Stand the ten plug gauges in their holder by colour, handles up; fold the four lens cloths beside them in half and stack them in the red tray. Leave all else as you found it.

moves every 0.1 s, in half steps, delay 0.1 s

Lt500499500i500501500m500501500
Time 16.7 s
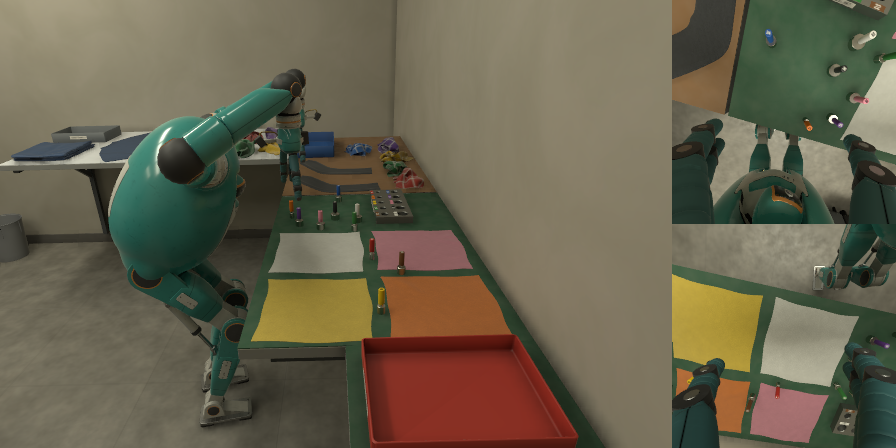C523 R470588519500600500472500596126t500425646i512574647m488574647e421559471 L467593622501600500528500404126t500575645i512426647m488426647e449549693

L499502497500498500500t500491500i500509500m500509500
L497504495500496500500t500488500i500512500m500512500
L497508491500492500500t500489500i500511500m500511500
L494512485500490500500t500491500i500511500m500511500
L494514481500488500500t500493500i500511500m500511500
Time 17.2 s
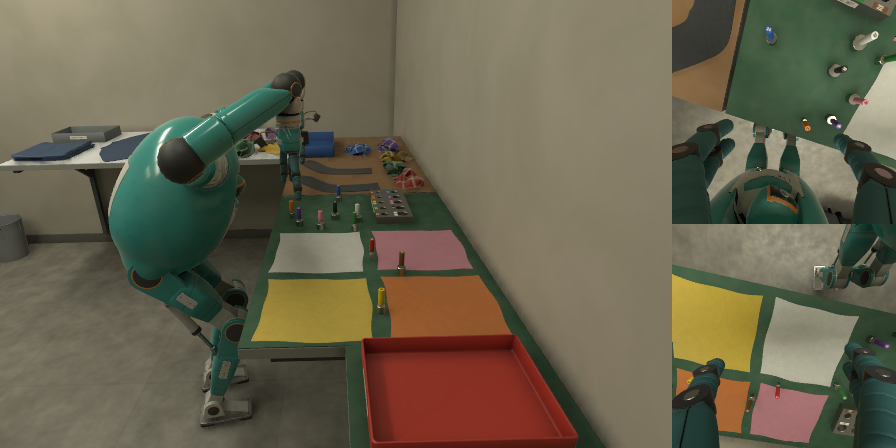C523 R470588519500600500472500596126t500425646i512574647m488574647e421559471 L466595620501600500532500405108t500563646i512438647m488438647e450549692

L492516479500484500500t500494500i500511500m500511500
L489518475500480500500t500494500i500511500m500511500
L488522471500478500500t500494500i500511500m500511500
L489524469500478500500t500493500i500511500m500511500
L488524471500478500500t500492500i500511500m500511500
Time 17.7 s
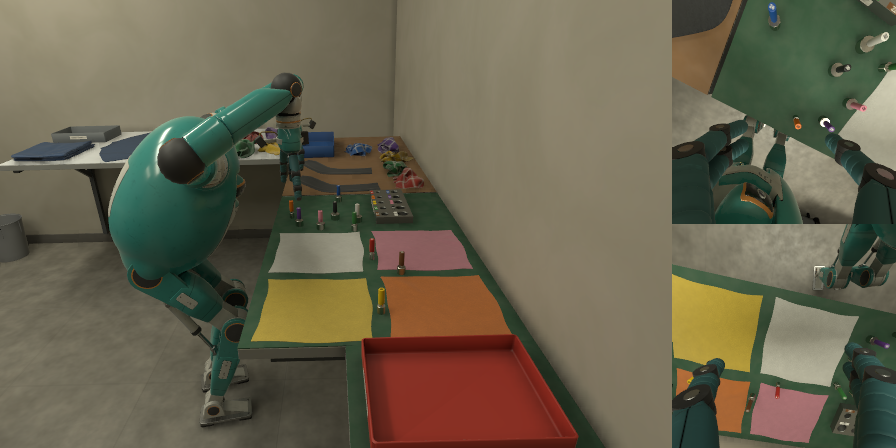C523 R470588519500600500472500596126t500425646i512574647m488574647e421559471 L463600613501600501550500413079t500553646i512456647m488456647e452548685

L488524471499478502500t500491500i500512500m500512500
L490526473499478502500t500491500i500510500m500510500
L490528473500478500500t500491500i500505500m500505500
L490530478500478500500t500491500i500504500m500504500
L494534481498478499500t500489500
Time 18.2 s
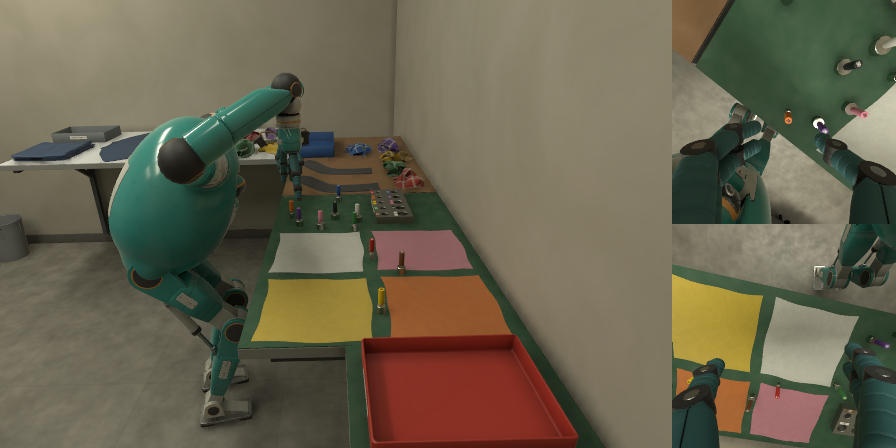C523 R470588519500600500472500596126t500425646i512574647m488574647e421559471 L461607606500600501565500424056t500541646i512467647m488467647e454549680

L494536485498478499500t500495499i500507499m500507499
L495536490500484500500t500497500i500501500m500501500
L498532493t500495499i500503499m500503499
L499528497t500498500i500498500m500498500
L498524499
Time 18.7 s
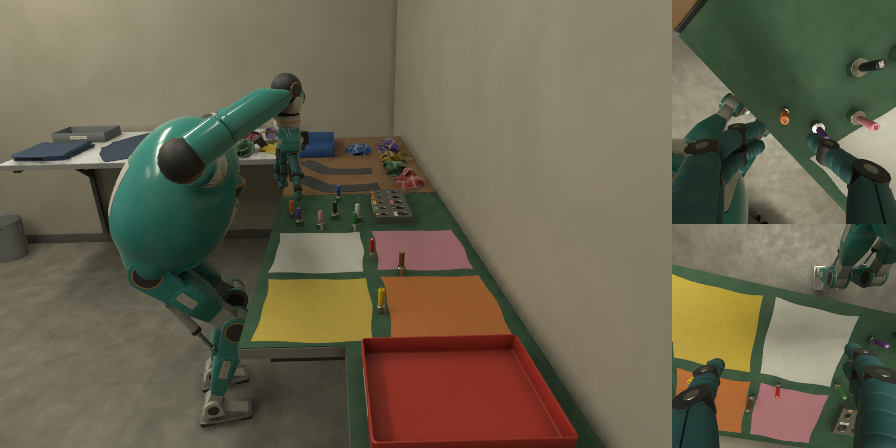C523 R470588519500600500472500596126t500425646i512574647m488574647e421559471 L460617602500600500575500434042t500531645i512472646m488472646e456553676

L500520500
L500514500
L500508500
hold
hold
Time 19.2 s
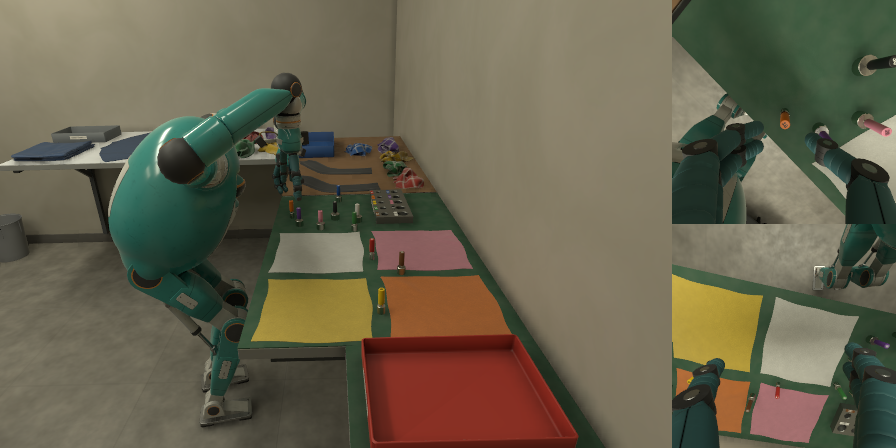C523 R470588519500600500472500596126t500425646i512574647m488574647e421559471 L459621602500600500575500434044t500532646i512470646m488470646e457555676

L500500500
L502504501
L504510501
L504516499
L504522499
L504524501499498502500e503508499
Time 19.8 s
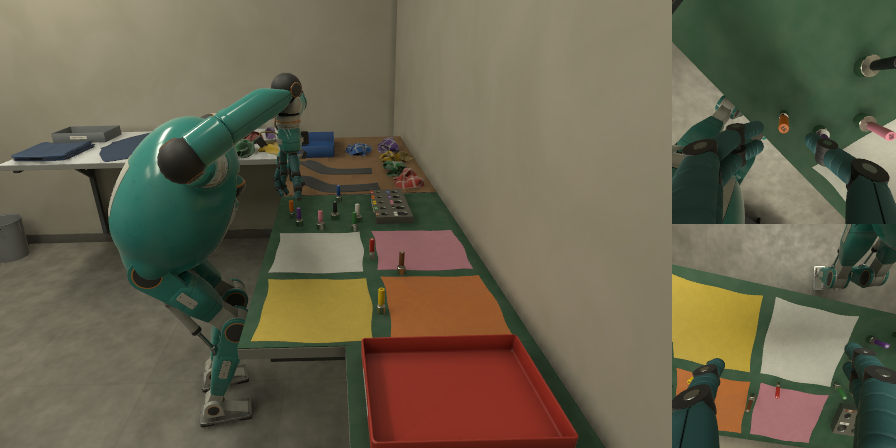C523 R470588519500600500472500596126t500425646i512574647m488574647e421559471 L460624602500600500575500434044t500532646i512470646m488470646e458557676

L504526501
L503524499500500500500
L500524500
L500520500
L500512500
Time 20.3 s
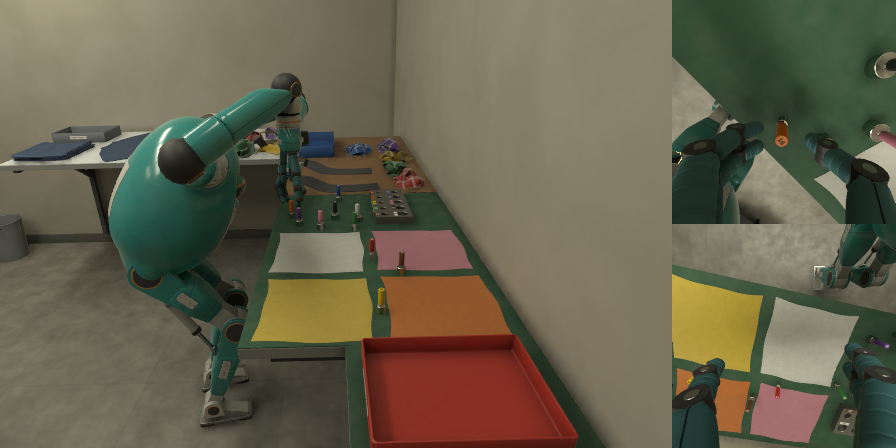C523 R470588519500600500472500596126t500425646i512574647m488574647e421559471 L461630603500600500575500434044t500532646i512470646m488470646e459559676

L500506500
hold
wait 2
Lt500495500i500505500m500505500
hold
Lt500495500
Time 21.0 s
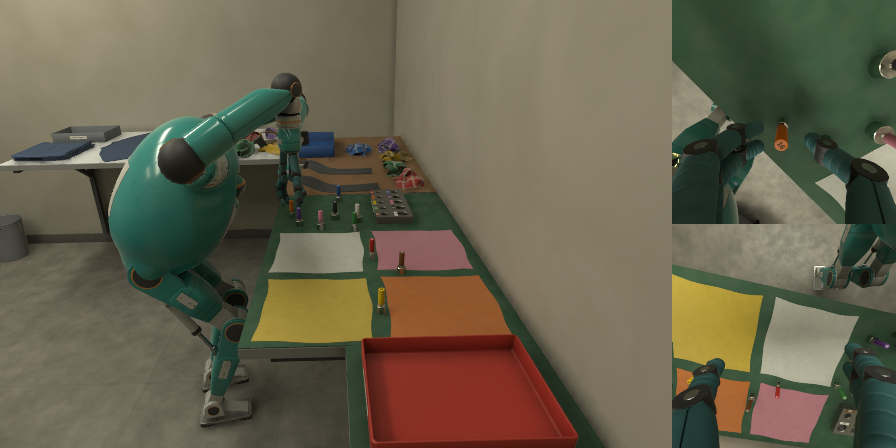C523 R470588519500600500472500596126t500425646i512574647m488574647e421559471 L461631603500600500575500434038t500529646i512473646m488473646e459560676

Lt500495500i500505500m500505500
Lt500495500i500505500m500505500
Lt500495500
Lt500495500i500505500m500505500
Lt500495500i500505500m500505500
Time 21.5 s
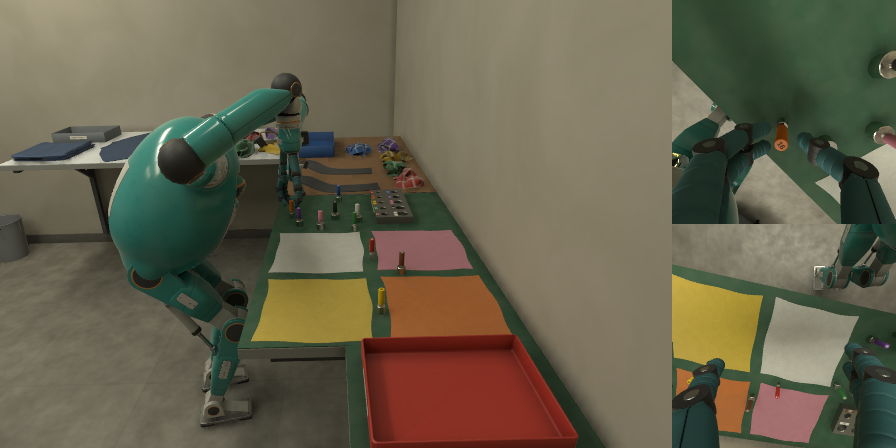C523 R470588519500600500472500596126t500425646i512574647m488574647e421559471 L461631603500600500575500434027t500522645i512479646m488479646e459560676

Lt500495500i500505500
Lt500495500i500505500m500505500
Lt500495500i500505500m500505500
Lt500495500i500505500m500505500
Lt500495500i500505500m500505500
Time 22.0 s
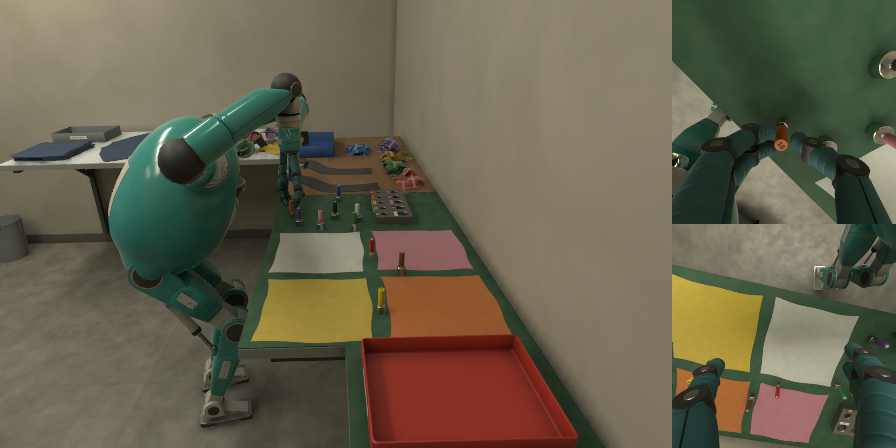C523 R470588519500600500472500596126t500425646i512574647m488574647e421559471 L461631603500600500575500434011t500514645i512486647m488486647e459560676

Lt500495500i500505500m500505500
Lt500495500i500505500m500505500
Lt500500499i500505500m500501500
Lt500497498i500502499m500502499
Lt500493496i500504497m500505497
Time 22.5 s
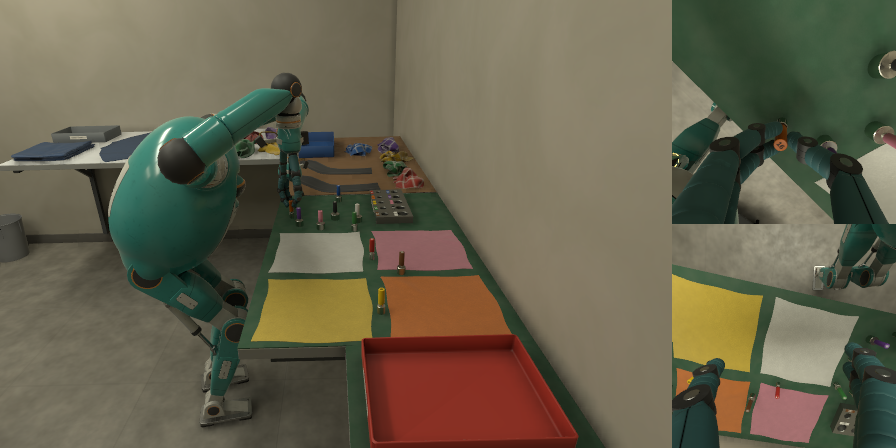C523 R470588519500600500472500596126t500425646i512574647m488574647e421559471 L461631603500600500575500434005t500512646i512491647m488489647e459560676

Lt500489496i500505497m500507497
Lt500492497i500504498m500506498
hold
hold
L500490500m500507497
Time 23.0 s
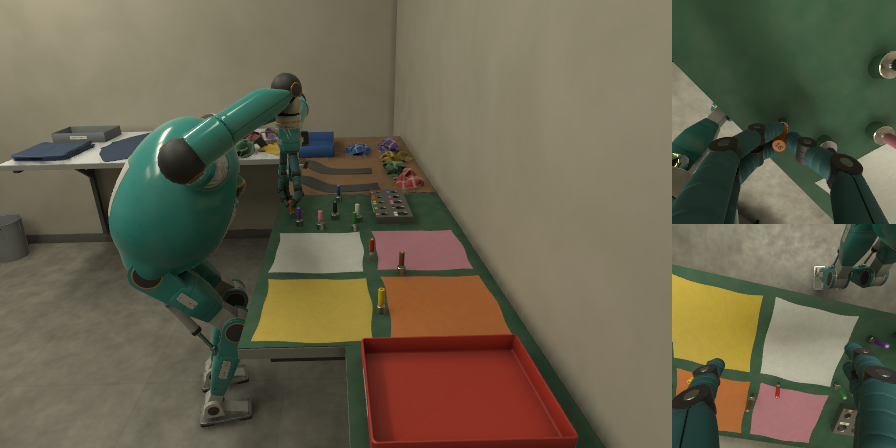C523 R470588519500600500472500596126t500425646i512574647m488574647e421559471 L461631603500600500575500434002t500510645i512491646m488489647e459560676

L500482500i500504498
L500472500t500493497
L502464501i500505498m500507497
L502454501
L502446501
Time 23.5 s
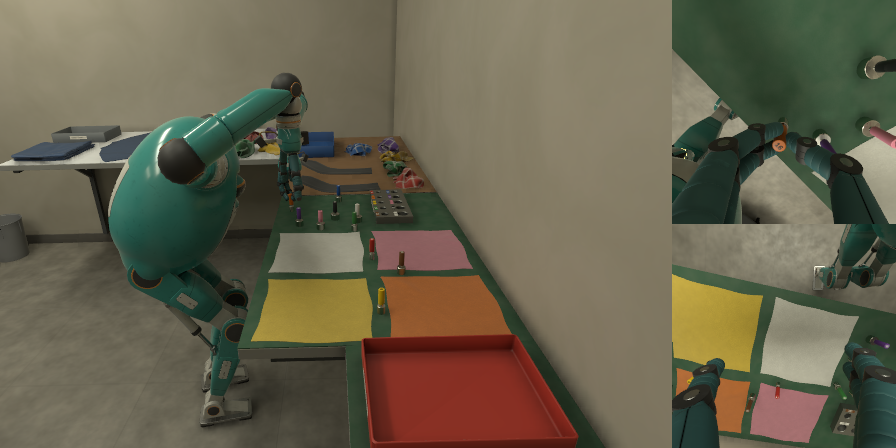C523 R470588519500600500472500596126t500425646i512574647m488574647e421559471 L461624603500600500575500434002t500510645i512491646m488489646e458557676

L513442506t500492497m500508497
L530444512
L548464520t500491496i500505498m500509496
L561482526i500506498
L568494529
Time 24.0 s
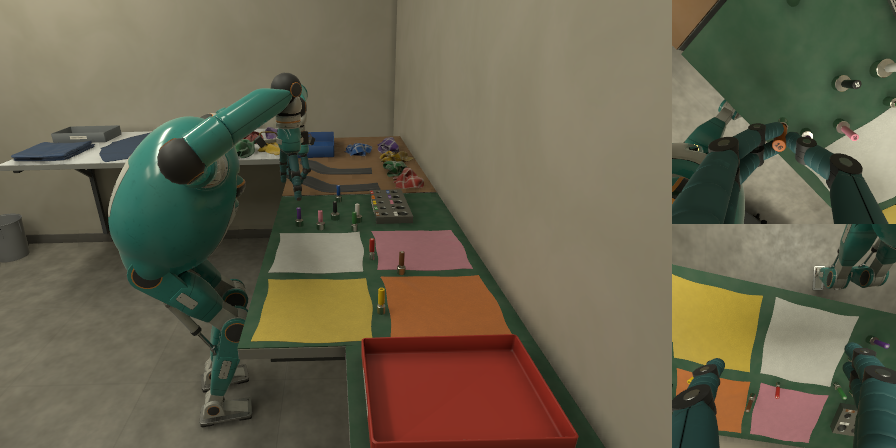C523 R470588519500600500472500596126t500425646i512574647m488574647e421559471 L471611607499600500575500434002t500509645i512491646m488490646e455553680

L568500529
L568502531e501508509
L570500529e501504503
L570500529
L568502529
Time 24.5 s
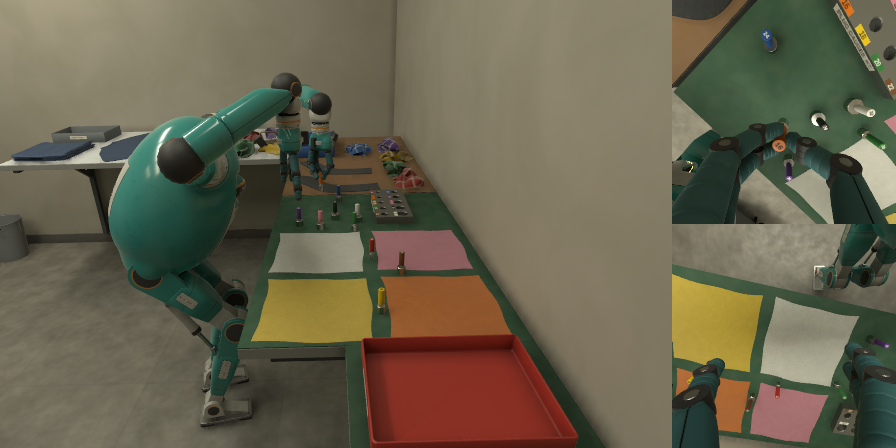C523 R470588519500600500472500596126t500425646i512574647m488574647e421559471 L488611614499600500575501434001t500509645i512492646m488490646e456555681

L568500529
L567500528
L559500526
L551500523501500498500
L544500519
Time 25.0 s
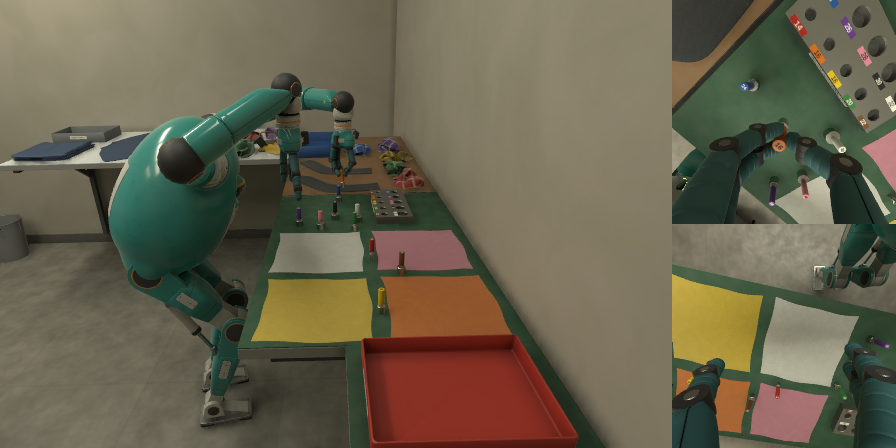C523 R470588519500600500472500596126t500425646i512574647m488574647e421559471 L505611622499600500575501434001t500509645i512492646m488490646e458559679

L537500514
L528500511
L518500508
L511498506501500498500
L504498501
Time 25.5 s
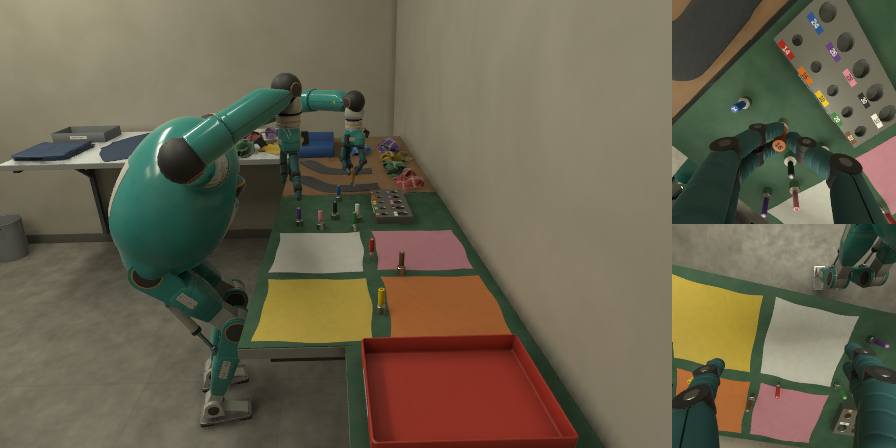C523 R470588519500600500472500596126t500425646i512574647m488574647e421559471 L513611626499600500575501434001t500509645i512492646m488490646e459560675

hold
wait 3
R500502500
R500504500502500501500
R500504500e501508498
R500504500503502499500e503514497
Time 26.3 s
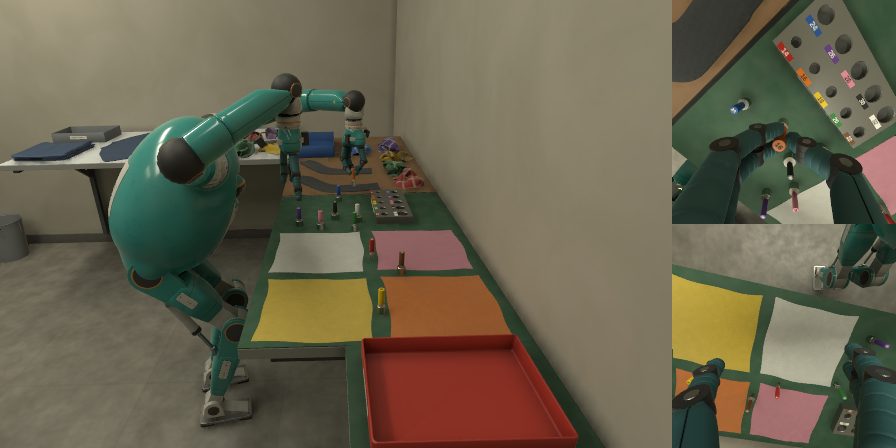C523 R470589519500600501472499596126t500425646i512574647m488574647e420559471 L514611626500600500575500434001t500509645i512492646m488490646e459560675

R499506502503502499500
R499508502504500501500
R501508503504500501500e501512496
R501510503504500499500e502520494
R501512504506500500500e501518496
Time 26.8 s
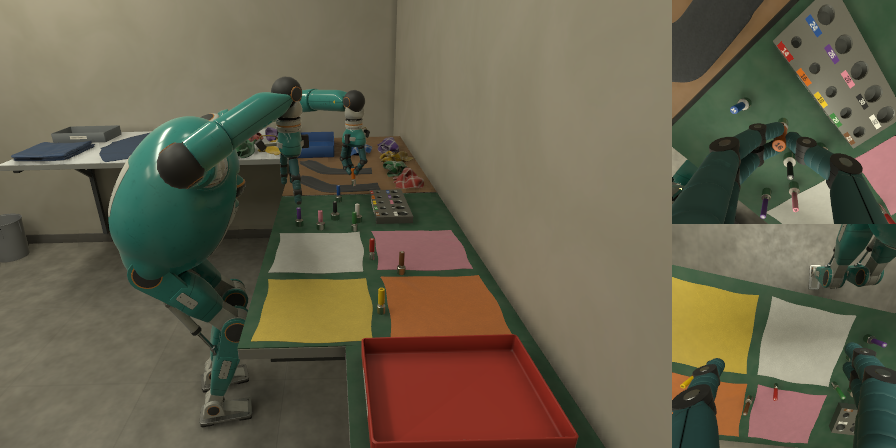C523 R470590519500600504473496596126t500425646i512574647m488574647e421562471 L514611626500600500575500434001t500509645i512492646m488490646e459560675

R501512504506502500500e501518496
R503512505506502500500e502520494
R502514507506500500500e506522496
R502516507508500502500e506524496
R503516509508500501500e507522498
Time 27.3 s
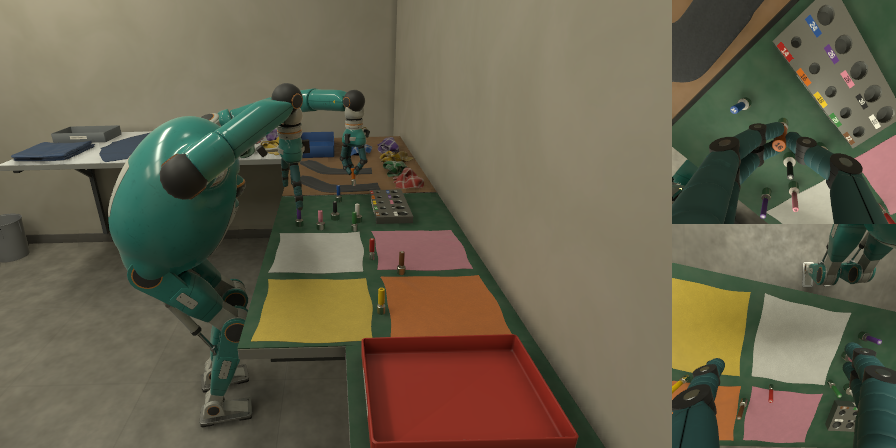C523 R471594521500600510474491596126t500425646i512574647m488574647e422568469 L514611626500600500575500434001t500509645i512492646m488490646e459560675

R504516512508500501500e508526496 Li500504498m500510496
R504516514508498501500e511528497
R505518516510498501500e511524499
R505518518510498501500e513526500
R506518521510498501500e515532499
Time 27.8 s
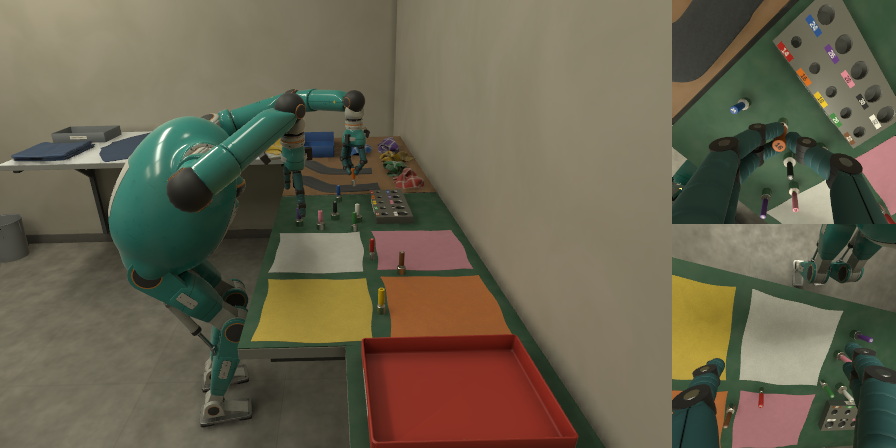C523 R472599525498598518473482595126t500425646i512574647m488574647e424574469 L514611626500600500575500434001t500509645i512492646m488490646e459560675

R505518523510496503500e522528503
R507518523510496503500e522530503
R508518528510496501500e520532502
R507516530510494501500e525528506
R506516533510494501500e527528507
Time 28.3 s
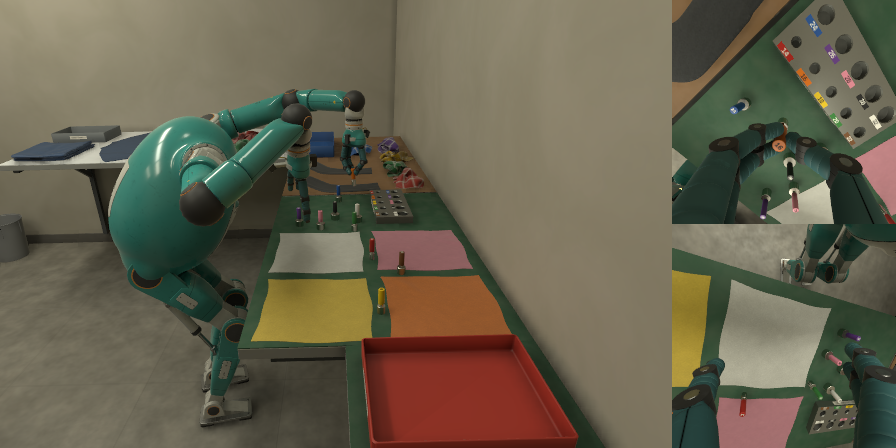C523 R473604531496596527470473591126t500425646i512574647m488574647e430583469 L514611626500600500575500434001t500509645i512492646m488490646e459560675

R507514536510494501500e531526508
R507514538508492502500e534524511 Le499502502
R506512540508490502500e535524514
R507510542508490501500e534520513
R505510544508490502500e537518516
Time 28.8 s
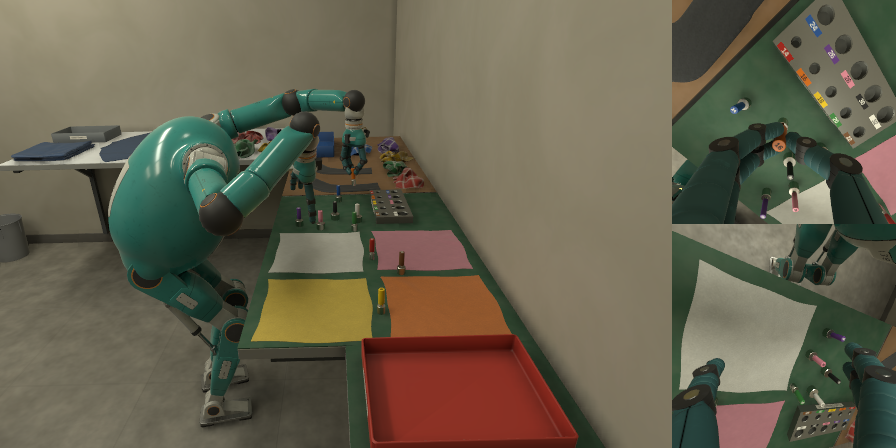C523 R475607542491593535464465586126t500425646i512574647m488574647e438590472 L514611626500600500575500434001t500509645i512492646m488490646e459560675

R505506544506490502500e542518520
R504504546506488500500e540516519
R501504547506488502500e541512522
R500502546504488501500e542506524
R498500546503488499500e542502526 L500500500498500499500
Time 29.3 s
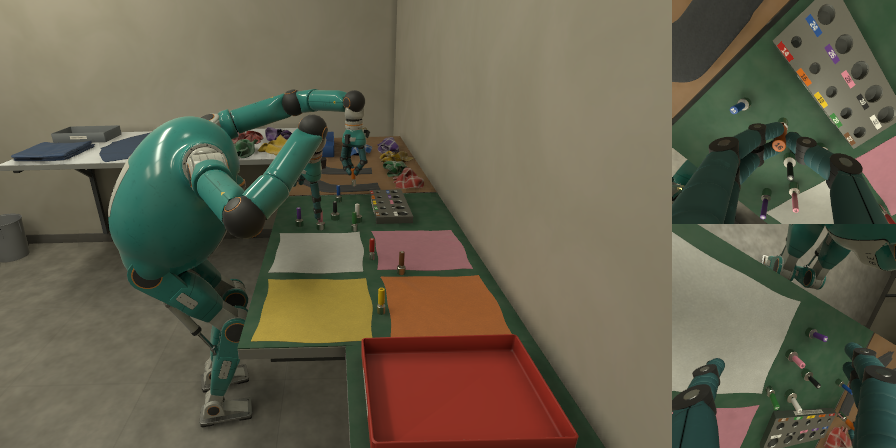C523 R476609556485591539455459579126t500425646i512574647m488574647e452593479 L514611626500600500575500434001t500509645i512492646m488490646e459560675

R497500547503488499500e543500529
R496498545500486500500e543494529
R495496542500486500500e539490528
R495494542501488498500e536486526
R493494542499488497500e537484529
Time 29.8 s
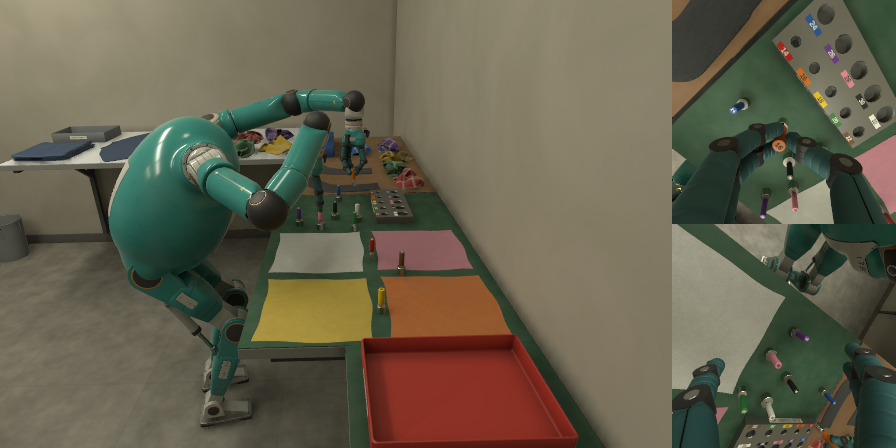C523 R475609567481591537446459573126t500425646i512574647m488574647e461592485 L514611626500600500575500434001t500509645i512492646m488490646e459560676

R491496539497488497500e536482531
R491494535495490496500e532476530
R489494532495490496500e529470528
R490494530495490496500e525470525
R491494527495490496500e523468526
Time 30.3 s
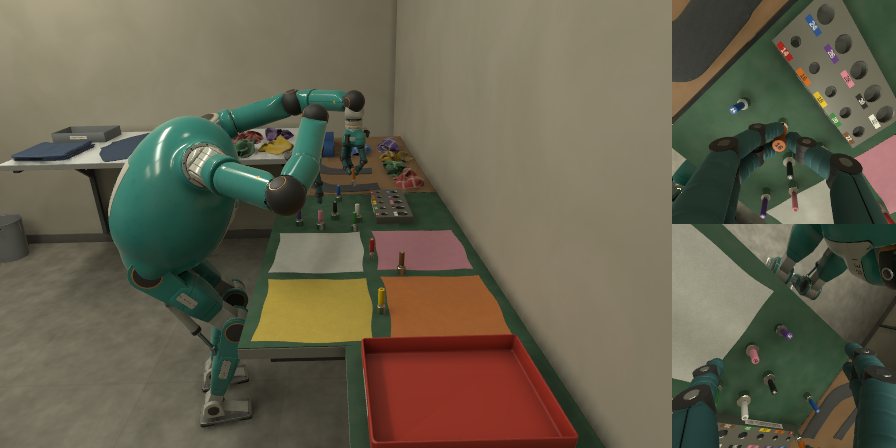C523 R472607577480593531437464568126t500425646i512574647m488574647e471586493 L514611626500600500575500434001t500509645i512492646m488490646e459560676

R490492524493492496500e522466528
R489494522493492496500e519466525
R491494520494492494500e516464522
R492494516492494493500e512464521 Le500498500
R491494514492496493500e510464520 L500498500
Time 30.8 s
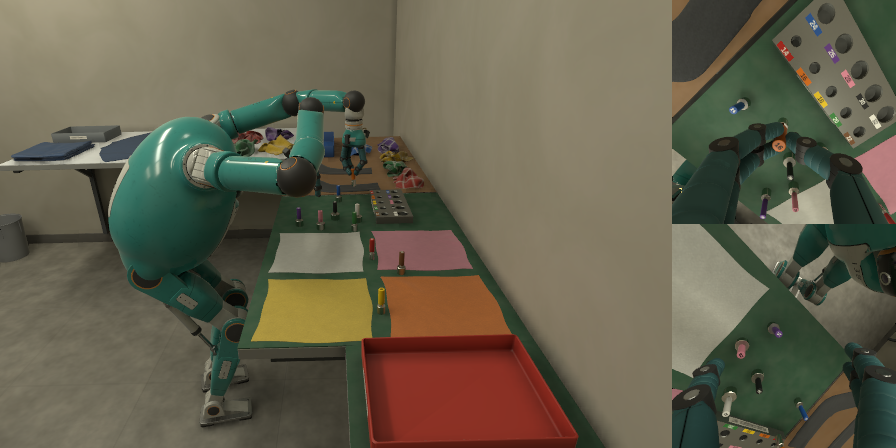C523 R469606584483596522429472565126t500425646i512574647m488574647e477574502 L514611626500600500575500434001t500509645i512492646m488490646e459560676

R492496510491496495500e506462519
R495494509491496495500e503458516 Li500504499m500511495
R495494509494496494500e503464518
R496494507494498494500e501468515
R497496503492498493500e500468513
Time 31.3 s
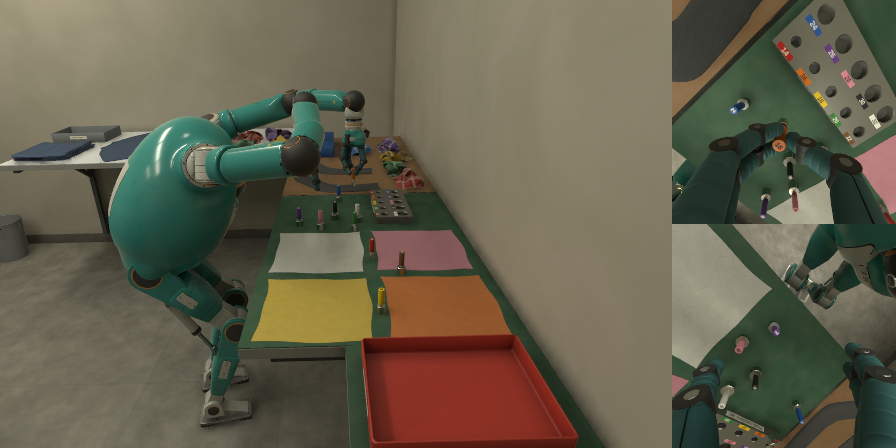C523 R468605586487598514425481564126t500425646i512574647m488574647e479566506 L514611626500600500575500434001t500509645i512492646m488490646e459560676

R497496503492498493500e499468510
R497494503494500494500e497468510
R497496501494500494500e497472510
R498496499496500494500e494474506
R498496499495500496500e494476506
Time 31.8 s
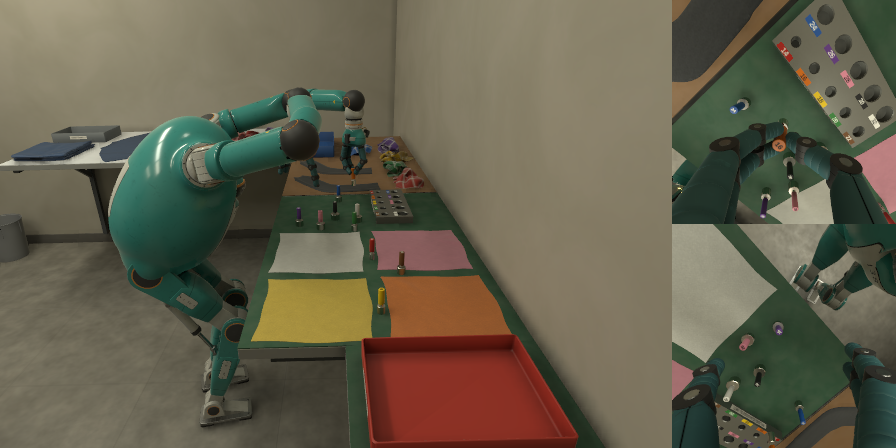C523 R467603587493600507424491564126t500425646i512574647m488574647e478558509 L514611626500600500575500434001t500509645i512492646m488490646e459560676

R501494498495502496500e494476506
R501496498495502496500e494480504
R501496498495500496500e494480504
R499498497497500497500e494484504
R501496498497502497500e495486503
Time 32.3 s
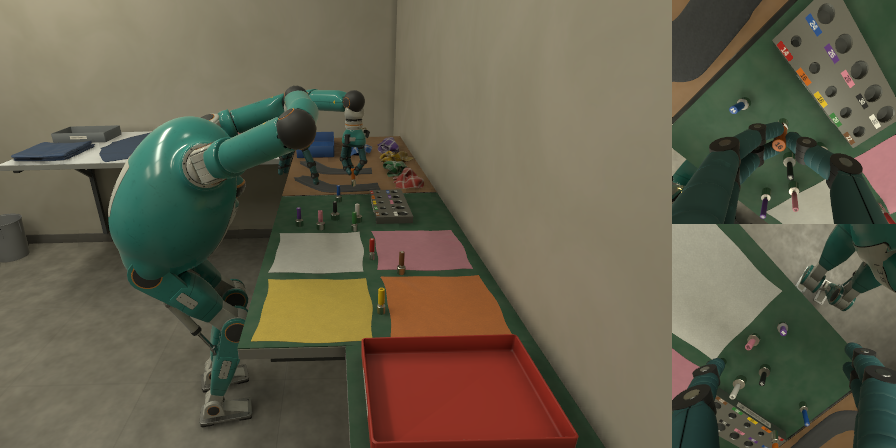C523 R467602586498600502424497565126t500425646i512574647m488574647e476551511 L514611626500600500575500434001t500509645i512492646m488490646e459560676

R501498498497502497500e496488501
hold
hold
R500500500501500498500
hold
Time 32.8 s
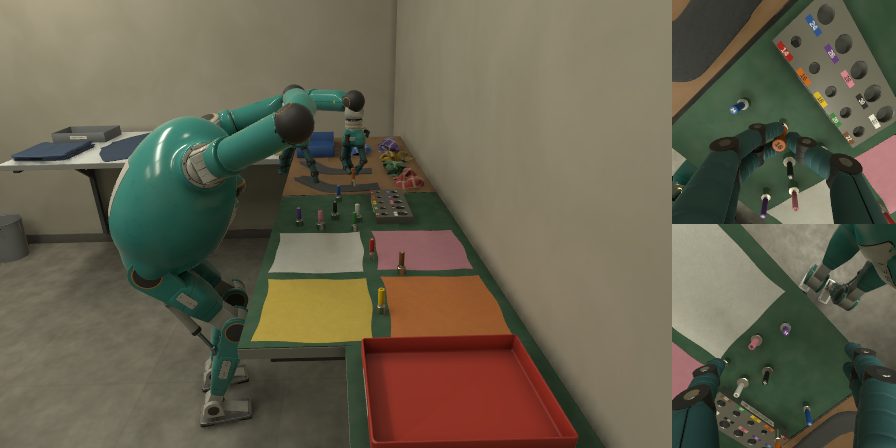C523 R467602586499600500425499566126t500425646i512574647m488574647e475549511 L514611626500600500575500434001t500509645i512492646m488490646e459560676

R500498500
hold
hold
hold
R498504499t500507500i500493500m500493500
R499508497t500512500i500488500m500488500
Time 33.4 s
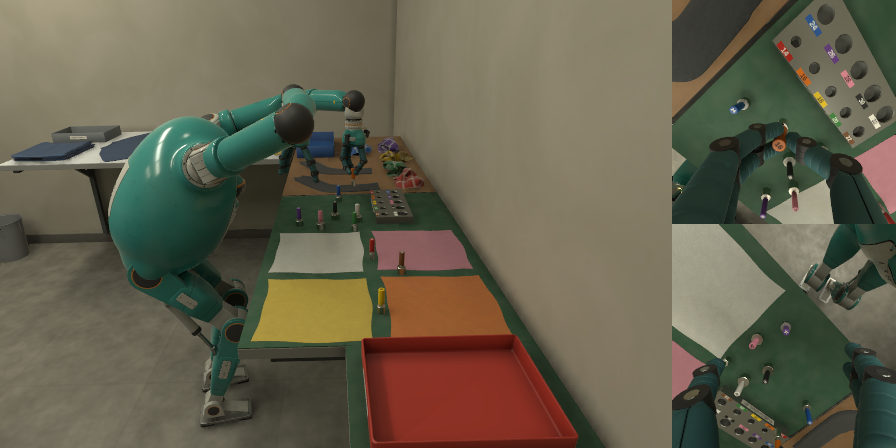C523 R467602586500600501425500566126t500425646i512574647m488574647e475549511 L514611626500600500575500434001t500509645i512492646m488490646e459560676

R499512497t500511500i500489500m500489500
R498516499t500509499i500490499m500490499
R498520499t500507500i500489500m500489500
R497524497t500506500i500489500m500489500
R497526497498500499500t500506500i500488500m500488500
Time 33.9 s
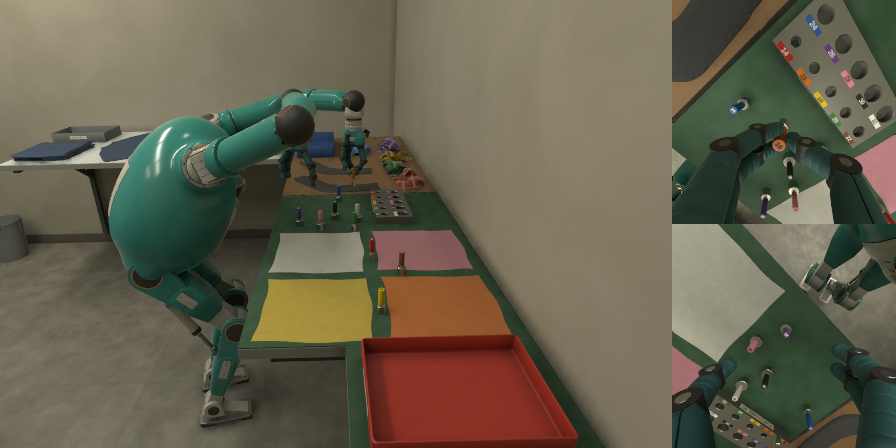C523 R467606586500600501425500566101t500440646i512558647m488558647e476550511 L514611626500600500575500434001t500509645i512492646m488490646e459560676

R499526497t500506500i500489500m500489500
R498526499t500507500i500489500m500489500
R499526497t500508500i500488500m500488500e501504498
R499528497t500509500i500488500m500488500
R498526499t500509500i500489500m500489500
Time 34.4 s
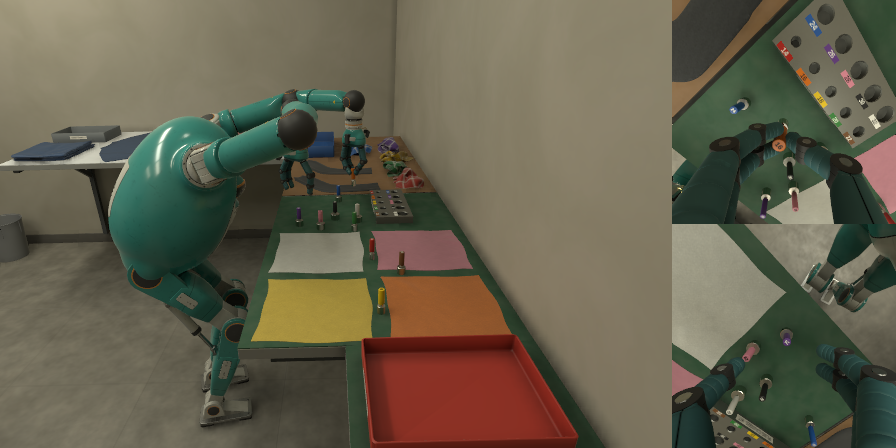C523 R466614585500600500425500566072t500450646i512539647m488539647e477553511 L514611626500600500575500434001t500509645i512492646m488490646e459560676

R498526499t500509500i500495500m500495500
R500526500t500509500i500496500m500496500
R500522500t500511500
R500518500t500504499i500494499m500494499
R500512500t500503500i500499500m500499500
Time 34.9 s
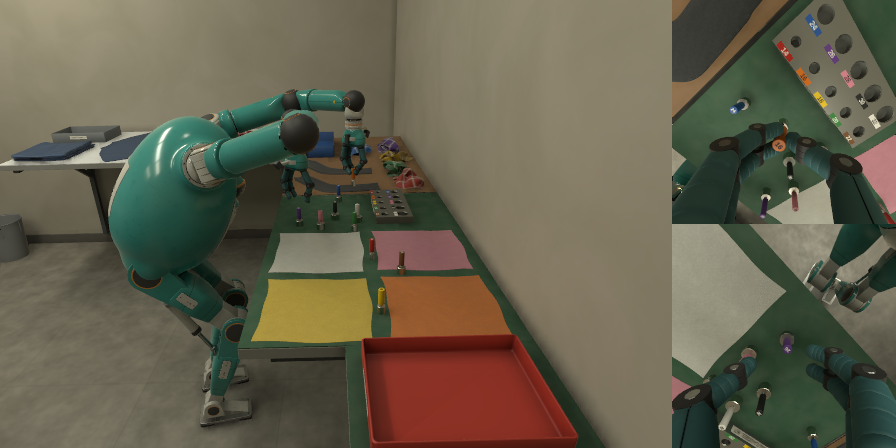C523 R466620585500600500425500566052t500463646i512531647m488531647e478555511 L514611626500600500575500434001t500509645i512492646m488490646e459560676

R500508500t500504499i500497499m500497499
Rt500511498i500494499m500494499
Rt500501500i500501500m500501500
R500500500t500500501
Rt500497501
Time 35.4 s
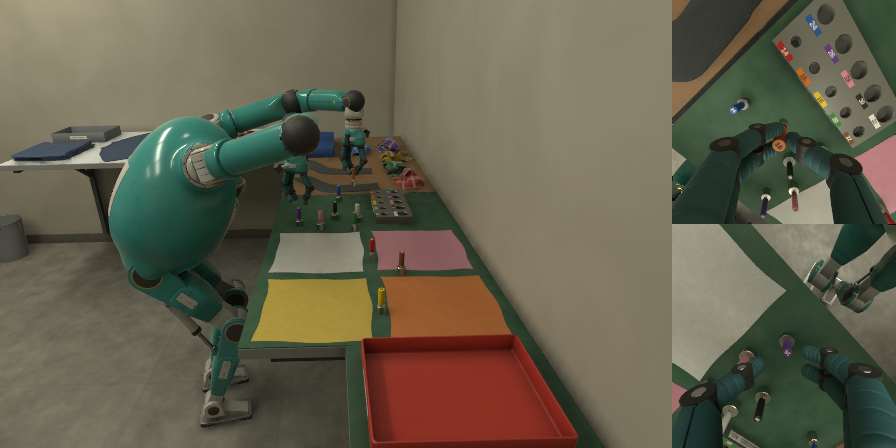C523 R466622585500600500425500566037t500472644i512526646m488526646e479556511 L514611626500600500575500434001t500509645i512492646m488490646e459560676

R500502500i500503500m500503500
R500506500
R500514500499500502500i500501500m500501500
R500522500
R502528501
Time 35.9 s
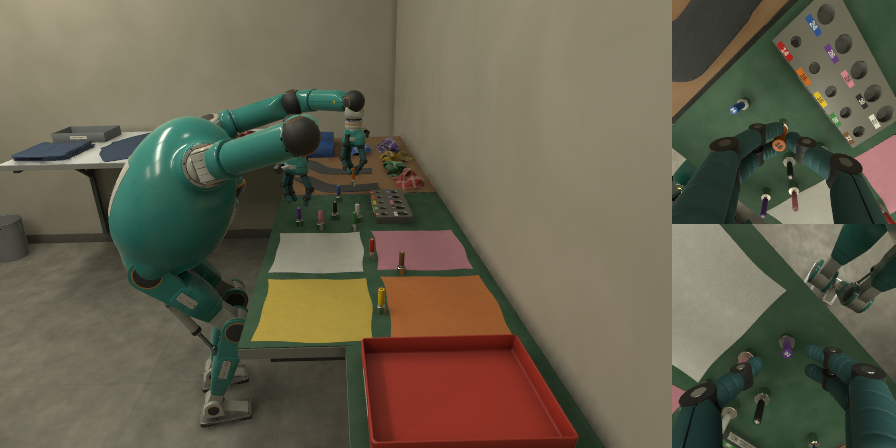C523 R466623585500600500425500566044t500469645i512530646m488530646e479557512 L514611626500600500575500434001t500509645i512492646m488490646e459560676

R502530501
R500528500
R500522500
R500516500
R500510500
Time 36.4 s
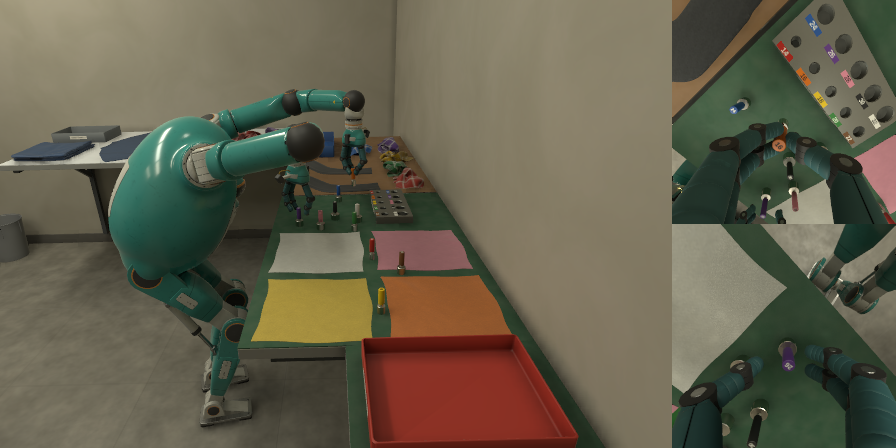C523 R466631585499600500425500566044t500469645i512530646m488530646e481560512 L514611626500600500575500434001t500509645i512492646m488490646e459560676

hold
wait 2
Rt500505500i500495500m500495500
hold
Rt500505500
Rt500505500i500496500m500496500
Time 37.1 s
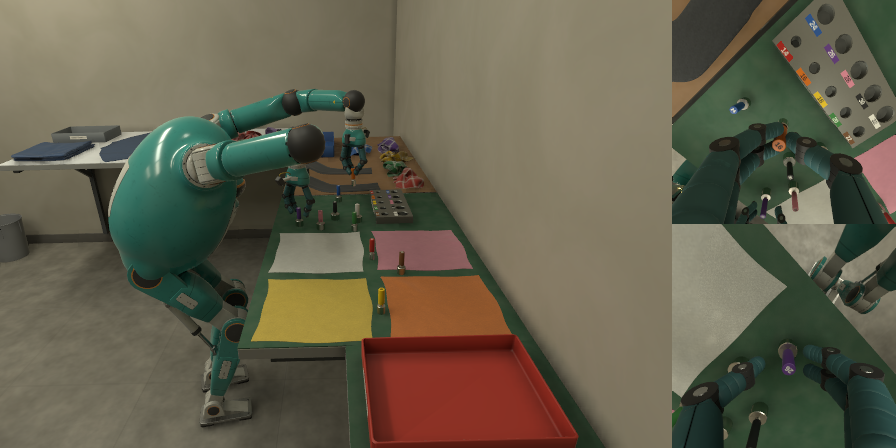C523 R466632585499600500425500566038t500472645i512527646m488527646e481561513 L514611626500600500575500434001t500509645i512492646m488490646e459560676

Rt500505500i500496500m500496500
Rt500505500i500496500m500496500
Rt500505500i500496500m500496500
Rt500505500i500496500m500496500
Rt500505500i500496500m500496500
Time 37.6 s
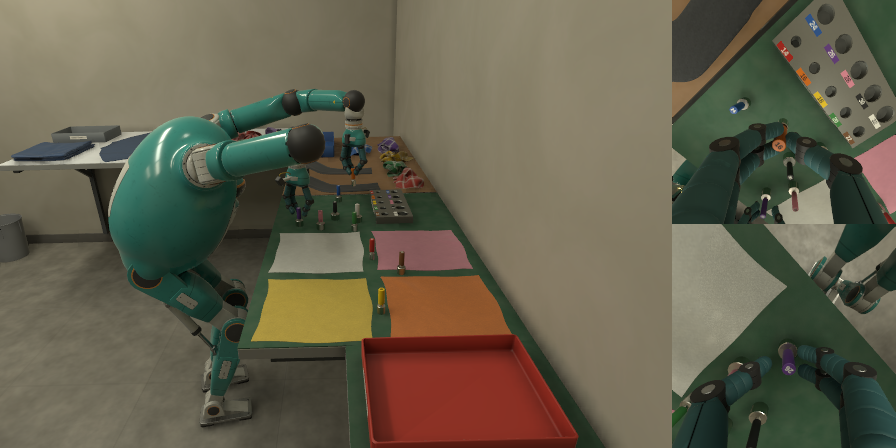C523 R466632585499600500425500566025t500479645i512521646m488521646e481561513 L514611626500600500575500434001t500509645i512492646m488490646e459560676

Rt500505500i500496500m500496500
Rt500505500i500496500m500496500
Rt500505500i500496500m500496500
Rt500505500i500496500m500496500
Rt500505500i500496500m500496500
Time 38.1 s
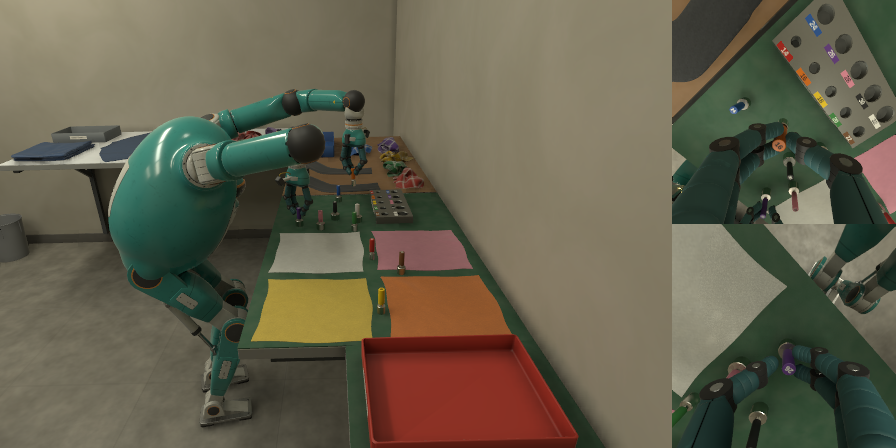C523 R466632585499600500425500566013t500486645i512516646m488516646e481561513 L514611626500600500575500434001t500509645i512492646m488490646e459560676

Rt500505500i500496500m500496500
Rt500505500i500496500m500496500
Rt500500499i500500501m500495500
Rt500504498i500498499m500498499
Rt500507496i500495497m500495497
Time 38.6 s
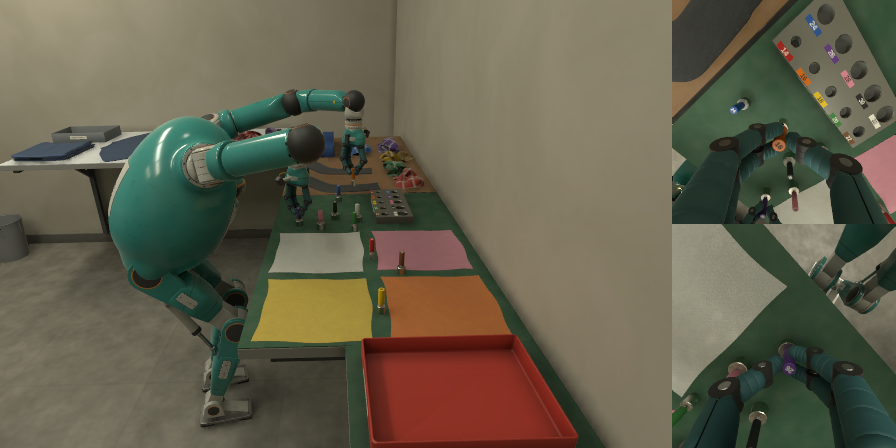C523 R466632585499600500425500566005t500491646i512513647m488512647e481561513 L514611626500600500575500434001t500509645i512492646m488490646e459560676

Rt500510496i500493497m500495497
Rt500507497i500495498m500496498
Ri500495498
Rt500506497i500494498
Rm500496499
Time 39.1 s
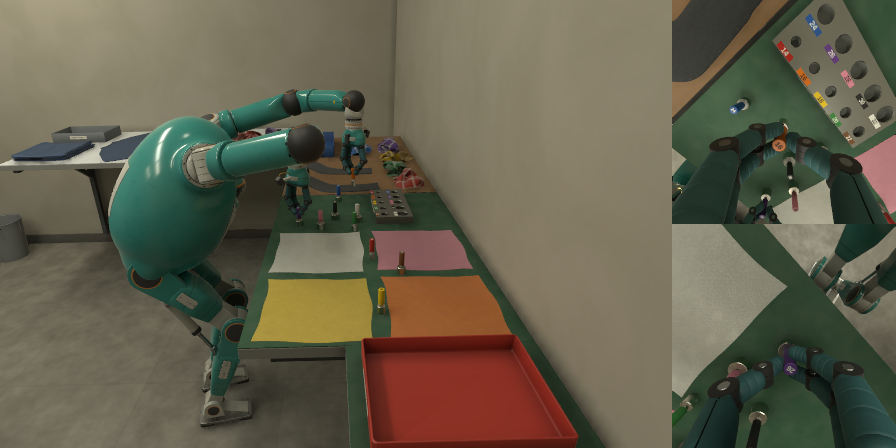C523 R466632585499600500425500566002t500492645i512512646m488511646e481561513 L514611626500600500575500434001t500509645i512492646m488490646e459560676

Rt500507497
R500494500
R498482499m500495498e494484500
R500468500i500493497
R500454500
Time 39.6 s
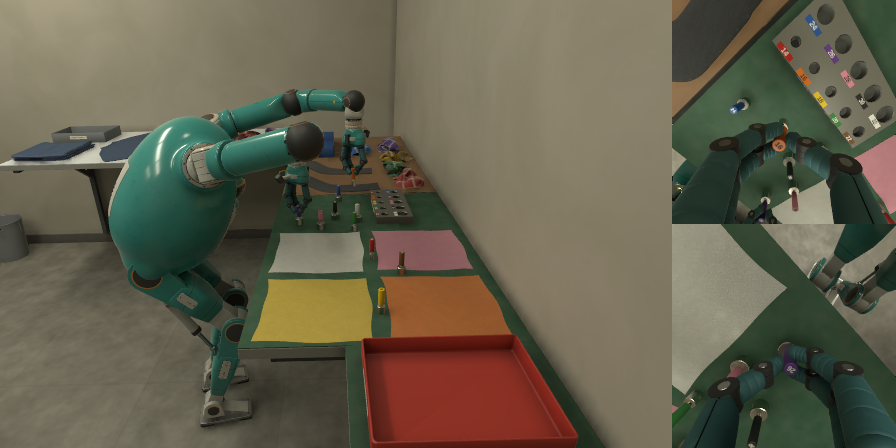C523 R466629585499600500425500566002t500492645i512513646m488511646e481560512 L514611626500600500575500434001t500509645i512492646m488490646e459560676

R500442500t500508497i500492497
R502436501t500509496m500494498
R510438503
R522444503501500498500i500492497
R537458504
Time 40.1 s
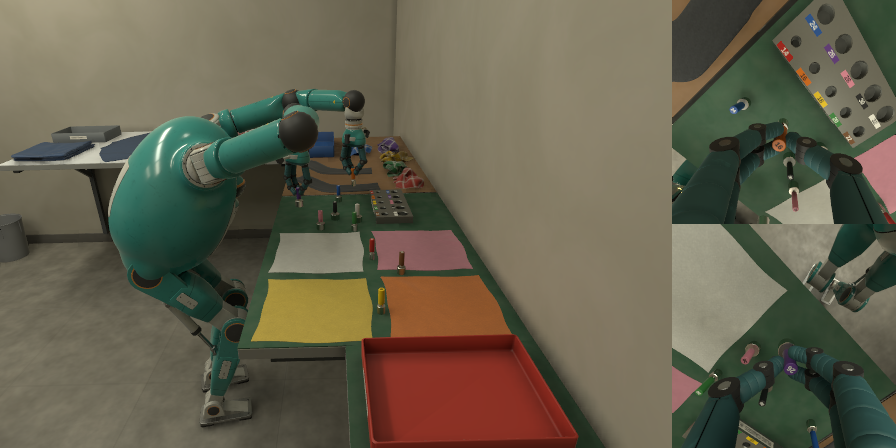C523 R468614585500600500425500566002t500493645i512512646m488511646e478554511 L514611626500600500575500434001t500509645i512492646m488490646e459560676

R549478504
R547492503e501500503 Lt500492497
R535500503
R520500502
R508500501
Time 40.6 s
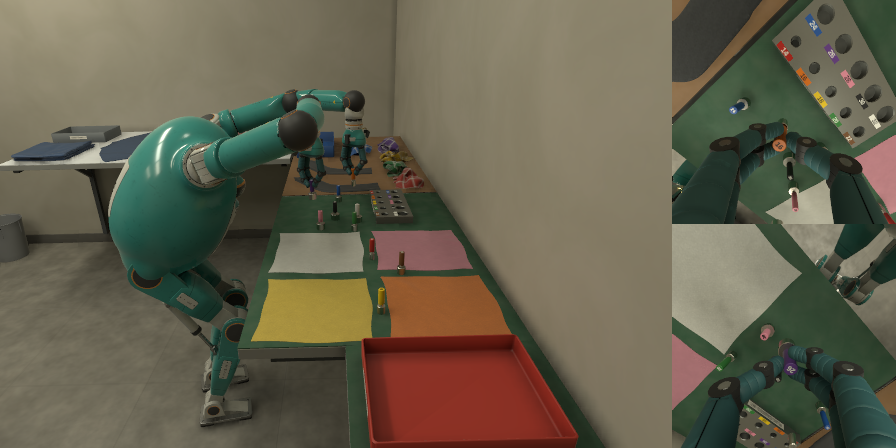C523 R479609586500600500425500566002t500493645i512512646m488511646e477553511 L514611626500600500575500434002t500510645i512492646m488490646e459560676

R503500499
hold
hold
B504500500
B517500500
B532500500
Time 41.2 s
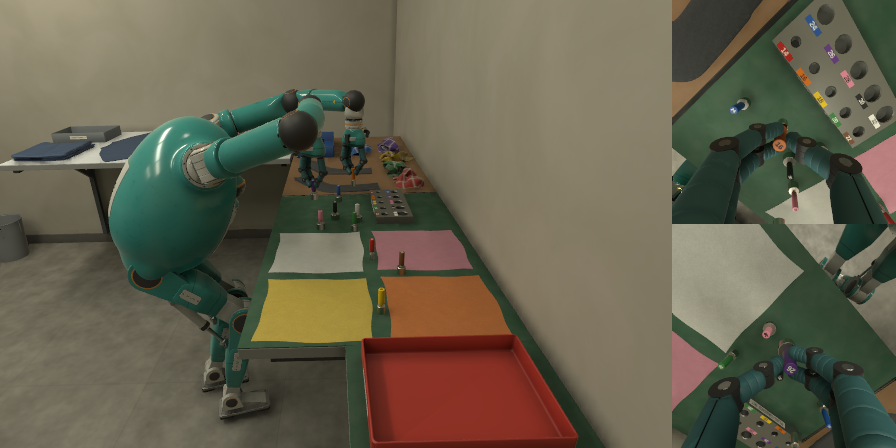C523 R479609586501600500425500566002t500493645i512512646m488511646e478553511 L514611626500600500575500434002t500510645i512492646m488490646e459560676

B543500500
R508502502 B547500500
B542500500
B529500500
B512500500
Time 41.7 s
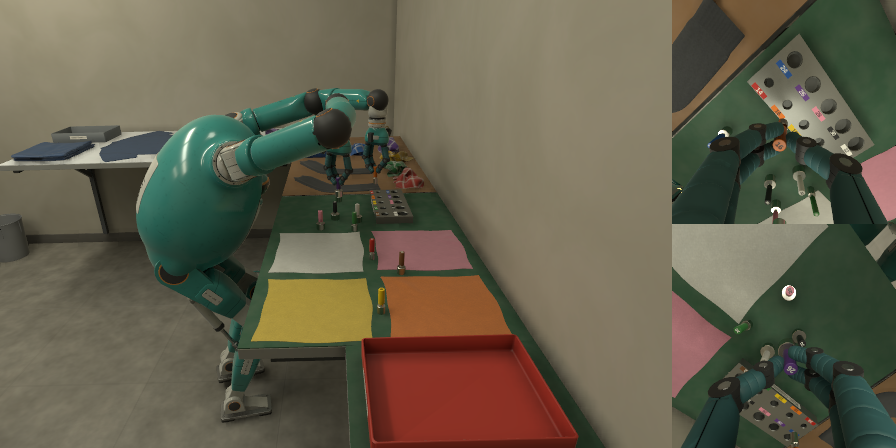C523 R503610593500600500425500566002t500493645i512512646m488511646e501553518 L537612633500600500575500434002t500510645i512492646m488490646e483560683

hold
hold
hold
hold
hold
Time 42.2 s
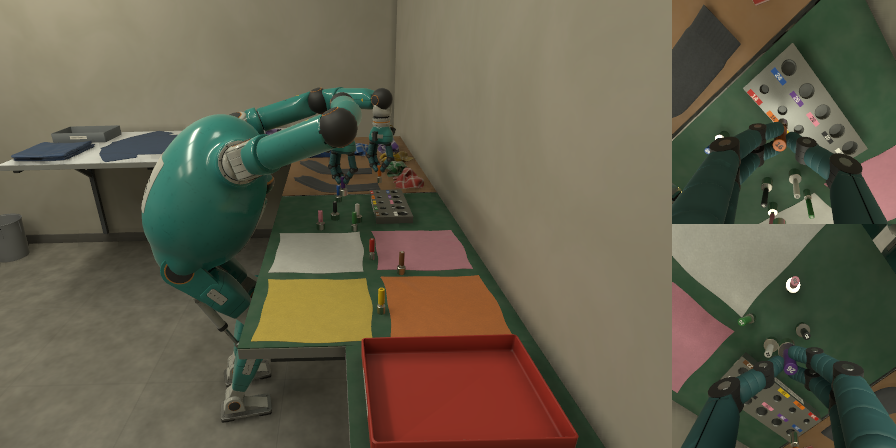C523 R503609593501600500425500566002t500493645i512512646m488511646e501553518 L537611633500600500575500434002t500510645i512492646m488490646e483560683

hold
hold
L500508500
L500516500502500501500
L500524500504500501500
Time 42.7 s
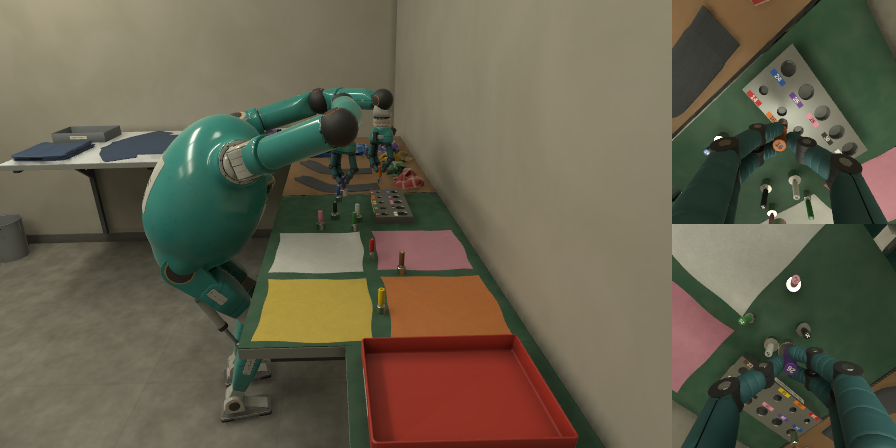C523 R503609593500600500425500566002t500493645i512512646m488511646e501553518 L538612633500600500575500434002t500510645i512492646m488490646e483561683

L500530500504500501500
L500534500504500501500
L500532500504500499500
L500526500504500499500
L500518500
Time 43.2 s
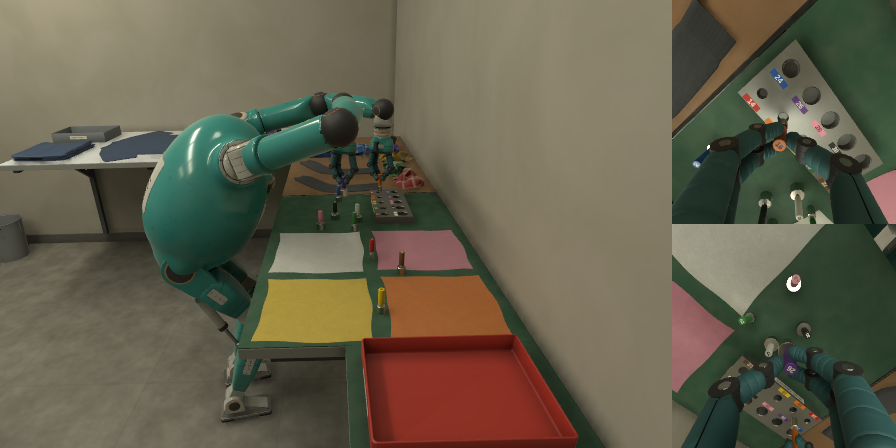C523 R503609593500600500425500566002t500493645i512512646m488511646e501553518 L538620633499600503575503434002t500510645i512492646m488490646e484564682

L500510500
hold
Ri500491497
hold
hold
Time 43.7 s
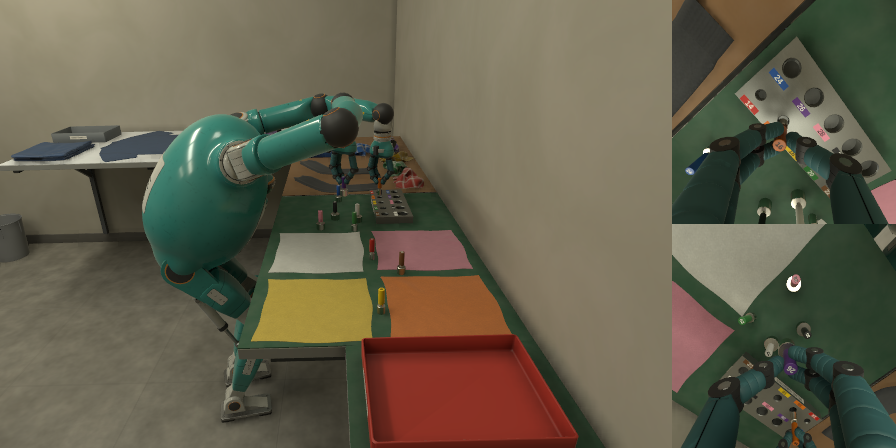C523 R503609593500600500425500566002t500493645i512512646m488511646e501553518 L538622633499600505575504434002t500510645i512492646m488490646e484566682

L500502500
L503504499
L503508499
L500512500
L498514499
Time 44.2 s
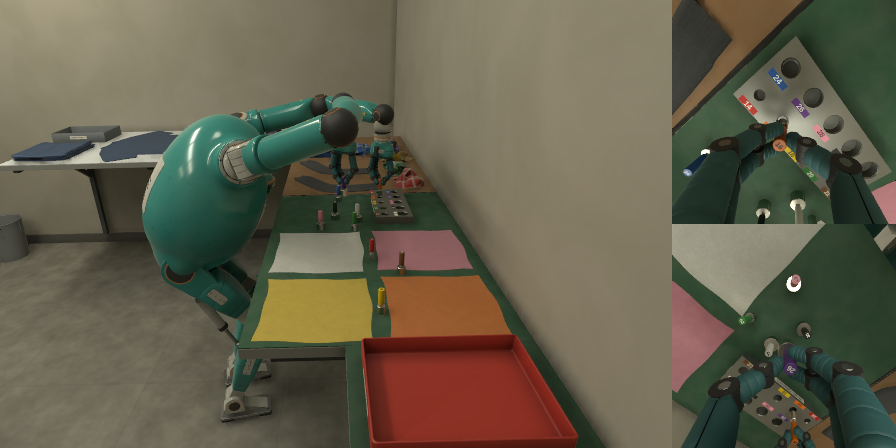C523 R503609593500600500425500566002t500493645i512512646m488511646e501553518 L538624633499600504575504434002t500510645i512492646m488490646e485567682

L500514500
L500514500
L500512500
L500510500
L500508500
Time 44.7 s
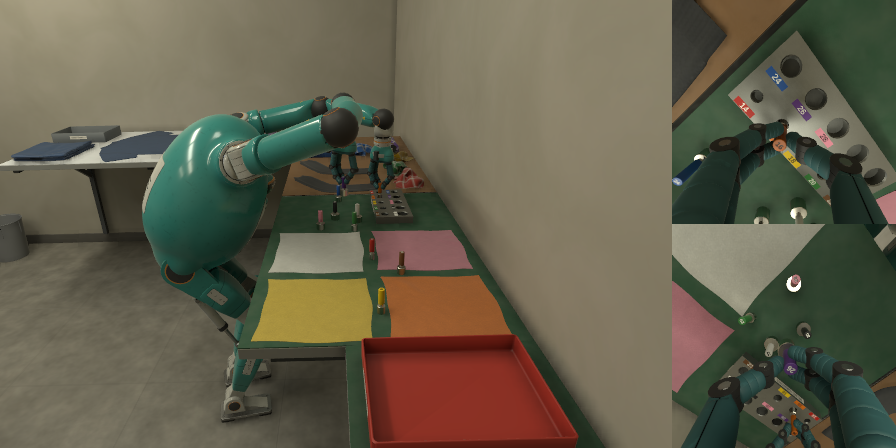C523 R503609593500600500425500566002t500493645i512512646m488511646e501553518 L538627633499600504575504434002t500510645i512492646m488490646e485568682

hold
hold
hold
Lt500496498i500502499m500505498
Lt500501500i500501500m500501500
Lt500502500i500498500m500498500
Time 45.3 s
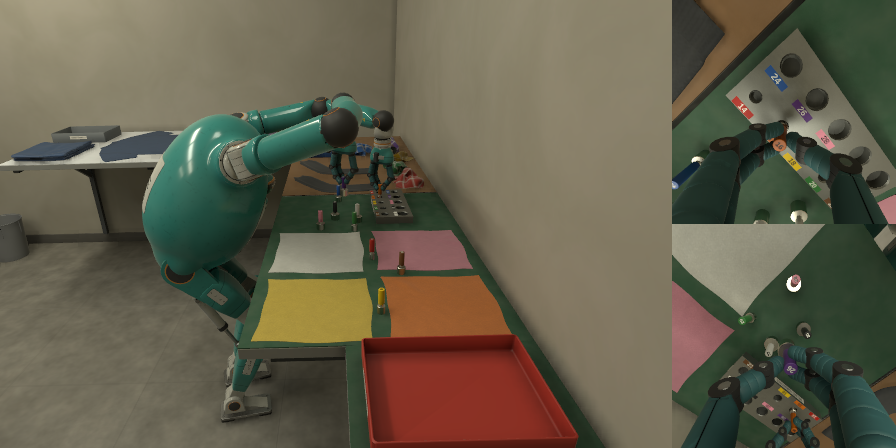C523 R503609593500600500425500566002t500493645i512512646m488511646e501553518 L538628633499600505575504434002t500510645i512492646m488490646e485569682

Lt500502500i500497500m500497500
Lt500503500i500495500m500496500
Lt500508500i500491500m500492500
Rt500508497i500490496 Lt500513500i500487500m500487500
Lt500511500m500491500
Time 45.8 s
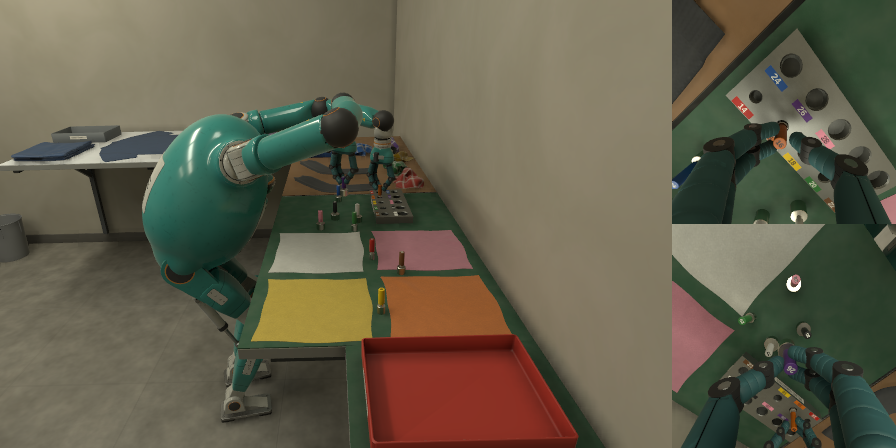C523 R503609593500600500425500566002t500493645i512512646m488511646e501553518 L538628633499600504575504434015t500516646i512485646m488484646e485569682

hold
Lt500502500
hold
hold
L500490500t500502500i500497500m500497500
L500476500
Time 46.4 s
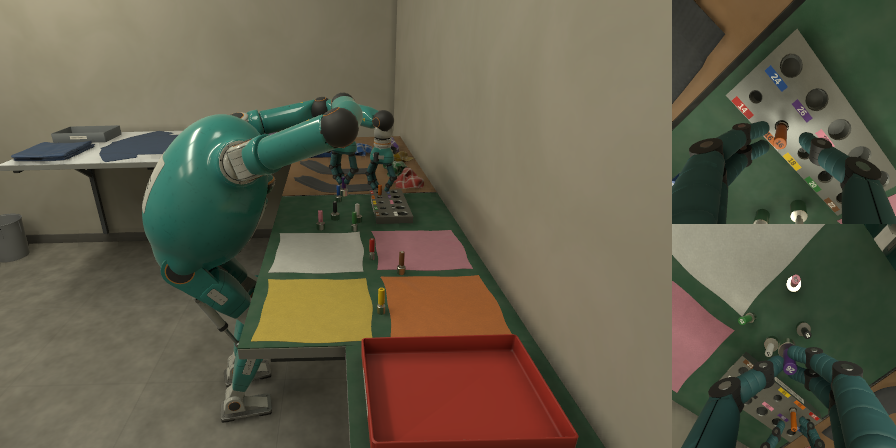C523 R503609593500600500425500566002t500492645i512512646m488511646e501553518 L538628633499600505575504434032t500525646i512476646m488476646e485569682

L497462501t500502500
L491454503
L470454507
L446464512
L432480516497500501500
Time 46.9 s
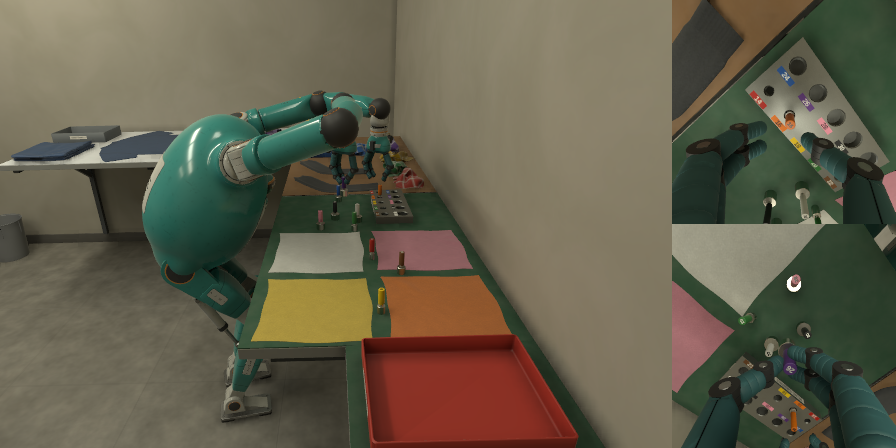C523 R503609593500600500425500566002t500492645i512512646m488511646e501553518 L533617634500600504575503434036t500527646i512474646m488474646e483563684

L425494516496500501500
L425500517
L423500517497500501500
L423500517
L427502518497502501500e474490546
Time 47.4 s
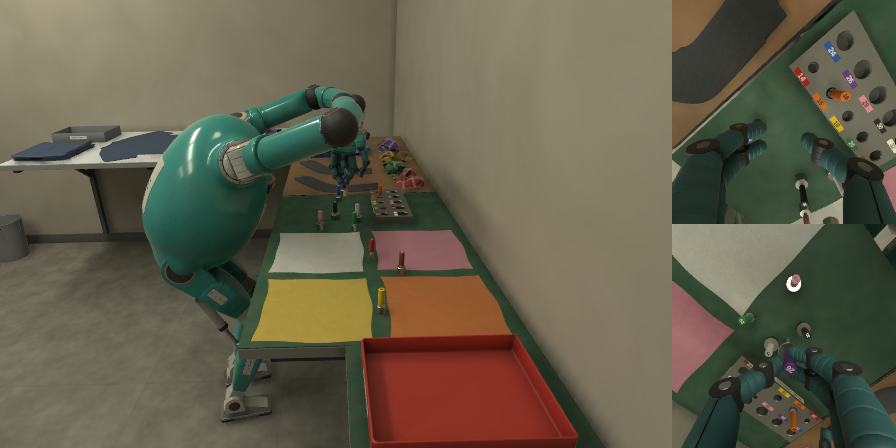C523 R503609593500600500425500566002t500492645i512512646m488511646e501553518 L513616638500600502575501434036t500527646i512473646m488474646e477559701

L439512514e479496537
L453520510497500501500e485500527
L473524506e493506515
L491524503
L498516499
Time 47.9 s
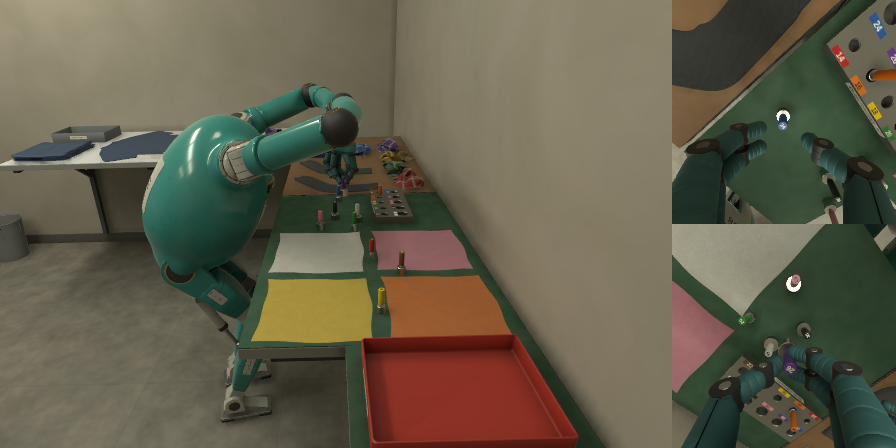C523 R503609593500600500425500566002t500492645i512512646m488511646e501553518 L500620641500600500575500434036t500527646i512473646m488474646e472559710

hold
hold
hold
L502506501
L503514499
L503522499
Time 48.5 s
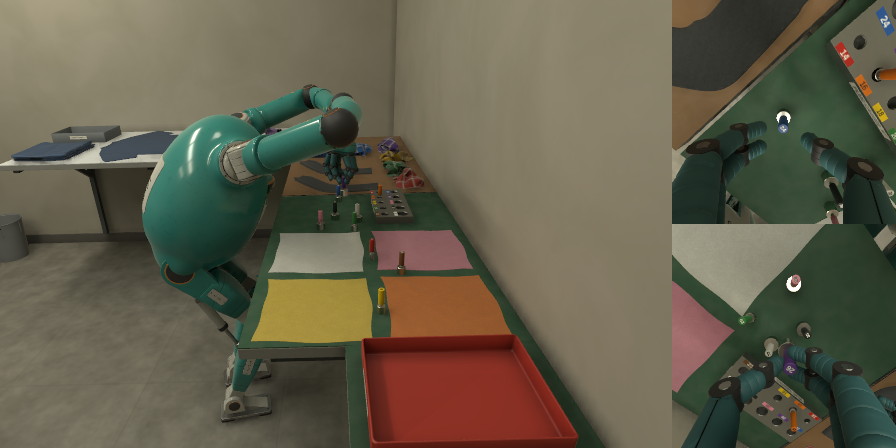C523 R503609593500600500425500566002t500492645i512512646m488511646e501553518 L500622641500600500575500434036t500527646i512473646m488474646e473560710

L503526499
L503530499
L503530499
L502522501
L500516500
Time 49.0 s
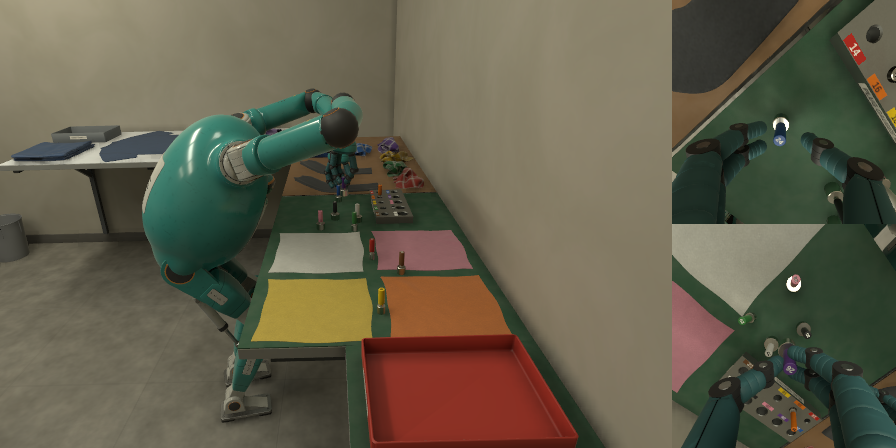C523 R503609593500600500425500566002t500492645i512512646m488511646e501553518 L501630641500600500575500434036t500527646i512473646m488474646e474565710

L498510499
hold
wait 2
Lt500495500i500504500m500505500
Rm500496499
Lt500495500
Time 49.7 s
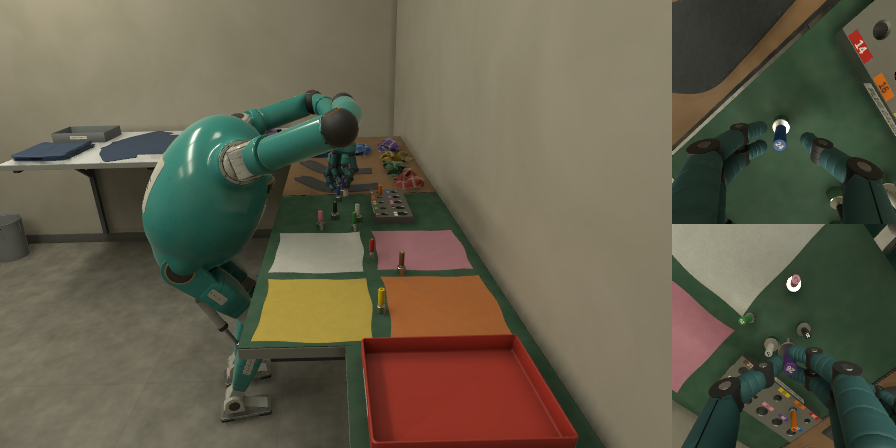C523 R503609593500600500425500566002t500492645i512512646m488511646e501553518 L501632641500600500575500434033t500525646i512475646m488475646e475565710

Lt500495500i500504500m500505500
Lt500495500i500504500m500505500
Lt500495500i500504500m500505500
Lt500495500i500504500m500505500
Lt500495500i500504500m500505500
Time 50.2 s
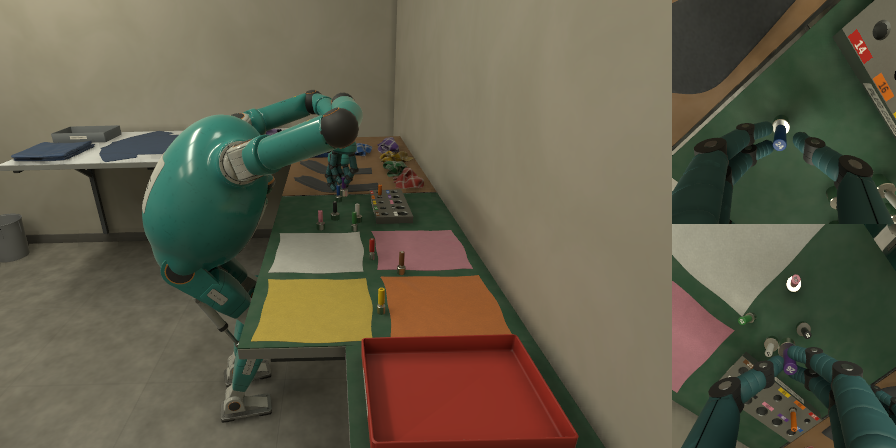C523 R503609593500600500425500566002t500492645i512512646m488511646e501553518 L501632641500600500575500434018t500517646i512481646m488483646e475565710

Lt500495500i500504500m500505500
Lt500495500i500504500m500505500
Lt500495500i500504500m500505500
Lt500495500i500504500m500505500
Lt500499500i500504501m500501500
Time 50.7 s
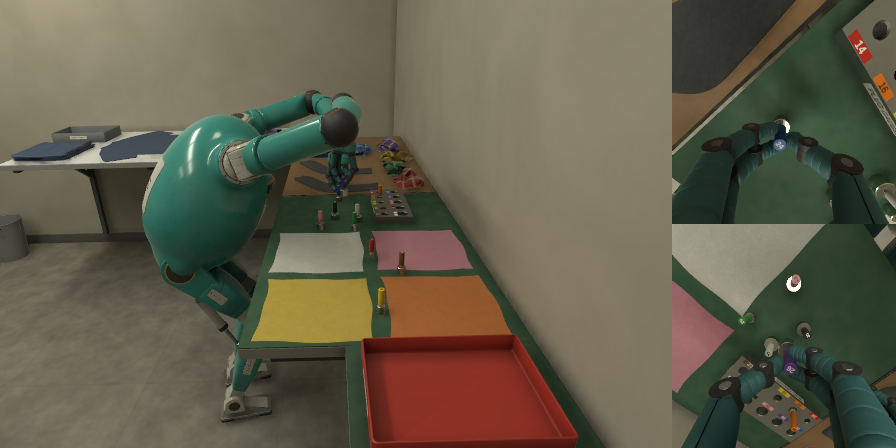C523 R503609593500600500425500566002t500492645i512512646m488511646e501553518 L501631641500600500575500434006t500511646i512486646m488489647e475565710

Li500504501
Lt500497499i500501500m500503499
Lt500492497i500503498m500506498
Lt500490496i500504497m500508497
hold
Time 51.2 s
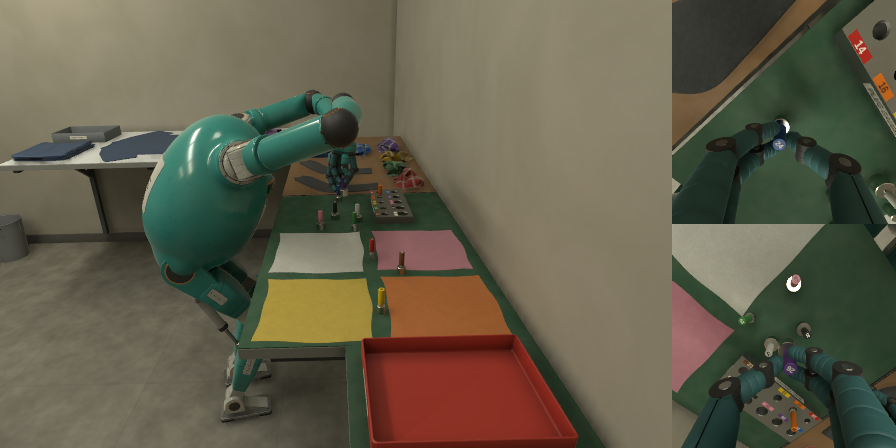C523 R503609593500600500425500566002t500492645i512512646m488511646e501553518 L501632641500600500575500434003t500509645i512487647m488490647e475565710

Li500506498
Li500506498m500506498
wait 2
L500490500
L500480500
L502470501
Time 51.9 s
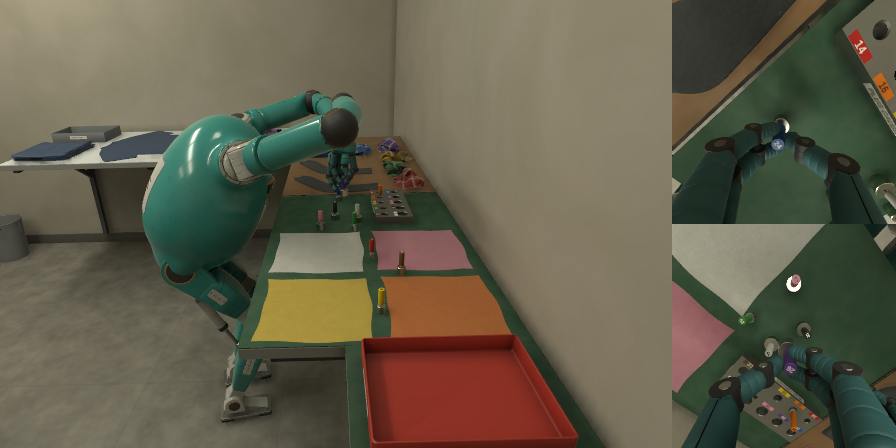C523 R503609593500600500425500566002t500492645i512512646m488511646e501553518 L501631641500600500575500434002t500508645i512487646m488491647e475565710

L502462501
L508454501t500492497i500507497
L518450502t500491496i500508496m500507497
L541462505501500503500t500490495i500509496m500508497
L561478505
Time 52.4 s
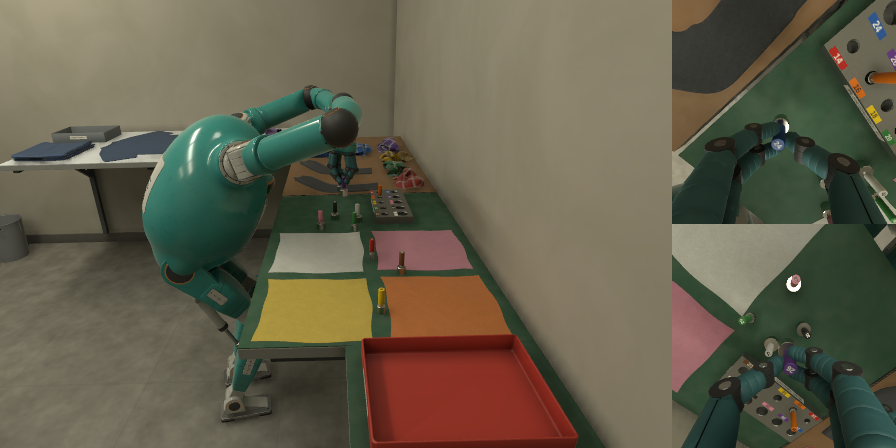C523 R503609593500600500425500566002t500492645i512512646m488511646e501553518 L503620641500600500575500434002t500508645i512488646m488491647e473560709

L572492507502500501500
L573498507e516502470
L573500507
L573500507
L573502507502500501500
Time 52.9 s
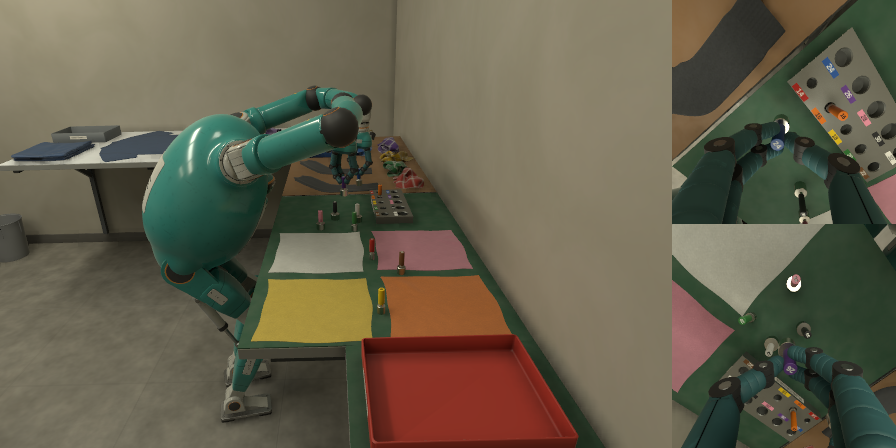C523 R503609593501600500425500566002t500492645i512512646m488511646e501553518 L522617643498600501575502434000t500507645i512488646m488493646e478561701

L573500507
L573500507503500499500t500491496i500510496m500505498
L573500507
L568498505
L561500505
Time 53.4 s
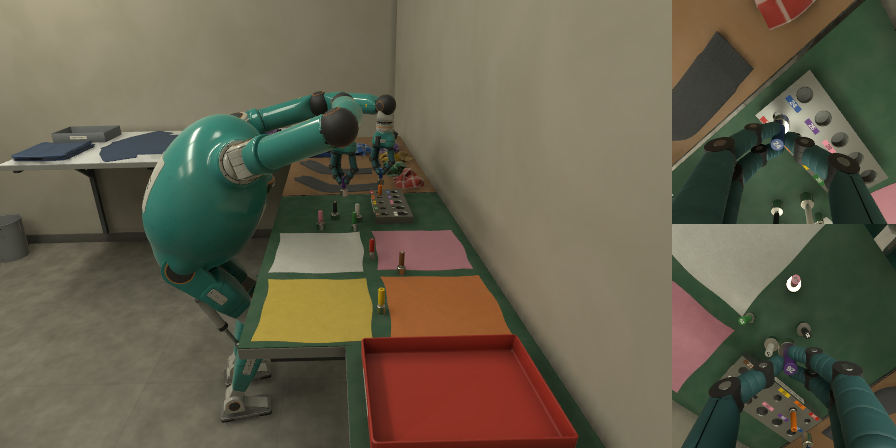C523 R503609593500600500425500566002t500492645i512512646m488511646e501553518 L543617645497600502575504434000t500507645i512488646m488493646e484565683

L547508505
L532518504
L518522504
L508518502
L502510501
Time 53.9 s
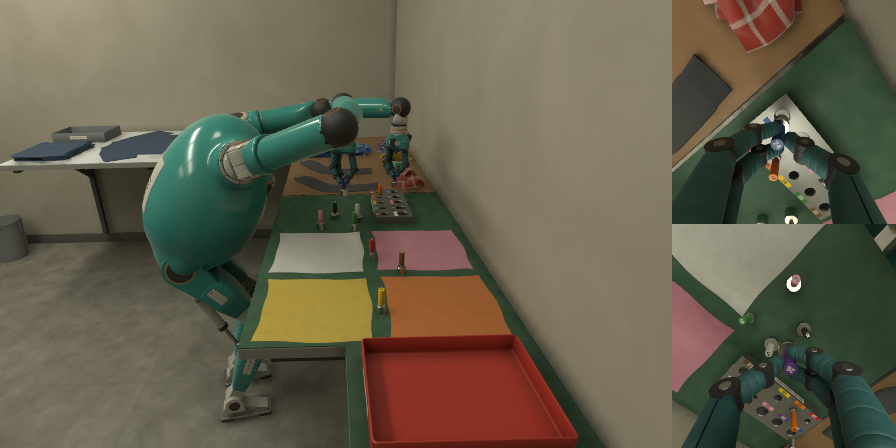C523 R503609593500600500425500566002t500492645i512512646m488511646e501553518 L553621646497600502575504434000t500507645i512488646m488493646e486569674

hold
L500500500
hold
hold
L499502502
L497504501
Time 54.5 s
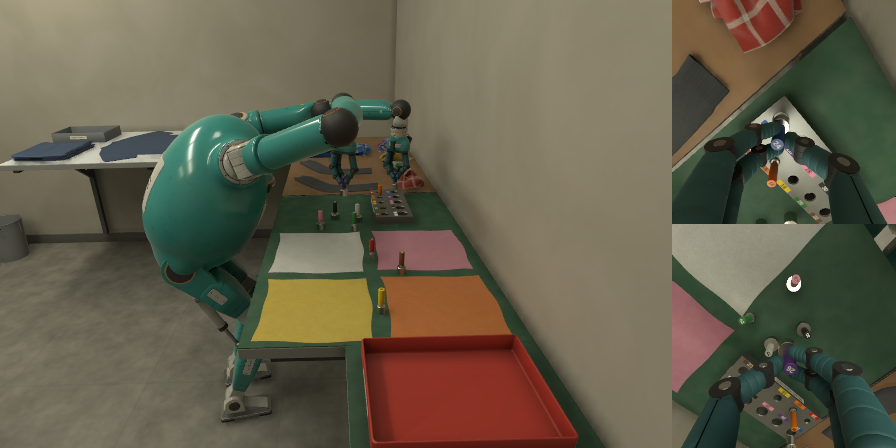C523 R503609593500600500425500566002t500492645i512512646m488511646e501553518 L553622646498600502575503434000t500507645i512488646m488493646e486570674

L497506501
L498508499
L500510500
L500512500
L500512500
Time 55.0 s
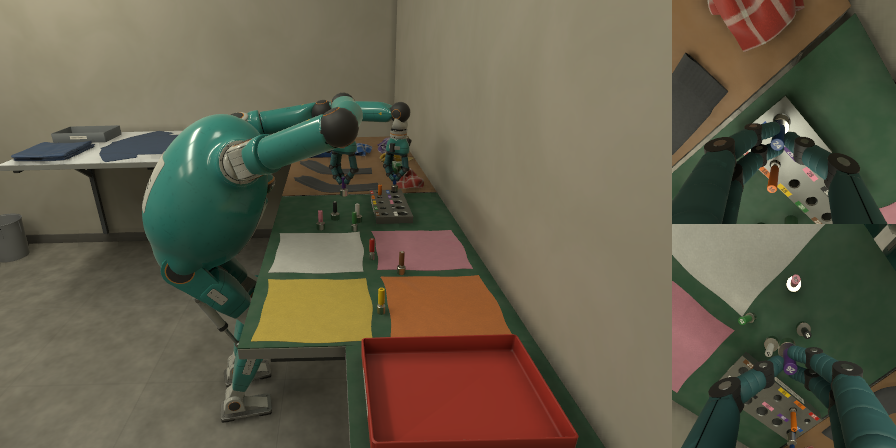C523 R503609593500600500425500566002t500492645i512512646m488511646e501553518 L553625646498600502575503434000t500507645i512488646m488493646e486571675

L500512500
L500510500
L500510500
Rm500495497 L500508500
L500506500
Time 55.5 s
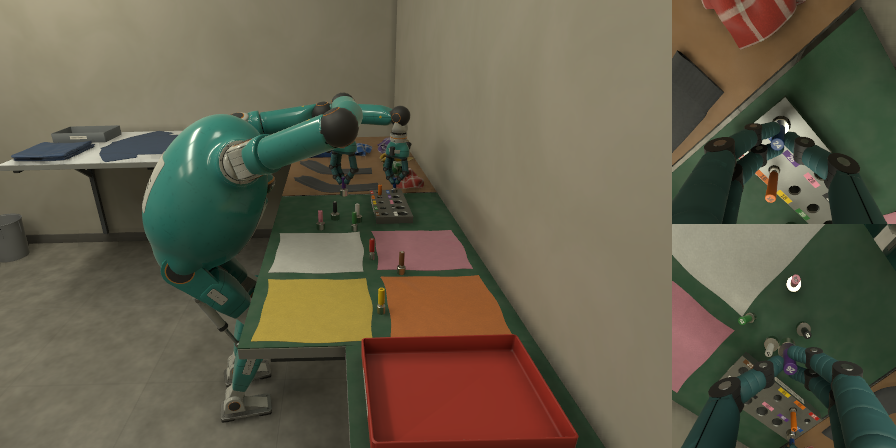C523 R503609593500600500425500566002t500492645i512512646m488511646e501553518 L553628646497600502575504434000t500507645i512488646m488493646e486572676

hold
hold
Li500511495m500504498
hold
L500500500t500494498i500508497m500503499
Lt500498499i500503499m500501500
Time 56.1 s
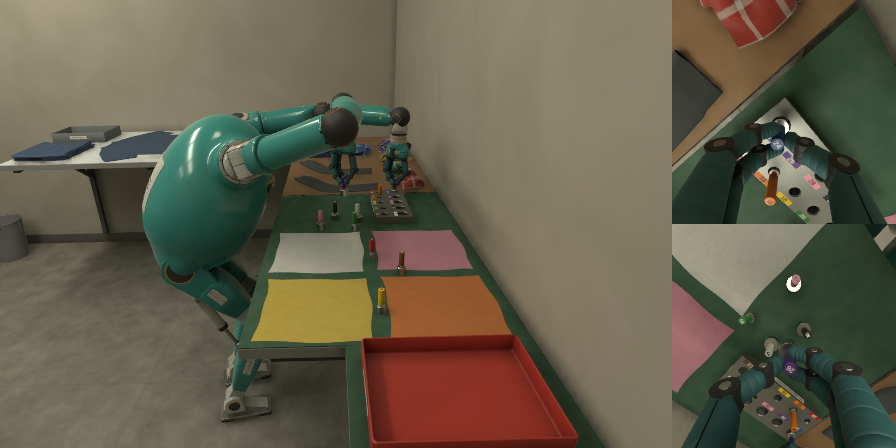C523 R503609593500600500425500566002t500492645i512512646m488511645e501553518 L553628646498600502575503434000t500508645i512488646m488493646e486573676

Lt500501500i500499500m500499500
Lt500502500i500498500m500498500
Lt500503500i500497500m500496500
Lt500504500i500496500m500495500
Rt500508496i500490495m500496499 Lt500514500i500487500m500484501
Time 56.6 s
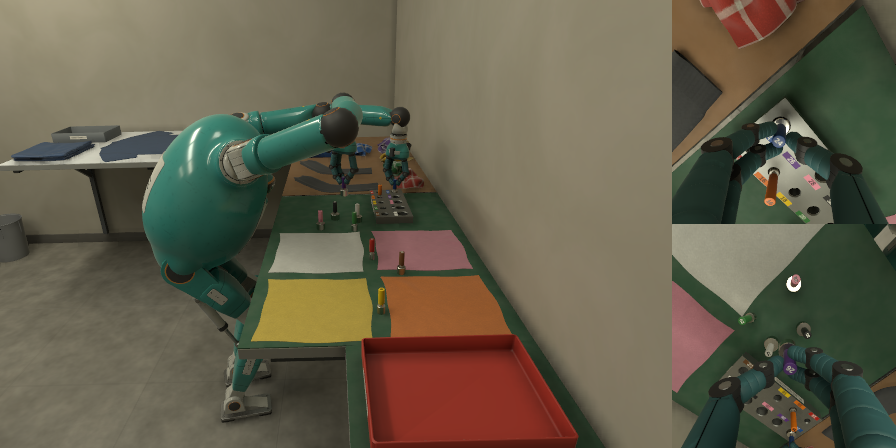C523 R503609593500600500425500566002t500492645i512512646m488511645e501553518 L553628646498600502575503434006t500511645i512484647m488491646e486573676

Lt500514500i500487500m500484500
Lt500511500i500492500m500489500
Li500501500
Li500503500
hold
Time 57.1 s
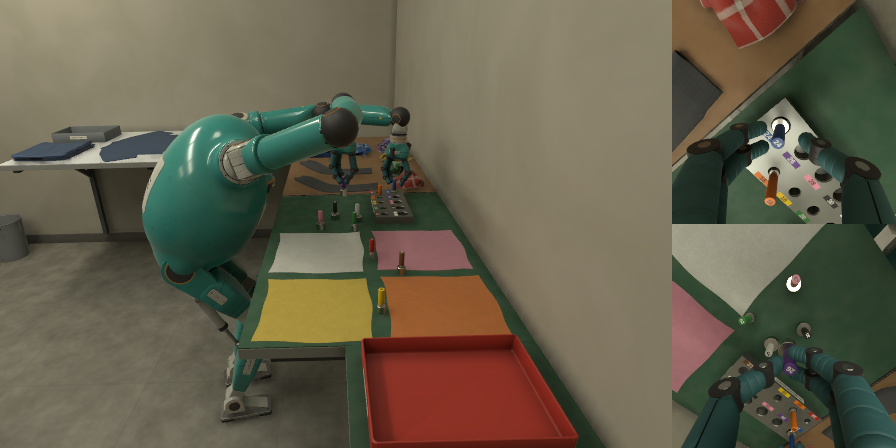C523 R503609593500600500425500566002t500492645i512512646m488511646e501553518 L553628646498600502575503434032t500525645i512474647m488476646e486573676

hold
L500488500
L500476500
L498462499
L495452503
L484446511
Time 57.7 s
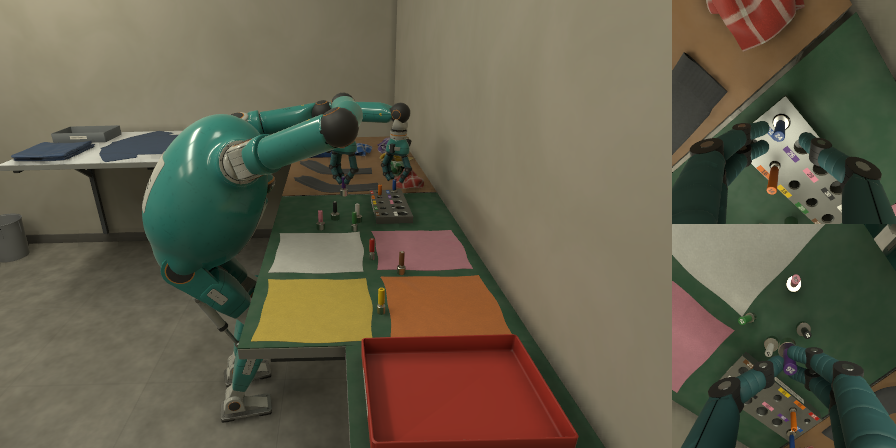C523 R503609593500600500425500566002t500492645i512512646m488511646e501553518 L552623646498600502575503434032t500525645i512476647m488476646e486570675

L468448521502498501500
L446456535500492500500
L429470544500486500500
L420480552499480502500
L417482553497476501500e451472600
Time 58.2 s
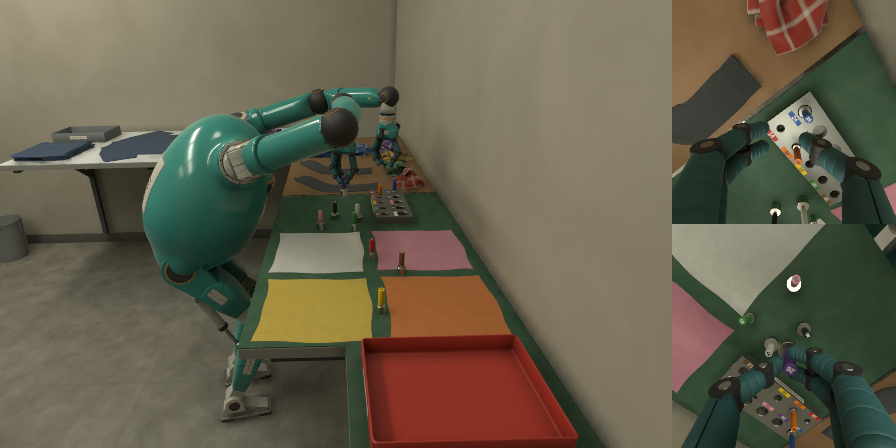C523 R503609593500600500425500566002t500492645i512512646m488511646e501553518 L539610655498600503580503440032t500525645i512476647m488476646e479560699

L416484552498474499500e447476592
L414484552500472500500e443482584
L415484554499472502500
L417482555499472502500
L417484553499474502500
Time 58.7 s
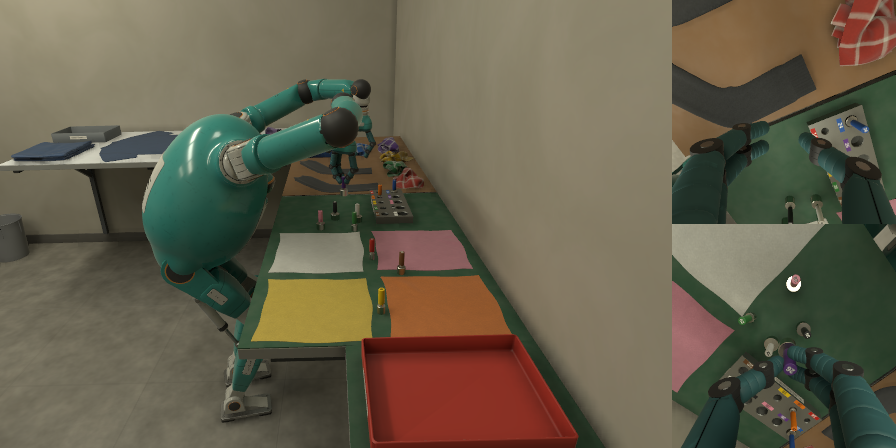C523 R503609593500600500425500566002t500492645i512512646m488511646e501553518 L518606668499600502591502459032t500525645i512476647m488476646e465555718

L416482552499474502500
L417482553500474500500
L420484552500474500500
L426486545499476502500
L436486540499480502500
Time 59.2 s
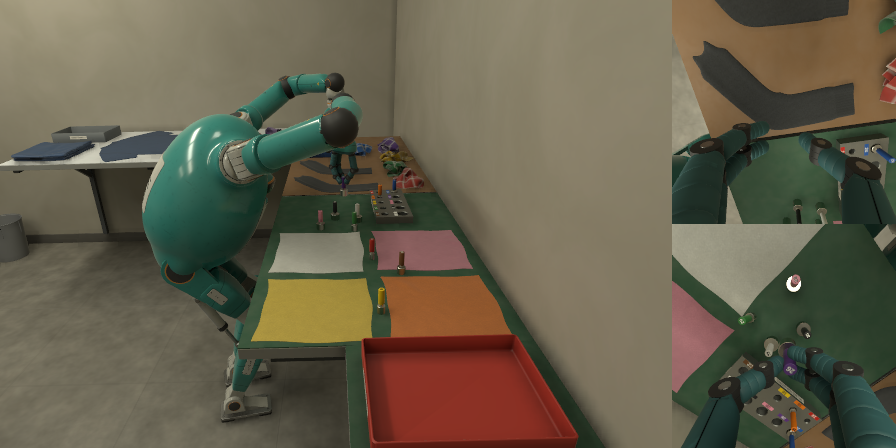C523 R503609593500600500425500566002t500492645i512512646m488511646e501553518 L495601683500600501599500484032t500525645i512476647m488476646e444553735

L446488535500484500500
L455490529500486500500
L465492522499488502500
L476496515499492502500
L487498508500496500500
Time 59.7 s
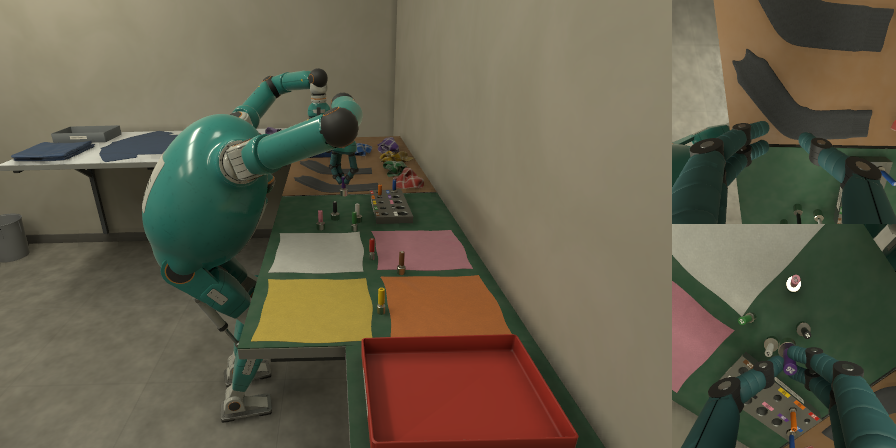C523 R503609593500600500425500566002t500492645i512512646m488511646e501553518 L481598691500600500600500500032t500525645i512476647m488476646e429554742

hold
hold
hold
R507500504
R513500511
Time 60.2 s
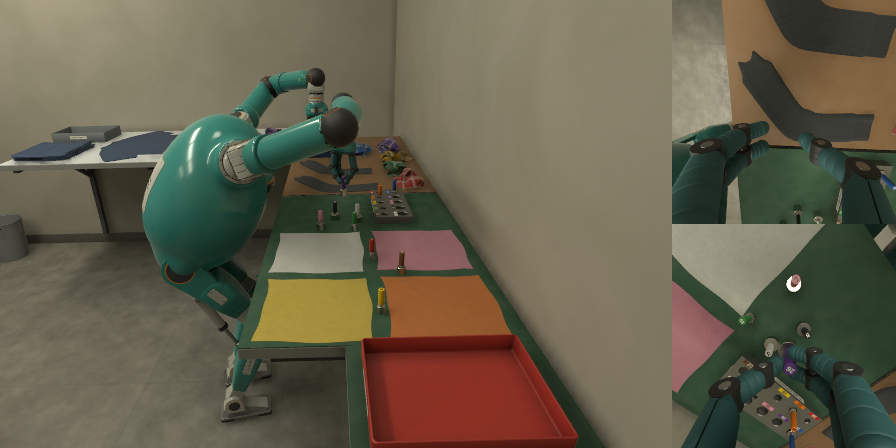C523 R504609593500600500425500566002t500492645i512512646m488511646e501553518 L479598693500600500600500501032t500525645i512476647m488476646e427554743

R520500517
R526500523
R535502528
R540502532
R547500536
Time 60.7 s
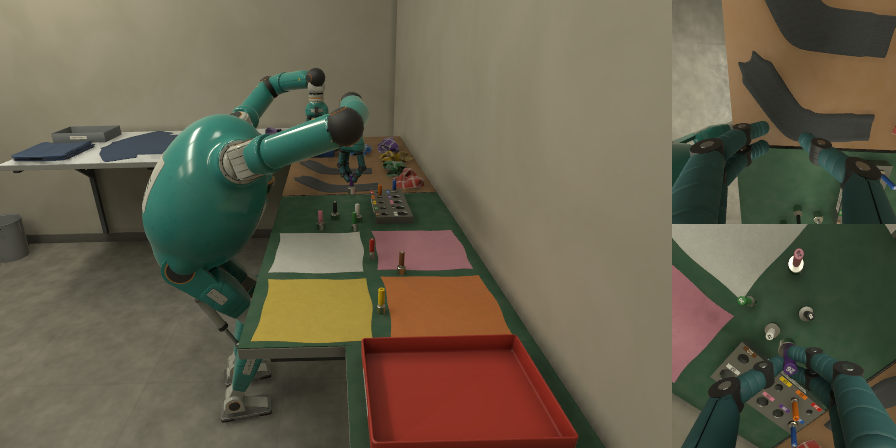C523 R511610599500600500425500566002t500492645i512512646m488511646e505554523 L479598693500600500600500501032t500525645i512476647m488476646e427554743

R551500542
R555502545
R557502546503500499500
R555502543
R555500543e513500551
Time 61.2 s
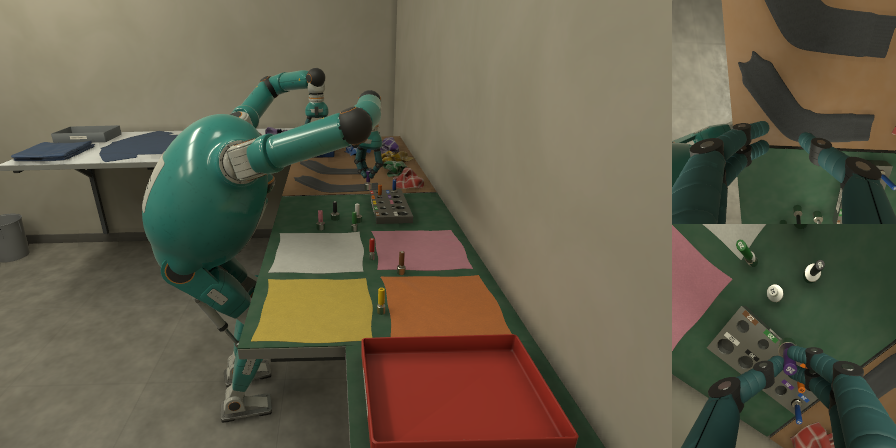C523 R525610611500600501425499566002t500492645i512512646m488511646e511556536 L479598693500600500600500501032t500525645i512476647m488476646e427554743

R555500545
R557500546
R555502545503500499500
R555502545
R555502543
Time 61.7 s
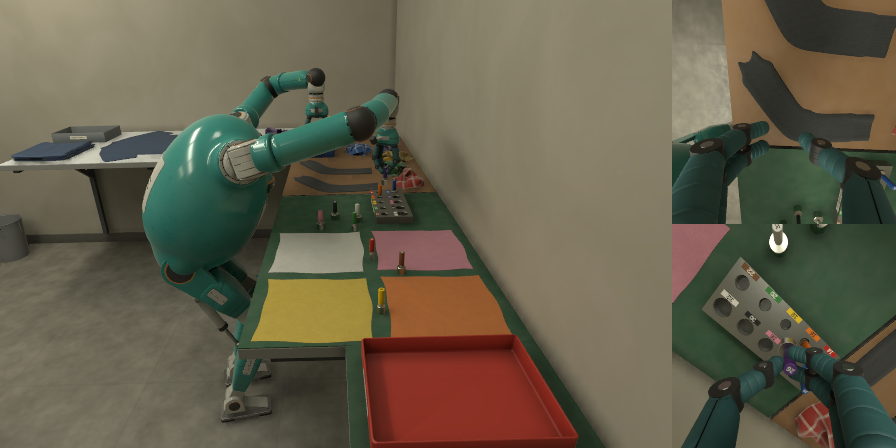C523 R541610624499600503425498566002t500492645i512512646m488511646e514557551 L479598693500600500600500501032t500525645i512476647m488476646e427554743

R550506540501500496500
R535522528
R520538517503500499500
R508542507
R504538501
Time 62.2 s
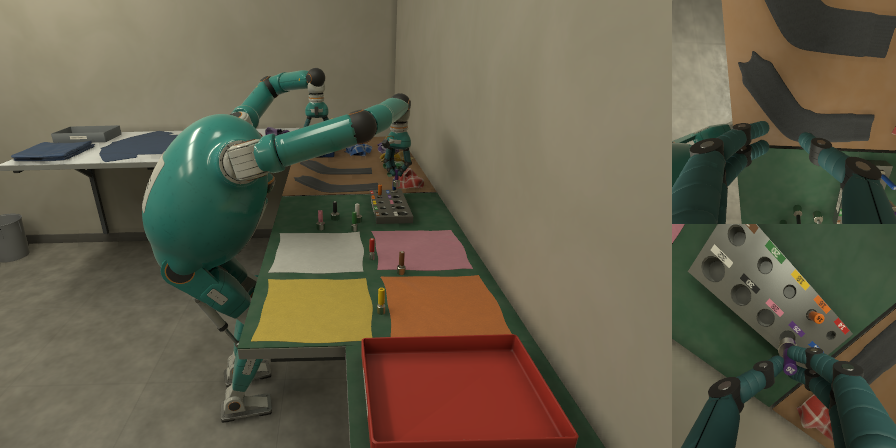C523 R551617633500600504425497566002t500492645i512512646m488511646e516562564 L479598693500600500600500501032t500525645i512476647m488476646e427554743

R500530500 L500500500
R498520499
R500510500
hold
hold
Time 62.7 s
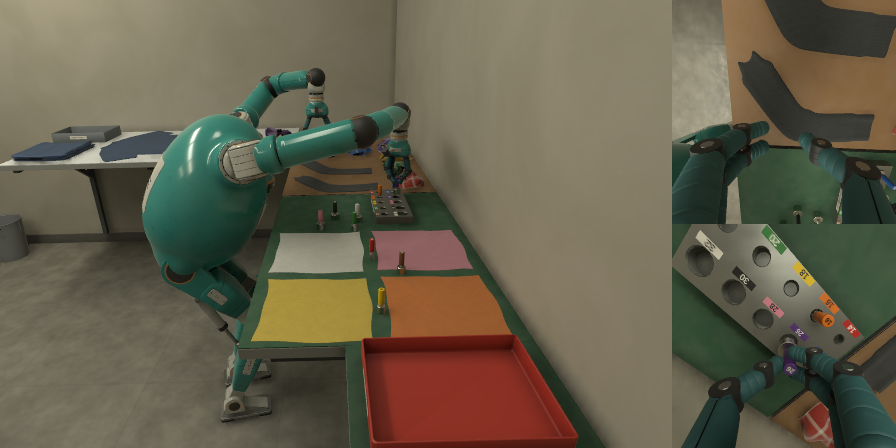C523 R551623633500600504425497566002t500492645i512512646m488511646e517566563 L479598693500600500600500501032t500525645i512476647m488476646e427554743

hold
R496500499
R494502500i500491496m500495498
hold
R500502500
R500504500
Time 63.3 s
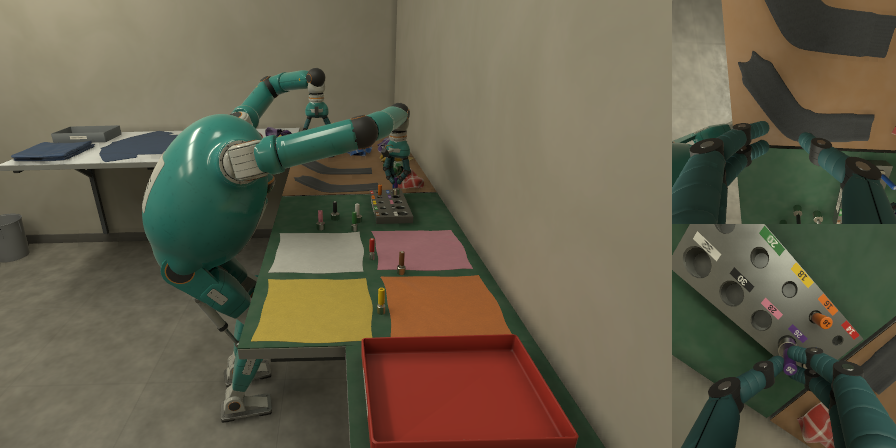C523 R550623633500600504425498566002t500492645i512512646m488511646e517566563 L479598692500600500600500501032t500525645i512476647m488476646e427554743

R500508500
R500510500
R500512500
R500512500
R500512500
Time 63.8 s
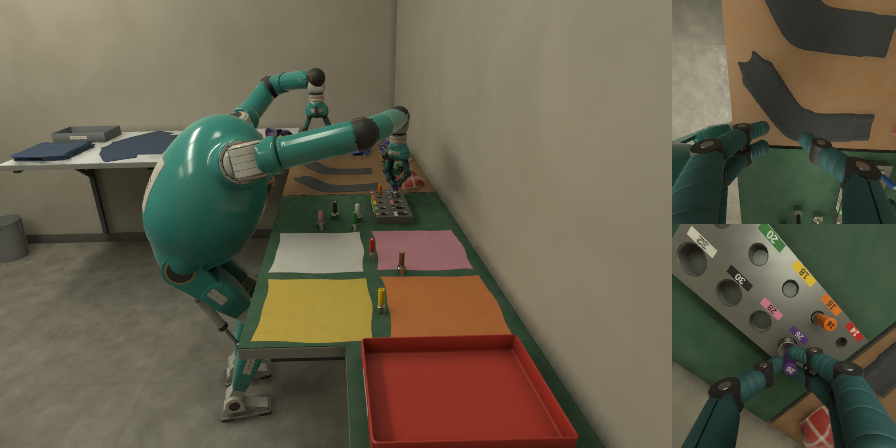C523 R550626633500600504425498566002t500492645i512512646m488511646e517567563 L479598692500600500600500501032t500525645i512476647m488476646e427554743

R500510500
R500510500
R500508500
hold
R500502500
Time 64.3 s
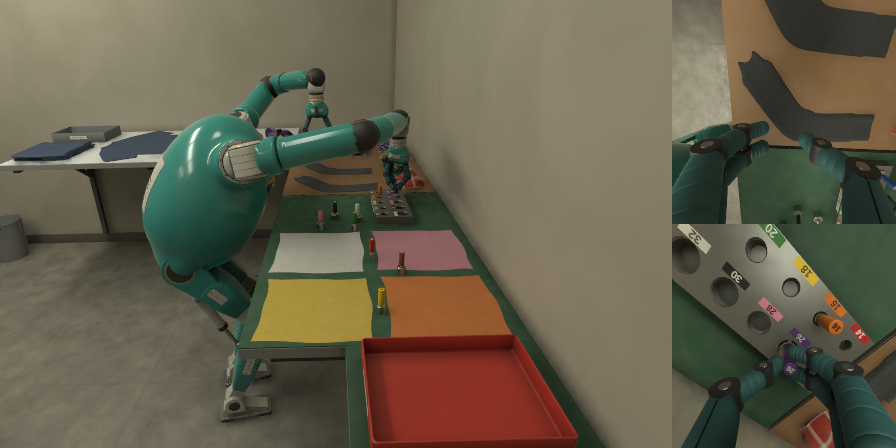C523 R550629633500600504425497566002t500492645i512512646m488511646e517568563 L479598693500600500600500501032t500525645i512476647m488476646e427554743

hold
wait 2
Rt500504498i500495498m500498499
Rt500501500i500499500m500499500
Rt500499500i500502500m500502500
Rt500497500i500503500m500503500
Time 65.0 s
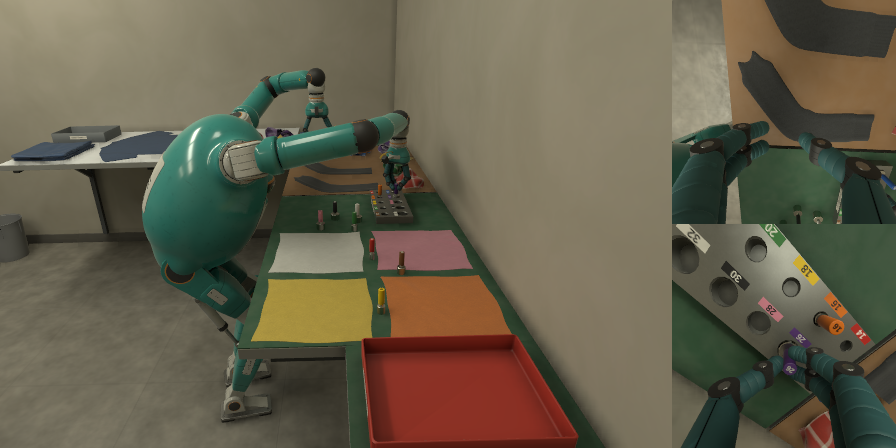C523 R550629633500600504425497566003t500492645i512513646m488511646e517568563 L479598693500600500600500501032t500525645i512476647m488476646e427554743

Rt500496500i500504500m500504500
Rt500488500i500508500m500509500
Rt500485500i500512500m500513500
Rt500488500i500508501m500511501
R499500502i500503501m500505501
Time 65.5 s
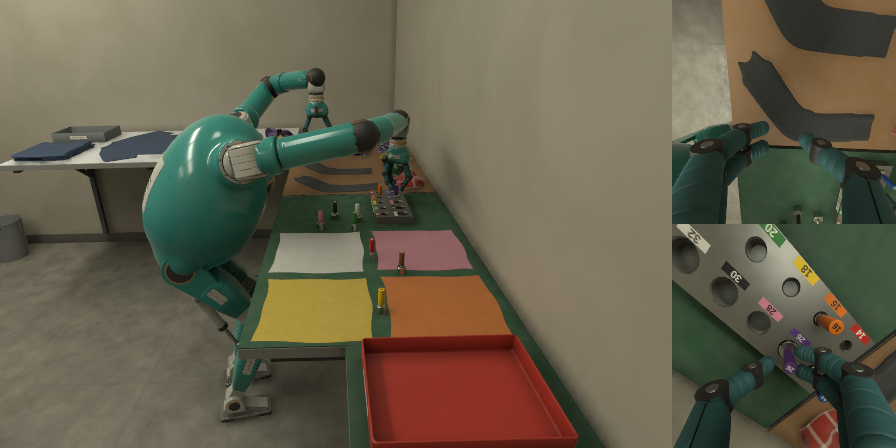C523 R550629633500600504425497566026t500479646i512522646m488521646e517568563 L479598693500600500600500501032t500525645i512476647m488476646e427554743

hold
Ri500499500m500499500
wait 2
R500490500t500497500i500503500m500502500
R500480500
R500470500t500498500
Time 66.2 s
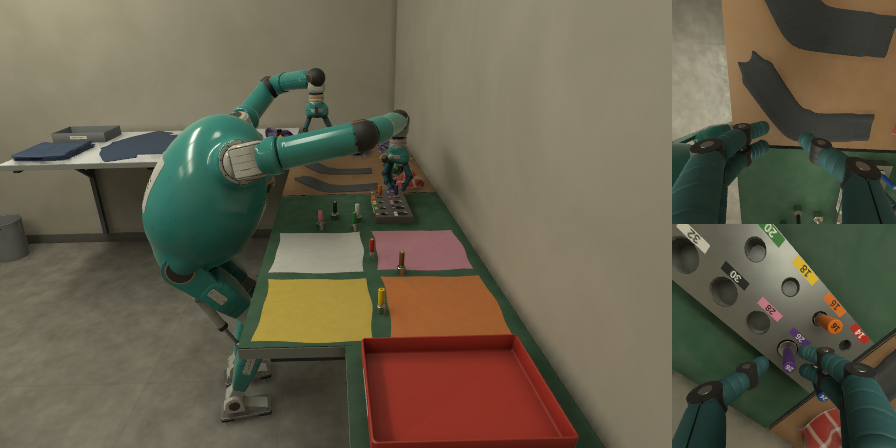C523 R550628633500600504425497566032t500475646i512524647m488524647e517568563 L479598692500600500600500501032t500525645i512476647m488476646e427554743

R499464497
R494456494
R483456486500498500500
R467470472499490502500
R450486460499482504500
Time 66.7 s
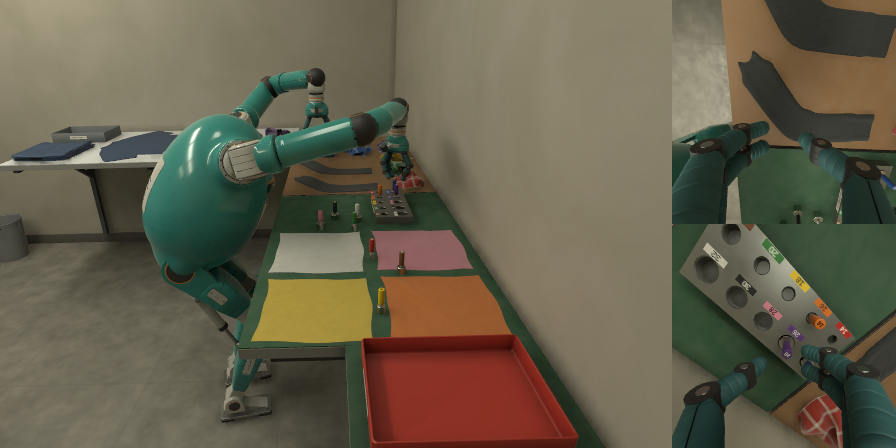C523 R548617631500600504424498565037t500473646i512526647m488526647e516562559 L479598693500600500600500501032t500525645i512476647m488476646e427554743

R440496451500474506500e495490437
R437500448499470508500e491490436
R435502447499468508500 Le497492497
R433502447500468506500
R433500447499466508500
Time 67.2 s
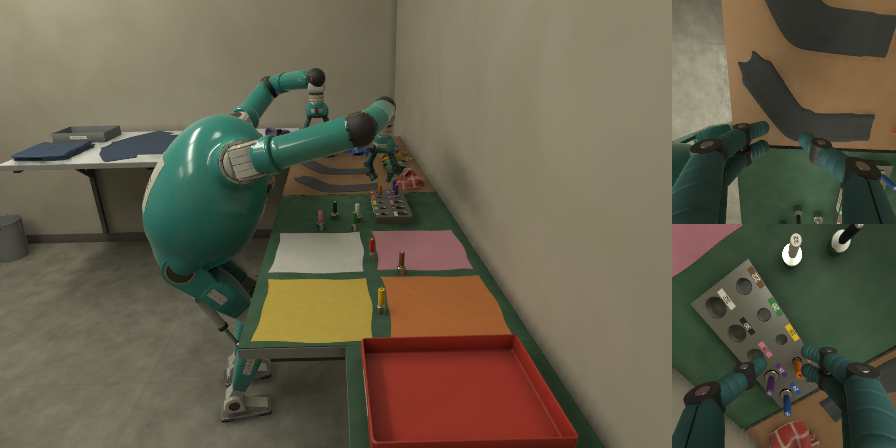C523 R532616618495600503411494545037t500473646i512526647m488526647e514560544 L479598693500600500600500501032t500525645i512476647m488476646e426553743

R433500447499466508500
R433500447499468508500
R435500447499468508500
R435500447499468508500
R433500447500466506500
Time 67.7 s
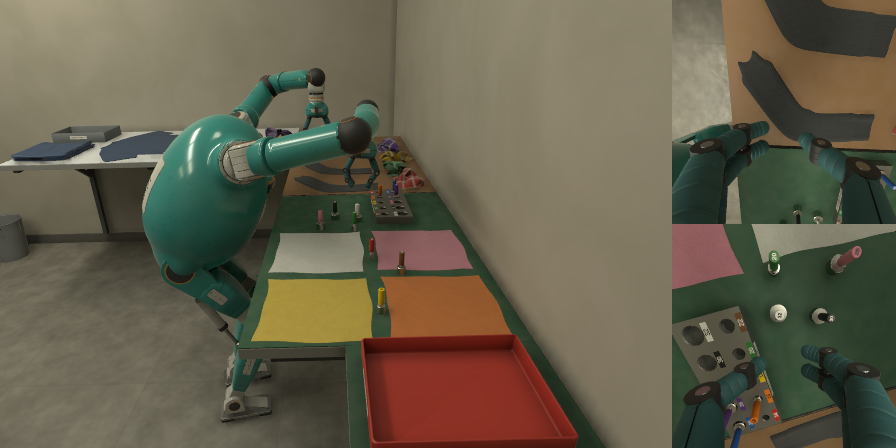C523 R512616601488599501401488512037t500473646i512526647m488526647e508561525 L479598692500600500600500501032t500525645i512476647m488476646e426553743

R433500447500466506500
R435500449499468508500e473494455
R438500450499470508500
R443500454500472506500
R450502460499480504500
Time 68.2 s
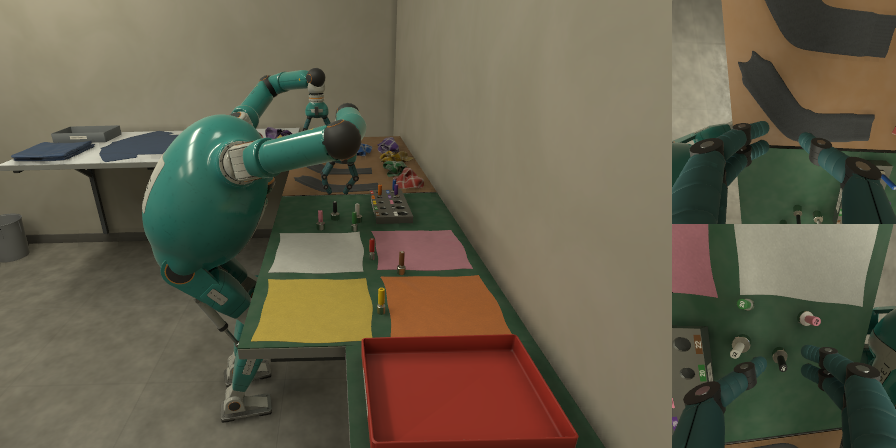C523 R496616588484599497403483484037t500473646i512526647m488526647e502560515 L479598693500600500600500501032t500525645i512476647m488476646e426553743

R456506467499488504500
R466516474499494502500
R478524482
R489524490
R495520496499500502500
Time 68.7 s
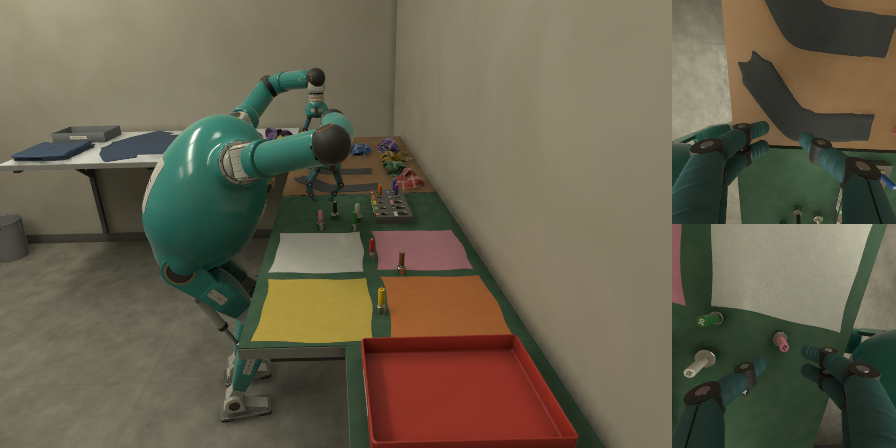C523 R485619579483598495405482473037t500473646i512526647m488526647e497561507 L479598692500600500600500501032t500525645i512476647m488476646e426553743

R500512500
hold
hold
hold
R500508500
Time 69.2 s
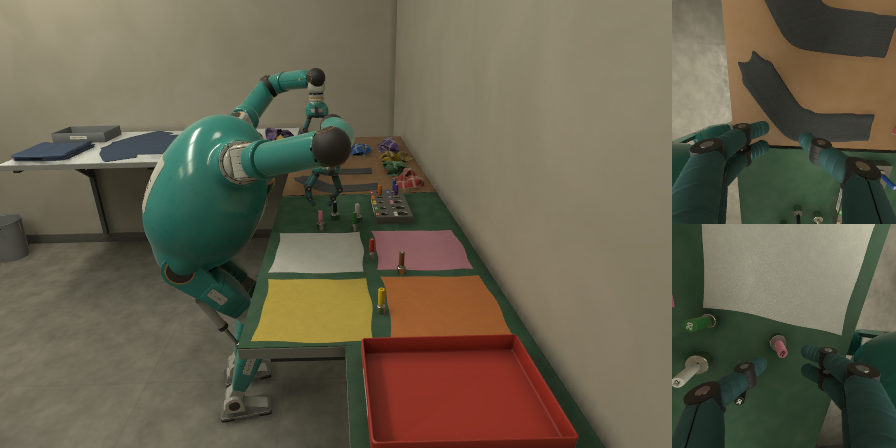C523 R485622579482598494406481473037t500473646i512526647m488526647e497562507 L479598692500600500600500501032t500525645i512476647m488476646e426553743

R500514500
R502522501
R504528501
R502530501
R500528500
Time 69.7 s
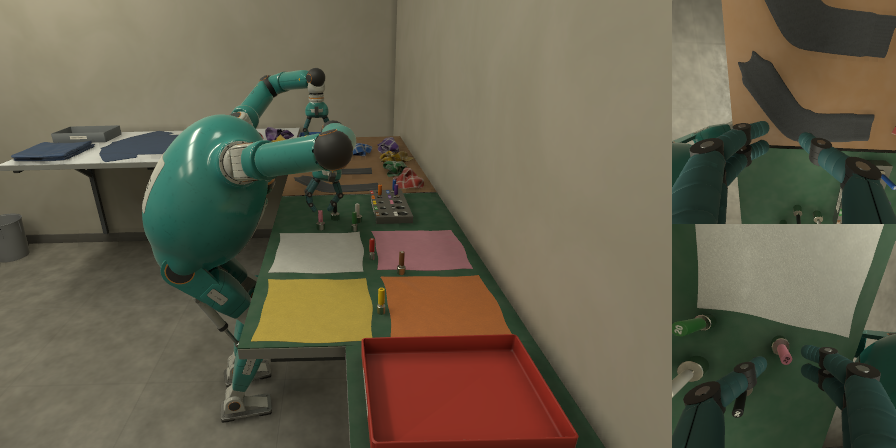C523 R485627579482598495406481473037t500473646i512526647m488526647e498564507 L479598692500600500600500501032t500525645i512476647m488476646e426553743

R500524500
R500516500
R500508500
hold
hold
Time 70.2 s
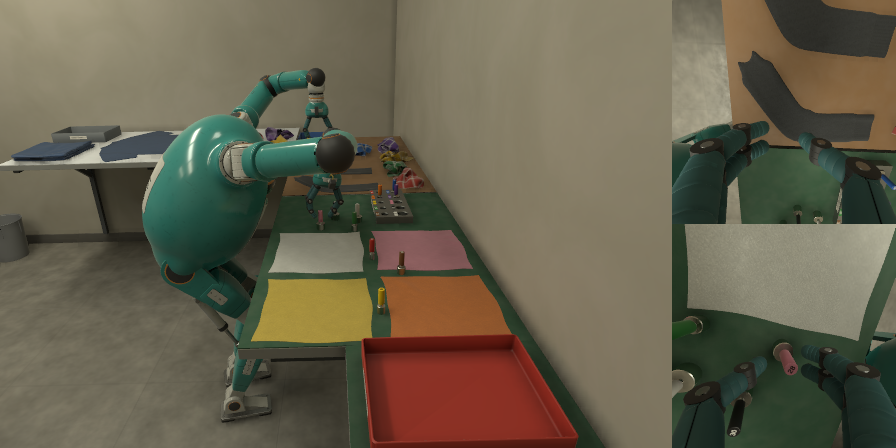C523 R485632579482598495406481473037t500473646i512526647m488526647e499566507 L479598692500600500600500501032t500525645i512476647m488476646e426553743

R500500500t500504500i500495500m500495500
Rt500505500i500494500
Rt500505500m500495500
Rt500505500i500494500m500495500
Rt500505500i500494500m500495500
Rt500505500i500494500m500495500
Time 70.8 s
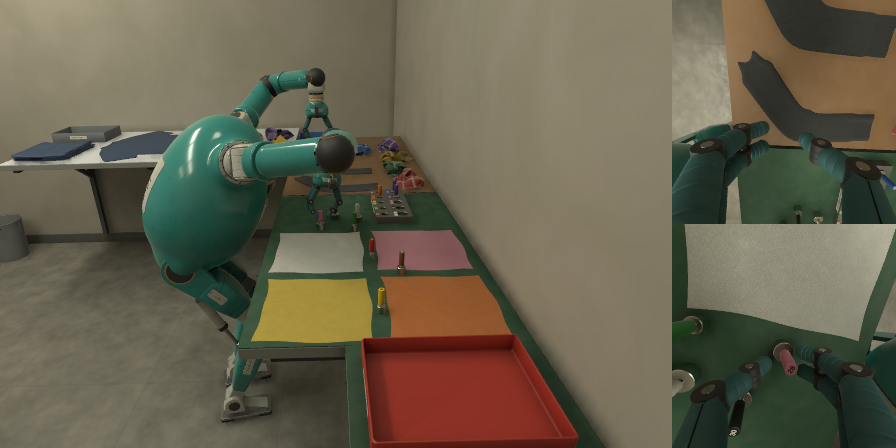C523 R485632579482598495406481473024t500479646i512520647m488520647e499566507 L479598692500600500600500501032t500525645i512476647m488476646e426553743

Rt500505500i500494500m500495500
Rt500505500i500494500m500495500
Rt500505500i500494500m500495500
Rt500505500i500494500m500495500
Rt500505500i500494500m500494500
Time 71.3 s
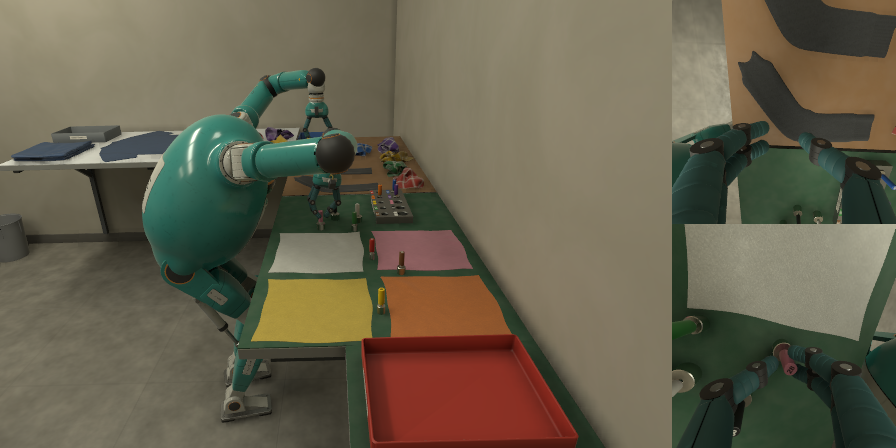C523 R485632579482598495406481473009t500486646i512511647m488513647e499566507 L479598692500600500600500501032t500525645i512476647m488476646e426553743

Rt500505500i500493499m500494500
Rt500502499i500497499m500498499
Rt500506497i500495497m500495497
Rt500510495i500493496m500492496
Rt500511495
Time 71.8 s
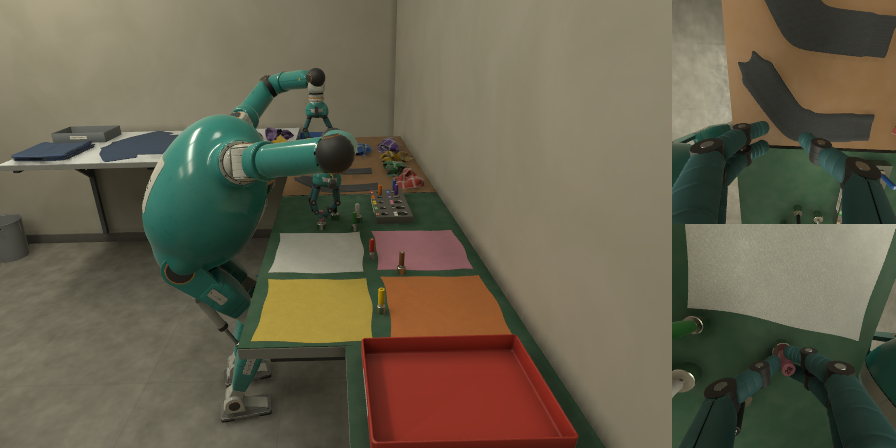C523 R485632579482598495406481473002t500489645i512506646m488511647e499566507 L479598692500600500600500501032t500525645i512476647m488476646e426553743

Rt500511495m500491496
hold
hold
R500492500
R500482500e495486496
R500474500e493482496
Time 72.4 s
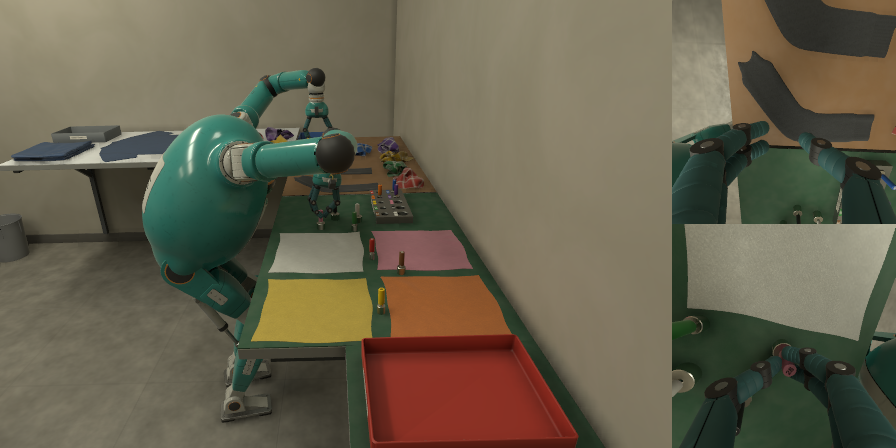C523 R485631579482598495406481473001t500490645i512506646m488511647e499566507 L479598692500600500600500501032t500525645i512476647m488476646e426553743

R499468502
R499460502
R502454501
R504446501500504500500
R507444504500508500500
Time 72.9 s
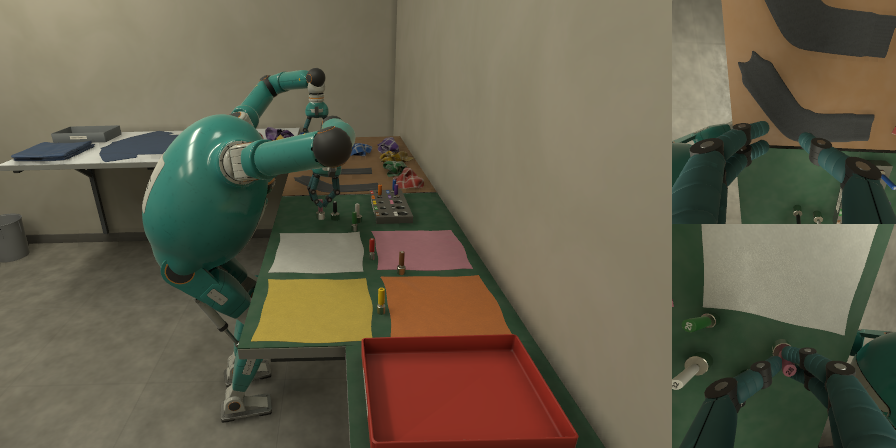C523 R485622579482598495406481473001t500490645i512506646m488511647e497562507 L479598693500600500600500501032t500525645i512476647m488476646e426553743

R526454517500516500500
R546466528500524500500
R560482534500528500500
R565496538501528498500e522498528
R567502541501528498500i500496499m500490496e524498535
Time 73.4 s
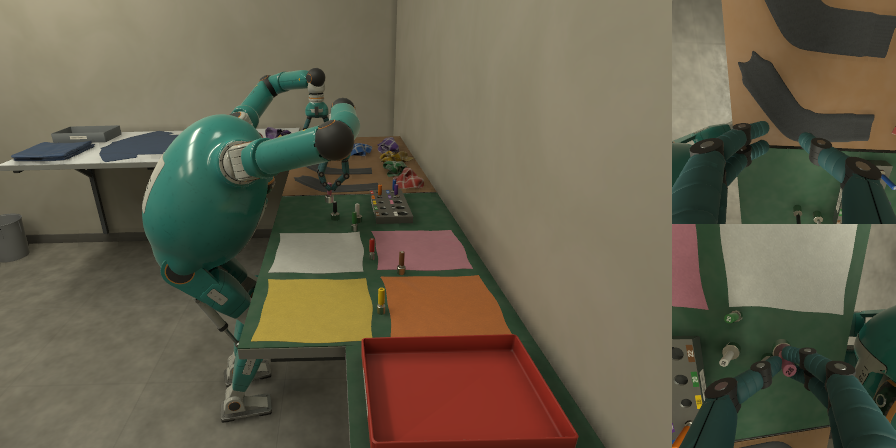C523 R496611586481598499402481492001t500490645i512506646m488511647e501559513 L479598693500600500600500501032t500525645i512476647m488476646e426553743

R567500541501528498500e524500535
R567500541501528498500
R567500541501530498500
R567500539501530498500
R565500538501528496500
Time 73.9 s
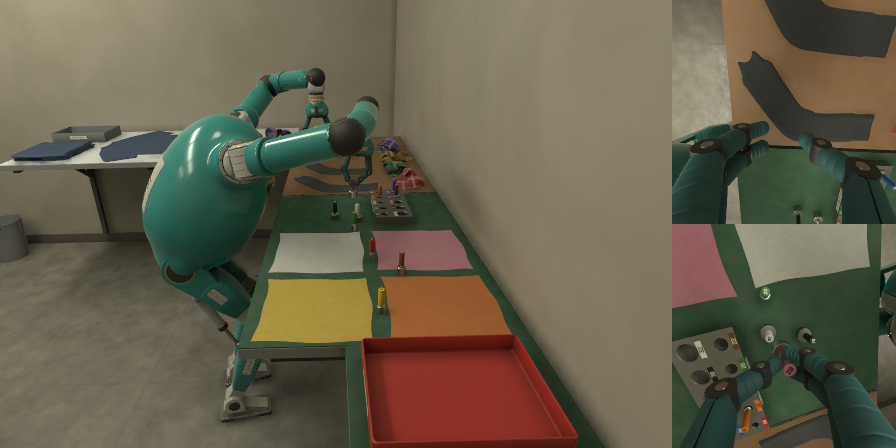C523 R514611597482598504404482520001t500490645i512506646m488511647e507560524 L479598692500600500600500501032t500525645i512476647m488476646e426553743

R565500540501528496500
R565500540501528498500
R567500541501528498500e516496547
R567498541501528498500
R563498538501528496500
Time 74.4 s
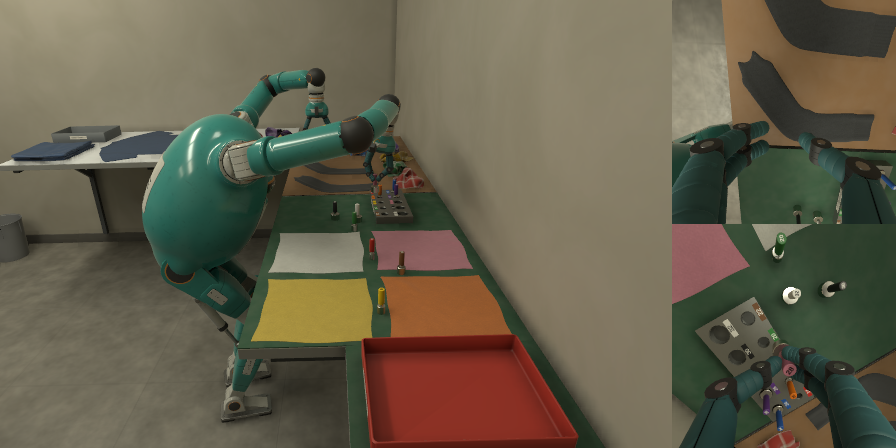C523 R533611609485598509412483545001t500490645i512506646m488511647e513560537 L479598692500600500600500501032t500525645i512476647m488476646e426553743

R562500537499528496500
R556502533499526497500
R549506531501522498500
R536520520501514498500
R518534510
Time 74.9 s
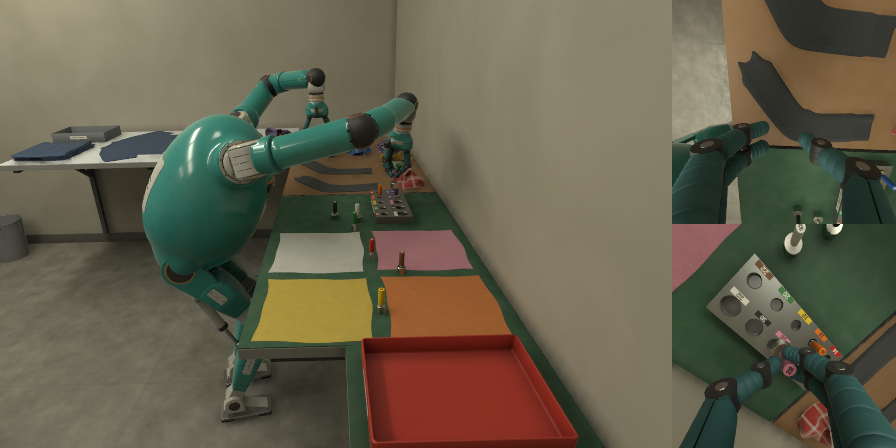C523 R547612618488599511424484563001t500490645i512506646m488511647e515562548 L479598693500600500600500501032t500525645i512476647m488476646e426553743

R507538504
R502532501
R500526500
R500518500
R498510499
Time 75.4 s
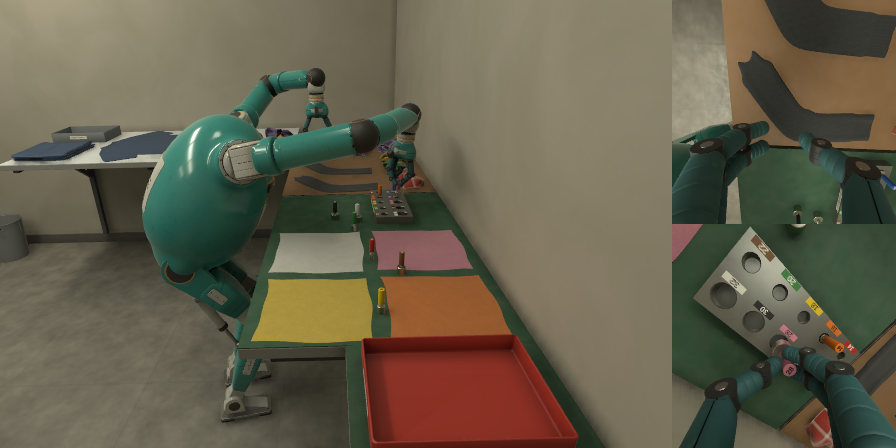C523 R550621620489599512426484565001t500490645i512506646m488511647e517566550 L479598692500600500600500501032t500525645i512476647m488476646e426553743

hold
hold
hold
R503500499499500502500
R504502499498500506500
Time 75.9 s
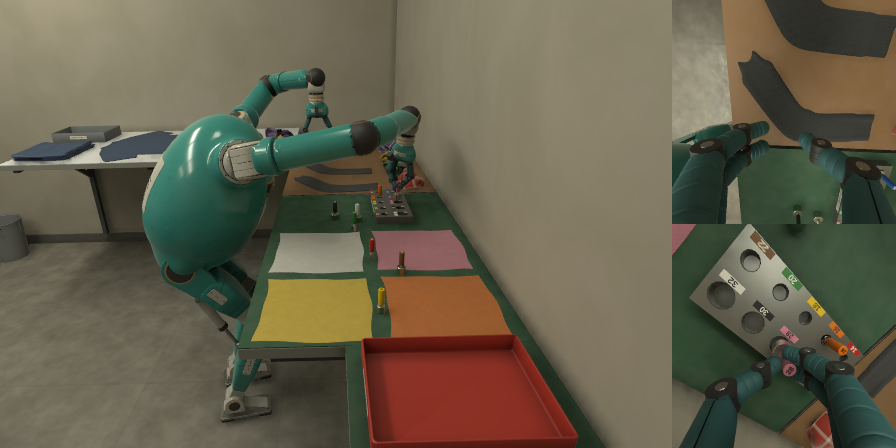C523 R550622620489599512426484565001t500490645i512506646m488511647e517567549 L479598692500600500600500501032t500525645i512476647m488476646e426553743

R503508499
R502510501
R500512500
R500512500
R500512500
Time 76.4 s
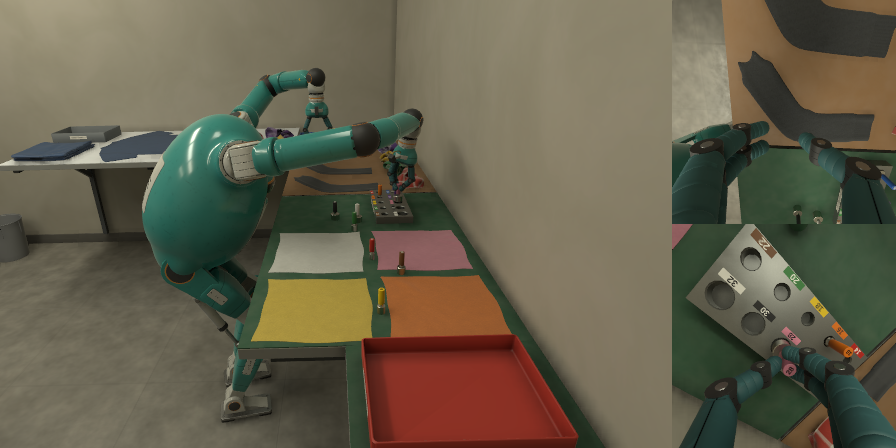C523 R550625619486598511426483565001t500490645i512506646m488511647e517568551 L479598692500600500600500501032t500525645i512476647m488476646e426553743

R500510500i500497499m500489495
R500510500
R500510500
R500508500
R500506500
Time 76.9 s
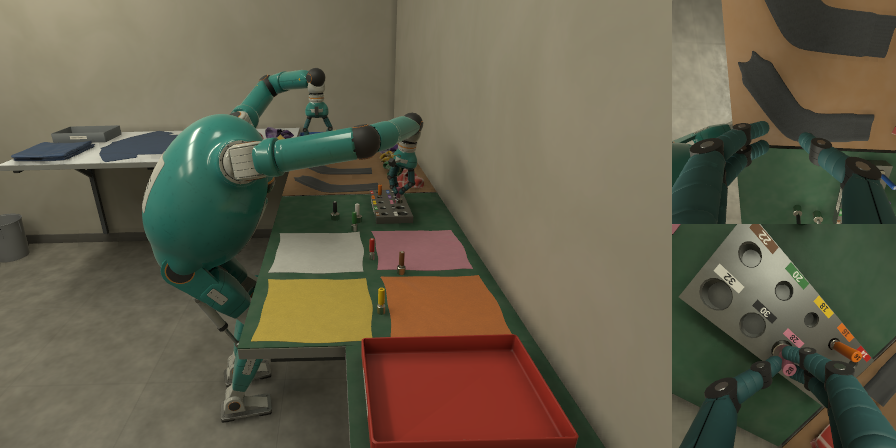C523 R551628619486598511426483565001t500490645i512506646m488510646e517570550 L479598692500600500600500501032t500525645i512476647m488476646e426553743

hold
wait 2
Rt500505498i500498500m500495498
Rt500500501i500499500m500499500
Rt500498500i500502500m500501500
Rt500497500i500503500m500503500
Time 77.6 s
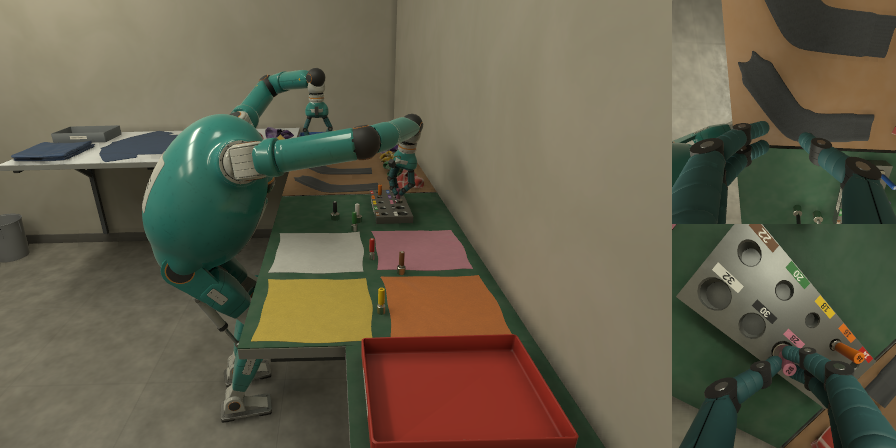C523 R551628619486598511426483565002t500489645i512506647m488511647e517570550 L479598692500600500600500501032t500525645i512476647m488476646e426553743

Rt500497499i500505500m500504500
Rt500492500i500512500m500508500
Rt500489500i500517500m500513500
Ri500513500m500510500
Rt500494500m500505500
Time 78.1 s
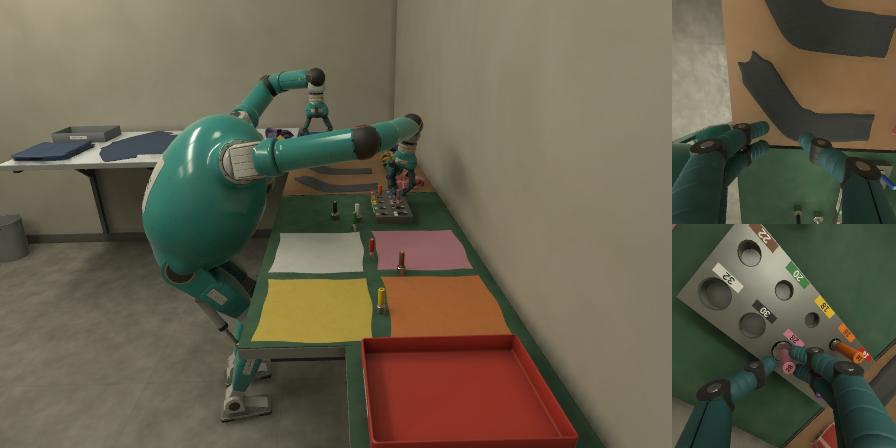C523 R551628619486598511426483565024t500479645i512519647m488521647e517570550 L479598692500600500600500501032t500525645i512476647m488476646e426553743

hold
hold
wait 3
R499488502t500497500i500503500m500502500
R499472502
R496456499
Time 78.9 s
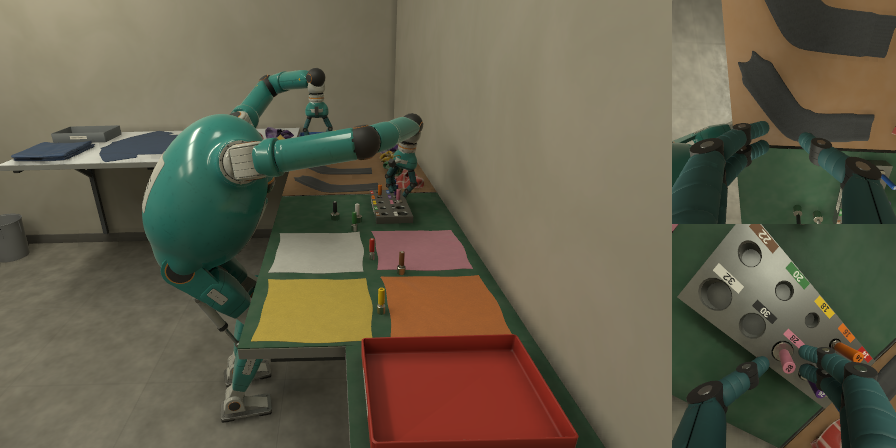C523 R551627619486598511426483565032t500475646i512524647m488524647e517569550 L479598692500600500600500501032t500525645i512476647m488476646e426553743

R489450494
R463458486499500497500
R434474476496500494500
R417488471496500494500e483472444
R410496466496500494500
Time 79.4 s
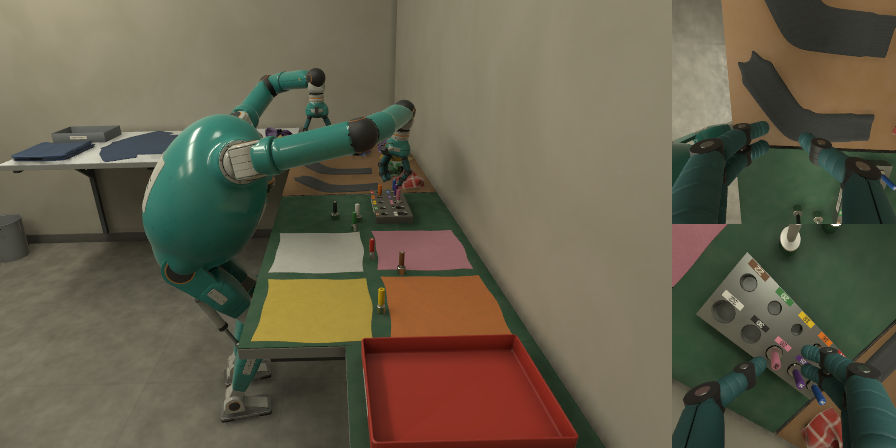C523 R542617616489599509426486565037t500472646i512527647m488526647e515563544 L479598693500600500600500501032t500525645i512476647m488476646e426553743

R408500466496500494500
R408500468494500494500
R409500468493500496500
R409500468495500496500
R411500469495500496500e480480470
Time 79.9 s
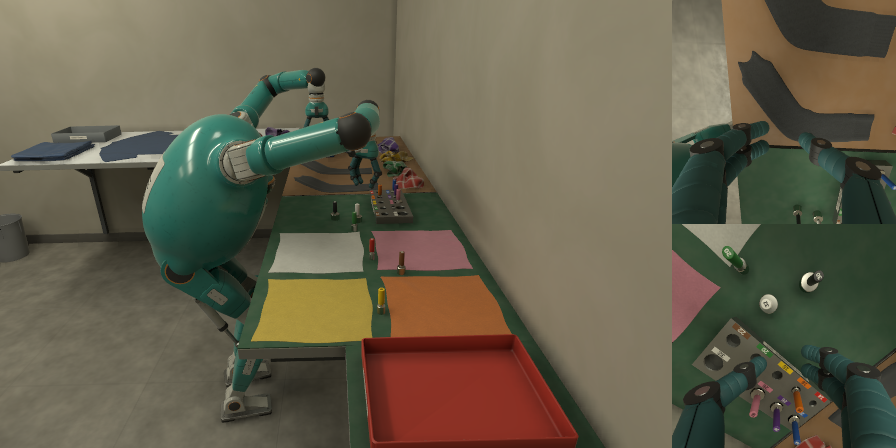C523 R515616606496600503425495566037t500472646i512527647m488526647e508557528 L479598693500600500600500501032t500525645i512476647m488476646e426553743

R415500470495500496500
R428508474497498497500
R446518480498498499500
R468524488
R487524496
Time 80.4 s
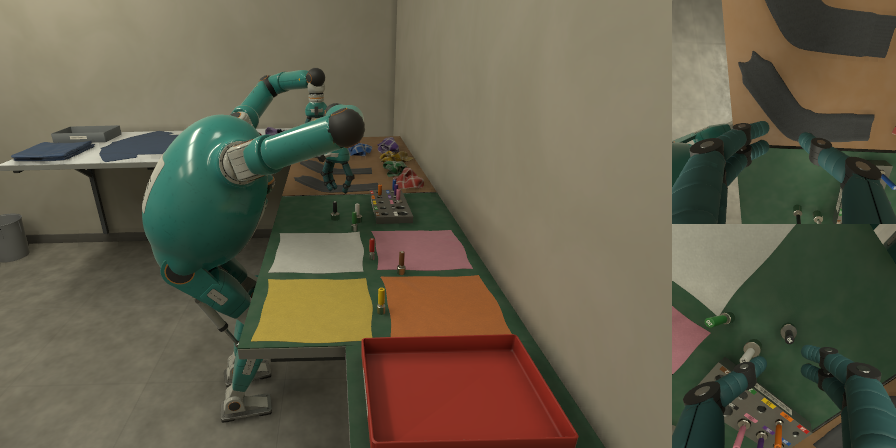C523 R497618598501600500425500566037t500472646i512527647m488526647e506555524 L479598692500600500600500501032t500525645i512476647m488476646e426553743

R496516499
R500506500500500500500
hold
hold
R500506500
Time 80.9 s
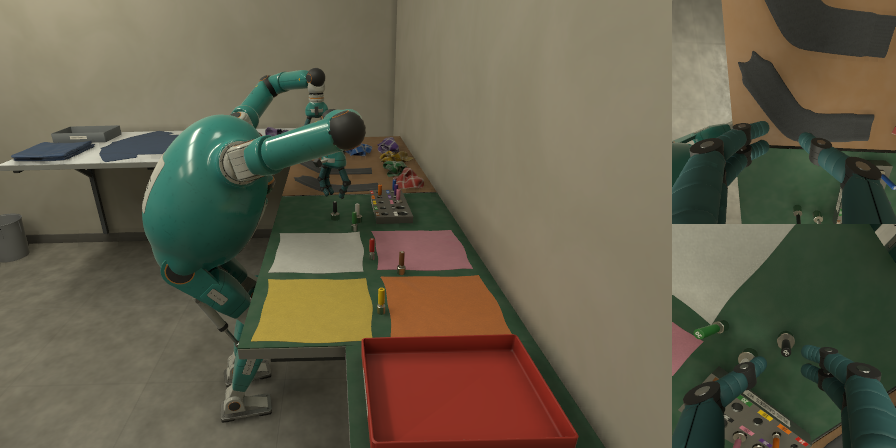C523 R495622598500600500425500566037t500472646i512527647m488526647e506556524 L479598692500600500600500501032t500525645i512476647m488476646e426553743

R501514498
R501522498
R503526499
R502528501
R500528500
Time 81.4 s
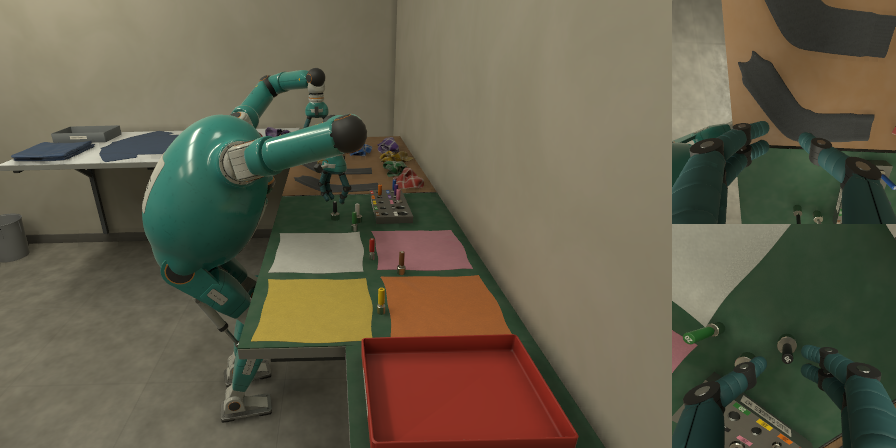C523 R495628597500600500425500566037t500472646i512527647m488526647e507559524 L479598692500600500600500501032t500525645i512476647m488476646e426553743

R498524499
R500516500
R500508500
hold
R500500500
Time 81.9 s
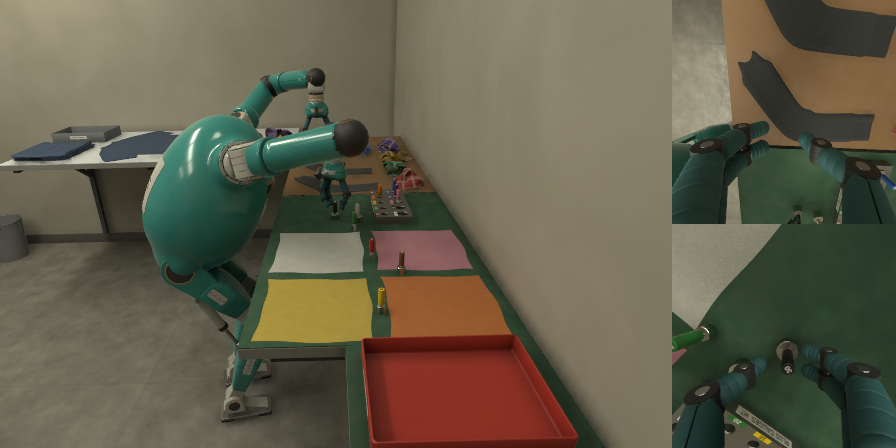C523 R495632597500600500425500566037t500472646i512527647m488526647e508561524 L479598692500600500600500501032t500525645i512476647m488476646e426553743

hold
Rt500504500i500495500m500495500
Rt500505500m500494500
Rt500505500i500495500
Rt500505500i500495500m500494500
Rt500505500i500495500m500494500
Rt500505500i500495500m500494500
Rt500505500i500495500m500494500
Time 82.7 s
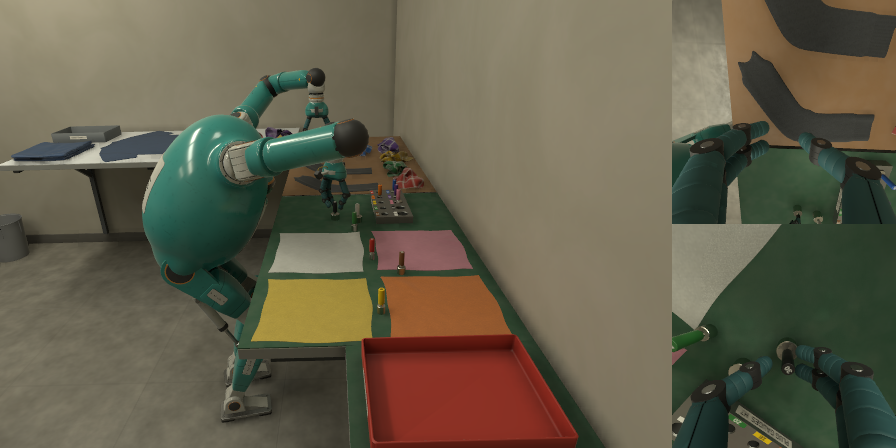C523 R495631597500600500425500566023t500479645i512520647m488518647e508561524 L479598692500600500600500501032t500525645i512476647m488476646e426553743

Rt500505500i500495500m500494500
Rt500505500i500495500m500494500
Rt500505500i500494500m500494499
Rt500505500i500494500m500493499
Rt500505500i500494500m500494500
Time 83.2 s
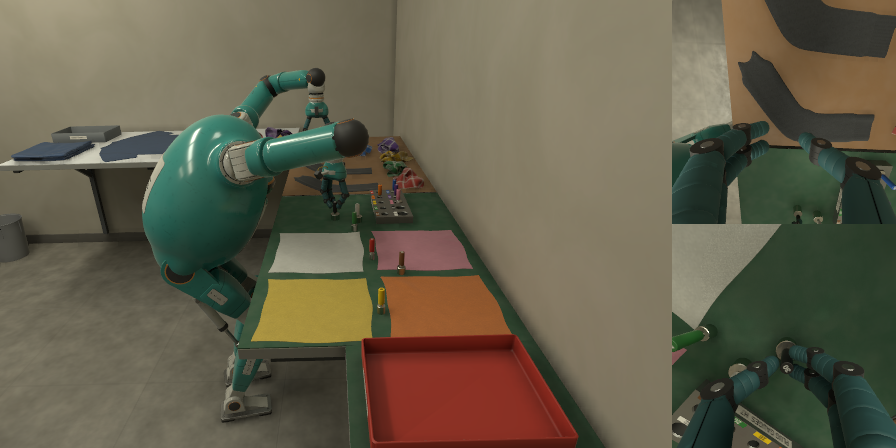C523 R495631597500600500425500566008t500487645i512513647m488511647e508561524 L479598693500600500600500501032t500525645i512476647m488476646e426553743

Rt500501499i500499499m500499499
Rt500505498i500496498m500496498
Rt500509495i500493496m500494496
Rt500511495i500492496m500492496
Rt500508496i500493497m500494497
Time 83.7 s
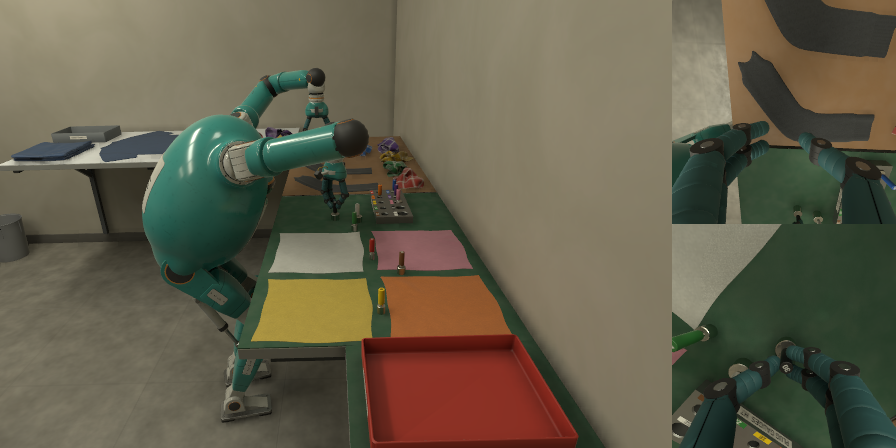C523 R495632597500600500425500566002t500489645i512510647m488507646e508561524 L479598692500600500600500501032t500525645i512476647m488476646e426553743

Rt500506498i500494498m500496499
hold
hold
R500490500
R500482500
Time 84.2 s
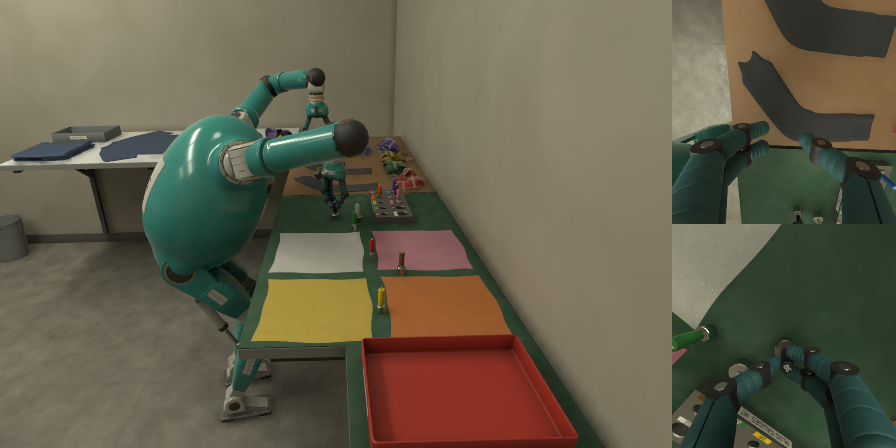C523 R495631597500600500425500566002t500489645i512510647m488507646e508561524 L479598692500600500600500501032t500525645i512476647m488476646e426553743

R500472500e492478499
R500462500
R500454500t500508497i500492497m500495498
R502448501t500509496m500494498
R510442501t500510495i500491496m500494497
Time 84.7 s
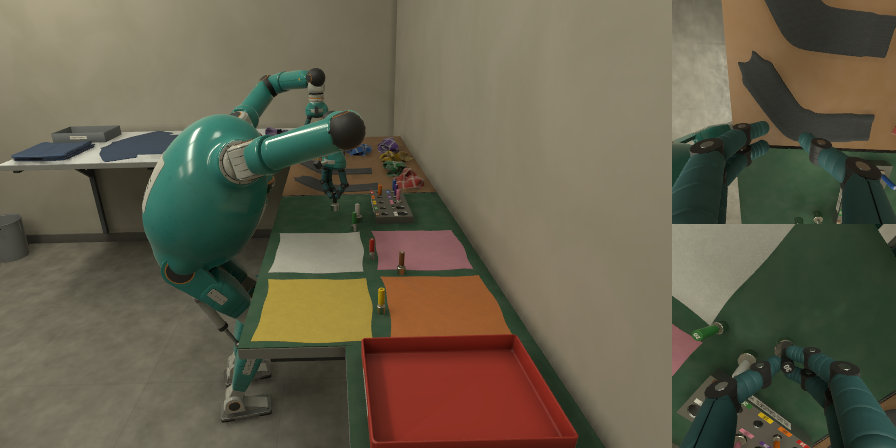C523 R495620597500600500425500566002t500490645i512510647m488507646e505555523 L479598692500600500600500501032t500525645i512476647m488476646e426553743

R524442504499500502500
R546458507t500510496i500490496m500493497
R566480509
R574494512
R577500510
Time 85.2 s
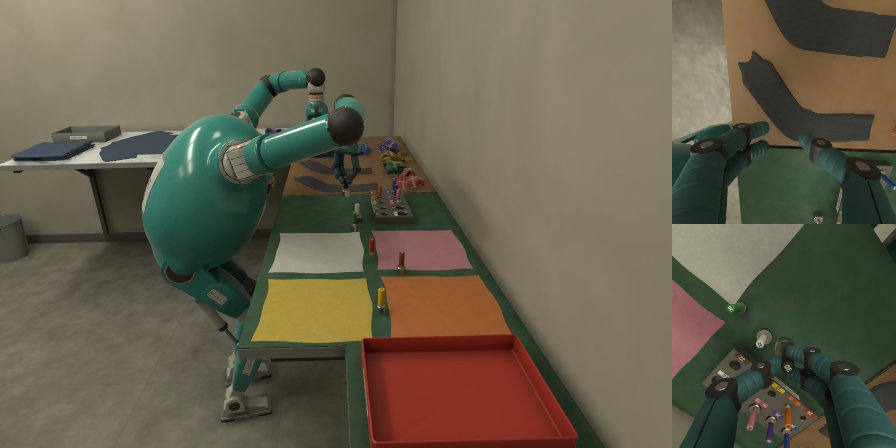C523 R507611599499600500425499566001t500490645i512510647m488506646e505554524 L479598692500600500600500501032t500525645i512476647m488476646e426553743

R578500511500500500500e511506518
R577500510i500489496m500496499e511504523
R576498512500500500500e513506525
R577500510e514508528
R577500510
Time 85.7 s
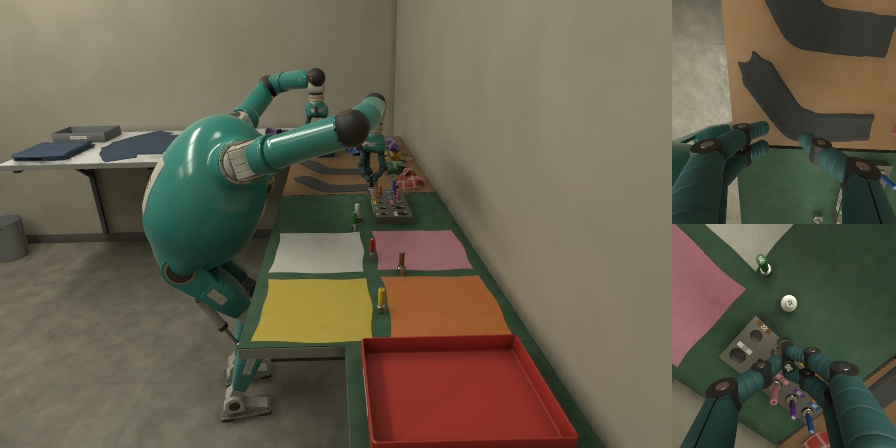C523 R528611603497600500425498566000t500491645i512510647m488505646e509556530 L479598692500600500600500501032t500525645i512476647m488476646e426553743

R574500512500500500500
R572500511
R568502510
R551518506
R532532504
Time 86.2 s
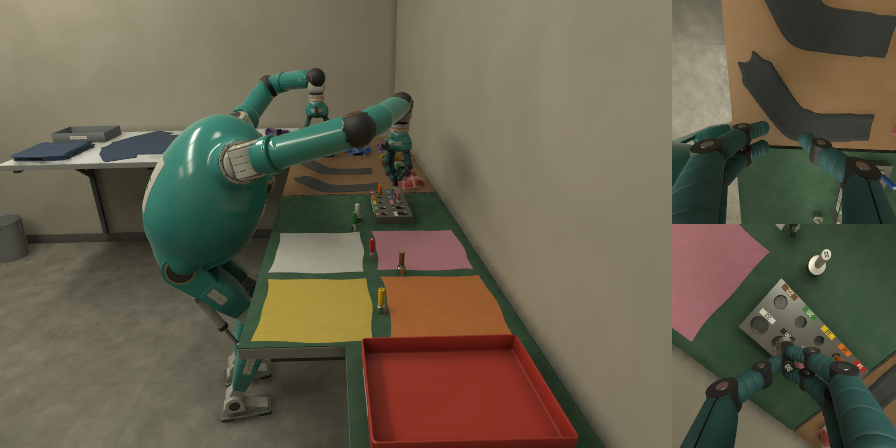C523 R548612606497600501425497566000t500491645i512510647m488505646e513559540 L479598693500600500600500501032t500525645i512476647m488476646e426553743

R516538503
R504536501
R498530499
R500520500
R500510500
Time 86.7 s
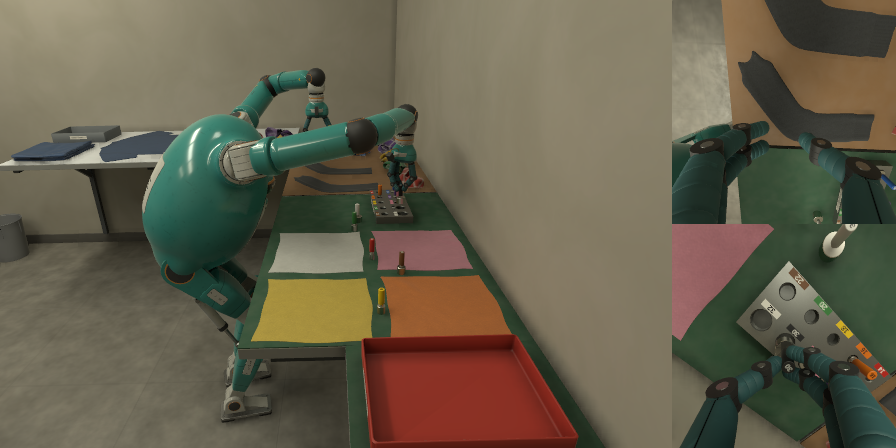C523 R551621607497600501425497566000t500491645i512510647m488505646e515564541 L479598692500600500600500501032t500525645i512476647m488476646e426553743

hold
hold
R500500500503500505500
R502504501504500508500
R502508501
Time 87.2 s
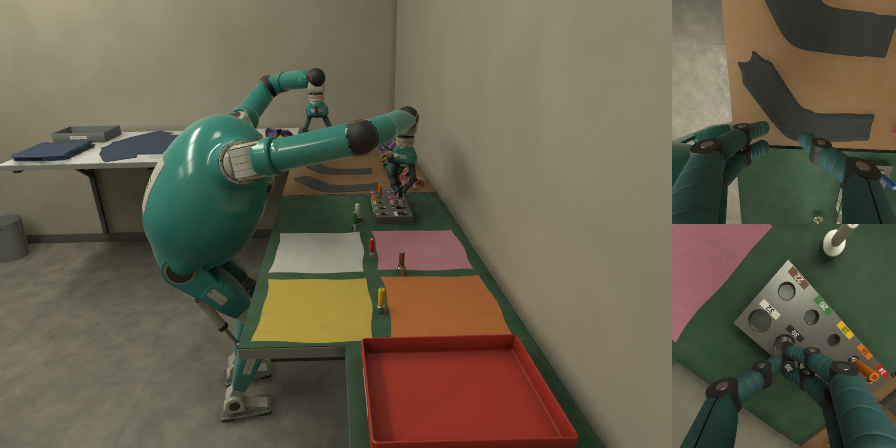C523 R551622607494600502425494566000t500491645i512510647m488505646e515565541 L479598692500600500600500501032t500525645i512476647m488476646e426553743

R500508500i500488495
R498510499
R498512499
R500512500
R500512500
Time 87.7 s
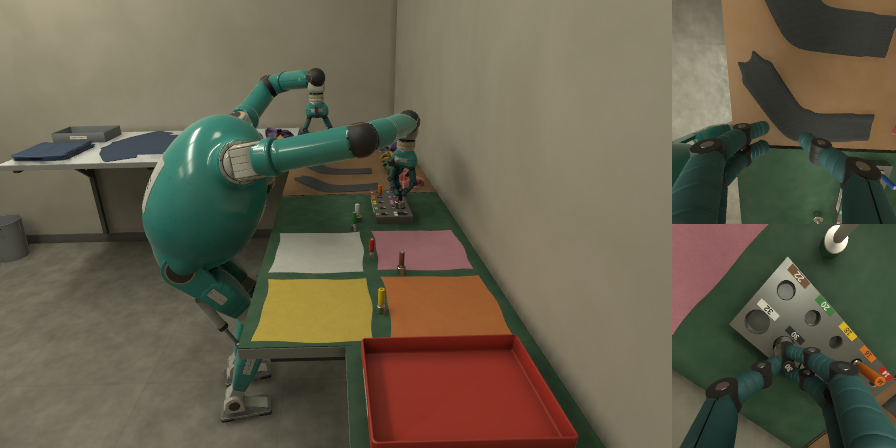C523 R551625607494600503425494566000t500491645i512510647m488505646e515566541 L479598692500600500600500501032t500525645i512476647m488476646e426553743

R500512500
R500510500
R500506500
R500504500
R500502500
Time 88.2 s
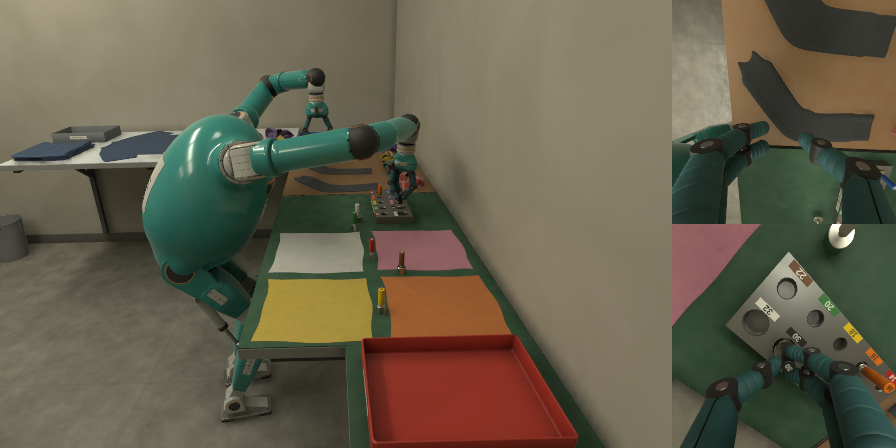C523 R551628607494600503425494566000t500491645i512510647m488505646e515567541 L479598692500600500600500501032t500525645i512476647m488476646e426553743

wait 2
R500500500t500505498i500494497m500499499
Rt500499500i500499500m500499500
Rt500498500i500502500m500502500
Rt500497500i500503500m500503500
Rt500497500i500504500m500505500
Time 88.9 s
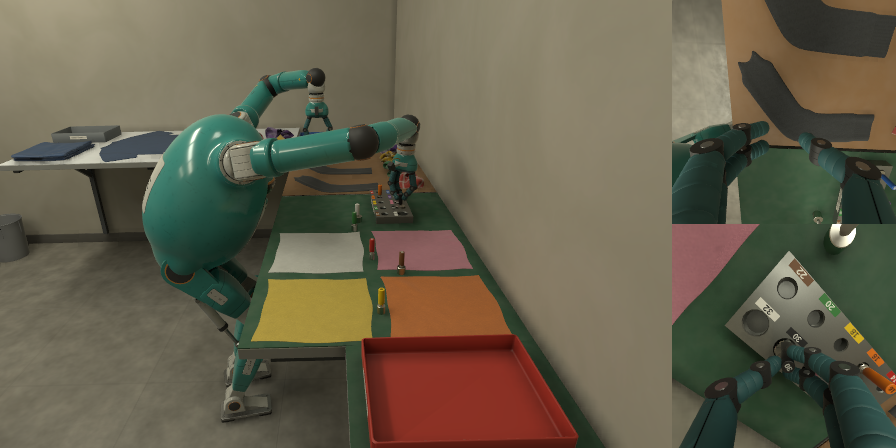C523 R551628607494600503425494566002t500489645i512512647m488505646e516568541 L479598692500600500600500501032t500525645i512476647m488476646e426553743

Rt500492500i500507499m500512500
Rt500487500i500512499m500518500
Rt500490500i500509499m500516500
Rm500509501
Rt500498500
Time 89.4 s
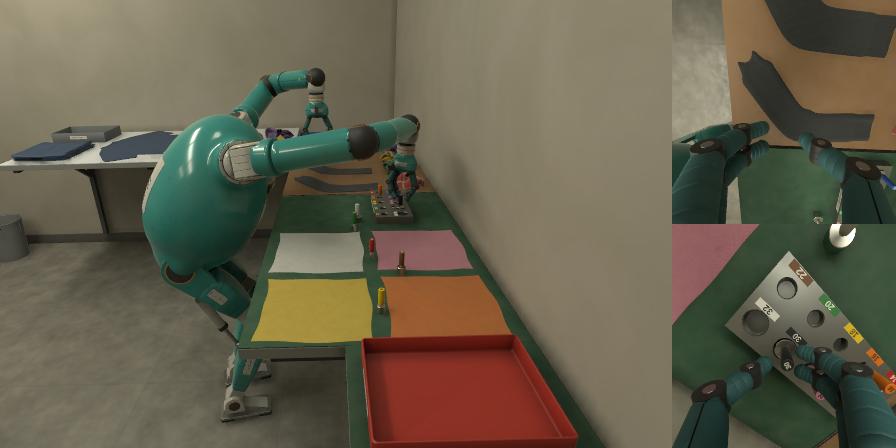C523 R551628607494600503425494566027t500477645i512522647m488521646e516568541 L479598692500600500600500501032t500525645i512476647m488476646e426553743

hold
hold
R500486500t500497500i500502500m500502500
R498472499
R492454498
R481448494i500501500e489468488
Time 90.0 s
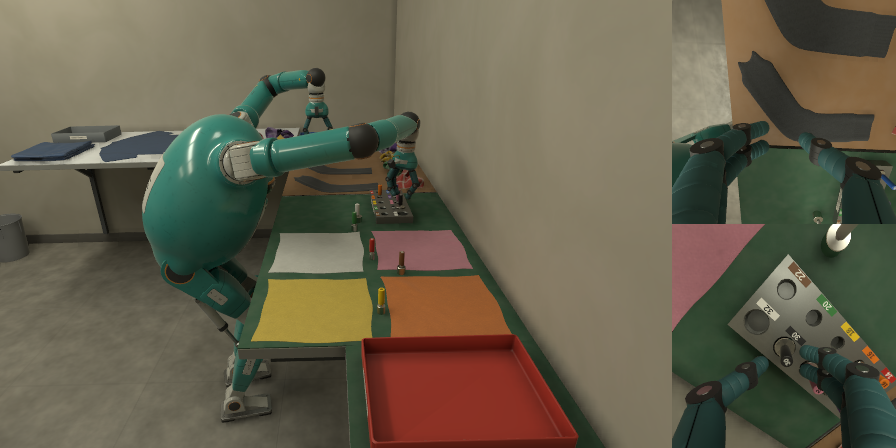C523 R551624607494600503425494566035t500473646i512526646m488526647e515565541 L479598693500600500600500501032t500525645i512476647m488476646e426553743

R455462483499500497500
R431482473
R420494469499502497500
R416500468499500497500
R416500468499500497500
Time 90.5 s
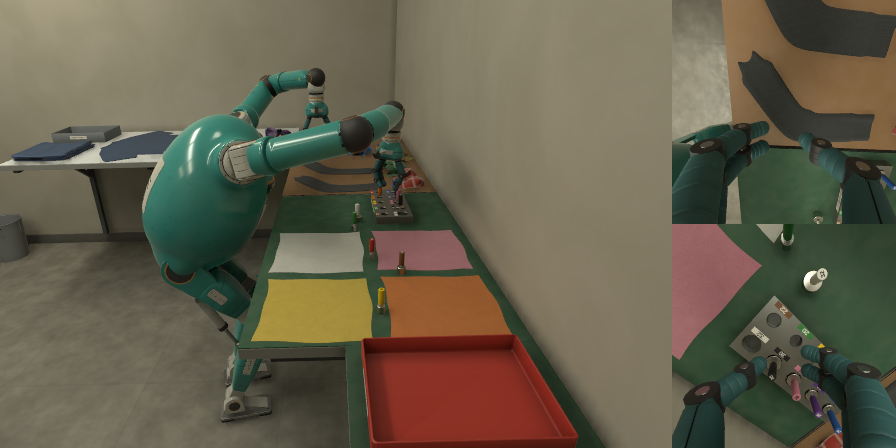C523 R537617601497600502425496566036t500473646i512526646m488526647e511560531 L479598692500600500600500501032t500525645i512476647m488476646e426553743

R420500469499500497500
R427506472499500497500
R438512478e480492470
R461520485
R481524494
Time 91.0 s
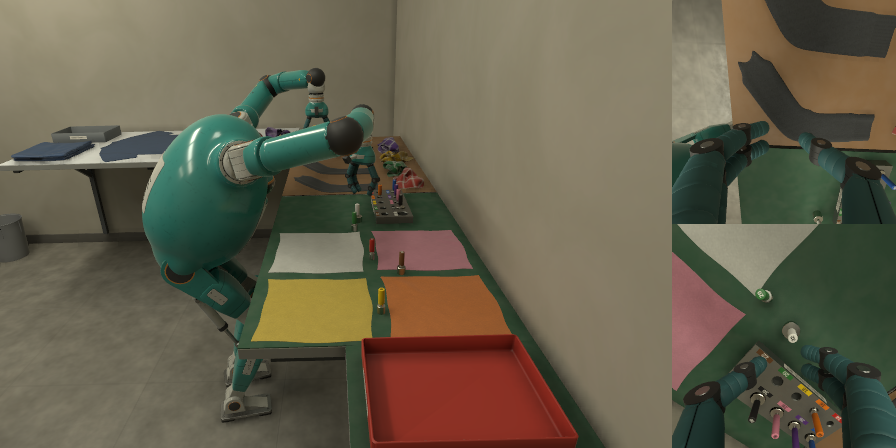C523 R516618593500600500425500566036t500473646i512526646m488526647e504558519 L479598692500600500600500501032t500525645i512476647m488476646e426553743

R494518498
hold
hold
hold
R500506500
R500514500
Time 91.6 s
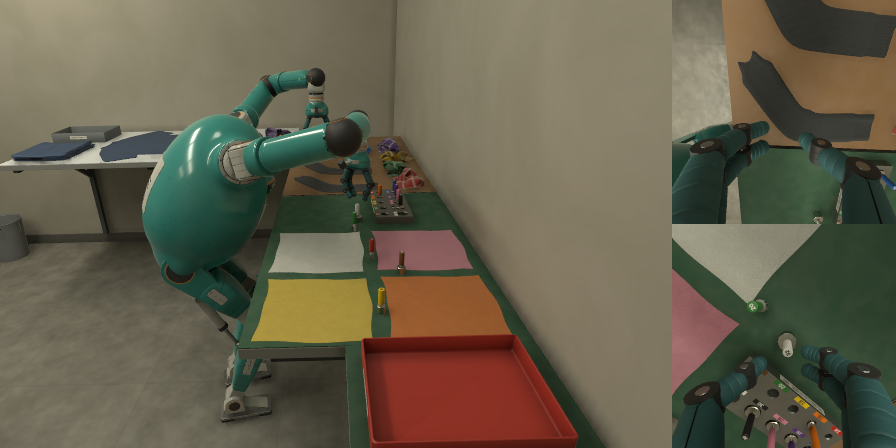C523 R514622592500600500425500566036t500473646i512526646m488526647e504559517 L479598692500600500600500501032t500525645i512476647m488476646e426553743

R500522500
R500526500
R498528499
R498528499
R500524500499498497500
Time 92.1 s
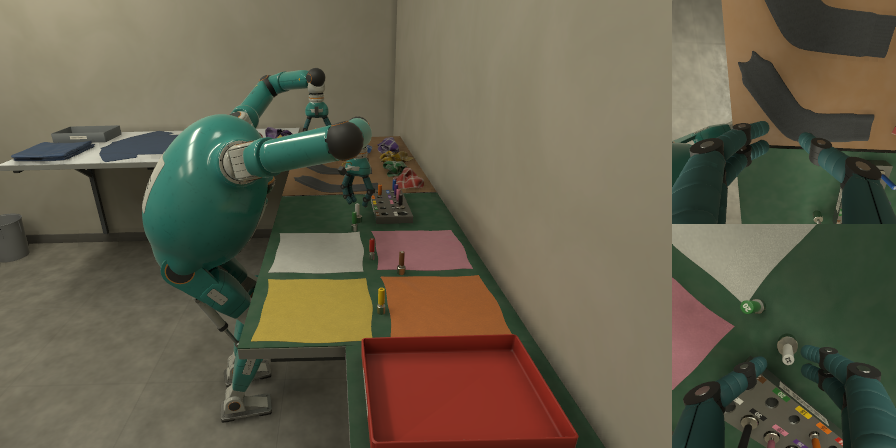C523 R514627592499600500425499566036t500473646i512526646m488526647e505561518 L479598692500600500600500501032t500525645i512476647m488476646e426553743

R500516500
R500508500500500500500
hold
hold
Rt500504500i500496500m500495500
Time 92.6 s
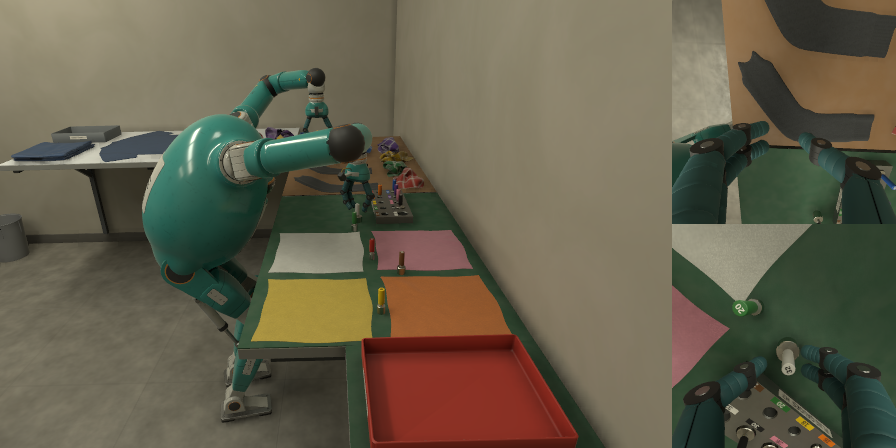C523 R514631592500600500425500566036t500473646i512526646m488526647e505563518 L479598692500600500600500501032t500525645i512476647m488476646e426553743

Rt500505500m500494500
Rt500505500i500495500
Rt500505500i500495500m500494500
Rt500505500i500496500m500494500
Rt500505500i500496500m500494500
Rt500505500i500495500m500494500
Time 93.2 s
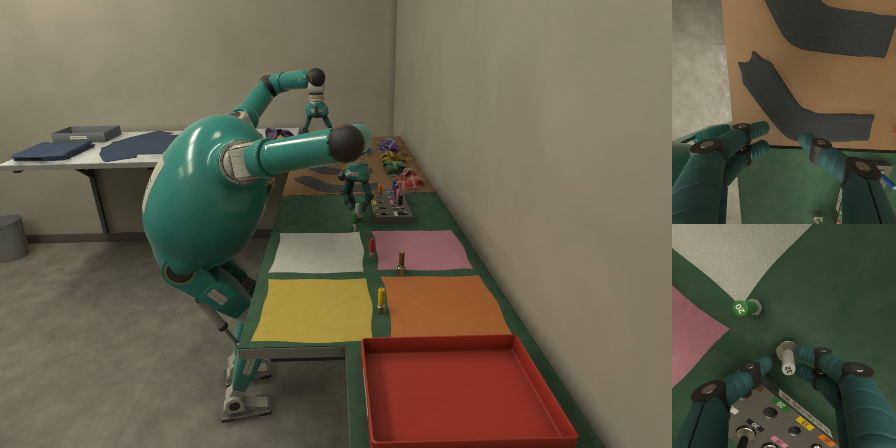C523 R514631592500600500425500566023t500480645i512520646m488519647e505563518 L479598692500600500600500501032t500525645i512476647m488476646e426553743

Rt500505500m500494500
Rt500505500i500495500m500494500
Rt500505500i500495500m500499499
Rt500505500i500495500
Rt500505500i500495500
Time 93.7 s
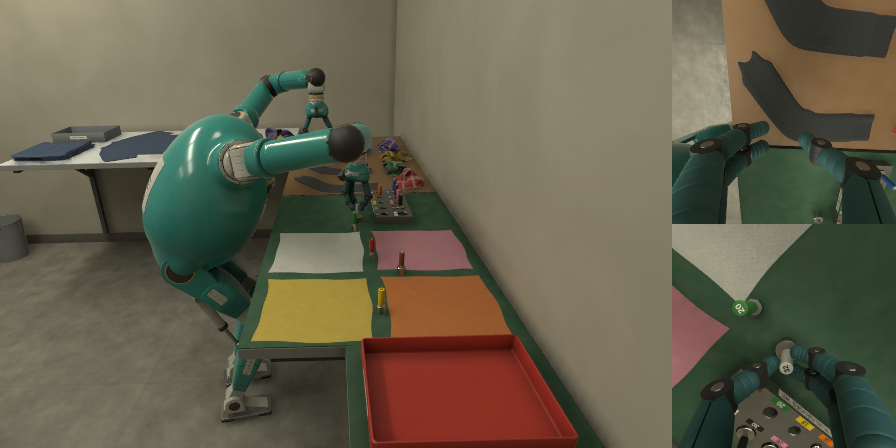C523 R514631592500600500425500566009t500487645i512514646m488512647e505563518 L479598693500600500600500501032t500525645i512476647m488476646e426553743

Rt500505500i500495500m500501500
Rt500499500i500495500
Rt500499500i500494500
Rt500502499i500498499
Rt500508497i500498498m500496498
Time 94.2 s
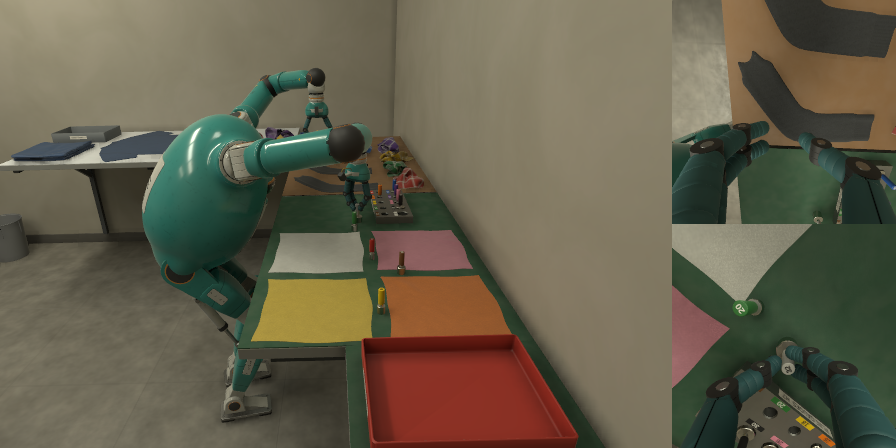C523 R514631592500600500425500566005t500489646i512509647m488514647e505563518 L479598692500600500600500501032t500525645i512476647m488476646e426553743

Rt500512495i500496497m500493497
Rt500513495i500493497m500491497
Rt500508497i500496499m500493498
Rt500506497i500498499m500492497
hold
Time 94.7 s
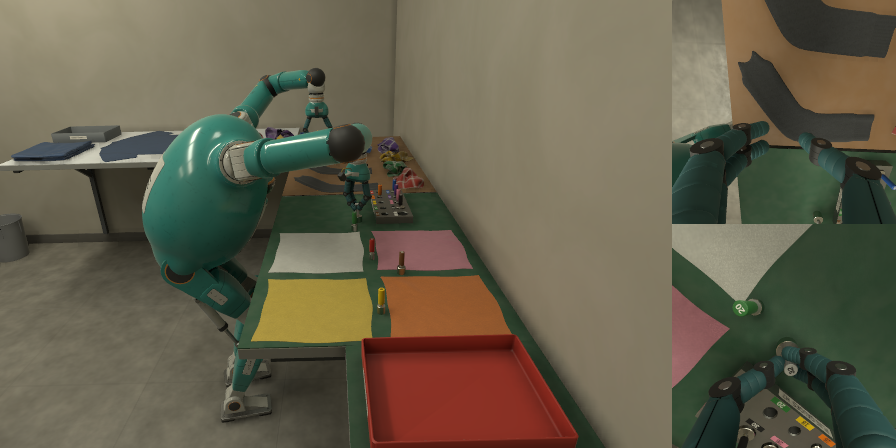C523 R514631592500600500425500566000t500493645i512505645m488514647e505563518 L479598692500600500600500501032t500525645i512476647m488476646e426553743

Rm500491496
Ri500500501m500491497
R500492500
R500484500
R502472501
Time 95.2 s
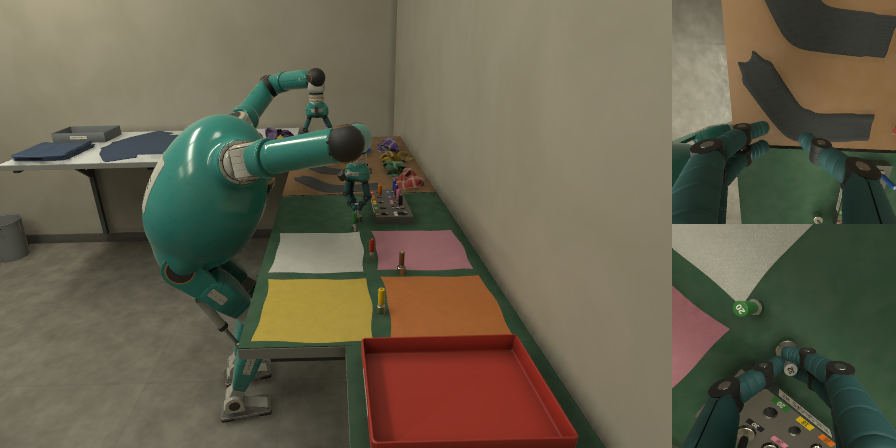C523 R514630592500600500425500566000t500493645i512505646m488514647e505562518 L479598692500600500600500501032t500525645i512476647m488476646e426553743

R502464501
R504454501502500501500
R513450500t500508497i500499499m500489496
R532458500502500501500t500509496
R551472500502500501500i500498499m500488495e500490506
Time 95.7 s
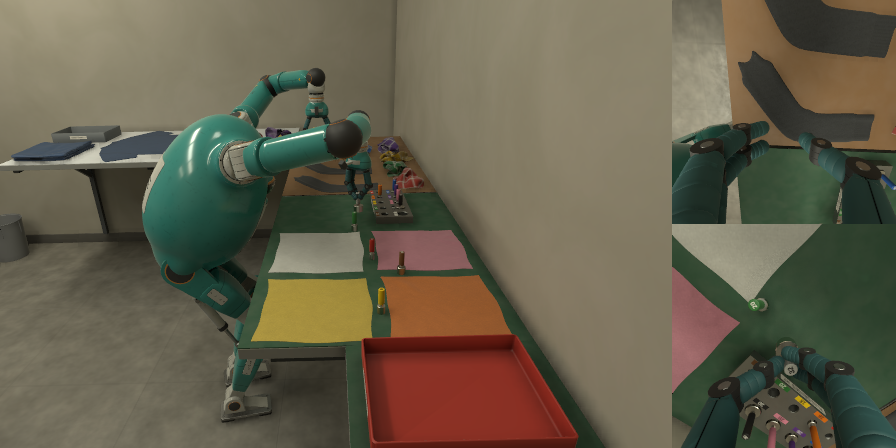C523 R515620592500600501425499566000t500493645i512505646m488514647e504559517 L479598692500600500600500501032t500525645i512476647m488476646e426553743

R559488498502500501500
R563496500502500501500
R563500500502500501500
R564500498503500499500
R564500498503500499500
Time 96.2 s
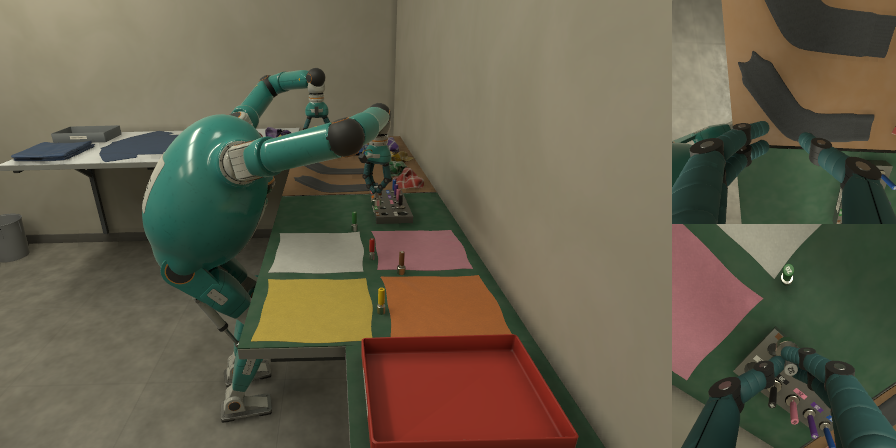C523 R531617592498600503425497566000t500493645i512505646m488514647e505560520 L479598692500600500600500501032t500525645i512476647m488476646e426553743

R563500500502500501500
R559500498502500501500
R553502498503500499500
R540512499
R527520500
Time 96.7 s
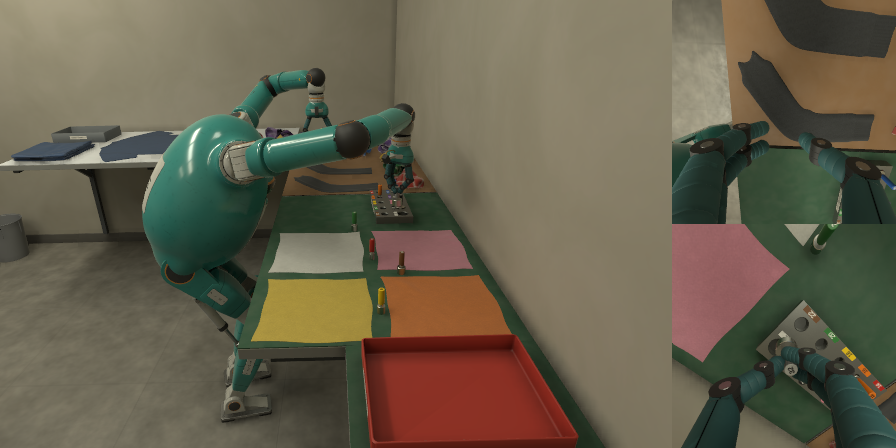C523 R549618592498600506425495566000t500493645i512505646m488514647e509563526 L479598692500600500600500501032t500525645i512476647m488476646e426553743

R513522500
R504518501
R500510500
hold
Ri500499500m500487495
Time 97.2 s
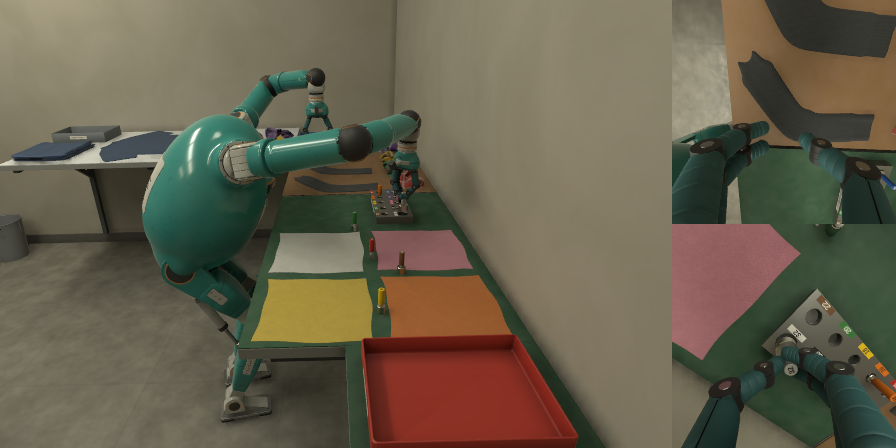C523 R552622592498600506425495566000t500493645i512505646m488514647e510565527 L479598692500600500600500501032t500525645i512476647m488476646e426553743

hold
hold
R500502500501500503500
R501504503501500504500
R499508502e503500505
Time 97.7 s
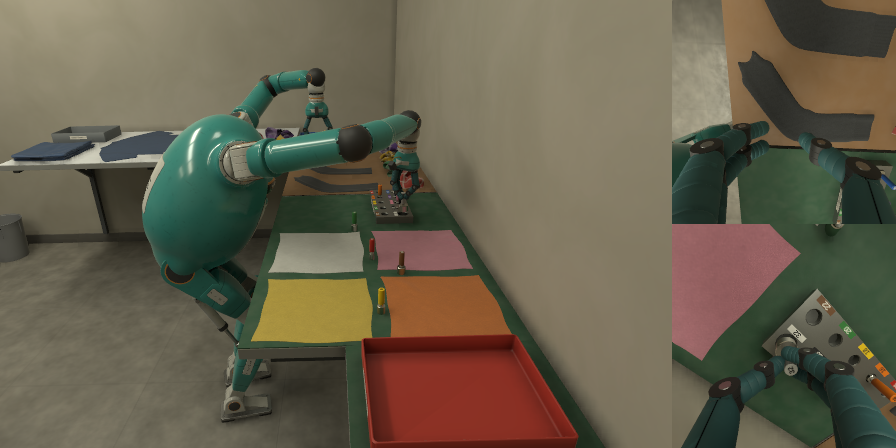C523 R551622592498600506425494566000t500493645i512505646m488514647e510565527 L479598692500600500600500501032t500525645i512476647m488476646e426553743

R500512500499500502500e501500503
R501514498
R500514500
R500512500
R500512500
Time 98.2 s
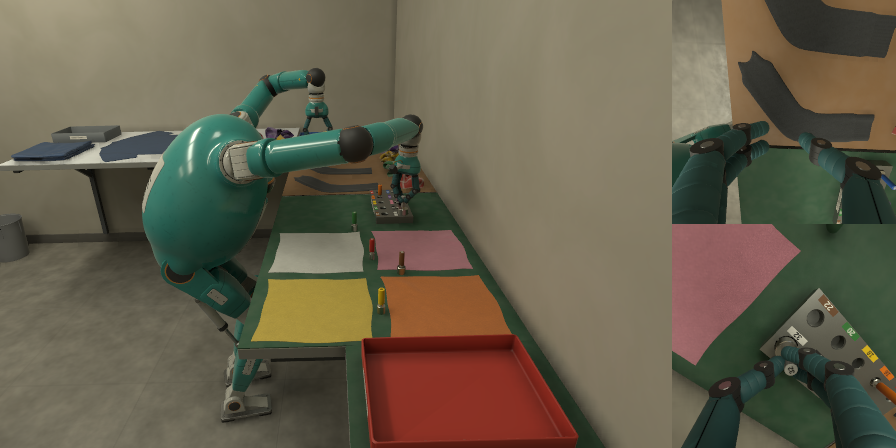C523 R552626592496600506425493566000t500493645i512505646m488514647e511566527 L479598692500600500600500501032t500525645i512476647m488476646e426553743

R500510500
R500506500
hold
hold
hold
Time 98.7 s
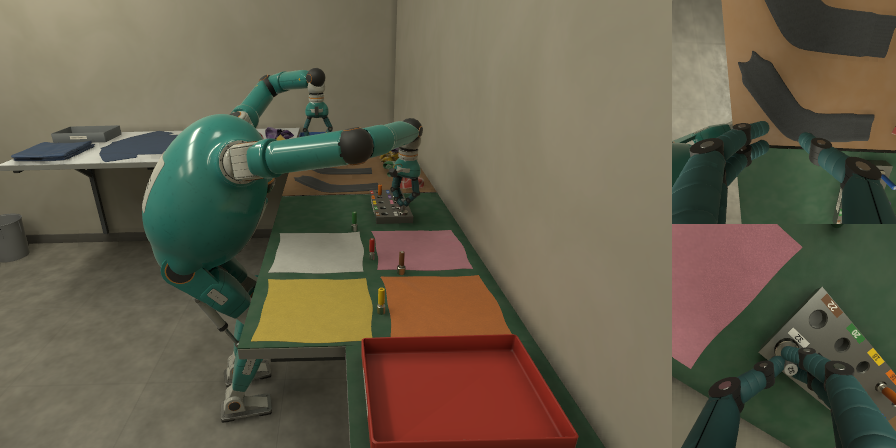C523 R552628592496600506425493566000t500493645i512505646m488514647e511567527 L479598692500600500600500501032t500525645i512476647m488476646e426553743

R500500500t500504498i500500499m500493497
Rt500499500i500499500m500499500
Rt500498500i500502500m500502500
Rt500498500i500503501m500503500
Rt500497500i500505501m500504500
Rt500491500i500512500m500507499
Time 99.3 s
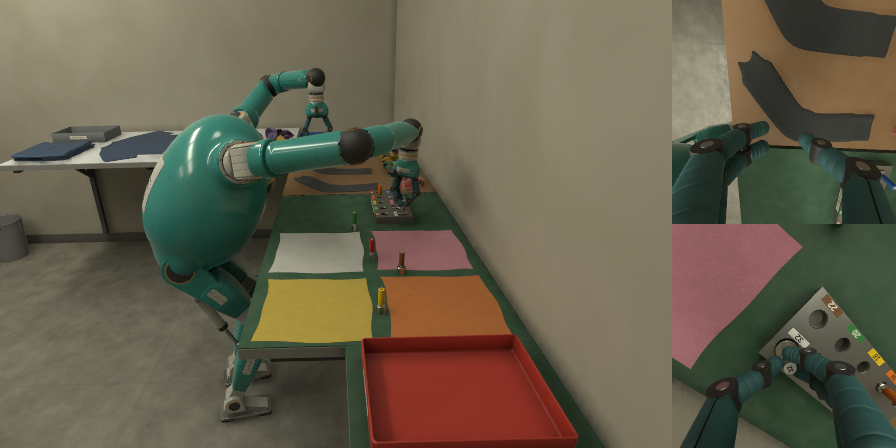C523 R552628592496600506425493566005t500490645i512507646m488517647e511567527 L479598692500600500600500501032t500525645i512476647m488476646e426553743

Rt500486500i500517500m500513500
Rt500487500i500517500m500509500
Ri500510500m500504500
Ri500504500m500497500
hold
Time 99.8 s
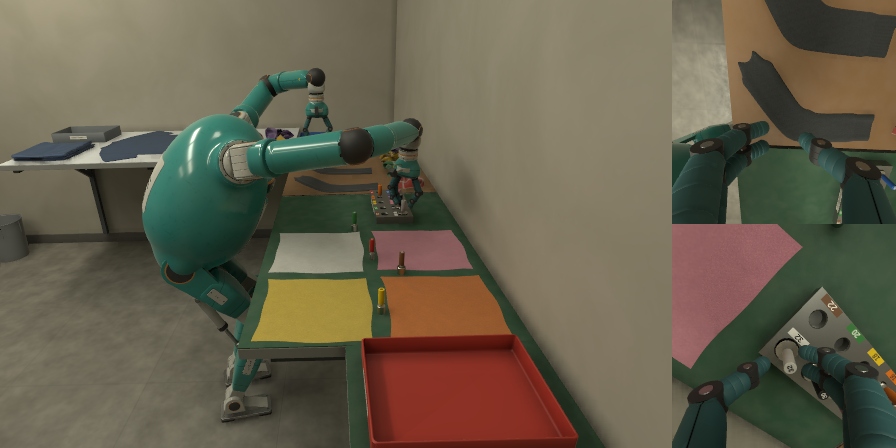C523 R552628592496600506425493566033t500476645i512524646m488527647e511567527 L479598692500600500600500501032t500525645i512476647m488476646e426553743

hold
R498490499t500497500i500502500m500502500
R498476499
R500462500
R498456493m500501500
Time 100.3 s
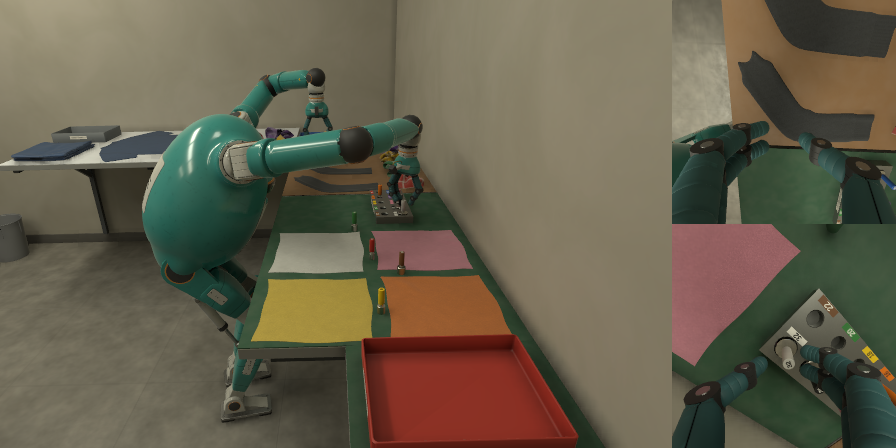C523 R551624592496600506425493566036t500473645i512526646m488526647e511566527 L479598692500600500600500501032t500525645i512476647m488476646e426553743

R487462470
R477472448
R468486431498500499500
R464496419
R461500414498500499500
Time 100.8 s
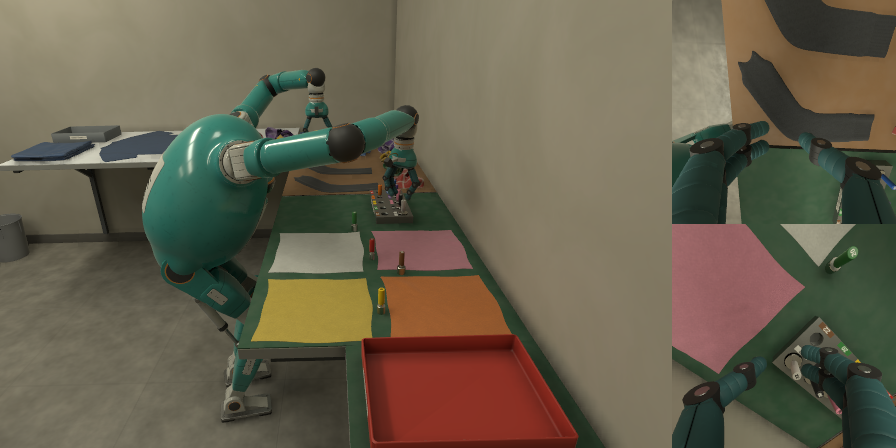C523 R546617580497600505425494566037t500472645i512526646m488526647e505562518 L479598692500600500600500501032t500525645i512476647m488476646e426553743

R461500414496500499500
R460500415
R462500416498500499500
R463500414498500499500
R461500414496500499500
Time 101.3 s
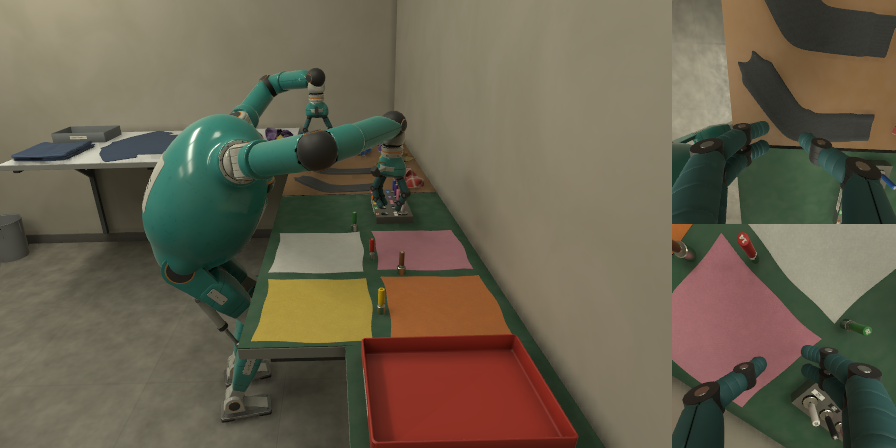C523 R536617556499600503425497566037t500472645i512526646m488526647e489562499 L479598693500600500600500501032t500525645i512476647m488476646e426553743

R460502415
R462500416497500501500
R464500423497500501500
R468502431496500499500
R476508444e450508479
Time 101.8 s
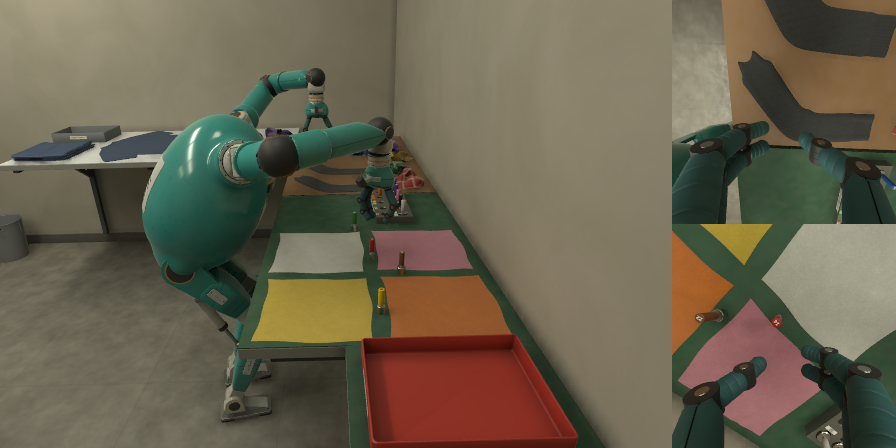C523 R525617533500600501425499566037t500472645i512526646m488526647e469562486 L479598692500600500600500501032t500525645i512476647m488476646e426553743

R481514456
R488520473
R494522487
R499514496
hold
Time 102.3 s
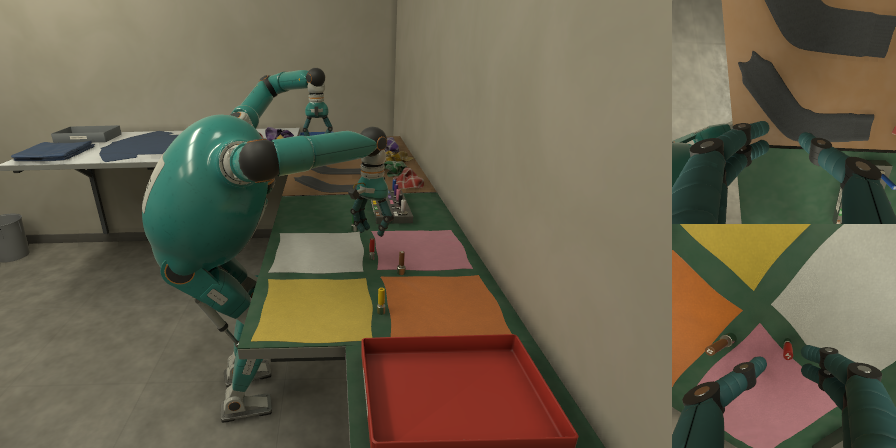C523 R522622524500600500425500566037t500472645i512526646m488526647e459563483 L479598693500600500600500501032t500525645i512476647m488476646e426553743

R500500500
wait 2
R501506503
R503514505
R504522506
R504528506
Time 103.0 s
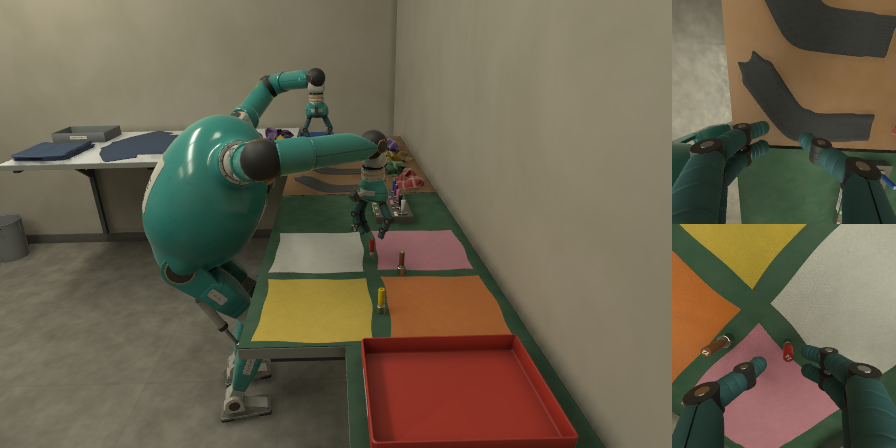C523 R522624525500600500425500566037t500472645i512526646m488526647e460563483 L479598692500600500600500501032t500525645i512476647m488476646e426553743

R503530505
R501528503502500501500
R502524501
R500516500
R500508500
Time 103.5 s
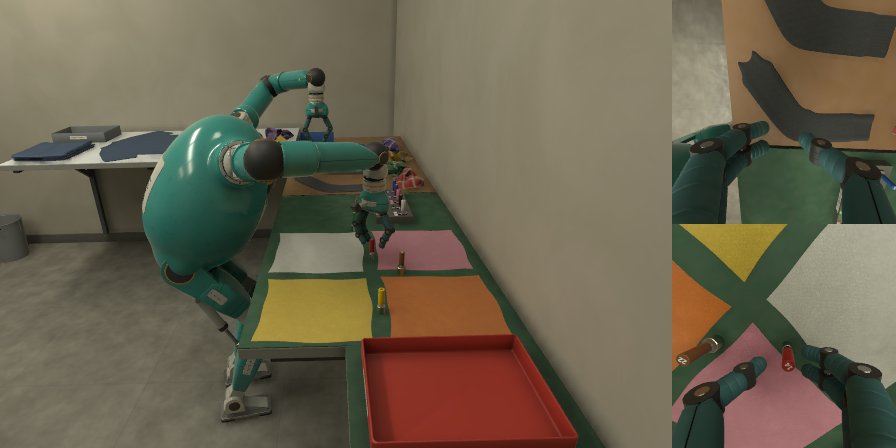C523 R523631526500600501425499566037t500472645i512526646m488526647e462563483 L479598692500600500600500501032t500525645i512476647m488476646e426553743

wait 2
Rt500504500i500497500m500496500
Rt500505500i500496500m500495500
Rm500495500
Rt500505500i500496500m500495500
Rt500504500i500496500m500495500
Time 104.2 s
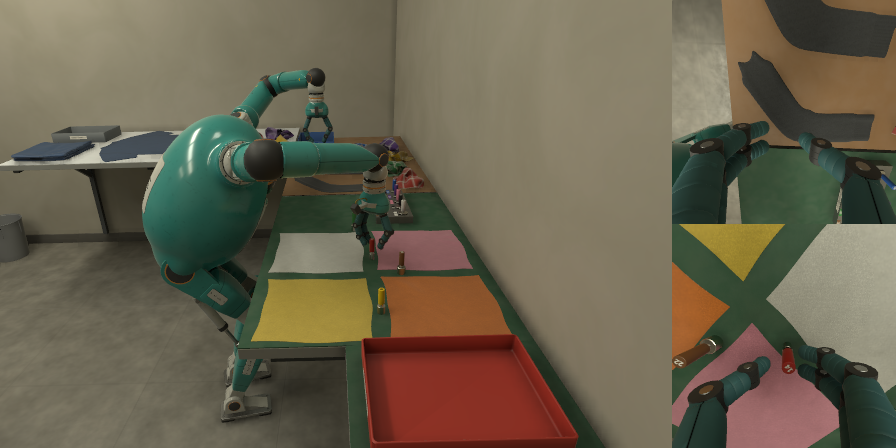C523 R523632526500600501425499566027t500477645i512523646m488521647e462563483 L479598692500600500600500501032t500525645i512476647m488476646e426553743

Rt500504500i500496500m500495500
Rt500504500i500496500m500495500
Rt500504500i500496500m500495500
Rt500504500i500496500m500495500
Rt500504500i500496500m500495500
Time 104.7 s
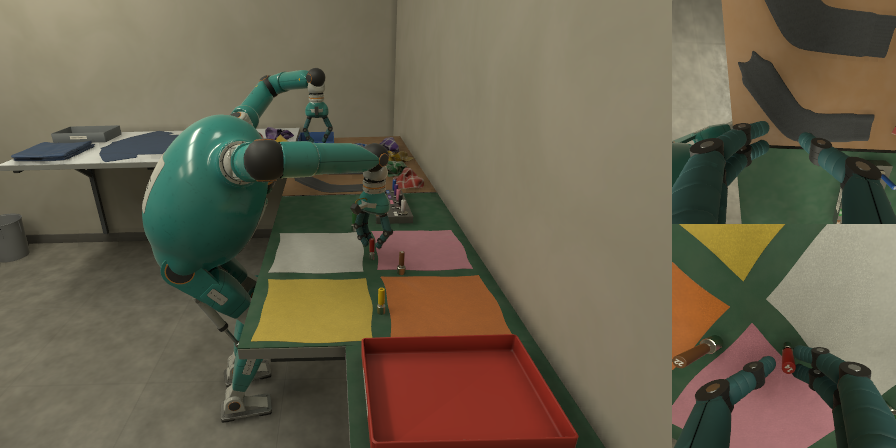C523 R523632526500600501425499566016t500483645i512517646m488515647e462563483 L479598692500600500600500501032t500525645i512476647m488476646e426553743

Rt500504500i500496500m500495500
Rt500504500i500496500m500495500
Rt500504500i500496500m500494499
Rt500504500i500496500m500494499
Rt500501500i500499500m500499500
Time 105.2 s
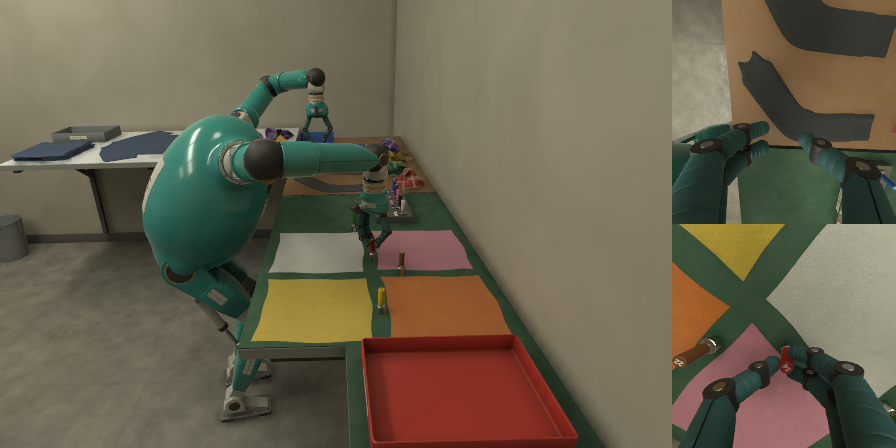C523 R523632526500600501425499566005t500488646i512512647m488508647e462563483 L479598692500600500600500501032t500525645i512476647m488476646e426553743

Rt500504498i500497499m500498499
Rt500508496i500494497m500496498
Rt500510495i500492497m500493497
Ri500492497m500494497
Ri500491496m500495498
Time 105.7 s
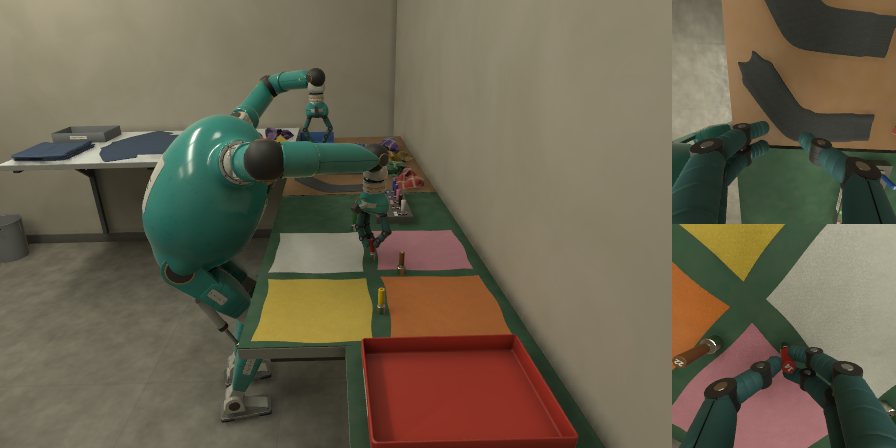C523 R523632526500600501425499566000t500491644i512512646m488504645e462563483 L479598692500600500600500501032t500525645i512476647m488476646e426553743

Rt500508497i500490496m500498499
hold
Rt500505499i500492497m500503502
hold
R500490500t500505498
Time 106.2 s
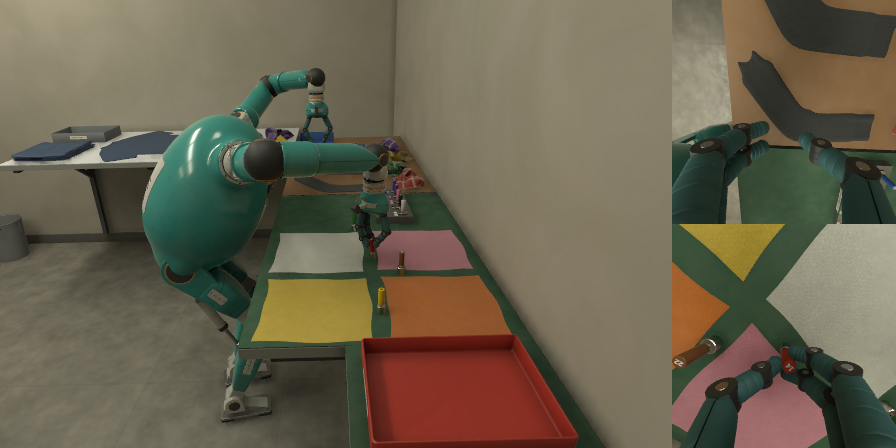C523 R523632526500600501425499566000t500491645i512512646m488503645e462563483 L479598692500600500600500501032t500525645i512476647m488476646e426553743

R500480500
R500472500
R500466500
R500458500
R501450503
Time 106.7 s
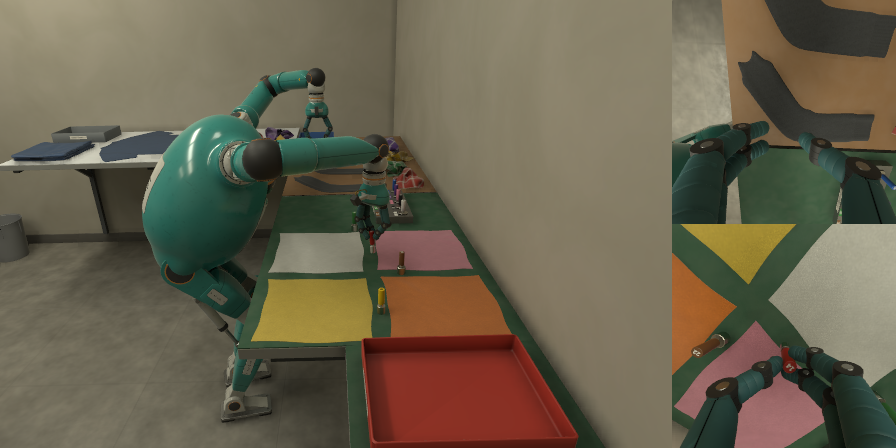C523 R523625526500600500425500566000t500491645i512513647m488504646e461563483 L479598692500600500600500501032t500525645i512476647m488476646e426553743

R501442503
R501440509
R505448531i500490496m500501500
R507460557499500502500t500506497i500489495
R509478576t500507497m500499500
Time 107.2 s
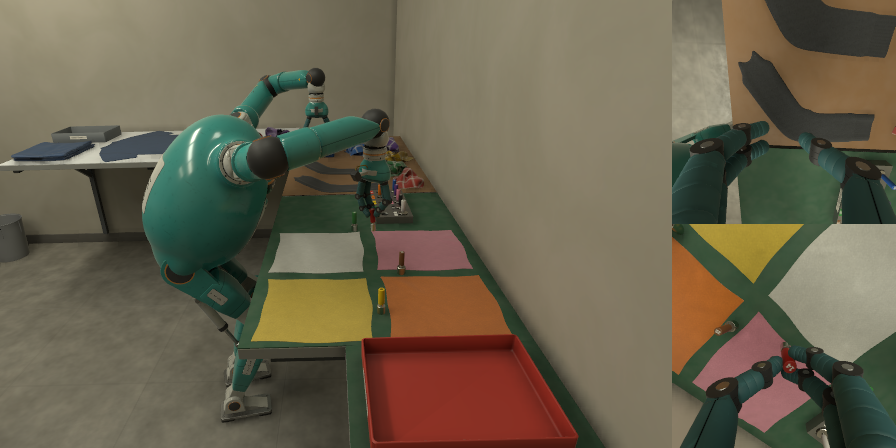C523 R523610531500600500425500566000t500491645i512513647m488504645e463562484 L479598692500600500600500501032t500525645i512476647m488476646e426553743

R511494590501500503500t500508496i500488495
R511500596t500504498i500491496m500502501e569492540
R512500597501500503500m500503501
R512500599501500503500
R510502598t500505498
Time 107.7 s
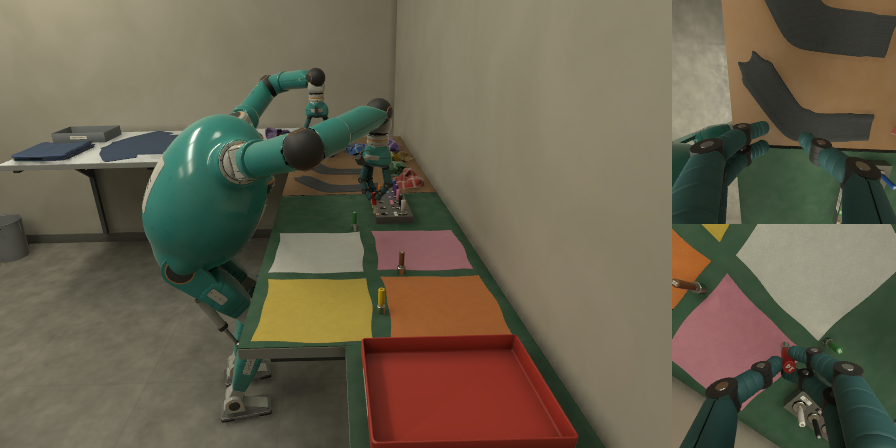C523 R526608556497600500425498566000t500491645i512512646m488504645e482560494 L479598692500600500600500501032t500525645i512476647m488476646e426553743

R511500596502500501500
R511500596e559490565
R512500597501500503500e555486571
R511498596501500503500e553494574
R511500596501500503500e548498577
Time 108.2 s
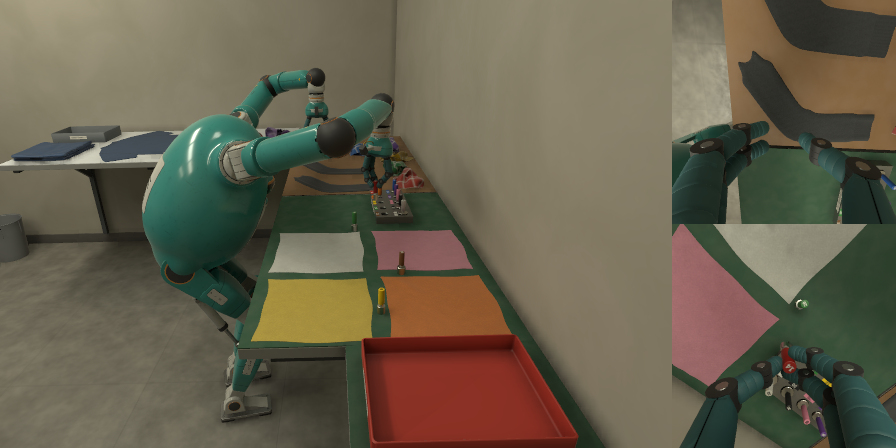C523 R529608585495600501425495566000t500491645i512513646m488504645e502558516 L479598693500600500600500501032t500525645i512476647m488476646e426553743

R511502596e543500579
R510500598502500501500e536496581
R511500596504500501500
R511500596
R511498596502500501500
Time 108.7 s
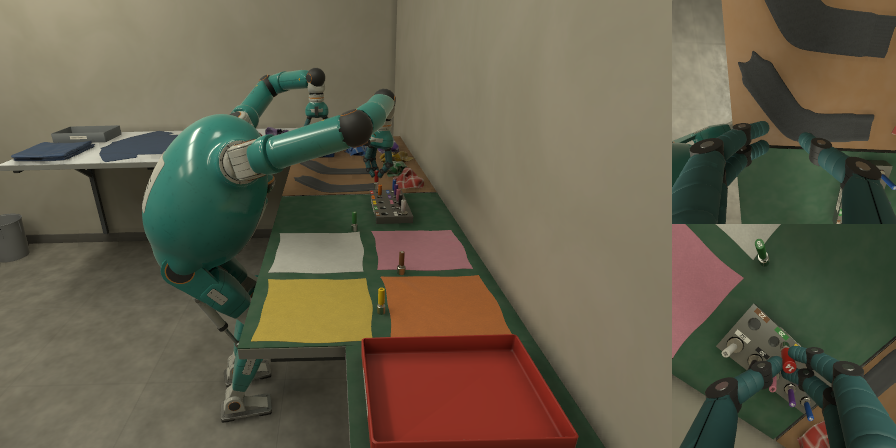C523 R531608610492600502425493566000t500491645i512513646m488504645e511557535 L479598692500600500600500501032t500525645i512476647m488476646e426553743

R511498596501500503500
R510500592
R509500587
R510500579t500506497i500489495
R509504570502500501500t500505498i500490496
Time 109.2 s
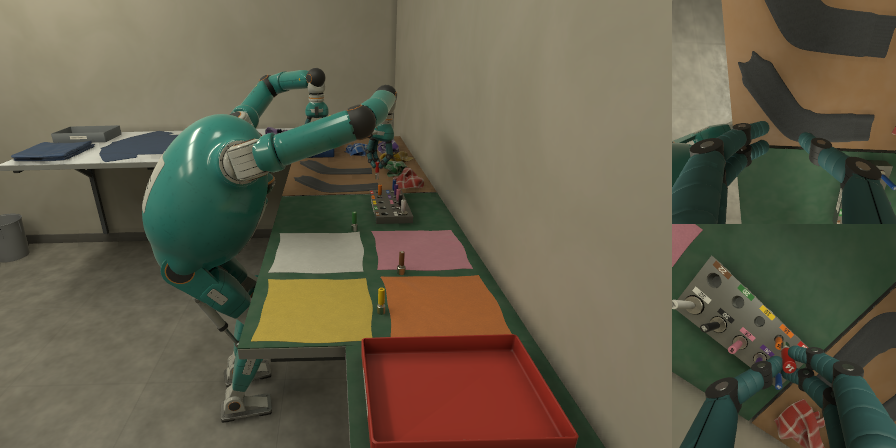C523 R534608635490599503425491566000t500491645i512512646m488504645e515558561 L479598692500600500600500501032t500525645i512476647m488476646e426553743

R506512559
R505528537
R503542518
R501544504
R500538500
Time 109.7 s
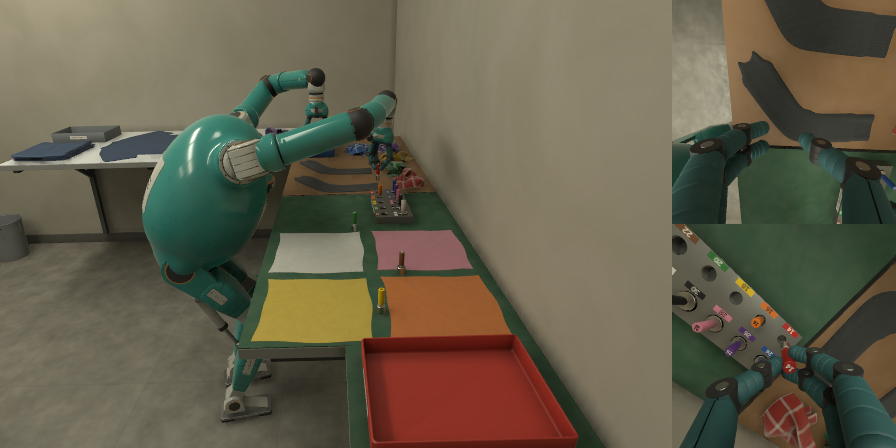C523 R535615646490599503425490566000t500491645i512512646m488504645e514562574 L479598692500600500600500501032t500525645i512476647m488476646e426553743

R501528498
R500522500
R500514500
hold
hold
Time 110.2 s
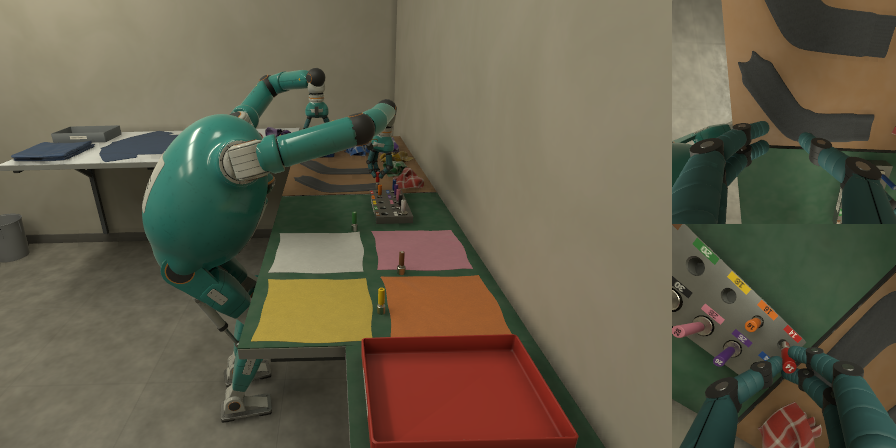C523 R535622646490599504425490566000t500491645i512512646m488504645e515566574 L479598692500600500600500501032t500525645i512476647m488476646e426553743

hold
R500500500500500494500
R498502499501500490500
R501502498
R503502499501500498500
R500504500
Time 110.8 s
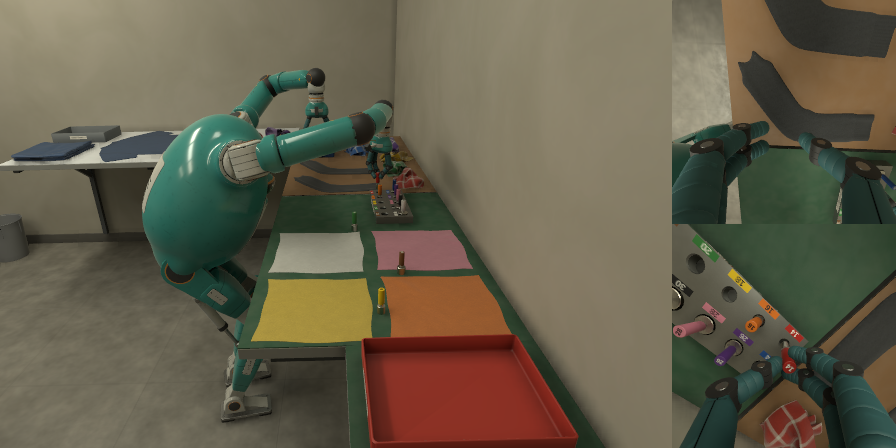C523 R535622646494600504425493566000t500491645i512512646m488504645e516565572 L479598692500600500600500501032t500525645i512476647m488476646e426553743

R500508500
R500512500
R500514500
R500514500
R500512500
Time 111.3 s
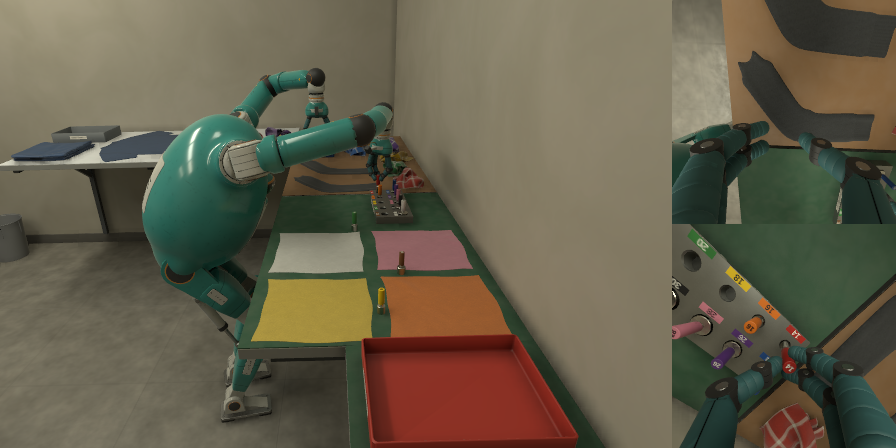C523 R535625646495600504425493566000t500491645i512512646m488504645e516566572 L479598692500600500600500501032t500525645i512476647m488476646e426553743

R500512500
R500512500
R500510500
R500506500
hold
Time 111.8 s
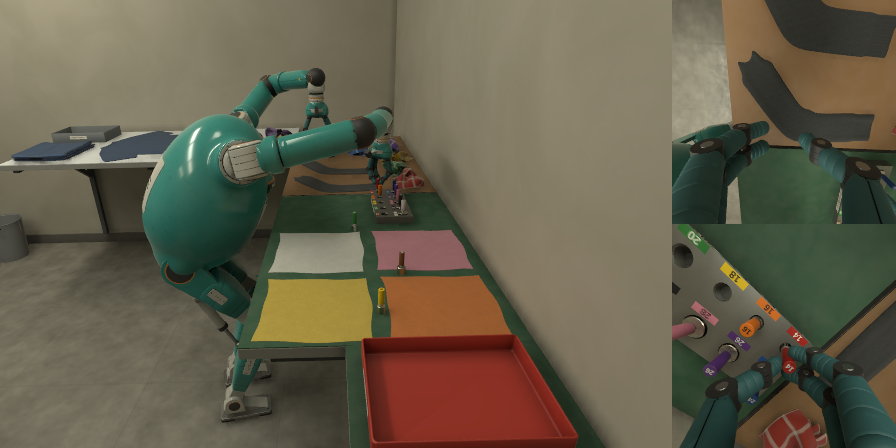C523 R535628646495600504425493566000t500491645i512512646m488504645e516568572 L479598692500600500600500501032t500525645i512476647m488476646e426553743

hold
hold
Rt500502499i500495498m500501501
Rt500499500i500499500m500501500
Rt500498500i500501500m500502500
Rt500497500i500503500m500504500
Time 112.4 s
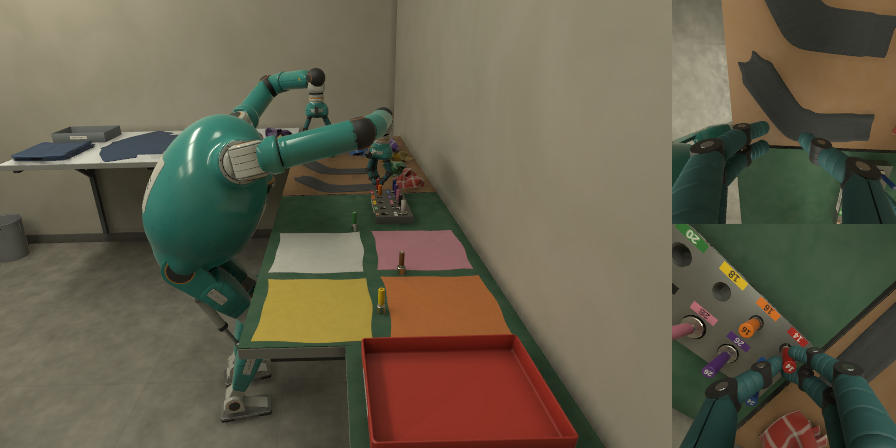C523 R535628646495600504425493566001t500490645i512513646m488504645e516568572 L479598692500600500600500501032t500525645i512476647m488476646e426553743

Rt500496500i500504500m500505501
Rt500492500i500508499m500514501
Rt500488501i500513500m500518501
Ri500513499m500522500
Ri500507500m500513500
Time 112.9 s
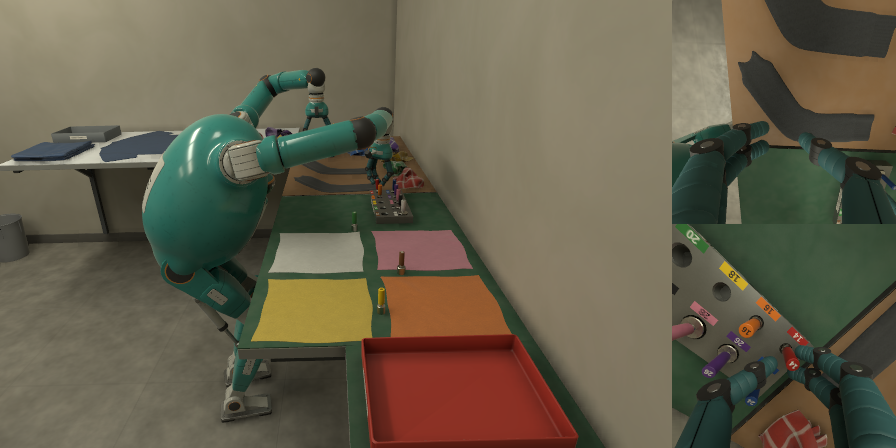C523 R535628646495600504425493566018t500482645i512522646m488514646e516568572 L479598692500600500600500501032t500525645i512476647m488476646e426553743

Rt500497500i500498500m500504500
Rm500499501
Rt500499500
hold
Rm500499500
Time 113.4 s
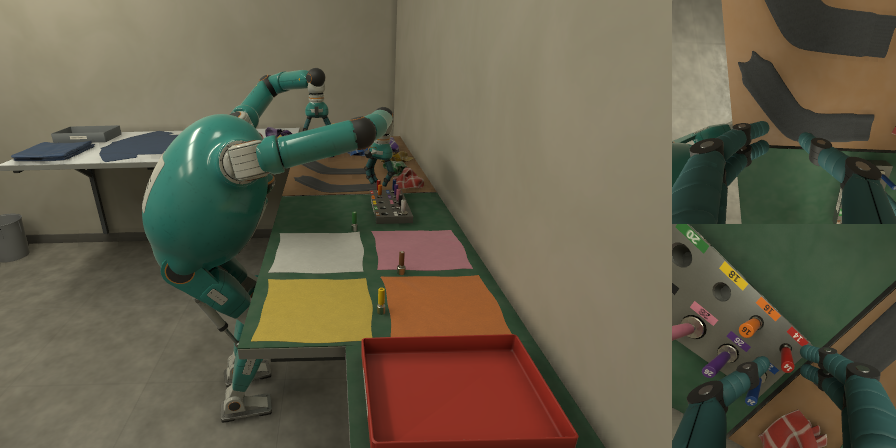C523 R535628646495600504425493566032t500476645i512525646m488525647e516568572 L479598692500600500600500501032t500525645i512476647m488476646e426553743

hold
hold
R500490500t500497500i500502500m500502500e498488499
R500480500
R500472500
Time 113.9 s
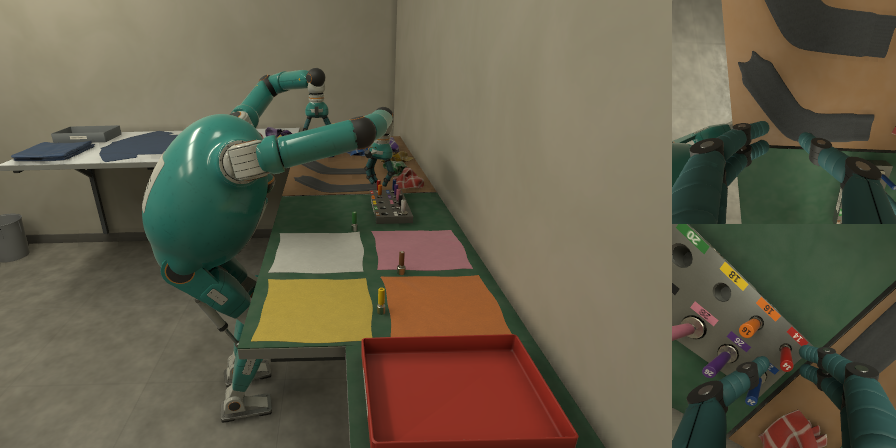C523 R535627646494600504425493566032t500475646i512524646m488525647e516567572 L479598693500600500600500501032t500525645i512476647m488476646e426552743

R499470497
R500462494
R499460485
R497470465
R496486448
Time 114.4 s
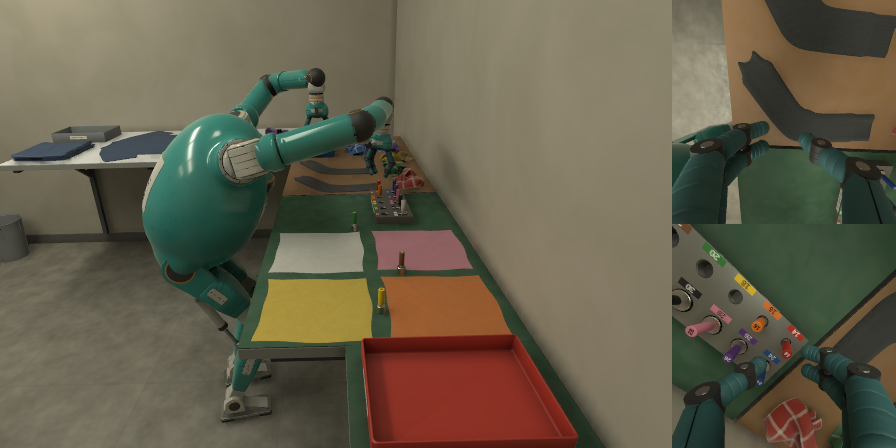C523 R535618644495600504425493566037t500473646i512526646m488526647e515562570 L479598693500600500600500501032t500525645i512476647m488476646e426552743

R496496436
R496500429
R496502423
R496500417
R494500410
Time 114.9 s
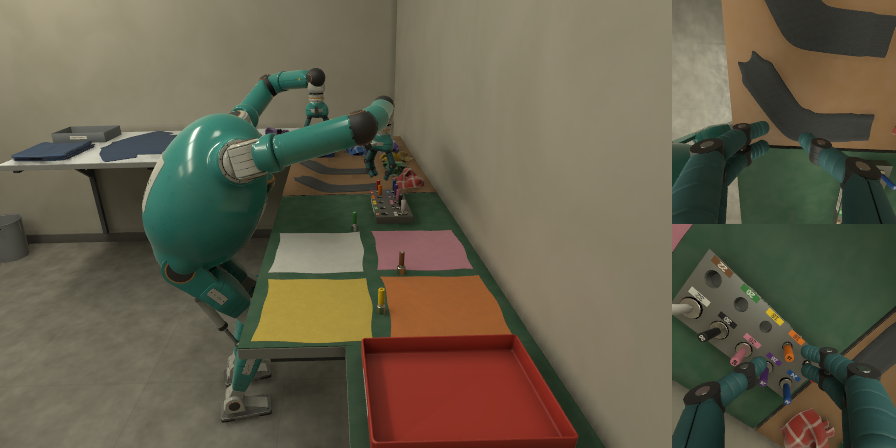C523 R534616624495600504425494566037t500473646i512526646m488526647e515561547 L479598693500600500600500501032t500525645i512476647m488476646e426552743

R494500403
R493500399
R493500399498500499500
R494502397e458492415
R492500396e453496417
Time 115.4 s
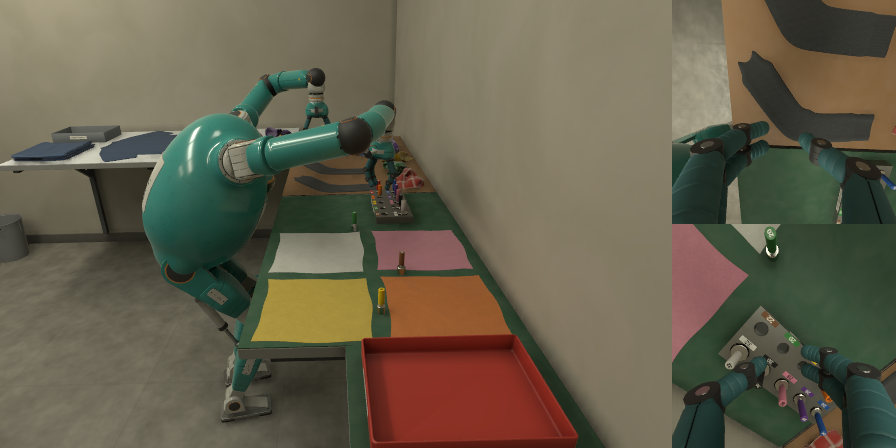C523 R532616600496600504425494566037t500473646i512526646m488526647e509561527 L479598692500600500600500501032t500525645i512476647m488476646e426552743

R492498396e450502421
R494498397498500499500
R494502397
R494502397
R494500397498500499500
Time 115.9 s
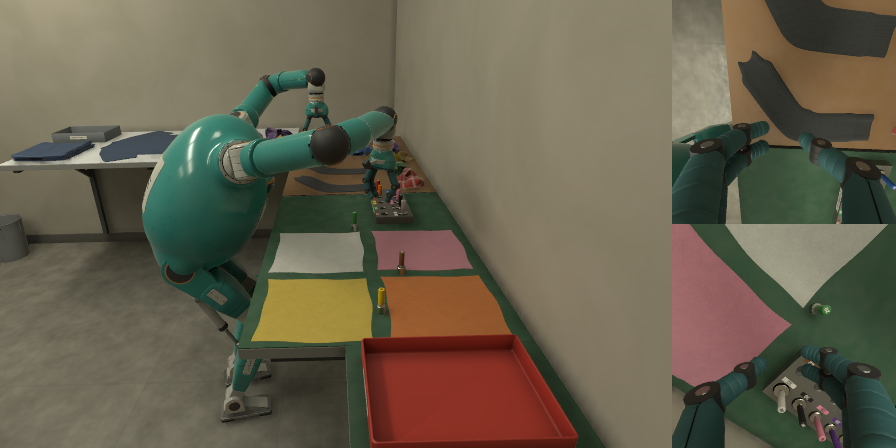C523 R531616571497600503425496566037t500473646i512526646m488526647e494561504 L479598692500600500600500501032t500525645i512476647m488476646e426553743

R492498396
R492500396
R494500397498500499500
R494500397
R492500396
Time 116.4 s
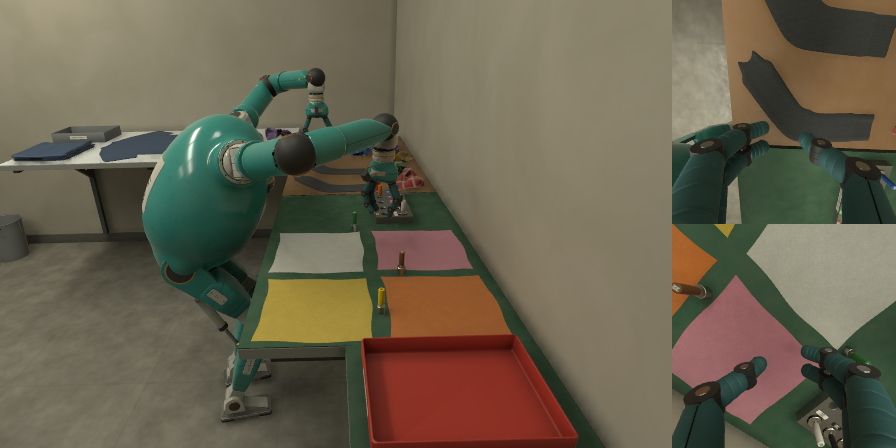C523 R529616539498600503425497566037t500473646i512526646m488526647e472562488 L479598692500600500600500501032t500525645i512476647m488476646e426553743

R492502396498500499500
R492500396e448508479
R492500396496500499500
R494500397
R493502399
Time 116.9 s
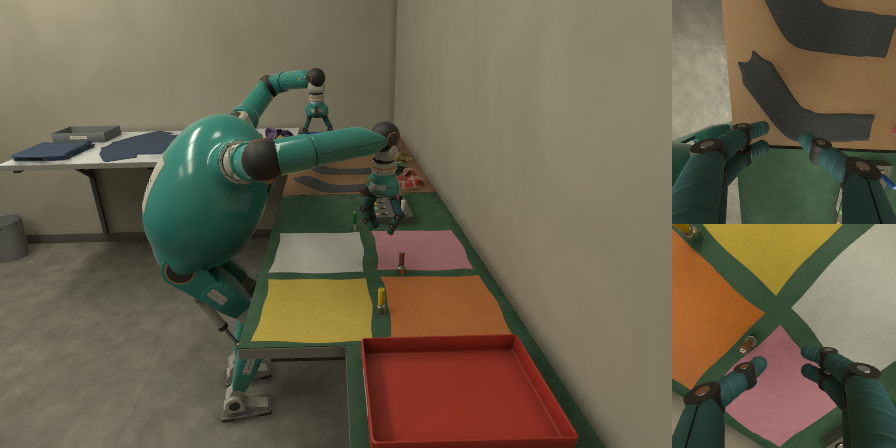C523 R528616514499600502425498566037t500473646i512526646m488526647e459563483 L479598692500600500600500501032t500525645i512476647m488476646e426553743

R492500403
R493500407
R493500413
R495500420498500499500e490506497
R495500427e492508498
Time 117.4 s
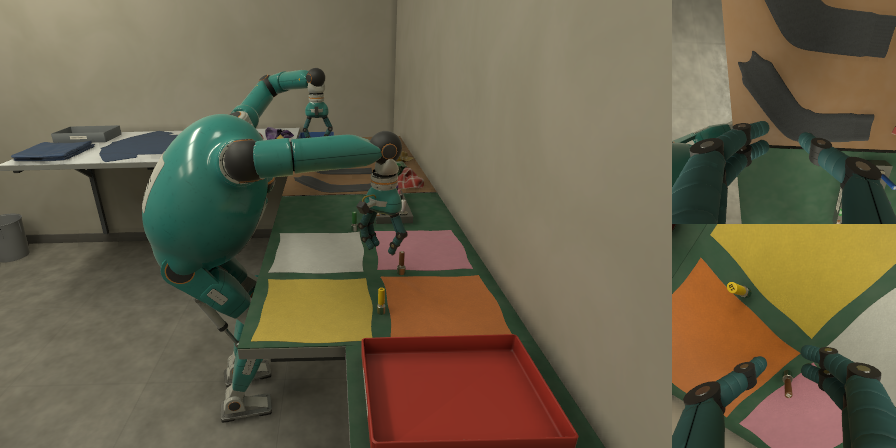C523 R526616485500600501425499566037t500473646i512526646m488526647e451563481 L479598692500600500600500501032t500525645i512476647m488476646e426553743

R495500433
R495500439
R497502446
R497506453497500501500
R498514461
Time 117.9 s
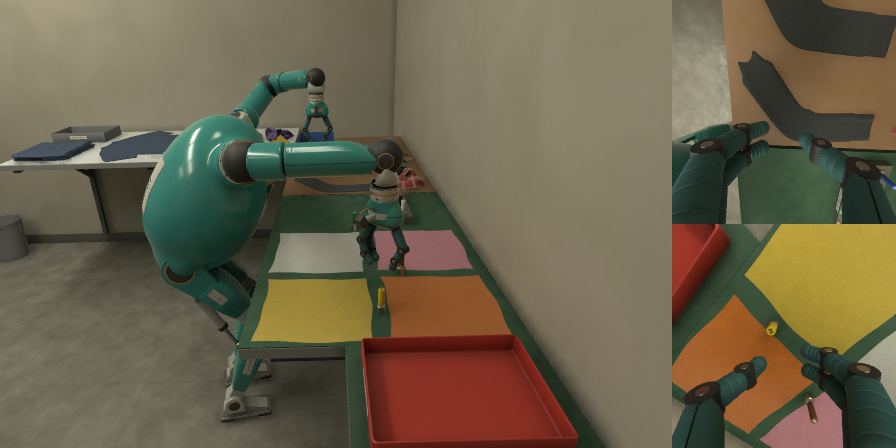C523 R525616468500600501425499566037t500473646i512526646m488526647e451563481 L479598692500600500600500501032t500525645i512476647m488476646e426553743

R499518472
R499520485
R500520494
R500512500
hold
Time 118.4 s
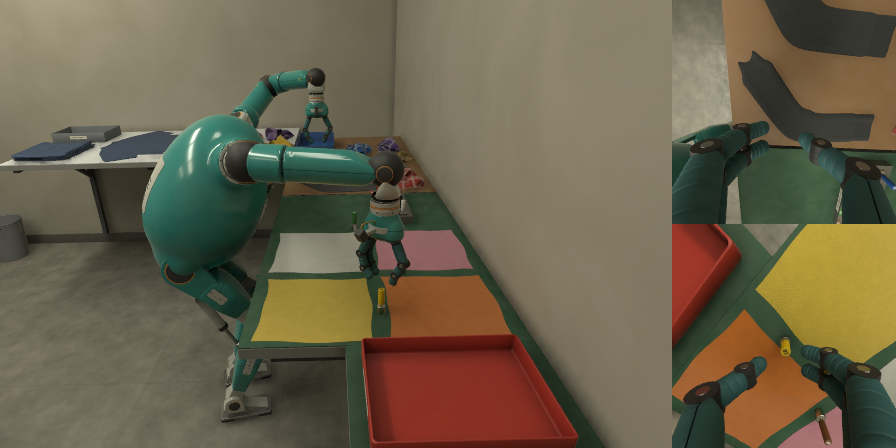C523 R525621462500600500425500566037t500473646i512526646m488526647e452563481 L479598692500600500600500501032t500525645i512476647m488476646e426553743

R500500500
hold
R500502500
R502508501
R502514501
R503520499
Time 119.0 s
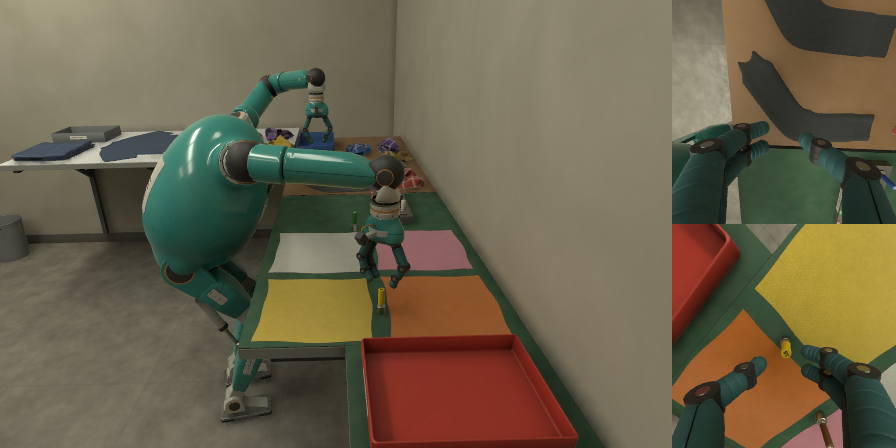C523 R525623463500600500425500566037t500473646i512526646m488526647e452563481 L479598692500600500600500501032t500525645i512476647m488476646e426553743

R503526499
R503530499
R502530501e501508498
R500524500498500499500
R500516500
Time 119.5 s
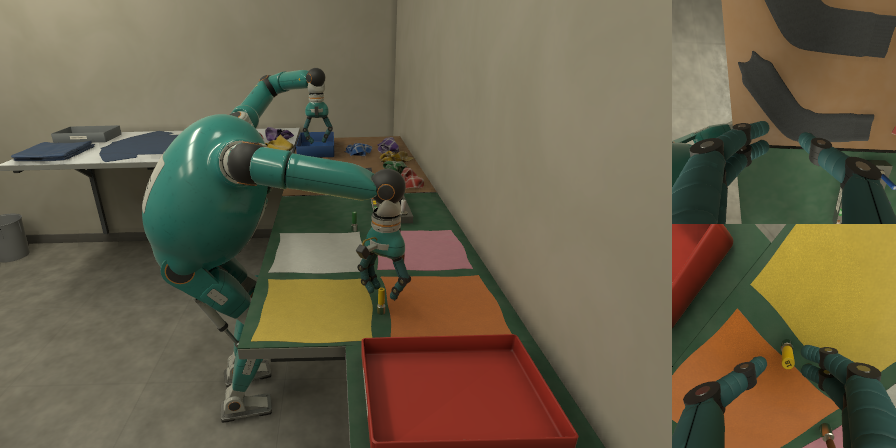C523 R526630463500600500425500566037t500473646i512526646m488526647e453564481 L479598692500600500600500501032t500525645i512476647m488476646e426553743

R498510499
hold
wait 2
Rt500505500i500495500m500495500
hold
Rt500505500m500495500
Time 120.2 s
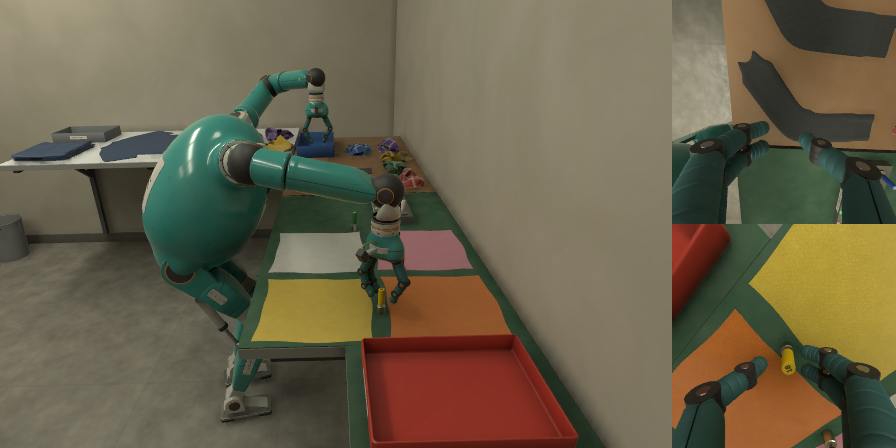C523 R525632462500600500425500566031t500476646i512523646m488524647e453564481 L479598692500600500600500501032t500525645i512476647m488476646e426553743

Rt500505500i500495500m500495500
Rt500505500i500495500m500495500
Rt500505500m500495500
Rt500505500i500495500m500495500
Rt500505500i500495500m500495500
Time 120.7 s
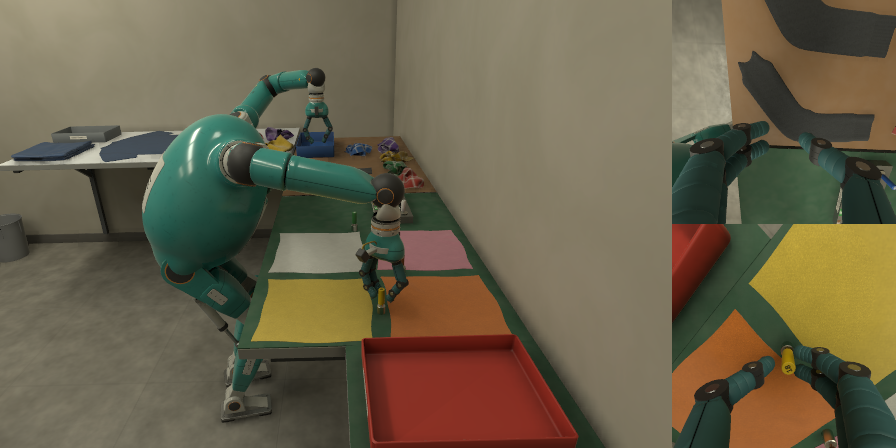C523 R525632462500600500425500566017t500483646i512517646m488517647e453564481 L479598692500600500600500501032t500525645i512476647m488476646e426553743

Rt500505500i500495500m500495500
Rt500505500i500495500m500495500
Rt500505500i500495500m500495500
Rt500505500i500495500m500495500
Rt500501500i500499500m500494500
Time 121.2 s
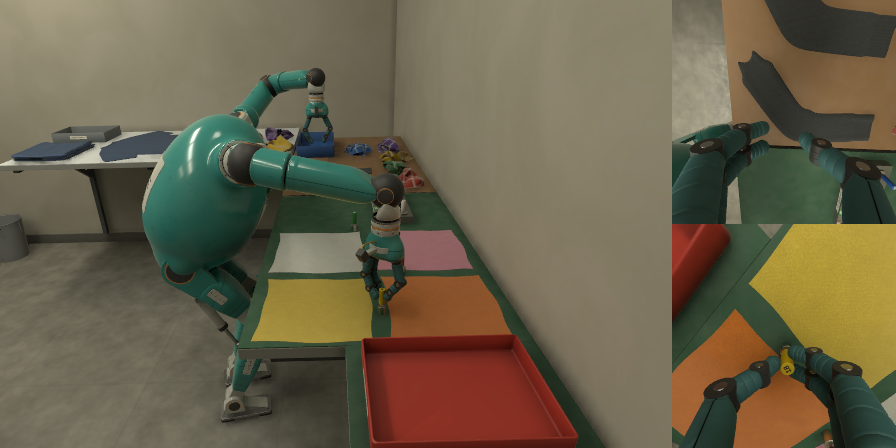C523 R525632462500600500425500566006t500489646i512512647m488511647e453564481 L479598692500600500600500501032t500525645i512476647m488476646e426553743

Rt500503499i500498499m500498499
Rt500506497i500496498m500496498
Rt500509496i500494497m500496497
Rt500507497i500495498m500496498
Ri500494498
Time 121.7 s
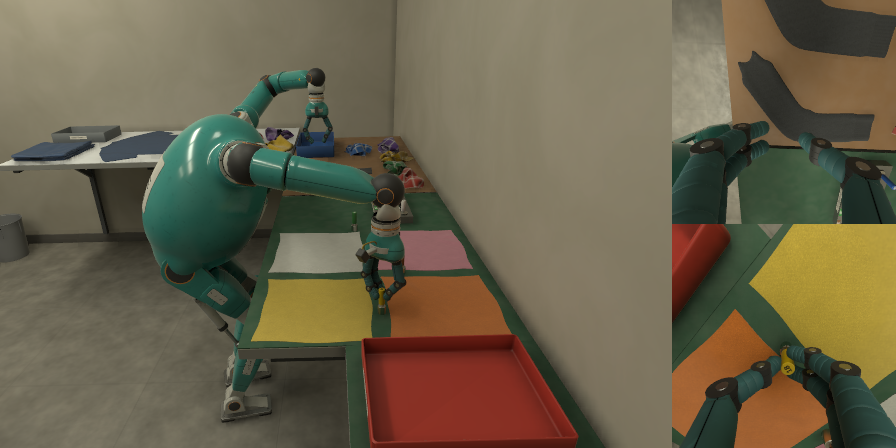C523 R525632462500600500425500566003t500490645i512511647m488509646e453564481 L479598692500600500600500501032t500525645i512476647m488476646e426553743

hold
hold
R500490500
R500480500
R501474498
R500470500
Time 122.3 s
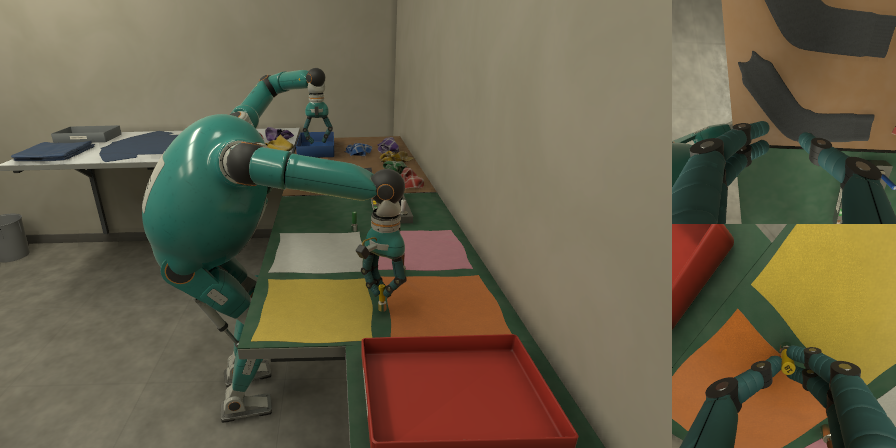C523 R525629462500600500425500566003t500490645i512511647m488509646e453564481 L479598692500600500600500501032t500525645i512476647m488476646e426553743

R500462500
R500456500500502500500
R501450503t500507497i500493497m500496498
R501448509t500508497i500492497m500495498
R502454526
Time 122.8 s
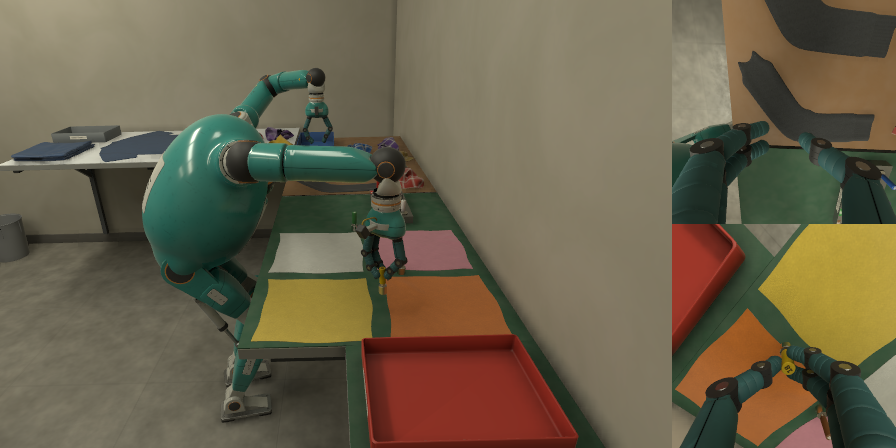C523 R526617463500600499425501566002t500490645i512511647m488509646e453563481 L479598692500600500600500501032t500525645i512476647m488476646e426553743

R504462546e498504499
R507478563502500501500
R509492576t500508496
R507500587
R508500591
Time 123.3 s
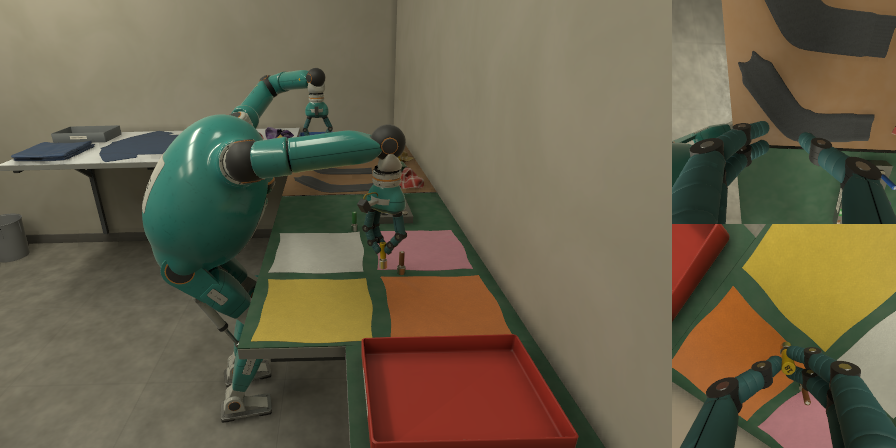C523 R527610479500600500425500566002t500491645i512511647m488508646e452563481 L479598692500600500600500501032t500525645i512476647m488476646e426553743

R507500595
R509500595
R509500595e528504505
R508500597502500501500e534506507
R508500597
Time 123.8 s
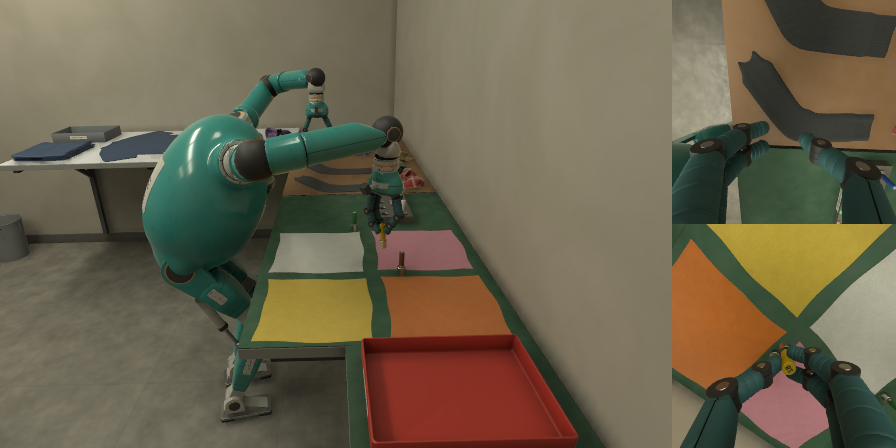C523 R528610505499600500425500566002t500491645i512511647m488508646e457562482 L479598692500600500600500501032t500525645i512476647m488476646e426553743

R508500597502500501500
R508498597
R508500597
R508500597502500501500
R508498597
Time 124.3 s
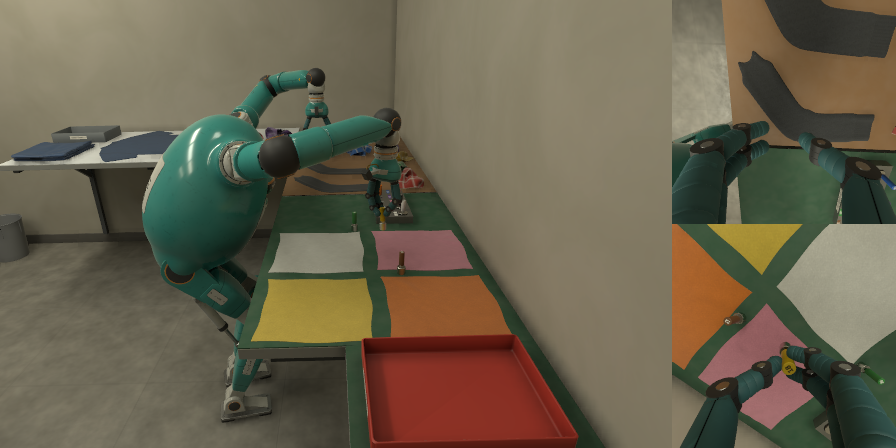C523 R530611532499600500425499566002t500491645i512511647m488508646e469562487 L479598692500600500600500501032t500525645i512476647m488476646e426553743

R508500597
R508500597e560492541
R508498597502500501500
R508498597
R508502597i500491497
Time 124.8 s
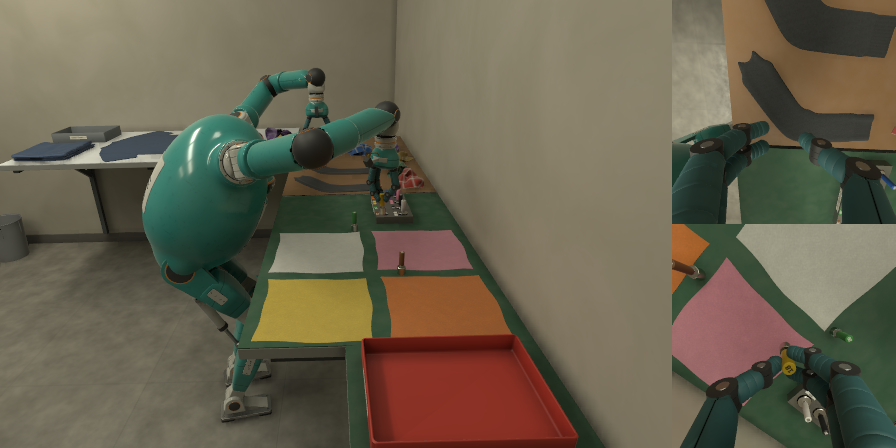C523 R532610559498600501425498566002t500491645i512511647m488508646e486560497 L479598692500600500600500501032t500525645i512476647m488476646e426553743

R508500597
R507498595
R506498597502500501500e549494569
R507500595e545492574
R508500591e541496574
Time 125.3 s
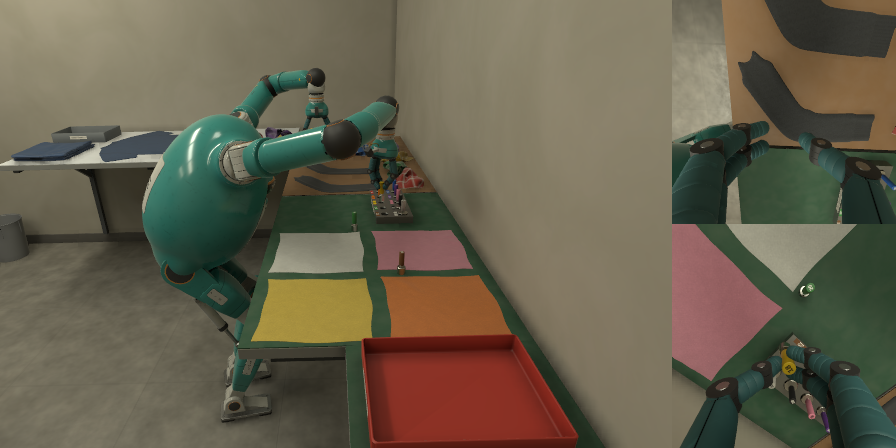C523 R533611586497600501425497566002t500491645i512511647m488508646e502560515 L479598692500600500600500501032t500525645i512476647m488476646e426553743

R507500587e535494574
R505500582
R505498575
R505500569
R505504563
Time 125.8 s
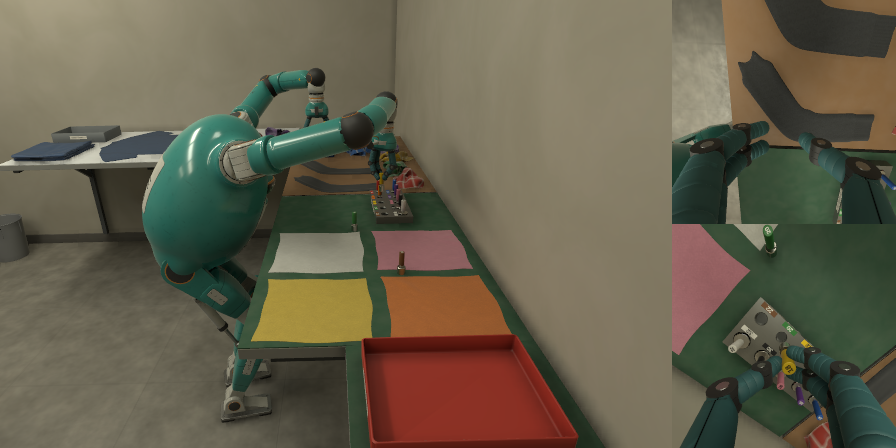C523 R535610609497600501425497566002t500491645i512511647m488508646e512559535 L479598693500600500600500501032t500525645i512476647m488476646e426553743

R503508554
R503520535
R503534518
R502538507i500490496m500496499
R499534502
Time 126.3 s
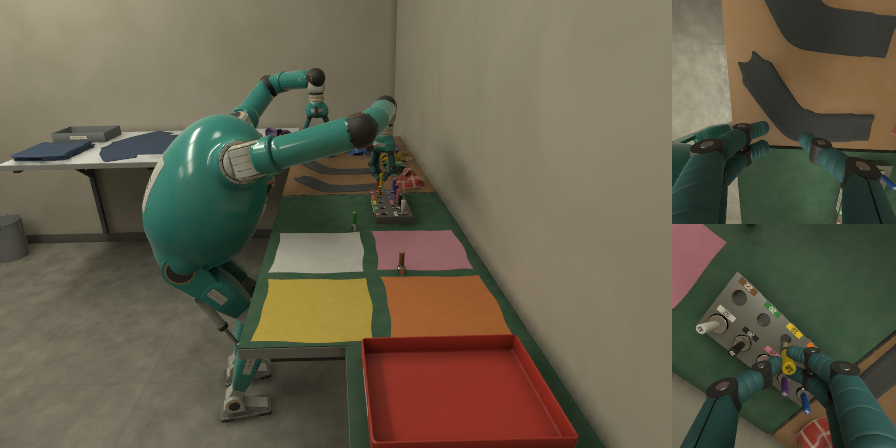C523 R536616619496600501425496566002t500491645i512511647m488508646e515561547 L479598692500600500600500501032t500525645i512476647m488476646e426553743

R498526499
R500520500
R500510500
R500504500
hold
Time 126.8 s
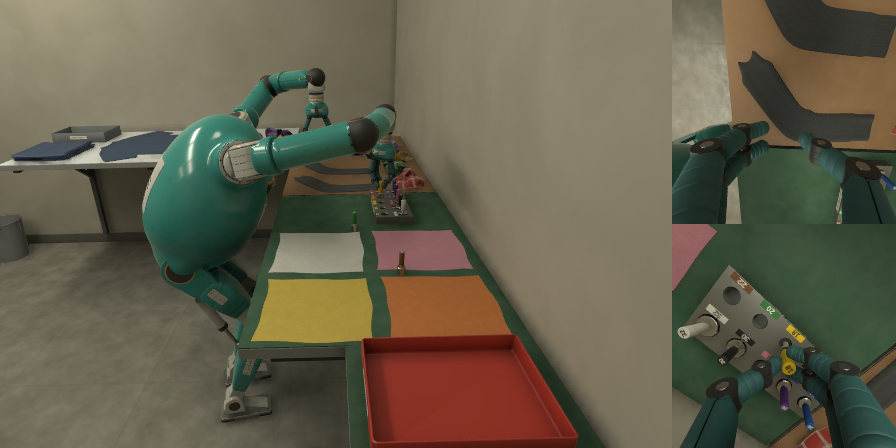C523 R535622619497600501425496566002t500491645i512511647m488508646e516564546 L479598692500600500600500501032t500525645i512476647m488476646e426553743

hold
R501502498503500503500
R501504498504500508500
hold
R499502502
R499504502
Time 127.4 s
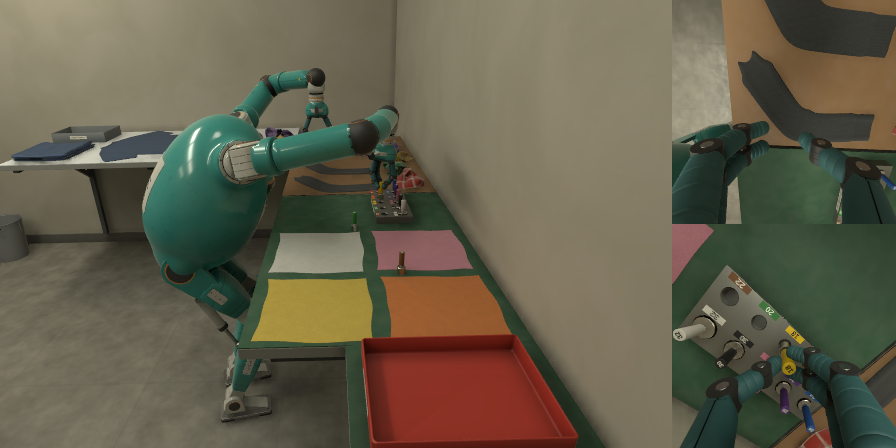C523 R536622619493600503426493566002t500491645i512511647m488508646e516565546 L479598692500600500600500501032t500525645i512476647m488476646e426553743

R500508500
R501512498502500501500
R501514498
R500512500
R500512500
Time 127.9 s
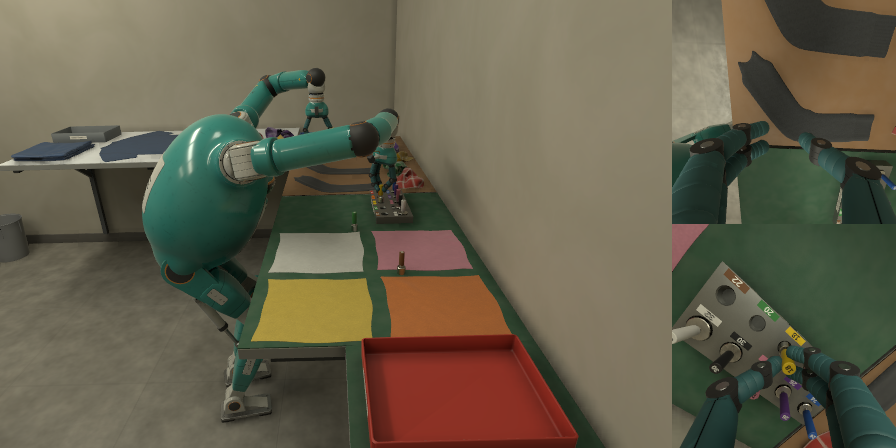C523 R536625619493600504426492566002t500491645i512511647m488508646e516566545 L479598692500600500600500501032t500525645i512476647m488476646e426553743

R500512500
R500512500
R500508500
R500506500
hold
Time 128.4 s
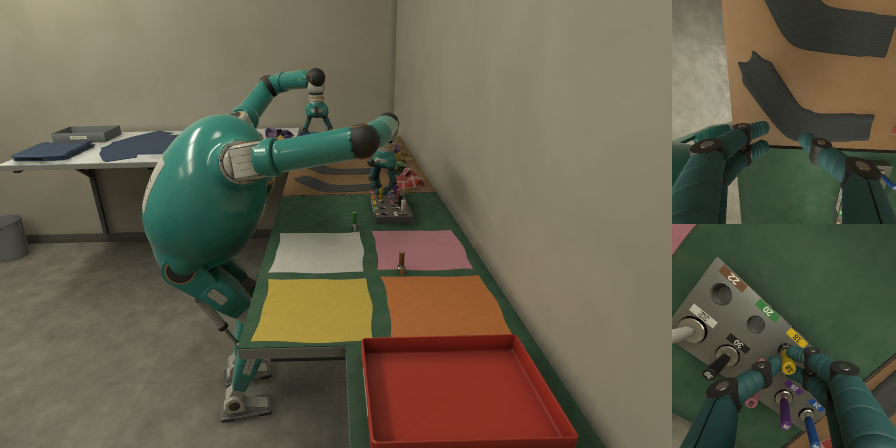C523 R536628619493600504426492566002t500491645i512511647m488508646e516568545 L479598692500600500600500501032t500525645i512476647m488476646e426553743

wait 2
Rt500504499i500495498m500498500
Rt500499500i500499500m500499500
Rt500498500i500502500m500502500
Rt500498500i500503500m500503500
Rt500497500i500504500m500505500
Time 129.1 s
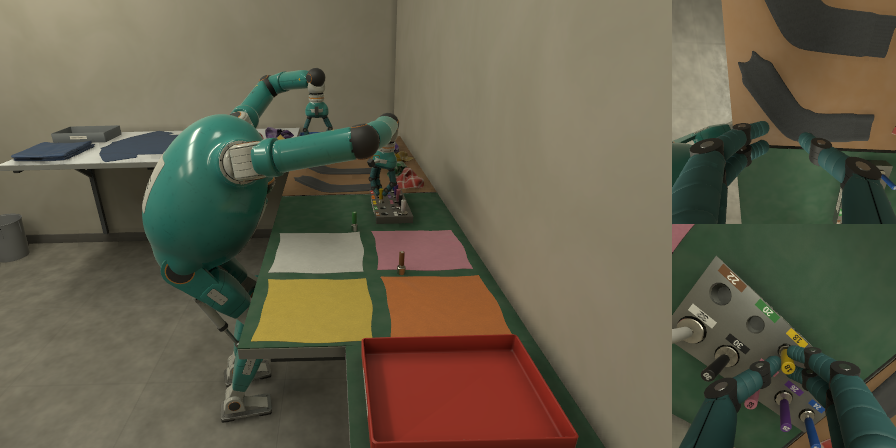C523 R536628619493600504426492566005t500488645i512512647m488509647e516568545 L479598692500600500600500501032t500525645i512476647m488476646e426553743

Rt500492500i500508500m500510500
Rt500487500i500512500m500513500
Rt500489500i500509500
hold
hold
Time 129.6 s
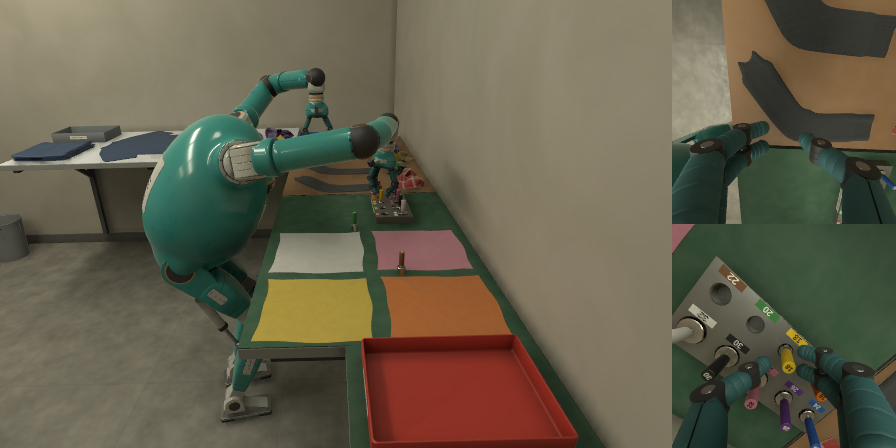C523 R536628619493600504426492566029t500476646i512523647m488522647e516568545 L479598692500600500600500501032t500525645i512476647m488476646e426553743

hold
Ri500500499
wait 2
R500488500t500498500i500503500m500503500
R498472499
R497454497t500498500m500502500
R492446487
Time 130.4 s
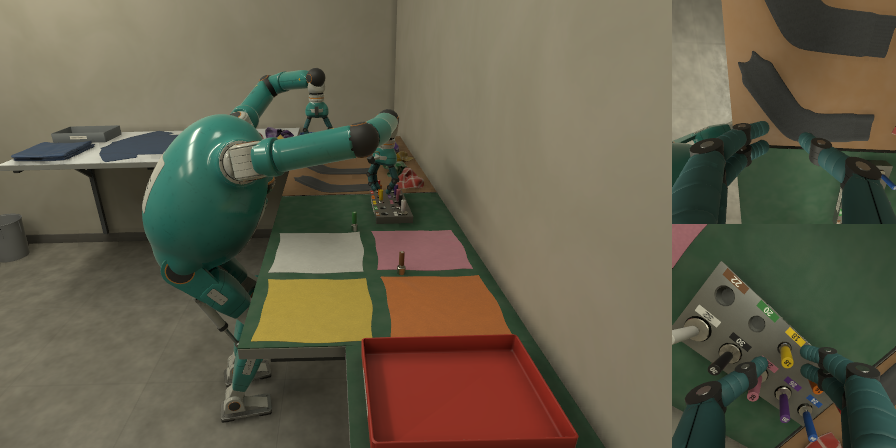C523 R535624619493600504426492566035t500473646i512526646m488526647e516567545 L479598692500600500600500501032t500525645i512476647m488476646e426553743

R478462459499500497500
R464480431497498497500e477478429
R455492418497498497500e470480419
R453498417497500497500
R455500418
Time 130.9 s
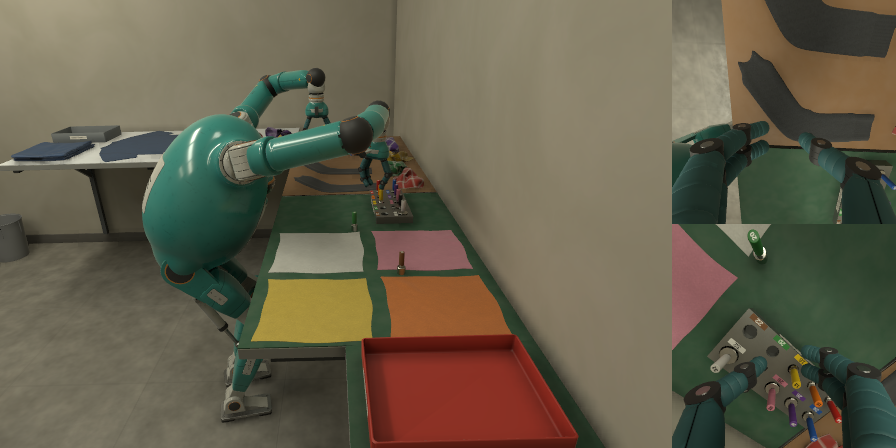C523 R527617603496600502425496566036t500473646i512526646m488526647e511561532 L479598692500600500600500501032t500525645i512476647m488476646e426553743

R455500418499500497500
R453500417497500497500
R455500420497500497500
R462506431
R470514444
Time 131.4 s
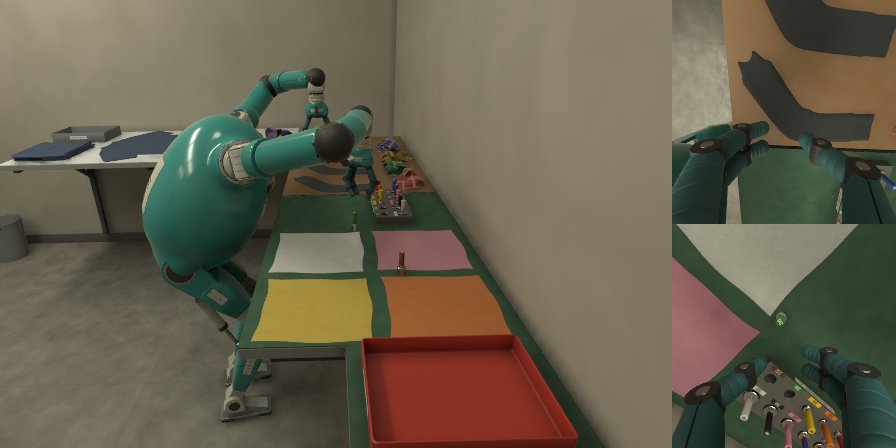C523 R515617580500600500425500566036t500473646i512526646m488526647e498560509 L479598692500600500600500501032t500525645i512476647m488476646e426553743

R481520467497498501500
R492524485
R497516495
hold
R500500500
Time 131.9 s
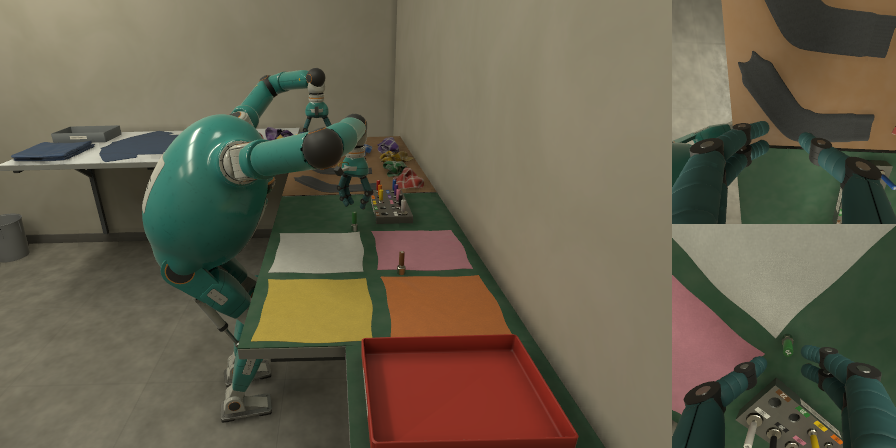C523 R511622574500600499424500565036t500473646i512526646m488526647e492561502 L479598693500600500600500501032t500525645i512476647m488476646e426553743

hold
R502502501
R502508501
R500514500
R498520499500502500500
R500528500
R500530500
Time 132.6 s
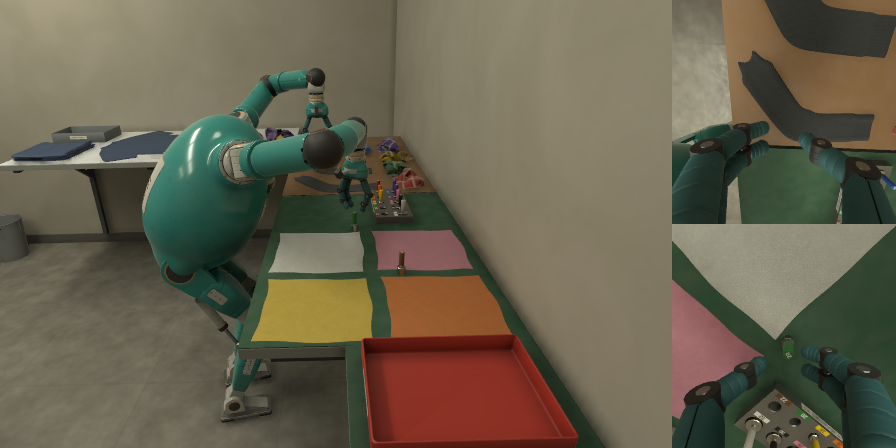C523 R511625574500600499425500566036t500473646i512526646m488526647e492563502 L479598692500600500600500501032t500525645i512476647m488476646e426553743

R499530502503500499500
R500524500
R498516499
R500508500
R500502500
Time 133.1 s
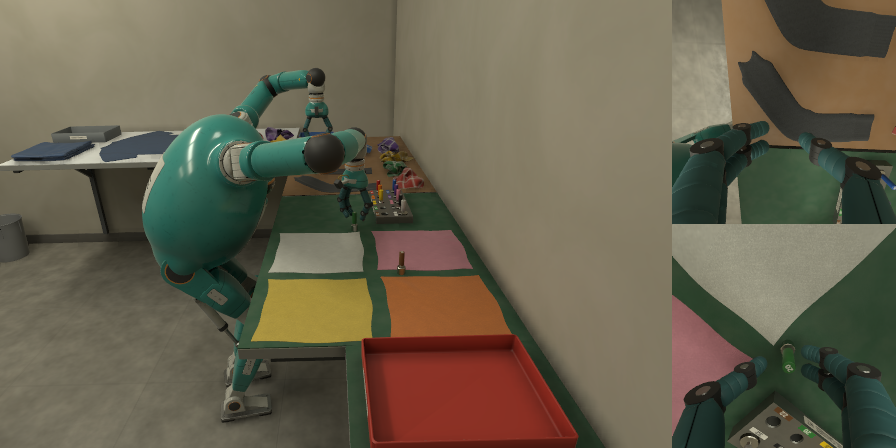C523 R511631574500600500425500566036t500473646i512526646m488526647e493565501 L479598692500600500600500501032t500525645i512476647m488476646e426553743

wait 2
Rt500505500i500495500m500494500
hold
Rt500505500
Rt500505500i500495500m500494500
Rt500505500i500495500m500494500
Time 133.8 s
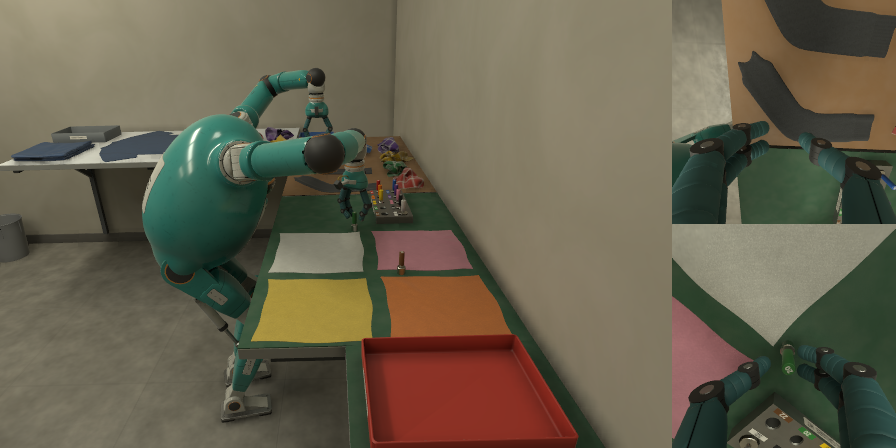C523 R511632574500600500425500566027t500477646i512522646m488521647e493565501 L479598692500600500600500501032t500525645i512476647m488476646e426553743

Rt500505500m500494500
Rt500505500i500495500m500494500
Rt500505500i500495500m500494500
Rt500505500i500495500m500494500
Rt500505500i500495500m500494500
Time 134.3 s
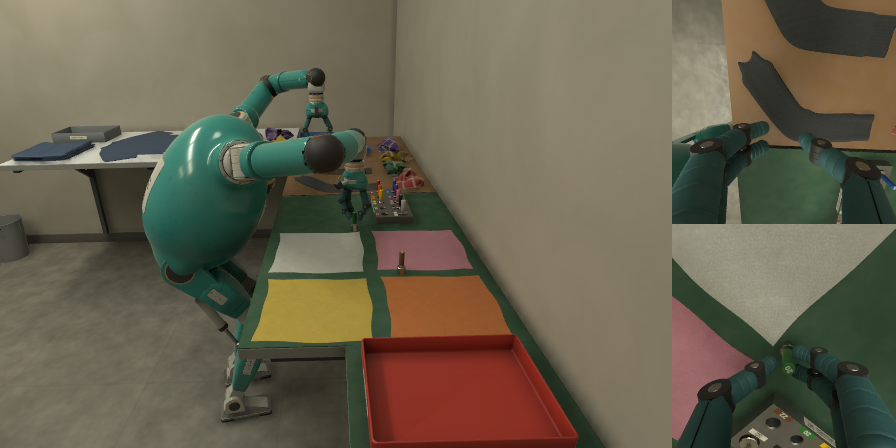C523 R511632574500600500425500566013t500484646i512516647m488513647e493565501 L479598692500600500600500501032t500525645i512476647m488476646e426553743

Rt500505500i500495500m500494500
Rt500505500i500495500m500494500
Rt500502499i500499499m500498499
Rt500505497i500497498m500496497
Rt500508496i500494497m500495497
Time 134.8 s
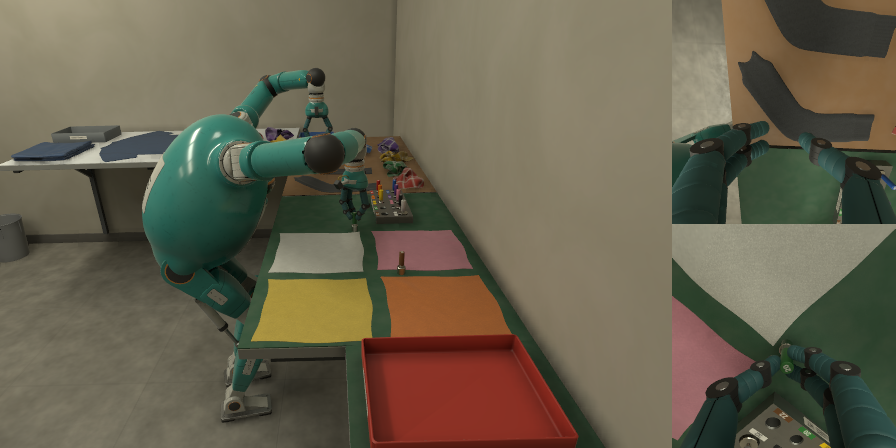C523 R511632574500600500425500566004t500489646i512512647m488508648e493565501 L479598693500600500600500501032t500525645i512476647m488476646e426553743

Rt500509496i500493497m500494497
hold
Ri500492497
Rt500504498i500494498m500498499
Rm500499500
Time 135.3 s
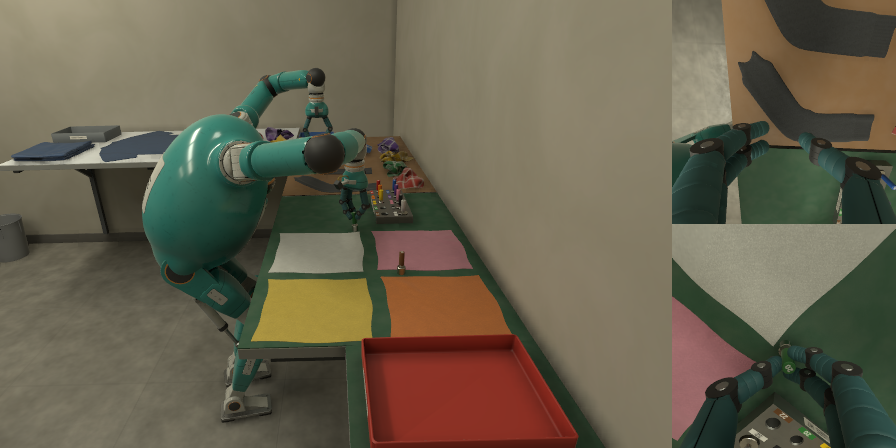C523 R511632574500600500425500566001t500491645i512512646m488505646e493565501 L479598692500600500600500501032t500525645i512476647m488476646e426553743

hold
R500494500
R500486500
R500472500
R500460500
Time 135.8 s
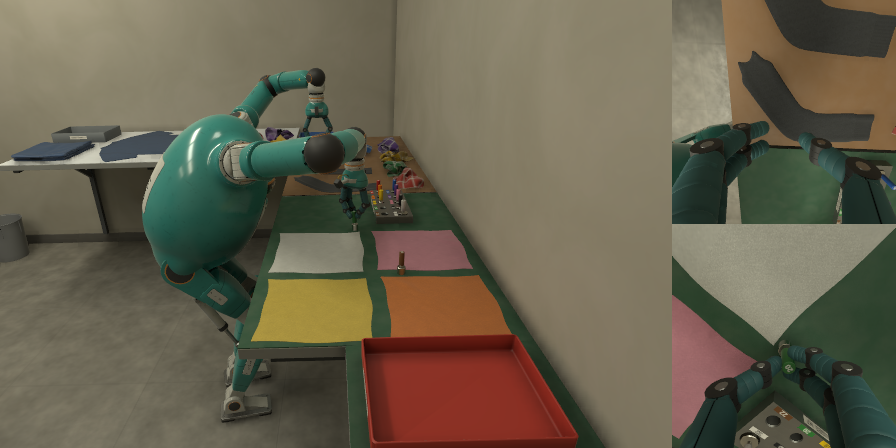C523 R511630574500600500425500566001t500490645i512512646m488505646e492564501 L479598692500600500600500501032t500525645i512476647m488476646e426553743

R504452506e498480506
R513446517499502502500t500506498i500492497
R525454531t500507497m500498499
R538476546501500504500i500491497
R545490555m500497499
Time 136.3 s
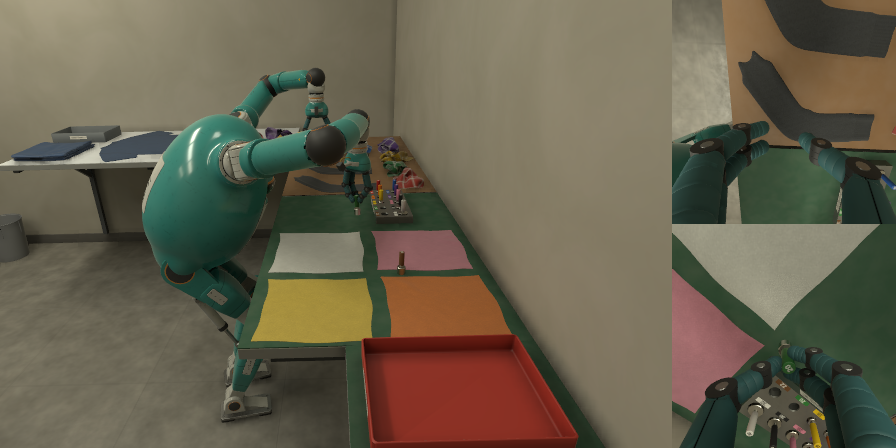C523 R514618578500600500425500567001t500491645i512512646m488505646e495560505 L479598692500600500600500501032t500525645i512476647m488476646e426553743

R546498557
R546500559499500502500
R546500559501500503500
R546500557e531502559
R545500555502500501500e527498559
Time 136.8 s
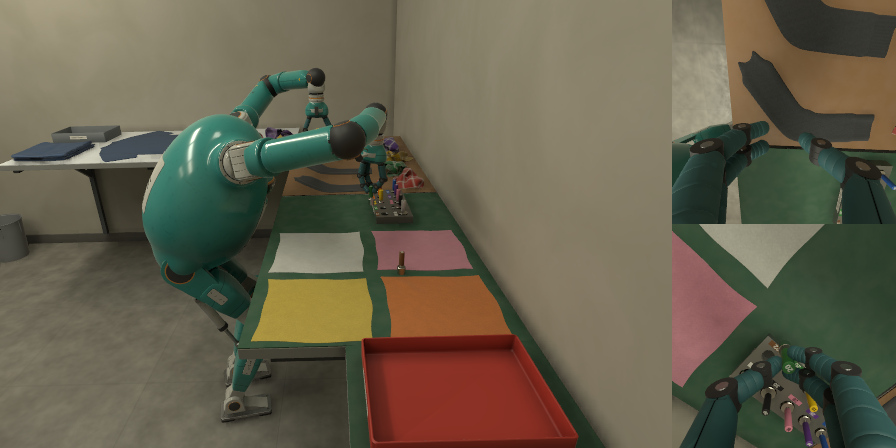C523 R528617595496600501425496566001t500491645i512512647m488505646e508561525 L479598693500600500600500501032t500525645i512476647m488476646e426553743

R539506549
R530516537500500500500
R518522523
R508524509
R502518501
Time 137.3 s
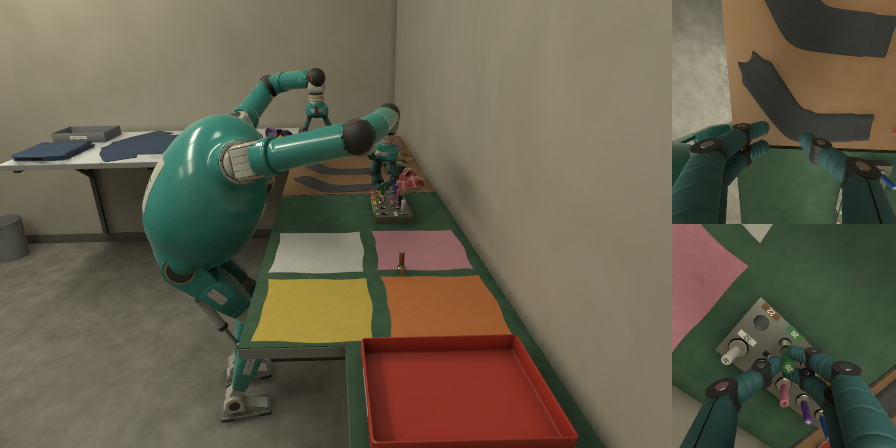C523 R536620606495600501425495566001t500491645i512512647m488505646e513564535 L479598693500600500600500501032t500525645i512476647m488476646e426553743

hold
R500500500
Ri500490496m500499500
hold
R500500500502500501500
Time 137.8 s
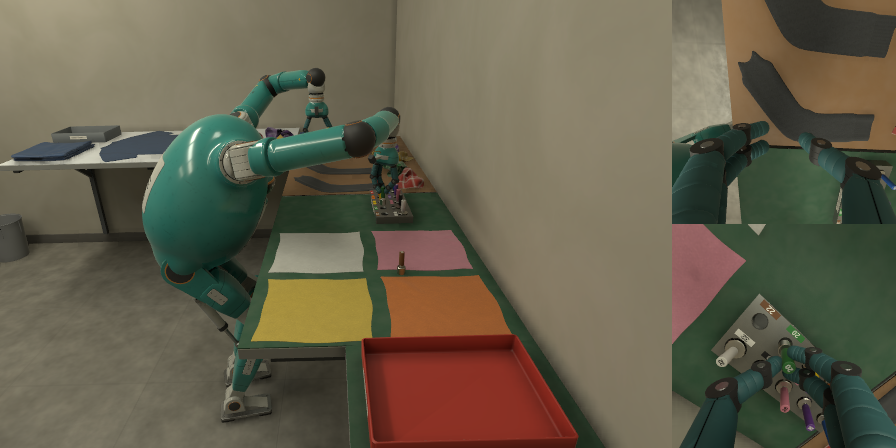C523 R536622606495600502425495566001t500491645i512511647m488505646e513564534 L479598692500600500600500501032t500525645i512476647m488476646e426553743

R500502500504500501500
R499504502504500501500
hold
R500502500
R500506500
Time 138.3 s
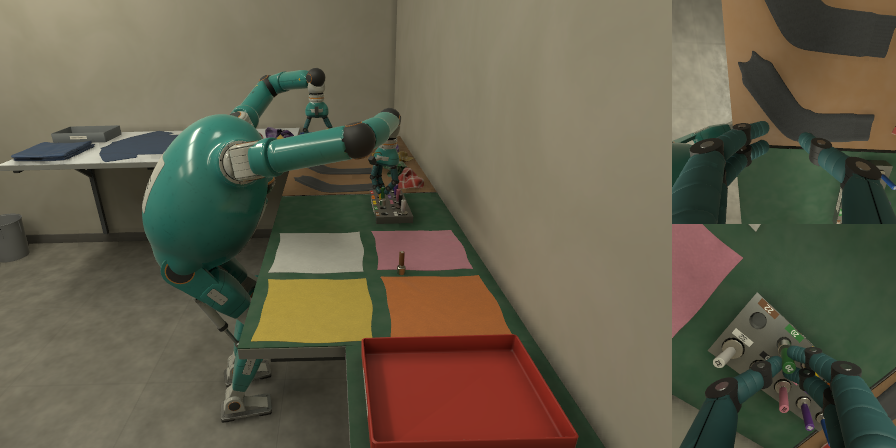C523 R536623606494600504425493566001t500491645i512511647m488505646e513565534 L479598692500600500600500501032t500525645i512476647m488476646e426553743

R500510500
R500512500
R500512500
R500512500
R500512500
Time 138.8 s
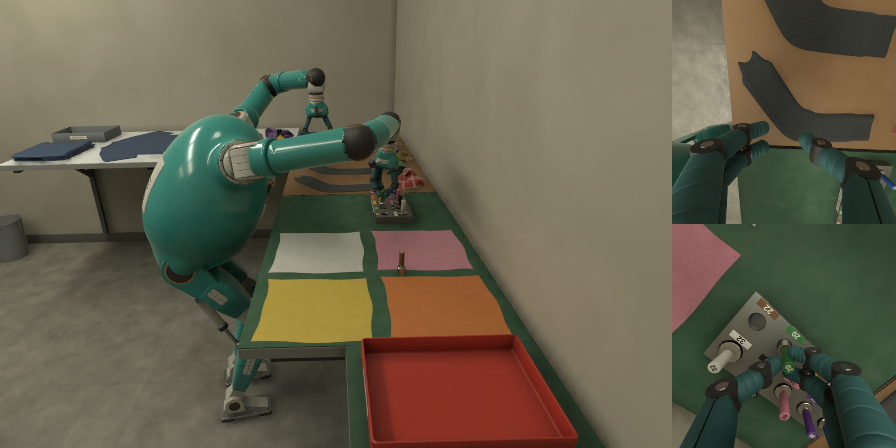C523 R536626606494600504425493566001t500491645i512511647m488505646e513566534 L479598692500600500600500501032t500525645i512476647m488476646e426553743

R500512500
R500510500
R500506500
R500504500
hold
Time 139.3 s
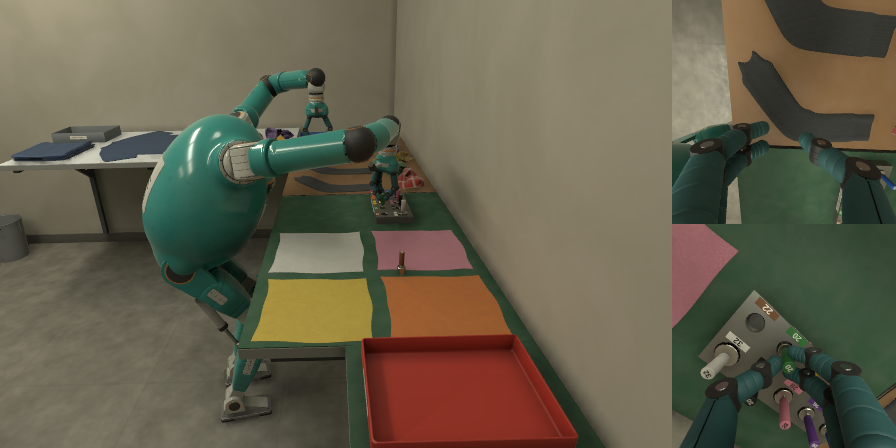C523 R536628606494600504425493566001t500491645i512511647m488505646e513567533 L479598692500600500600500501032t500525645i512476647m488476646e426553743

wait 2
Rt500503499i500495498m500499500
Rt500499500i500499500m500499500
Rt500498500i500502500m500502500
Rt500497500i500503500m500504500
Rt500497500i500504500m500505500
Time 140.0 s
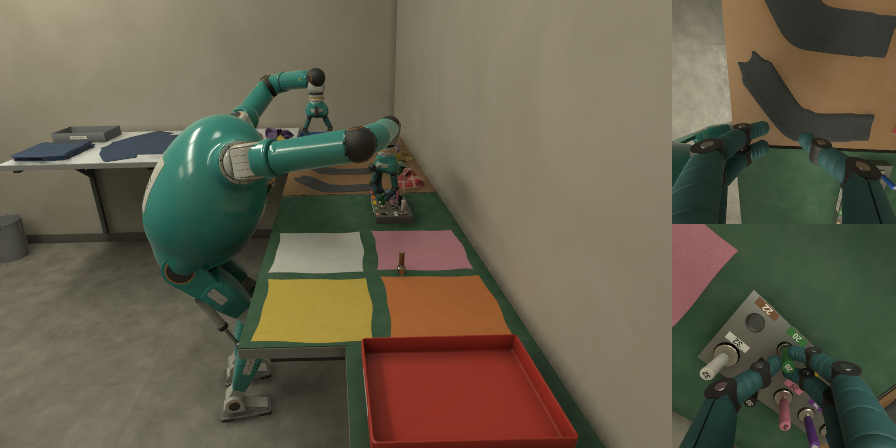C523 R536628606494600504425493566003t500489645i512512647m488505646e513567533 L479598692500600500600500501032t500525645i512476647m488476646e426553743

Rt500492500i500508499m500513500
Rt500488500i500512499m500516500
Ri500508500
hold
hold
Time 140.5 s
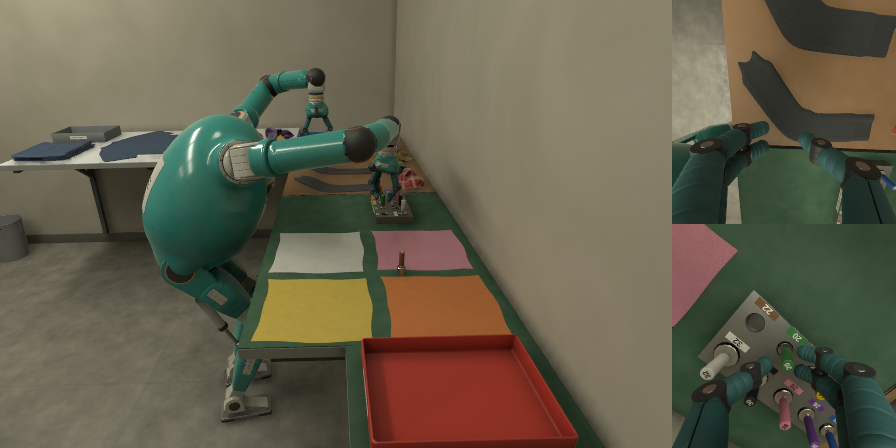C523 R536628606494600504425493566027t500478645i512523646m488520646e513567533 L479598692500600500600500501032t500525645i512476647m488476646e426553743

hold
hold
R500490500t500497500i500502500m500503500
R500478500
R501466498
R499460496
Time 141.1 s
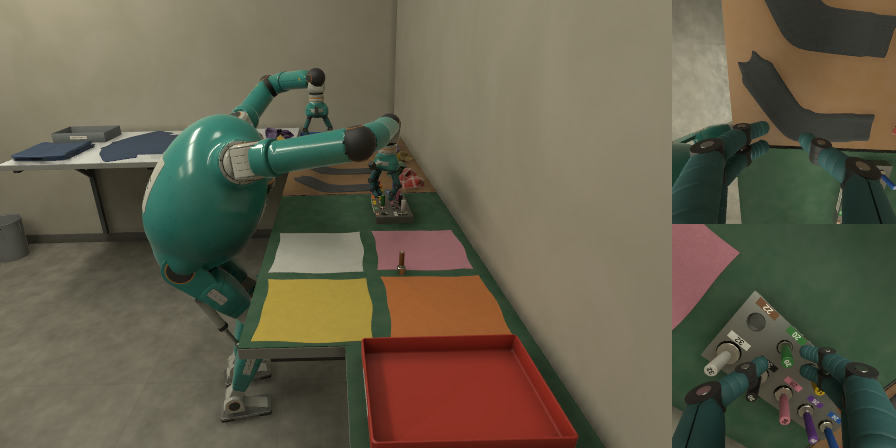C523 R536626606494600504425493566035t500473645i512525647m488525646e513566533 L479598692500600500600500501032t500525645i512476647m488476646e426553743

R501460479
R501466458499500502500
R502482437
R502494423500500500500
R504500411
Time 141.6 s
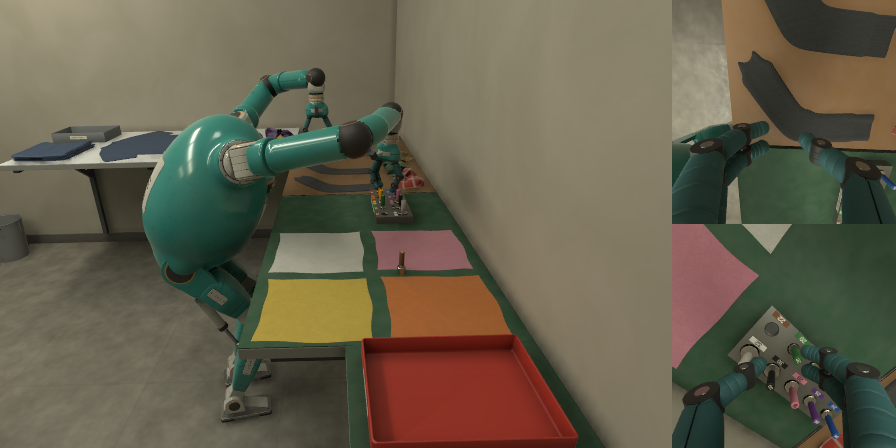C523 R537617597494600504425493566037t500472645i512526647m488526646e510563527 L479598693500600500600500501032t500525645i512476647m488476646e426553743

R504500404498500499500e457492431
R502500404
R504500404499500497500
R505502403
R503500402498500499500
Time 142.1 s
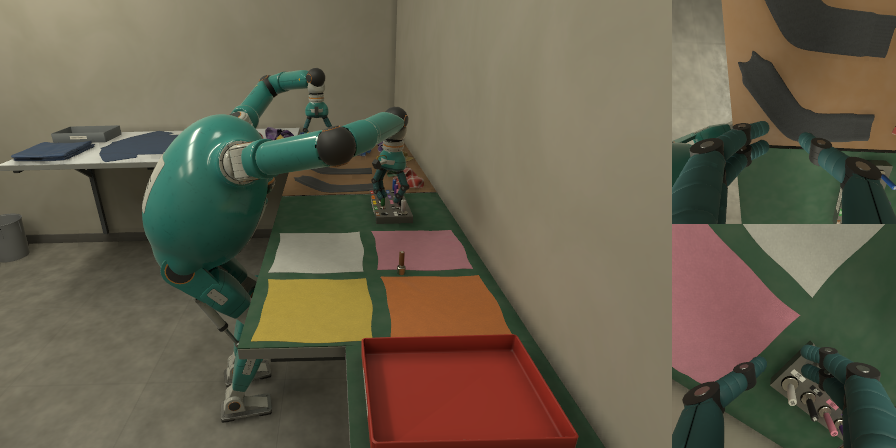C523 R538617572496600503425495566037t500472645i512526647m488526646e498562508 L479598693500600500600500501032t500525645i512476647m488476646e426553743

R502500404496500499500
R504500404
R505500403
R505500403499498497500
R502500404
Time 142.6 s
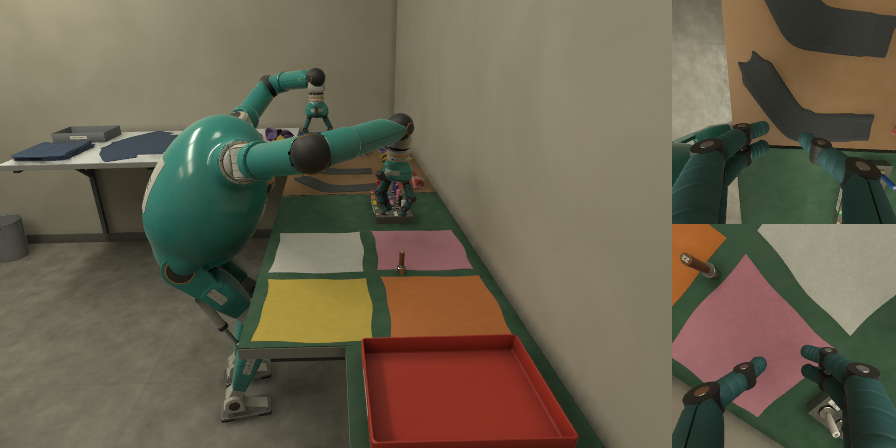C523 R539617542497600502425497566037t500472645i512526647m488526646e481563493 L479598693500600500600500501032t500525645i512476647m488476646e426553743

R501500406496500499500
R503500408
R503500415498500499500
R503500425
R502502435
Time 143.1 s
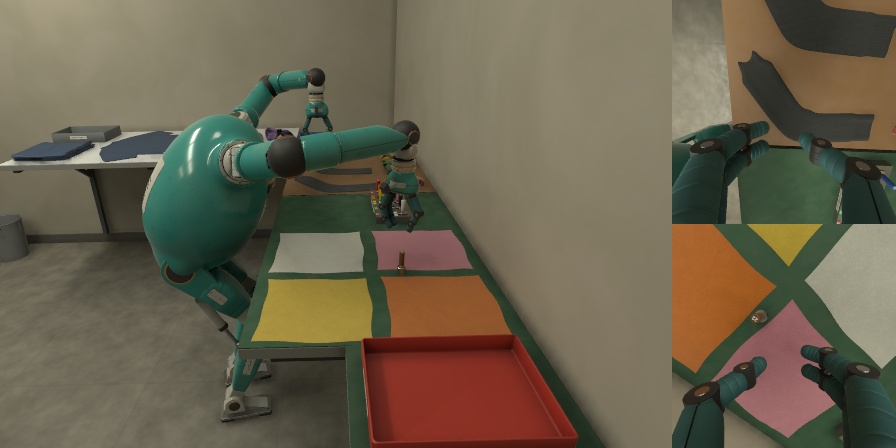C523 R540617519499600501425498566037t500472645i512526647m488526646e473563488 L479598692500600500600500501032t500525645i512476647m488476646e426553743

R502508448
R500516460498500499500
R500520475
R500520487
R501514496
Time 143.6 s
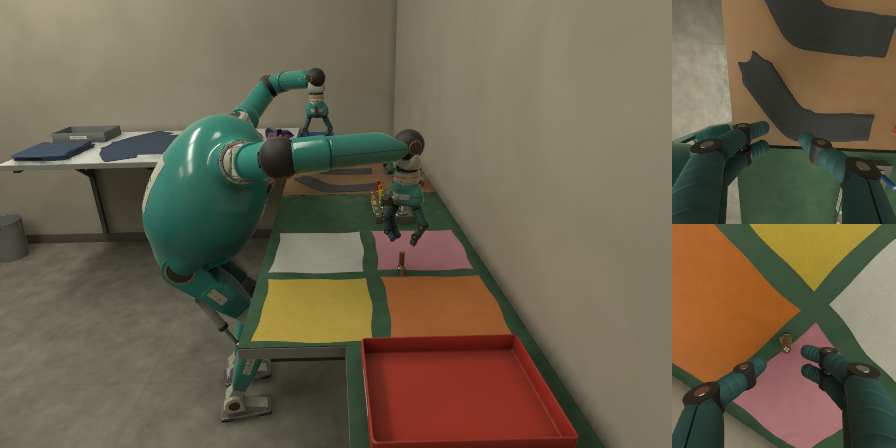C523 R541620506499600500425499566037t500472645i512526647m488526646e469563486 L479598692500600500600500501032t500525645i512476647m488476646e426553743

hold
hold
hold
R499506502
R499514502
R499522502501500498500
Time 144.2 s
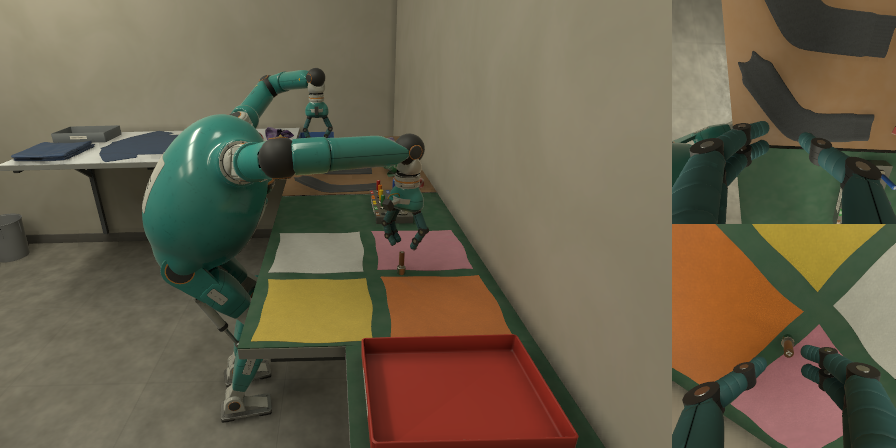C523 R541623506499600500425499566037t500472645i512526647m488526646e469563486 L479598692500600500600500501032t500525645i512476647m488476646e426553743

R499528504
R497530501
R499528502
R500524500
R500518500
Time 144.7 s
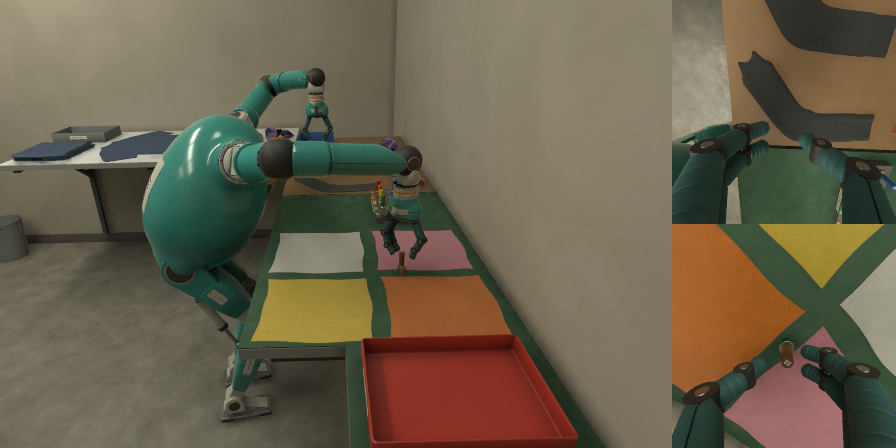C523 R541630507500600500425500566037t500472645i512526647m488526646e469563486 L479598692500600500600500501032t500525645i512476647m488476646e426553743

hold
R500502500
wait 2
Rt500505500i500495500m500495500
hold
Ri500495500
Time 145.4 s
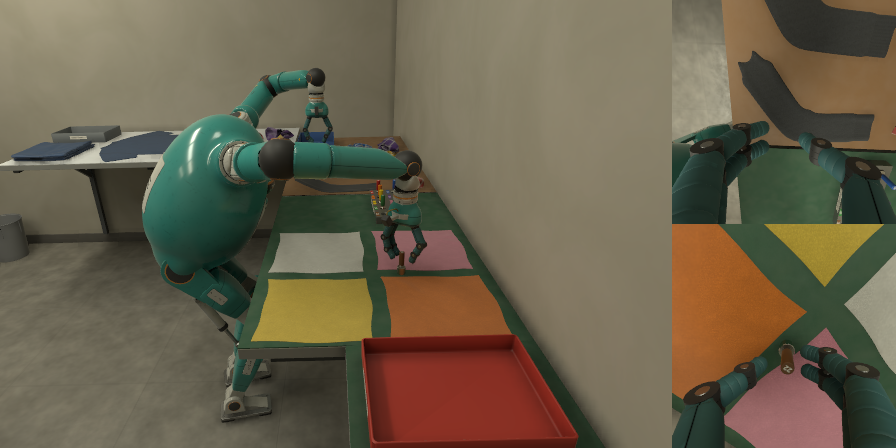C523 R541632507500600501425500566033t500474645i512524647m488525646e469563486 L479598692500600500600500501032t500525645i512476647m488476646e426553743

Rt500504500i500495500m500495500
Rt500504500i500495500m500496500
Rt500504500i500495500m500496500
Rt500504500i500495500m500496500
Rt500504500i500495500m500496500
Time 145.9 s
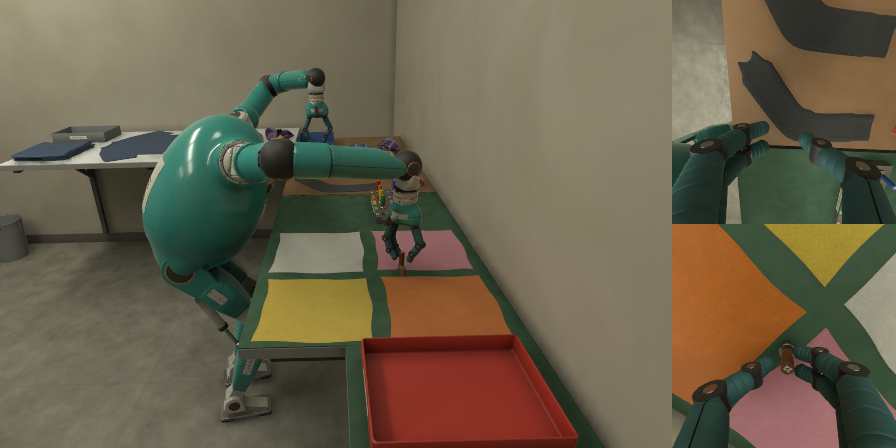C523 R541632507500600501425500566019t500481645i512517647m488518646e469563486 L479598692500600500600500501032t500525645i512476647m488476646e426553743

Rt500504500i500495500m500496500
Rt500504500i500494500m500496500
Rt500504500i500494500m500496500
Rt500504500i500494499m500496500
Rt500504500i500494499m500495500
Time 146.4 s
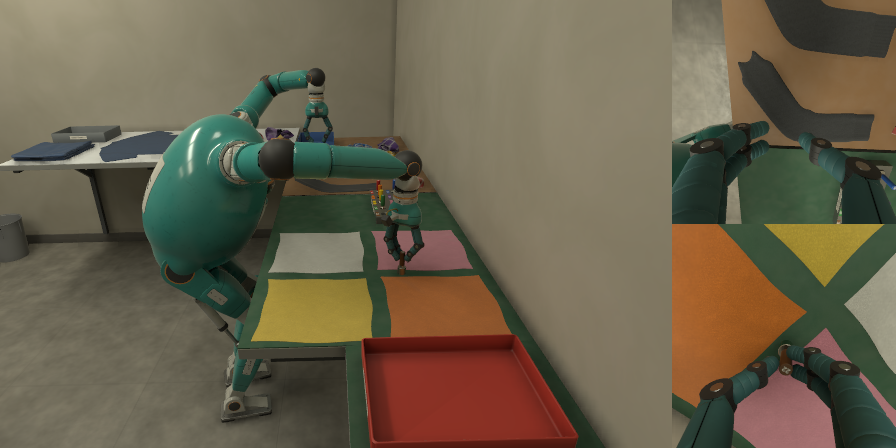C523 R541632507500600501425500566007t500487645i512509647m488512646e469563486 L479598692500600500600500501032t500525645i512476647m488476646e426553743

Rt500504500i500495500m500495500
Rt500501500i500499500m500499500
Rt500504498i500498499m500497499
Rt500508496i500495497m500495497
Rm500494497
R500500500498500499500t500509497i500494498m500493497
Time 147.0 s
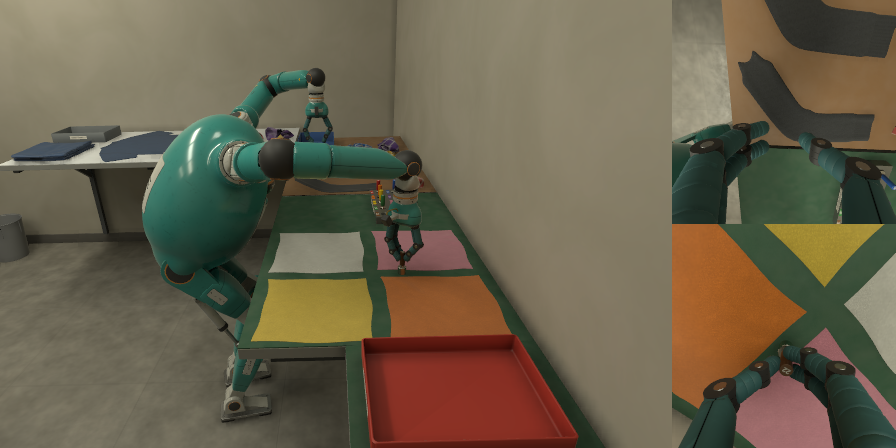C523 R541632507500600501425500566003t500488645i512507647m488511647e469563486 L479598692500600500600500501032t500525645i512476647m488476646e426553743

Rt500506498i500496499
Rt500505499i500498500m500494498
Rt500505498
hold
R500494500
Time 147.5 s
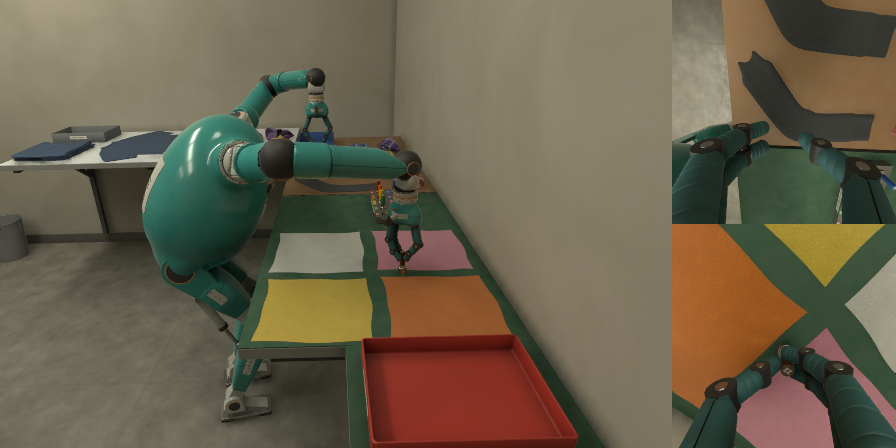C523 R541632507500600500425500566002t500489645i512505646m488511647e469563486 L479598692500600500600500501032t500525645i512476647m488476646e426553743

R500484500
R500472500
R500462500
R500454506
R501446517t500506497i500497498m500492497
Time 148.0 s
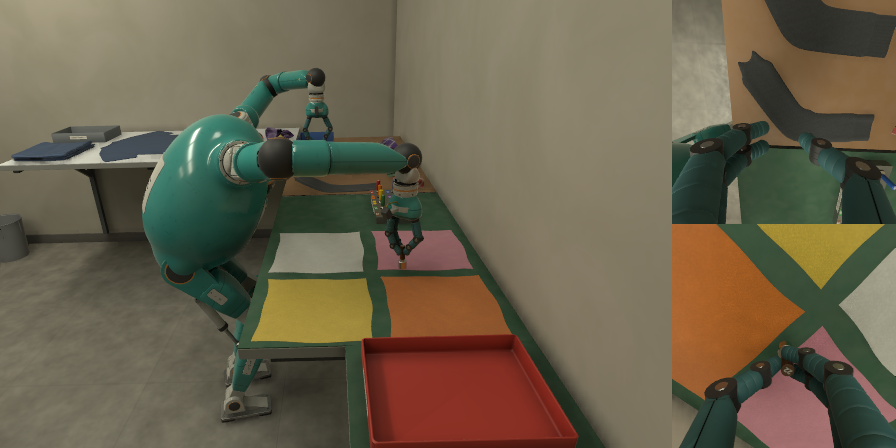C523 R541626506500600500425500566002t500490645i512505646m488511647e469563486 L479598692500600500600500501032t500525645i512476647m488476646e426553743

R500454540502500501500t500507497m500491497
R498474565m500491496
R496490583t500508497i500497499
R495496591
R497498594502500501500
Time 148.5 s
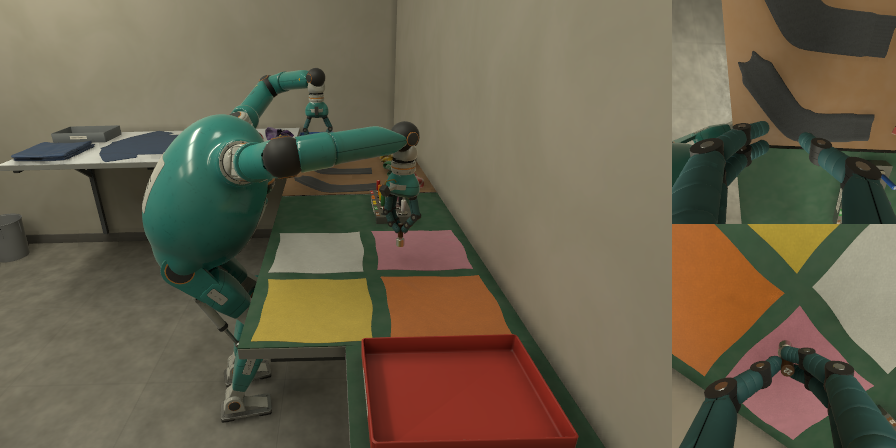C523 R540617522500600500425500566001t500490645i512505646m488511647e474563489 L479598692500600500600500501032t500525645i512476647m488476646e426553743

R497500594e539498523
R496500596e540494526
R496498596503500499500
R495502593
R496500596502500501500
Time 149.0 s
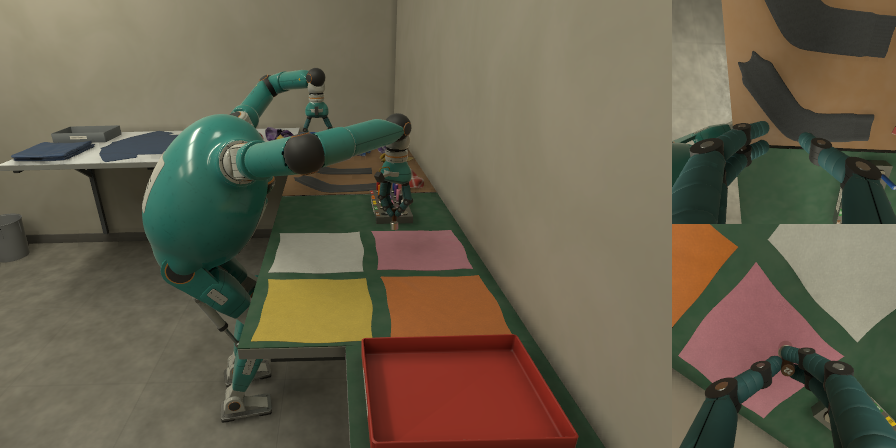C523 R538617548500600501425499566001t500490645i512505646m488511647e486563496 L479598693500600500600500501032t500525645i512476647m488476646e426553743

R496498596
R497498594502500501500
R495500591e545492550
R496500589502500501500e543492554
R496498583
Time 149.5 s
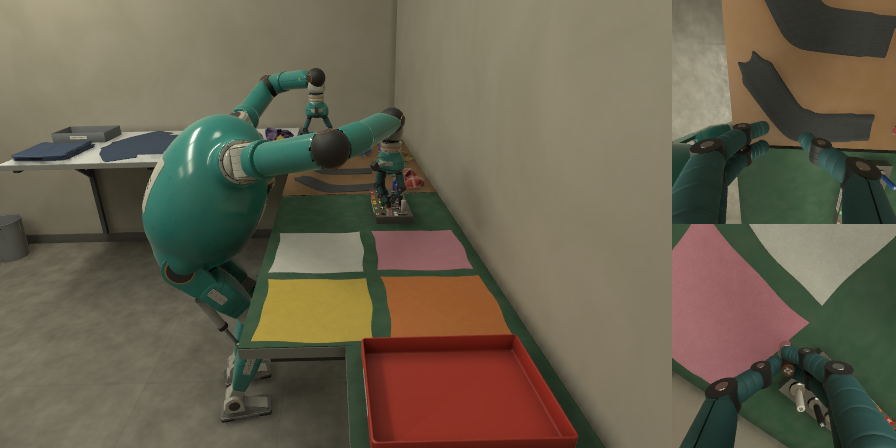C523 R537617572499600502425498566001t500490645i512505646m488511647e497562507 L479598692500600500600500501032t500525645i512476647m488476646e426553743

R497500573502500501500i500495498m500493498
R497504560
R498512546
R499520529
R499524515
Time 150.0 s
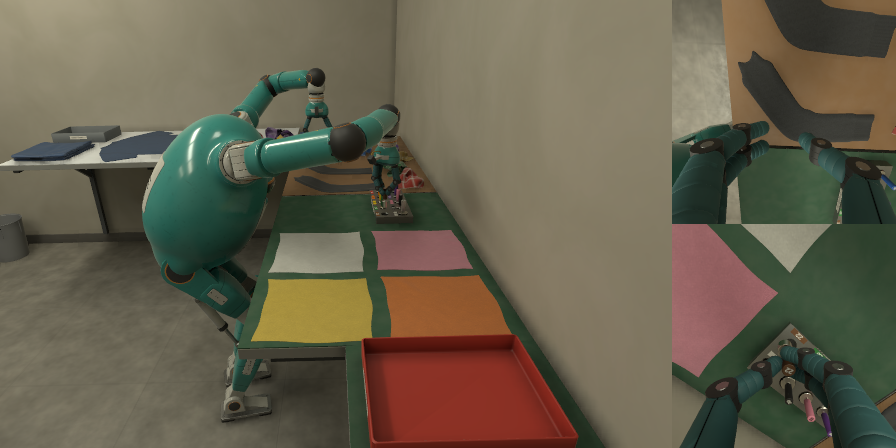C523 R536618590499600502425498566000t500490645i512504646m488511647e506563520 L479598693500600500600500501032t500525645i512476647m488476646e426553743

R499518504
hold
hold
R500500500
hold
R503502499504500501500
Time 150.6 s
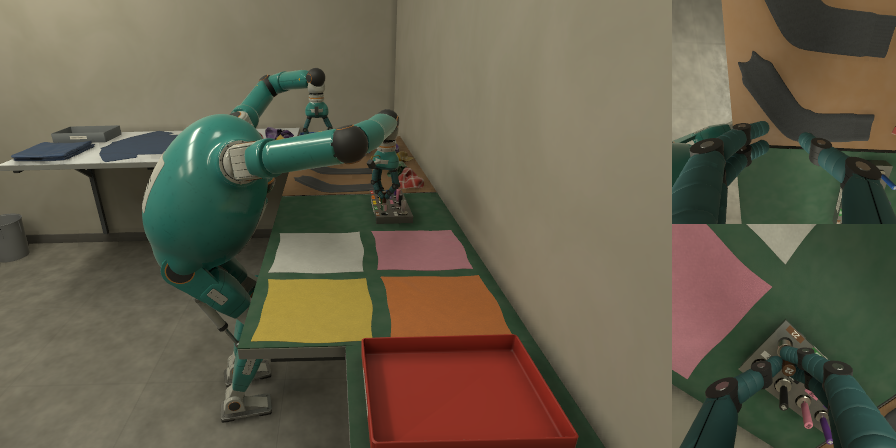C523 R536621592499600503425497566000t500490645i512504646m488511647e507564521 L479598692500600500600500501032t500525645i512476647m488476646e426553743

R503504497510500503500
R503504497511500504500
hold
R500502500
R500506500
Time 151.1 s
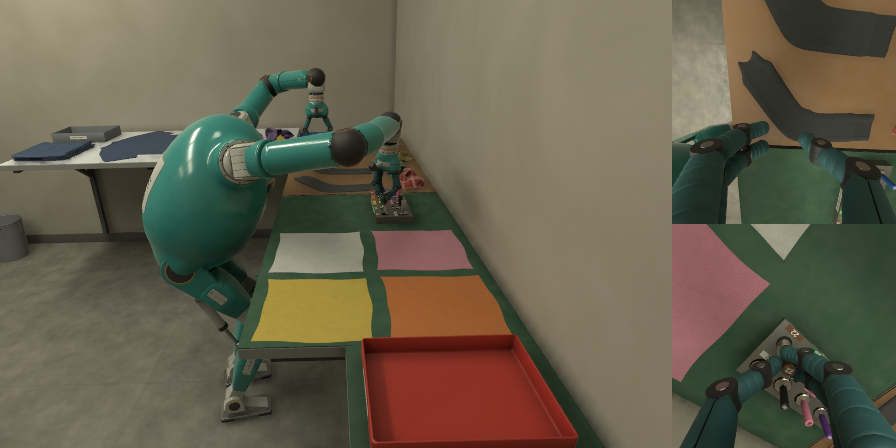C523 R536622592497600509425492566000t500491645i512504646m488511647e506565519 L479598692500600500600500501032t500525645i512476647m488476646e426553743

R500512500
R500512500
R500512500
R500514500
R500514500
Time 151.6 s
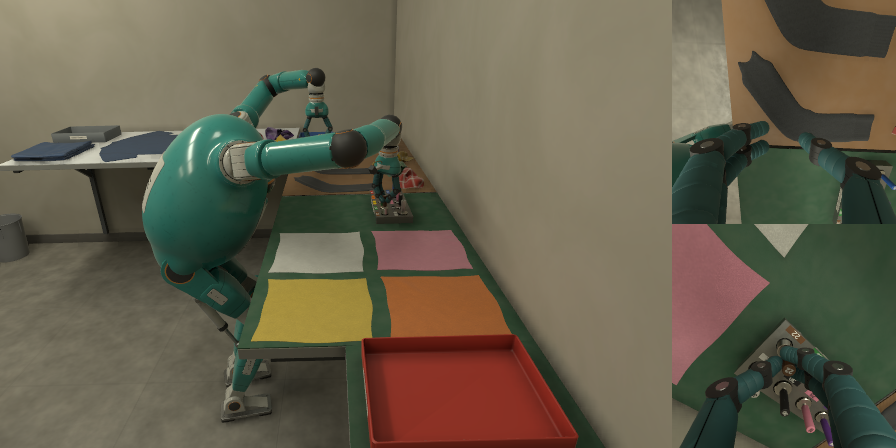C523 R536625592497600509425492566000t500491645i512504646m488511647e507567518 L479598692500600500600500501032t500525645i512476647m488476646e426553743

R500512500
R500508500
R500506500
R500504500
Ri500497499m500492497
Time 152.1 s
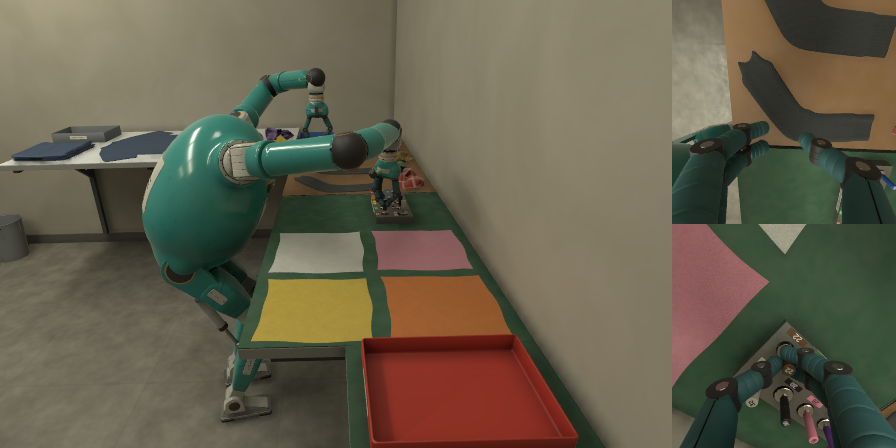C523 R536628592497600509425492566000t500490645i512504646m488511647e507568518 L479598692500600500600500501032t500525645i512476647m488476646e426553743

hold
hold
Rt500503498i500498499m500496498
Rt500499500i500500499m500499500
Rt500498500i500502500m500502500
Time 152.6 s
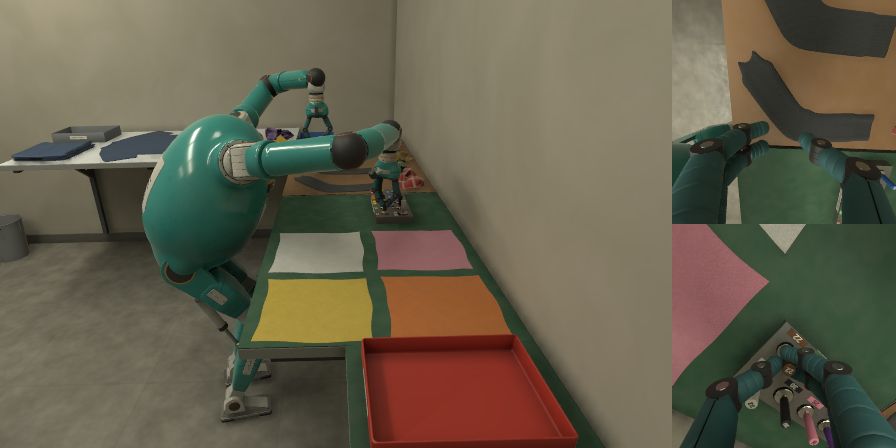C523 R536628592497600509425492566000t500490645i512504646m488511647e507568518 L479598692500600500600500501032t500525645i512476647m488476646e426553743

Rt500498500i500503500m500503500
Rt500497500i500505500m500504500
Rt500492500i500513500m500507499
Rt500487500i500520501m500512499
Rt500489500i500516501m500510499
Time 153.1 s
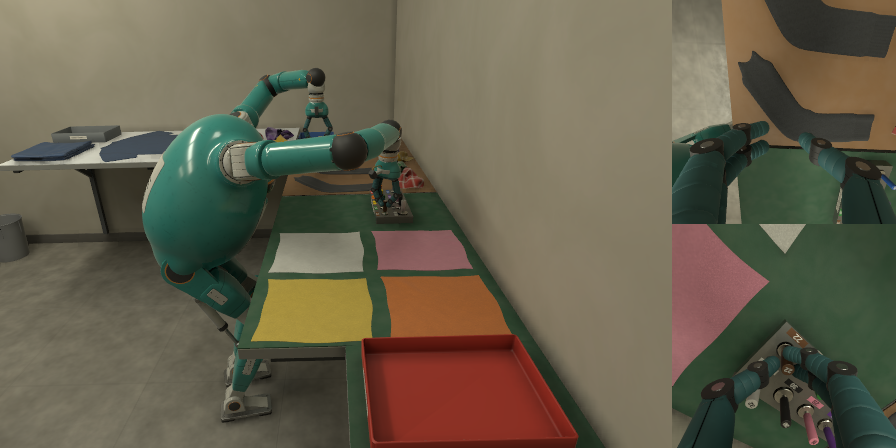C523 R536628592497600509425492566009t500486645i512509645m488516647e507568518 L479598692500600500600500501032t500525645i512476647m488476646e426553743

Ri500509501m500505500
hold
hold
Rm500499500
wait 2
R500496500
R500490500
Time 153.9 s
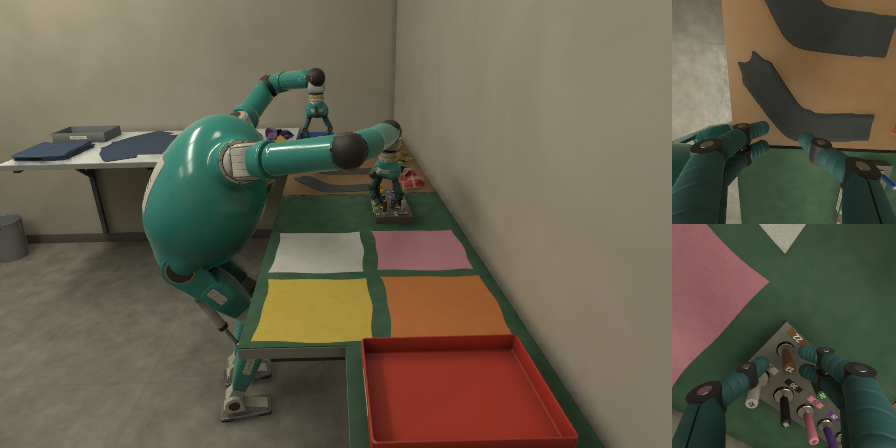C523 R536628592497600509425492566032t500475645i512523647m488524647e507568518 L479598692500600500600500501032t500525645i512476647m488476646e426553743

R500484500
R500480500
R500474500
R498470499
R496466501500498500500e494478500
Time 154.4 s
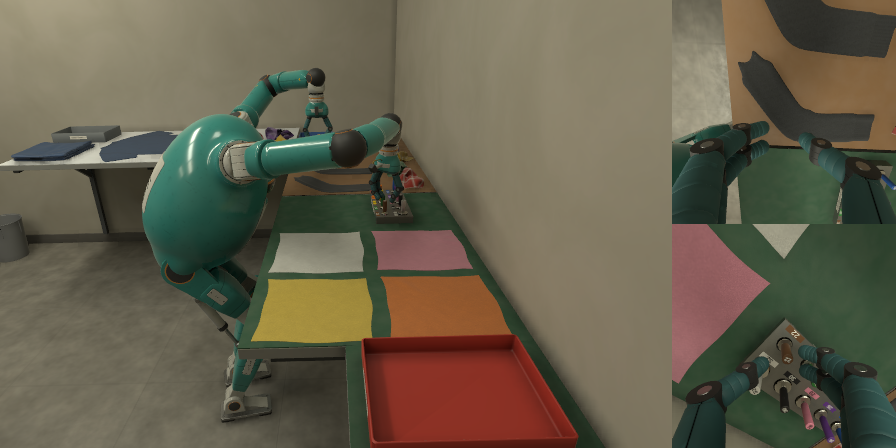C523 R536623592497600509425492566032t500475645i512523647m488524647e506566519 L479598692500600500600500501032t500525645i512476647m488476646e426553743

R494462500500494500500e495478503
R487464500498484499500
R479468499497472497500
R469476498497468497500
R465482499496468499500
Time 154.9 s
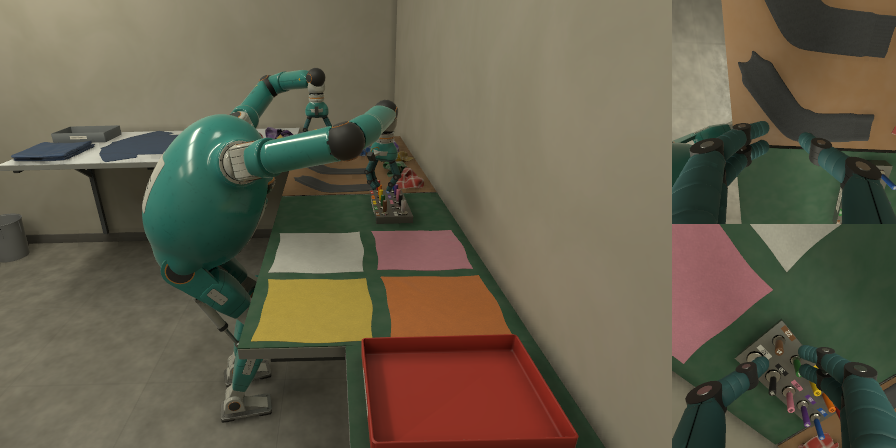C523 R532613591497600507416494553032t500475645i512523647m488524647e505562519 L479598692500600500600500501032t500525645i512476647m488476646e426553743

R462488500496466499500
R462492500496466499500
R462492500497468497500
R462490500497468497500
R465492499496470499500
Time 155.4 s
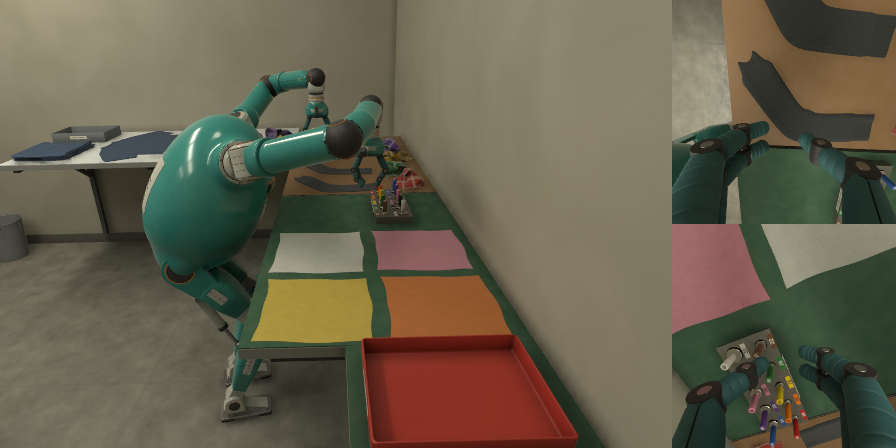C523 R522610591499600503403498524032t500475645i512523647m488524647e504560517 L479598692500600500600500501032t500525645i512476647m488476646e426553743

R468494500496474499500
R473494500498478499500
R477494499498480499500
R484496499498486499500
R489498501500490500500
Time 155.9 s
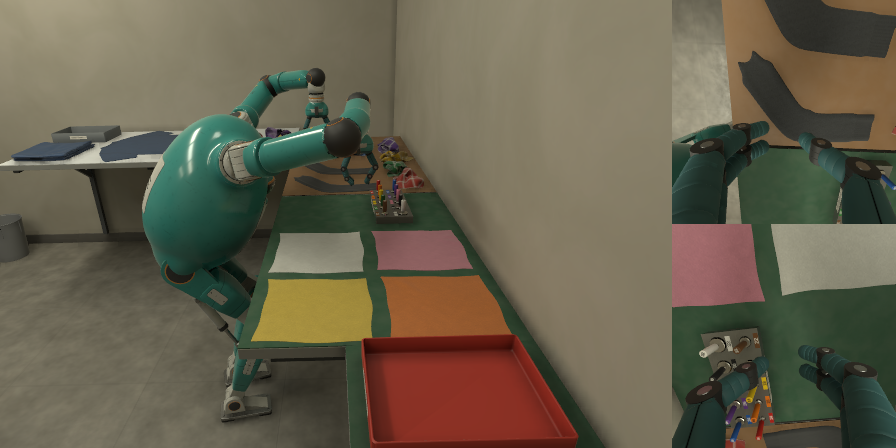C523 R514608590500600500400500501032t500475645i512523647m488524647e503559517 L479598692500600500600500501032t500525645i512476647m488476646e426553743

R493498502
hold
R500500500
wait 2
B499498499
B499494497
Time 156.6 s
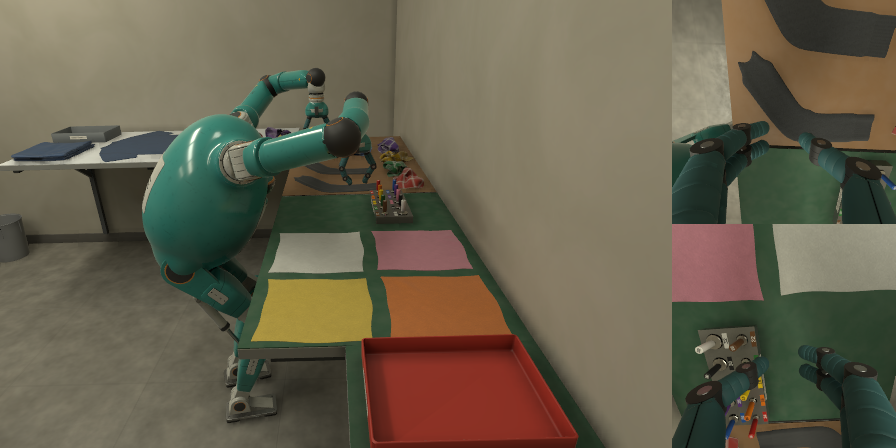C523 R513608590500600500400500499032t500475645i512523647m488524647e503559517 L479598692500600500600500501032t500525645i512476647m488476646e426553743

B499489494
B498485492
B497481490
B497478489
B496474487
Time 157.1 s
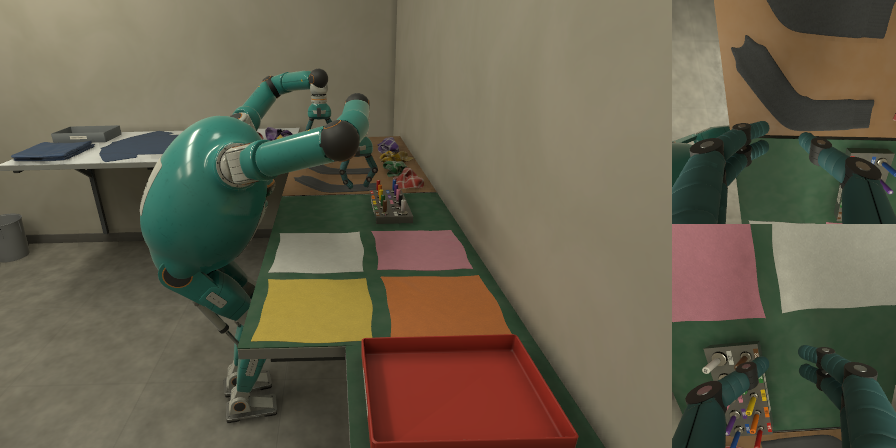C523 R513608580500600500400500502032t500475645i512523647m488524647e502559508 L482598683500600500600500498032t500525645i512476647m488476646e430553736

B495471485
B495469483
B495467482
B495465482
B495464481
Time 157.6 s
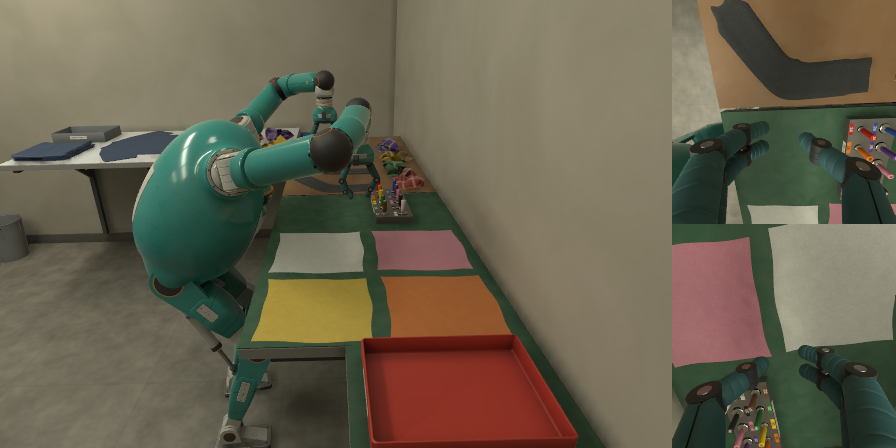C523 R513608553500600500400500509032t500475645i512523647m488524647e496559480 L489598657500600500600500492032t500525645i512476647m488476646e442553713

B495463480
B494463481
B494463481
B494465481
B495466482
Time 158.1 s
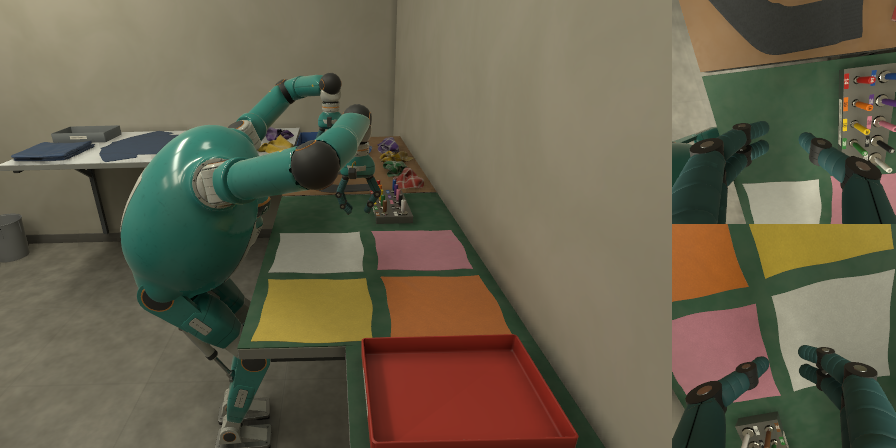C523 R511608526500600500401500515032t500475645i512523647m488524647e490559458 L494598632500600500599500485032t500525645i512476647m488476646e450553693

B495467483
B496470484
B496473485
B496476487
B497479489
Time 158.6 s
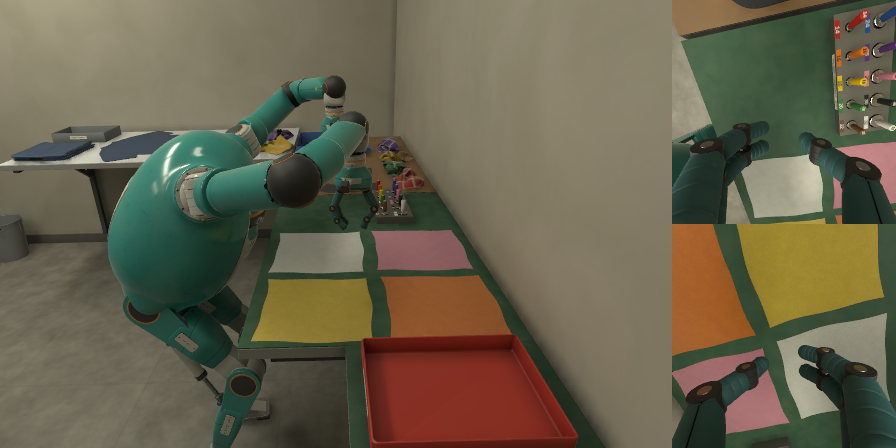C523 R508608502500600501402500522032t500475645i512523647m488524647e482559434 L498598609500600500598500479032t500525645i512476647m488476646e457553672

B498483491
B498487493
B499491495
B499495498
hold
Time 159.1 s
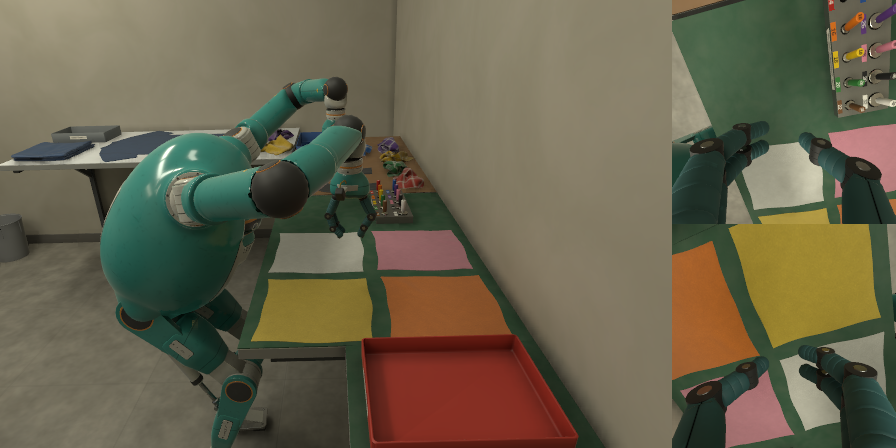C523 R506608492500600501403500524032t500475645i512523647m488524647e477559423 L499598599500600500597500476032t500525645i512476647m488476646e460553661

hold
hold
hold
hold
R494504504500498500500t500495500i500506500m500505500 L496506492500498500500t500505500i500495500m500495500
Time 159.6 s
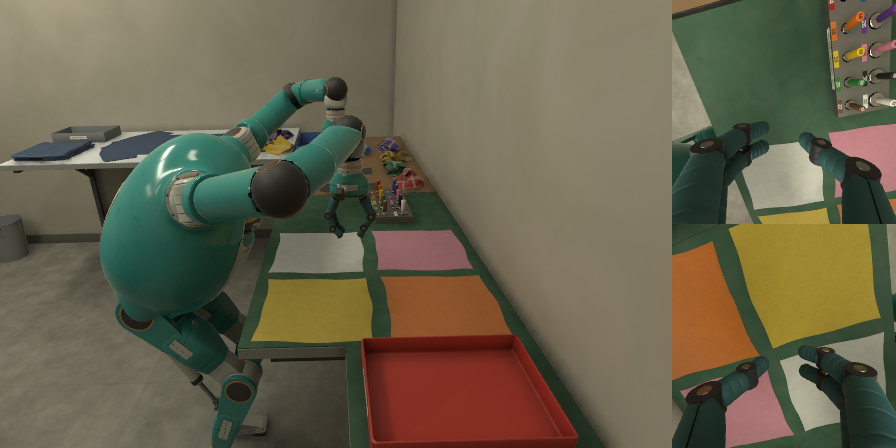C523 R506608492500600500403500524032t500475645i512523647m488524647e477559423 L499598599500600500597500476032t500525645i512476647m488476646e460553661

R490508511 L494512485
R486512518500496500500i500505500 L491518476500496500500
R480516523500494500500 L488524467500494500500t500502500
R472520527500492500500 L485532457500492500500
R469524532500490500500 L483536450500490500500
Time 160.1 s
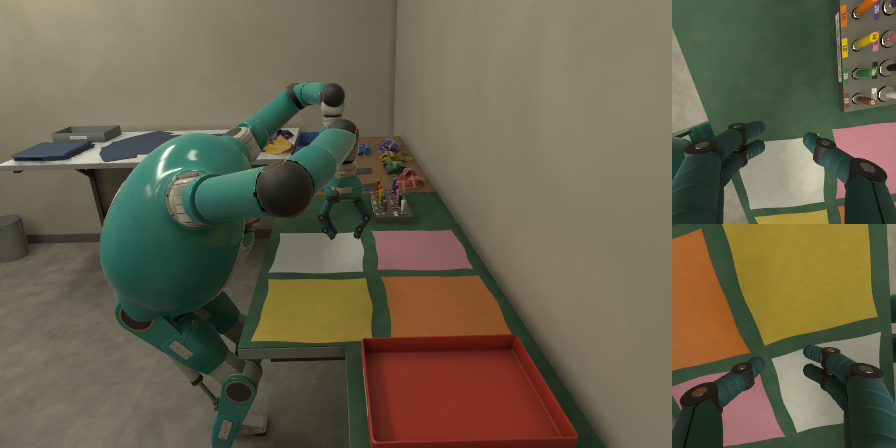C523 R502611496500600500402500520041t500470645i512529647m488529647e479559424 L496603593500600501598500480041t500530646i512471647m488471646e463553659

R467526537500490500500 L480540447500490500500
R464528539500490500500 L478542444500490500500
R464528539500490500500 L478542444498490499500e540498462
R465526537502490501500 L478540444497490501500e538496460
R465526537502490501500 L480540445500490500500
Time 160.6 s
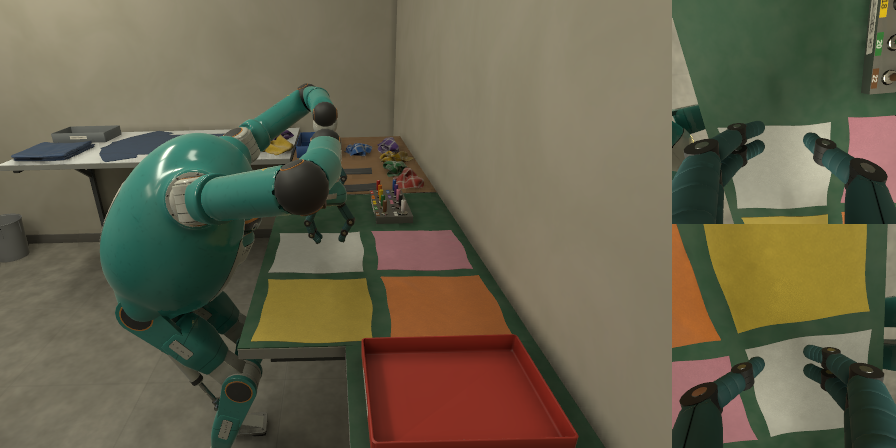C523 R492619506500600500401500511042t500470645i512529647m488529647e485561431 L491614577500600500599500489041t500530646i512471647m488471646e474553651

R465528537500490500500 L480540445500490500500
R468532534500490500500e526506536 L481544448498490499500
R474536527500490500500e522510528 L483546455498492499500
R484536518500492500500e518516523 L487544468500492500500
R491536510499494502500e513518517 L493540483500494500500
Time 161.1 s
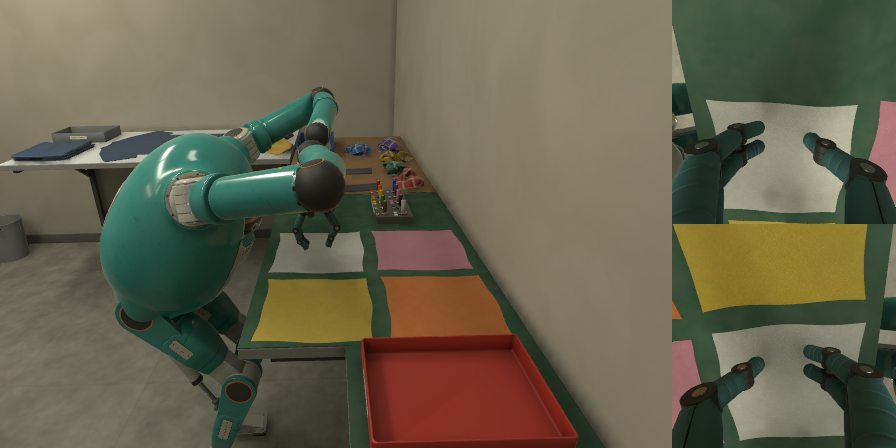C523 R483629515500600500400500501042t500470645i512529647m488529647e493564441 L486628563500600501600500499041t500530646i512471647m488471646e488555635

R496528505500496500500 L496534492499496502500
R499520502500496500500 L499524497497496501500
R500510500 L500512500498498499500
hold
hold
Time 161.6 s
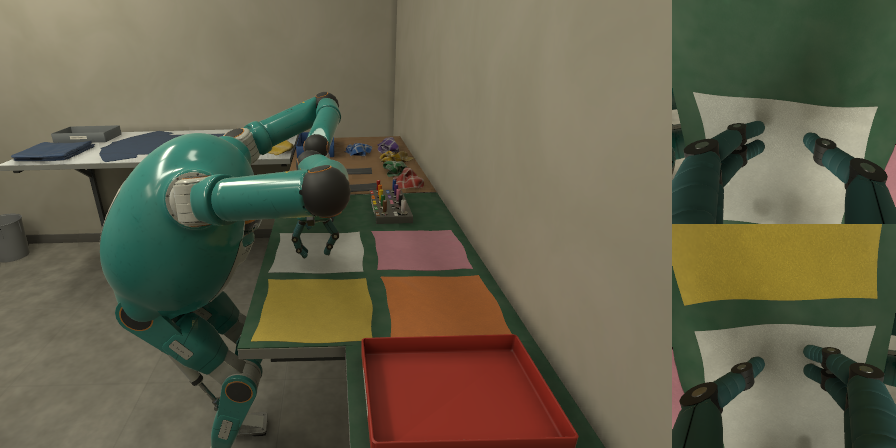C523 R483633516500600500400500498042t500470645i512529647m488529647e495567442 L485633562500600500600500502041t500530646i512471647m488471646e489558634

hold
R500502500 L502502501
R501504498 L502504501
R499508497 L502508501
R499512497 L502512501
R501514498 L502514501
R501514496 L504514501
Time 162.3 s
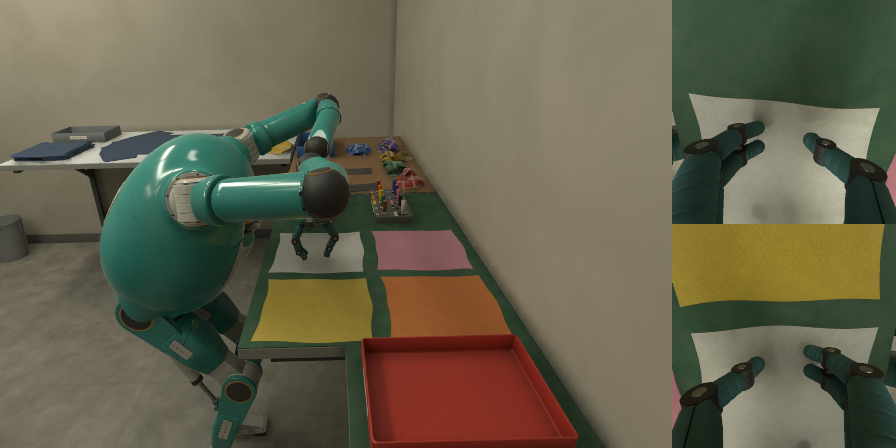C523 R482635515500600500400500498042t500470645i512529647m488529647e495568442 L486635562500600500600500502041t500530646i512471647m488471646e490559634

R499514496 L504514501
R499516497 L502516501
R499516497 L502516501
R499516497 L502516501
R501514498 L499514502
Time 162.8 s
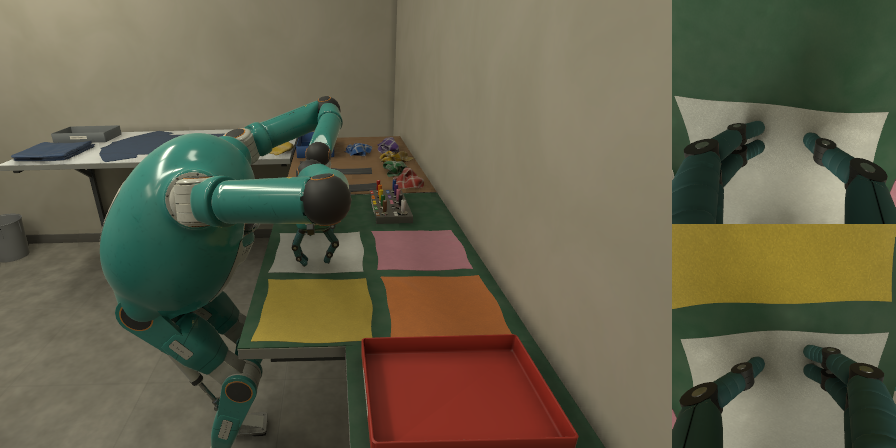C523 R482639514500600500400500498042t500470645i512529647m488529647e495571441 L486639562500600500600500502041t500530646i512471647m488471646e491562634

R500512500 L500512500
R500510500 L500508500
R500506500 L500506500
R500506500503500499500
L500504500502500501500
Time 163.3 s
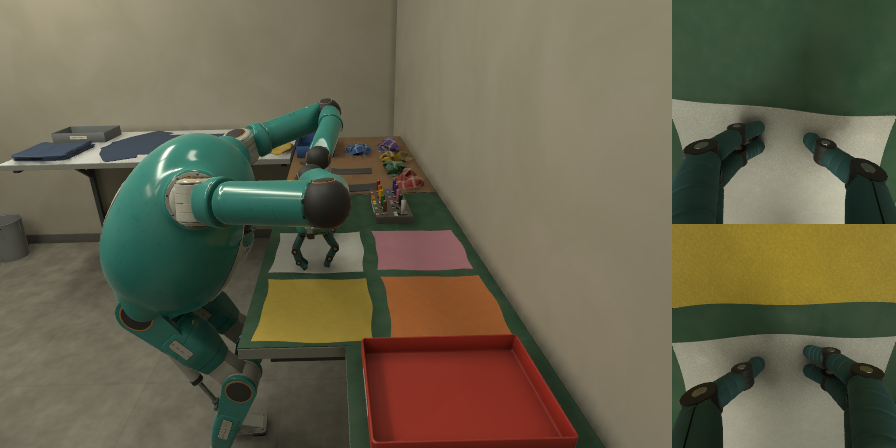C523 R482641514500600500400500498041t500470645i512529646m488528646e495572441 L486642562500600500600500502041t500530645i512471646m488471646e491564634

Rm500501501
Lt500501500
Rt500504500i500497501m500497501 Lt500496500i500504500m500504500
Ri500496501m500496501
Rt500504500m500496500 Li500504500m500504500
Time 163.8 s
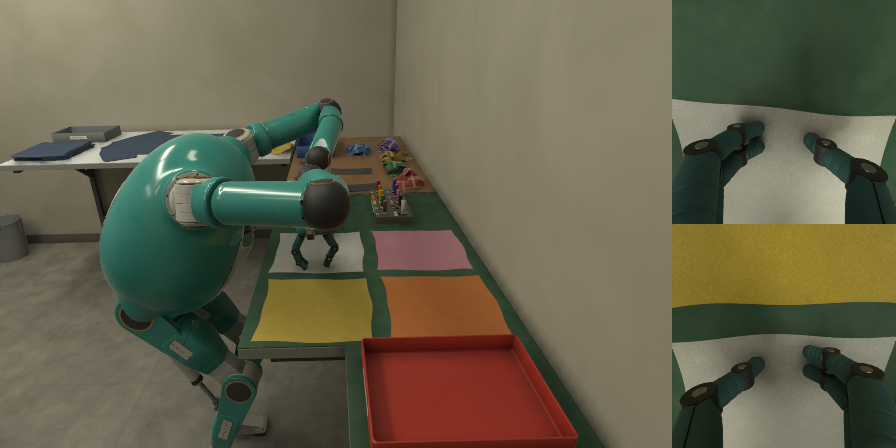C523 R482641514499600501400500498039t500472645i512528646m488527646e495573441 L486642562500600501600500502041t500530645i512472646m488472646e492564633

Rt500504500i500495500m500495500 Lt500495500i500505500m500504500
Rt500504500i500495500m500495500 Lt500495500m500504500
Rt500504500m500495500 Lm500504500
R506506500t500504500i500500501m500495500 Lt500494500i500501500m500504501
Rt500504500i500501500m500499500 Lt500494500m500504501
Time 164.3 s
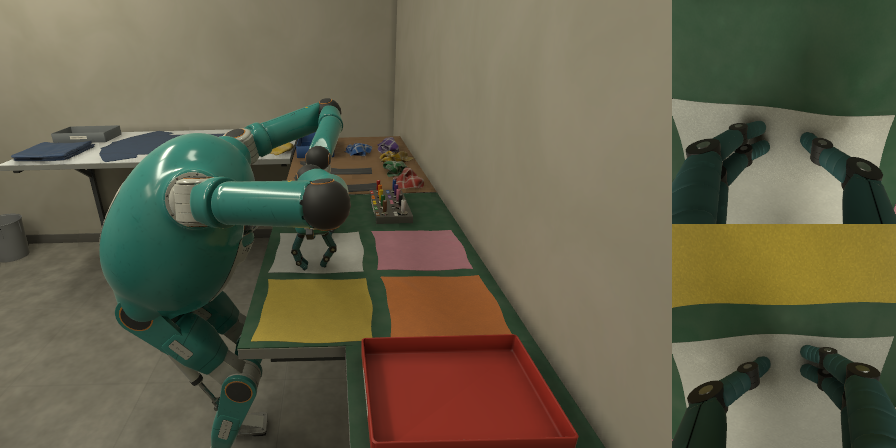C523 R482641514499600501400499498031t500477645i512526647m488525647e495573441 L486642562500600501600500502034t500526646i512473647m488478646e492564633

Rt500504501 Lm500505500
Rt500504501 Lt500493500m500506500
Rt500504500m500499500 Lt500493500m500506500
Rt500506500 Lt500493499m500506500
Rt500506500m500499500 Lt500492499m500507499
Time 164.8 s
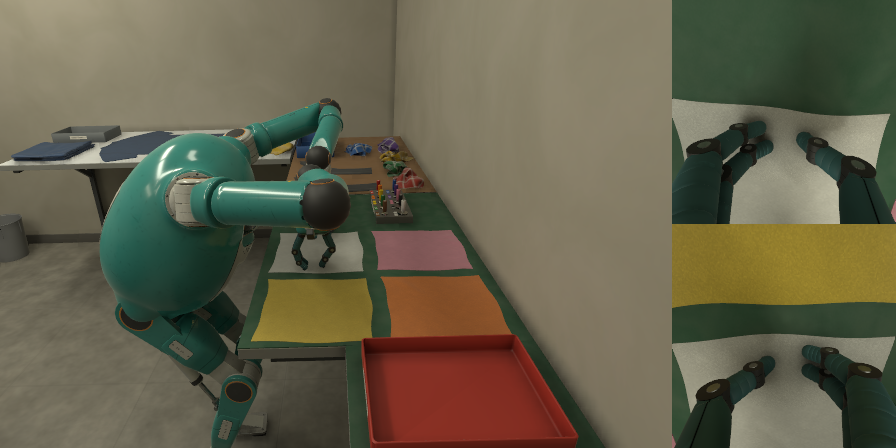C523 R482641514499600501400499498028t500482646i512528647m488527647e495572441 L487641562501600500600499502027t500522647i512473647m488482647e492563634

Rt500506500 Lt500492499m500507499
Rt500504498i500497499m500496499 Lt500493500
Rt500507497i500495499m500493499 Lt500493499m500501499
Rt500509496i500493499m500490498 Lt500493499
Lt500492499m500498500
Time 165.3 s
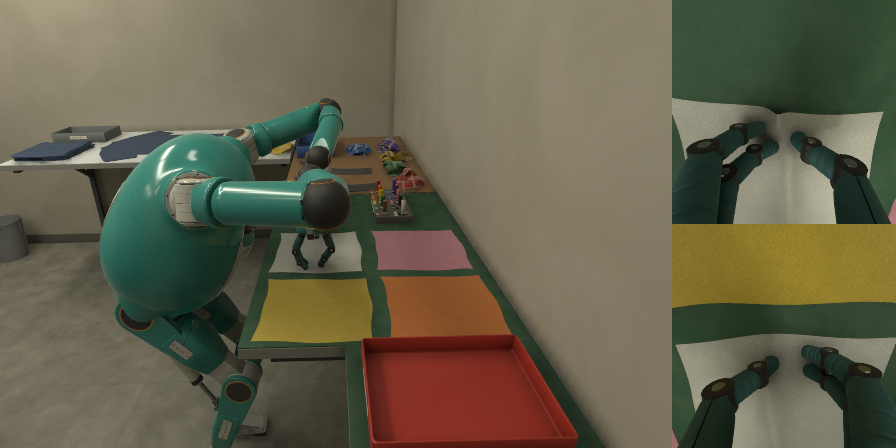C523 R482641514500600501400500498022t500487645i512526646m488528646e495573441 L487641562501600500600499502018t500515647i512473647m488488647e492563634

Rt500503499
Rt500498503i500501501m500499501 Lt500493499
Rt500499503i500501501m500498501 Lt500492499
Rt500500502m500497501
Rt500504501i500501501 Lt500492499
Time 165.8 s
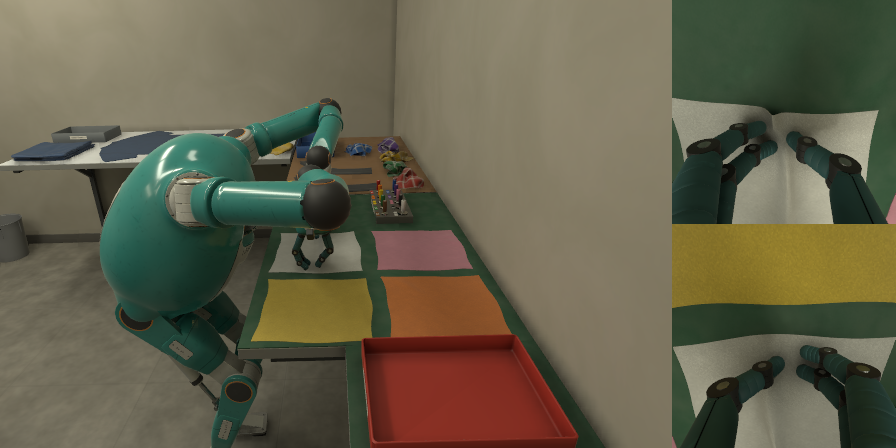C523 R482642514500600501400500498014t500492645i512525646m488521646e495573441 L487641562501600500600499502014t500510647i512473647m488486647e492563634

Rt500504500m500495500 Lt500492499
R500500500500500500500t500505500m500499500 L500500500500500500500t500494497i500503499m500503499
Rt500502499i500498500m500499500 Lt500491496i500506499m500506499
Rt500505498i500495499m500497499 Lt500492496i500508499m500508498
Rt500507496i500492498m500494498 Lt500494497
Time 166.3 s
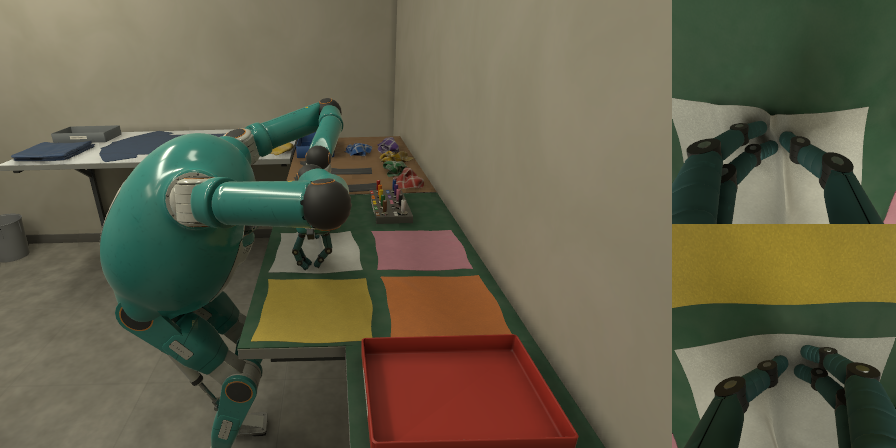C523 R482641514499600501400499498009t500496646i512526647m488519647e495572441 L487641562501600500600499502005t500503645i512475646m488487646e492563634

Li500505499
Rm500496499 Lt500495498
Ri500498500 Li500503499m500506498
Rt500496504i500500502m500500502
Rt500492504i500499502m500498502
Rt500493503i500498501
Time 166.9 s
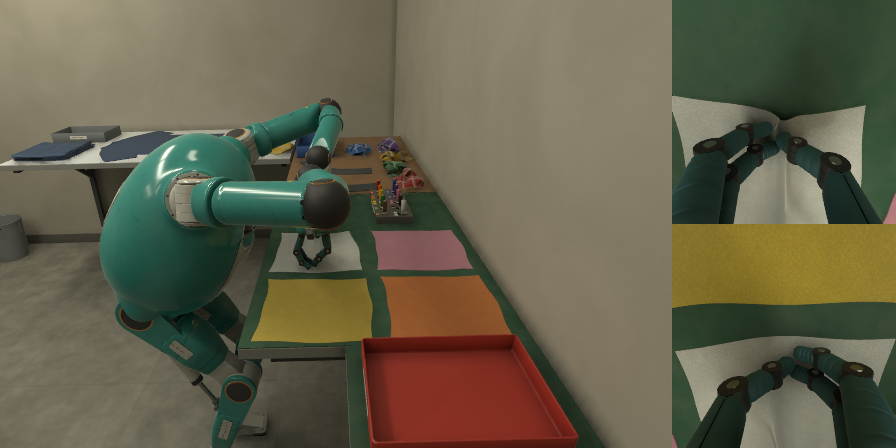C523 R482641514500600501400500498000t500502643i512518645m488513645e495572441 L487641562501600500600499502000t500500644i512480646m488489646e492563634

Rt500483501m500503500
R502496501t500479500i500507500m500514499
R502492501499500502500t500474500i500513500m500521499
R502492501m500516500
R502494501499500502500m500508500
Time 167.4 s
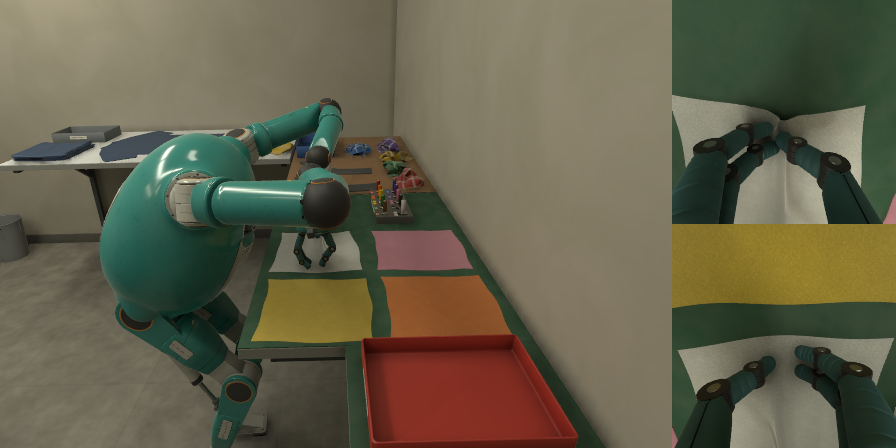C523 R482640514499600501400499498027t500479646i512522647m488523646e495572441 L487641562501600500600499502000t500500644i512480646m488489646e492563634

hold
R501498498499500502500t500499500
Ri500501500
R502500501499500502500
R502502501
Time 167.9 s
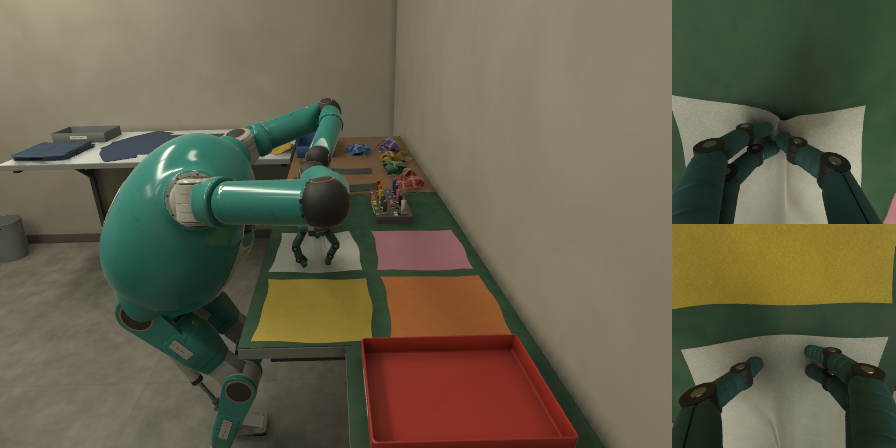C523 R483639514498600500400498498045t500468646i512530647m488531646e495571441 L487641562501600500600499502000t500500644i512480646m488489646e492563634

hold
R500504500
hold
R500502500
R500502500
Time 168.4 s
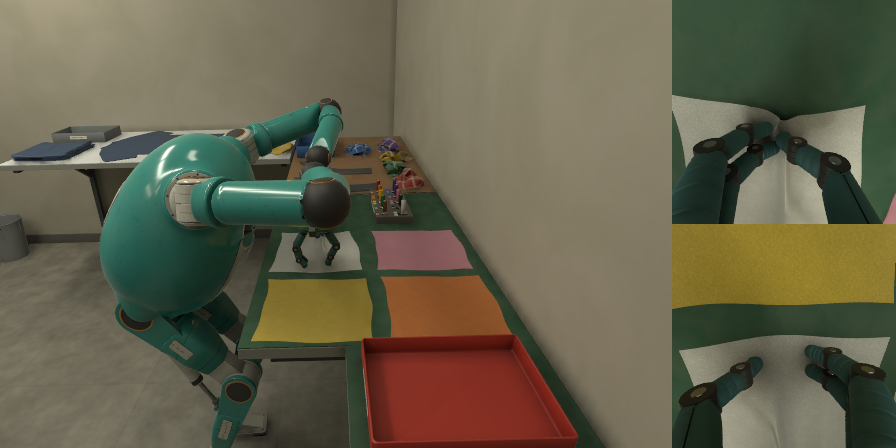C523 R483640514497600500400497498045t500468646i512530647m488531646e495572441 L487641562501600500600499502000t500500644i512480646m488489646e492563634

R500504500
R500504500
R500504500
R500506500
R500506500
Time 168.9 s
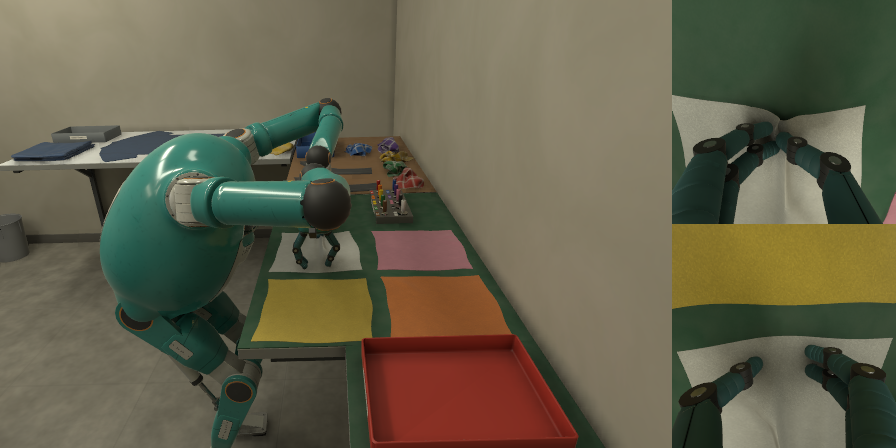C523 R483641514497600500400497498045t500468646i512530647m488531646e495573441 L487641562501600500600499502000t500500644i512480646m488489646e492563634

R500506500
hold
hold
Rt500505500i500495500m500495500 Lt500492496i500505499m500509497
Lt500486492i500510497m500514494
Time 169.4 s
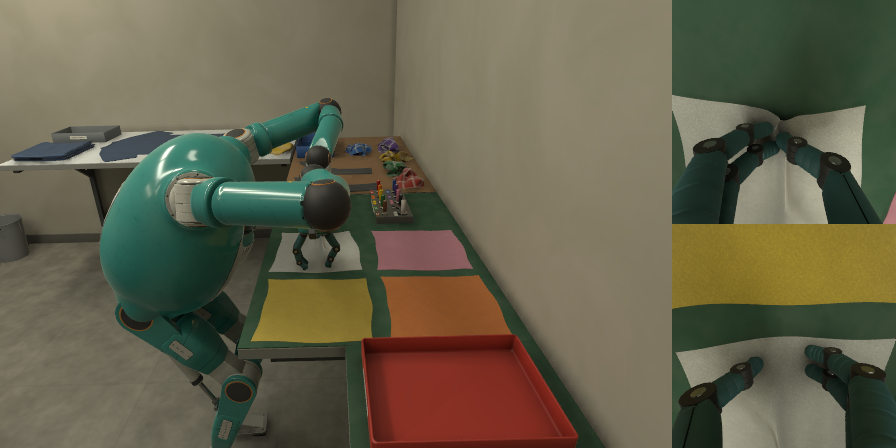C523 R483641514498600500400498498044t500469645i512530647m488531646e495573441 L487641562501600500600499502000t500500644i512480646m488489646e492563634

Lt500485491i500511497m500515494
Rt500500499i500495500m500495500 Lt500485491
Ri500495500m500495500 Lt500485491i500510497m500516494
Ri500495500
Ri500495500m500495500 Lt500485491
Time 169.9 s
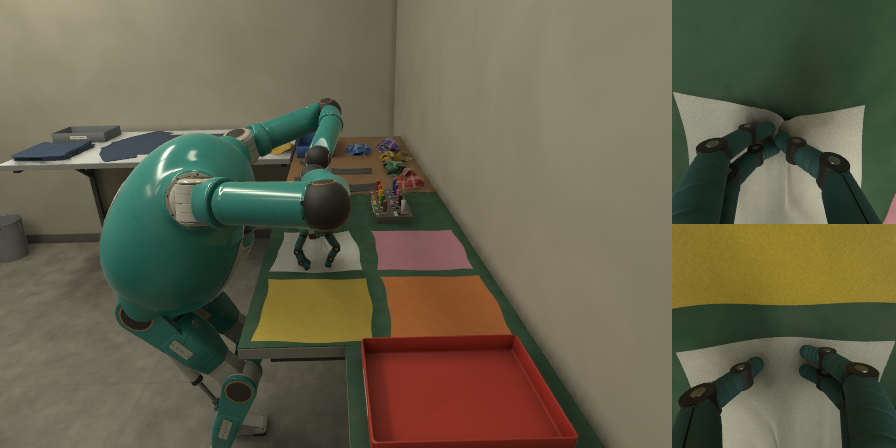C523 R483641514498600500400498498038t500469645i512524647m488523646e495573441 L487641562501600500600499502000t500499644i512483645m488489646e492563634

Rt500499500i500495500m500495500 L502502501
Ri500495500 Lm500515493
Ri500494500m500495500 Lt500485491
Ri500499500m500495500 Li500510496
hold
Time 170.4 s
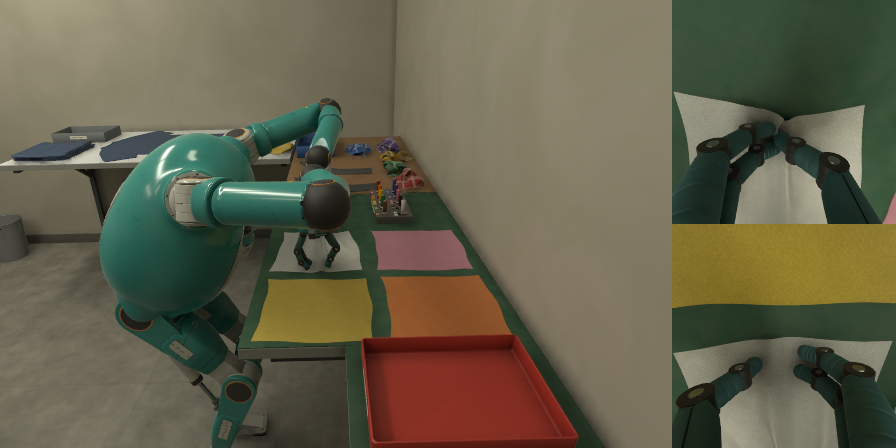C523 R482641514497600500400497498035t500468645i512523647m488517646e495573441 L487641562501600500600499502000t500498644i512483645m488490646e492563634

R502504501500500500500m500495500
R502504501t500499501m500495500
Rm500495500
Rm500495500
Rm500495500 Lt500490494i500507498
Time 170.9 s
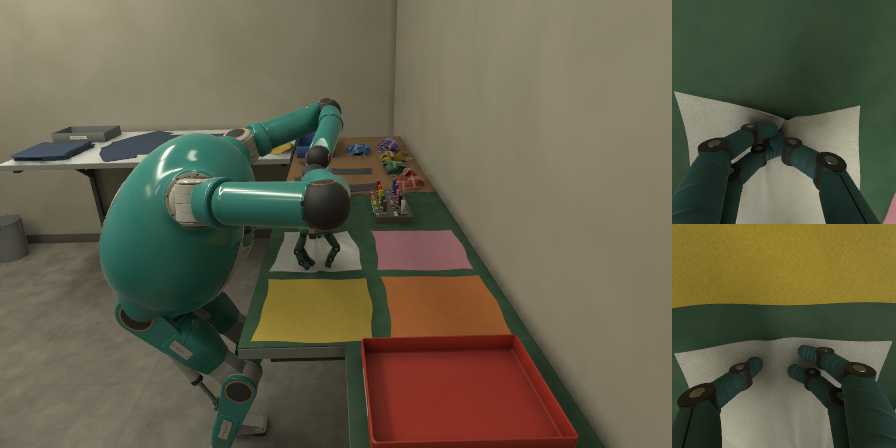C523 R483641514497600500400497498031t500468645i512523647m488510647e495573441 L487641562501600500600499502000t500493641i512486644m488493645e492563634

Rm500495500 Lm500512495
Rm500495500
Rm500495500 Li500504499
Rm500494500 Lm500512495
Rt500503499i500497499m500497498 Li500505498
Rt500511498i500491498m500492496
R504506499t500519495i500486496m500487493
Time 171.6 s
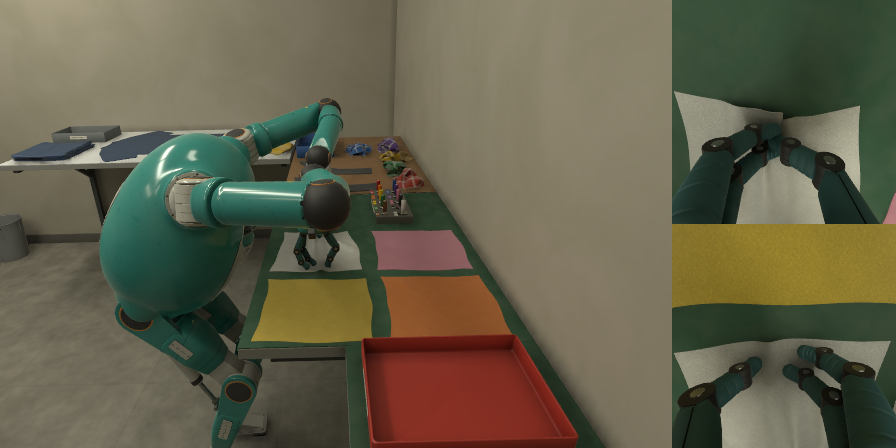C523 R482641514497600500400497498029t500467646i512522647m488505647e495573441 L487641562501600500600499502000t500492640i512489643m488494645e492563634

Rt500520494i500486495m500487493
Rt500517495i500488496m500489495
Rt500510497i500491497m500491497
Rt500507498i500494499m500493498
Rt500507498i500495500
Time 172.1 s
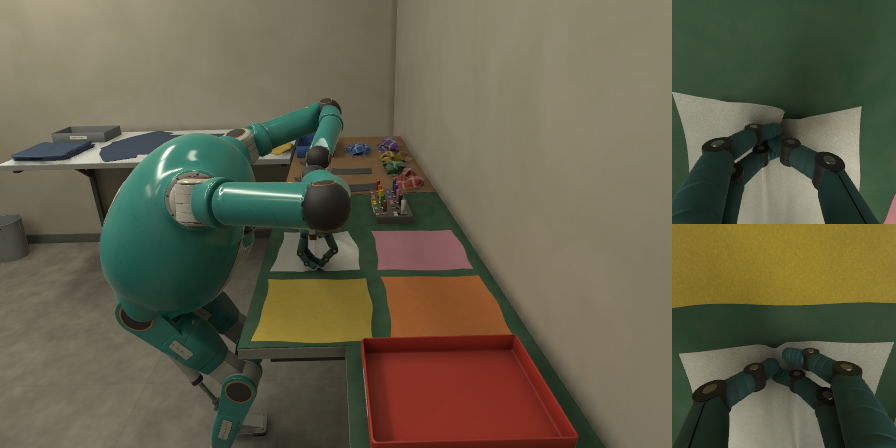C523 R483642514497600500400497498000t500487641i512504641m488493642e495573441 L487641562501600500600499502000t500492640i512489643m488495645e492563634

Rt500508498
Ri500497500
Rt500509497i500497499
Ri500497499
Rt500509496
R500498500t500506498i500501501m500496498
R499494502t500491502i500518505m500514503
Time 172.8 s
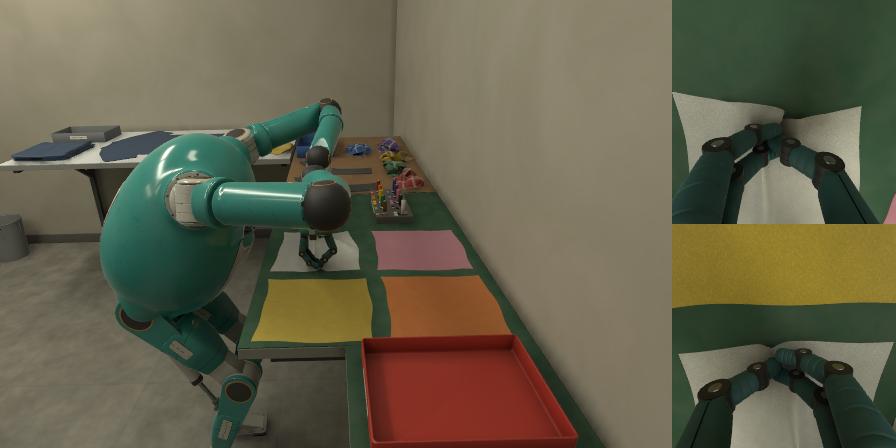C523 R483642514497600500400497498000t500489642i512499641m488494643e495573441 L487641562501600500600499502000t500492640i512489643m488495645e492563634

R499490502t500473504i500538506m500535505
R499488502t500465503i500544504m500548503
R500488500t500471502
R500492500m500526499
R499494502
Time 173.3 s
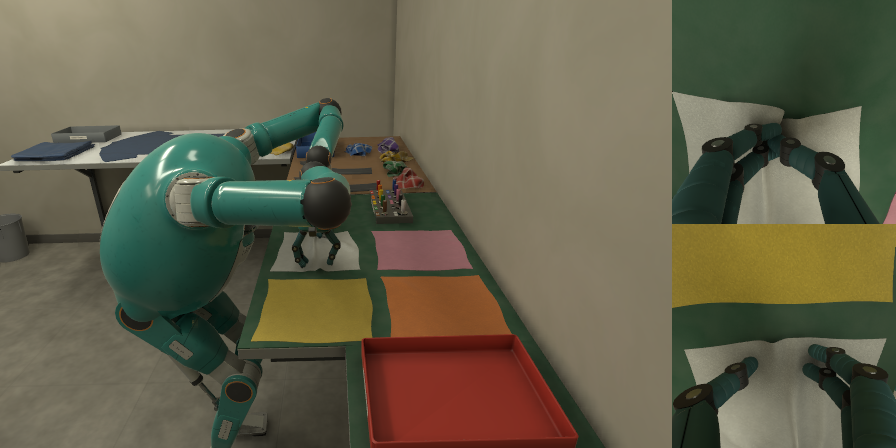C523 R483639514497600500400497498067t500456646i512542647m488538648e495572441 L487641562501600500600499502000t500492640i512489643m488495645e492563634

R499496502501500498500
hold
R500498500
hold
R499500502
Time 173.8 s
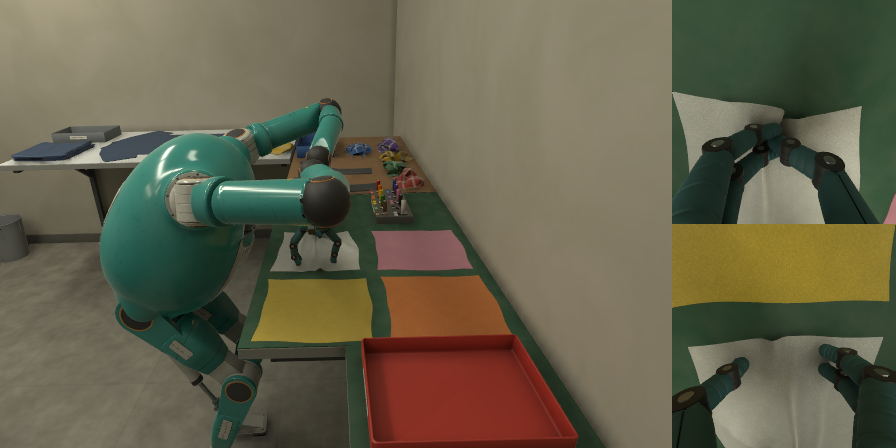C523 R482638515498600500400498498076t500453646i512546647m488546647e495571441 L487641562501600500600499502000t500492640i512489643m488495645e492563634

R499502502
hold
R500502500
R499502502
R499502502501500498500
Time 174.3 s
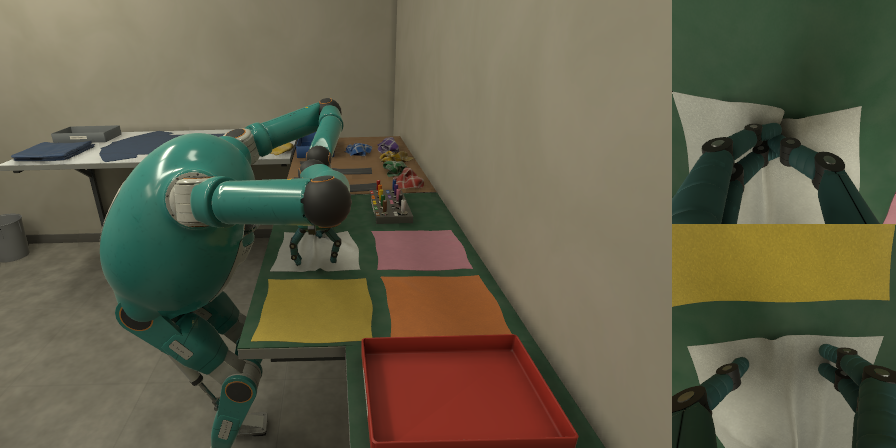C523 R482639515498600500400498498076t500453646i512546647m488546647e495571441 L487641562501600500600499502000t500492640i512489643m488495645e492563634

hold
R500502500
R499502502
R499502502
R500502500
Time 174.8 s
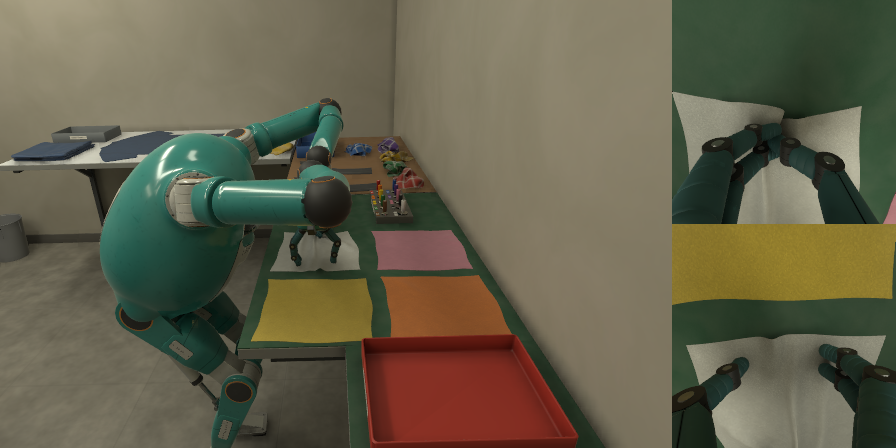C523 R482639515498600500400499498076t500453646i512546647m488546647e495572442 L487641562501600500600499502000t500492640i512489643m488496645e492563634

R500504500
hold
R500502500
R500502500
R500502500
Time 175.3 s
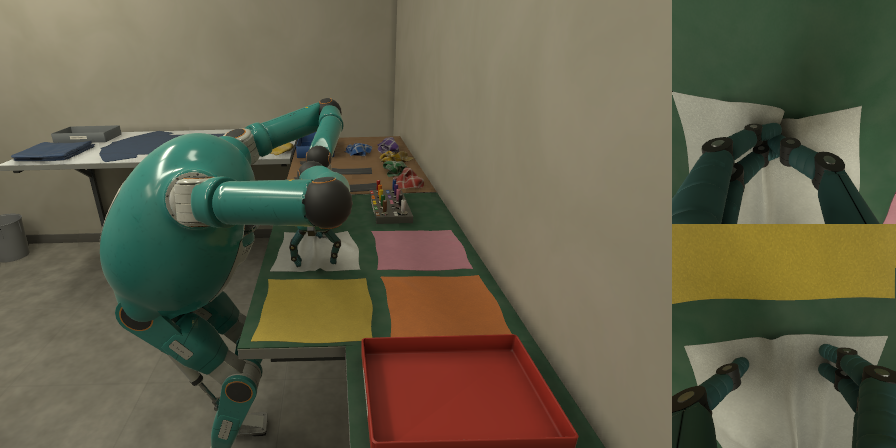C523 R482640515498600500400498498076t500453646i512546647m488546647e496572442 L487641562501600500600499502000t500492640i512489643m488496645e492563634

R500502500
R500502500
R500502500
R500502500
R500504500
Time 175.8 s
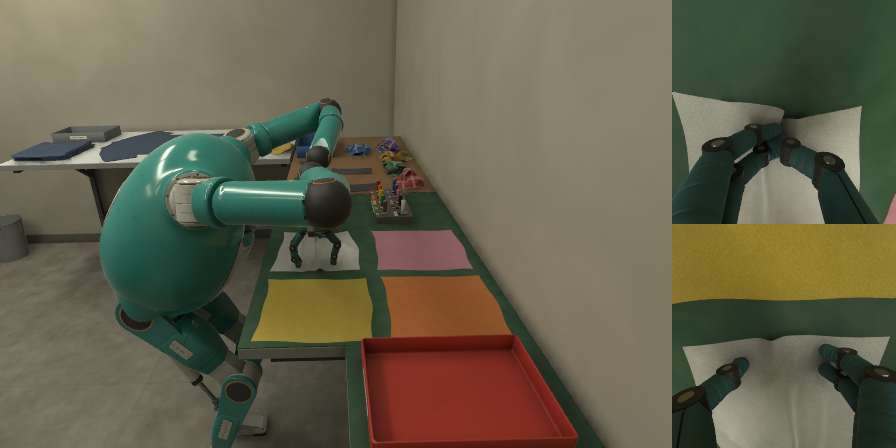C523 R482640515498600500400499498076t500453646i512546647m488546647e496572442 L487641562501600500600499502000t500492640i512489643m488496644e492563634

R500504500
R500504500
hold
R500504500
hold
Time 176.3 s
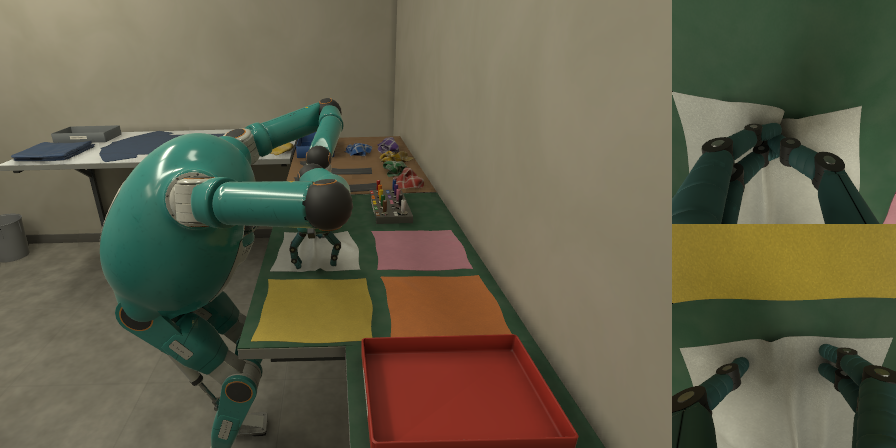C523 R482641515498600500400499498076t500453646i512546647m488546647e496573442 L487641562501600500600499502000t500492640i512489643m488496644e492563634

hold
R500502500t500503500i500497500m500497500
R500504500t500505500i500495500m500496500
hold
Rt500504500i500495500m500495500
Rt500504500i500495500
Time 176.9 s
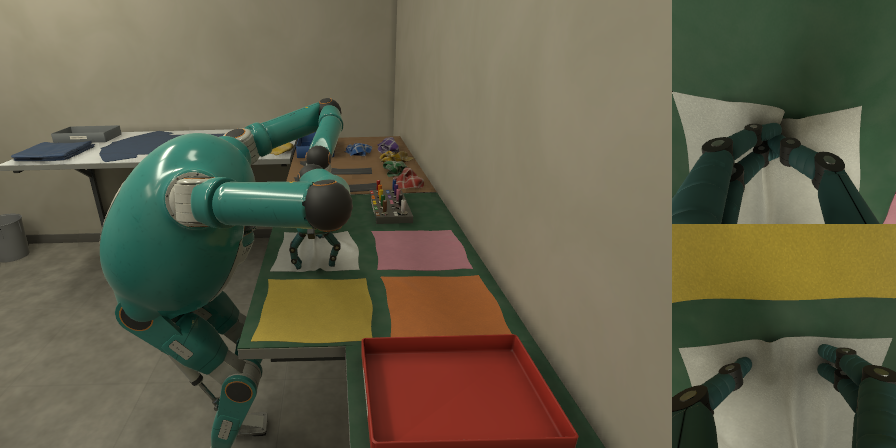C523 R482642515498600501400498498071t500456646i512544646m488545647e496573442 L487641562501600500600499502000t500492640i512489643m488496644e492563634

Rt500504500
Rt500504500i500500501m500495500
Rt500505500
Rm500499500
Rt500505500m500501500
Rt500505500
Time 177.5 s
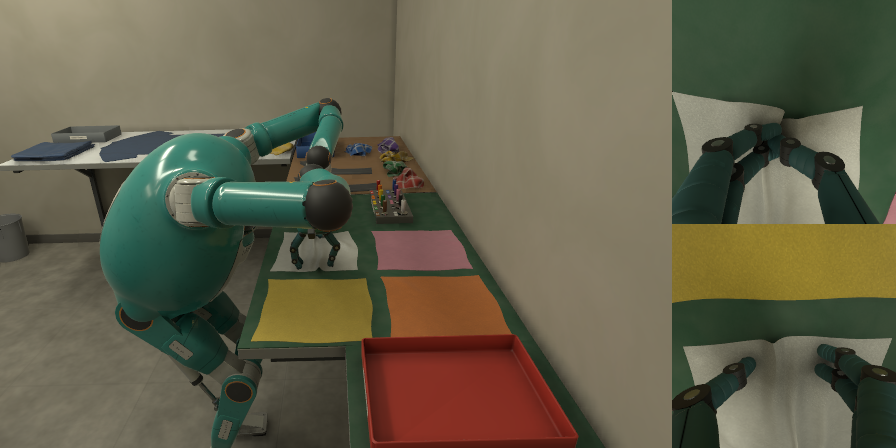C523 R482641515498600500400498498064t500462646i512544647m488542647e496573442 L487641562501600500600499502000t500492640i512489643m488496644e492563634

Rt500505500m500502500
Rt500505500
Rt500505500
Rt500506500
Ri500500499
Rt500506500
Rt500507499
hold
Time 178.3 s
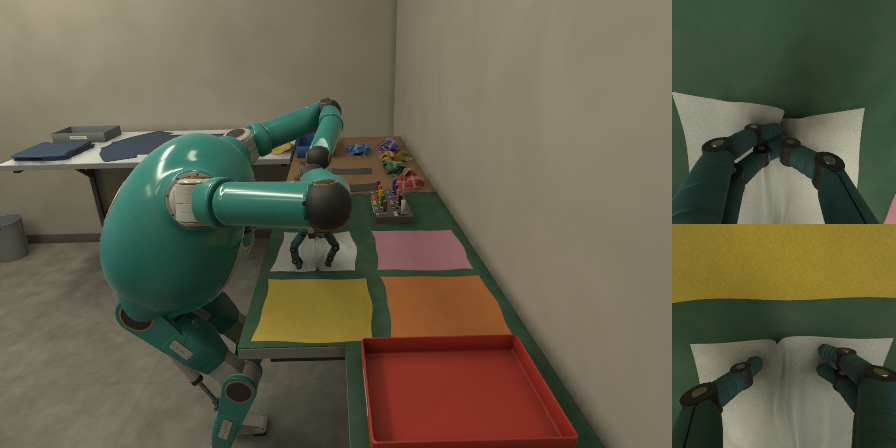C523 R483641515499600501400499498059t500468646i512545646m488544647e496573442 L487641562501600500600499502000t500492640i512489643m488496644e492563634

Rt500507499
Rt500506500
Rt500505500
Rt500505500
Rt500506500
Rt500506499
Rt500507499
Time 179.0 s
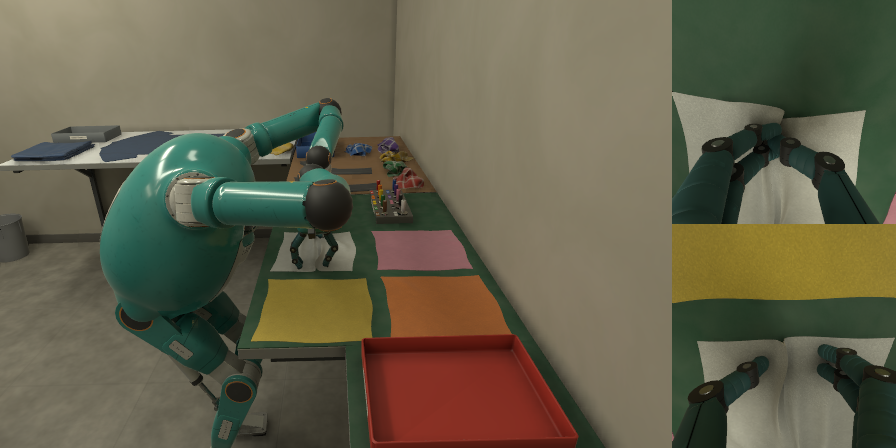C523 R483641515499600501400499498052t500475646i512544646m488544647e496573442 L487641562501600500600499502000t500492640i512489643m488496644e492563634

Rt500507499
Rt500506500
Rt500505500i500501501
Rt500506500
Rt500507499
Rt500507499
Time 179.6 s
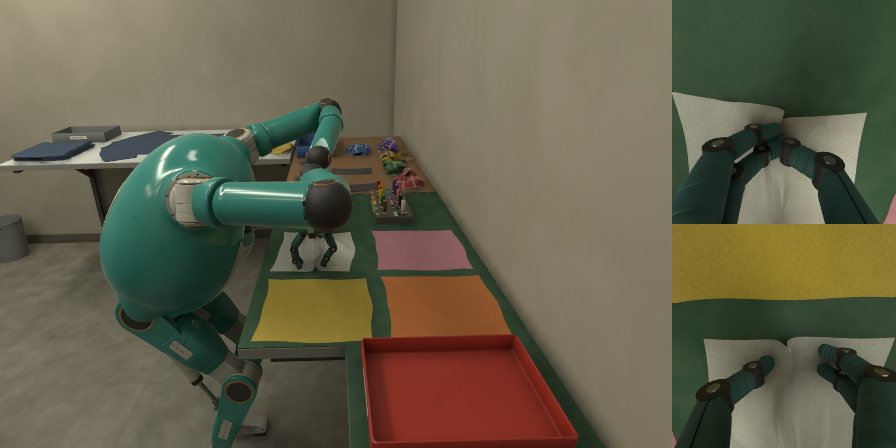C523 R483641515499600501400499498044t500483646i512545647m488544647e496573442 L487641562501600500600499502000t500492640i512489643m488496644e492563634

Rt500507499
Rt500506500i500501500
Rt500505500
Rt500505500
Rt500506500
Rt500506499
Rt500507499
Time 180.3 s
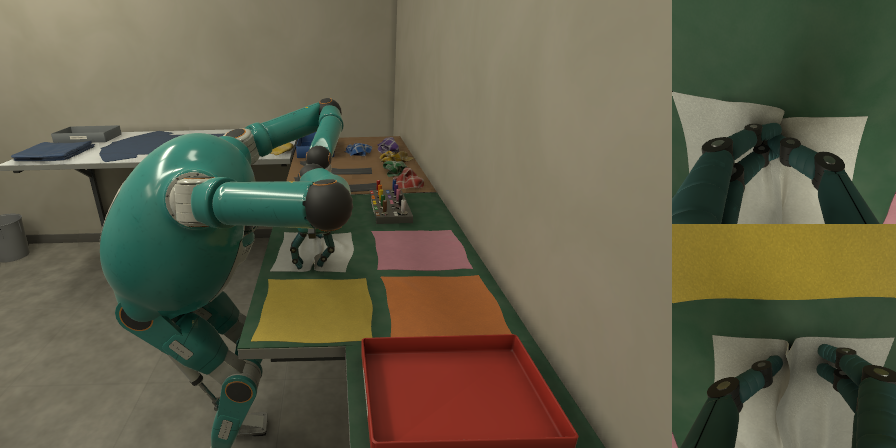C523 R483641515499600501400499498037t500490646i512545647m488544647e496573442 L487641562501600500600499502000t500492640i512489643m488496644e492563634

Rt500507499
Rt500504498i500497500m500497500
Rt500507496i500494500m500494500
Rt500507497i500493500m500493500
Rt500505498
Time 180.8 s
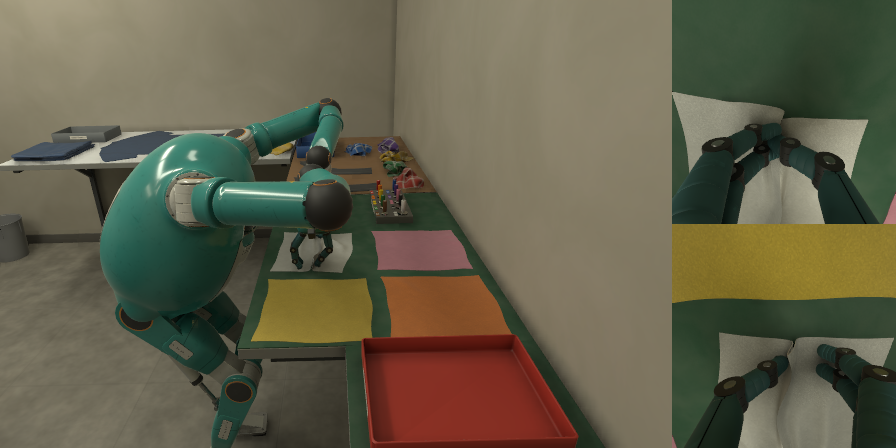C523 R482642515499600501400499498028t500497645i512543646m488542647e496573442 L487641562501600500600499502000t500492640i512489643m488496644e492563634

hold
Rt500502500i500495500m500495500
Rt500502500
Ri500495500
Ri500494500m500495500
Rt500501500
Rm500495500
Rt500501499m500495499
Rt500501499i500494499m500495499
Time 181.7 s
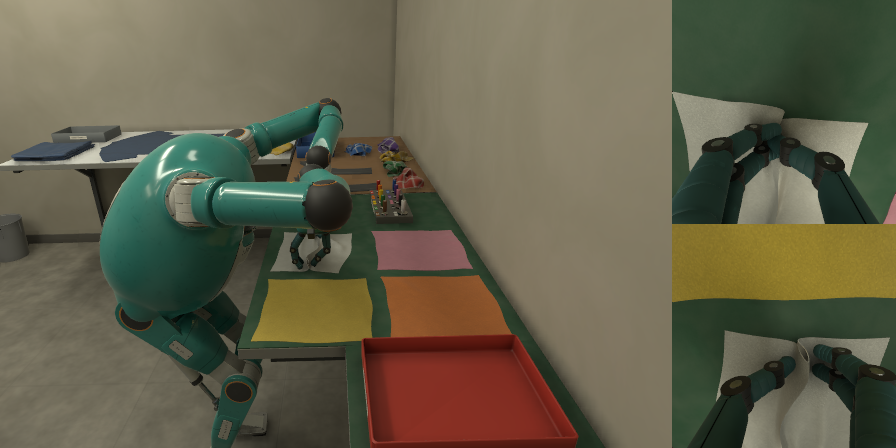C523 R482642515498600501400498498018t500504643i512540647m488539647e496573442 L487641562501600500600499502000t500492640i512489643m488496644e492563634

hold
Rm500498500
Ri500495500m500498500
hold
Rt500501500i500495500
Rt500503499i500493500m500496500
hold
Ri500492500m500496500
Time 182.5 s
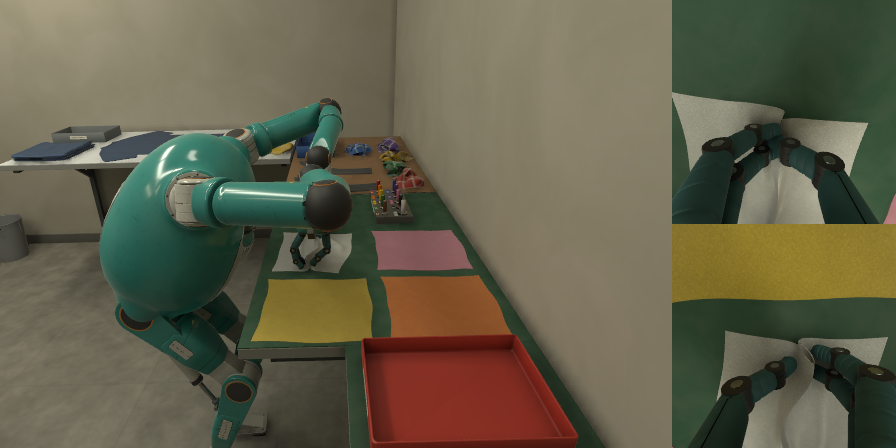C523 R482642515498600500400498498012t500506642i512537646m488533646e496573442 L487641562501600500600499502000t500492640i512489643m488496644e492563634

hold
Rm500497500
Ri500493499
hold
hold
Ri500495500m500498500
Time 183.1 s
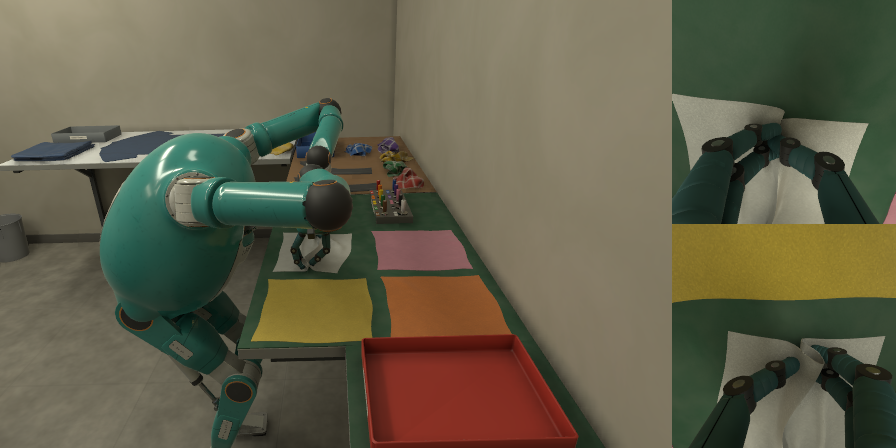C523 R482642515498600500400498498006t500508641i512533646m488529646e496573442 L487641562501600500600499502000t500492640i512489643m488496644e492563634

Ri500497500
hold
Rm500497500
Ri500499500m500497499
hold
R502500501
Rm500498500
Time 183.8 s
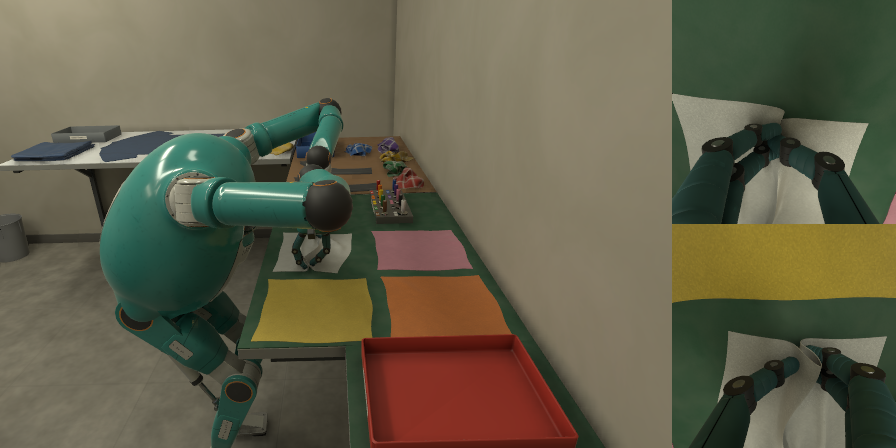C523 R482642515498600501400498498003t500507641i512528645m488528645e496574442 L487641562501600500600499502000t500492640i512489643m488496644e492563634

hold
Ri500499500
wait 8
L500498500
L500494500
L500490500
L500490500
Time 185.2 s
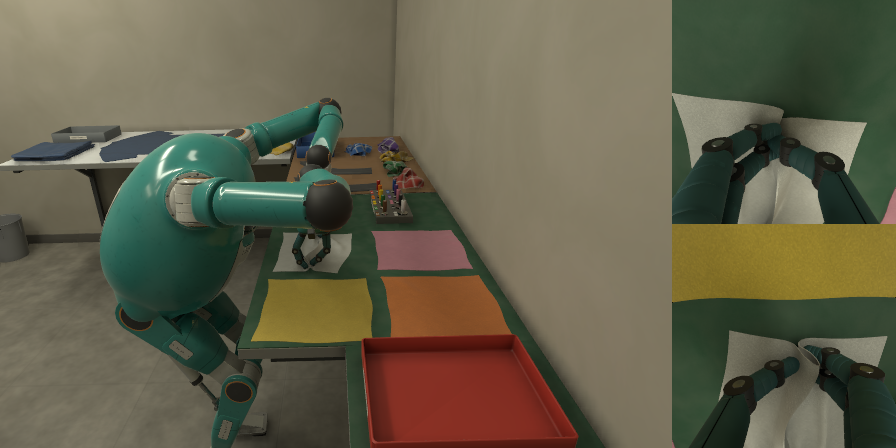C523 R482642516498600500400498498002t500508641i512527645m488526645e496573442 L487640562501600500600499502000t500492640i512489643m488497644e491563634

L500490500
L500492500
L500496500
hold
hold
R500496500 L500496500
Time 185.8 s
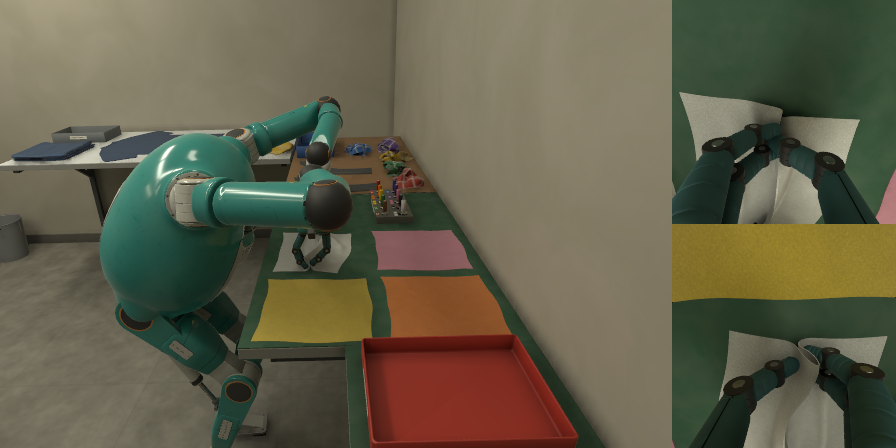C523 R482642516498600501400498498002t500508641i512527645m488526645e496573442 L487638562501600500600499502000t500492640i512489643m488497644e491562634

R500492500 L500492500
R500488500i500499500m500499500 L500488500
R503486499 L500486500
R503484499 L500482500
R502482501 L500478500
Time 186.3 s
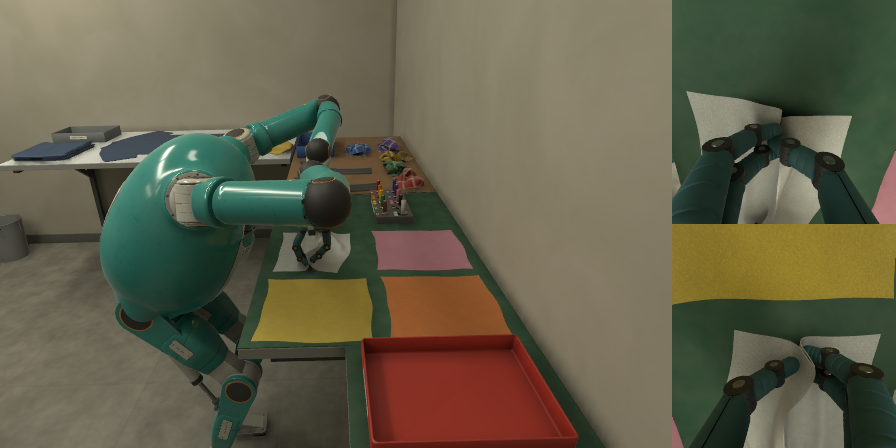C523 R483639515499600501400499498001t500508641i512527645m488526645e495572442 L487635562501600500600499502000t500492640i512489643m488497644e490561634

R502478501498500499500 L500476500
R504476501e497476503 L500472500
R504472501 L503468499
R504470501 L500468500
R504470501 L500468500
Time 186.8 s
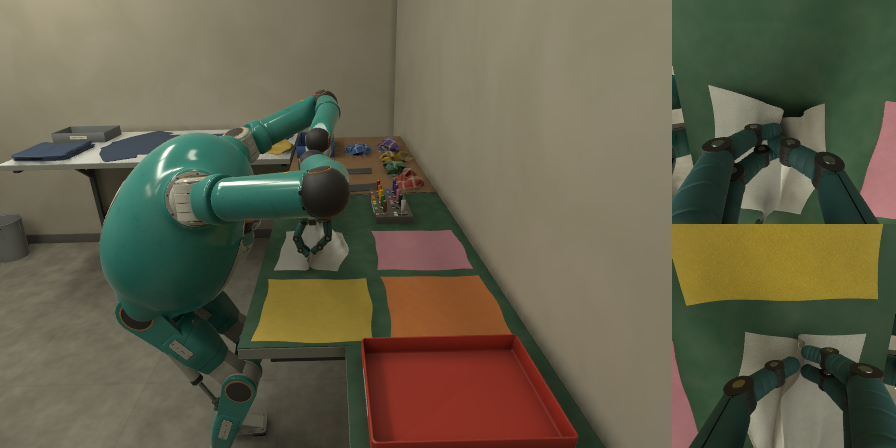C523 R483632516499600500400499498001t500508641i512526645m488526645e495567442 L487628562501600500600499502000t500492640i512489643m488497644e488557635

R504472501t500491504i500497501m500497501 L501466498
R504470499501502498500 L500468500
R504470499t500488504i500497501 L500468500499500502500
R504470501t500493502i500496501m500496501 L500466500
R504470501i500495500m500496500 L500466500e489480501
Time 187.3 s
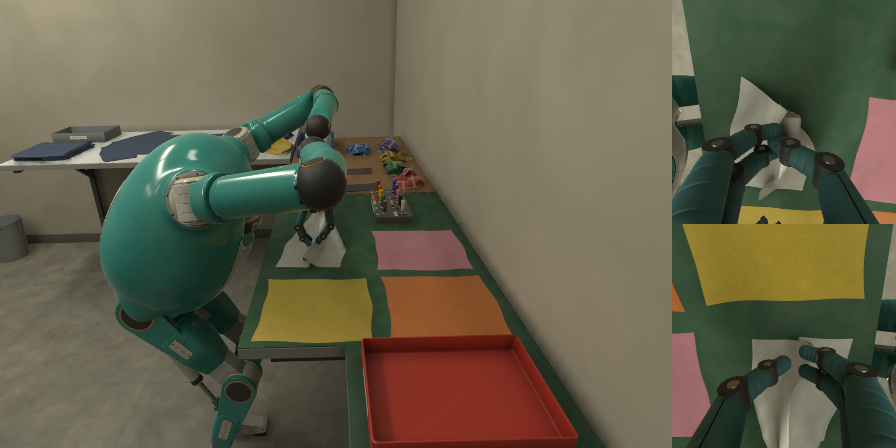C523 R485624516500600500400500499009t500498645i512524646m488523646e493563441 L487618562500600500600500502000t500492640i512489643m488497644e486553636

R502472501i500495500m500495500 L501468498e490480499
R502482501i500494500m500495500 L501480498
Ri500495500m500495500
Ri500495500m500495500
R500500500i500494500m500495500 L500500500
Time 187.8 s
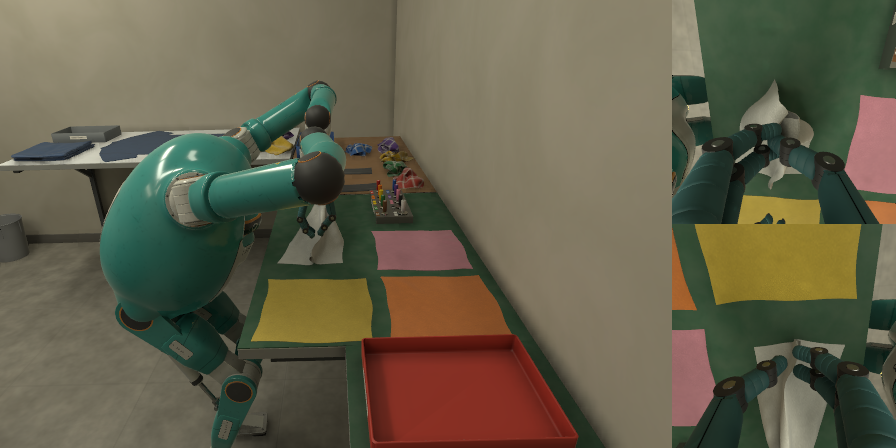C523 R485619516500600500400500499004t500495646i512516647m488516647e492560441 L487613562500600500600500502000t500492640i512489643m488497644e484549636

Ri500495500m500495500
Ri500495500m500495500
Ri500494500m500495500
Ri500494500m500495500
Ri500494500m500495500
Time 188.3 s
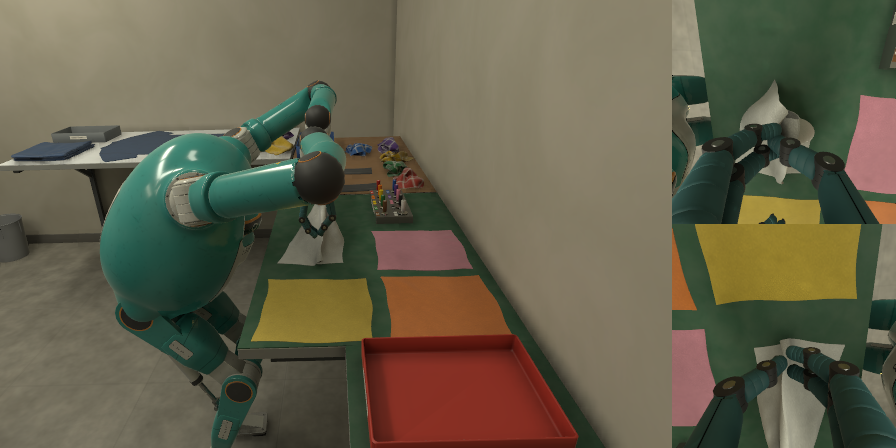C523 R485619516500600500400500499000t500495646i512508647m488509647e492560441 L487613562500600500600500502000t500492640i512489643m488497644e484549636

Ri500499499m500499499
Rt500504498i500497499m500497499
Rt500507497i500495498m500496498
Rt500510495i500493497m500493497
Rt500504498i500496498m500497499
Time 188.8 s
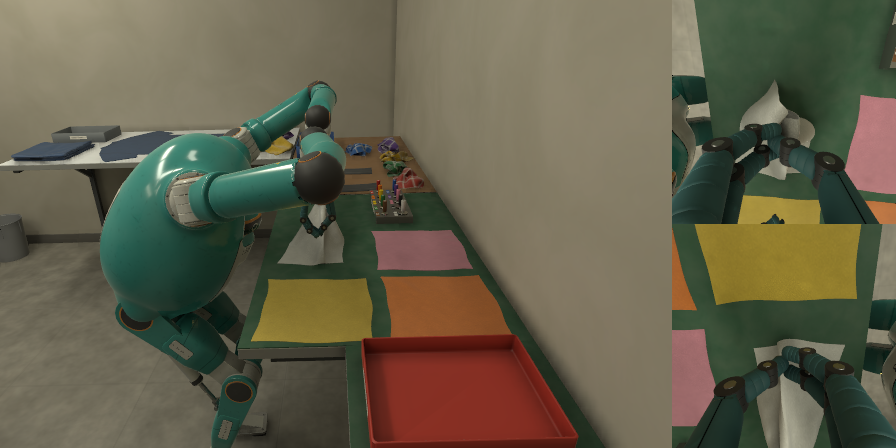C523 R485619516500600500400500499000t500497645i512505646m488506646e492560441 L487613562500600500600500502000t500492640i512489643m488497644e484549636

Rt500501499i500499499m500499500
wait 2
R501502503
R501504504t500497500i500502500m500503500
R500506506t500485501i500514501m500514501
R501506509t500479501i500517501m500521501
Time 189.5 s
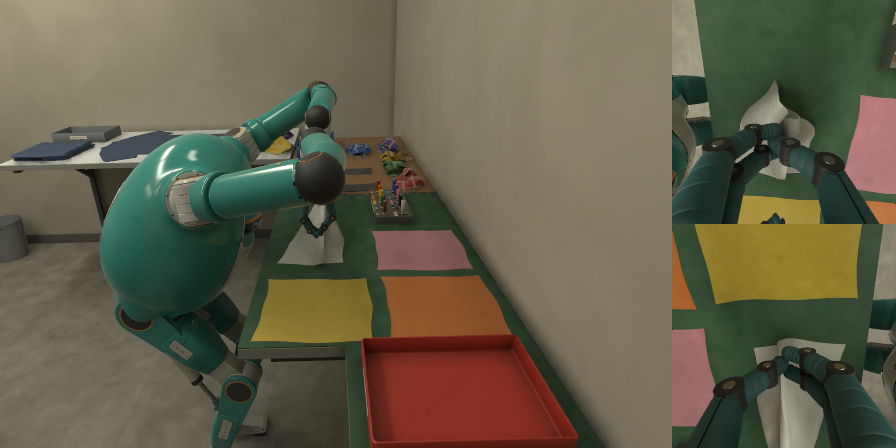C523 R485619516500600500400500499000t500495645i512506646m488507646e493561442 L487613562500600500600500502000t500492640i512489643m488497644e484549636

R500508513t500476500i500523500m500520500
R501510515t500482500i500517500m500516500
R501512517
R501512517m500505500
R503514518
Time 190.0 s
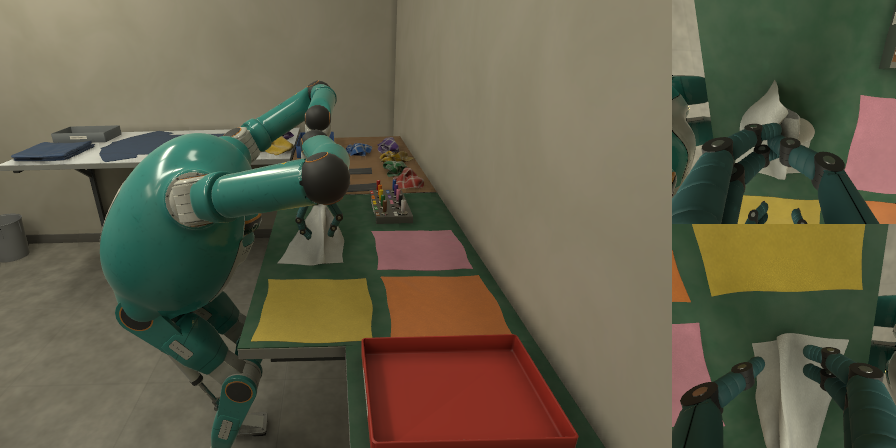C523 R485622520500600500400500499043t500469645i512530647m488530647e495562446 L487613562500600500600500502000t500492640i512489643m488497644e484549636

R502516520
R502516520
R501518517
R500520513
R501522511
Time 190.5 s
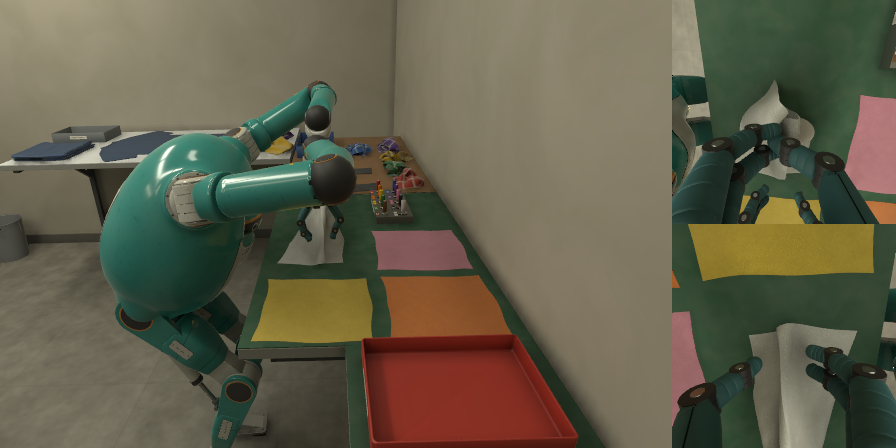C523 R486627525499600500400499499047t500467646i512531647m488532647e499565452 L487613562500600500600500502000t500492640i512489643m488497644e484549636

R501524509
R502524507501498498500
R501524504
R499524502
R500524500
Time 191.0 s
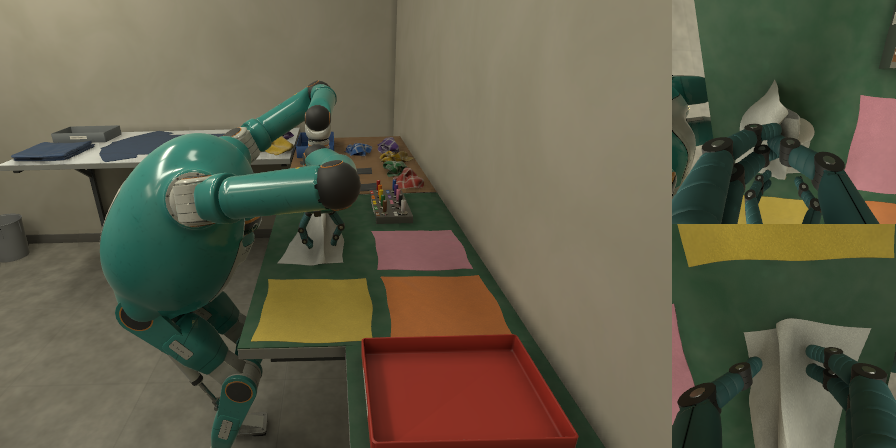C523 R486633527500600500400500498047t500467646i512531647m488532647e500568454 L487613562500600500600500502000t500491640i512489643m488497644e484549636

R500522500
R500520500
R500518500
R499516502e501500503
R499512502e501500503
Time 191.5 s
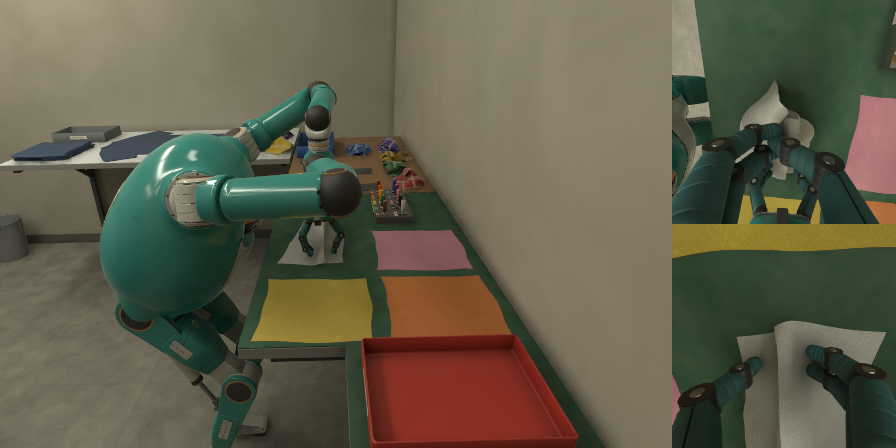C523 R486639527500600500400500498047t500467646i512531647m488532647e501572454 L487613562500600500600500502000t500491640i512489643m488497644e484549636

R500508500
R501508498
hold
hold
hold
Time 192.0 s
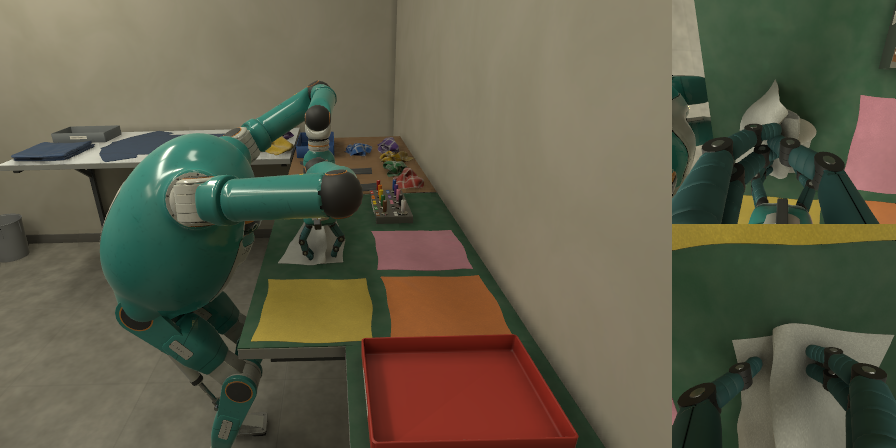C523 R486641527500600500400500498047t500467646i512531647m488532647e501572454 L487613562500600500600500502000t500491640i512489643m488497644e484549636

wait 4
Rt500505500i500495500m500495500
hold
Rt500505500i500495500m500495500
Rt500505500i500495500m500495500
Rt500505500i500495500m500495500
Rt500505500i500495500m500495500
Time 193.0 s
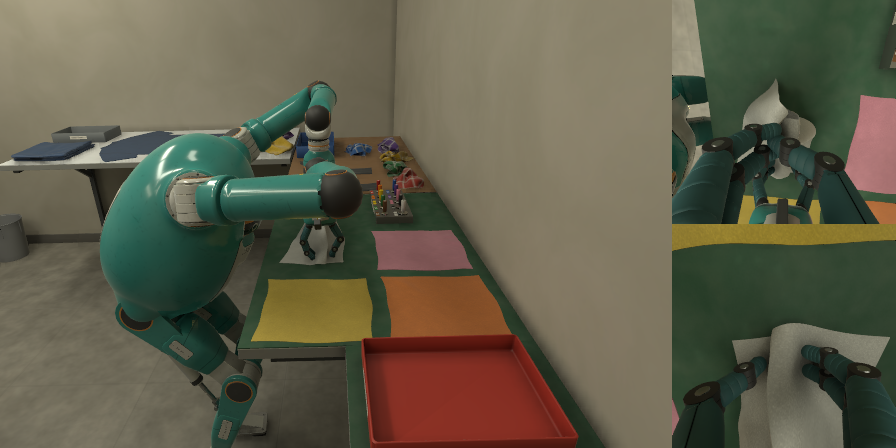C523 R486641527500600500400500498035t500474646i512525647m488526647e501572454 L487613562500600500600500502000t500491640i512489643m488497644e484549636

Rt500505500i500495500m500494500
Rt500505500i500495500m500494500
Rt500505500i500495500m500494500
Rt500505500i500495500m500494500
Rt500505500i500495500m500494500
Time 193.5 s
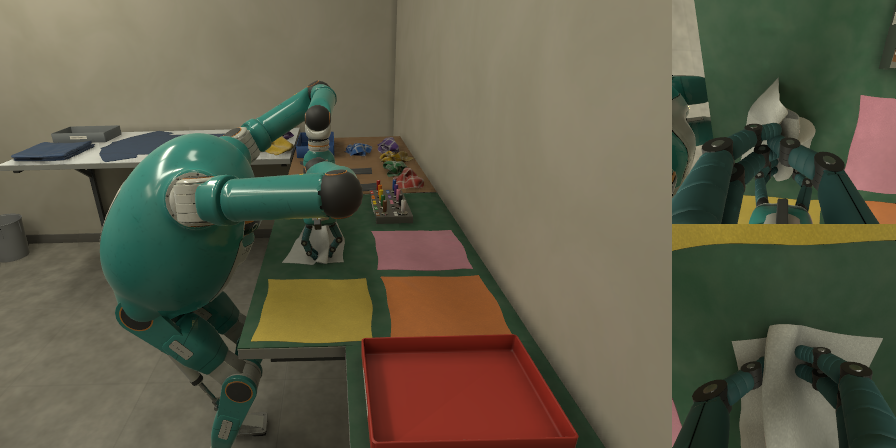C523 R486641527500600500400500498020t500481646i512518647m488518647e501572454 L487613562500600500600500502000t500491640i512489643m488497644e484549636

Rt500505500i500495500m500494500
Rt500505500i500495500m500494500
Rt500505500i500495500m500494500
Rt500505500i500495500m500494500
Rt500505500i500495500m500494500
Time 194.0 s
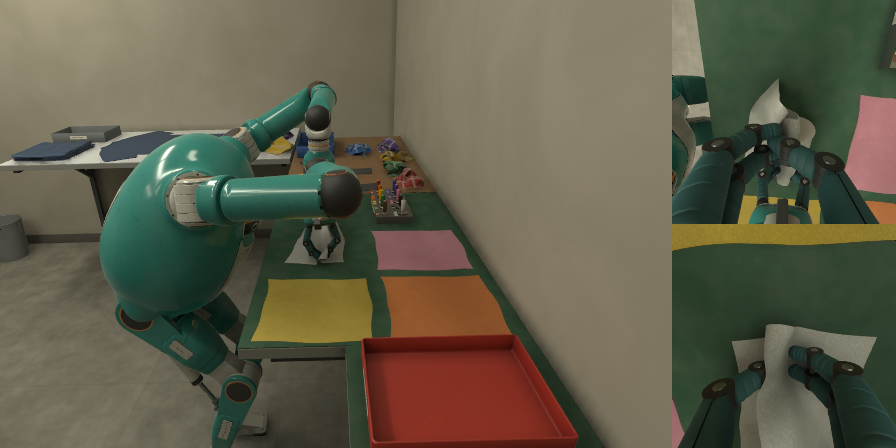C523 R486641527500600500400500498007t500488646i512512647m488511647e501572454 L487613562500600500600500502000t500491640i512489643m488497644e484549636

Rt500505500i500494500m500494500
Rt500505500i500494500m500494500
Rt500506500i500494500m500493499
Rt500502499i500493499
Rt500507497i500494498m500493497
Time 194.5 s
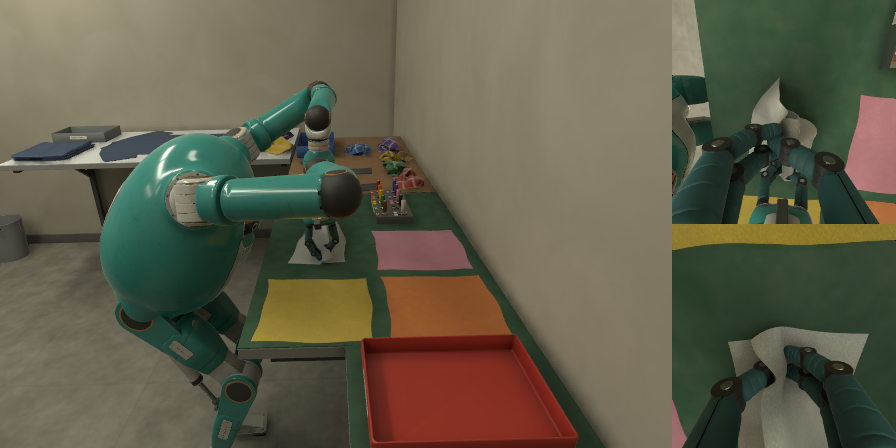C523 R486641527500600500400500498000t500491647i512506648m488506649e501572454 L487613562500600500600500502000t500491640i512489643m488497644e484549636

Rt500513494i500489495m500488495
Rt500519491i500486493m500484492
Rt500520490i500485493m500483492
hold
hold
hold
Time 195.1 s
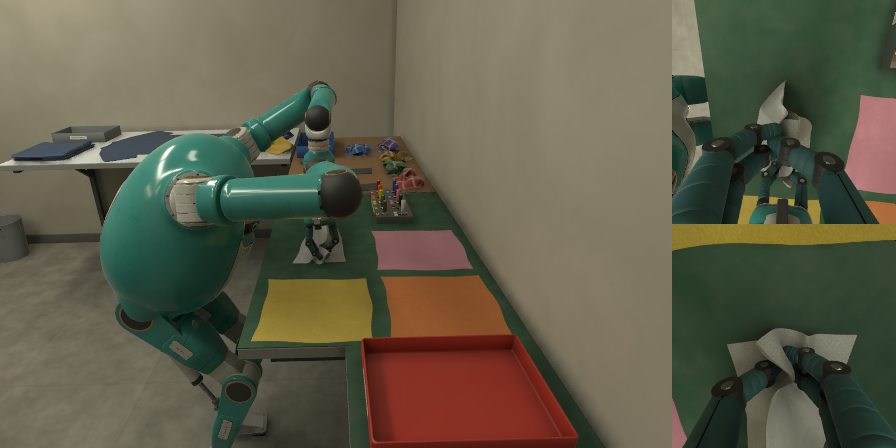C523 R486641527500600500400500498000t500493646i512505648m488504648e501572454 L487613562500600500600500502000t500491640i512489643m488497644e484549636

hold
hold
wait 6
R498498499 L500498500
R499494497
R501488496 L500496500
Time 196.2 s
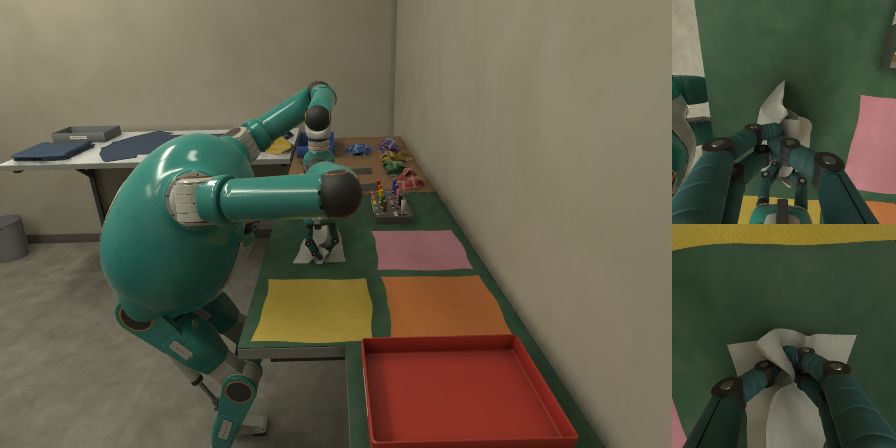C523 R486640527500600500400500498000t500493646i512505648m488504648e501572454 L487613562500600500600500502000t500491640i512489643m488497644e484549636

R499486496 L500494500
R499482496 L500492500
R499478496 L500492500
R500476494 L500492500
R501474492 L500490500
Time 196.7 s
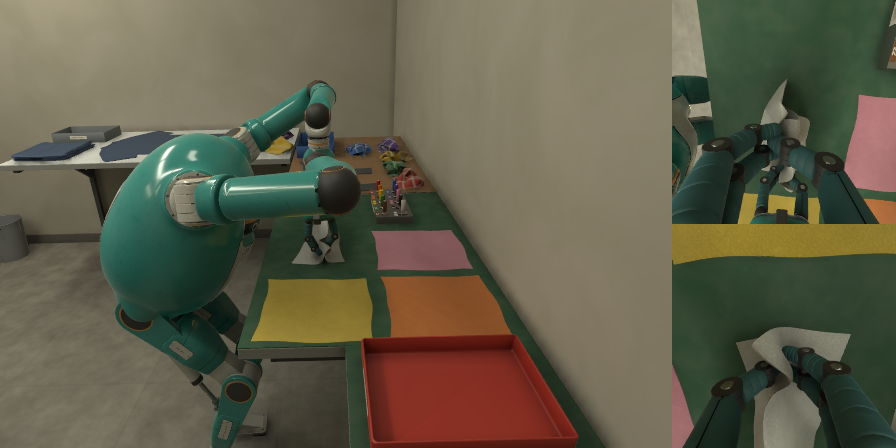C523 R486636526500600500400500498000t500493646i512505648m488504648e500570453 L487611562500600500600500502000t500491640i512489643m488497644e484549636

R499470491 L500488500
R499468491 L500488500
R499468491 L500488500
R499468491 L500488500
R499468491 L500490500
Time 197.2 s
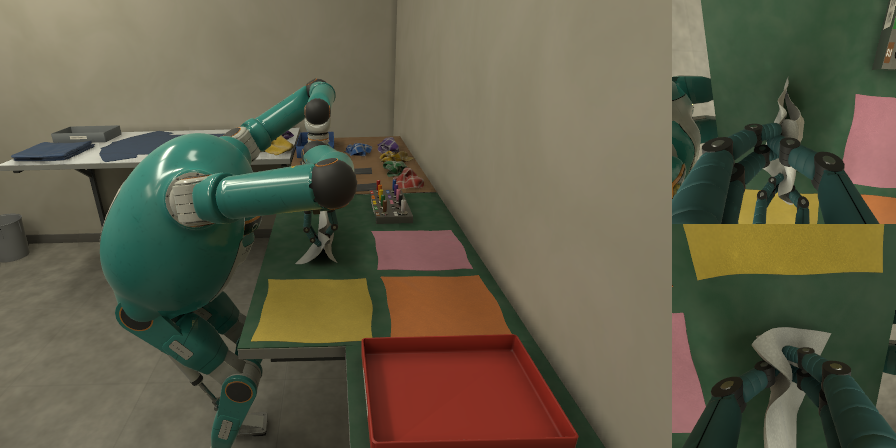C523 R486628524500600500400500498000t500493646i512505648m488504648e498565450 L487608562500600500600500502000t500491640i512489643m488497644e483548636

R501468490 L500490500
R501468492 L502488501
R499468491 L502488501
R499468491 L500488500t500497496
R499468489499500502500e487478487 L500488500
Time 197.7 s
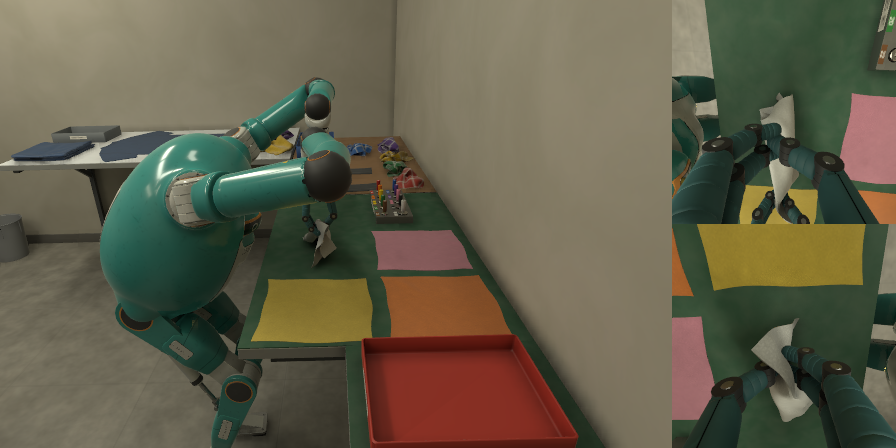C523 R486619521500600500400500498000t500493646i512505648m488504648e495561447 L487605562500600500600500502000t500491640i512489643m488497644e483546636

R501468492 L500488500
R501468492 L500488500t500501500i500500501m500504499
R499470491 L500490500t500506503i500494502m500498501
R499472491 L500490500t500510504i500491503m500495503
R500476494 L500492500
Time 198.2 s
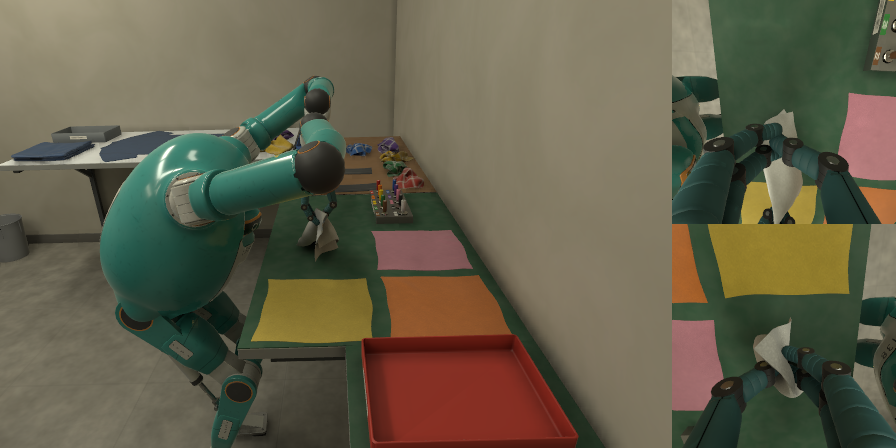C523 R485610518500600500400500498000t500493646i512505648m488504648e492555444 L487602562500600500600500502000t500494640i512489644m488498644e482545636

R500478494 L500492500
R500482494 L500494500t500507503m500494503
R499486496 L500494500t500507502
R501488498 Lt500507502
R501492498 L500498500t500511504i500502501
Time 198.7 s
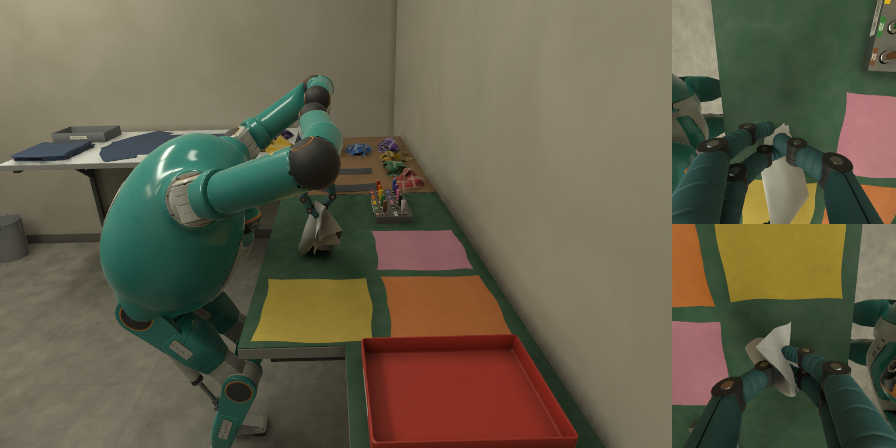C523 R485605517500600500400500498000t500493646i512505648m488504648e490554442 L487600562500600500600500502000t500498640i512482646m488499645e482544636

R501496498 Li500503501m500493504
Lt500510504i500504501
Li500505500m500492504
Lt500509503i500506500
Lt500509503i500506500m500491504
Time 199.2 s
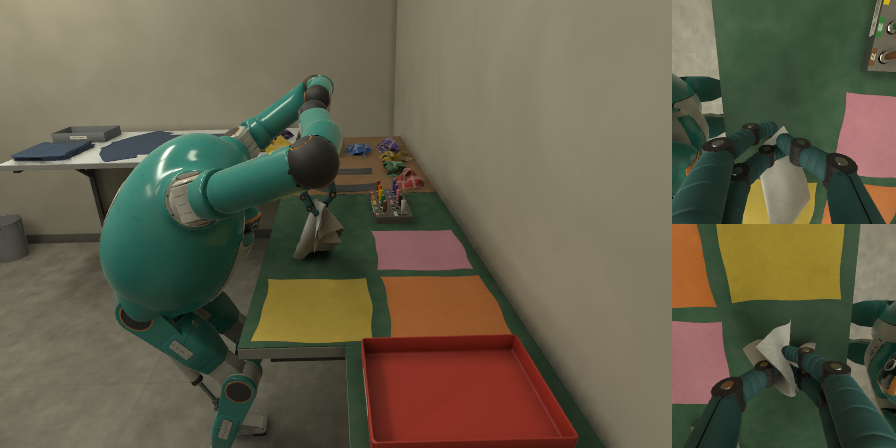C523 R485604516500600500400500498000t500493646i512505648m488504648e490553442 L487599562500600500600500502000t500501641i512486647m488501645e482544636

Lt500514503i500506500m500490504
Lt500515503i500506500
Lt500509501i500502499m500497500
Lt500496498i500506497m500506497
Lt500491496i500506496m500509495
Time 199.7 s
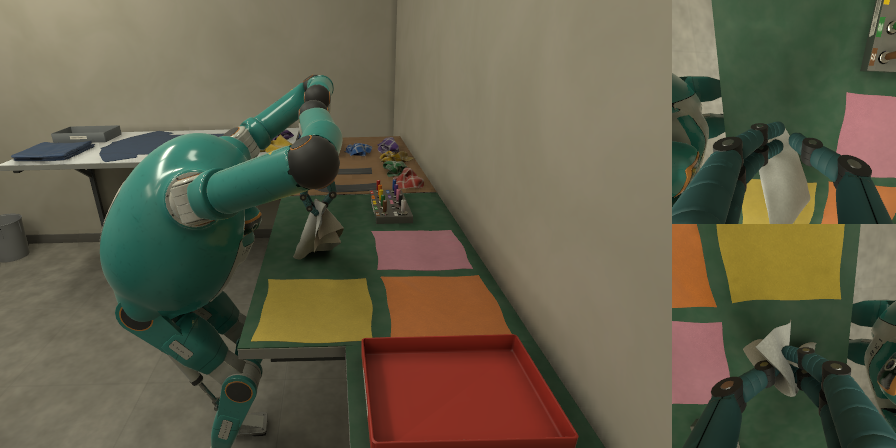C523 R485604516500600500400500498000t500493646i512505648m488504648e490553442 L487599562500600500600500502005t500515643i512493647m488493648e482544636

L499504497t500502501i500493500m500495500
L497508497t500525504i500477503m500470503
L497512495499500502500t500534505i500462503m500462503
L496516494t500533502m500463500
L494520494501500503500i500475499
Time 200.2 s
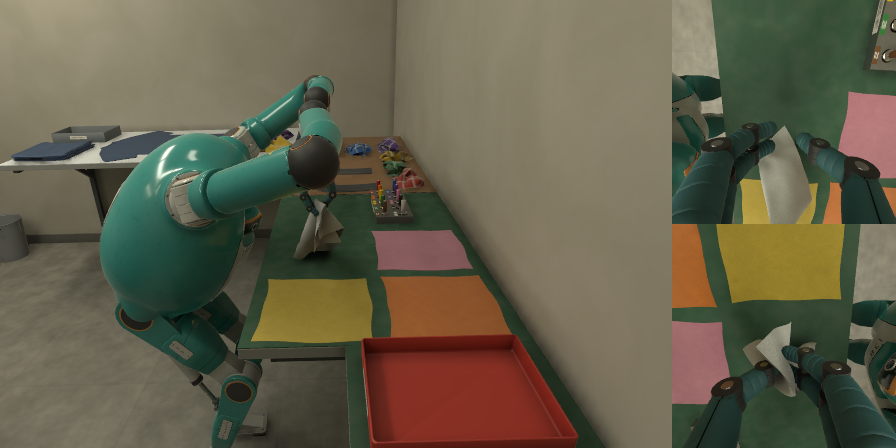C523 R485604516500600500400500498000t500493646i512505648m488504648e490553442 L487601561500600500600500502034t500529646i512478647m488476649e482545635

L492522491501500503500t500509499i500487499m500488498
L493526489499500502500
L491528489499500504500m500499499
L489530488e510506489
L489532488499500502500e511506487
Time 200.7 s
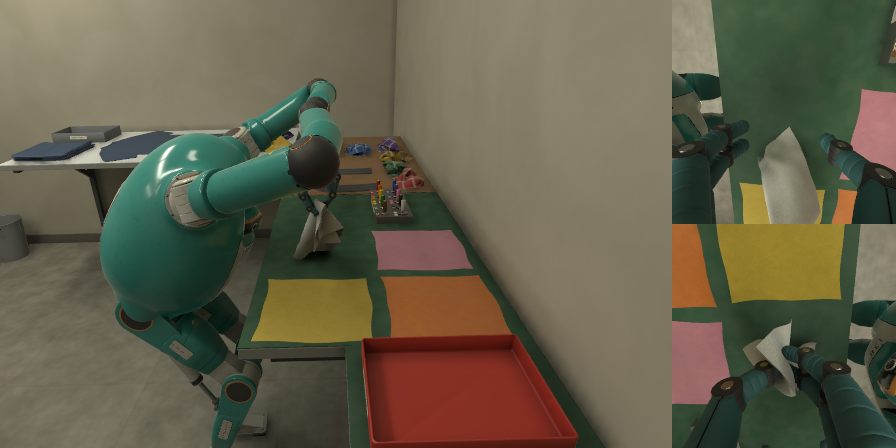C523 R485604516500600500400500498000t500493646i512505648m488504648e490553442 L484608558497600500600503502076t500548645i512454647m488454647e486547632

L491532489501500504500e513510487
L489534488
L490534486499500504500
L490532484499500504500
L490530484
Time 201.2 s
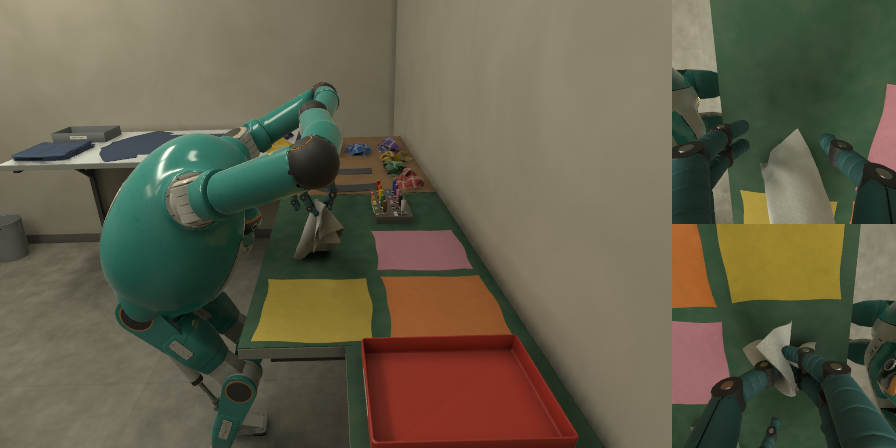C523 R485604516500600500400500498000t500493646i512505648m488504648e490553442 L481618555493600500600507502076t500548645i512454647m488454647e490551628

L489530482499500502500
L490530480501500504500
L490528478
L492524479499500502500
L492522479499500504500
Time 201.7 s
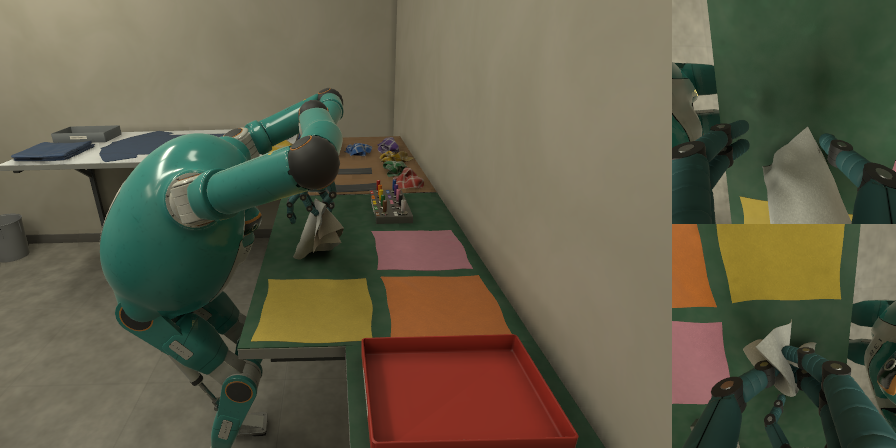C523 R485604516500600500400500498000t500493646i512505648m488504648e490553442 L479625550491600500600509502076t500548645i512454647m488454647e493554622

L492520480
L493518483499500502500
L495514484499500502500
L496512486
L497508491
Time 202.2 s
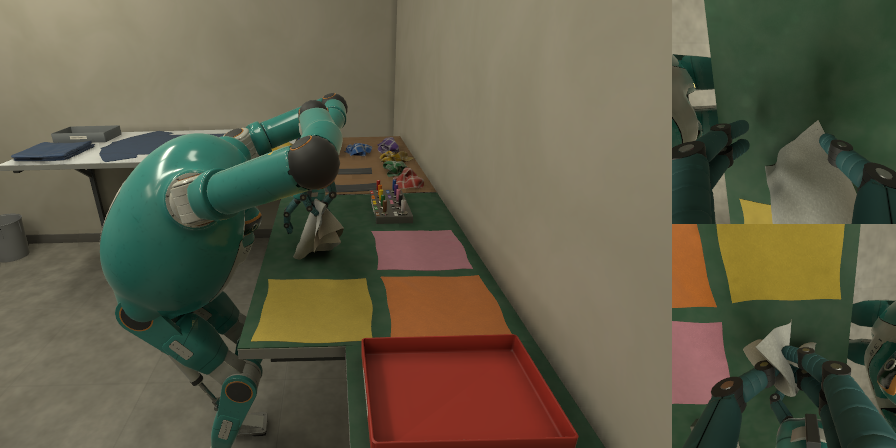C523 R485604516500600500400500498000t500493646i512505648m488504648e490553442 L477630544488599500599512502076t500548645i512454647m488454647e497557616

L498506493
hold
L498500499501500503500
hold
L500500500500500500500
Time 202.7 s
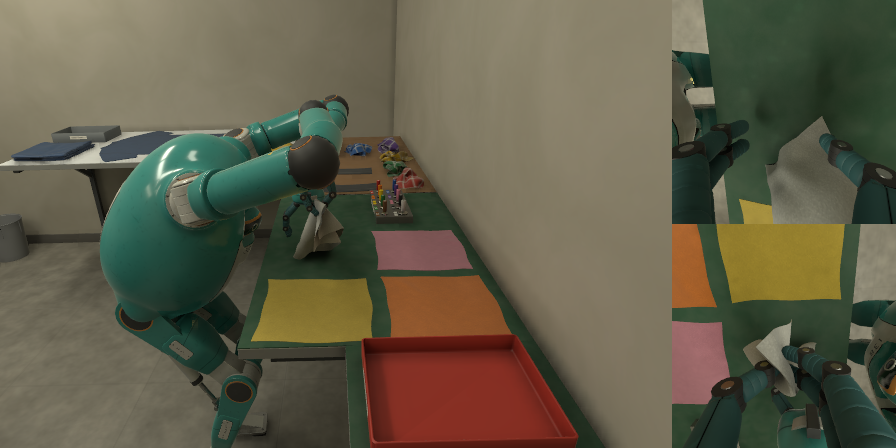C523 R485604516500600500400500498000t500493646i512505648m488504648e490553442 L476632543487599500599513502076t500548645i512454647m488454647e498558614

L501502498
L500510494
L499516489
L498520487
L498520487
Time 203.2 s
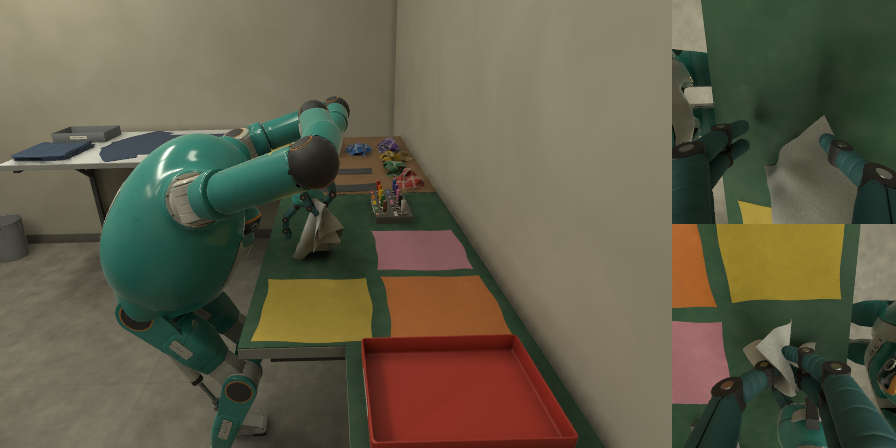C523 R485604516500600500400500498000t500493646i512505648m488504648e490553442 L476634541487599500599513502076t500548645i512454647m488454647e498560612

L500520494
L501518498e502502494
L500514500
L500512500
L500510500
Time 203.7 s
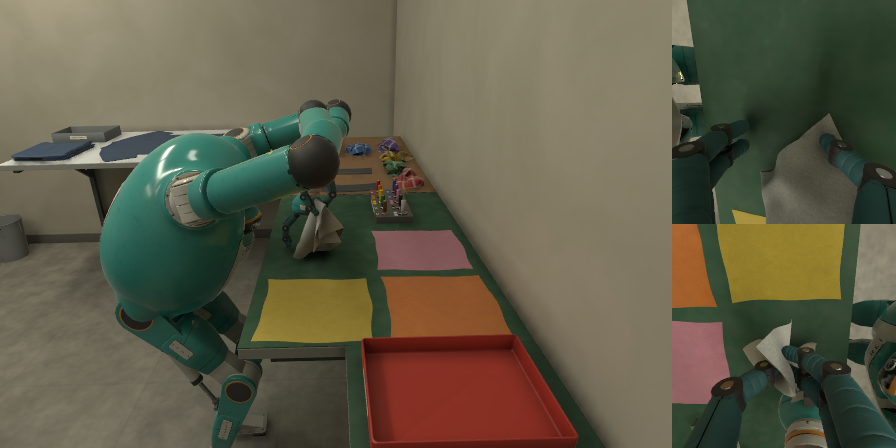C523 R485604516500600500400500498000t500493646i512505648m488504648e490553442 L476639540488599500599512502076t500548645i512454647m488454647e500562610

L500506500
hold
hold
L501502503t500500501
L505502504
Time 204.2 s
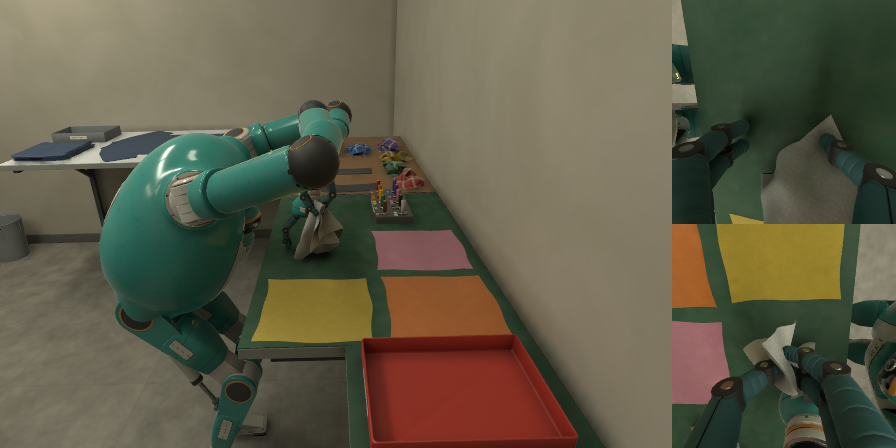C523 R485604516500600500400500498000t500493646i512505648m488504648e490553442 L476640540488599500599512502076t500548645i512454647m488454647e500562610

L506502506
L508502509
L510502509
L513502511
L515502511t500502500
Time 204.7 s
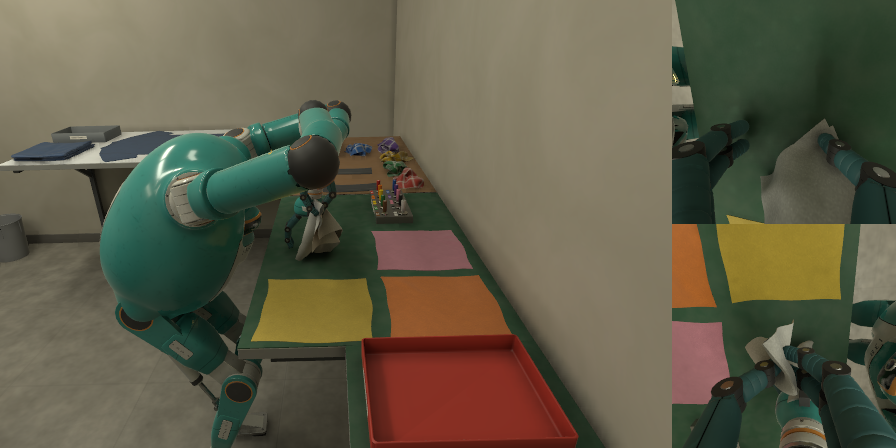C523 R485604516500600500400500498000t500493646i512505648m488504648e490553442 L478640541488599500599512502075t500546646i512454647m488454647e499562611

L517502514t500503500
L518502516
L520502517t500504500
L522502518
R500502500 L522502518t500504499
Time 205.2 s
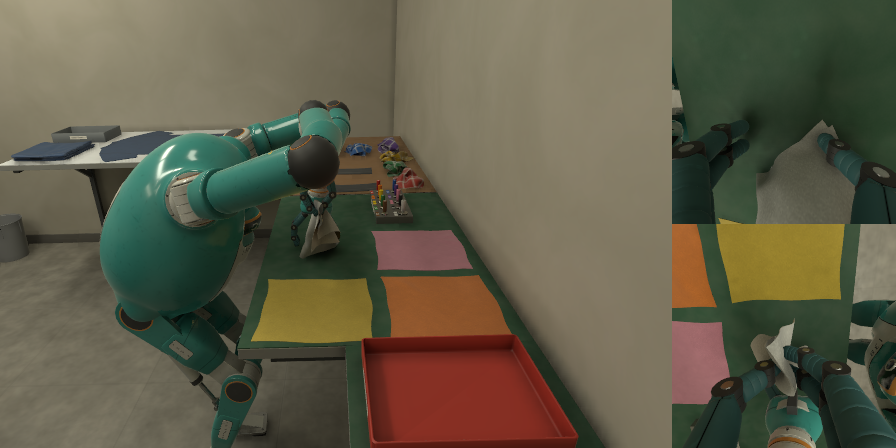C523 R485604516500600500400500498000t500493646i512505648m488504648e490553442 L483640545488599500599512502075t500546646i512454647m488454647e498563617

R500506500 L522502518
R500510500 L522502516
R500512500 L522502516t500503500
R500516500 L520502517
R500520500 L520502517
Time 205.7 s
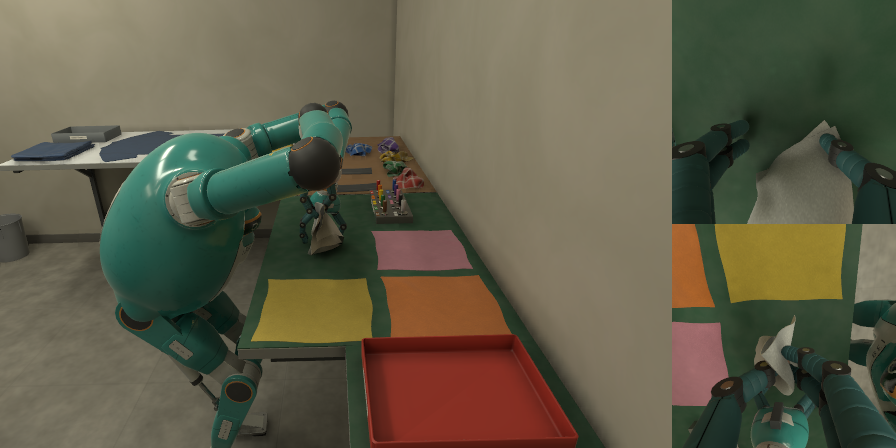C523 R485606516500600500400500498000t500493646i512505648m488504648e490554442 L488640549488599500599512502077t500548645i512454647m488454647e497564621

R500522500 L522502518
R500526500 L522502518
R500528500 L520502515
R502530501 L522502516
R500532500 L522502518
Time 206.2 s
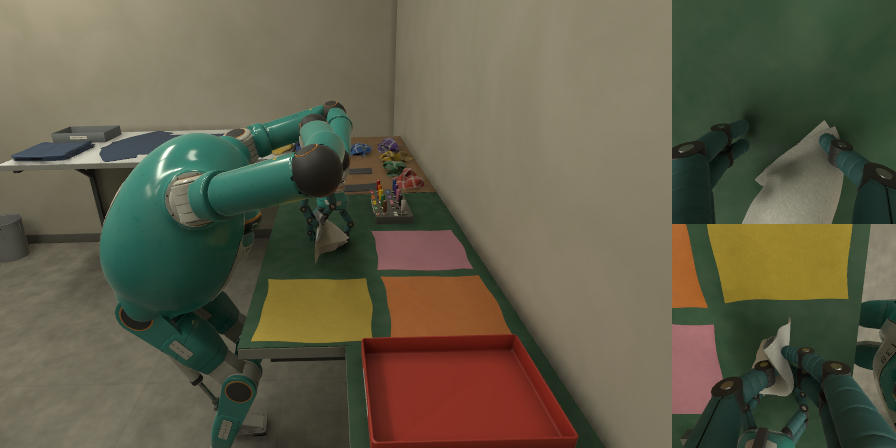C523 R485613516500600500400500498000t500493646i512505648m488504648e492558442 L494640554488599500599512502076t500548645i512454647m488454647e495565627

R500534500 L520502517t500502501
R500536500 L520502515
R500540500e504512501 L518502514
R500540500e504512501 L517502514
R500538500e506518502 L515502513t500504500
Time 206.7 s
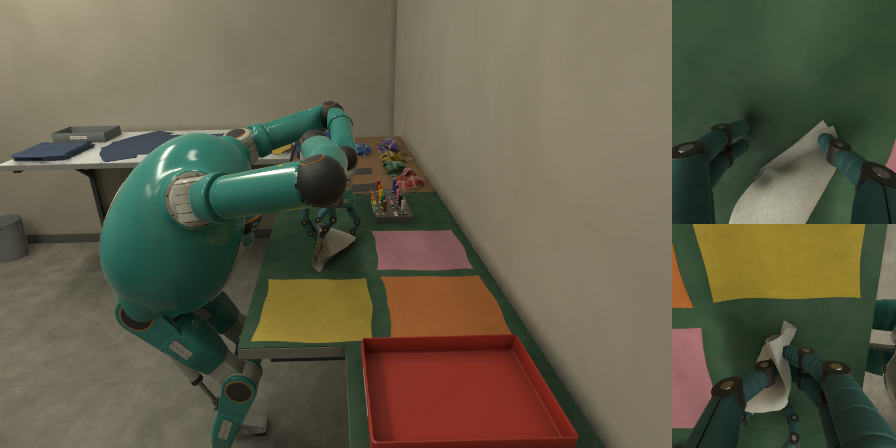C523 R485623516500600500400500498000t500493646i512505648m488504648e494563442 L499640558488599500599512501075t500546646i512454647m488454647e494565630

R500540500e508526502 L513504511
R503538499e506524502 L512504508t500504500
R501536498 L510502508e497494503
R500528500 L510502508t500506500e497492501
R500522500 L507502504e499498504
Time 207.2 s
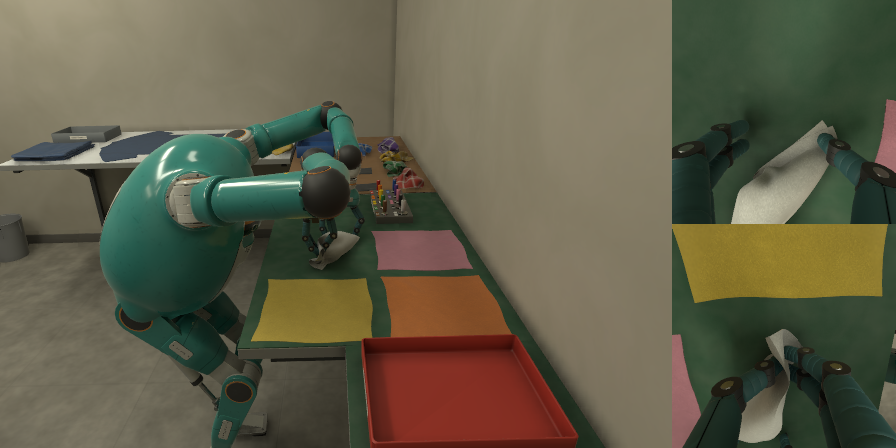C523 R485633516500600500400500498000t500493646i512505648m488504648e495569442 L502640561488599500599512501075t500546646i512454647m488454647e493565631

R500512500 Le499504504
Lt500505499
L502504501500500500500
hold
R502500501
hold
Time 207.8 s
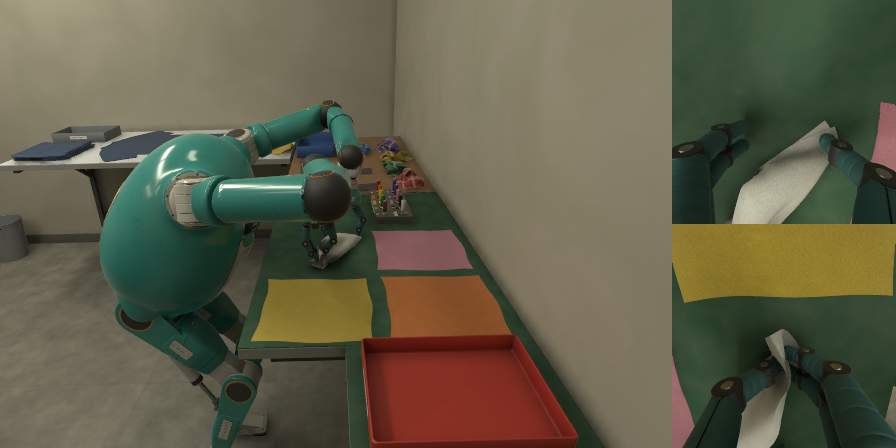C523 R485636516500600500400500498000t500493646i512505648m488504648e495569442 L502640561488599500599512501076t500547645i512454647m488454647e493565631

R504498499498498499500
R507494498498494499500
R511490497500492500500
R514488496500490500500
R516486497500488500500 Lt500504501
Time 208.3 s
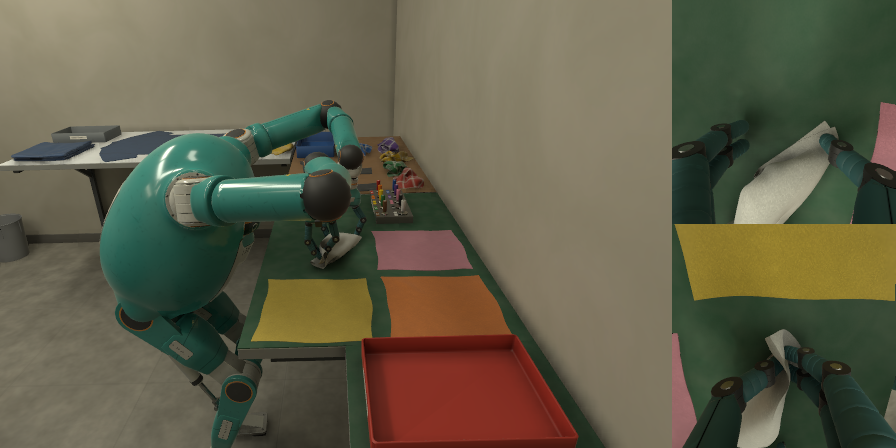C523 R487634516500600500400500493000t500493646i512505648m488504648e495569442 L502640561488599500599512501076t500548645i512454647m488454647e493565631

R520482496500486500500
R527480496500484500500
R530478497500480500500 L500502500
R532476500500478500500 Lt500504500
R534474500500480500500
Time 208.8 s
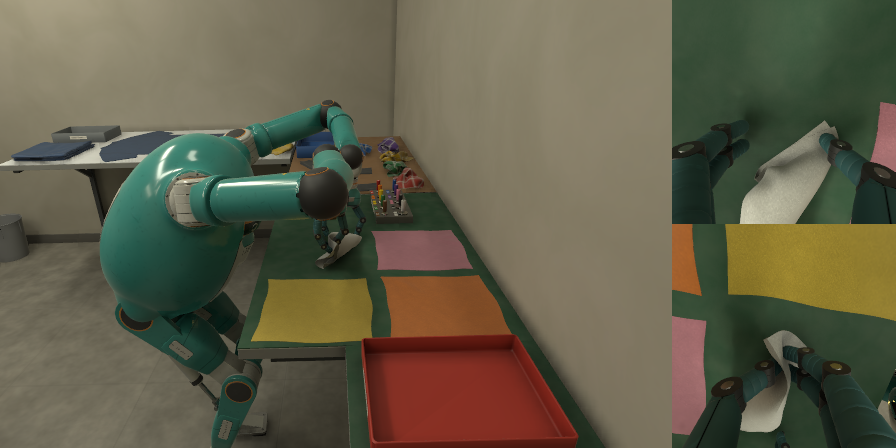C523 R494628515500600500403500475000t500493646i512505648m488504648e494567440 L502640561488599500599512501077t500548646i512454647m488454647e493565631

R535474501498480499500
R535474501498478499500
R536474506500478500500
R538476506500478500500
R540476507500478500500
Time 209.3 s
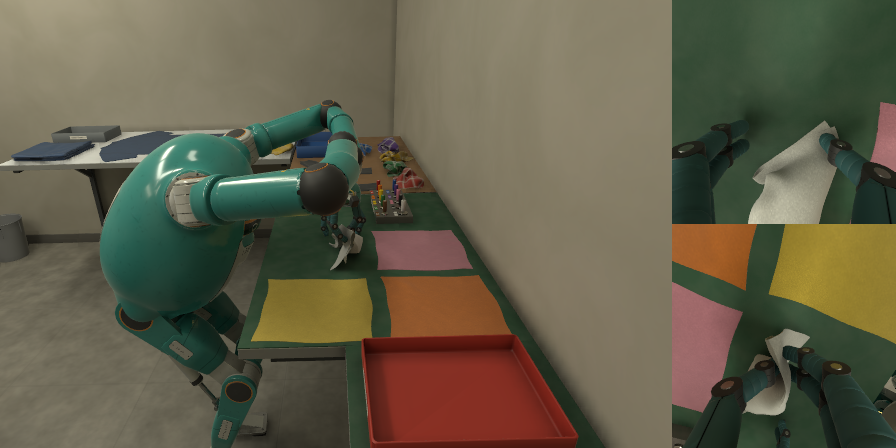C523 R503621516500600500409500458000t500493646i512505648m488504648e494566442 L502640561488599500599512501077t500548646i512454647m488454647e493565631

R539476509500480500500
R538478512498480499500 Lt500503499
R536480512498478499500
R536482512500478500500
R535482514500480500500
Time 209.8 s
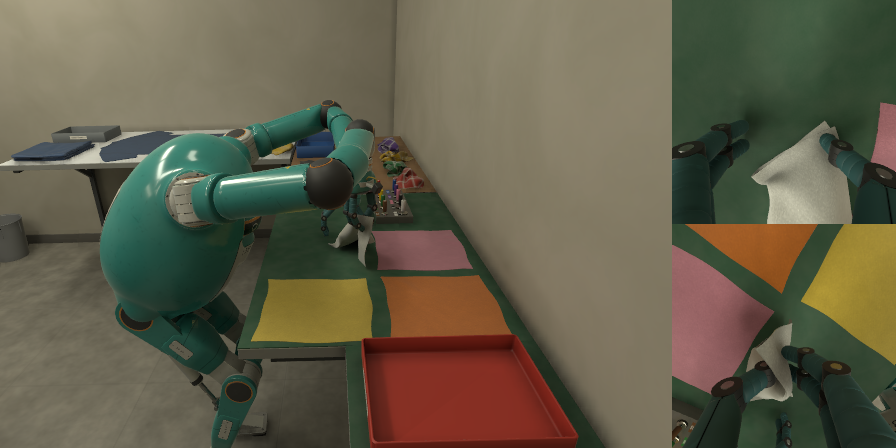C523 R514615519500600499420499440000t500493646i512505648m488504648e496565446 L503640561488599500599512501077t500548645i512454647m488454647e493565631

R533484515501480498500
R529488514501482498500
R525490513500484500500
R522490511498486499500
R518492510498488499500 Lt500502501
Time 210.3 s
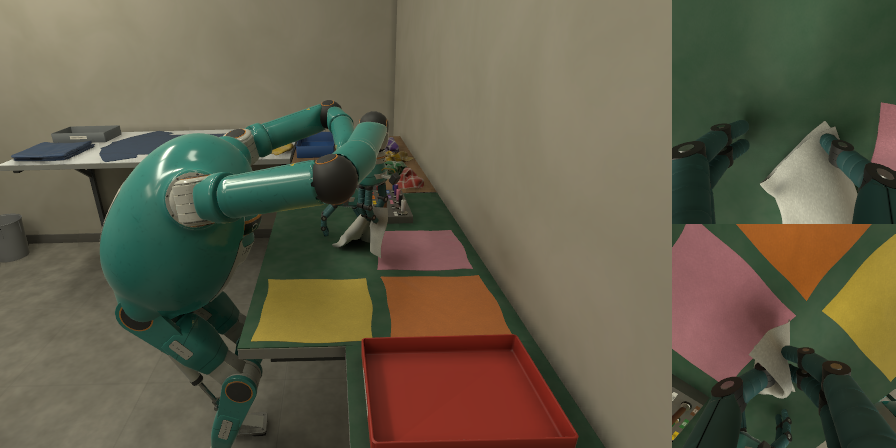C523 R522611523500600500432500427000t500493646i512505648m488504648e499564452 L502640561488599500599512502077t500548645i512454647m488454647e493565631

R514496509500490500500
R511496506500494500500
R508498502500496500500 Lt500502500
R504500501
Lt500501500
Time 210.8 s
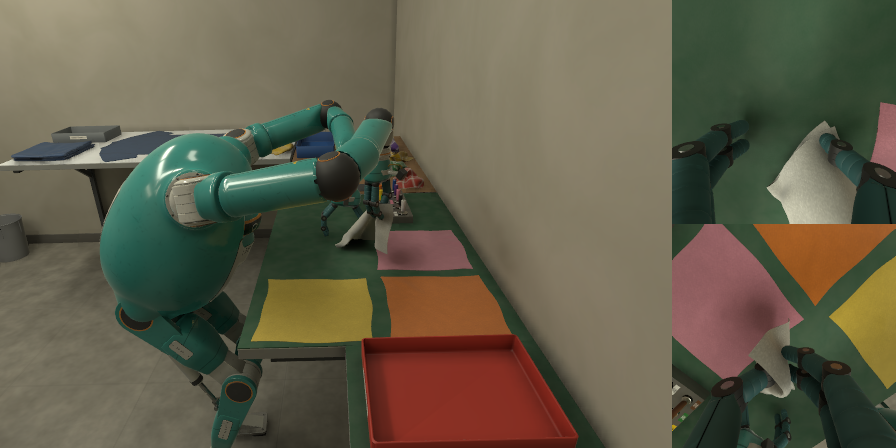C523 R525610525500600499437500422000t500493646i512505648m488504648e500564455 L502640561488599500599512502077t500548646i512454647m488454647e493565631

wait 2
L500500500t500494500i500506500m500507500
L498496499t500489500i500512500m500512500
L497494501t500489500m500512500
L496490501t500489500i500505500m500505500
L496488499t500495500i500505500m500505500
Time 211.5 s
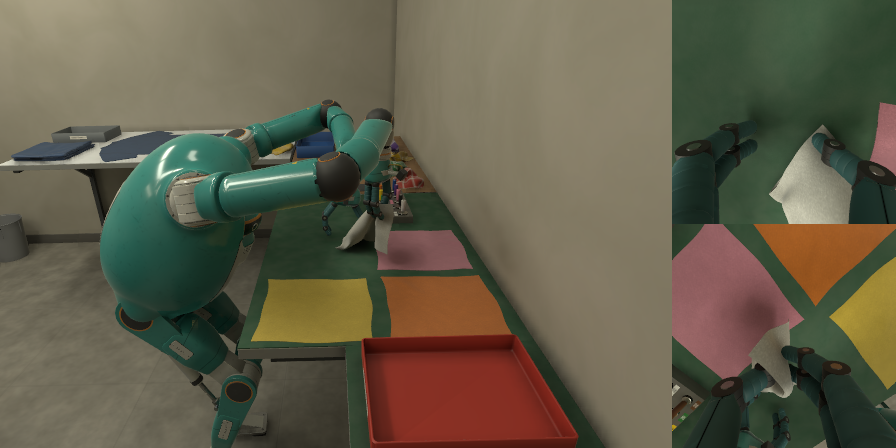C523 R525610525500600499437500422000t500493646i512505648m488504648e500564455 L502639561488599500599512502057t500538646i512464647m488464647e493564632

L496486499500498500500t500499500i500501500m500501500
L494484498500490500500t500496499i500506499m500506499
L493482496501480498500t500498500i500502500m500502500
L492484491501472496500t500495499i500503499m500503499
L492486487503468497500t500500501i500500501m500500501
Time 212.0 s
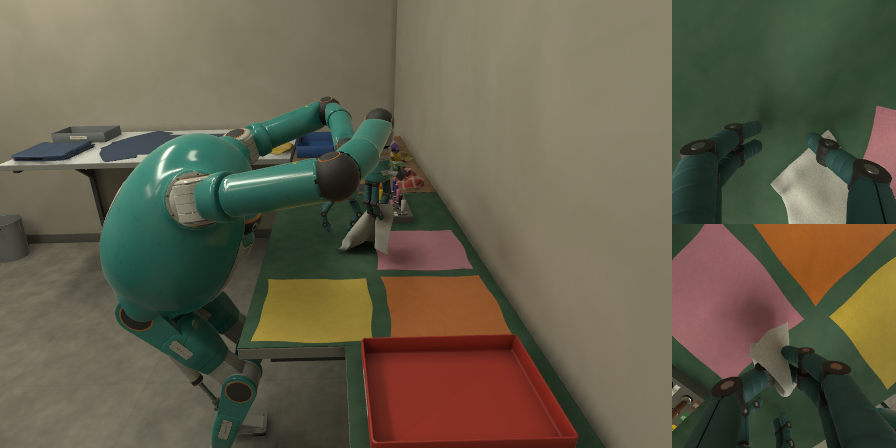C523 R525610525500600499437500422000t500493646i512505648m488504648e500564455 L501635560489599499599511512047t500533645i512468646m488469646e492562632

L492490480503464497500t500501500i500500501
L493494477503462497500i500499500m500499500
L494496475501462496500
L494500475501462496500
L493500477503462497500
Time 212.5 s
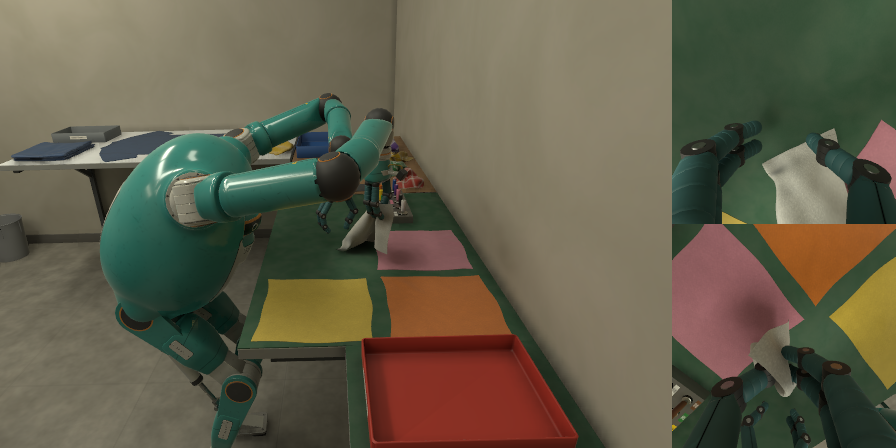C523 R525610525500600499437500422000t500493646i512505648m488504648e500564455 L499633554493600498589507546048t500533645i512468647m488468646e493559628

L495500477503462497500
L495500475503462497500e506484470
L495502475501462496500i500501500
L500504475501462496500
L501506477503464497500
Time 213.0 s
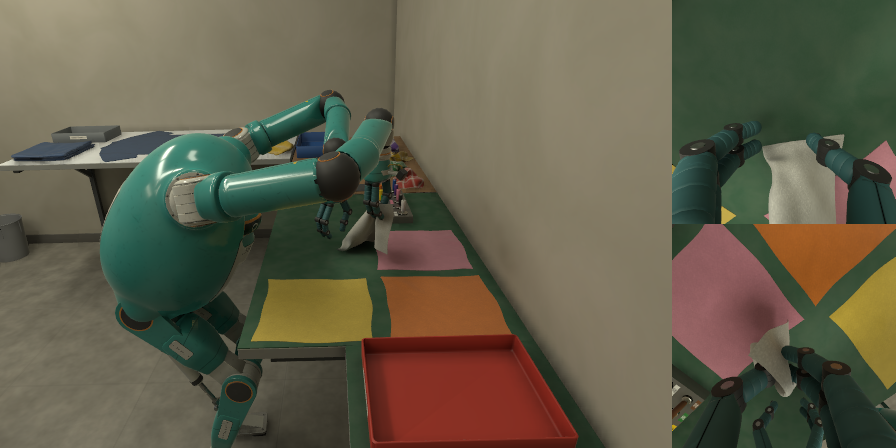C523 R525610525500600499437500422000t500493646i512505648m488504648e500564455 L497633548498600498566503575048t500533645i512468646m488468646e494555621

L507508479503468497500
L512512483501476496500
L514514488501486498500
L516516490
L515516492
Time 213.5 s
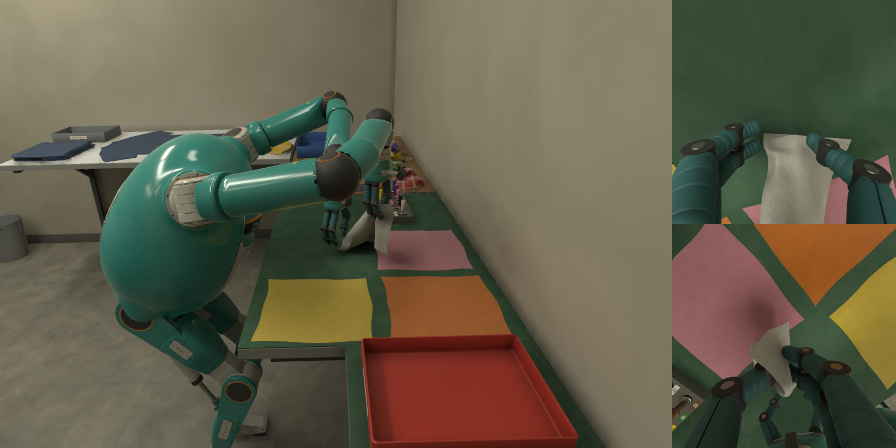C523 R525610525500600499437500422000t500493646i512505648m488504648e500564455 L500636543500600500548500588048t500533645i512468646m488468646e496555614

L513514494
L510512495
L510512495
L508510496
L505508497
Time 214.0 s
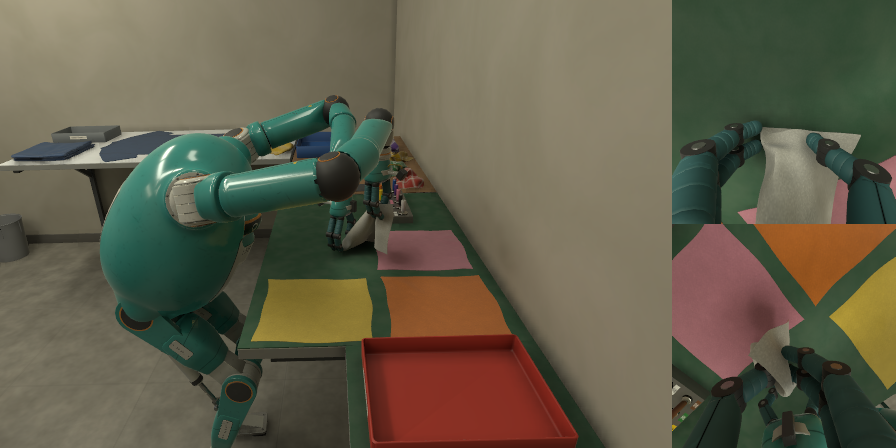C523 R525610525500600499437500422000t500493646i512505648m488504648e500564455 L504640541500600500548500588048t500533645i512468646m488468646e498558612

L505506497
L504506499
hold
L500500500
hold
hold
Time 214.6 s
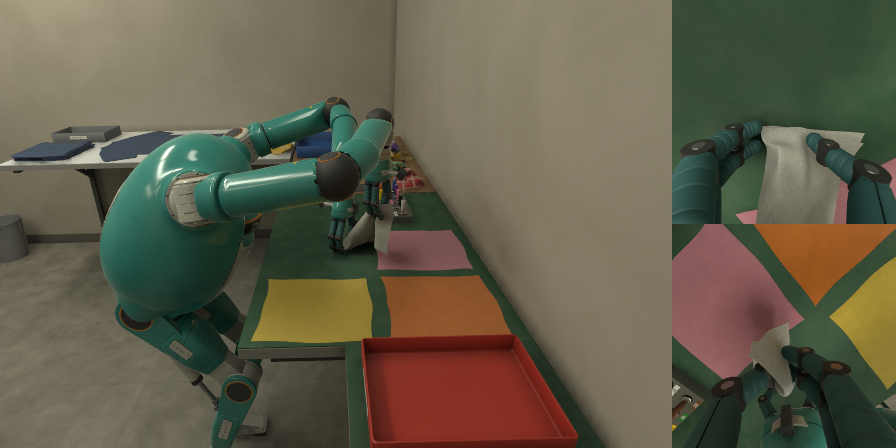C523 R525610525500600499437500422000t500493646i512505648m488504648e500564455 L505641541500600500548500588047t500533645i512468646m488468646e498559611

L500498500
L500494500
L500490500
L500486500
L500482500
L501480498
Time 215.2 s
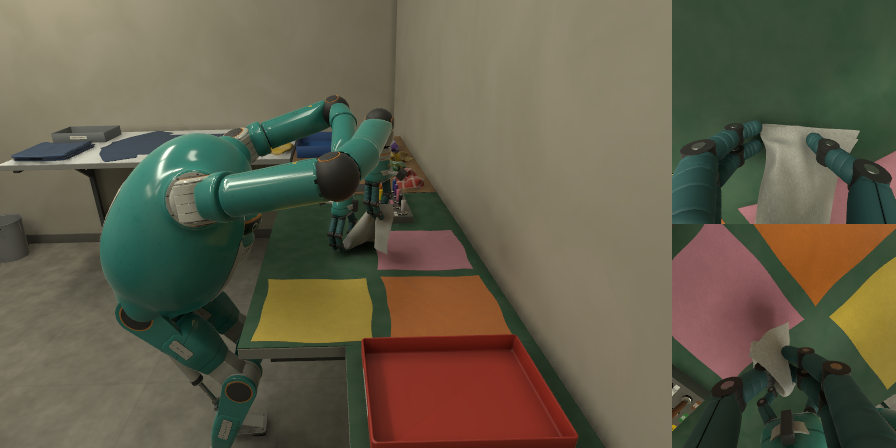C523 R525610525500600499437500422000t500493646i512505648m488504648e500564455 L504638541500600500548500588047t500533645i512468646m488468646e498558612

L504482495
L506484489
L508492484
L510498482
L509506484
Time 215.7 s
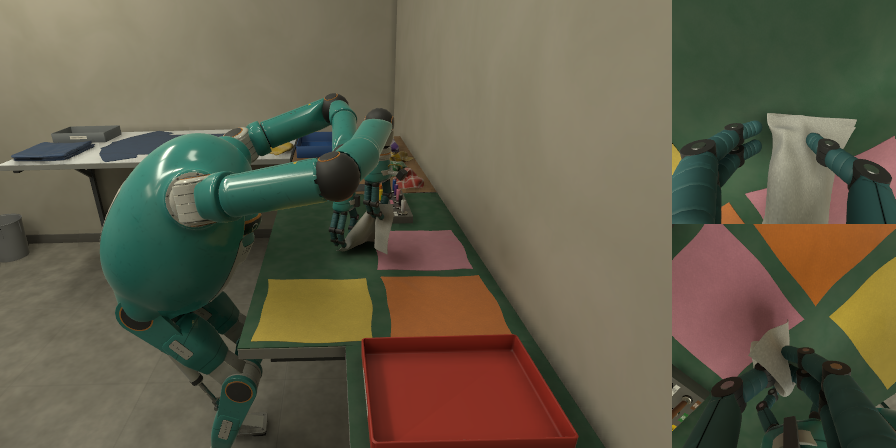C523 R525610525500600499437500422000t500493646i512505648m488504648e500564455 L506635538500600500548500588047t500533645i512468646m488468646e498557610

L506514487
L502518492
L501520498e502504492
L500518500
L500514500
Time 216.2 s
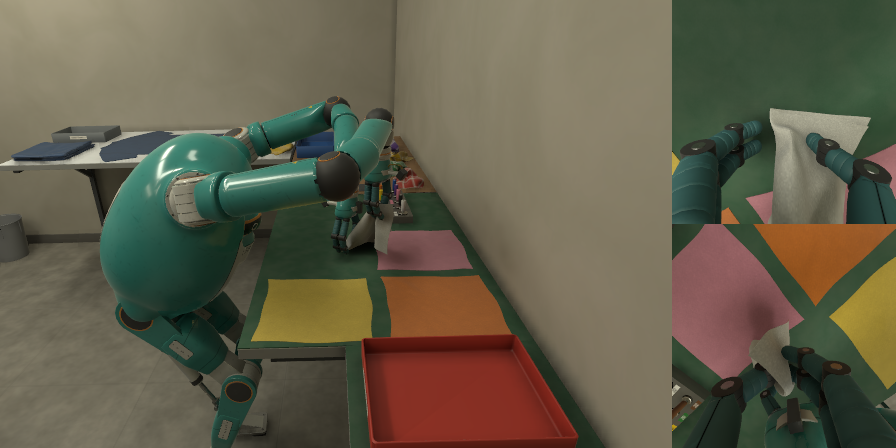C523 R525610525500600499437500422000t500493646i512505648m488504648e500564455 L507639536500600500548500588047t500533645i512468646m488468646e499558607

L500510500
L500508500
L500504500500502500500
hold
hold
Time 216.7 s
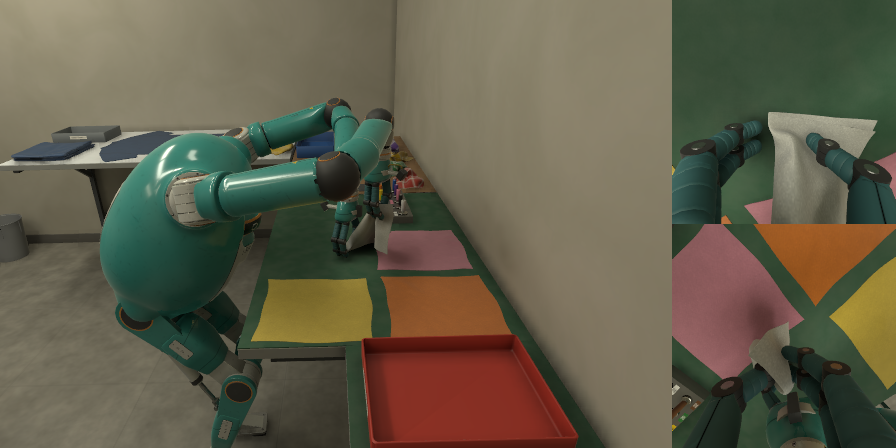C523 R525610525500600499437500422000t500493646i512505648m488504648e500564455 L507641536500600500549500587047t500533645i512468646m488468646e499560606

hold
Lt500495500i500505500m500504500
hold
Lm500504500
Lt500495500i500505500m500504500
Lt500495500i500505500m500504500
Lm500504500
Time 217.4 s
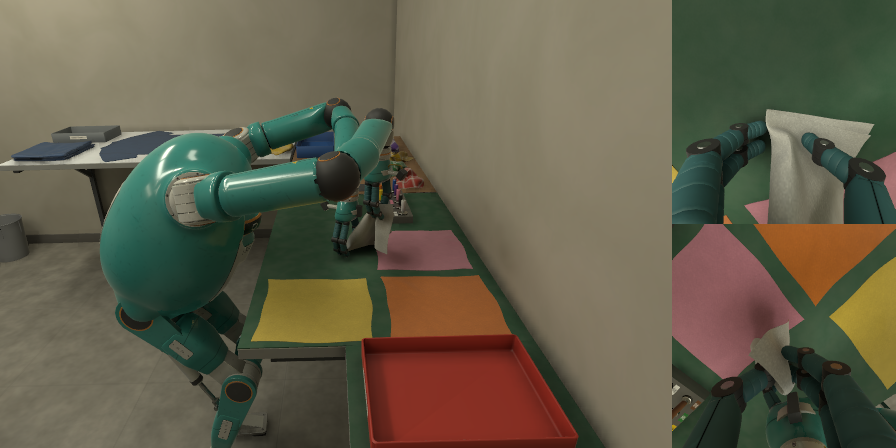C523 R525610525500600499437500422000t500493646i512505648m488504648e500564455 L507641536500600500549500587036t500527645i512474646m488473646e499560606

Lt500496500i500505500m500504500
Lt500496500i500504500m500504500
Lt500496500i500504500m500504500
Lt500496500i500504500m500504500
Lt500496500i500504500m500504500
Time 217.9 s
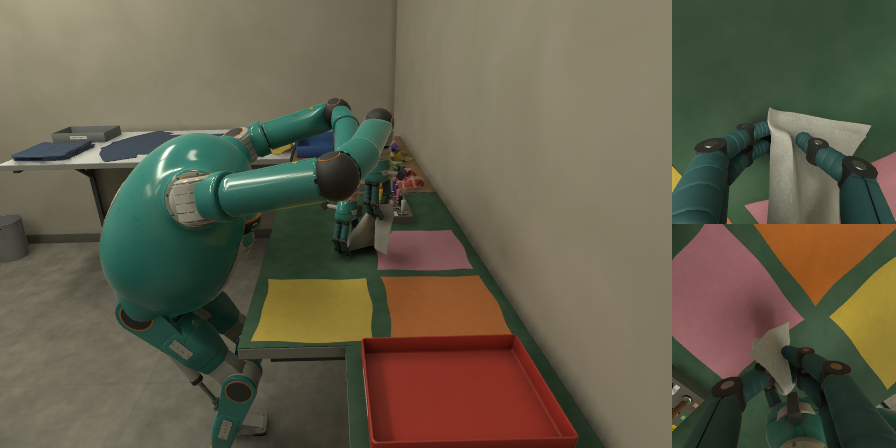C523 R525610525500600499437500422000t500493646i512505648m488504648e500564455 L507641536500600500549500587024t500521645i512480646m488478646e499560606

Lt500496500i500504500m500504500
Lt500496500i500505500m500504500
Lt500496500i500505500m500504500
Lt500496500i500505500m500504500
Lt500496500i500505500m500504500
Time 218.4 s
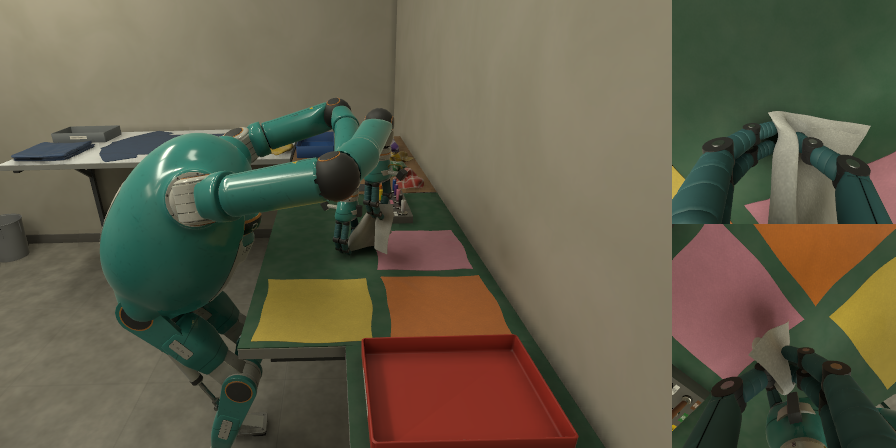C523 R525610525500600499437500422000t500493646i512505648m488504648e500564455 L507641536500600500549500587012t500515645i512487647m488484646e499560606

Lt500496500i500505500m500504500
Lt500496500i500505500m500504500
Lt500495500i500505500m500504500
Lt500495500i500506500m500504500
Lt500495500i500506499m500504500
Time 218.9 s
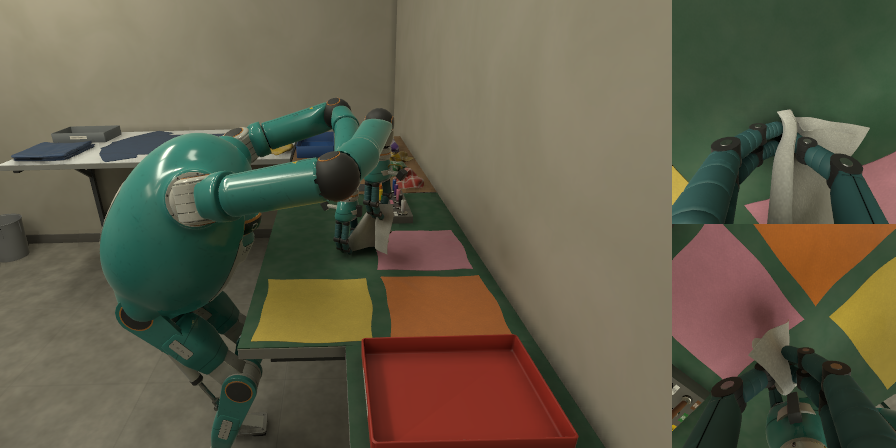C523 R525610525500600499437500422000t500493646i512505648m488504648e500564455 L507641536500600500549500587002t500510645i512492647m488489646e499560606

Lt500495500i500506499m500504500
Lt500499499i500507499m500505500
Lt500499499m500506500
Li500503499m500507500
Lm500507499
Lt500495498i500505498m500503498
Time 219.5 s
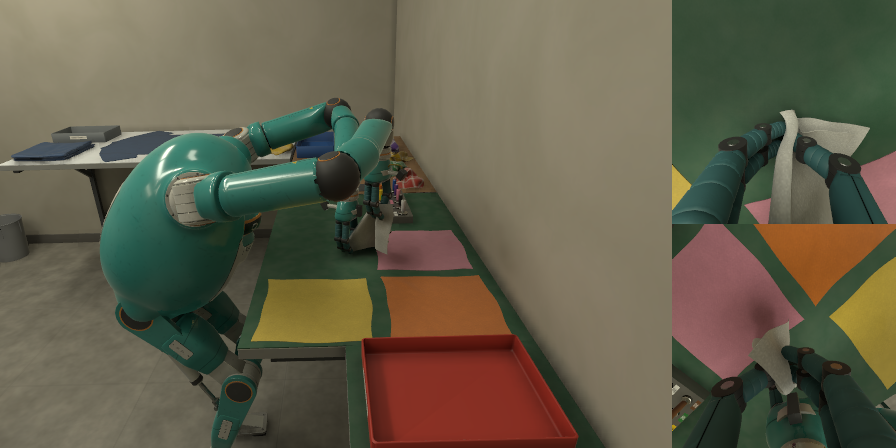C523 R525610525500600499437500422000t500493646i512505648m488504648e500564455 L507641536500600500549500587000t500511647i512495648m488494648e499560606

Lt500489495i500510496m500506496
Lt500484493i500514494m500510495
Lt500482491i500516493m500513494
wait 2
R498498499500502500500 L499498502500502500500
R494498498500506500500 L500492506500506500500
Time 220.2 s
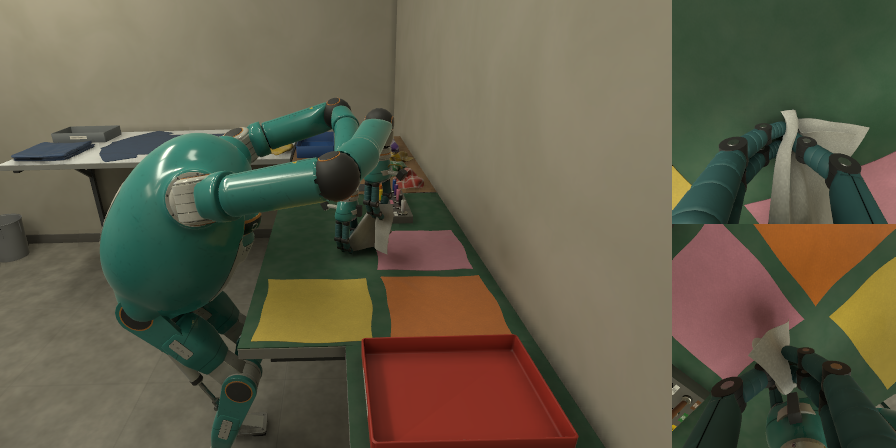C523 R525610525500600499437500423000t500493646i512505648m488504648e500564455 L507641536500600500549500587000t500510646i512496648m488495647e499560606

R490498497500510500500 L499486510500512500500
R489498496500512500500 L496482511498516499500
R485496495502514501500 L498478514498518499500
R480496496502518501500 L499474516500520500500
R479496493500520500500e492488487 L496470520502526501500
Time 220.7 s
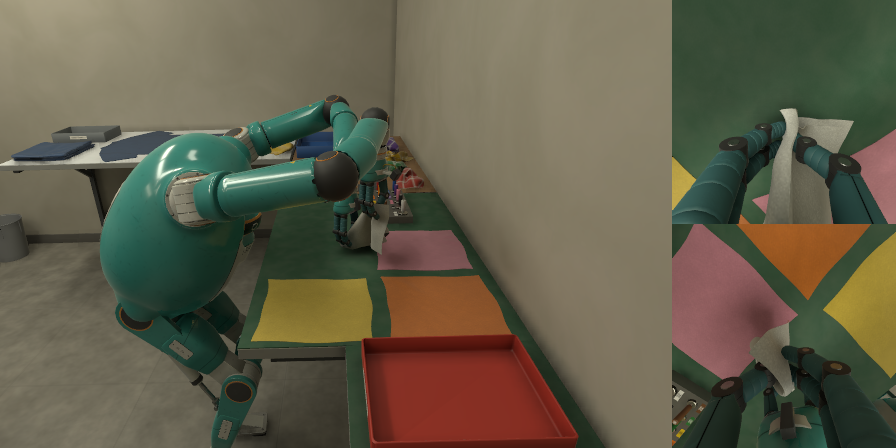C523 R522609523500600500428500430000t500493646i512505648m488504648e499563454 L507636539500600499560501580000t500510646i512496648m488495647e498558610

R477496494500522500500 L495468522500528500500
R477494494500524500500 L496466524500528500500
R475494492500526500500 L496464524500530500500
R475494492500526500500 L496464524500530500500
R475494492500524500500 L496464524500530500500
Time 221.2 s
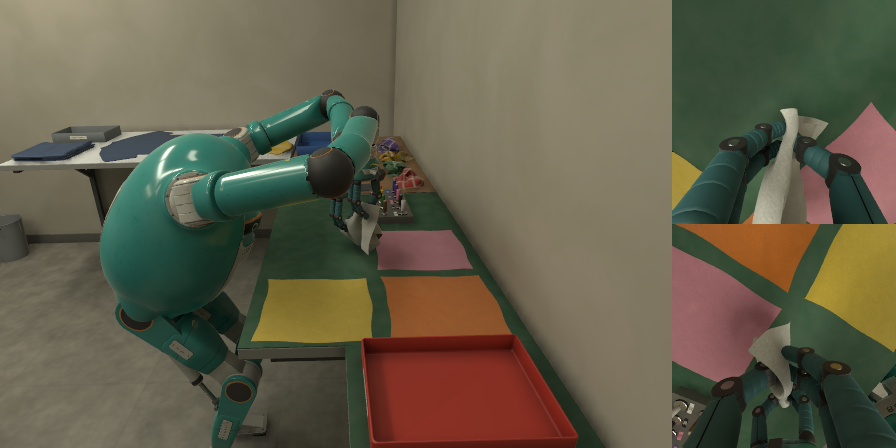C523 R515608521500600500414500448000t500493646i512505648m488504648e497561450 L505627546500600499580500560000t500510646i512496648m488495647e495555617

R475494492500524500500 L494464523500530500500
R475496494502526501500 L494466523502530501500
R475496494502526501500 L496466524502530501500
R475494492500524500500 L496464524500530500500e484486524
R475494492500524500500 L496464524500530500500e481482525
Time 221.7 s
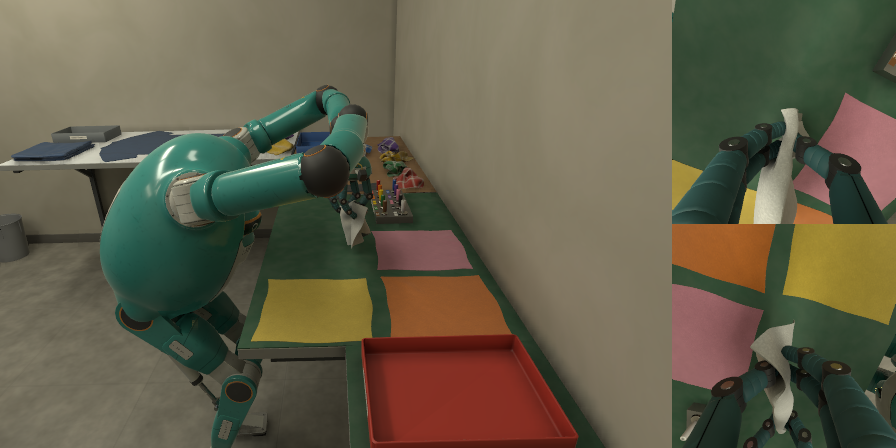C523 R508607519500600500404500471000t500493646i512505648m488504648e494559447 L504617552500600500594500535000t500510646i512496648m488495647e492552624

R477496494500524500500 L495466522500528500500
R479496493500522500500 L496470520500526500500
R481496494500518500500 L498474518500524500500
R485496495502516501500 L499478516500520500500
R487496496502514501500 L498480512500514500500
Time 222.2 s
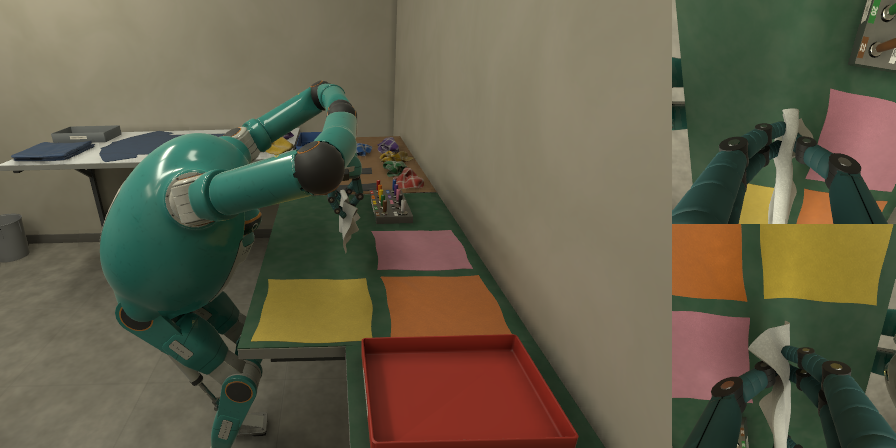C523 R502605517500600500400500490000t500493646i512505648m488504648e492556444 L503608558500600500599500510000t500510646i512496648m488495647e487549630

R490498497500510500500 L497484510502512501500
R494498498500506500500 L499490508502508501500
R496500499499504502500 L501496504500504500500
hold
hold
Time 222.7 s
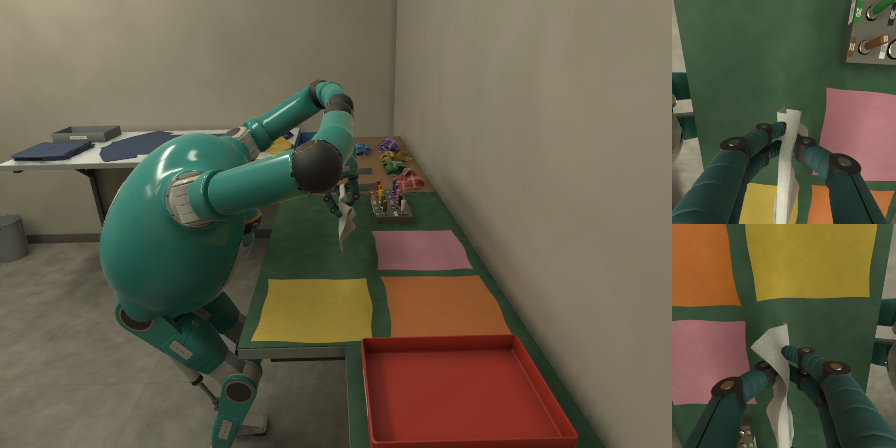C523 R500605517500600500400500498000t500493646i512505648m488504648e491555443 L502605560500600500600500502000t500510646i512496648m488494647e486548632

hold
hold
hold
hold
hold
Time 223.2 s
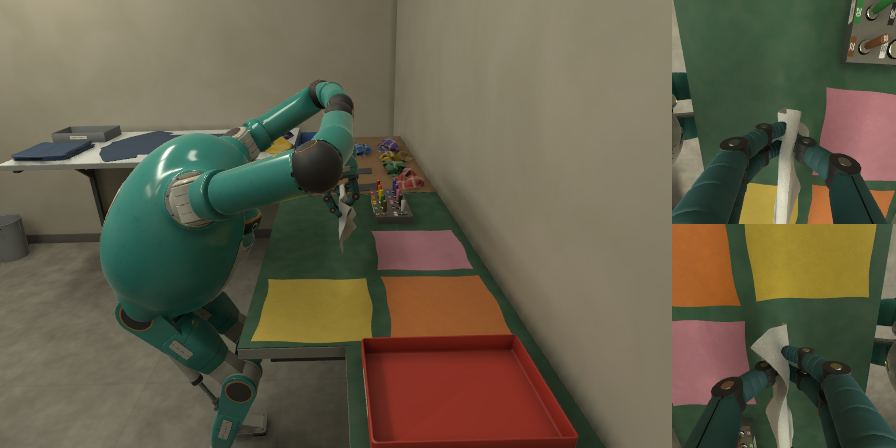C523 R500605517500600500400500498000t500493646i512505648m488504648e491555443 L502605560500600500600500502000t500510646i512496648m488494647e486548632

hold
hold
hold
hold
hold
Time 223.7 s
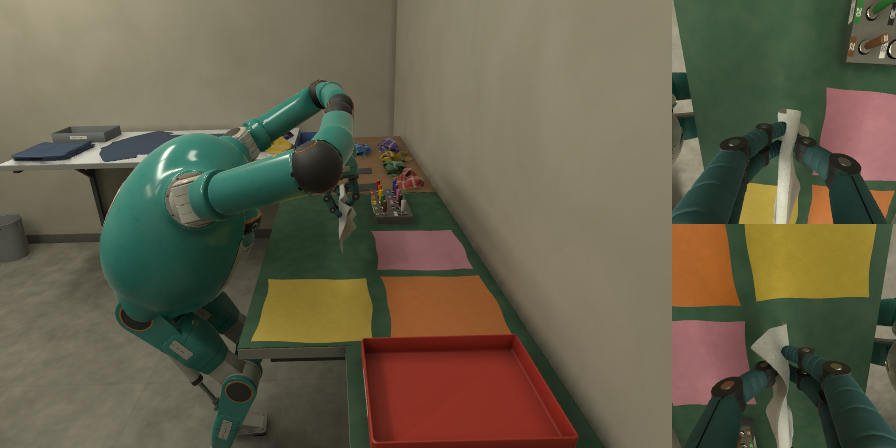C523 R500605517500600500400500498000t500493646i512505648m488504648e491555443 L502605560500600500600500502000t500510646i512496648m488494647e486548632

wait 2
B500498500
B500495500
B500492500
B500489500
B500485500
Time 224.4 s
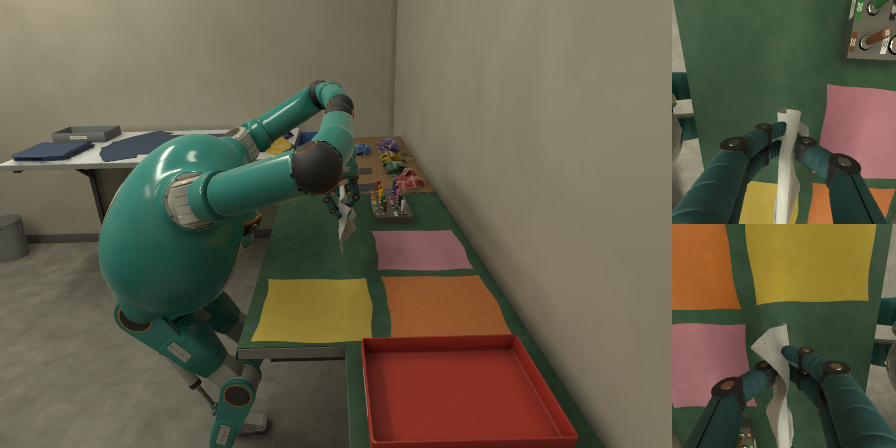C523 R500605515500600500400500498000t500493646i512505648m488504648e492555441 L503605557500600500600500502000t500510646i512496648m488494647e486548630

B500481500
B500478500
B500476500
B500473500
B500471500
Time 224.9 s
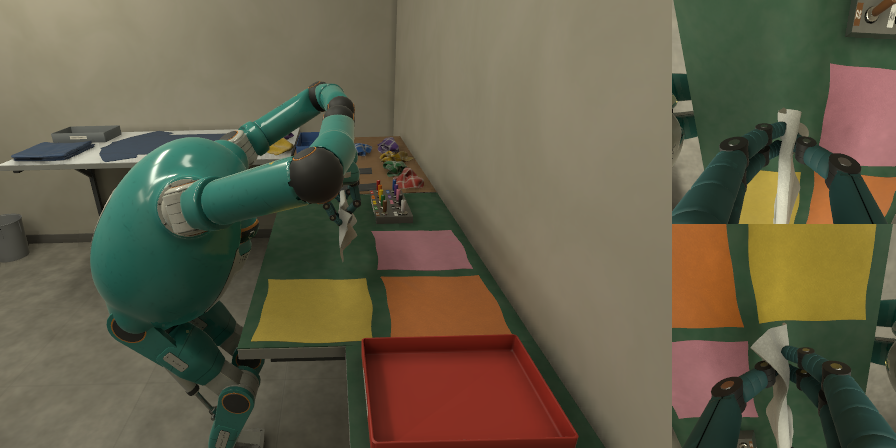C523 R500605502500600500400500498000t500493646i512505648m488504648e492555427 L503605544500600500600500502000t500510646i512496648m488494647e486548616

B500469500
B500467499
B500465499
B500464500
B500463500
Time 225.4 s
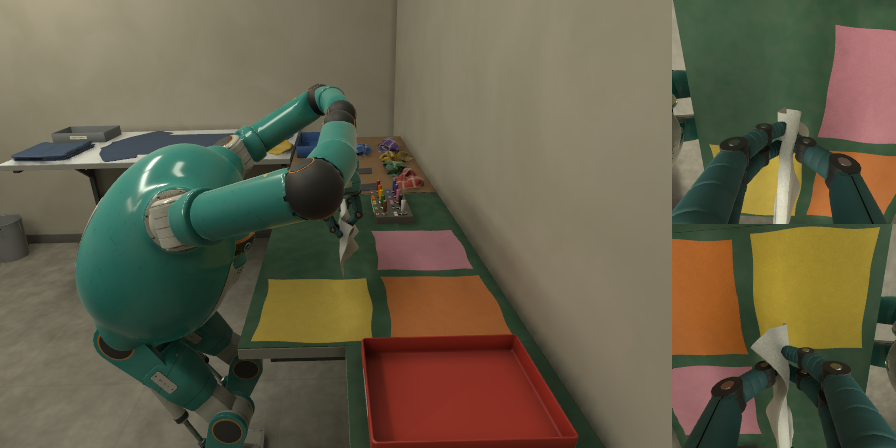C523 R501605485500600500400500498000t500493646i512505648m488504648e492555412 L503605527500600500600500502000t500510646i512496648m488494647e487548602

B500462500
B500462500
B500462500
B500462500
B500463500
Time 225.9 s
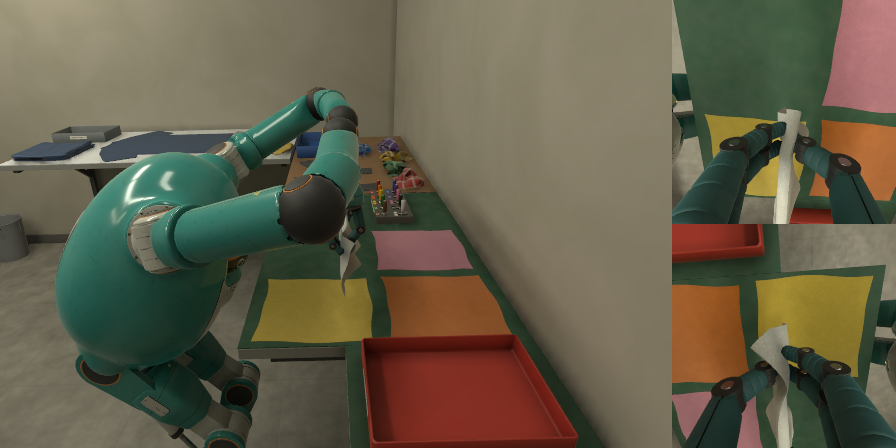C523 R501605461500600500400500498000t500493646i512505648m488504648e492555387 L504605504500600500600500502000t500510646i512496648m488494647e487548576

B500464500
B500465500
B500467499
B500469499
B500471500
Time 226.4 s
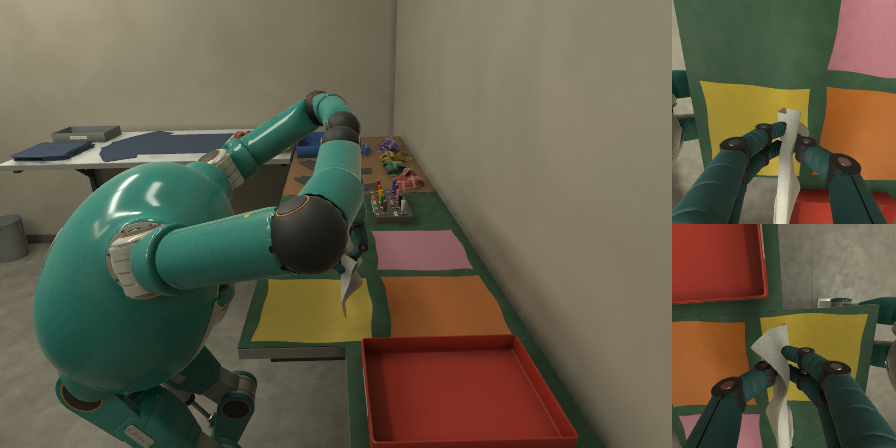C523 R501605444500600500400500498000t500493646i512505648m488504648e493555371 L504605486500600500600500502000t500510646i512496648m488494647e488548561

B500474500
B500477500
B500479500
B500482500
B500485500
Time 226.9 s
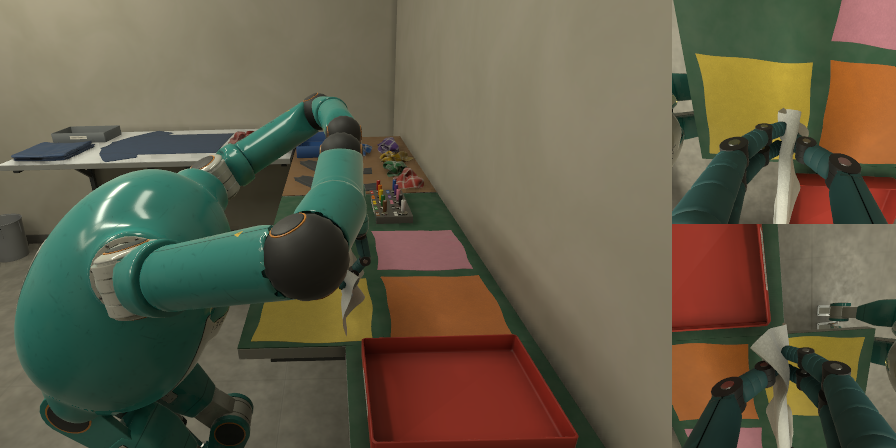C523 R501605429500600500400500498000t500493646i512505648m488504648e493555355 L504605472500600500600500502000t500510646i512496648m488494647e488548545

B500489500
B500493500
B500496500
B500497499
B501495494
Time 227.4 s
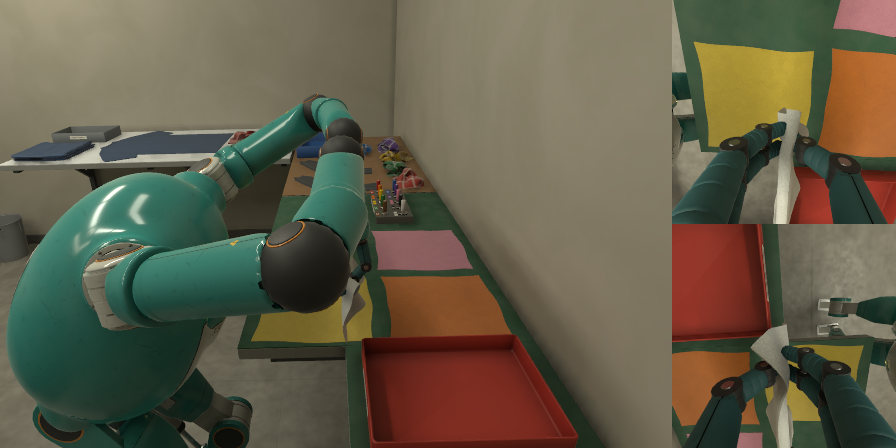C523 R501605426500600500400500498000t500493646i512505648m488504648e493555352 L504605468500600500600500502000t500510646i512496648m488494647e488548541

B503489487
B504482480
B505476474
B507472468
B507469464
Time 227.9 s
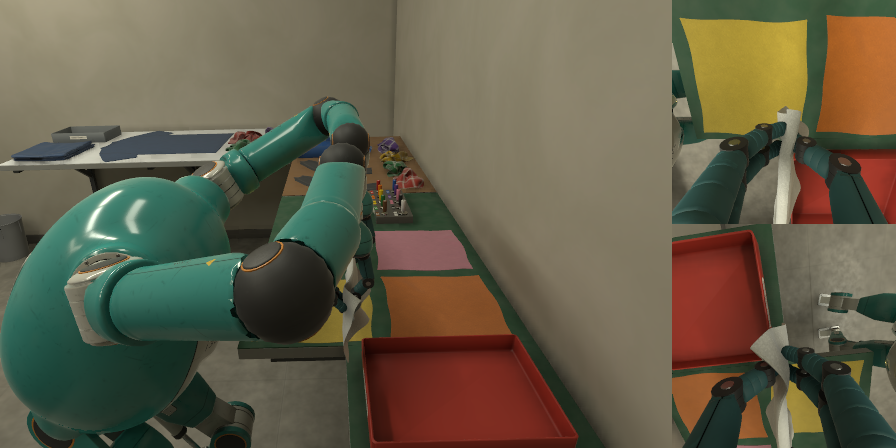C523 R502605410500600500400500505000t500493646i512505648m488504648e489555339 L507605452500600500600500494000t500510646i512496648m488494647e495548529

B507467462
B507466462
B507466462
B507467464
B507470466
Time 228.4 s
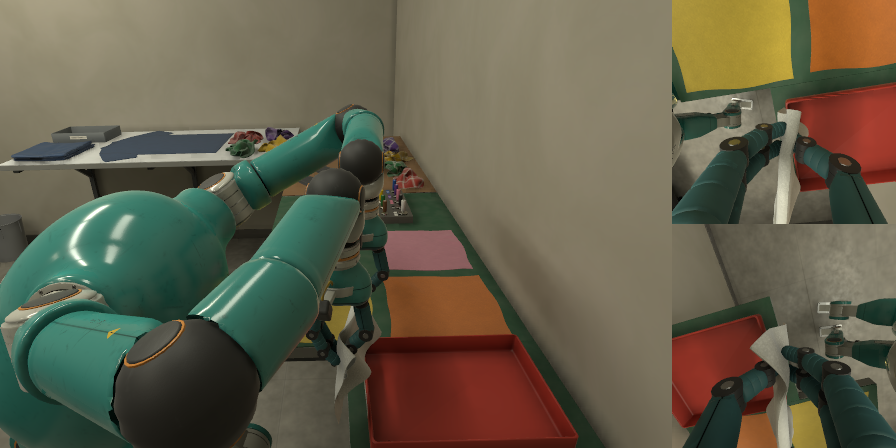C523 R499605377500600500402500520000t500493646i512505648m488504648e476555310 L511605418500600500598500480000t500510646i512496648m488494647e509548496

B506475471
B505480477
R499500502498500499500 B503485483
R500500500 B502491489
hold
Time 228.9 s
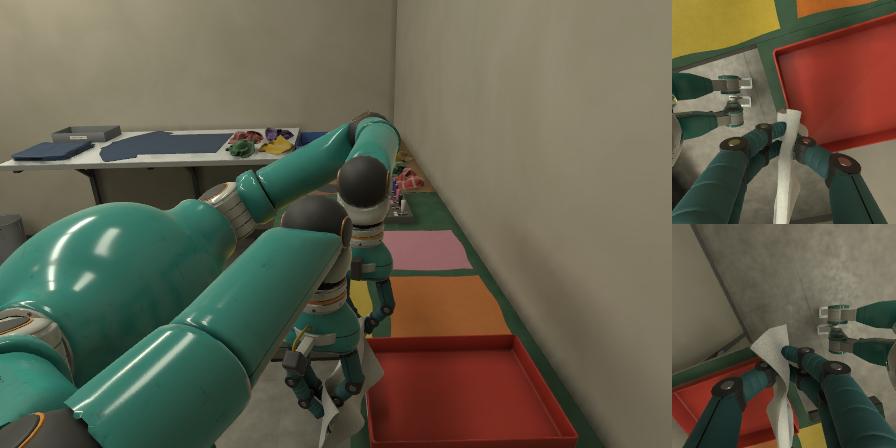C523 R494605356500600500404500529000t500493646i512505648m488504648e463555288 L510605395500600500596500471000t500510646i512496648m488494647e517548470

hold
hold
hold
hold
R500500500 L500500500
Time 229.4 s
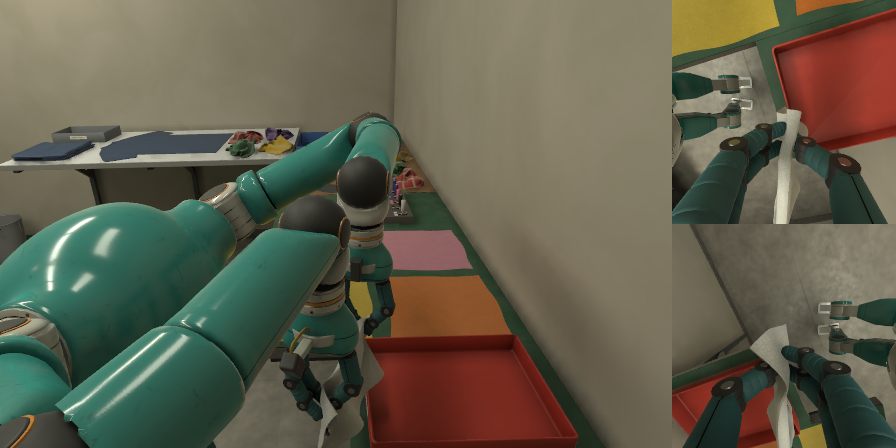C523 R495605356500600500404500529000t500493646i512505648m488504648e464555288 L510605396500600500596500471000t500510646i512496648m488494647e517548470

hold
hold
hold
hold
hold
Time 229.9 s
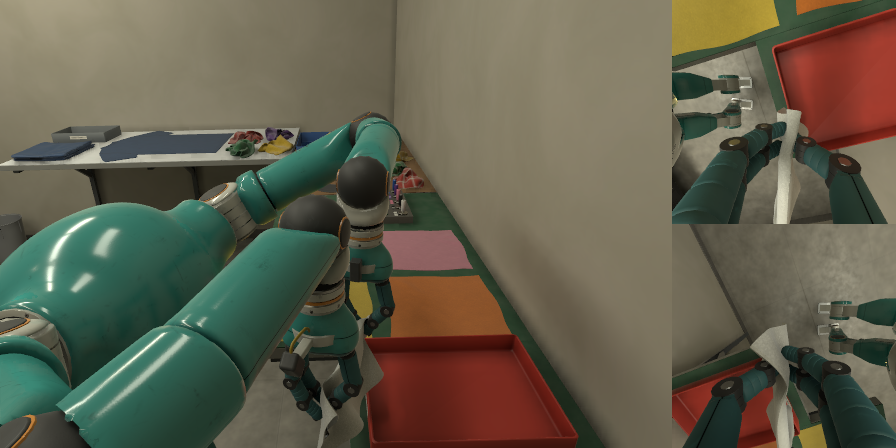C523 R495605356500600500404500529000t500493646i512505648m488503648e464555288 L510605396500600500596500471000t500510646i512496648m488495647e517548470

hold
hold
R501500503500504500500 L507500504500502500500
R503500509500506500500 L514500509500506500500
R507500517500508500500 L520500515500510500500
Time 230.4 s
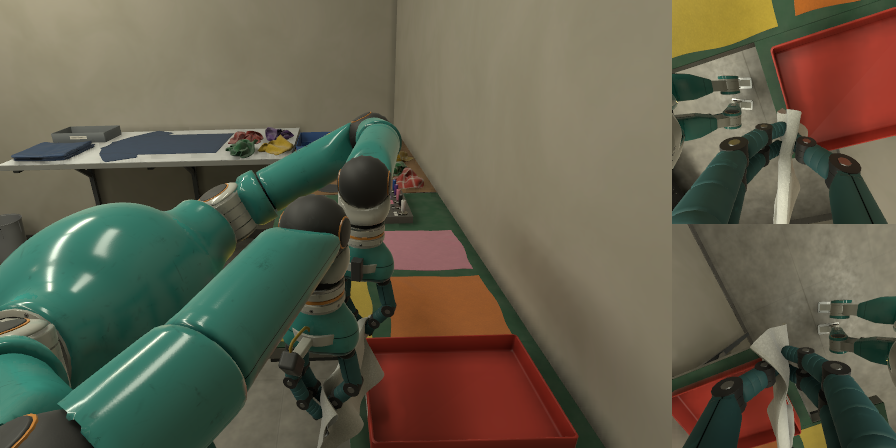C523 R495605357500600500405500531000t500493646i512505648m488503648e464555289 L511605396500600500595500469000t500510646i512496648m488495647e517548470

R508500521500512500500 L523500518500512500500
R510500528500516500500 L529500520500514500500
R510500533500518500500 L536500524500516500500
R513500538500520500500 L541500528500520500500
R515500543500522500500 L545500530500522500500
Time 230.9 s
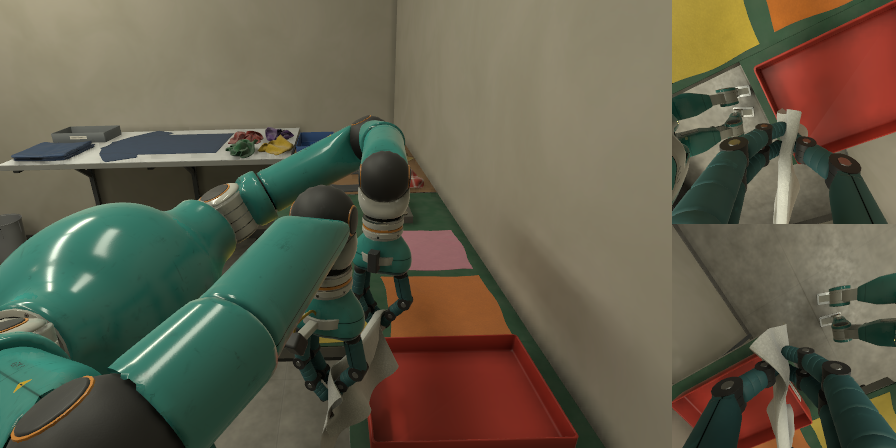C523 R497605364500600500410500544000t500493646i512505648m488503648e469554294 L519605402500600500590500456000t500510646i512496648m488495647e517551475

R517498550500526500500 L549500531500526500500
R517498556500528500500 L554500535501528498500
R519500559500530500500 L554498535499528497500
R521500559500530500500e524484556 L554498535498530499500
R522500560500528500500 L553500532500530500500
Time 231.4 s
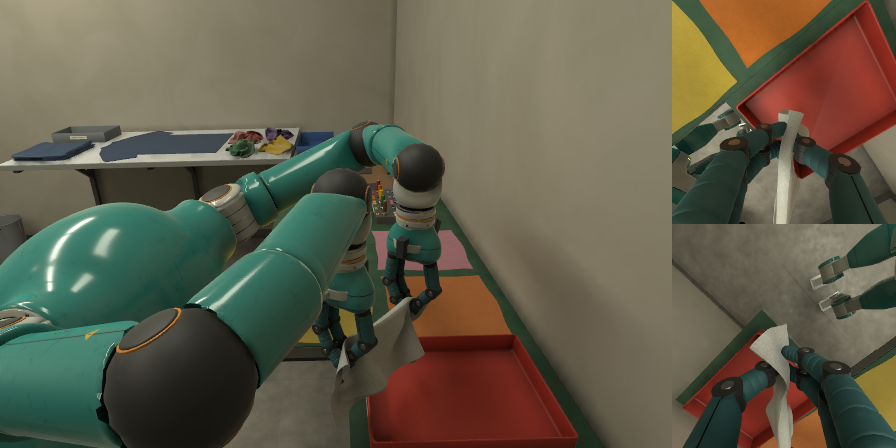C523 R502604381500600500426500567000t500493646i512505648m488503648e478551310 L534604411500600500574500433000t500509646i512497648m488495647e516556483

R522500562501528498500 L553498532501528498500e496502511
R522498562501530498500 L553498530501528498500
R522498562500530500500 L551498529500530500500
R523500564500530500500 L549500529500530500500
R525500565501530498500 L549498529499528497500
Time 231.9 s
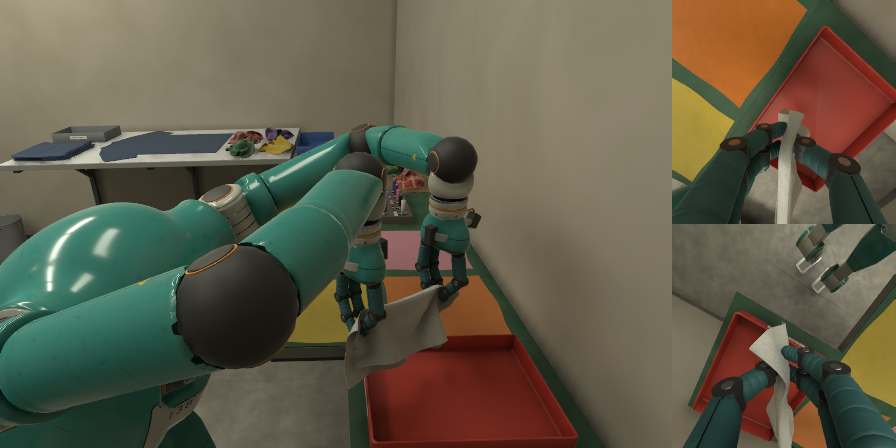C523 R508604396500600500445500584000t500493646i512505648m488503648e482549324 L546604419499600500555501416000t500509646i512497648m488495647e516557485

R527500566501530498500 L548498528499528497500
R527498566500528500500 L548498528500528500500
R527498566500528500500 L546498526500530500500
R529500566501528498500 L544498525501530498500
R526500563501528498500 L541498522501526498500
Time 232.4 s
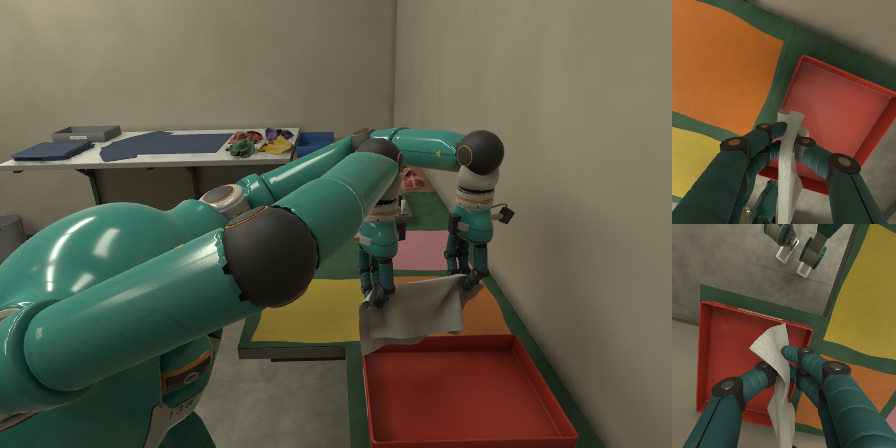C523 R516603414500600500470500595000t500493646i512505648m488503648e485548344 L559604427499600500529501404000t500509646i512497648m488496647e517559486

R524498556501526498500 L538498519498524499500
R522498549501522498500 L532498517499522497500
R519500544500518500500 L527498515501518498500
R515500539500514500500 L523498512500514500500
R512500533500512500500 L520500509500514500500
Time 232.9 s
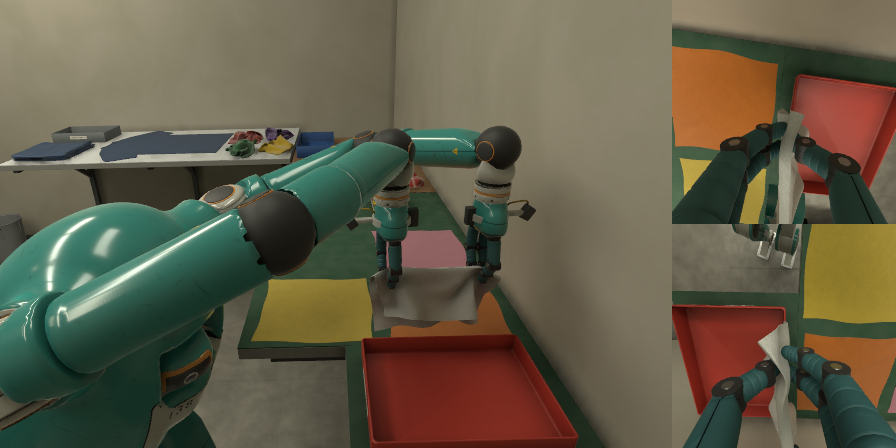C523 R523603429500600500492500600000t500493646i512505648m488503648e483552366 L568603433499600500508500400000t500509646i512497648m488496647e518561485

R511500525500510500500 L515500505501510498500
R506500519501508498500 L511498504499506497500
R503500511 L508498501498504499500
L504500499
hold
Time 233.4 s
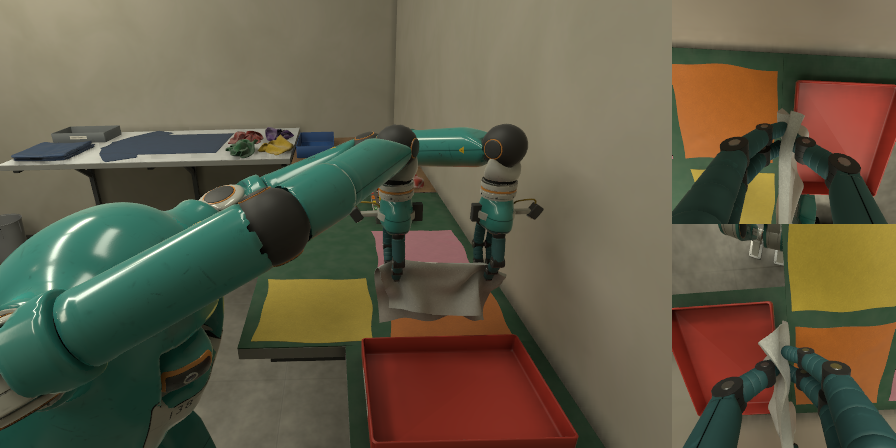C523 R525603433500600500498500600000t500493646i512505648m488503648e481553373 L570603434499600500502500400000t500509646i512497648m488496647e518561484

hold
hold
hold
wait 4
R497504501499498502500 L501502496501498498500
R497508501 L501506496499496497500
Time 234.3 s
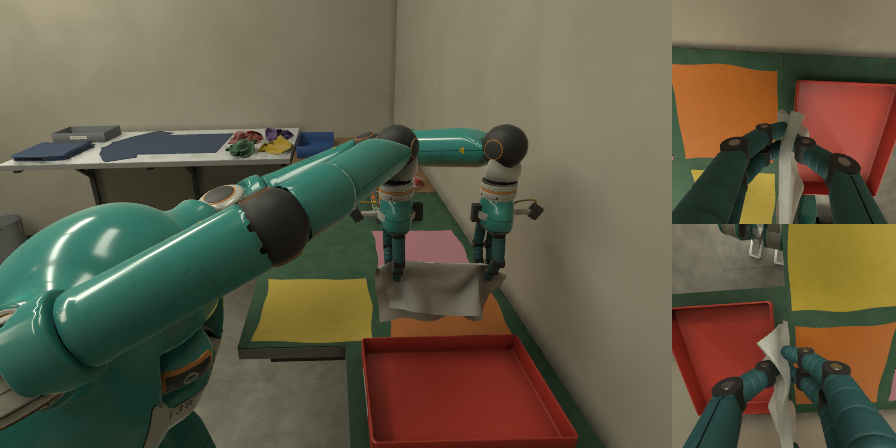C523 R525603433500600500498500600000t500493646i512505648m488503648e481553373 L570603434500600501502501400000t500509646i512497648m488496647e518561484

R496512501499498502500 L501512498
R496516501 L501514498
R496518501 L501516496
R496520499 L502518494
R496524499 L502522494
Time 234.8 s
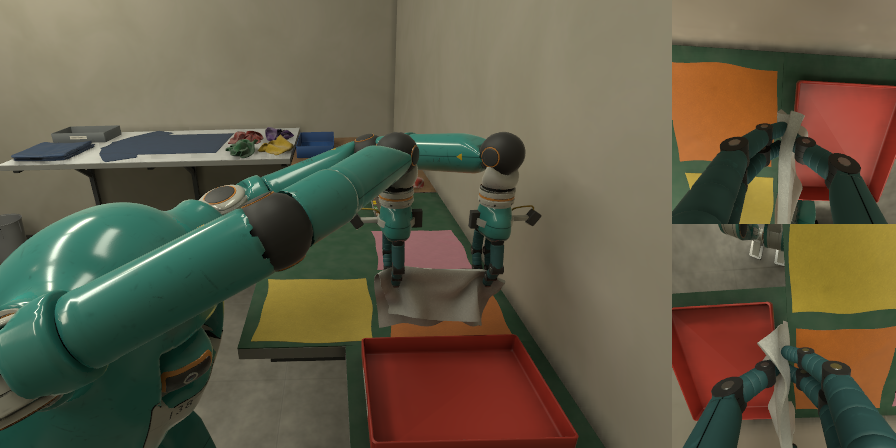C523 R525607433500600500497500600000t500493646i512505648m488503648e482555372 L570607434500600500503500400000t500509646i512497648m488496647e518562485

R495528496 L502526492500500500500
R494528492 L502528488
R494528487 L500528481e502502494
R494528481 L502526475
R494528475 L502522469
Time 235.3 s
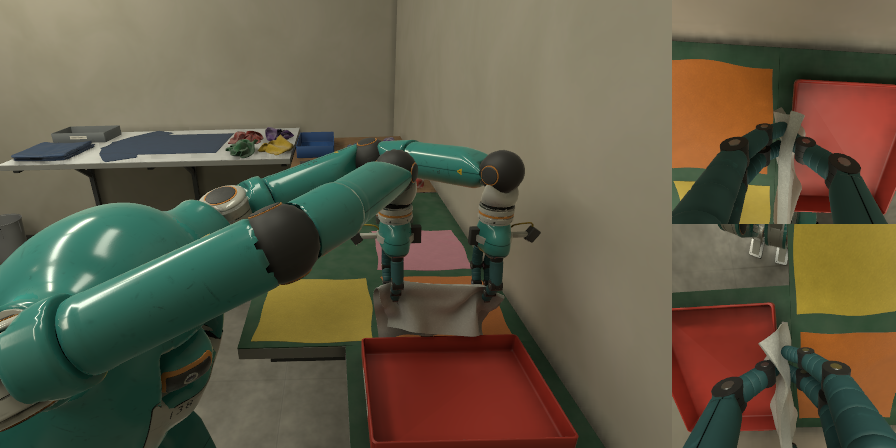C523 R524614431500600500498500600000t500493646i512505648m488503648e484557368 L570614432500600500503500400000t500509646i512497648m488496647e519564485

R495524471 L502520467499500497500
R494520468501500503500 L503518465
R494518468 L502516463500500500500
R496516467 L502516461502500501500
R497516465504500501500 L504514463503500499500
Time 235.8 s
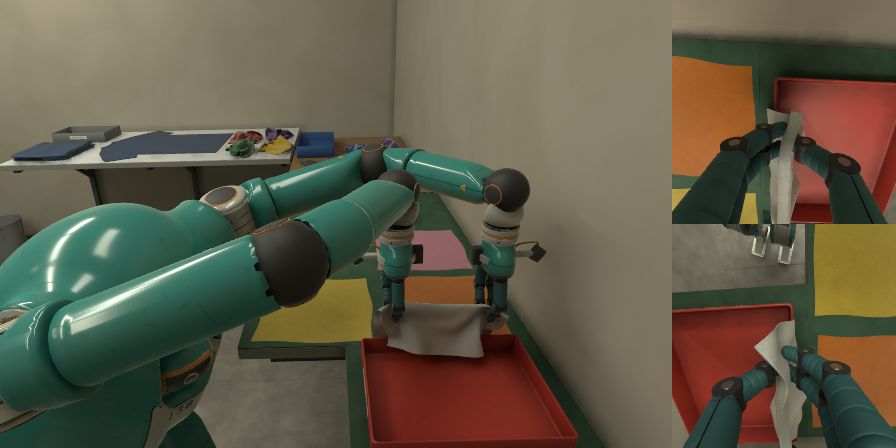C523 R524619422500600500498500600000t500493646i512505648m488503648e487558356 L570620422500600501502501400000t500509646i512497648m488496647e522567478

R495518465506500502500 L504514463504498499500
R495518465506500502500 L504514461504498499500
R496518467506500502500 L504516461505500497500
R494520467504498501500 L504516463505500497500
R494520467504498501500 L503516465504498499500
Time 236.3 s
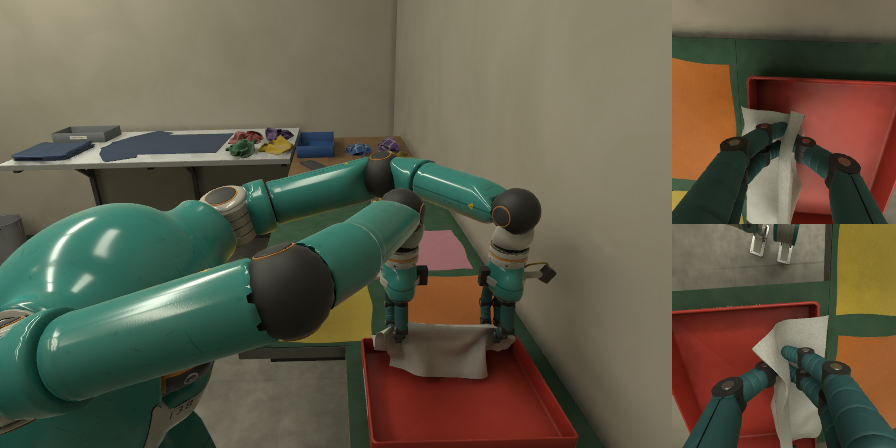C523 R524623413500600505499495600000t500493646i512505648m488503648e489559345 L570623413500600505501505400000t500509646i512497648m488496647e524568470

R496520467506500502500 L503516465506498500500
R495520469506500502500 L503518465
R494522468506498502500 L503520465504500499500
R495524469506498502500 L503522465505500497500
R495524471506500502500 L502520467505498497500
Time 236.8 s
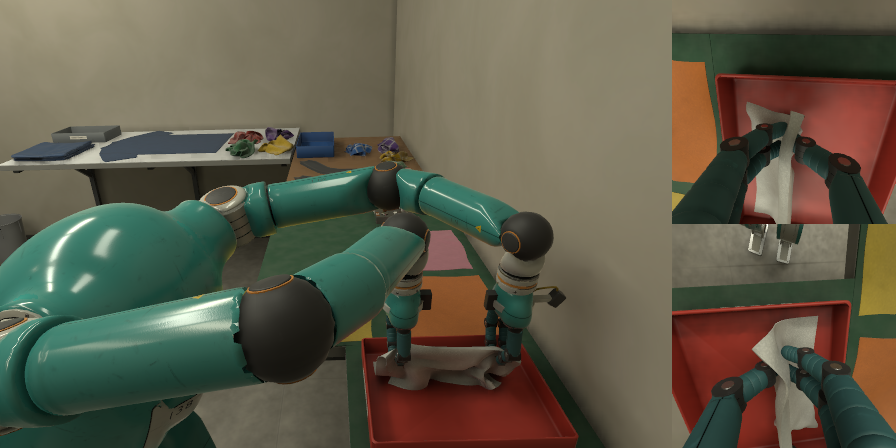C523 R524629404500599511498489599000t500493646i512505648m488503648e489562332 L570629404500599511501511401000t500509646i512497648m488496647e526571457

R494522473506500502500 L503520472504498499500
R495522477 L504520476504500499500
R494522481504498501500 L503518478504500499500
R495520484 L504516482
R494518485502498501500 L504516482503498499500
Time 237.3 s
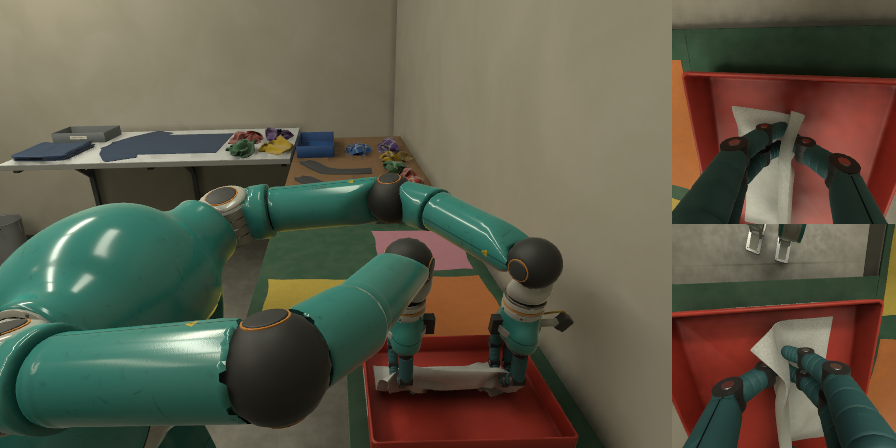C523 R524633398500599515498485599000t500493646i512505648m488503648e488565325 L570634398500599515501515401000t500509646i512497648m488496647e526573450

R496516488502500501500 L502514486
R495516490503500503500 L504510489
R494512494 L503508490501500498500
R495510496 L504506493
L504504495
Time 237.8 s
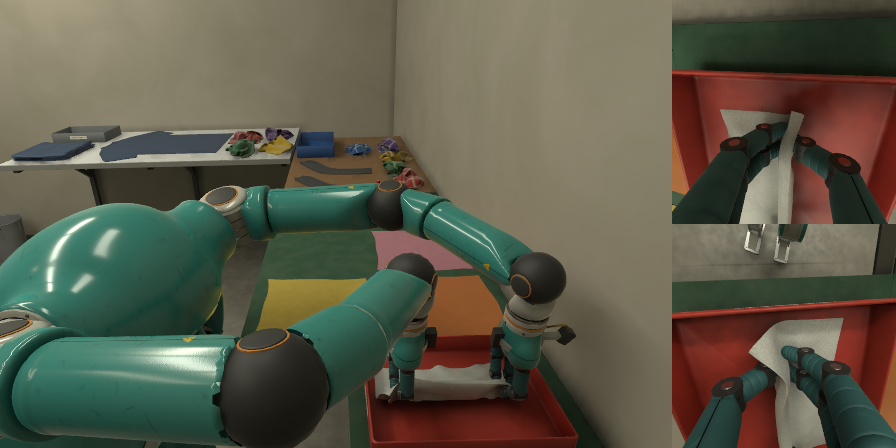C523 R524636395499599517499483598000t500493646i512505648m488503648e488567321 L570637396500599517501517401000t500509646i512497648m488496647e526575445

hold
hold
hold
R494502500500500500500t500513493i500490494m500490494 Lt500487494i500510495m500508496
Rt500495499i500507499m500508499 Lt500504499i500492499m500491499
R494502498t500480500i500525500m500527500 L503498497500498500500t500522500i500472500m500474500
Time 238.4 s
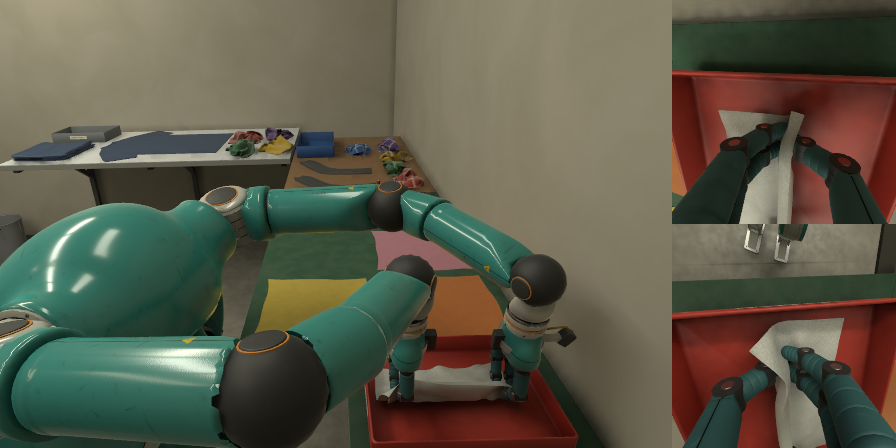C523 R524637395500599517499483599000t500493645i512506647m488505647e487567321 L570637395500599517501517401000t500509645i512496647m488494647e526576445

Rt500474500i500531499m500532499 Lt500525501i500467500m500469500
R501498496t500475501i500527500m500528500 L498498493t500526500i500471499m500474500
R501498496t500482499m500516499 L498498493i500484499
R499498496 L501498492
R500498494 L501498492i500498500m500497500
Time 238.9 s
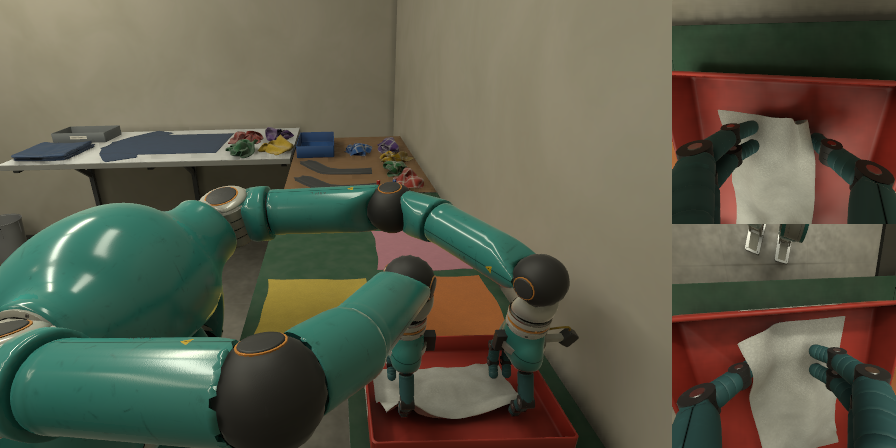C523 R524637394499599517499483599055t500464646i512536647m488536647e487567320 L571637394500599517502517402057t500538645i512463647m488464647e525576444

R500498494t500498500 L499496491
R500498494 L498496493
R500498494 L500498494
R500498494 L501498492498500499500
R501498492498500499500 L501498492
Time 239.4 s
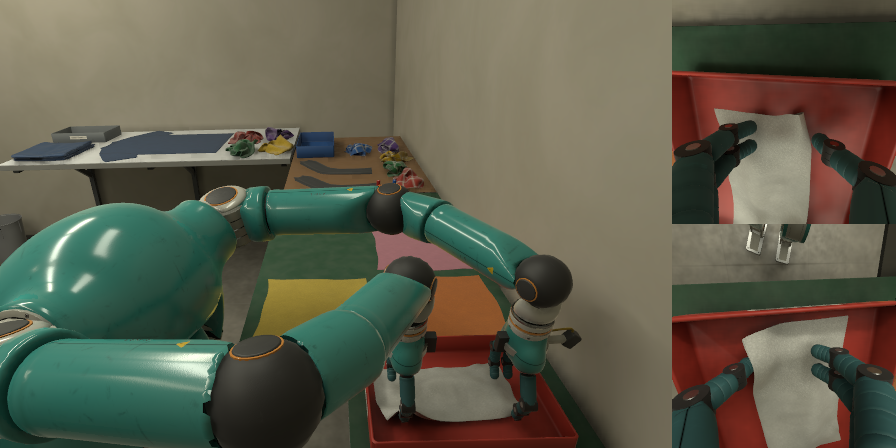C523 R524636392499599517498483599060t500461645i512537647m488538647e487567318 L571636392500599517502517401059t500539645i512463647m488462647e525576441

R501496492 L500498494
R500496494 L500498494
R500498494 L500498494
R500498494 L500496494
R500496494 L500496494
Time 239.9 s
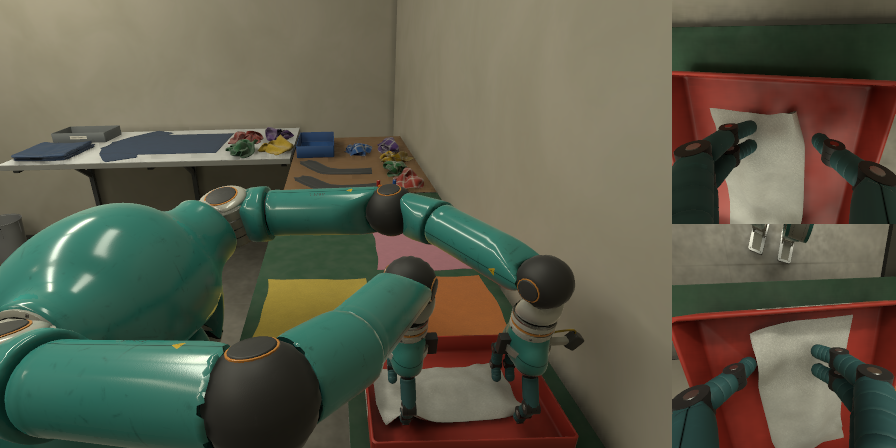C523 R524635390500599516498484599060t500461645i512537647m488538647e486566317 L571635390500599516502516401059t500539645i512463647m488462647e525575439

R500492494498500499500 L500494494498500499500
R500490494 L500492494
R500486494497500501500 L502486494497500501500
R499480496496500501500 L499480496496500501500
R501474498494500500500e497476510 L501474498494500500500
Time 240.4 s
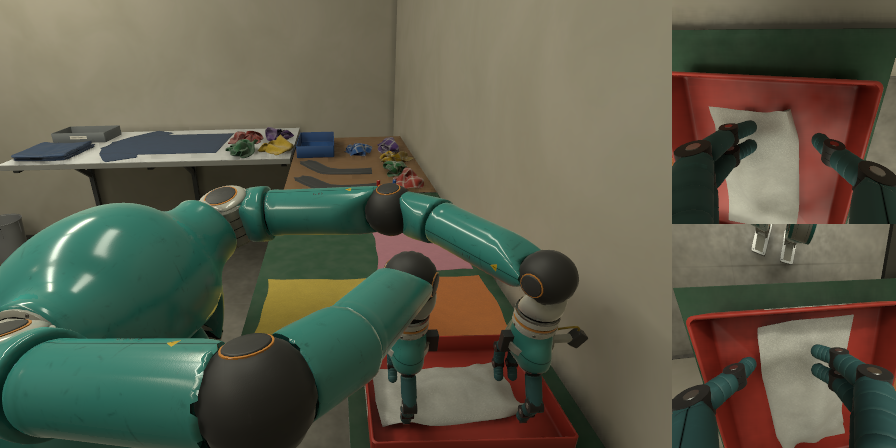C523 R524632389499599515498485599060t500461645i512537647m488538647e485565317 L571633389500599514502514401059t500539645i512463647m488462647e524575438

R500470500494500500500e496474511 L500470500494500500500
R500464500494500500500 L500464500494500500500
R500460500492500499500 L500460500492500499500
R501454504492500499500 L501454503492500499500
R499456508491500501500 L499456508492500499500
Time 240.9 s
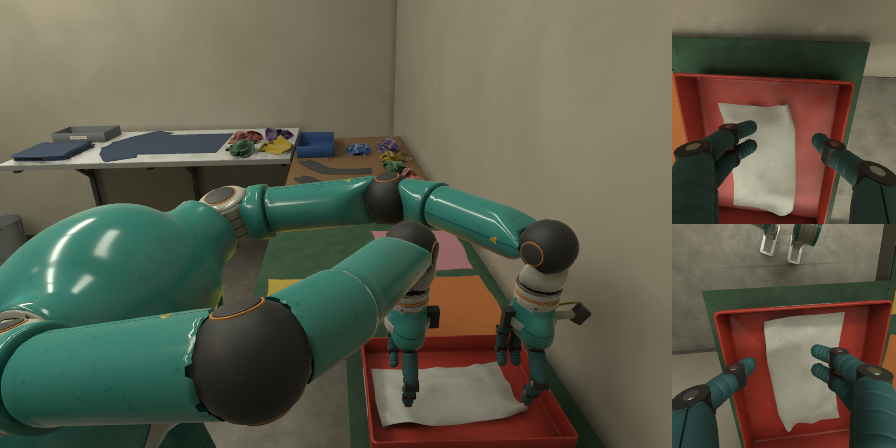C523 R524623388500600508498492600060t500461645i512537647m488538647e485558320 L571623388500600507502507400059t500539645i512463647m488462647e524570442

R501458511492500499500 L499458510492500499500
R499460515492502499500 L500462513491500501500
R499468515494502500500 L499468515
R500476513496500501500 L500476513496500501500
R499488508 L500488506
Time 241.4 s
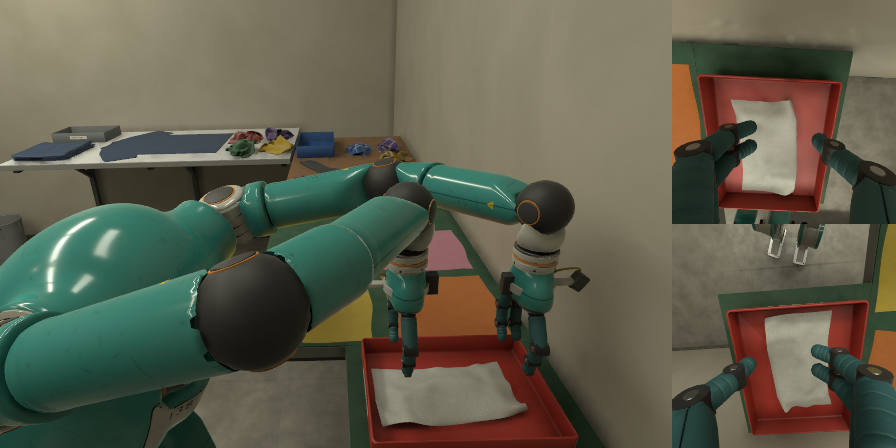C523 R524613392500600501499499600060t500461645i512537647m488538647e484552327 L571612392500600501502501400059t500539645i512463647m488462647e524566448

hold
hold
hold
B500502501
B499505503
B498509507
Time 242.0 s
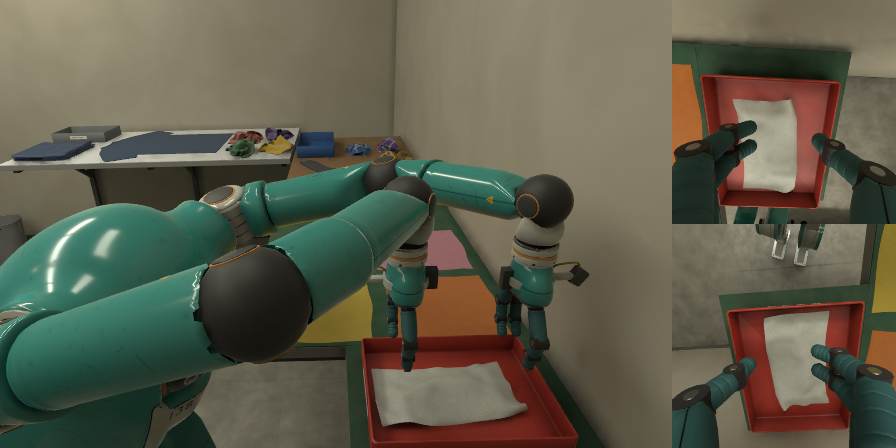C523 R524612393500600500498500600060t500461645i512537647m488538647e485551330 L571612393500600500502500400059t500539645i512463647m488462647e524565451

B497514511
B495519514
R501500503 B494523517
B494526520
B493529522
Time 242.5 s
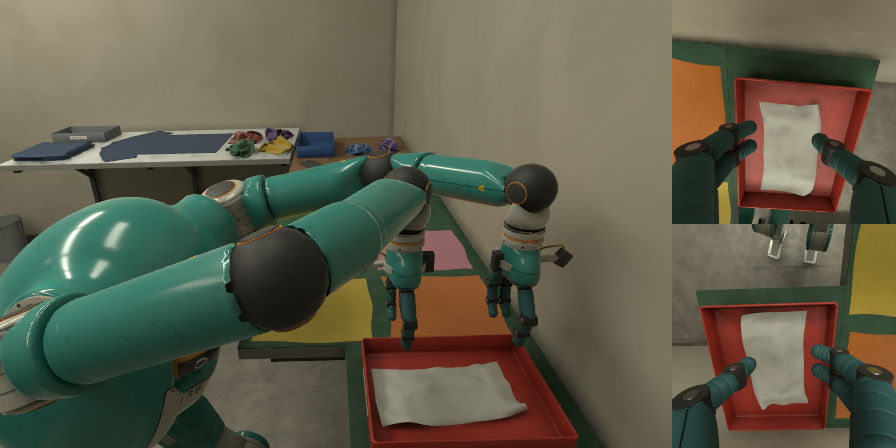C523 R525612407500600500494500600060t500461645i512537647m488538647e488551341 L572612408500600500507500400059t500539645i512463647m488462647e523565463

B492532524
B492534525
B492536526
B491536527
B491536527
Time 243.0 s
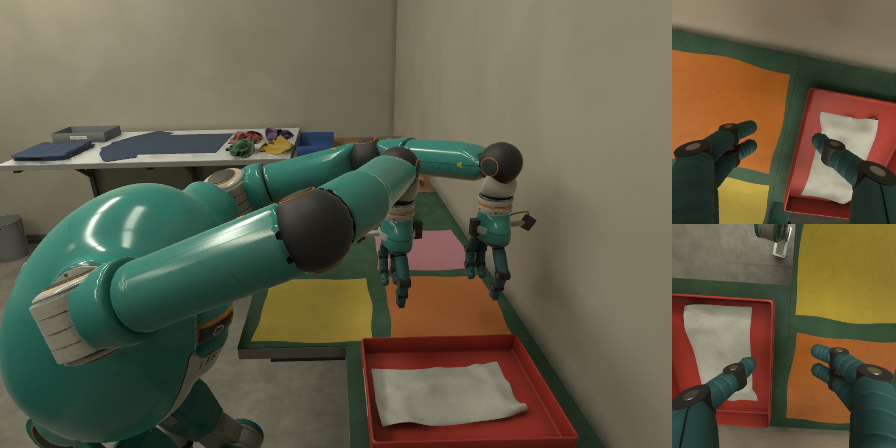C523 R525612436500600500485500599060t500461645i512537647m488538647e495551368 L571612443500600500516500401059t500539645i512463647m488462647e518565493

B491535527
B492534526
B492532524
B493530523
B494527521
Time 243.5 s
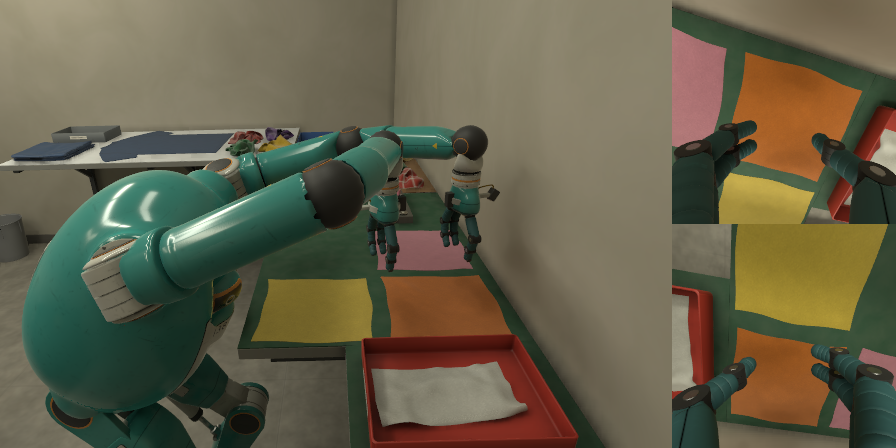C523 R522612468500600500475500597060t500461645i512537647m488538647e499551397 L568612479500600500526500403059t500539645i512463647m488462647e509565523

B495524518
B495520514
B496515511
B498510508
B499505504
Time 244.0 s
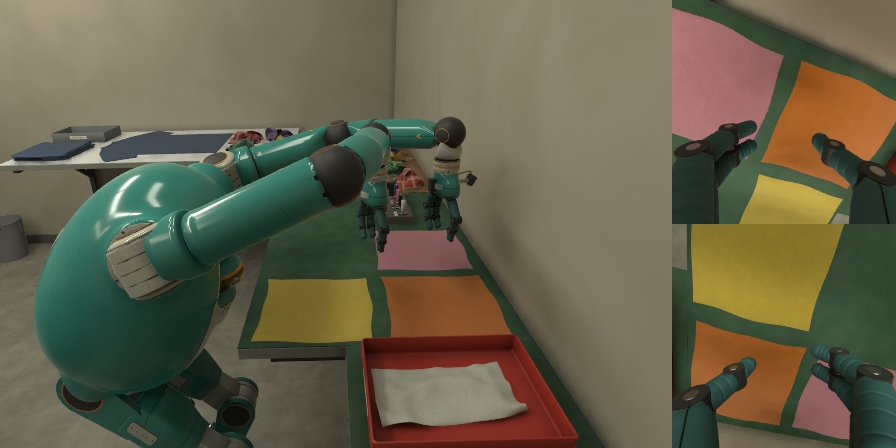C523 R518612489500600500468500595060t500461645i512537647m488538647e500551417 L563612503500600500532500405059t500539645i512463647m488462647e501565544

hold
hold
hold
hold
hold
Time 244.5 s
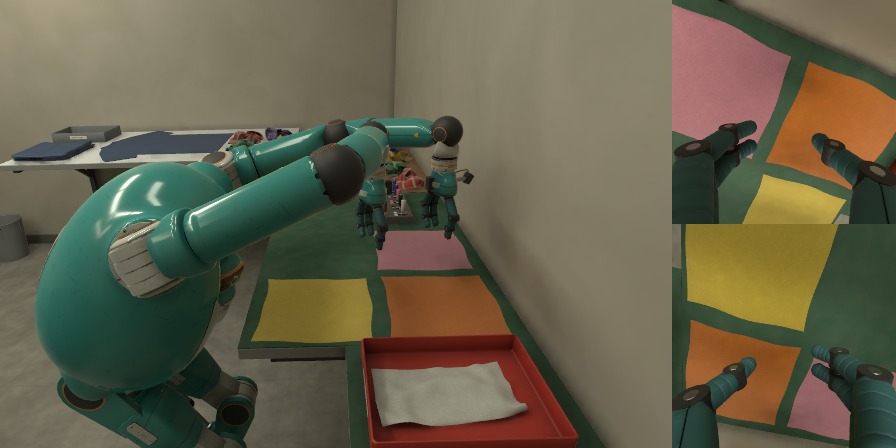C523 R518612490500600500468500595060t500461645i512537647m488538647e500551417 L563612504500600500533500405059t500539645i512463647m488462647e501565544

R502500494500498500500t500493500i500508500m500507500 Lt500507500i500492500m500492500
R504500489500496500500t500492500i500509500m500508500 L503500499500496500500t500508500i500491500m500491500
R508502484500492500500 L504502499500492500500
R511502480498486499500 L504502499500488500500
R513504475498482499500 L504504499500484500500
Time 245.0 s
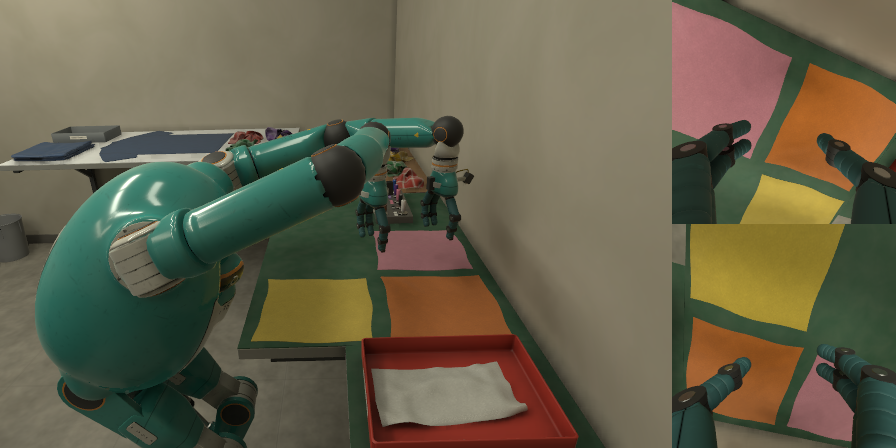C523 R519612487500600500463500593074t500454645i512545647m488545647e500551414 L563612504500600500537500407074t500546645i512455647m488455647e501565544

R514504469500480500500 L505504497500480500500
R518506466500478500500 L503506497500476500500
R521508461500476500500 L503508497500474500500
R524512458499472502500 L503512497500472500500
R529514457499470502500 L504514495500470500500
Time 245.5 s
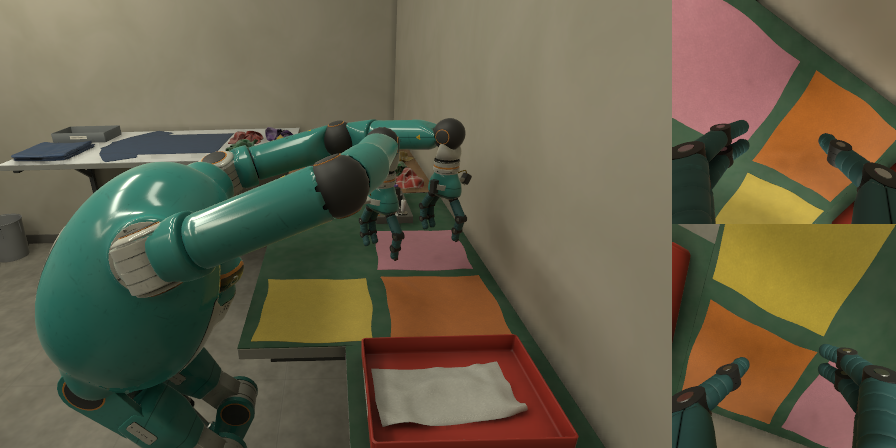C523 R523613479500600500447500585075t500453645i512546647m488546647e501553407 L564613504500600500553500416076t500547645i512454647m488454647e501566543

R530516455500470500500 L504514495500470500500
R530516455498470499500 L502514494499470502500
R531516457498468499500 L498516493499470502500
R533518458500468500500 L498518493502470501500
R535520459499470502500 L496520492502468501500
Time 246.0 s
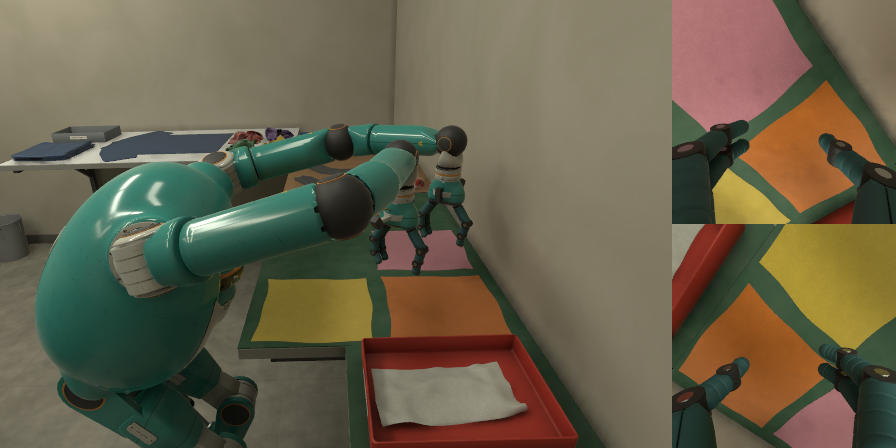C523 R532617467500600500424500565075t500453645i512546647m488546647e502558398 L565617502500600500576500434076t500547645i512454647m488454647e502568541

R536520459497470501500 L495522490500468500500
R535520463498470499500 L496522488500470500500
R535522463500470500500 L496522488500470500500
R535524463500468500500 L494524485500470500500
R537524464500468500500 L492524485500470500500
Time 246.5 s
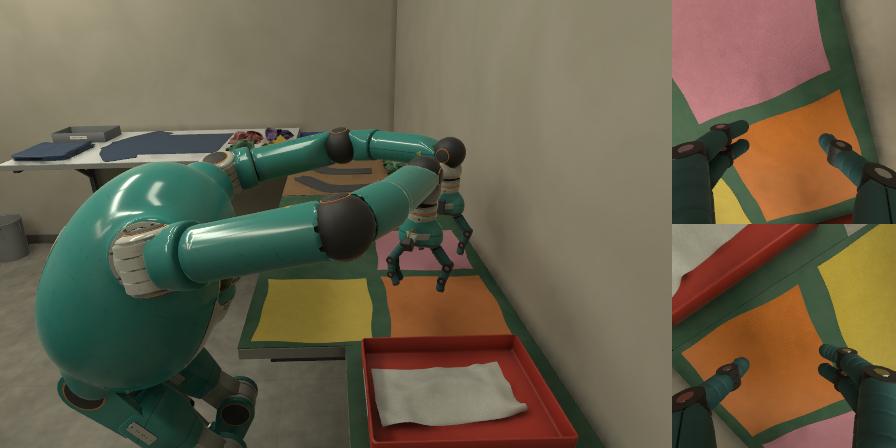C523 R542623457499600500409499541075t500453645i512546647m488546647e503563393 L563623499500600500592501460076t500547645i512454647m488454647e503570541

R536524468500472500500 L492524487499472502500
R535522471498474499500 L494522487499474502500
R531520476498476499500 L494520487500476500500
R526518479499478502500 L494518487500478500500
R522516484500482500500 L493516489500482500500
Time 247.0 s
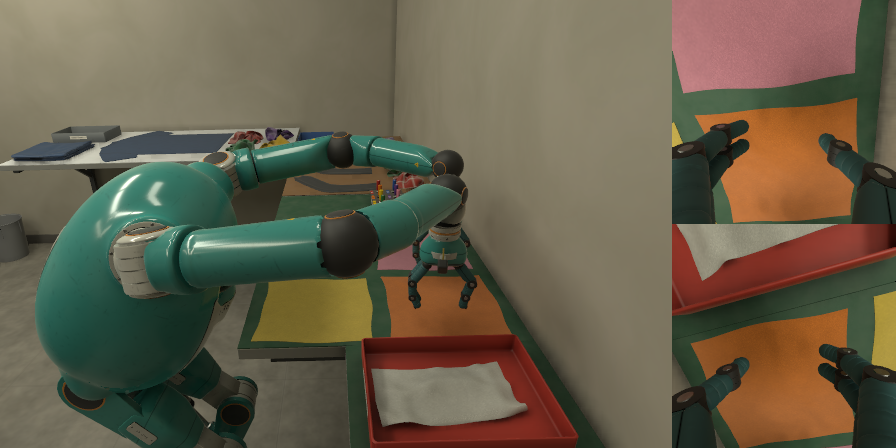C523 R552630448499600500401499513075t500453645i512546647m488546647e504570391 L561630495499600500599501487076t500547645i512454647m488454647e503573541

R519514487498486499500 L495514490500486500500
R516512490498488499500 L496510492500490500500
R511508493500492500500 L498508493500492500500
R506504496
hold
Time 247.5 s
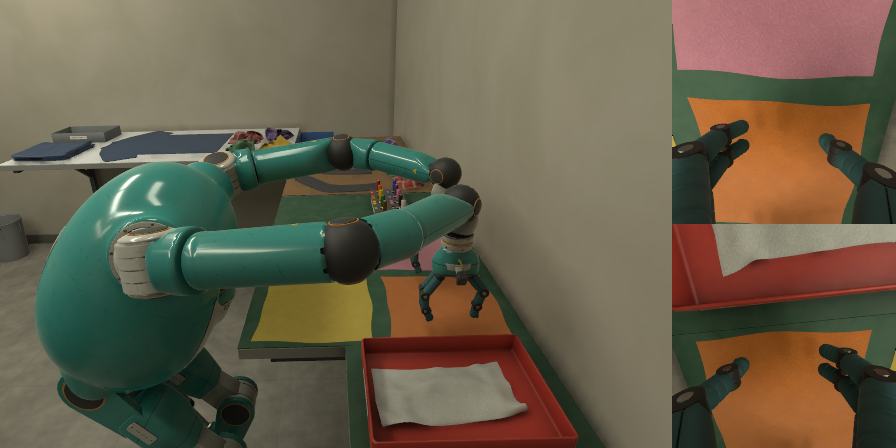C523 R556633445499600500400499502075t500453645i512546647m488546647e504571392 L560633493499600500600501498076t500547645i512454647m488454647e503574540

L500500500
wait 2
R500502500 L499504502
R499504502 L497506501
R501510504 L497510501
R501514504500498500500 L497512501
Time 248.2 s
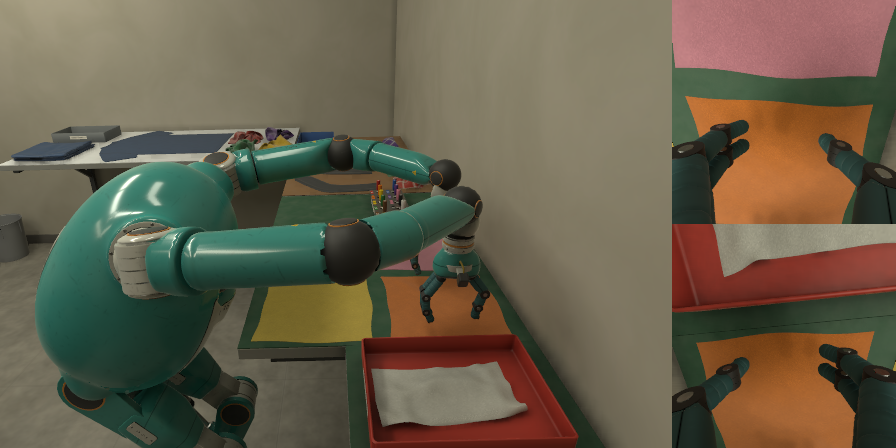C523 R557634445499600500400499502075t500453645i512546647m488546647e504572392 L560634493499600500600501499076t500547645i512454647m488454647e503574540

R501516504 L499516504
R499516504 L499516504
R499516502 L497516501499500502500
R501516503 L497516501
R501516503 L497516501
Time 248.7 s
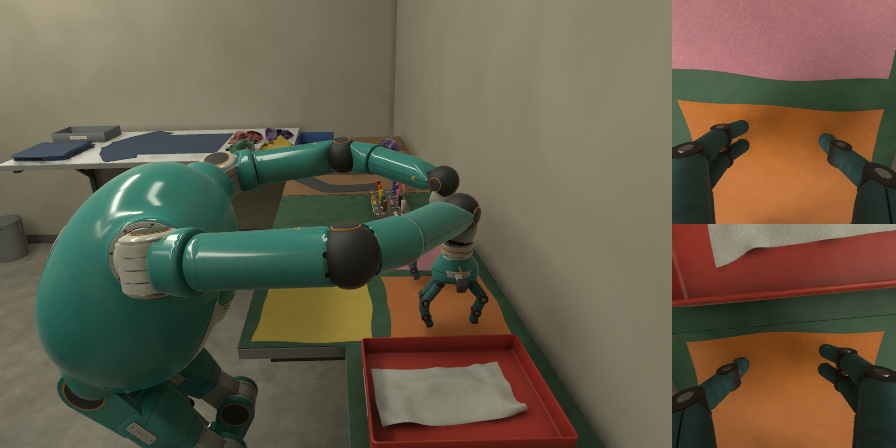C523 R557638446499600500400499501075t500453645i512546647m488546647e505574392 L560638494499600500600501499076t500547645i512454647m488454647e504576541

R499516502 L499514502
R500512500 L500510500
R500508500 L501508498
hold
hold
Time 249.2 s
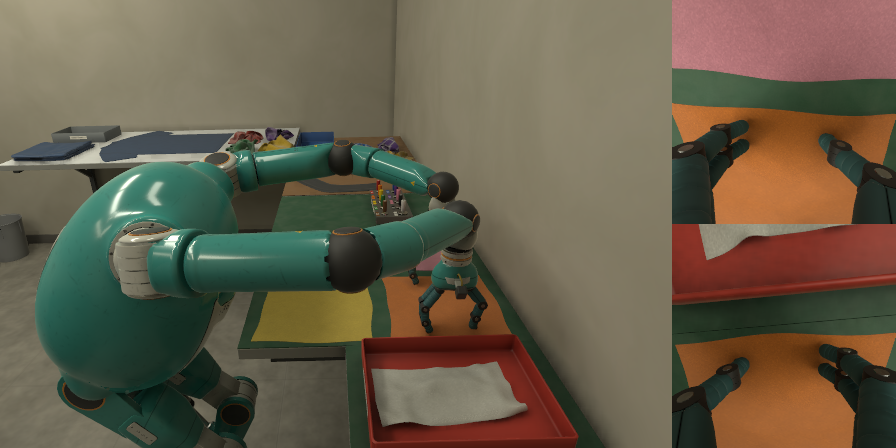C523 R557641446499600500400499501075t500453645i512546647m488546647e505576393 L560641494498600500600502499076t500547645i512454647m488454647e504578541

hold
hold
Lt500501501
L500502500
R500502500 L500504500
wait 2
Rm500501500
hold
Lt500502500
Rt500505500i500495500m500495500 Lt500496500i500505500m500505500
hold
Rt500505500
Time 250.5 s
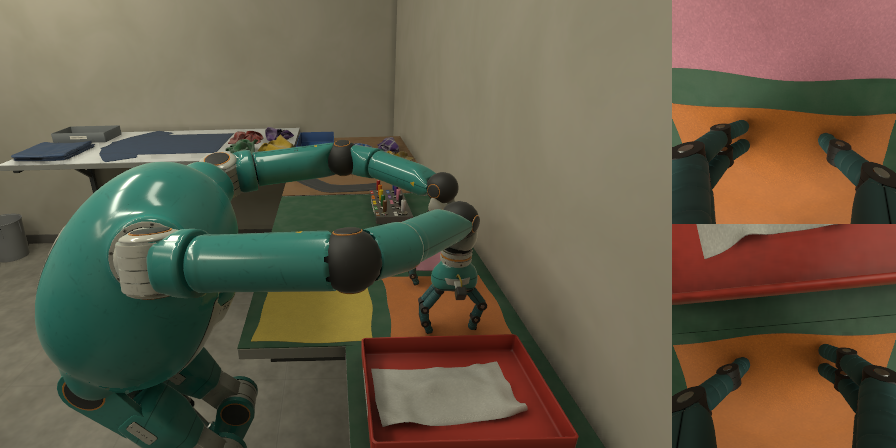C523 R557642446499600500400499501072t500455645i512544647m488545647e505576393 L560641494499600500600501499074t500546646i512455647m488455647e504578542

Rt500505500i500495500m500495500 Li500505500m500505500
Rt500505500i500495500m500495500 Lt500496500i500505500m500505500
Rt500505500i500495500m500495500 Li500505500m500505500
Rt500505500i500495500m500495500 Lt500496500i500505500m500505500
Rt500505500i500495500m500495500 Lt500495500i500505500m500505500
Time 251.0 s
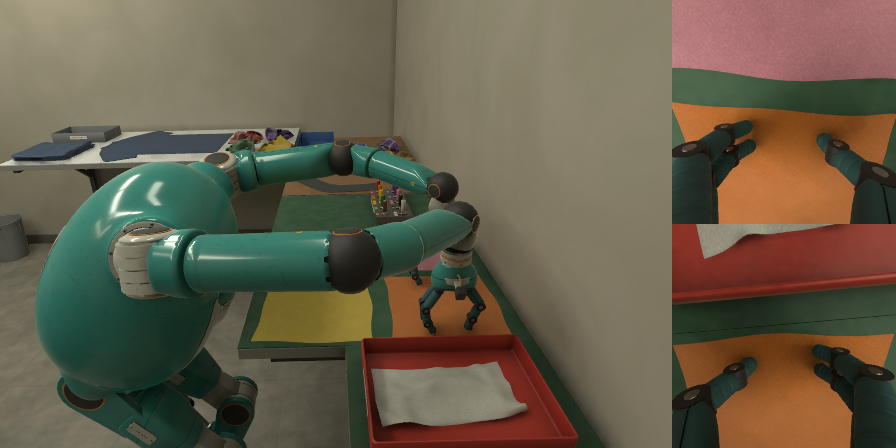C523 R556642446499600500400499501060t500462645i512538647m488540647e505576393 L560641494499600500600501499067t500544646i512458647m488462647e504578542

Rt500505500i500495500m500495500 Li500505500m500505500
Rt500505500i500495500m500495500 Lt500495500i500505500m500505500
Rt500505500i500495500m500495500 Lt500495500i500505500m500505500
Rt500505500i500495500m500495500 Lt500495500i500505500m500505500
Rt500505500i500495500m500495500 Lt500495500i500505500m500505500
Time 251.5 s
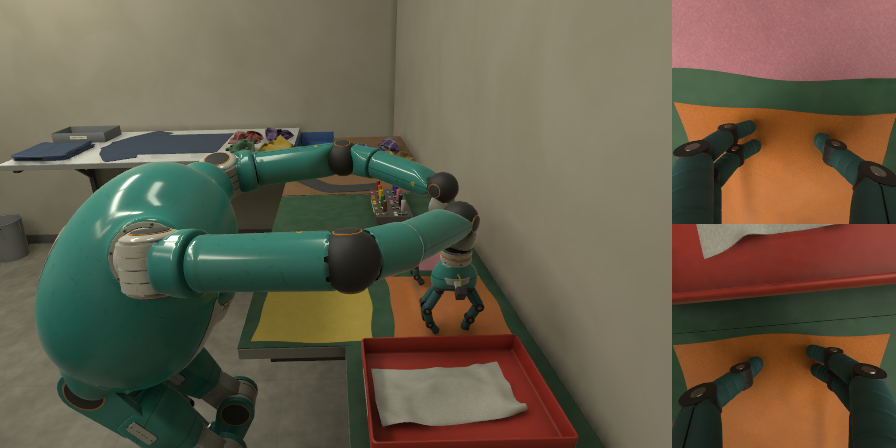C523 R556642446499600500400499501046t500470645i512530647m488536647e505576393 L560641494499600500600501499058t500541646i512462647m488468647e504578542

Rt500505500i500495500m500495500 Lt500495500i500505500m500506500
Rt500505500i500495500m500495500 Lt500495500i500505500m500506500
Rt500505500i500495500m500495500 Lt500495500i500505500m500506500
Rt500505500i500495500m500494500 Lt500495500i500505500m500506500
Rt500505500i500495500 Lt500495500i500505500m500506500
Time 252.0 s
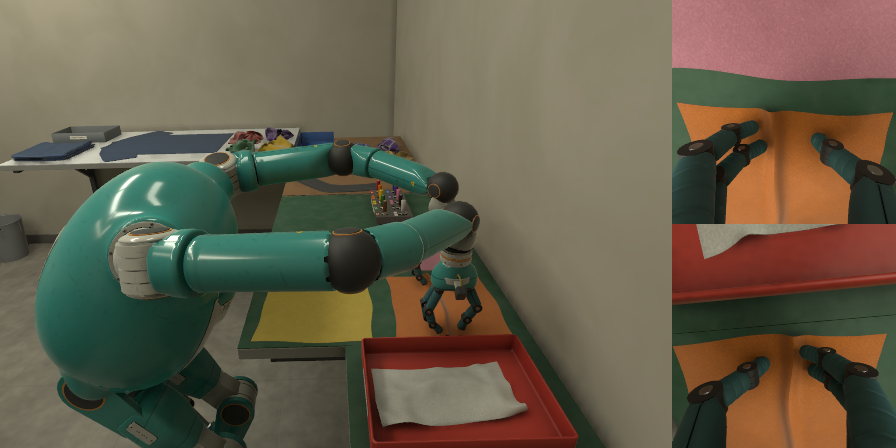C523 R556642446499600500400499501035t500477645i512524647m488533647e505576393 L560641494499600500600501499051t500538646i512465647m488475647e504578542

Rt500505500i500495500m500494500 Lt500495500i500505500m500506500
Rt500505500i500495500m500494499 Lt500494500i500506500m500506500
Rt500505500i500495500m500494499 Lm500506500
Rt500505500i500494500m500494499 Lt500494499i500506499m500506499
Rt500505500i500494500m500495500 Lt500494499i500506499m500506499
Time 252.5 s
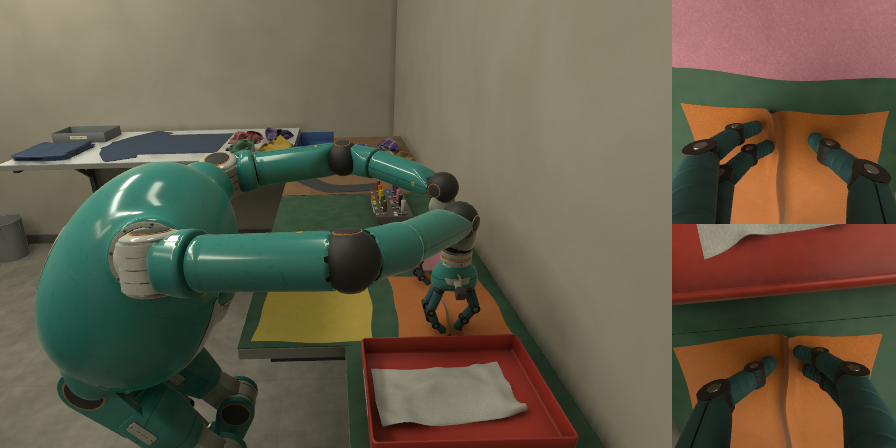C523 R557642446499600500400499501021t500484645i512518647m488527646e505576393 L560641494499600500600501499042t500535646i512469647m488483647e504578541

Rt500505500i500494500m500496500 Lt500494500i500506500m500506500
Rt500505500i500494500m500496500 Lt500494500i500505500
Rt500505500i500494500m500495500 Li500505500m500505500
Rt500505500i500494500 L497506501t500494500i500506500m500506500
Rt500505500i500494500m500496500 Lt500494500i500505500m500506500
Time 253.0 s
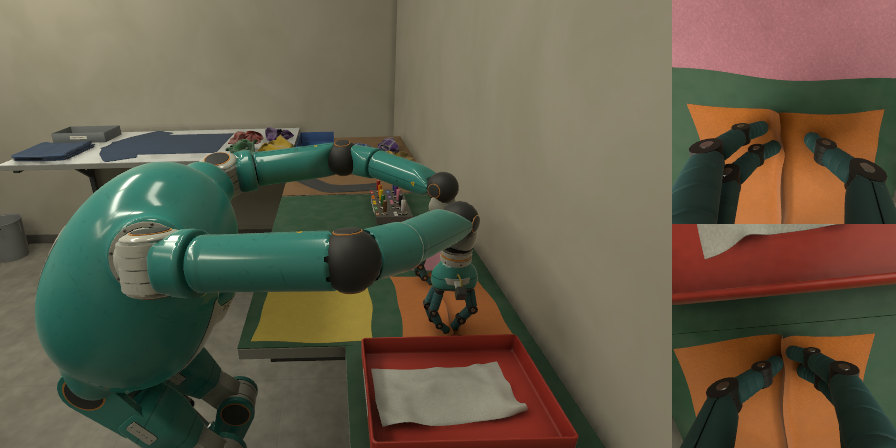C523 R557642446499600500400499501007t500491645i512509647m488521646e505576393 L560641494499600500600501499031t500531646i512476647m488490647e504578542

Rt500505500i500494500m500495500 Lt500493499i500505500m500505500
Rt500506500i500493499 Lt500493499i500506500m500506500
Ri500497498m500495500 Lt500493499m500506499
Ri500498498m500495500 Lt500494500i500506500
Rm500495500 Lt500499500i500506500m500502499
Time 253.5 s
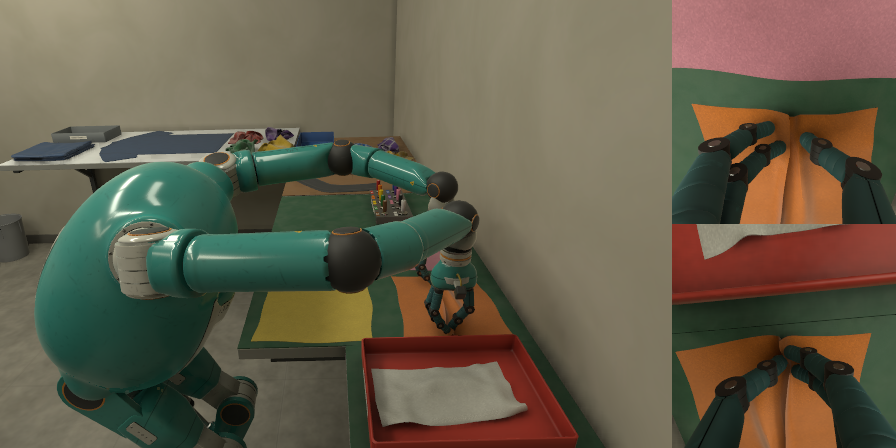C523 R556641446499600500400499501000t500496647i512509648m488514646e505576393 L559641494499600500600501499019t500525646i512483647m488496648e504578542

Rm500495500 Li500506500
Rm500495500 Li500506500
Rm500494500 Li500506499
Rm500494499 Li500507499
Ri500498499m500493499 Lt500496499i500504499m500503499
Rt500505498i500496499m500496499 Lt500492498i500505498m500506498
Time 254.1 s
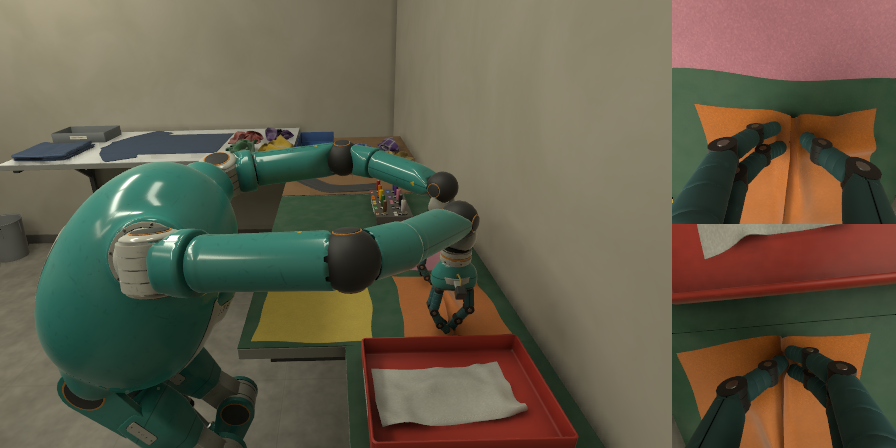C523 R556641446499600500400499501000t500496647i512509648m488510648e505576393 L559641494499600500600501499016t500526646i512490647m488496647e504578542

Rt500508496i500494497m500494497 Lt500491497i500504497m500507497
Rt500510495i500492497m500493497 Li500504498
hold
hold
Lt500498500
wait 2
Li500501500m500505499
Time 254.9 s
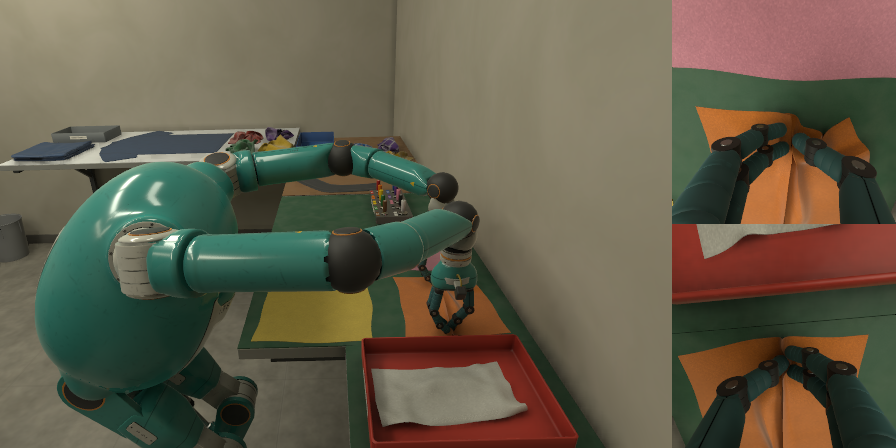C523 R556641446499600500400499501000t500497646i512509647m488510647e505576393 L559641494498600500600502498003t500517644i512495645m488499646e504578542

Lt500498500
Rt500498499
Li500501500m500505498
Rt500498499 Lt500497500i500501500m500506498
Rt500498500
Rt500498499 Lt500497499i500502500
Rt500498499
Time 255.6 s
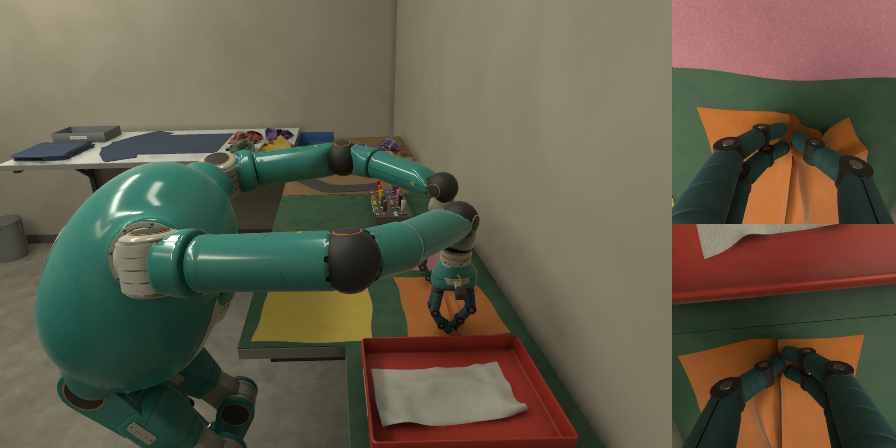C523 R556642446499600500400499501000t500492646i512505646m488506646e505576393 L559641494498600500600502498002t500517645i512496645m488500647e504578542

Rt500498499 Lt500496499
Rt500497500
Rt500497500
Rt500496500 Li500502499
Rt500496500
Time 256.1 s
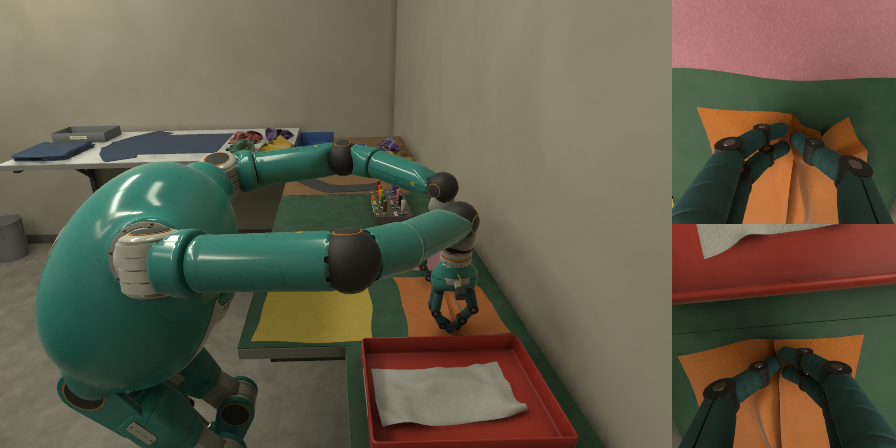C523 R557642446499600500400499501000t500487646i512502645m488504645e505576393 L559641494498600500600502498001t500516644i512496645m488500647e504578542

Rt500496500
Rt500495501
Rt500495501
R502502501499500502500t500495501
R502502501501500504500t500495501
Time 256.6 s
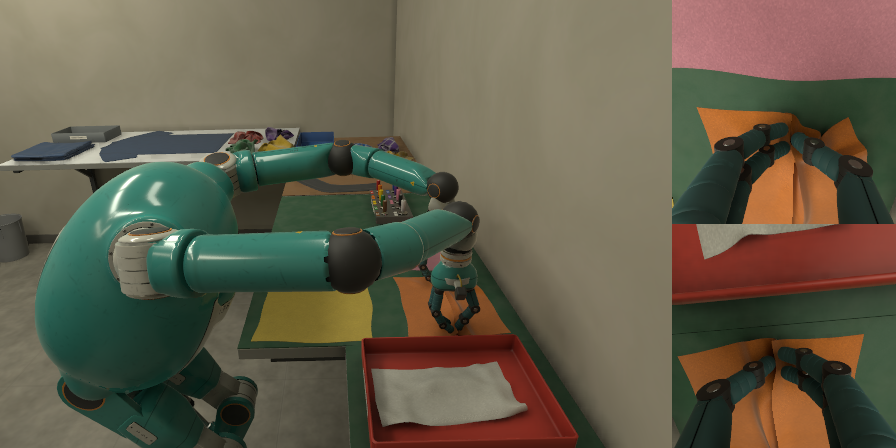C523 R557642446499600500400499501004t500481646i512502645m488503645e505576393 L559641494498600500600502499001t500516644i512496645m488500647e504578542

R502502501500500506500
R501502498500500506500t500495501
R502502501500500506500
Rt500495501
hold
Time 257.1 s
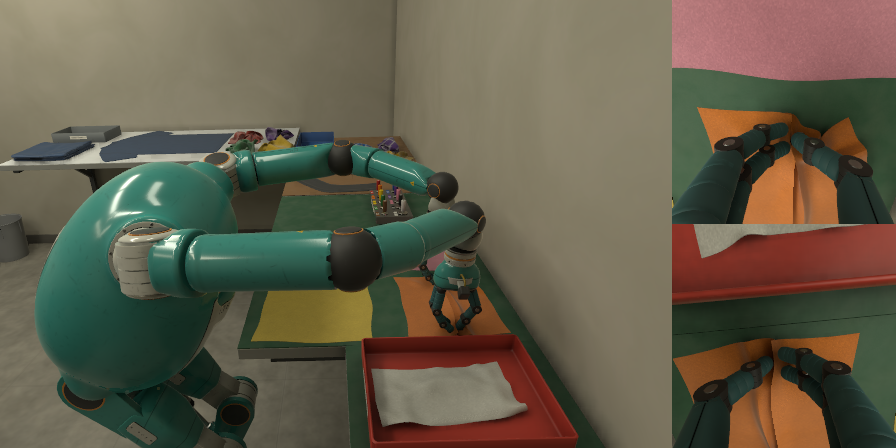C523 R556641446494600500400494501006t500479646i512502645m488503645e506577396 L559641494498600500600502499001t500517644i512496645m488500647e504578542

Rt500495501
hold
Rt500498500i500503500m500503500
R502504501501500498500t500500499i500520502m500518502 Lt500501500i500497501m500499499
R500504500499500496500t500491499i500526502m500524502 Lt500515502i500479504m500480503
R501502498500500494500t500479499i500531502m500528502 Lt500529501i500461502m500457501
R500500500500500494500t500467498i500530500m500529500 Lt500531501m500453500
R500502500499500496500t500470498i500525500m500527499 Lt500530499i500467500m500456498
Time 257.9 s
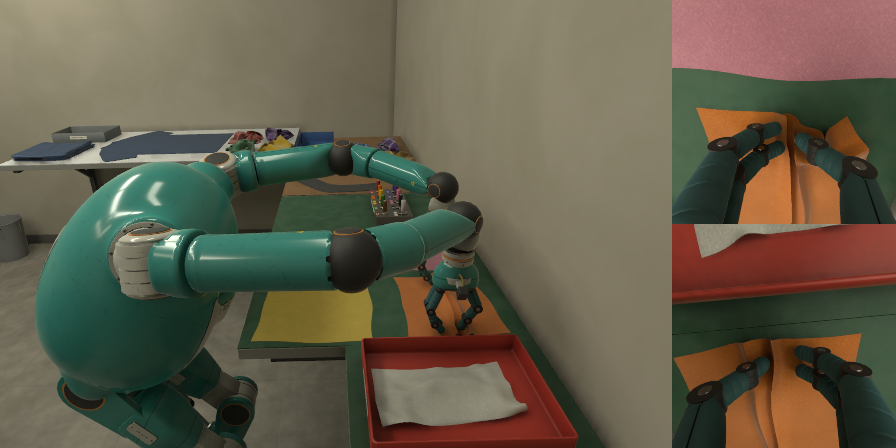C523 R556642446497600500400497501035t500472645i512524647m488524647e505576394 L560641494499600500600501499023t500526646i512484647m488489647e504578542

R500502500t500486500m500525499 Lt500521498i500469497m500466496
Rt500499501m500521498 Lt500515498i500473496m500477495
Ri500505499m500515498 Lt500504499i500478495m500485496
Ri500504500m500506499 Lt500501500i500483496m500497499
Ri500504500m500496501 Lt500495501i500499500m500506502
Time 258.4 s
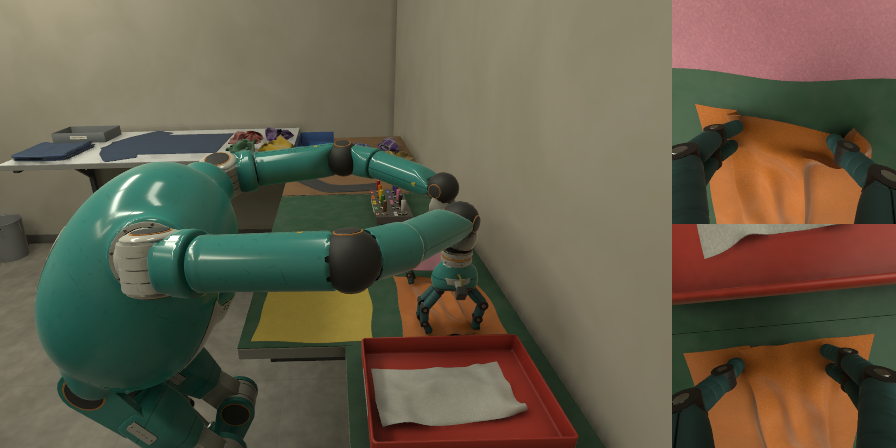C523 R557642446499600500400499501086t500449645i512548647m488557645e505576393 L559642494498600500600502499099t500556644i512441644m488439643e504578542

Ri500501500m500492501 Lt500490501i500513503m500512503
Rt500502500i500499500m500496501 Lt500484501i500520504m500515503
Rt500506500i500496500m500496501 Lt500479500i500521502m500516502
Rt500509500i500493500m500496501 Lt500481499i500516501m500513501
Rt500509500i500493500m500494501 Lt500485499
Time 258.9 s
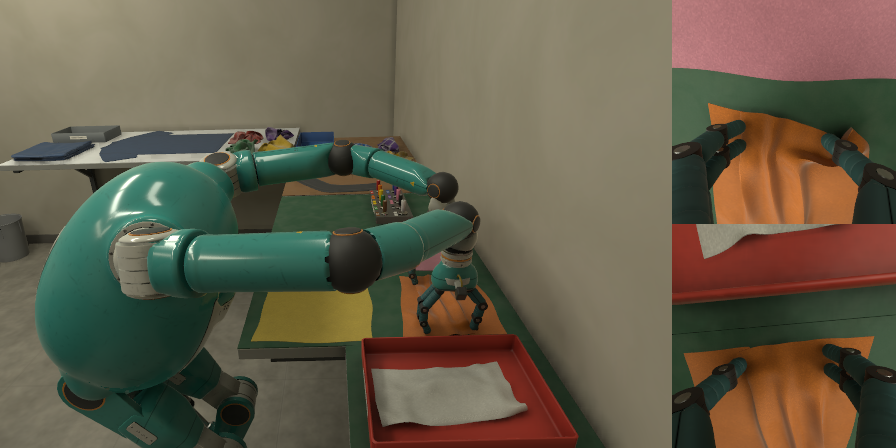C523 R557642446499600500400499501082t500451645i512549647m488552646e505576393 L560641494499600500600501499077t500547645i512453646m488453646e504578542

Lt500492499i500505500
Rt500502500m500496500 Lt500494499i500508499m500508499
R502502501501500498500t500503500i500496500m500494500 Lt500496500
Rt500502500m500495500 Lt500498501i500507500m500506500
Rt500501500
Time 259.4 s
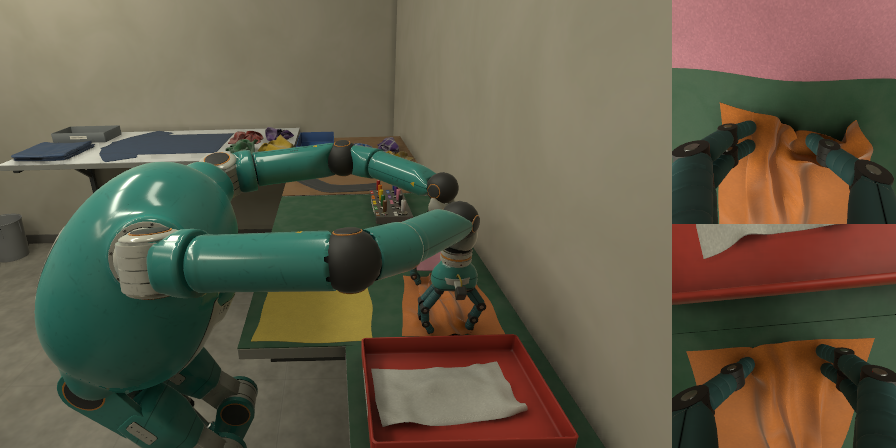C523 R556642446499600500400499501069t500459645i512542647m488548647e505576393 L559642494498600500600502499052t500532644i512463646m488462646e504578542

Rt500501500i500498500
Li500503500m500502500
hold
Li500502500
hold
Rt500499500 Lt500501500
Lm500501500
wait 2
R503498499 L502500501
R503496499 L502498501
R500490500 L502492501
R499486502t500490500i500509500m500504500 L500486500
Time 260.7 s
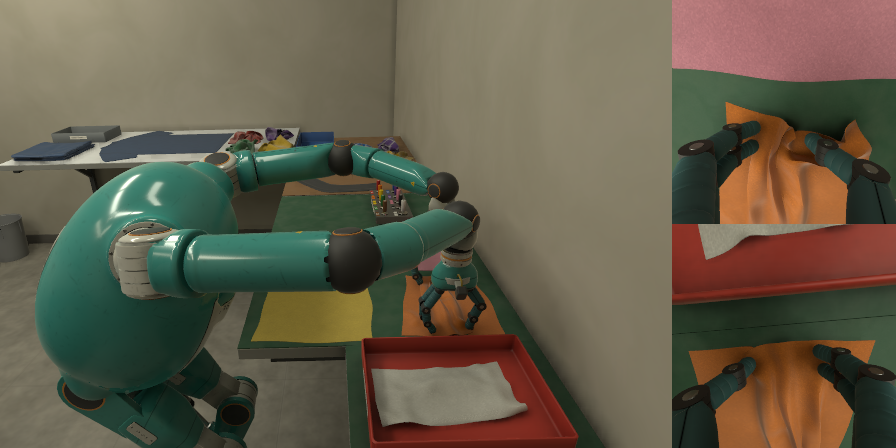C523 R557641446499600500400499501064t500460645i512539647m488544647e505575393 L559641494498600500600502499048t500531645i512467646m488465646e504578542

R500482500i500510500 L500482500t500506500i500497500m500499500
R500480500t500491500 L500480500t500514500i500488500m500490500
R500480500 L500480500t500518500i500484500m500486500
R500480500 L500480500
R500484500 L500484500i500492500
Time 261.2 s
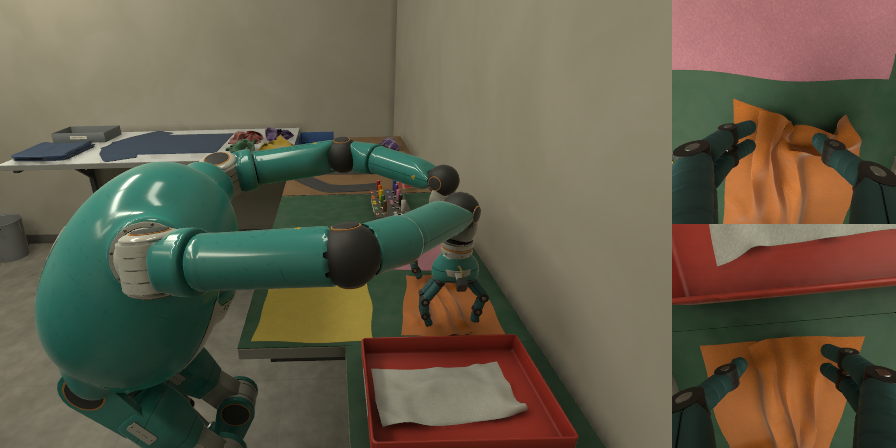C523 R557636446499600500400499501080t500451645i512548647m488548647e505573393 L559637494498600500600502499067t500543645i512459647m488458647e503576542

R500486500 L500486500t500503500
hold
hold
hold
R496500501t500492500i500508500m500508500 L496500501t500507500i500493500m500492500
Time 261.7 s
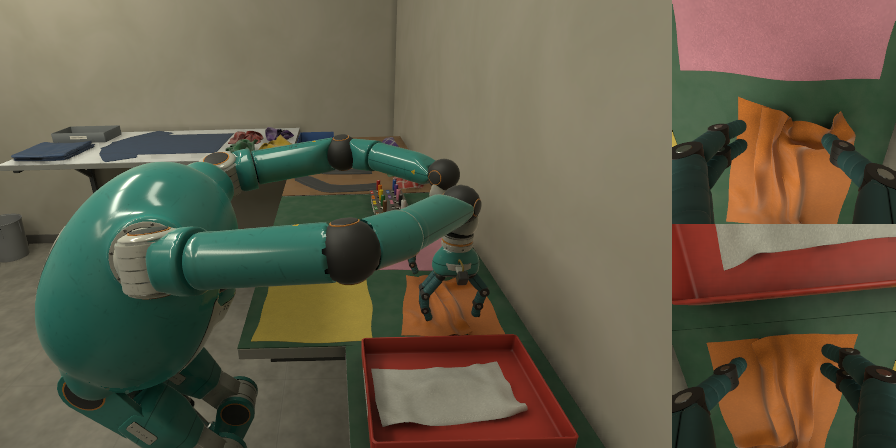C523 R557634446499600500400499501081t500450645i512549647m488548647e504572393 L559634494498600500600502499082t500550645i512451647m488451647e503574542

R489500503t500491500i500509500m500509500 L491500501t500508500i500491500m500491500
R482498503499500502500 L485498501
R477498501 L481498500499500502500
R470500503501500503500 L477498501
R465500503 L472500501499498502500
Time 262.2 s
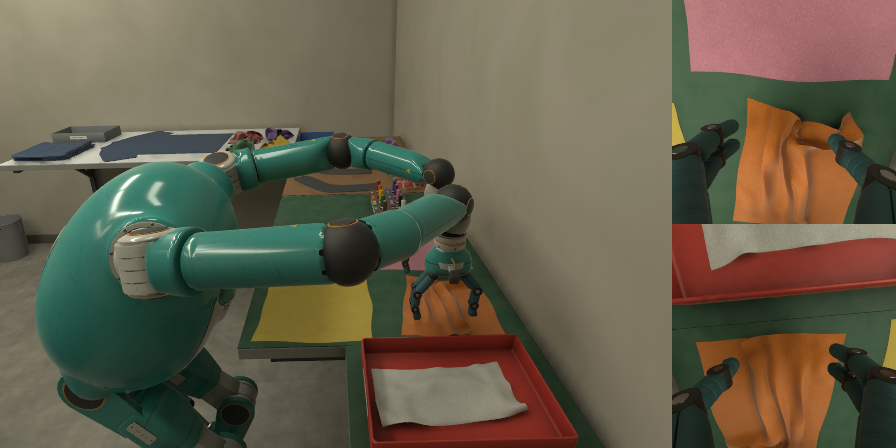C523 R552633447499600500400499501098t500442646i512557647m488557647e504571391 L556633494498600500600502499098t500558645i512443647m488443647e503574544

R461498504501500503500 L466498501499498502500
R458498505501498504500e493486483 L464498501501500504500
R454498504 L462498500501500504500
R454498504 L461498502
R454500504499500504500 L463498503499498502500
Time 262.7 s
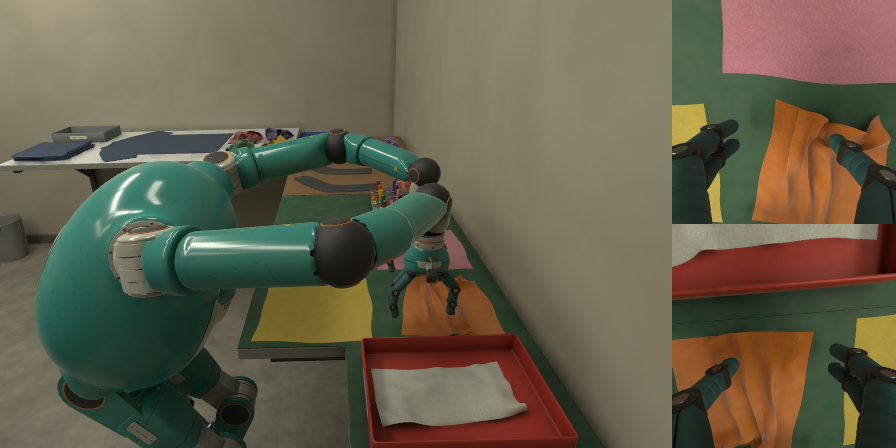C523 R540633448496600500400496500098t500441645i512557647m488557647e502569385 L546633494496600500600504499098t500558645i512443647m488443647e501572550

R456498505501500504500 L463496503499498504500
R456498505501500504500 L463498503e492488518
R454500504 L463500503501500503500
R454502506501498503500 L464504501501498503500
R458506505501498504500 L468512500501498504500
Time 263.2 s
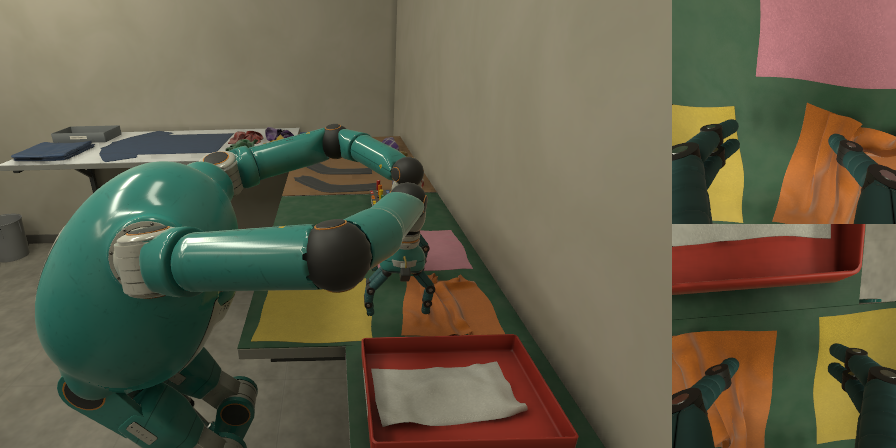C523 R528632449494600500400494500098t500441645i512557647m488557647e500568381 L536632495494600500600506501098t500558645i512443647m488443647e498570556

R470518503 L479520499
R480528502 L489526501
R492528499499500502500 L496524501499500502500
R498524499 L500522500
R500520500501498503500 L502516501
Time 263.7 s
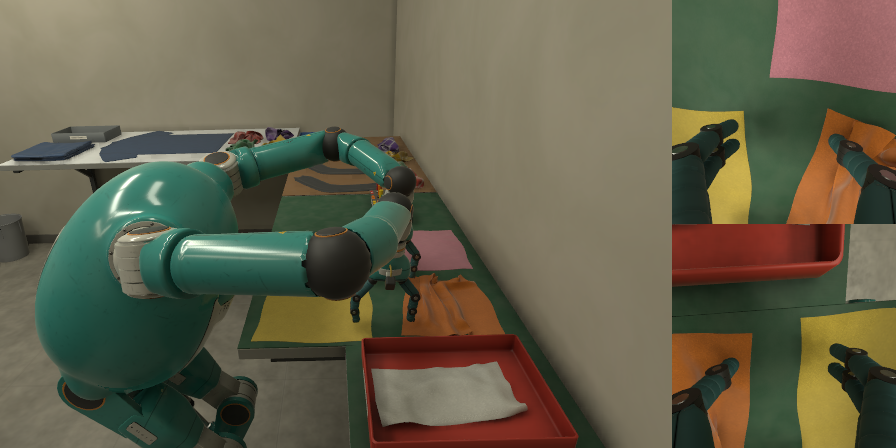C523 R522638449492600500400492499098t500441645i512557647m488557647e500570380 L532638495492600500600508501098t500558645i512443647m488443647e498572558

R500514500 L500510500
R500506500500500500500 L500506500
R500502500
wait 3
R500502500 L498502499
L496502499
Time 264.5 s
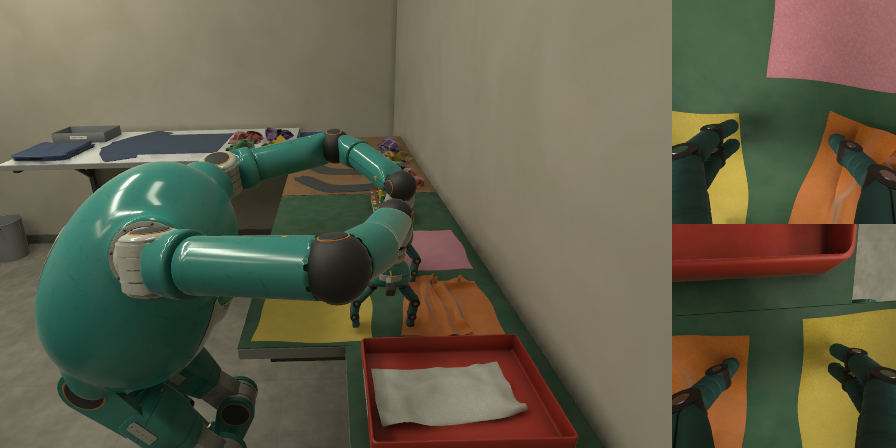C523 R521640449491600500400491498098t500441645i512557647m488557647e500572380 L532640495492600500600508501098t500558645i512443647m488443647e498574558

R498500499 L496500501
R496500499 L493500502
R494502500 L489500501
R494502500 L487500500t500500501
R492500499t500501500 L485500499499498502500
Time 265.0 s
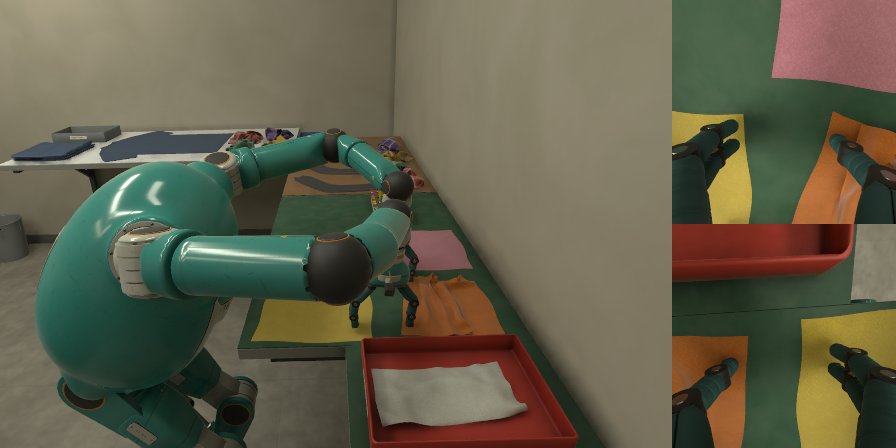C523 R521641449491600500400491499099t500440645i512557647m488557647e500572379 L530640495492600500600508501099t500559645i512443647m488443647e498574559

R490500499 L483500501
R490500499t500502500 L479502501
R489500501 L477502501
R489500501 L477502499t500497500
R490500499 L479502499t500496500
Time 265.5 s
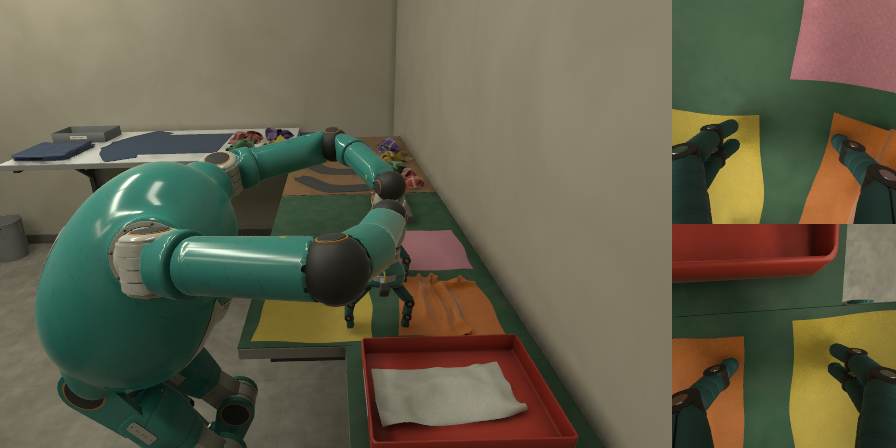C523 R518641449491600500400491498099t500441645i512557647m488557647e500571378 L525640495492600499600508502101t500561646i512443647m488443647e496573561

R490500499t500501501 L479502501
R489500501 L479500501t500496500
R489500501 L479500499t500496501
R490502499 L479500499
R490502499t500502500 L479500501
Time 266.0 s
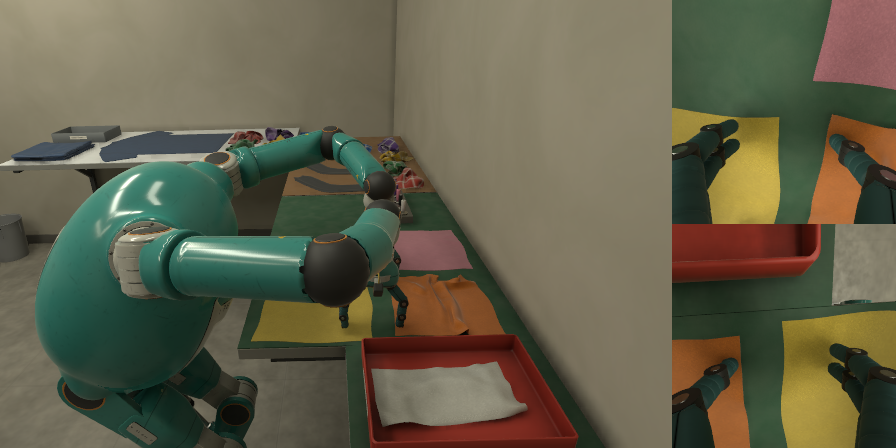C523 R515640449491600500400491498099t500441646i512557647m488557647e499571377 L519640495492600499600508502099t500559645i512443647m488443647e495573563

R488502498e499494497 L479502501
R488500498t500503500e499494497 L479502499
R490500499e499498496 L481502500
R492502499t500503500e500500500 L483502501t500497500
R494502500e501500498 L485502499
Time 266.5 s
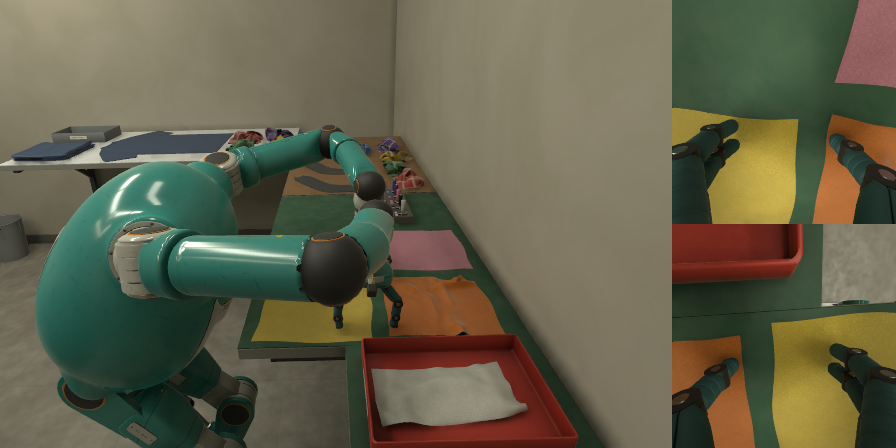C523 R512641448491600500400491498098t500442645i512557647m488557647e499570377 L514640495492600499600508502099t500559646i512443647m488443647e494572565

R494500500e497498501 L487502500
L489500501
R498500499 L492500499
R498502499t500500501
hold
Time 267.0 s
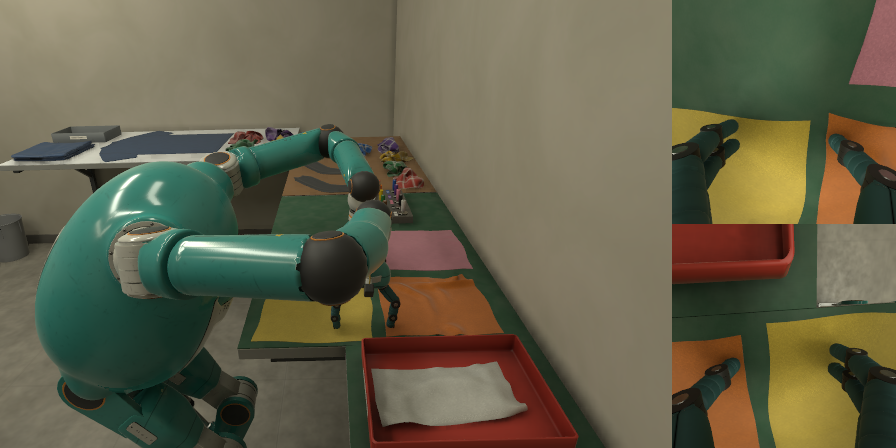C523 R511641448491600500400491498097t500443645i512557647m488557647e499570376 L511640495492600499600508502098t500558645i512443647m488443647e494572566

hold
hold
R500494500 L500494500
R502488501 L502486501t500499500
R506480500t500499500 L506478500t500501500
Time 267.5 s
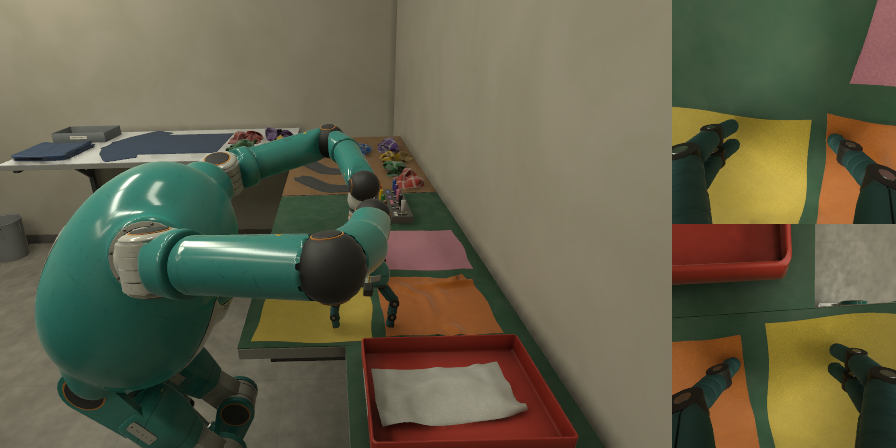C523 R511640448491600500400491498097t500443646i512557647m488557647e499569376 L511639495491600499600509502097t500557646i512443647m488443647e494572566

R513476500t500499499 L513476500t500502500
R525480500 L526482498
R540488500 L540490499
R549496499 L549496497e508496482
R553500498 L552500496
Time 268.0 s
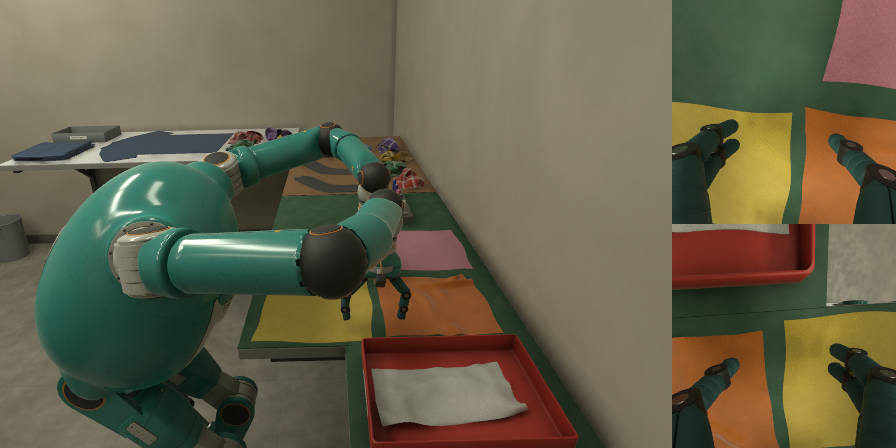C523 R519635448491600500400491498098t500442645i512557647m488557647e499568378 L519635495491600499600509502098t500558646i512443647m488443647e495570563

R555500499 L554502497
R555500499 L556502497
R553500498 L554500497501500498500
R553500498 L554500497
R553500498 L553500498
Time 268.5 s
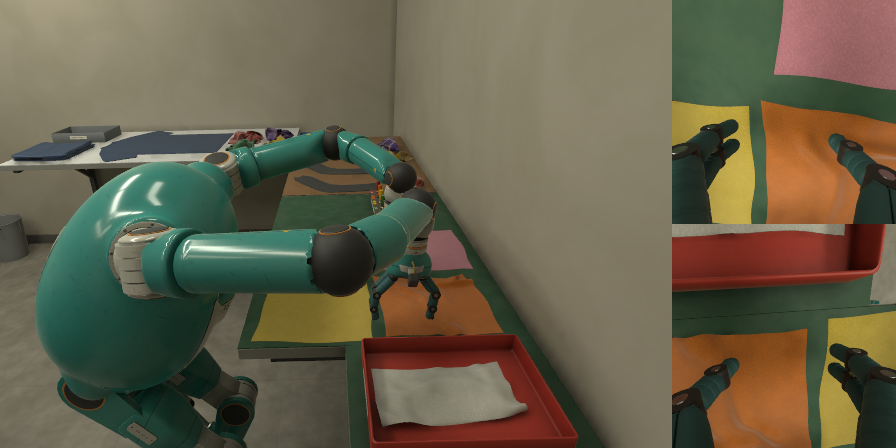C523 R535635448491600500400491498098t500442645i512557647m488557647e502571384 L534635494491600500600509502098t500558646i512443647m488443647e499572556

R552502500 L553502498
R551504500498500499500 L551504498
R544506500 L545506498
R530514499 L530516497
R517522499 L516524497
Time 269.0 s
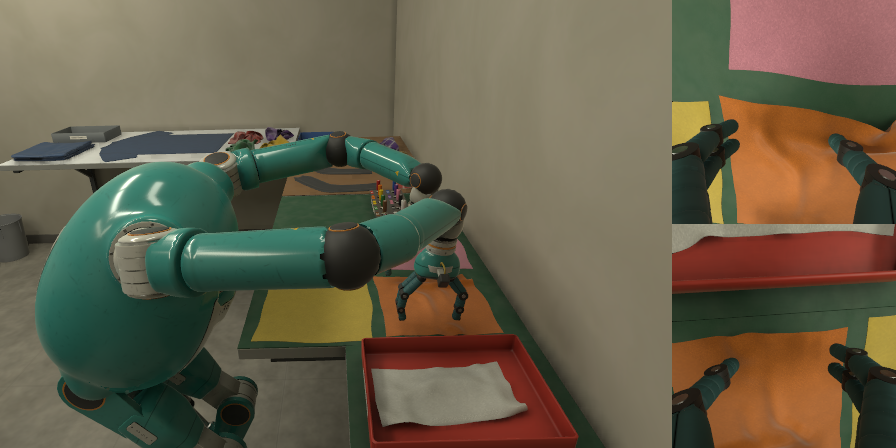C523 R547637448490600500400490498098t500442645i512557647m488557647e504573391 L546637493491600500600509502098t500558646i512443647m488443647e502575548

R506524500 L506522500
R502516501 L502516501
R500508500 L500508500
hold
hold
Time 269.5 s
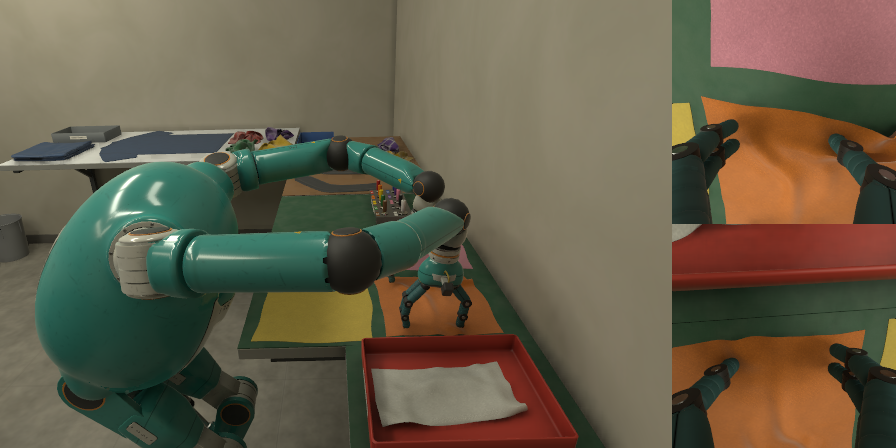C523 R548641448491600500400491498098t500442645i512557647m488557647e505575392 L547640493491600500600509502098t500558646i512443647m488443647e502577548

hold
R497500501 L498502499
R496502501 L496502501
R494502500 L493502502
R492500499 L491502503
R488500498 L487502506t500499500
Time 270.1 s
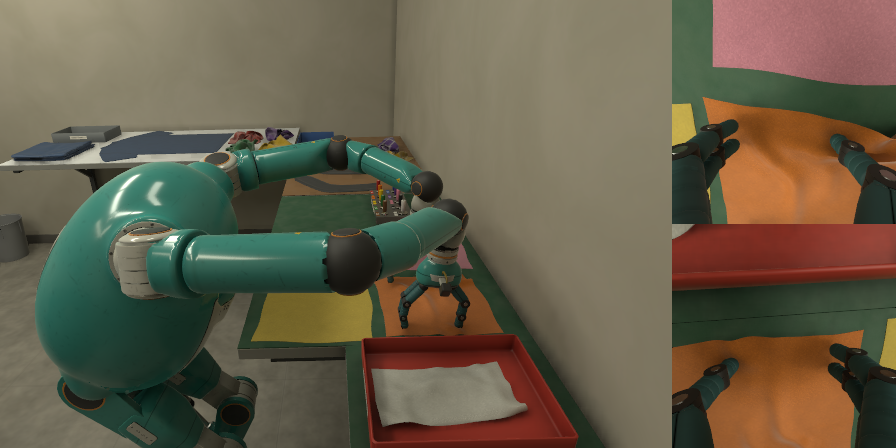C523 R547641448491600500400491498099t500441645i512557647m488557647e505575391 L546640493492600500600508502100t500560645i512443647m488443647e502576549

R487500500 L485502506
R485500499 L485502506t500498500
R485500499e496488492 L484500505t500497500
R485500499e496488492 L484500503501500503500
R485500499e496498488 L485502501t500497501
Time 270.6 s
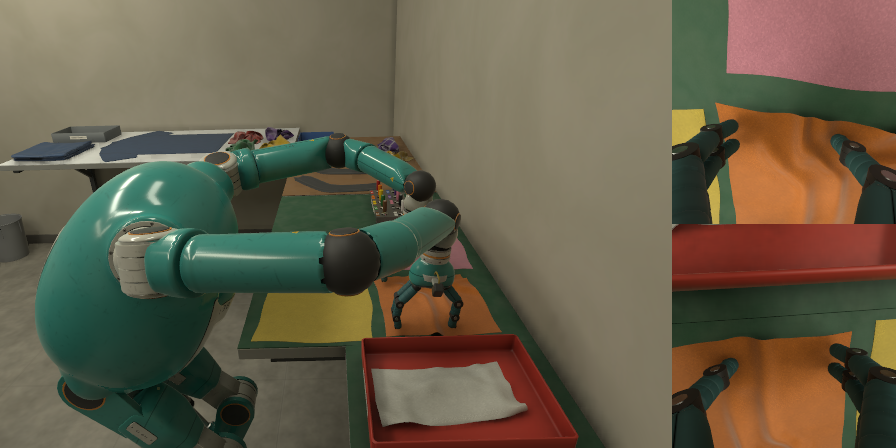C523 R543641448491600500400491498099t500441645i512557647m488557647e504573388 L542640495492600500600508502099t500559645i512443647m488443647e500576552

R485502499e499504491 L485502501
R485500499e498498493 L483502501e498496506
R485500501 L484502499e496492507
R487500500 L485502499t500494501
R488502498 L487502500
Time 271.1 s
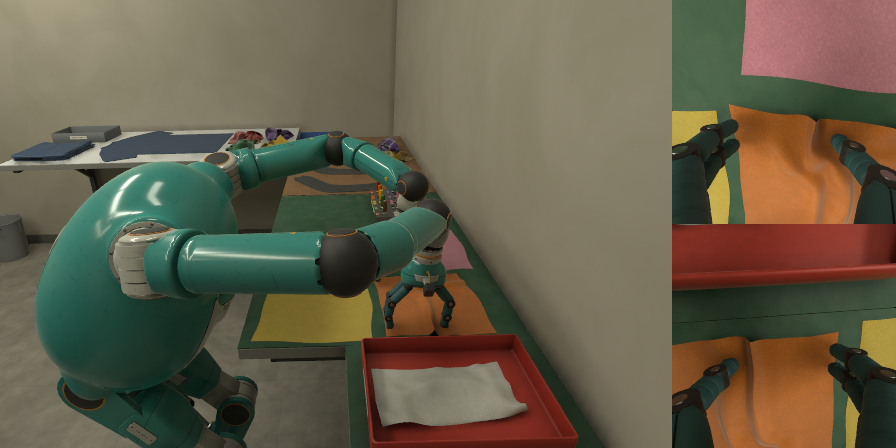C523 R539641448491600500400491498099t500441645i512557647m488557647e503573386 L539640495492600500600508502101t500561645i512443647m488443647e500575554

R490500499 L489502501t500495501
R493500502 L492502499t500494501
R496500501 L494502500
Rt500501501
L496502499
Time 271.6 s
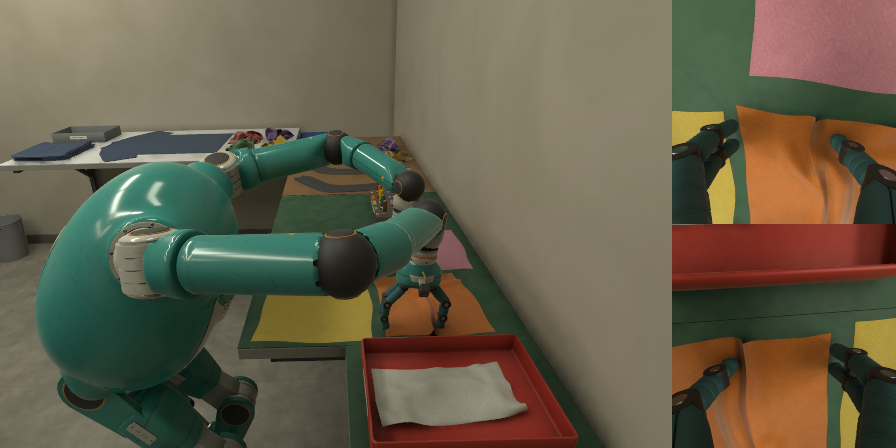C523 R537641448491600500400491498099t500441645i512557647m488557647e503573385 L537640495492600500600508502099t500559646i512443647m488443647e499574555

Lt500495500
hold
Lt500495500
Rt500502500
hold
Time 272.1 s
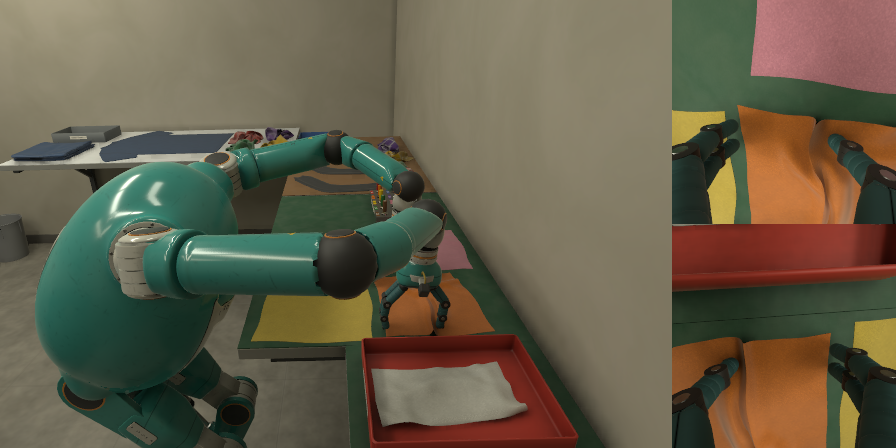C523 R537641448491600500400491498099t500441646i512557647m488557647e503573385 L536640495492600500600508502097t500557645i512443647m488443647e499574555

Lt500497501
Lt500498501
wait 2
R500500500 Lt500498500
R504498501 Lt500499500
R510496501
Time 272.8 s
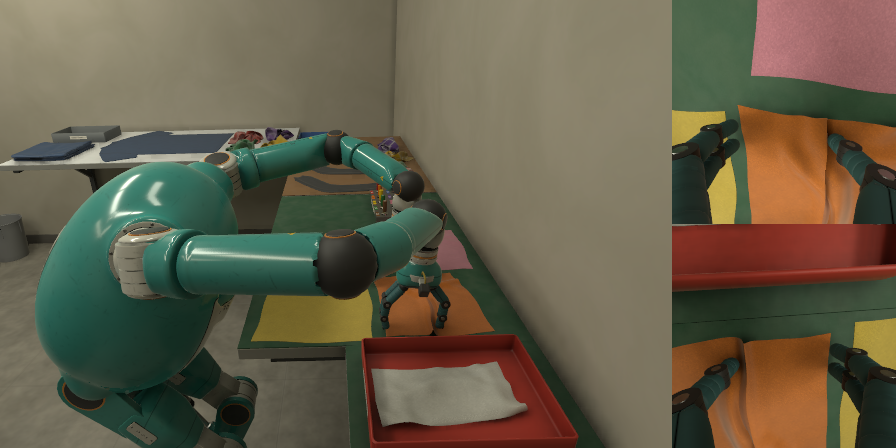C523 R537641448491600500400491498098t500441646i512557647m488557647e503573385 L536640495492600500600508502097t500557646i512443647m488443647e499574555

R516496501t500500499
R519500500t500499500
R519502500 Lt500500501
R515504499
R508504501
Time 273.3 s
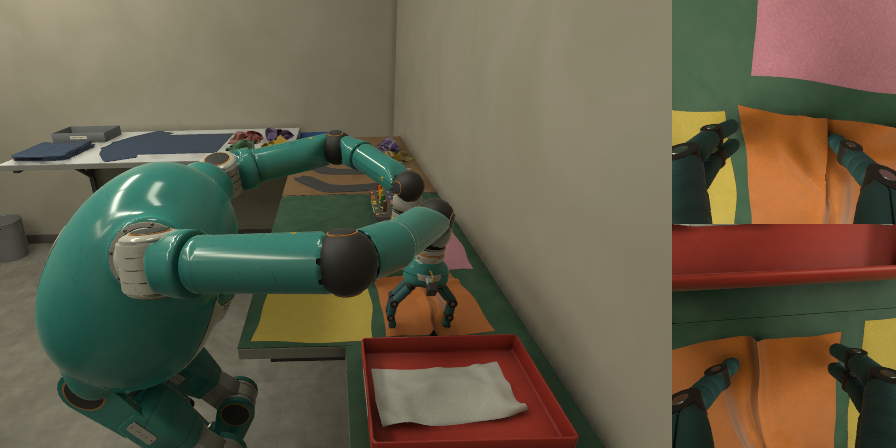C523 R541640448491600500400491498098t500442646i512557647m488557647e503574387 L536640495492600500600508502098t500558646i512443647m488443647e499574555

R502504501
hold
R498502499 Lt500500499
R496502501
R492502499
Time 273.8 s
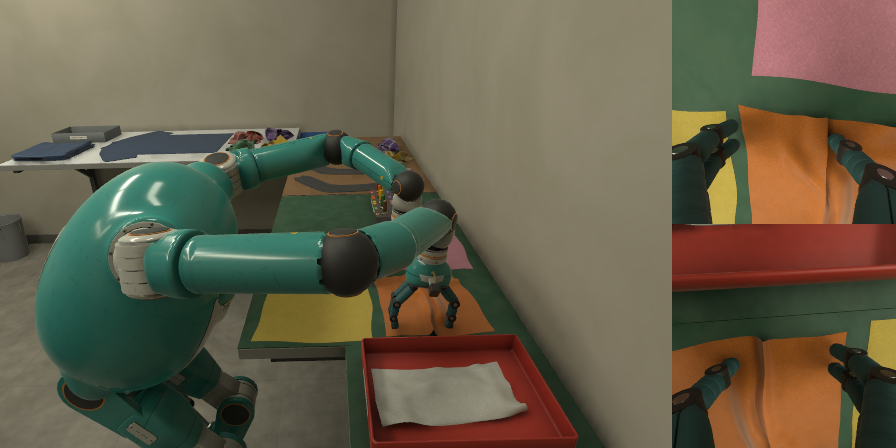C523 R542641448491600500400491499099t500441646i512557647m488557647e503574388 L536640495492600500600508502098t500558646i512443647m488443647e499574555

R489502501t500501500
R487502500 Lt500501500
R485502499
R487502500t500503500
R490502499
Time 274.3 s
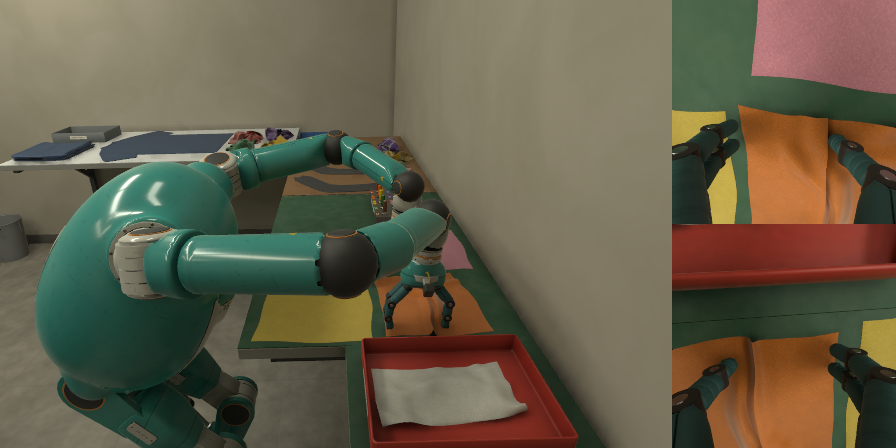C523 R539641448491600500400491498100t500440645i512557647m488557647e503574386 L536640495491600500600509502098t500558645i512443647m488443647e499574555

R492502499
R494502500t500503500
hold
Rt500504501
hold
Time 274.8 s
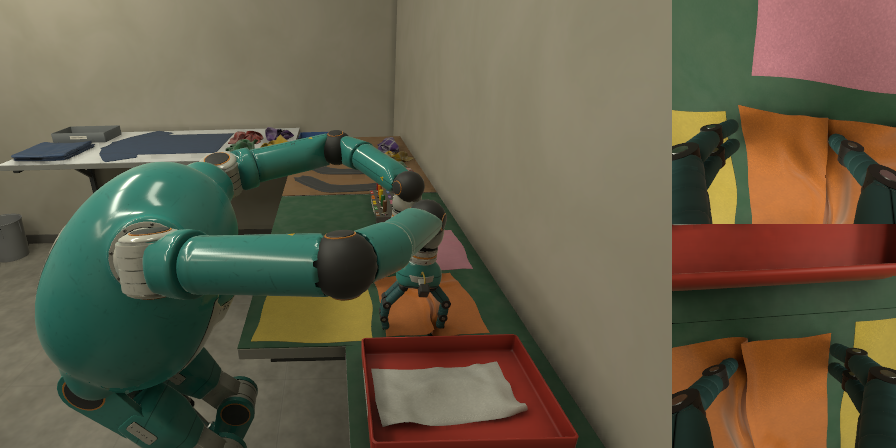C523 R537641448491600500400491499099t500441645i512557647m488557647e503573385 L536640495491600500600509502098t500558645i512443647m488443647e499574555

Lt500501501
Rt500507501i500496500m500497500 L502500501t500496501i500504500m500504500
R500494500t500506500 L502494501t500497500i500502500m500503500
R500486500t500505500i500496500m500496500 L503488499t500492501i500506501m500506501
R502476501t500503500m500498500 L503478499t500486500i500510501m500510501
R500468500t500499500 L500470500t500500499i500502500m500501500
R488468498t500501500i500496500m500498500 L491468501t500501500i500502500m500502500
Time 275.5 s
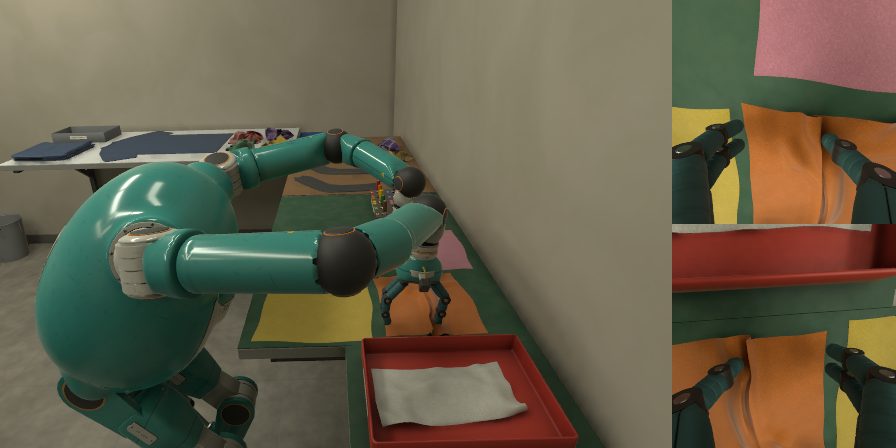C523 R537636448491600499400491498090t500446646i512553647m488553647e502571385 L536636495491600500600509502079t500547646i512451647m488451647e499572555

R473472500t500508500i500492500m500493500 L477470499t500507499i500496499m500496499
R456484498503500499500t500502500i500498500m500499500 L461482498501502498500t500503500
R444496498501500496500t500498500i500503500m500501500 L448496498501502496500
R438502497 L442502498m500499500
R438502497501502498500i500503500e485484474 L442502498499500497500
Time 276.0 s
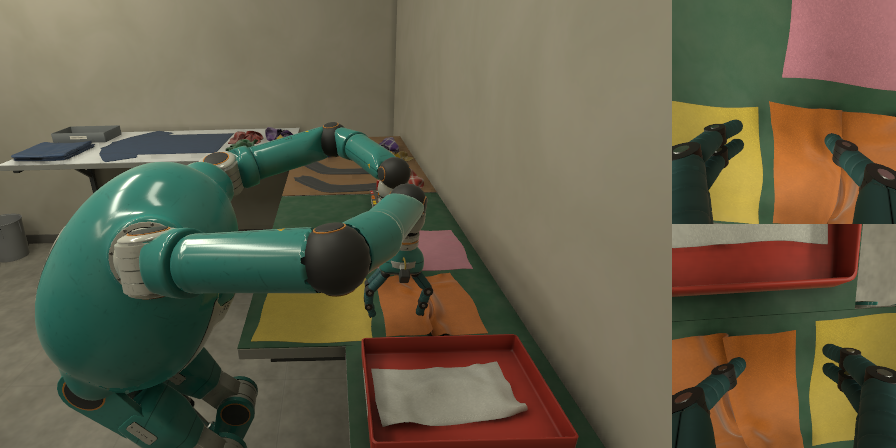C523 R524632447493600500400493498087t500447646i512552647m488552647e499568378 L525632494493600501600507501090t500554646i512447646m488447646e496569560

R440504497501502496500 L444502498499502496500
R439502499 L444504496
R437502498501502498500 L442504496499502497500
R438502497501502496500 L442502498499502497500
R438502497501500496500 L444502498499500496500
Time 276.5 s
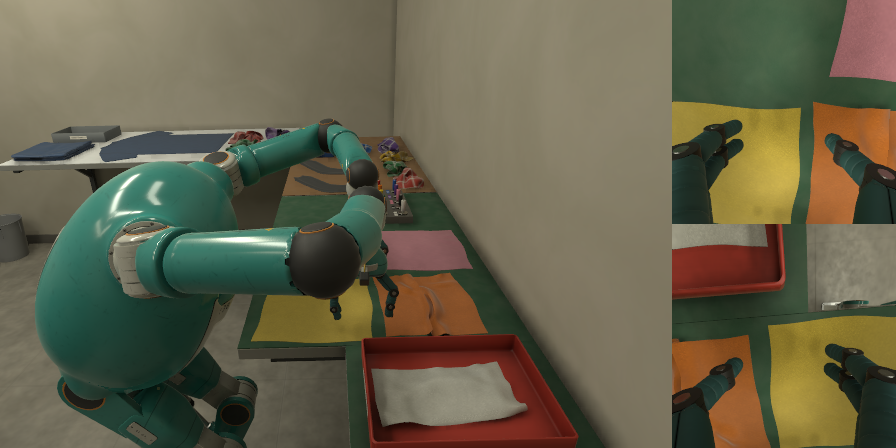C523 R509633446496600500400496500089t500446646i512552647m488552647e496565374 L511633493497600500600503499090t500554646i512447646m488447647e494568564

R439502499501500496500 L444502498e493490508
R444502498 L446504499501502498500e495488503
R450502498501500498500 L454504500501502498500
R458502499 L461502498
R466500500501502498500e497490501 L469498498501500498500
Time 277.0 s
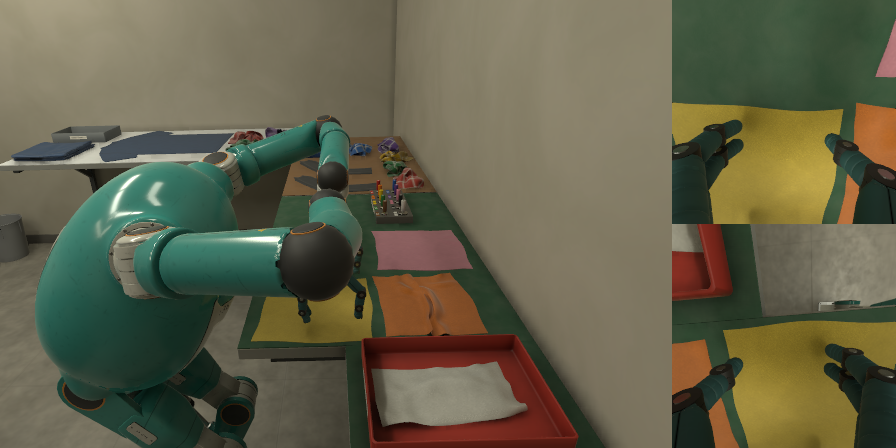C523 R494634445500600501400500500089t500446646i512552647m488552647e494564371 L497634493501600500600499499090t500554646i512447646m488447647e492566566

R473502498e497488503 L475502498
R482500498e498494499 L484502499
R490500499 L492502499
hold
hold
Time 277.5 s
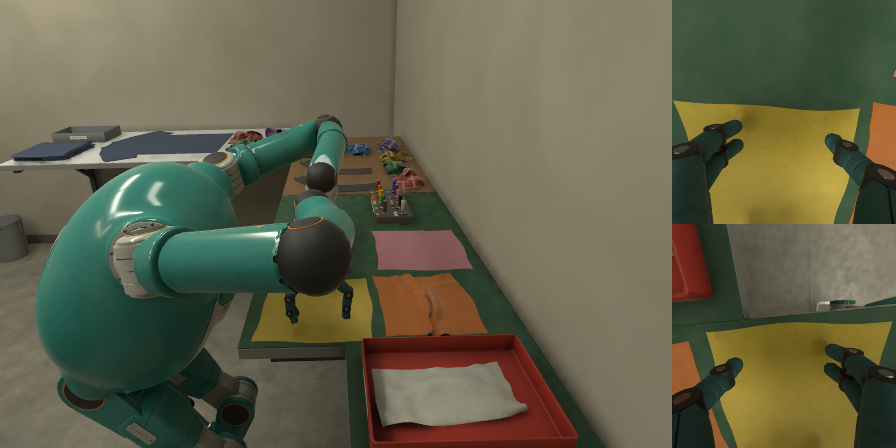C523 R488634445501600501400501501089t500446646i512552647m488552647e494562371 L492634492501600500600499499090t500554646i512447646m488447647e492565566

hold
R500504500498500499500 L500502500
R501506498 L500504500
R501510498 L501510498
R501512496 L501512496
R501514496 L501514496498500499500
R501516496 L501516498
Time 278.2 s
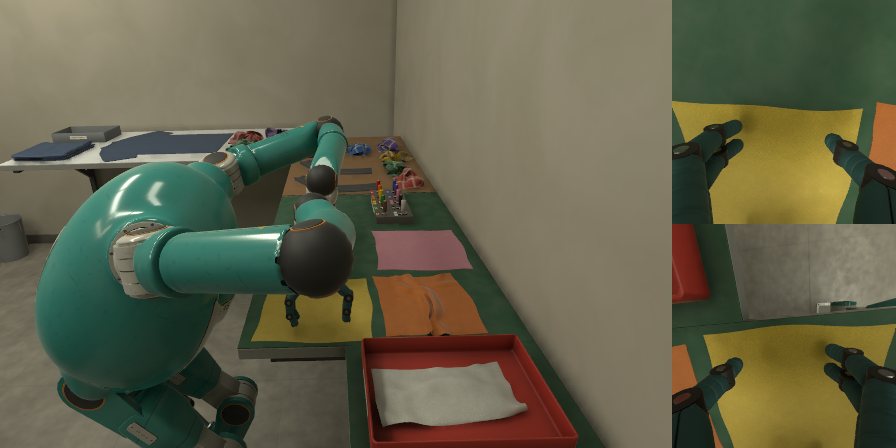C523 R488636444501600500400501501089t500446646i512552647m488552647e494563371 L492636492501600500600499499090t500554646i512447646m488447647e493566565

R501516496 L501516498
R501516496 L501514498
R501514498499500497500 L501514498
R500514500 L501514498501500498500
R500510500 L500510500
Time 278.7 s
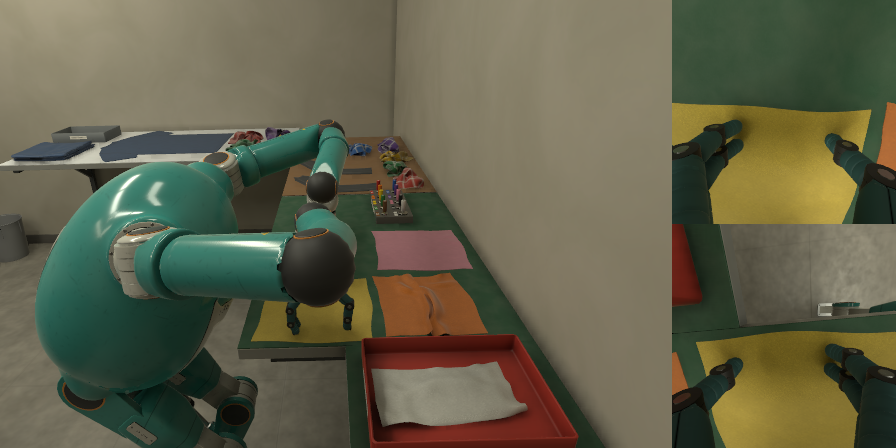C523 R489640443502600500400502501089t500446646i512552647m488552647e495566370 L492640491501600500600499499090t500554646i512447646m488447647e494569565

R500506500 L500506500
R500504500
R500504500
Rm500501500
hold
hold
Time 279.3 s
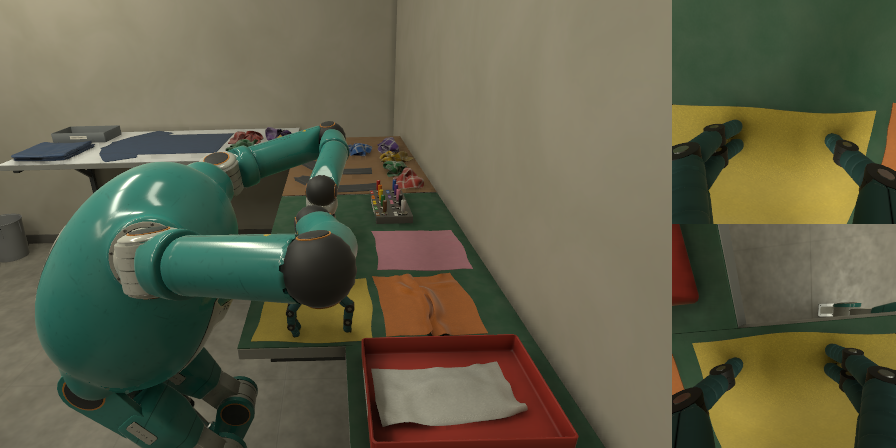C523 R489641443501600500400501501089t500446646i512553647m488552647e495567371 L493641491502600500600498499090t500554646i512447646m488447647e494570565

Ri500501500 L500502500
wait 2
Rt500505500i500495500m500495500 Lt500494500i500506500m500505500
hold
Ri500495500 L500502500t500495500m500505500
Rt500503500i500494500m500495500 Li500506500m500505500
Rm500494500 Li500506500m500505500
Rt500497500i500494500 Lt500499500m500506501
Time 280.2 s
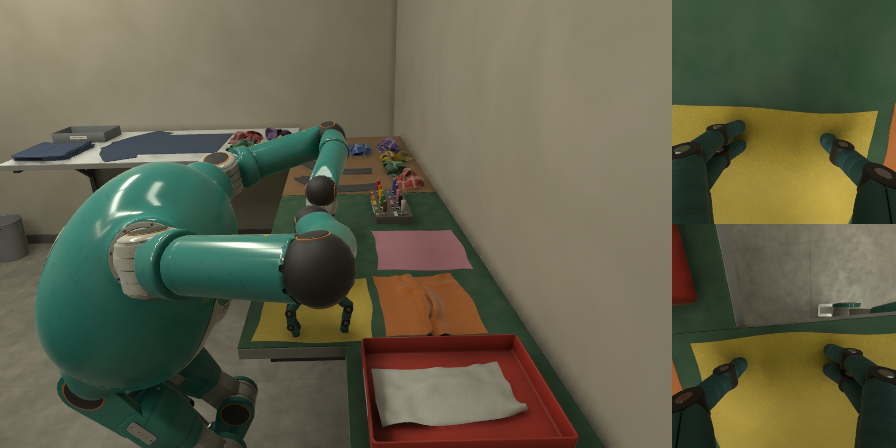C523 R488641443501600500400501501082t500451646i512550646m488551646e495567371 L492642491502600500600498499080t500549646i512451646m488451646e494570564

Ri500494500 L502502501t500498500i500506501m500506501
Rm500494501 Lt500497500i500506501m500505500
Ri500494501 Lt500497500i500506501
Ri500494501 Li500505500m500505500
Lt500497500m500505500
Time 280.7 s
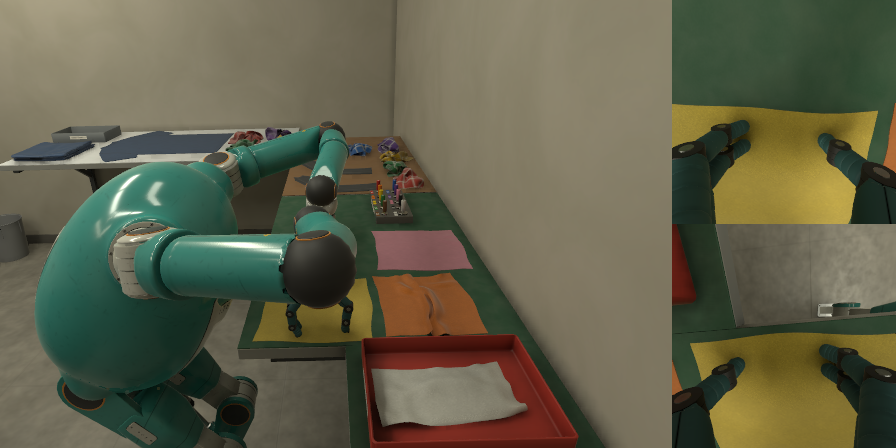C523 R488641443501600500400501501082t500448646i512546647m488548647e495567371 L492641491502600500600498499073t500546646i512455647m488456646e494570565

Ri500495500m500495500 Lm500505500
Rm500495500 Lt500496500m500505500
Rm500500499 Lt500495500i500505500m500505500
Ri500495500m500501500 Li500501500m500505500
Lt500495500m500505500
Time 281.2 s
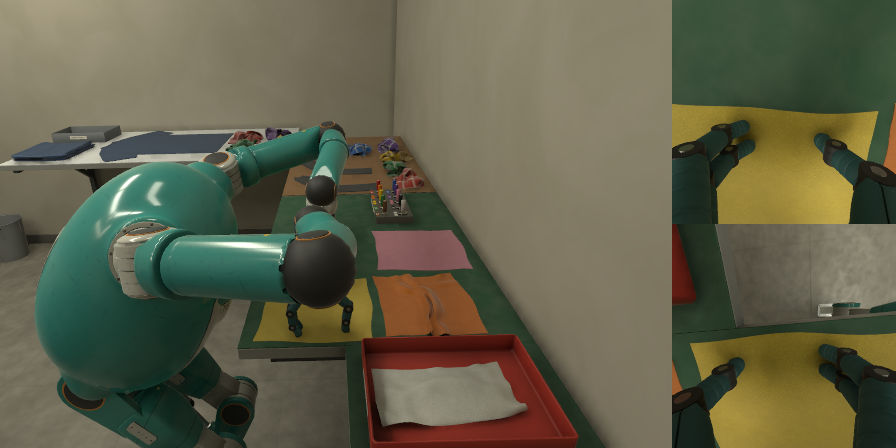C523 R488641443501600500400501501081t500448646i512545646m488546646e495567371 L492641491502600500600498499066t500541646i512455646m488461647e494570565

Rt500504500i500498500m500498500 Lt500495500m500505500
Rt500508500i500496500m500495500 Lt500495500m500505500
Rt500507500i500499500 Lt500495500m500505500
Rm500494500 Lt500495500m500505500
Rt500503500m500494500 Lt500495500m500505500
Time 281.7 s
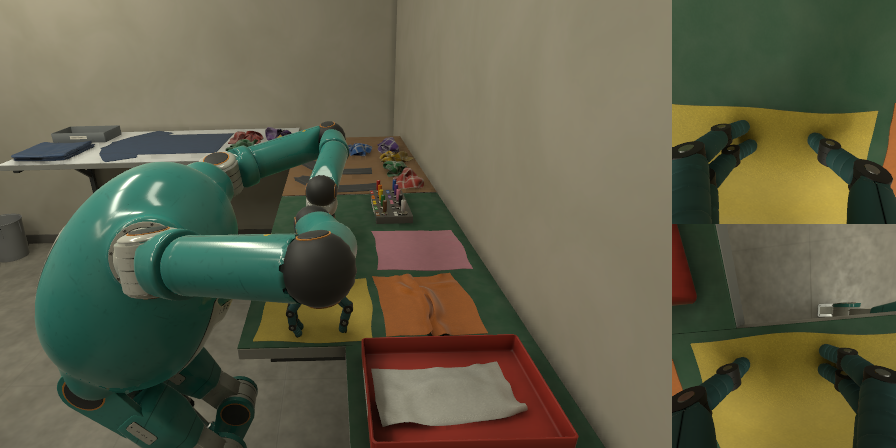C523 R488641443501600500400501501074t500454646i512546646m488545646e495567371 L492641491502600500600498499058t500534646i512455646m488463647e494570565

Ri500499500 Lt500495500
Rt500504500 Lt500495500m500501500
Rt500504500m500495500 Lt500495500
Rt500505500 Lt500494500
Rt500505500 Lt500494500m500501500
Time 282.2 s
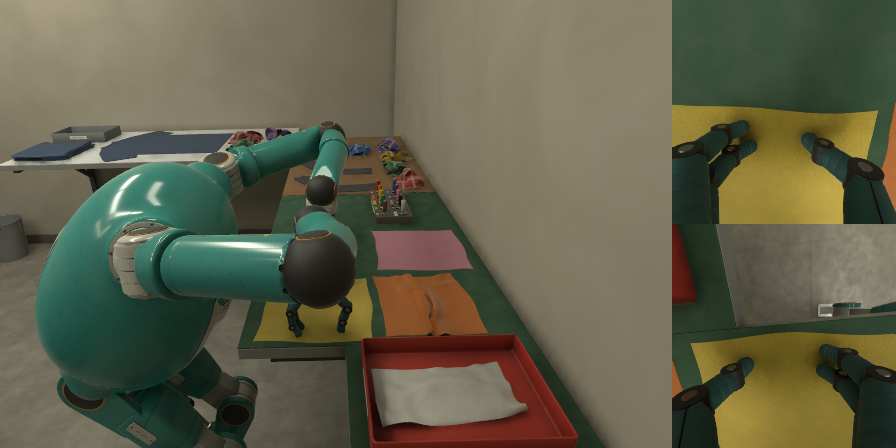C523 R489641443501600500400501501069t500459646i512546646m488543646e495567371 L492641491502600500600498498051t500527646i512455646m488463647e494570565

Rt500505500m500495501 Lt500494500i500501500
Rt500505500 Lt500494500
Rt500505500 Lt500494500
Rt500505500m500499500 Lt500494500
Rt500505500m500499500 Lt500494500m500501500
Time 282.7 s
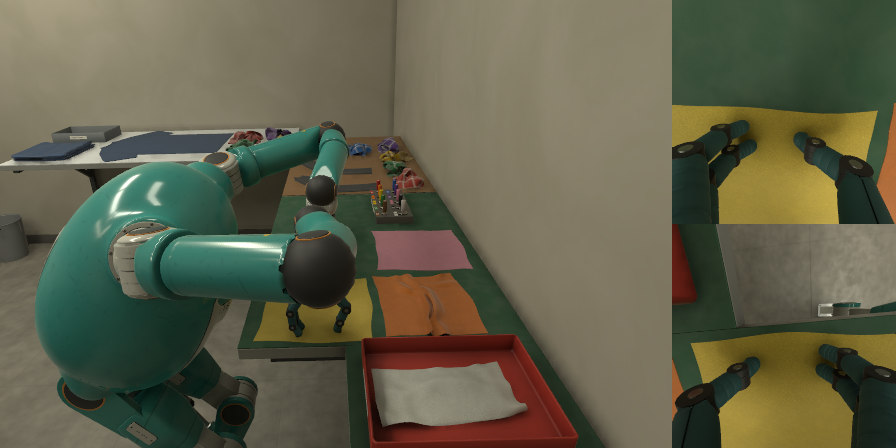C523 R489641443501600500400501501061t500466646i512545646m488543647e495567371 L492641491502600500600498499042t500518646i512455646m488462647e494570565

Rt500505500m500499500 Lt500494500i500501500
Rt500505500m500499500 Lt500494500
Rt500505500 Lt500494500
Rt500506500 Lt500494500
Rt500505500m500499500 Lt500494500
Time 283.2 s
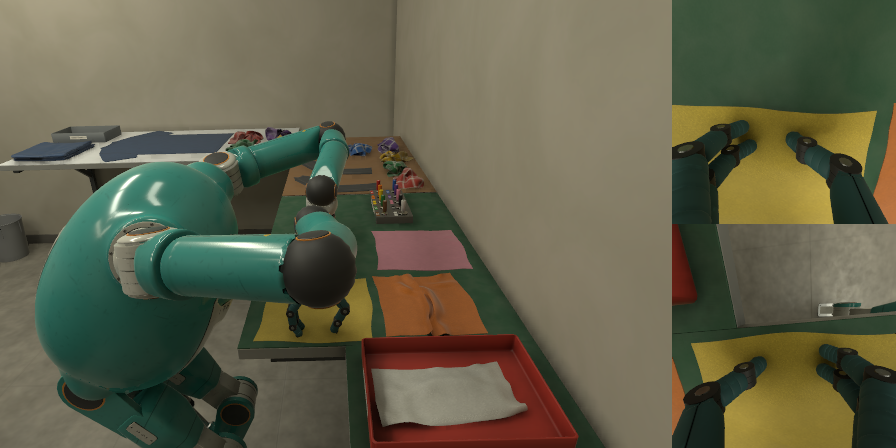C523 R489641443501600500400501501053t500474646i512546646m488543646e495567371 L492641491502600500600498499033t500509646i512454646m488462647e494570565

Rt500505500 Lt500494499
Rt500505500 Lt500493499m500501500
Rt500505500 Lt500496498i500503500m500503500
Rt500505500 Lt500495497i500506500m500506499
Rt500505500 Lt500495497i500507500m500507499
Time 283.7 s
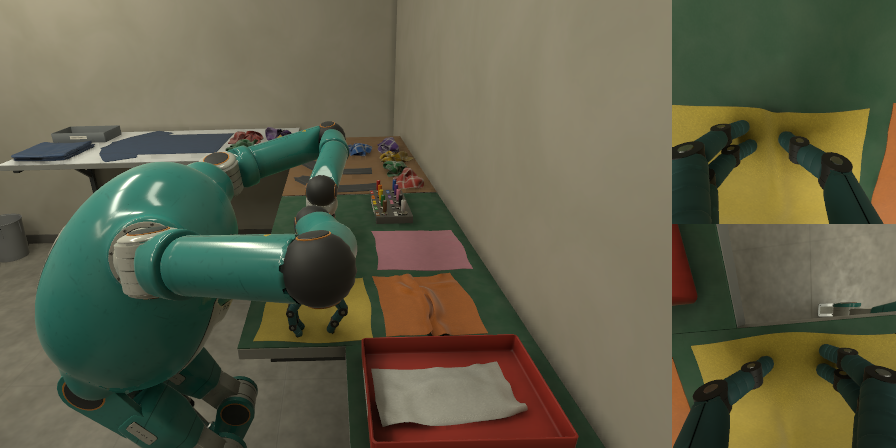C523 R489641443502600500400502501046t500481646i512546646m488543646e495567371 L492641491502600500600498499025t500502644i512455646m488463646e494570565

Rt500505500
Rt500505500
Rt500505500 Li500507500m500502500
Rt500505500 Lt500499500
Rt500505500
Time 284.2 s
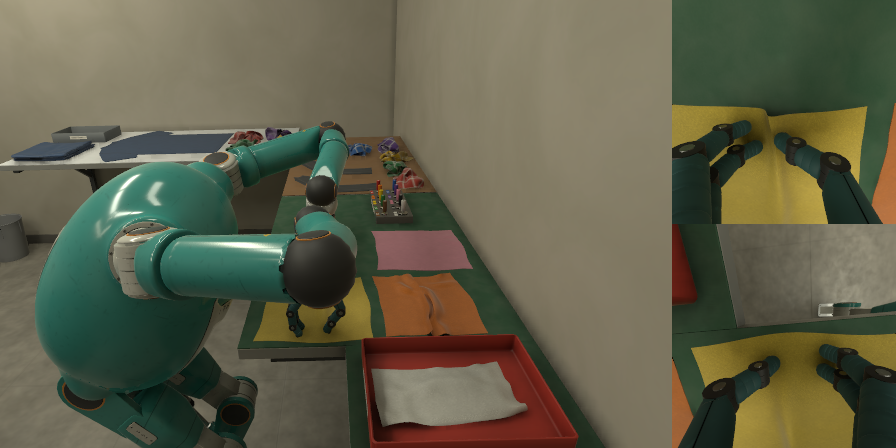C523 R489641443502600500400502501040t500488646i512546646m488543646e495567371 L492641491502600500600498499018t500498642i512457646m488470646e494570565

Rt500505500 Lt500499500i500506500m500501500
Rt500505500 Lt500498500m500501500
Rt500505500 Li500506500
Rt500505500 Lm500501500
Rt500502499i500497500m500498500 Li500506500m500502500
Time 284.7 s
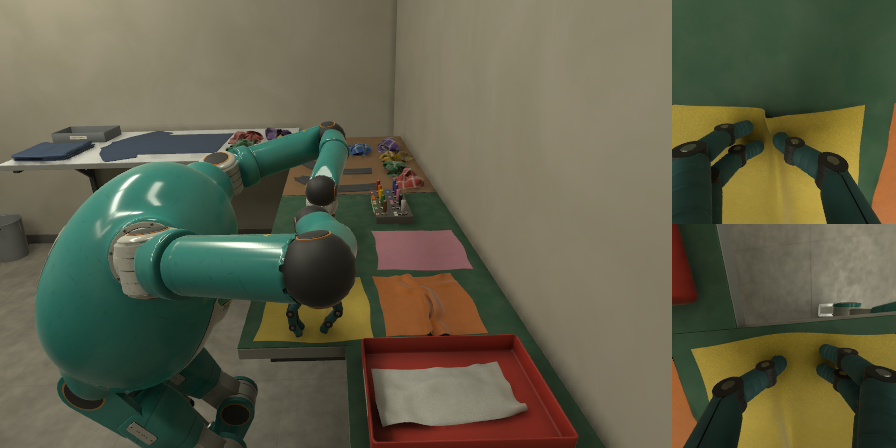C523 R489641443502600500400502501032t500495646i512546646m488543646e495567371 L492641491502600500600498499015t500497643i512459646m488471646e494570565

Rt500504497i500494500m500494500 Lt500498500i500506500
Rt500505497i500492500m500492500
Li500506500m500501500
Li500506500m500501500
Rt500502499
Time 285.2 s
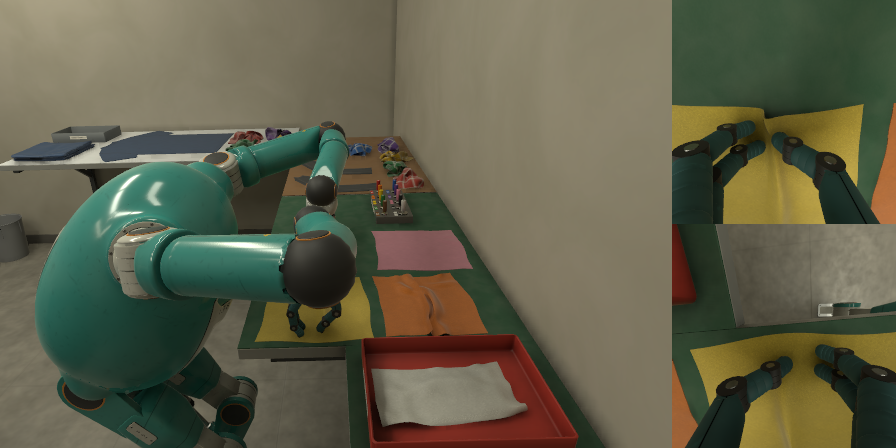C523 R488641443501600500400501501022t500501643i512541646m488540646e495567371 L492641491502600500600498499011t500495643i512462646m488473646e494570565

Rt500498503i500496501 Lm500501500
Rt500497503i500495500 Lm500501500
Rm500495500
Ri500495500m500495500 Lm500501500
Ri500499500m500495500
Rt500475500i500484500m500491500 Lt500496497i500508499m500504499
Rt500469500i500491500m500500501 Lt500492495i500511499m500507499
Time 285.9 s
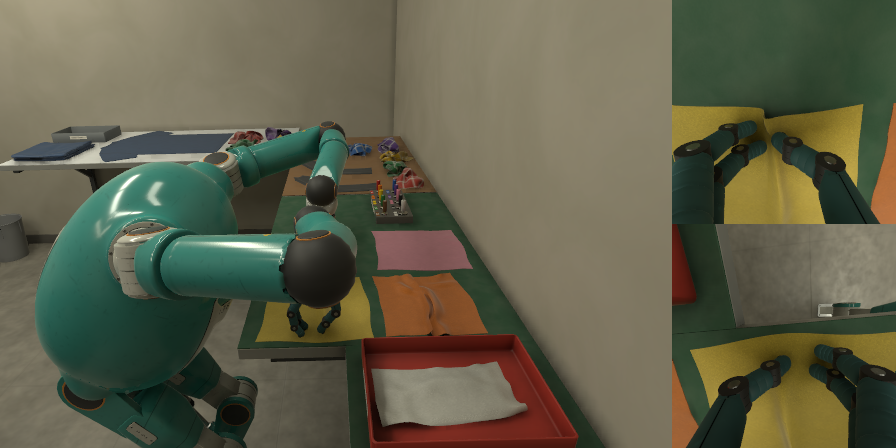C523 R488641443501600500400501501022t500499646i512541646m488534646e495567371 L492641491502600500600498499010t500495643i512463646m488474646e494570565

Rt500466500i500493501m500505501 Lt500492495i500511499m500507499
Rt500478499i500496500m500508500 Lt500495497i500508499m500506499
Rm500508500 Li500507499m500505499
Ri500496500m500507500
Rt500498500m500506500
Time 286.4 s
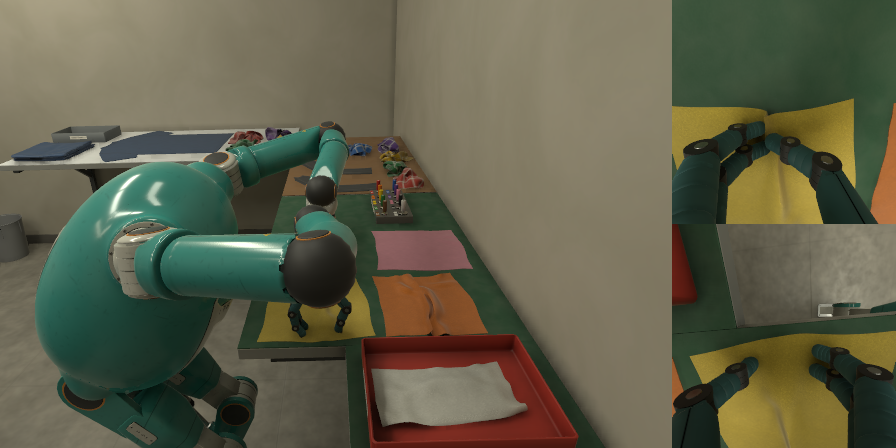C523 R489641443501600500400501501058t500462646i512538647m488536647e495567371 L492642491502600500600498499000t500490640i512473645m488478645e494570565

Ri500496500 Li500503499m500505499
Lt500497498
Ri500497500 Lm500505499
hold
R504504499m500501500
Rm500500499
R507504498m500499500
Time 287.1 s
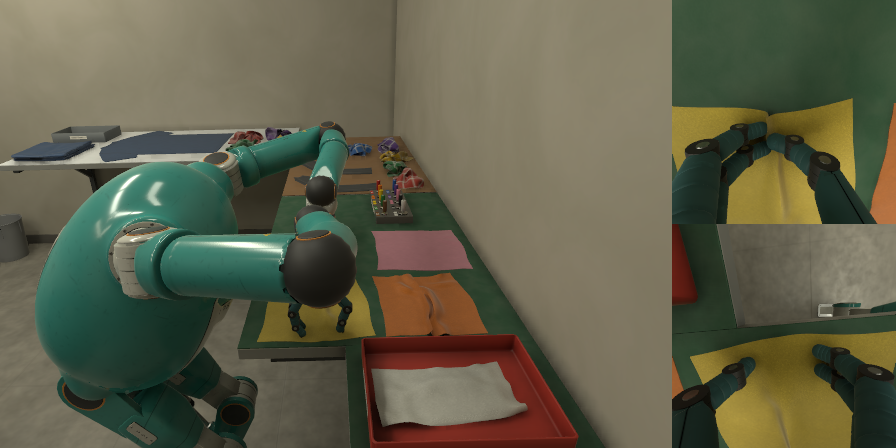C523 R489641443501600500400501501063t500460645i512539647m488541647e495567371 L492642491502600500600498499000t500491640i512475645m488479645e494570565

R509504499i500497499
R511504499m500498500
R513504500
R513502500i500495500m500497500
R513502500i500500501m500494501
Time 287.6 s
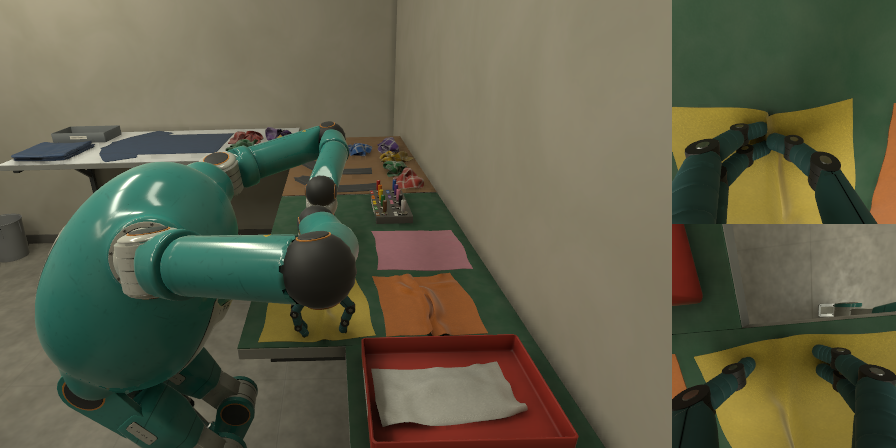C523 R490641443501600500400501501064t500460645i512538646m488544646e495567370 L492642491502600500600498499000t500491640i512475645m488479645e494570565

R513502500i500502501m500493501
R513502500
R513504500i500501500m500491500
R513504498m500491500
R515504499m500490500
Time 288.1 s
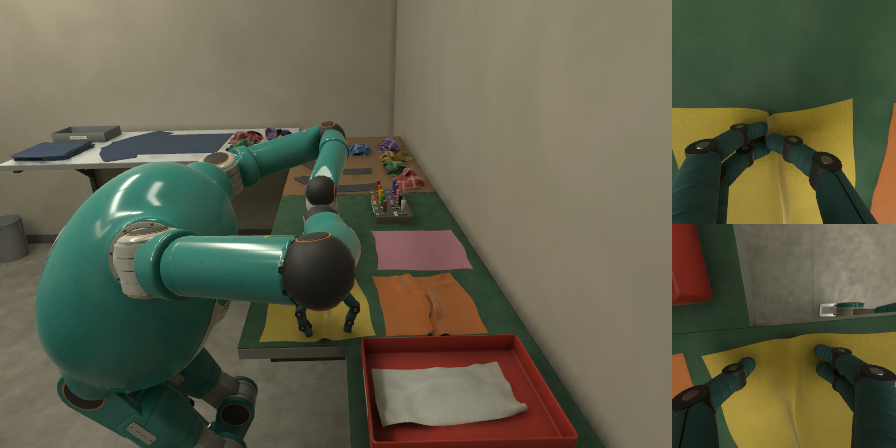C523 R493641444501600500400501501065t500460645i512540647m488543647e495567370 L492642491502600500600498499000t500490640i512475645m488479645e494570565

R515504501i500498500
R513504500m500490499
R513504500i500497500m500489499
R511504499
R509502499i500495500m500497500
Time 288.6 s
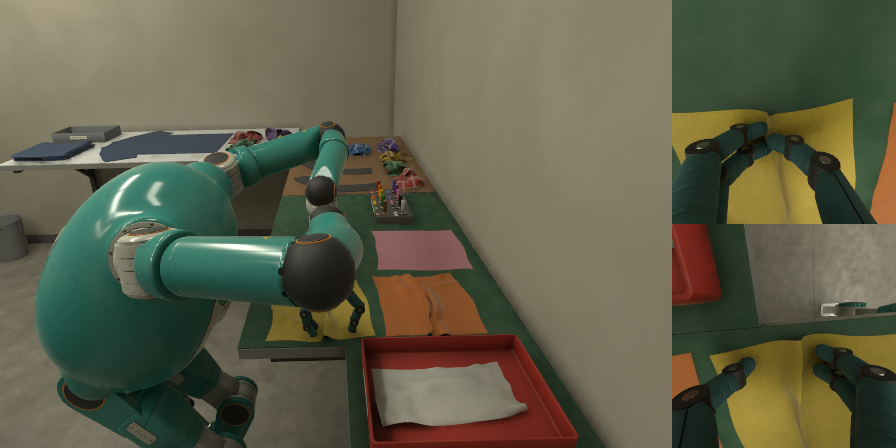C523 R495641444501600500400501501062t500460645i512543647m488534646e495568370 L492642491502600500600498499000t500491640i512475645m488479645e494570565

Ri500493500m500504501
R506502500i500493500m500506501
Ri500492500m500506500
Ri500492500m500505500
Rm500505500
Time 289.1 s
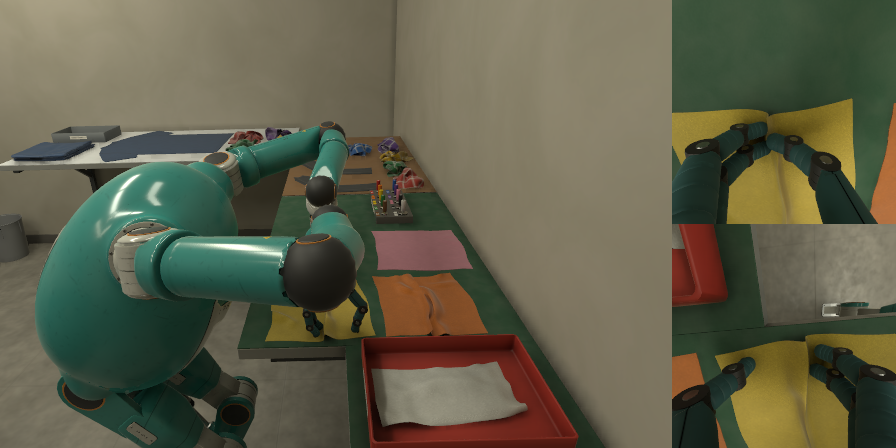C523 R497641443501600500400501501061t500460645i512540647m488536647e495568370 L492642491502600500600498499000t500491640i512475645m488479645e494570565

Rm500504500
Rm500503500 L500500500t500502500i500501500m500503499
R502500501 L500498500t500518505i500495501m500495501
Ri500494499 Lt500541508i500488502m500485502
R500498500m500499500 L500496500t500544505i500486502m500481502
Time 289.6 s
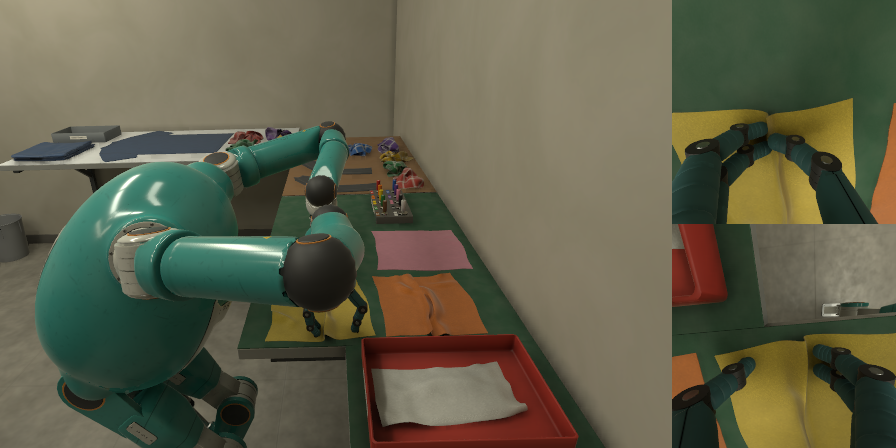C523 R497641443502600500400502501061t500460645i512537647m488540646e495568370 L492641491502600500600498499006t500499642i512473645m488478645e494570565

R498498499 Lt500528502
R498498499i500503500 Lt500521497
R496500501i500504501 Lt500510497
R494500500i500505501 Lt500506499
R494500500 L498500499
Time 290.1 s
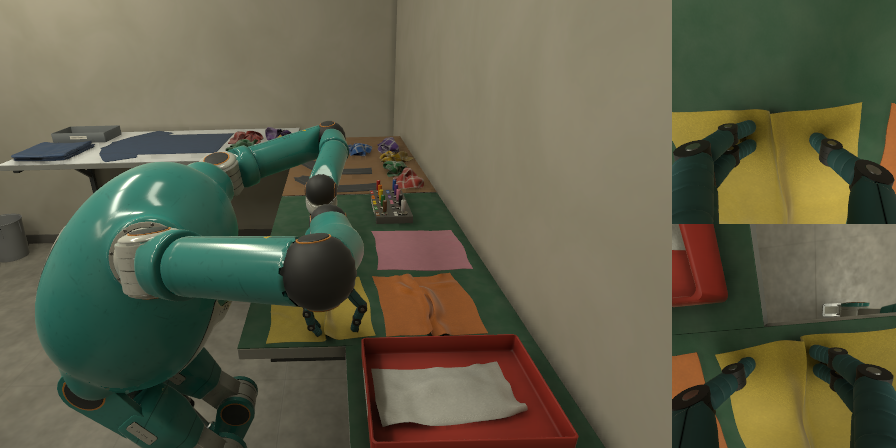C523 R496641443502600500400502501061t500460645i512536646m488540646e495567370 L492641491502600500600498499060t500539645i512461647m488462647e494570565

R494500500
R494500500
R494500500
R494500500
R494500500
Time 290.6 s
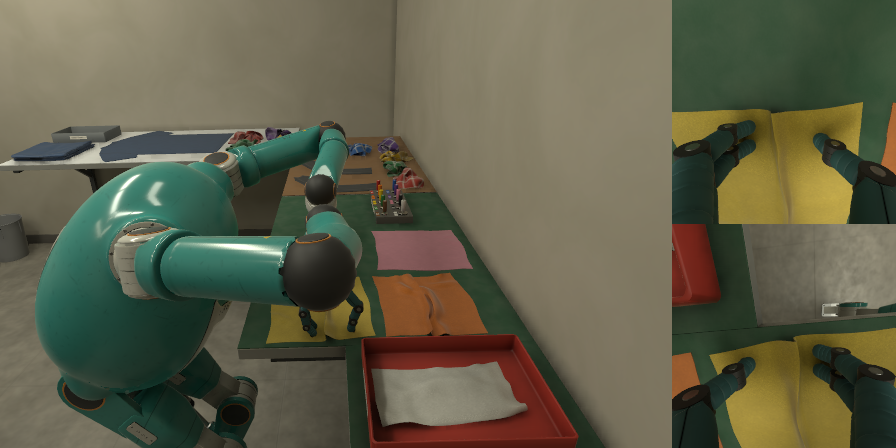C523 R494641443502600500400502501062t500460645i512539647m488540646e495567370 L492641491502600500600498499062t500541646i512461647m488461647e494570565

R494500500 L498500499
R494500500
R494500500
R496500501
R497500501
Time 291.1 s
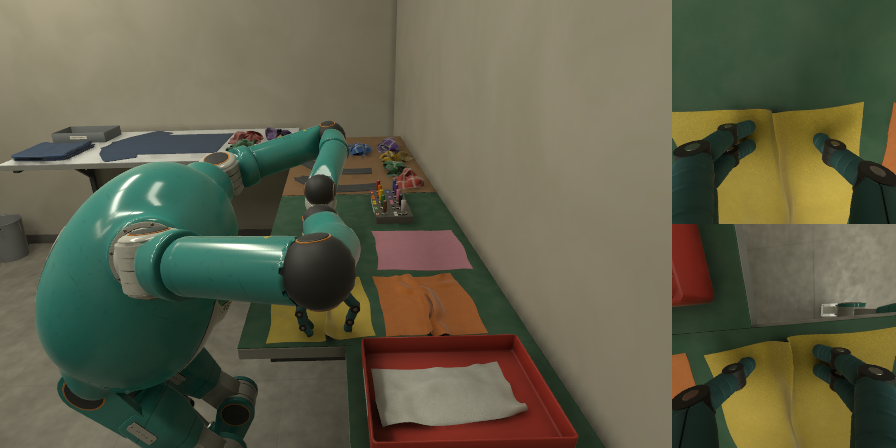C523 R492641443502600500400502501062t500460645i512539647m488540646e495567370 L492641491502600500600498499062t500541646i512461647m488461647e494570564

R498502499e499494502 L497502501
R498502499
R500502500 L500504500
R500504500 L500504500
R500504500 L500504500
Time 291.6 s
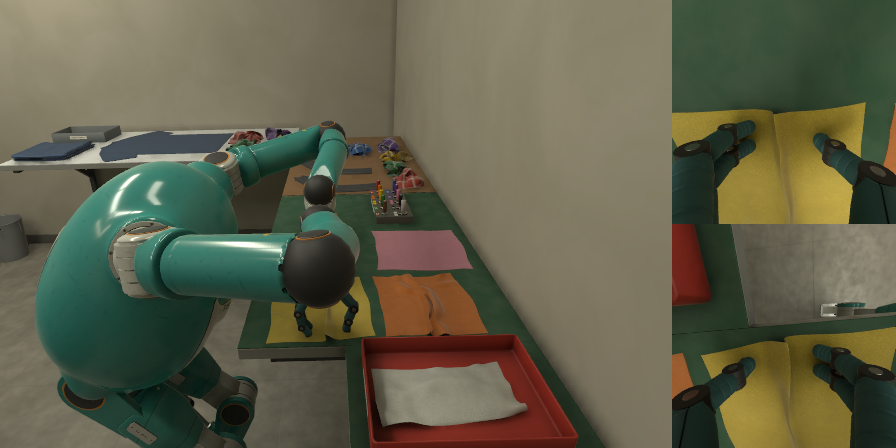C523 R492641443502600500400502501062t500460645i512539647m488539646e495567370 L492641491502600500600498498062t500541646i512461647m488461647e494570564

hold
R502504501 L502504501
R506504500 L504504499
R509504499 L506504500
R511504499m500498500 L510504501
R513504500 L513504500
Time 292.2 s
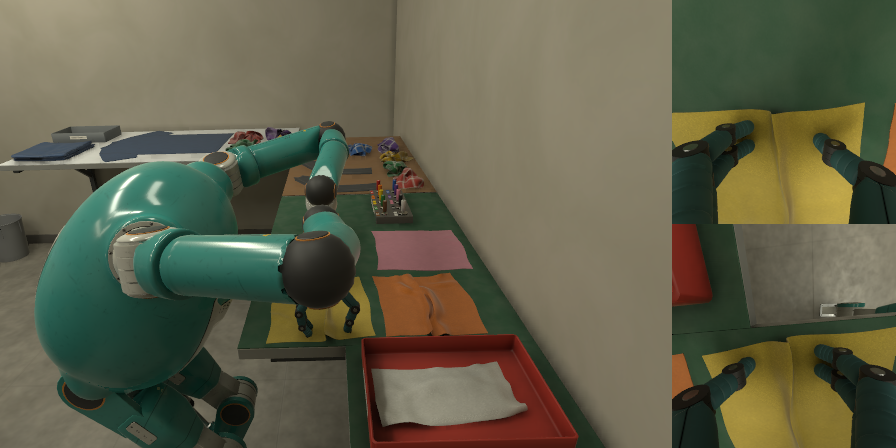C523 R493641443501600500400501501064t500460645i512541647m488541646e495567370 L492641491502600500600498498064t500541646i512459647m488460647e494570564

R513504500 L513504500i500503500
R515504501i500494500 L513504500i500506500m500502500
R515504501i500492500m500498501 L513504500i500507500
R515504501i500491500 L513504500i500509500
R513504500i500490500m500497501 L513504500
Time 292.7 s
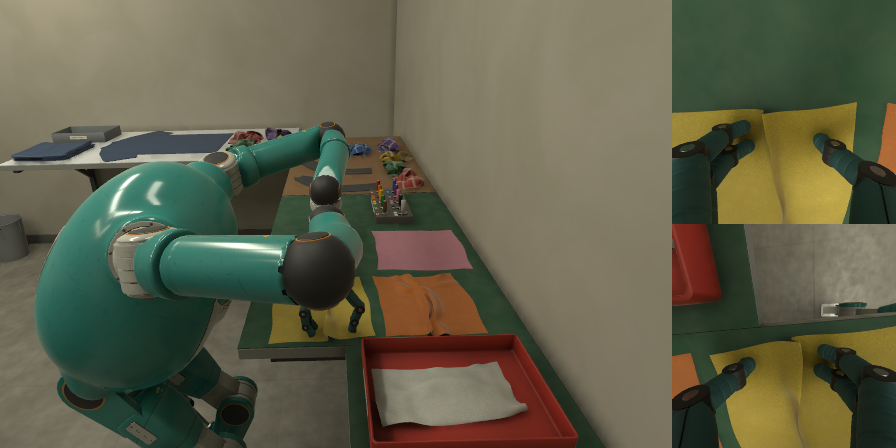C523 R495641444501600500400501501065t500460645i512542647m488541647e495567370 L495641491501600500600499499066t500541646i512456647m488460647e494570565

R511504499i500495500m500494500 L510504501i500510499m500502499
Ri500501500 L508504501i500510499
Rm500491499 Li500510499
Ri500503500m500490499 L504502501i500508500
Rm500490499 Lm500499501
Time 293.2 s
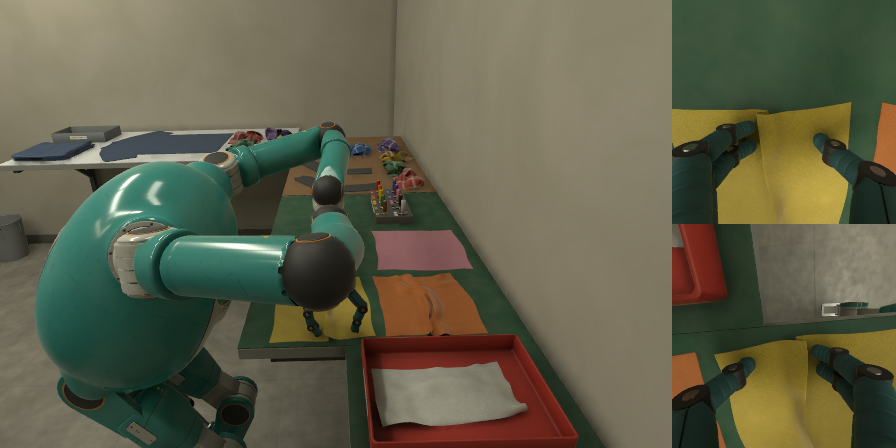C523 R496641444501600500400501501063t500460645i512537647m488542647e495567370 L496642491502600500600498499062t500541646i512461646m488462646e494570565

Ri500502500m500491500
Rm500496500
Rm500502500 Li500504500
Rm500504500 Li500502500m500499500
Rm500505501 Li500501500
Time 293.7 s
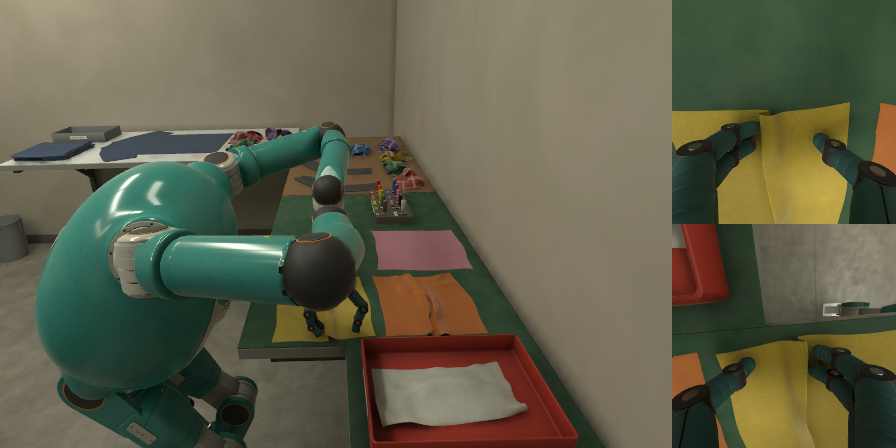C523 R497641444502600500400502501060t500460645i512539646m488536646e495567370 L496641491502600500600498499060t500541646i512465646m488461647e494570565

Ri500501501m500505501 Li500500501
Rm500505501 Li500499501
Ri500501501 Li500498501
Rm500505500 L500504500
R496504499m500506500 L496504499i500497500
R492504499 L494504500i500496500
R490504499 L492504499
R490504499 L489502501i500494501
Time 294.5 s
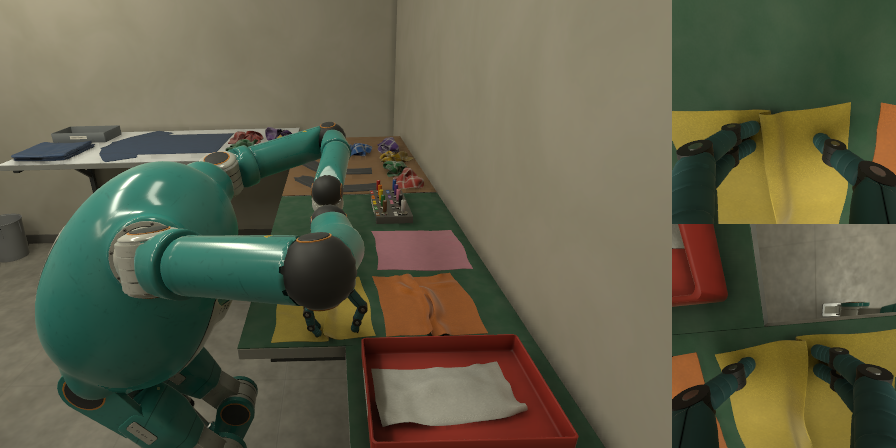C523 R496641444502600500400502501061t500460645i512536647m488540646e495567370 L496641491502600500600498498060t500541646i512466646m488462646e494570565

R492502499499500502500i500505500 L489500501499500504500i500493501
R492500499501500504500i500506500 L494498500i500492501
Ri500506500m500501500 L498498499499500502500
Ri500502500m500498500 Li500498500
Ri500499500m500497500 Li500502500
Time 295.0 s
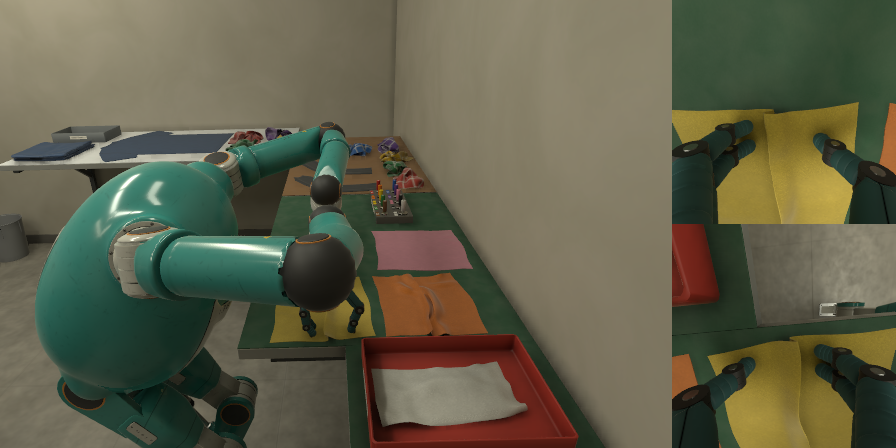C523 R495641443500600500400500501064t500460646i512541647m488541647e495567370 L494641491500600499600500498064t500541646i512458647m488461647e494570565

hold
Rt500505500i500495500m500495500 Lt500495500i500505500m500505500
R496500501i500495500m500495500 L496500501i500505500
R494500500t500505500i500495500m500495500 L494500500t500495500i500505500m500505500
R494500500t500505500i500495500m500495500 L492500499t500495500i500505500m500505500
R494500500t500505500i500495500m500495500 L492500499t500495500i500505500m500505500
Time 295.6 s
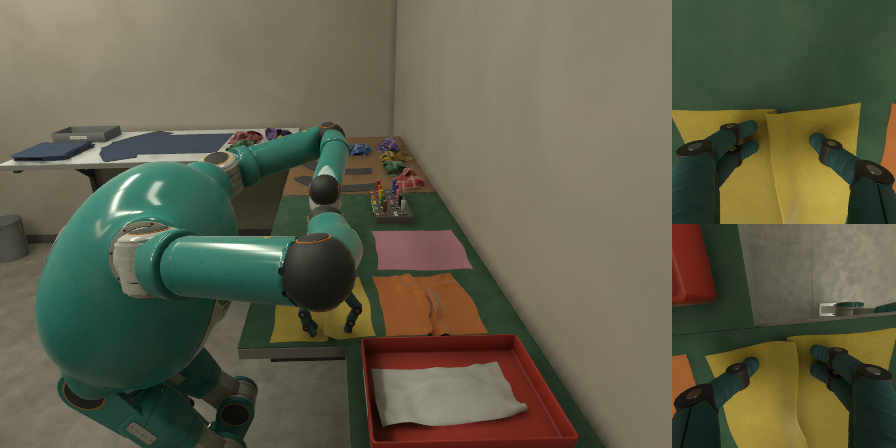C523 R494641443500600500400500501054t500465646i512536647m488536647e495567370 L493641491500600499600500499054t500536646i512464647m488465647e494570565

R494500500t500505500i500495500m500495500 L494500500t500495500i500506500m500505500e499490497
R494500500t500505500i500495500m500495500 L494500500t500495500i500506500m500505500e499492496
R494500500t500505500i500495500m500495500 L494500500t500495500i500506500m500505500
R494500500t500505500i500495500m500495500 L494500500t500494500i500506500m500505500
R494500500t500505500i500495500m500495500 L494500500t500494500i500506500m500505500
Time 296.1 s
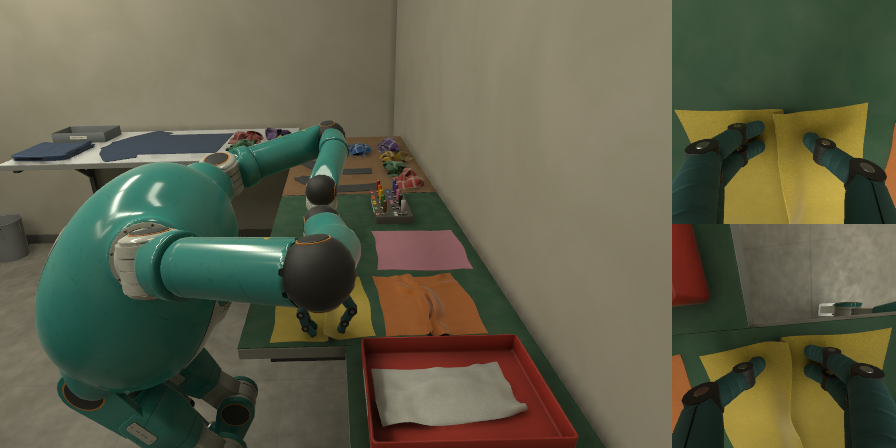C523 R492641443500600500400500501040t500472646i512529647m488529647e495568370 L491641491500600499600500499040t500529646i512472647m488472647e494569565

R494500500t500505500i500495500m500495500 L494502500t500494500i500506500m500505500
R494500500t500505500i500495500m500495500 L494502500t500494500i500506500m500505500
R494500500t500505500i500495500m500495500 L494500500t500494500i500506500m500505500
R494500500t500505500i500495500m500495500 L494500500t500494500i500507499m500505500
R494500500t500505500i500495500m500495500e499492502 L494500500t500494500i500507499m500505500
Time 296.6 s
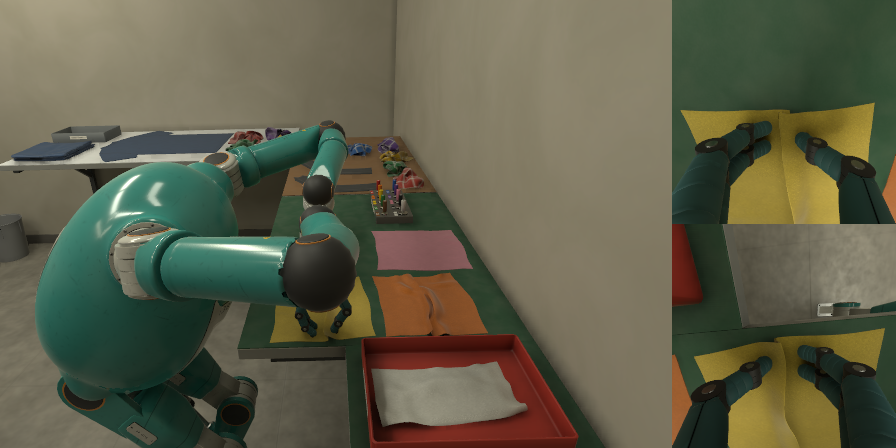C523 R490641443500600500400500501025t500479646i512522647m488522647e495568370 L489641491500600499600500498023t500520646i512480647m488479647e494569565

R494500500t500505500i500495500m500495500 L492500499t500494500i500506500m500505500
R494500500t500505500i500495500m500495500 L492500499t500494500i500505500m500505500
R494502500t500505500i500495500m500495500 L494500500t500494500i500505500m500505500
R494500500t500505500i500495500m500495500 L494500500t500494500i500506500m500505500
R494500500t500505500i500494500m500495500 L494500500t500494500i500505500m500505500
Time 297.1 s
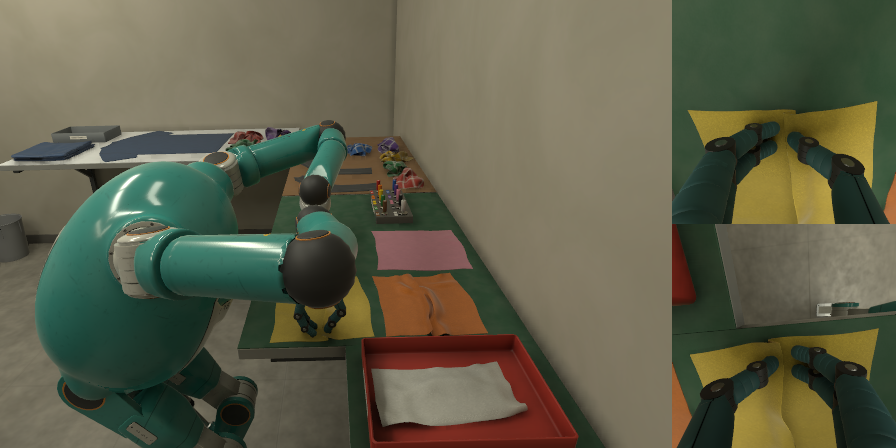C523 R488641443500600500400500501011t500486646i512515647m488515647e495567370 L487641491500600499600500498007t500511646i512488647m488486647e494569564

R494500500t500505500i500494500m500495500 L496500501t500494500i500505500m500505500
Rt500505500i500494500m500495500 Lt500494500i500506500m500505500
Rt500505500i500494500m500494500 L498500499t500494500i500506500m500505500
Rt500505500i500494500m500494500 Li500506500m500505500
Rt500506499i500494499m500494499 Lt500496499i500506499m500506500
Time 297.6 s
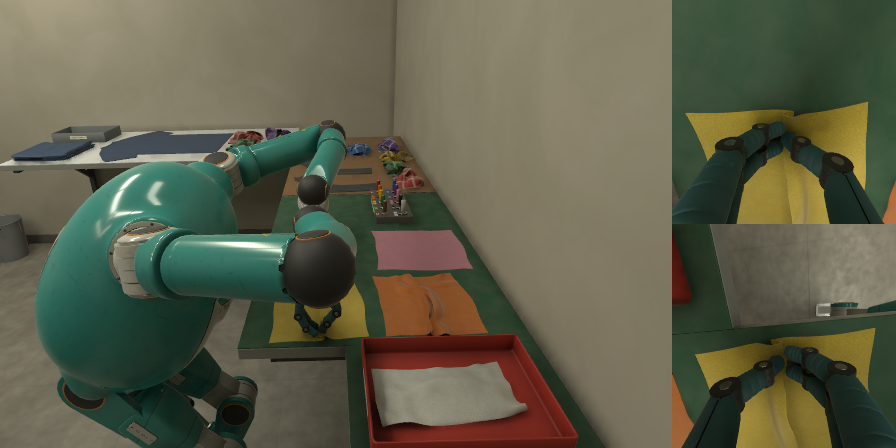C523 R487641443500600500400500501000t500493646i512507647m488508647e495567370 L487641491500600499600500499000t500505647i512494648m488493647e494569564

Rt500506499i500493499m500493499 Lm500506500
Rt500504499i500496499m500497499 L500502500t500494498i500505498m500502499
Rt500510495i500492496m500493497 Lt500489495i500510496m500506497
Rt500516492i500487494m500488495 Lt500483491i500514493m500510494
Rt500519490i500485492m500486493 Lt500482490i500516493m500512494
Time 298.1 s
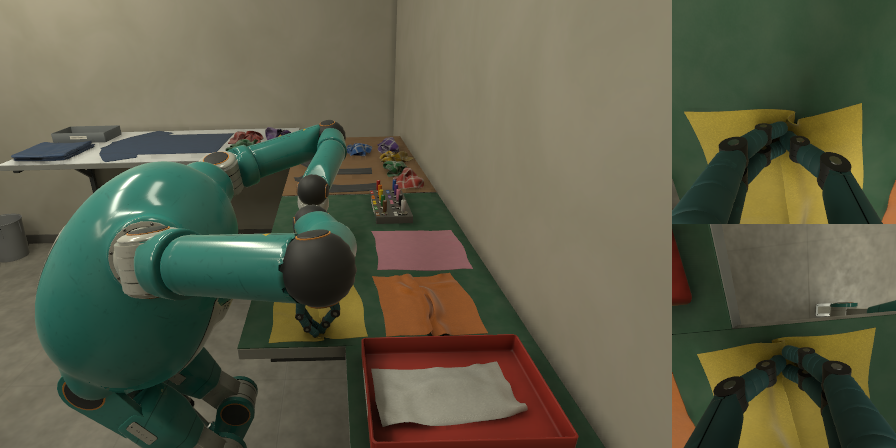C523 R487641443500600500400500501000t500494647i512506648m488505647e495566370 L487641491500600499600500499000t500503647i512497648m488496647e494569564

hold
Rt500514492i500488494m500490495 Li500512494
R500500500
Rt500512493
hold
R500496500 L500496500
R500494500 L500494500
R499492502 L500492500
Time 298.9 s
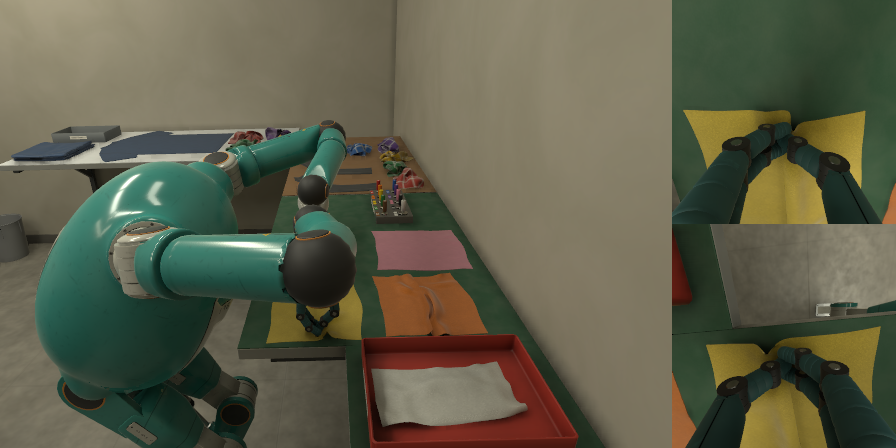C523 R487641443500600500400500501000t500500644i512501646m488501646e495566370 L486641491500600499600500498000t500501645i512500647m488497646e494569564

R499488502 L501488498
R501486503 L501486498
R501486503 L501486498
R499488502 L501488498
R499488502 L501488498
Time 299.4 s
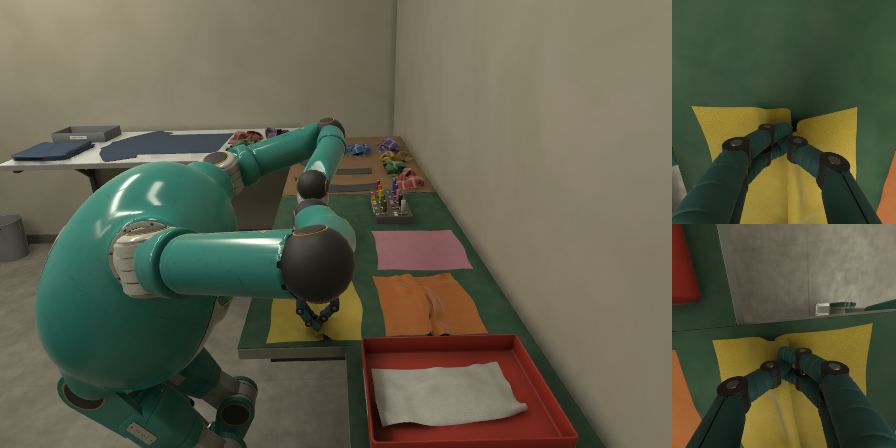C523 R487638444500600500400500501000t500500644i512501646m488501646e495565371 L487638491500600499600500498000t500501645i512500647m488497646e494567564

R499488502 L501488498
R502490501t500495502i500503501m500503501 L500490500
R502494501 L500494500
R500498500
Ri500501500
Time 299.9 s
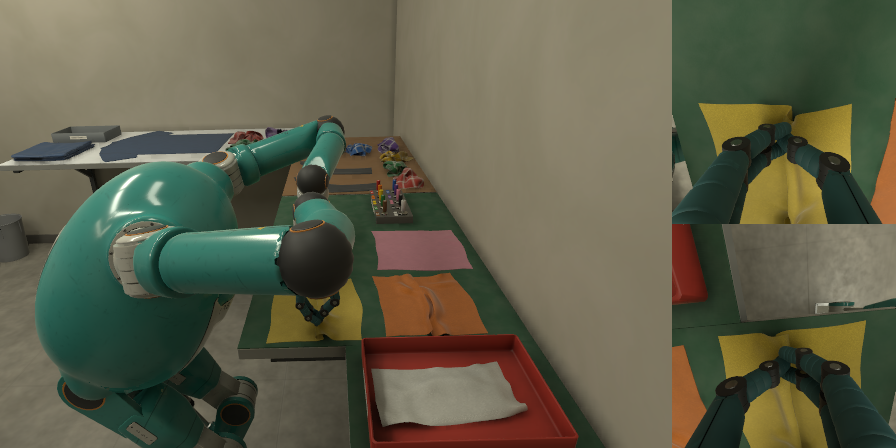C523 R488635444500600500400500501000t500498645i512503646m488502646e494563371 L487635491500600499600500498000t500501645i512500647m488497646e493566564

Rt500497500 Lt500504500i500496500m500499500
Ri500501500m500502500
hold
Rt500499500i500501500m500501500 Li500498500
Ri500500499 Lt500498499i500501499m500502499
Ri500500499 Lt500500499i500499500m500501500
Rt500499500i500501500
Lm500501500
Li500499500m500502499
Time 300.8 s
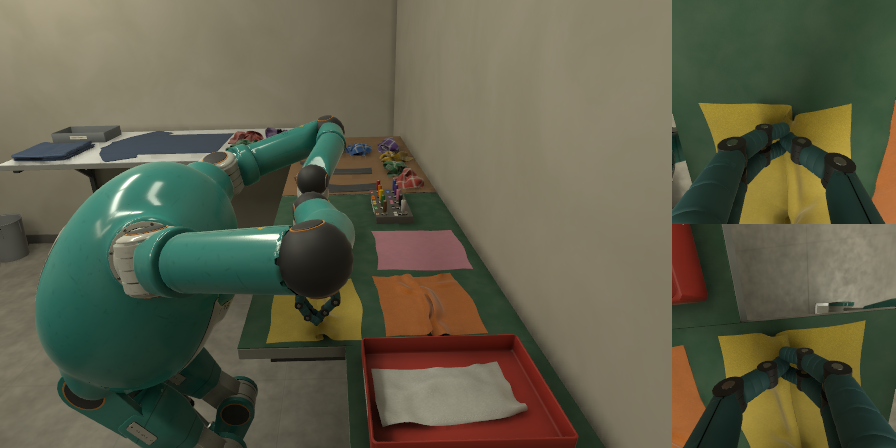C523 R487635444500600500400500501000t500497643i512503645m488502645e494563371 L487635490500600499600500498000t500504644i512498645m488497646e493566564

Lt500499499
Rt500498500m500502500
hold
Rt500491502i500507502m500509502 Lt500506501i500492502m500495501
R500500500499500502500t500472505i500523505m500530506 Lt500525505i500475505m500473504
Rt500452504i500547504m500546505 L500500500501500503500t500547503i500451503m500458503
R502500501t500452500i500549500m500545501 L502500501t500548500i500451500m500455501
Rt500466497i500535497
R502500501499498502500i500519496m500519496 L502500501t500517497i500482497m500479497
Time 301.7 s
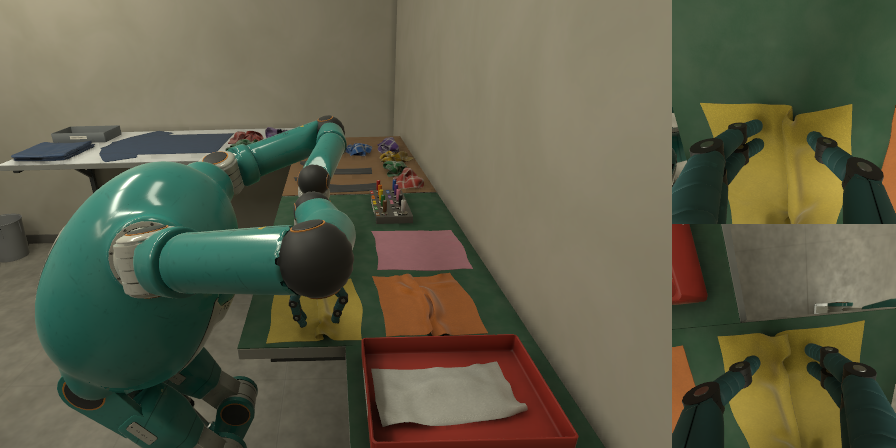C523 R488635444499600500400499501066t500457648i512540651m488541651e494563371 L487635491499600500600501499064t500543648i512460650m488463650e494566564

Rm500509497 L502500501499500502500i500493498
R502500501t500498500 L504500501m500494498
R503500499501500503500 L504500499t500500499i500500499
R503500499 L503500499501498503500t500499500
R504500501499500502500t500501500 L503500499
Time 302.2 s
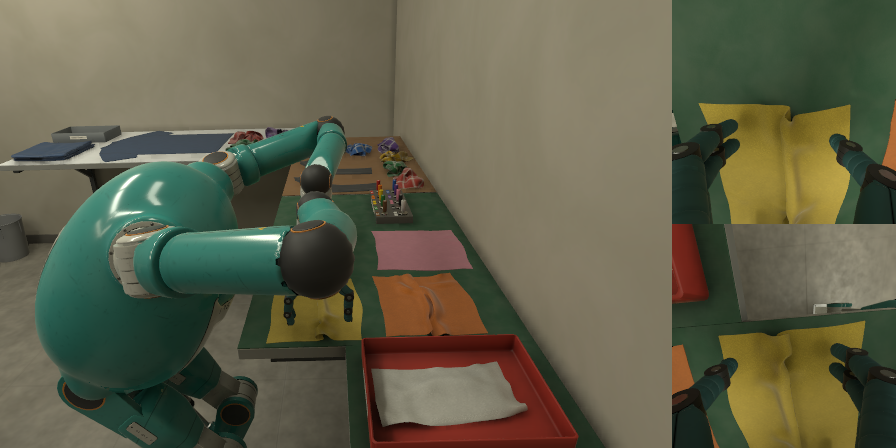C523 R488635444498600500400498501101t500440645i512558647m488558647e494564370 L487635491498600500600502499099t500559645i512442647m488443647e493566564

R504500501499500502500i500499500m500499500 L504500501499500502500
R504500501501498503500 L504500501499500502500
R503500499501498504500 L504500501501498503500
R503500499 L504500501501500504500
R504500501499500502500 L504500501
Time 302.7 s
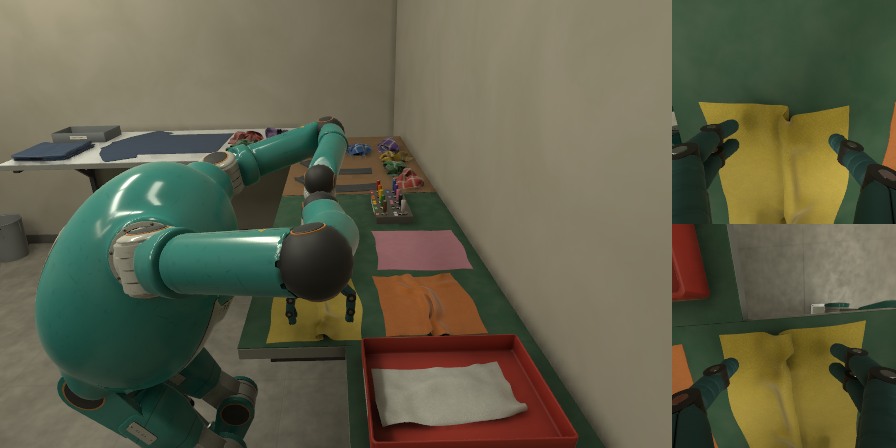C523 R489635444495600500400495499100t500441645i512558647m488558647e494564370 L488635491495600500600505500098t500558646i512443646m488442647e493567564

R504500501499500502500 L504500499499498502500
R504500501499500502500 L504500499
R503502499501500503500 L504500501501500503500
R503502499501498503500 L504500501501500504500
R504500501499498502500 L504502499
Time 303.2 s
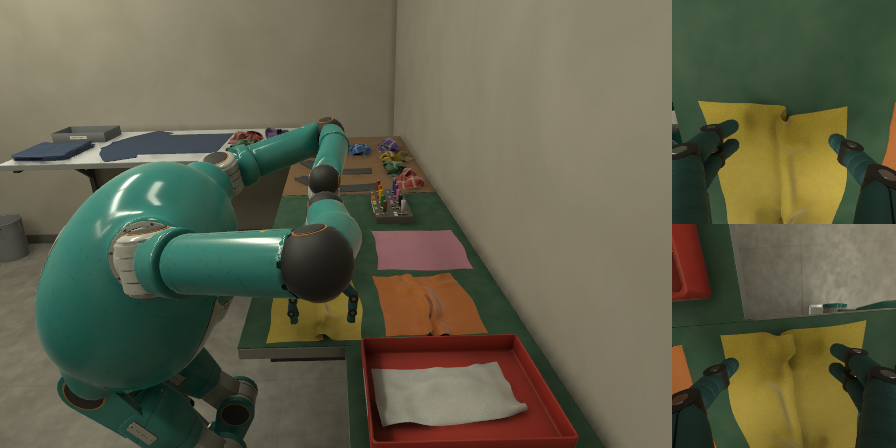C523 R490635444493600500400493499100t500441645i512558647m488558647e494565370 L489635491493600500600507500098t500558646i512443646m488442647e494567565

R504500501499500504500 L506502500499498502500
R504504501 L504504501
R504506499501498503500 L504504501501500503500
R503506499 L504506501501500503500
R502508501499500502500 L504508501
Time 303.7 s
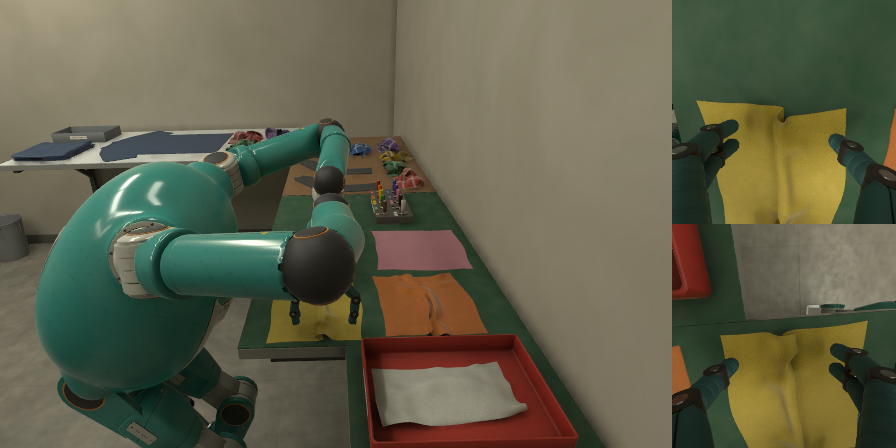C523 R491636444490599500401490498100t500441645i512558647m488558647e495566370 L491636491490600500599510501098t500558646i512443646m488442647e494568565

R502510501 L504508501499498502500
R504510501 L504510501
R502510501 L503510499500500500500
R500508500 L501508498
R501508498 L500508500
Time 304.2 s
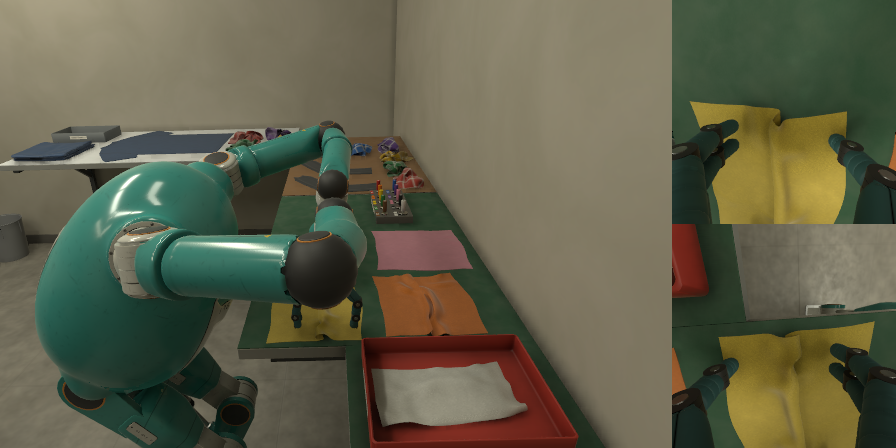C523 R491638445489599499401489498100t500441645i512558647m488558647e495567371 L491638491489599500599511502098t500558646i512443646m488442647e494570565

R501508498 L499508502
R500508500 L500508500
R500508500 L500508500
L500506500
R500502500 Lt500501500
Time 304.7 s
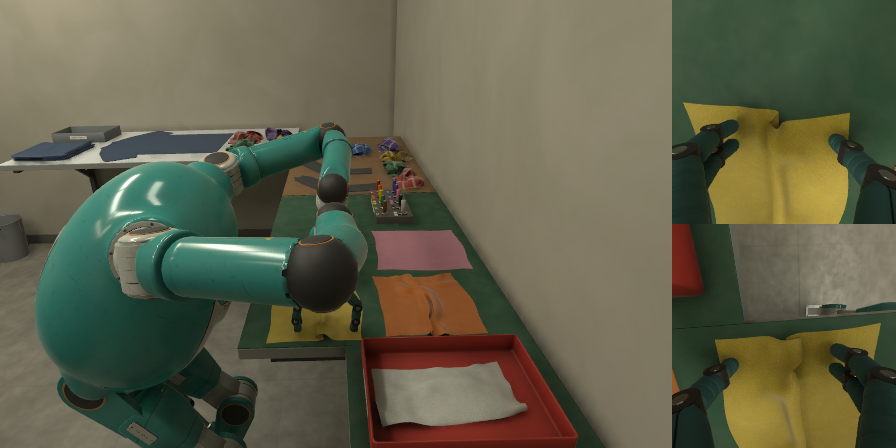C523 R491640444489599500401489498100t500441645i512558647m488558647e496569371 L491640491489599500599511502098t500558645i512443646m488442647e494571565

hold
L500504500
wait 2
R503502499t500501501 L502504501
R506502500 L504504499t500501500
R508502501 L508504501
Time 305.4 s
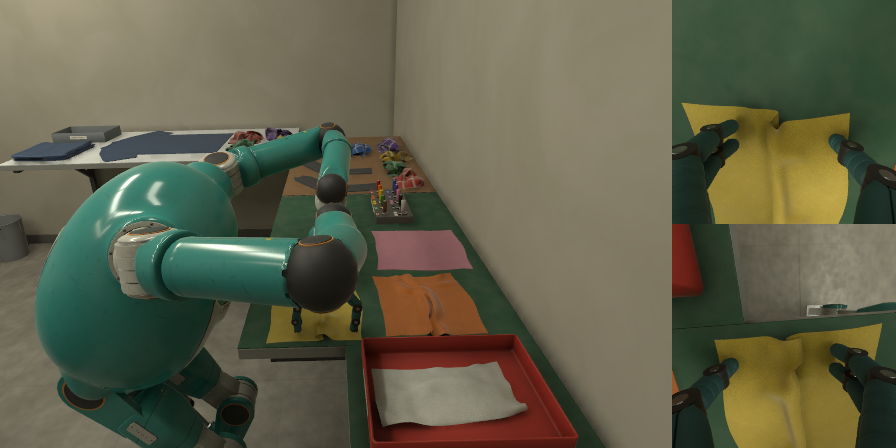C523 R492640444490599500401490498099t500442646i512558647m488558647e496569371 L492640491490600500599510502098t500558645i512443646m488442647e494571565

R511504499t500499500 L510504501
R513504498 L515504501t500504500
R517504499t500495499e500498500 L518504502
R519504500t500494499e501494504 L520504502t500506499e502500501
R520504498t500493499e501498504 L520504502t500508499e502498501
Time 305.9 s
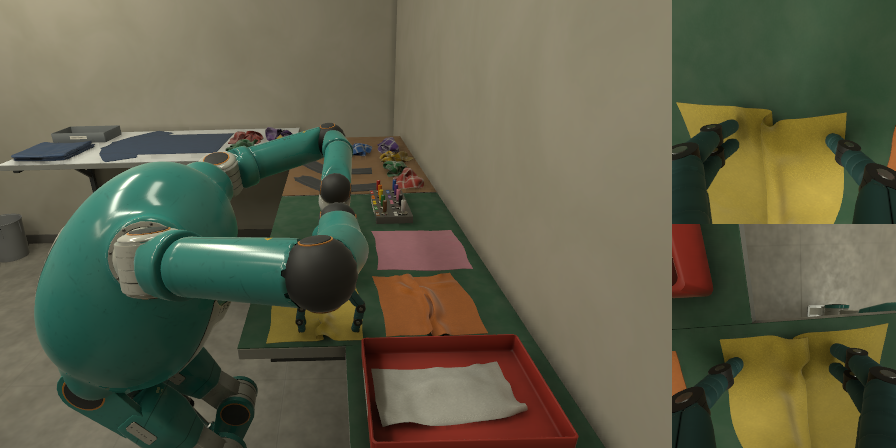C523 R494640444490599500401490498095t500446646i512558647m488558647e496568371 L494640491490599500599510501095t500554646i512443646m488442647e494571565

R520504498t500493499e501504503 L518504502t500508499e502500501
R520504498 L518504502e503502499
R519504500t500494499 L518504502t500507499e501502498
R519502500 L518504502
R520502498 L518504502
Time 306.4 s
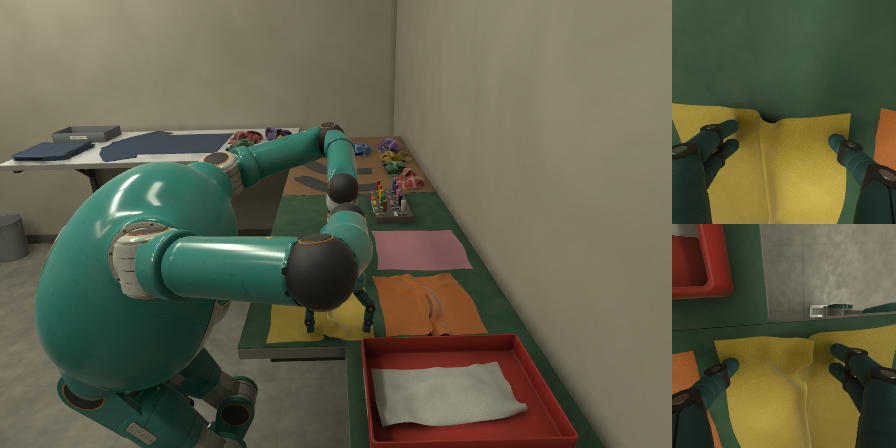C523 R498640444490599500401490498099t500442645i512558647m488558647e496568371 L498640492490599500599510501098t500558646i512443646m488442647e494571565

R515502499t500499500 L518504502
R513502500t500502501 L516504501
R513502500 L512504502t500504500
R511502499t500501500 L510504501
L508504501t500503500
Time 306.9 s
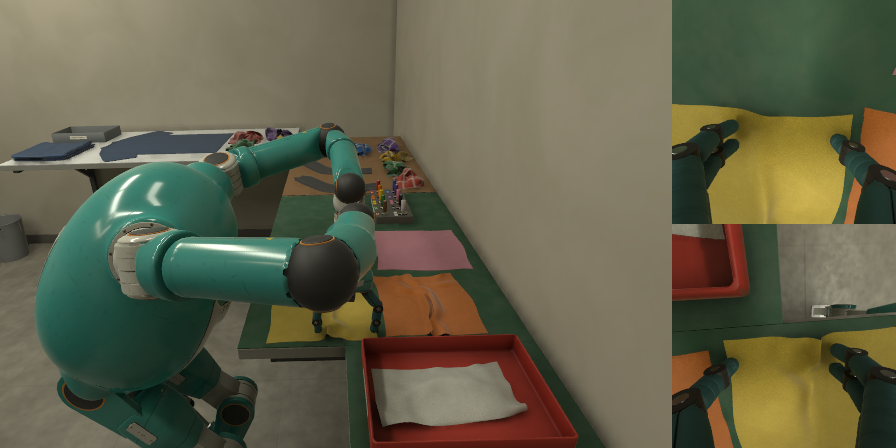C523 R502640444490599500401490498099t500442646i512558647m488558647e496569372 L502640492490599500599510502100t500560645i512443646m488442647e495571564

hold
hold
R502498501t500502500i500496500m500496500 L504500501t500499500i500505500m500504500
R502494501t500510500i500488500m500489500 L504496501500500500500t500490500i500512500m500512500
R500488500500500500500m500489500 L500490500t500488500i500512500m500512500
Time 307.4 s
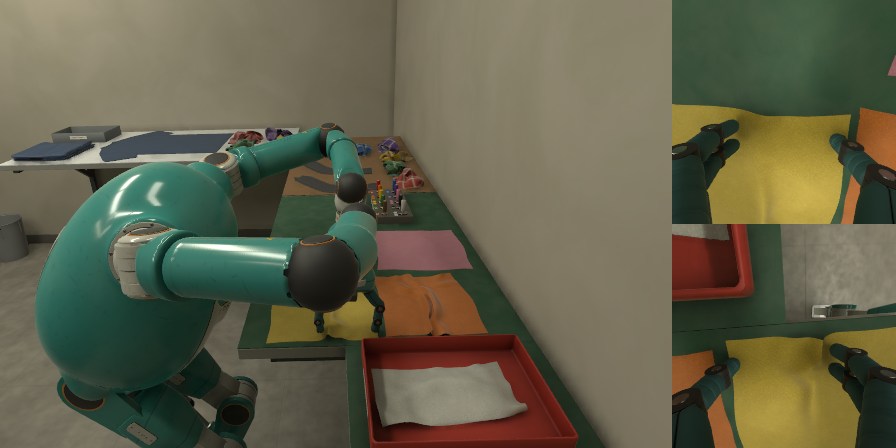C523 R503640444489599500401489498092t500445646i512554647m488554647e496569372 L503640492490600500599510502093t500557646i512447646m488446646e495571564

R494484500499500497500t500509500i500488500m500489500 L494484500501502498500t500489500i500512500m500512500
R485484499499502496500t500505500i500489500m500489500 L487484500t500494500i500510500m500511500
R477488501t500504500i500495500m500495500 L479490499499500497500t500496500i500505500m500505500
R472494501501502498500t500505500i500495500m500495500 L475494498499500496500t500495500i500505500m500505500
R472498501501502496500t500507500i500497500m500496500 L473498498499502496500t500493500m500503500
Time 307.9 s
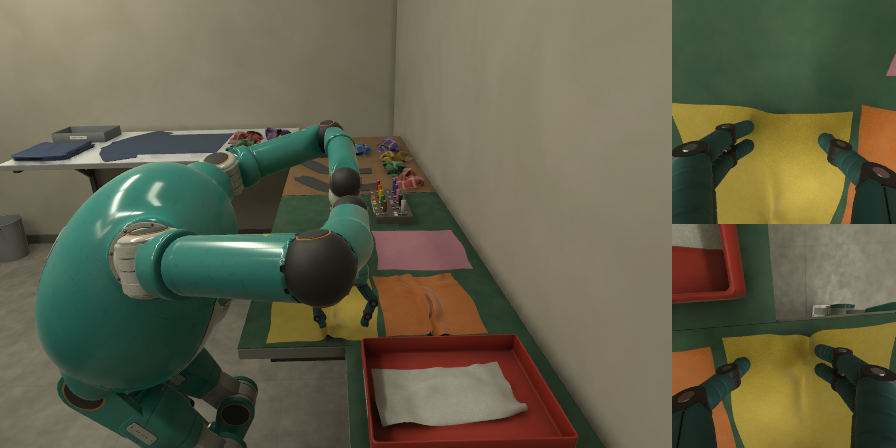C523 R499637444492600499400492499069t500455646i512541647m488542647e495567371 L499637492492600500600508501069t500546646i512460646m488459646e494569565

R473500500t500499500i500496500 L472500497t500501500i500503500m500503500
R471502499501500498500t500502500i500498500 L473502500501502498500t500495499i500507499m500508499
R472504501499500496500t500504500i500497500m500497500 L475506498499502496500t500499500i500501500m500501500
R477508501t500511499i500494499m500494499 L480512498499500496500t500492499i500504500m500504500
R483514501501502498500t500501500i500499500m500499500 L485516499501500498500t500498500i500497501m500497501
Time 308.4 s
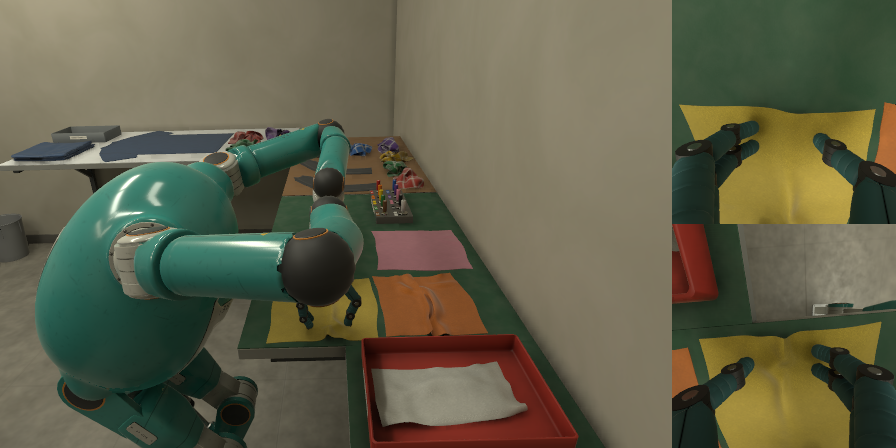C523 R492637444496600500400496500060t500460646i512537647m488537647e495566370 L492637491496600500600504499058t500540645i512465646m488465646e493568565

R490516499501502498500t500499500i500502500m500501500 L494518500501502498500
R496514499 L498514499i500497500
R500510500t500499500i500502500 L500510500m500499500
R500506500
hold
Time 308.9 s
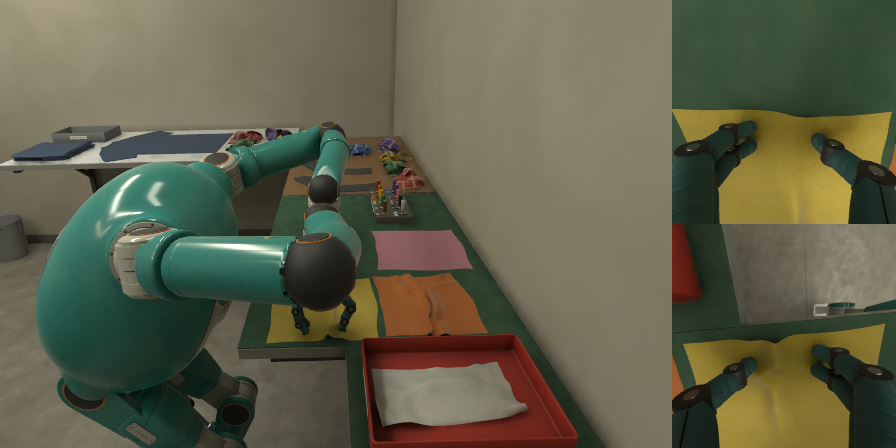C523 R490641444497600500400497501059t500461645i512537647m488537647e495568370 L491641491497600500600503499059t500538645i512462646m488463647e494570565

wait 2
R500502500 L500502500
R500504500e500494506 L500504500
R500506500 L500506500
hold
R500502500 L500504500500500500500
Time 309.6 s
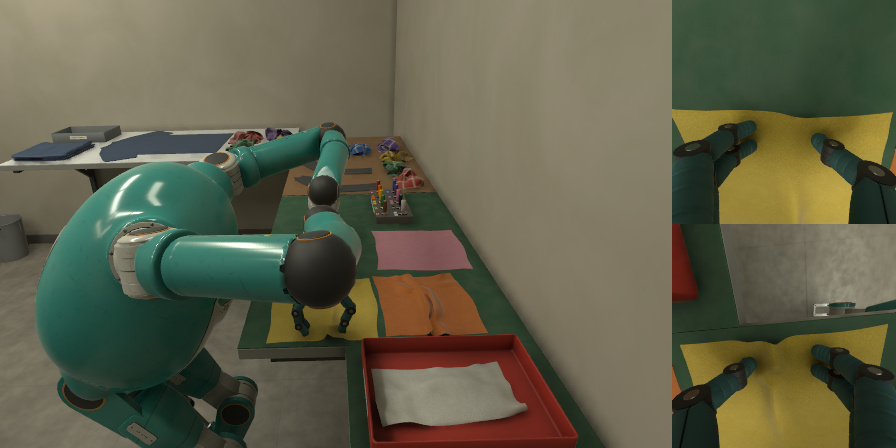C523 R490641444497600500400497501059t500461645i512537647m488537647e495567371 L491642491498600500600502499059t500538645i512462646m488463647e494571565

hold
hold
R500502500499500497500 L500504500500500500500
L500504500501500498500t500501501e500494500
R500502500501500498500
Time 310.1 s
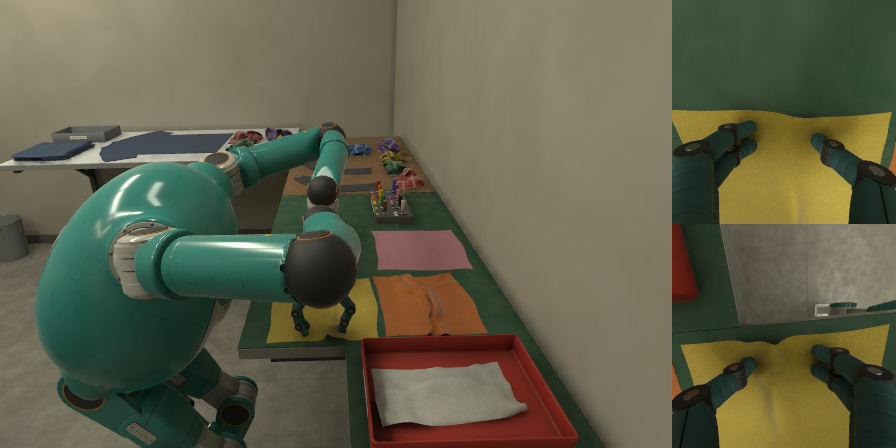C523 R490642444498600499400498501059t500461645i512537647m488537647e495567371 L491642491499600500600501499059t500538645i512462646m488463647e494571565

Rm500501500 L500504500500500500500
hold
Lt500502500
hold
L500504500499500502500m500499500
R502504501499500502500
Ri500501500m500502500
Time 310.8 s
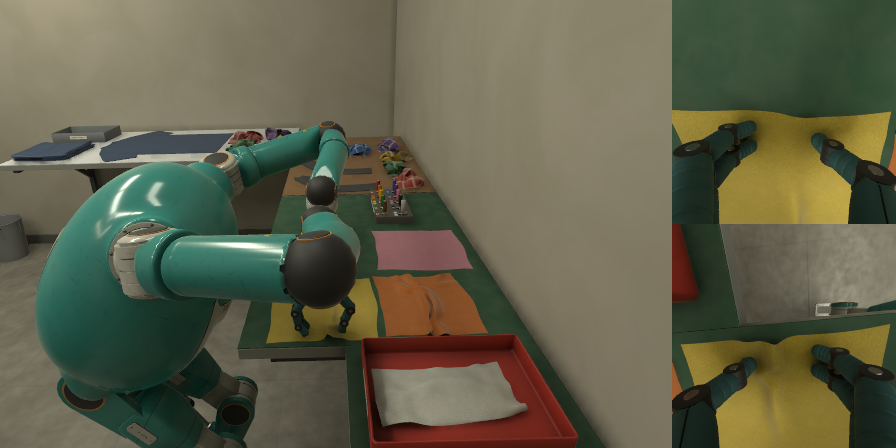C523 R490642444498600500400498501059t500461645i512537646m488537646e495567371 L491642491500600500600500499059t500538646i512462646m488463647e494570565

hold
Lt500502500
Li500500501
Rt500504500i500496500m500497500 Lt500497500i500504500m500504500
Rt500505500i500495500m500495500 Lt500495500i500505500m500505500
hold
Rt500505500i500495500m500495500 Li500505500m500505500
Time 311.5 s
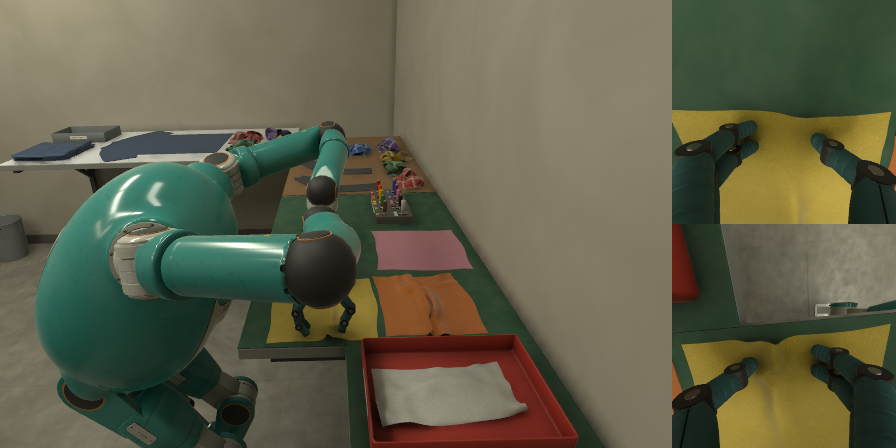C523 R490642444498600500400498501055t500463645i512536646m488536646e495567371 L491642491500600500600500499055t500537645i512464647m488466647e494570565

Rt500505500i500495500m500495500 Lt500495500i500505500m500505500
Ri500495500m500495500 Lt500495500m500505500
Rt500505500i500495500m500495500 Lt500499500i500505500m500505500
Rt500505500i500495500m500495500 Lt500501500i500505500m500505500
Rt500505500i500495500m500495500 Li500505500m500505500
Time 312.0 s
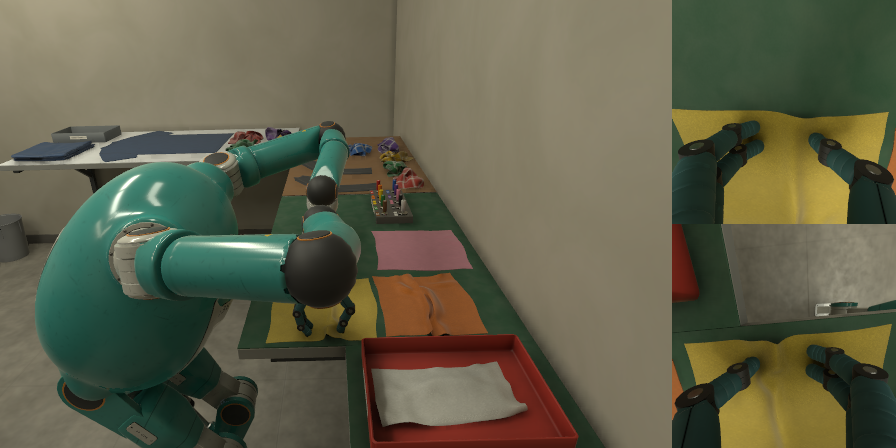C523 R490641444498600500400498501049t500465646i512532647m488531647e495567371 L491642491500600500600500499050t500536646i512466647m488471647e494570565

Rt500501500i500495500m500495500 Li500505500m500506500
Ri500495500m500495500 Li500505500m500506500
Ri500495500m500495500 Li500505500m500506500
Ri500495500m500495500 Li500505500
Rt500501500i500494500m500495500 Li500505500m500502499
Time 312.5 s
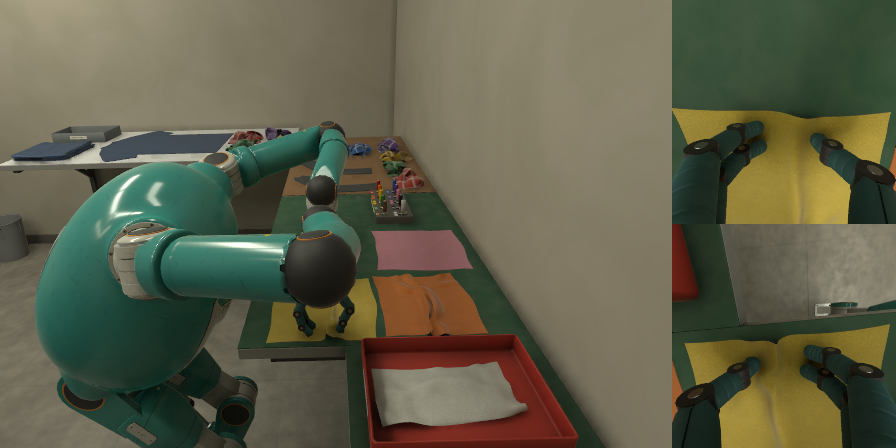C523 R490641444498600500400498501044t500465646i512529647m488523647e495567371 L491641491499600500600501498048t500537646i512471647m488474647e494570565

Rm500495500 Li500505500
Ri500499500m500495500 Li500506500
Rm500495500 Li500501500
Rm500495500 Lt500493499i500505499m500504499
Rm500495500 L502504501500500500500t500487498i500510497m500509498
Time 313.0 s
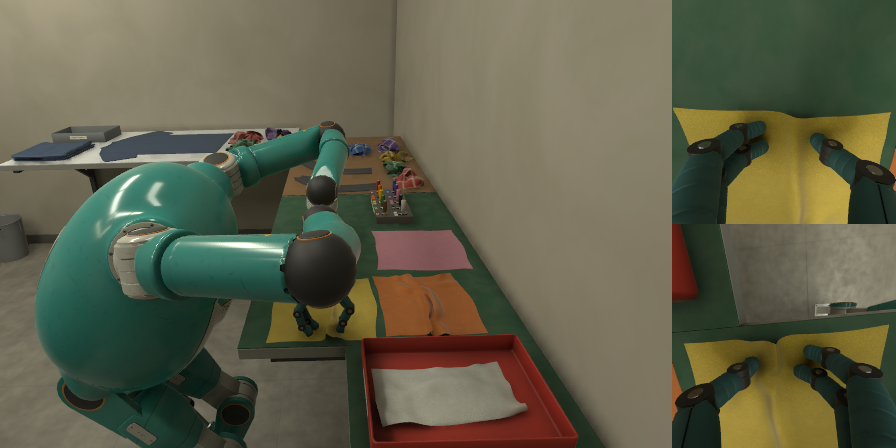C523 R490641444498600500400498501041t500465646i512529647m488517647e495567371 L491641491499600500600501499046t500537646i512473647m488476646e494570565

Rm500495500 L502504501t500483496i500514496m500512497
Rm500495500 Lt500485497i500514497m500511497
Rm500495500 Lt500489497i500510498m500510498
Rm500495500 Lt500492499i500508499m500508499
Rm500495500 Lt500494499i500507499m500507499
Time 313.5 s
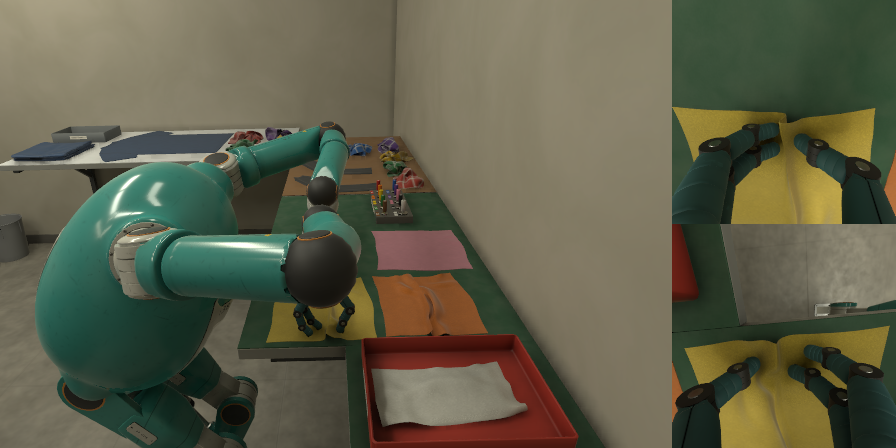C523 R490641444498600500400498501038t500465646i512529647m488511647e495567371 L491642491499600500600501499012t500518642i512488643m488490643e494570565

Rm500494500 Lt500494499i500506499m500506499
Rt500504499i500497499m500497499 Lt500495499i500506499m500506499
Rt500510498i500492498m500493497 Lt500496500i500505500m500505500
Rt500516496i500488497m500488495 Lt500496500i500504500m500505500
R503504499t500515496i500488497m500487494 Lt500495499i500505499
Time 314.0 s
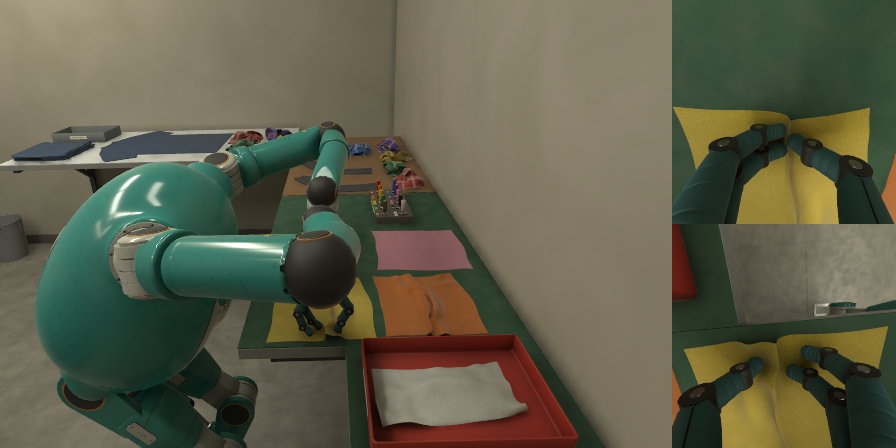C523 R490642444498600500400498501023t500473644i512522645m488505645e495567371 L491642491499600500600501499000t500513642i512495643m488497643e494570565

Rt500513497i500490498m500490496 Lt500493498i500506499m500506499
Rt500508498i500492498m500492498 Lm500506498
Rt500506499i500494499m500494499 Lt500492497i500506498m500507497
Rt500505499i500495499m500494499 Li500507498m500507497
Rt500506499i500496500m500493498
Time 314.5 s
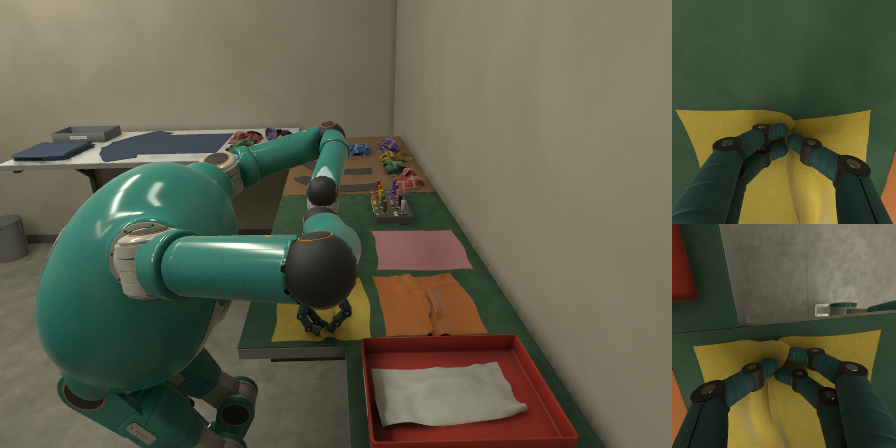C523 R490642444498600500400498501002t500484642i512510643m488496643e495567371 L491642491499600500600501499000t500513643i512496644m488498644e494570565

Rt500507499i500496500
Rt500507498 Lt500491496i500507497m500507497
Rt500508498i500497500m500493497
Rt500509497i500497500
hold
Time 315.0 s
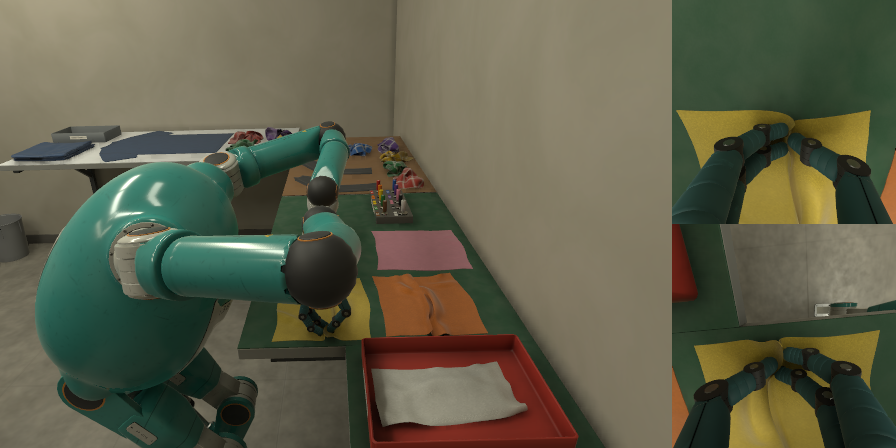C523 R490642444498600500400498501000t500485643i512507643m488496644e495567371 L491642491499600500600501499000t500513643i512497645m488498644e494570565

Ri500497499
Rt500509496
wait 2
R500498500 L500500500
R499496502 L501498498
R501496503 L501496498
R501496503 L501496498
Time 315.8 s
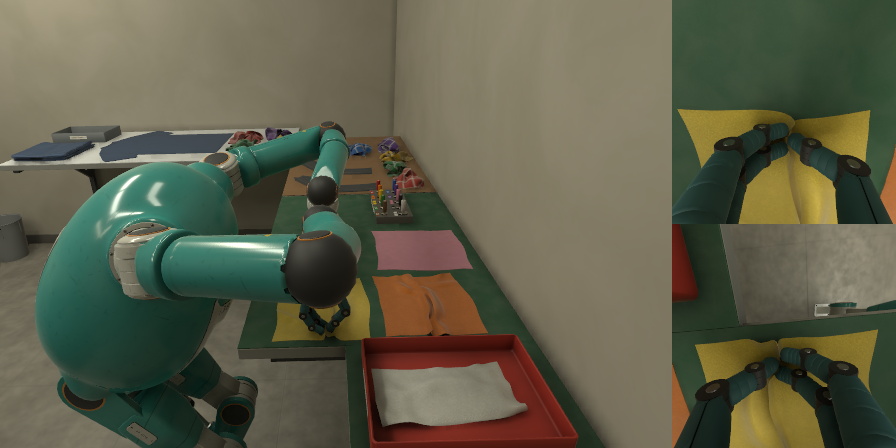C523 R490641444498600500400498501000t500486643i512504643m488497645e495567371 L491641491499600500600501499000t500513643i512497645m488498644e494570564

L501496498
R499498502
hold
hold
R500498500 L500498500
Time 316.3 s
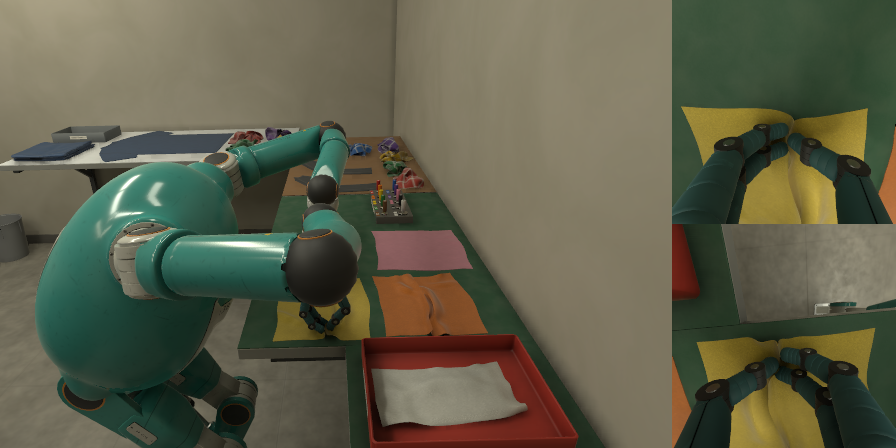C523 R490641445498600500400498501000t500486643i512504643m488497645e496567371 L491641491499600500600501499000t500513643i512497645m488498644e494570564

hold
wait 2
L500498500m500508497
R502498501
hold
R499498502 L501500498t500490496
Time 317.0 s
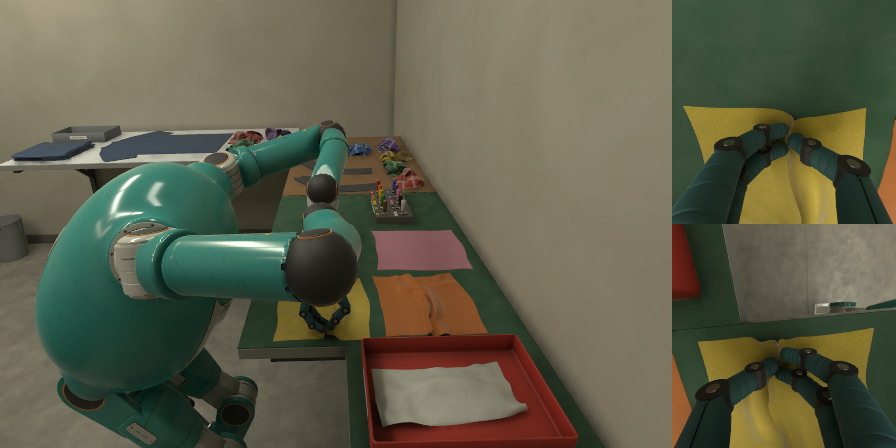C523 R490640445498600500400498501000t500486643i512504643m488497645e495566371 L491640491499600500600501499000t500513643i512497645m488498645e494569564

Rt500509497
hold
Li500507497
hold
Rt500509496i500498500
R500498500 L500496500
R502494501 L500492500
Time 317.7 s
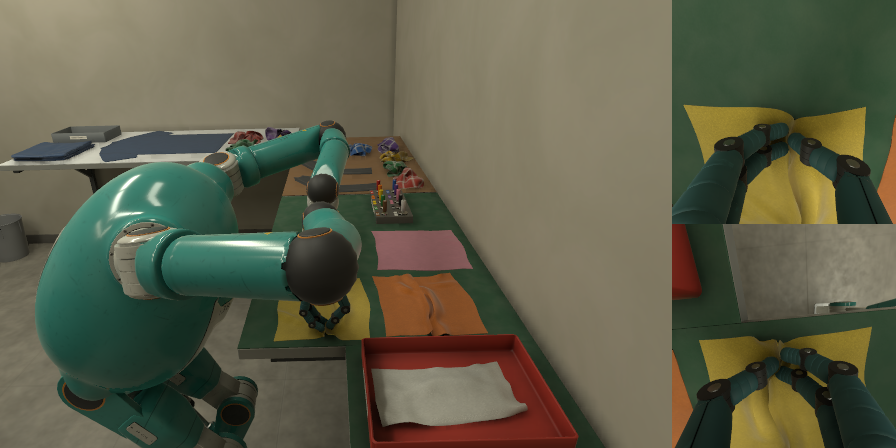C523 R490640445498600500400498501000t500486644i512504643m488497645e496566372 L491640491499600500600501499000t500513643i512497645m488498645e494569564

R503488499 L502490501
R503486499 L502486501
R502484501 L502482501
R502480501 L503480499
R504476501 L503478499
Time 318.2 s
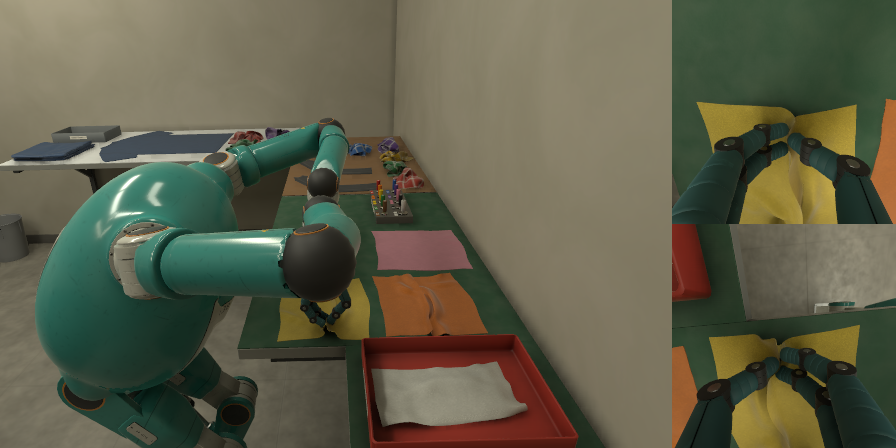C523 R490636445498600500400498501000t500486644i512504643m488497645e495565371 L492636491499600500600501499000t500513643i512497645m488498645e494568564

R504474501 L504474499
R504472501 L504472499
R504470501 L504470499
R504468499 L504468499
R504468499 L504468499
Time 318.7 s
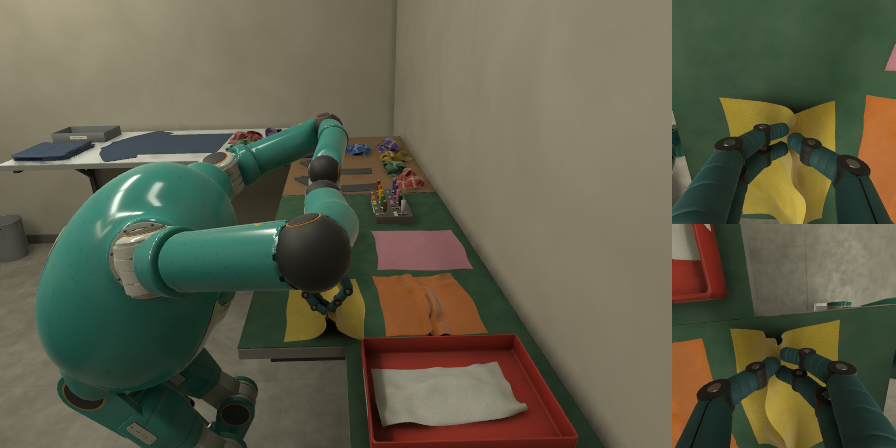C523 R492628445498600499400498501000t500486644i512504643m488497645e493560371 L493628490499600500600501499000t500513643i512497645m488498645e492563565

R504470501 L504470501
R504470501 L504470499e494480500
R506468502 L506470500e492476498
R504468499 L506468500e494482498
R504470499 L504468499
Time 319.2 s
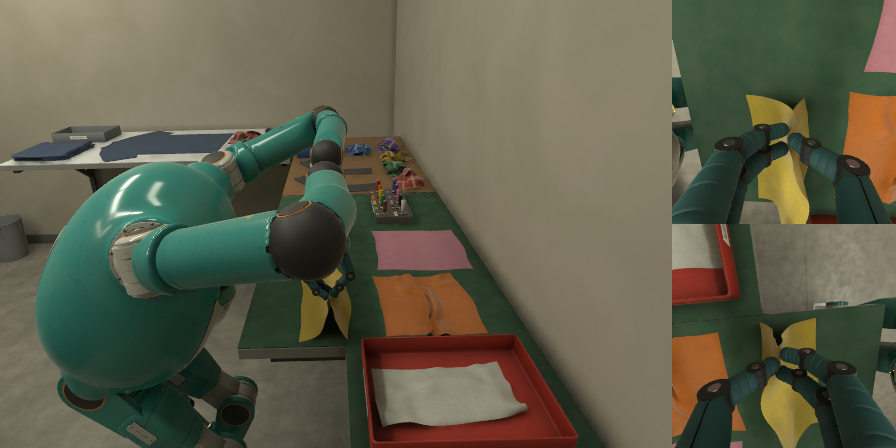C523 R493620445498600499400498501000t500486644i512504643m488497645e492557371 L494620490499600500600501499000t500513643i512497645m488498645e491559565

R504470501 L504470499
R504468501 L504470499
R504468501 L504468499
R504470501 L504470499
R504474499 L504474501
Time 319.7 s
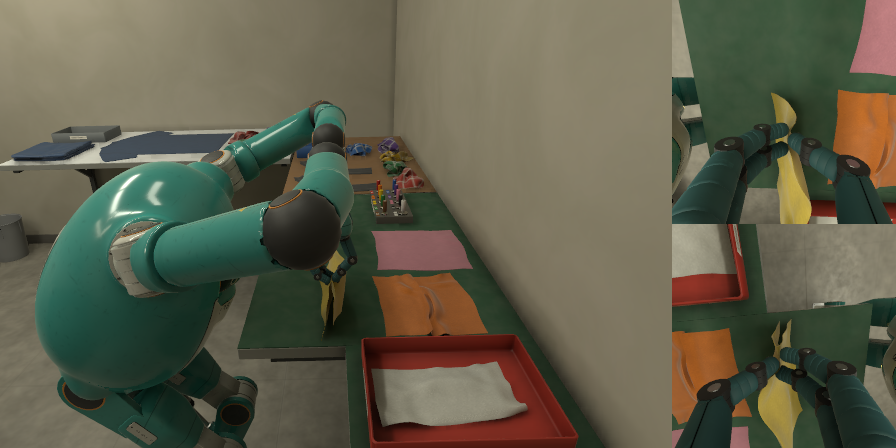C523 R494610445498600499400498501000t500486644i512504643m488497645e490553371 L495610490499600500600501499000t500513643i512497645m488498645e489555565

R504478499 L503478499
R504480501e494486500 L503480499
R504482501 L503482499
R502484501 L502484501
R500488500 L502488501
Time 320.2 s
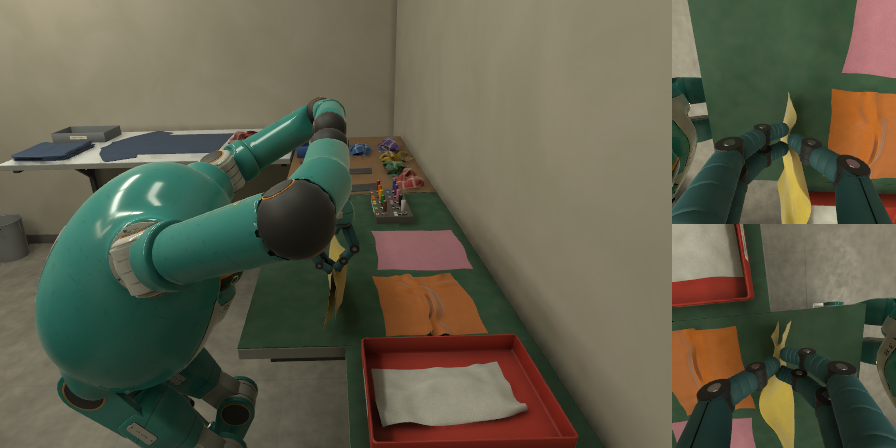C523 R495605445498600499400498501000t500486644i512504643m488497645e489550371 L496605490499600500600501498000t500513643i512497645m488498645e489553564

R500492500 L502492501
R502496501
hold
R500500500
hold
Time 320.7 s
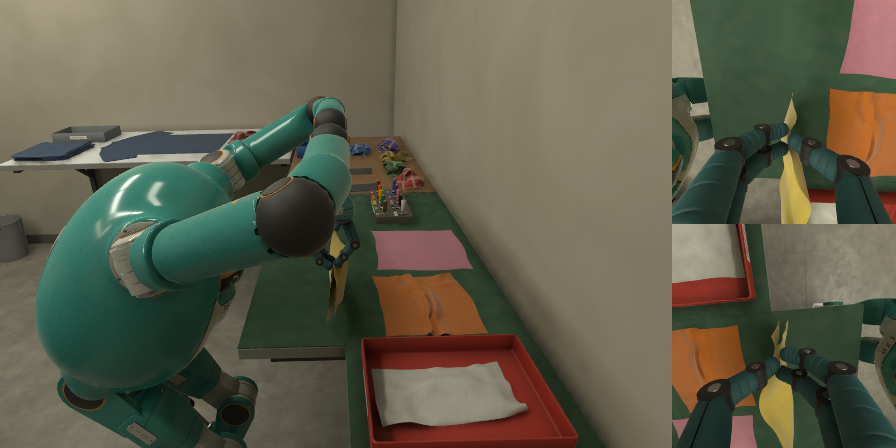C523 R495604445498600499400498501000t500486644i512504643m488497645e489550371 L496604490499600500600501499000t500513643i512497645m488498645e489552564

hold
hold
hold
hold
hold
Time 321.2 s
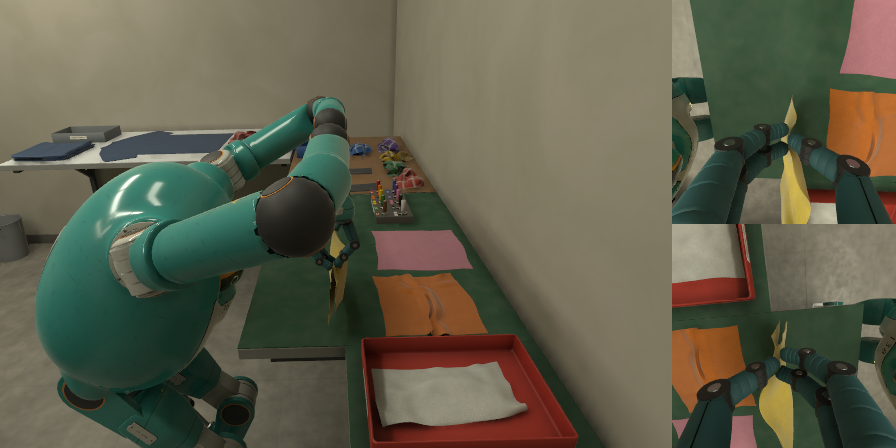C523 R495604445498600499400498501000t500486644i512504643m488497645e489550371 L496604490499600500600501499000t500513643i512497645m488498645e489552564

hold
hold
hold
hold
R501500504503498499500 L504500506502496501500
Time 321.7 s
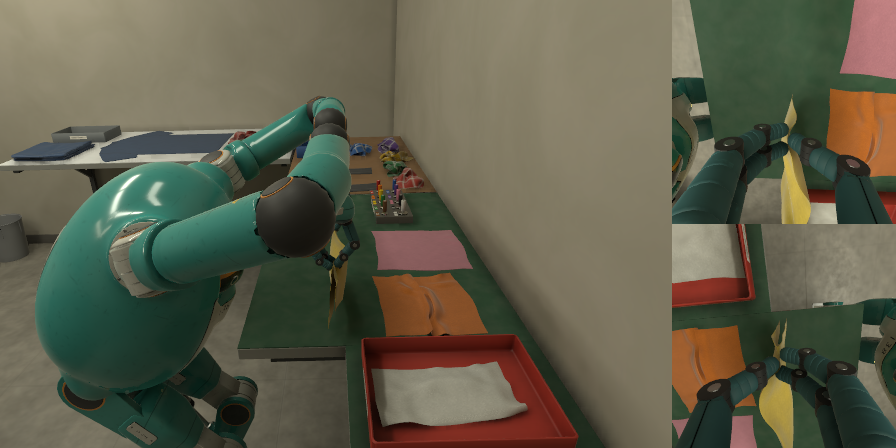C523 R495604445498600499400498501000t500486644i512504643m488497645e489550371 L496604490499600500600501499000t500513643i512497645m488498645e489552564

R501500511503496499500 L509500511502494501500
R501500517501502498500 L513500517500500500500
R499500523500508500500 L518500521500508500500
R500498527500512500500 L523498526500514500500
R500498532500516500500 L526498530500516500500
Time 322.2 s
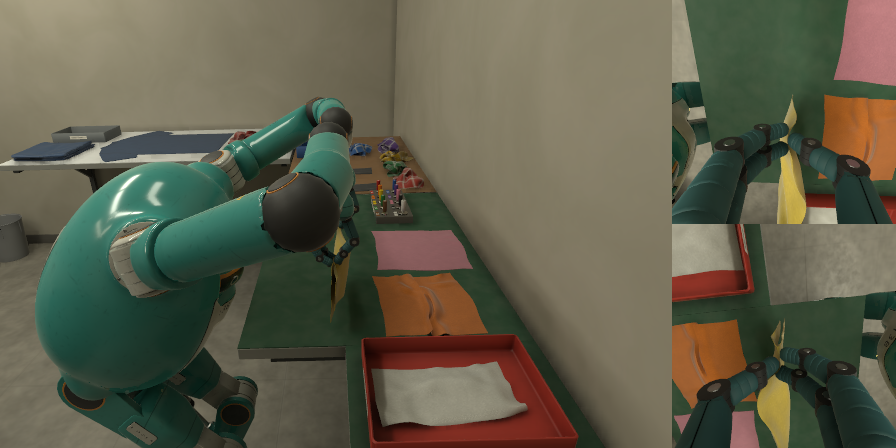C523 R495604450498600500400498503000t500486644i512504643m488497645e490549374 L500604495498600500600502497000t500513643i512497645m488498645e488553566

R500500538500520500500 L529498535498518499500
R501500542501522498500 L532500538498520499500e484504524
R501498547501524498500 L537500542501524498500e484504524
R500498552502526501500 L540498545501526498500
R500498557502526501500 L541498547500526500500
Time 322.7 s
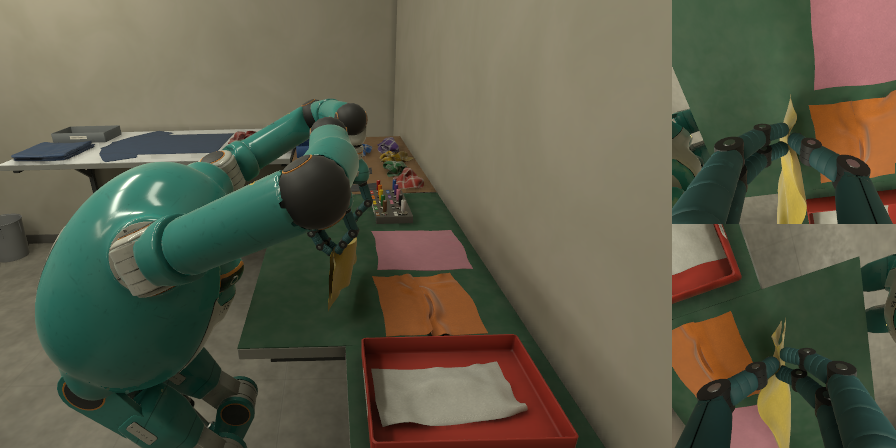C523 R495604461499600500403499524000t500486644i512504643m488497645e494547384 L509603505499600500597501477000t500513643i512497645m488498645e484556573

R502498559501526498500e506482559 L542498545501528498500
R501500561501528498500e503480562 L542500545501528498500
R501498561501528498500 L542500545501528498500
R503498562501528498500t500509496 L541498543501528498500
R504498564502528501500 L541498541500528500500
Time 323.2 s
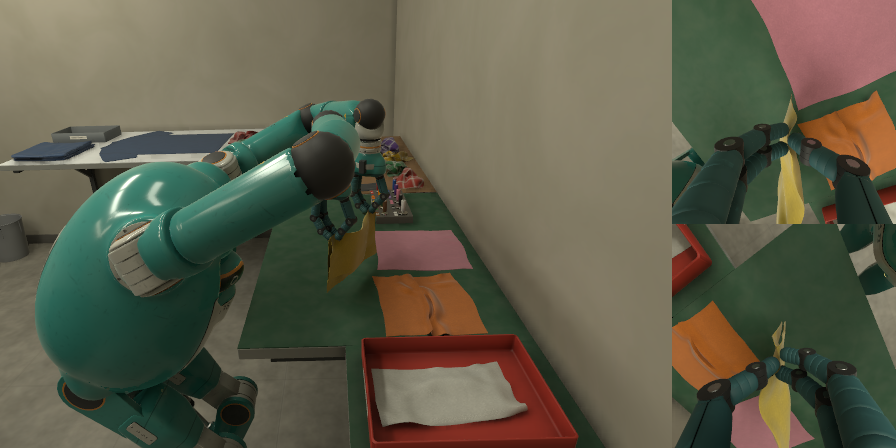C523 R495603480500600500414500551000t500486643i512504643m488497645e496542404 L521603519499600501587501450000t500513643i512497645m488498645e481560579

R504498564502528501500 L541498541498528499500
R504498564501526498500 L539500540499528497500
R503498566501528498500 L538500540501528498500
R505498567501528498500t500509496 L538498538501528498500
R507498568501528498500 L539498536501530498500
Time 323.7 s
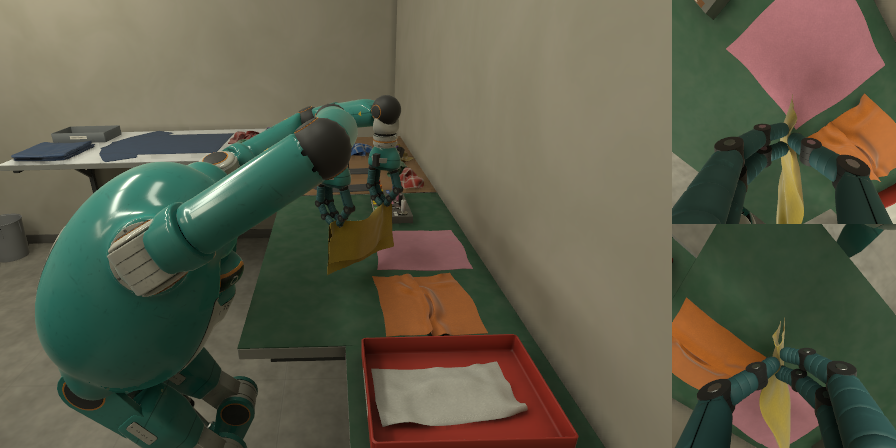C523 R496603496500600500429500570000t500486643i512504643m488497645e495541419 L531603529499600500572501431000t500513643i512497645m488498645e480562580

R509500568503528499500 L537500535500530500500
R509498568503526499500 L535500535500528500500
R507498568500526500500 L533498534501526498500
R507498563500524500500 L528498530501524498500
R509498556501522498500 L525500527501522498500
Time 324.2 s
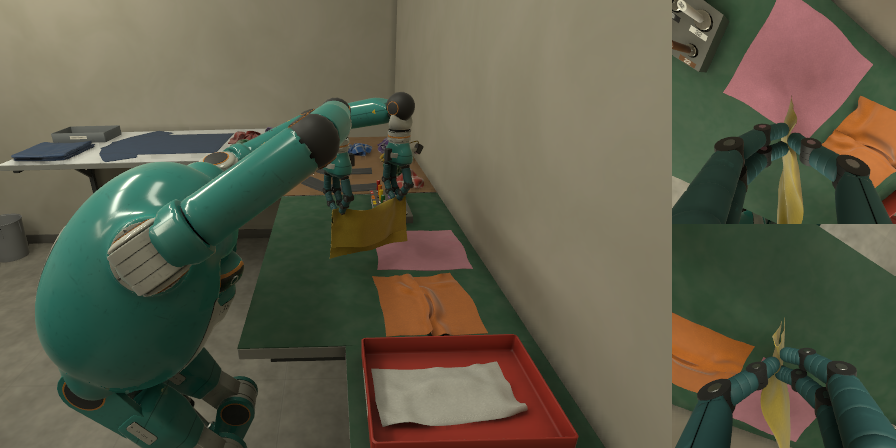C523 R498602515500600500449500586000t500487643i512504643m488497645e490543439 L541602539500600500551500414000t500513643i512497645m488498645e482563580

R509498549501518498500 L522500522500520500500
R507498544501516498500 L521500520500516500500
R505498537503514499500 L517500518501514498500t500490496
R505498531503512499500 L512498514501512498500
R505500525500510500500 L510498509500510500500i500507497
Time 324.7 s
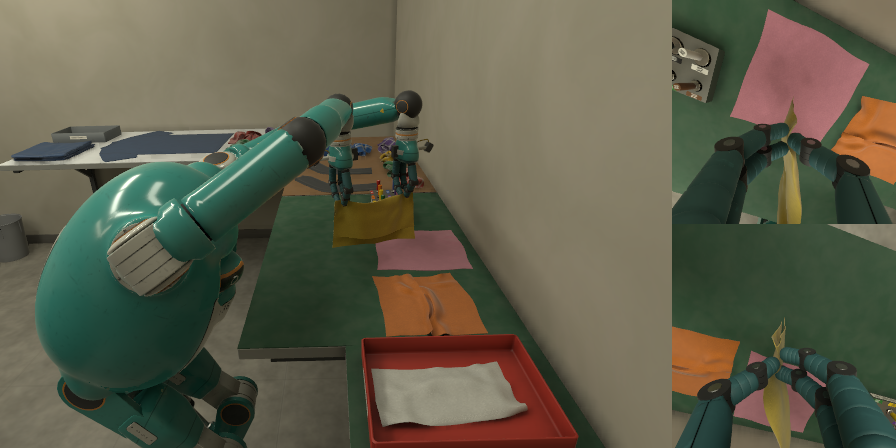C523 R500602528500600500464500593000t500487643i512504643m488497645e484547453 L546602545500600500536500407000t500513643i512497645m488498645e483564578

R503500518500508500500 L508500507500506500500
R503500509 L504500506500504500500m500509496
R501500503
hold
Lt500490496i500507497
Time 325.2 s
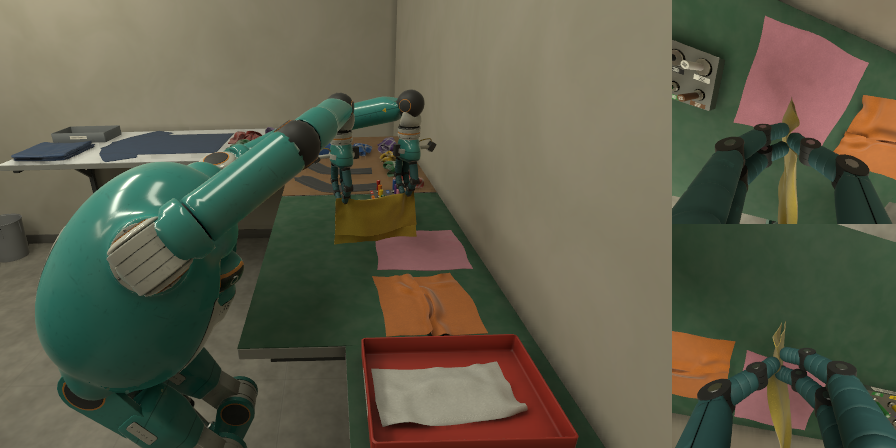C523 R501602531500600500468500595000t500487643i512504643m488497645e481549459 L547602546500600500532500405000t500512643i512497645m488499645e483564578

hold
hold
hold
Li500508497
hold
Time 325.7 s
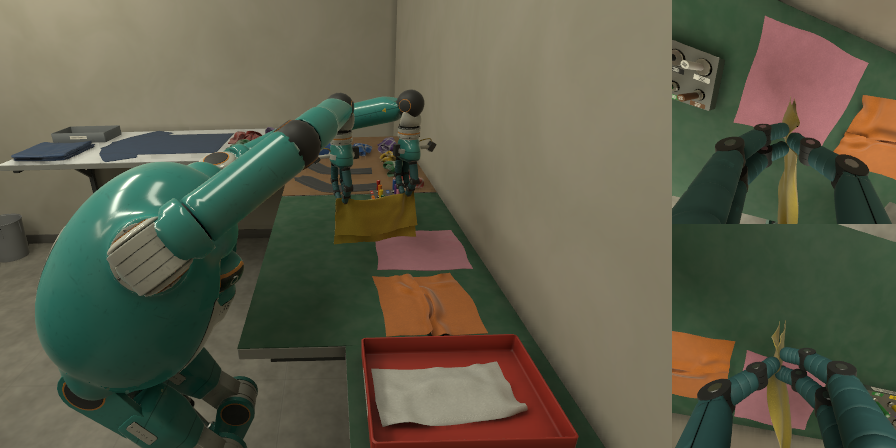C523 R501602531500600500468500595000t500487643i512504643m488497645e481549459 L547602546500600500532500405000t500512643i512497645m488499645e483564578

hold
Lm500509496
Lt500489495
hold
hold
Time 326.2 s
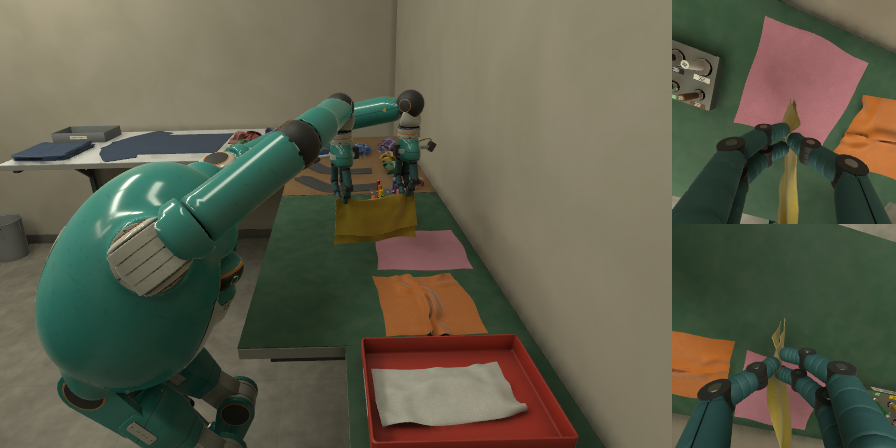C523 R501602531500600500468500595000t500487643i512504643m488497645e481549458 L547602546500600500532500405000t500512644i512498645m488499645e483564578

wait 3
B501497498
B502492494
B502487491
B503483487
B505479484
B506475481
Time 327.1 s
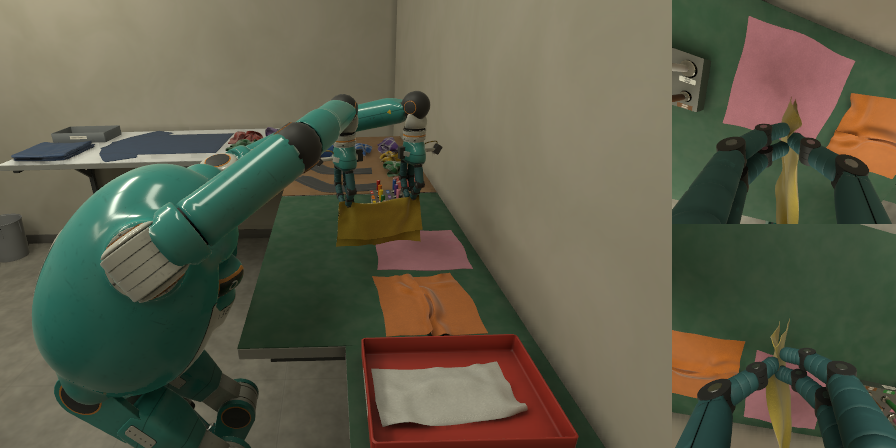C523 R504602521500600500471500596000t500487643i512504643m488497645e482549448 L551602535500600500529500404000t500512644i512498645m488499645e489564567

B506471479
B506468477
B506467475
B507465474
B507464473
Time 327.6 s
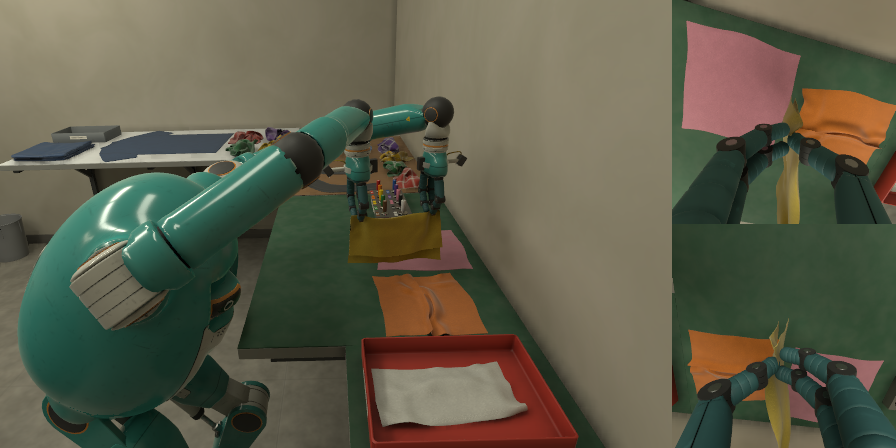C523 R511602498500600500479500598000t500487643i512504643m488497645e483549428 L559602508500600500521500402000t500512644i512498645m488499645e499564547

B507464473
B507464473
B507465474
L500500500 B507467475
B506469477
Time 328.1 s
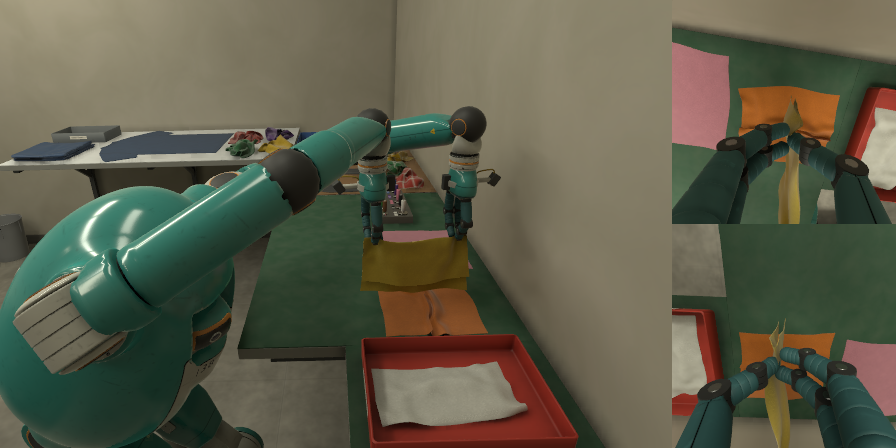C523 R518602464500600500490500599000t500487643i512504643m488497645e482549395 L567602468500600500510500401000t500512644i512498645m488499645e512564510

B506472479
B505475482
B504479485
B503484488
B503488491
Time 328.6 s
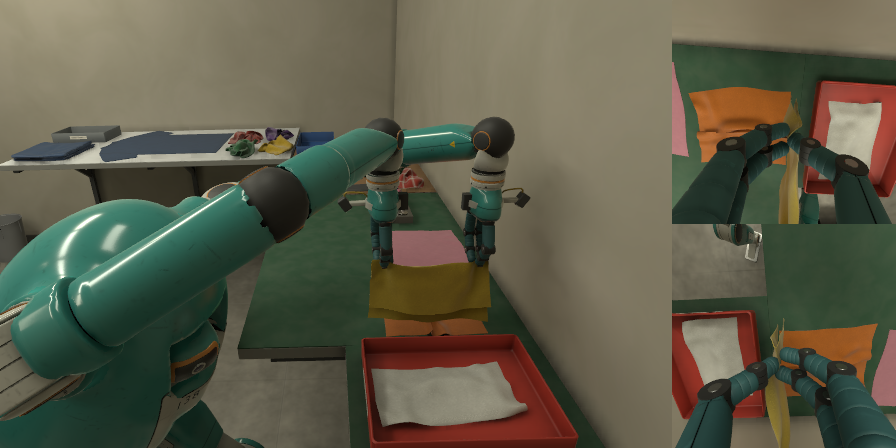C523 R520602442500600500497500600000t500487643i512504643m488497645e480549379 L569602444500600500504500400000t500512644i512498645m488499645e517564493

B502493494
hold
hold
hold
hold
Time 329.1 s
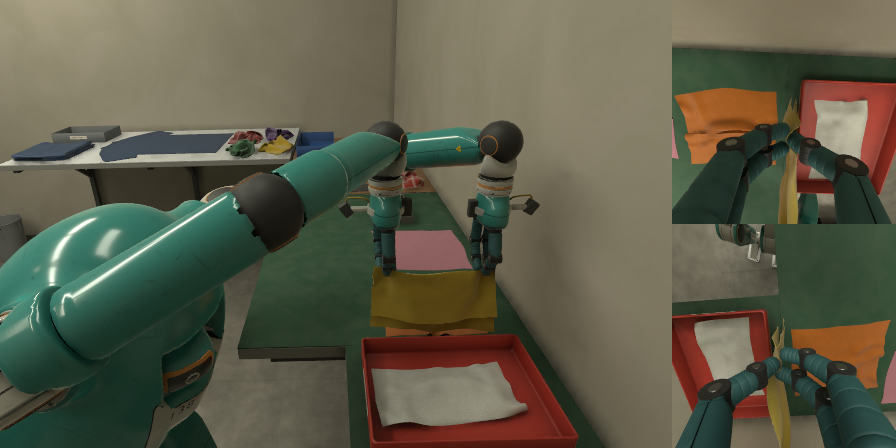C523 R520602437500600500499500600000t500487643i512504643m488497645e479549374 L569602438500600500502500400000t500512644i512498645m488499645e518564487

hold
hold
hold
hold
hold
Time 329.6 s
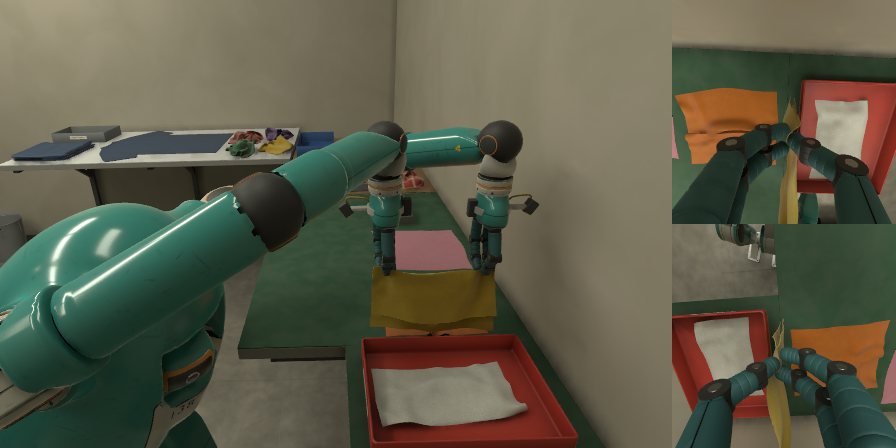C523 R520602437500600500499500600000t500487643i512504643m488497645e479549374 L569602438500600500502500400000t500512644i512498645m488499645e518564487

hold
hold
hold
hold
hold
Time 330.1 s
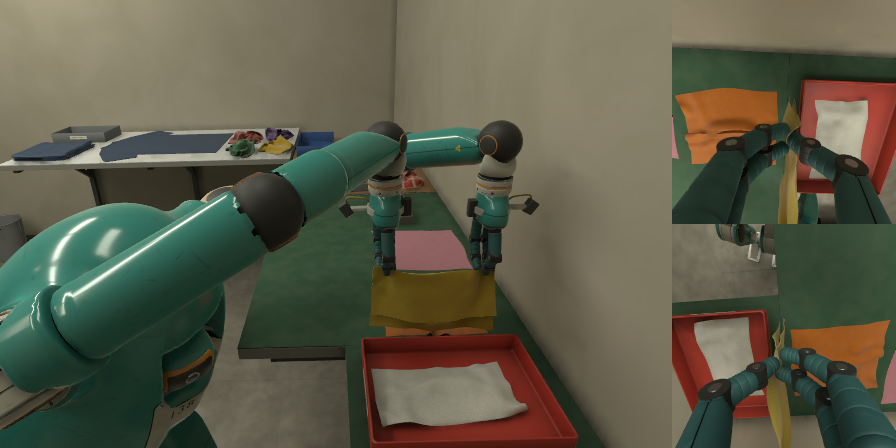C523 R520602437500600500499500600000t500487643i512504643m488497645e479549374 L569602438500600500502500400000t500512644i512498645m488499645e518564487

hold
R501504498 L501504498
R501508498 L499508497
R499510496499498502500 L499510496
R500512494 L499512496
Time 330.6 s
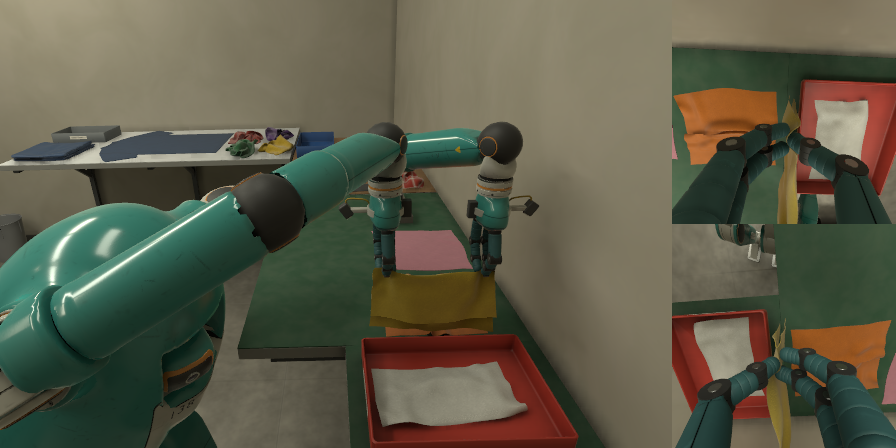C523 R520603437500600500499500600000t500487643i512504643m488497645e480549374 L569603437500600500502500400000t500512644i512498645m488499645e518565487

R500516494500500500500 L500514494
R501518492 L501516492
R499518489 L500520487
R501520485 L501522485
R499522483 L499522483
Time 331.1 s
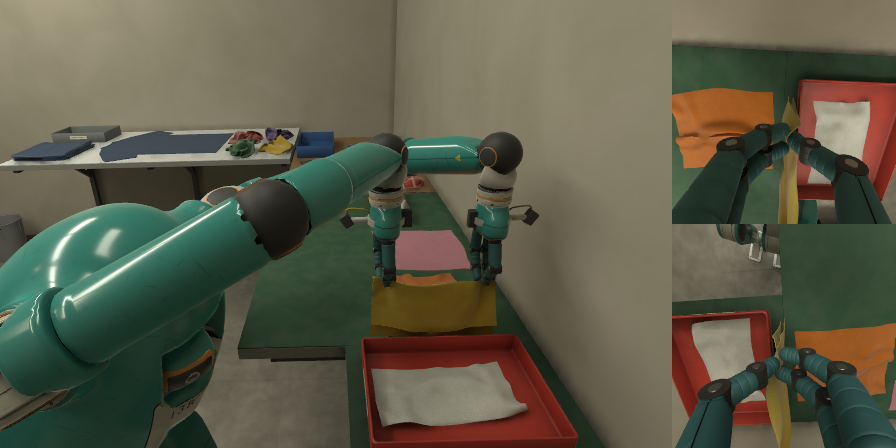C523 R520608434500600500498500600000t500487643i512504643m488497645e482550369 L569608435500600500502500400000t500512644i512498645m488499645e519567486

R501520479 L499520479
R500520475 L500520475
R501520471 L501520471
R500518468 L500518468
R501516465 L500514466
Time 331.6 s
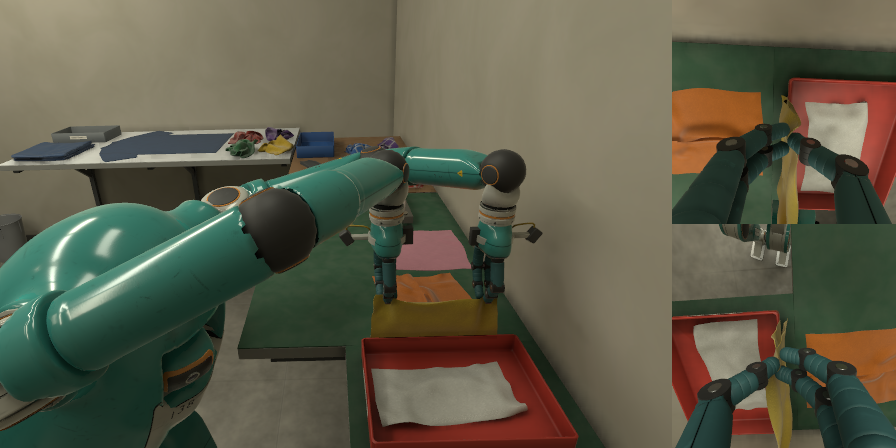C523 R520613428500600500498500600000t500487643i512504643m488497645e484550361 L569613428500600500502500400000t500512644i512498645m488499645e521569482

R501514465 L500514466
R500514466 L499514466
R500516466502500501500 L499514466
R500516466504500501500 L501514465502500501500
R499516464504500501500 L501516465504500499500
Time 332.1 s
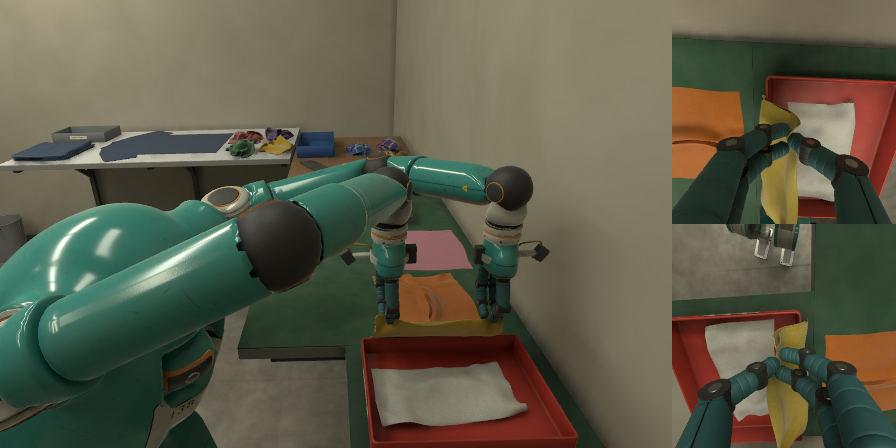C523 R520617419500600501498499600000t500487643i512504643m488497645e486550353 L569617419500600500502500400000t500512644i512498645m488499645e523571476

R499514464504500499500 L501516465506500500500
R501516465504500499500 L500514466506500500500
R500516466506500502500 L500516466506500500500
R500516466506500502500 L500516466504500499500
R500518466504500499500 L500518466504500499500
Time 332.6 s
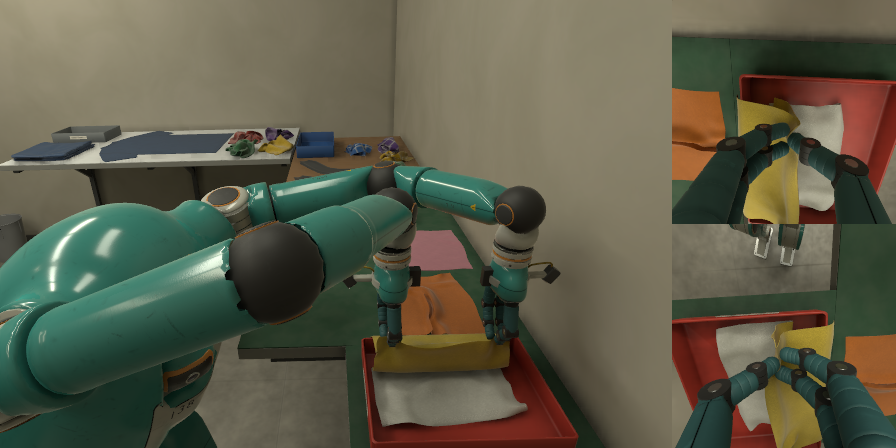C523 R521622409500600506498494600000t500487643i512504643m488497645e486552338 L570622409500600506502506400000t500512644i512498645m488499645e526573464

R500518466504500499500 L500518466504500499500
R500518466506500500500 L500518468506500500500
R500520466506500502500 L500518468506500500500
R500520468504500501500 L500520468504500499500
R499520472504500499500 L500520473504500499500
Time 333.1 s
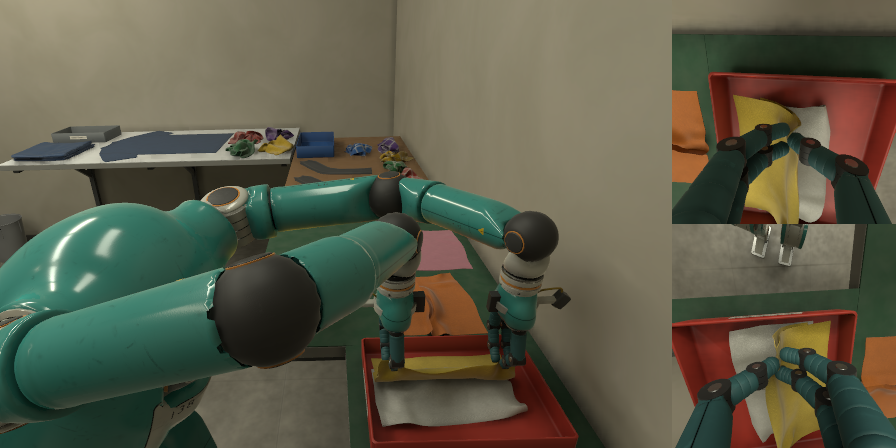C523 R521626400500599511498489599000t500487643i512504643m488497645e486554329 L570626401500599511502511401000t500512644i512498645m488499645e527575455

R500518475504500499500 L500518475504500499500
R501518479504500501500 L501518477
R500518481504500501500 L500516481502500501500
R499516483 L501516485504500501500
R501514485503500499500 L501514485504500499500
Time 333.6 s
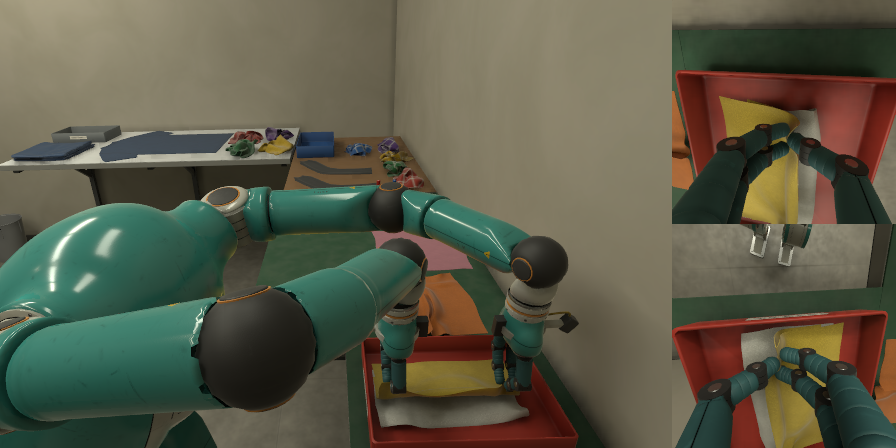C523 R521632394499599515498485599000t500487643i512504643m488497645e485557321 L570632394500599514502514401000t500512644i512498645m488499645e526577446

R501514490 L500514487
R501512492502500501500 L499512491
R501510492502500501500 L502510494502500501500
R500506494 L502506494
R499504497 L499504496
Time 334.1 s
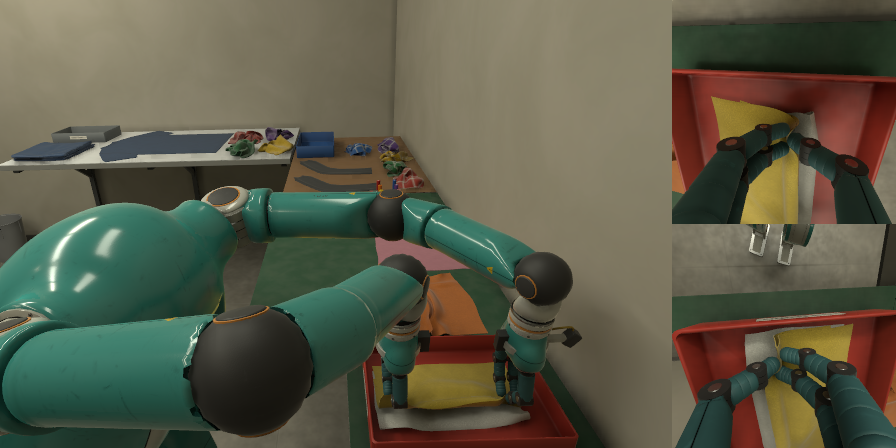C523 R521635391500599517498483599000t500487643i512504643m488497645e485559318 L570635391499599517502517402000t500512644i512498645m488499645e525579440

hold
hold
hold
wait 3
L501500498
hold
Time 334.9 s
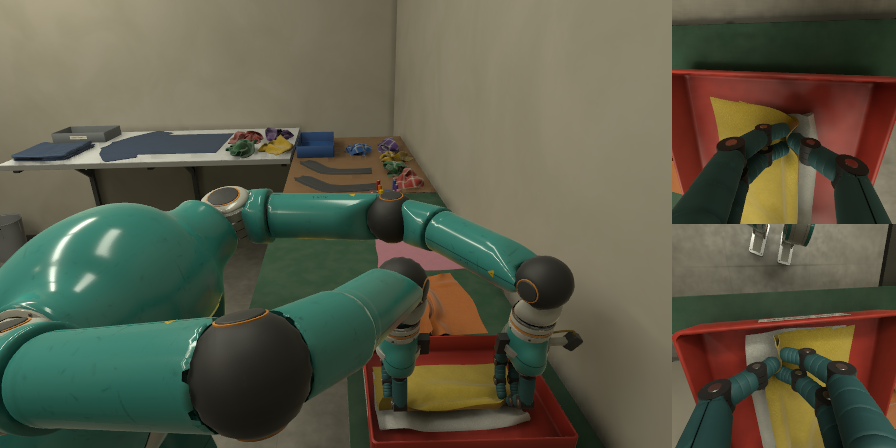C523 R521635391500599517498483599000t500487643i512504643m488497645e485559318 L570635391499599517502517401000t500512644i512498645m488499645e525579440

hold
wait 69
L500498500
R500496500 L498494499
R500490500 L497490501
R500486500 L499486502498500499500
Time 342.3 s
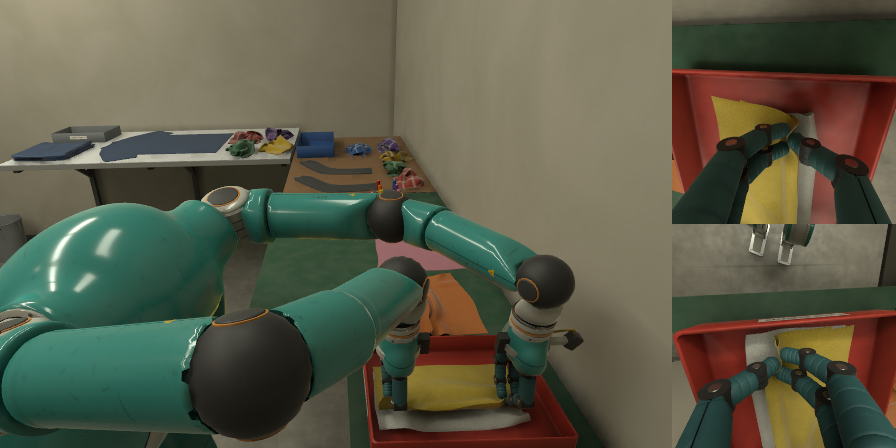C523 R521635391500599517498483599000t500487643i512504643m488497645e485559318 L570635391500599517502517401000t500512644i512498645m488499645e525579440

R499482502 L499484502
R499478502498500499500 L499480502498500499500
R499474502496500501500 L499474504496500499500
R499470504496500501500 L499470504496500501500
R499466504496500501500 L499466504496500501500
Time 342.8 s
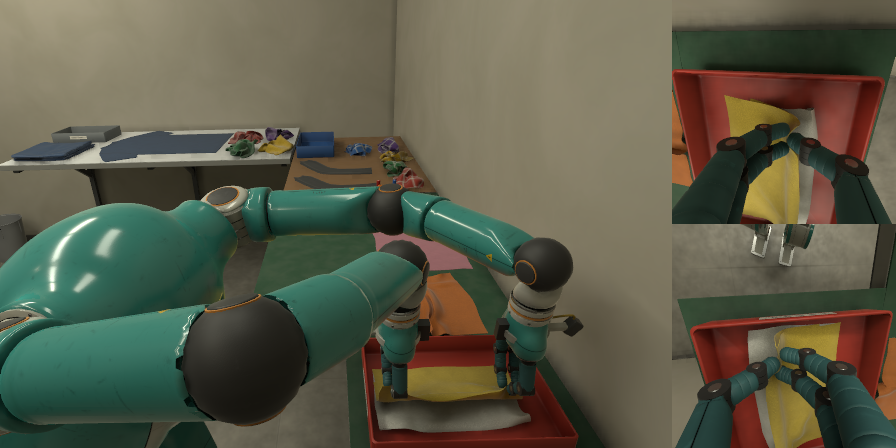C523 R521628391500599514498486599000t500487643i512504643m488497645e484555319 L570628392500599514502514401000t500512644i512498645m488499645e526576443

R497464501496500499500 L497464501496500501500
R498464499496500499500 L497462501496500501500
R500462500496500501500 L498462499496500499500
R501462498496500501500 L499462497496500499500
R499462496496500501500 L501462496496500501500
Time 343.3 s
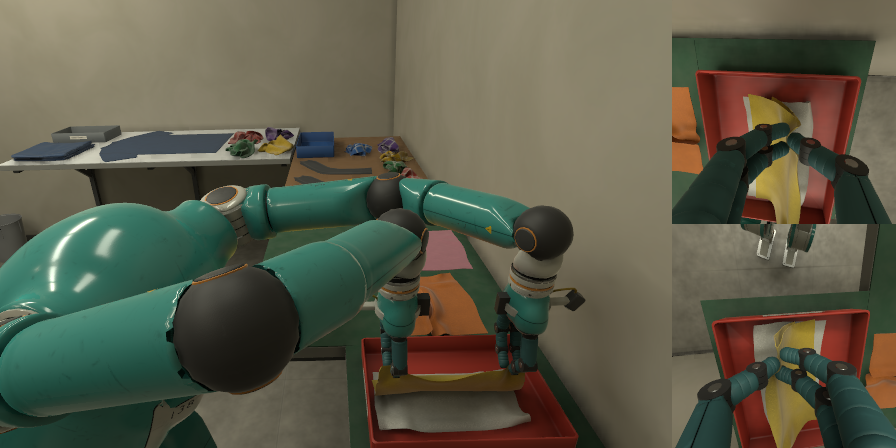C523 R520619391500599511498489599000t500487643i512504643m488497645e482551321 L569619391500599510502510401000t500512644i512498645m488499645e525572445

R500462494496500501500 L502462494496500501500
R501464492494500500500 L499466489496500501500
R500464487 L501466485496500501500
R500470481496500501500 L500470481496500499500
R500476473496500501500 L500476475496500499500
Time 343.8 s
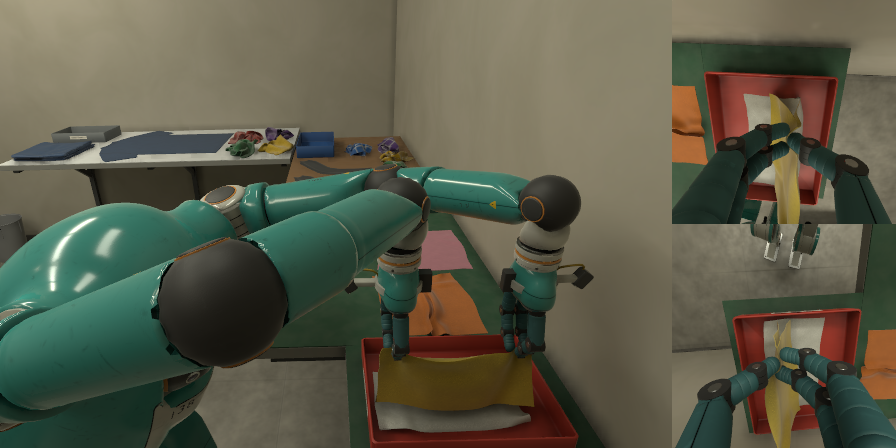C523 R520609388500600506498494600000t500487643i512504643m488497645e480546322 L569609389500600506502506400000t500512644i512498645m488499645e524567443

R500482468496500501500 L502482469496500501500
R500490468496500501500 L500490466496500501500
R499496470496500501500 L499496470496500499500
R500498473496500499500 L500500475496500499500
R501500477496500499500 L501500477
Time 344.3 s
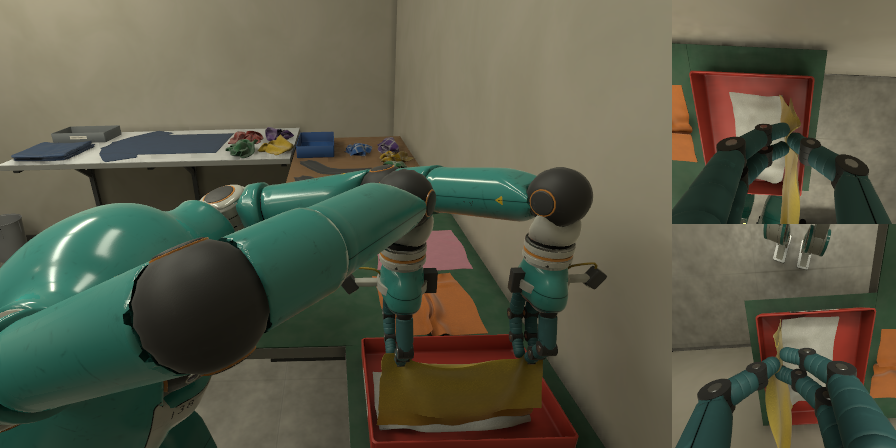C523 R520605380500600502498498600000t500487643i512504643m488497645e478544318 L569605381500600502502502400000t500512644i512498645m488499645e522565435

R500502481 L502500480498500499500
R501502485 L501500485498500499500
R501500490497500501500 L501500490498500499500
hold
hold
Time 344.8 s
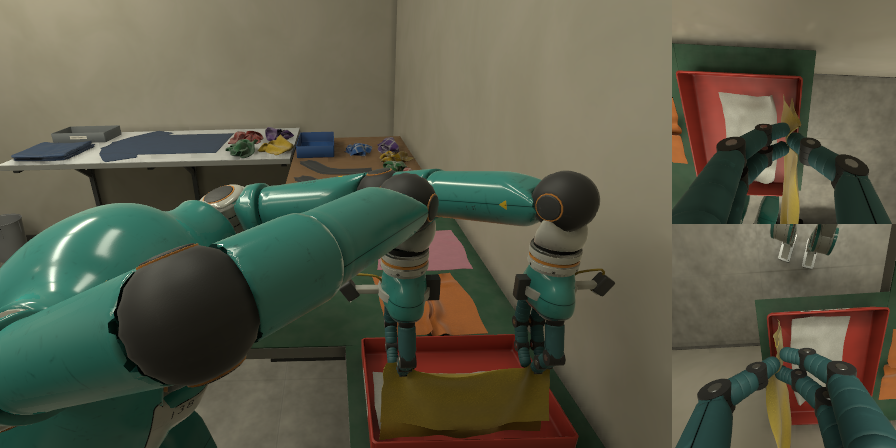C523 R521606376500600500497500600000t500487643i512504643m488497645e477544315 L569606376500600500502500400000t500512644i512498645m488499645e520565429

R500500500
hold
hold
hold
hold
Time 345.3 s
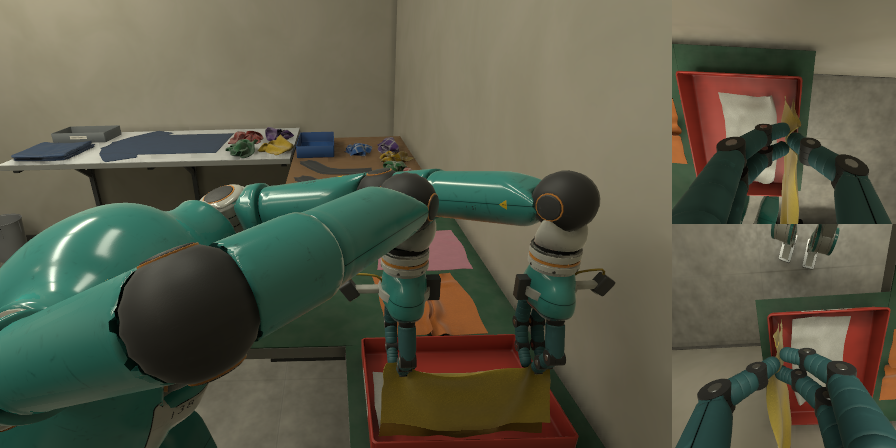C523 R521606376500600500497500600000t500487643i512504643m488497645e477544315 L569605376500600500502500400000t500512644i512498645m488499645e520565429

hold
hold
hold
hold
hold
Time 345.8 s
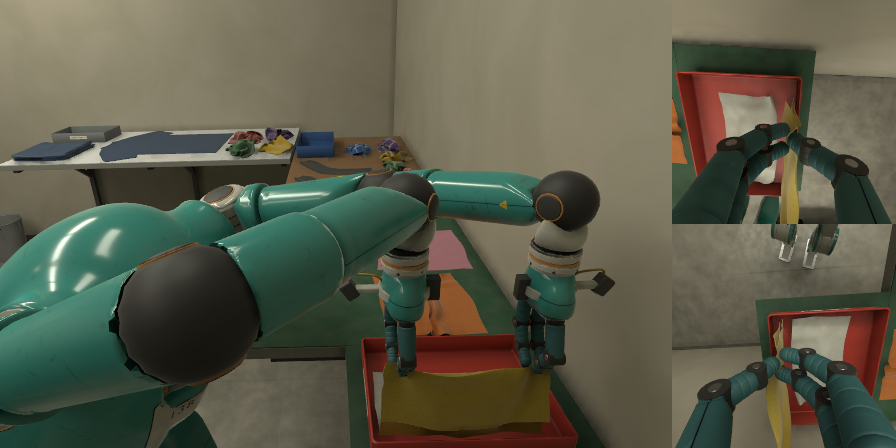C523 R521606376500600500498500600000t500487643i512504643m488497645e477544315 L569605376500600500502500400000t500512644i512498645m488499645e520565429

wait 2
R500504500501502498500 L500504500
R499508502 L499508502499500502500
R499512504 L499510504
R500514506 L498514506
R499516508 L499518508
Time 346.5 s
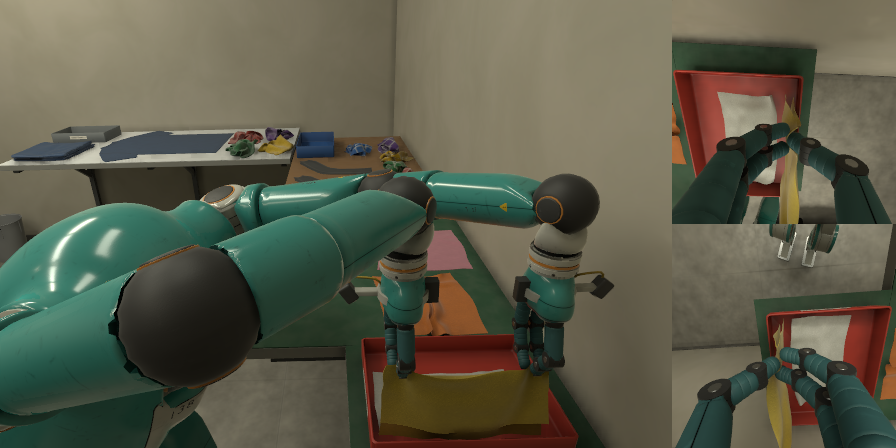C523 R521607376501600500498500600000t500487643i512504643m488497645e477545315 L569607377500600500502500400000t500512644i512498645m488499645e521566431

R501518511 L501518511
R499520515 L500518513
R500520519e507500517 L500520519
R500520525 L500520525
R501518530 L499518529
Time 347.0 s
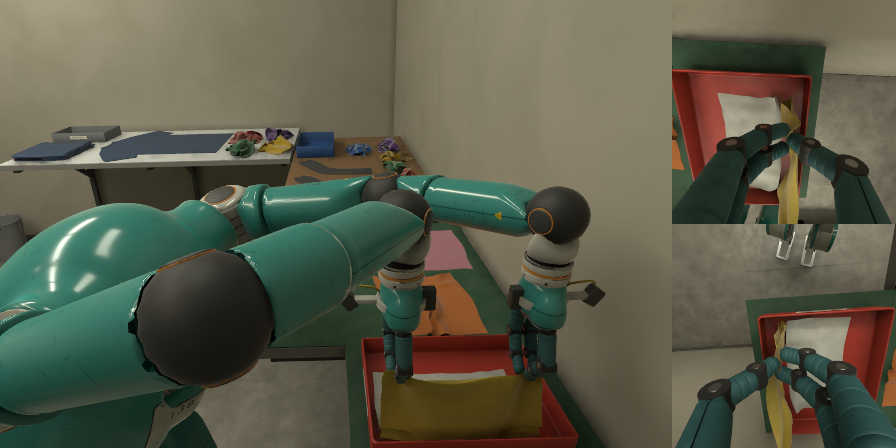C523 R521612380500600500498500600000t500487643i512504643m488497645e479546318 L569612380500600500502500400000t500512644i512498645m488499645e523569437

R500516532498500499500 L498518531497500501500
R500516532496500499500 L498518531496500501500
R500518532496500499500 L500518532496500501500
R501518530494500500500 L501518530494500500500
R499520529494500500500 L499520529494500500500
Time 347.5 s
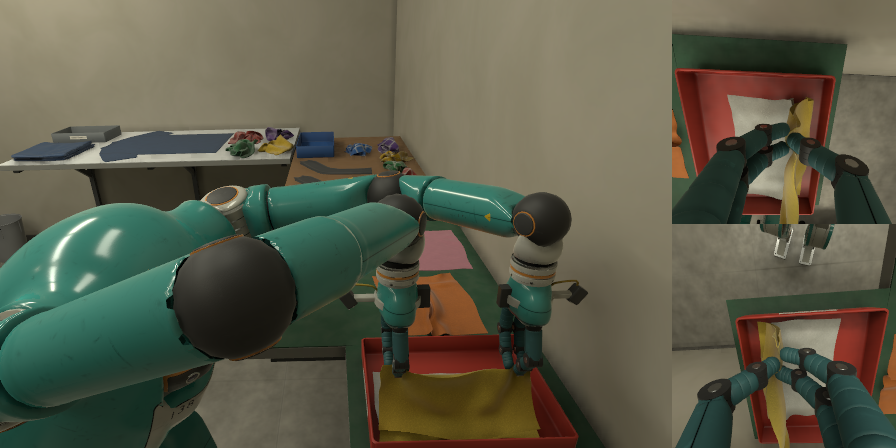C523 R520617388501600498499502600000t500487643i512504643m488497645e482547326 L569617388500600498502498400000t500512644i512498645m488499645e526572449

R498520531494500500500 L498520531494500500500
R499520529 L499520529494500500500e500504544
R501520530496500499500 L499520529494500500500e498504544
R501520530494500498500 L499520529496500501500
R501520530494500500500 L499522529496500501500
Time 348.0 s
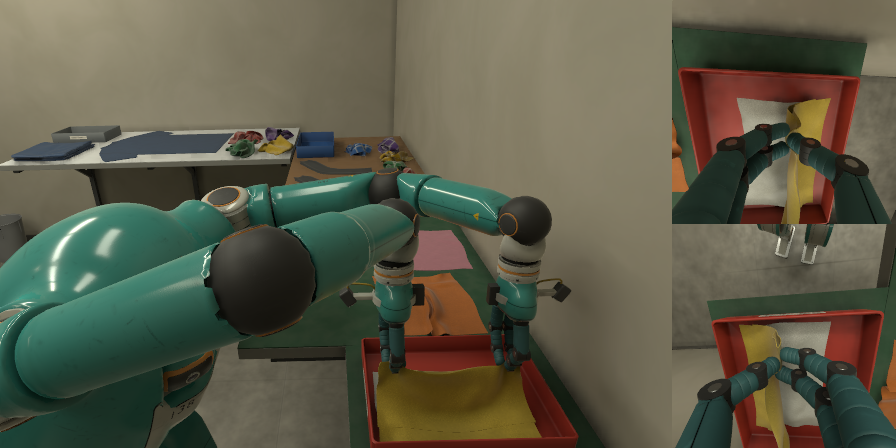C523 R520623396501600493498507600000t500487643i512504643m488497645e485549336 L569623396500600492502492400000t500512644i512498645m488499645e526574462

R500520527494500500500 L500522527494500500500
R500522525494500500500 L500522527494500500500
R501522523494500498500 L500522525494500500500
R499522521496500499500 L499520521496500501500
R498520518496500501500 L499520516496500501500
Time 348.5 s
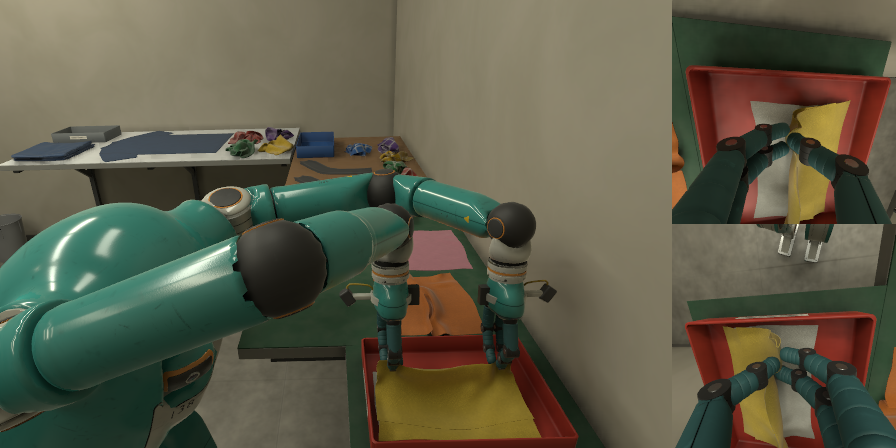C523 R520629404501599486498514599000t500487643i512504643m488497645e487553348 L569629405500599486502486401000t500512644i512498645m488499645e525579473

R499518515 L500518513496500501500
R501516511498500499500 L500516513
R499514508498500499500 L500512506498500499500
R500510506498500499500 L501510504498500499500
R501508503498500499500 L501508504
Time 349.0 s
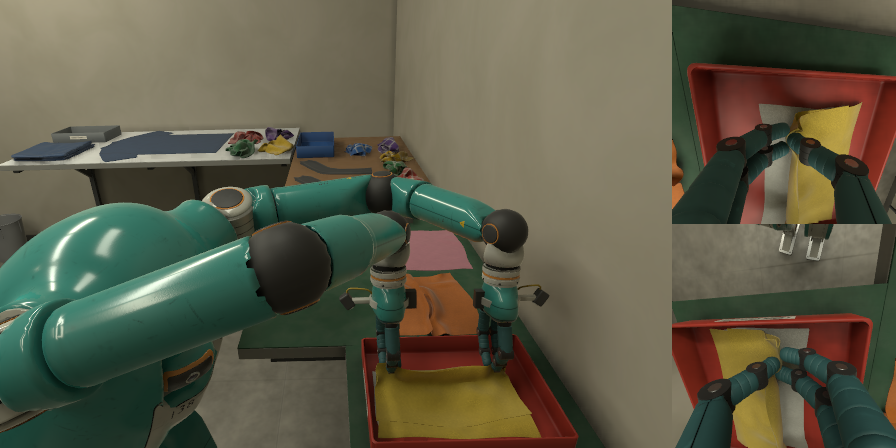C523 R520634407501599484499516599000t500487643i512504643m488497645e488556352 L569633407500599483502483401000t500512644i512498645m488499645e524581477

Li500508496
R500502500 L500502500
hold
hold
R501494498 L501494498
R499488496502500501500 L499488496
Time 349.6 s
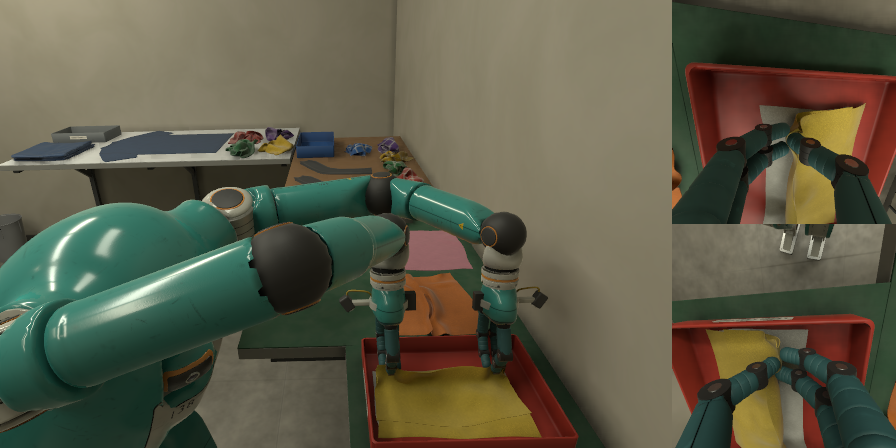C523 R520635408501599483499517599000t500487643i512504643m488497645e488556353 L569635408500599483502483401000t500512644i512498645m488499645e524581477

R499482491 L501482492
R499478489504500501500 L499478489502500501500
R501472485504500501500 L500472487504500499500
R499468483504500501500 L502468482506500500500
R499464477506500500500 L501468477506500500500
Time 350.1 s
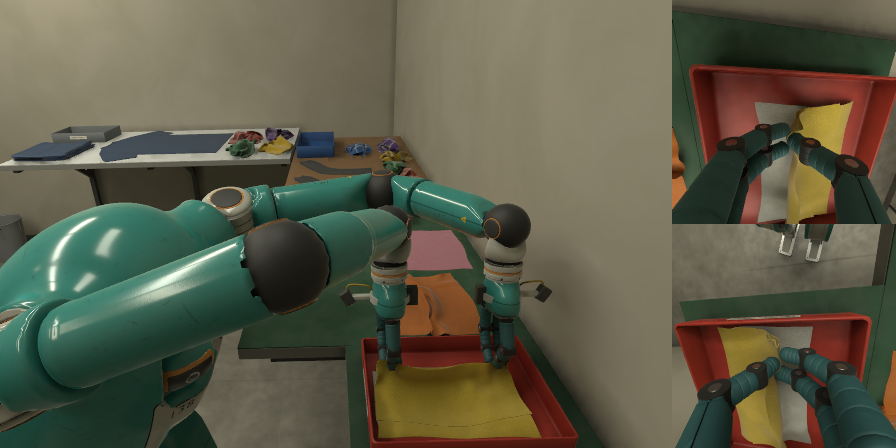C523 R520629405500599485498515599000t500487643i512504643m488497645e487553349 L569629406500599484502484401000t500512644i512498645m488499645e525579474

R500464473506500500500 L499466472506500500500
R502466469506500502500 L500466468506500500500
R500470468506500502500 L500470466506500500500
R499474464506500500500 L501472465506500500500
R500476462506500500500 L502474463506500500500
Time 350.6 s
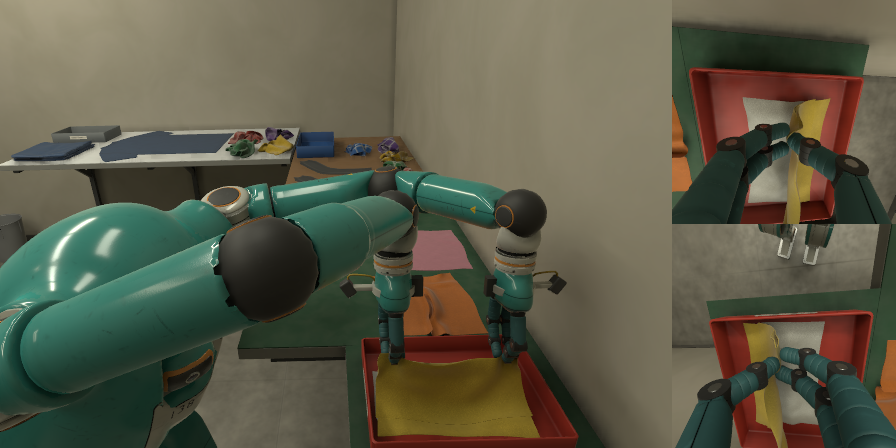C523 R520619397500600491498509600000t500487643i512504643m488497645e484548335 L569619397500600491502491400000t500512644i512498645m488499645e526573460

R500478460506500500500 L500480460506500500500
R501484458506500502500 L501484458506500500500
R500490460506500502500 L501488458506500500500
R500492462 L500492462504500499500
R500496466504500499500 L500496466504500499500
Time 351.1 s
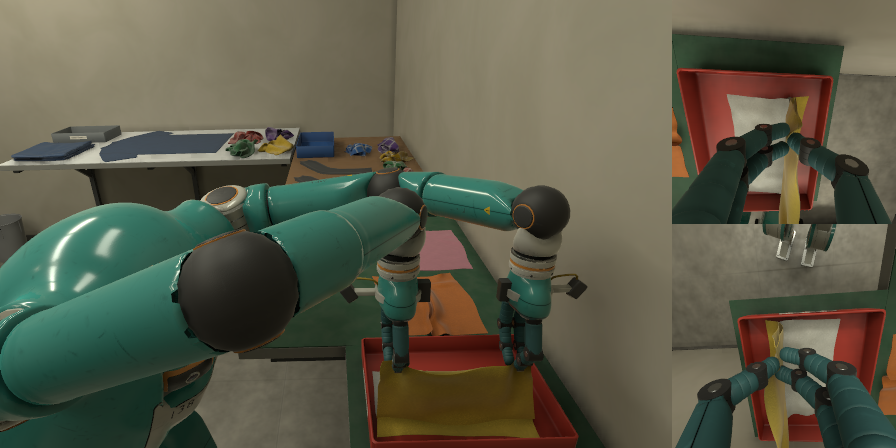C523 R520615387500600497498503600000t500487643i512504643m488497645e482546325 L569615387499600496502496400000t500512644i512498645m488499645e525570448

R500500473 L500498473504500499500
R501502479502500501500 L501502479
R499502485 L502502486
R499500491 L500500494501500498500
hold
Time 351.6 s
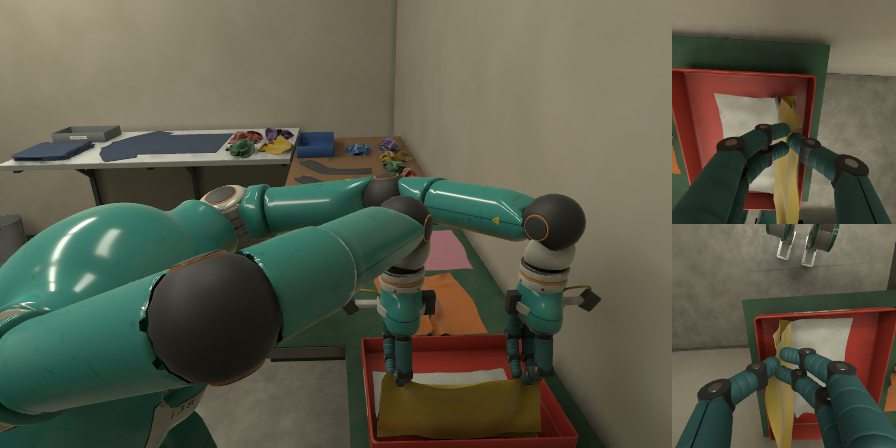C523 R520614380500600500498500600000t500487643i512504643m488497645e479547318 L569615380500600499502499400000t500512644i512498645m488499645e524570438

L500500500500500500500
hold
hold
hold
hold
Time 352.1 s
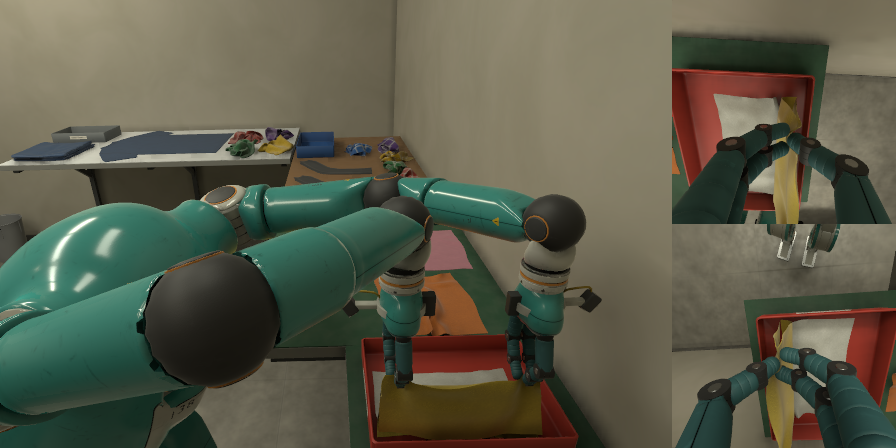C523 R520614379500600499498501600000t500487643i512504643m488497645e479547318 L569614380500600499502499400000t500512644i512498645m488499645e524570438

hold
hold
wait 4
R499504502503500499500 L500502500
R501508503 L502506501502500501500
R501510503 L501512503
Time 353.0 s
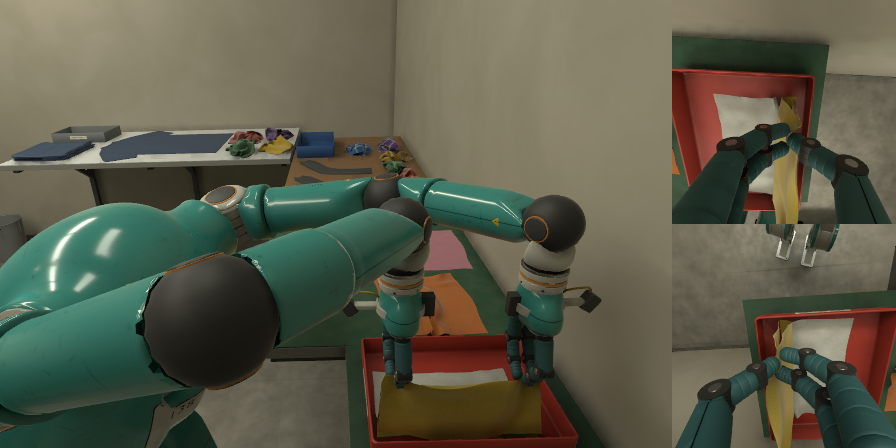C523 R520615380500600500498500600000t500487643i512504643m488497645e479547317 L569615380500600499502499400000t500512644i512498645m488499645e524570438

R501514504 L499514504
R499516508 L499516508
R499518510 L500516513
R499518515 L499518515
R500518519 L500520519
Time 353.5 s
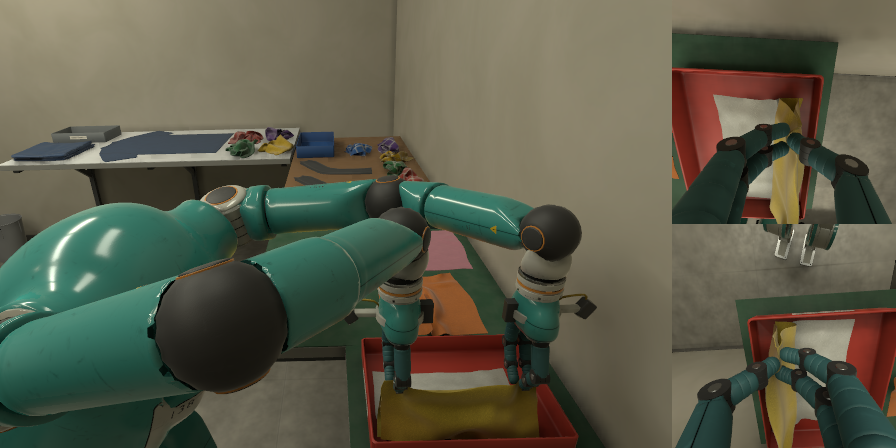C523 R520619382500600500498500600000t500487643i512504643m488497645e481549318 L569619382500600500502500400000t500512644i512498645m488499645e525572440

R501520521498500499500 L499520521498500499500
R501520523496500499500 L499520523496500501500
R499520523494500500500 L499518523493500502500
R499520523492500499500 L499518523492500499500
R501518523492500499500 L499520523492500499500
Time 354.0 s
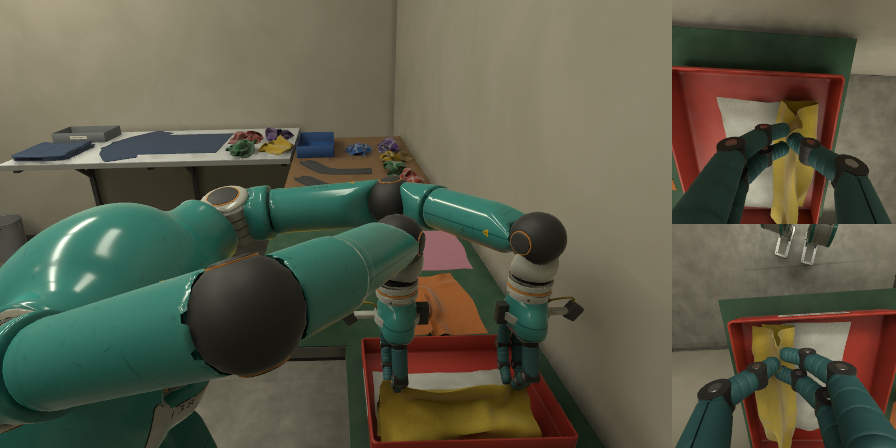C523 R520625388500600497498503600000t500487643i512504643m488497645e484551325 L569624388500600496502496400000t500512644i512498645m488499645e526575449

R501518523494500500500 L501518523494500500500
R501518523494500500500 L501518521494500500500
R499518521494500500500 L499518521491500501500
R499518523492500499500 L499520523491500501500
R501518523492502499500 L499518523494500500500
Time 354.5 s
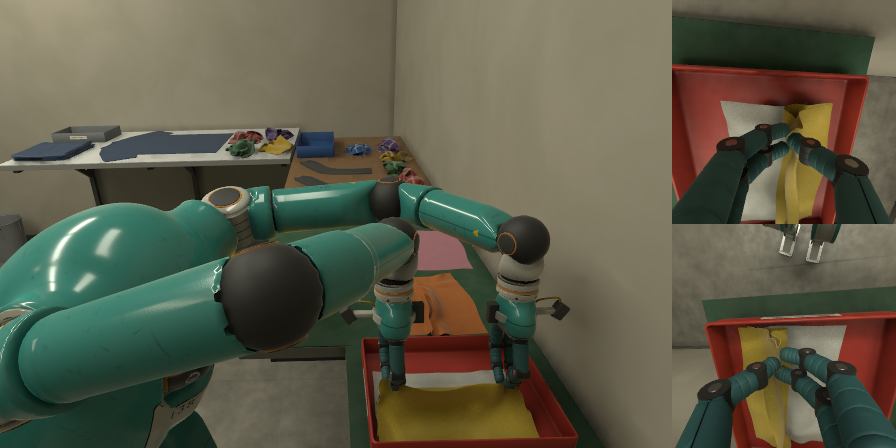C523 R520630394500599490498510599000t500487643i512504643m488497645e486553334 L569630394500599489502489401000t500512644i512498645m488499645e527578460

R499516521494500498500 L499516521494500500500
R499514516496500499500 L498514518494500500500
R499510515496500501500 L499510515
R500508513496500501500 L500508513497500501500
R501506511 L501508511496500501500
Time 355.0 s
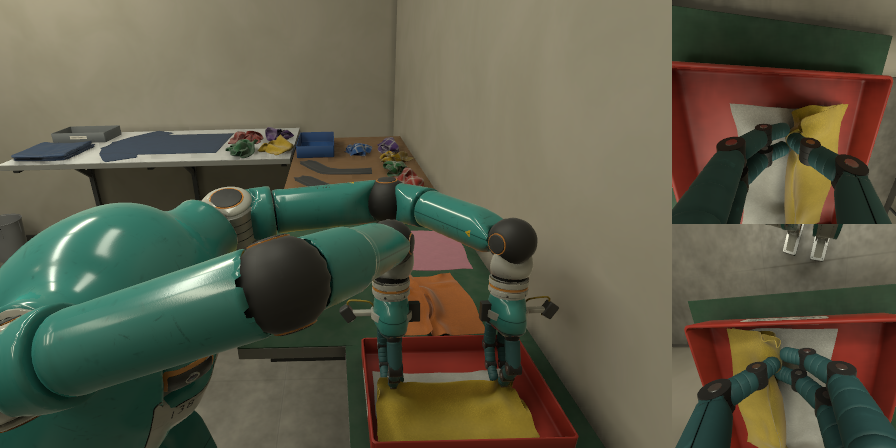C523 R520633399500599484498516599000t500487643i512504643m488497645e488555342 L569633399500599484502484401000t500512644i512498645m488499645e526581468

R502504507498500499500 L500506506
R501504504 L501502504
hold
L500500500
hold
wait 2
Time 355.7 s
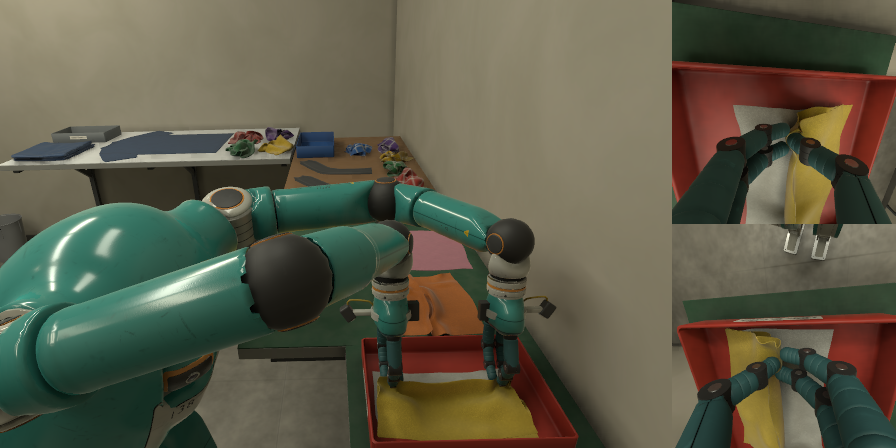C523 R520635400501599483498517599000t500487643i512504643m488497645e488556345 L569634400500599483502483402000t500512644i512498645m488499645e526582471

hold
R501500498
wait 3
R499500504 L501500504
R499500508t500506497i500501500m500497497 L499500508t500492497i500503498m500504497
R499498510t500497500i500510502m500511501 L499500510t500502500i500491500m500492500
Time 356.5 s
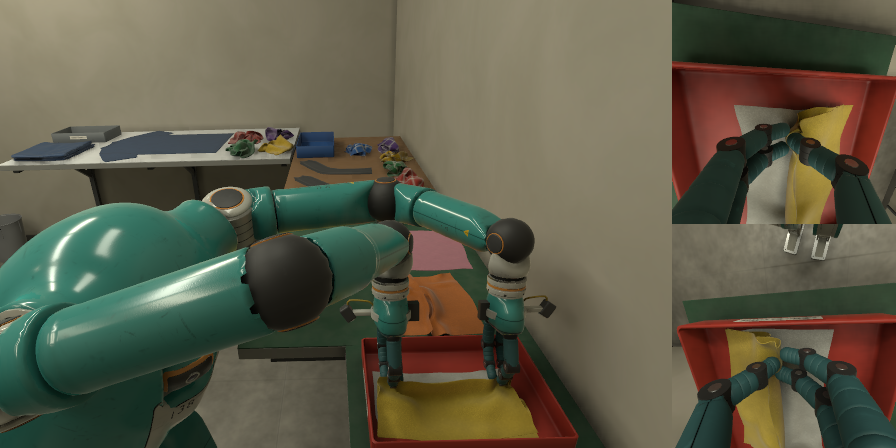C523 R520635400500599483498517599000t500487643i512504643m488497645e488556345 L569634401500599483502483402000t500512644i512498645m488499645e526582471

R499498510t500489502i500518503m500524502 L499500510t500511501i500481501m500481501
R501500511t500487503i500519503m500521502 L501500511t500514502i500479502m500478502
R500500513t500489502m500520501 L500500513t500512502m500482502
R500500513t500495501 L500500513
R500500513m500506500 L501500511m500496500
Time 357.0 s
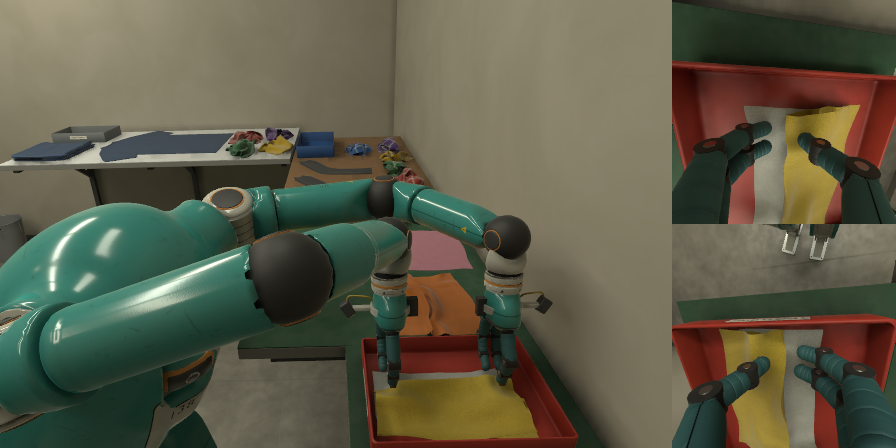C523 R520634404500599483498517599031t500475645i512524646m488522647e488556349 L569634404500599483502483402031t500525645i512477647m488477647e525582474

R500500513 L501500511i500499500
R500500513 L500500513
R500498513 L500500513
R499498510 L500498513
R499498510 L499496510
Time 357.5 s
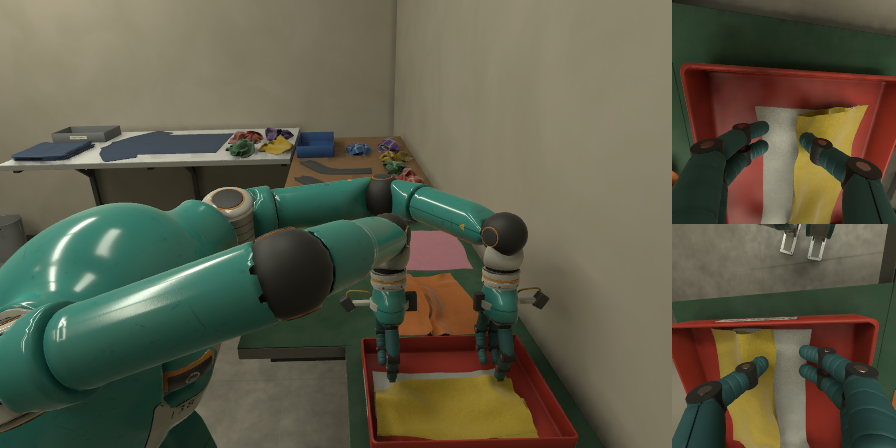C523 R520634407500599483498517599033t500474645i512524646m488524647e488557351 L569634407500599483502483402033t500526646i512476647m488475647e524582476

R501496511 L499496510
R501492509 L499492508502500501500
R500488506502498501500 L500488506
R499482504504498501500 L501482503504500499500
R499474502506500500500 L501474503506500500500
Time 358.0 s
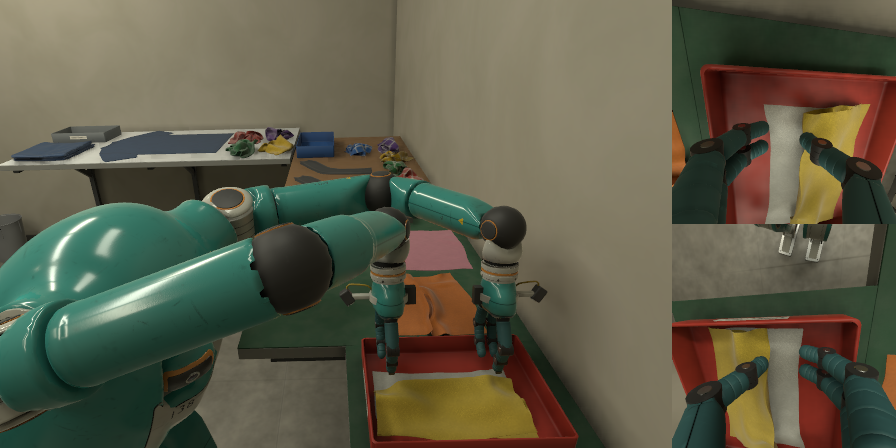C523 R520632409500599484498516599033t500474645i512524646m488524647e488557353 L569632410500599484502484401033t500526646i512476647m488475647e524581478

R500468500506500500500 L500468500506500500500
R499462496508500501500 L499462496508500501500
R500456494508502501500 L500456494509500499500
R500452494510500501500 L501452492511500499500
R500454494510500501500 L501454492510500501500
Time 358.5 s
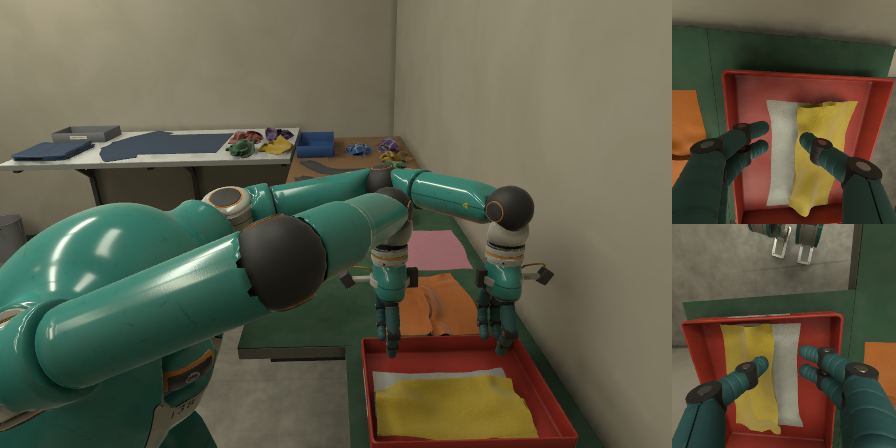C523 R520622409500600491498509600033t500474645i512524646m488524647e487552348 L569622409500600491502491400033t500526646i512476647m488475647e525576474

R501456492508500501500e489476477 L501456492508500501500
R501462492506500500500 L501462492509500499500e500472475
R499468491506500500500 L500466494506500500500
R500476494506500500500 L500476494504500499500
R501486496 L501488496504500499500
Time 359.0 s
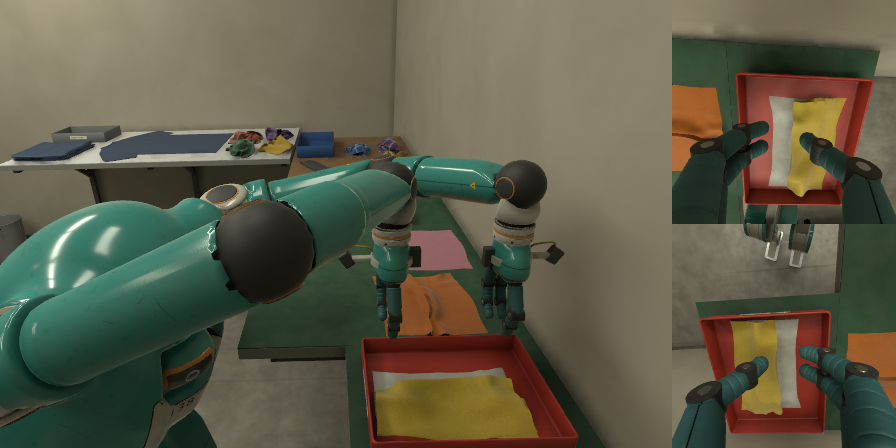C523 R520610406500600499498501600033t500474645i512524646m488524647e484546341 L569610407500600499502499400033t500526646i512476647m488475647e525568466

R501492498 L501492498
hold
hold
hold
R501502498t500505500i500495500m500495500 L501502496t500495500i500505500m500505500
R501504496 L500504494
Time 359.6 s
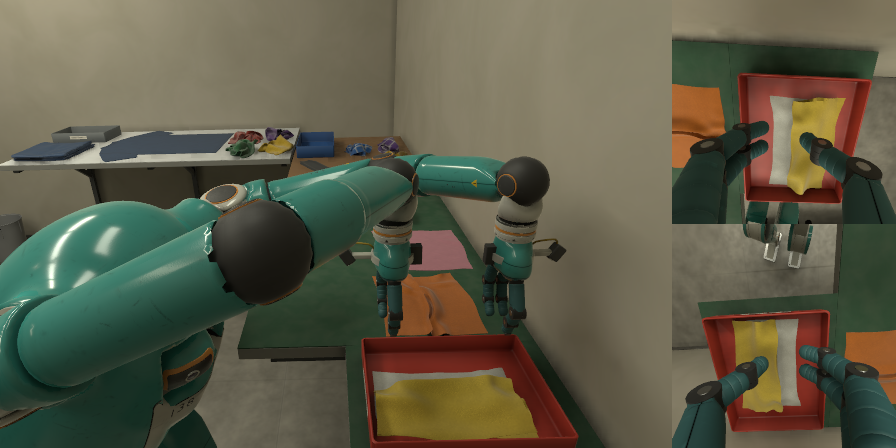C523 R520609406500600500498500600033t500474645i512524646m488524647e484545341 L569609407500600500502500400033t500526646i512476647m488475647e525568465

R501506492503500499500t500505500m500495500 L501506492499500502500t500495500i500505500m500505500
R501506490t500505500i500495500m500495500 L501506492t500495500i500506500m500505500
R502506488500500500500t500505500i500495500m500495500 L499508489t500495500i500505500m500505500
R500508487t500505500i500495500m500495500 L500508487t500495500i500506500m500505500
R501510485t500505500i500495500m500495500 L499510485t500495500i500506500m500506500
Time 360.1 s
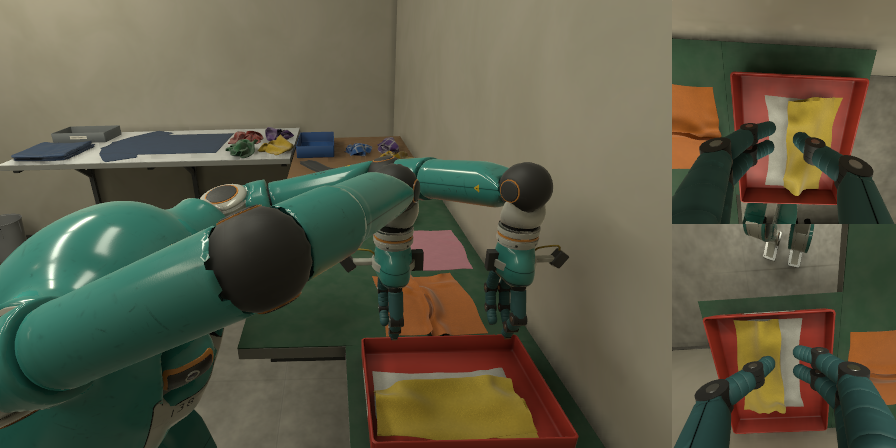C523 R520611404500600500498500600017t500483645i512517647m488517647e484546338 L569611404499600500502500400017t500518646i512484647m488483647e525568463

R501512484t500505500i500495500m500495500 L499512483t500495500i500506500m500506500
R502514482t500504500i500495500m500495500 L500514481t500499500i500501500m500501500
R502514480t500503499i500498499m500498499 L501514479t500495498i500504498m500504498
R501514477t500507497i500495498m500495498 L499514477t500498500i500501500m500502500
R502516475t500502500i500499500m500499500 L499516477t500496499i500504499m500504499
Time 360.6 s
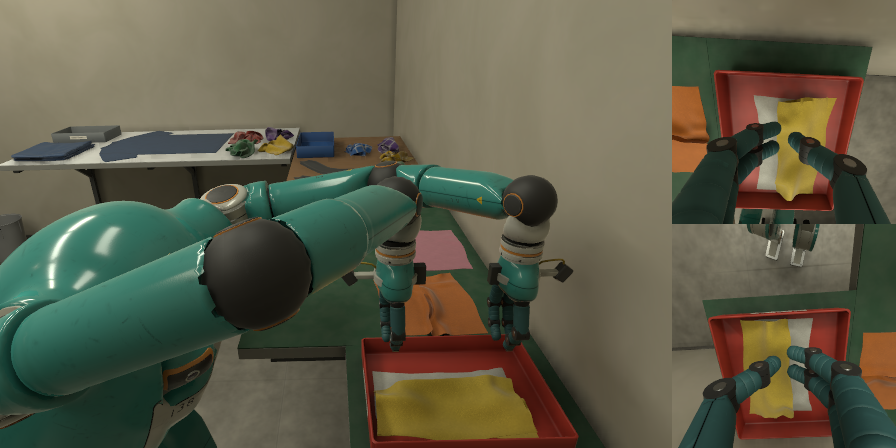C523 R521615399500600501498499600005t500489645i512511646m488511646e484547334 L569615399499600500502500400006t500512645i512490646m488489646e526570458

R502518473t500504499i500497499m500497499 L500518475t500494497i500506498m500506498
R502518473t500505498i500495499m500495499 L500518475t500491496i500508497m500507497
R502518475t500498501i500500501m500501501 L498516474t500502501i500498501m500499501
R502516473 L500516475
R500518475t500495502 L500518473
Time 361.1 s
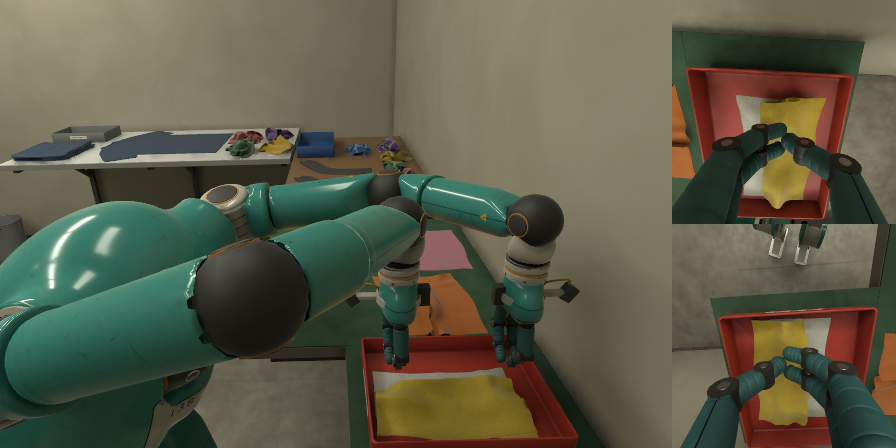C523 R521619392500600501498499600000t500493644i512507646m488507646e484549328 L569619392499600500502500400000t500507643i512494645m488493645e526572452

R500520475 L500520475
R501524479i500501500 L501524479
R501526484 L501526484
R501528490 L501528490
R499530496 L499530496
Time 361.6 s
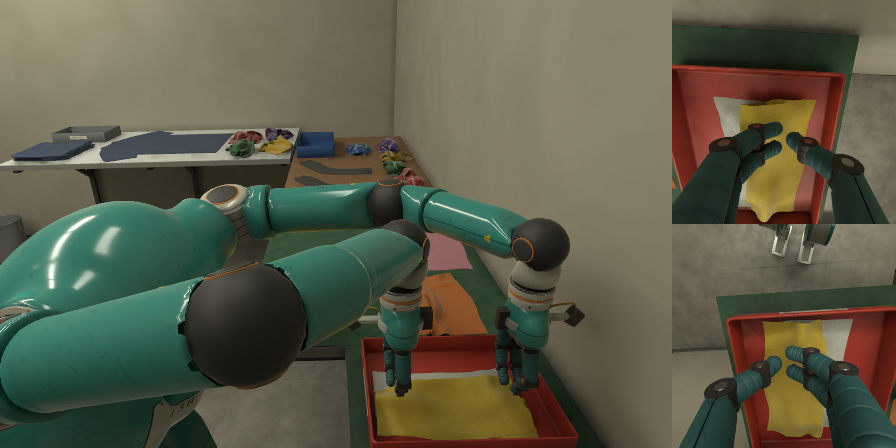C523 R522626386500600501498499600003t500489645i512510647m488510647e484552323 L569626386499600500502500400003t500511645i512490647m488491647e526575446

R499532497 L499532497
R500532500 L500532500
R500530506 L501528504
R500524513 L500524513
R499514521 L499516523
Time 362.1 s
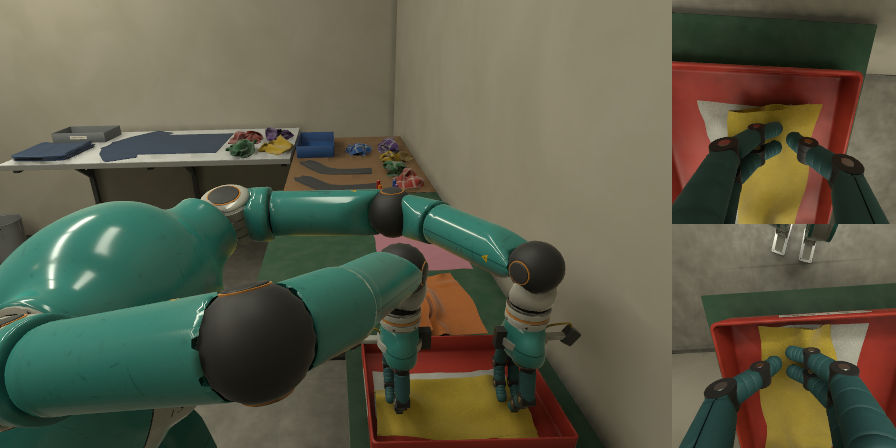C523 R522635387500600501498499600003t500489645i512510647m488510647e486556323 L569635387500600500502500400003t500511645i512490647m488491647e526580448

R499508529 L499508529
R500502532 L498502531
R501500530 L498500531
R500500527 L500500527
R500500525 L500500525
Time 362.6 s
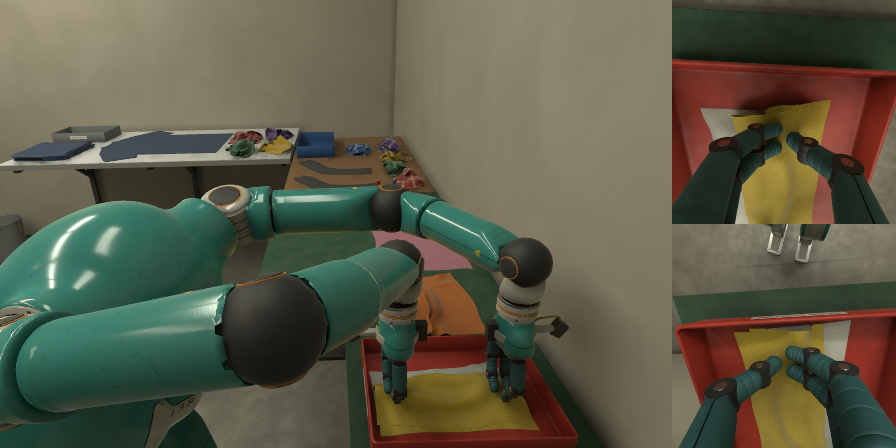C523 R521636394500600500498500600003t500489645i512510646m488510647e487557329 L569636394500600500502500400003t500511645i512490647m488491647e527580455

R501500523 L499500523
R499500523 L499500521
R500500519 L500500519
R501500517 L501500517
R500500513 L500502513
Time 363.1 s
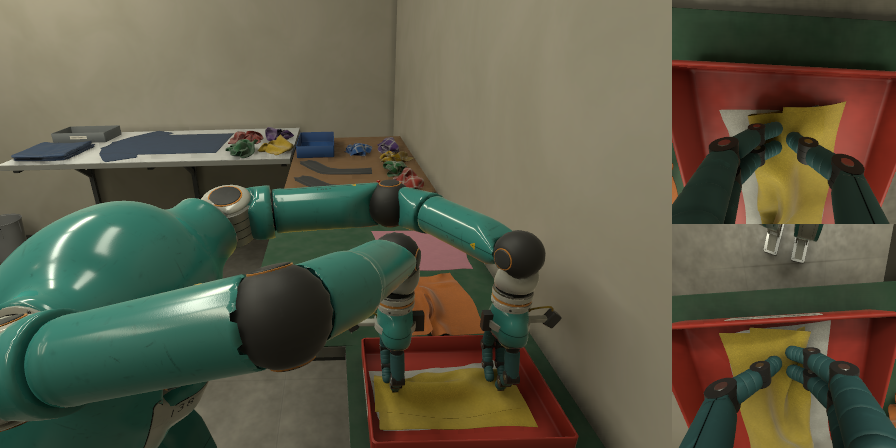C523 R521636400500600501498499600003t500489645i512510646m488510647e488558334 L568636400500600500502500400003t500511645i512490647m488491647e527580461

R499500510 L501500511
R499500510 L501500511
R499500508 L499500508
R501500504
hold
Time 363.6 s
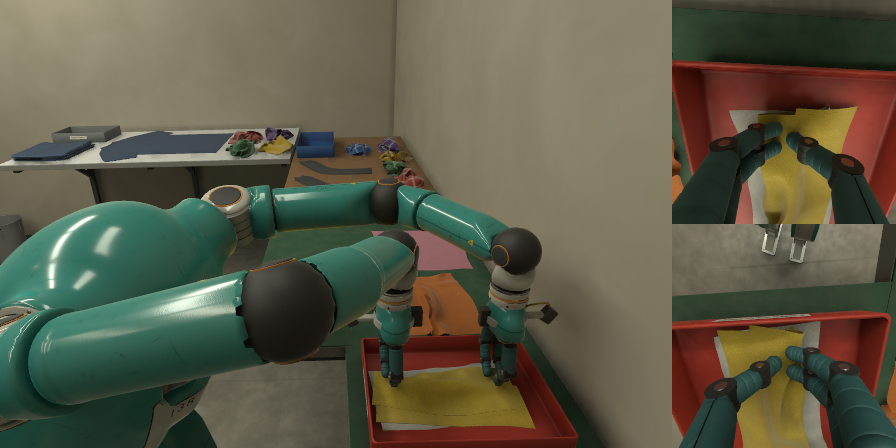C523 R521636403500600501498499600003t500489645i512510646m488510647e489558337 L568636403500600500502500400003t500511645i512490647m488491647e526580464

hold
R500496500t500495500i500505500m500505500 L500496500t500504500i500495500m500495500
R500492500498500499500t500487500i500513500m500513500 L500492500501502498500t500513500i500487500m500487500
R501488498t500479500i500520500m500520500 L500488500t500521500i500480500m500480500
R501486498t500480500i500521500m500521500 L499484502500500500500t500521500i500479500m500479500
R501482498t500486500 L500480500t500514500
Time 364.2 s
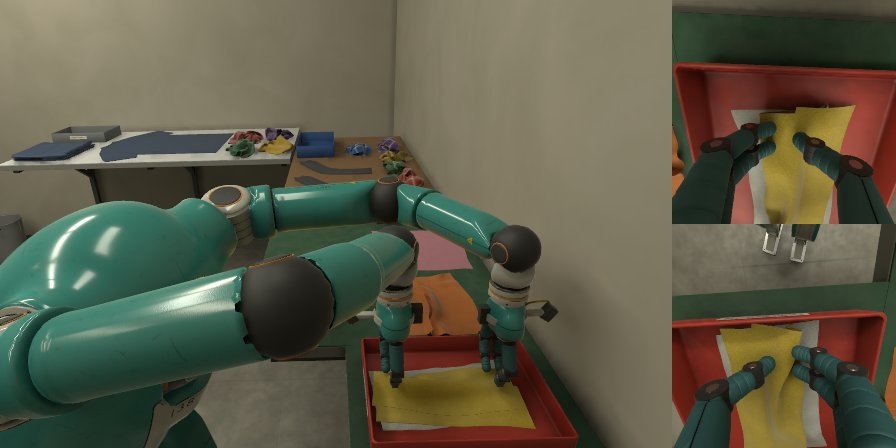C523 R521634403500600500498500600024t500478645i512520647m488520647e489558337 L568634403500600500501500400024t500522645i512480647m488481647e526580464

R501480498 L503480499
R499478497 L501480498
R499478497 L499478497
R499478496 L499476496
R499478496 L500478494
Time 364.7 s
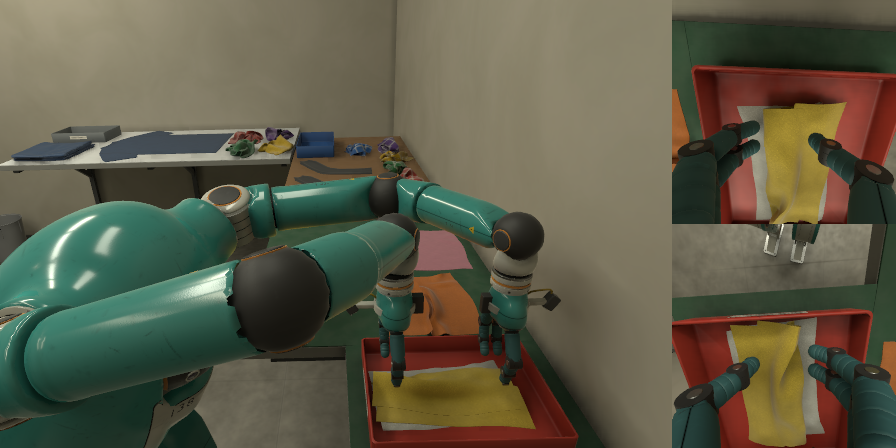C523 R521628402501600500498500600053t500465645i512534647m488534647e487554336 L568628402500600500501500400052t500535645i512466647m488466647e526576463

R499480496 L500482494
R501484496 L501484496
R501488496 L501488498
R501492498 L501492498
R500496500 L501496498
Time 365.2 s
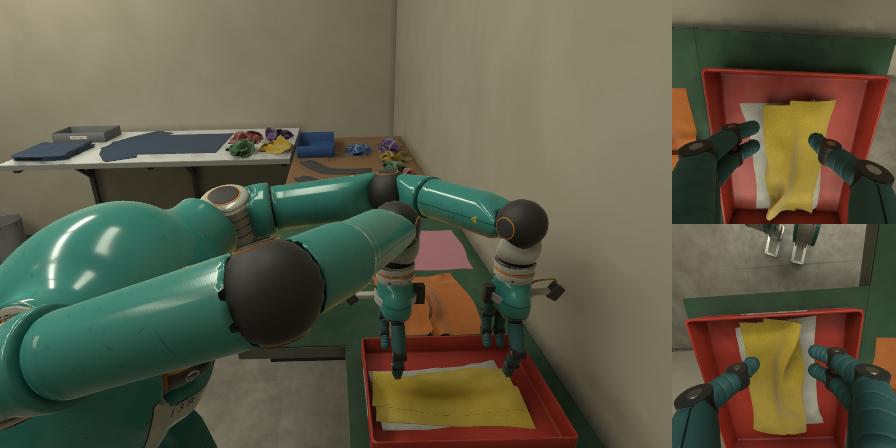C523 R521624401500600500498500600053t500465645i512534646m488534647e487552335 L568624401500600500501500400053t500535645i512466647m488466647e526575462

hold
hold
R499504502499500502500t500504500i500496500m500496500 L499504502t500496500i500504500m500504500
R497508503t500505500i500495500m500495500 L498508506t500495500i500505500m500505500
R496512505t500505500m500495500 L499512510498500499500t500495500i500505500m500505500
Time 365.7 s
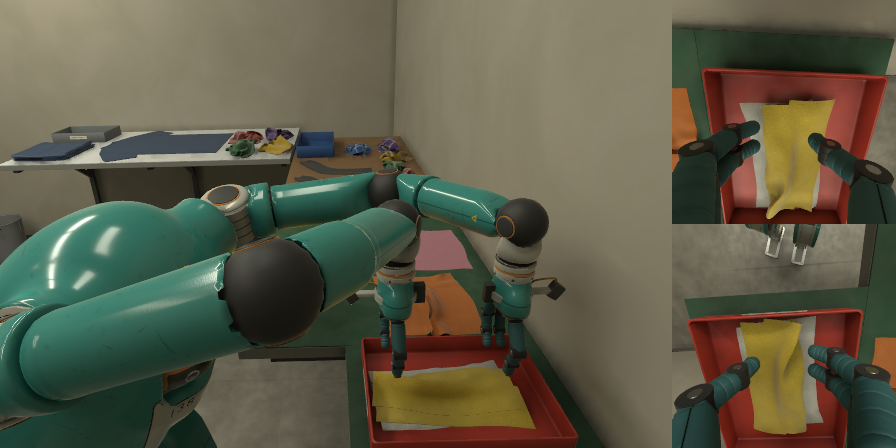C523 R521624401500600499498501600048t500467645i512532647m488532647e487553336 L568624402500600500501500400048t500533645i512468647m488468647e526575462

R496516507498500499500t500502500i500499500m500498500 L500516513t500498500i500502500m500502500
R493520508496500499500t500507499i500495499m500495499 L499518515496498501500t500493499i500505499m500505499
R493524508496500501500t500502500i500498500m500498500 L499522515t500497500i500502500m500502500
R496526507t500506499i500495499m500495499 L499524515496500501500t500494499i500505499m500505499
R497526503498500499500t500498500i500500501m500501500 L498526512t500502500i500499500m500499500
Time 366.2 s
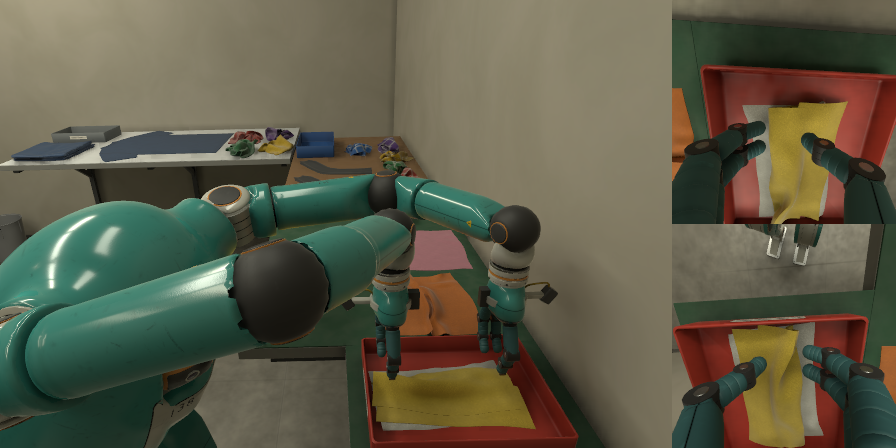C523 R519630403499600497498503600038t500473645i512528646m488527646e488555339 L568629405500600497502497400037t500527645i512473646m488473646e526578468

R497526503496500499500m500501500 L500526506496500499500i500499500
R497524503496500501500 L501526504496500499500
R499522502i500501500 L499524504497500501500
R500520500498500499500 L500522500497500501500
R501516498498500499500 L501516498
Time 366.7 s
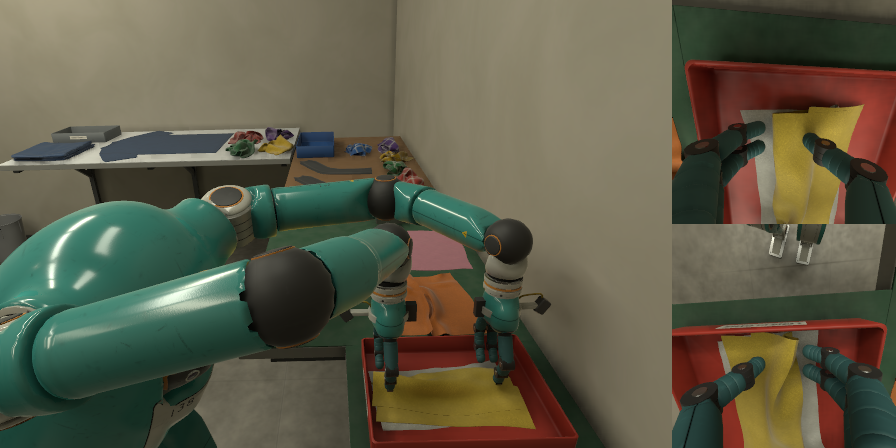C523 R519636403499600494498506600040t500471645i512528647m488528646e489557341 L568636407500600494502494400040t500529645i512472646m488472646e526581471

R500510500 L500510500498500499500
L500506500
R500502500
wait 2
Rt500503501i500495500m500496501 Lt500497500i500504500m500503500
Rt500504500m500496500 L500500500502500501500t500496500m500504500
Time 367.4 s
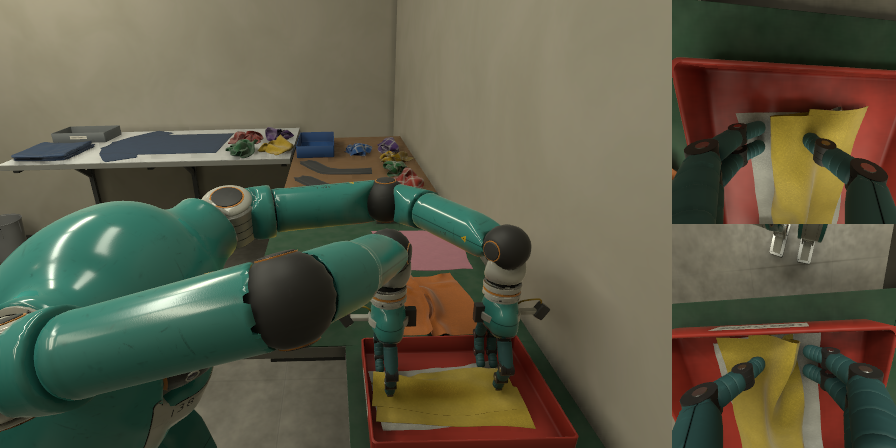C523 R519638403500600494498506600040t500471645i512529647m488528646e489559342 L568638406500600493502493400040t500529645i512472646m488472646e525582471

R500500500502500501500t500504500i500495500m500495500 Li500504500
Rt500505500i500495500m500494500 Lt500496500i500504500m500504500
R500500500502500501500t500505500i500495500m500495500 Lt500496500i500504500m500504500
Ri500495500m500495500 L500498500502500501500i500504500
R500502500502500501500t500505500i500495500m500495500 Lt500496500i500504500m500504500
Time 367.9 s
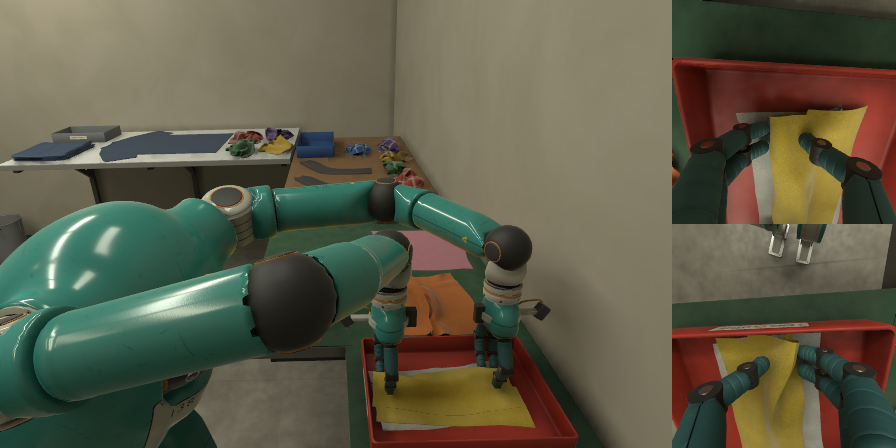C523 R519638403499600495498505600026t500477645i512521647m488521647e489559341 L568638406500600494502494400028t500523645i512478646m488477646e526582471

R500502500503500499500t500505500i500495500m500495500 L500500500i500504500m500504500
R500500500503500499500i500495500m500495500 L500502500503500499500t500496500i500504500
Rt500505500i500495500m500495500 Li500504500m500504500
R500500500502500501500t500505500i500495500m500495500 Lt500496500i500504500m500504500
Ri500495500m500495500 Li500504500
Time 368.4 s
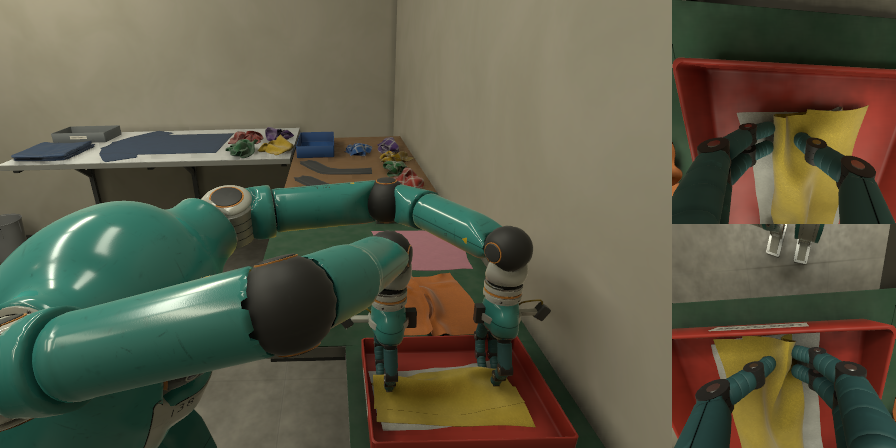C523 R519638403500600496498504600015t500483645i512515647m488515647e489559340 L568638406500600496502496400019t500519645i512483646m488482646e526582470

R501500498502500501500t500505500i500494500m500495500 Lt500496500i500504500m500504500
Rt500505500i500494500m500495500 L500500500502500501500i500504500m500504500
R500502500502500501500t500505500i500494500m500494500 Lt500496500i500504500
Rt500505500i500494500m500494500 Li500504500m500504500
R500500500t500505500i500494500m500494500 Lt500496500i500504500m500504500
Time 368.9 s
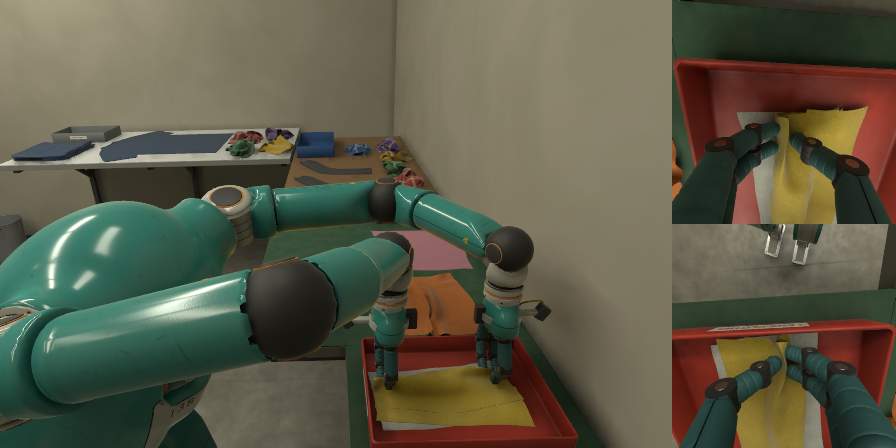C523 R519638403499600498498502600001t500489646i512508647m488508647e489559339 L568638406500600497502497400009t500514645i512488646m488487646e526582469

Rt500504499i500493499m500493499 Li500504500m500504500
Rt500507497i500494497m500494497 Lt500496500i500505500m500504500
Rt500514494i500489495m500490495 Lt500496500i500505500m500504500
Rt500519491i500485493m500486493 Li500505500m500504500
Rt500520491i500484493m500485493 Lt500496500i500505500m500505500
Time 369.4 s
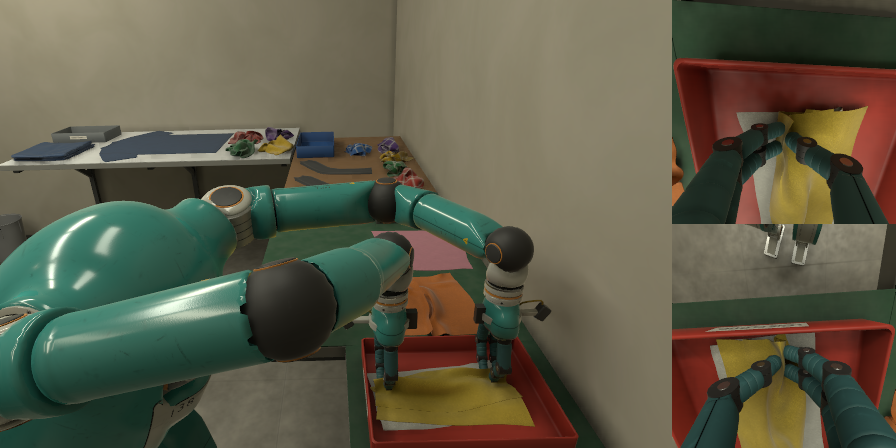C523 R519638403499600498498502600000t500489647i512506648m488506648e489559339 L568638406500600497502497400000t500509645i512494647m488492646e526582469

Lt500495500i500506500m500505500
Lt500494500m500506500
Lt500497499i500504498m500503499
Lt500490496i500509496m500508497
Lt500484492i500514493m500513494
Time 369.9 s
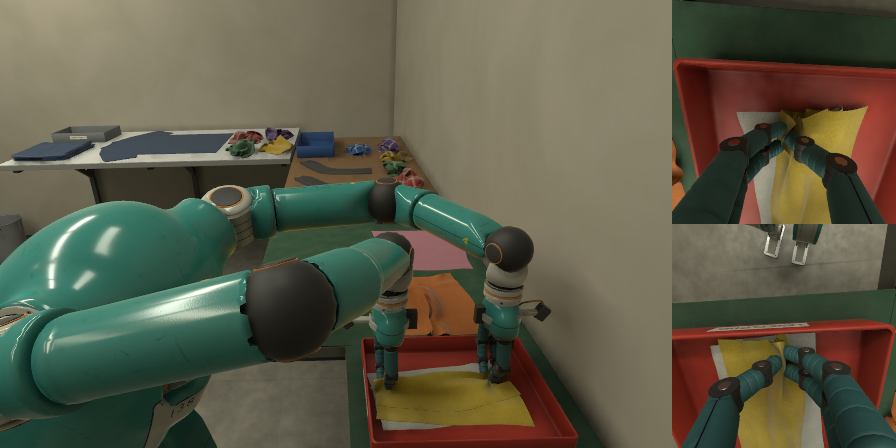C523 R519638403499600498498502600000t500490647i512506648m488506648e489559339 L568638406500600497502497400000t500509647i512495648m488494648e526582469

Lt500481490i500517492m500516492
hold
Li500516492m500515493
hold
L502498501
R500498500501500498500 L501496503
R499494502503500497500 L499494502503500499500
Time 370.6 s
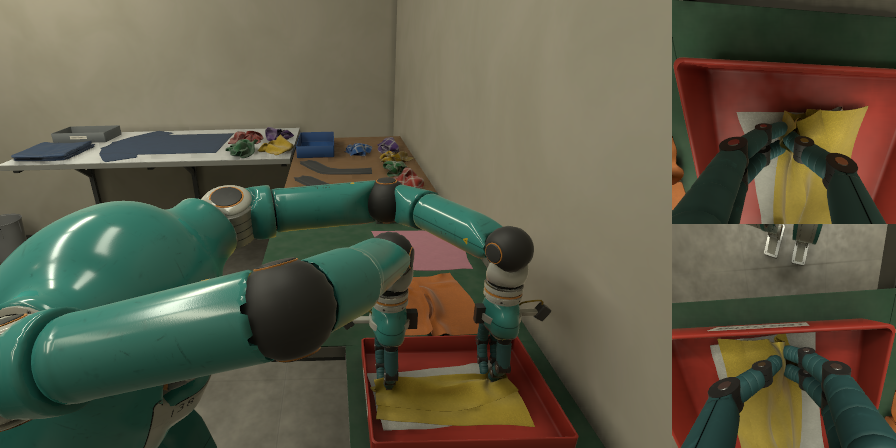C523 R519638403500600498498502600000t500490647i512506648m488506648e489559339 L568637407500600497502497400000t500508646i512496648m488495647e526582470

R499490502505500497500 L499492502504500499500
R501488503504500499500 L499488502506500500500
R501486504506500500500 L501486503506500500500
R502484507506500500500 L500484506506500500500
R501484511506500500500 L499486510508500501500
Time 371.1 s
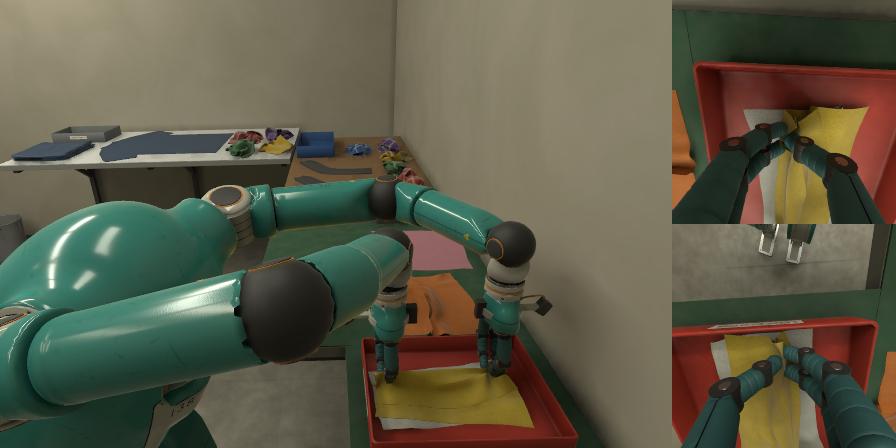C523 R519635404501600503498497600000t500490647i512506648m488506648e489558337 L568634407500600501502501400000t500508646i512496648m488496647e526580468

R501486517508500501500 L499488515508500501500
R500492519508500501500 L499492516508500501500e501484498
R501496521508500501500e501504504 L500494519509500499500
R501496521508500501500e500500506 L500496519509500499500
R499496521508500501500 L499496521508500501500
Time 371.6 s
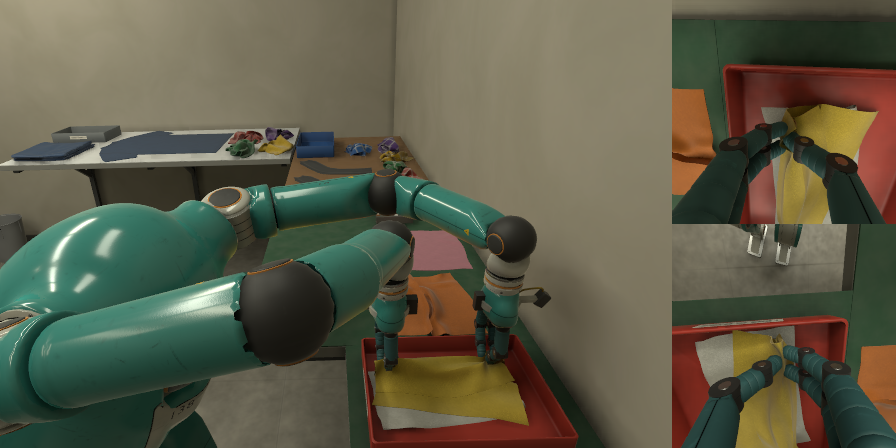C523 R520632409500599510498490599000t500490647i512506648m488506648e489558336 L568632412500600509502509400000t500508646i512496648m488496647e526577468

R499500521508500501500 L499498521510500501500
R501500521509500499500 L500498519508500501500
R501498521507500498500 L501498517508500501500
R500498519506500500500 L501498517508500501500
R499498515506500500500 L500498513506500500500
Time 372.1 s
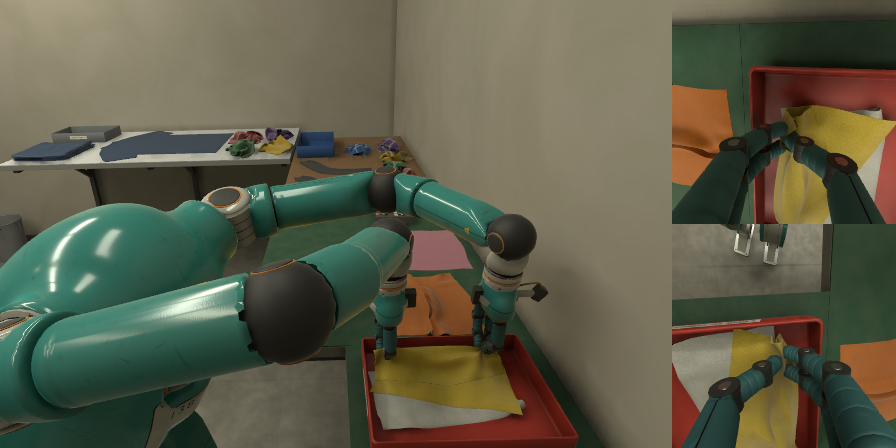C523 R520631415500598517498483598000t500490647i512506648m488506648e489559338 L568631417500599517502517402000t500508646i512496648m488496647e526576469

R498500512 L499500510504500499500
R499500510504500501500 L499500508504500499500
R500500506 L500500506
R501500503
hold
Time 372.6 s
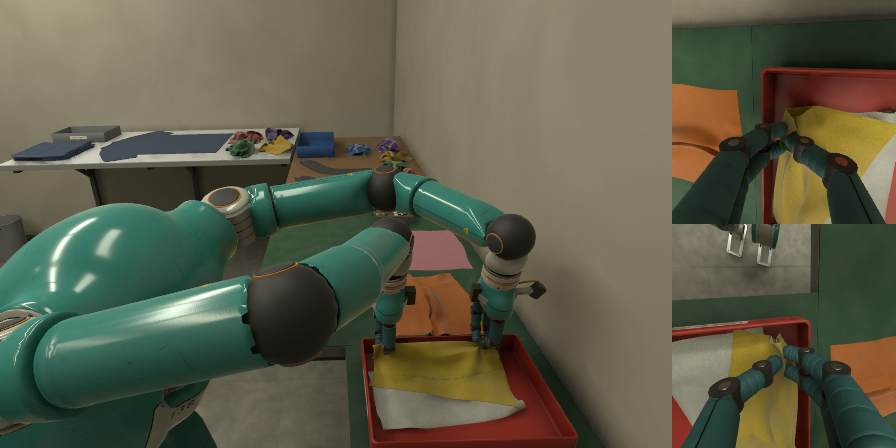C523 R519631418500598521499479598000t500490647i512506648m488506648e489560338 L568631420500598521502521402000t500508646i512496648m488496647e526575469

hold
hold
L500500500
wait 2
R501502498501498498500 L501504498
R499506496 L499508496
R499512491 L501512492
R499516491 L499514489
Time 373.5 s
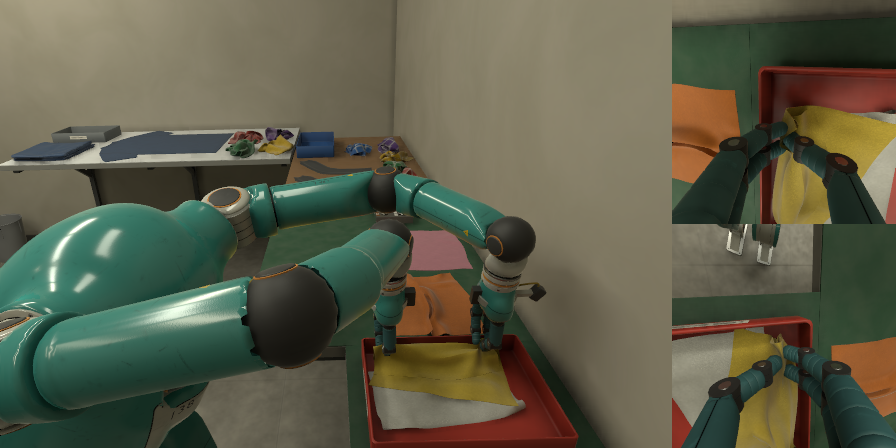C523 R519632418500598521498479598000t500490647i512506648m488506648e489561338 L568632419500598521502521402000t500508646i512496648m488496647e526576469

R501516492 L499516489
R501516490 L501514490
R501512492 L501512492
R500508494 L500510494
hold
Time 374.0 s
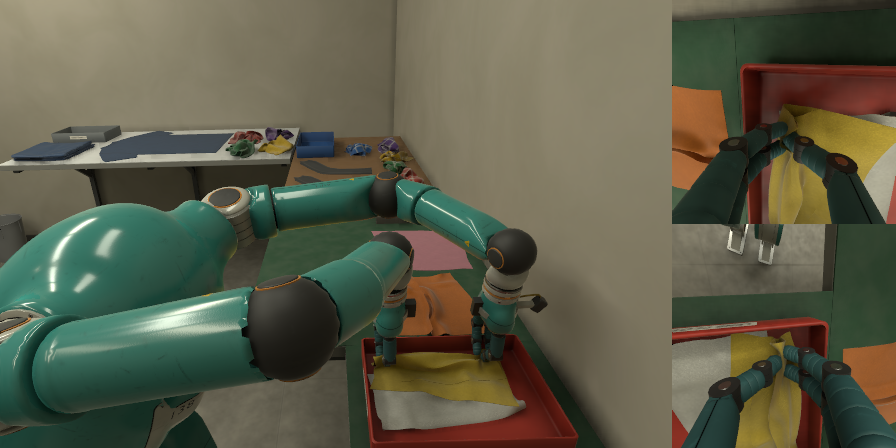C523 R519636415500598521498479598000t500490647i512506648m488506648e490562336 L568636416500598521502521402000t500508646i512496648m488496647e526578466

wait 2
R501500498t500516492i500487494m500488494 L501500498t500484492i500513493m500511494
R501500496t500506496i500497497m500498497 L499500496t500495496i500502497m500501497
R500502494t500494498i500509498m500509498 L500500494t500508499i500489499m500489499
R500500494t500490499i500513499m500513499 L500500494t500513500i500485499m500486500
R500500494t500488500i500514499m500514500 L500500494t500514500i500484499m500485500
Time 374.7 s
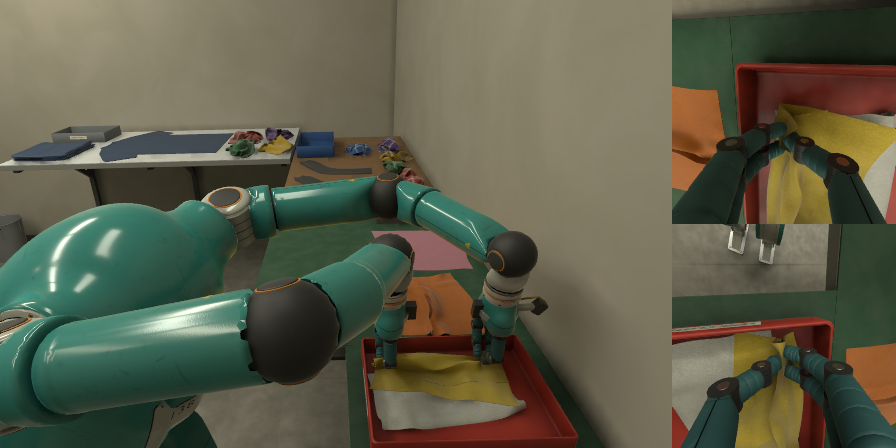C523 R520636414500598521498479598001t500489646i512507647m488507646e490563335 L568636416500598521502521402000t500508645i512494647m488494646e526578465

R500500494t500492500i500509500m500509501 L500500494t500508500i500491500m500491500
R500500494t500497500i500503500m500503500 L501498492m500497500
R500498494 L501498492
R500494494497500501500t500501500 L500494494497500501500
R499490496496500501500 L499490496496500501500
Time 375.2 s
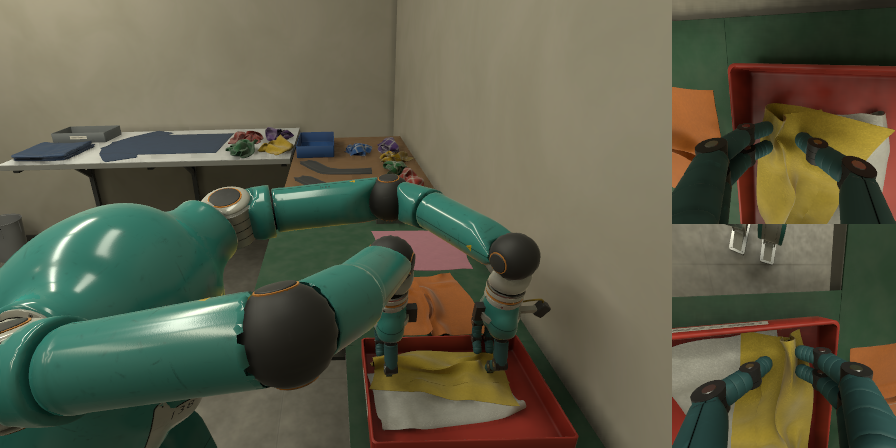C523 R520636412500598521498479598023t500479645i512519646m488519646e489562333 L568636413500598521502521402023t500521645i512480646m488481646e527578463

R499486497494500500500 L501486498494500500500
R501480496492500499500 L501482498492500499500
R502474494487500500500 L500476494489500501500
R501472492487500500500 L499472489487500500500
R499470489487500500500 L500470487485500499500
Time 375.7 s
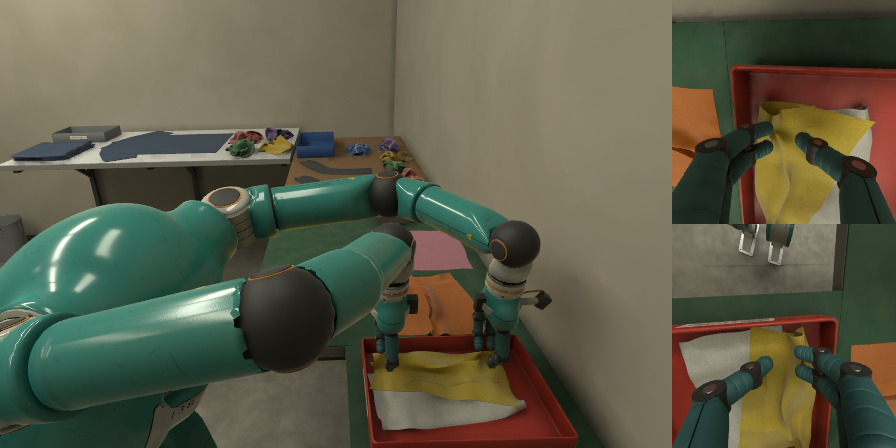C523 R520631411500599514498486599023t500479645i512519647m488519646e489559336 L568632412499599514502514401023t500521645i512480646m488481647e526577465

R501470485485500499500 L501470485487500500500
R499474483487500500500 L500474481489500501500
R500482481492502499500 L500482481490500499500
R502488482494502500500 L501490484492500499500
R501494485494500500500 L500494487
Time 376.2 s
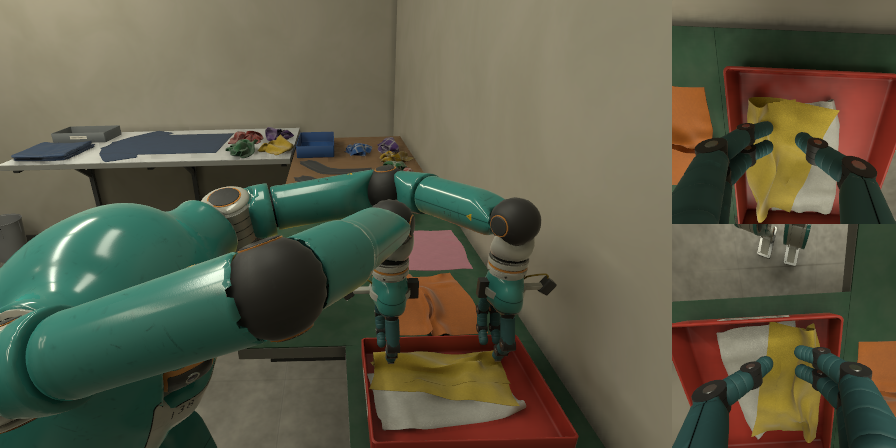C523 R520624406501600502498498600023t500480645i512519647m488519646e487553338 L568624407500600502502502400023t500521645i512480646m488481647e526574467

L501498492497500501500
hold
R500500500
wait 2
R501502498 L500504500
R500506494498500499500 L501506498498500499500
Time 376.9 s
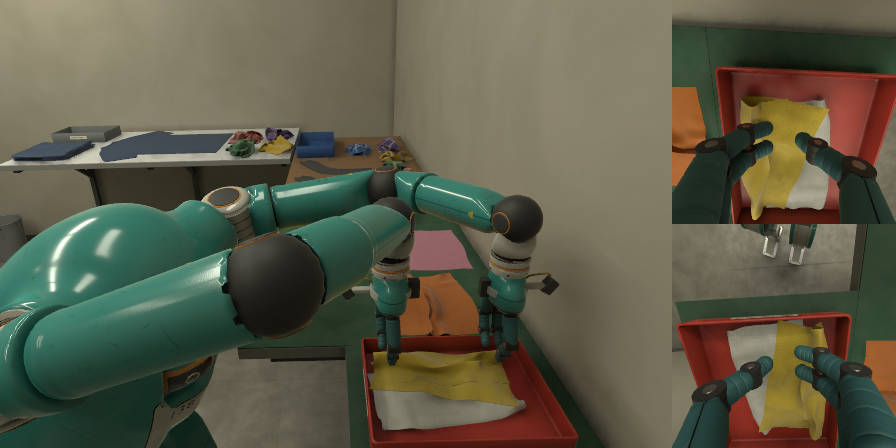C523 R520624404501600500498500600023t500480645i512519647m488519646e487552338 L568624406500600500502500400023t500521645i512480646m488481647e526575466

R501512490496500501500 L500510494496500499500
R502516488496500501500 L501514492496500499500
R501518484496500501500 L501520492496500501500
R502520482494500500500 L501522492494500500500
R503522484494500500500 L500522494494500500500
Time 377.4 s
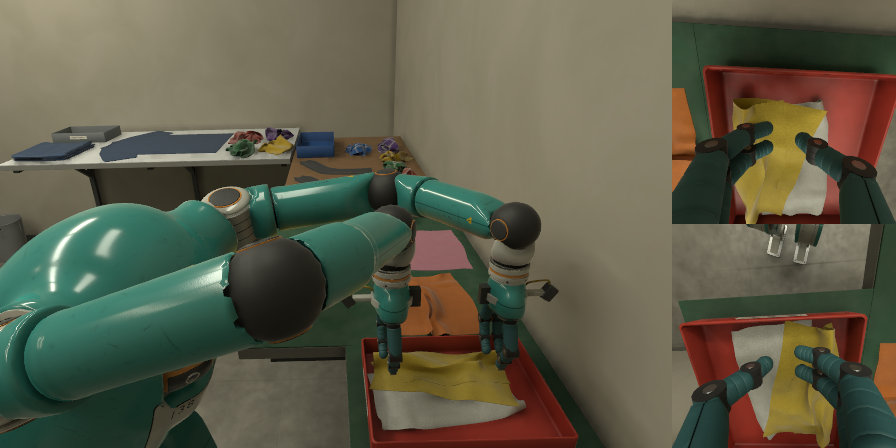C523 R520627401500600497498503600023t500480645i512519647m488519646e487553337 L568627404500600497502497400023t500521645i512480646m488481647e526576467

R501524490494500500500 L499522496494500500500
R501526492494500500500 L501522496494500500500
R499526496494500500500 L501522498494498500500
R501524498494500500500 L500522500494500500500
R500522500 L499518502494500498500
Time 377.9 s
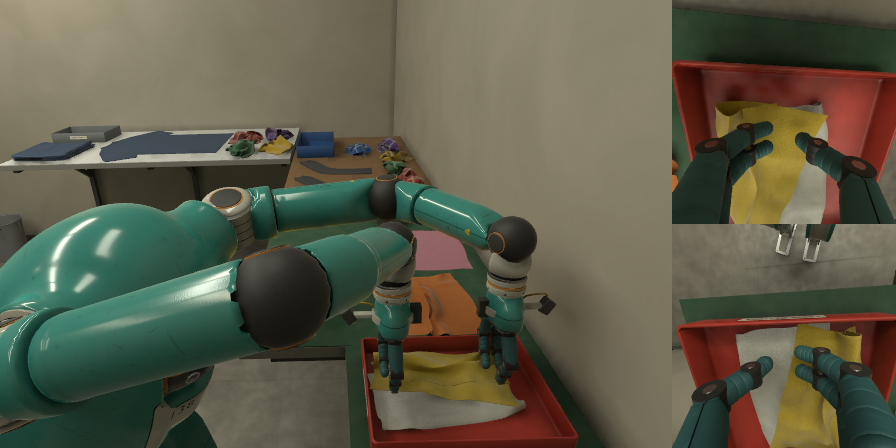C523 R520634398500600491498509600023t500480645i512519647m488519646e488556339 L568633403500600491502491400023t500521645i512480646m488481647e526580469

R500518500498500499500 L499514502496500499500
R500512500498500499500 L500510500
hold
L500502500
hold
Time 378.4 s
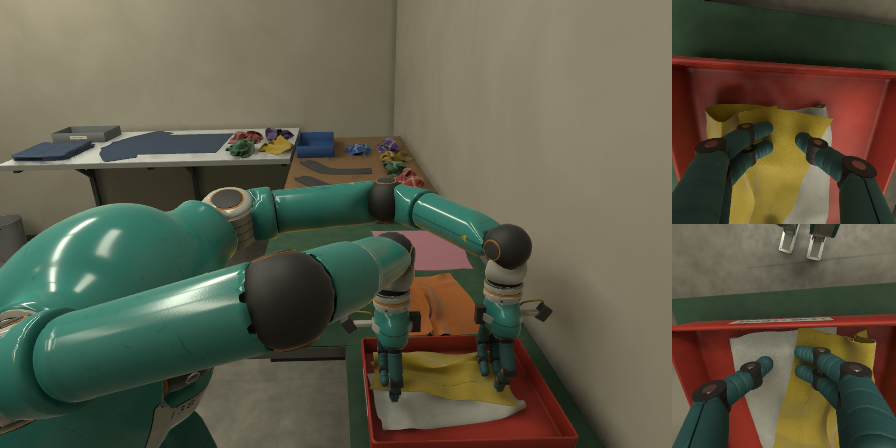C523 R520638398501599488498512599023t500480645i512519647m488519646e489558341 L568637403501599488502488401023t500521645i512480646m488481647e526582471

hold
R500502500
R500504500 L500502500
R501502498 L501502498
R499500496 L499502496
R501500492 L501500492
R501500490 L501500490
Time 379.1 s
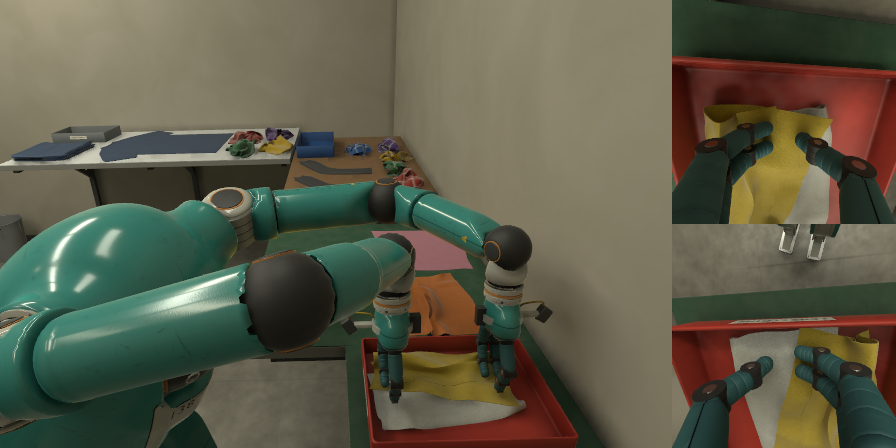C523 R520638398501599488498512599023t500480645i512519647m488519646e489558340 L568637402501599488502488401023t500521645i512480646m488481647e526583470

R500500487 L501500490
R500500487 L500500487
R500500487 L500498487
R500500487 L500498487
R499500489 L500500487
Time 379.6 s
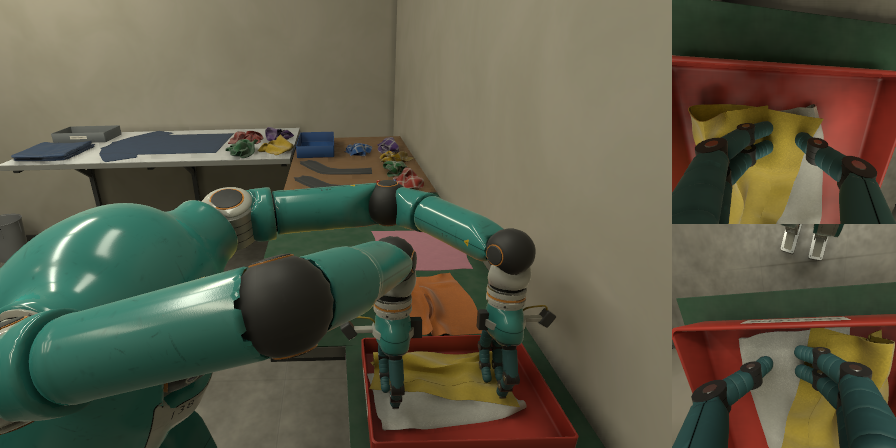C523 R521638395501599488498512599023t500480645i512519647m488519646e488558337 L568637399501599488502488401023t500521645i512480646m488481647e526583467

R501500490 L499500489
R501500492 L501500492
R500500494
L501500498
hold
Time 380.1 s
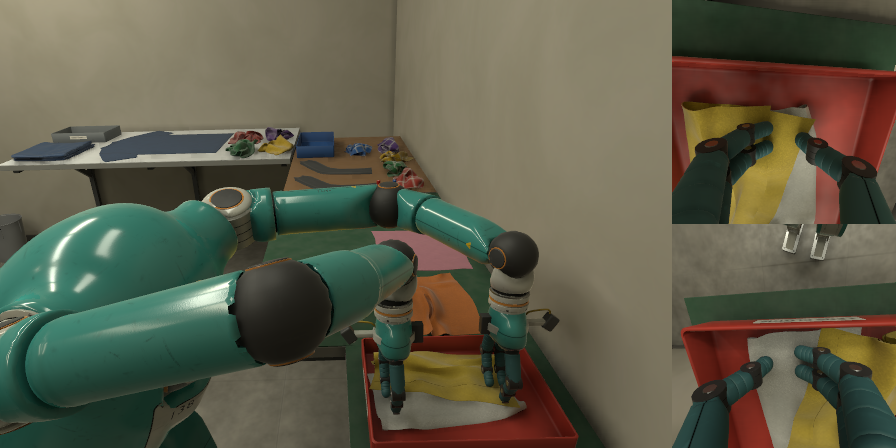C523 R521638392501599488498512599023t500480645i512519647m488519646e488557335 L568637397501599488502488401023t500521645i512480646m488481647e527583465

hold
hold
R499498502 L500498500498500499500
R501496504497500501500 L500496500
R501496509 L499494502497500501500
R501496511 L499492504496500501500
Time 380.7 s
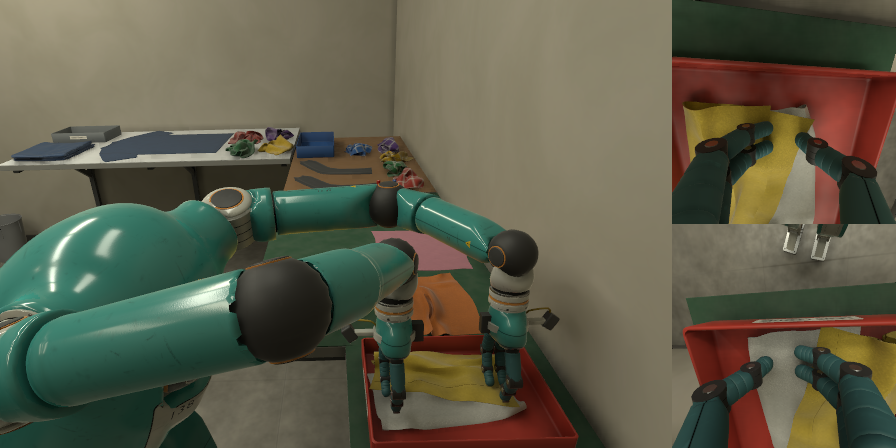C523 R521638393500599487498513599023t500480645i512519647m488519646e488557336 L568636396501599487502487401023t500521645i512480646m488481647e527583465

R500498513 L499494508496500501500
R501498515 L498498512496500501500
R503500518498502499500 L498500514496500501500
R501500517 L496500511496500501500
R500504513 L497504510496500501500
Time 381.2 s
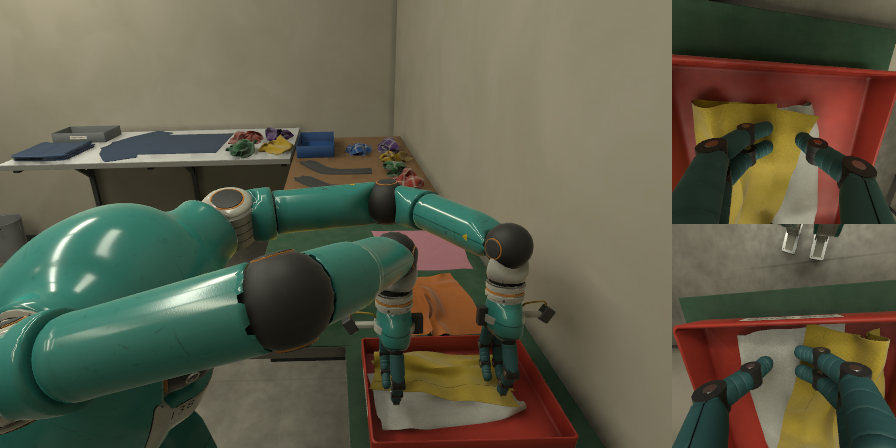C523 R521637397500599486498514599023t500480645i512519647m488519646e489558341 L568635399500598483502483402023t500521645i512480646m488481647e526583471

R502506507 L500508506
R501508504 L501508503498500499500
R499508502 L500506500
R500504500 L500504500498500499500
hold
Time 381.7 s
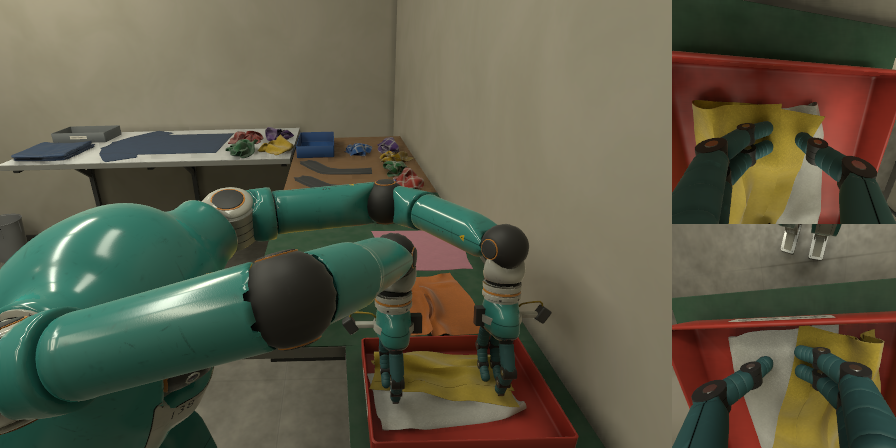C523 R521639398500599486499514599023t500480645i512519647m488519646e489559342 L568637400501598481502481402023t500521645i512480646m488481647e525584472

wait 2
R500502500
hold
R501502498 L501500498
R499500496 L499500496
R499500491 L499500491
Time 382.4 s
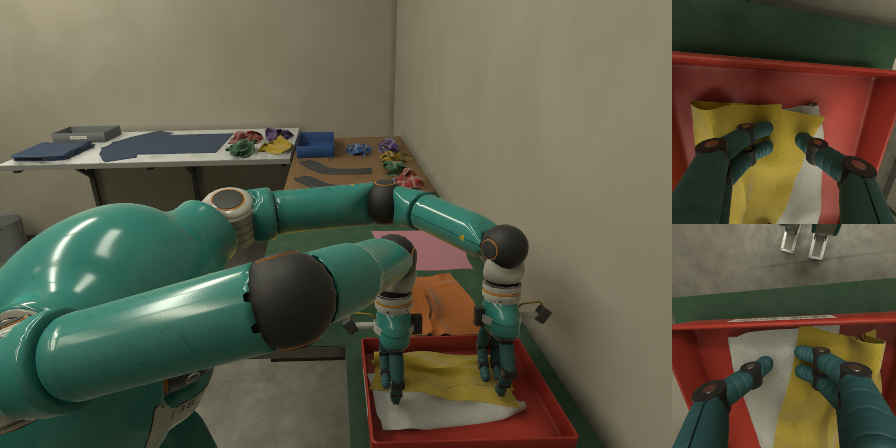C523 R521639398500599486498514599023t500480645i512519647m488519646e489559342 L568637400501598480502480402023t500521645i512480646m488481647e525584473

R500500487 L500500487
R501500485 L500500487
R501500485 L501500485
R500500487 L501498485
R500500487 L501498485
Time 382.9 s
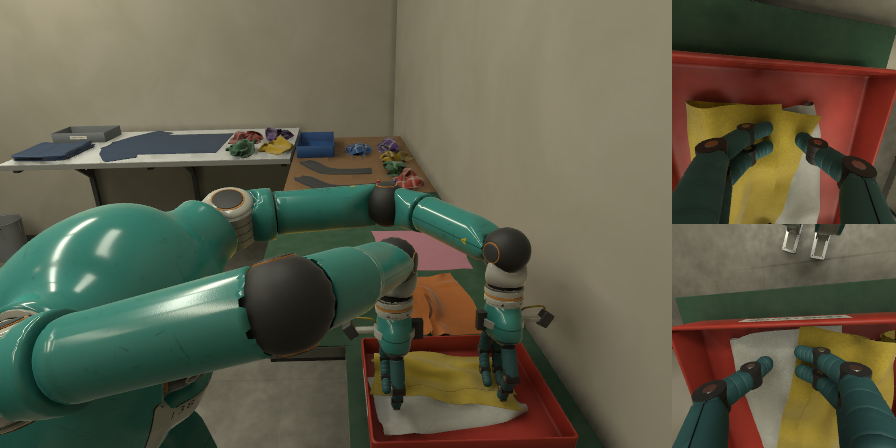C523 R521639395500599486499514599023t500480645i512519647m488519646e489558338 L568637396500598480502480402023t500521645i512480646m488481647e526584469

R500500487 L500500487
R500500487 L499502489
R501500490 L501500492
R500500494 L500500494
hold
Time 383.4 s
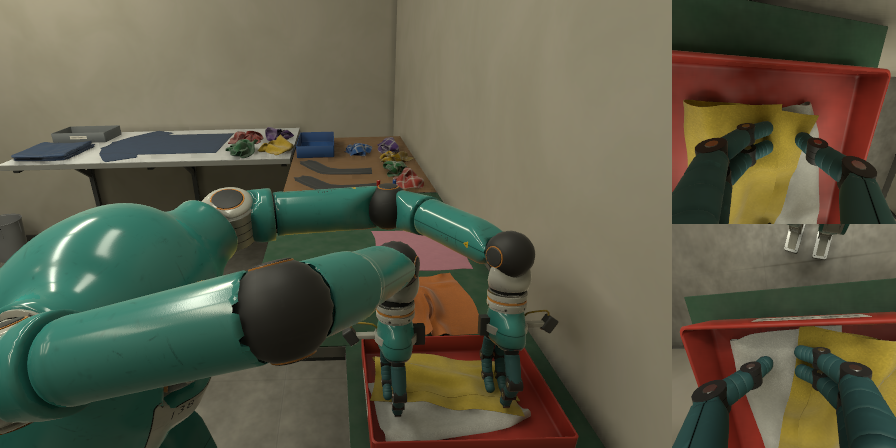C523 R521639391500599486499514599023t500480645i512519647m488519646e488558336 L568637393501598480502480402023t500521645i512480646m488481647e526584467

hold
L500500500
hold
Rt500495500i500505500m500505500 Lt500505500i500496500m500495500
R500494500t500487500i500513500m500513500 L500494500t500513500i500487500m500486500
R500488500t500484500i500516500m500516500 L500488500t500515500i500485500m500484500
R500478500 L500480500
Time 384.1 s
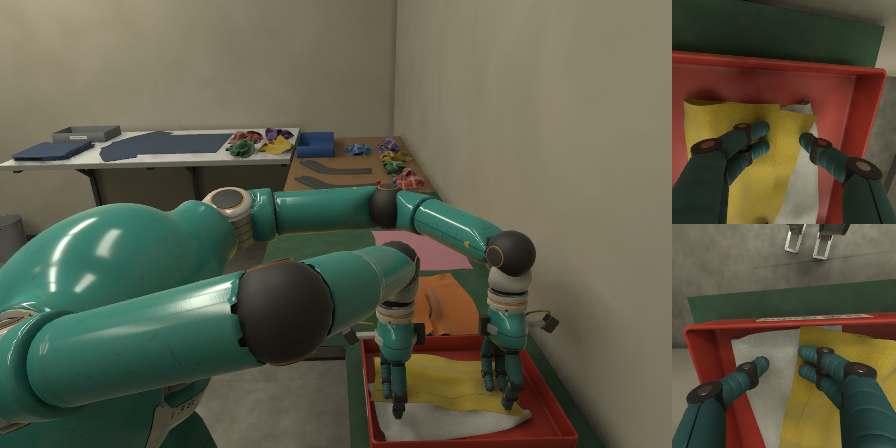C523 R521638391500599486498514599037t500472645i512526647m488526646e488558336 L568636393501598480502480402037t500528645i512474647m488474647e526584467

R501472503m500507500 L501476503502500501500t500506500i500493500
R504468508502500501500 L503470505506500500500
R506466515506500500500 L501470509510500501500
R508468521508500501500 L501472517513500500500
R508474526508500501500 L503474522513500500500
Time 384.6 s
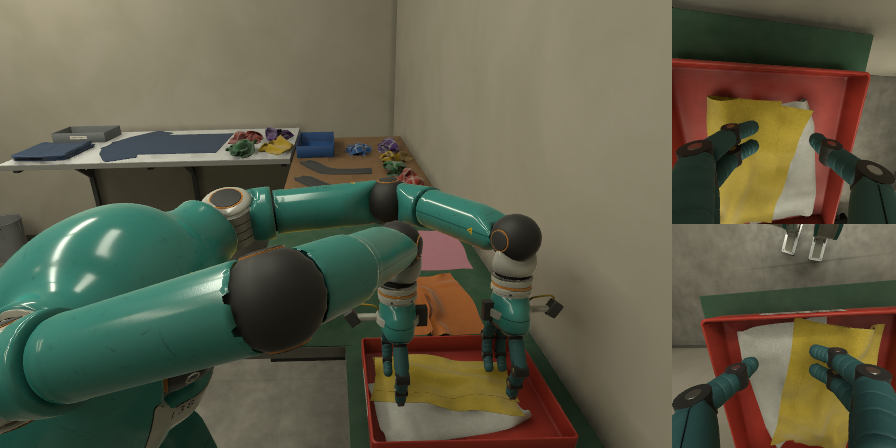C523 R522630394500599489498511599055t500463645i512535647m488535646e487555336 L568629395500599486502486401055t500536645i512464647m488465647e527580465

R507476530508500501500 L506478527513500500500
R510476528508500501500 L504480527513500500500
R508480526508500501500 L503482524510500501500
R507482523508500501500 L504484520510500501500
R507486517 L503490516508500501500
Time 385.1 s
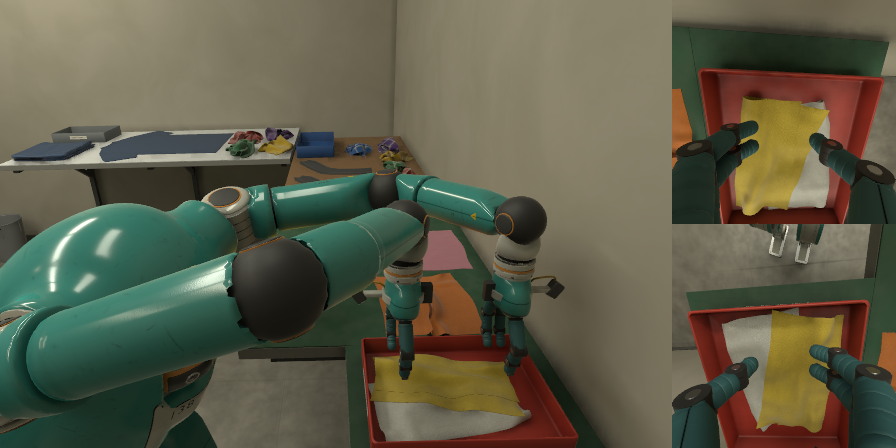C523 R524623402499600498498502600055t500463645i512536647m488535646e487554339 L569623403500600498502498400055t500536645i512464647m488465647e526575464

R504492512503500499500 L501494511504500499500
R502496507 L500496506
hold
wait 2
R500502500t500505500i500495500m500495500 L500502500502500501500t500498500i500502500m500502500
R501506503502500501500 L500506500t500494499i500505499m500505499
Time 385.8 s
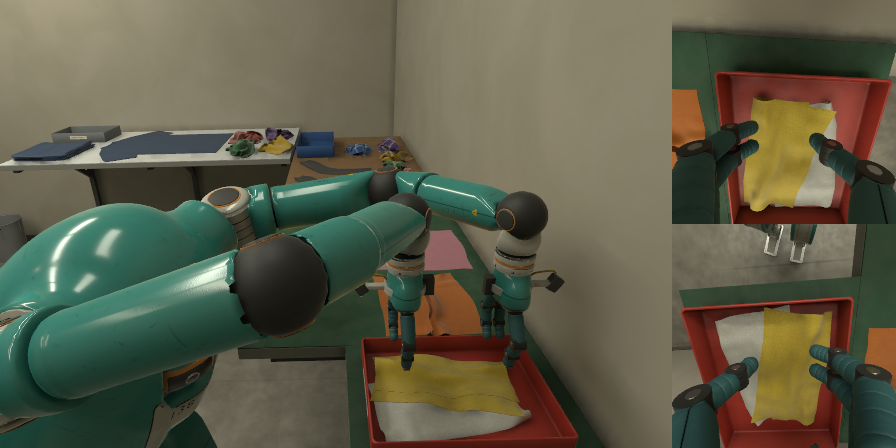C523 R525622404500600499498501600055t500463645i512536647m488535646e487554340 L569622404500600500502500400055t500536645i512464647m488465647e526574464

R503512505t500505500i500495500 L500510500t500498500i500502500m500502500
R504514508i500498500m500498500 L497514501502500501500t500493499i500505499m500505499
R506516508503498499500t500507499i500495499m500495499 L497518503504500499500t500501501i500500501m500499501
R507518511t500502500i500498500m500498500 L497522501e500498500
R507520511503500499500t500506499i500495499m500495499 L497522501502500501500e499500502
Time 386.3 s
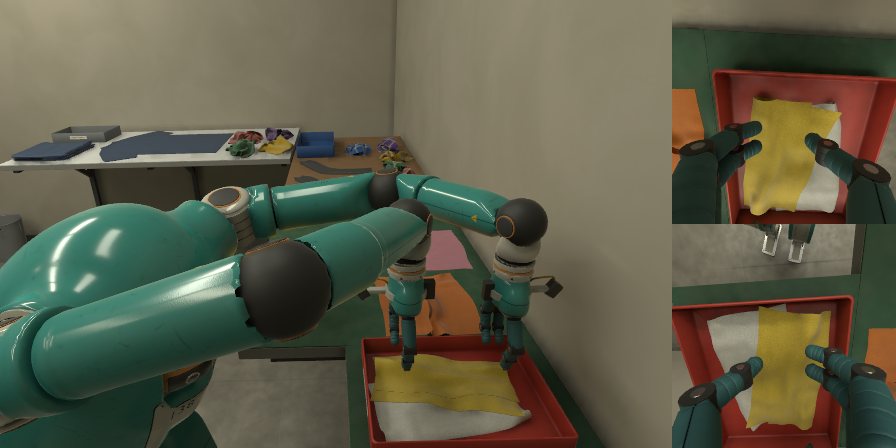C523 R526625405500600501498499600044t500469645i512530647m488530646e488556341 L569625405500600502502502400045t500531645i512469646m488469646e526575464

R507520511t500498501i500501501m500501501 L497520501502500501500t500502500i500499500e500506500
R507522511502500501500 L497524501504500499500e501510498
R505524510504500501500 L497524501504500499500e501510498
R504526508t500498500i500501500m500501500 L498524499504500499500e501512498
R503524505503500499500 L500520500
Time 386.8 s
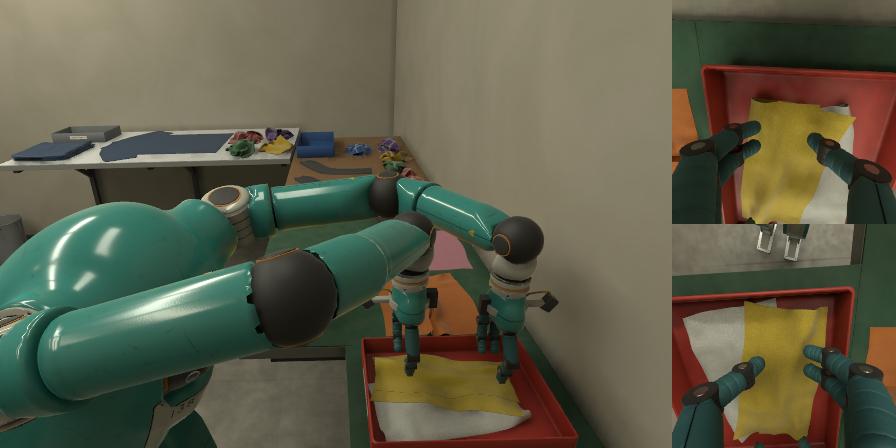C523 R528631408499600503498497600042t500470646i512529647m488529647e490560343 L568631405500600505502505400050t500534646i512467647m488467647e526577463

R501524503 L500522500504500501500
R502520501503500499500 L500518500
R500520500 L500520500504500499500
R501516498502500501500 L500516500
R500512500 L500510500
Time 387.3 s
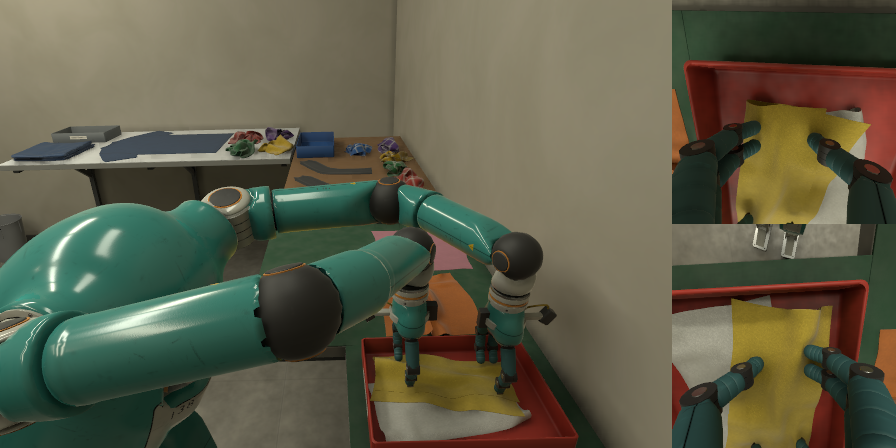C523 R528638409500600505498495600043t500469646i512529647m488529647e491564343 L568637405500600509502509400050t500534646i512467647m488467647e527580462

R500510500 L500508500
hold
hold
hold
R500500500504500499500
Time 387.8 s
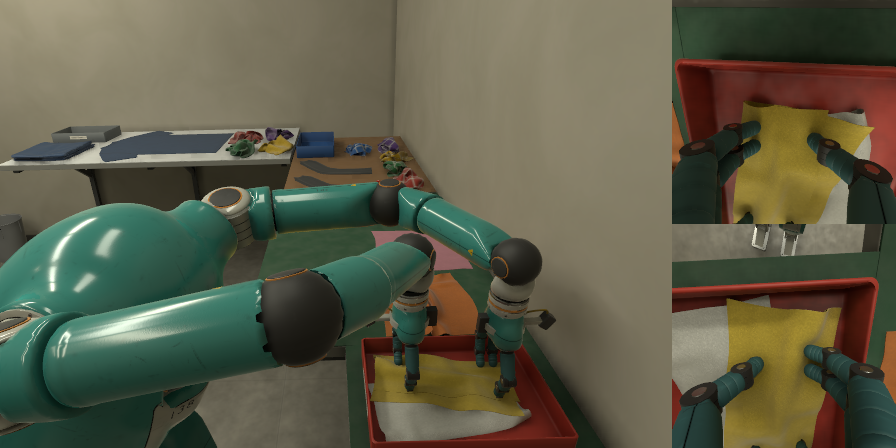C523 R528639409500600505498495600043t500469646i512529647m488530647e491565343 L568639405500600509502509400050t500534645i512467647m488467647e527580462

R501502498508500501500
R501502498506500500500 L500502500
hold
hold
hold
hold
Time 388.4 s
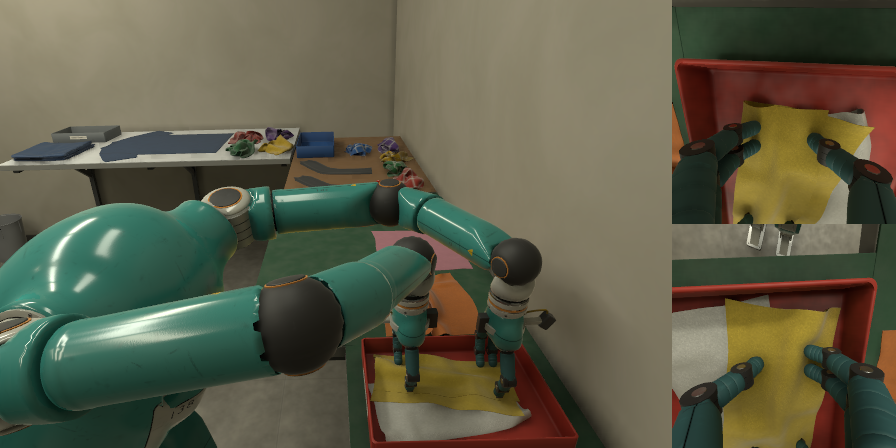C523 R528639409500600509498491600043t500469645i512529647m488530647e491565340 L568639405500600509502509400050t500534645i512467647m488467647e527580462

R501502496t500505500i500495500m500495500 L501502498500500500500t500495500i500505500m500506500
R500502494 L500502494
R501502492t500505500i500495500m500495500 L501504492i500505500
R500502494t500505500i500495500m500495500 L501502492t500495500i500505500m500506499
R500502494t500505500i500495500m500495500 L500502494t500496501i500505500m500506500
R500502494t500505500i500495500m500495500 L500502494t500496501i500505500m500506500
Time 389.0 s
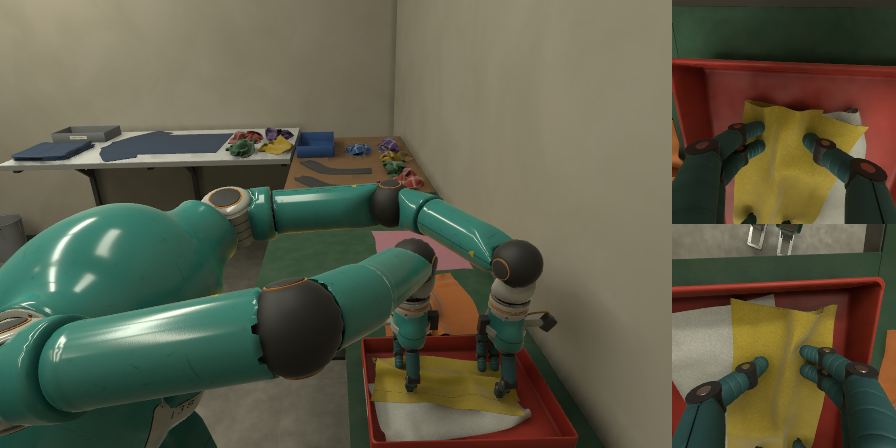C523 R528639407500600509498491600031t500476645i512524647m488524647e491565339 L568639403500600508502508400037t500527645i512473647m488474647e527580460

R500502494t500505500i500495500m500495500 L500502494t500496500i500505500m500505500
R500502494t500504500i500494500m500495500 L500504494t500495500i500505500m500506500
R500502494t500504500i500494500m500495500 L500504494t500495500i500505500m500506500
R500500494t500504500i500494500m500495500 L500502494t500495500i500505500m500506500
R500500494t500504501i500494500m500495500 L500502494t500496500i500505500m500506500
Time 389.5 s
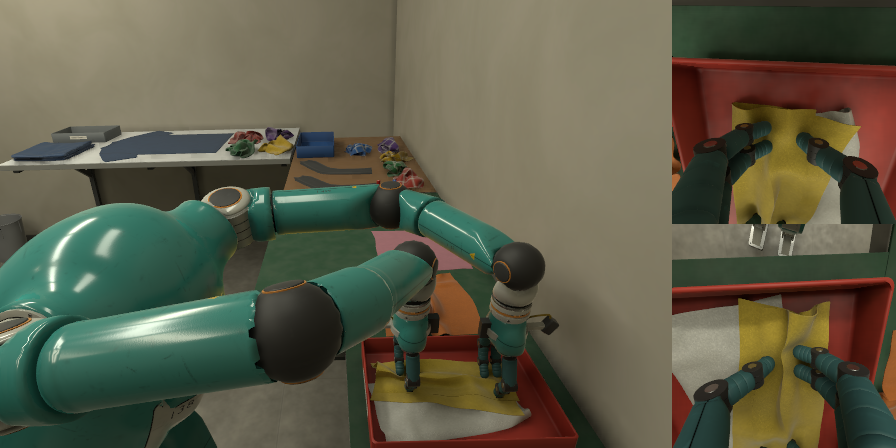C523 R528640406500600509498491600018t500482645i512517647m488517647e491565337 L568639402500600508502508400024t500521645i512479647m488481647e527581459

R502500494t500504501i500494500m500495500 L502502494t500496500i500505500m500506500
R502500494t500504500i500494500m500495500 L502502494t500496501i500505500m500506500
R500498494t500506500i500494500m500495500 L500502494t500496501i500506500m500506500
R500500494t500506500i500493499m500495500 L500500494t500496500i500506499m500507499
R499500496t500506500i500493499m500494500 L501502492t500495500i500506500m500507499
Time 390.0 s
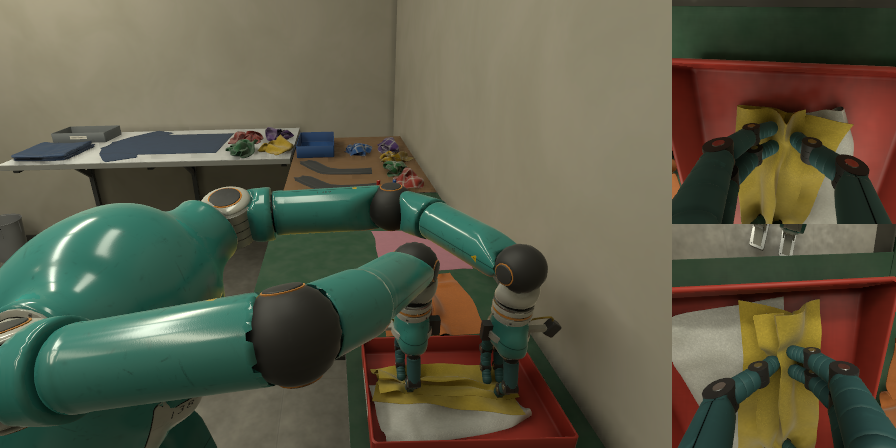C523 R528639404500600509498491600006t500488646i512510648m488511647e490565336 L568639400500600509502509400010t500514646i512486647m488488647e527581457

Rt500506499i500493499m500494499 L500502494t500494500i500506500m500507499
R501500498t500507499i500493499m500493499 L499500496m500506500
Rt500502499i500493499m500492499 Lt500495500i500506500m500506500
Ri500497498 L501502498t500493499i500506499m500506499
Rt500507497i500492497m500494497 Lt500497499i500507499m500506499
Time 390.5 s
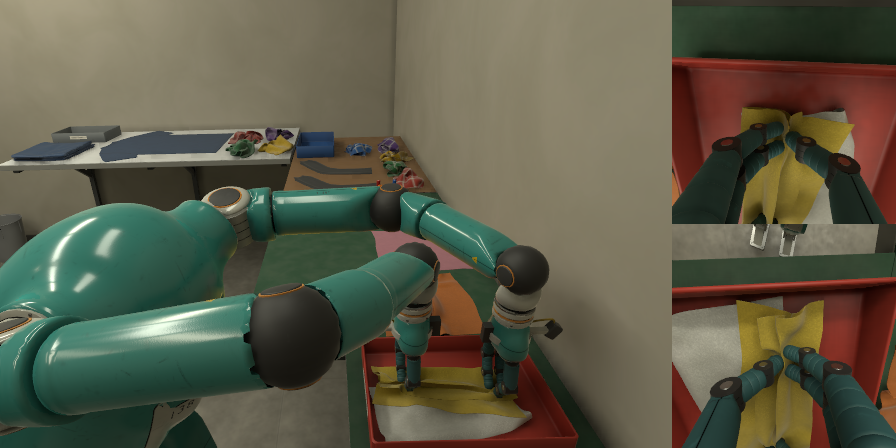C523 R528639403500600510498490600000t500491647i512507649m488507648e490564335 L568639399500600509502509400000t500510647i512492648m488494648e527581456

Rt500514494i500489495m500491495 Lt500494498i500505498m500505498
Rt500520491i500485493m500488493 Lt500488495i500510496m500510496
Rt500519491i500485493m500487494 Lt500482491i500513493m500514493
Rm500487494 Lt500480490i500515493m500516492
hold
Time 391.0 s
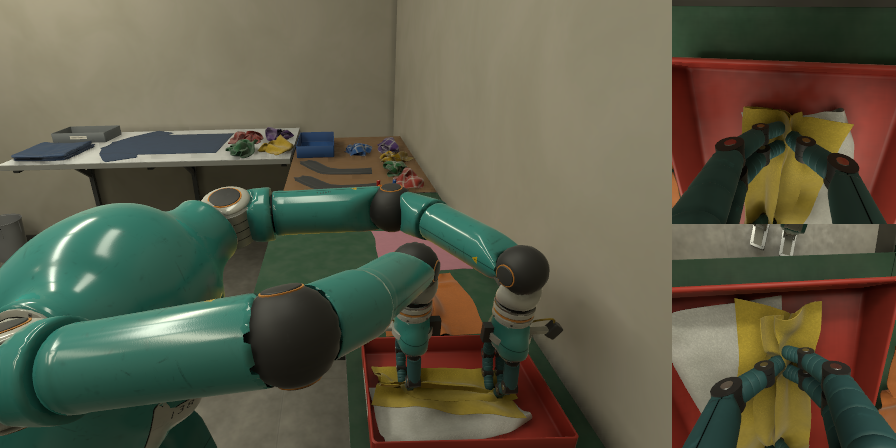C523 R528639403500600510498491600000t500493646i512505648m488505647e490564335 L568638399500600509502509400000t500510647i512493648m488494648e527581456

hold
L502502501
R500500500
L502500501498500499500
R499500502497500501500 L501500503
R499498502 L501500503
R500496500 L501496503
R500494500498500499500 L501494503497500501500
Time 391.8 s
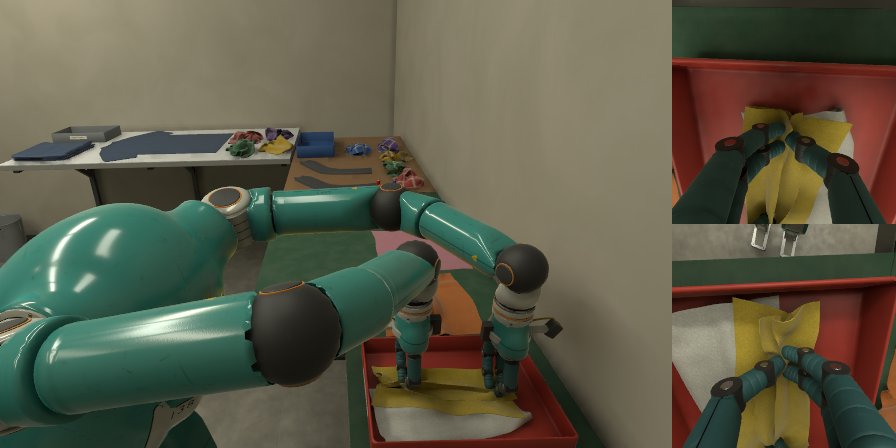C523 R528638404500600508498492600000t500493646i512505648m488505647e490564336 L568638399500600508502508400000t500510647i512494648m488494648e527580456

R500490500 L499492502
R499488502496500499500 L499490504496500501500
R499486502496500501500 L499486504
R499484502496500501500 L499486504496500499500
R501482503496500501500 L501484504496500499500
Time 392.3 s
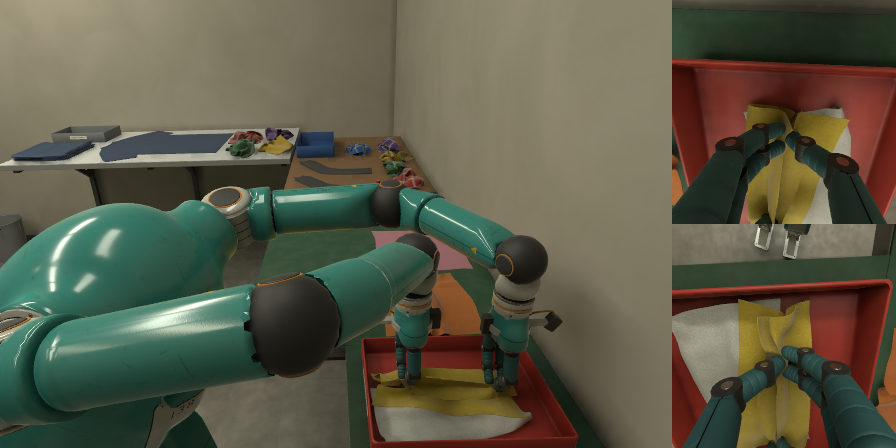C523 R528635404500600505498495600000t500493646i512505648m488505647e490562338 L568635400500600505502505400000t500510647i512494648m488494648e527579459

R501482503496500501500 L500484506496500501500
R500484500494500498500 L498484506496500501500
R500486500496500499500 L499486504496500501500
R499488502496500501500 L499488502
R502490501 L499492502498500499500
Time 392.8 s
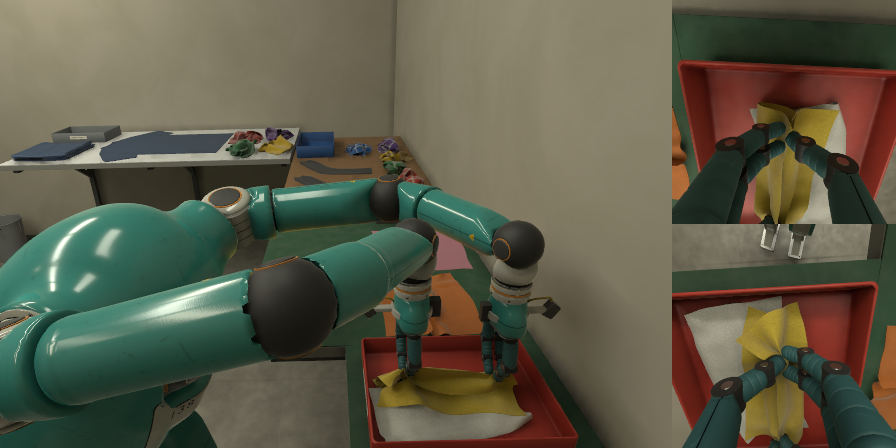C523 R528631404500600501498499600000t500493646i512505648m488505647e489559341 L568631401500600501502501400000t500510647i512494648m488494648e527578462

R502494501 L499496502498500499500
hold
L500500500
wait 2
R500496500500510500500 L500494500500510500500
R500490500501518498500 L500490500500518500500
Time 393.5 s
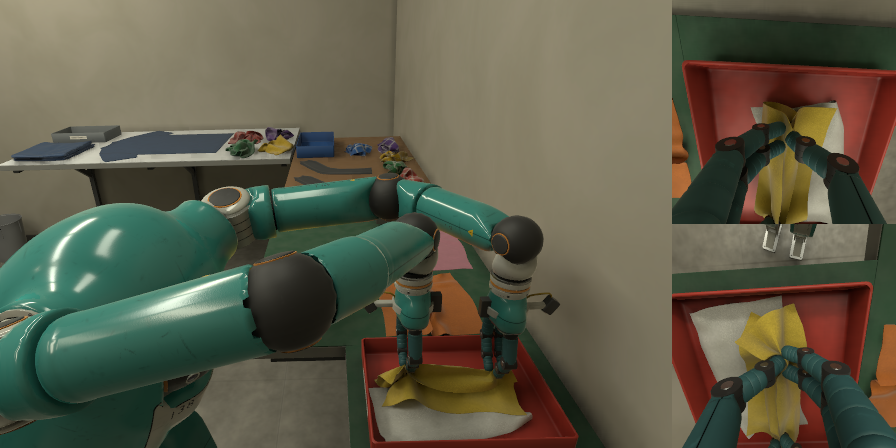C523 R529630404500600500498500600000t500493646i512505648m488505647e489559341 L568630401500600500502500400000t500510647i512494648m488494648e526577463

R500486500501514498500 L500486500
R498484499 L499484502
R497478501 L501478503
R499474502 L501474503
R500472500499498502500 L499472502
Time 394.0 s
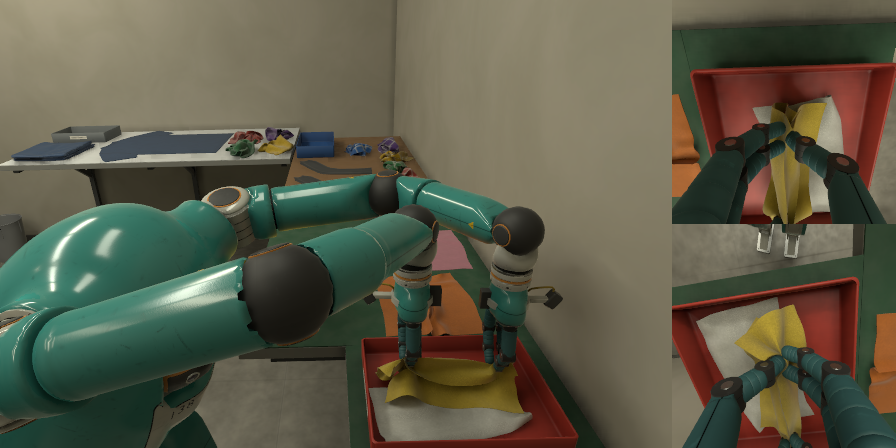C523 R528626404501600500507500600000t500493646i512505648m488505647e488556341 L568626401500600500494500400000t500510647i512494648m488494648e526576463

R500468500 L499468502
R500464500 L500464500500498500500
R499462502 L499462502
R500460500500498500500 L499460502
R500460500 L499460502
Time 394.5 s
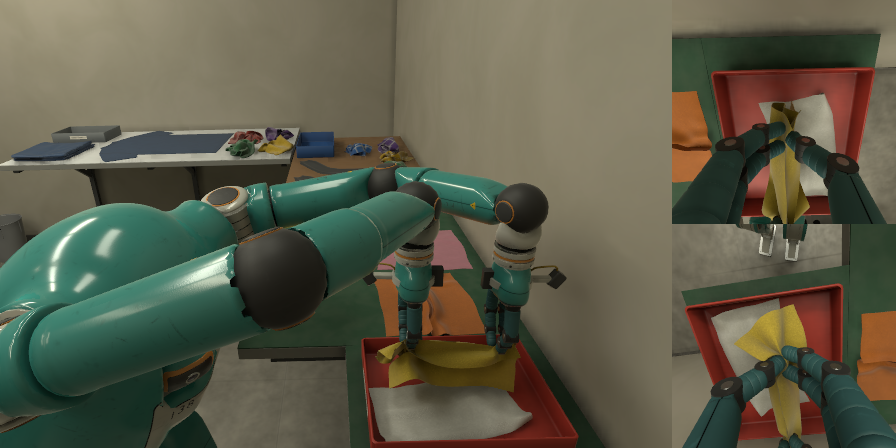C523 R528617404500600500506500600000t500493646i512505648m488505647e487552342 L567617402500600500495500400000t500510647i512494648m488494648e526571462

R498460499 L499462502500498500500
R499460502 L499462502
R499460502 L499460502
R499462502500498500500 L501460503
R500462500 L501462503500498500500
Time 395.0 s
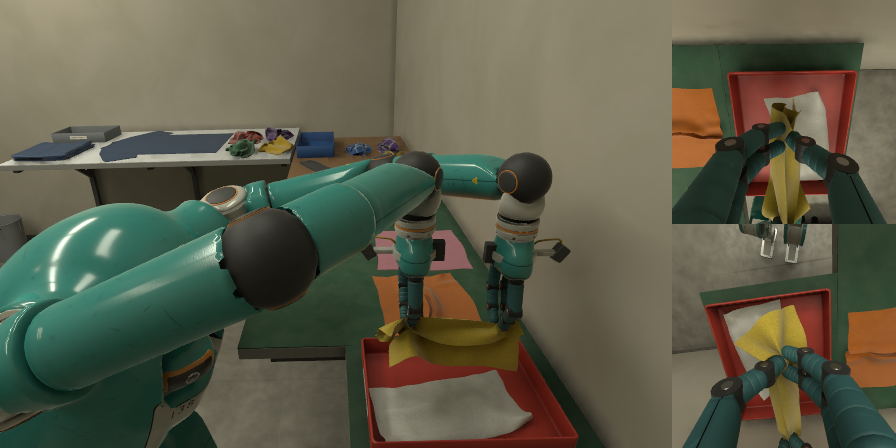C523 R528606404500600500505500600000t500493646i512505648m488505647e485548343 L567606402500600500496500400000t500510647i512494648m488494648e525566461

R498462499 L499462502
R498460499 L499460502e492466491
R499460502500498500500 L499460502e490460491
R499464502 L499462502501498498500e492470491
R499466502 L499468502e492474493
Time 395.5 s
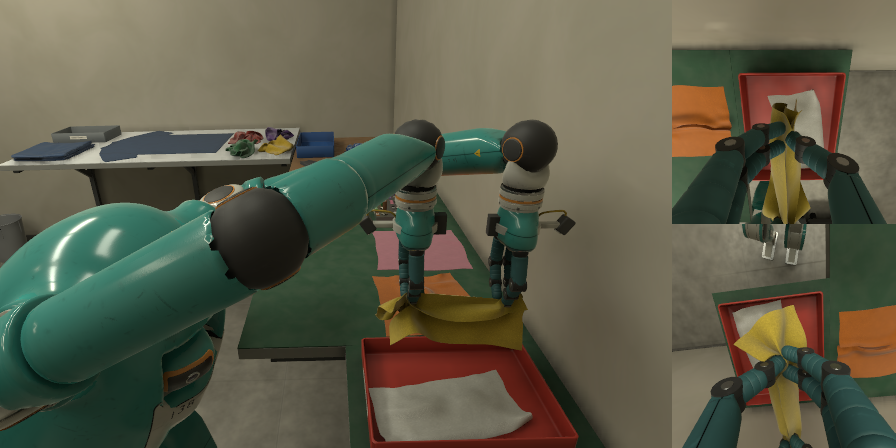C523 R528594404500600500503500600000t500493646i512505648m488505647e482543345 L567594403500600499497499400000t500510647i512494648m488494648e523557458

R500470500 L501472503500498500500e492474491
R498474499 L501472503e492478491
R498478499 L500476500
R499482502 L500482500
R499486502 L500486500
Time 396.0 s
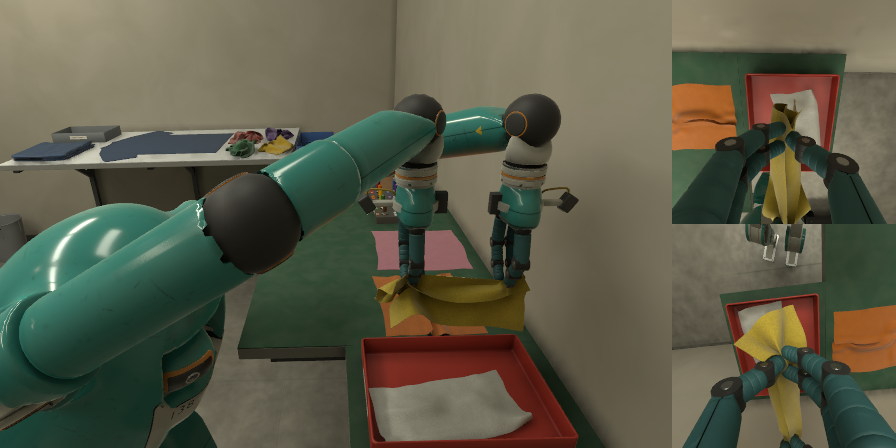C523 R528587404500600500502500600000t500493646i512505648m488505647e481541347 L567587404500600499498499400000t500510647i512494648m488494648e521553457

R500490500500498500500 L500490500
R500494500
R500498500
hold
hold
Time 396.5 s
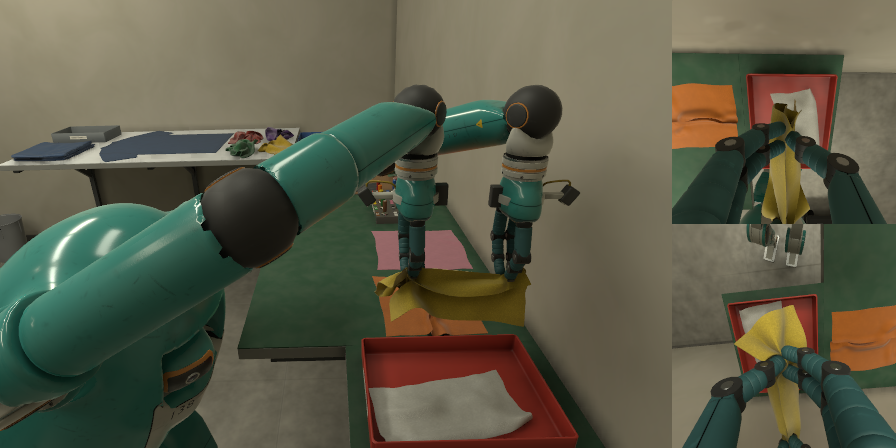C523 R528584405500600500502500600000t500493646i512505648m488505647e481540348 L567584403500600499498499400000t500510647i512494648m488494648e520552456

hold
hold
hold
B495503500
B486508500
B477514499
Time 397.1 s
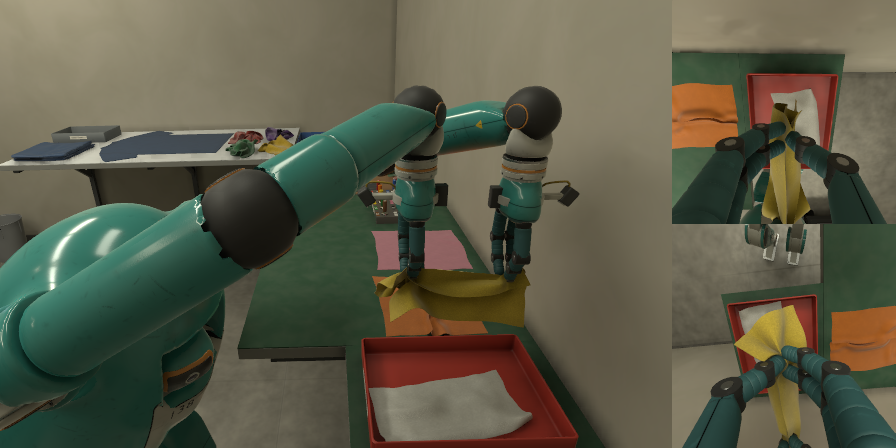C523 R527585406500600501502499600000t500493646i512505648m488505647e479540350 L566585405500600500498500400000t500510647i512494648m488494648e518552458

B469520499
B462525500
B457528500
L499498504 B452531500
B448533500
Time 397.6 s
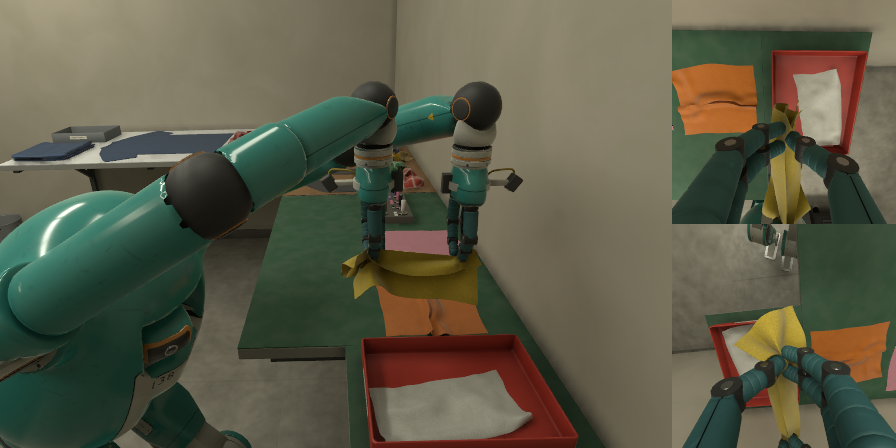C523 R512585423500600500502500600000t500493646i512505648m488505647e466540365 L551585422500600500498500400000t500510647i512494648m488494648e506552472

B446534500
B445535499
B445535499
B446535500
B449533500
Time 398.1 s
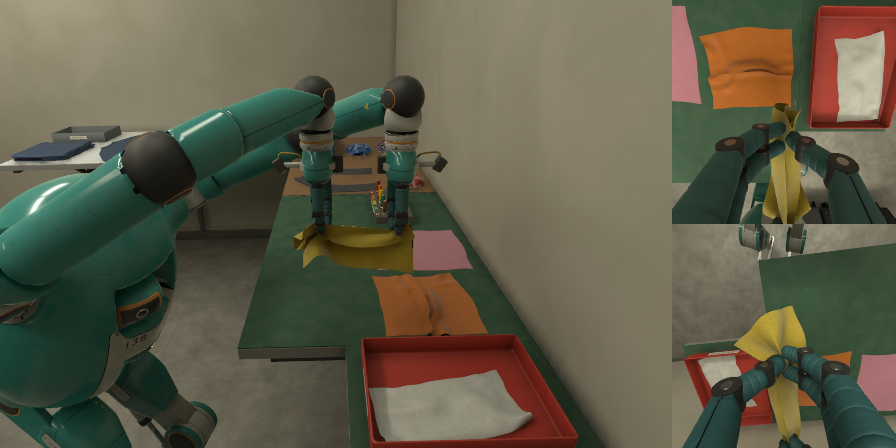C523 R488584451500600500502500600000t500493646i512505648m488505647e443540391 L527584450500600499498499400000t500510647i512494648m488494648e483552499

B454530500
B459526500
B465522500
B472518499
B480513500
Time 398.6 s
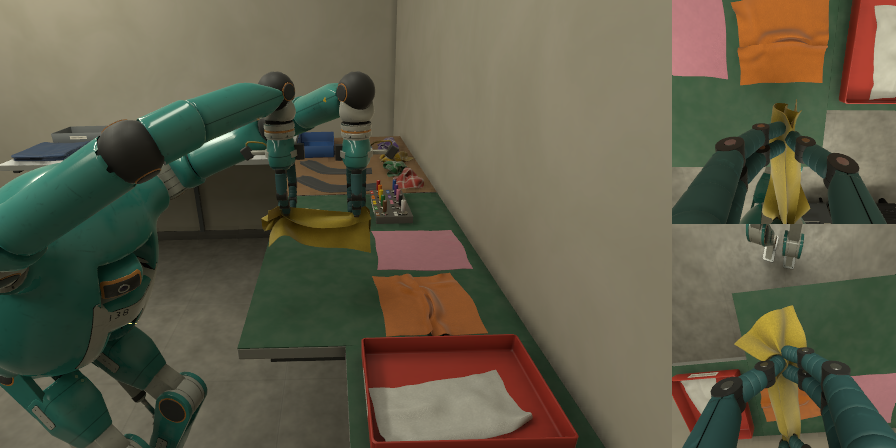C523 R469584473500600500502500600000t500493646i512505648m488505647e422540417 L508584472500600499498499400000t500510647i512494648m488494648e462552524

B489507500
hold
hold
hold
hold
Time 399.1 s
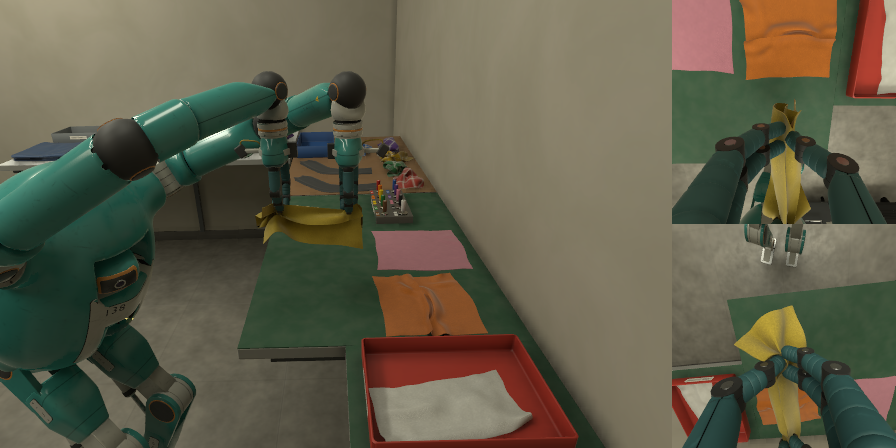C523 R468585475500600500502500600000t500493646i512505648m488505647e420540419 L507584474500600500498500400000t500510647i512494648m488494648e460552527

hold
hold
hold
hold
hold
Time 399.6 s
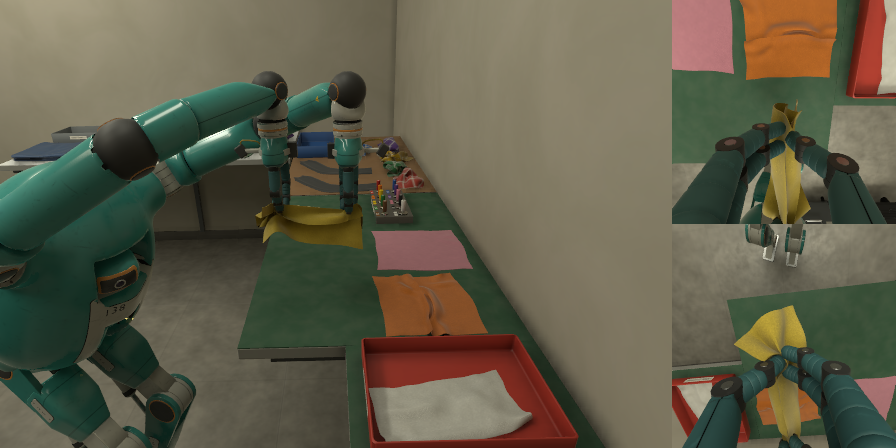C523 R467584475500600500502500600000t500493646i512505648m488505647e420540419 L506584474500600499498499400000t500510647i512494648m488494648e460552527

R500504500 L500504500
R502508501 L502508501500498500500
R502512501500498500500 L501514503
R501516503 L501516503
R501520503 L503518503
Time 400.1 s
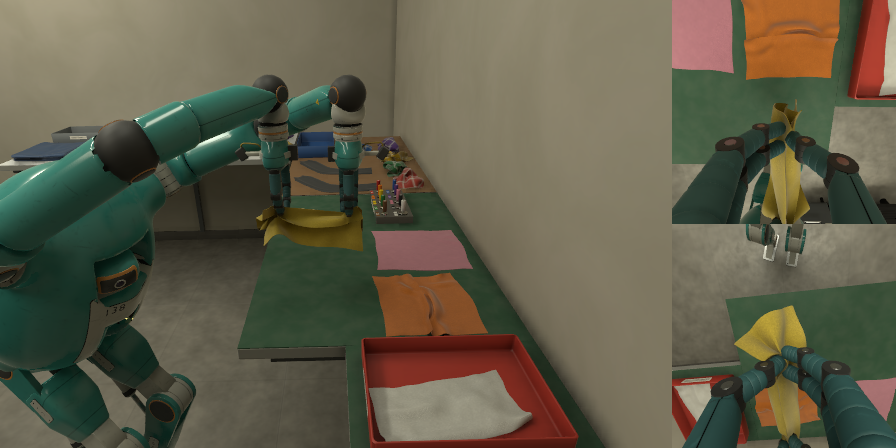C523 R468587476500600500501500600000t500493646i512505648m488505647e420541419 L507587475500600500499500400000t500510647i512494648m488494648e460553528

R502522501 L503522503500498500500
R504524501 L503526503
R503526503500498500500 L503528505
R503532503 L503530505
R505534504500498500500 L503532505500498500500
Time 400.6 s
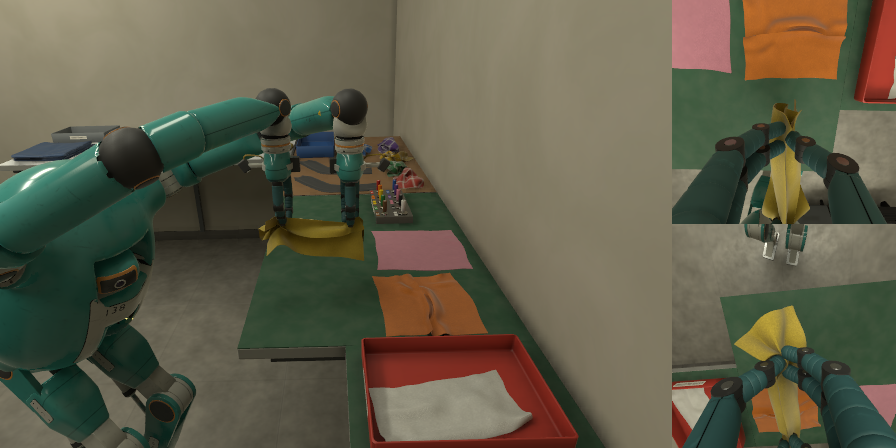C523 R468593476500600500500500600000t500493646i512505648m488505647e422543418 L507593476500600500500500400000t500510647i512494648m488494648e461556530

R505536504 L504538506
R505540504500498500500 L504540506
R505542504 L504542508500498500500
R505544504500498500500 L504544508
R503544505 L504544506500498500500
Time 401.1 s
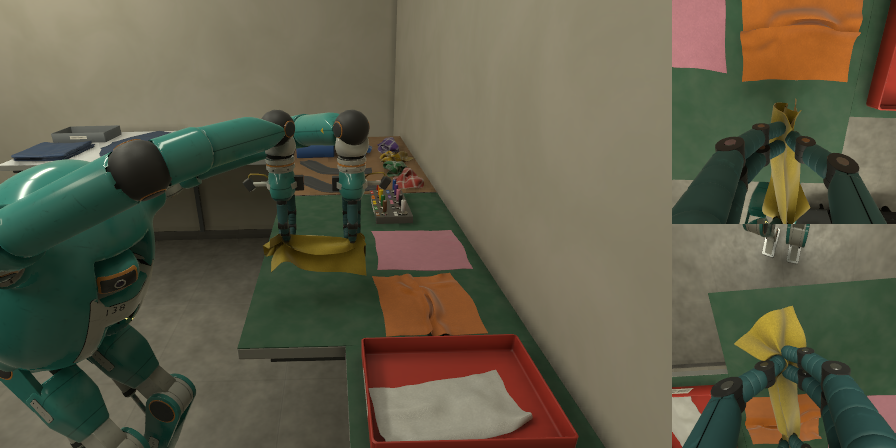C523 R470605478500600500499500600000t500493646i512505648m488505647e425549418 L508605478500600500501500400000t500510647i512494648m488494648e463562535

R503544505 L503544505
R501544504 L500544506
R501544504 L501544504
R500542500 L502542501
R501544496 L499542496
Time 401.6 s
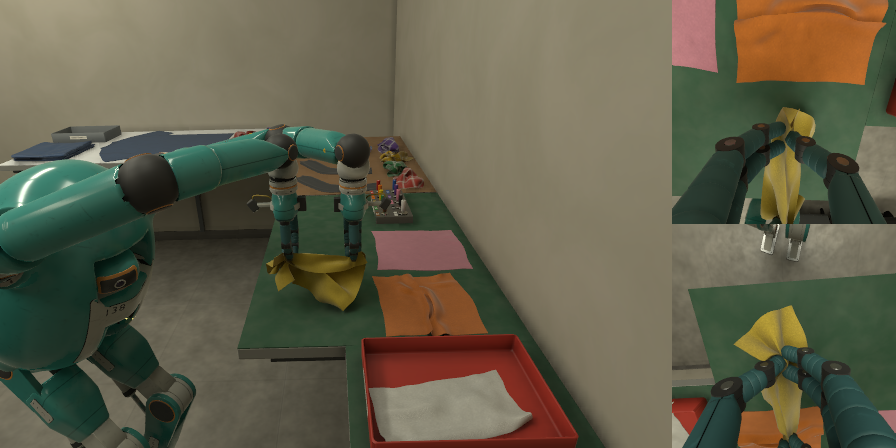C523 R470616479500600500498500600000t500493646i512505648m488505647e426554417 L509616479500600500502500400000t500510647i512494648m488494648e464566537

R501542490503500499500 L499542489502500501500
R499540483504498499500 L499540483504500501500
R500534473 L500534475504500499500
R500528466504500501500 L500528466504500499500
R500522462506500500500 L500522462504500499500
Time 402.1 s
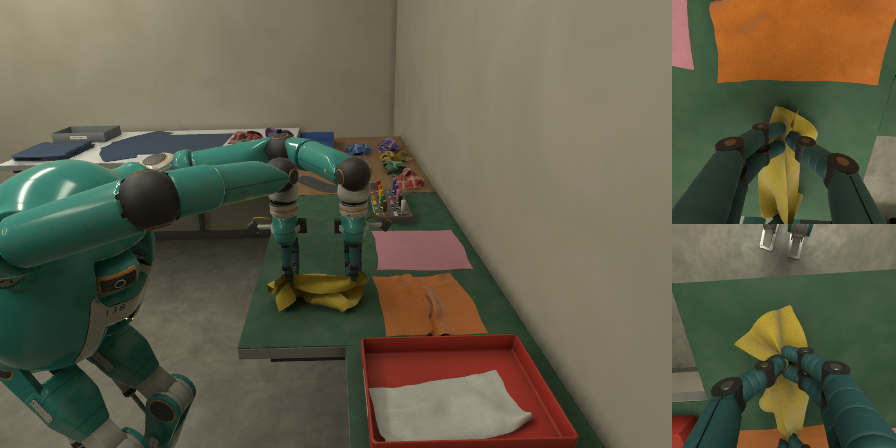C523 R470627474500600502498498600000t500493646i512505648m488505647e428558412 L509627474500600503502503400000t500510647i512494648m488494648e465571534

R499520458506500500500 L500520460506500500500
R501520458 L500518460
R500520460504500501500 L500518460504500499500
R500518462506500502500 L502518461504500499500
R500518462 L500518460504500499500
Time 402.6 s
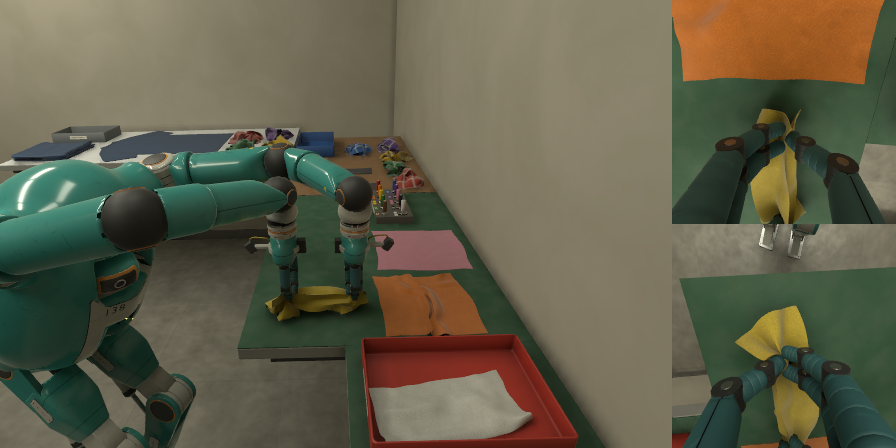C523 R470633463500600508498492600000t500493646i512505648m488505647e427561400 L509632463500600508502508400000t500510647i512494648m488494648e466574521

R501518465504500499500 L501518465504500499500
R500516468504500499500 L502516469504500499500
R499514470 L500514473
R500514473502500501500 L500512475503500499500
R499512477504500501500 L501512477
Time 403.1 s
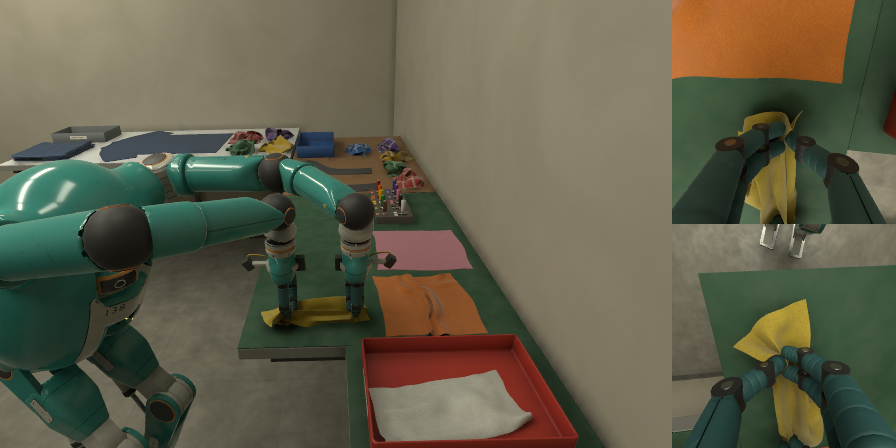C523 R470637454500599511498489599000t500493646i512505648m488505647e425564390 L509637454500599511502511401000t500510647i512494648m488494648e464577508

R499512479 L499510479502500501500
R499510483502500501500 L500510481502500501500
R501508485 L501510485503500499500
R501508485 L502506488503500499500
R499510489500500500500 L501504490
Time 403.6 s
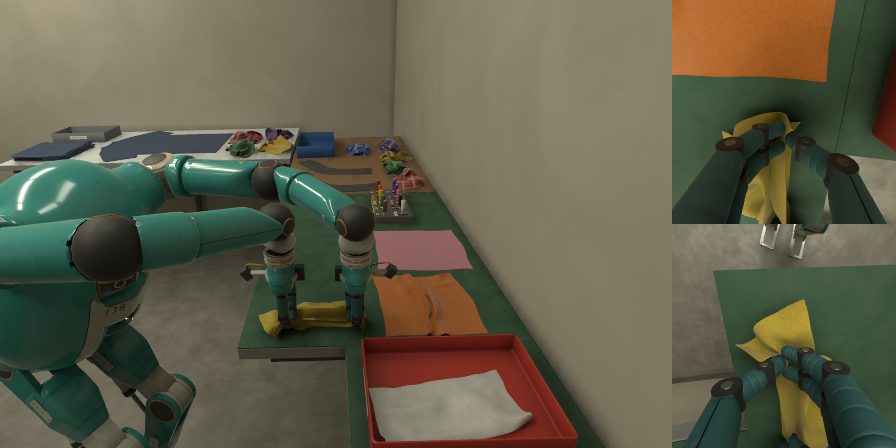C523 R470639449500599513498487599000t500493646i512505648m488505647e424566385 L509639449500599513502513401000t500510647i512494648m488494648e461580499

R500506494
hold
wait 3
Rt500516492i500486493m500489494 Lt500482491i500513494m500514493
Rt500501498i500501498m500503499 Lt500496496i500499498m500500498
Rt500477501i500526501m500527501 Lt500522500i500480500m500481500
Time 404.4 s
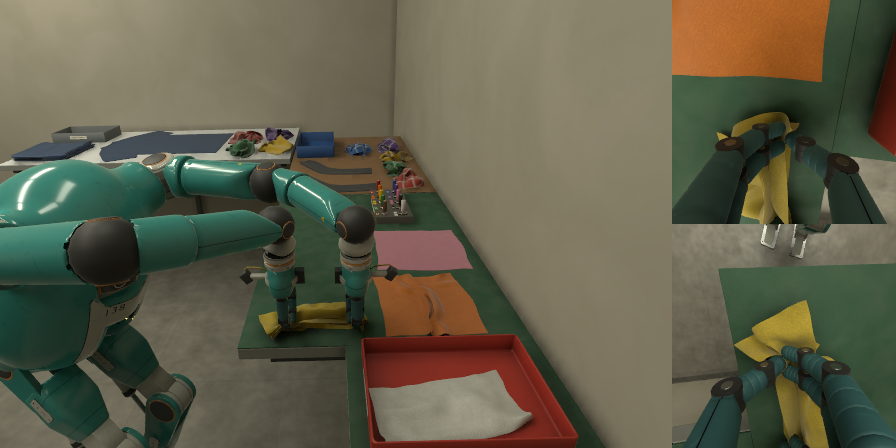C523 R471639448500599513498487599000t500493646i512505648m488505647e424566384 L509640449500599514502514401000t500510647i512494648m488494648e461580497

Rt500464500i500541499m500534501 Lt500533500i500465500m500460499
Rt500463501i500538500m500539500 Lt500532501m500461500
Rt500472498i500525498m500525499 Lt500524499i500475500m500473499
Rt500487498 Li500485498m500487498
Rt500494499m500505499 Lt500507499
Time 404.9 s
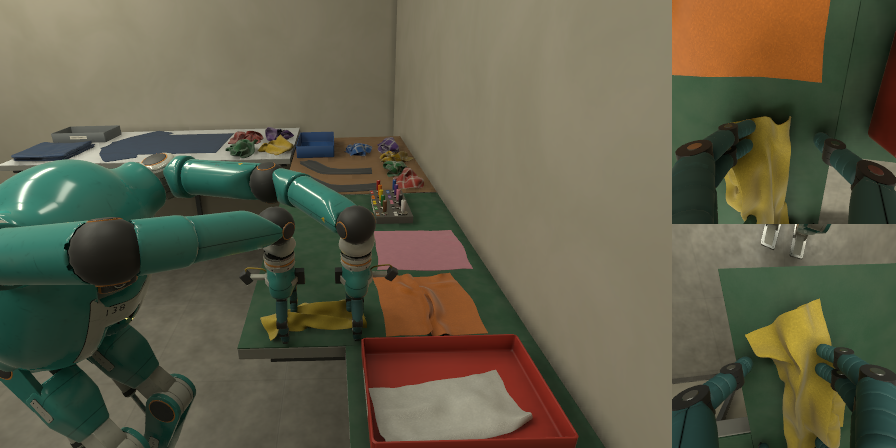C523 R470640448500599513498487599076t500452646i512546647m488546647e424566384 L509640449500599514502514401073t500546646i512457648m488455647e461580497

Rt500499500
Li500498500m500499500
hold
L501500498
R501500498
L499500496
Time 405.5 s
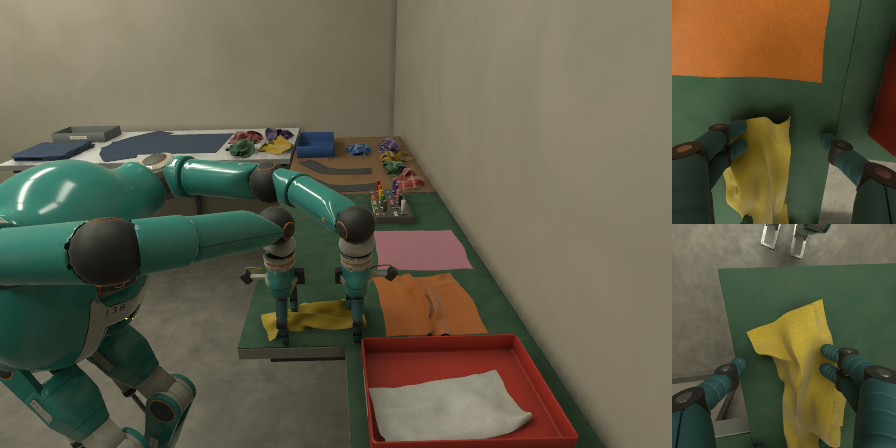C523 R470640448500599513498487599079t500451645i512547647m488547647e424566384 L510640448500599514502514401079t500548646i512452647m488452647e461580497

R499498497 L501498498
hold
R500496500 L500496500
R500494500 L500494500498500499500
R500490500498500499500 L500490500496500501500
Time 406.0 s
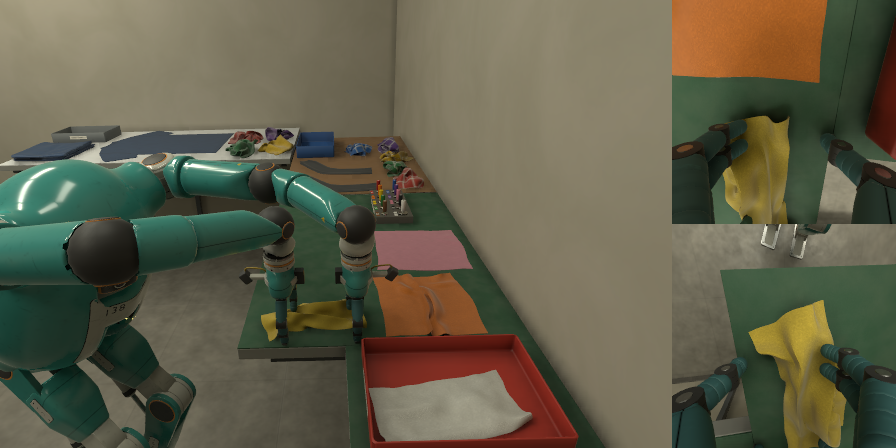C523 R470639448500599513498487599079t500451645i512548647m488547647e423566384 L509639448500599514502513401079t500548646i512452647m488452647e460580496

R501484503496500501500 L499486502496500501500
R500478506494500500500 L498480506496500501500
R501470511492500499500 L499470510494500500500
R499466515492500499500 L501464515492500499500
R494462519492500499500 L503462518492500499500
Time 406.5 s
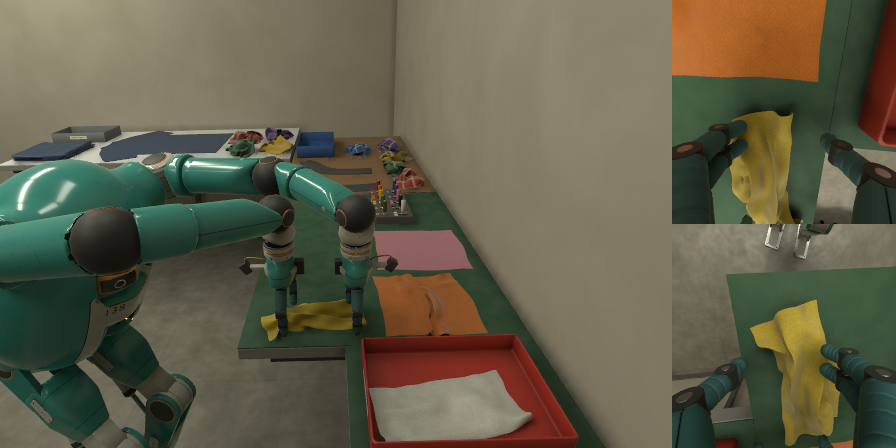C523 R470634449500600509498491600079t500451645i512548647m488547647e424563387 L509634449500600509502509400079t500548646i512452647m488452647e462577501

R489460522492500499500 L504460520491500501500
R486460525494500500500 L505460525493500502500
R485464527496500501500 L504466527494500500500
R487470527496500501500 L504472527
R487474525496500501500 L505476525496500501500
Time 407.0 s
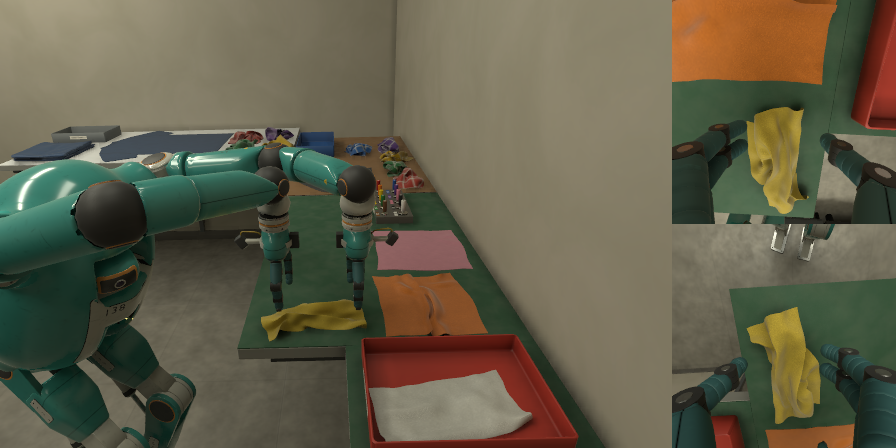C523 R467624455500600502498498600079t500451645i512548647m488547647e424556393 L510624455500600502502502400079t500548646i512452647m488452647e464572512

R489482520 L505482518
R493490515 L502488513
hold
hold
hold
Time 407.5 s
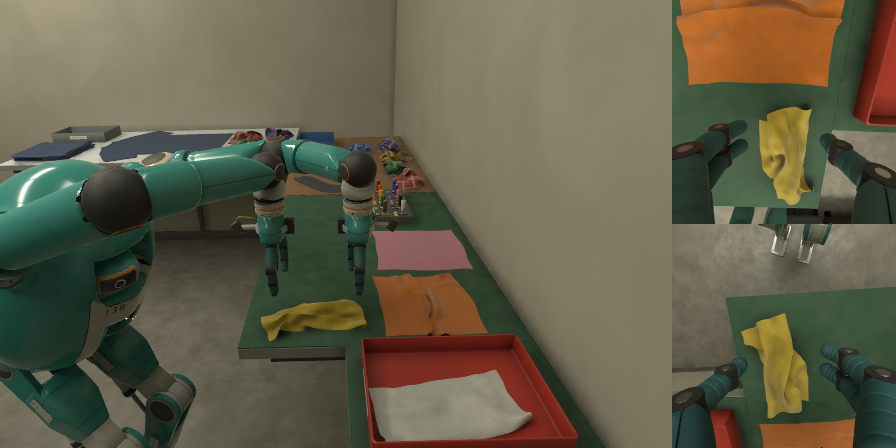C523 R465620459500600500498500600079t500451645i512548647m488547647e424553397 L511619459500600500502500400079t500548646i512452647m488452647e465569517

hold
L501500503
hold
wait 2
Re500500500 L498504506t500505500i500495500m500495500e500492506
L496506511t500510500i500490500m500490500e501494515
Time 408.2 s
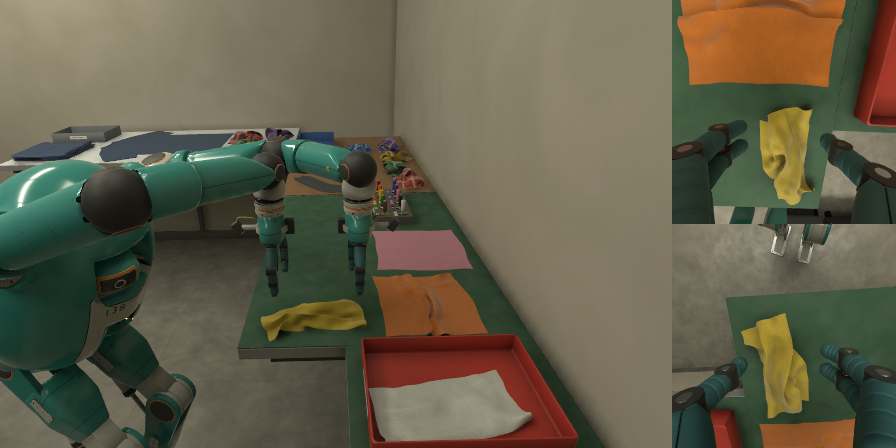C523 R465620459500600500498500600079t500451645i512548647m488547647e424553397 L511619460500600500502500400079t500548646i512452647m488452647e465570517

L495506515503500499500i500491500
L493510521
L489512526502500501500
L489516532502500501500
L489516534502500501500
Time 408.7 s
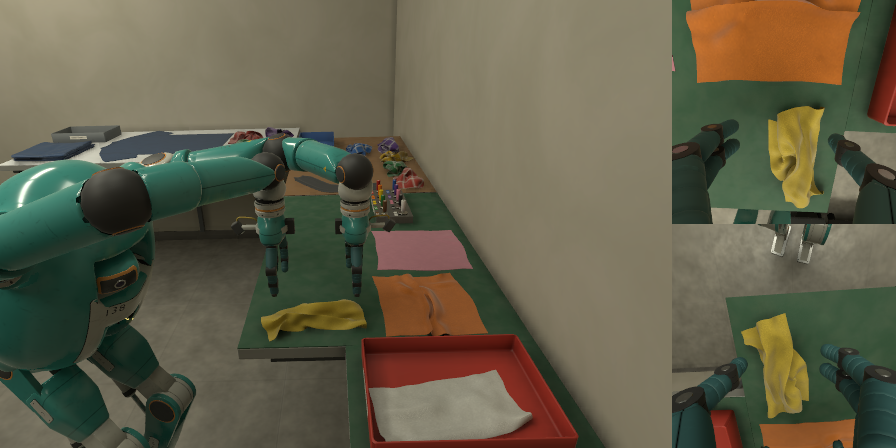C523 R465620459500600500498500600079t500451645i512548647m488547647e424553397 L509622465500600501502501400098t500558646i512443647m488443647e465569523

L488518538504500501500
L488518538
L488518538502500501500
L488518538504500501500
L486520537
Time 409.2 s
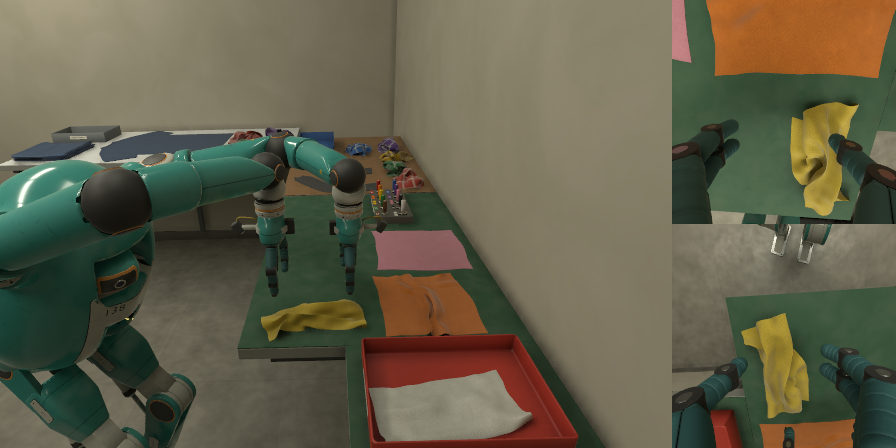C523 R465620459500600500498500600079t500451645i512548647m488547647e424553397 L506627475500600504502504400098t500558646i512443647m488443647e465570535

L487524534503500499500
L491528529504500499500
L494532519
L498534508502500501500
L499532504502500501500
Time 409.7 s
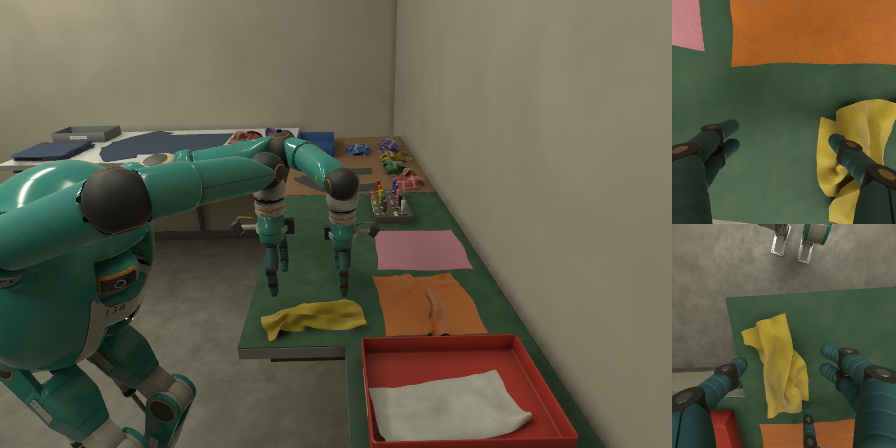C523 R465620459500600500498500600079t500451645i512548647m488547647e424553397 L503634483500600507502507400098t500558646i512443647m488443647e464573542

L500528500502500501500
L501520498
L500514500
L500508500
hold
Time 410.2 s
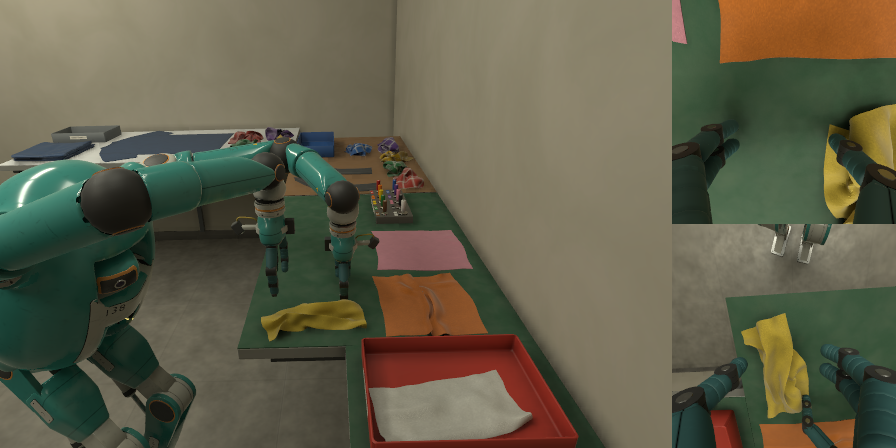C523 R465620459500600500498500600079t500451645i512548647m488547647e424553397 L503640484500600508502508400098t500558646i512443647m488443647e465576542

R500500500 L500504500502500501500
hold
hold
L501504504
L500504506t500501500
L501502509
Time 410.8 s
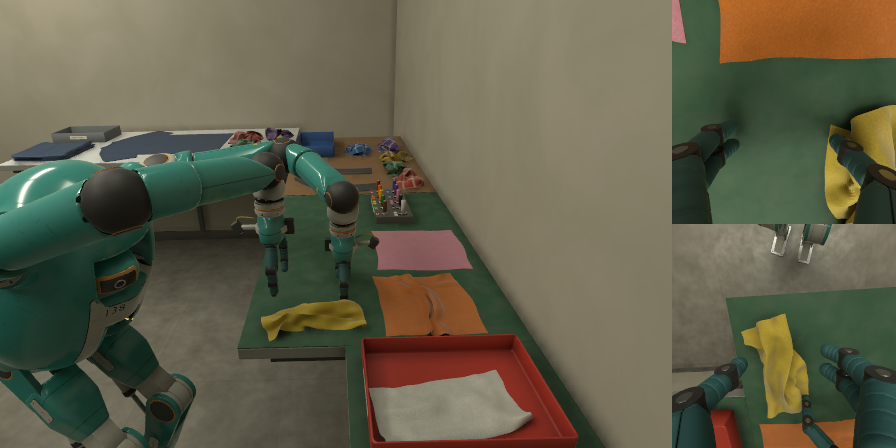C523 R465620459500600500498500600079t500451645i512548647m488547647e424553397 L503640484500600508502508400099t500559645i512443647m488443647e465576542

L504502514t500499500
L505502518
L504502520t500497500
L505502525t500496500
L506502525t500495501
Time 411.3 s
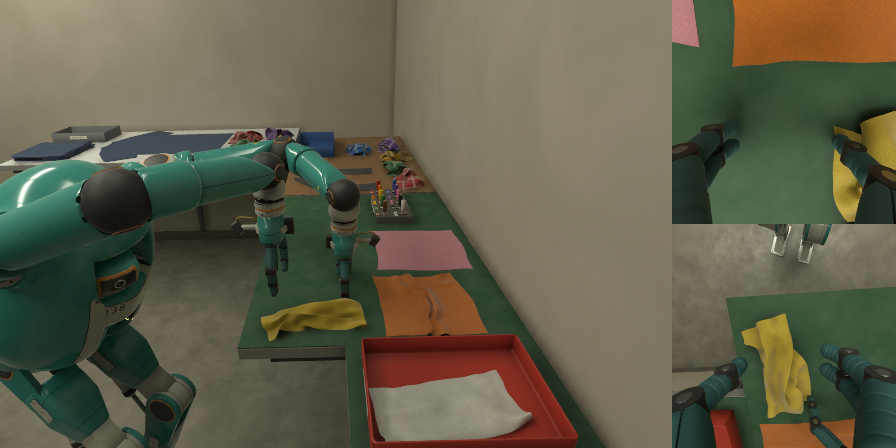C523 R465620459500600500498500600079t500451645i512548647m488547647e424553397 L504641489500600508502508400101t500561645i512443647m488443647e464576546

L506502527t500495501
L506502527t500495501
L506502527
L505502529t500495501
L505502529
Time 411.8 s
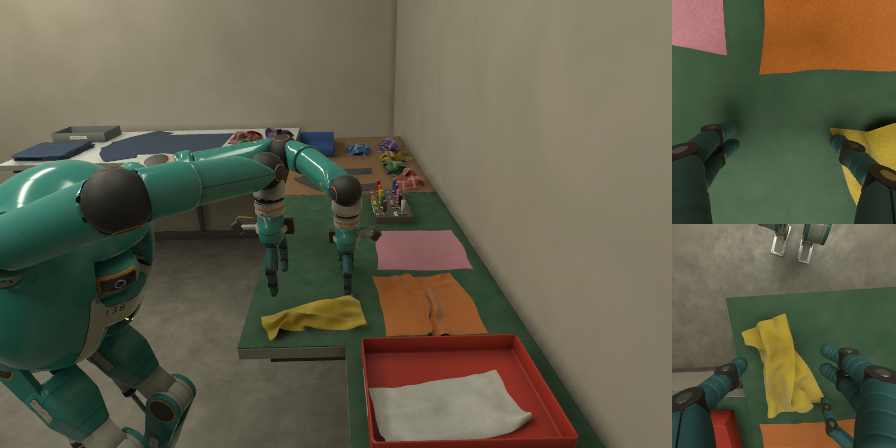C523 R465620459500600500498500600079t500451645i512548647m488547647e424553397 L505640496500600508502508400100t500559645i512443647m488443647e462575551

L506502527
L506504527
L506504527e492492516
L507502530
L507502530t500495501
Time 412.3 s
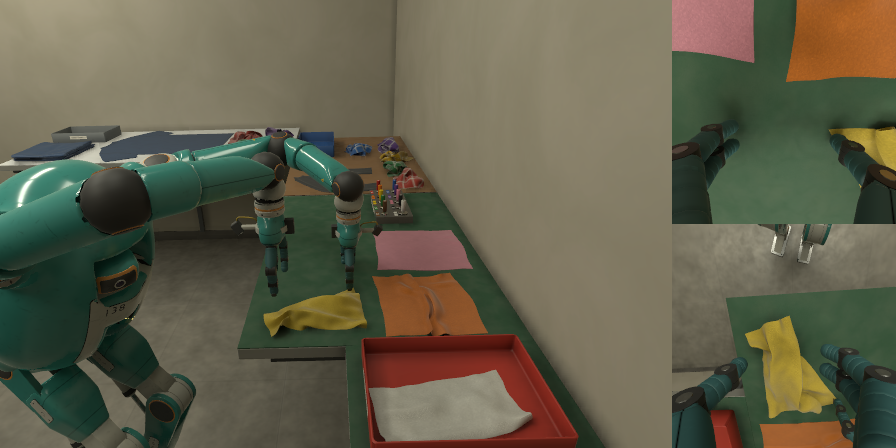C523 R465619459500600500498500600079t500451645i512548647m488547647e424553397 L507640503500600508502508400098t500558646i512443647m488443647e461574556

L506502527
L505502525
L505502523t500497500
L504502520
L503502518
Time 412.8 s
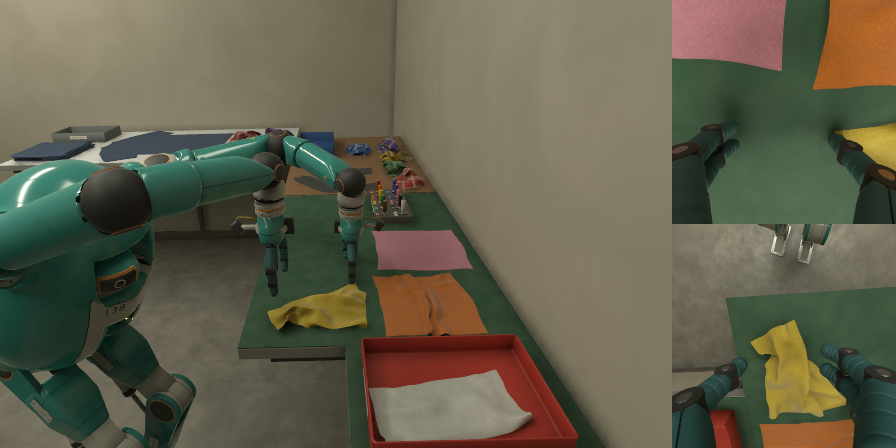C523 R465620459500600500498500600079t500451645i512548647m488547647e424553397 L508640509500600508502508400098t500557646i512443647m488443647e459574559

L504502514
L503502511t500498500
L501502509
hold
Lt500498501
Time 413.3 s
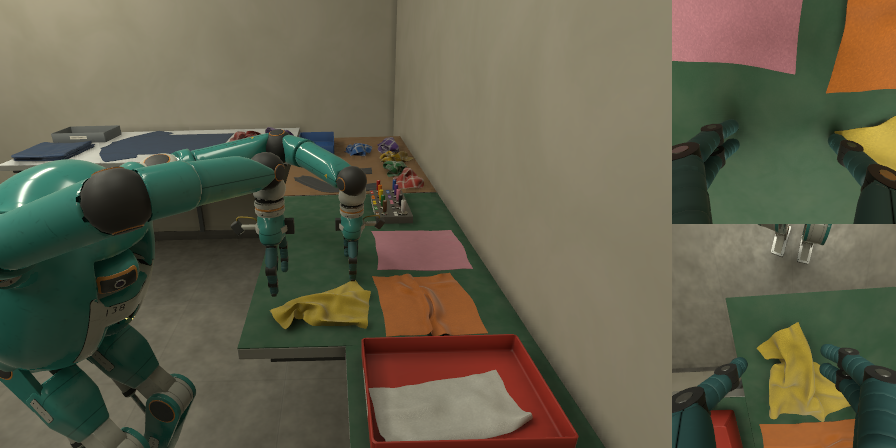C523 R465620459500600500498500600079t500451645i512548647m488547647e424553397 L509641512500600508502508400098t500558645i512443647m488443647e458574561

Lt500499501
L502502501
hold
Lt500499500
hold
R502502494
R504506489498500499500
R506510483
R507512479498500499500
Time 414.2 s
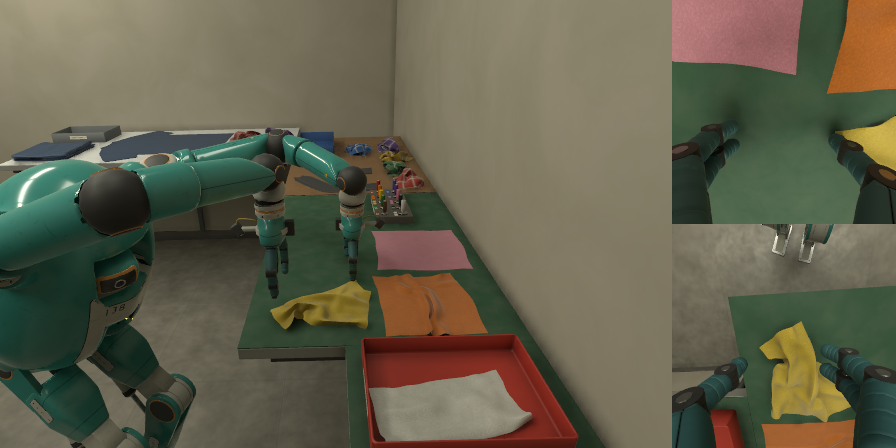C523 R465620458500600499498501600079t500451645i512548647m488547647e424553396 L509640512500600508502508400098t500558646i512443647m488443647e458574561

R509516471497500501500 Lt500499500
R511518466496500501500
R512520462
R512520462496500499500e497504484
R512522462e498504487
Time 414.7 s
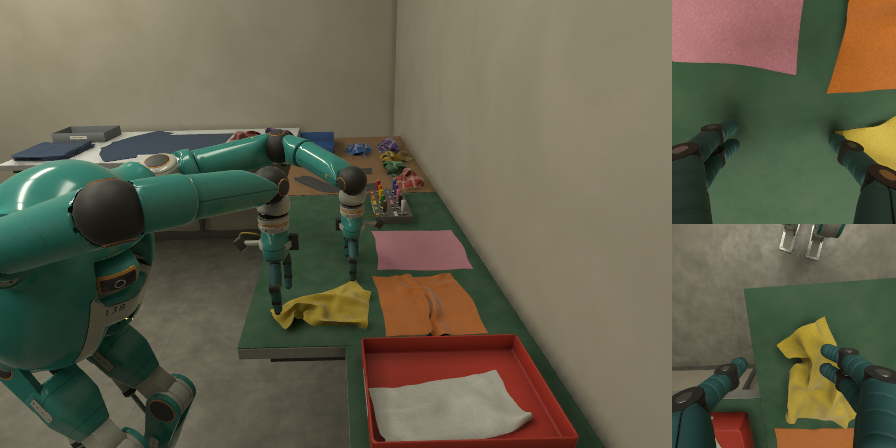C523 R469626448500600496498504600079t500451645i512548647m488547647e423556391 L509641512500600508502508400098t500558645i512443647m488443647e458574561

R512520464496500501500 Lt500500501
R511524466 Lt500500501
R510528470496500499500 Lt500500501
R507536477496500499500 Lt500500499
R504538487 Lt500500499
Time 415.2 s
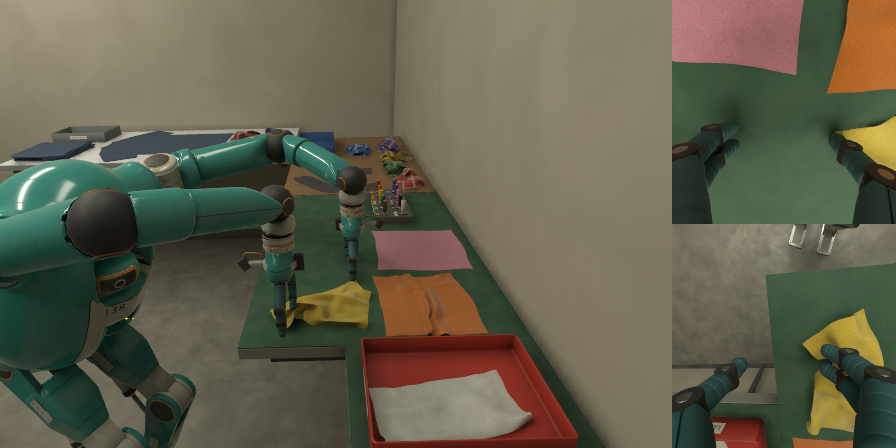C523 R471632440501600493498507600079t500451645i512548647m488547647e423558388 L509640513500600508502508400098t500558646i512443647m488443647e458574561

R502534494497500501500
R500530500
R501522503498500499500
R500516500
R500508500498500499500
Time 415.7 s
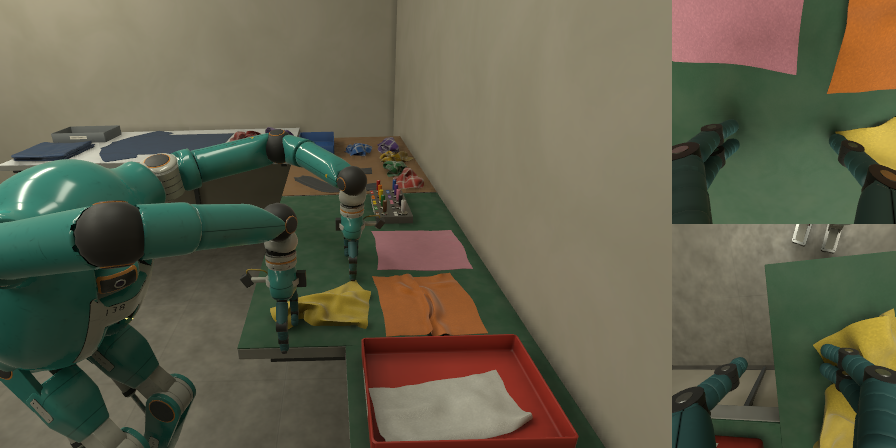C523 R472640439500600492498508600079t500451645i512548647m488547647e424562388 L509641513500600508502508400099t500558645i512443647m488443647e458574561

Lt500500501
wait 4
R502502501
hold
Lt500501500
hold
hold
L501502503
L503502505
L503502509
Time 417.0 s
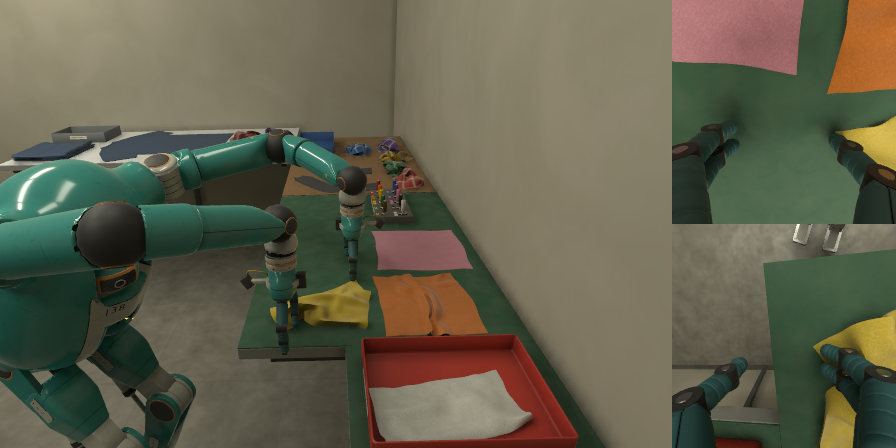C523 R472641439500600491498509600079t500451645i512547646m488547647e425562389 L509640513500600508502508400099t500559646i512443647m488443647e458574561

L504502512t500499500
Ri500501501 L505502516
L506502521t500497500
L507502523
L507502523t500496500
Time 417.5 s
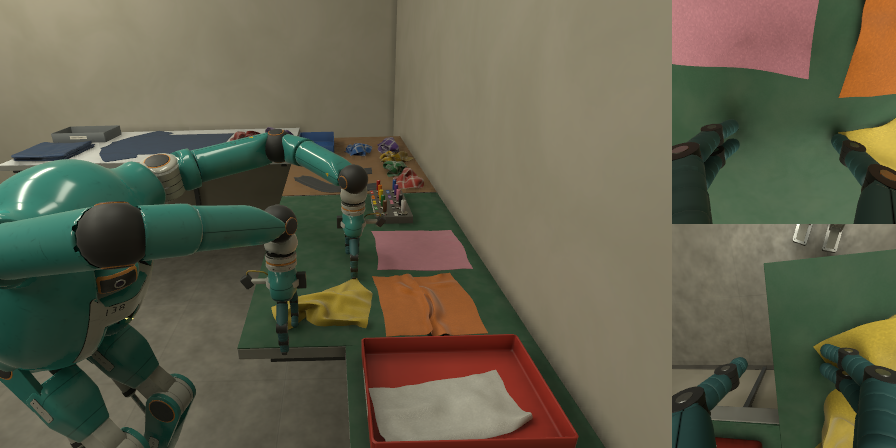C523 R472641439500600491498509600079t500451645i512547647m488547647e424562389 L510641517500600508502508400101t500561645i512443647m488443647e457574564

Ri500501500 L508502521
L508502521t500496500
L507502523
L506502525
L507502523
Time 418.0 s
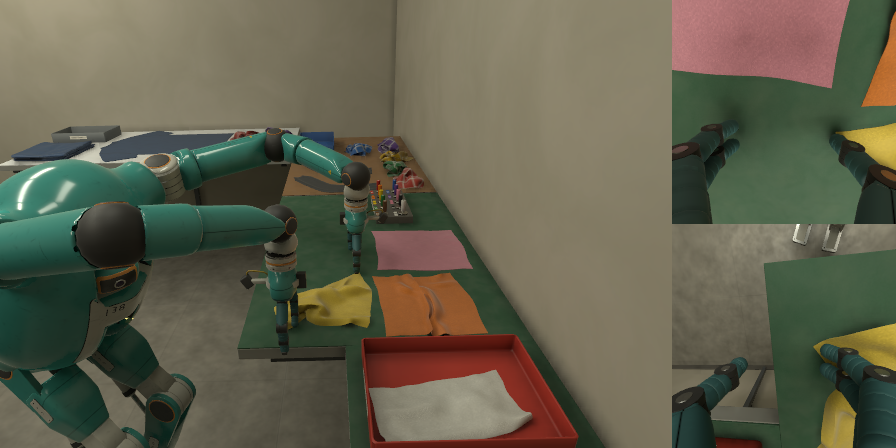C523 R472641439500600491498509600079t500451645i512547647m488547647e424562389 L511641523500600508502508400099t500559645i512443647m488443647e456574566

L508502521t500498501
L508502521
L506502521
L506502519
Ri500502500 L506502515
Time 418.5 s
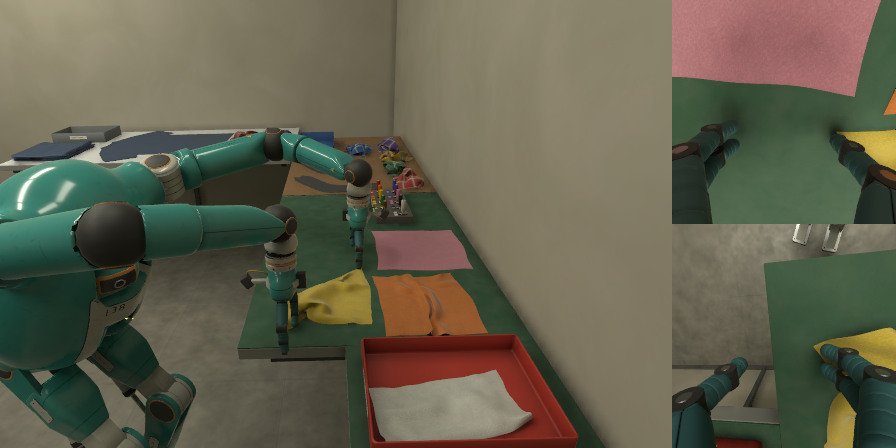C523 R472641439500600491498509600079t500451645i512547647m488547647e424562389 L513641529500600508502508400099t500559645i512443647m488443647e455574568

L503502509
L502502507t500497501
Ri500502499 L503502505
Lt500496501
hold
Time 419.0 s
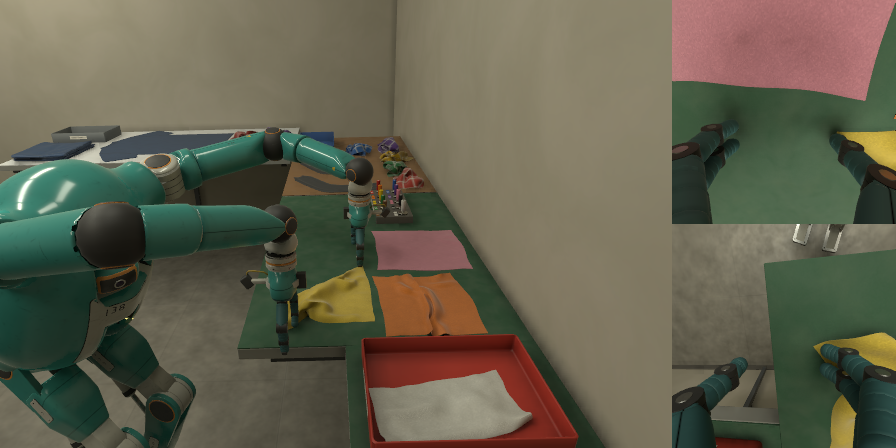C523 R472641439500600491498509600079t500451645i512548647m488547647e424562389 L514640531500600508502508400099t500559646i512443647m488443647e454574569

Lt500496500
hold
Ri500501501 L499494502
L500484500
L496472492501500498500t500501500
L490468486
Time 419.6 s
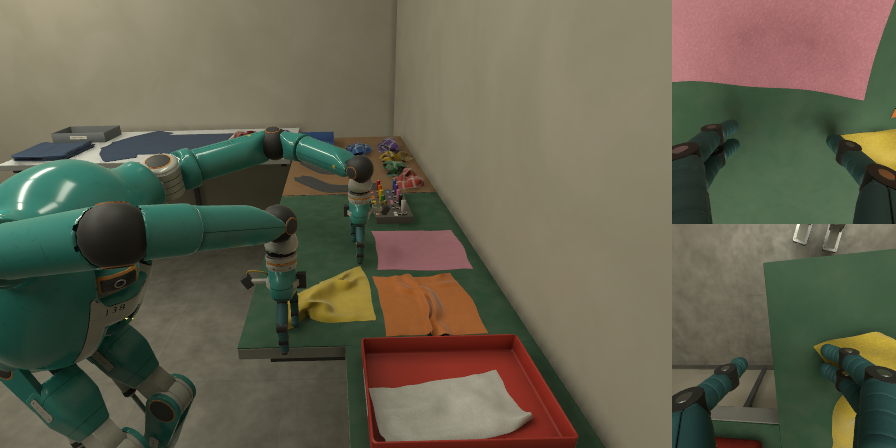C523 R472641439500600491498509600079t500451645i512547647m488547647e425562389 L513637531500600509502509400096t500556646i512443647m488443647e454573570

L477476474t500503500
L464488461
L459496453e499488497
L457500452
L459502453
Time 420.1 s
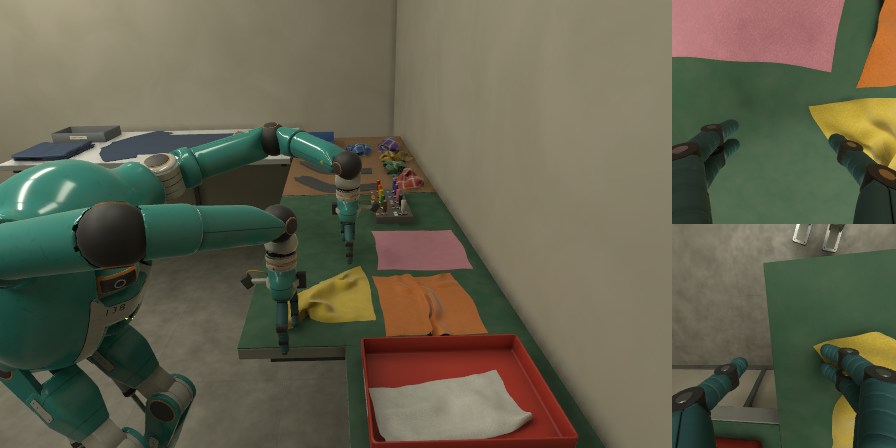C523 R472641439500600491498509600079t500451645i512547647m488547647e424562389 L505634522501600509502509400099t500558646i512443647m488443647e453571570

L459502453
L459502453
L459504457
L469514467
L482526479
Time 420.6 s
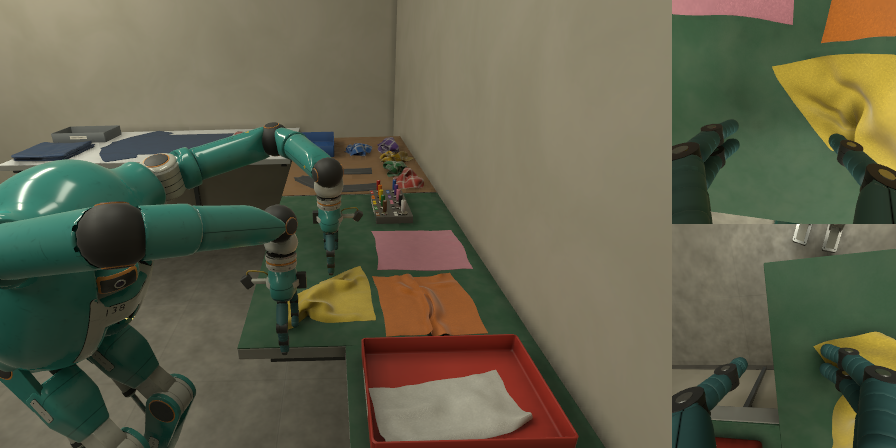C523 R472641439500600491498509600079t500451645i512548647m488547647e424563389 L494635508501600509502509400099t500558646i512443647m488443647e455571567

L490528491
L497522497
L501512498
hold
hold
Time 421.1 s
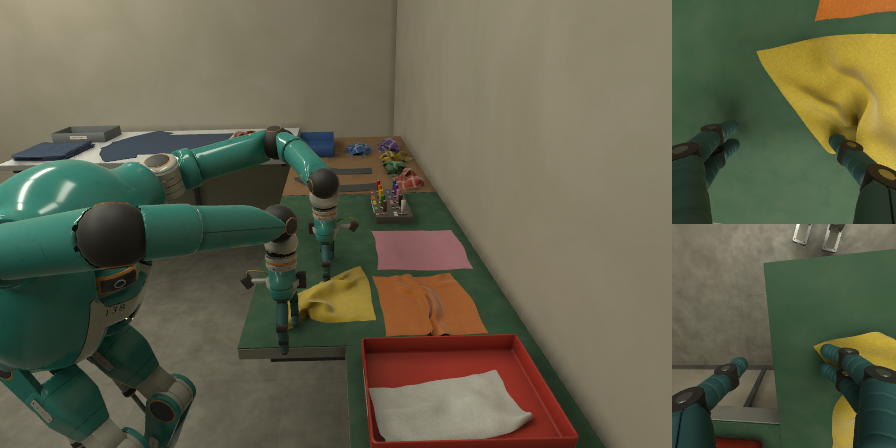C523 R472641439500600491498509600079t500451645i512548647m488547647e424563389 L493640507501600509502509400099t500558646i512443647m488443647e456573566

hold
L502504501
L501506503
R499502502 L497504503
R497502501 L494504504502500501500
R493502502 L493504508
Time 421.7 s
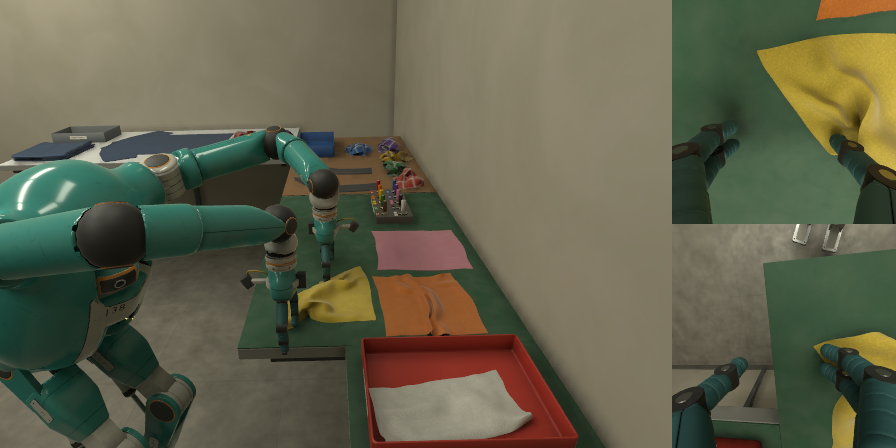C523 R472641439500600491498509600079t500451645i512547647m488547647e424562389 L492640507501600509502509400099t500559646i512443647m488443647e456573566

R491502503i500502500 L490504511
R488502504 L486504517t500498500
R485502506 L483504520t500497500
R485502506 L485502520t500496501
R485502506 L485502520t500495501
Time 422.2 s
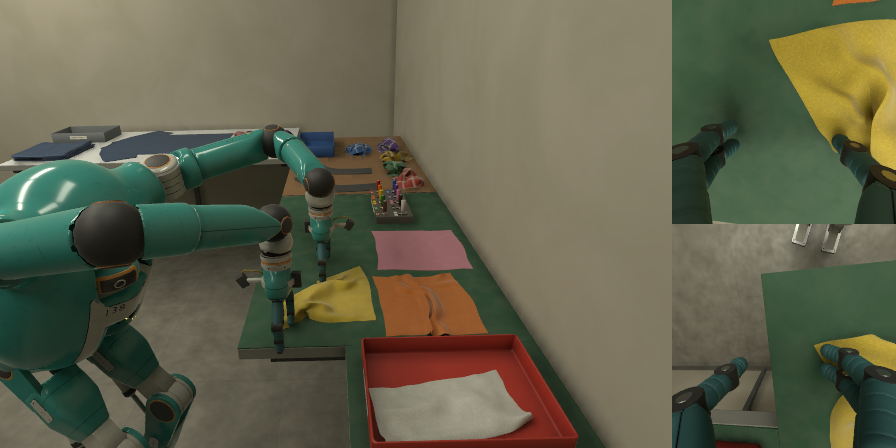C523 R469641440501600491499509600079t500451645i512547647m488547647e424562388 L489641511501600509502509400101t500561645i512443647m488443647e453572571

R485502506 L487502521t500495501
R485502506 L489502522t500495501
R484502505 L489502522t500495501
R485502506 L489502522t500495501
R488502504i500502500 L491504520
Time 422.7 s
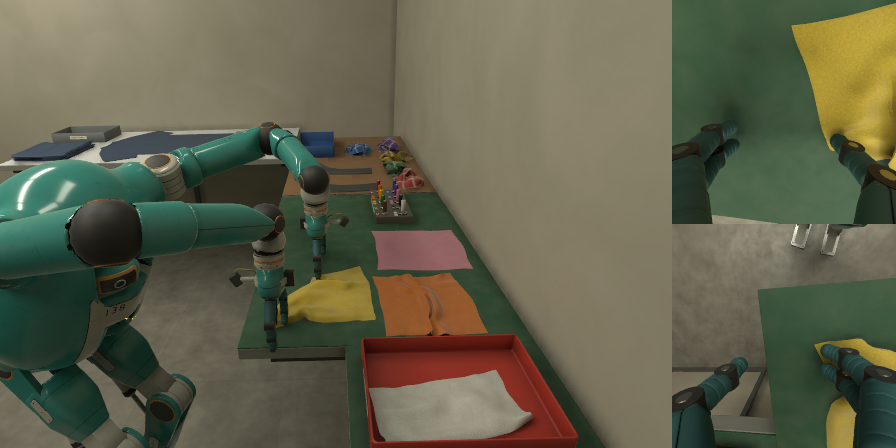C523 R465641441501600491499509600079t500451645i512548647m488547647e423561387 L486640516501600509502509400100t500560645i512443647m488443647e450571574

R488502504 L494504519t500495500
R491502503 L495504515
R493502502 L496502511
L498502508t500495501
hold
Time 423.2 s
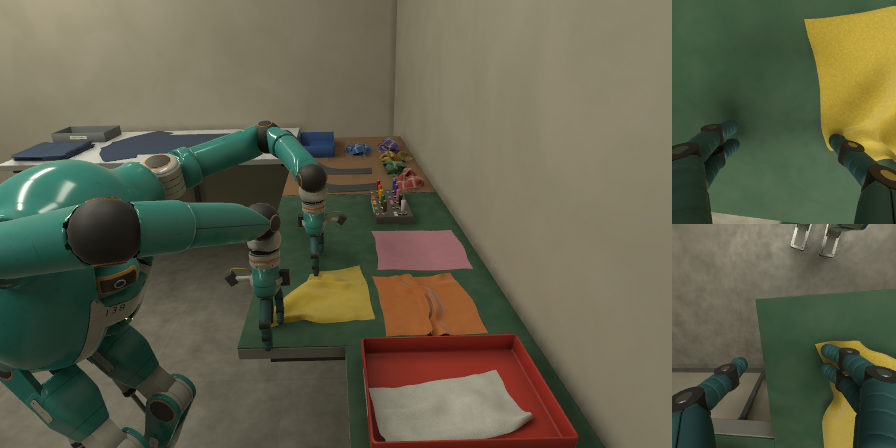C523 R463641442501600491499509600079t500451645i512548646m488547647e423560387 L485641519501600509502509400098t500558645i512443647m488443647e447571578

hold
R499498502t500508500i500492500m500495500 L499496502t500490500i500508500m500508500
R499494502t500510500i500490500 L499488502t500488500i500511500m500512500e498488499
R500488500i500495500m500495500 L500478500i500511500m500512500
R500484500500498500500t500503500i500495500m500495500 L501472498500498500500t500494500i500511500m500512500
R500482500502492501500t500502500i500497500m500495500 L502468494500492500500i500510500m500510500
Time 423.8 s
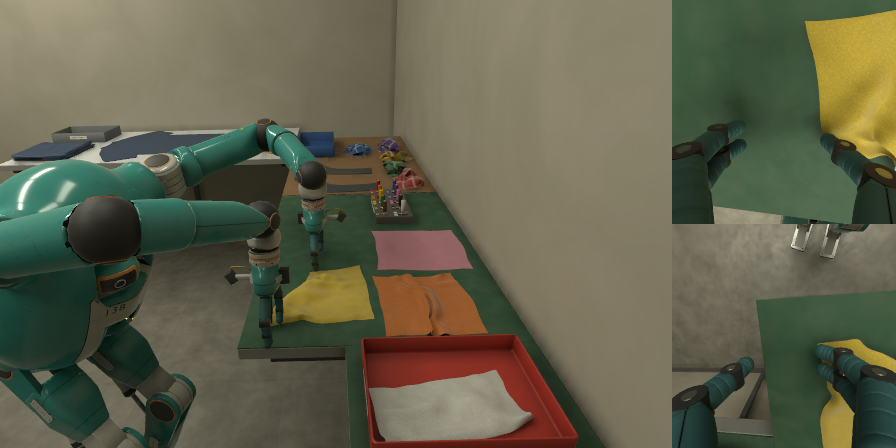C523 R463639442500600491498509600065t500459646i512541646m488543647e423560387 L485638520501600509502509400078t500548645i512452647m488452647e447569578

R500478500502484501500i500498500m500499500 L504464489500486500500t500496500i500505500m500505500
R501474498501478503500t500507499i500495500m500496500 L502470473500478500500t500494500i500505500m500504500
R504472495501474503500t500502500i500498500m500498500 L504480457498472499500t500503500i500502500
R509476486501470503500t500499500i500499500 L505490445498468499500t500496499i500508499m500507499
R511480480501466503500i500501500 L507498439498466499500t500499500i500501500m500501500
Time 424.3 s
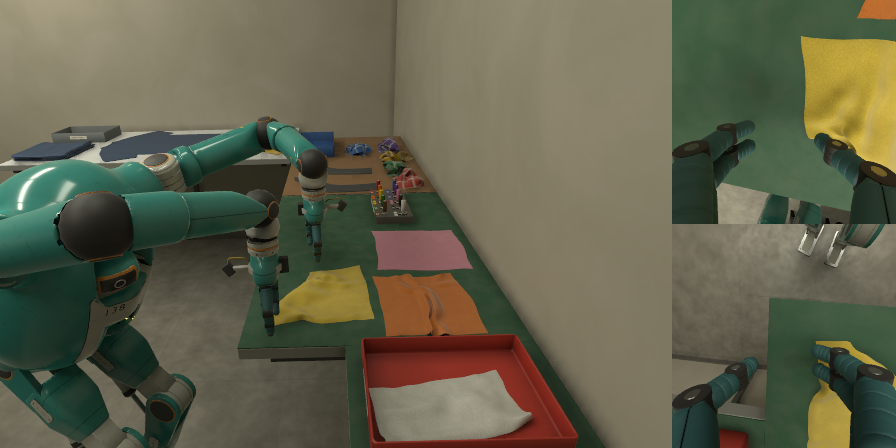C523 R464632441501600493479507598056t500464645i512537647m488538647e421557384 L486630512499600508521508403065t500544646i512461647m488461647e451568571

R513488475501464503500t500498500 L506502437499466497500t500491499i500504499m500504499
R516494471501466503500 L506502437499466497500t500497500i500498500m500498500
R516498470501466503500 L505502439498466499500e524498451
R516500470501466503500 L505502439498466499500e523498451
R516502470501466503500 L505500439498466499500e521500450
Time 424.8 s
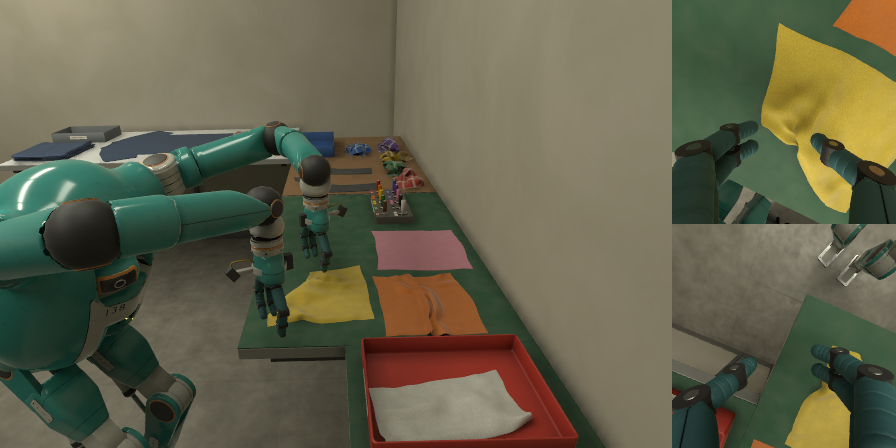C523 R468630433501600495448505585059t500461645i512537647m488538647e419559379 L487630495498600506552506415058t500538645i512463646m488463646e459568558

R516502470503466503500 L506500437498466499500e519500449
R516502470503466503500 L508502437499466497500
R518502470501466503500 L508502437499466497500
R518502470501466503500 L505502439496466499500
R516500470502466501500 L505500439496466499500
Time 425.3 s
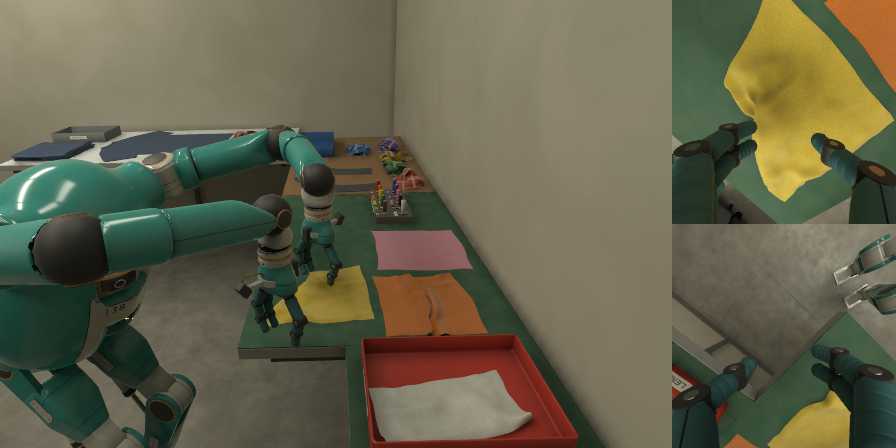C523 R473630425500600498423501564059t500461645i512537647m488538647e418562375 L489630477498600504577504436058t500538645i512463646m488463646e464569543

R514500471502468501500 L506500443498468499500
R515500473501470503500 L505500447499472497500
R513502479501472503500 L503502453499474497500
R510502482501476503500 L504502457498476499500
R510500482500482500500 L506500464498480499500
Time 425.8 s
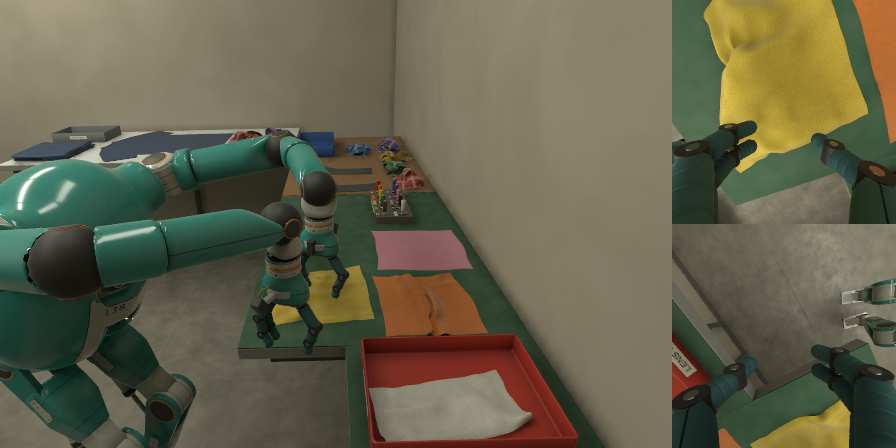C523 R477630418499600500408499539059t500461645i512537647m488538647e418565373 L490631463498600501592502460058t500538645i512463646m488463646e465570530

R509500486500484500500 L503500472498484499500
R506500489499488502500 L501500477498488499500
R502502492499490502500 L501500484500492500500
R501502496 L502500492
hold
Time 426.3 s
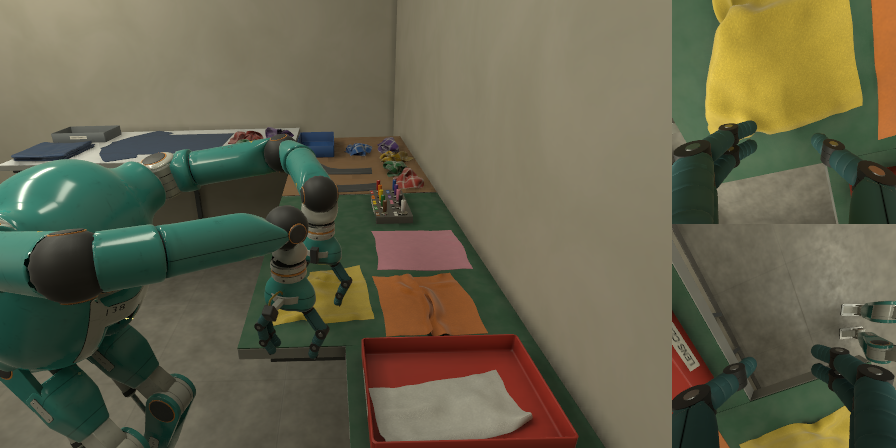C523 R478630415498600500404498527059t500461645i512537647m488538647e418566373 L491630456498600500596502472058t500538645i512463646m488463646e465570525

L500500500
hold
B501500501
B503501510
B507503525
B511505542
B514506554
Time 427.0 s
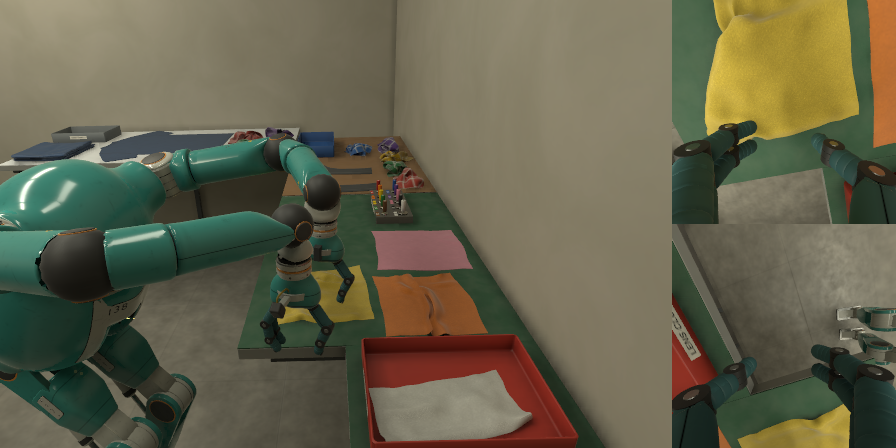C523 R483630422498600500403498522059t500461645i512537647m488538647e428566379 L494630463498600500597502477058t500538645i512463646m488463646e465570534

R502500501 B516507562
B517508563
B516507557
B513506547
B508504533
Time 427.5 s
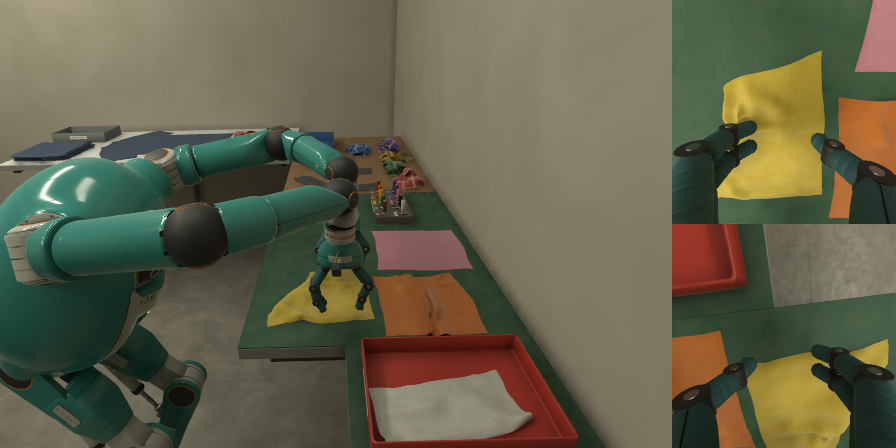C523 R502630456498600499400498500059t500461645i512537647m488538647e457566401 L504631499498600500600502499058t500538645i512463646m488463646e459570560

B503502515
hold
hold
R500500500502500501500
hold
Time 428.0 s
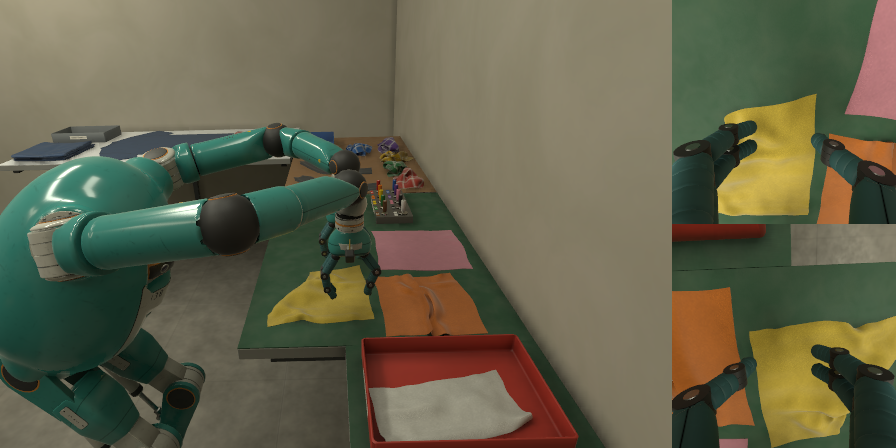C523 R504630463498600499400498496059t500461645i512537647m488538647e460566404 L504630506498600500600502503058t500538645i512463646m488463646e458570563

hold
hold
R500502500 L500502500
R500504500 L500504500
R500508500 L500508500
R498510499 L500510500
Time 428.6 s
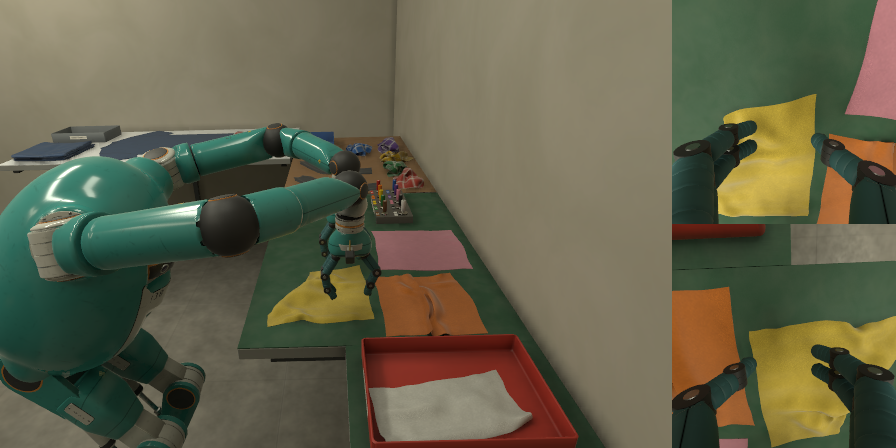C523 R504631463498600500400498496059t500461645i512537647m488538647e460566404 L504631506498600500600502503058t500538645i512463646m488463646e458571563

R498512499 L499512502
R498514499 L499514502
R498516499 L499516502
R500516500 L500516500
R500516500 L500516500
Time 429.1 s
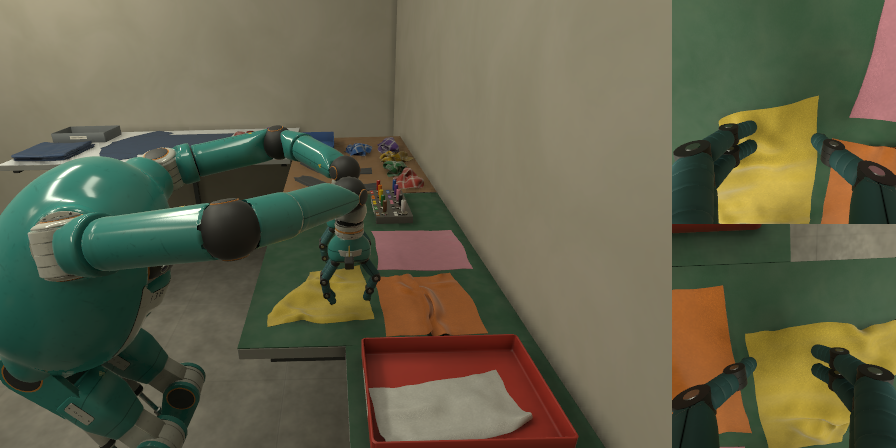C523 R504634463498600500400498496059t500461645i512537647m488538647e460568403 L504634506498600500600502503058t500538645i512463646m488463646e458572564

R500516500 L500516500501500498500
R500514500 L498514499
R500514500 L499514502
R500512500 L501514503
R500512500 L500512500
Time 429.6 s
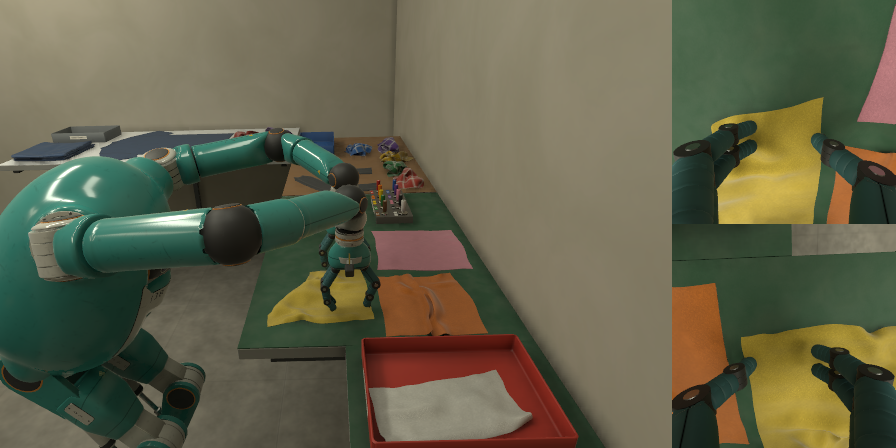C523 R504638463498600500400498496059t500461645i512537647m488538647e461570403 L504639506499600500600501503058t500538645i512463646m488463646e458574564

R500508500 L500508500
R500506500 L500504500
L500502500
hold
hold
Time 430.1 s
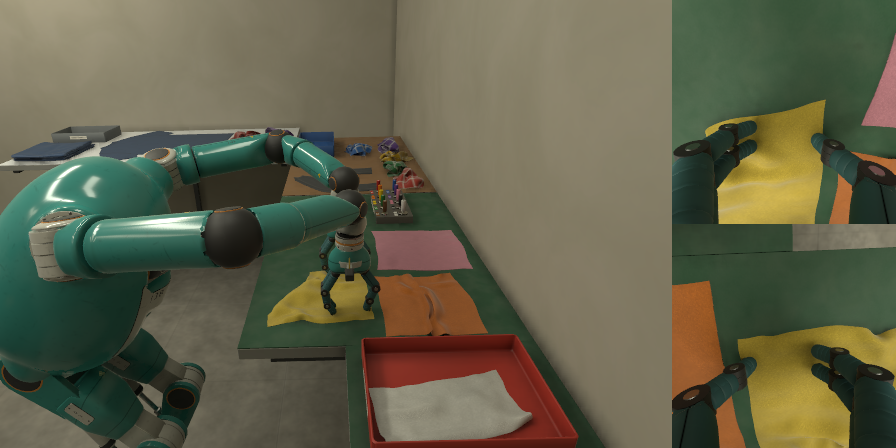C523 R504640463498600500400498496059t500461645i512537647m488538647e461571404 L504641506499600500600501503058t500538645i512463646m488463646e458575564

hold
hold
hold
R498498499
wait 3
R500504500 L500504500
R500508500 L500506500
R500508500 L500508500
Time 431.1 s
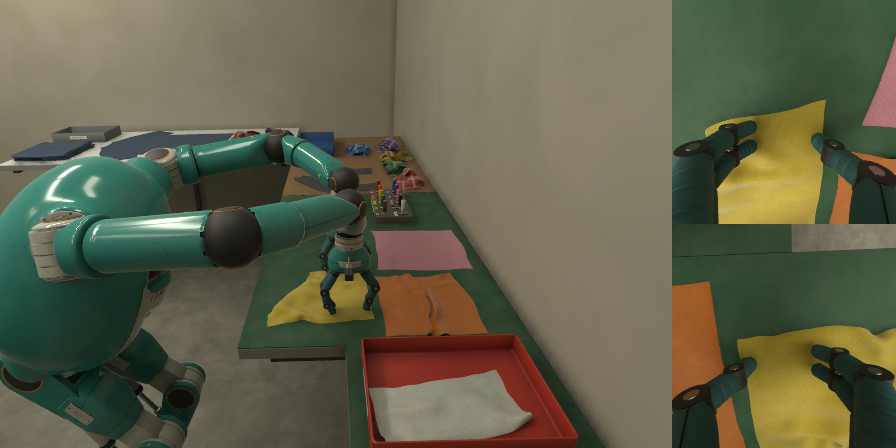C523 R504641463498600500400498496059t500461645i512537647m488538647e461571403 L504641506499600500600501503058t500538645i512463646m488463646e458575564

R500506500
L500504500
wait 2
Rt500505500i500495500m500495500 Lt500495500i500505500m500505500
R500502500
hold
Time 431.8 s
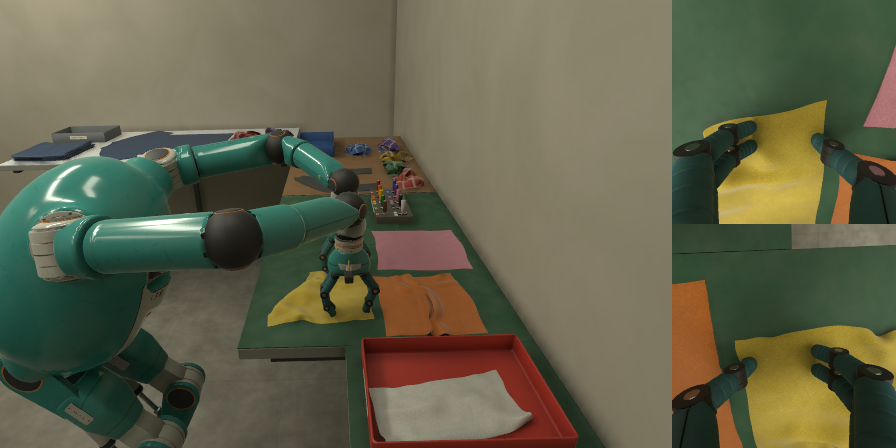C523 R504642463498600500400498496056t500463645i512536647m488537647e461572403 L504641506499600500600501503057t500538645i512463646m488464646e458575564

Rt500505500i500495500m500495500 Lt500495500i500505500m500505500
Rt500505500i500495500m500495500 Lt500495500m500504500
Rt500505500i500495500m500495500 Lm500504500
Rt500505500i500495500m500495500 Lt500495500i500505500m500504500
Rt500505500i500495500m500495500 Lt500495500m500504500
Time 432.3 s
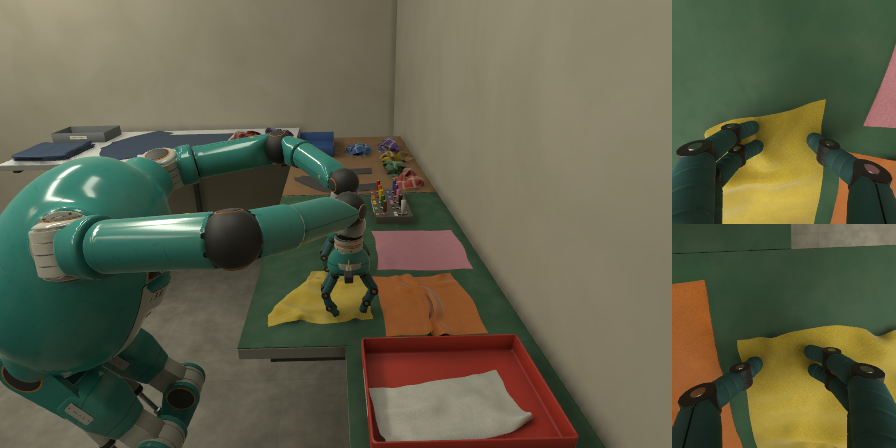C523 R504642463498600500400498496045t500469646i512528647m488534647e461572403 L504641506499600500600501503048t500533645i512466646m488471646e458575564

Rt500505500i500495500m500495500 Lt500495500i500505500m500504500
Rt500505500i500495500m500494500 Lt500495500i500505500m500504500
Rt500506500i500495500 Lt500495500i500505500m500504500
Rt500506500i500495500m500494500 Lt500495500i500505500m500504500
Rt500506500i500495500m500494500 Lt500494500i500505500m500504500
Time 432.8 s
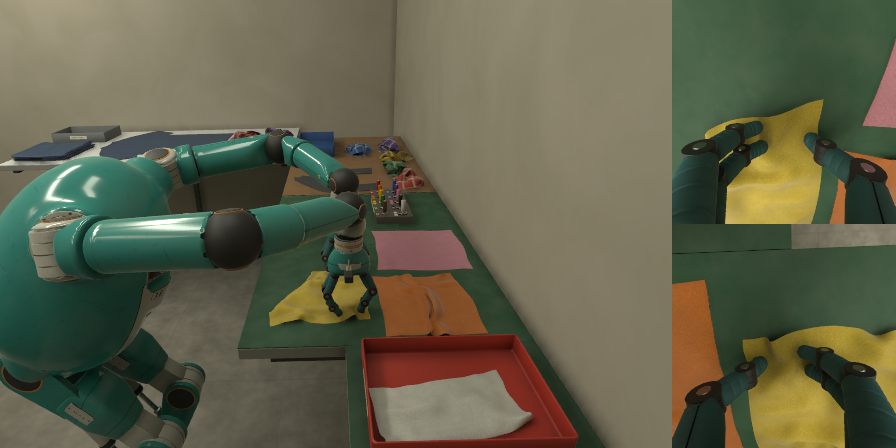C523 R504642463498600500400498496035t500474646i512522647m488530647e461571403 L504641506500600500600500503040t500530646i512470646m488476646e458575564

Rt500506500i500495500m500494500 Li500505500m500504500
Rt500507499i500495500m500494499 Lt500494499i500505500m500504500
Rt500507499i500495500m500494499 Lt500493499i500505500m500504500
Rt500507499i500495500m500494499 Li500505500m500504500
Ri500495500m500495500 Lt500495500i500505500m500504500
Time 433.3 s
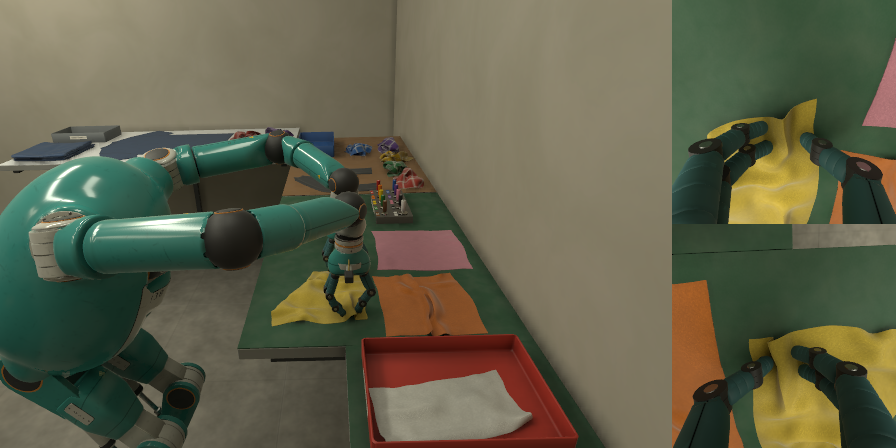C523 R504642463498600500400498496019t500481646i512514647m488521646e461571403 L504641506499600500600501503028t500524645i512475647m488482646e458575564

Rt500505500i500495500m500496500 Lt500495500i500505500m500504500
Rt500505500i500495500m500496500 Lt500495500i500505500m500504500
Rt500501500i500495500m500495500 Lt500494500i500506500m500504501
Ri500495500 Lt500494500i500501500m500504501
Ri500494500m500496500 Lt500495500m500505500
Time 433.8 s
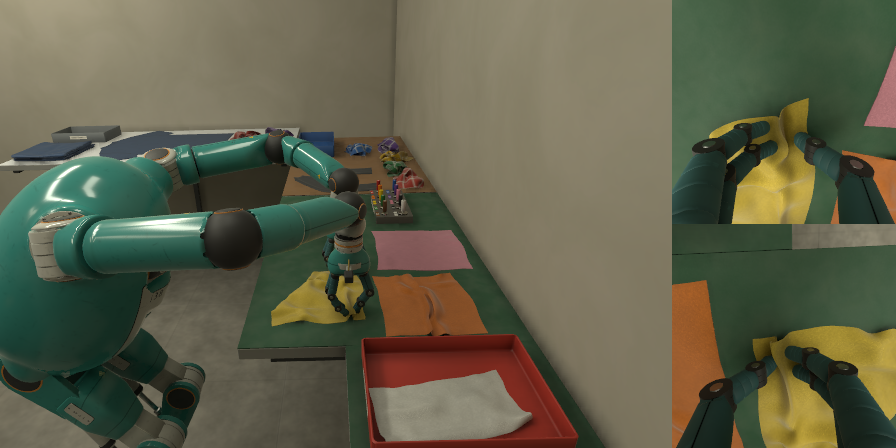C523 R504641463498600500400498496011t500484646i512508647m488516646e461571403 L503641506499600500600501503020t500519646i512477647m488486647e458575564

Ri500494499m500495500 Lt500494500m500506500
Ri500494500 Lt500494499m500507499
Rm500495500 Lt500494499m500502499
Rm500495500 Lt500494500
Rm500495500
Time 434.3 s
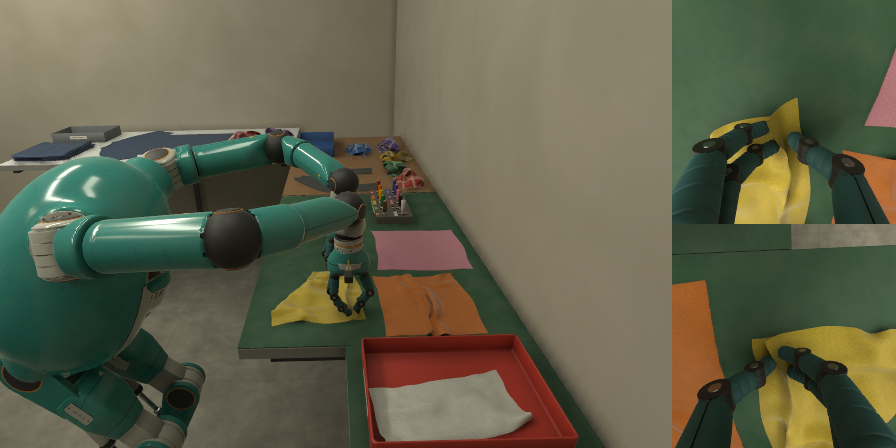C523 R504642463498600500400498496005t500483646i512501647m488510647e461571403 L503641506499600500600501503011t500511645i512477647m488488647e458575564

Rm500495500 Lt500495500
Rm500495500 Lt500494500
Rm500495500
Rt500501500m500499500 Lt500496498i500505499m500503499
Rt500507498i500495498m500496498 Lt500490494i500509497m500508497
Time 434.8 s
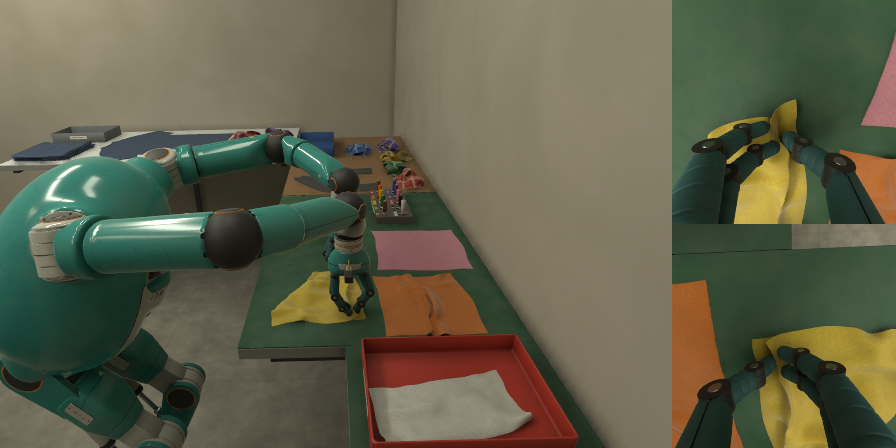C523 R504642463498600500400498496001t500483646i512501647m488503647e461571403 L504641506500600500600500503007t500507647i512476647m488489647e458575564

Rt500513495i500491495m500493496 Lt500485492i500513496m500513495
Rt500516493i500488494m500490495 Lt500486492i500512496
Lt500488494
Rt500513494
Li500506498
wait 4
R503502499
hold
hold
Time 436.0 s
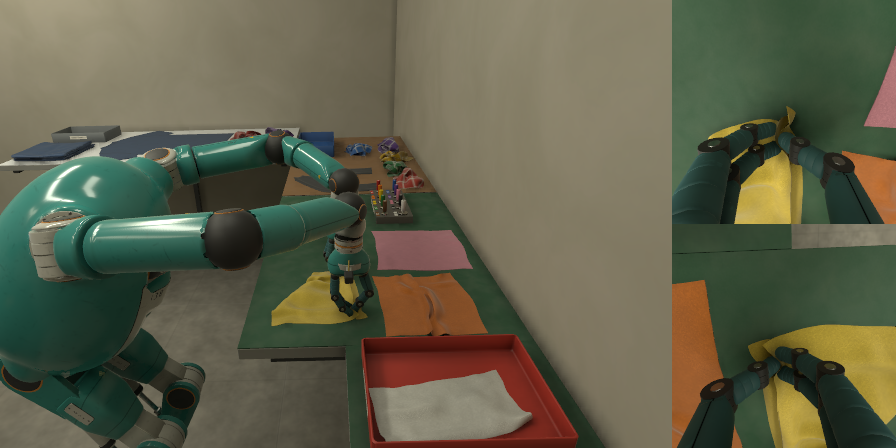C523 R504642463498600500400498496000t500488644i512499646m488499645e461572403 L504642506499600500600501503000t500503644i512485645m488490646e458576564

R500500500 L500502500
R500498500 L500498500
R502494501 L500494500
R500490500 L500492500
L499494502
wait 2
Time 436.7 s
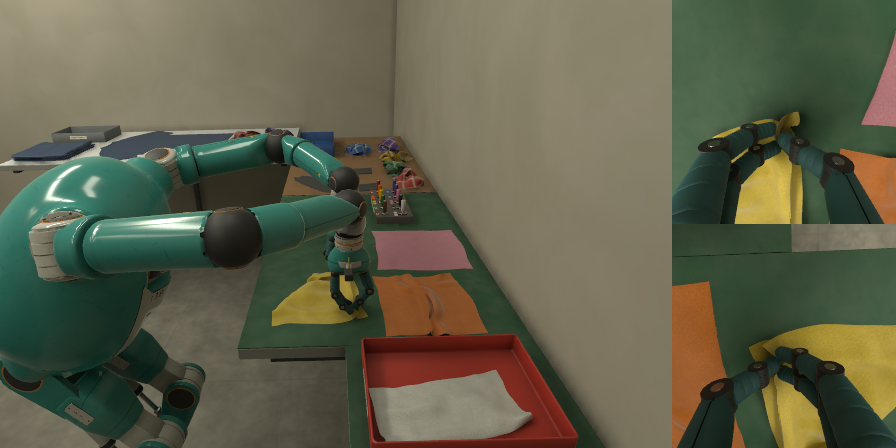C523 R504640463498600500400498496000t500488644i512499646m488499645e461571403 L504640506499600500600501503000t500502644i512485645m488490646e458575564

hold
R500496500 L500496500
R500490500 L500492500
R502486501 L500492500
R500486500 L500492500
R500492500
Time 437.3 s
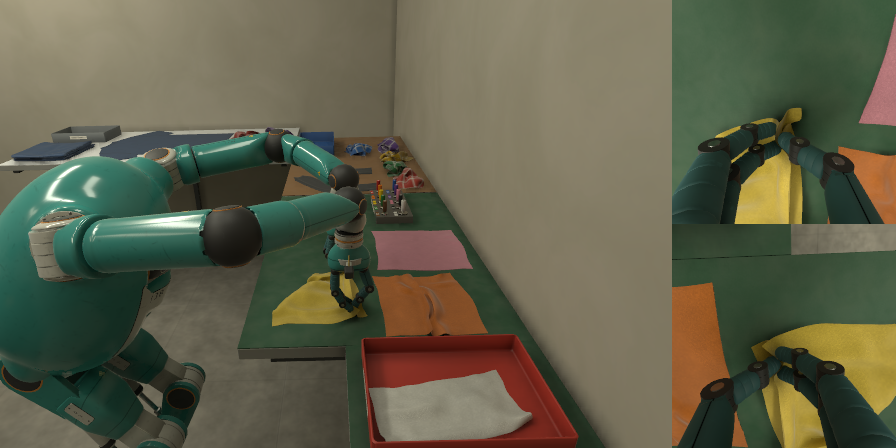C523 R504639463498600500400498496000t500488644i512499646m488499645e461570403 L504639506499600500600501503000t500502644i512485645m488490646e458574564

hold
R500500500
hold
L500500500500498500500
R498494499501496498500 L498494499500494500500
R496488501501494498500 L496488501500490500500
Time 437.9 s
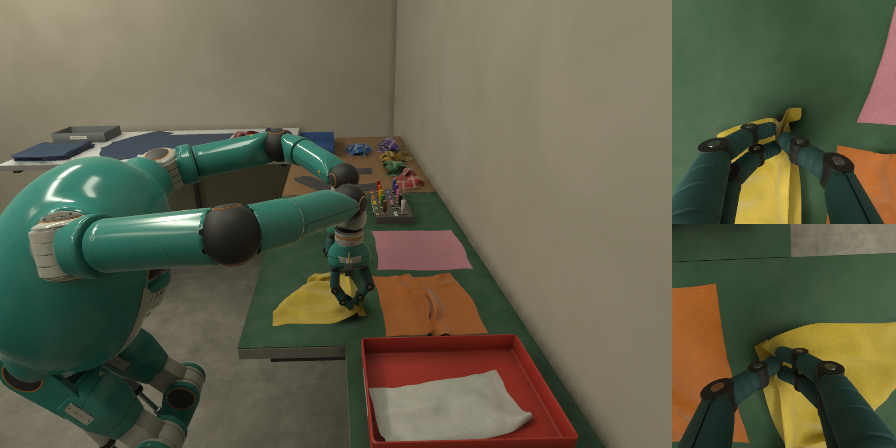C523 R504637463498600500400498496000t500488644i512499646m488499645e460570403 L504638506499600500600501504000t500502644i512485645m488490646e458574564

R492482499 L496482501
R490478499 L494476500
R489472501 L492470499500502500500
R487466500500502500500 L490466499
R485460501 L487460500499502502500
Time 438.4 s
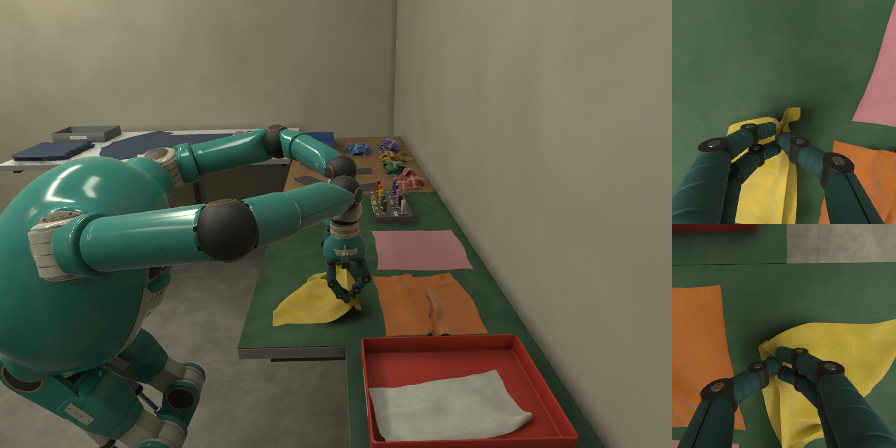C523 R502632463499600500400499493000t500488644i512499646m488499645e459567401 L502633506499600500600501508000t500502644i512485645m488490646e457571565

R483456501500502500500 L485454499500504500500
R479454499500504500500 L483452501500504500500
R475450500500504500500 L479450499
R470452501499504502500 L477450501500504500500
R466452500501504503500e485468489 L473452500
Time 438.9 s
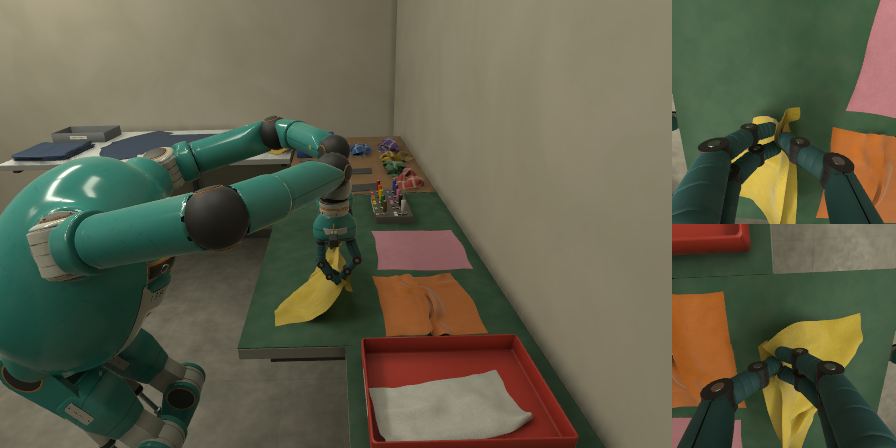C523 R496620463499600500400499496000t500488644i512499646m488499645e457560399 L498620506499600500600501505000t500502644i512485645m488490646e455565567

R464456501 L468456500501504503500
R462458500500502500500 L466458500
R460462500 L462460500500502500500e485472514
R460462500500502500500 L460462500
R458462501 L458462499
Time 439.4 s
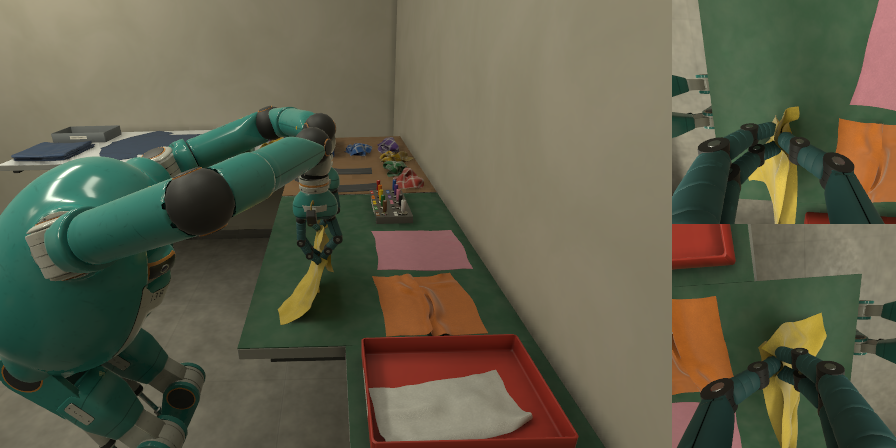C523 R485607462499600500400499498000t500488644i512499646m488499645e452551395 L487607506499600500600501502000t500502644i512485645m488490646e451557570

R458462501 L458462499
R460462501 L458462499
R460462501 L458462499
R460464500 L462464500
R465466499 L464466501
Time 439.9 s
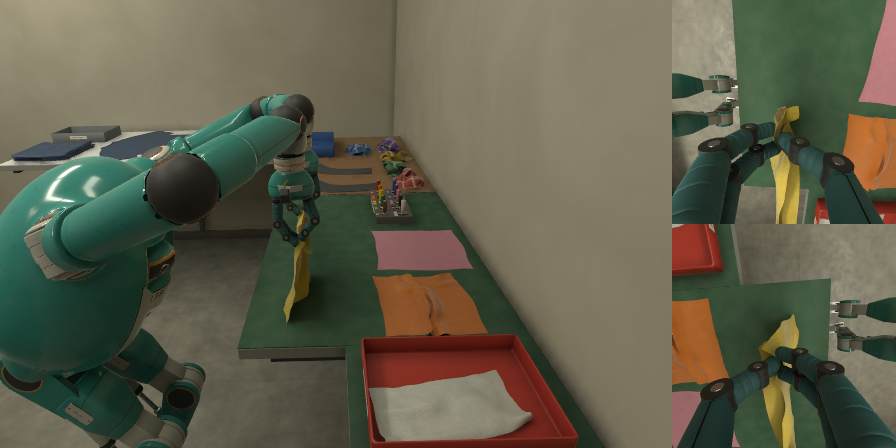C523 R474597462499600500400499499000t500488644i512499646m488499645e449547392 L477597506499600500600501502000t500502644i512485645m488490646e448552573

R468470500 L468470500
R472474501 L473474500
R477478501501500503500 L477478499
R481482500 L481484500
R485486499 L485486499
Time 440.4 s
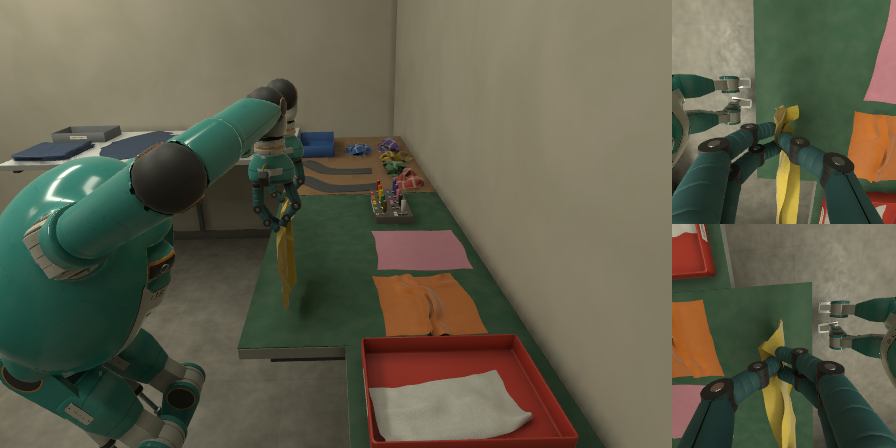C523 R465589462498600500400498499000t500488644i512499646m488499645e445543391 L468589506499600500600501502000t500502644i512485645m488490646e445548574

R490490499 L489488501
R494496500 L494494500
hold
hold
hold
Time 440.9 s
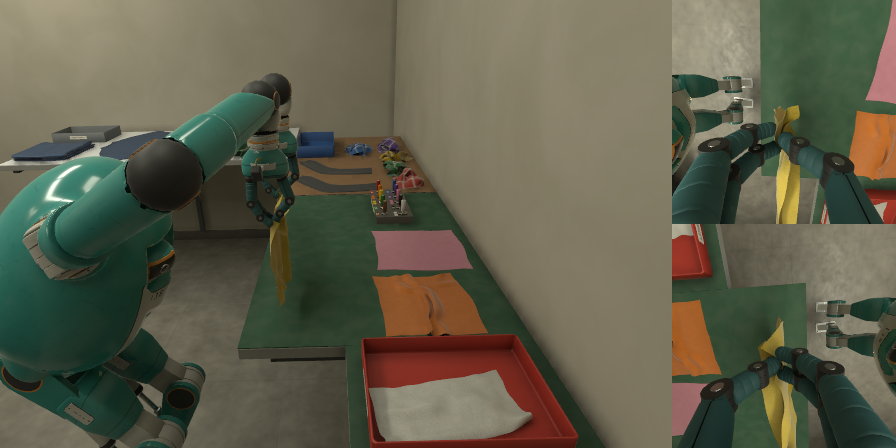C523 R463587462498600500400498499000t500488644i512499646m488499645e445542391 L466587505499600500600501502000t500502644i512485645m488490646e445547574

hold
hold
hold
hold
hold
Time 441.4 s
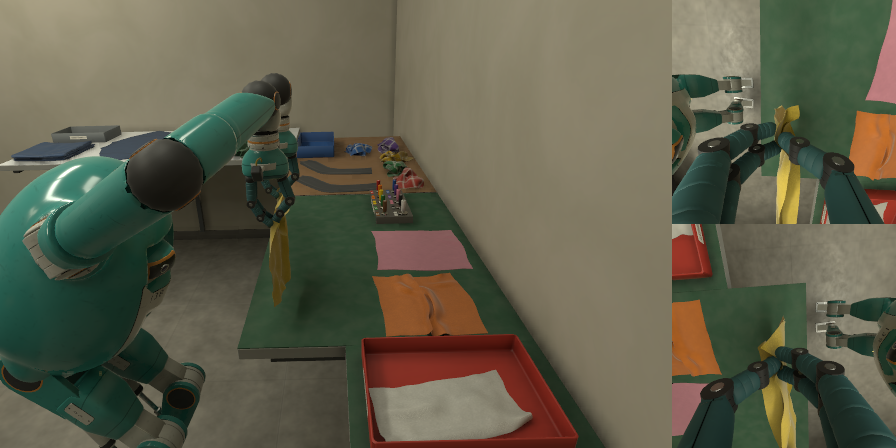C523 R463587462498600500400498499000t500488644i512499646m488499645e445542391 L466587505499600500600501502000t500502644i512485645m488490646e445547574

hold
hold
hold
hold
hold
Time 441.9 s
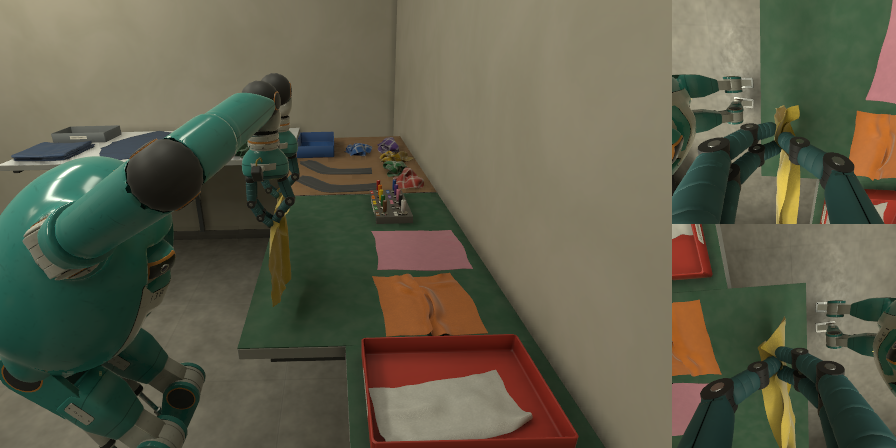C523 R463587462498600500400498499000t500488644i512499646m488499645e445542391 L466587505499600500600501502000t500502644i512485645m488490646e445547574

hold
hold
hold
hold
hold
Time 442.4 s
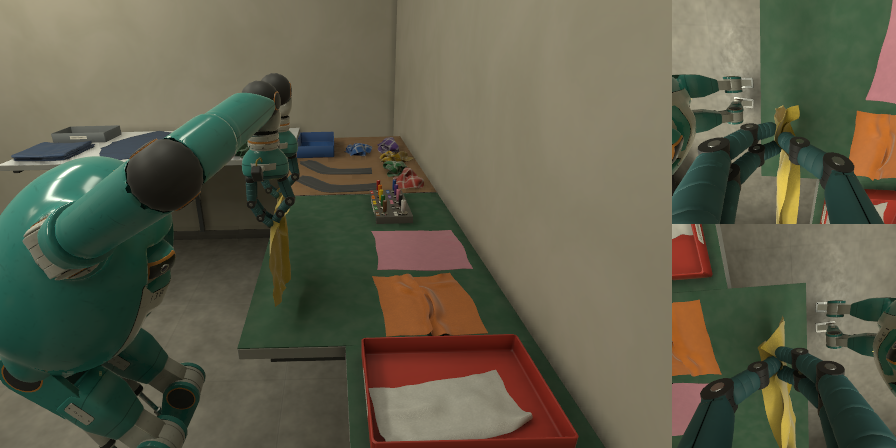C523 R463587462498600500400498499000t500488644i512499646m488499645e445542391 L466587505499600500600501502000t500502644i512485645m488490646e445547574

R496500501 L496502501
R490502499501500498500 L490504499
R485504499 L485504499
R483504501 L481504500
R479506501 L479506501
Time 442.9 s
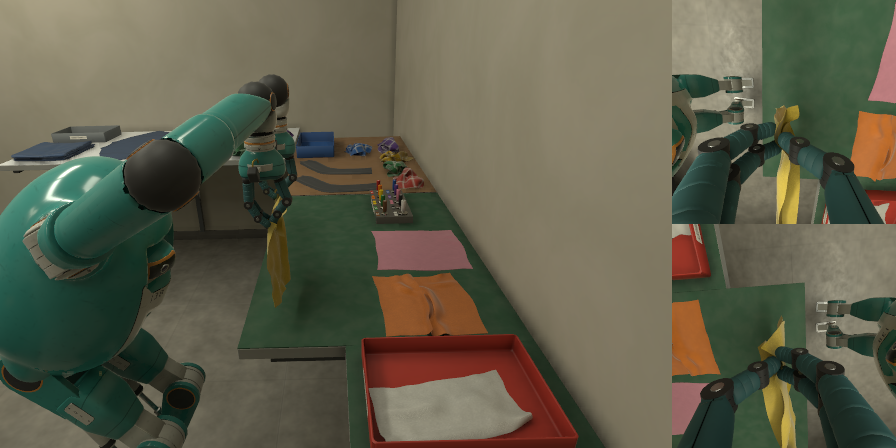C523 R462588462499600500400499499000t500488644i512499646m488499645e444542390 L464588505499600500600501502000t500502644i512485645m488490646e444547575

R475508500e491492495 L475508500
R473512500 L473512500501500503500e494494506
R473516500 L473516500
R487526500 L488526498
R506534500 L506534500
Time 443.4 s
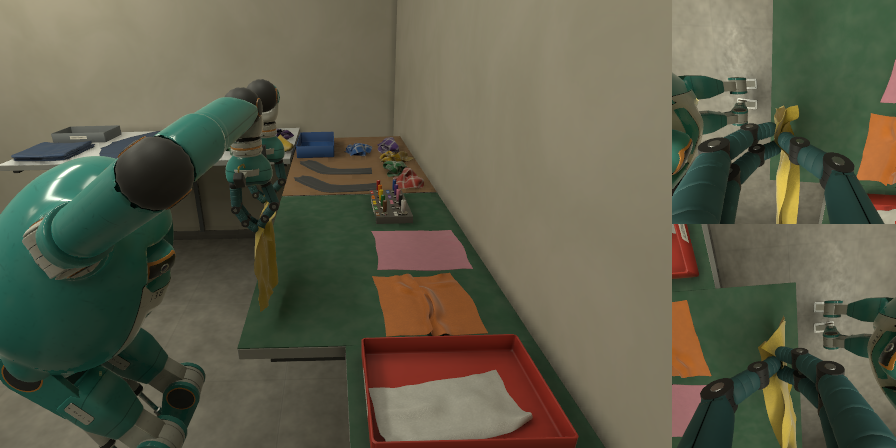C523 R454591462499600500400499499000t500488644i512499646m488499645e443541388 L457591505498600500600502502000t500502644i512485645m488490646e443547577

R523536499 L523536501
R532536500 L532536500
R536536499 L535536501
R536536499 L535534501
R535534501 L535534501
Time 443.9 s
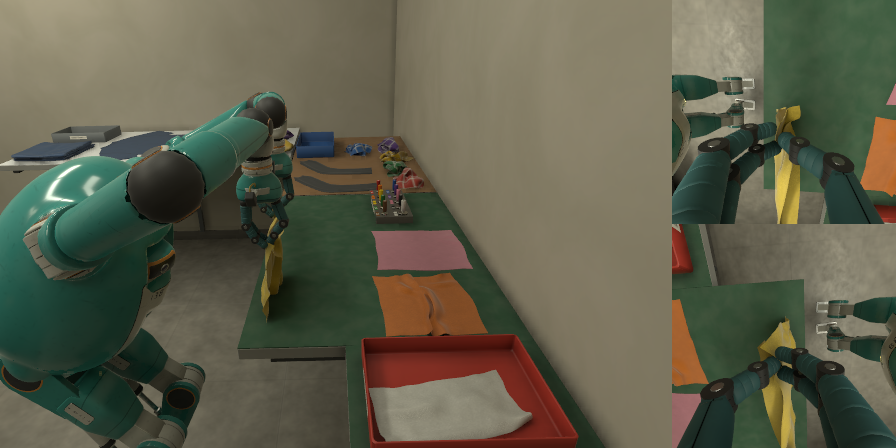C523 R462601462499600500400499499000t500488644i512499646m488499645e447547388 L464601506498600500600502502000t500502644i512485645m488490646e447552576

R536534499498500499500 L536534499
R536534499 L536534499
R536534499 L535534501
R536534499 L535534501
R535534501 L536534499
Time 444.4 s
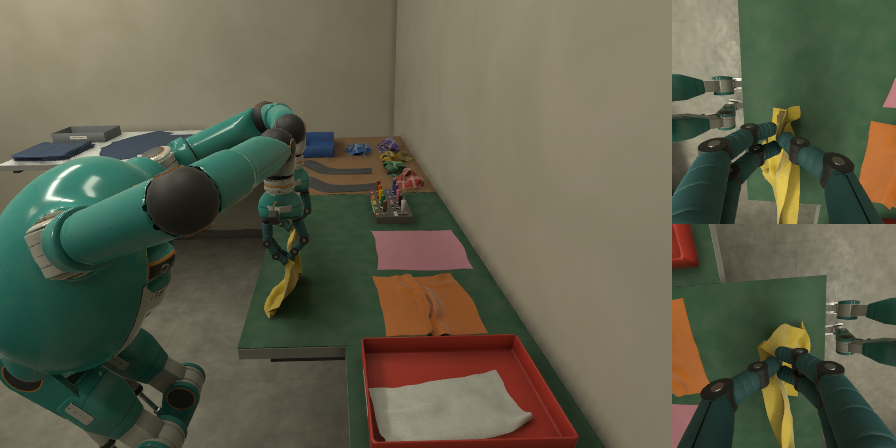C523 R471610462499600500400499499000t500488644i512499646m488499645e450552390 L473610506498600501600502502000t500502644i512485645m488490646e449557575

R536534499 L536534499
R538534500 L537534502499500497500
R536534499 L535534501
R536534499 L535534501
R536534499e510512514 L538534500500500500500
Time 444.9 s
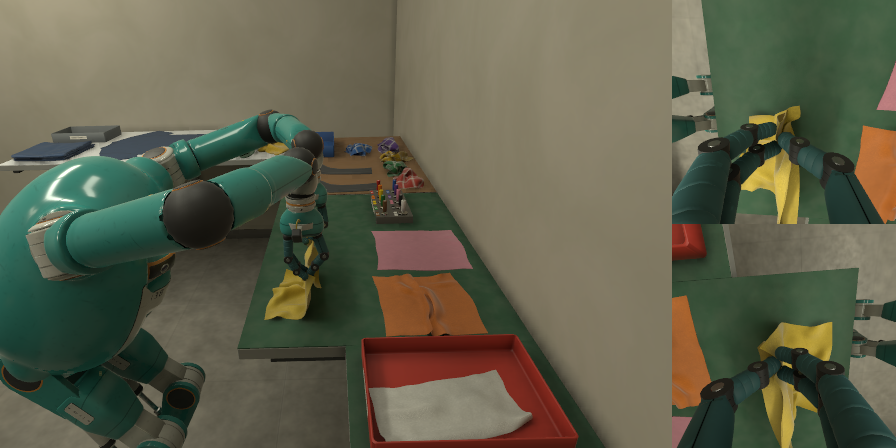C523 R481619462499600500400499499000t500488644i512499646m488499645e453557393 L483619506498600500600502502000t500502644i512485645m488490646e452563573

R538532500 L538532500
R535528501 L535530501
R532528500 L534528500e506508489
R530524499 L530526499
R528522499498498499500 L525520500
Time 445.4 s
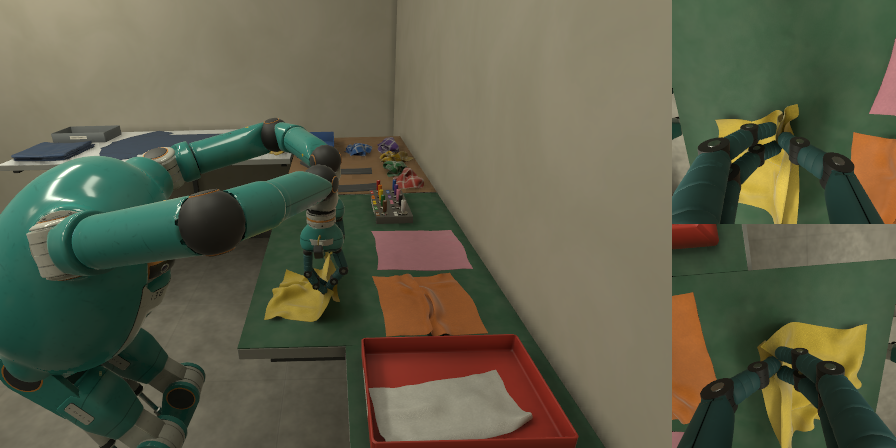C523 R491628462498600500400498499000t500488644i512499646m488499645e456562396 L493628506498600500600502502000t500502644i512485645m488490646e455568569

R523520499 L523520499
R521518501 L523518501
R517516499 L518514502
R515514501501500498500 L515512501
R513510500 L511510499
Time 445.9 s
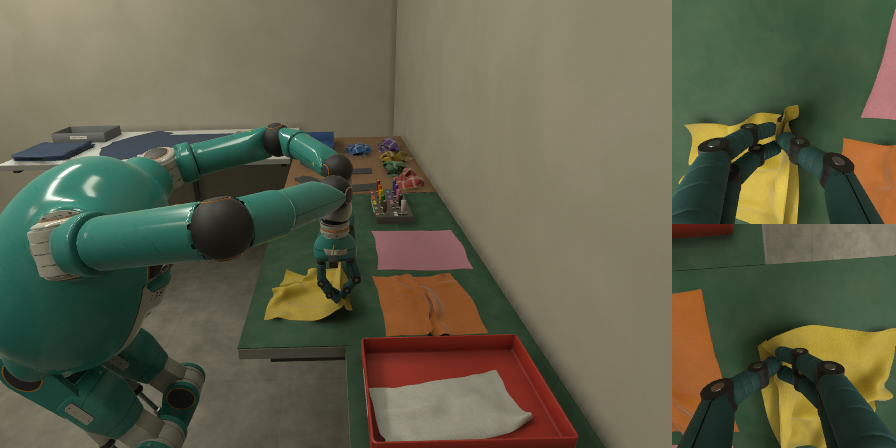C523 R497633462498600500400498498000t500488644i512499646m488499645e458566399 L500633506498600500600502502000t500502644i512485645m488490646e457571566

R511506499 L509508499
L504504499
L502502501
hold
R500500500
R500502500i500490495m500494497 Lt500489494
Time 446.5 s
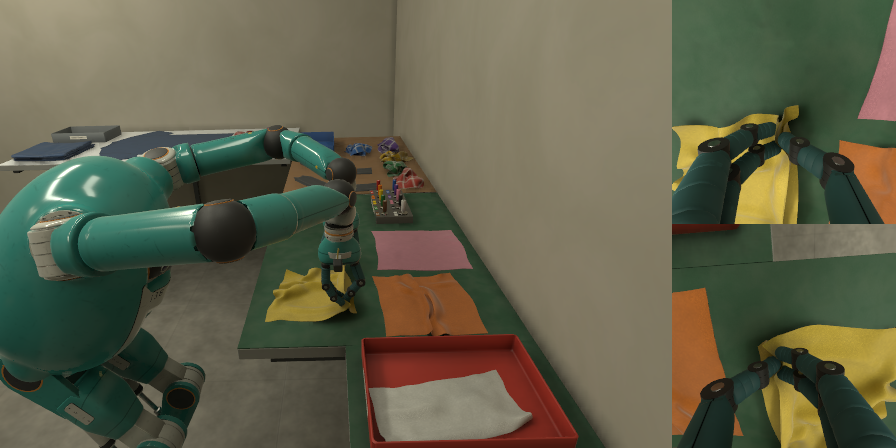C523 R499635463499600500400499498000t500488644i512499646m488499645e459567400 L502635506498600500600502502000t500502644i512485645m488490646e457572565

R502504501t500503498i500502499m500504500 L502504501t500500498i500499500m500502498
R502508501t500487501i500517501m500523503 L504508499t500521502i500487502m500485501
R504510499t500475501i500531501m500537502 L503508499t500531502i500479502m500479501
R503508499t500473502i500536501m500532502 L503508499t500529502i500480501m500477501
R500508500t500483501i500526500m500522500 L502508501t500522500i500487500m500481500
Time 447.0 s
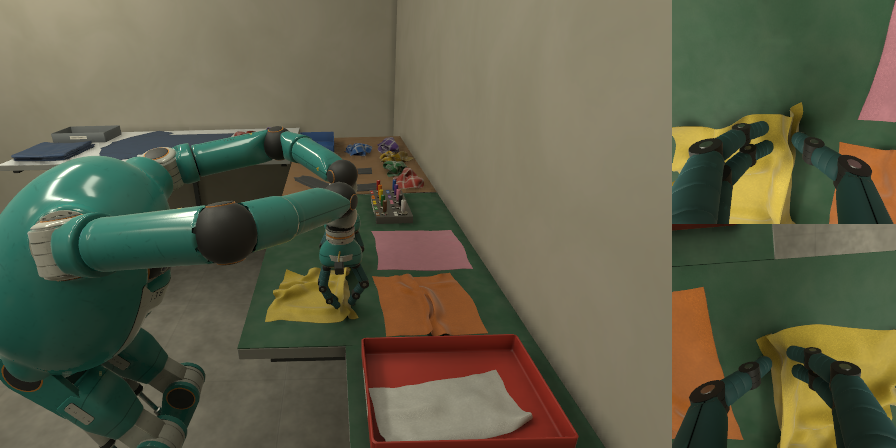C523 R500637462499600500400499498040t500468646i512523647m488528647e459568400 L502637506498600500600502502039t500528646i512469647m488474647e458573564

R500506500t500493500i500515499 L500508500
R500504500
R497502501 L497502501t500502500
L496502501
R496500501 L496502501
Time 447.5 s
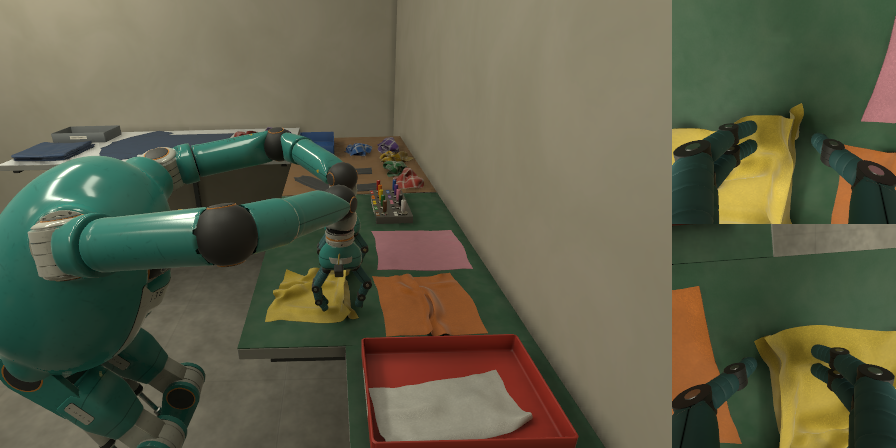C523 R499638463499600500400499498059t500461646i512538646m488537647e459568400 L502638506498600500600502502059t500539646i512463646m488463647e458573564

R494500500 L494500500
R494498500 L494498500
R494496500 L494496500
R494494500 L494494500
R494494500 L494494500
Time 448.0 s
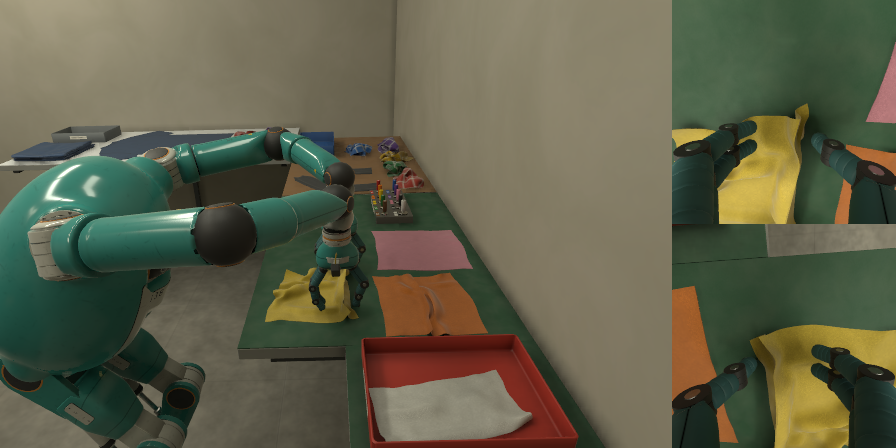C523 R498637463499600500400499498059t500461646i512538646m488537647e459568399 L500637506498600500600502502059t500539646i512463646m488463647e457573565

R494494500 L494494500
R494494500 L494492500
R496494499 L496492501
R496494499 L496492499
R497494501 L498494499
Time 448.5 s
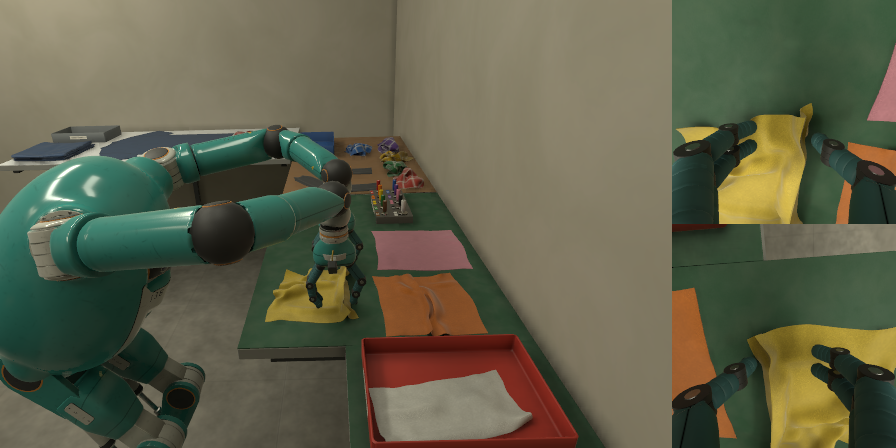C523 R496635462499600500400499498059t500461646i512538646m488537647e458567399 L499635506498600500600502502059t500539646i512463646m488463647e457572566

hold
R500498500
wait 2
R500502500499500502500
R503504499501500504500 L500504500499500502500
R505506497500500506500 L499506502498500506500
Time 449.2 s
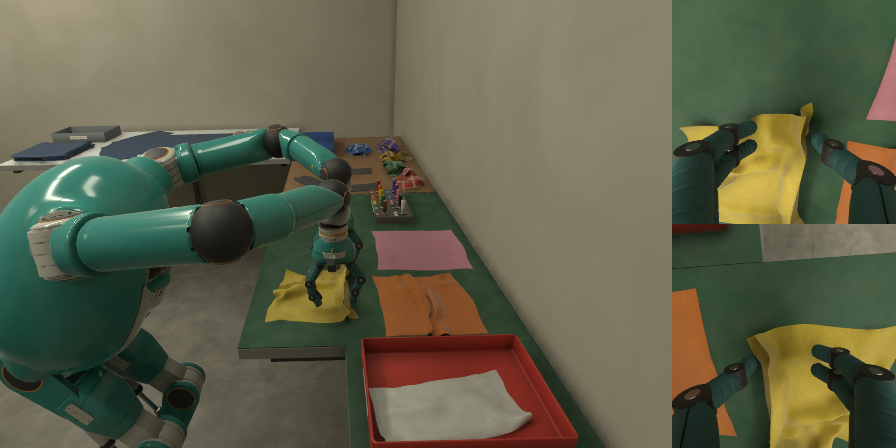C523 R496635462498600500400498498059t500461646i512538646m488537647e459567399 L499635506498600500600502502059t500539646i512463646m488463647e457572566

R508506496500500506500 L499508502500500506500
R508508496499500508500 L499510502500500506500
R506510496499500508500 L497510501499500508500
R503510497500500506500 L493508502499500508500
R499510497500500506500 L491506501
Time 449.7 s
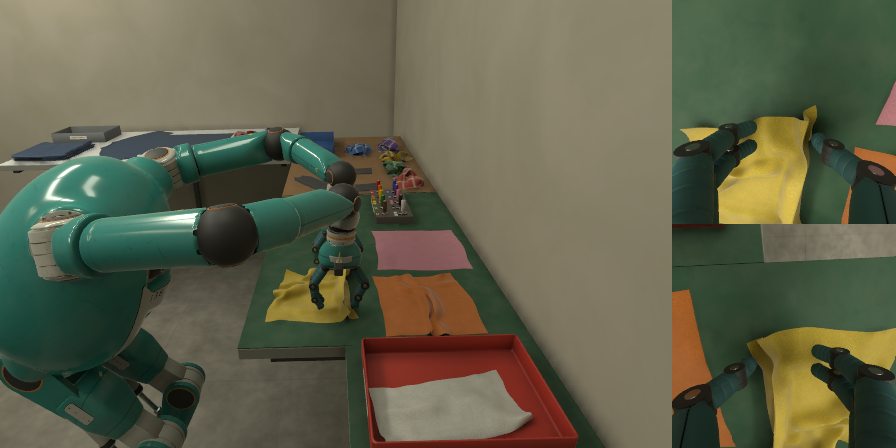C523 R498637462491600500400491498059t500461646i512538646m488537647e460569401 L498638507491600499600509502059t500539646i512463646m488463647e457574565

R492510498 L492506499499500502500
R492508499 L492506499
R494508498 L492506499
R496508501 L494506500
R497508501 L497506501
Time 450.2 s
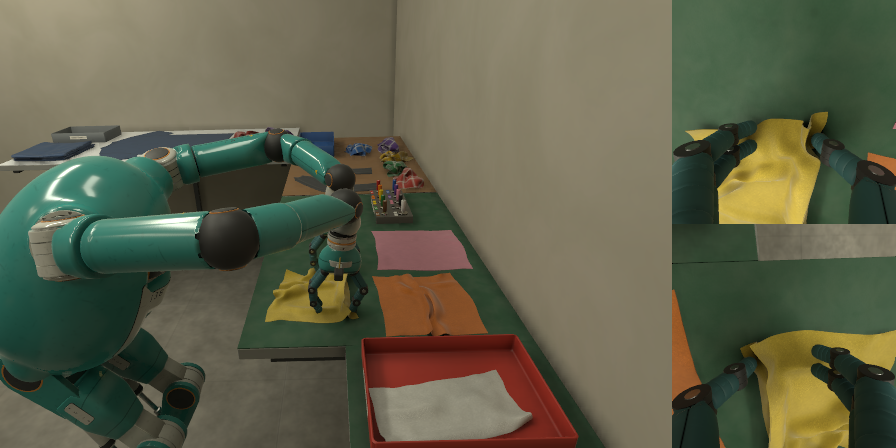C523 R496640461489599500401489498059t500461646i512538646m488537647e460570401 L496639506490599499599510502059t500539646i512463646m488463647e457575566

L499506502
R500502500
hold
hold
R500504500 L500504500
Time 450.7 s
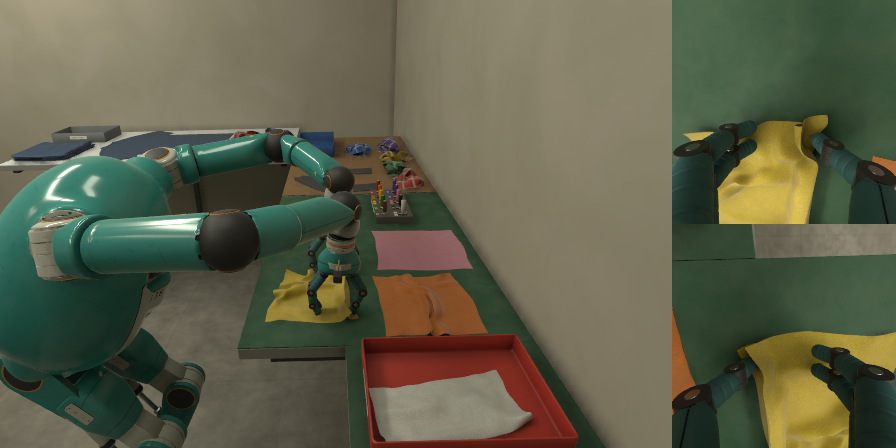C523 R496640461489599500401489498059t500461646i512538646m488537647e460571401 L495640507490599499599510502059t500539646i512463646m488463647e457575566

R500506500 L500506500
R503504499 L503506499
R506504500 L506506500
R511504499 L512504502
R515504499t500498500 L518504504
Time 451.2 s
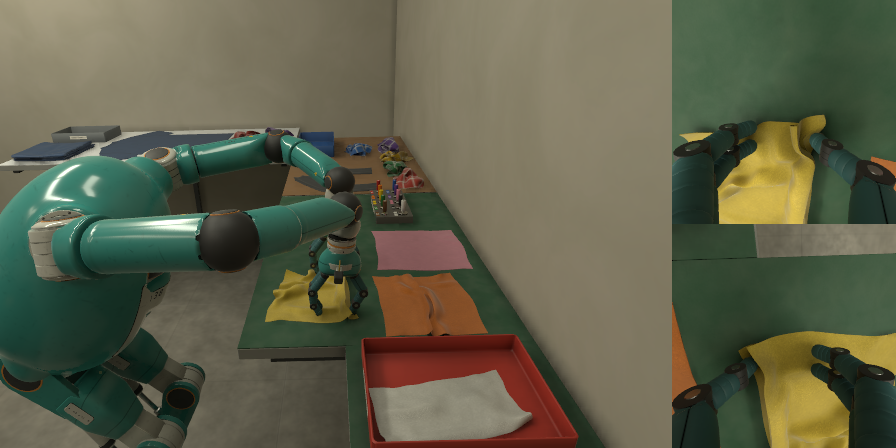C523 R497641461489599500401489498057t500464645i512538646m488537647e460571401 L497641507490600499600510502056t500536645i512463646m488463647e457575566

R520504498t500496500 L522504505t500503500
R521502499 L523504507t500504500
R523502499t500495500 L523504507t500505500
R521502499t500496500 L523504506
R521502499t500496501 L525504506t500505501
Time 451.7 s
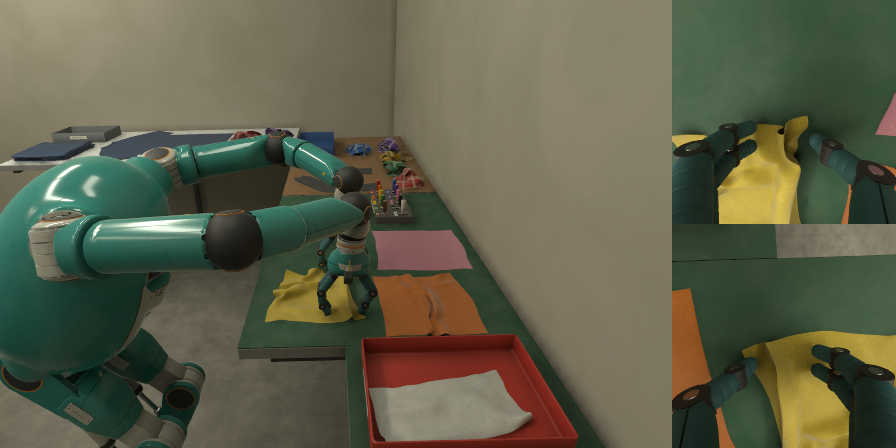C523 R502641461489599500401489498059t500462645i512538646m488537647e461572404 L502641508490599499599510502057t500537645i512463646m488463647e458576563

R521502499t500496501 L525504506t500505501
R520502498 L522504505t500505501
R517502499 L520504504
R513502500 L516504503t500505501
R509504499 L511504504t500505501
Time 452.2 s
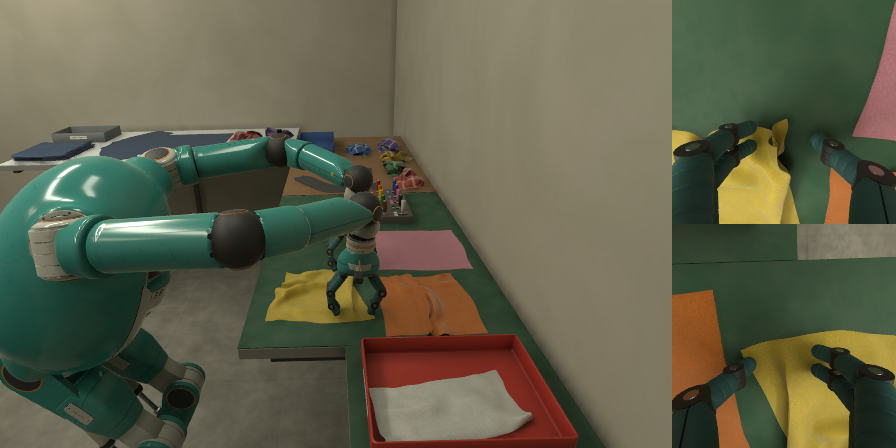C523 R507641461489599500401489498060t500461645i512538646m488537647e462573407 L507640509490599499599510502058t500538645i512463646m488462647e459577561

R506504500
hold
L502506501
hold
hold
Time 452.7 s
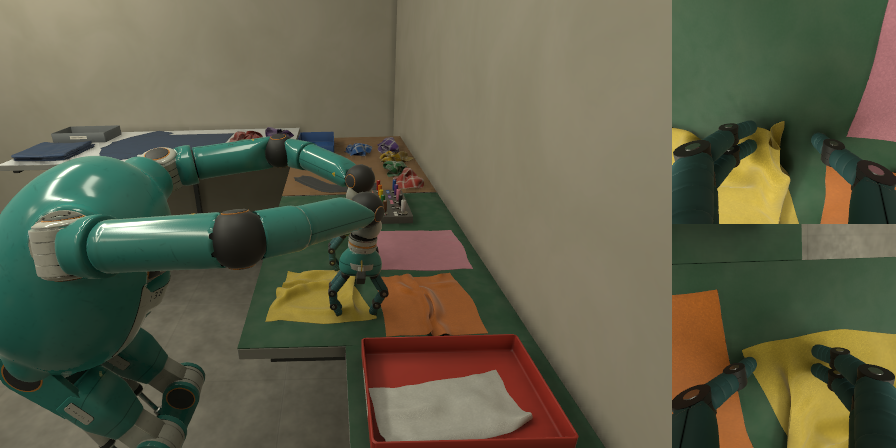C523 R508641461489599500401489498059t500461645i512538646m488537647e462574408 L508640510490600499599510502059t500539646i512463646m488462647e459577560

L500502500
L496496501
L492488499
L487482500t500499499
L481486500502500501500t500497499
L475492500
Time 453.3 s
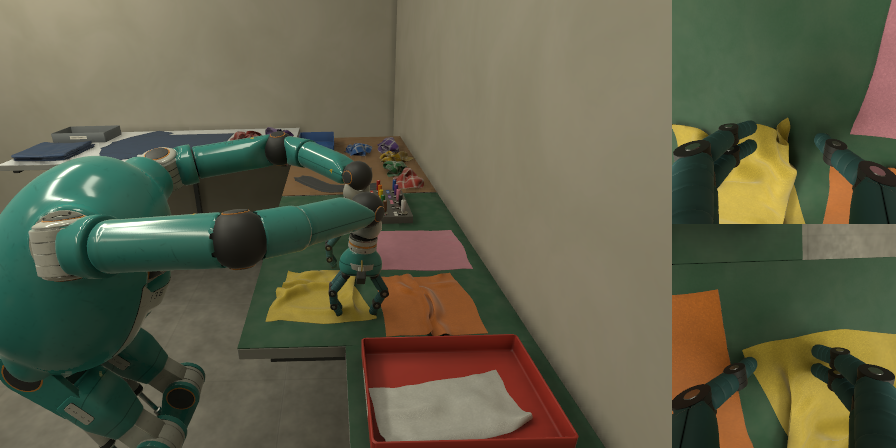C523 R508641461489599500401489498059t500462645i512538646m488537647e462574408 L505638510490599500599510502061t500541646i512463646m488462647e459575562

L470496501t500498500
L468498500
Rt500495501 L468500500
L470504501
L475508500
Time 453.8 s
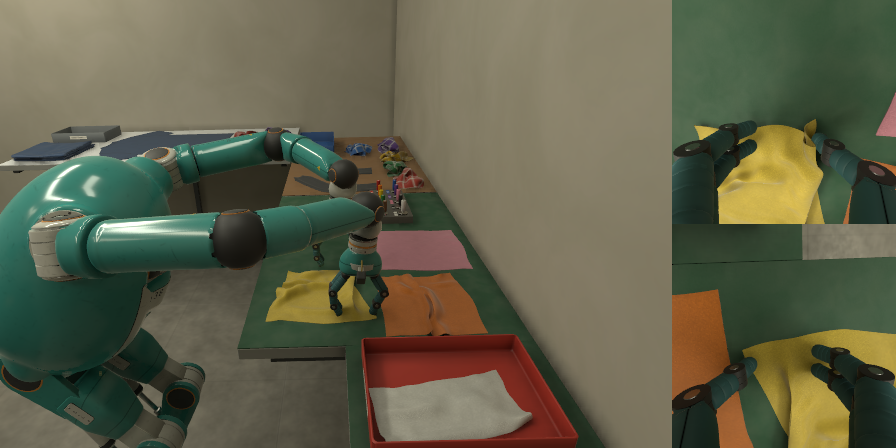C523 R508641461489599500401489498059t500462646i512538646m488537647e462574408 L497637510490600500599510502059t500539646i512463646m488462647e457574568

L481514500
L489514501
L496514501
L498512499t500498500
Rt500495500 Lt500499500
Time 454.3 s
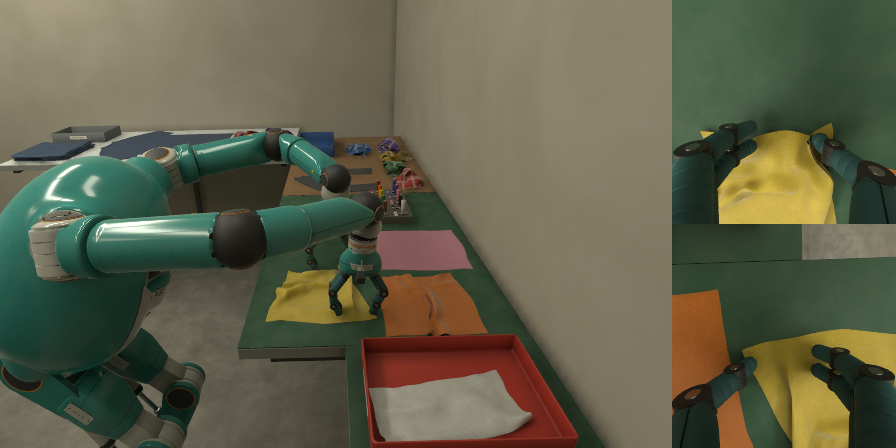C523 R508641461489599500401489498059t500461646i512538646m488537647e462574407 L494640510490599500599510502060t500539646i512463646m488462647e456575570

hold
hold
L500504500
L502506501
L504506501
L508504502
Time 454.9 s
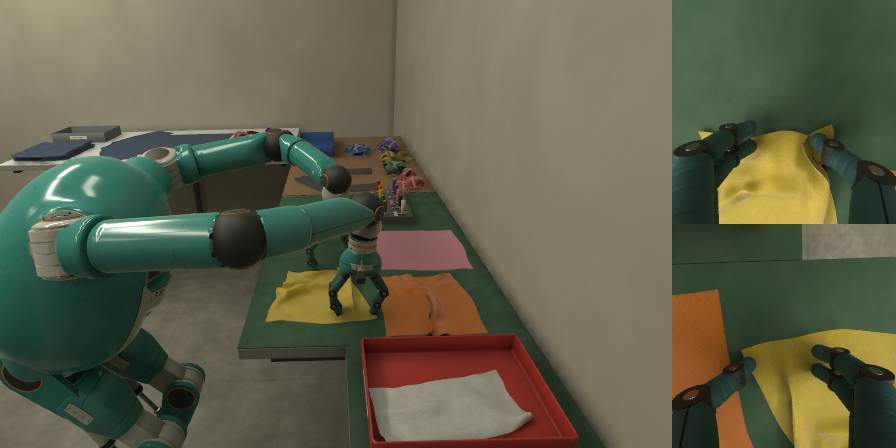C523 R508641461489599500401489498060t500460646i512538646m488537647e462574408 L494640510490600500599510502058t500538645i512463646m488462647e456575569

L511504504t500501500
Rt500497500 L517504506t500502500
L521504507
L523504507t500504500
L525504508t500505501
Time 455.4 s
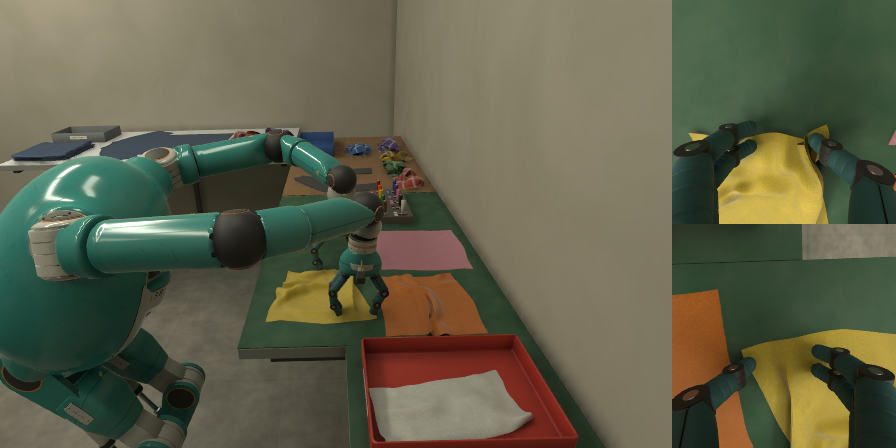C523 R508641461489599500401489498060t500461645i512538646m488537647e462574408 L498641511490599500599510502056t500536645i512463646m488462647e457576568

L525504508t500506501
L525504508t500506501
L524504510t500507501
L522504509
L519504506t500507501
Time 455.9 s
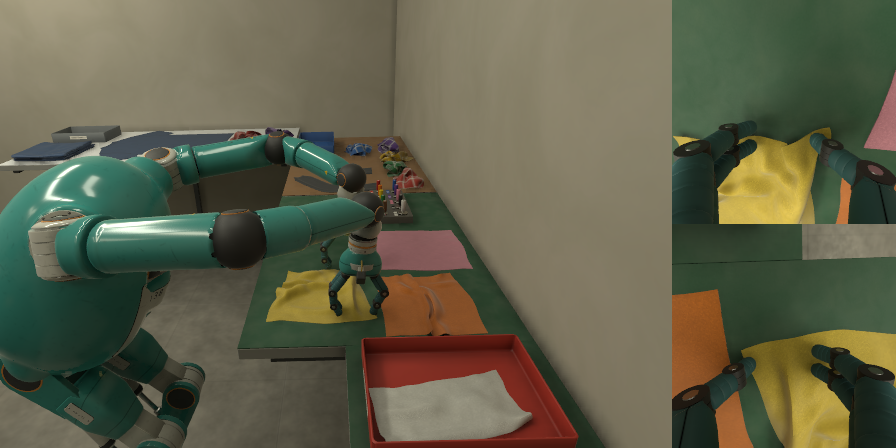C523 R508641461489599500401489498060t500461645i512538646m488537647e462574408 L504640513490599500599510502058t500538645i512463646m488462647e458577566

Rt500498500 L515504505
L511504504
L508506502
Rt500498501 Lt500506500
hold
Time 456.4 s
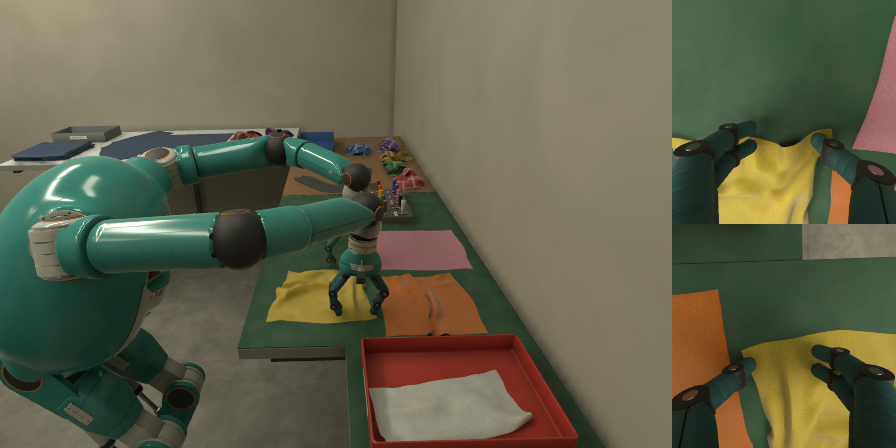C523 R508641461489599500401489498060t500461645i512538646m488537647e462574408 L506640514490599500599510502058t500538646i512463646m488462647e458577564

Lt500507500
L503504503
L503496503t500506501
L502486501
L497474497500500500500t500498500e498478499
Rt500498500 L489466496501500496500t500495499
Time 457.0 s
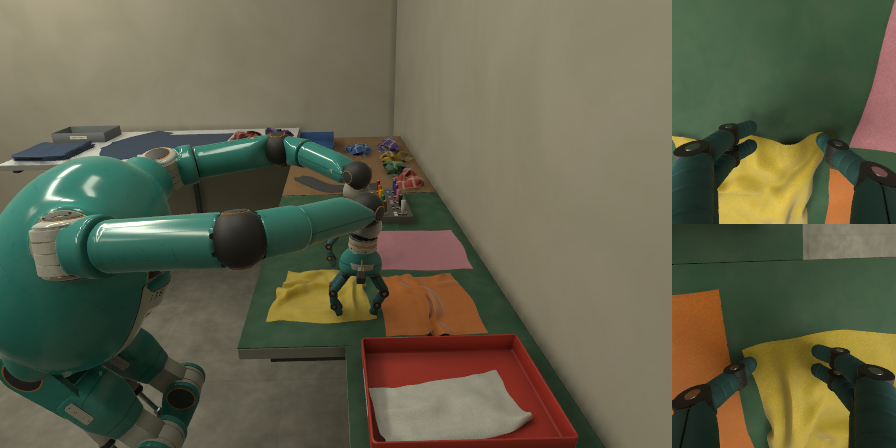C523 R508641461489599500401490498059t500461646i512538646m488537647e462574407 L506638514490599500599510502065t500545646i512463646m488462647e458576564

L470472488501500492500
L454484481499500489500t500497500
L446492478499500489500
L444496478499500489500
L442500477501500490500
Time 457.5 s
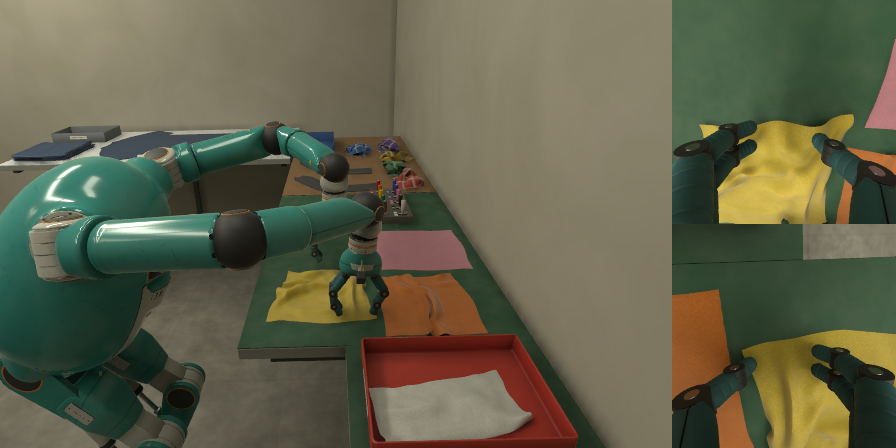C523 R508641461489599500401489498059t500461645i512538646m488537647e462574407 L494633509500600500600500502059t500539646i512463646m488462647e455570571

L442500477501500490500
L444504478499500489500
L448508479499500489500
Rt500497500 L465520486501500492500
L482532492499500496500
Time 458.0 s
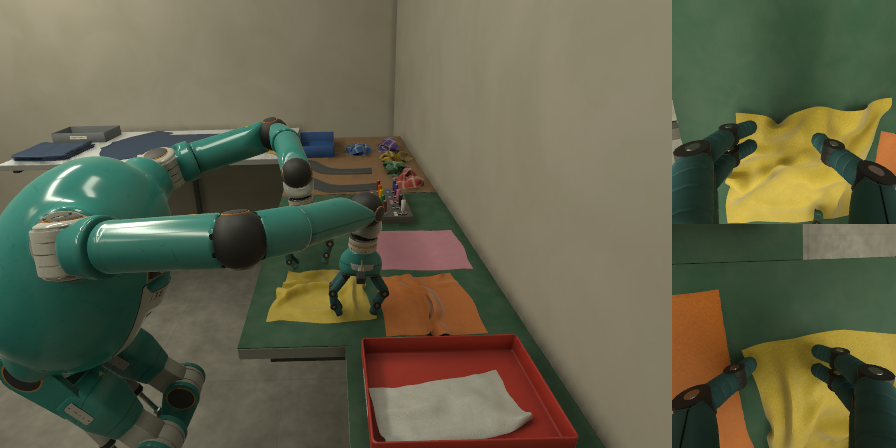C523 R508641461489599500401489498059t500461645i512538646m488537647e462574407 L481634503510599501599490502059t500539646i512463646m488462647e453568573

L492532498
L498522499
L500512500
Rt500498501
hold
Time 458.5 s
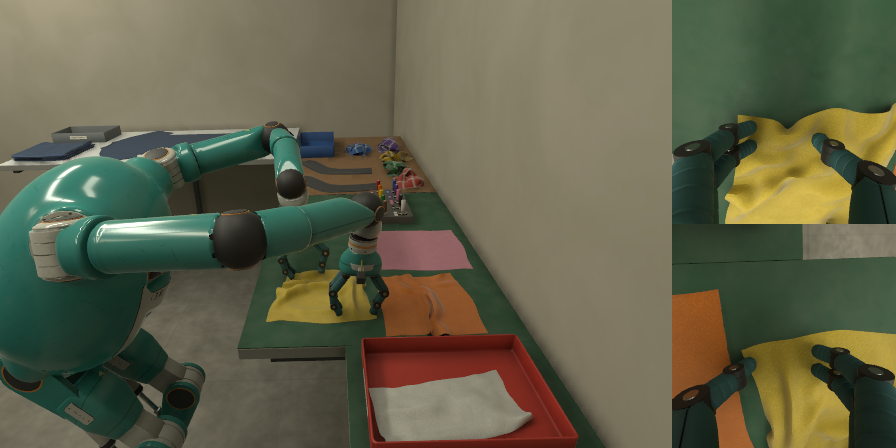C523 R508641461489599500401489498059t500461645i512538646m488537647e462574407 L479640503511599500599489502059t500539646i512463646m488462647e454571573

hold
L502502501
L500506500
L497506503
L494504504
L492504510i500498501
L489504513
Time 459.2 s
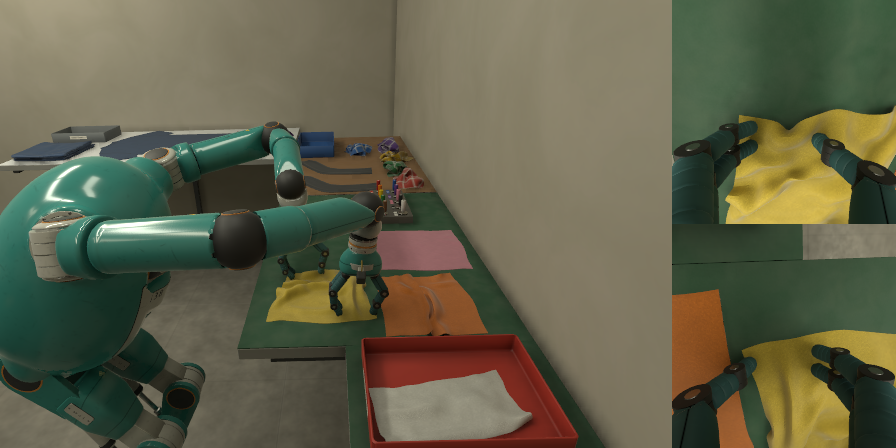C523 R508641461490599500401490498059t500461646i512538646m488537647e462574407 L479640503511599500599489502058t500539646i512464646m488464646e454571574

L484504516m500498501
L482504517i500497501m500497501e492494516
Rt500497500 L482504517i500496501e491494516
L481504519i500496501e490496518
Re500502500 L481504519i500496500m500496500e490496518
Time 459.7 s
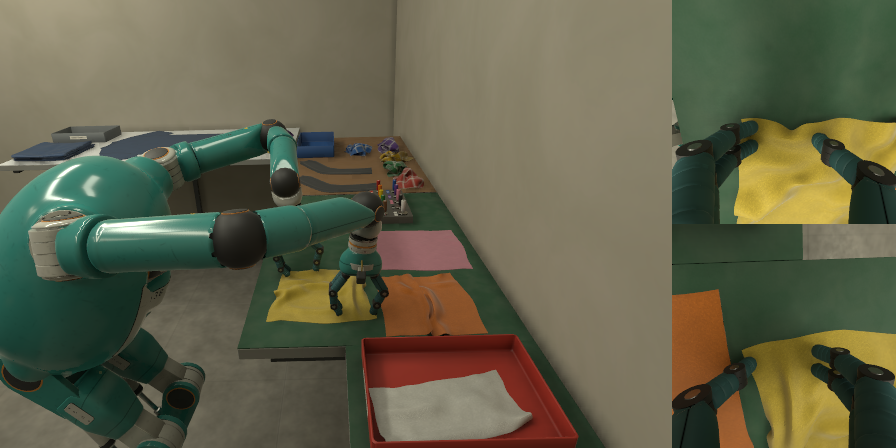C523 R508641461489599500401489498059t500461646i512538646m488537647e462573408 L475640506512599500599488502058t500539646i512464647m488464647e452570578

L482504517i500496500
L484504518i500495500
L487504515
L488504511
L491504508
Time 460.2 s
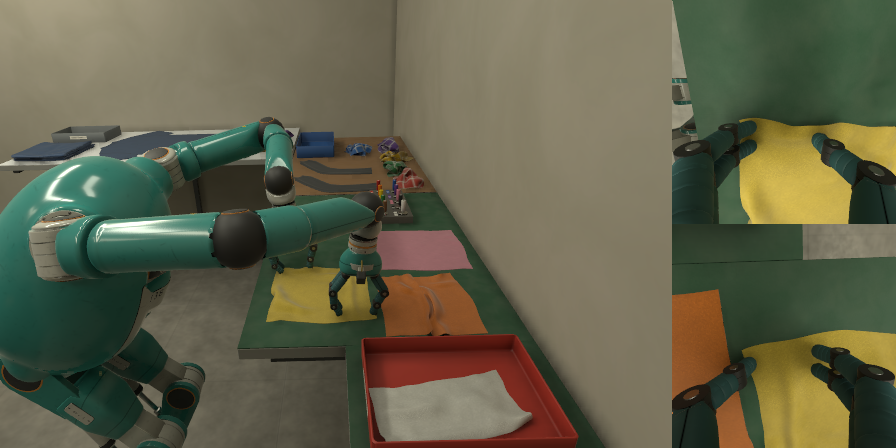C523 R508641461489599500401489498059t500461645i512538646m488537647e462573408 L471640511512599500599488502060t500539646i512462646m488462647e449569582

L494504506m500497500
Rt500498500 L497504503
hold
Li500497501
R500502500
R500496500498500499500 L499498502
R498490499 L499494502
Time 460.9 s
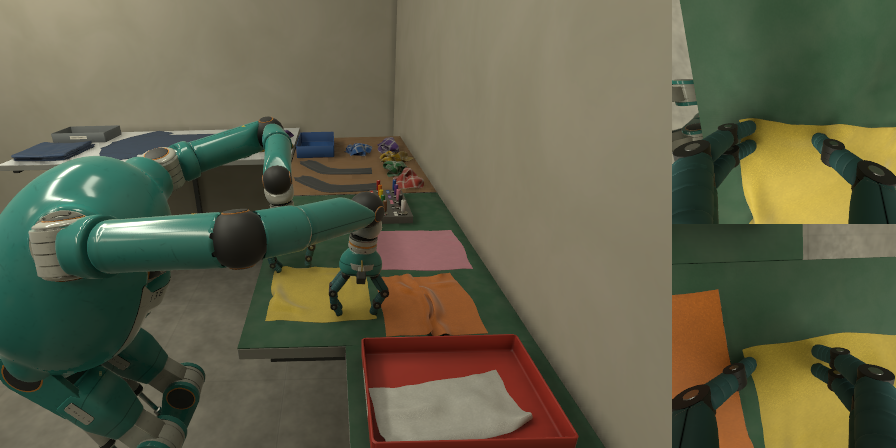C523 R508641461489599500401489498059t500461645i512538646m488537647e462573408 L470640511511599500599489502060t500539646i512462647m488462646e448569583

R494482500501502498500t500500501 L503486499499500502500m500500501
R487478502t500501500 L508480496501502504500i500502499m500502500
R473484504501500498500t500502500 L519482494501502504500
R463494505499502496500 L528490490501500504500
R458498505 L533498488500502506500i500501500
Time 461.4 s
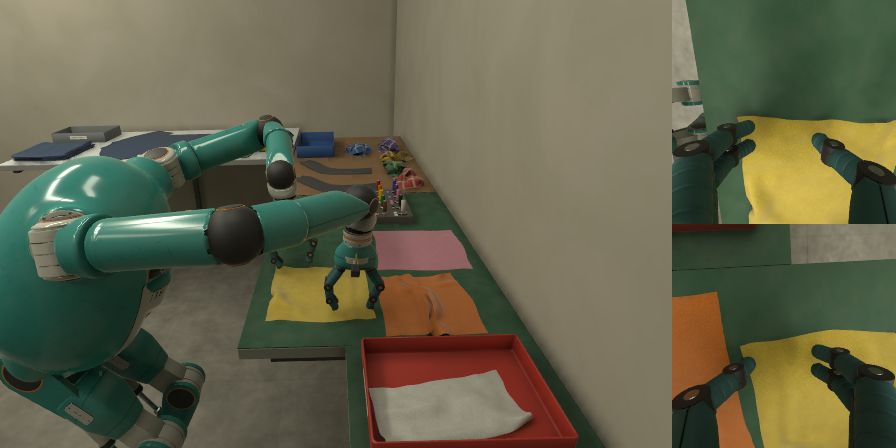C523 R503637461492600500400492499060t500461646i512538646m488537647e460570403 L473636511508600501600492501060t500539646i512462647m488461647e449568581

R457500503501502498500 L535500488
R456500505501500496500 L535502488501502504500
R456500505501500496500e491484482 L533502488500500506500
R458500505499502497500 L533504488e512502477
R458504505499502497500 L530506491499502504500
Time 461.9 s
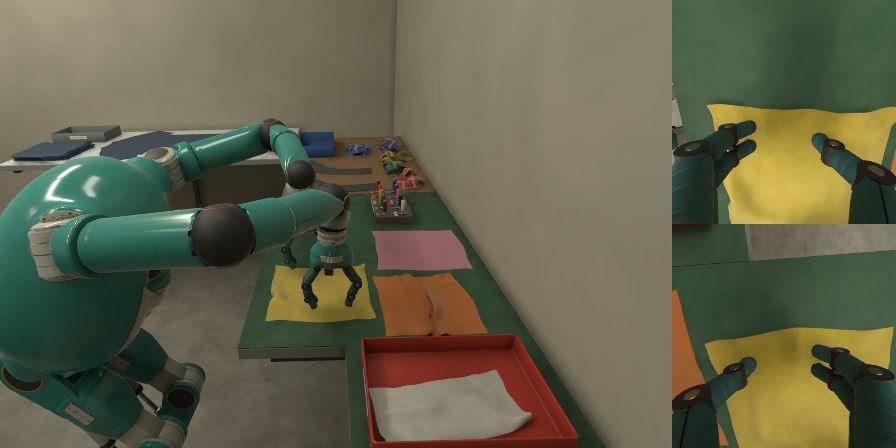C523 R491637462495600500400495500059t500461646i512538646m488537647e458566397 L482637507502600501600498500060t500539646i512462647m488462647e453570575

R470510503501500496500 L521512492499502504500
R481520500501500498500 L509522497501502504500
R491518501 L504518499
R497516501 L502512501
R500510500501500498500 L500506500
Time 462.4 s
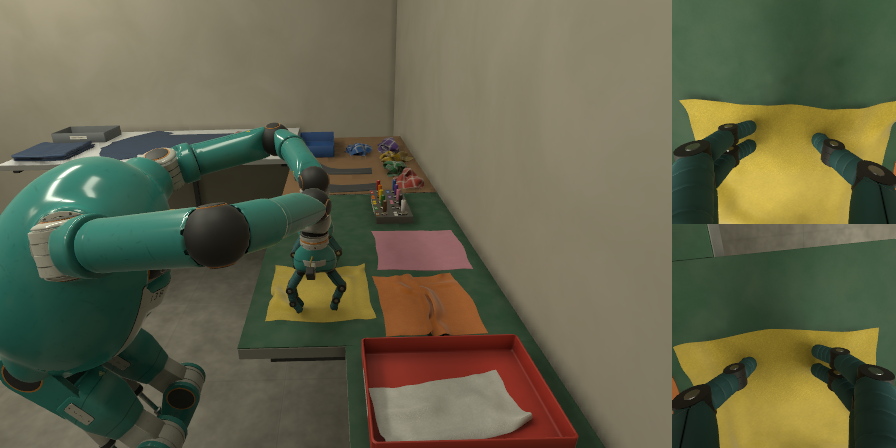C523 R485640463498600499400498501059t500461646i512538646m488537647e458567396 L486640506499600501600501498060t500539646i512462647m488462647e455572572

hold
hold
R500502500 L500502500
R500504500 L500504500
R500506500 L500506500
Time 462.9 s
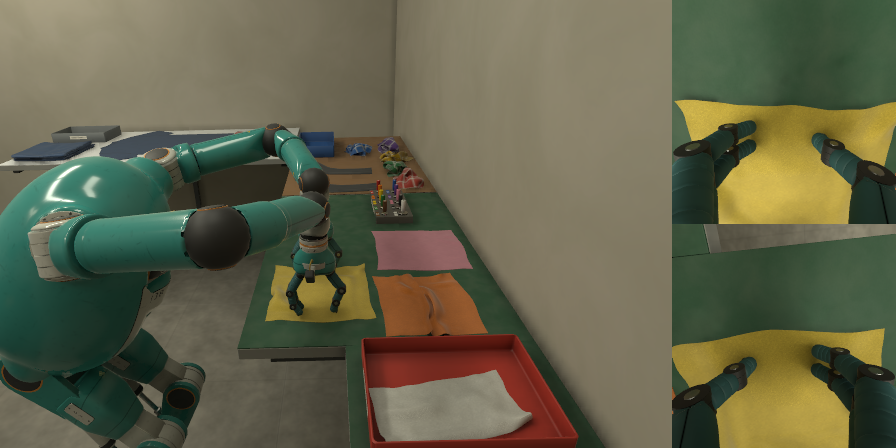C523 R485641463499600500400499501059t500461646i512538646m488537647e457567395 L486641506500600500600500498060t500539646i512462647m488462647e455572572

hold
L500504500
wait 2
Rt500505500i500495500m500495500 Lt500495500i500505500m500505500
hold
Rt500505500
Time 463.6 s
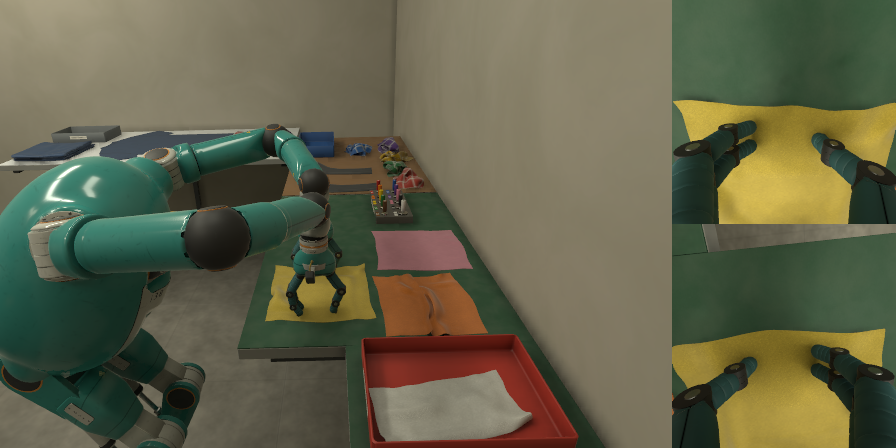C523 R485642463498600500400498501054t500464646i512535646m488537647e458567395 L486641506500600501600500498057t500538646i512463647m488464647e455572572

R502504501t500505500i500495500m500495500 Lt500495500i500505500m500505500
Rt500505500i500495500 Lt500495500i500505500m500505500
Rt500505500i500495500m500499500 Lt500495500m500505500
Rt500505500i500495500 Lt500494500i500505500m500505500
Rt500506500i500495500 Li500505500m500505500
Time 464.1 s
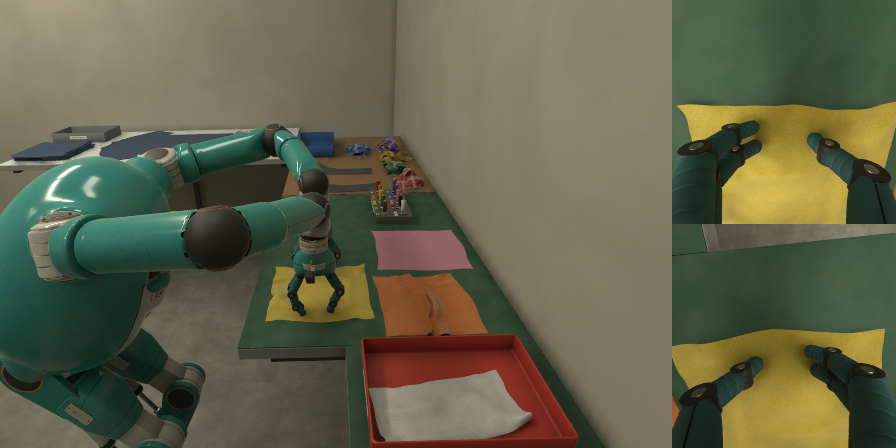C523 R485642463498600500400498501047t500469646i512529646m488537647e458567396 L486641506500600501600500498050t500534646i512466647m488469647e455572572

Rt500506500i500495500m500499500 Lt500494500i500505500m500505500
Rt500506500i500495500m500499500 L500506500499500502500t500494500i500505500m500505500
Rt500506499i500495500 Lt500494500i500505500m500505500
Rt500507499i500495500 L499506502t500493499i500505500m500505500
Ri500495500m500499500 L497506501t500493499i500506500m500505500
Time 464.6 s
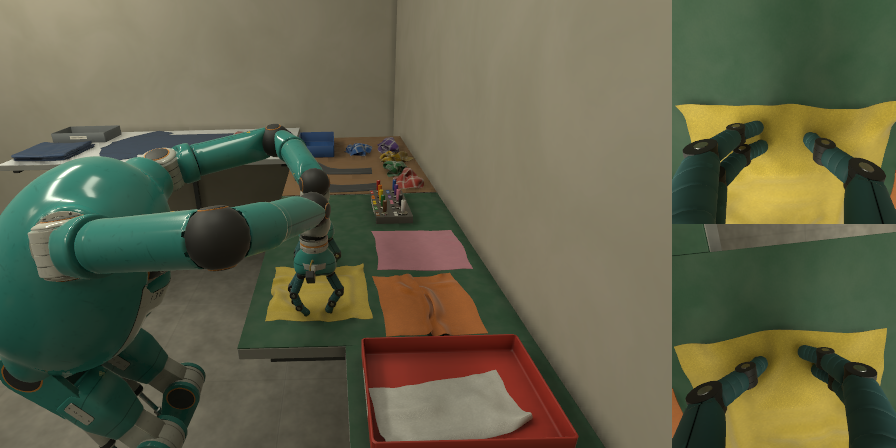C523 R485642463499600500400499501037t500476646i512522646m488537646e458567396 L486641506500600500600500498038t500529646i512471647m488476647e455572572

Rt500505500i500495500 Lt500493499m500505500
Rt500505500i500495500 Lt500494500i500506500m500505500
Rt500505500i500495500 Lt500495500m500505500
Rt500506500i500495500 Lt500495500i500506500m500505500
Rt500506500i500495500 Lt500494500i500506500m500505500
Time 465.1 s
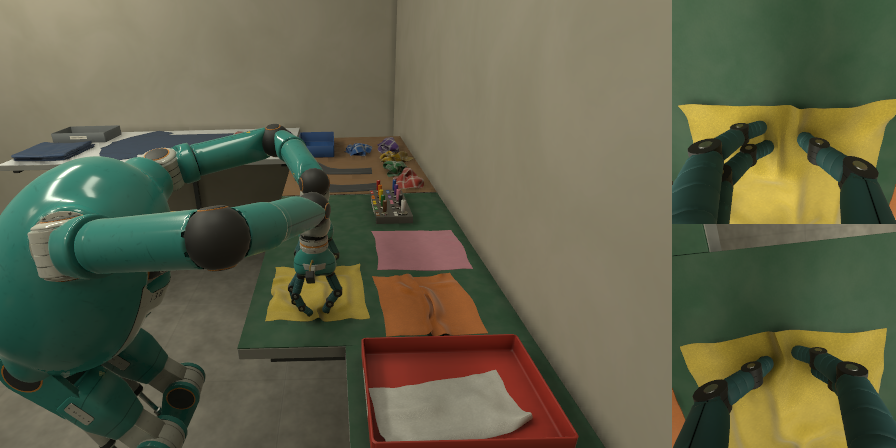C523 R486641463499600500400499501029t500480646i512515647m488537647e458567396 L486641506499600500600501498028t500523646i512474647m488482647e455572572

Rt500501499i500495500 Lt500494500i500506500m500506500
Rt500500499i500495500 Lt500493499i500507499
Ri500495500 Lt500493499i500507499m500506500
Ri500495500m500501500 Lt500493499i500507500m500506500
Ri500495500m500501500 Lt500493499i500505500m500506500
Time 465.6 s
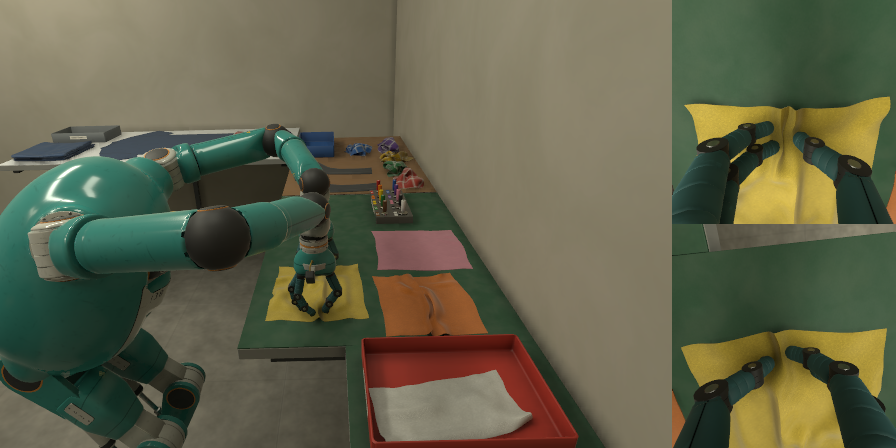C523 R485642463499600500400499501025t500481645i512509647m488536646e458567396 L486641506500600500600500498014t500517646i512483647m488490647e455572572

Ri500494500 Li500505500m500506500
Ri500494499 Lt500494500i500506500m500506500
Rt500503499i500497498m500497500 Lt500495500i500506500m500506500
Rt500509497i500493496m500492499 Lt500494500i500506500m500501499
Rt500503500i500496500m500497500 Lt500493499i500506500
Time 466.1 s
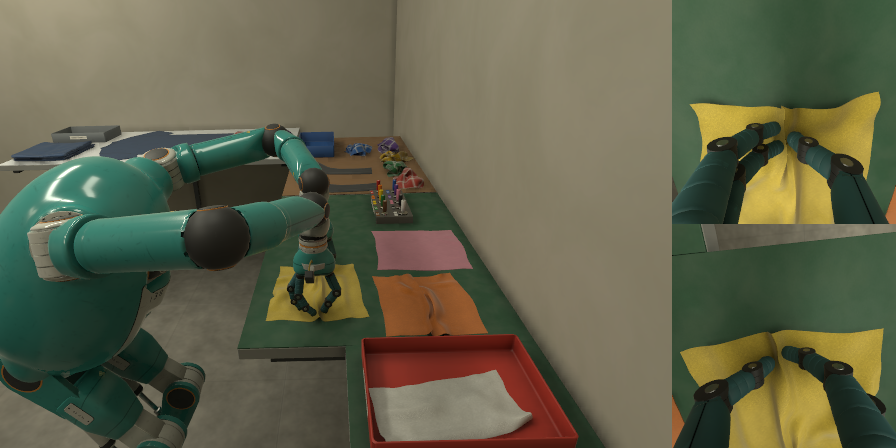C523 R485642463498600500400498501022t500482645i512505646m488537646e458567396 L486641506499600500600501498004t500512646i512489647m488493648e455572572

Rt500503501m500495500 Lt500498499i500506500
Rt500501502i500498502m500495501 Li500507499
Rt500503500i500498500 Lt500494497i500505498m500505498
Rt500505500m500495500 Lt500488495i500508496m500509497
Rt500505500m500495500 Lt500482492i500512494m500513495
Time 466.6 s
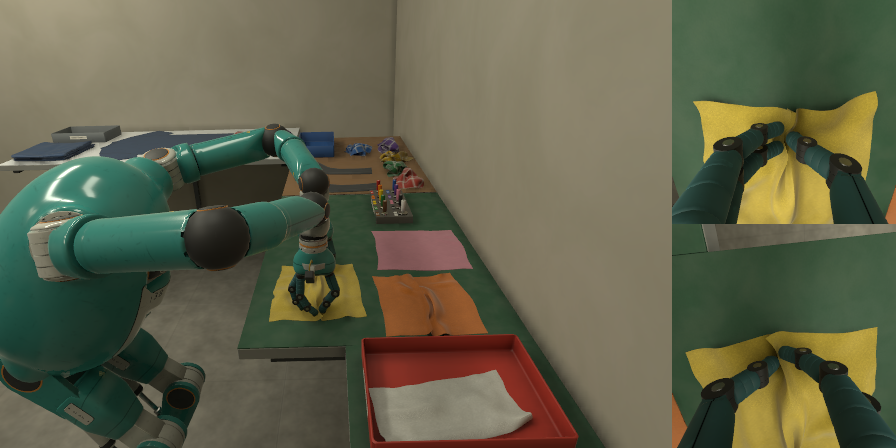C523 R485641463498600500400498501014t500486646i512502647m488533647e458567396 L486641506499600500600501498001t500510646i512492647m488493647e455572572

Rt500505500 Lt500483492i500512494m500513494
Rt500500499m500495500
Rt500500499m500495500
Ri500497499m500495500
Rm500495500
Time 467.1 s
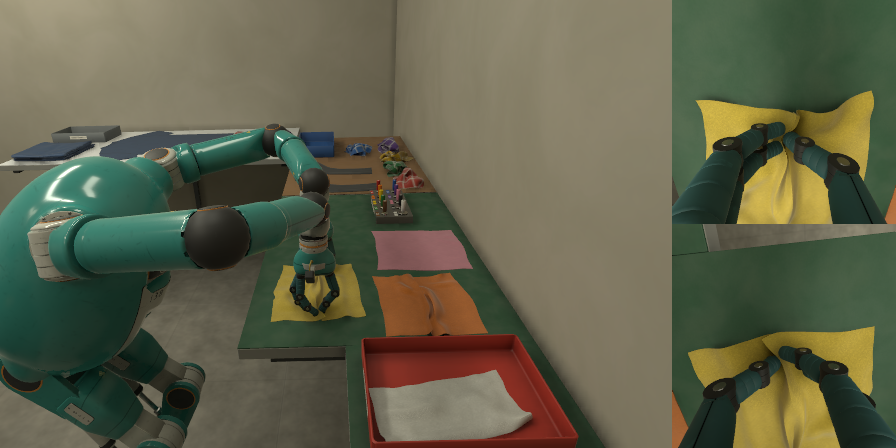C523 R485641463498600500400498501010t500487646i512502647m488527647e458567396 L486641506499600500600501498000t500508645i512493646m488492647e455572572

Rm500495500
Rm500494500
hold
Rt500503499i500497499m500497499
Rt500508497i500493497m500493498
Rt500514494i500489495m500488497
Rt500515493i500487494m500488497
Rt500514493
Rt500514493m500495498
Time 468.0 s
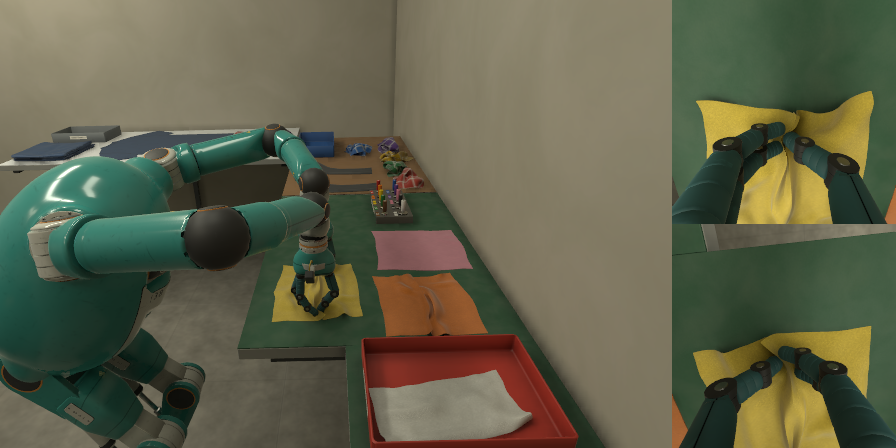C523 R485642463498600500400498501001t500490645i512502647m488515644e458567396 L486641506499600500600501498000t500508645i512493646m488492647e455572572

hold
hold
R503502499m500499500 L502504501
R503498499 L502500501
R503494499 L502496501
R500492500t500514494i500486493 L502494501
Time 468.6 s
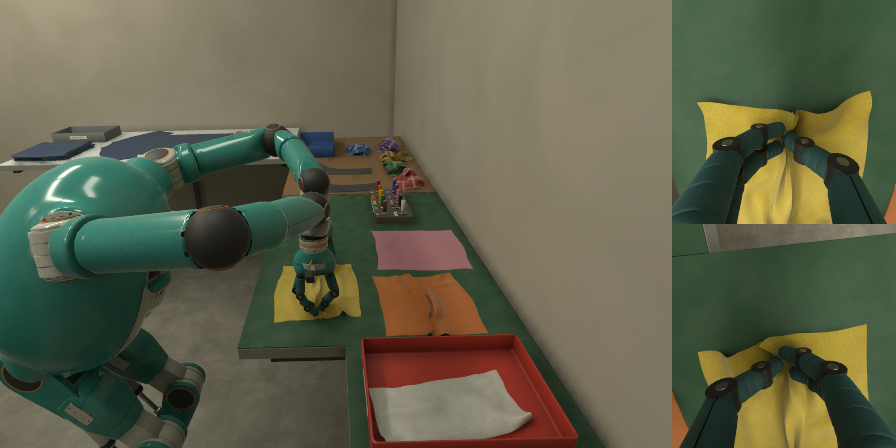C523 R485641463498600500400498501000t500491644i512502647m488513644e457567396 L486641506499600500600501498000t500507645i512493647m488493647e455572572

R500494500 L500494500
hold
Rm500498500 L500500500
R500500500
hold
R500496500t500514493m500498499 L500496500
R500494500 L500492500
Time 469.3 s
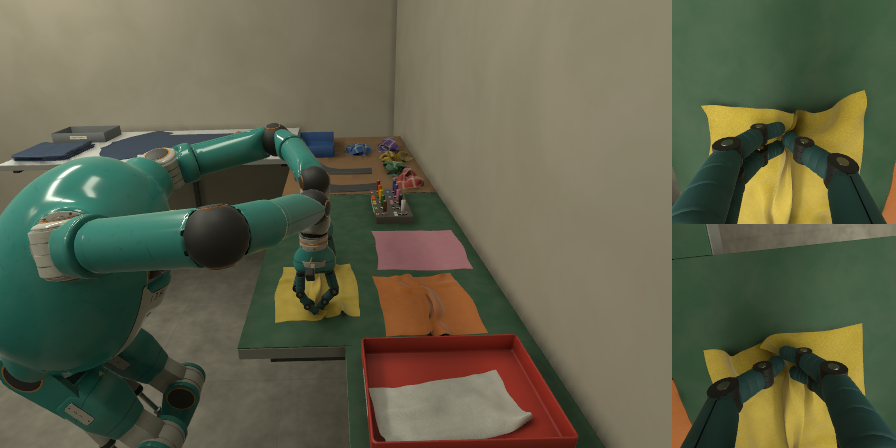C523 R485640463498600500400498501000t500492645i512503648m488513644e457566395 L486640506499600500600501498000t500507645i512493647m488494647e454572572

R500488500 L500488500
R500484500 L500486500
R500482500 L500484500
R500482500 L502482501
R500482500 L502482501
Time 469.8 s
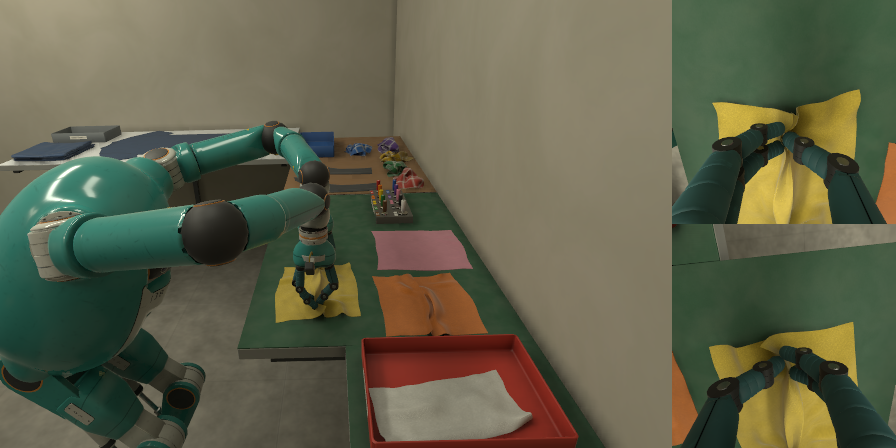C523 R485636463499600500400499501000t500492645i512503648m488512644e457565395 L486636506499600500600501498000t500507645i512493647m488494647e454570573

R500484500 L500484500
R500488500 L500488500
R500492500 L500492500
L500496500
L500498500
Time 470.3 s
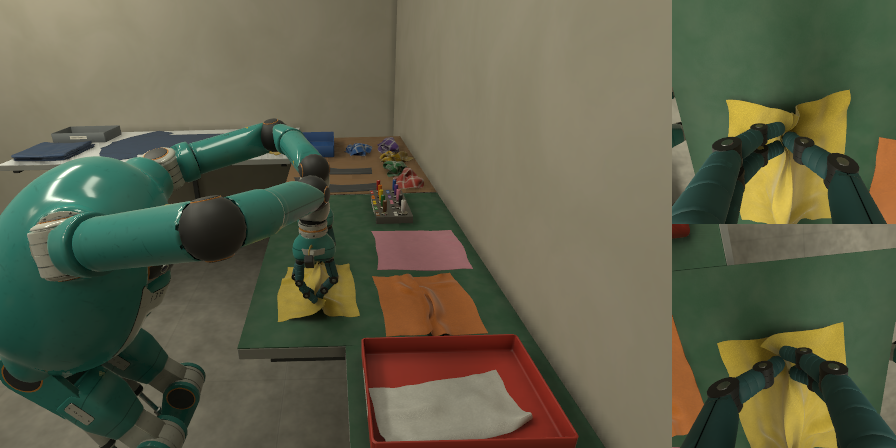C523 R485633463499600500400499501000t500492645i512503648m488512644e456563395 L486633506499600500600501498000t500507645i512493647m488494647e454569573

R500500500
hold
R500498500 L500500500500498500500
R500492500500494500500 L500494500500492500500
R500486500500486500500 L500486500500486500500
R500480500 L500478500500488500500
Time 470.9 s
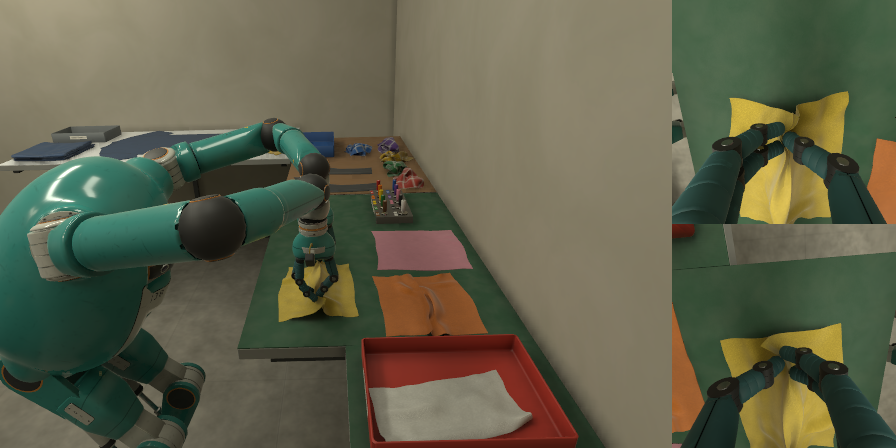C523 R485631463499600500400499498000t500492645i512503648m488512644e456563395 L486631506499600500600501503000t500507645i512493647m488494647e454568573

R500474500 L500474500
R500470500 L500470500
R500466500 L500466500
R499462504 L501462504500502500500
R496460507500504500500 L502460507500504500500
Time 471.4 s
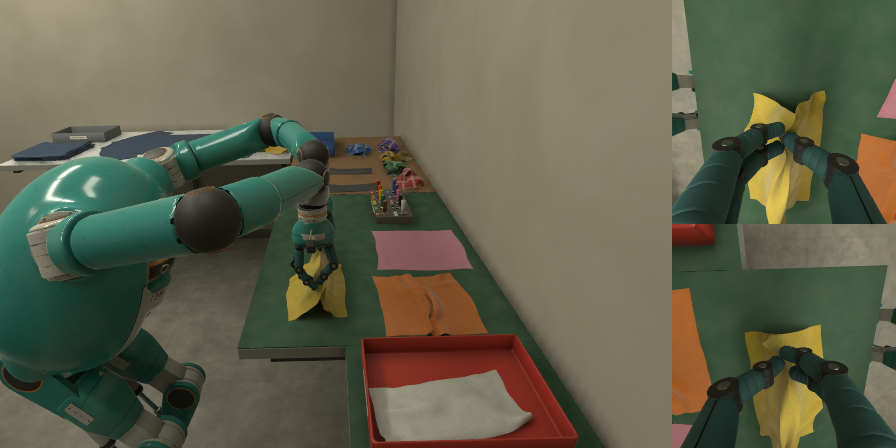C523 R485623463499600500400499495000t500492645i512503648m488512644e455560395 L486623506499600500600501506000t500507645i512493647m488494647e453565572

R492458516500510500500 L505458516500508500500
R489456526500514500500 L510458527500514500500
R484458537500518500500 L512458535500520500500
R479458544500522500500e498468533 L514458540501524498500
R477462549502526501500 L517462544501524498500e483482520
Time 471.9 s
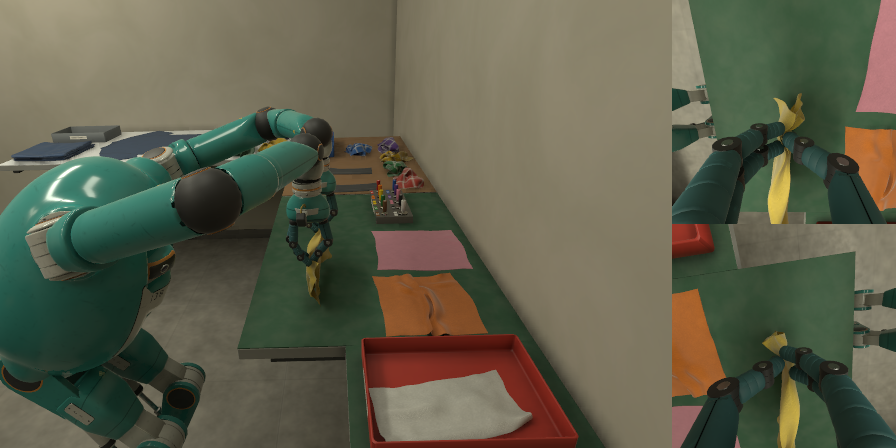C523 R482612470499600500400499507000t500492645i512503648m488512644e455554399 L488611513499600500600501493000t500507645i512493647m488494647e450561575

R478468554502528501500 L517468545500526500500
R478474556501528498500 L516474547500528500500
R477476558501528498500 L518480548500528500500
R476482561500528500500 L519482546501528498500
R478488562502528501500 L517486545501530498500
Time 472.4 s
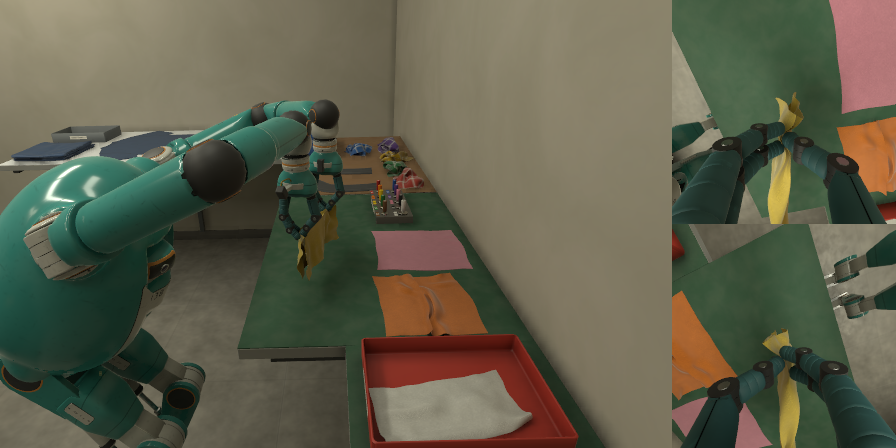C523 R476603485499600500406499533000t500492645i512503648m488512644e455547411 L493604526499600500595501468000t500507645i512493647m488494647e446558581

R477492564503530499500 L517494545500530500500
R476496566501530498500 L517498545500530500500
R478498568500530500500 L517498544501530498500
R479498569502530501500 L515500543501530498500
R479500569503530499500 L513500542500530500500
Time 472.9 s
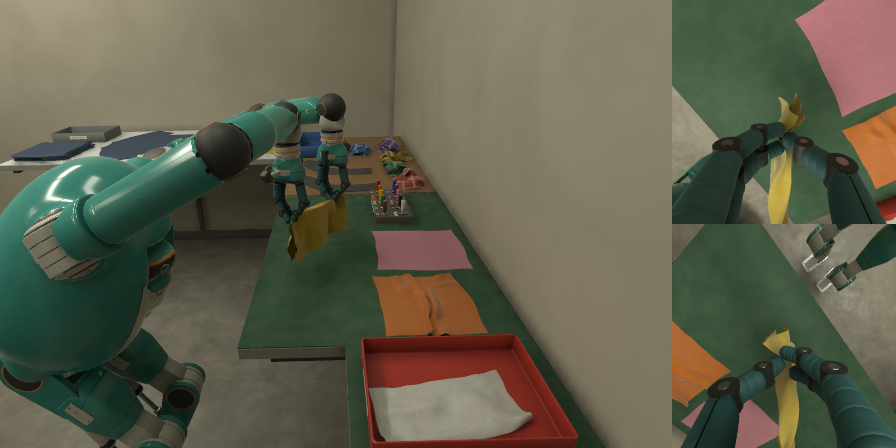C523 R469602505499600500421499561000t500493644i512503648m488512644e454544431 L498602540500600500580500440000t500506645i512493646m488494646e443560587

R479500571501530498500e481488570 L513500542500532500500
R480500573500530500500 L514500540501532498500
R480498573500530500500 L512500540501530498500
R483500570503530499500 L509500537500528500500
R485500566503528499500 L508500532500528500500
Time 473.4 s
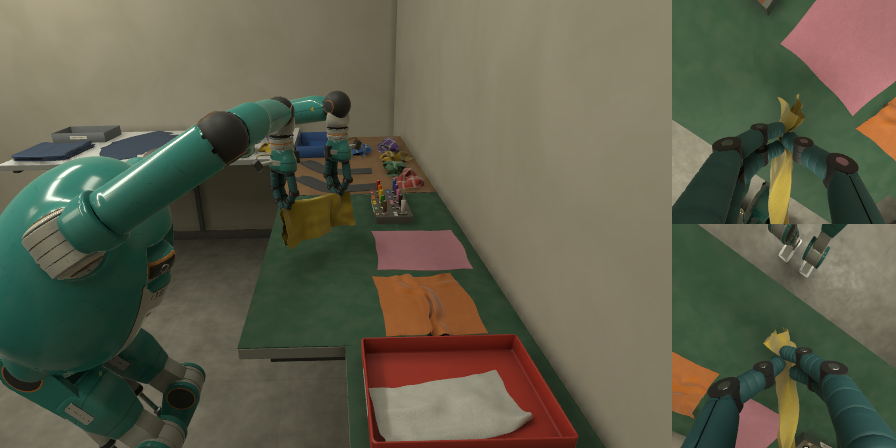C523 R463602525499600500442499581000t500493644i512503648m488512644e448543451 L501602551500600500559500419000t500506645i512493646m488494646e441562591

R486500561501524498500t500513494 L507500530500526500500
R488498555501522498500 L506500527500522500500
R490498549502520501500 L505500523501520498500
R492500544502518501500 L504500520501518498500
R494500536501514498500 L503500518500514500500
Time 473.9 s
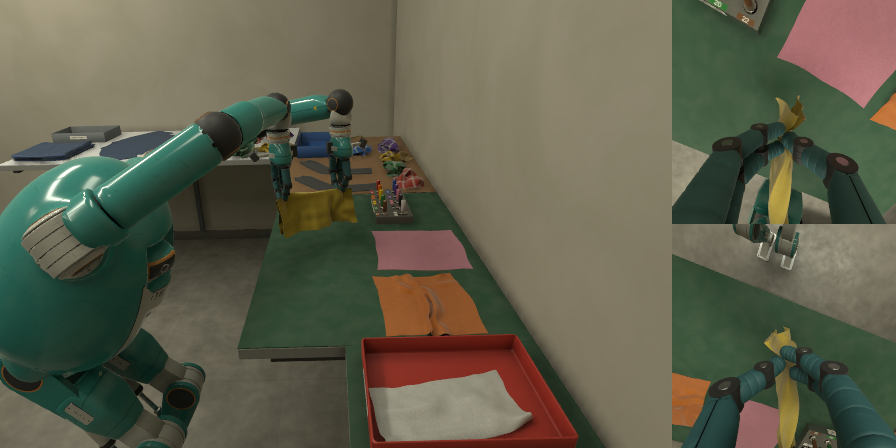C523 R460602539499600500459499591000t500493645i512504648m488513644e443545465 L502602557501600500542500409000t500506645i512493646m488494646e439562592

R496500532501512498500 L501500515500512500500
R496498526500510500500 L501502511500510500500
R496498518500506500500 L502500507500508500500
R499500510
hold
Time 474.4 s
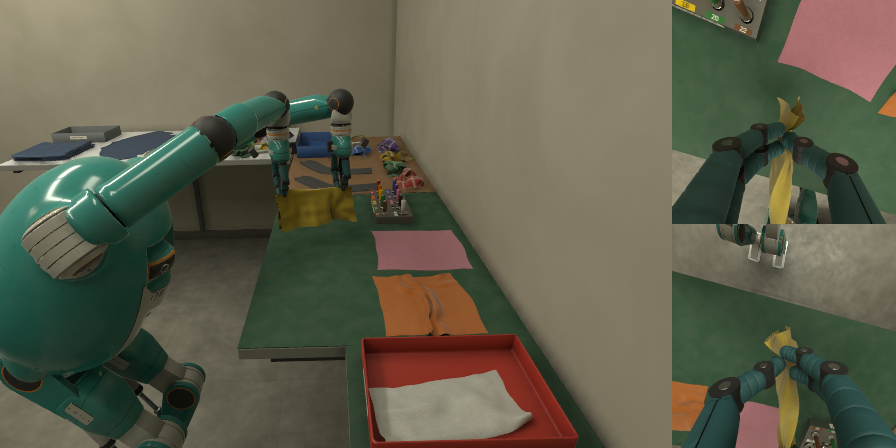C523 R459602546500600500467500594000t500493644i512504648m488513644e437549474 L503602561500600500533500405000t500506645i512493646m488494646e438563593

R500500500500502500500 L500500500
hold
hold
hold
hold
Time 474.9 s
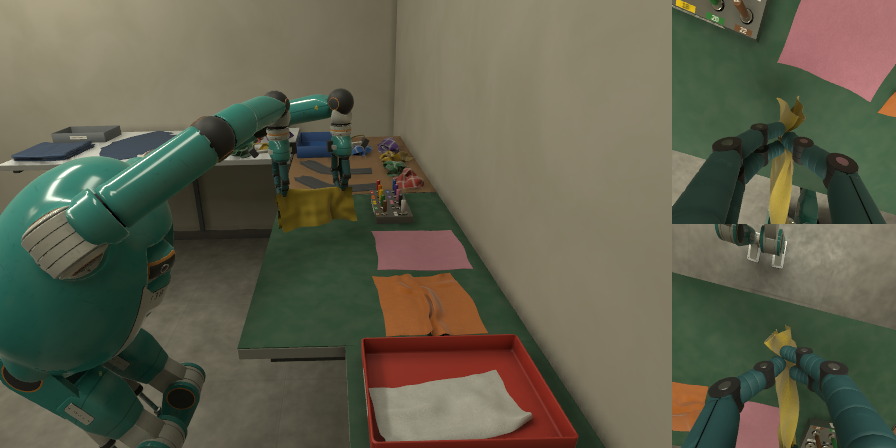C523 R459602546500600500468500595000t500493644i512504648m488513644e437549475 L503602561501600500533500405000t500506645i512493646m488494646e438563593

hold
hold
hold
hold
hold
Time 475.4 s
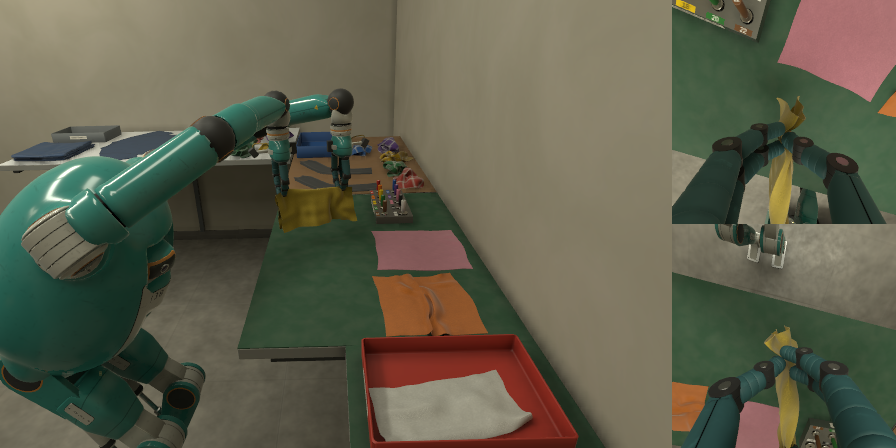C523 R459602546500600500468500595000t500493644i512504648m488513644e437549475 L503602561501600500533500406000t500506645i512493646m488494646e438563593

hold
hold
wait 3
B501498499
B504495496
B508490493
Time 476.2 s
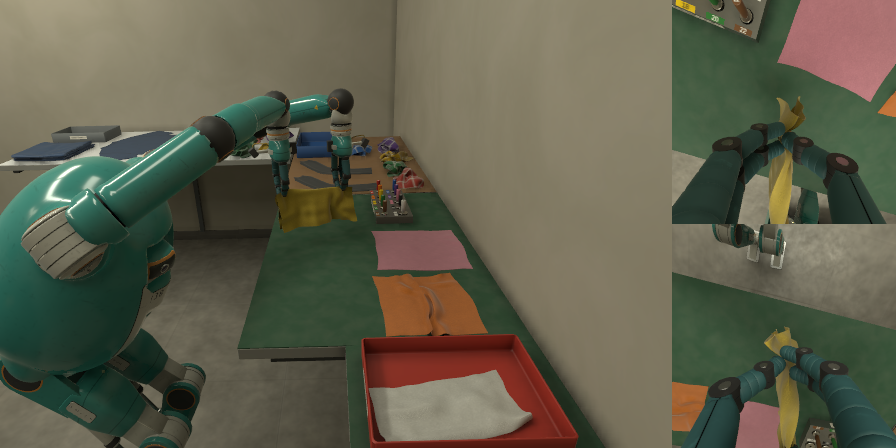C523 R459602545500600500468500595000t500493644i512504648m488513644e437549473 L503602560501600500533499405000t500506645i512493646m488494646e440563592

B512485490
B516481488
B519478486
B521475483
B524471481
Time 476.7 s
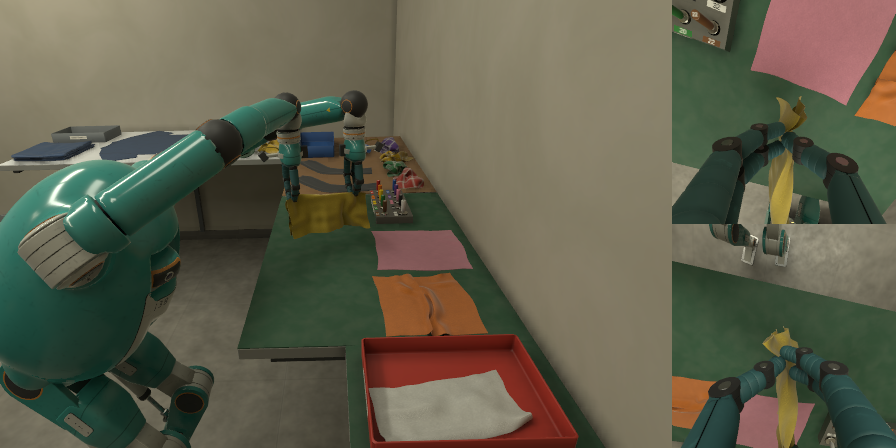C523 R469602533500600500472500596000t500493644i512504648m488513644e444549463 L513602546501600500529500404000t500506645i512493646m488494646e450563581

B526468479
B528466478
B529464477
B530463476
B530463475
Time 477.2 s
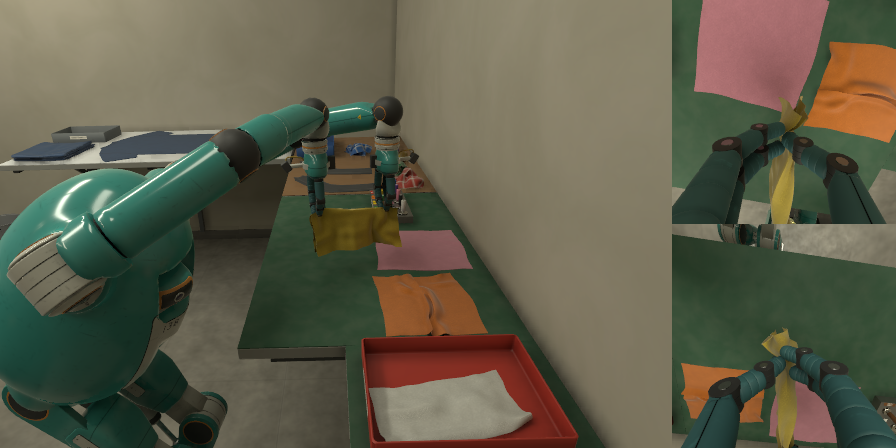C523 R487602506500600500480500598000t500493644i512504648m488513644e457549438 L532602515500600500521500402000t500506645i512493646m488494646e473563555

B530462475
B530463476
R498500499 B529464476
B528465477
B526467479
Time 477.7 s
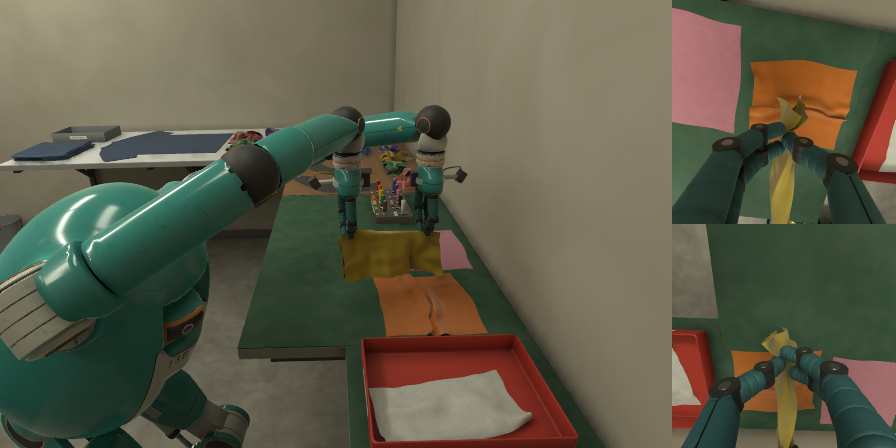C523 R506602473500600500489500599000t500493644i512504648m488513644e469549408 L552602478500600500512500401000t500506645i512493646m488494646e496563524

B524470481
B522474482
B520477484
B516480487
B513484490
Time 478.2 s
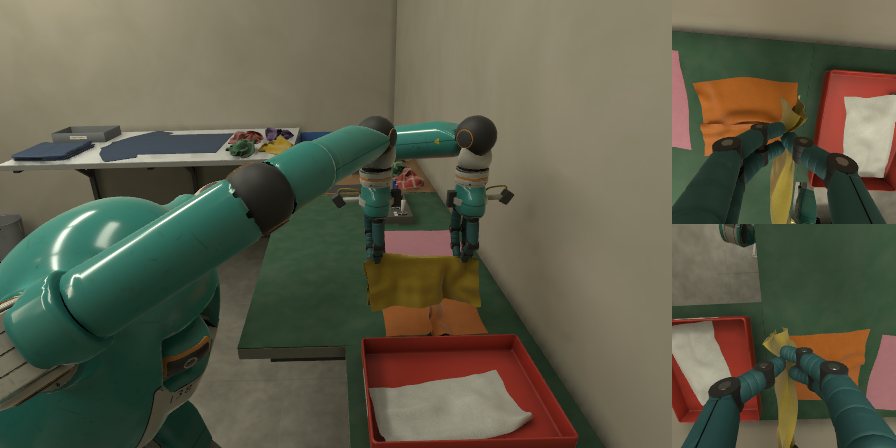C523 R518602446500600500497500600000t500493644i512504648m488513644e476549384 L564602447500600500504500400000t500506645i512493646m488494646e512563497

B509489492
B506493495
hold
hold
hold
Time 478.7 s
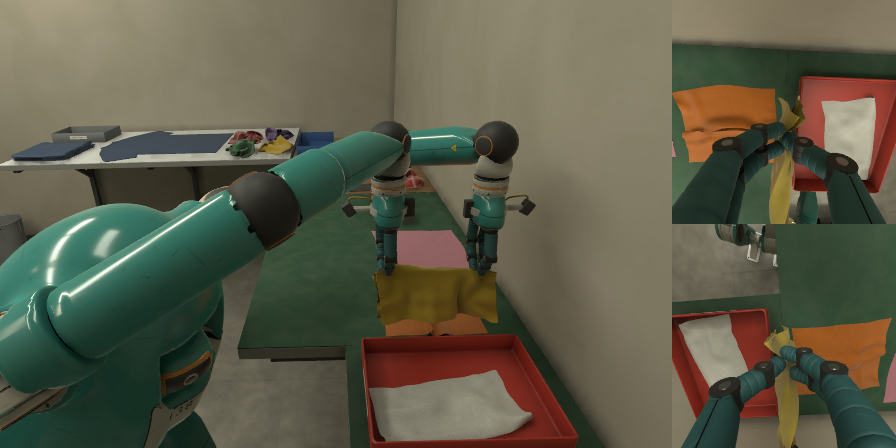C523 R521602436500600500499500600000t500493644i512504648m488513644e478549375 L568602436500600500502500400000t500506645i512493646m488494646e517563488

hold
hold
hold
hold
hold
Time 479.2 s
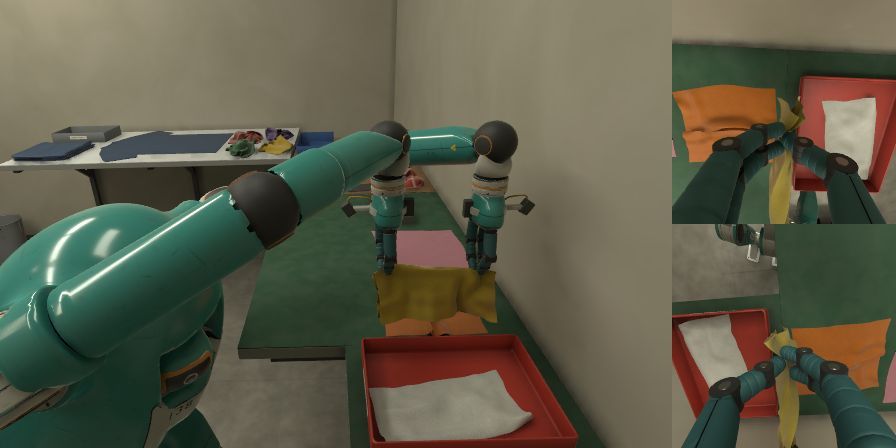C523 R521602436500600500499500600000t500493644i512504648m488513644e478549375 L567602437500600500502500400000t500506645i512493646m488494646e517563488

hold
hold
hold
hold
hold
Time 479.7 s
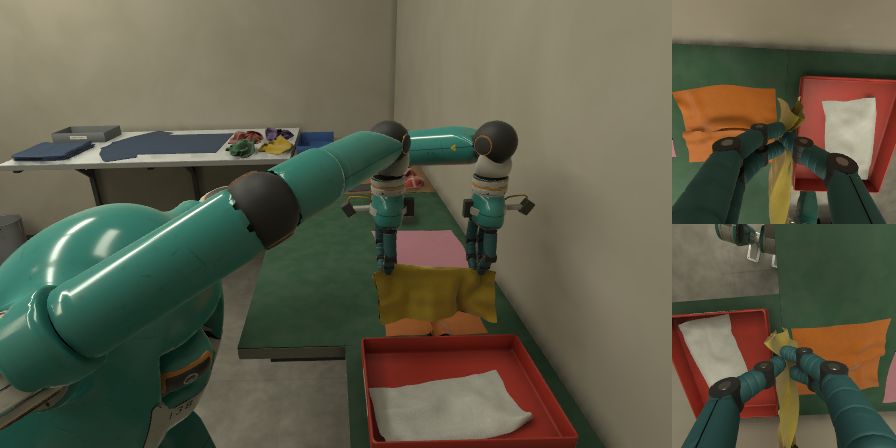C523 R521602437500600500499500600000t500493644i512504648m488513644e478549375 L567602437500600500502500400000t500506645i512493646m488494646e517563488

hold
hold
hold
hold
hold
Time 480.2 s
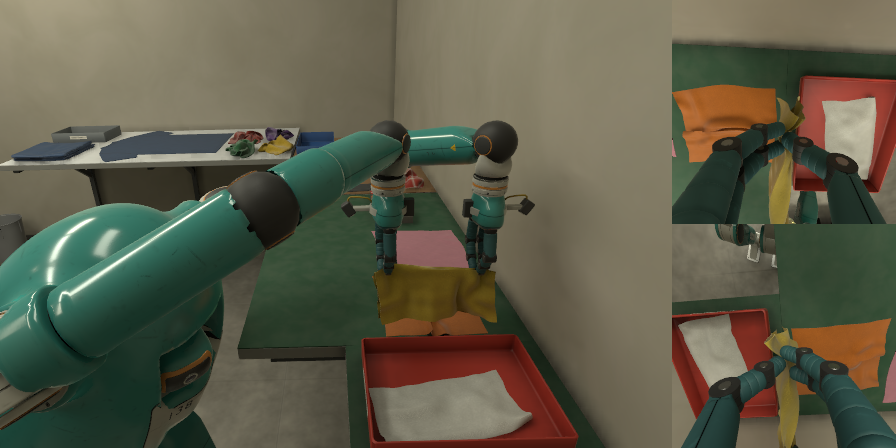C523 R521602437500600500499500600000t500493644i512504648m488513644e478549375 L567602437500600500502500400000t500506645i512493646m488494646e517563488

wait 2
R500504500 L500504500
R499508502500498500500 L499508502
R501510503 L501510504
R501514504 L501512504
R501516504 L501516503
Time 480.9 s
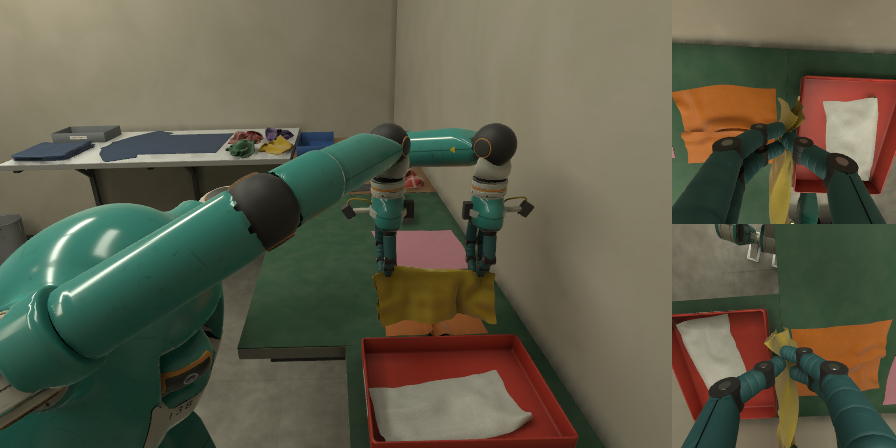C523 R521603437500600500498500600000t500493644i512504648m488513644e478550375 L567603437500600500502500400000t500506645i512493646m488494646e516563489

R499518502 L501520503502498501500
R501522498 L499522502
R502524494500498500500 L499522497
R502522488 L501522490
R500520481 L502522482
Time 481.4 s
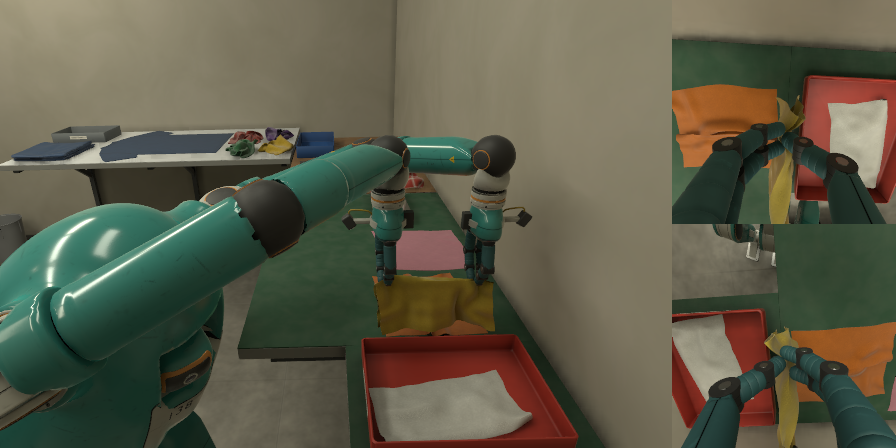C523 R521610437500600500497500600000t500493644i512504648m488513644e480552373 L567609437500600501503501400000t500506645i512493646m488494646e517566489

R500518473 L500518473
R500516468 L500514468
R501514465 L500514466498498499500
R502514463 L501514465
R501514465500498500500 L501512465
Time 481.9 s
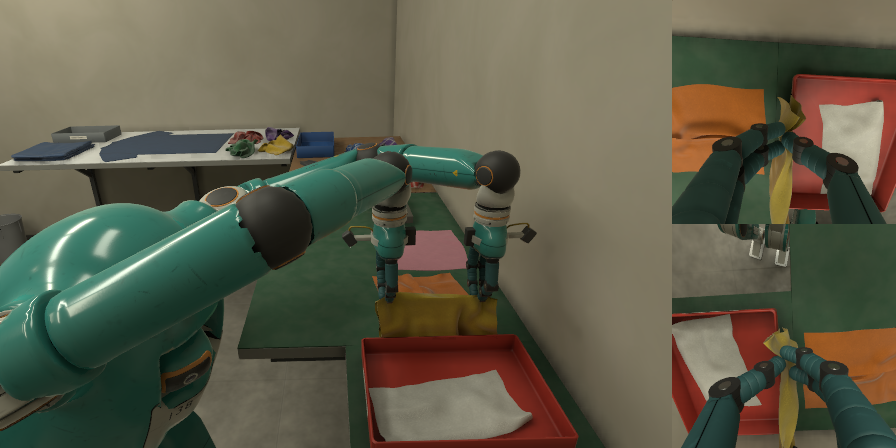C523 R521614429500600500497500600000t500493644i512504648m488513644e483551365 L568614430500600500503500400000t500506645i512493646m488494646e519567485

R502512463 L501512465
R502514463 L501514465
R501514465 L501514465
R499514464 L501514465502498501500
R500512462502498501500 L499514464504498501500
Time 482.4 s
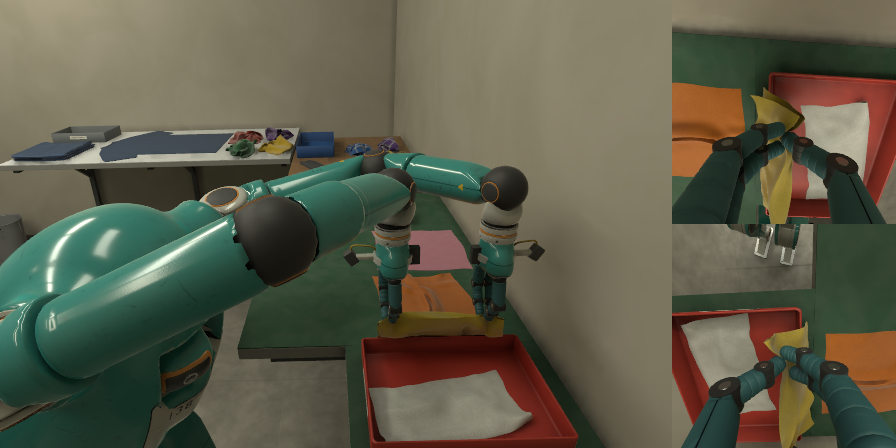C523 R522618419500600500497500600000t500493644i512504648m488513644e484550355 L568617420500600500503500400000t500506645i512493646m488494646e522569478

R500514462504498501500 L499512464504500499500
R500514462506500502500 L501512465504500499500
R500514462506500500500 L501514465506500500500
R502514463506498500500 L501514465506500500500
R501516465504498501500 L499514464504498499500
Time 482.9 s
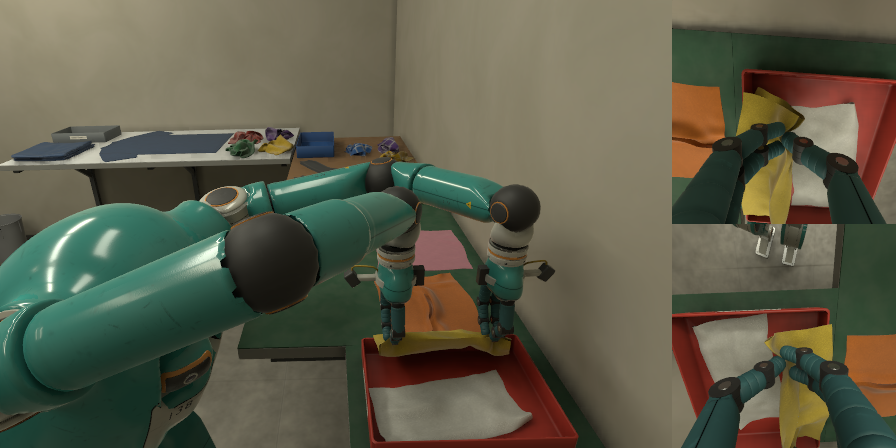C523 R522622408500600505496495600000t500493644i512504648m488513644e485550340 L568622410500600505504505400000t500506645i512493646m488494646e525571465

R501516465504500501500 L500516466504498499500
R499516464506500500500 L500516466506500500500
R499516464506498500500 L501516465506500500500
R499516464504498501500 L501516465504500499500
R500516466504500501500 L500516468504500499500
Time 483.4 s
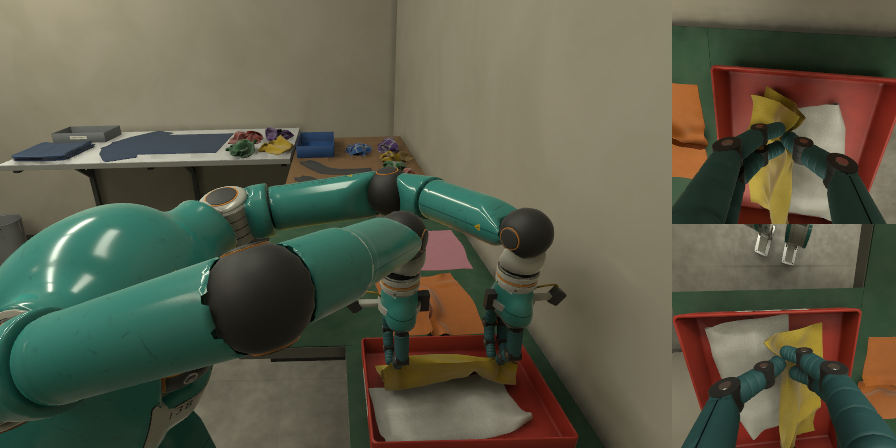C523 R522625399500600510495490599000t500493644i512504648m488513644e485552330 L568625401500600510505510401000t500506645i512493646m488494646e526573456

R501516471506500500500 L501516471504500499500
R500516473 L500516473504498501500
R500516475504500501500 L499516477504498501500
R499516479 L500514481504500499500
R500514481502498501500 L501514484
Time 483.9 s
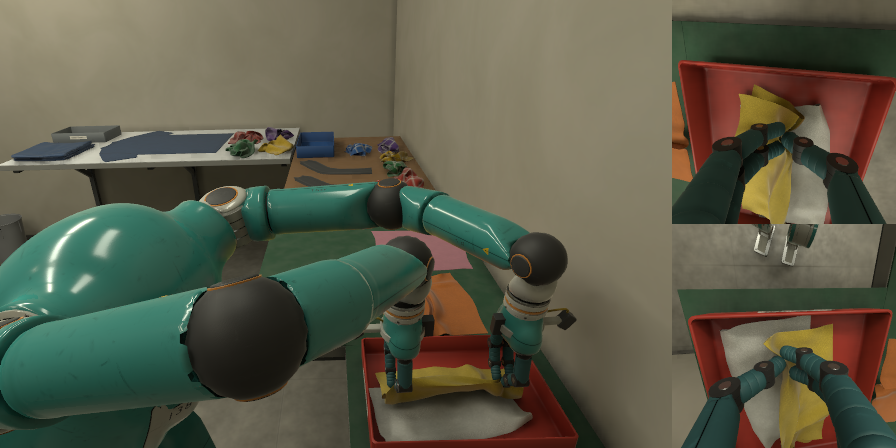C523 R522630391499599514495486599000t500493644i512504648m488513644e484554321 L568630393499599514506514401000t500506645i512493646m488494646e525575445

R501514485504498499500 L501512485502500501500
R500512487 L500512487502500501500
R499510489 L499512489503500499500
R501508492502500501500 L501508492
R500506494 L500506494
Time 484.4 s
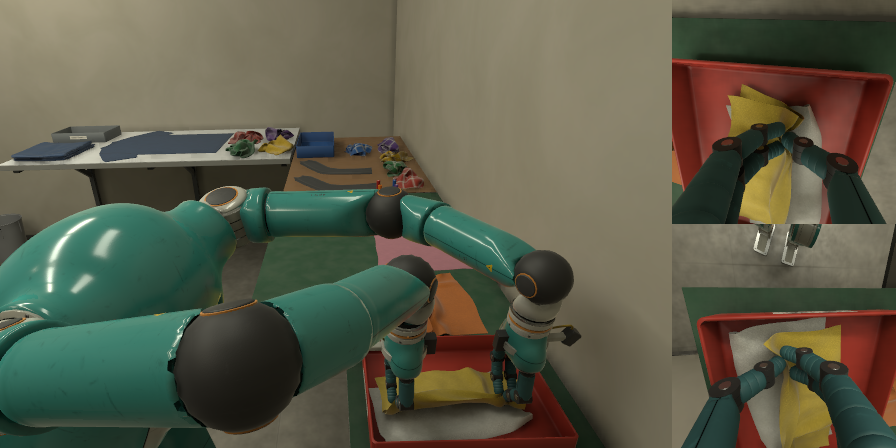C523 R522633387499599517494483598000t500493644i512504648m488513644e483557317 L569633389499599517506517402000t500506645i512493646m488494646e525577440

hold
L500502500502500501500
hold
hold
hold
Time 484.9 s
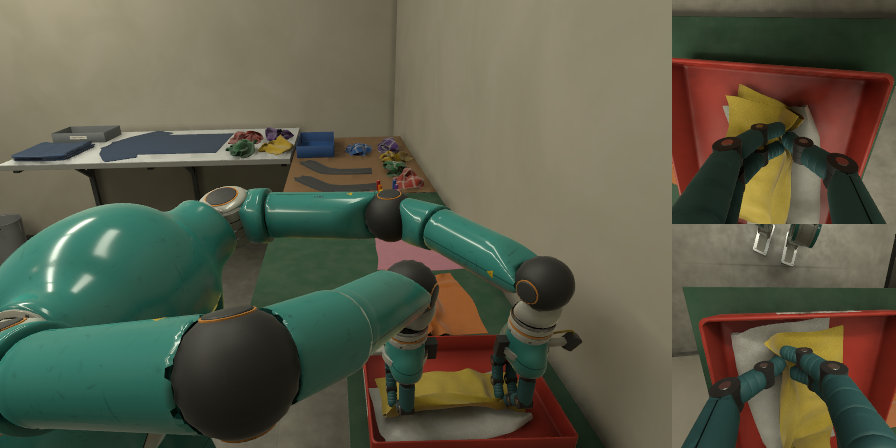C523 R522634386499598517494483598000t500493644i512504648m488513644e483557316 L568634389499598518506518402000t500506645i512493646m488494646e524577438

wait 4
Rt500510495i500487494m500499500 L501500498t500489495i500509496m500509496
R501500496t500500498i500499497m500503501 L501500496497498501500t500500498i500500498m500500498
R500500494t500489500i500513498m500507502 L500500494t500512500i500489500m500489500
R500500494t500485501i500516499m500508503 L500500494500500500500t500516500i500486500m500485500
R500500494t500484502i500518500 L501500492t500516501i500486501m500485501
R500500494t500491501i500510500 L500500494t500508501i500492501m500491501
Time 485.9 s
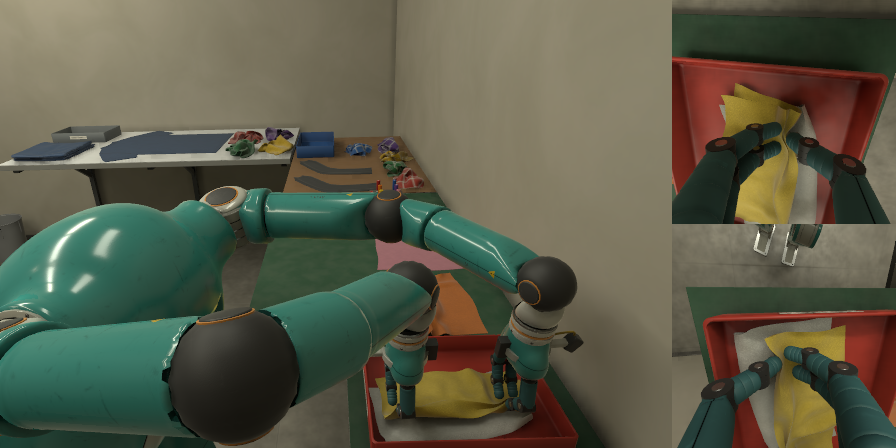C523 R522634385499598517494483598017t500483645i512514646m488519646e482557315 L569634387499599517506517402016t500517645i512484646m488484646e524578436

R500500494t500497500 L500500494
R501500492i500501500 L500500494m500499500
R501500492 L501500492
R500500494 L501500492
R500500494 L500498494
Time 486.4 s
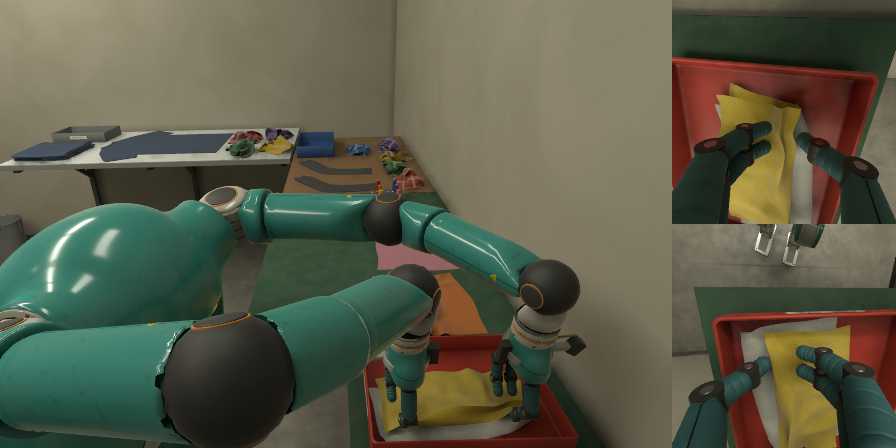C523 R523634383499598517494483598026t500478645i512521646m488521647e482557314 L569634385499599517506517402027t500522645i512479647m488479647e524578434

R500498494 L502498494
R500496494 L500496494
R500494494498500499500 L500496494
R499492496 L499494496498500499500
R499490496498500499500 L499490496
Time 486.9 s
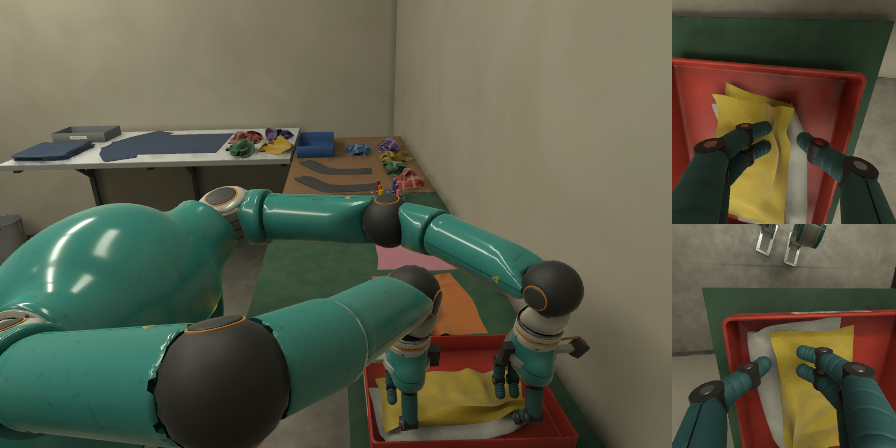C523 R522633382499599517494483598026t500478645i512521646m488521647e481557312 L569633384499599517506517402027t500522645i512479647m488479647e523578432

R501484498496500499500 L501482498496500501500
R500478500494500500500 L501478498494500500500
R499470502494500500500 L499472502494500500500
R501464503494500500500 L499466504492500499500
R501460504492502499500 L501458504492500499500
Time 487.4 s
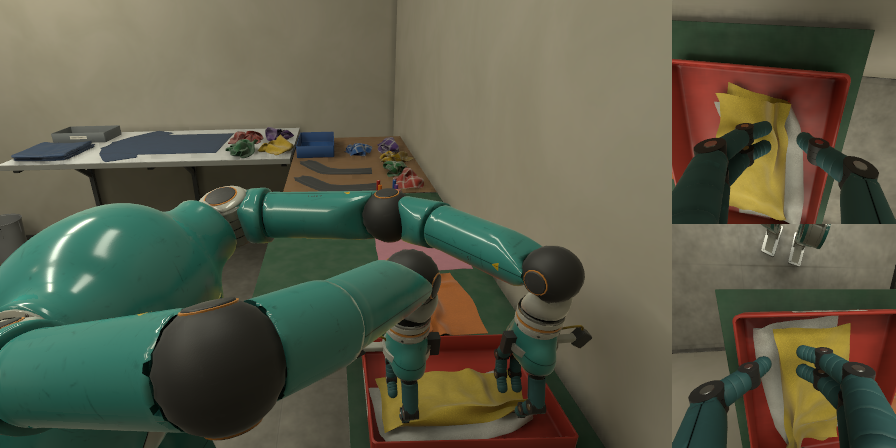C523 R522628381500599513494487599026t500478645i512521646m488521647e480553314 L569628383499599513506513401027t500522645i512479647m488479647e523575434

R500456506490500499500 L501456504492500499500
R499456504489500501500 L501456504490500499500
R499460504491500501500 L500460506490500499500
R500464506492500499500 L501466504491500501500
R500470506494500500500 L499472504494500500500
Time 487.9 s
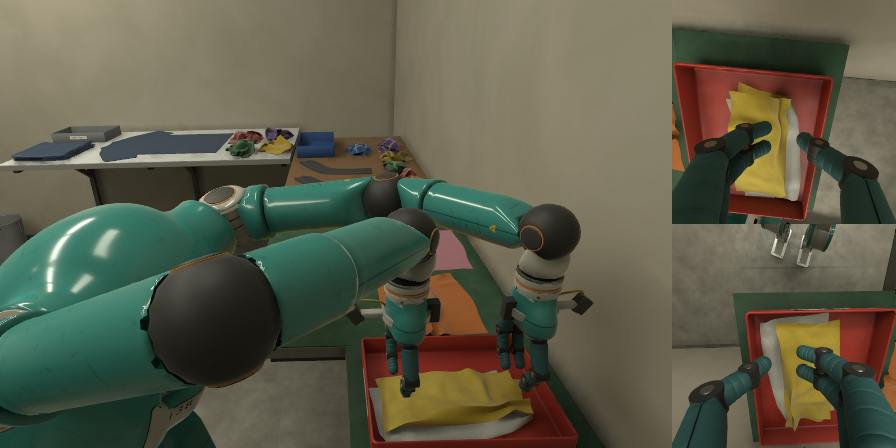C523 R522617382500600504494496600026t500478645i512521646m488521647e479547319 L569617384500600504506504400027t500522645i512479647m488479647e524570440

R501478504496500499500 L499478504496500501500
R501488503496500499500 L501486503
R499494502 L502494501
R500498500 L500498500
hold
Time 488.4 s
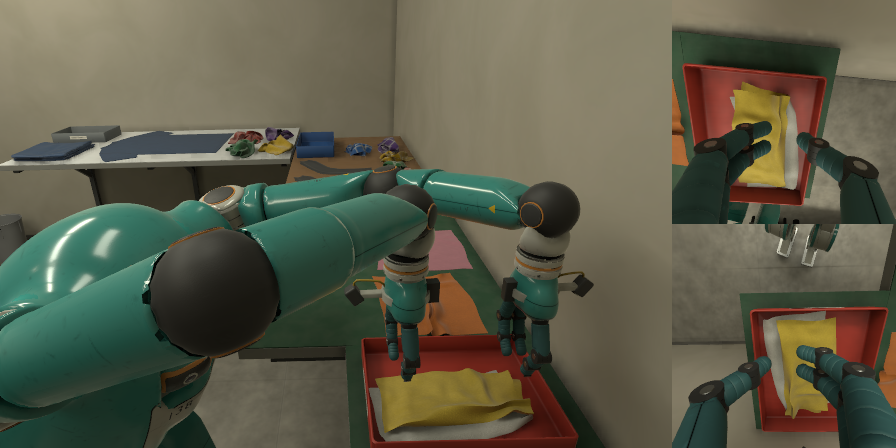C523 R522611383500600500494500600026t500478645i512521646m488521647e479544322 L569612385499600500506500400027t500522645i512479647m488479647e524567442

hold
hold
B498504500
B496510500
L499500504498500499500 B493517500
B490523500
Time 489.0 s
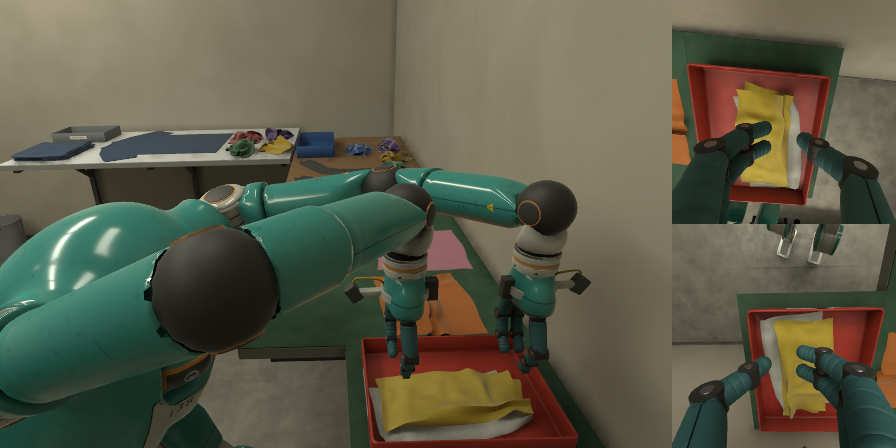C523 R522612385500600500494500600026t500478645i512521646m488521647e479544324 L568612387499600500506500400027t500522645i512479647m488479647e524567444

B488528500
B486531500
B485533500
B486533500
B487531500
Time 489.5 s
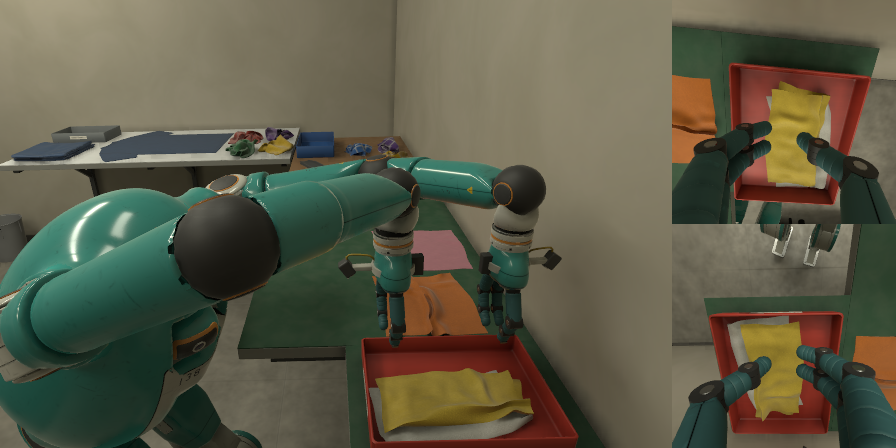C523 R520611406500600500494500600026t500478645i512521646m488521647e476544345 L566612408500600499506499400027t500522645i512479647m488479647e521567466

B488528501
B489524501
B492519500
B495512500
B497505500
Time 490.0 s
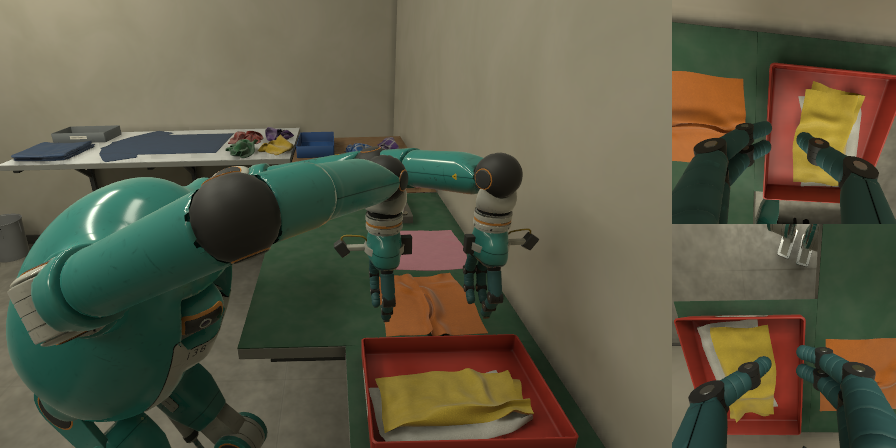C523 R518611419500600500493500600026t500478645i512521646m488521647e475544358 L565612422500600499506499400027t500522645i512479647m488479647e520568479

hold
hold
hold
hold
hold
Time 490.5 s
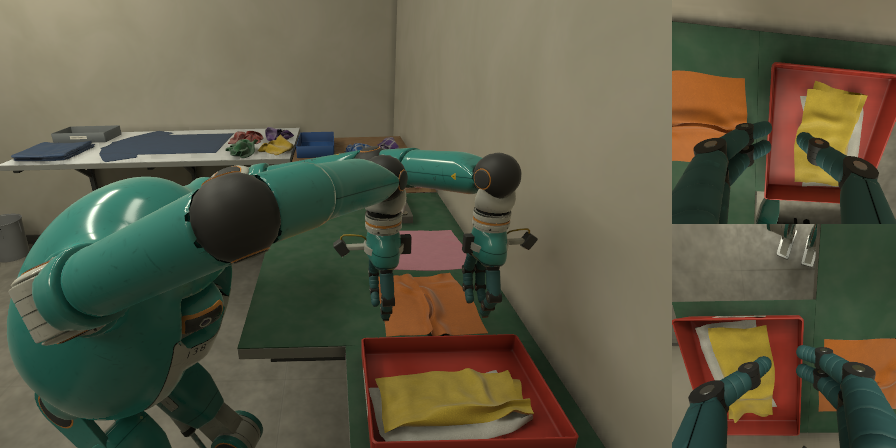C523 R518612419500600500493500600026t500478645i512521646m488521647e475544358 L564612421500600499506499400027t500522645i512479647m488479647e520568479

hold
R501500504t500497500i500503500m500503499 L501500504t500503500i500497500m500497500
R503502511t500489500i500511500m500512499 L503502511t500511500i500489500m500489500
R505502518t500481500i500519500m500520499 L503504518t500519500i500481500m500481500
R505504523t500475500i500525500m500526500 L503504522t500525500i500475500m500475500
R506504527t500474500i500528500m500528500 L504504527t500527500i500472500m500472500
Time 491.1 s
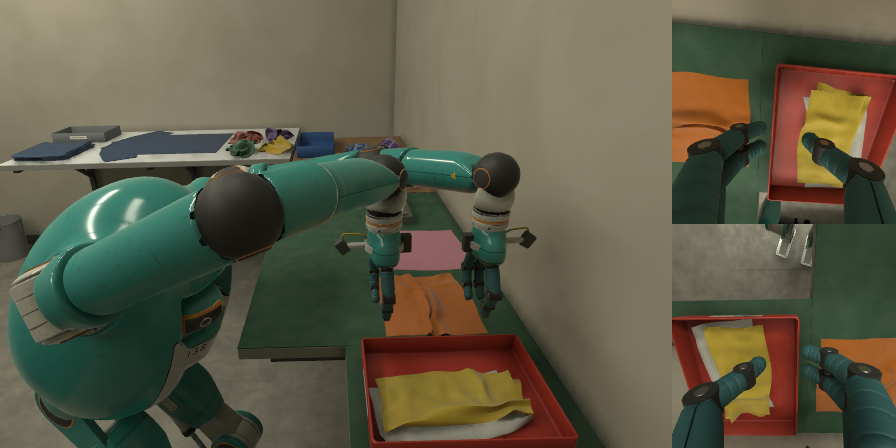C523 R519612421500600500493500600044t500469645i512530647m488530646e476544360 L565612423500600499506499400044t500531646i512470647m488470647e520568481

R506504532500502500500t500471500i500528500m500529500 L503504530500502500500t500526500i500471500m500475500
R509506537t500472500i500524501m500524501 L505504535t500528499i500476500m500476500
R510506541t500482500 L506506540t500518500
R511508544t500493500i500510499m500510499 L507508544t500509500i500489499m500490500
R512508548t500496499i500506499m500505499 L507508549t500504500m500493499
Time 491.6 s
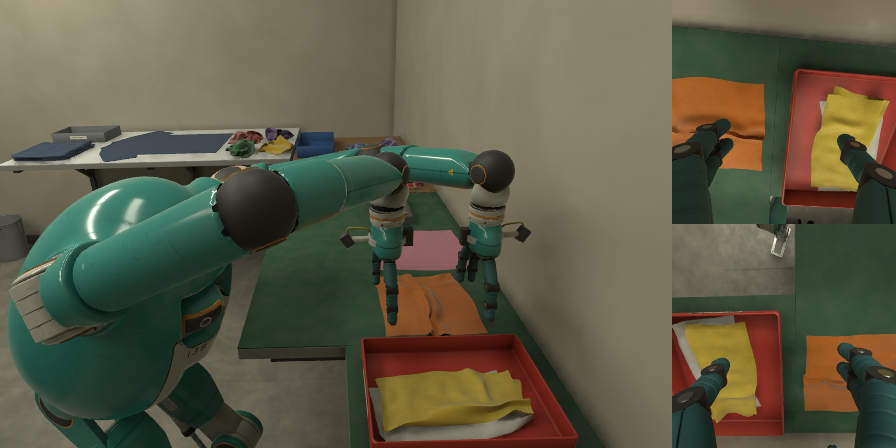C523 R521613431500600500494500600123t500428646i512568648m488569647e478546369 L566613432500600499506499400122t500571646i512432647m488433647e521569490

R511508550501502498500i500504499 L507506549500502500500t500503499
R511506550t500498500 L507508549t500502500
R512506548 L507510549m500499500
R510510547 L506510546
R510514547500502500500 L506514546502502501500
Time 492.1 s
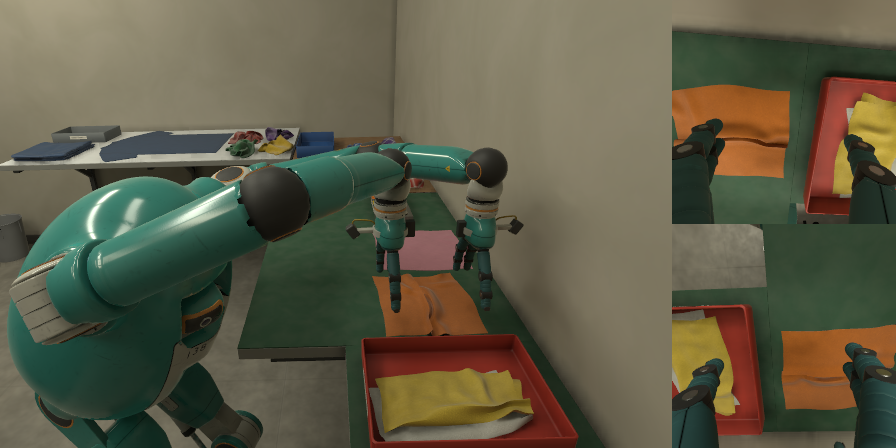C523 R524615444500600500495500600126t500425645i512574647m488574646e481550383 L568616446500600499505499400126t500576646i512426647m488426646e520570502

R510518547 L507518544
R508522545 L505524542
R507526542 L505528542500502500500
R506532540503502499500 L504530539
R505534537 L503532535
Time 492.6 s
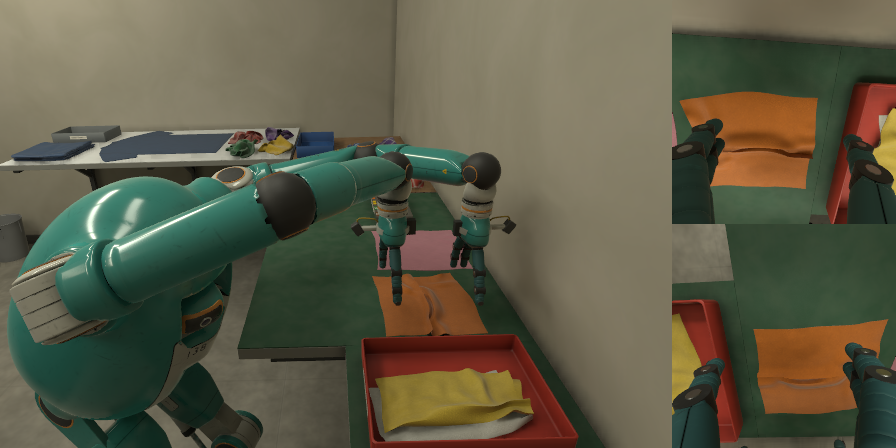C523 R526621457500600500496500600126t500425646i512574647m488574646e482556397 L569621458500600500503500400126t500575646i512426647m488426647e519573512

R504532533 L503532530
R503532530 L503532530
R504528527 L503528528
R503524524 L501524523500502500500
R502520520500502500500 L501518517
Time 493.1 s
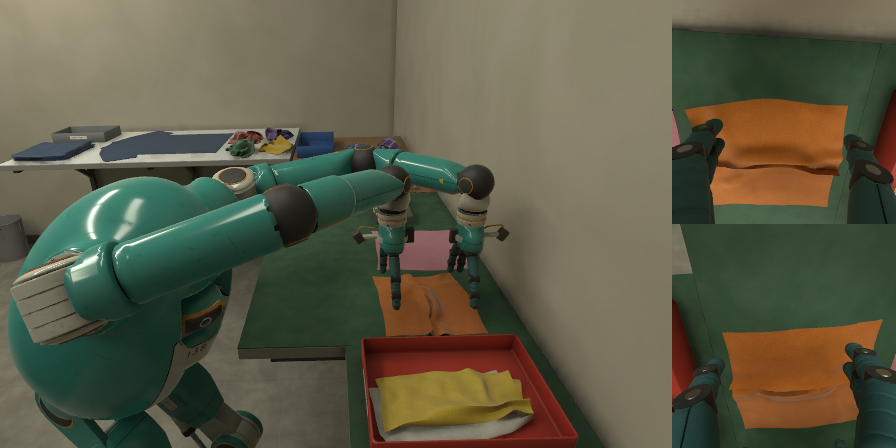C523 R527630466500600501497499600126t500425646i512574647m488574646e481564406 L570630467500600500503500400126t500575646i512426647m488426647e517576519

R503518516 L501516515
R502514513 L502514513
R501510509 L501510509
R501504504
hold
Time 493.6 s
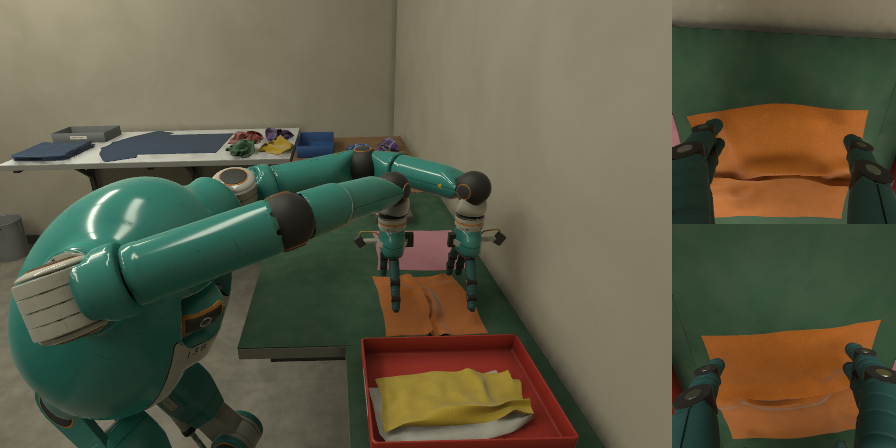C523 R527634470500600501498499600126t500425646i512574647m488574646e480569412 L570634471500600500502500400126t500575646i512426647m488426647e516578522

L500500500
hold
R499500502
R499502502 L499502502
R499506504 L499506504
R498510508 L498510506
R497512510 L498512508
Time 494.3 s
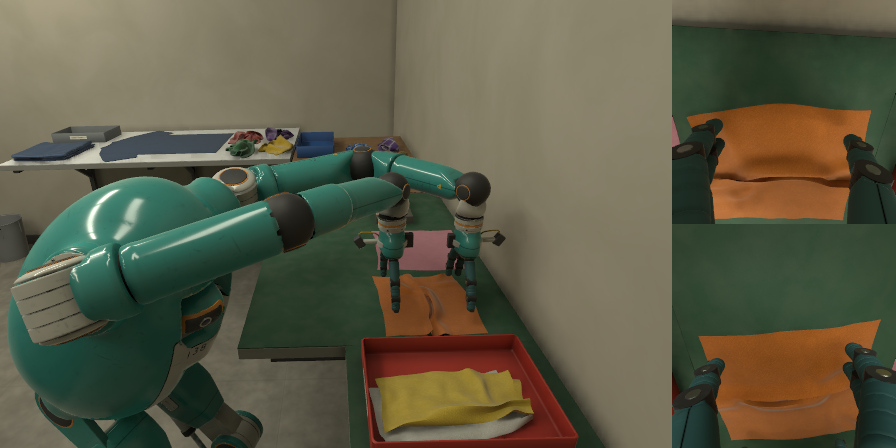C523 R527635471500600501498499600126t500425646i512574647m488574646e480569413 L570635472500600500502500400126t500575646i512426647m488426647e516578522

R498512508 L498512508
R498514506 L498512506
R498516506498500499500 L499514504
R499516504 L499516502
R499512502 L500512500
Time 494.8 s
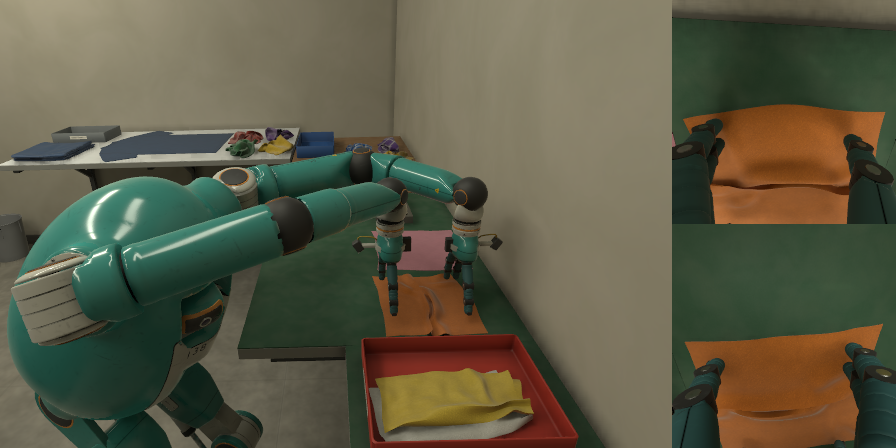C523 R527639473500600501498499600126t500425646i512574647m488574646e479572415 L570638473500600500502500400126t500575646i512426647m488426647e516579524

R501508498 L500508500
hold
hold
L500500500501500498500
hold
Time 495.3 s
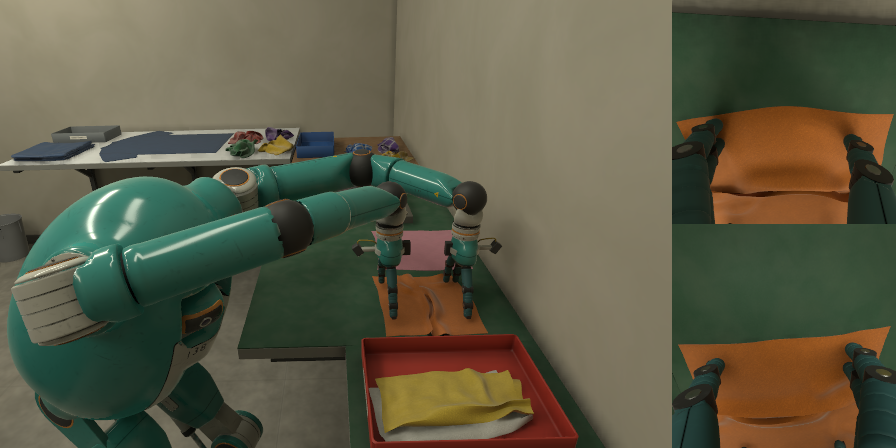C523 R527641473500600500498500600126t500425646i512574647m488574646e479573415 L570640473500600500502500400126t500575646i512426647m488426647e516580524

hold
R500502500 L500502500
R500506500 L500506500
R500508500 L500506500
L500504500
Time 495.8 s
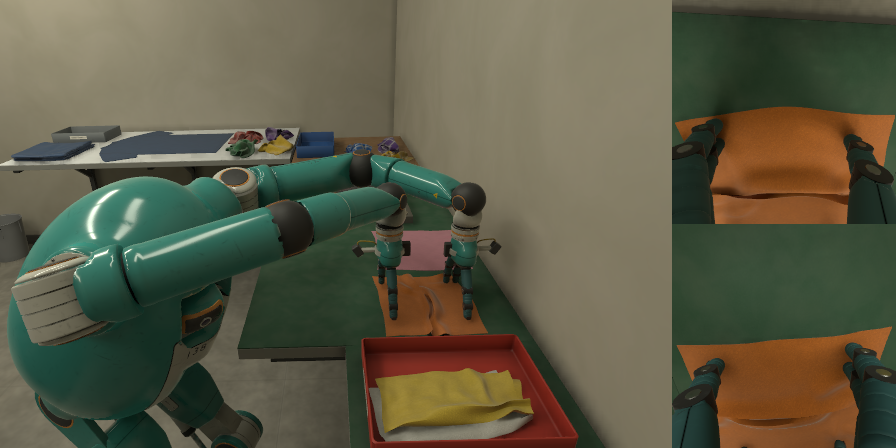C523 R527642473500600500498500600126t500425646i512574647m488574646e479573415 L570641473501600501502501400126t500575646i512426647m488426647e515581524

R500502500
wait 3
L500502500
R500502500
R497502501 L500502500
R494502500 Lt500500499
R490500499
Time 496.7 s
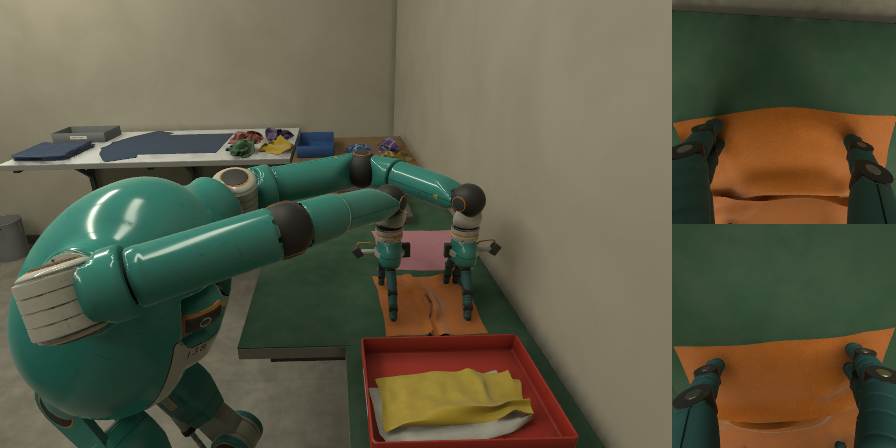C523 R526642473500600500498500600126t500425646i512574647m488574646e479574415 L570642473501600501502501400126t500575646i512426647m488426647e515581524

R487500500
R485500501 L500502500
R483500501
R481500500
R481500500
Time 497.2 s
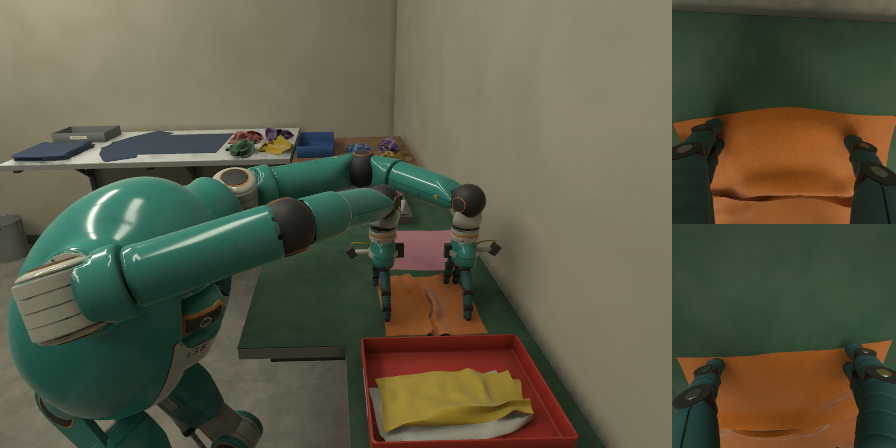C523 R522642473500600500498500600126t500425646i512574647m488574646e481570411 L570642473501600501502501400126t500575645i512426647m488426647e516581524

R484500499
R484500499
R483500501 Li500501500m500501500
R485500501
R489500501
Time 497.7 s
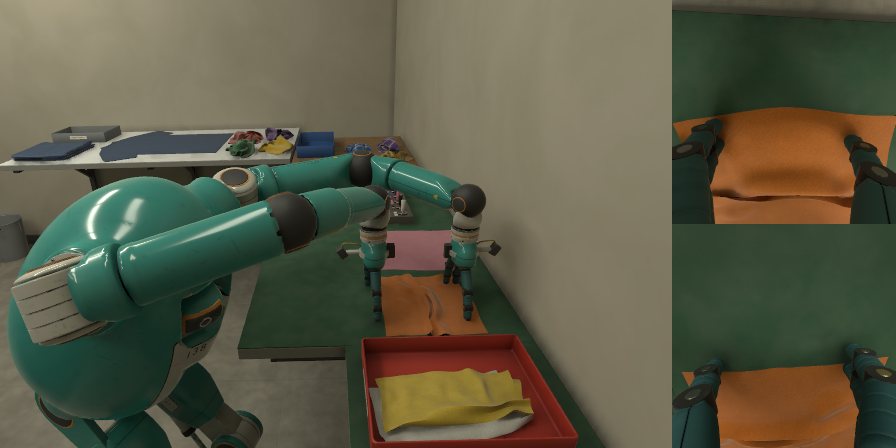C523 R517642473500600500498500600126t500425646i512574647m488574646e481567409 L570642473501600501502501400126t500575645i512426647m488426647e516581524

R494500500
hold
hold
R502496501
R504490499502500501500
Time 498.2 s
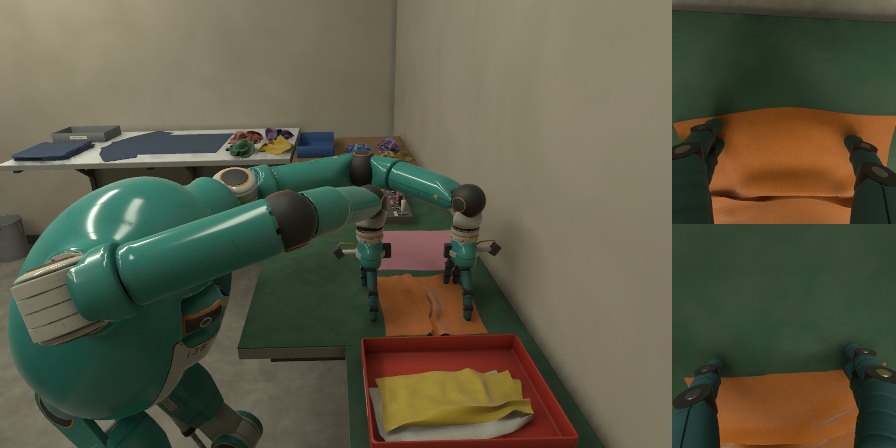C523 R516642473500600500498500600126t500425646i512574647m488574646e481567408 L570642473501600501502501400126t500576645i512426646m488426646e516581524

R513490500 Lm500501501
R523494499
R527498500 Li500501501
R530500499
R530500499
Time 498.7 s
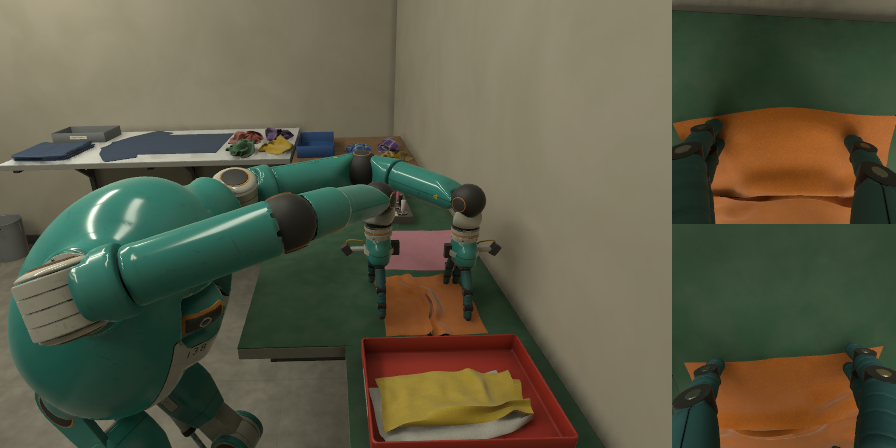C523 R522640473500600501498499600126t500425646i512574647m488574646e481569411 L570642473501600501502501400126t500576645i512426647m488426647e516581524

R527502500
R519504500
R511508499
hold
Lm500501500
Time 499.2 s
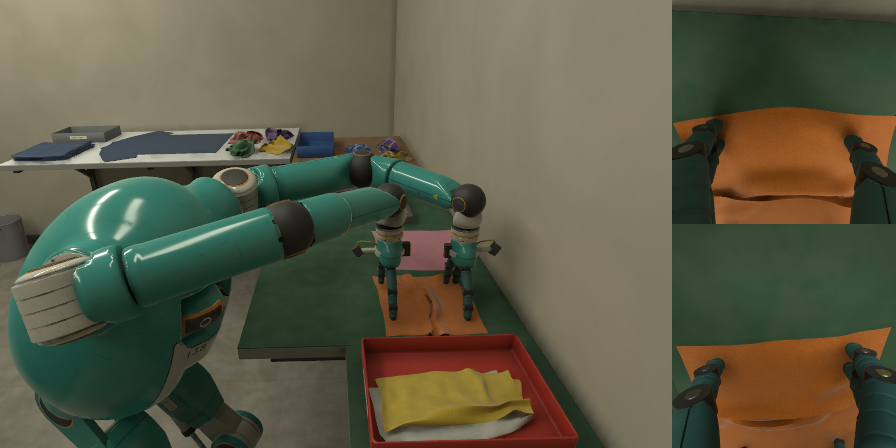C523 R526641473500600501498499600126t500425646i512574647m488574646e480573415 L570642473501600501502501400126t500576645i512426647m488426647e516581524

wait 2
Li500501500
hold
R500504500
R500508500
R500508500
R500506500
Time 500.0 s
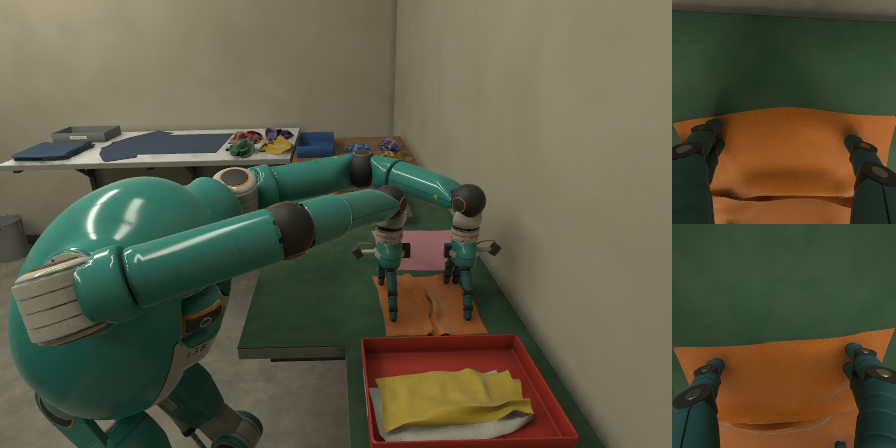C523 R526642473500600501498499600126t500425646i512574647m488574646e480574415 L570642473501600501502501400126t500576645i512426646m488426647e516581524

hold
hold
R500504500500500500500 L500502500
L500504500
R497504501
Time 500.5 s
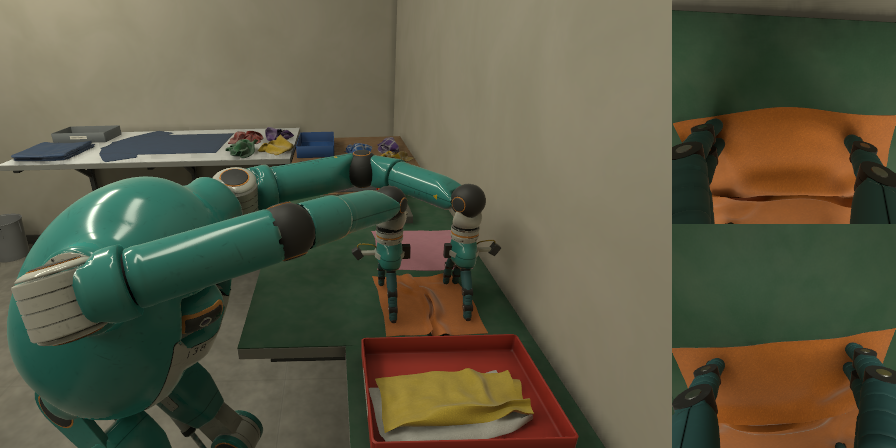C523 R526643473500600502498498600126t500425646i512574646m488574646e480574414 L570642473501600501502501400126t500576645i512426646m488426647e516581524

R496504501t500500499 Lt500499501
R489504501
R485504501
R483504501 Li500502501
R481504500i500498500
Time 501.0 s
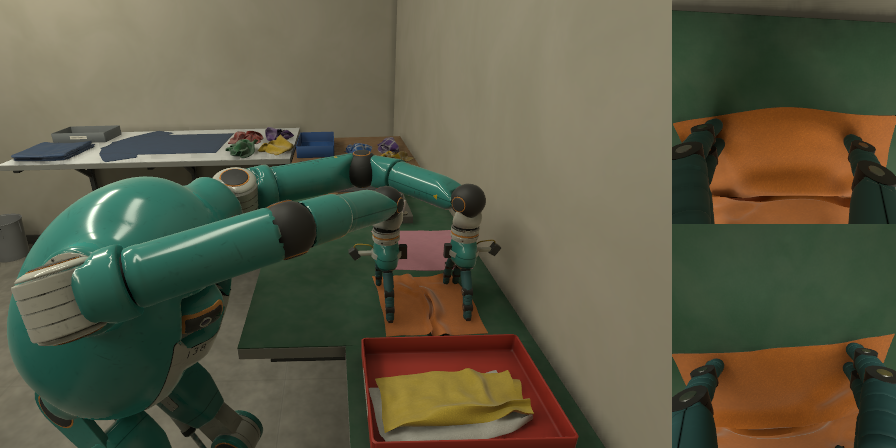C523 R524643473500600502498498600126t500425645i512575646m488574646e480572413 L570642473501600501502501400126t500575645i512426646m488426646e516581524

R479504499t500500501i500498501
R479504499
R479504499
R479504501i500497501
R481502500t500501501m500499501
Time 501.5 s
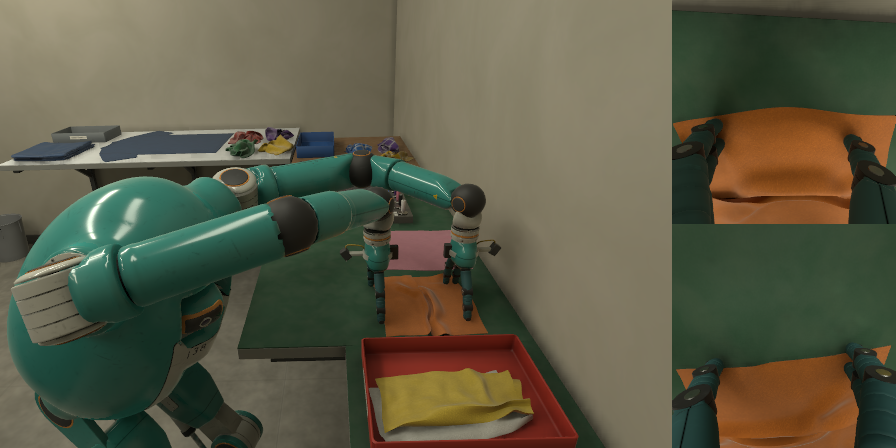C523 R519643473500600502499498600126t500424645i512574647m488575646e481568409 L570642473501600501502501400126t500575646i512426647m488426646e515581524

R483502501
R487504500t500502500
R489504501
hold
Rm500498501
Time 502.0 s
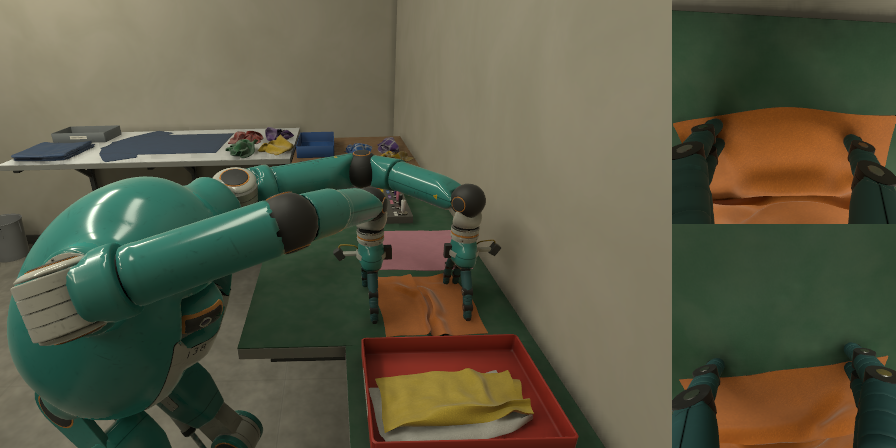C523 R516643473500600502499498600126t500425645i512573647m488575646e482567407 L570642473501600501502501400126t500575646i512426647m488426646e515581524

Ri500500501
Ri500501500
R498502499t500505500i500496500m500494500 Lt500495500i500505500m500505500
R498500499t500513500i500489499m500487500 L500500500t500488500i500512500m500512500
R500498500 L500496500t500488500i500512500m500512500
R500492500t500511500i500489500m500488500 L500490500t500489500i500512500m500512500
R500488500t500507500i500488500m500488500 L501482498t500492500i500511500m500512500
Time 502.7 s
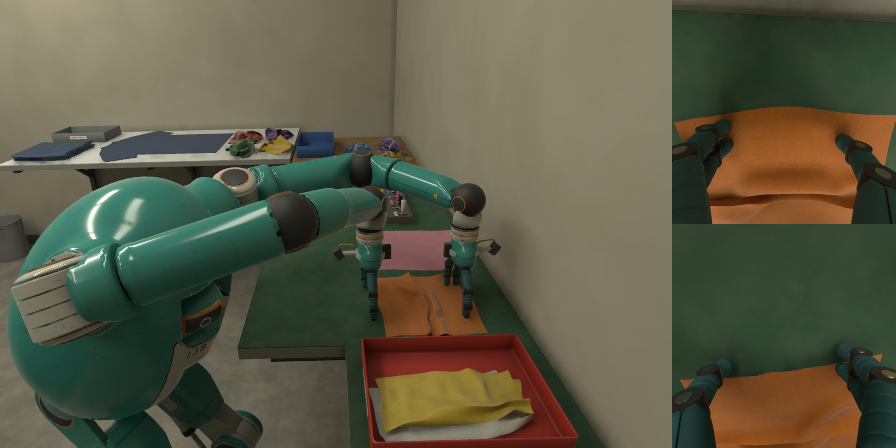C523 R516642473500600501498499600107t500438645i512562647m488562647e482566407 L570641473500600501502501400108t500563646i512438647m488439647e515580524

R501484498t500505500i500488500m500488500 L500480494t500494500i500512500m500512500
R503482499498500499500t500505500i500488500m500489500 L500480487t500495500i500512500m500512500
R506484496496500501500t500505500i500495500m500495500 L501488479t500494500i500512500m500512500
R507486492496500501500t500507500i500496500m500496500 L500496475t500493500i500512500m500512500
R510490489494500500500t500501500i500499500m500499500 L500500473501500503500t500492500i500511500m500505500e507496477
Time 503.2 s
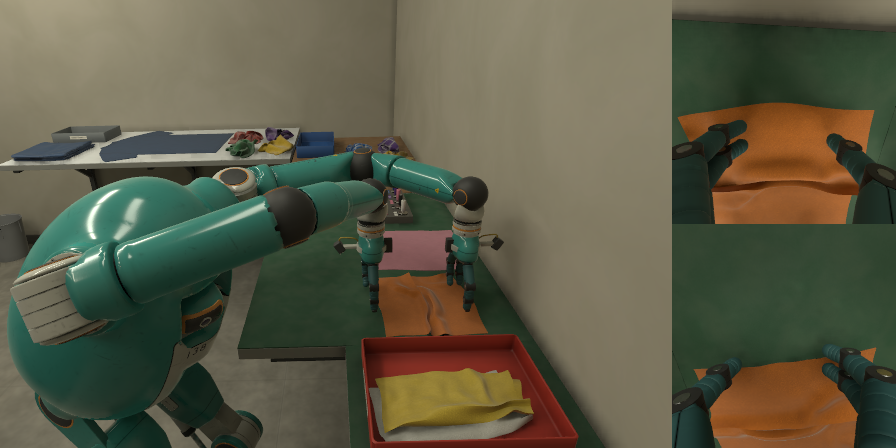C523 R517638472500600499498501600087t500445646i512549647m488550647e481565408 L570637470501600500502500400084t500555646i512454647m488454647e516579522

R513492487494500500500t500503501i500493500m500493500 L501500471t500491500i500505500m500505500e509492473
R513494487494498500500t500501500i500499500m500499500 L500500473t500491500i500504500m500504500e507496477
R511496485494498500500t500502500i500498500m500498500 L499502472t500491500e506504481
R511498485494500500500t500509499i500496500m500495500 L500502473t500500499i500503500
R513496487494500500500t500503500i500502500m500501500 L500502473t500493499i500508499m500508499
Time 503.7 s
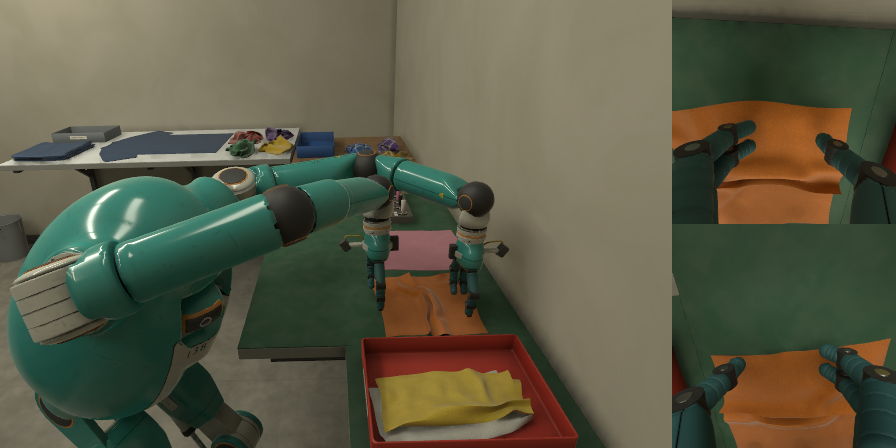C523 R520636468500600493497507600080t500449646i512546647m488546647e480565409 L570637462499600501502501400064t500543646i512462647m488462647e518579516

R512496489t500501500 L499500477t500499500i500501500m500501500
R509498490496500499500t500498500 L499500483t500492500i500504500m500505500
R507498492 L500500487t500499500i500496500m500497500
R504498495 L501502492t500499500i500497500
hold
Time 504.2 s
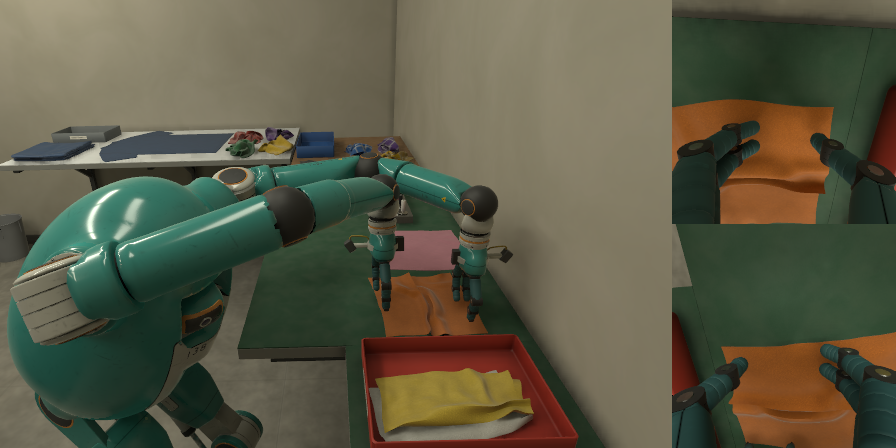C523 R522636465500599490497510599079t500451646i512547647m488547647e480565410 L570637457499600501502501400056t500538645i512465646m488465646e520579511

R500500500499500502500 Lm500498500
L500500500
hold
hold
B499505500
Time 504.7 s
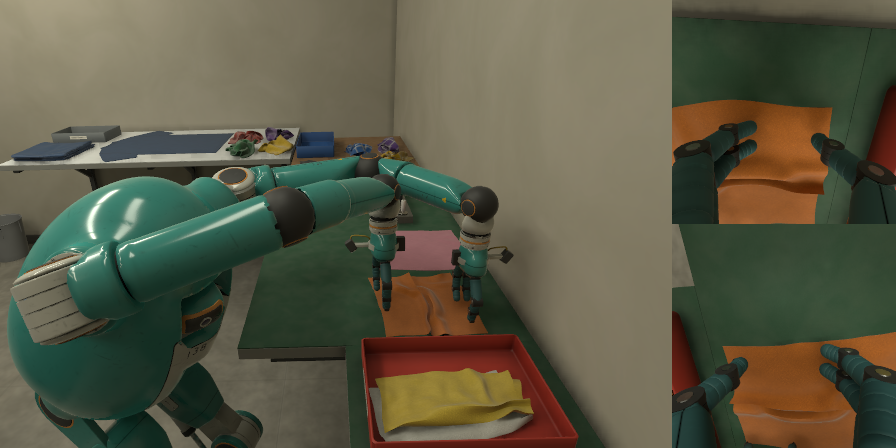C523 R522635465499599490497510599079t500451646i512547647m488547647e480566411 L570637457500600501502501400059t500539645i512463646m488463646e520579511

B496513500
B493520500
B491526500
B491528500
B492527500
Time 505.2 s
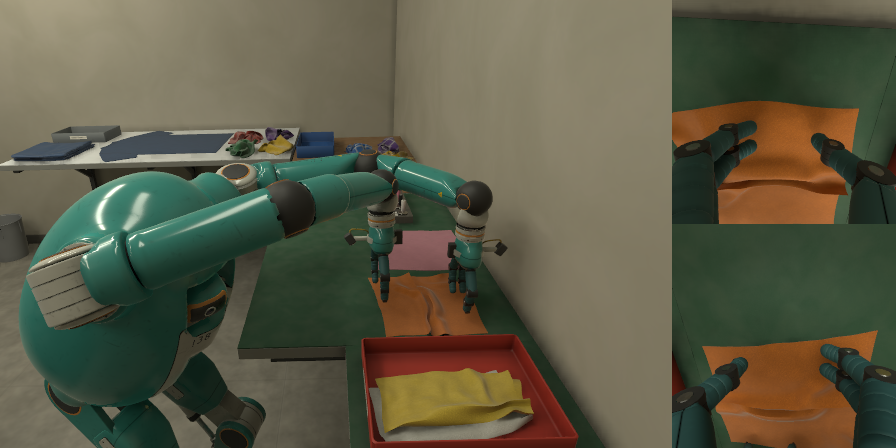C523 R522635475499599490497510599079t500451646i512547647m488547647e480566419 L570637467500600501502501400059t500539645i512463646m488463646e520579519

B493522500
B496514500
B498505500
hold
L499500496
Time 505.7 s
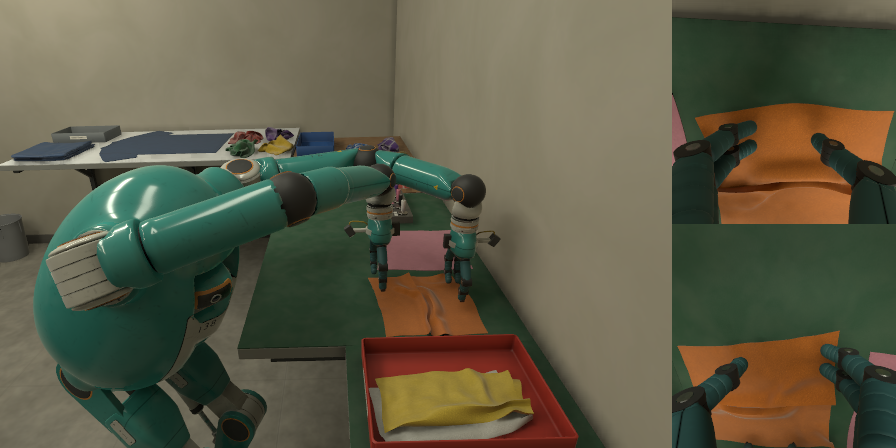C523 R522635484499599490497510599079t500451646i512548647m488547647e480566430 L569637476499600501502501400059t500539645i512463646m488463646e519579530

hold
hold
hold
hold
R500504500 L500502500
R500510500 L500506500
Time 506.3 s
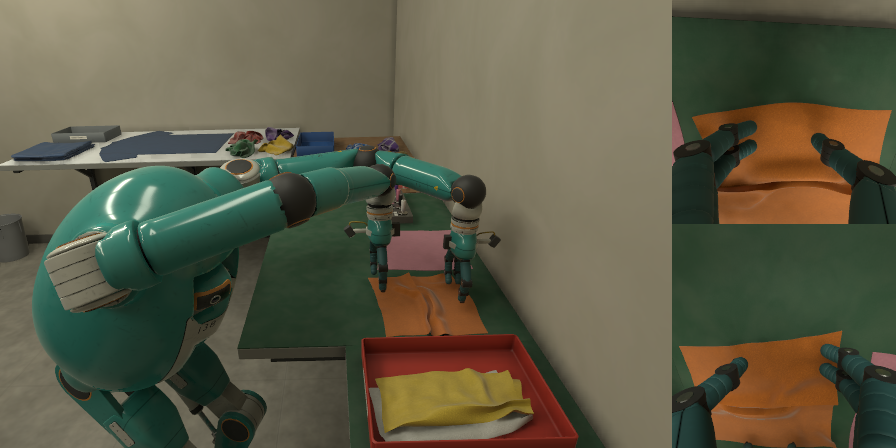C523 R522635484499599490497510599079t500451646i512547647m488547647e480566429 L569637475500600501502501400059t500539645i512463646m488463646e519579530

R500514500 L500510500
R500516500 L500512500
R500516500 L500510500
R500512500 L500508500
R500506500
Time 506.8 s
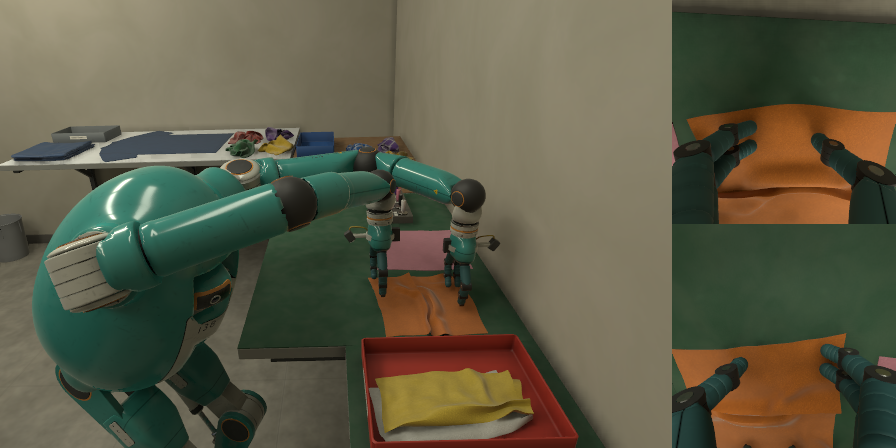C523 R522639484499599490497510599079t500451646i512548647m488547647e480568429 L569640475499600501502501400059t500539645i512463646m488463646e520580530

hold
hold
R500504500 L500504500
R500506500 L500508500
R500506500 L500508500
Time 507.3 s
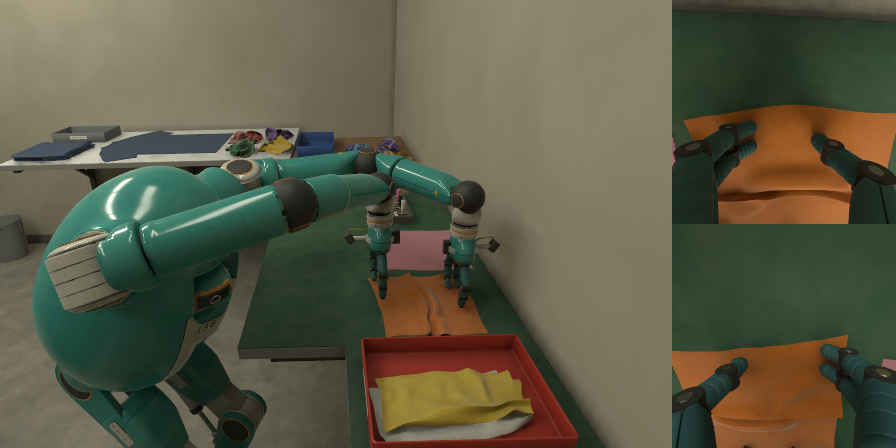C523 R522641484499599490497510599079t500451646i512548647m488547647e480568429 L569641475500600501502501400059t500539645i512463646m488463646e520581530

R500506500 L500506500
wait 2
R500504500
hold
R498504499
R494504500
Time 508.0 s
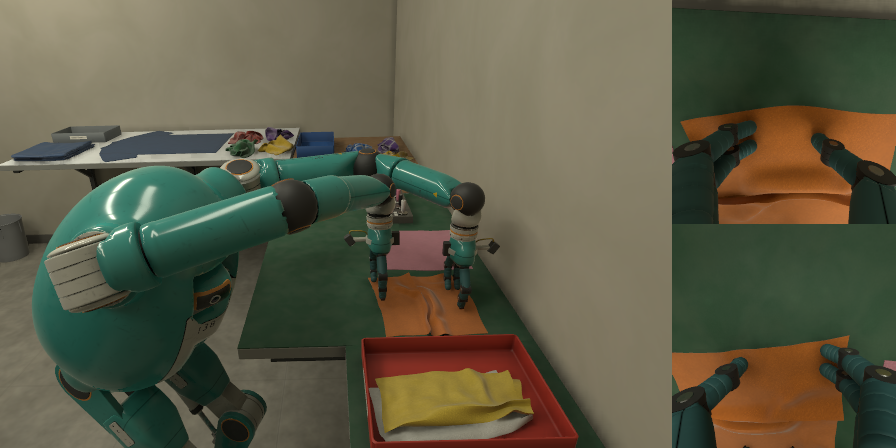C523 R522641484499600490497510599079t500451646i512547646m488547647e480569429 L569641475500600501502501400059t500539645i512463646m488463646e520581530

R489504501
R485504501 Li500499501
R483504501
R482504503
R480504502
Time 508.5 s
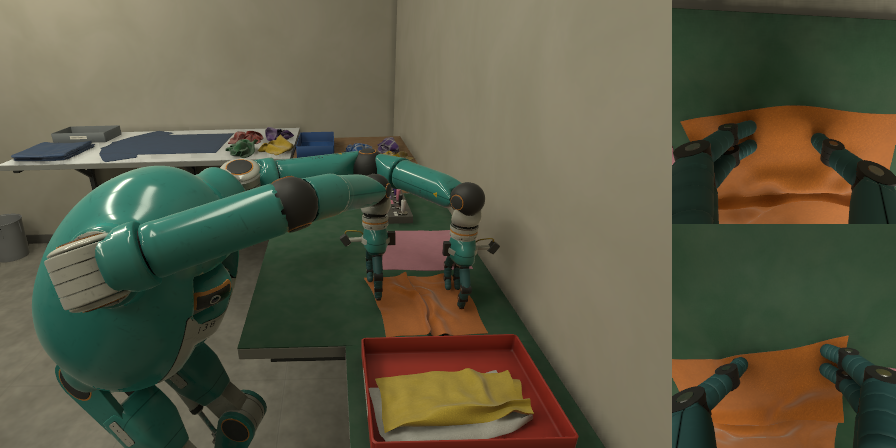C523 R519641484500600490498510600078t500451646i512547646m488547647e481567428 L569641475500600501502501400059t500539645i512462647m488462646e520581530

R480504502
R482504503i500502501
R485504501
R487504502
R489504501
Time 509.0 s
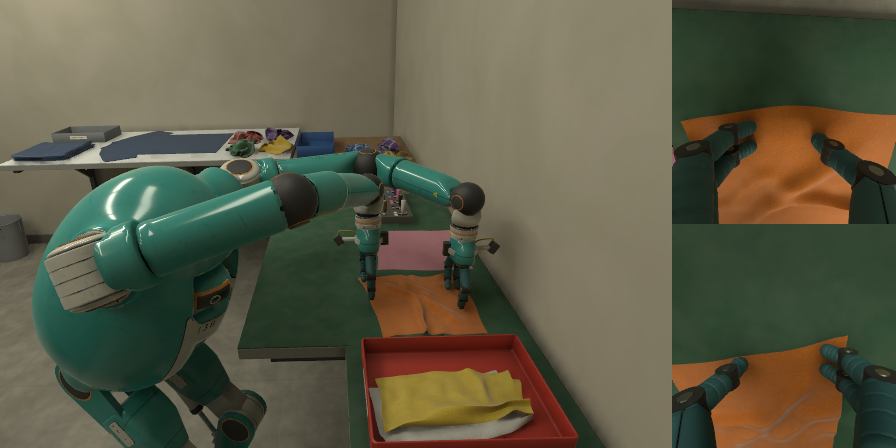C523 R515641484500600490498510600078t500452646i512547647m488547647e481565426 L569641475500600501502501400059t500539645i512462647m488462646e520581529

hold
R496506501
Ri500502500
hold
R496504501t500504500i500497500m500496500
R496498501t500505500i500496500m500495500
R496492499i500495500m500495500
R499482496t500503500i500495500m500495500
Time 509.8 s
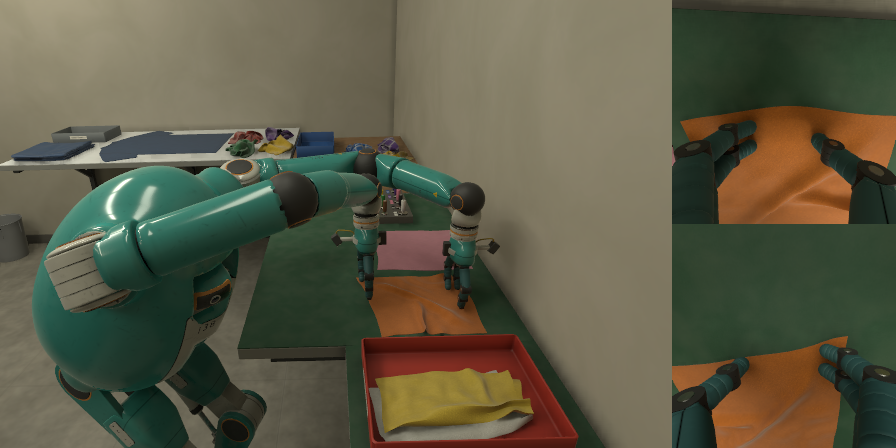C523 R514641484499600490498510599074t500454646i512546647m488545647e481564426 L569641475500600501502501400059t500539645i512462647m488462646e520581529

R503476490t500504500i500495500m500495500
R507484477504500501500t500504500i500495500
R510492463508500501500t500501500i500499500m500499500
R512498456510500501500t500505500i500496500m500496500
R513500454510500501500t500502500i500499500m500499500
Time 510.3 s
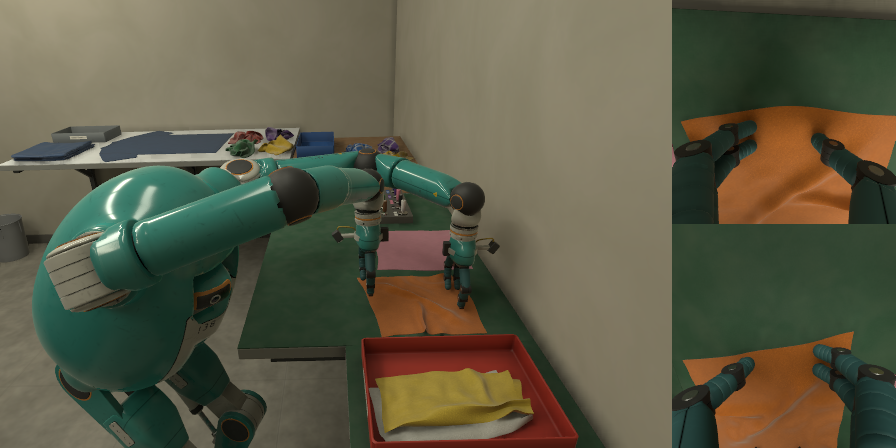C523 R516636478500600494497506600063t500459646i512539647m488539647e483560416 L569641475500600501502501400059t500539645i512462647m488462646e520581529

R513502454511500499500t500505500i500496500m500497500
R513502454509500499500t500500499i500499500m500501500
R511500453508500501500t500499500m500501500
R511500453510500501500i500501500m500501500
R512502456510500501500t500499500 Li500499500
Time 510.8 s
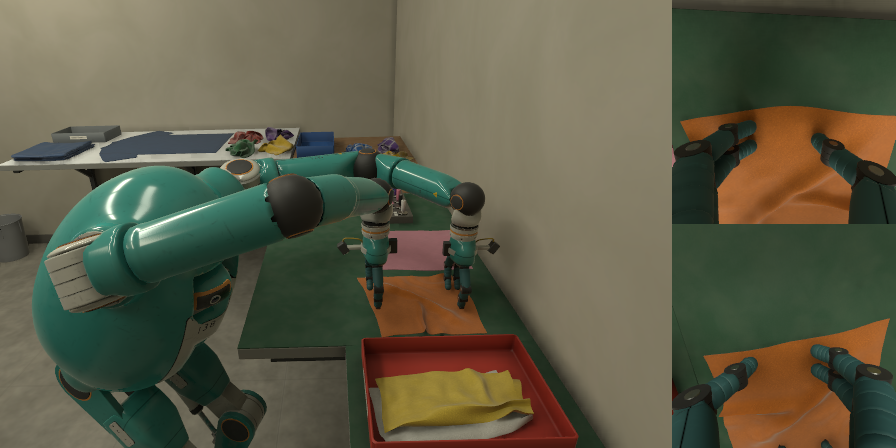C523 R519636466500600503497497600059t500462645i512537647m488538647e484559399 L569641475500600501502501400059t500539645i512462647m488462646e520581529

R511506459508500501500
R508512469506500500500
R506520481
R502520492
R501516498
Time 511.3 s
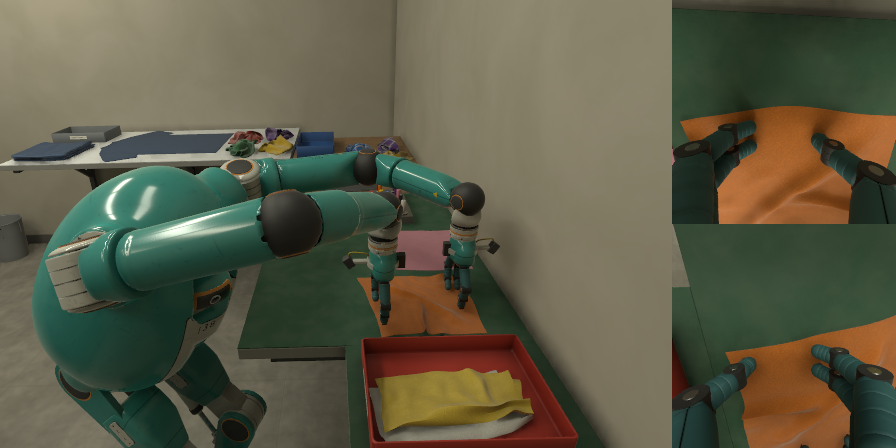C523 R521639458500600509498491600060t500461645i512537647m488538647e484560390 L569641475500600501502501400059t500539645i512462646m488462646e520581529

hold
hold
hold
R502504501
R500508500
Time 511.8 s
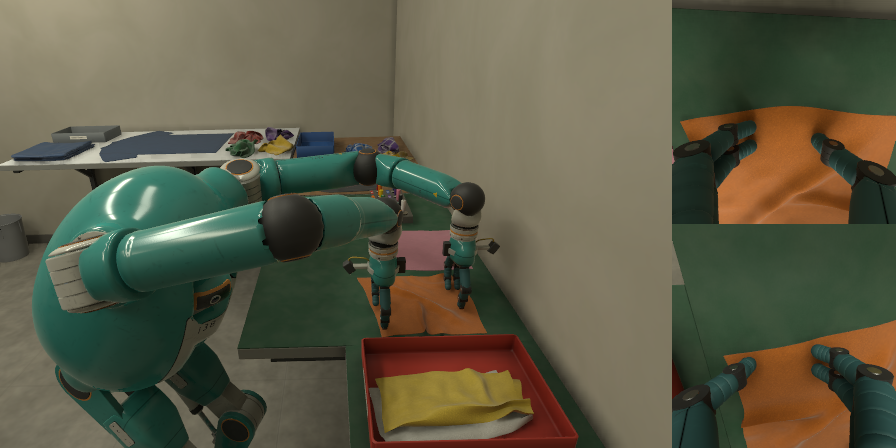C523 R522641458500600509498491600060t500461645i512537647m488538647e484561390 L569641475500600501502501400059t500539645i512462646m488462646e520581529

R498506499
R496504501
R492504499502500501500
R487504500 Li500499501
R485504499t500500501
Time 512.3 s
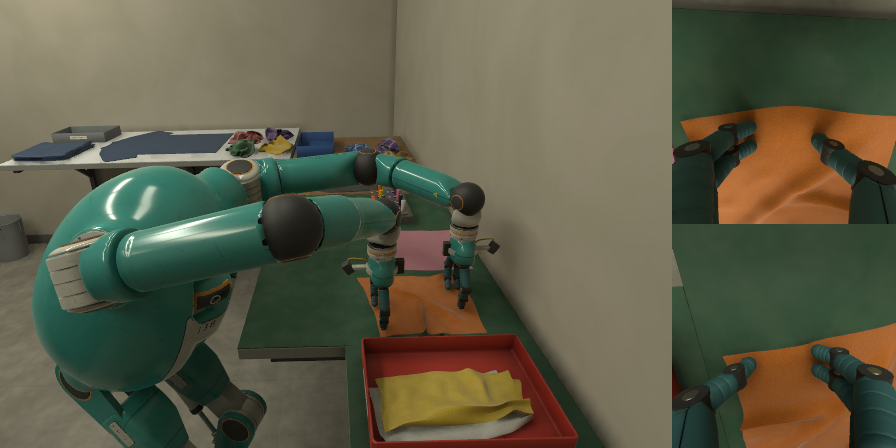C523 R520641458500600510497490600059t500461645i512537647m488538647e484561390 L569641475500600501502501400059t500539645i512462646m488462646e520581529

R484506499
R484506499
R484506499
R484506499
R485506499
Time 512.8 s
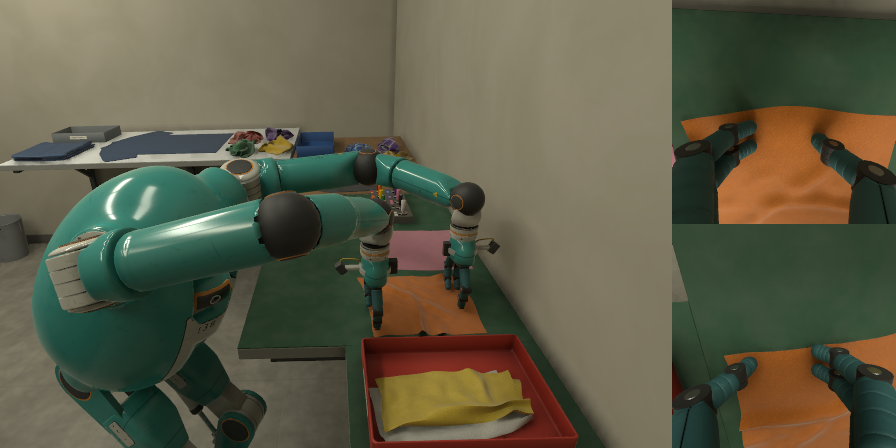C523 R517641457500600509497491600059t500462646i512537647m488538647e484560389 L569641475500600501502501400059t500539645i512462647m488462646e520581529

R488506498
R490506499
Rt500498500
hold
hold
R496500499
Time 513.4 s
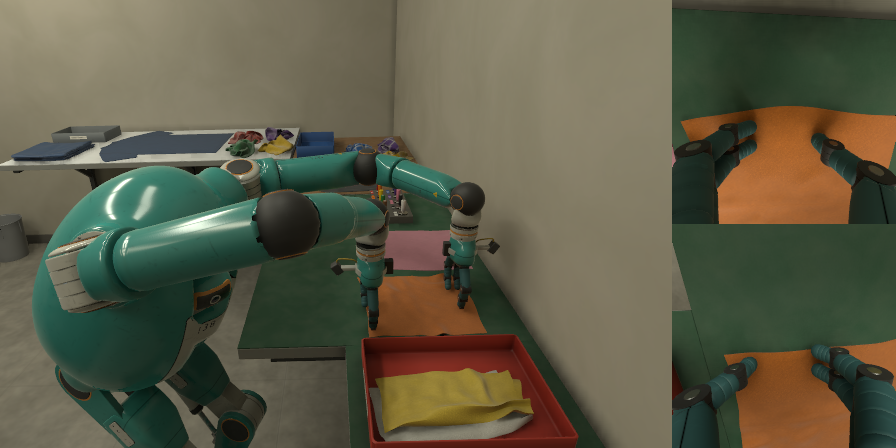C523 R515641457500600509497491600059t500462645i512537647m488538647e483559388 L569641475500600501502501400059t500539645i512462647m488462646e520581529

R497492501
R502484507
R506482515499500502500 Li500499500
R508488526497500501500t500501500
R512496535496502501500
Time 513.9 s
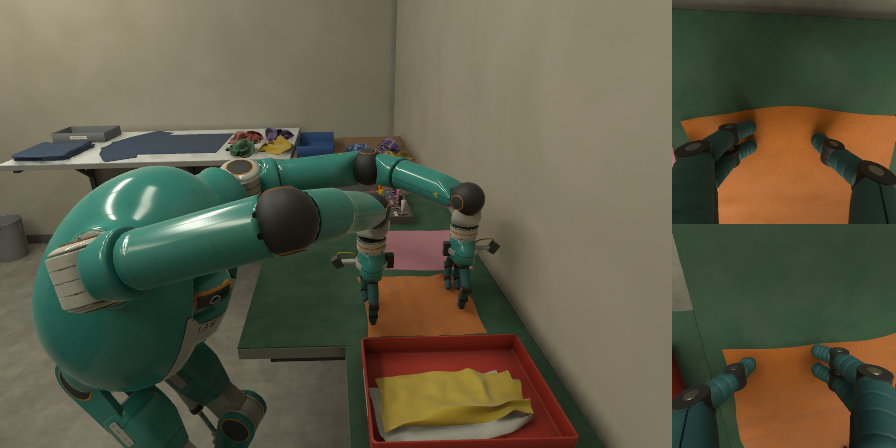C523 R516638459499600509497491600060t500460646i512537647m488538647e483558389 L569641475500600501502501400059t500539645i512462647m488462646e520581529

R512500540494502500500
R514500540494500498500
R515500539496500499500
R513502536496500501500
R510506533496500501500
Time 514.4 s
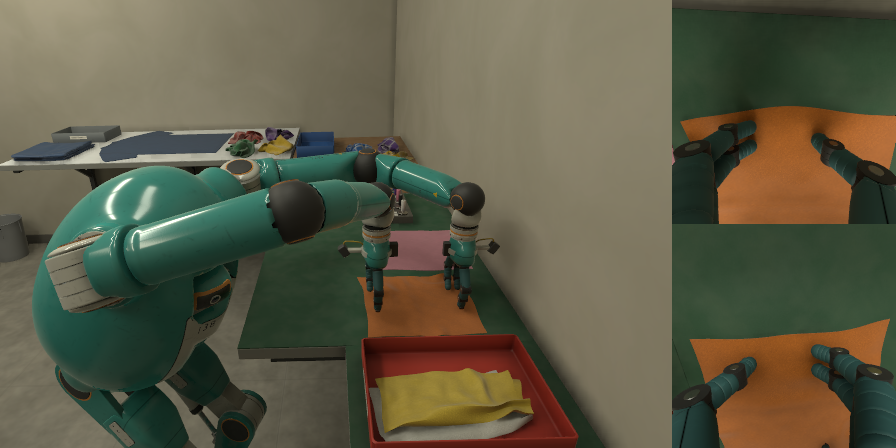C523 R519638470499600504498496600059t500461646i512537647m488538647e484560402 L569641475500600501502501400059t500539645i512462646m488462646e520581529

R508512526
R506514515498500499500
R503512503
R500508500
hold
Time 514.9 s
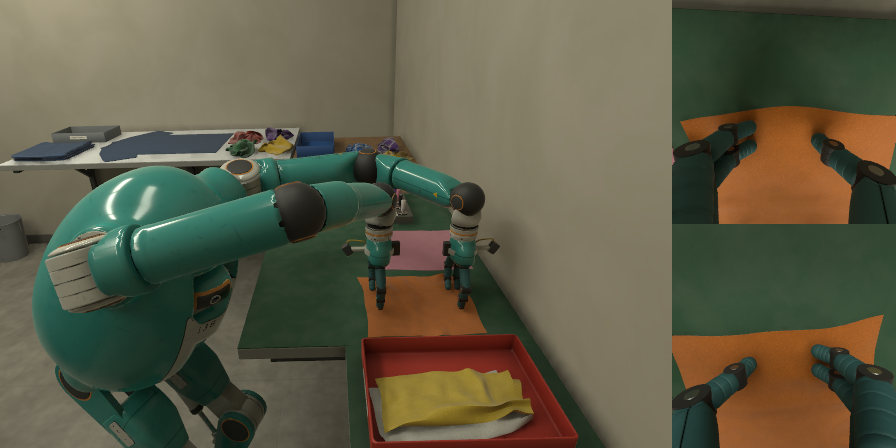C523 R520641474499600502498498600059t500461646i512537647m488538647e485564410 L569641475500600501502501400059t500539645i512462646m488462646e520581529

hold
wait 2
R502504501
R502506501
R500506500 Li500499501
R500504500
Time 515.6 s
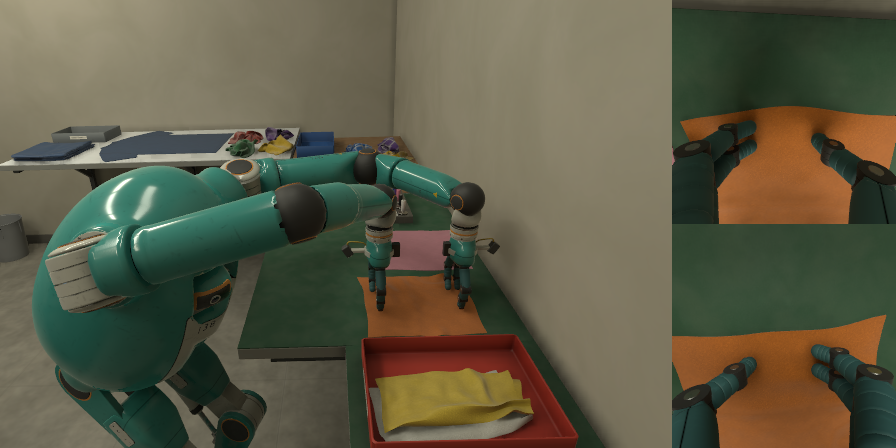C523 R520642474499600502498498600059t500461646i512537647m488538647e485565410 L569641475500600501502501400059t500539645i512462646m488462646e520581529

R500504500
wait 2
Rt500505500i500495500m500495500 Lt500495500i500505500m500505500
hold
Rm500495500 Lt500495500i500505500
Rt500505500i500495500m500495500 Lt500495500i500505500m500505500
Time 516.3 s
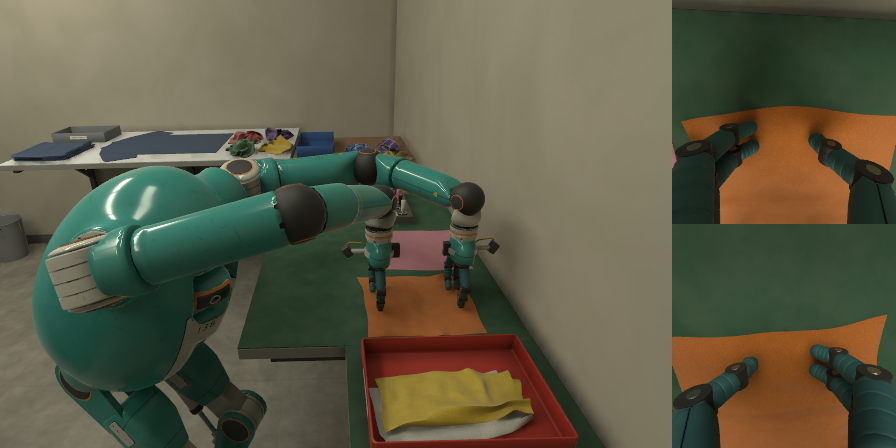C523 R520642474499600502498498600055t500463646i512536647m488534647e485565410 L569641475500600501502501400053t500535646i512463647m488466646e520581529

Rt500505500i500495500m500495500 Lt500495500i500505500m500505500
Rt500505500m500495500 Lt500495500i500501500m500505500
Rt500506500i500495500m500495500 Lt500495500m500505500
Ri500495500m500495500 Lt500495500m500505500
Rt500506500i500495500m500495500 Lt500495500m500505500
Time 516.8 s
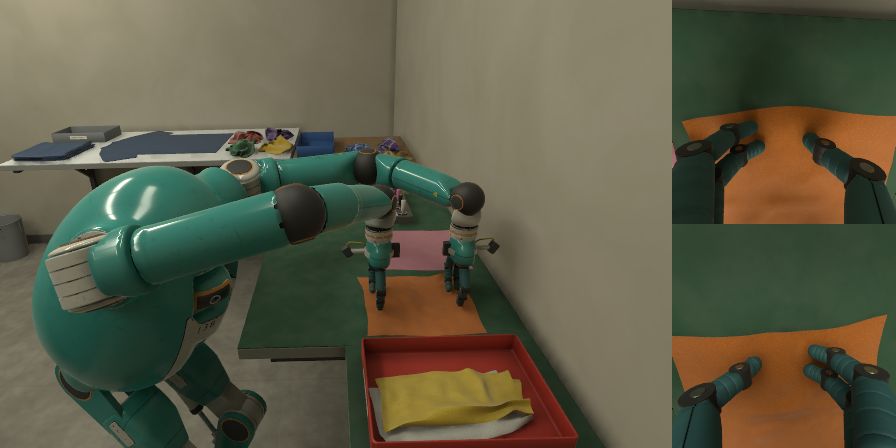C523 R520642474499600502498498600046t500467646i512534647m488528647e485565410 L569641475500600502502502400043t500528646i512463647m488472646e520581530

Rt500506500i500495500m500495500 Lt500495500i500501500m500505500
Rt500506500i500495500m500495500 Lt500495500m500505500
Rt500502499i500494500m500495500 Lt500495500m500505500
Ri500494500m500495500 Lt500495500i500501500m500505500
Ri500494500m500495500 Lt500495500m500505500
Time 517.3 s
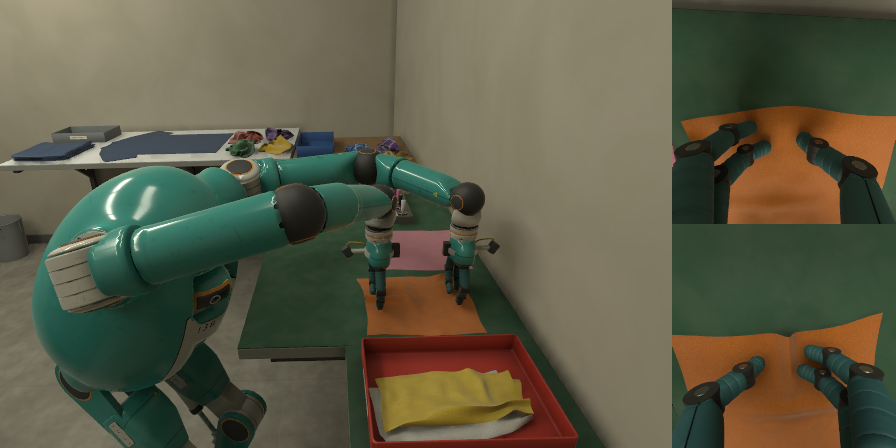C523 R520642474499600502498498600036t500471646i512528647m488520647e485565410 L569641475500600501502501400032t500521646i512463647m488480646e520581530

Ri500494500m500495500 Lt500494500i500501500m500505500
Ri500494500m500495500 Lt500494500m500505500
Rm500495500 Lt500494499m500505500
Ri500498499m500495500 Lt500494499m500505500
Rm500495500 Lt500494499m500505500
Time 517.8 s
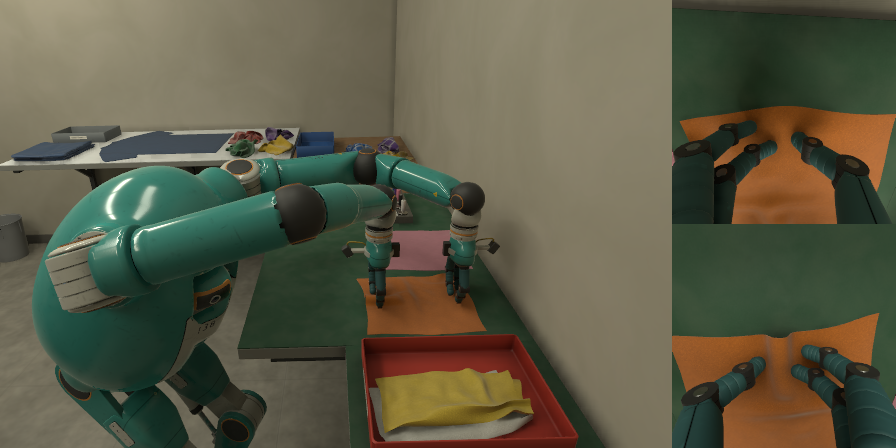C523 R520642475499600503498497600032t500471645i512527647m488514647e485565410 L569641475500600501502501400024t500515646i512463647m488486646e520581530

Rm500495500 Lt500495500m500505500
Ri500499500m500494500 Lt500496500i500499500m500505500
Rm500494500 Lt500495500m500506500
Rm500498499 Lt500495500m500501499
Rt500506499i500495499m500494497 Lt500495500
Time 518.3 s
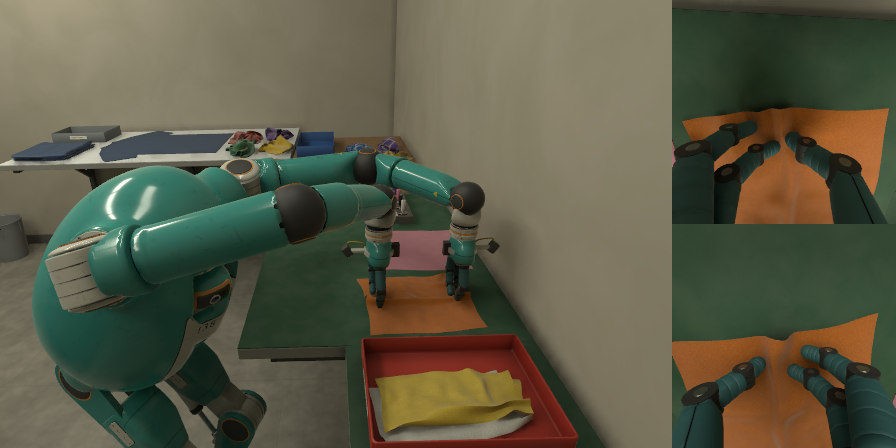C523 R520642475499600503498497600030t500471645i512526647m488510648e485564410 L569641476500600501502501400015t500508646i512463646m488490647e520581530

Rt500503500i500496500m500497499 Lt500495500m500500499
Rt500504500i500495500m500499500 Lt500495500
Rt500503501i500499500m500502501 Lt500497498i500502500m500503499
Rt500504501 Lt500491495i500507499m500508497
Rt500504500 Lt500486492i500512498m500512495
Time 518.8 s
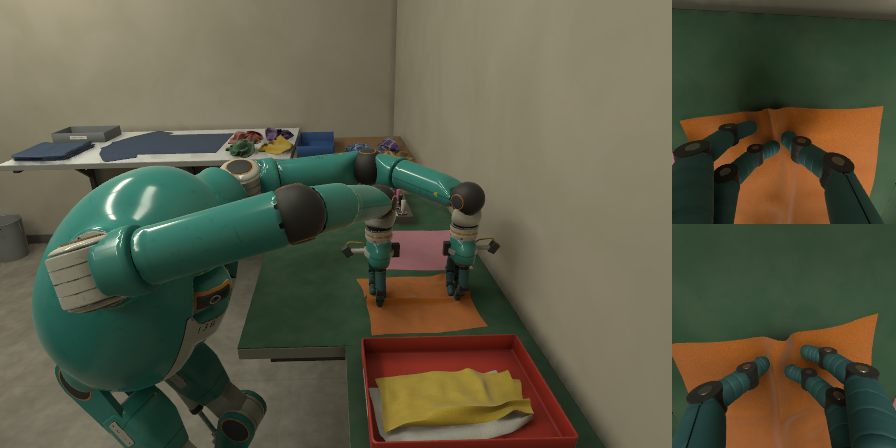C523 R520642475499600503498497600023t500476645i512526647m488508647e485565410 L569641475500600501502501400012t500505646i512463646m488489647e520581529

Rt500505500 Lt500486492i500512498m500513495
Rt500506500i500499500 Lt500489494
Rt500505500 Lt500490495i500505500m500513495
Rt500505500 Lm500514495
Rt500506500i500499500 Li500502500
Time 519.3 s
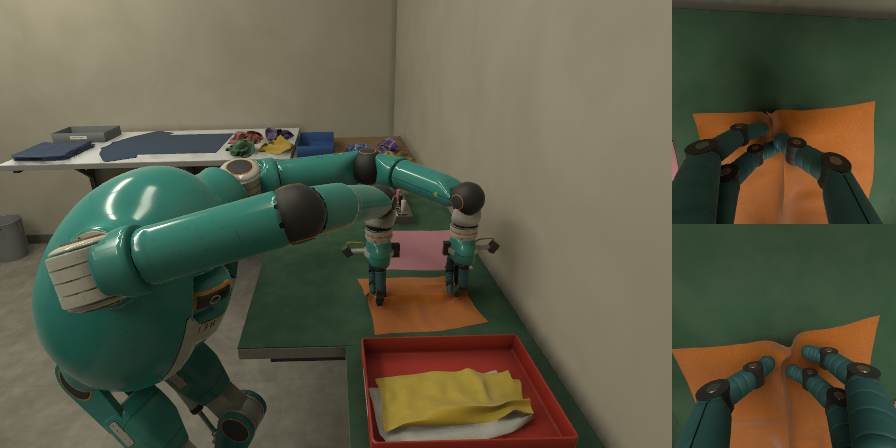C523 R520642474499600502498498600018t500482646i512527647m488509647e485565410 L569641476500600501502501400000t500497642i512475645m488489646e520581530

Rt500506500 Lt500492496i500502500m500515495
Rt500506500 Li500502500
Rt500507499 Lt500493497
Rt500507499 Lt500492496i500502499m500516494
Rt500507499
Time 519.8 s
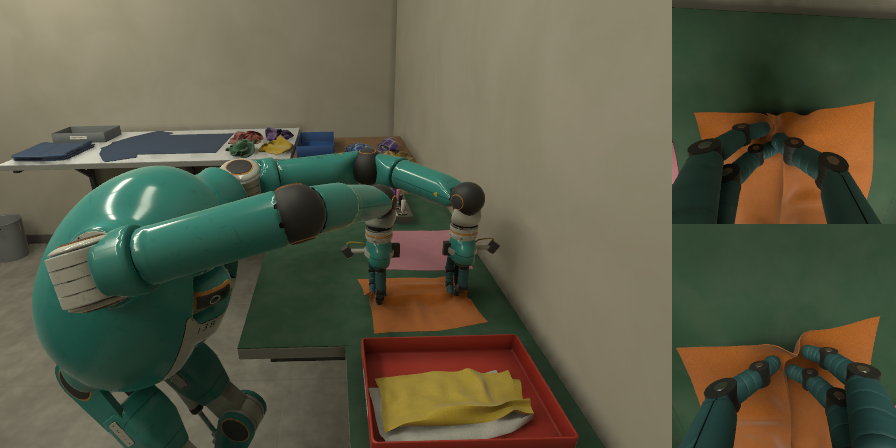C523 R520642474499600502498498600010t500490646i512526647m488509647e485565410 L569641475500600501502501400000t500495642i512477645m488489647e520581530

Rt500506500 Li500502500m500517494
Rt500505500 Lt500492496
Rt500505500
Rt500505497i500496499m500495498 Li500502500
Rt500511494i500491497m500490496 Lm500518493
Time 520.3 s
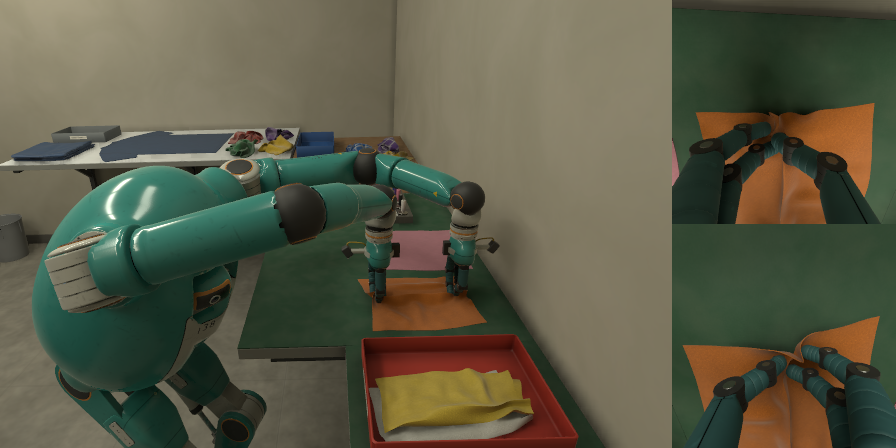C523 R520642474499600502498498600005t500495646i512526647m488509647e485565410 L569641475500600501502501400000t500495642i512479645m488489648e520581530

Rt500515491i500486496m500486494
Ri500489497 Li500502499
Rt500513493
hold
hold
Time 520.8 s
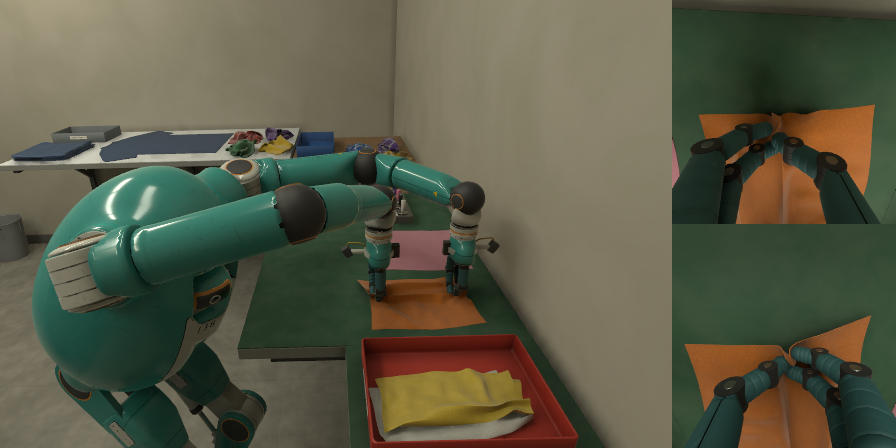C523 R520642474499600502498498600000t500497644i512516644m488508646e485565410 L569641476500600501502501400000t500495642i512480644m488489648e520581530

R501500498 L501504498
R501496498 L501500498
R500492500 L501496498
R500490500 L501494498
R500492500 L500494500
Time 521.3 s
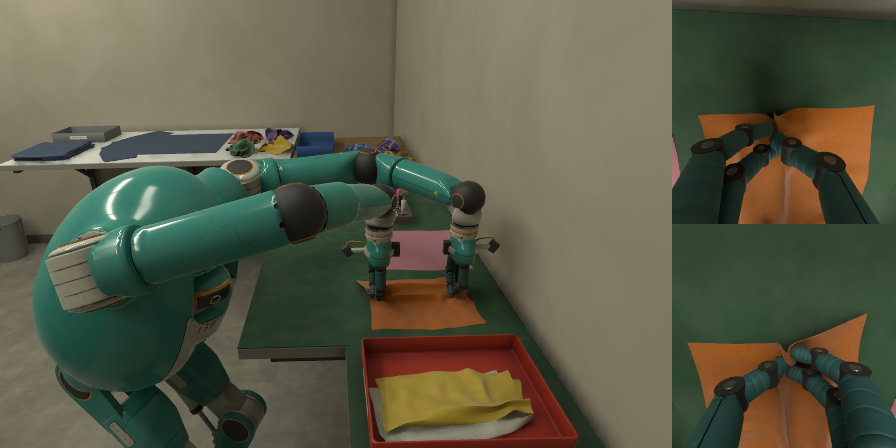C523 R520641474499600502498498600000t500497644i512515644m488508646e485564410 L569640475499600501502501400000t500493641i512481644m488496646e520581530

Li500501500m500512495
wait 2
L500498500t500497498i500500501m500509496
Lt500512502i500497501m500496498
L500496500t500523504i500494502m500484500
L502494501t500528504i500493502m500478501
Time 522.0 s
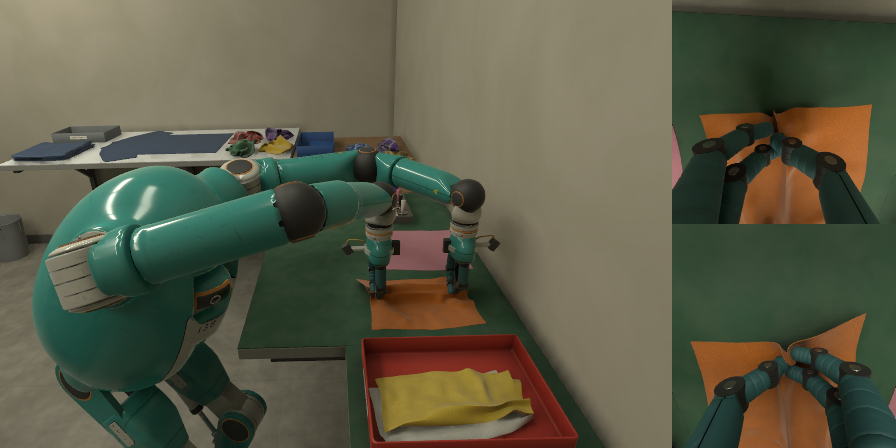C523 R520640474499600502498498600000t500498644i512515644m488508646e485564410 L569640475500600501502501400000t500495641i512481645m488496646e519580530

L501492503m500479502
L499494502t500519502m500488501
L499492502t500510500
L499492502
L499494502t500501500m500499500
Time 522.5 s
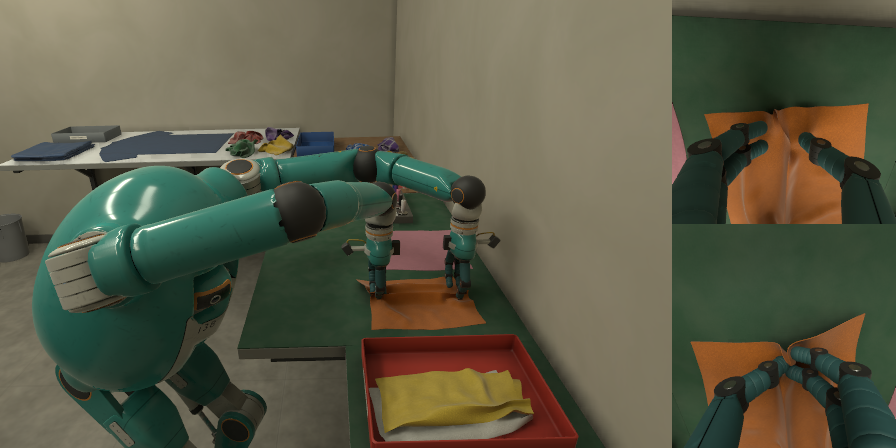C523 R520640474499600502498498600000t500498644i512515644m488508646e485564410 L569637476500600501502501400036t500527646i512474646m488475647e519579530

hold
L501500503
hold
hold
hold
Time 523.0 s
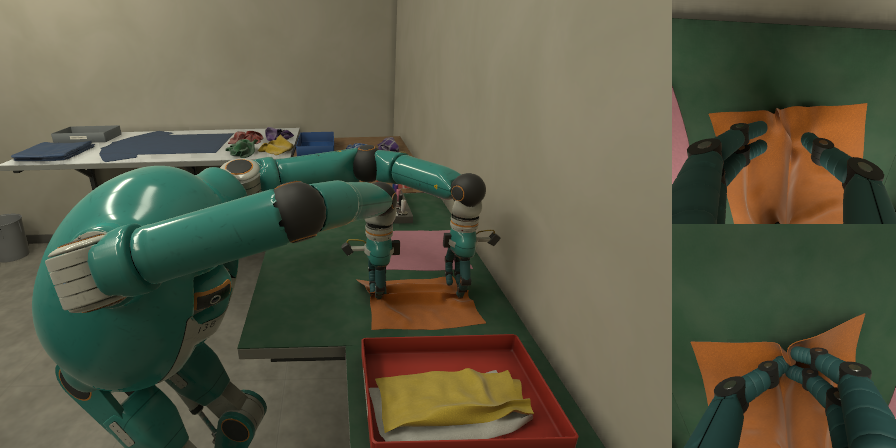C523 R520640474499600502498498600000t500498644i512515644m488508646e485564410 L569637476500600501502501400036t500527646i512474646m488474647e519579530

hold
L498504499
L494506498
L493508496
L493510496
L495514496
L499514497
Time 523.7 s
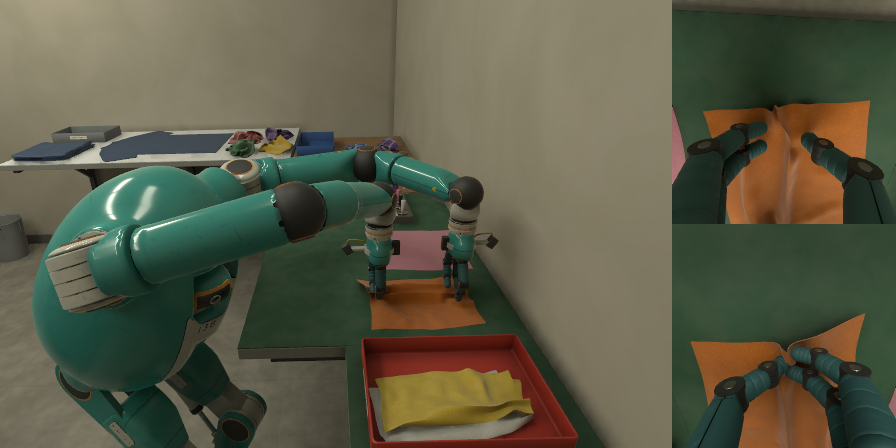C523 R520640474499600502498498600000t500498644i512515644m488508646e485564410 L568639475500600501502501400036t500527646i512474646m488474647e519580531

L499512497
L498508499
L500504500
hold
hold
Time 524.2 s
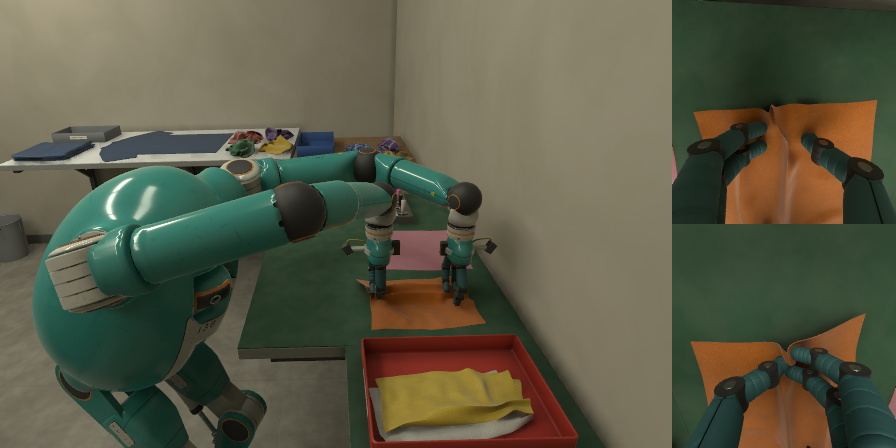C523 R520640474499600502498498600000t500498644i512515644m488508646e485564410 L568641475500600501502501400036t500527646i512474646m488474647e519581531

hold
Lt500494500i500505500m500506500
hold
hold
Lt500494500i500505500m500506500
Lt500495500i500505500m500506500
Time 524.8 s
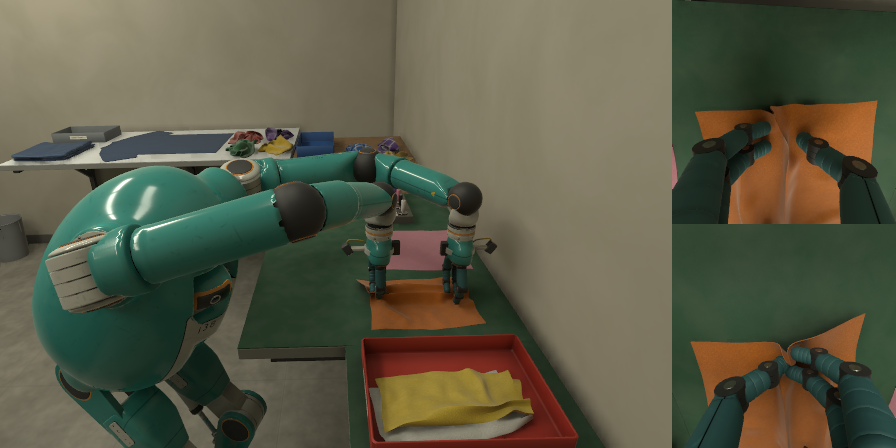C523 R520640474499600502498498600000t500498644i512515644m488508646e485564410 L568641475500600501502501400026t500522646i512478647m488479647e519581531

Lt500495500i500505500m500506500
Lt500494500i500505500m500506500
Lt500495500i500505500m500506500
Lt500494500i500505500m500506500
Lt500494500i500506500m500506500
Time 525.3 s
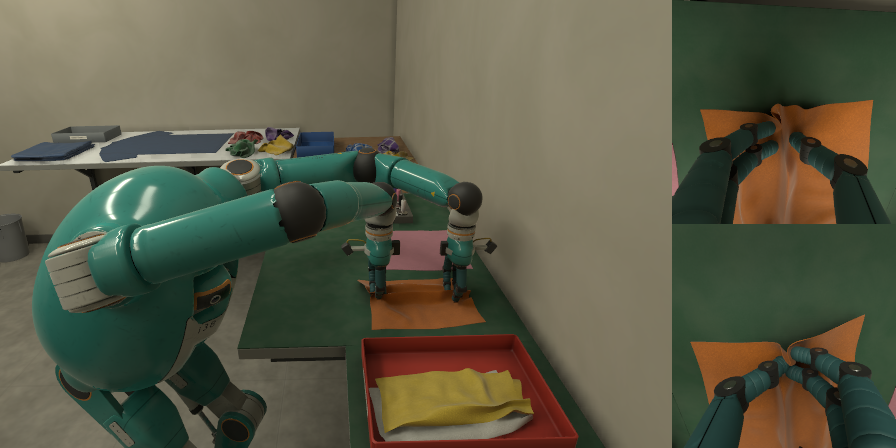C523 R520640474499600502498498600000t500498644i512515644m488508646e485564410 L568641475500600501502501400011t500514646i512483647m488488647e519581531

Lt500494500i500506500m500506500
Lt500494499i500507499m500506499
Lt500494499i500507499m500507499
Lt500494499i500508499m500507499
Lt500499499
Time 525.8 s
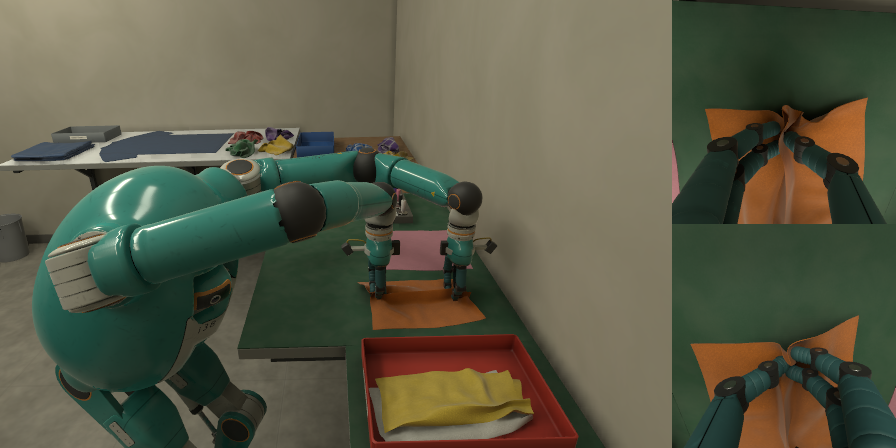C523 R520640474499600502498498600000t500498644i512515644m488508646e485564410 L568641475500600501502501400001t500508646i512488648m488493648e519581531

Lt500495498i500505498m500506498
Lt500488495i500510496m500511495
Lt500482492i500512494m500514493
Lt500482491i500513494m500515492
hold
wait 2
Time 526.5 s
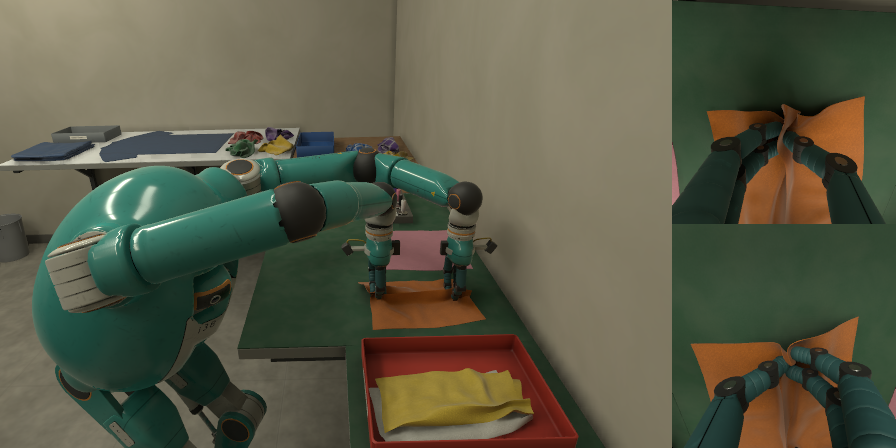C523 R520640474499600502498498600000t500498644i512515644m488508646e485564410 L568641475500600501502501400000t500507646i512491647m488493648e519581531

L500500500
L500496500
L500492500
L500492500
L500494500
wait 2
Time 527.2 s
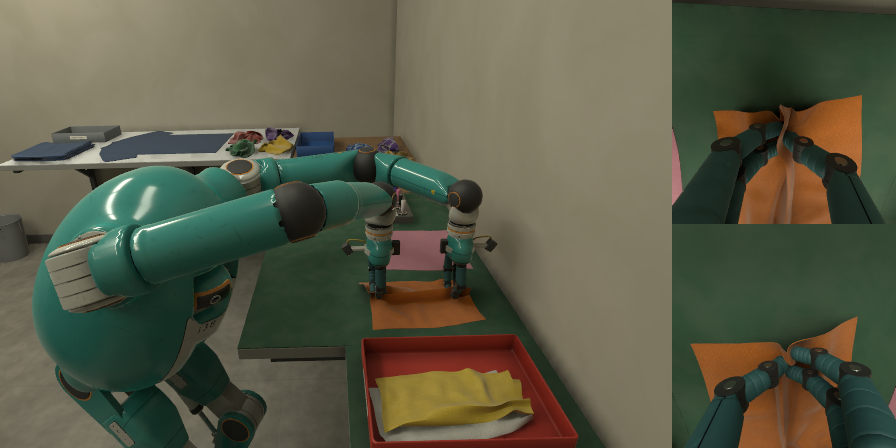C523 R520640474499600502498498600000t500498644i512515644m488508646e485564410 L568640475499600501502501400000t500507646i512491647m488493648e519580531

hold
R500498500 L500496500
R500494500 L500492500
R500486500 L500488500
R500482500 L502486501
R500482500 L502484501
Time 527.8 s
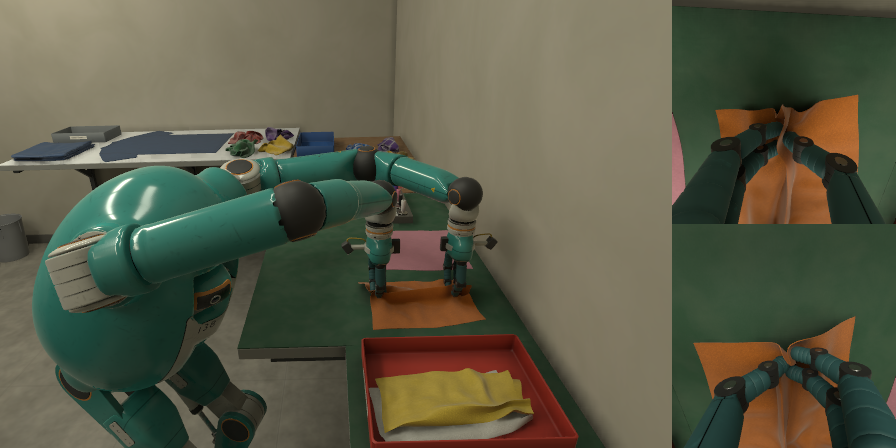C523 R520639474499600502498498600000t500498644i512515644m488508646e484563410 L568638475500600501502501400000t500507646i512491647m488493648e519580531

R500482500 L500484500
R500482500 L500482500
R500484500 L500484500
R500486500 L500488500
R500490500 L500492500
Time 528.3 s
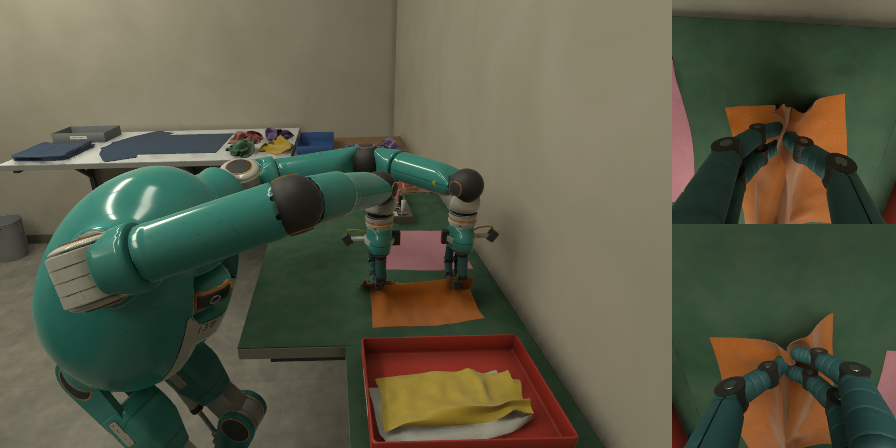C523 R520634474499600502498498600000t500498644i512515644m488508646e484560410 L568633475500600501502501400000t500507646i512491647m488493648e519578530

hold
L500498500
hold
hold
R500492500501500498500 L500494500501500498500
R499484502499500497500 L500484500501498498500
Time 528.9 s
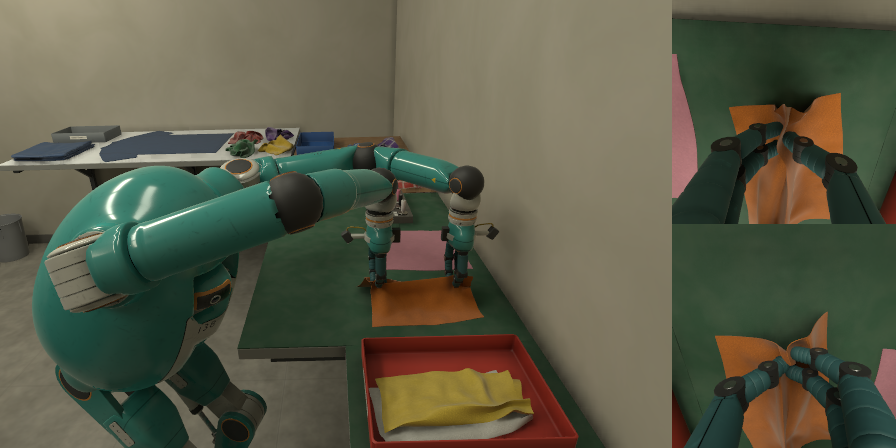C523 R520633474499600502498498600000t500498644i512515644m488508646e483559410 L568632475500600501502501400000t500507646i512491647m488493648e519577530

R499474502 L500474500
R500470500 L502470501
R501462498 L502462501
R500456500 L500456500
R499454504 L499454502
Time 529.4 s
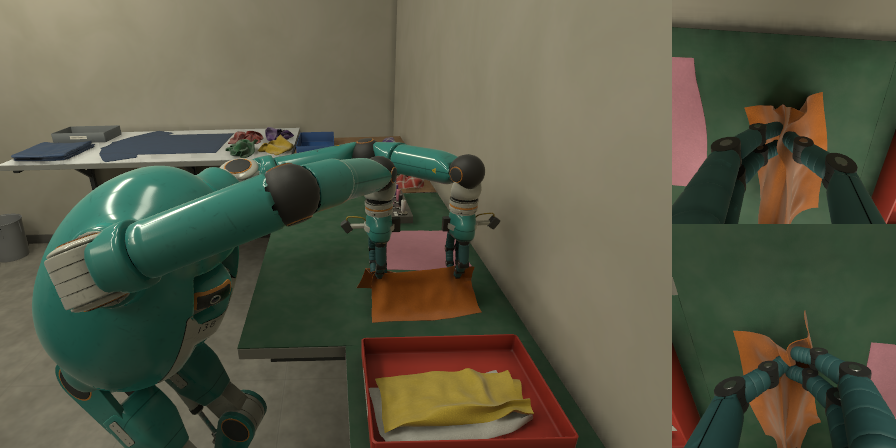C523 R521625474500600501498499600000t500498644i512515644m488508646e482556410 L568625475500600501503501400000t500507646i512491647m488493648e519574530

R498454508 L498454506
R496456511 L498456512
R494458519 L496458518
R494462525 L494464523
R492466531 L495468528
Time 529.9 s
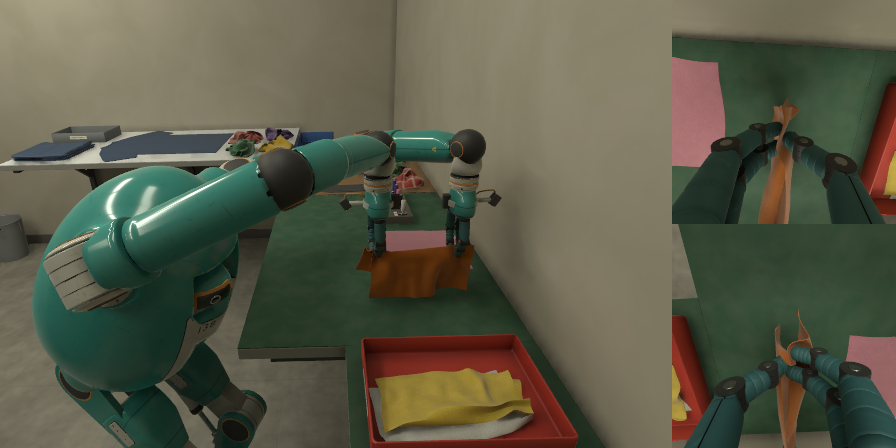C523 R520612477500600501498499600000t500498644i512515644m488508646e479550414 L567612478500600501503501400000t500507646i512491647m488493648e517568532

R491470535498500499500 L494472532
R493474535498502499500 L493476535498502499500
R492480537 L492482537
R490488537 L493488535
R491494533 L494494530
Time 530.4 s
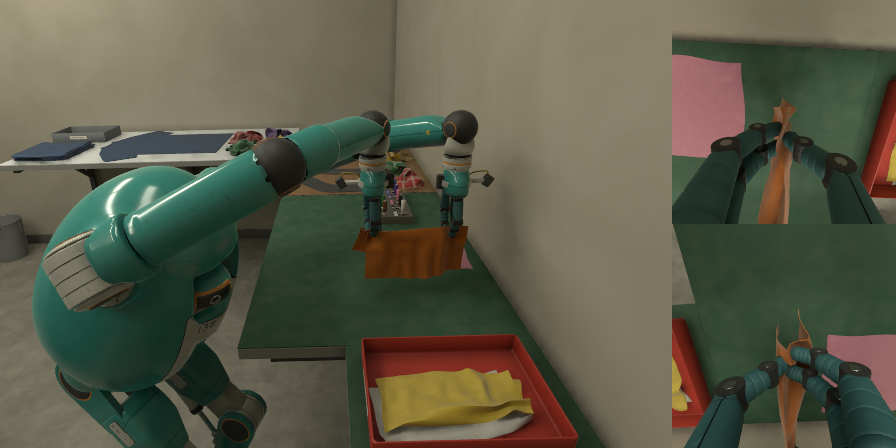C523 R518605486500600500498500600000t500498644i512515644m488508646e476549423 L565605487501600500502500400000t500507646i512491647m488493648e515566538

R493496527 L496498526
R495498522 L495500522
R495500515 L497500516
R498500508
hold
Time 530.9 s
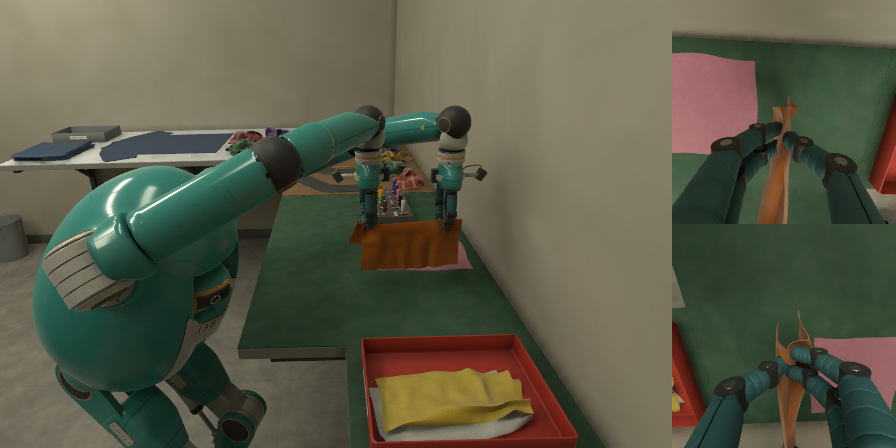C523 R516604493500600500498500600000t500498644i512515644m488508646e474551431 L564604493501600500502500400000t500507646i512491647m488493648e512566544

R500500500
hold
L500500500
hold
B500499500
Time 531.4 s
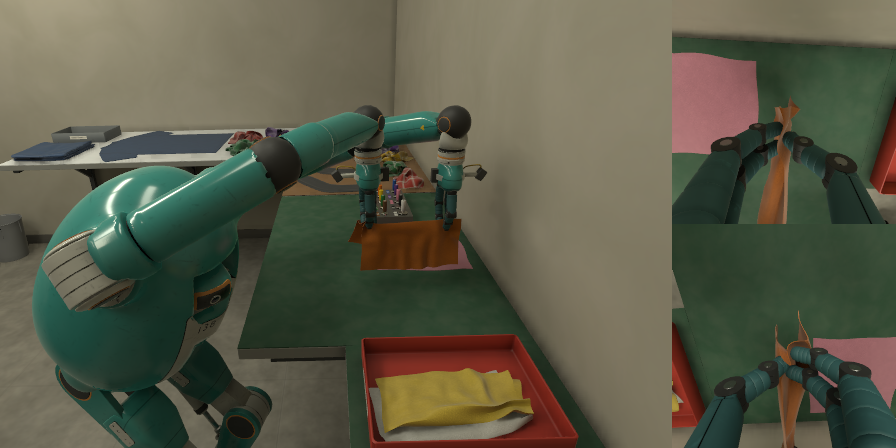C523 R516604493500600500498500600000t500498644i512515644m488508646e474551431 L564604493501600500502500400000t500507646i512491647m488493648e512566544

B501497500
B503492500
B506486500
B508481500
B510476500
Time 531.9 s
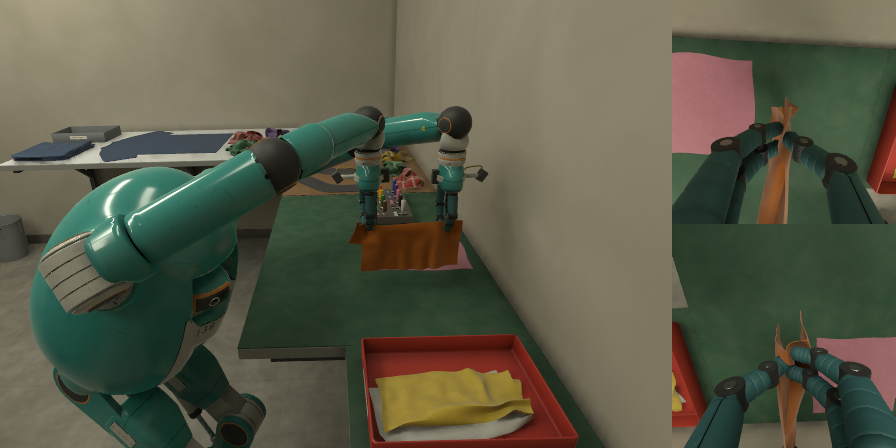C523 R516604490500600500498500600000t500498644i512515644m488508646e474551428 L564604490501600500502500400000t500507646i512491647m488493648e513566540

B511473500
B512470500
B513467500
B514465500
B515464500
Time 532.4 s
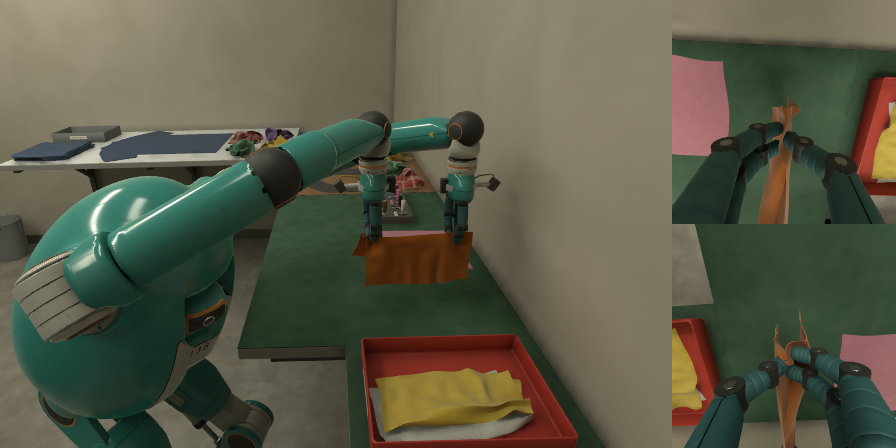C523 R518604473500600500498500600000t500498644i512515644m488508646e476551411 L565604473501600500502500400000t500507646i512491647m488493648e514566523

B515465500
B514466500
B513468500
B512470500
B511473500
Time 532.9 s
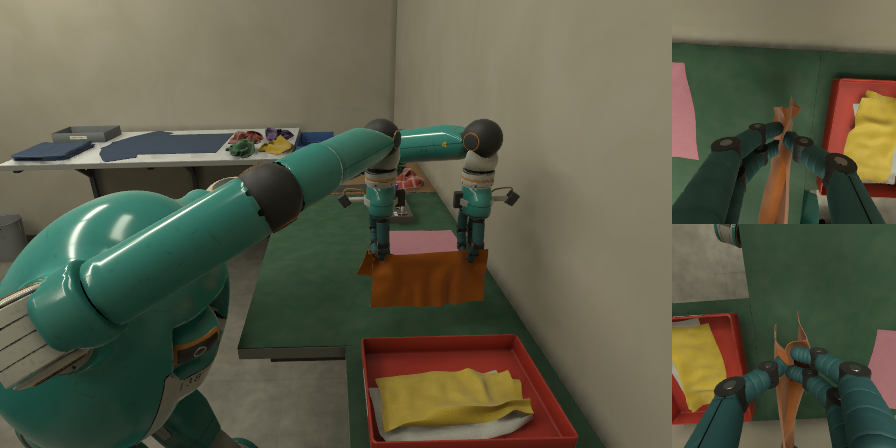C523 R520604452500600500498500600000t500498644i512515644m488508646e478551390 L567604452501600500502500400000t500507646i512491647m488493648e516566503

B509477500
B507481500
B505487500
B503492500
hold
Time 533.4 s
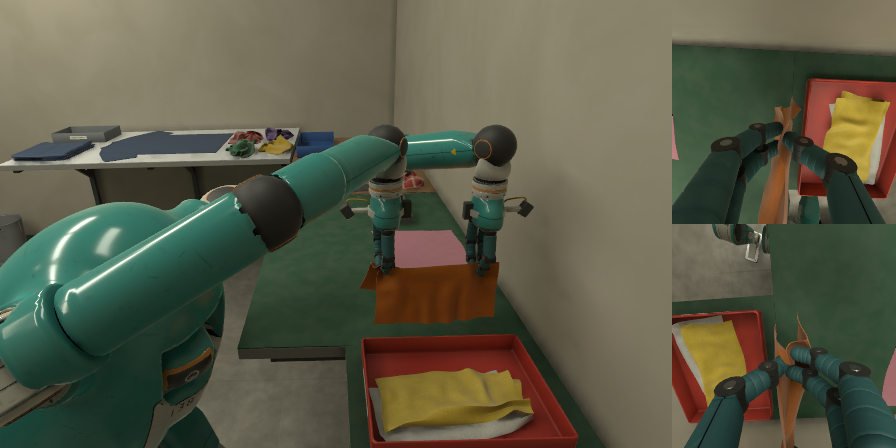C523 R521604439500600500498500600000t500498644i512515644m488508646e479551377 L568604439501600500502500400000t500507646i512491647m488493648e517566490

hold
hold
hold
hold
hold
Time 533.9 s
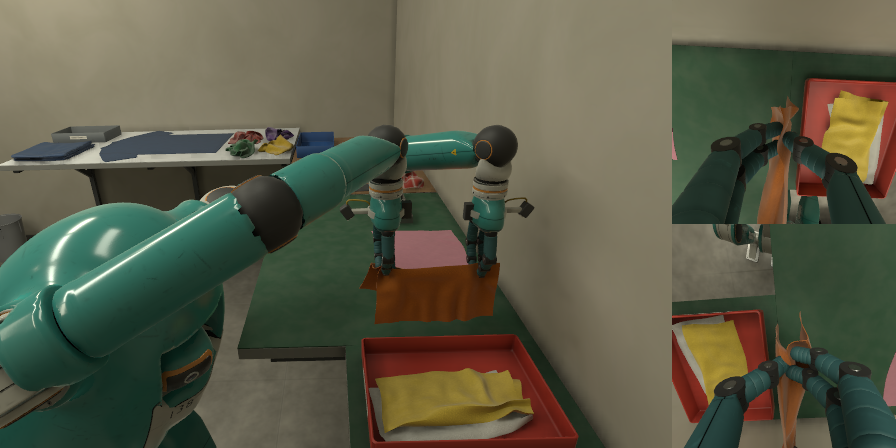C523 R521604439500600500498500600000t500498644i512515644m488508646e479551377 L568604439501600500502500400000t500507646i512491647m488493648e517566489

hold
hold
hold
hold
R500500500
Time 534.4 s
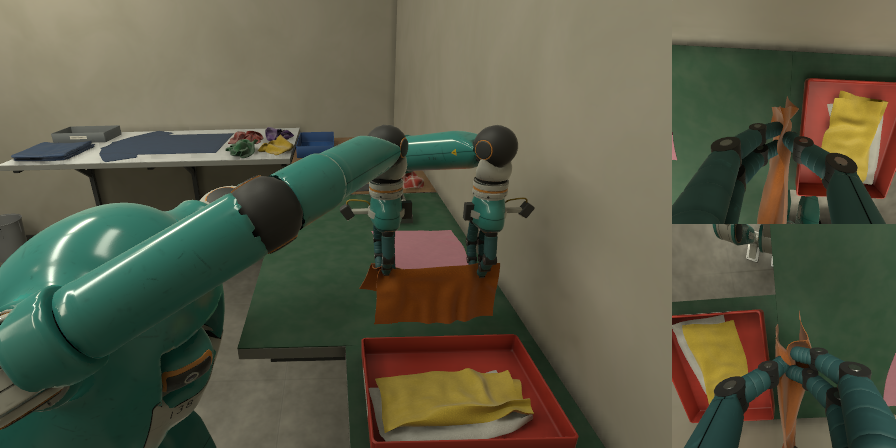C523 R521604439500600500498500600000t500498644i512515644m488508646e479551377 L568604439501600500502500400000t500507646i512491647m488493648e517566489

hold
hold
hold
hold
hold
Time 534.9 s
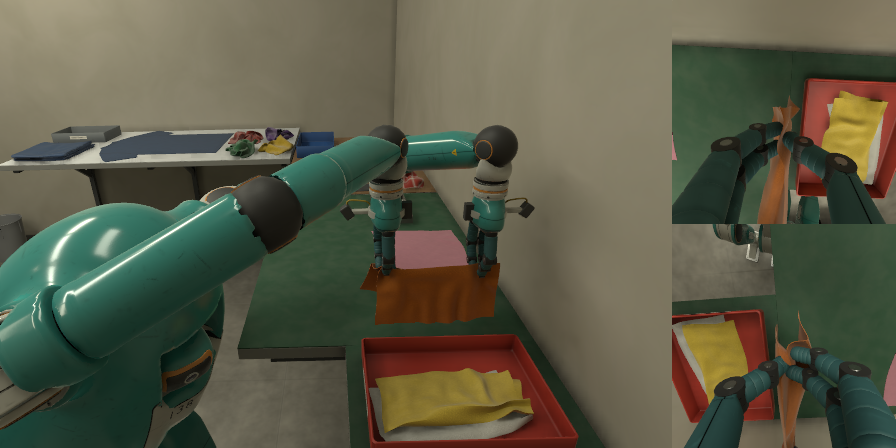C523 R521604439500600500498500600000t500498644i512515644m488508646e479551377 L568604439501600500502500400000t500507646i512491647m488493648e517566489

hold
hold
R500504500 L500504500
R500508500 L500508500
R501512498 L500512500499500502500
R501514498 L501514498
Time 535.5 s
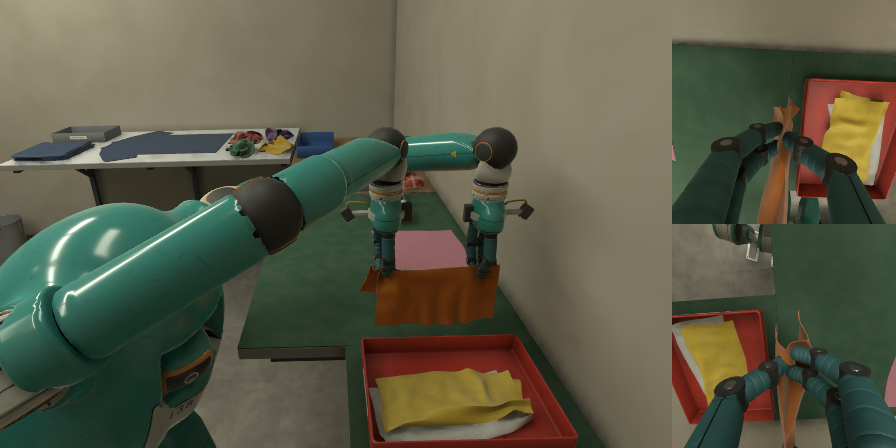C523 R521605439500600500498500600000t500498644i512515644m488508646e479551377 L568606439500600500502500400000t500507646i512491647m488493648e517566489

R501516498 L501516496
R499518496 L501520496
R501520492 L500522494
R500522487 L500520487
R500522481 L502518482
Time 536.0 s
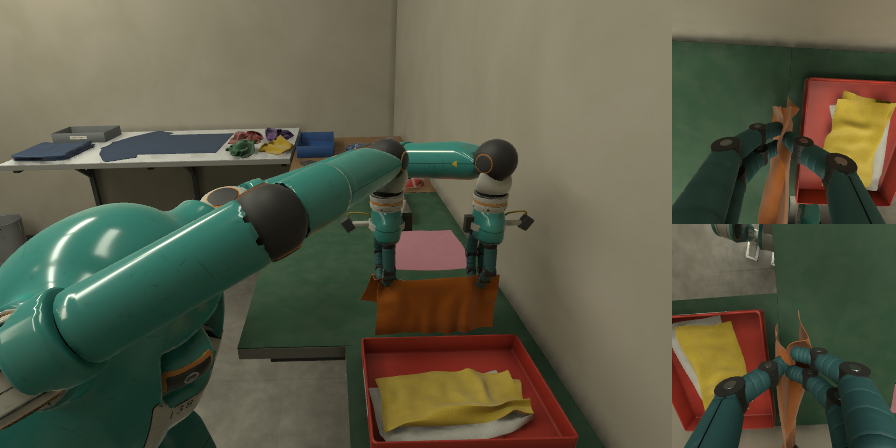C523 R521610437500600500498500600000t500498644i512515644m488508646e480552374 L569611438500600500502500400000t500507646i512491647m488493648e518568489

R502518473500498500500 L502518475
R502514469 L502514469
R501512465 L500512466
R502512463 L501512465
R502512463 L502512463
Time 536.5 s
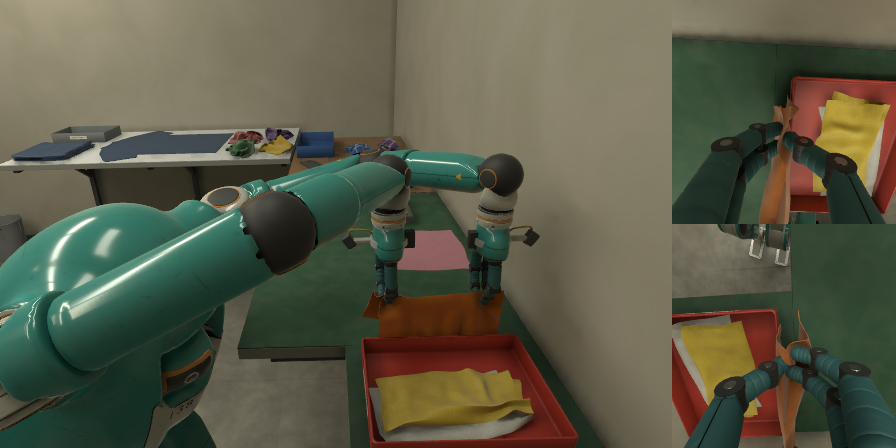C523 R521615429500600500498500600000t500498644i512515644m488508646e483552365 L569615430500600500502500400000t500507646i512491647m488493648e520570485

R499514464 L501512465500498500500
R499514464 L501512465
R502512463 L501512465
R502512463 L501512465
R500512462502498501500 L500512462503500499500
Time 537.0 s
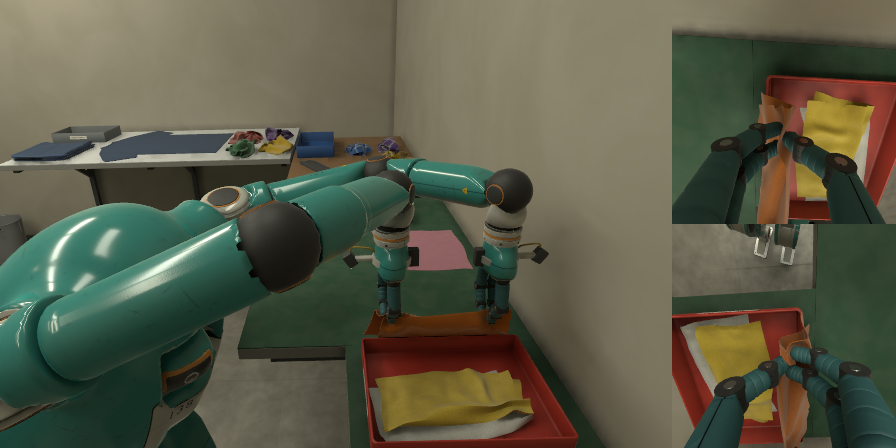C523 R522618419500600500498500600000t500498644i512515644m488508646e485551354 L569618420500600500503500400000t500507646i512491647m488493648e523572477

R500512462506498502500 L500512462504500499500
R500512462506500502500 L501512465506498500500
R500514462506500500500 L501512465506498500500
R500514462506498500500 L501512465506500500500
R500514462 L501514465506500500500
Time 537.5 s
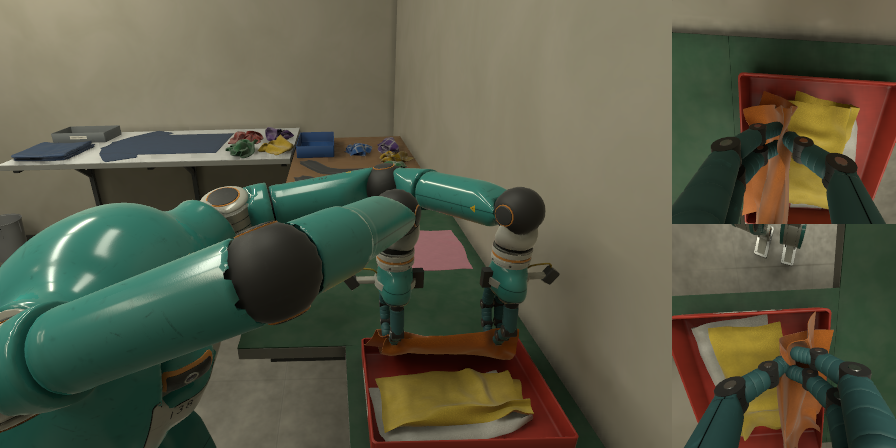C523 R522622408500600505497495600000t500498644i512515644m488508646e486551342 L569622410500600505504505400000t500507646i512491647m488493648e525573467

R500516462504500501500 L500516462506500500500
R501516465506500500500 L499516464504500499500
R499516464506500500500 L501514465504500499500
R499514466506500500500 L502514467506500500500
R500514468506498502500 L500516468506500500500
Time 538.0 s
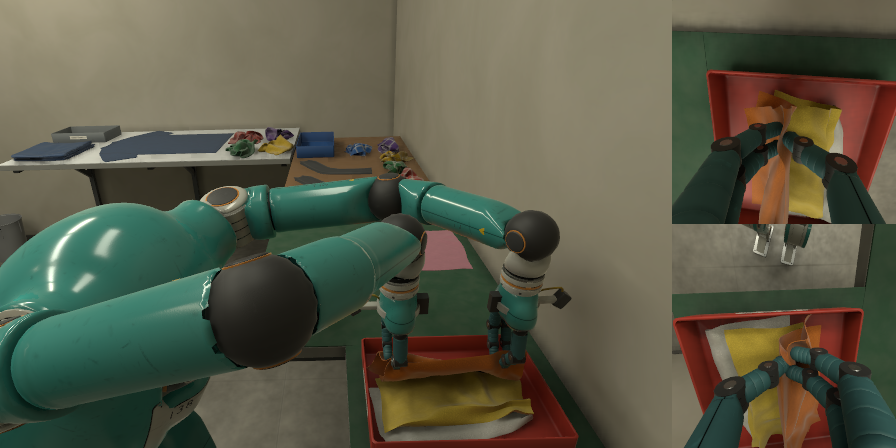C523 R522626398500599511497489599000t500498644i512515644m488508646e485553329 L570626400499599510504510401000t500507646i512491647m488493648e526575455

R501516471504498501500 L501516471504498499500
R500516475504500499500 L502514475503498499500
R499516477 L501514477504500499500
R501514479504500501500 L500514481
R499514483 L499514483503500499500
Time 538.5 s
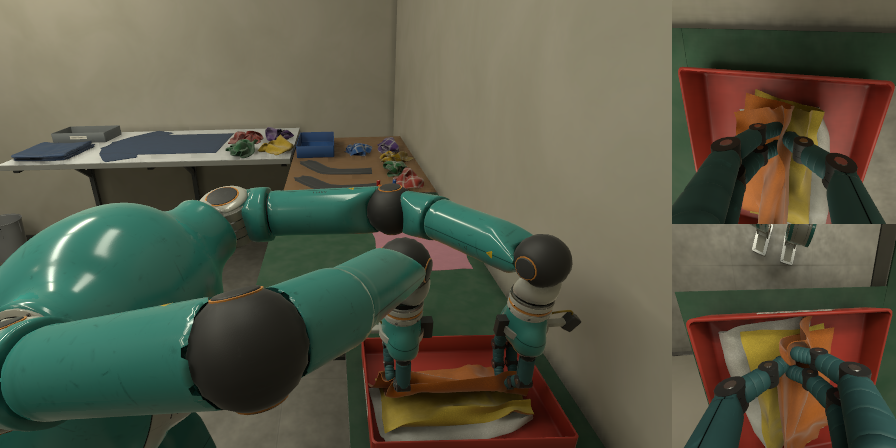C523 R522630391500599515496485599000t500498644i512515644m488508646e484556321 L570630393499599515504515401000t500507646i512491647m488493648e526577444

R500512487502500501500 L500512487503500499500
R499510489502500501500 L501510490502500501500
R499508491 L501508492502500501500
R501506492 L500506494
L501504496
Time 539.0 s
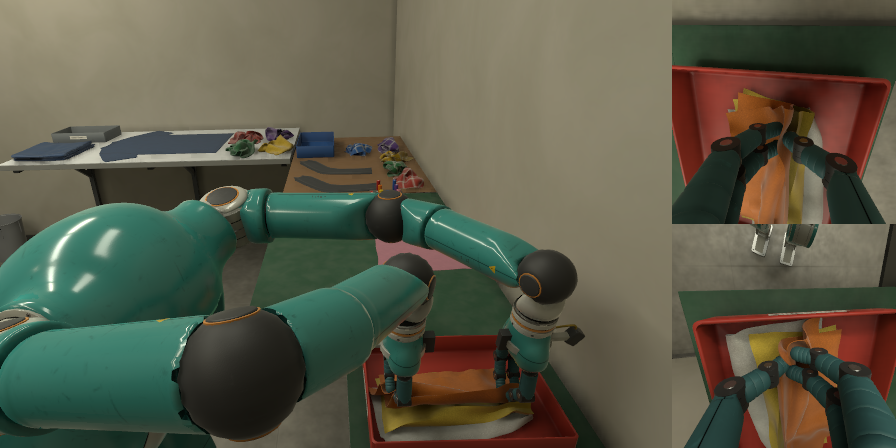C523 R522633388499599517496483599000t500498644i512515644m488508646e483558316 L570633389499599517504517402000t500507646i512491647m488493648e525578438

hold
hold
hold
R499500497503498499500 L501500498
R499500496t500508495i500499500m500490496 L499500496t500487493i500509495m500512494
R498502493t500495499i500502502m500501499 L501498492t500500497i500499498m500500497
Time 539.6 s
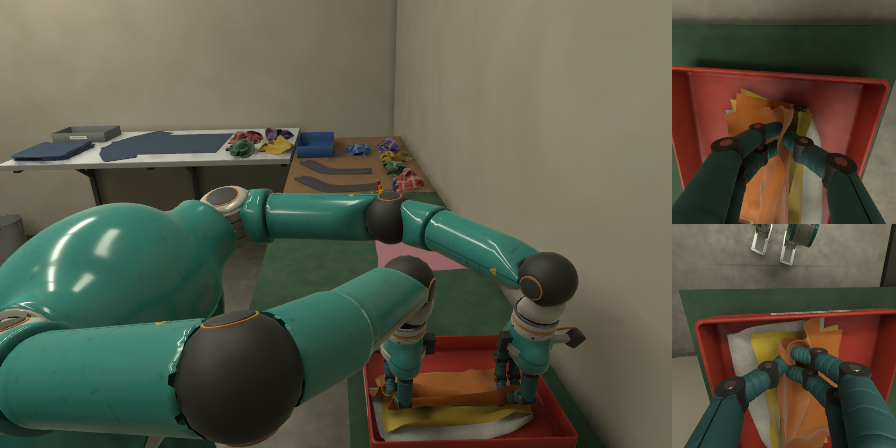C523 R522633387500598518495482598000t500498644i512515644m488508646e483558316 L570633389499599517504517402000t500507646i512491647m488493648e525579438

R499502491t500483501i500506503m500510500 L501498492t500512499i500490499m500489498
R501500490t500481501m500513500 L501500492t500515500i500487500m500486499
R501500490t500483502m500513501 L501502492t500515501i500488501m500486500
R501500490t500492501m500507501 L499500489t500508501i500494501m500492501
R499500489i500501500 L499500489t500503500m500497500
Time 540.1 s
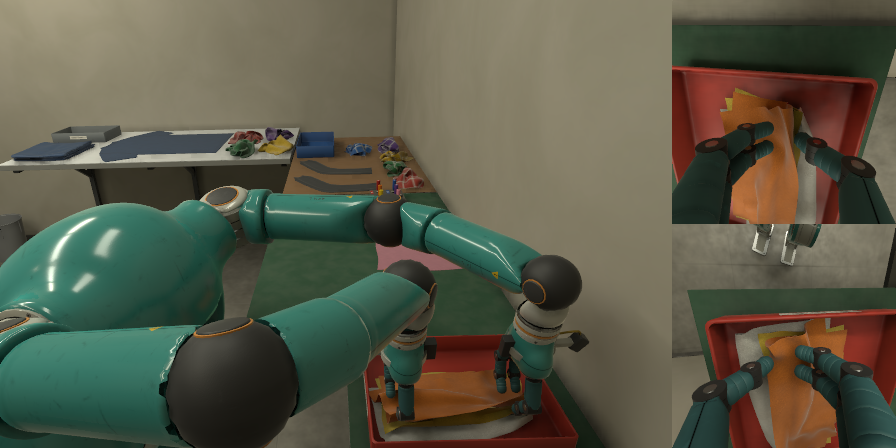C523 R522633385500598518495482598024t500479645i512520647m488520646e482559314 L570633387499599517504517402024t500521645i512480646m488480646e524579435

R499500491 L501500492
R501500492 L501500492
R501498492 L501500492
R501498492 L501498492
R500494494497500501500 L501494492498498499500
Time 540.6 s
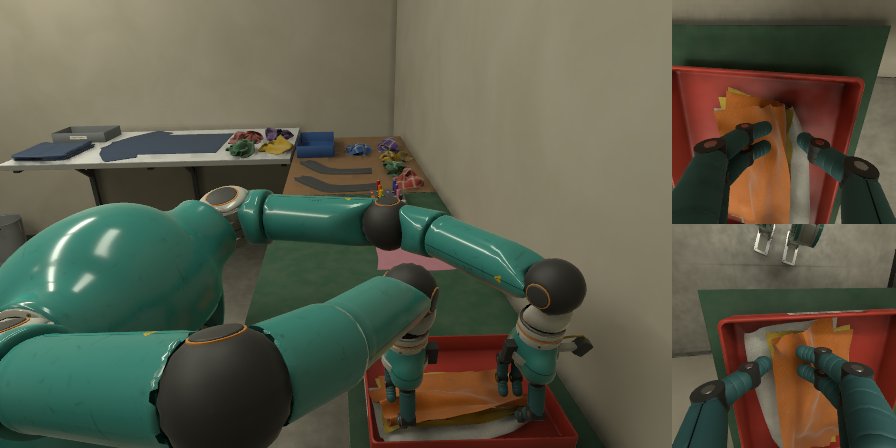C523 R522633383500598518495482598027t500477646i512521647m488522647e481559312 L570633384499599517504517402027t500523645i512479647m488478646e523579432

R499492496496500501500 L500492494
R501488498496500499500 L499488496496500501500
R501484498494500500500 L499484497494500500500
R501482498494500500500 L500482500492500499500
R500482500494500500500 L499482502492500499500
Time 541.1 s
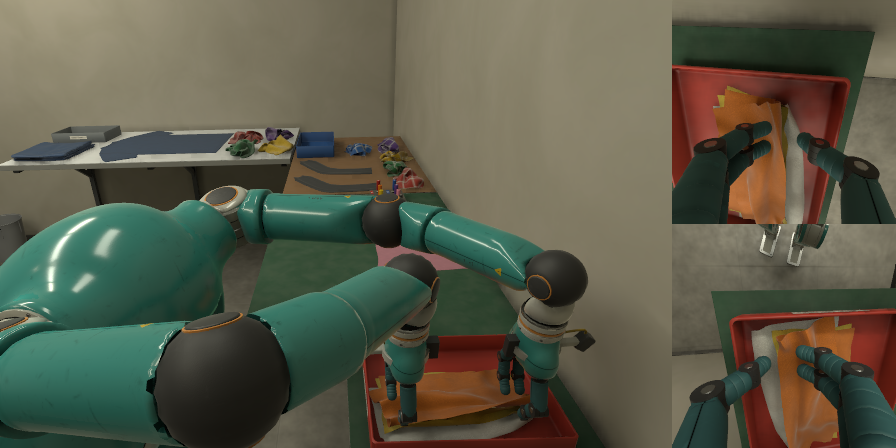C523 R522630381499599513495487599027t500477646i512521647m488522647e481557313 L570630383499599513505513401027t500523645i512479647m488478646e523577432

R499484502494500500500 L500486500494500500500
R499488502 L500488500496500501500
R500494500498500499500
R500498500498500499500 L500498500
hold
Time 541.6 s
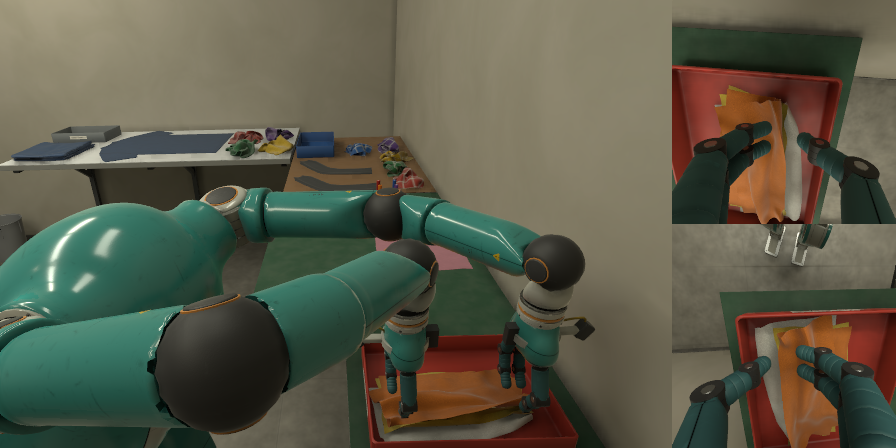C523 R522627381500600510495490599027t500477646i512521647m488522647e481554315 L570627383499600509505509401027t500523645i512479647m488478646e524576435

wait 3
R501500498
hold
hold
R500502500
hold
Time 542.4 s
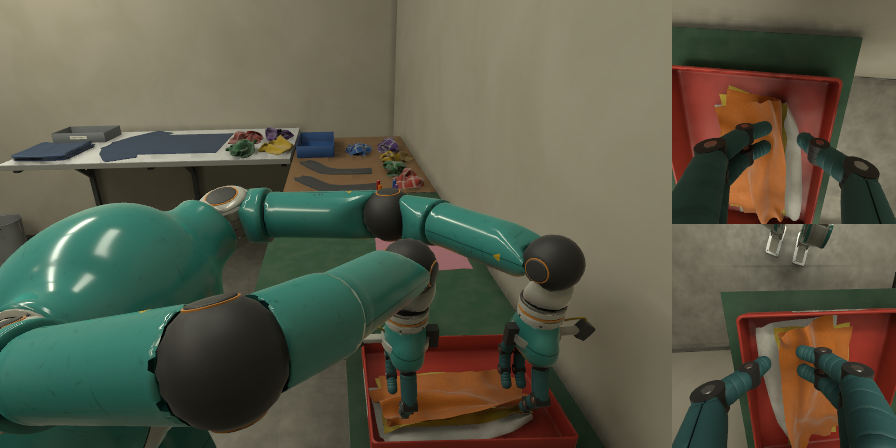C523 R522627381500600509495491599027t500477646i512521647m488522647e481554315 L570627383499600509505509401027t500523645i512479647m488478646e524576435

hold
R498502499497500501500 L500500506
R498504499494500500500 L501500515
R497506501492502499500 L503498524502502501500
R497508503490502499500 L501498530
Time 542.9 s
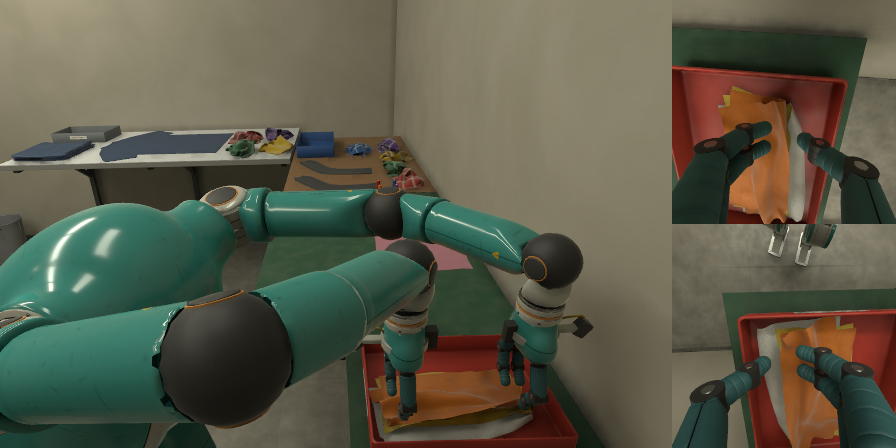C523 R522628381500600505495495600027t500477646i512521647m488522647e482553316 L570627386499600509504509401027t500523645i512479647m488478646e524576438

R495510503485502499500 L501498534503502499500
R495510503484502499500 L503498541
R497512503484502499500 L503498543502500501500
R497514501483502501500 L501500540502502501500
R497512501483502501500 L502506539502502501500
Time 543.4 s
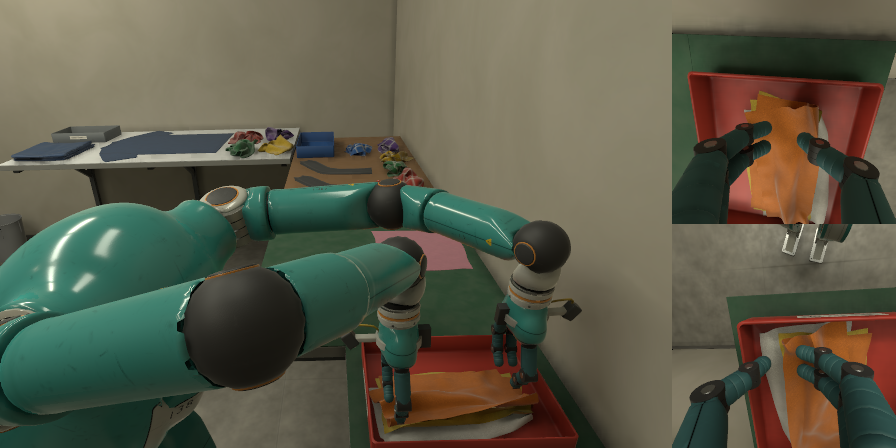C523 R521631381500600492497508600027t500477646i512521647m488522647e483552323 L571626395500599511503511401027t500523645i512479647m488478646e526575447

R497510501484502499500 L501514534504502501500
R497512501 L501522523
R498512499 L501528511
R500510500500500500500 L501526504
R500506500 L499518502503502499500
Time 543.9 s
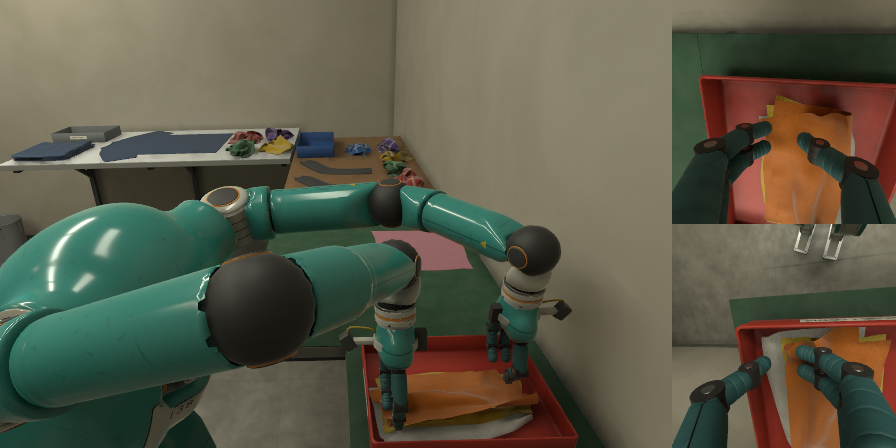C523 R520634381500599483498517599027t500477646i512521647m488522647e485553329 L571632402500599513502513401027t500523645i512479647m488478646e526578454

hold
L498502499500500500500
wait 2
R501500503 L501500498
R500502506 L502502494
R501504509 L501502490
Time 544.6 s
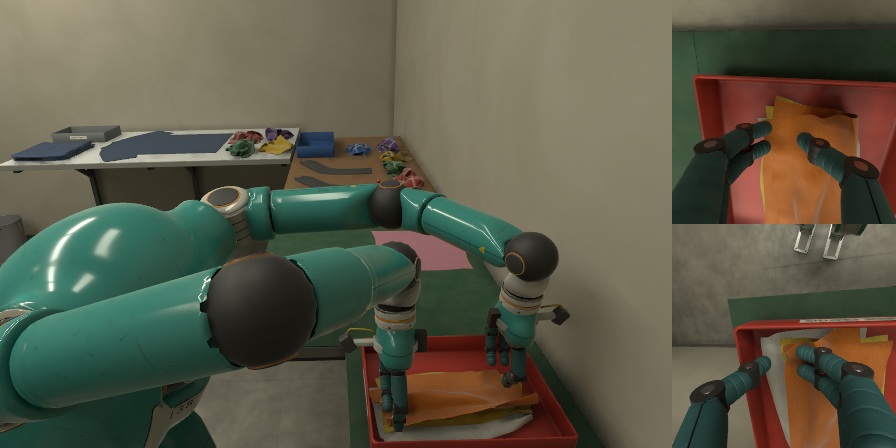C523 R520635381500599483498517599027t500477646i512521647m488522647e485553329 L571633402500599514502514401027t500523645i512479647m488478646e526579454

R503504511 L502502488
R501504515 L502502486
R501504517 L503504484
R503504518 L504504482
R503504518 L504504480
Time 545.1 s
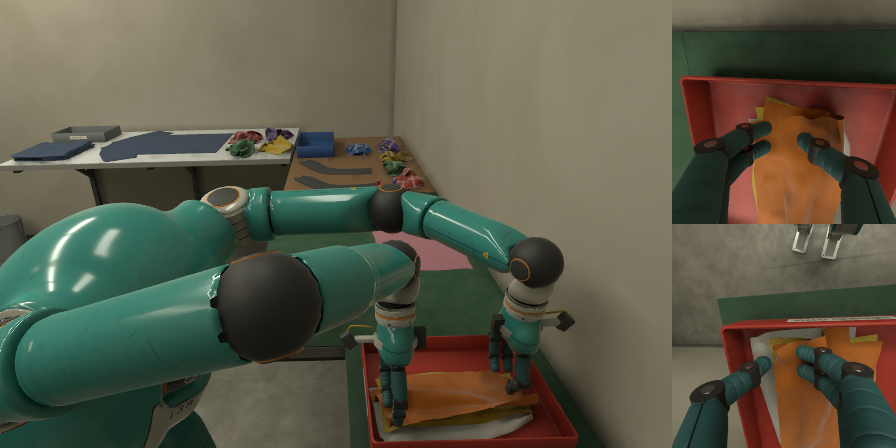C523 R520636385500599483498517599027t500477646i512521647m488522647e486554332 L571634399500599514502514401027t500523645i512479647m488478646e526579450

R502502520 L502504480
R502502520 L502504480
R504500520 L504504480
R504502520 L504504480
R503502518 L502504482
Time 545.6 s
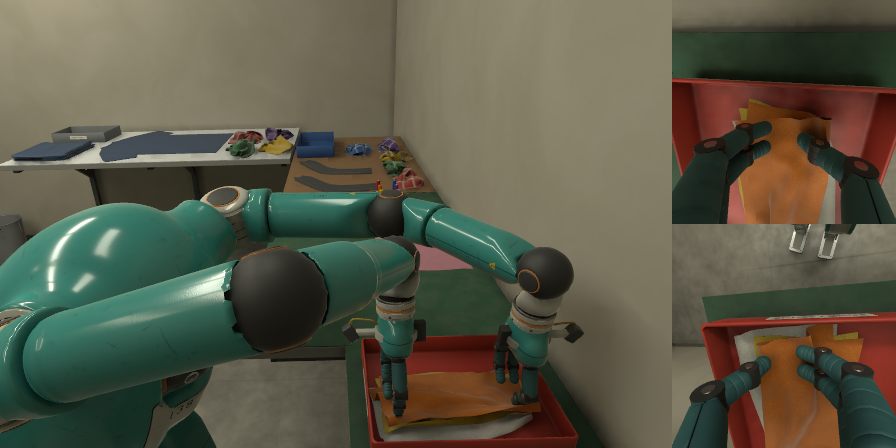C523 R521636391500599483498517599027t500477646i512521647m488522647e488556338 L572635393500599514502514401027t500523645i512479647m488478646e525580442

R503500518 L502504482
R501500515 L503502484
R503500511 L502502488
R501500509 L501502490
R499500508 L502502494
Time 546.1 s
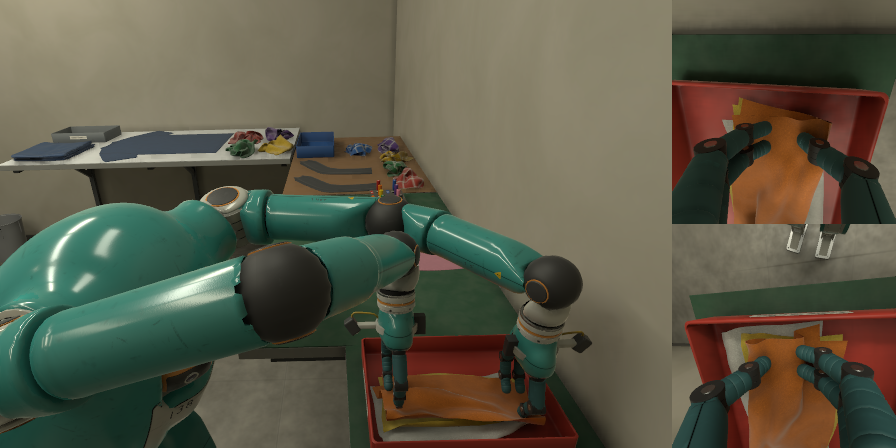C523 R522637395500599483498517599027t500477646i512521647m488522647e488557342 L573636388500599514502514401027t500523645i512479647m488478646e524580436

R501500504
L501500498
hold
hold
hold
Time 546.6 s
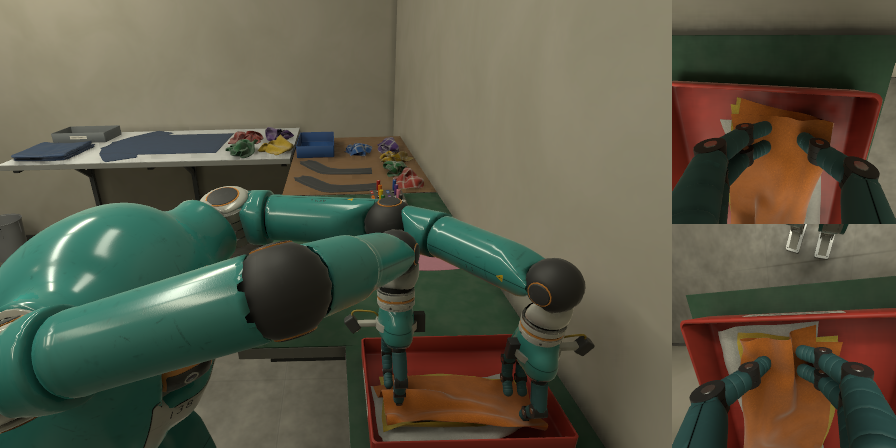C523 R522637396500599483498517599027t500477646i512521647m488522647e488557342 L573636388500599514502514401027t500523645i512479647m488478646e524580436

R500502500
R500504500e499496504
R501504503
R503502505498500499500
R502500507
R503500509
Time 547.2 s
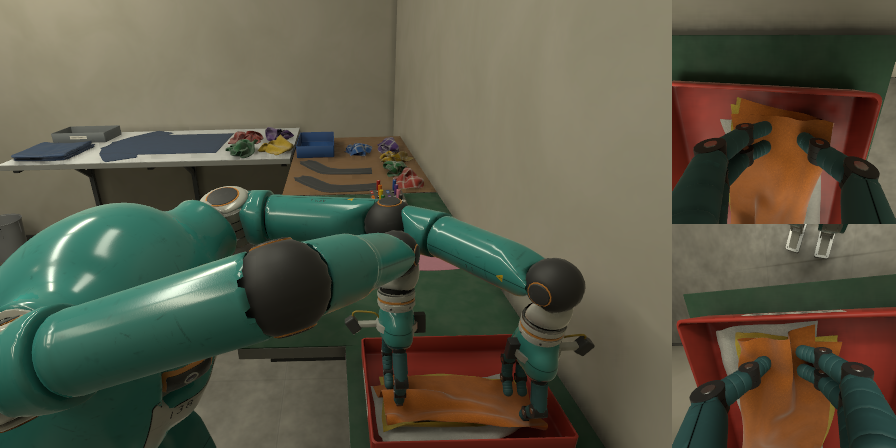C523 R522637396500598482498518598027t500477646i512521647m488522647e488556344 L573636388500599514502514401027t500523645i512479647m488478646e524580436

R503500511
R503500511
R503500509
R502500507
hold
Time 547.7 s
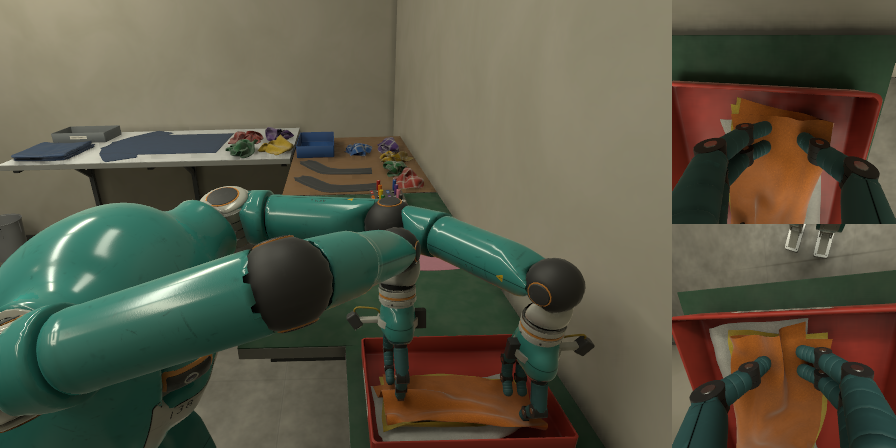C523 R523637399500598482498518598027t500477646i512521647m488522647e488557347 L573636388500599514502514401027t500523645i512479647m488478646e524580436

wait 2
Ri500501500
R500498500503500499500t500494500i500507500m500506500
R500494500506500500500
R499488496508500501500
R498488493510500501500
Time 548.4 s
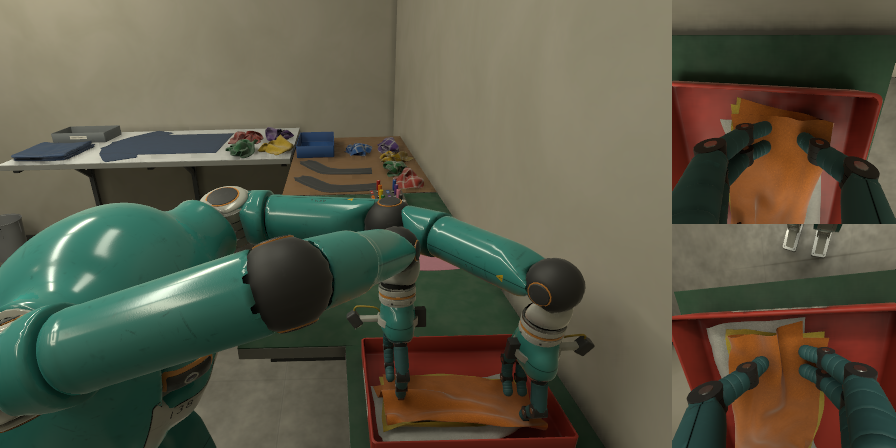C523 R523637399501599484498516599034t500473646i512525647m488525647e488557346 L573636388500599514502514401027t500523645i512479647m488478646e524580436

R498492487515500501500
R497500482515500501500
R496506480515500501500
R496510480515500501500
R496512486510500501500
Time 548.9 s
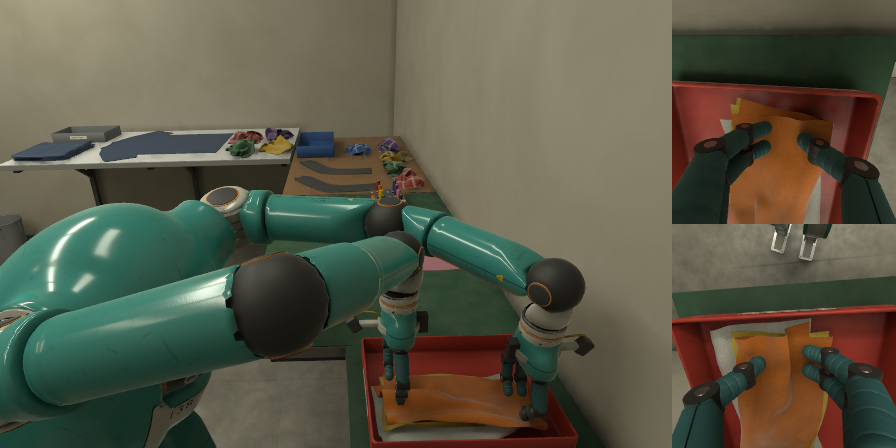C523 R522635396500600497498503600039t500471646i512528647m488527647e487556335 L573636388500599514502514401027t500523645i512479647m488478646e524580436

R498514493506500500500
R499514497
R501510498
hold
hold
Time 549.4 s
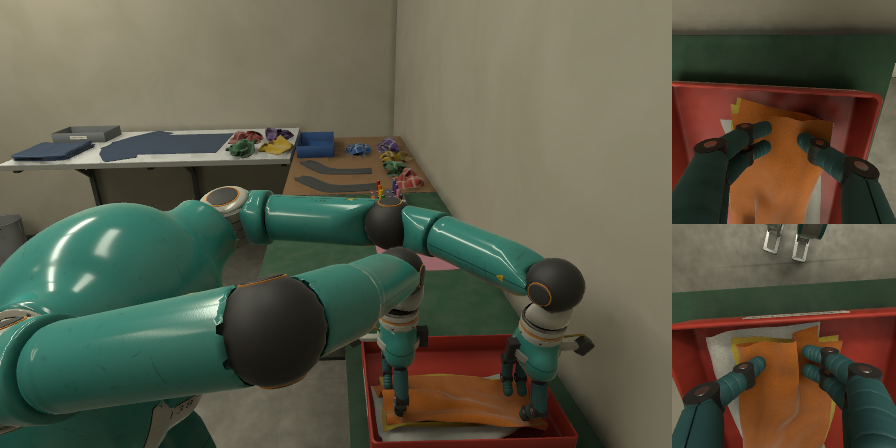C523 R522639394500600502498498600039t500471646i512528647m488527647e487558329 L573636388500599514502514401027t500523645i512479647m488478646e524580436

hold
R500502500
R500504500
hold
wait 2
R501500504t500491500i500508500m500508500
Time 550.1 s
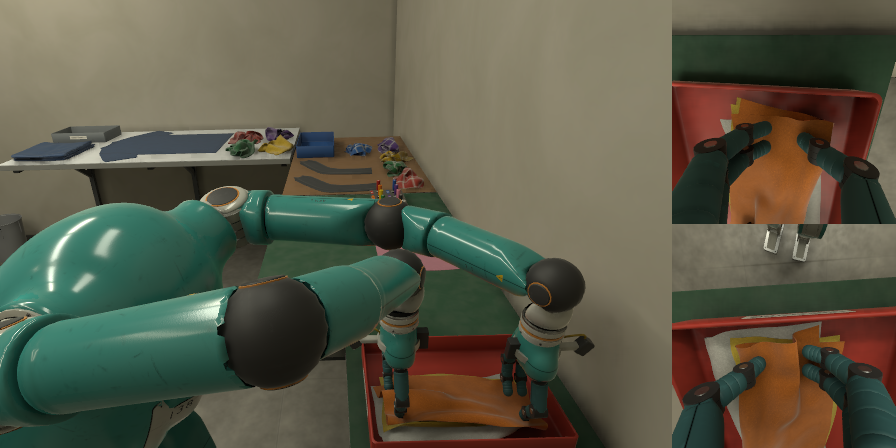C523 R522639394500600502498498600039t500471646i512528647m488527647e487559330 L573636388500599514502514401027t500523645i512479647m488478646e524580436

R500500506t500485499i500511500m500512500
R500500506t500484499
R500500506t500488499
R502500507t500498500i500503500
R502500507t500503501
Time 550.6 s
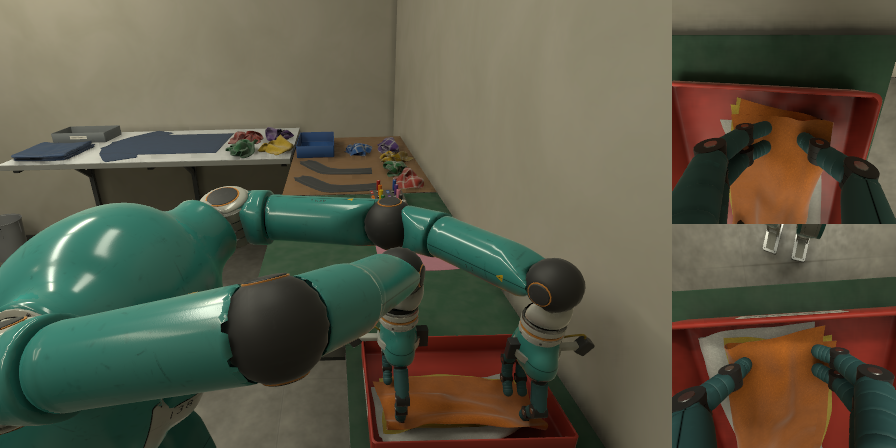C523 R522639396500600502498498600066t500455645i512538647m488539647e488559331 L573636388500599514502514401027t500523645i512479647m488478646e524580436

R503500505i500498500m500497500
R501500504t500506500i500494499m500495499
Rt500507499i500493499m500493499
hold
Rt500498500i500505500m500504500
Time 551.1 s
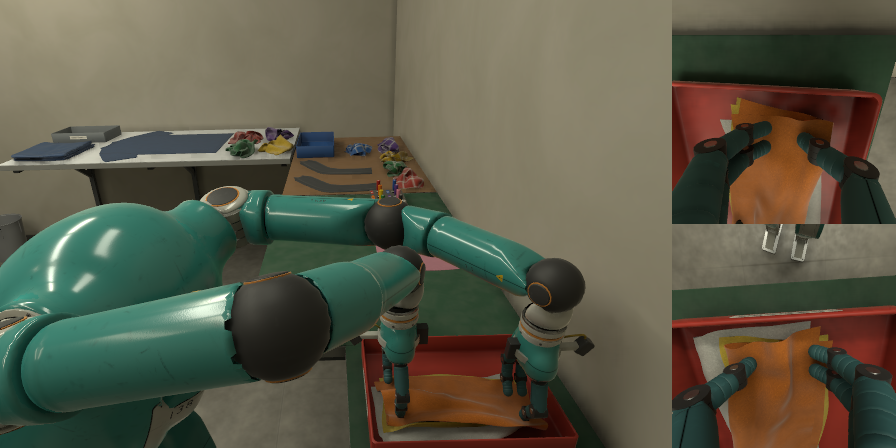C523 R522639397500600502499498600054t500463645i512533646m488534646e488559332 L573636388500599514502514401027t500523645i512479647m488478646e524580436

Ri500506501
Ri500506501
hold
R502498501t500501500i500499500m500500501 L500498500t500506500i500493500m500494500
R502490501i500499500m500499500 L500492500t500515500i500485500m500485500
R499480502m500499500 L500484500t500515500i500484500m500485500
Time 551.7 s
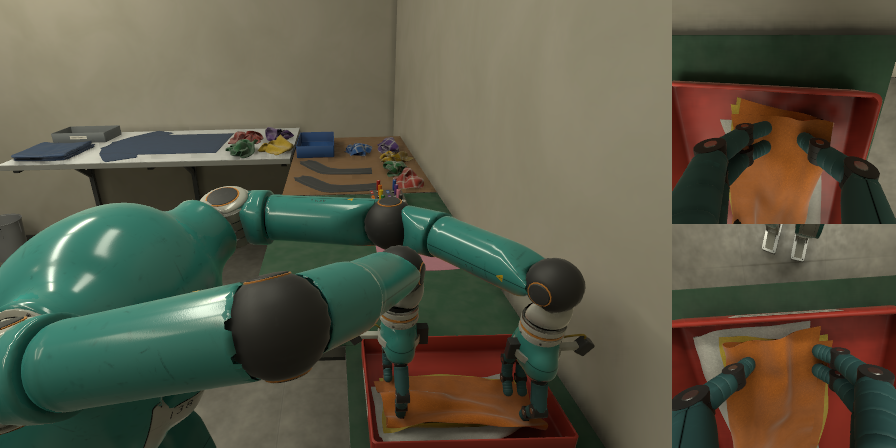C523 R522639397500600502499498600061t500460645i512538647m488539646e488559332 L573636388500599514502514401029t500523645i512478647m488478646e524580436

R500470500 L500476500
R500466500 L500472500499498502500t500505500
R500462500500494500500 L500470500500494500500
R499462497500488500500 L500470500500488500500
R500464494499480502500 L502472501498480499500
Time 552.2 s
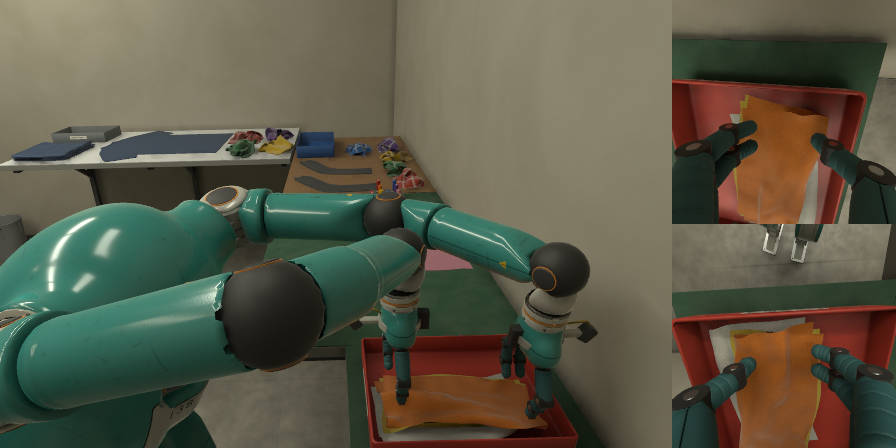C523 R523631397500600502496498600059t500461645i512538647m488538647e487555332 L573630388499599514504514401058t500538645i512463647m488463646e524577435

R501470484499472502500 L502476501497472497500
R504478463500468500500 L505482504499468497500
R505488447500468500500 L506488502498468499500
R508496437497466501500 L504496501496466499500
R511500434497466501500 L503500503497466497500
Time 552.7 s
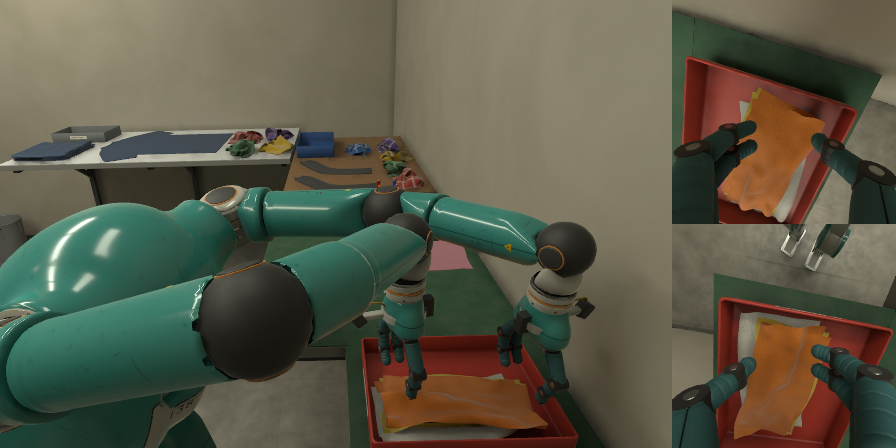C523 R523624387499600502468498595059t500461645i512538647m488538647e484554322 L574624388497599511532511406059t500538645i512462647m488463646e523574435

R515500434499466502500 L501500504497466497500
R519500430499466502500 L496500501496466499500
R522500432500466500500 L492500499496466499500
R524500432498466499500 L490500499498466499500
R526500433498466499500 L489500496498466499500
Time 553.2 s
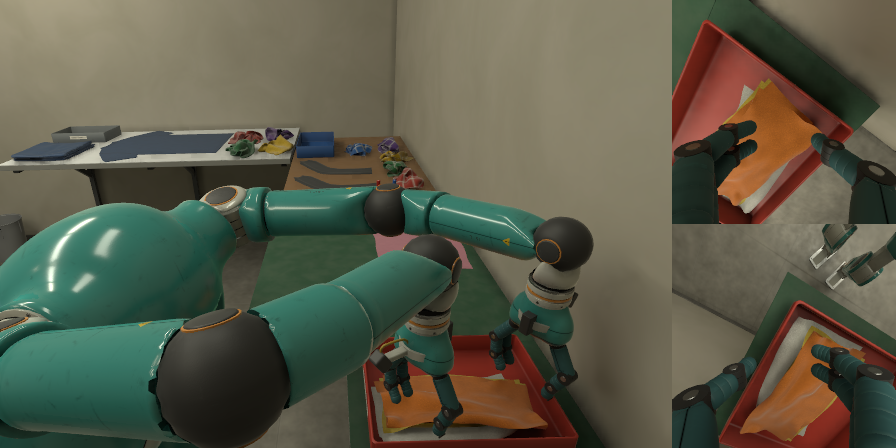C523 R528624371499600502441497581059t500461645i512538647m488538647e481557312 L573624388497600507559507419059t500538645i512462647m488463646e524575438

R529500436497466501500 L485500495496466499500
R533500439497466501500 L482500492497466497500
R534500442500466500500 L480500489497466497500
R533500445500468500500 L481500487496468499500
R533500452498470499500 L479500487498472499500
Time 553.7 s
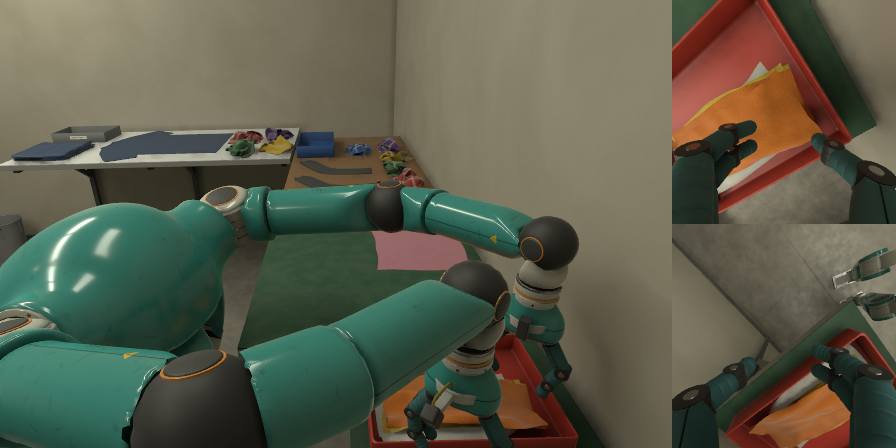C523 R537624353498600502419498558059t500461645i512538647m488538647e479561306 L569624387498600503582503443059t500538645i512462647m488463646e525575443

R530500461497474501500 L481500487498476499500
R525500468497478501500 L483500486498478499500
R523500474500480500500 L487502487498480499500
R520500479500484500500 L487500489498484499500e499492504
R514500483498488499500 L490500492498488499500
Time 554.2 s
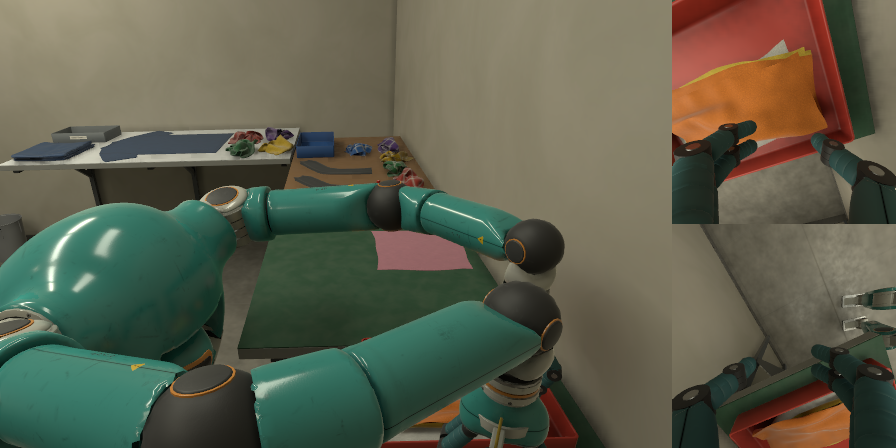C523 R545624343498600501407498537059t500461645i512538647m488538647e480564306 L564624383499600501593501463059t500538645i512462647m488463646e525575444

R509500490498492499500 L494500494498492499500
R504502495
hold
hold
hold
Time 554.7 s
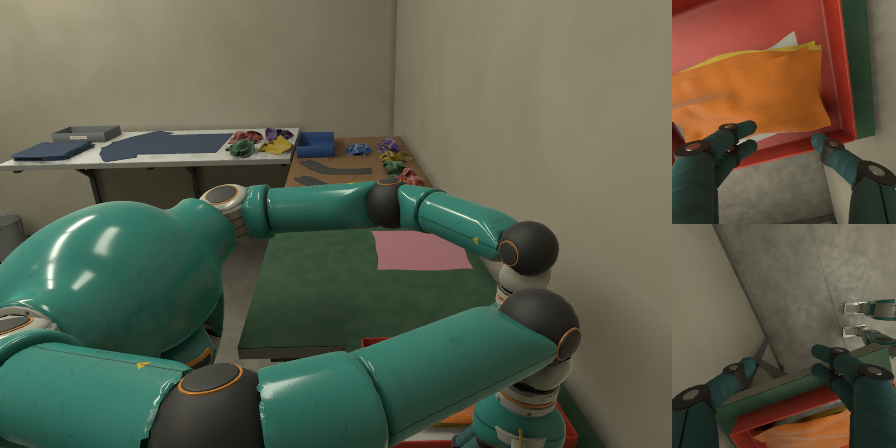C523 R547624340498600500405498531059t500461645i512538647m488538647e481564307 L563624381499600499595501469059t500538645i512462647m488463646e525574445

hold
B500501501
B499504502
B499507502
B498510503
B498512504
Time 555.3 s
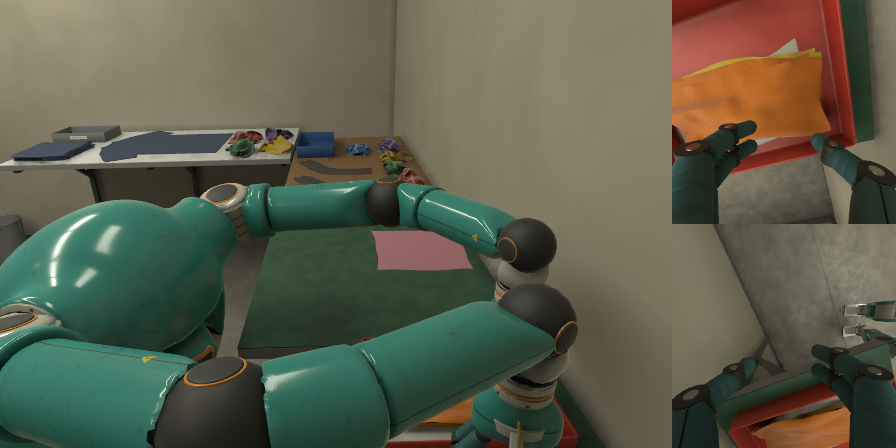C523 R548623343498600500405498531059t500461645i512538647m488538647e481564309 L563624384499600500595500470059t500538645i512462647m488463646e525574447

B497514505
B497517506
B496520507
B496522508
B495524508
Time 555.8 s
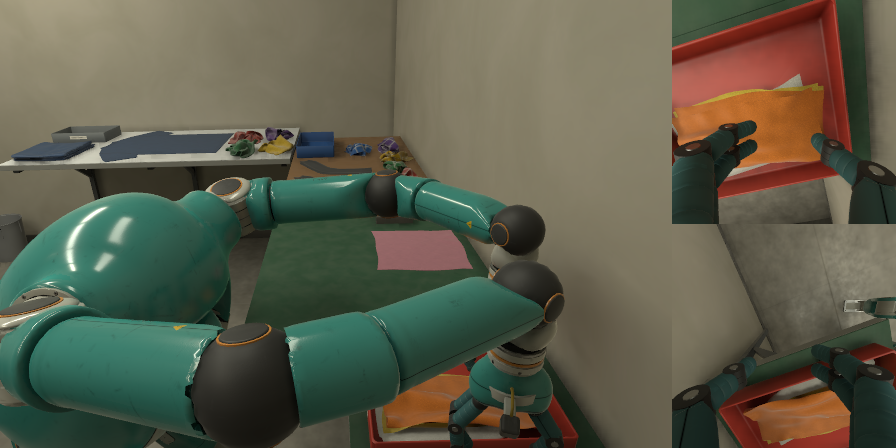C523 R550624358498600500404498528059t500461645i512538647m488538647e485564322 L565624399499600499596501472059t500538645i512462647m488463646e525574461

B495526509
B495528509
B494529510
B494531511
R500500500 B494533512
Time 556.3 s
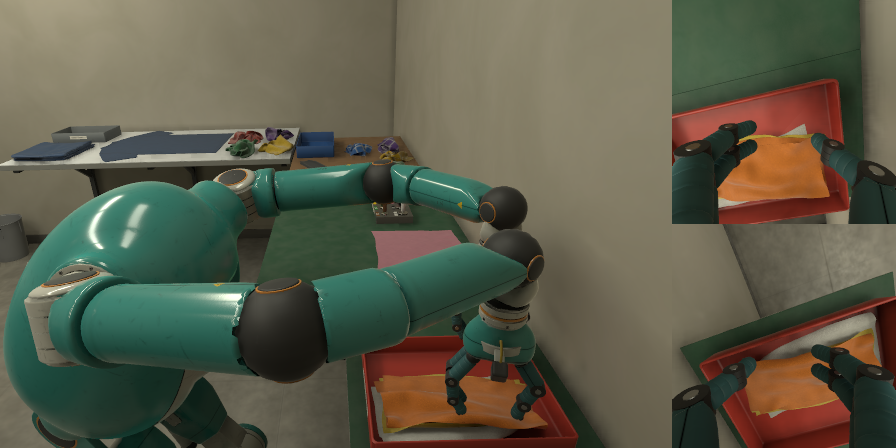C523 R553624379498600500403498524059t500461645i512538647m488538647e490564341 L567624421499600499597501476059t500538645i512462647m488463646e525574482

B493534512
B493535512
B493536512
B492537513
B492538513
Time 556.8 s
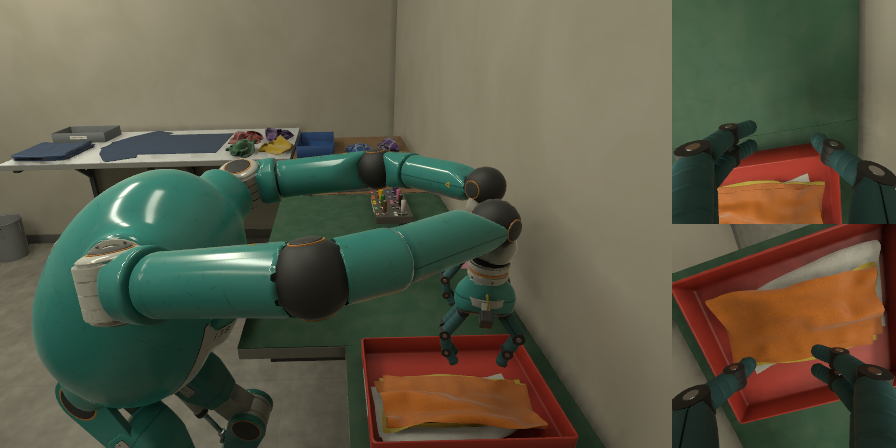C523 R556624403498600500402498520059t500461645i512538647m488538647e494564360 L567624446499600499598501480059t500538645i512462647m488463646e523574502

B492539514
B492539514
B493539513
B493539513
B492539514
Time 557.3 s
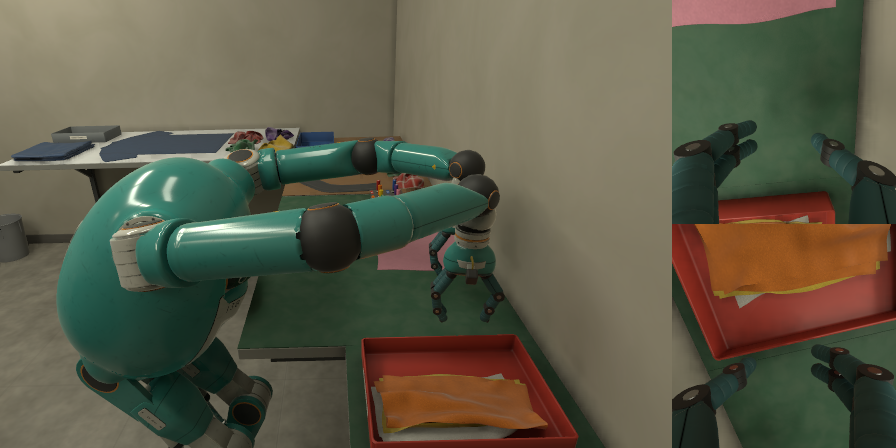C523 R558624436498600500401498515059t500461645i512538647m488538647e499564392 L567624479499600499599501486059t500538645i512462647m488463646e519574536

B492538514
B492538513
B493537513
B493536513
B493536512
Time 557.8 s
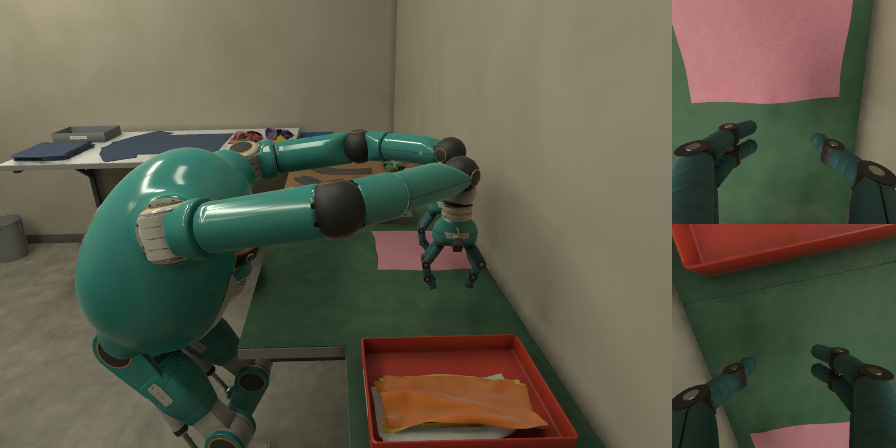C523 R559624465498600500400498509059t500461645i512538647m488538647e501564418 L565624509499600499600501491059t500538645i512462647m488463646e514574563

B493535511
B493533511
B494531511
B494530511
B495528510
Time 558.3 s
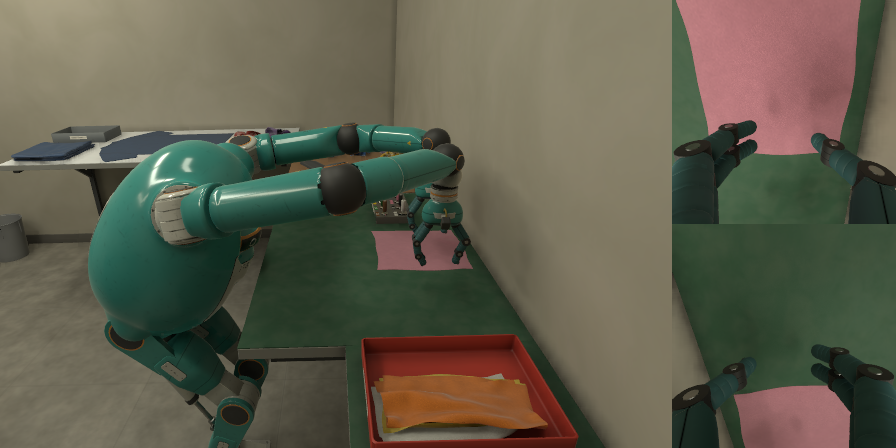C523 R557624488498600500400498506059t500461645i512538647m488538647e502564437 L562624532499600499600500495059t500538645i512462647m488463646e510574581

B495526509
B495524508
B496522508
B496519507
B497517506
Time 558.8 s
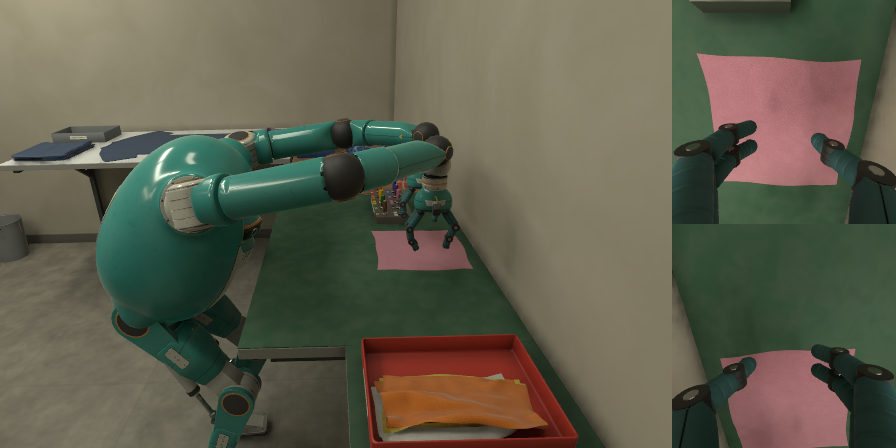C523 R556624508498600499400498502059t500461645i512538647m488538647e502564457 L559624552499600499600501498059t500538645i512462647m488463646e504574602

B497515505
B498513504
B498510503
B498507503
B499504502
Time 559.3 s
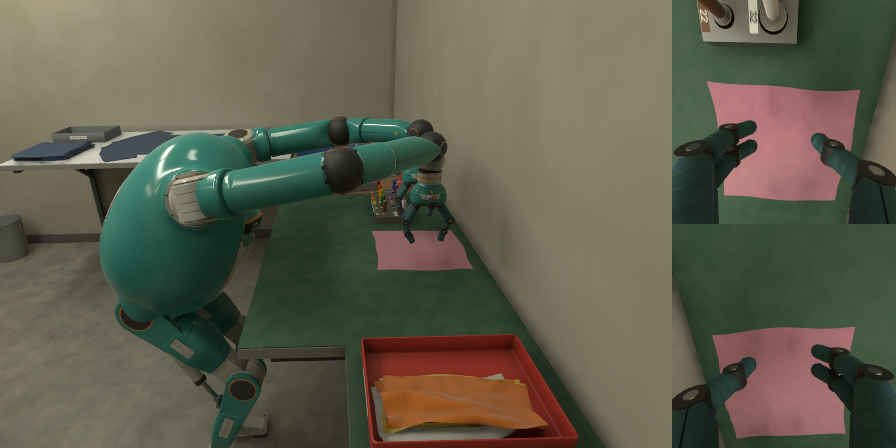C523 R555624517498600499400498500059t500461645i512538647m488538647e502564465 L557624561499600499600501500059t500538645i512462647m488463646e502574610

hold
hold
R500504500 L500504500
R497508501 L497508501
R497512501 L499512504
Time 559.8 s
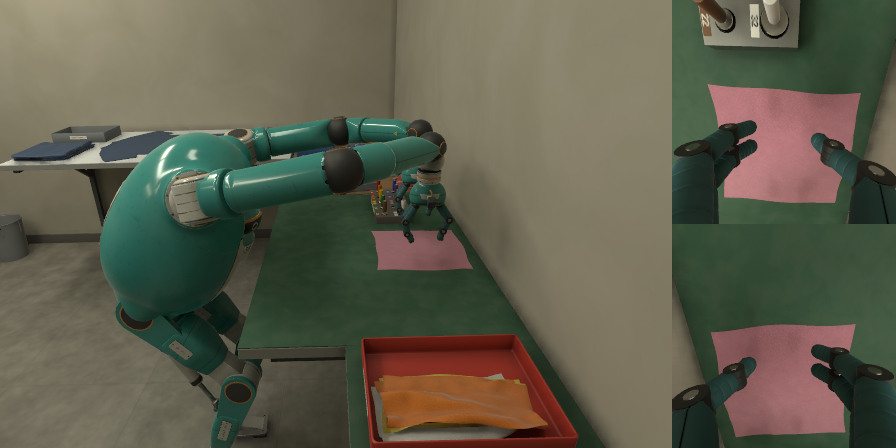C523 R555624517498600500400498500059t500461645i512538647m488538647e502564465 L557625561499600499600500500059t500538645i512462647m488463646e502575611

R497516501 L499516504
R497522501 L497520501
R497524501 L497522503
R497526503 L497524503
R497526503 L497526503
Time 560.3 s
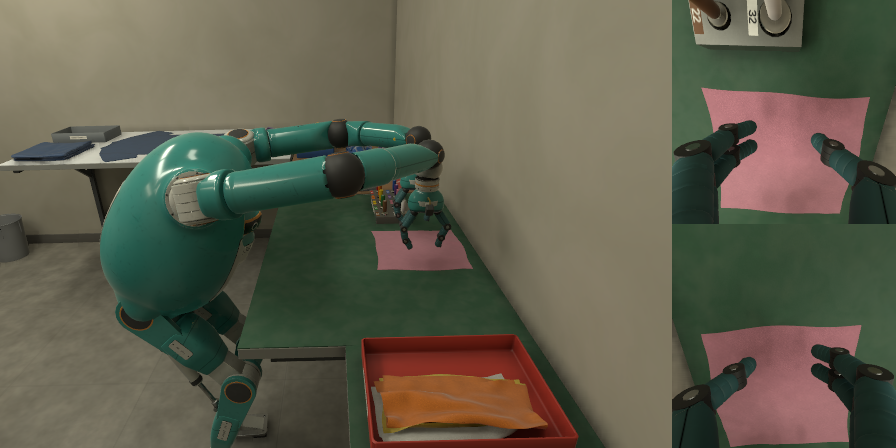C523 R554629518498600500400498500059t500461645i512538647m488538647e503566465 L557629562500600499600500500059t500538645i512462647m488463646e502577612

R497524501 L497524503
R497524501 L496524505
R497526501 L499526504
R497526501 L499526502502500501500
R500522500 L500522500
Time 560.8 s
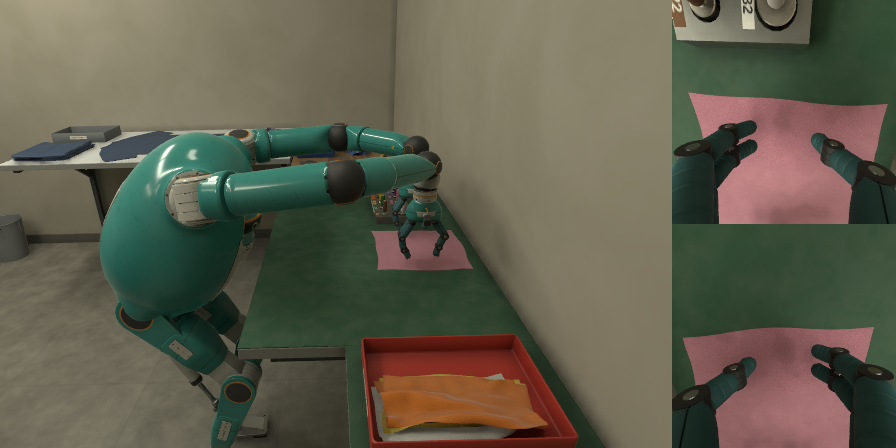C523 R553637518498600500400498500059t500461645i512538647m488538647e503570464 L556637563499600500600501500059t500538645i512462647m488463646e502581614

R500518500 L500518500
R500514500500498500500 L500512500
R500508500 L500508500
R500504500
L500502500
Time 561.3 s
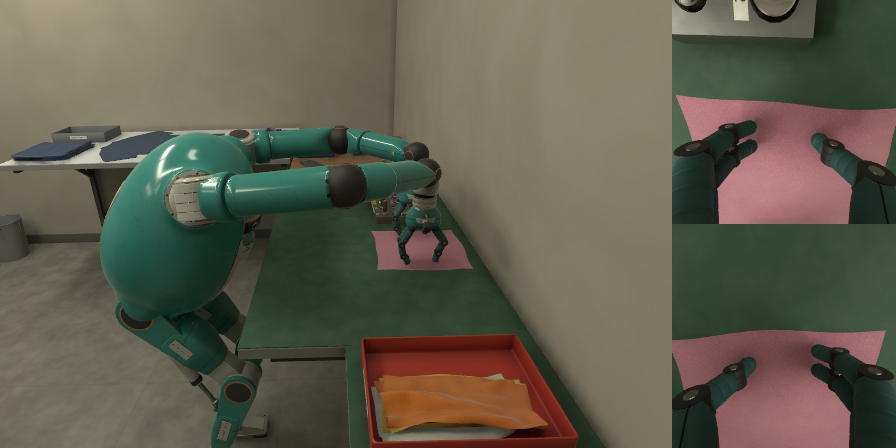C523 R553641518498600500400498500059t500461645i512538647m488538647e503572464 L556640563499600500600501500059t500538645i512462647m488463646e502582614

hold
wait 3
L498498499
R499498502
hold
L499500502
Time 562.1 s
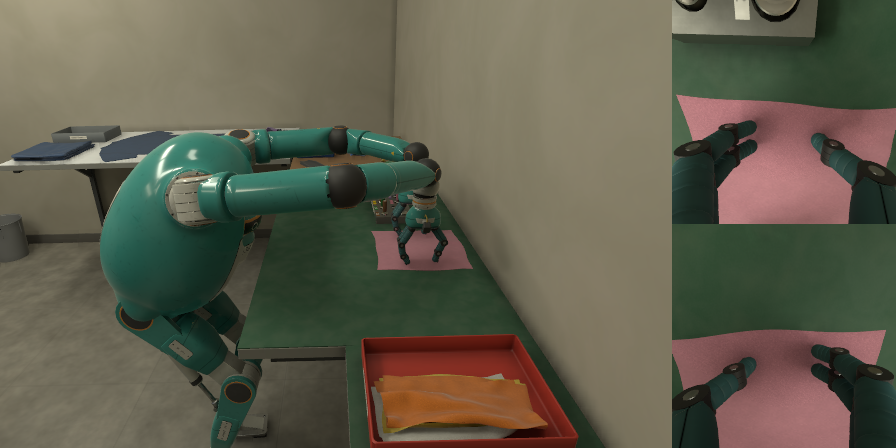C523 R553640519498600500400498500059t500461645i512538647m488538647e503572464 L556640563499600500600501500059t500538645i512462647m488463646e502582614

hold
hold
R500504500 L500504500
R500508500 L500506500
R500508500 L500508500
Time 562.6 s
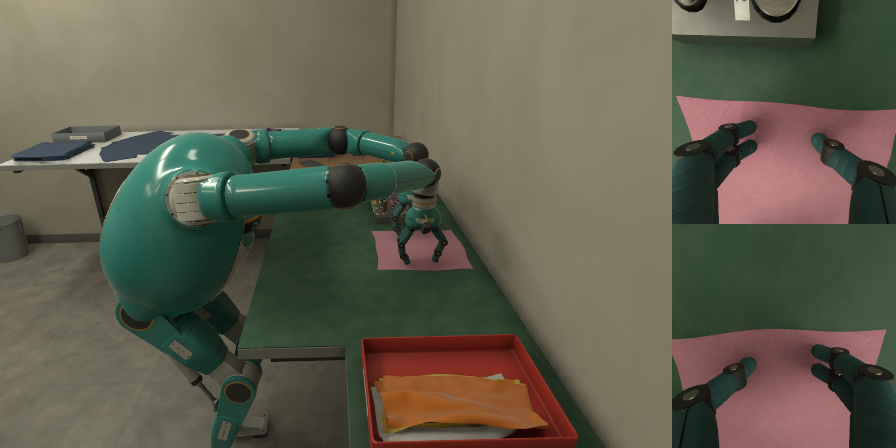C523 R553641519498600500400498500059t500461645i512538647m488538647e503572465 L556641563499600500600501500059t500538645i512462647m488463646e502583614

R500506500 L500506500
hold
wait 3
Rt500505500i500495500m500495500 Lt500495500i500505500m500505500
R500502500
Rt500505500i500495500
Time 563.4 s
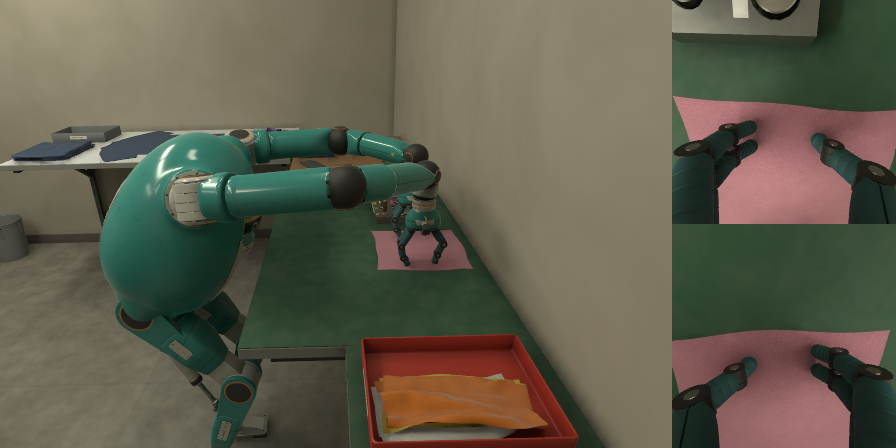C523 R553642519498600500400498500054t500464645i512535647m488536646e504572465 L556641563499600500600501500055t500537645i512464647m488466646e502583614

R503502499t500505500i500495500m500495500 Lt500495500i500505500m500505500
Rt500505500i500495500m500495500 L502504501t500495500i500505500m500505500
Rt500505500i500495500m500495500 Lt500495500i500505500
Rt500505500i500495500m500495500 Lt500495500i500505500m500505500
Rt500505500i500494500m500495500 L500504500t500495500i500505500m500505500
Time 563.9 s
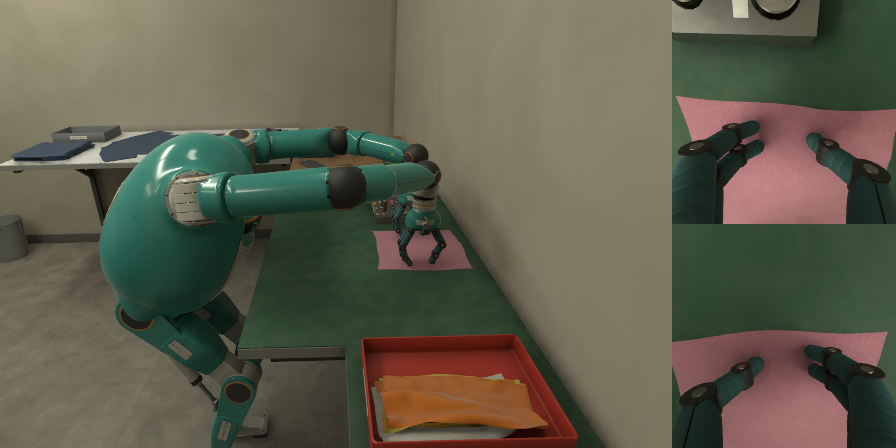C523 R553642519498600500400498500045t500470645i512530647m488534647e504573465 L556641563499600500600501500047t500533646i512466647m488471646e502583614

Rt500505500i500495500 Lt500495500i500505500
Rt500505500i500494500m500495500 Lt500495500i500505500m500504500
Rt500505500i500494500m500495500 Lt500494500i500506500m500504501
Rt500505500i500494500m500495500 Lm500504501
Rt500505500i500494500m500495500 Lt500494499i500506499m500505500
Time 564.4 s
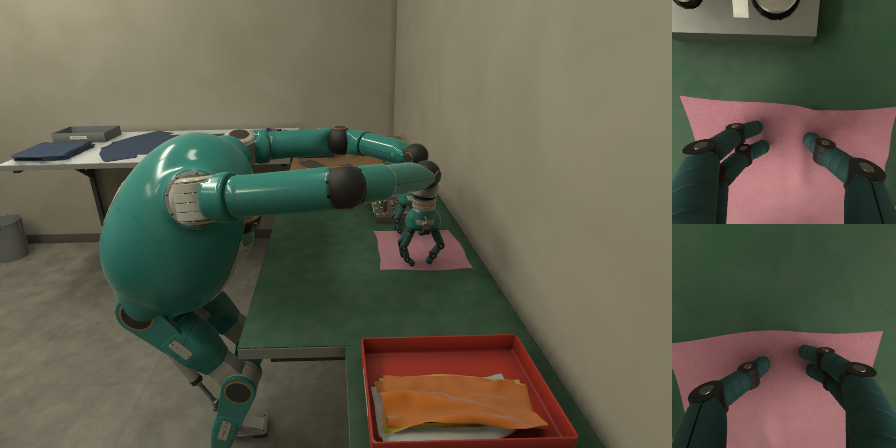C523 R553642519498600500400498500033t500477645i512523647m488531647e504573465 L556641563500600500600500500039t500529646i512470647m488477647e502583614

Rt500505500i500493499m500495500 Lt500494499i500506499m500506499
R502504501501500498500t500505500i500496499m500494500 Lt500494499i500506499m500507499
Rt500505500i500498499m500495500 Lt500497500i500505500
Rt500505500m500494500 Lt500499500i500504500m500505500
Rt500505500 Li500504500m500504500
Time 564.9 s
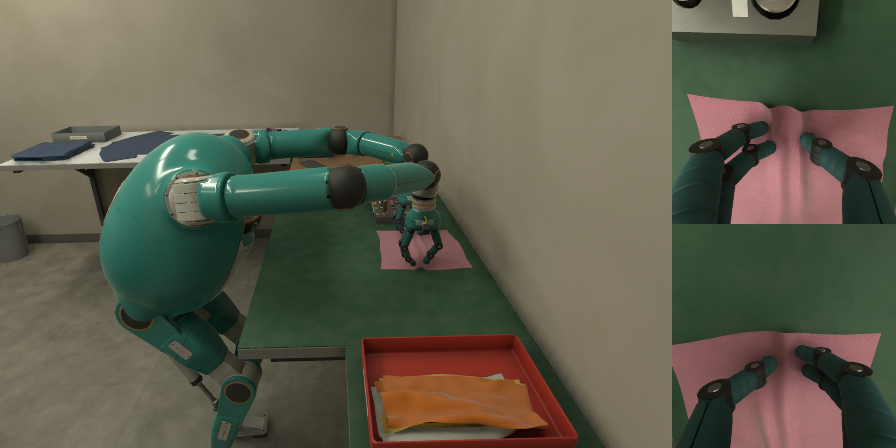C523 R553642519498600500400498500022t500484645i512520647m488527647e504572464 L556641563500600500600500500029t500526646i512476646m488485646e502583614

Rt500505500m500499499 Li500505500m500504500
Rt500505500m500499499 Li500505500m500505500
Rt500505500 Li500505500
Rt500505500 Li500505500m500505500
Rt500505500m500499500 Li500505500m500505500
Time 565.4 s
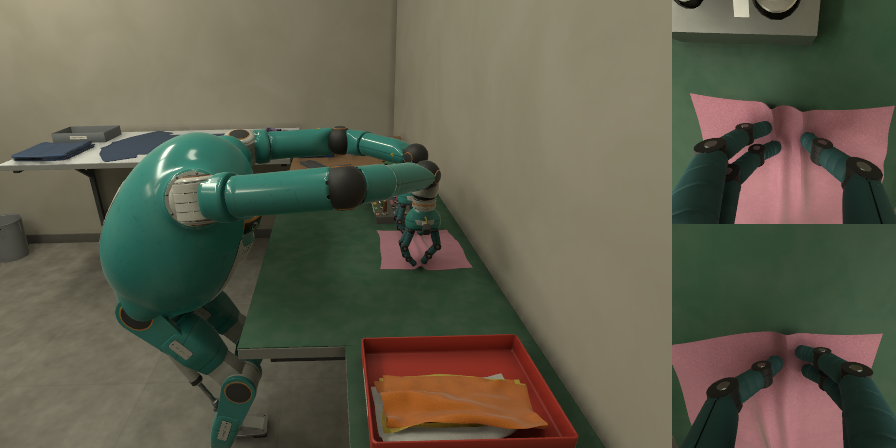C523 R553642519499600500400499500015t500491646i512520647m488526646e504572464 L556641563499600500600501500024t500527646i512480647m488491647e502583614

Rt500505500 Li500505500m500505500
Rt500503499i500498500m500498500 Li500505500m500505500
Rt500509496i500493499m500493499 Li500505500m500505500
Rt500514492i500488496m500489497 Li500505500m500506499
Rt500514492i500488496m500488497 Li500505500
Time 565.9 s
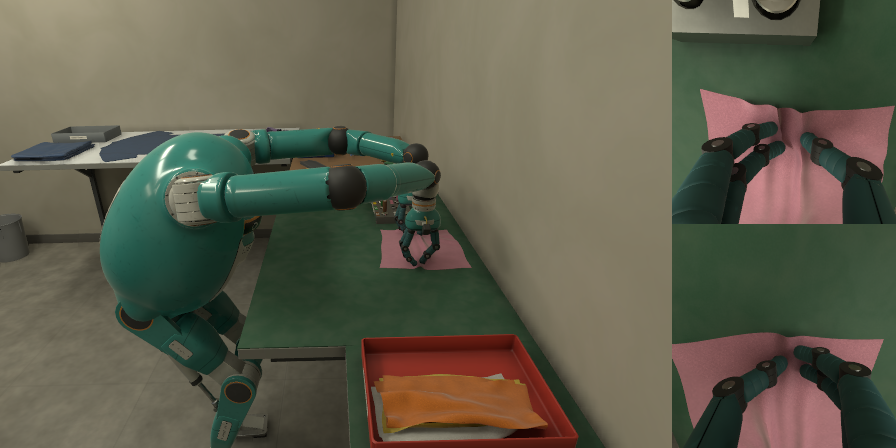C523 R553642519499600500400499500006t500497644i512517646m488524646e504572464 L556641563499600500600501500019t500527646i512486647m488495647e502583614

Rt500510495i500490497 Li500505500m500505499
Li500505500
Rm500494499 Li500505500
Li500506500
Rt500508496i500491497m500493498 Li500506500
Li500507499
Lt500495499i500504498m500504499
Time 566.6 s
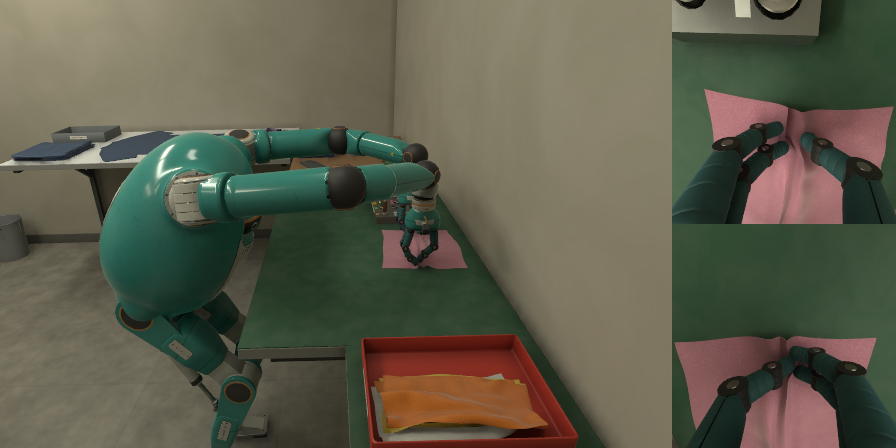C523 R553642519498600500400498500000t500503642i512514646m488517645e504572464 L555641563499600500600501500014t500527646i512492648m488499647e502583614

Ri500490497 Lt500489497i500508496m500508497
Rm500493498 Lt500483494i500512494m500512494
Rt500508496 Lt500484495i500511495
Li500509496
hold
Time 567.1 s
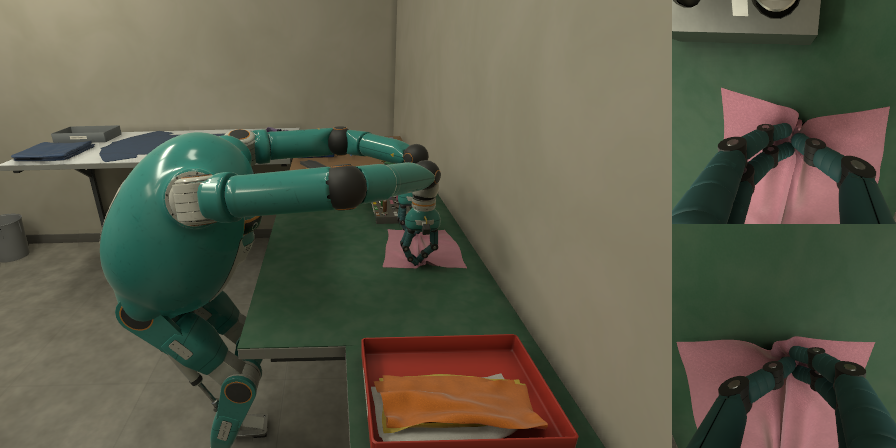C523 R553642519498600500400498500000t500503642i512514646m488516645e504572464 L556642563499600500600501500000t500517643i512500644m488505644e502583614

Lt500491497
Rt500508495
Rm500493498
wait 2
R501500498 L502498501
R501498498 L502496501
R503494499i500490496 L500492500
R503490499i500490496 L500490500t500491497
R500492500 L500492500
Li500504499
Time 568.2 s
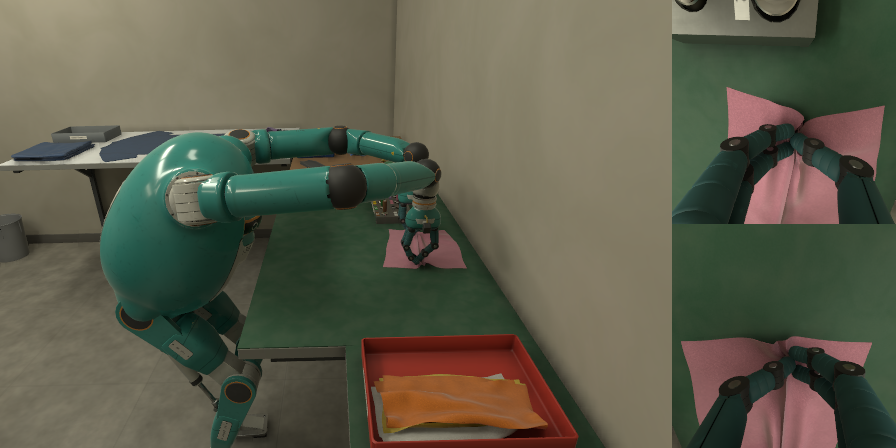C523 R553640519498600500400498500000t500504642i512513646m488515645e503572464 L556640563499600500600501500000t500515643i512505642m488504645e502582614

Lt500491497
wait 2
Lt500491496i500502499
hold
R500496500 L500498500
R500492500 L500494500i500502499
R500488500 L500488500
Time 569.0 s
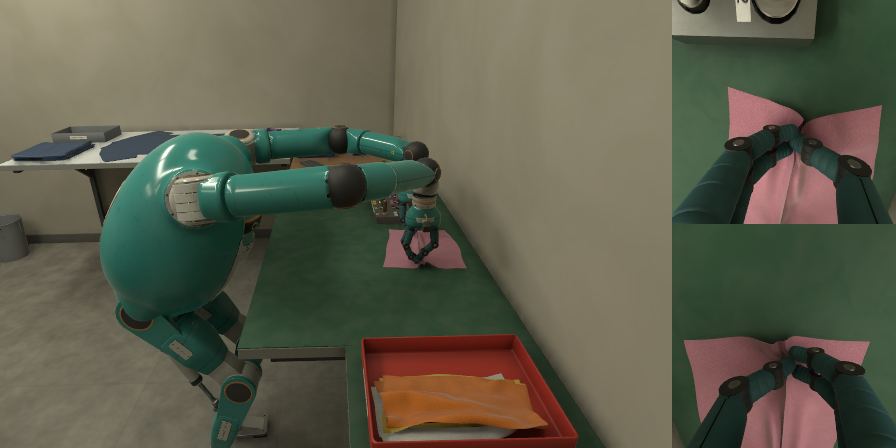C523 R553640519498600500400498500000t500504642i512513646m488515645e503571464 L556639563499600500600501500000t500514643i512506642m488503645e502582614

R500484500 L500484500
R500482500 L500484500
R501484498 L499484502
R501488498 L499488502
R500490500 L502492501
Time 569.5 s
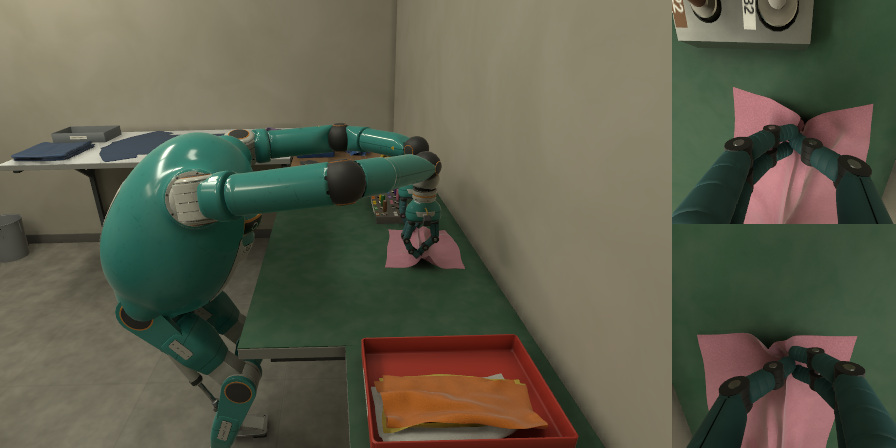C523 R553636519498600500400498500000t500504642i512513646m488515645e503570464 L556635563499600500600501500000t500514643i512507642m488503645e502580614

L502496501
L500498500
hold
hold
R500502500 L500502500
R500506500 L502506501
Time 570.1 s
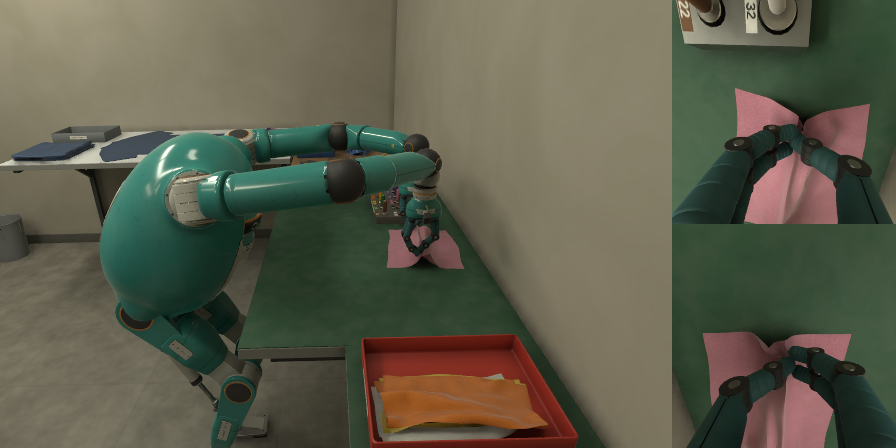C523 R553634519499600500400499500000t500504642i512513646m488515645e503569464 L556634563499600500600501500000t500514643i512507642m488503645e502580614

R503510499 L502510501
R504510499 L502510501
R504510499 L500510500
R502512501 L500512500
R500510500 L502510501
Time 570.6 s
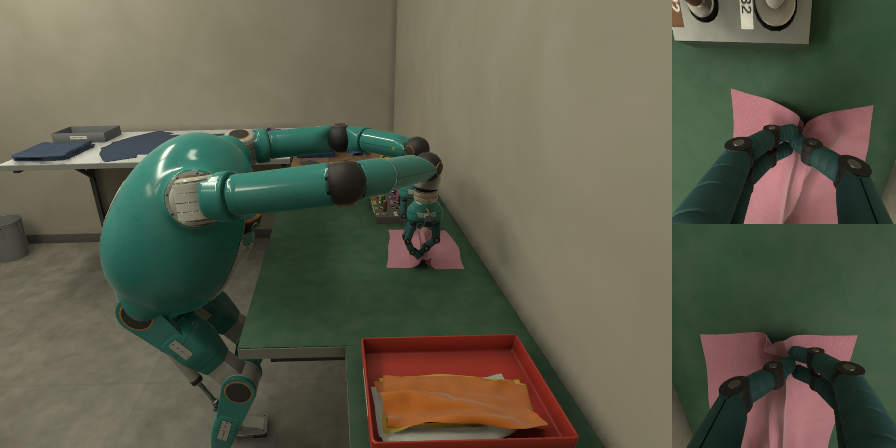C523 R554637519498600500400498500000t500504642i512513646m488515645e503570465 L556637563499600500600501500000t500514643i512507642m488503645e502581614

R503506499 L502506501
L500504500
R500502500
hold
hold
Rt500508496m500494498 L502500501m500508496
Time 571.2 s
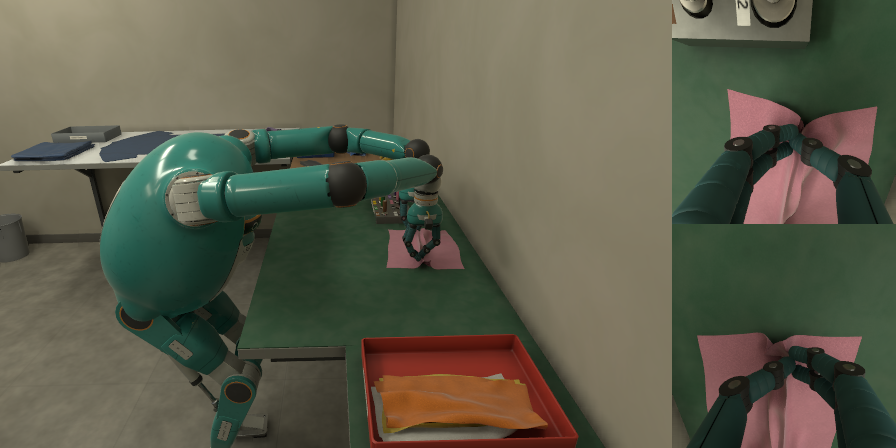C523 R554638519498600500400498500000t500504642i512513646m488515645e503571465 L556638563499600500600501500000t500514643i512507642m488503645e502581613

Rt500497500i500498499m500500499 L504500501t500498498i500492502m500497499
R503500499t500479503i500511500m500511501 L504500499t500511501i500475505m500478502
R504498499t500467504i500520501m500518502 L506498500t500520502i500463504m500466502
Rt500471503i500521501m500518502 L506496500t500521503i500470503m500470502
R502494501t500477501 L506496500i500478500m500479500
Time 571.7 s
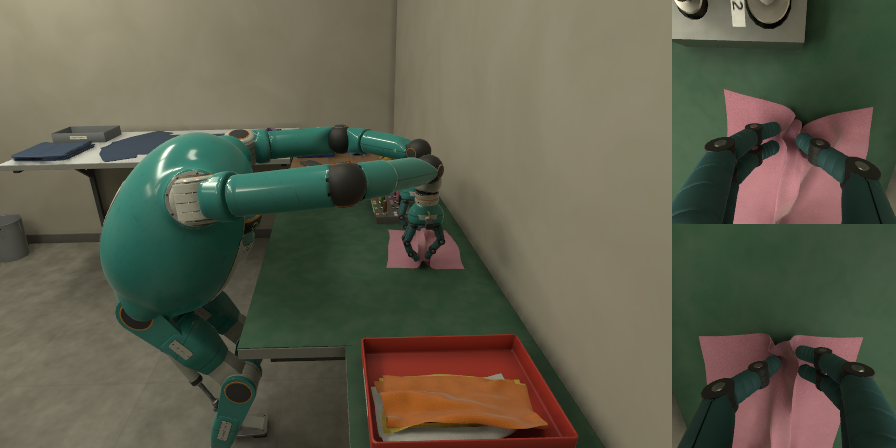C523 R555638519498600500400498500027t500482646i512525646m488526646e504571465 L558638564499600500600501500027t500526645i512482647m488482647e502581613

R502492501 L506492500i500489500m500489500
R504490501 L504490499
R504488501 L504488499i500497500m500497500
R502488501 L506488500
R502490501 L506490500
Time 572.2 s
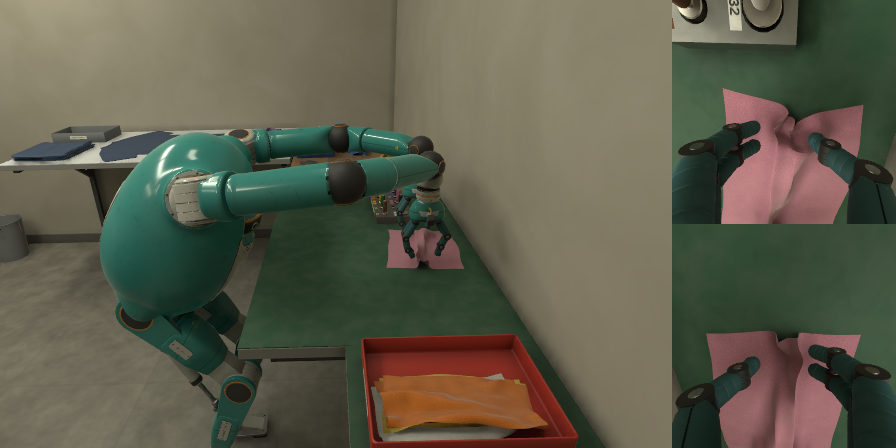C523 R556635519498600500400498499052t500465646i512534647m488534647e504570466 L559635563499600500600501500052t500535646i512466647m488466647e502580611

R503492499 L506492500
R502494501 L506494500
R502494501 L504496499
L503498499
hold
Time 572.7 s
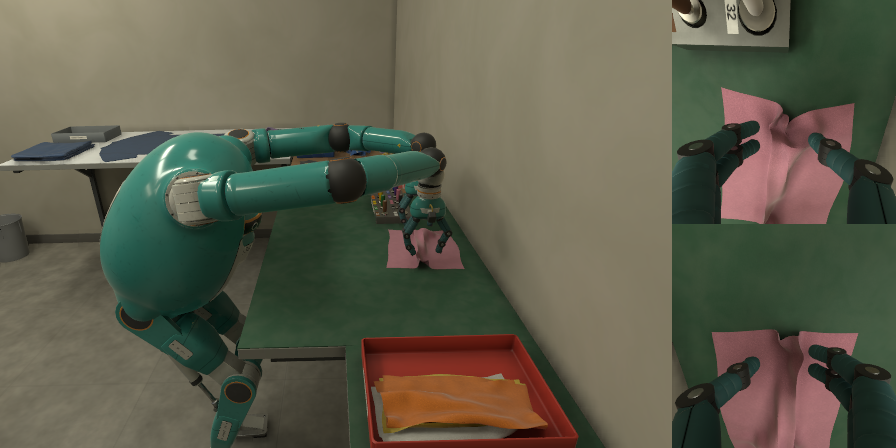C523 R556634519498600500400498500052t500465646i512535647m488534647e503569466 L560634563499600500600501500053t500535646i512466647m488466647e503579609

L502500501
hold
hold
hold
L496500501501500498500
L492500504500500494500
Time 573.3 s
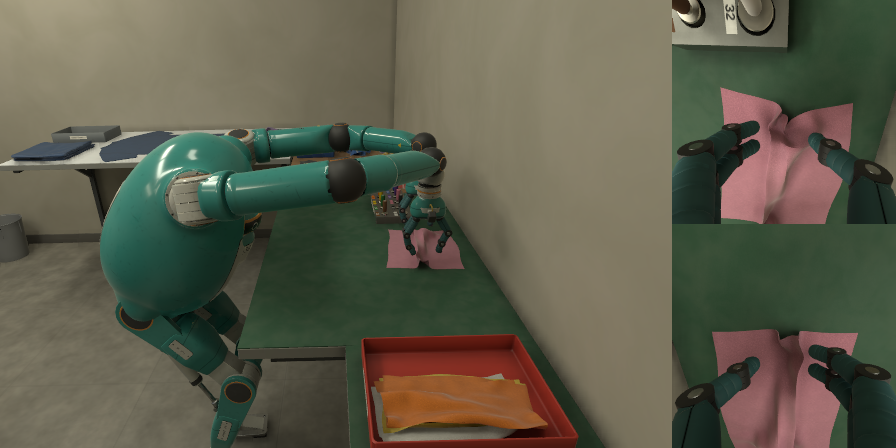C523 R556634519498600500400498499052t500465646i512535647m488534647e503569466 L561633563499600500600501500053t500535646i512466647m488466647e503579609

L487502508499498489500
L482502511500498487500
L480502510501498485500
L478502510499498485500
L478506510499500483500
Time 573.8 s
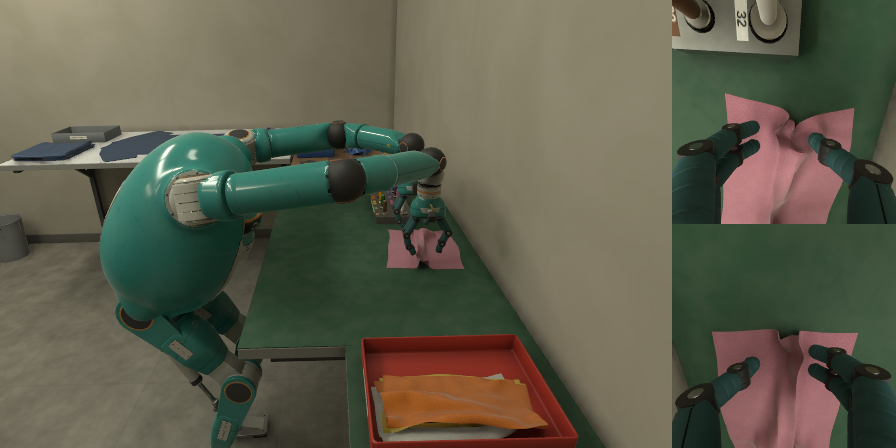C523 R556634519498600500400498499052t500465646i512535647m488534647e503569466 L557634566511599501599489501053t500535646i512466647m488466647e499579622

L480512508499500483500
L488516504499498489500
L493516502500500494500
L497514501
L500512500500500500500
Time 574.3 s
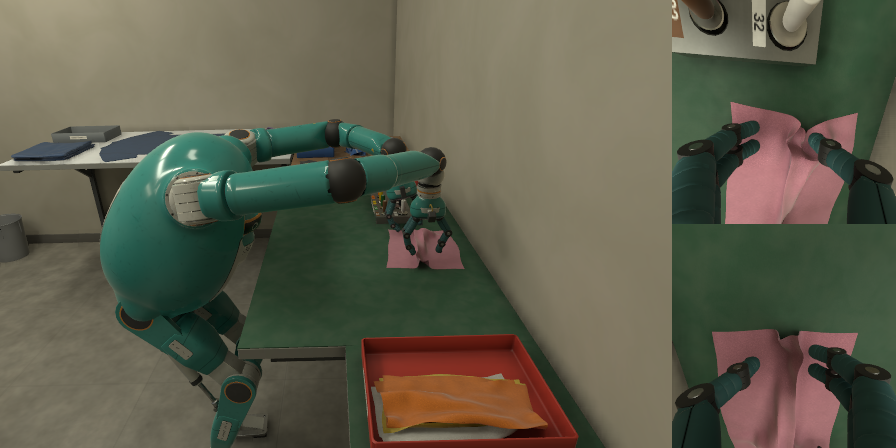C523 R556634519498600500400498500052t500465646i512535647m488534647e503569466 L553637567522597500597478502053t500535646i512466647m488466647e497580628

hold
hold
hold
L500502500
L500506500
L500506500
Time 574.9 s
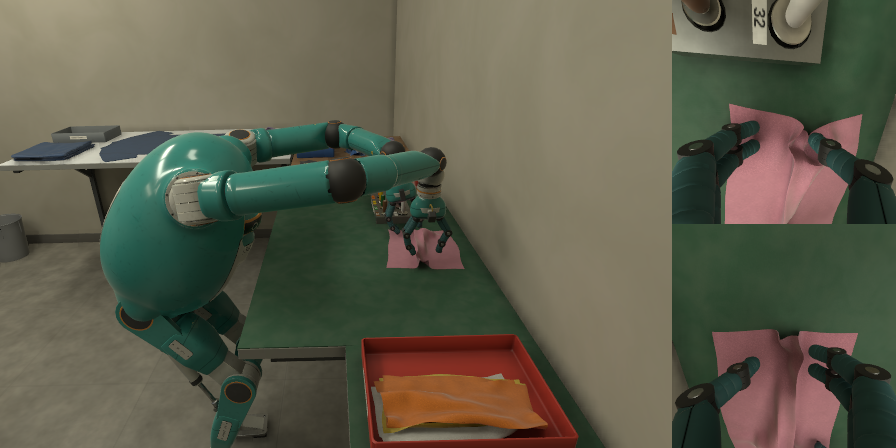C523 R556634519498600500400498500052t500465646i512535647m488534647e503569466 L553639567522597500597478502053t500535646i512466647m488466647e497581628

L500504500
hold
hold
L496502499
L492502499
L485502499m500499500
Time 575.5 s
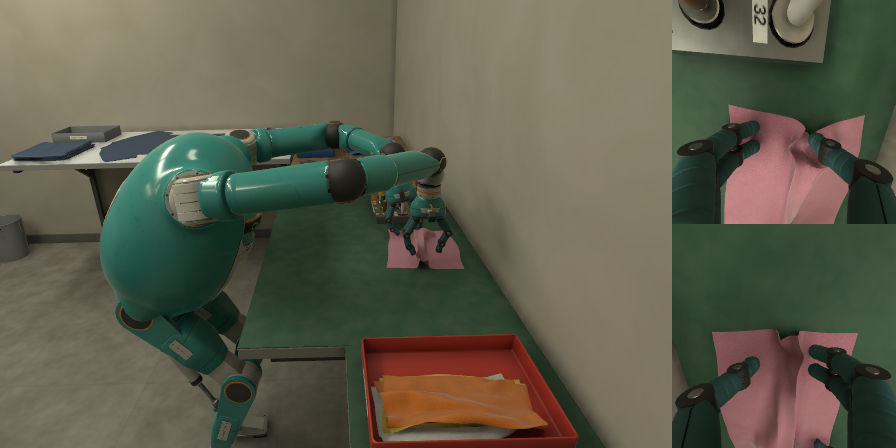C523 R556634519498600500400498499052t500465646i512535647m488534647e503569466 L553639567522597500597478502052t500535646i512466646m488466647e497581628

L480500498
L478500497m500498500
L477500499i500498501
L477500499m500498500
L475502498
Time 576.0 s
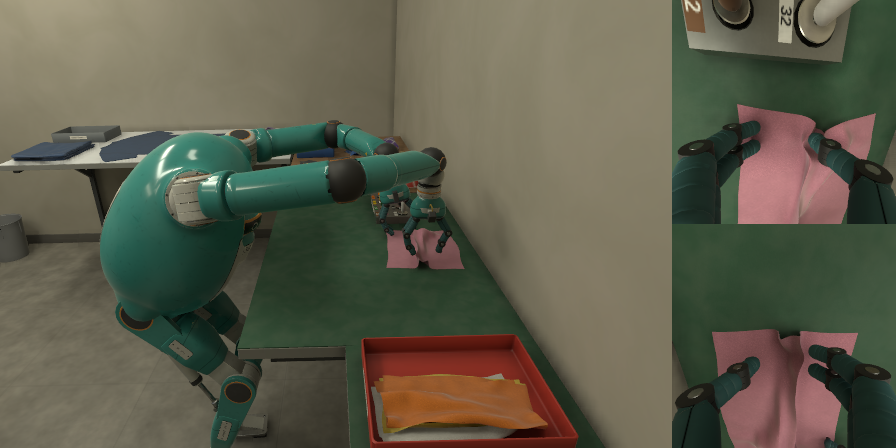C523 R556634519498600500400498499052t500465646i512535647m488534647e503569466 L548639567523597500597477502052t500535646i512466646m488466646e496581630

L476502496i500498500m500499500
L480502498i500497500
L485500499i500496500
L490500499
L494500498
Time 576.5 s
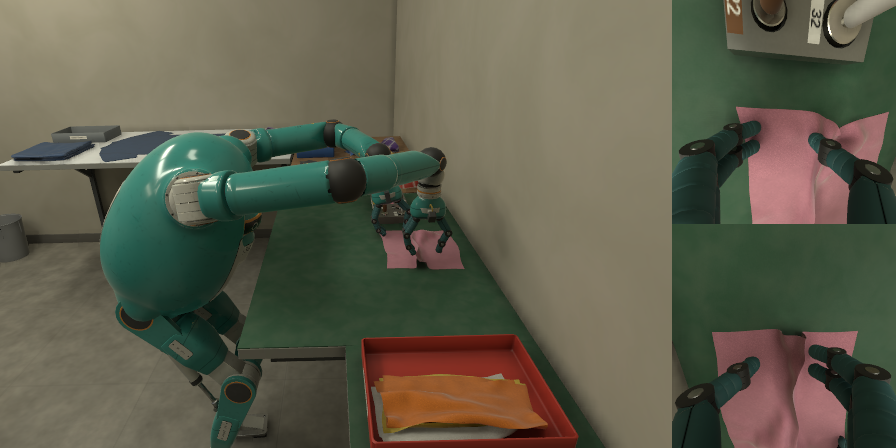C523 R556634519498600500400498500052t500465646i512535647m488534647e503569466 L542639566523597500597477502052t500535646i512467646m488466646e495581632

Li500497501
Lm500500501
hold
L500502500i500497500
L496502501m500500499
L493502502
L489502501i500497500
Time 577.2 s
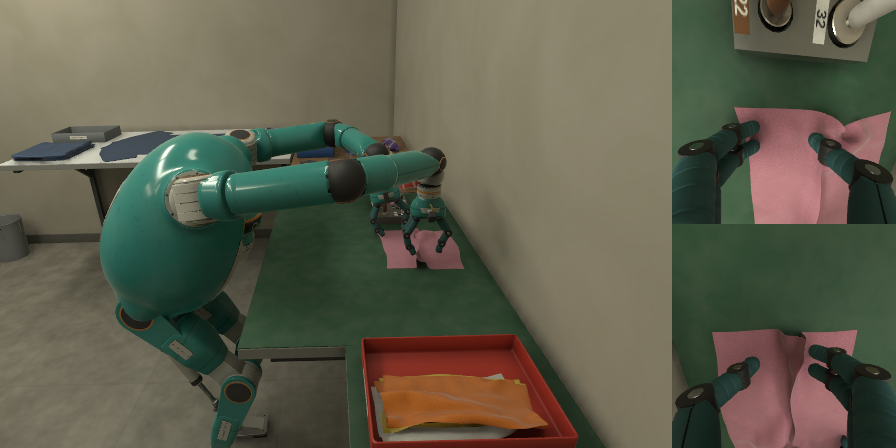C523 R556634519498600500400498500052t500465646i512535647m488534647e503569466 L541639566523597500597477502052t500535646i512466647m488466647e495581632

L485502501m500499500e495490509
L482500503e495492509
L480500502
L482502503
L483500501
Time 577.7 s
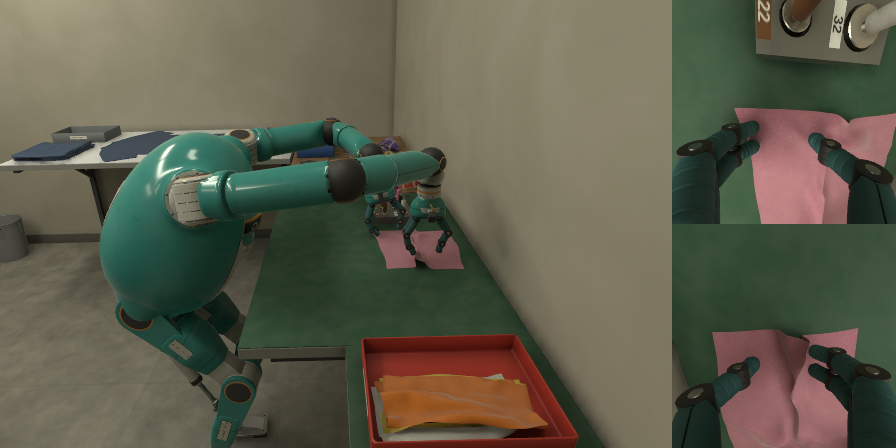C523 R556634519498600500400498500052t500465646i512535647m488534647e503569466 L537639566523597500597477502053t500535646i512466646m488466646e494580634

L485500501
L491500501i500497501
hold
hold
R500502500t500496500i500504500m500504500 L500496500t500504500i500493501m500496501
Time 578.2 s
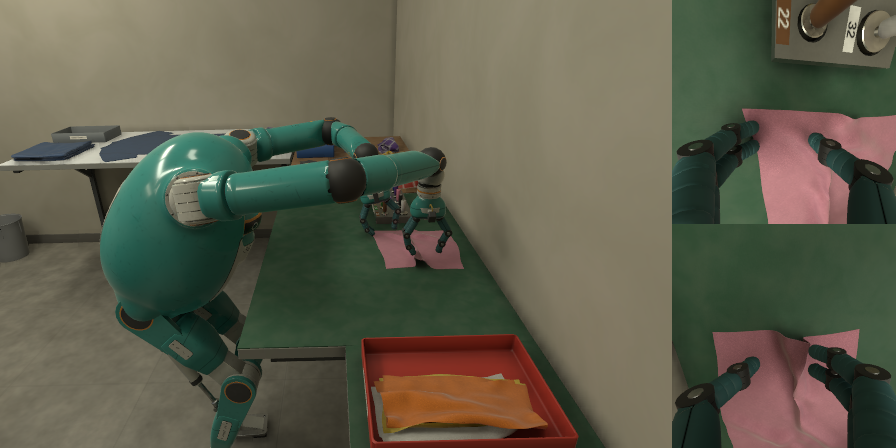C523 R556634519498600500400498500052t500465646i512535647m488534647e503569466 L534639566523597500597477502053t500535646i512465647m488465646e494579635

Rt500494500i500505500m500505500 L500490500t500505499i500491500m500495500
R497504501m500505500 L504480499499500502500t500505500
R495506503 L509476497500500506500i500499499
R495508503 L523484495501500509500i500502499
R495510503 L536494493500500513500i500503500
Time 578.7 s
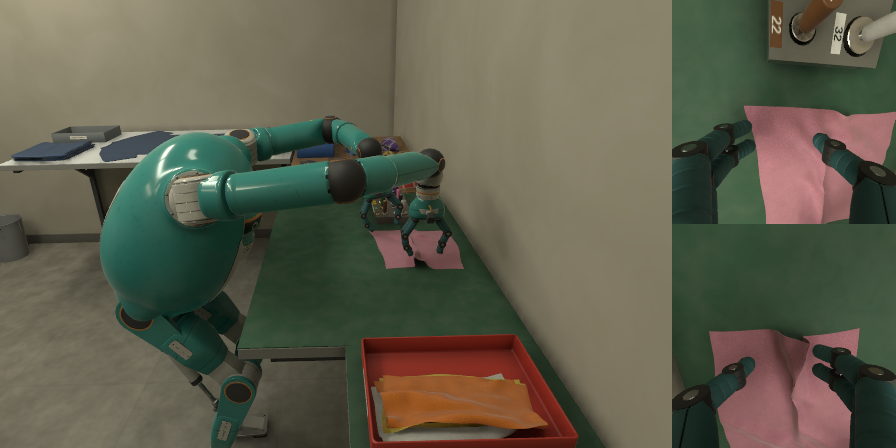C523 R555635519499600500400499499063t500459646i512539647m488539647e503570466 L536635566519598500598481502064t500541646i512458647m488461646e494578634

R495510503 L543500491499502515500
R495510503 L543502491500502513500
R497512503500498500500 L543502491500500513500
R497512501 L542502493500500513500
R497512501 L542504493500502513500
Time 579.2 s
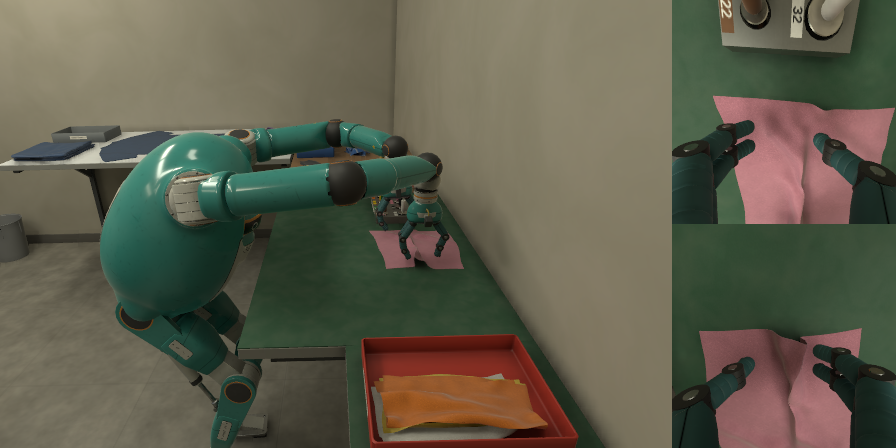C523 R554637520499600500400499499063t500459646i512539647m488539647e504571466 L547635564506600500600494501063t500541646i512460647m488461646e498579625

R500512500 L540506492501502511500
R500510500 L529514495500500506500
R500508500 L516520497
L506520500500500500500
R499504502 L503514499
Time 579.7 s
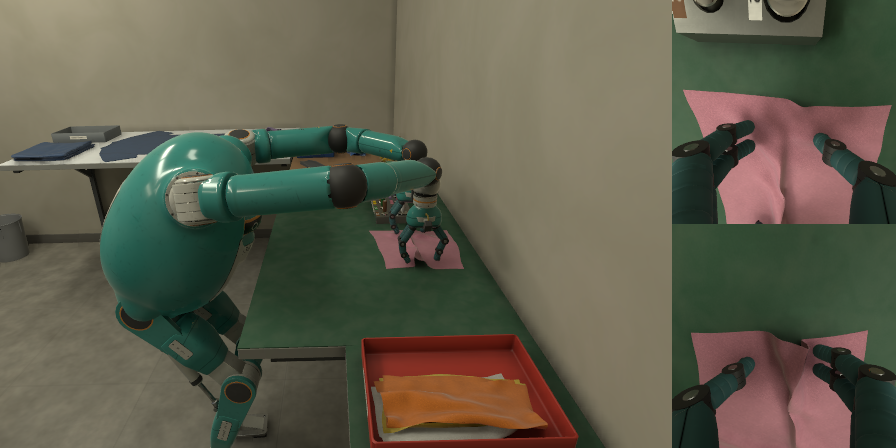C523 R554640520498600500400498499063t500459646i512539647m488539647e504572466 L554639562498600500600502500063t500541646i512460647m488461646e502582614

R500502500 L500508500
hold
L500500500
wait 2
L500502500
R500502500 L500506500
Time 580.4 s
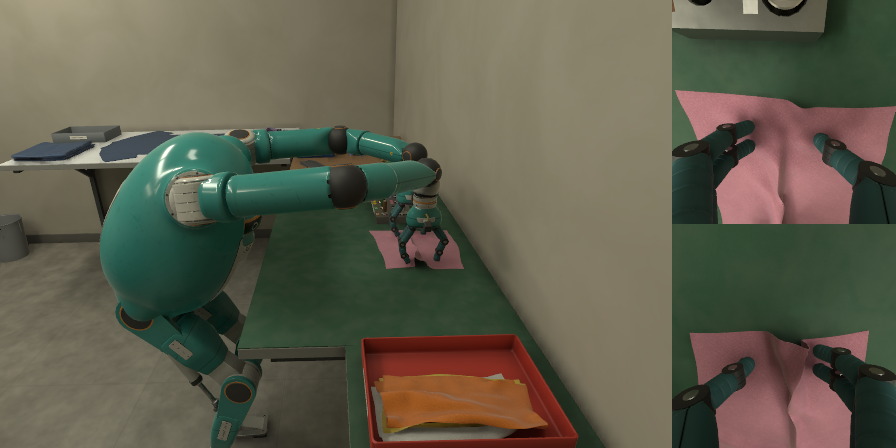C523 R554641520498600500400498499063t500459646i512539647m488539647e504572466 L554640562499600500600501500063t500541646i512460647m488461646e502583614

L500506500
R500502500 L500504500
L500504500
hold
hold
Rt500508500i500492500m500492500 Lt500492500i500508500m500508500
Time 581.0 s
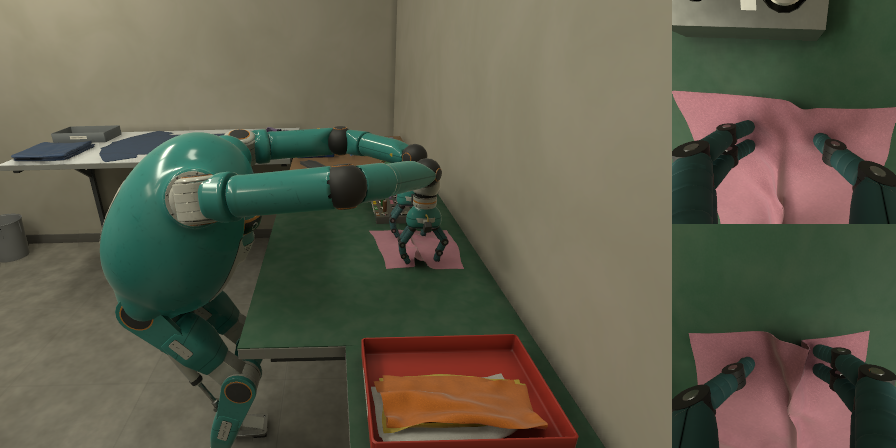C523 R554641520499600500400499499063t500459646i512539647m488539647e504573466 L554641562499600500600501500063t500541646i512460647m488461646e502583614

R500502500t500512500i500488500m500488500 Lt500488500i500512500m500512500
Rt500512500i500488500m500488500 Li500512500m500512500
Rt500512500i500489500m500488500 Lt500488500i500512500m500512500
Rt500505498i500497499m500496499 Lt500495499i500503499m500502500
Rt500503500i500497500m500497500 Lt500489497i500508498m500506498
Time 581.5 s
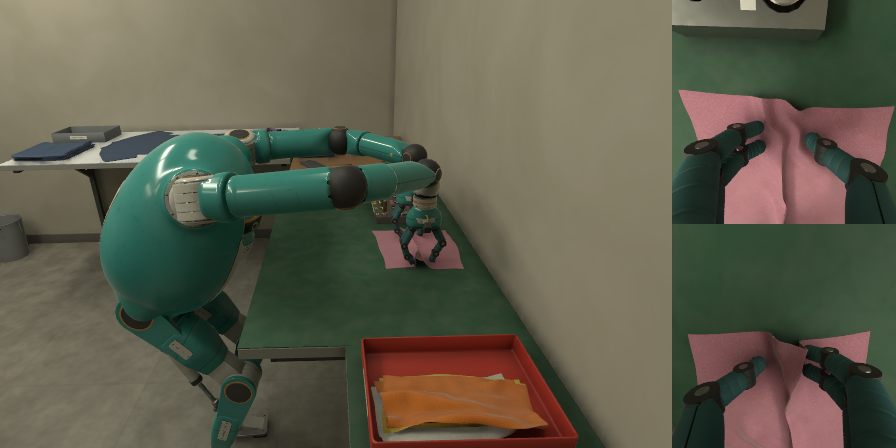C523 R554641520498600500400498499036t500473646i512526647m488526647e504573466 L554641562499600500600501500040t500530646i512472647m488474646e502583614

Rt500504499i500498499m500497499 Lt500484495i500512497m500511497
Rt500509498i500493499m500493499 Lt500484495i500513497m500512497
Rt500501500i500499500m500499500 Lt500489497i500510498
Rt500505498i500496499m500496499 Lt500494499i500506499m500506499
Rt500496501i500501501m500501501 L500500500t500500502i500502501m500502501
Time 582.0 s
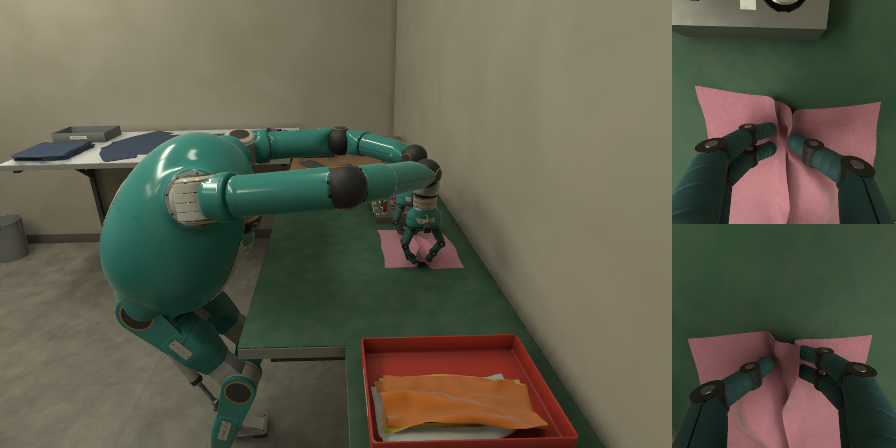C523 R554641520498600500400498499025t500479644i512522646m488521646e504573466 L554642562499600500600501500011t500513641i512484644m488485643e502583614

Rm500501501 Lt500502503i500500502m500500502
R502500501 Lt500504503i500499502m500498502
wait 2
Lt500502501m500499501
Li500499501
Lt500502501
hold
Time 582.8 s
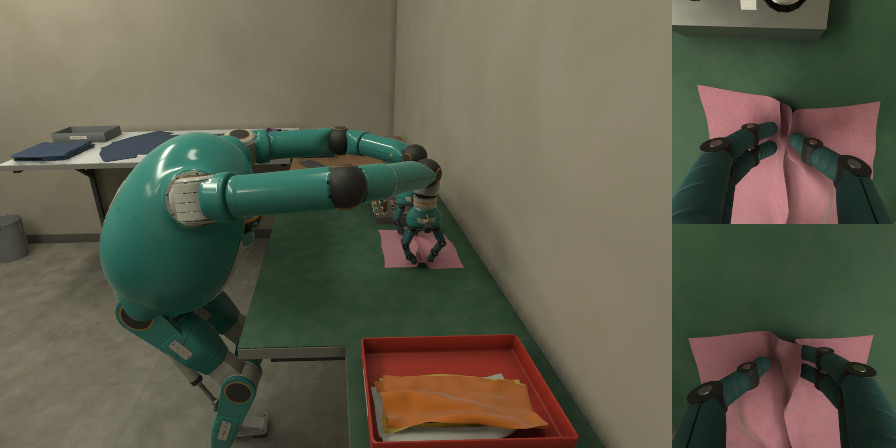C523 R554641520498600500400498499029t500476645i512523647m488522647e504573466 L554641562499600500600501500013t500515644i512485646m488485646e502583614

R502502501
hold
hold
Lt500502501
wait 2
Rt500504501i500495500m500494500 Lt500498500i500501500m500502500
Lt500493498i500505498m500506498
Rt500504500i500495500 Lt500488496i500509497m500510497
Rt500506500i500495500m500494500 Lt500488494i500510496m500510496
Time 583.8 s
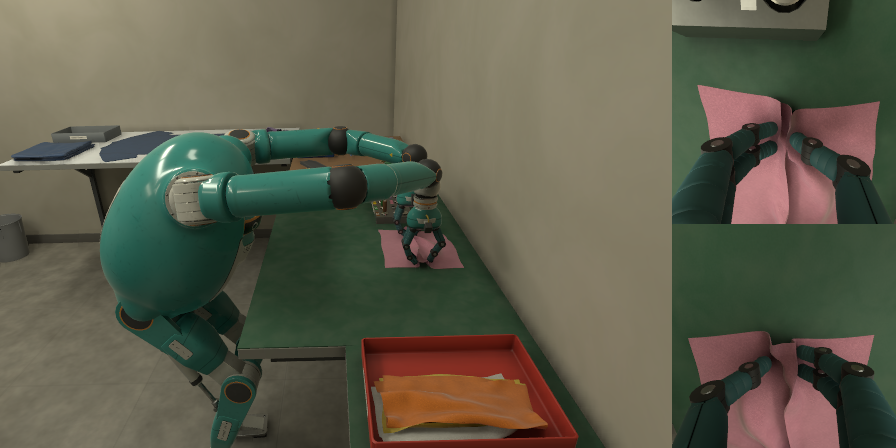C523 R554641520498600500400498499024t500479646i512520647m488519647e504573466 L554641562499600500600501500011t500514644i512486646m488487646e502583614

Rt500506500i500495500m500494500 Lt500491496i500509497m500508497
Ri500495500m500494500 Lt500493497m500507498
Rt500505500i500495500m500494500
Rt500506500i500495500m500494500
Rt500506500i500495500m500494500 Lt500494498i500506498m500506498
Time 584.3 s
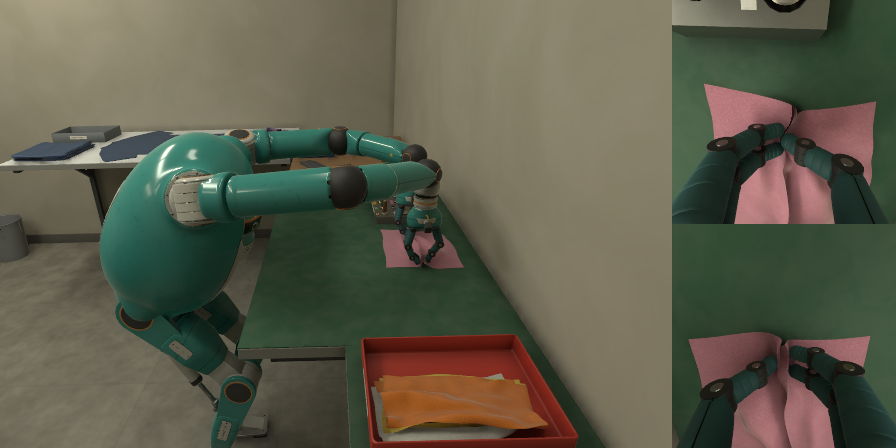C523 R554641520498600500400498499008t500486646i512513647m488511647e504573466 L554642562499600500600501500000t500506641i512492644m488493644e502583614

Rt500506500i500495500m500493499
Rt500506500i500495500m500492499
Rt500507499i500494500m500492499 Lt500493497i500507498m500507497
Rt500507499i500494500
Rt500503498i500493499
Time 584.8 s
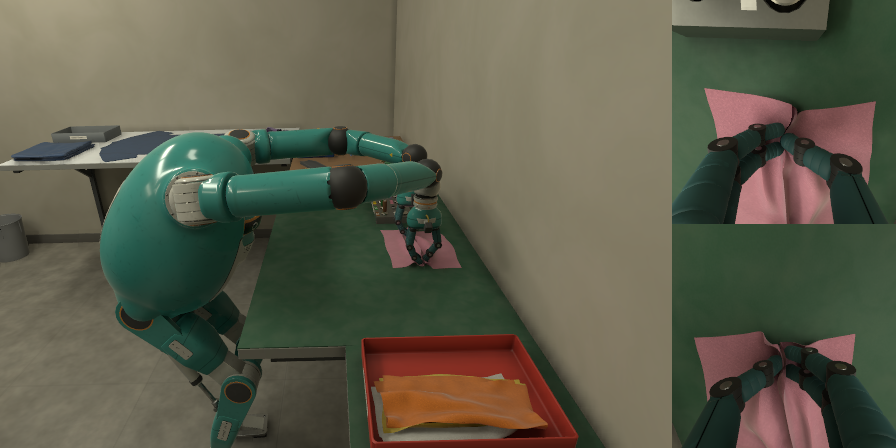C523 R554641520499600500400499499000t500491647i512508647m488506648e504573466 L554641562499600500600501500000t500505642i512492644m488493645e502583614

Rt500507497i500495498m500493497
Rt500513494i500491496m500488495 Li500507497m500508497
Rt500519491i500487493m500484492 Lt500493497
Rt500521490i500486493m500483492
hold
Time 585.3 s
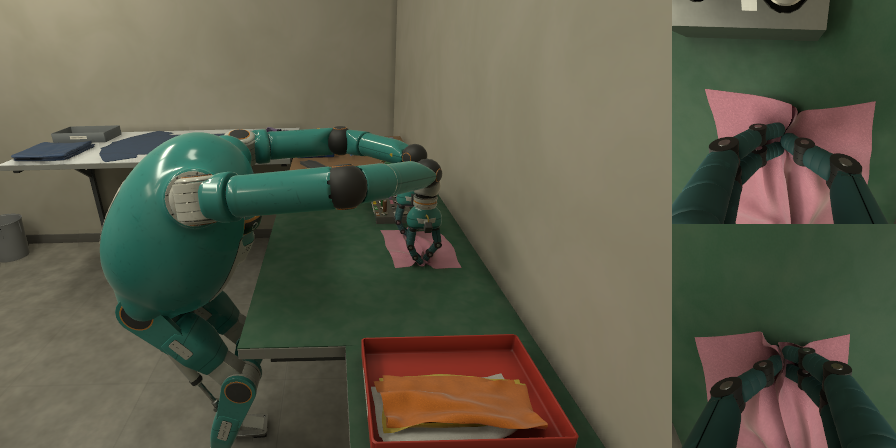C523 R554641520499600500400499499000t500491647i512506647m488505648e504573466 L554641562499600500600501500000t500505642i512493645m488493645e502583614

hold
Lt500492497
R501500498 Li500508497
R501498498 L500500500
R500494500 L500496500m500508497
R500490500 L500490500t500492496m500509497
R500486500 L500486500i500508497
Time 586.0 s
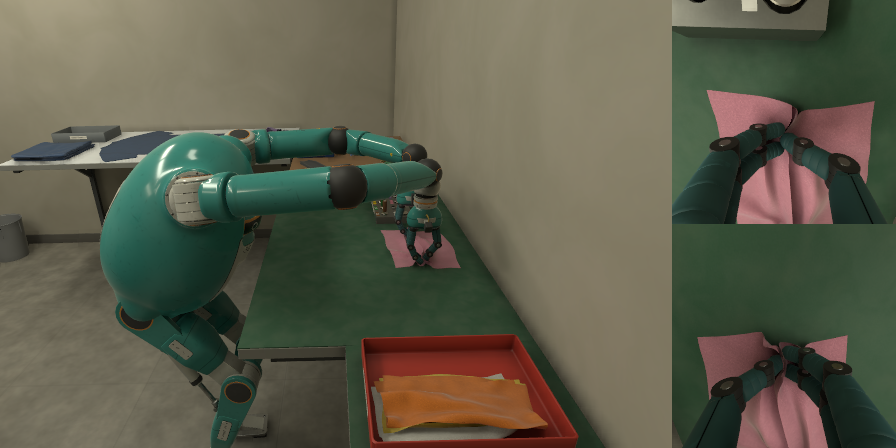C523 R554641520498600500400498499000t500492647i512506647m488505648e504573466 L554641562499600500600501500000t500505643i512493645m488494645e502583614

R500484500 L500484500
R500482500 L502482501t500492497i500506498
R500484500 L502482501t500493497m500508496
R500486500 L500484500t500493497
R500488500 L500488500i500507497m500507497
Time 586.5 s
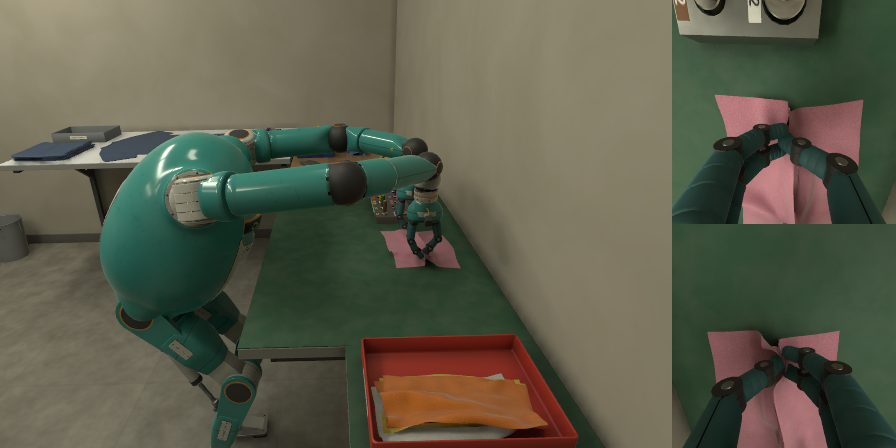C523 R554636520499600500400499499000t500492647i512506647m488504648e504571466 L554636562499600500600501500000t500502642i512497644m488497644e502581614

R500492500 L500492500
R500496500 L500496500
hold
hold
Lt500495498i500505498m500505498
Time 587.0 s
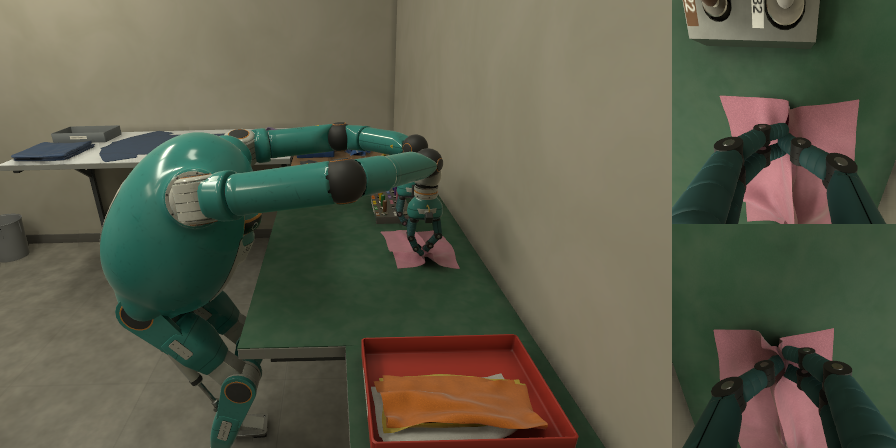C523 R554634520498600500400498499000t500492647i512506647m488504648e503570466 L554635562499600500600501500000t500502642i512497644m488497645e502580614

Lt500501501i500500501m500500501
Lt500505502i500497501m500497501
Lt500511503i500491502m500491502
Lt500519503i500484502m500485502
Lt500524502i500479501m500474501
Lt500521500i500479500m500480500
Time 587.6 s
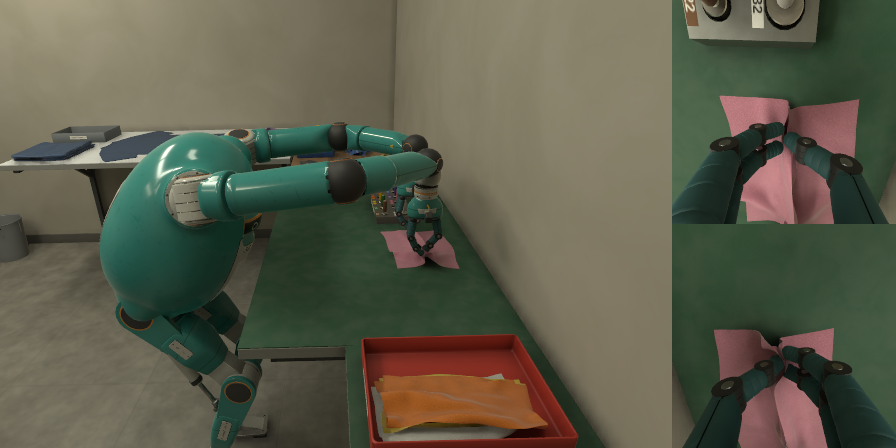C523 R554634520499600500400499499000t500492647i512506647m488504648e503570466 L554635562499600500600501500005t500512645i512489646m488490647e502580614

Lm500485500
Lt500506500
Lm500497500
hold
hold
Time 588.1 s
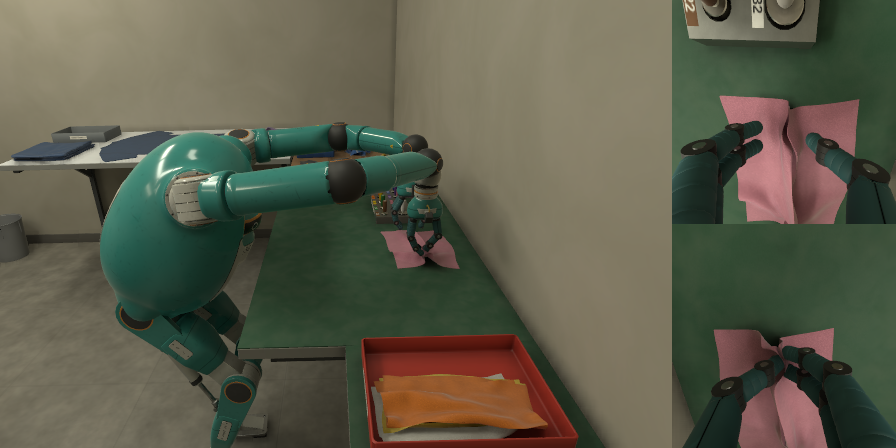C523 R554635520499600500400498499000t500492647i512506647m488504648e503570466 L554635562499600500600501500047t500533646i512469646m488469647e502580614

L501498498
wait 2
L501500498
hold
L501500498
L501498498
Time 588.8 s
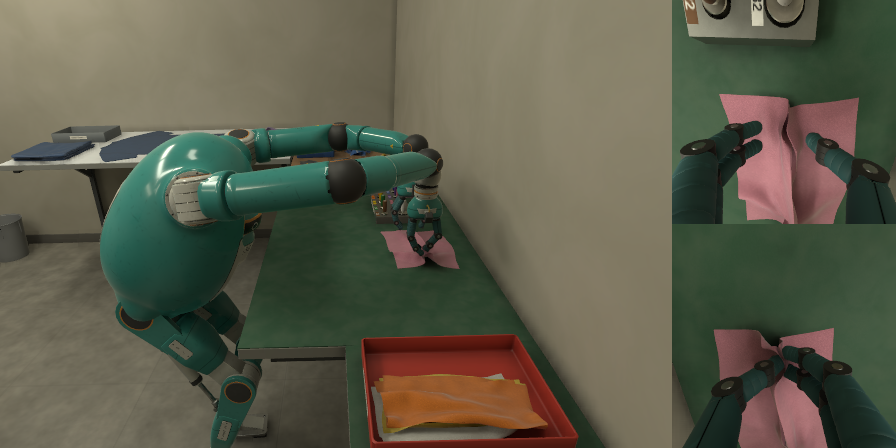C523 R554635520498600500400498499000t500492647i512506647m488504648e503570466 L554634562499600500600501500047t500533646i512469646m488469647e502580614

L503498499
hold
L501500498
hold
L501500498
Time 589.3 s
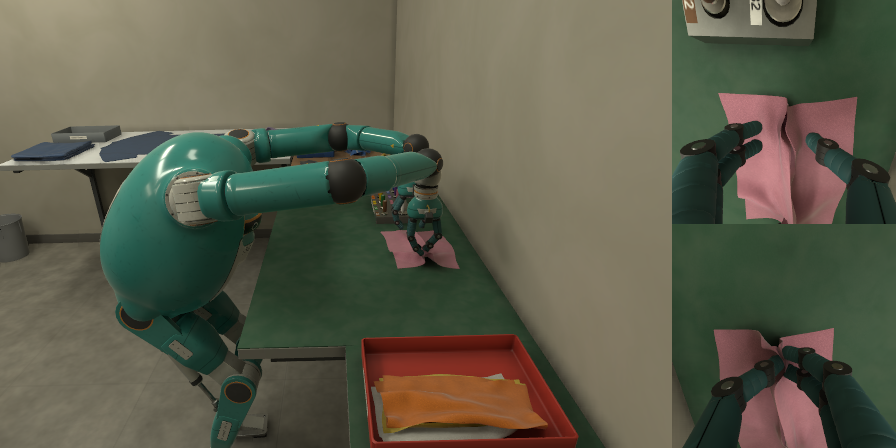C523 R554635520499600500400499499000t500492647i512506647m488504648e503570466 L555634561499600500600501500047t500533646i512469646m488469647e502579613

L501500498
hold
hold
L500504500
L500506500
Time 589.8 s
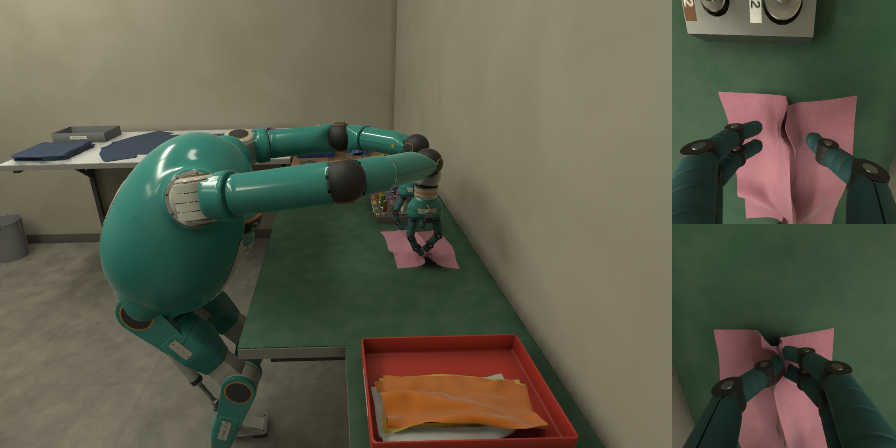C523 R554635520499600500400499499000t500492647i512506647m488504648e503570466 L555634561499600500600501500047t500533646i512469646m488469647e502580613

L500512500
L500516500
L500518500
L500518500
L500518500
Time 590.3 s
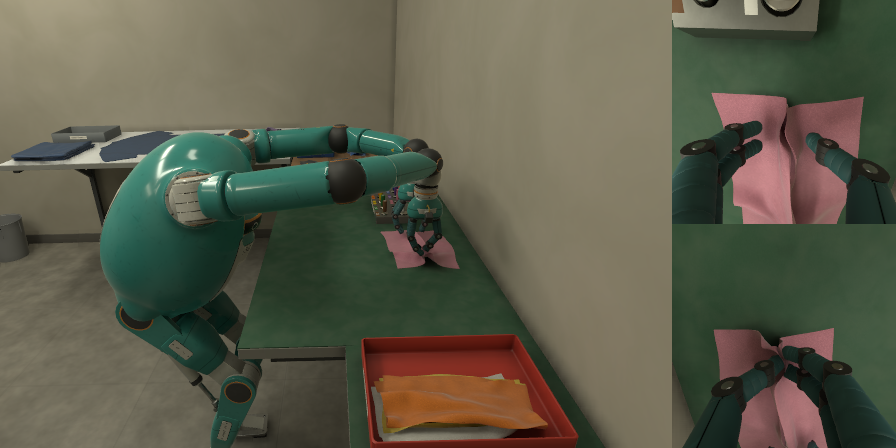C523 R554635520499600500400499499000t500492647i512506647m488504648e503570466 L555638561499600500600501500047t500533646i512469646m488469647e502581613

L500516500
L500512500
L500508500
L500504500
hold
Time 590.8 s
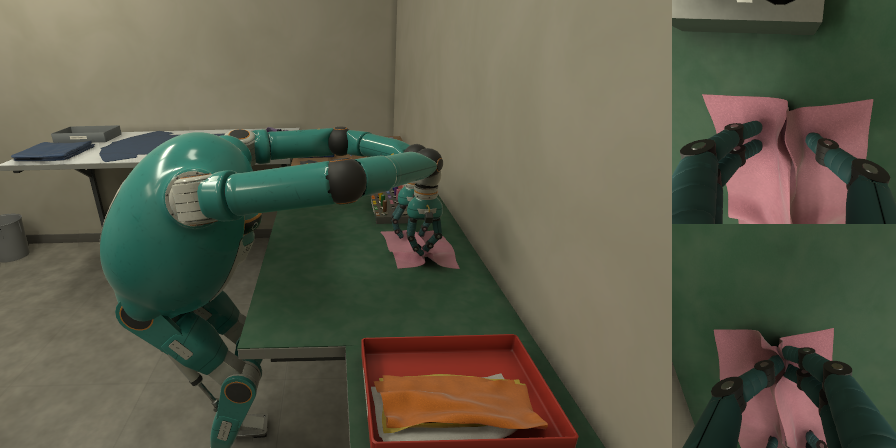C523 R554634520499600500400499499000t500492647i512506647m488504648e503570466 L555641561499600500600501500047t500533646i512469646m488469647e502583613

hold
Lt500499499m500502499
Lt500495500i500505501m500506500
Li500505500
Lt500495500m500505500
Lt500495500i500506500m500506500
Lt500495500i500505500m500506500
Lt500495500i500505500m500506500
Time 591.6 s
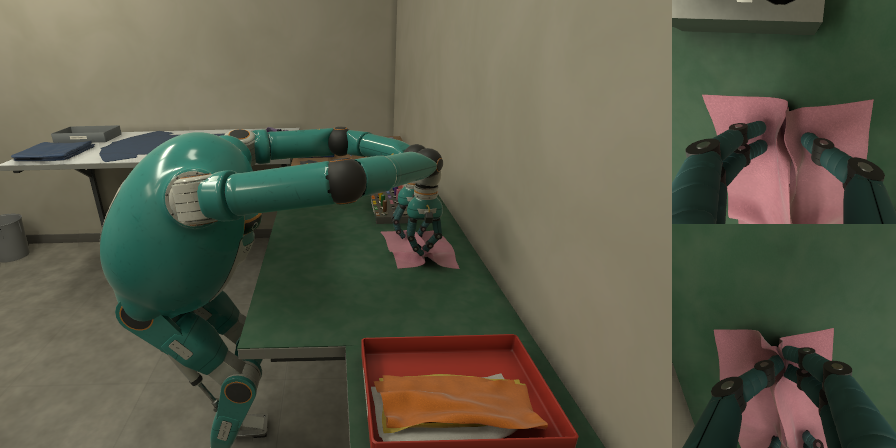C523 R554635520498600500400498499000t500492647i512506647m488504648e503570466 L555641561499600500600501500036t500527645i512473647m488475647e502583613

Lt500495500i500505500m500506500
Lt500495500i500505500m500506500
Lt500495500i500505500m500506500
Lt500495500i500505500m500506500
Lt500495500i500506500m500506500
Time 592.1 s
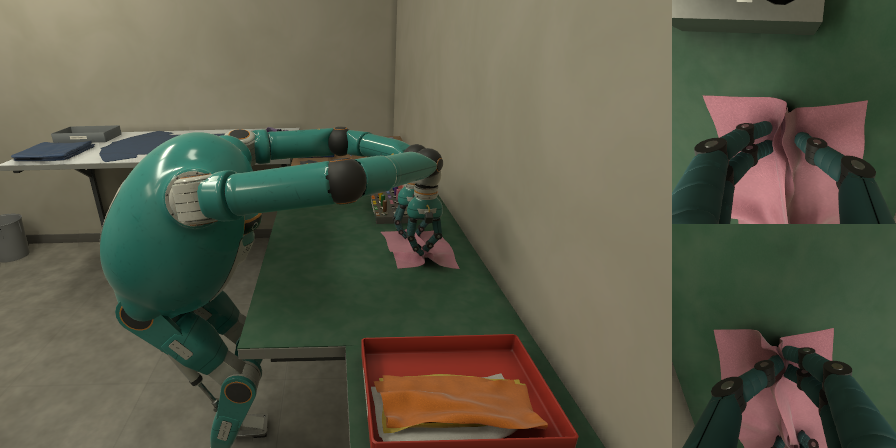C523 R554635520499600500400499499000t500492647i512506647m488504648e503570466 L555641561499600500600501500019t500519646i512481647m488484647e502583613

Lt500495500i500505500m500506500
Lt500495500i500506500m500507499
Lt500495500i500506500m500507499
Lt500495500i500506500m500507499
Lt500495500i500506500m500506500
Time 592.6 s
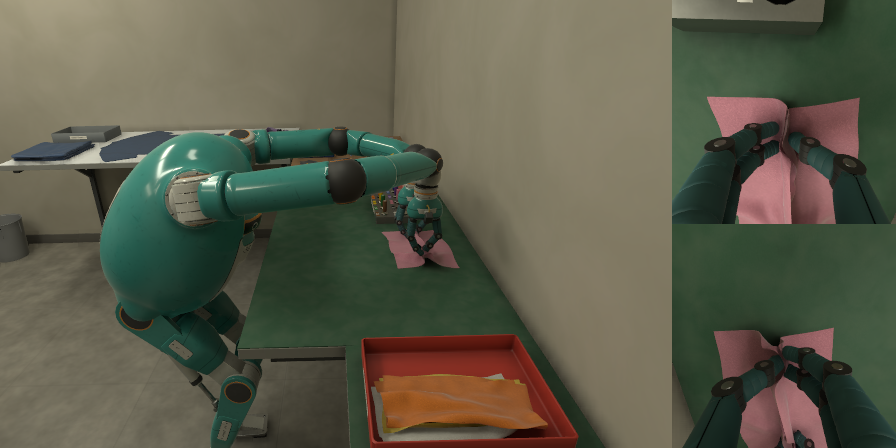C523 R554635520499600500400499499000t500492647i512506647m488504648e503570466 L555641561499600500600501500007t500513646i512487647m488490647e502583613

Lt500494500i500506500m500506500
Lt500494499i500507499m500506499
Lt500493499i500502499m500506499
Lt500493497i500507497m500506497
Lt500488494i500512495m500511495
L500504500t500483491i500516493m500516492
Lt500482491i500516493
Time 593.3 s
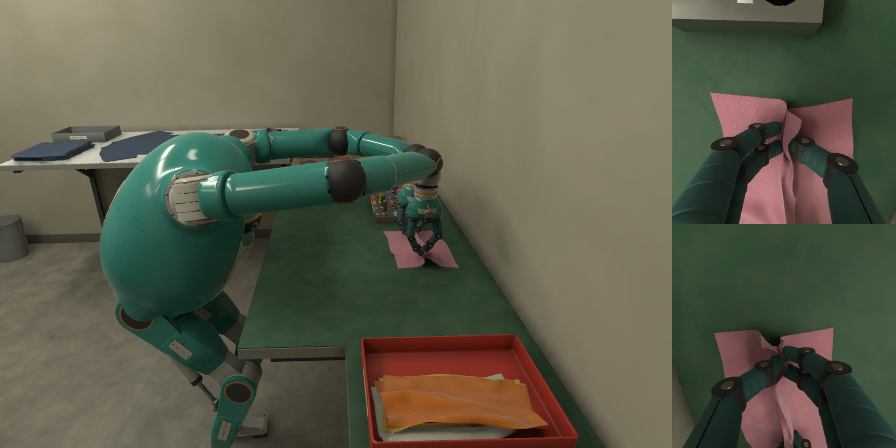C523 R554634520499600500400499499000t500492647i512506647m488504648e503570466 L555641561499600500600501500000t500509646i512491648m488494648e502583613

hold
hold
L500500500
L500496500
L500492500
L500490500
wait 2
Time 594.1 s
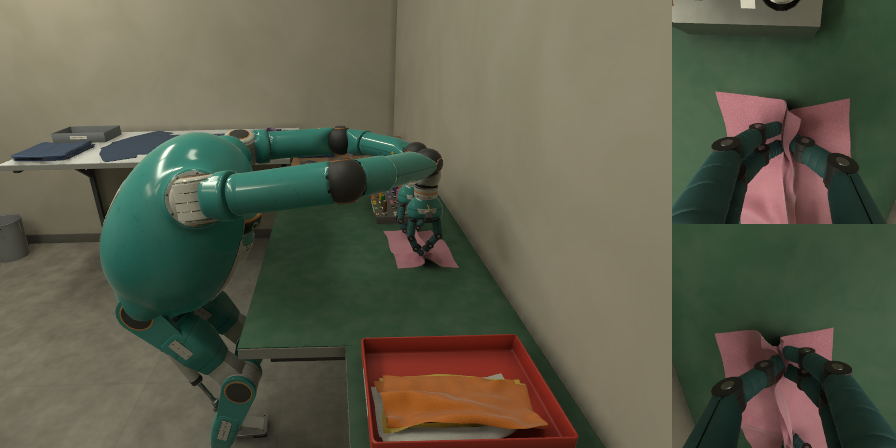C523 R554634520499600500400499499000t500492647i512506647m488504648e503570466 L555639561499600500600501500000t500509646i512491648m488494648e502582613

hold
R500496500500494500500 L500492500500494500500
R500490500500490500500 L500484500502488501500
R500484500 L502476501
R500480500 L500470500
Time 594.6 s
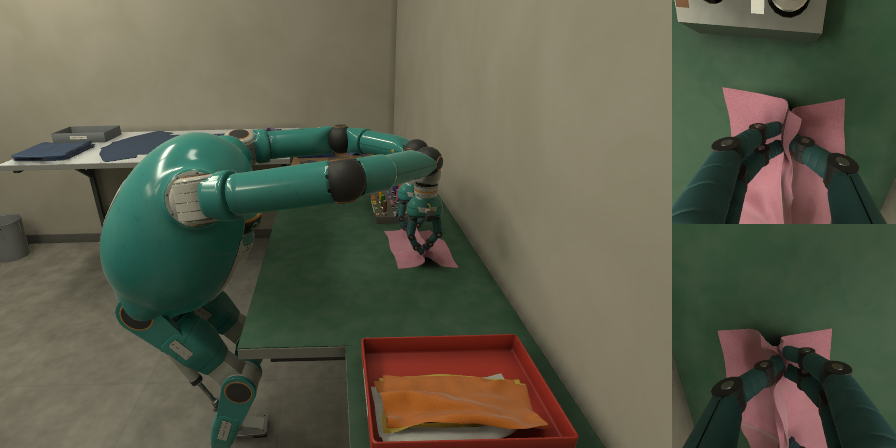C523 R554633520499600500400499494000t500492647i512506647m488504648e503569466 L555636561498600500600502506000t500509646i512491648m488494648e502581612

R498474499 L500460500
R498470499 L502452501500502500500
R498466499500502500500 L502450501
R498462499 L501452498
R497458497500502500500 L499456497500502500500
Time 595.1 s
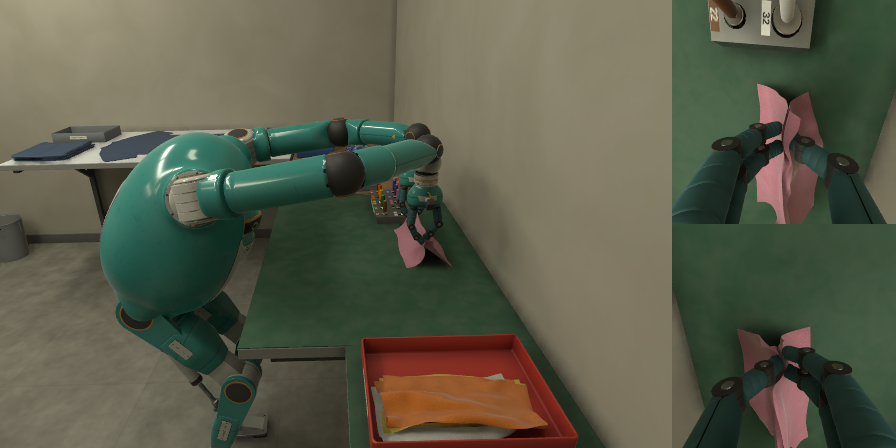C523 R554625520499600500400499495000t500492647i512506647m488504648e503566466 L555625561498600500600502505000t500509646i512491648m488494648e502576611

R495458496e494472500 L499456497
R495456496500502500500 L499456497500502500500
R494456494 L497456495
R494458494500502500500 L496460492500502500500
R494460494 L496460492500502500500
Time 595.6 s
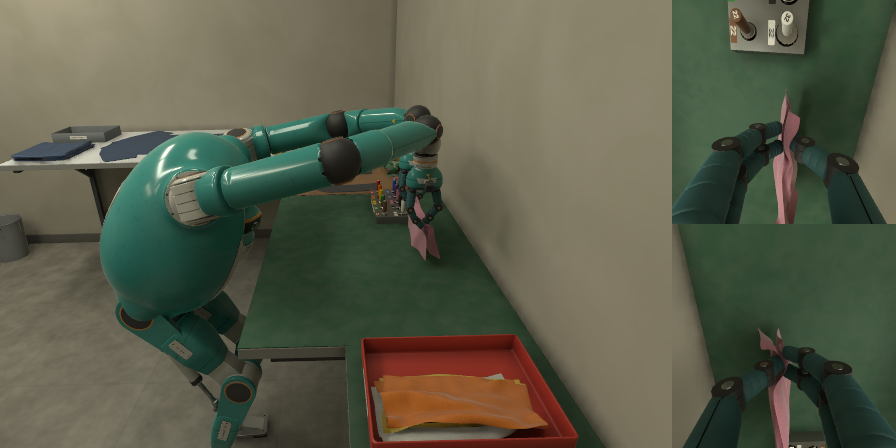C523 R553613519499600500400499496000t500492647i512506647m488504648e501559465 L555613560498600500600502503000t500509646i512491648m488494648e501569609

R494466494499502502500 L496466494
R494472494 L496472494
R496478494500502500500 L497478495
R497486495 L499484497500502500500
R499494497 L499492497
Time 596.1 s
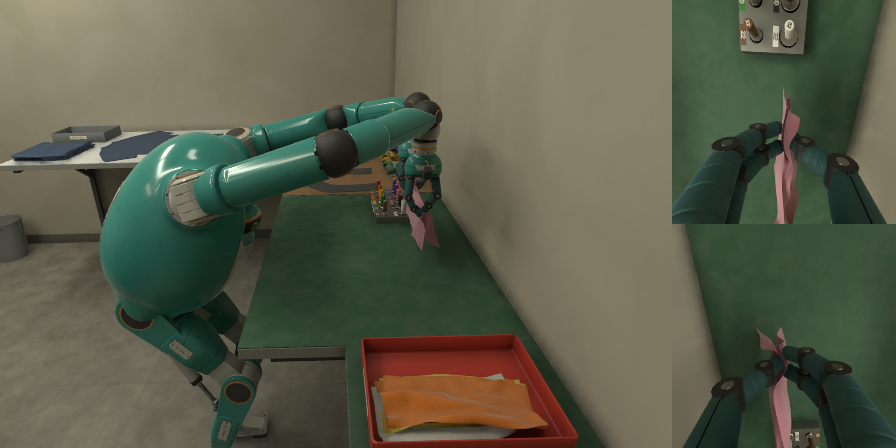C523 R551605517499600500400499498000t500492647i512506647m488504648e499555464 L554604559498600500600502502000t500509646i512491648m488494648e501564607

hold
hold
hold
hold
hold
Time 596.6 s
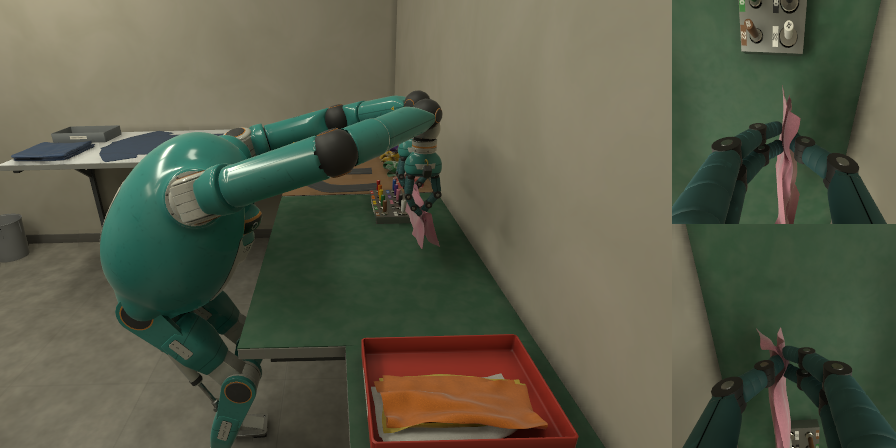C523 R551604517498600500400498498000t500492647i512506647m488504648e499555464 L553604558498600500600502501000t500509646i512491648m488494648e501564607

hold
hold
hold
R500494500 L500496500
R500490500 L500490500
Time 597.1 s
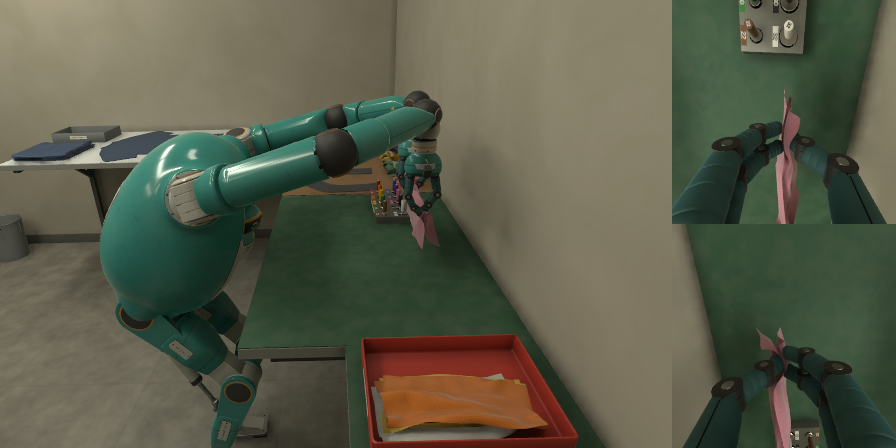C523 R551604517498600500400498498000t500492647i512506647m488504648e499554464 L554604558498600500600502501000t500509646i512491648m488494648e501564606

R499486502 L500484500
R500482500 L500484500
R500484500 L500486500
R500488500 L500488500
hold
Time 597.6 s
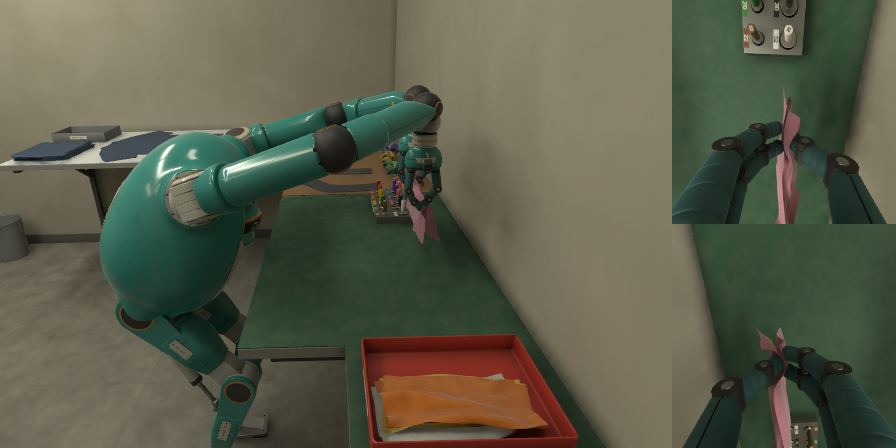C523 R551601517498600500400498498000t500492647i512506647m488504648e499553465 L553600558498600500600502501000t500509646i512491648m488494648e501563606

R500498500 L500498500
hold
hold
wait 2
B500497499
B501494498
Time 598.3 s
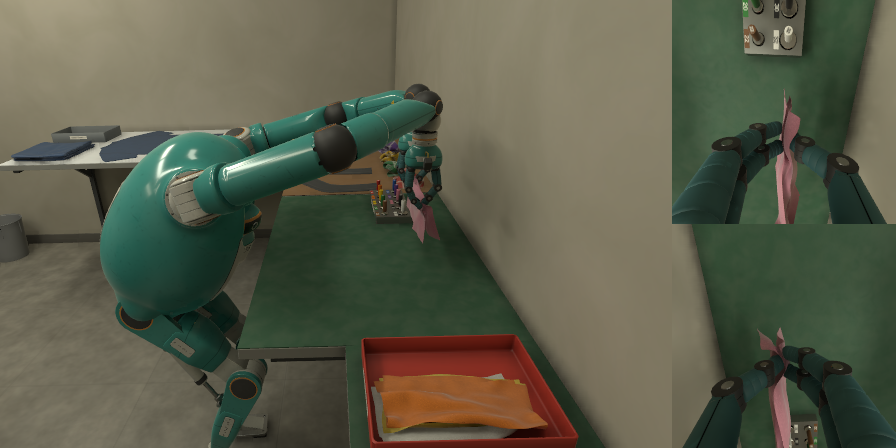C523 R551600517498600500400498498000t500492647i512506647m488504648e499553465 L553600558498600500600502501000t500509646i512491648m488494648e500562605

B502492497
B502489496
B502486495
B503484495
B504482494
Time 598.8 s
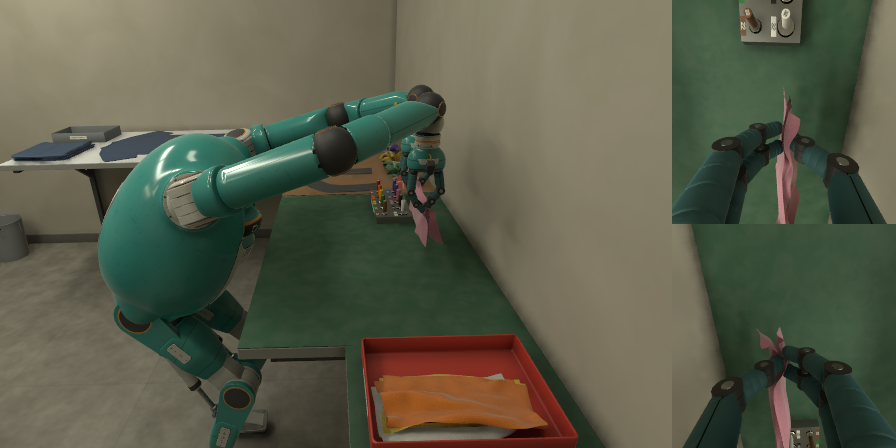C523 R552600510498600499400498499000t500492647i512506647m488504648e499553459 L555600552498600500600502500000t500509646i512491648m488494648e502562599

B504480493
B504477492
B504475491
B505473490
B505471490
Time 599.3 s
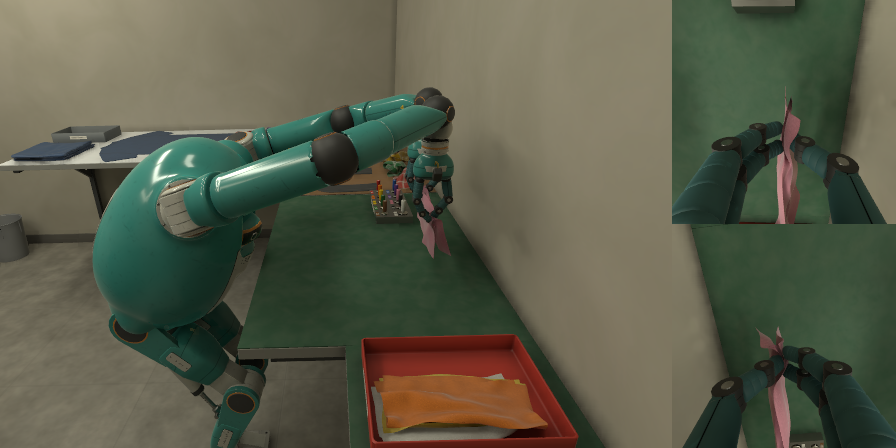C523 R553600492498600500400499502000t500492647i512506647m488504648e499553441 L557600533498600500600502497000t500509646i512491648m488494648e507562580

B505469489
B505468489
B506467488
B506465488
B507464487
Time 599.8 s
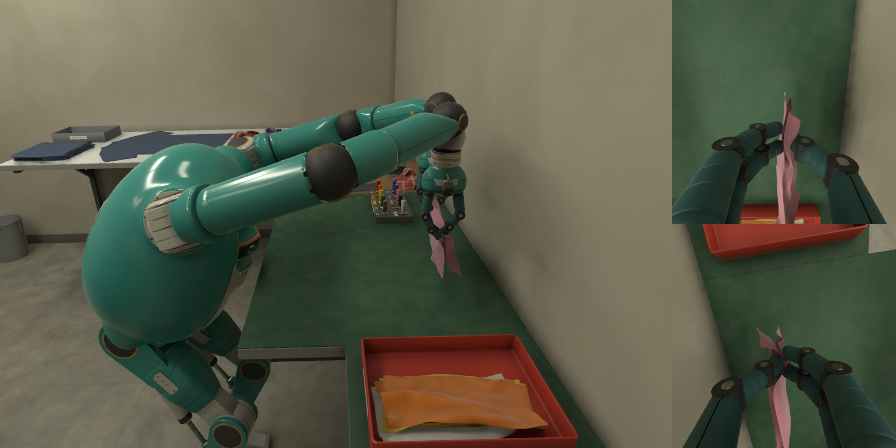C523 R554600467498600500400499507000t500492647i512506647m488504648e497553418 L560600509498600500600502492000t500509646i512491648m488494648e512562557

B507463487
B506462487
B506462487
B507462486
B507461486
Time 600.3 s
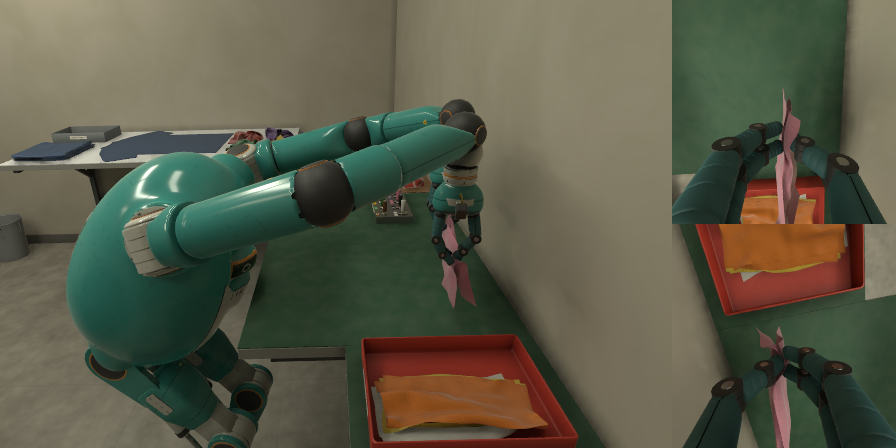C523 R554600438498600500401499512000t500492647i512506647m488504648e495553392 L562600479498600500599502487000t500509646i512491648m488494648e517562530

B507460486
B507460486
B507461486
B507462487
B506462487
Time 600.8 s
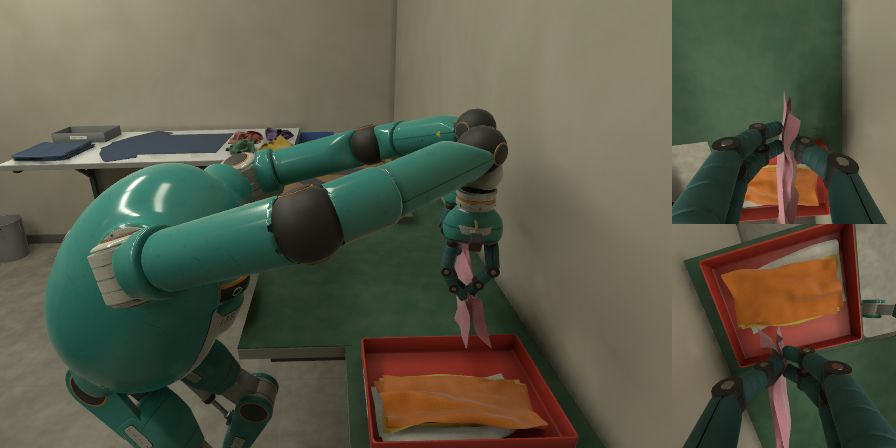C523 R553600411498600500401498517000t500492647i512506647m488504648e492553371 L563600452498600501598502483000t500509646i512491648m488494648e520562508

B506463487
B506464487
B506465488
B506466488
B506468489
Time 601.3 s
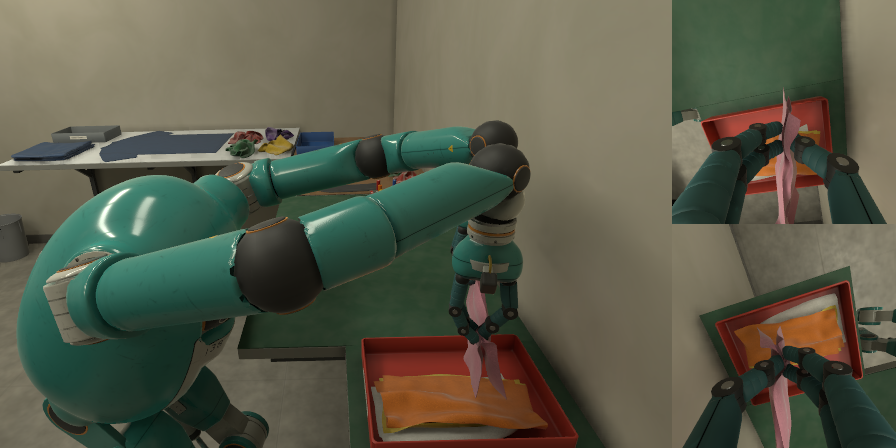C523 R550600383498600500402498522000t500492647i512506647m488504648e487553346 L562600423498600501597502478000t500509646i512491648m488494648e522562482

B506469489
B505471490
B505473491
B504475491
B504477492
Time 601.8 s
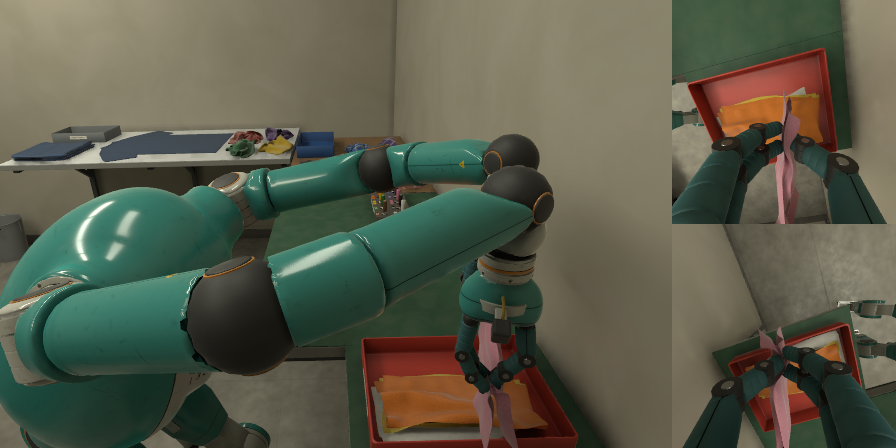C523 R547600361498600500403498526000t500492647i512506647m488504648e482553326 L560600400499600501596502474000t500509646i512491648m488494648e522562460

B504479493
B504482493
B503484494
B502486495
B502489496
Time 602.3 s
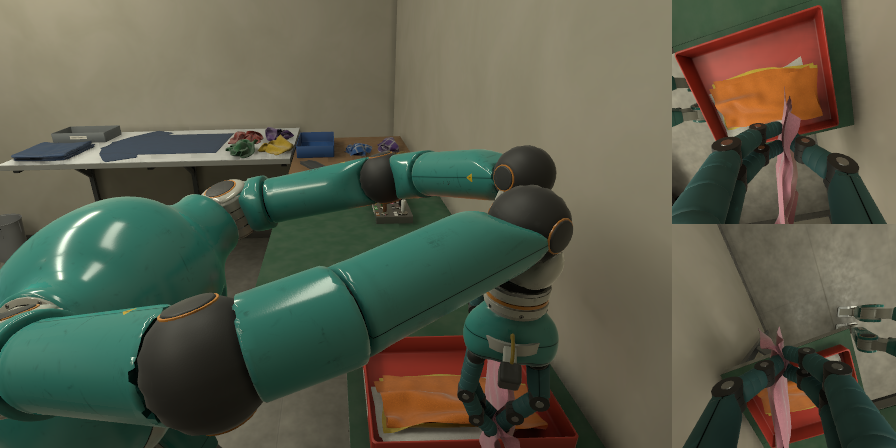C523 R544600345498600500404498528000t500492647i512506647m488504648e478553312 L559600384499600501596502471000t500509646i512491648m488494648e522562445

B502492497
B501494498
B500496499
hold
hold
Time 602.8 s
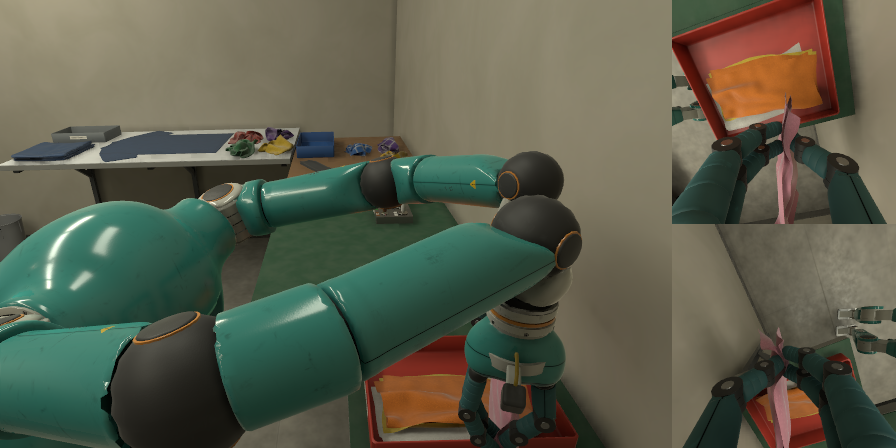C523 R543600340498600500404498529000t500492647i512506647m488504648e477553307 L558600379499600501595502470000t500509646i512491648m488494648e522562440

hold
hold
hold
hold
hold
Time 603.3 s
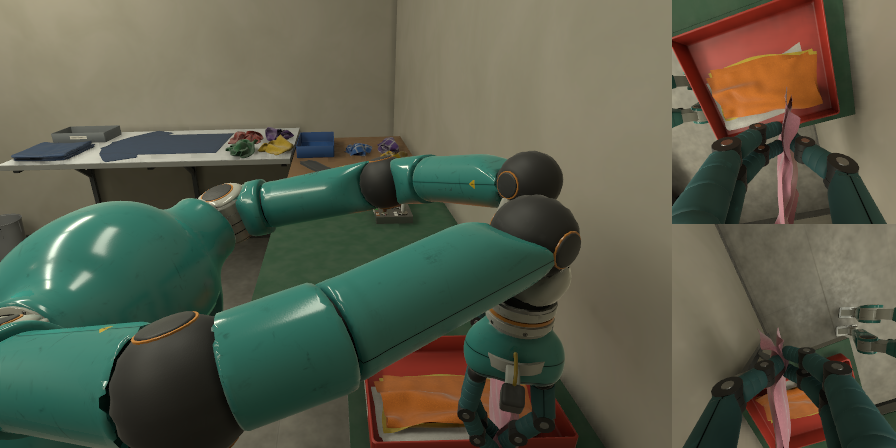C523 R542600340498600500404498529000t500492647i512506647m488504648e477553307 L558600379499600501595502470000t500509646i512491648m488494648e522562440

hold
hold
hold
hold
hold
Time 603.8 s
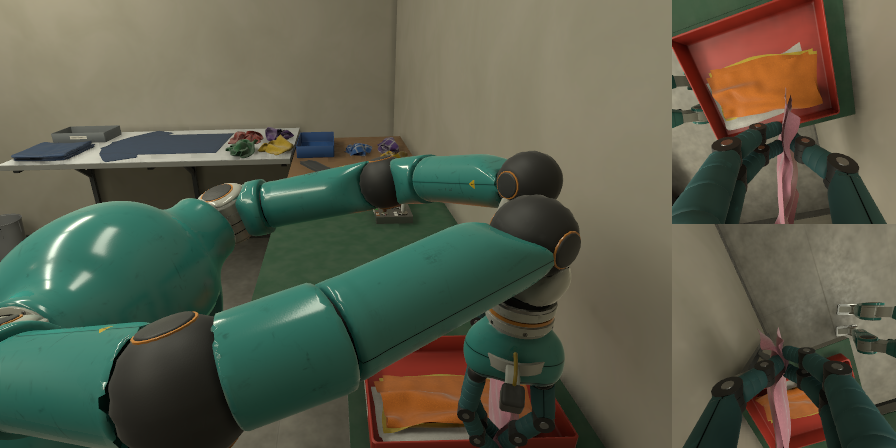C523 R542600340498600500404498529000t500492647i512506647m488504648e477553307 L558600379499600501595502470000t500509646i512491648m488494648e522562440

hold
R498500506500502500500 L501500504500502500500
R496500511501506498500 L503500509500504500500
R494500519501508498500 L503500516500506500500
R493500523500508500500 L505500518500508500500
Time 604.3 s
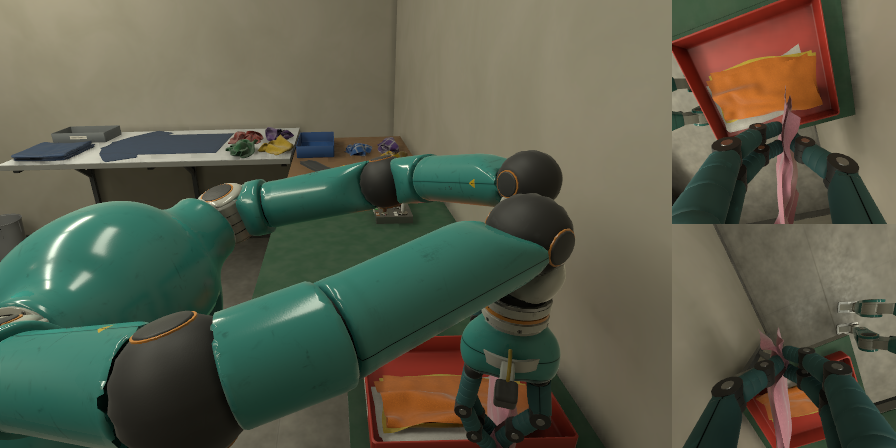C523 R542600342499600500406499533000t500492647i512506647m488504648e476552307 L558600380499600501595502467000t500509646i512491648m488494648e522562442

R491500527500510500500 L506500521500510500500
R489500532500512500500 L506500525500514500500
R488500536500514500500 L508500528500516500500e502496526
R488500542500516500500 L508500532500516500500e498484531
R487500546501520498500 L510500535500518500500
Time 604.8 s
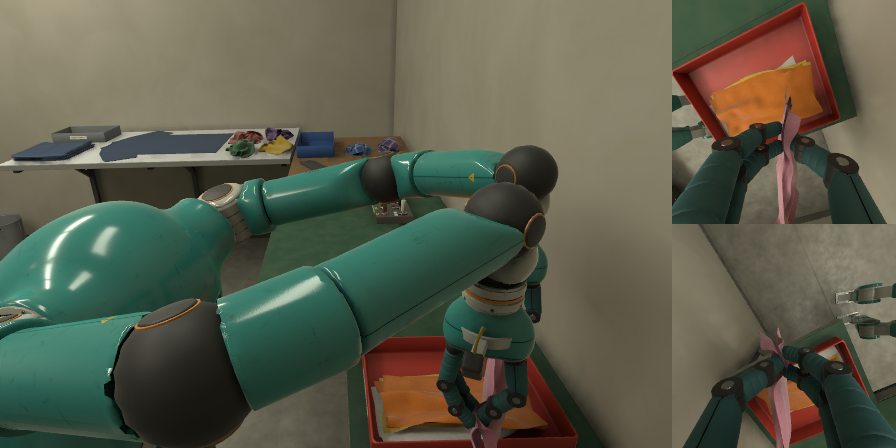C523 R539600350499600500410499543000t500492647i512506647m488504648e477551309 L560600387499600501590501457000t500509646i512491648m488494648e523562446

R485500552503522499500 L510498539500520500500
R485498558502522501500 L510498541498522499500
R484500562500522500500 L511502544500524500500
R483500564500524500500 L512502542500524500500
R483500564500524500500 L510500541500524500500
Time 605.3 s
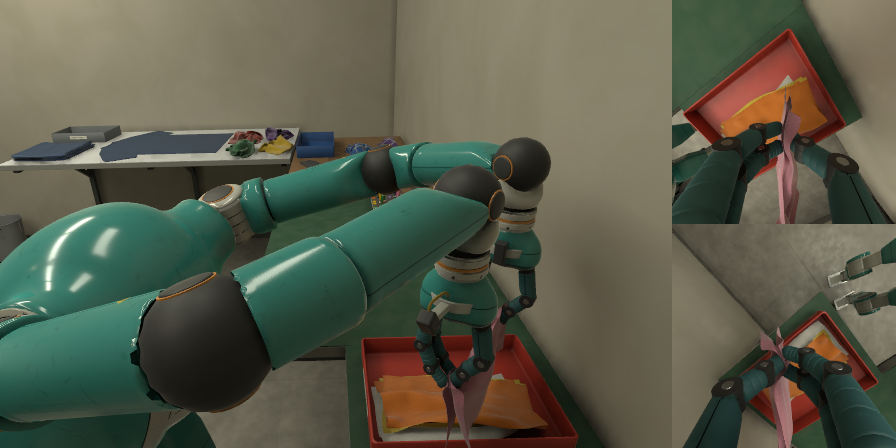C523 R534600366499600500421499561000t500492647i512506647m488504648e479550315 L563600398499600501579501439000t500509646i512491648m488494648e523561456

R483500564501524498500e507484536 L508500540500524500500
R485500566501524498500e506482540 L510500541500524500500
R486500567503524499500 L508500540500524500500
R487500565502524501500 L508502540500524500500
R487500565500524500500 L508500539500524500500
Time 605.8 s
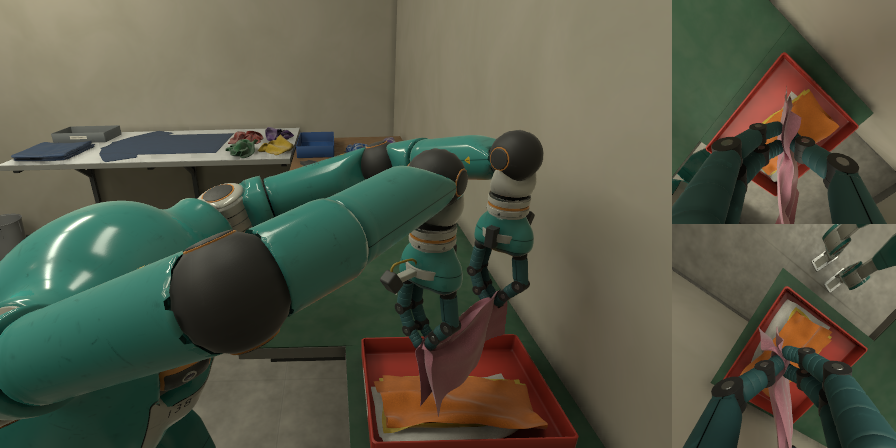C523 R530600384500600501437499578000t500492647i512506647m488504648e481546325 L565600409499600501563501423000t500509646i512491648m488494648e523562465

R486502567501524498500 L507500538500524500500
R488500568501524498500 L505500537500524500500
R488500568500524500500 L504500539500524500500
R490502568500524500500 L505502537498524499500
R490502570503524499500 L505502537498524499500
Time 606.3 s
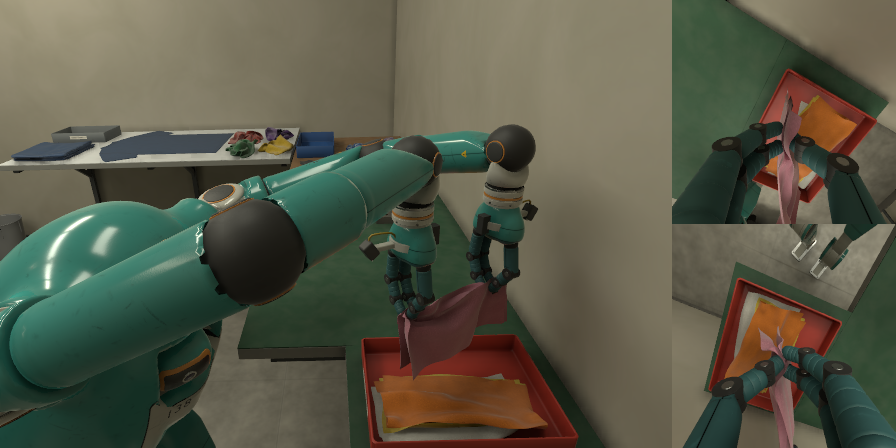C523 R526600402500600500457500590000t500493647i512506647m488504648e483545340 L567600420499600501543501410000t500509646i512491648m488494648e521562474

R490502570503524499500 L503502537500524500500
R492500569501524498500 L501502536500524500500
R493500565501522498500 L501502534500522500500
R493502561500520500500 L502502532500520500500
R495502555500518500500 L500502527500520500500
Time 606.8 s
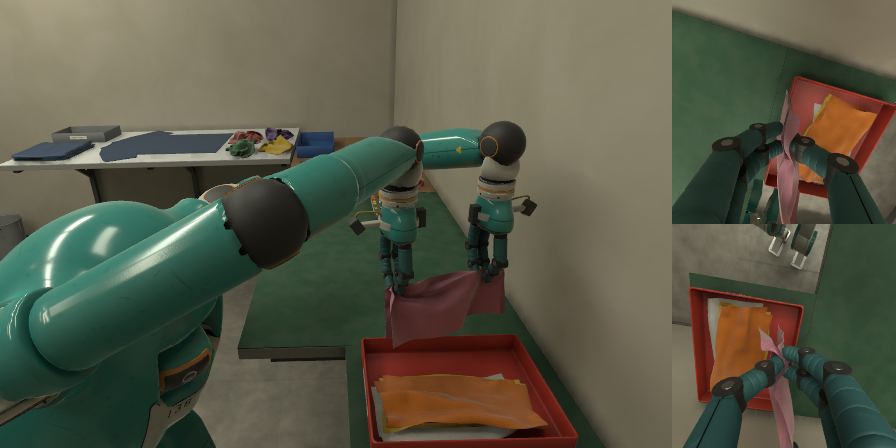C523 R524601421500600500478500598000t500493647i512506647m488504648e482545357 L567601430500600500522500403000t500509646i512491648m488494648e519564482

R496502549501518498500 L498502525500518500500
R496502545501516498500 L499502523500514500500
R496502539502512501500 L499502521500512500500
R498500533502510501500 L499502516500512500500
R500500527501510498500 L499502515500510500500
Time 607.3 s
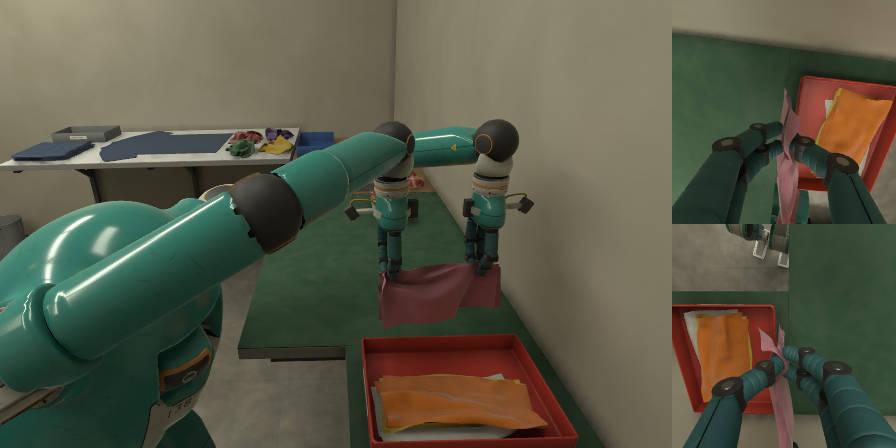C523 R522602434500600500493500600000t500493647i512506647m488504648e479549374 L567602437500600500506500400000t500509646i512491648m488494648e517564488

R499502523501508498500 L501502511500508500500
R499502516500506500500 L499502508500506500500
R499500508
hold
hold
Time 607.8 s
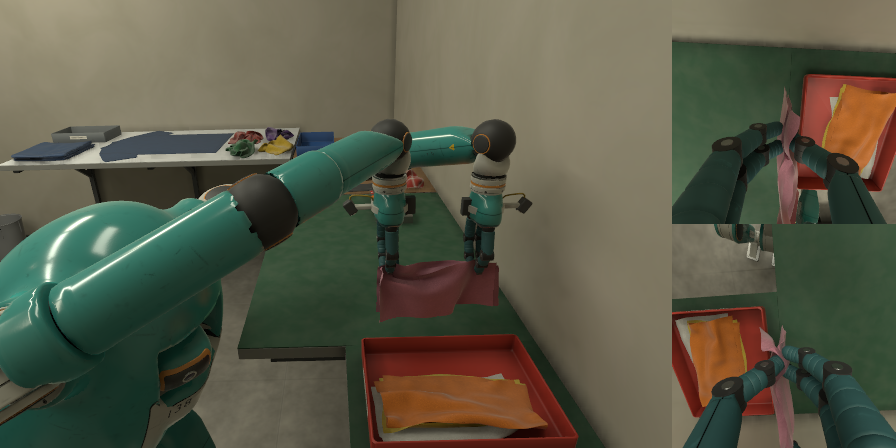C523 R522602438500600500498500600000t500493647i512506647m488504648e477551379 L567602439500600500502500400000t500509646i512491648m488494648e517565489

hold
hold
hold
hold
hold
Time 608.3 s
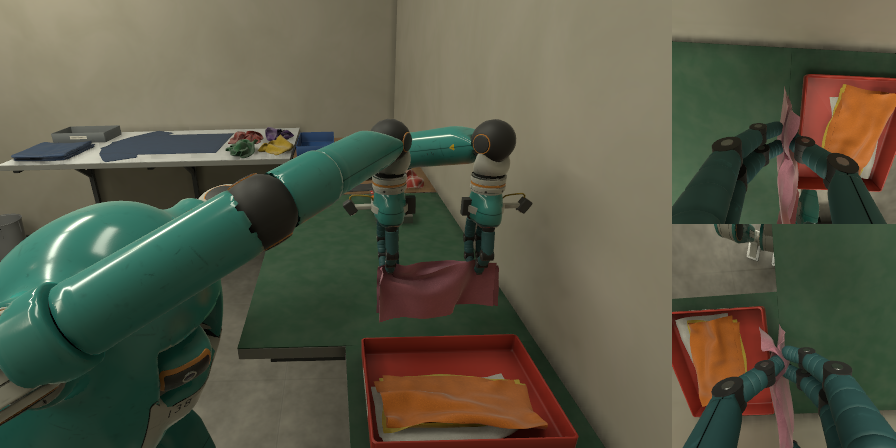C523 R522602438500600500498500600000t500493647i512506647m488504648e477551379 L567602439500600500502500400000t500509646i512491648m488494648e517565489

hold
hold
hold
R501504503 L499502502
R500506506 L501506504501500498500
R499510508 L502510507
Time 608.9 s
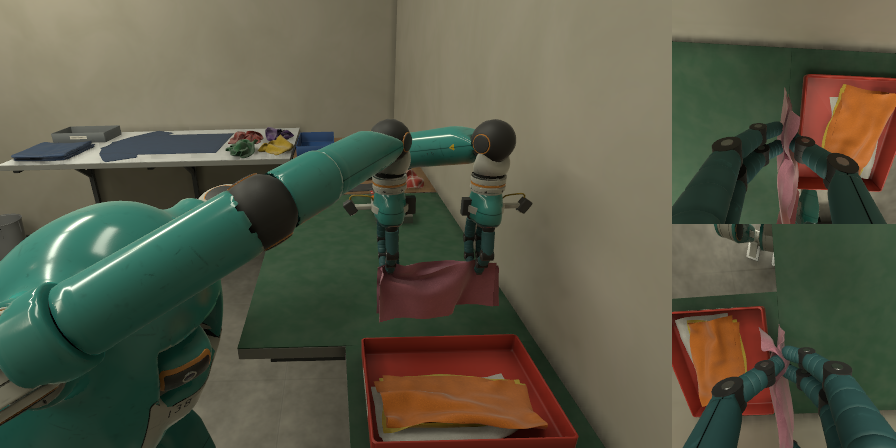C523 R522602438500600500498500600000t500493647i512506647m488504648e477551379 L567602439500600500502500400000t500509646i512491648m488494648e517565489

R501512509 L499512510
R501514511 L499514510
R500514513 L501516511
R500518513 L502518513
R500522513498500499500 L500520513
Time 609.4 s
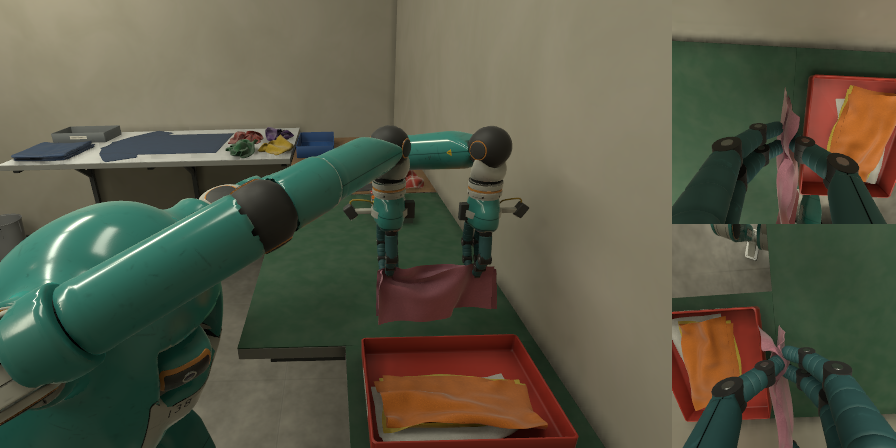C523 R522605441500600500498500600000t500493647i512506647m488504648e477554382 L567606441500600500502500400000t500509646i512491648m488494648e516566492

R501524509 L499526508
R501528504 L501530504
R502532494 L502532494
R502532486 L501530485500502500500
R502524473502502501500 L500522473
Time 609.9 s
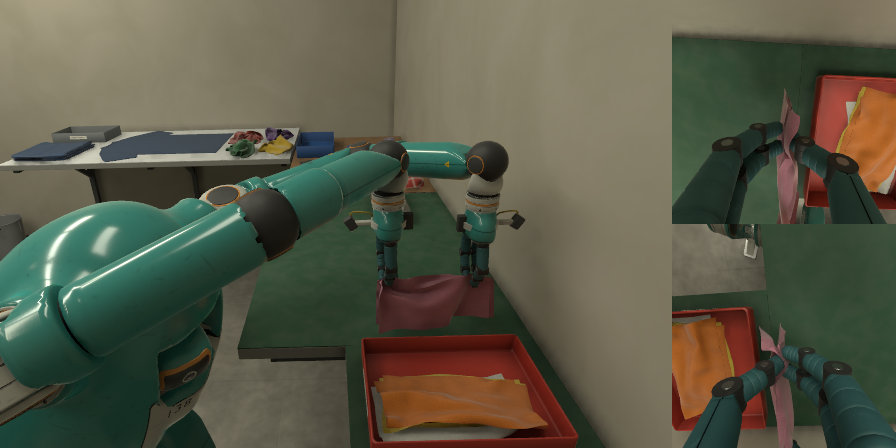C523 R522613443500600499498501600000t500493647i512506647m488504648e477557383 L567613443501600500502500400000t500509646i512491648m488494648e515569494

R500516466 L501514465
R502508461 L502508461
R503506459 L501506458
R501506458 L501506458
R500506460 L501506458498502499500
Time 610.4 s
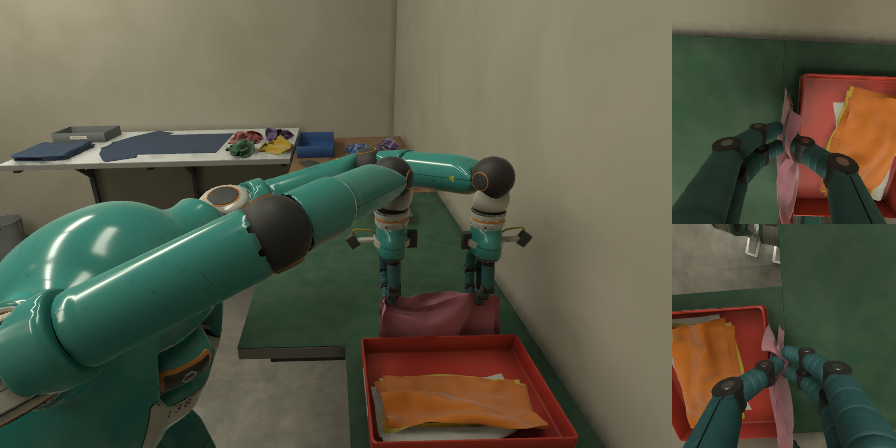C523 R523617434500600500499500600000t500493647i512506647m488504648e482555370 L567617433501600501501501400000t500509646i512491648m488494648e518571488

R500506460 L500506460
R500508460499502502500 L500508460e511498472
R500510460 L500510460
R500512460 L500510460
R500514460502500501500 L500514460502500501500
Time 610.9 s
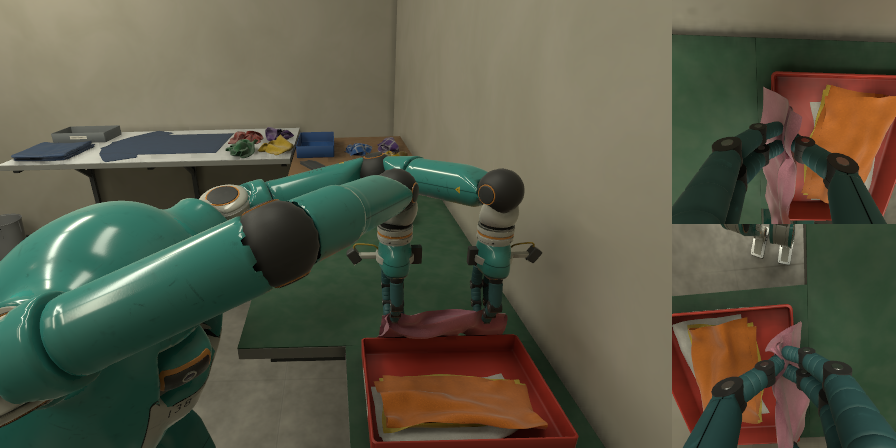C523 R523619421500600500500500600000t500493647i512506647m488504648e485552356 L568619421501600500500500400000t500509646i512491648m488494648e522572478

R500514460504500499500 L500514460506502502500
R500512460506500500500 L500512460506502500500
R500512462506500500500 L500512460507500498500
R500514462506502500500 L500512460509500499500
R502514461508502501500e497498451 L500512460508500501500
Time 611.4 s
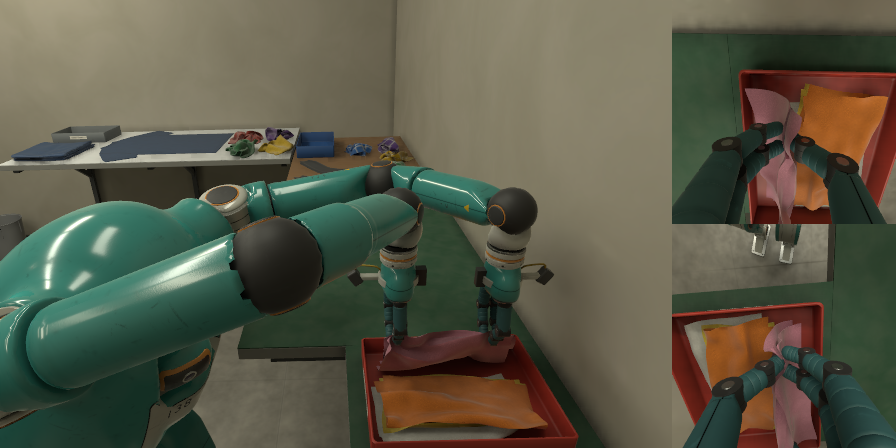C523 R523622412500600504500496600000t500493647i512506647m488504648e486552345 L568623411501600504500504400000t500509646i512491648m488494648e525573468

R500514460508500501500 L500514460506500500500
R500514460508500501500 L500514460507502498500
R500514462506500500500 L500512462507502498500
R501514465506500500500 L501512465506500500500
R500512468506500500500 L500512466506500500500
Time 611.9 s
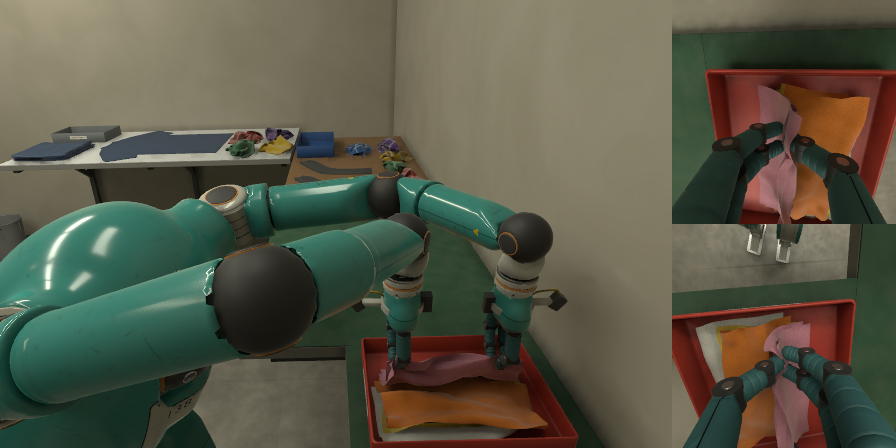C523 R524626401500599512501488599000t500493647i512506647m488504648e485553331 L568626400501599512499512401000t500509646i512491648m488494648e526574455

R499512470506500502500 L499514470506500500500
R500512473504500501500 L500512473506500500500
R501512477504500499500 L501512477504502499500
R500512481504500499500 L501512479504502499500
R499512483504500501500 L499512483504500499500
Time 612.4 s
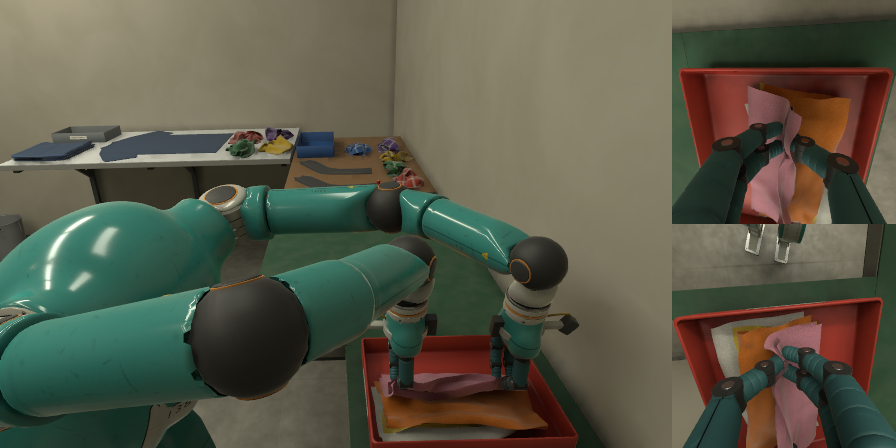C523 R524630393500598517501483598000t500493647i512506647m488504648e484555321 L568630392501598518498518402000t500509646i512491648m488494648e525576441

R501510485504502501500 L501510485
R500510487 L502508488503500499500
R499508489503500499500 L501506490
R501506492 L499506491502500501500
hold
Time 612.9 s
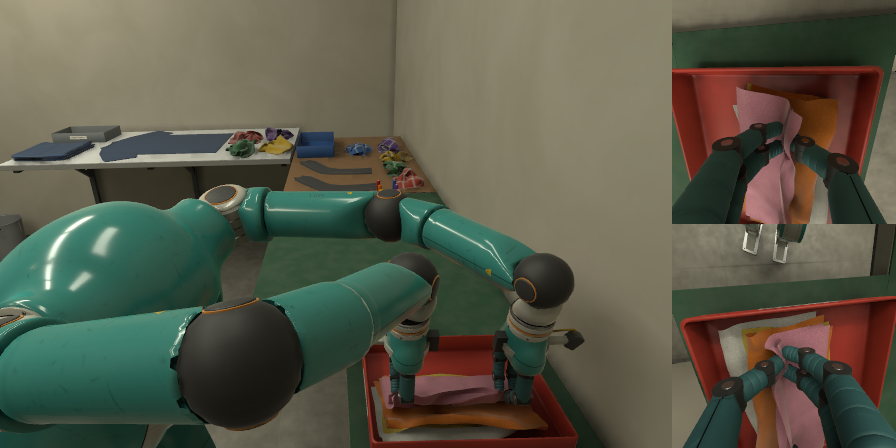C523 R524632389501598520502480598000t500493647i512506647m488504648e483557317 L568632388501598520499520402000t500509646i512491648m488494648e524577436

hold
R500500500
hold
hold
R501500498t500518491i500487494 L501500498
R499500496497500501500t500511494i500494496m500493495 L502500494497502501500t500489494i500508496m500509495
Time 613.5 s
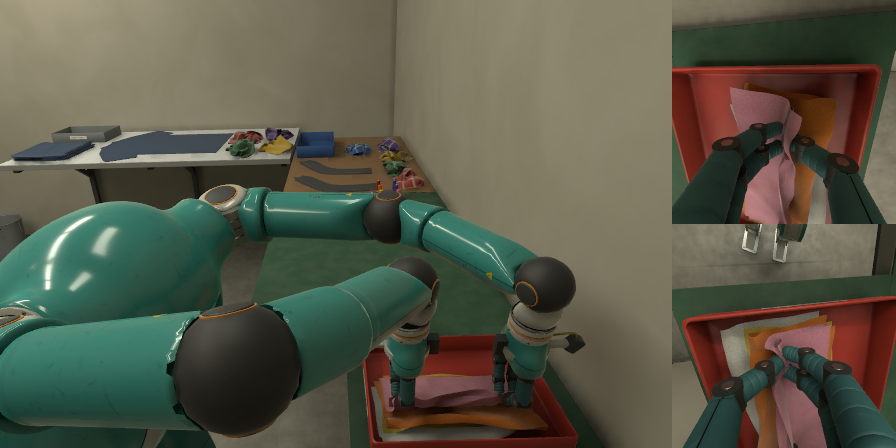C523 R524633389501598520502480598000t500493647i512506647m488504648e483557317 L568633388501598521498521402000t500509646i512491648m488494648e524577436

R500500494t500496498i500506499m500507498 L501500492496502501500t500503498i500497498m500495498
R500498494497500501500t500486499i500514500m500515499 L501500492496500501500t500512499i500488499m500486499
R501498492496502501500t500484499i500516500m500517499 L500500494496500501500t500514500i500486500m500485499
R501500492t500486500m500515500 L499500491496500501500m500487500
R501500492496500499500t500494500i500506500m500507500 L501500492496500499500t500505500i500495500m500494500
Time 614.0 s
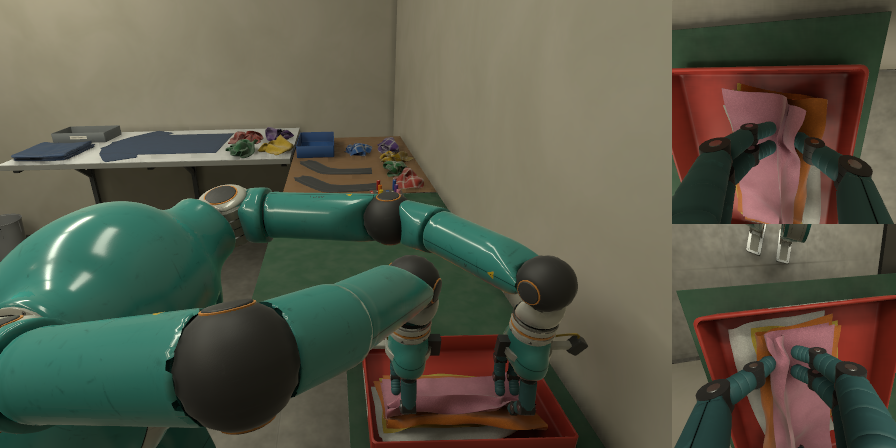C523 R524633387500598517503483598023t500479645i512520647m488519646e483556317 L568633385500599517498517401024t500521646i512480647m488481646e524578435

R499500489494500500500t500499500 L501500492496500499500i500499500m500498500
R499500491 L501500492496500501500
R500500494496500501500 L499500491496500501500
R501498492 L499498491496500501500
R501496492496500499500 L501496492496500501500
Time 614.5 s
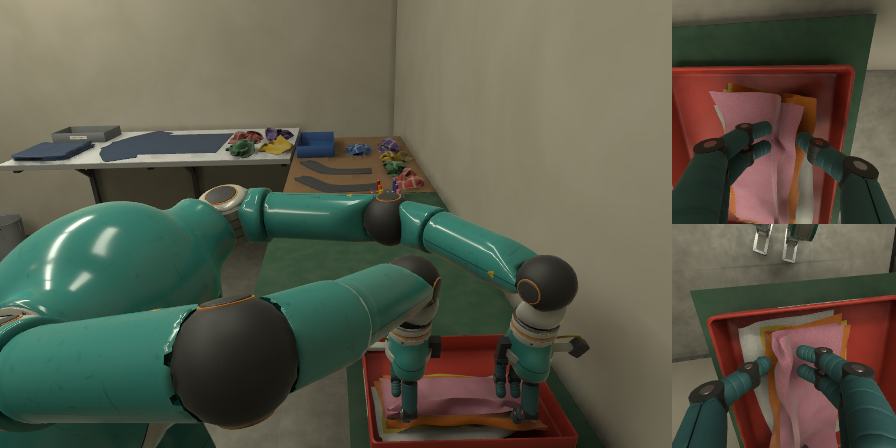C523 R524633385500599513502487599027t500477645i512521647m488522646e482556317 L568633383500599513498513401027t500522645i512479647m488479646e524578435

R500494494496500499500 L500492494
R499490496497500501500 L500488494498500499500
R499484496497500501500 L501484496498500499500
R501478496 L501480498498500499500
R501476498 L500478500
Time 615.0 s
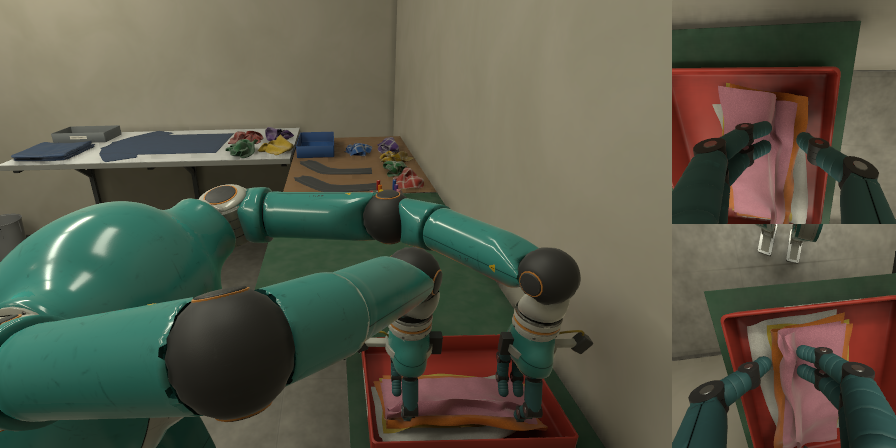C523 R524629383500599511502489599027t500477645i512521647m488522646e481553317 L568629382500599511498511401027t500522645i512479647m488479646e523576435

R500478500 L500478500
R500480500 L500480500
R500484500 L500486500
L500492500
hold
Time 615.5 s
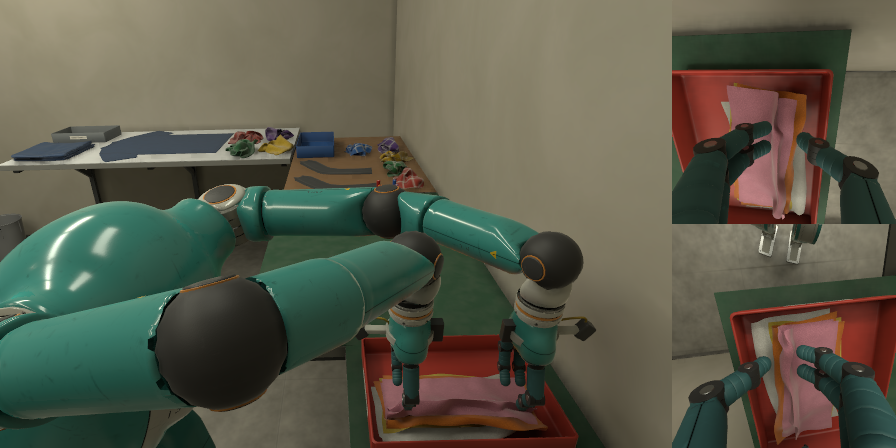C523 R524624383500599511502489599027t500477645i512521647m488522646e481551317 L568624382500599510498510401027t500522645i512479647m488479646e523574434

hold
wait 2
R500500506498500499500 L501502504
R500502513 L501502511497498501500
R500502519496498501500 L503502518496498501500
R499502523494498500500 L505504525494498500500
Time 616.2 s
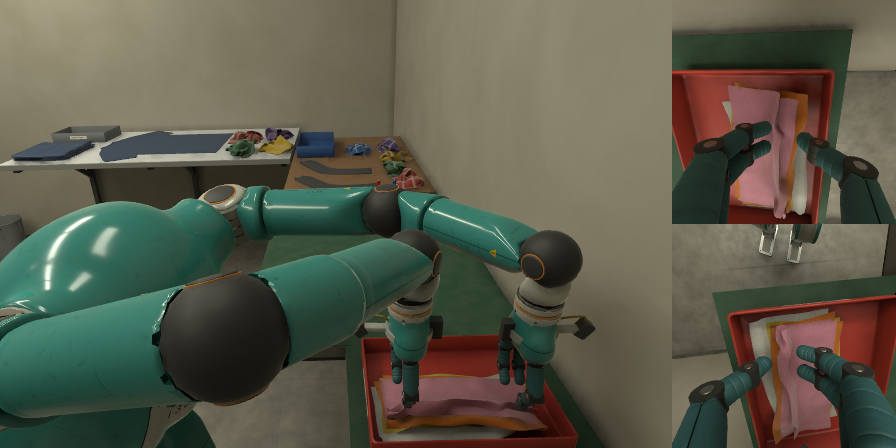C523 R524625384500600510502490600027t500477645i512521647m488522646e481551319 L568624383500600510498510401027t500522645i512479647m488479646e523574436

R498504531494498500500 L503504530492498499500
R499506535492498499500 L503504535491498501500
R500506538492498499500 L505508535491498501500
R501508536492498499500 L504512533491498501500
R498518531492498499500 L503518528491498501500
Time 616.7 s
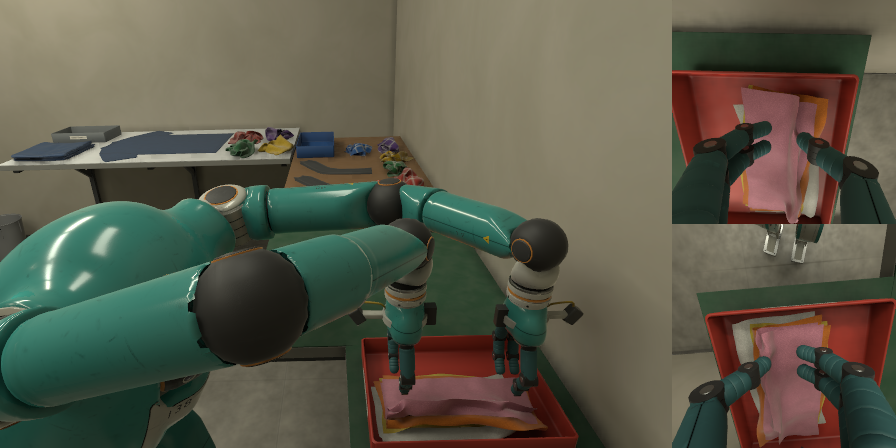C523 R524626392500600503500497600027t500477645i512521647m488522646e484551329 L570626391500600503500503400027t500522645i512479647m488479646e526575449

R498526525492498499500 L503524522492498499500
R501530515492498499500 L501532515494498500500
R502534507494498500500 L499534508494498500500
R499532502 L499530502
R499526502498500499500 L500524500
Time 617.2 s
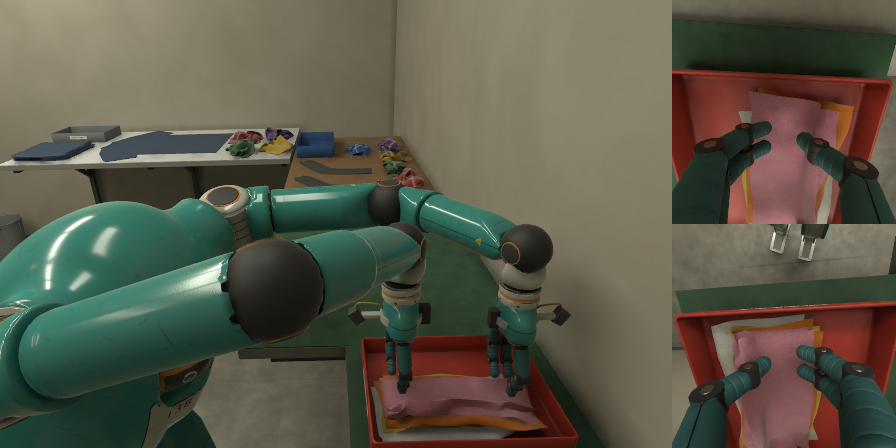C523 R524633398500600495498505600027t500477645i512521647m488522646e487554339 L570633396500600495502495400027t500522645i512479647m488479646e526580459

R500518500 L501518498
R501514498 L500514500
hold
hold
hold
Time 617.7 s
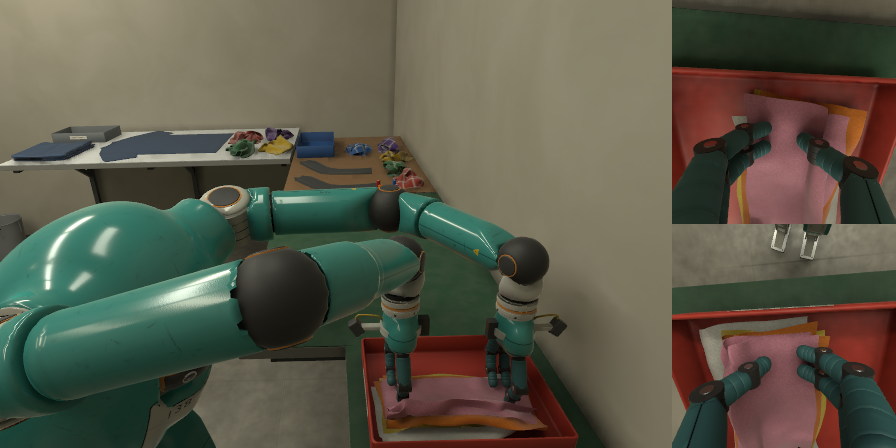C523 R523638398500600494498506600027t500477645i512521647m488522646e487557339 L570638396500600495502495400027t500522645i512479647m488479646e526582459

R500502500
hold
hold
hold
R501500498t500491500i500509500m500509500 L501500496t500509500i500491500m500491500
R499500496t500483500i500517500m500517500 L502500494t500517500i500483500m500483500
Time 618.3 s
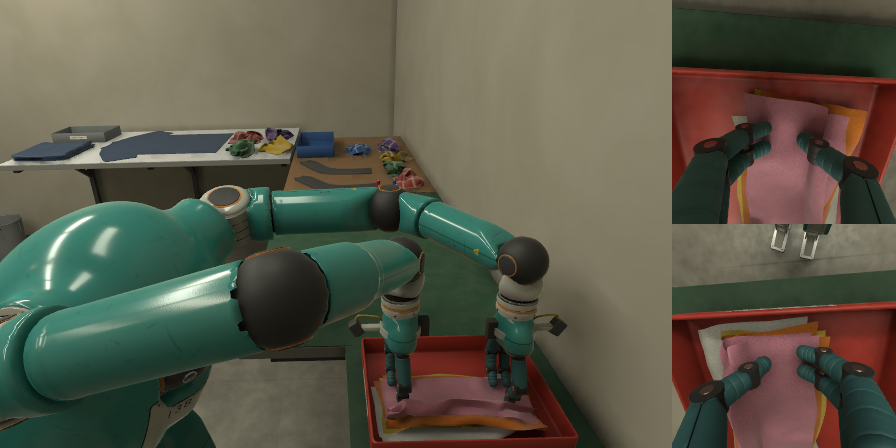C523 R523638398500600494498506600027t500477645i512522647m488522646e487557339 L570638396500600495502495400027t500523645i512479647m488479646e526582459

R500500494t500480500i500520500m500520500 L500500494t500516500i500483500m500484500
R501500492t500486500 L500500494t500511500m500489500
R501500492 L500500494i500495500
R500500494m500503500 L498500493
R500500494 L499500491
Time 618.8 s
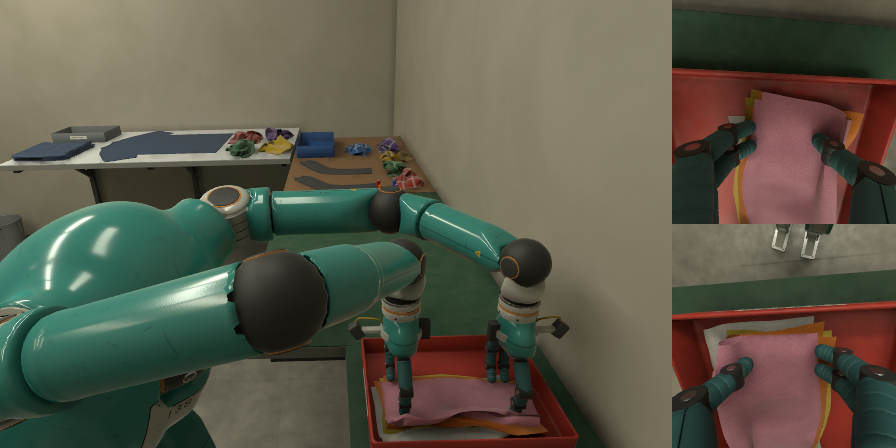C523 R524638396500600494498506600067t500457645i512542647m488542646e487556338 L570638394500600495502495400061t500539645i512462647m488462647e526582457

R500500494 L501500492
R500500494 L502500494
R500500494 L502500494
R500500494 L500498494
R500498494 L498498493
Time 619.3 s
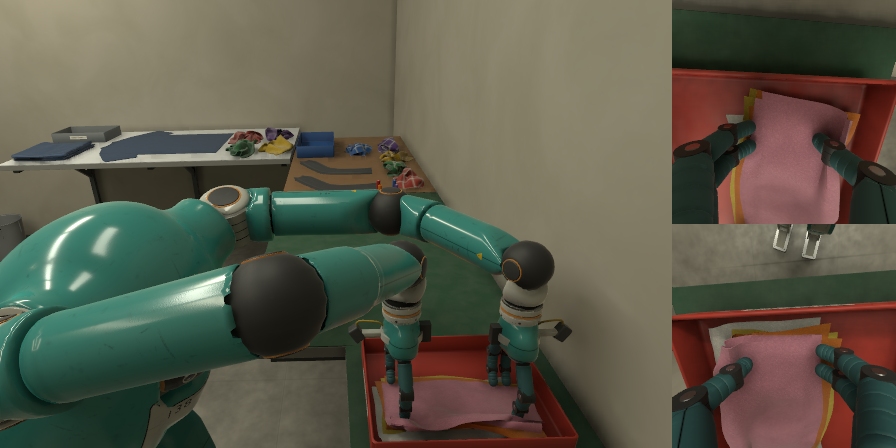C523 R524638394500600494498506600068t500457645i512542647m488542647e487556336 L570638392500600495502495400061t500540645i512461647m488462647e526582455

R501498492 L499500496
R500500494
hold
hold
hold
R500494500t500509500i500492500m500492500 L500496500t500492500i500508500m500508500
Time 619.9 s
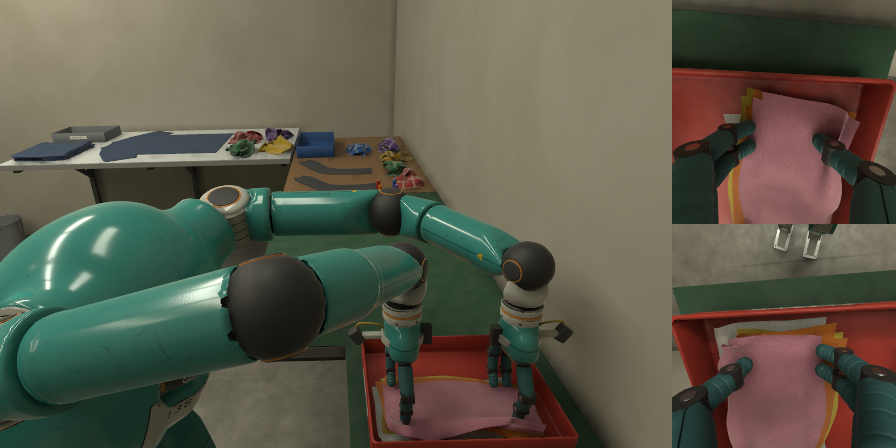C523 R524638393500600494498506600068t500457645i512542647m488542647e487556335 L570638392500600495502495400061t500540645i512461647m488462647e526582455

R500488500t500512500i500488500m500488500 L500490500t500488500i500512500m500512500
R500482500t500512500i500488500m500488500 L500482500t500488500i500512500m500512500
R499478497t500511500i500488500m500488500 L500478500t500497499i500503499m500503499
R499474496502500501500t500504499i500497499m500497499 L501476498502500501500t500491497i500508498m500507498
R500472494504500501500t500510498i500492499m500493499 L499474496504500501500t500498500i500502500m500502500
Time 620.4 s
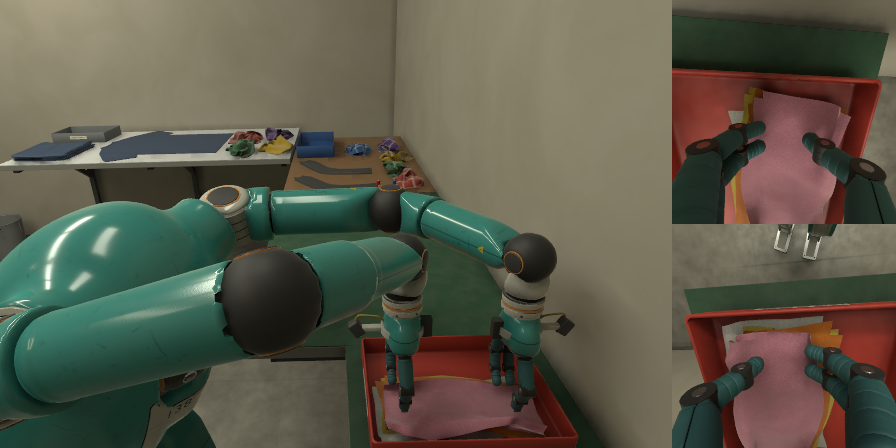C523 R523633392500600495498505600039t500472645i512528647m488528647e486553334 L570633392500600495502495400039t500528645i512472646m488472646e526580454

R501472492506500500500t500501500i500499500m500499500 L500472494504500499500t500492499i500506499m500506499
R499472491506500500500t500506499i500495499m500495499 L500474494504500499500t500490498i500508499m500508499
R499474489504500499500t500499501i500499500m500498500 L500476494504500499500t500500501i500501500m500500501
R499480489504500501500t500503500i500497500 L501478492504500499500i500498501m500498501
R501484490504500501500t500498501i500500501m500500501 L501484492504500501500t500506502
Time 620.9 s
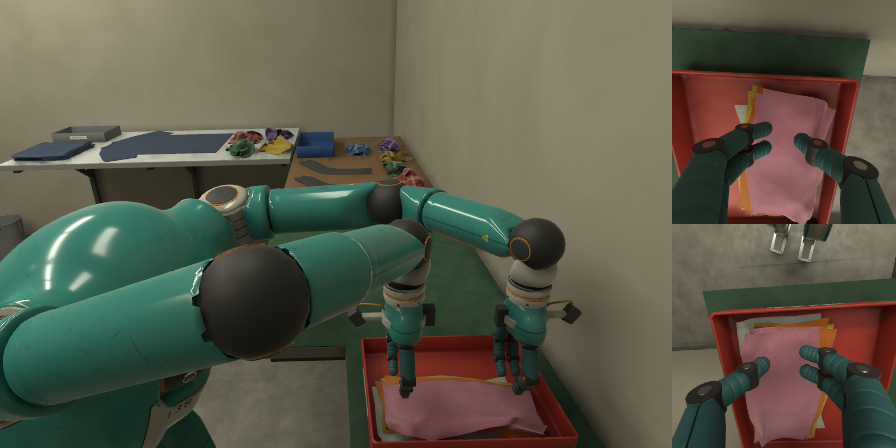C523 R523626390500600499498501600031t500476645i512525646m488524646e484551329 L570626390500600499502499400025t500521644i512479646m488478646e526577450

R500490494 L499490496
R499494497 L501496498
R500498500 L500498500t500501500
hold
hold
hold
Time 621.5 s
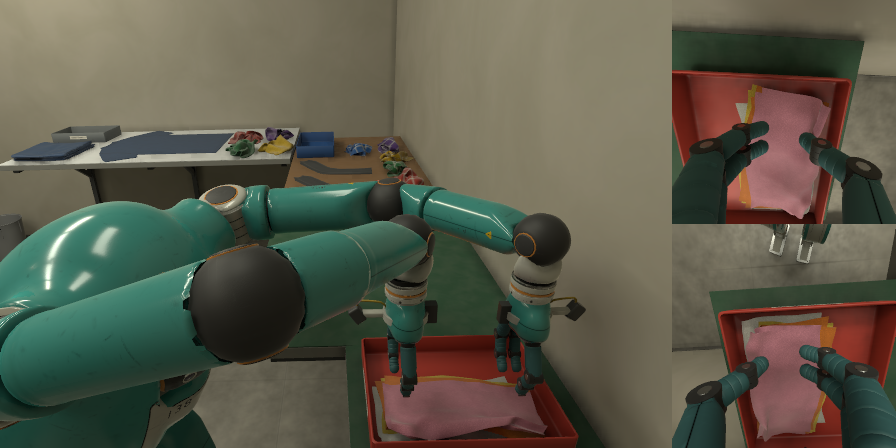C523 R524624389500600501498499600033t500475645i512525647m488525647e483550327 L570624389499600500502500400033t500525645i512476646m488476646e526575447

hold
R500498500t500491500i500508500m500508500 L500498500t500509500i500491500m500491500
R500494500t500483500i500517500m500517500 L500494500t500517500i500483500m500483500
R500488500t500476500i500524500m500524500 L500488500t500524500i500476500m500476500
R500486500t500474500i500527500m500528500 L500486500t500526500i500473500m500473500
R500484500t500472500i500528500m500524500 L500484500t500527500i500473500m500473500
R500480500t500473499i500526499m500523500 L500480500t500525500i500473500m500473500
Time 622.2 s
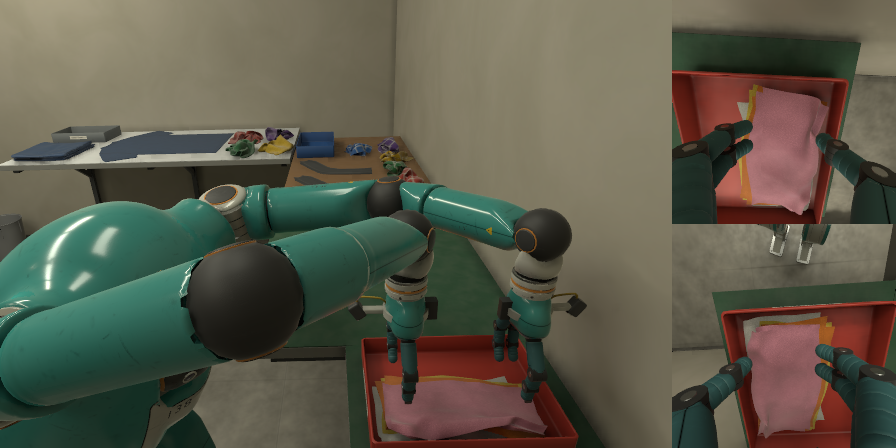C523 R523622389500600501498499600085t500448646i512550647m488551647e483549327 L570622389499600500502500400085t500552646i512450647m488449647e525574447

R500478500t500483500i500518499 L501478498t500519500m500482500
R500476500i500511499m500510500 L500476500t500510500i500489499m500490499
R500472500t500496500m500507499 L498472499m500497500
R497468501 L497468501501500498500t500502500
R496468501 L496468501m500499500
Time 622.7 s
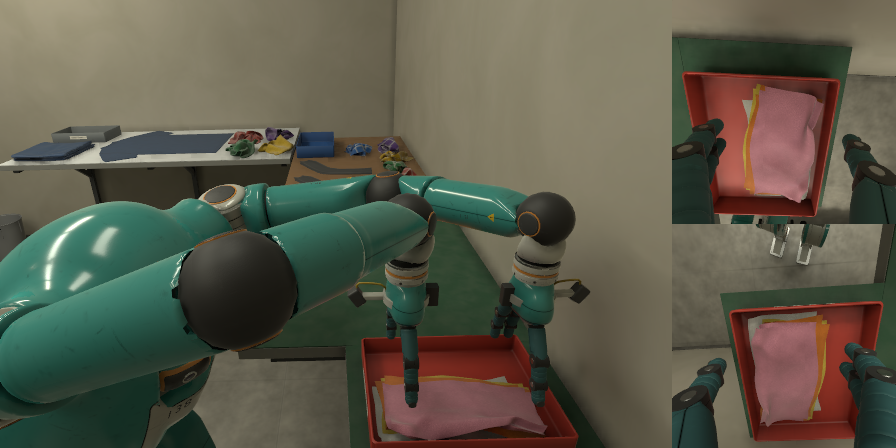C523 R523616389500600501498499600126t500426646i512574646m488571647e481546327 L570616389499600500502500400126t500574646i512426647m488427647e525571446

R494468500 L495468503
R491468501 L491468503
R487468500 L488468504t500499500
R485470501e486476498 L485470506
R482472503 L484470505
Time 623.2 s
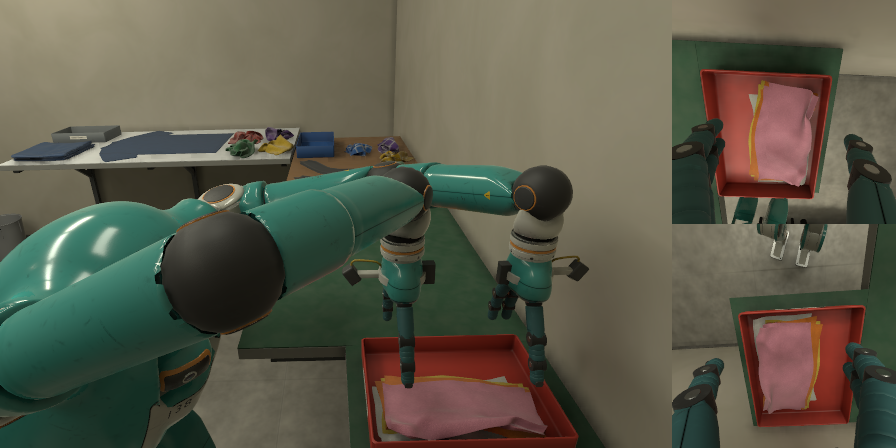C523 R521607389500600501498499600126t500424646i512574647m488573646e479542327 L568607390500600500502500400126t500576646i512426647m488426647e524566447

R479472501 L479472506
R477476501 L477476507
R476478503 L477478507
R473478504502502501500 L474480508e496476518
R472480503 L472480508e493472523
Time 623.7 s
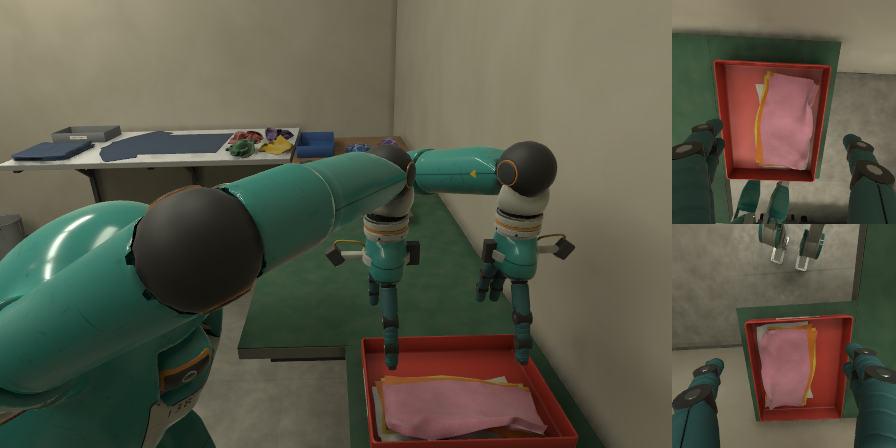C523 R515599390500600500498500600126t500424646i512574647m488574646e475536325 L561599391500600500502500400126t500575646i512426647m488426647e523561452

R472480501500500500500 L472480510e495480522
R472482503 L472482510e496484520
R472484503 L473484510e494480517
R472482501 L474482508e489472520
R474484502 L475484506
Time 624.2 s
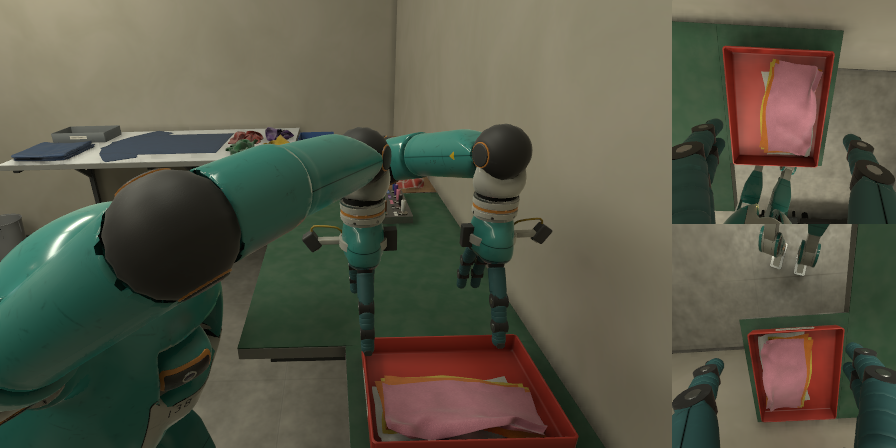C523 R507594390500600501498499600126t500424646i512574647m488574646e472533324 L555594394501600500502500400126t500575646i512426647m488426647e522556457

R476486503 L477484507
R479486501 L479486506
R481488500 L481488506
R483490501 L484490505
R485492501 L486490504
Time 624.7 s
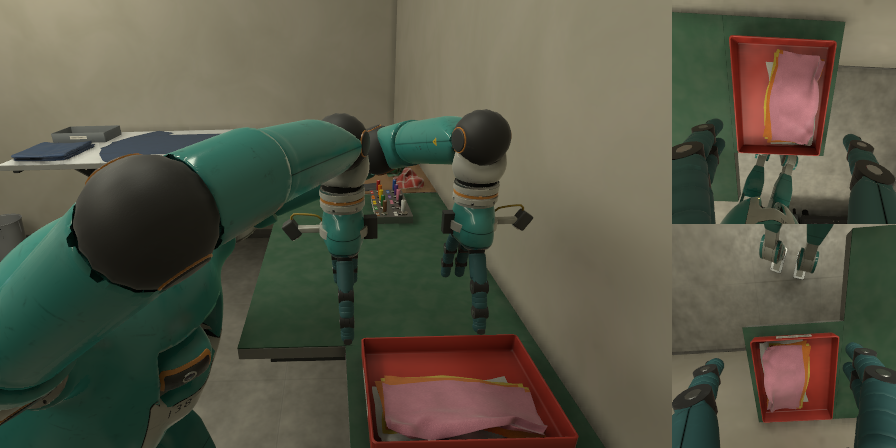C523 R501590390500600501498499600126t500424646i512574647m488574646e469529322 L548590396501600500502500400126t500575646i512426647m488426647e520553461

R489492503 L489492503
R491494501 L491494503
R494496500 L493496502
R496496501 L497498501
hold
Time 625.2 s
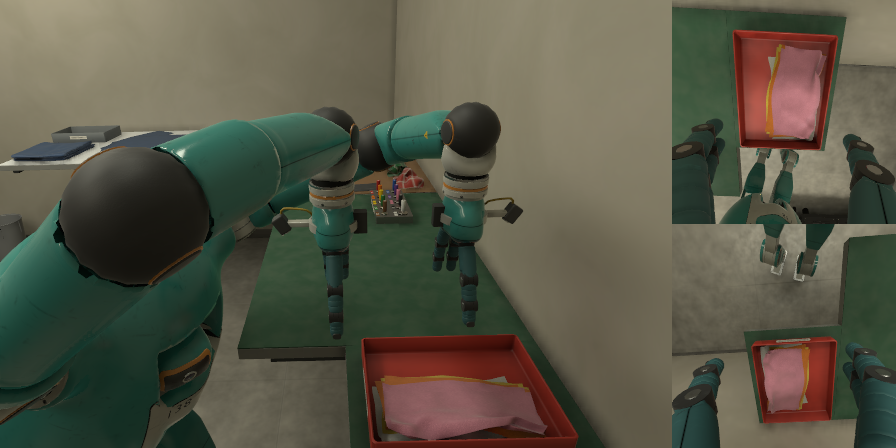C523 R498588391500600500498500600126t500424646i512574647m488574646e468528322 L545588396501600500502500400126t500575646i512426647m488426647e520552463

hold
hold
hold
hold
hold
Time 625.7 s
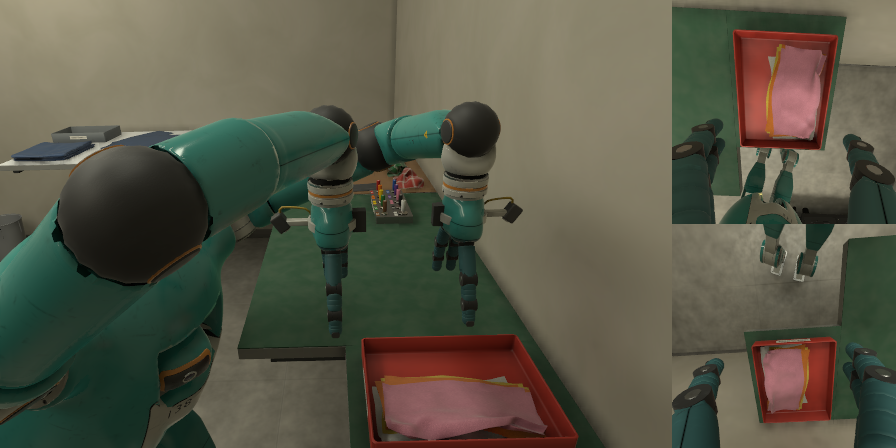C523 R498588391500600500498500600126t500424646i512574647m488574646e467528322 L545588397500600500502500400126t500575646i512426647m488426647e520552463

hold
hold
hold
hold
hold
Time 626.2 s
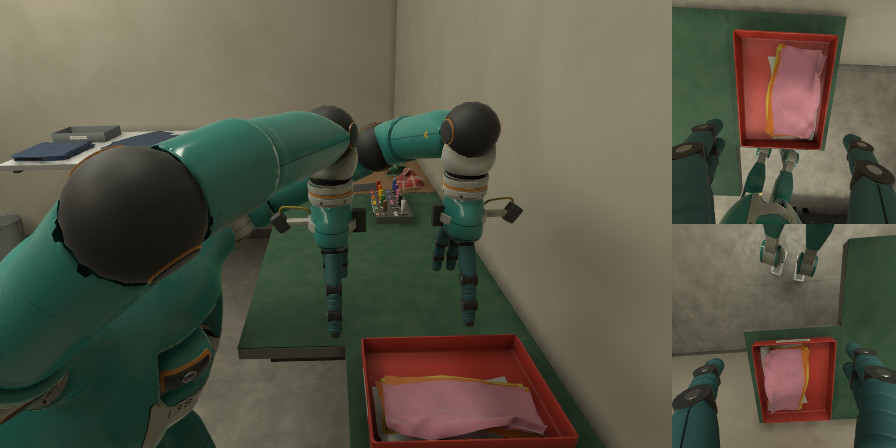C523 R498588391500600500498500600126t500424646i512574647m488574646e467528322 L545588397500600500502500400126t500575646i512426647m488426647e520552463

done
